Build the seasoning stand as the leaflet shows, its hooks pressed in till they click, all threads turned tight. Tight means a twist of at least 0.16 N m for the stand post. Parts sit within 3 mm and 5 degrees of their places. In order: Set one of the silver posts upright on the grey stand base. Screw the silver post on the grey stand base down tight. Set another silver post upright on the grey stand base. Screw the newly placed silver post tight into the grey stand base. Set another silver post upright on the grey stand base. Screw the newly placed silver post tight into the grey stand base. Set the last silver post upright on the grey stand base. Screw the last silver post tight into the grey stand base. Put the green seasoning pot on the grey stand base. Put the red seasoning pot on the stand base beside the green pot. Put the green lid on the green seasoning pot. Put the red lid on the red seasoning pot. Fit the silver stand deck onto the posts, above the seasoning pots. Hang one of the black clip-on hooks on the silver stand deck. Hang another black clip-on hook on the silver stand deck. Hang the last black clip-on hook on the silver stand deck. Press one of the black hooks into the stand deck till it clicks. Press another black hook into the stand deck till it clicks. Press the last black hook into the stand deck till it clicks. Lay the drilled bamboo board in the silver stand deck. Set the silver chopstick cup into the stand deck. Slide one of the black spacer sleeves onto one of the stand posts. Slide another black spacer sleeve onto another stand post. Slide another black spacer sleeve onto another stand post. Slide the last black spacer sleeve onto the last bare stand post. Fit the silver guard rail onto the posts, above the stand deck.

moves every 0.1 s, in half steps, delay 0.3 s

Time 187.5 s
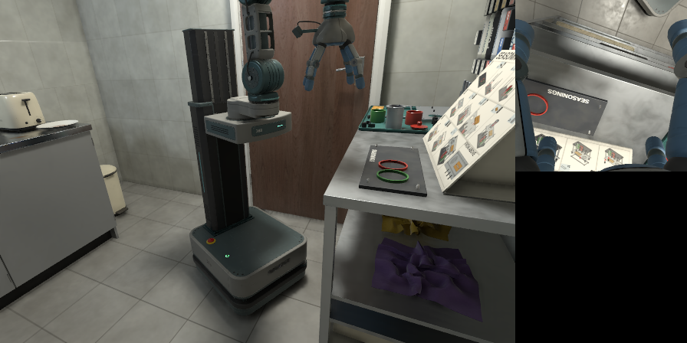C523 R552518453500600500578500562160t500407658i593500658m500593658r407500658e501448504

hold
R500494500
R500480500e500482500
R500464500e500464500
R500452500e500454500
R500450500e500456500
R500456500e500456500
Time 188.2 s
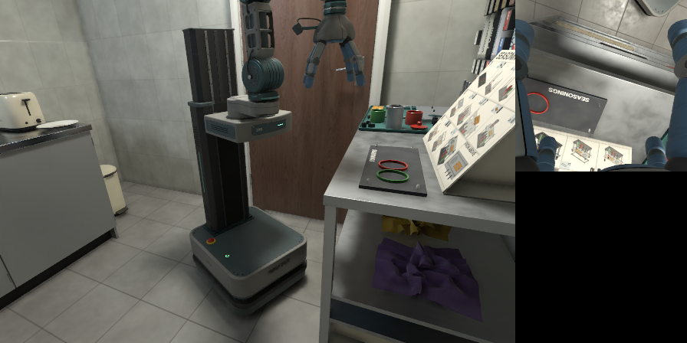C523 R552515453500600500578500562160t500407658i593500658m500593658r407500658e501447504

R500468500e500458500
Re500474500
hold
hold
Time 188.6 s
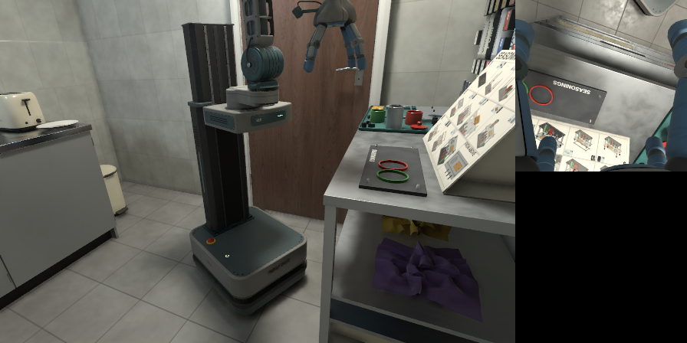C523 R552505453500600500578500562160t500407658i593500658m500593658r407500658e501438504

hold
hold
hold
B500500503
B501500510
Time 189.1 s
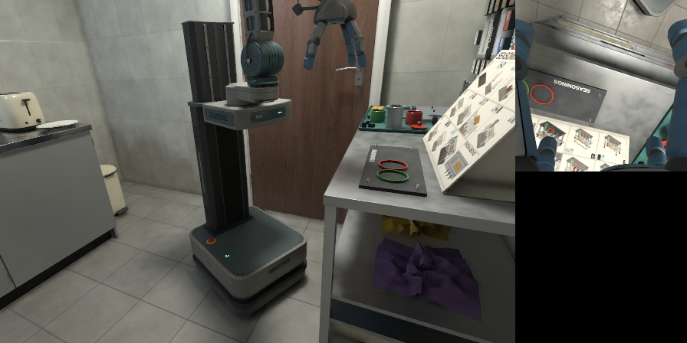C523 R552504453500600500578500562160t500407658i593500658m500593658r407500658e501435504

B502500521
B502500533
B503500543
R501500503 B504500551
R502500501 B505500558
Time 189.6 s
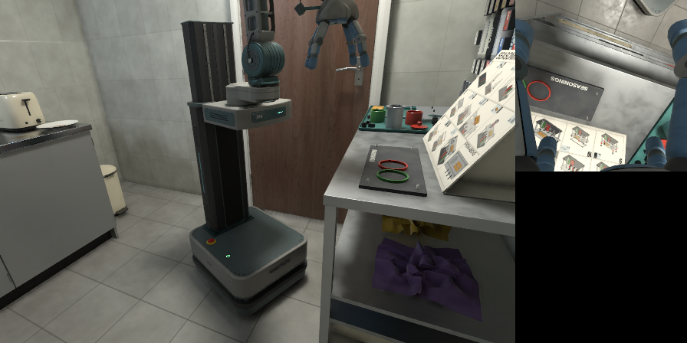C523 R556504456500600500576500565160t500407658i593500658m500593658r407500658e504435505

B505500565
B505500571
B506500575
B506500578
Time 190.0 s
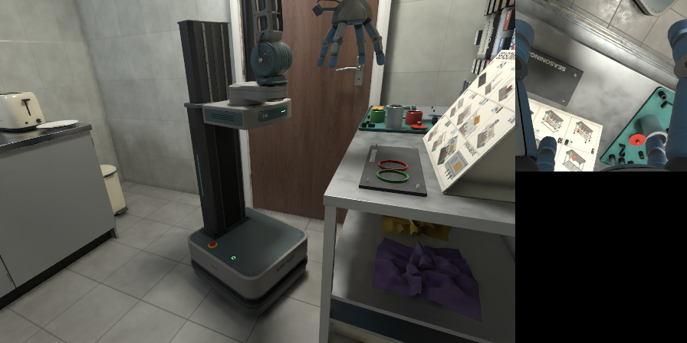C523 R569504467500600500566500575160t500407658i593500658m500593658r407500658e510435508

R502500501 B506501580
B506501581
B506501579
B506501576
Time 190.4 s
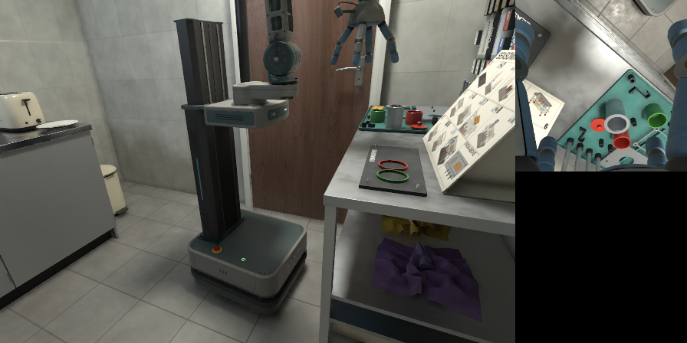C523 R589504492500600500545500589160t500407658i593500658m500593658r407500658e522435518

B506500572
B505500566
B504500559
B504500551
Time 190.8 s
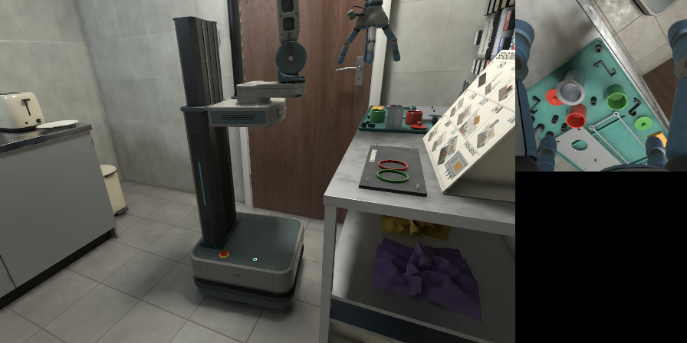C523 R601504518500600500523500597160t500407658i593500658m500593658r407500658e530435528

R499500497 B504500543
B503500533
B502500523
B501500513
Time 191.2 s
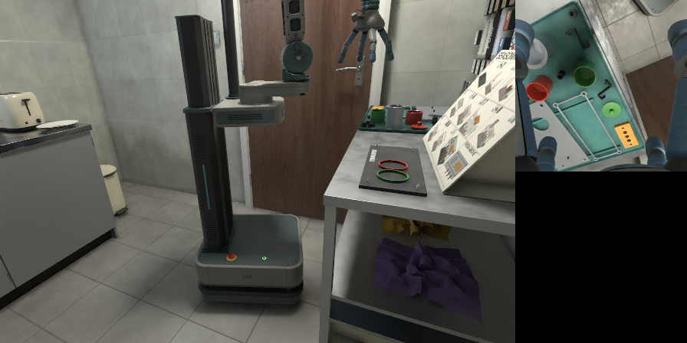C523 R605504537500600500508500600160t500407658i593500658m500593658r407500658e533435534

R499500497 B501500501
B506500486
B513500470
R504500498 B521499455
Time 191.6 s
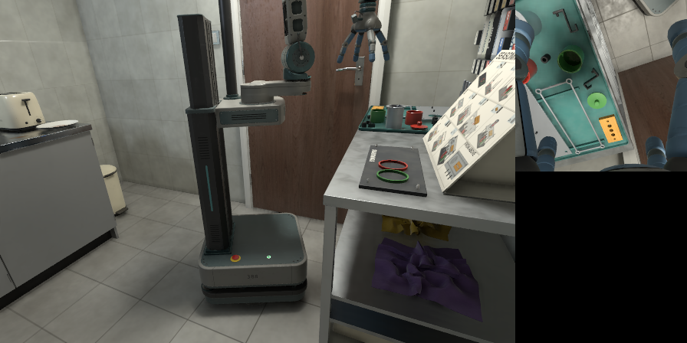C523 R606504547500600500500500600160t500407658i593500658m500593658r407500658e535435538

B526499443
R502500497 B530498435
B533498431
B534498431
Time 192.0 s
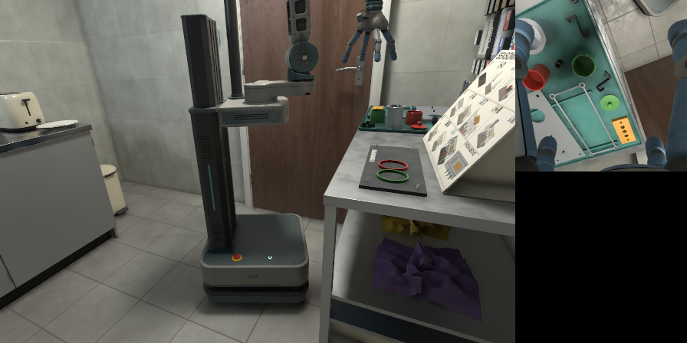C523 R611504537500600500508500600160t500407658i593500658m500593658r407500658e539435534

B532498434
B528498439
B524499450
B518499464
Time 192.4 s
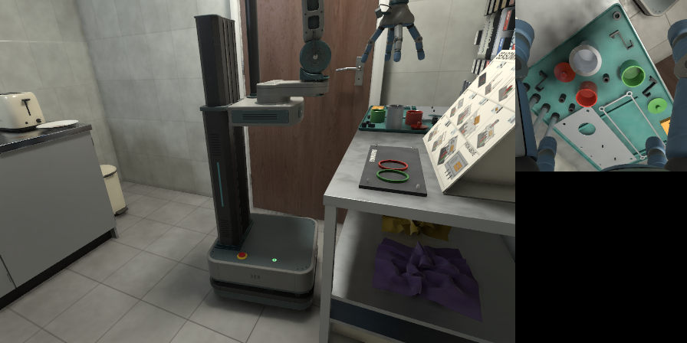C523 R622504505500600500530500595160t500407658i593500658m500593658r407500658e552435518

B511500478
R498498503
hold
R500500504
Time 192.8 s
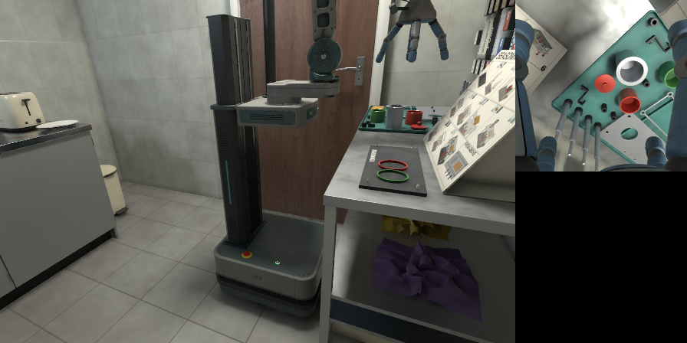C523 R624504487500600500543500590160t500407658i593500658m500593658r407500658e556435510

hold
hold
hold
R518506497500508500500t500508500i492500500m500492500r508500500
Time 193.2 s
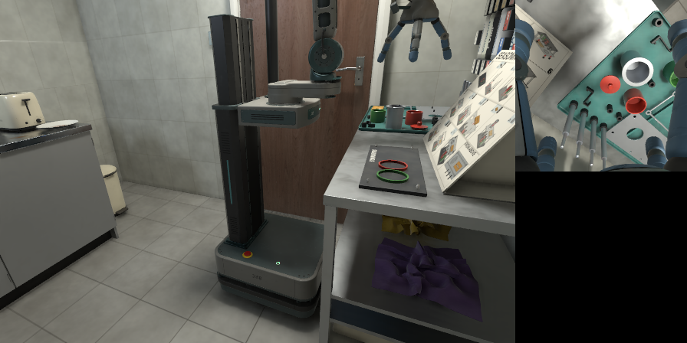C523 R624504485500600500544500590160t500407658i593500658m500593658r407500658e556435509

R539514494499518497500t500512500i488500500m500488500r512500500
R564524488499532494500t500511500
R582530485499540494500t500511499i490500499m500490499r510500499
R592536484499546494500t500511500i489500500m500489500r511500500
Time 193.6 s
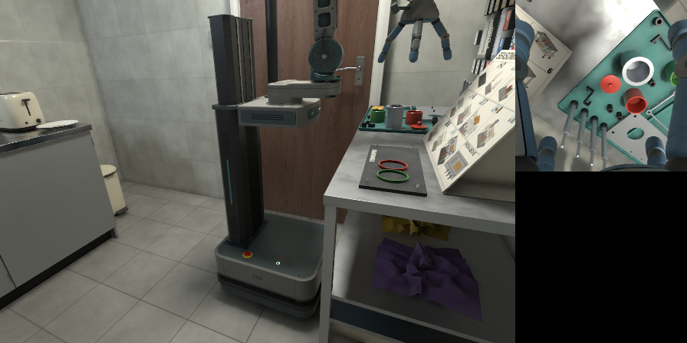C523 R626505485500600500547500588160t500411658i590500658m500590658r410500658e560434509

R598538483498548492500t500511500i489500500m500489500r511500500
R596536482499548490500t500512500i488500500m500488500r512500500
R593534482499546490500t500512500i489500500m500489500r511500500
R585532484501542491500t500511500i489500500m500489500r511500500
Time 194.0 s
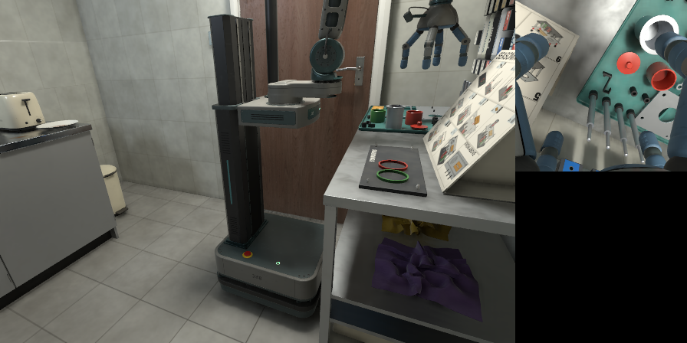C523 R643512482503600499571499571131t500426658i576500658m500576658r424500658e576436506

R573526489500536493500t500512500i489500500m500489500r511500500
R552516492499524494500t500512500i489500500m500489500r511500500
R532510494500514496500t500512500i488500500m500488500r511500500
R517504496500508496500t500512500i488500500m500488500r512500500
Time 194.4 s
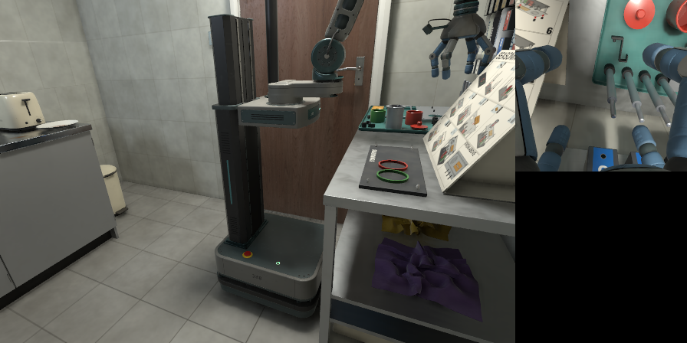C523 R662519478508600497589495545105t500440658i563500658m500563658r437500658e591441504

R507502497t500512500i488500500m500488500r512500500
Rt500513500i488500500m500488500r512500500
Rt500513500i487500500m500487500r513500500
Rt500513500i487500500m500487500r513500500
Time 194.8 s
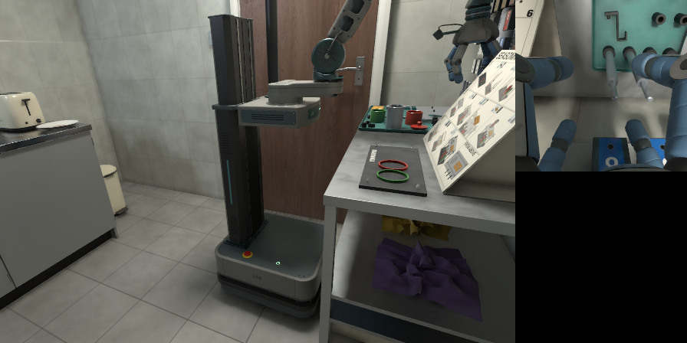C523 R668520477510599496593492536077t500454658i550500658m500550658r449500658e595443503

Rt500506500i487500500m500487500r513500500
Rt500506500i488500500m500488500r512500500
Rt500507498i491500497m500491497r509500497
Rt500520491i474500487m500474487r526500487
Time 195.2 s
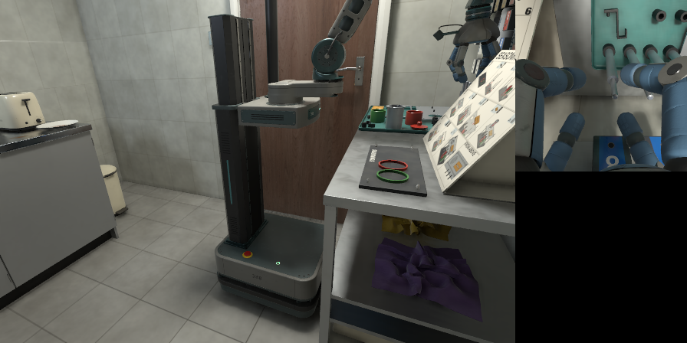C523 R668521477510599496593492536047t500470658i536500658m500536658r464500658e595443503

Rt500507497i489500496m500489496r511500496
Rt500511494i479500490m500479490r521500490
Rt500489506i511500507m500511507r489500507
Rt500490505
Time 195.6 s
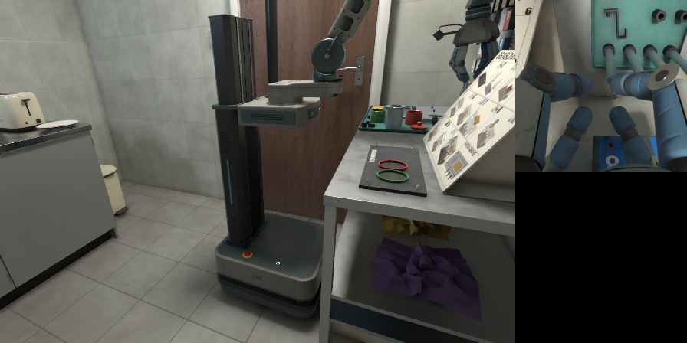C523 R668521477510599496593492536025t500479655i523500655m500523655r477500655e595443503

Ri514500507
hold
hold
R508518510
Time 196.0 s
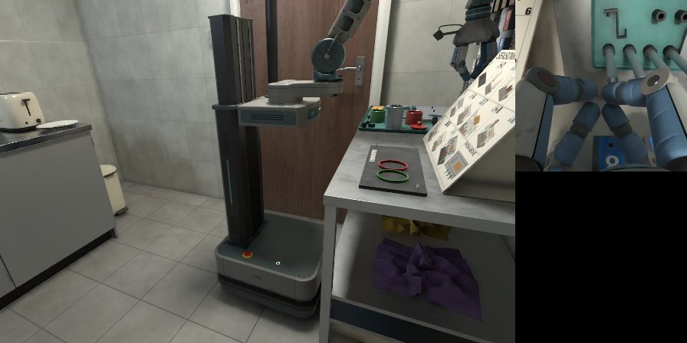C523 R668521477510599496593492536025t500477657i521500656m500521656r479500656e595443503

R516540517m500501500r499500500
R517562518
R514576511
R510578504
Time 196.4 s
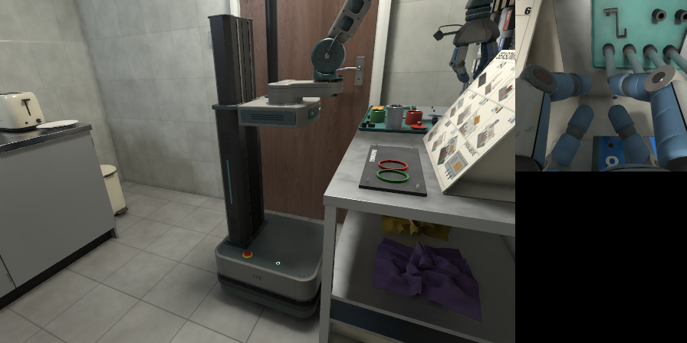C523 R669522478510599496593492536031t500475658i525500658m500525658r475500658e595443503

R508572498
R507554497500500500500
R504536498
R500518500
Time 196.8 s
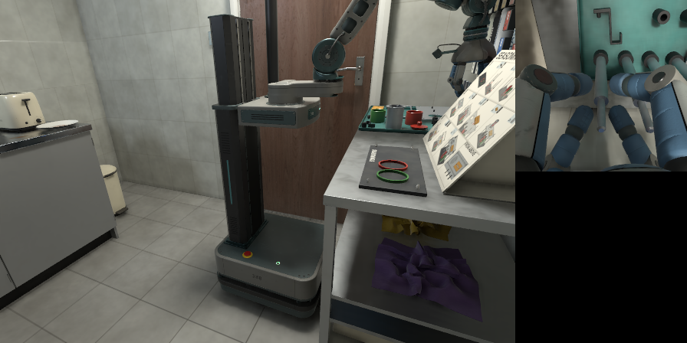C523 R672538480510599496593492536032t500475658i525500658m500525658r475500658e602448503

hold
hold
Rt500505500i495500500m500494500r506500500
hold
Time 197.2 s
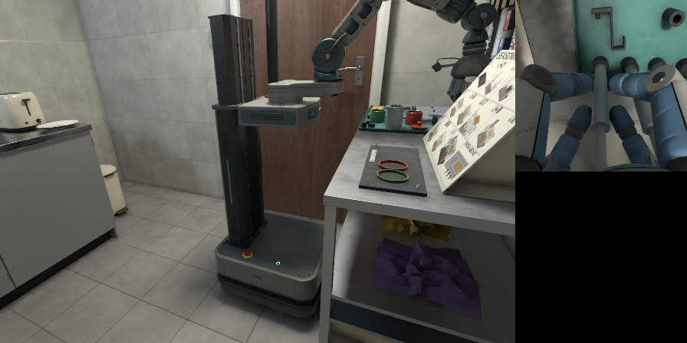C523 R673545480509599496593493536032t500475658i525500658m500525658r474500658e604449502

Rt500505500i494500500
Rt500505500i494500500m500494500r506500500
Rt500505500i494500500m500494500r506500500
Rt500505500i494500500m500494500r506500500
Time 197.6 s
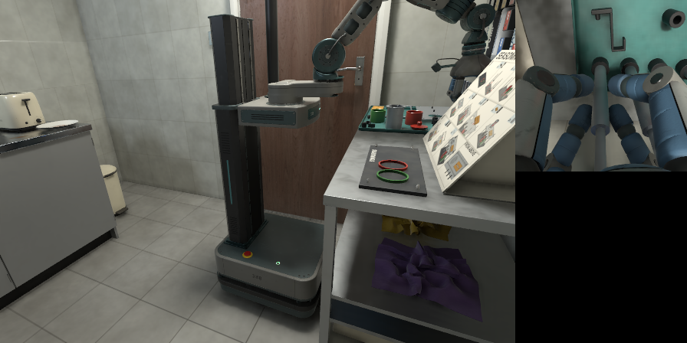C523 R673545480510599496593492536025t500478658i522500658m500522658r478500658e604449502

Rt500506500i494500500m500494500r506500500
Rt500504498i494500497m500494497r506500497
Rt500510494i483500490m500483490r517500490
Rt500517489i473500482m500473482r527500482
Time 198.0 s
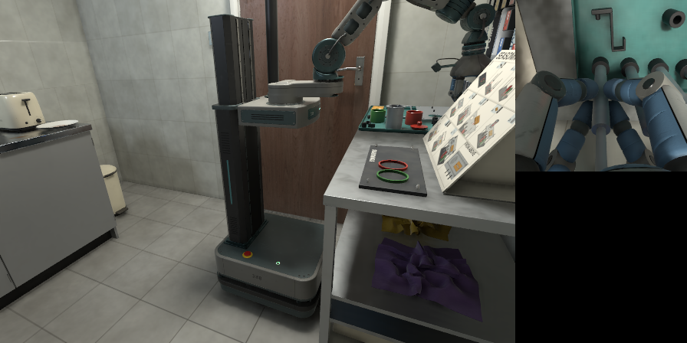C523 R673545480510599496593492536013t500484658i516500659m500516659r484500659e604449502

Rt500519488i471500480m500471480r530500480
Rr529500481
hold
hold
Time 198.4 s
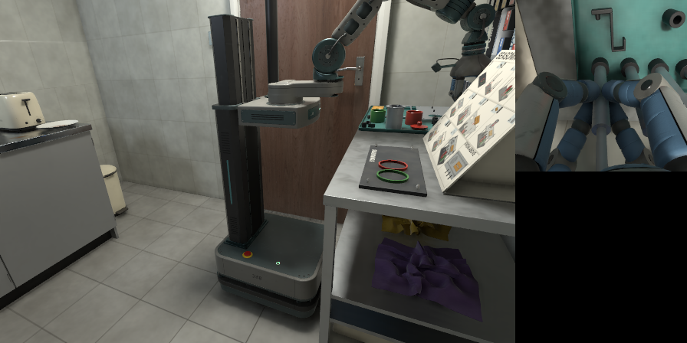C523 R673545480510599496593492536009t500486657i514500657m500514657r486500657e604449502

R498476499
R496448500
R486424500501502498500
R471418501
R451426500500504500500
R430440499502504501500
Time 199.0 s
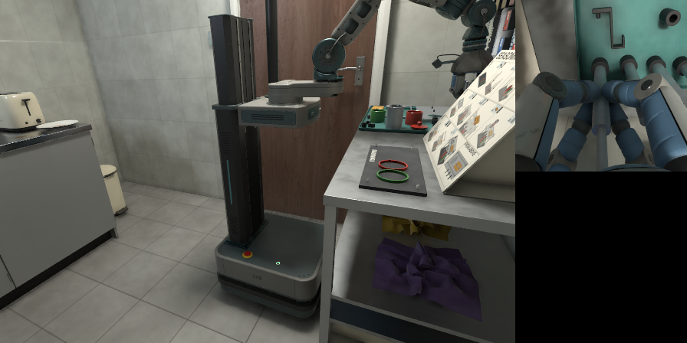C523 R672538480510599496593492536009t500486657i514500657m500514657r486500657e600446503

R405450498502506501500
R389456493502508501500
R378460484502508501500
R378466474501506503500
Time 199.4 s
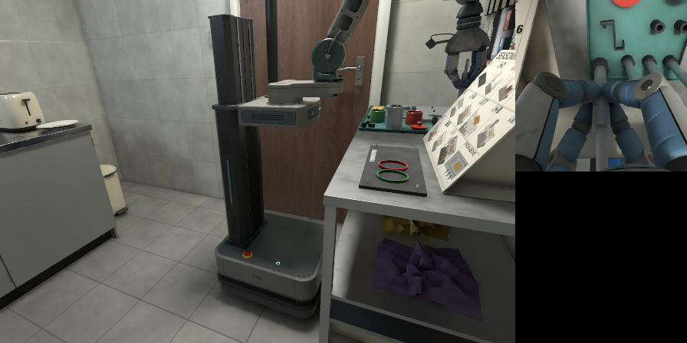C523 R661524480510599497594491533009t500486657i514500657m500514657r486500657e585438506

R380474454501504503500
R387484435
R400494415
R410502402
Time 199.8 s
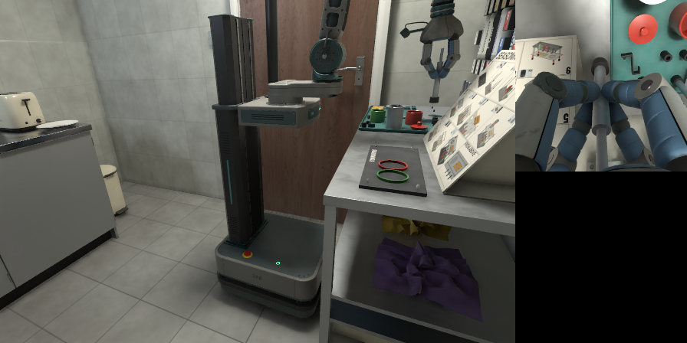C523 R636516476510599496595491528009t500486657i514500657m500514657r486500657e563434508

R420510394
R427514389501498503500t500517490
R434516386
R441520383499498502500
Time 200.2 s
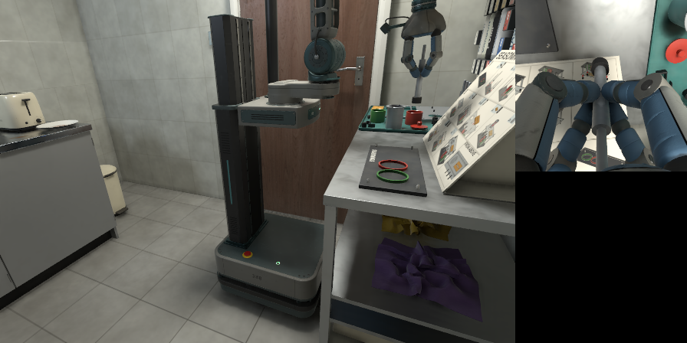C523 R616515458510599497596491528009t500486657i514500657m500514657r486500657e554434504

R443522383497498501500
R444522381498496499500
R446522382
R447522380497496501500
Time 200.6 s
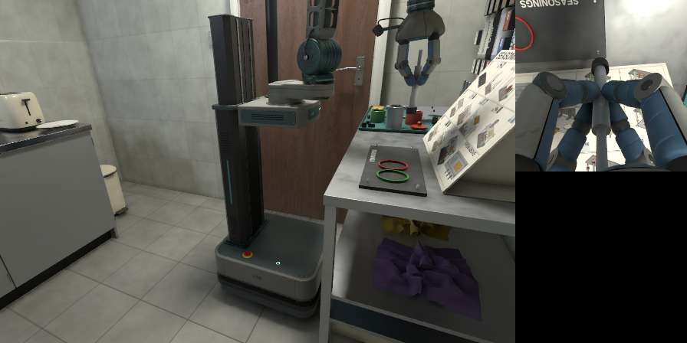C523 R602519434509600498595492530009t500485657i514500657m500514657r486500657e555435490

R449524381
R451524382497498501500
R452524383500498500500
R457522391498496499500
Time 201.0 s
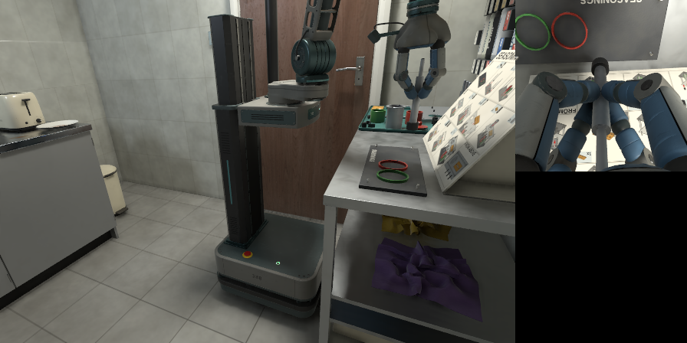C523 R592523413509600498594492532009t500485657i514500657m500514657r486500657e555438476

R464520410
R472516431497498501500
R483524452
R489534468
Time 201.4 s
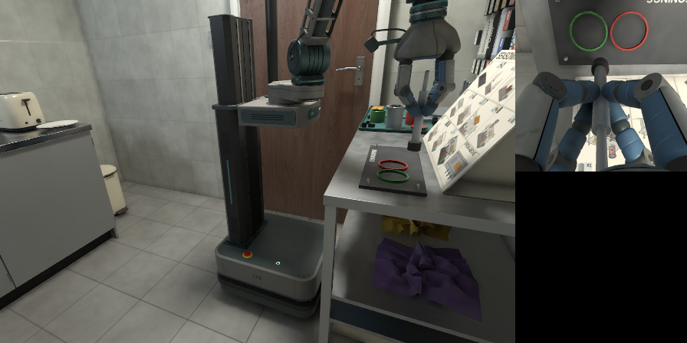C523 R581529386509600498594492535009t500485657i514500657m500514657r486500657e552449452

R494536482
R499528494
R502518501
R502508501
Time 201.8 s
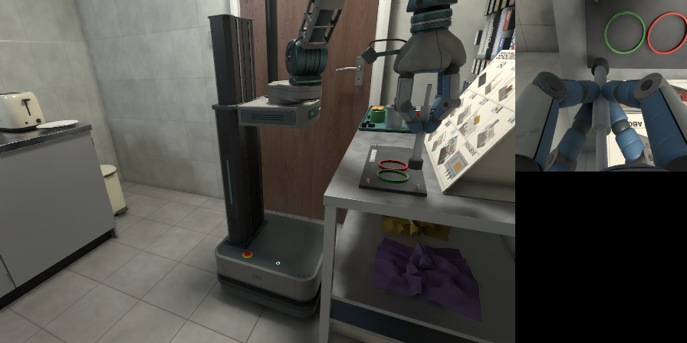C523 R577533378508600498593493535009t500485657i514500657m500514657r486500657e551454446

hold
hold
hold
hold
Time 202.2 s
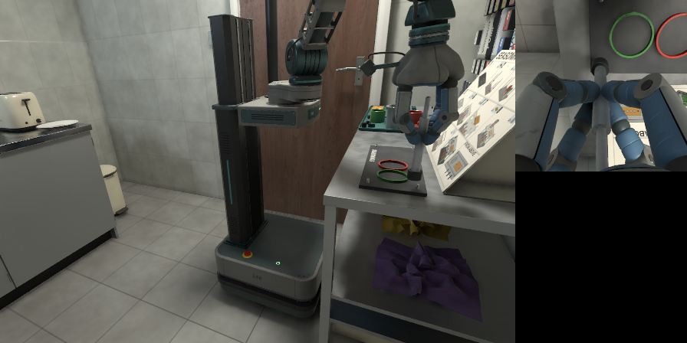C523 R577538377508600497593493535009t500485657i514500657m500514657r486500657e551455445

hold
R504502498
R508504498
R511506497
R509506496
R505506496
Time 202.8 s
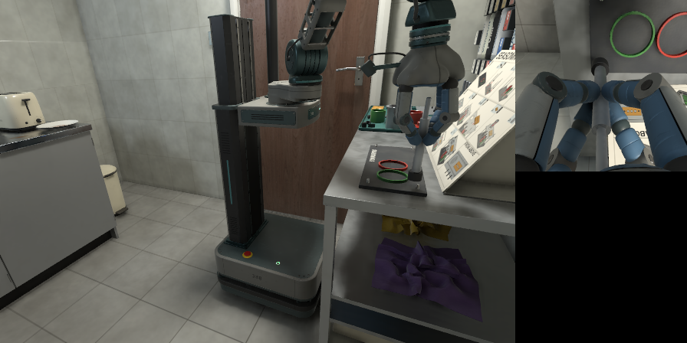C523 R578538376508600497593493535009t500485657i514500657m500514657r486500657e552456445

R501506498
R500508500
R499508502
R500508500t500516491r529500480
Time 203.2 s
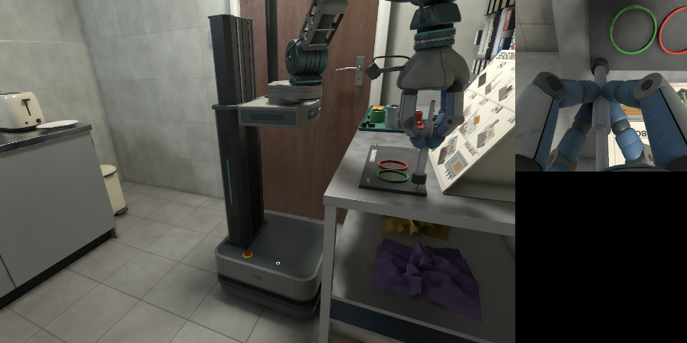C523 R579540376508600497593493535009t500485657i514500657m500514657r486500657e553457444

R500508500
R500508500
R500508500
hold
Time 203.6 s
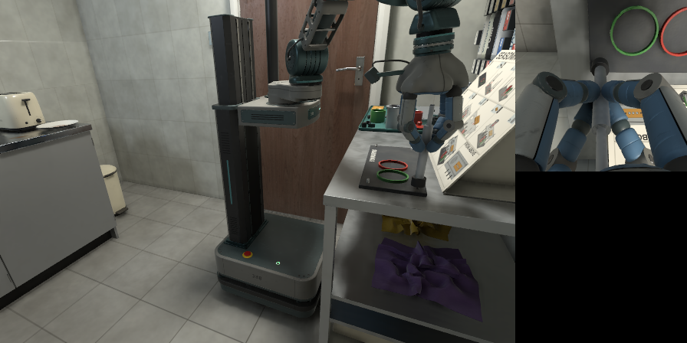C523 R579542376508600497593493535009t500485657i514500657m500514657r486500657e553457444

hold
R500500500
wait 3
Rt500510495i482500489m500482489r518500489
R500502500t500502499i497500498m500497498r503500498
Rt500498500i502500500m500502500r498500500
Rt500496500i504500500m500504500r496500500
Rt500493500i508500500m500508500r492500500
Rt500492500i508500500m500509500r492500500
Rt500495500i506500500m500506500r495500500
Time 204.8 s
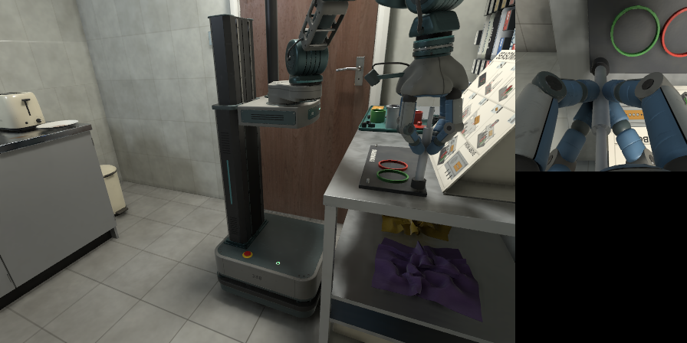C523 R579542376509600497593493535013t500484657i516500657m500516657r484500657e553457444

Ri502500500
Rt500500501
hold
R500494500502492501500
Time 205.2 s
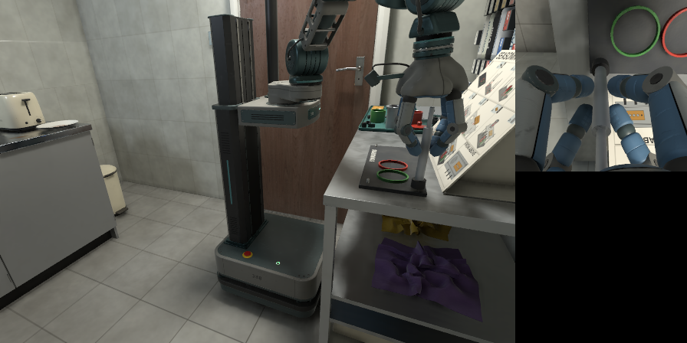C523 R579543376508600497593493535029t500476657i524500657m500524657r477500657e553457444

R502480501502476508500
R502470501502456513500
R504468500500436512500
R501476498502430508500
R500488500501440506500
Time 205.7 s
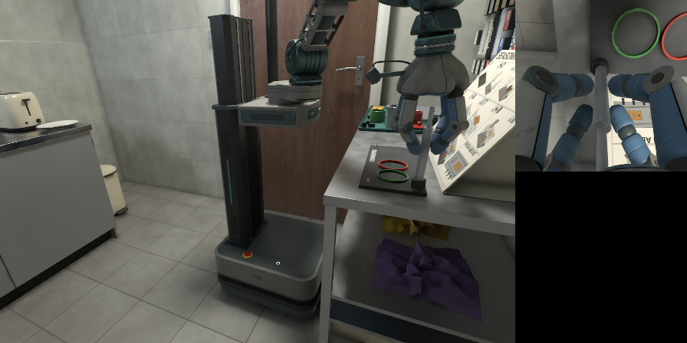C523 R579540376505600499589496545029t500476658i523500657m500524657r477500657e554458443

R500498500499458502500t500506500i495500500m500495500r505500500
R502500501500478500500
Rt500506500r505500500
R500500500t500506499i495500500m500495500r505500500
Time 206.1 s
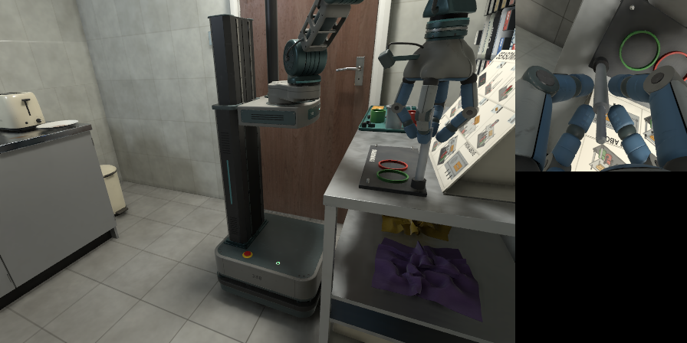C523 R579536376500600500561499579029t500476658i523500657m500524657r477500657e555459443

Rt500506500i495500500m500495500r505500500
Rt500501500m500495500r505500500
Ri495500500m500495500r501500500
Rt500505498i496500498m500496498r504500498
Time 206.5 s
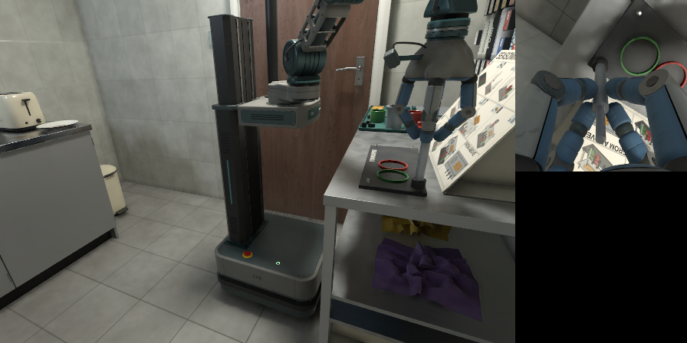C523 R580536376500600501556499583016t500483658i518500657m500518657r482500657e555459443

Rt500513494i485500492m500486492r516500492
Rt500520489i476500484m500477485r526500484
Rt500516491i480500488m500480488r522500487
hold
Rr520500488
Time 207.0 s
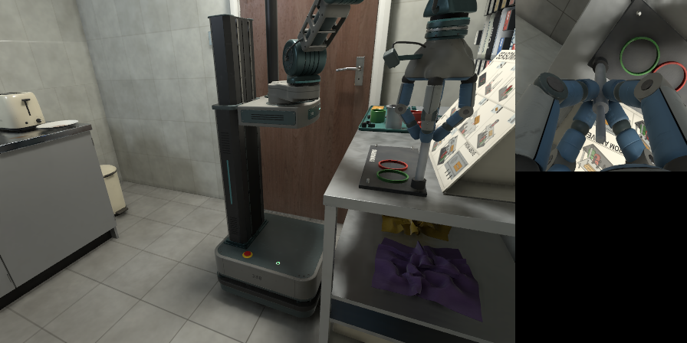C523 R579536376500600501556499583011t500485658i515500658m500515658r484500658e555459443

Rt500515492
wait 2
R500500500500516500500
R500502500500558500500
R502502501500594500500
R502504501500610500500t500517491i478499487m500478487r523499486
R500504500502612501500t500519489i475499484m500475484r526499483
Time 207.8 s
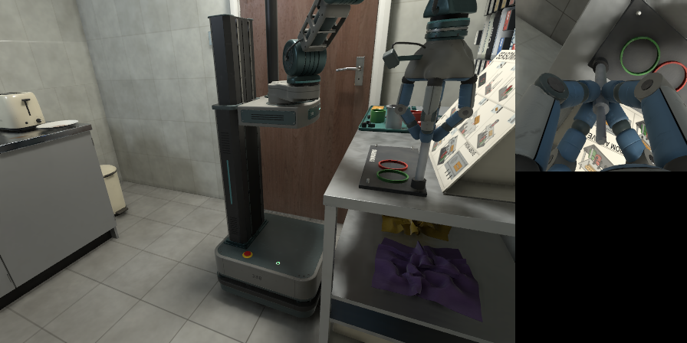C523 R579536376500600500563499577010t500486658i514500657m500514657r485500657e556459443

R500504500502612501500t500520488i473499482m500473482r528499481
R500504500502612501500i473499482r528499481
R500504500500612500500r528499481
R500504500500612500500i473499482
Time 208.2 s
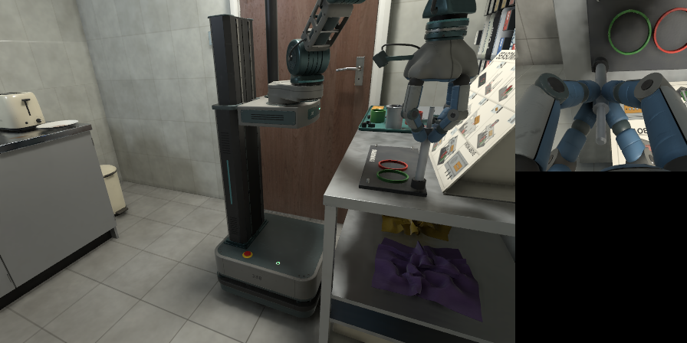C523 R579536376500600500599500511009t500486657i514500657m500514657r485500657e558460443

R500504500500612500500
R500504500502612501500
R500504500502612501500
R500504500500612500500
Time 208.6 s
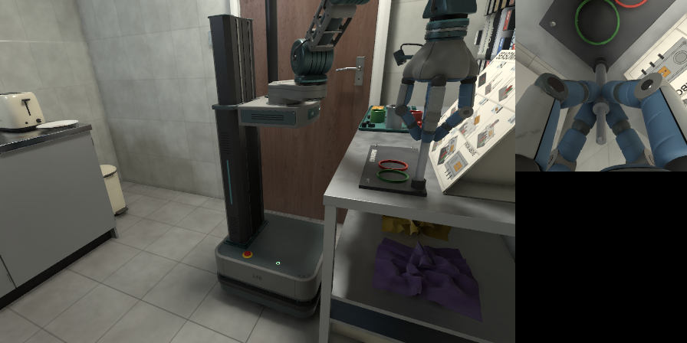C523 R579536376500600500577499436009t500486657i514500657m500514657r486500657e560460444

R499502502500612500500
R499502502500612500500
R500502500500612500500
R499504502500614500500
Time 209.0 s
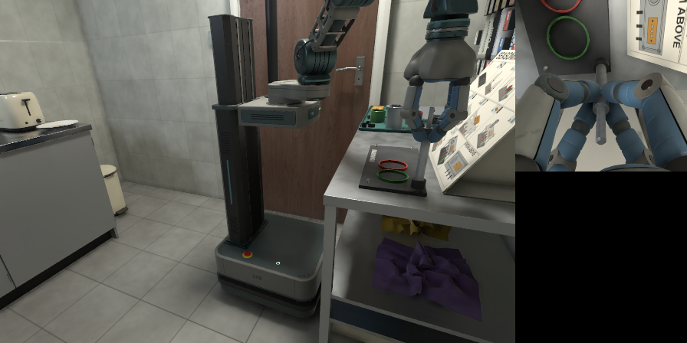C523 R580536376500600500508500400009t500486657i514500657m500514657r486500657e562461445

R499504502501614498500
R499504502503612499500
R499504502502612501500
R499504502502612501500
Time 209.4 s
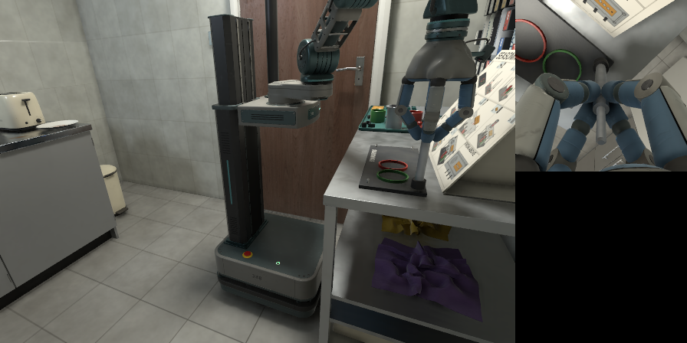C523 R579536376500600500441500419009t500486657i514500657m500514657r486500657e563462446

R501504503500612500500
R499504502500612500500i473499482r528499482
R501502503500612500500i473499482r528499482
R499502502502612501500t500512494i483499490m500483490r518499490
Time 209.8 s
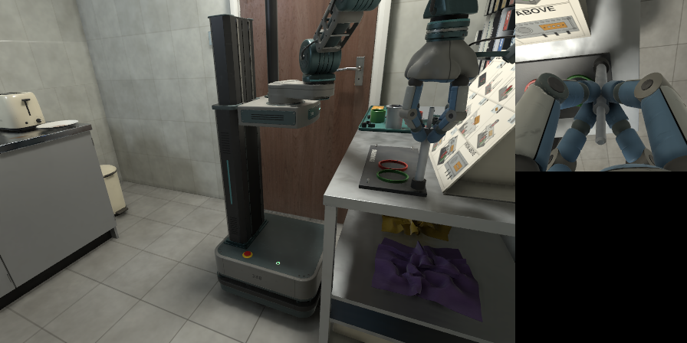C523 R579536376500600500400500496009t500486657i514500657m500514657r486500657e564464446

R500502500502612501500t500502499i497500499m500497499r503500499
R502502501500578500500t500498500i502500500m500502500r498500500
R501502503500494500500t500496500i504500500m500504500r496500500
R500504500500420500500t500493500i507500500m500507500r493500500
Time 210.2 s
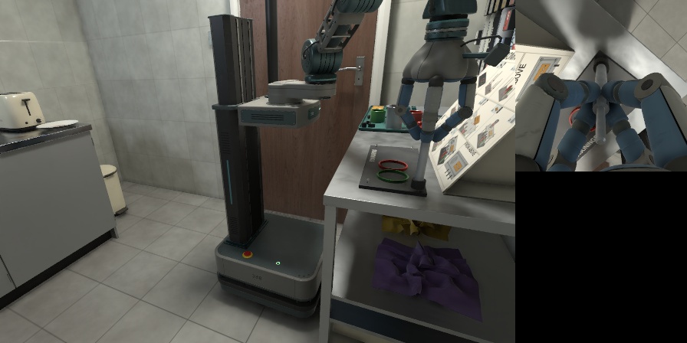C523 R579536376500600500428500569010t500486658i514500657m500514657r485500657e565465446

R500502500500388500500t500493500i507500500m500507500r493500500
R500498500500384500500t500495500m500504500r496500500
R500496500500384500500t500499500i502500500m500502500
R498496499500384500500
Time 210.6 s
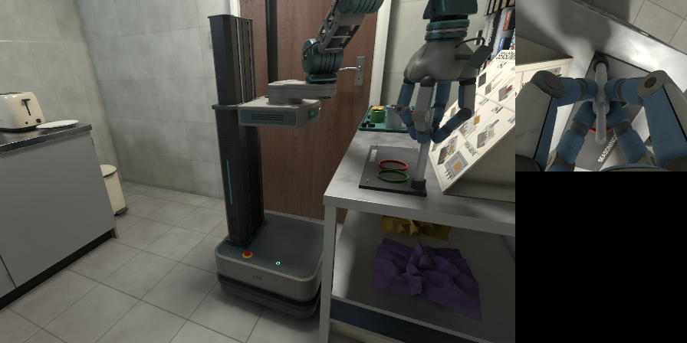C523 R579537376500600500419500559020t500480658i520500657m500519657r480500657e565464446

R498496499499382497500
R500498500501382498500
R500498500500384500500
R502500501500384500500
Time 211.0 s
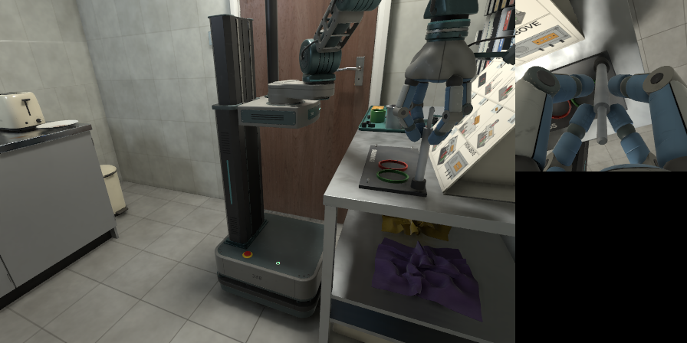C523 R579536376500600500402500479026t500477658i523500657m500522657r478500657e563462446

R500500500498384499500
R500500500500384500500
R500500500500384500500
R500500500500384500500
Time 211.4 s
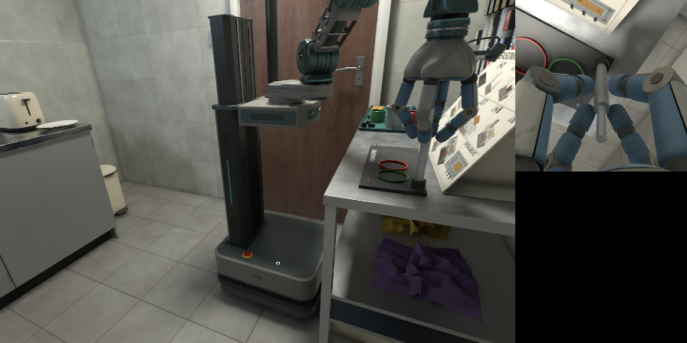C523 R580536376500600500450500413026t500477658i523500657m500522657r478500657e562461445

R500498500500384500500
R500500500500384500500
R500500500500384500500
R500500500500384500500
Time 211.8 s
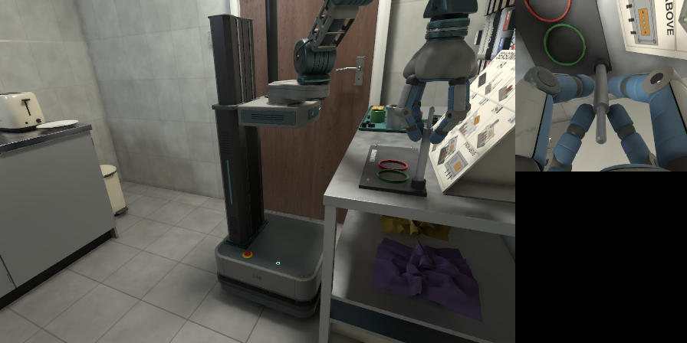C523 R579536376500600500530500405026t500477658i523500657m500522657r478500657e560460444

R500500500500382500500
R500500500500382500500
R499500502500384500500
R499500502500384500500
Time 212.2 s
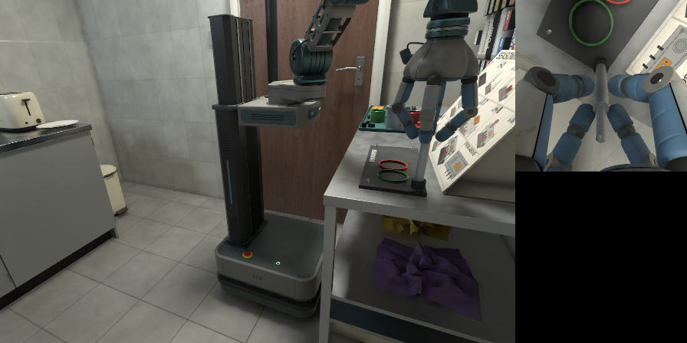C523 R579536376500600500591500459026t500477658i523500657m500522657r478500657e558459444

R500500500500384500500
R500500500500384500500t500506500i495500500m500496500r505500500
R500500500500384500500
R500500500498384499500t500506500i495500500m500496500r505500500
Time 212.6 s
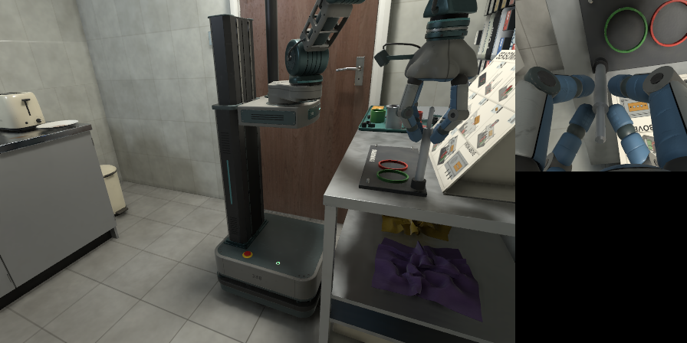C523 R579536376500600500592500540026t500477658i523500657m500522657r478500657e556459443

R500500500499384497500t500506499i495500500m500496500r505500500
R500498500500402500500t500501499i495500500m500496500r505500500
R500500500500444500500i495500500m500496500r505500500
R502500501500480500500i495500500m500495500r501500499
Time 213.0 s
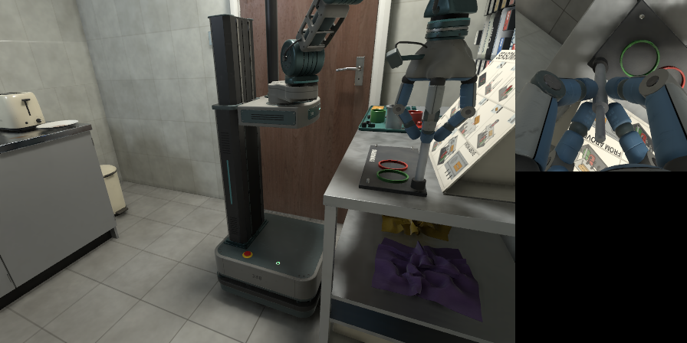C523 R580536376500600500542500591017t500483658i519500657m500519657r482500657e554459442

Rt500503499i495500498m500497499r505500498
Rt500511495i485500491m500486492r516500491
R502500501500504500500t500515492i478500486m500480487r524500486
R500500500500538500500t500514493
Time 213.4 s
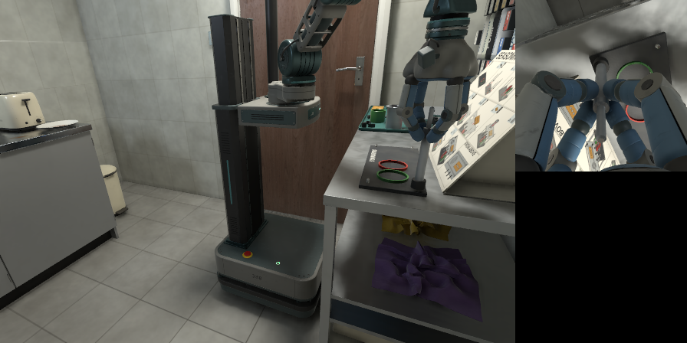C523 R579536376500600500497500600014t500483657i516500659m500516658r483500658e553460442

R500498500500582500500r522500487
R502498501500610500500t500514493i478500486m500480488r523500486
R500498500500616500500t500516492i475500484m500477486r526500484
R500498500500616500500t500518490i472500481m500474483r528500481
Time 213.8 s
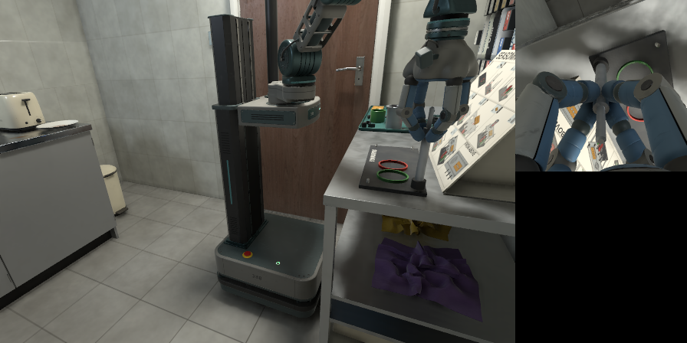C523 R579536376500600500515500599010t500485657i514500657m500515657r485500657e554460442

R502498501502616501500r529500481
R499498502502616501500
R499498502500616500500
R500498500500618500500
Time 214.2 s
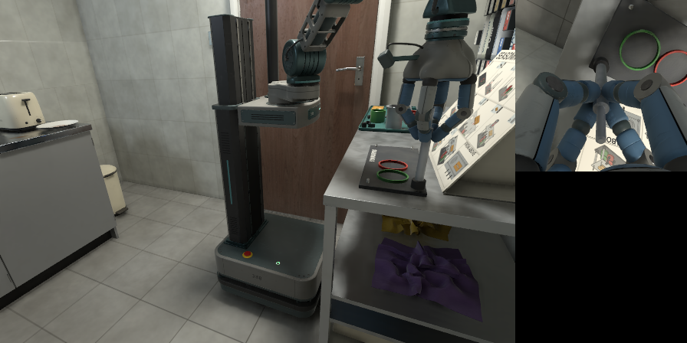C523 R579536376500600500583500556010t500486657i514500657m500514657r486500657e556459443

R500498500500618500500
R502498501500616500500
R499498502500616500500
R500498500502616501500
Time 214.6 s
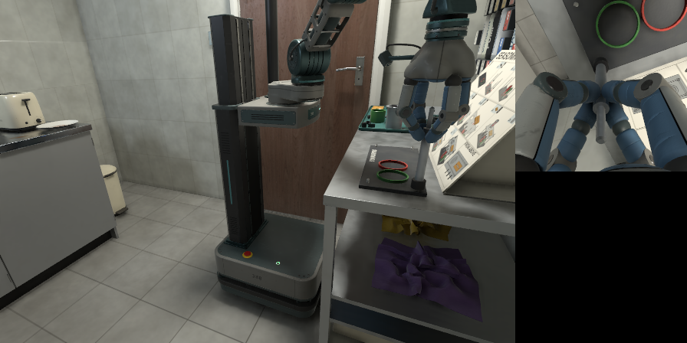C523 R579536376500600500599500487010t500486657i514500657m500514657r486500657e558459444

R500498500502618501500
R499498502500618500500
R499498502498616499500
R499498502500616500500
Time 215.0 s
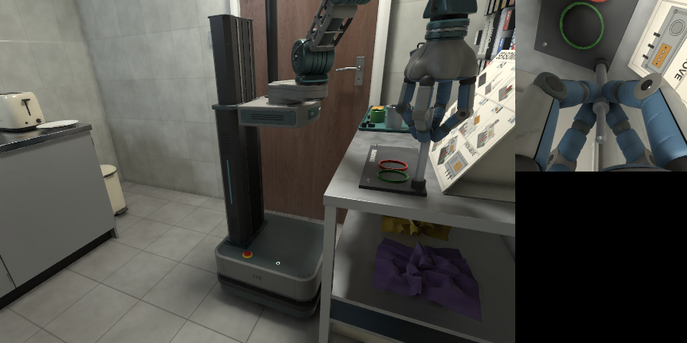C523 R579536376500600500557500418010t500486657i514500657m500514657r486500657e560460444

R500498500500616500500
R499498502500616500500
R499498502500616500500
R499498502500618500500
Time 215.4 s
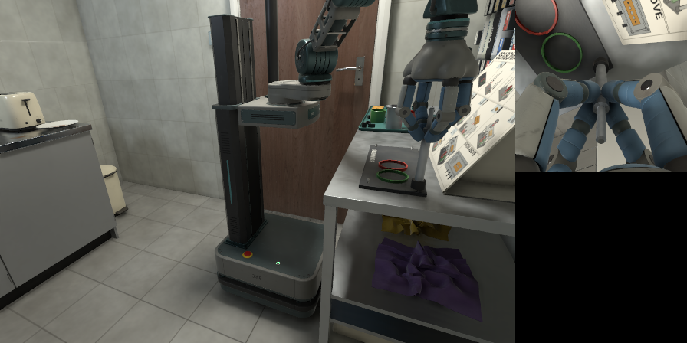C523 R579536376500600500467500406010t500486657i514500657m500514657r486500657e562461445

R499498502500618500500
R499498502500616500500i471499481r529499481
R499498502500616500500
R501496503500616500500
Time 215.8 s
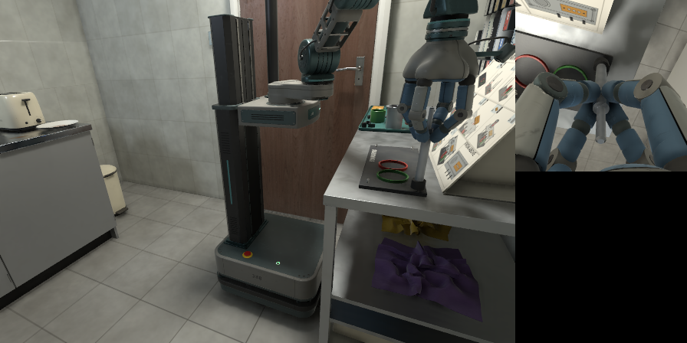C523 R579536376500600500408500461010t500486657i514500657m500514657r486500657e564463446

R501496503500616500500t500515492i475499484m500477486r525499485
R501496503500616500500t500506497i489500495m500490495r511500495
R499496502500612500500t500499500i501500500m500501500r499500500
R500498500500542500500t500497500i503500500m500503500r497500500
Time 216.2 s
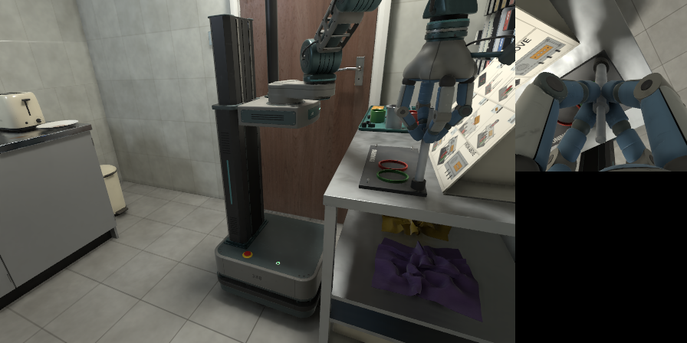C523 R579536376500600500405500533010t500486657i514500657m500514657r486500657e564464446

R500498500500454500500t500496500i504500500m500505500r495500500
R500498500500398500500t500494500i507500499m500507500r493500499
R500500500500384500500t500494500m500505500
R502500501500382500500t500497501i504500500r497500500
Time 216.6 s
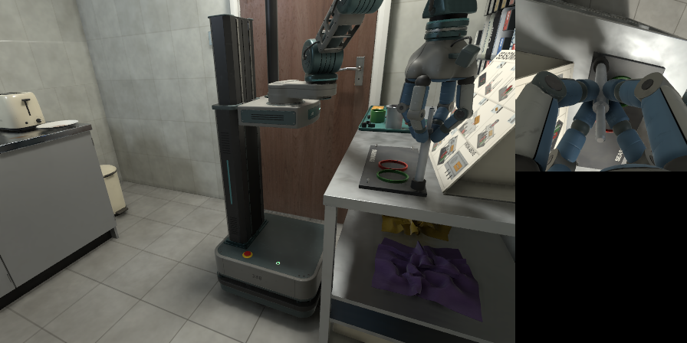C523 R579536376501600500439500579015t500483657i517500658m500517657r483500658e565464446

R499500502500384500500t500499500
R500500500500384500500
R500500500500384500500
R500500500500382500500
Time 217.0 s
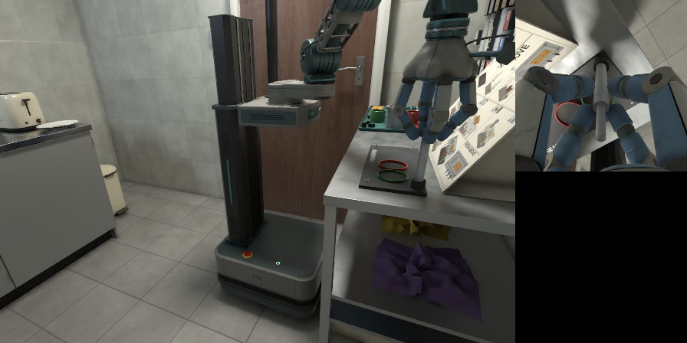C523 R580536376500600500402500521026t500477657i522500657m500522657r477500657e564463446

R500498500498382499500
R500500500500384500500
R500500500500384500500
R500500500500384500500
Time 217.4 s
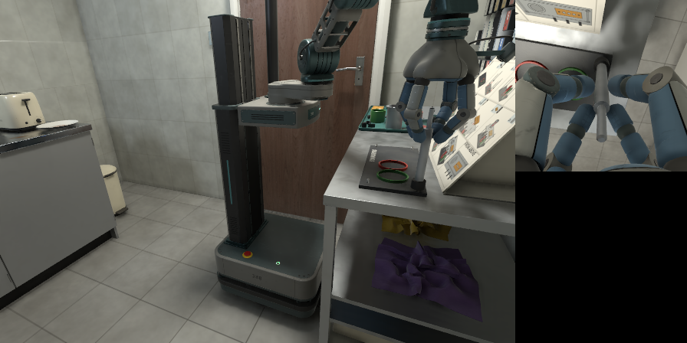C523 R580536376500600500419500441026t500478657i523500658m500522657r478500658e563462445

R499500502500384500500
R500500500500384500500
R500500500500384500500
R500500500500384500500
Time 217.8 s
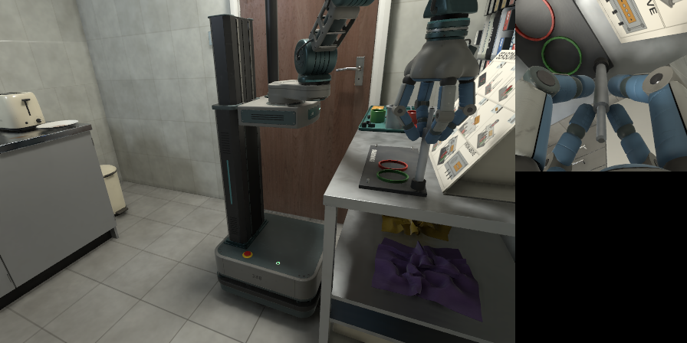C523 R579536376500600500500500400026t500478657i523500658m500522657r478500658e561460445

R500498500500384500500
R500500500500384500500
R500500500500384500500
R500500500500384500500
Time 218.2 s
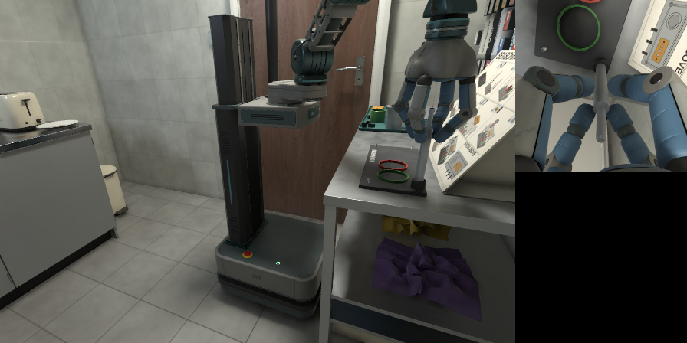C523 R579536376500600500574500433026t500478657i523500658m500522657r478500658e558459444

R500500500500384500500
R500500500500382500500
R500500500500382500500t500503501i496500500m500497501r504500500
R502500501500384500500t500504501i495500500m500496501r505500500
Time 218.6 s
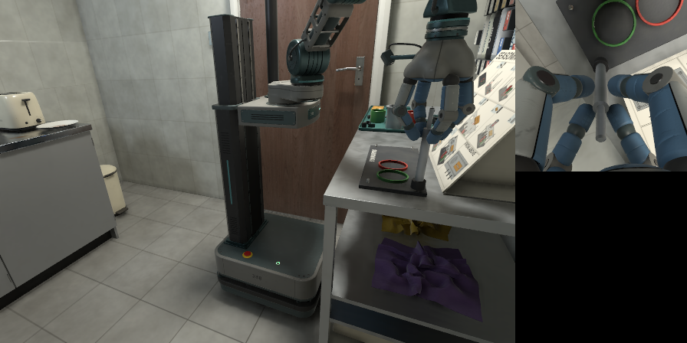C523 R579536376500600500600500509026t500478657i523500658m500522657r478500658e556459443

R500500500498384499500t500505500i495500500m500496500r505500500
R500498500498384499500t500506500i494500500m500494500r506500500
R499498502500386500500t500506500i495500500m500494500r506500500
R500500500500422500500t500506500i494500500r506500500
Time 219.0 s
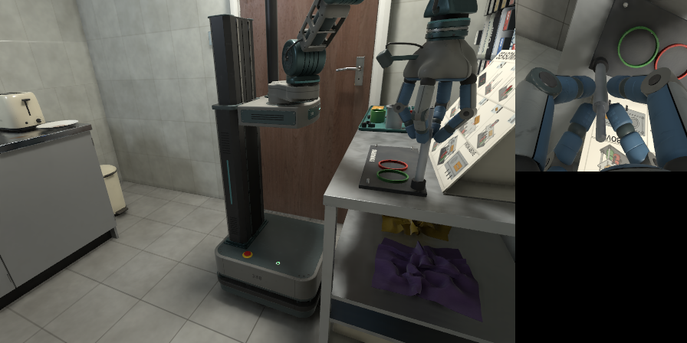C523 R580536376500600501560500580020t500480658i520500658m500520658r481500658e554460442

R500502500500466500500t500503498i497500498m500497498r504500498
Rt500510494i485500492m500486492r515500492
Rt500517489i475500484m500475484r525500483
Ri476500485r525500484
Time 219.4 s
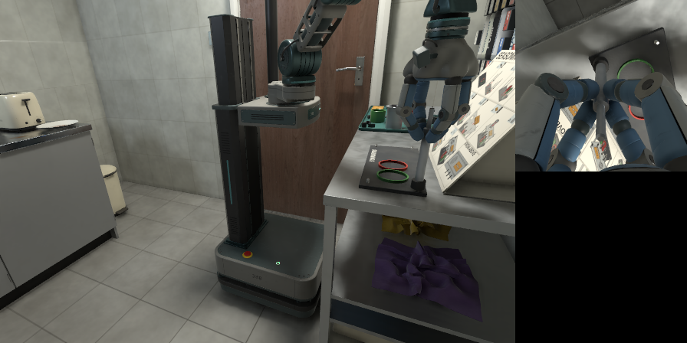C523 R579536376500600500500500600013t500484659i516500658m500516658r484500659e553460442

R499498502500518500500t500514492i479500488m500480488r521500487
R501498503500560500500i480500488
R502498501500598500500t500515492i478500487m500479487r522500486
R500498500500614500500t500517491i476500485m500476485r525500484
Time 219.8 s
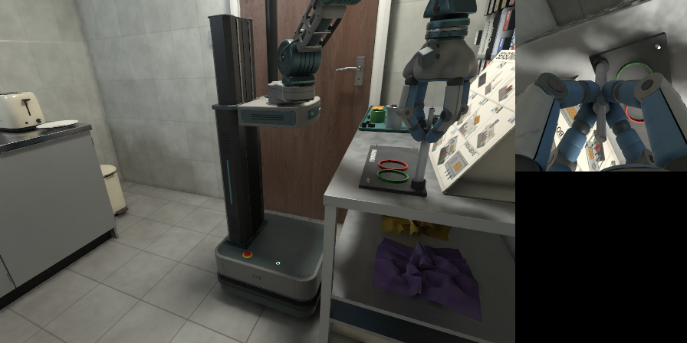C523 R579536376500600500498500600010t500486657i514500657m500514657r486500657e553460442

R500498500500616500500t500518489i473500482m500473483r528500482
R499498502500616500500t500519489i472500482m500472482r529500481
R499498502500616500500
R502498501502616501500
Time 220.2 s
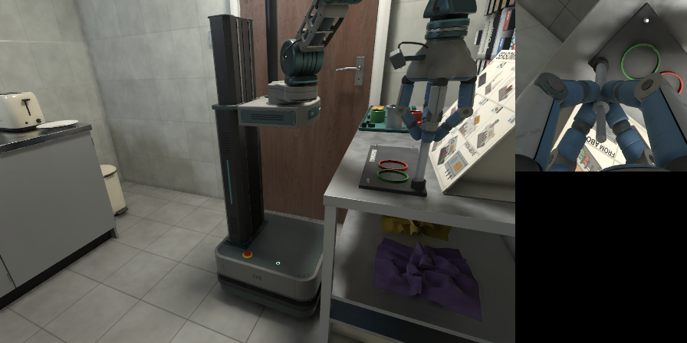C523 R579536376500600500561500579010t500486657i514500657m500514657r486500657e555459443

R502498501502618501500
R500498500500618500500
R499498502500616500500
R499498502500616500500
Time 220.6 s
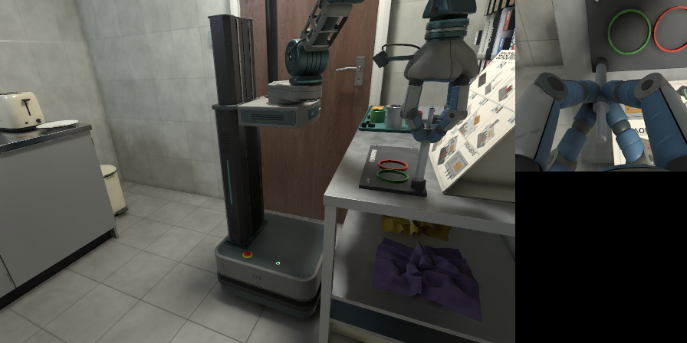C523 R579536376500600500600500508009t500486657i514500657m500514657r486500657e557459443

R500498500500616500500
R500498500500616500500
R500498500500616500500
R501498503500616500500
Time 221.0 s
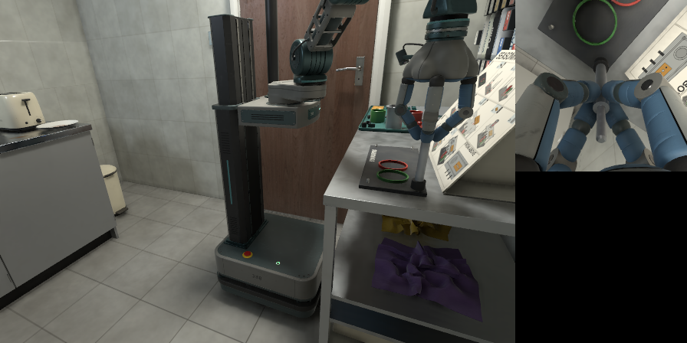C523 R579536376500600500573500431009t500486657i514500657m500514657r486500657e559460444

R501498503500618500500
R500498500501618498500
R500498500501616498500
R499496502500616500500
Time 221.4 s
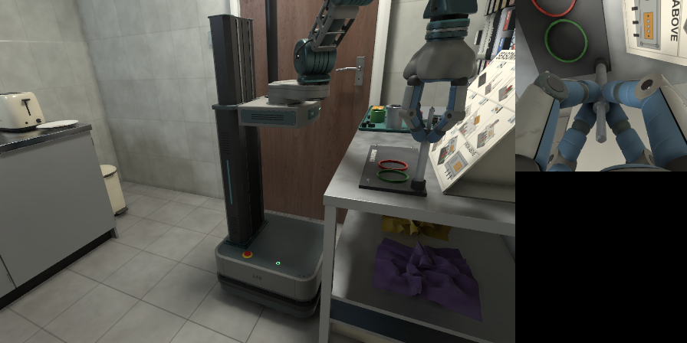C523 R579536376500600500498500400009t500486657i514500657m500514657r486500657e562461445

R499496502502616501500
R500496500500616500500
R500496500500616500500
R501496503500618500500
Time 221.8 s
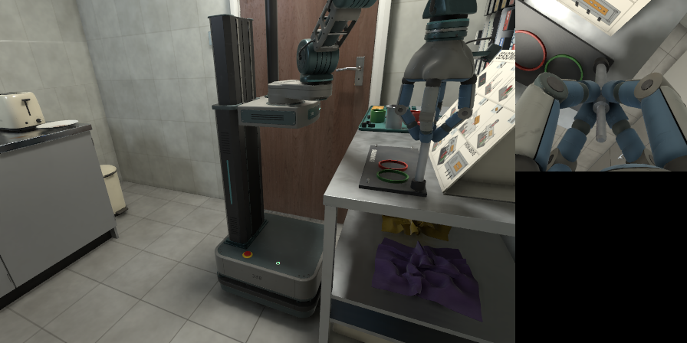C523 R579536376500600500424500435009t500486657i514500657m500514657r486500657e563462445

R499496502500618500500
R499496502500616500500
R499496502500616500500t500512494i482500490m500482490r518500489
R502496501500616500500t500502499i497500498m500497498r503500498
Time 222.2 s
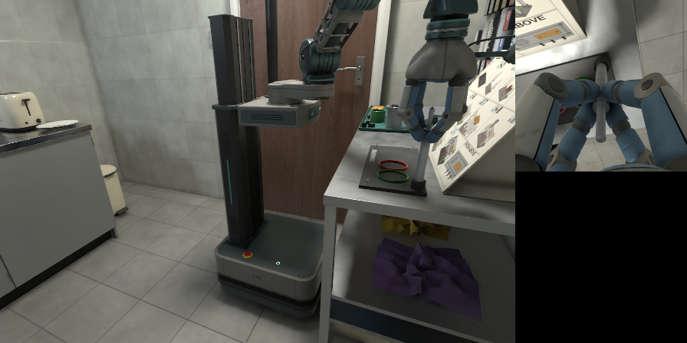C523 R579536376500600500401500513009t500486657i514500657m500514657r486500657e564463446

R500496500500582500500t500498500i502500500m500502500r498500500
R502498501500498500500t500496500i504500500m500504500r496500500
R499498502500422500500t500494500i506500500m500506500r493500500
R499500502500388500500t500493500i507500500m500507500
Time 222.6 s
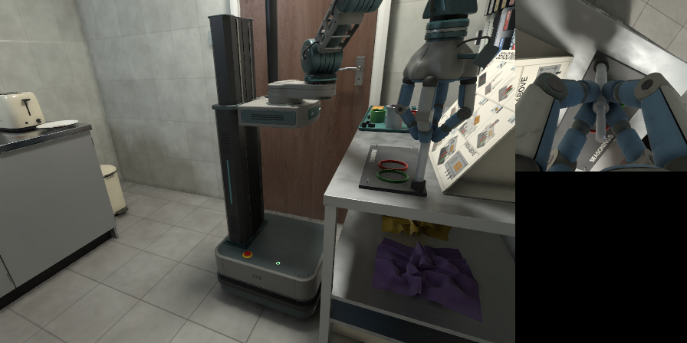C523 R579536376500600500441500580012t500485657i515500657m500515657r485500658e565465446

R500500500500382500500t500496500i505500500m500504500
R500500500500382500500i502500500
R500500500500384500500
R500500500500384500500
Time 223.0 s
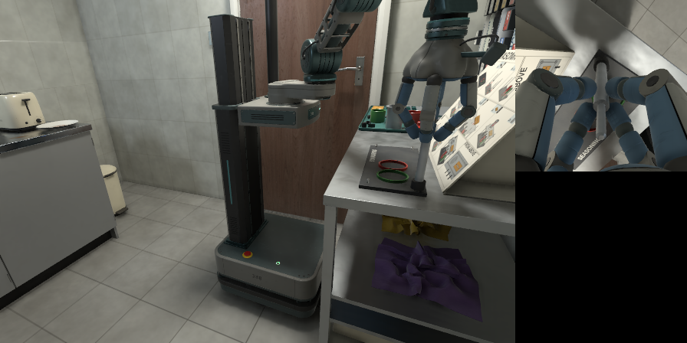C523 R579536376500600500409500541024t500478657i522500658m500522657r478500658e564463446

R500500500500384500500
R500500500498384499500
R499500502501384498500
R500498500500384500500
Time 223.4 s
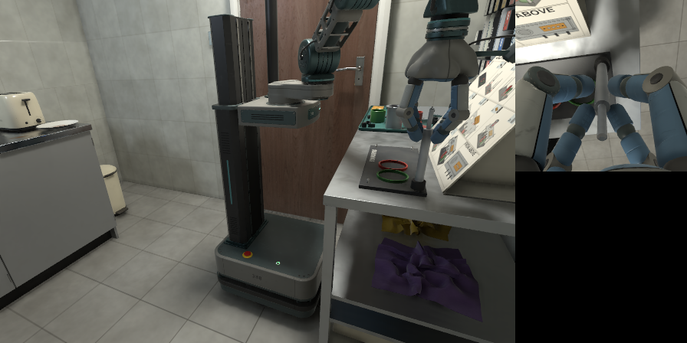C523 R579536376500600500409500459026t500477657i523500657m500522657r477500658e563462445

R500500500500384500500
R500500500500382500500
R500500500500382500500
R498500499500384500500
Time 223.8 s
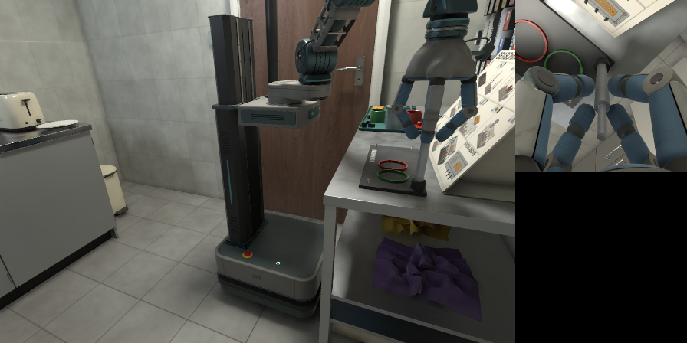C523 R579536376500600500469500405026t500477657i523500657m500522657r477500658e561460445

R500500500500384500500
R500500500500384500500
R500500500500384500500
R500500500500384500500
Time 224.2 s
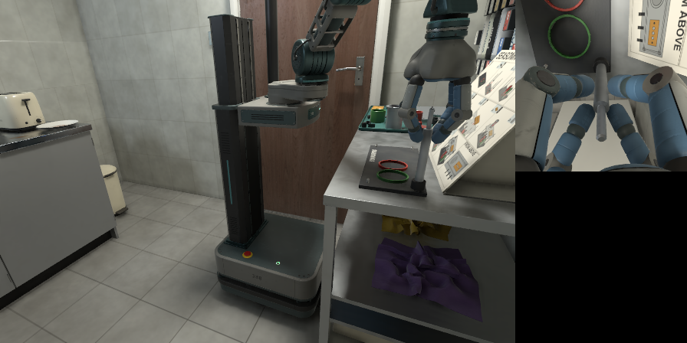C523 R579536376500600500550500413026t500477657i523500657m500522657r477500658e559460444

R500498500500384500500
R500498500500384500500
R500500500500384500500
R499500502500384500500
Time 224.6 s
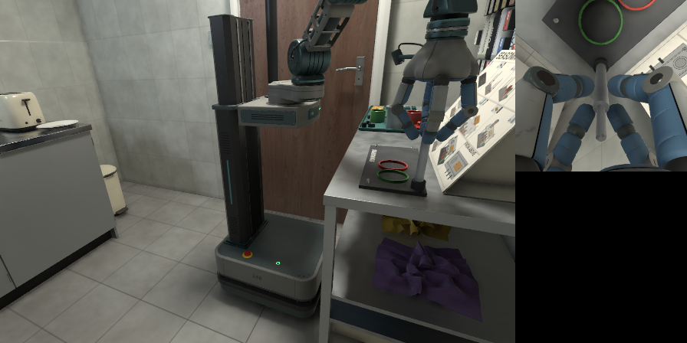C523 R579536376500600500598500479026t500477657i523500657m500522657r477500658e557459443

R500500500500384500500t500505500i495500500m500495500r506500500
R500500500500384500500
R500500500500384500500t500505500i495500500
R500500500499384497500t500505500i495500500m500495500r506500500
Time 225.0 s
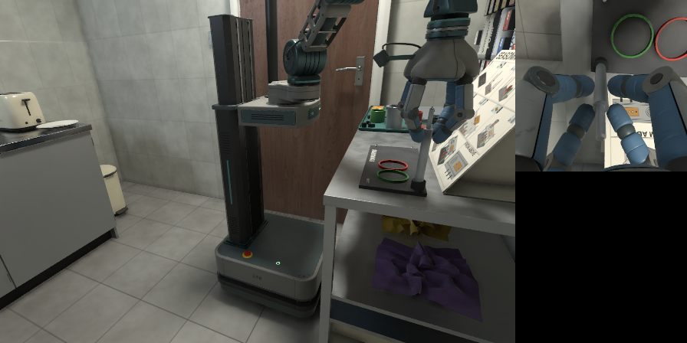C523 R579536376500600500587500549026t500477657i523500657m500522657r477500658e555459443

R500500500499400497500t500505500i495500500m500495500r506500500
R500500500500442500500t500501500i495500500m500495500r506500500
Rt500503499i497500499m500497499r505500498
Rt500510495i486500492m500486492r516500491
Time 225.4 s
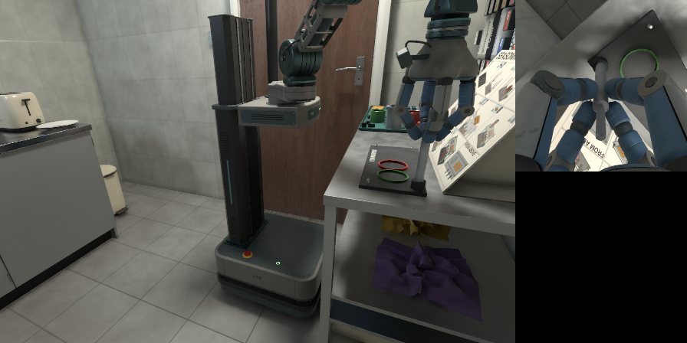C523 R579536376500600500522500598015t500483658i517500658m500517657r483500658e553460442

Rt500517490i475500484m500476484r526500483
R499500502500504500500t500516491i477500486m500478486r524500485
R499498502500538500500t500513492i480500487m500480488r522500486
R499498502500582500500t500514492i479500487m500479488r523500486
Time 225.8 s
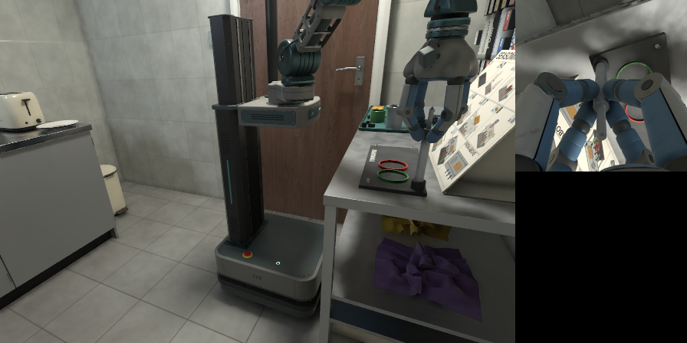C523 R579536376500600500497500600011t500485658i515500658m500515657r485500658e553460442

R499498502500610500500t500516491i476500485m500477485r526500483
R500498500500616500500t500518490i473500483m500474483r528500481
R500498500500616500500t500519489i472500482m500473482r529500480
R499498502500616500500
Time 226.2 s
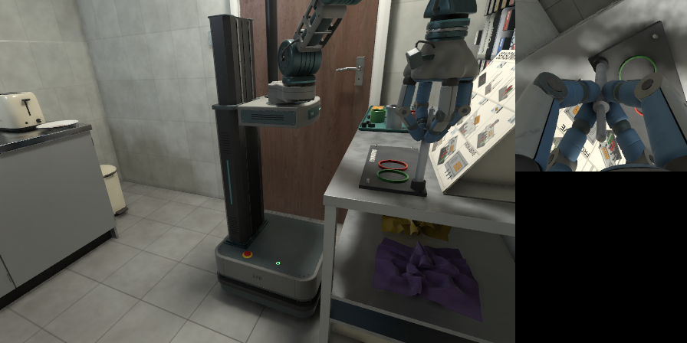C523 R579536376500600500534500594010t500486657i515500657m500514657r486500658e554459442

R501498503502618501500
R501498503502618501500
R501498503502616501500
R499498502500616500500
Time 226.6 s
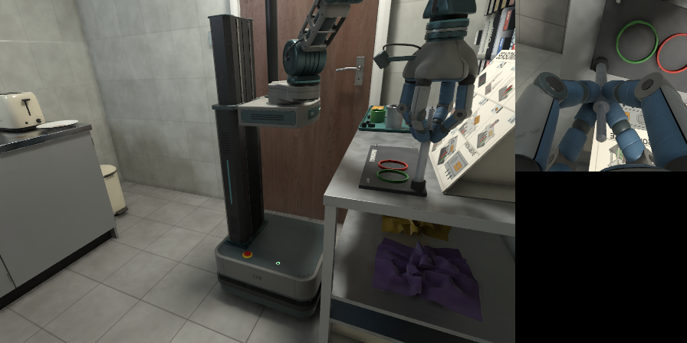C523 R579536376501600500592499538009t500486657i514500657m500514657r486500658e556459443

R499498502500616500500
R501496503500616500500
R502496501502616501500
R500496500502616501500
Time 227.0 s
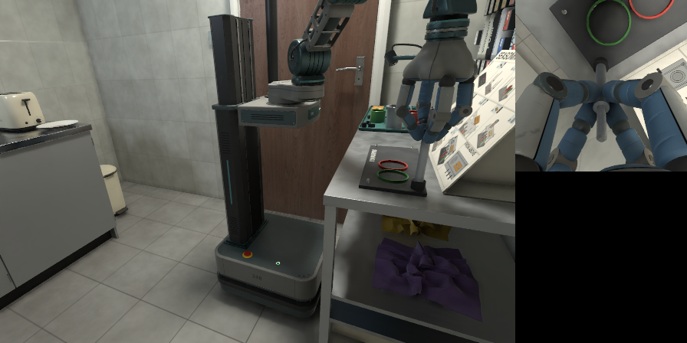C523 R579536376501600500590500457009t500486657i514500657m500514657r486500658e558459444

R499496502500616500500
R501496503500618500500
R502496501500618500500
R500496500500616500500
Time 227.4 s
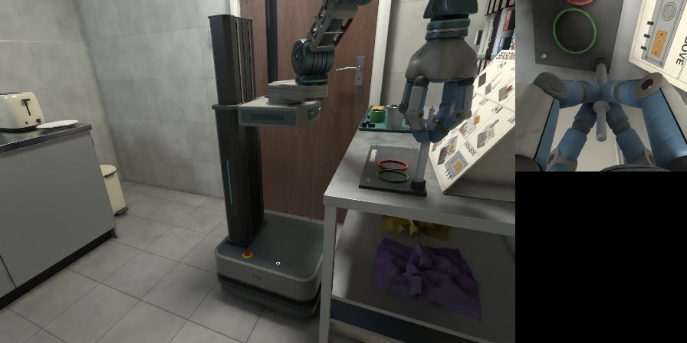C523 R579536376500600501539501408009t500486657i514500657m500514657r486500658e560460444

R499496502500616500500
R499496502500616500500
R500496500500616500500
R502496501500616500500
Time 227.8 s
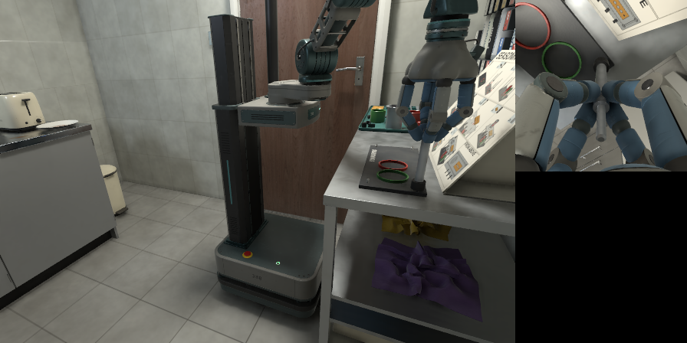C523 R579536376500600500448500414009t500486657i514500657m500514657r486500658e562462445

R502496501500618500500
R500496500500618500500
R499496502500616500500
R499496502500616500500t500515492i476500485m500476485r526500484
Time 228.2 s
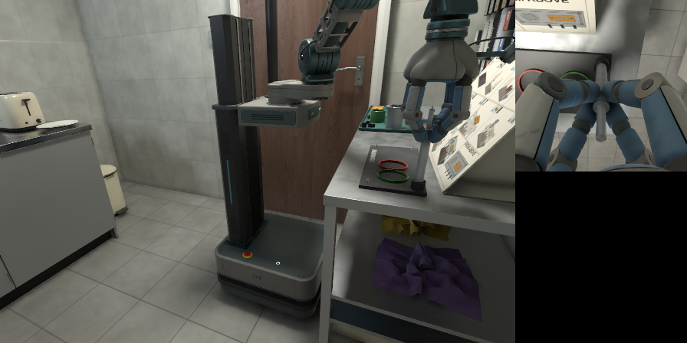C523 R579536376500600500402500481009t500486657i514500657m500514657r486500658e564463446

R500496500500616500500t500507497i489500495m500490495r511500494
R500496500500612500500t500499500i501500500m500501500r499500500
R499496502500542500500t500497500i503500500m500503500r497500500
R501498503500454500500t500495500i505500500m500504500r496500500
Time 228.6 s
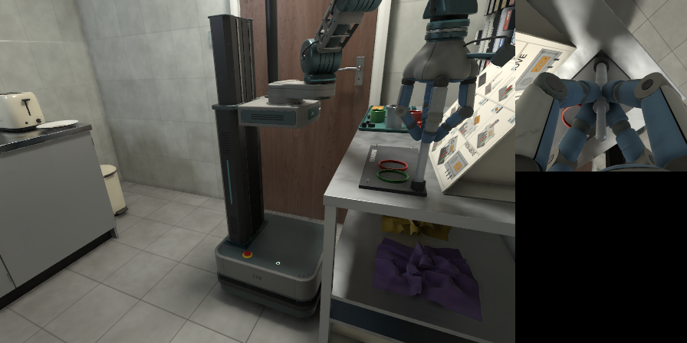C523 R579536376500600500420500560010t500486657i515500657m500514657r486500658e565464446

R500498500500398500500t500493499i506500499m500506499r492500499
R500500500500384500500t500494500m500505500r494500499
R500500500500384500500t500497500i503500500
R502500501498384499500r499500500
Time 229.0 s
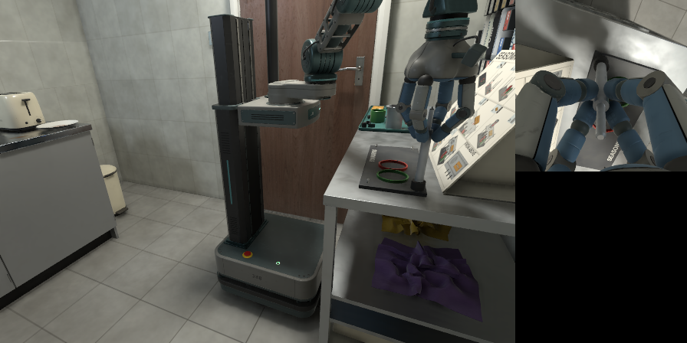C523 R580536376500600500426500567017t500481657i518500657m500518657r482500658e564464446

R500500500498382499500
R497500501500382500500
R500500500500384500500
R500500500500384500500
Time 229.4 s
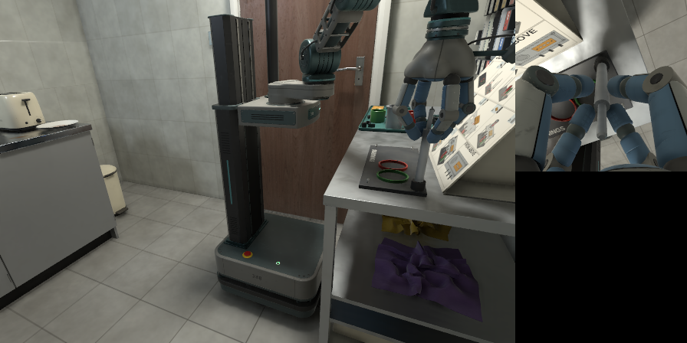C523 R580536376500600500401500490026t500477657i522500657m500522657r477500657e563462446

R500500500500384500500
R500500500500384500500
R500500500500384500500
R500500500500384500500
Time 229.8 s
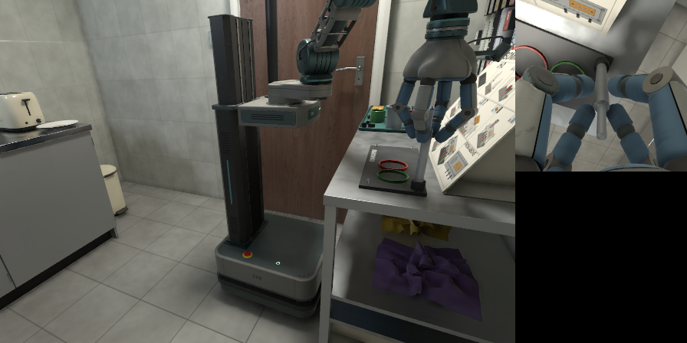C523 R580536376500600500433500426026t500477657i522500657m500522657r477500657e562461445

R500500500500384500500
R500500500500384500500
R499500502500384500500
R499500502500382500500
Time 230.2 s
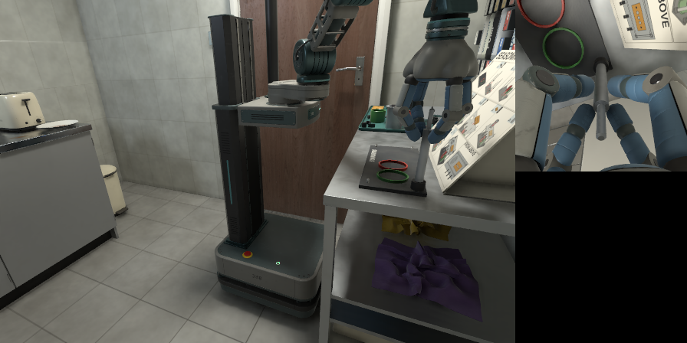C523 R580536376500600500520500402026t500477657i522500657m500522657r477500657e560460444

R500498500500382500500
R500498500500384500500
R500500500500384500500
R500500500500384500500
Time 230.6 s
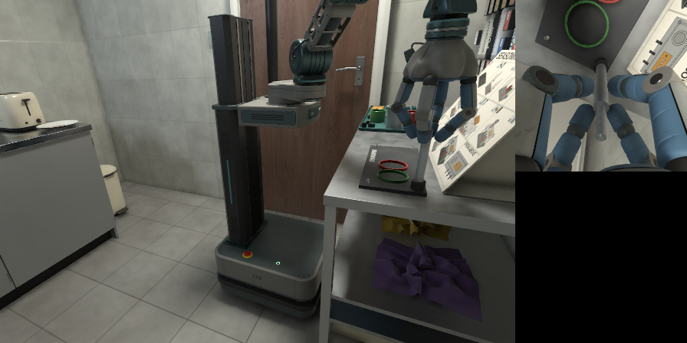C523 R579536376500600500586500450026t500477657i522500657m500522657r477500657e558459444

R500500500500384500500
R500500500500384500500t500503500i497500500m500497500r504500500
R500500500500384500500t500504500i495500500m500496500r505500500
R500500500498384499500t500504500r505500500
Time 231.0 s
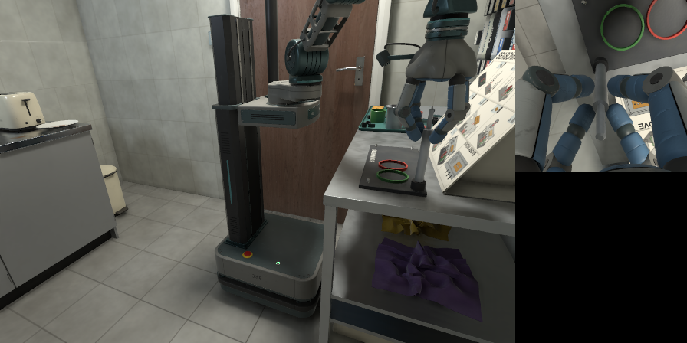C523 R579536376500600500595500530026t500477657i522500657m500522657r477500657e556459443

R500500500498384499500t500504500i495500500m500496500r505500500
R500500500500386500500t500504500i495500500m500496500r505500500
R500500500500420500500t500504500i495500500m500496500r505500500
Rt500504500i499500500m500496500r500500499
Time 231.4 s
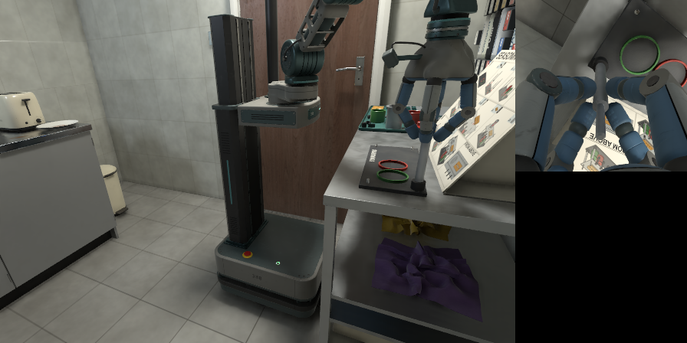C523 R579536376500600500542500591018t500481657i518500657m500518657r482500658e553459442

R499500502500494500500t500502499i495500498m500497499r505500498
Rt500509495i484500491m500485492r517500491
R502500501t500516490i474500484m500476484r527500484
R500498500500518500500t500519488i471500480m500472481r530500480
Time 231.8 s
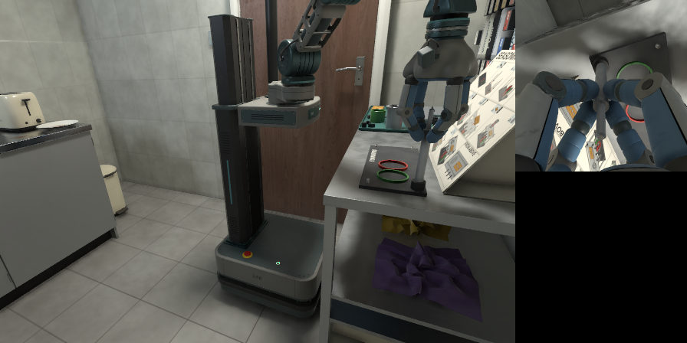C523 R579536376500600500497500600013t500484658i516500658m500516658r483500658e553460442

R500498500500560500500t500518489m500473482r529500481
R500498500500598500500t500517490i472500481
R500498500500614500500
R500498500500616500500
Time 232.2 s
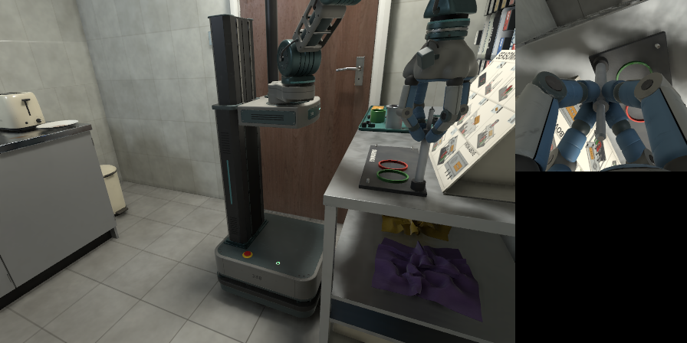C523 R579536376500600500507500600010t500485656i514500657m500514657r486500657e553460442

R500498500500616500500
R499498502500616500500
R499496502502616501500
R500496500502618501500
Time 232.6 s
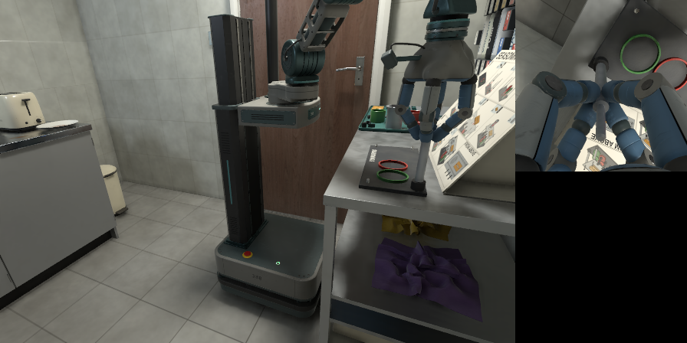C523 R579536376500600500576500565009t500485656i514500657m500514657r486500657e555459443

R500498500500618500500
R499496502500616500500
R499496502500616500500
R499496502502616501500
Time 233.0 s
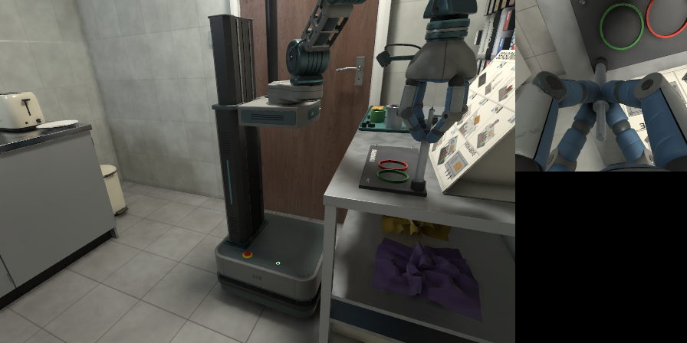C523 R580536376500600500599500486009t500485656i514500657m500514657r486500657e558459444

R499496502502616501500
R499496502500616500500
R501496503500618500500
R501496503500618500500
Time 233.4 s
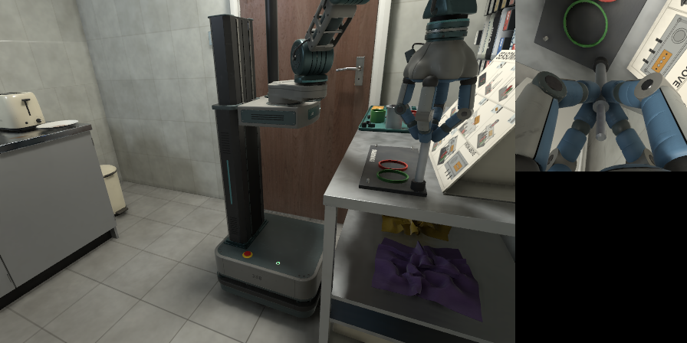C523 R579536376500600500557500418010t500485656i514500657m500514657r486500657e560460444

R499496502500618500500
R499496502500606500500
R499498502500458500500
hold
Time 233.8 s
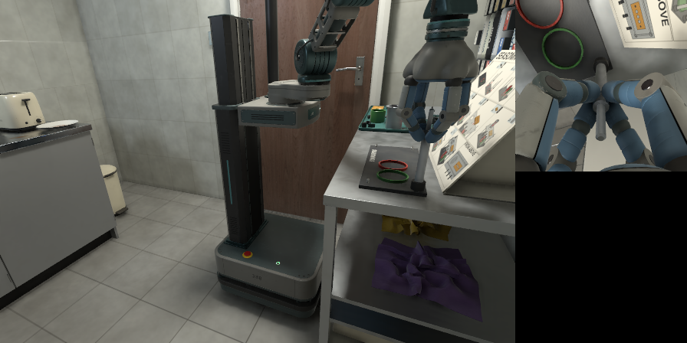C523 R579536376500600500477500403010t500486656i514500657m500514657r486500657e562461445

hold
hold
hold
R500500500500518500500t500519488i469500478m500469478r532500477
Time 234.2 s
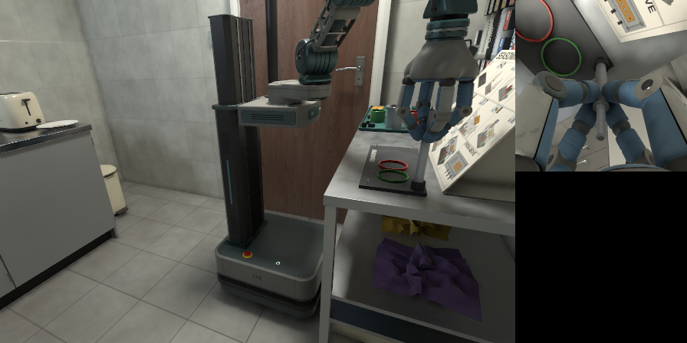C523 R579536376500600500485500401009t500486656i514500657m500514657r486500657e561461445

R502500501500534500500i468500477m500469477r533500476
R502500501500536500500t500520488m500468477
R499500502500526500500
R499498502500514500500
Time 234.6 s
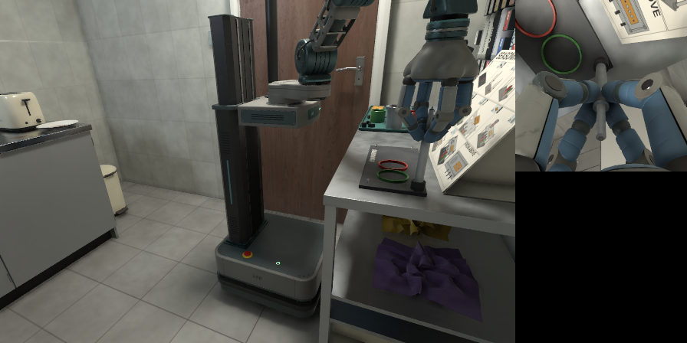C523 R579536376500600500477500403009t500486656i514500657m500514657r486500657e562461445

hold
hold
R500500500500520500500
R500500500500538500500
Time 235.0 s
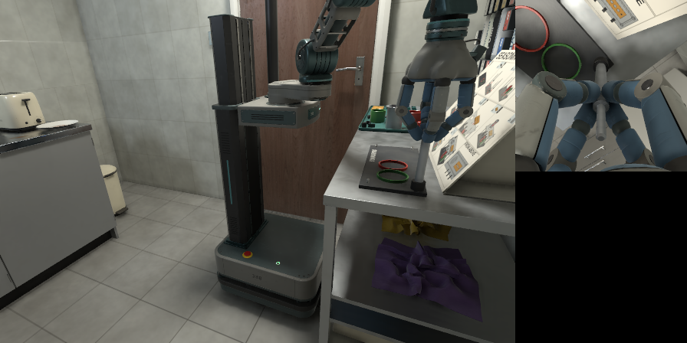C523 R579536376500600500462500407009t500486656i514500657m500514657r486500657e562461445

R501498503500538500500
R499498502500526500500
R500498500500514500500
hold
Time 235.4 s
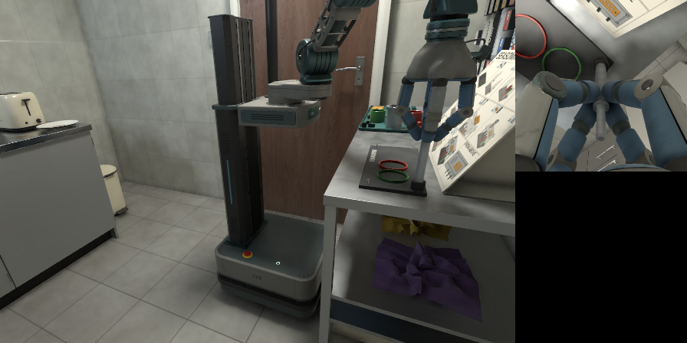C523 R579536376500600500448500414009t500486656i514500657m500514657r486500657e562461445

hold
hold
hold
hold
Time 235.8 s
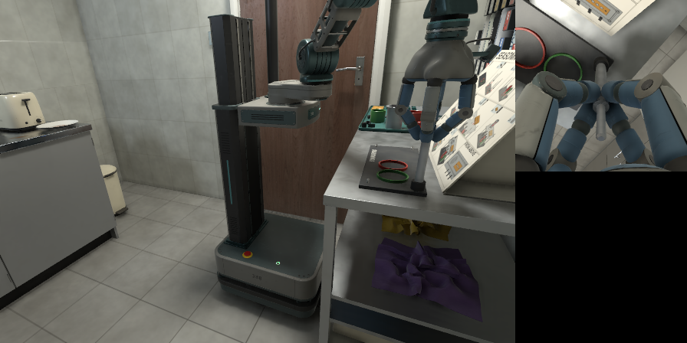C523 R579536376500600500442500418009t500486656i514500657m500514657r486500657e562461445

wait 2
Rt500510495i482500490m500483490r518500490
Rt500501500i500500499m500501500r501500500
Rt500498500i502500500m500502500r498500500
R499498502t500496500i504500500m500504500r496500500
Rt500492500i508500500m500508500r491500500
Rt500491501i509500500m500508500r491500500
R502500501t500494501i506500500r494500500
Rm500503500
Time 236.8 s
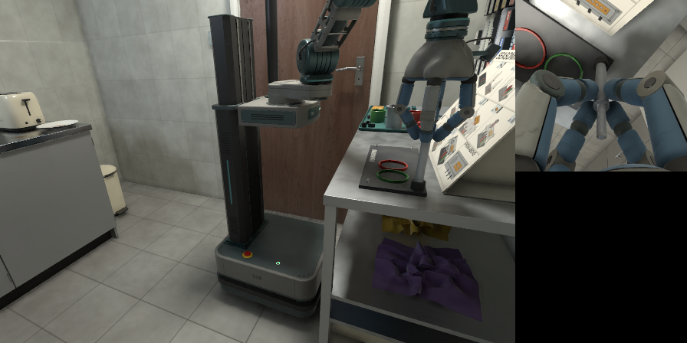C523 R579536376500600500441500419018t500481656i519500657m500518657r481500658e562461446

R502488501
R500464500
R501442503
R504430509501496498500
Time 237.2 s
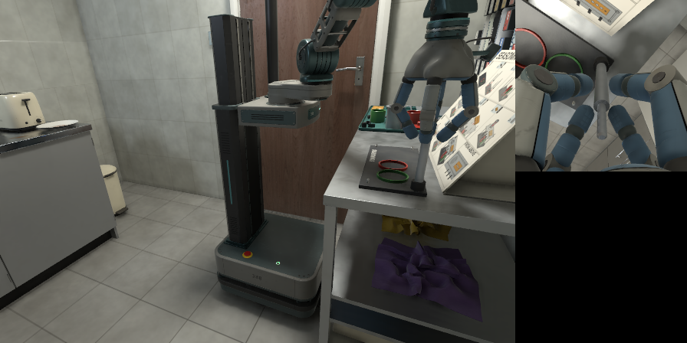C523 R580535376500600500441500419030t500475657i525500657m500525657r476500658e562461446

R515434521501486498500
R525450536500476500500
R537466554500464500500
R547472569498456499500
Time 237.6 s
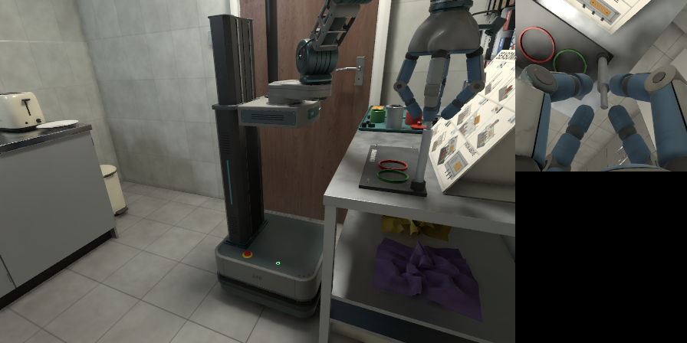C523 R581522378501600500444500417030t500475657i525500657m500525657r476500658e561458448

R553472578499450497500
R555472581499450497500
R554476583501448498500
R554478583500448500500
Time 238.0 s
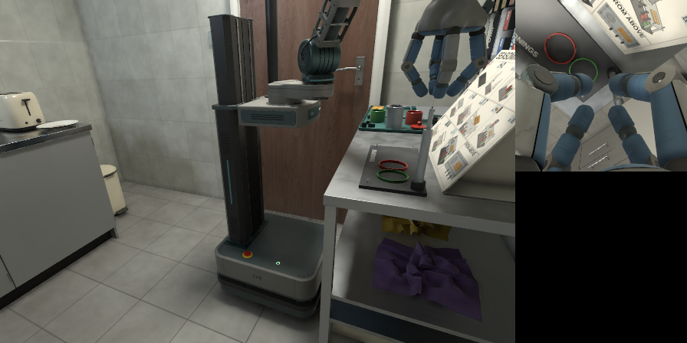C523 R590516391502600499471499404030t500475657i525500657m500525657r476500658e565449460

R556478584498450499500
R558478585498450499500
R558480585498450499500
R558482585498450499500
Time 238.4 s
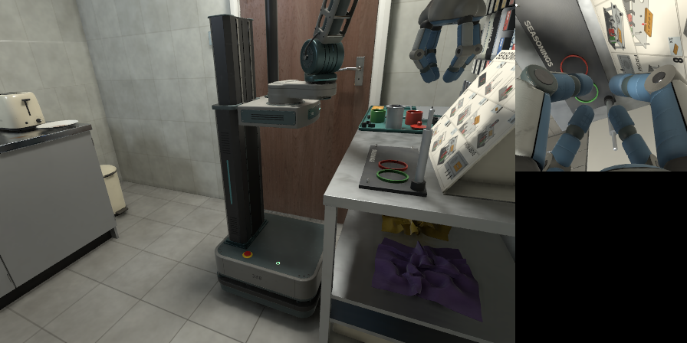C523 R601511408503600498508498400030t500475657i525500657m500525657r476500658e568442474

R557484587498452499500
R557484590498454499500
R558486592498456499500
R559490595498458499500
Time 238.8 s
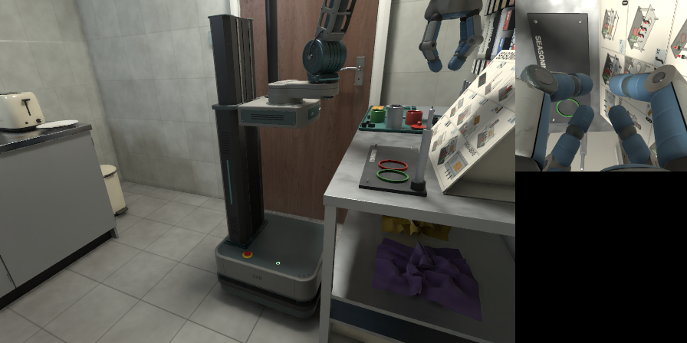C523 R613507426505600498543496410030t500475657i525500657m500525657r476500658e569438487

R559494598498462499500
R561498599499466497500
R566502602499474497500
R569508601499484497500
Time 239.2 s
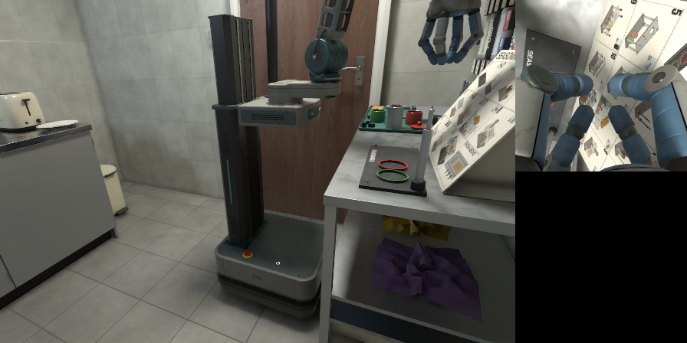C523 R626505446506600497568494427030t500475657i525500657m500525657r476500658e570436498

R575514598501496498500
R585522588501512498500
R590530572502528497500
R591534561502538497500
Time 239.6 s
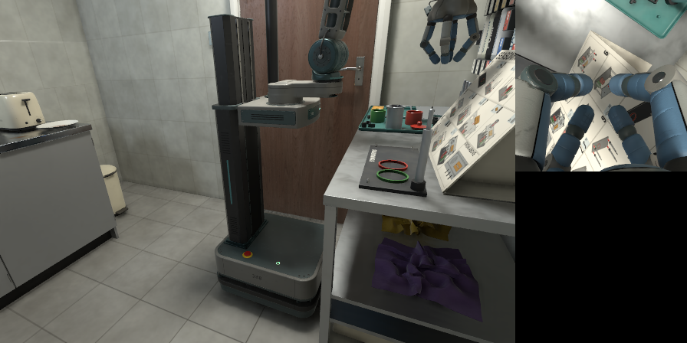C523 R638506464508600497577492436030t500475657i525500657m500525657r476500658e572435505

R588534552505544496500
R588536545505548496500
R582534539505546496500t500499500i501500500m500501500r499500500
R572530535502542497500
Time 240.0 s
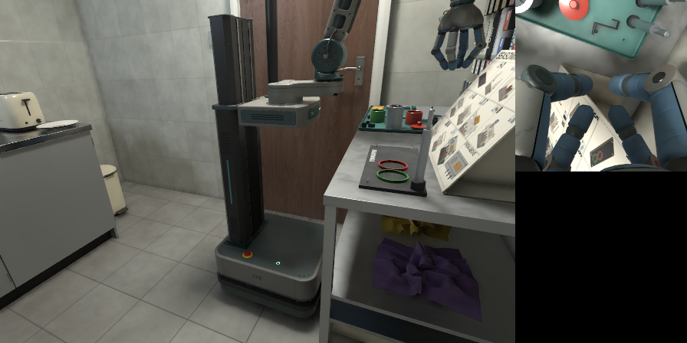C523 R659513480509600497558493419030t500475657i525500657m500525657r476500658e587439510

R555522525502532497500
R537516516502522497500
R521508508502514497500
R510502504
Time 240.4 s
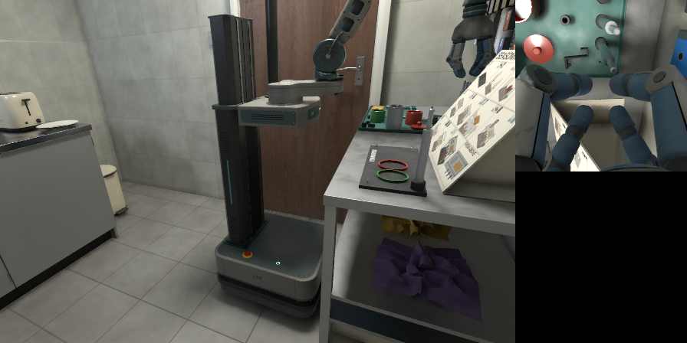C523 R674519488509600497532494406032t500474657i525500657m500525657r475500658e600444512

hold
hold
hold
hold
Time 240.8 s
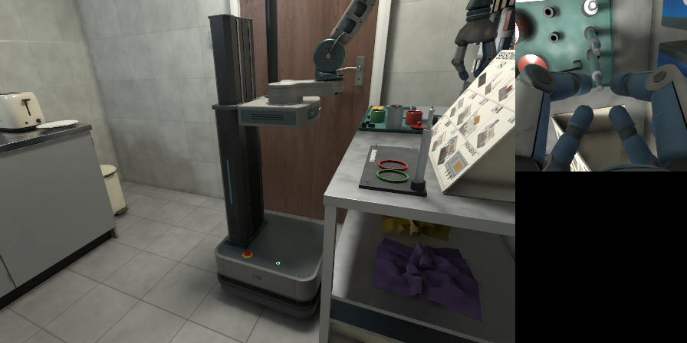C523 R677520489510599497526495404032t500474657i525500657m500525657r475500658e602445512

hold
R498502499
hold
hold
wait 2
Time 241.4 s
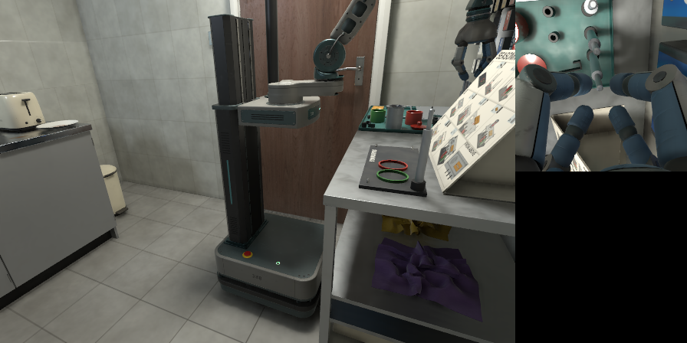C523 R677521489510599497526495404032t500474657i525500657m500525657r475500658e602445512

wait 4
R499520502499498502500
R497542505
R499564506500498500500
R501576503500498500500
R503578499
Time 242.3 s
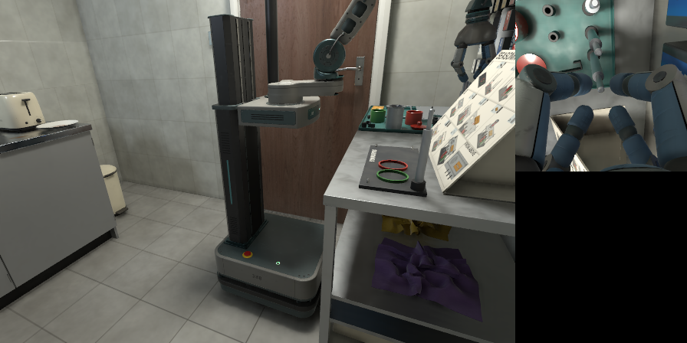C523 R676523489510599497527494404032t500474657i525500657m500525657r475500658e602445512

R506570499
R506552499
R503534499
R500518500
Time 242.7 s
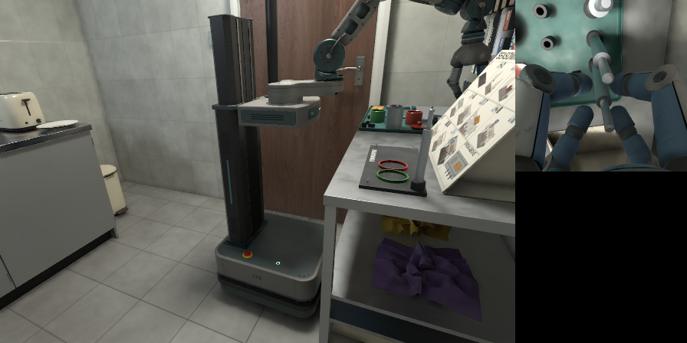C523 R677540490509600497528495404032t500474657i525500657m500525657r475500658e606449511

R500506500
hold
Rt500505500i495500500m500496500r505500500
hold
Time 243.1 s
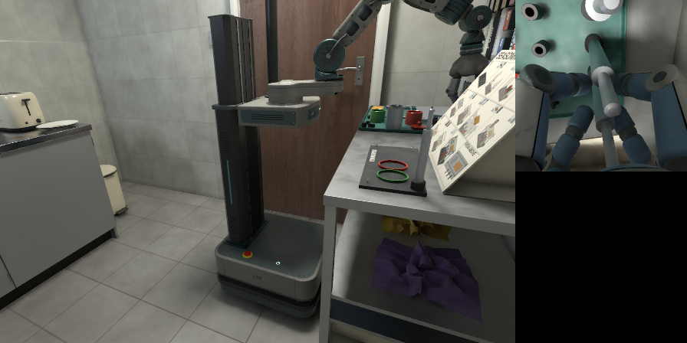C523 R677545490510599497528494404032t500474657i525500657m500525657r475500658e608450511

Rt500505500m500496500r505500500
Rt500505500i495500500m500496500r506500500
Rt500505500i495500500m500496500r505500500
Rt500505500i495500500m500496500r506500500
Rt500505500i495500500m500496500r506500500
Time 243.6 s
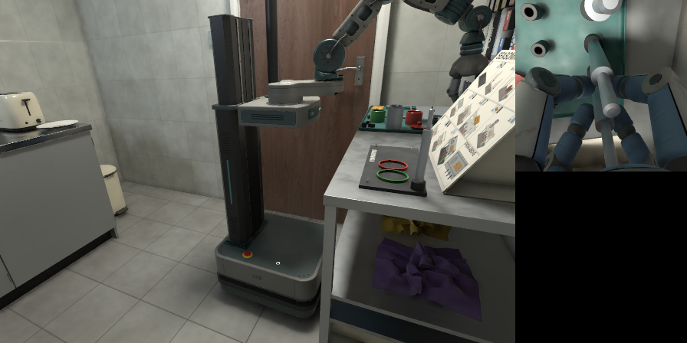C523 R677545490510599497528494404023t500479657i521500657m500522657r479500658e608450511

Rt500505500i495500500m500496500r506500500
Rt500500499i500500499m500496500r500500499
R500500500t500502499i497500499m500499500r504500498
Rt500509495i486500493m500488494r515500492
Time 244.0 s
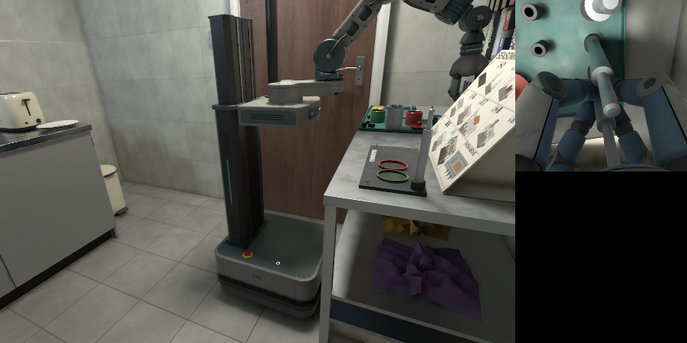C523 R677545490510599497528494404014t500484658i517500658m500518657r484500658e608450511

Rt500517491i476500486m500479487r526500485
Rt500521488i470500480m500472481r532500479
Rr531500480
Rt500519489i471500481
Rr530500480
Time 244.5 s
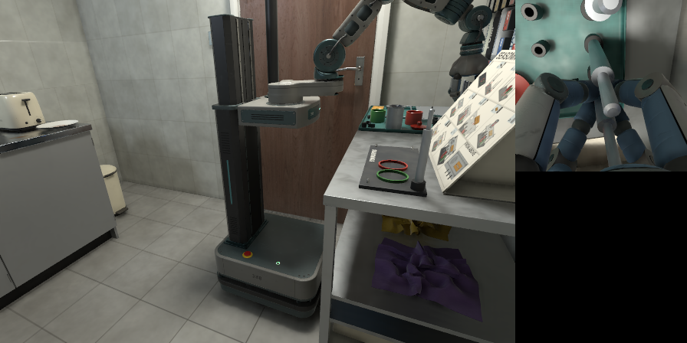C523 R677545490510599497528494404010t500486657i515500657m500515657r486500658e608450511

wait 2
R499474502
R494446501
R484424499
R470420495
R449434487500500500500
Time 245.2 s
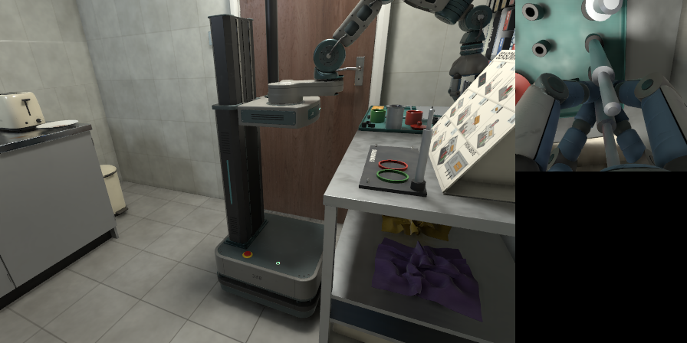C523 R677542490510599497528494404009t500486657i515500657m500515657r486500658e606449512

R427454478
R403468466
R389476459
R380480451
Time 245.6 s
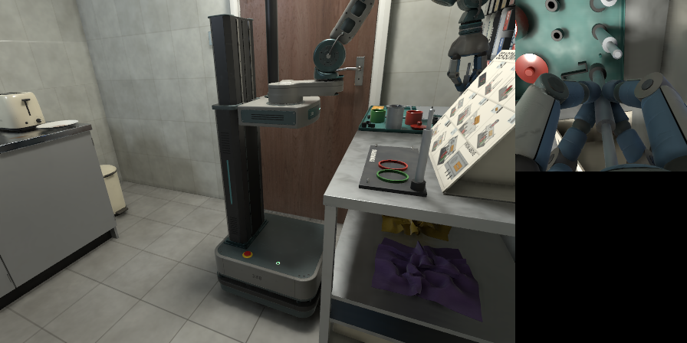C523 R669527488510599497528494404009t500486657i515500657m500515657r486500658e595441513

R379484441
R382488432
R388494423
R392498417
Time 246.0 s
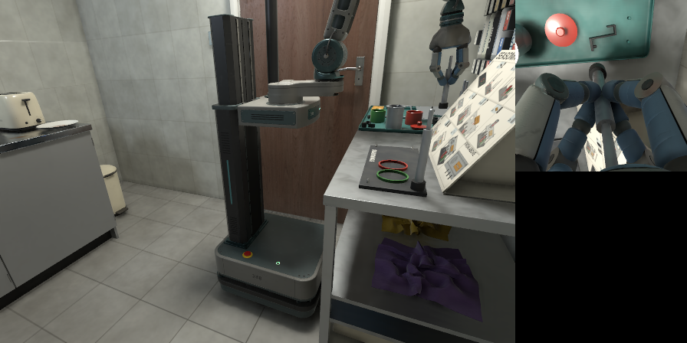C523 R646522479511599497528494404009t500486657i515500657m500515657r486500658e576435513

R395502411
R401504406
R406506402
R409508399
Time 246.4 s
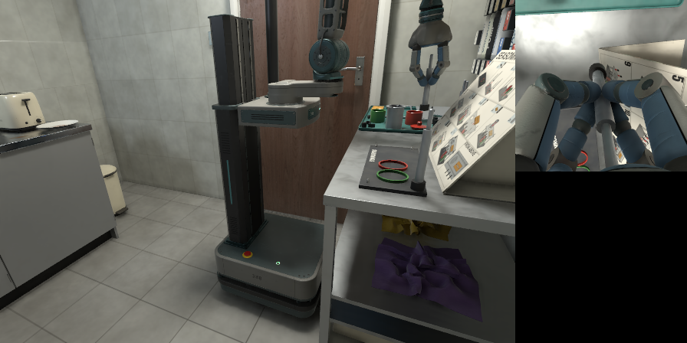C523 R623521463511599497528494404009t500486657i515500657m500515657r486500658e564434510

R411510398
R412512396499500502500
R412512396
R414512395
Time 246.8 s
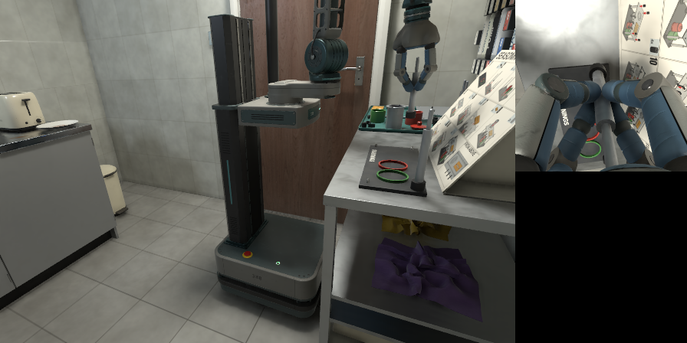C523 R604523443510599497528494404009t500486657i515500657m500515657r486500658e560435500

R416512396
R417514395
R417514395
R418514397
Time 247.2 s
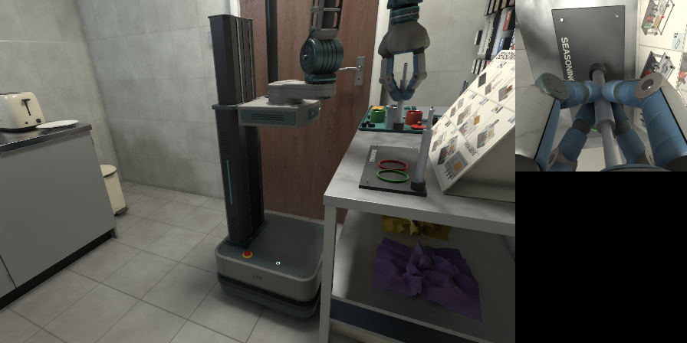C523 R588525424510599497528495404009t500486657i515500657m500515657r486500658e557435489

R423512403499502502500
R436510421
R452512437
R466520456
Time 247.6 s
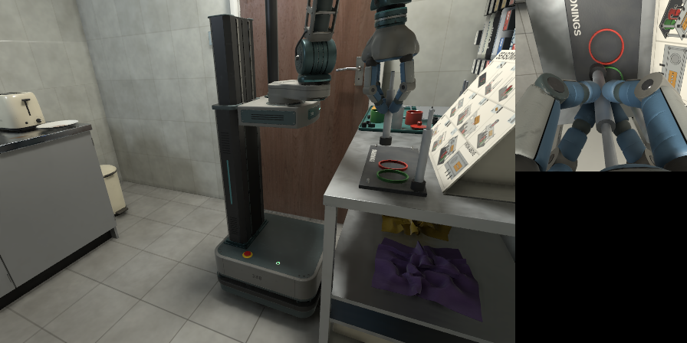C523 R568528400510600498528495404009t500486657i515500657m500515657r486500658e549441466

R477530469
R489534484
R496530495
R500518500
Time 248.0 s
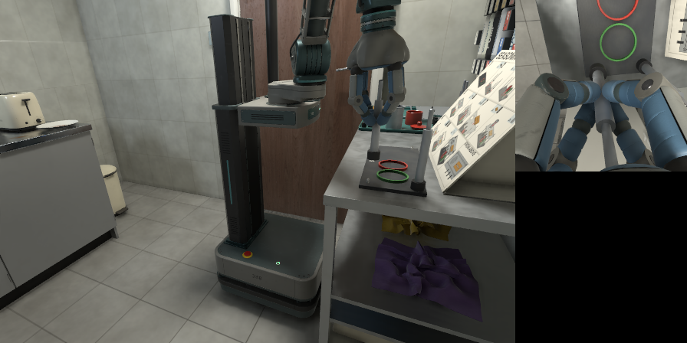C523 R559532387509600498528495404009t500486657i515500657m500515657r486500658e545446456

R502508501
R502502501
hold
hold
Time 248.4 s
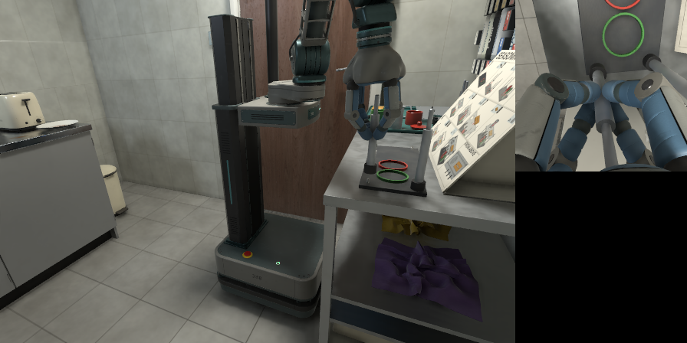C523 R558537386509600497528495404009t500486657i515500657m500515657r486500658e545447455

R500500500
hold
R500502500i471499481m500473482r530499480
R499506502
R498510503501500503500i471499481r530499480
R496510502i471499481r530499480
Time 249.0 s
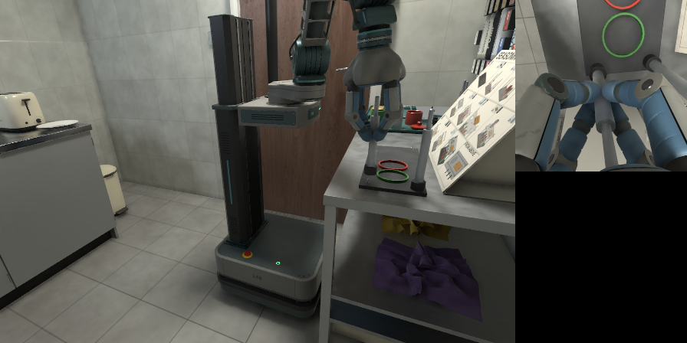C523 R558538386509600497528495404009t500486657i515500657m500515657r486500658e545447455

R500508500i471499481r530499480
R500508500i471499481r530499480
R500508500i471499481r530499480
R500508500i471499481r530499480
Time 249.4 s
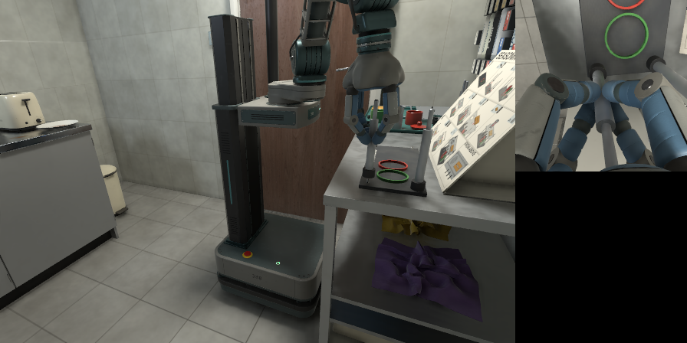C523 R557540386508600497528495404009t500486657i515500657m500515657r486500658e546447454

R500508500i471499481r530499480
R500508500i471499481r530499480
R500508500i471498481r530498480
Ri471498481r530498480
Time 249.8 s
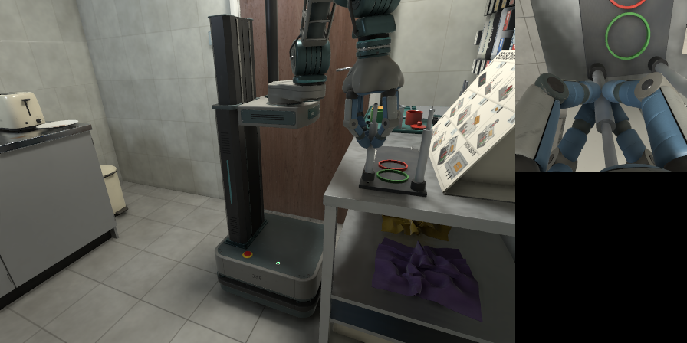C523 R557542386508600497528495404009t500486657i515500657m500515657r486500658e546448454

R499504502i471498481r530498480
Ri471498481r530498480
R500500500i471498481r530498480
Rt500518490i471498481r530498480
Ri471498481r530498480
Ri471498481r530498480
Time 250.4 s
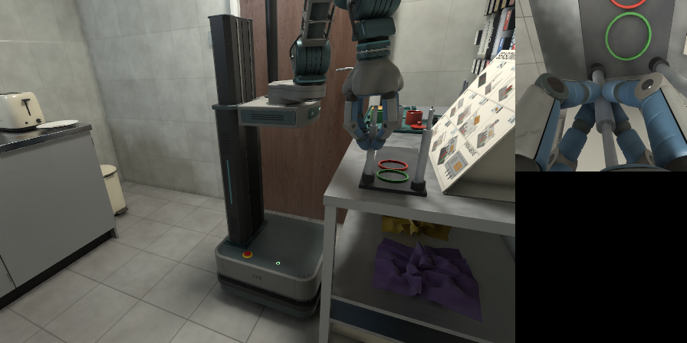C523 R557542386508600497528495404009t500486657i515500657m500515657r486500658e546448453

Ri471498481r530498480
Ri471498481r530498480
Rt500513493i479499487m500480488r522499487
R499500502t500504498i494500497m500494497r507500497
Rt500499500i501500500m500501500r499500500
Rt500497500i503500500m500503500r497500500
Rt500494500i505500500m500505500r494500500
Rt500491500i508500500m500509500r490500499
Rt500493500r492500499
Ri504500500m500503500r496500499
Ri501500500r499500500
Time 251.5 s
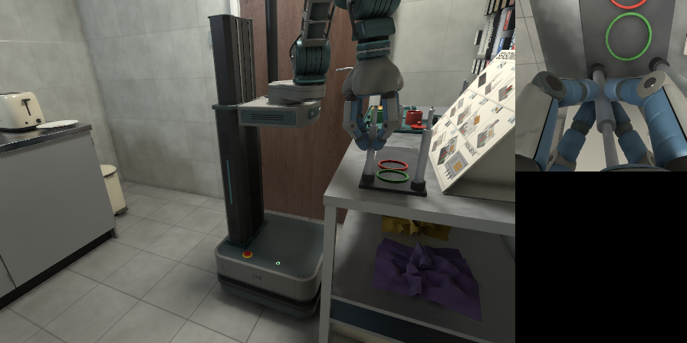C523 R557542386508600497528495404018t500482657i519500658m500519657r482500658e546448453

hold
R500496500502496501500
R503480499501480506500
R504468498503460511500
R503468499502440513500
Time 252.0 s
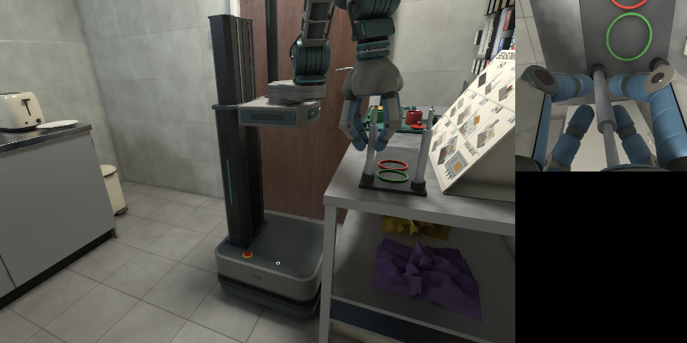C523 R557542386508600498528495404029t500476657i524500658m500524657r476500657e546448453

R503476499501428510500
R500486500500436504500
R500496500500454500500t500504500i495500500m500496500r505500500
R500500500500476500500
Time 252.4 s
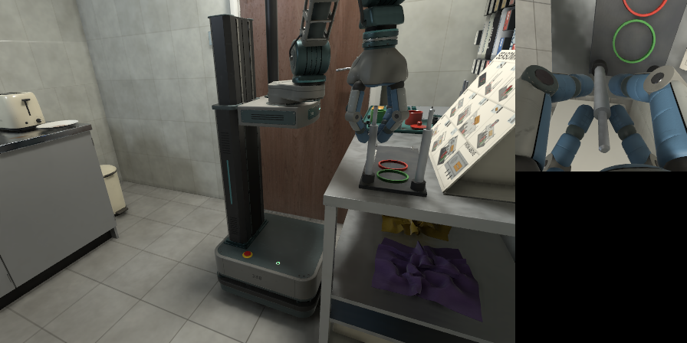C523 R558537386501600500557499418028t500476657i524500658m500524657r476500657e548448454

Rt500504500i495500500r505500500
Rt500504500i494500500m500496500r505500500
Rt500504500i494500500m500496500r505500500
Rt500504500i494500500m500496500r505500500
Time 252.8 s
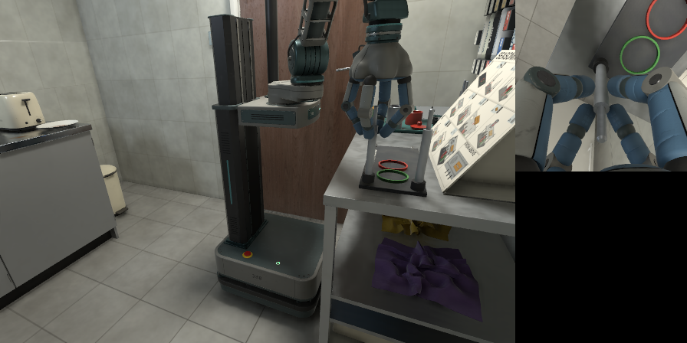C523 R558536386500600500578500438022t500479657i520500658m500521657r480500658e547447454

Rt500505500i494500500m500496500r505500500
Rt500505500i499500499m500496500r500500499
Rt500503498i492500496m500494497r508500496
Rt500510493i480500488m500483490r519500489
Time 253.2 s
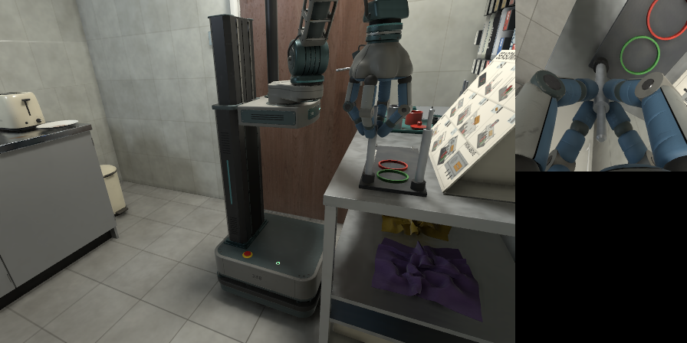C523 R558535386500600500578500437014t500484657i516500658m500517657r484500658e547447454

Rt500517489i470500481m500474483r529500482
Rt500518489i469500480m500473482r530500481
Ri470500480
hold
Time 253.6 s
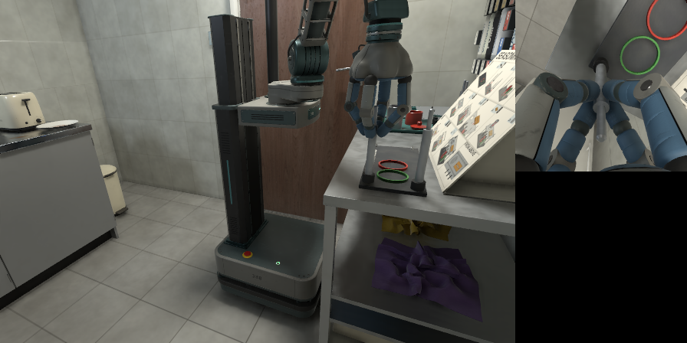C523 R558536386500600500578500437011t500485657i514500658m500515657r485500657e547447454

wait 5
R499498502
hold
hold
R502498501500510500500
R502500501500550500500
R499502502502592501500
R499502502502612501500
R499504502500616500500
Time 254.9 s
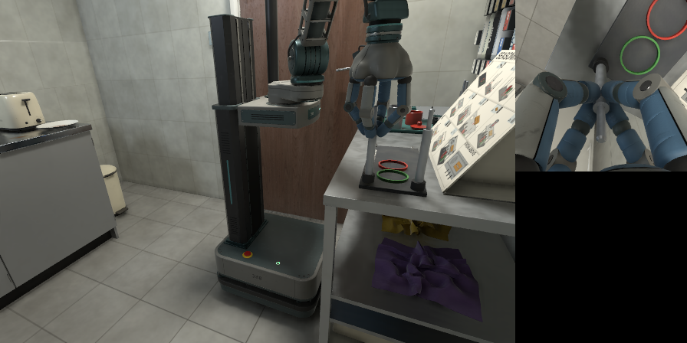C523 R558536386500600500574500433010t500486656i514500658m500515656r485500657e548447454

R499506502500616500500
R499506502500616500500
R499506502502618501500
R499504502502618501500
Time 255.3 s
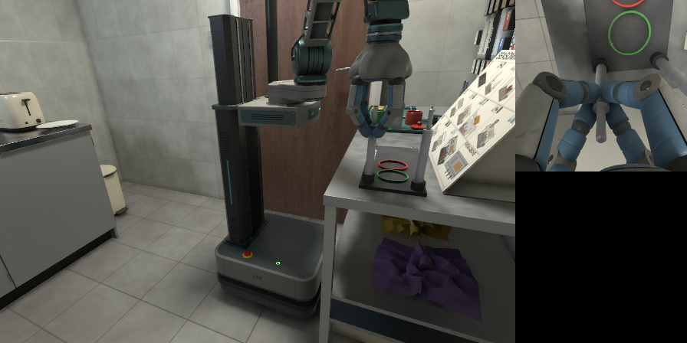C523 R558536386500600500515500401010t500486656i514500658m500515656r485500657e549448454

R499504502502616501500
R499504502500616500500
R499504502500616500500
R499504502500616500500
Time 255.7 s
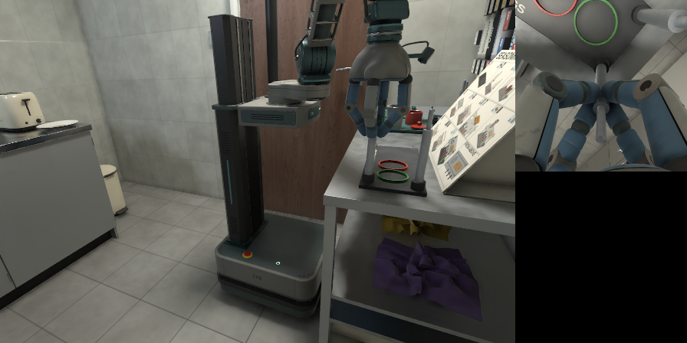C523 R558536386500600500436500423010t500486656i514500658m500515656r485500657e552449454

R499504502500616500500
R501504503500618500500
R501504503503618499500
R501504503503616499500t500512494i478500487m500481489r521500488
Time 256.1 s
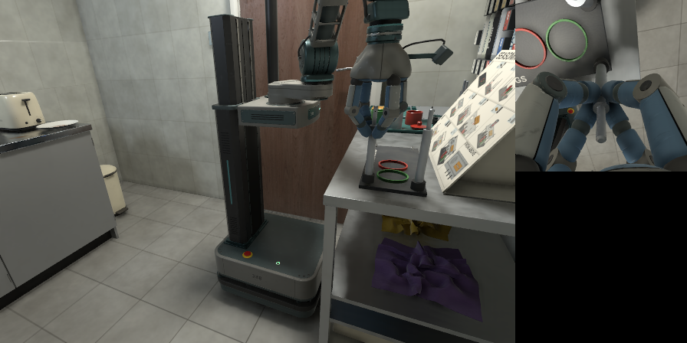C523 R558536386500600500400500495010t500486656i514500658m500515656r485500657e553450455

R501504503502616501500t500503498i493500497m500494497r506500497
R500504504500596500500t500499500i501500500m500501500r499500500
R501504503500514500500t500497500i503500500m500503500r497500500
R501504503500432500500t500495500i506500500m500506500r494500500
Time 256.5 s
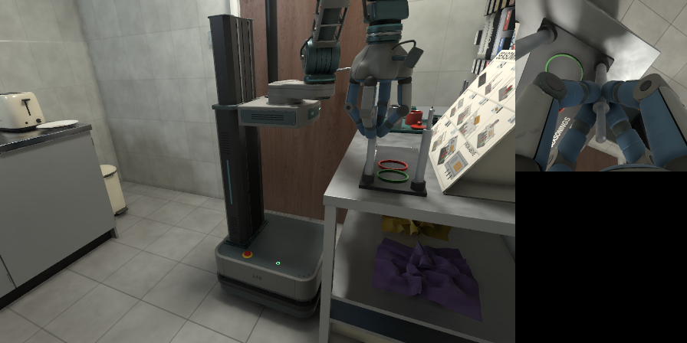C523 R558536386501600500429500571010t500486656i514500658m500515656r485500657e555452455

R501502503500390500500t500494500i508500499m500507500r493500499
R500500500500384500500t500494501i507500499m500505501r495500500
R498496499500384500500t500497501i504500500
R500496500500382500500i501500500
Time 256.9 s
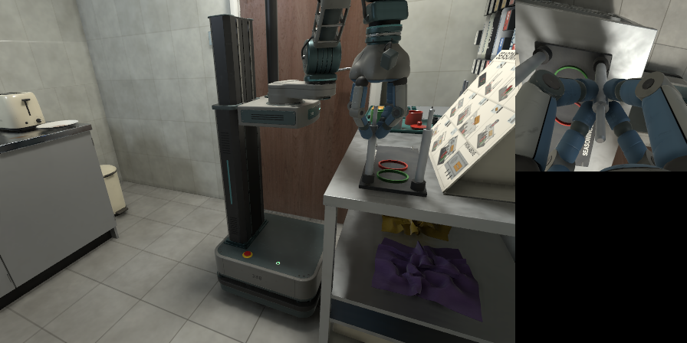C523 R558536386500600500442500581016t500482657i517500658m500517657r482500657e555452456

R500496500500382500500i499500500
R500498500500384500500
R500498500501384498500
R500498500501384498500
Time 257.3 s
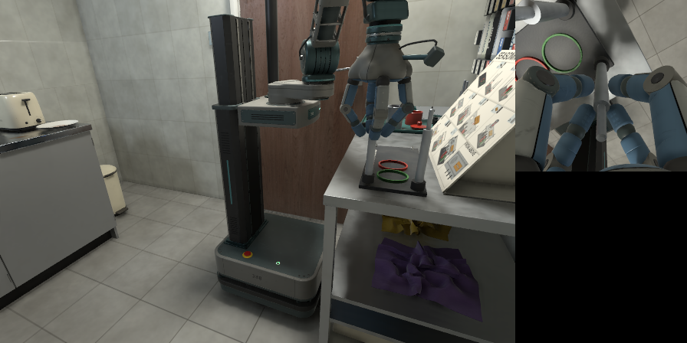C523 R558536386500600500400500501026t500477657i524500658m500523657r477500657e553450455

R500498500500384500500
R500500500500384500500
R500502500500384500500
R500500500501384498500
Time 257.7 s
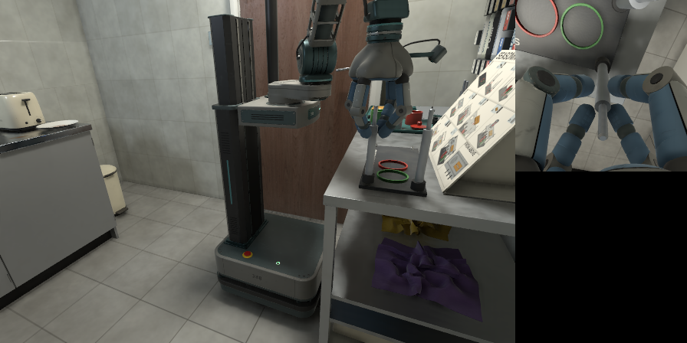C523 R558535386500600500432500427026t500477657i523500657m500523657r477500657e552449455

R500500500501384498500
R500500500500384500500
R500500500498384499500
R500500500498384499500
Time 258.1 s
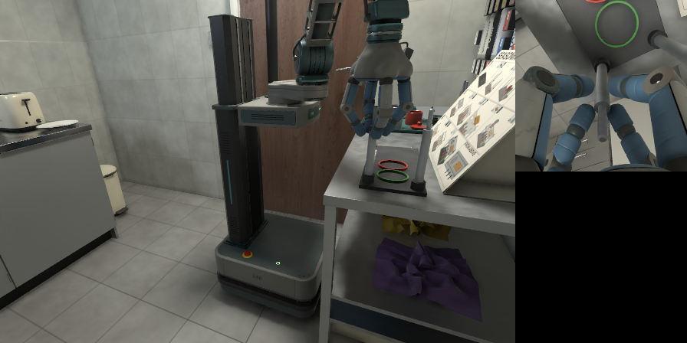C523 R558535386500600501509501400026t500477657i523500657m500523657r477500657e549448454

R500500500500382500500
R500500500500382500500
R500498500500384500500
R500498500500384500500
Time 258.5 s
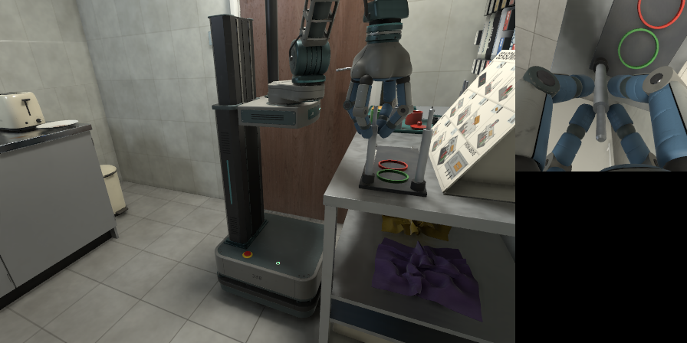C523 R558536386500600500580500440026t500477657i523500657m500523657r477500657e547447454

R500500500500384500500
R500500500500384500500t500505500i495500500m500495500r505500500
R500500500500384500500
R500500500500384500500t500505500m500495500r505500500
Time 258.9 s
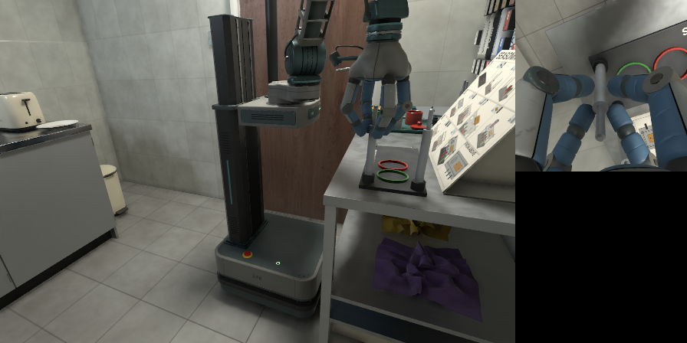C523 R558535386500600500598500519026t500477657i523500657m500523657r477500657e544447453

R500500500500384500500t500505500i495500500m500495500r505500500
R500500500499394497500t500505500i495500500m500495500r505500500
R502500501499434497500t500505500i495500500m500495500r505500500
R501500503500476500500t500502499i499500499m500498499r502500499
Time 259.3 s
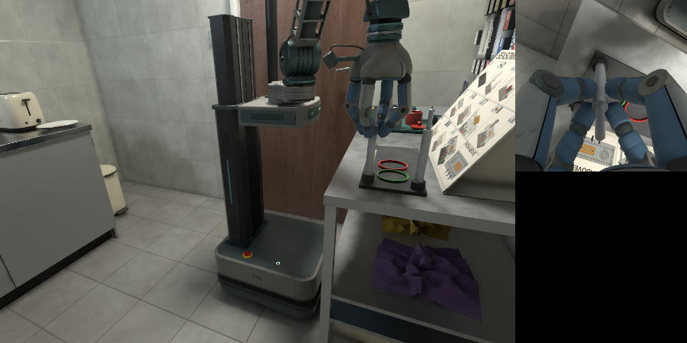C523 R558536386500600501552500585017t500482658i518500657m500518658r482500657e542447452

Rt500509495i488500493m500487493r513500493
Rt500516490i477500486m500476485r524500485
Rt500521487i472500481m500471480r529500480
R499498502500530500500t500520488i473500482m500472481
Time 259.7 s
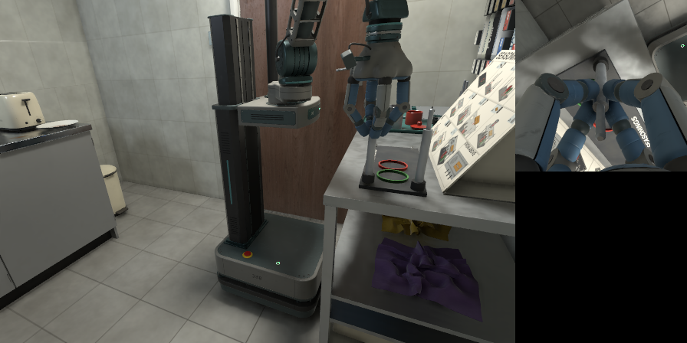C523 R558535386500600500515500599013t500484659i516500658m500516658r484500659e541447452

R499498502500574500500m500473482
R502498501500606500500t500519489r528500482
R502498501500618500500
R499498502500618500500
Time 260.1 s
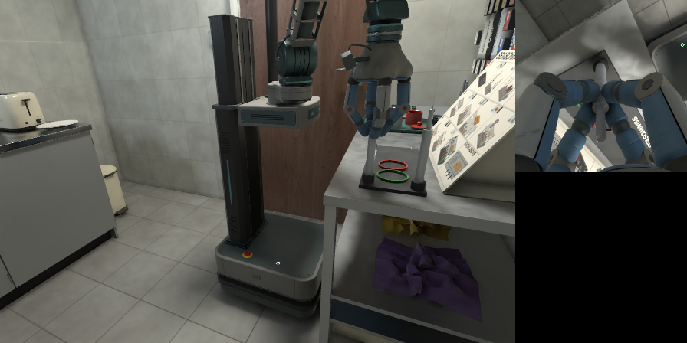C523 R558536386500600500528500596009t500485657i514500656m500514657r485500657e541447452

R499498502502616501500
R499498502502616501500
R499498502502618501500
R499498502500618500500
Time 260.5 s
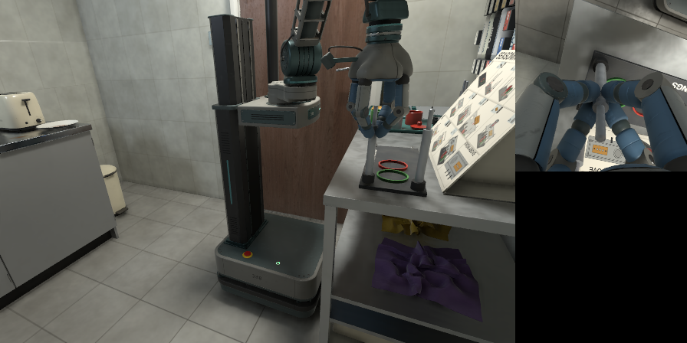C523 R558536386501600500590500545009t500485657i514500656m500514657r485500657e544447453

R499498502500616500500
R499496502502616501500
R499496502502616501500
R499498502500618500500
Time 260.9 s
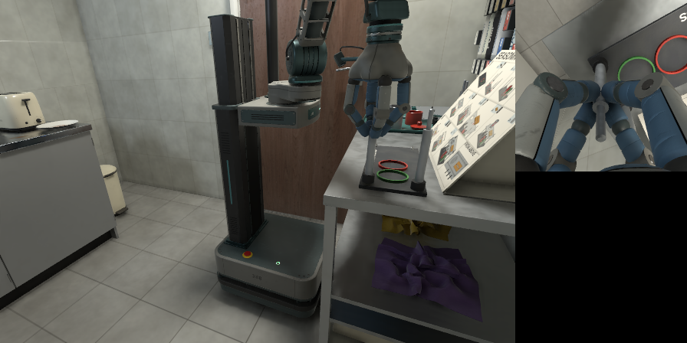C523 R558536386501600500593500463009t500486657i514500656m500514657r485500657e547447454

R499496502500618500500
R499496502502616501500
R501496503502616501500
R501496503500616500500
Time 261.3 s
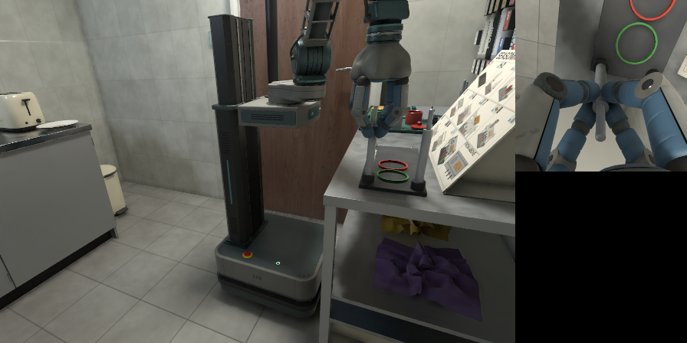C523 R558536386500600500535500406009t500486657i514500657m500514657r485500657e549448454

R500496504500616500500
R500496504500616500500
R501496503500618500500
R501496503500618500500
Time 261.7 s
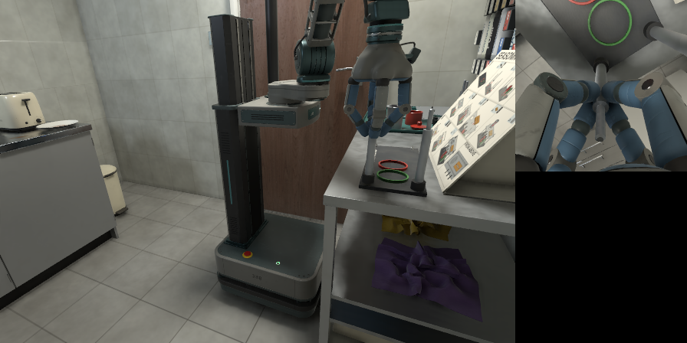C523 R558536386500600500455500411009t500486657i514500657m500514657r486500657e552449455

R501496503502616501500
R501496503502616501500
R501496503500616500500
R501496503500616500500
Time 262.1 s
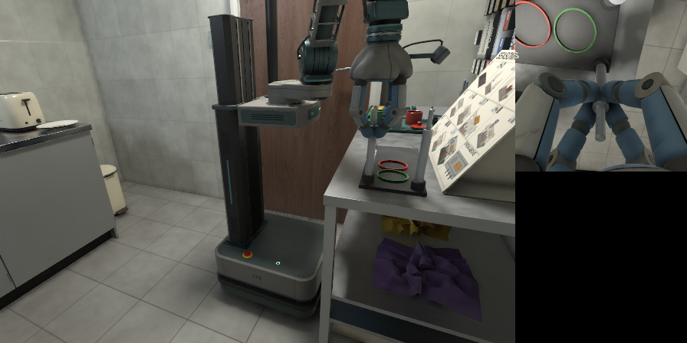C523 R558536386500600500403500474009t500485657i514500657m500514657r486500657e553450455

R501496503500616500500t500518490i475500484m500474483r527500483
R501496503500616500500t500509495i487500493m500487493r513500493
R501496503500616500500t500499500i501500500m500501500r499500500
R501496503500560500500t500498500i502500500m500502500r498500500
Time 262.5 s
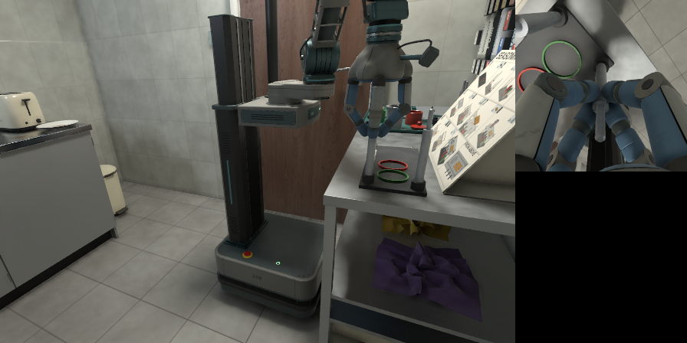C523 R558536386500600501416500554009t500485657i514500657m500514657r486500657e555452455

R502496501500470500500t500496500i504500500m500504500r496500500
R502498501500406500500t500494500i506500500m500507500r494500500
R500500500500384500500t500494500i507500500
R500500500500382500500t500497500i505500500
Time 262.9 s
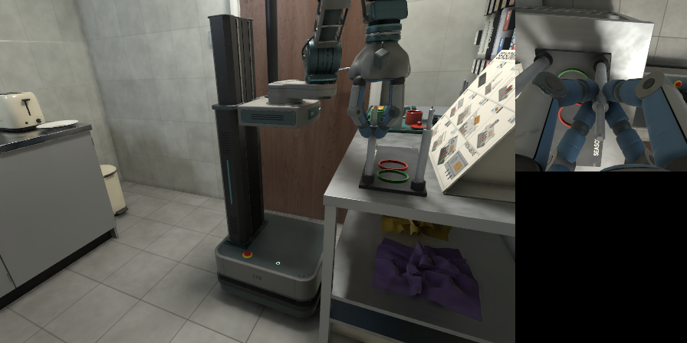C523 R558536386501600500457500590014t500483658i517500657m500516657r483500657e555452456

R500500500500384500500i502500500
R500500500500384500500
R500500500498384499500
R498500499498384499500
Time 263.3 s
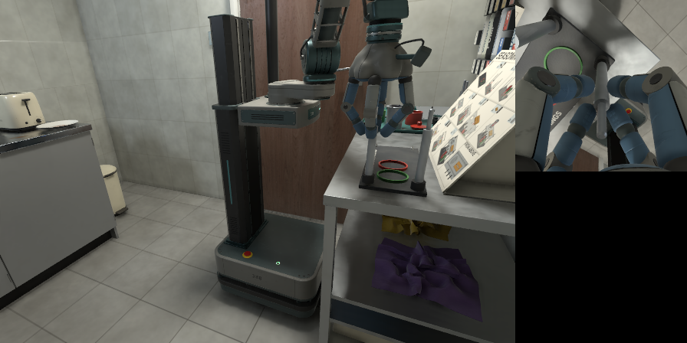C523 R558535386500600501405500532026t500477658i523500657m500522657r478500658e554451455

R500500500500384500500
R500500500500382500500
R500500500500382500500
R499500502500384500500
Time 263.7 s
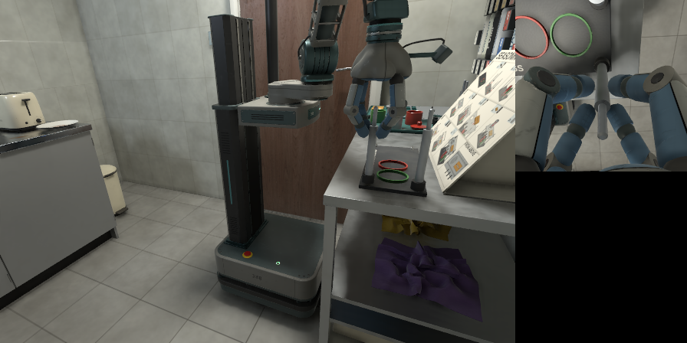C523 R558536386500600500413500451026t500477658i523500657m500522657r478500658e553449455

R500498500500384500500
R500498500500384500500
R500500500500384500500
R500500500500384500500
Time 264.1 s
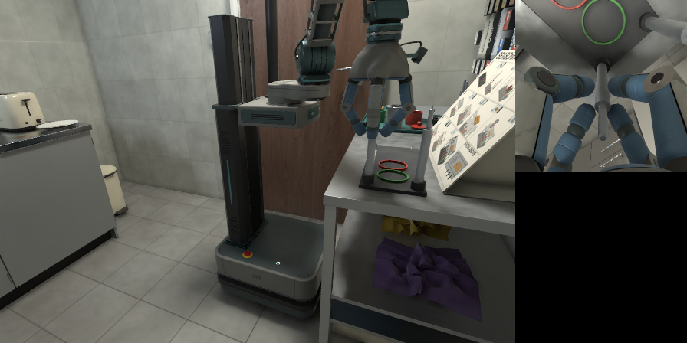C523 R558536386500600500468500405026t500477658i523500657m500522657r478500658e551449455

R500500500500384500500
R500500500500384500500
R500500500500384500500
R500500500500384500500
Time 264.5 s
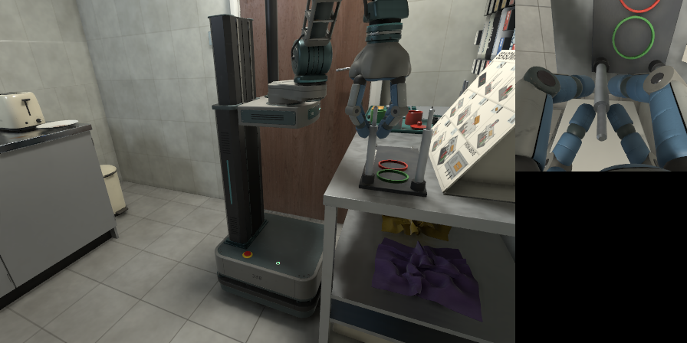C523 R558535386500600500557500418026t500477658i523500657m500522657r478500658e548448454

R500500500500384500500
R500498500500384500500
R500498500500384500500t500501500m500499500r501500500
R500500500500384500500t500505500i496500500m500495500r505500500
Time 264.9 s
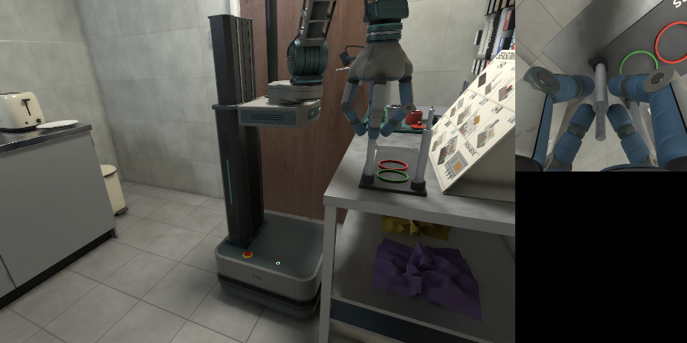C523 R558536386500600500597500477026t500477658i523500657m500522657r478500658e546447454

R500500500500382500500
R500500500500382500500t500505500i496500500m500495500r505500500
R500500500500384500500t500505500i496500500m500495500r505500500
R500500500501414498500t500505500i496500500m500495500r505500500
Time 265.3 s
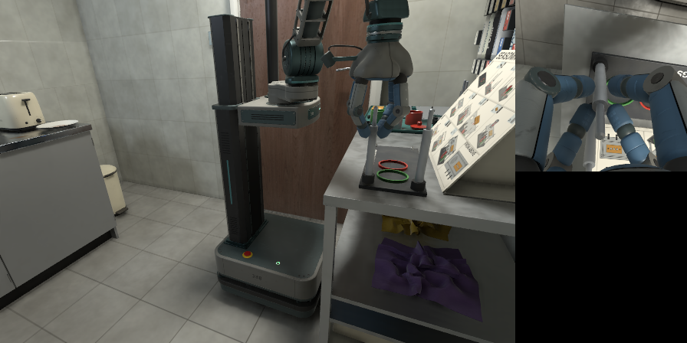C523 R558535386500600500576500565021t500480658i522500657m500520657r480500658e543447453

R501500503501458498500t500500499i496500500m500495500r501500500
R501500503t500499499i496500500m500500499
Ri495500500m500500499
R500500500t500508497i494500497m500492496r510500495
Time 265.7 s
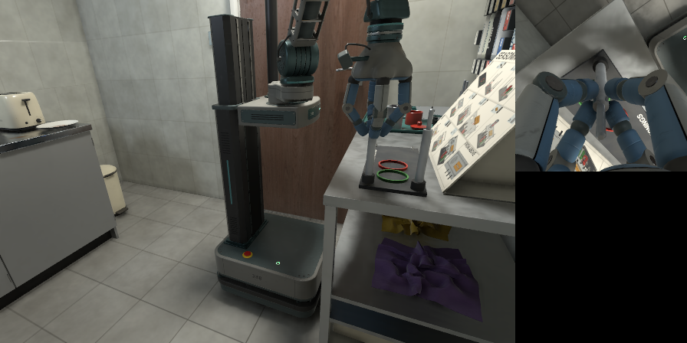C523 R558535386500600501517499599013t500484658i517500657m500516658r484500658e541447452

R500500500500510500500t500515494i485500491m500482491r520500490
R500500500500550500500t500517492i481500488m500478488r524500487
R500498500499592502500
R500498500499614502500t500516492i480500488m500478487r523500486
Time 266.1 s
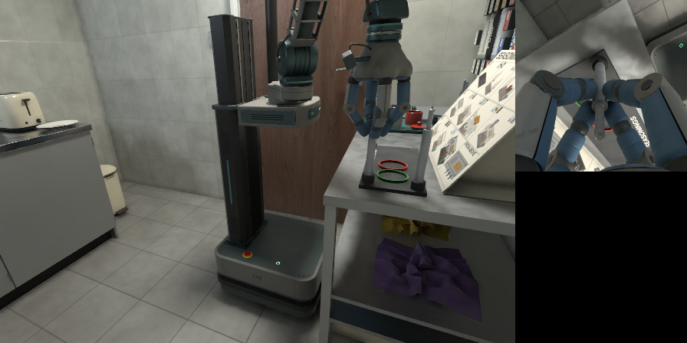C523 R558536386500600501516499599012t500484657i515500658m500514657r484500658e541447452

R500498500500616500500t500518490i478500486m500475485r526500484
R500498500500616500500t500520489i475500483m500473482r529500482
R499498502500618500500t500520488i474500482m500471481r530500480
R499498502502618501500
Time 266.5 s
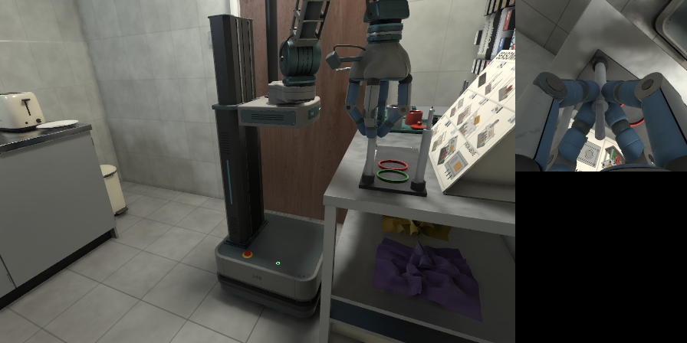C523 R558536386500600500572500570010t500485657i514500657m500513657r485500658e544447453

R499498502502616501500
R499498502502616501500
R499498502500616500500
R499498502500616500500
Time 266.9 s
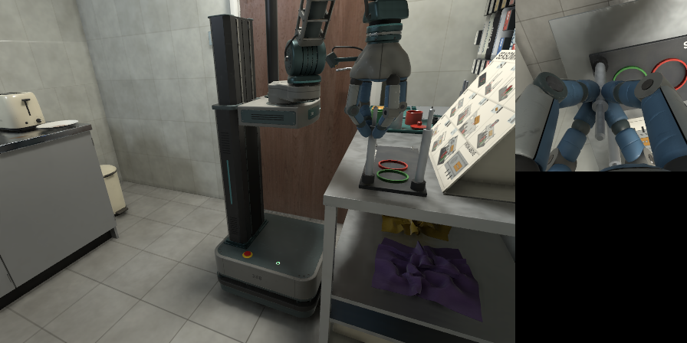C523 R558536386500600500600500494009t500485657i514500657m500513657r485500658e546447453

R498498503502618501500
R498498503502618501500
R498498503502616501500
R500498504500616500500
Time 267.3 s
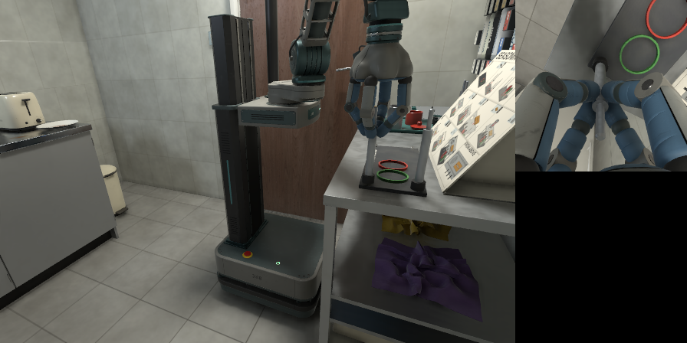C523 R558536386500600500571499429009t500485657i514500657m500513657r485500658e548448454

R500498504500616500500
R500498504501618498500
R500498504503618499500
R500498504502616501500
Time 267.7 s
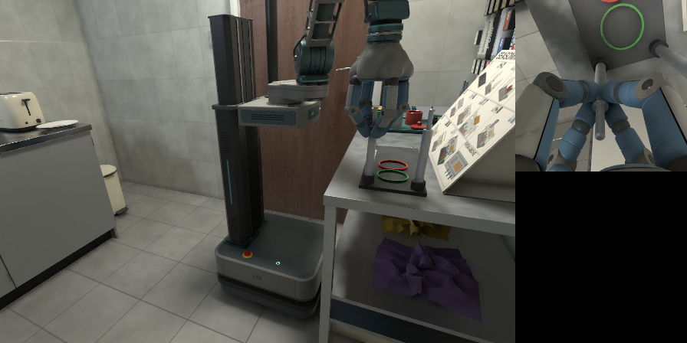C523 R558536386500600500495500400009t500485657i514500657m500513657r485500657e551449454

R500496504502616501500
R501496503500616500500
R501498503500616500500
R501496503500616500500
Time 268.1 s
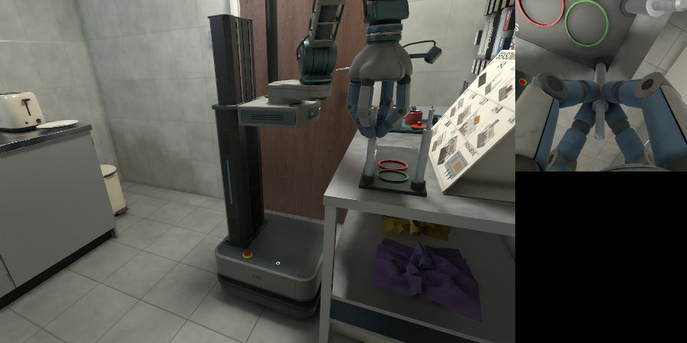C523 R558536386500600500416500446009t500485657i514500657m500513657r486500657e553450455

R501496503500616500500
R501496503500616500500
R501496503500616500500t500514493i481500489m499479488r521500488
R502496501500616500500t500504498i494500497m500494497r506500497
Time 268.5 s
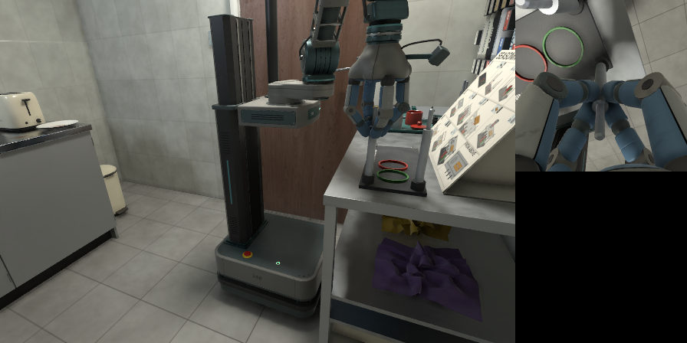C523 R557536386500600501403500526009t500485657i514500657m500513657r485500657e554451455

R502496501500596500500t500499500i501500500m500501500r499500500
R502498501500516500500t500497500i503500500m500503500r497500500
R502498501500434500500t500495500i505500500m500506500r494500500
R500498500500392500500t500494499i507500499m500508499r493500499
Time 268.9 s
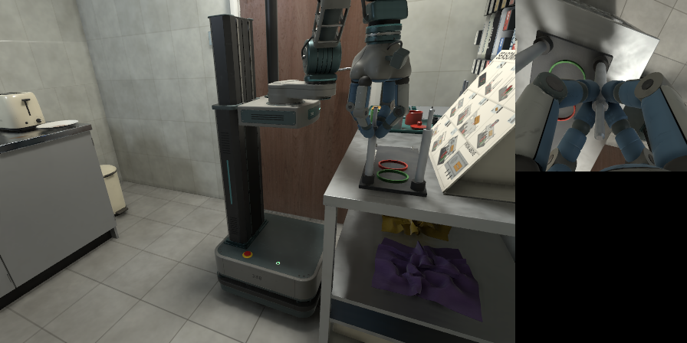C523 R558536386501600500453500588011t500484658i515500657m500514657r485500658e555452456

R500500500500382500500i506500500m500506500r495500500
R500500500500382500500t500498500i503500500
R500500500500384500500
R500500500498384499500
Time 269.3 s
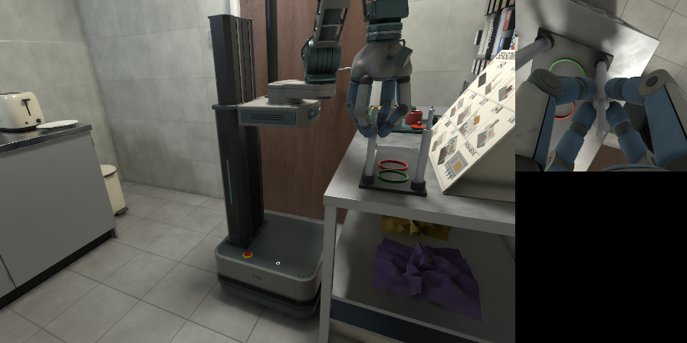C523 R558535386500600501420500560023t500478657i521500657m500520657r479500658e555451455

R499500502498384499500
R499500502500384500500
R500500500500384500500
R501500498500384500500
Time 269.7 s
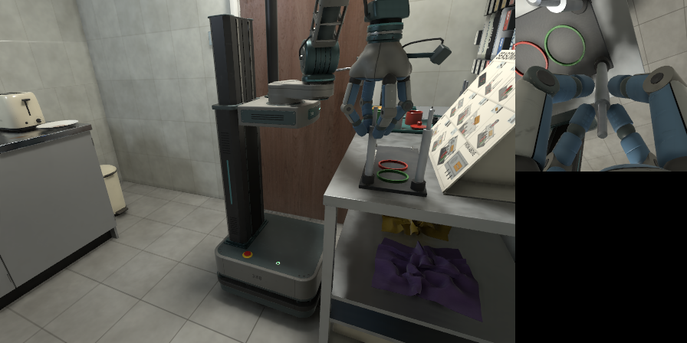C523 R558535386500600500400500491026t500477657i523500657m500522657r477500658e554450455

R500500500500382500500
R500500500500382500500
R500500500501384498500
R500498500500384500500
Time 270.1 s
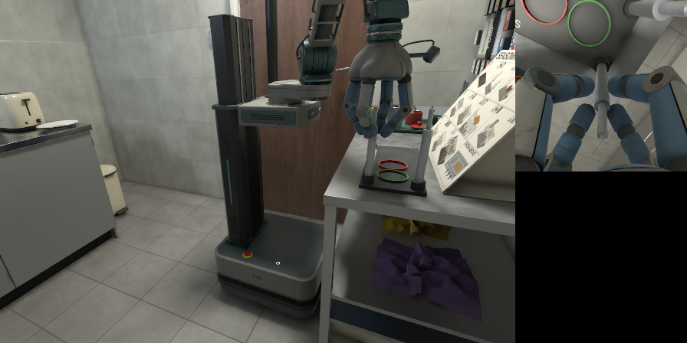C523 R558535386500600500440500420026t500477657i523500657m500522657r477500658e552449455

R500500500500384500500
R500500500500384500500
R500500500500384500500
R500500500500384500500
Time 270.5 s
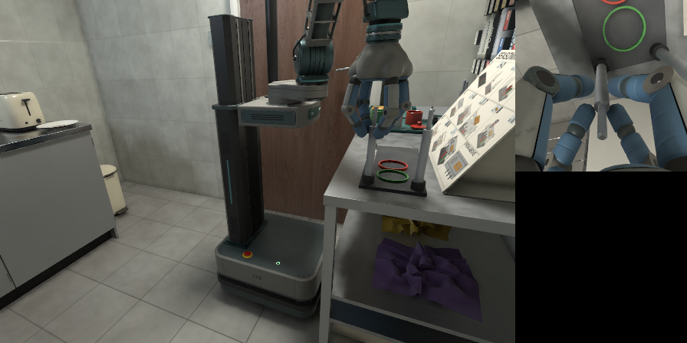C523 R558535386500600500519500402026t500477657i523500657m500522657r477500658e550448454

R502500501500384500500
R500500500500384500500
R499498502500384500500
R499498502500384500500
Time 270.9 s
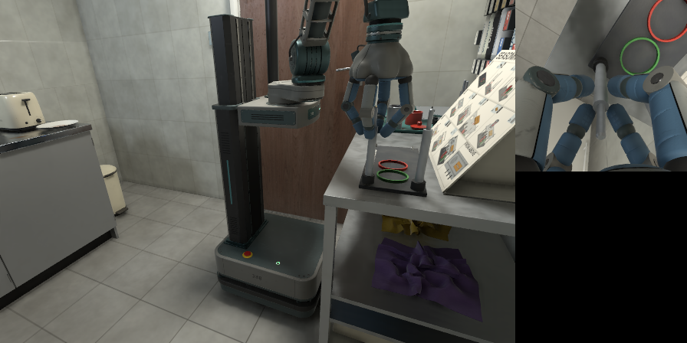C523 R558536386500600500591500458026t500477657i523500657m500522657r477500658e547447454

R500500500500384500500t500505500i496500500m500496500r506500499
R500500500500384500500
R500500500501384498500t500505500m500496500r506500500
R500500500499382497500t500505500i496500500m500495500r504500500
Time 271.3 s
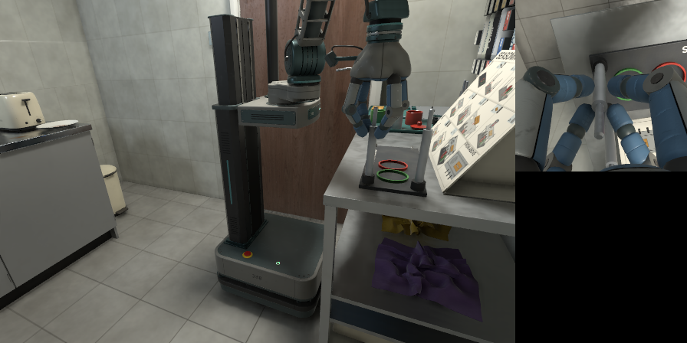C523 R558535386500600500596500529026t500477657i523500657m500522657r477500658e545447453

R500500500498394499500t500501500i496500500r504500500
R500500500500434500500i496500500m500495500r499500500
Ri496500500m500495500
R500500500500496500500i501500500m500498500
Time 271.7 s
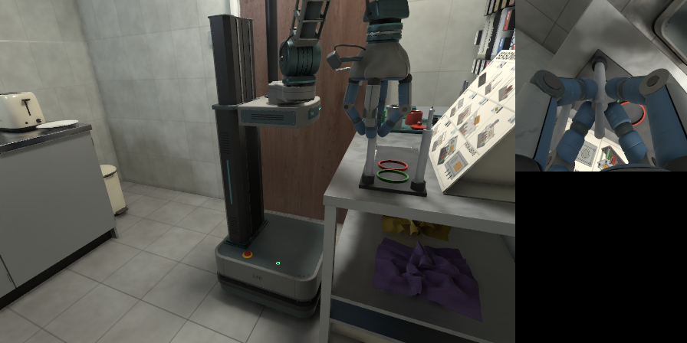C523 R558536386500600501543499590016t500483658i519500657m500518657r483500658e542447452

Rt500508496i491500495m500490494r513500494
Rt500514493i483500490m500483489r521500489
R500500500500530500500t500515492i480500488m500480487r523500488
R500498500500574500500i481500489r520500489
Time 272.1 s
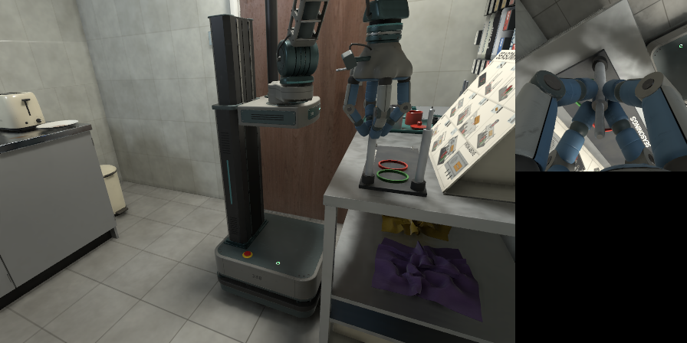C523 R558535386500600501515499599014t500482658i516500657m500515658r482500658e541447452

R500498500500606500500m500481489
R500498500500616500500t500515492i479500488m500479487r523500487
R500498500500618500500t500517490i476500485m500476484r525500484
R499498502502616501500t500519489i474500483m500473482r528500482
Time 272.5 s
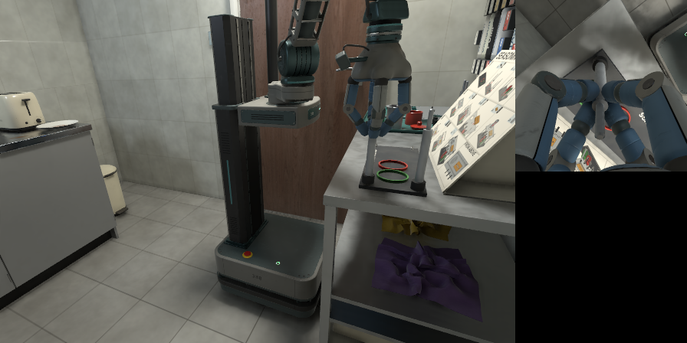C523 R558536386500600501546499589010t500484657i514500656m500513657r485500657e543447453

R499498502502616501500
R499496502502616501500
R499496502502618501500t500518490
R499496502502618501500
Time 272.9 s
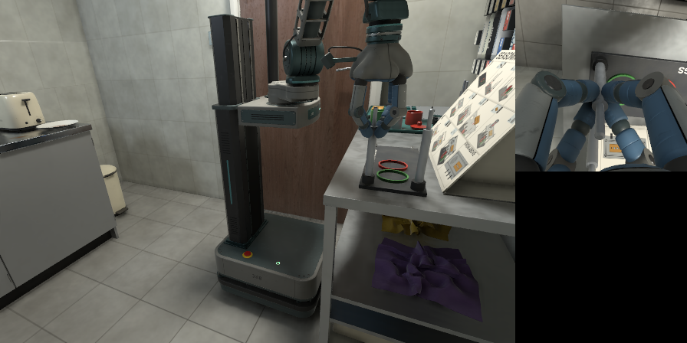C523 R558536386501600500597499525010t500485656i514500656m500513656r485500657e545447453

R498496503500616500500
R498496503500616500500
R498496503502616501500
R498496503502616501500
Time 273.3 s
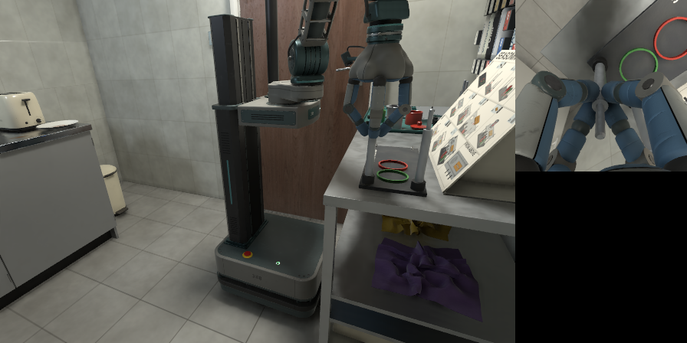C523 R558536386501600500583500445010t500485657i514500656m500513657r485500657e548448454

R500496504502618501500
R500496504502618501500
R500496504500616500500
R500496504500616500500
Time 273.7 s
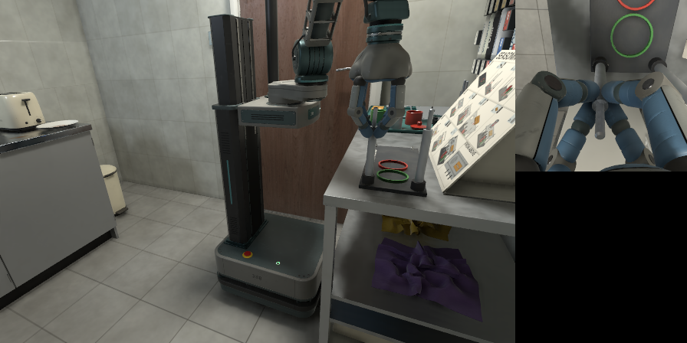C523 R558536386500600500515500401010t500485657i514500656m500513657r485500657e550449454

R500496504500616500500
R500496504502616501500
R500496504500616500500
R501496503500618500500
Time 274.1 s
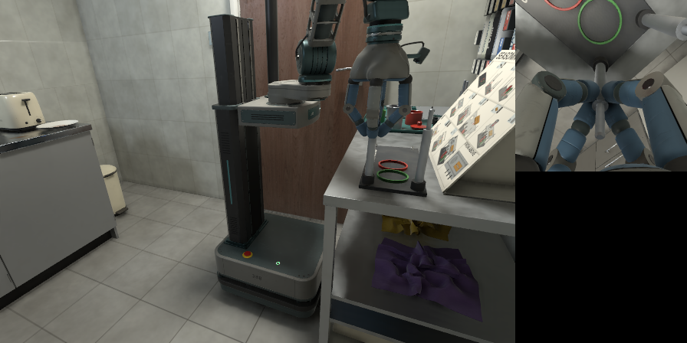C523 R558536386500600500437500422010t500485657i514500656m500513657r486500657e552450455

R502496504500618500500
R502496504500616500500
R501496503500616500500
R502496501500616500500t500517491i475499484m501474483r527500483
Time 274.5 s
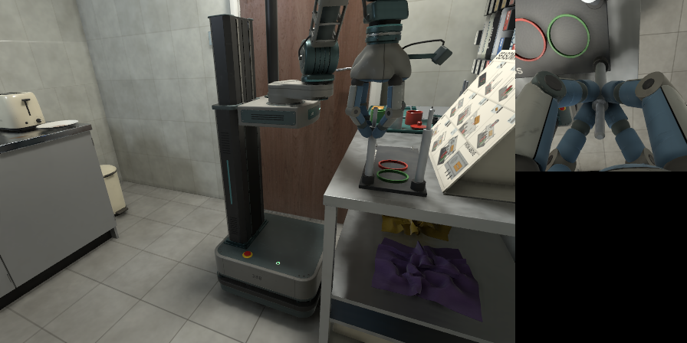C523 R557536386500600500400500495010t500485657i514500656m500513657r486500657e554451455

R502496501500616500500t500508496i488500493m500487493r513500493
R502496501500616500500t500499500i501500500m500501500r499500500
R502496501500558500500t500498500i503500500m500503500r498500500
R502496501500468500500t500496500i504500500m500504500r496500500
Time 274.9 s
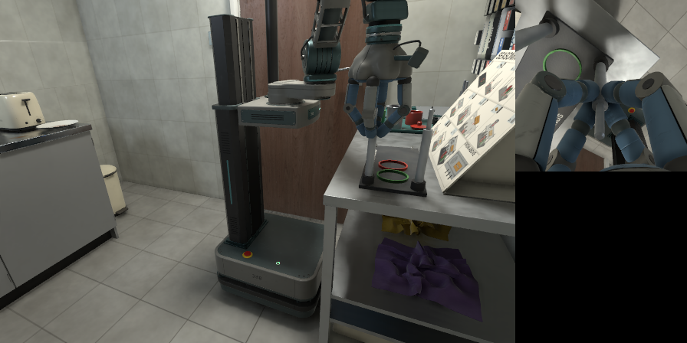C523 R557536386500600500429500571010t500484657i514500656m500513657r485500657e555452456

R502498501500406500500t500496499i503500499m500504499r496500499
R500500500500386500500t500497500
R500500500500384500500t500499500m500502500r498500500
R499500502500384500500i502500500m500503500r498500500
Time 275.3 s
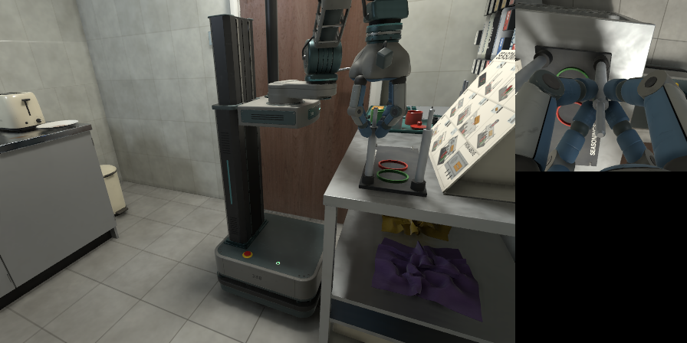C523 R558535386500600500450500586015t500482657i518500657m500516657r483500657e556452456

R500500500500382500500t500499500i502500501m500503501r498500501
R498500499500382500500i503500502
R500500500501384498500t500499501m500502501
R500500500501384498500t500499501
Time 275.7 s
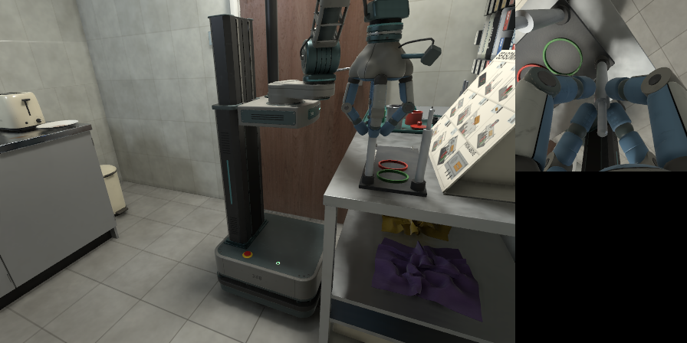C523 R558535386500600500401500512022t500479657i520500656m500520656r480500657e554451455

R500500500500384500500r499500500
R500500500498384499500
R500500500500384500500
R499500502500384500500
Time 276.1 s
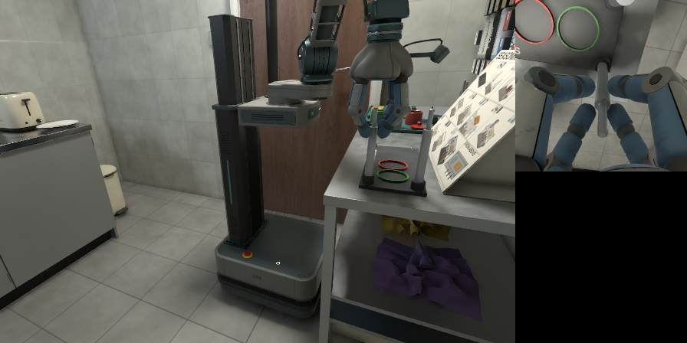C523 R558535386500600501425500434025t500478658i522500658m500522657r478500657e552449455

R500500500500384500500
R500498500501384498500
R500500500501384498500
R500500500500384500500
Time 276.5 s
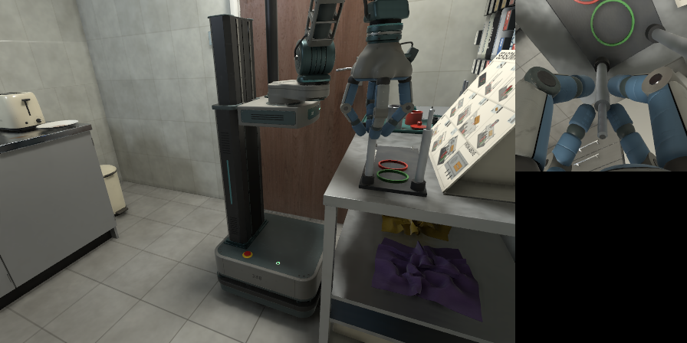C523 R558536386500600500498500400025t500478658i523500658m500522657r478500657e550448455

R500500500500382500500
R500500500500382500500
R500500500500384500500
R500500500498384499500
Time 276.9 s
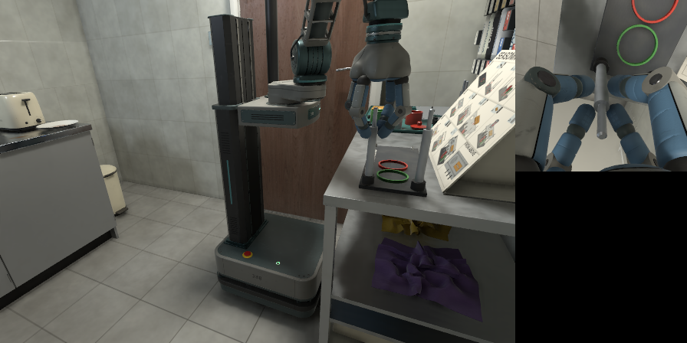C523 R558536386500600500565500424025t500478658i523500658m500522657r478500657e548448454

R502498501500384500500
R500498500500384500500t500502500i498500500m500499500r501500500
R500500500500384500500t500505500i494500500m500495500r504500500
R499500502500384500500t500506500
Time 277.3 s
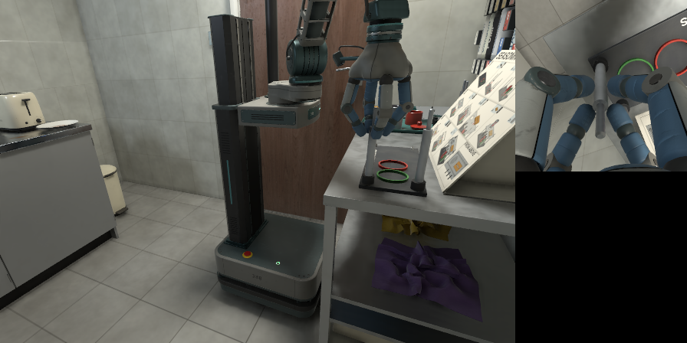C523 R558536386500600500600500498025t500478658i523500658m500522657r478500657e546447453

R500500500500384500500t500506500i494500500m500495500r505500500
R500500500499384497500t500506500i494500500m500495500r505500500
R500500500499412497500t500500499i494500499m500495500r505500500
R502500501500458500500i499500499m500495500r505500500
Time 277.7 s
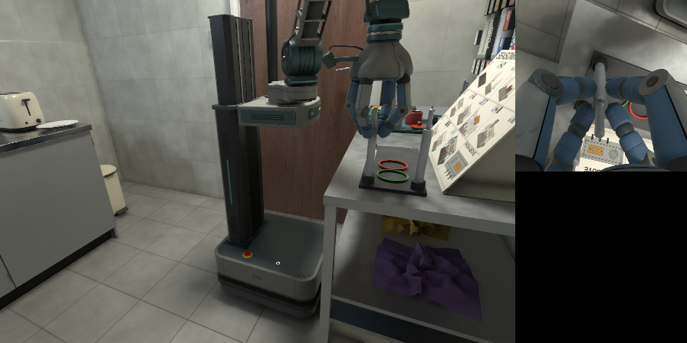C523 R558535386500600500561500580017t500482658i518500658m500518657r481500657e543447453

R502500501t500507497i492500496m500493496r508500496
R502500501500500500500t500516493i481500489m500483489r518500489
Rt500522489i471500481m500474482r527500482
Rt500519490i474500484m500476485r524500485
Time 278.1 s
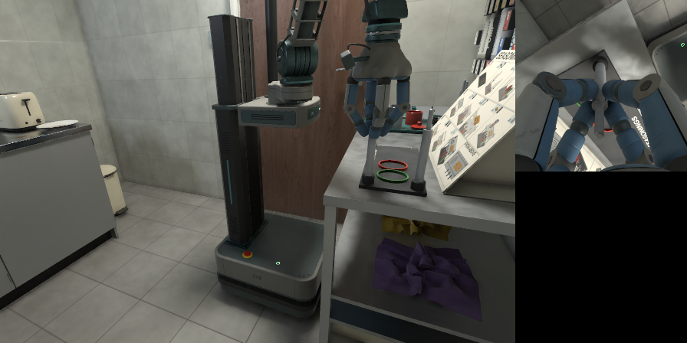C523 R558535386500600500515499599013t500482658i516500658m500515658r483500658e541447452

R502498501500510500500t500515492i479500488m500481489r519500489
R502498501500550500500t500517491i477500486m500478487r522500487
R500498500500592500500t500519489i474500483m500476484r525500484
R500498500500612500500t500521488i471500481m500473482r527500482
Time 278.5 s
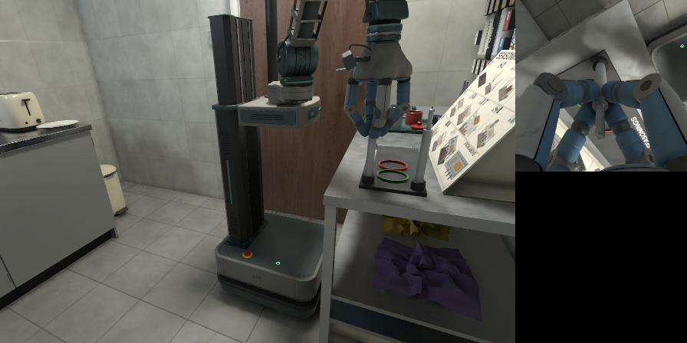C523 R558536386500600500516500599010t500485658i514500657m500514657r485500657e541447452

R500498500500616500500
R500498500502618501500
R500498500502618501500
R500498500500616500500
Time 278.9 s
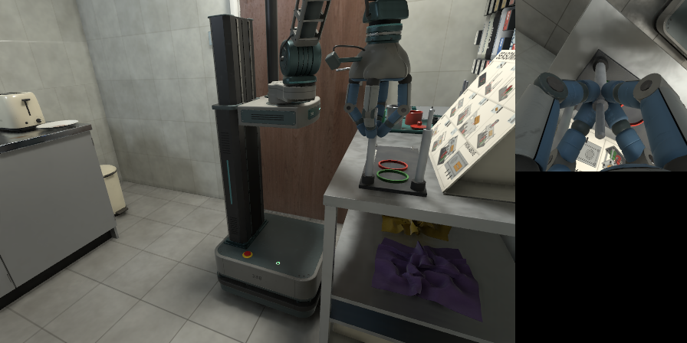C523 R558536386500600500564500577010t500485657i514500657m500514657r485500657e543447453

R499498502500616500500
R499498502500616500500
R499498502500616500500
R499498502500618500500
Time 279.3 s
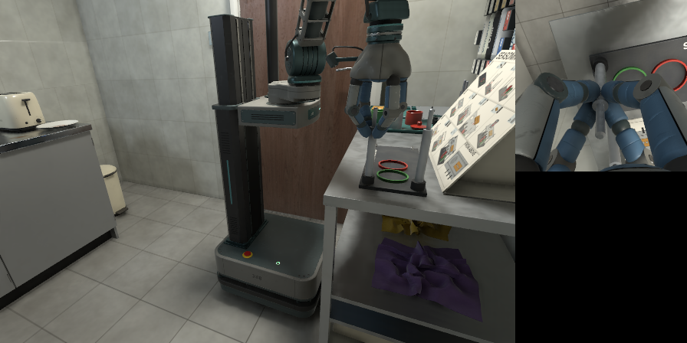C523 R558536386500600500600500494009t500485657i514500657m500514657r485500657e547447453

R499498502502618501500
R499496502502616501500
R499496502500616500500
R498496503500616500500
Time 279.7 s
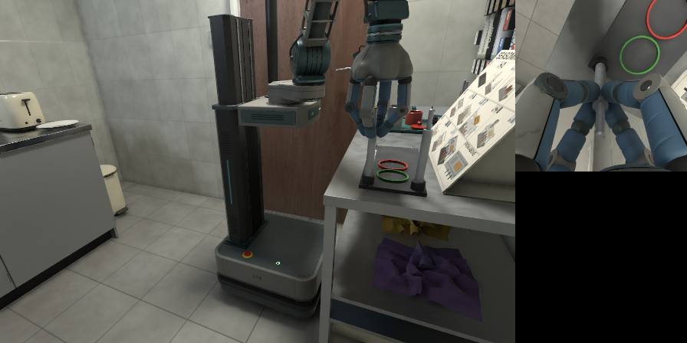C523 R558536386500600500562500422009t500485657i514500657m500514657r485500657e549448454

R498496503500616500500
R498496503500618500500
R500496504500618500500t500520489i471499481r527499482
R500496504502616501500
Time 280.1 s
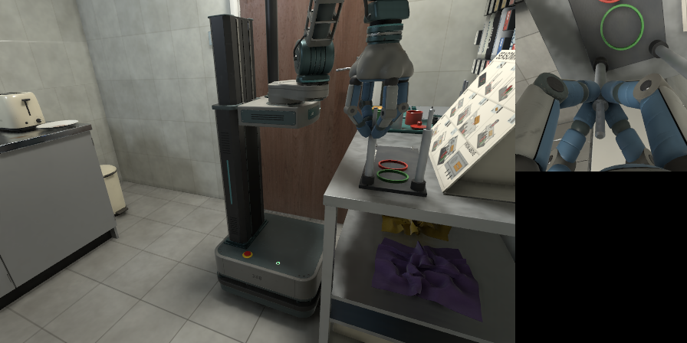C523 R558536386500600500495500400009t500486657i514500657m500514657r485500657e551449454

R500496504502616501500
R500496504500616500500
R500496504500616500500
R501496503500618500500i471499481r527499482
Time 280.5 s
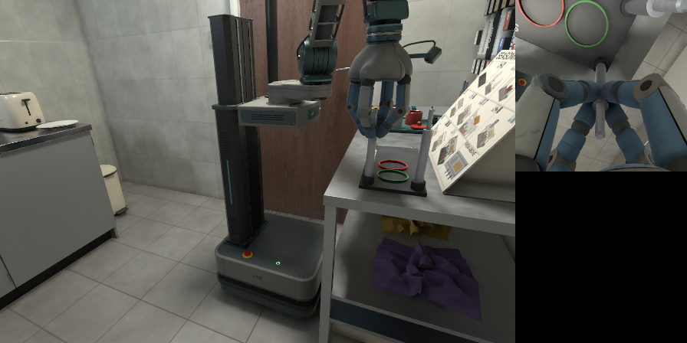C523 R558536386500600501416501446009t500485657i514500657m500514657r485500657e553450455

R501496503502618501500
R499498502500500500500i471499481r527499482
Rt500519489i471499481r527499482
Ri471499481r527499482
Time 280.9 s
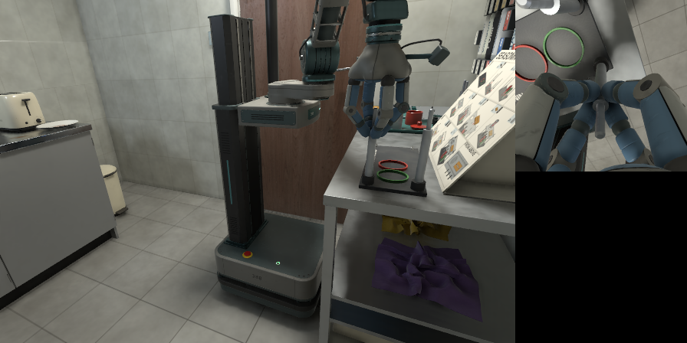C523 R558536386501600500401501515009t500486657i514500657m500514657r485500657e554451455

hold
Ri471499481m501472481r527499482
Ri471499481m501472481r527499482
R499500502500510500500t500522487i467499477m501468478r531499478
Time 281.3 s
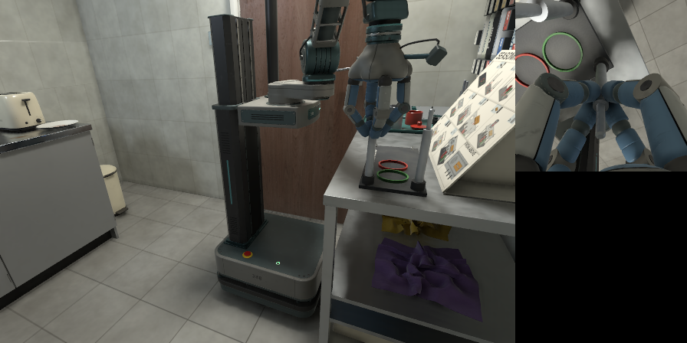C523 R558536386501600500401501515009t500486657i514500657m500514657r485500657e554451455

R499500502500528500500t500522486i466499476m501468476r532499477
R499498502500534500500i466499476m501467476r532499477
R500498500500530500500i466499475m501467476r532499477
R500498500500518500500
hold
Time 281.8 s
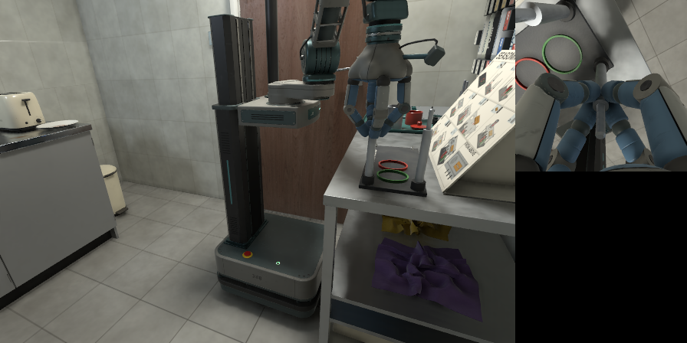C523 R558536386501600500403501525009t500486657i514500657m500514657r485500657e554451455

hold
Rt500516491i475499484m501476485r523499485
Rt500505497i492500496m500493496r507500496
Rt500499500i501500500m500501500r499500500
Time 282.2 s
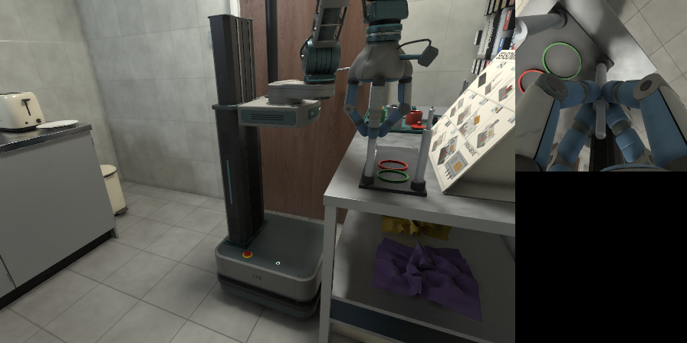C523 R558536386501600500407501537009t500486657i514500657m500514657r485500657e554451455

Rt500497500i503500500m500503500r497500500
Rt500495500i506500500m500505500r495500500
R499500502500502500500t500491500i510500500m500509500r490500500
Rt500492500i509500499r492500500
R502500501t500495500i505500500m500505500r496500500
Rt500499500
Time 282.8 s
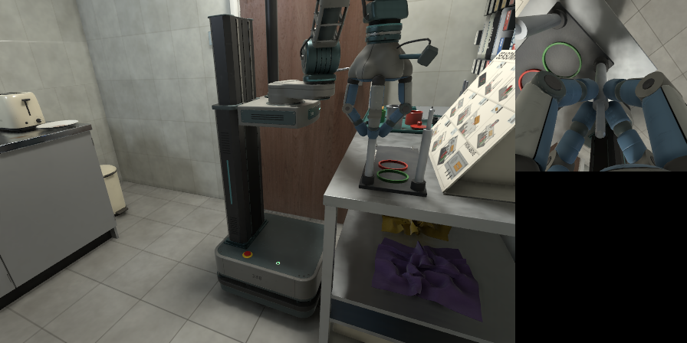C523 R558536386501600500408501538018t500482657i518500658m500518657r481500657e554451455

hold
R500494500
R500474500
R502452501
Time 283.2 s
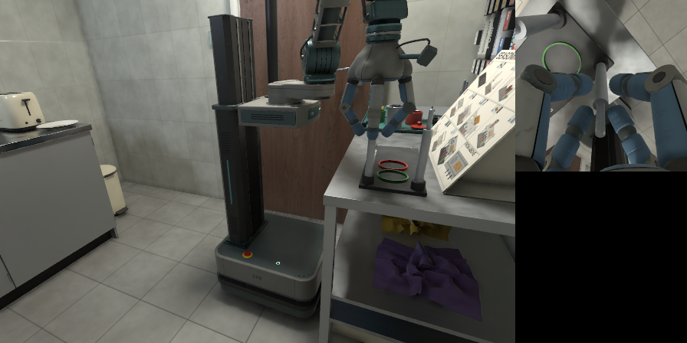C523 R558536386501600500408501539030t500475657i525500658m500525657r475500657e554451456

R506436506500496500500
R513434513500492500500
R529450525500484500500
R545468537501474498500
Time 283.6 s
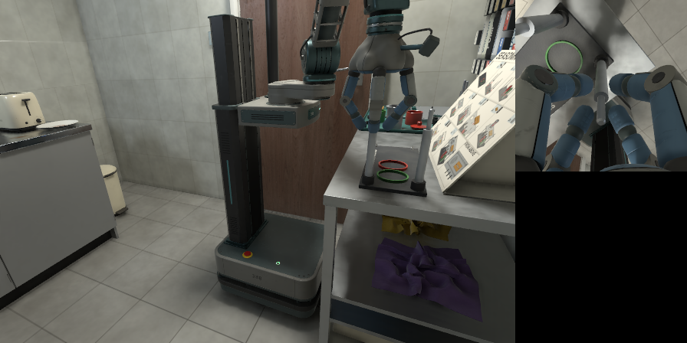C523 R558531386501600500408501538030t500475657i525500658m500525657r476500657e554450457

R563482553501466498500
R574486562498460499500
R579490570498456499500
R581490571498454499500
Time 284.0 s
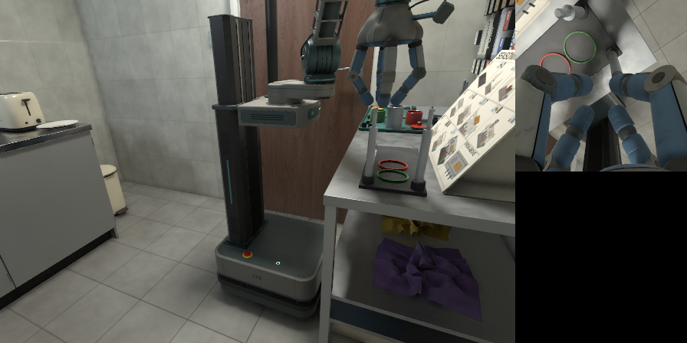C523 R565520392501600499403501525030t500476657i525500658m500525657r476500657e558445465

R579492570500456500500
R580494573498456499500
R580496576498456499500
R579496577498456499500
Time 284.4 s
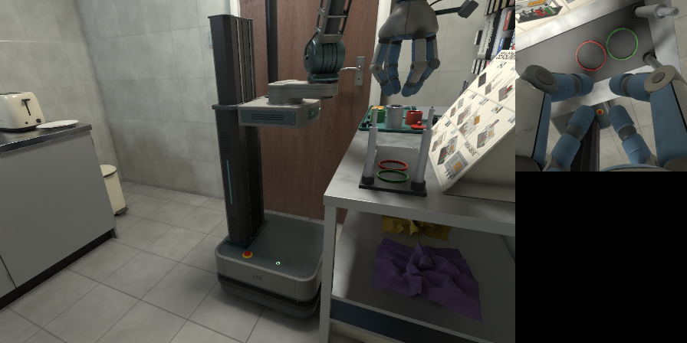C523 R581517406502600498400502493030t500476657i525500658m500525657r476500657e564440478

R579498575498456499500
R579500575498456499500
R579500577498456499500
R579500577497458501500
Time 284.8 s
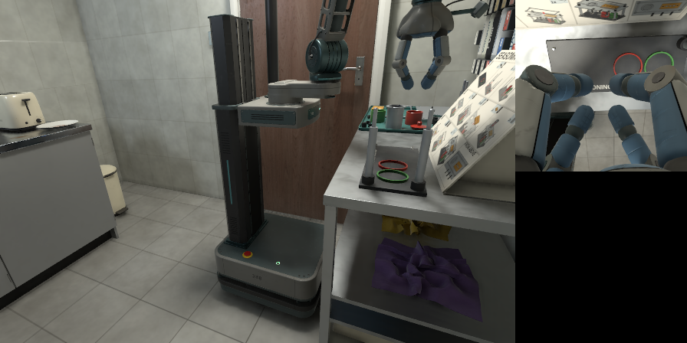C523 R596517420503600497406502466030t500476657i525500658m500525657r476500657e568438487

R579502577497458501500
R577502576498458499500
R577502576498458499500
R577502576497458501500
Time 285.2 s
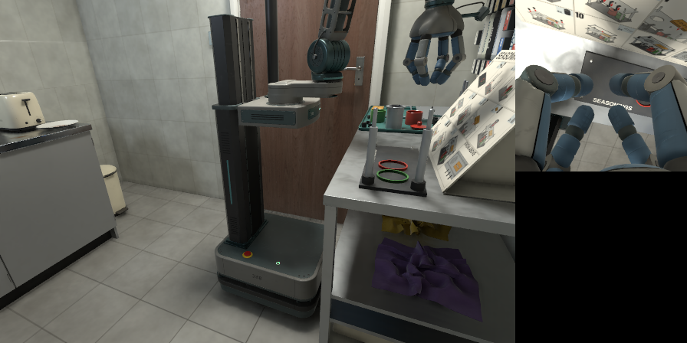C523 R614517438504600496424501435030t500476657i525500658m500525657r476500657e573437500

R579504577497458501500
R579504577497456501500
R580504576497458501500
R580504576498458499500
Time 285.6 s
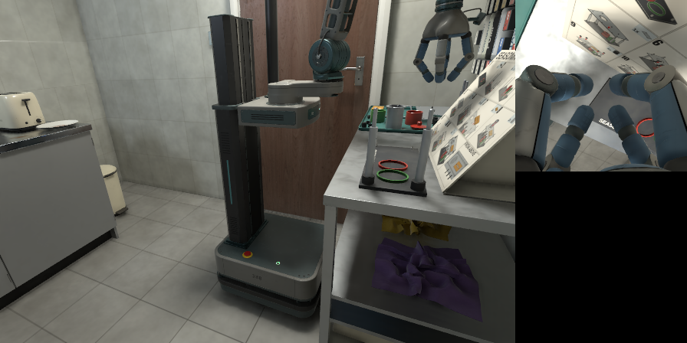C523 R631517454505600496447499415030t500476657i525500658m500525657r476500657e578437506

R582504577497458498500
R580504576496458500500
R583506575496458500500
R583508575497458501500
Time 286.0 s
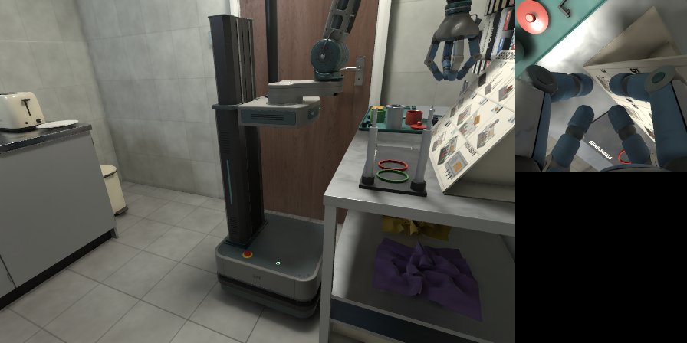C523 R648518470506600496475497403030t500476657i525500658m500525657r476500657e585438510

R582506572496460500500
R581506571496462500500t500499500i501500500m500501500r499500501
R573506564496464500500
R560506551497470501500
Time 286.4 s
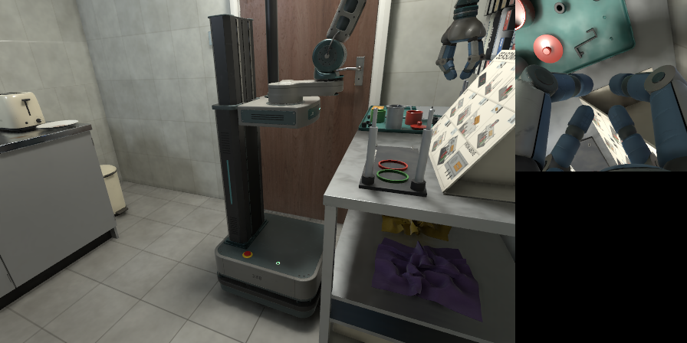C523 R665519485507600495505494400030t500476657i525500658m500525657r476500657e596442515

R543504536498480499500
R526502523498488499500
R511500512
R502500504501498498500
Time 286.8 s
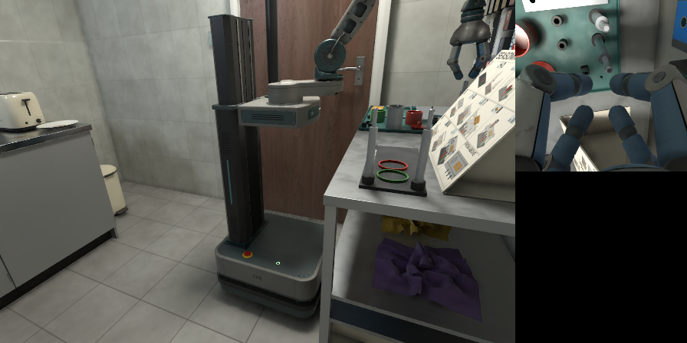C523 R679521498507600494529492405032t500475657i526500658m500525657r475500658e605447519

hold
hold
hold
hold
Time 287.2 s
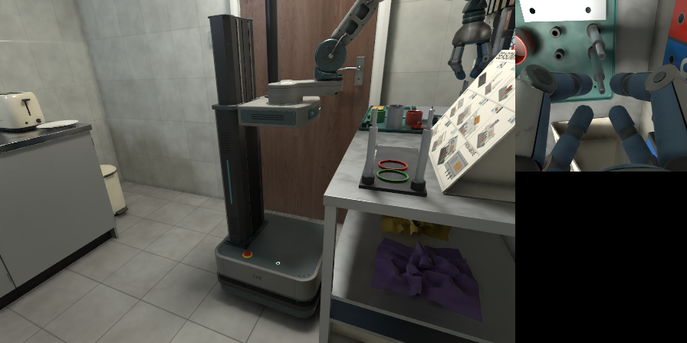C523 R681521500508599493532491406032t500475657i526500658m500525657r475500658e606447519

hold
R499500497
hold
hold
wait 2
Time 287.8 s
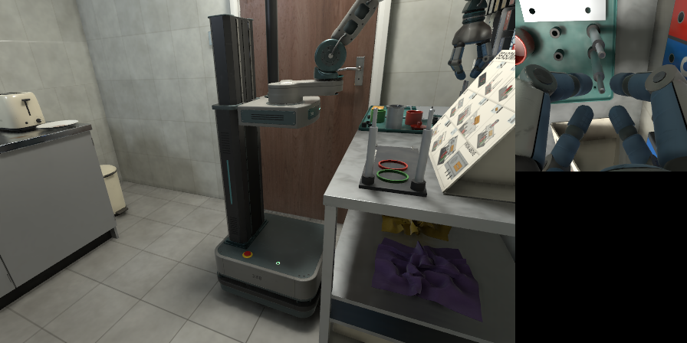C523 R681521500508599494532491406032t500475657i526500658m500525657r475500658e606447519

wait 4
R498520503500498500500
R497542505
R501564503499498502500
R503574499
R504576498
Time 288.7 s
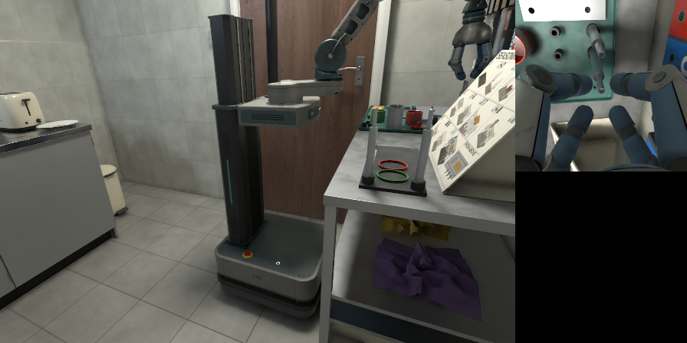C523 R681524500508599494533491406032t500475657i526500658m500525657r475500658e606447519

R504568498
R504550498
R502534497
R501516498
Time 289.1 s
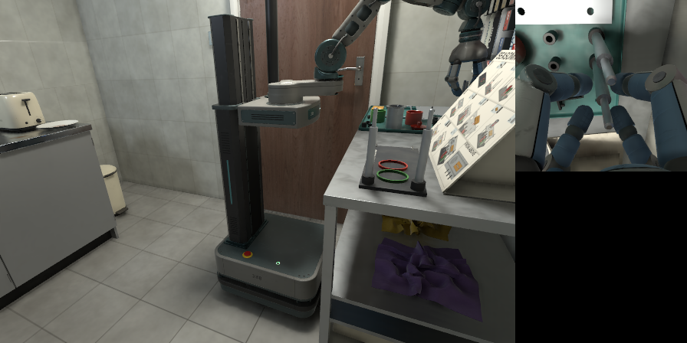C523 R681537500507600493533491406032t500475657i526500658m500525657r475500658e609450518

hold
R500500500
Rt500505500i494500500m500495500r506500500
hold
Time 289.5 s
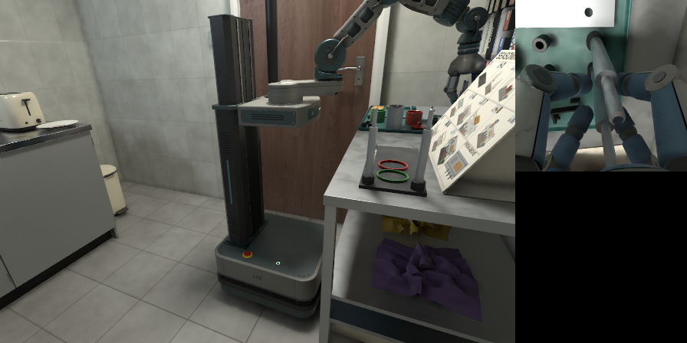C523 R682545499508599493533491406032t500475657i526500658m500525657r475500658e612452518

Rt500505500r506500500
Rt500505500i494500500m500495500r506500500
Rt500505500i494500500m500495500r506500500
Rt500505500i494500500m500495500r506500500
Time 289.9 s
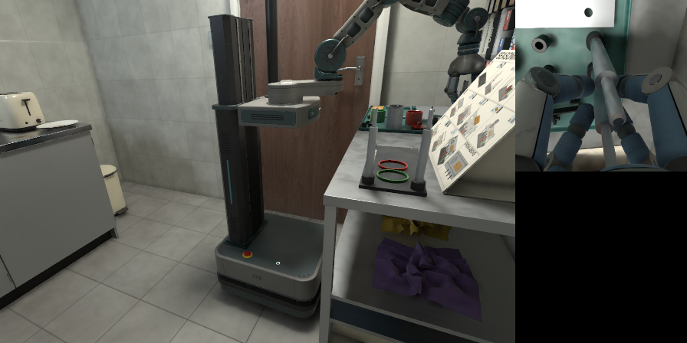C523 R682545499508599493533491406023t500479657i521500658m500521657r480500658e612452518

Rt500505500i494500500m500495500r506500500
Rt500503500i499500499m500495500r501500499
Rt500504498i492500496m500494497r508500496
Rt500511493i481500489m500483490r520500488
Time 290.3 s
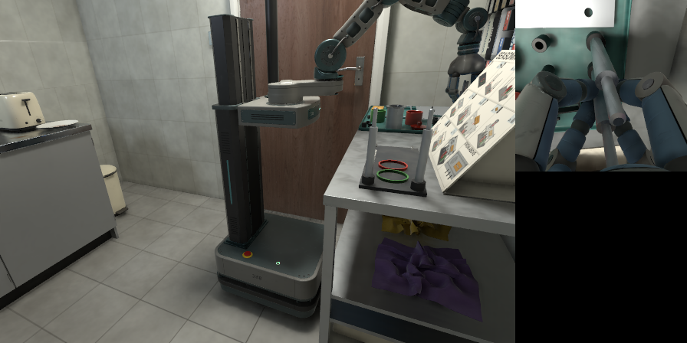C523 R682545499508599493533491406013t500484658i516500659m500516658r484500659e612452518

Rt500518488i471500481m500474482r530500481
Rt500519488i470500480m500472481r531500479
Rt500518489r530500480
Rm500473482
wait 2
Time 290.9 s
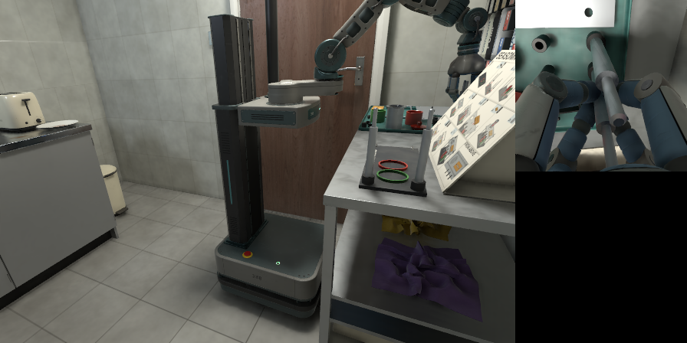C523 R682545499508599494533491406009t500486656i514500657m500515657r486500658e612452518

R497476501
R494450501499500497500
R487428502
R478424498
R458438488
R436456474
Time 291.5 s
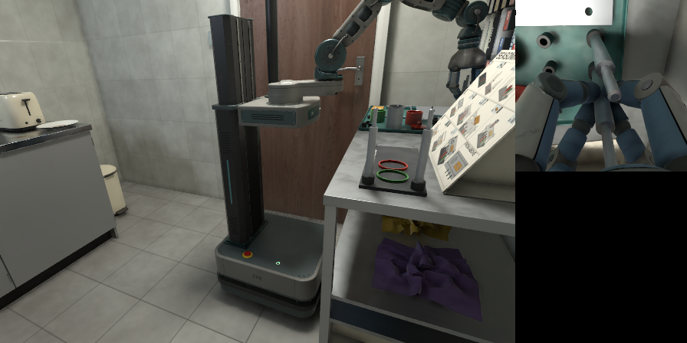C523 R681536500509599493533491406009t500486656i514500657m500515657r486500658e608449518

R415474462502498501500
R403484452
R394492444501498503500
R388492438
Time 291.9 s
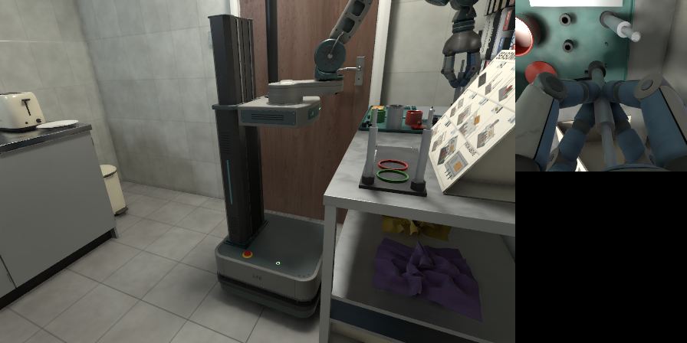C523 R669526495509599493534491406009t500486656i514500657m500515657r486500658e596441518

R391496430
R395498423
R403504414
R410508406
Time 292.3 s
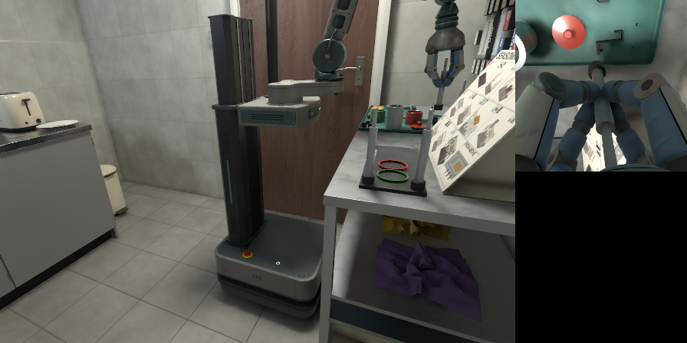C523 R649525484509599494535491407009t500486656i514500657m500515657r486500658e583437516

R416512401501500503500
R419512398
R426514403
R435514408500502500500
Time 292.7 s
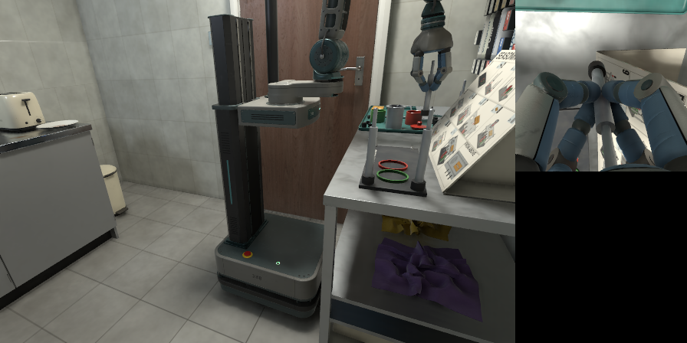C523 R627526464508599494535491407009t500486656i514500657m500515657r486500658e569435509

R447514422
R460514440499502502500
R471522459499502502500
R482532472
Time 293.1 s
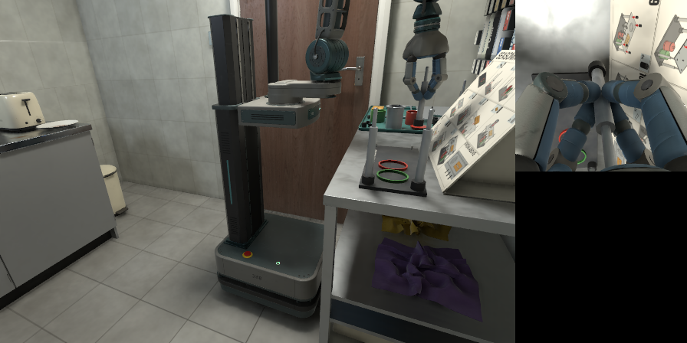C523 R614529446508600494534492406009t500486656i514500657m500515657r486500658e567435502

R491534485
R496528495
R499518502
R500508500
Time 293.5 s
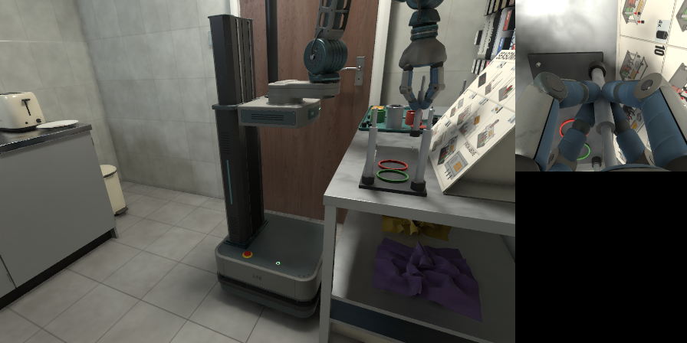C523 R609535438508600494534492406009t500486656i514500657m500515657r486500658e567436494

hold
hold
hold
R501500503t500517490
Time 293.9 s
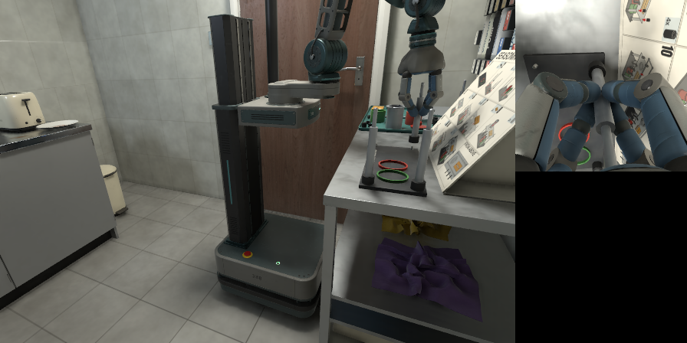C523 R609538438507600494534492406009t500486656i514500657m500515657r486500658e568436492

R501504503
R500508504
R498510503502500501500
R499510502
R500508500
R500508500
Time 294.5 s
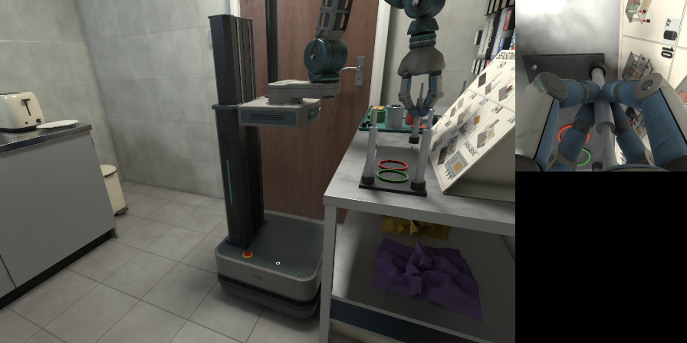C523 R609539439507600494534492406009t500486656i514500657m500515657r486500658e568436492

R500508500
R500508500
R500510500
R500500500
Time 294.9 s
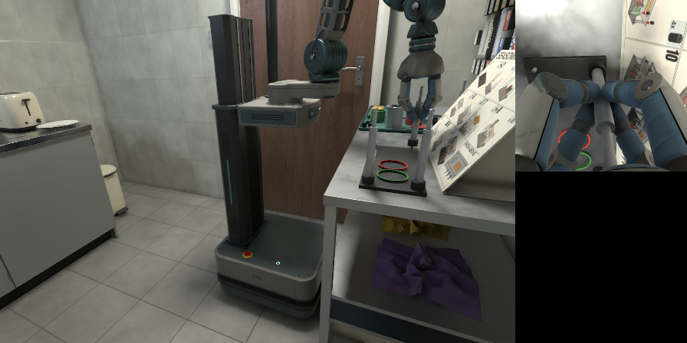C523 R609541439507600495534493406009t500486656i514500657m500514657r486500658e569437491

hold
hold
hold
hold
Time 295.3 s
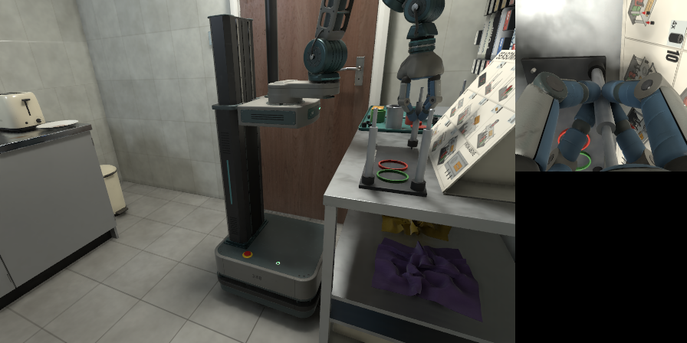C523 R609541439507600495534493406009t500486656i514500657m500514657r486500657e569437491

hold
hold
R500502500t500516491m500472481
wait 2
R500504500
R499502502
R500500500
hold
R501500498
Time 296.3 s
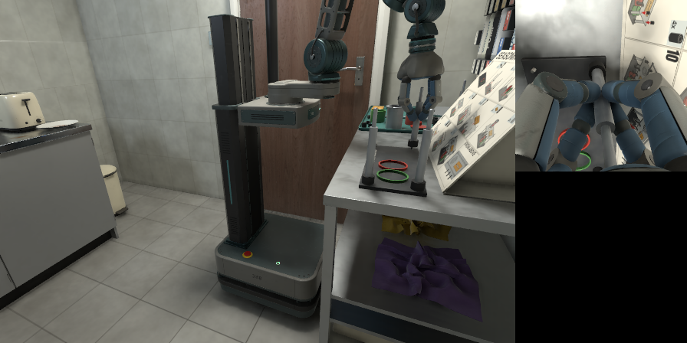C523 R609541439507600495534492406009t500486656i514500657m500514657r486500657e569437491

R498496499
R497498501
R497500501
R499504502
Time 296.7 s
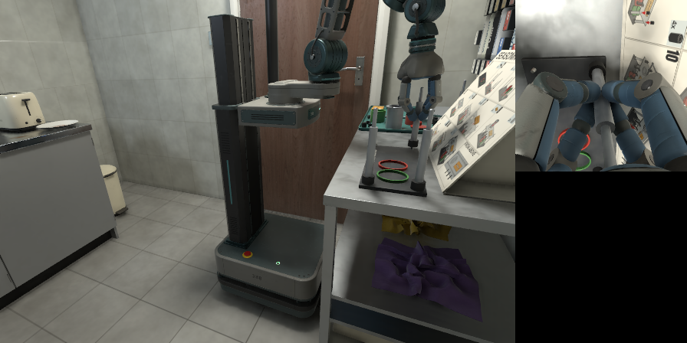C523 R609541438507600495534493406009t500486656i514500657m500514657r486500657e569437491

R500504500
R500504500
hold
R501502503
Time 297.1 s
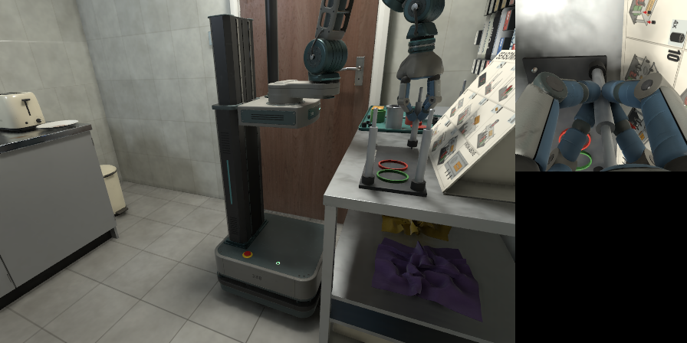C523 R608541439507600495534493406009t500486656i514500657m500514657r486500657e568437491

R502500504
R503500502
R504498500
R504498498
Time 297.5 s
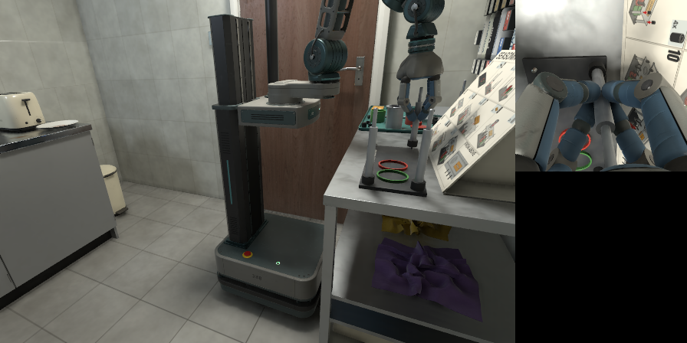C523 R608541439507600495534493406009t500486656i514500657m500514657r486500657e569437492

hold
R501502498
R500504500
R500504500
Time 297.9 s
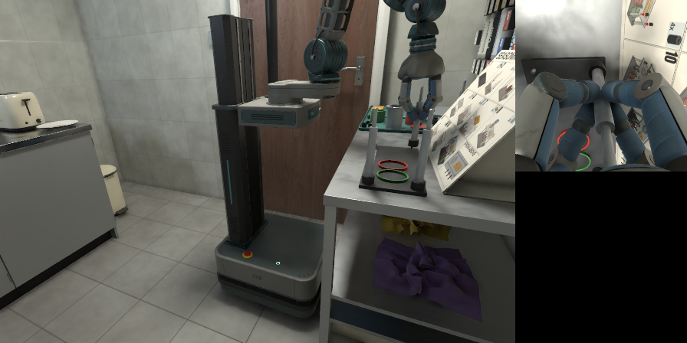C523 R609541439507600495534493406009t500486656i514500657m500514657r486500657e569437491

R497504501
hold
R498502499
R499500497
hold
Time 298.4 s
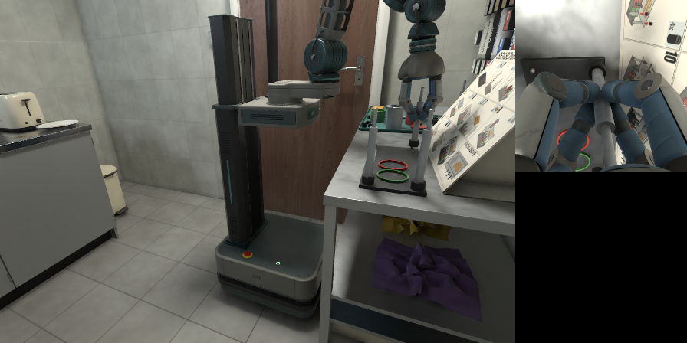C523 R609541439507600494534492406009t500486656i514500657m500514657r486500657e569437491

R497498498
R497498498
R498500499
R500502500
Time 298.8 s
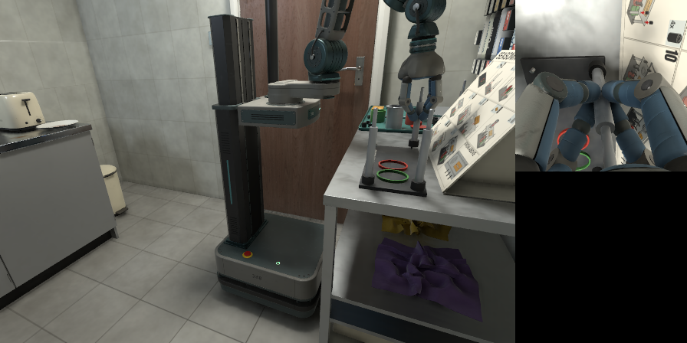C523 R609541438507600495534493406009t500486656i514500657m500514657r486500657e569437491

R500504500
R500504500
R500504500
R500504500
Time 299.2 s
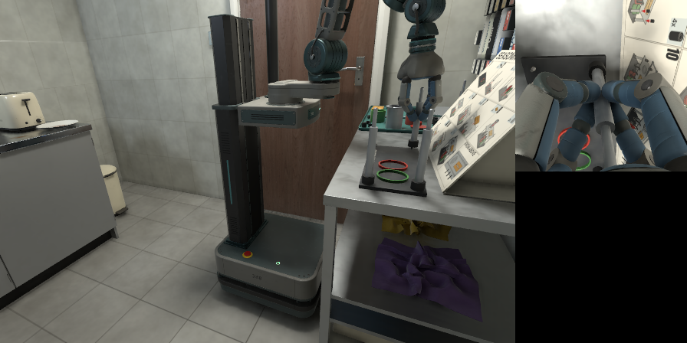C523 R609541438507600495534493406009t500486656i514500657m500514657r486500657e569437491

hold
R500502500
R500504500
R500504500
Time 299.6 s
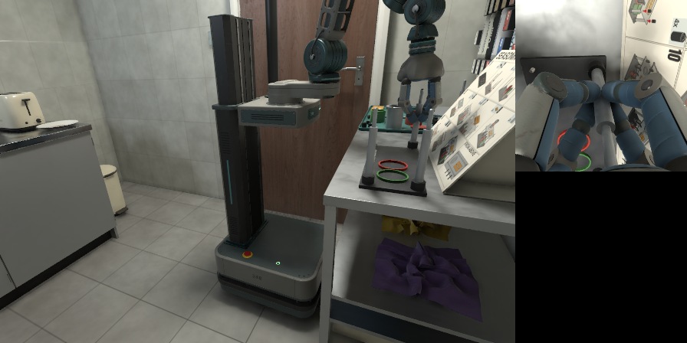C523 R609542438507600495534493406009t500486656i514500657m500514657r486500657e569437490

R501504498
R501506498i471499481m500472480r530499480
R500506500i471499481r530499480
R500504500i471499481r530499480
R500504500501500503500i471499481r530499480
Ri471499481r530499480
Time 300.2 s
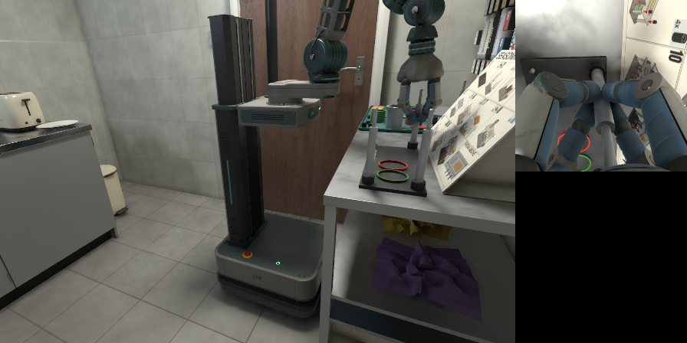C523 R609542438507600495534492406009t500486656i514500657m500514656r486500657e569437490

Ri471499481r530499480
R500500500i471499481r530499480
Ri471499481r530499480
Ri471499481r530499480
Ri471499481r530499480
Ri471498481r530498480
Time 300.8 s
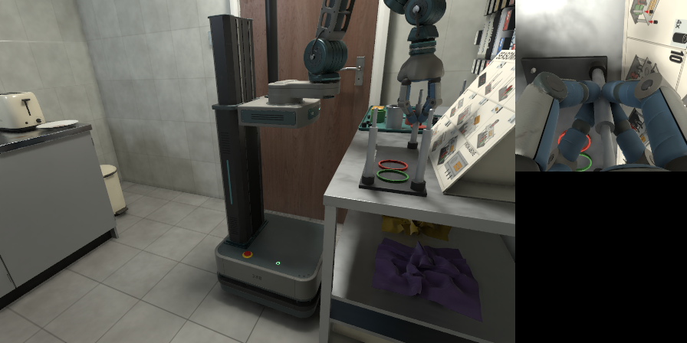C523 R609542438506600495534493406011t500485657i515500658m500515657r485500658e570437490

Rt500511495i480499489m500481489r520499489
Rt500503499i495500498m500495498r505500498
Rt500498500i502500500m500502500r498500500
Rt500497500i504500500m500503500r496500500
Rt500493499i507500499m500506499r492500499
Rt500492500i508500499m500508500r491500499
Ri506500500m500506501r494500500
Rt500498501i503500500m500503501
hold
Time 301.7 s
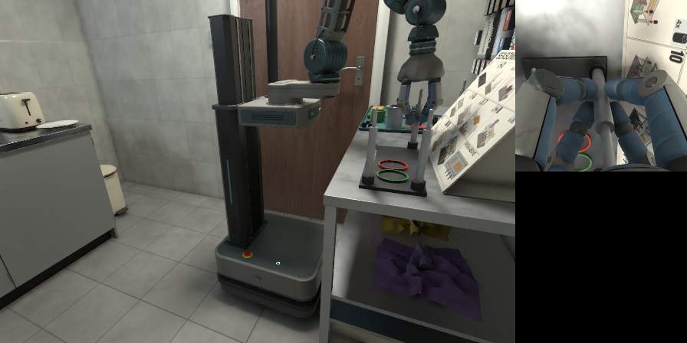C523 R609542438506600495534493406022t500479657i521500657m500520657r479500657e570437490

hold
R500494500500494500500r501500500
R501478498504478505500
R501466498505460510500
R501468498505438510500
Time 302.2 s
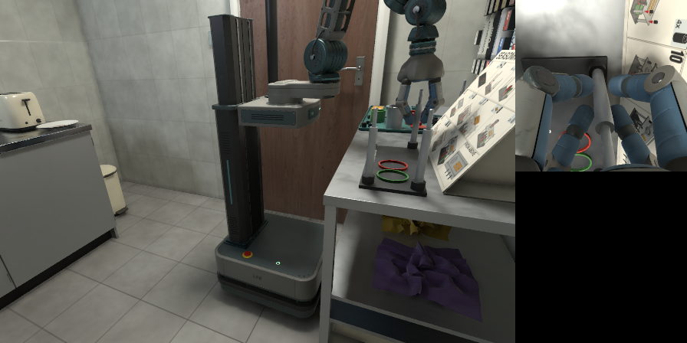C523 R609542438506600495535493407028t500477657i524500657m500523657r476500658e569437490

R502478501505428508500
R500490500502438504500
R501498498500456500500t500505500i496500500m500495500r505500500
R500500500500478500500
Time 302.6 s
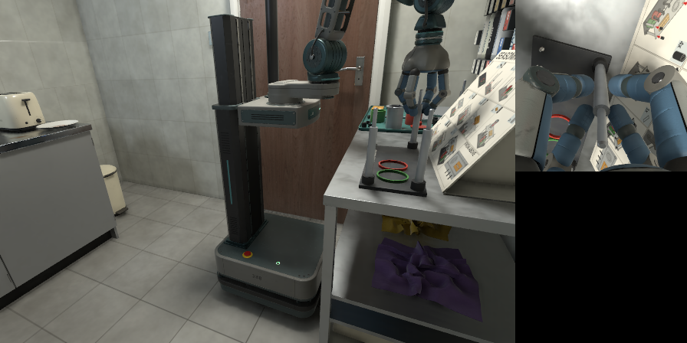C523 R609536438501600500569499427027t500477657i524500657m500523657r477500658e569437489

Rt500505500i496500500m500495500r505500500
Rt500505500i496500500m500495500r506500500
Rt500505500i496500500m500495500r505500500
Rt500505500i496500500m500495500r506500500
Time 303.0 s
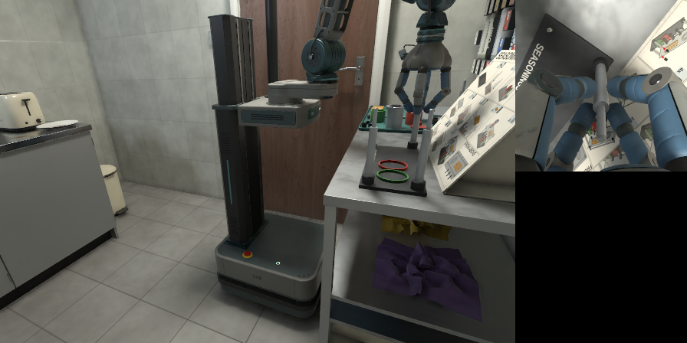C523 R609535438500600500582500443019t500482658i520500657m500519658r481500658e568437488

Rt500500499i496500501m500499500r501500500
Ri496500500r500500499
Rt500504498i498500498m500495497r506500497
Rt500512495i487500492m500484492r517500491
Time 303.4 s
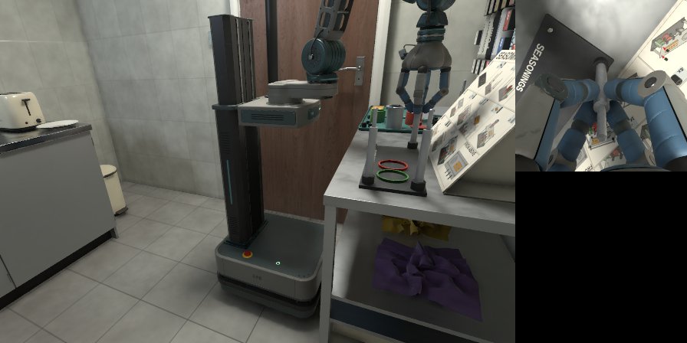C523 R609535438500600500582500442013t500485658i517500657m500516658r484500659e568437488

Rt500517492i480500487m500477487r525500486
Rr523500487
Ri481500489
hold
hold
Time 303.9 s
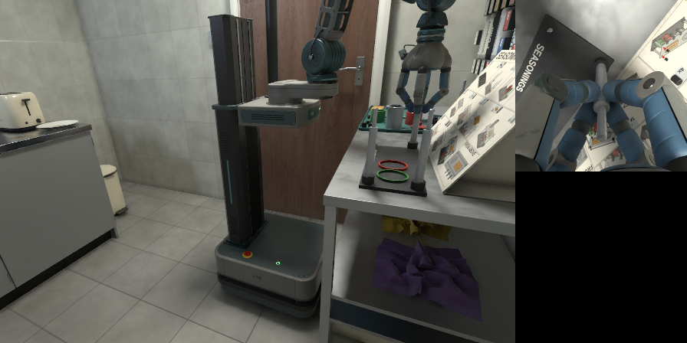C523 R609536438500600500582500442010t500486657i515500656m500515657r486500657e568437488

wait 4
R502498501
hold
Ri480500488m500477487r523500487
Rt500517491i478500487m500475485r526500485
Rt500519489i475500484m500472482r528500482
R502500501500514500500t500520489i473500483m500470481r530500481
R502500501500554500500
R502502501500594500500r530500480
R502504501500612500500
R502504501501616498500
R502504501501618498500
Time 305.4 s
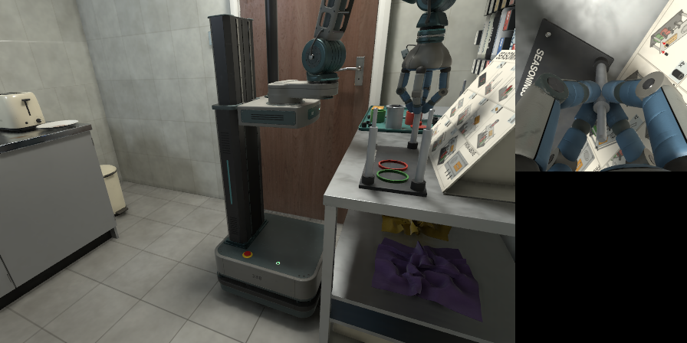C523 R609536438500600500565500424009t500486657i515500656m500514657r486500658e570437489

R502504501500618500500
R502504501500616500500
R502504501500616500500
R500504500501618498500
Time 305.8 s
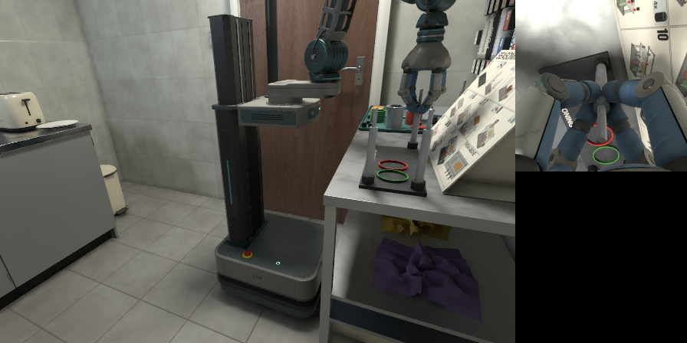C523 R609536438500600500487500401009t500486657i515500656m500514657r486500658e572438491

R500504500500618500500
R500504500500616500500
R502502501500616500500
R502502501500618500500
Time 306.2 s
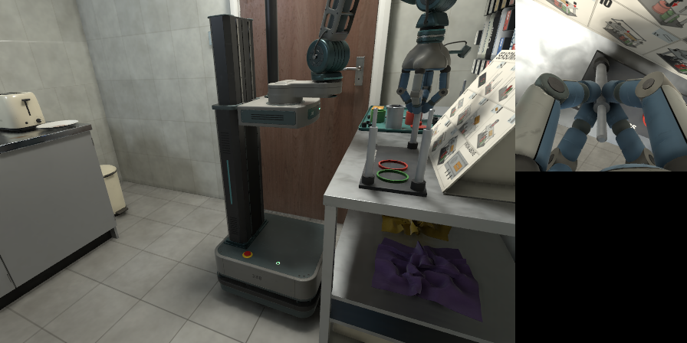C523 R609536438500600500425500434009t500486657i515500656m500515657r486500658e574438493

R500504500500618500500t500513493i482500489m499480488r520500488
R500504500500616500500t500503499i496500498m500495498r505500498
R500502500500588500500t500498500i502500500m500502500r498500500
R500502500500506500500t500496500i504500500m500504500r496500500
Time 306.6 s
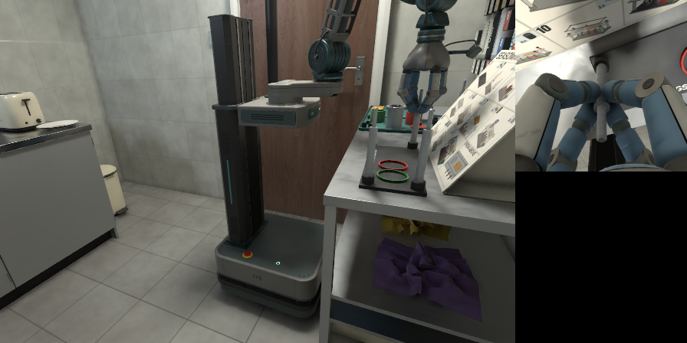C523 R609536438500600500403500522009t500486657i515500656m500515657r486500658e577439495

R500504500500428500500t500493500i506500500m500506500r493500500
R500502500500390500500t500492499i508500500m500507499r492500499
R500498500500382500500t500495500i505500501m500505500r495500500
R500496500500382500500i502500501m500502500
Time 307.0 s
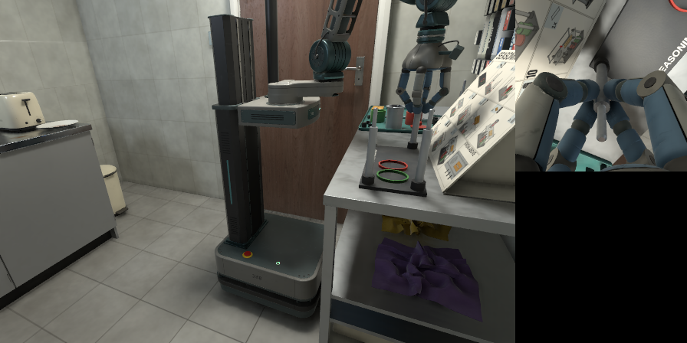C523 R609536438500600500415500552016t500483657i518500657m500518658r483500658e577439495

R500498500500384500500
R500498500500384500500i499500500
R498498499498384499500
R498500499500384500500
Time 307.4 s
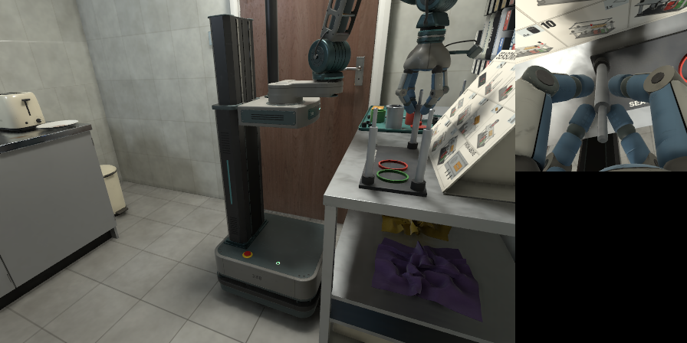C523 R609536438500600500402500482027t500477657i524500657m500523657r477500658e576439494

R500500500500384500500
R500500500500384500500
R500500500500384500500
R500500500500384500500
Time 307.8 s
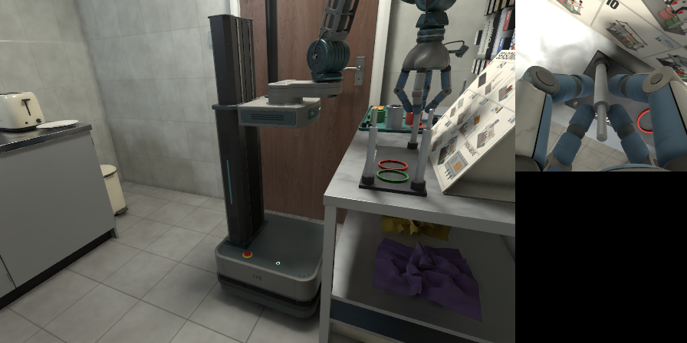C523 R609536438500600500456500410027t500477657i523500658m500523658r477500658e573438492

R500500500500384500500
R500500500500384500500
R500500500500384500500
R500500500499384502500
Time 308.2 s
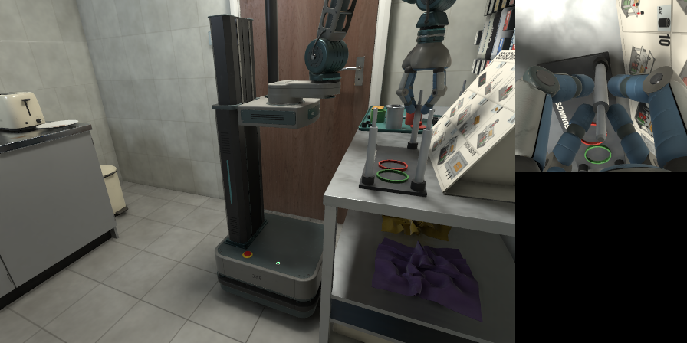C523 R609536438501600500537500407027t500477657i523500658m500523658r477500658e570437490

R500500500499382502500
R500500500500382500500
R500500500500384500500
R500500500500384500500
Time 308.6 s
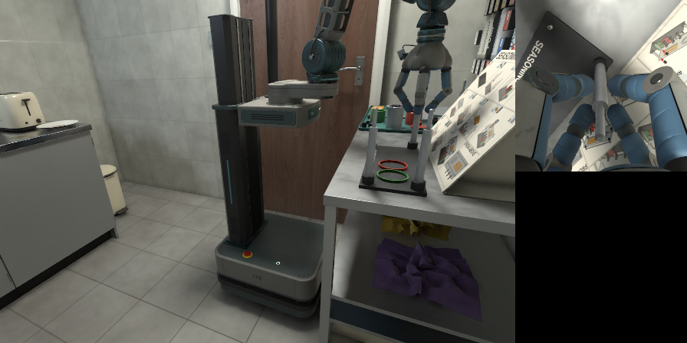C523 R609536438500600500594500465027t500477657i523500658m500523658r477500658e568437488

R500498500500384500500
R500498500500384500500
R500500500500384500500t500505500i495500500m500495500r506500500
R499500502500384500500
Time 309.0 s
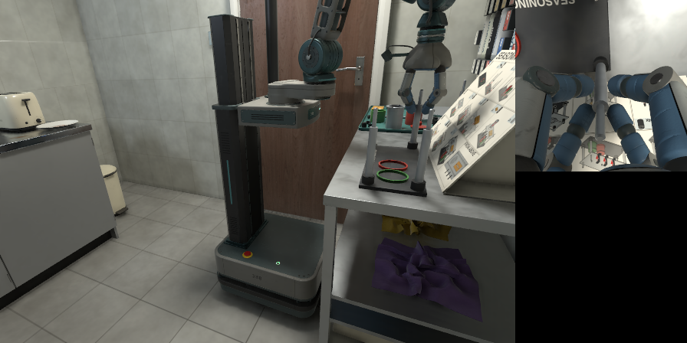C523 R609536438500600500589500546027t500477657i523500658m500523658r477500658e565437485

R500500500500384500500t500505500i495500500m500495500r506500500
R500500500500384500500t500505500i495500500m500494500r506500500
R500500500500398500500t500505500i495500500m500495500r506500500
R500500500498440499500t500505500i495500500m500494500r506500500
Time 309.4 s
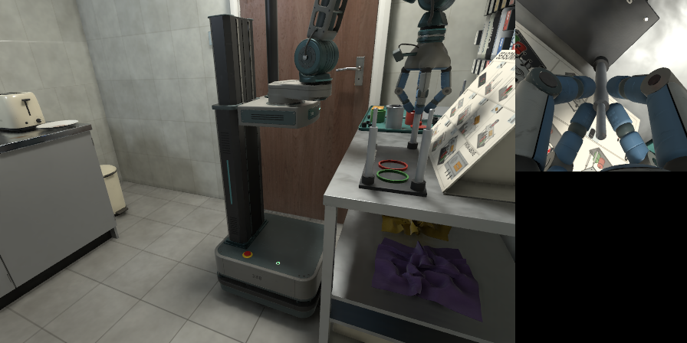C523 R609535438500600500525500597019t500481657i519500658m500519658r482500658e562437482

R500500500498478499500t500505497i492500496m500493496r508500496
Rt500511493i481500489m500481489r519500488
Rt500518488i472500481m500472481r528500480
R500500500500502500500t500519488i471500480m500471480r529500479
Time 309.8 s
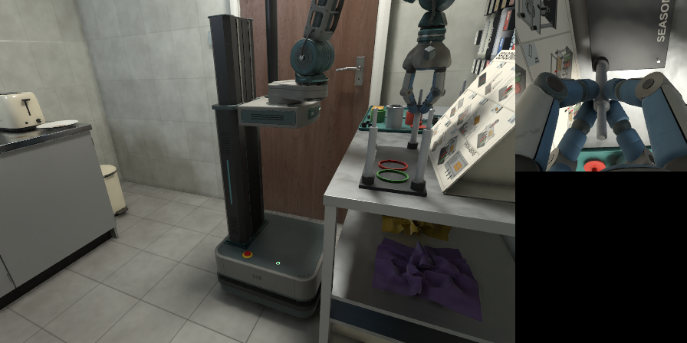C523 R609535438500600500468500595012t500484658i517500659m500516659r485500659e560438481

R500498500500534500500t500518490i472500481m500472481r528500481
R500498500500578500500r528500481
R500498500500608500500t500517490
R500498500500616500500
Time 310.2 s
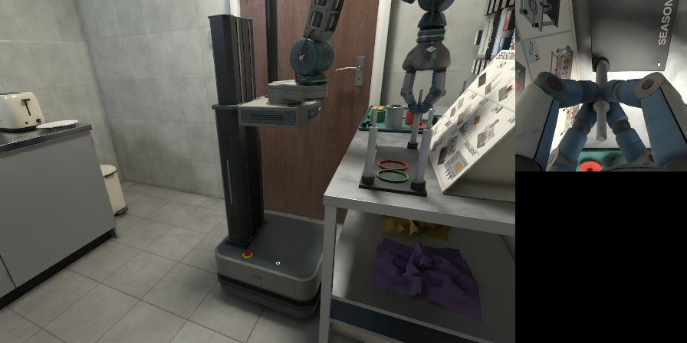C523 R609536438500600500470500595009t500486656i515500657m500514657r487500657e561438481

R500498500500616500500
R499498502500616500500
R499498502500616500500
R499498502500618500500
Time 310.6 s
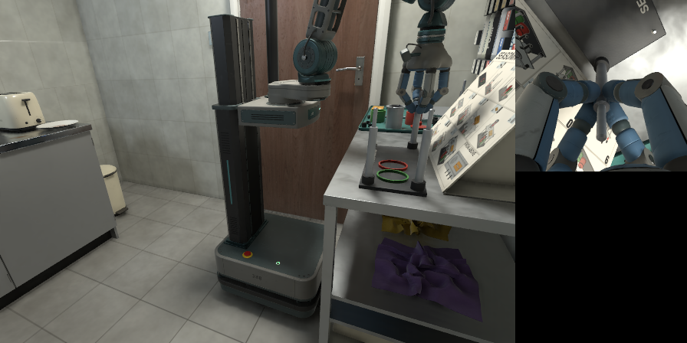C523 R609536438500600500533500594009t500486656i515500657m500514657r487500657e563437483

R501498503500618500500
R501498503500616500500
R501498503501616498500
R502498501501616498500
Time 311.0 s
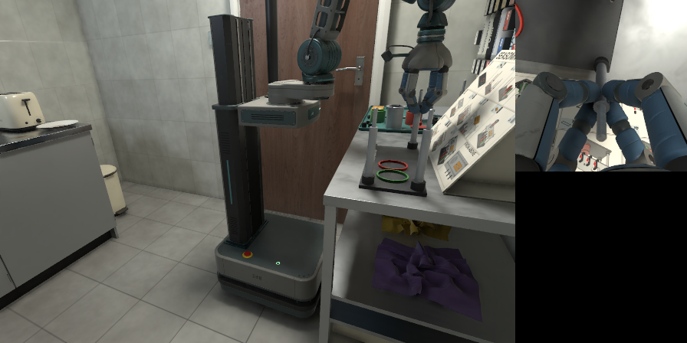C523 R609536438500600500592500538009t500486656i515500657m500514657r486500657e565437485

R502498501500616500500
R502498501500616500500
R502498501500616500500
R502498501500616500500
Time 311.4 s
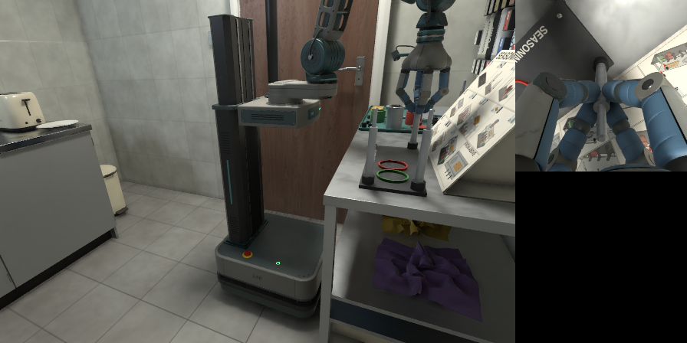C523 R609536438501600500590499457009t500486656i515500657m500514657r486500657e568437488

R502498501500616500500
R502498501501616498500
R502496501501616498500
R502496501500616500500
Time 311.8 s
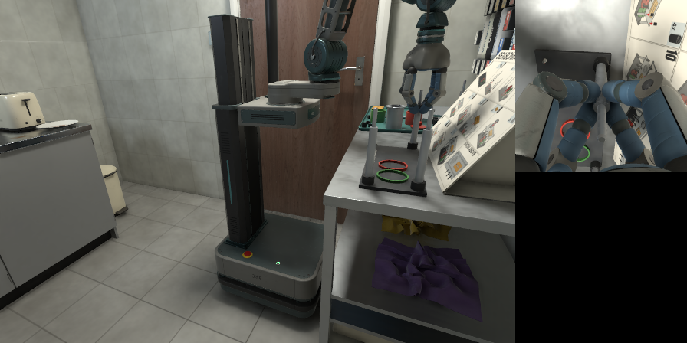C523 R609536438500600500519500402009t500486656i515500657m500514657r486500657e572438491

R502496501500616500500
R502496501500616500500
R502496501500616500500
R502496501498616499500
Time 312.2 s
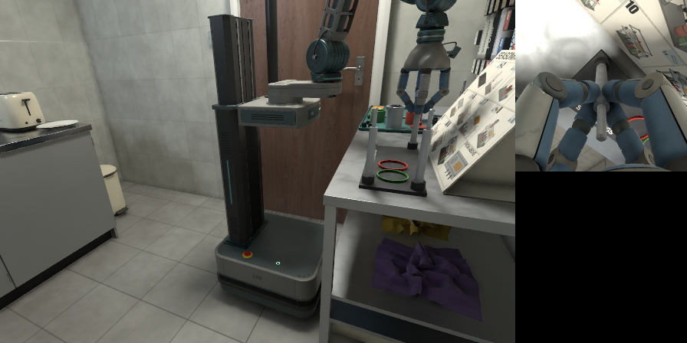C523 R609536438500600500440500420009t500486656i515500657m500514657r486500657e574438493

R502496501498616499500
R503496499500618500500t500515491i474500483m500474483r526500483
R501496498500618500500t500507496i488500493m500488493r512500493
R500496500500614500500t500499500i501500500m500501500r499500500
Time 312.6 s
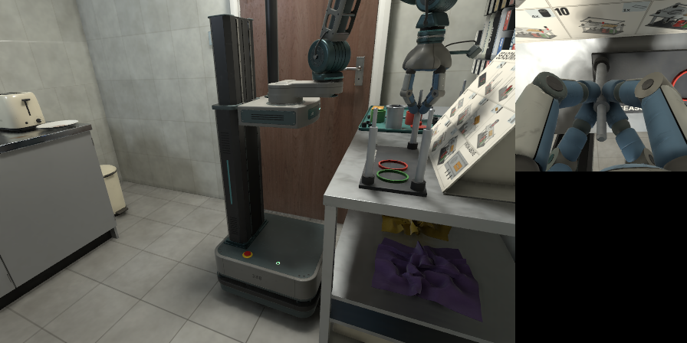C523 R609536438500600500400500490009t500486656i515500657m500514657r487500657e576439495

R500496500498550499500t500497500i503500500m500503500r497500500
R500498500500460500500t500496500i504500500m500504500r496500500
R500498500500402500500t500494500i506500499m500506499r492500499
R500500500500384500500i505500500m500506500r494500500
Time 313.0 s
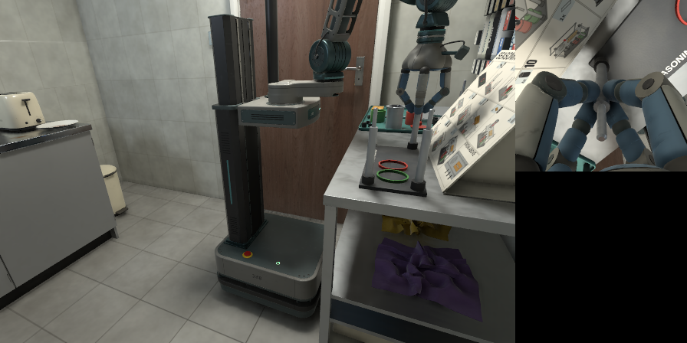C523 R609536438500600500423500564013t500484657i517500658m500516658r485500658e577439496

R500500500500384500500t500497501i503500500m500504500
R500500500500384500500
R498500499500384500500
R500500500500382500500
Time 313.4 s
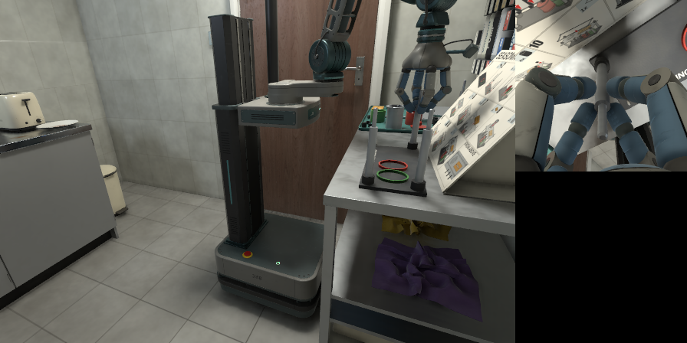C523 R609535438500600500400500503024t500478657i522500657m500522657r478500657e576439494

R500500500500384500500
R500500500500384500500
R500500500500384500500
R500500500500384500500
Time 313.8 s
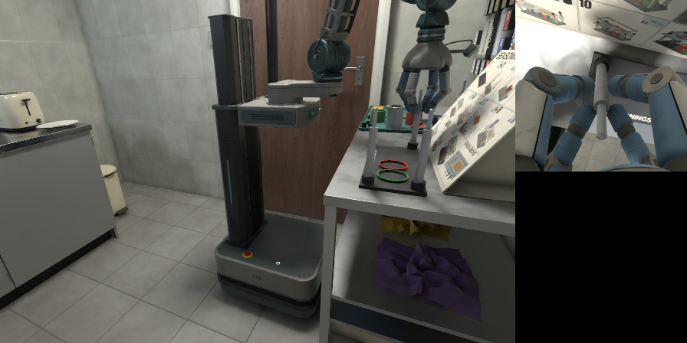C523 R609535438500600500431500428026t500478658i522500657m500523657r478500657e574438493

R500500500500384500500
R500500500500384500500
R500500500500384500500
R500500500500384500500
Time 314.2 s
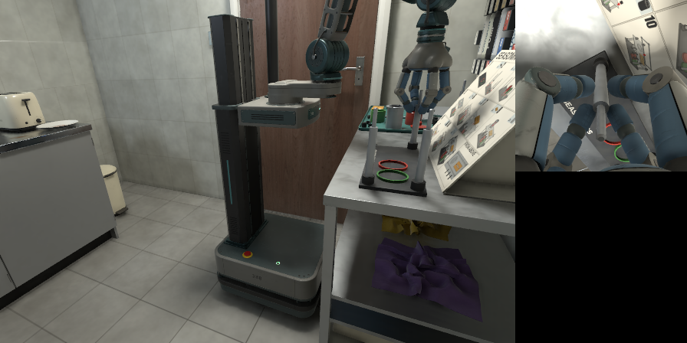C523 R609536438500600500506500400026t500478658i522500657m500523657r478500657e572438491

R498500499500384500500
R498500499500382500500
R500500500500382500500
R500500500500384500500
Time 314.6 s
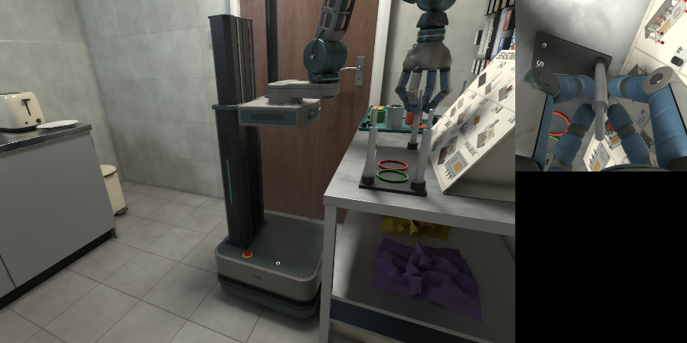C523 R609536438500600500571500430026t500478658i522500657m500523657r478500657e570437489

R500500500500384500500
R500500500500384500500
R500500500498384499500
R500498500498384499500t500503500i498500500m500498500r502500500
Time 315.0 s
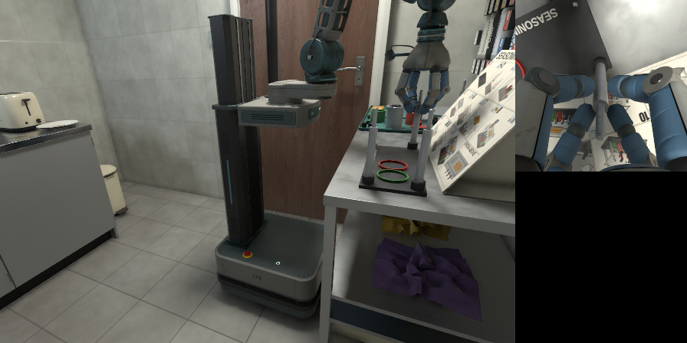C523 R609536438500600500599500517026t500478658i522500657m500523657r478500657e566437486

R499498502500384500500t500505500i495500500m500495500r505500500
R500500500499384502500t500505500
R500502500500384500500t500505500i495500500m500495500r505500500
R500500500500386500500t500505500i495500500m500495500r505500500
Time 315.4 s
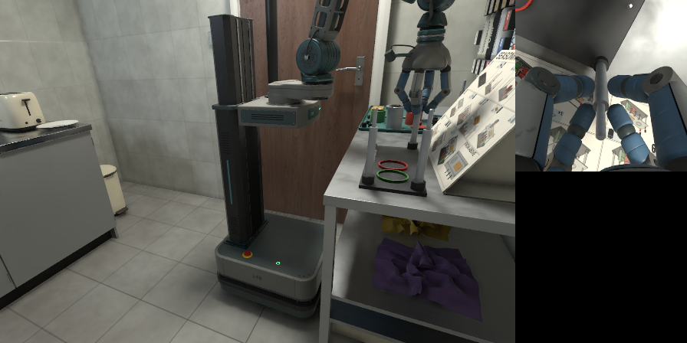C523 R609535438501600500554500584024t500479658i522500657m500522657r479500658e563437483

R500500500500416500500t500501500i495500500m500495500r505500500
Ri495500500m500497500r501500500
R502500501500492500500t500507496i492500495m500492495r509500495
Rt500515492i481500489m500482489r519500489
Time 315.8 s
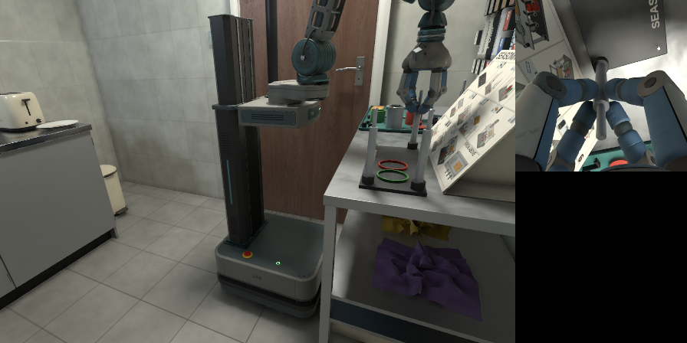C523 R609536438500600500484500599014t500484658i517500657m500517658r483500658e561438481

Rt500516492i479500487m500480488r521500487
R500498500498514499500
R500498500498554499500m500480488r520500488
R500498500500594500500t500515492i479500487
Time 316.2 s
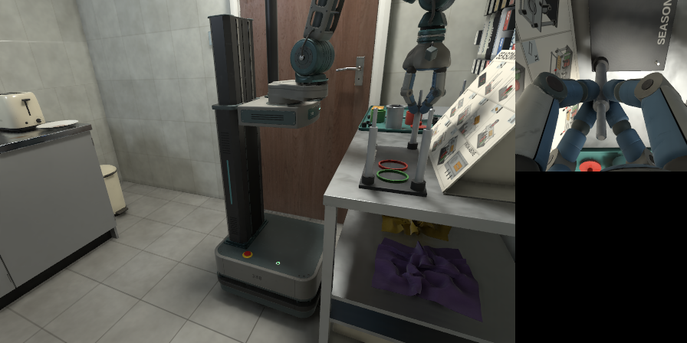C523 R609536438500600500468500595011t500485657i515500657m500515657r485500657e561438481

R500498500501614498500t500516491i477500485m500477486r523500486
R500498500501618498500t500518490i474500483m500475484r525500484
R502498501500616500500t500519489i472500481m500473482r527500482
R502498501502616501500
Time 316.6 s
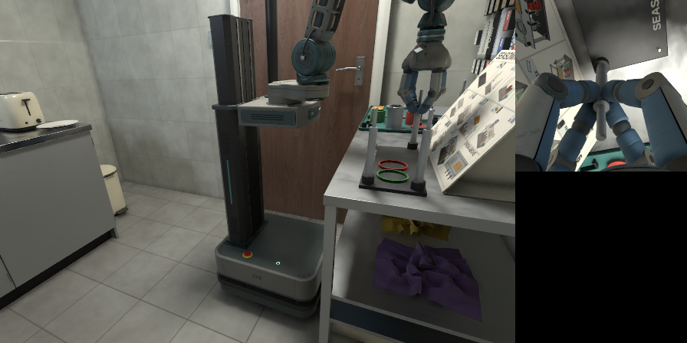C523 R609536438500600500513500599010t500486657i515500657m500515657r486500657e562437483

R502498501500616500500
R502496501500616500500
R502496501500616500500
R502498501500616500500
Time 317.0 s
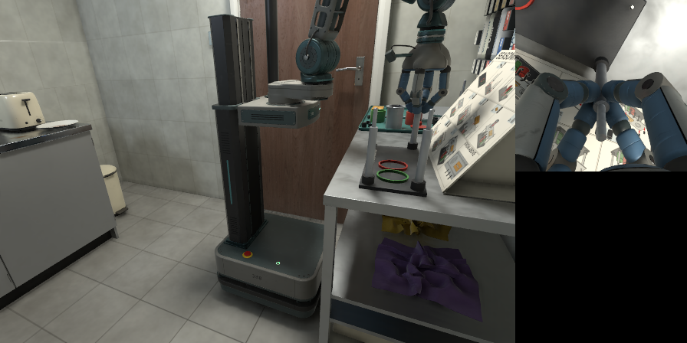C523 R609536438500600500576500565009t500486657i515500657m500514657r486500657e564437484

R502496501500618500500
R502496501501618498500
R502496501501616498500
R502496501500616500500
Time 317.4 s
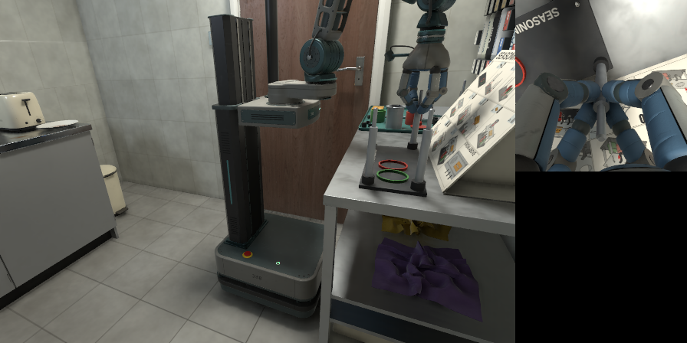C523 R609536438500600500597500477009t500486657i514500657m500514657r486500657e568437488

R502496501500616500500
R502496501500616500500
R502496501500616500500
R502496501500616500500
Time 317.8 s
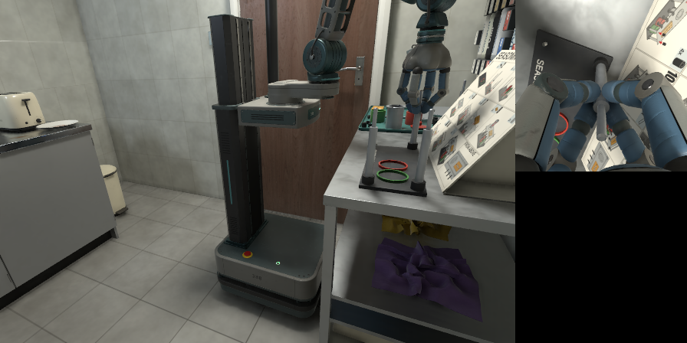C523 R609536438500600500548500412009t500486657i514500657m500514657r486500657e571437490

R502496501498616499500
R502496501498616499500
R502496501500616500500
R502496501500616500500
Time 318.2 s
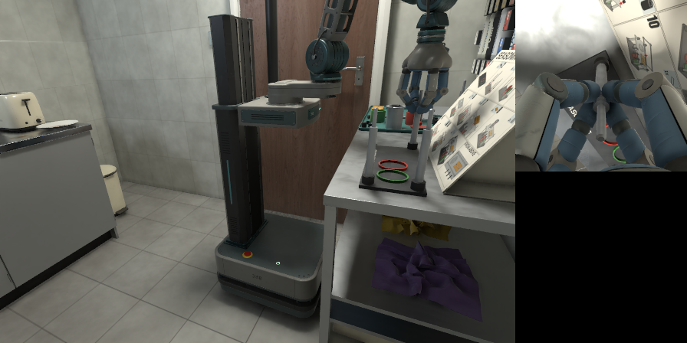C523 R609536438500600500468500405009t500486657i514500657m500514657r486500657e573438492

R502496501500616500500
R500496500498616499500
R500496500500618500500
R502496501500618500500t500513493i481499488m500482489r518499489
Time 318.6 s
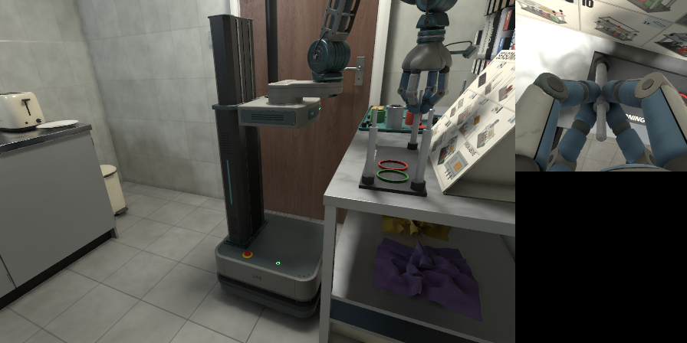C523 R609536438500600500408500460009t500486657i515500657m500514657r486500657e576439494

R502496501500616500500t500503499i495500498m500496498r505500498
R500496500498588499500t500498500i502500500m500502500r498500500
R500496500500506500500t500496500i503500500m500503500r496500500
R500498500500428500500t500494500i506500500m500506500r494500500
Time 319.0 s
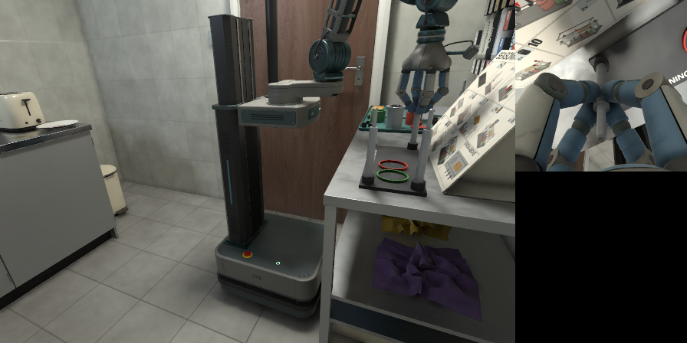C523 R609536438500600500405500532010t500486657i515500657m500515657r486500657e577439495

R500500500500390500500t500493500i506500500m500507500r494500500
R499500502500382500500t500495500
R500500500500382500500t500498500i502500500m500502500
R500500500500384500500
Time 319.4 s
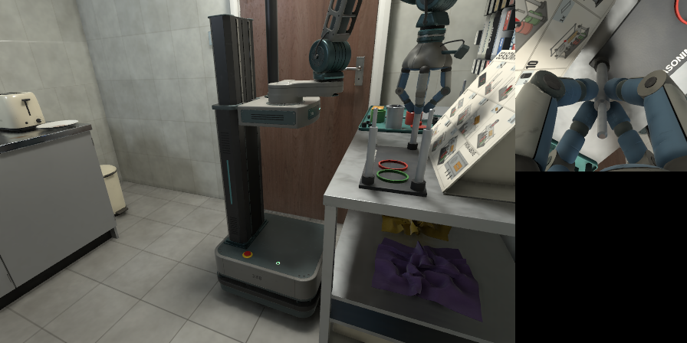C523 R609536438500600500406500534020t500481657i519500657m500519657r481500657e577439495

R500500500500384500500
R500500500500384500500
R500500500500384500500
R500500500500384500500
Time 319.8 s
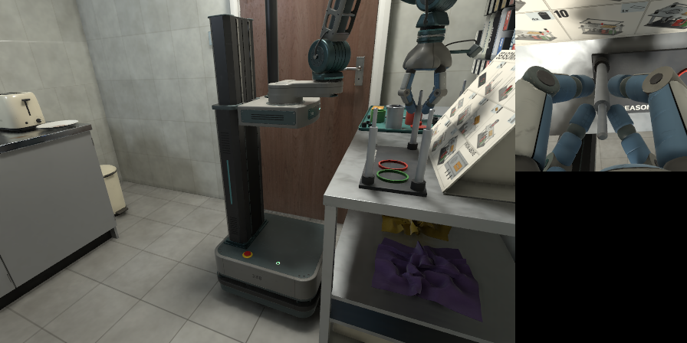C523 R609536438500600500407500463027t500477657i523500658m500523657r478500657e575438494

R498500499500384500500
R498500499500384500500
R500500500500384500500
R500500500500384500500
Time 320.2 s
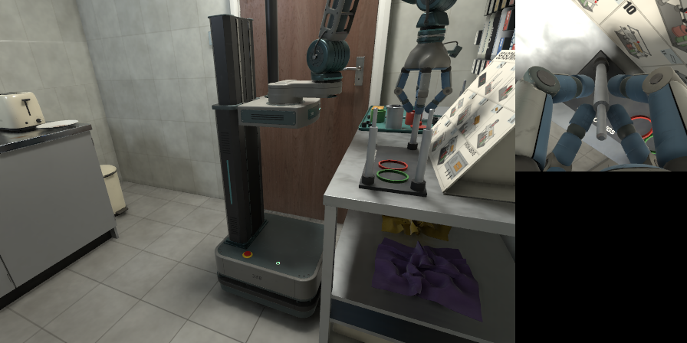C523 R609536438500600500475500403026t500477657i523500658m500523657r478500657e573438492

R500500500500384500500
R500500500500384500500
R500500500500382500500
R500498500500382500500
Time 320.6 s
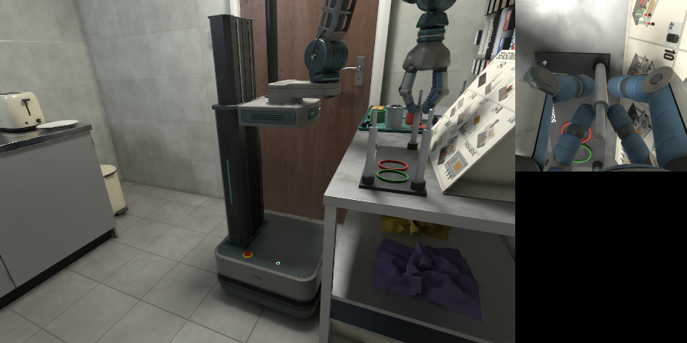C523 R609536438500600500546500411026t500477657i523500658m500523657r478500657e571437490

R500498500500384500500
R500500500500384500500
R500500500500384500500
R500500500500384500500
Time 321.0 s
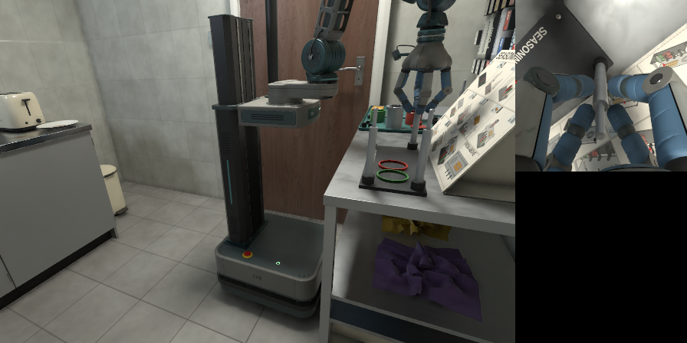C523 R609536438500600500597500476026t500477657i523500658m500523657r478500657e568437488

R500500500498384499500
R500500500498384499500t500505500i495500500m500496500r505500500
R499500502500384500500
R500500500499384502500t500505500i495500500m500496500
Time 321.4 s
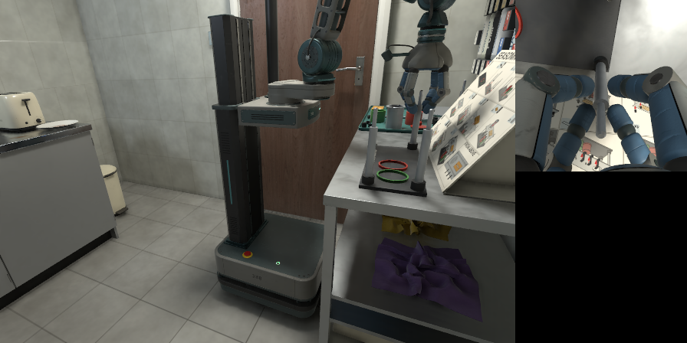C523 R609536438500600500577500564026t500477657i523500658m500523657r478500657e564437484

R500500500500384500500t500505500i495500500m500496500r505500500
R500500500500398500500t500505500i495500500m500496500r505500500
R500500500500440500500t500501500i497500500m500496500r505500500
R502500501500478500500t500499500i500500499m500496501r500500499
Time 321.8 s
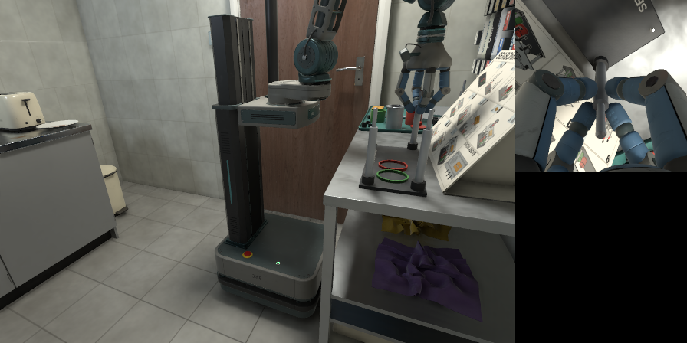C523 R609536438500600500505500600018t500482657i518500658m500519657r482500657e562437482

Rt500506497i491500496m500494497r508500496
R500500500t500514493i480500489m500484491r518500490
R500500500500502500500t500521488i470500481m500474482r528500482
R500498500500534500500t500521488i470500480m500473482r528500482
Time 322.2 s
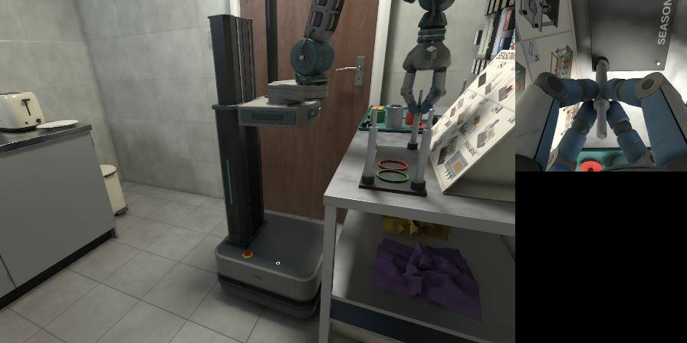C523 R609536438500600500467500595014t500483658i517500658m500516658r484500658e561438481

R500498500500578500500
R500498500498608499500
R499498502500616500500
R499498502500616500500
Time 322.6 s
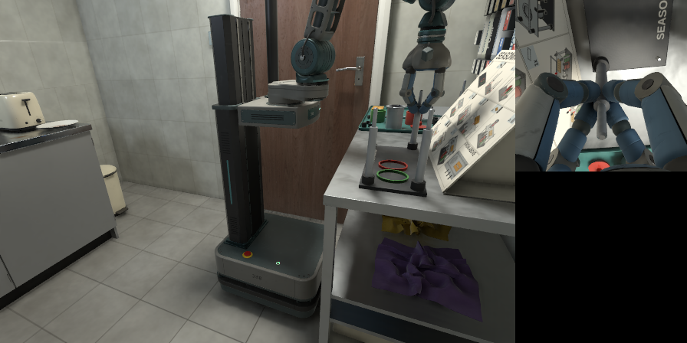C523 R609536438500600500483500599009t500486657i515500657m500514657r486500657e561438481

R500498500500616500500
R499498502500616500500
R501498503500618500500
R501498503500618500500
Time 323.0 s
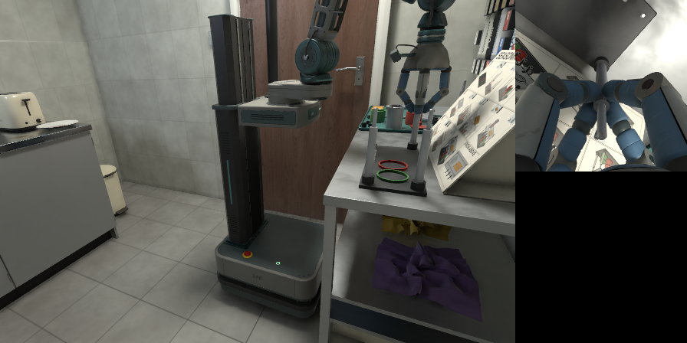C523 R609536438500600500569500573009t500486657i515500657m500514657r486500657e564437484

R501498503501616498500
R501498503501616498500
R502498501500616500500
R502498501500616500500
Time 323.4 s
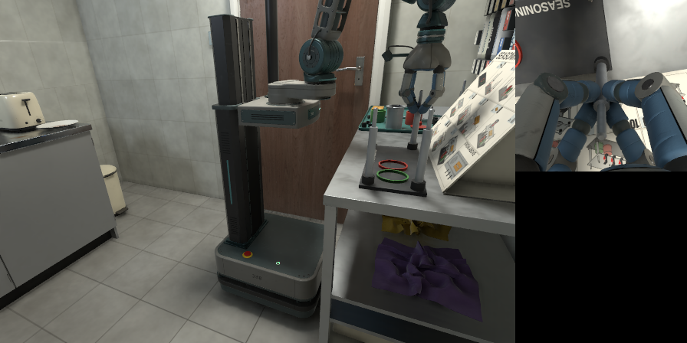C523 R609536438500600499600500508009t500486657i515500657m500514657r486500657e566437486

R502498501500616500500
R502498501501616498500
R502496501501616498500
R502496501500616500500
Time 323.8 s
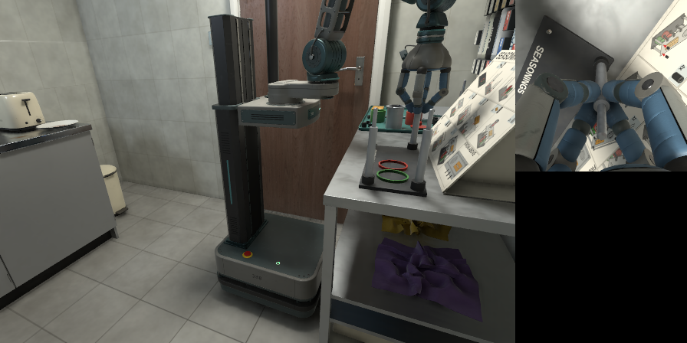C523 R609536438500600500565500424009t500486657i515500657m500514657r486500657e570437489

R502498501500616500500
R502496501500616500500
R502496501500616500500
R502496501500616500500
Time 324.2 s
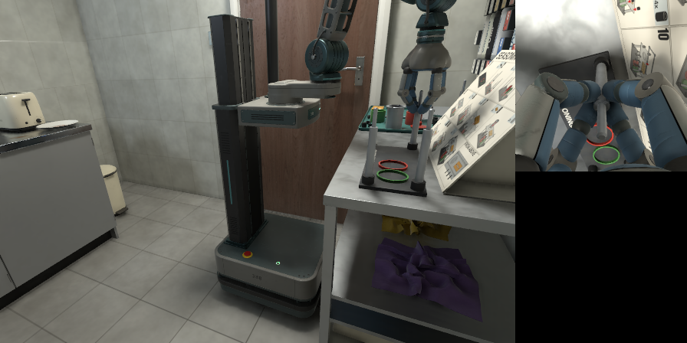C523 R609536438500600500488500401009t500486657i515500657m500514657r486500657e572438491

R502496501498616499500t500519489i471499481m501473481r527499482
R502496501498616499500
R503496499500616500500
R503496499500618500500i471499481m501473482r527499483
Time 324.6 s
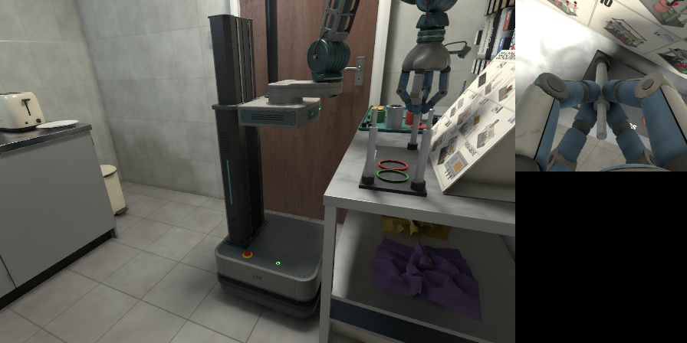C523 R609536438500600500425500434009t500486657i515500657m500514657r486500657e574438493

R500496500500618500500t500517490i473499483m501476484r525499485
R500496500498616499500t500508496i487499494m500488494r512499494
R500496500500612500500t500499500i501500500m500501500r499500500
R500496500500550500500t500497500i503500500m500503500r497500500
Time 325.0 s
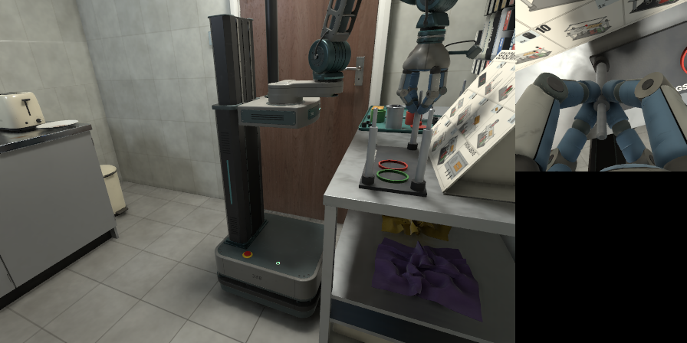C523 R609536438500600500403500522009t500486657i515500657m500514657r486500657e577439495

R500498500500462500500t500496500i504500500m500504500r496500500
R500498500500402500500t500494499i506500499m500506499r493500499
R500500500500384500500t500495500m500506500r494500500
R500500500500384500500m500504500
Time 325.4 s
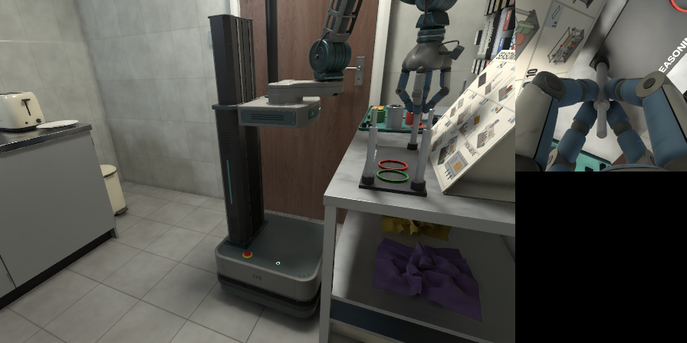C523 R609535438500600500415500552016t500483657i518500658m500518657r484500657e577439495

R500500500500384500500
R500500500500384500500i500500501
R500500500500384500500
R498500499500384500500i499500500
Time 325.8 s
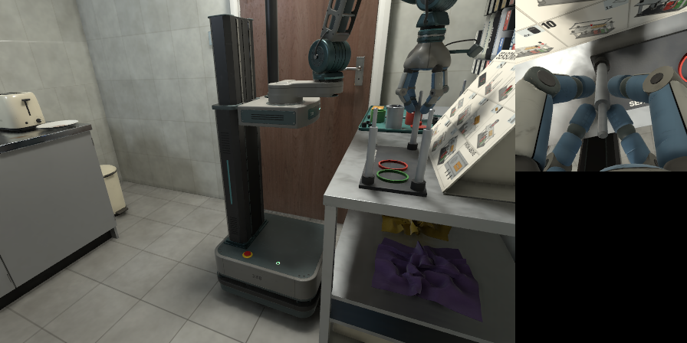C523 R609535438500600500404500473026t500478657i523500657m500523657r478500657e576439494

R498500499500384500500
R500500500500384500500
R500500500500382500500
R500500500500382500500
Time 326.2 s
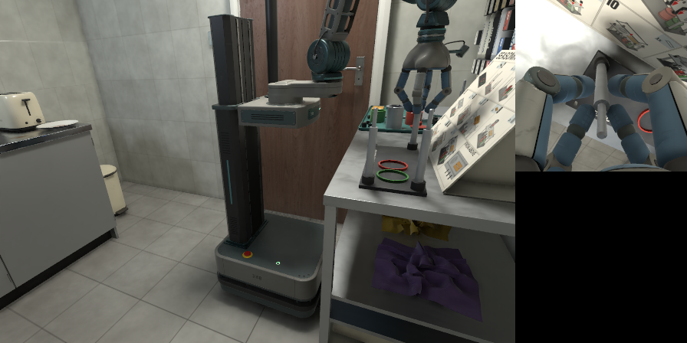C523 R609535438500600500456500410026t500478657i522500658m500523657r478500657e574438492

R500500500500384500500
R500500500500384500500
R500500500500384500500
R500500500500384500500
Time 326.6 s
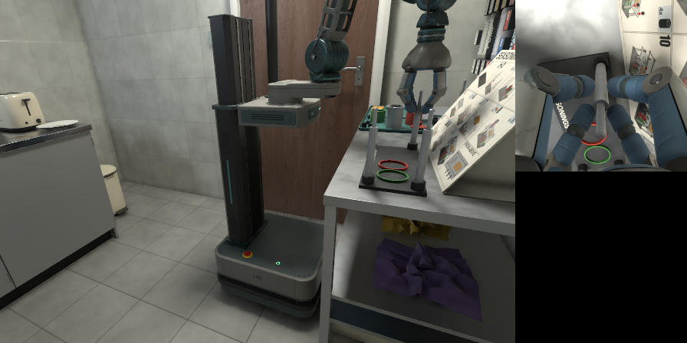C523 R609536438500600500537500407026t500478657i522500657m500523657r478500657e571437490

R500500500500384500500
R500500500500384500500
R500500500500384500500
R500500500500384500500
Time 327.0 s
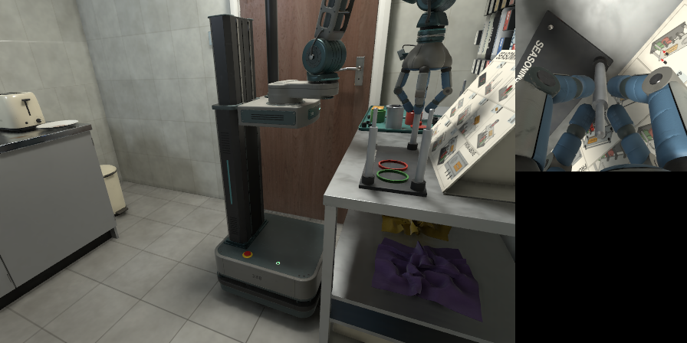C523 R609536438500600500594500465026t500478657i522500657m500523657r478500657e568437488

R500500500500384500500
R500498500500384500500
R500498500500384500500t500502500i498500500m500499500r502500500
R500500500498384499500t500504500i496500500m500496500r504500500
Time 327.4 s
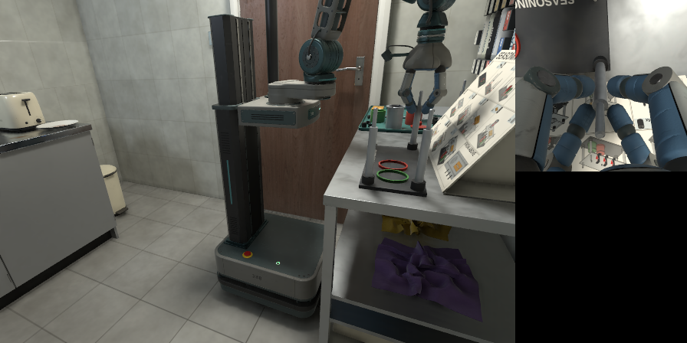C523 R609536438500600500589500546026t500478657i522500657m500523657r478500657e565437485

R500500500498384499500t500504500i496500500
R499500502500384500500t500504500i496500500m500496500r504500500
R499500502499384502500t500504500i495500500m500496500r504500500
R500500500500416500500t500504500m500496500r504500500
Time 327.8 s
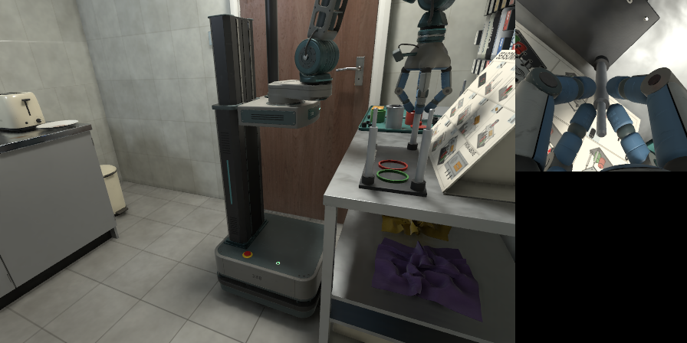C523 R609535438501600500526500597020t500481657i519500657m500520657r481500657e562437483

R500500500500462500500t500499500i495500500m500496500r504500500
Ri501500500m500496500r502500500
Rt500506497i492500496m500494497r507500496
Rt500514494i481500490m500484491r518500490
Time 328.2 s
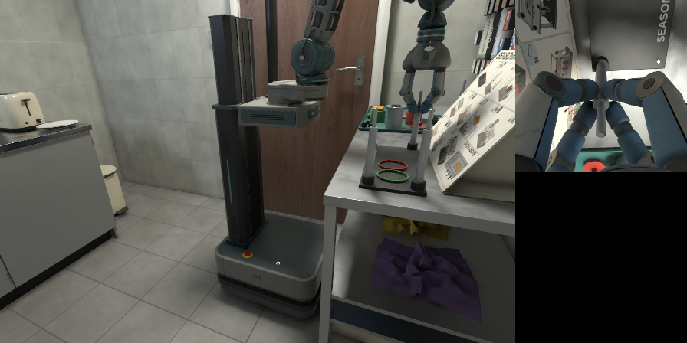C523 R609535438500600500468500595014t500484658i516500658m500516657r484500658e561438481

Rt500519490i473500483m500476484r526500484
Ri473500483m500476484r525500484
R500498500500532500500t500517490m500475484r525500484
R500498500500578500500t500518490i473500482r526500483
R500498500500608500500i472500482m500474483
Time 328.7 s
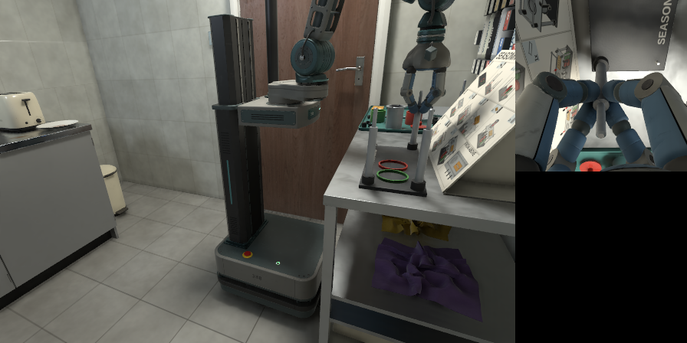C523 R609536438500600500468500595010t500485657i515500657m500514656r486500657e561438481

R500498500500616500500i471500481r527500482
R500498500500616500500t500519489
R500498500500616500500
R500498500500616500500
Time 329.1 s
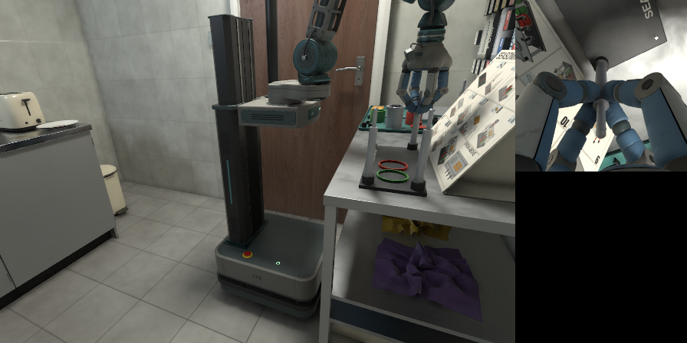C523 R609536438500600500533500594010t500485657i515500657m500514656r486500657e563437483

R500498500500618500500
R500498500500618500500
R500498500500616500500
R502498501500616500500
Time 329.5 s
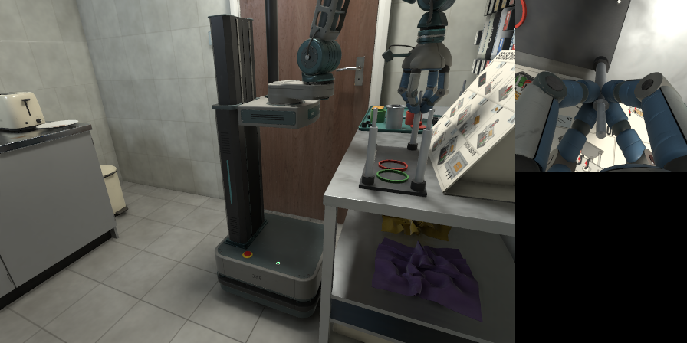C523 R609536438500600500588500548010t500485657i515500657m500514656r486500657e565437485

R501498503500616500500
R499498502500616500500
R502498501501616498500
R502498501501616498500
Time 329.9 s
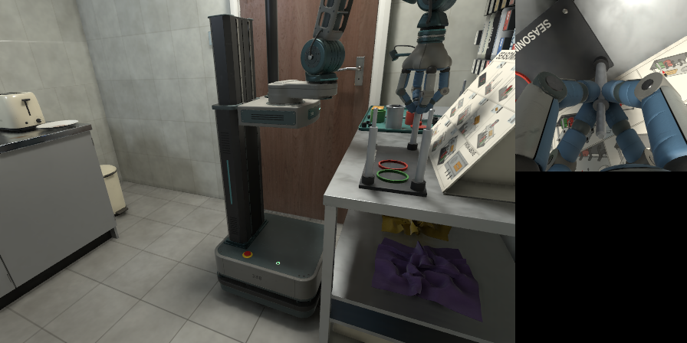C523 R609536438500600500590500457010t500485657i514500657m500514656r486500657e569437488

R501498503500616500500i472501481r527501482
R502498501500616500500i472501481r527501482
R502498501500616500500i472501481r527501482
R502498501500616500500i472501481r527501482
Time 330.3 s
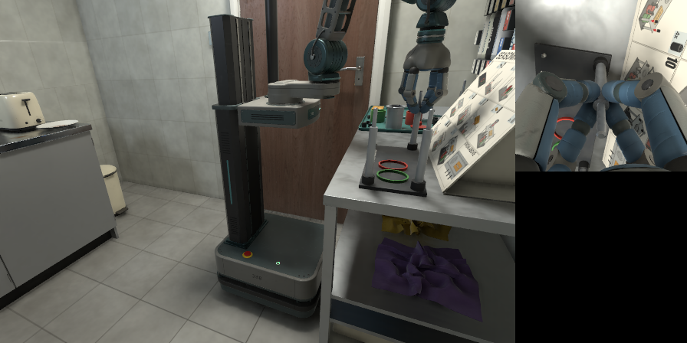C523 R609536438500600500529500404010t500485657i514500657m500514656r486500657e571438490

R502498501500618500500i472501481r527501482
R502498501500618500500i472502481r527502482
R502498501500616500500i472502481r527502482
R502498501500616500500i472502481r527502482
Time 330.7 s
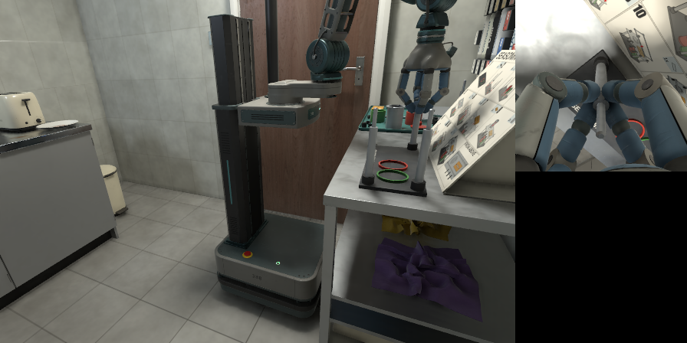C523 R609536438500600500448500414009t500485657i514500657m500514656r486500657e574438492

R502496501498616499500i472502481r527502482
R502496501498616499500i472502481r527502482
R502498501500616500500t500517491i474502484m500476485r524502485
R502498501500618500500t500508496i488501494m500489494r512501494
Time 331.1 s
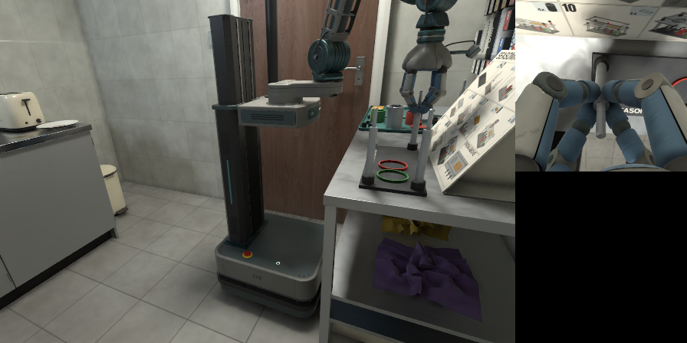C523 R609536438500600500402500481009t500486657i515500657m500514656r486500657e576439494

R499500502500476500500t500499500i501500500m500500499r499500500
Rt500496500i503500500m500502500r497500500
Rt500494500i504500499m500503499r495500500
Rt500494500i505500499m500505500r493500500
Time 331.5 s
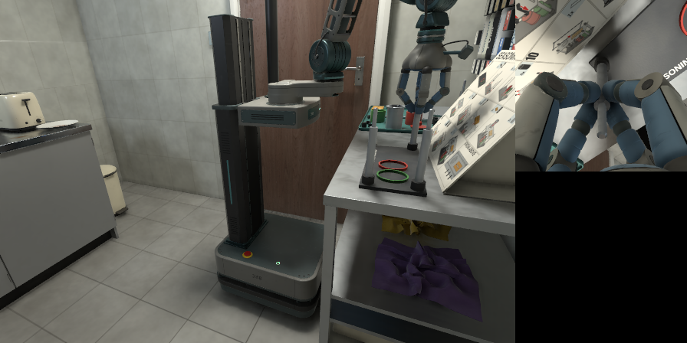C523 R609536438500600500405500530011t500486656i516500658m500516657r486500657e577439495

R500500500i505500499m500505500
R498500499500506500500t500503501i496500501m500497501r503500501
R498500499500522500500t500503501i496500501m500497501r504500501
R500500500500534500500t500504500
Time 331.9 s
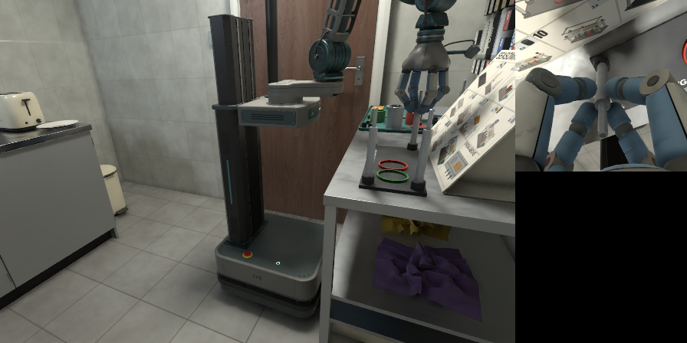C523 R609536439500600500401500511022t500479657i521500657m500520657r479500657e576439495

R500500500500534500500t500505500i494500500m500495500r506500500
R500500500500524500500t500505500i494500500m500495500r506500500
R500500500500512500500t500501500i499500499m500495500r506500499
R500500500t500505497i491500495m500492496r509500495
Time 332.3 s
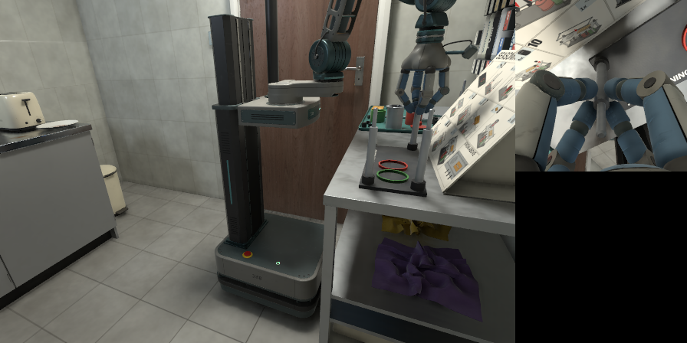C523 R609536438500600500404500527016t500482657i518500658m500517658r483500658e577439495

Rt500514492i477500486m500479487r521500487
Rt500521487i467500478m500470479r530500478
Rt500516491i473500484m500476484r525500484
R500498500500512500500i474500484m500477485
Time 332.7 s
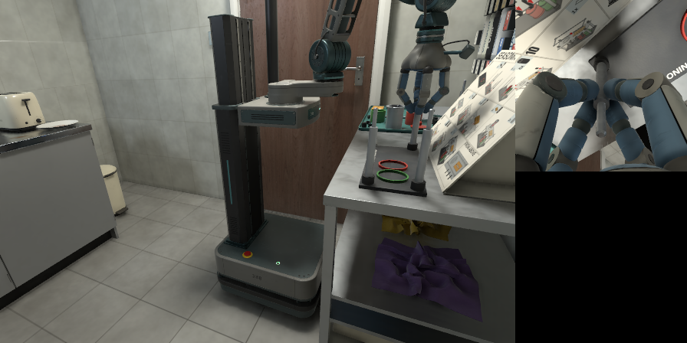C523 R609536438500600500406500535011t500485657i516500658m500514658r486500658e577439495

R500498500500528500500t500517490i471500481m500474482r527500482
R500498500500534500500t500520488i468500478m500471479r530500479
R500498500500528500500t500522486i465500475m500468476r533500476
R500498500500518500500m500468477
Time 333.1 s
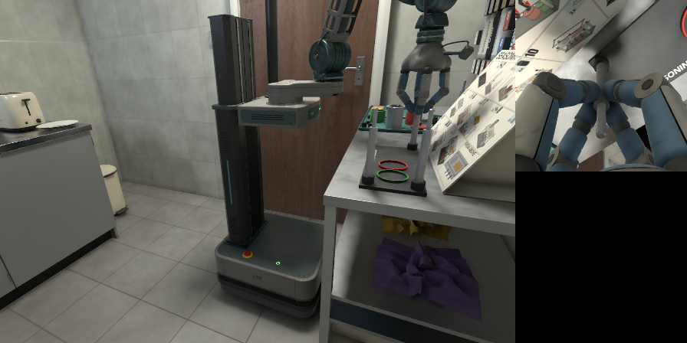C523 R609536438500600500408500540010t500485657i515500658m500514657r487500657e577439495

Rt500521487
hold
hold
Rt500515491i474500484m500476485r524500484
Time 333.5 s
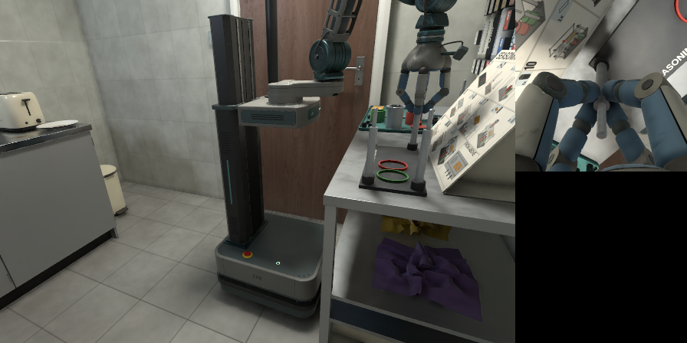C523 R609536438500600500416500554009t500486656i515500657m500514657r487500657e577439495

Rt500505498i492500496m500493496r507500496
Rt500499500i501500500m500501500r499500500
Rt500497500i503500500m500503500r497500500
Rt500495500i506500500m500505500r494500500
Rt500490500i509500499m500509499r489500499
Rt500492501m500508500r491500500
Rt500496501i504500500m500505500r495500500
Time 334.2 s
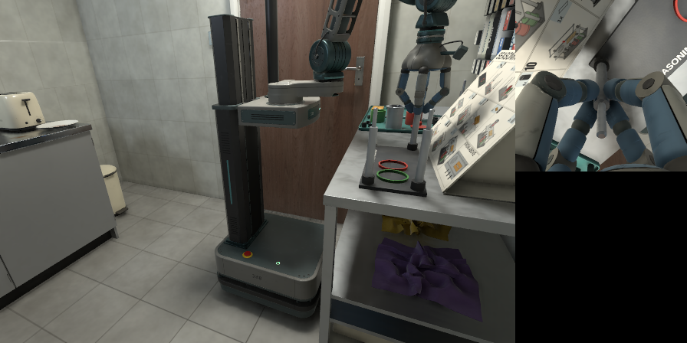C523 R609536438500600500416500554015t500483657i518500658m500517657r484500658e577439495

R500494500
R500472500t500501500
R500448500
R505432503500496500500
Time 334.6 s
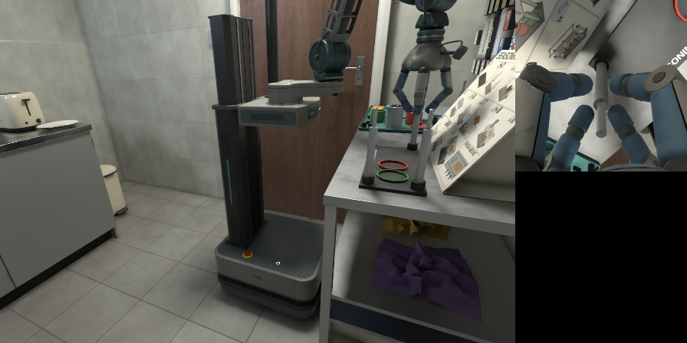C523 R609536438500600500416500555030t500475658i525500657m500524657r475500657e577439496

R514432511500488500500
R530448521500474500500
R542464531498462499500
R556474542498450499500
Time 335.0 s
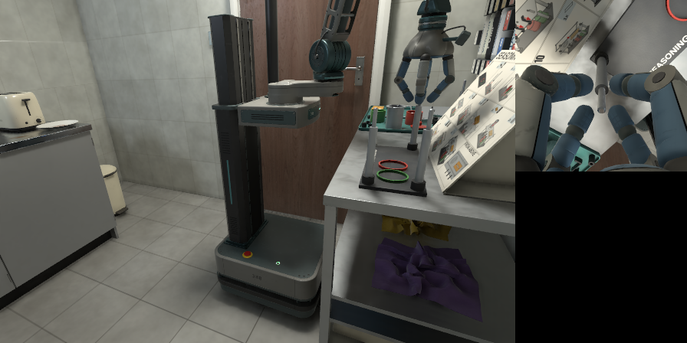C523 R609527439500600500416501554030t500476658i525500658m500524657r475500657e576438498

R566478550498442499500
R570482555498436499500
R569484557498436499500
R567488558498436499500
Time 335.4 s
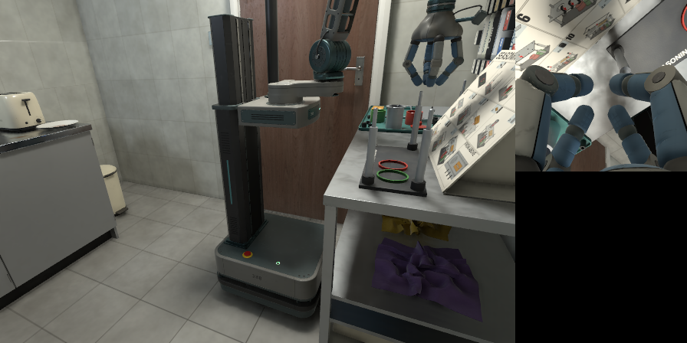C523 R617518445501600499405501531029t500476658i525500658m500524657r475500657e576437503

R566492560498438499500
R567498563497438498500
R566500564497438498500
R564502568497438498500
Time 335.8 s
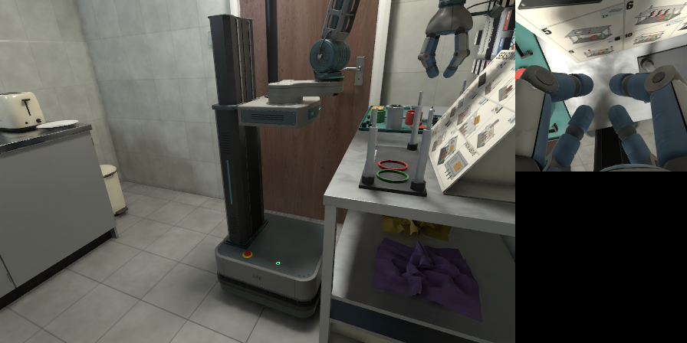C523 R633514458502600498402502480029t500476658i525500658m500524657r475500657e580437508

R565504566497438498500
R565506566496438500500
R565508566496438500500
R564510568496440500500
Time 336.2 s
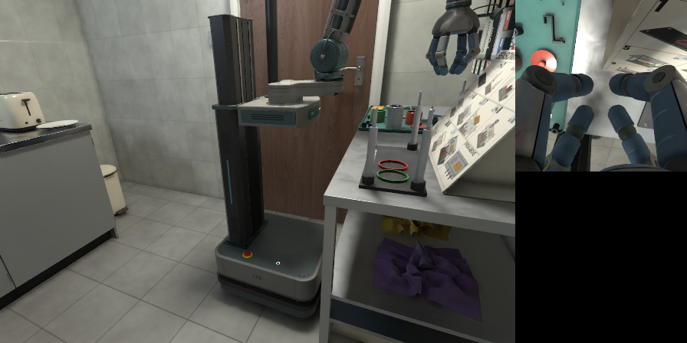C523 R647514472504600497421502439029t500476658i525500658m500524657r475500657e585438512

R564510568496440500500
R567512567496440500500
R568512568496440500500
R569512566496442500500
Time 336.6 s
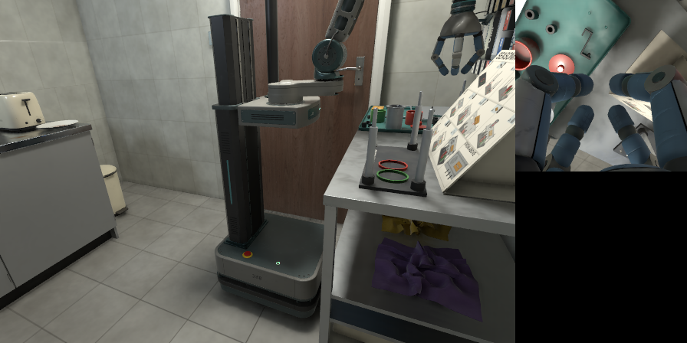C523 R660516485506600496455499411029t500476658i525500658m500524657r475500657e592440516

R566512564494444499500t500499500i501500500m500501500r499500500
R560512558494448499500
R551510550496456500500
R537508535497470501500
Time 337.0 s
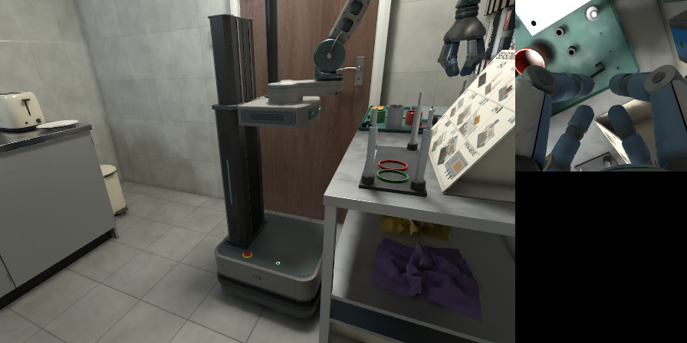C523 R675519499507600495496495400029t500476658i525500658m500524657r475500657e602444520

R524506522497482501500
R510502511498490499500
hold
hold
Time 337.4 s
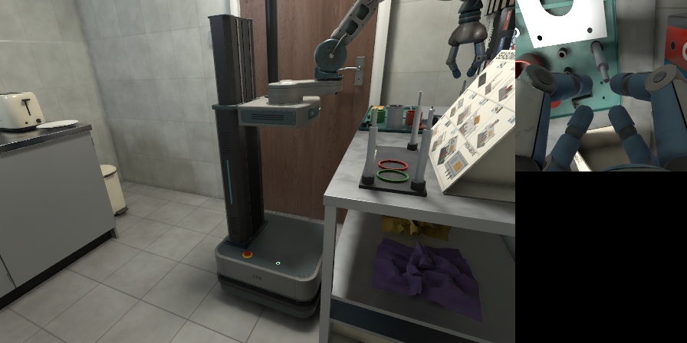C523 R684520508508599494523493403031t500475658i526500658m500525657r475500658e608448523

R501500498
hold
hold
R498512499
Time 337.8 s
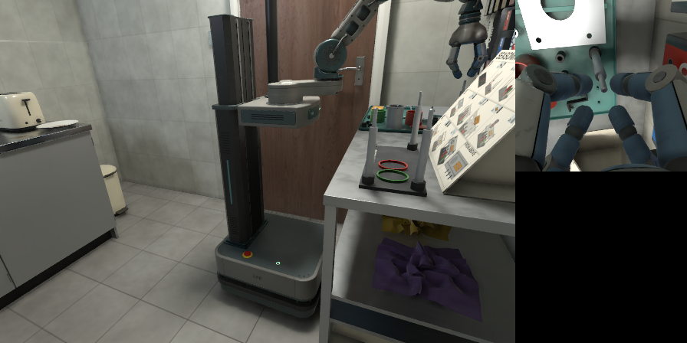C523 R685521510509599494527492404031t500475658i526500658m500525657r474500658e609449524

R499532502
R502554501
R504572500
R506578499502500501500
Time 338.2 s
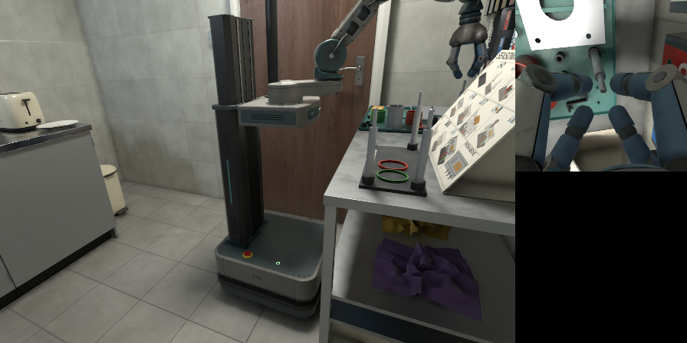C523 R685522510509599494527492404031t500475658i526500658m500525657r474500658e609449524

R505574496
R503558495
R502540497
R501522498
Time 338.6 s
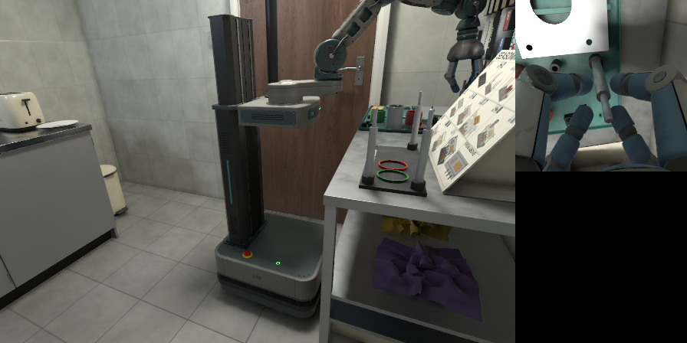C523 R686537510508600494527492404031t500475658i526500658m500525657r474500658e613453523

R500510500
R500502500
Rt500502500i498500500m500499500r501500500
Rt500505500i494500500m500496500r505500500
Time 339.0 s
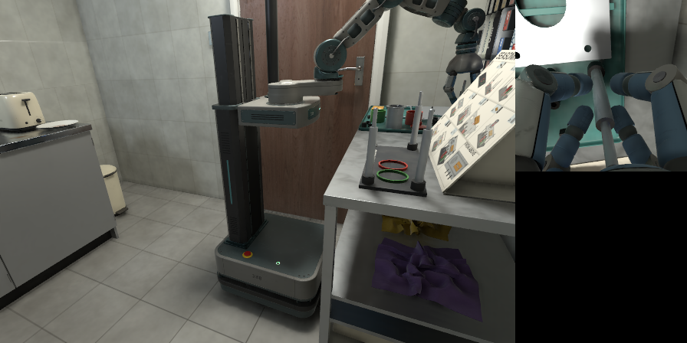C523 R687545509508600495527493404031t500475658i526500658m500525657r474500658e615454522

Rt500505500
Rt500505500i494500500m500496500r505500500
Rt500505500i494500500m500495500r505500500
Rt500505500i494500500r505500500
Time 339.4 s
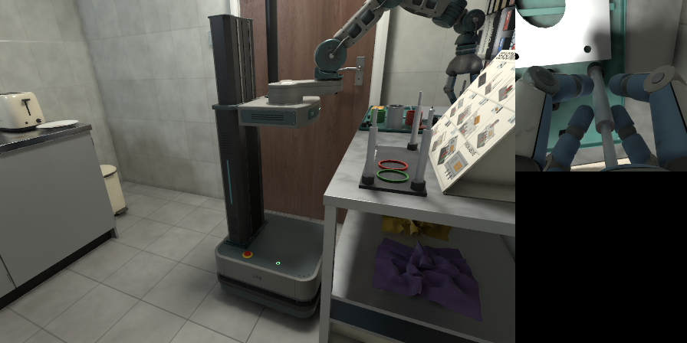C523 R687545509508600495527493404027t500478658i523500658m500523657r477500658e615454522

Rt500505500i494500500m500495500r505500500
Rt500506500i494500500m500495500r505500500
Rt500501499i499500499m500495500r501500499
Rt500505497i492500496m500494497r508500496
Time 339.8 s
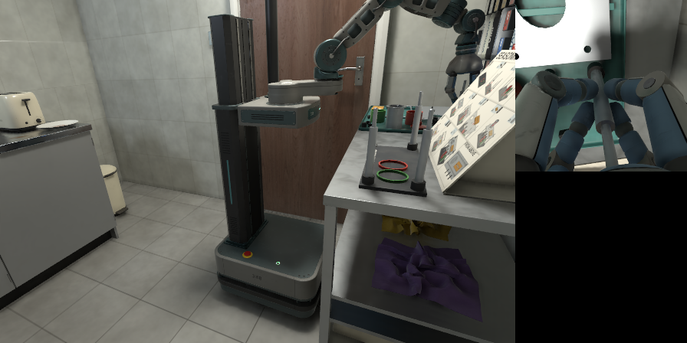C523 R687545509508600495527493404015t500484658i516500658m500518657r483500658e615454522

Rt500512492i481500488m500483489r519500489
Rt500519488i471500481m500474482r528500482
Rt500519488i470500480m500472481r529500481
Ri471500481m500473483
Rt500518490r528500482
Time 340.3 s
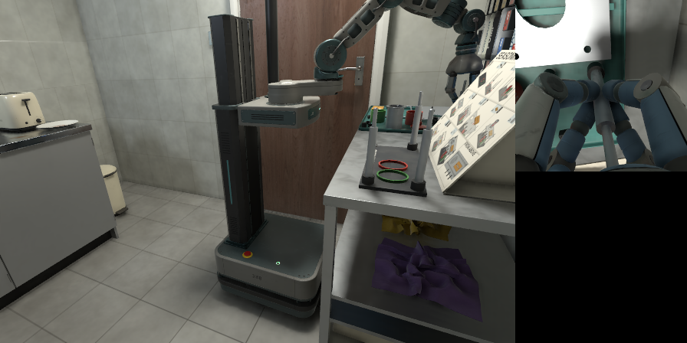C523 R687545509508600495527493404011t500486657i514500658m500516657r484500657e615454522

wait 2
R499474502498498499500
R496448502
R486426500498498499500
R475426494
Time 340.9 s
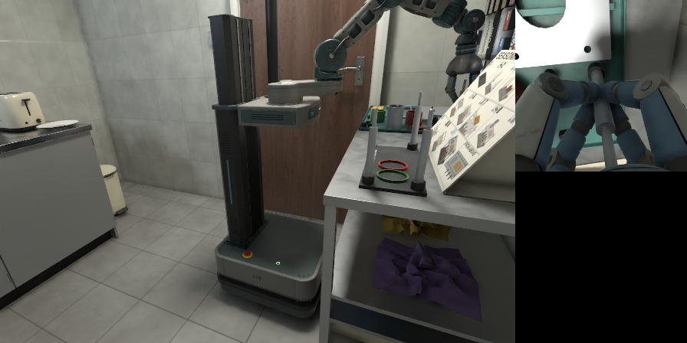C523 R687543509508599494527492404010t500487656i513500657m500515656r485500657e614454522

R456442480
R438466464
R418486449
R406496439
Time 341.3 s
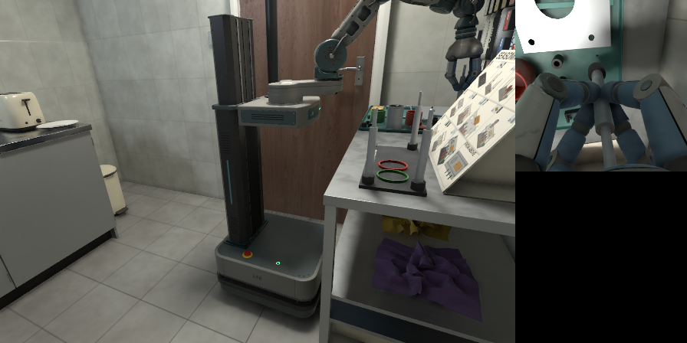C523 R682529508509599494528491404010t500487656i513500657m500515656r485500657e606447523

R394502432
R389502429501500503500
R387502428
R387502428
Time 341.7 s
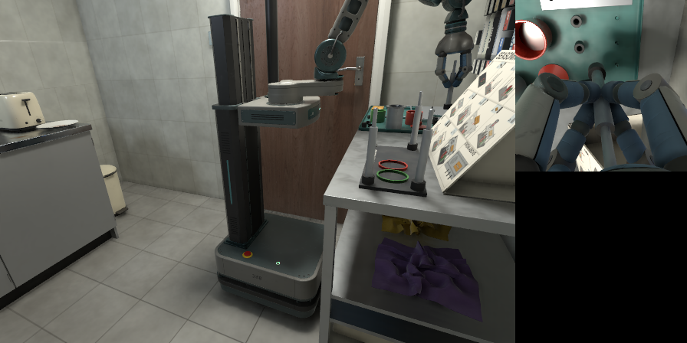C523 R663528496510599494528491404010t500487656i513500657m500515656r485500657e591439518

R387502428
R387502428
R387502428
R387502428501500503500
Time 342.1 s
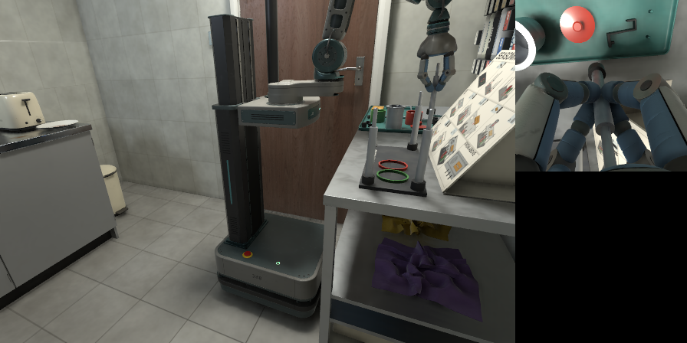C523 R642528483509599494528491404010t500487656i513500657m500515656r485500657e578436515

R387502428
R387504428
R392504431
R397502434
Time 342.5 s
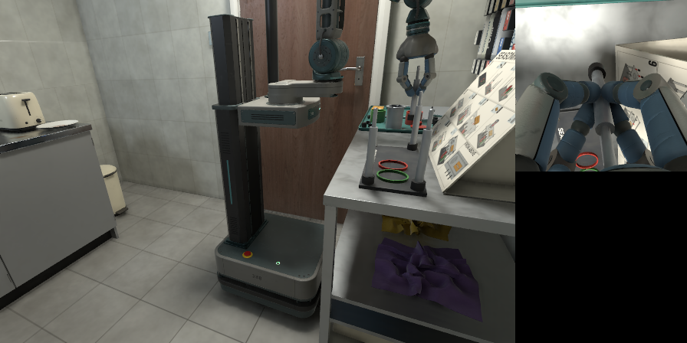C523 R616529466509599494528492404010t500487656i513500657m500515656r485500657e561434513

R414502445
R433504456
R453516469
R468528480
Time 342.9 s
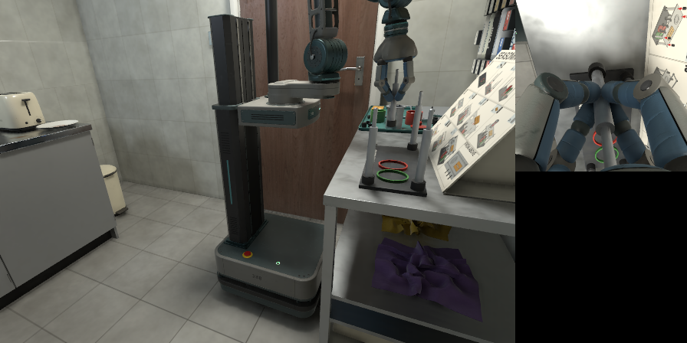C523 R595530453509599494528492404010t500487656i513500657m500515656r485500657e553435511

R483532489
R495528497
R500518500
R502510501
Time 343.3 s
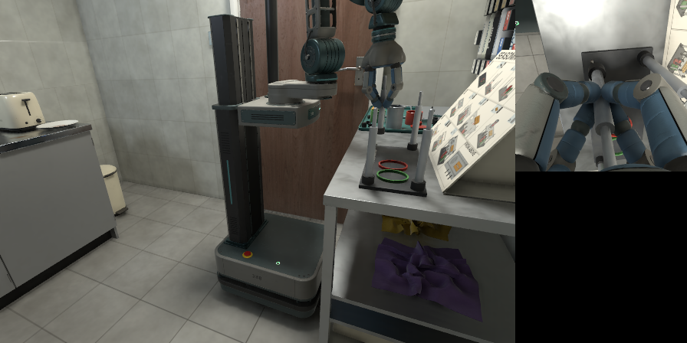C523 R587535448508600494528492404010t500487656i513500657m500515656r485500657e552435507

hold
hold
hold
R499502502502500501500
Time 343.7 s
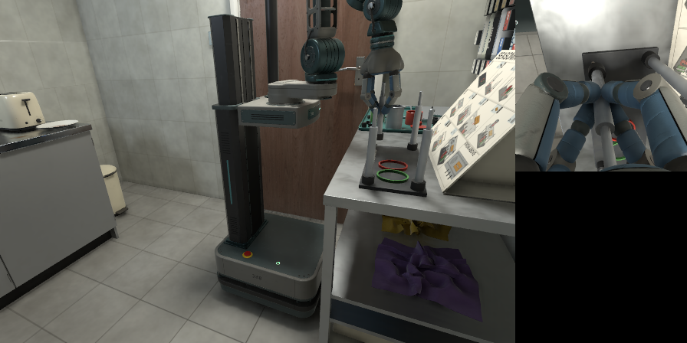C523 R587537448508600494528492404010t500487656i513500657m500515656r485500657e553435506

R498504503
R498508503
R497508505501500503500
R500508504
R502508501500500500500
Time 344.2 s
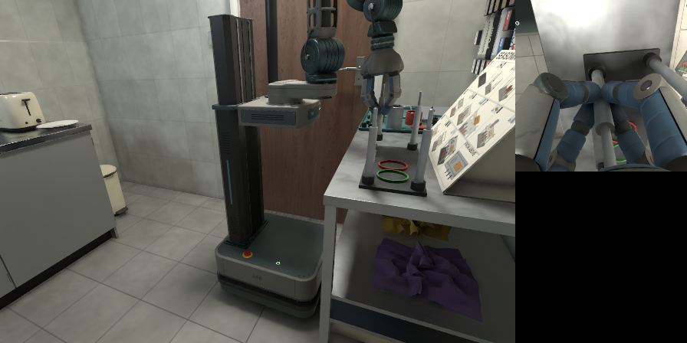C523 R587538448507600495528493404010t500487656i513500657m500515656r485500657e553435505

R500508500
R498508499t500517491i471499481m500473482r528499482
R500508500
R500510500
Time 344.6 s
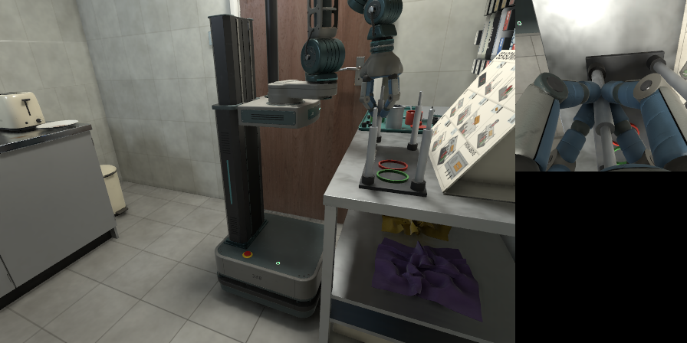C523 R587540449507600495528493404010t500487656i513500657m500515656r485500657e554435504

R500508500
R500506500
R500500500
hold
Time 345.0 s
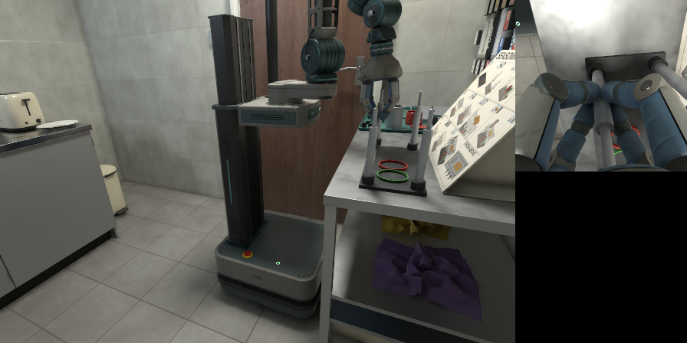C523 R587542449507600495528493404010t500486657i513500657m500515656r485500657e555434503

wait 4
Rt500516491i473499482m500474483r527499483
Rt500508496i486500493m500487493r514500493
R499498502t500499500i501500500m500501500r499500500
Rt500498500i502500500m500502500r498500500
Rt500496500i504500500m500504500r496500500
Rt500492500i508500500m500507500r493500500
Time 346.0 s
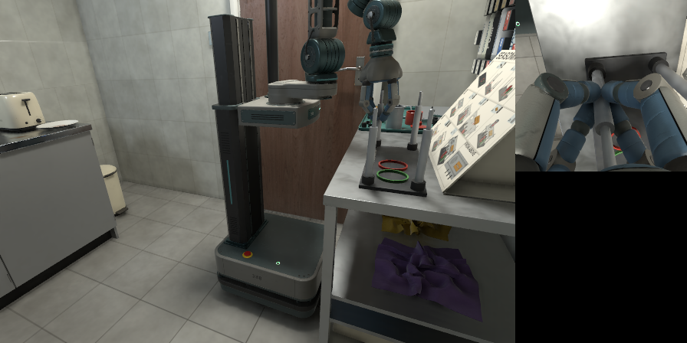C523 R587542449507600495528493404011t500486657i514500658m500516657r484500657e555434503

R500500500t500492500i509500499m500508500r493500500
Rt500495500i506500500m500505500r496500500
Rm500501500
hold
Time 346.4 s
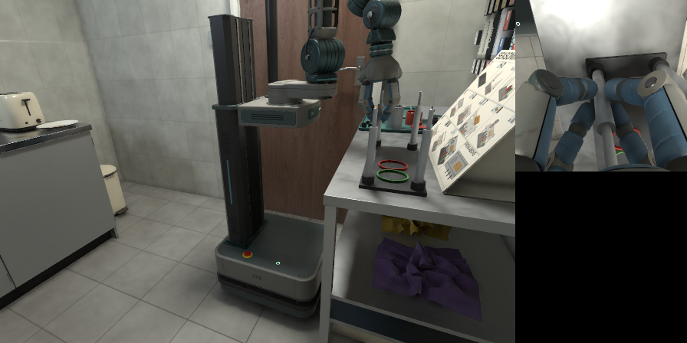C523 R587542449507600495528493404022t500480657i520500658m500521657r479500657e555434503

hold
R500490500502490504500
R501472498504472509500
R501466498505450510500
R501470498504430509500
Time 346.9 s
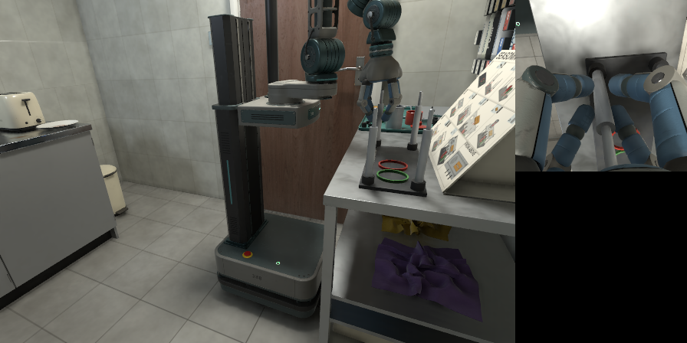C523 R587541449506600496531494405028t500477657i524500658m500524657r477500657e555434503

R501482498503430507500
R501492498502444504500i499500500
R500498500502466501500t500504500i495500500m500496500r504500500
R498500499500486500500
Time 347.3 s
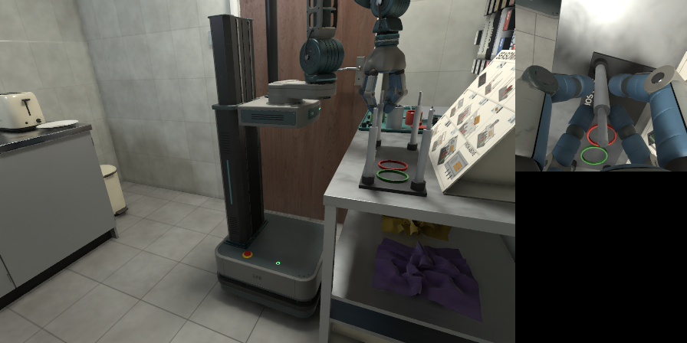C523 R587536449501600499563499423028t500477657i524500658m500524657r477500657e553434502

Ri495500500r504500500
Rt500504500i495500500m500496500r505500500
Rt500504500i495500500m500496500
Rt500504500i495500500r505500500
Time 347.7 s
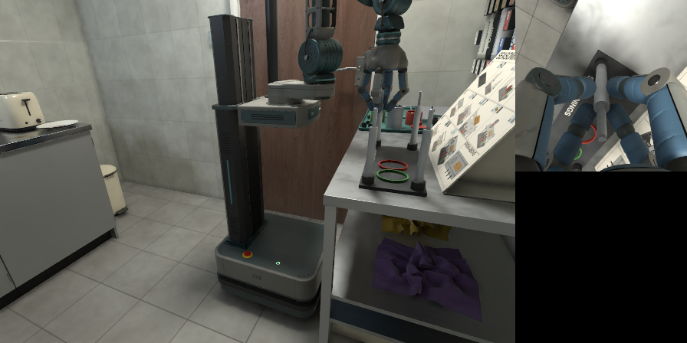C523 R587535449500600500578500438022t500480657i520500658m500521657r479500657e552434501

Rt500504500i495500500m500496500r505500500
Rt500504500i500500499m500501500r501500500
Rt500503498i492500496m500494497r507500496
Rt500510494i481500489m500483491r518500490
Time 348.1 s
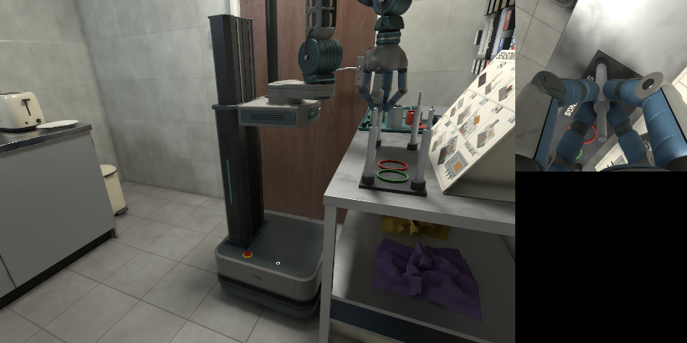C523 R587535449500600500578500438013t500485657i516500658m500517658r484500658e552434501

Rt500516489i471500482m500472483r528500482
Rt500517489i470500480m500472482r528500481
Ri471500481
Rt500516491
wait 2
R500500500500510500500
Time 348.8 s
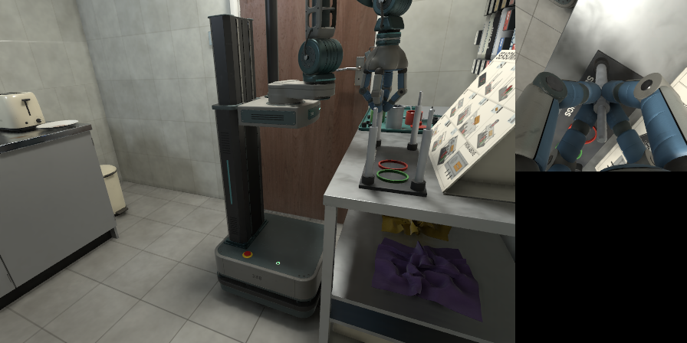C523 R587536449500600500578500438010t500487656i514500657m500515656r486500657e552434501

R500500500500546500500
R500502500500584500500
R500502500500604500500
R500504500500608500500
R500504500500608500500
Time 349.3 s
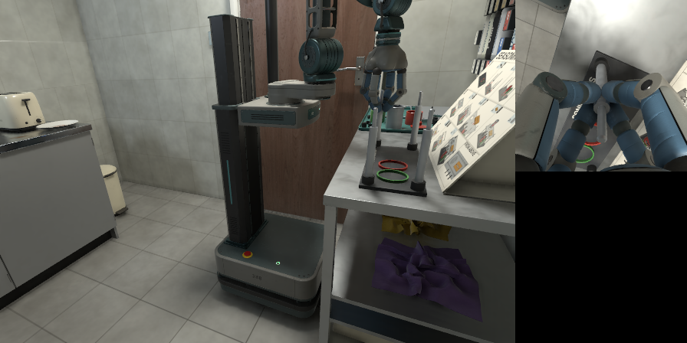C523 R587536449500600500556500417010t500487656i514500657m500515656r486500657e554434502

R500504500500608500500
R500504500502608501500
R500502500502608501500
R500502500500608500500
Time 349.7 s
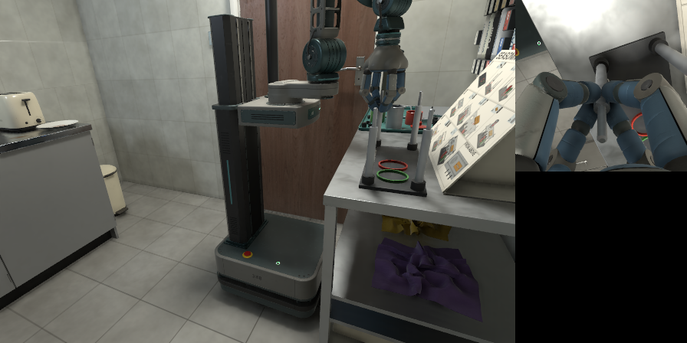C523 R587536449500600500482500402010t500487656i514500657m500515656r486500657e558434504

R497504501500608500500
R497504501500606500500
R497504501502606501500
R499502502502608501500
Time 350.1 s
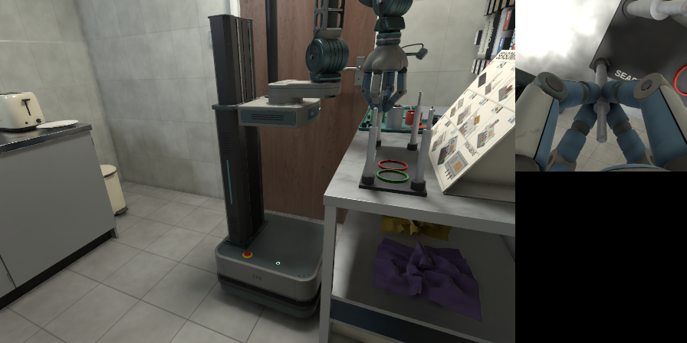C523 R587536448500600500418500442010t500487656i514500657m500515656r486500657e562434506

R499502502500608500500
R499504502500608500500
R499504502500608500500t500511494i479500488m500481489r520500489
R499504502502608501500t500503498i494500497m500494497r506500497
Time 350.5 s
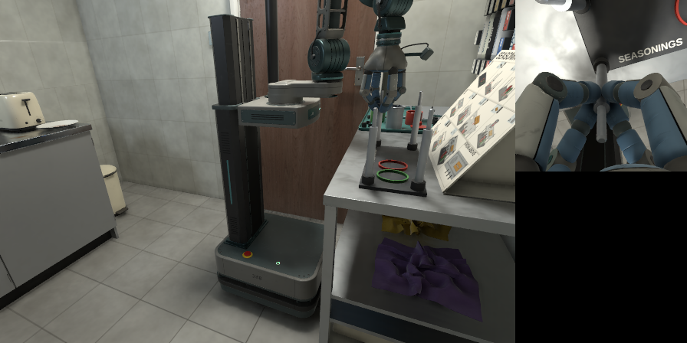C523 R587536448500600500401500515010t500487656i514500657m500515656r486500657e565435507

R499502502502588501500t500499500i501500500m500501500r499500500
R499504502500510500500t500497500i503500500m500503500r497500500
R499504502500430500500t500495500i505500500m500505500r495500500
R499502502500390500500
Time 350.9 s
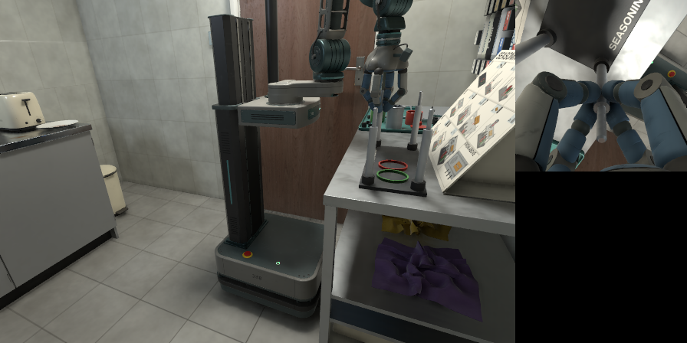C523 R587536448500600500432500573011t500486656i515500657m500516656r485500657e567435508

R499500502500382500500m500502500
R500496500500382500500t500498500i503500500m500501500r498500500
R500496500500384500500t500498501i503500500m500501501r498500500
R500496500500384500500t500498501m500502501
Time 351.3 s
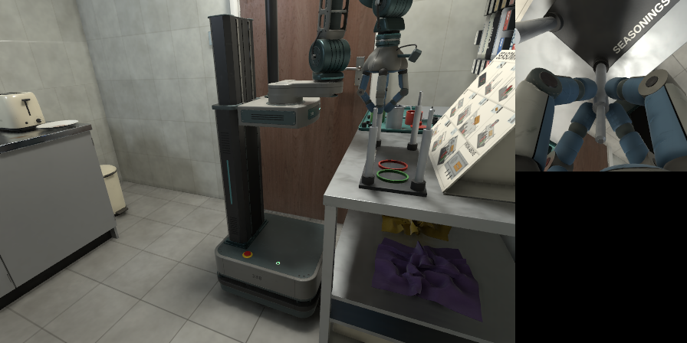C523 R587536449500600500403500525021t500481656i520500657m500520657r480500657e566435507

R500498500500384500500
R500500500500384500500
R500500500500384500500t500499500
R500500500500384500500
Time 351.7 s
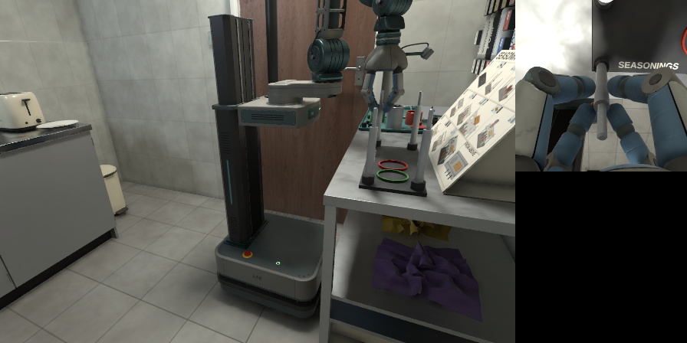C523 R587535449500600500417500445024t500479657i522500658m500522657r478500657e563435507

R500500500500384500500
R500500500500384500500
R501500498500384500500
R500500500502384501500
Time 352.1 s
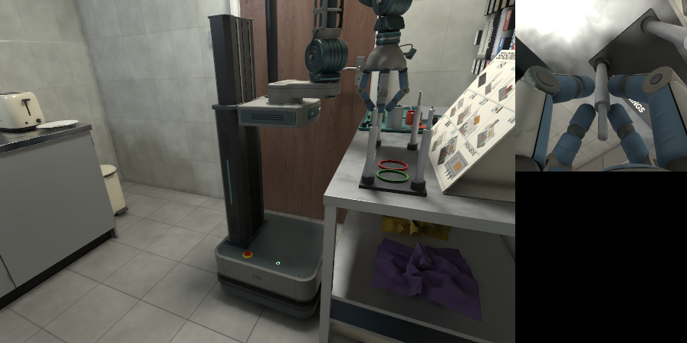C523 R587535449500600500475500403025t500478657i522500658m500522657r478500657e560434506

R500500500502384501500
R500500500500384500500
R500500500500384500500
R500500500500384500500
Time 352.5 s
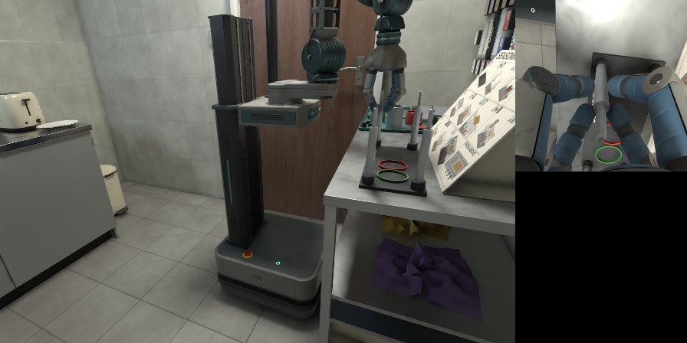C523 R587535449500600500555500416025t500478657i522500658m500522657r478500657e556434503

R500500500500384500500
R498500499500384500500
R498500499500384500500
R500500500500384500500
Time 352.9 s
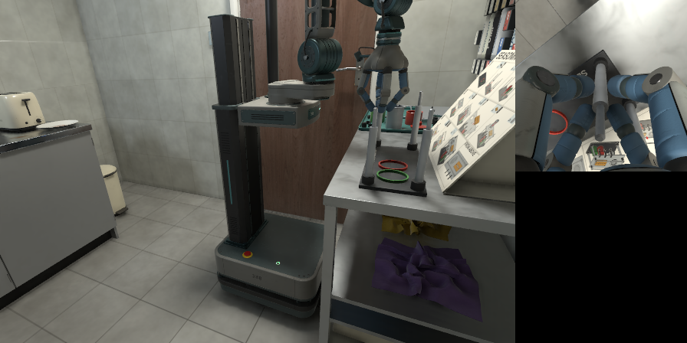C523 R587536449500600500600500495025t500478657i522500658m500522657r478500657e550434500

R500500500500384500500t500504500i495500500m500495500r504500500
R500498500500384500500
R500500500500384500500t500504500i495500500m500495500r504500500
R500500500500384500500t500504500i495500500m500495500r504500500
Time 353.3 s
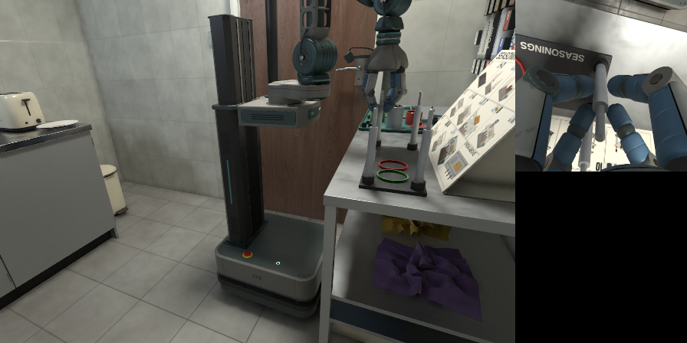C523 R587536449500600500578500563025t500478657i522500658m500522657r478500657e547434497

R500500500500394500500t500504500i495500500m500495500r504500500
R500500500500434500500t500504500i495500500m500495500r504500500
Rt500501500i498500499m500498499r502500499
R500500500500496500500t500508495i487500492m500487492r513500493
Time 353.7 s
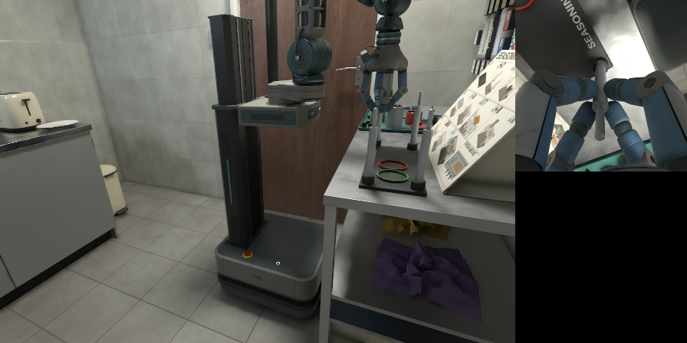C523 R587535449500600500498500600014t500483657i516500658m500516658r483500657e542434493

Rt500515491i477500485m500476485r523500486
Rt500519488i471500480m500471480r528500481
R500498500500530500500t500517490i473500482m500472482
R500498500500574500500r527500482
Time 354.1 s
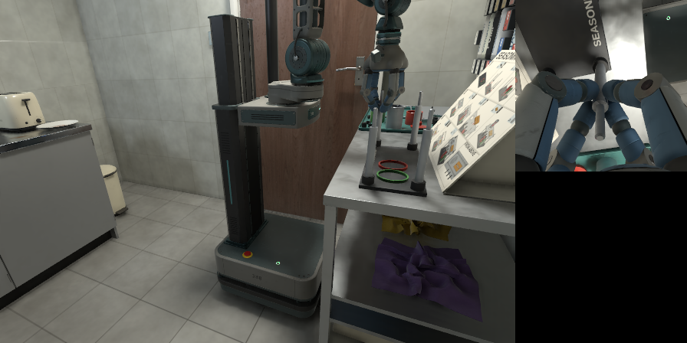C523 R587536449500600500487500599011t500484657i514500657m500514657r484500657e542434492

R500498500500606500500m500473482
R500498500500616500500
R500498500500616500500
R500498500500616500500
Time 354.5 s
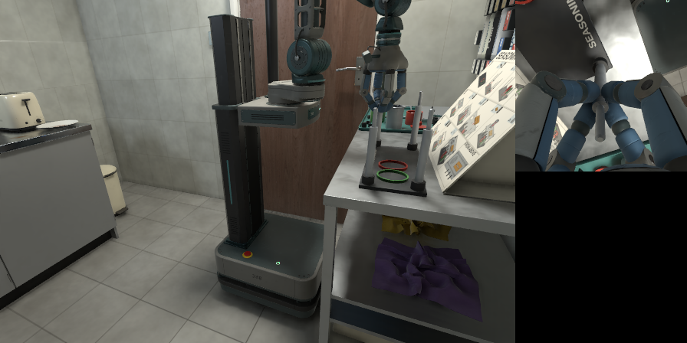C523 R587536449500600500530500595009t500485656i514500657m500514657r485500656e544434494

R500498500500618500500
R500496500500618500500
R500496500499616502500
R500498500499616502500
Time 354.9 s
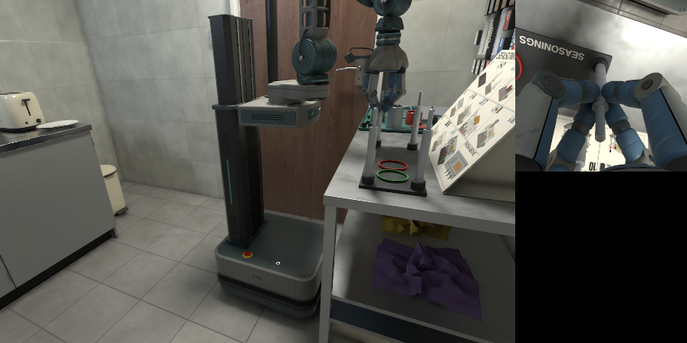C523 R587536449500600500586500551009t500485656i514500657m500514657r485500656e547434496

R499496502500616500500
R497496501500616500500
R497496501500616500500
R499496502500616500500
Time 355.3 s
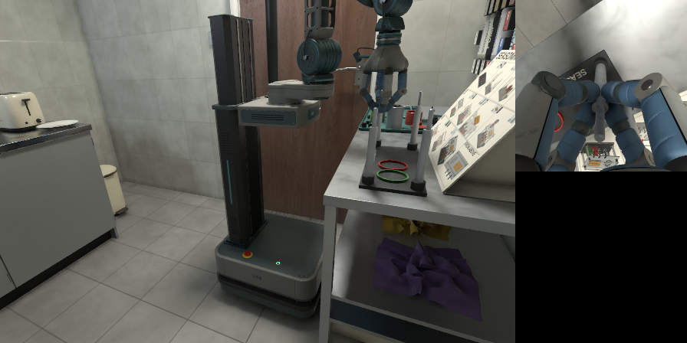C523 R587536448500600500592500460010t500485656i514500657m500514657r485500656e552434500

R499496502500616500500
R499496502500616500500
R499496502500618500500
R499496502500618500500
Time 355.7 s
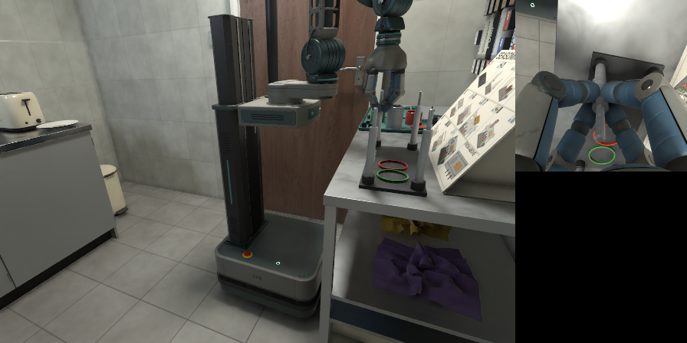C523 R587536448500600500542500409010t500485656i514500657m500514657r485500656e555434503

R499496502500616500500
R499496502500616500500
R499496502500616500500
R499496502500616500500
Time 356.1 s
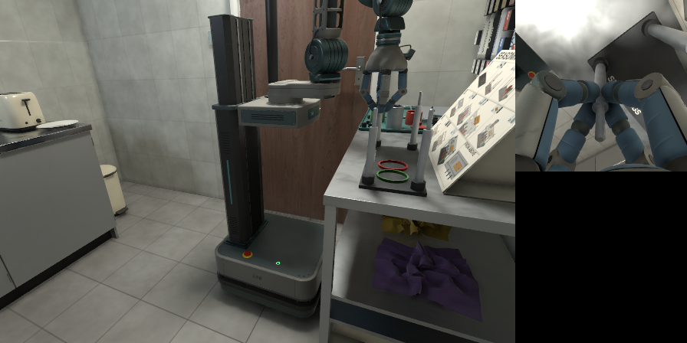C523 R587536448500600500451500413010t500485656i514500657m500514657r485500656e561434505

R501496503500616500500
R501496503500616500500
R501496503500616500500
R501496503500616500500t500516491i474500484m500474483r525500484
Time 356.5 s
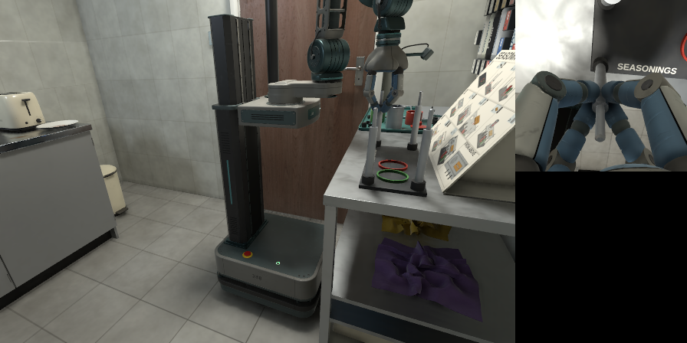C523 R587536448500600500403500478010t500485656i514500657m500514657r485500656e564435507

R501496503500616500500t500508496i487500493m500487493r513500493
R501496503500616500500t500499500i501500500m500501500r499500500
R502496501500558500500t500498500i502500500m500502500r498500500
R502496501500468500500t500496500i504500500m500504500r496500500
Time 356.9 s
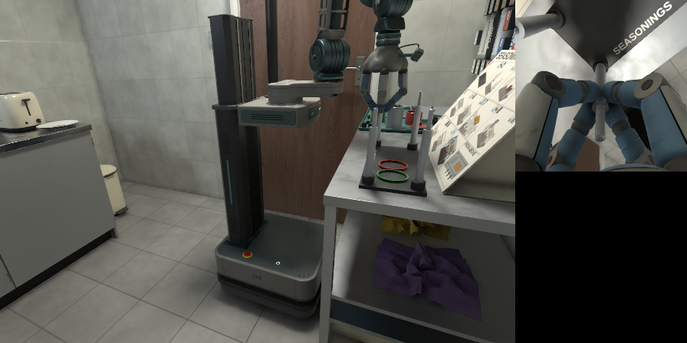C523 R587536448500600500418500557010t500485656i514500657m500514657r485500656e567435508

R500498500500406500500t500496499i503500499m500504499r496500499
R500500500500386500500t500497500r497500500
R500500500500382500500t500499500i503500500m500504500r498500500
R500500500500382500500t500499501r498500501
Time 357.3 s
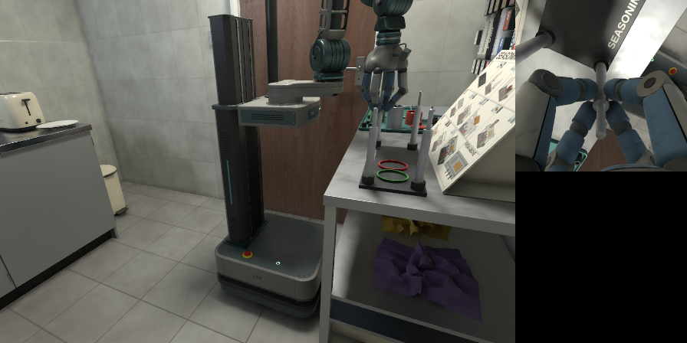C523 R587535449500600500416500554018t500481656i518500657m500518657r481500657e567435508

R500500500500384500500t500499501i503500501m500503501
R500500500500384500500t500498501r498500501
R500500500500384500500
R498500499500384500500i501500500
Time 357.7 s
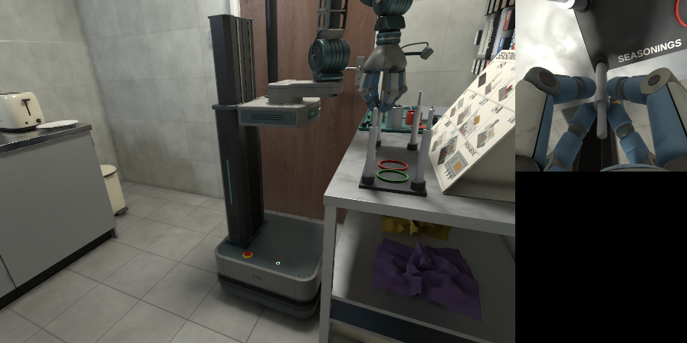C523 R587535449500600500404500473023t500479657i521500657m500521657r479500657e565435507

R498500499502384501500
R500500500502384501500
R500500500500384500500
R500500500500384500500
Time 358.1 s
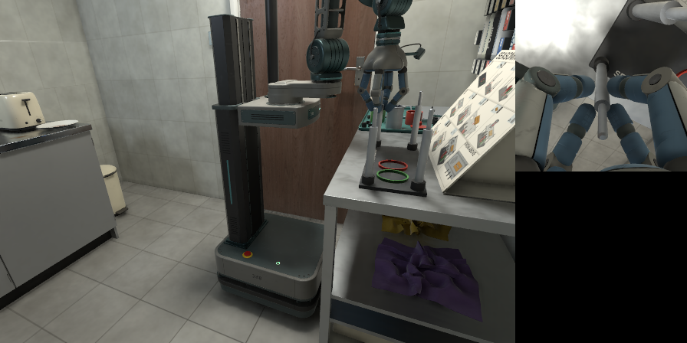C523 R587535449500600500446500416025t500478657i522500657m500522657r478500657e562434507

R500500500500382500500
R500500500500382500500
R500500500500384500500e473500483
R500500500502384501500
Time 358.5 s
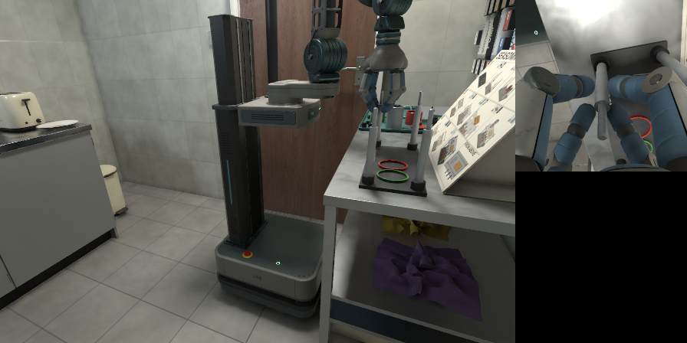C523 R587535449500600500536500407025t500478657i522500657m500522657r478500657e558434504

R500500500502384501500
R500500500500384500500
R500498500500384500500
R500498500500384500500
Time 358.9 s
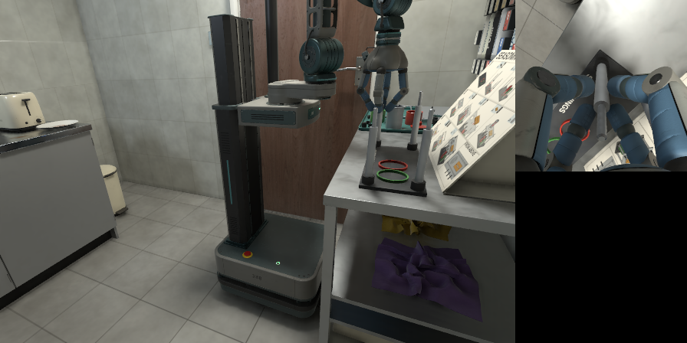C523 R587536448500600500594500465025t500478657i522500657m500522657r478500657e552434501

R500500500500384500500
R500500500500384500500t500501500i499500500m500499500r501500500
R500500500500384500500t500505500i495500500m500495500r505500500
R500500500500384500500
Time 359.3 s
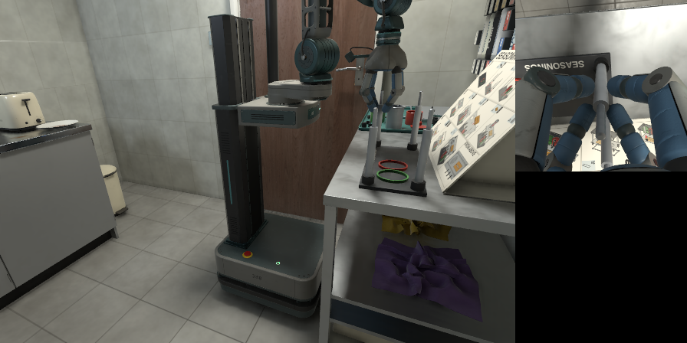C523 R587535449500600500589500546025t500478657i522500657m500522657r478500657e548434498

R500500500500384500500t500505500i495500500m500495500r505500500
R500500500500384500500t500505500i495500500m500495500r505500500
R500500500500414500500t500505500i495500500m500495500r505500500
R500500500500458500500t500500499i495500500m500495500r500500499
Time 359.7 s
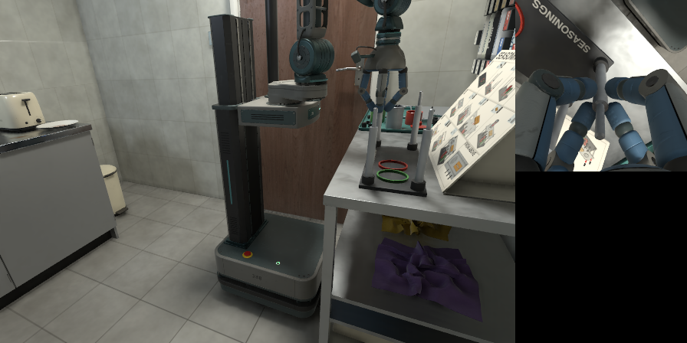C523 R587535449500600500536500593017t500482657i518500657m500518657r482500657e544434495

Rt500505497i493500496m500492496r508500496
Rt500512493i482500489m500482489r519500489
Rt500515492i480500487m500479487r523500487
R500498500500510500500m500480488r521500488
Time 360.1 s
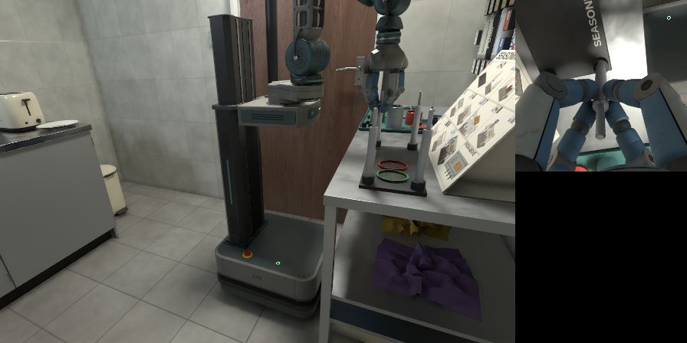C523 R587535448500600500487500599013t500483658i515500658m500515659r483500658e542434492

R500498500500550500500
R500498500500592500500t500513493
R502498501500614500500t500514493i480500488m500479487r522500487
R500498500500618500500t500516492i477500486m500476485r525500485
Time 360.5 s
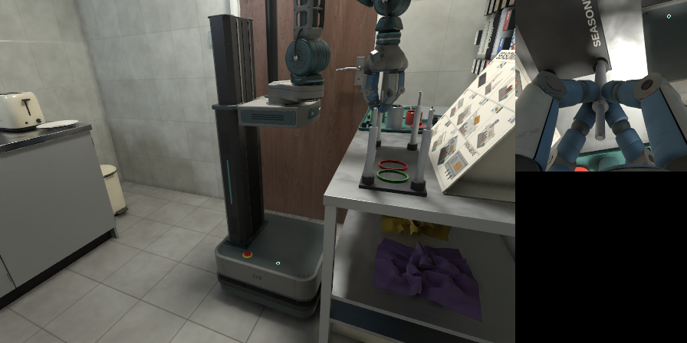C523 R587536448500600500493500600010t500485657i514500657m500514657r485500657e542434492

R500498500500616500500t500518490i474500483m500474482r527500482
R500498500500616500500t500518489i473500482m500473481r528500481
R500498500500616500500
R500498500500616500500
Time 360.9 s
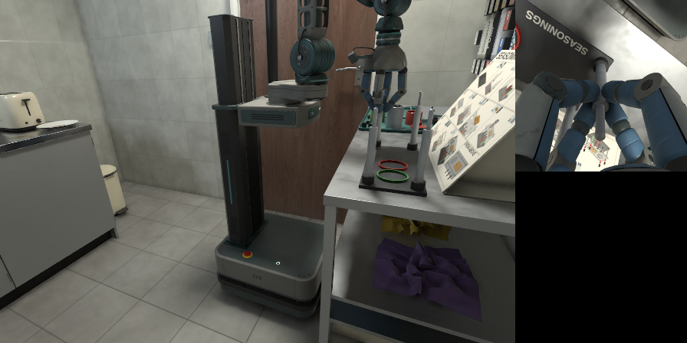C523 R587536448500600500566500575010t500485657i514500657m500514657r485500657e545434495

R500498500500616500500
R500496500500618500500
R499496502500618500500
R499498502500616500500
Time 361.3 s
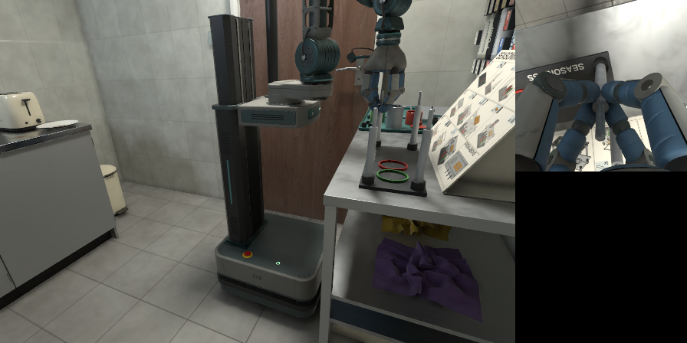C523 R587536448500600500600500491009t500485656i514500657m500514657r485500657e550434499

R499496502500616500500
R499496502500616500500
R499496502500616500500
R499496502500616500500
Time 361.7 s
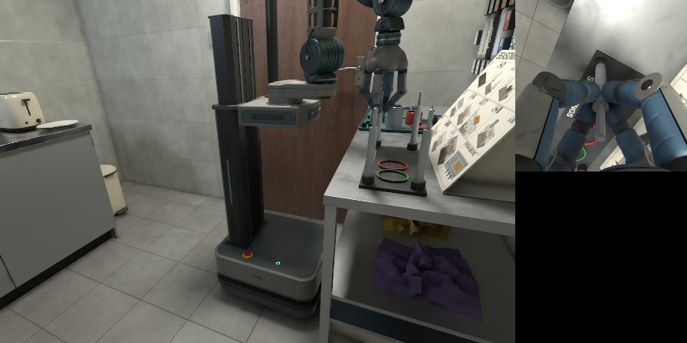C523 R587536448500600500560500420009t500486656i514500657m500514657r485500657e555434502

R499496502500616500500
R499496502500616500500
R499496502500616500500
R499496502500616500500
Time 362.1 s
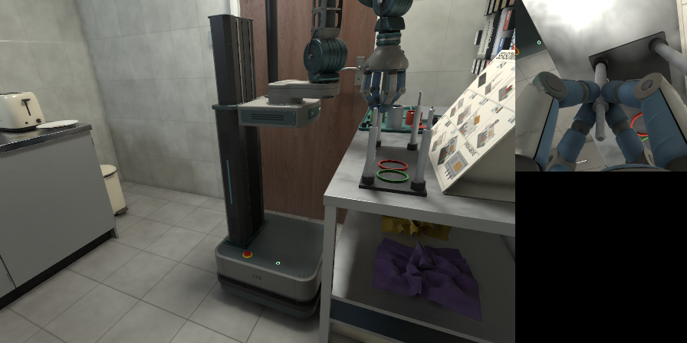C523 R587536448500600500481500402009t500486656i514500657m500514657r485500657e559434505

R499496502500616500500
R499496502500616500500
R499496502500616500500
R501496503500616500500
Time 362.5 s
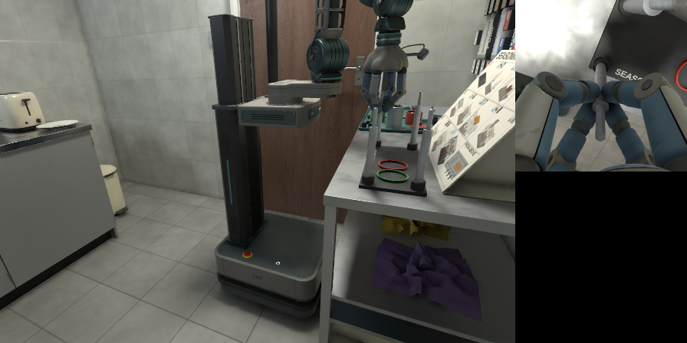C523 R587536448500600500414500448009t500485656i514500657m500514657r485500657e563434506

R501496503500618500500
R501496503500616500500t500513493i480499488m499480488r520499488
R501496503500616500500t500504498i494500497m500494497r506500497
R499496502500596500500t500499500i501500500m500501500r499500500
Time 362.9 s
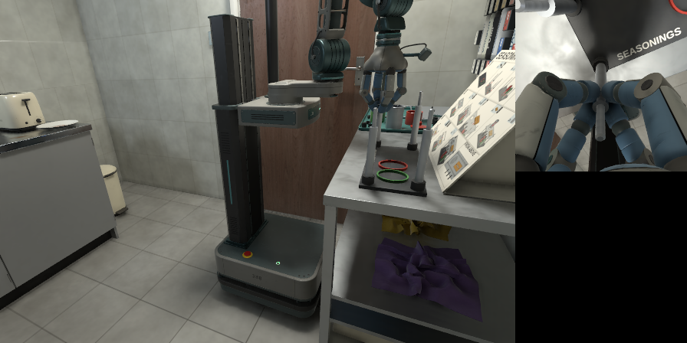C523 R587536448500600500404500529009t500485656i514500657m500514657r485500657e566435507

R502496501500514500500t500497500i503500500m500503500r497500500
R502498501500432500500t500495500i506500500m500506500r495500500
R500498500500390500500t500494500i507500500m500507500r494500500
R500500500500384500500r495500500
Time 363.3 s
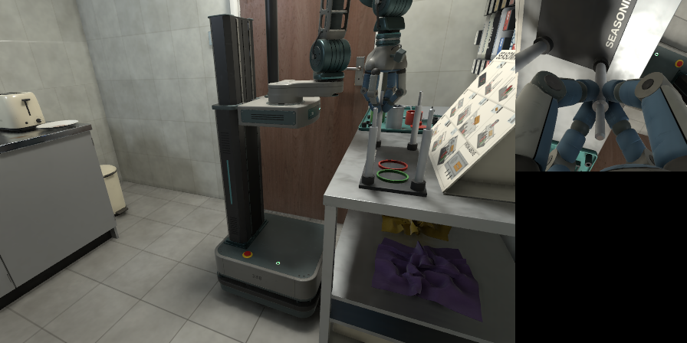C523 R587536448500600500434500575014t500483657i516500658m500516657r483500657e568435508

R499500502500384500500i503500500m500503500
R500500500500384500500
R500500500500384500500
R500500500500384500500
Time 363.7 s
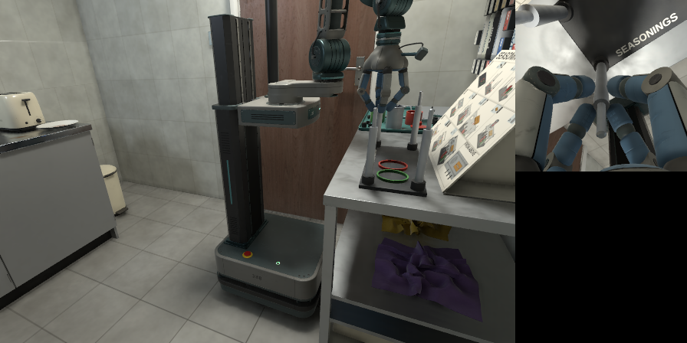C523 R587535449500600500401500515026t500478657i522500658m500522657r478500657e566435508

R500500500500382500500
R500500500500382500500
R500500500500384500500
R498500499500384500500
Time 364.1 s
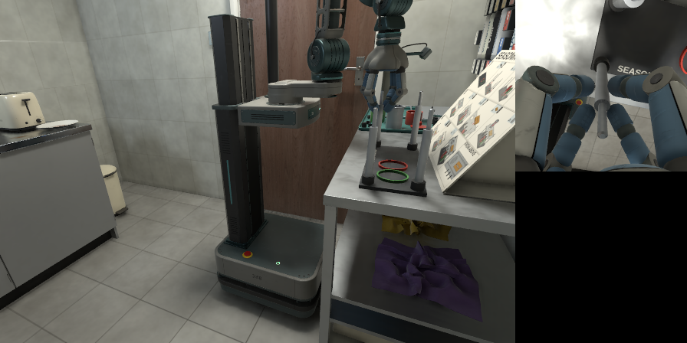C523 R587535449500600500430500429026t500477657i523500657m500522657r477500657e563434507

R498500499500384500500
R500500500502384501500
R500498500502384501500
R500500500500384500500
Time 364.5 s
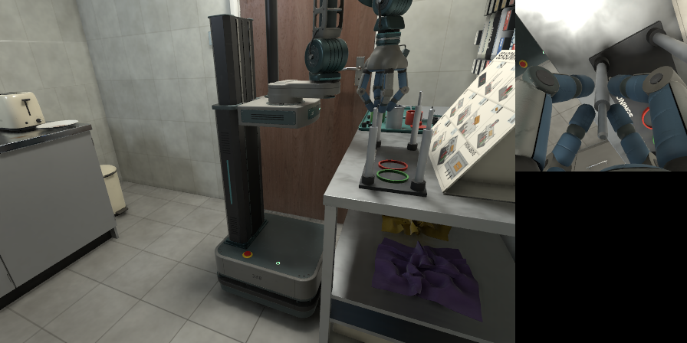C523 R587536449500600500506500400026t500477657i523500657m500522657r477500657e559434505

R500500500500384500500
R500500500500384500500
R500500500500384500500
R500500500500384500500
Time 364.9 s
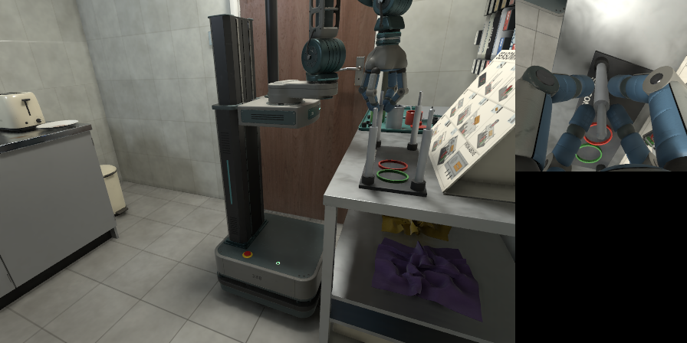C523 R587535449500600500578500437026t500477657i523500657m500522657r477500657e555434503

R500500500500384500500
R500500500500384500500
R500500500500384500500
R500498500500384500500t500504500i495500500m500495500r504500500
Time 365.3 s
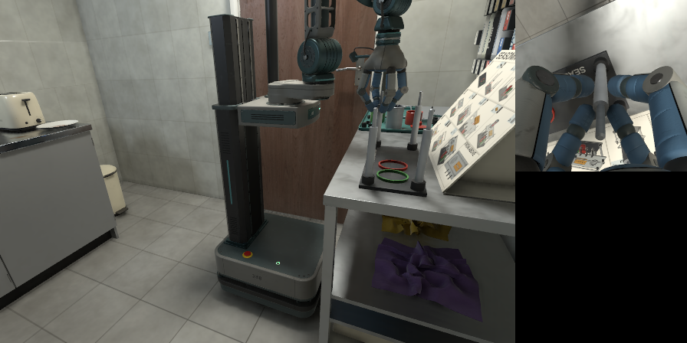C523 R587536449500600500599500516026t500477657i523500657m500522657r477500657e550434500

R501498498500384500500
R500500500500384500500t500504500r504500500
R500500500500384500500t500504500i495500500m500495500r504500500
R500500500500394500500t500504500i495500500m500495500r504500500
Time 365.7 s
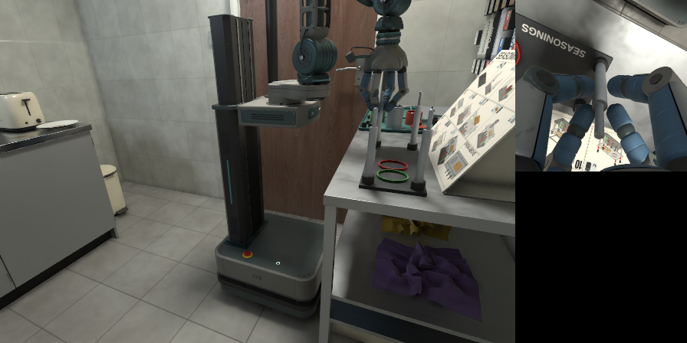C523 R587535449500600500555500584021t500480657i520500657m500520657r480500657e546434496

R500500500500434500500t500504500i495500500m500495500r504500500
Rt500499500i499500500m500498500r505500500
Rt500504498i493500496m500493496r507500497
Rt500512493i482500489m500482489r517500490
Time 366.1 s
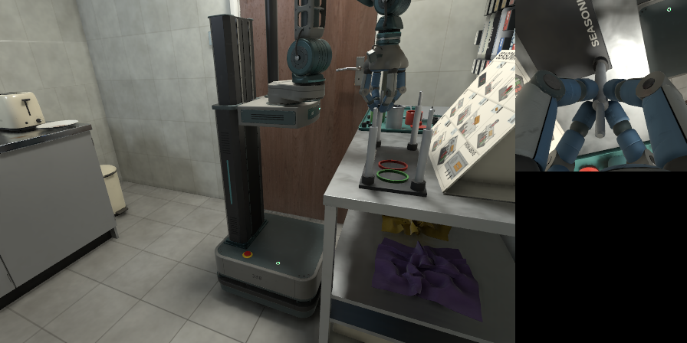C523 R587535449500600500488500599013t500483658i516500658m500515658r483500658e543434493

Rt500519489i472500481m500473482r526500482
Rt500519489i471500481m500472482r527500482
R500498500500510500500
R500498500500550500500
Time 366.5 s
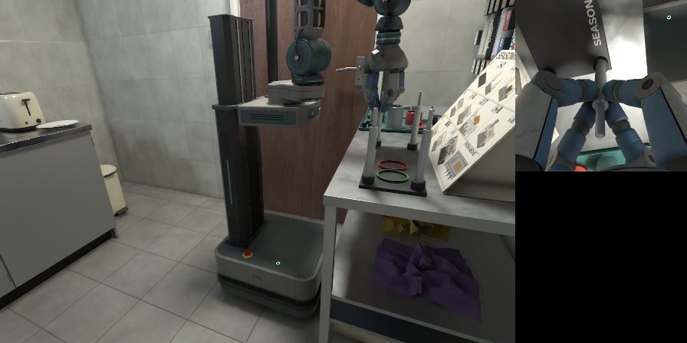C523 R587536449500600500487500599010t500484656i514500657m500514657r485500657e542434493

R500498500500592500500m500473482
R500498500500612500500
R500498500500616500500
R498498499500618500500
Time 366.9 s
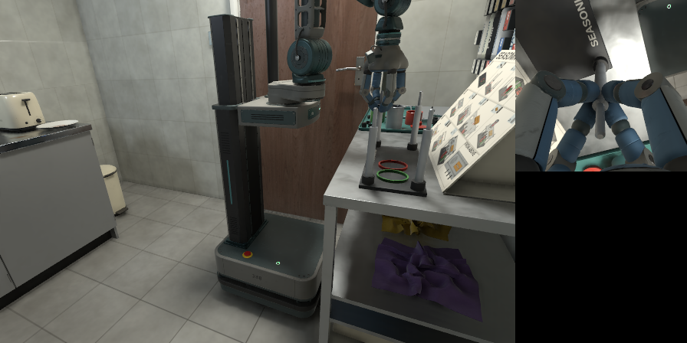C523 R587536449500600500520500598010t500485656i514500657m500513657r486500657e544434494

R498498499500618500500
R498498499500616500500
R499498502500616500500
R499498502500616500500
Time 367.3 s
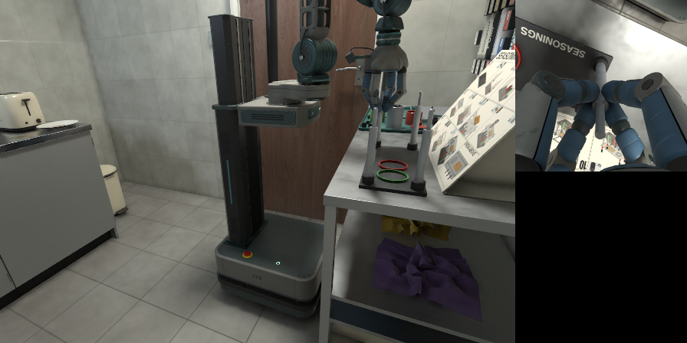C523 R587536448500600500586500551009t500485656i514500657m500513657r486500657e548434497

R499498502502616501500
R497498501502616501500
R499498502500616500500
R499498502500618500500
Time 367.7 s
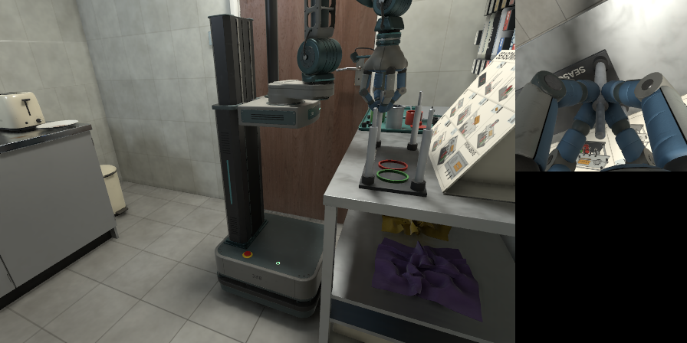C523 R587536448500600500598499480009t500485656i514500657m500513657r486500657e551434500

R499498502500616500500
R499498502502616501500
R498498503500616500500
R499498502500616500500
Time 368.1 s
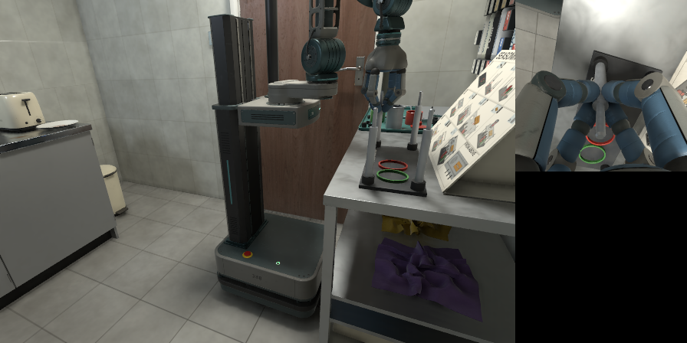C523 R587536448500600500542500409009t500485656i514500657m500513657r486500657e557434503

R499498502500616500500
R501498503500616500500
R501498503500616500500
R501496503500616500500
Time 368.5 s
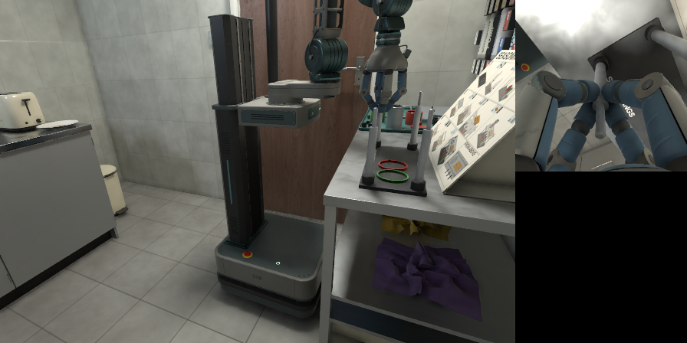C523 R587536448500600500471500404009t500485656i514500657m500513657r486500657e560434505

R501496503500616500500
R501498503500616500500
R502496501500616500500
R502496501500616500500
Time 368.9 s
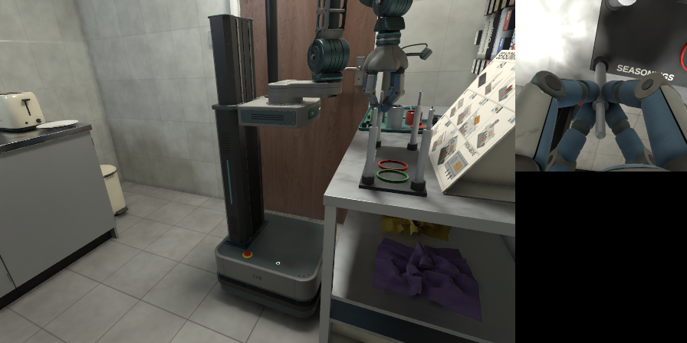C523 R587536448500600500406500467010t500485656i514500657m500513657r486500657e564435507

R502496501500616500500t500512493i480499488m501480488r519499488
R502496501500616500500t500504498i494500497m500494497r506500497
R500496500500596500500t500499500i501500500m500501500r499500500
R500496500498516499500t500497500i503500500m500503500r497500500
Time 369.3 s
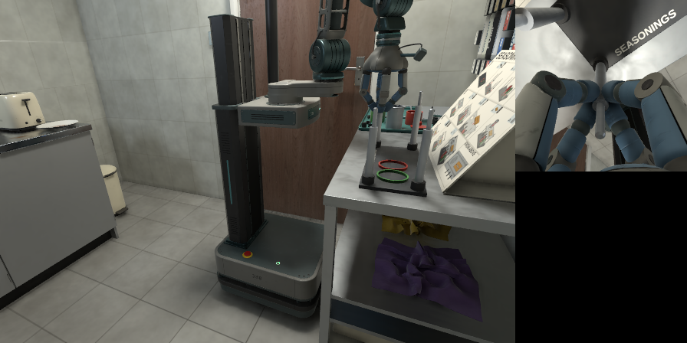C523 R587536448500600500412500548010t500485656i514500657m500513657r486500657e567435508

R500498500500434500500t500495500i505500500m500504500r496500500
R500500500500390500500m500503499
R500500500500382500500t500498500r497500500
R500500500500384500500i503500500m500504500r497500500
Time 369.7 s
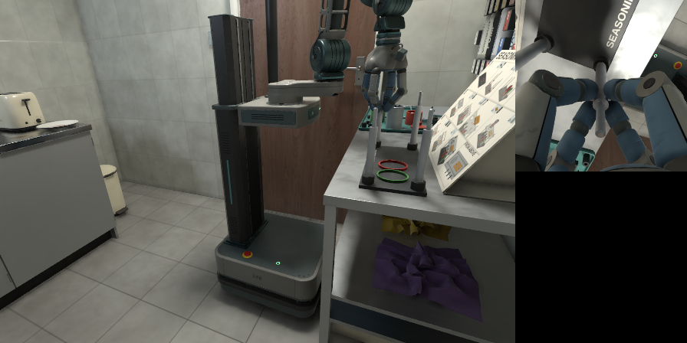C523 R587535449500600500422500562016t500481656i518500657m500517657r483500657e567435508

R500500500500384500500t500499501r497500500
R500500500500384500500m500503501
R499500502500384500500
R500500500500384500500t500499500
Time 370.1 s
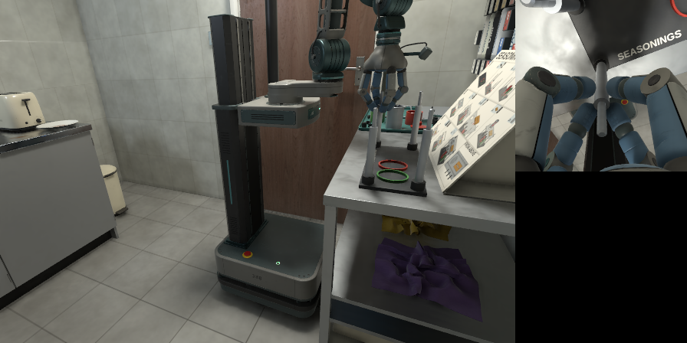C523 R587535448500600500401500484022t500479657i521500657m500520657r479500657e565435507

R501500498500382500500m500501500
R500500500500382500500e477500488
R500500500500384500500
R498500499500384500500
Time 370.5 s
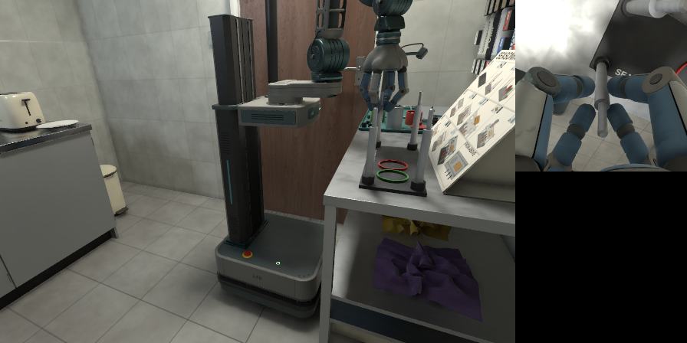C523 R587535449500600500446500416025t500478657i522500657m500522657r478500657e562434506

R500500500502384501500
R500500500502384501500
R500500500500384500500
R500500500500384500500
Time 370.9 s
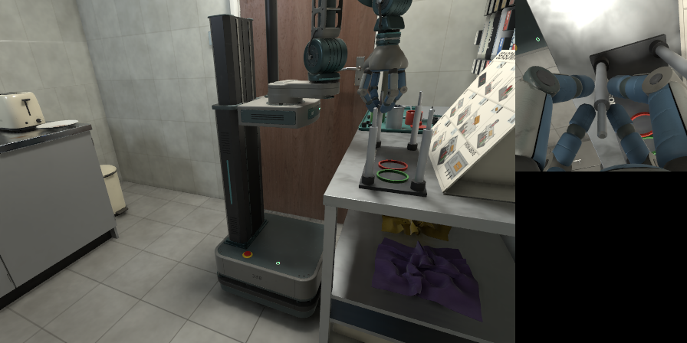C523 R587535449500600500527500404026t500477657i522500657m500522657r478500657e558434504

R500500500500384500500
R500500500500384500500
R500500500500384500500
R500498500500384500500
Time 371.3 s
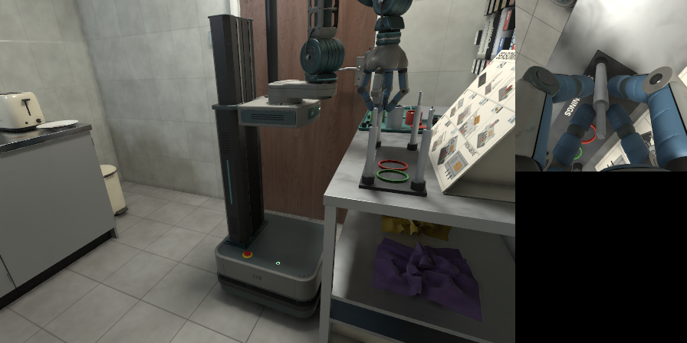C523 R587535449500600500589500455026t500477657i522500657m500522657r478500657e553434501

R500498500500384500500
R500500500500384500500
R500500500500384500500t500505500i496500500m500495500r504500500
R500500500500384500500
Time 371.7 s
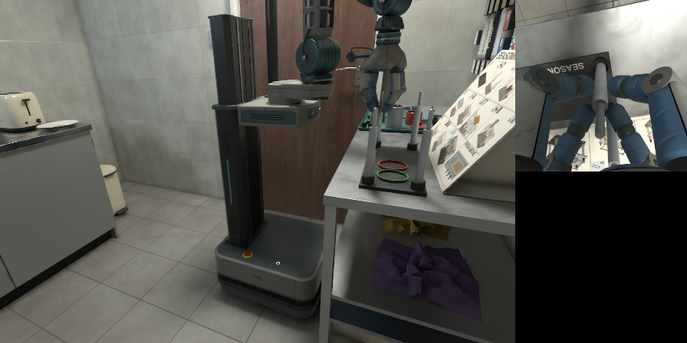C523 R587535449500600500597500526026t500477657i522500657m500522657r478500657e550434499

R500500500500384500500i496500500r504500500
R500500500500384500500t500505500i495500500m500495500r504500500
R500500500500394500500t500505500i495500500m500495500r504500500
R500500500500434500500t500501500m500495500r504500500
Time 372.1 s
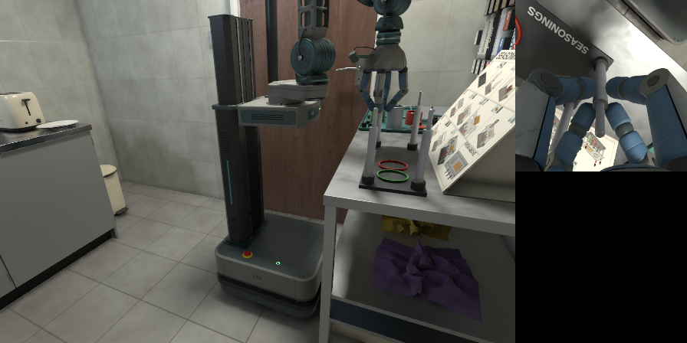C523 R587535449500600500536500593017t500482657i519500657m500518657r481500657e544434495

Rt500501500i499500500m500499500r501500500
Rt500509495i489500494m500488493r511500494
Rt500516491i478500487m500478486r522500487
R500500500t500521488i471500481m500471481r528500482
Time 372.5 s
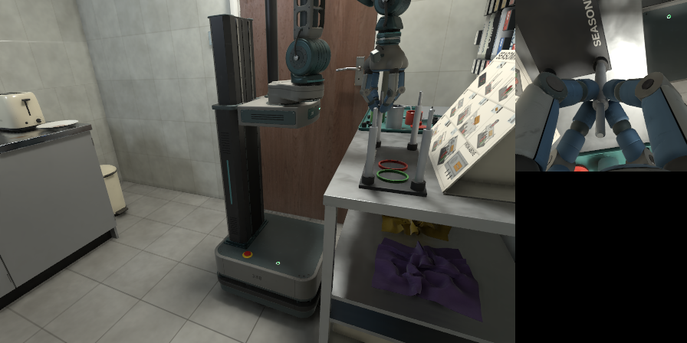C523 R587535449500600500487500599013t500483658i516500658m500516658r483500658e542434492

R500498500500528500500
R500498500500574500500t500519489i473500482m500473482
R500498500500606500500
R500498500500616500500
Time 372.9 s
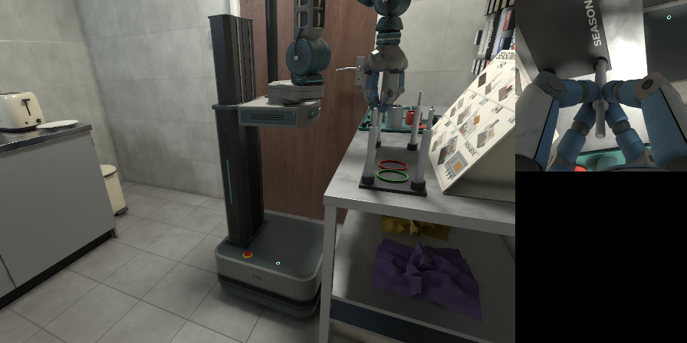C523 R587536448500600500494500600009t500485657i514500657m500514657r485500657e543434493

R500498500500616500500
R500498500500616500500
R500498500500616500500
R500498500500618500500
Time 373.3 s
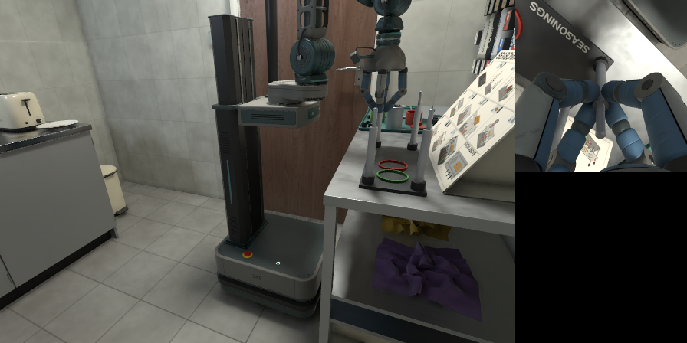C523 R587536448500600500566500575010t500485657i514500657m500514657r485500657e546434496

R499498502500618500500
R499498502500616500500
R499498502500616500500
R499498502502616501500
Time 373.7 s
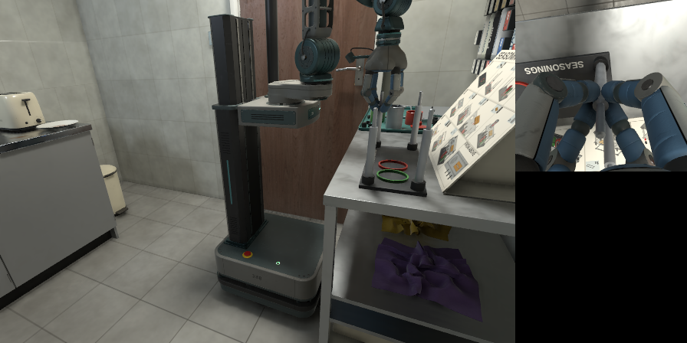C523 R587536448500600500600500501010t500485657i514500657m500514657r485500657e550434499

R499498502502616501500
R499498502500616500500
R499498502500616500500
R499498502500616500500
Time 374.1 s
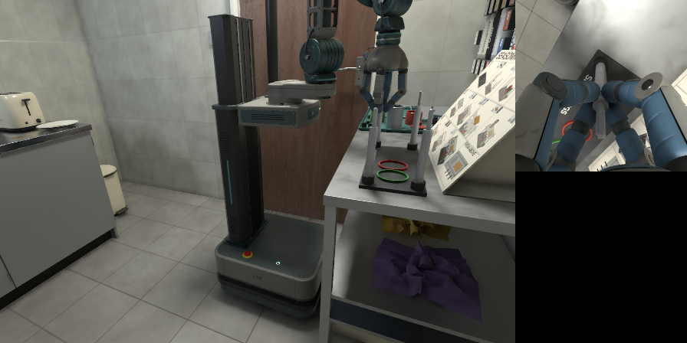C523 R587536448500600500575500434009t500485657i514500657m500514657r485500657e554434501

R499498502500616500500
R499496502500616500500
R499496502500616500500
R499498502500618500500
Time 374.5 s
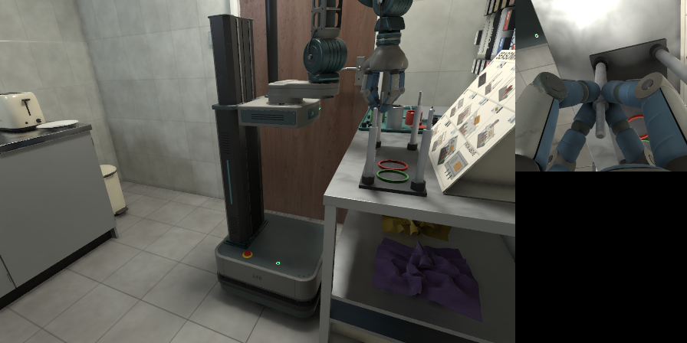C523 R587536448500600500491500400009t500485657i514500657m500514657r485500657e559434505

R499496502500618500500
R499496502500616500500
R501496503500616500500
R501496503500616500500
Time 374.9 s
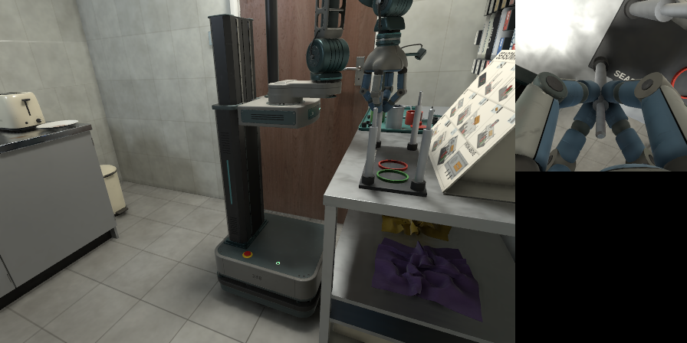C523 R587536448500600500427500432010t500485657i514500657m500514657r485500657e562434506

R499496502500616500500
R499496502500616500500t500517490i474499483m500474483r525499484
R500500500500496500500t500509496i487500493m500487493r513500493
Rt500499500i501500500m500501500r499500500
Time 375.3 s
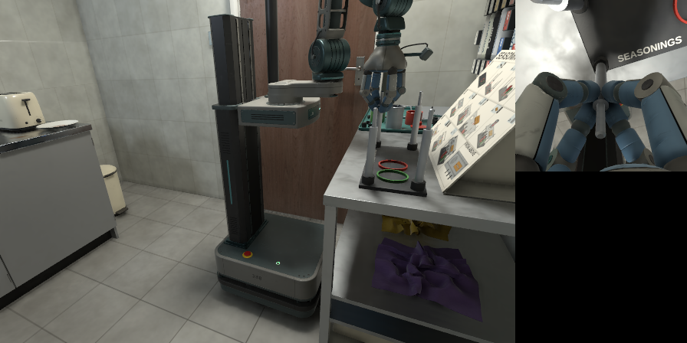C523 R587536448500600500402500518010t500485657i514500657m500514657r486500656e566435508

Rt500498500i502500500m500502500r498500500
Rt500496500i504500500m500504500r496500500
Rt500494500i506500500m500507500r494500500
Rt500494500i507500500m500507500r494500500
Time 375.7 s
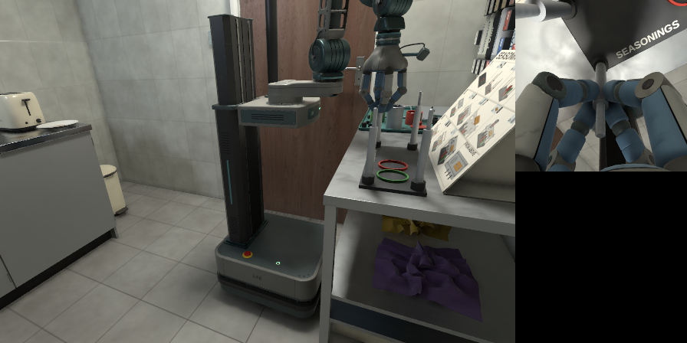C523 R587536448500600500401500516013t500483657i516500657m500516657r484500657e566435507

Rt500497500i505500500m500505500r496500500
Rt500502500i498500500m500498500r501500500
R500498500500512500500t500504500m500496500r504500500
R500500500500532500500t500504500
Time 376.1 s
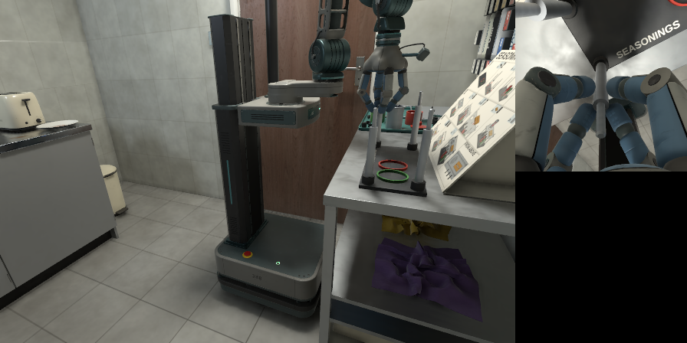C523 R587536448500600500401500516025t500478657i522500657m500522657r478500657e566435507

R500500500500536500500t500505500i495500500m500495500r504500500
R500500500500528500500t500505500m500495500r504500500
R500500500500516500500t500505500i496500500
Rt500499500i495500500m500495500r504500501
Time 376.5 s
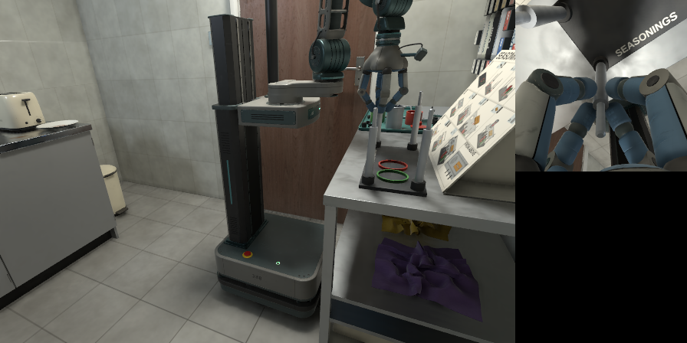C523 R587536448500600500405500530019t500481657i519500657m500519657r481500657e566435508

R499500502500502500500t500502499i498500499m500497499r501500500
Rt500511494i485500491m500484491r515500492
Rt500521488i473500482m500473482r527500482
R500500500t500521488i471500481m500471481r528500481
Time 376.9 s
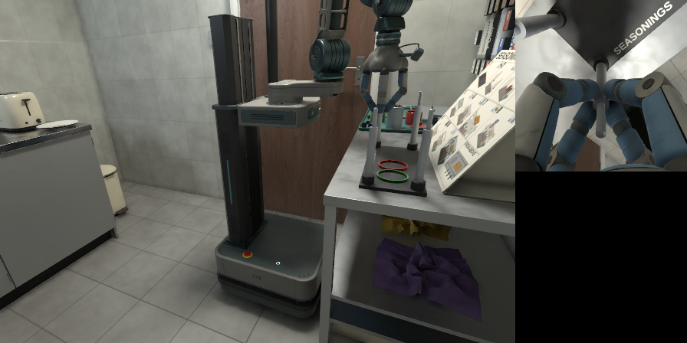C523 R587536448500600500408500539013t500483658i516500658m500515658r484500658e567435508

Rm500472481
R500498500500524500500t500521488i470500480m500471480r528500481
R500498500500556500500t500519489i473500482m500473482r526500483
R500498500500578500500t500509495i487500493m500487493r512500493
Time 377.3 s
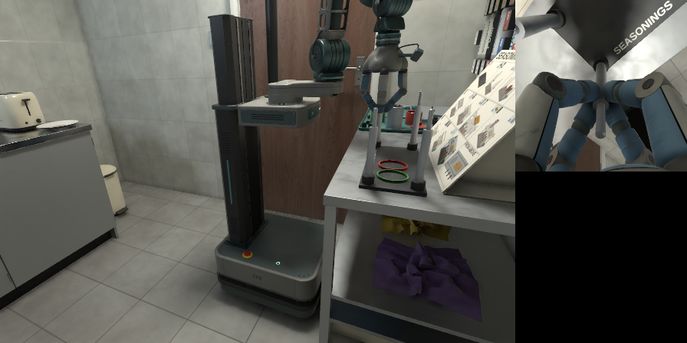C523 R587536449500600500408500539009t500485657i515500657m500514657r486500656e567435508

R500498500500582500500t500499500i501500500m500501500r499500500
R500500500500494500500t500497500i503500500m500503500r497500500
Rt500496500i504500500m500505500r496500500
Rt500494500i506500500m500507500r494500500
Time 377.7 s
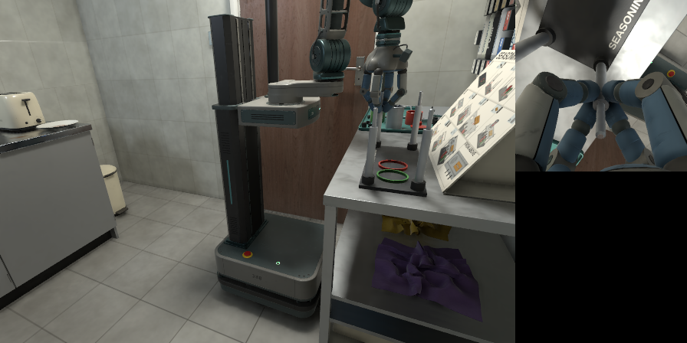C523 R587536449500600500436500577011t500484657i515500657m500514657r485500657e568435508

hold
hold
Rt500503500i497500500m500497500r502500500
Rt500504500m500495500r504500500
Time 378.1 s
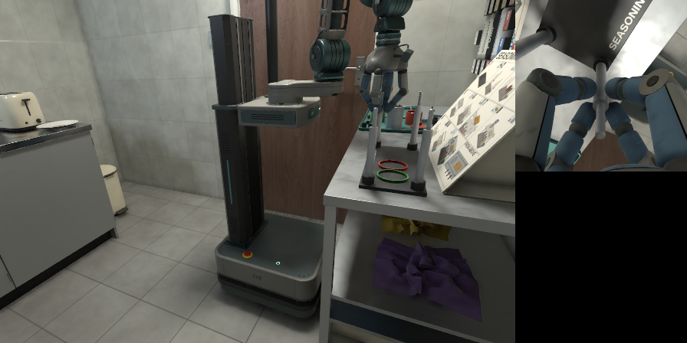C523 R587536449500600500424500564023t500478657i521500657m500521657r480500657e567435508

Rt500505500
Rt500505500i496500500m500495500r504500500
Rt500505500i496500500m500495500r504500500
Rt500505500i496500500m500495500
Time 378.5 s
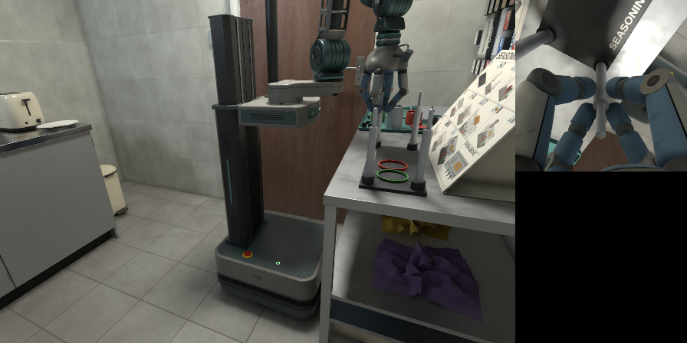C523 R587536449500600500424500565018t500481657i519500657m500518657r481500657e567435508

Rt500499500i500500501m500500499r504500500
Rt500507496i490500495m500489494r509500495
Rt500516491i477500486m500476486r522500487
Rt500524485i466500476m500466476r532500477
hold
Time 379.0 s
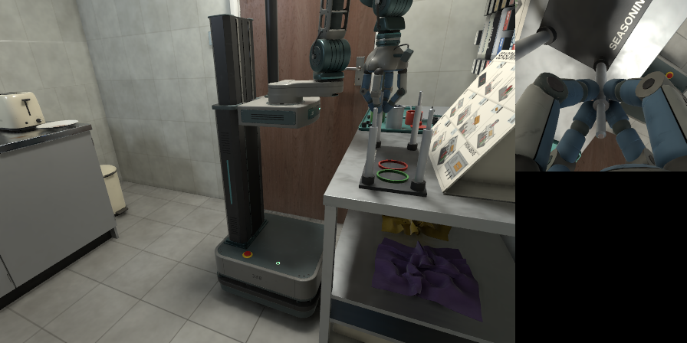C523 R587536448500600500424500565014t500483658i517500658m500516658r484500658e567435508

hold
hold
R500498500500514500500
R500498500500532500500
R500498500500538500500
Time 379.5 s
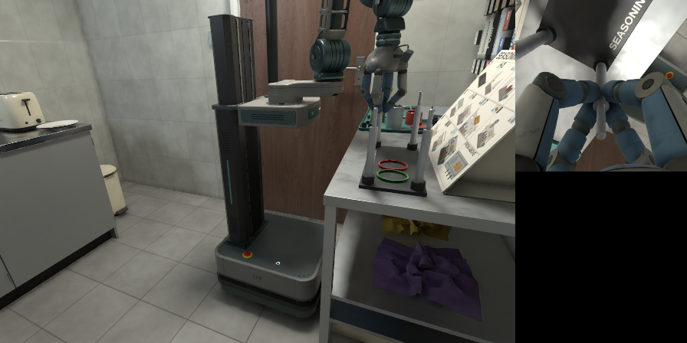C523 R587536449500600500424500564009t500486657i515500657m500514657r486500656e568435508

R500498500500530500500
R500498500500516500500
hold
hold
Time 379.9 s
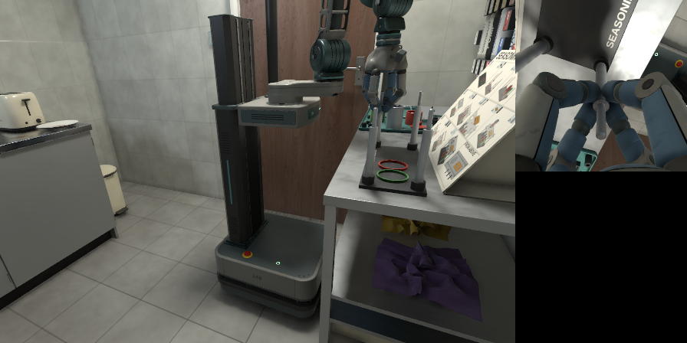C523 R587536448500600500437500578009t500486657i515500657m500514657r486500656e568435508

Rt500513493i480500488m500479488r519500489
Rt500502499i496500498m500496498r503500498
Rt500498500i502500500m500502500r498500500
Rt500496500i504500500m500504500r496500500
R499500502500502500500t500493500i508500500m500508500r493500500
Rt500491500i509500500m500509500r491500500
R500500500t500494500i506500500m500507500r494500500
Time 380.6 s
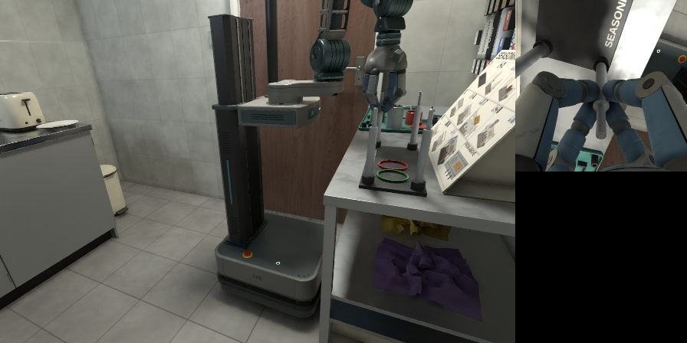C523 R587536448500600500440500580013t500484657i516500657m500516657r484500657e568435508

Rm500503500
R500490500r499500500
R500466500
R500444504
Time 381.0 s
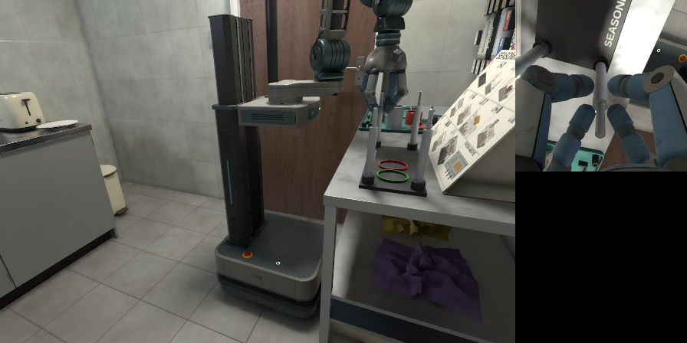C523 R587536449500600500441500581030t500475657i524500657m500524657r476500657e568435508

R502432515500498500500
R505438534500494500500
R511458558500490500500
R517480583502484501500
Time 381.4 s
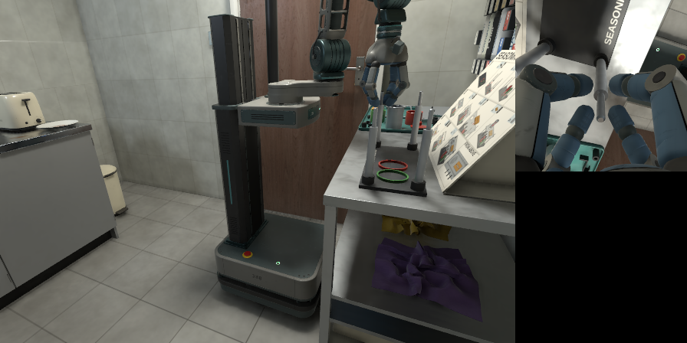C523 R587528449500600500441500581030t500475657i524500657m500524657r476500657e566434514

R524492606502480501500
R530502619500474500500
R536512624500470500500
R542520618502466501500e483504574
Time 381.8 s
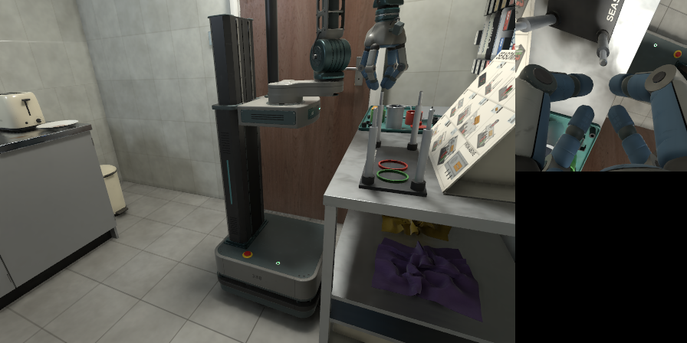C523 R589520460500600500436500576030t500475657i524500657m500524657r476500657e564435525

R548528612502464501500e497496562
R551534607502462501500t500489500i511500500m500511500r489500500e503492552
R552536605501462498500t500479500i521500500m500521500r479500500e500492538
R554538602501460498500e502494527
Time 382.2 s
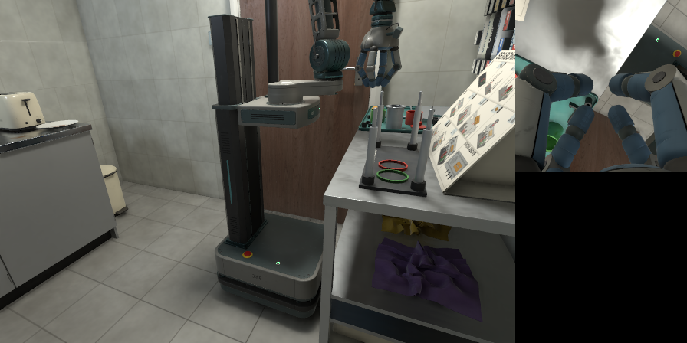C523 R597523488500600500419500559030t500475657i525500657m500524657r476500657e559436547

R556540600500460500500t500488500i513500500r487500500e507494516
R556542600500460500500
R557544599501460498500
R554542592501460498500
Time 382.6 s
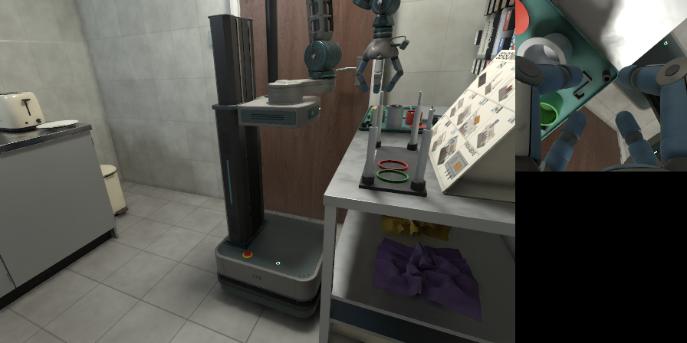C523 R609531509500600500406500534067t500456657i542500657m500542657r458500657e560434552

R549538584501464498500
R541532570501470498500
R529522548501480498500
R518512528501488498500
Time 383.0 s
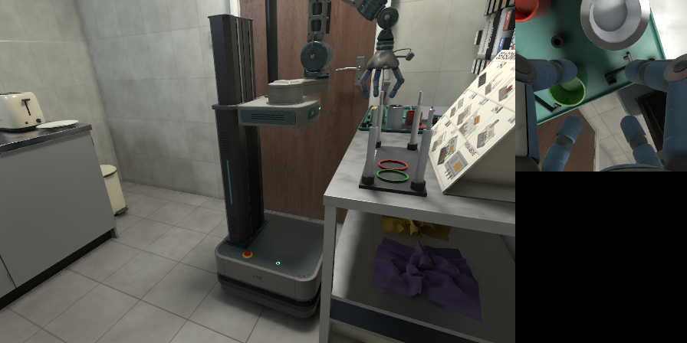C523 R620540529499600499400499506072t500454657i545500657m500545657r455500657e566435553

R509504512
hold
R500500500
hold
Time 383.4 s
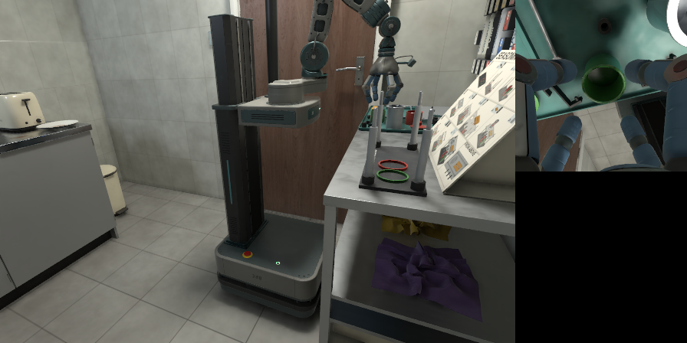C523 R625544538500600500400500493072t500454657i545500657m500545657r455500657e570435553

hold
hold
R499500497
hold
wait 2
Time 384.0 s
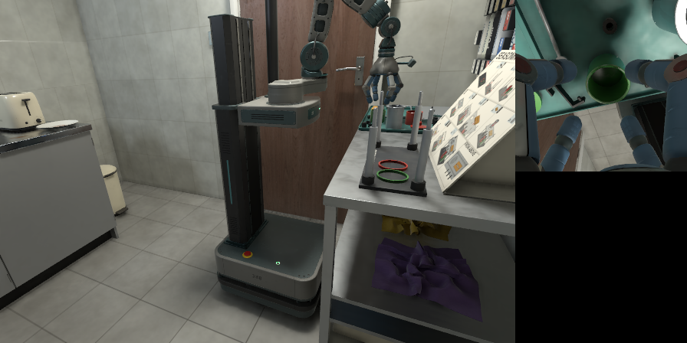C523 R625544539500600500400500493072t500454657i545500657m500545657r455500657e570435553

R493514496500498500500
R487532494500496500500
R487546494
R495550497e533512497
R498542499e531512500
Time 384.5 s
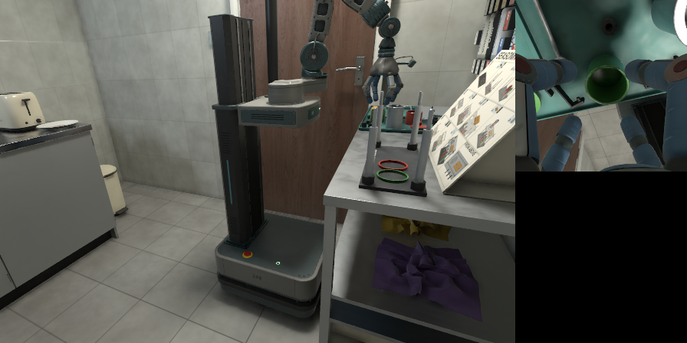C523 R625546538500600500400500492072t500454657i545500657m500545657r455500657e571435553

R500530500
R500516500
hold
hold
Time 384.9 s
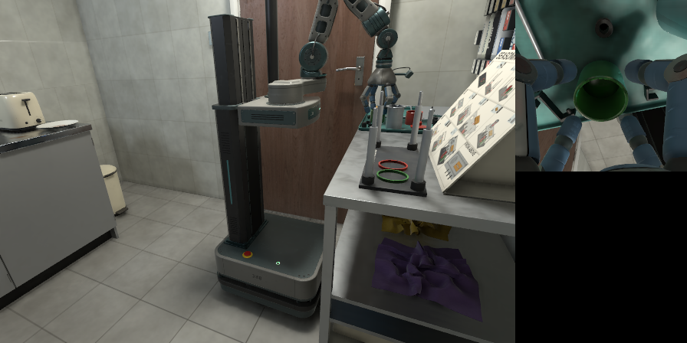C523 R624555538500600500400500491072t500454657i545500657m500545657r455500657e577437552

Rt500504500i495500500m500495500r504500500
hold
hold
Rt500504500i496500500m500495500r504500500
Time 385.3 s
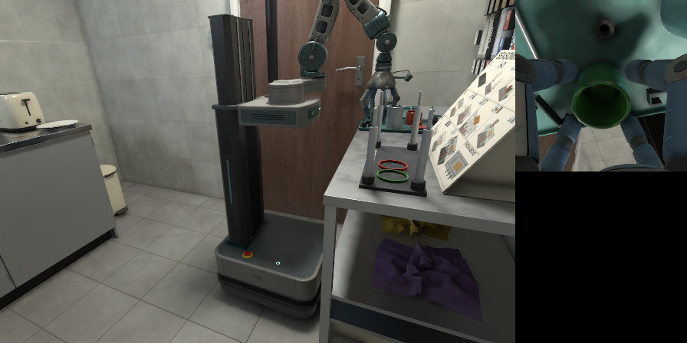C523 R624557538500600500400500491072t500454657i545500657m500545657r455500657e578437552

Rt500504500i496500500m500495500r504500500
Ri496500500
Rt500504500i496500500m500495500r504500500
Rt500504500i496500500m500495500r504500500
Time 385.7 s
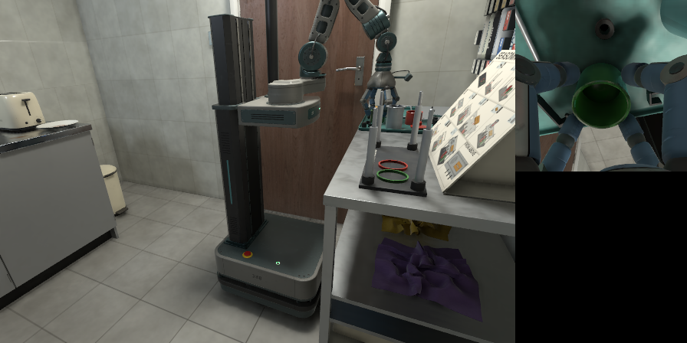C523 R624557538500600500400500491061t500459657i540500657m500539657r460500657e578437552

Ri496500500m500500501
Rt500502499i496500498m500495498r503500499
Rt500506498i489500496m500488496r510500497
Rt500510496i482500493m500481492r517500494
Rt500511497m500481493r518500494
Rm500482493
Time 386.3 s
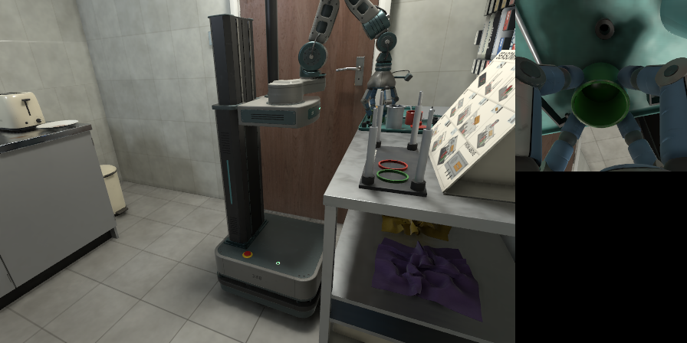C523 R624557538500600500400500491054t500463657i536500658m500536658r463500657e578437552

Rt500510497
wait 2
R501476498
R498450496
R492432486
R486424470502502501500
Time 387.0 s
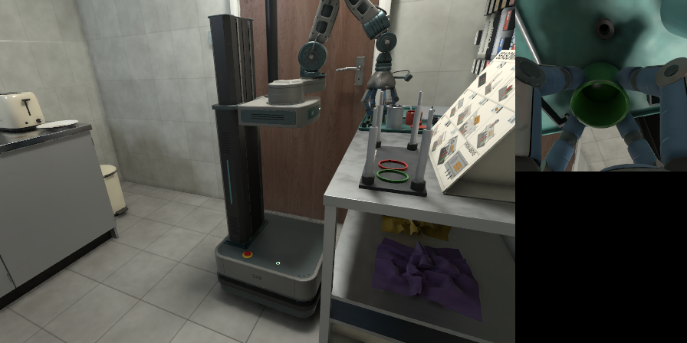C523 R623557538500600500400500491051t500464657i535500657m500535657r464500657e577437552

R479418450
R471412433499504502500
R464410421499504502500
R462412413499506502500
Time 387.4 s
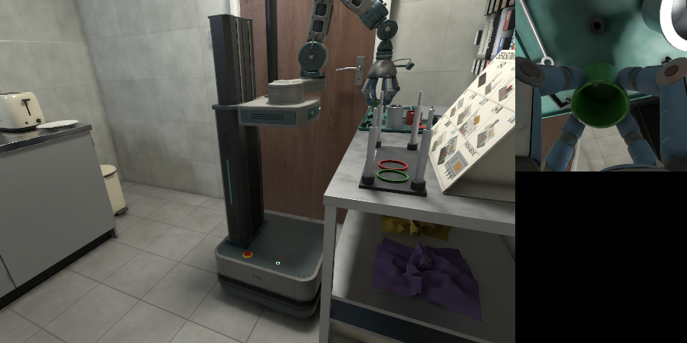C523 R622542533500600500400500492051t500464657i535500657m500535657r464500657e565434554

R464418402
R468426396502504501500
R471438388502506501500
R473450380499506502500
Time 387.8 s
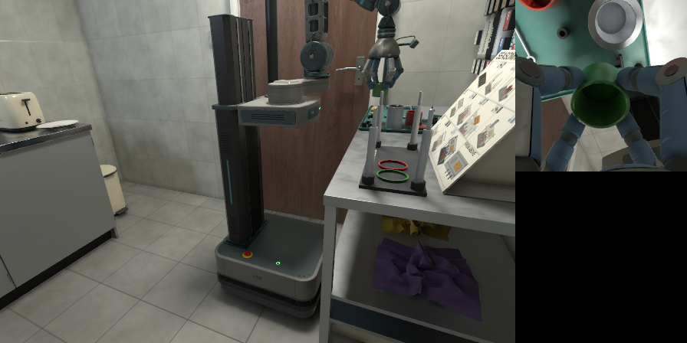C523 R614524517500600500400500495051t500464657i535500657m500535657r464500657e558435555

R474458375499506502500
R474466375
R475474374500504500500
R476480372500506500500
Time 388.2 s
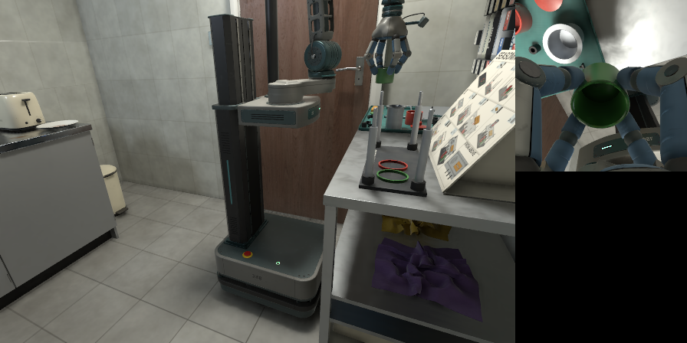C523 R608511494500600500400500499051t500464657i535500657m500535657r464500657e563434546

R476488372499506502500
R473496373497506501500
R469508375498506499500
R466520376498506499500
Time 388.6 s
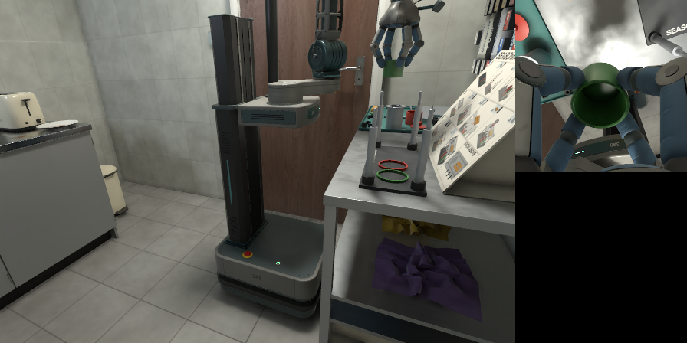C523 R603506467500600501400500502051t500464657i535500657m500535657r464500657e570434527

R463532378498506499500
R459544383498506499500
R457554391498506499500
R455562394497506501500
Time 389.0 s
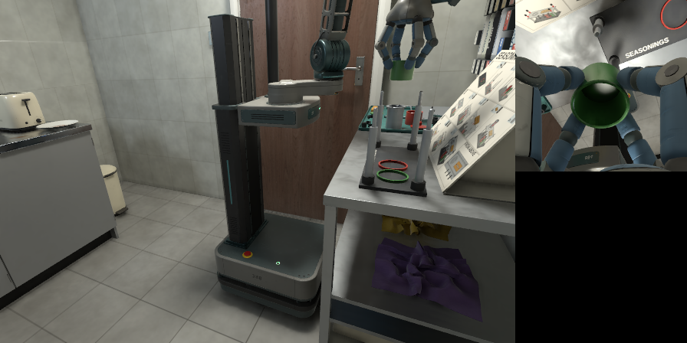C523 R597509441500600501400500506051t500464657i535500657m500535657r464500657e573437506

R454566399497506501500e495538405
R452572402498508499500e490546409
R454576408498508499500e486546409
R455576413498506499500
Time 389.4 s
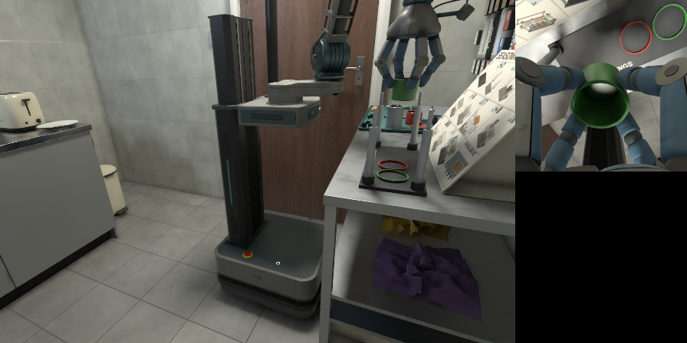C523 R587520418499600501401499510051t500464657i535500657m500535657r464500657e572443485

R462568425497504501500
R469558441497504501500
R479554459
R486552473498502499500
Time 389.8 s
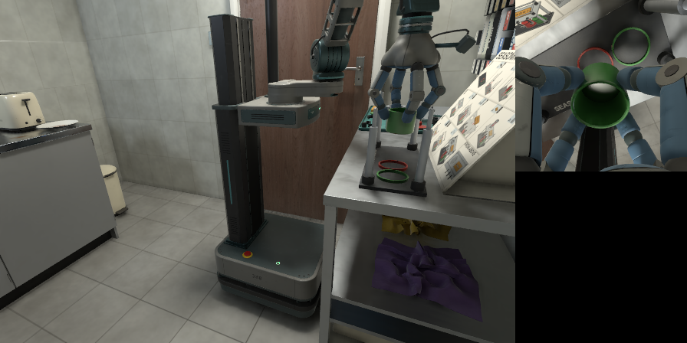C523 R579534401500600501401500515051t500464657i535500657m500535657r464500657e570451470

R496546488
R499534497
R502518501
R500506500
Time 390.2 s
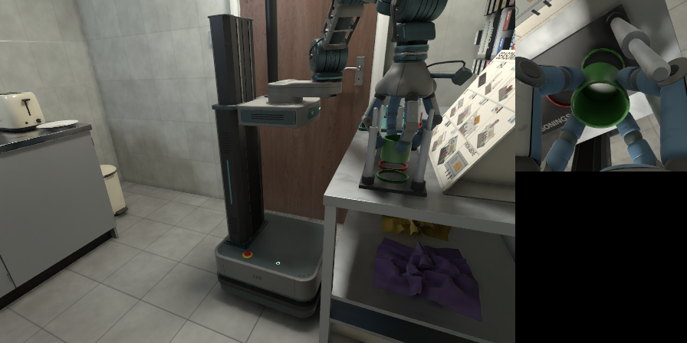C523 R573546392500600501401500517051t500464657i535500657m500535657r464500657e567458459

hold
hold
hold
R499502502
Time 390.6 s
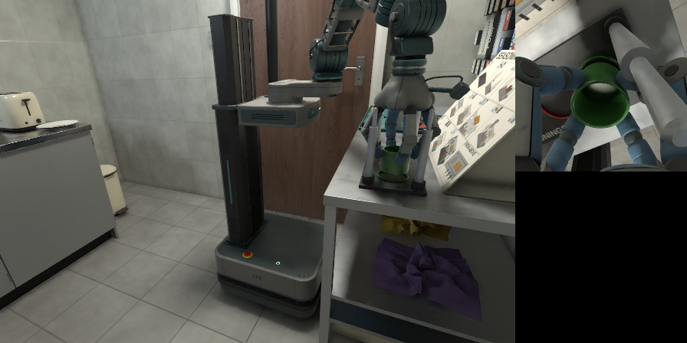C523 R573551391500600500401500517051t500464657i535500657m500535657r464500657e567460458

R499506502499500497500
R499508502498500496500
R499508502
R500508500
R500510500
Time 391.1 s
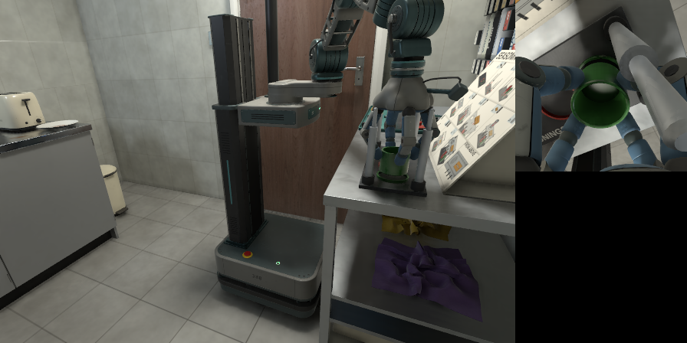C523 R573552391501600500401501517051t500464657i535500657m500535657r464500657e566460458

R500510500
R500508500
R500506500
R500508500
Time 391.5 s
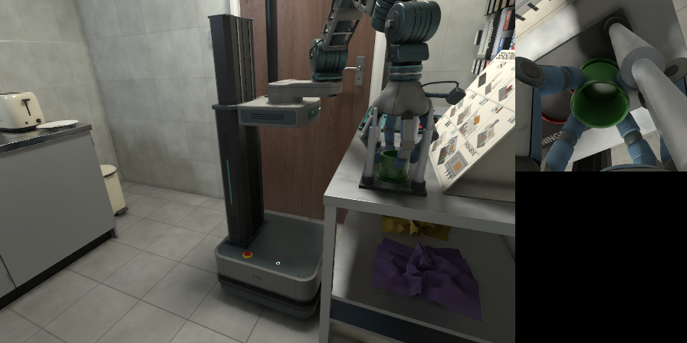C523 R573554391502600499401502517051t500464657i535500657m500535657r464500657e566460458

hold
R500504500
hold
hold
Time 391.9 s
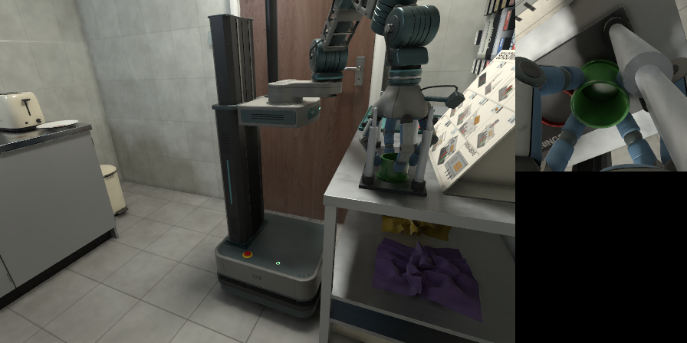C523 R573555391502600499401502517051t500464657i535500657m500534657r464500657e566461457

R500500500
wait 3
Rt500509497i486500496m500485495r515500495
Rt500504499i494500498m500494498r506500498
Rt500499500i501500500m500501500r499500500
Rt500497500i503500500m500503500r497500500
Rt500495500i505500500m500504500r495500500
Rt500492500i509500500m500510500r492500500
Rm500508500
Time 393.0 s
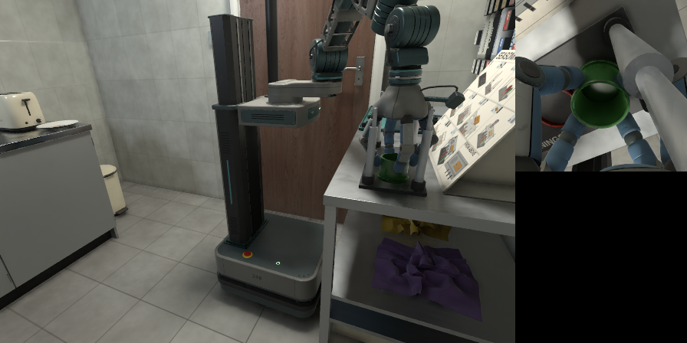C523 R573555391501600499401502517054t500463657i536500657m500536657r463500657e566461457

hold
R500498500
R500482500
R501462503
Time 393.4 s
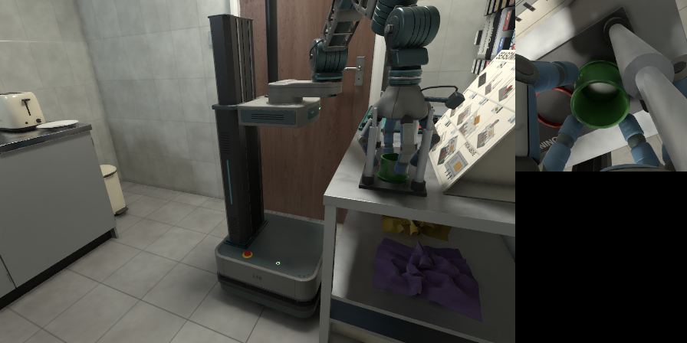C523 R573555391502600499401502517068t500456657i543500657m500543657r457500657e566461457

R506446513
R515442528500502500500
R531438549
R542432569502504501500
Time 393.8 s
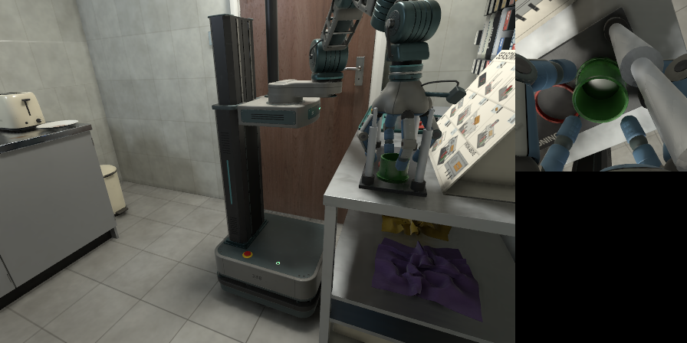C523 R573550391502600499401502517072t500454657i546500657m500545657r455500657e566458460

R550428583502504501500
R556426589502504501500
R559430591
R561432595502502501500
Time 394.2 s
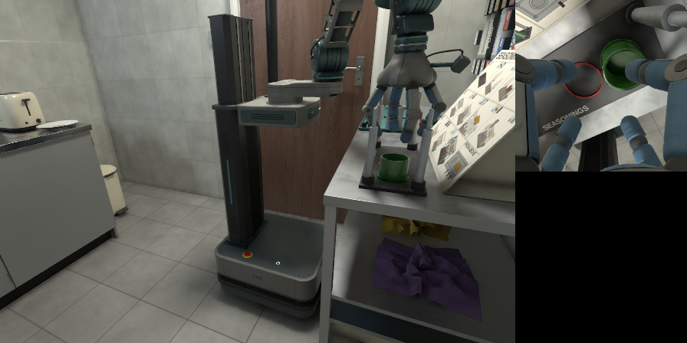C523 R580537403501600499402502519072t500454657i546500657m500545657r455500657e570449474

R565438597
R566444599
R569458601502498501500
R570470604502496501500
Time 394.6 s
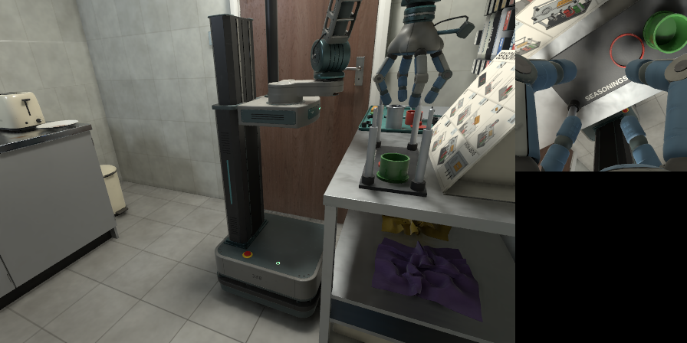C523 R592522422501600499402501521072t500454657i546500657m500545657r455500657e574441493

R569486609502494501500
R569498609502494501500
R569512609503494499500
R567522608501492498500
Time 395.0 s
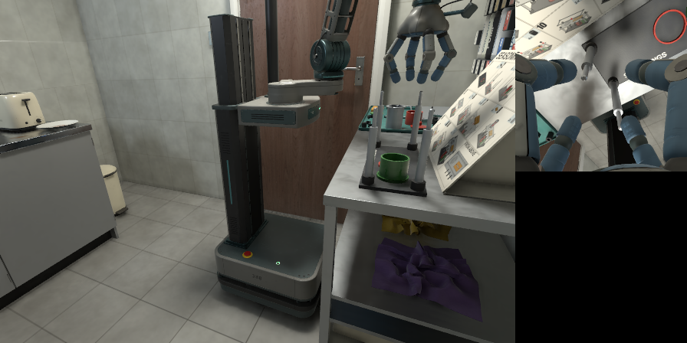C523 R607514443501600499402501519072t500454657i546500657m500545657r455500657e576437510

R563532607500492500500
R563538607500492500500
R562546604502492501500
R561550603502492501500
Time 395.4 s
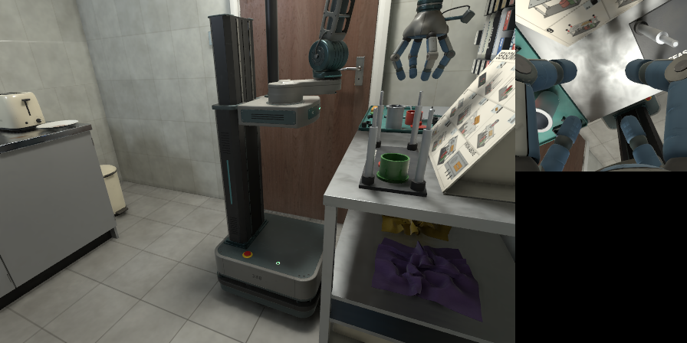C523 R621517466501600499401501514072t500454657i546500657m500545657r455500657e578436524

R559550602501492498500
R559552602501492498500e529512537
R560554601501492498500
R558554600500492500500
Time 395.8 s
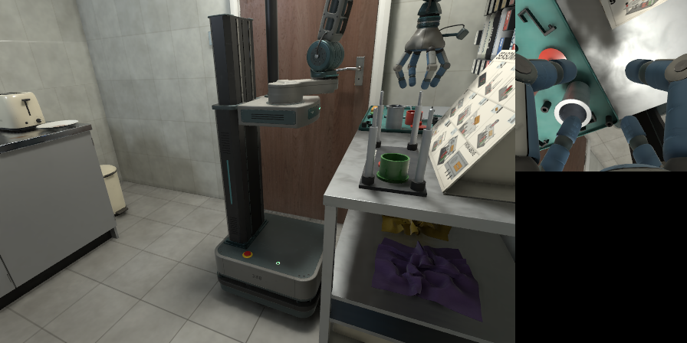C523 R633527488499600500400500509072t500454657i546500657m500545657r455500657e581437531

R552550591500494500500
R545544580500494500500
R534532559
R523520538501496498500
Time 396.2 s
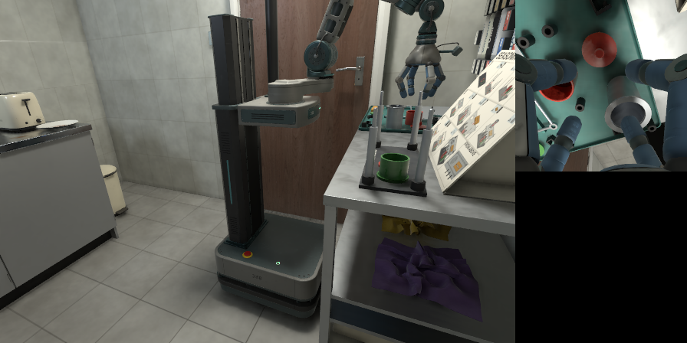C523 R645538509499600500400499503072t500454657i546500657m500545657r455500657e589440538

R512510519
hold
hold
hold
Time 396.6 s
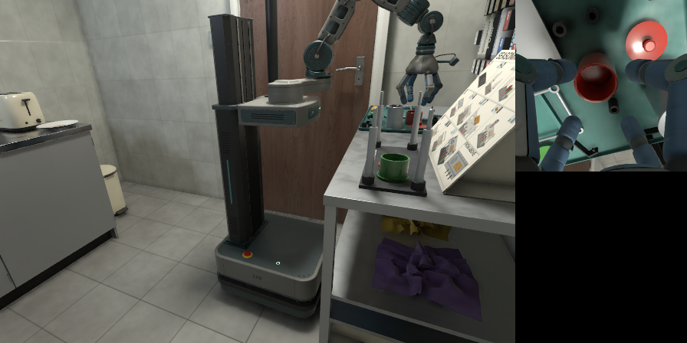C523 R652544520499600500400499500072t500454657i546500657m500545657r455500657e594443540

R498516496
R498534496
R497546498
R498548499
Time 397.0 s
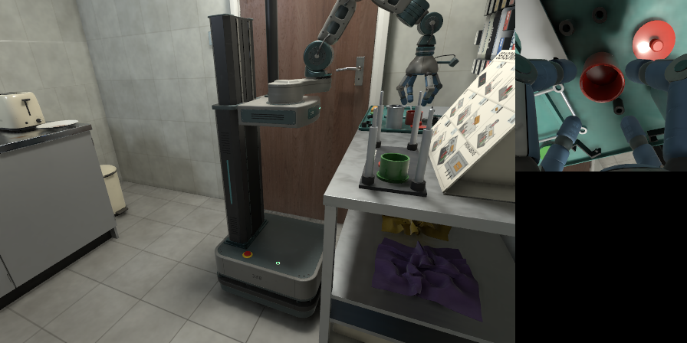C523 R652545520500600500400500500072t500454657i546500657m500545657r455500657e594443540

R500540500
R500528500
R500514500
hold
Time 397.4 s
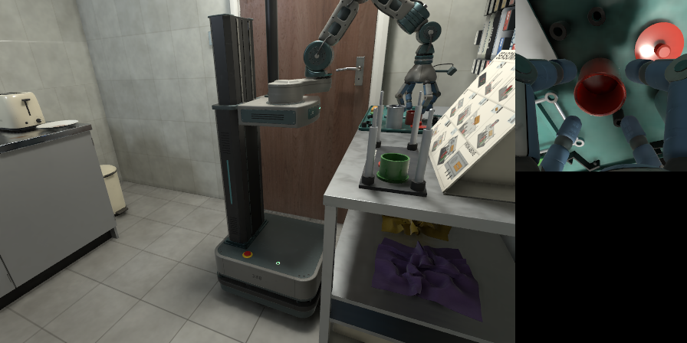C523 R652554520500600500400500500072t500454657i546500657m500545657r455500657e598446538

hold
Rt500504500i496500500m500496500r504500500
hold
Ri496500500m500496500r504500500
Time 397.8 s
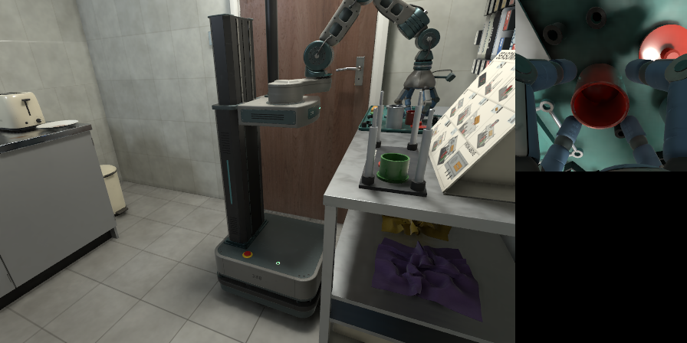C523 R652557520500600500400500500072t500454657i546500657m500545657r455500657e599446538

Rt500504500i496500500m500496500r504500500
Rt500504500i496500500m500496500r504500500
Ri496500500m500496500r504500500
Rt500504500i496500500m500496500r504500500
Rt500504500i496500500m500496500r504500500
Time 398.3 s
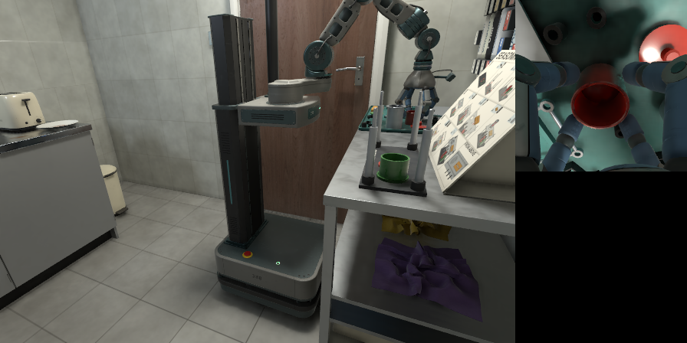C523 R652557520500600500400500500062t500459657i541500657m500540657r459500657e599446538

Ri496500500m500496500r504500500
Rt500499500i500500501m500499500r501500500
Rt500504499i493500498m500492498r507500498
Rt500509497i486500495m500485495r514500495
Rt500512496i481500493m500481493r519500493
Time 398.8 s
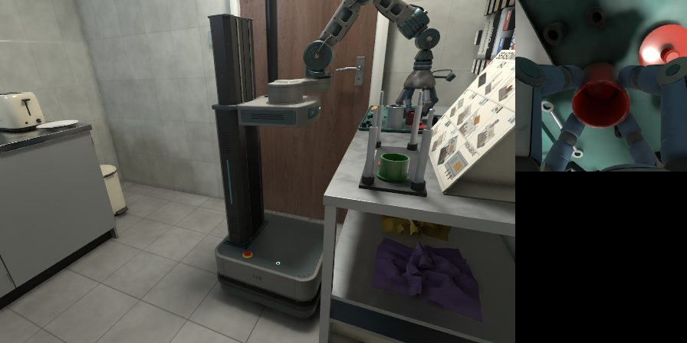C523 R652557520500600500400500500054t500463657i536500657m500536657r463500657e599446538

hold
Ri483500494
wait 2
R500476500498500499500
R499450497
R492432486
R484428469
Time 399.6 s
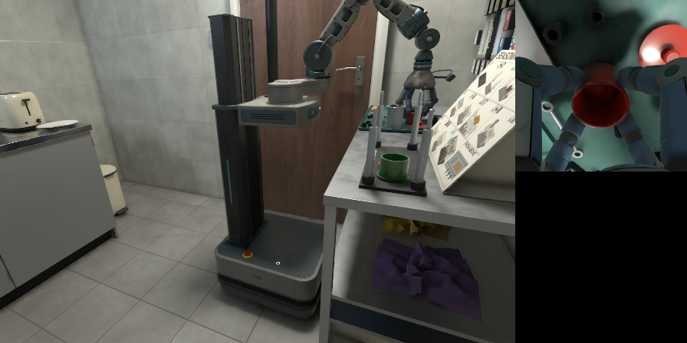C523 R652555520500600500400500500052t500464657i535500657m500535657r464500657e598446539

R473426445
R463424427500498500500
R455422413500496500500
R450420406
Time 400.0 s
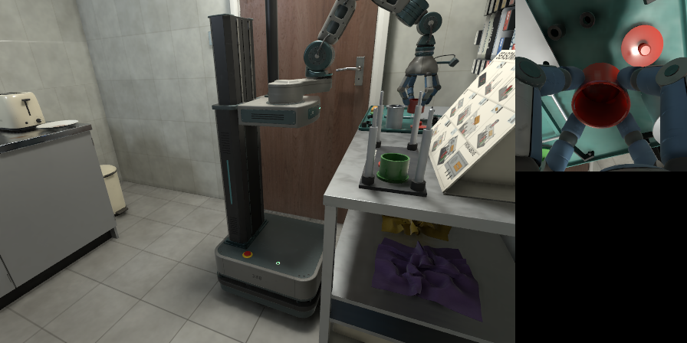C523 R649541514501600499400501500052t500464657i535500657m500536657r464500657e590441538

R444424404502496501500
R438430403502496501500
R432440401500496500500
R425446402499496502500
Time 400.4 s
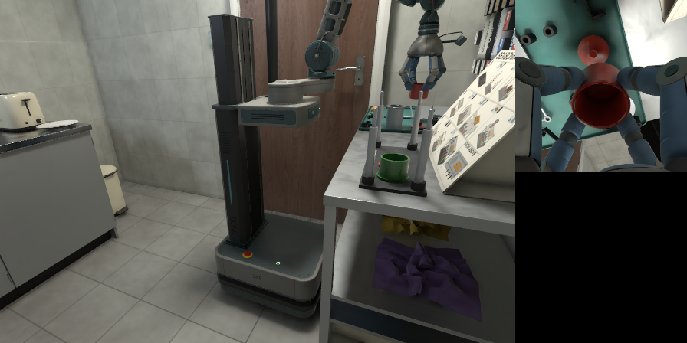C523 R639524495501600500400501498052t500464657i535500657m500535657r464500657e581437534

R420454401499494502500
R418462400
R417470399500496500500
R415476398499494502500
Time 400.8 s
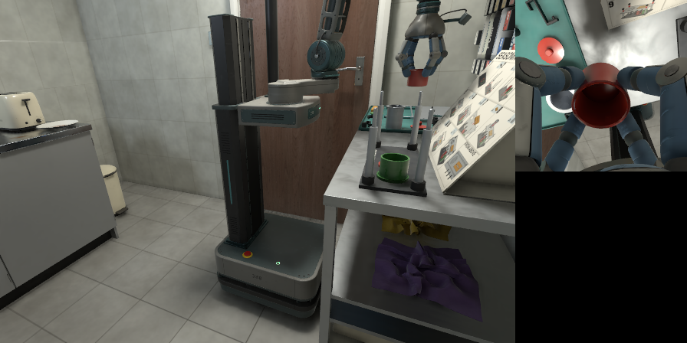C523 R625514477501600500400501495052t500464657i535500657m500535657r464500657e576435529

R416490396499494502500
R419504396500494500500
R424526394500492500500
R431542394499492502500
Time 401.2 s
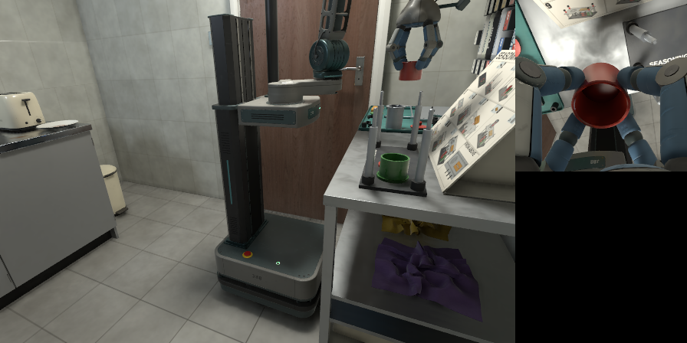C523 R606508454501600500401501490052t500464657i535500657m500535657r464500657e573435518

R442562400499490502500e503522412
R450574403500490500500
R457586410498490499500
R462592413497492501500
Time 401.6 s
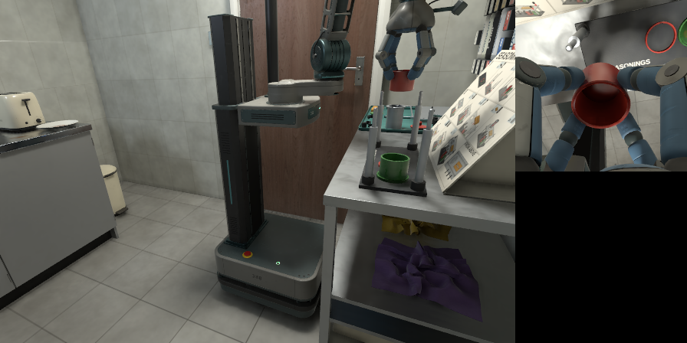C523 R593514434501600500401501485052t500464657i535500657m500535657r464500657e572436505

R471590426497492501500
R479580440497494501500
R485572456498496499500
R492564471498496499500
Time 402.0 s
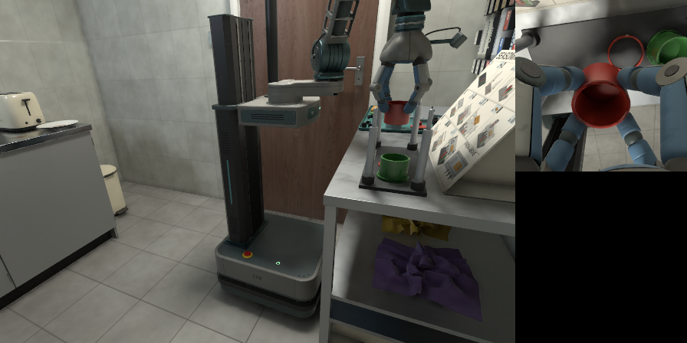C523 R583534414500600501403501477052t500464657i535500657m500535657r464500657e571445481

R498552487
R502538497
R502520501
hold
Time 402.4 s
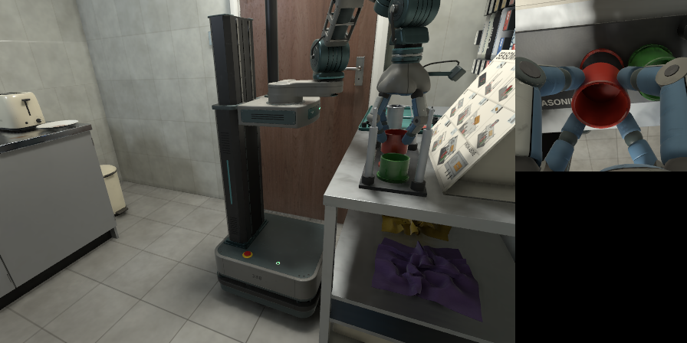C523 R580548407501600500403501475052t500464657i535500657m500535657r464500657e570451471

hold
hold
R500500500
R500502500
R502504501
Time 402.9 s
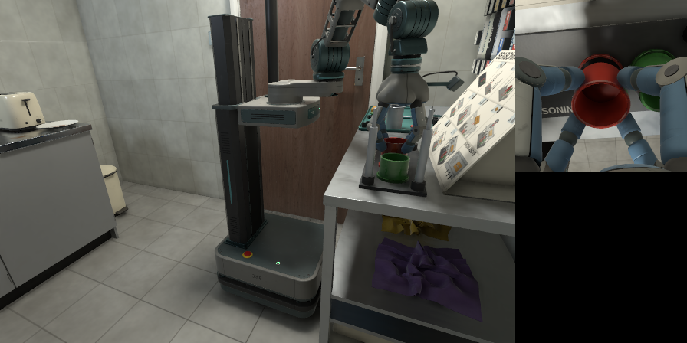C523 R580550407501600500403501475052t500464657i535500657m500535657r464500657e571451470

R503508499499500502500
R503510499
R502510501
R499508502
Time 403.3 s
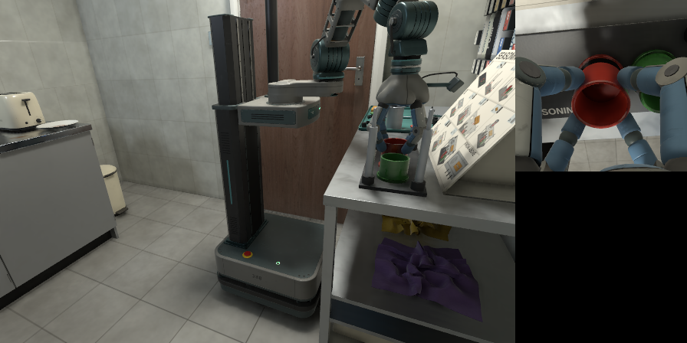C523 R581551407500600500403500475052t500464657i535500657m500535657r464500657e571452470

R500508500
R500508500
R500508500
R500508500
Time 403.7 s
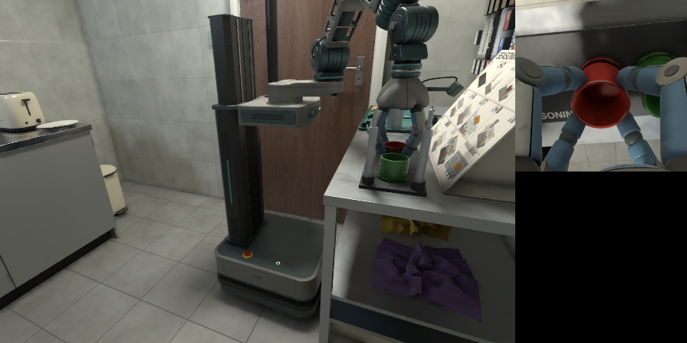C523 R581554407500600499403500475052t500464657i535500657m500535657r464500657e571452469

R500508500
hold
hold
R500500500
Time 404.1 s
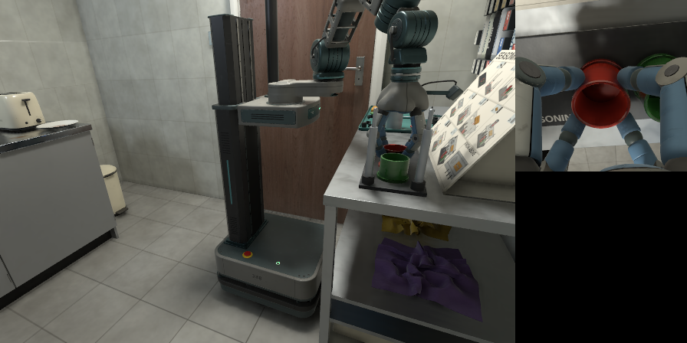C523 R581555407500600499403500475052t500464657i535500657m500535657r464500657e571453469

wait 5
Rt500506498i490500497m500490497r509500497
Rt500501500i499500500m500499500r501500500
Rt500498500i502500500m500502500r498500500
Rt500496500i504500500m500504500r496500500
Rt500492500i508500500m500508500r492500500
Rt500492500i509500500m500509500r492500500
Ri506500500m500506500
hold
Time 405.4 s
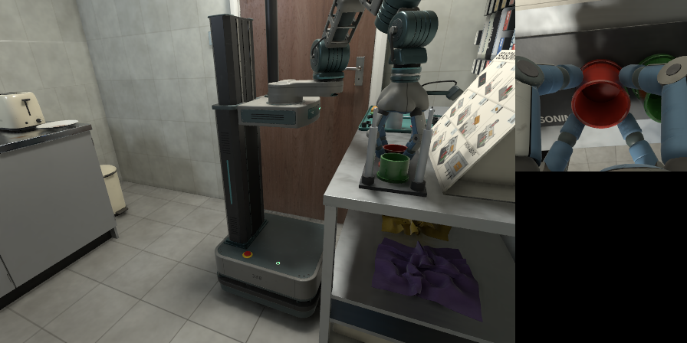C523 R581555407500600499403500475061t500460657i539500657m500540657r460500657e571453469

R500488500r499500500
R500466500
R504442509500502500500t500510500i490500500m500490500r510500500
R511426523i488500500m500488500r511500500
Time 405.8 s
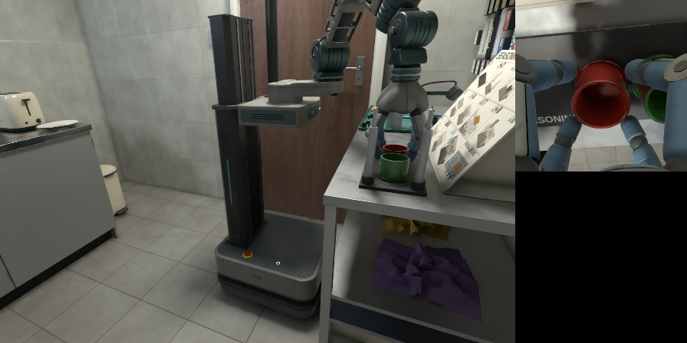C523 R581554407500600499403500475072t500454657i545500657m500545657r454500657e571453469

R521416541500504500500t500511500i488500500m500488500r511500500
R531406559500506500500t500511500i488500500m500488500r511500500
R535404576502506501500t500511500i488500500m500488500r511500500
R540408588502506501500i496500500m500496500r508500500
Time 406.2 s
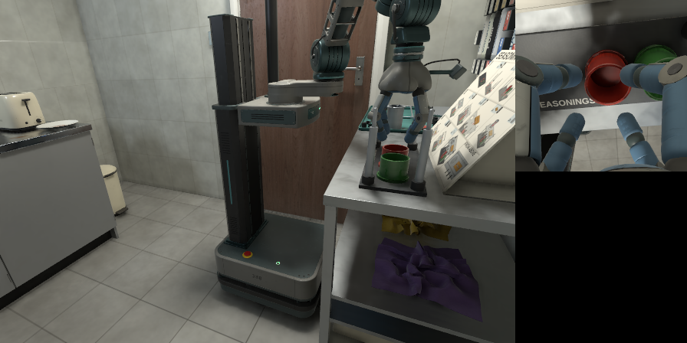C523 R583540412500600499403500476053t500464657i535500657m500536657r464500657e571447478

R542420599t500502499i494500498m500494498r505500498
R545436610t500502500i497500500m500497500r502500500
R546454620t500502500i495500499m500495499r503500499
R545472624t500506498i490500496m500490496r509500497
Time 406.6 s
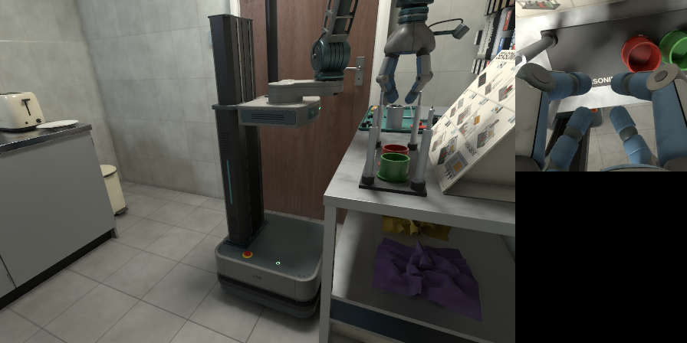C523 R591521429500600498402500480034t500474657i527500657m500527657r473500657e573439498

R546488627503498499500t500501501i500500501m500499501r501500501
R543502628503496499500t500501499i497500499m500497499r502500499
R541512627502494501500t500499502i504500503m500504503r497500503
R540520629502492501500t500502499i497500499m500497499r503500499
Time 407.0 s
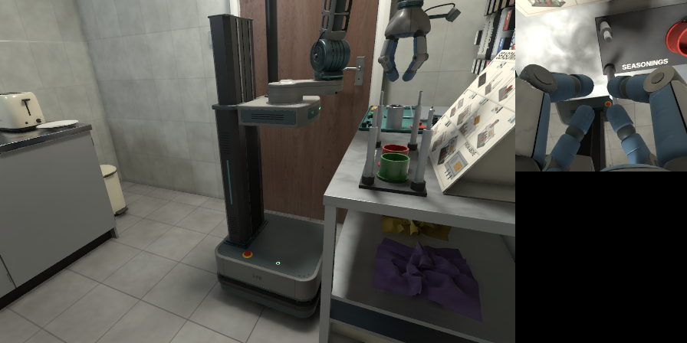C523 R601515454500600499402500480022t500478656i519500655m500519655r479500655e572435520

R541526627502492501500t500500501i503500501m500503501r499500501
R540532626503492499500r499500501
R539534623503492499500t500499501
R539536623500492500500
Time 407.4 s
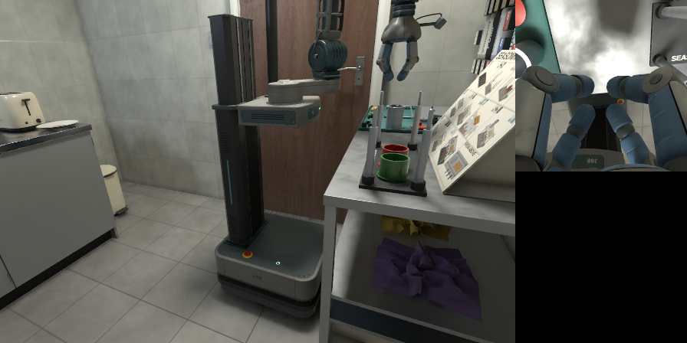C523 R609518481500600499403500475024t500478656i520500656m500520656r478500656e568434537

R538536625500492500500
R538538625501492498500
R539538623503492499500
R539540623503492499500
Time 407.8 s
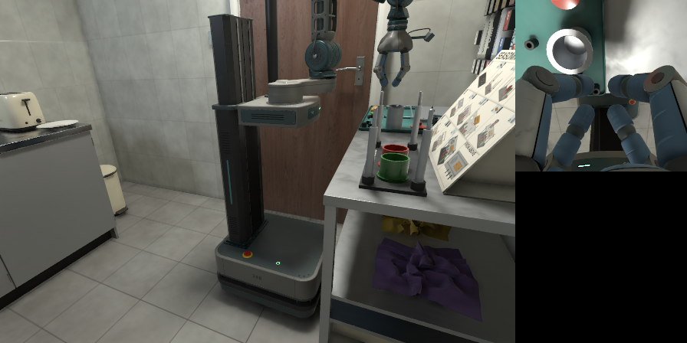C523 R617526507500600499405499470027t500477657i523500657m500523657r476500658e564434547

R539540623501492498500
R537540622501492498500
R537540622500492500500
R537542622501492498500e542512538
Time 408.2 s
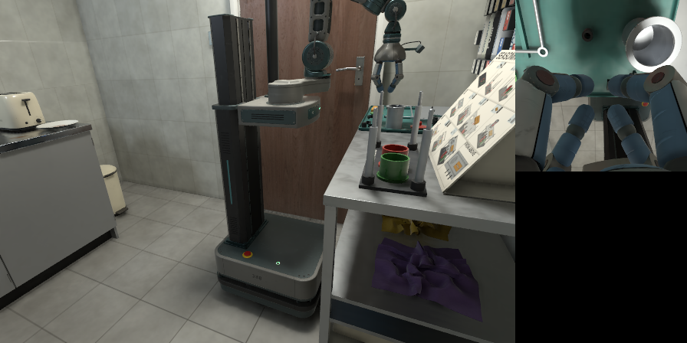C523 R625534533500600500407500464028t500477657i523500657m500523657r476500658e565434553

R536540616501492498500e542516542
R532534604501492498500
R527528582501494498500
R519520557501496498500
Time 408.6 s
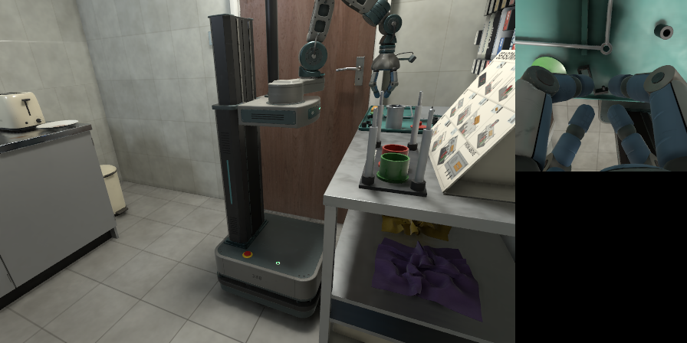C523 R633543558500600499409499459028t500477657i523500657m500523657r476500658e574437560

R509510534
R503504514
hold
R501500498
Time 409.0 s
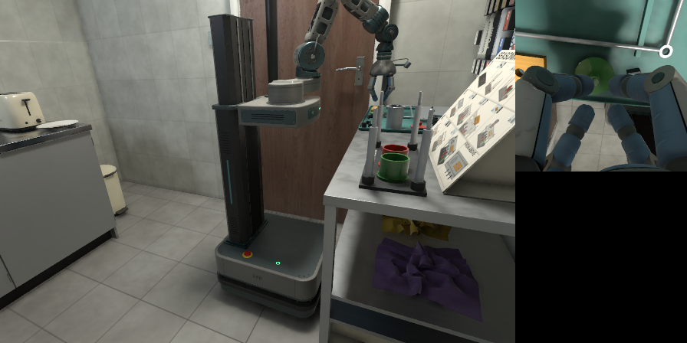C523 R637547571500600499410500456028t500477657i523500657m500523657r476500658e579439565

hold
hold
R498514499502498501500
R497530501
R499544502
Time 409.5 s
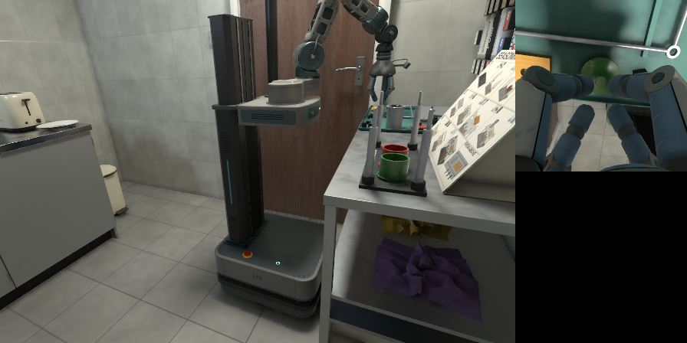C523 R637548572500600500410500456028t500477657i523500657m500523657r476500658e580439565

R499550502
R500542500
R500530500
R498514499
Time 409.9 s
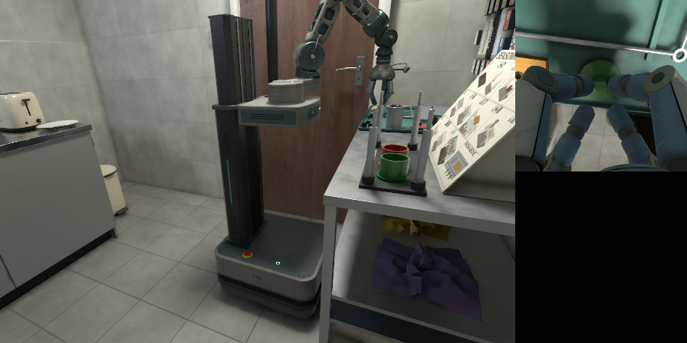C523 R637553572500600500411500455028t500477657i523500657m500523657r476500658e583441565

hold
hold
R500500500t500505500i496500501m500496501r505500500
hold
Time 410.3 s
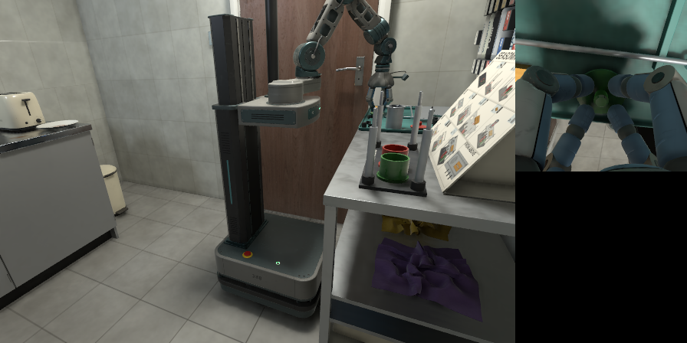C523 R637560572500600500411500455028t500477657i523500657m500523657r476500658e587443566

Rt500505500i496500500m500496500r506500500
Rt500505500i494500500m500494500r506500500
Rt500505500i494500500m500494500r506500500
Rt500505500r506500500
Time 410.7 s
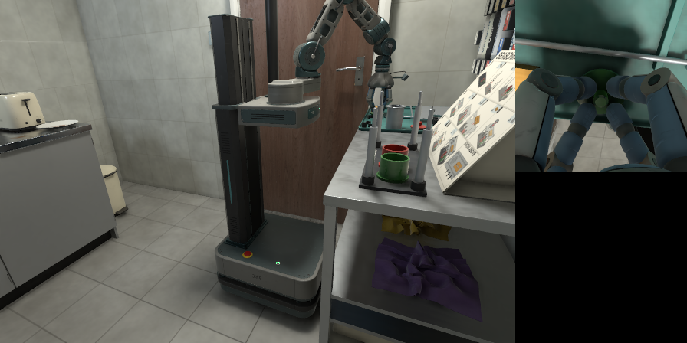C523 R637560572500600500411500455020t500481657i520500658m500520658r481500658e587443566

Rt500501500m500499500r501500500
Rt500503498i495500497m500494497r506500497
Rt500506496i490500494m500489494r510500494
Rt500508495i487500492m500486492r514500492
Ri488500493m500487493r513500493
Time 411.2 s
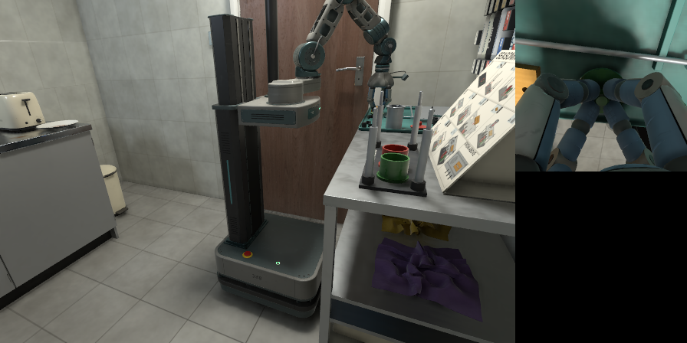C523 R637560572500600500411500455013t500484658i516500659m500517659r484500659e587443566

Ri488500494
Rt500507497
hold
hold
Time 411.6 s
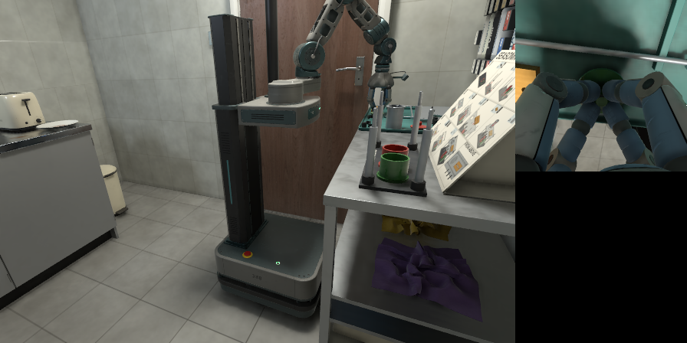C523 R637560572500600500411500455011t500486657i515500657m500515657r485500657e587443566

R500478500
R498456499
R493444484
R491446466500498500500
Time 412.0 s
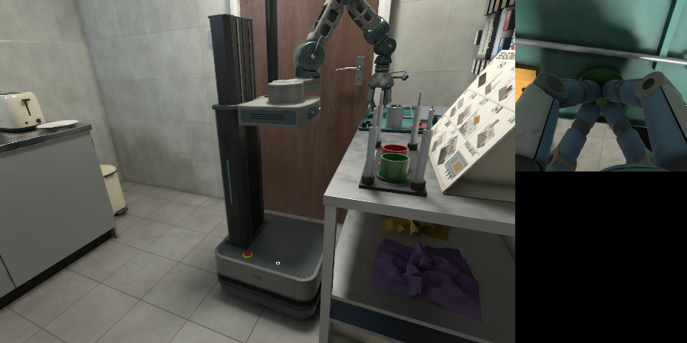C523 R637560572500600500411500455011t500485657i515500657m500515657r485500657e586442566

R485454441500496500500
R478462421500496500500
R472462400500496500500
R469460387500494500500
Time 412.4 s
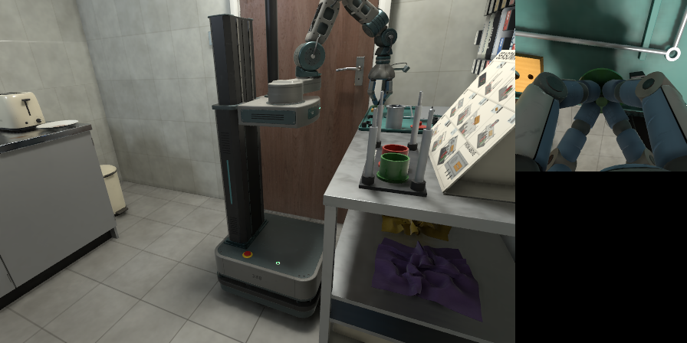C523 R635549567500600500411500454011t500486657i515500657m500515657r485500657e578438562

R466458380499494502500
R467456378499494502500
R469456380499494502500
R468458381499494502500
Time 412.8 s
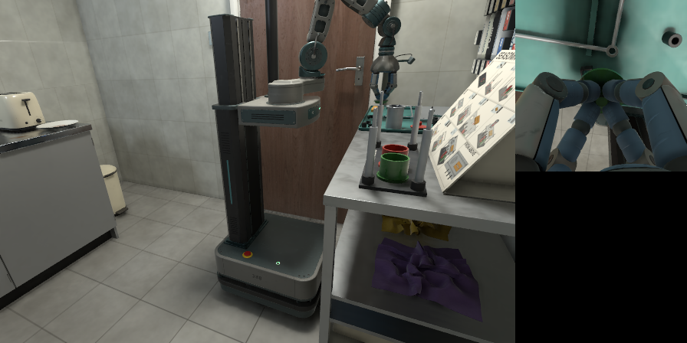C523 R631542549501600501412501452011t500486657i515500657m500515657r485500657e571435556

R466458380499494502500
R467458378500494500500
R467460378500494500500
R466462380499494502500
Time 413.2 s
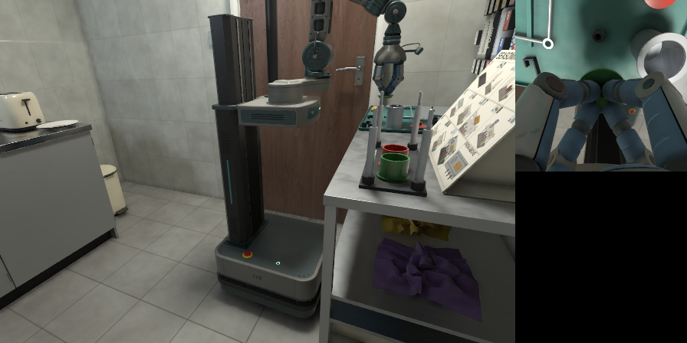C523 R623532522500600500415501447011t500486657i515500657m500515657r485500657e564434549

R466464380499494502500
R464464379499494502500
R464466376499494502500
R463470378500494500500
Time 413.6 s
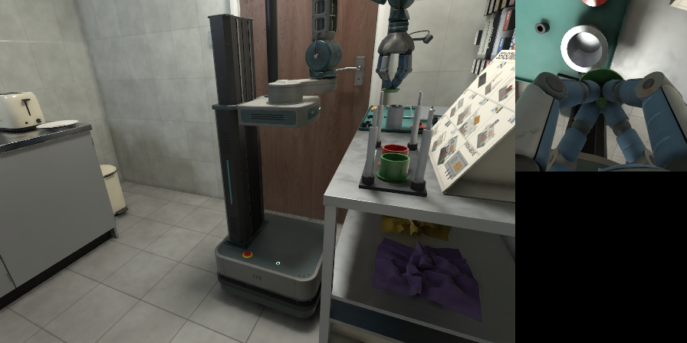C523 R617524500501600501417501444011t500486657i515500657m500515657r485500657e565434543

R463476378498492499500
R459482376498492499500
R458490378499494502500e519506416
R455498378499494502500e517510412
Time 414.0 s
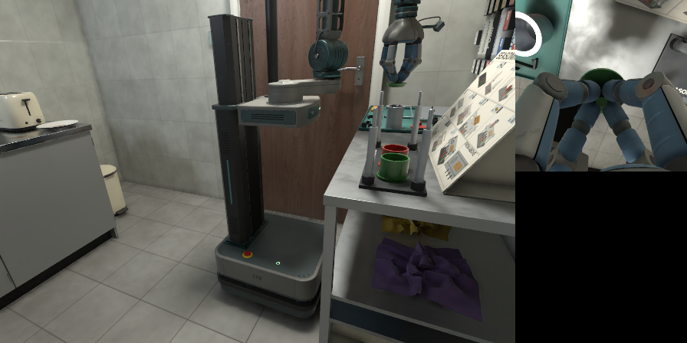C523 R608517471500600501420501440011t500486657i515500657m500515657r485500657e570434527

R454508380498492499500
R452516381498490499500
R450524380498490499500
R449532384499492502500
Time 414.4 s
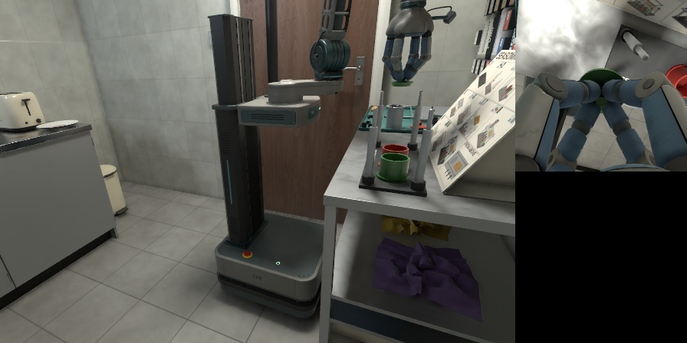C523 R599515446500600501423500436011t500486657i515500657m500515657r485500657e572436508

R450540387499492502500
R450546391498492499500
R451550397498492499500
R452552402498492499500
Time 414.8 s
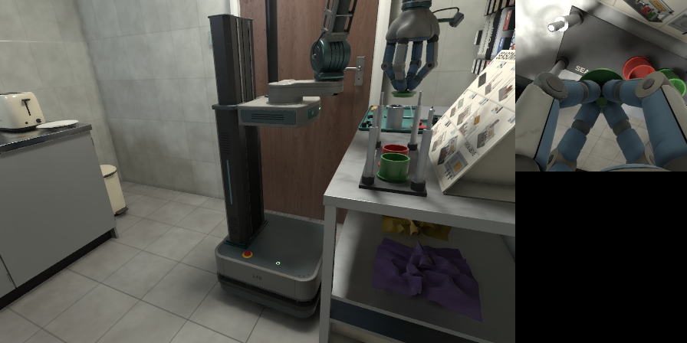C523 R588520421500600501428500431011t500486657i515500657m500515657r485500657e571441486

R462546417498492499500
R469540436498494499500
R480540457497496501500
R487544471
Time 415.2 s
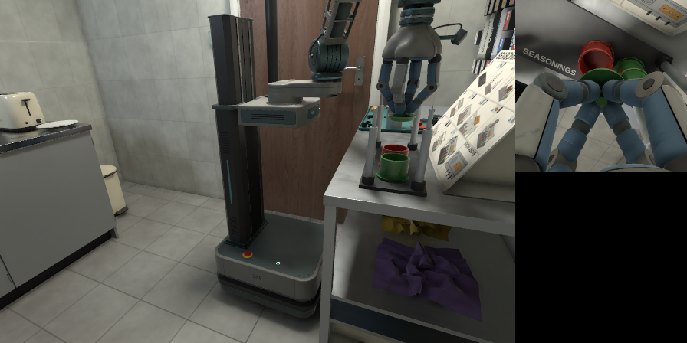C523 R578531400500600501432501426011t500486657i515500657m500515657r485500657e567449466

R495542485498498499500
R499534494
R499520502
hold
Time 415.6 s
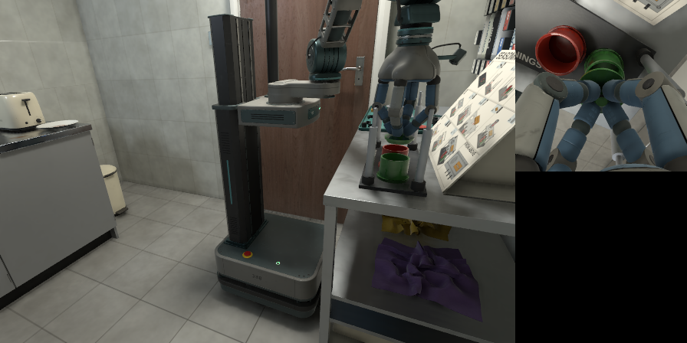C523 R574540391500600501434501425011t500486657i515500657m500515657r485500657e565454459

hold
R500498500
hold
R500500500499500502500
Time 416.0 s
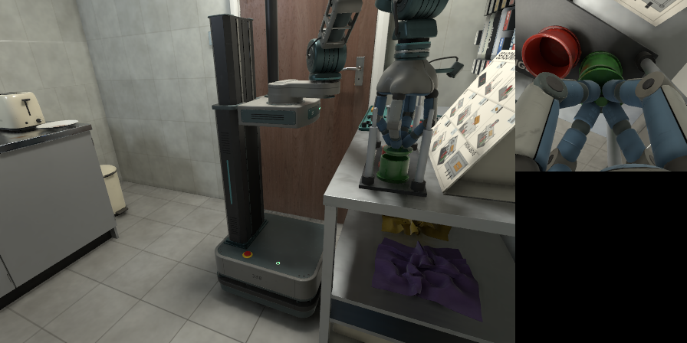C523 R574543391500600501435501424011t500486657i515500657m500515657r485500657e565455458

R496504502500500504500
R496506502500500507500
R497510501
R500510500
R500508500
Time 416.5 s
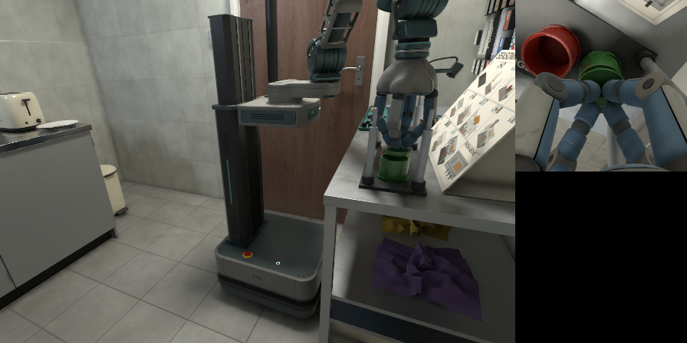C523 R574544391499600500435500424011t500486657i515500657m500515657r485500657e566455459

R500508500
R500510500
R500510500
R500508500
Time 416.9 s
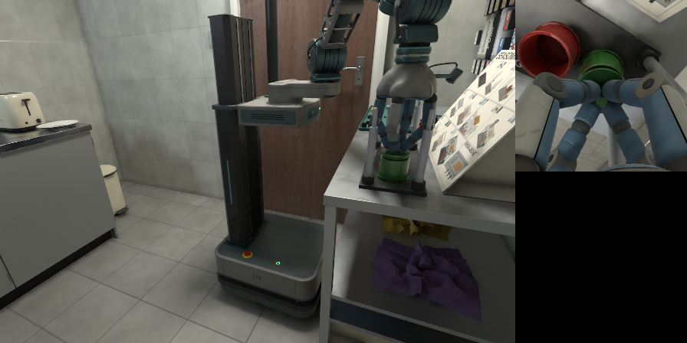C523 R573546391497600500435498424011t500486657i515500657m500515657r485500657e567456458

R500506500
hold
hold
Rt500503499i494500498m500493497r506500497
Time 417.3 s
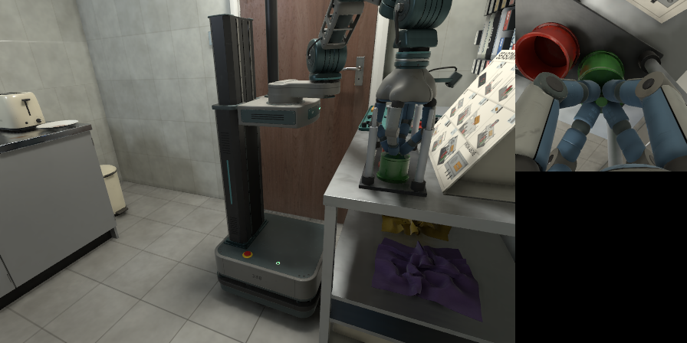C523 R573548391497600500435498424011t500486657i515500657m500515657r485500657e567456457

Rt500499500i501500500m500501500r499500500
Rt500498500i502500500m500502500r498500500
Rt500496500i504500500m500504500r496500500
Rt500493500i507500500m500507500r492500500
Rt500493500i507500500
Ri506500500r495500500
R500500500i502500500
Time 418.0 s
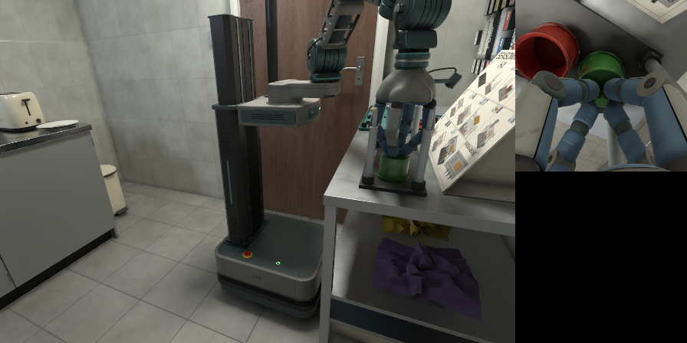C523 R573548391497600500435498424017t500482657i518500657m500518658r482500658e567456457

R500488500
R502466501
R508448510
R516444524
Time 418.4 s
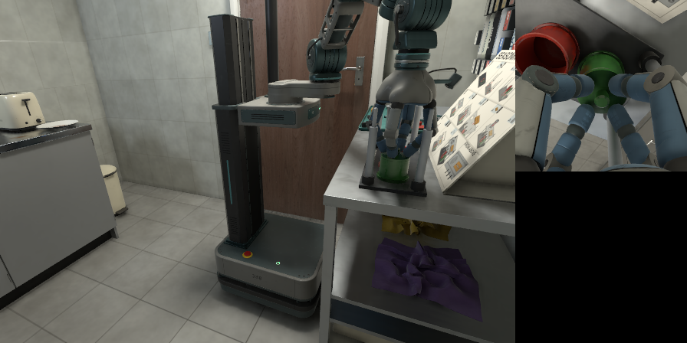C523 R573548391497600500435498424028t500476657i524500657m500524658r477500658e567456458

R530444547
R544442570
R556438589501500498500
R562438597501502498500
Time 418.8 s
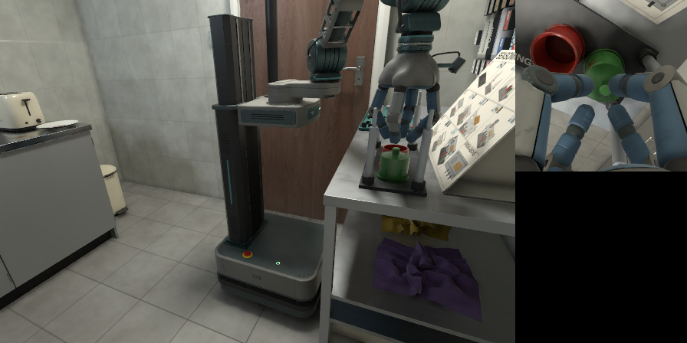C523 R575539393497600500435498424029t500476657i524500657m500524658r476500658e567453461

R564440601
R566444602
R569450606500502500500
R572462608
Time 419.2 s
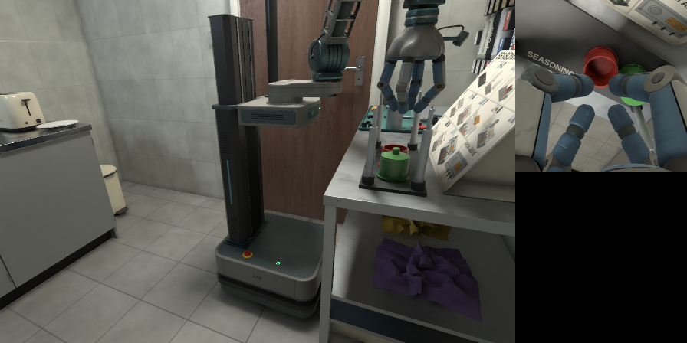C523 R587525412498600500434499425029t500476657i524500657m500524658r476500658e572442483

R575480610501504498500
R575498610503504499500e517492579
R574516609503504499500
R575530607501504498500
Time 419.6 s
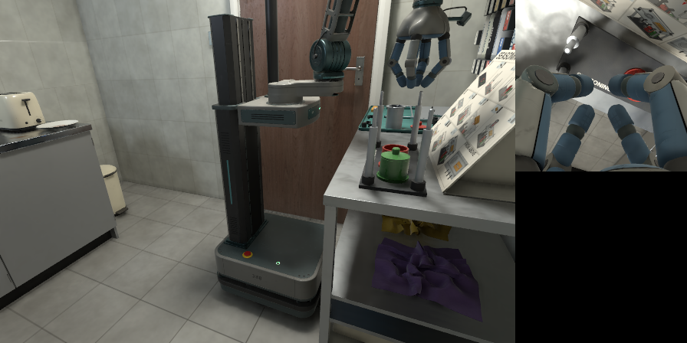C523 R602516435498600499433498426029t500476657i524500657m500524658r476500658e575437502

R572540604501506498500
R572550601501506498500
R570558600501506498500
R568562599501506498500
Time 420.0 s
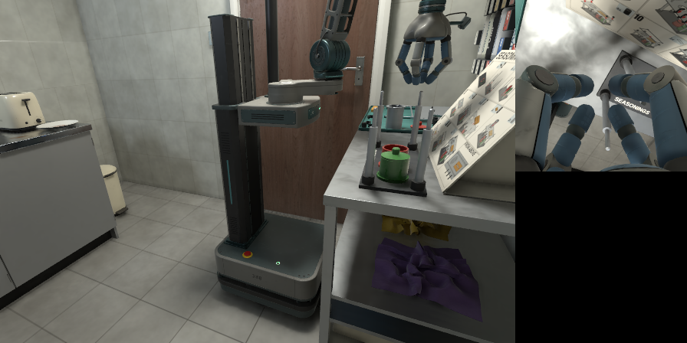C523 R617520457499600500431499428029t500476657i524500657m500524658r476500658e578437516

R568562596501506498500
R568564596
R562564590498504499500
R557556580499506497500
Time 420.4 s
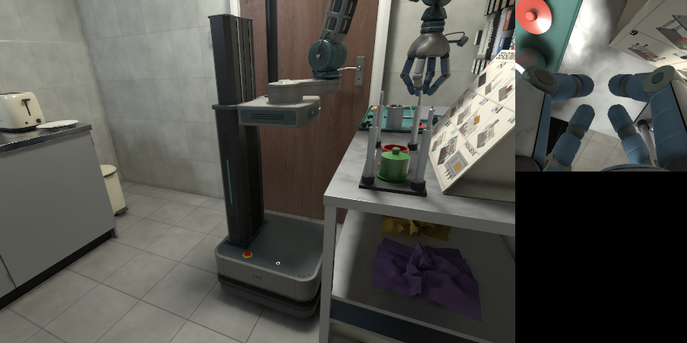C523 R632532478499600500427500431029t500476657i524500657m500524658r476500658e584438523

R544544562
R530530542501502498500
R516518524
R506506509
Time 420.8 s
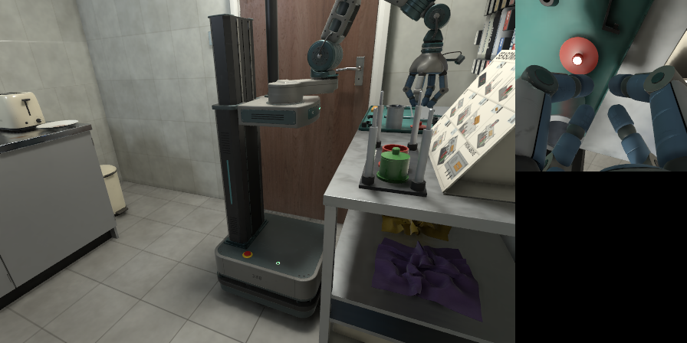C523 R644545496500600500425500434029t500476657i524500657m500524658r476500658e592441527

hold
hold
hold
R498516499
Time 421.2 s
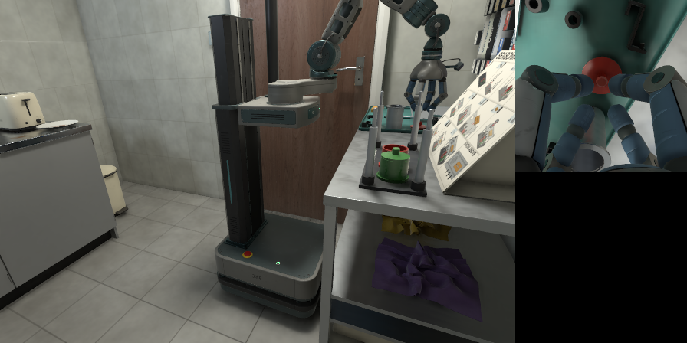C523 R647548500500600500425500434029t500476657i524500657m500524658r476500658e594442528

R498534499
R498546499
R498548499
R498540499
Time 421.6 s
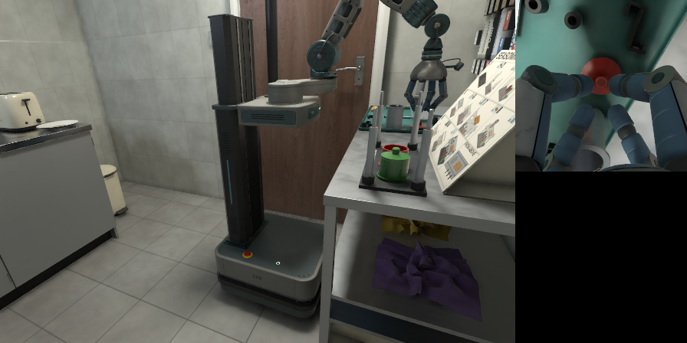C523 R647550500500600500425500434029t500476657i524500657m500524658r476500658e596443527

R500528500
R500514500
hold
hold
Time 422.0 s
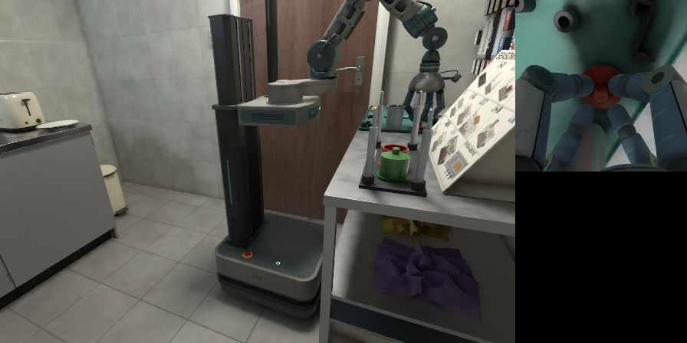C523 R647558500500600500425500434029t500476657i524500657m500524658r476500658e599445525

R500500500t500504501i495500500m500494500r506500500
hold
Rt500505500i495500500m500494500
Rt500506500i495500500m500494500r506500500
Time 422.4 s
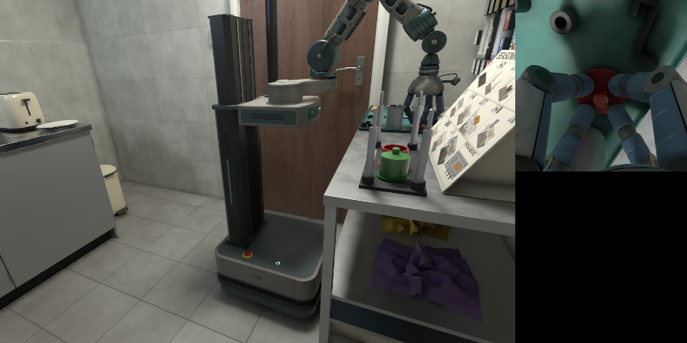C523 R647560500500600500425500434027t500477657i523500657m500523658r477500658e600446525

Rt500506500i495500500m500494500r506500500
Rt500505500i495500500m500494500r506500500
Rt500501499i498500500m500499499r501500499
Rt500504498i495500498m500494497r506500497
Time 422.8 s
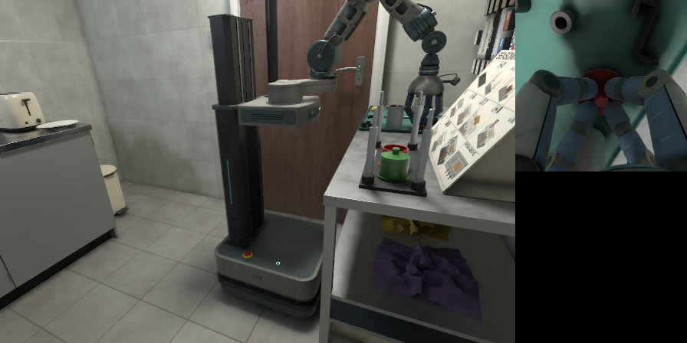C523 R647560500500600500425500434014t500484658i517500658m500516658r484500658e600446525

Rt500507496i491500495m500489494r510500494
Rt500509496i488500493m500486493r514500493
Rm500486493
Rt500507497i491500495m500489494r511500495
Rt500505497i493500496m500490495r509500495
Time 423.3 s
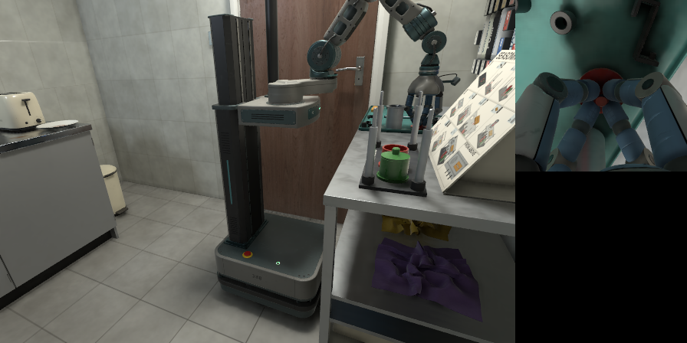C523 R647560500500600500425500434011t500485657i515500657m500515658r485500658e600446525

hold
hold
R500476500499500502500m500491495
R497450498
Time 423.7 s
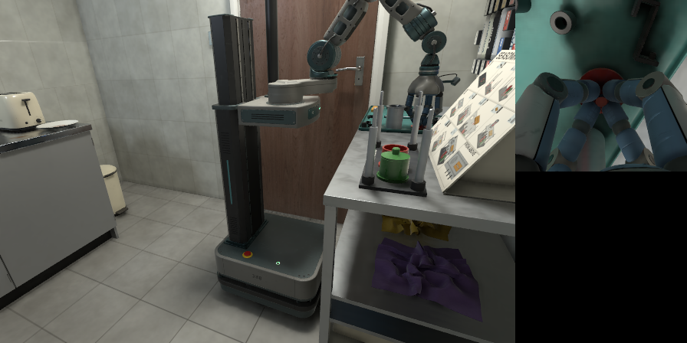C523 R647560500500600500425500434011t500485657i516500657m500515658r485500658e600446525

R486436489
R472436473
R455438451500502500500t500506497i491500496m500489495r510500495
R441438435t500507497i490500495m500488494r511500495
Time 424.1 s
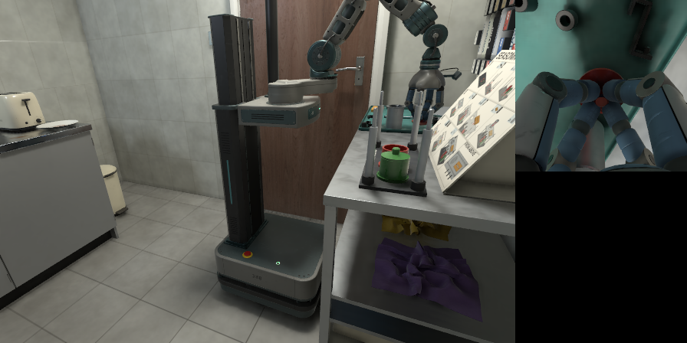C523 R647554500500600500425500434011t500485657i516500657m500515658r485500657e598444526

R430436424t500508497i489500495m500487494r512500494
R421432418
R419430414
R418432412499502502500t500508496i489500494m500487493e464492490
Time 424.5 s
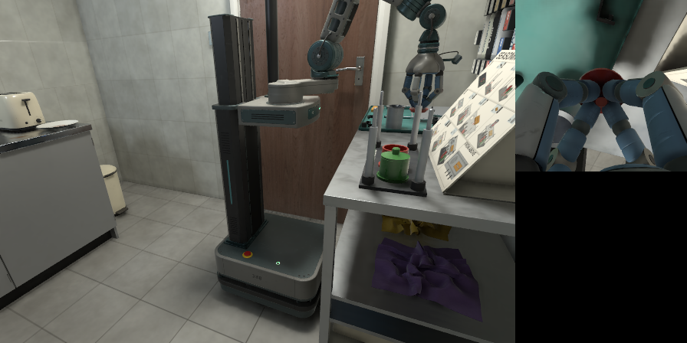C523 R635539487500600499424500435011t500485657i515500657m500515657r485500657e585438525

R419436410e474496484
R420438408
R421444404502502501500
R419452398
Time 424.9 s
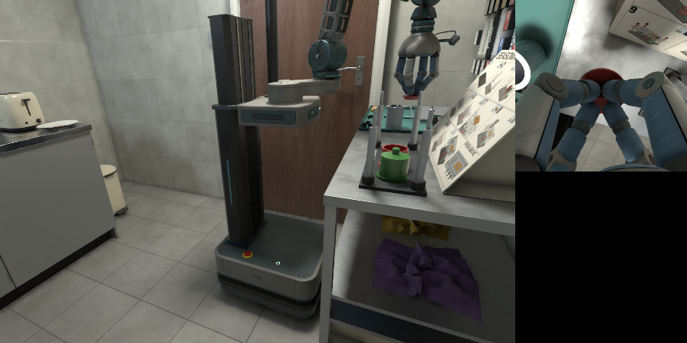C523 R618525469500600499424500436010t500485657i515500657m500515658r485500657e576436523

R423470393
R427492389
R434518386
R440540388499498502500
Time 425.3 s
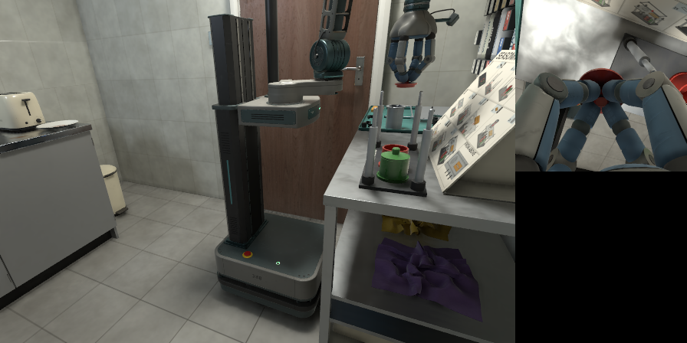C523 R603515451500600500423500436010t500485657i515500657m500515658r485500657e573435517

R445556391
R452564395
R461564410498498499500
R470558430
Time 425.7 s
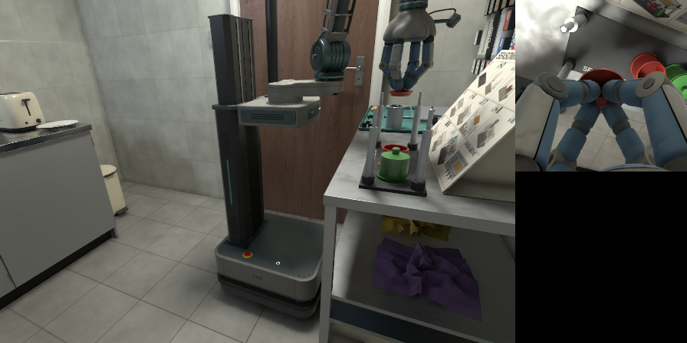C523 R588521425500600500424500436010t500485657i515500657m500515658r485500657e571439493

R481556451
R488554467
R494548482
R499538494
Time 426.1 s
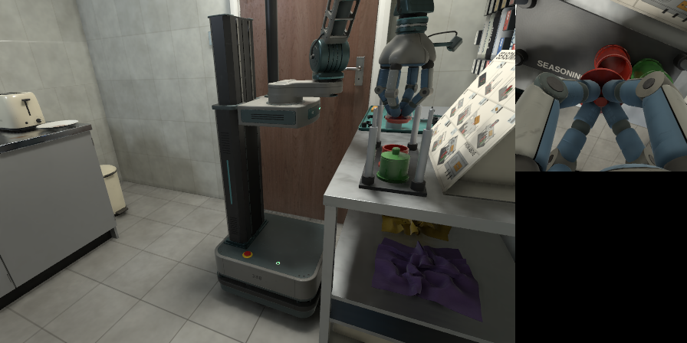C523 R582533411500600501424500435010t500485657i515500657m500515658r485500657e570444479

R502520501
R502506501t500506497i491500496m500489494r511500495
Rt500505498i493500497m500490496r509500496
Rm500490495
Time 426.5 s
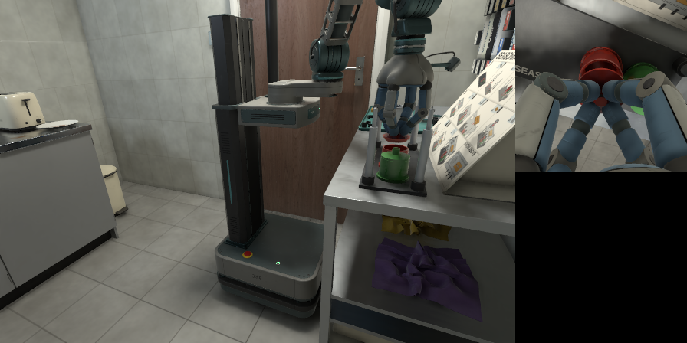C523 R581542407500600500424500435010t500485657i515500657m500515658r485500657e570448472

hold
R502502501
R502506501501500503500
R504510500501500506500
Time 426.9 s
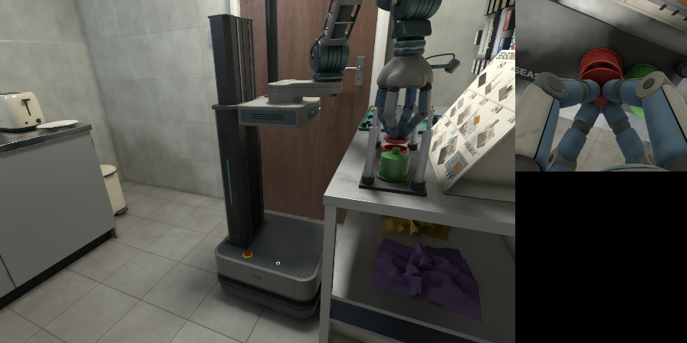C523 R581542407500600500424500435011t500485658i516500657m500515658r485500658e570448472

R504512500
R503510499501498503500
R498508499
R498508499
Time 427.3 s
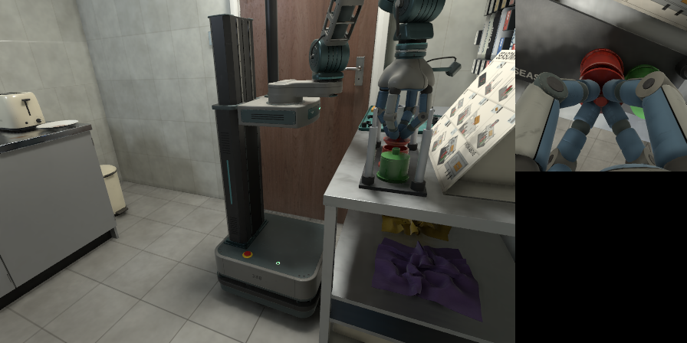C523 R581544407498600500424498435011t500485658i516500657m500515658r485500658e571449472

R500510500
R500510500
R500508500
R500508500
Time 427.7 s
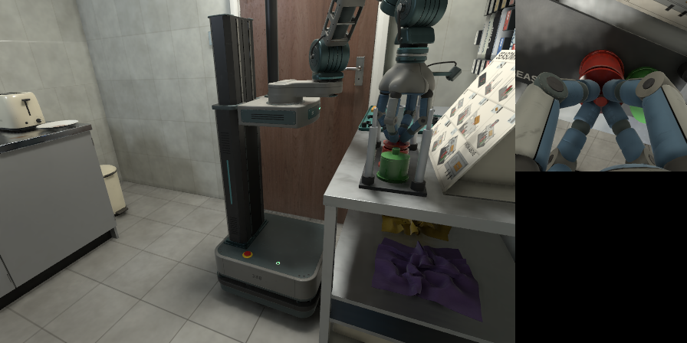C523 R581546407497600501425498434011t500485658i516500657m500515658r485500658e571449471

R500508500
hold
hold
Rt500504498i495500498m500493497r506500497
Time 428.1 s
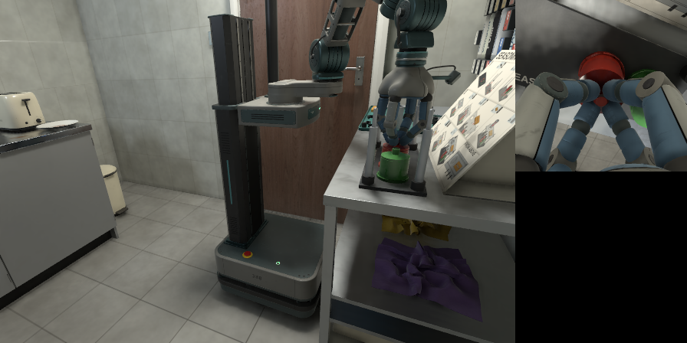C523 R581548407497600500425498434011t500485658i516500657m500515658r485500658e571450470

Rt500501499i499500499m500498499r501500499
Rt500498500i502500500m500502500r498500500
Rt500496500i504500500m500504500r496500500
Rt500493500i507500500m500507500r493500500
Rt500492500i508500500m500508499r492500500
Rt500492500i504500500m500505500r495500500
Rt500497500
R500494500t500501500
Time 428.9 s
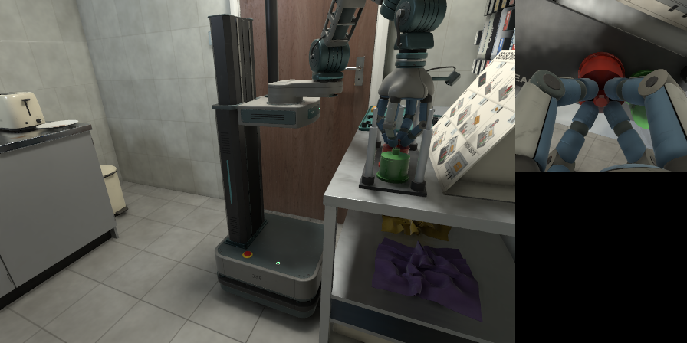C523 R581548407497600501425498434021t500480657i520500657m500520658r480500658e571450470

R502472501t500502500
R504450505
R510440518500494500500
R521440534500488500500
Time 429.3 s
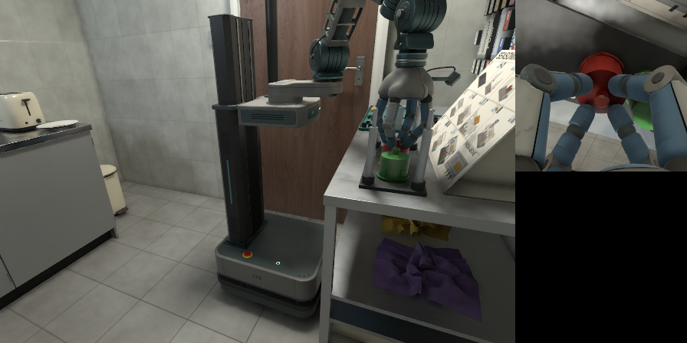C523 R581547407497600501425498434029t500476657i523500657m500524658r477500658e571449471

R536436555500480500500
R545430572503474499500
R550428583503470499500
R553430585503468499500
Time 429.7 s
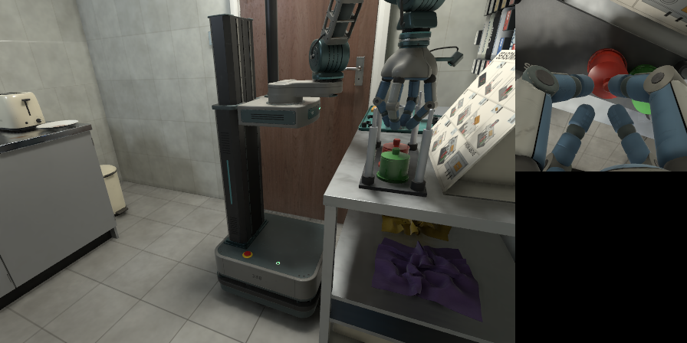C523 R584535412497600500429498430028t500477657i523500657m500524658r477500658e572444480

R559438591502468501500
R563450593502466501500
R568464596503466499500
R569474597503464499500t500492500i509500500m500508499r491500499e511492570
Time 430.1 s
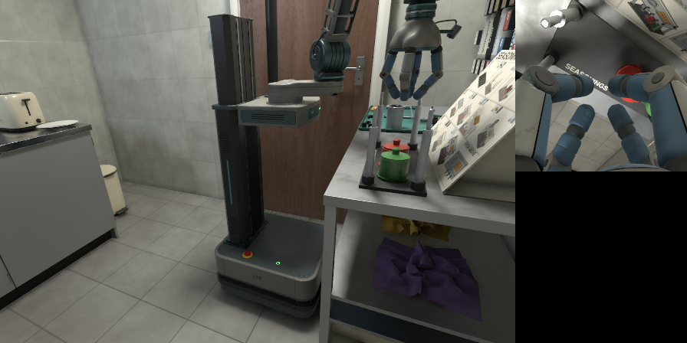C523 R595520429498600500445499416028t500477657i523500657m500524658r477500658e574438497

R571486598503464499500t500480500i520500500m500520499r480500499
R573494599503466499500t500469500i531500500m500531500r469500500
R572502596503466499500t500463500i538500500m500538500r462500500
R573508595501464498500t500462500i540500500m500540500r460500500
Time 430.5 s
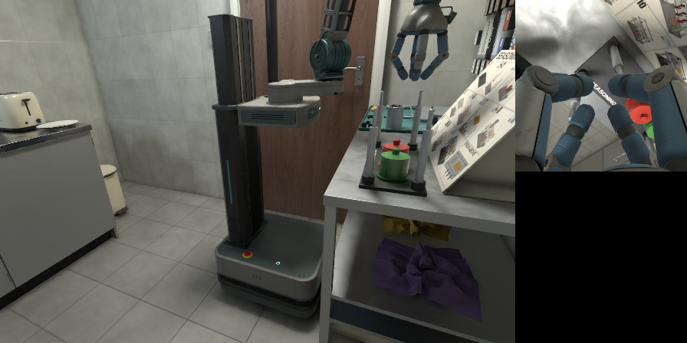C523 R607514446498600500465499406030t500475657i524500657m500525658r476500658e575436509

R574516597500464500500t500468500i534500500m500534500r466500500
R575520596500466500500m500522499
R576524594501466498500
R574528593501466498500
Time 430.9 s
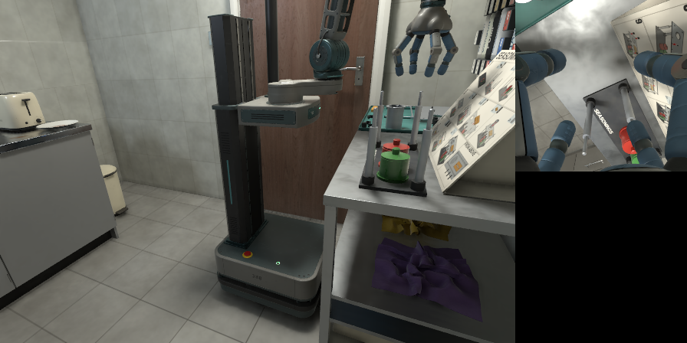C523 R624514469498600500493500400120t500429658i568500658m500568658r432500658e577435522

R574528593501466498500
R574530593501468498500
R574532593501468498500
R574534593501466498500
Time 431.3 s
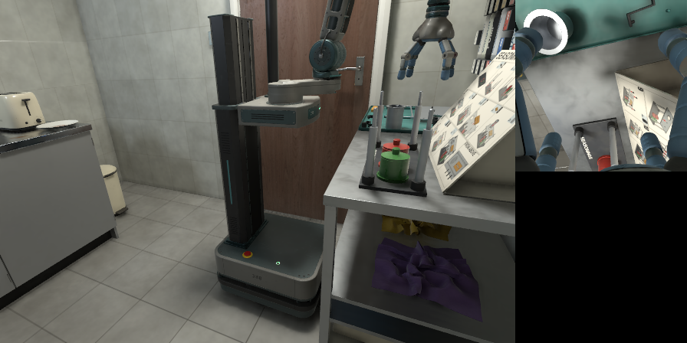C523 R638518486498600500514500401149t500415658i584500658m500584658r416500658e581436526

R574534593501466498500
R572534592501466498500
R572534592501466498500
R575536591501468498500
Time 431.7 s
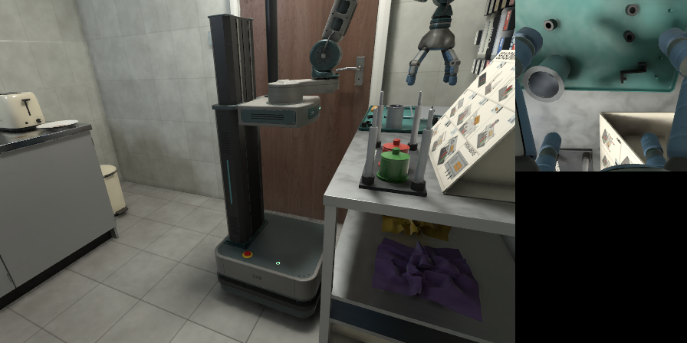C523 R653525506498600500538500407150t500415658i584500658m500584657r416500658e590439530

R575536591501468498500
R575536591501466498500
R574536590502466497500
R574538590502468497500
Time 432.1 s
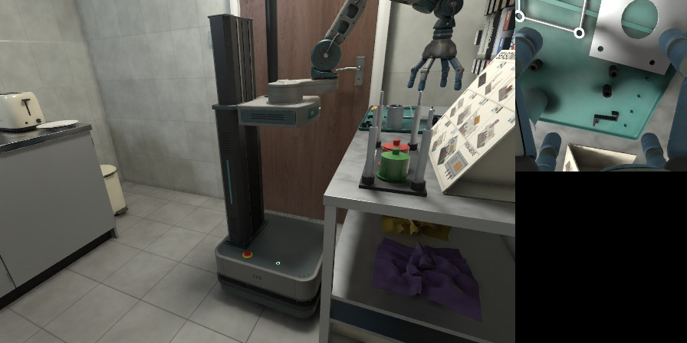C523 R671533528498600500561501421150t500415658i584500658m500584657r416500658e605447537

R574538590501468498500
R573536587501468498500
R566532576499472497500
R554526561499476497500
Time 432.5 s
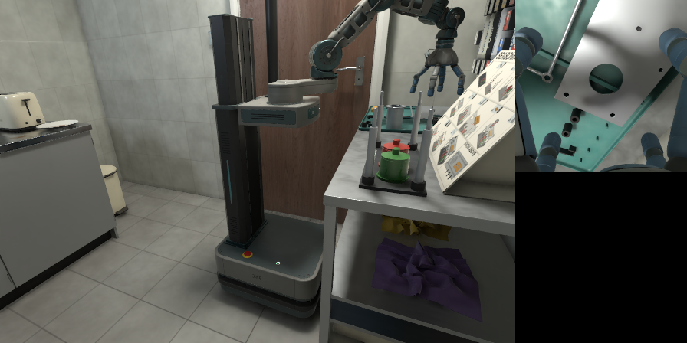C523 R686541547499600500578501437150t500415658i584500658m500584657r416500658e619460545

R538518545501482498500
R525512527501490498500
R513504510501496498500
R505500503
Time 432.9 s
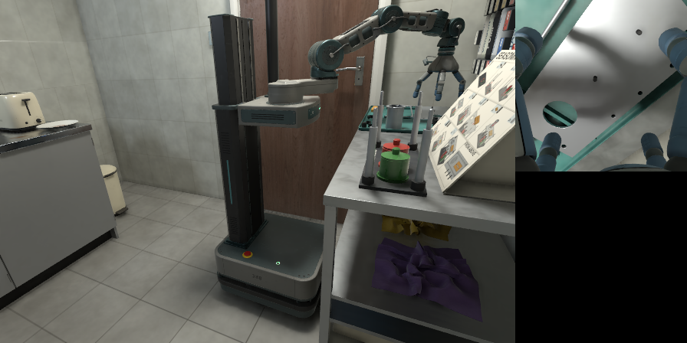C523 R697547561499600499588500452150t500415658i584500658m500584657r416500658e627474550

hold
hold
hold
Ri504500499m500501500r496500499
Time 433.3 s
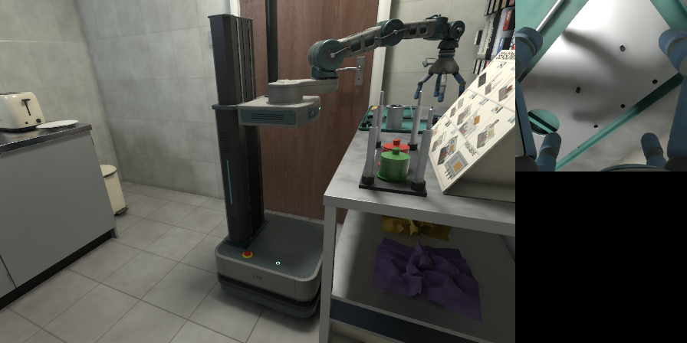C523 R700548565500600500590500457150t500415658i584500658m500584657r416500658e630483552

Rt500497500i515500496m500504500r485500495
Rt500494500i530500488m500507500r470500488
Rt500492500i532500485m500508500r468500485
Ri523500487m500506500r476500487
Ri512500491
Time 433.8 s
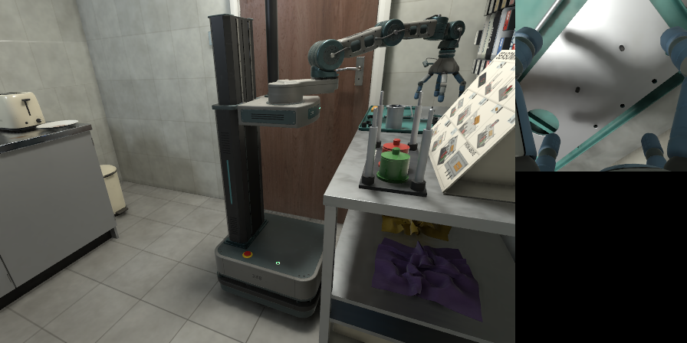C523 R701548565500600500590500457154t500414658i592500656m500586657r409500656e630483552

Ri508500493r492500493
hold
Rt500502500m500497500
R498508499t500509500m500492501
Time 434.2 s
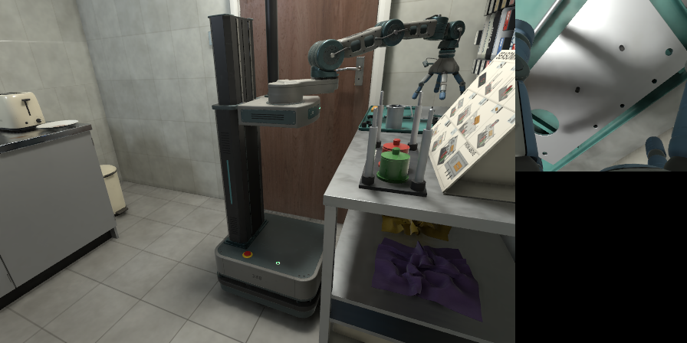C523 R701548565500600500590500457160t500407658i620500642m500593657r380500642e630483552

R498516499t500510503i499500501m500484505r502500502
R497522501t500503499i500500499m500495500r499500500
R499524502t500502499m500498499
R497526501t500500498i501500499
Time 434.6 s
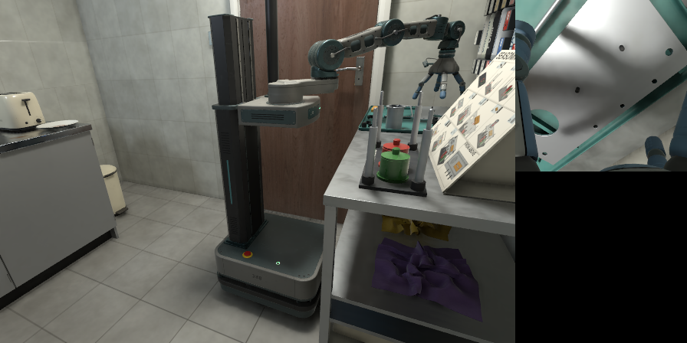C523 R700549565500600500590500457158t500412658i624500638m500589658r376500638e630483552

R498526499t500503499m500500498
R498526499t500512502i499500501m500482503r502500502
R500526500t500501500i499500501m500500499r501500501
R500524500i500500501m500502499r500500499
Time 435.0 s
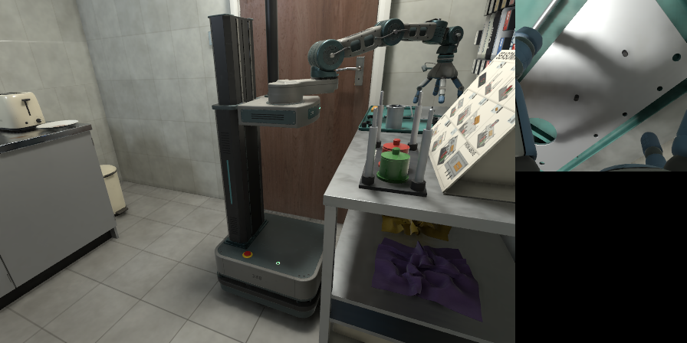C523 R700555565500600500590500457150t500415658i624500638m500584658r376500638e630483552

R500522500i501500499r499500499
R497514501m500504499
R496506502
R493500503
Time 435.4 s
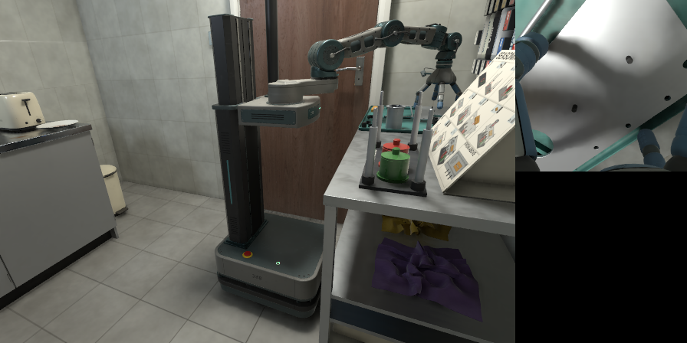C523 R700560565500600500590500457144t500418658i624500638m500581658r377500639e630484552

R493498503
hold
hold
R500502500
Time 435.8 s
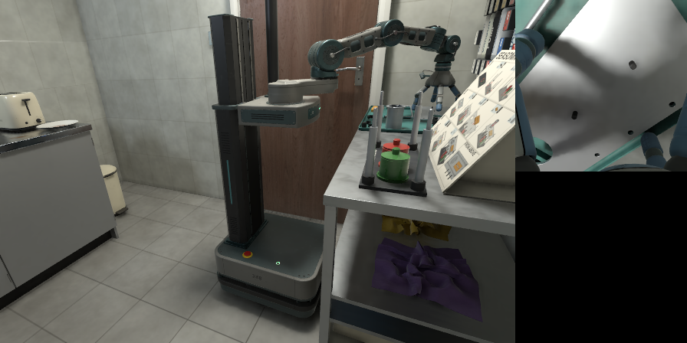C523 R699561565500600500590500457147t500417658i624500638m500583657r376500638e630483552

R500506500
R501510498
R501510498
R500508500m500499500
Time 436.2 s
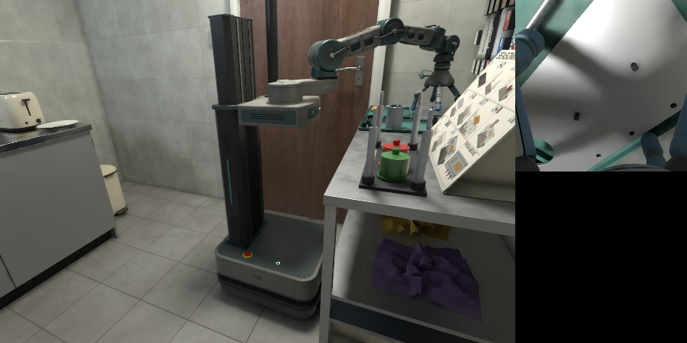C523 R699562566500600500590500457147t500417658i624500638m500583657r376500638e629482552

hold
hold
R500500500t500504500m500494500
hold
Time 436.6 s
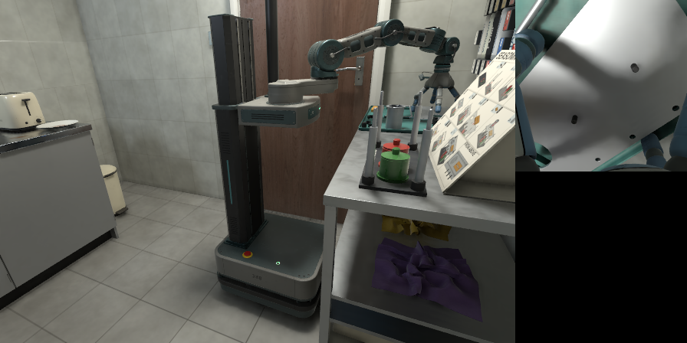C523 R699563565500600500590500457148t500417658i624500638m500584657r376500638e630483552

Rt500504500m500499501
Rt500501500m500496501
Rt500515502i497500502m500475503r504500503
Rt500528501i494500505m500454499r507500506
Rt500536500i493500506m500444495
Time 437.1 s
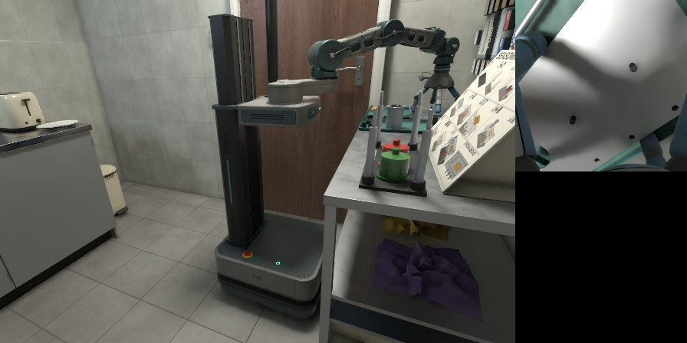C523 R699563566500600500590500457143t500420657i624500638m500582657r376500638e630483552

Ri493500505r507500505
Rt500536499i493500505m500444494r507500505
Ri493500505r507500505
Ri493500505r507500505
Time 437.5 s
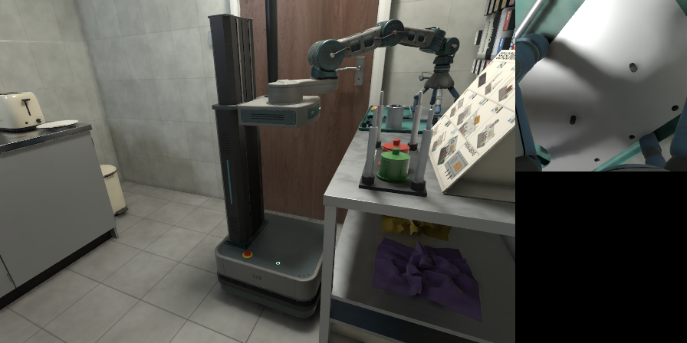C523 R699563566500600500590500457138t500422658i618500643m500579658r382500643e630483552

Ri493500505r507500505
Ri493500505r507500504
Ri493500504r507500504
Ri493500504r508500504
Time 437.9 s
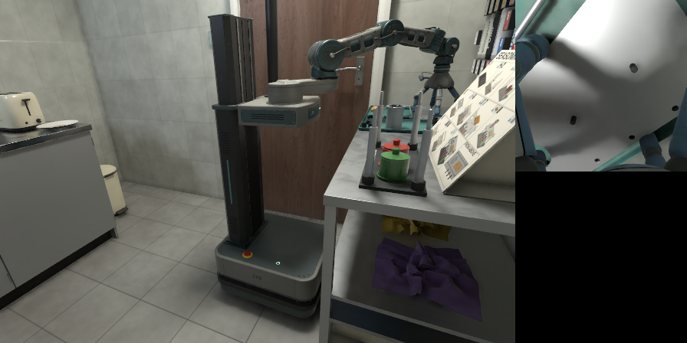C523 R699563566500600500590500457138t500423658i610500649m500580658r391500649e630483552

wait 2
R498476499i493500504
R498450499
R494428491501502498500
R486420484500508500500
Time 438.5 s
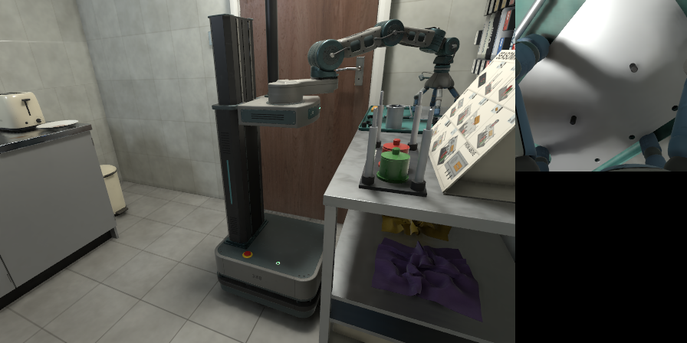C523 R699563566500600500590500457138t500423658i609500650m500580658r394500651e629483552

R471432470500516500500e471432494
R460448459499526502500
R445458445499534502500
R435460429499540502500
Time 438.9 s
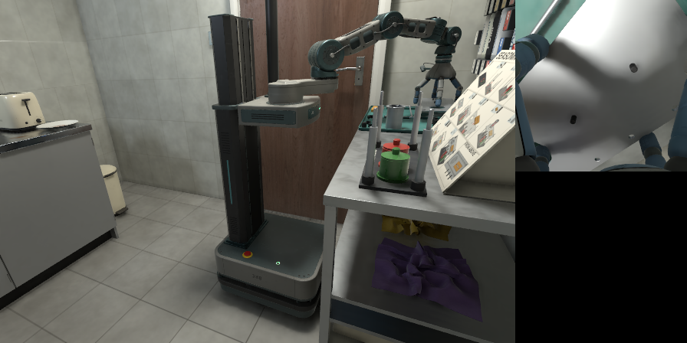C523 R697549563501600501588500453138t500423658i609500650m500580658r395500651e625471551

R428462423500544500500
R427460424499546502500
R427462424499546502500
R428464423501546503500
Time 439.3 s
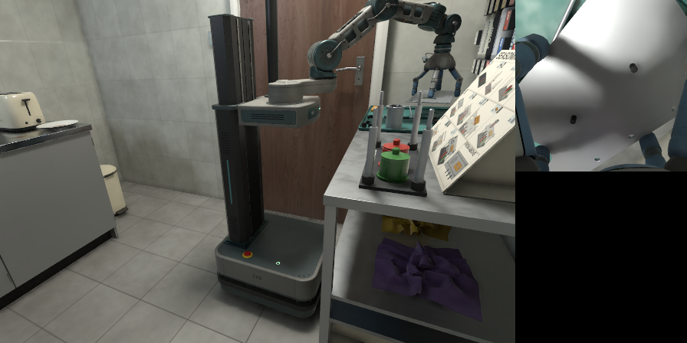C523 R686541551501600501574500432138t500423658i609500650m500580658r395500651e614455545

R429464421501546503500
R429466421500546504500
R429468421500546504500
R427468420501546503500
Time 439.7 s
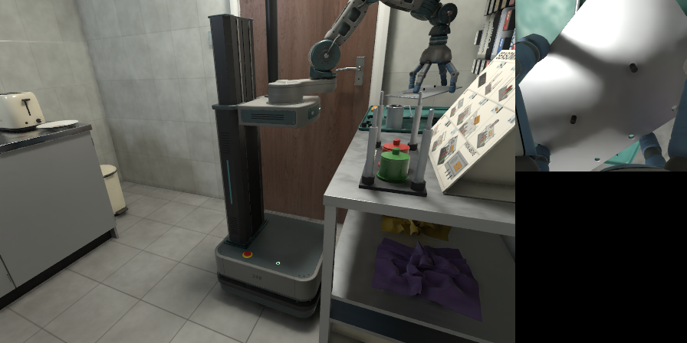C523 R671534535502600502547501412138t500423658i609500650m500580658r395500651e600444539

R427470420501546503500
R428472418501546503500
R430474419500546504500
R431474417500546504500
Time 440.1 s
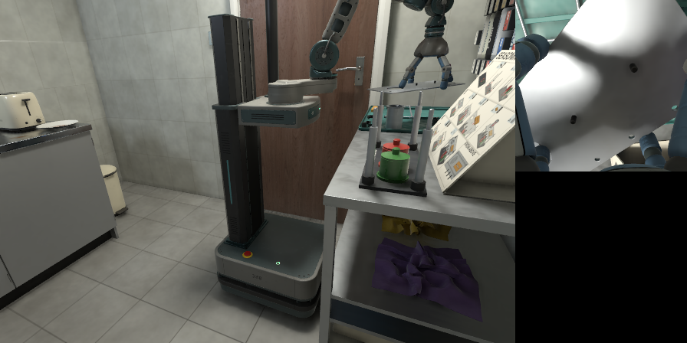C523 R656528519502600502516502401138t500423658i609500650m500580658r395500651e588438535

R431476417501546503500
R432476416501548503500
R433478414502548504500
R435480415502546504500
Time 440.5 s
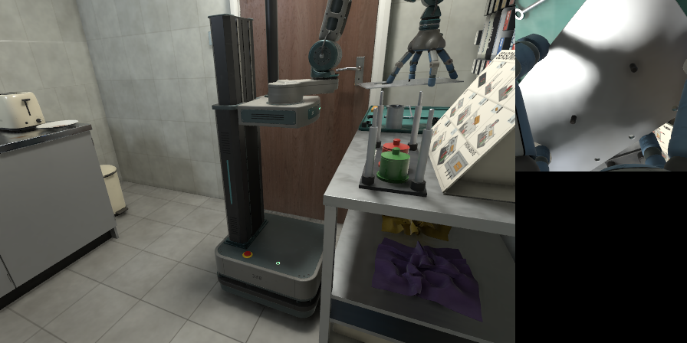C523 R642523502502600502482502402138t500423658i609500650m500580658r395500651e578435532

R436482413501546503500
R437482412501546503500
R437484412501546503500
R438486410502548504500
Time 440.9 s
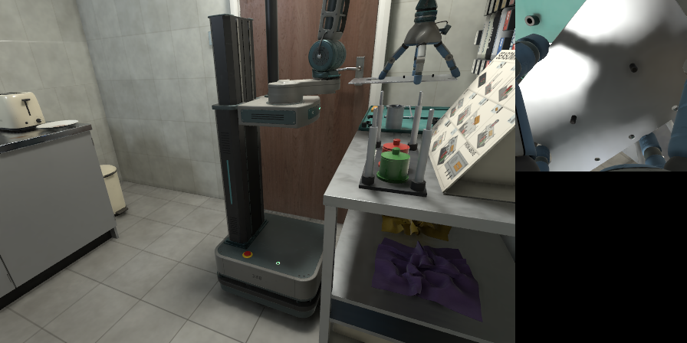C523 R629519486502600503454503412138t500423658i609500650m500580658r395500651e575435529

R441486409502548504500
R442486408501546503500
R442488408502546501500
R442490408502546501500
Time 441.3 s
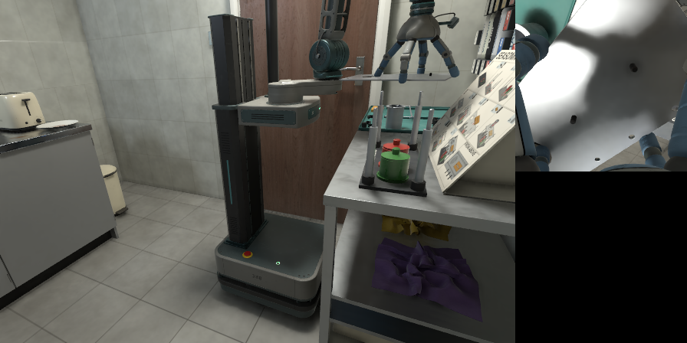C523 R615516466502600503423504436138t500423658i609500650m500580658r395500651e573435520

R443492406503546502500
R445492407502546504500
R445492407501546503500
R445492407501548503500
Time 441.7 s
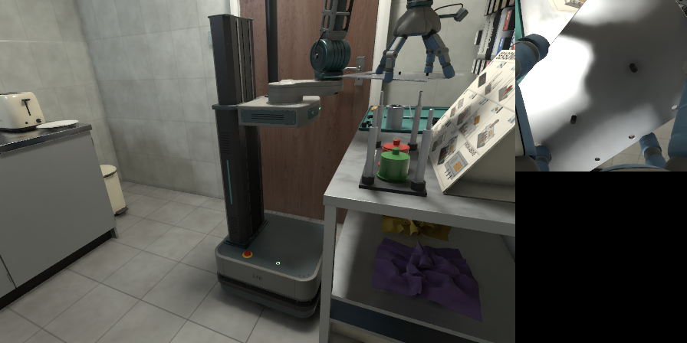C523 R603514446502600503406504465138t500423658i609500650m500580658r395500651e572436507

R445492407502548501500
R447492406502546501500
R448494409502544501500
R451494416502542501500
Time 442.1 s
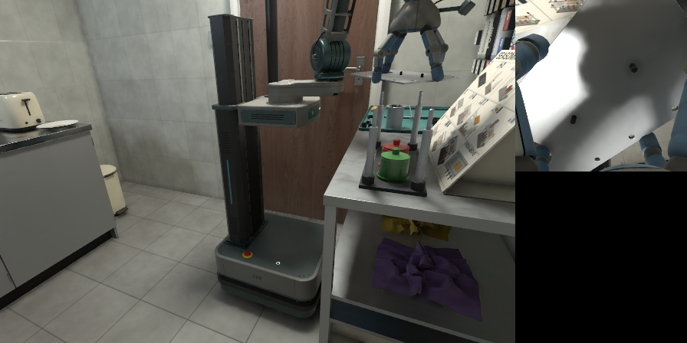C523 R591513427502600504400502499138t500423658i609500650m500580658r395500651e570439491

R459496430502534501500
R467500447502526501500
R478512463500518500500
R485524474500514500500
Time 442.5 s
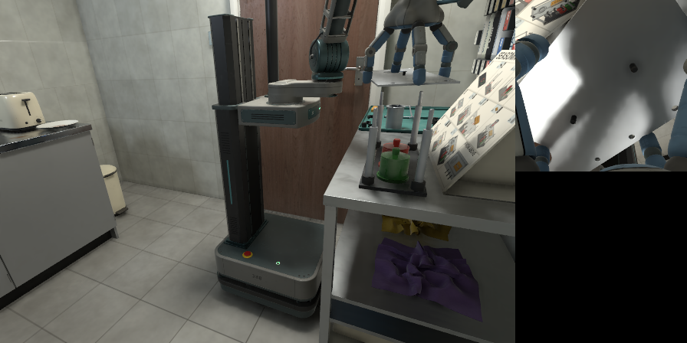C523 R582512410502600504404501527138t500423658i609500650m500580658r395500651e567443478

R493530489e506516487
R498526496
R499516502
R499506502
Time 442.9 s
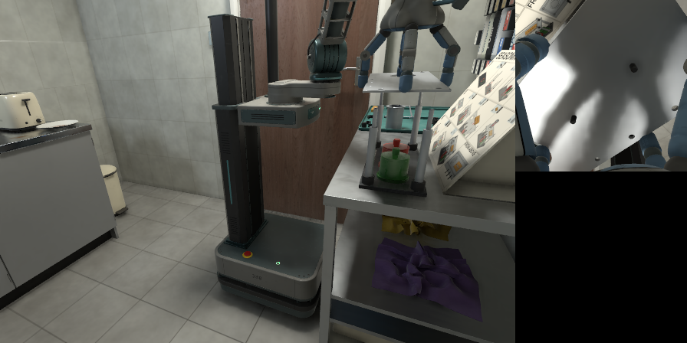C523 R577516401502600505409500542138t500423658i609500650m500580658r395500651e564447469

Rm500445494
hold
hold
hold
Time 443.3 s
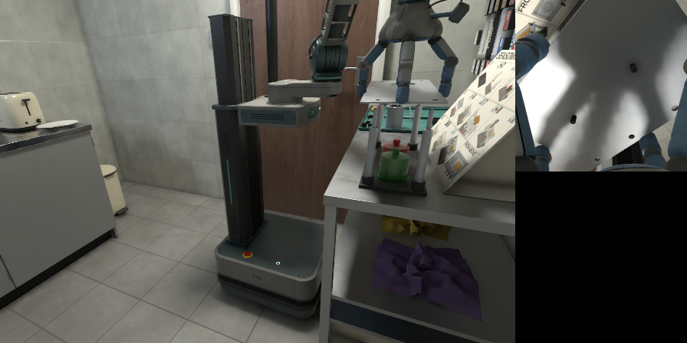C523 R576519401502600504409500542138t500423658i609500650m500580658r395500651e565448469

hold
hold
R499498502
hold
hold
R501498503503500499500
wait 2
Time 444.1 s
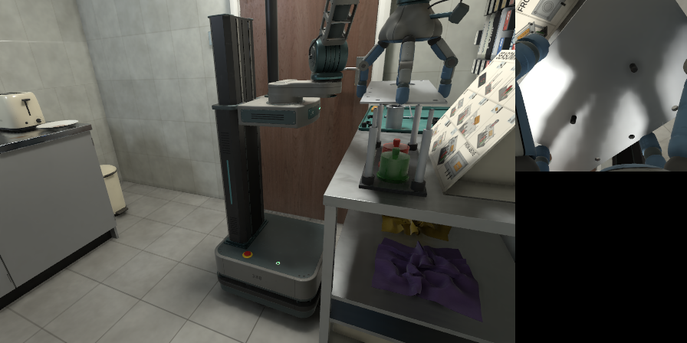C523 R576519401502600504409500542138t500423658i609500650m500580658r395500651e565448469

R499500502500502500500
R499506502497502501500
R499508502494504501500
R499508502496502502500
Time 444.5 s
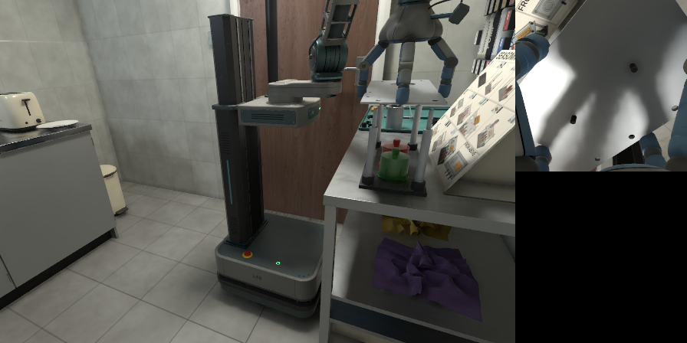C523 R577520401502600505409500542138t500423658i609500650m500580658r395500651e565448469

R497506501499502502500
R499508502
R500506500500500500500
R502506501
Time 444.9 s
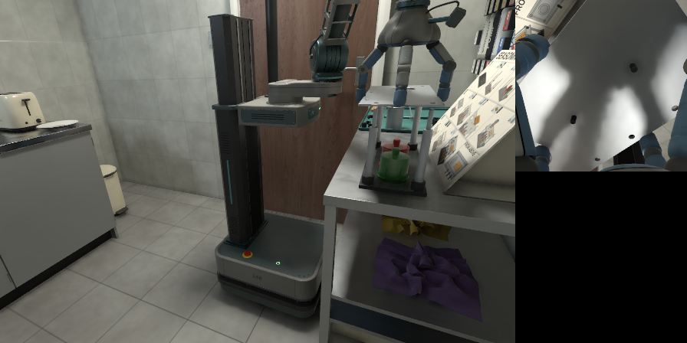C523 R576522401501600502410500544138t500423658i609500650m500580658r395500651e567447471

R499506502
R499506502
R499506502
R500504500
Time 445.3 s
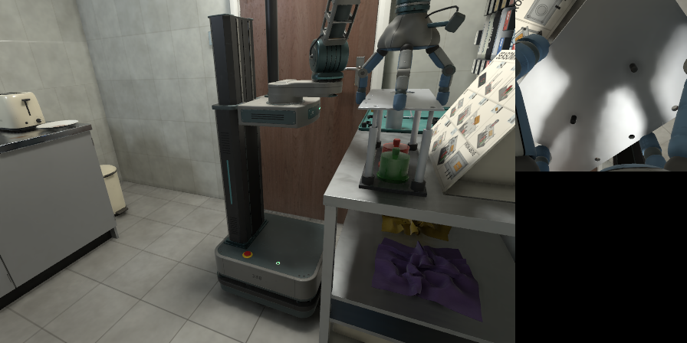C523 R576523401501600501410500544138t500423658i609500650m500580658r395500651e567448471

hold
hold
hold
R499516502
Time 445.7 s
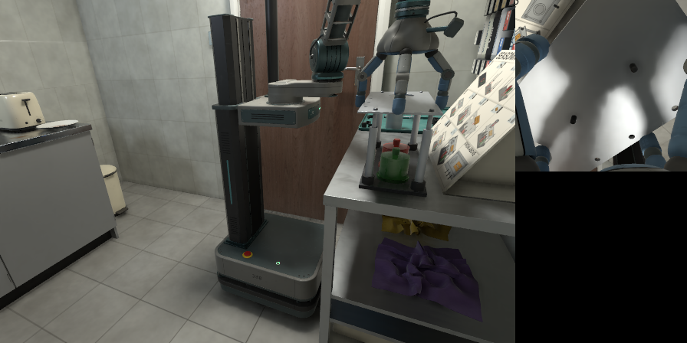C523 R576525401501600501410500544138t500423658i609500650m500580658r395500651e567448471

R499534502
R500536500
R500526500500500500500t500527501i495500503m500458499r504500502
R500512500t500509501i498500501m500486502r501500501
R501502503t500499500i499500500m500501500r500500501
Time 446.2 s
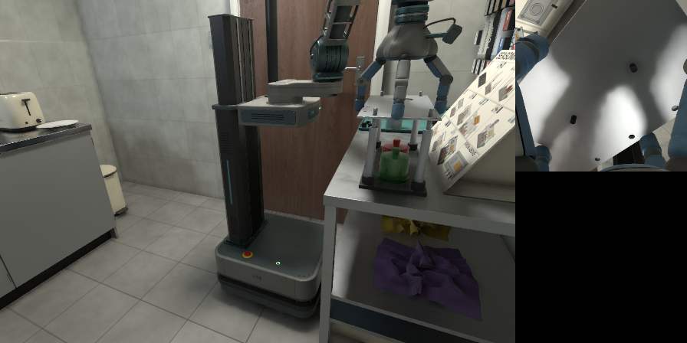C523 R576530401501600501410500544138t500423658i609500650m500580658r395500651e567449470

Rt500497500i499500500m500503500r501500500
Rt500495500m500504500r501500500
Rt500489500i504500498m500509500r491500494
Rt500491500i508500495m500506500r486500491
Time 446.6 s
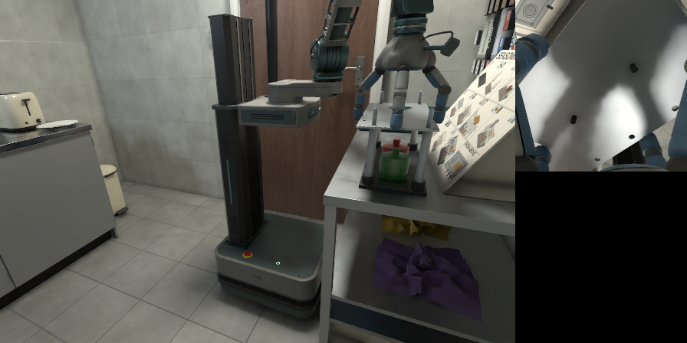C523 R576532401501600501410500544141t500421657i609500649m500582657r394500651e568449470

Rt500495500i509500494m500503500r485500490
R500498500i510500492r489500492
R500484500t500501500i509500493r494500494
R500468500r496500496
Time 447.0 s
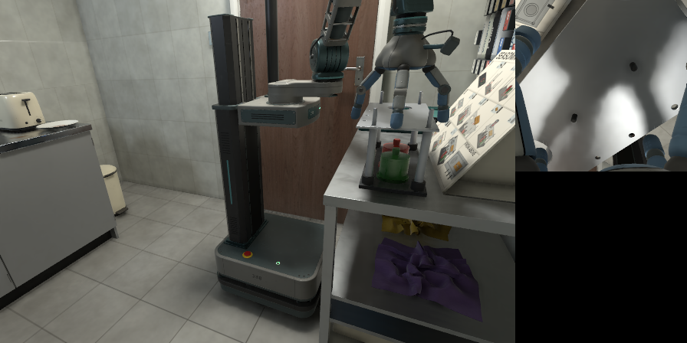C523 R576532401501600501410500544160t500411657i613500647m500589657r385500646e568449470

R500454500i504500497
R500448500
R498456499
R500472500
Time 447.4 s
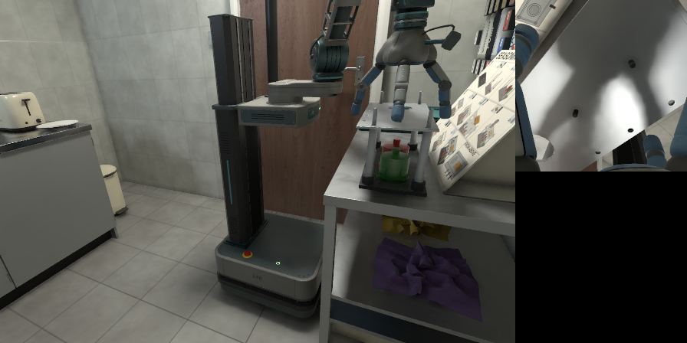C523 R576528401501600501410500544158t500412657i623500639m500588657r377500639e567448471

R500486500
hold
hold
hold
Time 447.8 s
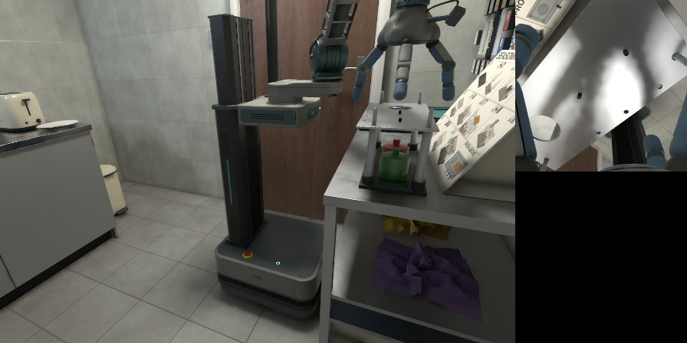C523 R576520401501600501410500544158t500412657i624500638m500588657r376500639e567447472

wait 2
Rt500499500i496500503m500501500r504500503
Rt500497500i486500510m500503500r513500510
Rt500496500i476500516m500504500r523500516
Rt500496500i474500516m500504500r526500516
hold
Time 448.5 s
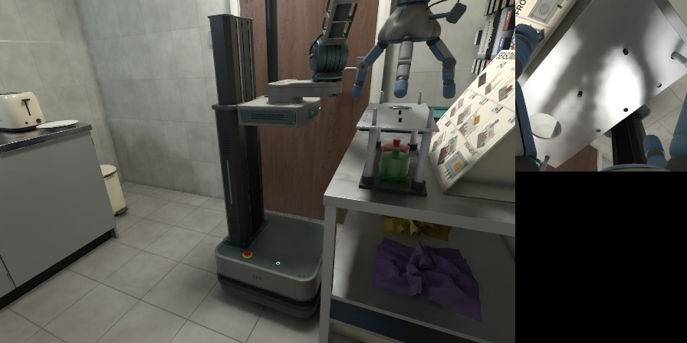C523 R576520401501600501410500544158t500411657i623500639m500588657r377500639e567447471

hold
Ri495500502
hold
R502500504t500506500i493500500m500493500r507500500
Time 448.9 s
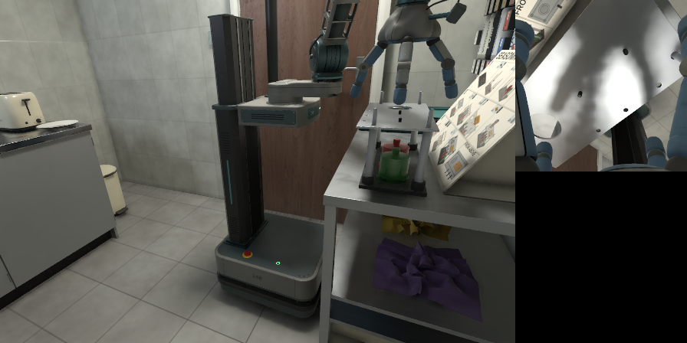C523 R576520401501600501410500544160t500407657i598500655m500593657r402500656e567447471

R512496519500496500500t500512500i488500500m500487500r513500500
R526492542500492500500t500512500i488500500
R544486570500488500500t500511500i489500500m500489500r511500500
R556480591500484500500t500512500i489500500m500488500r511500500
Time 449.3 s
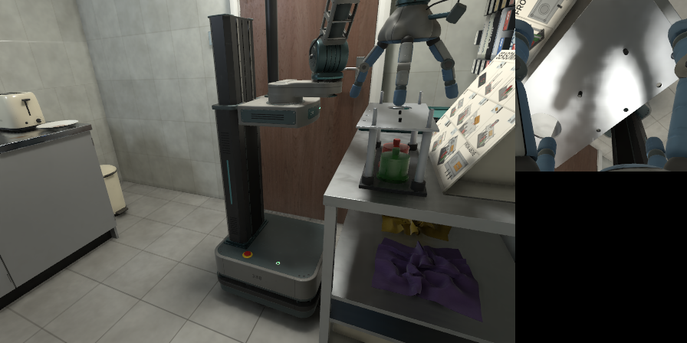C523 R577520402501600501410500544160t500410658i591500658m500590658r409500658e567446473

R563478603500480500500t500512500i489500500m500488500r511500500
R566480607500480500500t500511500i489500500m500488500r511500500
R566482607500480500500t500511500i489500500m500489500r510500500
R566484607500480500500t500512500i489500500m500488500r511500500
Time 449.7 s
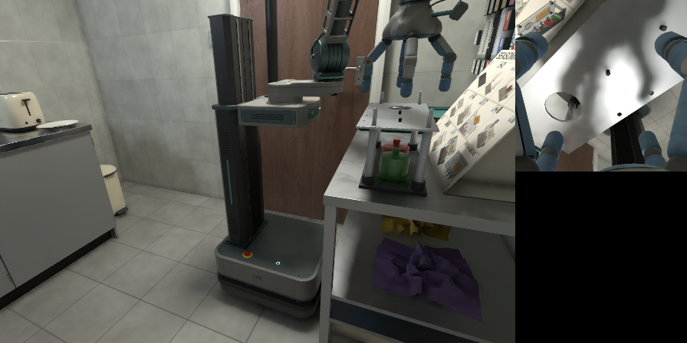C523 R584517414501600501407501537136t500423658i578500658m500578658r421500658e570442484

R566490607502480501500t500512500i489500500m500488500r511500500
R567496605502482501500t500512500i489500500m500488500r511500500
R567504605502480501500t500512500i488500500m500488500r511500500
R570510604500480500500t500512500i488500500m500488500r511500500
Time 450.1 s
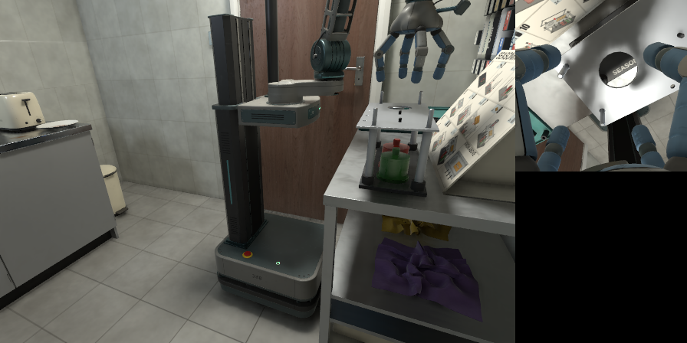C523 R600513439501600500402501521104t500439658i564500658m500562658r435500658e574436508

R571520603500480500500t500512500i488500500m500488500r512500500
R571530598500480500500t500513500i488500500m500488500r513500500e516502550
R572542592500480500500t500506500i487500500m500488500r513500500
R576550587500480500500t500506500i489500500m500494500r512500500
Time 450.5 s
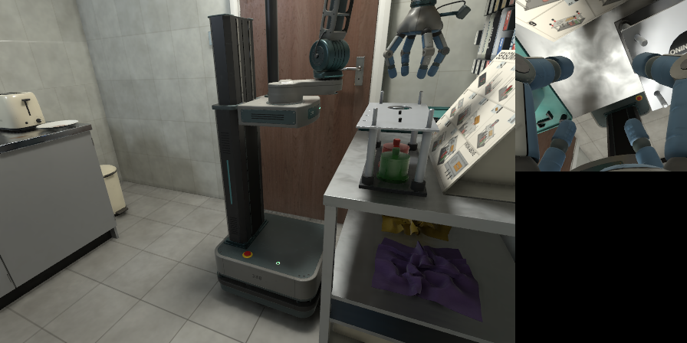C523 R614514461500600500400500507076t500454658i551500658m500549658r448500658e575435521

R580560573501478498500i494500500m500495500r507500500
R583568560501476498500t500503499i496500499m500496499r504500499
R585574548501476498500t500509497i488500496m500486496r513500496
R585576534500476500500t500500499i498500500m500499500r502500500
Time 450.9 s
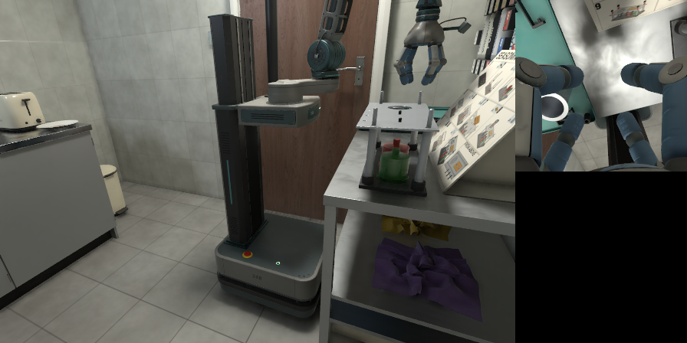C523 R627522478500600500400500494055t500463658i539500658m500537658r461500658e579436527

R579570521500478500500t500498501
R567560513499480497500
R547542508499486497500t500498501
R528526503499492497500
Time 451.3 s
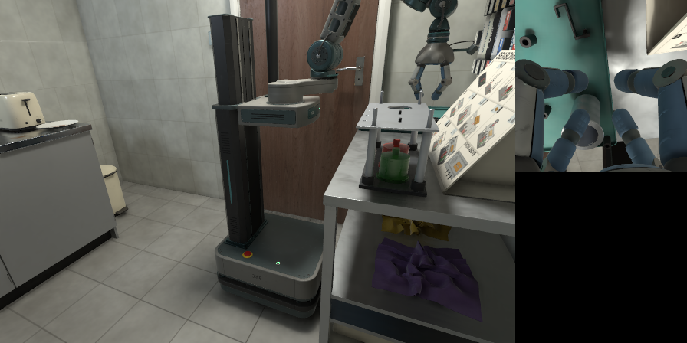C523 R647539489499600500403499475042t500469656i531500656m500530656r470500657e595443524

R514514500499496497500i501500500r499500500
R507506497
hold
hold
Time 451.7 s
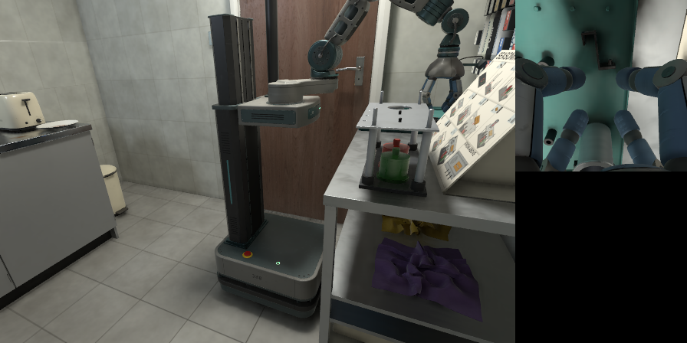C523 R656547491500600500406500467050t500465658i534500658m500534658r466500658e601447522

hold
hold
hold
hold
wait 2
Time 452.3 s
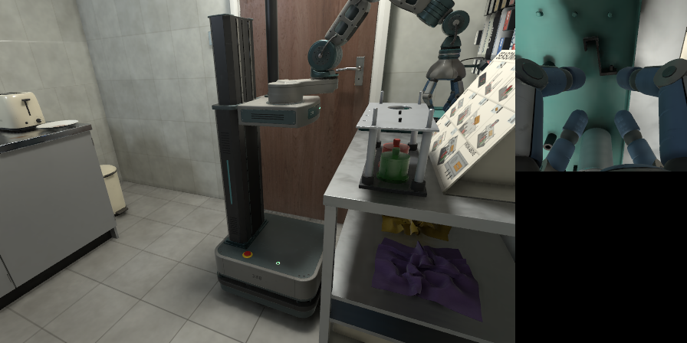C523 R656547491500600500406500466050t500465658i534500658m500534658r466500658e601447521

R494514499503500507500
R488528497508500514500
R482542496509500520500
R480548497511500521500
R486548500507500516500
R493542500504500509500
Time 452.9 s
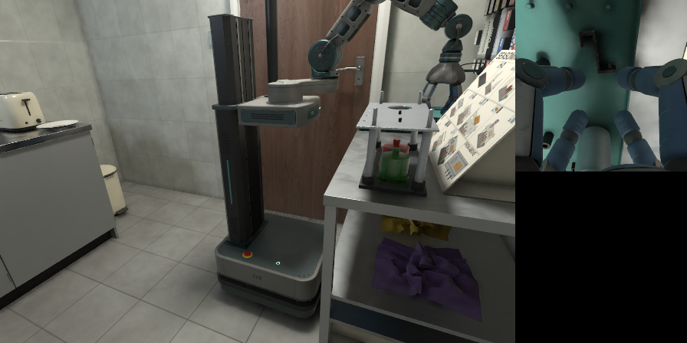C523 R654551490494600503406495466050t500465658i534500658m500534658r466500658e603449519

R497532501
R497524501
R498514499
hold
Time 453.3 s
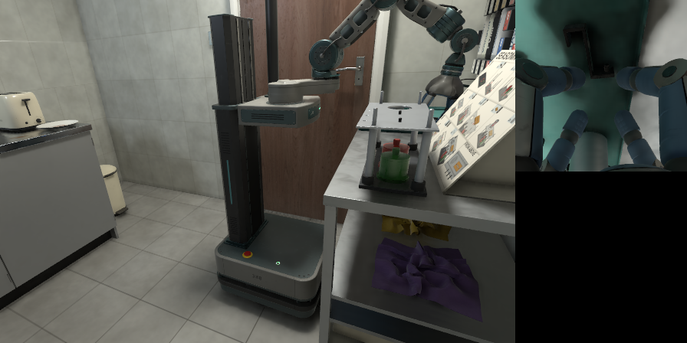C523 R651561490484598507407487466050t500465658i534500658m500534658r466500658e610456514

hold
Rt500505500i495500500m500495500r506500500
hold
Rm500495500r506500500
Rt500505500i495500500m500495500r506500500
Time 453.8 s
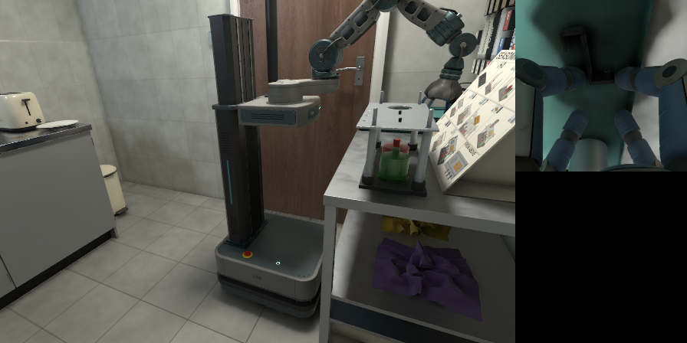C523 R651563490484599507407488466049t500466657i534500657m500534658r466500658e611456514

Rt500499500i501500500m500495500r506500500
Rt500499500i501500500m500495500r506500500
Rm500495500r506500500
Rm500495500r506500500
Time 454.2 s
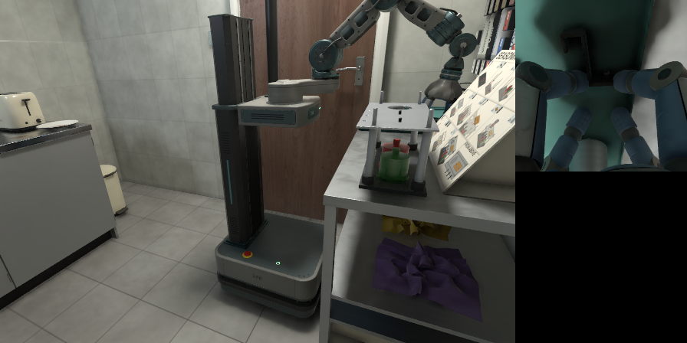C523 R651563490484599507407488466038t500471658i529500658m500528658r474500658e611456514

Rm500495500r506500499
Rm500495500r506500499
Rm500495500r506500500
Rm500495500
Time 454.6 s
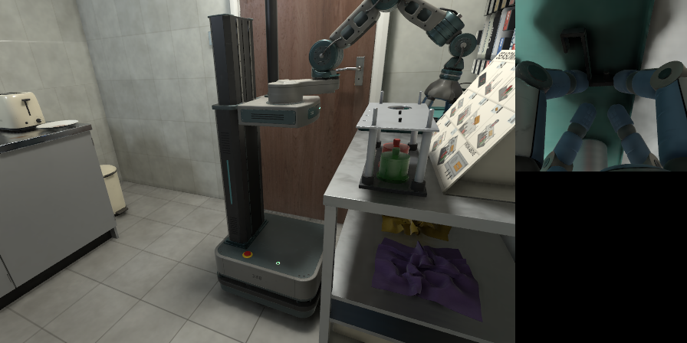C523 R651563490484598507407488466033t500470657i530500657m500522658r481500658e611456514

Rm500495500r505500500
Rm500495500r505500500
Rm500495500r505500500
Rm500495500r505500500
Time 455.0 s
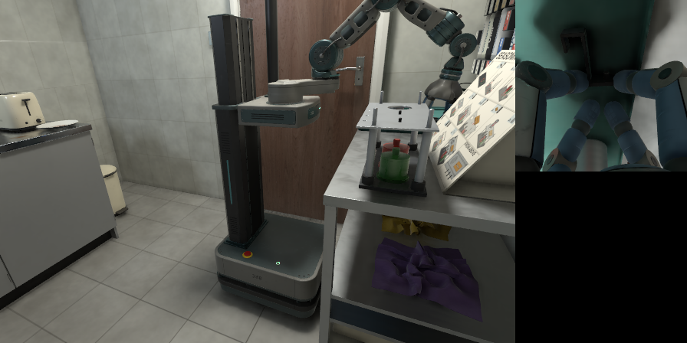C523 R651563490484598507407488466027t500470657i530500657m500517658r486500658e611456514

Rm500494499r505500499
Rm500494499r505500499
Rm500493499
Rt500503499i495500498m500493496r507500496
Rt500507497i489500496m500487492r513500492
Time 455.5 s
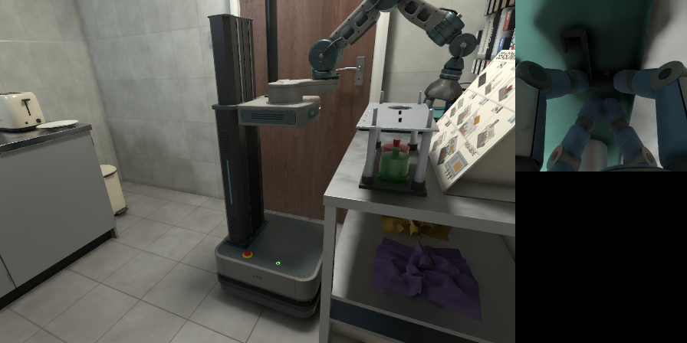C523 R651563490484598507407488466023t500470657i530500657m500512659r491500659e611456514

Rt500510496i484500494m500483489r517500489
Ri486500495
Ri488500495
hold
hold
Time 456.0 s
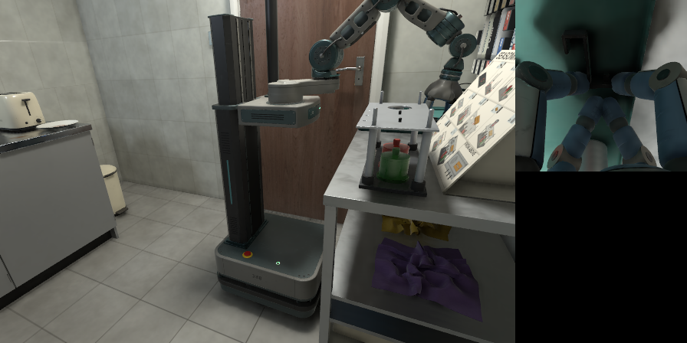C523 R651563490484598507407487466020t500472656i527500656m500511658r493500657e611456514

R500478500
R500456500501498498500
R496450500504488498500
R490460496506476499500
R486472492508460495500
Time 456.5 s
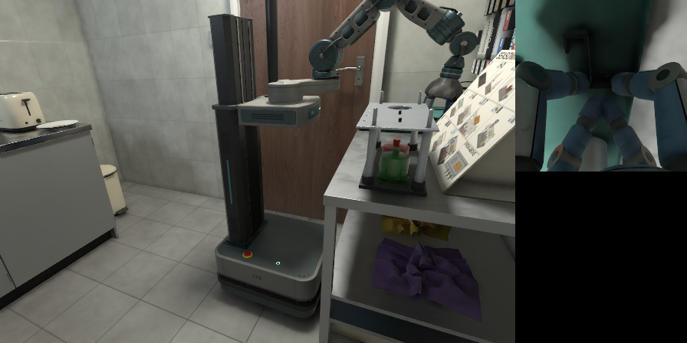C523 R651560490484598507407487466020t500472656i527500656m500511658r493500657e610456514

R481478488510444492500
R475480487512430491500
R473480486514422490500
R472480488512418489500
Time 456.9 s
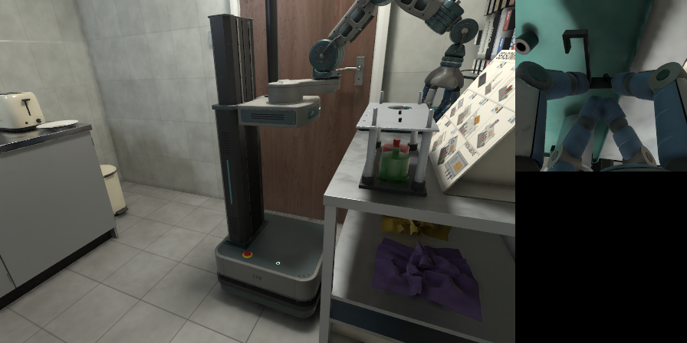C523 R649552489486599508416492446020t500472656i527500656m500511658r493500657e606451515

R472478488512416489500
R472478488512416489500
R473480486512418489500
R473480486510418487500
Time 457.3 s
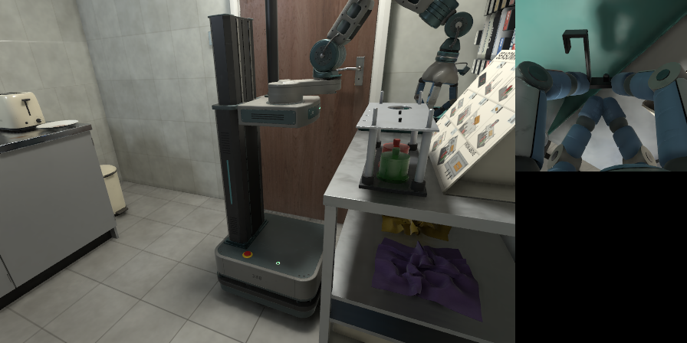C523 R643548486489599509465505406020t500472656i527500656m500511658r493500657e598445513

R472480488510418487500e472486497
R472482488508416486500
R472482488508416486500
R471482487508418486500
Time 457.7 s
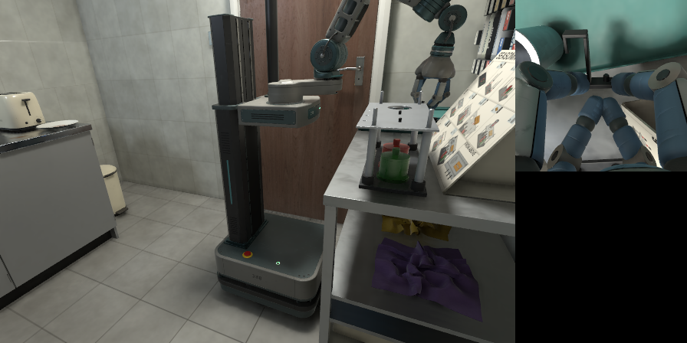C523 R638543484492599511524513404020t500472656i527500656m500511658r493500657e592441511

R472482488508418486500i488499495r515500491
R472482488507416485500i488499495
R472484488505416484500i488499495
R472484488505418484500i488499495
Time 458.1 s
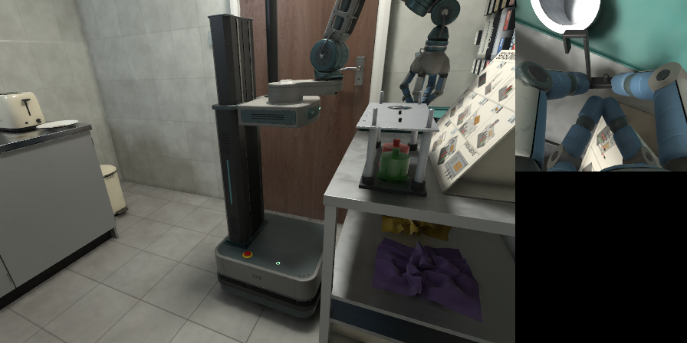C523 R632540481495599513575512435020t500472656i527500656m500511658r493500657e585438510

R472484488505418484500i488498495
R472484488502416485500i488498495
R472484488502416485500i488498495
R471484489503418483500i488498495
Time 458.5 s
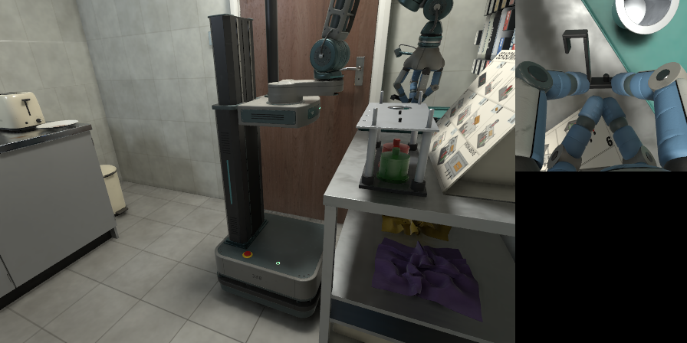C523 R627537479499599514598504481020t500472656i527500656m500511658r493500657e580437509

R471486489503418483500i488498495
R471486489502418482500i488498495
R471486489499418483500i488498495e469496500
R472484488499416483500i488498495
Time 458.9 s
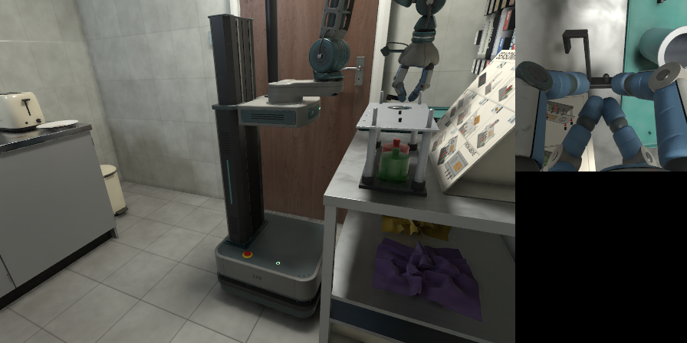C523 R621533477501599516591492540020t500472656i527500656m500511658r493500657e573435507

R471486489499416483500i488498495
R472486488498418480500i488498495
R472486488498418480500i488498495
R473486490497422482500i488498495
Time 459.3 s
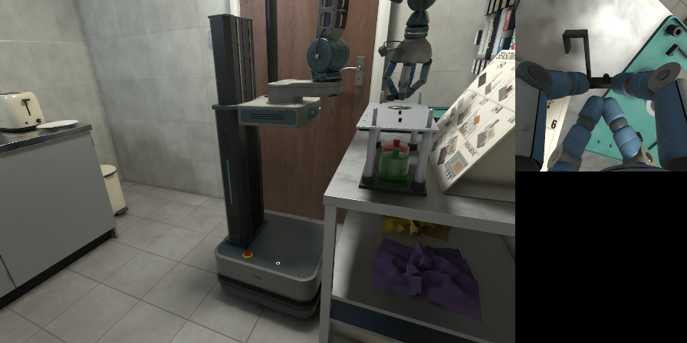C523 R615530474504598517545483588020t500472656i527500656m500511658r493500657e564434506

R476488490496430483500i488498495
R479496489497442486500i488498495
R481506488497456489500i488498495
R486524484500474493500i488498495
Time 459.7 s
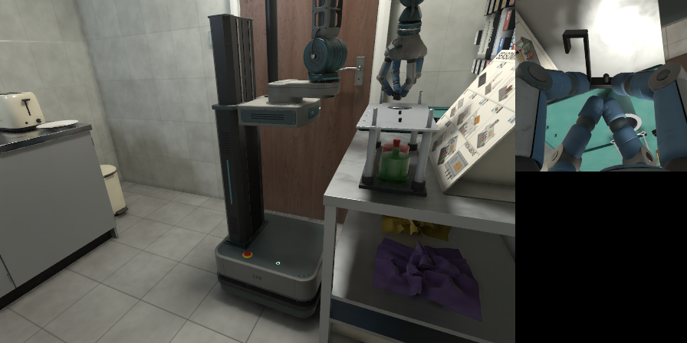C523 R610527472507598518495482598020t500472656i527500656m500511658r493500657e559434505

R487538480499486497500i488497495
R487536475i488497495
R488522474i488497495
R487506475498500499500i488497495
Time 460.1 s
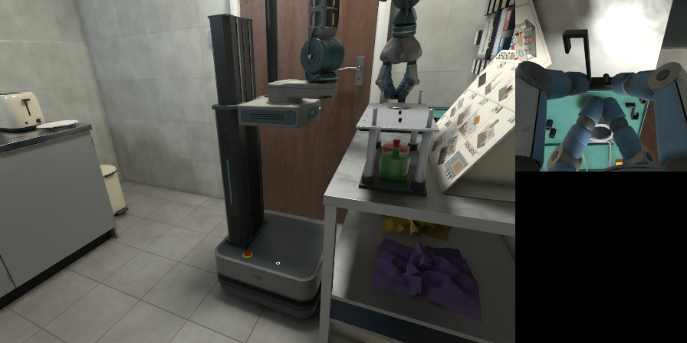C523 R606531469509598520467484593020t500472656i527500656m500511658r493500657e556434500

R489496477i488497495
R494488487497500501500i488497495
R498484496496502502500i488497495
R500482500495500504500i488497495
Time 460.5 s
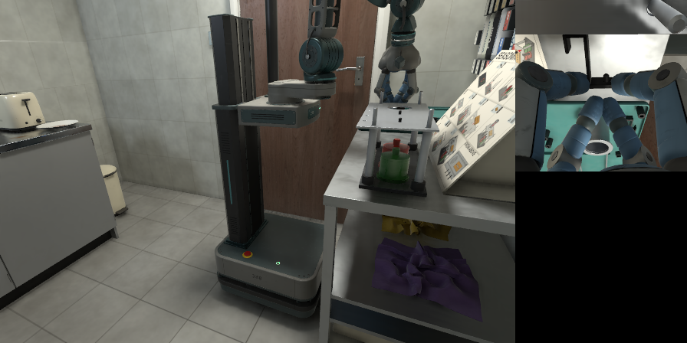C523 R603534464509598519466485593020t500472656i527500656m500511658r493500657e556434497

R500482500493500503500i488497495
R499484497493500503500i488497495
R499484497493500503500i488497495
R500484496493500503500i488497495
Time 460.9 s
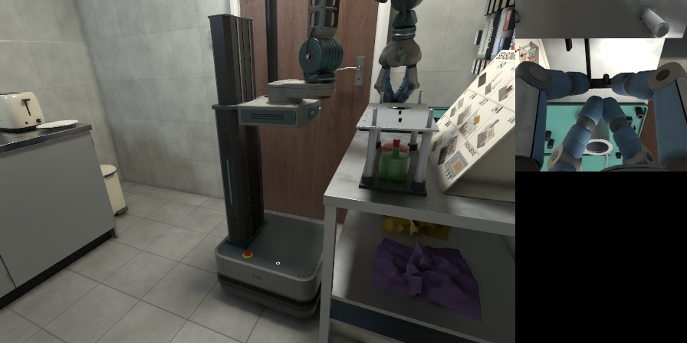C523 R603530463507598516466488593020t500472656i527500656m500511658r493500657e555434499

R499484494493500503500i488497495
R496486495493500503500t500506498i491497496m500486492r513500492
R495488492493500503500i491497496
R495488490493500503500t500505499i494497498m500488494r511500494e503500511
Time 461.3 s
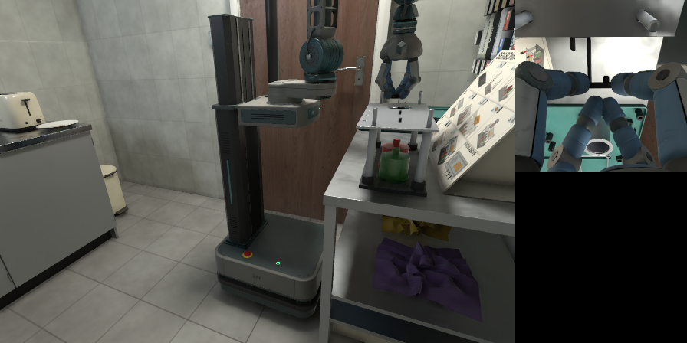C523 R603528462506599512467491594019t500472656i527500656m500511658r493500657e554434501

R495488490495500504500t500504499i496497499m500491495r509500496e503500511
R495490490495500504500t500503499i498497499m500492496r507500496
R496490488493500503500i497497499
R494492487493500503500i497497499
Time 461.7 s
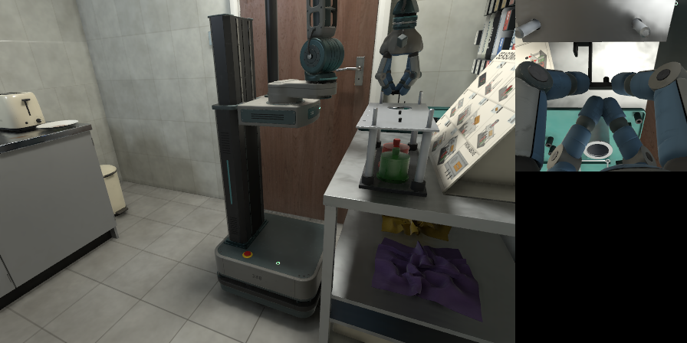C523 R602525460504600507467494594020t500472657i527500656m500511658r492500657e553434504

R493494489493500503500i496497499
R494496487493500503500i496497498
R496496488493500503500i495498498
R497496493i495498498
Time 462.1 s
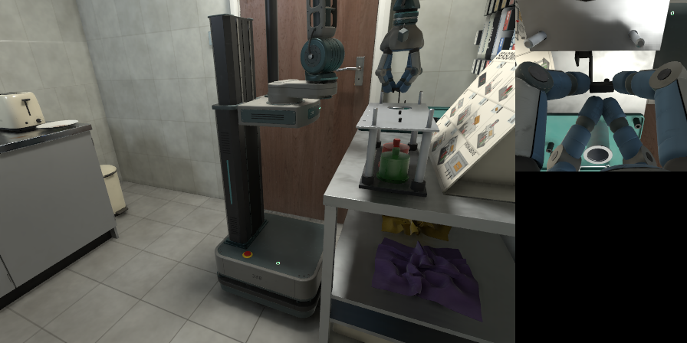C523 R600523457501600503467498594020t500472656i529500657m500511658r492500657e553434505

Ri495498498
Ri495498498
Ri495498498
Ri495498498
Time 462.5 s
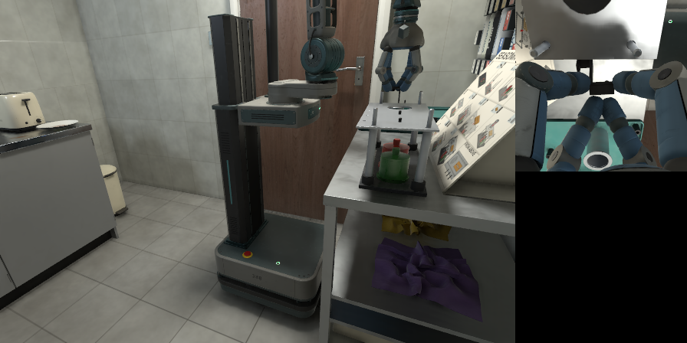C523 R600522456500600500467500594020t500472656i529500657m500511658r492500657e552434505

R503500507i495498498
R511500521i495498498
R515492526i495498498
R510476518i495498498
R503458507i495498498
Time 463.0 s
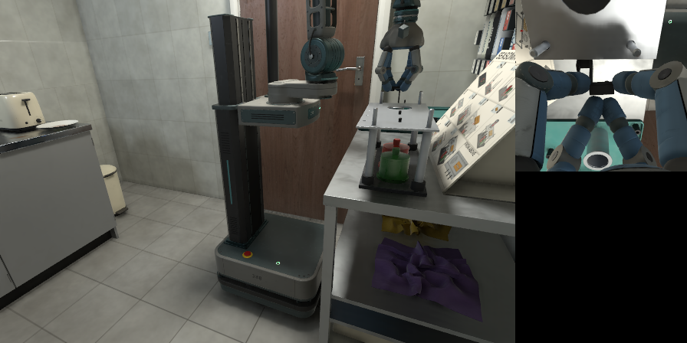C523 R600522457500600500467500594020t500472656i529500657m500511658r492500657e552434506

R497444501500504500500i495498499
R493448496498512499500i495498498m500491495
R487466487497526498500t500504499i493498498m500489494r510500495
R478486479495542497500i491497497m500488494r512500494
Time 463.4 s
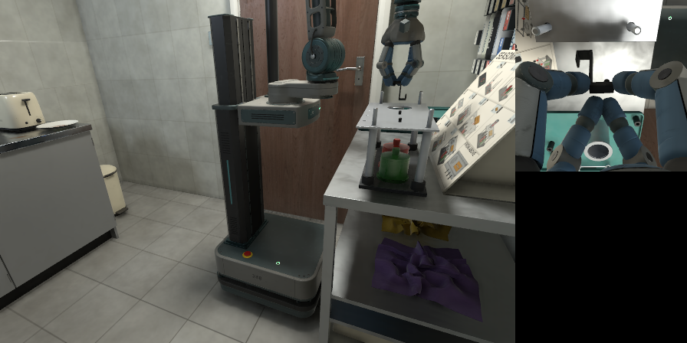C523 R602518460500600500467500594020t500472656i528500656m500511658r492500657e551434508

R469498471491556495500t500505498i490497496m500487493r512500493
R462504467491566492500t500506498i489497496m500486492r514500492
R458504465490572489500t500507497i488497495m500484491r515500491
R459504463490574489500t500508497i487497495
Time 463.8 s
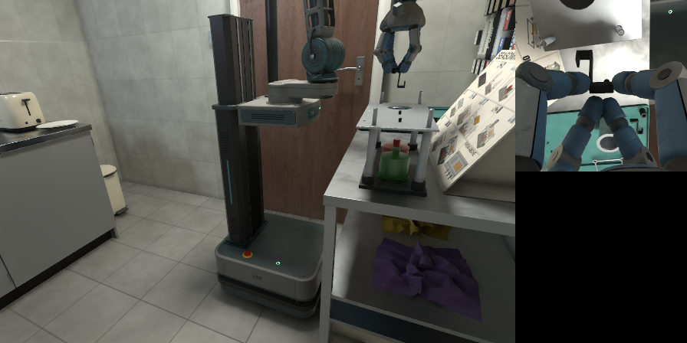C523 R598510457502600496489504599020t500472657i528500656m500511658r492500657e548435512

R459502463491572488500i487497495r515500491
R458502465491572485500i487497495
R457504464491574485500i488497495
R458502465492574483500i488497495
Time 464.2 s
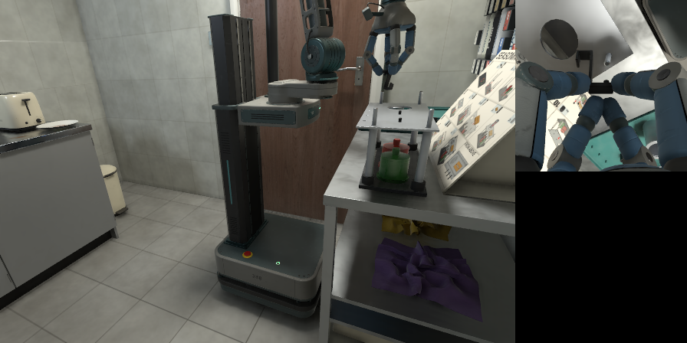C523 R590511449505599488540509591019t500473656i527500656m500511658r493500657e546436516

R461504464494572480500i488497495e507506519
R459504463493570477500i488497495
R458504465493570477500i488497495
R458502465496570476500i488497495
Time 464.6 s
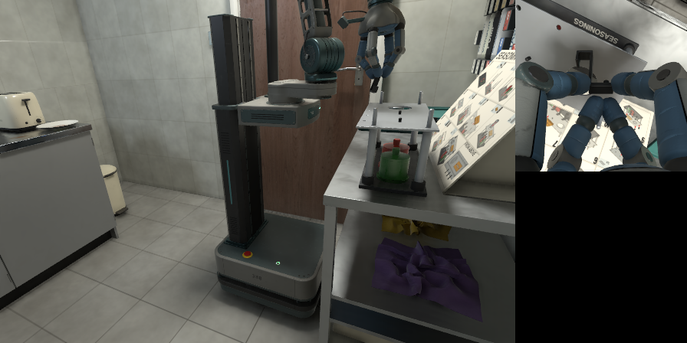C523 R582512442508598480577507563019t500473656i527500656m500511658r493500657e545437519

R458502462497570475500i488497495
R458504462496570472500i488497495
R458504465496570469500i488497495
R458502465497568467500i488497495
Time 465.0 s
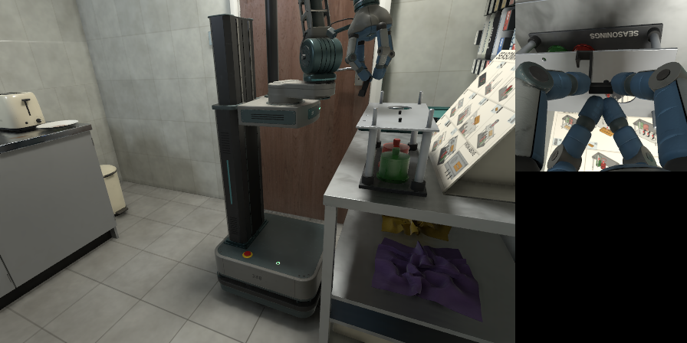C523 R573512433512595470599491511020t500473656i527500656m500511658r493500657e547438522

R459502463499568467500i488497495
R459504463500566465500i488497495
R458504465499566464500i488497495
R458504465499564464500i488497495
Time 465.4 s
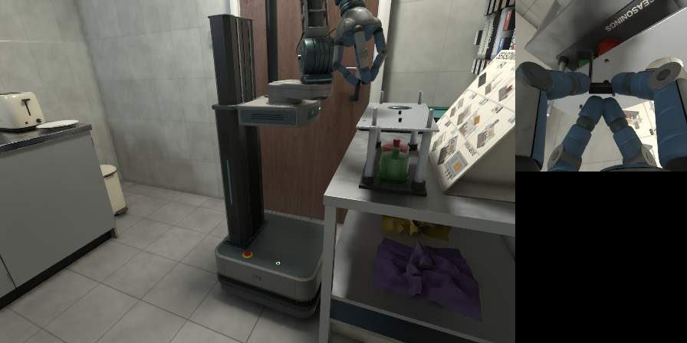C523 R564513425515591461588469463020t500473656i527500656m500511658r493500657e549439520

R460502466500560462500i488497495
R467504470499552467500i488497495
R473506476501542472500i488497495
R488518481500528481500i488497495
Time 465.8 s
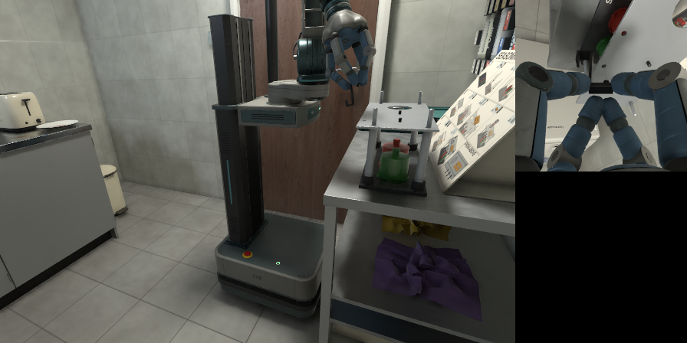C523 R556514418518586453552451430020t500473656i527500656m500511658r493500657e550438516

R506534483500516488500i488497495
R518544486499508494500i488497495
R525546487i488496495
R523540489500500500500i488496495
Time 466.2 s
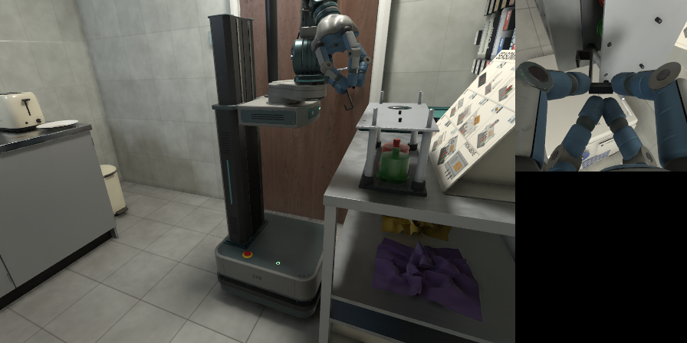C523 R552515413520583448523445420020t500473656i527500656m500511658r493500657e550437513

R520532491i488496495e506492471
R513520494i488496495e510494480
R508510498i488496495e511498490
R503504499i488496495e507500497
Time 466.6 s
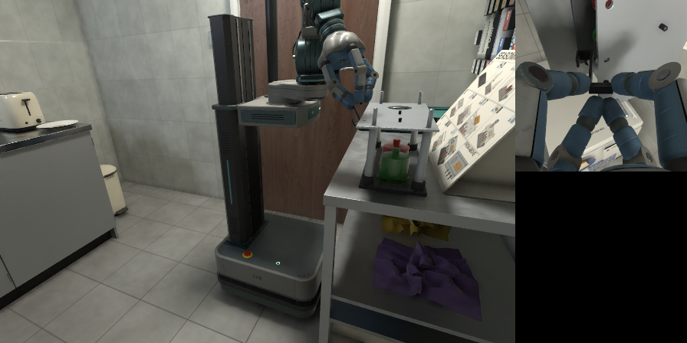C523 R556525410520583448519444419020t500473656i527500656m500511658r493500657e549435504

Ri488496495e503500499
Ri488496495
Ri488496495
Ri488496495
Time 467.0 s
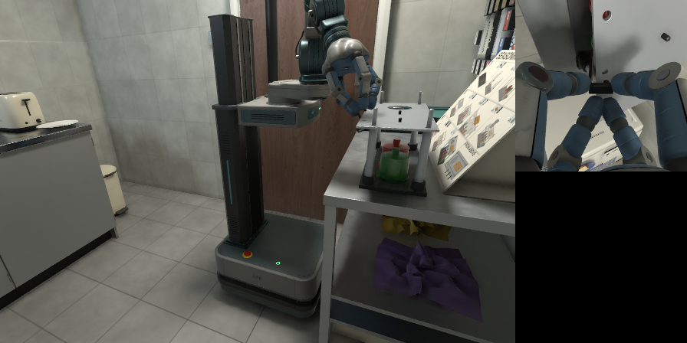C523 R558527409520583448519444419020t500473656i527500656m500511658r493500657e550435503

R502500501500502500500i488496495
R504504505496504502500i488496495
R508508510492506505500i488496495
R506510509492506505500i488496495
R505508503i488496495e513498501
Ri488496495e513498494
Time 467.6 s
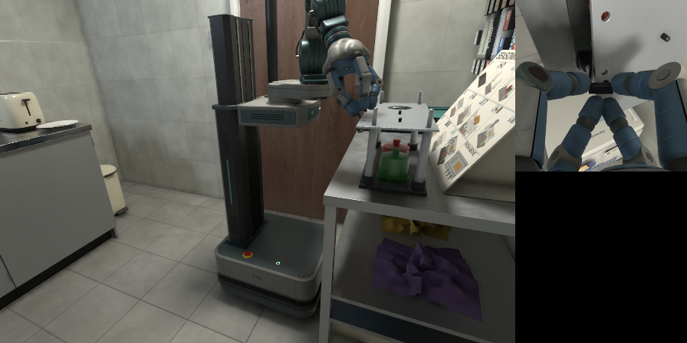C523 R558528410518582446518443420020t500473656i527500656m500511658r493500657e552435505

R501504498i488496495
R501502498i488496495
R500502496i488496495e505500491
R500502496i488496495e508500491
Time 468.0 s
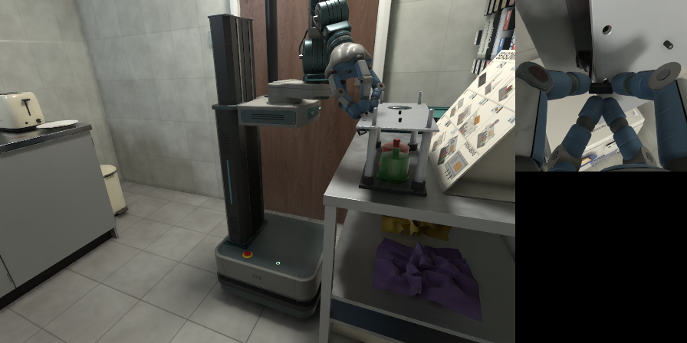C523 R559529410516581444517441421020t500473656i527500656m500511658r493500657e554434505

R499502497i489496495e507500493
Ri489496495
Ri489496495
R500500500i488496495
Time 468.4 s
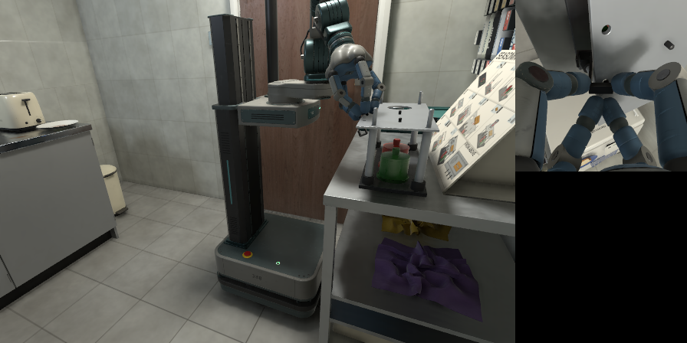C523 R559530410516581444517441421020t500473656i527500656m500511658r493500657e555434503

Ri489496495
Ri489496496
Ri489496496
Ri489496496
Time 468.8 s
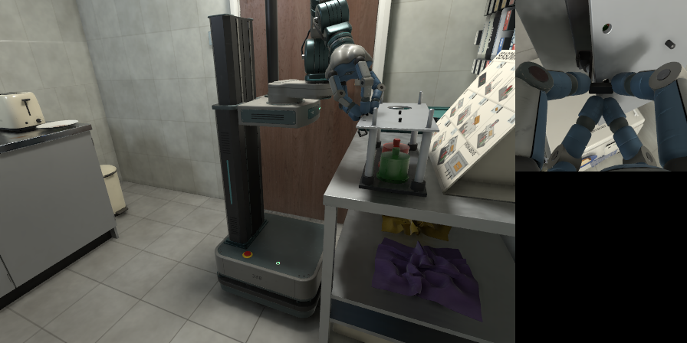C523 R559530409516581444517441421020t500473656i527500656m500511658r493500657e555434503

Rt500504499i494498498m500492496r508500496
Rt500499500i499500500m500501500r501500500
Rt500498500i502500500m500502500r498500500
R501502498t500496500i504500500m500504500r496500500
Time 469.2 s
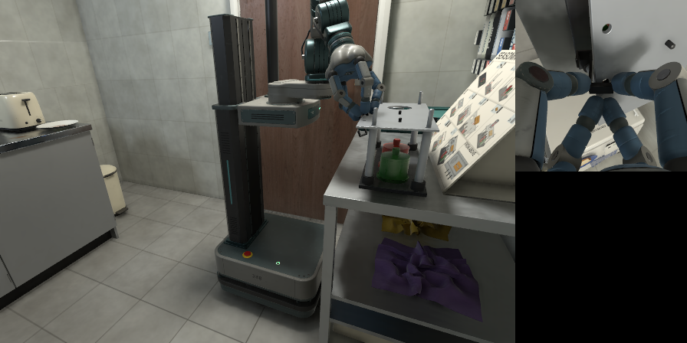C523 R559530409516581444517441421020t500473656i528500656m500511658r493500657e555434503

Rt500489500i511500500m500514499r484500499
Rt500484500i516500500m500522499r474500499
Rt500489500i517500500
Rt500499500i515500500r484500500
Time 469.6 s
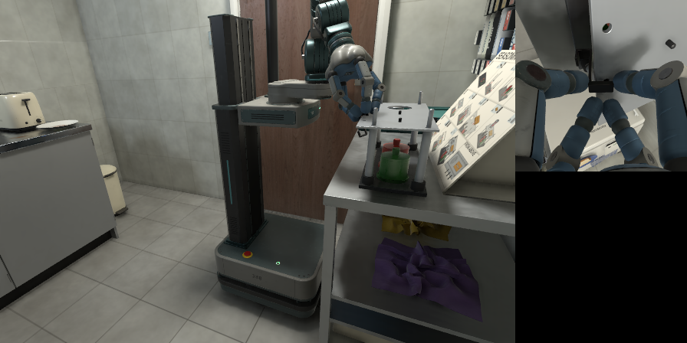C523 R559530409516581443517441421030t500467657i531500656m500517658r488500658e555434503

Rt500506501i510500500
Rt500507501i500500501
Ri493500501
Ri489500501
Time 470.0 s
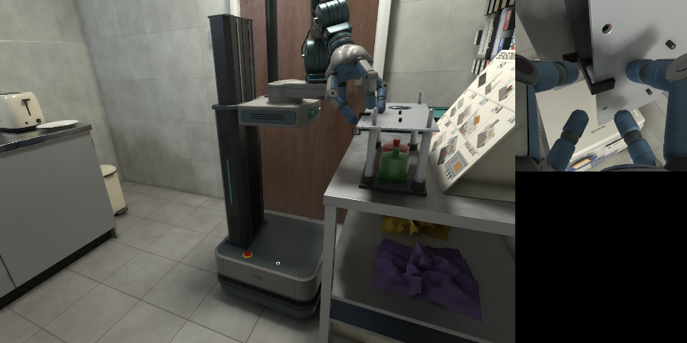C523 R559530409516581444517441421057t500460657i549500657m500536658r465500657e555434503

Ri489500500
Ri490500500
hold
R498500499i495500499e508500498
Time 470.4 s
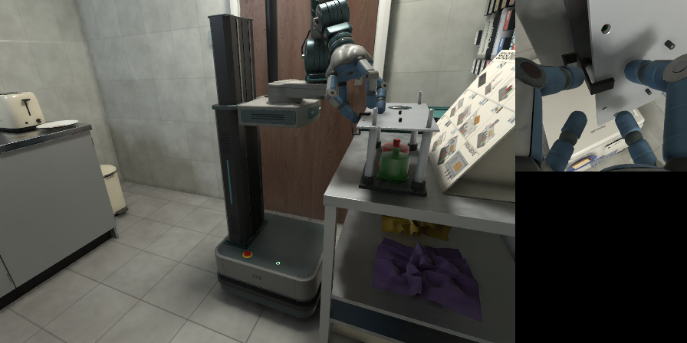C523 R559530409516581443517441421053t500464658i542500658m500536658r464500657e555434503

Re509500496
hold
R501496498i501500500
R500492500
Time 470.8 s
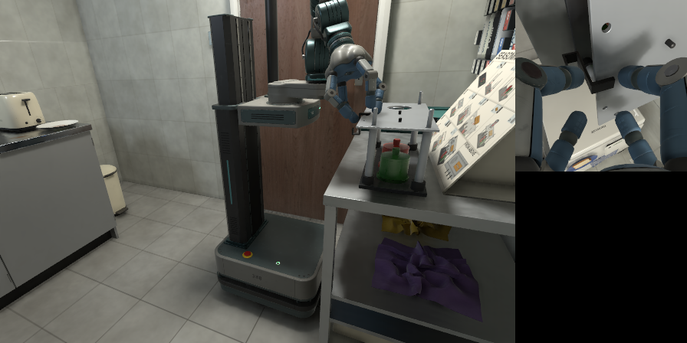C523 R559530409516581444517441421053t500464658i535500657m500536658r464500657e556434502

R500492500e510500504
R500496500
hold
hold
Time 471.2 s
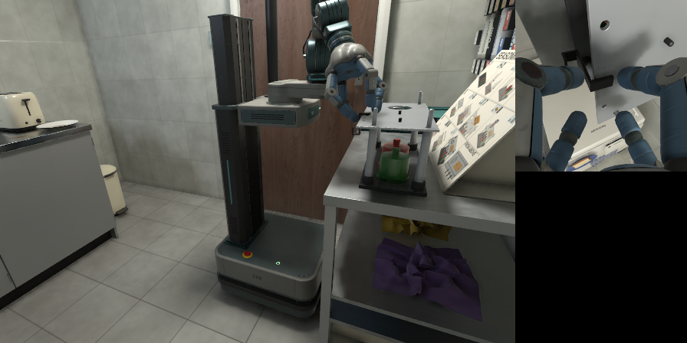C523 R559529409516581444517441421053t500464658i536500657m500536658r464500657e557434503

R496480502
R493462507t500501500m500499500r501500500
R495458520503502499500t500504499i495500499m500494499r506500499
R500468535507506497500t500501500i499500500m500498500r502500500e524502545
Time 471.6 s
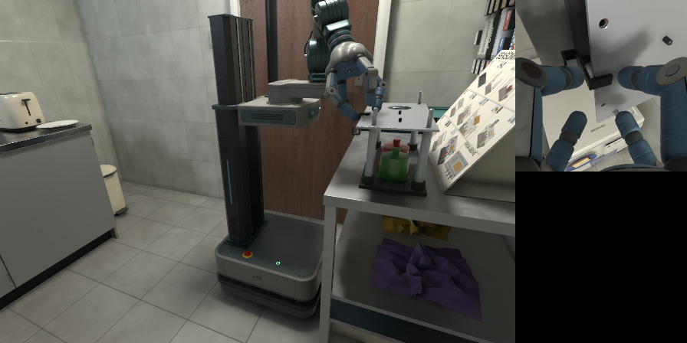C523 R559528409516581444517441421053t500464658i536500657m500536658r464500657e558434504

R510484556508510495500t500504499i495500499m500494499r505500499e535502554
R518498577510512495500t500499500i501500500m500501500r498500500e538502564
R524506597514516492500i501500500e541502577
R529508609517520492500i502500501e540506588
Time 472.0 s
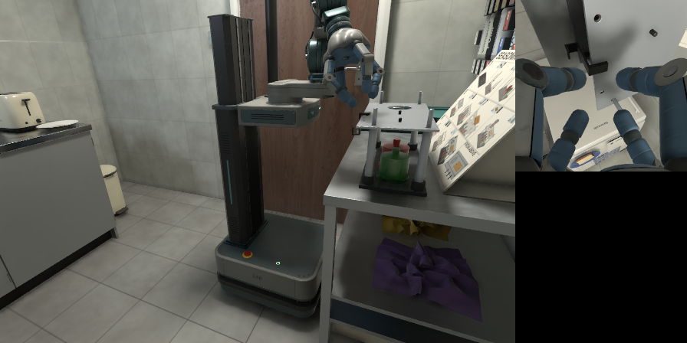C523 R559521416515583446513444418048t500466657i534500657m500533657r467500657e562434514

R533510617517520492500e529502598
R534510615518522494500m500501500e514500598
R537514615518522494500e497500599
R541514612518524494500e482500597
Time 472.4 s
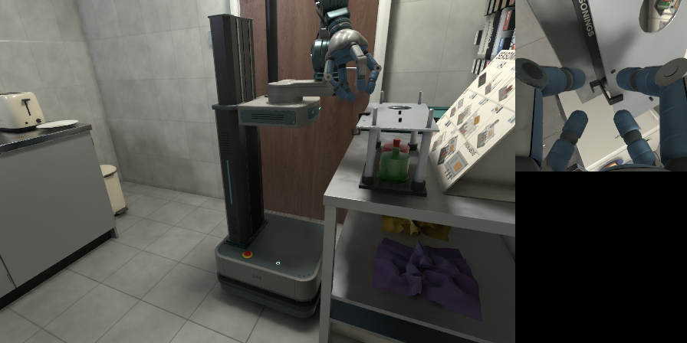C523 R565522438514587452499452412049t500465657i535500657m500534657r465500657e570435532

R544518612519524493500e465498591
R545516610518524494500e452496581
R546518608518524494500e445498570
R549520608517524496500e444498557
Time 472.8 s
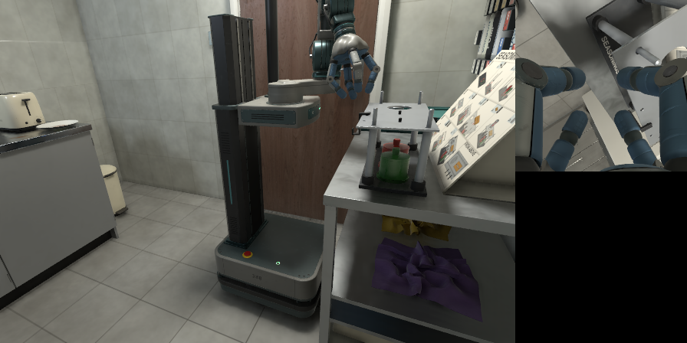C523 R572525459512591460484462409050t500465657i535500657m500534657r465500657e569435547

R551522607517524496500e444498541
R555522605517524496500e448498527
R555524605517524496500e454498514
R555524605515526498500e468498506
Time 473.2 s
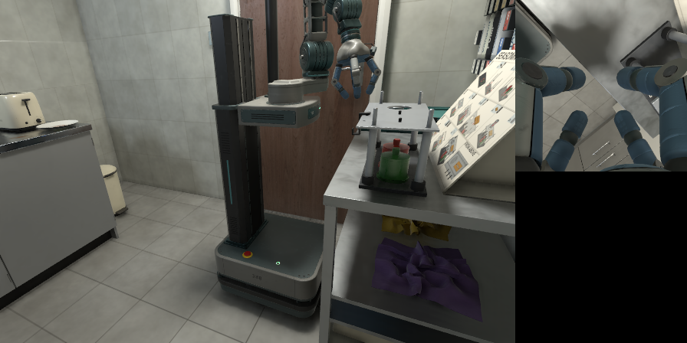C523 R581529482509595469467473409050t500465657i535500657m500534657r465500657e559435563

R555524605515526498500
R556524603515526498500
R556524603515526498500
R555524605515526498500
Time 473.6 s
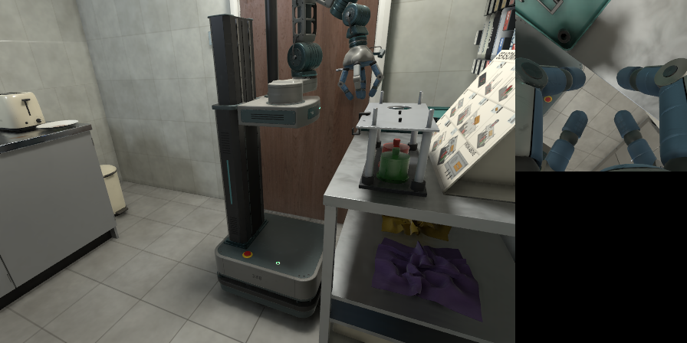C523 R594535507506598479448485416050t500465657i535500657m500534657r465500657e549434566

R556524603514526500500
R554524602514528500500
R554524602514528500500
R554524599514526500500
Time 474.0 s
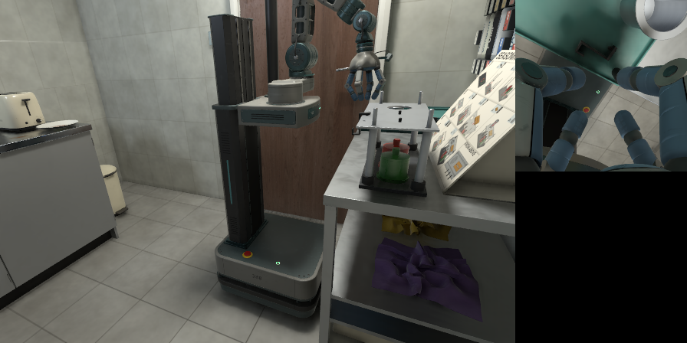C523 R604539526503599486435492424050t500465657i535500657m500534657r465500657e550434566

R550522590512522500500
R543518576512520500500
R528512553510514499500
R519508530506510499500
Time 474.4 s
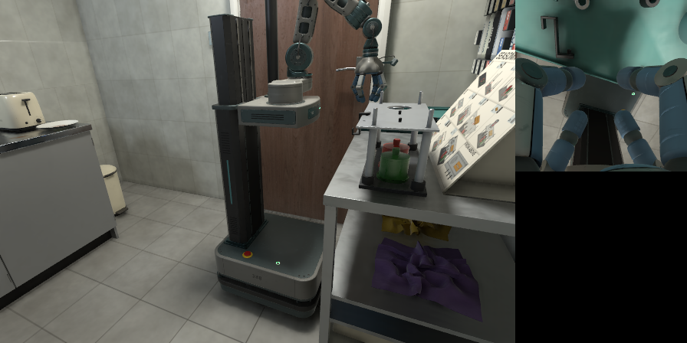C523 R616545549500600496421498439050t500465657i535500657m500534657r465500657e560436565

R510504514
R506502506503502499500
R502500501
hold
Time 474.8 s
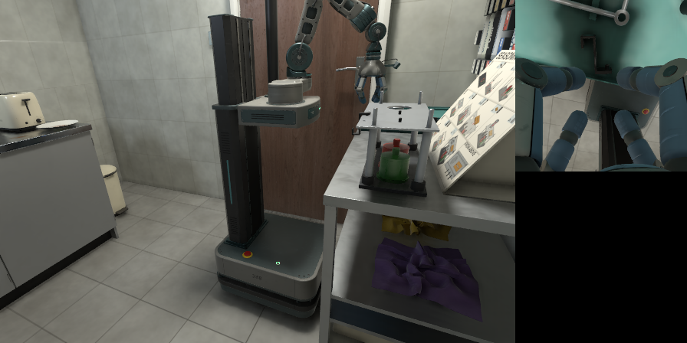C523 R620547557500600499416500445050t500465657i535500657m500534657r465500657e564437566

hold
R497508498502500513500
R495516497505500526500
R496526495508500540500e584532482
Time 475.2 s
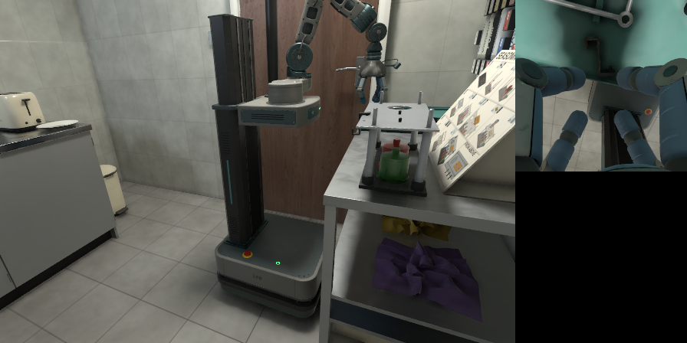C523 R621547558500600500416500445050t500465657i535500657m500534657r465500657e564437565

R494530494510498549500
R491530495510498549500
R494530494509500543500
R494532494506500532500
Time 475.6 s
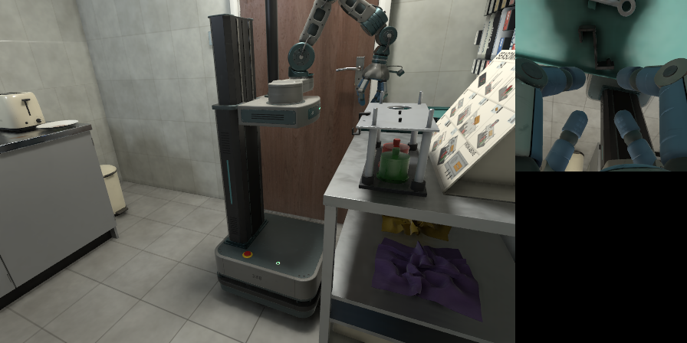C523 R619551557474597505419481445050t500465657i535500657m500534657r465500657e580443562

R495534497505500519500
R497530501504500509500
R498526499t500504500i495500500m500496500r504500500
R500516500
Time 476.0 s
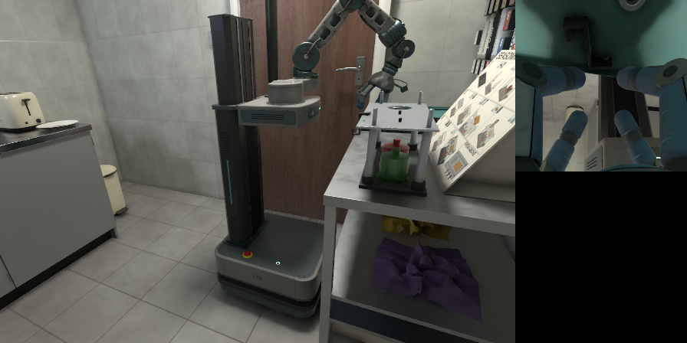C523 R617558556452587509426465443050t500465657i535500657m500534657r465500657e596451557

Rt500504500i495500500m500496500
Rt500504500i496500500m500496500r504500500
Rt500504500i496500500m500496500r504500500
Rt500499500i501500500m500496500
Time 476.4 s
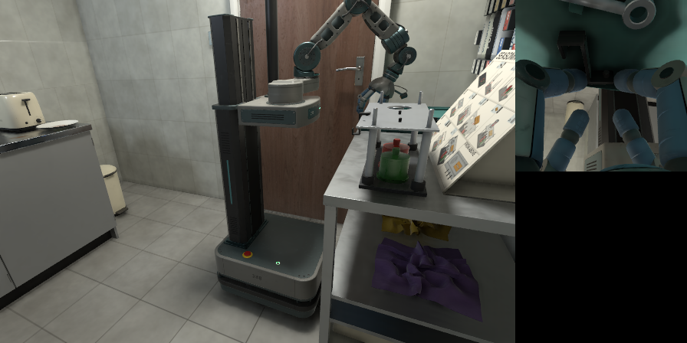C523 R617561556451587510426465443043t500469657i530500657m500531657r468500657e599453556

Ri501500500m500496500r504500500
Rm500496500r504500500
Rm500496500
Rm500496500r504500500
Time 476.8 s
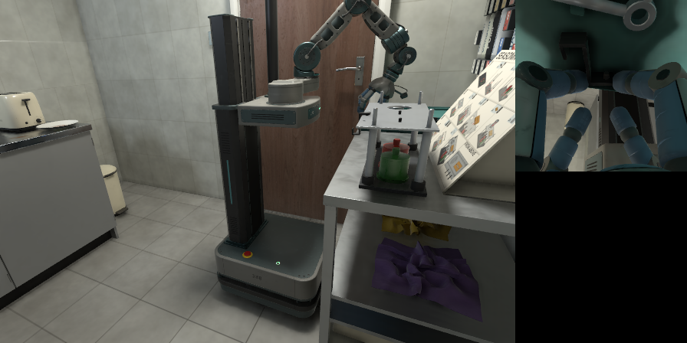C523 R617561556451587510426465443038t500469657i529500657m500527657r472500657e599453556

Rm500496500r504500500
Rm500496500
Rm500496500r504500500
Rm500496500r504500500
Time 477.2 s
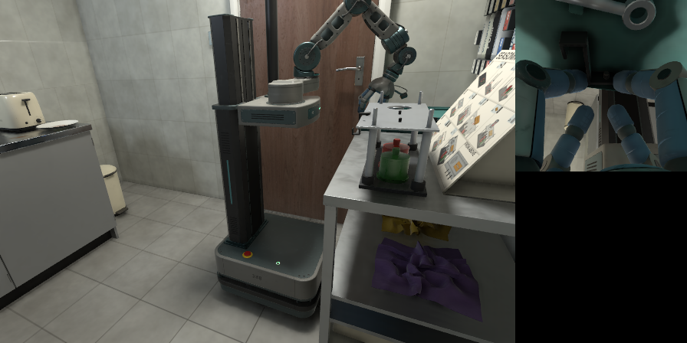C523 R617561556451587510426465443034t500469657i529500657m500522657r477500657e599453556

Rm500496500r504500500
Rm500496500r504500500
Rm500501500r504500500
Rr504500500
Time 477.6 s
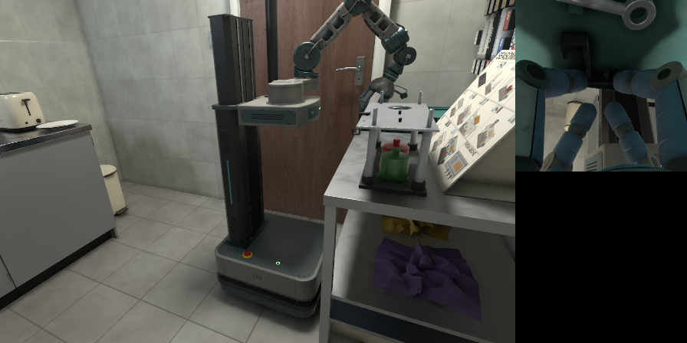C523 R617561556451587510426465443030t500469657i529500657m500518657r481500657e599453556

Rr504500500
Rr504500500
Rr504500500
Rr504500500
Rr504500500
Rr504500500
Rr504500500
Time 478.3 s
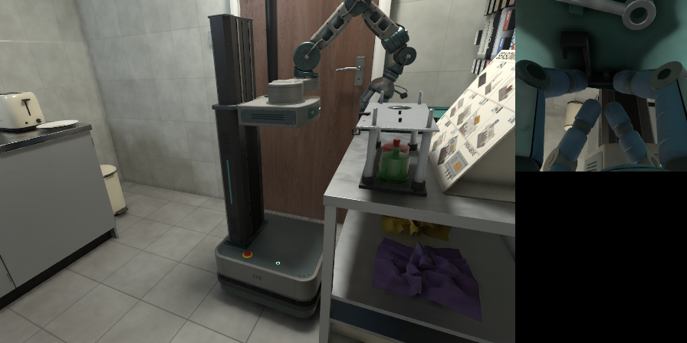C523 R617561556451587510426465443031t500469657i529500657m500519657r488500657e599453556

Rt500501500i497500499m500497499r502500499
Rt500505499i491500497m500491496r507500496
Rt500508497i486500494m500486493r511500492
Rt500509496i486500494m500487493r511500492
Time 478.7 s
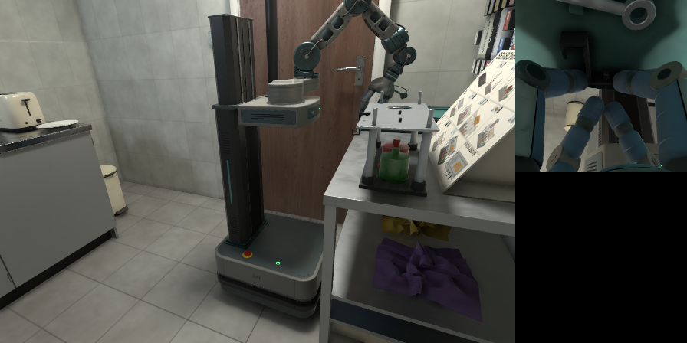C523 R617561556451587510426465443031t500469657i529500657m500519657r492500657e599453556

Rt500510496i488500495r510500494
Rt500509497i490500496m500489495
Rr505500498
Ri490499496
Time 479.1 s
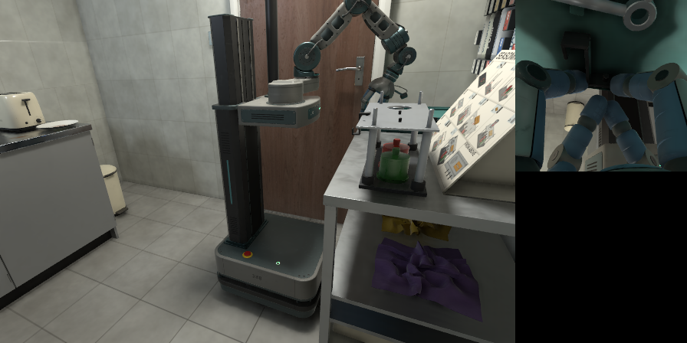C523 R617561556451587510426465443025t500470656i525500656m500514655r499500652e599453556

hold
Rt500504498i495500498m500495497
R498498499t500500499i500500499m500501500r499500500
Rt500498500i502500500m500503500r497500500
Rt500496500i504500500m500504500r494500501
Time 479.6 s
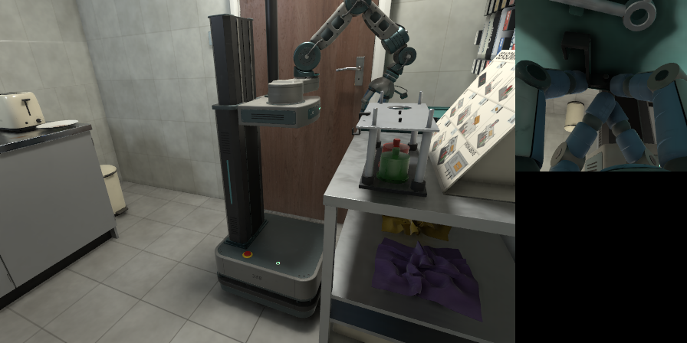C523 R617561556451587510426465443024t500470656i525500656m500513656r506500649e599453556

R499498502500504500500t500491501i509500501m500515501r481500505
R498496503500512500500t500489501i511500501m500517501r467500507
R498498503500514500500t500489501i508500501r468500507
R499502502t500491501i501500501m500509501r476500505
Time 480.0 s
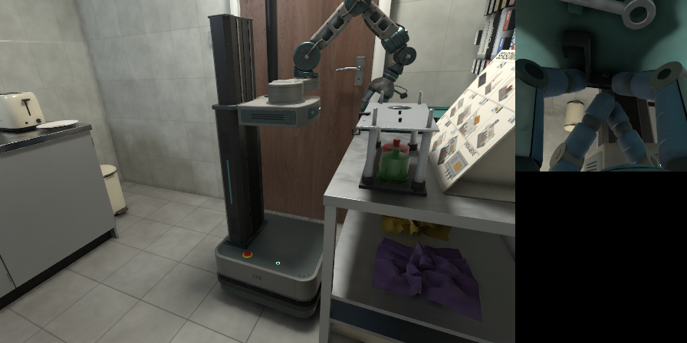C523 R617561556451587510426465443031t500467656i528500656m500517656r503500649e598453556

Rt500492501
Rr494500501
Rt500499501i495500500m500496500r504500500
Rt500501501i495500500m500495500r504500500
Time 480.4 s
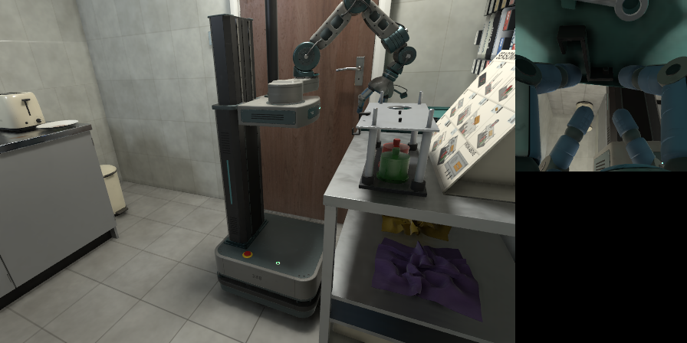C523 R616560557452587514422465448054t500460656i536500657m500533657r470500657e598453555

Rt500502501i495500500
R500504500t500503501i495500500m500495500r504500500
Rt500503501i495500500m500495500r504500500
Rt500503501i495500500m500495500r504500500
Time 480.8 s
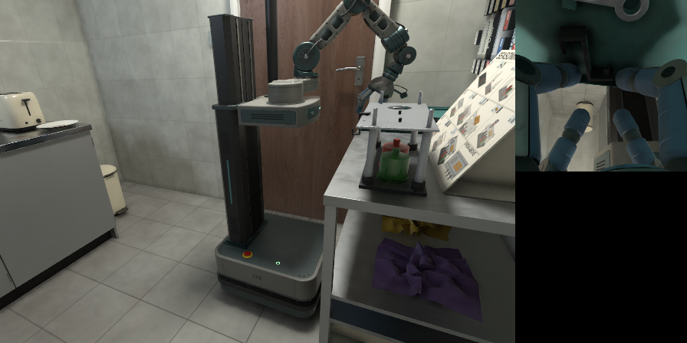C523 R617560557452587514422465448051t500461657i531500657m500530657r471500657e598453555

Rt500504500i495500500m500495500r504500500
Rt500504500i495500500m500495500r504500500
Rt500500501i499500500m500495500r504500500
Rt500499500m500495500r504500500
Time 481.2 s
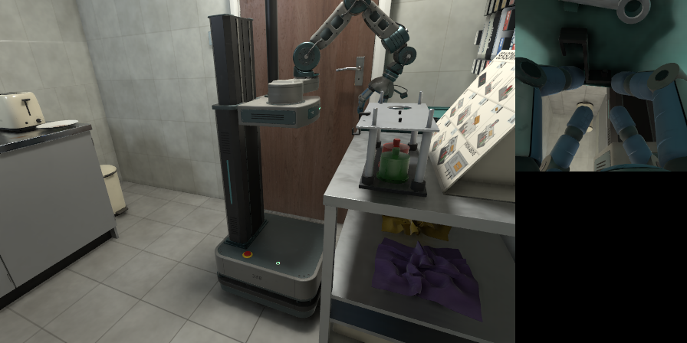C523 R617561557452587514422465448041t500465657i526500657m500525657r475500657e598453555

Rm500495500r504500500
Rm500495500r504500500
Rm500495500r504500500
Rm500495500r504500500
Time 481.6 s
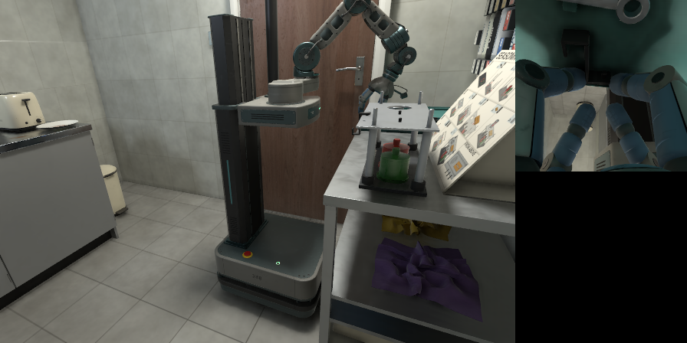C523 R617561557452587514422465448034t500467657i525500658m500520657r479500657e598453555

Rm500495500r504500501
Rm500495500r504500501
Rm500495500r499500500
Rm500495500
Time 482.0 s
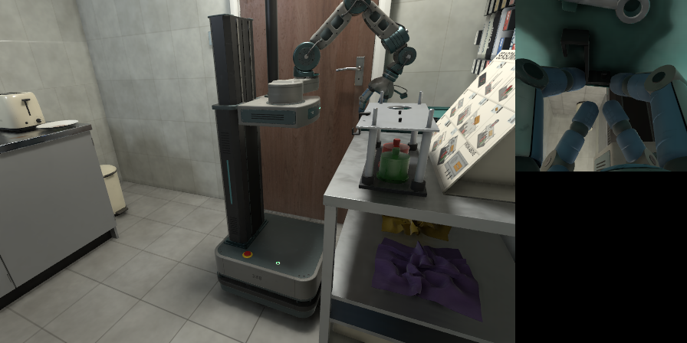C523 R617561557452587514422465448029t500466657i525500658m500514658r484500657e598453555

Rm500495500
Rt500503499i493500497m500495497r508500497
Rt500507498i488500495m500491494r515500494
Rt500510497i484500493m500488491r519500492
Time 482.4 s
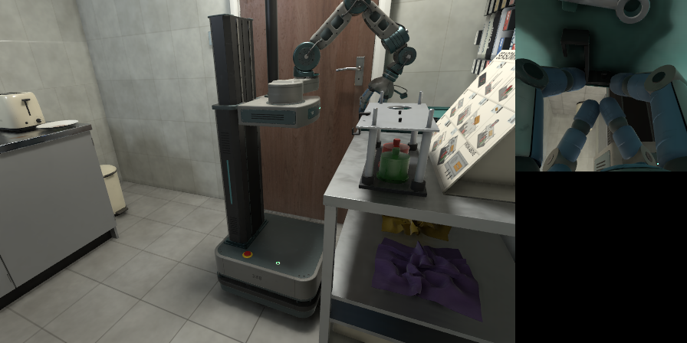C523 R617561557452587514422465448023t500466657i525500658m500509658r484500658e598453555

Ri487500494r516500492
Rt500506498i494500497m500494496r511500495
Rt500503499i499500500m500498499r507500497
Ri499499500
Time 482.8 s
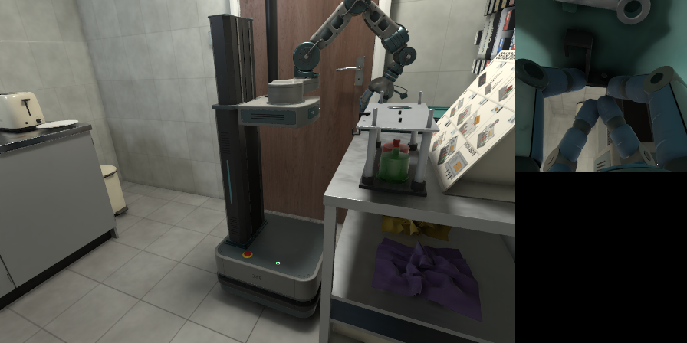C523 R617561557452587514422465448019t500467657i520500656m500505655r488500657e598453555

Rt500504499i498499500
Ri496499498
R500488500
R498468499
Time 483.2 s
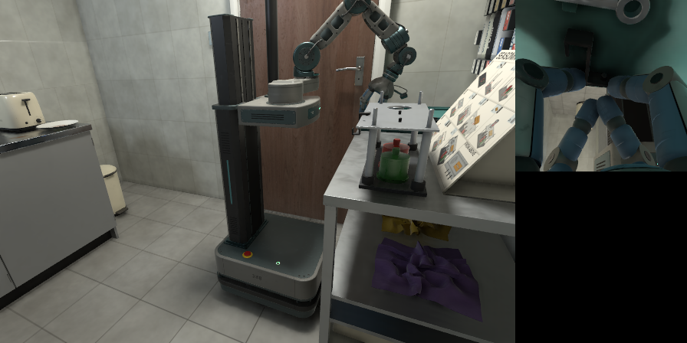C523 R617561557452587513422465448020t500467657i522500657m500506656r487500658e598453555

R498452492501496498500i496499498
R499450478503490495500i497499499
R501454461508482491500i497498499
R503458443511472486500i497498499
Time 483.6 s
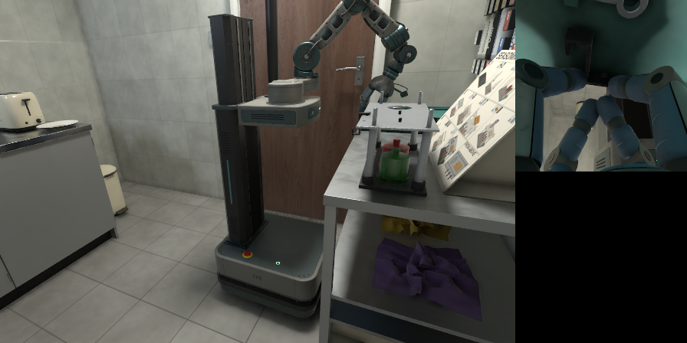C523 R616557557452587513422465448020t500467657i522500657m500506656r487500658e595450555

R501458426513462482500i496498499m500497498r508500496
R500456416513454480500t500506498i494498498m500495497r510500495
R501454411513450480500t500507498i492498497m500494496r511500494
R500456408510450480500t500508497i491498496m500492495r513500493
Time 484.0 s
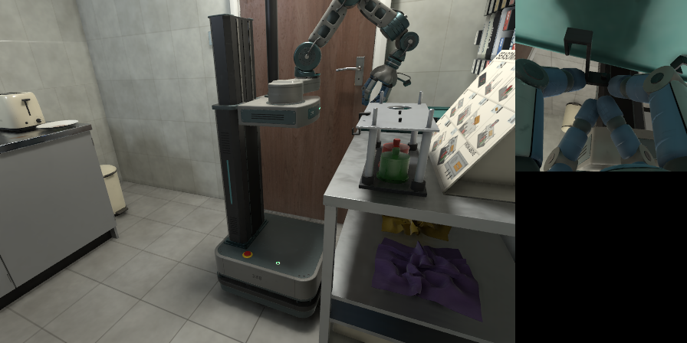C523 R617548549456589512427473437020t500467657i522500657m500506656r487500658e590446554

R501458407510450480500t500509496i490498495m500491494r514500492
R501458407509448482500i489498495m500490494r515500492
R502458405507448481500t500509497i489498495
R502462405504448482500i489497495
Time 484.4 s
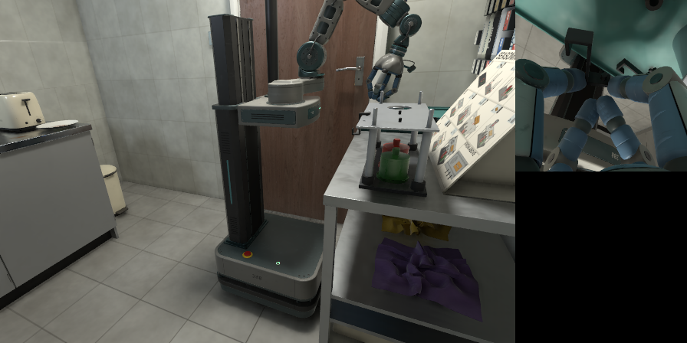C523 R617538529469595507453491412018t500468657i522500657m500505655r487500657e581438548

R502464402503448483500i490497495e487494480
R502464402502448482500i490497495
R502466402501448484500i491497496
R502468402498448485500i491497496
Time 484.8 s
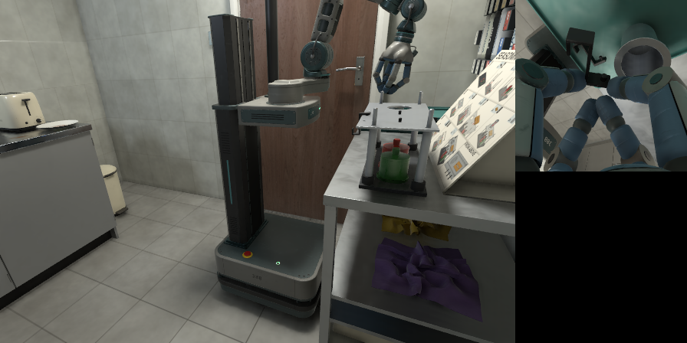C523 R618530509480598503487500401018t500468656i521500656m500504655r488500657e576436543

R503470401498448485500i491497497
R502470402496448483500i491496497
R501472400493448484500i491496496
R501474400492448486500i491496496
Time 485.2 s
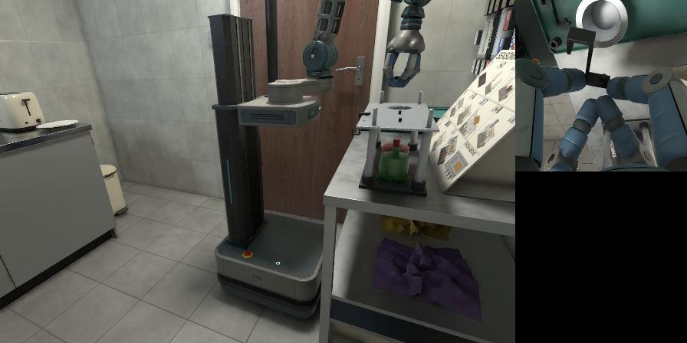C523 R619523488492600498524500403018t500467657i520500656m500504655r488500657e575435537

R501476400490448486500i491496496
R499480398490448486500i491496496
R499484398488448485500i491496496
R499488398485448486500i491496496
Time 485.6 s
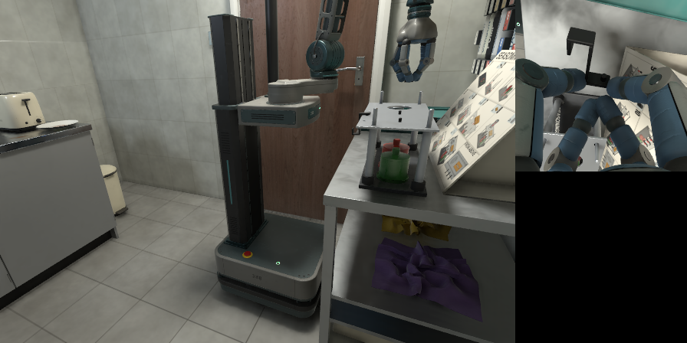C523 R619517467505600493558492419018t500467656i521500657m500504654r487500657e575435527

R498492397484450488500i491496496
R497496399482450487500i492495496
R496502396480450487500i492495496
R495506398479450489500i492495496
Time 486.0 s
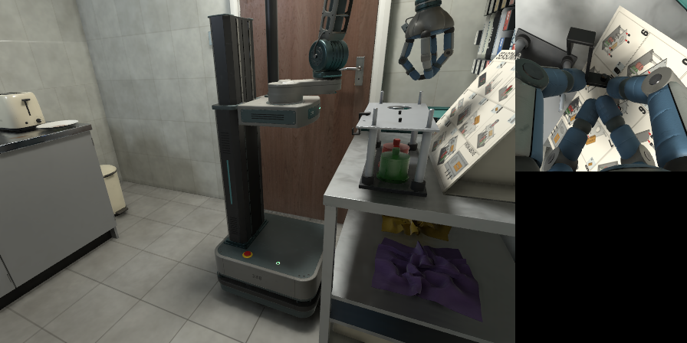C523 R620514449516598489580480443018t500467656i521500657m500504654r487500657e575436518

R495514398479452489500i492495496
R492520399477454488500i492495496e490528421
R491526400474454489500i492495497
R492530406473456490500i492495497
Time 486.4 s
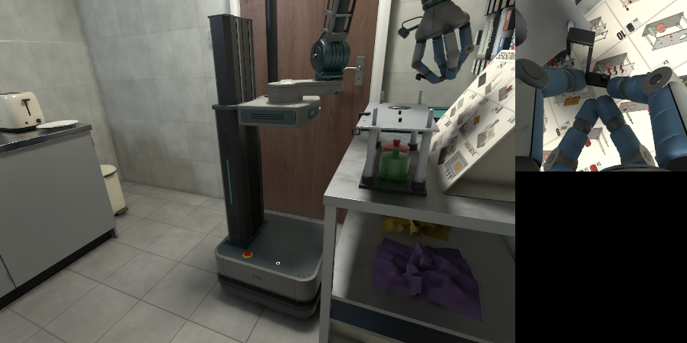C523 R619514427528595484592469478018t500468656i521500656m500504654r487500657e574438502

R493530413475462491500i492495497
R493528428476468492500i492495496
R491530450481476493500t499510496i491495496
R488540469486484496500i492495496
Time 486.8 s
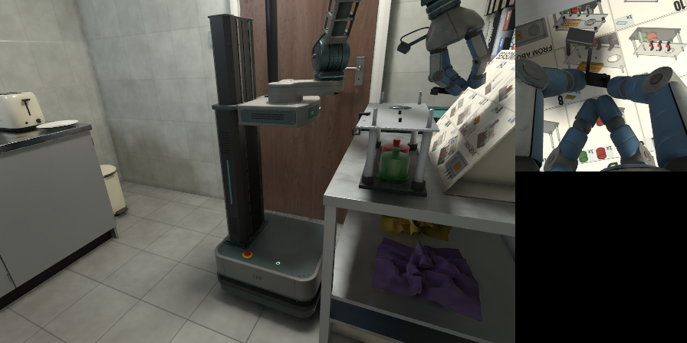C523 R618520404542588479590461519017t500468656i521500657m500504654r487500657e570446480

R481546486492492497500t499509497i492495497
R478544501t499509497i492495497
R475530510t499507498i493495497m500493496r513500493
R474514515t500504499i496497498m500498499r508500496
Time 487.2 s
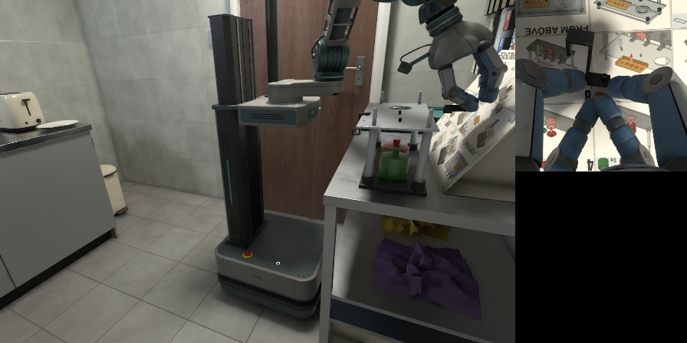C523 R616526395549584477585461537017t500468656i522500657m500504654r487500657e568450474

R475500513501500503500t500503500i497498499m500499500r507500497
R485490509503500507500t500504499i497497498
R493488503505500508500i496497498
R500486500505500508500i496497498
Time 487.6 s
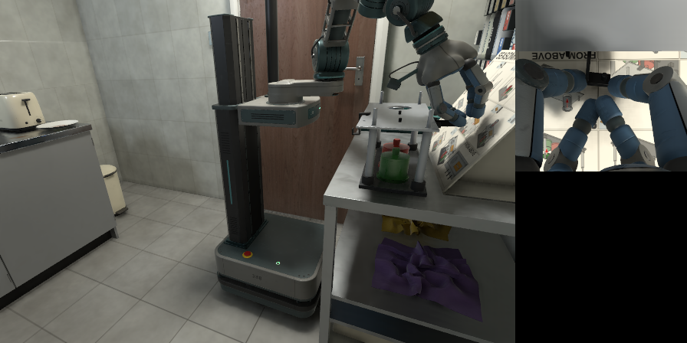C523 R611532396549584476584461539018t500468656i523500657m500505655r487500657e566450474

R501486498504500509500i496497499
R501488498504500509500i496498499
R500490500505500510500i496498499
R500490500505500510500i496498499
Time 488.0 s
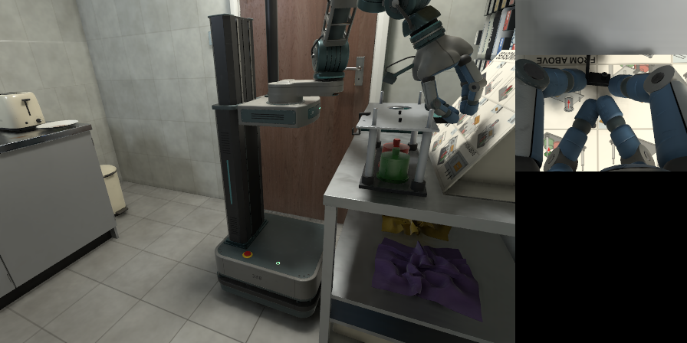C523 R609530397546586478585464538019t500468657i523500657m500505655r486500658e566449475

R500490500505500510500i496498498
R501492503505500510500i496498498
R499492502504500509500i496498498
R497492501504500509500i496498499
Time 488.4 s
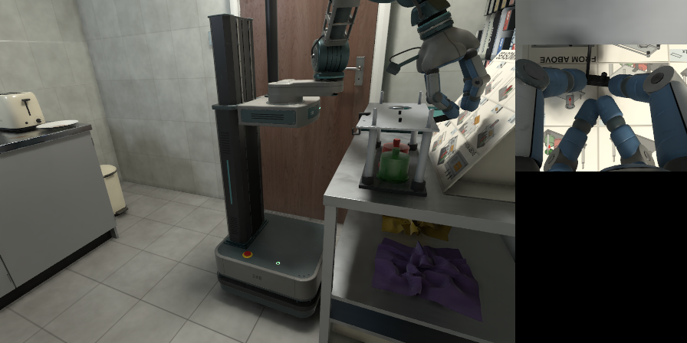C523 R609527397539590481588470537019t500468657i523500657m500505655r486500658e568449474

R497490501505500510500i496498499
R497492501505500510500i496498499
R497492501505500510500i495498498
R498492503505500510500i495498498
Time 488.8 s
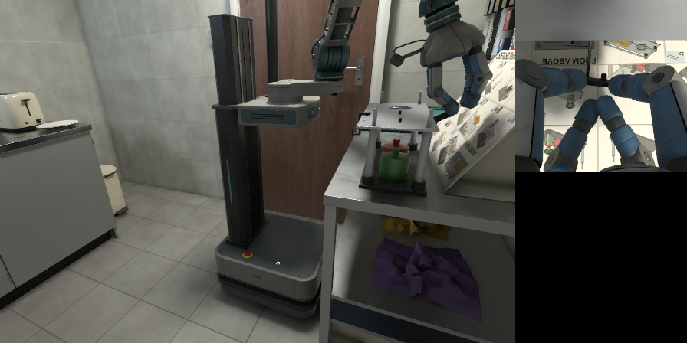C523 R608526397532593484590475536018t500468657i524500657m500505655r486500658e570449473

R496494502505500510500i495498498
R496494502504500509500i495498498
R494494501504500509500i495498498
R495494504505500510500i495498498
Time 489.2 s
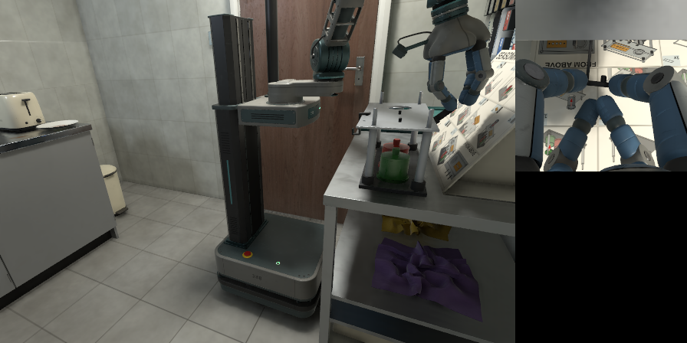C523 R608524398525596488592480535018t500468657i524500658m500505655r486500658e571450472

R494496501504500512500i495498498
R494496501504500512500i495498498
R493496503505500510500i495498498
R493496503505500510500i495498498
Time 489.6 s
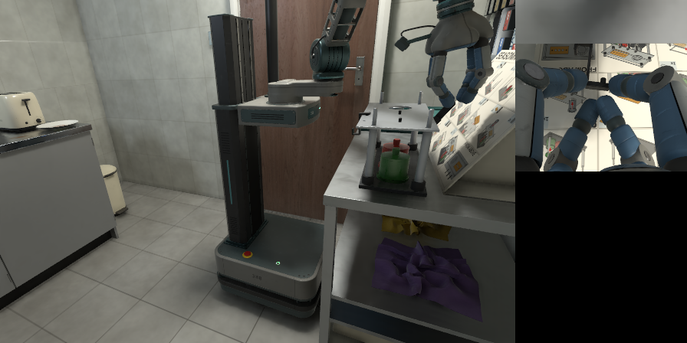C523 R606523398518598491593486534018t500468657i524500657m500505655r486500658e573450471

R493498503504500509500i495498498
R493498503504500509500i496498498
R492498505505500510500i496498498
R492498502505500510500i496498498
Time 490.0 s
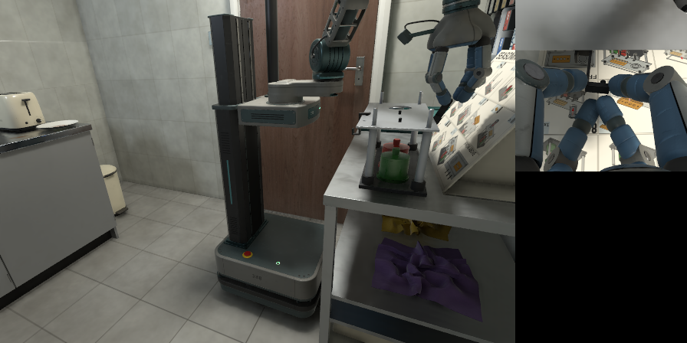C523 R605523399511599495594491534018t500468657i523500657m500505655r486500658e575452470

R493498503504500512500i495498498
R495498504503500511500i493497497m500497497r509500495
R497498505503500507500t500505498i491497497m500495497r511500494
Ri491497496m500494496r512500494
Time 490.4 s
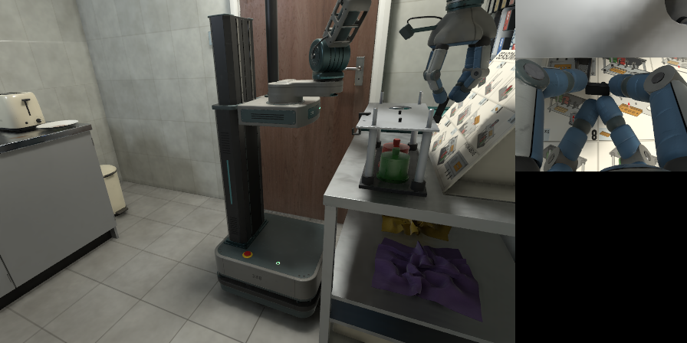C523 R603522399504600498594497534018t500468657i524500657m500505655r486500658e577453469

Ri491497496
Rt500505498i491497496
Ri492497496
R501500498i492497497
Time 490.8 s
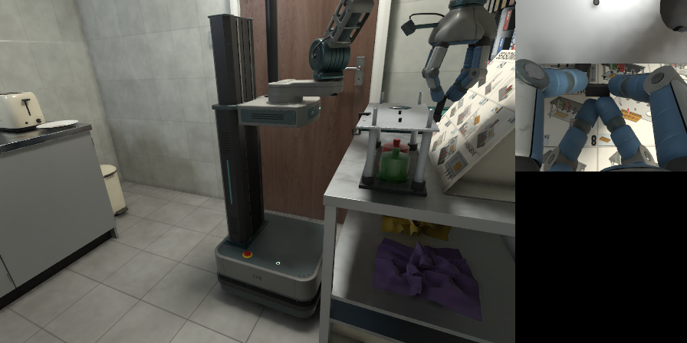C523 R602522400500600500594500534017t500469656i523500657m500505655r487500658e579454469

R516500493i492497497
R529498487i492497497
R526486488i492497496
R517470492i492497496
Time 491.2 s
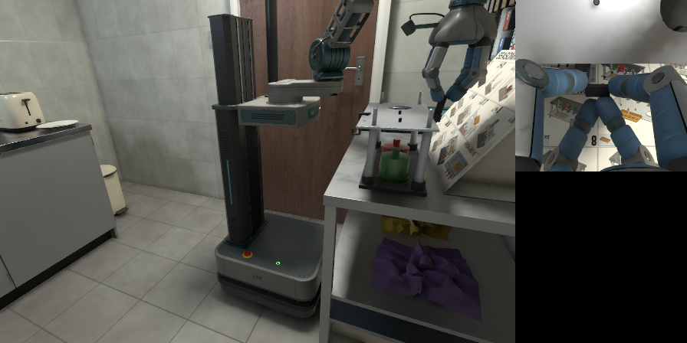C523 R602522400500600500594500534017t500469656i523500657m500505655r487500658e579454469

R504450498500502500500i492497496m500495497
R496440500498506499500i492497497
R478454501494516499500i492497497
R461476502490528496500i492497497e479468530
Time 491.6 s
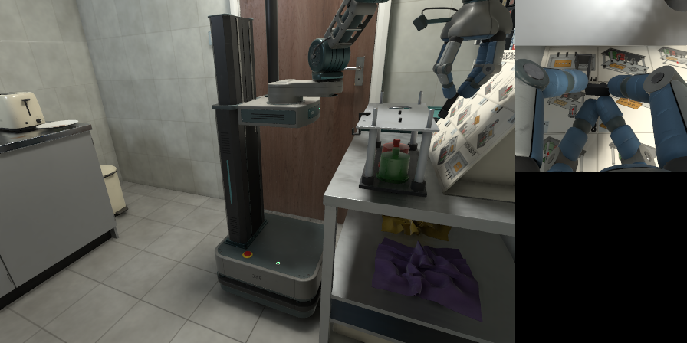C523 R607518398500600500594500534017t500468656i523500657m500505655r487500658e581456465

R443494505488544493500i492497497
R427502504485554491500t500506498i491497497m500494497r512500494
R417504505482560487500i492497497m500495497r511500494
R416504507483562485500i490497496m500493496r513500493
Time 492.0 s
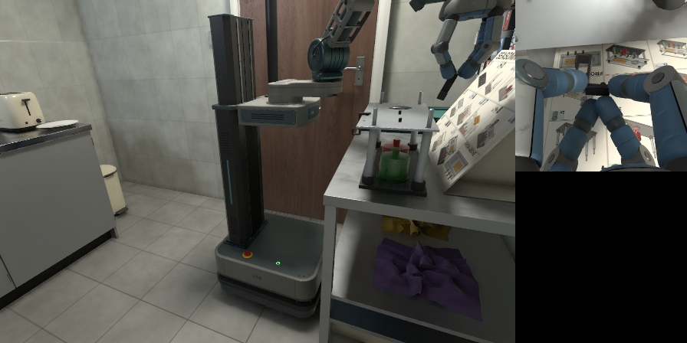C523 R602510398502600495598499519017t500468656i523500657m500505655r487500658e576450471

R414506506484564481500t500507498i489497495m500492495r514500492
R414506503485564479500t500508497i487497494m500491494r516500491
R415506504486562477500i487497494
R414506506486562477500i488497495m500491495
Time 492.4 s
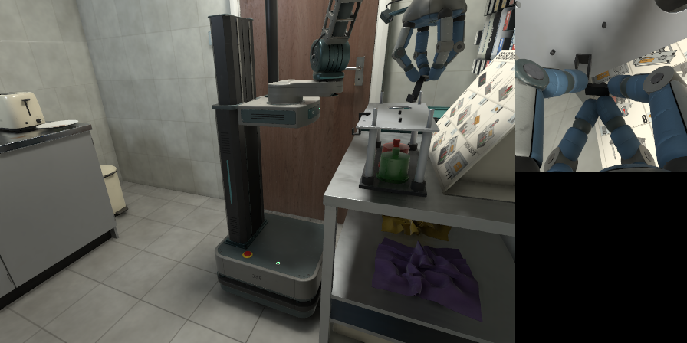C523 R587511398506598483598491482017t500469656i523500657m500505655r487500657e570444480

R414506506488560474500i488497495
R414504506487560471500i489497495
R415504504488558469500t500505499i489500495m500491495
R421506503488554469500t500502500m500490494r516500491
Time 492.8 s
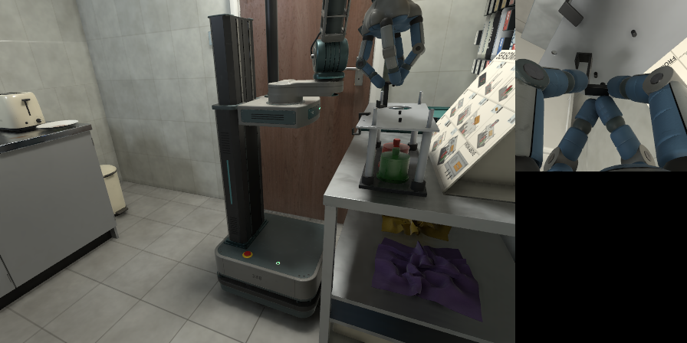C523 R567512399511594466574470439016t500469656i522500657m500504654r487500657e562439492

R435506502491544473500t500496504i502500503m500502503r504500500
R464504501496524483500t500497503r505500500
Rt500498503i501500503
Rt500502501i498500501r509500498
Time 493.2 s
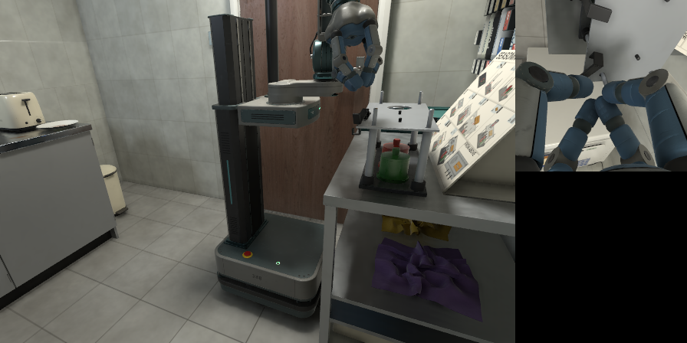C523 R551513399515587453536451420008t500476654i515500654m500503654r487500657e557437496

Rt500504501i496500501m500500501
R500500500500500500500t500505500i495500500
Rt500505500i494500500r508500497
Rt500506500i493500499r507500497
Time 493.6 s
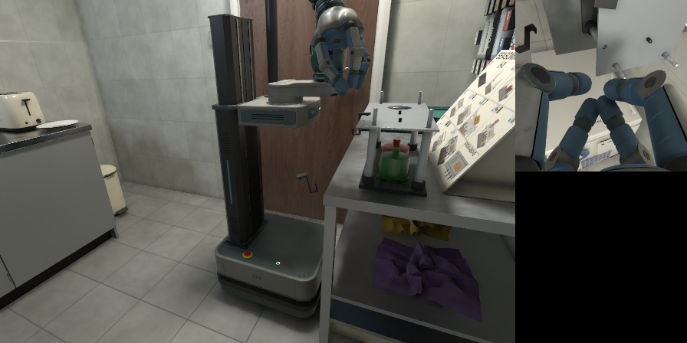C523 R548514399516586452528449419013t500474657i517500658m500506657r486500660e556437496

Rt500505500i493500499
Rt500505500i492500498
Rt500505500i492500498m500500499
Rt500505500
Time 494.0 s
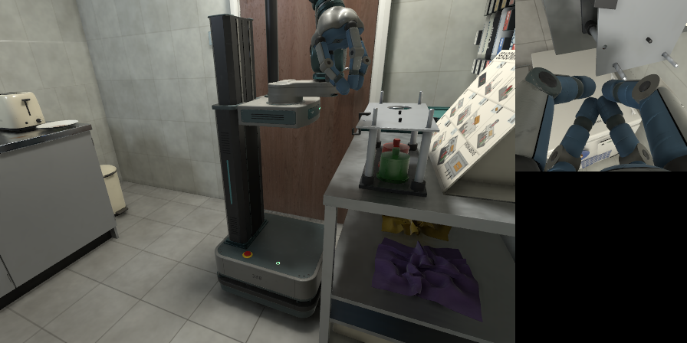C523 R548514399516586452528449419008t500480658i514500659m500506658r487500661e556437496

Rt500505500
Rt500505500r506500497
Rt500506499
Rt500506499
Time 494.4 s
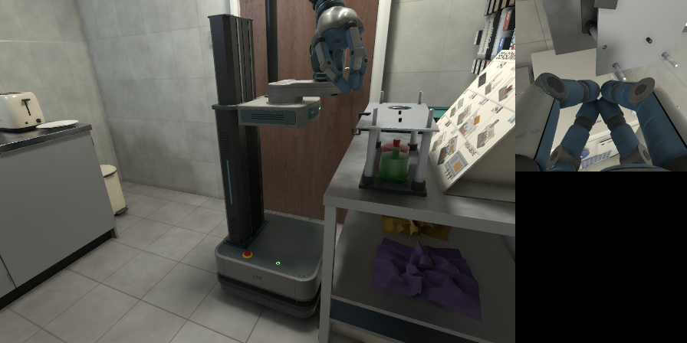C523 R548514399516586452528449419003t500487658i513500660m500508658r487500661e556437496

Rt500504498i490500495m500495497r510500495
Rt500504498i489500495m500494497
hold
Rt500504498m500494497r510500495
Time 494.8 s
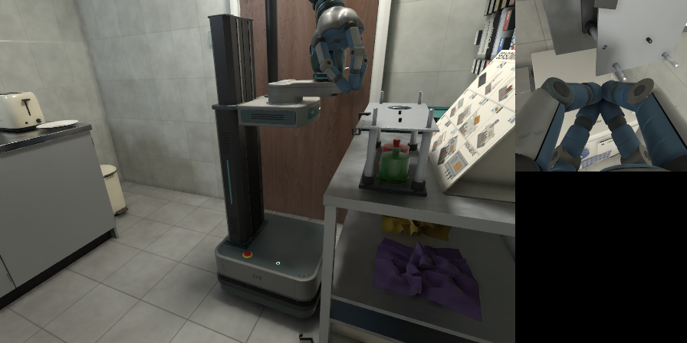C523 R548514399516586452528449419000t500490659i512500660m500509658r487500660e556437496

R499500502i490500495
R490496505508506495500t500498499i497500497m500501499r502500497
R480492509515514491500t500486500i512500498m500516500r488500498
R472490511522522488500t500478500i523500498m500526500r477500498
R468490513526524488500t500479500i523500499m500525500r477500499
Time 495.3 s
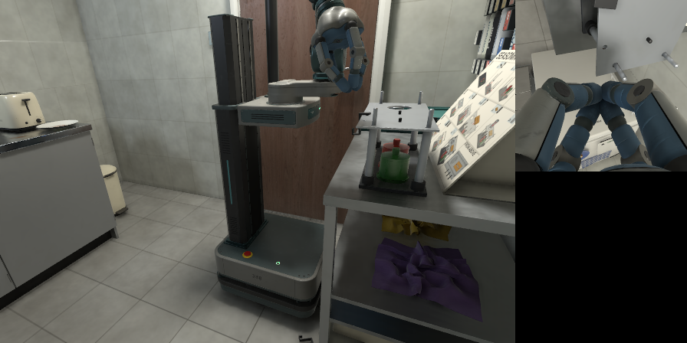C523 R548514400516586452528449419000t500490658i512500660m500509658r488500660e556437496

R466488517528526489500i516500499
R464488516527526491500m500507499r493500499
R466488514529528495500
R467488515530528497500i500500499
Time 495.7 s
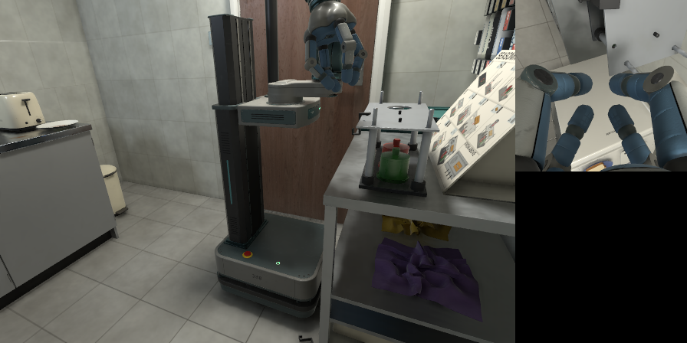C523 R542512403517592464510462408044t500469658i532500658m500531658r468500658e552437491

R467490515528528496500i499500500r501500500
R467488515526528492500
R466488514525528490500m500499500
R463490515526528488500r501500500
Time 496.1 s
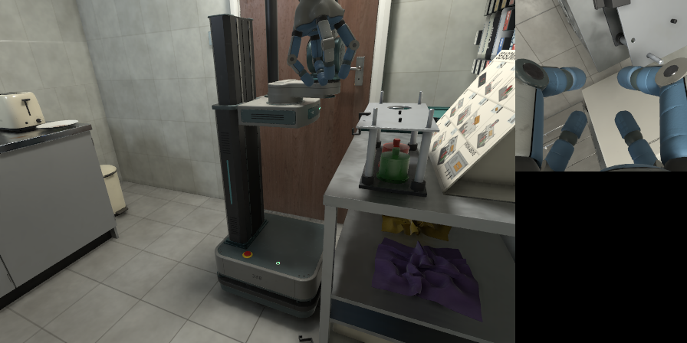C523 R535509406514597480490481402051t500466658i535500657m500535657r464500657e547438484

R464492516527528491500
R466490517526526495500
R474494512521520497500
R480496509515514498500
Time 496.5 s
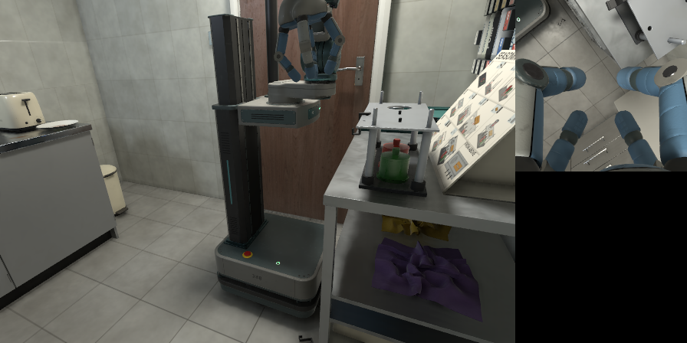C523 R528507410518598495469500405050t500466658i535500658m500535657r465500657e536439475

R490500508509508496500
R497500505504504498500
R501502503501502498500
hold
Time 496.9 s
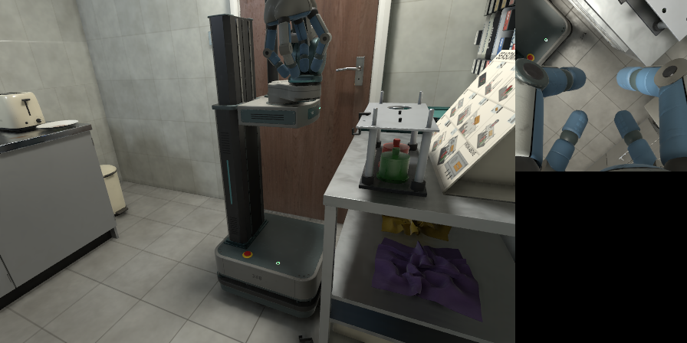C523 R523505412518598505456513411050t500466658i535500658m500535657r465500657e524439469

hold
hold
hold
hold
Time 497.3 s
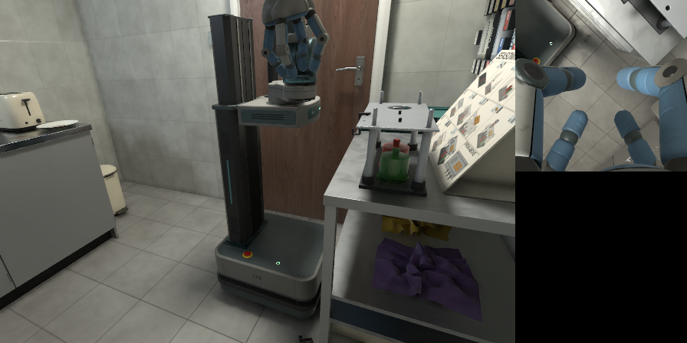C523 R522505413520598506455514412050t500466658i535500658m500535657r465500657e523439469

hold
R503500499
hold
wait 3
B494500500
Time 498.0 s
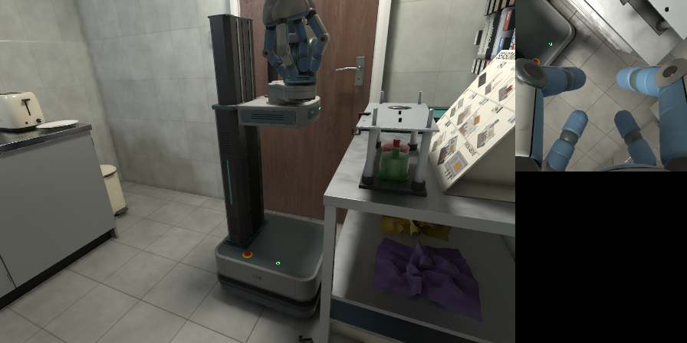C523 R523505413520598506455514412050t500466658i535500658m500535657r465500657e523439469

B483500500
B470500501
B458500504
B449499505
B442499505
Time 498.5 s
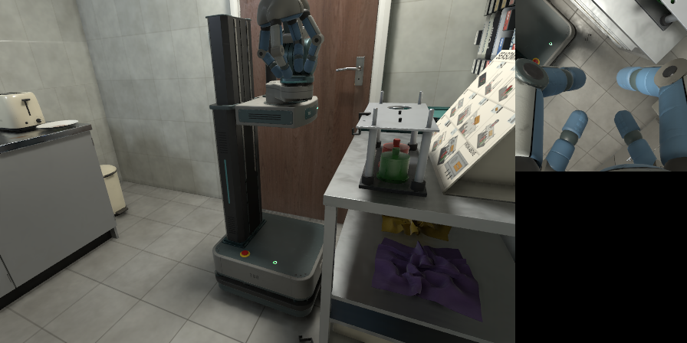C523 R518505415519598506455514412050t500466658i535500658m500535657r465500657e520439471

B439499503
B438499501
B439499501
B444500500
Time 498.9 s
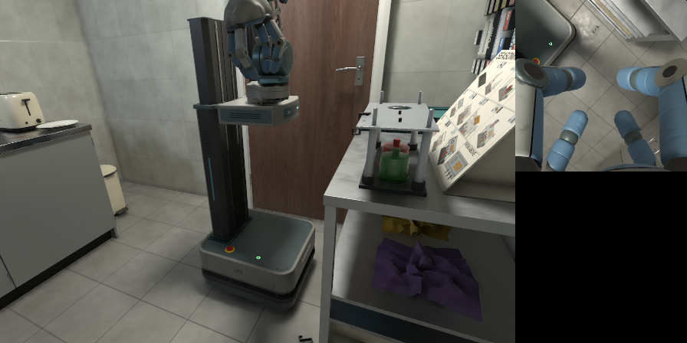C523 R495505427520598506456514412050t500466658i535500658m500535657r465500657e495439483

B452500499
B461500500
B473500501
B486500500
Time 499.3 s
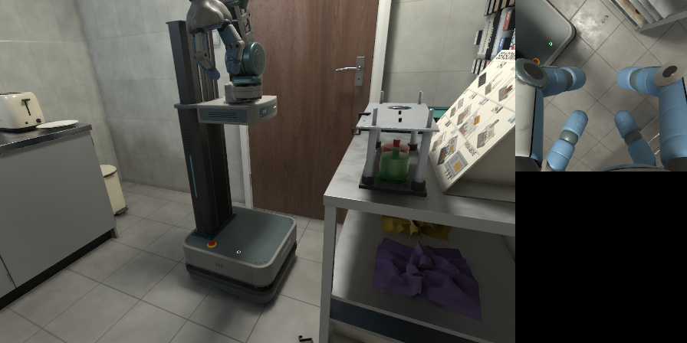C523 R473505437520598506456514412050t500466658i535500658m500535657r465500657e473439494

hold
hold
hold
hold
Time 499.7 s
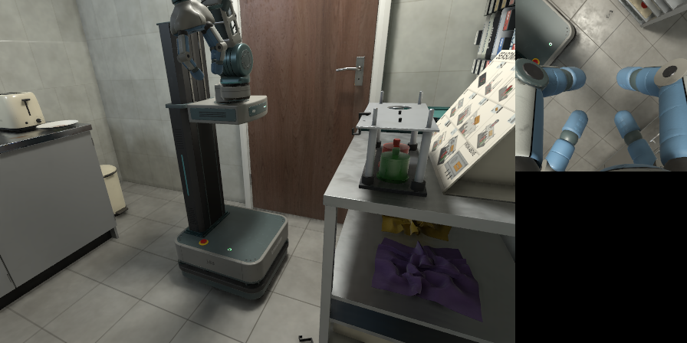C523 R467505441520598506456514411050t500466658i535500658m500535657r465500657e467439497

R500500500 B500500500
R504502498500498500500
R508506495499494497500
R515512491497486493500
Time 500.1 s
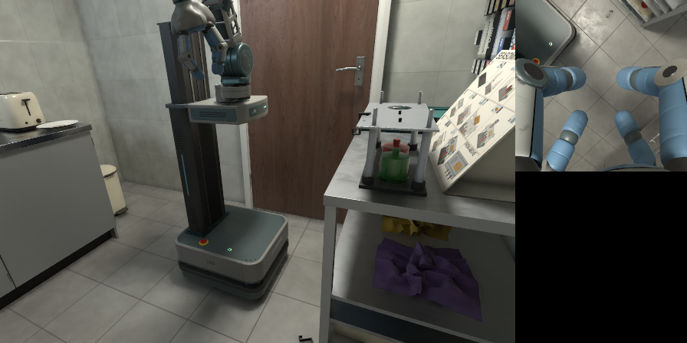C523 R467505441520598506456514411050t500466658i535500658m500535657r465500657e467439497

R523518486496480488500
R532524482495474485500e492506483
R537530478493468484500e493506481
R544536475490462482500e496510476
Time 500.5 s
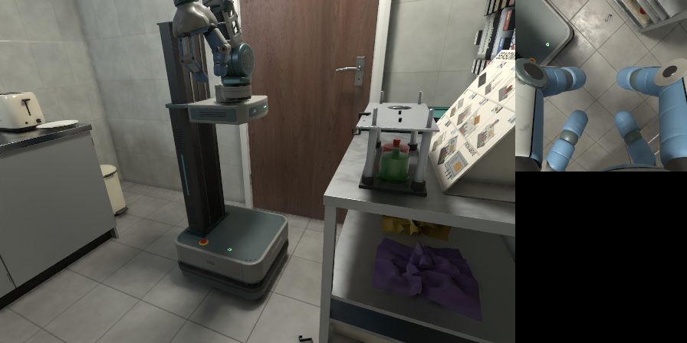C523 R470507439523597507465515408050t500466658i535500658m500535657r465500657e467440495

R555542473488456478500e497514470
R560548471484452476500e499516467
R564552469481450477500e500520465
R568556469478448475500e501524461
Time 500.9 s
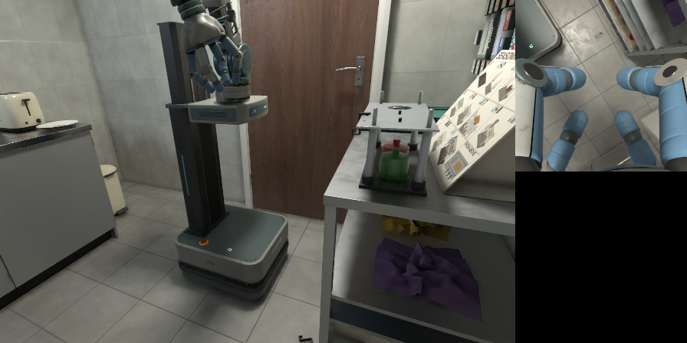C523 R480515434534594509493512401050t500466658i535500658m500535657r465500657e466442490

R572562471474446474500e505524461
R572568474471444475500e508526460
R575574478468444476500e511528460
R574580483464444475500e514532459
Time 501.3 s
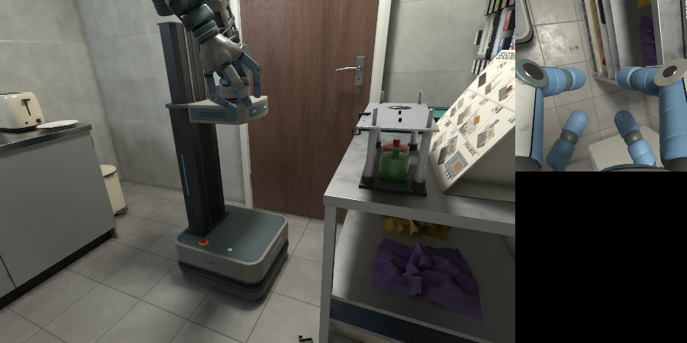C523 R494527428547588511531495405050t500466658i535500658m500535657r465500657e466447481

R574584487462444479500e517534461
R572588493458444481500e520536460
R568592500457444483500e523538463
R561596507456444487500e525538464
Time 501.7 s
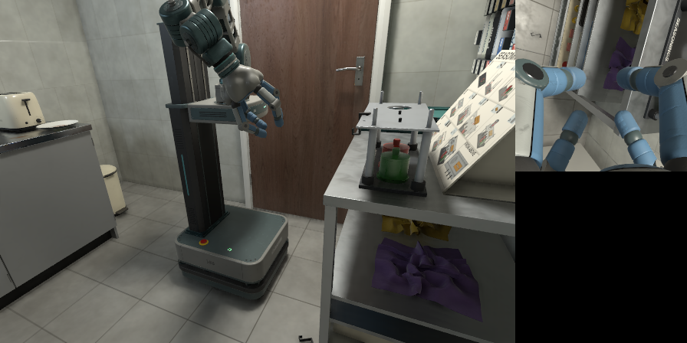C523 R508541424556582512559470425050t500466658i535500658m500535657r465500657e467452474

R557598514454446490500
R551596520455446493500
R545596526457446494500
R538594530457448497500
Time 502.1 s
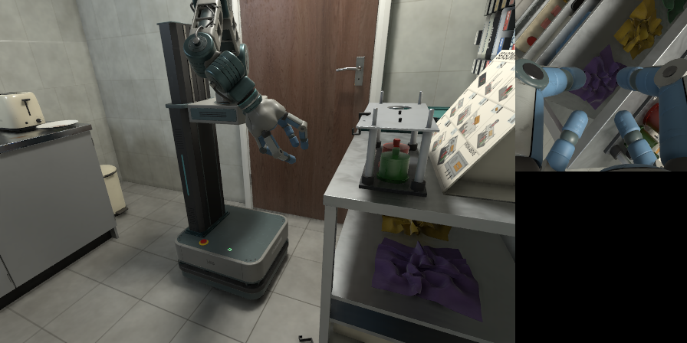C523 R522560425560579512577446467050t500466658i535500658m500535657r465500657e472461465

R529592532458450500500
R523586535461450502500
R519580538463452503500
R512572538467454503500
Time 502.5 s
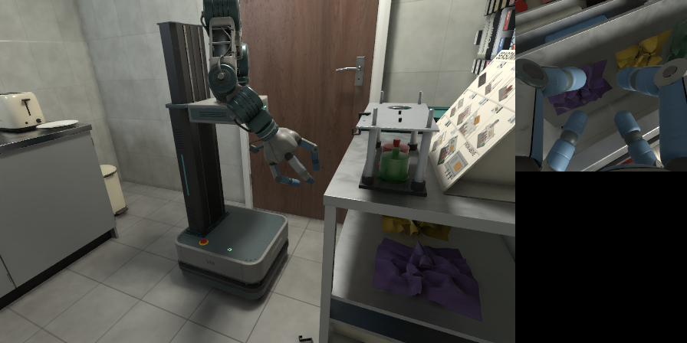C523 R531582431559580510578440521050t500466658i535500658m500535657r465500657e480472459

R506564536469458504500
R503558533474462505500
R501548529478468505500
R500540526482472503500
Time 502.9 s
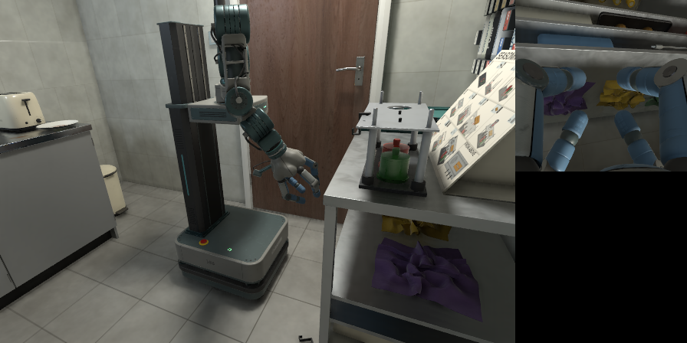C523 R534598438554584509565451558050t500466658i535500658m500535657r465500657e485479456

R499530521485478502500
R498522515489484503500
R499512509494490501500
hold
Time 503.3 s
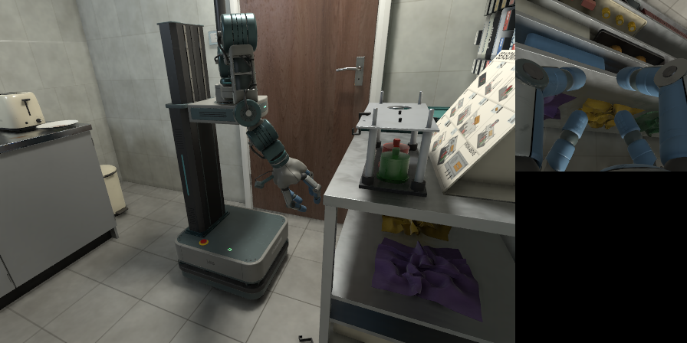C523 R534606443551586509553461575050t500466658i535500658m500535657r465500657e488483455

hold
R500500500
hold
hold
hold
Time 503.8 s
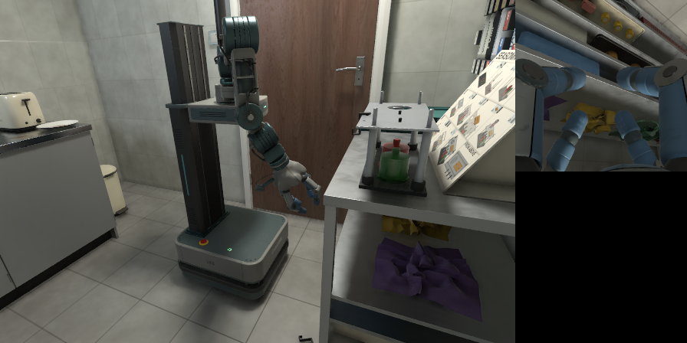C523 R534609445550586509548464580050t500466658i535500658m500535657r465500657e489485455

R500506500e497506501
R500514500e497512501
R498524499e500522500
R500532500e500530500
R502542501e500540500
R500548500e498546499
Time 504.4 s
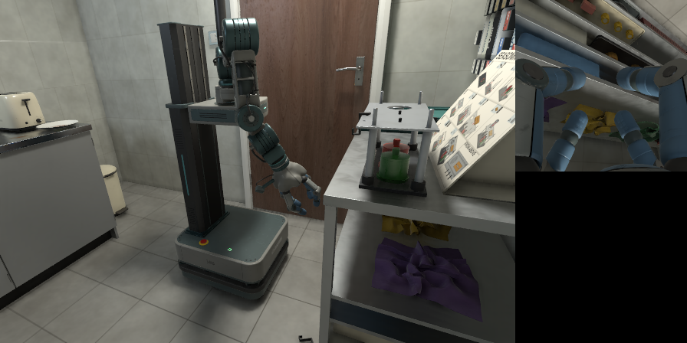C523 R534611445550586509548464580050t500466658i535500658m500535657r465500657e489488455

R500550500e501548498
R500546500e500544500
R500544500e500542500
R498540499e499538502
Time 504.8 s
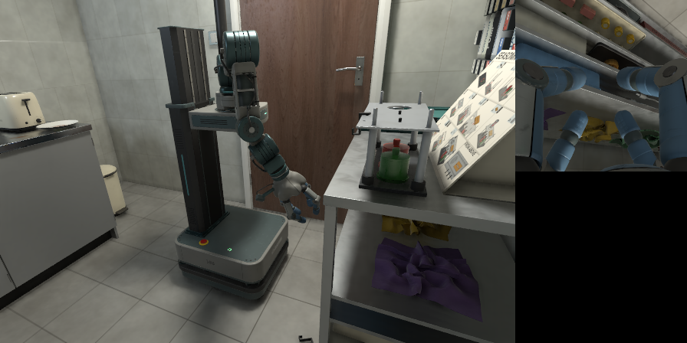C523 R534620445550586509548464580050t500466658i535500658m500535657r465500657e489498454

R500542500e500542500
R502542501e500540500
R500536500e499536502
R500542500e500540500
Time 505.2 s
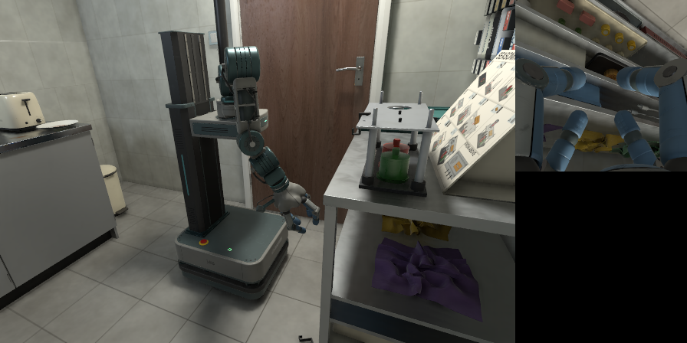C523 R534629445550586509548464580050t500466658i535500658m500535657r465500657e489507454

R499540502e500538500
R500536500e500534500
R500534500e500534500
R500534500e500534500
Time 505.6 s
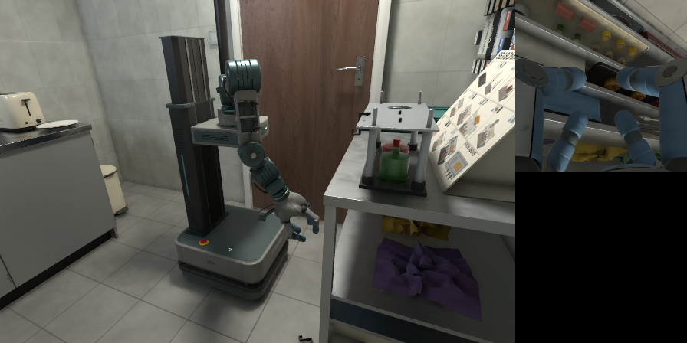C523 R534638445550586509548464580050t500466658i535500658m500535657r465500657e489515454

R500534500e499532502
R500538500e499538502
R500544500e500544500
R500542500e500542500
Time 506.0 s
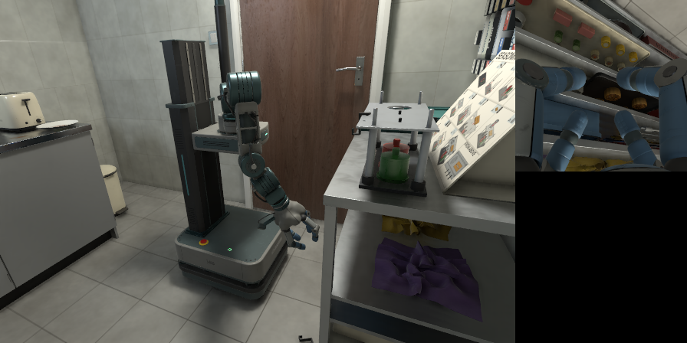C523 R534645445550586509548464580050t500466658i535500658m500535657r465500657e489522454

R500542500e500542500
R500542500e500540500
R502540501e502538501
R500542500e500540500
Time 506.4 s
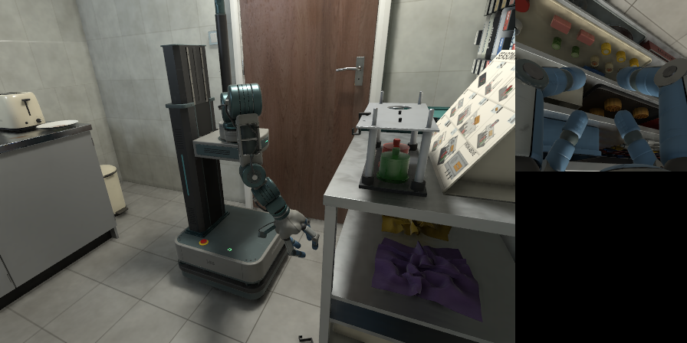C523 R534654445550586509548464580050t500466658i535500658m500535657r465500657e489531454

R500540500e500538500
R500536500e500534500
R500532500e499532502
R500538500e499536502
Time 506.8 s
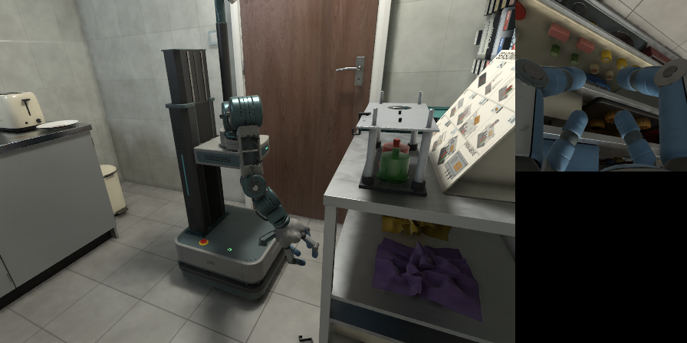C523 R534662445550586509548464580050t500466658i535500658m500535657r465500657e489540454

R500544500e500542500
R500540500e500540500
R500538500e500536500
R500536500e500534500
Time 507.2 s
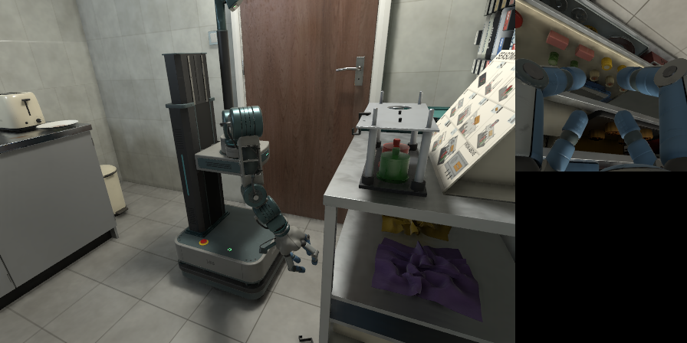C523 R534670445550586509548464580050t500466658i535500658m500535657r465500657e489548454

R500530500e501528503
R500520500e500520504
R500510500e498508503
Re497502501
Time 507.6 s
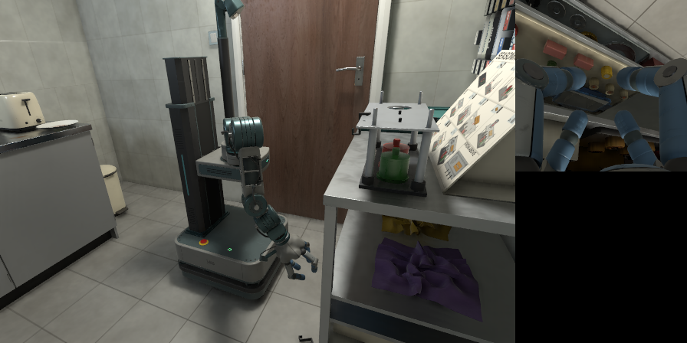C523 R534678445550586509548464580050t500466658i535500658m500535657r465500657e489555454

R500502500
hold
hold
hold
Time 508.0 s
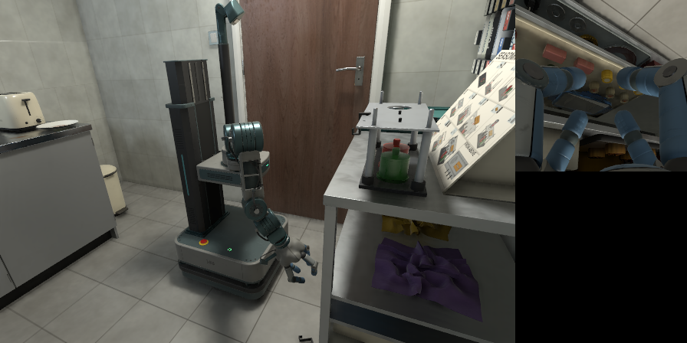C523 R534680445550586509548464580050t500466658i535500658m500535657r465500657e489556455

R500502500
R500508500e500506500
R500516500e500516500
R500526500e500526500
R500534500e500534500
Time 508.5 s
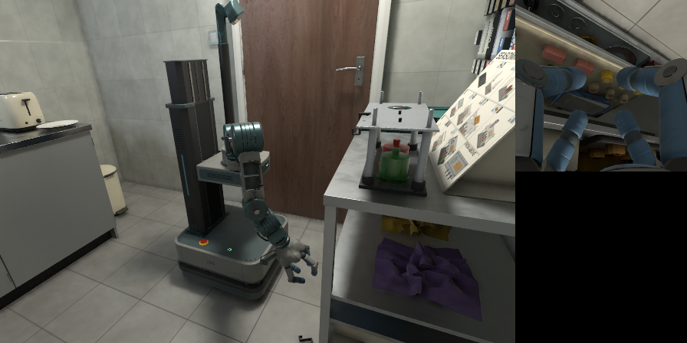C523 R534681445550586509548464580050t500466658i535500658m500535657r465500657e489557455

R500542500e500540500
R500550500e500548500
R500554500e501552498
R500548500e500546500
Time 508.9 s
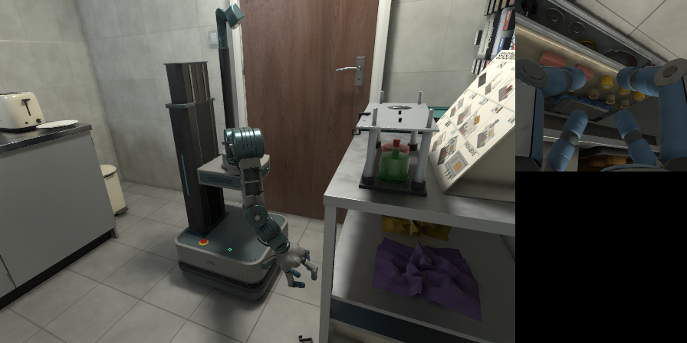C523 R534686445550586509548464580050t500466658i535500658m500535657r465500657e489561455

R500544500e500542500
R500540500e500540500
R500542500e500540500
R500540500e500538500
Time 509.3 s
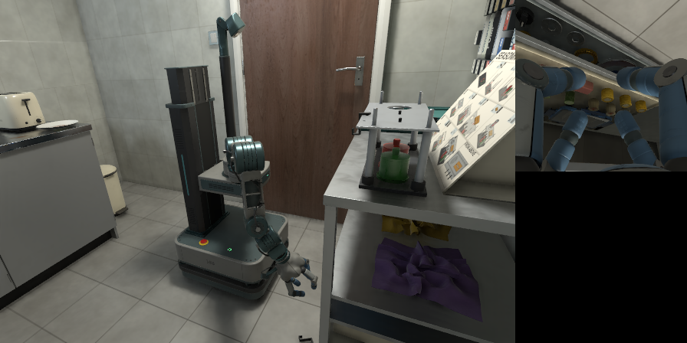C523 R534697445550586509548464580050t500466658i535500658m500535657r465500657e489572454

R499536502e499534502
R500540500e500540500
R500540500e500540500
R500540500e500538500
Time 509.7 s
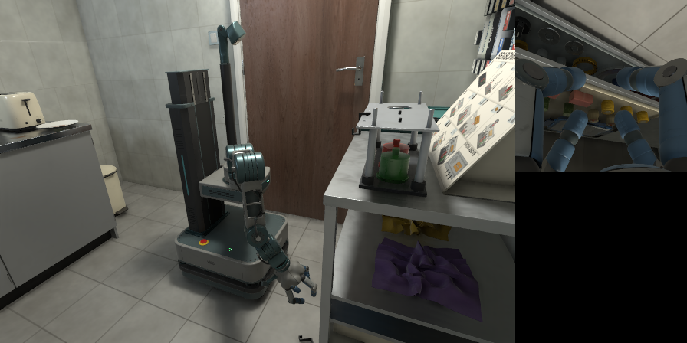C523 R534705445550586509548464580050t500466658i535500658m500535657r465500657e489580454

R500538500e500538500
R500536500e500536500
R500536500e500536500
R500536500e499534502
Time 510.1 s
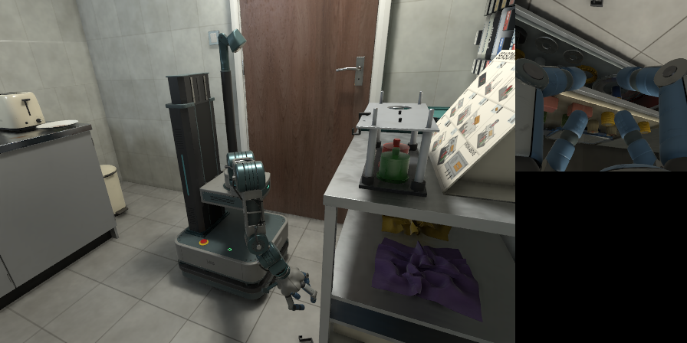C523 R534714445550586509548464580050t500466658i535500658m500535657r465500657e489591454

R500540500e499540502
R500546500e500546500
R500546500e500544500
R500544500e500542500
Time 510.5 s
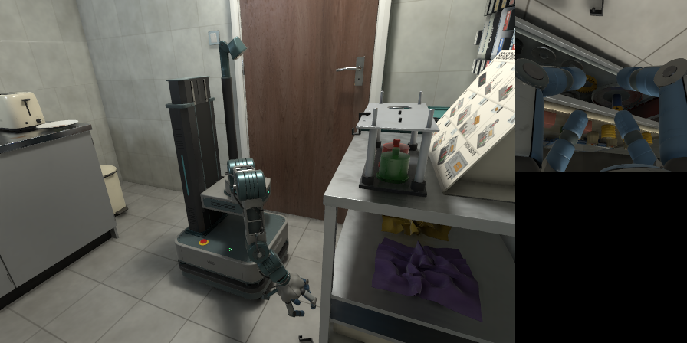C523 R534722445550586509548464580050t500466658i535500658m500535657r465500657e489598454

R500542500e500540500
R500540500e500538500
R500536500e502534501
R500536500e500534500
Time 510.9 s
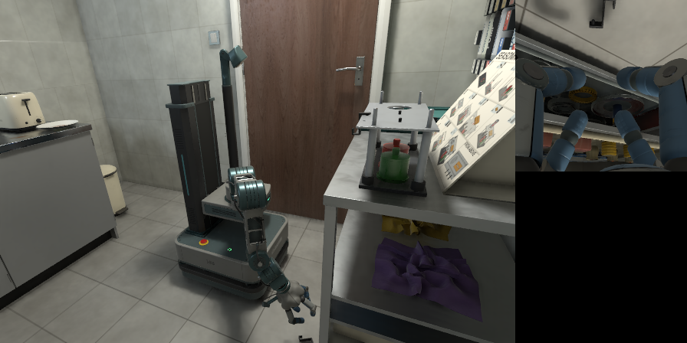C523 R534730445550586509548464580050t500466658i535500658m500535657r465500657e489606454

R502534501e500532500
R500530500e499530502
R500536500e499536502
R500544500e499542502
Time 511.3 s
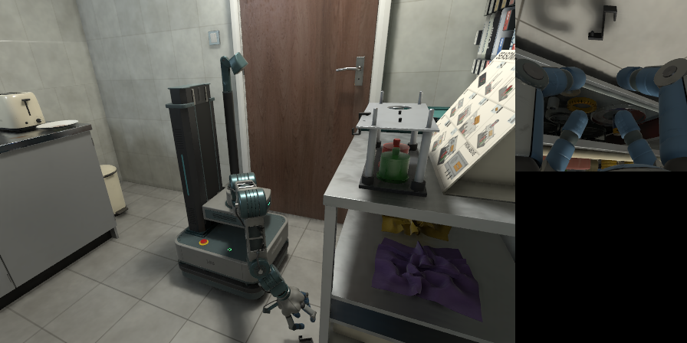C523 R534739445550586509548464580050t500466658i535500658m500535657r465500657e489615454

R500542500e499542502
R500534500e501534503
R500526500e499526502
R500518500e502518501
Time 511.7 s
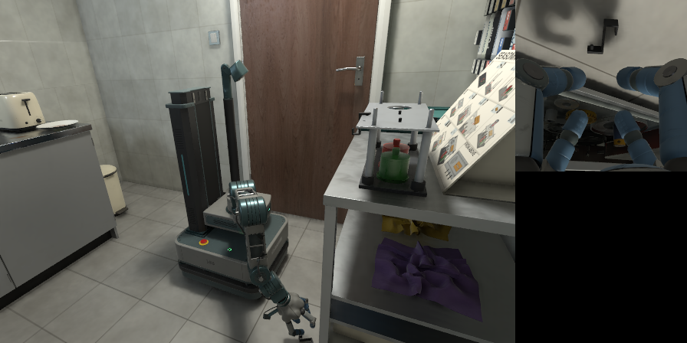C523 R534747445550586509548464580050t500466658i535500658m500535657r465500657e489623455

R498510499e500508500
Re500502500
hold
hold
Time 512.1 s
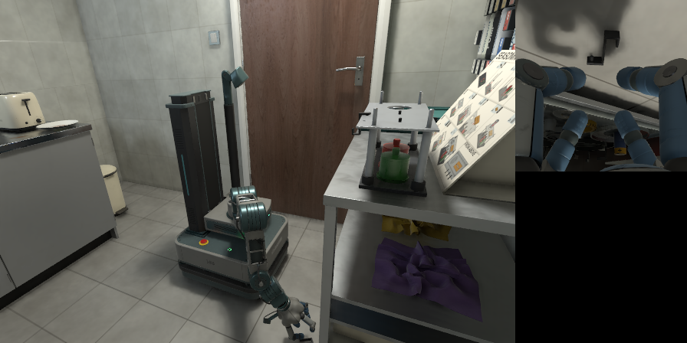C523 R534751445550586509548464580050t500466658i535500658m500535657r465500657e489627455

R517516499499502502500
R536532499499504502500
R551544501500504500500
R550546498500506500500
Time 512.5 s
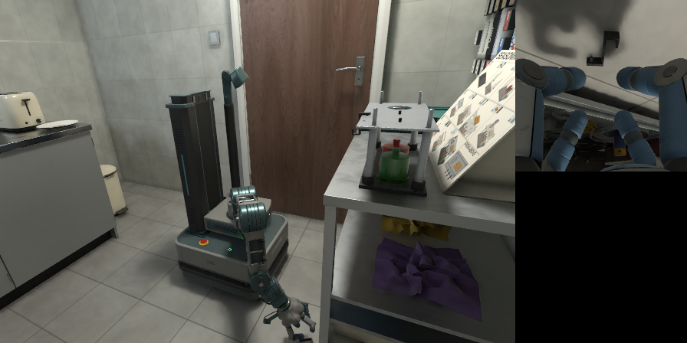C523 R535752445549587508549465580050t500466658i535500658m500535657r465500657e490628455

R540544499
R524542499
R510536499498502499500
R504528500
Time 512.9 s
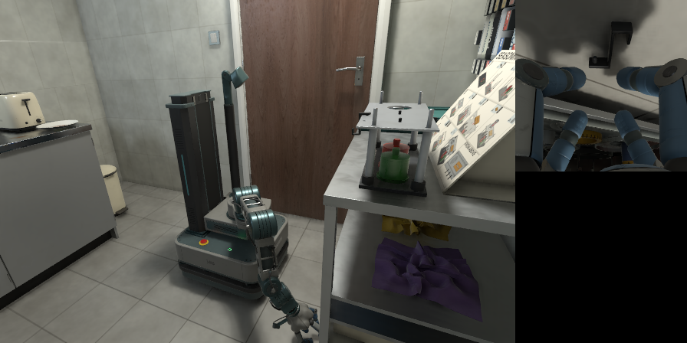C523 R545761445549587507552465578050t500466658i535500658m500535657r465500657e499638455

R500514500
hold
Rt500505500i496500500m500496500r505500500
hold
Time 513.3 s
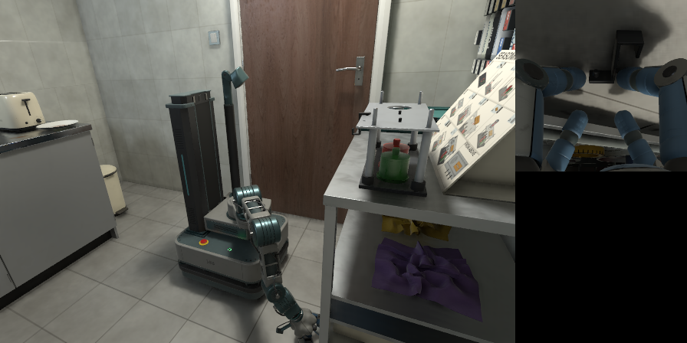C523 R546767444550587506552465578049t500466657i534500657m500535657r465500657e500643456

Rt500505500i496500500r505500500
Rt500505500i496500500m500496500r505500500
Rt500501500i501500500m500496500r505500500
Rt500499500m500496500r505500500
Rm500496500r505500500
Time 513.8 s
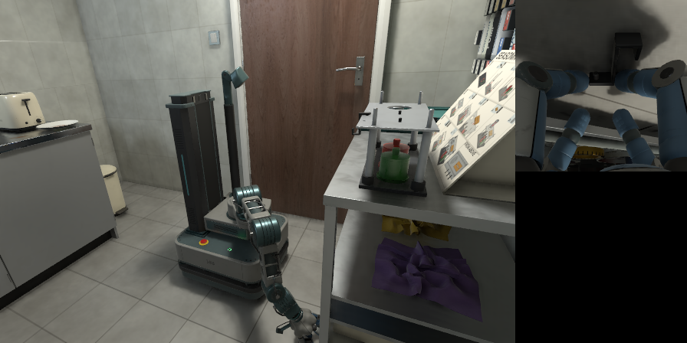C523 R546767445549587506552465578042t500471657i531500657m500531657r470500657e500643456

Rm500496501r505500500
Rm500496500r505500500
Ri502500501m500496500r505500500
Rm500495500r505500500
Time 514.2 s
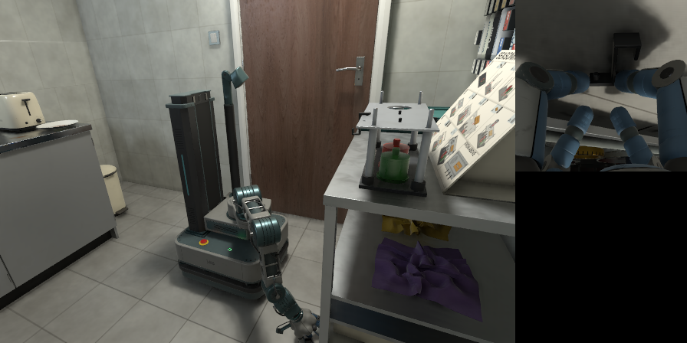C523 R546767445549587506552465578037t500471657i531500657m500527657r476500657e500643456

Rm500495500r505500500
Rm500495500r505500500
Rm500495500r505500500
Rm500495500r505500500
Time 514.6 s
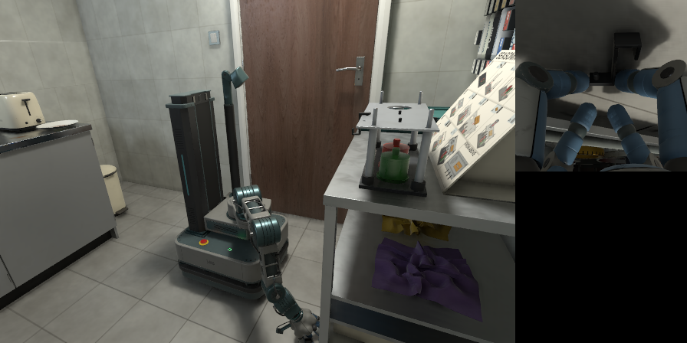C523 R546767445550587506552465578032t500470658i531500657m500522657r481500657e500643456

Rm500495500r505500500
Rm500495500r505500500
Rm500495500r505500500
Rm500495500r505500500
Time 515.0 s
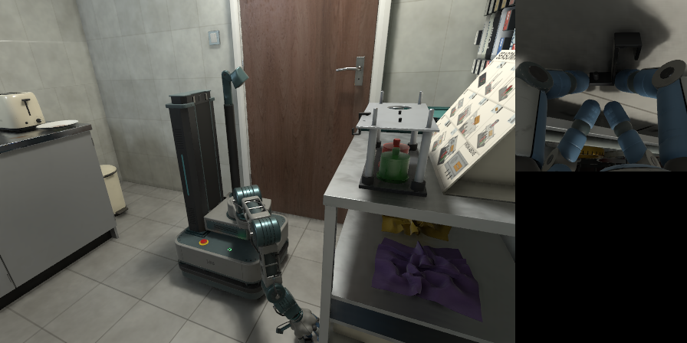C523 R546767445550587506552465578027t500470658i531500657m500516657r487500658e500643456

Rm500494500r505500500
Rm500493499
Rt500502499i498500500m500495497r505500497
Rt500507498i492500498m500489494r512500494
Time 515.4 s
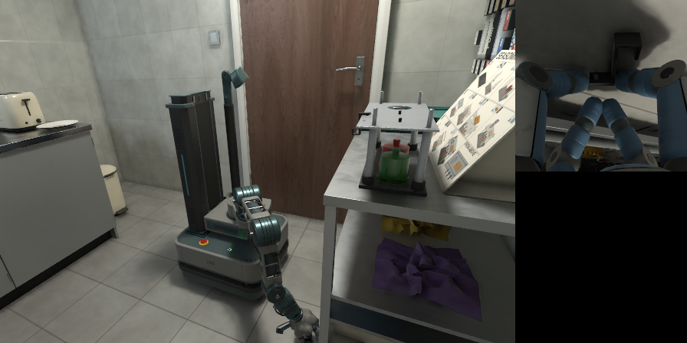C523 R546767445550587506552465578023t500470658i531500657m500513658r490500658e500643456

Rt500510496i486500495m500484490r517500490
Rt500510496i485500494m500482489r518500489
Rt500505498i491500497m500487493r513500493
Rt500502500i495500499m500491496r508500496
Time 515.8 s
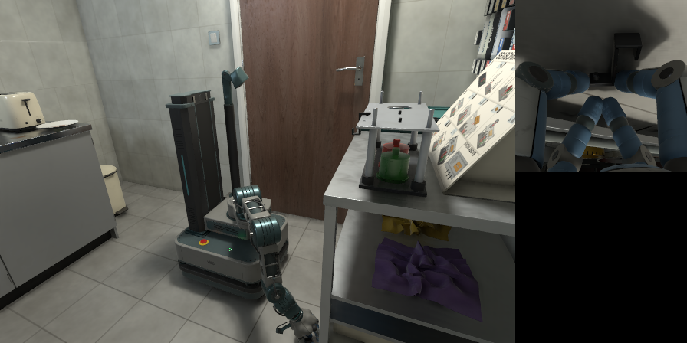C523 R546767445549587506552465578021t500472657i530500657m500512659r491500659e500643455

hold
Ri495500498r509500495
Rr509500495
R499492502
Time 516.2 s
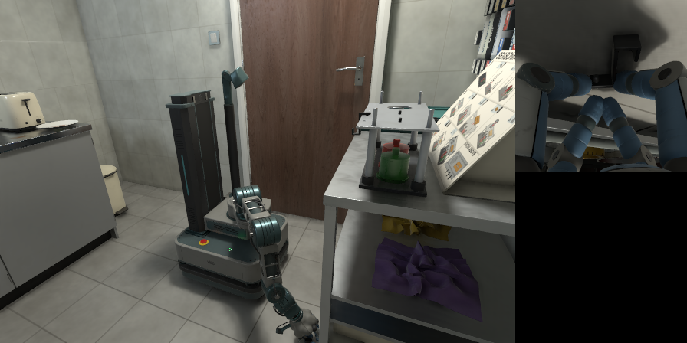C523 R546767444550587506552465578019t500473657i529500657m500511659r492500658e500643456

R496480502
R488472504
R481470507
R475468513
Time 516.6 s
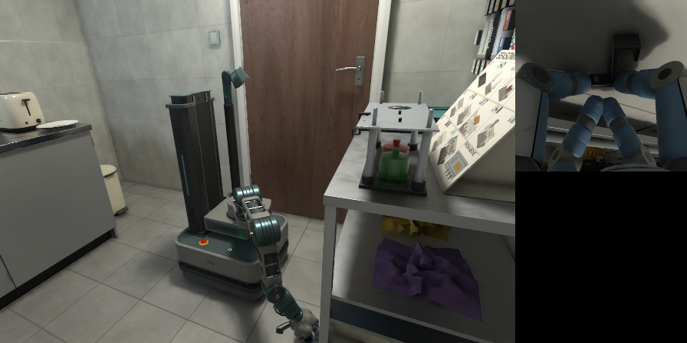C523 R546767445550587506552465578020t500473657i529500657m500512659r492500658e500643455

R472466515
R469466516
R470466514
R474472512
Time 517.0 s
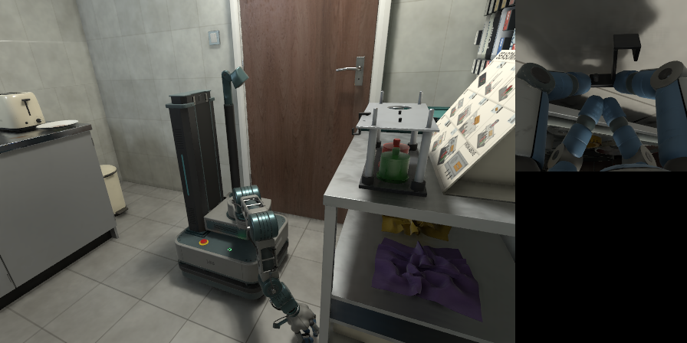C523 R542760446550587506552465578020t500473657i529500657m500512659r492500658e497636455

R480478509
R490488505
R496496502
Ri495501498
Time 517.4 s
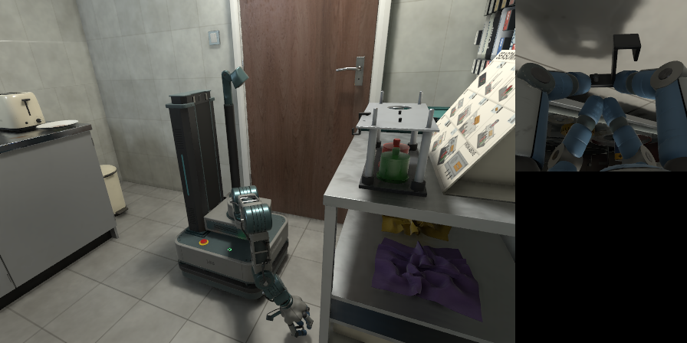C523 R536753449550587506552465578020t500473657i529500657m500512659r492500658e491627455

Ri495501498
hold
R500498500
R500492500e500492500
R500484500e500482500
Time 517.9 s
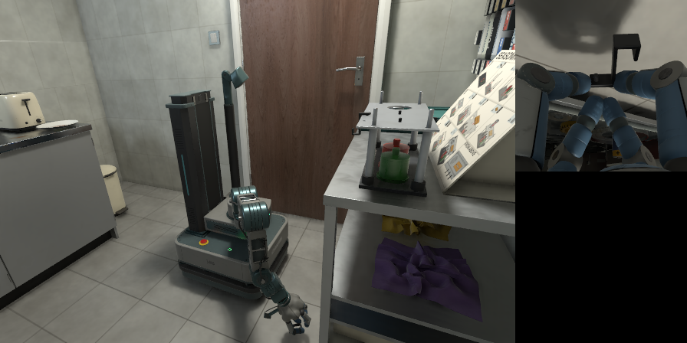C523 R535752450550587506552465578019t500473657i529500657m500512659r492500658e491627455

R500474500e500474500
R500466500e500466500
R500458500e500458500
R500450500e499450502
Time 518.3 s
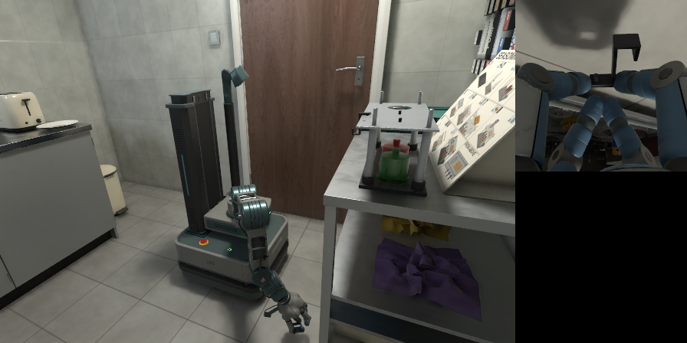C523 R535749450550587506552465578019t500473657i529500657m500512659r492500658e491624455

R502450501e501450503
R500456500e499454502
R500460500e500460500
R498458499e500458500
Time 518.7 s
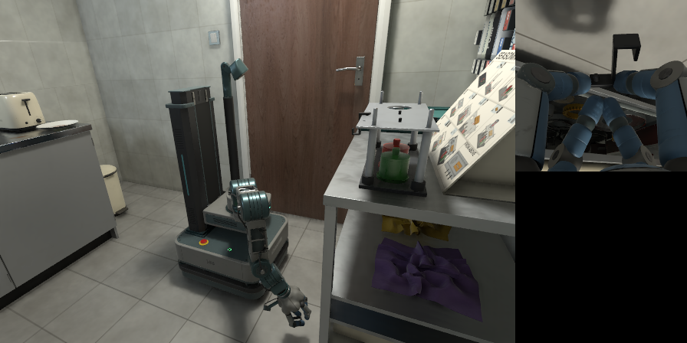C523 R535739450550587506552465578019t500473657i529500657m500512659r492500658e491614456

R502456501e500456500
R500456500e500456500
R498460499e500458500
R502458501i494501498e502458501
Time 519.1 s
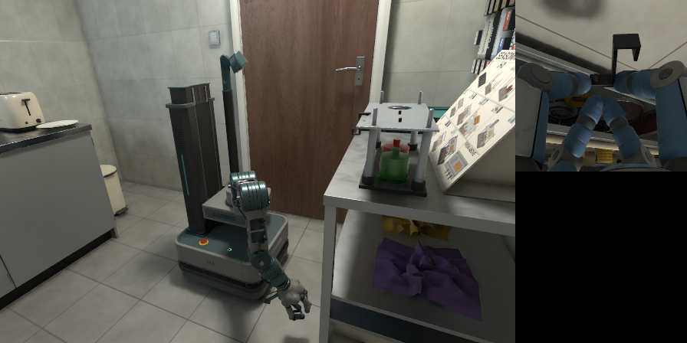C523 R535730450550587506552465578019t500473657i529500657m500512659r492500658e491605456

R500462500i494501498e500460500
R500462500i495501498e498462499
R500458500i495501498e500458500
R500456500i495501498e500456500
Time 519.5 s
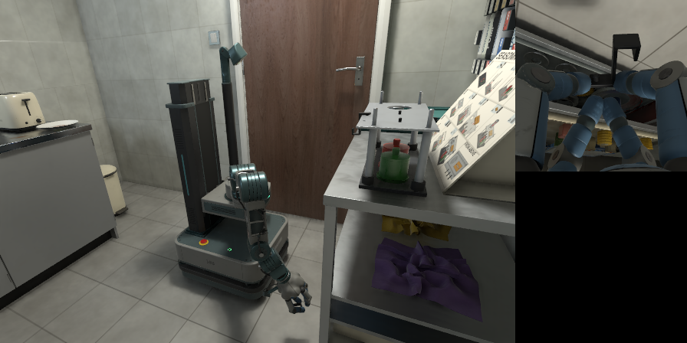C523 R535722450550587506552465578019t500473657i529500657m500512659r492500658e491596456

R502456501i495501498e500456500
R500458500i495501498e500458500
R500460500i495502498e500458500
R499458502i495502498e500458500
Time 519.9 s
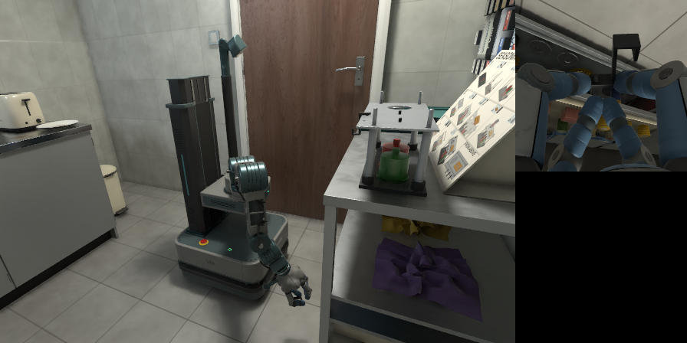C523 R535713450550587506552465578019t500473657i529500657m500512659r492500658e491588456

R500458500i495502499e500458500
R500458500i495502499e500458500
R500458500i495502499e500458500
R500458500i494502498e500458500
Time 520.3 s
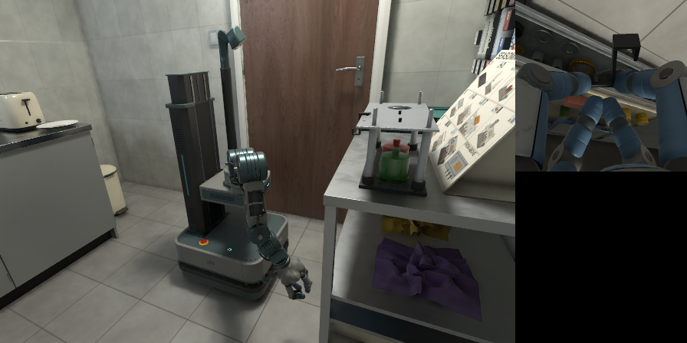C523 R535704450550587506552465578019t500473657i529500656m500512659r492500658e491579456

R500460500i494502498e500460500
R500462500i494502498e500462500
R500462500i494502498e500460500
R500460500i494502498e500460500
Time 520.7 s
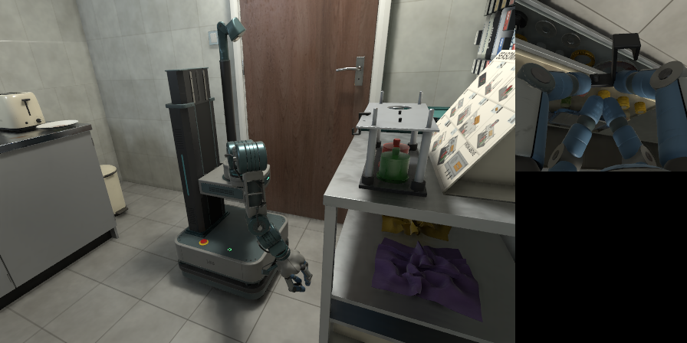C523 R535696450550587506552465578019t500473657i530500657m500512659r492500658e491570456

R500460500i494502498e500460500
R500460500i494502498e500460500
R500464500i494502498e501464498
R500472500i494502498e499472497
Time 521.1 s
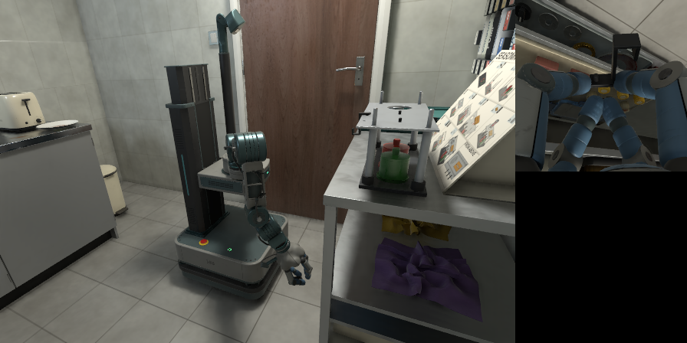C523 R535687450550587506552465578019t500473657i530500657m500512659r492500658e491562456

R500482500i494502498e499482497
Ri494502498
Rt500502499i494502498
R500498500i494502498
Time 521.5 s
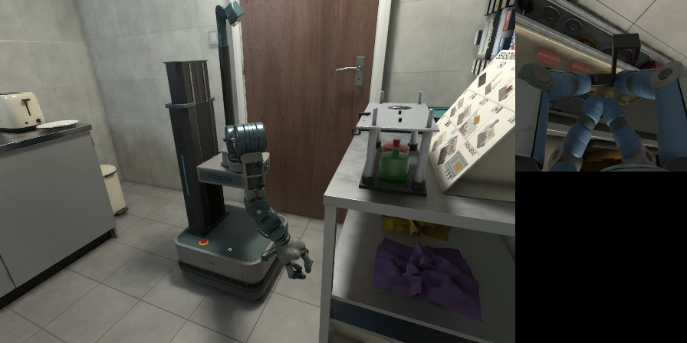C523 R535682450550587506552465578019t500473657i529500657m500512659r492500658e491556455

Ri494502498
Ri494502498
Ri494502498
Ri494502498
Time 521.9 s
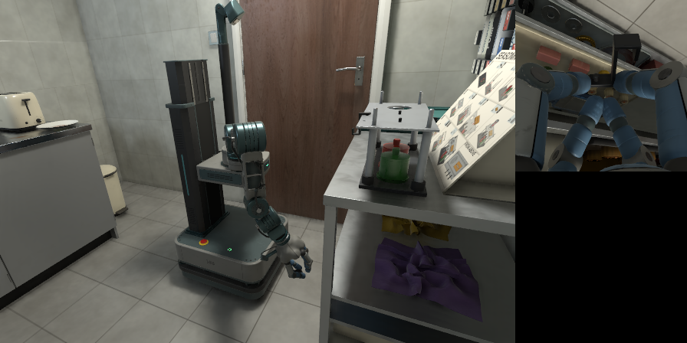C523 R535681450550587506552465578020t500473657i529500657m500512659r492500658e491556455

R500494500i494502498e500494500
R500486500i494502498e500484500
R500476500i494502498e500476500
R500468500i494502498e500468500
R500460500i494502498e500460500
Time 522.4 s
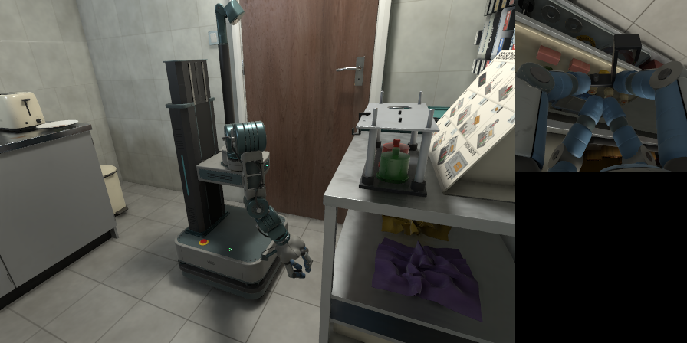C523 R535680450550587506552465578020t500473657i529500657m500512659r492500658e491555455

R500452500i494502498e499452502
R500448500i494502498e501448503
R500450500i494502498e501450503
R502458501i494502498e500458500
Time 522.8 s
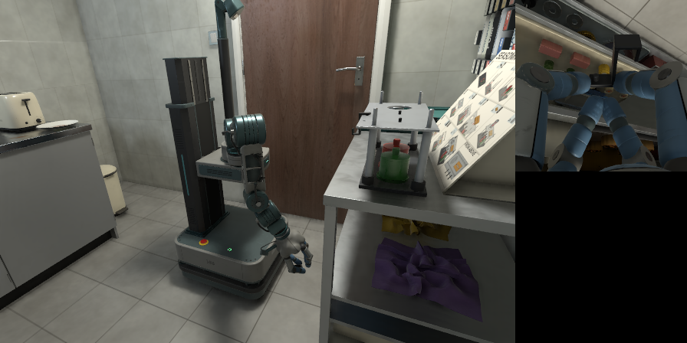C523 R535673450550587506552465578020t500473657i529500657m500512659r492500658e491546456

R500458500i494502498e500458500
R500460500i494502498e500458500
R502458501i494502498e500458500
R500456500i494502498e500456500
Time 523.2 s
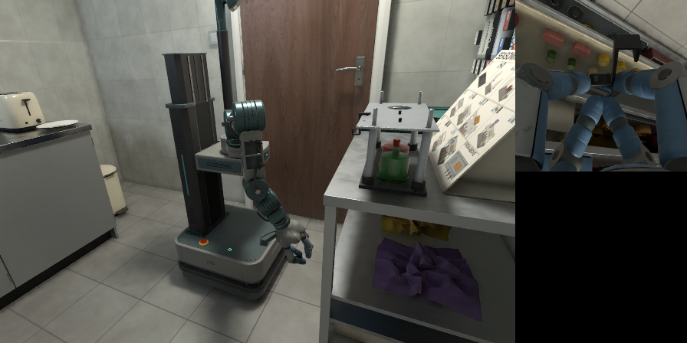C523 R535663450550587506552465578020t500472657i529500657m500512659r492500658e491537456

R498456499i494502498e500456500
R499458502i494502498e500456500
R500458500i494502498e500458500
R500458500i494502498e500458500
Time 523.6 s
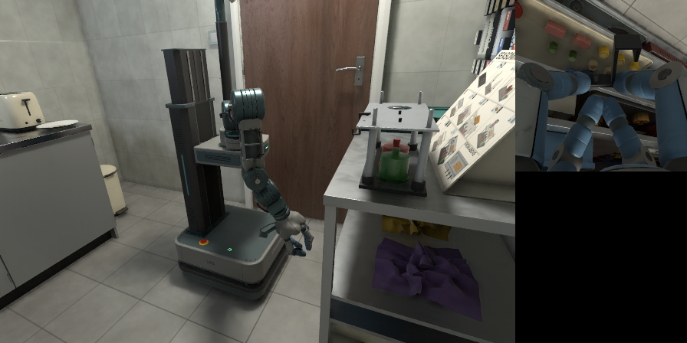C523 R535654450550587506552465578020t500472657i529500657m500512659r492500658e491528456

R500460500i494502498e500460500
R500460500i494502498e500460500
R500460500i494502498e500460500
R502458501i494502498e500458500
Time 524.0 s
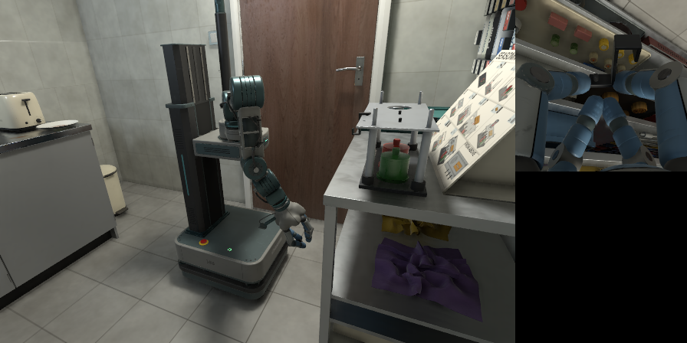C523 R535647450550587506552465578020t500472657i529500657m500512659r492500658e491521456

R500458500i494502498e500458500
R498456499i494502498e500456500
R502456501i495502498e500456500
R502456501i495502498e500456500
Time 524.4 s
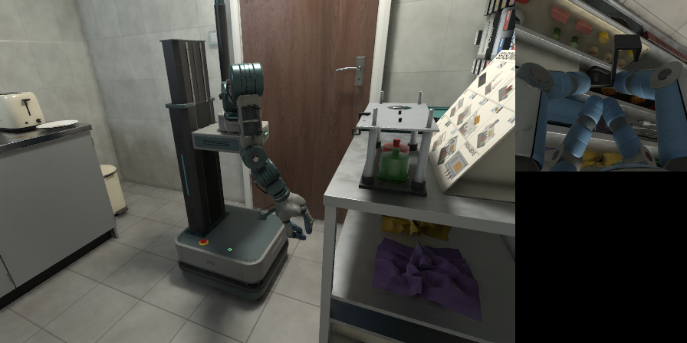C523 R535638450550587506552465578020t500472657i529500657m500512659r492500658e491513456

R498458499i494502498e498458499
R500458500i494502498e500456500
R500458500i495502498e500456500
R500456500i495502498e500456500
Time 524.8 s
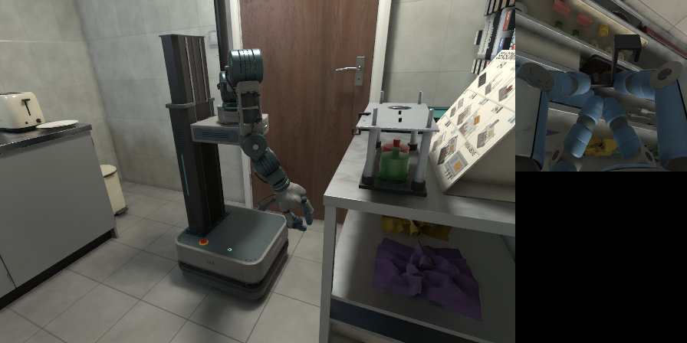C523 R535628450550587506552465578020t500472657i529500657m500512659r492500658e491502456

R500454500i495502498e500454500
R500456500i495502498e500456500
R502460501i495502498e500460500
R500468500i495502498e499468497
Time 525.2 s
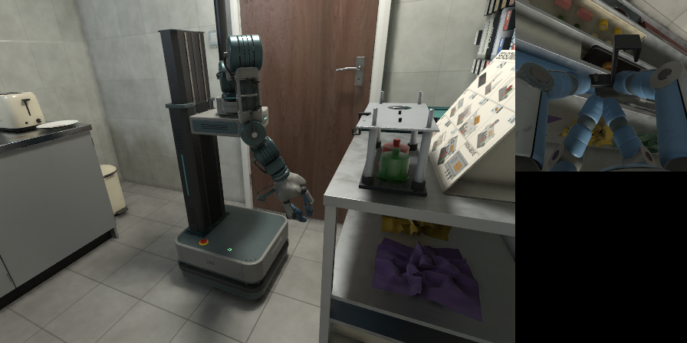C523 R535620450550587506552465578020t500472657i529500657m500512659r492500658e491495456

R500476500t500503499i495502498e499476497
R500486500i495502498
R500494500i495502498
Ri495502498
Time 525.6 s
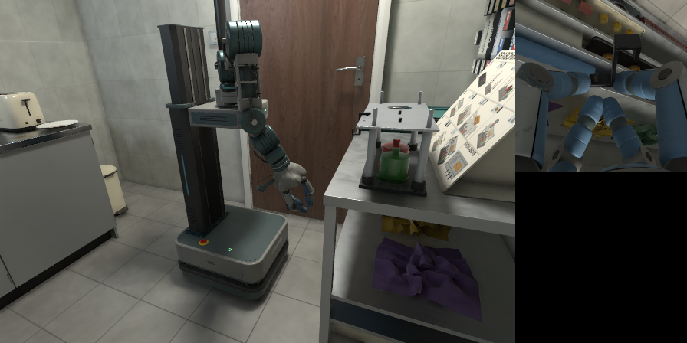C523 R535611450550587506552465578020t500472657i529500657m500512659r492500658e491486455

Ri495502498
Ri495502498
Ri495502498
Ri495502498
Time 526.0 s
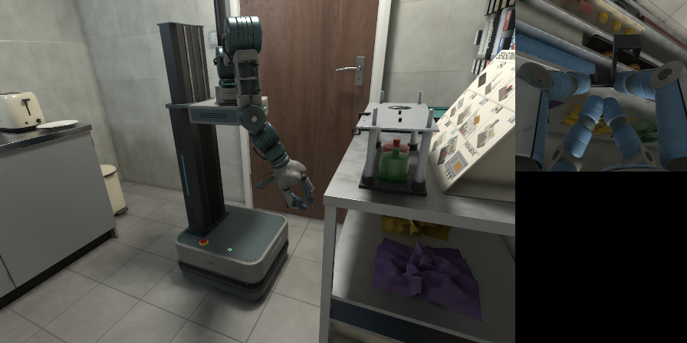C523 R535610450550587506552465578020t500472657i529500656m500512659r492500658e491485455

R502486508501502503500i495502498
R505470522501504506500i495502498
R509454534503506507500i495502498
R511446540504506509500i495502498
R512442541504508509500t500504498i494502498m500489494r510500494
R514442542504508509500t500505498i492502497m500488493r512500493
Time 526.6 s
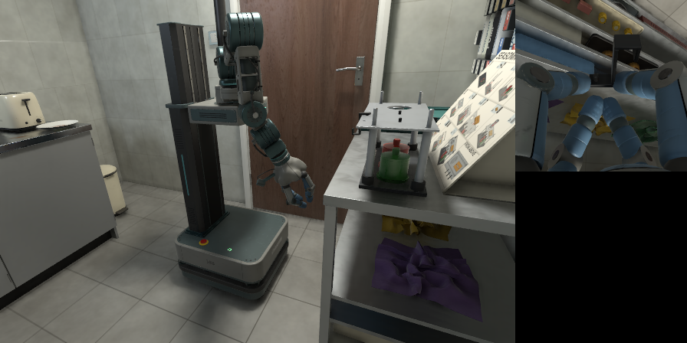C523 R535606453548588505554466577020t500472657i529500656m500512659r492500658e494478458

R512442541504508509500t500506498i491502497m500486493r513500493
R512442541504508509500t500507498i489502496m500485492r514500492
R514442542502508508500t500507497i487502495m500484490r516500490
R511442542502508508500t500508497i486502495m500483490r517500490
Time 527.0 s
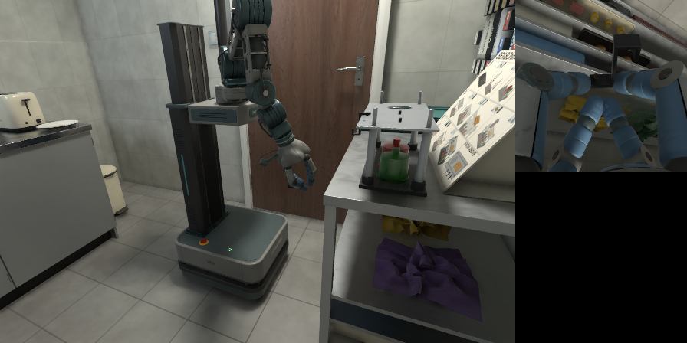C523 R538594461542590505561468572019t500473657i529500656m500511658r492500658e500464468

R512442541504508509500i486502495
R512442541504508509500i487502494
R514444542504508509500i487502494
R511444542502508508500i487502494
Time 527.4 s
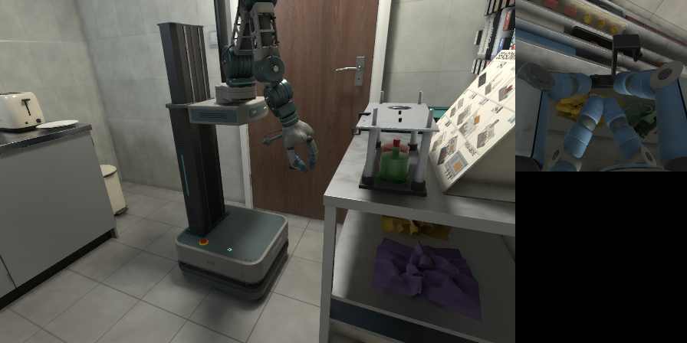C523 R540582470537593503567471568018t500474656i528500656m500511658r493500658e504451481

R512444541502508508500i487502495e486458572
R514442539502506508500i487502495e470464564
R510442537504508509500i487502495e459472562
R509442534504508509500i487502495e457478563
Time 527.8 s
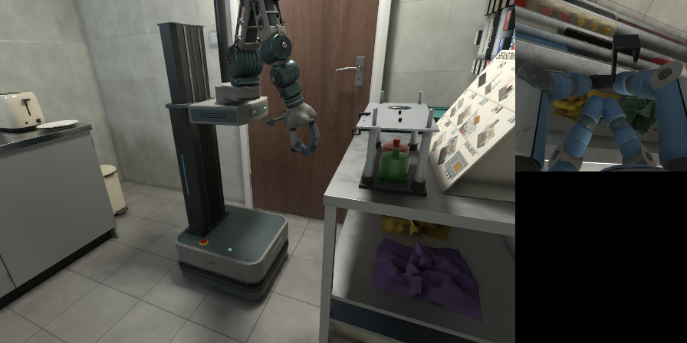C523 R542570478531595503573474563018t500474656i528500656m500511658r493500658e503441498

R512438533502508508500i487502495e454482559
R512436531502510508500i487502495e452486548
R510436530502510508500i487502494e451492538
R508436529503510511500i487502494e454496528
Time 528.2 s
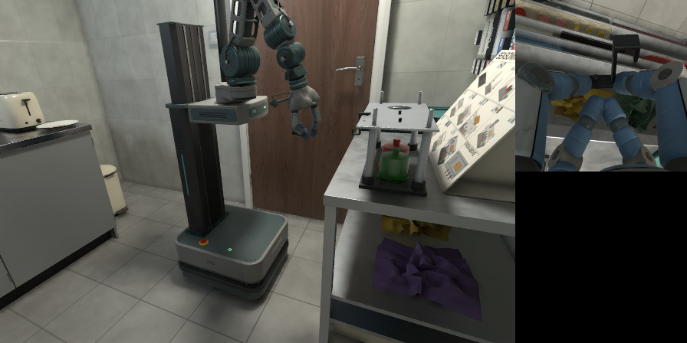C523 R544558486525597503578478559018t500474656i528500656m500511658r493500658e494436511

R509436527503510511500i487502494e462498523
R509434524501510510500i487502495
R509434524501508510500i487502495
R510436525501508510500i487502495
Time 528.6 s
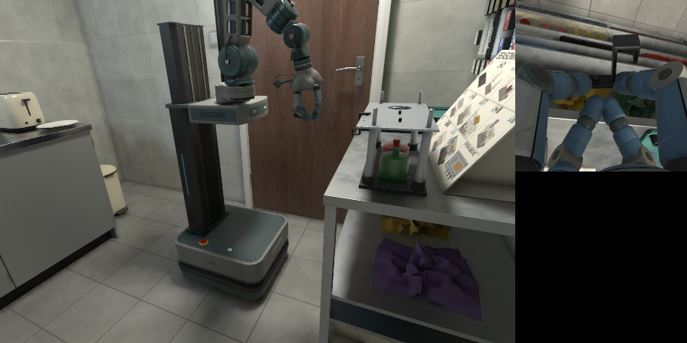C523 R546546491520598502583482553018t500474656i528500656m500511658r493500658e486435517

R510436525501510510500i487502495
R509436524501510510500i487502495
R508434526501510510500i487502495
R509436527501510510500i487502495
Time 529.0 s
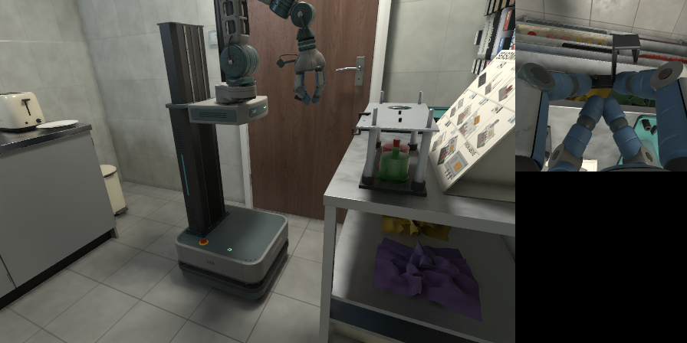C523 R548531497512599501588489546018t500474656i528500656m500511658r493500658e480435523

R510436525501510510500i487502495
R510436522501510510500i487502495
R509444520499508509500i487502495
R507458516500506507500i487502495
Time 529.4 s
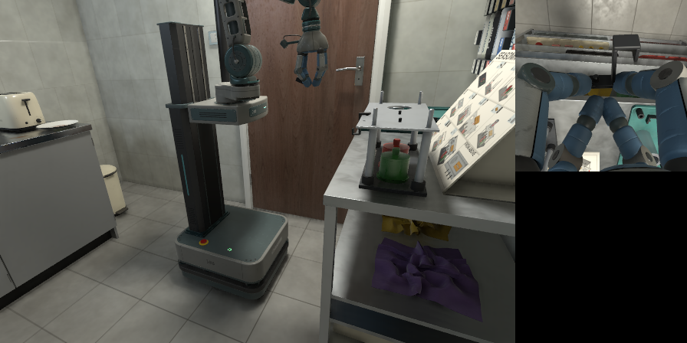C523 R549517503506600500592495539018t500474656i528500656m500511658r493500658e479435525

R505476510500504504500i487502495
R502490504i487502495
Rt500504499i491502497m500487493r512500493
Rt500501500i495502499m500491496r508500496
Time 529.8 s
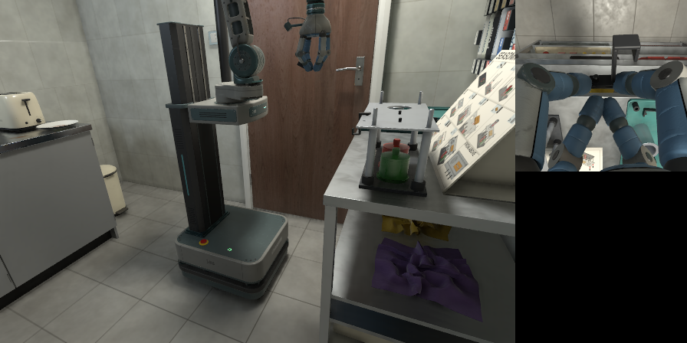C523 R550507506501600500594499534018t500474656i528500656m500511658r493500658e481435526

Ri494502498
Ri494502498 B501500500
Ri494502498 B508500500
Ri494502498 B520500500
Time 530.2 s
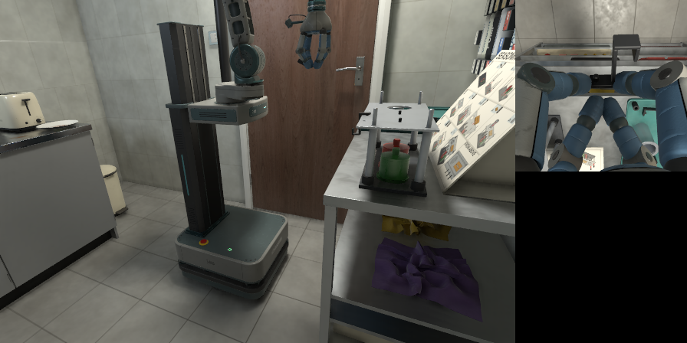C523 R550506507500600500594500533020t500473657i529500657m500512658r493500658e481435526

Ri494502498 B533500500
Ri494502498 B544500500
Ri494502498 B553500500
Ri494502498 B559500501
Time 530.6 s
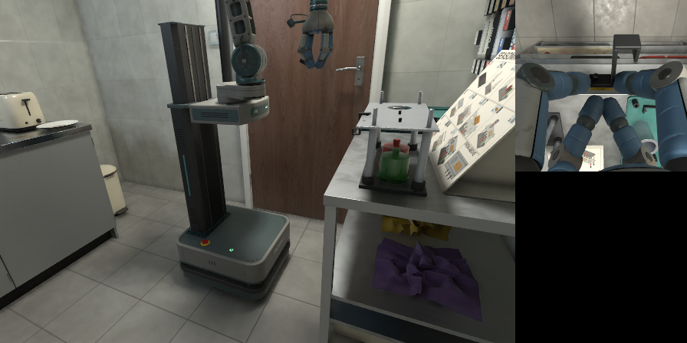C523 R555506505500600500594500534020t500472657i529500657m500512659r492500658e488435523

Ri494502498 B562500501
Ri494502498 B562500501
Ri494502498 B560500500
Ri494502498 B554500500
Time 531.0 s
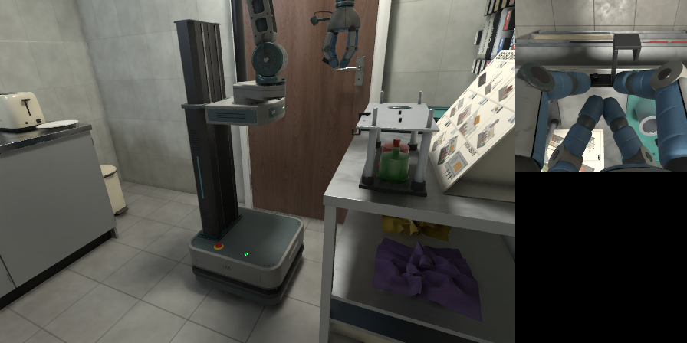C523 R577506494500600500594500534020t500472657i529500657m500512659r492500658e511435512

Ri494502498 B545500500
Ri494502498 B534500500
Ri494502498 B522500500
Rt500503499i494502498 B509500500
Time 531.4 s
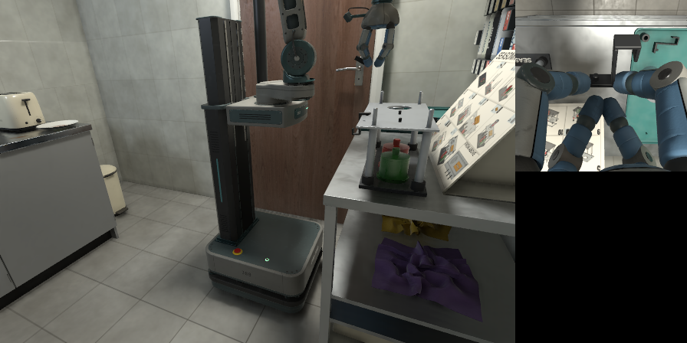C523 R600506484500600500594501534020t500472657i529500657m500512659r492500658e532435502

Ri495502498
Ri495502498
Ri495502498
Ri495502498
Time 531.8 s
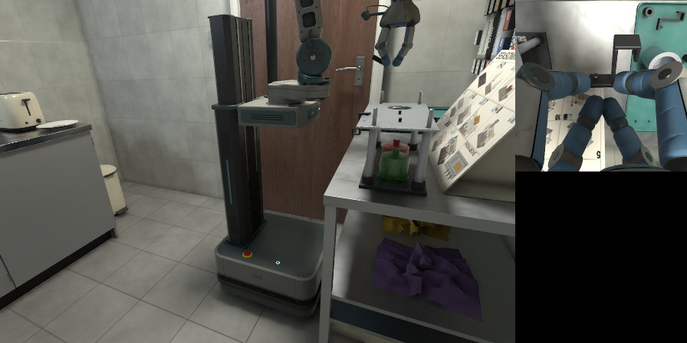C523 R607506480499600500594501534020t500472657i529500657m500512659r492500658e537435499

Ri495502498
Ri495502498
Ri495502498
Ri495502498
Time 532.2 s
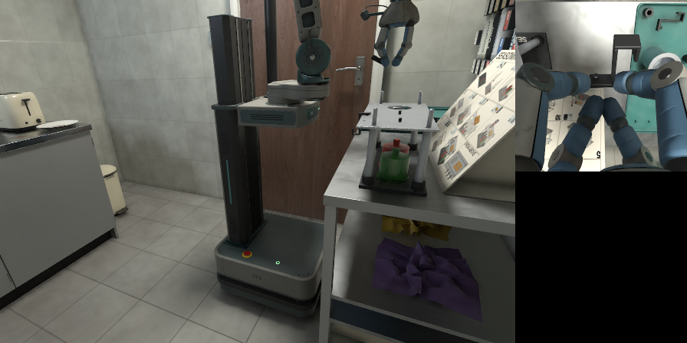C523 R606506480500600500594500534020t500473657i529500656m500512659r492500658e537435500

Ri495502498
Ri495502498
R500500496i495502498
R502498489498500499500i495502498
R502498485499500497500i495502498
R502500482499500497500i495502499
R501502479498500496500i495502499
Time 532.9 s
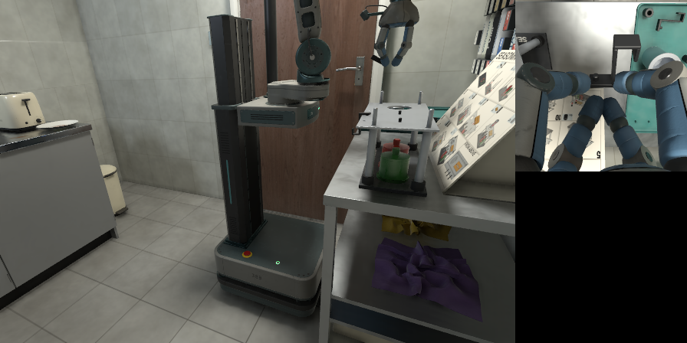C523 R606506480500600500594500534020t500473657i529500656m500512659r492500658e537435499

R503504476498500496500i495502499
R505506461497500493500i495502498
R511508434495500490500i495502498
R513512407493500484500i495502498
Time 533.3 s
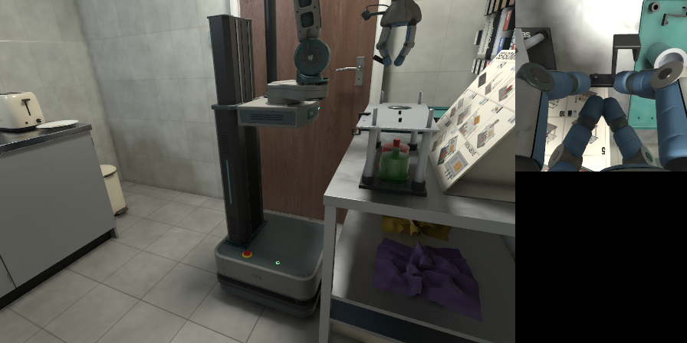C523 R607506476502600498594498534020t500473657i529500657m500512659r492500658e537435499

R515516389493500481500t500504499i494502498m500490495r509500495
R515520377491502480500t500505498i493502497m500488493r511500494
R515522373489502479500t500506498i491502497m500486493r512500493
R517522374489500479500t500507497i489502496m500485492r514500492
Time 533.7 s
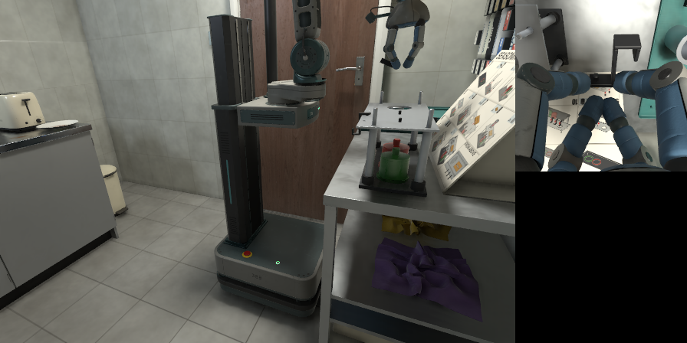C523 R609508464509600496594493534020t500473657i529500657m500512659r492500658e539435497

R516524376489500479500t500507497i488502495m500484491r515500491
R514528375489500479500t500508497i487502495m500482490r516500490
R514532375488500478500t500508497i487502495
R512532378488500478500i487502495
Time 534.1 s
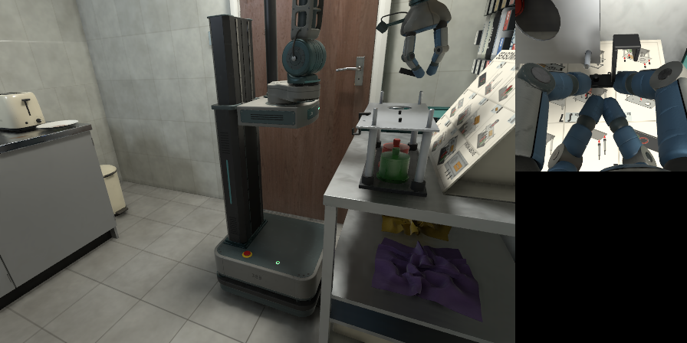C523 R613512438522597490592483535019t500473657i529500657m500511658r493500658e543435488

R511532387489500479500i487502495
R509532402493500481500i487502495
R505530423492498486500i487502495
R499534448493500489500i487502495
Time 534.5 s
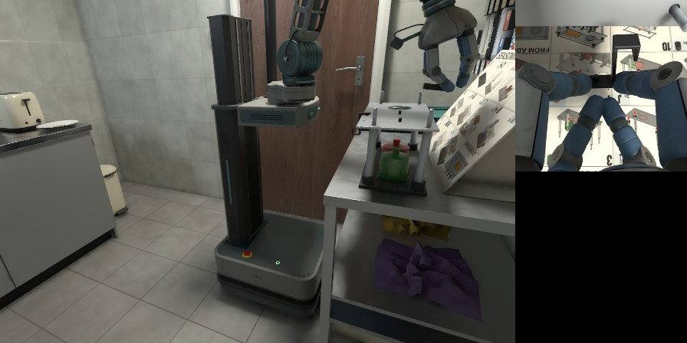C523 R616519410537591483589471537018t500474657i528500656m500511658r493500658e548440471

R491542473495500492500i487502495
R483544494i487502495
R478536505t500506498i489502496m500485492r514500492
R475520513t500502499i494502498m500489494r509500495
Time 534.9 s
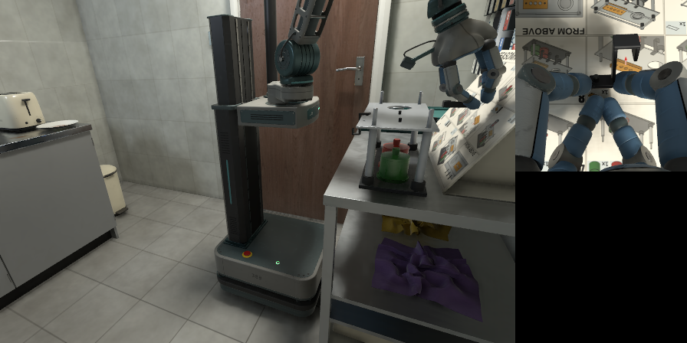C523 R617526395545587479585465538018t500474657i528500656m500511658r493500658e549444462

R473506514t500501499i495502498m500491495r507500496
R478496510501500503500i494502498
R490490505503500507500i494502498r508500496
R499486502505500508500i495502498
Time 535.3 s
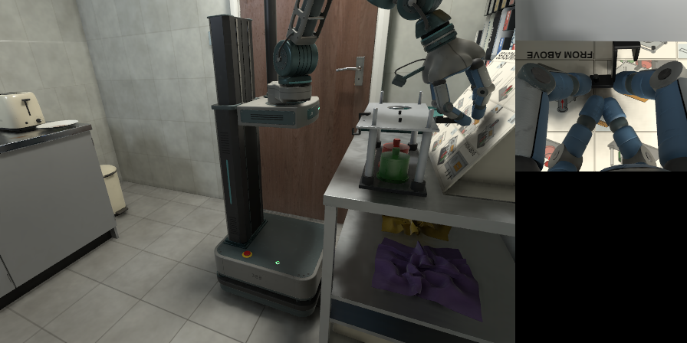C523 R612533396546586479585464539019t500473657i529500657m500512658r493500658e546443462

R503486499505500508500i495502498
R500488500504500509500i495502498
R500488500505500510500i495502498
R502488501505500510500i495502498
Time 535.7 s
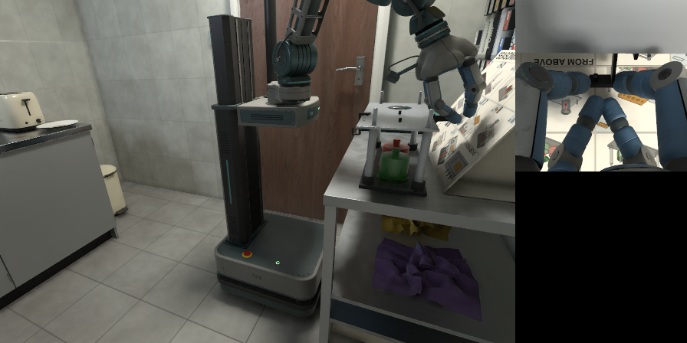C523 R610531397542588481586467538021t500472657i529500657m500512658r493500658e546443463

R500490500505500510500i495502498
R500492500504500509500i495502498
R497492501504500509500i494502498
R497490501504500509500i495502498
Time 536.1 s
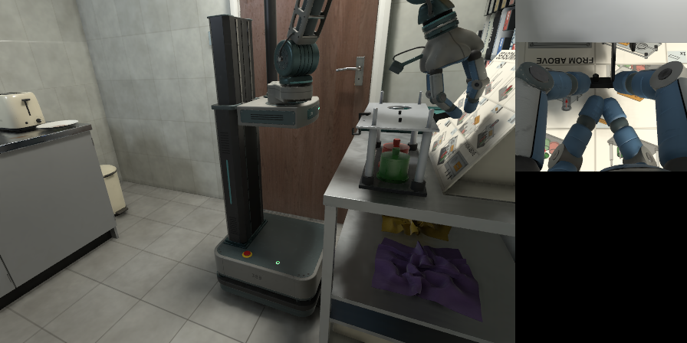C523 R610528397537591483588471537021t500472657i529500657m500512658r493500658e548443463

R499490502505500510500i495502498
R499492502505500510500i495502498
R496492502505500510500i495502498
R494492501504500509500i495502498
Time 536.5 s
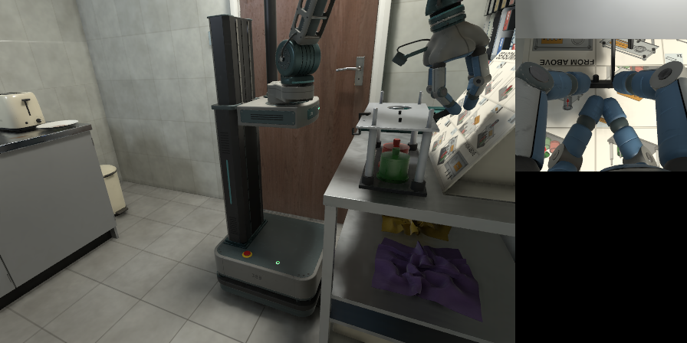C523 R609526397530594486590477536021t500472657i529500656m500512658r493500658e551444462

R496492502504500509500i495502498
R496494502505500510500i495502498
R496494502504500512500i495502498
R493494503504500512500i495502498
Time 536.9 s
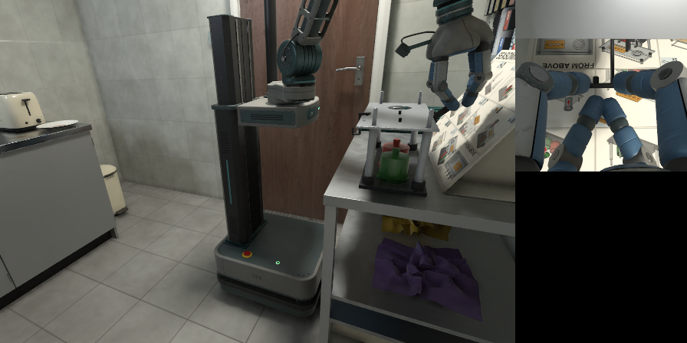C523 R608525398523597489592482536021t500472657i529500656m500512658r493500658e553445461

R495494504504500509500i495502498
R493496503504500509500i495502498
R493496503504500509500i495502498
R493496503505500510500i495502498
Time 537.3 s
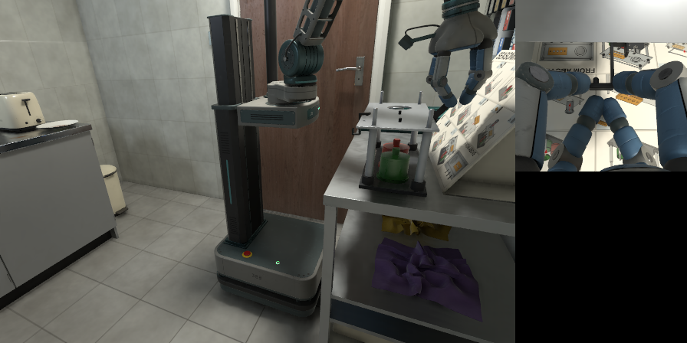C523 R607524399516599493593488535021t500472657i529500656m500512658r493500658e556446461

R492496505505500510500i495502498
R492498502505500510500i495501498
R492498505504500509500i495501498
R493498503504500509500i495501498
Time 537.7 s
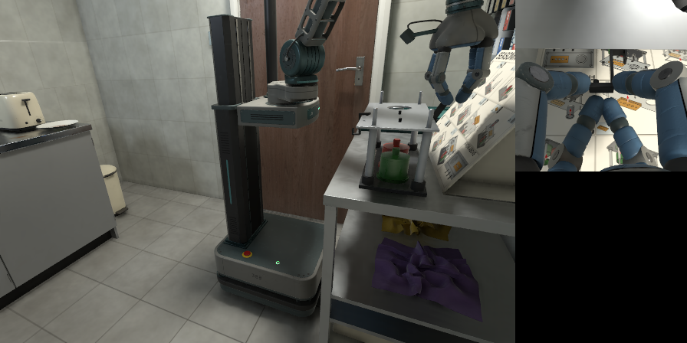C523 R606523399510599495593492535021t500472657i529500656m500512658r493500658e558447460

R492498505504500509500i495501498
R493500503503500507500i495501498
R497500501502500504500i495501498
R500500500501500503500t500503499i495501498
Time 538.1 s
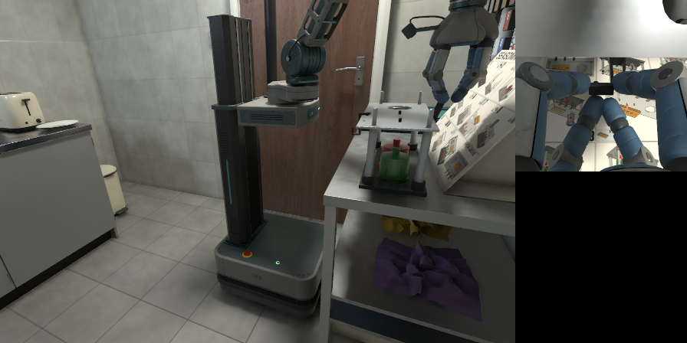C523 R604522400503600499594498535021t500472657i529500656m500512658r493500658e561449459

Ri495501498
Ri495501498
R502500501i495501498
R515500495i496501498
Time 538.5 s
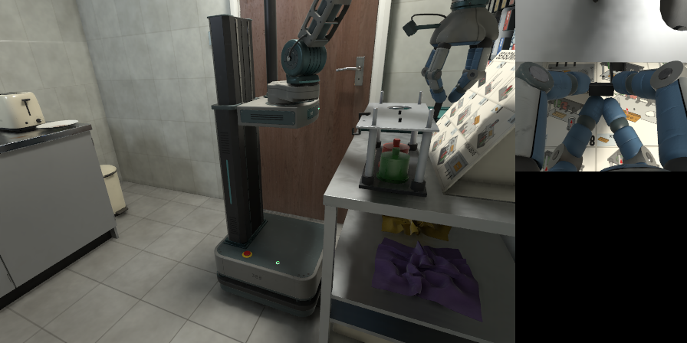C523 R603523400500600500594500535021t500472657i528500656m500512658r493500658e562449459

R525496490i496501498
R523482489i495501498
R513464494i495501499
R502448501499498497500
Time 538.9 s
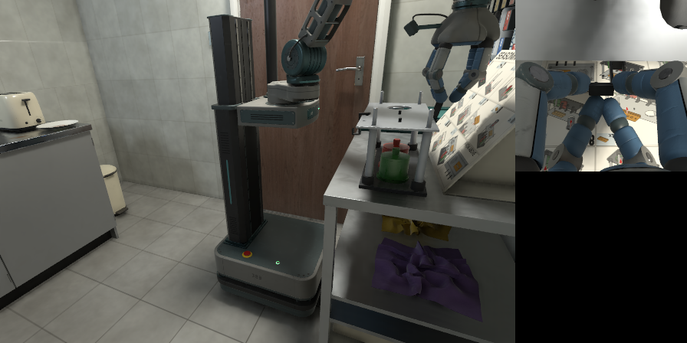C523 R605522400500600500594500535021t500472657i529500656m500512658r493500658e564451458

R495444504499492497500
R480458509500482496500e462492493
R468480520503472492500e445486494
R451498531503458488500t500504499i493501498m500489494r510500495e425472508
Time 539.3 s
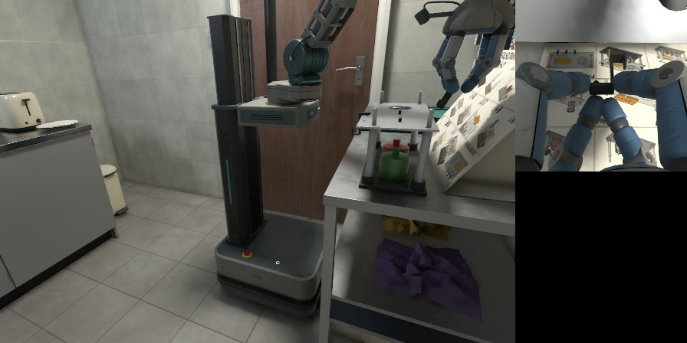C523 R607515399500600500593500536021t500472657i529500656m500512658r493500658e565451458

R440506543502446485500t500505499i492501497m500487494r511500494
R434508549500438486500t500506498i490501496m500486492r513500492
R430510548496436488500t500507498i489501496m500484492r514500492
R433510548493436489500t500508497i487501495m500483490r515500491
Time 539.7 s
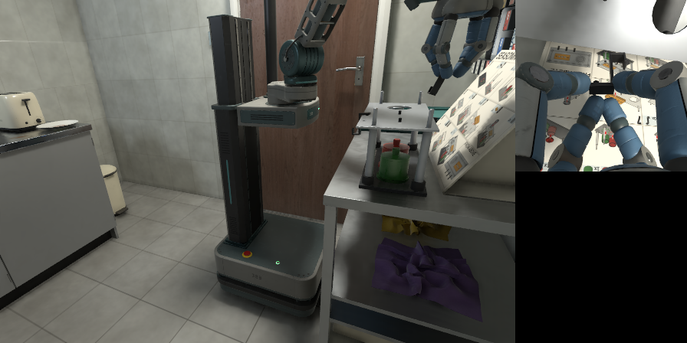C523 R601510403506600501582494557020t500473657i529500656m500512658r493500658e551446459

R434508546493436489500i487501495m500482490r516500491
R434506546493436489500t500508497i487501495
R432506545490436489500i487501495
R434504546491436485500i487501495
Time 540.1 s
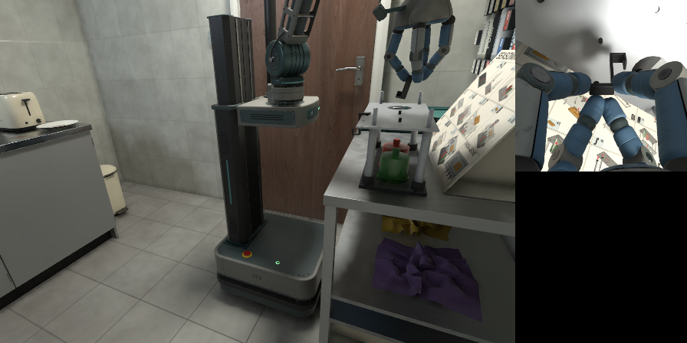C523 R587512413514599502548492587019t500473657i528500656m500512658r494500658e534439469

R435504544493438481500
R436506543494440480500
R438508539493444481500
R451506533490454486500
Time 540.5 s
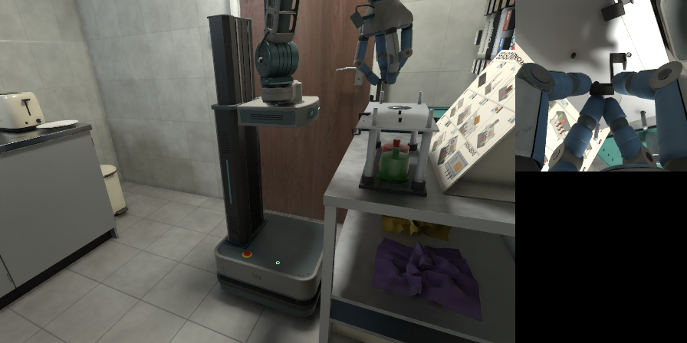C523 R573513422523597503503496600019t500474657i528500656m500512658r494500658e519436479

R465510523492464490500
R486526510504476479500
R503544499517484466500
R515550488519492469500
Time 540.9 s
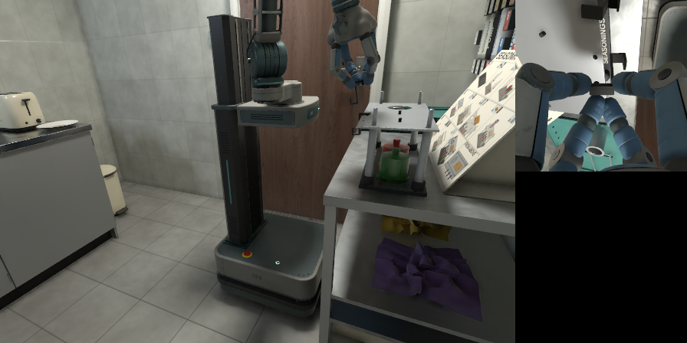C523 R562514430532594507467505594019t500474657i528500656m500512658r494500658e510435485

R521546485513498480500
R522538490506500490500t500506498i489501496m500484492r513500492
R516528493t500503499i494501498m500489495r508500495
R510516495t500502499i496501498m500491495r507500496
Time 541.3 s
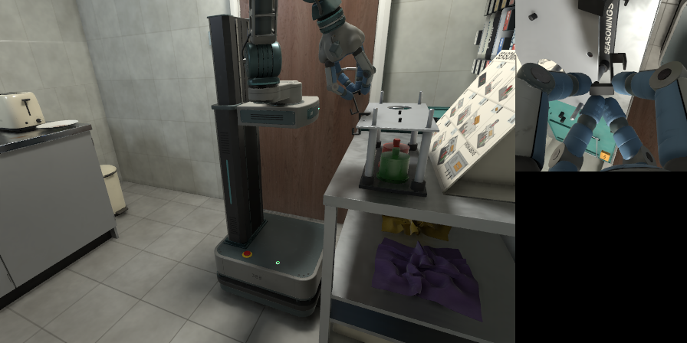C523 R564522430548586519458504591019t500474657i528500656m500512658r494500658e508439472

R507508497i495501498
Ri495501498m500490495
Ri495501498
hold
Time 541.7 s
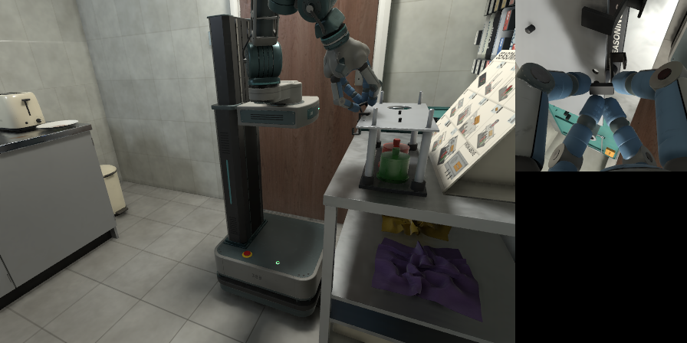C523 R567528429550584520458503591020t500473657i529500656m500512659r493500658e510441469

hold
R501502498499502502500
R501506494497504501500
R501508494497504501500
R500506496
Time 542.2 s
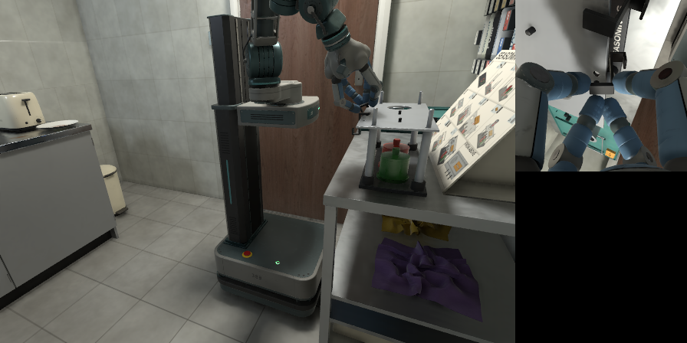C523 R567528428550584520459504591021t500473657i529500656m500512659r493500658e510441469

R503504499
R504504500
R503504502
hold
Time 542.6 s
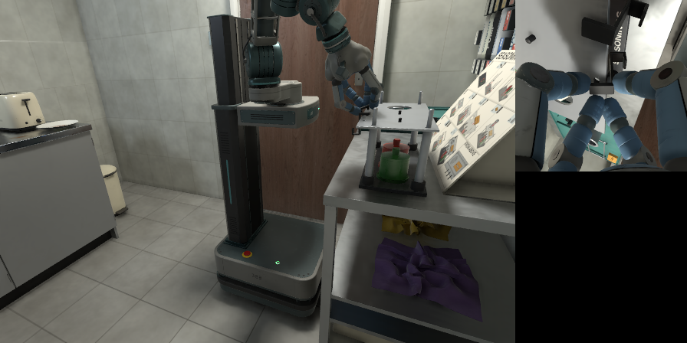C523 R567529427550585518460504592021t500473657i529500656m500512659r493500658e510441469

R501502503
R501502503
hold
R502500501
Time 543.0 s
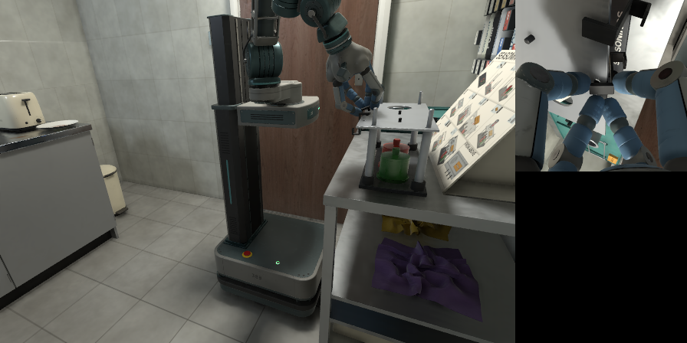C523 R568530428550585518460505592021t500473657i529500656m500512659r493500658e510441469

hold
hold
Rt500501500i497500499m500495498r504500498
Rt500499500i499500500m500499500r501500500
Rt500498500i502500500m500502500r498500500
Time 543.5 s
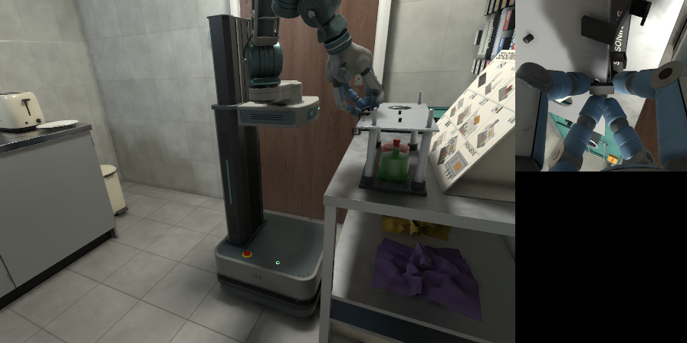C523 R568530428550585518460505592021t500473657i529500656m500512659r493500658e510441469

Rt500496500i504500500m500504500r496500500
Rt500490500i511500500m500515499r485500499
Rt500484500i516500500m500522498r472500499
Rt500489500i511500500
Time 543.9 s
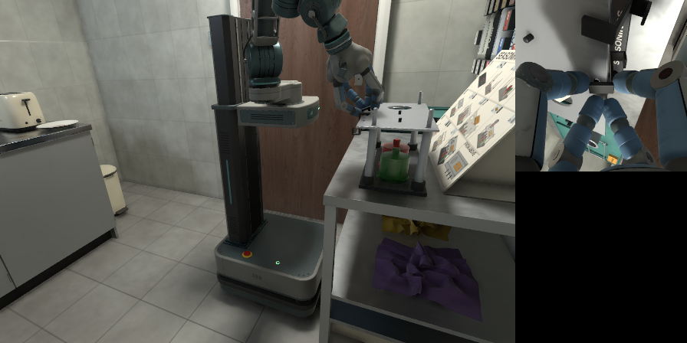C523 R568530428550585518460505592025t500471657i530500657m500514659r491500659e510441469

Rt500498501i502500501
Rt500506500i494500500
Ri493500501r498500500
Ri495500500
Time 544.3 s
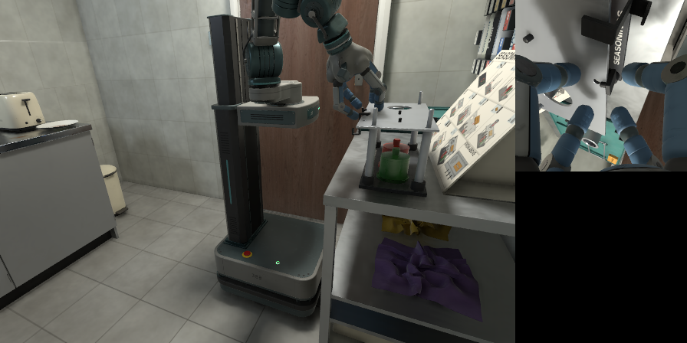C523 R568530428550585518460504592055t500457657i543500657m500532658r470500658e510441469

hold
R502500501
hold
hold
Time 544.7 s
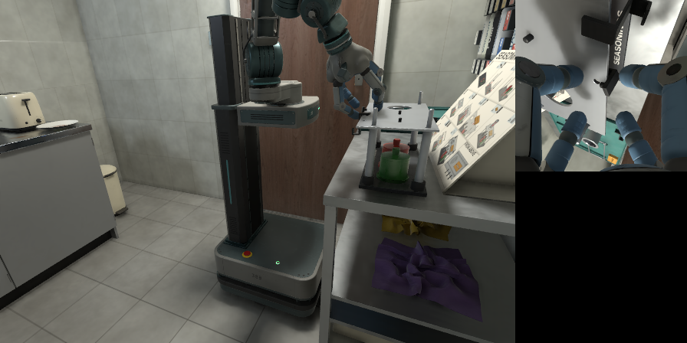C523 R568530428550585518460504592055t500463657i537500657m500537657r464500658e510441469

hold
R501498503
R501492503
R500492500
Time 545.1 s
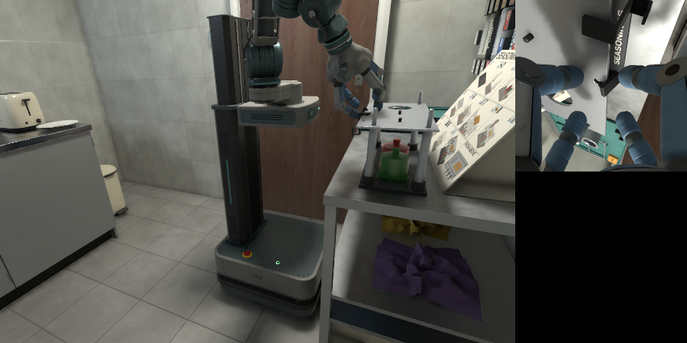C523 R568530428550585518460504592055t500463657i537500657m500537657r464500658e511441469

hold
hold
hold
hold
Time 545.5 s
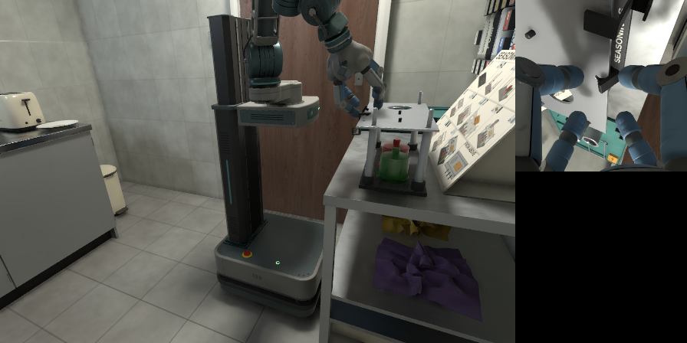C523 R568529428550585518460505592055t500463657i537500657m500537657r464500658e510440470

hold
R499498502
hold
R496498502
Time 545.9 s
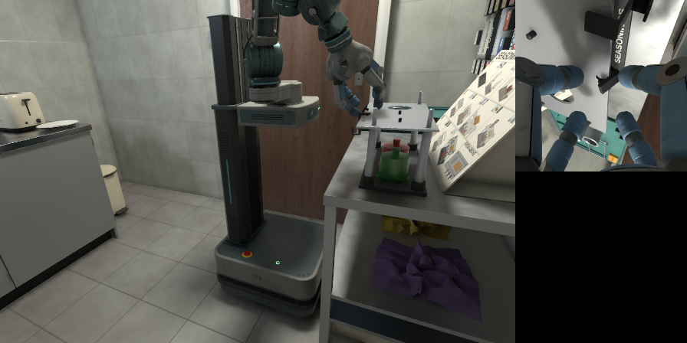C523 R568529428550585518460504592055t500463657i537500657m500537657r464500658e510440470

R497498501
R497498501
R497498501
hold
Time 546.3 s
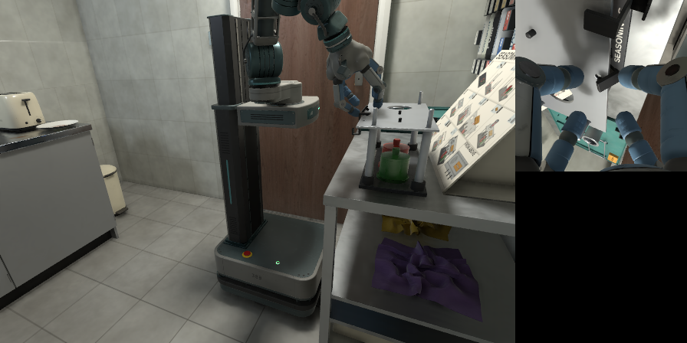C523 R568529428550585518460504592055t500463657i537500657m500537657r464500658e510440470

hold
hold
hold
hold
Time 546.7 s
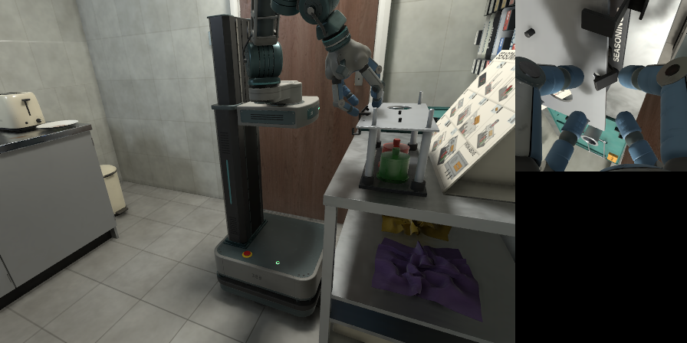C523 R567528429550585518460504592055t500463657i537500657m500537657r464500658e510440470

hold
hold
hold
hold
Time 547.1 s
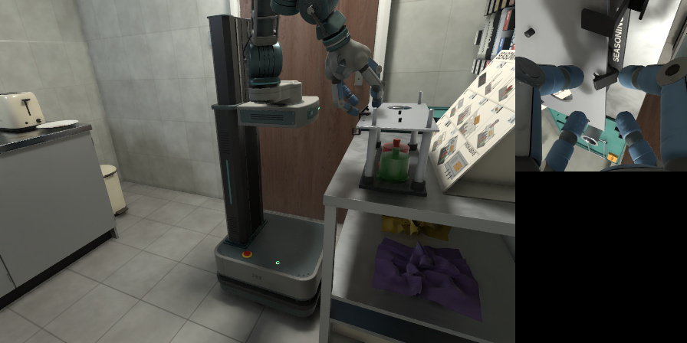C523 R567528429550585518460504592055t500463657i537500657m500537657r464500658e510440470

hold
R494492499
R488484497499498497500
R487486499498496492500
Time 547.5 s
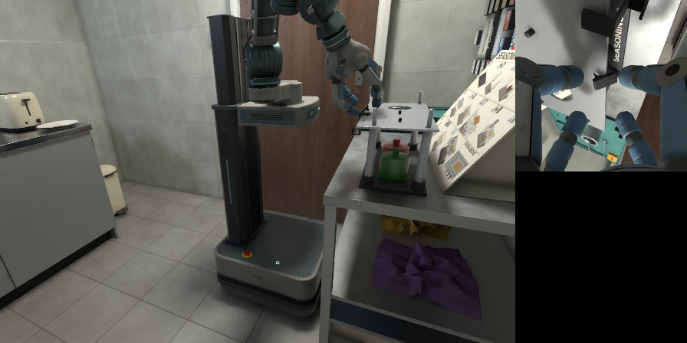C523 R567528429550585518460504592055t500463657i537500657m500537657r464500658e510440470

R490496501498494487500
R494502501498494485500
R494504501496494483500
R492506502496494483500
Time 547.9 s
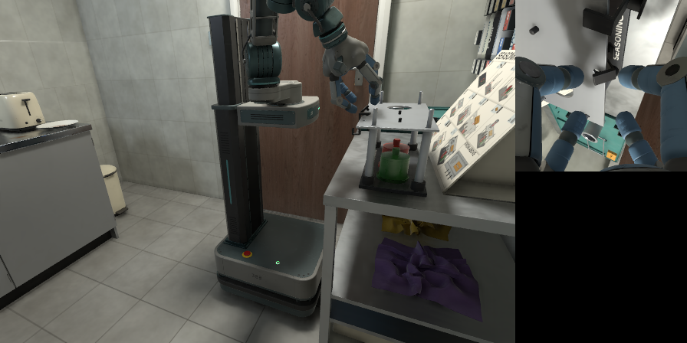C523 R566526428552584518459506591055t500463657i537500657m500537657r464500658e508440471

R494504501496494483500
R494504501496494483500
R494504501496494483500
R493504500495494481500
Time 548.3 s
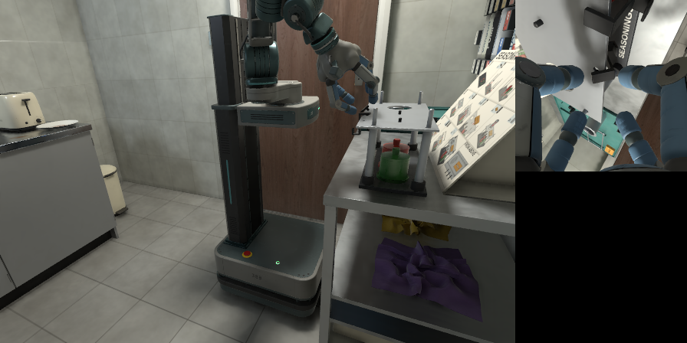C523 R564527429561577518456514589055t500463657i537500657m500537657r464500658e504442468

R493504500494494482500
R494504501494494482500e472522488
R494504501496494483500e467528489
R493504500496496483500e466534491
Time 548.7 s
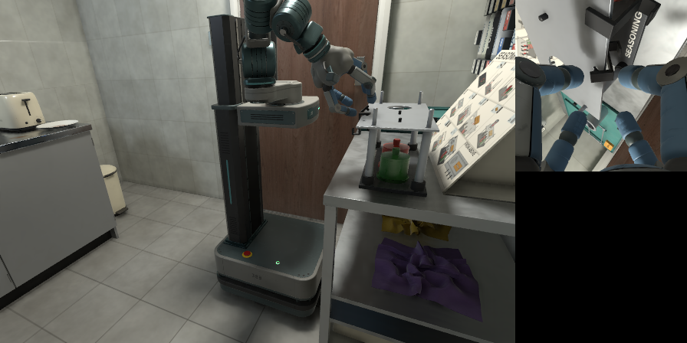C523 R563527429570569519454523586055t500463657i537500657m500537657r464500658e500444465

R494504501494496482500e467536496
R496504502494496482500e469536500
R494502501495496485500e475536499
hold
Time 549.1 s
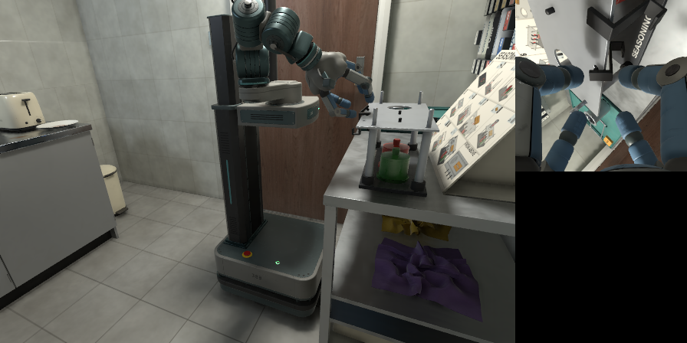C523 R562528429576562519454530584055t500463657i537500657m500537657r464500658e495449463

R499502502
hold
hold
hold
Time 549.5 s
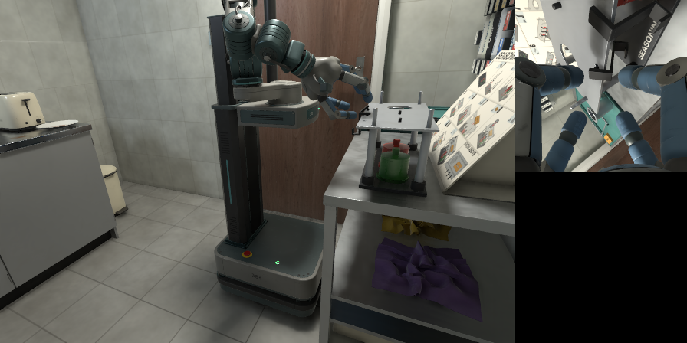C523 R562528429581556520455537581055t500463657i537500657m500537657r464500658e491455463

R506500499501502503500
R510502499502504508500
R513504501504504512500
R512504503505504510500
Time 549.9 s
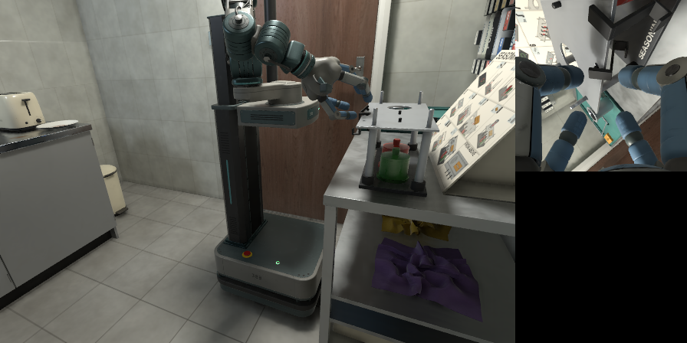C523 R562528429581556519455536582055t500463657i537500657m500537657r464500658e491455463

R512506503503502507500
R511506502
R506504501
R502502501
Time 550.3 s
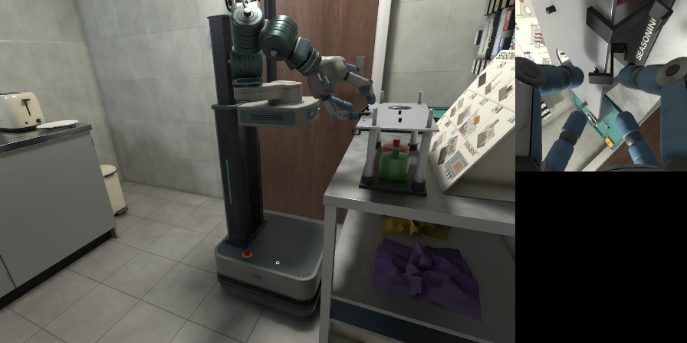C523 R564530430577561519455531584055t500463657i537500657m500537657r464500658e494453464

hold
Rt500504500i495500500m500495500r505500500
hold
Rt500504500r505500500
Rt500504500i495500500m500495500r505500500
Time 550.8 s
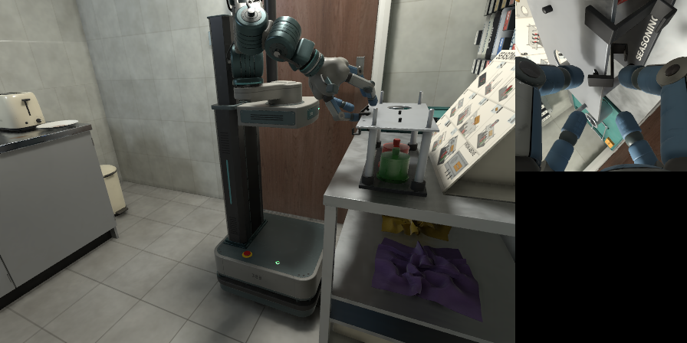C523 R565530430577561519455531584055t500463657i537500657m500537657r464500658e494453464

Rt500504500i495500500m500495500r505500500
Rt500504500m500495500r505500500
Rt500504500i495500500m500495500r505500500
Rt500499500i501500500m500495500r505500500
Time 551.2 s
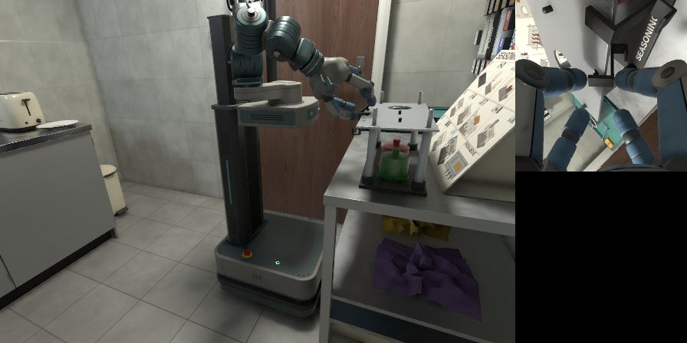C523 R565530430577561519455531584045t500468657i532500657m500532657r469500658e494453464

Ri501500500m500495500r505500500
Rm500495500r505500500
Rm500495500r505500500
Rm500495500r505500500
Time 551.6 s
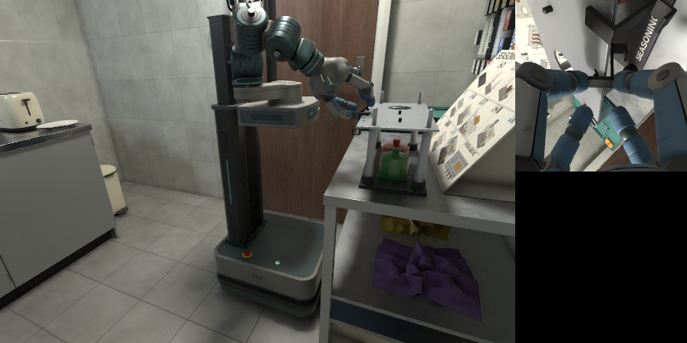C523 R565530430577561519455531584036t500471658i529500658m500526657r475500658e494453464

Rm500495500r505500500
Rm500495500r505500500
Rm500495500r505500500
Rm500495500r505500500
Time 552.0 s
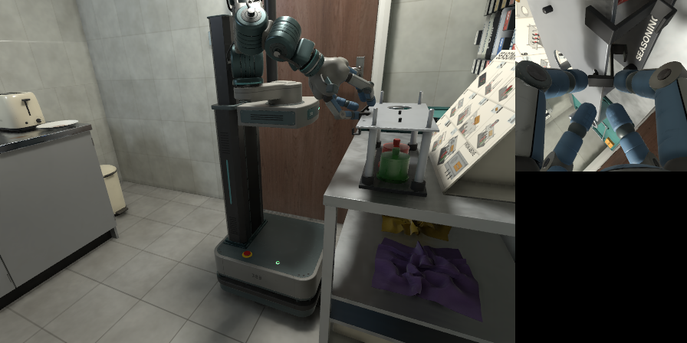C523 R565530430577561519455531584032t500469657i530500658m500520657r481500658e494453464

Rm500495500r505500500
Rm500495500r505500500
Rm500495500r505500500
Rm500494500r506500500
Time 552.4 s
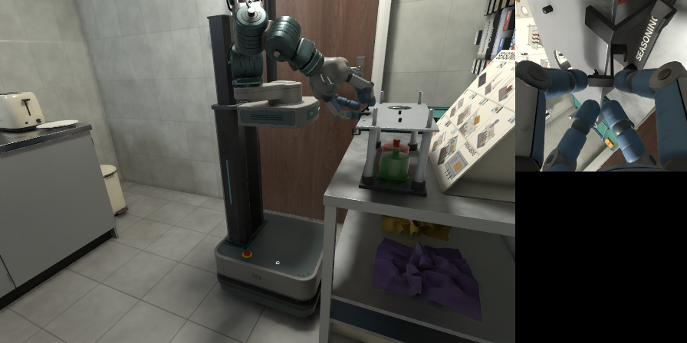C523 R565530430577561519455531584026t500469657i530500658m500514658r486500658e494453464

Rm500494499
Rt500504499i493500498m500493496r507500496
Rt500508497i487500495m500487492r513500492
Rt500511496i482500493m500482489r518500489
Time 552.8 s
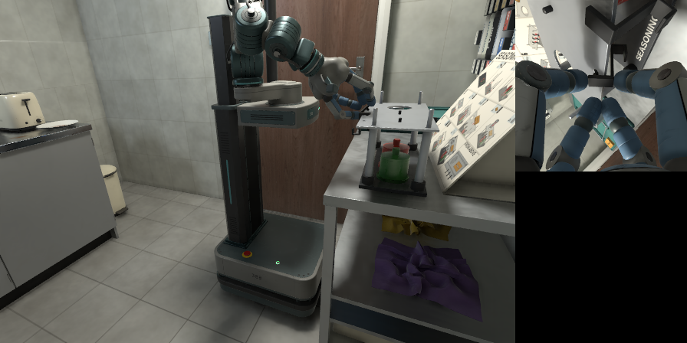C523 R565530430577561519455531584023t500469657i530500658m500511659r489500659e494453464

Ri485500494m500483490
hold
hold
R497496501502500504500t500508498i489500496m500486492r514500492
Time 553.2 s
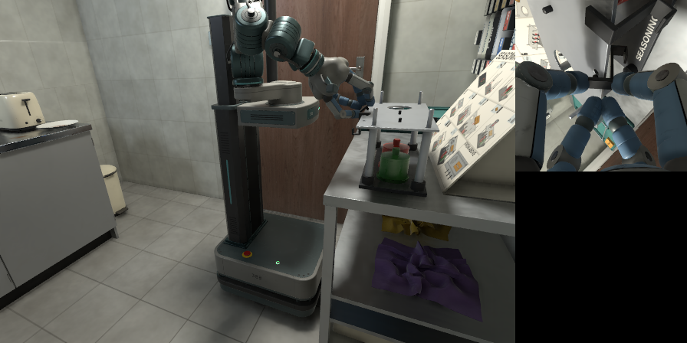C523 R565530430577561519455531584019t500471657i526500657m500510658r491500658e494453464

R496492502504500509500t500506498i491500497m500487493r513500493
R502488501508502521500i492500497m500488494r512500493
R508488498512504531500t500505498m500489494r511500494
R514488497513504536500m500490494
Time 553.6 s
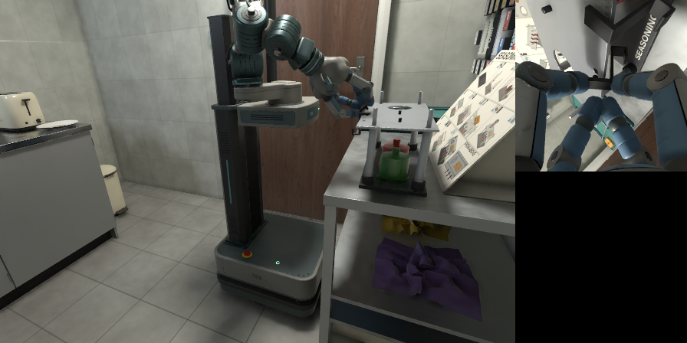C523 R565529430575563520454528584019t500472657i526500657m500510658r491500658e494452465

R511490497511504535500i492499497r510500494
R508494498509504527500t500504498i493499497
R508500498504502517500i493499497m500490495
R504502500502500508500t500504499i493499497m500491495r510500495
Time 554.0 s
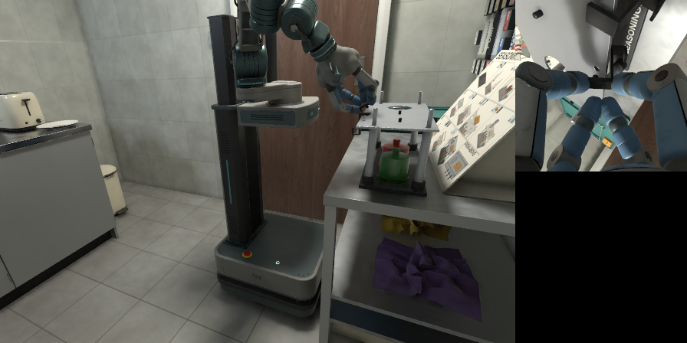C523 R566528430560577524452510587020t500471657i527500657m500510658r491500658e501448466

R502500501
Ri494499498r509500495
Ri494499498
Ri494499498
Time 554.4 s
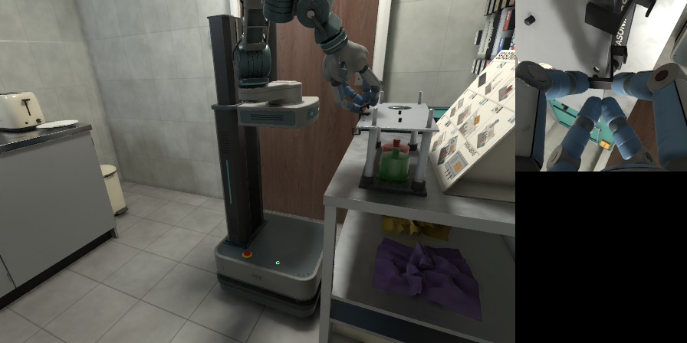C523 R567528430554581525452504588020t500471657i527500657m500510658r491500658e504448465

R500502500
R499504497501500498500
R500506496500500496500
R502506497
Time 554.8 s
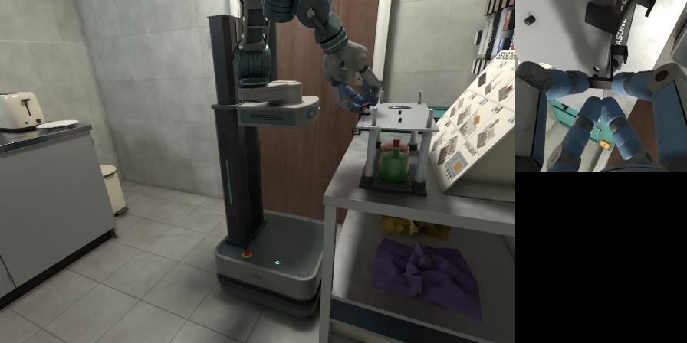C523 R567528429554581525452505588020t500471657i527500657m500510658r491500658e504448465

R503506499
Ri494499497
R502504501i494499497
R503506502i494499497
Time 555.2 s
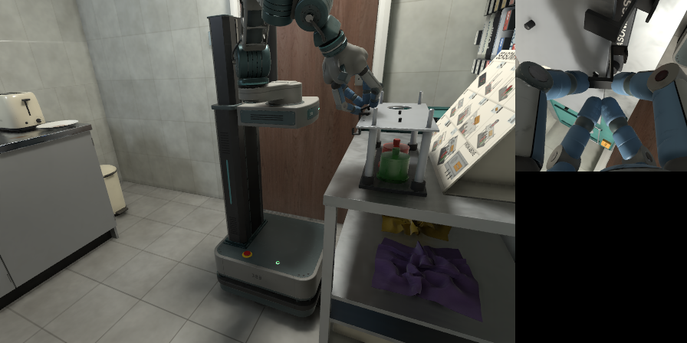C523 R567529429555579525452505588020t500471657i527500657m500510658r491500658e504449464

Ri494499498
R503502502i494498498
R503502502i494498498
Ri494498498
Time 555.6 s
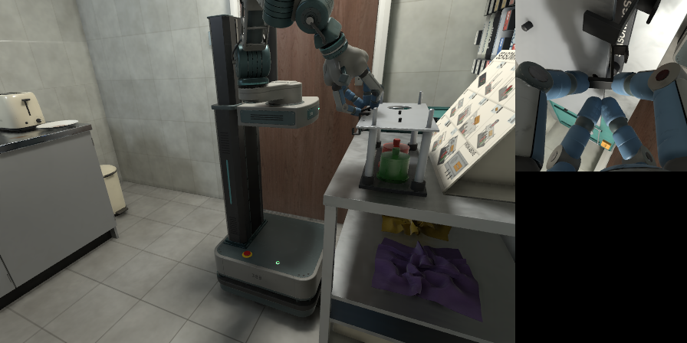C523 R567530429555580525452505588020t500471657i527500657m500510658r491500658e504449464

Ri494498498
Ri494498498
Ri494498498
Ri494498498
Ri494498498
R502502501502500501500t500504499i496499499m500493497r507500497
Rt500501500i499500500m500498499r502500499
Rt500499500i501500500m500501500r499500500
Rt500497500i503500500m500503500r497500500
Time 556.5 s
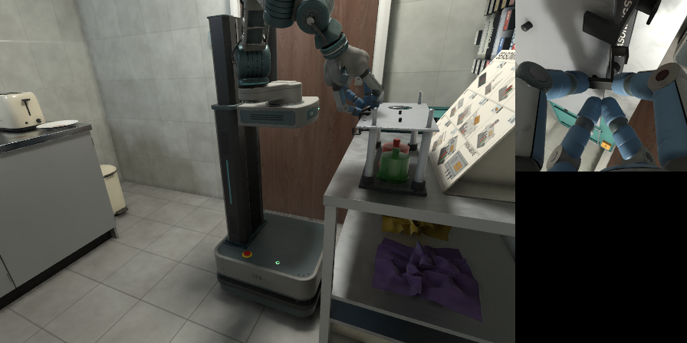C523 R568530429555580525453505588020t500471657i527500657m500510658r491500658e504449464

Rt500495500i505500500m500505500r495500500
Rt500486500i515500500m500523499r477500499
Rt500485500i516500500m500523499r476500499
Rt500486499i508500500
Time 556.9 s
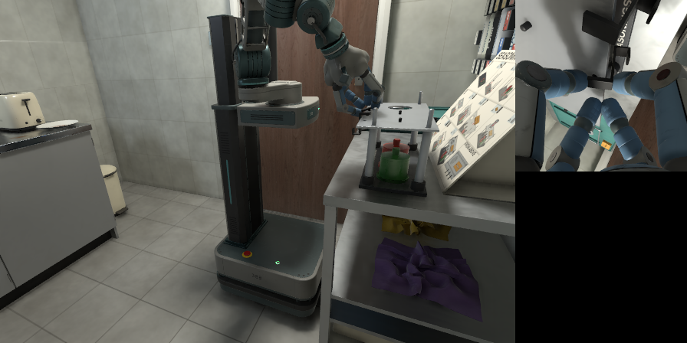C523 R568530429555580525453505588025t500469657i528500657m500513658r488500658e504449464

Rt500498500i498500500
Rt500507500
Rt500511501
Rt500508500
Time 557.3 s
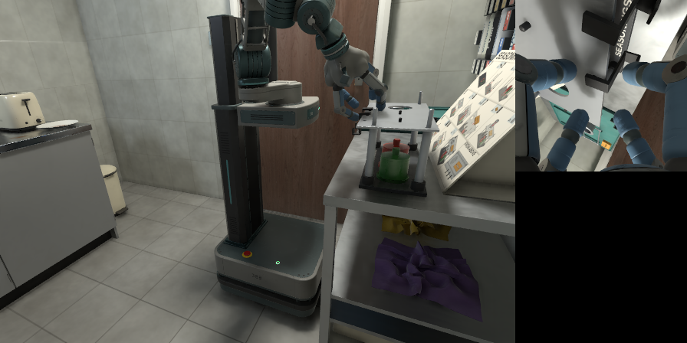C523 R568530429555580525453505588063t500453657i542500657m500534657r466500658e504449464

hold
hold
hold
R502500501
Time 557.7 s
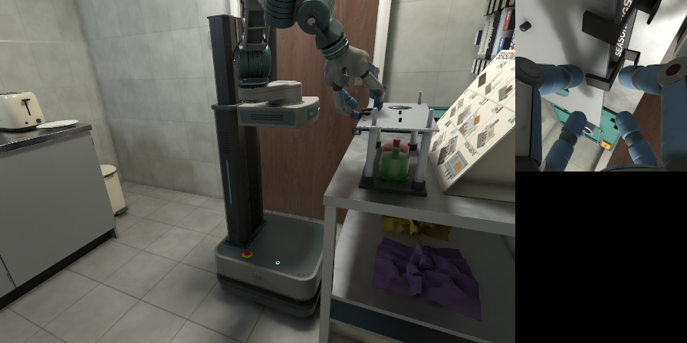C523 R568530429555580525453505588054t500463657i537500657m500536657r463500657e504449464

R501500503
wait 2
R500494500
R500492500
R502494501
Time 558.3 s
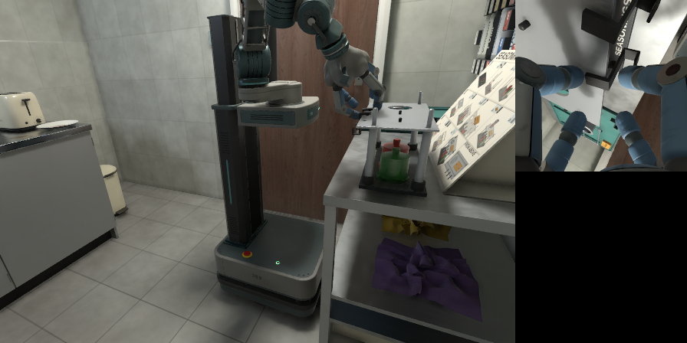C523 R568530430555580525453505588054t500463657i537500657m500536657r463500657e504449464

hold
R500500500
hold
hold
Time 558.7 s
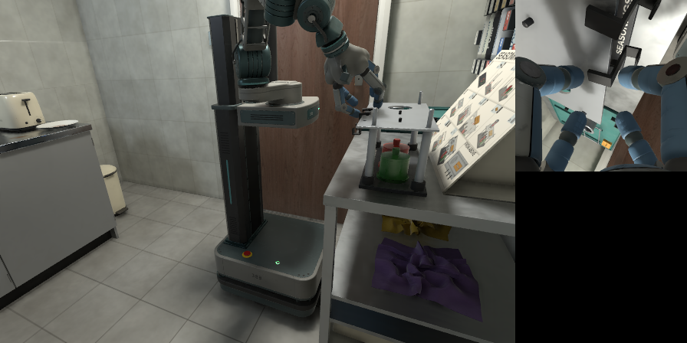C523 R568529430555580525453505588054t500463657i537500657m500536657r463500657e504448465

hold
R496478502
R493460507499502502500i501500500r501500500
R495456516499510509500t500503499i496500499m500495499r505500499
R502466527499518516500t500502500i498500501m500498500r502500500
R512480541501530524500t500503500i496500500m500496499r504500499
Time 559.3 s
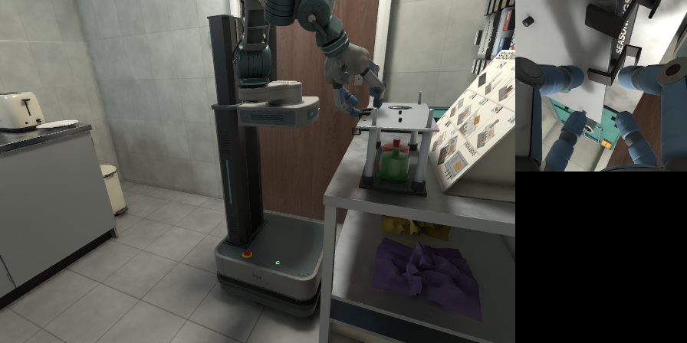C523 R567526430555580525453505588054t500463657i537500657m500536657r463500657e504447466

R520492552505542529500t500500501i500500501m500500501r499500501
R524496564506554532500r499500500
R525498570508562529500
R526498572516564519500m500501500
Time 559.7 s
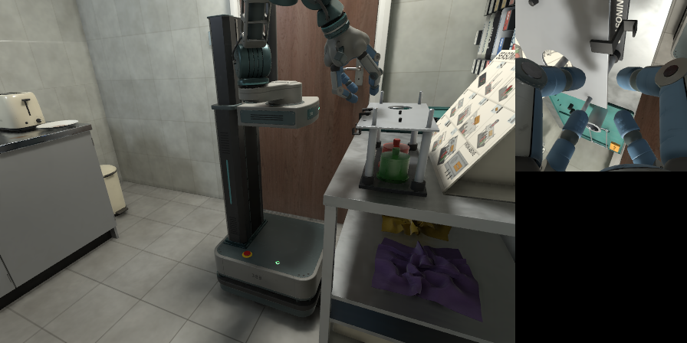C523 R568521436547586517468499595049t500466657i534500657m500534657r467500657e504440480

R527500571527562510500
R527504566535562508500
R528504565537562509500
R530506566535562512500
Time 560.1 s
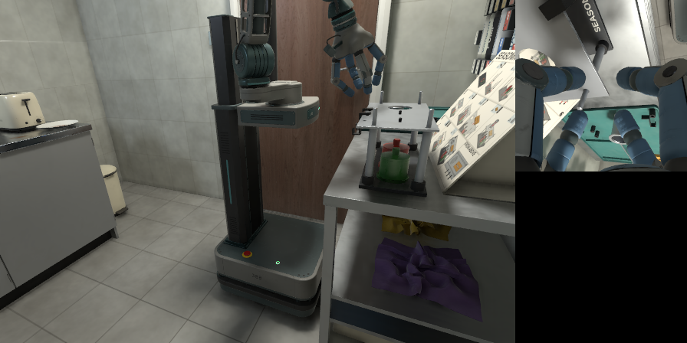C523 R573520448538592507506490599050t500465658i534500657m500534658r465500657e504436492

R529506563534564514500
R531508564529566518500
R532508562522566521500
R532510562517566522500
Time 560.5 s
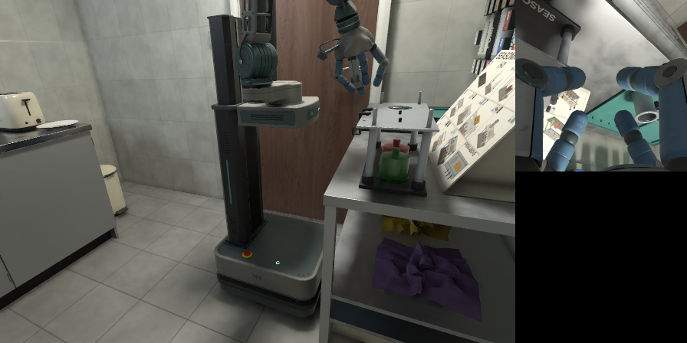C523 R578521462536592513549469581050t500465658i535500658m500535657r465500657e504435495

R530510561515568521500
R530510561515570521500
R531510559513570520500e530502497
R532512558512572519500
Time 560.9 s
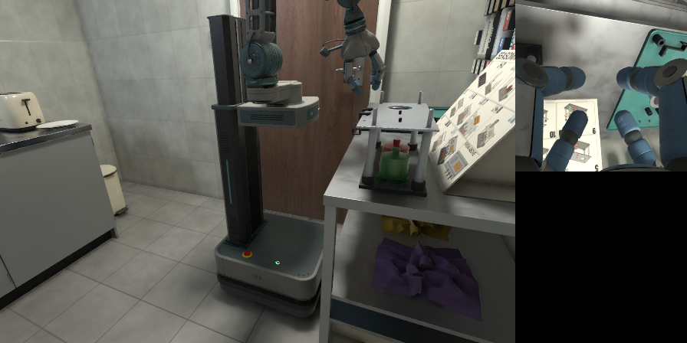C523 R585524477528595512587469538050t500465658i535500658m500535657r465500657e507435495

R531512559510572518500
R535514557508572517500
R534514556506572518500
R530512558504572517500
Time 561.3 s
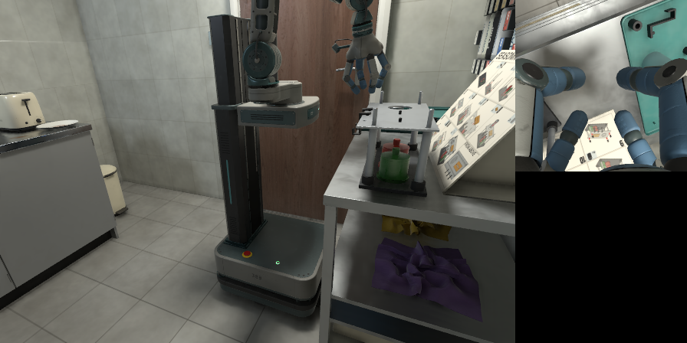C523 R591526488521597509598480493050t500465658i535500658m500535657r465500657e512435495

R532512558505572515500
R534514556503574514500
R532514555500572514500
R529512551497564512500e556516520
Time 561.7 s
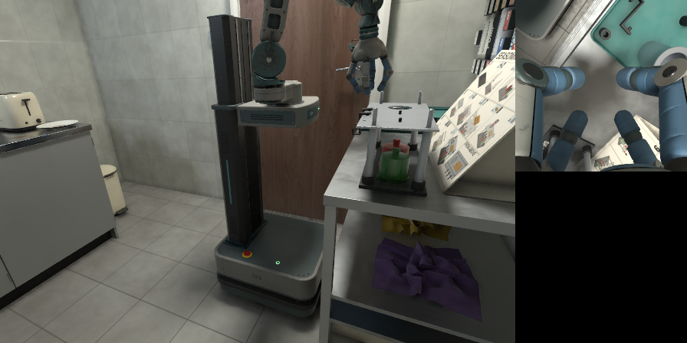C523 R597528499512599505583493445050t500465658i535500658m500535657r465500657e523436494

R525512544497554508500
R516508531499540506500
R510504518500526504500
R506502509
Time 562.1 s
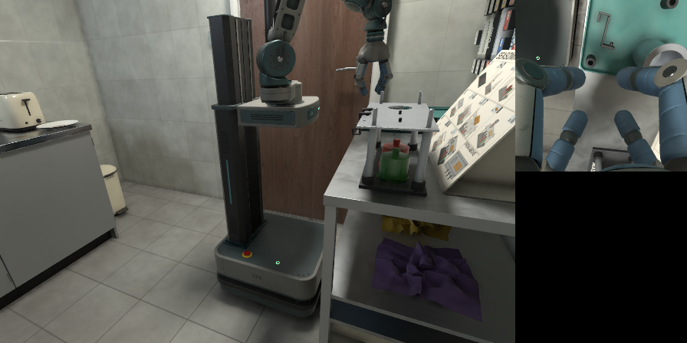C523 R604531511503600501547499412050t500465658i535500658m500535657r465500657e536438497

R502500504500506500500
hold
hold
R503522507500498500500t500506500i495500500m500495500r504500500
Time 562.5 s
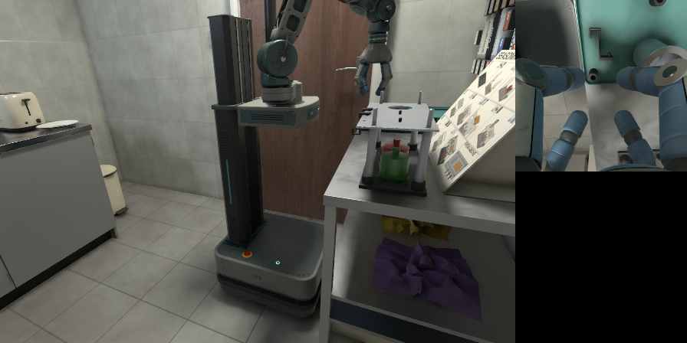C523 R606532515500600500527500404050t500465658i535500658m500535657r465500657e542440499

R507546516
R510566522501496498500t500506500i495500500m500495500r504500500
R512570526t500506500i495500500m500495500r504500500
R508558521t500506500i495500500m500495500r504500500
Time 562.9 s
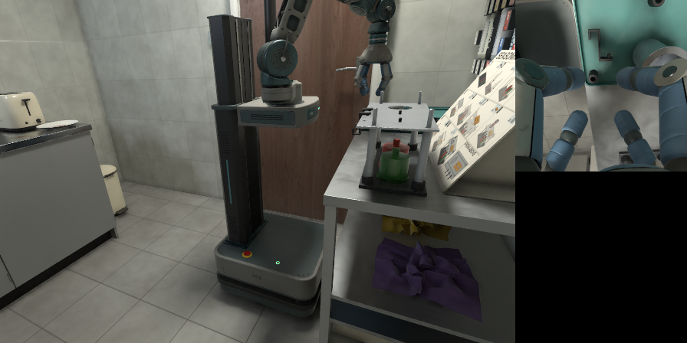C523 R606534516500600500526500403049t500466658i534500658m500534657r466500657e542441499

R507540516500498500500t500506500i495500500m500495500r504500500
R503520507t500506500i495500500m500495500r504500500
Rt500506500i495500500m500495500r504500500
Rt500506500i495500500m500495500r504500500
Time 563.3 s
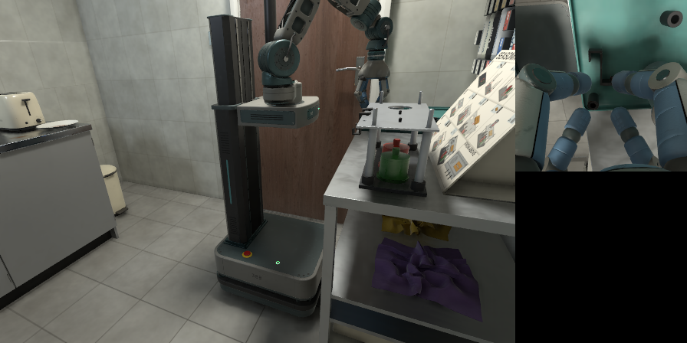C523 R609547521500600500528500404034t500474658i528500658m500528657r471500657e550444502

Rt500506499i495500500m500495500r504500500
Rt500506499i495500500m500495500r504500500
Rt500506500i495500500m500495500r504500500
Ri495500500m500495500r501500500
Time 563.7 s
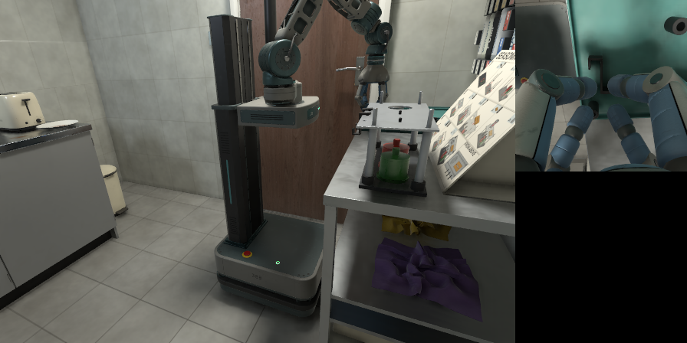C523 R609550521500600500529500404020t500482658i521500658m500522657r476500657e551445503

Rt500504500i495500500m500495500r498500500
Rt500505500i495500500m500495500
Rt500505500i495500500m500495500
Ri494500500m500495500
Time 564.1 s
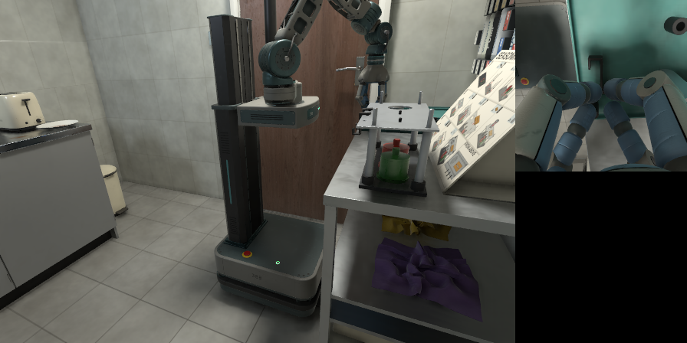C523 R609550521500600500529500404008t500489658i516500658m500516658r479500657e551445503

Ri493500499m500495500
Ri492500499m500494500
Rt500505498i493500497m500496498r503500499
Rt500506497i491500495m500494496r505500498
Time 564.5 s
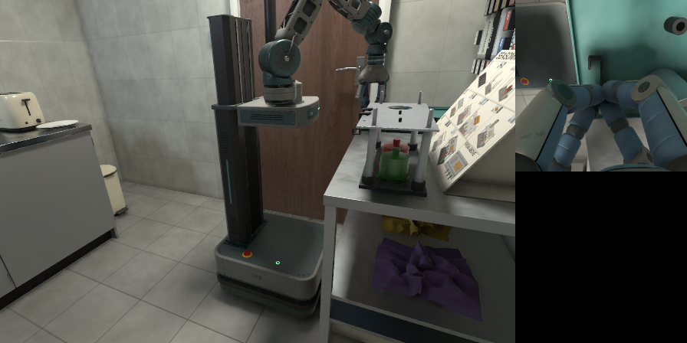C523 R609550521500600500529500404000t500492659i513500659m500511658r477500657e551445503

Rr506500499
R500512500r504500499
R502532501
R502544501500502500500i492500496
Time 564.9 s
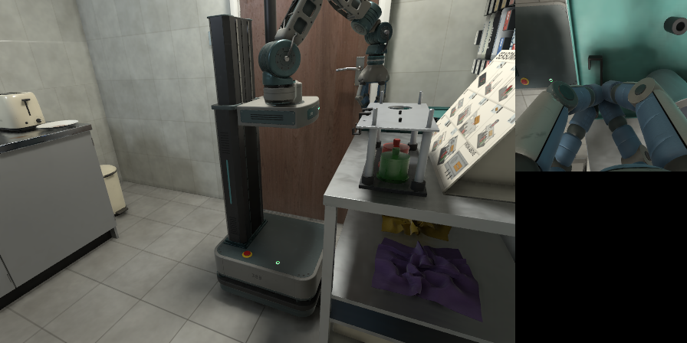C523 R609550521500600500529500404000t500493659i512500659m500509658r480500656e551445503

R500546500t500504498
R498536499
R500524500t500504497i493500496
R502514504500504500500
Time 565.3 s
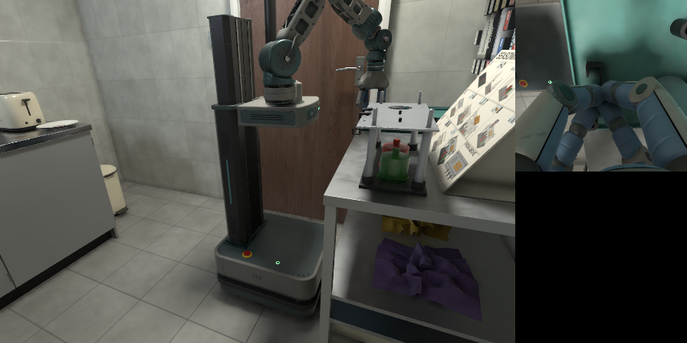C523 R609557522500600500528500404000t500493658i513500659m500509657r482500656e555448504

R509506508500510500500t500504497
R514500511500514500500m500495498
R514500511500516500500t500505497i490500495m500493497r503500499
R513500513500516500500t500507497i488500494m500491496r504500498
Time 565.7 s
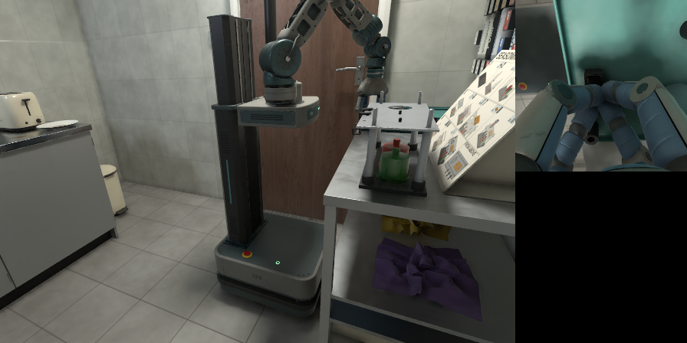C523 R610561522500600500525500403000t500493658i513500659m500509657r482500656e558449505

R515500514501516498500t500506497i490500495m500493496r502500499
R516500512501514498500t500501500i494500499m500497500r500500502
R516500512500514500500
R513500513500516500500
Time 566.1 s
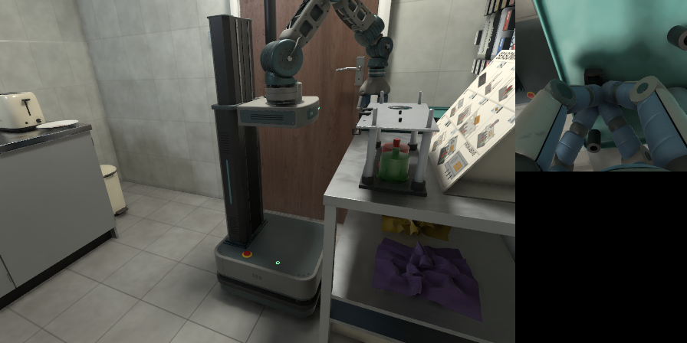C523 R613561525500600500513500401000t500493658i513500659m500509657r484500655e560450506

R513500513500516500500t500503499i492500498r503500501
R514500511500516500500r504500501
R516502512500516500500r504500500
R516502512500514500500i494500497r506500500
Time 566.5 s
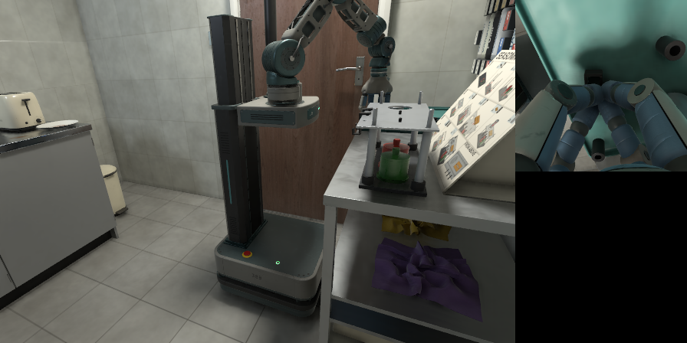C523 R616561527500600500504500400000t500492658i512500660m500509659r483500657e562451507

R511500512500514500500r507500499
R509500508500510500500r507500499
Rr508500498
Rt500505498i489500495m500492496r508500496
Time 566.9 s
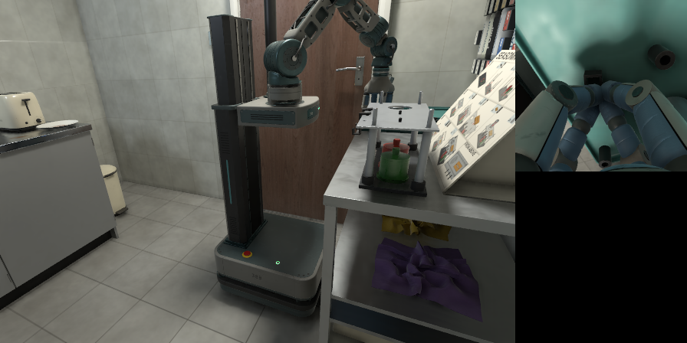C523 R619561530500600500493500400000t500493658i512500661m500510659r486500659e564453508

Rt500508496i484500492m500487493r513500493
Rt500511494i481500489m500483491r516500490
Ri481500490m500484491r516500491
Ri480500489m500483491r516500491
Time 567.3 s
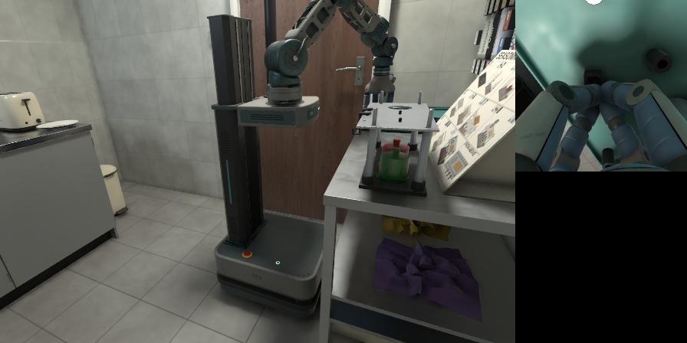C523 R619561530500600500490500401000t500493658i511500660m500509659r487500659e565453508

Rt500511493i479500488m500482489r517500490
R500496500t500512493m500481489r518500489
R500488500t500511494m500482490r517500490
R497476498t500500497i491500493m500494494r507500494
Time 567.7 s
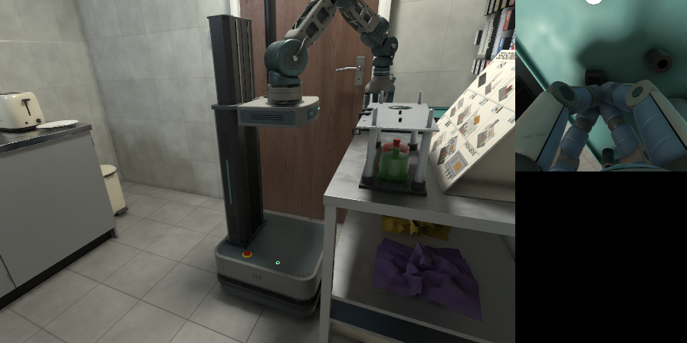C523 R619561530500600500490500401000t500493658i510500660m500509659r488500659e565453508

R493466493t500483500i511500497m500513498r489500498
R483456482500502500500t500474500i522500497m500525499r479500499
R479452477500504500500i522500498m500525500r479500500
R481460481t500485500r485500501
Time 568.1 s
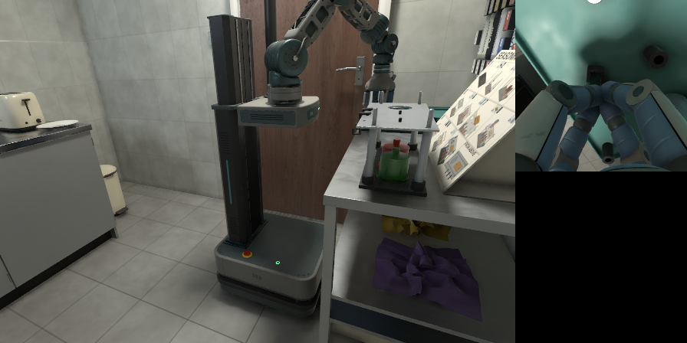C523 R619556530500600500490500401001t500490657i513500659m500510657r486500657e563451507

R486474489m500508500
R493486496
R497492498
hold
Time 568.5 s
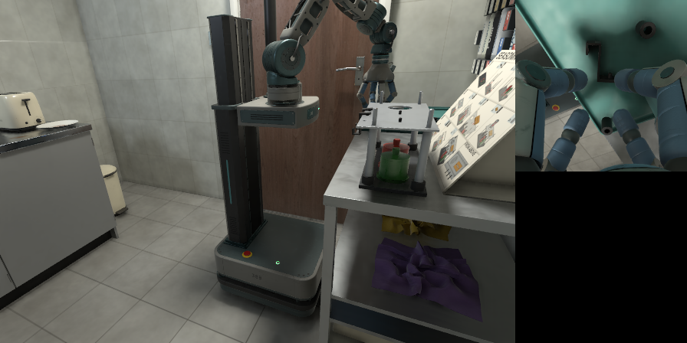C523 R615548526500600500488500401049t500466658i534500657m500534657r466500657e556446504

hold
R501502498499502502500
R497514493496504507500
R495528490493508512500
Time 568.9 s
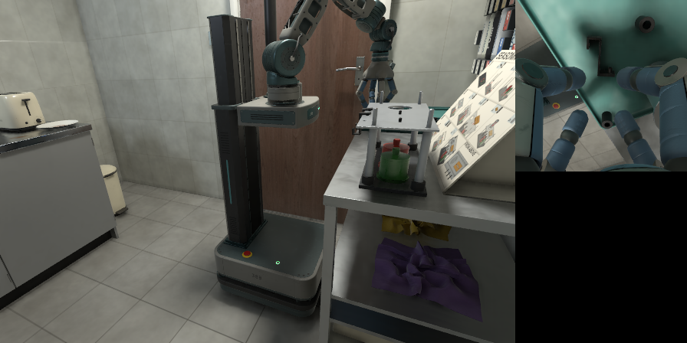C523 R614547526500600500488500401050t500465657i535500657m500535657r466500657e556446504

R490542486489510517500
R489548484487510518500
R491548488490508513500
R495542492493506507500
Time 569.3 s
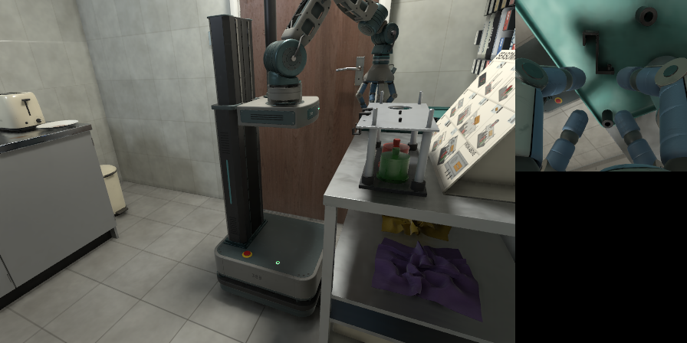C523 R613552524492600495483494402050t500465657i535500657m500535657r466500657e561449505

R498534496
R498524499
R500514500
hold
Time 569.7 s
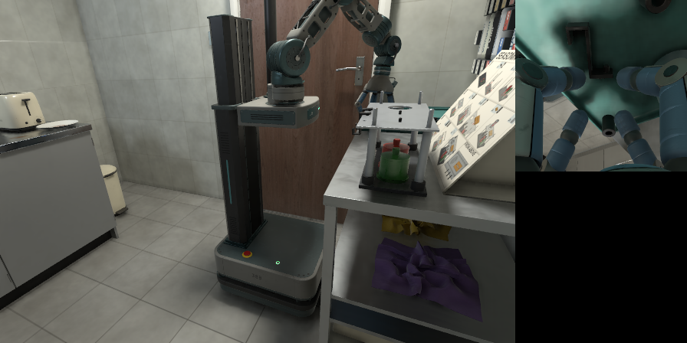C523 R612561522485598490480487403050t500465657i535500657m500535657r466500657e568453508

hold
Rt500504501i496500501m500496500r505500500
hold
Rt500504500m500496500r505500500
Rt500505500i495500500m500496500r505500500
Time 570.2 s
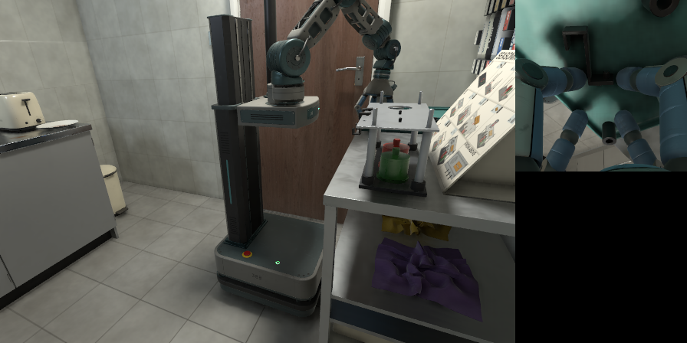C523 R612563522485598491480488403049t500466657i534500657m500535657r466500657e568454508

Rt500505500i495500500m500496500r505500500
Rt500500499i499500500m500496500r505500500
Rt500499500m500496500r505500500
Ri501500500m500496500r505500500
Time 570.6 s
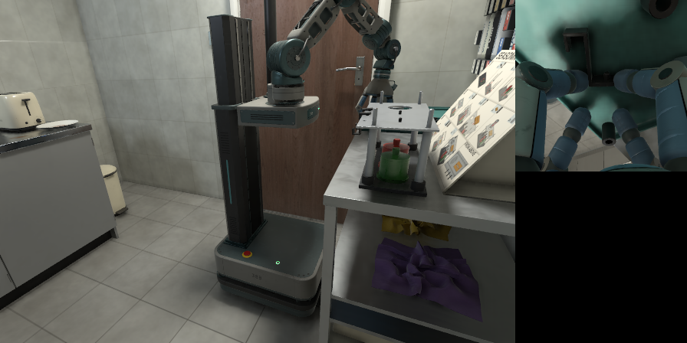C523 R612563522486599491480488403039t500471658i530500658m500530657r472500658e568454508

Rm500496500r505500500
Rm500496500r505500500
Rm500496500r505500500
Rm500496500r505500500
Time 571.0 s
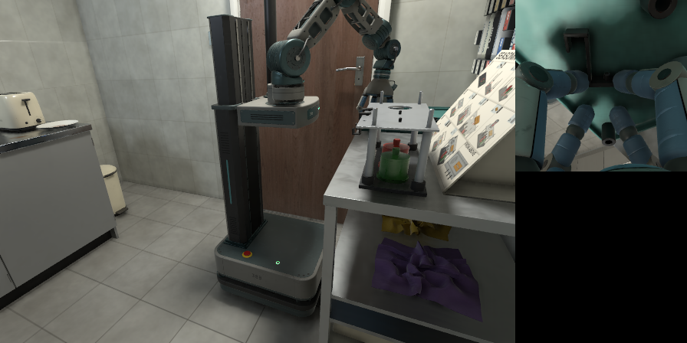C523 R612563522486599491480488403036t500471657i530500658m500526657r477500658e568454508

Rm500496500r505500500
Rm500496500r505500500
Rm500495500r505500500
Rm500501500r505500500
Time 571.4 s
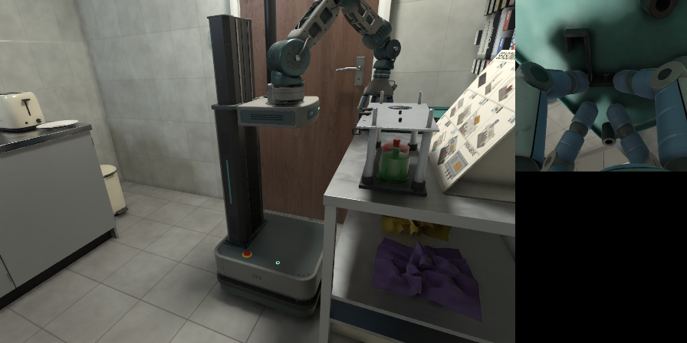C523 R612563522486599491480488403031t500471658i530500658m500521657r483500658e568454508

Rm500501500r505500500
Rr505500500
Rt500501500i499500500m500499500r502500500
Rt500505498i493500497m500493497r506500496
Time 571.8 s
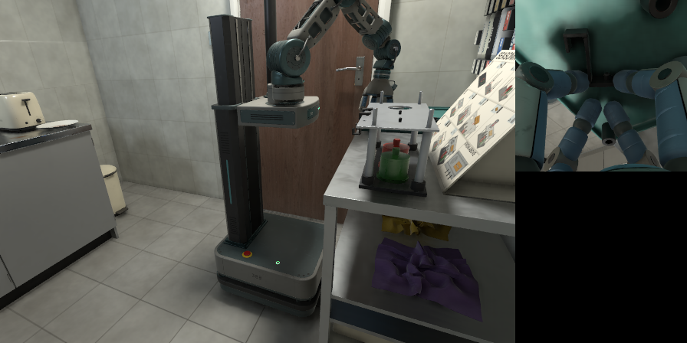C523 R612563522486599491480488403027t500471658i530500658m500517657r488500658e568454508

Rt500509497i487500495m500488494r510500493
Rt500510496i484500494m500485493r513500492
Rm500488494
R498500499
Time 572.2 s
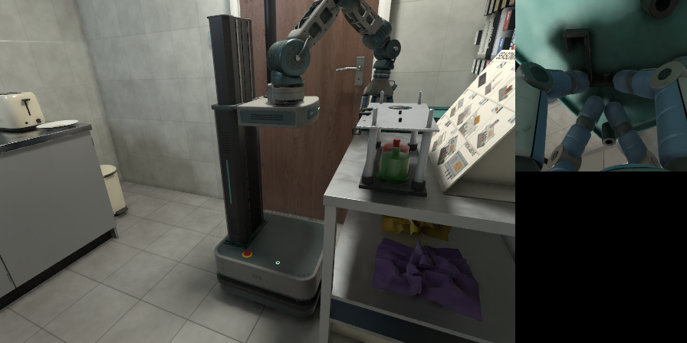C523 R612563522486599491480488403027t500471657i530500657m500517657r492500657e568454508

Rr507500496
Rr503500497
hold
hold
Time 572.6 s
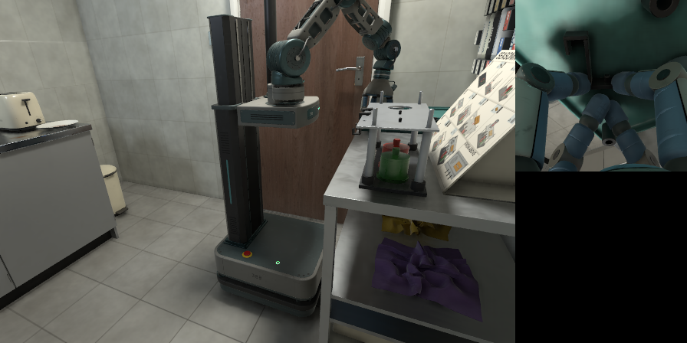C523 R612563522485598490480488403022t500473657i528500657m500514656r503500651e568454508

Rt500504498i493500497m500495497r499500501
Rt500501500i501500500m500501500r500500501
R500498500t500498500i502500500m500503500r497500501
Rt500496500i504500500m500504500r495500501
R497500498t500489500i510500500m500516501r479500505
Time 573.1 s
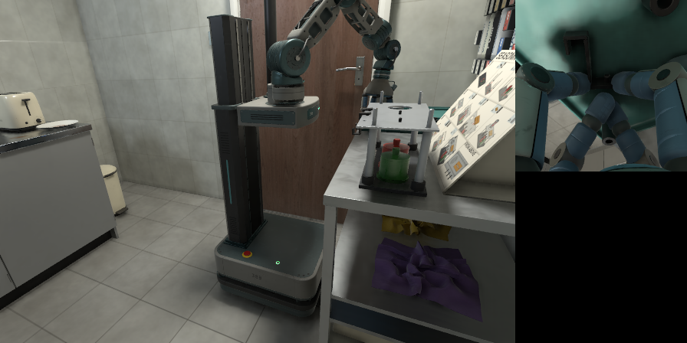C523 R611563522485598490480488403022t500473657i528500657m500514656r506500648e568454508

R494500494500498500500t500488500i511500500m500517501r467500507
Rt500493500r469500507
R497502498t500496501i507500501m500508501r477500505
R500504500t500502501i498500501m500504501r487500503
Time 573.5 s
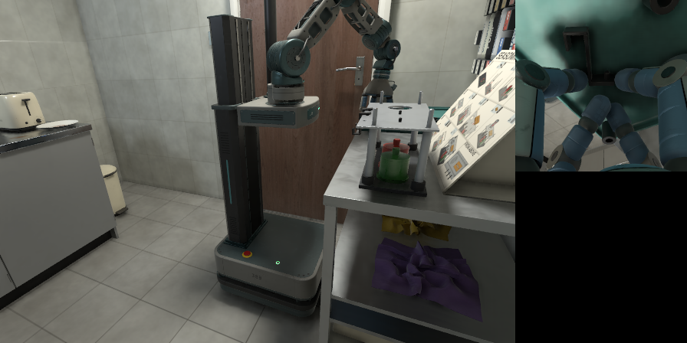C523 R611563521486598490480488403043t500464657i536500657m500526656r490500653e568453508

Rt500503501m500497501r502500502
Rt500504500i496500500r504500500
Rt500505500i495500500m500495500r506500500
Rt500505500i495500500m500494500r506500500
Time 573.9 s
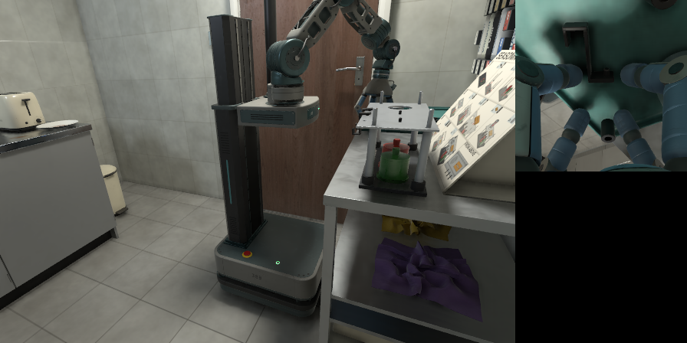C523 R611562521486599491481488403052t500462658i539500658m500533657r468500658e567453508

Rt500505500i495500500m500494500r505500500
Rt500505500i495500500m500495500r506500500
Rt500505500i495500500m500494500r506500500
Rt500505500i496500500m500494500r506500500
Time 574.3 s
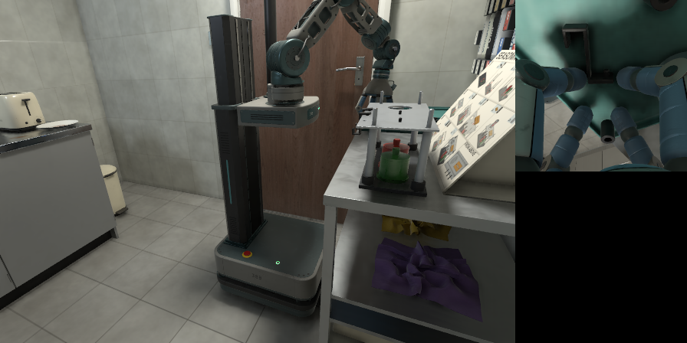C523 R611563521486599491481488403041t500468657i534500657m500528658r475500658e567453508

Rt500499500i501500500r506500500
Rt500499500m500494500r506500500
Rm500494500r506500500
Rm500494500r506500500
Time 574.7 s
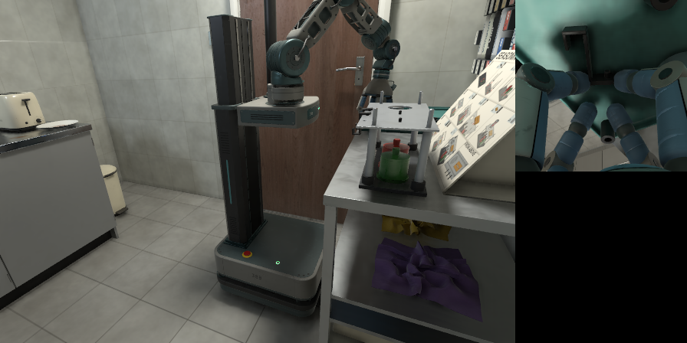C523 R611563521486599490481488403029t500472658i531500657m500520658r482500658e567453508

Rm500494499r506500499
Rm500494499r506500499
Rm500494500r506500500
hold
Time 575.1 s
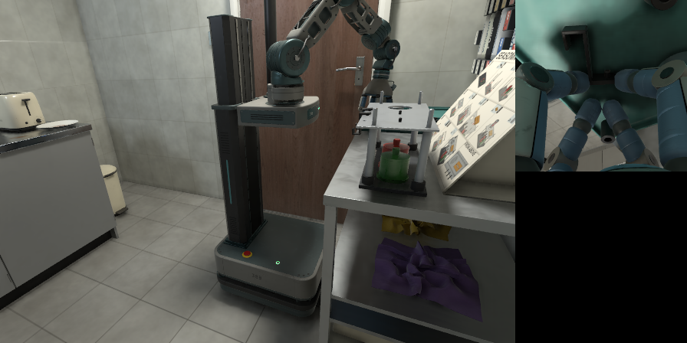C523 R611563521486599490481488403024t500472657i531500657m500515658r488500658e567453508

Rm500494499
Rt500502500i497500500m500495497r506500497
Rt500506498i491500497m500489493r511500493
Rt500510496i486500495m500484490r517500489
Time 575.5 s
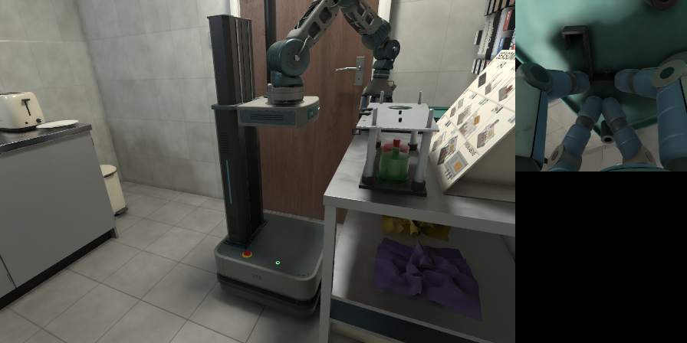C523 R611563521486599490481488403021t500472657i531500657m500512659r491500659e567453508

Ri486500494m500483490r517500489
Rt500509497i486500495r517500490
Rt500508497m500483490
hold
hold
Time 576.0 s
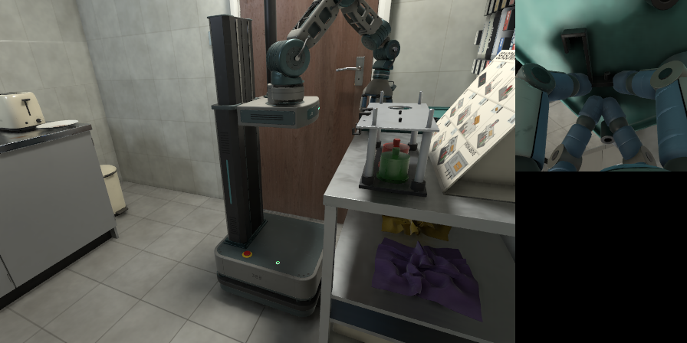C523 R611563521486598490481488403017t500475656i529500656m500511658r493500658e568453508

R500500500t500504499i493500498m500491496r508500496
R500498500t500500501i500500499m500501500r501500500
Rt500498500i502500500m500502500r498500500
Rt500496499i504500499m500504499r496500499
Rt500489499i510500500m500514499r485500499
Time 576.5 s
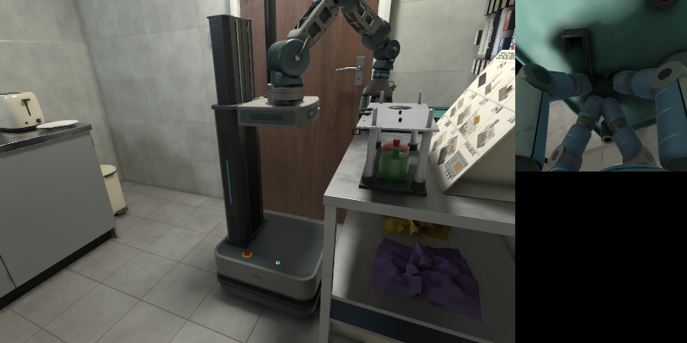C523 R611563521486598490481488403019t500474657i530500657m500512658r492500658e568453508

R502498501t500486500i514500500m500521499r476500499
R502500501t500491501i509500501
R502502501t500500501i503500501
Ri497500501m500495500r506500500
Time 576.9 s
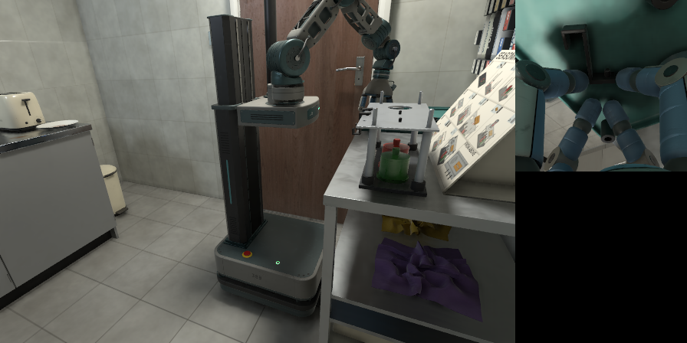C523 R611563521485598490481488403033t500467657i536500657m500519658r484500658e568453508

R500504500t500504500m500495500r505500500
Rt500505500i496500500
Rt500505500i495500500m500495500r506500500
Rt500505500m500495500
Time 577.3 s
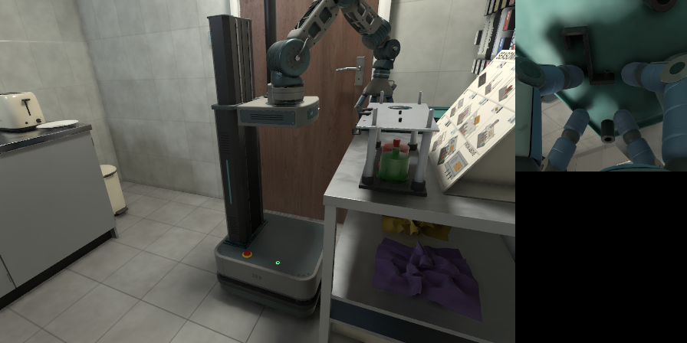C523 R611562521486599490481488403046t500464657i540500657m500529658r473500658e568453508

Rt500505500i496500500m500495500r505500500
Rt500505500i496500500m500495500r506500500
Rt500505500i496500500m500495500r506500500
Rt500505500i496500501m500495500r506500500
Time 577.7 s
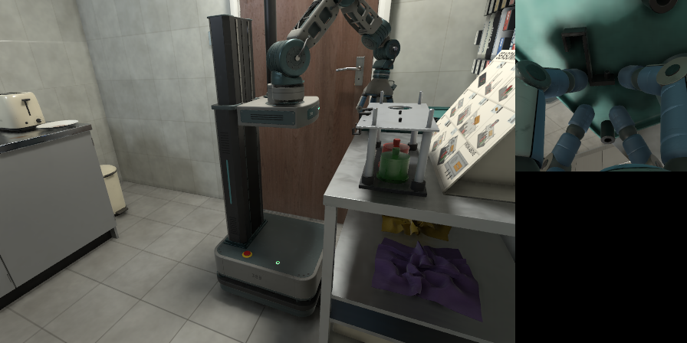C523 R611563521486599490481488403036t500470657i536500657m500524658r478500658e568453508

Rt500505500i496500501m500495500r506500500
Rt500499500i501500501m500495500r506500500
Ri502500500m500495500r506500500
Rm500495500r506500500
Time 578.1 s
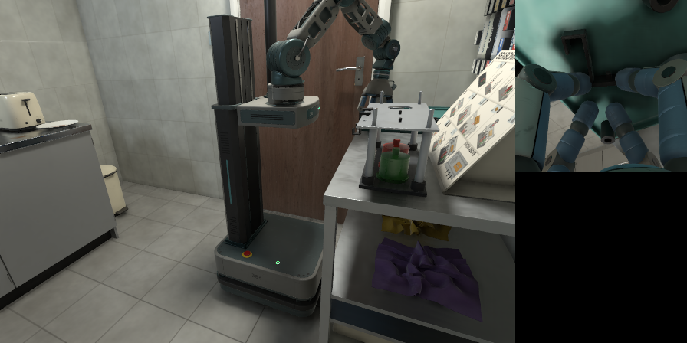C523 R611563521486599490481488403026t500474658i533500657m500520658r483500658e568453508

Rm500495500r506500500
Ri501500500m500495500r506500500
Rm500494500
Rm500493499
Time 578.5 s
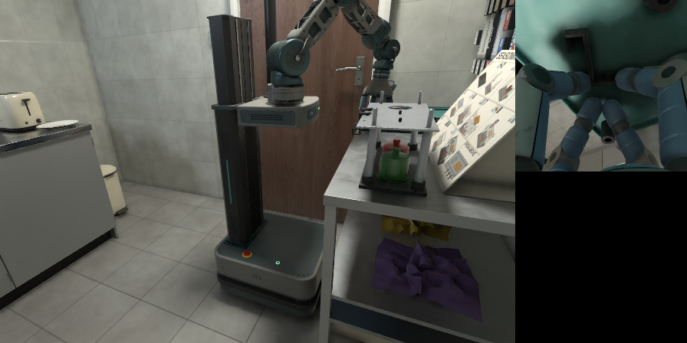C523 R611563521486599490481488403022t500473658i533500657m500514658r490500658e568453508

Rt500501500i499500500m500496498r505500498
Rt500505498i493500498m500491494r511500494
Rt500509496i488500496m500485491r516500490
Rt500510495i485500494m500482489r519500488
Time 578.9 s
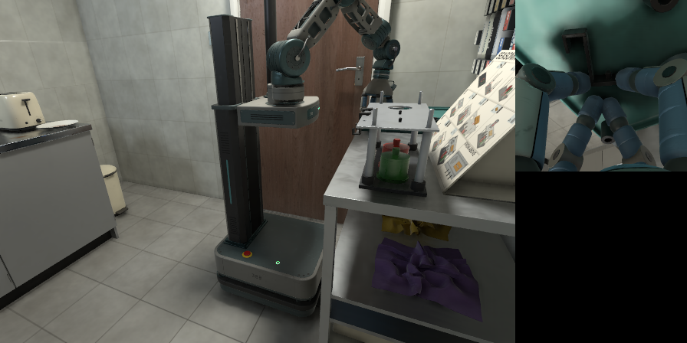C523 R611563521486599490481488403020t500473658i533500657m500512660r491500660e568453508

Rt500508497i486500495m500483490
hold
Rr517500490
hold
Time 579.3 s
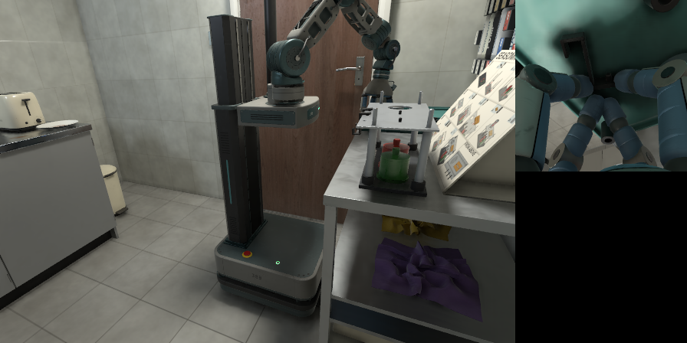C523 R611563521486598490481488403015t500477656i531500656m500511658r494500658e568453508

hold
R500478500
R500458500502498501500
R499450497504488500500
R496458491506476501500
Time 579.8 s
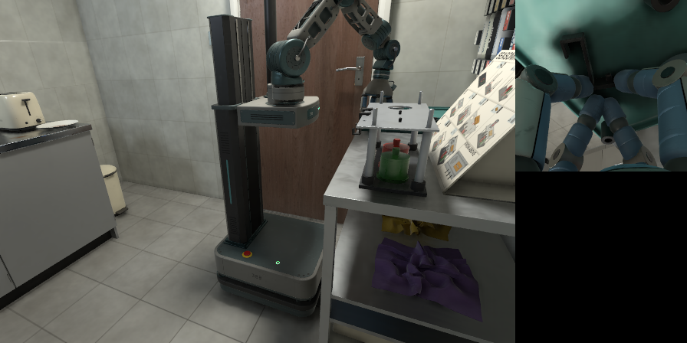C523 R611563521486598490481488403015t500477656i531500656m500511658r494500658e568453508

R492468486509458501500
R490474482511442502500e473486486
R488476478513428501500e468486483
R489474477516422501500e468484480
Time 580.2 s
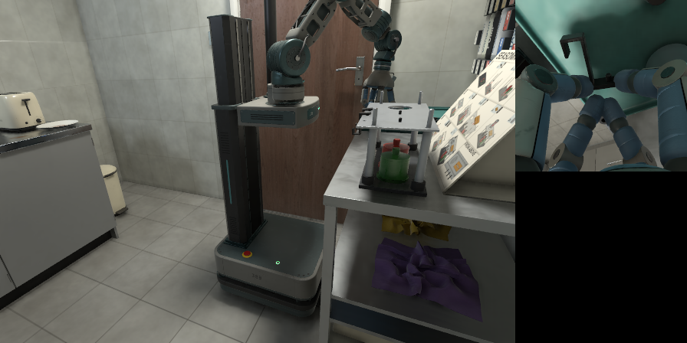C523 R611553520486599492493491401015t500477656i531500656m500511658r494500658e562448505

R489474472514418500500
R488474469514418500500
R491474469513418498500
R493476465514418497500t500506498i486501495
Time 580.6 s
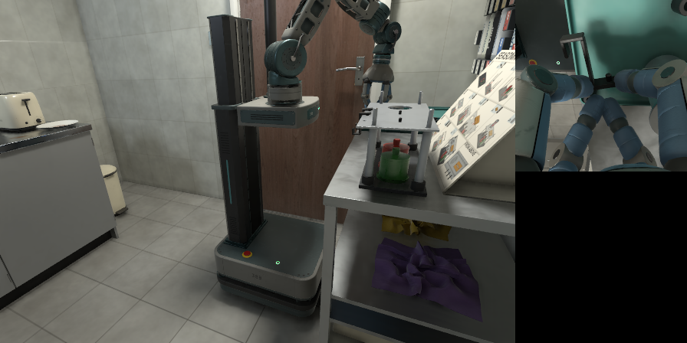C523 R608549516489599495536499407015t500477656i531500656m500511658r494500658e557446502

R493476463512418496500i486501495
R494478461510418495500i486501495
R496478460510418495500i486502495
R497478458511418493500i486502495
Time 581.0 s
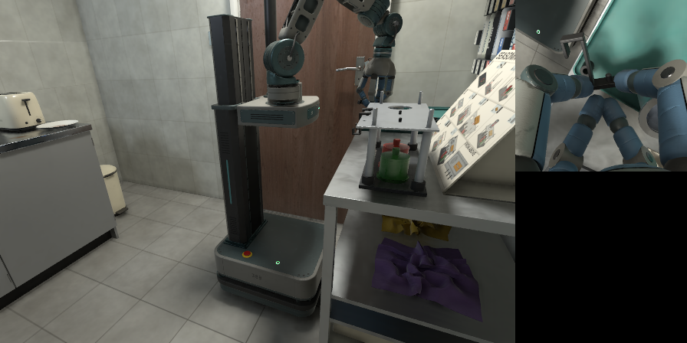C523 R606543509493600500586506449015t500477656i531500656m500511658r494500658e549441496

R499480457510420492500i486502495
R500480455508420491500i486502495
R501480456506420490500i486502495e481502486
R501482456507420488500i486502495e481506486
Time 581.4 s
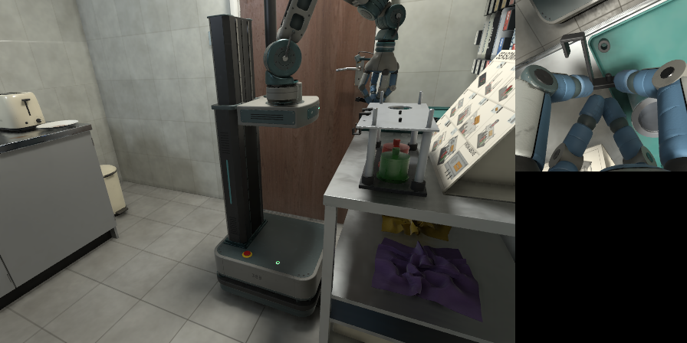C523 R606538501497600505600503506016t500477656i531500656m500511658r494500658e544439492

R500482455506420487500i486502495
R503482453504420486500i486502495
R505482454504418486500i486502495
R502482454505418484500i486502495
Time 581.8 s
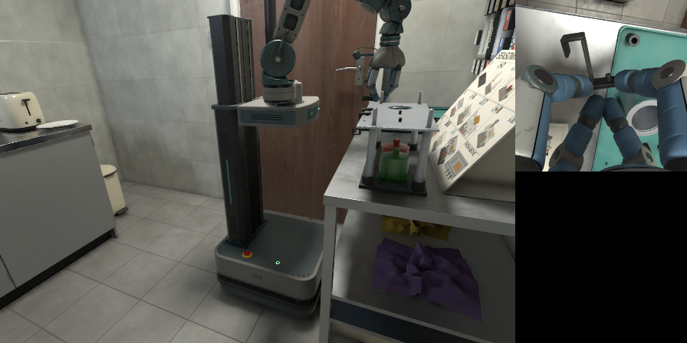C523 R606534491500600510580494559016t500477656i531500656m500511658r494500658e540439489

R501482453503420483500i486502494
R501482453502422482500i486502494
R503484457502426482500i486502494
R503486462501434484500i486502495
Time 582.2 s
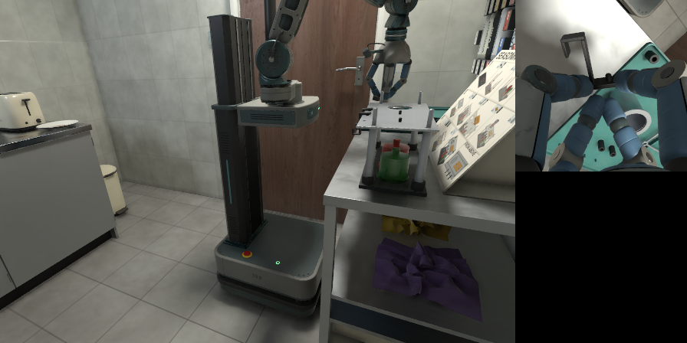C523 R607530482504599515533485593016t500477656i531500657m500511658r494500658e538440485

R500494465500446486500i486502495
R499504471499458490500i486502495
R495524474500474493500i486502494
R492538474499488497500i486502494
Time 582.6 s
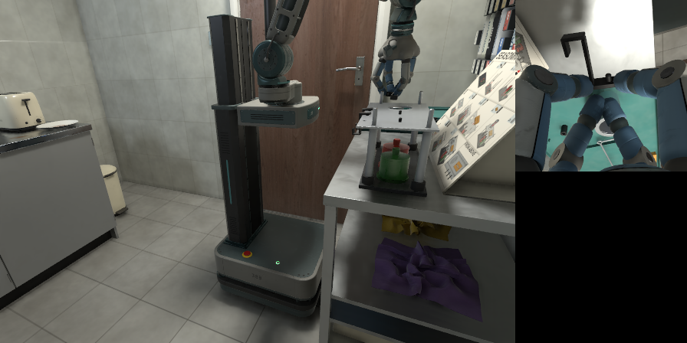C523 R607527474508598518487483598016t500477657i531500656m500511658r494500658e538440482

R488536474i486502494
R486522473i486502495
R487508475500500500500i486503495
R489496479i486503495
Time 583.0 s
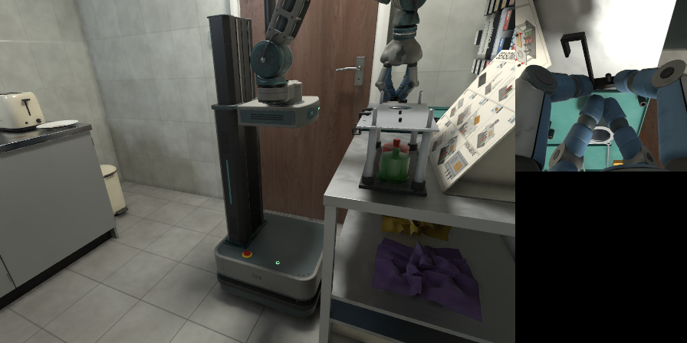C523 R606532468509598520466484593016t500477657i531500656m500511658r494500658e539442478

R496486488497500501500i486503494
R499482494494500501500i486503494
R500482500493500503500i486503494
R500484500493500503500i486503495
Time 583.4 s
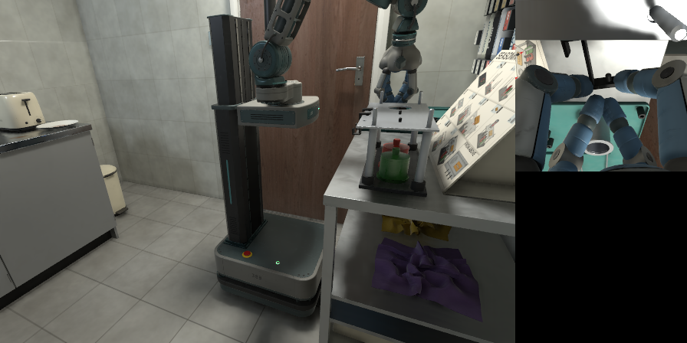C523 R604534463509598520466484593016t500477657i531500656m500511658r494500658e538443477

R501484498493500503500i486503495
R499484497493500503500i486503495
R498484496493500503500i486503494
R497484493493500503500t500504498i488503495m500485492r515500491
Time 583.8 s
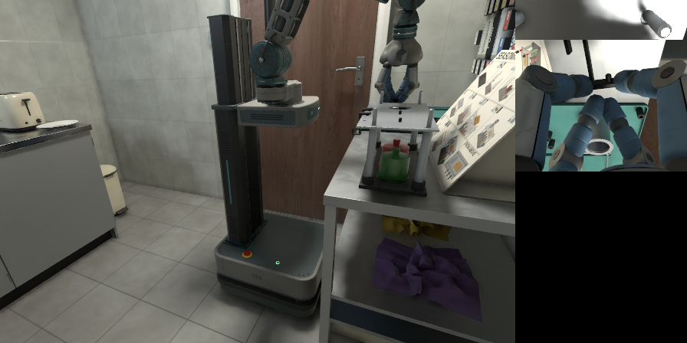C523 R603530462507599516466488593016t500477657i531500656m500511658r494500658e537441479

R497486493493500503500i488503495
R495488492493500503500i488503495e497504505
R496488491493500503500i489503496
R495488490493500503500t500506498i489503496
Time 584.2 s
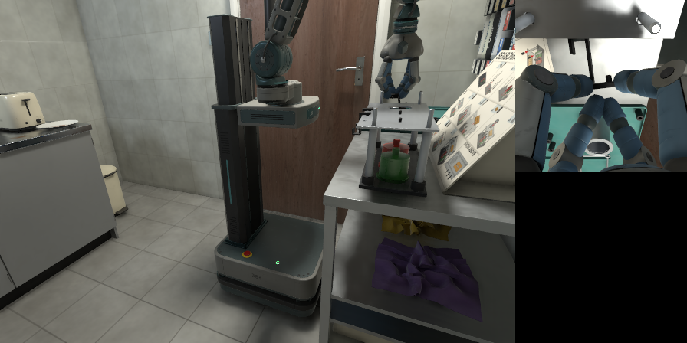C523 R603527461505599511466491594016t500476657i530500656m500511658r494500658e537440480

R495490490493500503500i489503496
R496492488493500503500i489503496
R496492488493500503500i489503496
R496494488493500503500i489503496
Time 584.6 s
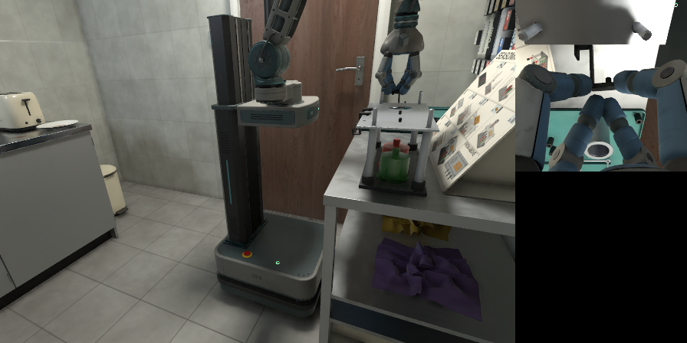C523 R602525459503600507466494594017t500475657i530500656m500512658r494500658e536441481

R493496489493500503500i489503496
R493496489495500504500i489502496
R495496492496500502500i489502496
Ri490502496
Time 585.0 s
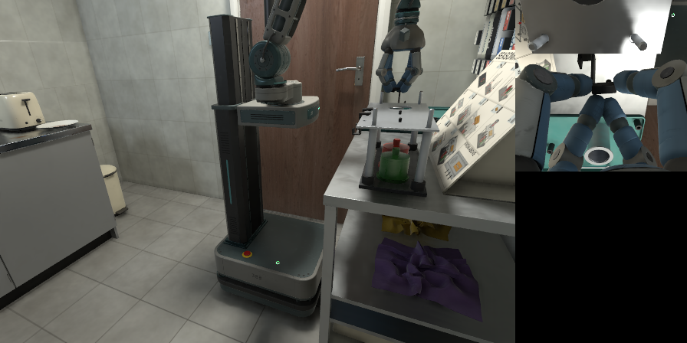C523 R601523457501600503466498594017t500475657i530500656m500512658r494500658e536440482

R500500500i490502496
Ri490502496
Ri489502496
R505500508i489502496
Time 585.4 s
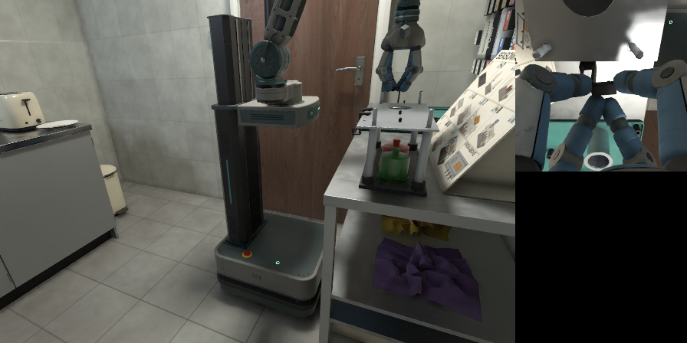C523 R600523455500600500466500594017t500475657i530500656m500512658r494500658e536440483

R510500522i489502496
R514490527i489502496
R511474521i489502496
R504456509i489502496
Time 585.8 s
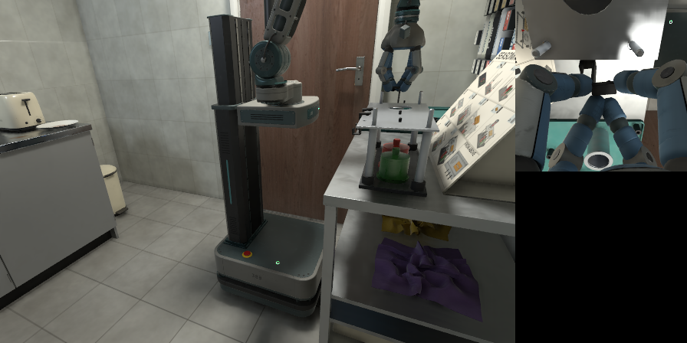C523 R601523457500600500466500594017t500476657i530500656m500512658r494500658e536440483

R497444501500504500500i489502496
R491450492498514499500i489502496
R484468483497526498500t500507497i488502496m500484491r516500491
R473488471493542496500i487502495m500483490r517500489
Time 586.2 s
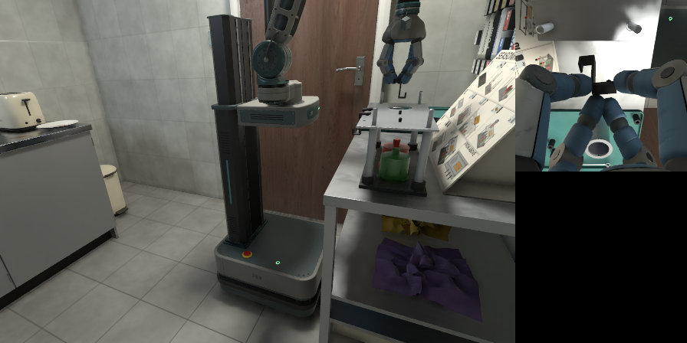C523 R602515460500600500467500594017t500476657i530500656m500512658r494500658e535439485

R464498463491556495500i487502495
R457502459490566494500i487502495r517500490
R455504455489572491500i487502495
R454504453489572488500i487502495
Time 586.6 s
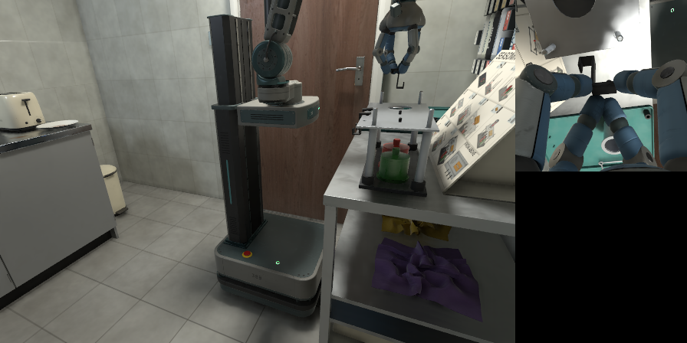C523 R598511455502600496489504599017t500476657i530500656m500511658r494500658e532438485

R453504454490572486500i487502495
R453504454491572485500i487502495
R453504454492572483500i487502495
R454504453493572481500t500507497i487502495
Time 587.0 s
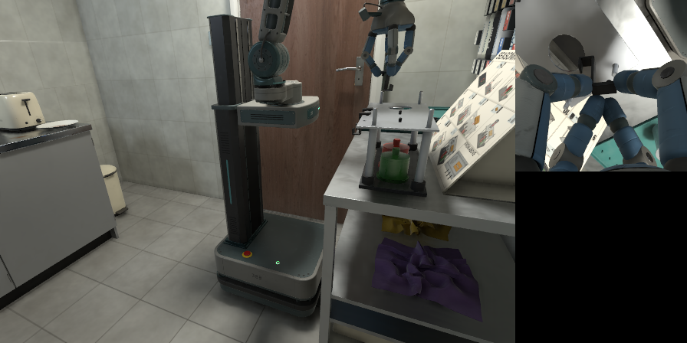C523 R587511444506599486546510588016t500476657i530500656m500511658r494500658e522436488

R454502453492570479500i487502495
R453502454493570477500i487502495
R453502454494570475500i487502495
R453504454495570474500i487502495
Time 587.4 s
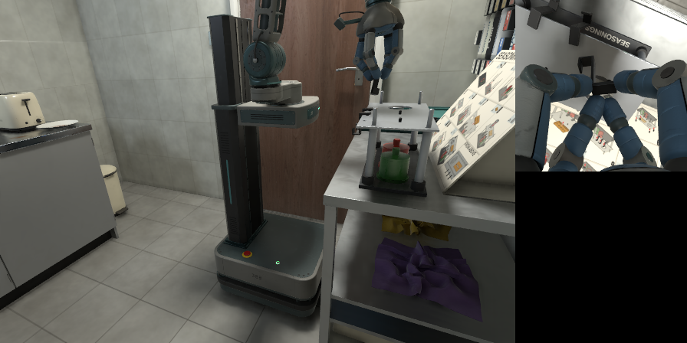C523 R578512434509597477584505553016t500476657i530500656m500511658r494500658e515435490

R456504454496568472500i487502495
R455504455496568472500i487502495
R453504454497568470500i487502495
R453504454498568468500i487502495e474506508
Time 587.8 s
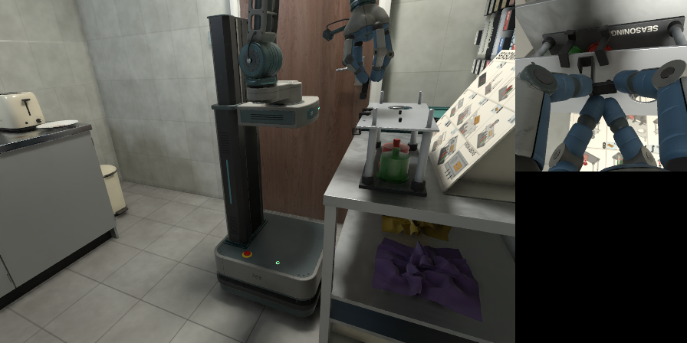C523 R568513425514594468599488506016t500476656i530500656m500512658r494500658e508435493

R453504454499566467500i487502495e476508509
R452504456499564464500i487502495
R456504454500564462500i487502495
R456504454501562461500i487502495
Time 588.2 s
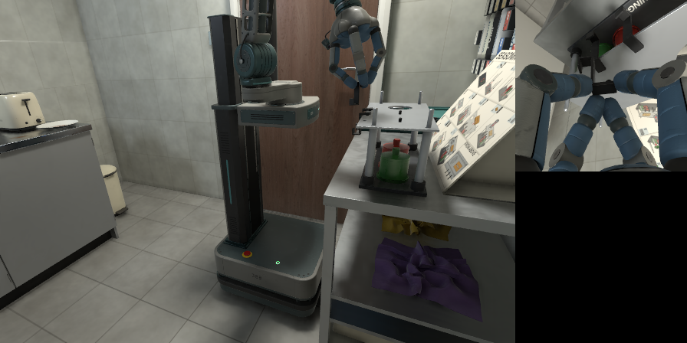C523 R558514415516590459585467460016t500476656i530500656m500512658r494500658e504436495

R455502455501560461500i487502495
R460504461500554465500i487502495
R471506468501542472500i487502495
R483516475501530479500i487502495
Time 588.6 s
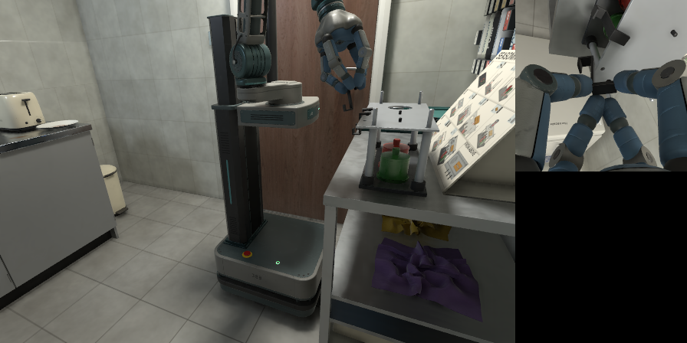C523 R549514405520585451548448429016t500476656i530500656m500512658r494500658e500436495

R501530479500518486500i487502495
R516544482500510493500i487502495
R526548485i487502495
R523544489i487502495
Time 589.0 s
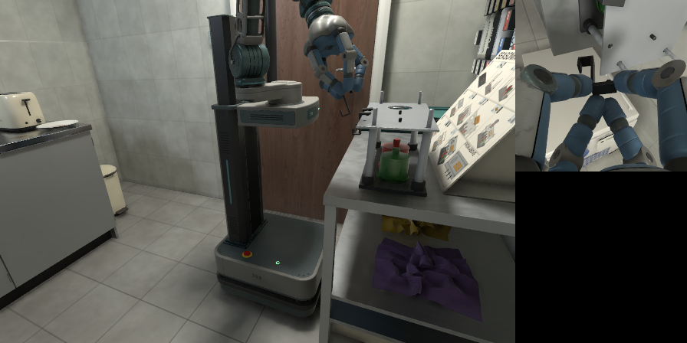C523 R545517400521582447522443421016t500476656i530500656m500512658r494500658e500436494

R519532493i487502495
R513520494i487502495
R508512498i487502495
Ri487502495
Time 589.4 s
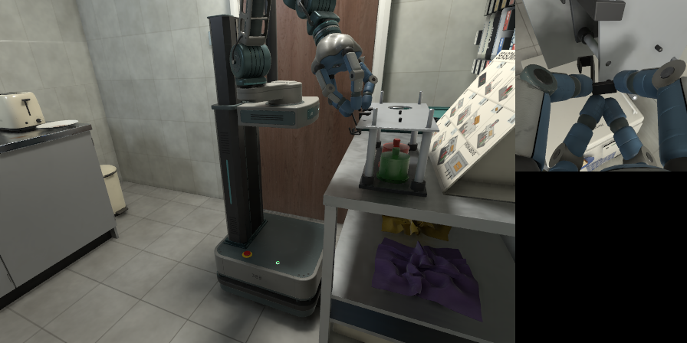C523 R550526397522582447519443420016t500476656i530500656m500512658r494500658e504438488

Ri487502495
R500500500i487502495
Ri487502495
Ri487502495
Ri487502495
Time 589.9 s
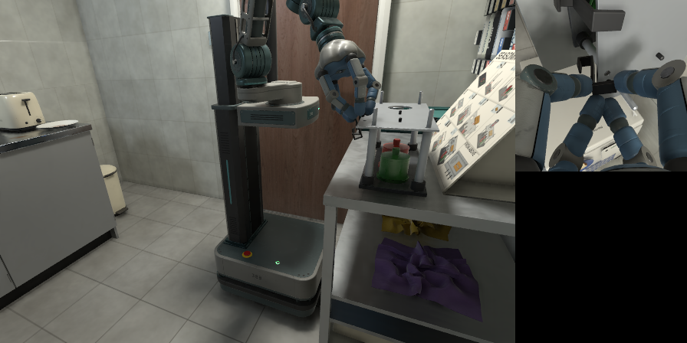C523 R551528396522582446519443420016t500476656i530500656m500512658r494500658e506439485

R501500503506508499500i487502495
R504502505510514499500i487502495
R507502504512516500500i487502495
R504504505512516500500i487502495
R502504501i487502495
R503506499i487502495
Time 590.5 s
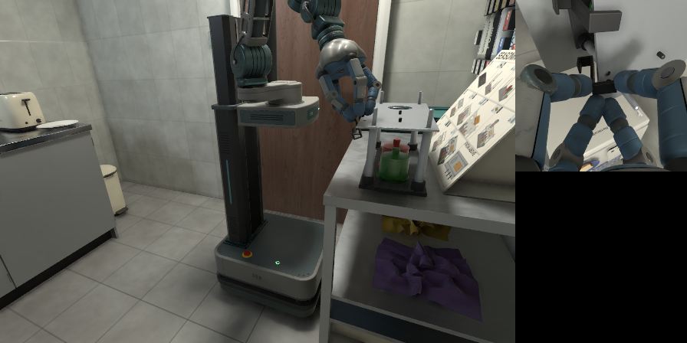C523 R552528397519584449513446417016t500476656i530500656m500512658r494500658e508439484

R501506498i487502495
R501504498i487502495
R501504498i487502495
R499504497i487502495
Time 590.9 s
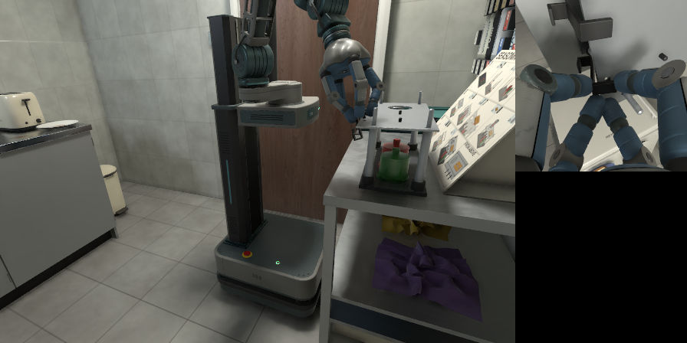C523 R552529397516586451509450414016t500476656i530500656m500512658r494500658e509439483

R499504497i487502495
R499502497i487502495
Ri487502495
Rt500504499i491502497m500487493r512500493
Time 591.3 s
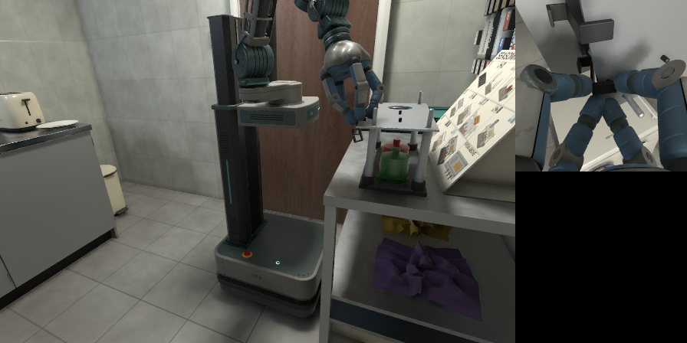C523 R552530397516586451509450414016t500476656i530500656m500512658r494500658e509440482

Rt500502500i494502498m500490495r510500495
Rt500502499i494502498
Ri494502498
Ri495501498m500491495r509500495
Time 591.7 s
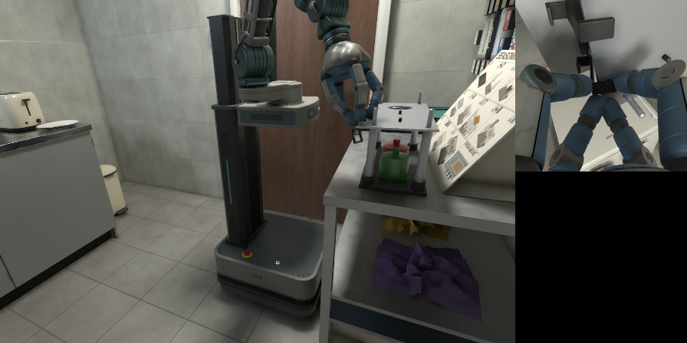C523 R552531396516586451509450414017t500476657i530500656m500512658r494500658e509440482

Rt500503499i495501499
Rt500501500i498501500m500495498r504500498
R501500498t500500501i499500500m500499500r500500501
R499502497t500498500i502500500m500502500r498500500
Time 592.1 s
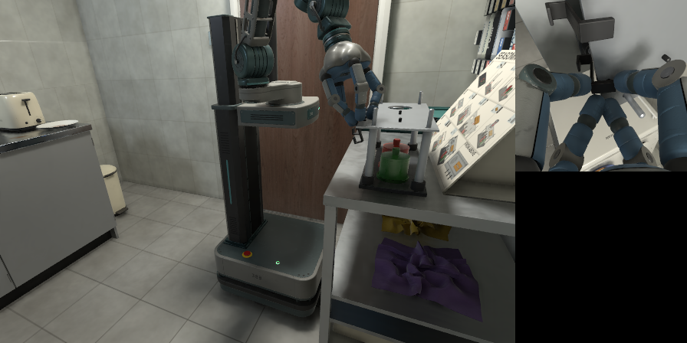C523 R552531396516586451509450414019t500475657i531500656m500512658r494500658e509440482

R500502496t500496499i504500499m500504499r496500499
Rt500489499i511500500m500515499r485500498
R499500497t500483500i518500501m500522499r472500499
R500496500t500490500i520500500
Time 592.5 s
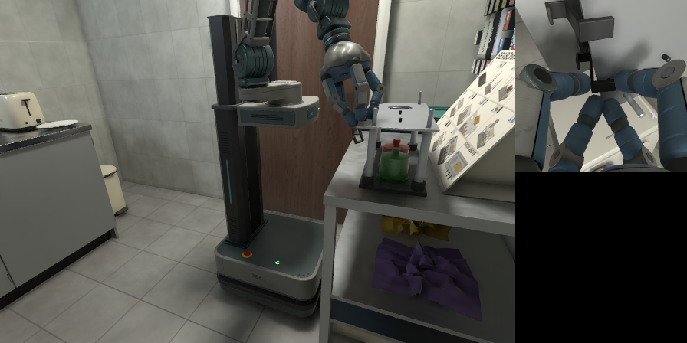C523 R552530396516586451509450414021t500474658i532500657m500514659r492500660e510440482

R500492500t500499500i512500500m500512499
R500492500i499500500r493500499
Ri491500501
Ri488500501
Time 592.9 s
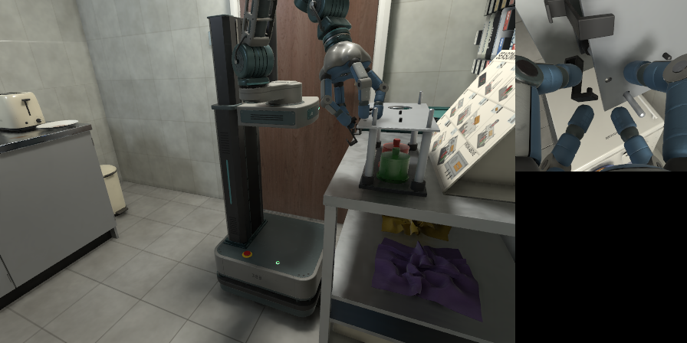C523 R552530396516586451509450414056t500459657i549500657m500534658r468500658e509440482

Ri489500501
Ri492500500
hold
hold
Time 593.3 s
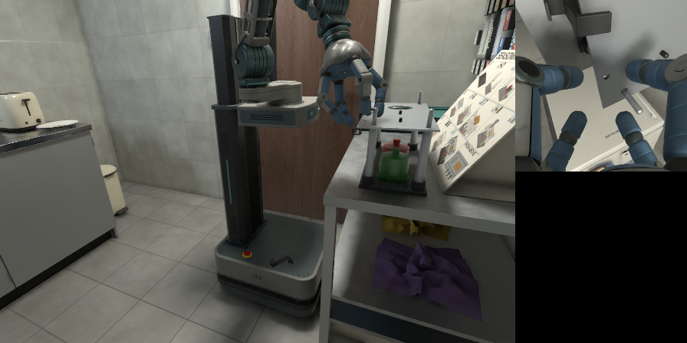C523 R552529396516586451509450414055t500463657i542500658m500537657r464500657e509440482

hold
hold
hold
hold
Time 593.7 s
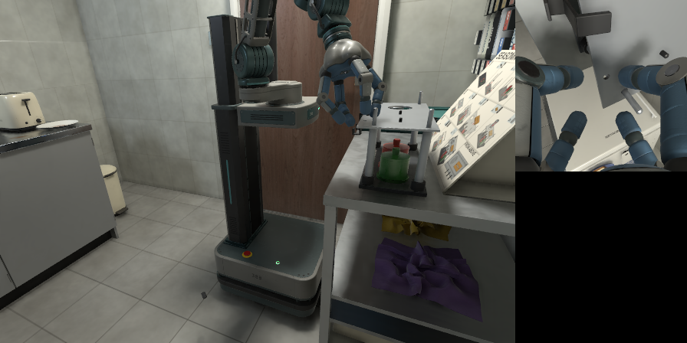C523 R552529396516586451509450414055t500463657i537500658m500537657r464500657e509440482

hold
hold
hold
hold
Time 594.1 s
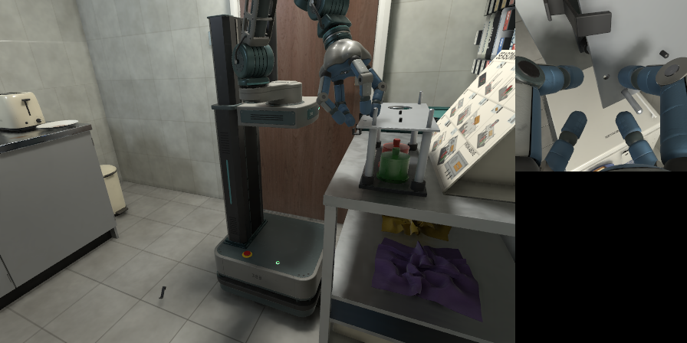C523 R552529396516586451509450414055t500463657i537500657m500537657r464500657e509440482

hold
hold
hold
hold
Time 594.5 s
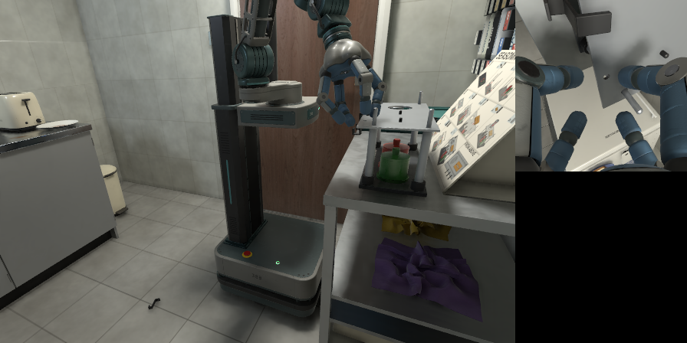C523 R552529396516586451509450414055t500463657i537500657m500537657r464500657e509440482

hold
hold
hold
R496478502
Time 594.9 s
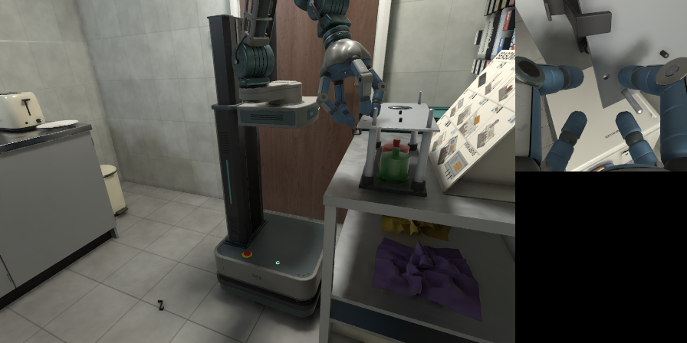C523 R552529396516586451509450414055t500463657i537500657m500537657r464500657e509440482

R490458505501502498500t500503500i498500500m500498500r502500500
R479452511505508496500t500502500i495500499m500495499r505500499
R473460514511514493500i498500500m500498500r502500500
R469470516516522489500t500502500i494500499m500494499r505500499
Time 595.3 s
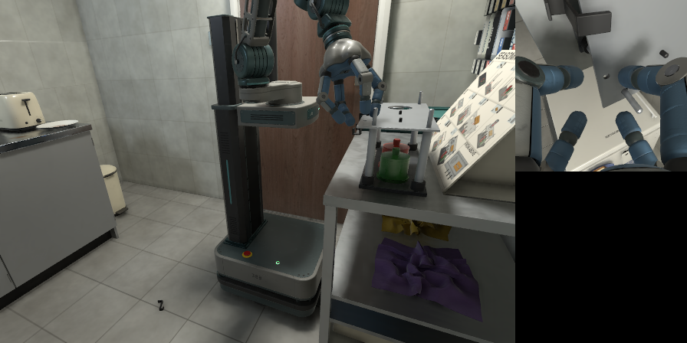C523 R552528396516586451509450414055t500463657i537500657m500537657r464500657e509439483

R465478518518526486500t500499500i501500500m500501500r499500500
R461482521519528484500t500500501
R461484521521530485500m500502501
R461482521520530487500e476504509
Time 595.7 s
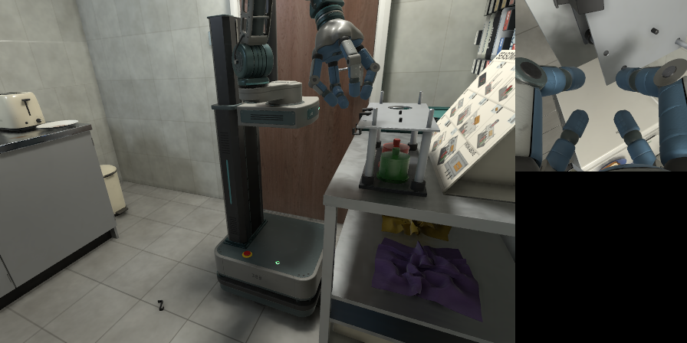C523 R547520399516588456498455411049t500465657i533500657m500534657r467500657e505437487

R461482521519530488500
R460482522519530488500
R464484520522530488500
R463484517522530490500
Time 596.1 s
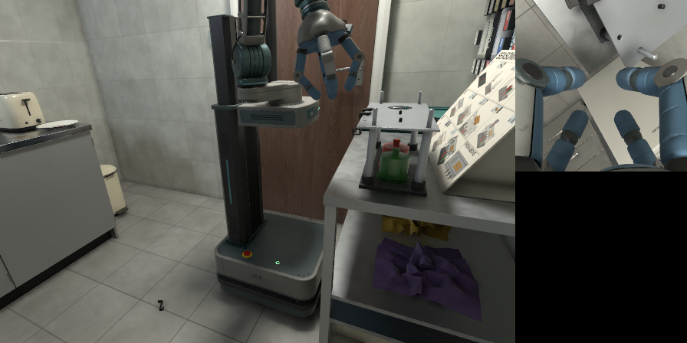C523 R539516403517592465474470408050t500465658i534500657m500534657r466500657e500437490

R460484520522532490500
R461482521520532491500
R461484521521532492500
R464482520521530492500
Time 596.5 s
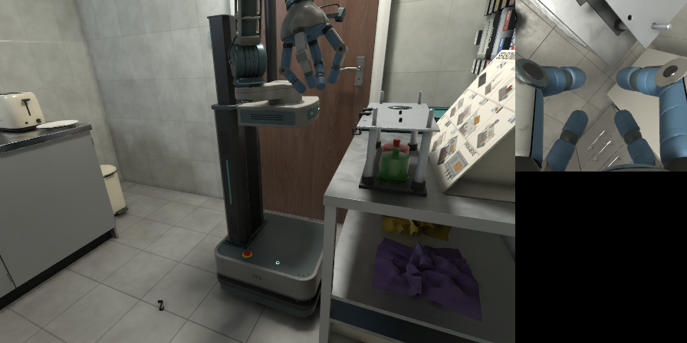C523 R530512408518595476450488414050t500465658i534500657m500534658r466500657e496437491

R464484520520530494500
R462484519522532495500
R464484520521530497500
R470488514517524496500
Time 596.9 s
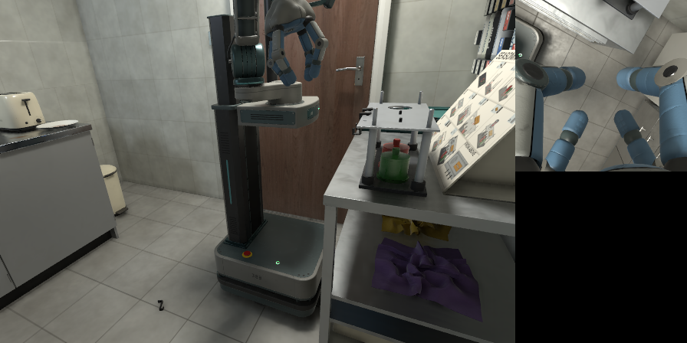C523 R522508413520597486431503427050t500465658i534500657m500534658r466500657e493437491

R482492510511516497500
R490496505507510500500
hold
R499500502
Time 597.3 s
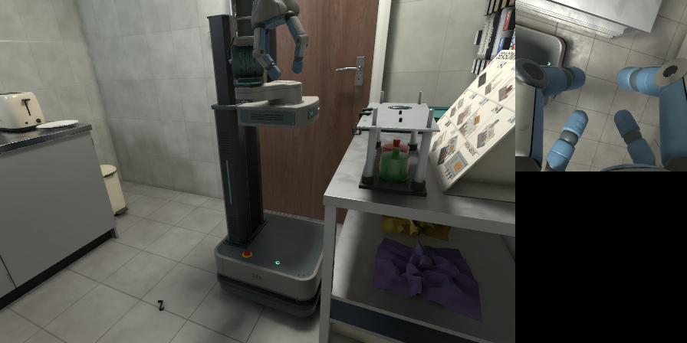C523 R515505417520598494419513443050t500465658i534500657m500534658r466500657e491437488

hold
hold
hold
R492500497499486502500
R485502498495472504500
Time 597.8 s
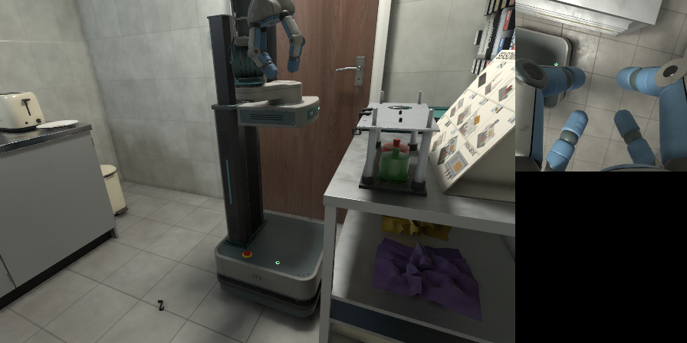C523 R514505417520598496417515446050t500465658i534500657m500534658r466500657e491438488

R479502496494462506500
R476502497495458509500
R474502496495454509500
R474504496496454507500e486510492
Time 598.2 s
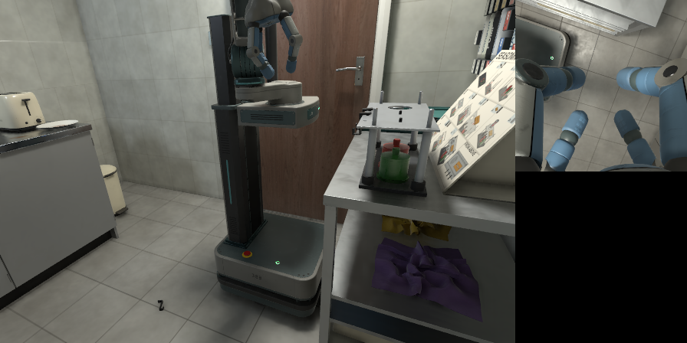C523 R511505417518598496427511432050t500465658i534500657m500534658r466500657e491438487

R476502497495454509500e487512494
R476502497495454509500e493508500
R476502497496454510500e501502503
R474502496496456510500e503498502
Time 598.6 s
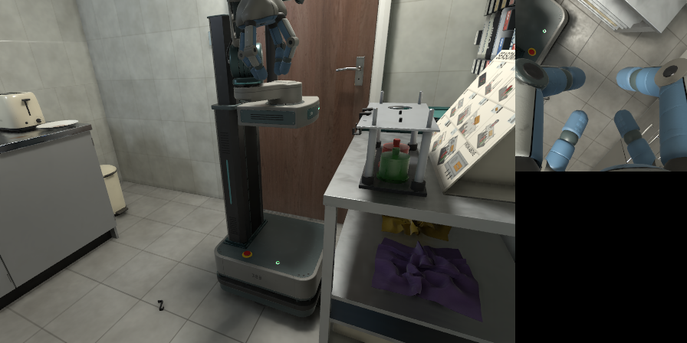C523 R506506416514599498453505412050t500465658i534500657m500534658r466500657e488440486

R474502496497454508500e502500501
R476500497499454506500e501500498
R475500494499454506500e499502497
R475502494500454504500e499502497
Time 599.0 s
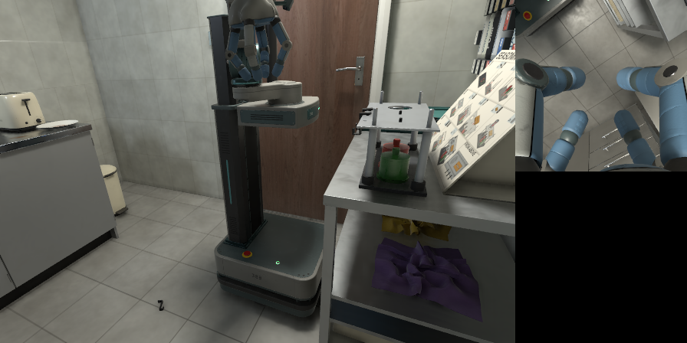C523 R501507415508600500484501401050t500465658i534500657m500534658r466500657e488440486

R474502496500454504500e500502496
R476502497500454504500e502500497
R477502495500454504500e502502497
R476500497501454506500e505500496
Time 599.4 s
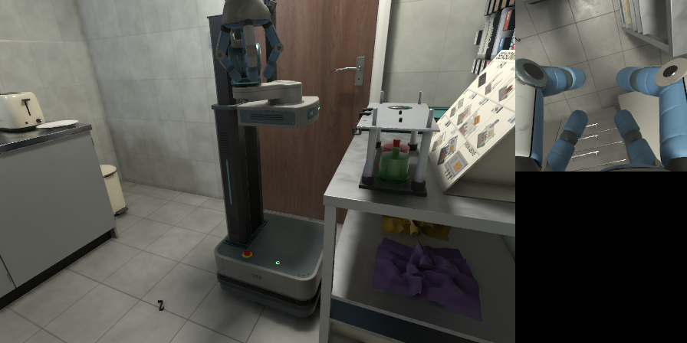C523 R495507415505600501517501401050t500465658i534500657m500534658r466500657e488440485

R474500496501454506500e505502496
R477502495501452506500e509502494
R476504497501452506500e510502492
R477502495502454504500e510500492
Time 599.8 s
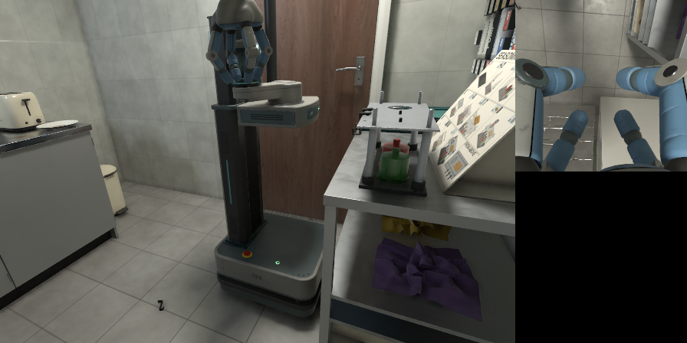C523 R490507414502600503548502412050t500465658i534500657m500534658r466500657e489441484

R476502497502454501500
R474504496502454501500
R474504496502454501500
R477502495503452502500
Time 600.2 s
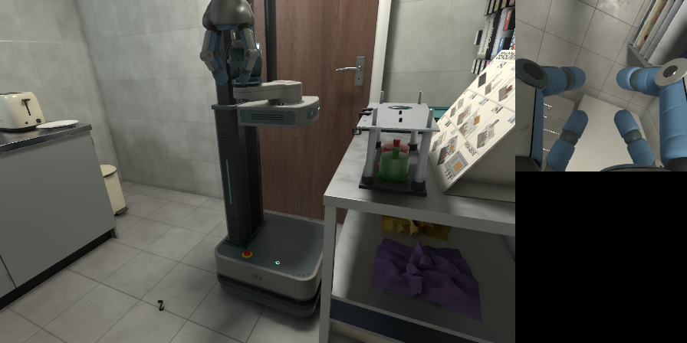C523 R485508413499600504574504433050t500465658i534500657m500534658r466500657e489441482

R477504495504452505500
R476504497505454508500
R476504497505454510500
R478504498508454510500
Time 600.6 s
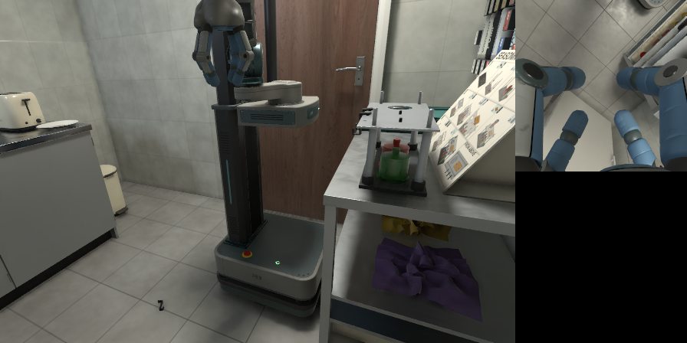C523 R480508412497600505590505458050t500465658i534500657m500534658r466500657e490441480

R478506498507454507500
R476506497507452507500
R473504498509454505500
R479504496510456504500
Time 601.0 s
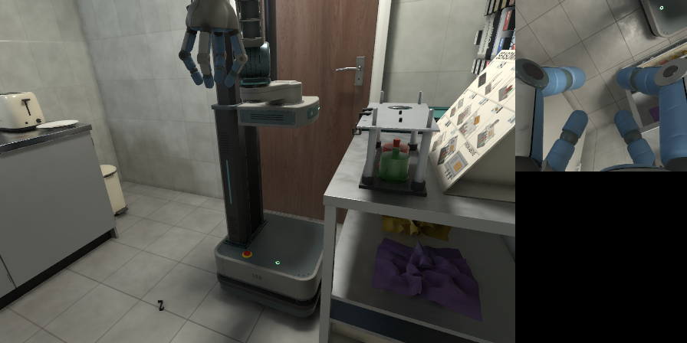C523 R475509411490599507599511489050t500465658i534500657m500534658r466500657e496441474

R483504497508464503500
R487504499505476503500
R493502500503486502500
R497500498
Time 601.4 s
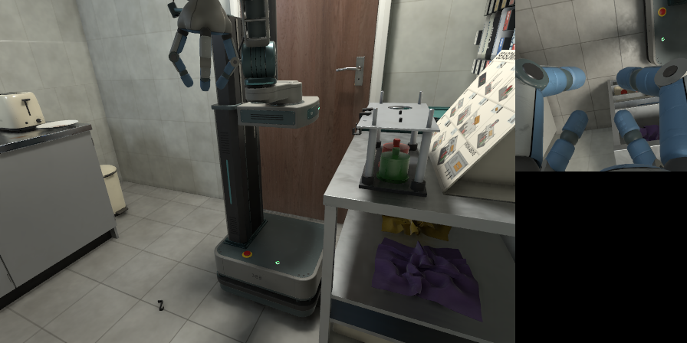C523 R469510411485598509596513524050t500465658i534500657m500534658r466500657e500442468

R498500499500498500500
hold
hold
hold
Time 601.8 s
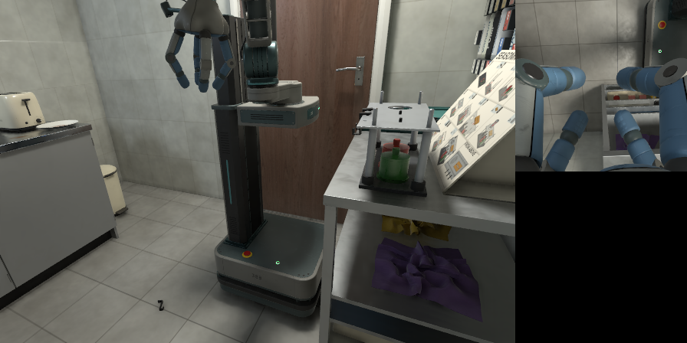C523 R468510410484598509594513531050t500465658i534500657m500534658r466500657e500442467

hold
B493500500
B481500500
B468500500
B457500500
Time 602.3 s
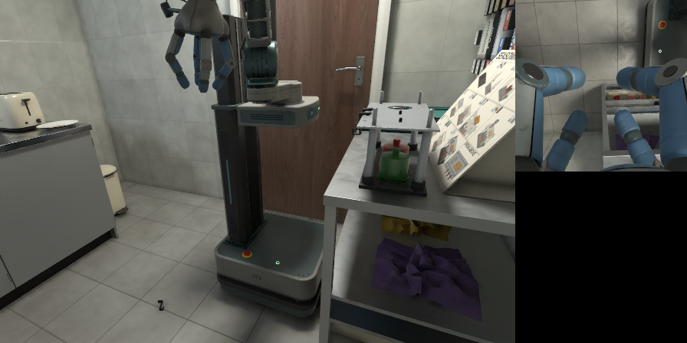C523 R468510411484598509594513531050t500465658i534500657m500534658r466500657e499442468

B448500500
B442500500
B438500500
B437500500
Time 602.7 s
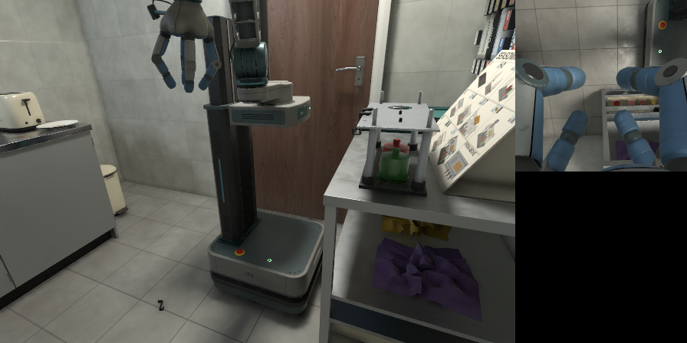C523 R454510417483598509594513531050t500465658i534500657m500534658r466500657e483442475

B440500500
B446500500
B454500500
B464500500
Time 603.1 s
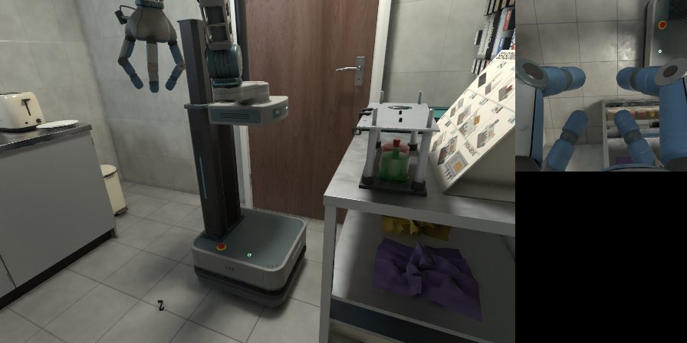C523 R433510427484598509594513531050t500465658i534500657m500534658r466500657e465442484

B477500500
B490500500
hold
hold
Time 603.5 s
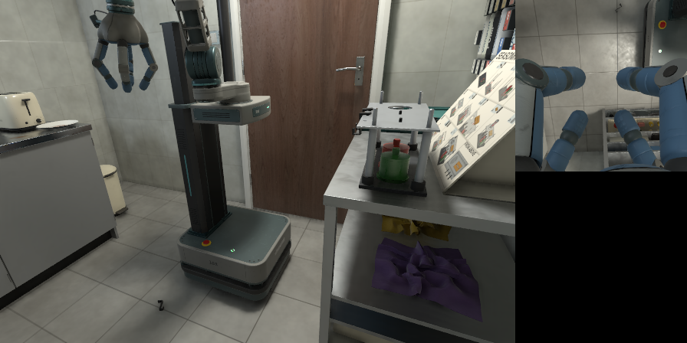C523 R413510437484598509594513531050t500465658i534500657m500534658r466500657e444442494

hold
hold
R510500518503500499500t500490500i511500501m500511500r489500501
R519500538507500497500t500478500i522500501m500523500r477500501
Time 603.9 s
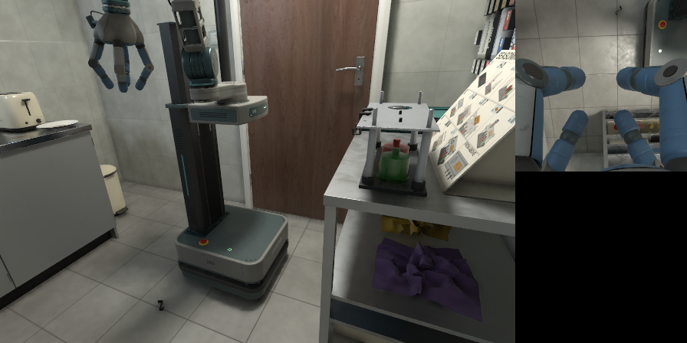C523 R412510437484598509594513531050t500465658i534500657m500534658r466500657e444442494

R524498552509500496500t500472499i529500500m500529499r471500500
R527500559510500495500t500479499m500522499
R530502561510500495500
R529500563510500495500m500505500
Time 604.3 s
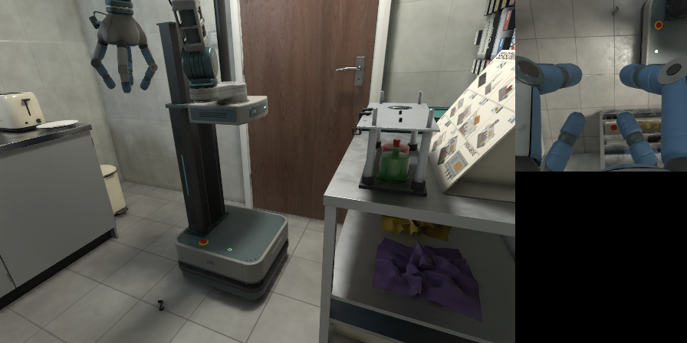C523 R414510441484598511594512531067t500456658i542500658m500543658r458500658e444441497

R528500562510500495500r498500500
R528502557511500493500
R524502548510500495500
R517500534507500497500
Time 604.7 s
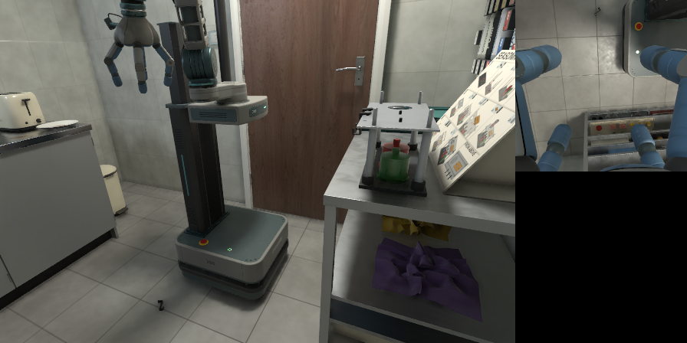C523 R420510455488598518595506532109t500436657i564500657m500564657r436500657e446437508

R510502518
R503502507503500499500
hold
hold
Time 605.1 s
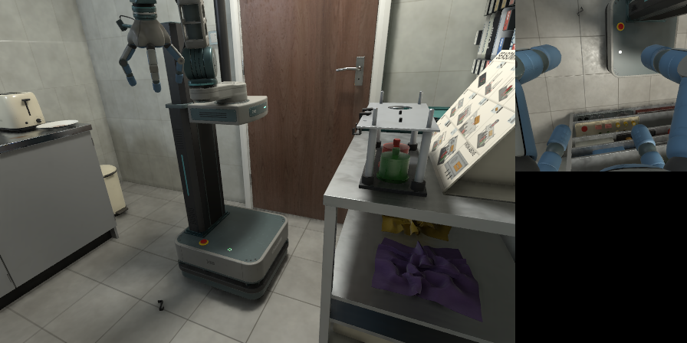C523 R425510464491597523595501532110t500436657i564500657m500565657r436500657e447436513

hold
R498500499
R495508492501498503500
R488520481500494507500e493504484
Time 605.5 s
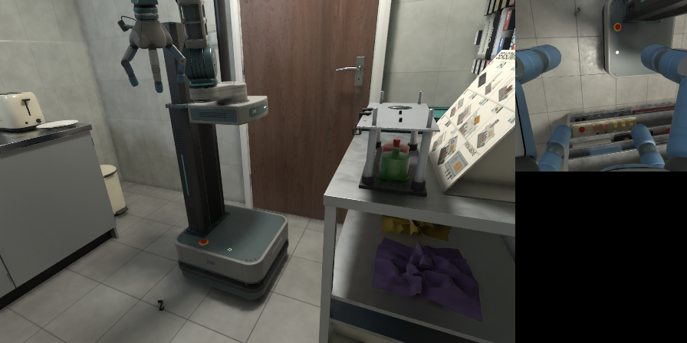C523 R425510464491597524595501532110t500436657i564500657m500565657r436500657e447436512

R482536465501488510500
R475554449499482513500
R477572431498476515500
R485592418493470515500
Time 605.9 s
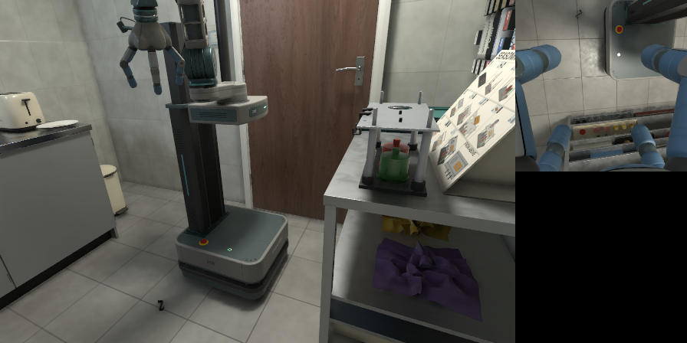C523 R423513462487596525594504535110t500436657i564500657m500565657r436500657e446437508

R498614405489466510500
R515634399485466502500
R542654399480466495500
R571670408476468485500
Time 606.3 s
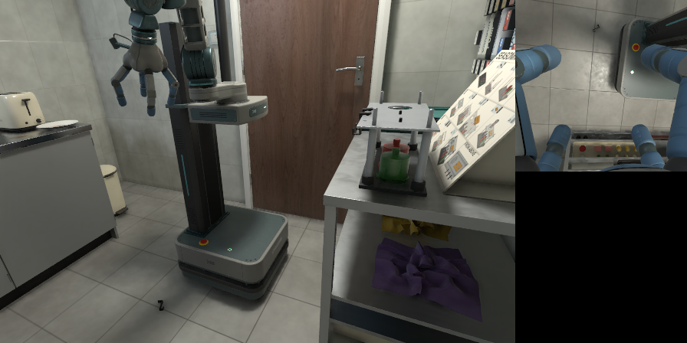C523 R419529447474594520585513551110t500435657i564500657m500564657r436500657e447442495

R603680425474472474500e502570428
R630680446474480463500
R648672474476488452500
R664656498480498445500
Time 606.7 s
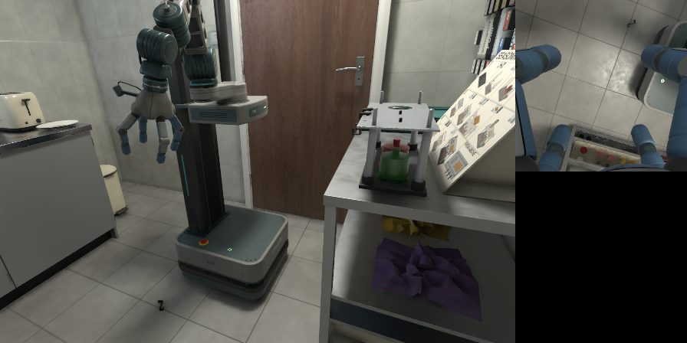C523 R429562427476597502572516567110t500435657i565500657m500564657r435500657e448454477

R666634520483508440500
R658610534489518439500
R642584543493524439500
R625562545497528444500
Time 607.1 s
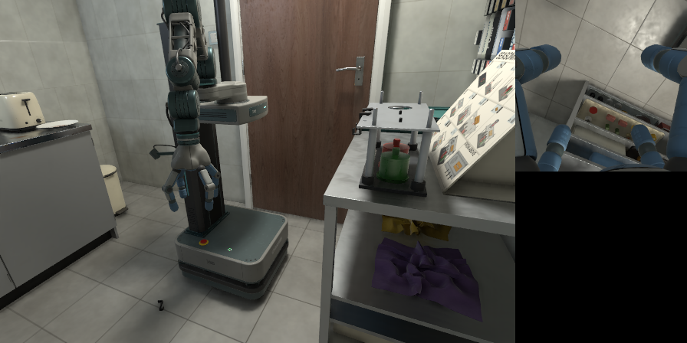C523 R460597422509599488572502570110t500435657i565500657m500564657r435500657e451472465

R602542544500530451500
R580528538503530457500
R561518531505526465500
R542512524504520474500
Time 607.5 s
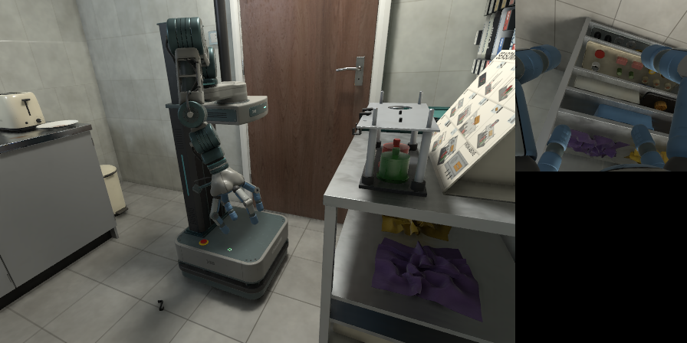C523 R489613430543588479578475557110t500435657i565500657m500564657r435500657e452489459

R526506516503514483500
R510502506501508491500
hold
hold
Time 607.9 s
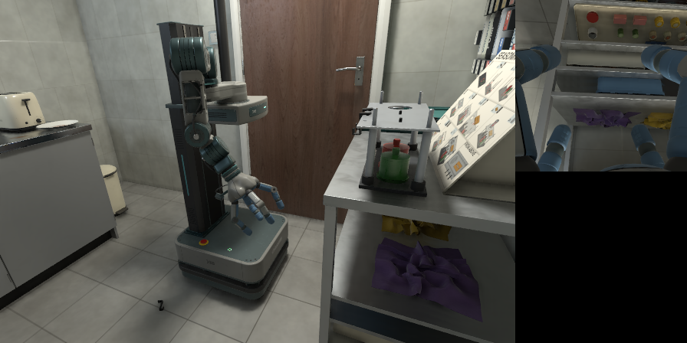C523 R501616436557578474580457542110t500435657i565500657m500564657r435500657e452497458

R502500501
hold
hold
hold
hold
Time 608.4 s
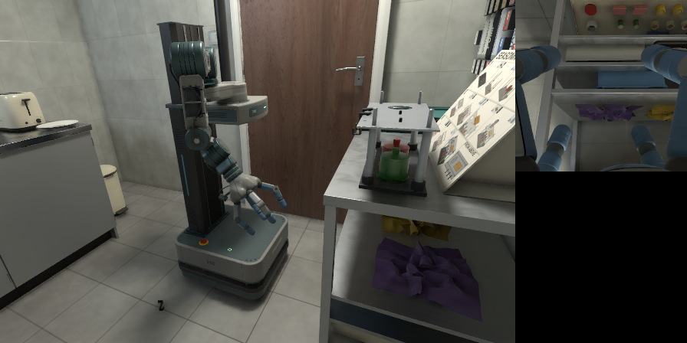C523 R502616436558577472579454540110t500435657i565500657m500564657r435500657e452498458

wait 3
R500504500
R500510500e499512506
R500520500e496520507
R500528500e500528504
R500536500e500536500
R500546500e500546500
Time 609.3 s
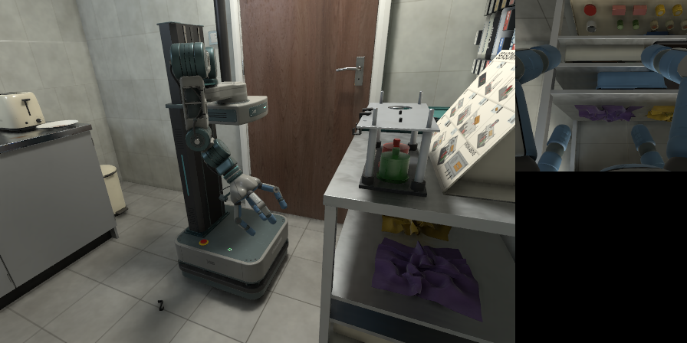C523 R502618436558577472579454540110t500435657i565500657m500564657r435500657e452501459

R500552500e500552500
R500552500e500552500
R500550500e500550500
R500548500e500548500
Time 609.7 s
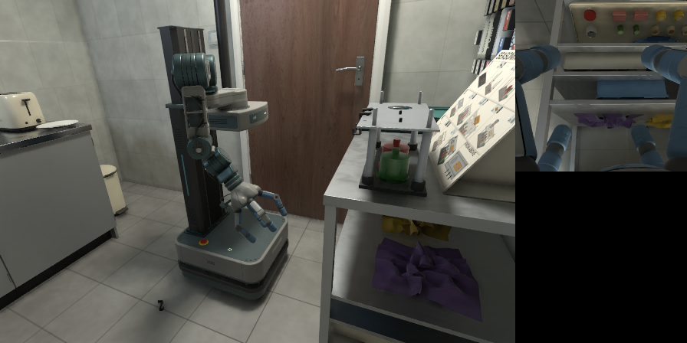C523 R502627436558577472579454540110t500435657i565500657m500564657r435500657e452510459

R500546500e500546500
R500544500e500544500
R500542500e500542500
R500542500e500542500
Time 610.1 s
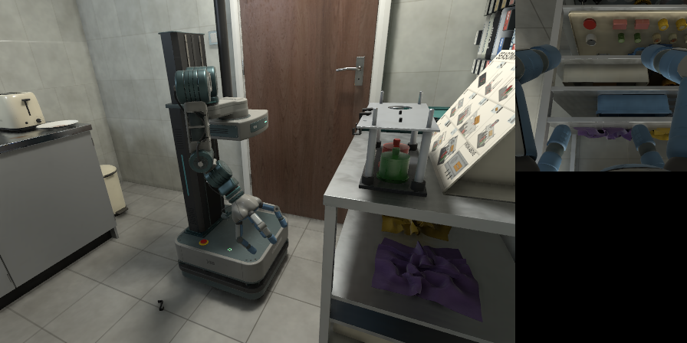C523 R502637436558577472579454540110t500435657i565500657m500564657r435500657e452520459

R500542500e500542500
R501542503e500540500
R502536501e500536500
R500532500e500532500
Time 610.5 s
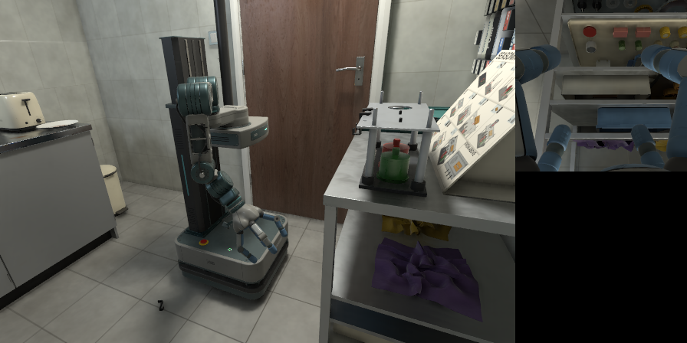C523 R502646436558577472579454540110t500435657i565500657m500564657r435500657e452529459

R500532500e500532500
R500532500e500532500
R500532500e500532500
R500530500e500532500
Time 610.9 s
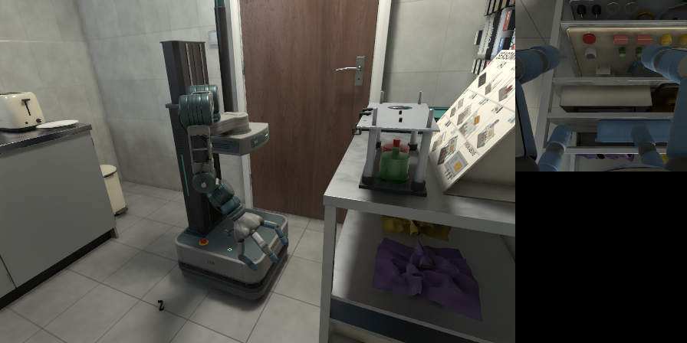C523 R502654436558577472579454540110t500435657i565500657m500564657r435500657e452536459

R500528500e499528502
R500526500e500526500
R500526500e500526500
R500528500e500526500
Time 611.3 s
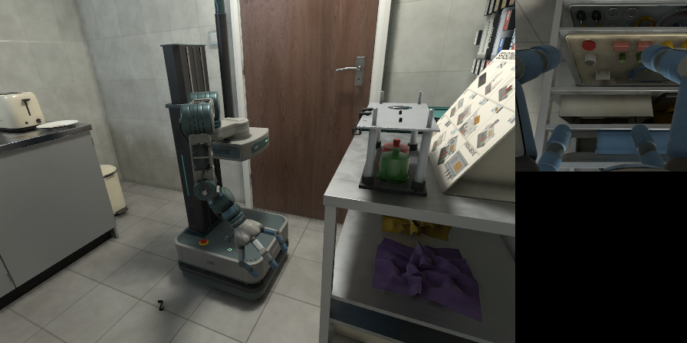C523 R502660436558577472579454540110t500435657i565500657m500564657r435500657e452541459

R500526500e498524499
R500522500e500524500
R500520500e500520500
R500522500e498520499
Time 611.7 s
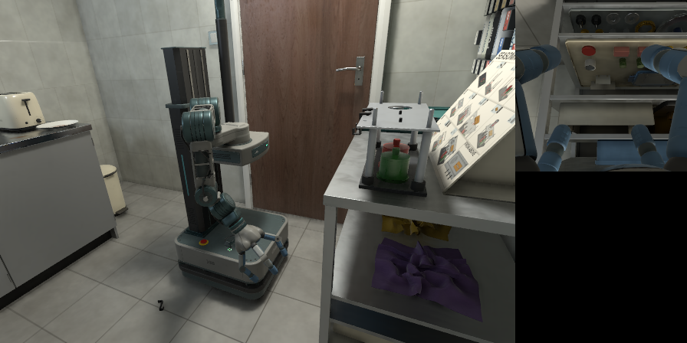C523 R502665436558577472579454540110t500435657i565500657m500564657r435500657e452547459

R500524500e500524500
R500524500e498522499
R500522500e500522500
R500522500e498520499
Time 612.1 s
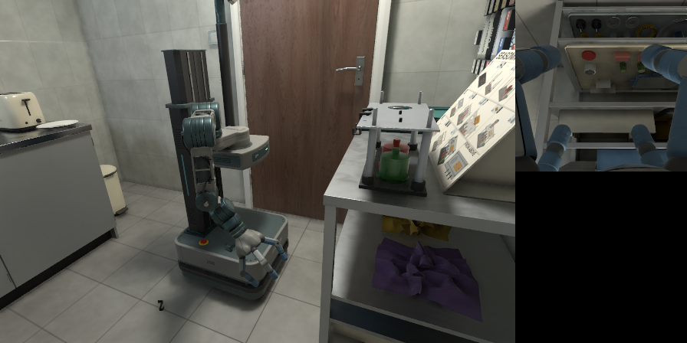C523 R502670436558577472579454540110t500435657i565500657m500564657r435500657e452553459

R500522500e499524502
R500522500e501524503
R500522500e500522500
R500522500e498520499
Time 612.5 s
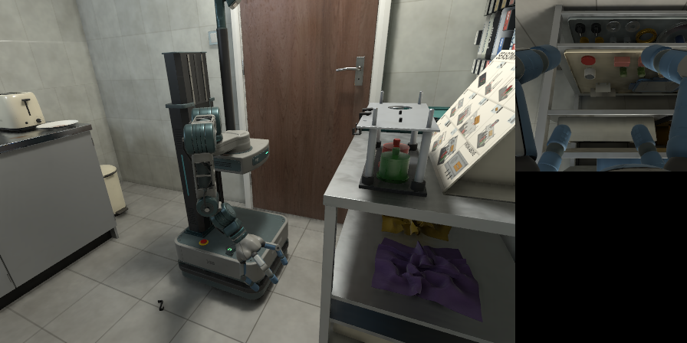C523 R502675436558577472579454540110t500435657i565500657m500564657r435500657e452556459

R500524500e500524500
R500524500e500524500
R500524500e498522499
R500522500e500522500
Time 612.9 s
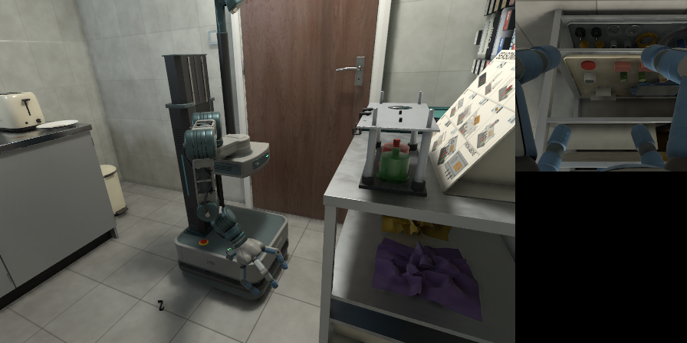C523 R502680436558577472579454540110t500435657i565500657m500564657r435500657e452562459

R502522501e500520500
R500522500e498520499
R500518500e500518500
R500510500e499510502
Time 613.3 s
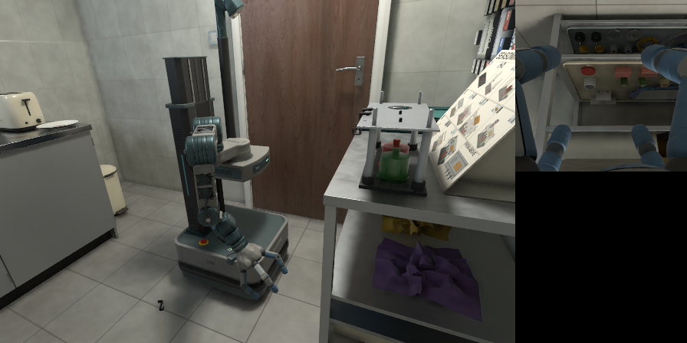C523 R502685436558577472579454540110t500435657i565500657m500564657r435500657e452567459

hold
hold
hold
R500504500
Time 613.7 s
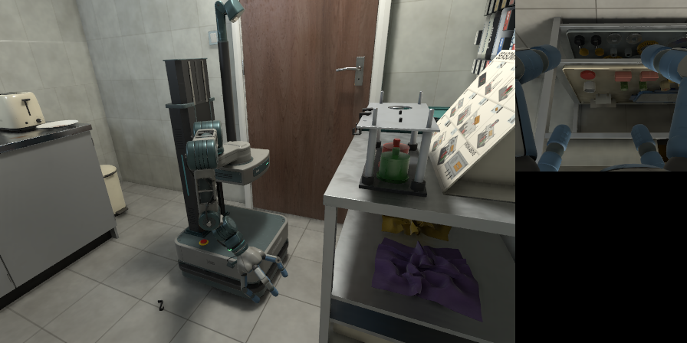C523 R502688436558577472579454540110t500435657i565500657m500564657r435500657e452569459

R500510500e500510500
R500518500e500518500
R500526500e497526501
R500536500e500536500
R500544500e500544500
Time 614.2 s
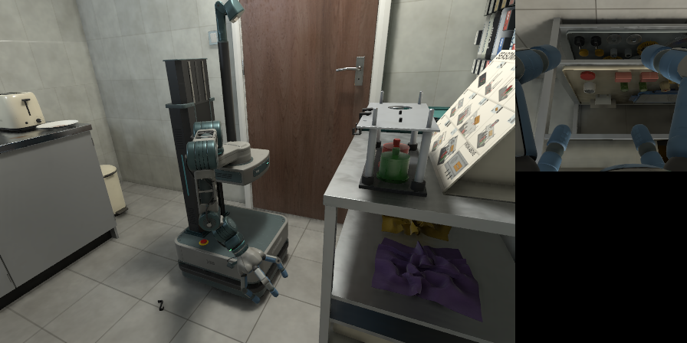C523 R502689436558577472579454540110t500435657i565500657m500564657r435500657e452570459

R500550500e500550500
R500554500e500554500
R500552500e500552500
R500546500e500546500
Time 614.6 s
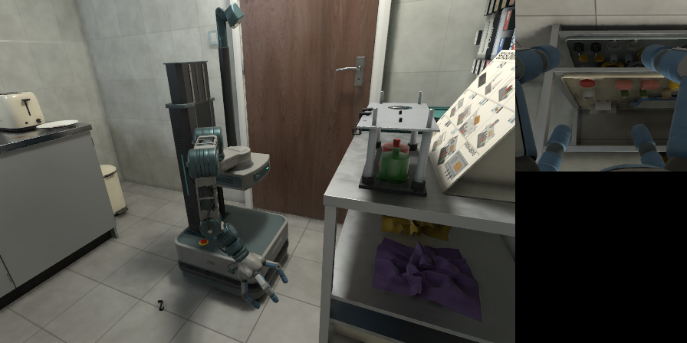C523 R502697436558577472579454540110t500435657i565500657m500564657r435500657e452580459

R500542500e500542500
R500544500e500544500
R499546502e500546500
R500542500e500542500
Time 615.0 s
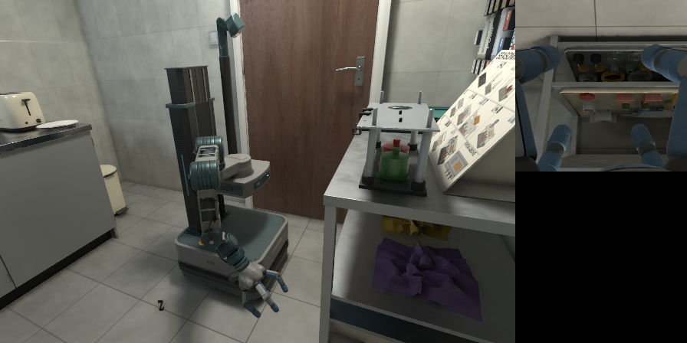C523 R502708436558577472579454540110t500435657i565500657m500564657r435500657e452590459

R500536500e500536500
R500536500e500536500
R500538500e500538500
R500536500e500536500
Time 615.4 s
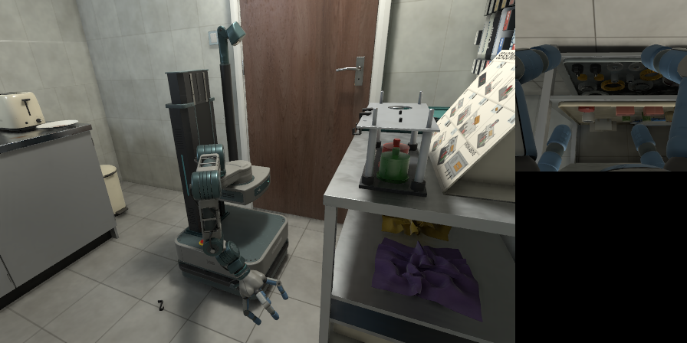C523 R502717436558577472579454540110t500435657i565500657m500564657r435500657e452599459

R500532500e498532499
R500536500e500536500
R500540500e500540500
R502540501e500540500
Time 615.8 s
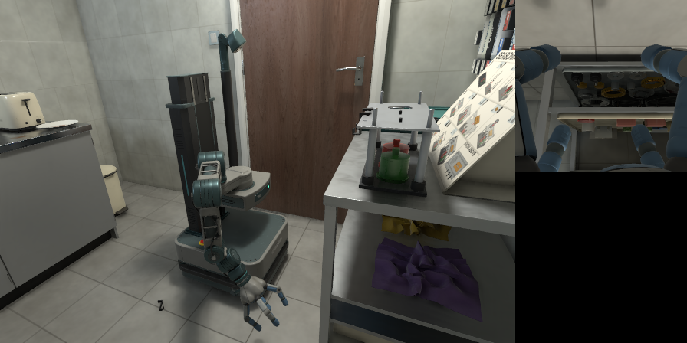C523 R502724436558577472579454540110t500435657i565500657m500564657r435500657e452607459

R500540500e500540500
R500540500e500540500
R500538500e500538500
R500536500e498536499
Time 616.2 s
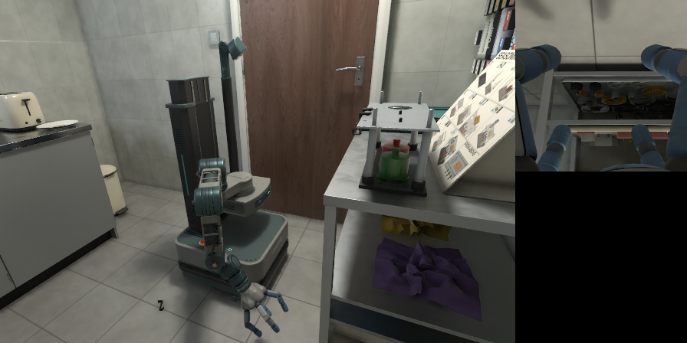C523 R502732436558577472579454540110t500435657i565500657m500564657r435500657e452615459

R500540500e500540500
R500544500e500544500
R500544500e500544500
R500542500e500542500
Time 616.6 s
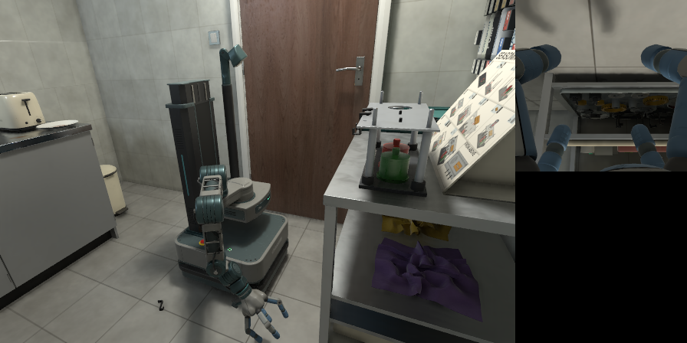C523 R502740436558577472579454540110t500435657i565500657m500564657r435500657e452623459

R500538500e497538501
R500540500e500540500
R500540500e500540500
R500538500e500536500
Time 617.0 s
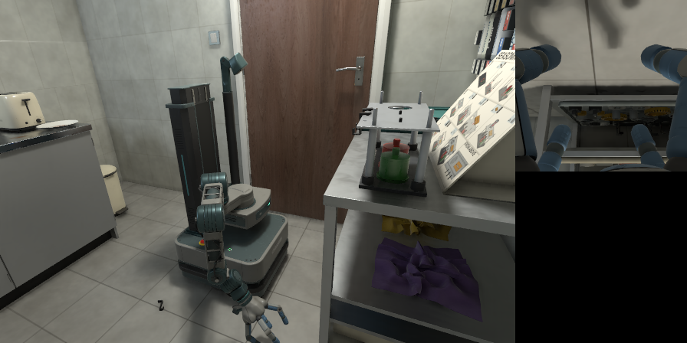C523 R502749436558577472579454540110t500435657i565500657m500564657r435500657e452632459

R500528500e499528502
R500520500e497518501
R500510500
hold
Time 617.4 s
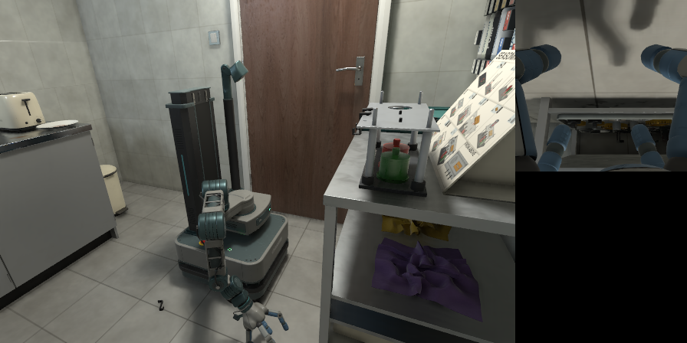C523 R502756436558577472579454540110t500435657i565500657m500564657r435500657e452638459

hold
hold
R500500500499498502500
R501500498497488508500
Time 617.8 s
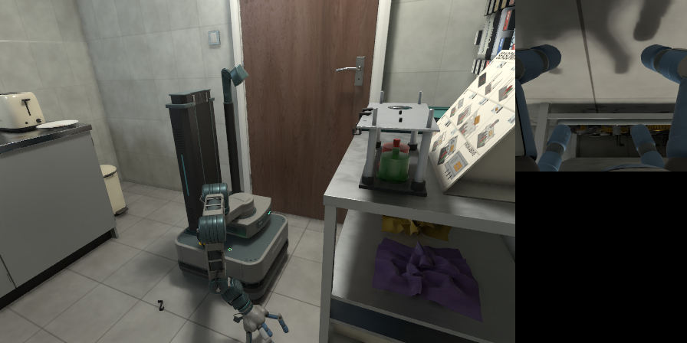C523 R502759436558577472579454540110t500435657i565500657m500564657r435500657e452640459

R503498499496478514500
R504496498493470519500
R506496499494464522500
R505496496494460522500
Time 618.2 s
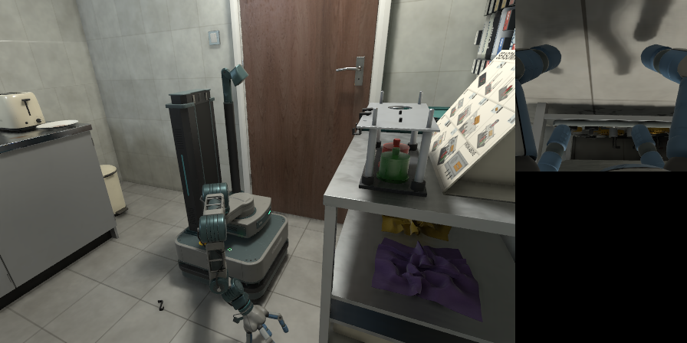C523 R502759436557578474579458545110t500435657i565500657m500564657r435500657e453640459

R505496496494460522500
R505498496495460520500
R507496497497458520500
R504496498498458518500
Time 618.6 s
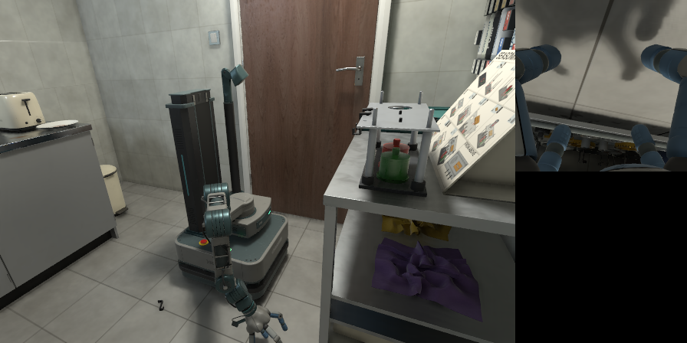C523 R502758436549586486567473569110t500435657i565500657m500564657r435500657e459634459

R505496496498458515500
R505498496499458513500
R505498496500456514500
R507500497502456513500
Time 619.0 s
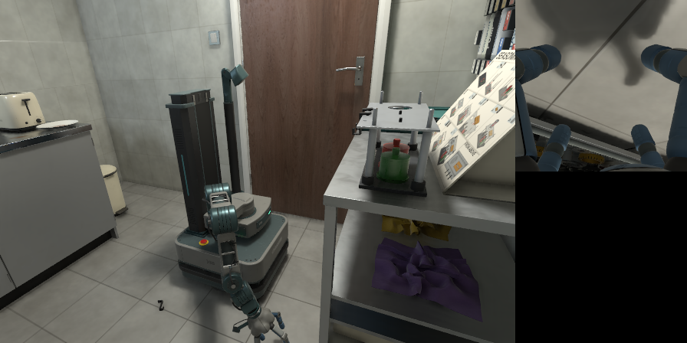C523 R503757436540591497546482587110t500435657i565500657m500564657r435500657e464631459

R505502496501456510500
R504504498502456508500
R505504496505456508500
R504506498505456508500
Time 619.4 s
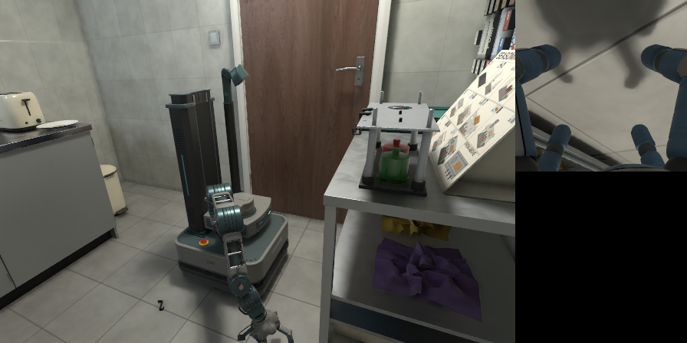C523 R504757435532594508522484596110t500435657i565500657m500564657r435500657e468632459

R505506496506456506500
R507508497507456504500
R507508497508456503500
R505506496509458501500
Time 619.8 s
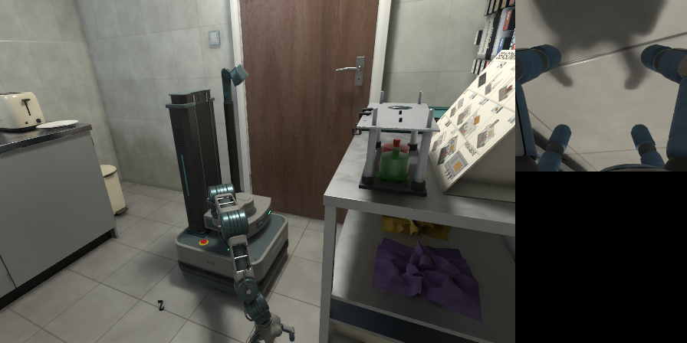C523 R505758435522595521487481597110t500435657i565500657m500564657r435500657e473637457

R505506496510458499500e501566510
R507508497511458497500e489598521
R504508498513458498500e491610525
R504504498510466499500e500592519
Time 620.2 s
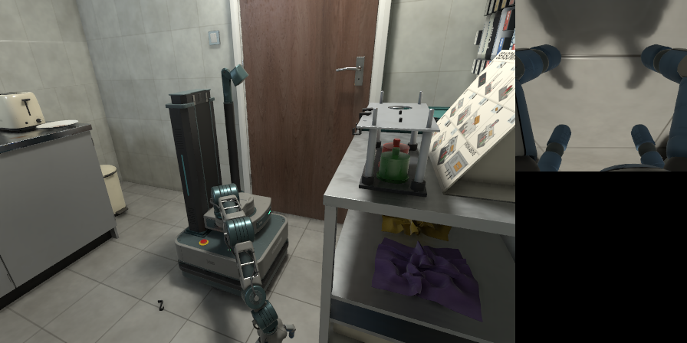C523 R505759435514594531461476589110t500435657i565500657m500564657r435500657e476643456

R500506500508476498500e506568509
R500502500504488498500
hold
hold
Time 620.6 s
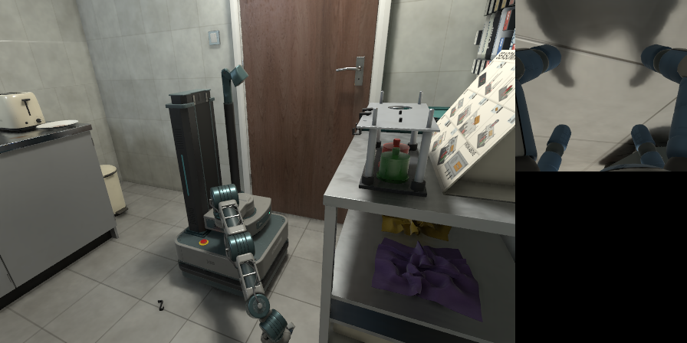C523 R506761434505591541439470573110t500435657i565500657m500564657r435500657e476662460

hold
B497500500
B487500500
B472500500
R498500499 B459500500
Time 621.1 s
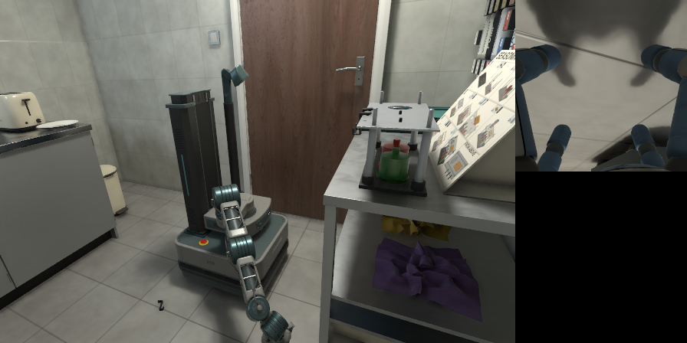C523 R506761434504591542436470571110t500435657i565500657m500564657r435500657e476666461

B449500500
B443500499
B441500499
B442500499
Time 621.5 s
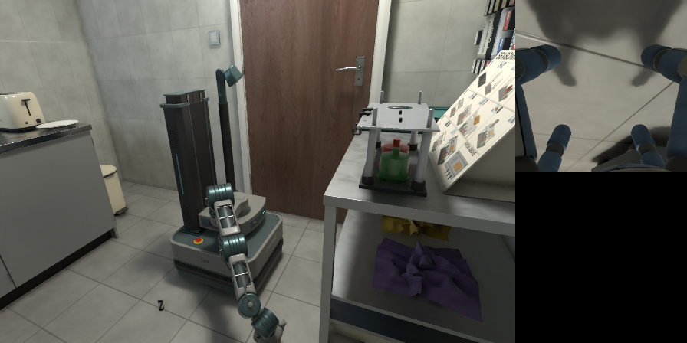C523 R494761440504591542436470571110t500435657i565500657m500564657r435500657e461666468

B447500500
B456500500
B468500500
B482500500
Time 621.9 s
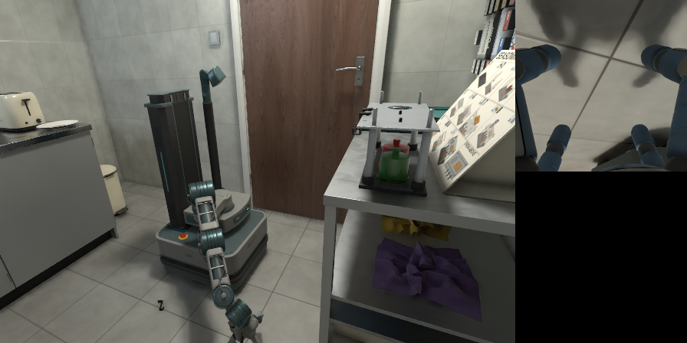C523 R471761451504591542436470571110t500435657i565500657m500564657r435500657e438666479

hold
hold
hold
hold
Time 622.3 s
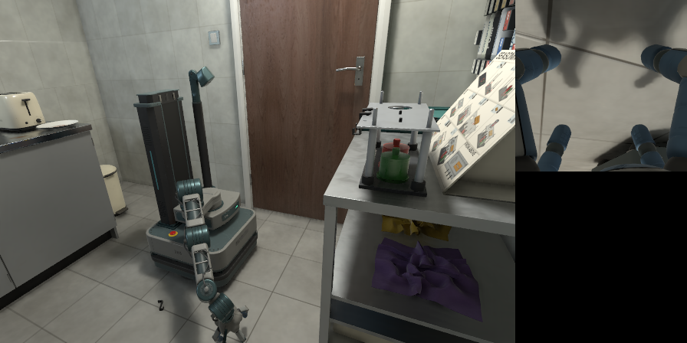C523 R460761456504591542436470571110t500435657i565500657m500564657r435500657e430666483

hold
R500496500
R500488500e500488500
R500478500e500478500
R500470500e502470501
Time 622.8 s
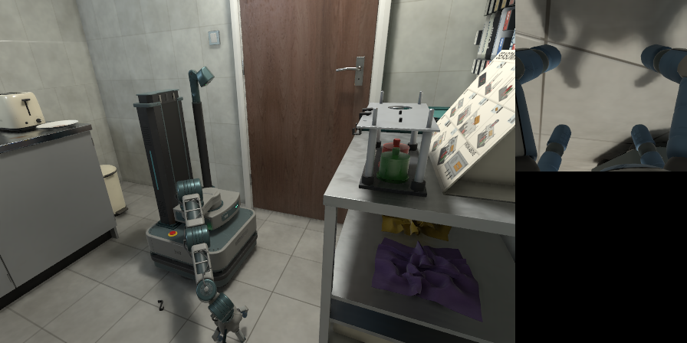C523 R460761456504591542436470571110t500435657i565500657m500564657r435500657e430666482

R500464500e500464500
R500454500e498456499
R500448500e496450500
R500450500e497454501
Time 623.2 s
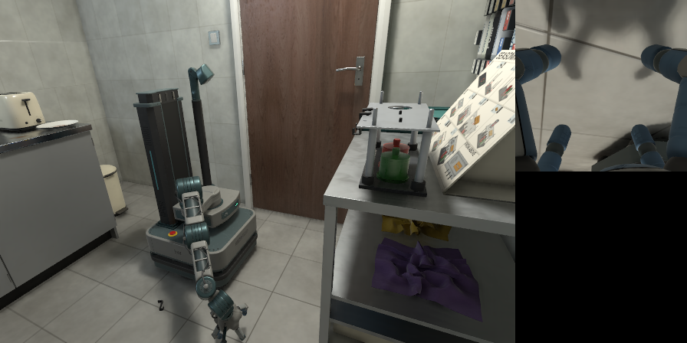C523 R460757456504591542436470571110t500435657i565500657m500564657r435500657e430662482

R502456501e500456500
R500460500e500460500
R500460500e500460500
R500460500e500460500
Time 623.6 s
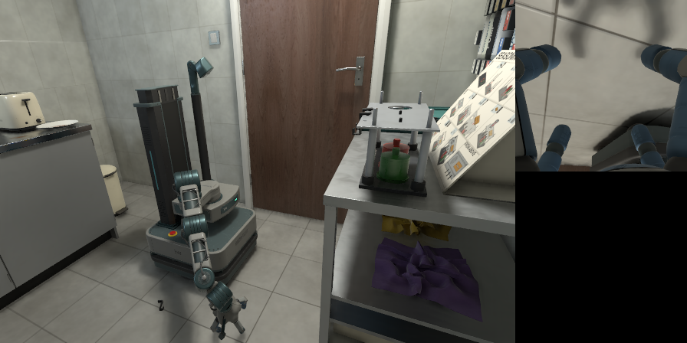C523 R460747456504591542436470571110t500435657i565500657m500564657r435500657e430653482

R500462500e500460500
R500462500e500462500
R500462500e500462500
R500464500e500464500
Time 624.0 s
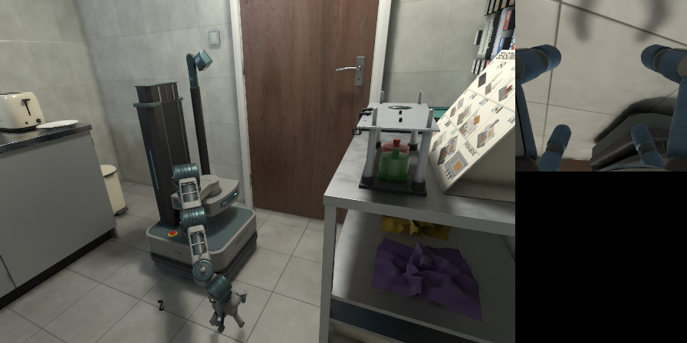C523 R460737456504591542436470571110t500435657i565500657m500564657r435500657e430642482

R500468500e500466500
R500468500e500468500
R500468500e500468500
R500468500e500468500
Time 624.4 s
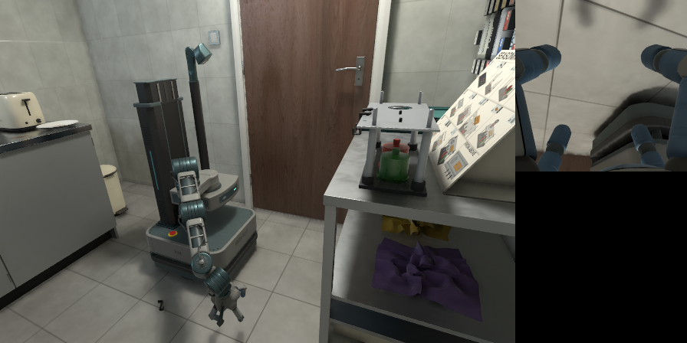C523 R460730456504591542436470571110t500435657i565500657m500564657r435500657e430635482

R500468500e500468500
R500468500e500468500
R500468500e499470502
R500468500e500470500
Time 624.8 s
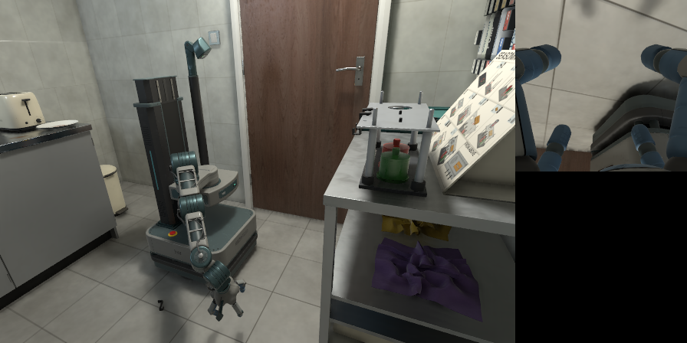C523 R460723456504591542436470571110t500435657i565500657m500564657r435500657e430628482

R500468500e500468500
R500470500e502468501
R500462500e500462500
R500462500e500462500
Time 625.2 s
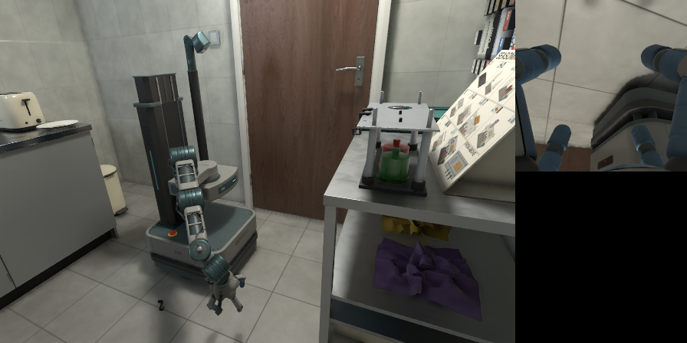C523 R460717456504591542436470571110t500435657i565500657m500564657r435500657e430623482

R500464500e500464500
R499464502e500464500
R500462500e500462500
R500462500e500462500
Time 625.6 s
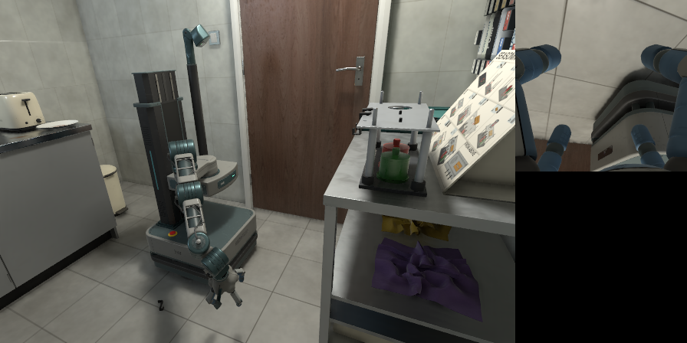C523 R460709456504591542436470571110t500435657i565500657m500564657r435500657e430614482

R500462500e500464500
R500460500e500462500
R500462500e500460500
R500464500e500462500
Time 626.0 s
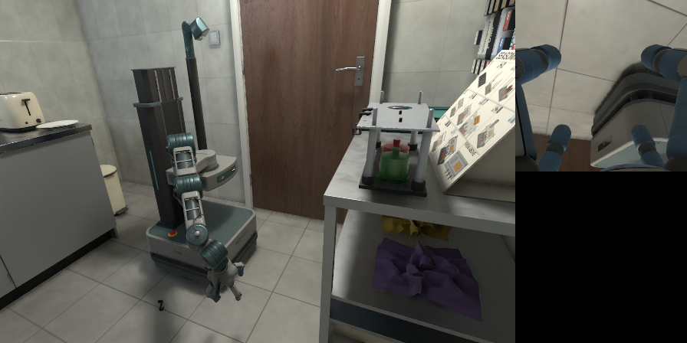C523 R460701456504591542436470571110t500435657i565500657m500564657r435500657e430606482

R500468500e502466501
R500476500e504472500
R500486500e504482500
R502494501
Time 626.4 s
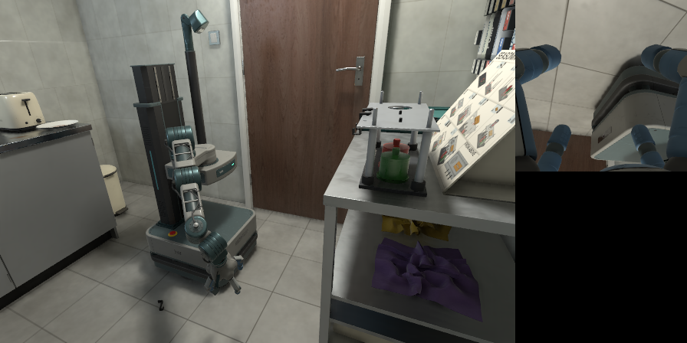C523 R460693456504591542436470571110t500435657i565500657m500564657r435500657e430599482

hold
hold
hold
hold
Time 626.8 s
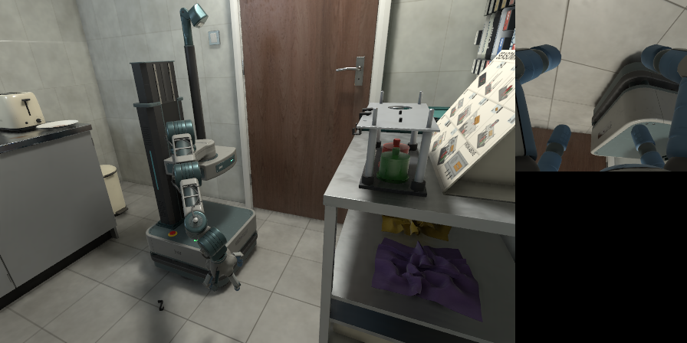C523 R460691456504591542436470571110t500435657i565500657m500564657r435500657e431596482

R500496500
R500490500e499490502
R500480500e500482500
R500472500e500472500
R500464500e500464500
R500456500e497456501
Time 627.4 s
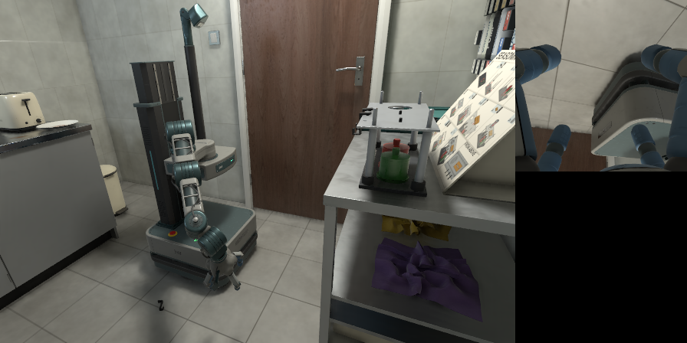C523 R460689456504591542436470571110t500435657i565500657m500564657r435500657e430594482

R500450500e496454500
R499454502e497458501
R500456500e500458500
R500458500e500458500
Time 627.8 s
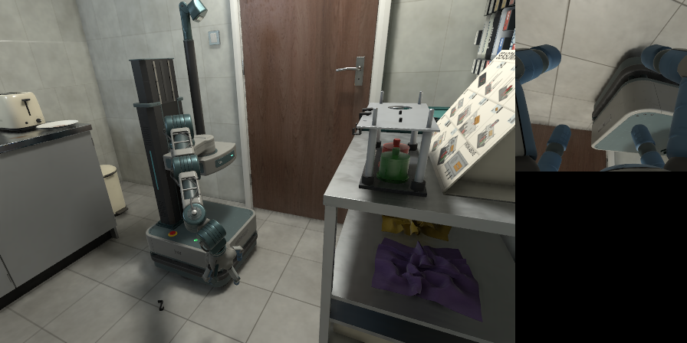C523 R460683456504591542436470571110t500435657i565500657m500564657r435500657e430588482

R500460500e500460500
R500460500e500460500
R500460500e500460500
R500460500e500460500
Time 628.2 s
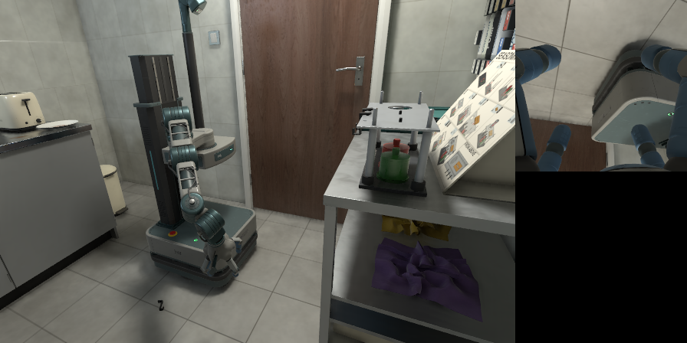C523 R460672456504591542436470571110t500435657i565500657m500564657r435500657e430577482

R500462500e500460500
R500462500e500462500
R500460500e500462500
R500460500e500460500
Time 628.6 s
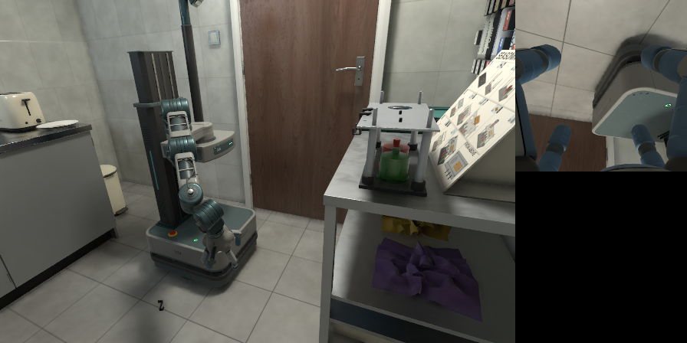C523 R460664456504591542436470571110t500435657i565500657m500564657r435500657e430569482

R500464500e500462500
R500466500e500466500
R500464500e500466500
R500462500e500462500
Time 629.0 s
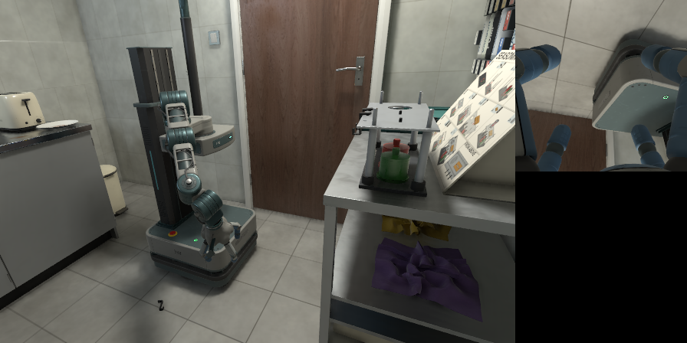C523 R460657456504591542436470571110t500435657i565500657m500564657r435500657e430563482

R500462500e500460500
R500464500e500464500
R500464500e500466500
R500464500e500464500
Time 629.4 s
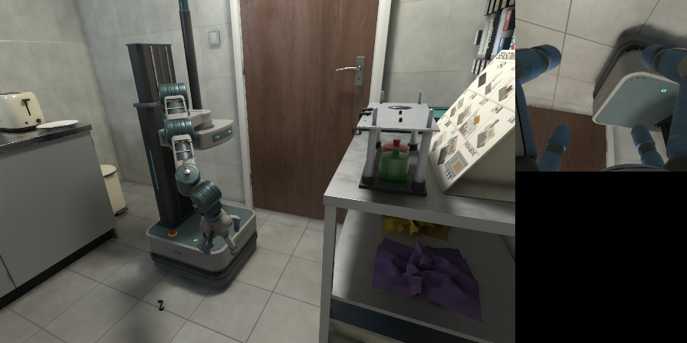C523 R460648456504591542436470571110t500435657i565500657m500564657r435500657e430553482

R500464500e500464500
R500464500e500464500
R500464500e500466500
R500464500e500464500
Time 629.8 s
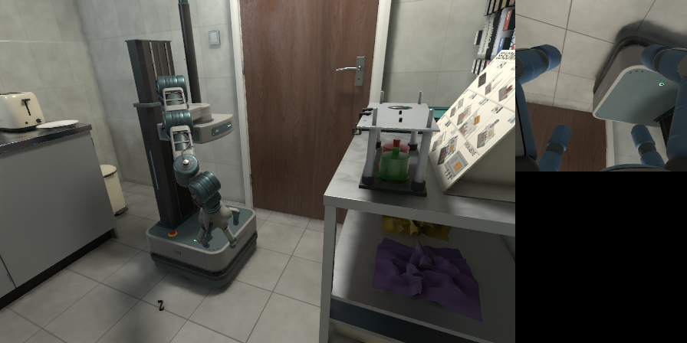C523 R460641456504591542436470571110t500435657i565500657m500564657r435500657e430546482

R500466500e502466501
R500460500e500460500
R500462500e500460500
R502464501e502464501
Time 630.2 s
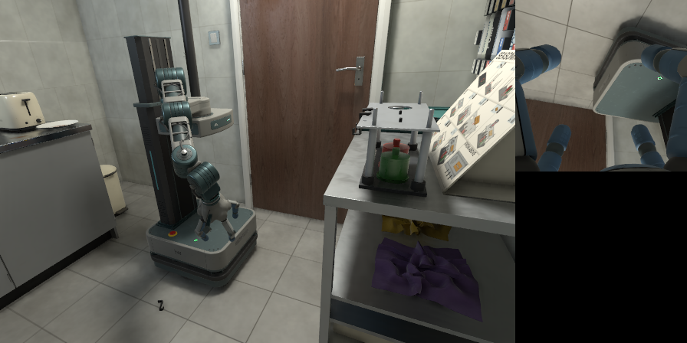C523 R460634456504591542436470571110t500435657i565500657m500564657r435500657e430539482

R500464500e502464501
R500466500e502462501
R499474502e502470501
R501484503e502482501
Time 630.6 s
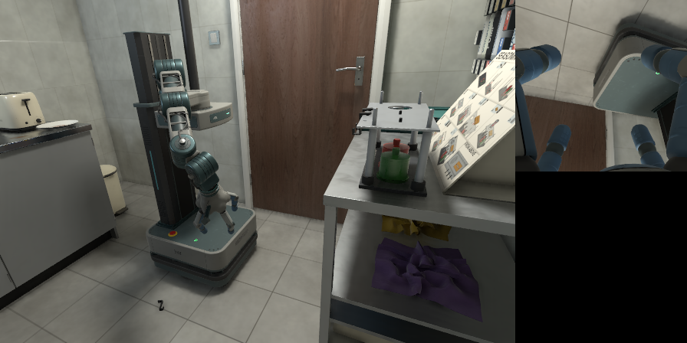C523 R460627456504591542436470571110t500435657i565500657m500564657r435500657e430533482

R500492500
hold
hold
hold
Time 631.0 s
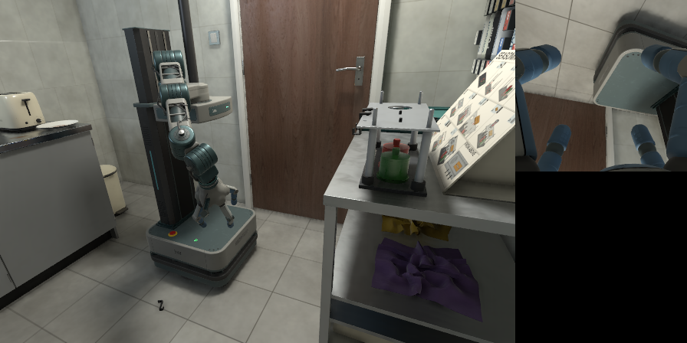C523 R460621456504591542436470571110t500435657i565500657m500564657r435500657e430527483

R502486504499512506500t500496500i504500500m500504500r496500500
R505470510499528513500t500490500i510500500m500510500r490500500
R510450518497546520500
R512438522496560526500
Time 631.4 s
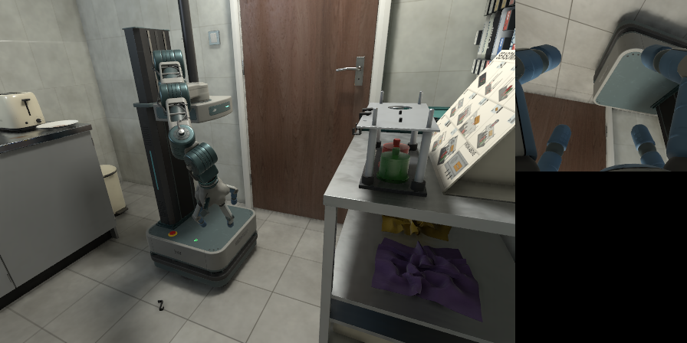C523 R460620456504591542439469573111t500435657i565500657m500565657r435500657e430526483

R515430526495570530500
R514428527497572531500
R516426527497574528500
R516426527497574528500
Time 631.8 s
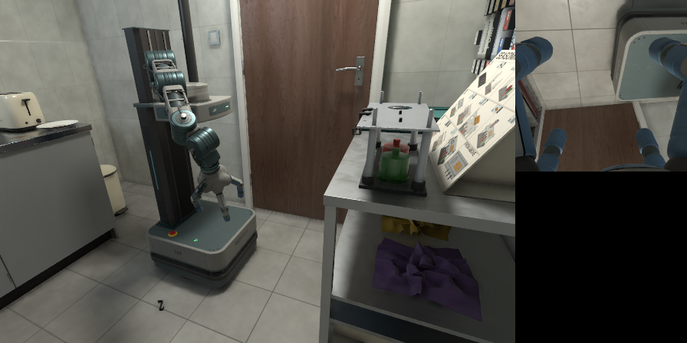C523 R463609460504593537478465591129t500426657i574500657m500574658r426500657e427513487

R516426527498574527500
R516428527498574527500
R515428526496574526500
R515428526497576524500e497432536
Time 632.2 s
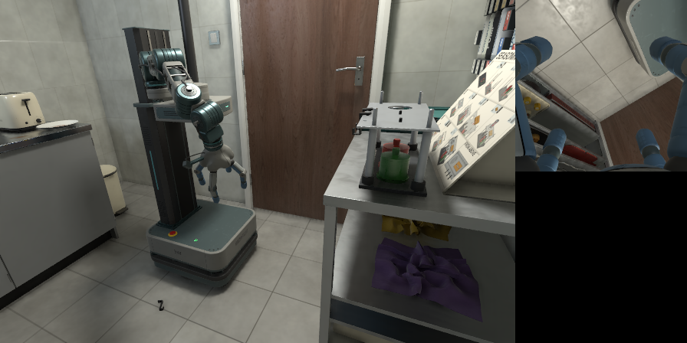C523 R465595465503595533528468590129t500426657i574500657m500574657r426500657e427500492

R515428526495576523500
R515428526495576523500
R516428527496576521500
R515426526497576520500
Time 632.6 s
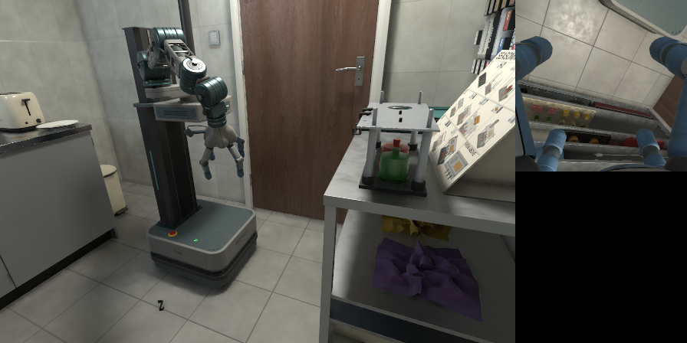C523 R469579471503596526580482557129t500426657i574500657m500574657r426500657e427481501

R515428526496576518500e495448539
R515428526496576518500
R515428526495578516500
R515426526495578516500
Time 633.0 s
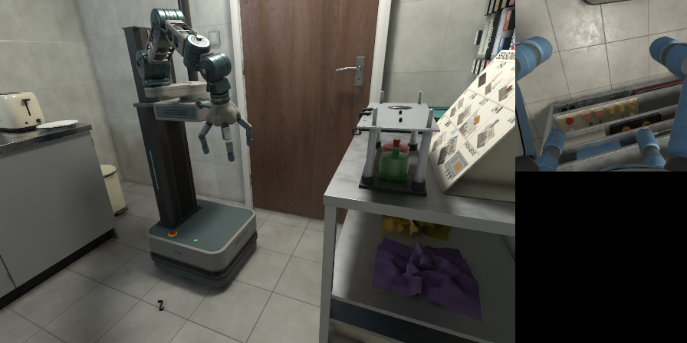C523 R472565475503598522599494513129t500426657i574500657m500574657r426500657e427470506

R516428527495578516500
R516428527494578513500
R515430526495578511500e492468532
R515428526495578511500
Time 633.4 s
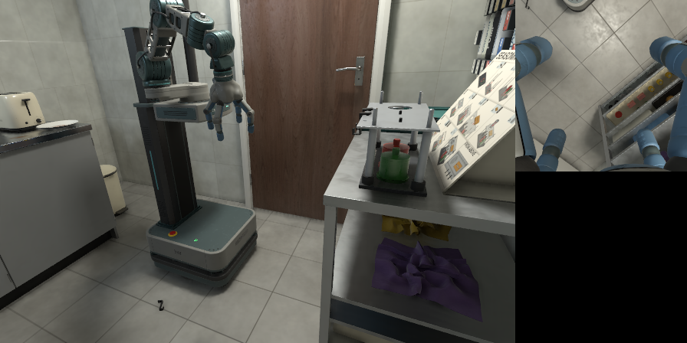C523 R475548481502599516587506452129t500426657i574500657m500574657r426500657e426457517

R515428526494578510500
R516428527495578509500
R515428526495580509500
R515428526493580507500
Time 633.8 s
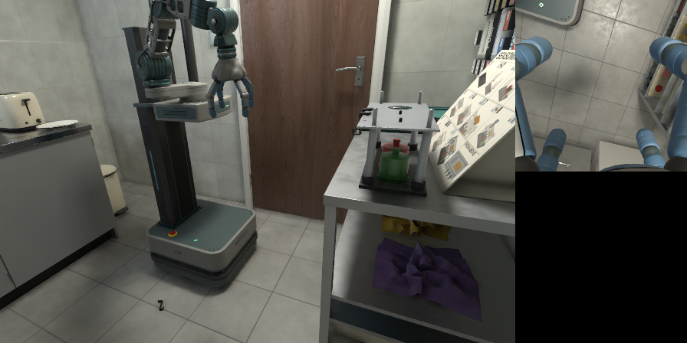C523 R478535486501599511553508416129t500426657i574500657m500574657r426500657e424451522

R515430526494578506500
R515432526493576503500e496486521
R512438522493568503500e496492521
R512448519496558502500
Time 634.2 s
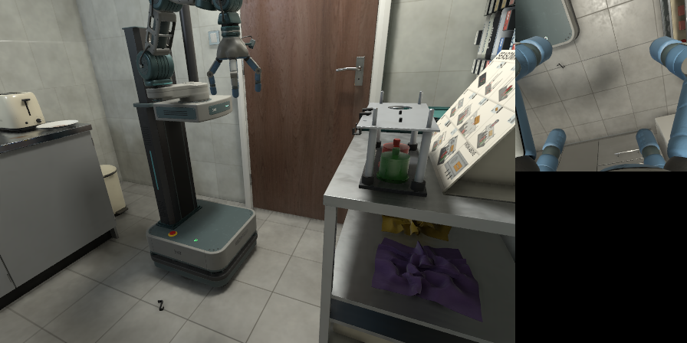C523 R481520491501600505498505400129t500426657i574500657m500574657r426500657e423444528

R508462514496542502500
R505476508497526501500
R504488505500512500500
R502496501500504500500
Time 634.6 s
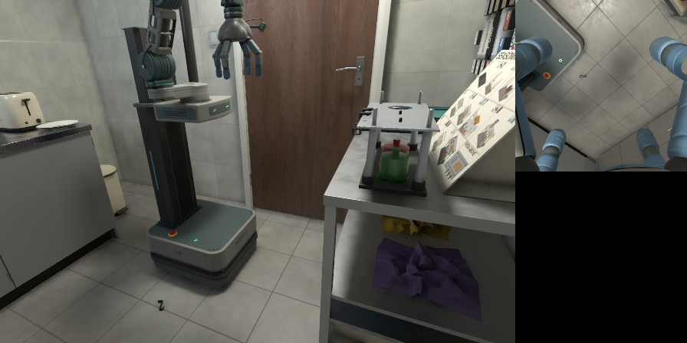C523 R483508495500600501454501411129t500426657i574500657m500574657r426500657e422442533

hold
hold
hold
hold
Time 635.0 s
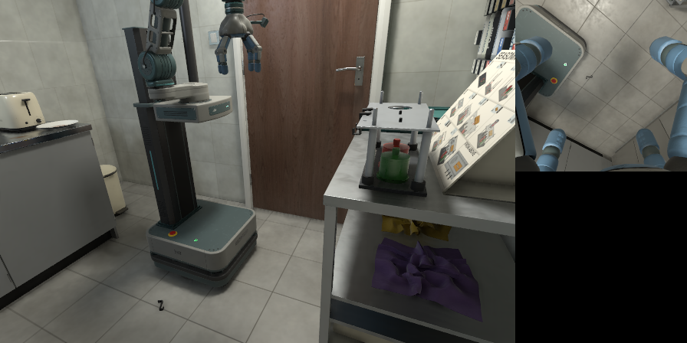C523 R484506496500600500446500416129t500426657i574500657m500574657r426500657e422441534

R484516495502508501500t500507500i494500500m500494500r506500500
R464534490504516500500t500513500i488500500m500488500r512500500
R441558482507526500500t500513500i488500500m500488500r512500500
R423574476512534500500t500513500i488500500m500488500r512500500
R413584474512540503500t500512500i488500500m500488500r512500500
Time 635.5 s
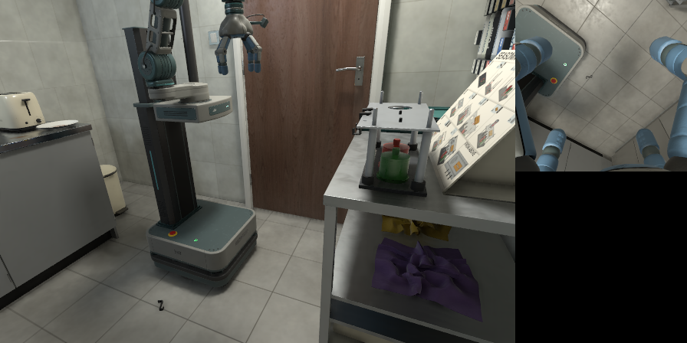C523 R483507496500600500445500417128t500427657i574500657m500574657r426500657e422441534

R409588472512540503500t500512500i488500500m500488500r512500500
R410590475512540503500t500512500i488500500m500488500r512500500
R410590475511540505500t500512500i488500500m500488500r512500500
R409590476511542505500t500512500i488500500m500488500r512500500
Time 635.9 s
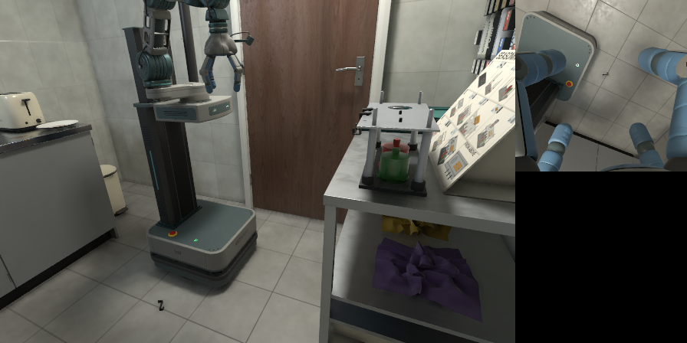C523 R466524491500600508425505434093t500445657i558500657m500557658r442500657e414442532

R408588478510542506500t500511500i488500500m500488500r512500500e474532470
R406588484512540507500t500505500i489500500m500489500r511500500e473538467
R408588490511540509500t500504500i495500500m500495500r505500500
R408590493511540509500t500501500m500499500r501500500
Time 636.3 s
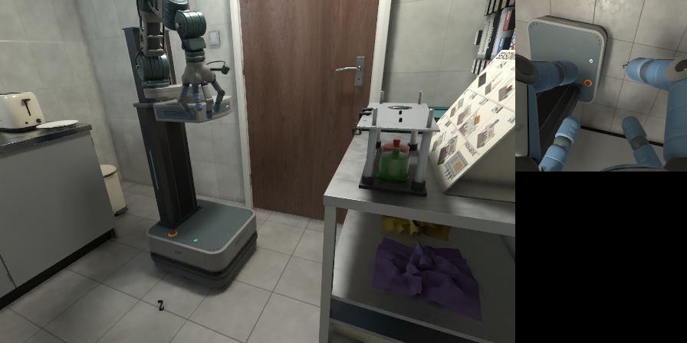C523 R447543486501598517409508460065t500460657i544500658m500544658r456500658e409447526

R408590497511540509500t500504499i496500498m500495498r505500498
R406588500510538511500t500500501i499500500m500499500r501500500
R404588507510538514500t500503499i494500498m500493498r507500498
R405588512510538514500t500506498i489500497m500489497r511500497e469540451
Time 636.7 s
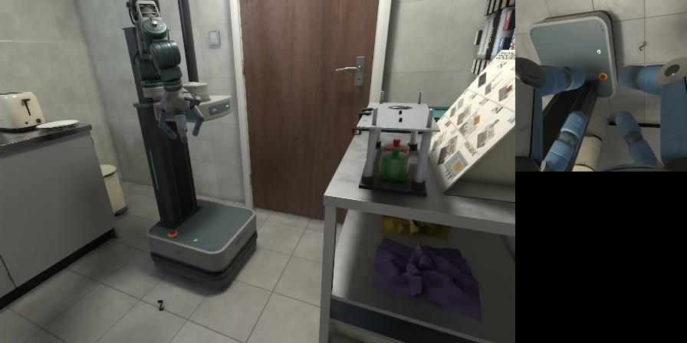C523 R428561484501597526401504488053t500465657i537500658m500537658r463500658e403455517

R406586515510538514500t500499500i500500501m500500501r500500501e466544448
R407586518510538514500t500498501e461552450
R406586522512536515500e459554449
R405586524511536516500e455564455
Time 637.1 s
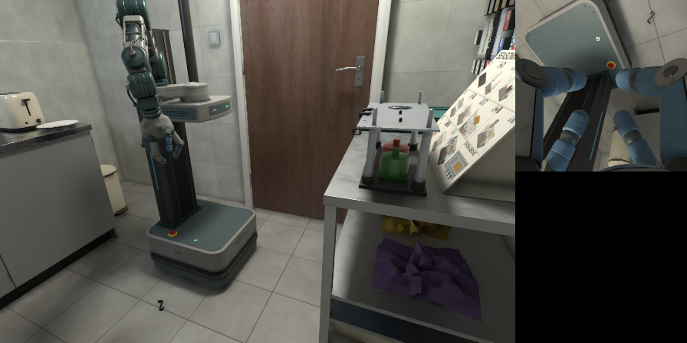C523 R408580486501594534401495516040t500469656i529500655m500529655r471500655e396464507

R405586524510536518500
R403584527510536518500m500501500r499500500
R408582528510534518500
R420574523508530517500
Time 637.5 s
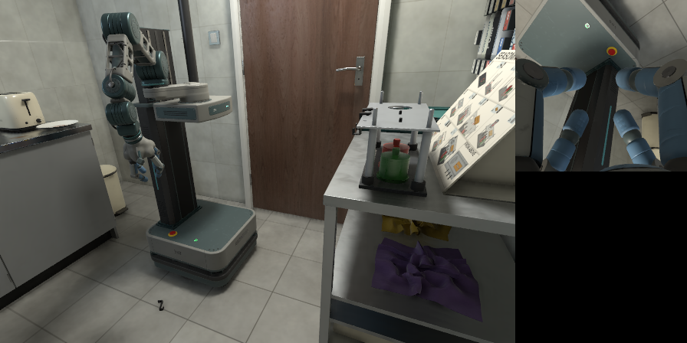C523 R391596490501591541409484538049t500466657i534500658m500534658r466500658e389474499

R432562519507524516500
R450544512504516512500
R470528507503510507500
R486514503
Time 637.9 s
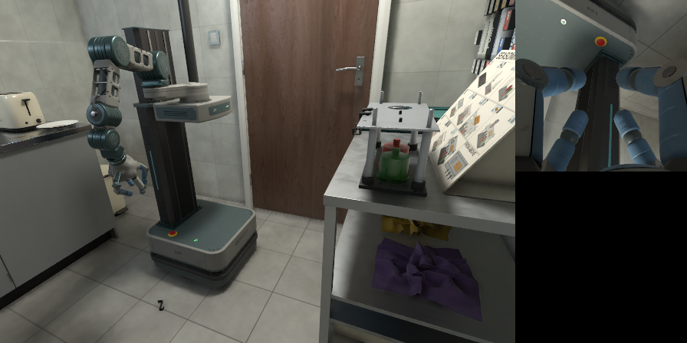C523 R370614496502587548425469559049t500466657i534500658m500534658r465500658e376493494

R494504501499502502500
hold
hold
hold
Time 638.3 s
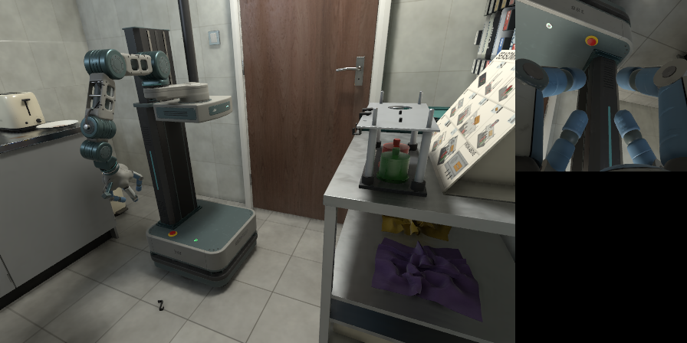C523 R364620498502586550431465563050t500466657i534500658m500535658r465500658e373498494

R500502500e499504509
R500508500
R500518500e500520500
R500528500e500526500
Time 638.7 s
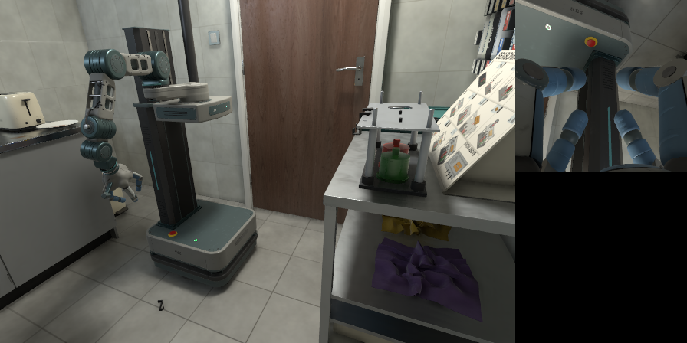C523 R364620498501587550431465563050t500466657i534500658m500535658r465500658e373498494

R500536500e500536500
R500542500e502542501
R500550500e502552501
R500560500e501558498
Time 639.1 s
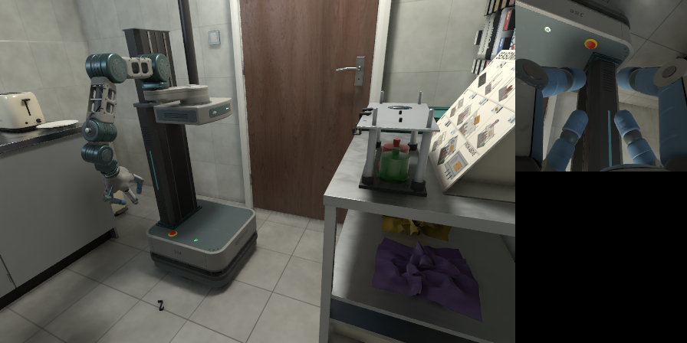C523 R364624498501587550431465563050t500466657i534500658m500535658r465500658e373504495

R500558500e501558498
R500554500e501552498
R500548500e502548501
R502546501e502546501
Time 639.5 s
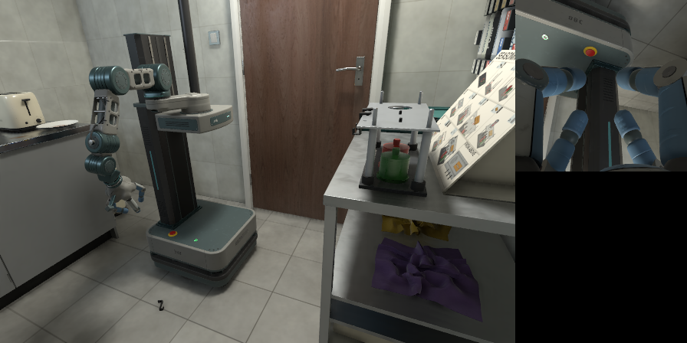C523 R364635498501586550431465563050t500466657i534500658m500535658r465500658e373515495

R501544498e502544501
R500548500e500548500
R500550500e500550500
R500550500e500548500
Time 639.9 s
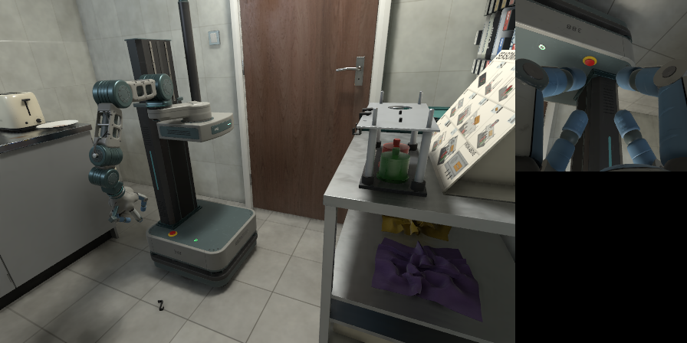C523 R364644498501587550431465563050t500466657i534500658m500535658r465500658e373523495

R500544500e500544500
R500540500e500540500
R500538500e500538500
R500536500e500536500
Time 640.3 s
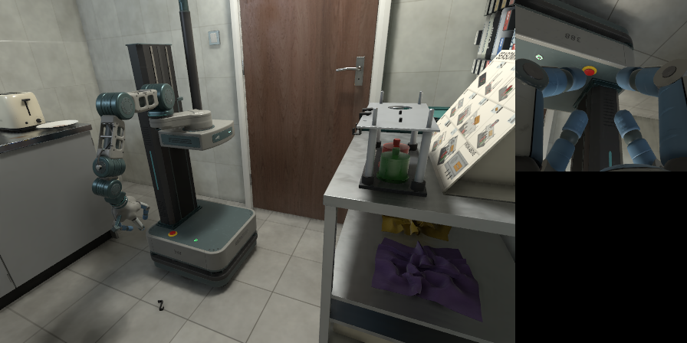C523 R364656498501587550431465563050t500466657i534500658m500535658r465500658e373535495

R500534500e502534501
R500538500e502538501
R500544500e500544500
R500548500e500548500
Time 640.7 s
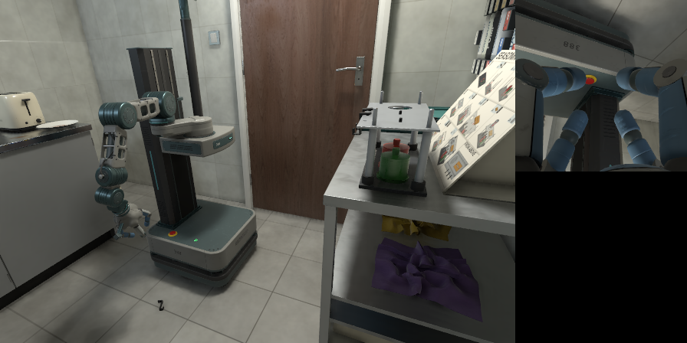C523 R364664498501587550431465563050t500466657i534500658m500535658r465500658e373543495

R500548500e500548500
R500546500e502546501
R500544500e502544501
R500540500e502540501
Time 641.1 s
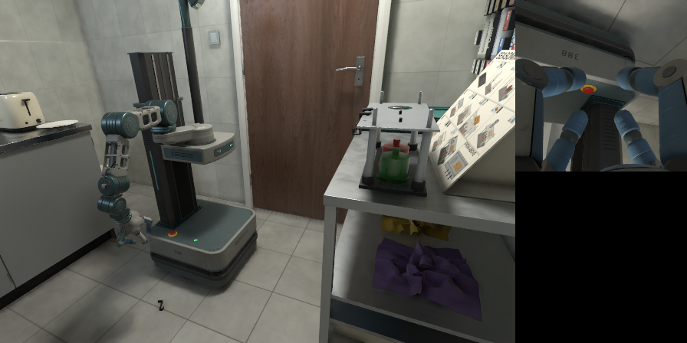C523 R364673498501587550431465563050t500466657i534500658m500535658r465500658e373553495

R500534500e501534503
R500524500e499528502
R502514501
R500506500
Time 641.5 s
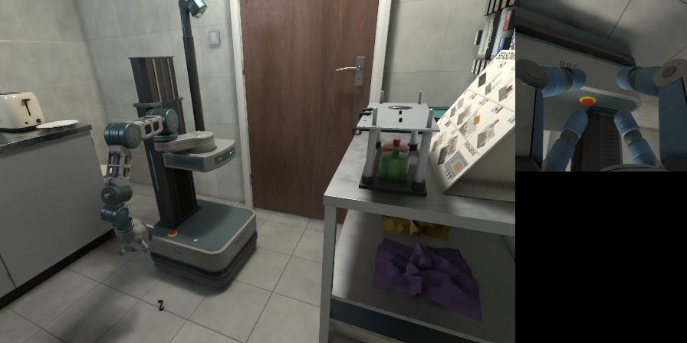C523 R364682498501587550431465563050t500466657i534500658m500535658r465500658e373561495

hold
hold
hold
R500502500
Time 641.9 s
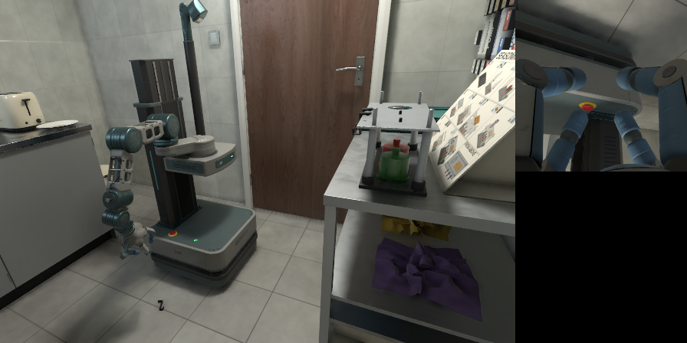C523 R364684498501587550431465563050t500466657i534500658m500535658r465500658e373563495

R500506500e500506500
R500516500e500516500
R500526500e500526500
R500534500e500534500
R500540500e501540498
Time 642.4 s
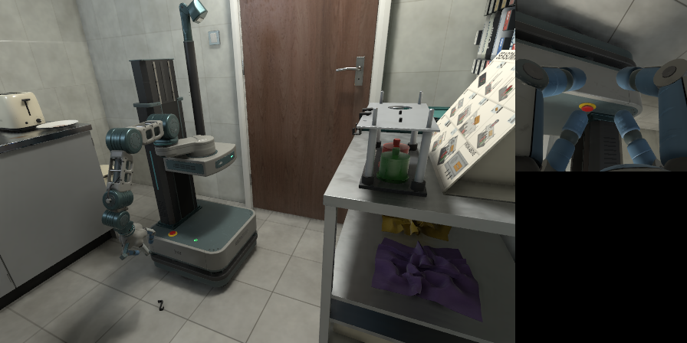C523 R364685498501587550431465563050t500466657i534500658m500535658r465500658e373564495

R500550500e501548498
R500554500e501554498
R500552500e500552500
R500546500e502546501
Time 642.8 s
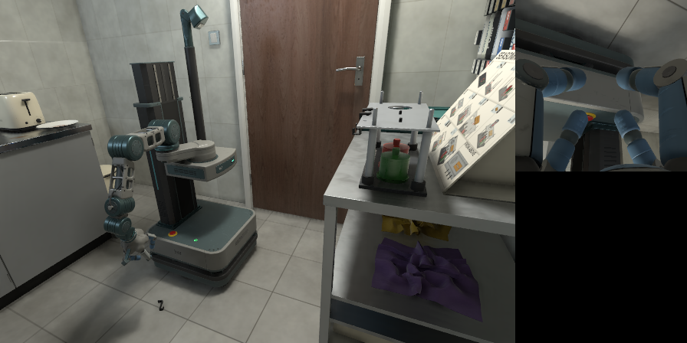C523 R364695498501587550431465563050t500466657i534500658m500535658r465500658e373573495

R500546500e502546501
R500546500e502546501
R500550500e500548500
R500548500e501548498
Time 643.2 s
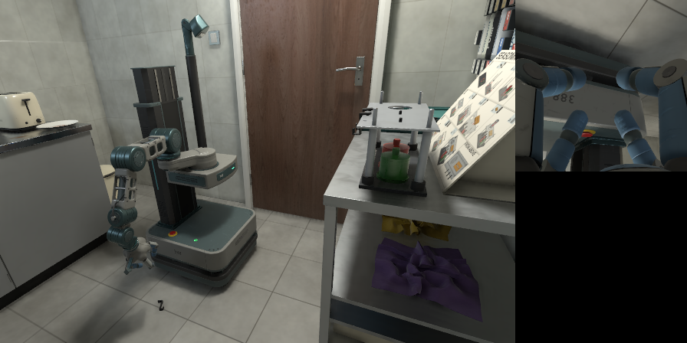C523 R364705498501587550431465563050t500466657i534500658m500535658r465500658e373583495

R500548500e500548500
R500546500e502546501
R500548500e502548501
R500546500e502546501
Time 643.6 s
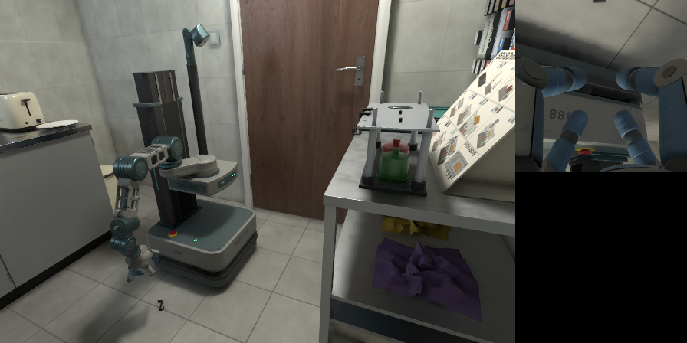C523 R364714498501587550431465563050t500466657i534500658m500535658r465500658e373591495

R500546500e500546500
R500546500e500546500
R500548500e500548500
R500546500e502546501
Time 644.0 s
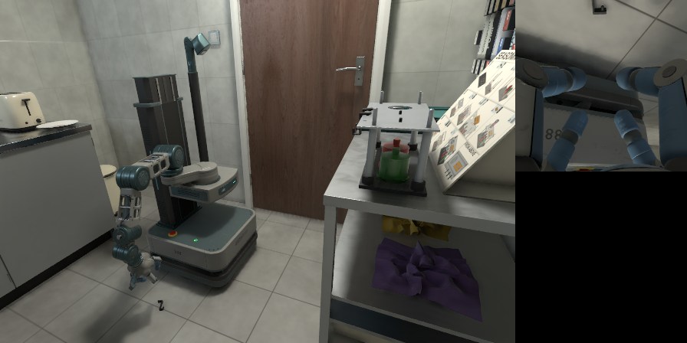C523 R364725498501587550431465563050t500466657i534500658m500535658r465500658e373603495

R500548500e500548500
R500546500e500546500
R500544500e500544500
R500542500e502542501
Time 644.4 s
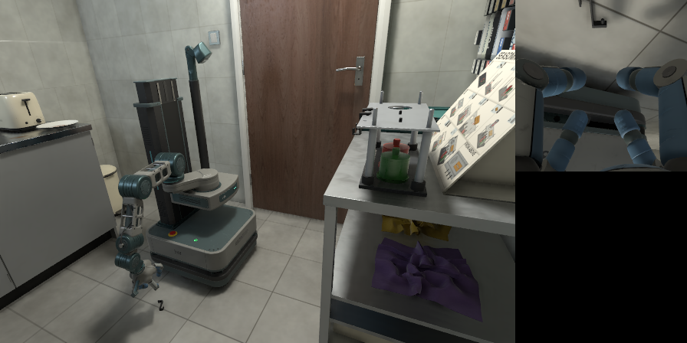C523 R364735498501587550431465563050t500466657i534500658m500535658r465500658e373613495

R500544500e502544501
R500540500e502540501
R500534500e501534503
R500524500
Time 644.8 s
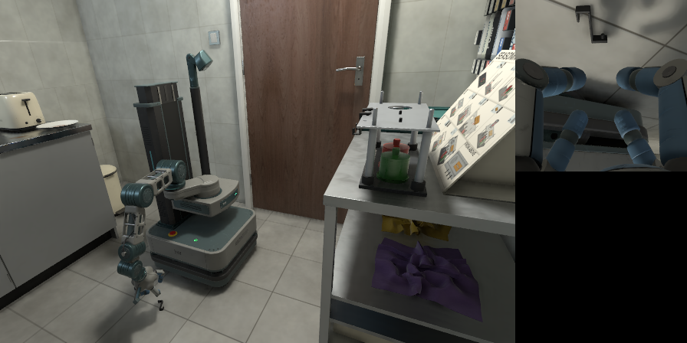C523 R364744498501587550431465563050t500466657i534500658m500535658r465500658e373623495

R500514500e500514500
R500506500
hold
hold
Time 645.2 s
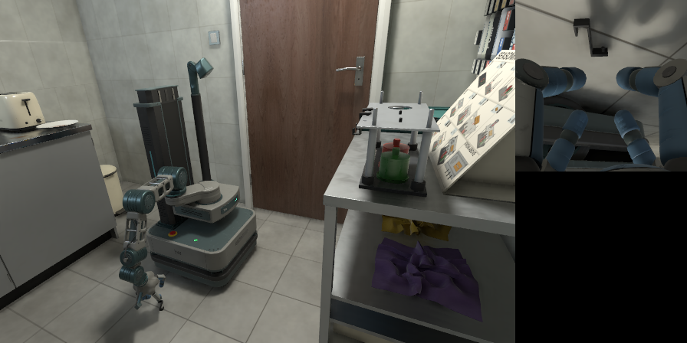C523 R364749498501587550431465563050t500466657i534500658m500535658r465500658e373628495

hold
R502518513
R502536527500498500500
R502550539
R504554540500498500500
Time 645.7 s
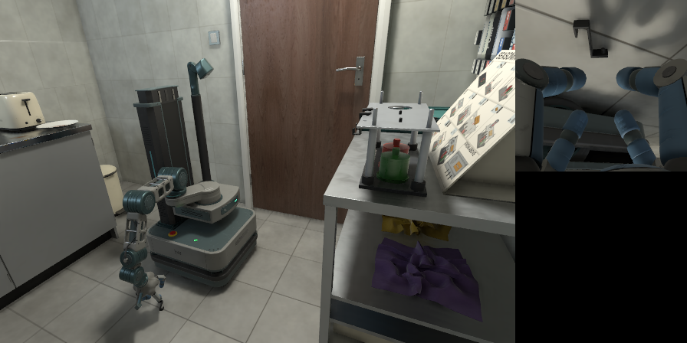C523 R364749498501587550431465563050t500466657i534500658m500535658r465500658e373628495

R503552533
R502546520
R499538509
R499530502
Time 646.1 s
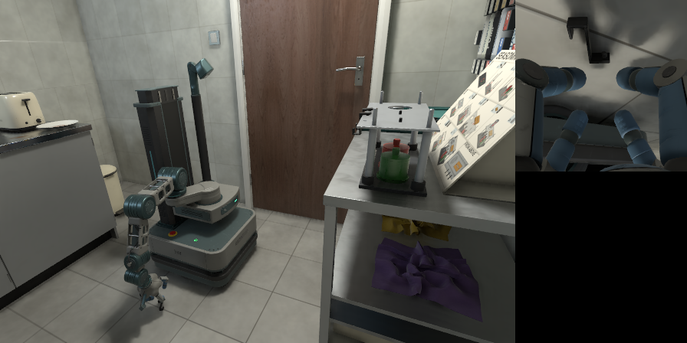C523 R365760506501586551430464562050t500466657i534500658m500535658r465500658e373637495

R500516500
Rt500499500
Rt500504500i496500500m500494500r505500500
R502506501500498500500
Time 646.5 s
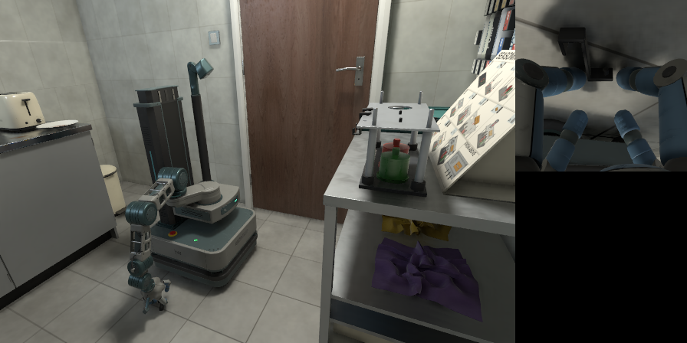C523 R365767507501586551430464562049t500466657i534500657m500535658r465500658e373642495

R502504501r505500500
Rt500504501i496500501m500494500r506500500e501506506
Rt500499501i501500501m500494500r505500500
Rm500494500r505500500
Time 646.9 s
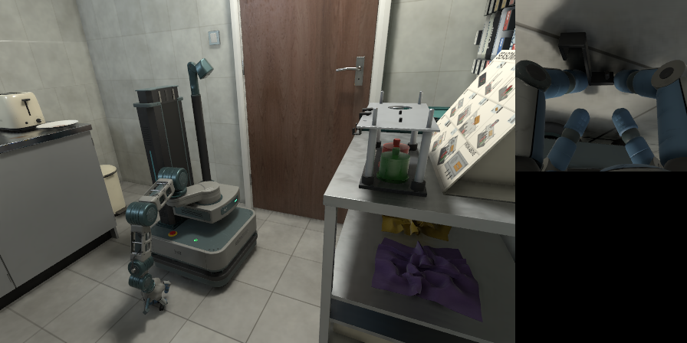C523 R365767507500587550430465562041t500470657i530500657m500529658r470500658e373642495

Ri502500500m500494500r506500500
Rt500498500m500494500r505500500
Rm500494500r505500500
Rm500494500r506500500
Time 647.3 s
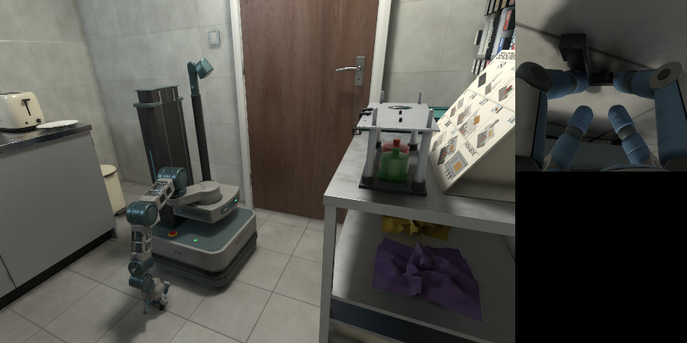C523 R365767507500587550430465562034t500471658i530500657m500524658r475500658e373642496

Rm500494499
Rm500494500r506500500
Rm500494500r506500500
Rm500495500r506500500
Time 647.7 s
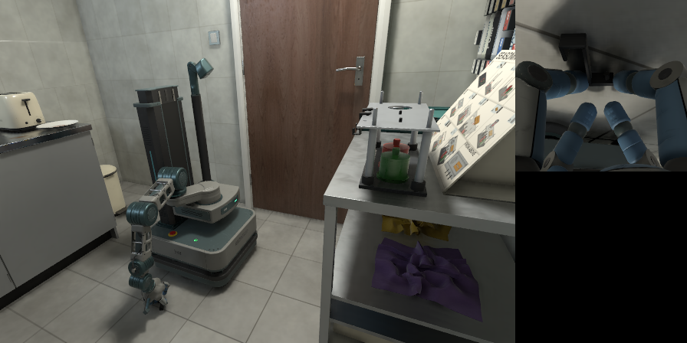C523 R365767507500587550430465562028t500470657i530500657m500517658r481500658e373642496

Rm500494500r506500500
Rm500494499r506500499
Rr507500499
Rt500501499i497500499m500495497r505500497
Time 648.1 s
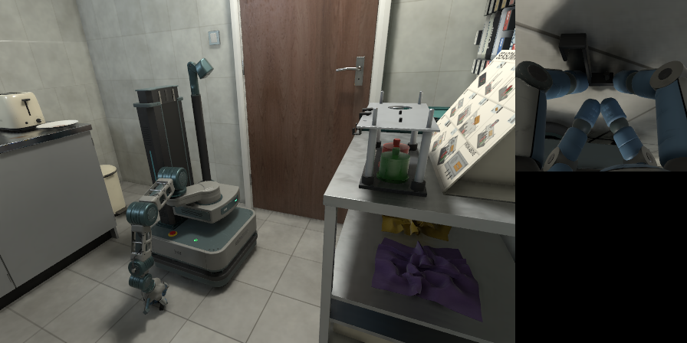C523 R365767507500587550430465562022t500470657i530500657m500511658r487500658e373642496

Rt500505498i492500497m500490494r510500494
Rt500509496i486500494m500485490r516500490
Rt500509497i486500495m500484490r517500490
Rt500505499i492500498m500489494r511500494
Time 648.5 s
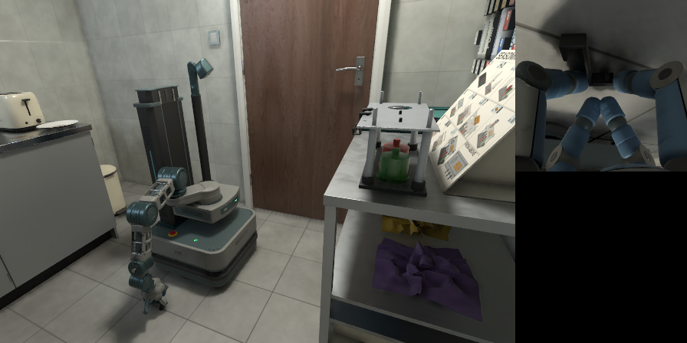C523 R365767507500587550430465562019t500471657i529500657m500509658r489500658e373642496

Rt500502500i497500499m500494497r507500496
hold
Ri496500498
R500498500m500493496
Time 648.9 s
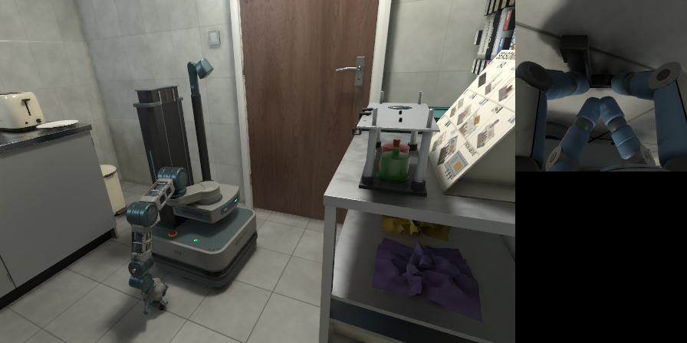C523 R365767507500586550430464562018t500472657i528500657m500509657r489500658e373643496

R498486499
R499472497
R500456488
R502444482
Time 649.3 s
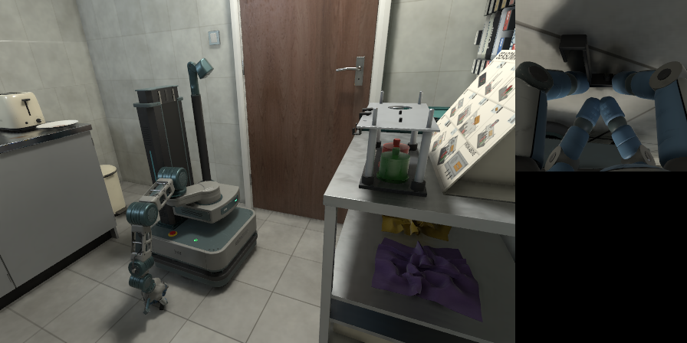C523 R365766507500586550430464562018t500472657i528500656m500509657r489500658e373641496

R499438478
R499440478
R500450481t500504498i494500498m500491495r510500495e503462507
R500464486t500505498i492500497m500490494r511500494
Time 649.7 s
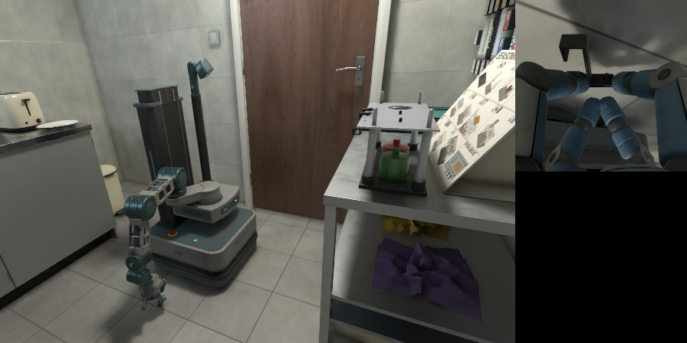C523 R365756504500587550430465562018t500472657i528500656m500509657r489500658e373631495

R500482493t500506498i491500497m500488494r513500494
Rt500502499i495500498m500493496r508500496
Ri496500499m500493497
hold
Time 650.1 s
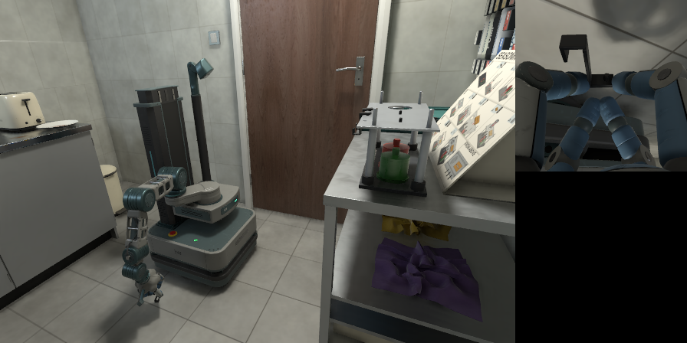C523 R365748501500587550430465562017t500472656i528500656m500508657r489500658e374625496

hold
R500498500
R500494500e500494500
R500488500e500488500
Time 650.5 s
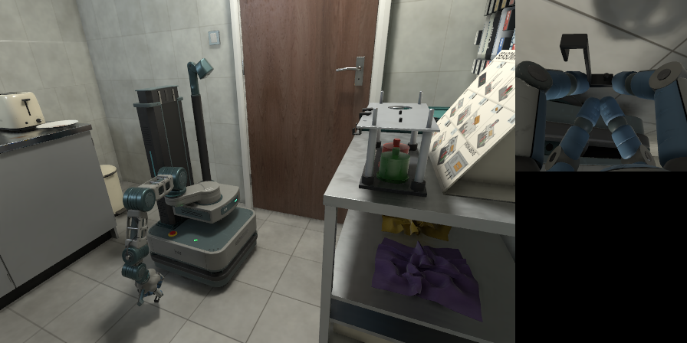C523 R365748501500586550430464562018t500472656i528500657m500509658r489500658e374625496

R500480500e500480500
R500474500e499474502
R500468500e500468500
R500462500e500460500
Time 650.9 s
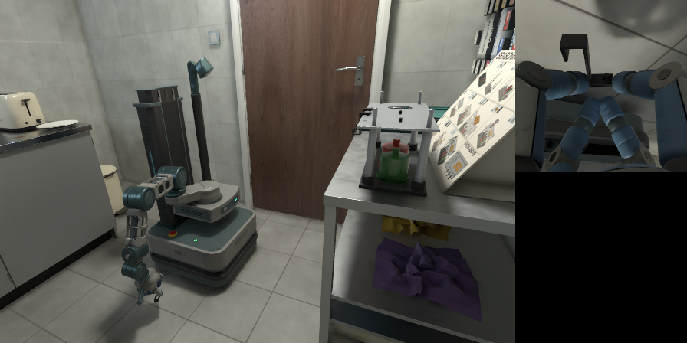C523 R365745501500586550430464562018t500472656i528500657m500509658r489500658e374623496

R500456500e500454500
R500448500e500448500
R500444500e499444502
R500440500e499440502
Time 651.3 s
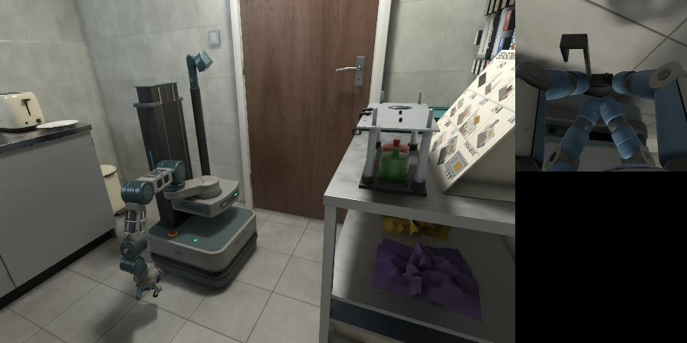C523 R365737501500586550430464562018t500472656i528500657m500509658r489500658e374615496

R500444500e499444502
R500448500e500448500
R500454500e500452500
R500452500e500452500
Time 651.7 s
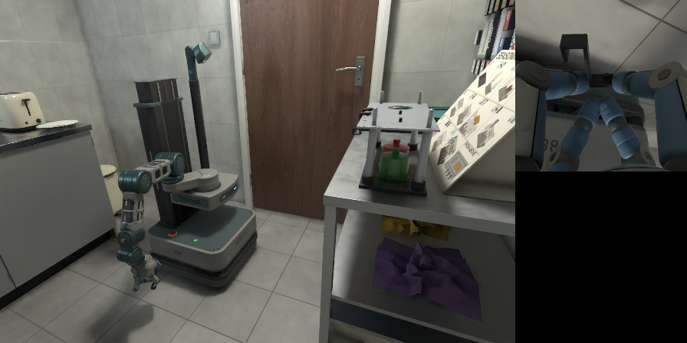C523 R365727501500587550430465562018t500472656i528500657m500509658r489500658e374606496

R500452500e500452500
R500452500e500452500
R500452500e500452500
R500452500e500452500
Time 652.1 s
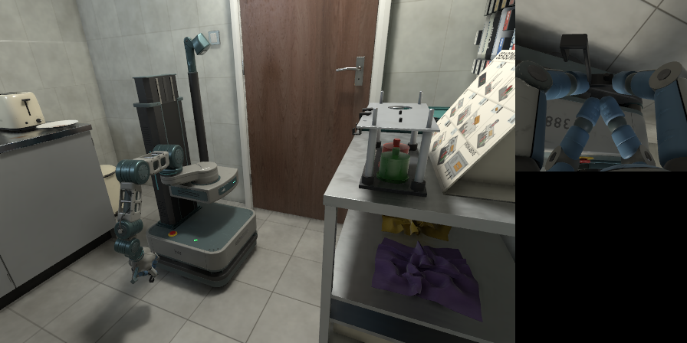C523 R365715501500587550430464562018t500472656i528500657m500509658r489500658e374593496

R500452500i495499498e500450500
R500454500e500454500
R500454500e500454500
R500452500e500452500
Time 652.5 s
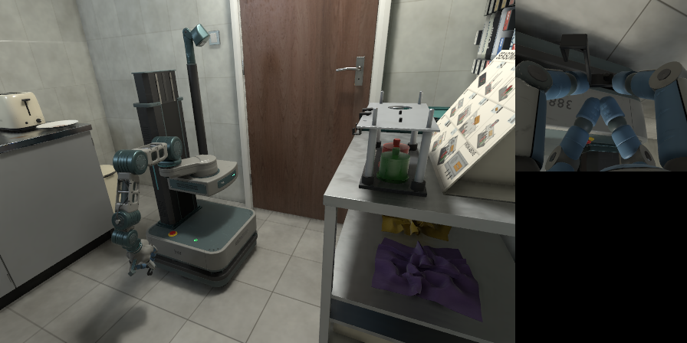C523 R365706501500586550430464562018t500472656i528500657m500509658r489500658e374585496

R500450500e500450500
R500454500e500454500
R500454500e500454500
R500454500e500452500
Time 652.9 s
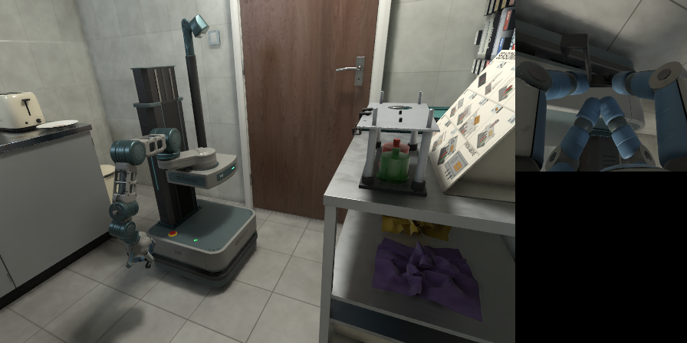C523 R365696501500587550430464562018t500471656i528500657m500509658r489500658e374575496

R500452500e500450500
R500452500e500452500
R500452500e500452500
R500454500e500452500
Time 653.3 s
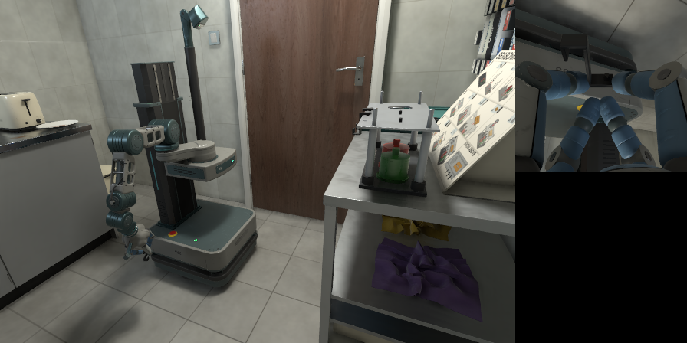C523 R365685501500587550430464562018t500471656i528500657m500509658r489500658e374563496

R500452500e500450500
R500452500e500452500
R500452500e499452502
R500454500e499452502
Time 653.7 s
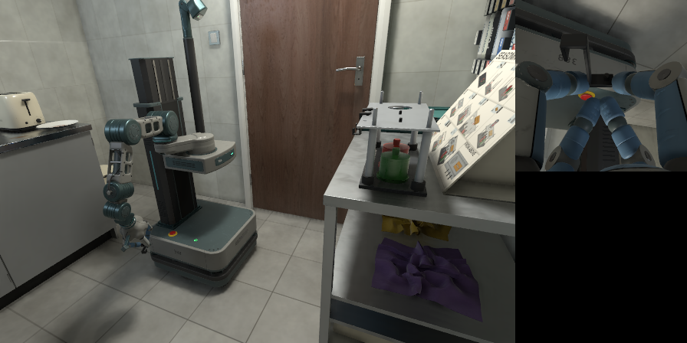C523 R365677501500586550430464562018t500471656i528500657m500509658r489500658e374556496

R500452500e500450500
R500450500e500450500
R500450500e500450500
R500452500t500503500i495499498e500452500
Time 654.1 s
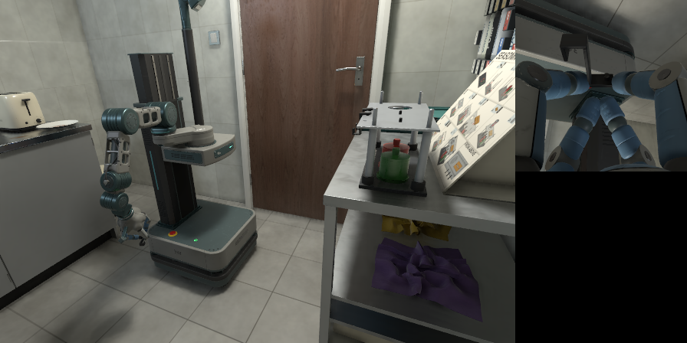C523 R365666501500587550430465562018t500471656i528500657m500509658r489500658e374543496

R500454500e500454500
R500458500e500456500
R500464500i495499498e500462500
R500470500i495499499e500468500
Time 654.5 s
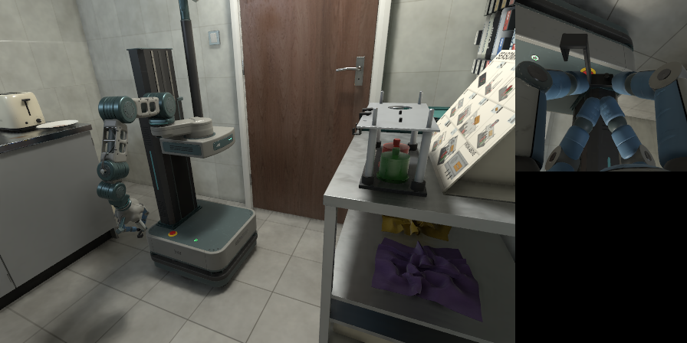C523 R365655501500586550430464562019t500471657i528500656m500509658r489500658e374533496

R500476500i495499499e500476500
R500482500i495499499e500482500
Ri495498498
Ri495498498
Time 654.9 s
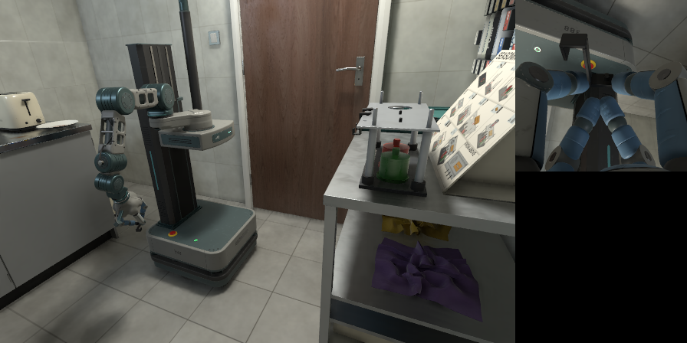C523 R365650501500586550430464562019t500471657i528500657m500509658r489500658e374528496

Ri495498498
Ri495498498
Ri495498498
Ri495498498
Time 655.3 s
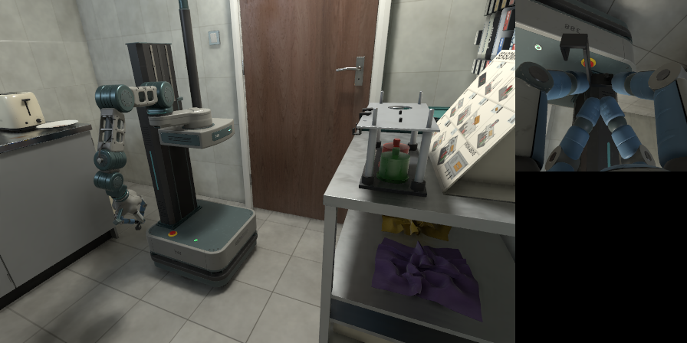C523 R365648501500586550430464562019t500471657i528500657m500509658r489500658e374526496

R500498500i496498498
R500492500i496498498e500492500
R500478500i496498498e500478500
R500464500i496498499e500462500
R500452500i496498499e500452500
R502444501i496498499e499442502
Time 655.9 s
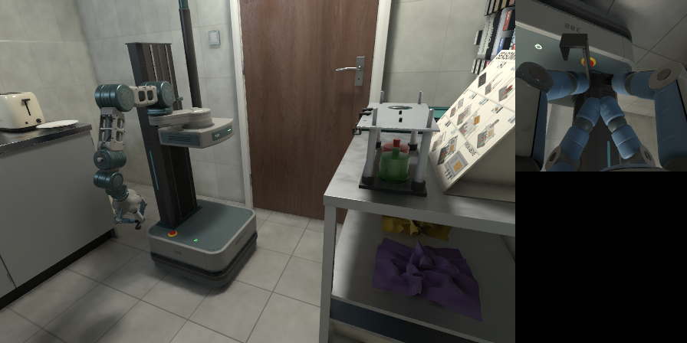C523 R365646501500586550430464562019t500471657i528500656m500509658r489500658e374524496

R502442501i495498498e501442503
R500446500i495498498e499446502
R500452500i495498498e500450500
R500454500i495498499e500454500
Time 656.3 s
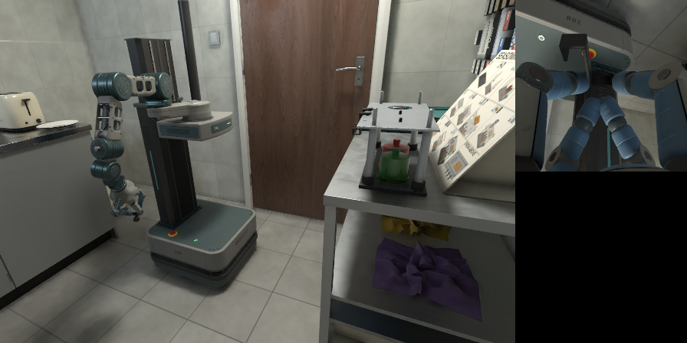C523 R365635501500587550430465562018t500472657i528500657m500509658r489500658e374513496

R500454500i496498499e500452500
R500452500i496498499e500450500
R500454500t500503498i495498498e500454500
R500466500i495498498e498464499
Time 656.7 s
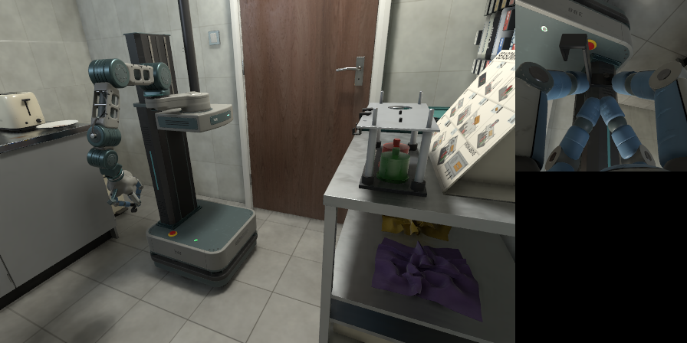C523 R365626501500587550430464562018t500471657i528500657m500509658r489500658e374505496

R500482500i495498498
Rt500503499i496498498
Ri496498498
Ri496498498
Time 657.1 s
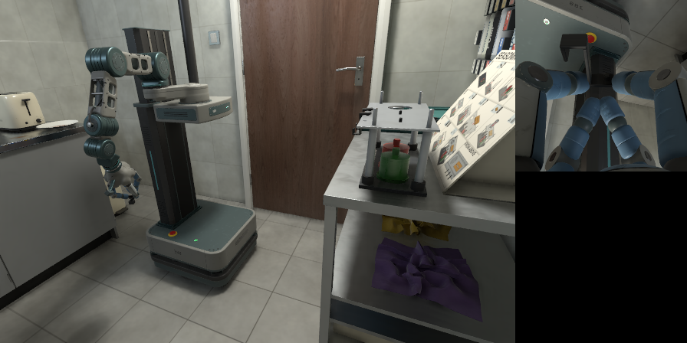C523 R365618501500586550430464562018t500472656i528500657m500509658r489500658e374496496

Ri496498499
Ri496498499
R503496499498498499500i496498499
R515484498498492496500i495498498
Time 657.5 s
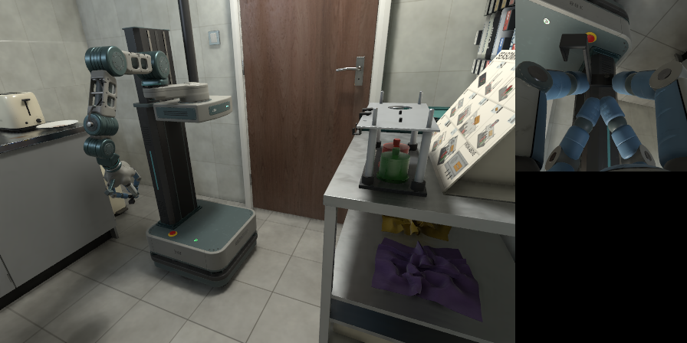C523 R365618501500586550430464562018t500472656i528500656m500509658r489500658e374496496

R530468493496484491500i495498498
R545454488495474485500i495498498
R553444486493468481500i495498498
R558440486493466481500i495498499
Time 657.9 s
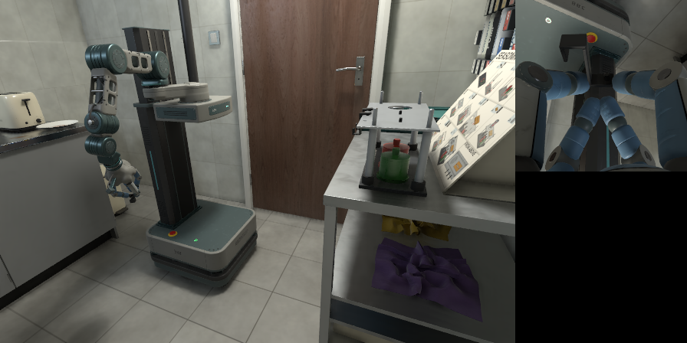C523 R368615500500587549425468558018t500472656i528500657m500509658r489500658e376492496

R558440486493466481500t500504499i494498498m500491495r510500495
R559440485494464482500i492498497m500490494r511500494
R559440485494464482500t500506498i490498496m500488493r513500493
R559440485493464484500i489498495m500487492r514500492
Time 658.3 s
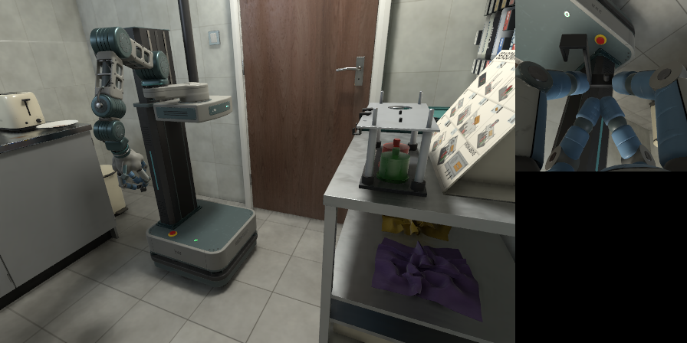C523 R380603497500590544410481540018t500472657i528500657m500509658r489500658e383479498

R556442485493466484500t500508497i488498495m500486492r515500491
R556442485493466484500i487498495m500485491r516500491
R558442486493464484500i488498495
R560440487492464486500i488497495
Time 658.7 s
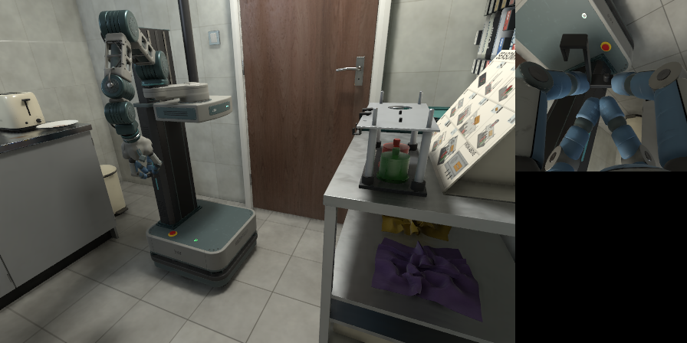C523 R390592494500592539402492518017t500472657i527500656m500508657r489500658e389470501

R558440489494464487500i488497495
R557440491494462487500i488497495
R556440493494462487500i488497495
R557440495494462487500i488497495
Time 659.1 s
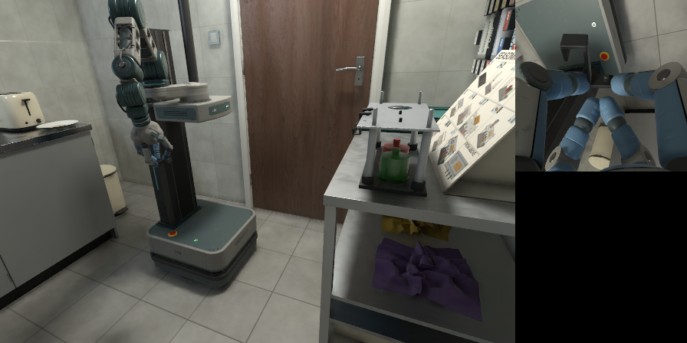C523 R402580491500594534400503493017t500472657i527500656m500508657r490500657e395460507

R559440496493462489500i488497495
R558442498493462489500i488497495
R558440501493462489500t500506498i491497497m500488493r513500493
R557440503493462489500t500505498i493497498m500489494r512500494
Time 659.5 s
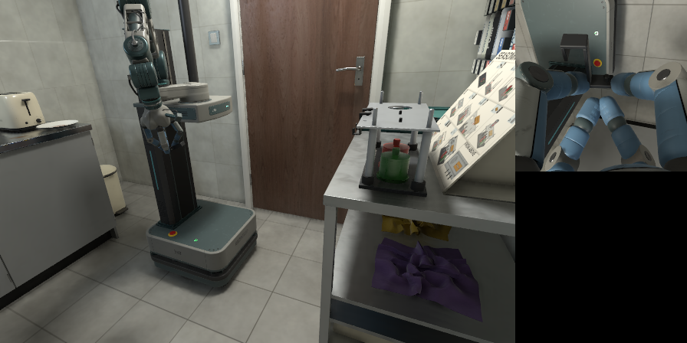C523 R416566490500596528408511462017t500472657i527500656m500508657r490500657e401449517

R556440504494462491500i494497498m500491495r510500494
R557440507494462491500t500506498i492497497m500489494r512500493
R556440509494462491500t500505498i493497497m500490494r511500494
R556440511494462491500t500506498i491497497m500489494r512500494
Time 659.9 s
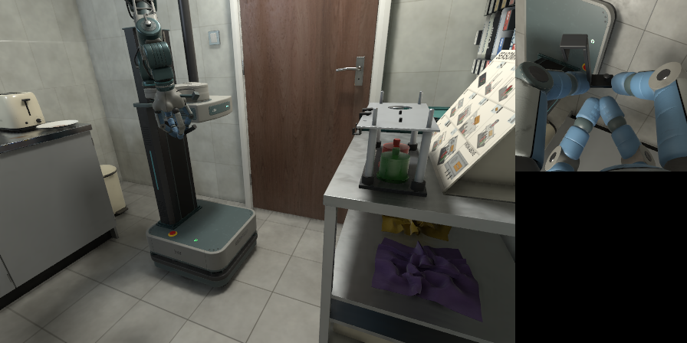C523 R426555490500597523421514440017t500472656i527500656m500508657r489500658e403445523

R555442513494460491500i490497496m500487493r514500493
R557442514493460493500i491497497m500489494r512500494
R556440516493462493500i490497496m500487493r514500493
R555440518494462494500i491497497m500489494r512500493
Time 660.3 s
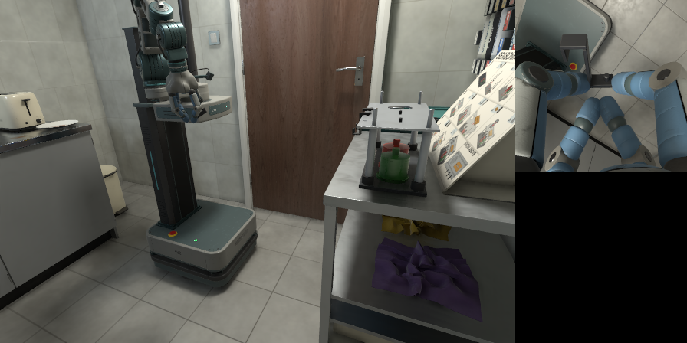C523 R439541492500598517445515418017t500472656i528500657m500508657r489500658e406439532

R554442519493460496500t500505498i493497497m500490494r511500494
R554442519493460496500i491497497m500489494r512500493
R556440520493460496500i493497497m500490494r511500494
R556440520493460496500t500503499i497498499m500493497r508500496
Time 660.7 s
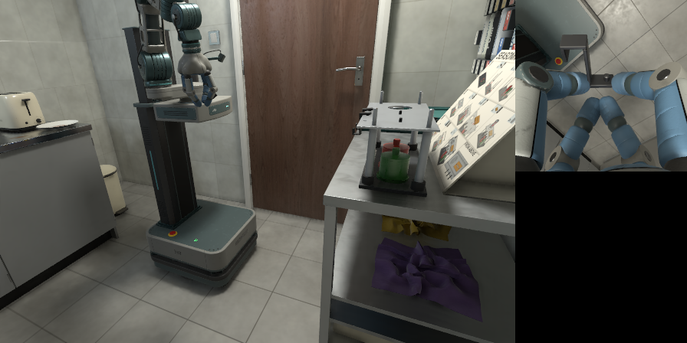C523 R449530495500599513467512406017t500472656i528500657m500508657r489500658e406437536

R556442520492462497500i497498499
R556442520492462497500i494497498m500492496r509500495
R554442519494462499500i495498498m500493496r508500496
R552444518494462499500i495498498
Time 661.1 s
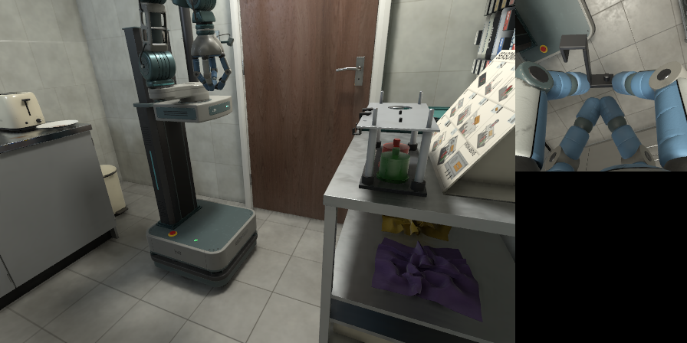C523 R462516500500600506499506400017t500472656i529500657m500509658r489500658e408435540

R546450517494466499500i493498498m500492495r510500495
R535462512496474500500i495498498m500493496r508500496
R523476509497484501500t500502499i495498498
R511490505497492501500i495498498
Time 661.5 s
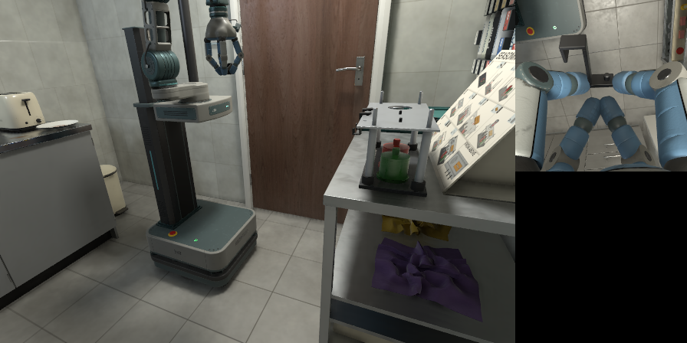C523 R473504503500600501526501403017t500472656i529500657m500509657r489500658e411435540

Ri495498498
R500498500500500500500i496498499
Ri496498499
Ri496498499
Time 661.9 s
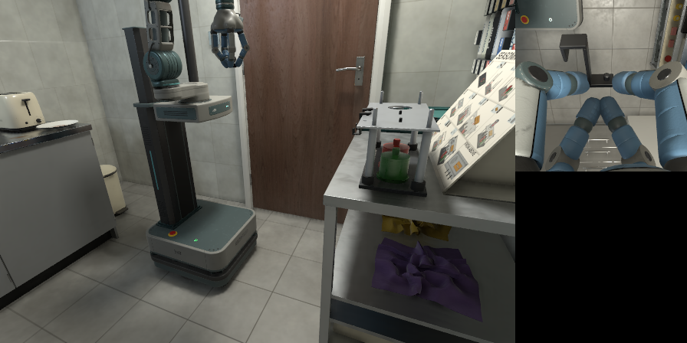C523 R476501504500600499533500406018t500472656i528500657m500509657r489500658e413435540

Ri495498498
Ri495498498
Ri495498498
Ri495498499 B505500500
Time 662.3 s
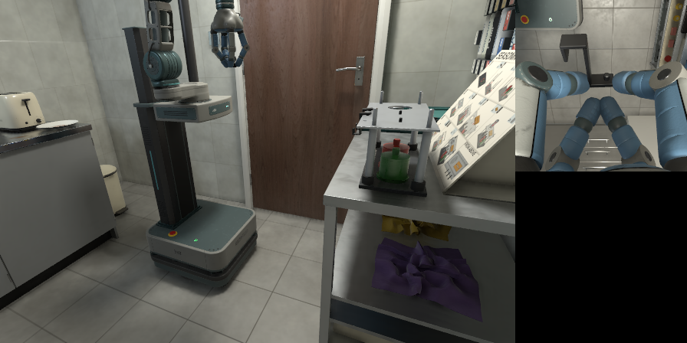C523 R476501504500600500533500406018t500472656i529500657m500509657r489500658e413435540

Ri495498499 B514500500
Ri495498499 B524500500
Ri495498498 B533500500
Ri495498498 B540500500
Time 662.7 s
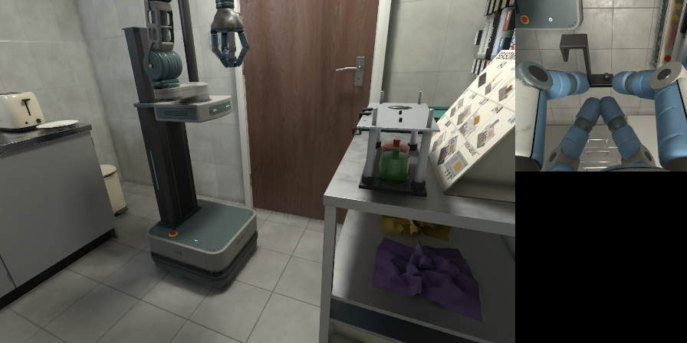C523 R478501503500600500533500406018t500472656i528500657m500509657r489500658e415435538

Ri495498498 B547500500
Ri495498498 B554500500
Ri495498498 B560500500
R503502499i495498498 B564500500
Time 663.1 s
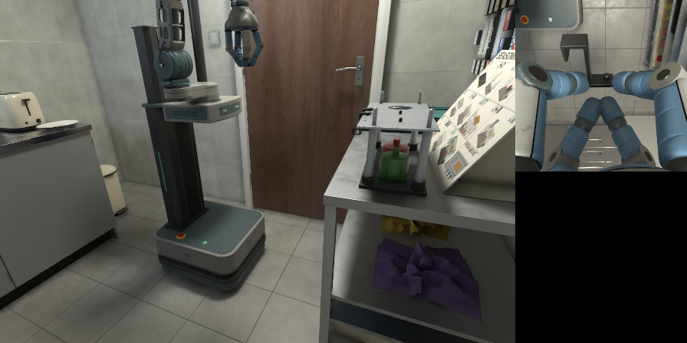C523 R493501496500600500533500406018t500472656i528500657m500509657r489500658e430435531

Ri495498498 B567500500
Ri495498498 B569500501
Ri495498498 B570500501
Ri496498498 B569500500
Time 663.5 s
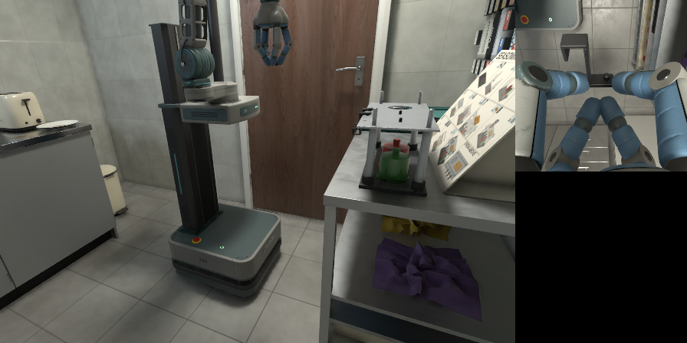C523 R518501484500600500533500406018t500472656i528500657m500509657r489500658e455435519

Ri496498498 B566500500
Ri495498498 B562500500
Ri495498499 B558500500
Ri495498499 B553500500
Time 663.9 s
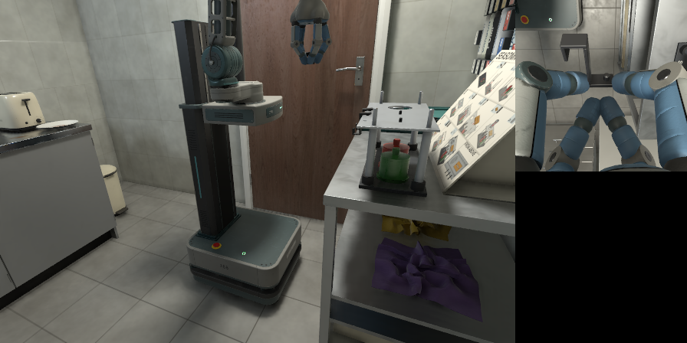C523 R546501471500600500533500406018t500472656i528500657m500509657r489500658e482435506

Ri495498499 B546500500
Ri495498498 B538500500
Ri495498498 B529500500
Ri495498498 B521500500
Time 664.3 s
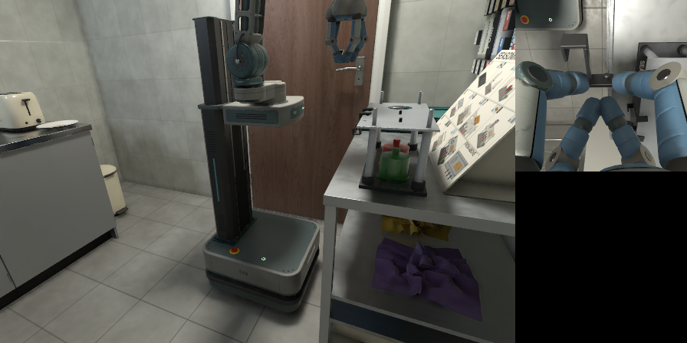C523 R567501461500600500533500406018t500472656i528500657m500509657r489500658e504435496

Ri495498498 B512500500
Ri495498498
Ri495498498
Ri495498498
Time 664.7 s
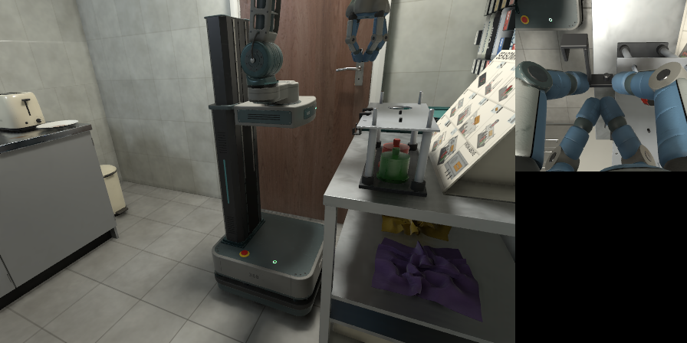C523 R576501457500600500533500406018t500472656i528500657m500509657r489500658e512435492

Ri495498498
Ri495498498
Ri495498498
Ri495498498
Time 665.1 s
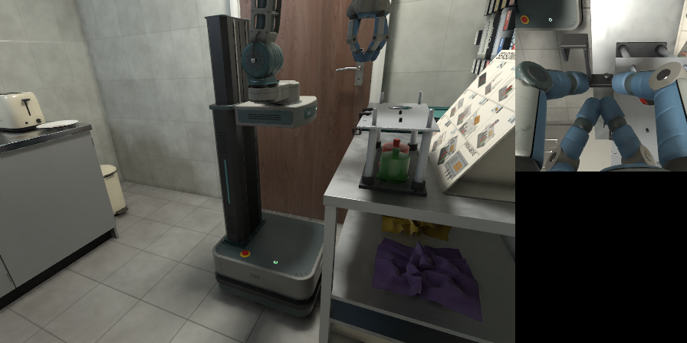C523 R575501457500600500533500406018t500472656i528500657m500509657r489500658e512435492

Ri495498498
Ri495498498
Rt500503500i495498498
Ri495498498
R502500497500498500500i495498498
R504500493498494499500i496498498
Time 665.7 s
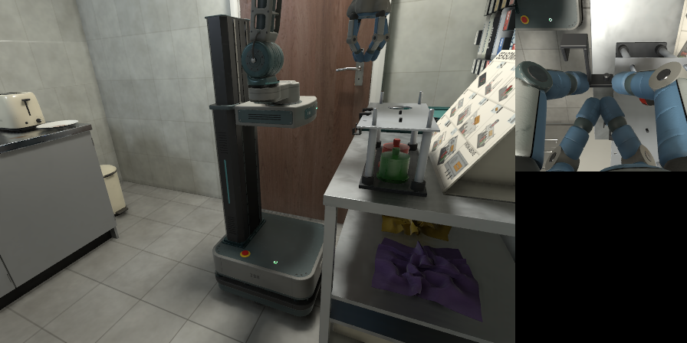C523 R575501457500600500533500406018t500472656i528500657m500509657r489500658e512435492

R506500490499492497500i496498499
R507502488499492497500i496498499
R508504486499492497500i496498499
R512506484498490496500i495498498
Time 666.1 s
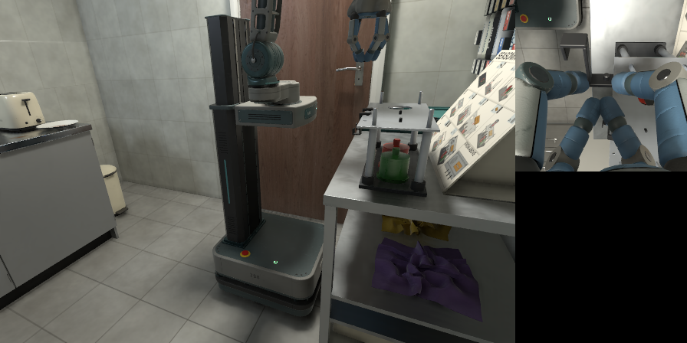C523 R576501456500600499535499406018t500471657i528500657m500509657r489500658e513435492

R520512472494480494500i495498498
R528518454492466490500i495498498
R539522437491456488500i495498498
R547526428490450486500t500504498i494498497m500491495r510500495
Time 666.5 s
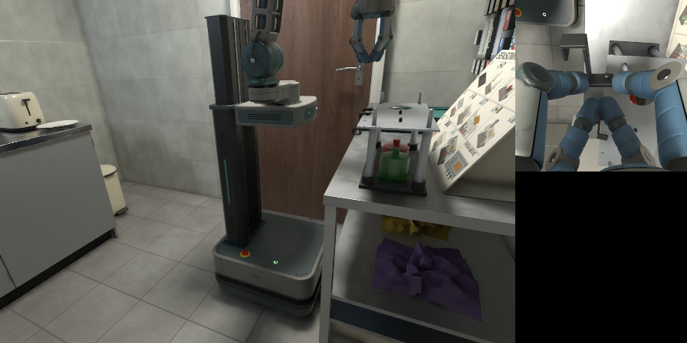C523 R578502453503600498542497409018t500472657i528500657m500509657r489500658e515435490

R549528425485446486500t500505498i492497497m500490495r511500494
R552530424482444487500t500506497i490497496m500488493r513500493
R550528423480446487500i489497495m500487492r514500492
R550528423480446487500t500507497i487497495m500486492r516500491
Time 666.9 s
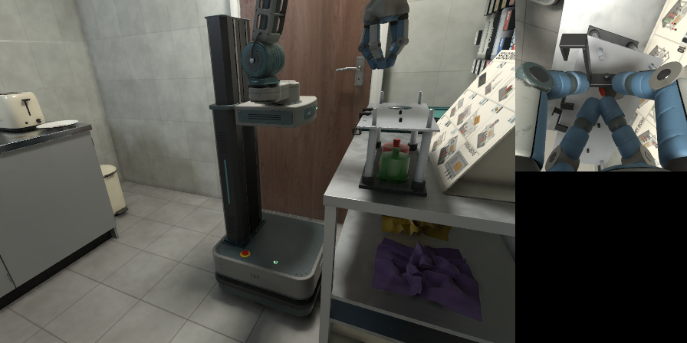C523 R587507440512599494568487428018t500472657i528500656m500509657r489500658e521437484

R550528423477446488500i487497495m500485492
R550530423477448488500i487497495
R552530424474448489500i488497495e528532454
R552528424473448490500i488497495m500486491e527538453
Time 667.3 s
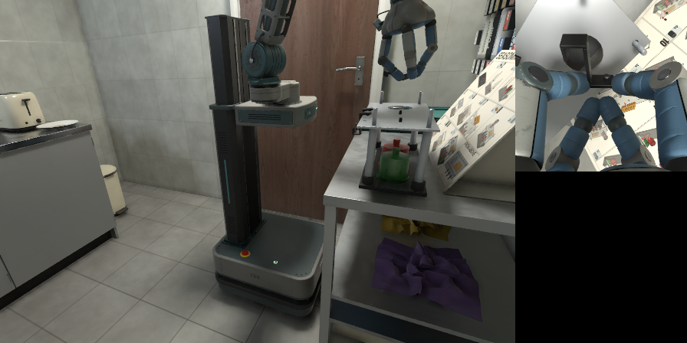C523 R596512425523597489587475457017t500472656i527500656m500508657r489500658e526440478

R549528425470450491500i488497495
R548528426472454492500i488497495
R541524438474460493500i488497495
R532522452478468494500i488497495
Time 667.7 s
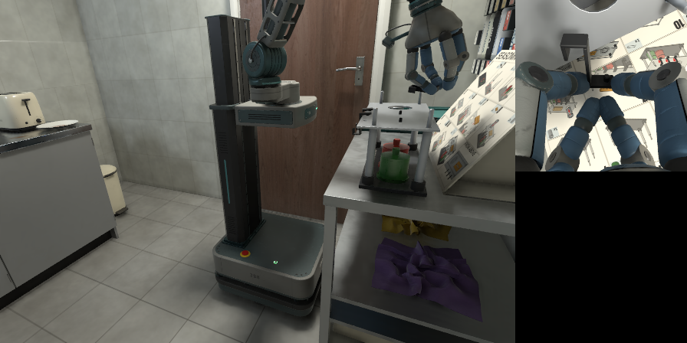C523 R608519407536592483593464502016t500472656i527500656m500508657r489500658e534449465

R514530469484478495500i488497495
R501540484489486498500i488497495
R488544497494494499500i488497495
R481536507t500504499i493497498m500490495r511500494
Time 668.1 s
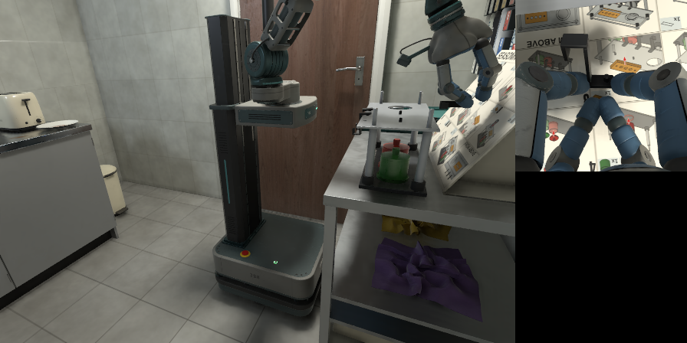C523 R616524395545587479587463533016t500472656i527500656m500508657r489500658e538454458

R475522513500500500500t500502499i498497499m500494497r508500496
R473506514t500503499i498497499
R479494511501500503500i497497499r508500496
R490488505503500507500i496497499
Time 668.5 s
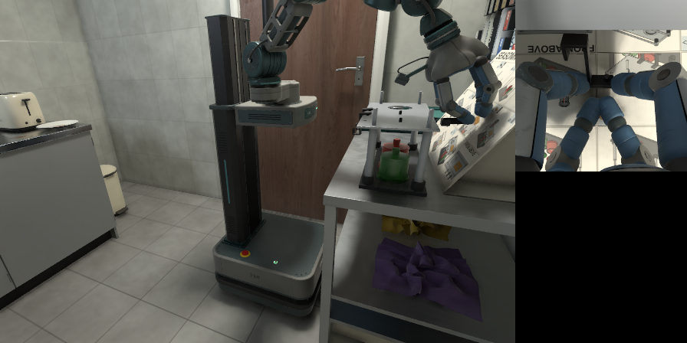C523 R613533395546586478585464538017t500472657i527500656m500508657r489500658e535455459

R499486502504500509500i496497499
R503486499504500509500i495498499
R500488500504500509500i495498498
R500490500505500510500i495498498
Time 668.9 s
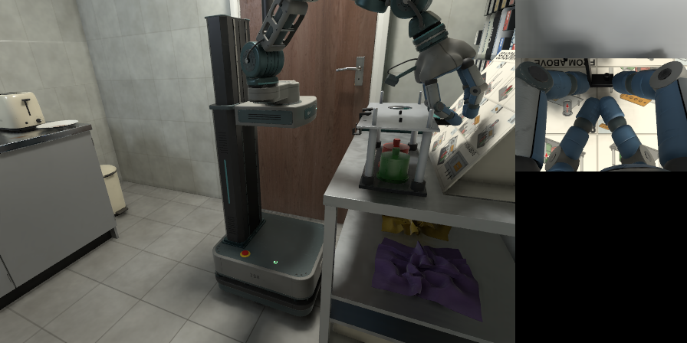C523 R610531397544587479586466538017t500472657i529500657m500508657r489500658e535454460

R501492498505500510500i495498498
R500492500505500510500i496498498
R500490500505500510500i496498499
R499490502505500510500i496498499
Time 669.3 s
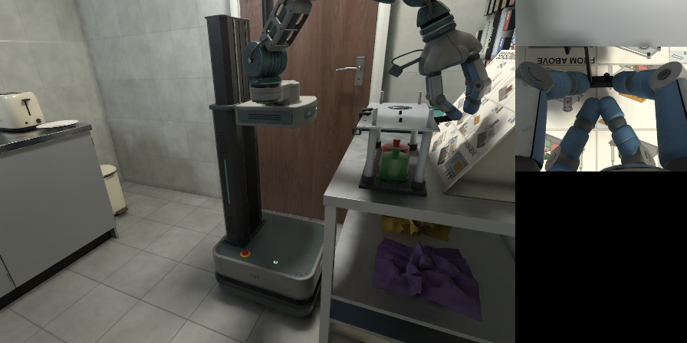C523 R610529397538591482588471537017t500472657i528500657m500508657r489500658e538454459

R499492502504500509500i495498499
R499492502504500509500i495498498
R499492502505500510500i495498498
R497492501505500510500i495498498
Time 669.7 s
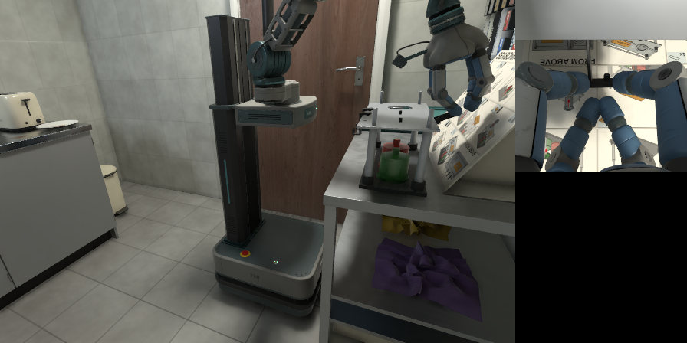C523 R610527397531594486590476536017t500472656i529500657m500508657r489500658e541454457

R497492501505500510500i495498498
R496492502503500511500i495498498
R496494502503500511500i495498498
R496494502505500510500i495498498
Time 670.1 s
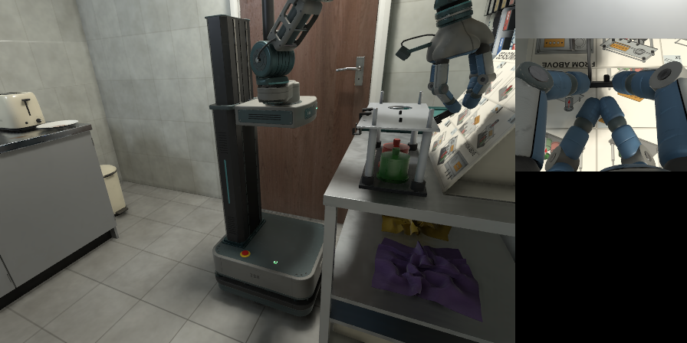C523 R609526397525596489592481535017t500472657i528500657m500508657r489500658e544455456

R494494501505502510500i495498498
R496494502505500510500i495498498
R496496502505500510500i495498498
R496496502504500509500i495498499
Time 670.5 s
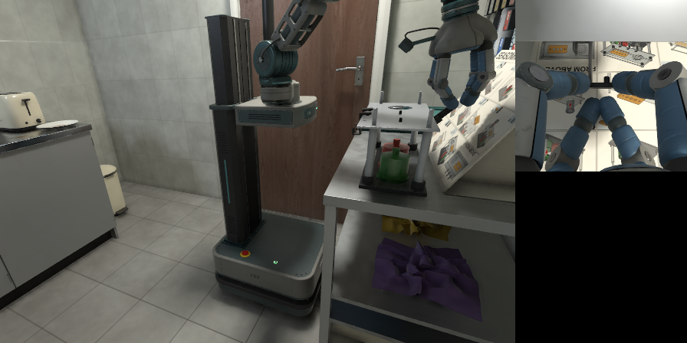C523 R608524398517598492593486534017t500472657i528500657m500508657r489500658e548456455

R496496502504500509500i495498499
R493496503504500509500i495498498e514514492
R493498503505500510500i495498498
R493498503505500510500i495498498
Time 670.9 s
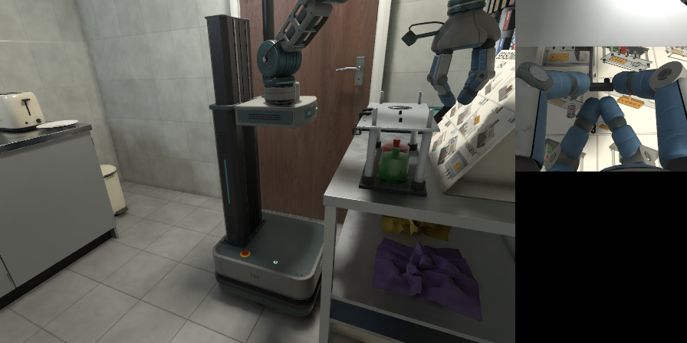C523 R607524398511599495594491534017t500472657i528500657m500508657r489500658e550457454

R493496503504500509500i495498498
R495498504504500509500i495498498
R496498502503500507500i495498498
Ri495498498
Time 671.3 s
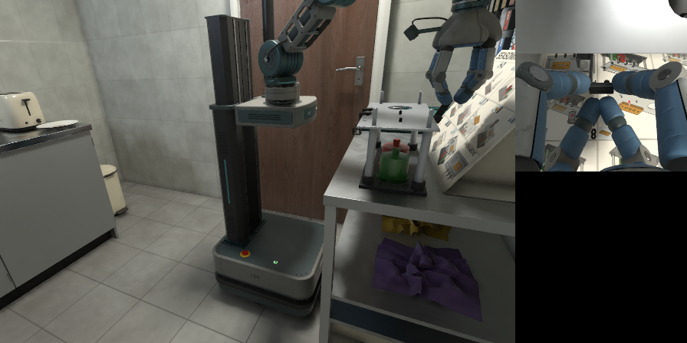C523 R605523399504600499594497534017t500472656i528500657m500508657r489500658e554460453

R500500500i495498498
Ri495498498
Ri495498498
R507500497i495498498
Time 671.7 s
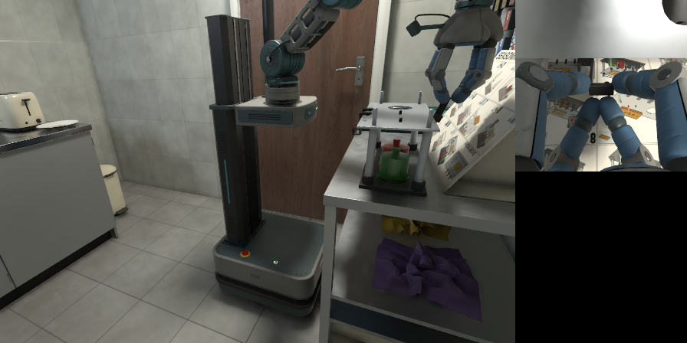C523 R604523399500600500594500534017t500472656i528500657m500508657r489500658e556461453

R520498491i495498498
R528490489i495498498e535508493
R521474492i495498498e530502497
R509456496498502499500i495498499e514502497
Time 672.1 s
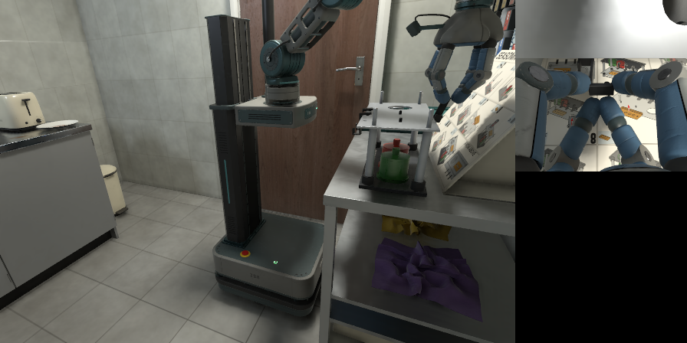C523 R605523399500600500594500534017t500472656i528500657m500508657r489500658e556461452

R494444499498506499500i495498499e500504496
R491450499497506501500i495498498
R496472500i493498497m500492495r510500495
Rt500504499i491498497m500490495r511500494
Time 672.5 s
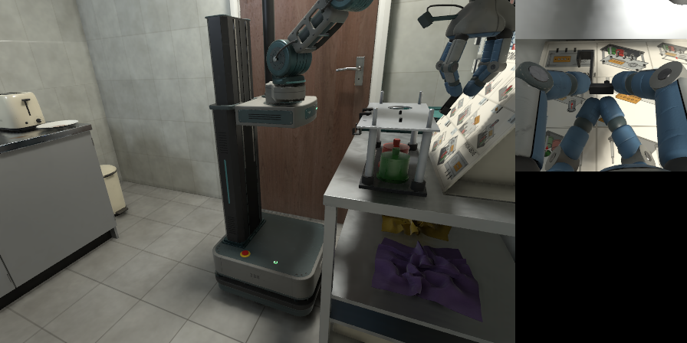C523 R609516397500600500594500533017t500472656i529500657m500508657r489500658e561462451

Rt500502499i495498498m500493496r508500496
Ri496498499
Rt500503499i496498499
R497498498499504497500i496498499
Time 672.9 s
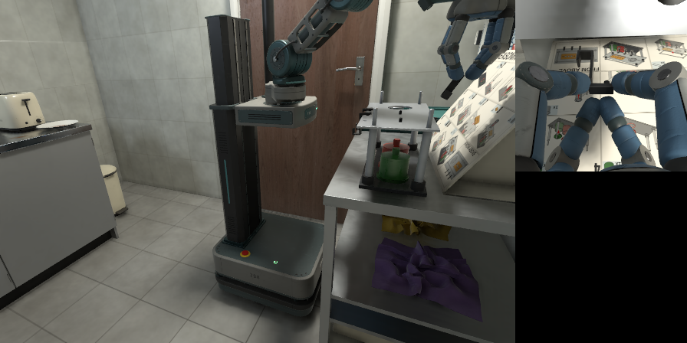C523 R608511397500600499595501531017t500472657i528500656m500508657r489500658e561462450

R489494491498512496500i496498498
R478488482494526491500i495498498e477468511
R469486474490536489500i495498498e464454520
R461484476490542486500i494498498r509500495e456446525
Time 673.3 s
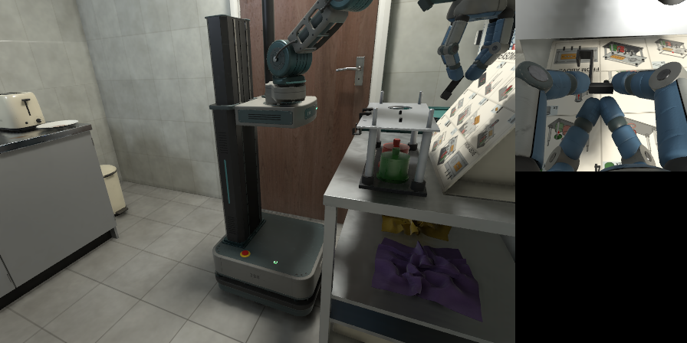C523 R607511397501600498596500529018t500472657i528500657m500508657r489500658e560461451

R459484479490542486500t500504498i493498497m500491495r511500494e457450528
R465490485493534489500t500505498i491497496m500489494r512500493e465462526
R478492494495522492500i493497497m500491495r510500494e478476517
R490498496498510496500t500503500i496498499m500493497r508500496e490490508
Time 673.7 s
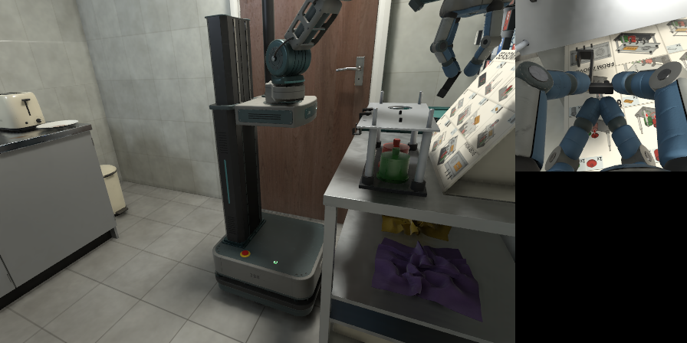C523 R601508392507599491600493503018t500472657i528500657m500508657r489500658e552451456

R497500498i497498499
Rt500503499i496498499
Ri496498498
Ri496498498
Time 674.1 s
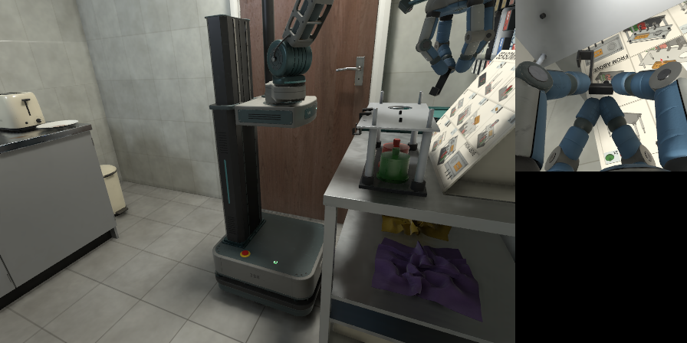C523 R597507390511599487599488490017t500472657i528500656m500508657r489500658e549448458

R498498499500502500500i496498499
R492498497499508497500i495498499
R477496495495520492500i495498499
R459494494493532489500i495498498e468468532
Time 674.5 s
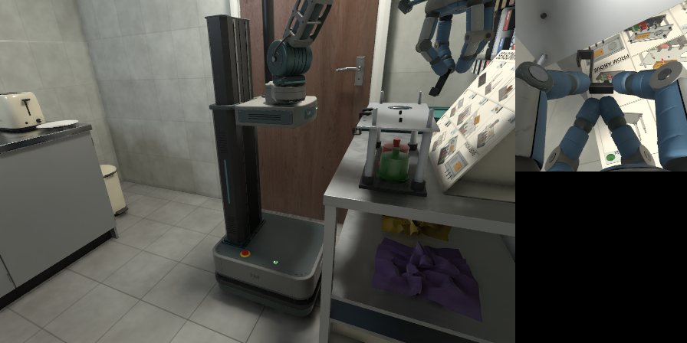C523 R597507390511599487599488490017t500472657i528500656m500508657r488500658e549448458

R446492492490540486500i495498498e464462543
R446496497490542486500i494498498m500493496e462466547
R447498498491538488500i495498498e464474543
R458498500495528490500i495498498e474482531
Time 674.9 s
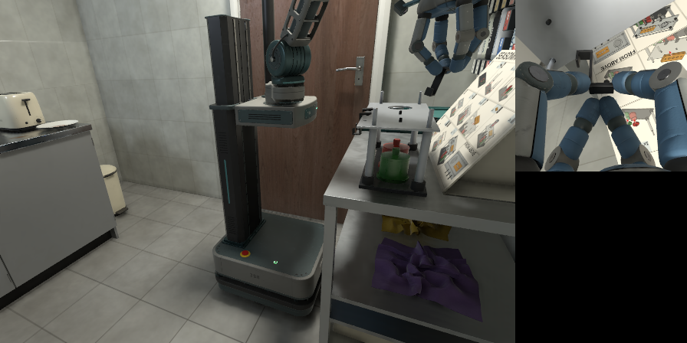C523 R591506389514597481595482474017t500472657i528500657m500508657r488500658e543443464

R480500502496514495500i495498498
R494500501i495498498
Ri496498498
Ri496498498
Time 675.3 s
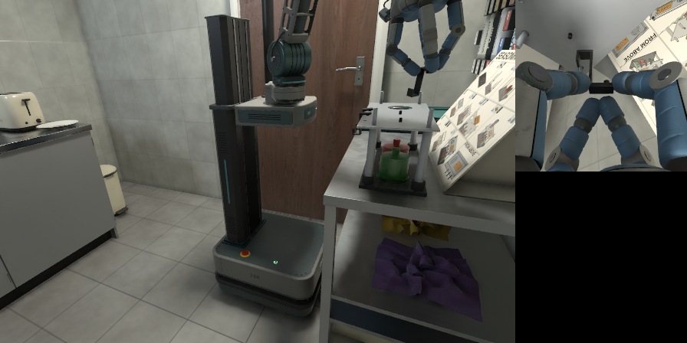C523 R582506388516595472584472454017t500472657i528500657m500508657r488500658e537439470

Ri495498498
R500500500i495498499
R496500500501502498500i495498499
R486500500498510496500i495498499
R470502503495520492500i495498498
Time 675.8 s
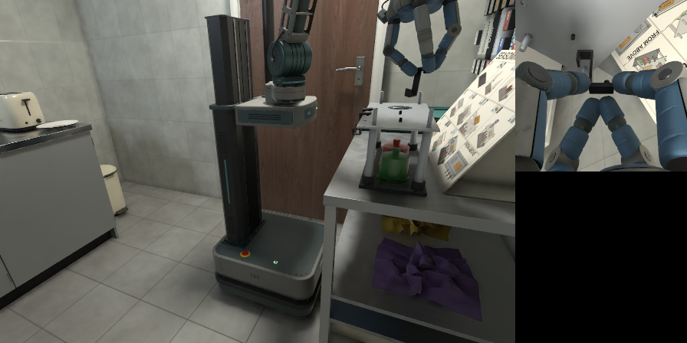C523 R581506388516594471584472454017t500472657i528500656m500508657r488500658e537439471

R455504508493528489500i495498498
R442506511491536485500i495498498e470484552
R429508515489542484500i495498498
R424512524487546483500i496498498
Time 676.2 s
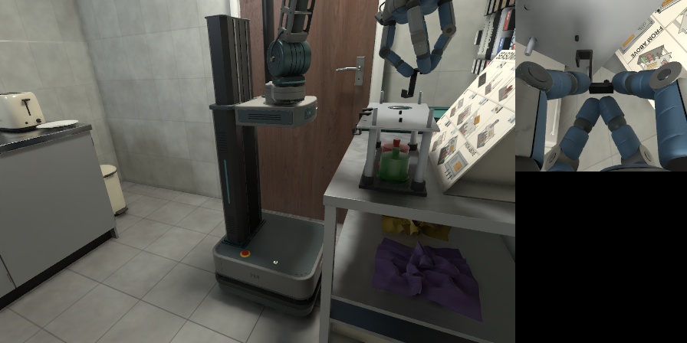C523 R578506388516594469580469448017t500472657i528500657m500508657r488500658e535438473

R419516528486546482500i496498498
R419520532486546482500i495498498e470496575
R427520535487542483500i495498499e479502572
R440520533489536484500i495498499
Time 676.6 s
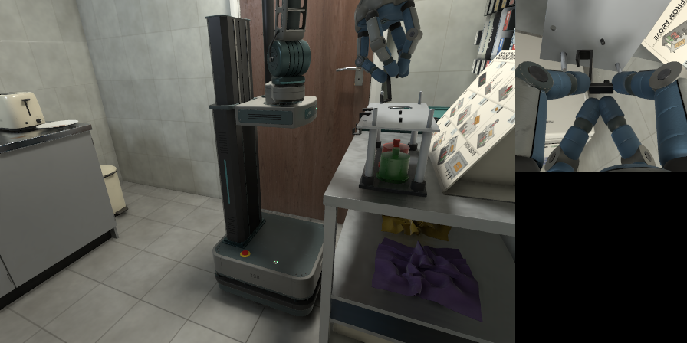C523 R563508392516588455554454430017t500472657i528500656m500508657r488500658e526435489

R448518527491528488500i495498499
R462514519494520491500i495498498
R481510512498512496500i495498498
R494504506i495498498
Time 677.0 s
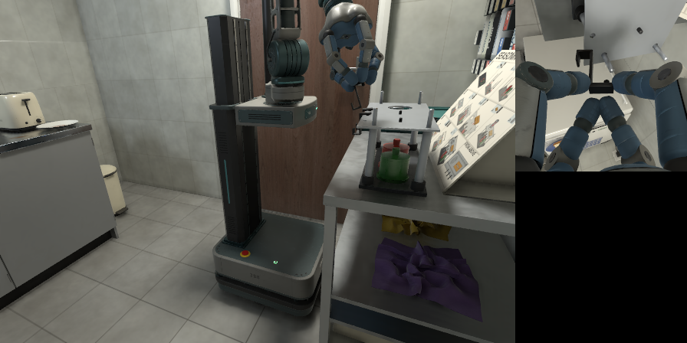C523 R548512398512581442526441423017t500472657i528500657m500508657r488500658e521435502

Ri495498498
Ri495498498
Ri496498498
Ri496498498
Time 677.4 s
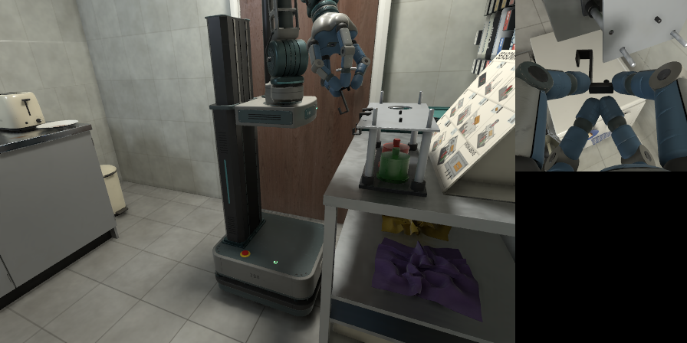C523 R544513400510579440518439423017t500472657i528500657m500508657r488500658e521436504

R504506498i496498498
R507516497498498499500i495498499
R512524496i495498499
R513526494i495498499
R519532493i495498498
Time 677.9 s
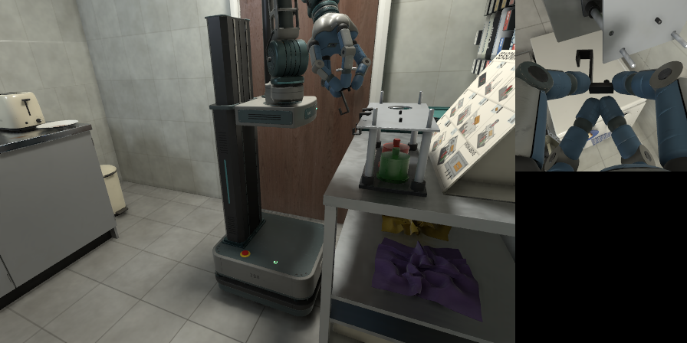C523 R545515400511579440519439423017t500472657i528500656m500508657r488500658e521436503

R522542490i495498498
R523542489i495498498
R520534491i495498498
R513520494i496498498
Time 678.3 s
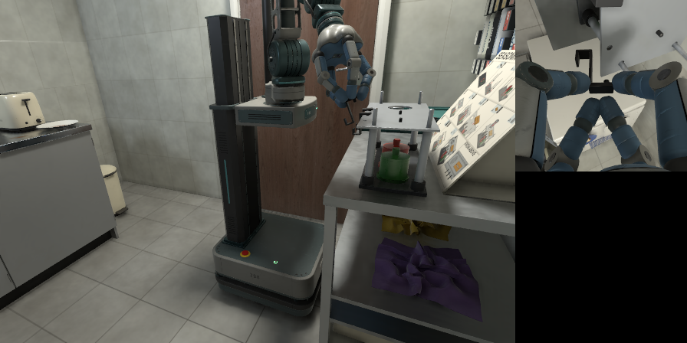C523 R549522398511579440519439423017t500472657i528500657m500508657r488500658e524435497

R507510497i496498498
Ri496498498
Ri495498499
Ri495498499
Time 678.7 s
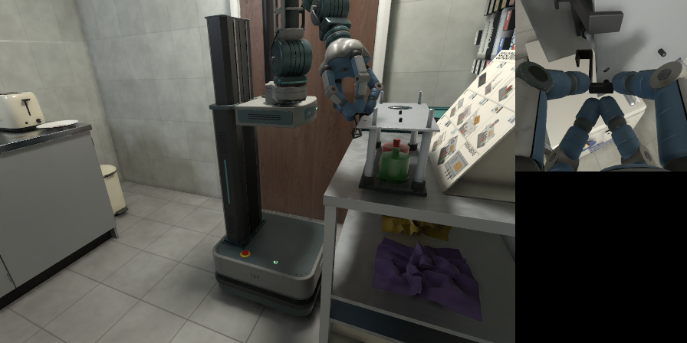C523 R552527396511579440519439423017t500472657i528500656m500508657r488500658e527434492

Ri495498499
Ri495498498
R501502503501500498500t500502500i496498499m500495497r508500497
R501506506503500492500i497498499r507500497
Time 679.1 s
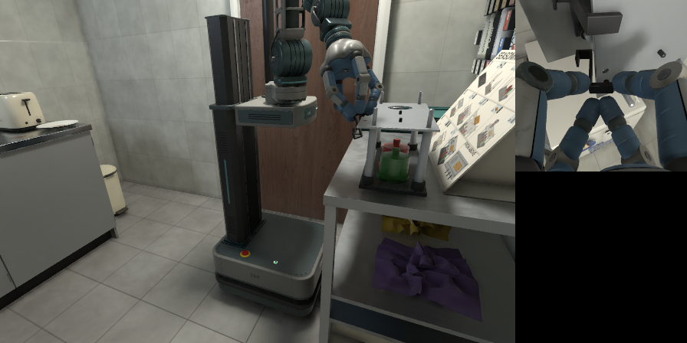C523 R552527396511579440519439423017t500472657i528500657m500508657r488500658e527434492

R503510507503502488500i498498499m500496498r506500497
R502510504t500502499i498498499
R504508500i498498499
Ri497498499
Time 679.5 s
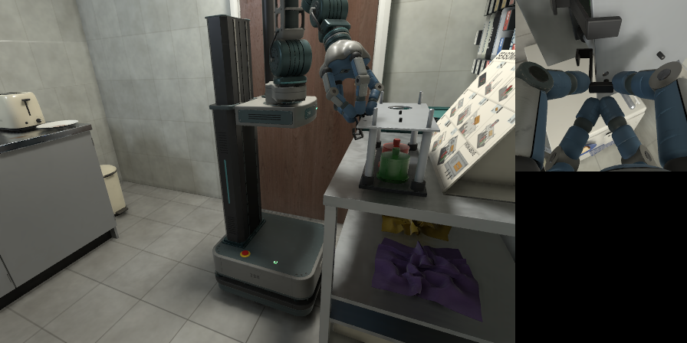C523 R552528397514579440516439422018t500471657i528500657m500509657r488500658e526434492

R501504498i497498499
R499504497i497498499
R500504496i497498499
R500504496i497499499
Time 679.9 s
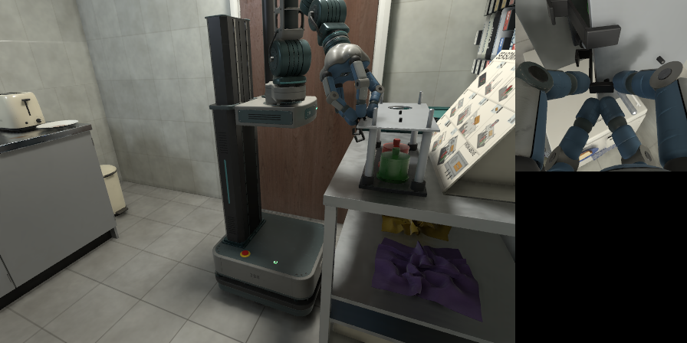C523 R553529397515579441515439422018t500472657i529500657m500509657r488500658e526434491

Ri497499499
Ri497499499
R500500500i497499499
Ri497499499
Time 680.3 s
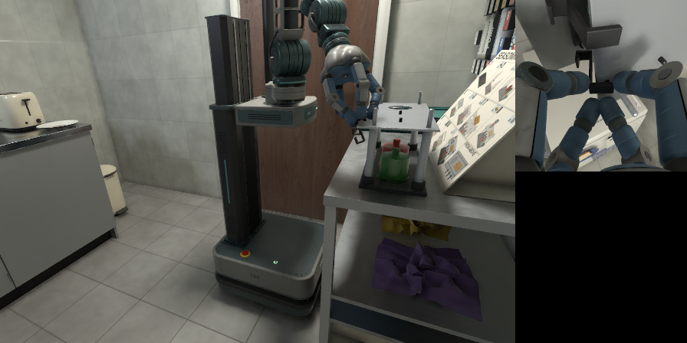C523 R553530396515579441515439422018t500472657i529500657m500509657r488500658e527434490

Ri497499499
Ri497499499
Ri497499499
Rt500501500i497499499
Ri499499500m500498499r503500499
R501500498t500499500i501500500m500501500r499500500
Rt500498500i503500500m500503500r497500500
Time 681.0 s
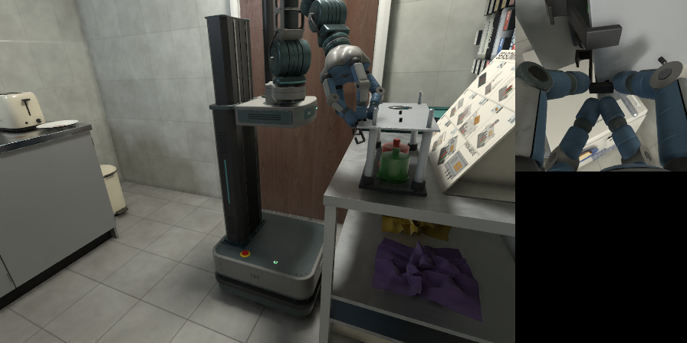C523 R553530396515579441515439422018t500472657i529500657m500509657r488500658e527434490

Rt500495500i505500500m500505500r496500500
R500502500t500486500i514500500m500520500r481500499
Ri516500500m500525500r478500499
Rt500494500i516500500
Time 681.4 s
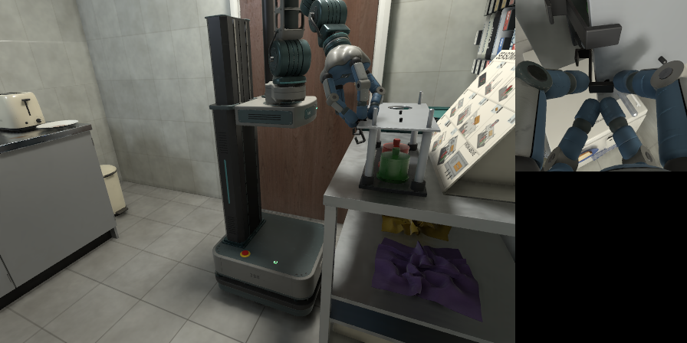C523 R553530396515579441515439422023t500469657i531500657m500511658r485500658e527434490

Rt500503500i512500500
Rt500506501
R499500497i504500501
R499498497t500502500i501500501
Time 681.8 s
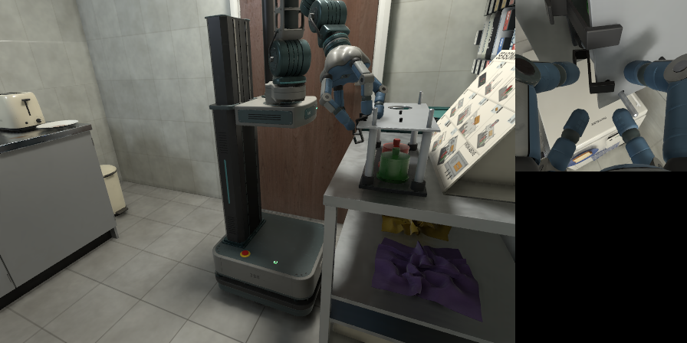C523 R553530396515579441515439422056t500458657i546500657m500533658r466500658e527434490

Ri498500501
R500496500i496500501
R500492500i492500500
R500492500i489500500
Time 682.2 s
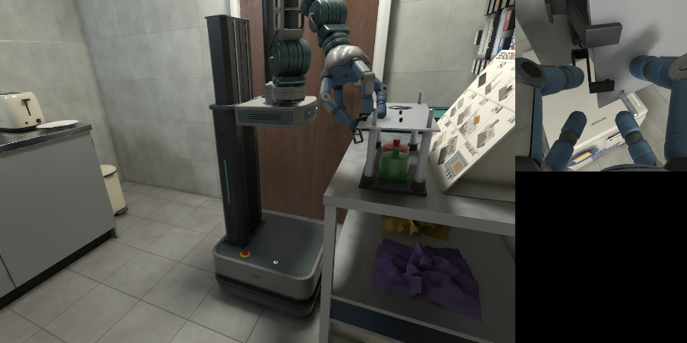C523 R553530396515579441515439422054t500464658i550500658m500536658r463500657e527434489

Ri489500500
hold
hold
hold
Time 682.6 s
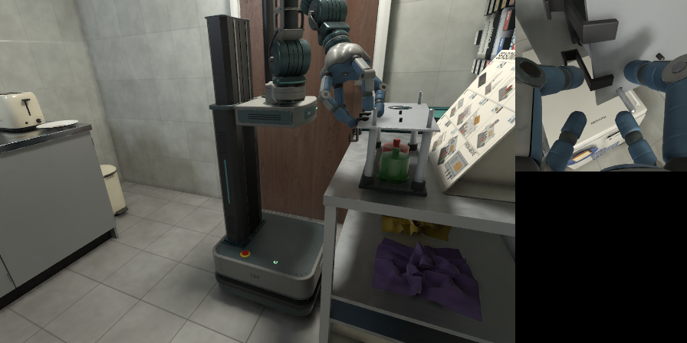C523 R553529396515579441515439422054t500464657i540500658m500536658r463500657e527434490

R496480502
R492460505501498503500
R492454505502490508500
R497466501502480515500
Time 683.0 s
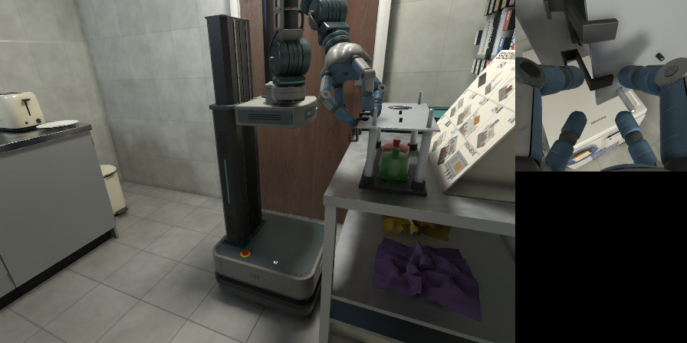C523 R553528396515579441515439422054t500464657i536500658m500536658r463500657e526434491

R505480496506466525500
R510490495509456534500
R513494494510444541500
R516494493512434545500
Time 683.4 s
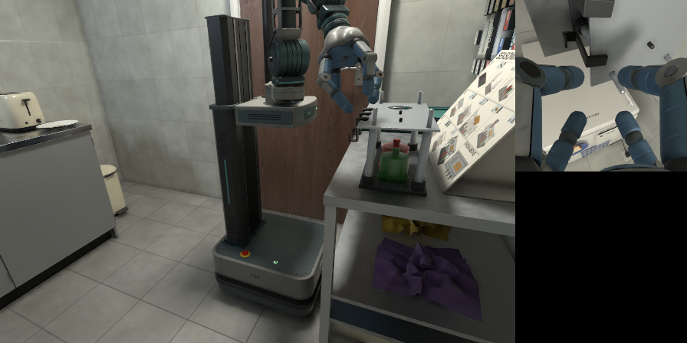C523 R552520396514582444532443424054t500464657i536500658m500536658r463500657e524435495

R516494493515428544500
R517494492514426542500
R517496492515426537500
R516494493516424536500
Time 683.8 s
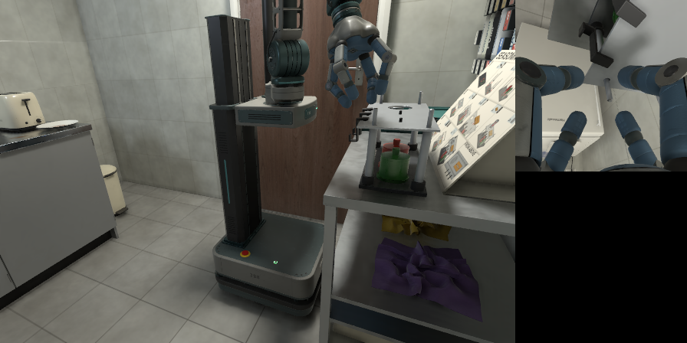C523 R555519396510590458577466445054t500464657i536500658m500536658r463500657e526435487

R516494493518422532500
R519494493520422529500
R517496492519422526500
R517496492521420523500
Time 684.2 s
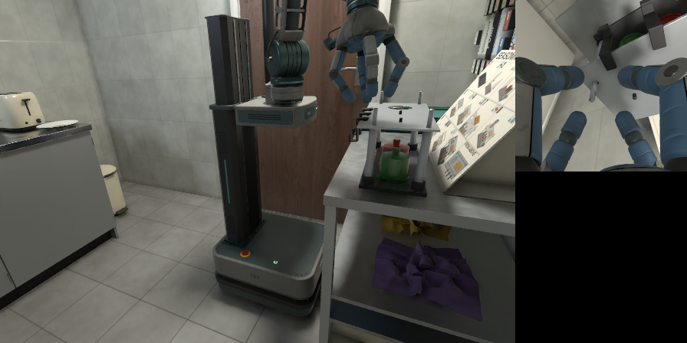C523 R558518395505596473600493493054t500464657i536500658m500536658r463500657e530436477

R516494493522420518500
R516496493521422515500
R513496494520428513500
R513496494519438507500
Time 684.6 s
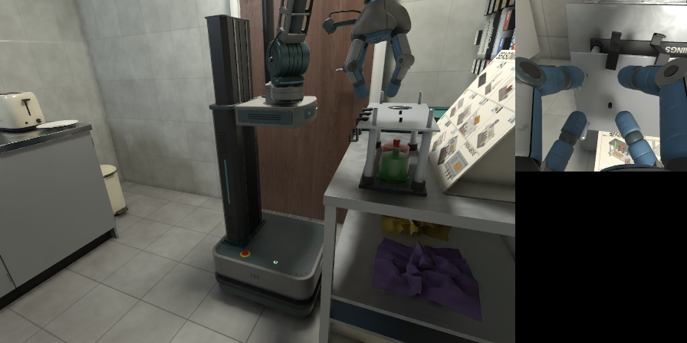C523 R561517393500599490587505548054t500464657i536500658m500536658r463500657e536440466

R510498495514456504500
R507500497510470504500
hold
hold
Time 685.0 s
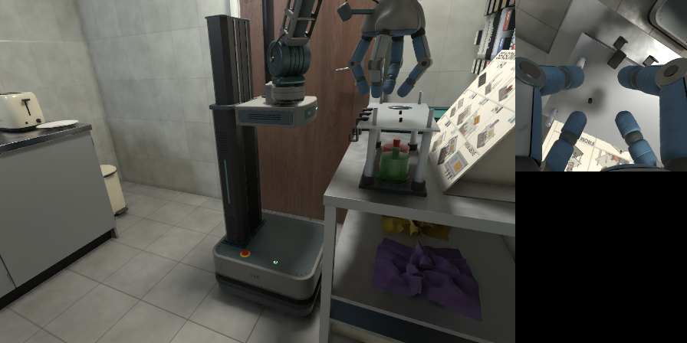C523 R564516393495600502558501581054t500464657i536500658m500536658r463500657e541446458

R497500501500500500500
hold
hold
Rt500504501i500500501m500500501r501500501
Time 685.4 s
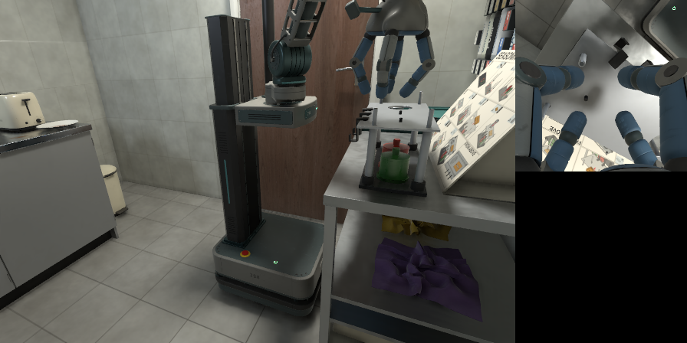C523 R564516393494600504553500585054t500464657i536500658m500536658r463500657e542447457

Rt500517502i497500505m500494502r504500503
Rt500540498i493500508m500493508r507500509
Rt500557486i496500509m500491509r509500509
Rt500550481i491500506m500493507r508500506
Ri493500502m500494503
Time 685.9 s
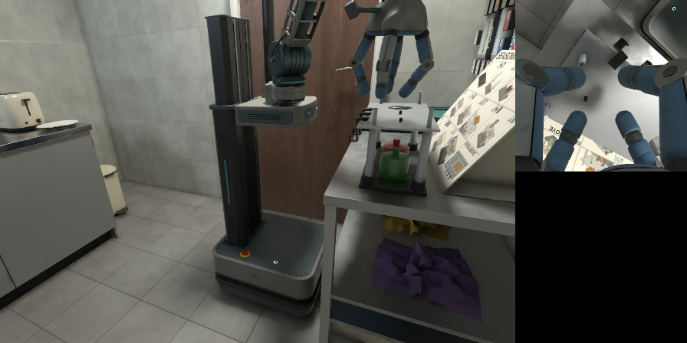C523 R564516393494600504553500585043t500473659i536500661m500534659r465500659e542447457

Rm500497500r505500500
Rm500497500r505500500
Rt500509493m500498500
R500510500t500508494m500498500r501500500
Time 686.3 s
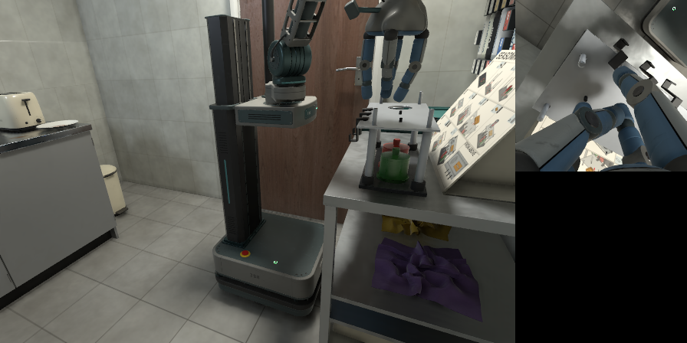C523 R564516393494600504553500585000t500521648i528500668m500532668r473500667e542447457

R501528498500502500500t500507494m500498499r499500501
R501540498t500505495
R500540500t500506494
R500530500t500506494m500495499
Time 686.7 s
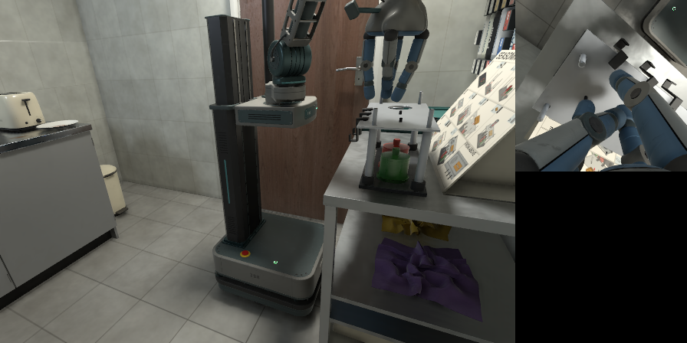C523 R564518393494600504553500585000t500523647i526500667m500536669r477500667e542447457

R500520500498500499500t500506495m500495499r499500500
R498512499t500505496r498500500
hold
Rt500506494m500495499
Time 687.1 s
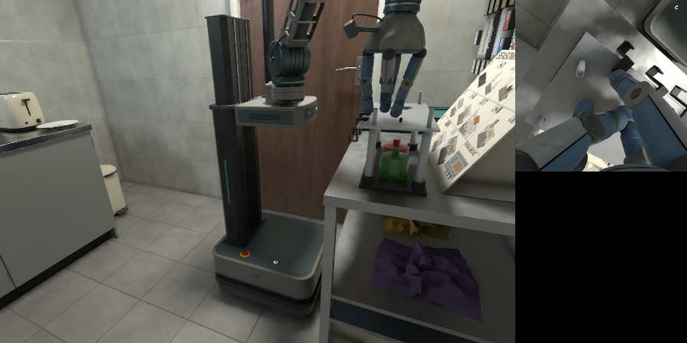C523 R564525392494600504553500585000t500525645i526500667m500536668r475500668e541447456

Rt500505495
Rt500505495
Rt500503497m500495499
hold
Rm500496499
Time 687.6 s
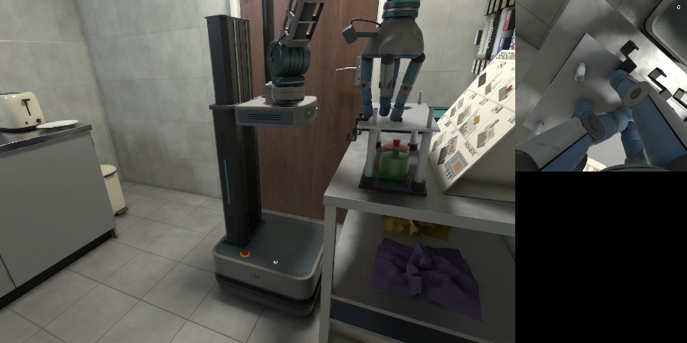C523 R564526392495600503554500584000t500524645i525500667m500535668r473500668e541447456

R500502500i500500501
Rm500496499
R502504501500494500500i498500500
R502504504500488500500t500503497i501500500
R502504504500484500500
R504502505500484500500i501500500
R503502502500490500500m500497499
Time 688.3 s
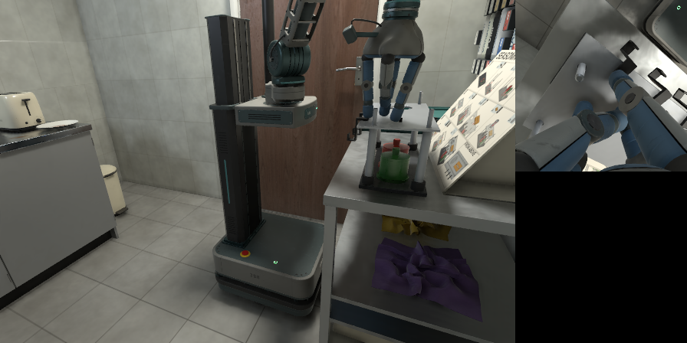C523 R564526392494600503552500585000t500525645i525500668m500535667r473500668e541447456

hold
Rr501500500
Rt500502497
Rr499500500
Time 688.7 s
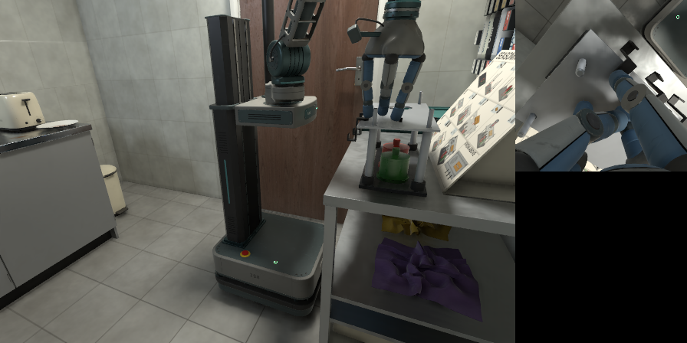C523 R564526393494600503544500590000t500525644i525500668m500535667r473500668e542447456

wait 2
R500502500500498500500
R500504500500496500500r501500500
R500506500
R500510500
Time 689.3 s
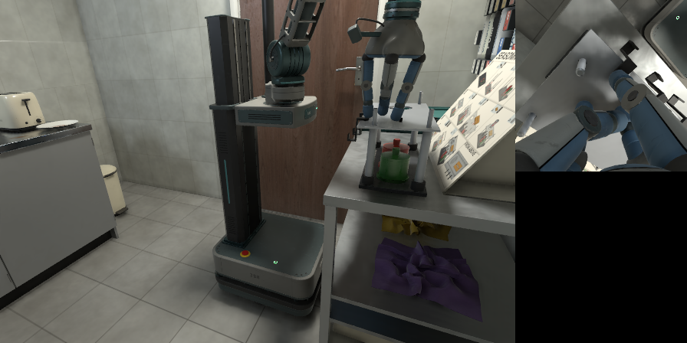C523 R564526393494600503544500590000t500524644i525500668m500535667r473500668e542447457

R500512500r499500500
R500516500
R501520498
R501522498i502500501
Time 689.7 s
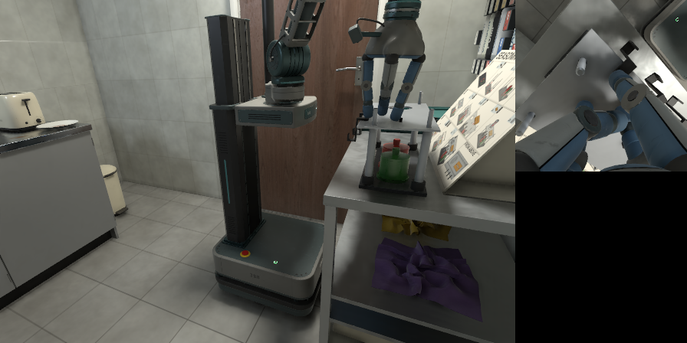C523 R564526393493600503542500591000t500524644i524500668m500535667r474500668e542447456

R500524500r501500500
R500526500
Ri503500501
Ri506500501r499500500
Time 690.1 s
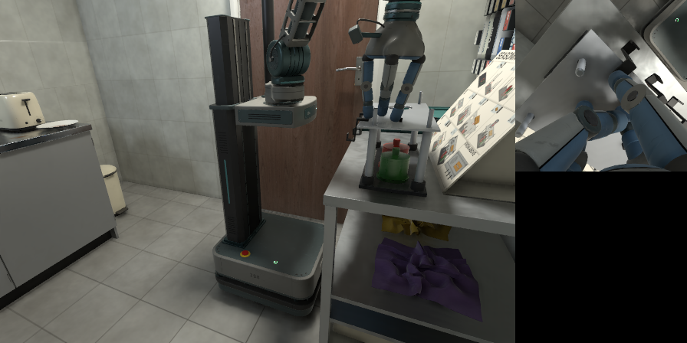C523 R564527393493600503542501591000t500524644i524500668m500535667r474500668e542447456

hold
R498528499
Ri506500501r498500500
R500522500r498500500
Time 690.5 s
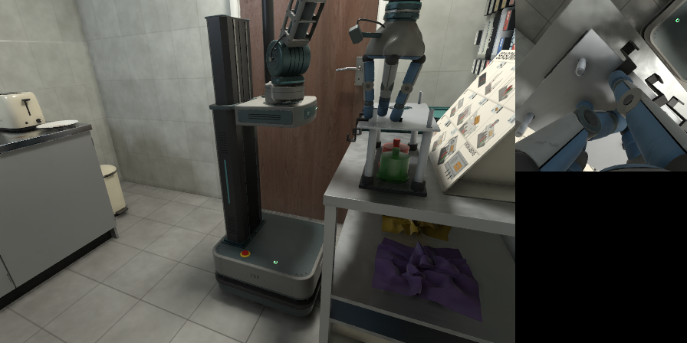C523 R564527393493600502542501591000t500524644i524500668m500535667r474500668e542447456

R500512500i507500501
R500502500498498499500r499500499
R500494500r500500499
R501480503498500499500i505500500
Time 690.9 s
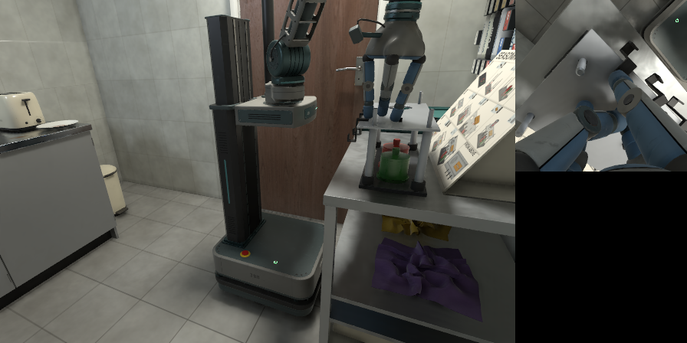C523 R565527393493600503542501591000t500524644i525500668m500535667r474500668e542447456

R501466503i500500499
R505470510501504498500i496500499r502500500
R512488526501510498500i496500499r500500501
R518504539501516498500i497500500e490486524
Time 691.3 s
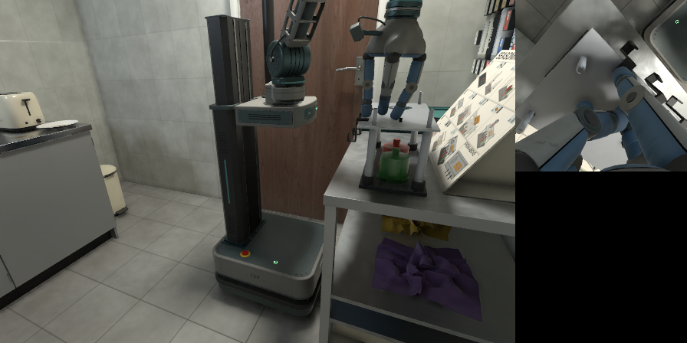C523 R565524394493600502542501591000t500524644i530500669m500535667r475500667e542446458

R522510549501518498500e490484527
R519514545501516498500e492486524
R516516536500512500500
R509518520500508500500
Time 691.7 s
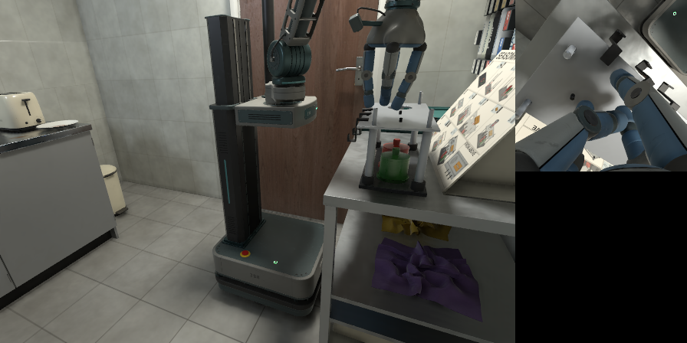C523 R567522399494600503549501587000t500524644i526500668m500535667r475500668e541444462

R505518508
R501514503
hold
R500504500500496500500
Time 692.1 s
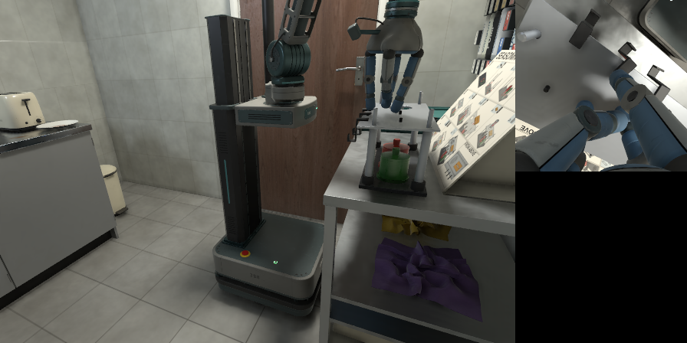C523 R570525406494600503556501583000t500524644i526500668m500535667r475500668e541442465

R502504501500488500500
R502504504500480500500
R503504507500478500500
R502504504501482498500
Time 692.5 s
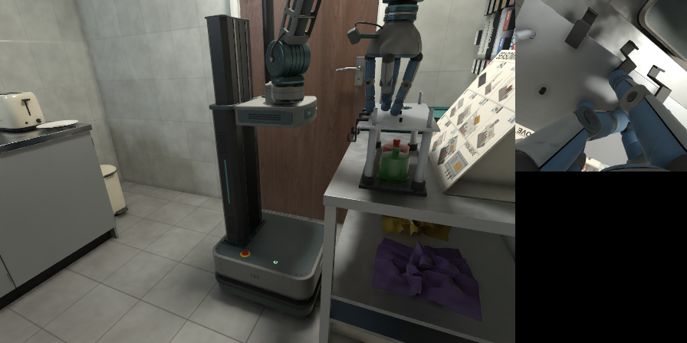C523 R570526406494600503555501584000t500524644i525500668m500535667r475500668e541442465

hold
hold
hold
R500504500500496500500
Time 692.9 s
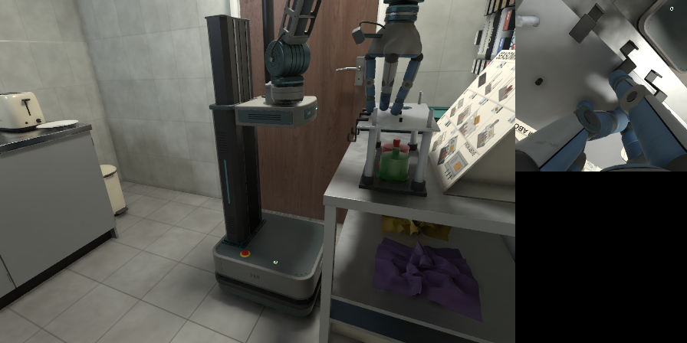C523 R571526407494600503543500590000t500524644i525500668m500535667r475500668e541442466

Ri501500500
R500508500
R500512500498498499500
R500516500
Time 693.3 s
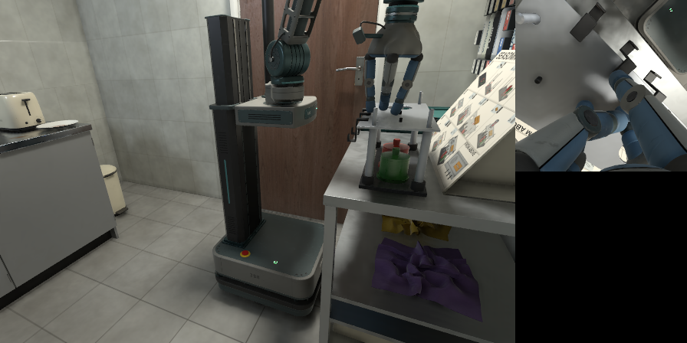C523 R571526407494600503541500591000t500524644i525500668m500535667r475500668e541442465

R501520498
R501524498i502500500
R501526498r499500500
hold
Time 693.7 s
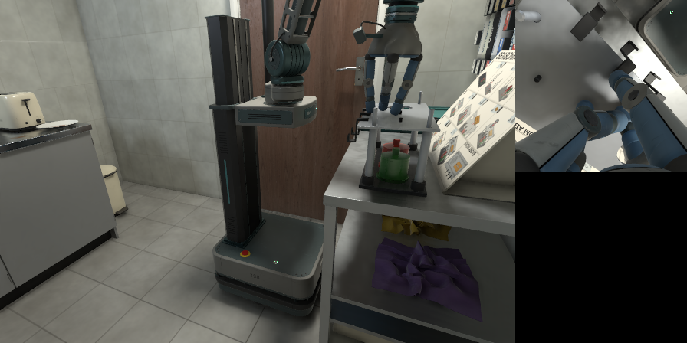C523 R571526407493600502540501591000t500524644i525500667m500535667r475500668e541442466

Ri499500500
R498526499i499500500r499500500
hold
hold
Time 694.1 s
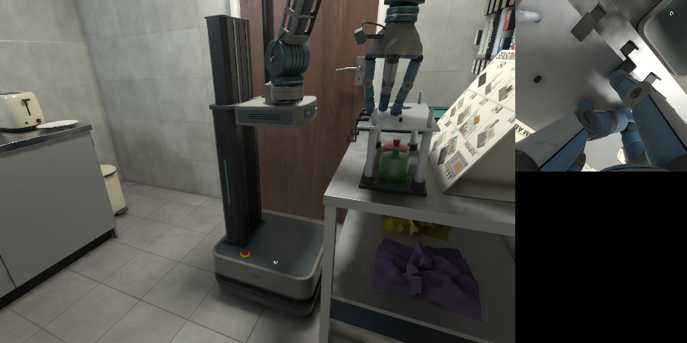C523 R571527407493600502540501592000t500524644i526500667m500535667r475500668e541442465

R501516498i499500500
R502508501500500500500
R502498501
R500488500i500500501
R499472502i501500500
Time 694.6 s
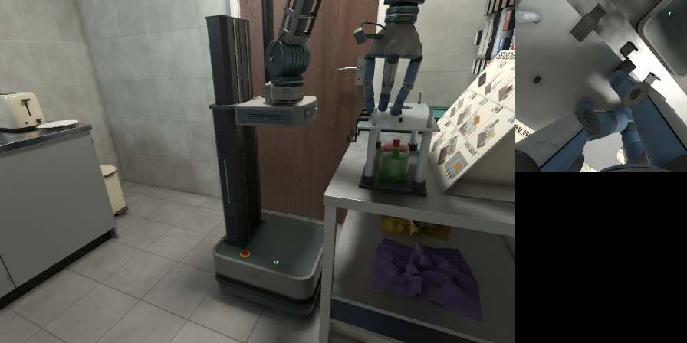C523 R571527407493600503540501592000t500524644i525500667m500535667r474500668e542442466

R501464506498498499500
R510478522498494499500
R520496540501490498500i501500500
R524508552501486498500
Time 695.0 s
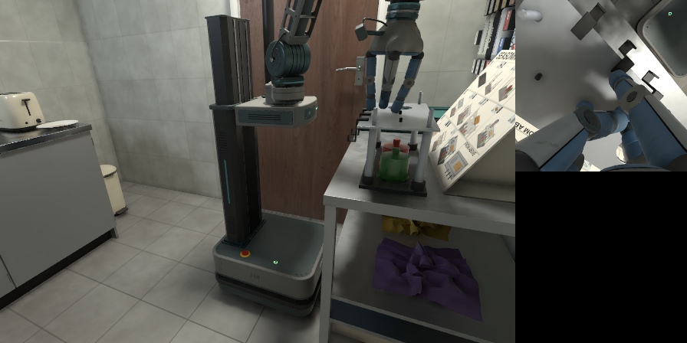C523 R571523408493600502540501592000t500524644i525500668m500535667r474500668e541441467

R526512554501486498500i502500500
R521516546501488498500
R515518533i500500499
R507518516500496500500i499500500
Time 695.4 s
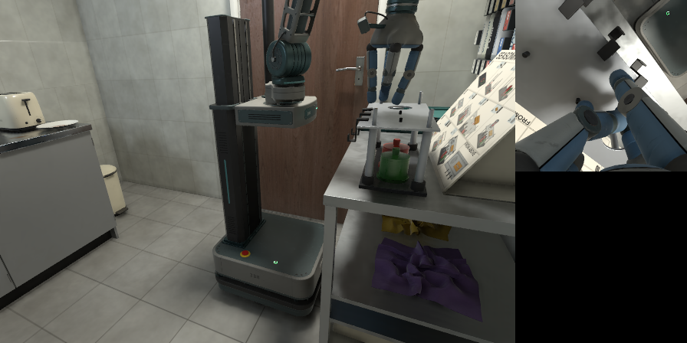C523 R574522414493600501534501594000t500524644i526500668m500535667r474500668e540439472

R503516507
Ri499500500
R498504499502502501500i501500500
R499502497503508499500i499500499
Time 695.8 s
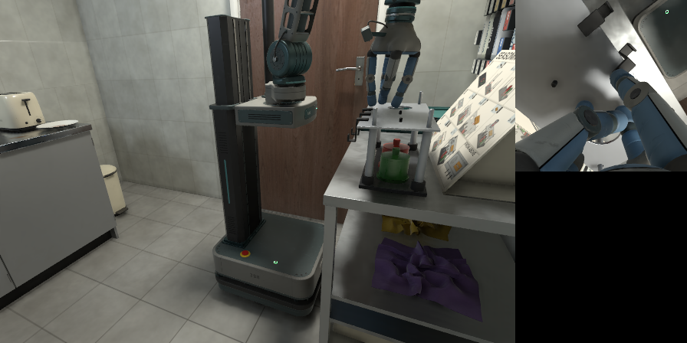C523 R578526422494600501528501596000t500524644i526500668m500535667r474500668e540438475

R499502494501516498500
R497502493498520499500i499500500
R499502494498520499500i498500500
R500502496500512500500i498500500
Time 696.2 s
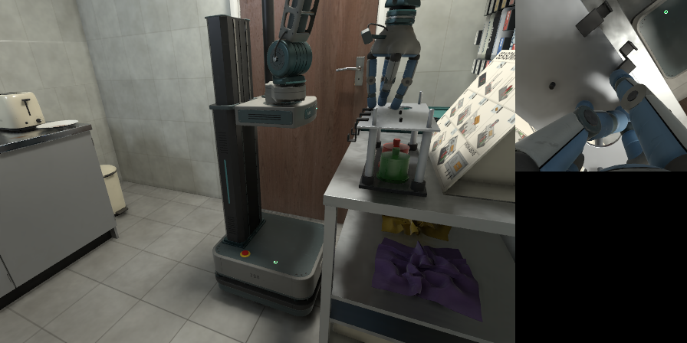C523 R577526421494600502532500595000t500524644i526500668m500535667r474500668e540438474

Ri499500500
hold
R500502500
hold
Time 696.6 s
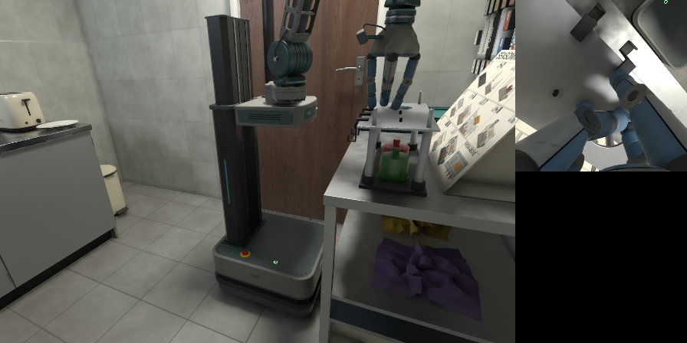C523 R577526421494600503542500591000t500524644i526500668m500535667r474500668e541438474

Ri501500500
Ri501500500
R500504500
R500508500500502500500i499500500
R501510498
R501514498
R501516498499502497500i502500500
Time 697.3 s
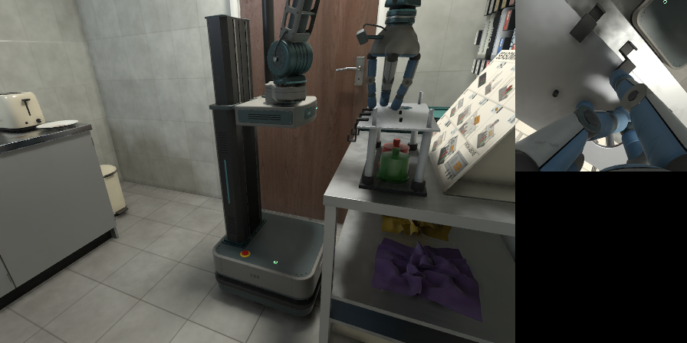C523 R577526421494600503542500591000t500524644i525500668m500535667r474500668e541438474

R500520500i499500499
R500522500
R500524500i499500499r501500500
R501526498i498500499r501500500
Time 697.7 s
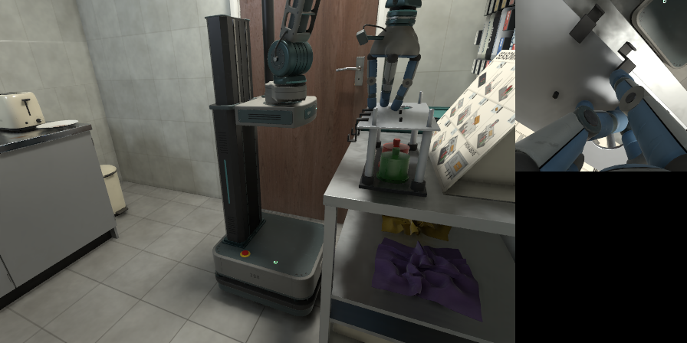C523 R577527421494600503543500590000t500524644i526500668m500535667r474500668e541438474

hold
Ri496500499
Ri497500500
Rr502500500
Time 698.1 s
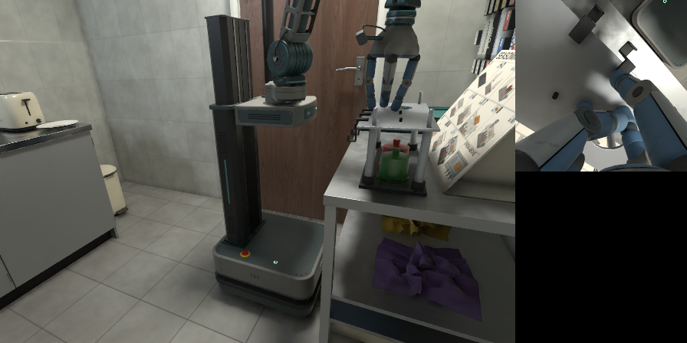C523 R577527421493600503543500590000t500524644i526500667m500535667r474500668e541439473

Ri496500500
R500516500i497500500
R500508500498500499500r503500499
R500498500i499500500r505500499
R502490501r499500500
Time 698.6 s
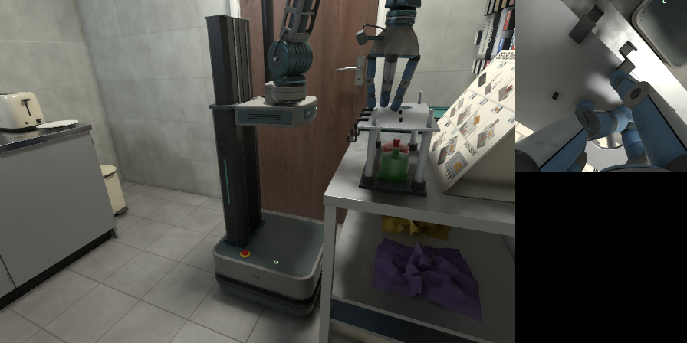C523 R577527421493600503543500590000t500524644i525500667m500535667r474500668e541439473

R500478500
R500472500i501500500
R500474500
R500480500
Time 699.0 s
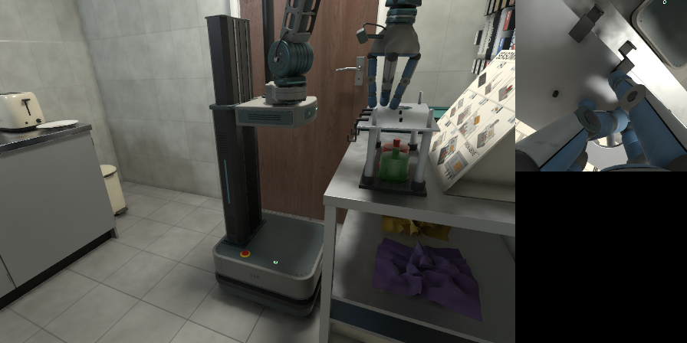C523 R577525421493600502543501590000t500524644i524500668m500535667r476500668e540438475

hold
R500496500
hold
hold
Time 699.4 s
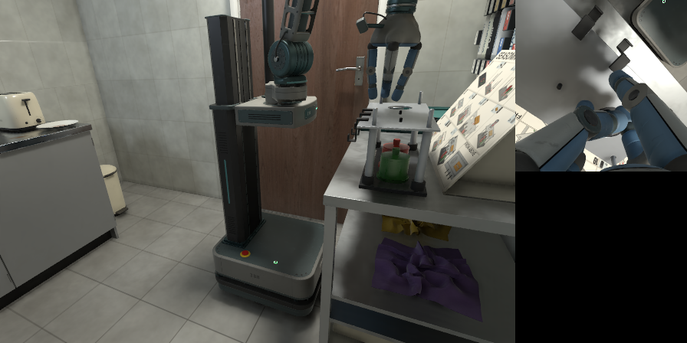C523 R577520421494600502543501590000t500524644i525500668m500535667r475500668e540438476

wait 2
Rt500501499i501500500m500496499r499500500
Rt500485510i511500501m500506500r489500501
Rt500452524i533500501m500529500r467500501
Rt500419524i555500495m500551495r445500495
Rt500398505i558500489m500555490r442500489
Rt500426493i542500488r458500488
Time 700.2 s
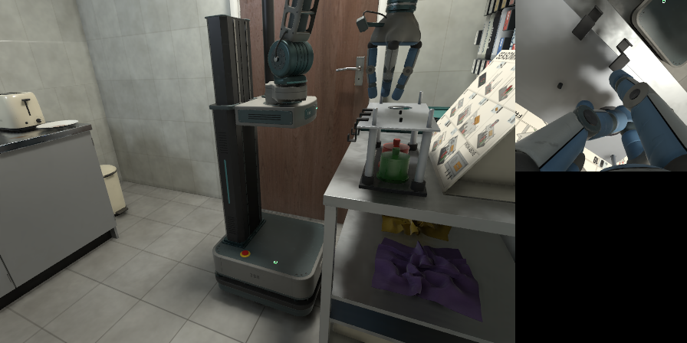C523 R577520421494600502543501590000t500522645i527500668m500534666r473500668e540438476

hold
Rt500485494i509500496
Rt500494497m500502499
R501500503500498500500t500503499i495500500m500494500r505500500
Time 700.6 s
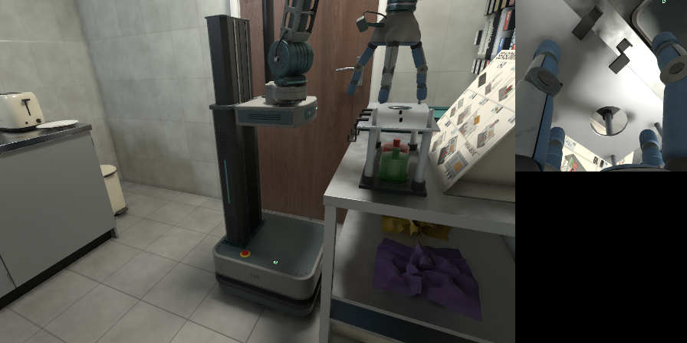C523 R577520421494600502543501590148t500420664i584500661m500588660r416500662e540438476

R507496523500494500500t500512499i488500500m500488500r512500500
R514492549500490500500t500511499i488500500r512500500
R522484582501484498500t500508499i489500500m500490500r511500500
R529480605503478499500t500509499i489500500m500489500r511500500
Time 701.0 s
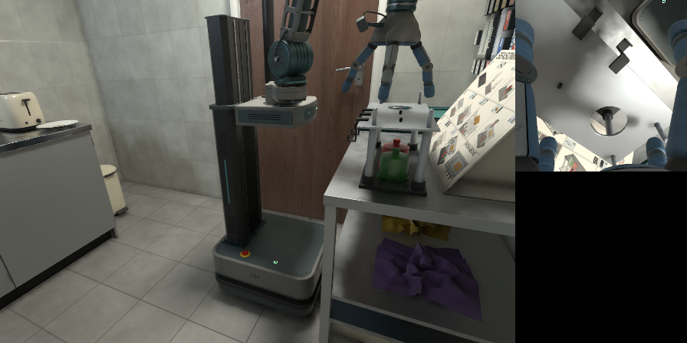C523 R577520421494600502542501591160t500409659i590500658m500592658r410500658e539437477

R532480619503476499500t500511500i489500500m500489500r511500500
R536482624503476499500t500511500i489500500m500489500r511500500e468494548
R537486626503476499500t500511500i489500500m500489500r511500500
R538492625503476499500t500511500i489500500m500489500r511500500
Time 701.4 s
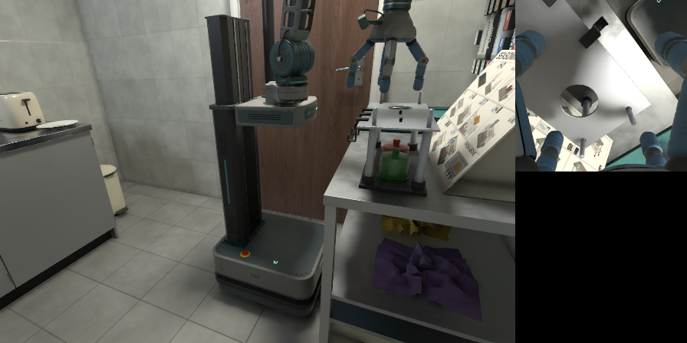C523 R581518436494600502533500594141t500420658i578500658m500580658r422500658e536435485

R543498625504478498500t500511500i489500500m500489500r511500500
R544504626504482498500t500511500i489500500m500489500r511500500
R544510626503484499500t500511500i489500500m500489500r511500500
R549514627501484498500t500512500i488500500m500488500r512500500
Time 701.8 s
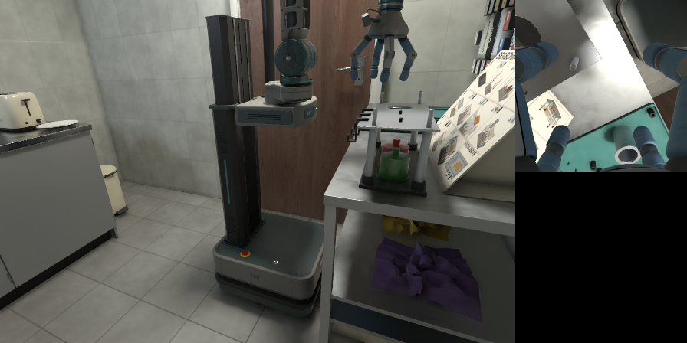C523 R589515462494600501516500599114t500434658i565500658m500567658r435500658e530435494

R551518626501484498500t500512500i488500500m500488500r512500500
R551522623503486499500t500512500i488500500m500488500r512500500
R551526623503488499500t500513499i487500499m500487499r513500499
R552530621502488497500t500513499i487500499m500487499r513500499
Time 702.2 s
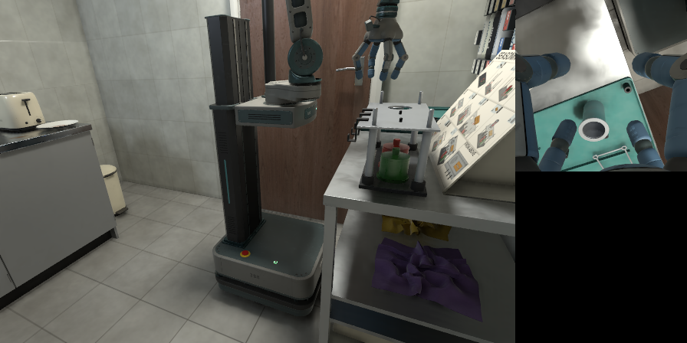C523 R599517491496600500502500600084t500450658i551500658m500553658r449500658e533435497

R552532621502488497500t500513500i487500500m500487500r513500500
R552532621501488498500t500512500i488500500m500488500r512500500
R555534621501490498500t500512500i488500500m500488500r512500500
R555536621501490498500t500505500i488500500m500488500r512500500
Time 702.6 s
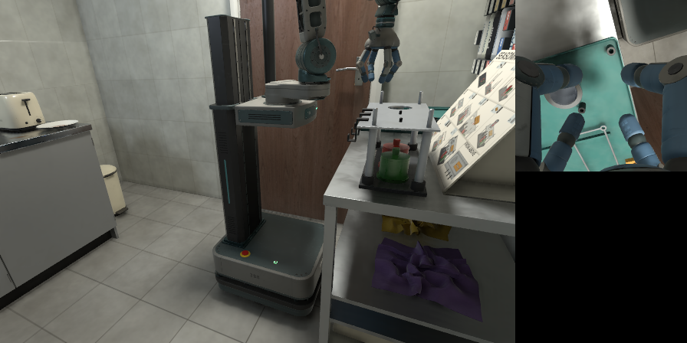C523 R609522516496600500493499600054t500465657i537500657m500538657r464500657e547435502

R551536619502490497500t500505500i495500500m500490500r506500500
R553536620502490497500t500503500i495500500m500495500r505500500
R553536620502490497500t500502499i498500499m500498499r502500499
R554538618501490498500t500504498i492500497m500494497r508500497
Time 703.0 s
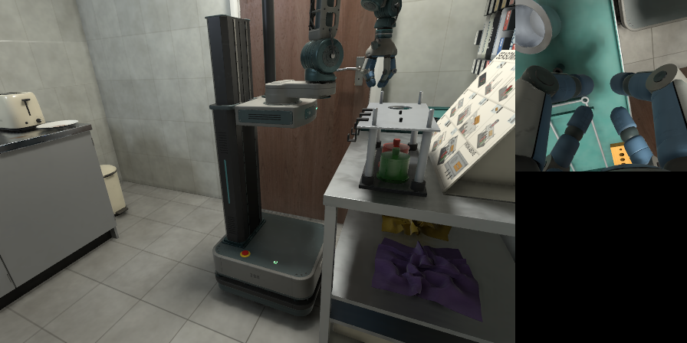C523 R620530541497600500486499599029t500477657i523500658m500525658r477500658e565435514

R554538618501490498500t500502499i497500499m500497499r503500499
R554538618502492497500t500504499i494500498m500493498r506500498
R554538618500492496500t500503499i496500498m500495498r504500498
R553538615500490496500t500503499i496500498r504500498
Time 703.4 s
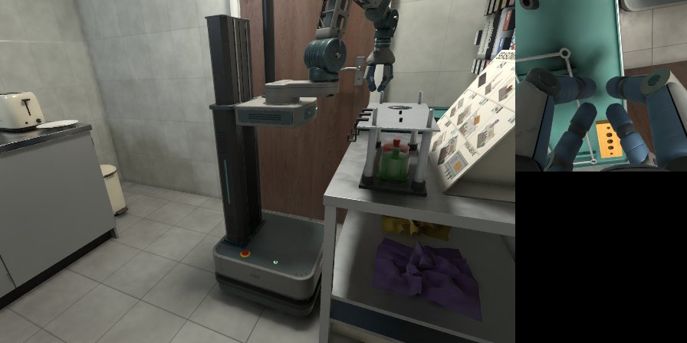C523 R631537565497600500479499598019t500481656i518500656m500519656r482500656e582439531

R550534606501490498500t500497502i504500502m500504502r495500502
R543530590501492498500
R531522564
R519514542502498497500
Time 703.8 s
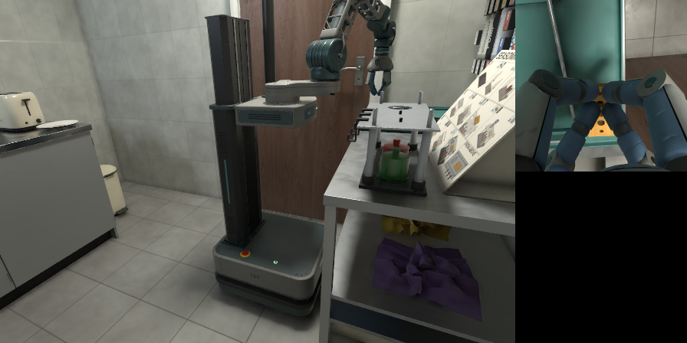C523 R642545589499600500472500596011t500484655i514500654m500514654r487500655e595448550

R511504521
hold
hold
hold
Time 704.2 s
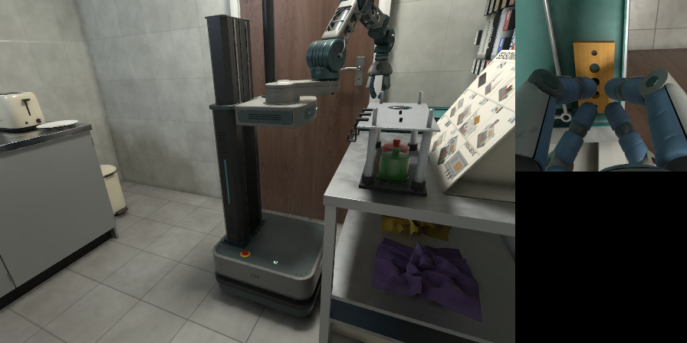C523 R647549602499600500469500595019t500480658i519500657m500519657r481500657e599453559

hold
hold
R501520498
R504540498498498499500
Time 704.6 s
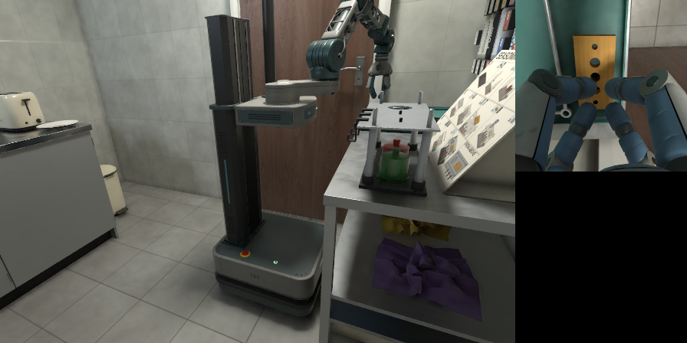C523 R648549602500600501469499595020t500480658i519500657m500519657r481500657e599453559

R505550496
R504544498
R501532498
R502520501
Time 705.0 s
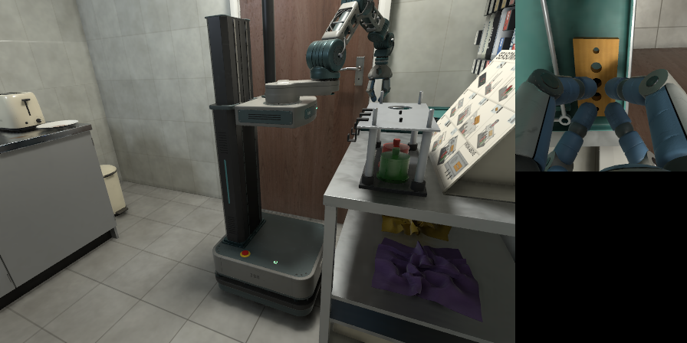C523 R648554602500600500468500595020t500480658i519500657m500519657r481500657e600454560

R498510511
R497502520
R498502518
hold
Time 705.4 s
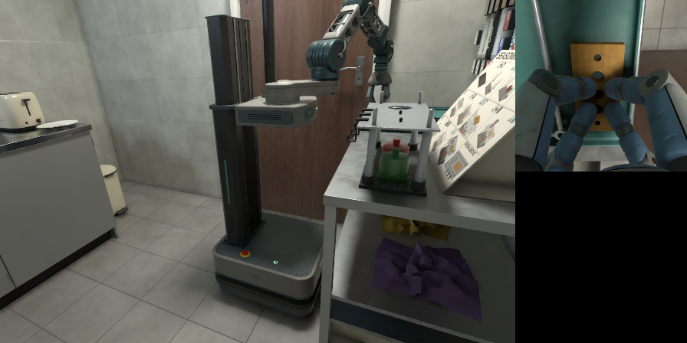C523 R648561602500600500468500595020t500480658i519500657m500519657r480500657e602457562

hold
hold
R497498501
R494494501
R496488502500502500500
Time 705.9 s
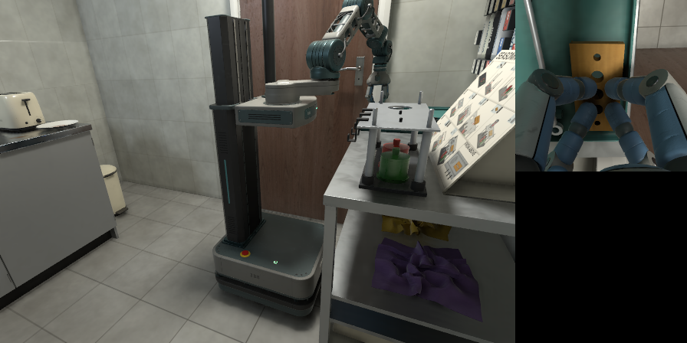C523 R648561605500600500468500595019t500481657i519500657m500519657r480500657e602458563

R497484501500508500500t500494500i507500500m500506500r494500500
R498486499500520500500t500482500i518500500m500518500r482500500
R499490497500536500500t500471500i529500500m500529500r471500500
R499490497500554500500t500471500i530500500m500530500r470500500e497498493
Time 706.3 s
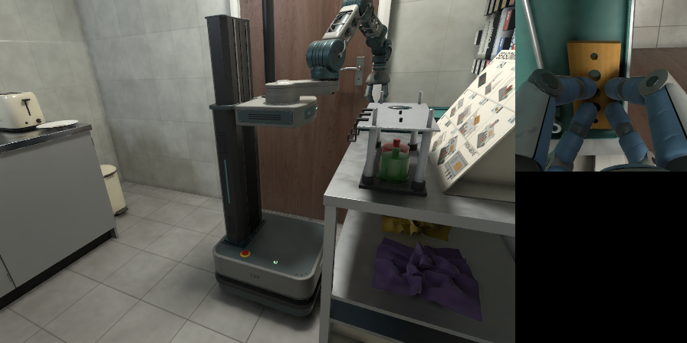C523 R648559605500600500471500596021t500479658i520500657m500520657r480500657e601457563

R498488496500570500500
R496488495500578500500
R496488495500578500500
R498488496500578500500m500502500
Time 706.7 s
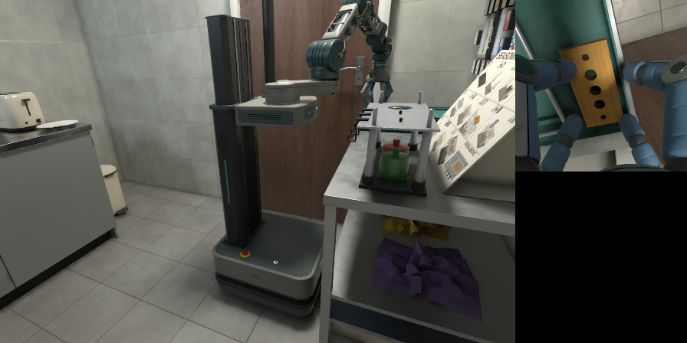C523 R647556604500600500507500600083t500448658i550500658m500550657r450500658e601456562

R499488494500580500500
R498488496500580500500
R498490496500576500500
R496490495500568500500
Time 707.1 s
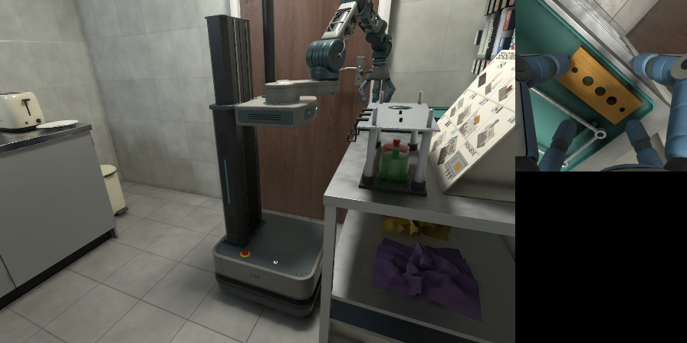C523 R647554603500600499553500585089t500446658i554500657m500554657r446500657e600454562

R498490496502556501500
R499494497502540501500
R499498497500526500500
R498498499500514500500
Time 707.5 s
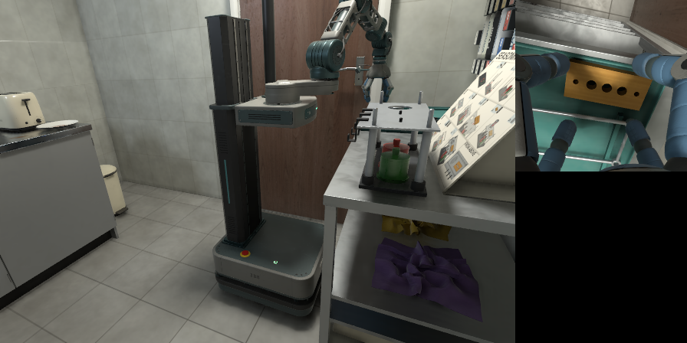C523 R646552603500600500590500543089t500446658i554500657m500554657r446500657e598451561

hold
hold
hold
hold
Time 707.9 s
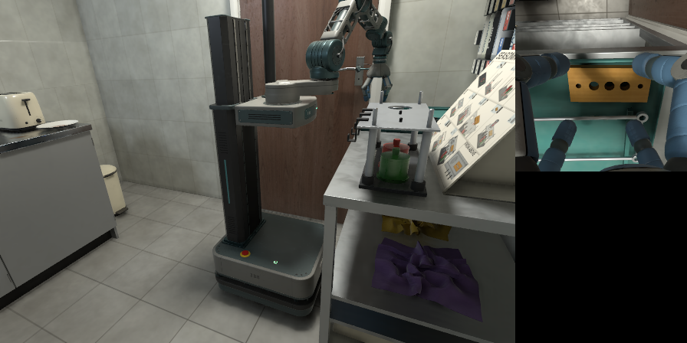C523 R646551602500600500595500531089t500446658i554500657m500554657r446500657e598451561

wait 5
R513492506t500511500i489500500m500489500r511500500
R521486511t500512500i488500500m500488500r512500500
R517488511t500512500i488500500m500488500r512500500
R505496503t500513500i488500500m500488500r512500500
Rt500513500i488500500m500488500r512500500
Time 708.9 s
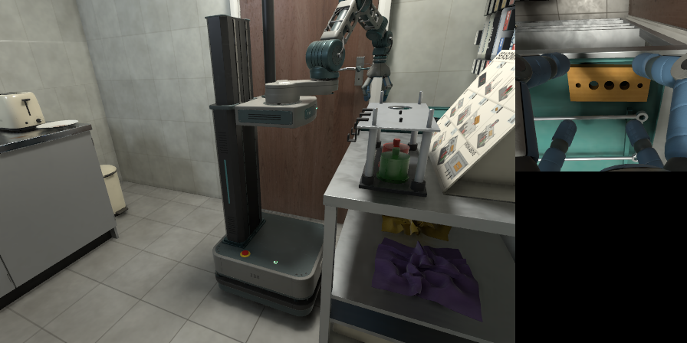C523 R648550603500600500595500531081t500450658i550500658m500550657r450500658e599452562

Rt500513500i488500500m500488500r512500500
Rt500513500i488500500m500488500r512500500
Rt500512500i488500500m500488500r512500500
Rt500506500i489500500m500488500r512500500
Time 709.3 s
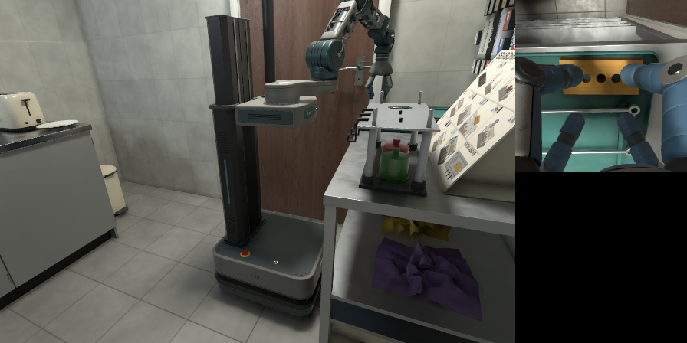C523 R649549604500600500595500531050t500467658i536500658m500536658r464500658e599452562

Rt500505500i494500500m500495500r506500500
Rt500502500m500498500
Rt500505498i495500498m500496498r505500498
Rt500501500i498500500m500498500r502500500
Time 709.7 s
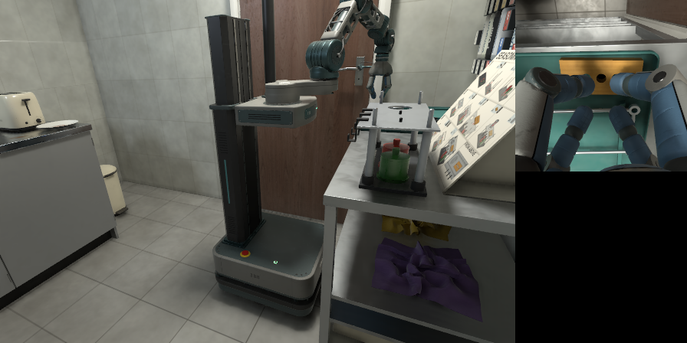C523 R649549604500600500595500531027t500478658i524500658m500524658r476500658e599452562

Rm500498500
hold
Rt500499500
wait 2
R500512500
R500532500
R500544500
R500544500
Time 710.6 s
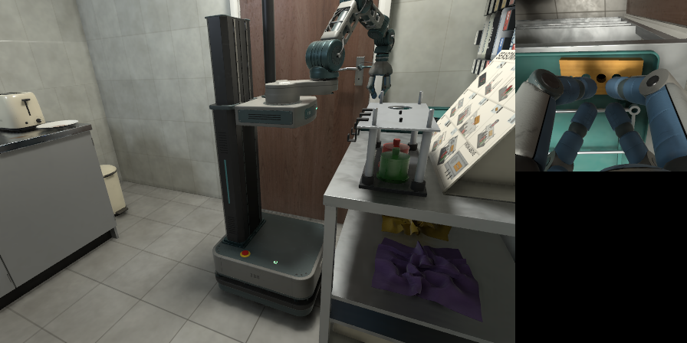C523 R649549604500600500595500531020t500480658i520500658m500520657r480500658e599452562

R500536500
R501526498
R504512493
R506504483
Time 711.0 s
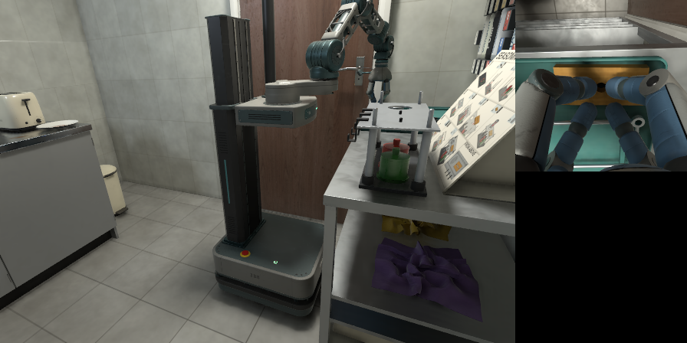C523 R649557604500600500595500531020t500480658i520500658m500520657r480500658e602455564

R505500480
hold
hold
hold
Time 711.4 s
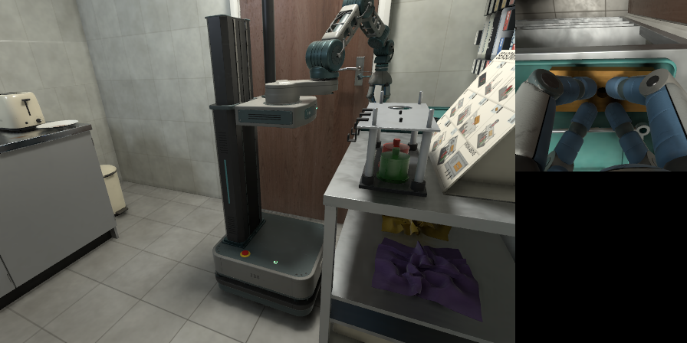C523 R650561602500600500595500531020t500481658i520500658m500520657r481500658e603456563

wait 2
R497498501
R494492501t500494500i505500500m500506500r494500500
R492476497t500482500i517500500m500517500r482500500
R494462491t500471500i529500500m500529500r471500500
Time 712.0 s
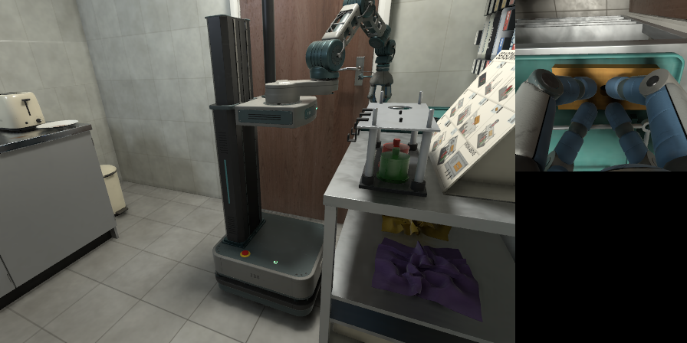C523 R650561601500600500595500531020t500481658i520500658m500520657r481500658e603456563

R494458487t500471500i530500500m500530500r470500500
R494464487
R495480492
R498492496
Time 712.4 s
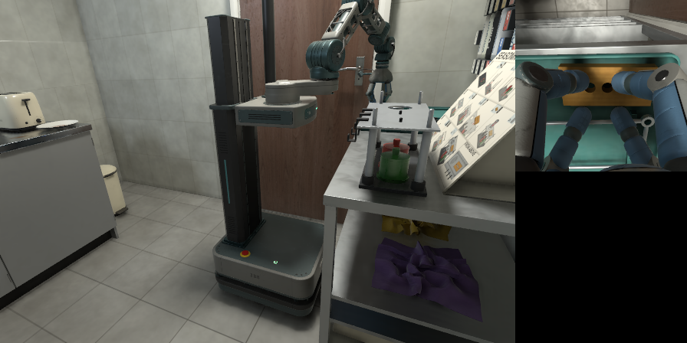C523 R649555600500600500595500531060t500459658i538500658m500538658r462500658e600452561

hold
hold
hold
hold
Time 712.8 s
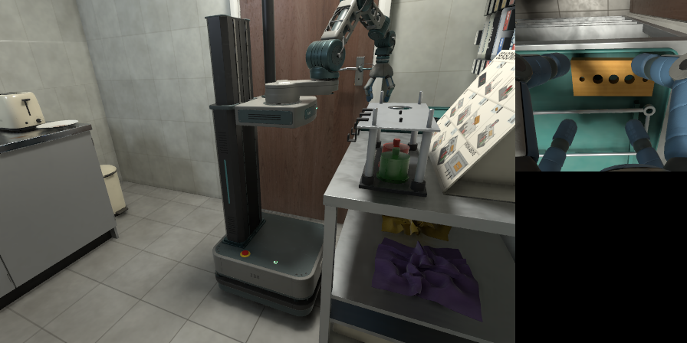C523 R648551599500600500595500531089t500446658i554500658m500554658r446500658e599451559

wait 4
R504496509t500511500i489500500m500489500r511500500
R507492519t500512500i488500500m500488500r512500500
R508490521t500512500i488500500m500488500r512500500
R506492518t500513500i487500500m500488500r513500500
R502496508t500513500i487500500m500488500r513500500
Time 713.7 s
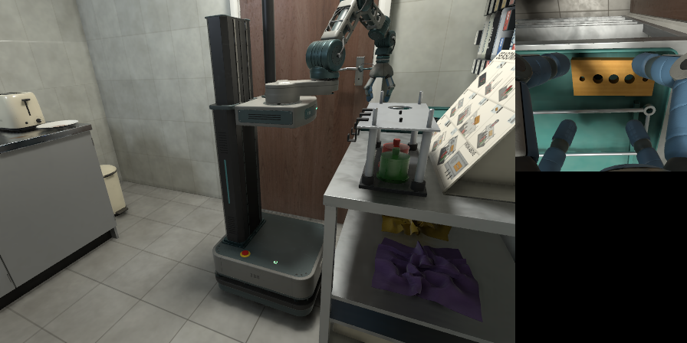C523 R648551600500600500595500531081t500451658i550500658m500550658r450500658e599451560

R501498503t500513500i487500500m500488500r513500500
Rt500513500i487500500m500487500r513500500
Rt500512500i487500500m500487500r513500500
Rt500506500i494500500m500488500r506500500
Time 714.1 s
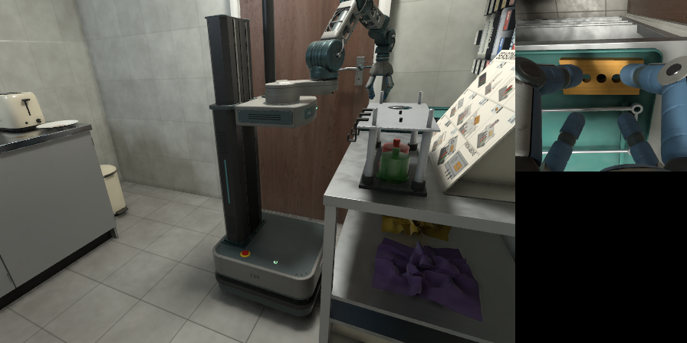C523 R649550603500600500595500531054t500465658i537500658m500538658r463500658e600452562

Rt500504499i494500499m500494499r506500499
Rt500503499i496500499r504500499
Rt500501499i498500499m500499499r502500499
Rt500504498i494500497m500493497r506500497
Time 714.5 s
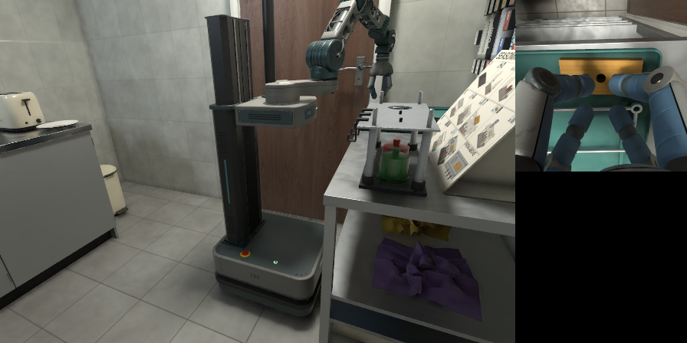C523 R649549603500600500595500531024t500479658i523500658m500522658r477500658e600452562

Rt500507497i489500495m500488495r511500495
Rt500509496i486500493m500485493r514500493
Rm500489495
Rt500494503i507500504m500508504r493500504
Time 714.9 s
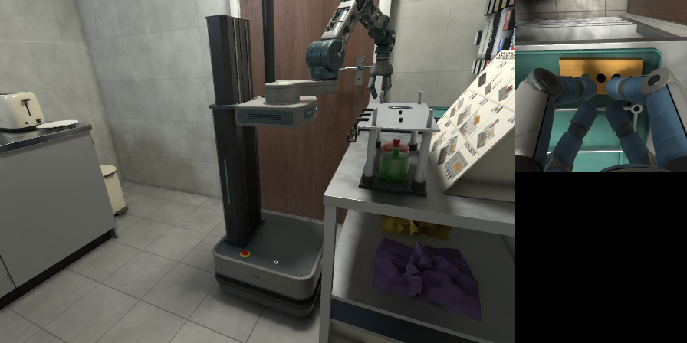C523 R649549603500600500595500531014t500483656i517500655m500516655r483500655e600452562

hold
R500504500
R500520500500502500500
R500538500
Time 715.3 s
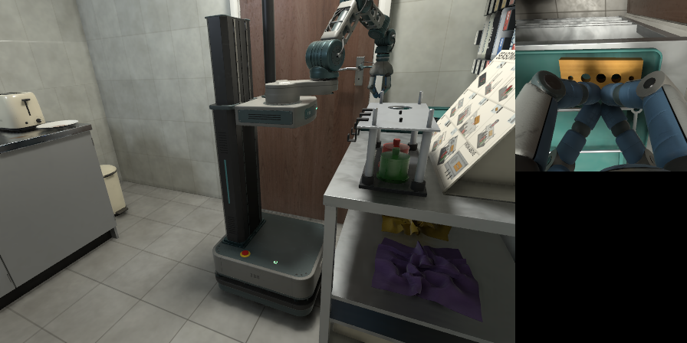C523 R649549603500600500595500531013t500483656i515500656m500515655r484500656e600452562

R500544500
R501542498
R499532497
R498520496
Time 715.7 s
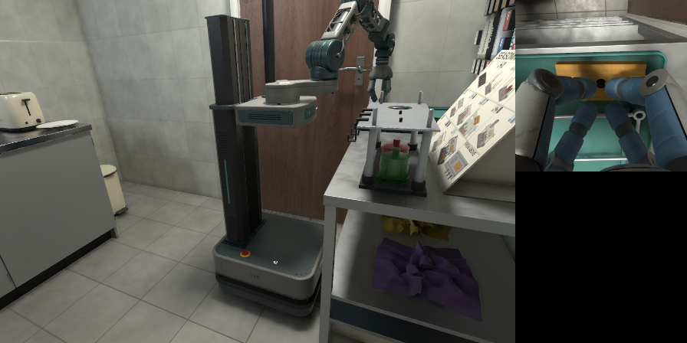C523 R649556603500600500595500530020t500481657i519500657m500519657r481500657e601454563

R497508489
R495502481
R496500476
R497500479
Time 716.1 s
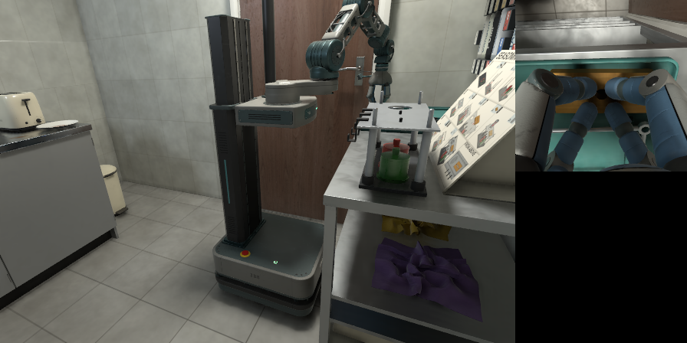C523 R649561602500600500595500530020t500481657i519500657m500519657r481500657e603456564

R497500486
hold
hold
hold
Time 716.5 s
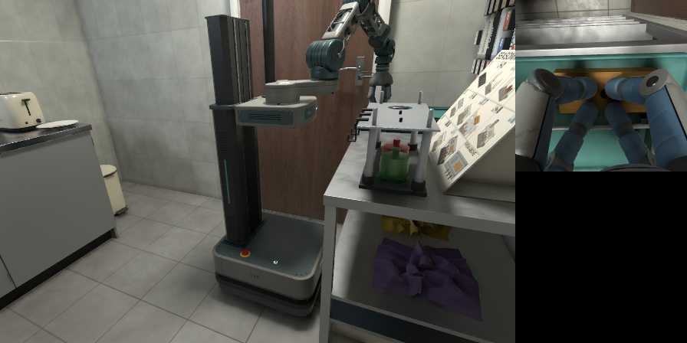C523 R648561598500600500595500530020t500481657i519500657m500519657r481500657e602454561

R497498501
R494492501t500494500i507500500m500506500r494500500
R494474499t500482500i519500500m500518500r482500500
R495460497t500471500i529500500m500529500r471500500
R496458495500498500500t500471500i530500500m500530500r470500500
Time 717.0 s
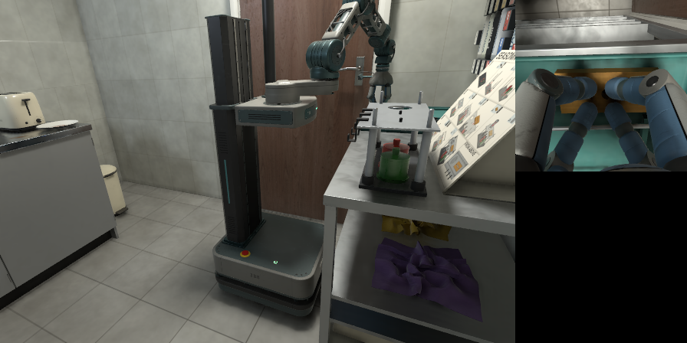C523 R648560598500600500595500530021t500480657i520500657m500520657r480500657e601454561

R496466495
R499480497
hold
hold
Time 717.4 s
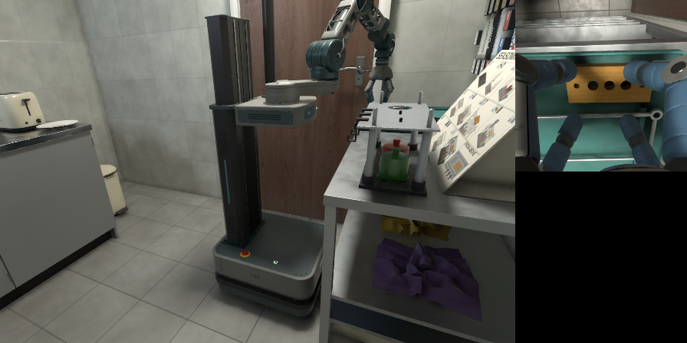C523 R647552597500600500595500531083t500448658i550500658m500550658r450500658e598450558

R500500500
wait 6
R504512505
R507524507500498500500
R506532506
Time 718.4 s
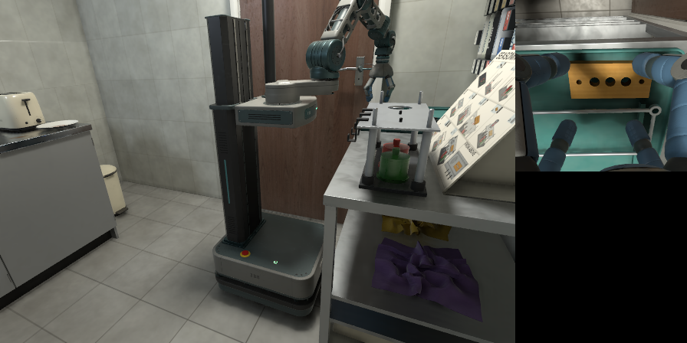C523 R647551597500600500595500531089t500446657i554500658m500554657r446500657e598450558

R503530502
R500526500
R501522498
R505514496
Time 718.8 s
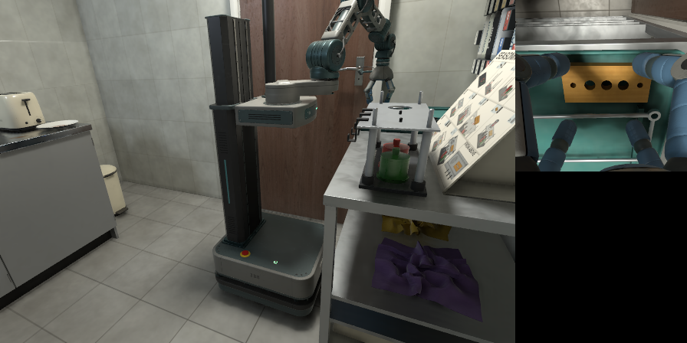C523 R648556598500600500595500532089t500446657i554500658m500554657r446500657e601453560

R511504493
R517498492
R517500492
R507506497
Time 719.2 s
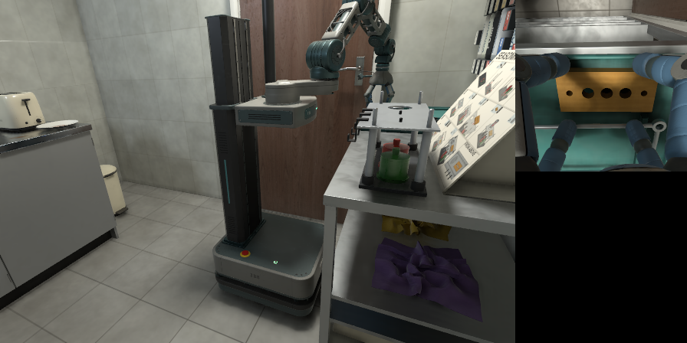C523 R649560598500600500595500532089t500446657i554500658m500554657r446500657e602454561

R494512501
R492516505
R494518501t500505500i495500500m500495500r505500500
R497520501
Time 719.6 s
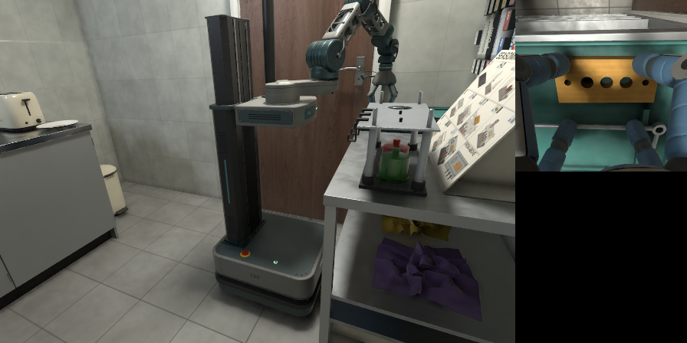C523 R651560597500600500595500532089t500446657i554500658m500554657r446500657e603455561

Rr505500500
Rt500505500m500495500r505500500
Ri495500500m500495500r505500500
Rm500495500r505500500
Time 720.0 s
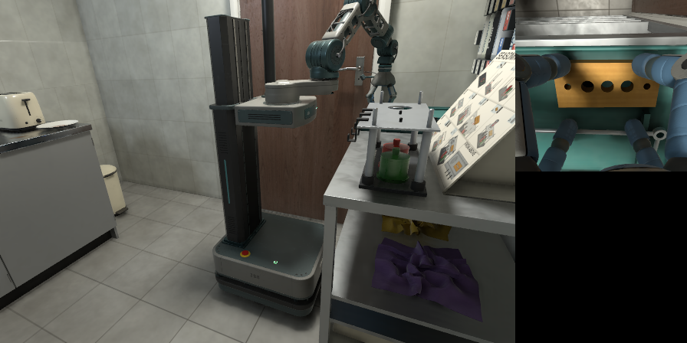C523 R650561597499600501595501532084t500448657i553500657m500551657r450500658e604455561

Rt500504501i501500501m500495500r505500500
Rm500495500r505500500
Rm500495500r505500500
R500518500t500504500m500495500r505500500
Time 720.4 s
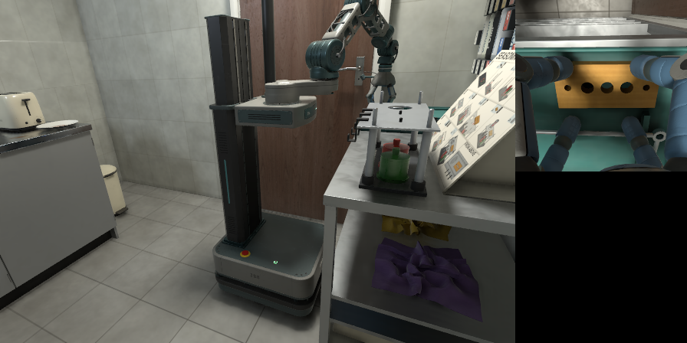C523 R650561597498600501595501532077t500450657i551500657m500546657r455500658e604456561

Rt500505500m500495500r505500500
Rm500495500r505500500
Rt500500501m500495500r505500500
Rm500495500r505500500
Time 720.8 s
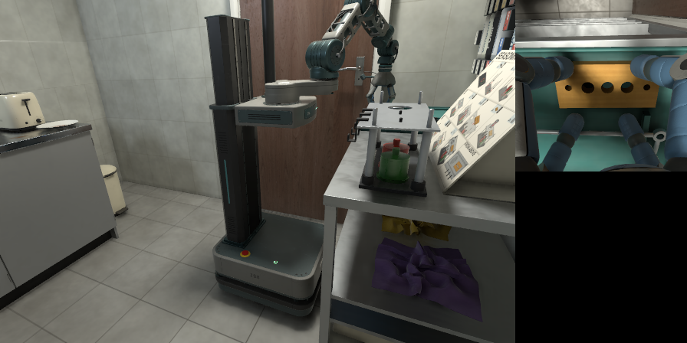C523 R650561597498600501595502532071t500450657i552500657m500540657r460500658e604456561

Rm500495500r505500500
Rm500495500r505500500
Rm500495500r505500500
R500518500499500494500m500495500r505500500
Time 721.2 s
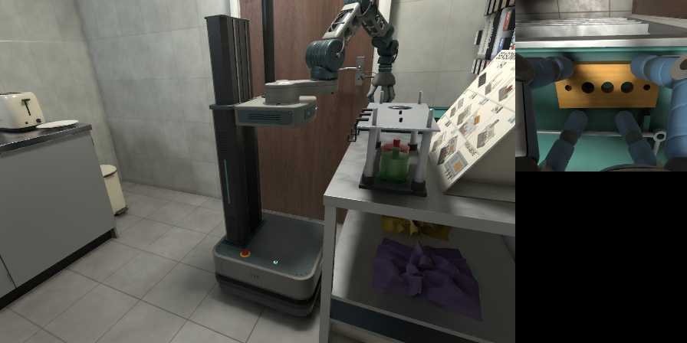C523 R650561597498600501595502532065t500450657i552500657m500534657r466500658e604456561

Rm500495500r505500500
Rm500495500r505500500
Rm500495500r502500500
Rt500502500i497500500m500498499r504500499
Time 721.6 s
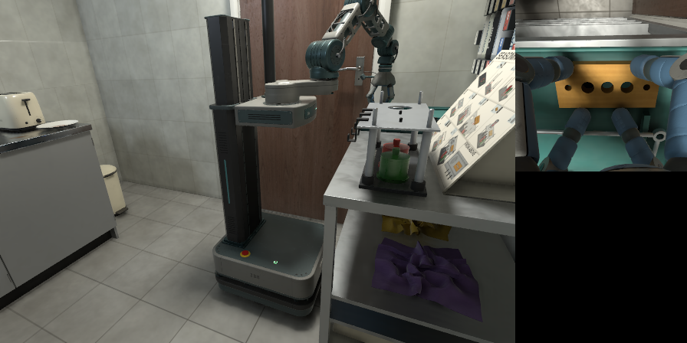C523 R650561597498600500595501532060t500450657i552500657m500529657r471500658e604456561

Rt500507499i489500499m500491496r510500496
Rt500512497i482500497m500484492r517500492
Rt500514497i479500496m500481491r520500491
Rm500483492
Ri490500498r514500493
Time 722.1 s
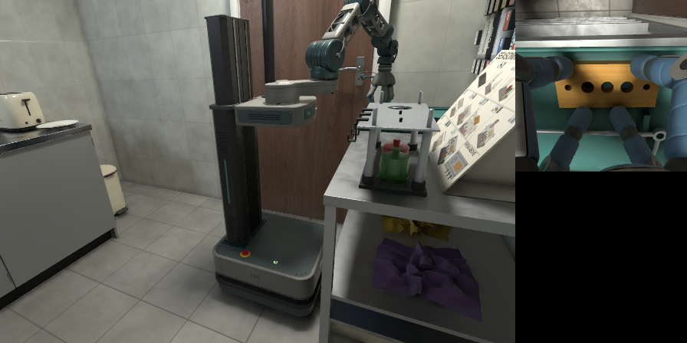C523 R650561597499600501595501532054t500452657i548500657m500525657r474500657e604456561

Rt500502501m500495498
hold
hold
R496504502
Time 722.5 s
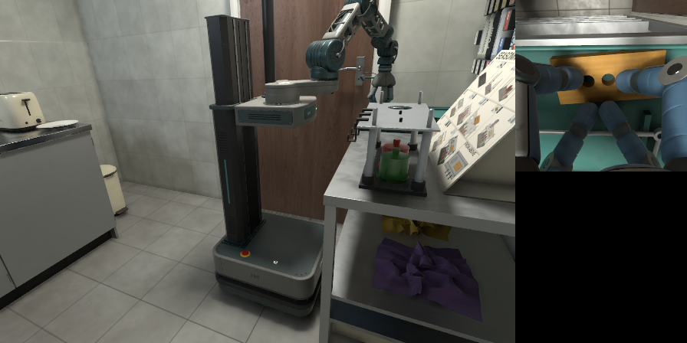C523 R651562597499600500595501532027t500463654i533500653m500510650r483500654e604456561

R494496501t500501501i499500501m500503502r504500498
R496488502t500504500i496500500m500502501r501500499
R497484501t500506499i494500499m500500499r502500499
R493488507500496500500t500506499i494500499m500498499r503500499
R493496507500494500500t500500503i502500504m500516506r485500506
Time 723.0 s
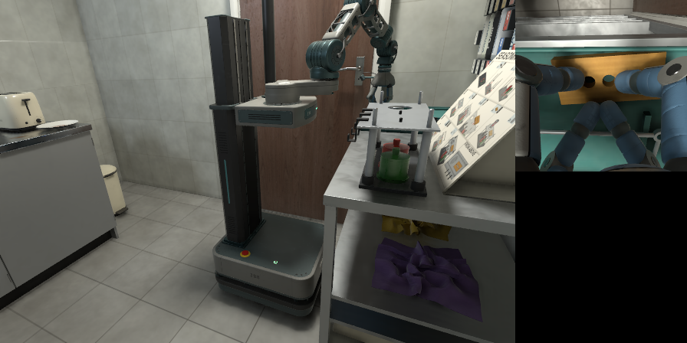C523 R650561597500600500595501532028t500464655i531500654m500511651r487500651e603455561

Rt500503504
Rt500498503i504500504
Rt500503501i499500501
Rt500502499i496500499m500497499r503500499
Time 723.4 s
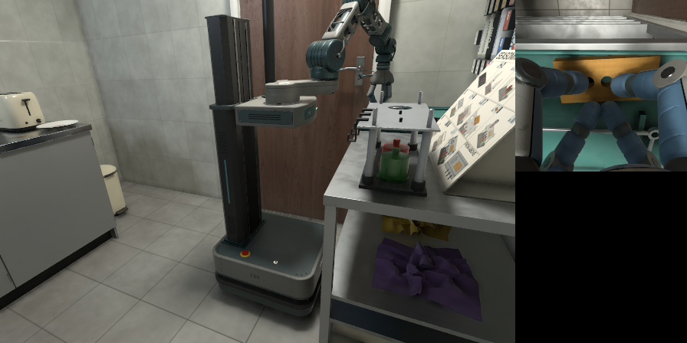C523 R649559598500600500594500534029t500469656i528500655m500517653r483500654e602454561

R497500505500498500500t500501500i499500500m500501500r499500500
R492498509500496500500t500504499i493500498m500493498r507500498
R489498514500494500500t500499500i501500500m500501500r499500500
R489498514500494500500t500505498i494500498m500494498r506500498
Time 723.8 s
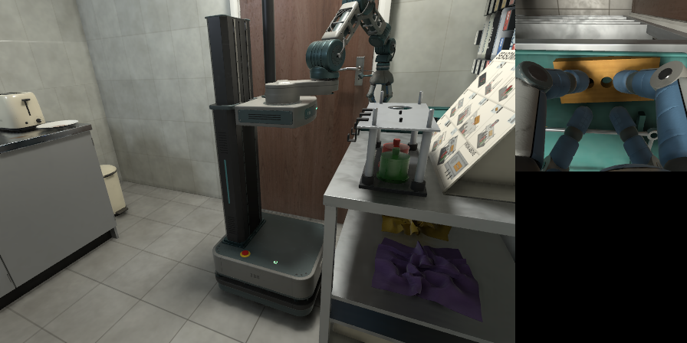C523 R649559598500600500594500534035t500471657i528500657m500526657r475500657e602454561

R492504509t500500501i502500502m500504502r496500502
R496510502t500500501
R498512499i502500502m500505502r495500502
R500512500
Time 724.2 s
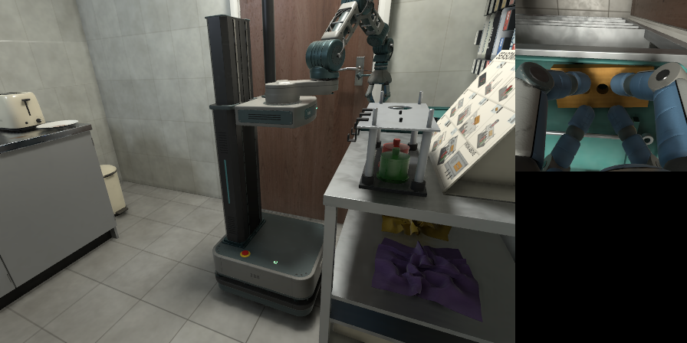C523 R647559601500600500592500538030t500474656i526500656m500523656r477500656e601454563

R504508498500502500500
R510506495500504500500
R517506492500506500500r499500500
R518506490500508500500i501500500
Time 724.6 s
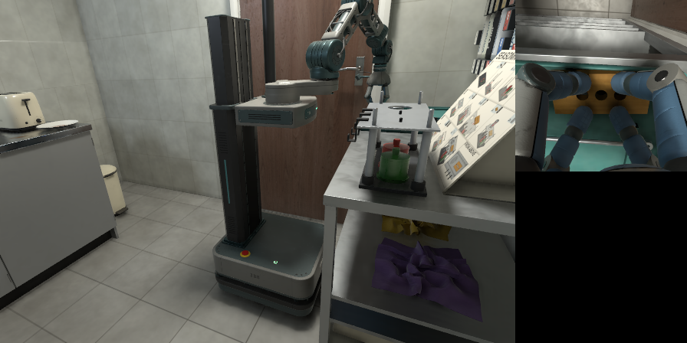C523 R647561601500600500592500538035t500473657i527500658m500527658r473500658e601454563

R515506491500508500500
R515506491500508500500
R510506492r498500500
R506506494m500501500
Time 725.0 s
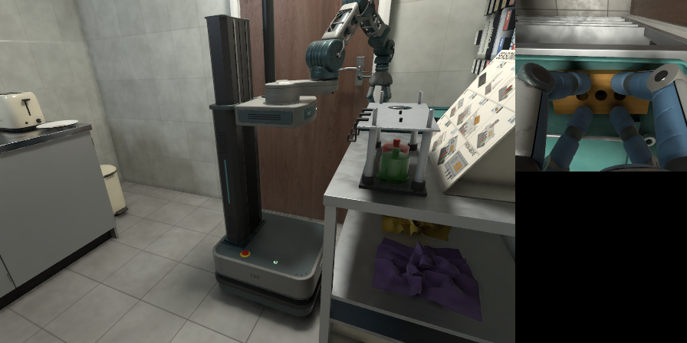C523 R649561600500600500594500534035t500473657i527500658m500527657r473500657e603455562

hold
R501506498
hold
Rr499500501
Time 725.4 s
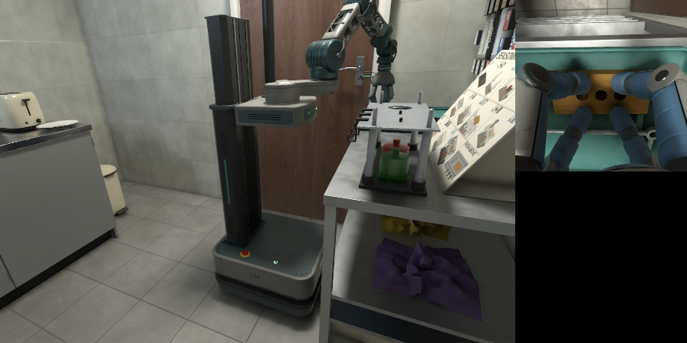C523 R651561599500600500595500532035t500473657i527500657m500527657r472500657e603455562

hold
R500504500r500500501
R500498500
R499490497t500490500i510500500m500509500r490500501
R498482496t500478500i521500500m500521500r476500500
R495480492t500474500i526500500m500526500r474500499
R495488492r481500499
R498496492t500491500
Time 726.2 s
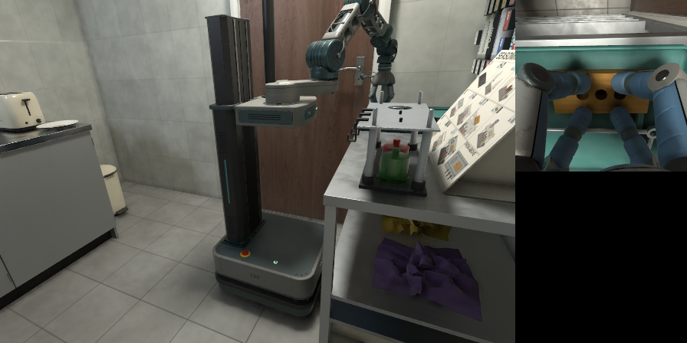C523 R651559598500600500595500531044t500468658i531500658m500531657r468500658e603454561

Ri504500500
hold
hold
hold
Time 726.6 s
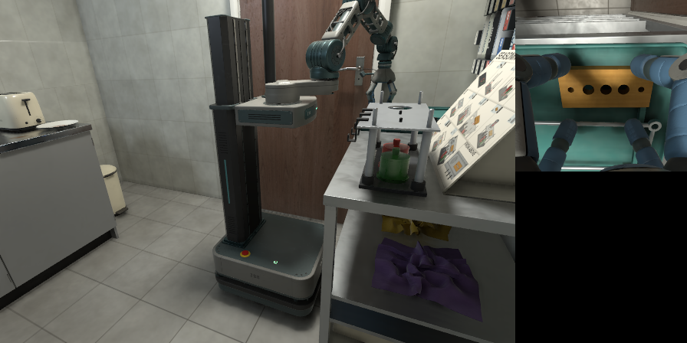C523 R650557597500600500595500531088t500446658i553500658m500553657r447500657e602453560

hold
R500512500
R499524502
R497530501
R499526502
R498516499
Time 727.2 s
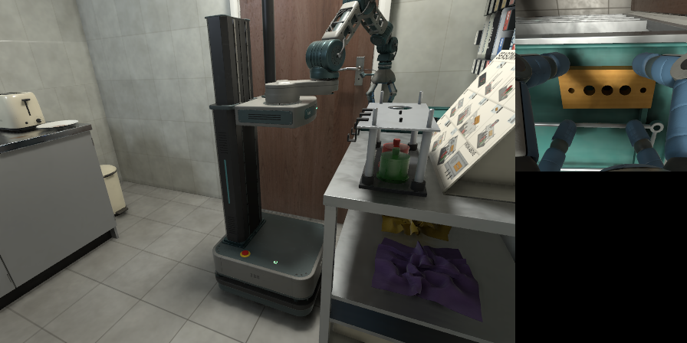C523 R650560597500600500595500531090t500445658i554500658m500554657r446500657e603454561

R500506500498498499500
Rt500499500
R499500502500500500500t500505500i495500500m500495500r505500500
hold
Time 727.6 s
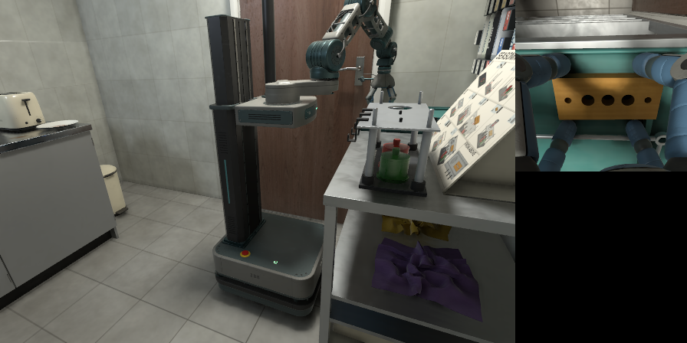C523 R650563597500600500595500532089t500446658i554500658m500554657r446500657e604456562

Rt500505500i495500500
Rt500505500i495500500m500495500r505500500
Rt500505500i495500500m500495500r505500500
Rt500501500i494500500m500495500r501500500
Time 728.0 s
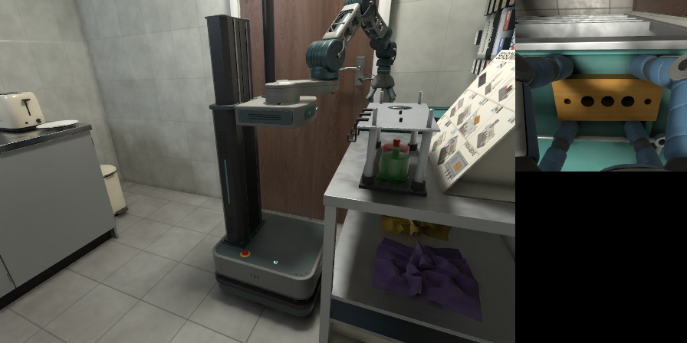C523 R650563597500600500595500532080t500451658i550500658m500550657r450500657e604456562

Rt500503499i495500499r504500499
Rt500508498i488500497m500489498r512500498
Rt500513496i482500495m500482495r520500495
Rt500513497i481500495m500480495r520500495
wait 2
R499476497
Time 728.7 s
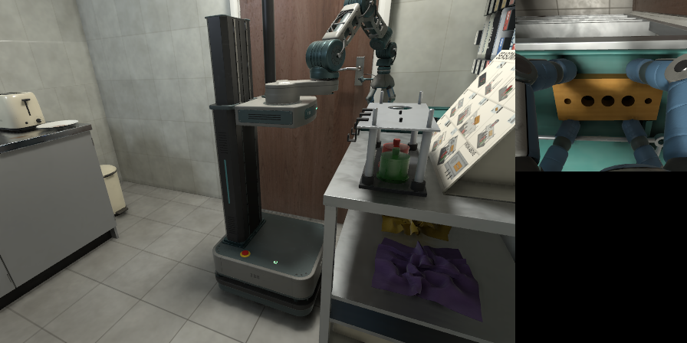C523 R650564597500600500595500532073t500455657i546500657m500547657r453500657e604456562

R499454494
R493446481
R487454464
R480462438
R472466417
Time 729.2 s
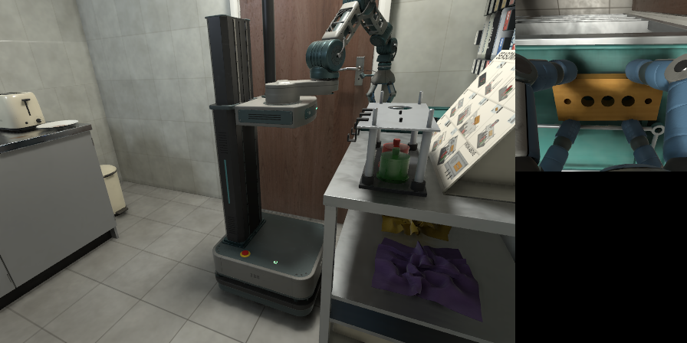C523 R650557596500600500595500532073t500455657i546500657m500547657r453500657e602454560

R464464395
R460462386
R459460380
R457460379499498502500
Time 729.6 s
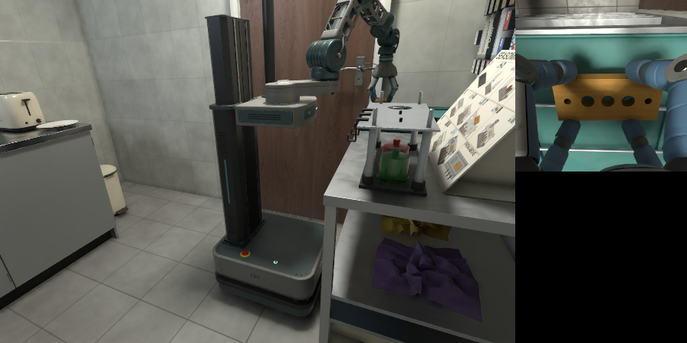C523 R645550582500600500595500532073t500455657i546500657m500547657r453500657e596446550

R457460379
R457460379
R459460380
R459462380
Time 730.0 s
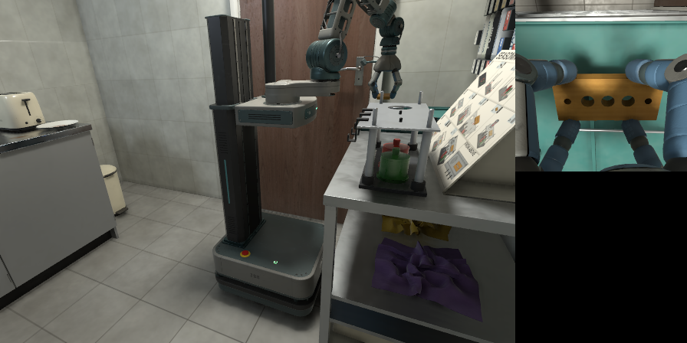C523 R636541558501600500594499533073t500455657i546500657m500547657r453500657e583439532

R459462380
R457462379499498502500
R457462379
R458464378
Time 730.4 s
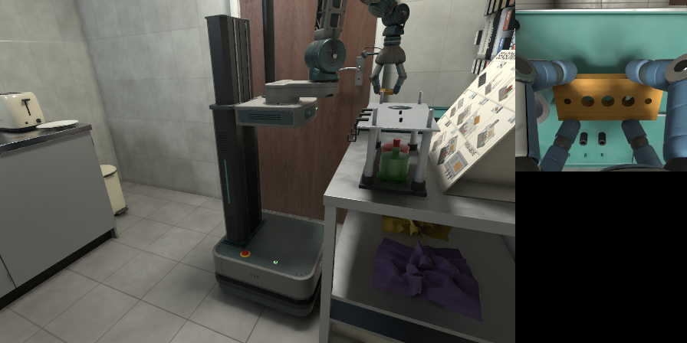C523 R627532530500600500594500533073t500455657i546500657m500547657r453500657e564435513

R458464378
R458464378
R457466379t500511498m499481495
R457470379m499481495e463500472
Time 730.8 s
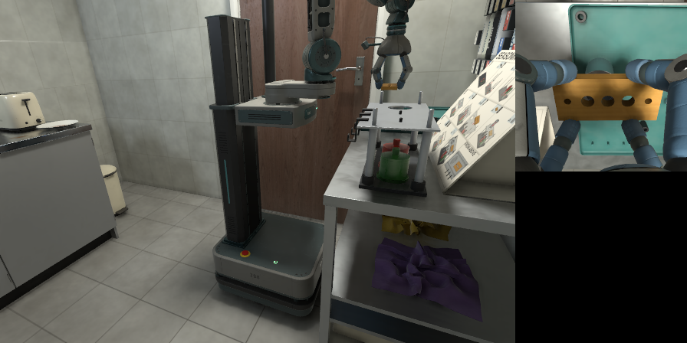C523 R617525505500600500594500534073t500455657i546500657m500547657r453500657e550435505

R458474378m499481495
R455476376m499481495
R454480377m499481495
R455482378498498499500m498481495
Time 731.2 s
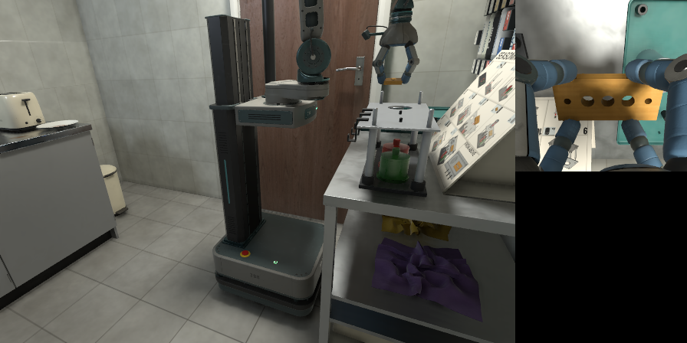C523 R608518479500600500594500534073t500455657i546500657m500547657r453500657e542435499

R454486377m498481495
R454490377m498481495
R452494376m498481495
R453498374m498481495
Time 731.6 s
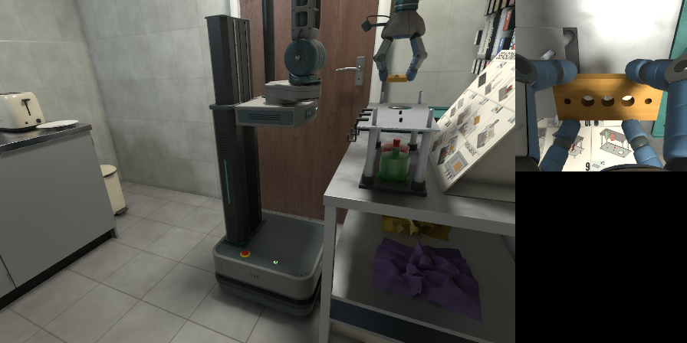C523 R599515454500600501594499535073t500455657i546500657m500547657r453500657e540435493

R452502376m498481495
R454506377m498481495
R455508383m498481495r519501495
R457510391m498481495r519501495
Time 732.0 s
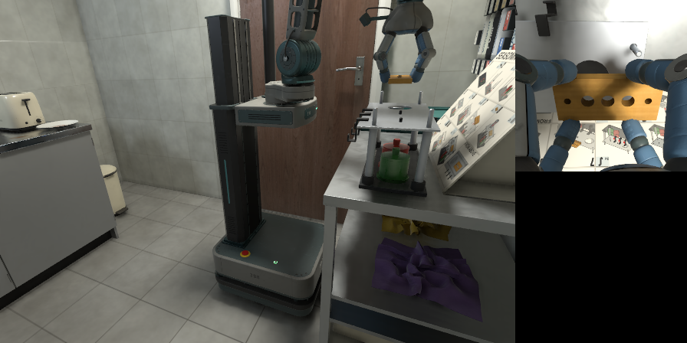C523 R590514431500600501594499535073t500455657i546500657m500547657r453500657e542435485

R464510410497502501500m498481495r519501495
R473512429i482501495m498481495r519501495
R484520450i482501495m498481495r519501495
R491530466m498481495r519501495
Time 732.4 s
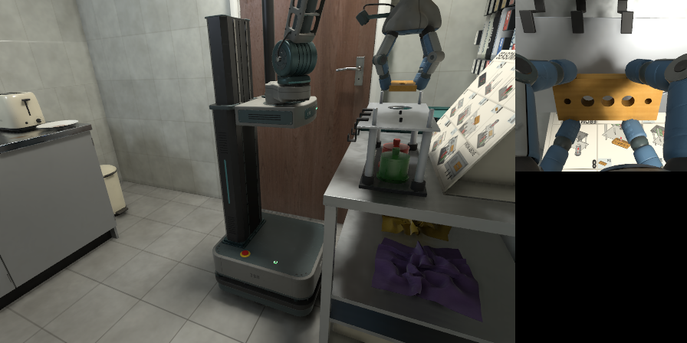C523 R580516408500600501594499535073t500455657i546500657m500547657r453500657e543440470

R494534482m498481495r519501495
R499530494m498481495r519501495
R502518501m498481495r519501495
R502508501m498481495r519501495
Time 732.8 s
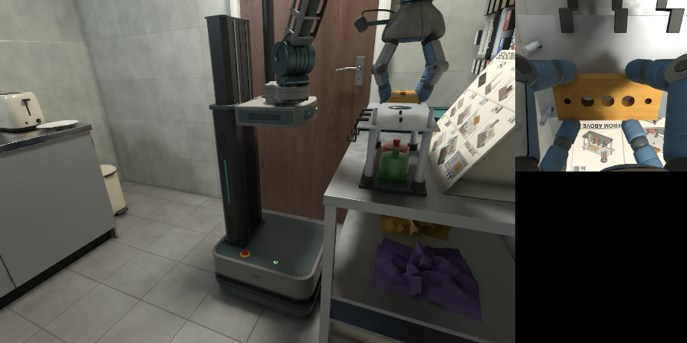C523 R576521398500600500594500534073t500455657i546500657m500547657r453500657e544444461

Rm498481495r519501495
Rm498481495r519501495
R500500500m498481495r519501495
Ri482501496m498481495
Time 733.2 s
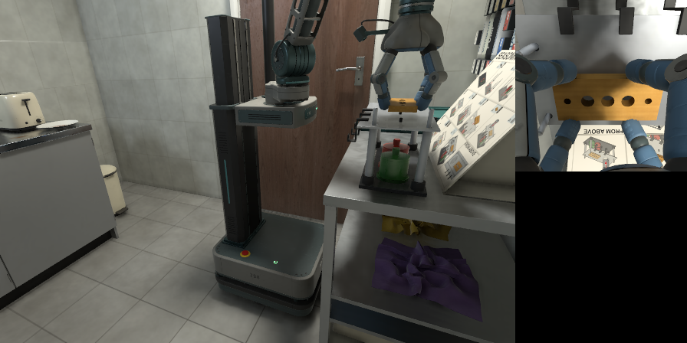C523 R576524398500600500594500534073t500455657i546500657m500547657r453500657e545444461

Ri482501496m498481495
R500502500i482501496m498481495
R502506501m498481495
R502510501m497481495
R502512501m497481495
R501510503m497481495
R499508502m497481495
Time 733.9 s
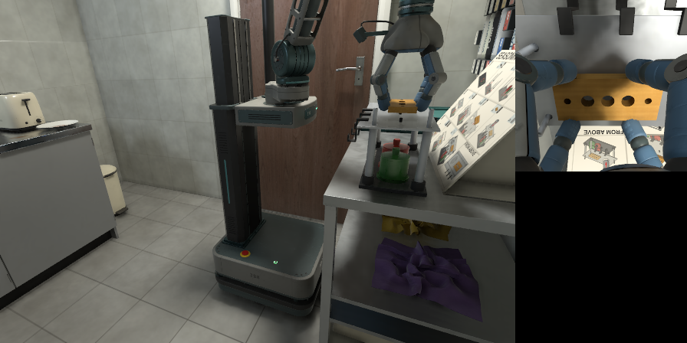C523 R576525398500600500594500534073t500455657i546500657m500547657r453500657e545444461

R500508500m497481495
R500508500m497481495
R500508500m497481495
R500508500m497481495
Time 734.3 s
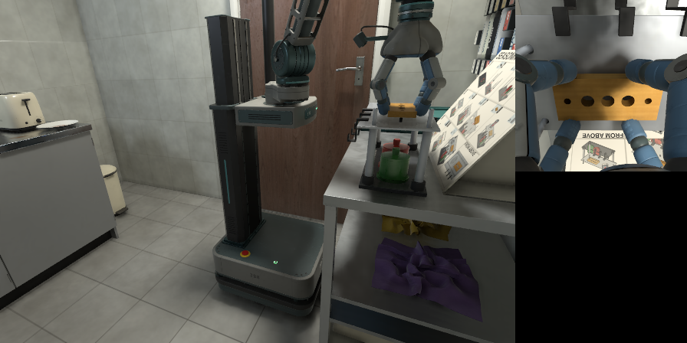C523 R576527398500600500594500534073t500455657i546500657m500547657r453500657e545445461

R500508500i482501495m497481495r519501495
R500508500i482501495m497481495r519501495
R500508500m497481495
Rm497481495
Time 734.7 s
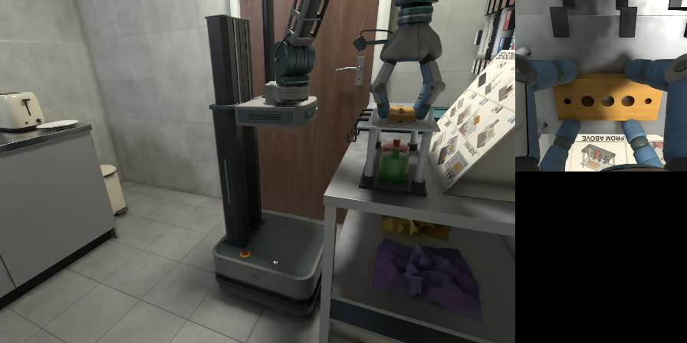C523 R576529398500600500594500534073t500455657i546500657m500547657r453500657e545445460

R500500500i483501496m497481495
Ri483501496m497481495
Ri483501496m497481495
Rt500511498m497481495
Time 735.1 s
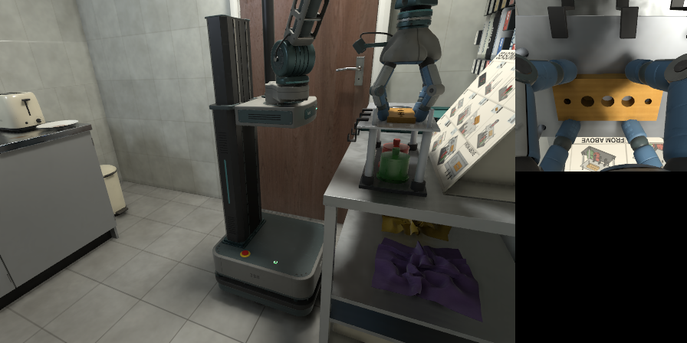C523 R577530398500600500594500534073t500455657i546500657m500547657r453500657e545445460

Rm497481495
Rm497481495
Rt500510498i484501496m497482495r518501496
Rt500505499i492500498m499491498r509500498
Rt500499500i501500500m500501500r499500500
Rt500498500i502500500m500502500r498500500
Rt500496500i504500500m500504500r496500500
Rt500488500i512500500m500511500r489500500
Rt500487500i513500500m500513500r487500500
Rt500491500i513500500m500509500r492500500
Rt500498500i506500500m500503500r498500500
Ri501500500m500499500
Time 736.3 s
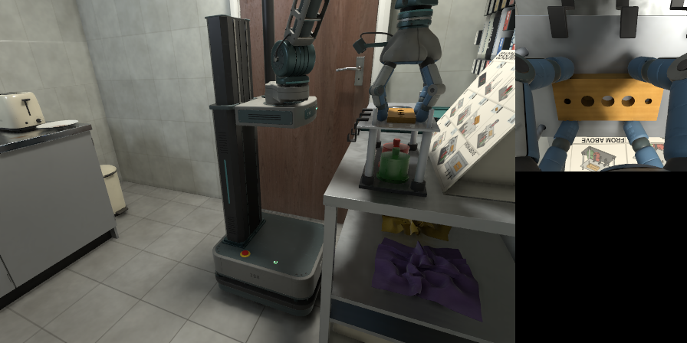C523 R577530398500600500594500534089t500446657i553500657m500554657r446500657e545445460

Ri497500500
R500484500
R500462500
R505444508
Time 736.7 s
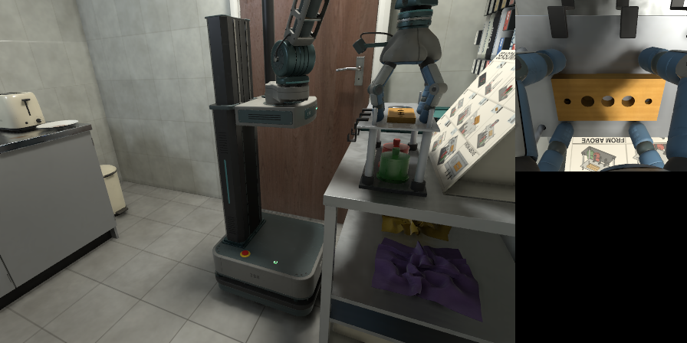C523 R577530398500600500594500534099t500441657i561500657m500559657r441500657e545445460

R509442520502502501500t500501500i499500500m500499500r501500500
R520452540t500505500i495500500m500495500r505500500
R530472561
R543484586t500505500i495500500m500495500r505500500
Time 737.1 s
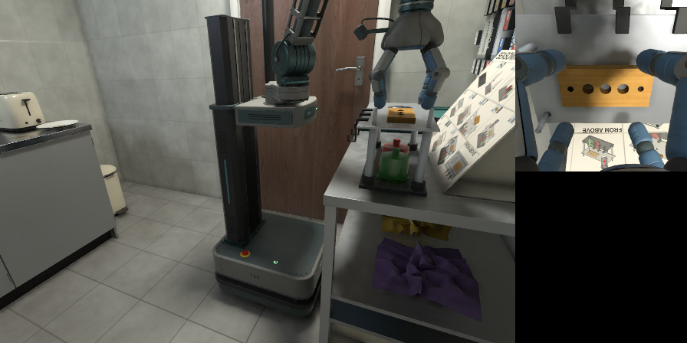C523 R577520399500600500594500534098t500441657i559500657m500559657r441500657e545443463

R552488605501502498500t500505500i495500500m500495500r505500500
R557490617t500502500
R557490620502502501500t500507499i490500499m500490499r510500499
R557494620502502501500t500503500i496500500m500496500r504500500
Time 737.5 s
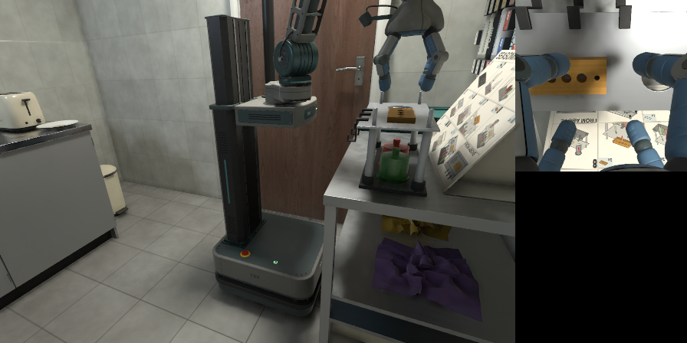C523 R586515416500600500595500533087t500447657i554500657m500554657r446500657e545438475

R559500621t500508499i489500498m500489498r511500498
R556506622503502499500t500498501i503500501m500503501r497500501
R555512621502504501500
R554520618502504501500i506500501m500506501r494500501
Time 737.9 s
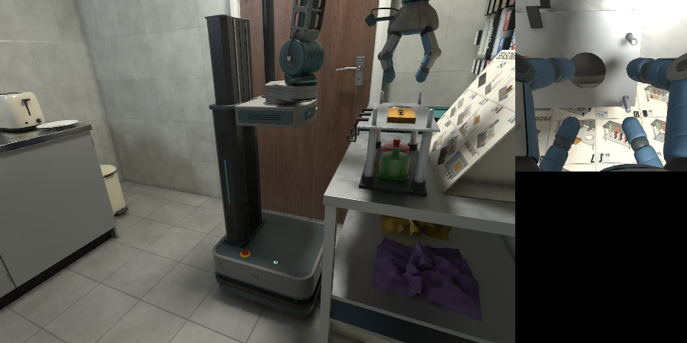C523 R597514441500600499595500531075t500453657i547500657m500547657r453500657e545435489

R554526618t500498500
R551530619503502499500e517500522
R549534618503504499500
R551538616501504498500
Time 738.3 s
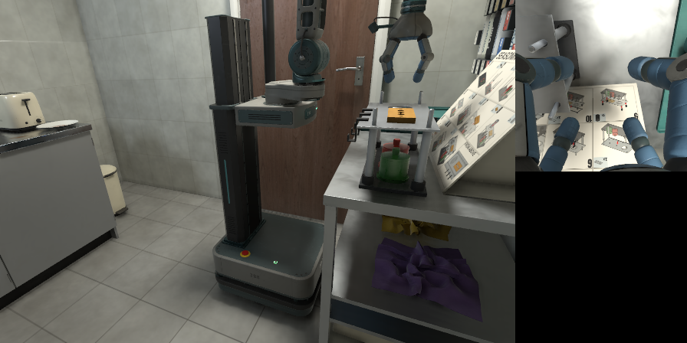C523 R607517463500600500596500529080t500450658i549500658m500550658r450500658e546435496

R551540616501504498500
R546538608
R538534594502504501500
R531526571
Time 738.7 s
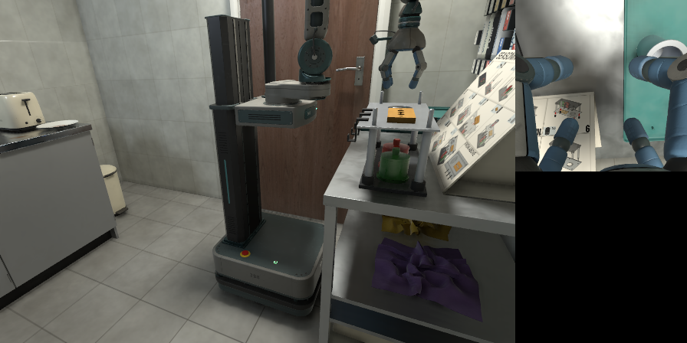C523 R618525487500600500596500526081t500450658i550500658m500550657r450500657e551435501

R522518549
R512510526501500498500
hold
hold
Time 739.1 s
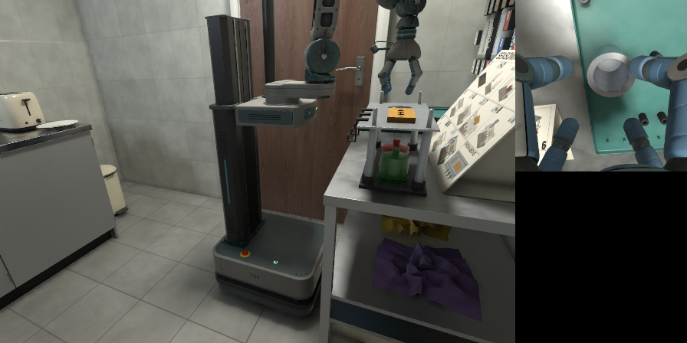C523 R626532506499600500597501524082t500450658i550500658m500550657r450500657e561435507

hold
hold
hold
hold
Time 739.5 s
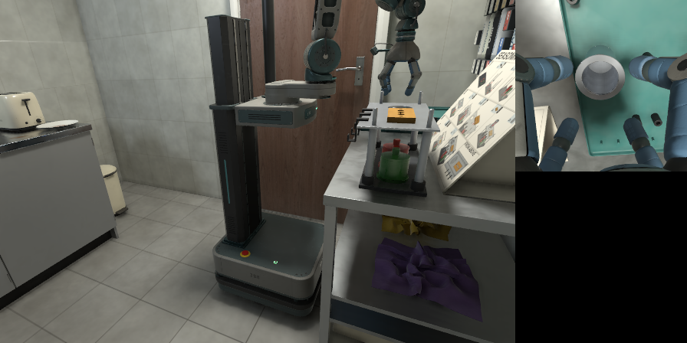C523 R626532507500600500597500524082t500450658i550500658m500550657r450500657e562435507

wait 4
R497516501
R497536501
R497550501
R500552500
R500542500
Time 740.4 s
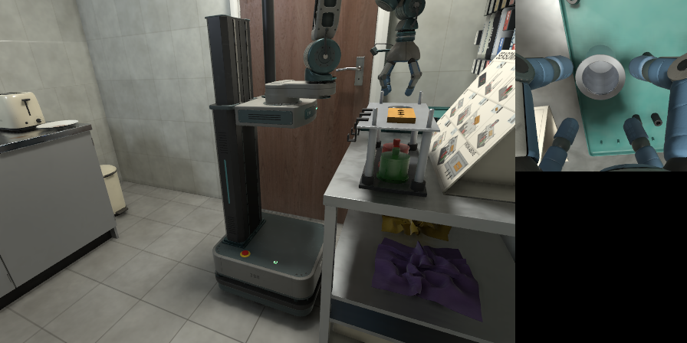C523 R626534507500600500597500524082t500450658i550500658m500550657r450500657e563435507

R500528500
R500514500
hold
R500500500
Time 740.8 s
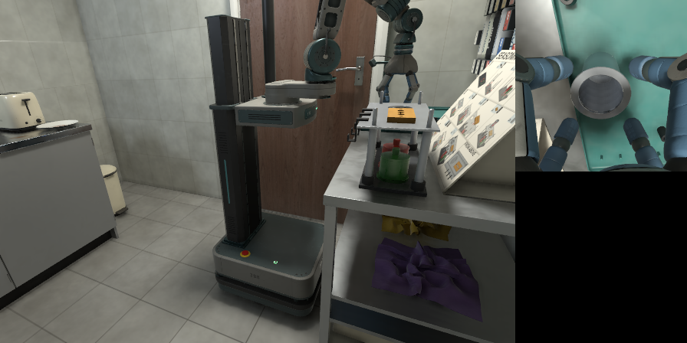C523 R626544507500600500597500524082t500450658i550500658m500550657r450500657e569436507

Rt500505500i495500500m500495500r505500500
hold
Rt500505500i495500500m500495500r505500500
Rt500505500i495500500m500495500r505500500
Rt500505500i495500500m500495500r505500500
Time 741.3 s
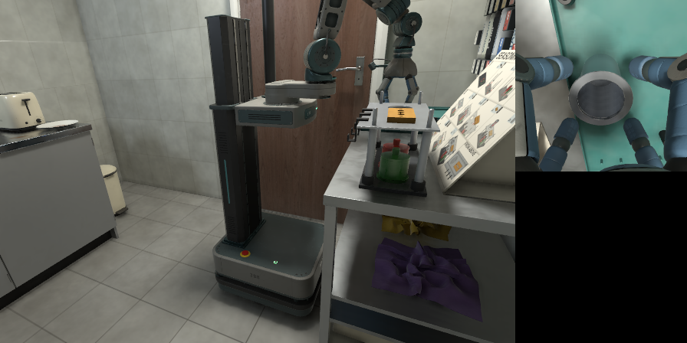C523 R626545507500600500597500524080t500450658i550500658m500550657r450500657e569436507

Rt500505500i494500500m500495500r505500500
Rt500505500i494500500m500495500r505500500
Rt500501500i494500500m500499500r501500500
Rt500505498i493500498m500493498r507500498
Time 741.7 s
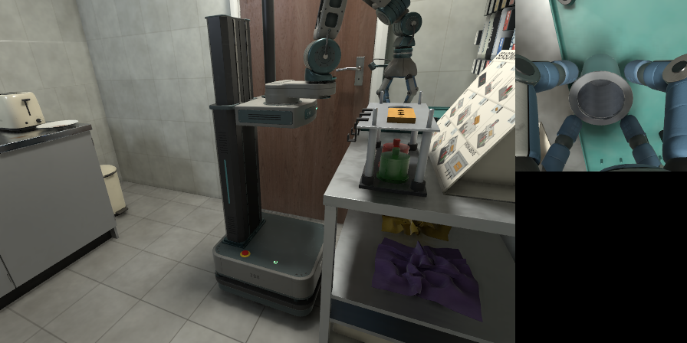C523 R626545507500600500597500524066t500458658i543500658m500543658r457500658e569436507

Rt500509497i487500496m500485496r514500496
Rt500513495i481500493m500479493r521500493
Rt500512496
hold
Rm500481494
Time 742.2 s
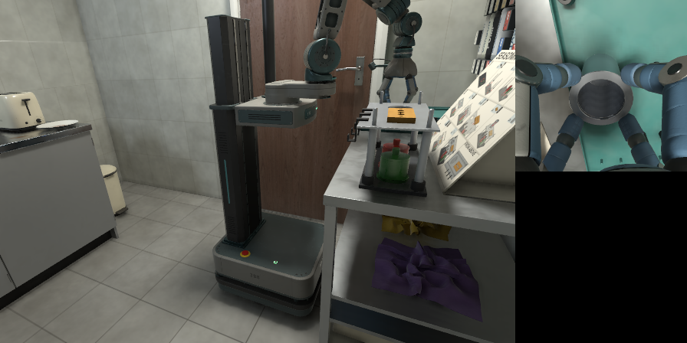C523 R626545507500600500597500524062t500460657i540500658m500541657r459500657e569436507

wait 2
R500478500498500499500
R499456497
R492444486t500507498r513500496
R486442470500502500500t500506500i493500499m500493499r507500499
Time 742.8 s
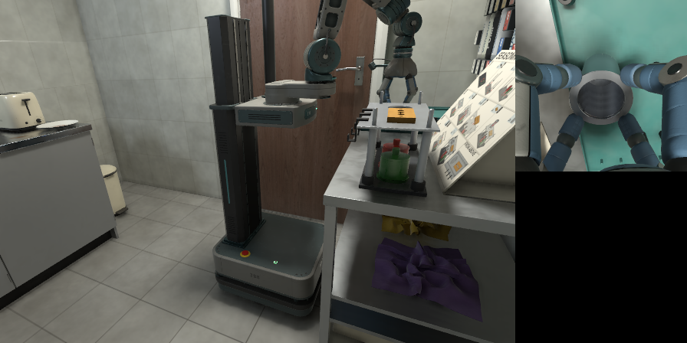C523 R626543507500600500597500524049t500466655i533500656m500534656r466500655e568436507

R478446449500506500500t500496504i507500506m500507506r493500506
R481466458t500496504i507500506m500507506r493500506
R491488480t500498503i505500505m500505505r495500505
Rt500502501i499500502m500499502r501500502
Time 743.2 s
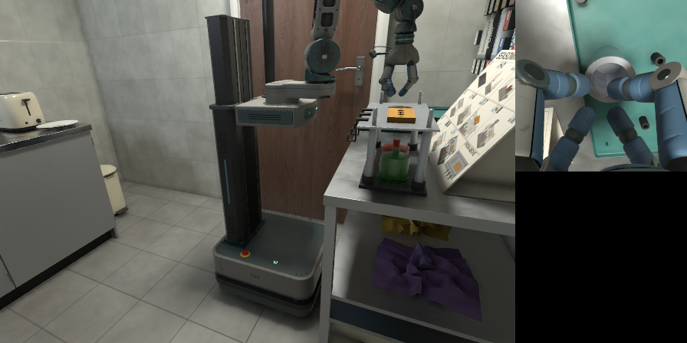C523 R623532501501600500597499523029t500474654i521500653m500522653r478500652e558435506

Rt500504500i496500500m500496500
Rt500504500i495500500m500495500r505500500
Rt500505500i495500500m500495500r505500500
Rt500504500i495500500m500495500r505500500
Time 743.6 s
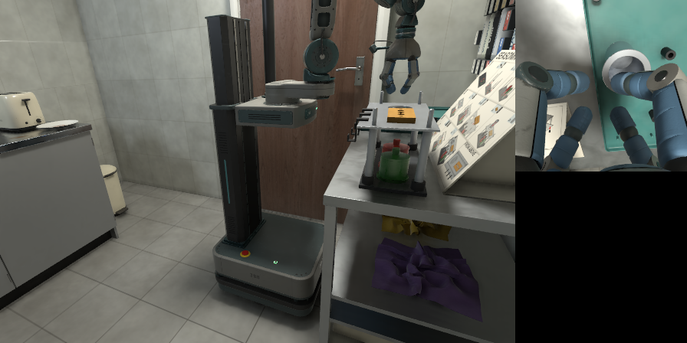C523 R622530499500600500598500522035t500472657i526500658m500526658r474500657e557435505

Rt500504500i495500500m500495500r505500500
Rt500505500i495500500m500495500r505500500
Ri495500500m500495500r505500500
Rt500505500i495500500m500495500r505500500
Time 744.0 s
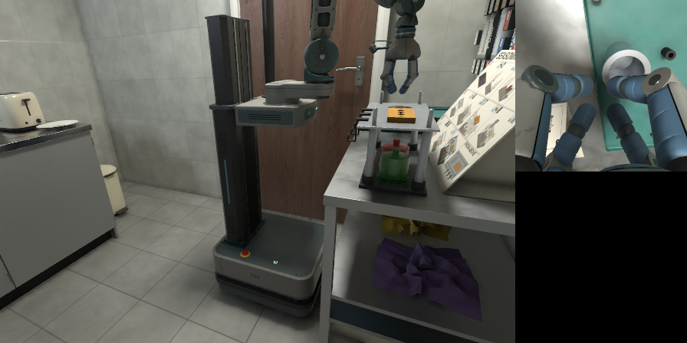C523 R622530499500600500598500522024t500477657i520500657m500521658r479500657e557435505

Rt500505500i495500500m500495500r505500500
Rt500505500i495500500m500495500r505500500
Rt500505500i495500500m500495500r505500500
Rt500505500i495500500m500495500r505500500
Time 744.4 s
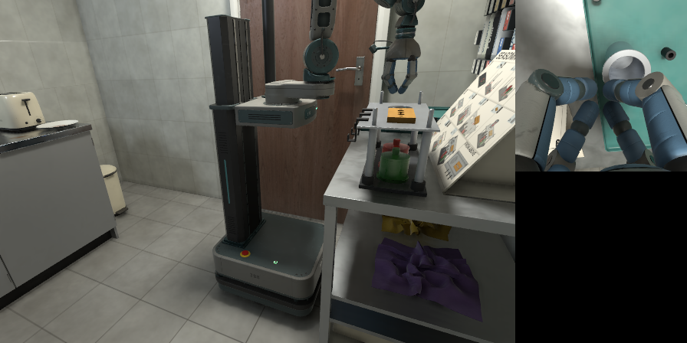C523 R622530499500600500598500522013t500483657i514500658m500515658r485500658e557435505

Rt500505500i494500500m500494500r505500500
R501500503t500495500i506500499m500506499r494500499
R507506519t500482500i519500499m500518499r481500499
R517512534t500472499i531500498m500530498r470500498
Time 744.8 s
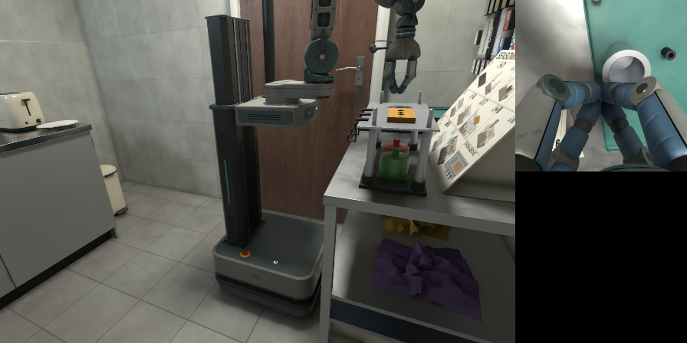C523 R622530499500600500598500522005t500487658i511500659m500512659r489500659e557435505

R520516540t500467499i535500499m500534499r466500499
R517512534
R509506520t500488500i514500500r486500500
Rt500496500
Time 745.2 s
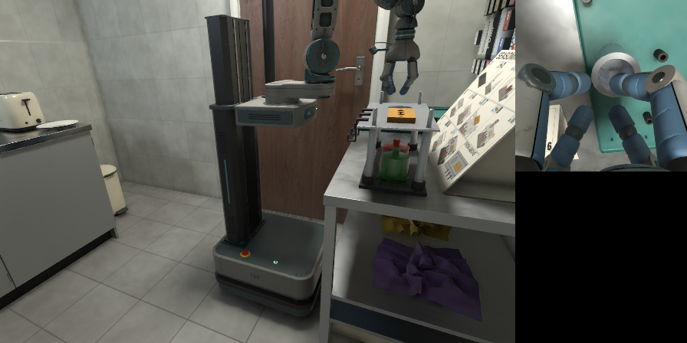C523 R625532505500600500598500522055t500462658i536500658m500536658r464500657e560435507

hold
hold
hold
hold
R498518499502502501500
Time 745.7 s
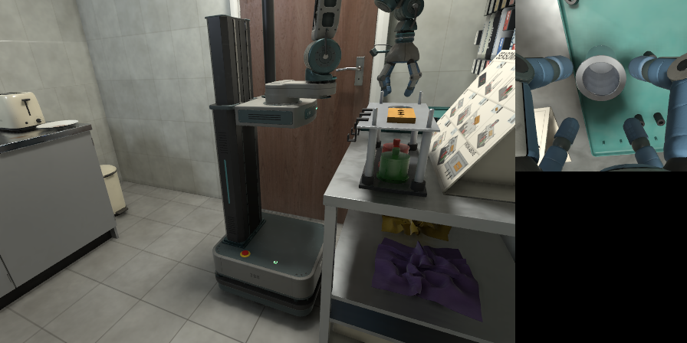C523 R626533507500600500598500522082t500449657i550500658m500550657r450500657e562435508

R498534499
R500548500
R499550502
R499542502
R500528500500500500500
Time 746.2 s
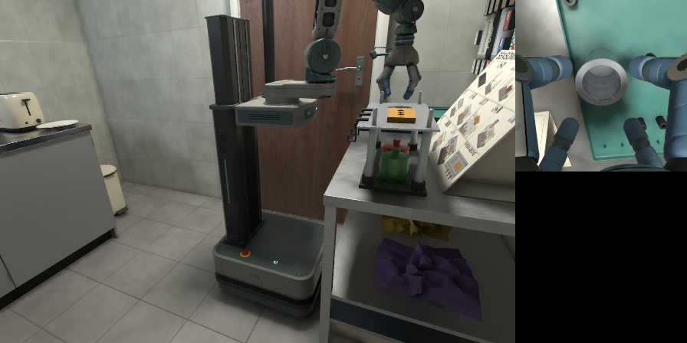C523 R626536507500600500598500521082t500449657i550500658m500550657r450500657e564435507

R500514500
hold
hold
Rt500505500i495500500m500495500r505500500
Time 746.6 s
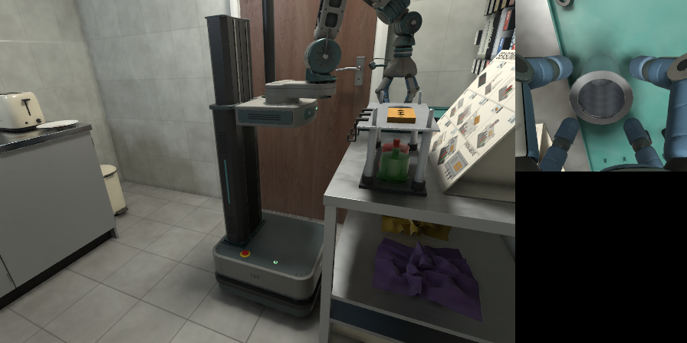C523 R626545507499600500598500521082t500449657i550500658m500550657r450500657e569436507

hold
Rt500505500i495500500r505500500
Rt500505500i494500500m500495500r505500500
Rt500505500i494500500m500495500r505500500
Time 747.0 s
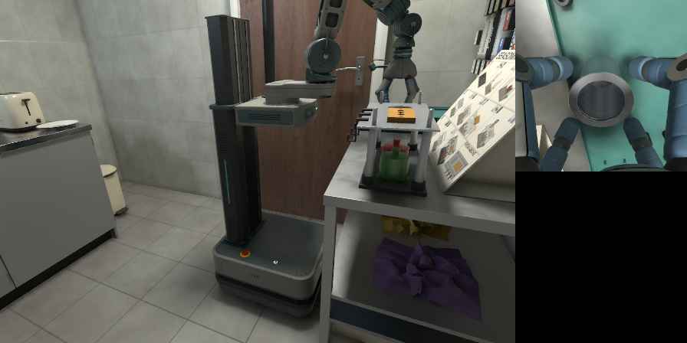C523 R626546507500600500598500521076t500453657i547500658m500548657r453500658e569436507

Rt500505500i494500500m500495500r505500500
Rt500505500i494500500m500495500r505500500
Rt500505500i499500500m500501500r501500500
Rt500504499i492500498m500493498r507500498
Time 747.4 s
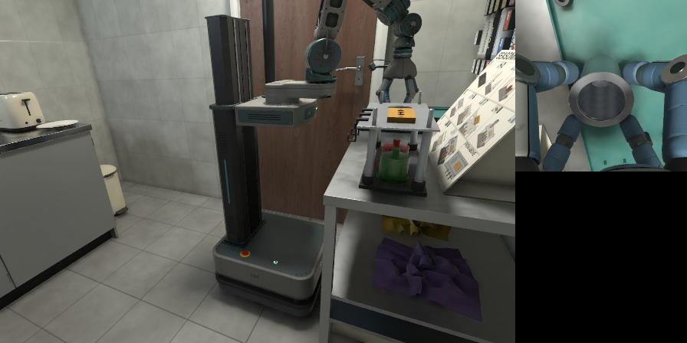C523 R626546507500600500598500521065t500459657i541500658m500543657r458500658e569436507

Rt500508497i485500495m500486496r515500495
Rt500511496i479500492m500478493r521500493
Ri480500493m500480494
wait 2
R501476498
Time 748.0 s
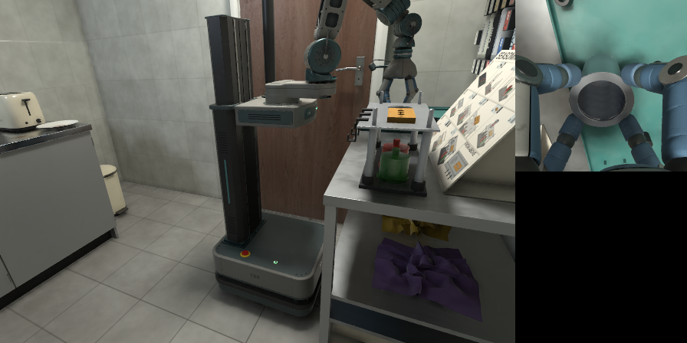C523 R626546507500600500598500521061t500461657i540500657m500541657r459500657e569436507

R499452497
R493438484498500499500
R487440468500502500500
R477444446500506500500
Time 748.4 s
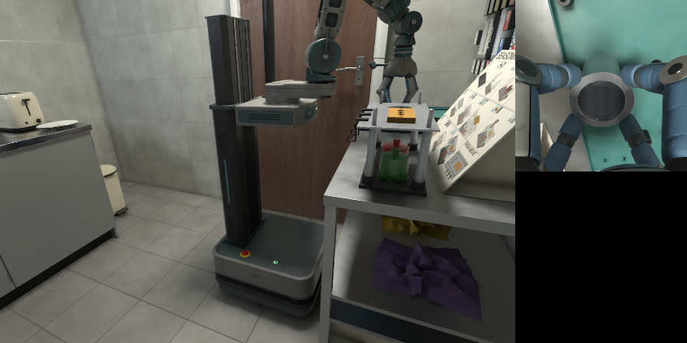C523 R626541507500600500598500521061t500461657i539500657m500541657r459500657e566435507

R468446426500508500500
R461444410499508502500
R458440401499510502500
R454438396499512502500
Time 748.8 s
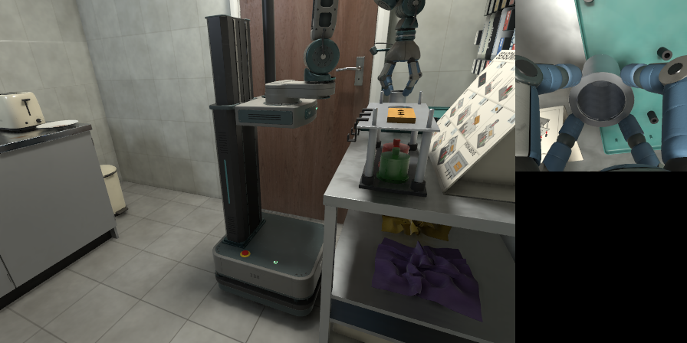C523 R622530499500600500598500518061t500461657i539500657m500541657r459500657e559435506

R453440393500512500500
R453444393500510500500
R452448391499510502500
R451452390499512502500
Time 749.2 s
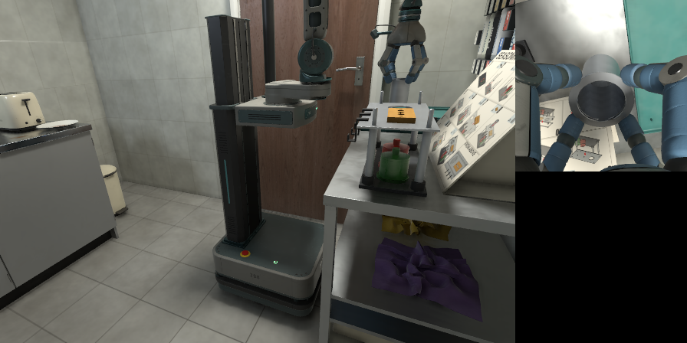C523 R612516476500600500599500510061t500461657i539500657m500541657r459500657e547435501

R451458390500512500500
R452466391500510500500
R455474397497508501500
R464482414497508501500
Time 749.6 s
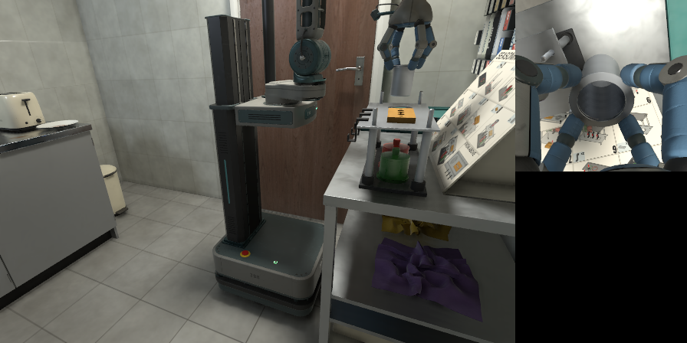C523 R602506453500600501600500502061t500461657i539500657m500541657r459500657e544435495

R471492433
R480508452500504500500i481501494r519501494
R485522467500504500500i481501494r519501494
R492528483i481501494r519501494
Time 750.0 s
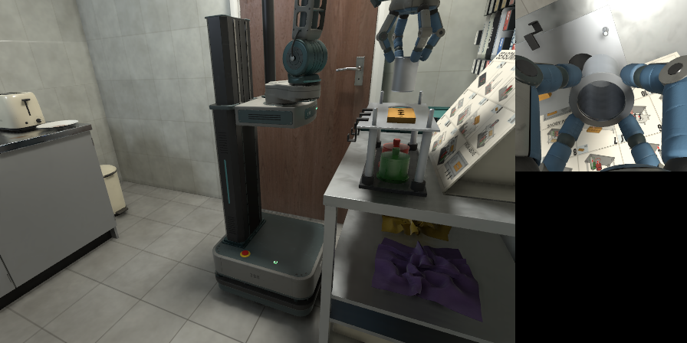C523 R594502434500600500600500497061t500461657i539500657m500541657r459500657e545435488

R497528493i481501494r519501494
R502518501i481501494r519501494
R502508501i481501494m499481494r519501494
Ri481502494m499481494r519502494
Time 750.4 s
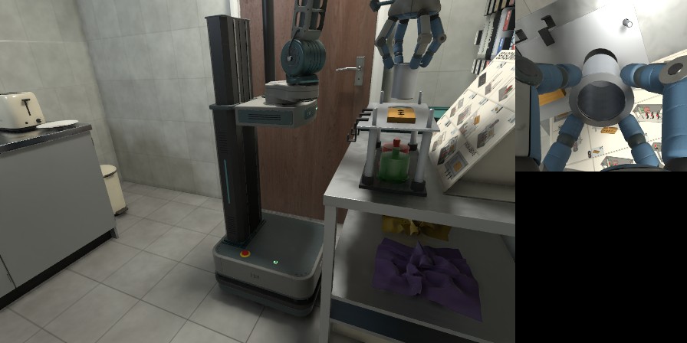C523 R592507430500600501600500496061t500461657i539500657m500541657r459500657e546436485

R500500500i481502494m499481494r519502494
Ri481502494m499481494r519502494
Ri481502494m499481494r519502494
Ri481502494m499481494r519502494
R499502502i481502494m499481494r519502494
R496506502i481502494m499481494r519502494
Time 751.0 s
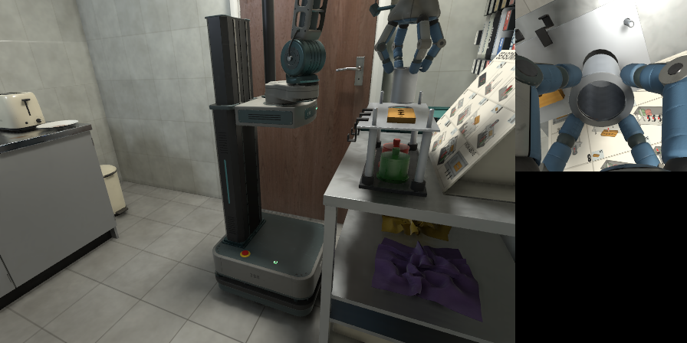C523 R592508430500600500600500496061t500461657i539500657m500541657r459500657e546436485

R496510502497500501500i481502494m499481494r519502494
R497510501i481502494m499481494r519502494
R499510502500500500500i481502494m499481494r519502494
R500508500i481502494m499481494r519502494
R500508500i481502494m499481494r519502494
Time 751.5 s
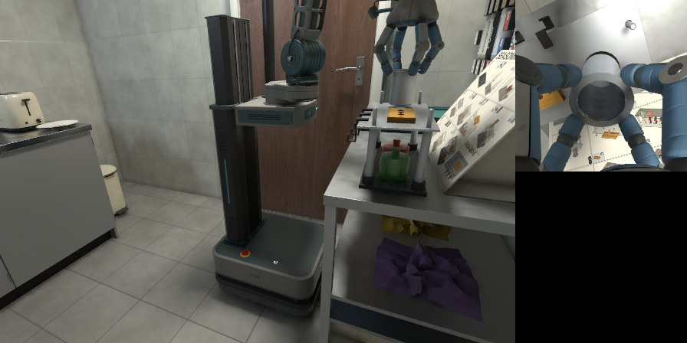C523 R591510430500600499600500496061t500461657i539500657m500541657r459500657e545436485

R500508500i481502494m499481494r519502494
R500510500i481502494m499481494r519502494
R500510500i481502494m499481494r519502494
R500508500i481502494m499481494r519502494
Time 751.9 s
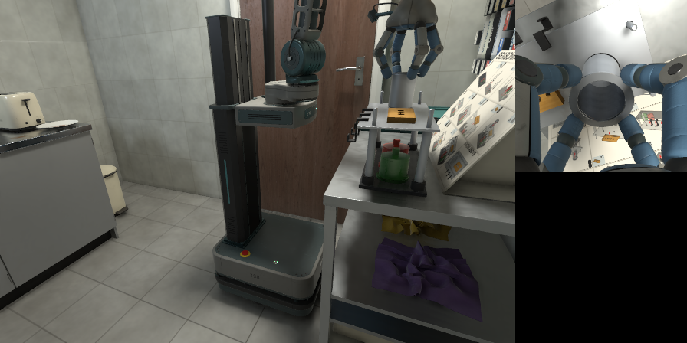C523 R591512430500600500600500495061t500461657i539500657m500541657r459500657e546436485

R500504500i481502494m499481494r519502494
Ri481502494m499481494r519502494
Ri481502494m499481494r519502494
Ri481502494m499481494r519502494
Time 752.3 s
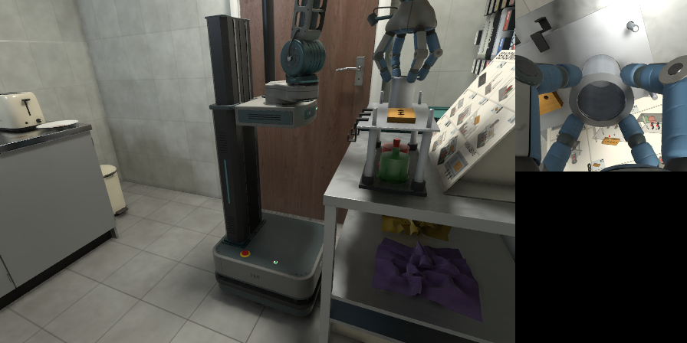C523 R591514430500600500600500496061t500461657i539500657m500541657r459500657e546436485

Ri481503494m499481494r519503494
R500504500i481503494m499481494r519503494
R500520500i481503494m499481494r519503494
R499536502i481503494m499481494r519503494
R499546502i481503494m499481494r519503494
R500548500i481503494m499481494r520503494
R500546500i481503494m499481494r520503494
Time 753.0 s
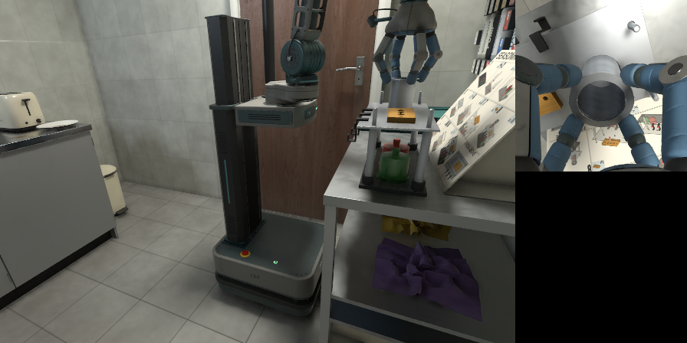C523 R591515430500600500600500496061t500461657i539500657m500541657r459500657e546436484

R500540500i481503494m499481494r520503494
R499528502i481503494m499480494r519503494
R500516500t500507498i487502496m499487496r513502496
R500508500t500502499i497500499m500497499r503500499
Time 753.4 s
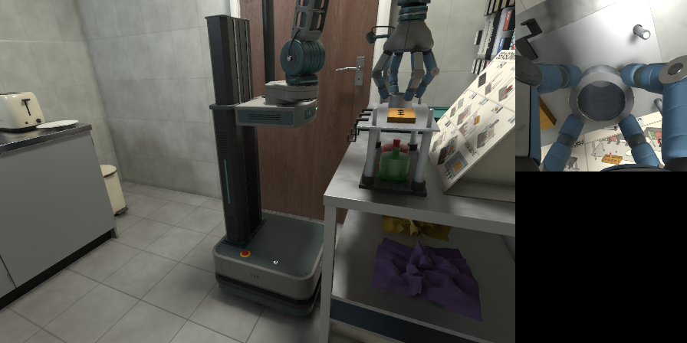C523 R591526430500600500600500496061t500461657i539500657m500541657r459500657e548437482

R500502500t500498500i502500500m500502500r498500500
Rt500496500i504500500m500504500r496500500
Rt500493500i508500500m500506500r494500500
Rt500490500i511500500m500509500r491500500
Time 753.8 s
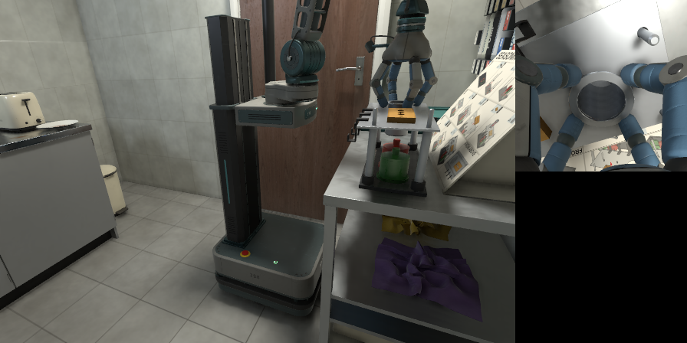C523 R591530430500600500600500496062t500460657i540500657m500542657r459500657e548437481

Rt500493500i508500500m500506500r494500500
Ri504500500m500503500
R500494500
R500474500
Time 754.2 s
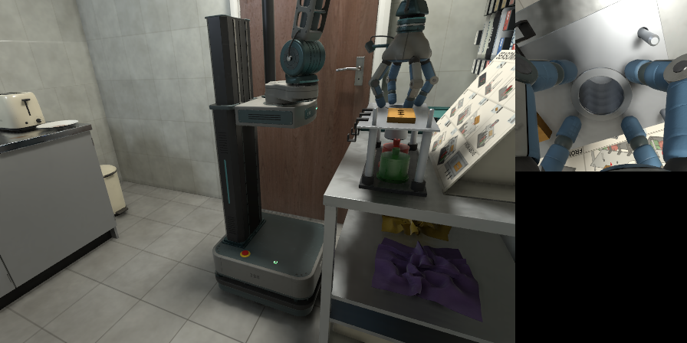C523 R591530430500600500600500496078t500452657i549500657m500549657r451500657e548437481

R504456505t500507500i492500500m500492500r508500500
R512456519t500511500i488500500m500488500r512500500
R523466538t500511500i488500500r512500500e492496521
R538478564t500511500i488500500m500488500r512500500
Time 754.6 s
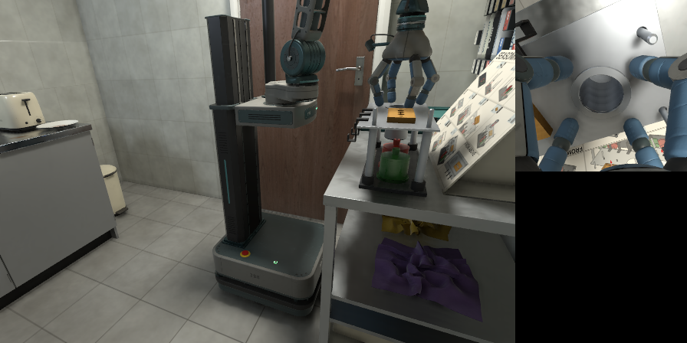C523 R591526430500600500600500496081t500450657i551500657m500550657r450500657e547436483

R551486585t500511500i488500500m500489500r512500500
R562494602t500511500i488500500m500489500r512500500
R564502613t500510500i489500500m500489500r510500500
R560514615t500502500i495500499m500495499r505500499
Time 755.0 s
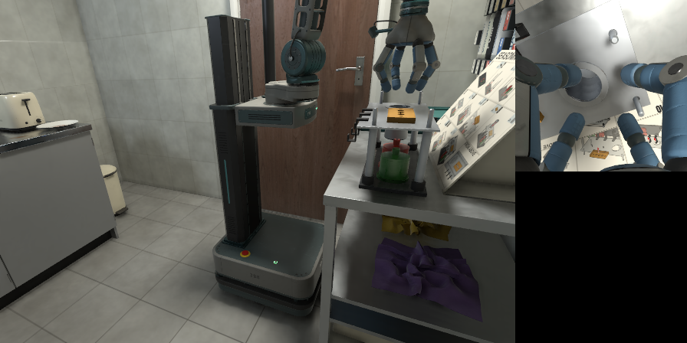C523 R597520440500600499600500495055t500463657i537500657m500537657r463500657e547435489

R558524616t500500501i499500500m500499500r501500500
R553534615t500501500i497500499m500498499r503500499
R551540616t500507498i490500497m500491497r510500497
R547544614t500501500i501500500m500500501r499500500
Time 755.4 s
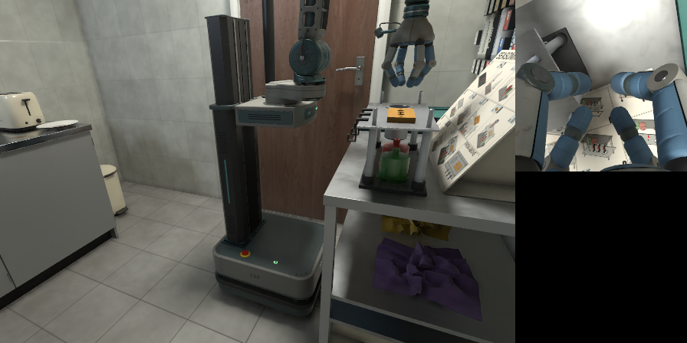C523 R610521463500600499600500495035t500473657i526500657m500527657r474500657e550435497

R547548614t500504498i495500498m500495498r505500498
R545552613t500498501i503500501m500503501r497500501
R545552613t500504499i494500498m500495498r506500498
R544554612t500507497i488500495m500489495r512500495
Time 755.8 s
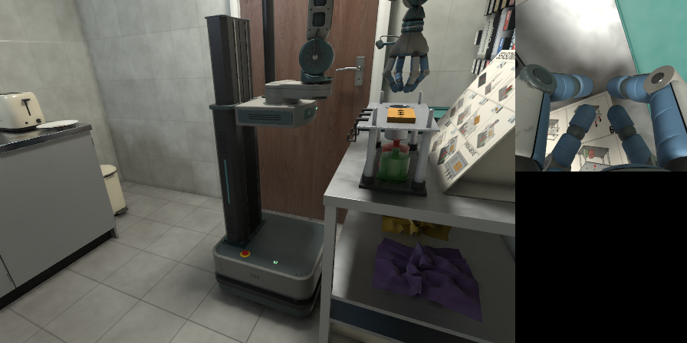C523 R620530487499600499600501495028t500476657i522500656m500523656r478500656e558435504

R541552608t500510495i484500493m500485493r515500493
R537548596t500497502i506500503m500505503r494500503
R530540580t500493504
R520528555
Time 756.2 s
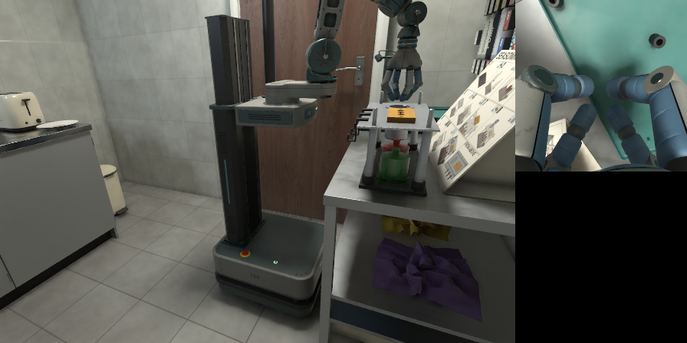C523 R629539507499600499600501495022t500479656i518500655m500520655r482500655e568435509

R514516534
R507506516
hold
hold
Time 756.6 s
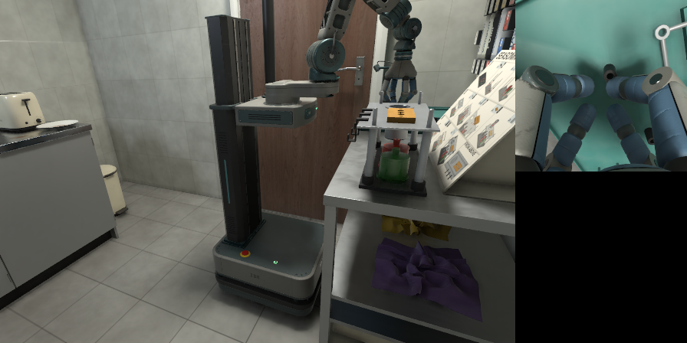C523 R635548525499600499600501495029t500476657i523500657m500523657r477500657e581438518

hold
hold
R499518497
R499536497
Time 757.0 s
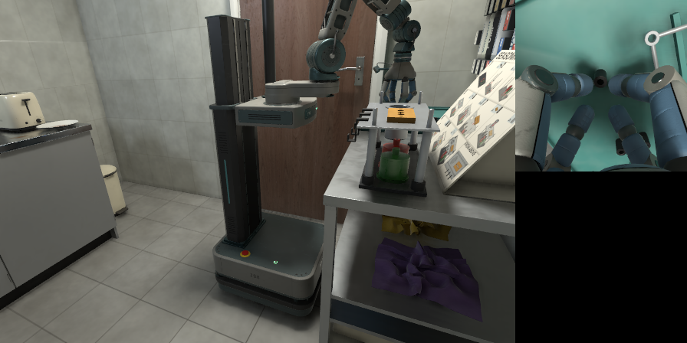C523 R636549526500600500600500496030t500476658i524500657m500524657r476500657e581438518

R499548497
R500550500501500498500
R497542501
R498530499
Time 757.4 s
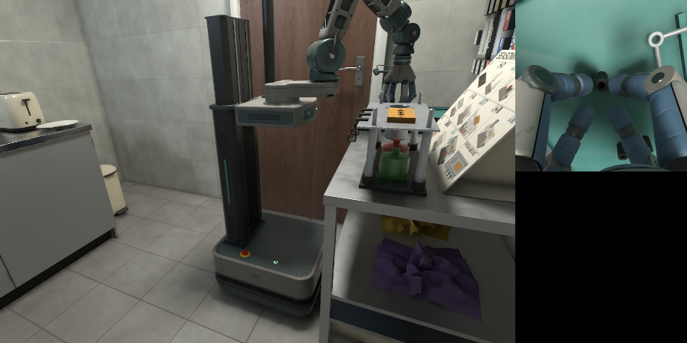C523 R636554526500600500600500496030t500476658i524500657m500524657r476500657e585439519

R500514500
hold
R500500500
Rt500505500i495500500m500495500r505500500
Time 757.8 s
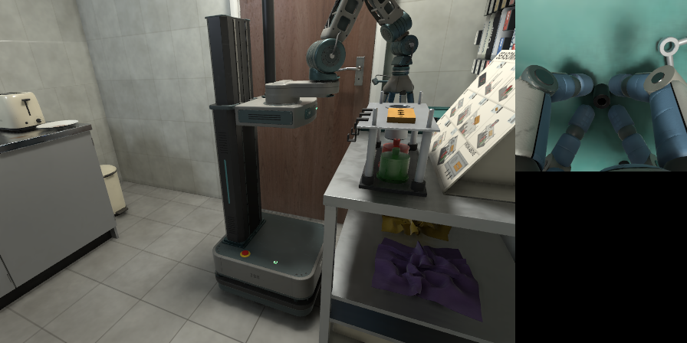C523 R636562526500600500600500496030t500476658i524500657m500524657r476500657e590441519

hold
Rt500505500i495500500m500495500r505500500
Rt500505500i495500500m500495500r505500500
Rt500505500i495500500m500495500r505500500
Rt500505500i495500500m500495500r505500500
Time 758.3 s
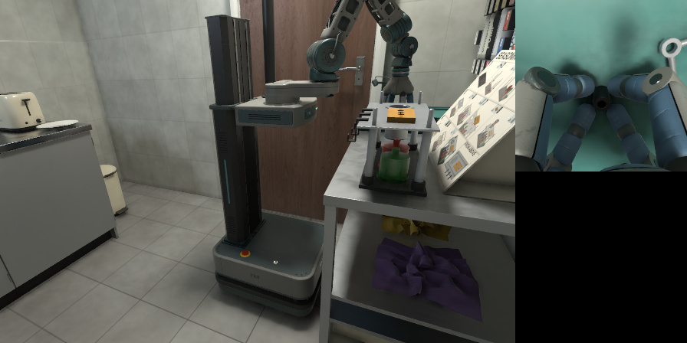C523 R636562526500600500600500496022t500480658i520500658m500521658r480500657e590441519

Rt500506500i495500500m500495500r505500500
Rt500503499i496500498m500496498r504500498
Rt500505496i491500495m500491495r508500495
Rt500508494i487500492m500487492r513500492
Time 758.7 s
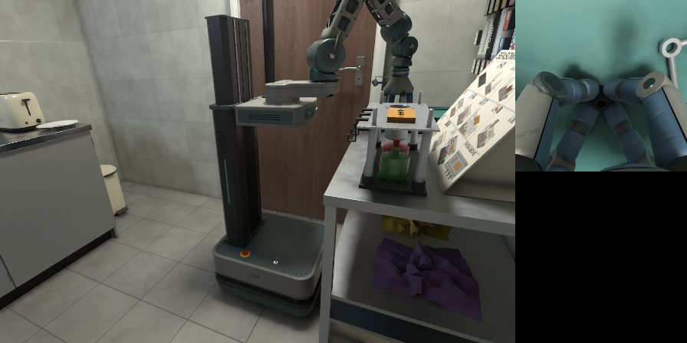C523 R636562526500600500600500496014t500484658i517500658m500517658r483500658e589441519

Rt500508495
Rr512500494
Rt500507497r511500494
hold
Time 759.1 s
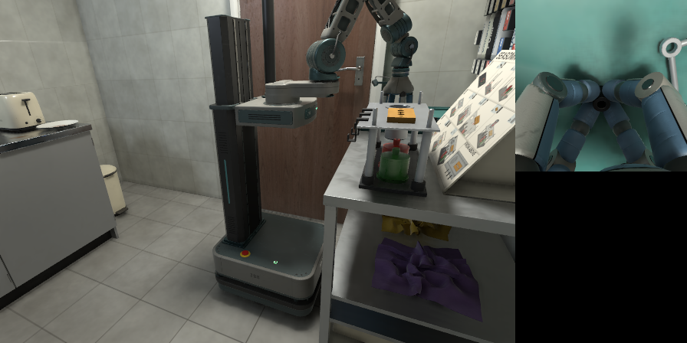C523 R636562526500600500600500496012t500485657i515500657m500516657r485500657e590441519

hold
R500476500
R499452497
R493440484
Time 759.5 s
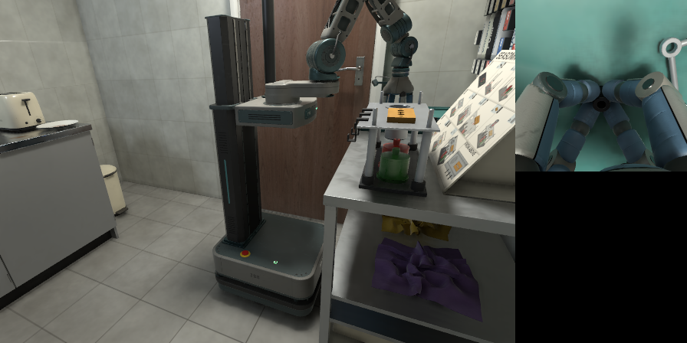C523 R636562526500600500600500496012t500485657i515500657m500516657r485500657e590441519

R483444466
R473450441501500503500
R463454419
R453454401
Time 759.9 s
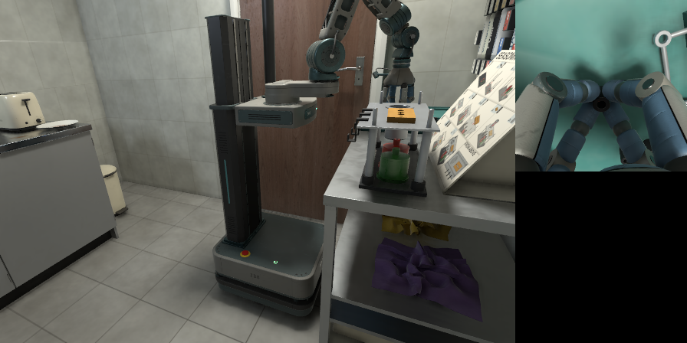C523 R634551523501600500600499496012t500485657i515500657m500516657r485500657e580438517

R448450390
R447448387500502500500e425494454
R448450386
R448450386499502502500
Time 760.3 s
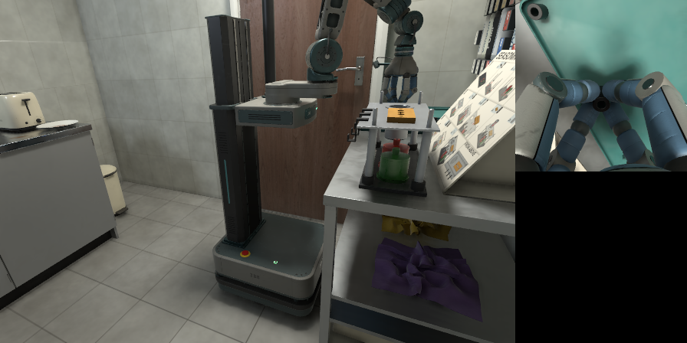C523 R625541504500600501600500496012t500485657i515500657m500516657r485500657e566435508

R448450386
R448452386499502502500
R448454383
R449456381
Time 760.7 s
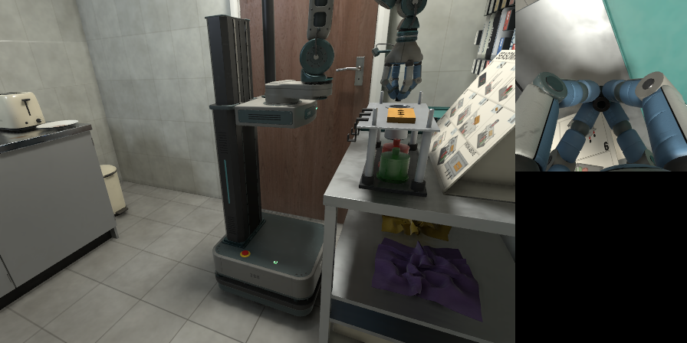C523 R616532483500600501600500494012t500485657i515500657m500516657r485500657e555435502

R450460380497504501500
R453464379
R454468377500504500500
R455474376500504500500
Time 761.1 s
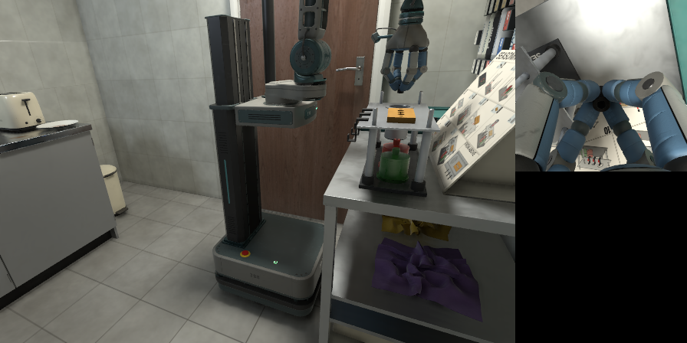C523 R604521455500600500600500493012t500485657i515500657m500516657r485500657e547435494

R456478374497504501500
R460482371497504501500
R462484371500506500500
R465484370500506500500
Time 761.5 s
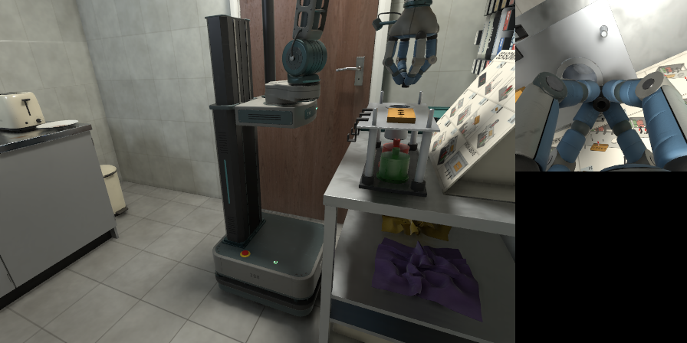C523 R594515429500600501600500490012t500485657i515500657m500516657r485500657e548436483

R467484371497506501500
R472484374
R476486379498504499500
R482490397498504499500
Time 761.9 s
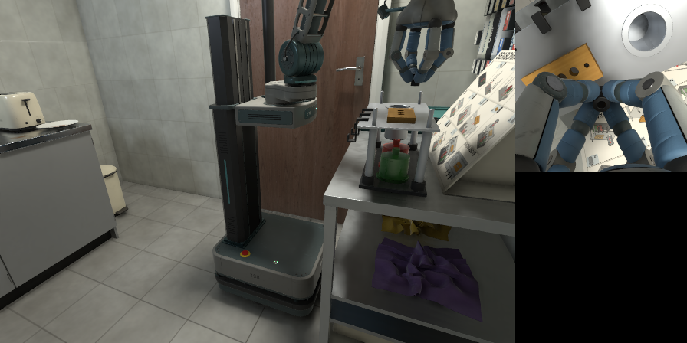C523 R586511402500600501599501487012t500485657i515500657m500516657r485500657e551443465

R484496420498504499500
R491510445
R495524459497502501500
R500530477
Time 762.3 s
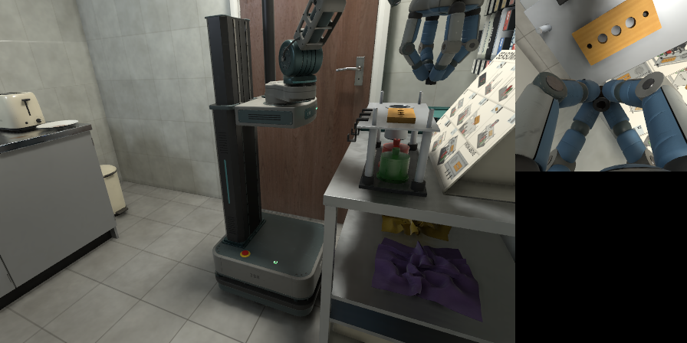C523 R581509381500600501599500484012t500485657i515500657m500516657r485500657e555459446

R503528492e489502495
R502518501
R500510500
hold
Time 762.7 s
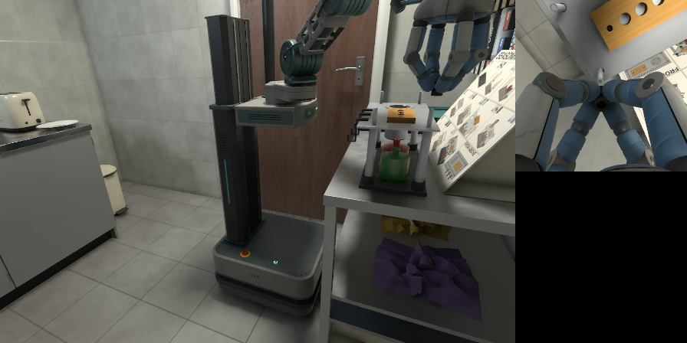C523 R580515375499600500599501483012t500485657i515500657m500516657r485500657e555466441

hold
hold
hold
hold
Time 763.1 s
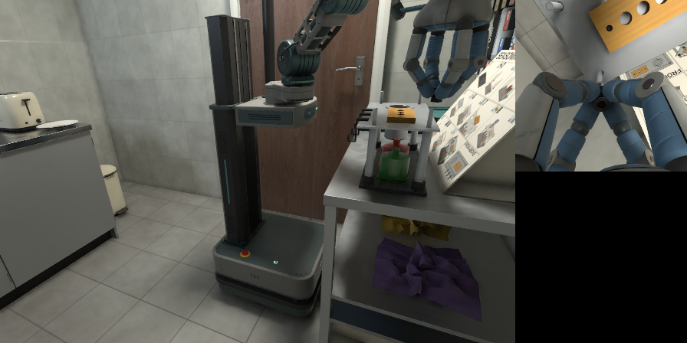C523 R581516375500600500599500483012t500485657i515500657m500516657r485500657e554465441

R499502502
R494504501502500501500
R492508502
R494510501503500499500
R499510502
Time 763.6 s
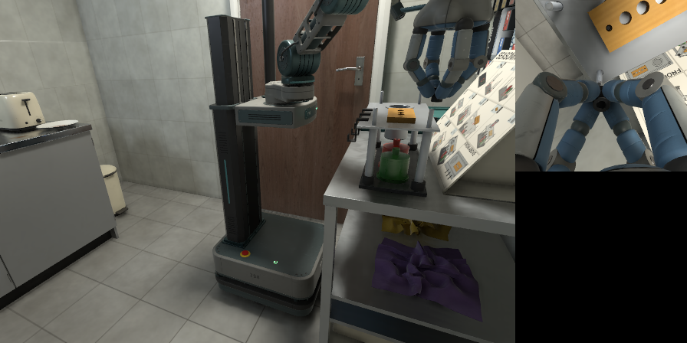C523 R580516376500600500599500483012t500485657i515500657m500516657r485500657e554465441

R502508501
R500510500
R497508501
R500508500e491500499
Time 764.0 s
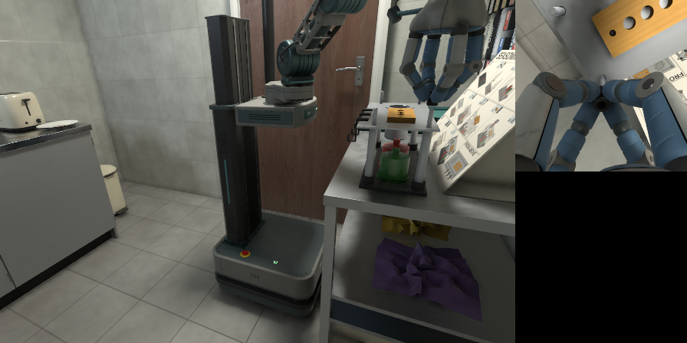C523 R579518376500600501599500483012t500485657i515500657m500516657r485500657e554465441

R502508501e488502497
R498510499e489502495
Re495504497
hold
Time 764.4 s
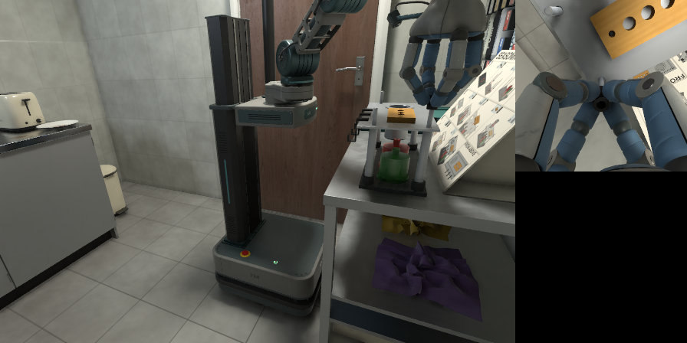C523 R580520376500600501599501483012t500485657i515500657m500516657r485500657e553465441

R500500500
hold
hold
R502518501
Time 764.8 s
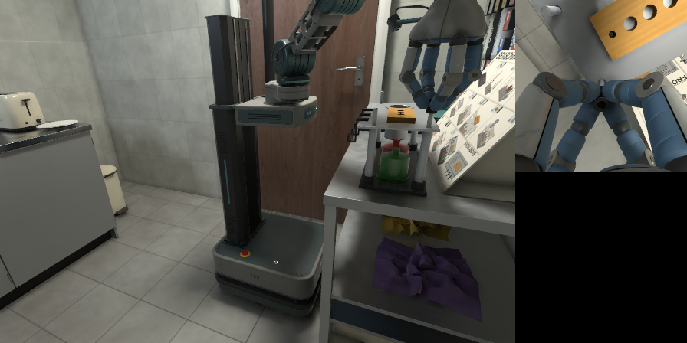C523 R579521376499600501599501483012t500485657i515500657m500516657r485500657e552465441

R500534500e501490506
R500534500e501490506
R502522501t500505498i491500496m500492496r508500496e501494503
R499510502t500502499i497500499m500497499r503500499e497496501
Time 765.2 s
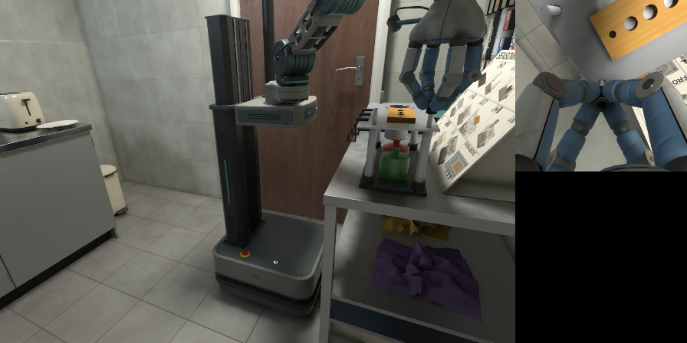C523 R579524376499600501599501483012t500485657i515500657m500516657r485500657e552465441

Rt500499500i501500500m500501500r499500500e500496500
Rt500497500i503500500m500503500r497500500
Rt500495500i505500500m500505500r495500500
Rt500491500i508500500m500508500r492500500
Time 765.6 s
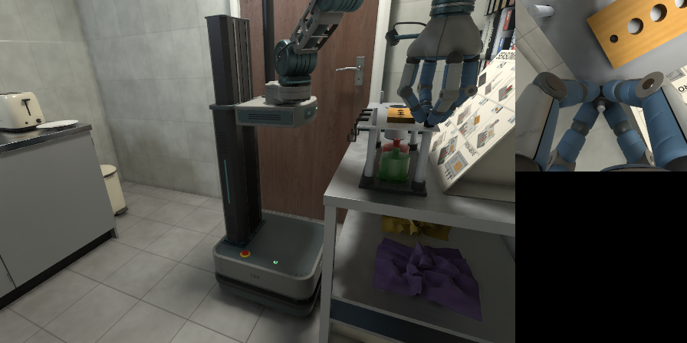C523 R579528376500600501599501483013t500485657i516500657m500516657r484500657e552463441

Rt500493500m500506500
Rt500496500i504500500r496500500
R500496500
R500478500
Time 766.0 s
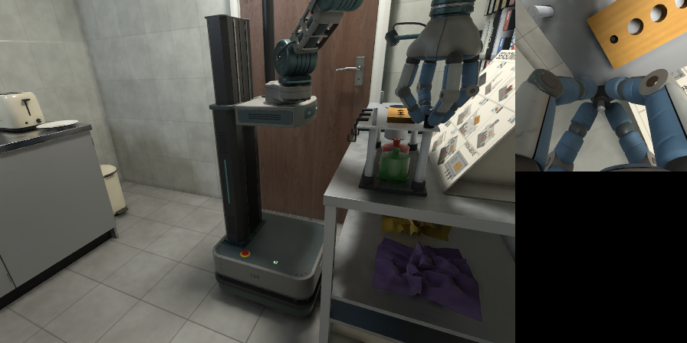C523 R579528376500600501599501483022t500480657i520500658m500521657r480500657e552463442

R503460502
R509456515
R519462533
R532472558e501452543
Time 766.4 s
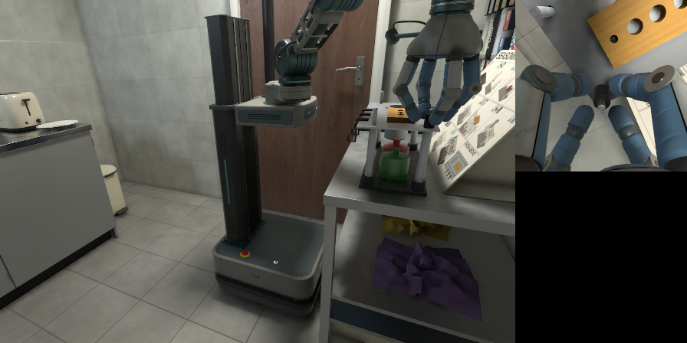C523 R579526376500600501599501483030t500475657i524500658m500525657r476500657e552463442

R547480581e499444558
R556486600500498500500e499442570
R561486611e503446575
R565486615e507454572
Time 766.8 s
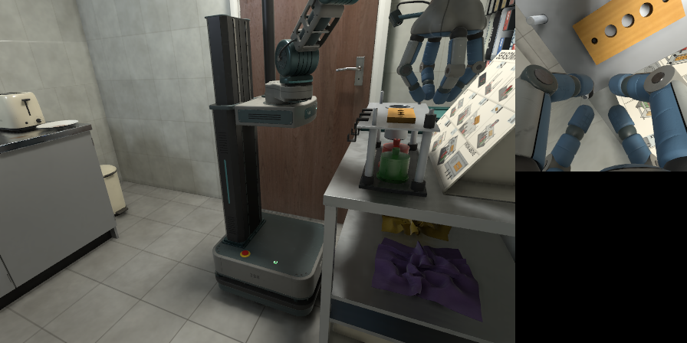C523 R584518384500600501599500483030t500475657i524500658m500525657r476500657e553454450

R565488615502498501500e507462568
R565492615e509470562
R565494615500498500500
R566500614500496500500
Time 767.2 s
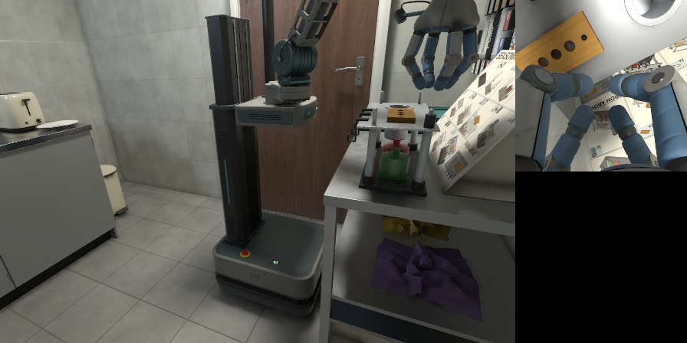C523 R596515404500600500599500484030t500475657i524500658m500525657r476500657e553446462

R566506614
R567514612503496499500
R565520611503496499500
R566528609501494498500
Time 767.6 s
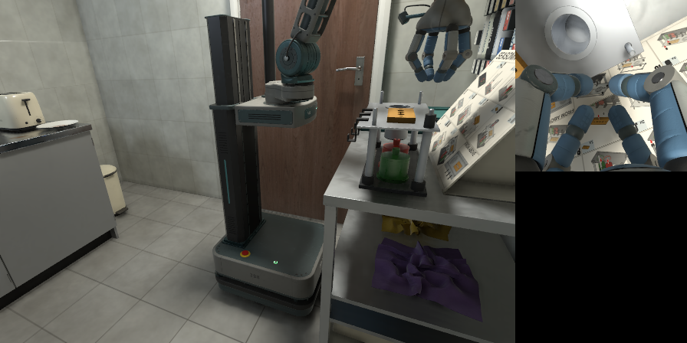C523 R611514431499600500599501486030t500475657i524500658m500525657r476500657e556440478

R567532608500492500500
R567538605500492500500
R568544603500490500500
R569548601501488498500
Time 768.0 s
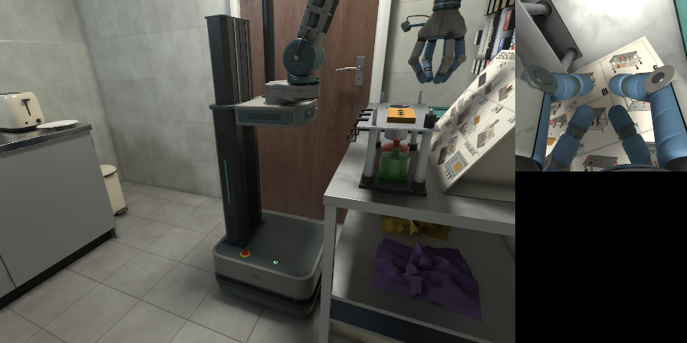C523 R623518451500600500599500489030t500475657i524500658m500525657r476500657e560439484

R571550598501488498500
R571552594501486498500e566524527
R574554590500484500500e569530529
R573556587500482500500
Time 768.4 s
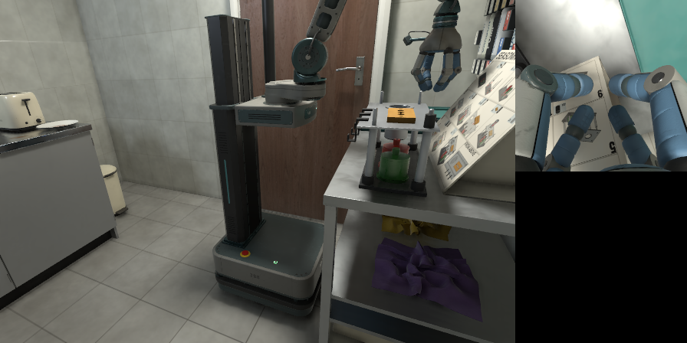C523 R637527473499600500600501496030t500475657i524500658m500525657r476500657e571440491

R575556584501482498500
R567552574501482498500
R556544561499484497500
R541532544499490497500
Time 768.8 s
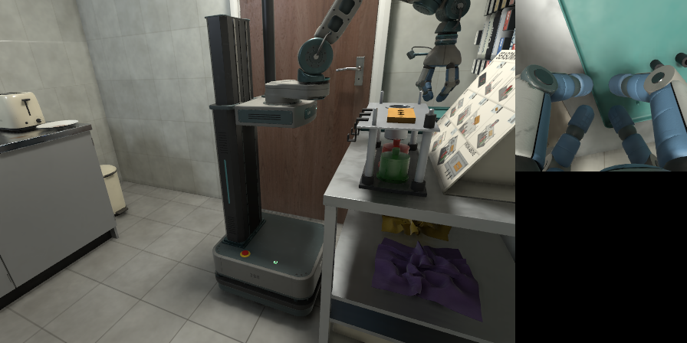C523 R652538492499600500600501507030t500475657i524500658m500525657r476500657e586446497

R527520529501494498500
R513508513
hold
hold
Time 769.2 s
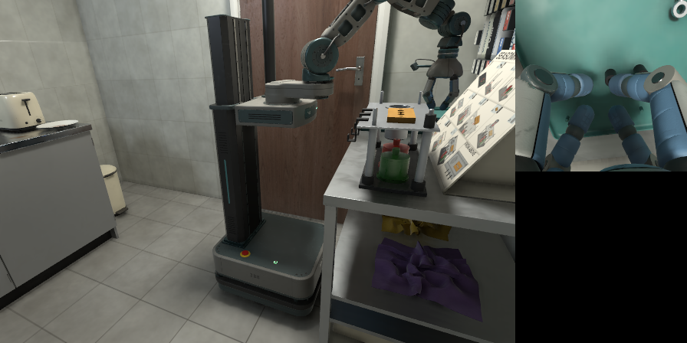C523 R665548506499600500598501518030t500475657i524500658m500525657r476500657e600453505

hold
hold
hold
R501516498
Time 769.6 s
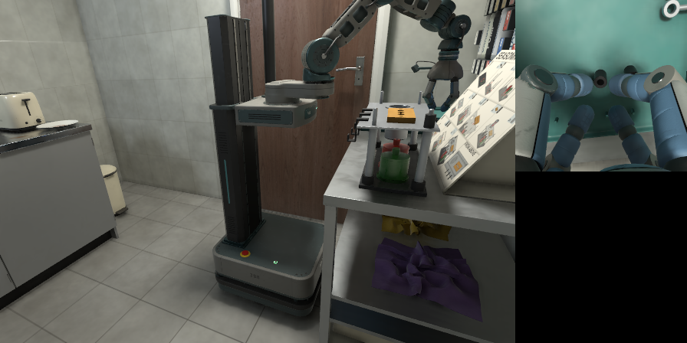C523 R666549507500600500598500519030t500475657i524500658m500525657r476500657e600454505

R501536498498498499500
R498550499
R498552499
R500542500500500500500
R500530500
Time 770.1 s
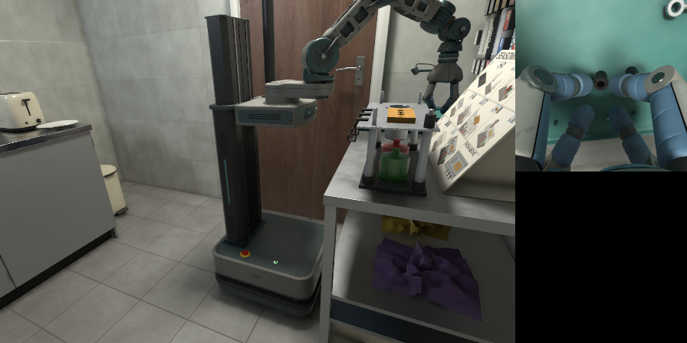C523 R666552507500600500598500519030t500475657i524500658m500525657r476500657e601455505

hold
R500504500
hold
R500500500t500505500i495500500m500495500r504500500
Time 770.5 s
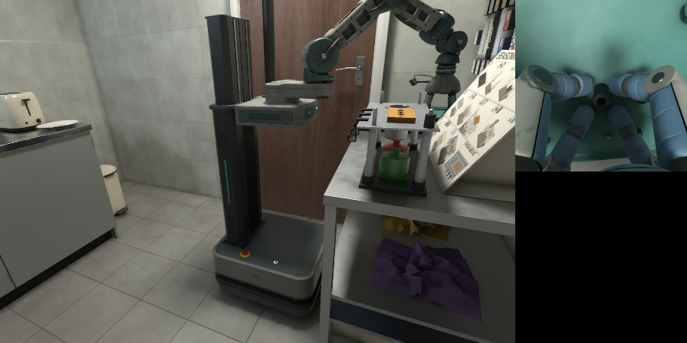C523 R666562507500600500598500520030t500475657i524500658m500525657r476500657e605458506

hold
Ri495500500r504500500
Rt500505500i495500500m500495500r505500500
Rt500505500i495500500m500495500
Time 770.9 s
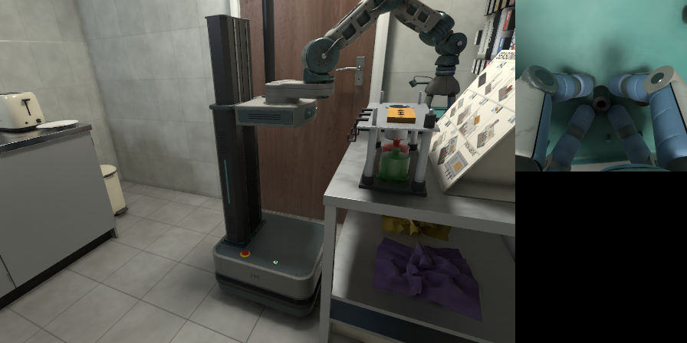C523 R666562507500600500598500520024t500479657i521500658m500522657r478500657e605458506

Rt500505500i495500500m500495500r505500500
Rt500505500i495500500m500495500r505500500
Rt500501499i498500499m500498499r501500499
Rt500504498i493500497m500493497r506500497
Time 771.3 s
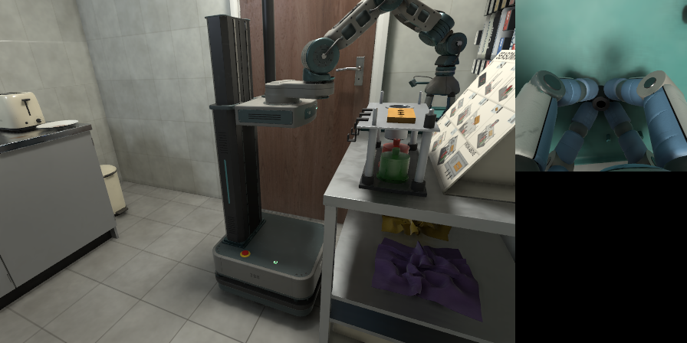C523 R666562507500600500598500520015t500484658i517500658m500517658r482500658e605458506

Rt500507496i489500494m500489494r510500495
Rt500508496i487500493m500487493r512500494
hold
hold
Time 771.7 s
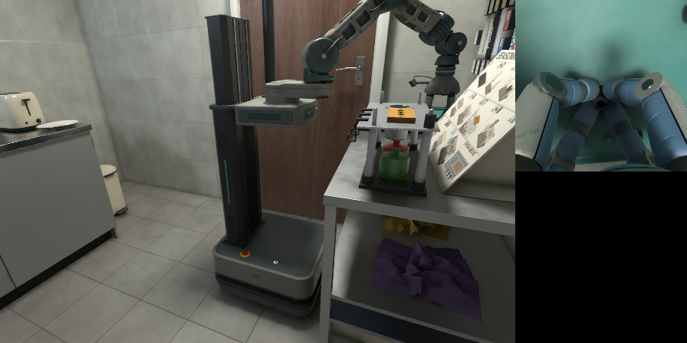C523 R666562507500600500598500520013t500484657i515500658m500516658r483500657e605458506

hold
R500478500
R498454499
R489442491500502500500
R475446480
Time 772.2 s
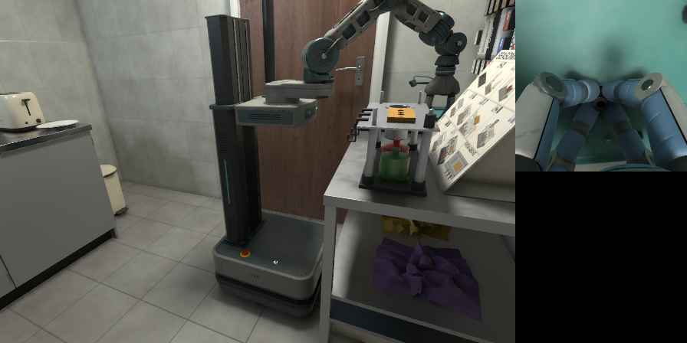C523 R666562507500600500598500520012t500485657i515500657m500516657r484500657e604458506

R455452463502504501500
R440458449
R425458435500504500500
R413454427499506502500
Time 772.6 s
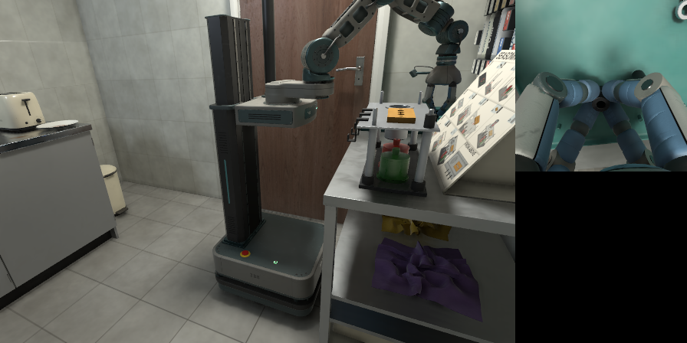C523 R663550504500600500598500519012t500485657i515500657m500516657r484500657e596451503

R408450424499506502500
R407452422501506503500
R410452421502506501500
R410452421502506501500e410480468
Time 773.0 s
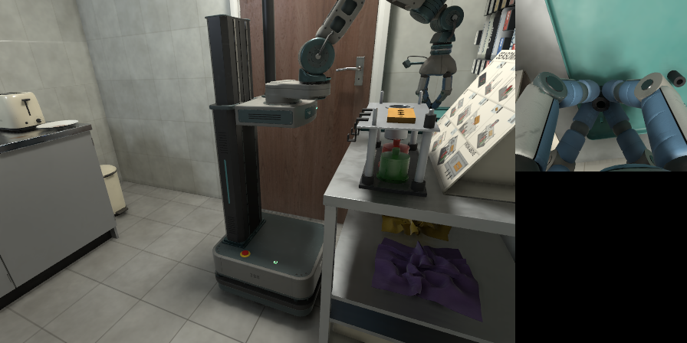C523 R646541491500600500599500515012t500485657i515500657m500516657r484500657e579443496

R408454420499506502500
R411456416
R413458416499504502500
R414460414501504503500
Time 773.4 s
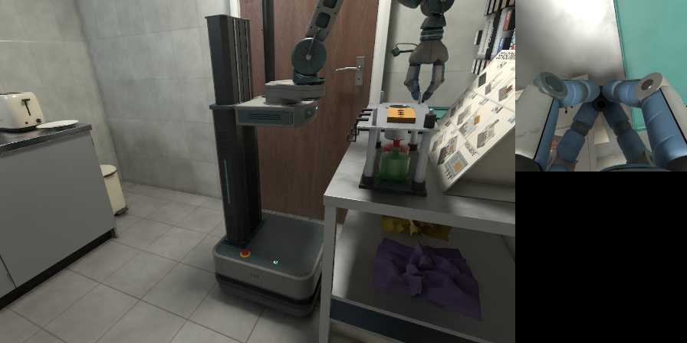C523 R627531474501600500599499511012t500485657i515500657m500516657r484500657e560438490

R414462411501504503500
R417464406500504500500
R420468406
R422472402499502502500
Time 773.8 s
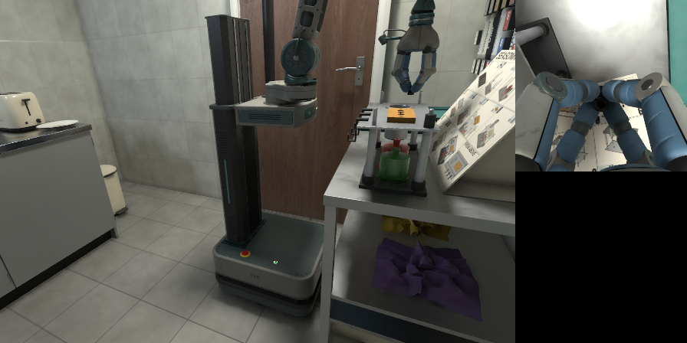C523 R609522457500600500600500508012t500485657i515500657m500516657r484500657e546436487

R423476400499502502500
R425478397
R426480395
R429484395e487514449
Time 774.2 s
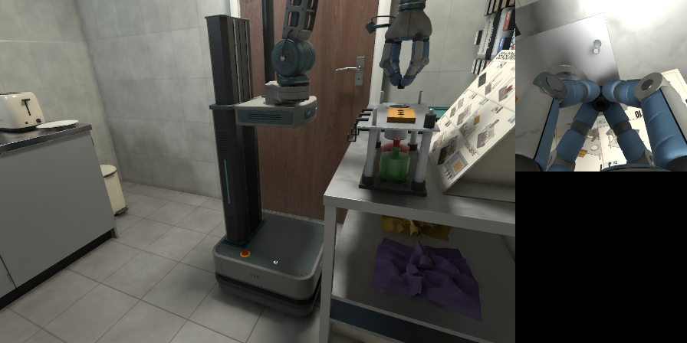C523 R592516437500600500600500506012t500485657i515500657m500516657r484500657e538436482

R429486395e488518443
R429486395e491522438
R434486398
R441488405
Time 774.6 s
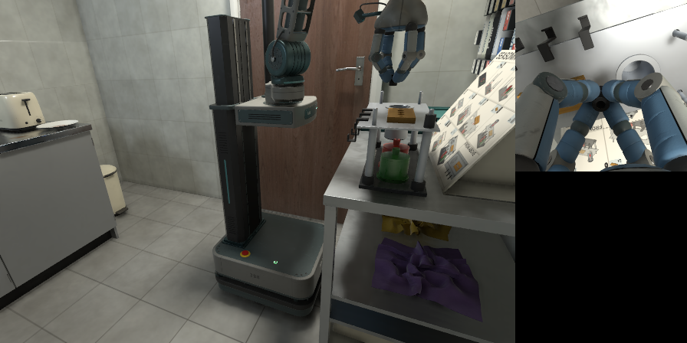C523 R577512415500600501600500506012t500485657i515500657m500516657r484500657e536439472

R450492422
R460498440
R472512457
R483526471
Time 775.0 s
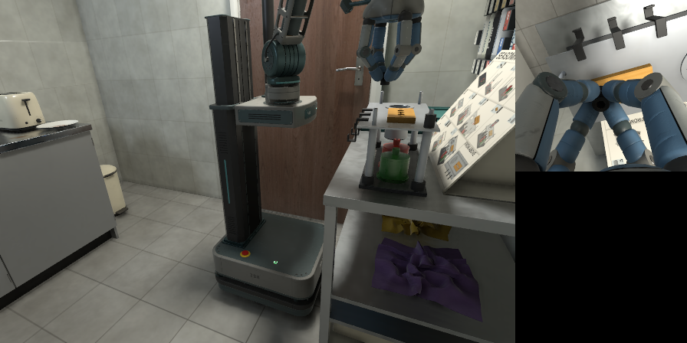C523 R563509394500600501600500506012t500485657i515500657m500516657r484500657e534444459

R492530483
R496526495
R500518500
R502510501
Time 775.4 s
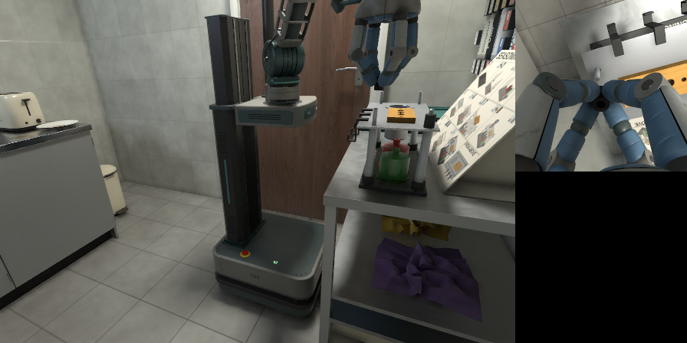C523 R558512386500600500600500506012t500485657i515500657m500516657r484500657e534447454

hold
hold
hold
R501502503
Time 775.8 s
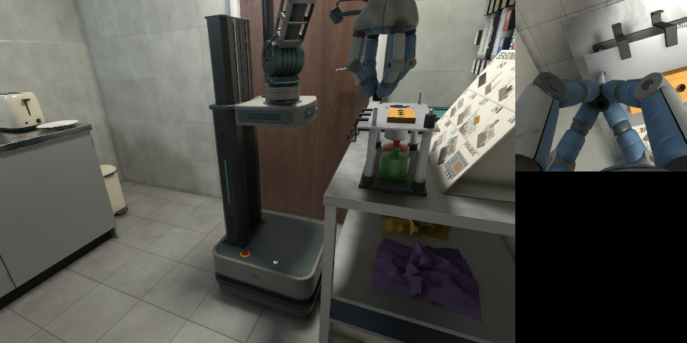C523 R558516386500600500600500506012t500485657i515500657m500516657r484500657e534448454

R501506503
R498510503
R499512502
R500510500
R502508501
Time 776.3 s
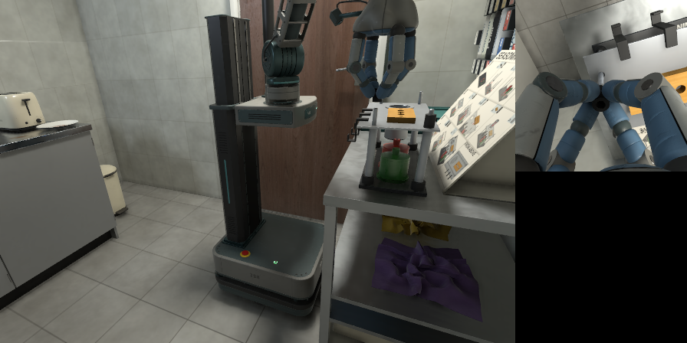C523 R558516386500600500600500506012t500485657i515500657m500516657r484500657e534448454

R500508500
R500508500
R500510500
R500510500
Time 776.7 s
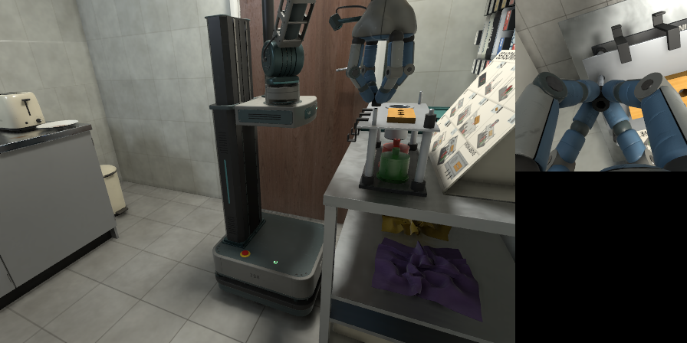C523 R558519386500600500600500506012t500485657i515500657m500516657r484500657e534448454

R500508500
hold
hold
hold
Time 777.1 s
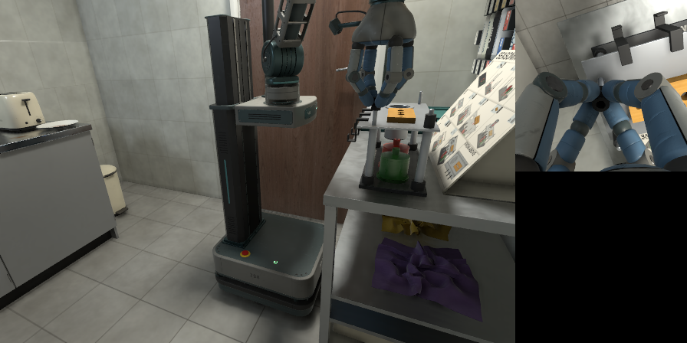C523 R558521386500600500600500506012t500485657i515500657m500516657r484500657e534448454

R500518500
R500534500
R499534502
R500522500t500505498i491499496m500491496r508499496
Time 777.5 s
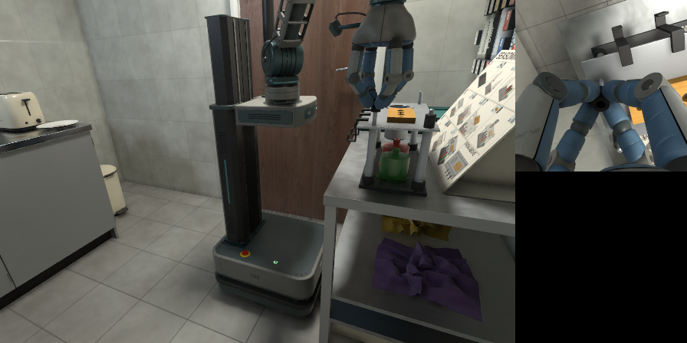C523 R558522386500600500600500506012t500485657i515500657m500516657r484500657e534448454

R500512500t500502499i497500499m500497499r503500499
R500504500t500499500i501500500m500501500r499500500
Rt500497500i503500500m500503500r497500500
Rt500495500i505500500m500505500r495500500
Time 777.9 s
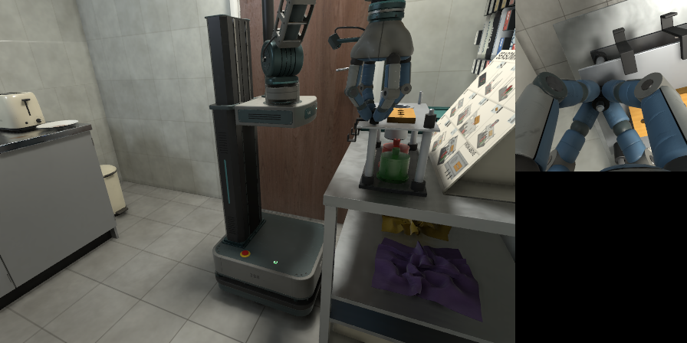C523 R558527386500600500600500506012t500485657i515500658m500516657r484500657e534449453

Rt500491499i509500499m500508499r491500499
Rt500493500i507500500m500506500r494500500
Rt500496500r497500500
R500496500
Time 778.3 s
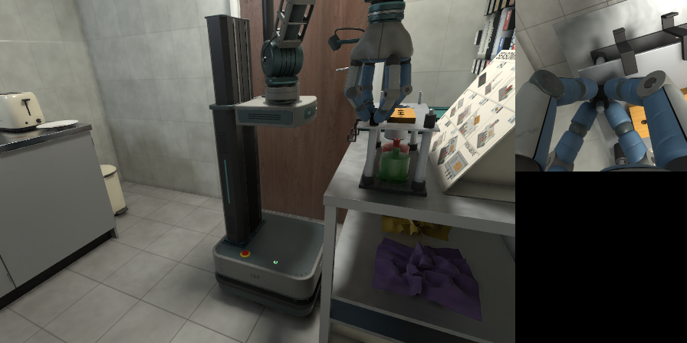C523 R558528386500600500600500506023t500479657i520500658m500521658r479500657e534449453

R500478500
R502460504
R512454515
R524462529500498500500
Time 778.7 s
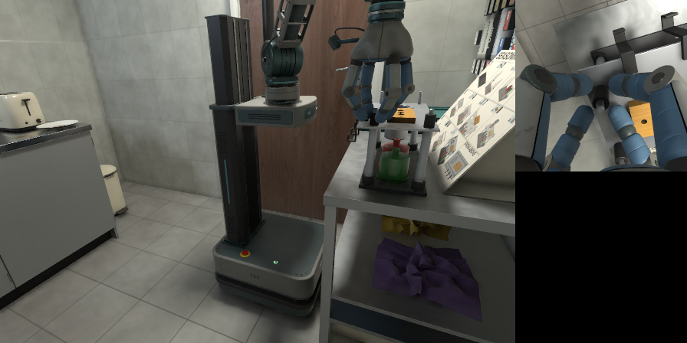C523 R558526386500600500600500506030t500475657i524500658m500524658r476500657e534448453

R545474549
R561484568500498500500
R574486586e514474553
R582486595500498500500e513476555
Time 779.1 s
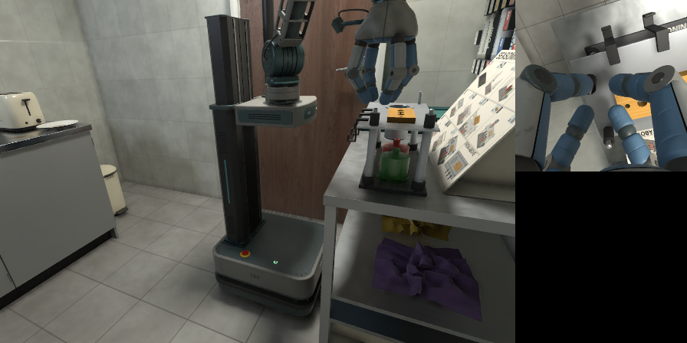C523 R562518392500600500600500507030t500475657i524500658m500524658r476500657e535445458

R584486599500498500500
R586490600502496501500
R586492600
R584494599
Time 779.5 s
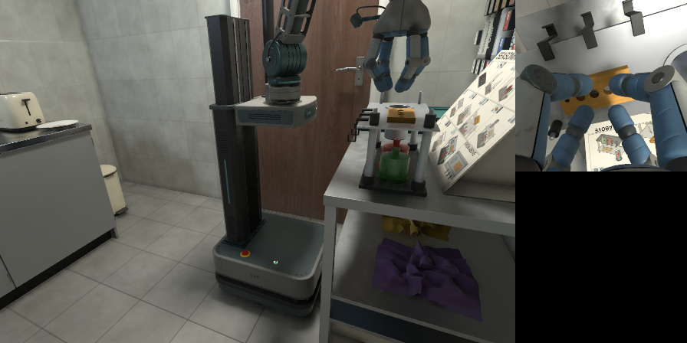C523 R579515411500600499600500508030t500475657i524500658m500524658r476500657e538440470

R584498599501498498500
R586502600
R585510598502498501500
R585516598502498501500
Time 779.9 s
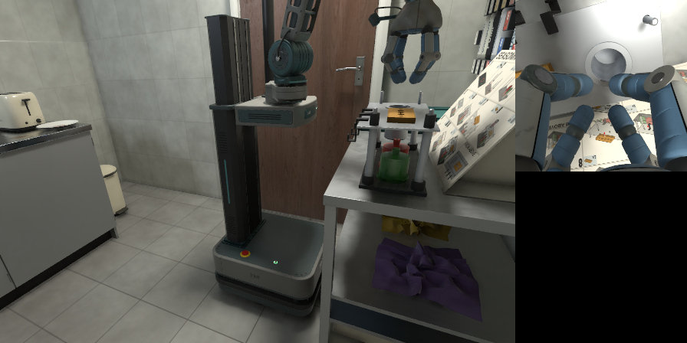C523 R596514431500600499600500509030t500475657i524500658m500524658r476500657e543437479

R584524597
R583528598501498498500
R582532595e551508517
R582536595e558512517
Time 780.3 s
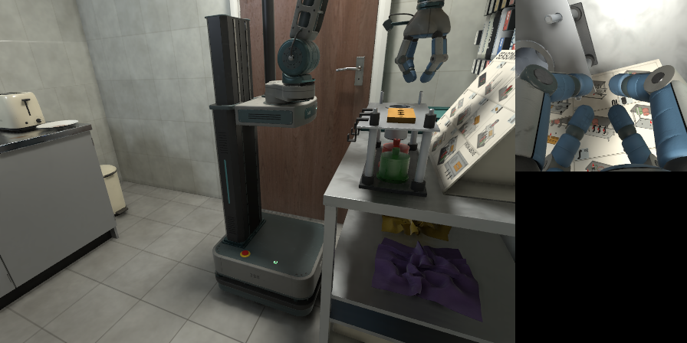C523 R614517452499600499599501510030t500475657i524500658m500524658r476500657e552437485

R580542594
R580544594501498498500
R580546592
R578548591
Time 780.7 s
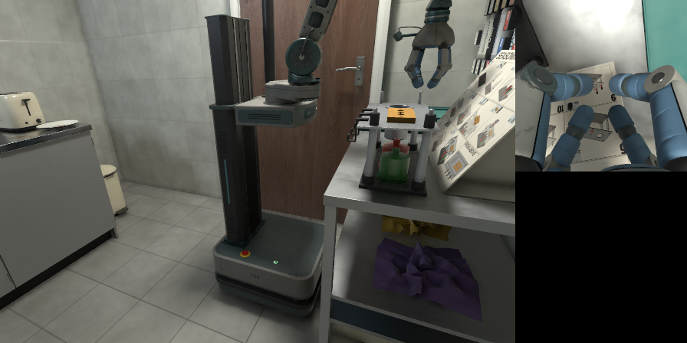C523 R629524469499600499599501511030t500475657i524500658m500524658r476500657e561438488

R578550591
R579552593
R578552591
R575550589500498500500
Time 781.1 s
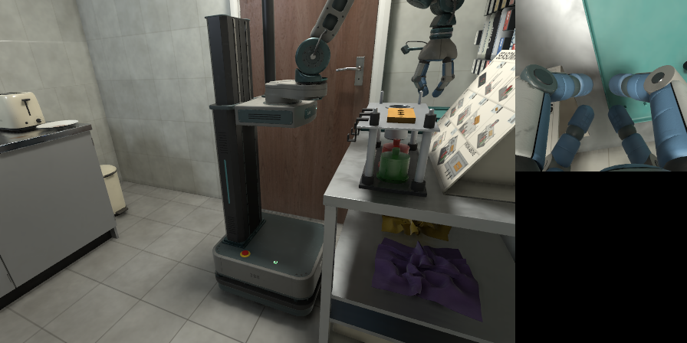C523 R648535491499600500599501512030t500475657i524500658m500524658r476500657e581443497

R568546580
R559538567
R543528548
R526518530
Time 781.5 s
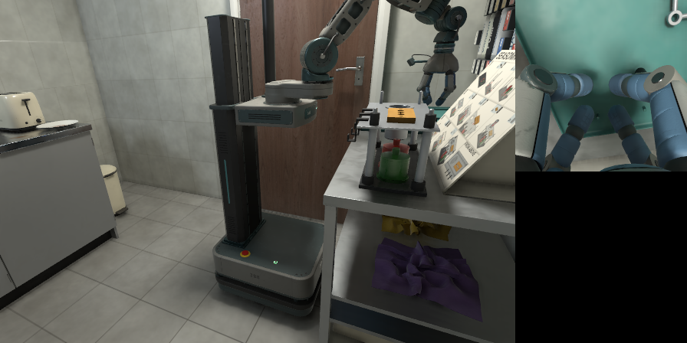C523 R663546509499600499599501513030t500475657i524500658m500524658r476500657e598451507

R512508515
hold
hold
hold
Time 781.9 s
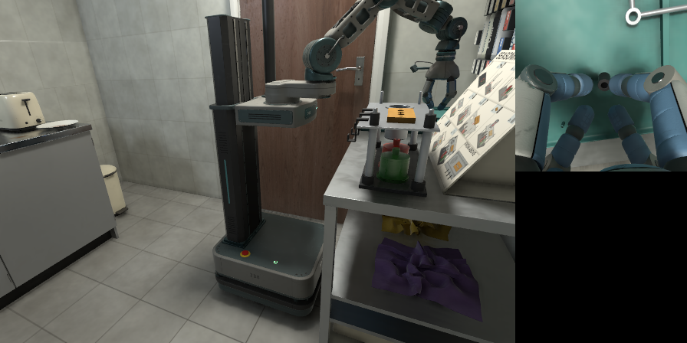C523 R670550517499600499599501513030t500475657i524500658m500524658r476500657e604456511

hold
hold
R498500499
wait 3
R503516499
R506532499501502498500
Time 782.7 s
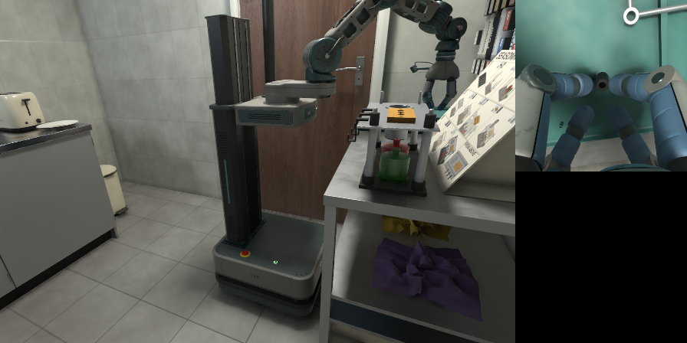C523 R670550517499600500599501513030t500475657i524500658m500524658r476500657e604456511

R506546499
R502548497e512522496
R500540500e509522496
R500526500
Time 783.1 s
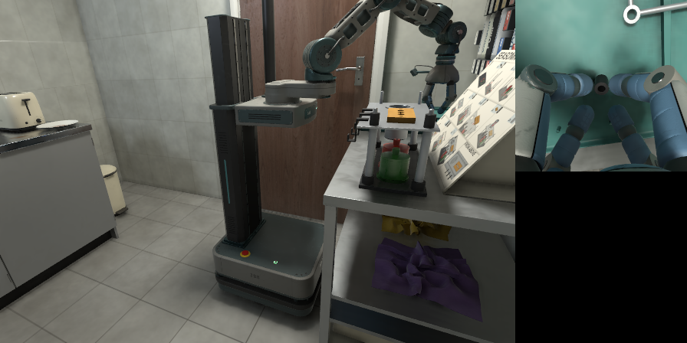C523 R670554517500600500599500512030t500475657i524500658m500524658r476500657e605457511

R500512500
hold
hold
R500500500t500504500i494500500m500495500r504500500
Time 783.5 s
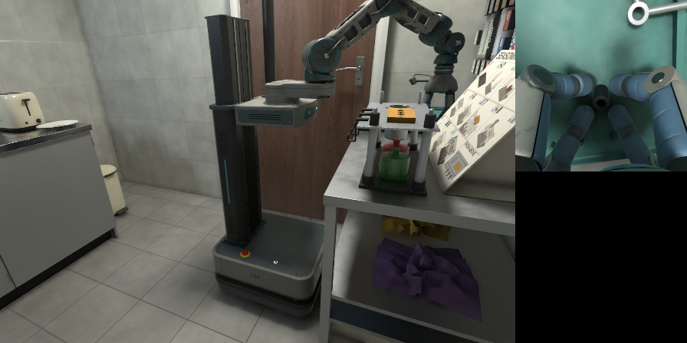C523 R671562517500600500599500512030t500475657i524500658m500524658r476500657e608461511

hold
Rt500505500m500495500r504500500
Rt500505500i494500500m500495500r504500500
Rt500505500i494500500m500495500r504500500
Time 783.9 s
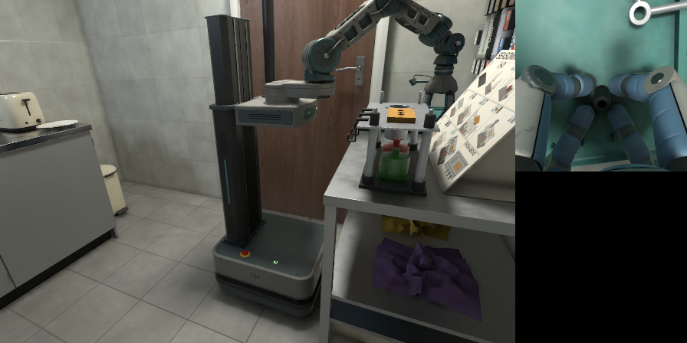C523 R670562517500600500599500512025t500478657i521500658m500522658r478500657e608461511

Rt500505500i494500500m500495500r504500500
Rt500505500i494500500m500494500r505500500
Rt500501499i496500498m500497498r503500499
Rt500504497i492500495m500492495r507500496
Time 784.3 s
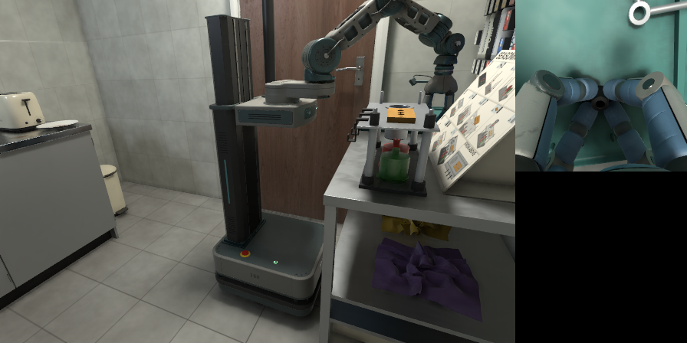C523 R671562517500600500599500512015t500483658i515500658m500517658r482500657e608461511

Rt500507495i487500492m500488492r511500493
Rm500488493r512500493
Rr511500494
Rm500489495r511500495
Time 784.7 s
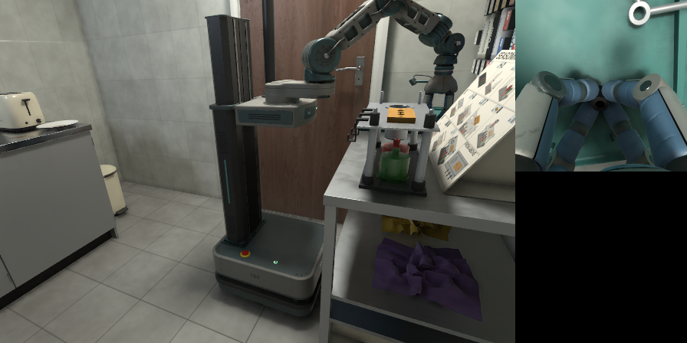C523 R671562517500600500599500512012t500484657i514500658m500516657r483500657e608461511

hold
hold
R500476500
R498454499
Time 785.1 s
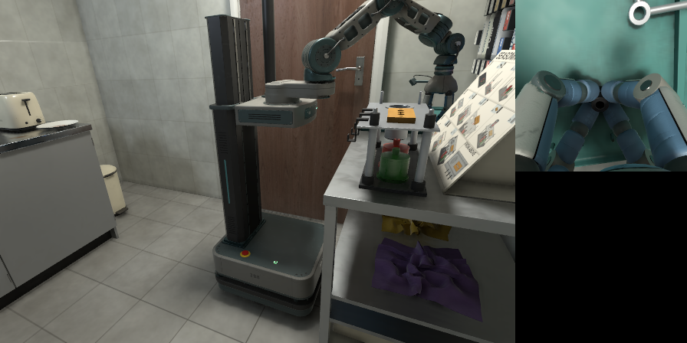C523 R670562517500600500599500512012t500484656i514500657m500515657r483500657e608461511

R489442488500498500500
R477444472
R461450450
R448454432
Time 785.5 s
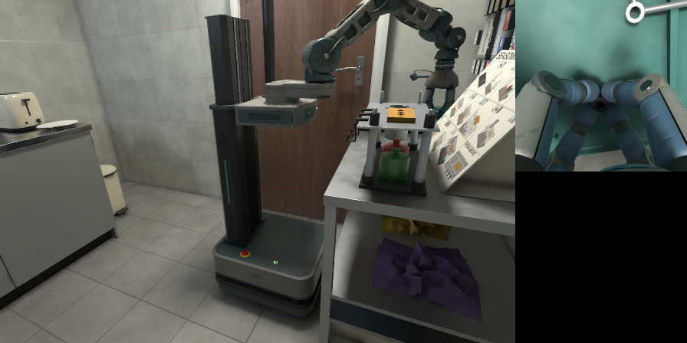C523 R670554516500600500599500513012t500484656i514500657m500515657r483500657e605457510

R436452418
R429448409
R423448403
R423448403
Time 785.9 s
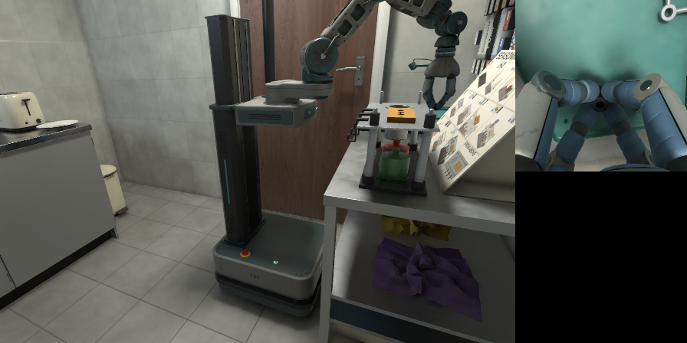C523 R660544503501600500599499513012t500484656i514500657m500515657r483500657e593449502

R423448403
R425446404
R425446404
R425446404
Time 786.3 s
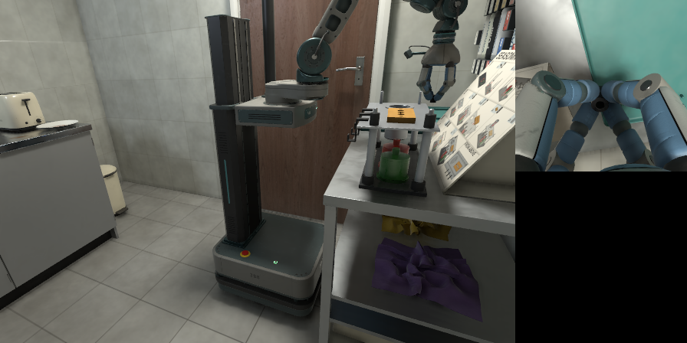C523 R644533483501600500599499513012t500484656i514500657m500515657r483500657e577442493

R423448403
R425448404e441494470
R428450408e447496472
R432452413
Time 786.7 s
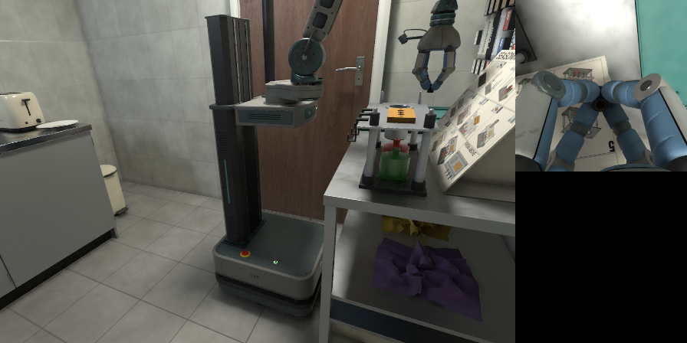C523 R630523465501600500599499513012t500484656i514500657m500515657r483500657e565439488

R444460428
R457472445
R469494459
R477512469
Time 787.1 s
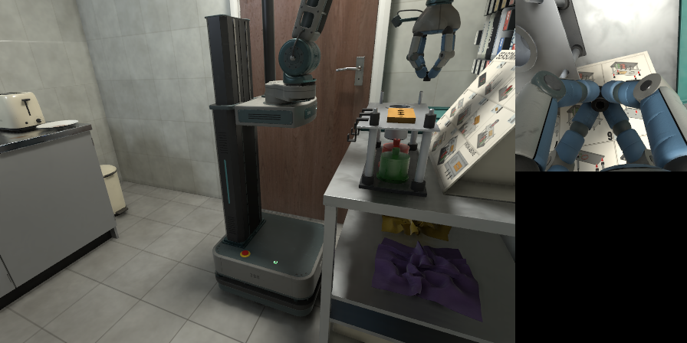C523 R614512445501600500599499513012t500484656i514500657m500515657r483500657e552438482

R487524483
R496526495
R500520500
R502510501
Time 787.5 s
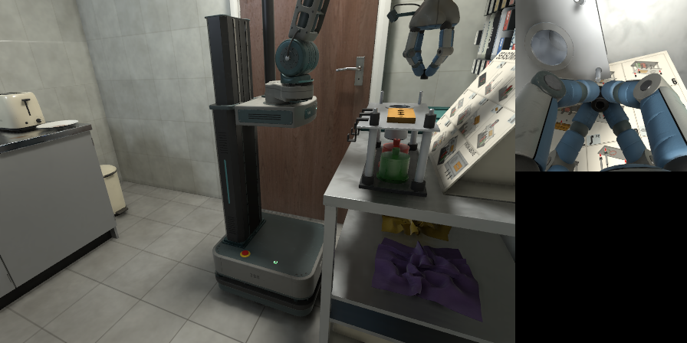C523 R609512438500600500599500513012t500485656i514500657m500515657r483500657e551438480

hold
R500500500
hold
Rt500505498m499488494
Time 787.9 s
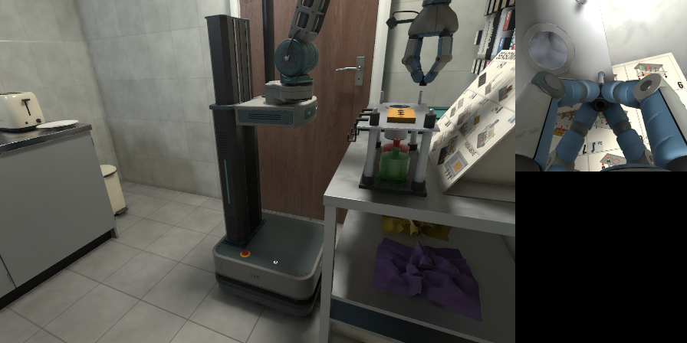C523 R609516438500600500599500513012t500485656i514500657m500515657r483500657e551438479

hold
R499502502
R498506503
R498510503
R499510502
R500510500502500501500
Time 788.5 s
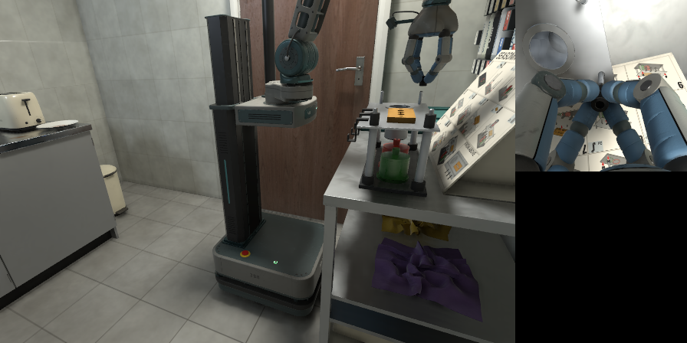C523 R609516438500600500599500513012t500484657i514500657m500515657r483500657e551438480

R500508500
R500508500
R499508502m499489494
R500510500
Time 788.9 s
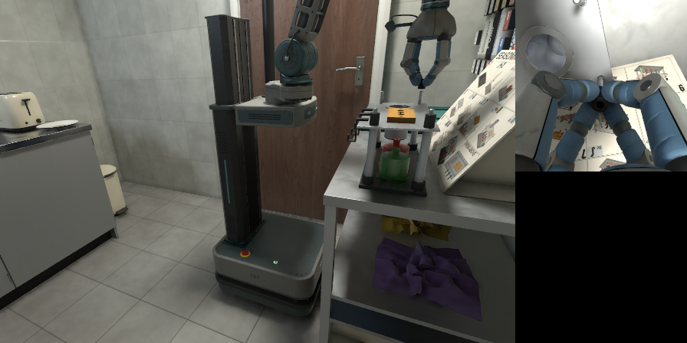C523 R608518439500600501599500513012t500484657i514500657m500515657r483500657e551438479

R500510500
R500510500
hold
hold
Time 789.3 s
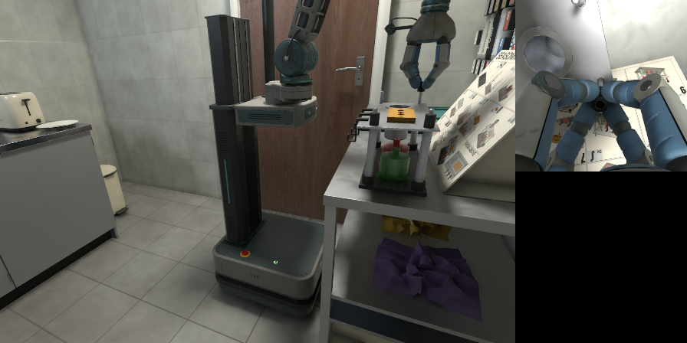C523 R608520439500600501599500513012t500484657i514500657m500515657r483500657e551439479

Rt500506497m499489494
Ri488499493m499489494
Ri488499493m499489494
R500508500i488499493m499489494r512499494
R500526500i488499494m499489495r512499494
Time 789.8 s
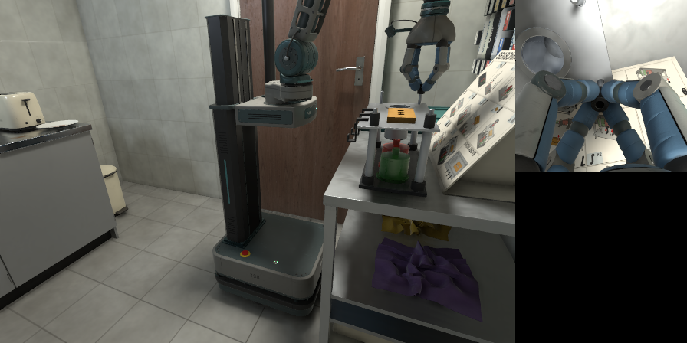C523 R608521439500600501599500513012t500484657i514500657m500515657r483500657e551439479

R500534500i488499494m499489495r512499494
R499530502i488499494m499489495r512499494
R499518502t500503499i493500497m499494497r506500497
Rt500501500i499500500m500499500r501500500
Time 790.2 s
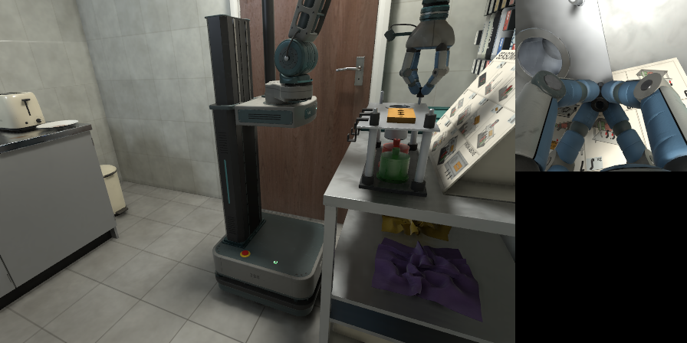C523 R609525439500600501599500513012t500484656i514500657m500515657r483500657e552439478

Rt500498500i502500500m500502500r498500500
Rt500496500i504500500m500504500r496500500
Rt500493499i509500499m500507499r493500499
Rt500493500i509500499m500508499r493500500
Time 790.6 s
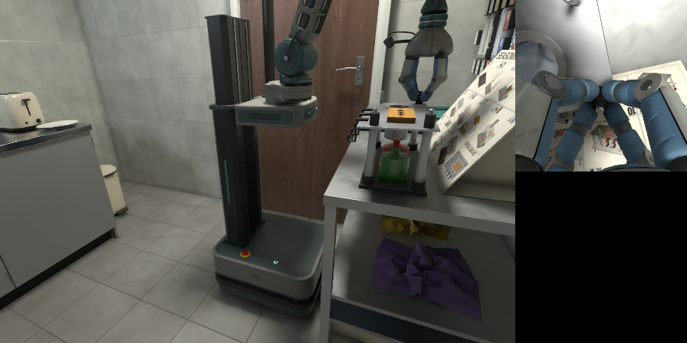C523 R608528439500600501599500513014t500483657i515500658m500517658r482500657e553439478

Ri507500500m500505500r496500501
Rt500498501r499500501
R500492500
R500472500
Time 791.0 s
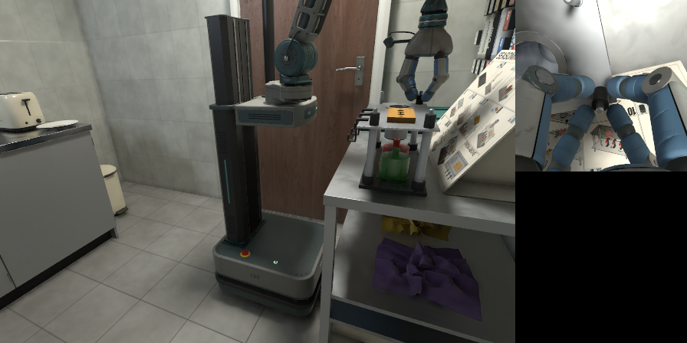C523 R608528439500600501599500513027t500477657i523500657m500523657r476500657e553439478

R499460506
R498462522
R496476545500502500500
R493494569
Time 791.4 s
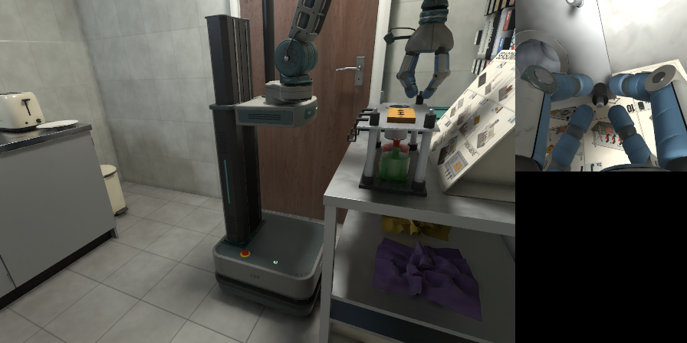C523 R608523439500600501599500513030t500476657i525500657m500524657r476500658e551439479

R489510590
R486524609500502500500
R487534619
R487542619500502500500
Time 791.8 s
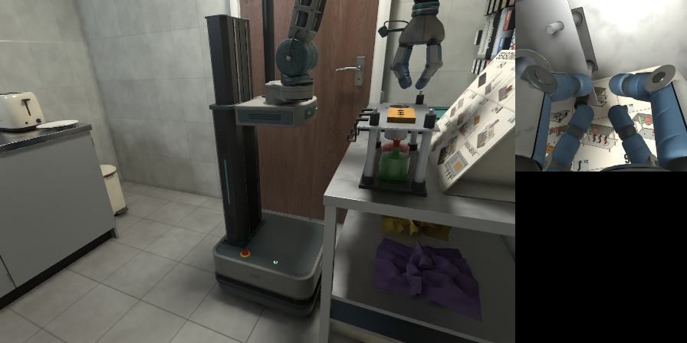C523 R607521452500600500599500512030t500476657i525500657m500524657r476500658e546436486

R487548616503502499500e480498518
R486554614503504499500
R484558613
R487558612502502501500
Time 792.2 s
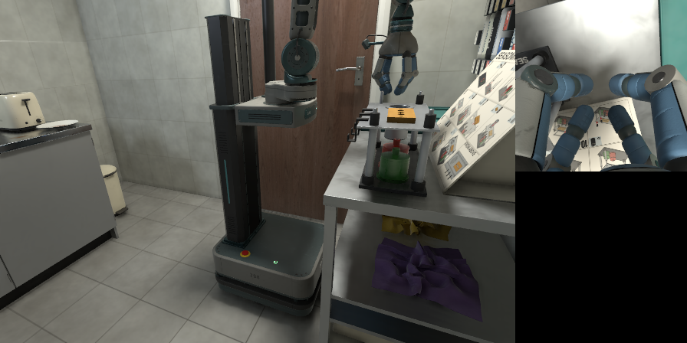C523 R604529477500600500599500510030t500476657i525500657m500524657r476500658e540434493

R490556604502502501500e525500506
R489550590e530502505
R489540571501502498500e526504507
R493526552
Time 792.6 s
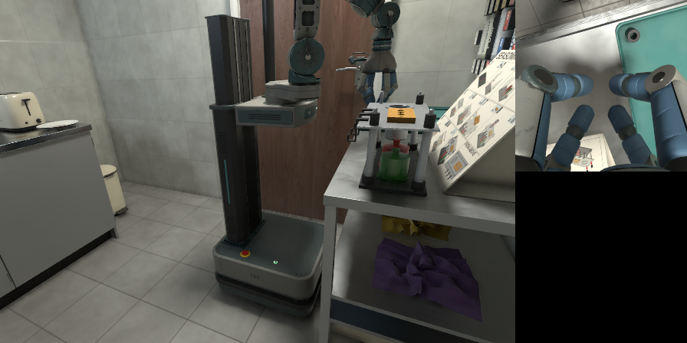C523 R602541500500600500600500508030t500476657i525500657m500524657r476500658e543434495

R495514530
R499506513
R501502503502500501500
hold
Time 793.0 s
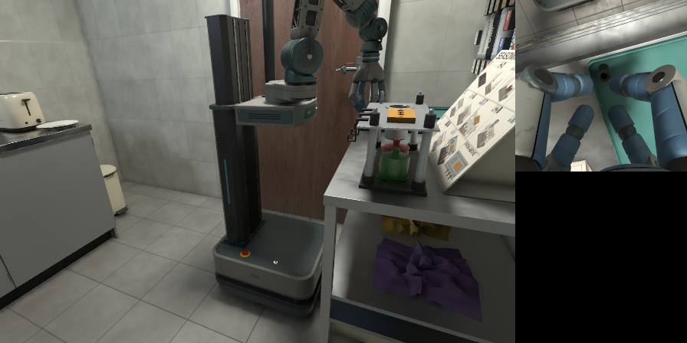C523 R600548511501600499600499507030t500476657i525500657m500524657r476500658e547435497

hold
R499516497
R499534497
R499548497
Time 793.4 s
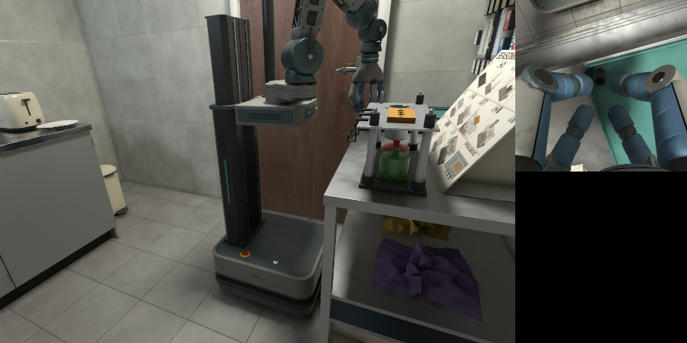C523 R600548512501600500600499507030t500476657i525500657m500524657r476500658e548435497

R499550497e537516509
R500540500e529516506
R500526500500500500500
R500514500
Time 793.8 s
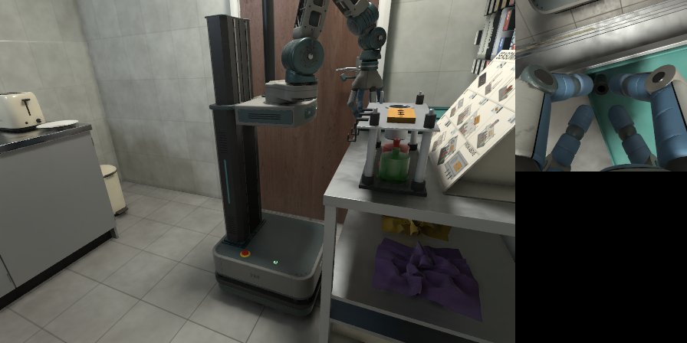C523 R600557511500600500600500507030t500476657i525500657m500524657r476500658e554437499

hold
hold
Rt500505500i495500500m500496500r505500500
hold
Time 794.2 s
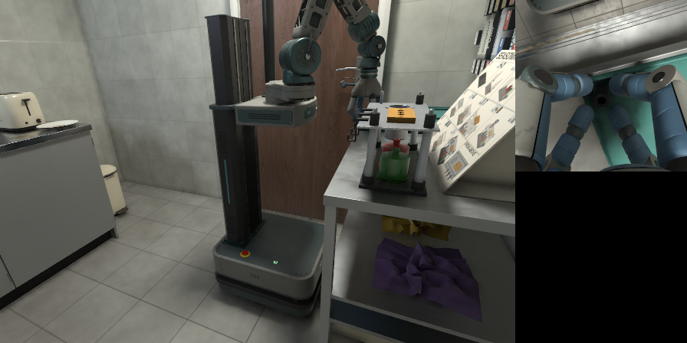C523 R600561511500600500600500507030t500476657i525500657m500524657r476500658e557438499

Rt500505500m500496500r505500500
Rt500505500i495500500m500496500r505500500
Rt500505500i495500500m500496500r505500500
Rt500505500i495500500m500496500r505500500
Rt500505500i495500500m500496500r506500500
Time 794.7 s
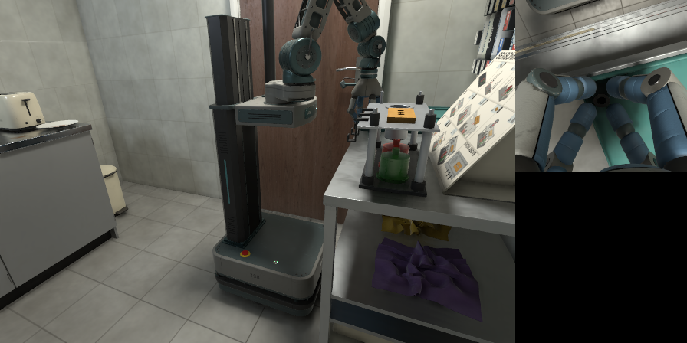C523 R600560511500600500600500507021t500481657i520500657m500521657r480500658e557438499

Rt500502499i496500498m500497498r504500498
Rt500505497i492500495m500492496r509500495
Rt500507495i487500492m500487493r513500492
Rm500488494
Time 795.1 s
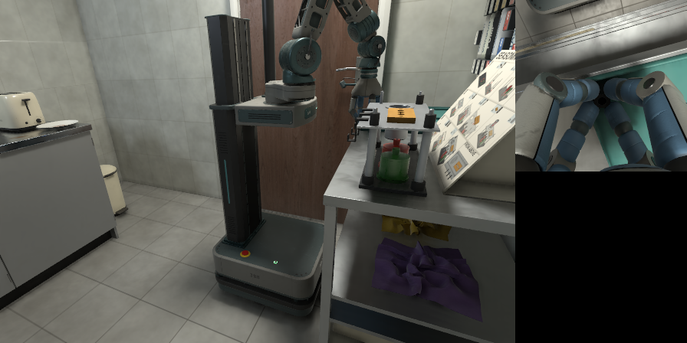C523 R600560511500600500600500507015t500485658i517500658m500518658r484500659e557438499

Ri488500494
hold
hold
R499476502
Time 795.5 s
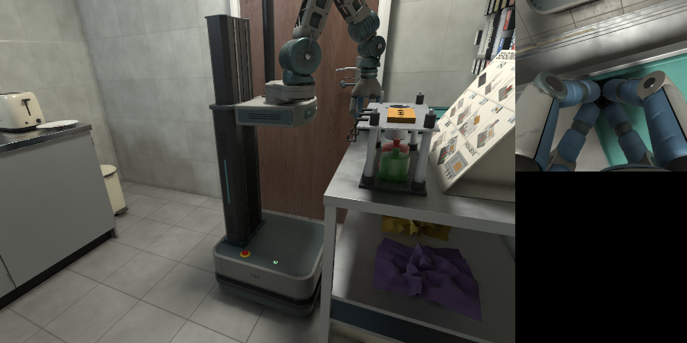C523 R600560511500600500600500507013t500485657i516500657m500518657r485500657e557438499

R498454499499498502500
R497440486
R496438469
R490438447
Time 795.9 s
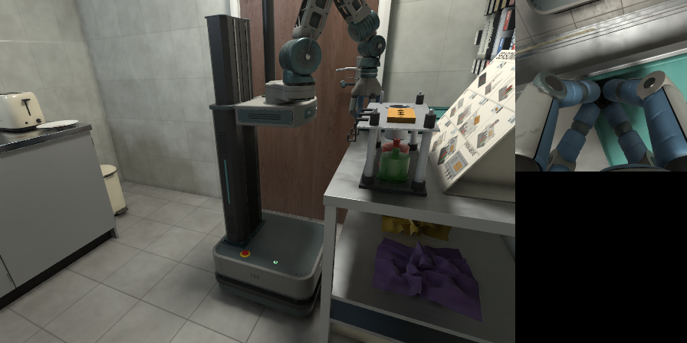C523 R600557511500600500600500507013t500485657i516500657m500518657r485500657e553437498

R484440427
R481438408
R479432400
R479430397
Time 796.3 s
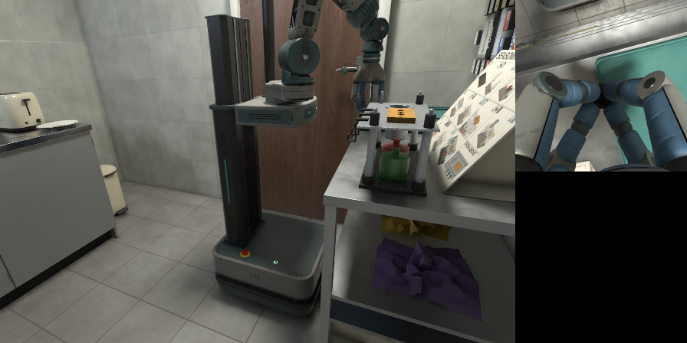C523 R598545503500600500600500508013t500485657i516500657m500518657r485500657e540435494

R480430396
R480430396
R480430396
R479432400
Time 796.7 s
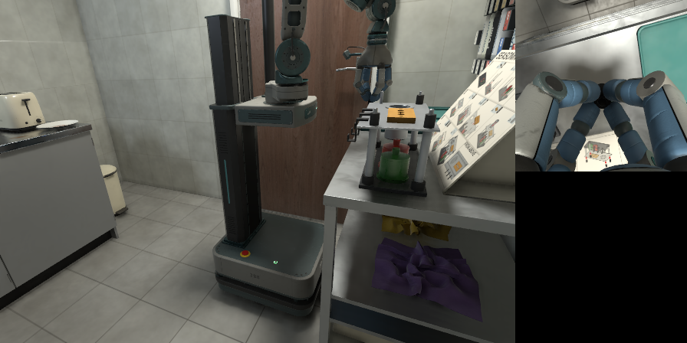C523 R594530483500600500600500508013t500485657i516500657m500518657r485500657e529434491

R482438407
R486450423
R490464440
R494488456
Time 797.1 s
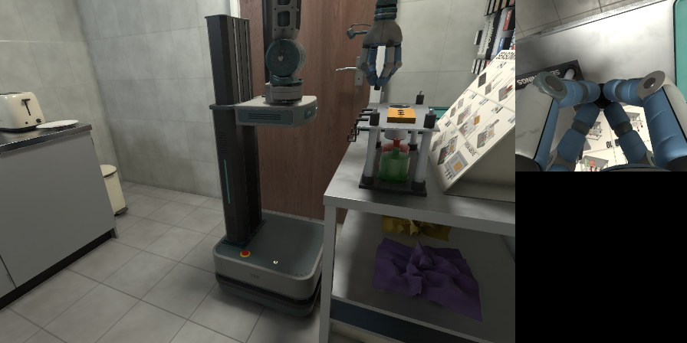C523 R589516462500600500600500508013t500485657i516500657m500518657r485500657e526434490

R496508469
R497522482
R500524493
R500518500t500505498i489501495m500488494r512501494
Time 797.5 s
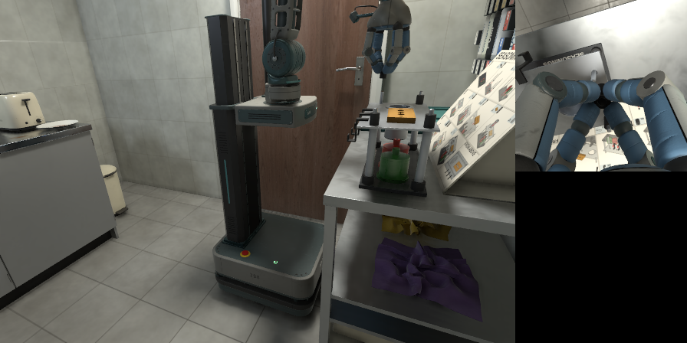C523 R587510450499600500600501508013t500485657i516500657m500518657r485500657e527434488

R502510501i489501495r512501494
Ri489501495r512501494
Rt500506497i489501494r511501494
Ri488501494r511501494
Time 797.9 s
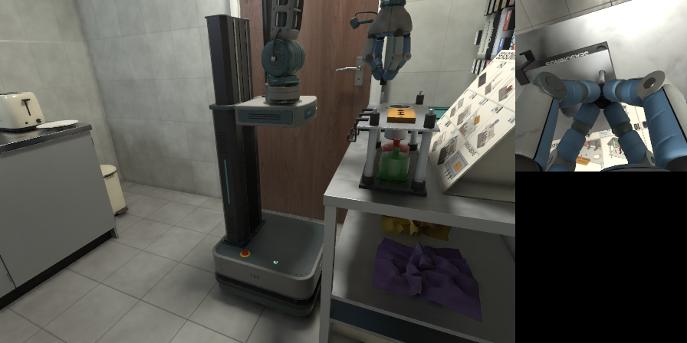C523 R587514448499600500600501508013t500485657i516500657m500517657r485500657e528435487

Ri488501494r511501494
Ri489501494r512501494
R499502502501500498500i489501495r512501494
R497508501500500496500i489501495r512501494
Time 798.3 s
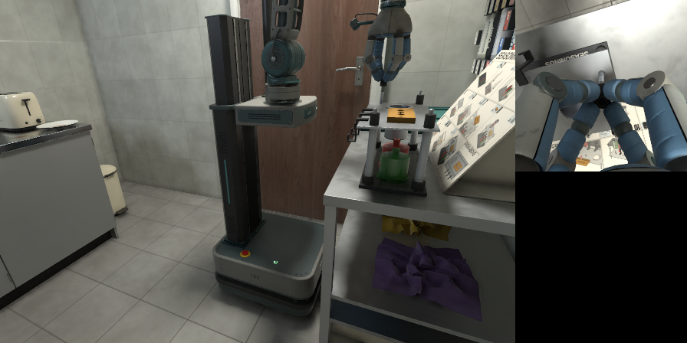C523 R587514448499600500600501508013t500485657i516500657m500517657r484500657e528435487

R496510500i489501495r512501494
R497510501i489501494r512501494
R500510500i488501494r512501494
R500510500i488501494r512501494
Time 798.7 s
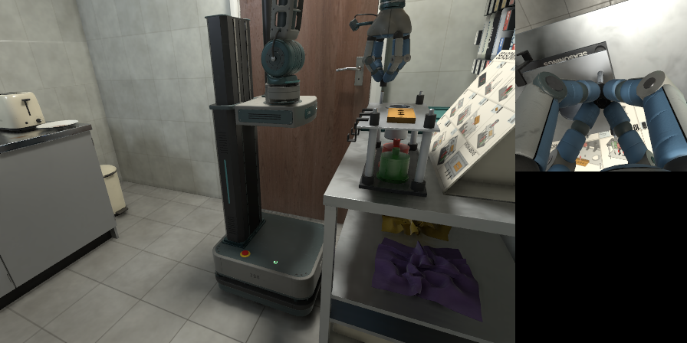C523 R587516448501600500600499508013t500485657i516500657m500517657r484500657e527434488

R498508499i489502494r512502494
R500508500i489502494r512502494
R500508500i489502494r512502494
R502508501i489502495r512502494
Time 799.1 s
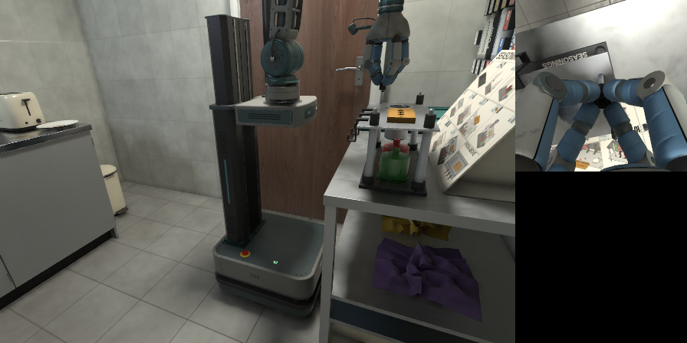C523 R587518448501600500600499508013t500485657i516500657m500517657r484500657e527435487

R500508500i489502495r512502494
R500506500i489502495r512502494
Ri488502494r512502494
Ri488502494r512502494
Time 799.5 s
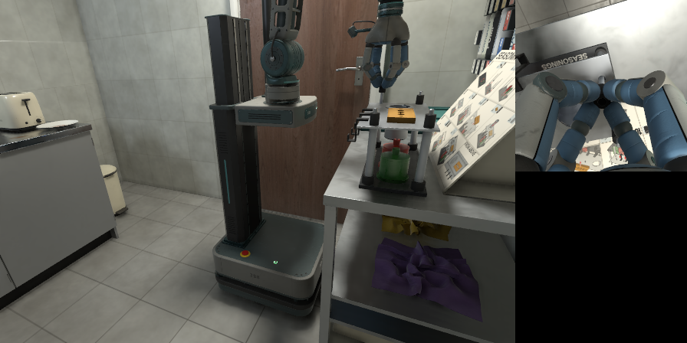C523 R587519448501600500600499508013t500485657i516500657m500517657r484500657e528435487

Ri488502494r512502494
Ri489502494m501488493r512502494
R500508500i489502494m501487493r512502494
R500526500i489502494r512502494
R500534500t500505498i489502495m501488494r512502494
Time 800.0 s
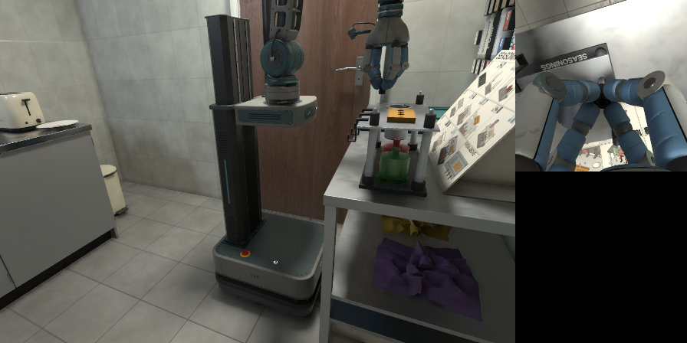C523 R587520448501600500600499508013t500485657i516500657m500517657r484500657e528435487

R500528500i489502495m501488494r512502494
R500516500t500503499i494501497m500494497r506501497
Rt500501500i500500499m500501500r499500500
Rt500498500i502500500m500502500r498500500
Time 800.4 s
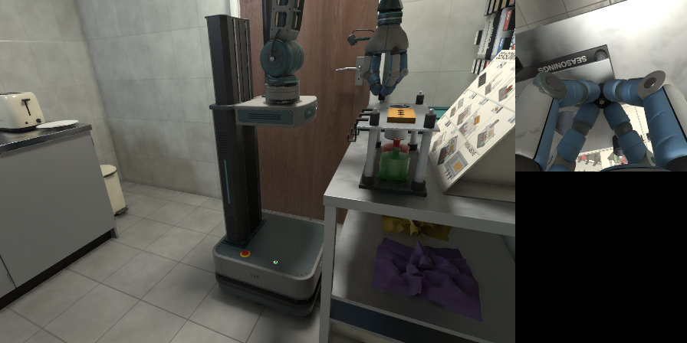C523 R587525448501600500600499508013t500485657i516500657m500517656r484500657e529435486

Rt500496500i504500500m500504500r496500500
Rt500492500i507500500m500507500r493500500
Rt500492500i507500500m500507500r493500500
Rt500495500i504500500m500503500r495500500
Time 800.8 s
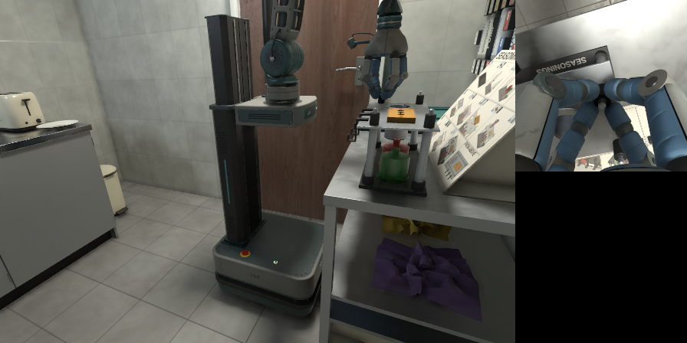C523 R587526448501600500600499508018t500483657i519500657m500520657r482500657e530435486

hold
R499490502
R499470502
R505460508t500487500i513500500m500512500r487500500
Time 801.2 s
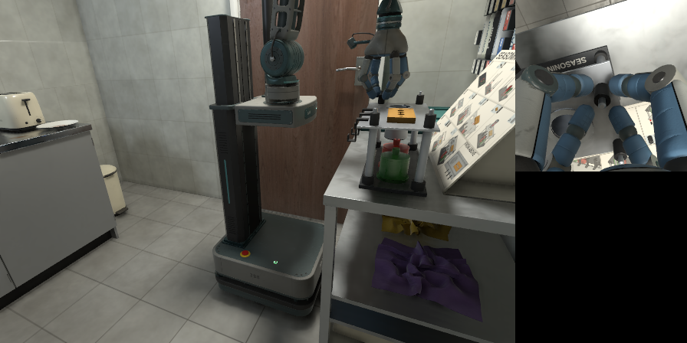C523 R587526448501600500600499508030t500476657i524500657m500525657r476500657e530435486

R513466520t500475500i524500500m500524500r476500500e490500505
R527482540500498500500t500465500i535500500m500535500r465500500
R538502561500496500500t500462500i539500500m500539500r461500500
R552516579500496500500t500462500i541500500m500541500r459500500
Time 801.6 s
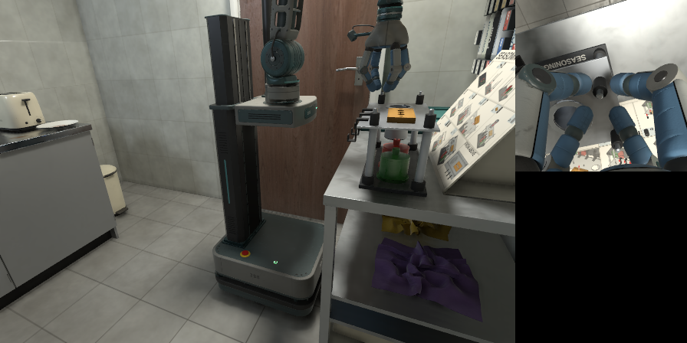C523 R588520450502600500600499508049t500465658i534500657m500533657r466500658e528435487

R561524595502496501500t500469500i534500500m500534500r466500500
R566526602502494501500r478500499
R567528605500494500500t500492499
R569526606501494498500r497500499
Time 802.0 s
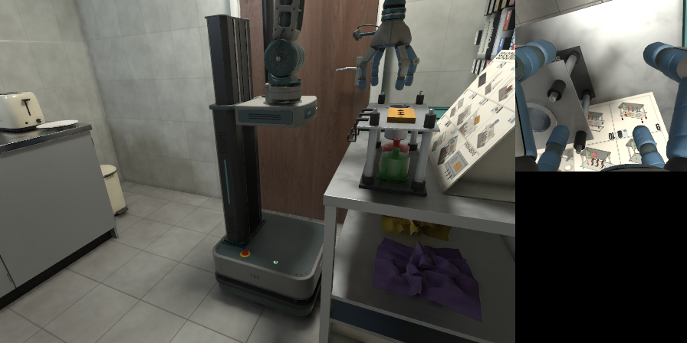C523 R598522466501600500599499510141t500419658i579500658m500579658r421500659e532435489

R569526606501494498500
R569526606500494500500
R569526606500494500500
R569526606503494499500
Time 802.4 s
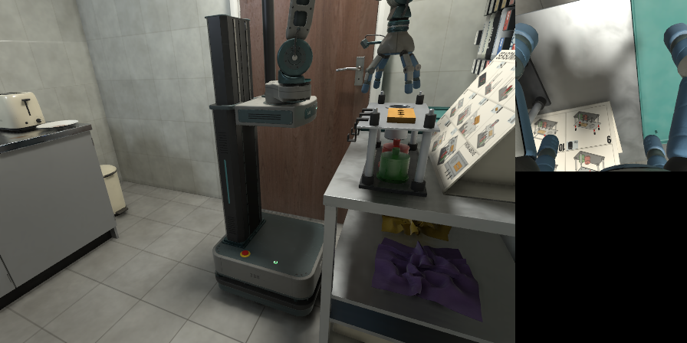C523 R610527485501600500599499514159t500411657i589500658m500589658r411500658e541435491

R567526605503494499500
R567526605501494498500
R567526605500494500500e579526547
R567526605500494500500
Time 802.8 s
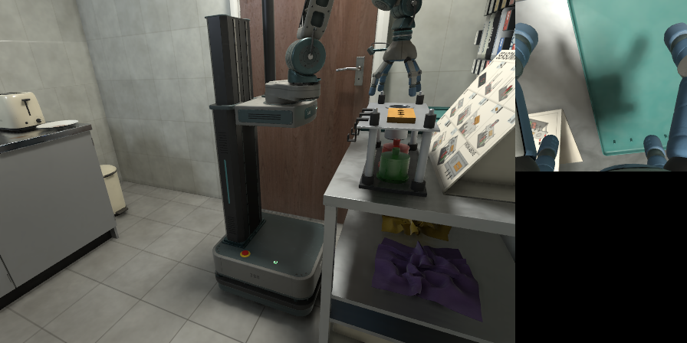C523 R626533510500600500598500518160t500411657i589500658m500589658r411500658e561437499

R568528603501494498500
R570526604501494498500
R567526605501494498500
R562524597501496498500
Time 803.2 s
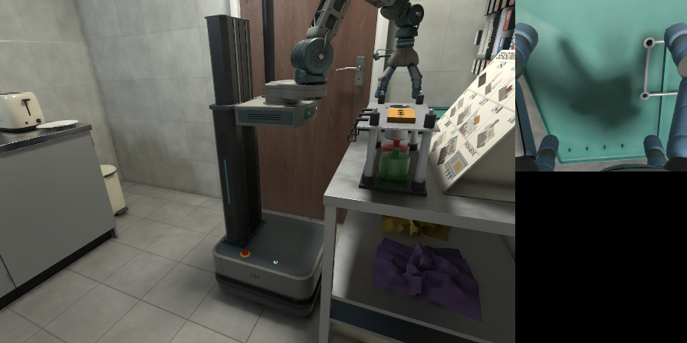C523 R640538531500600500597500522160t500411657i589500658m500589658r411500658e578443510

R555522586501496498500
R543516564
R529510541501498498500
R515506521
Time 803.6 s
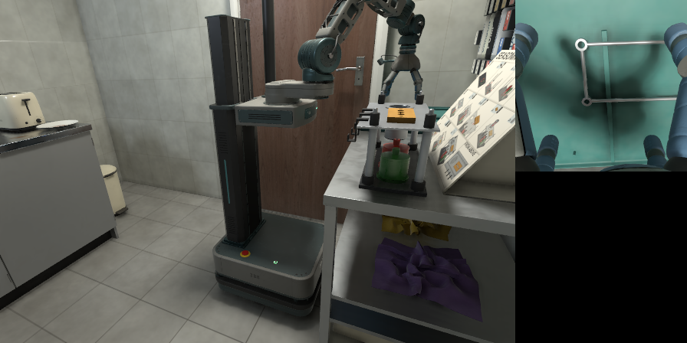C523 R652543550500600500597500525160t500411657i589500658m500589658r411500658e590448521

R505502510
R504500505
hold
hold
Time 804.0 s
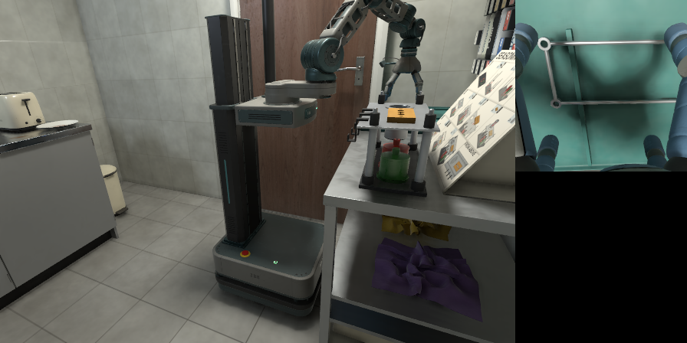C523 R657545558500600500596500527160t500411657i589500658m500589658r411500658e597452528

hold
hold
R508516517500498500500
R520532536
R531548552499498502500
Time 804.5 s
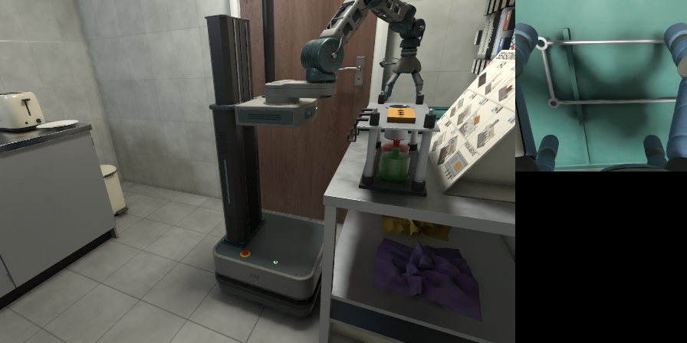C523 R657545558501600500596499527160t500411657i589500658m500589658r411500658e597453528

R534552556
R526552545500498500500e534548535
R515546528
R506538509
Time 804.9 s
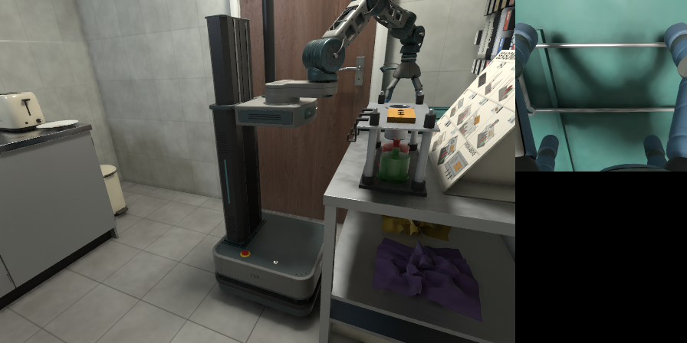C523 R662552566499600500596501528160t500411657i589500658m500589658r411500658e602457534

R502532504
R500520500
hold
hold
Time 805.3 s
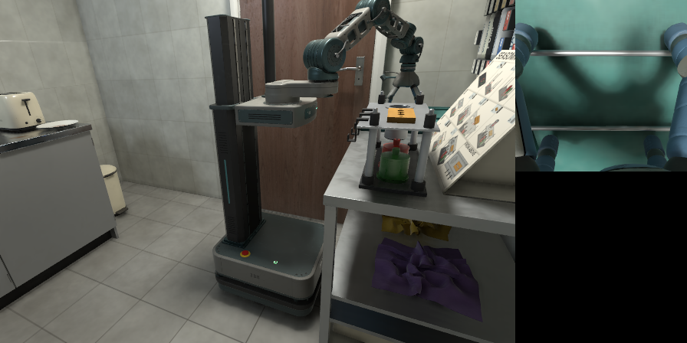C523 R665562571500600500596500529160t500411657i589500658m500589658r411500658e609466540

Rt500505500i496500500m500495500r505500500
hold
Rt500505500i496500500r505500500
Rt500505500i496500500m500496500r504500500
Rt500501500i496500500m500495500r500500499
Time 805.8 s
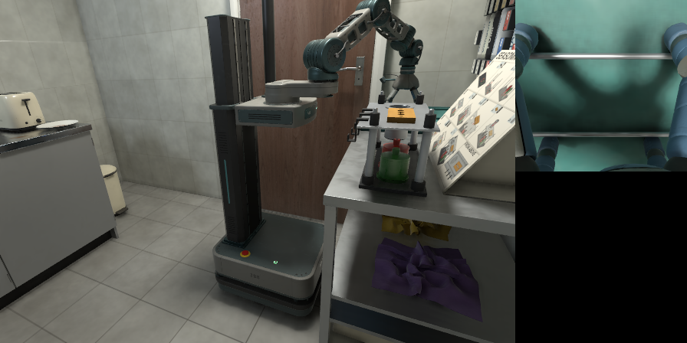C523 R665563571500600500596500529155t500413657i588500658m500587658r413500658e609466540

Ri496500500m500499500r499500500
Rt500504501i497500501m500496501r506500501
Rt500509502i491500503m500490503r513500503
Rt500513502i484500503m500482503r520500503
Ri483500503m500482503r519500503
Rt500512502
R500500500
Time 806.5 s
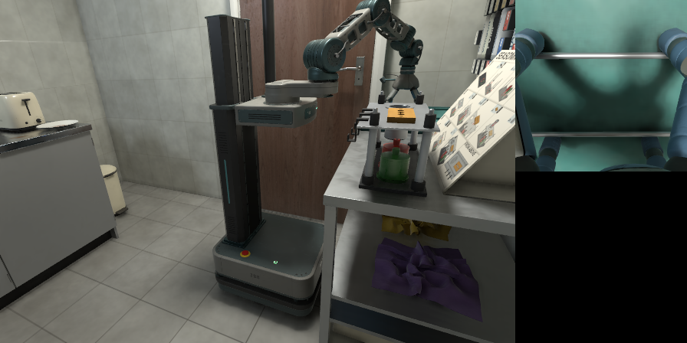C523 R665563571500600500596500529146t500418658i583500658m500583658r417500658e609466539

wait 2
R500478500
R498458499
R492448486
R484452469498500499500
R474456444
R464458426500498500500
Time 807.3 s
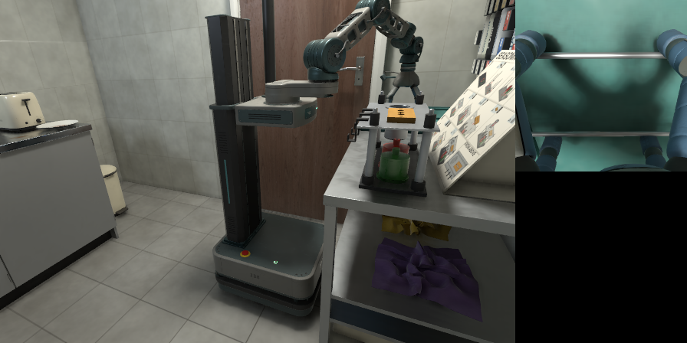C523 R665558571500600500596500529144t500419658i582500658m500582658r418500658e606462538

R454458408500496500500
R448454397499494502500
R444452393
R445454391501496503500
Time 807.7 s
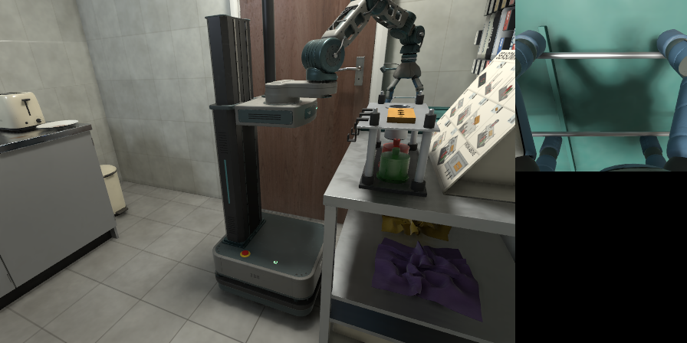C523 R659549559501600500596499530144t500419658i582500658m500582658r418500658e597453527

R445454391502496501500
R445454391499496502500
R445454391499496502500
R445456391499496502500
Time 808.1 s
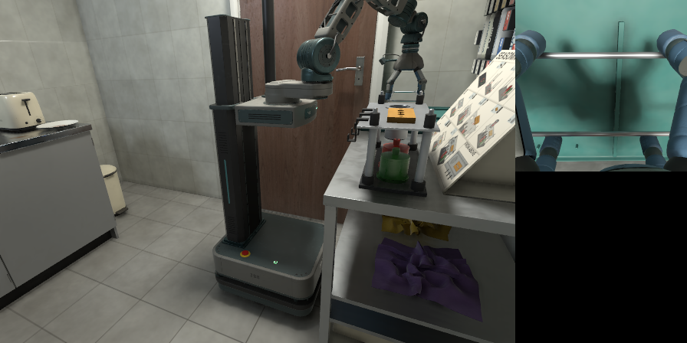C523 R649540539501600500595499532144t500419658i582500658m500582658r418500658e587446516

R445456391
R444458390499498502500
R445458391499498502500
R445462388499498502500
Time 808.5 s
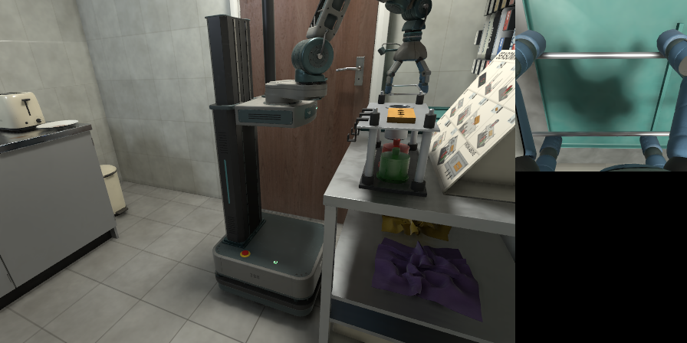C523 R636530514501600500593499536144t500419658i582500658m500582658r418500658e567439500

R444464390499498502500
R442468389e443498467
R442470389m499484503
R441476386m499484503
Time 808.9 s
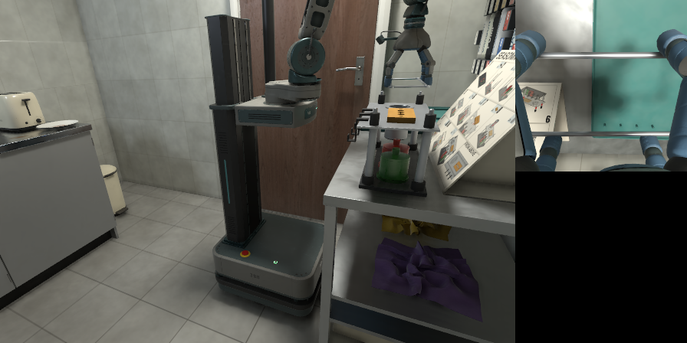C523 R626522494501600500593499537144t500419658i582500658m500582658r418500658e556437494

R443480387m499484503
R441484386m499484503
R440486385m499484503r519499503
R438490387498504499500i485499503m498484503
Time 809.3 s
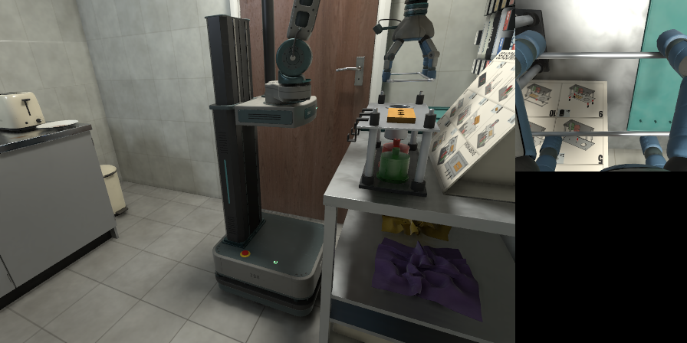C523 R612516467500600500593500538144t500419658i582500658m500582658r418500658e543436487

R440492388i485499503m498484503
R440492388i485499503m498484503r518499503
R443494391499504502500m498484502r518499503
R447498399m498484502r518499503
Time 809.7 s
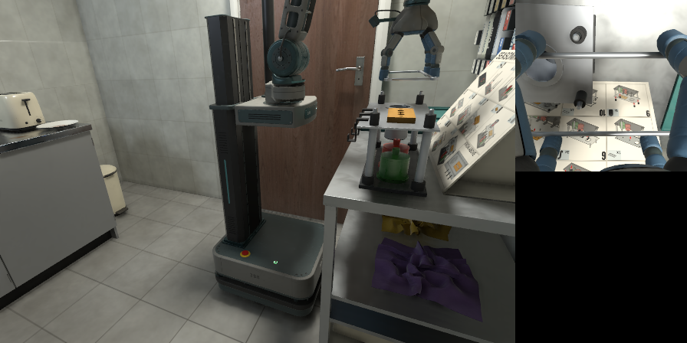C523 R601514446500600500593499537144t500419658i582500658m500582658r418500658e540436483

R456500416i485499502m498484502r518499503
R466502434498502499500i485499502m498484502r518499503
R478514456i485499502m498484502r518499503e495514474
R486526470i485499503m498484503r518499503
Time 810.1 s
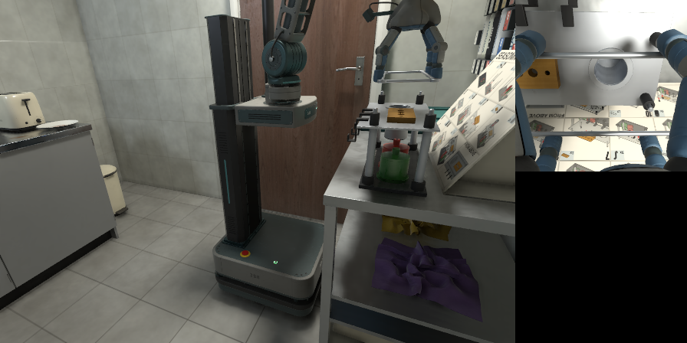C523 R588512422500600500594500535144t500419658i582500659m500582658r418500658e538439473

R492532483i485499503m498484503r518499503
R497528493i485499503m498484503r518499503
R502518501i485499503m498484503r518499503
R501508503i485499502m498484502r518499503
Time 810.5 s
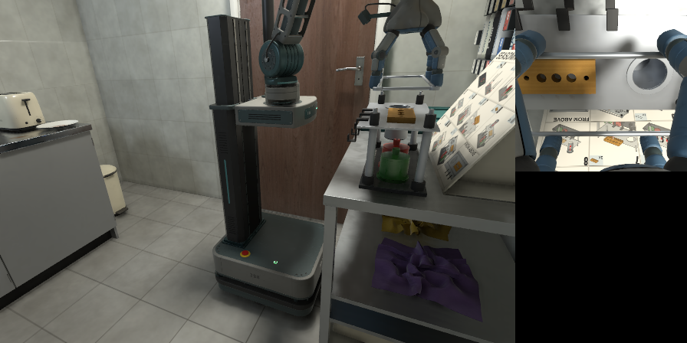C523 R583516413501600500594499534144t500419658i582500658m500582658r418500658e538442468

Ri485499502m498484502r518499503
Ri485499502m498484502r518499503
Ri485499503m498484503r518499503
Ri485499503m498484503r518499503
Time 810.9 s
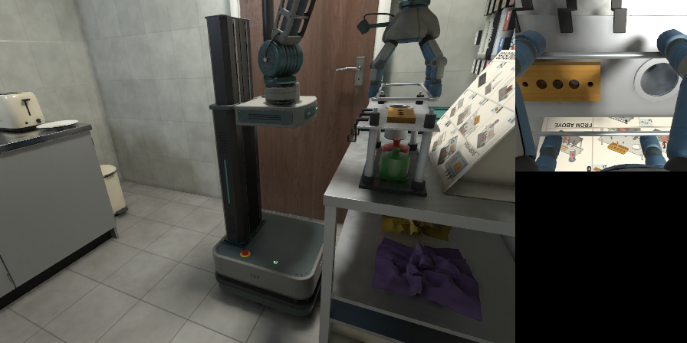C523 R583520412501600500594500534144t500419658i582500658m500582658r418500658e538442468

Ri485499503m498484503r518499503
R500502500i485499503m498484503r518499503
R501506498500502500500i485499502m498484502r518499503
R501510498501502498500i485499502m498484502r518499503
R503510499i485499502m498484502r518499503
R500510500i485499503m498484503r518499503
R500510500i485499503m498484503r518499503
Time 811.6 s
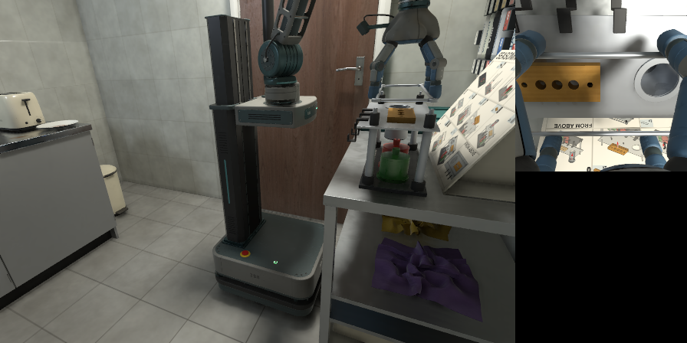C523 R583520412501600500594499534144t500419658i582500658m500582658r418500658e538442468

R500508500i485499503m498484503r518499503
R500508500i485499503m498484502r518499503
R500508500i485499503m498484502r518499503
R499510502i485499503m498484502r518499503
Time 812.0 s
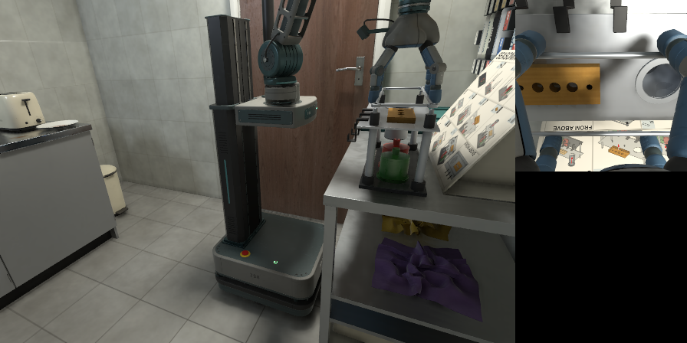C523 R583522412501600500594499533144t500419658i582500658m500582658r418500658e538442467

R499510502i485499502m498485502r519499503
R500510500i485499503m498485503r519499503
R502508501i485499503m497484503r519499503
Ri485499503m497484503r519499503
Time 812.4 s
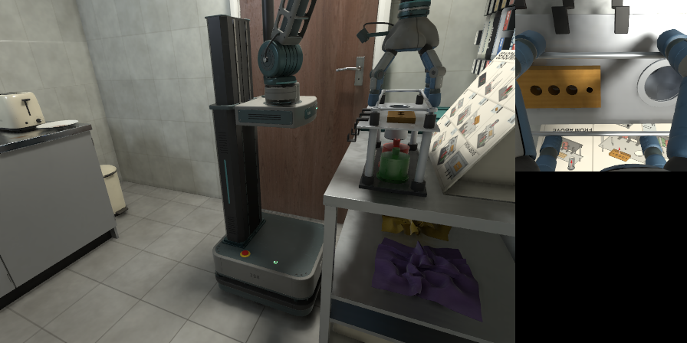C523 R583524412501600500594499534144t500419658i582500658m500582658r418500658e538443467

Ri485499502m497485502r519499503
Ri485499502m497485502r519499503
Ri485499502m497485502r519499503
Ri485499503m497485502r519499503
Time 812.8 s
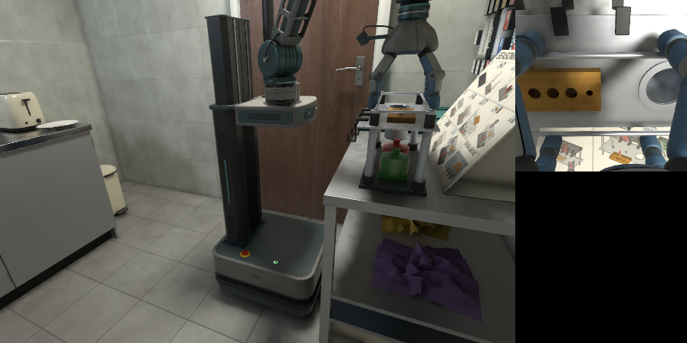C523 R583525412501600500594499534144t500419658i582500658m500582658r418500658e539443467

R500500500500500500500i485499503m497485502r519499503
Ri485499503m497485502r519499503
Ri485499503m497485503r519499503
Ri485499503m497485503r519499503
R500500500500500500500i485499503m497485503r519499503
Ri485499502m497485502r519499503
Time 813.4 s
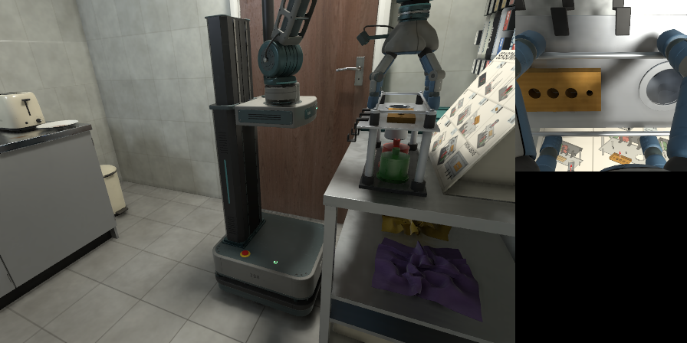C523 R583525412500600500594500534144t500419658i582500658m500582658r418500658e539443467

Ri485499502m497484502r519499503
Ri485499502m497485502r519499503
Rt500508501i490499502m498489502r513499502
Rt500502501i497500501m499497501r504500501
Rt500499500i501500500m500501500r499500500
Rt500497500i503500500m500503500r497500500
Rt500494500i505500500m500505500r495500500
Rt500489500i510500500m500510500r490500500
Rm500509500r491500500
Rt500495500i505500500m500505500r495500500
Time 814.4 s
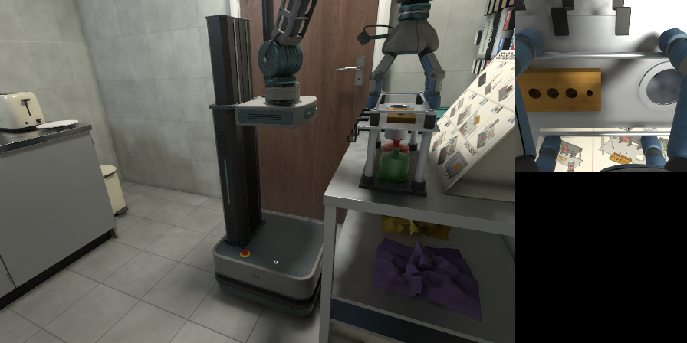C523 R583525412500600500594500534149t500416657i585500658m500584658r415500658e539443467

R500496500
R500484500499500497500t500501500
R502470501
R499454502
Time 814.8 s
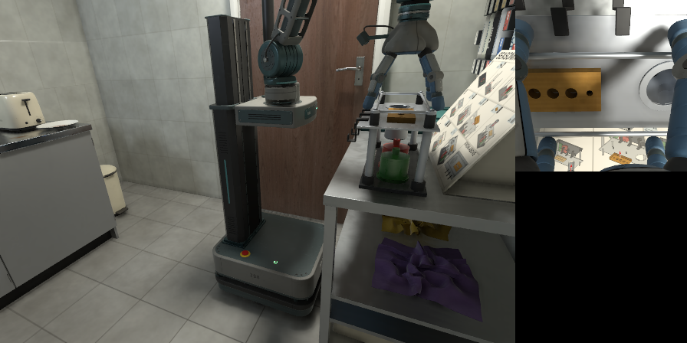C523 R583525412500600500594500534160t500406657i594500658m500594658r406500657e539443467

R499450502
R500458500
R500474500
R500488500
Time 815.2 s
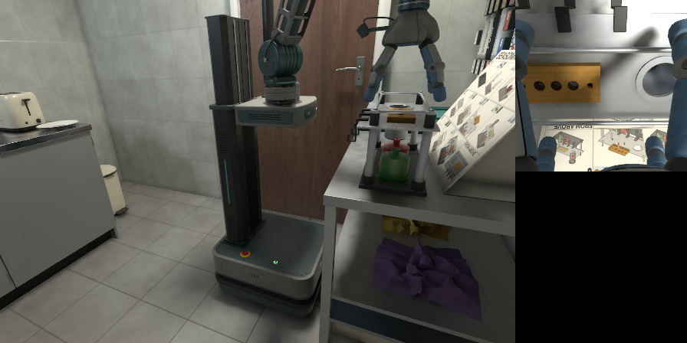C523 R583520412502600500594499534160t500407657i594500658m500593658r407500658e538442468

hold
hold
R499496502
R491482504
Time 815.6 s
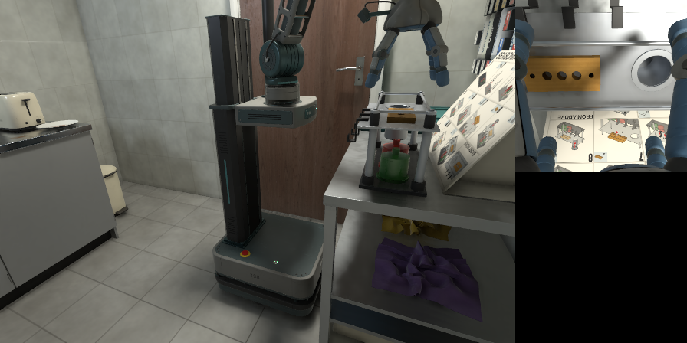C523 R583513412502600500594499534160t500407657i594500658m500593658r407500658e537441469

R480466509
R466458517
R454460521
R441472527
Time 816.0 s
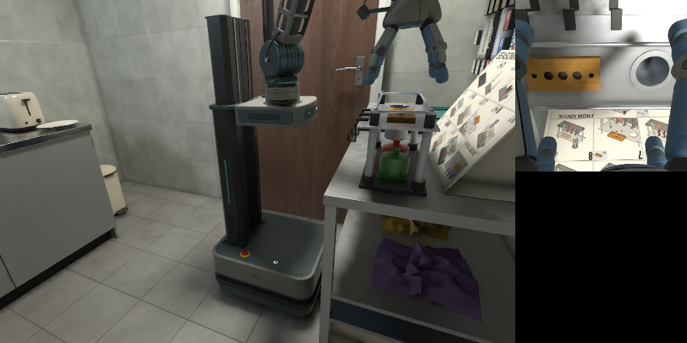C523 R581510413502600500594499534160t500407657i594500658m500593658r407500658e536440470

R433482532
R431488532
R433490532
R449494525
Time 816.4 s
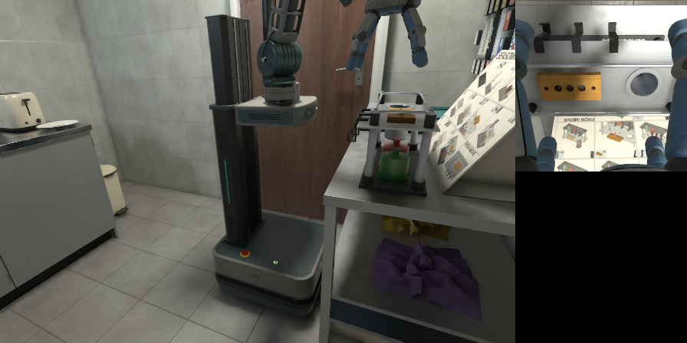C523 R570504418502600499594499534160t500407657i594500658m500593658r407500658e527437478

R466496517
R486498508
R496500502
R500500500
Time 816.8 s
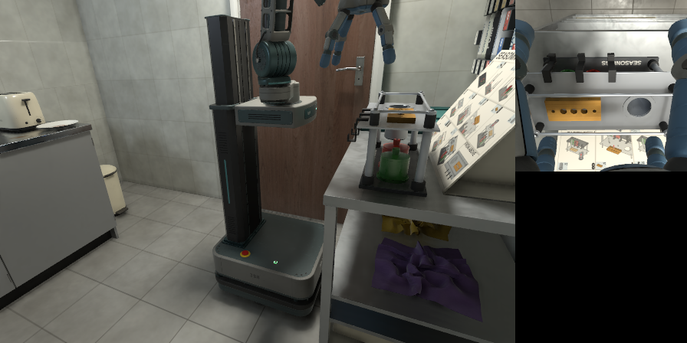C523 R559502424502600499594498533160t500407657i594500658m500593658r407500658e519435485

hold
hold
hold
hold
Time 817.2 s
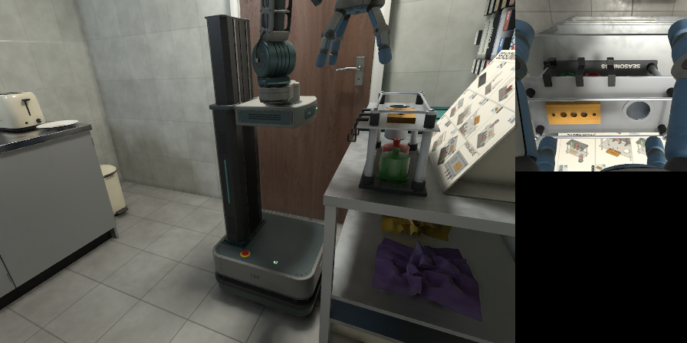C523 R558502424502600500594499534160t500407657i594500658m500593658r407500658e518435485

hold
hold
hold
hold
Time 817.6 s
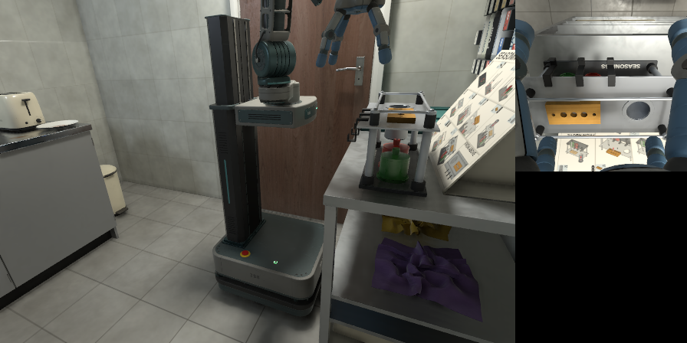C523 R558502424502600500594499534160t500407657i594500658m500593658r407500658e518435485

done
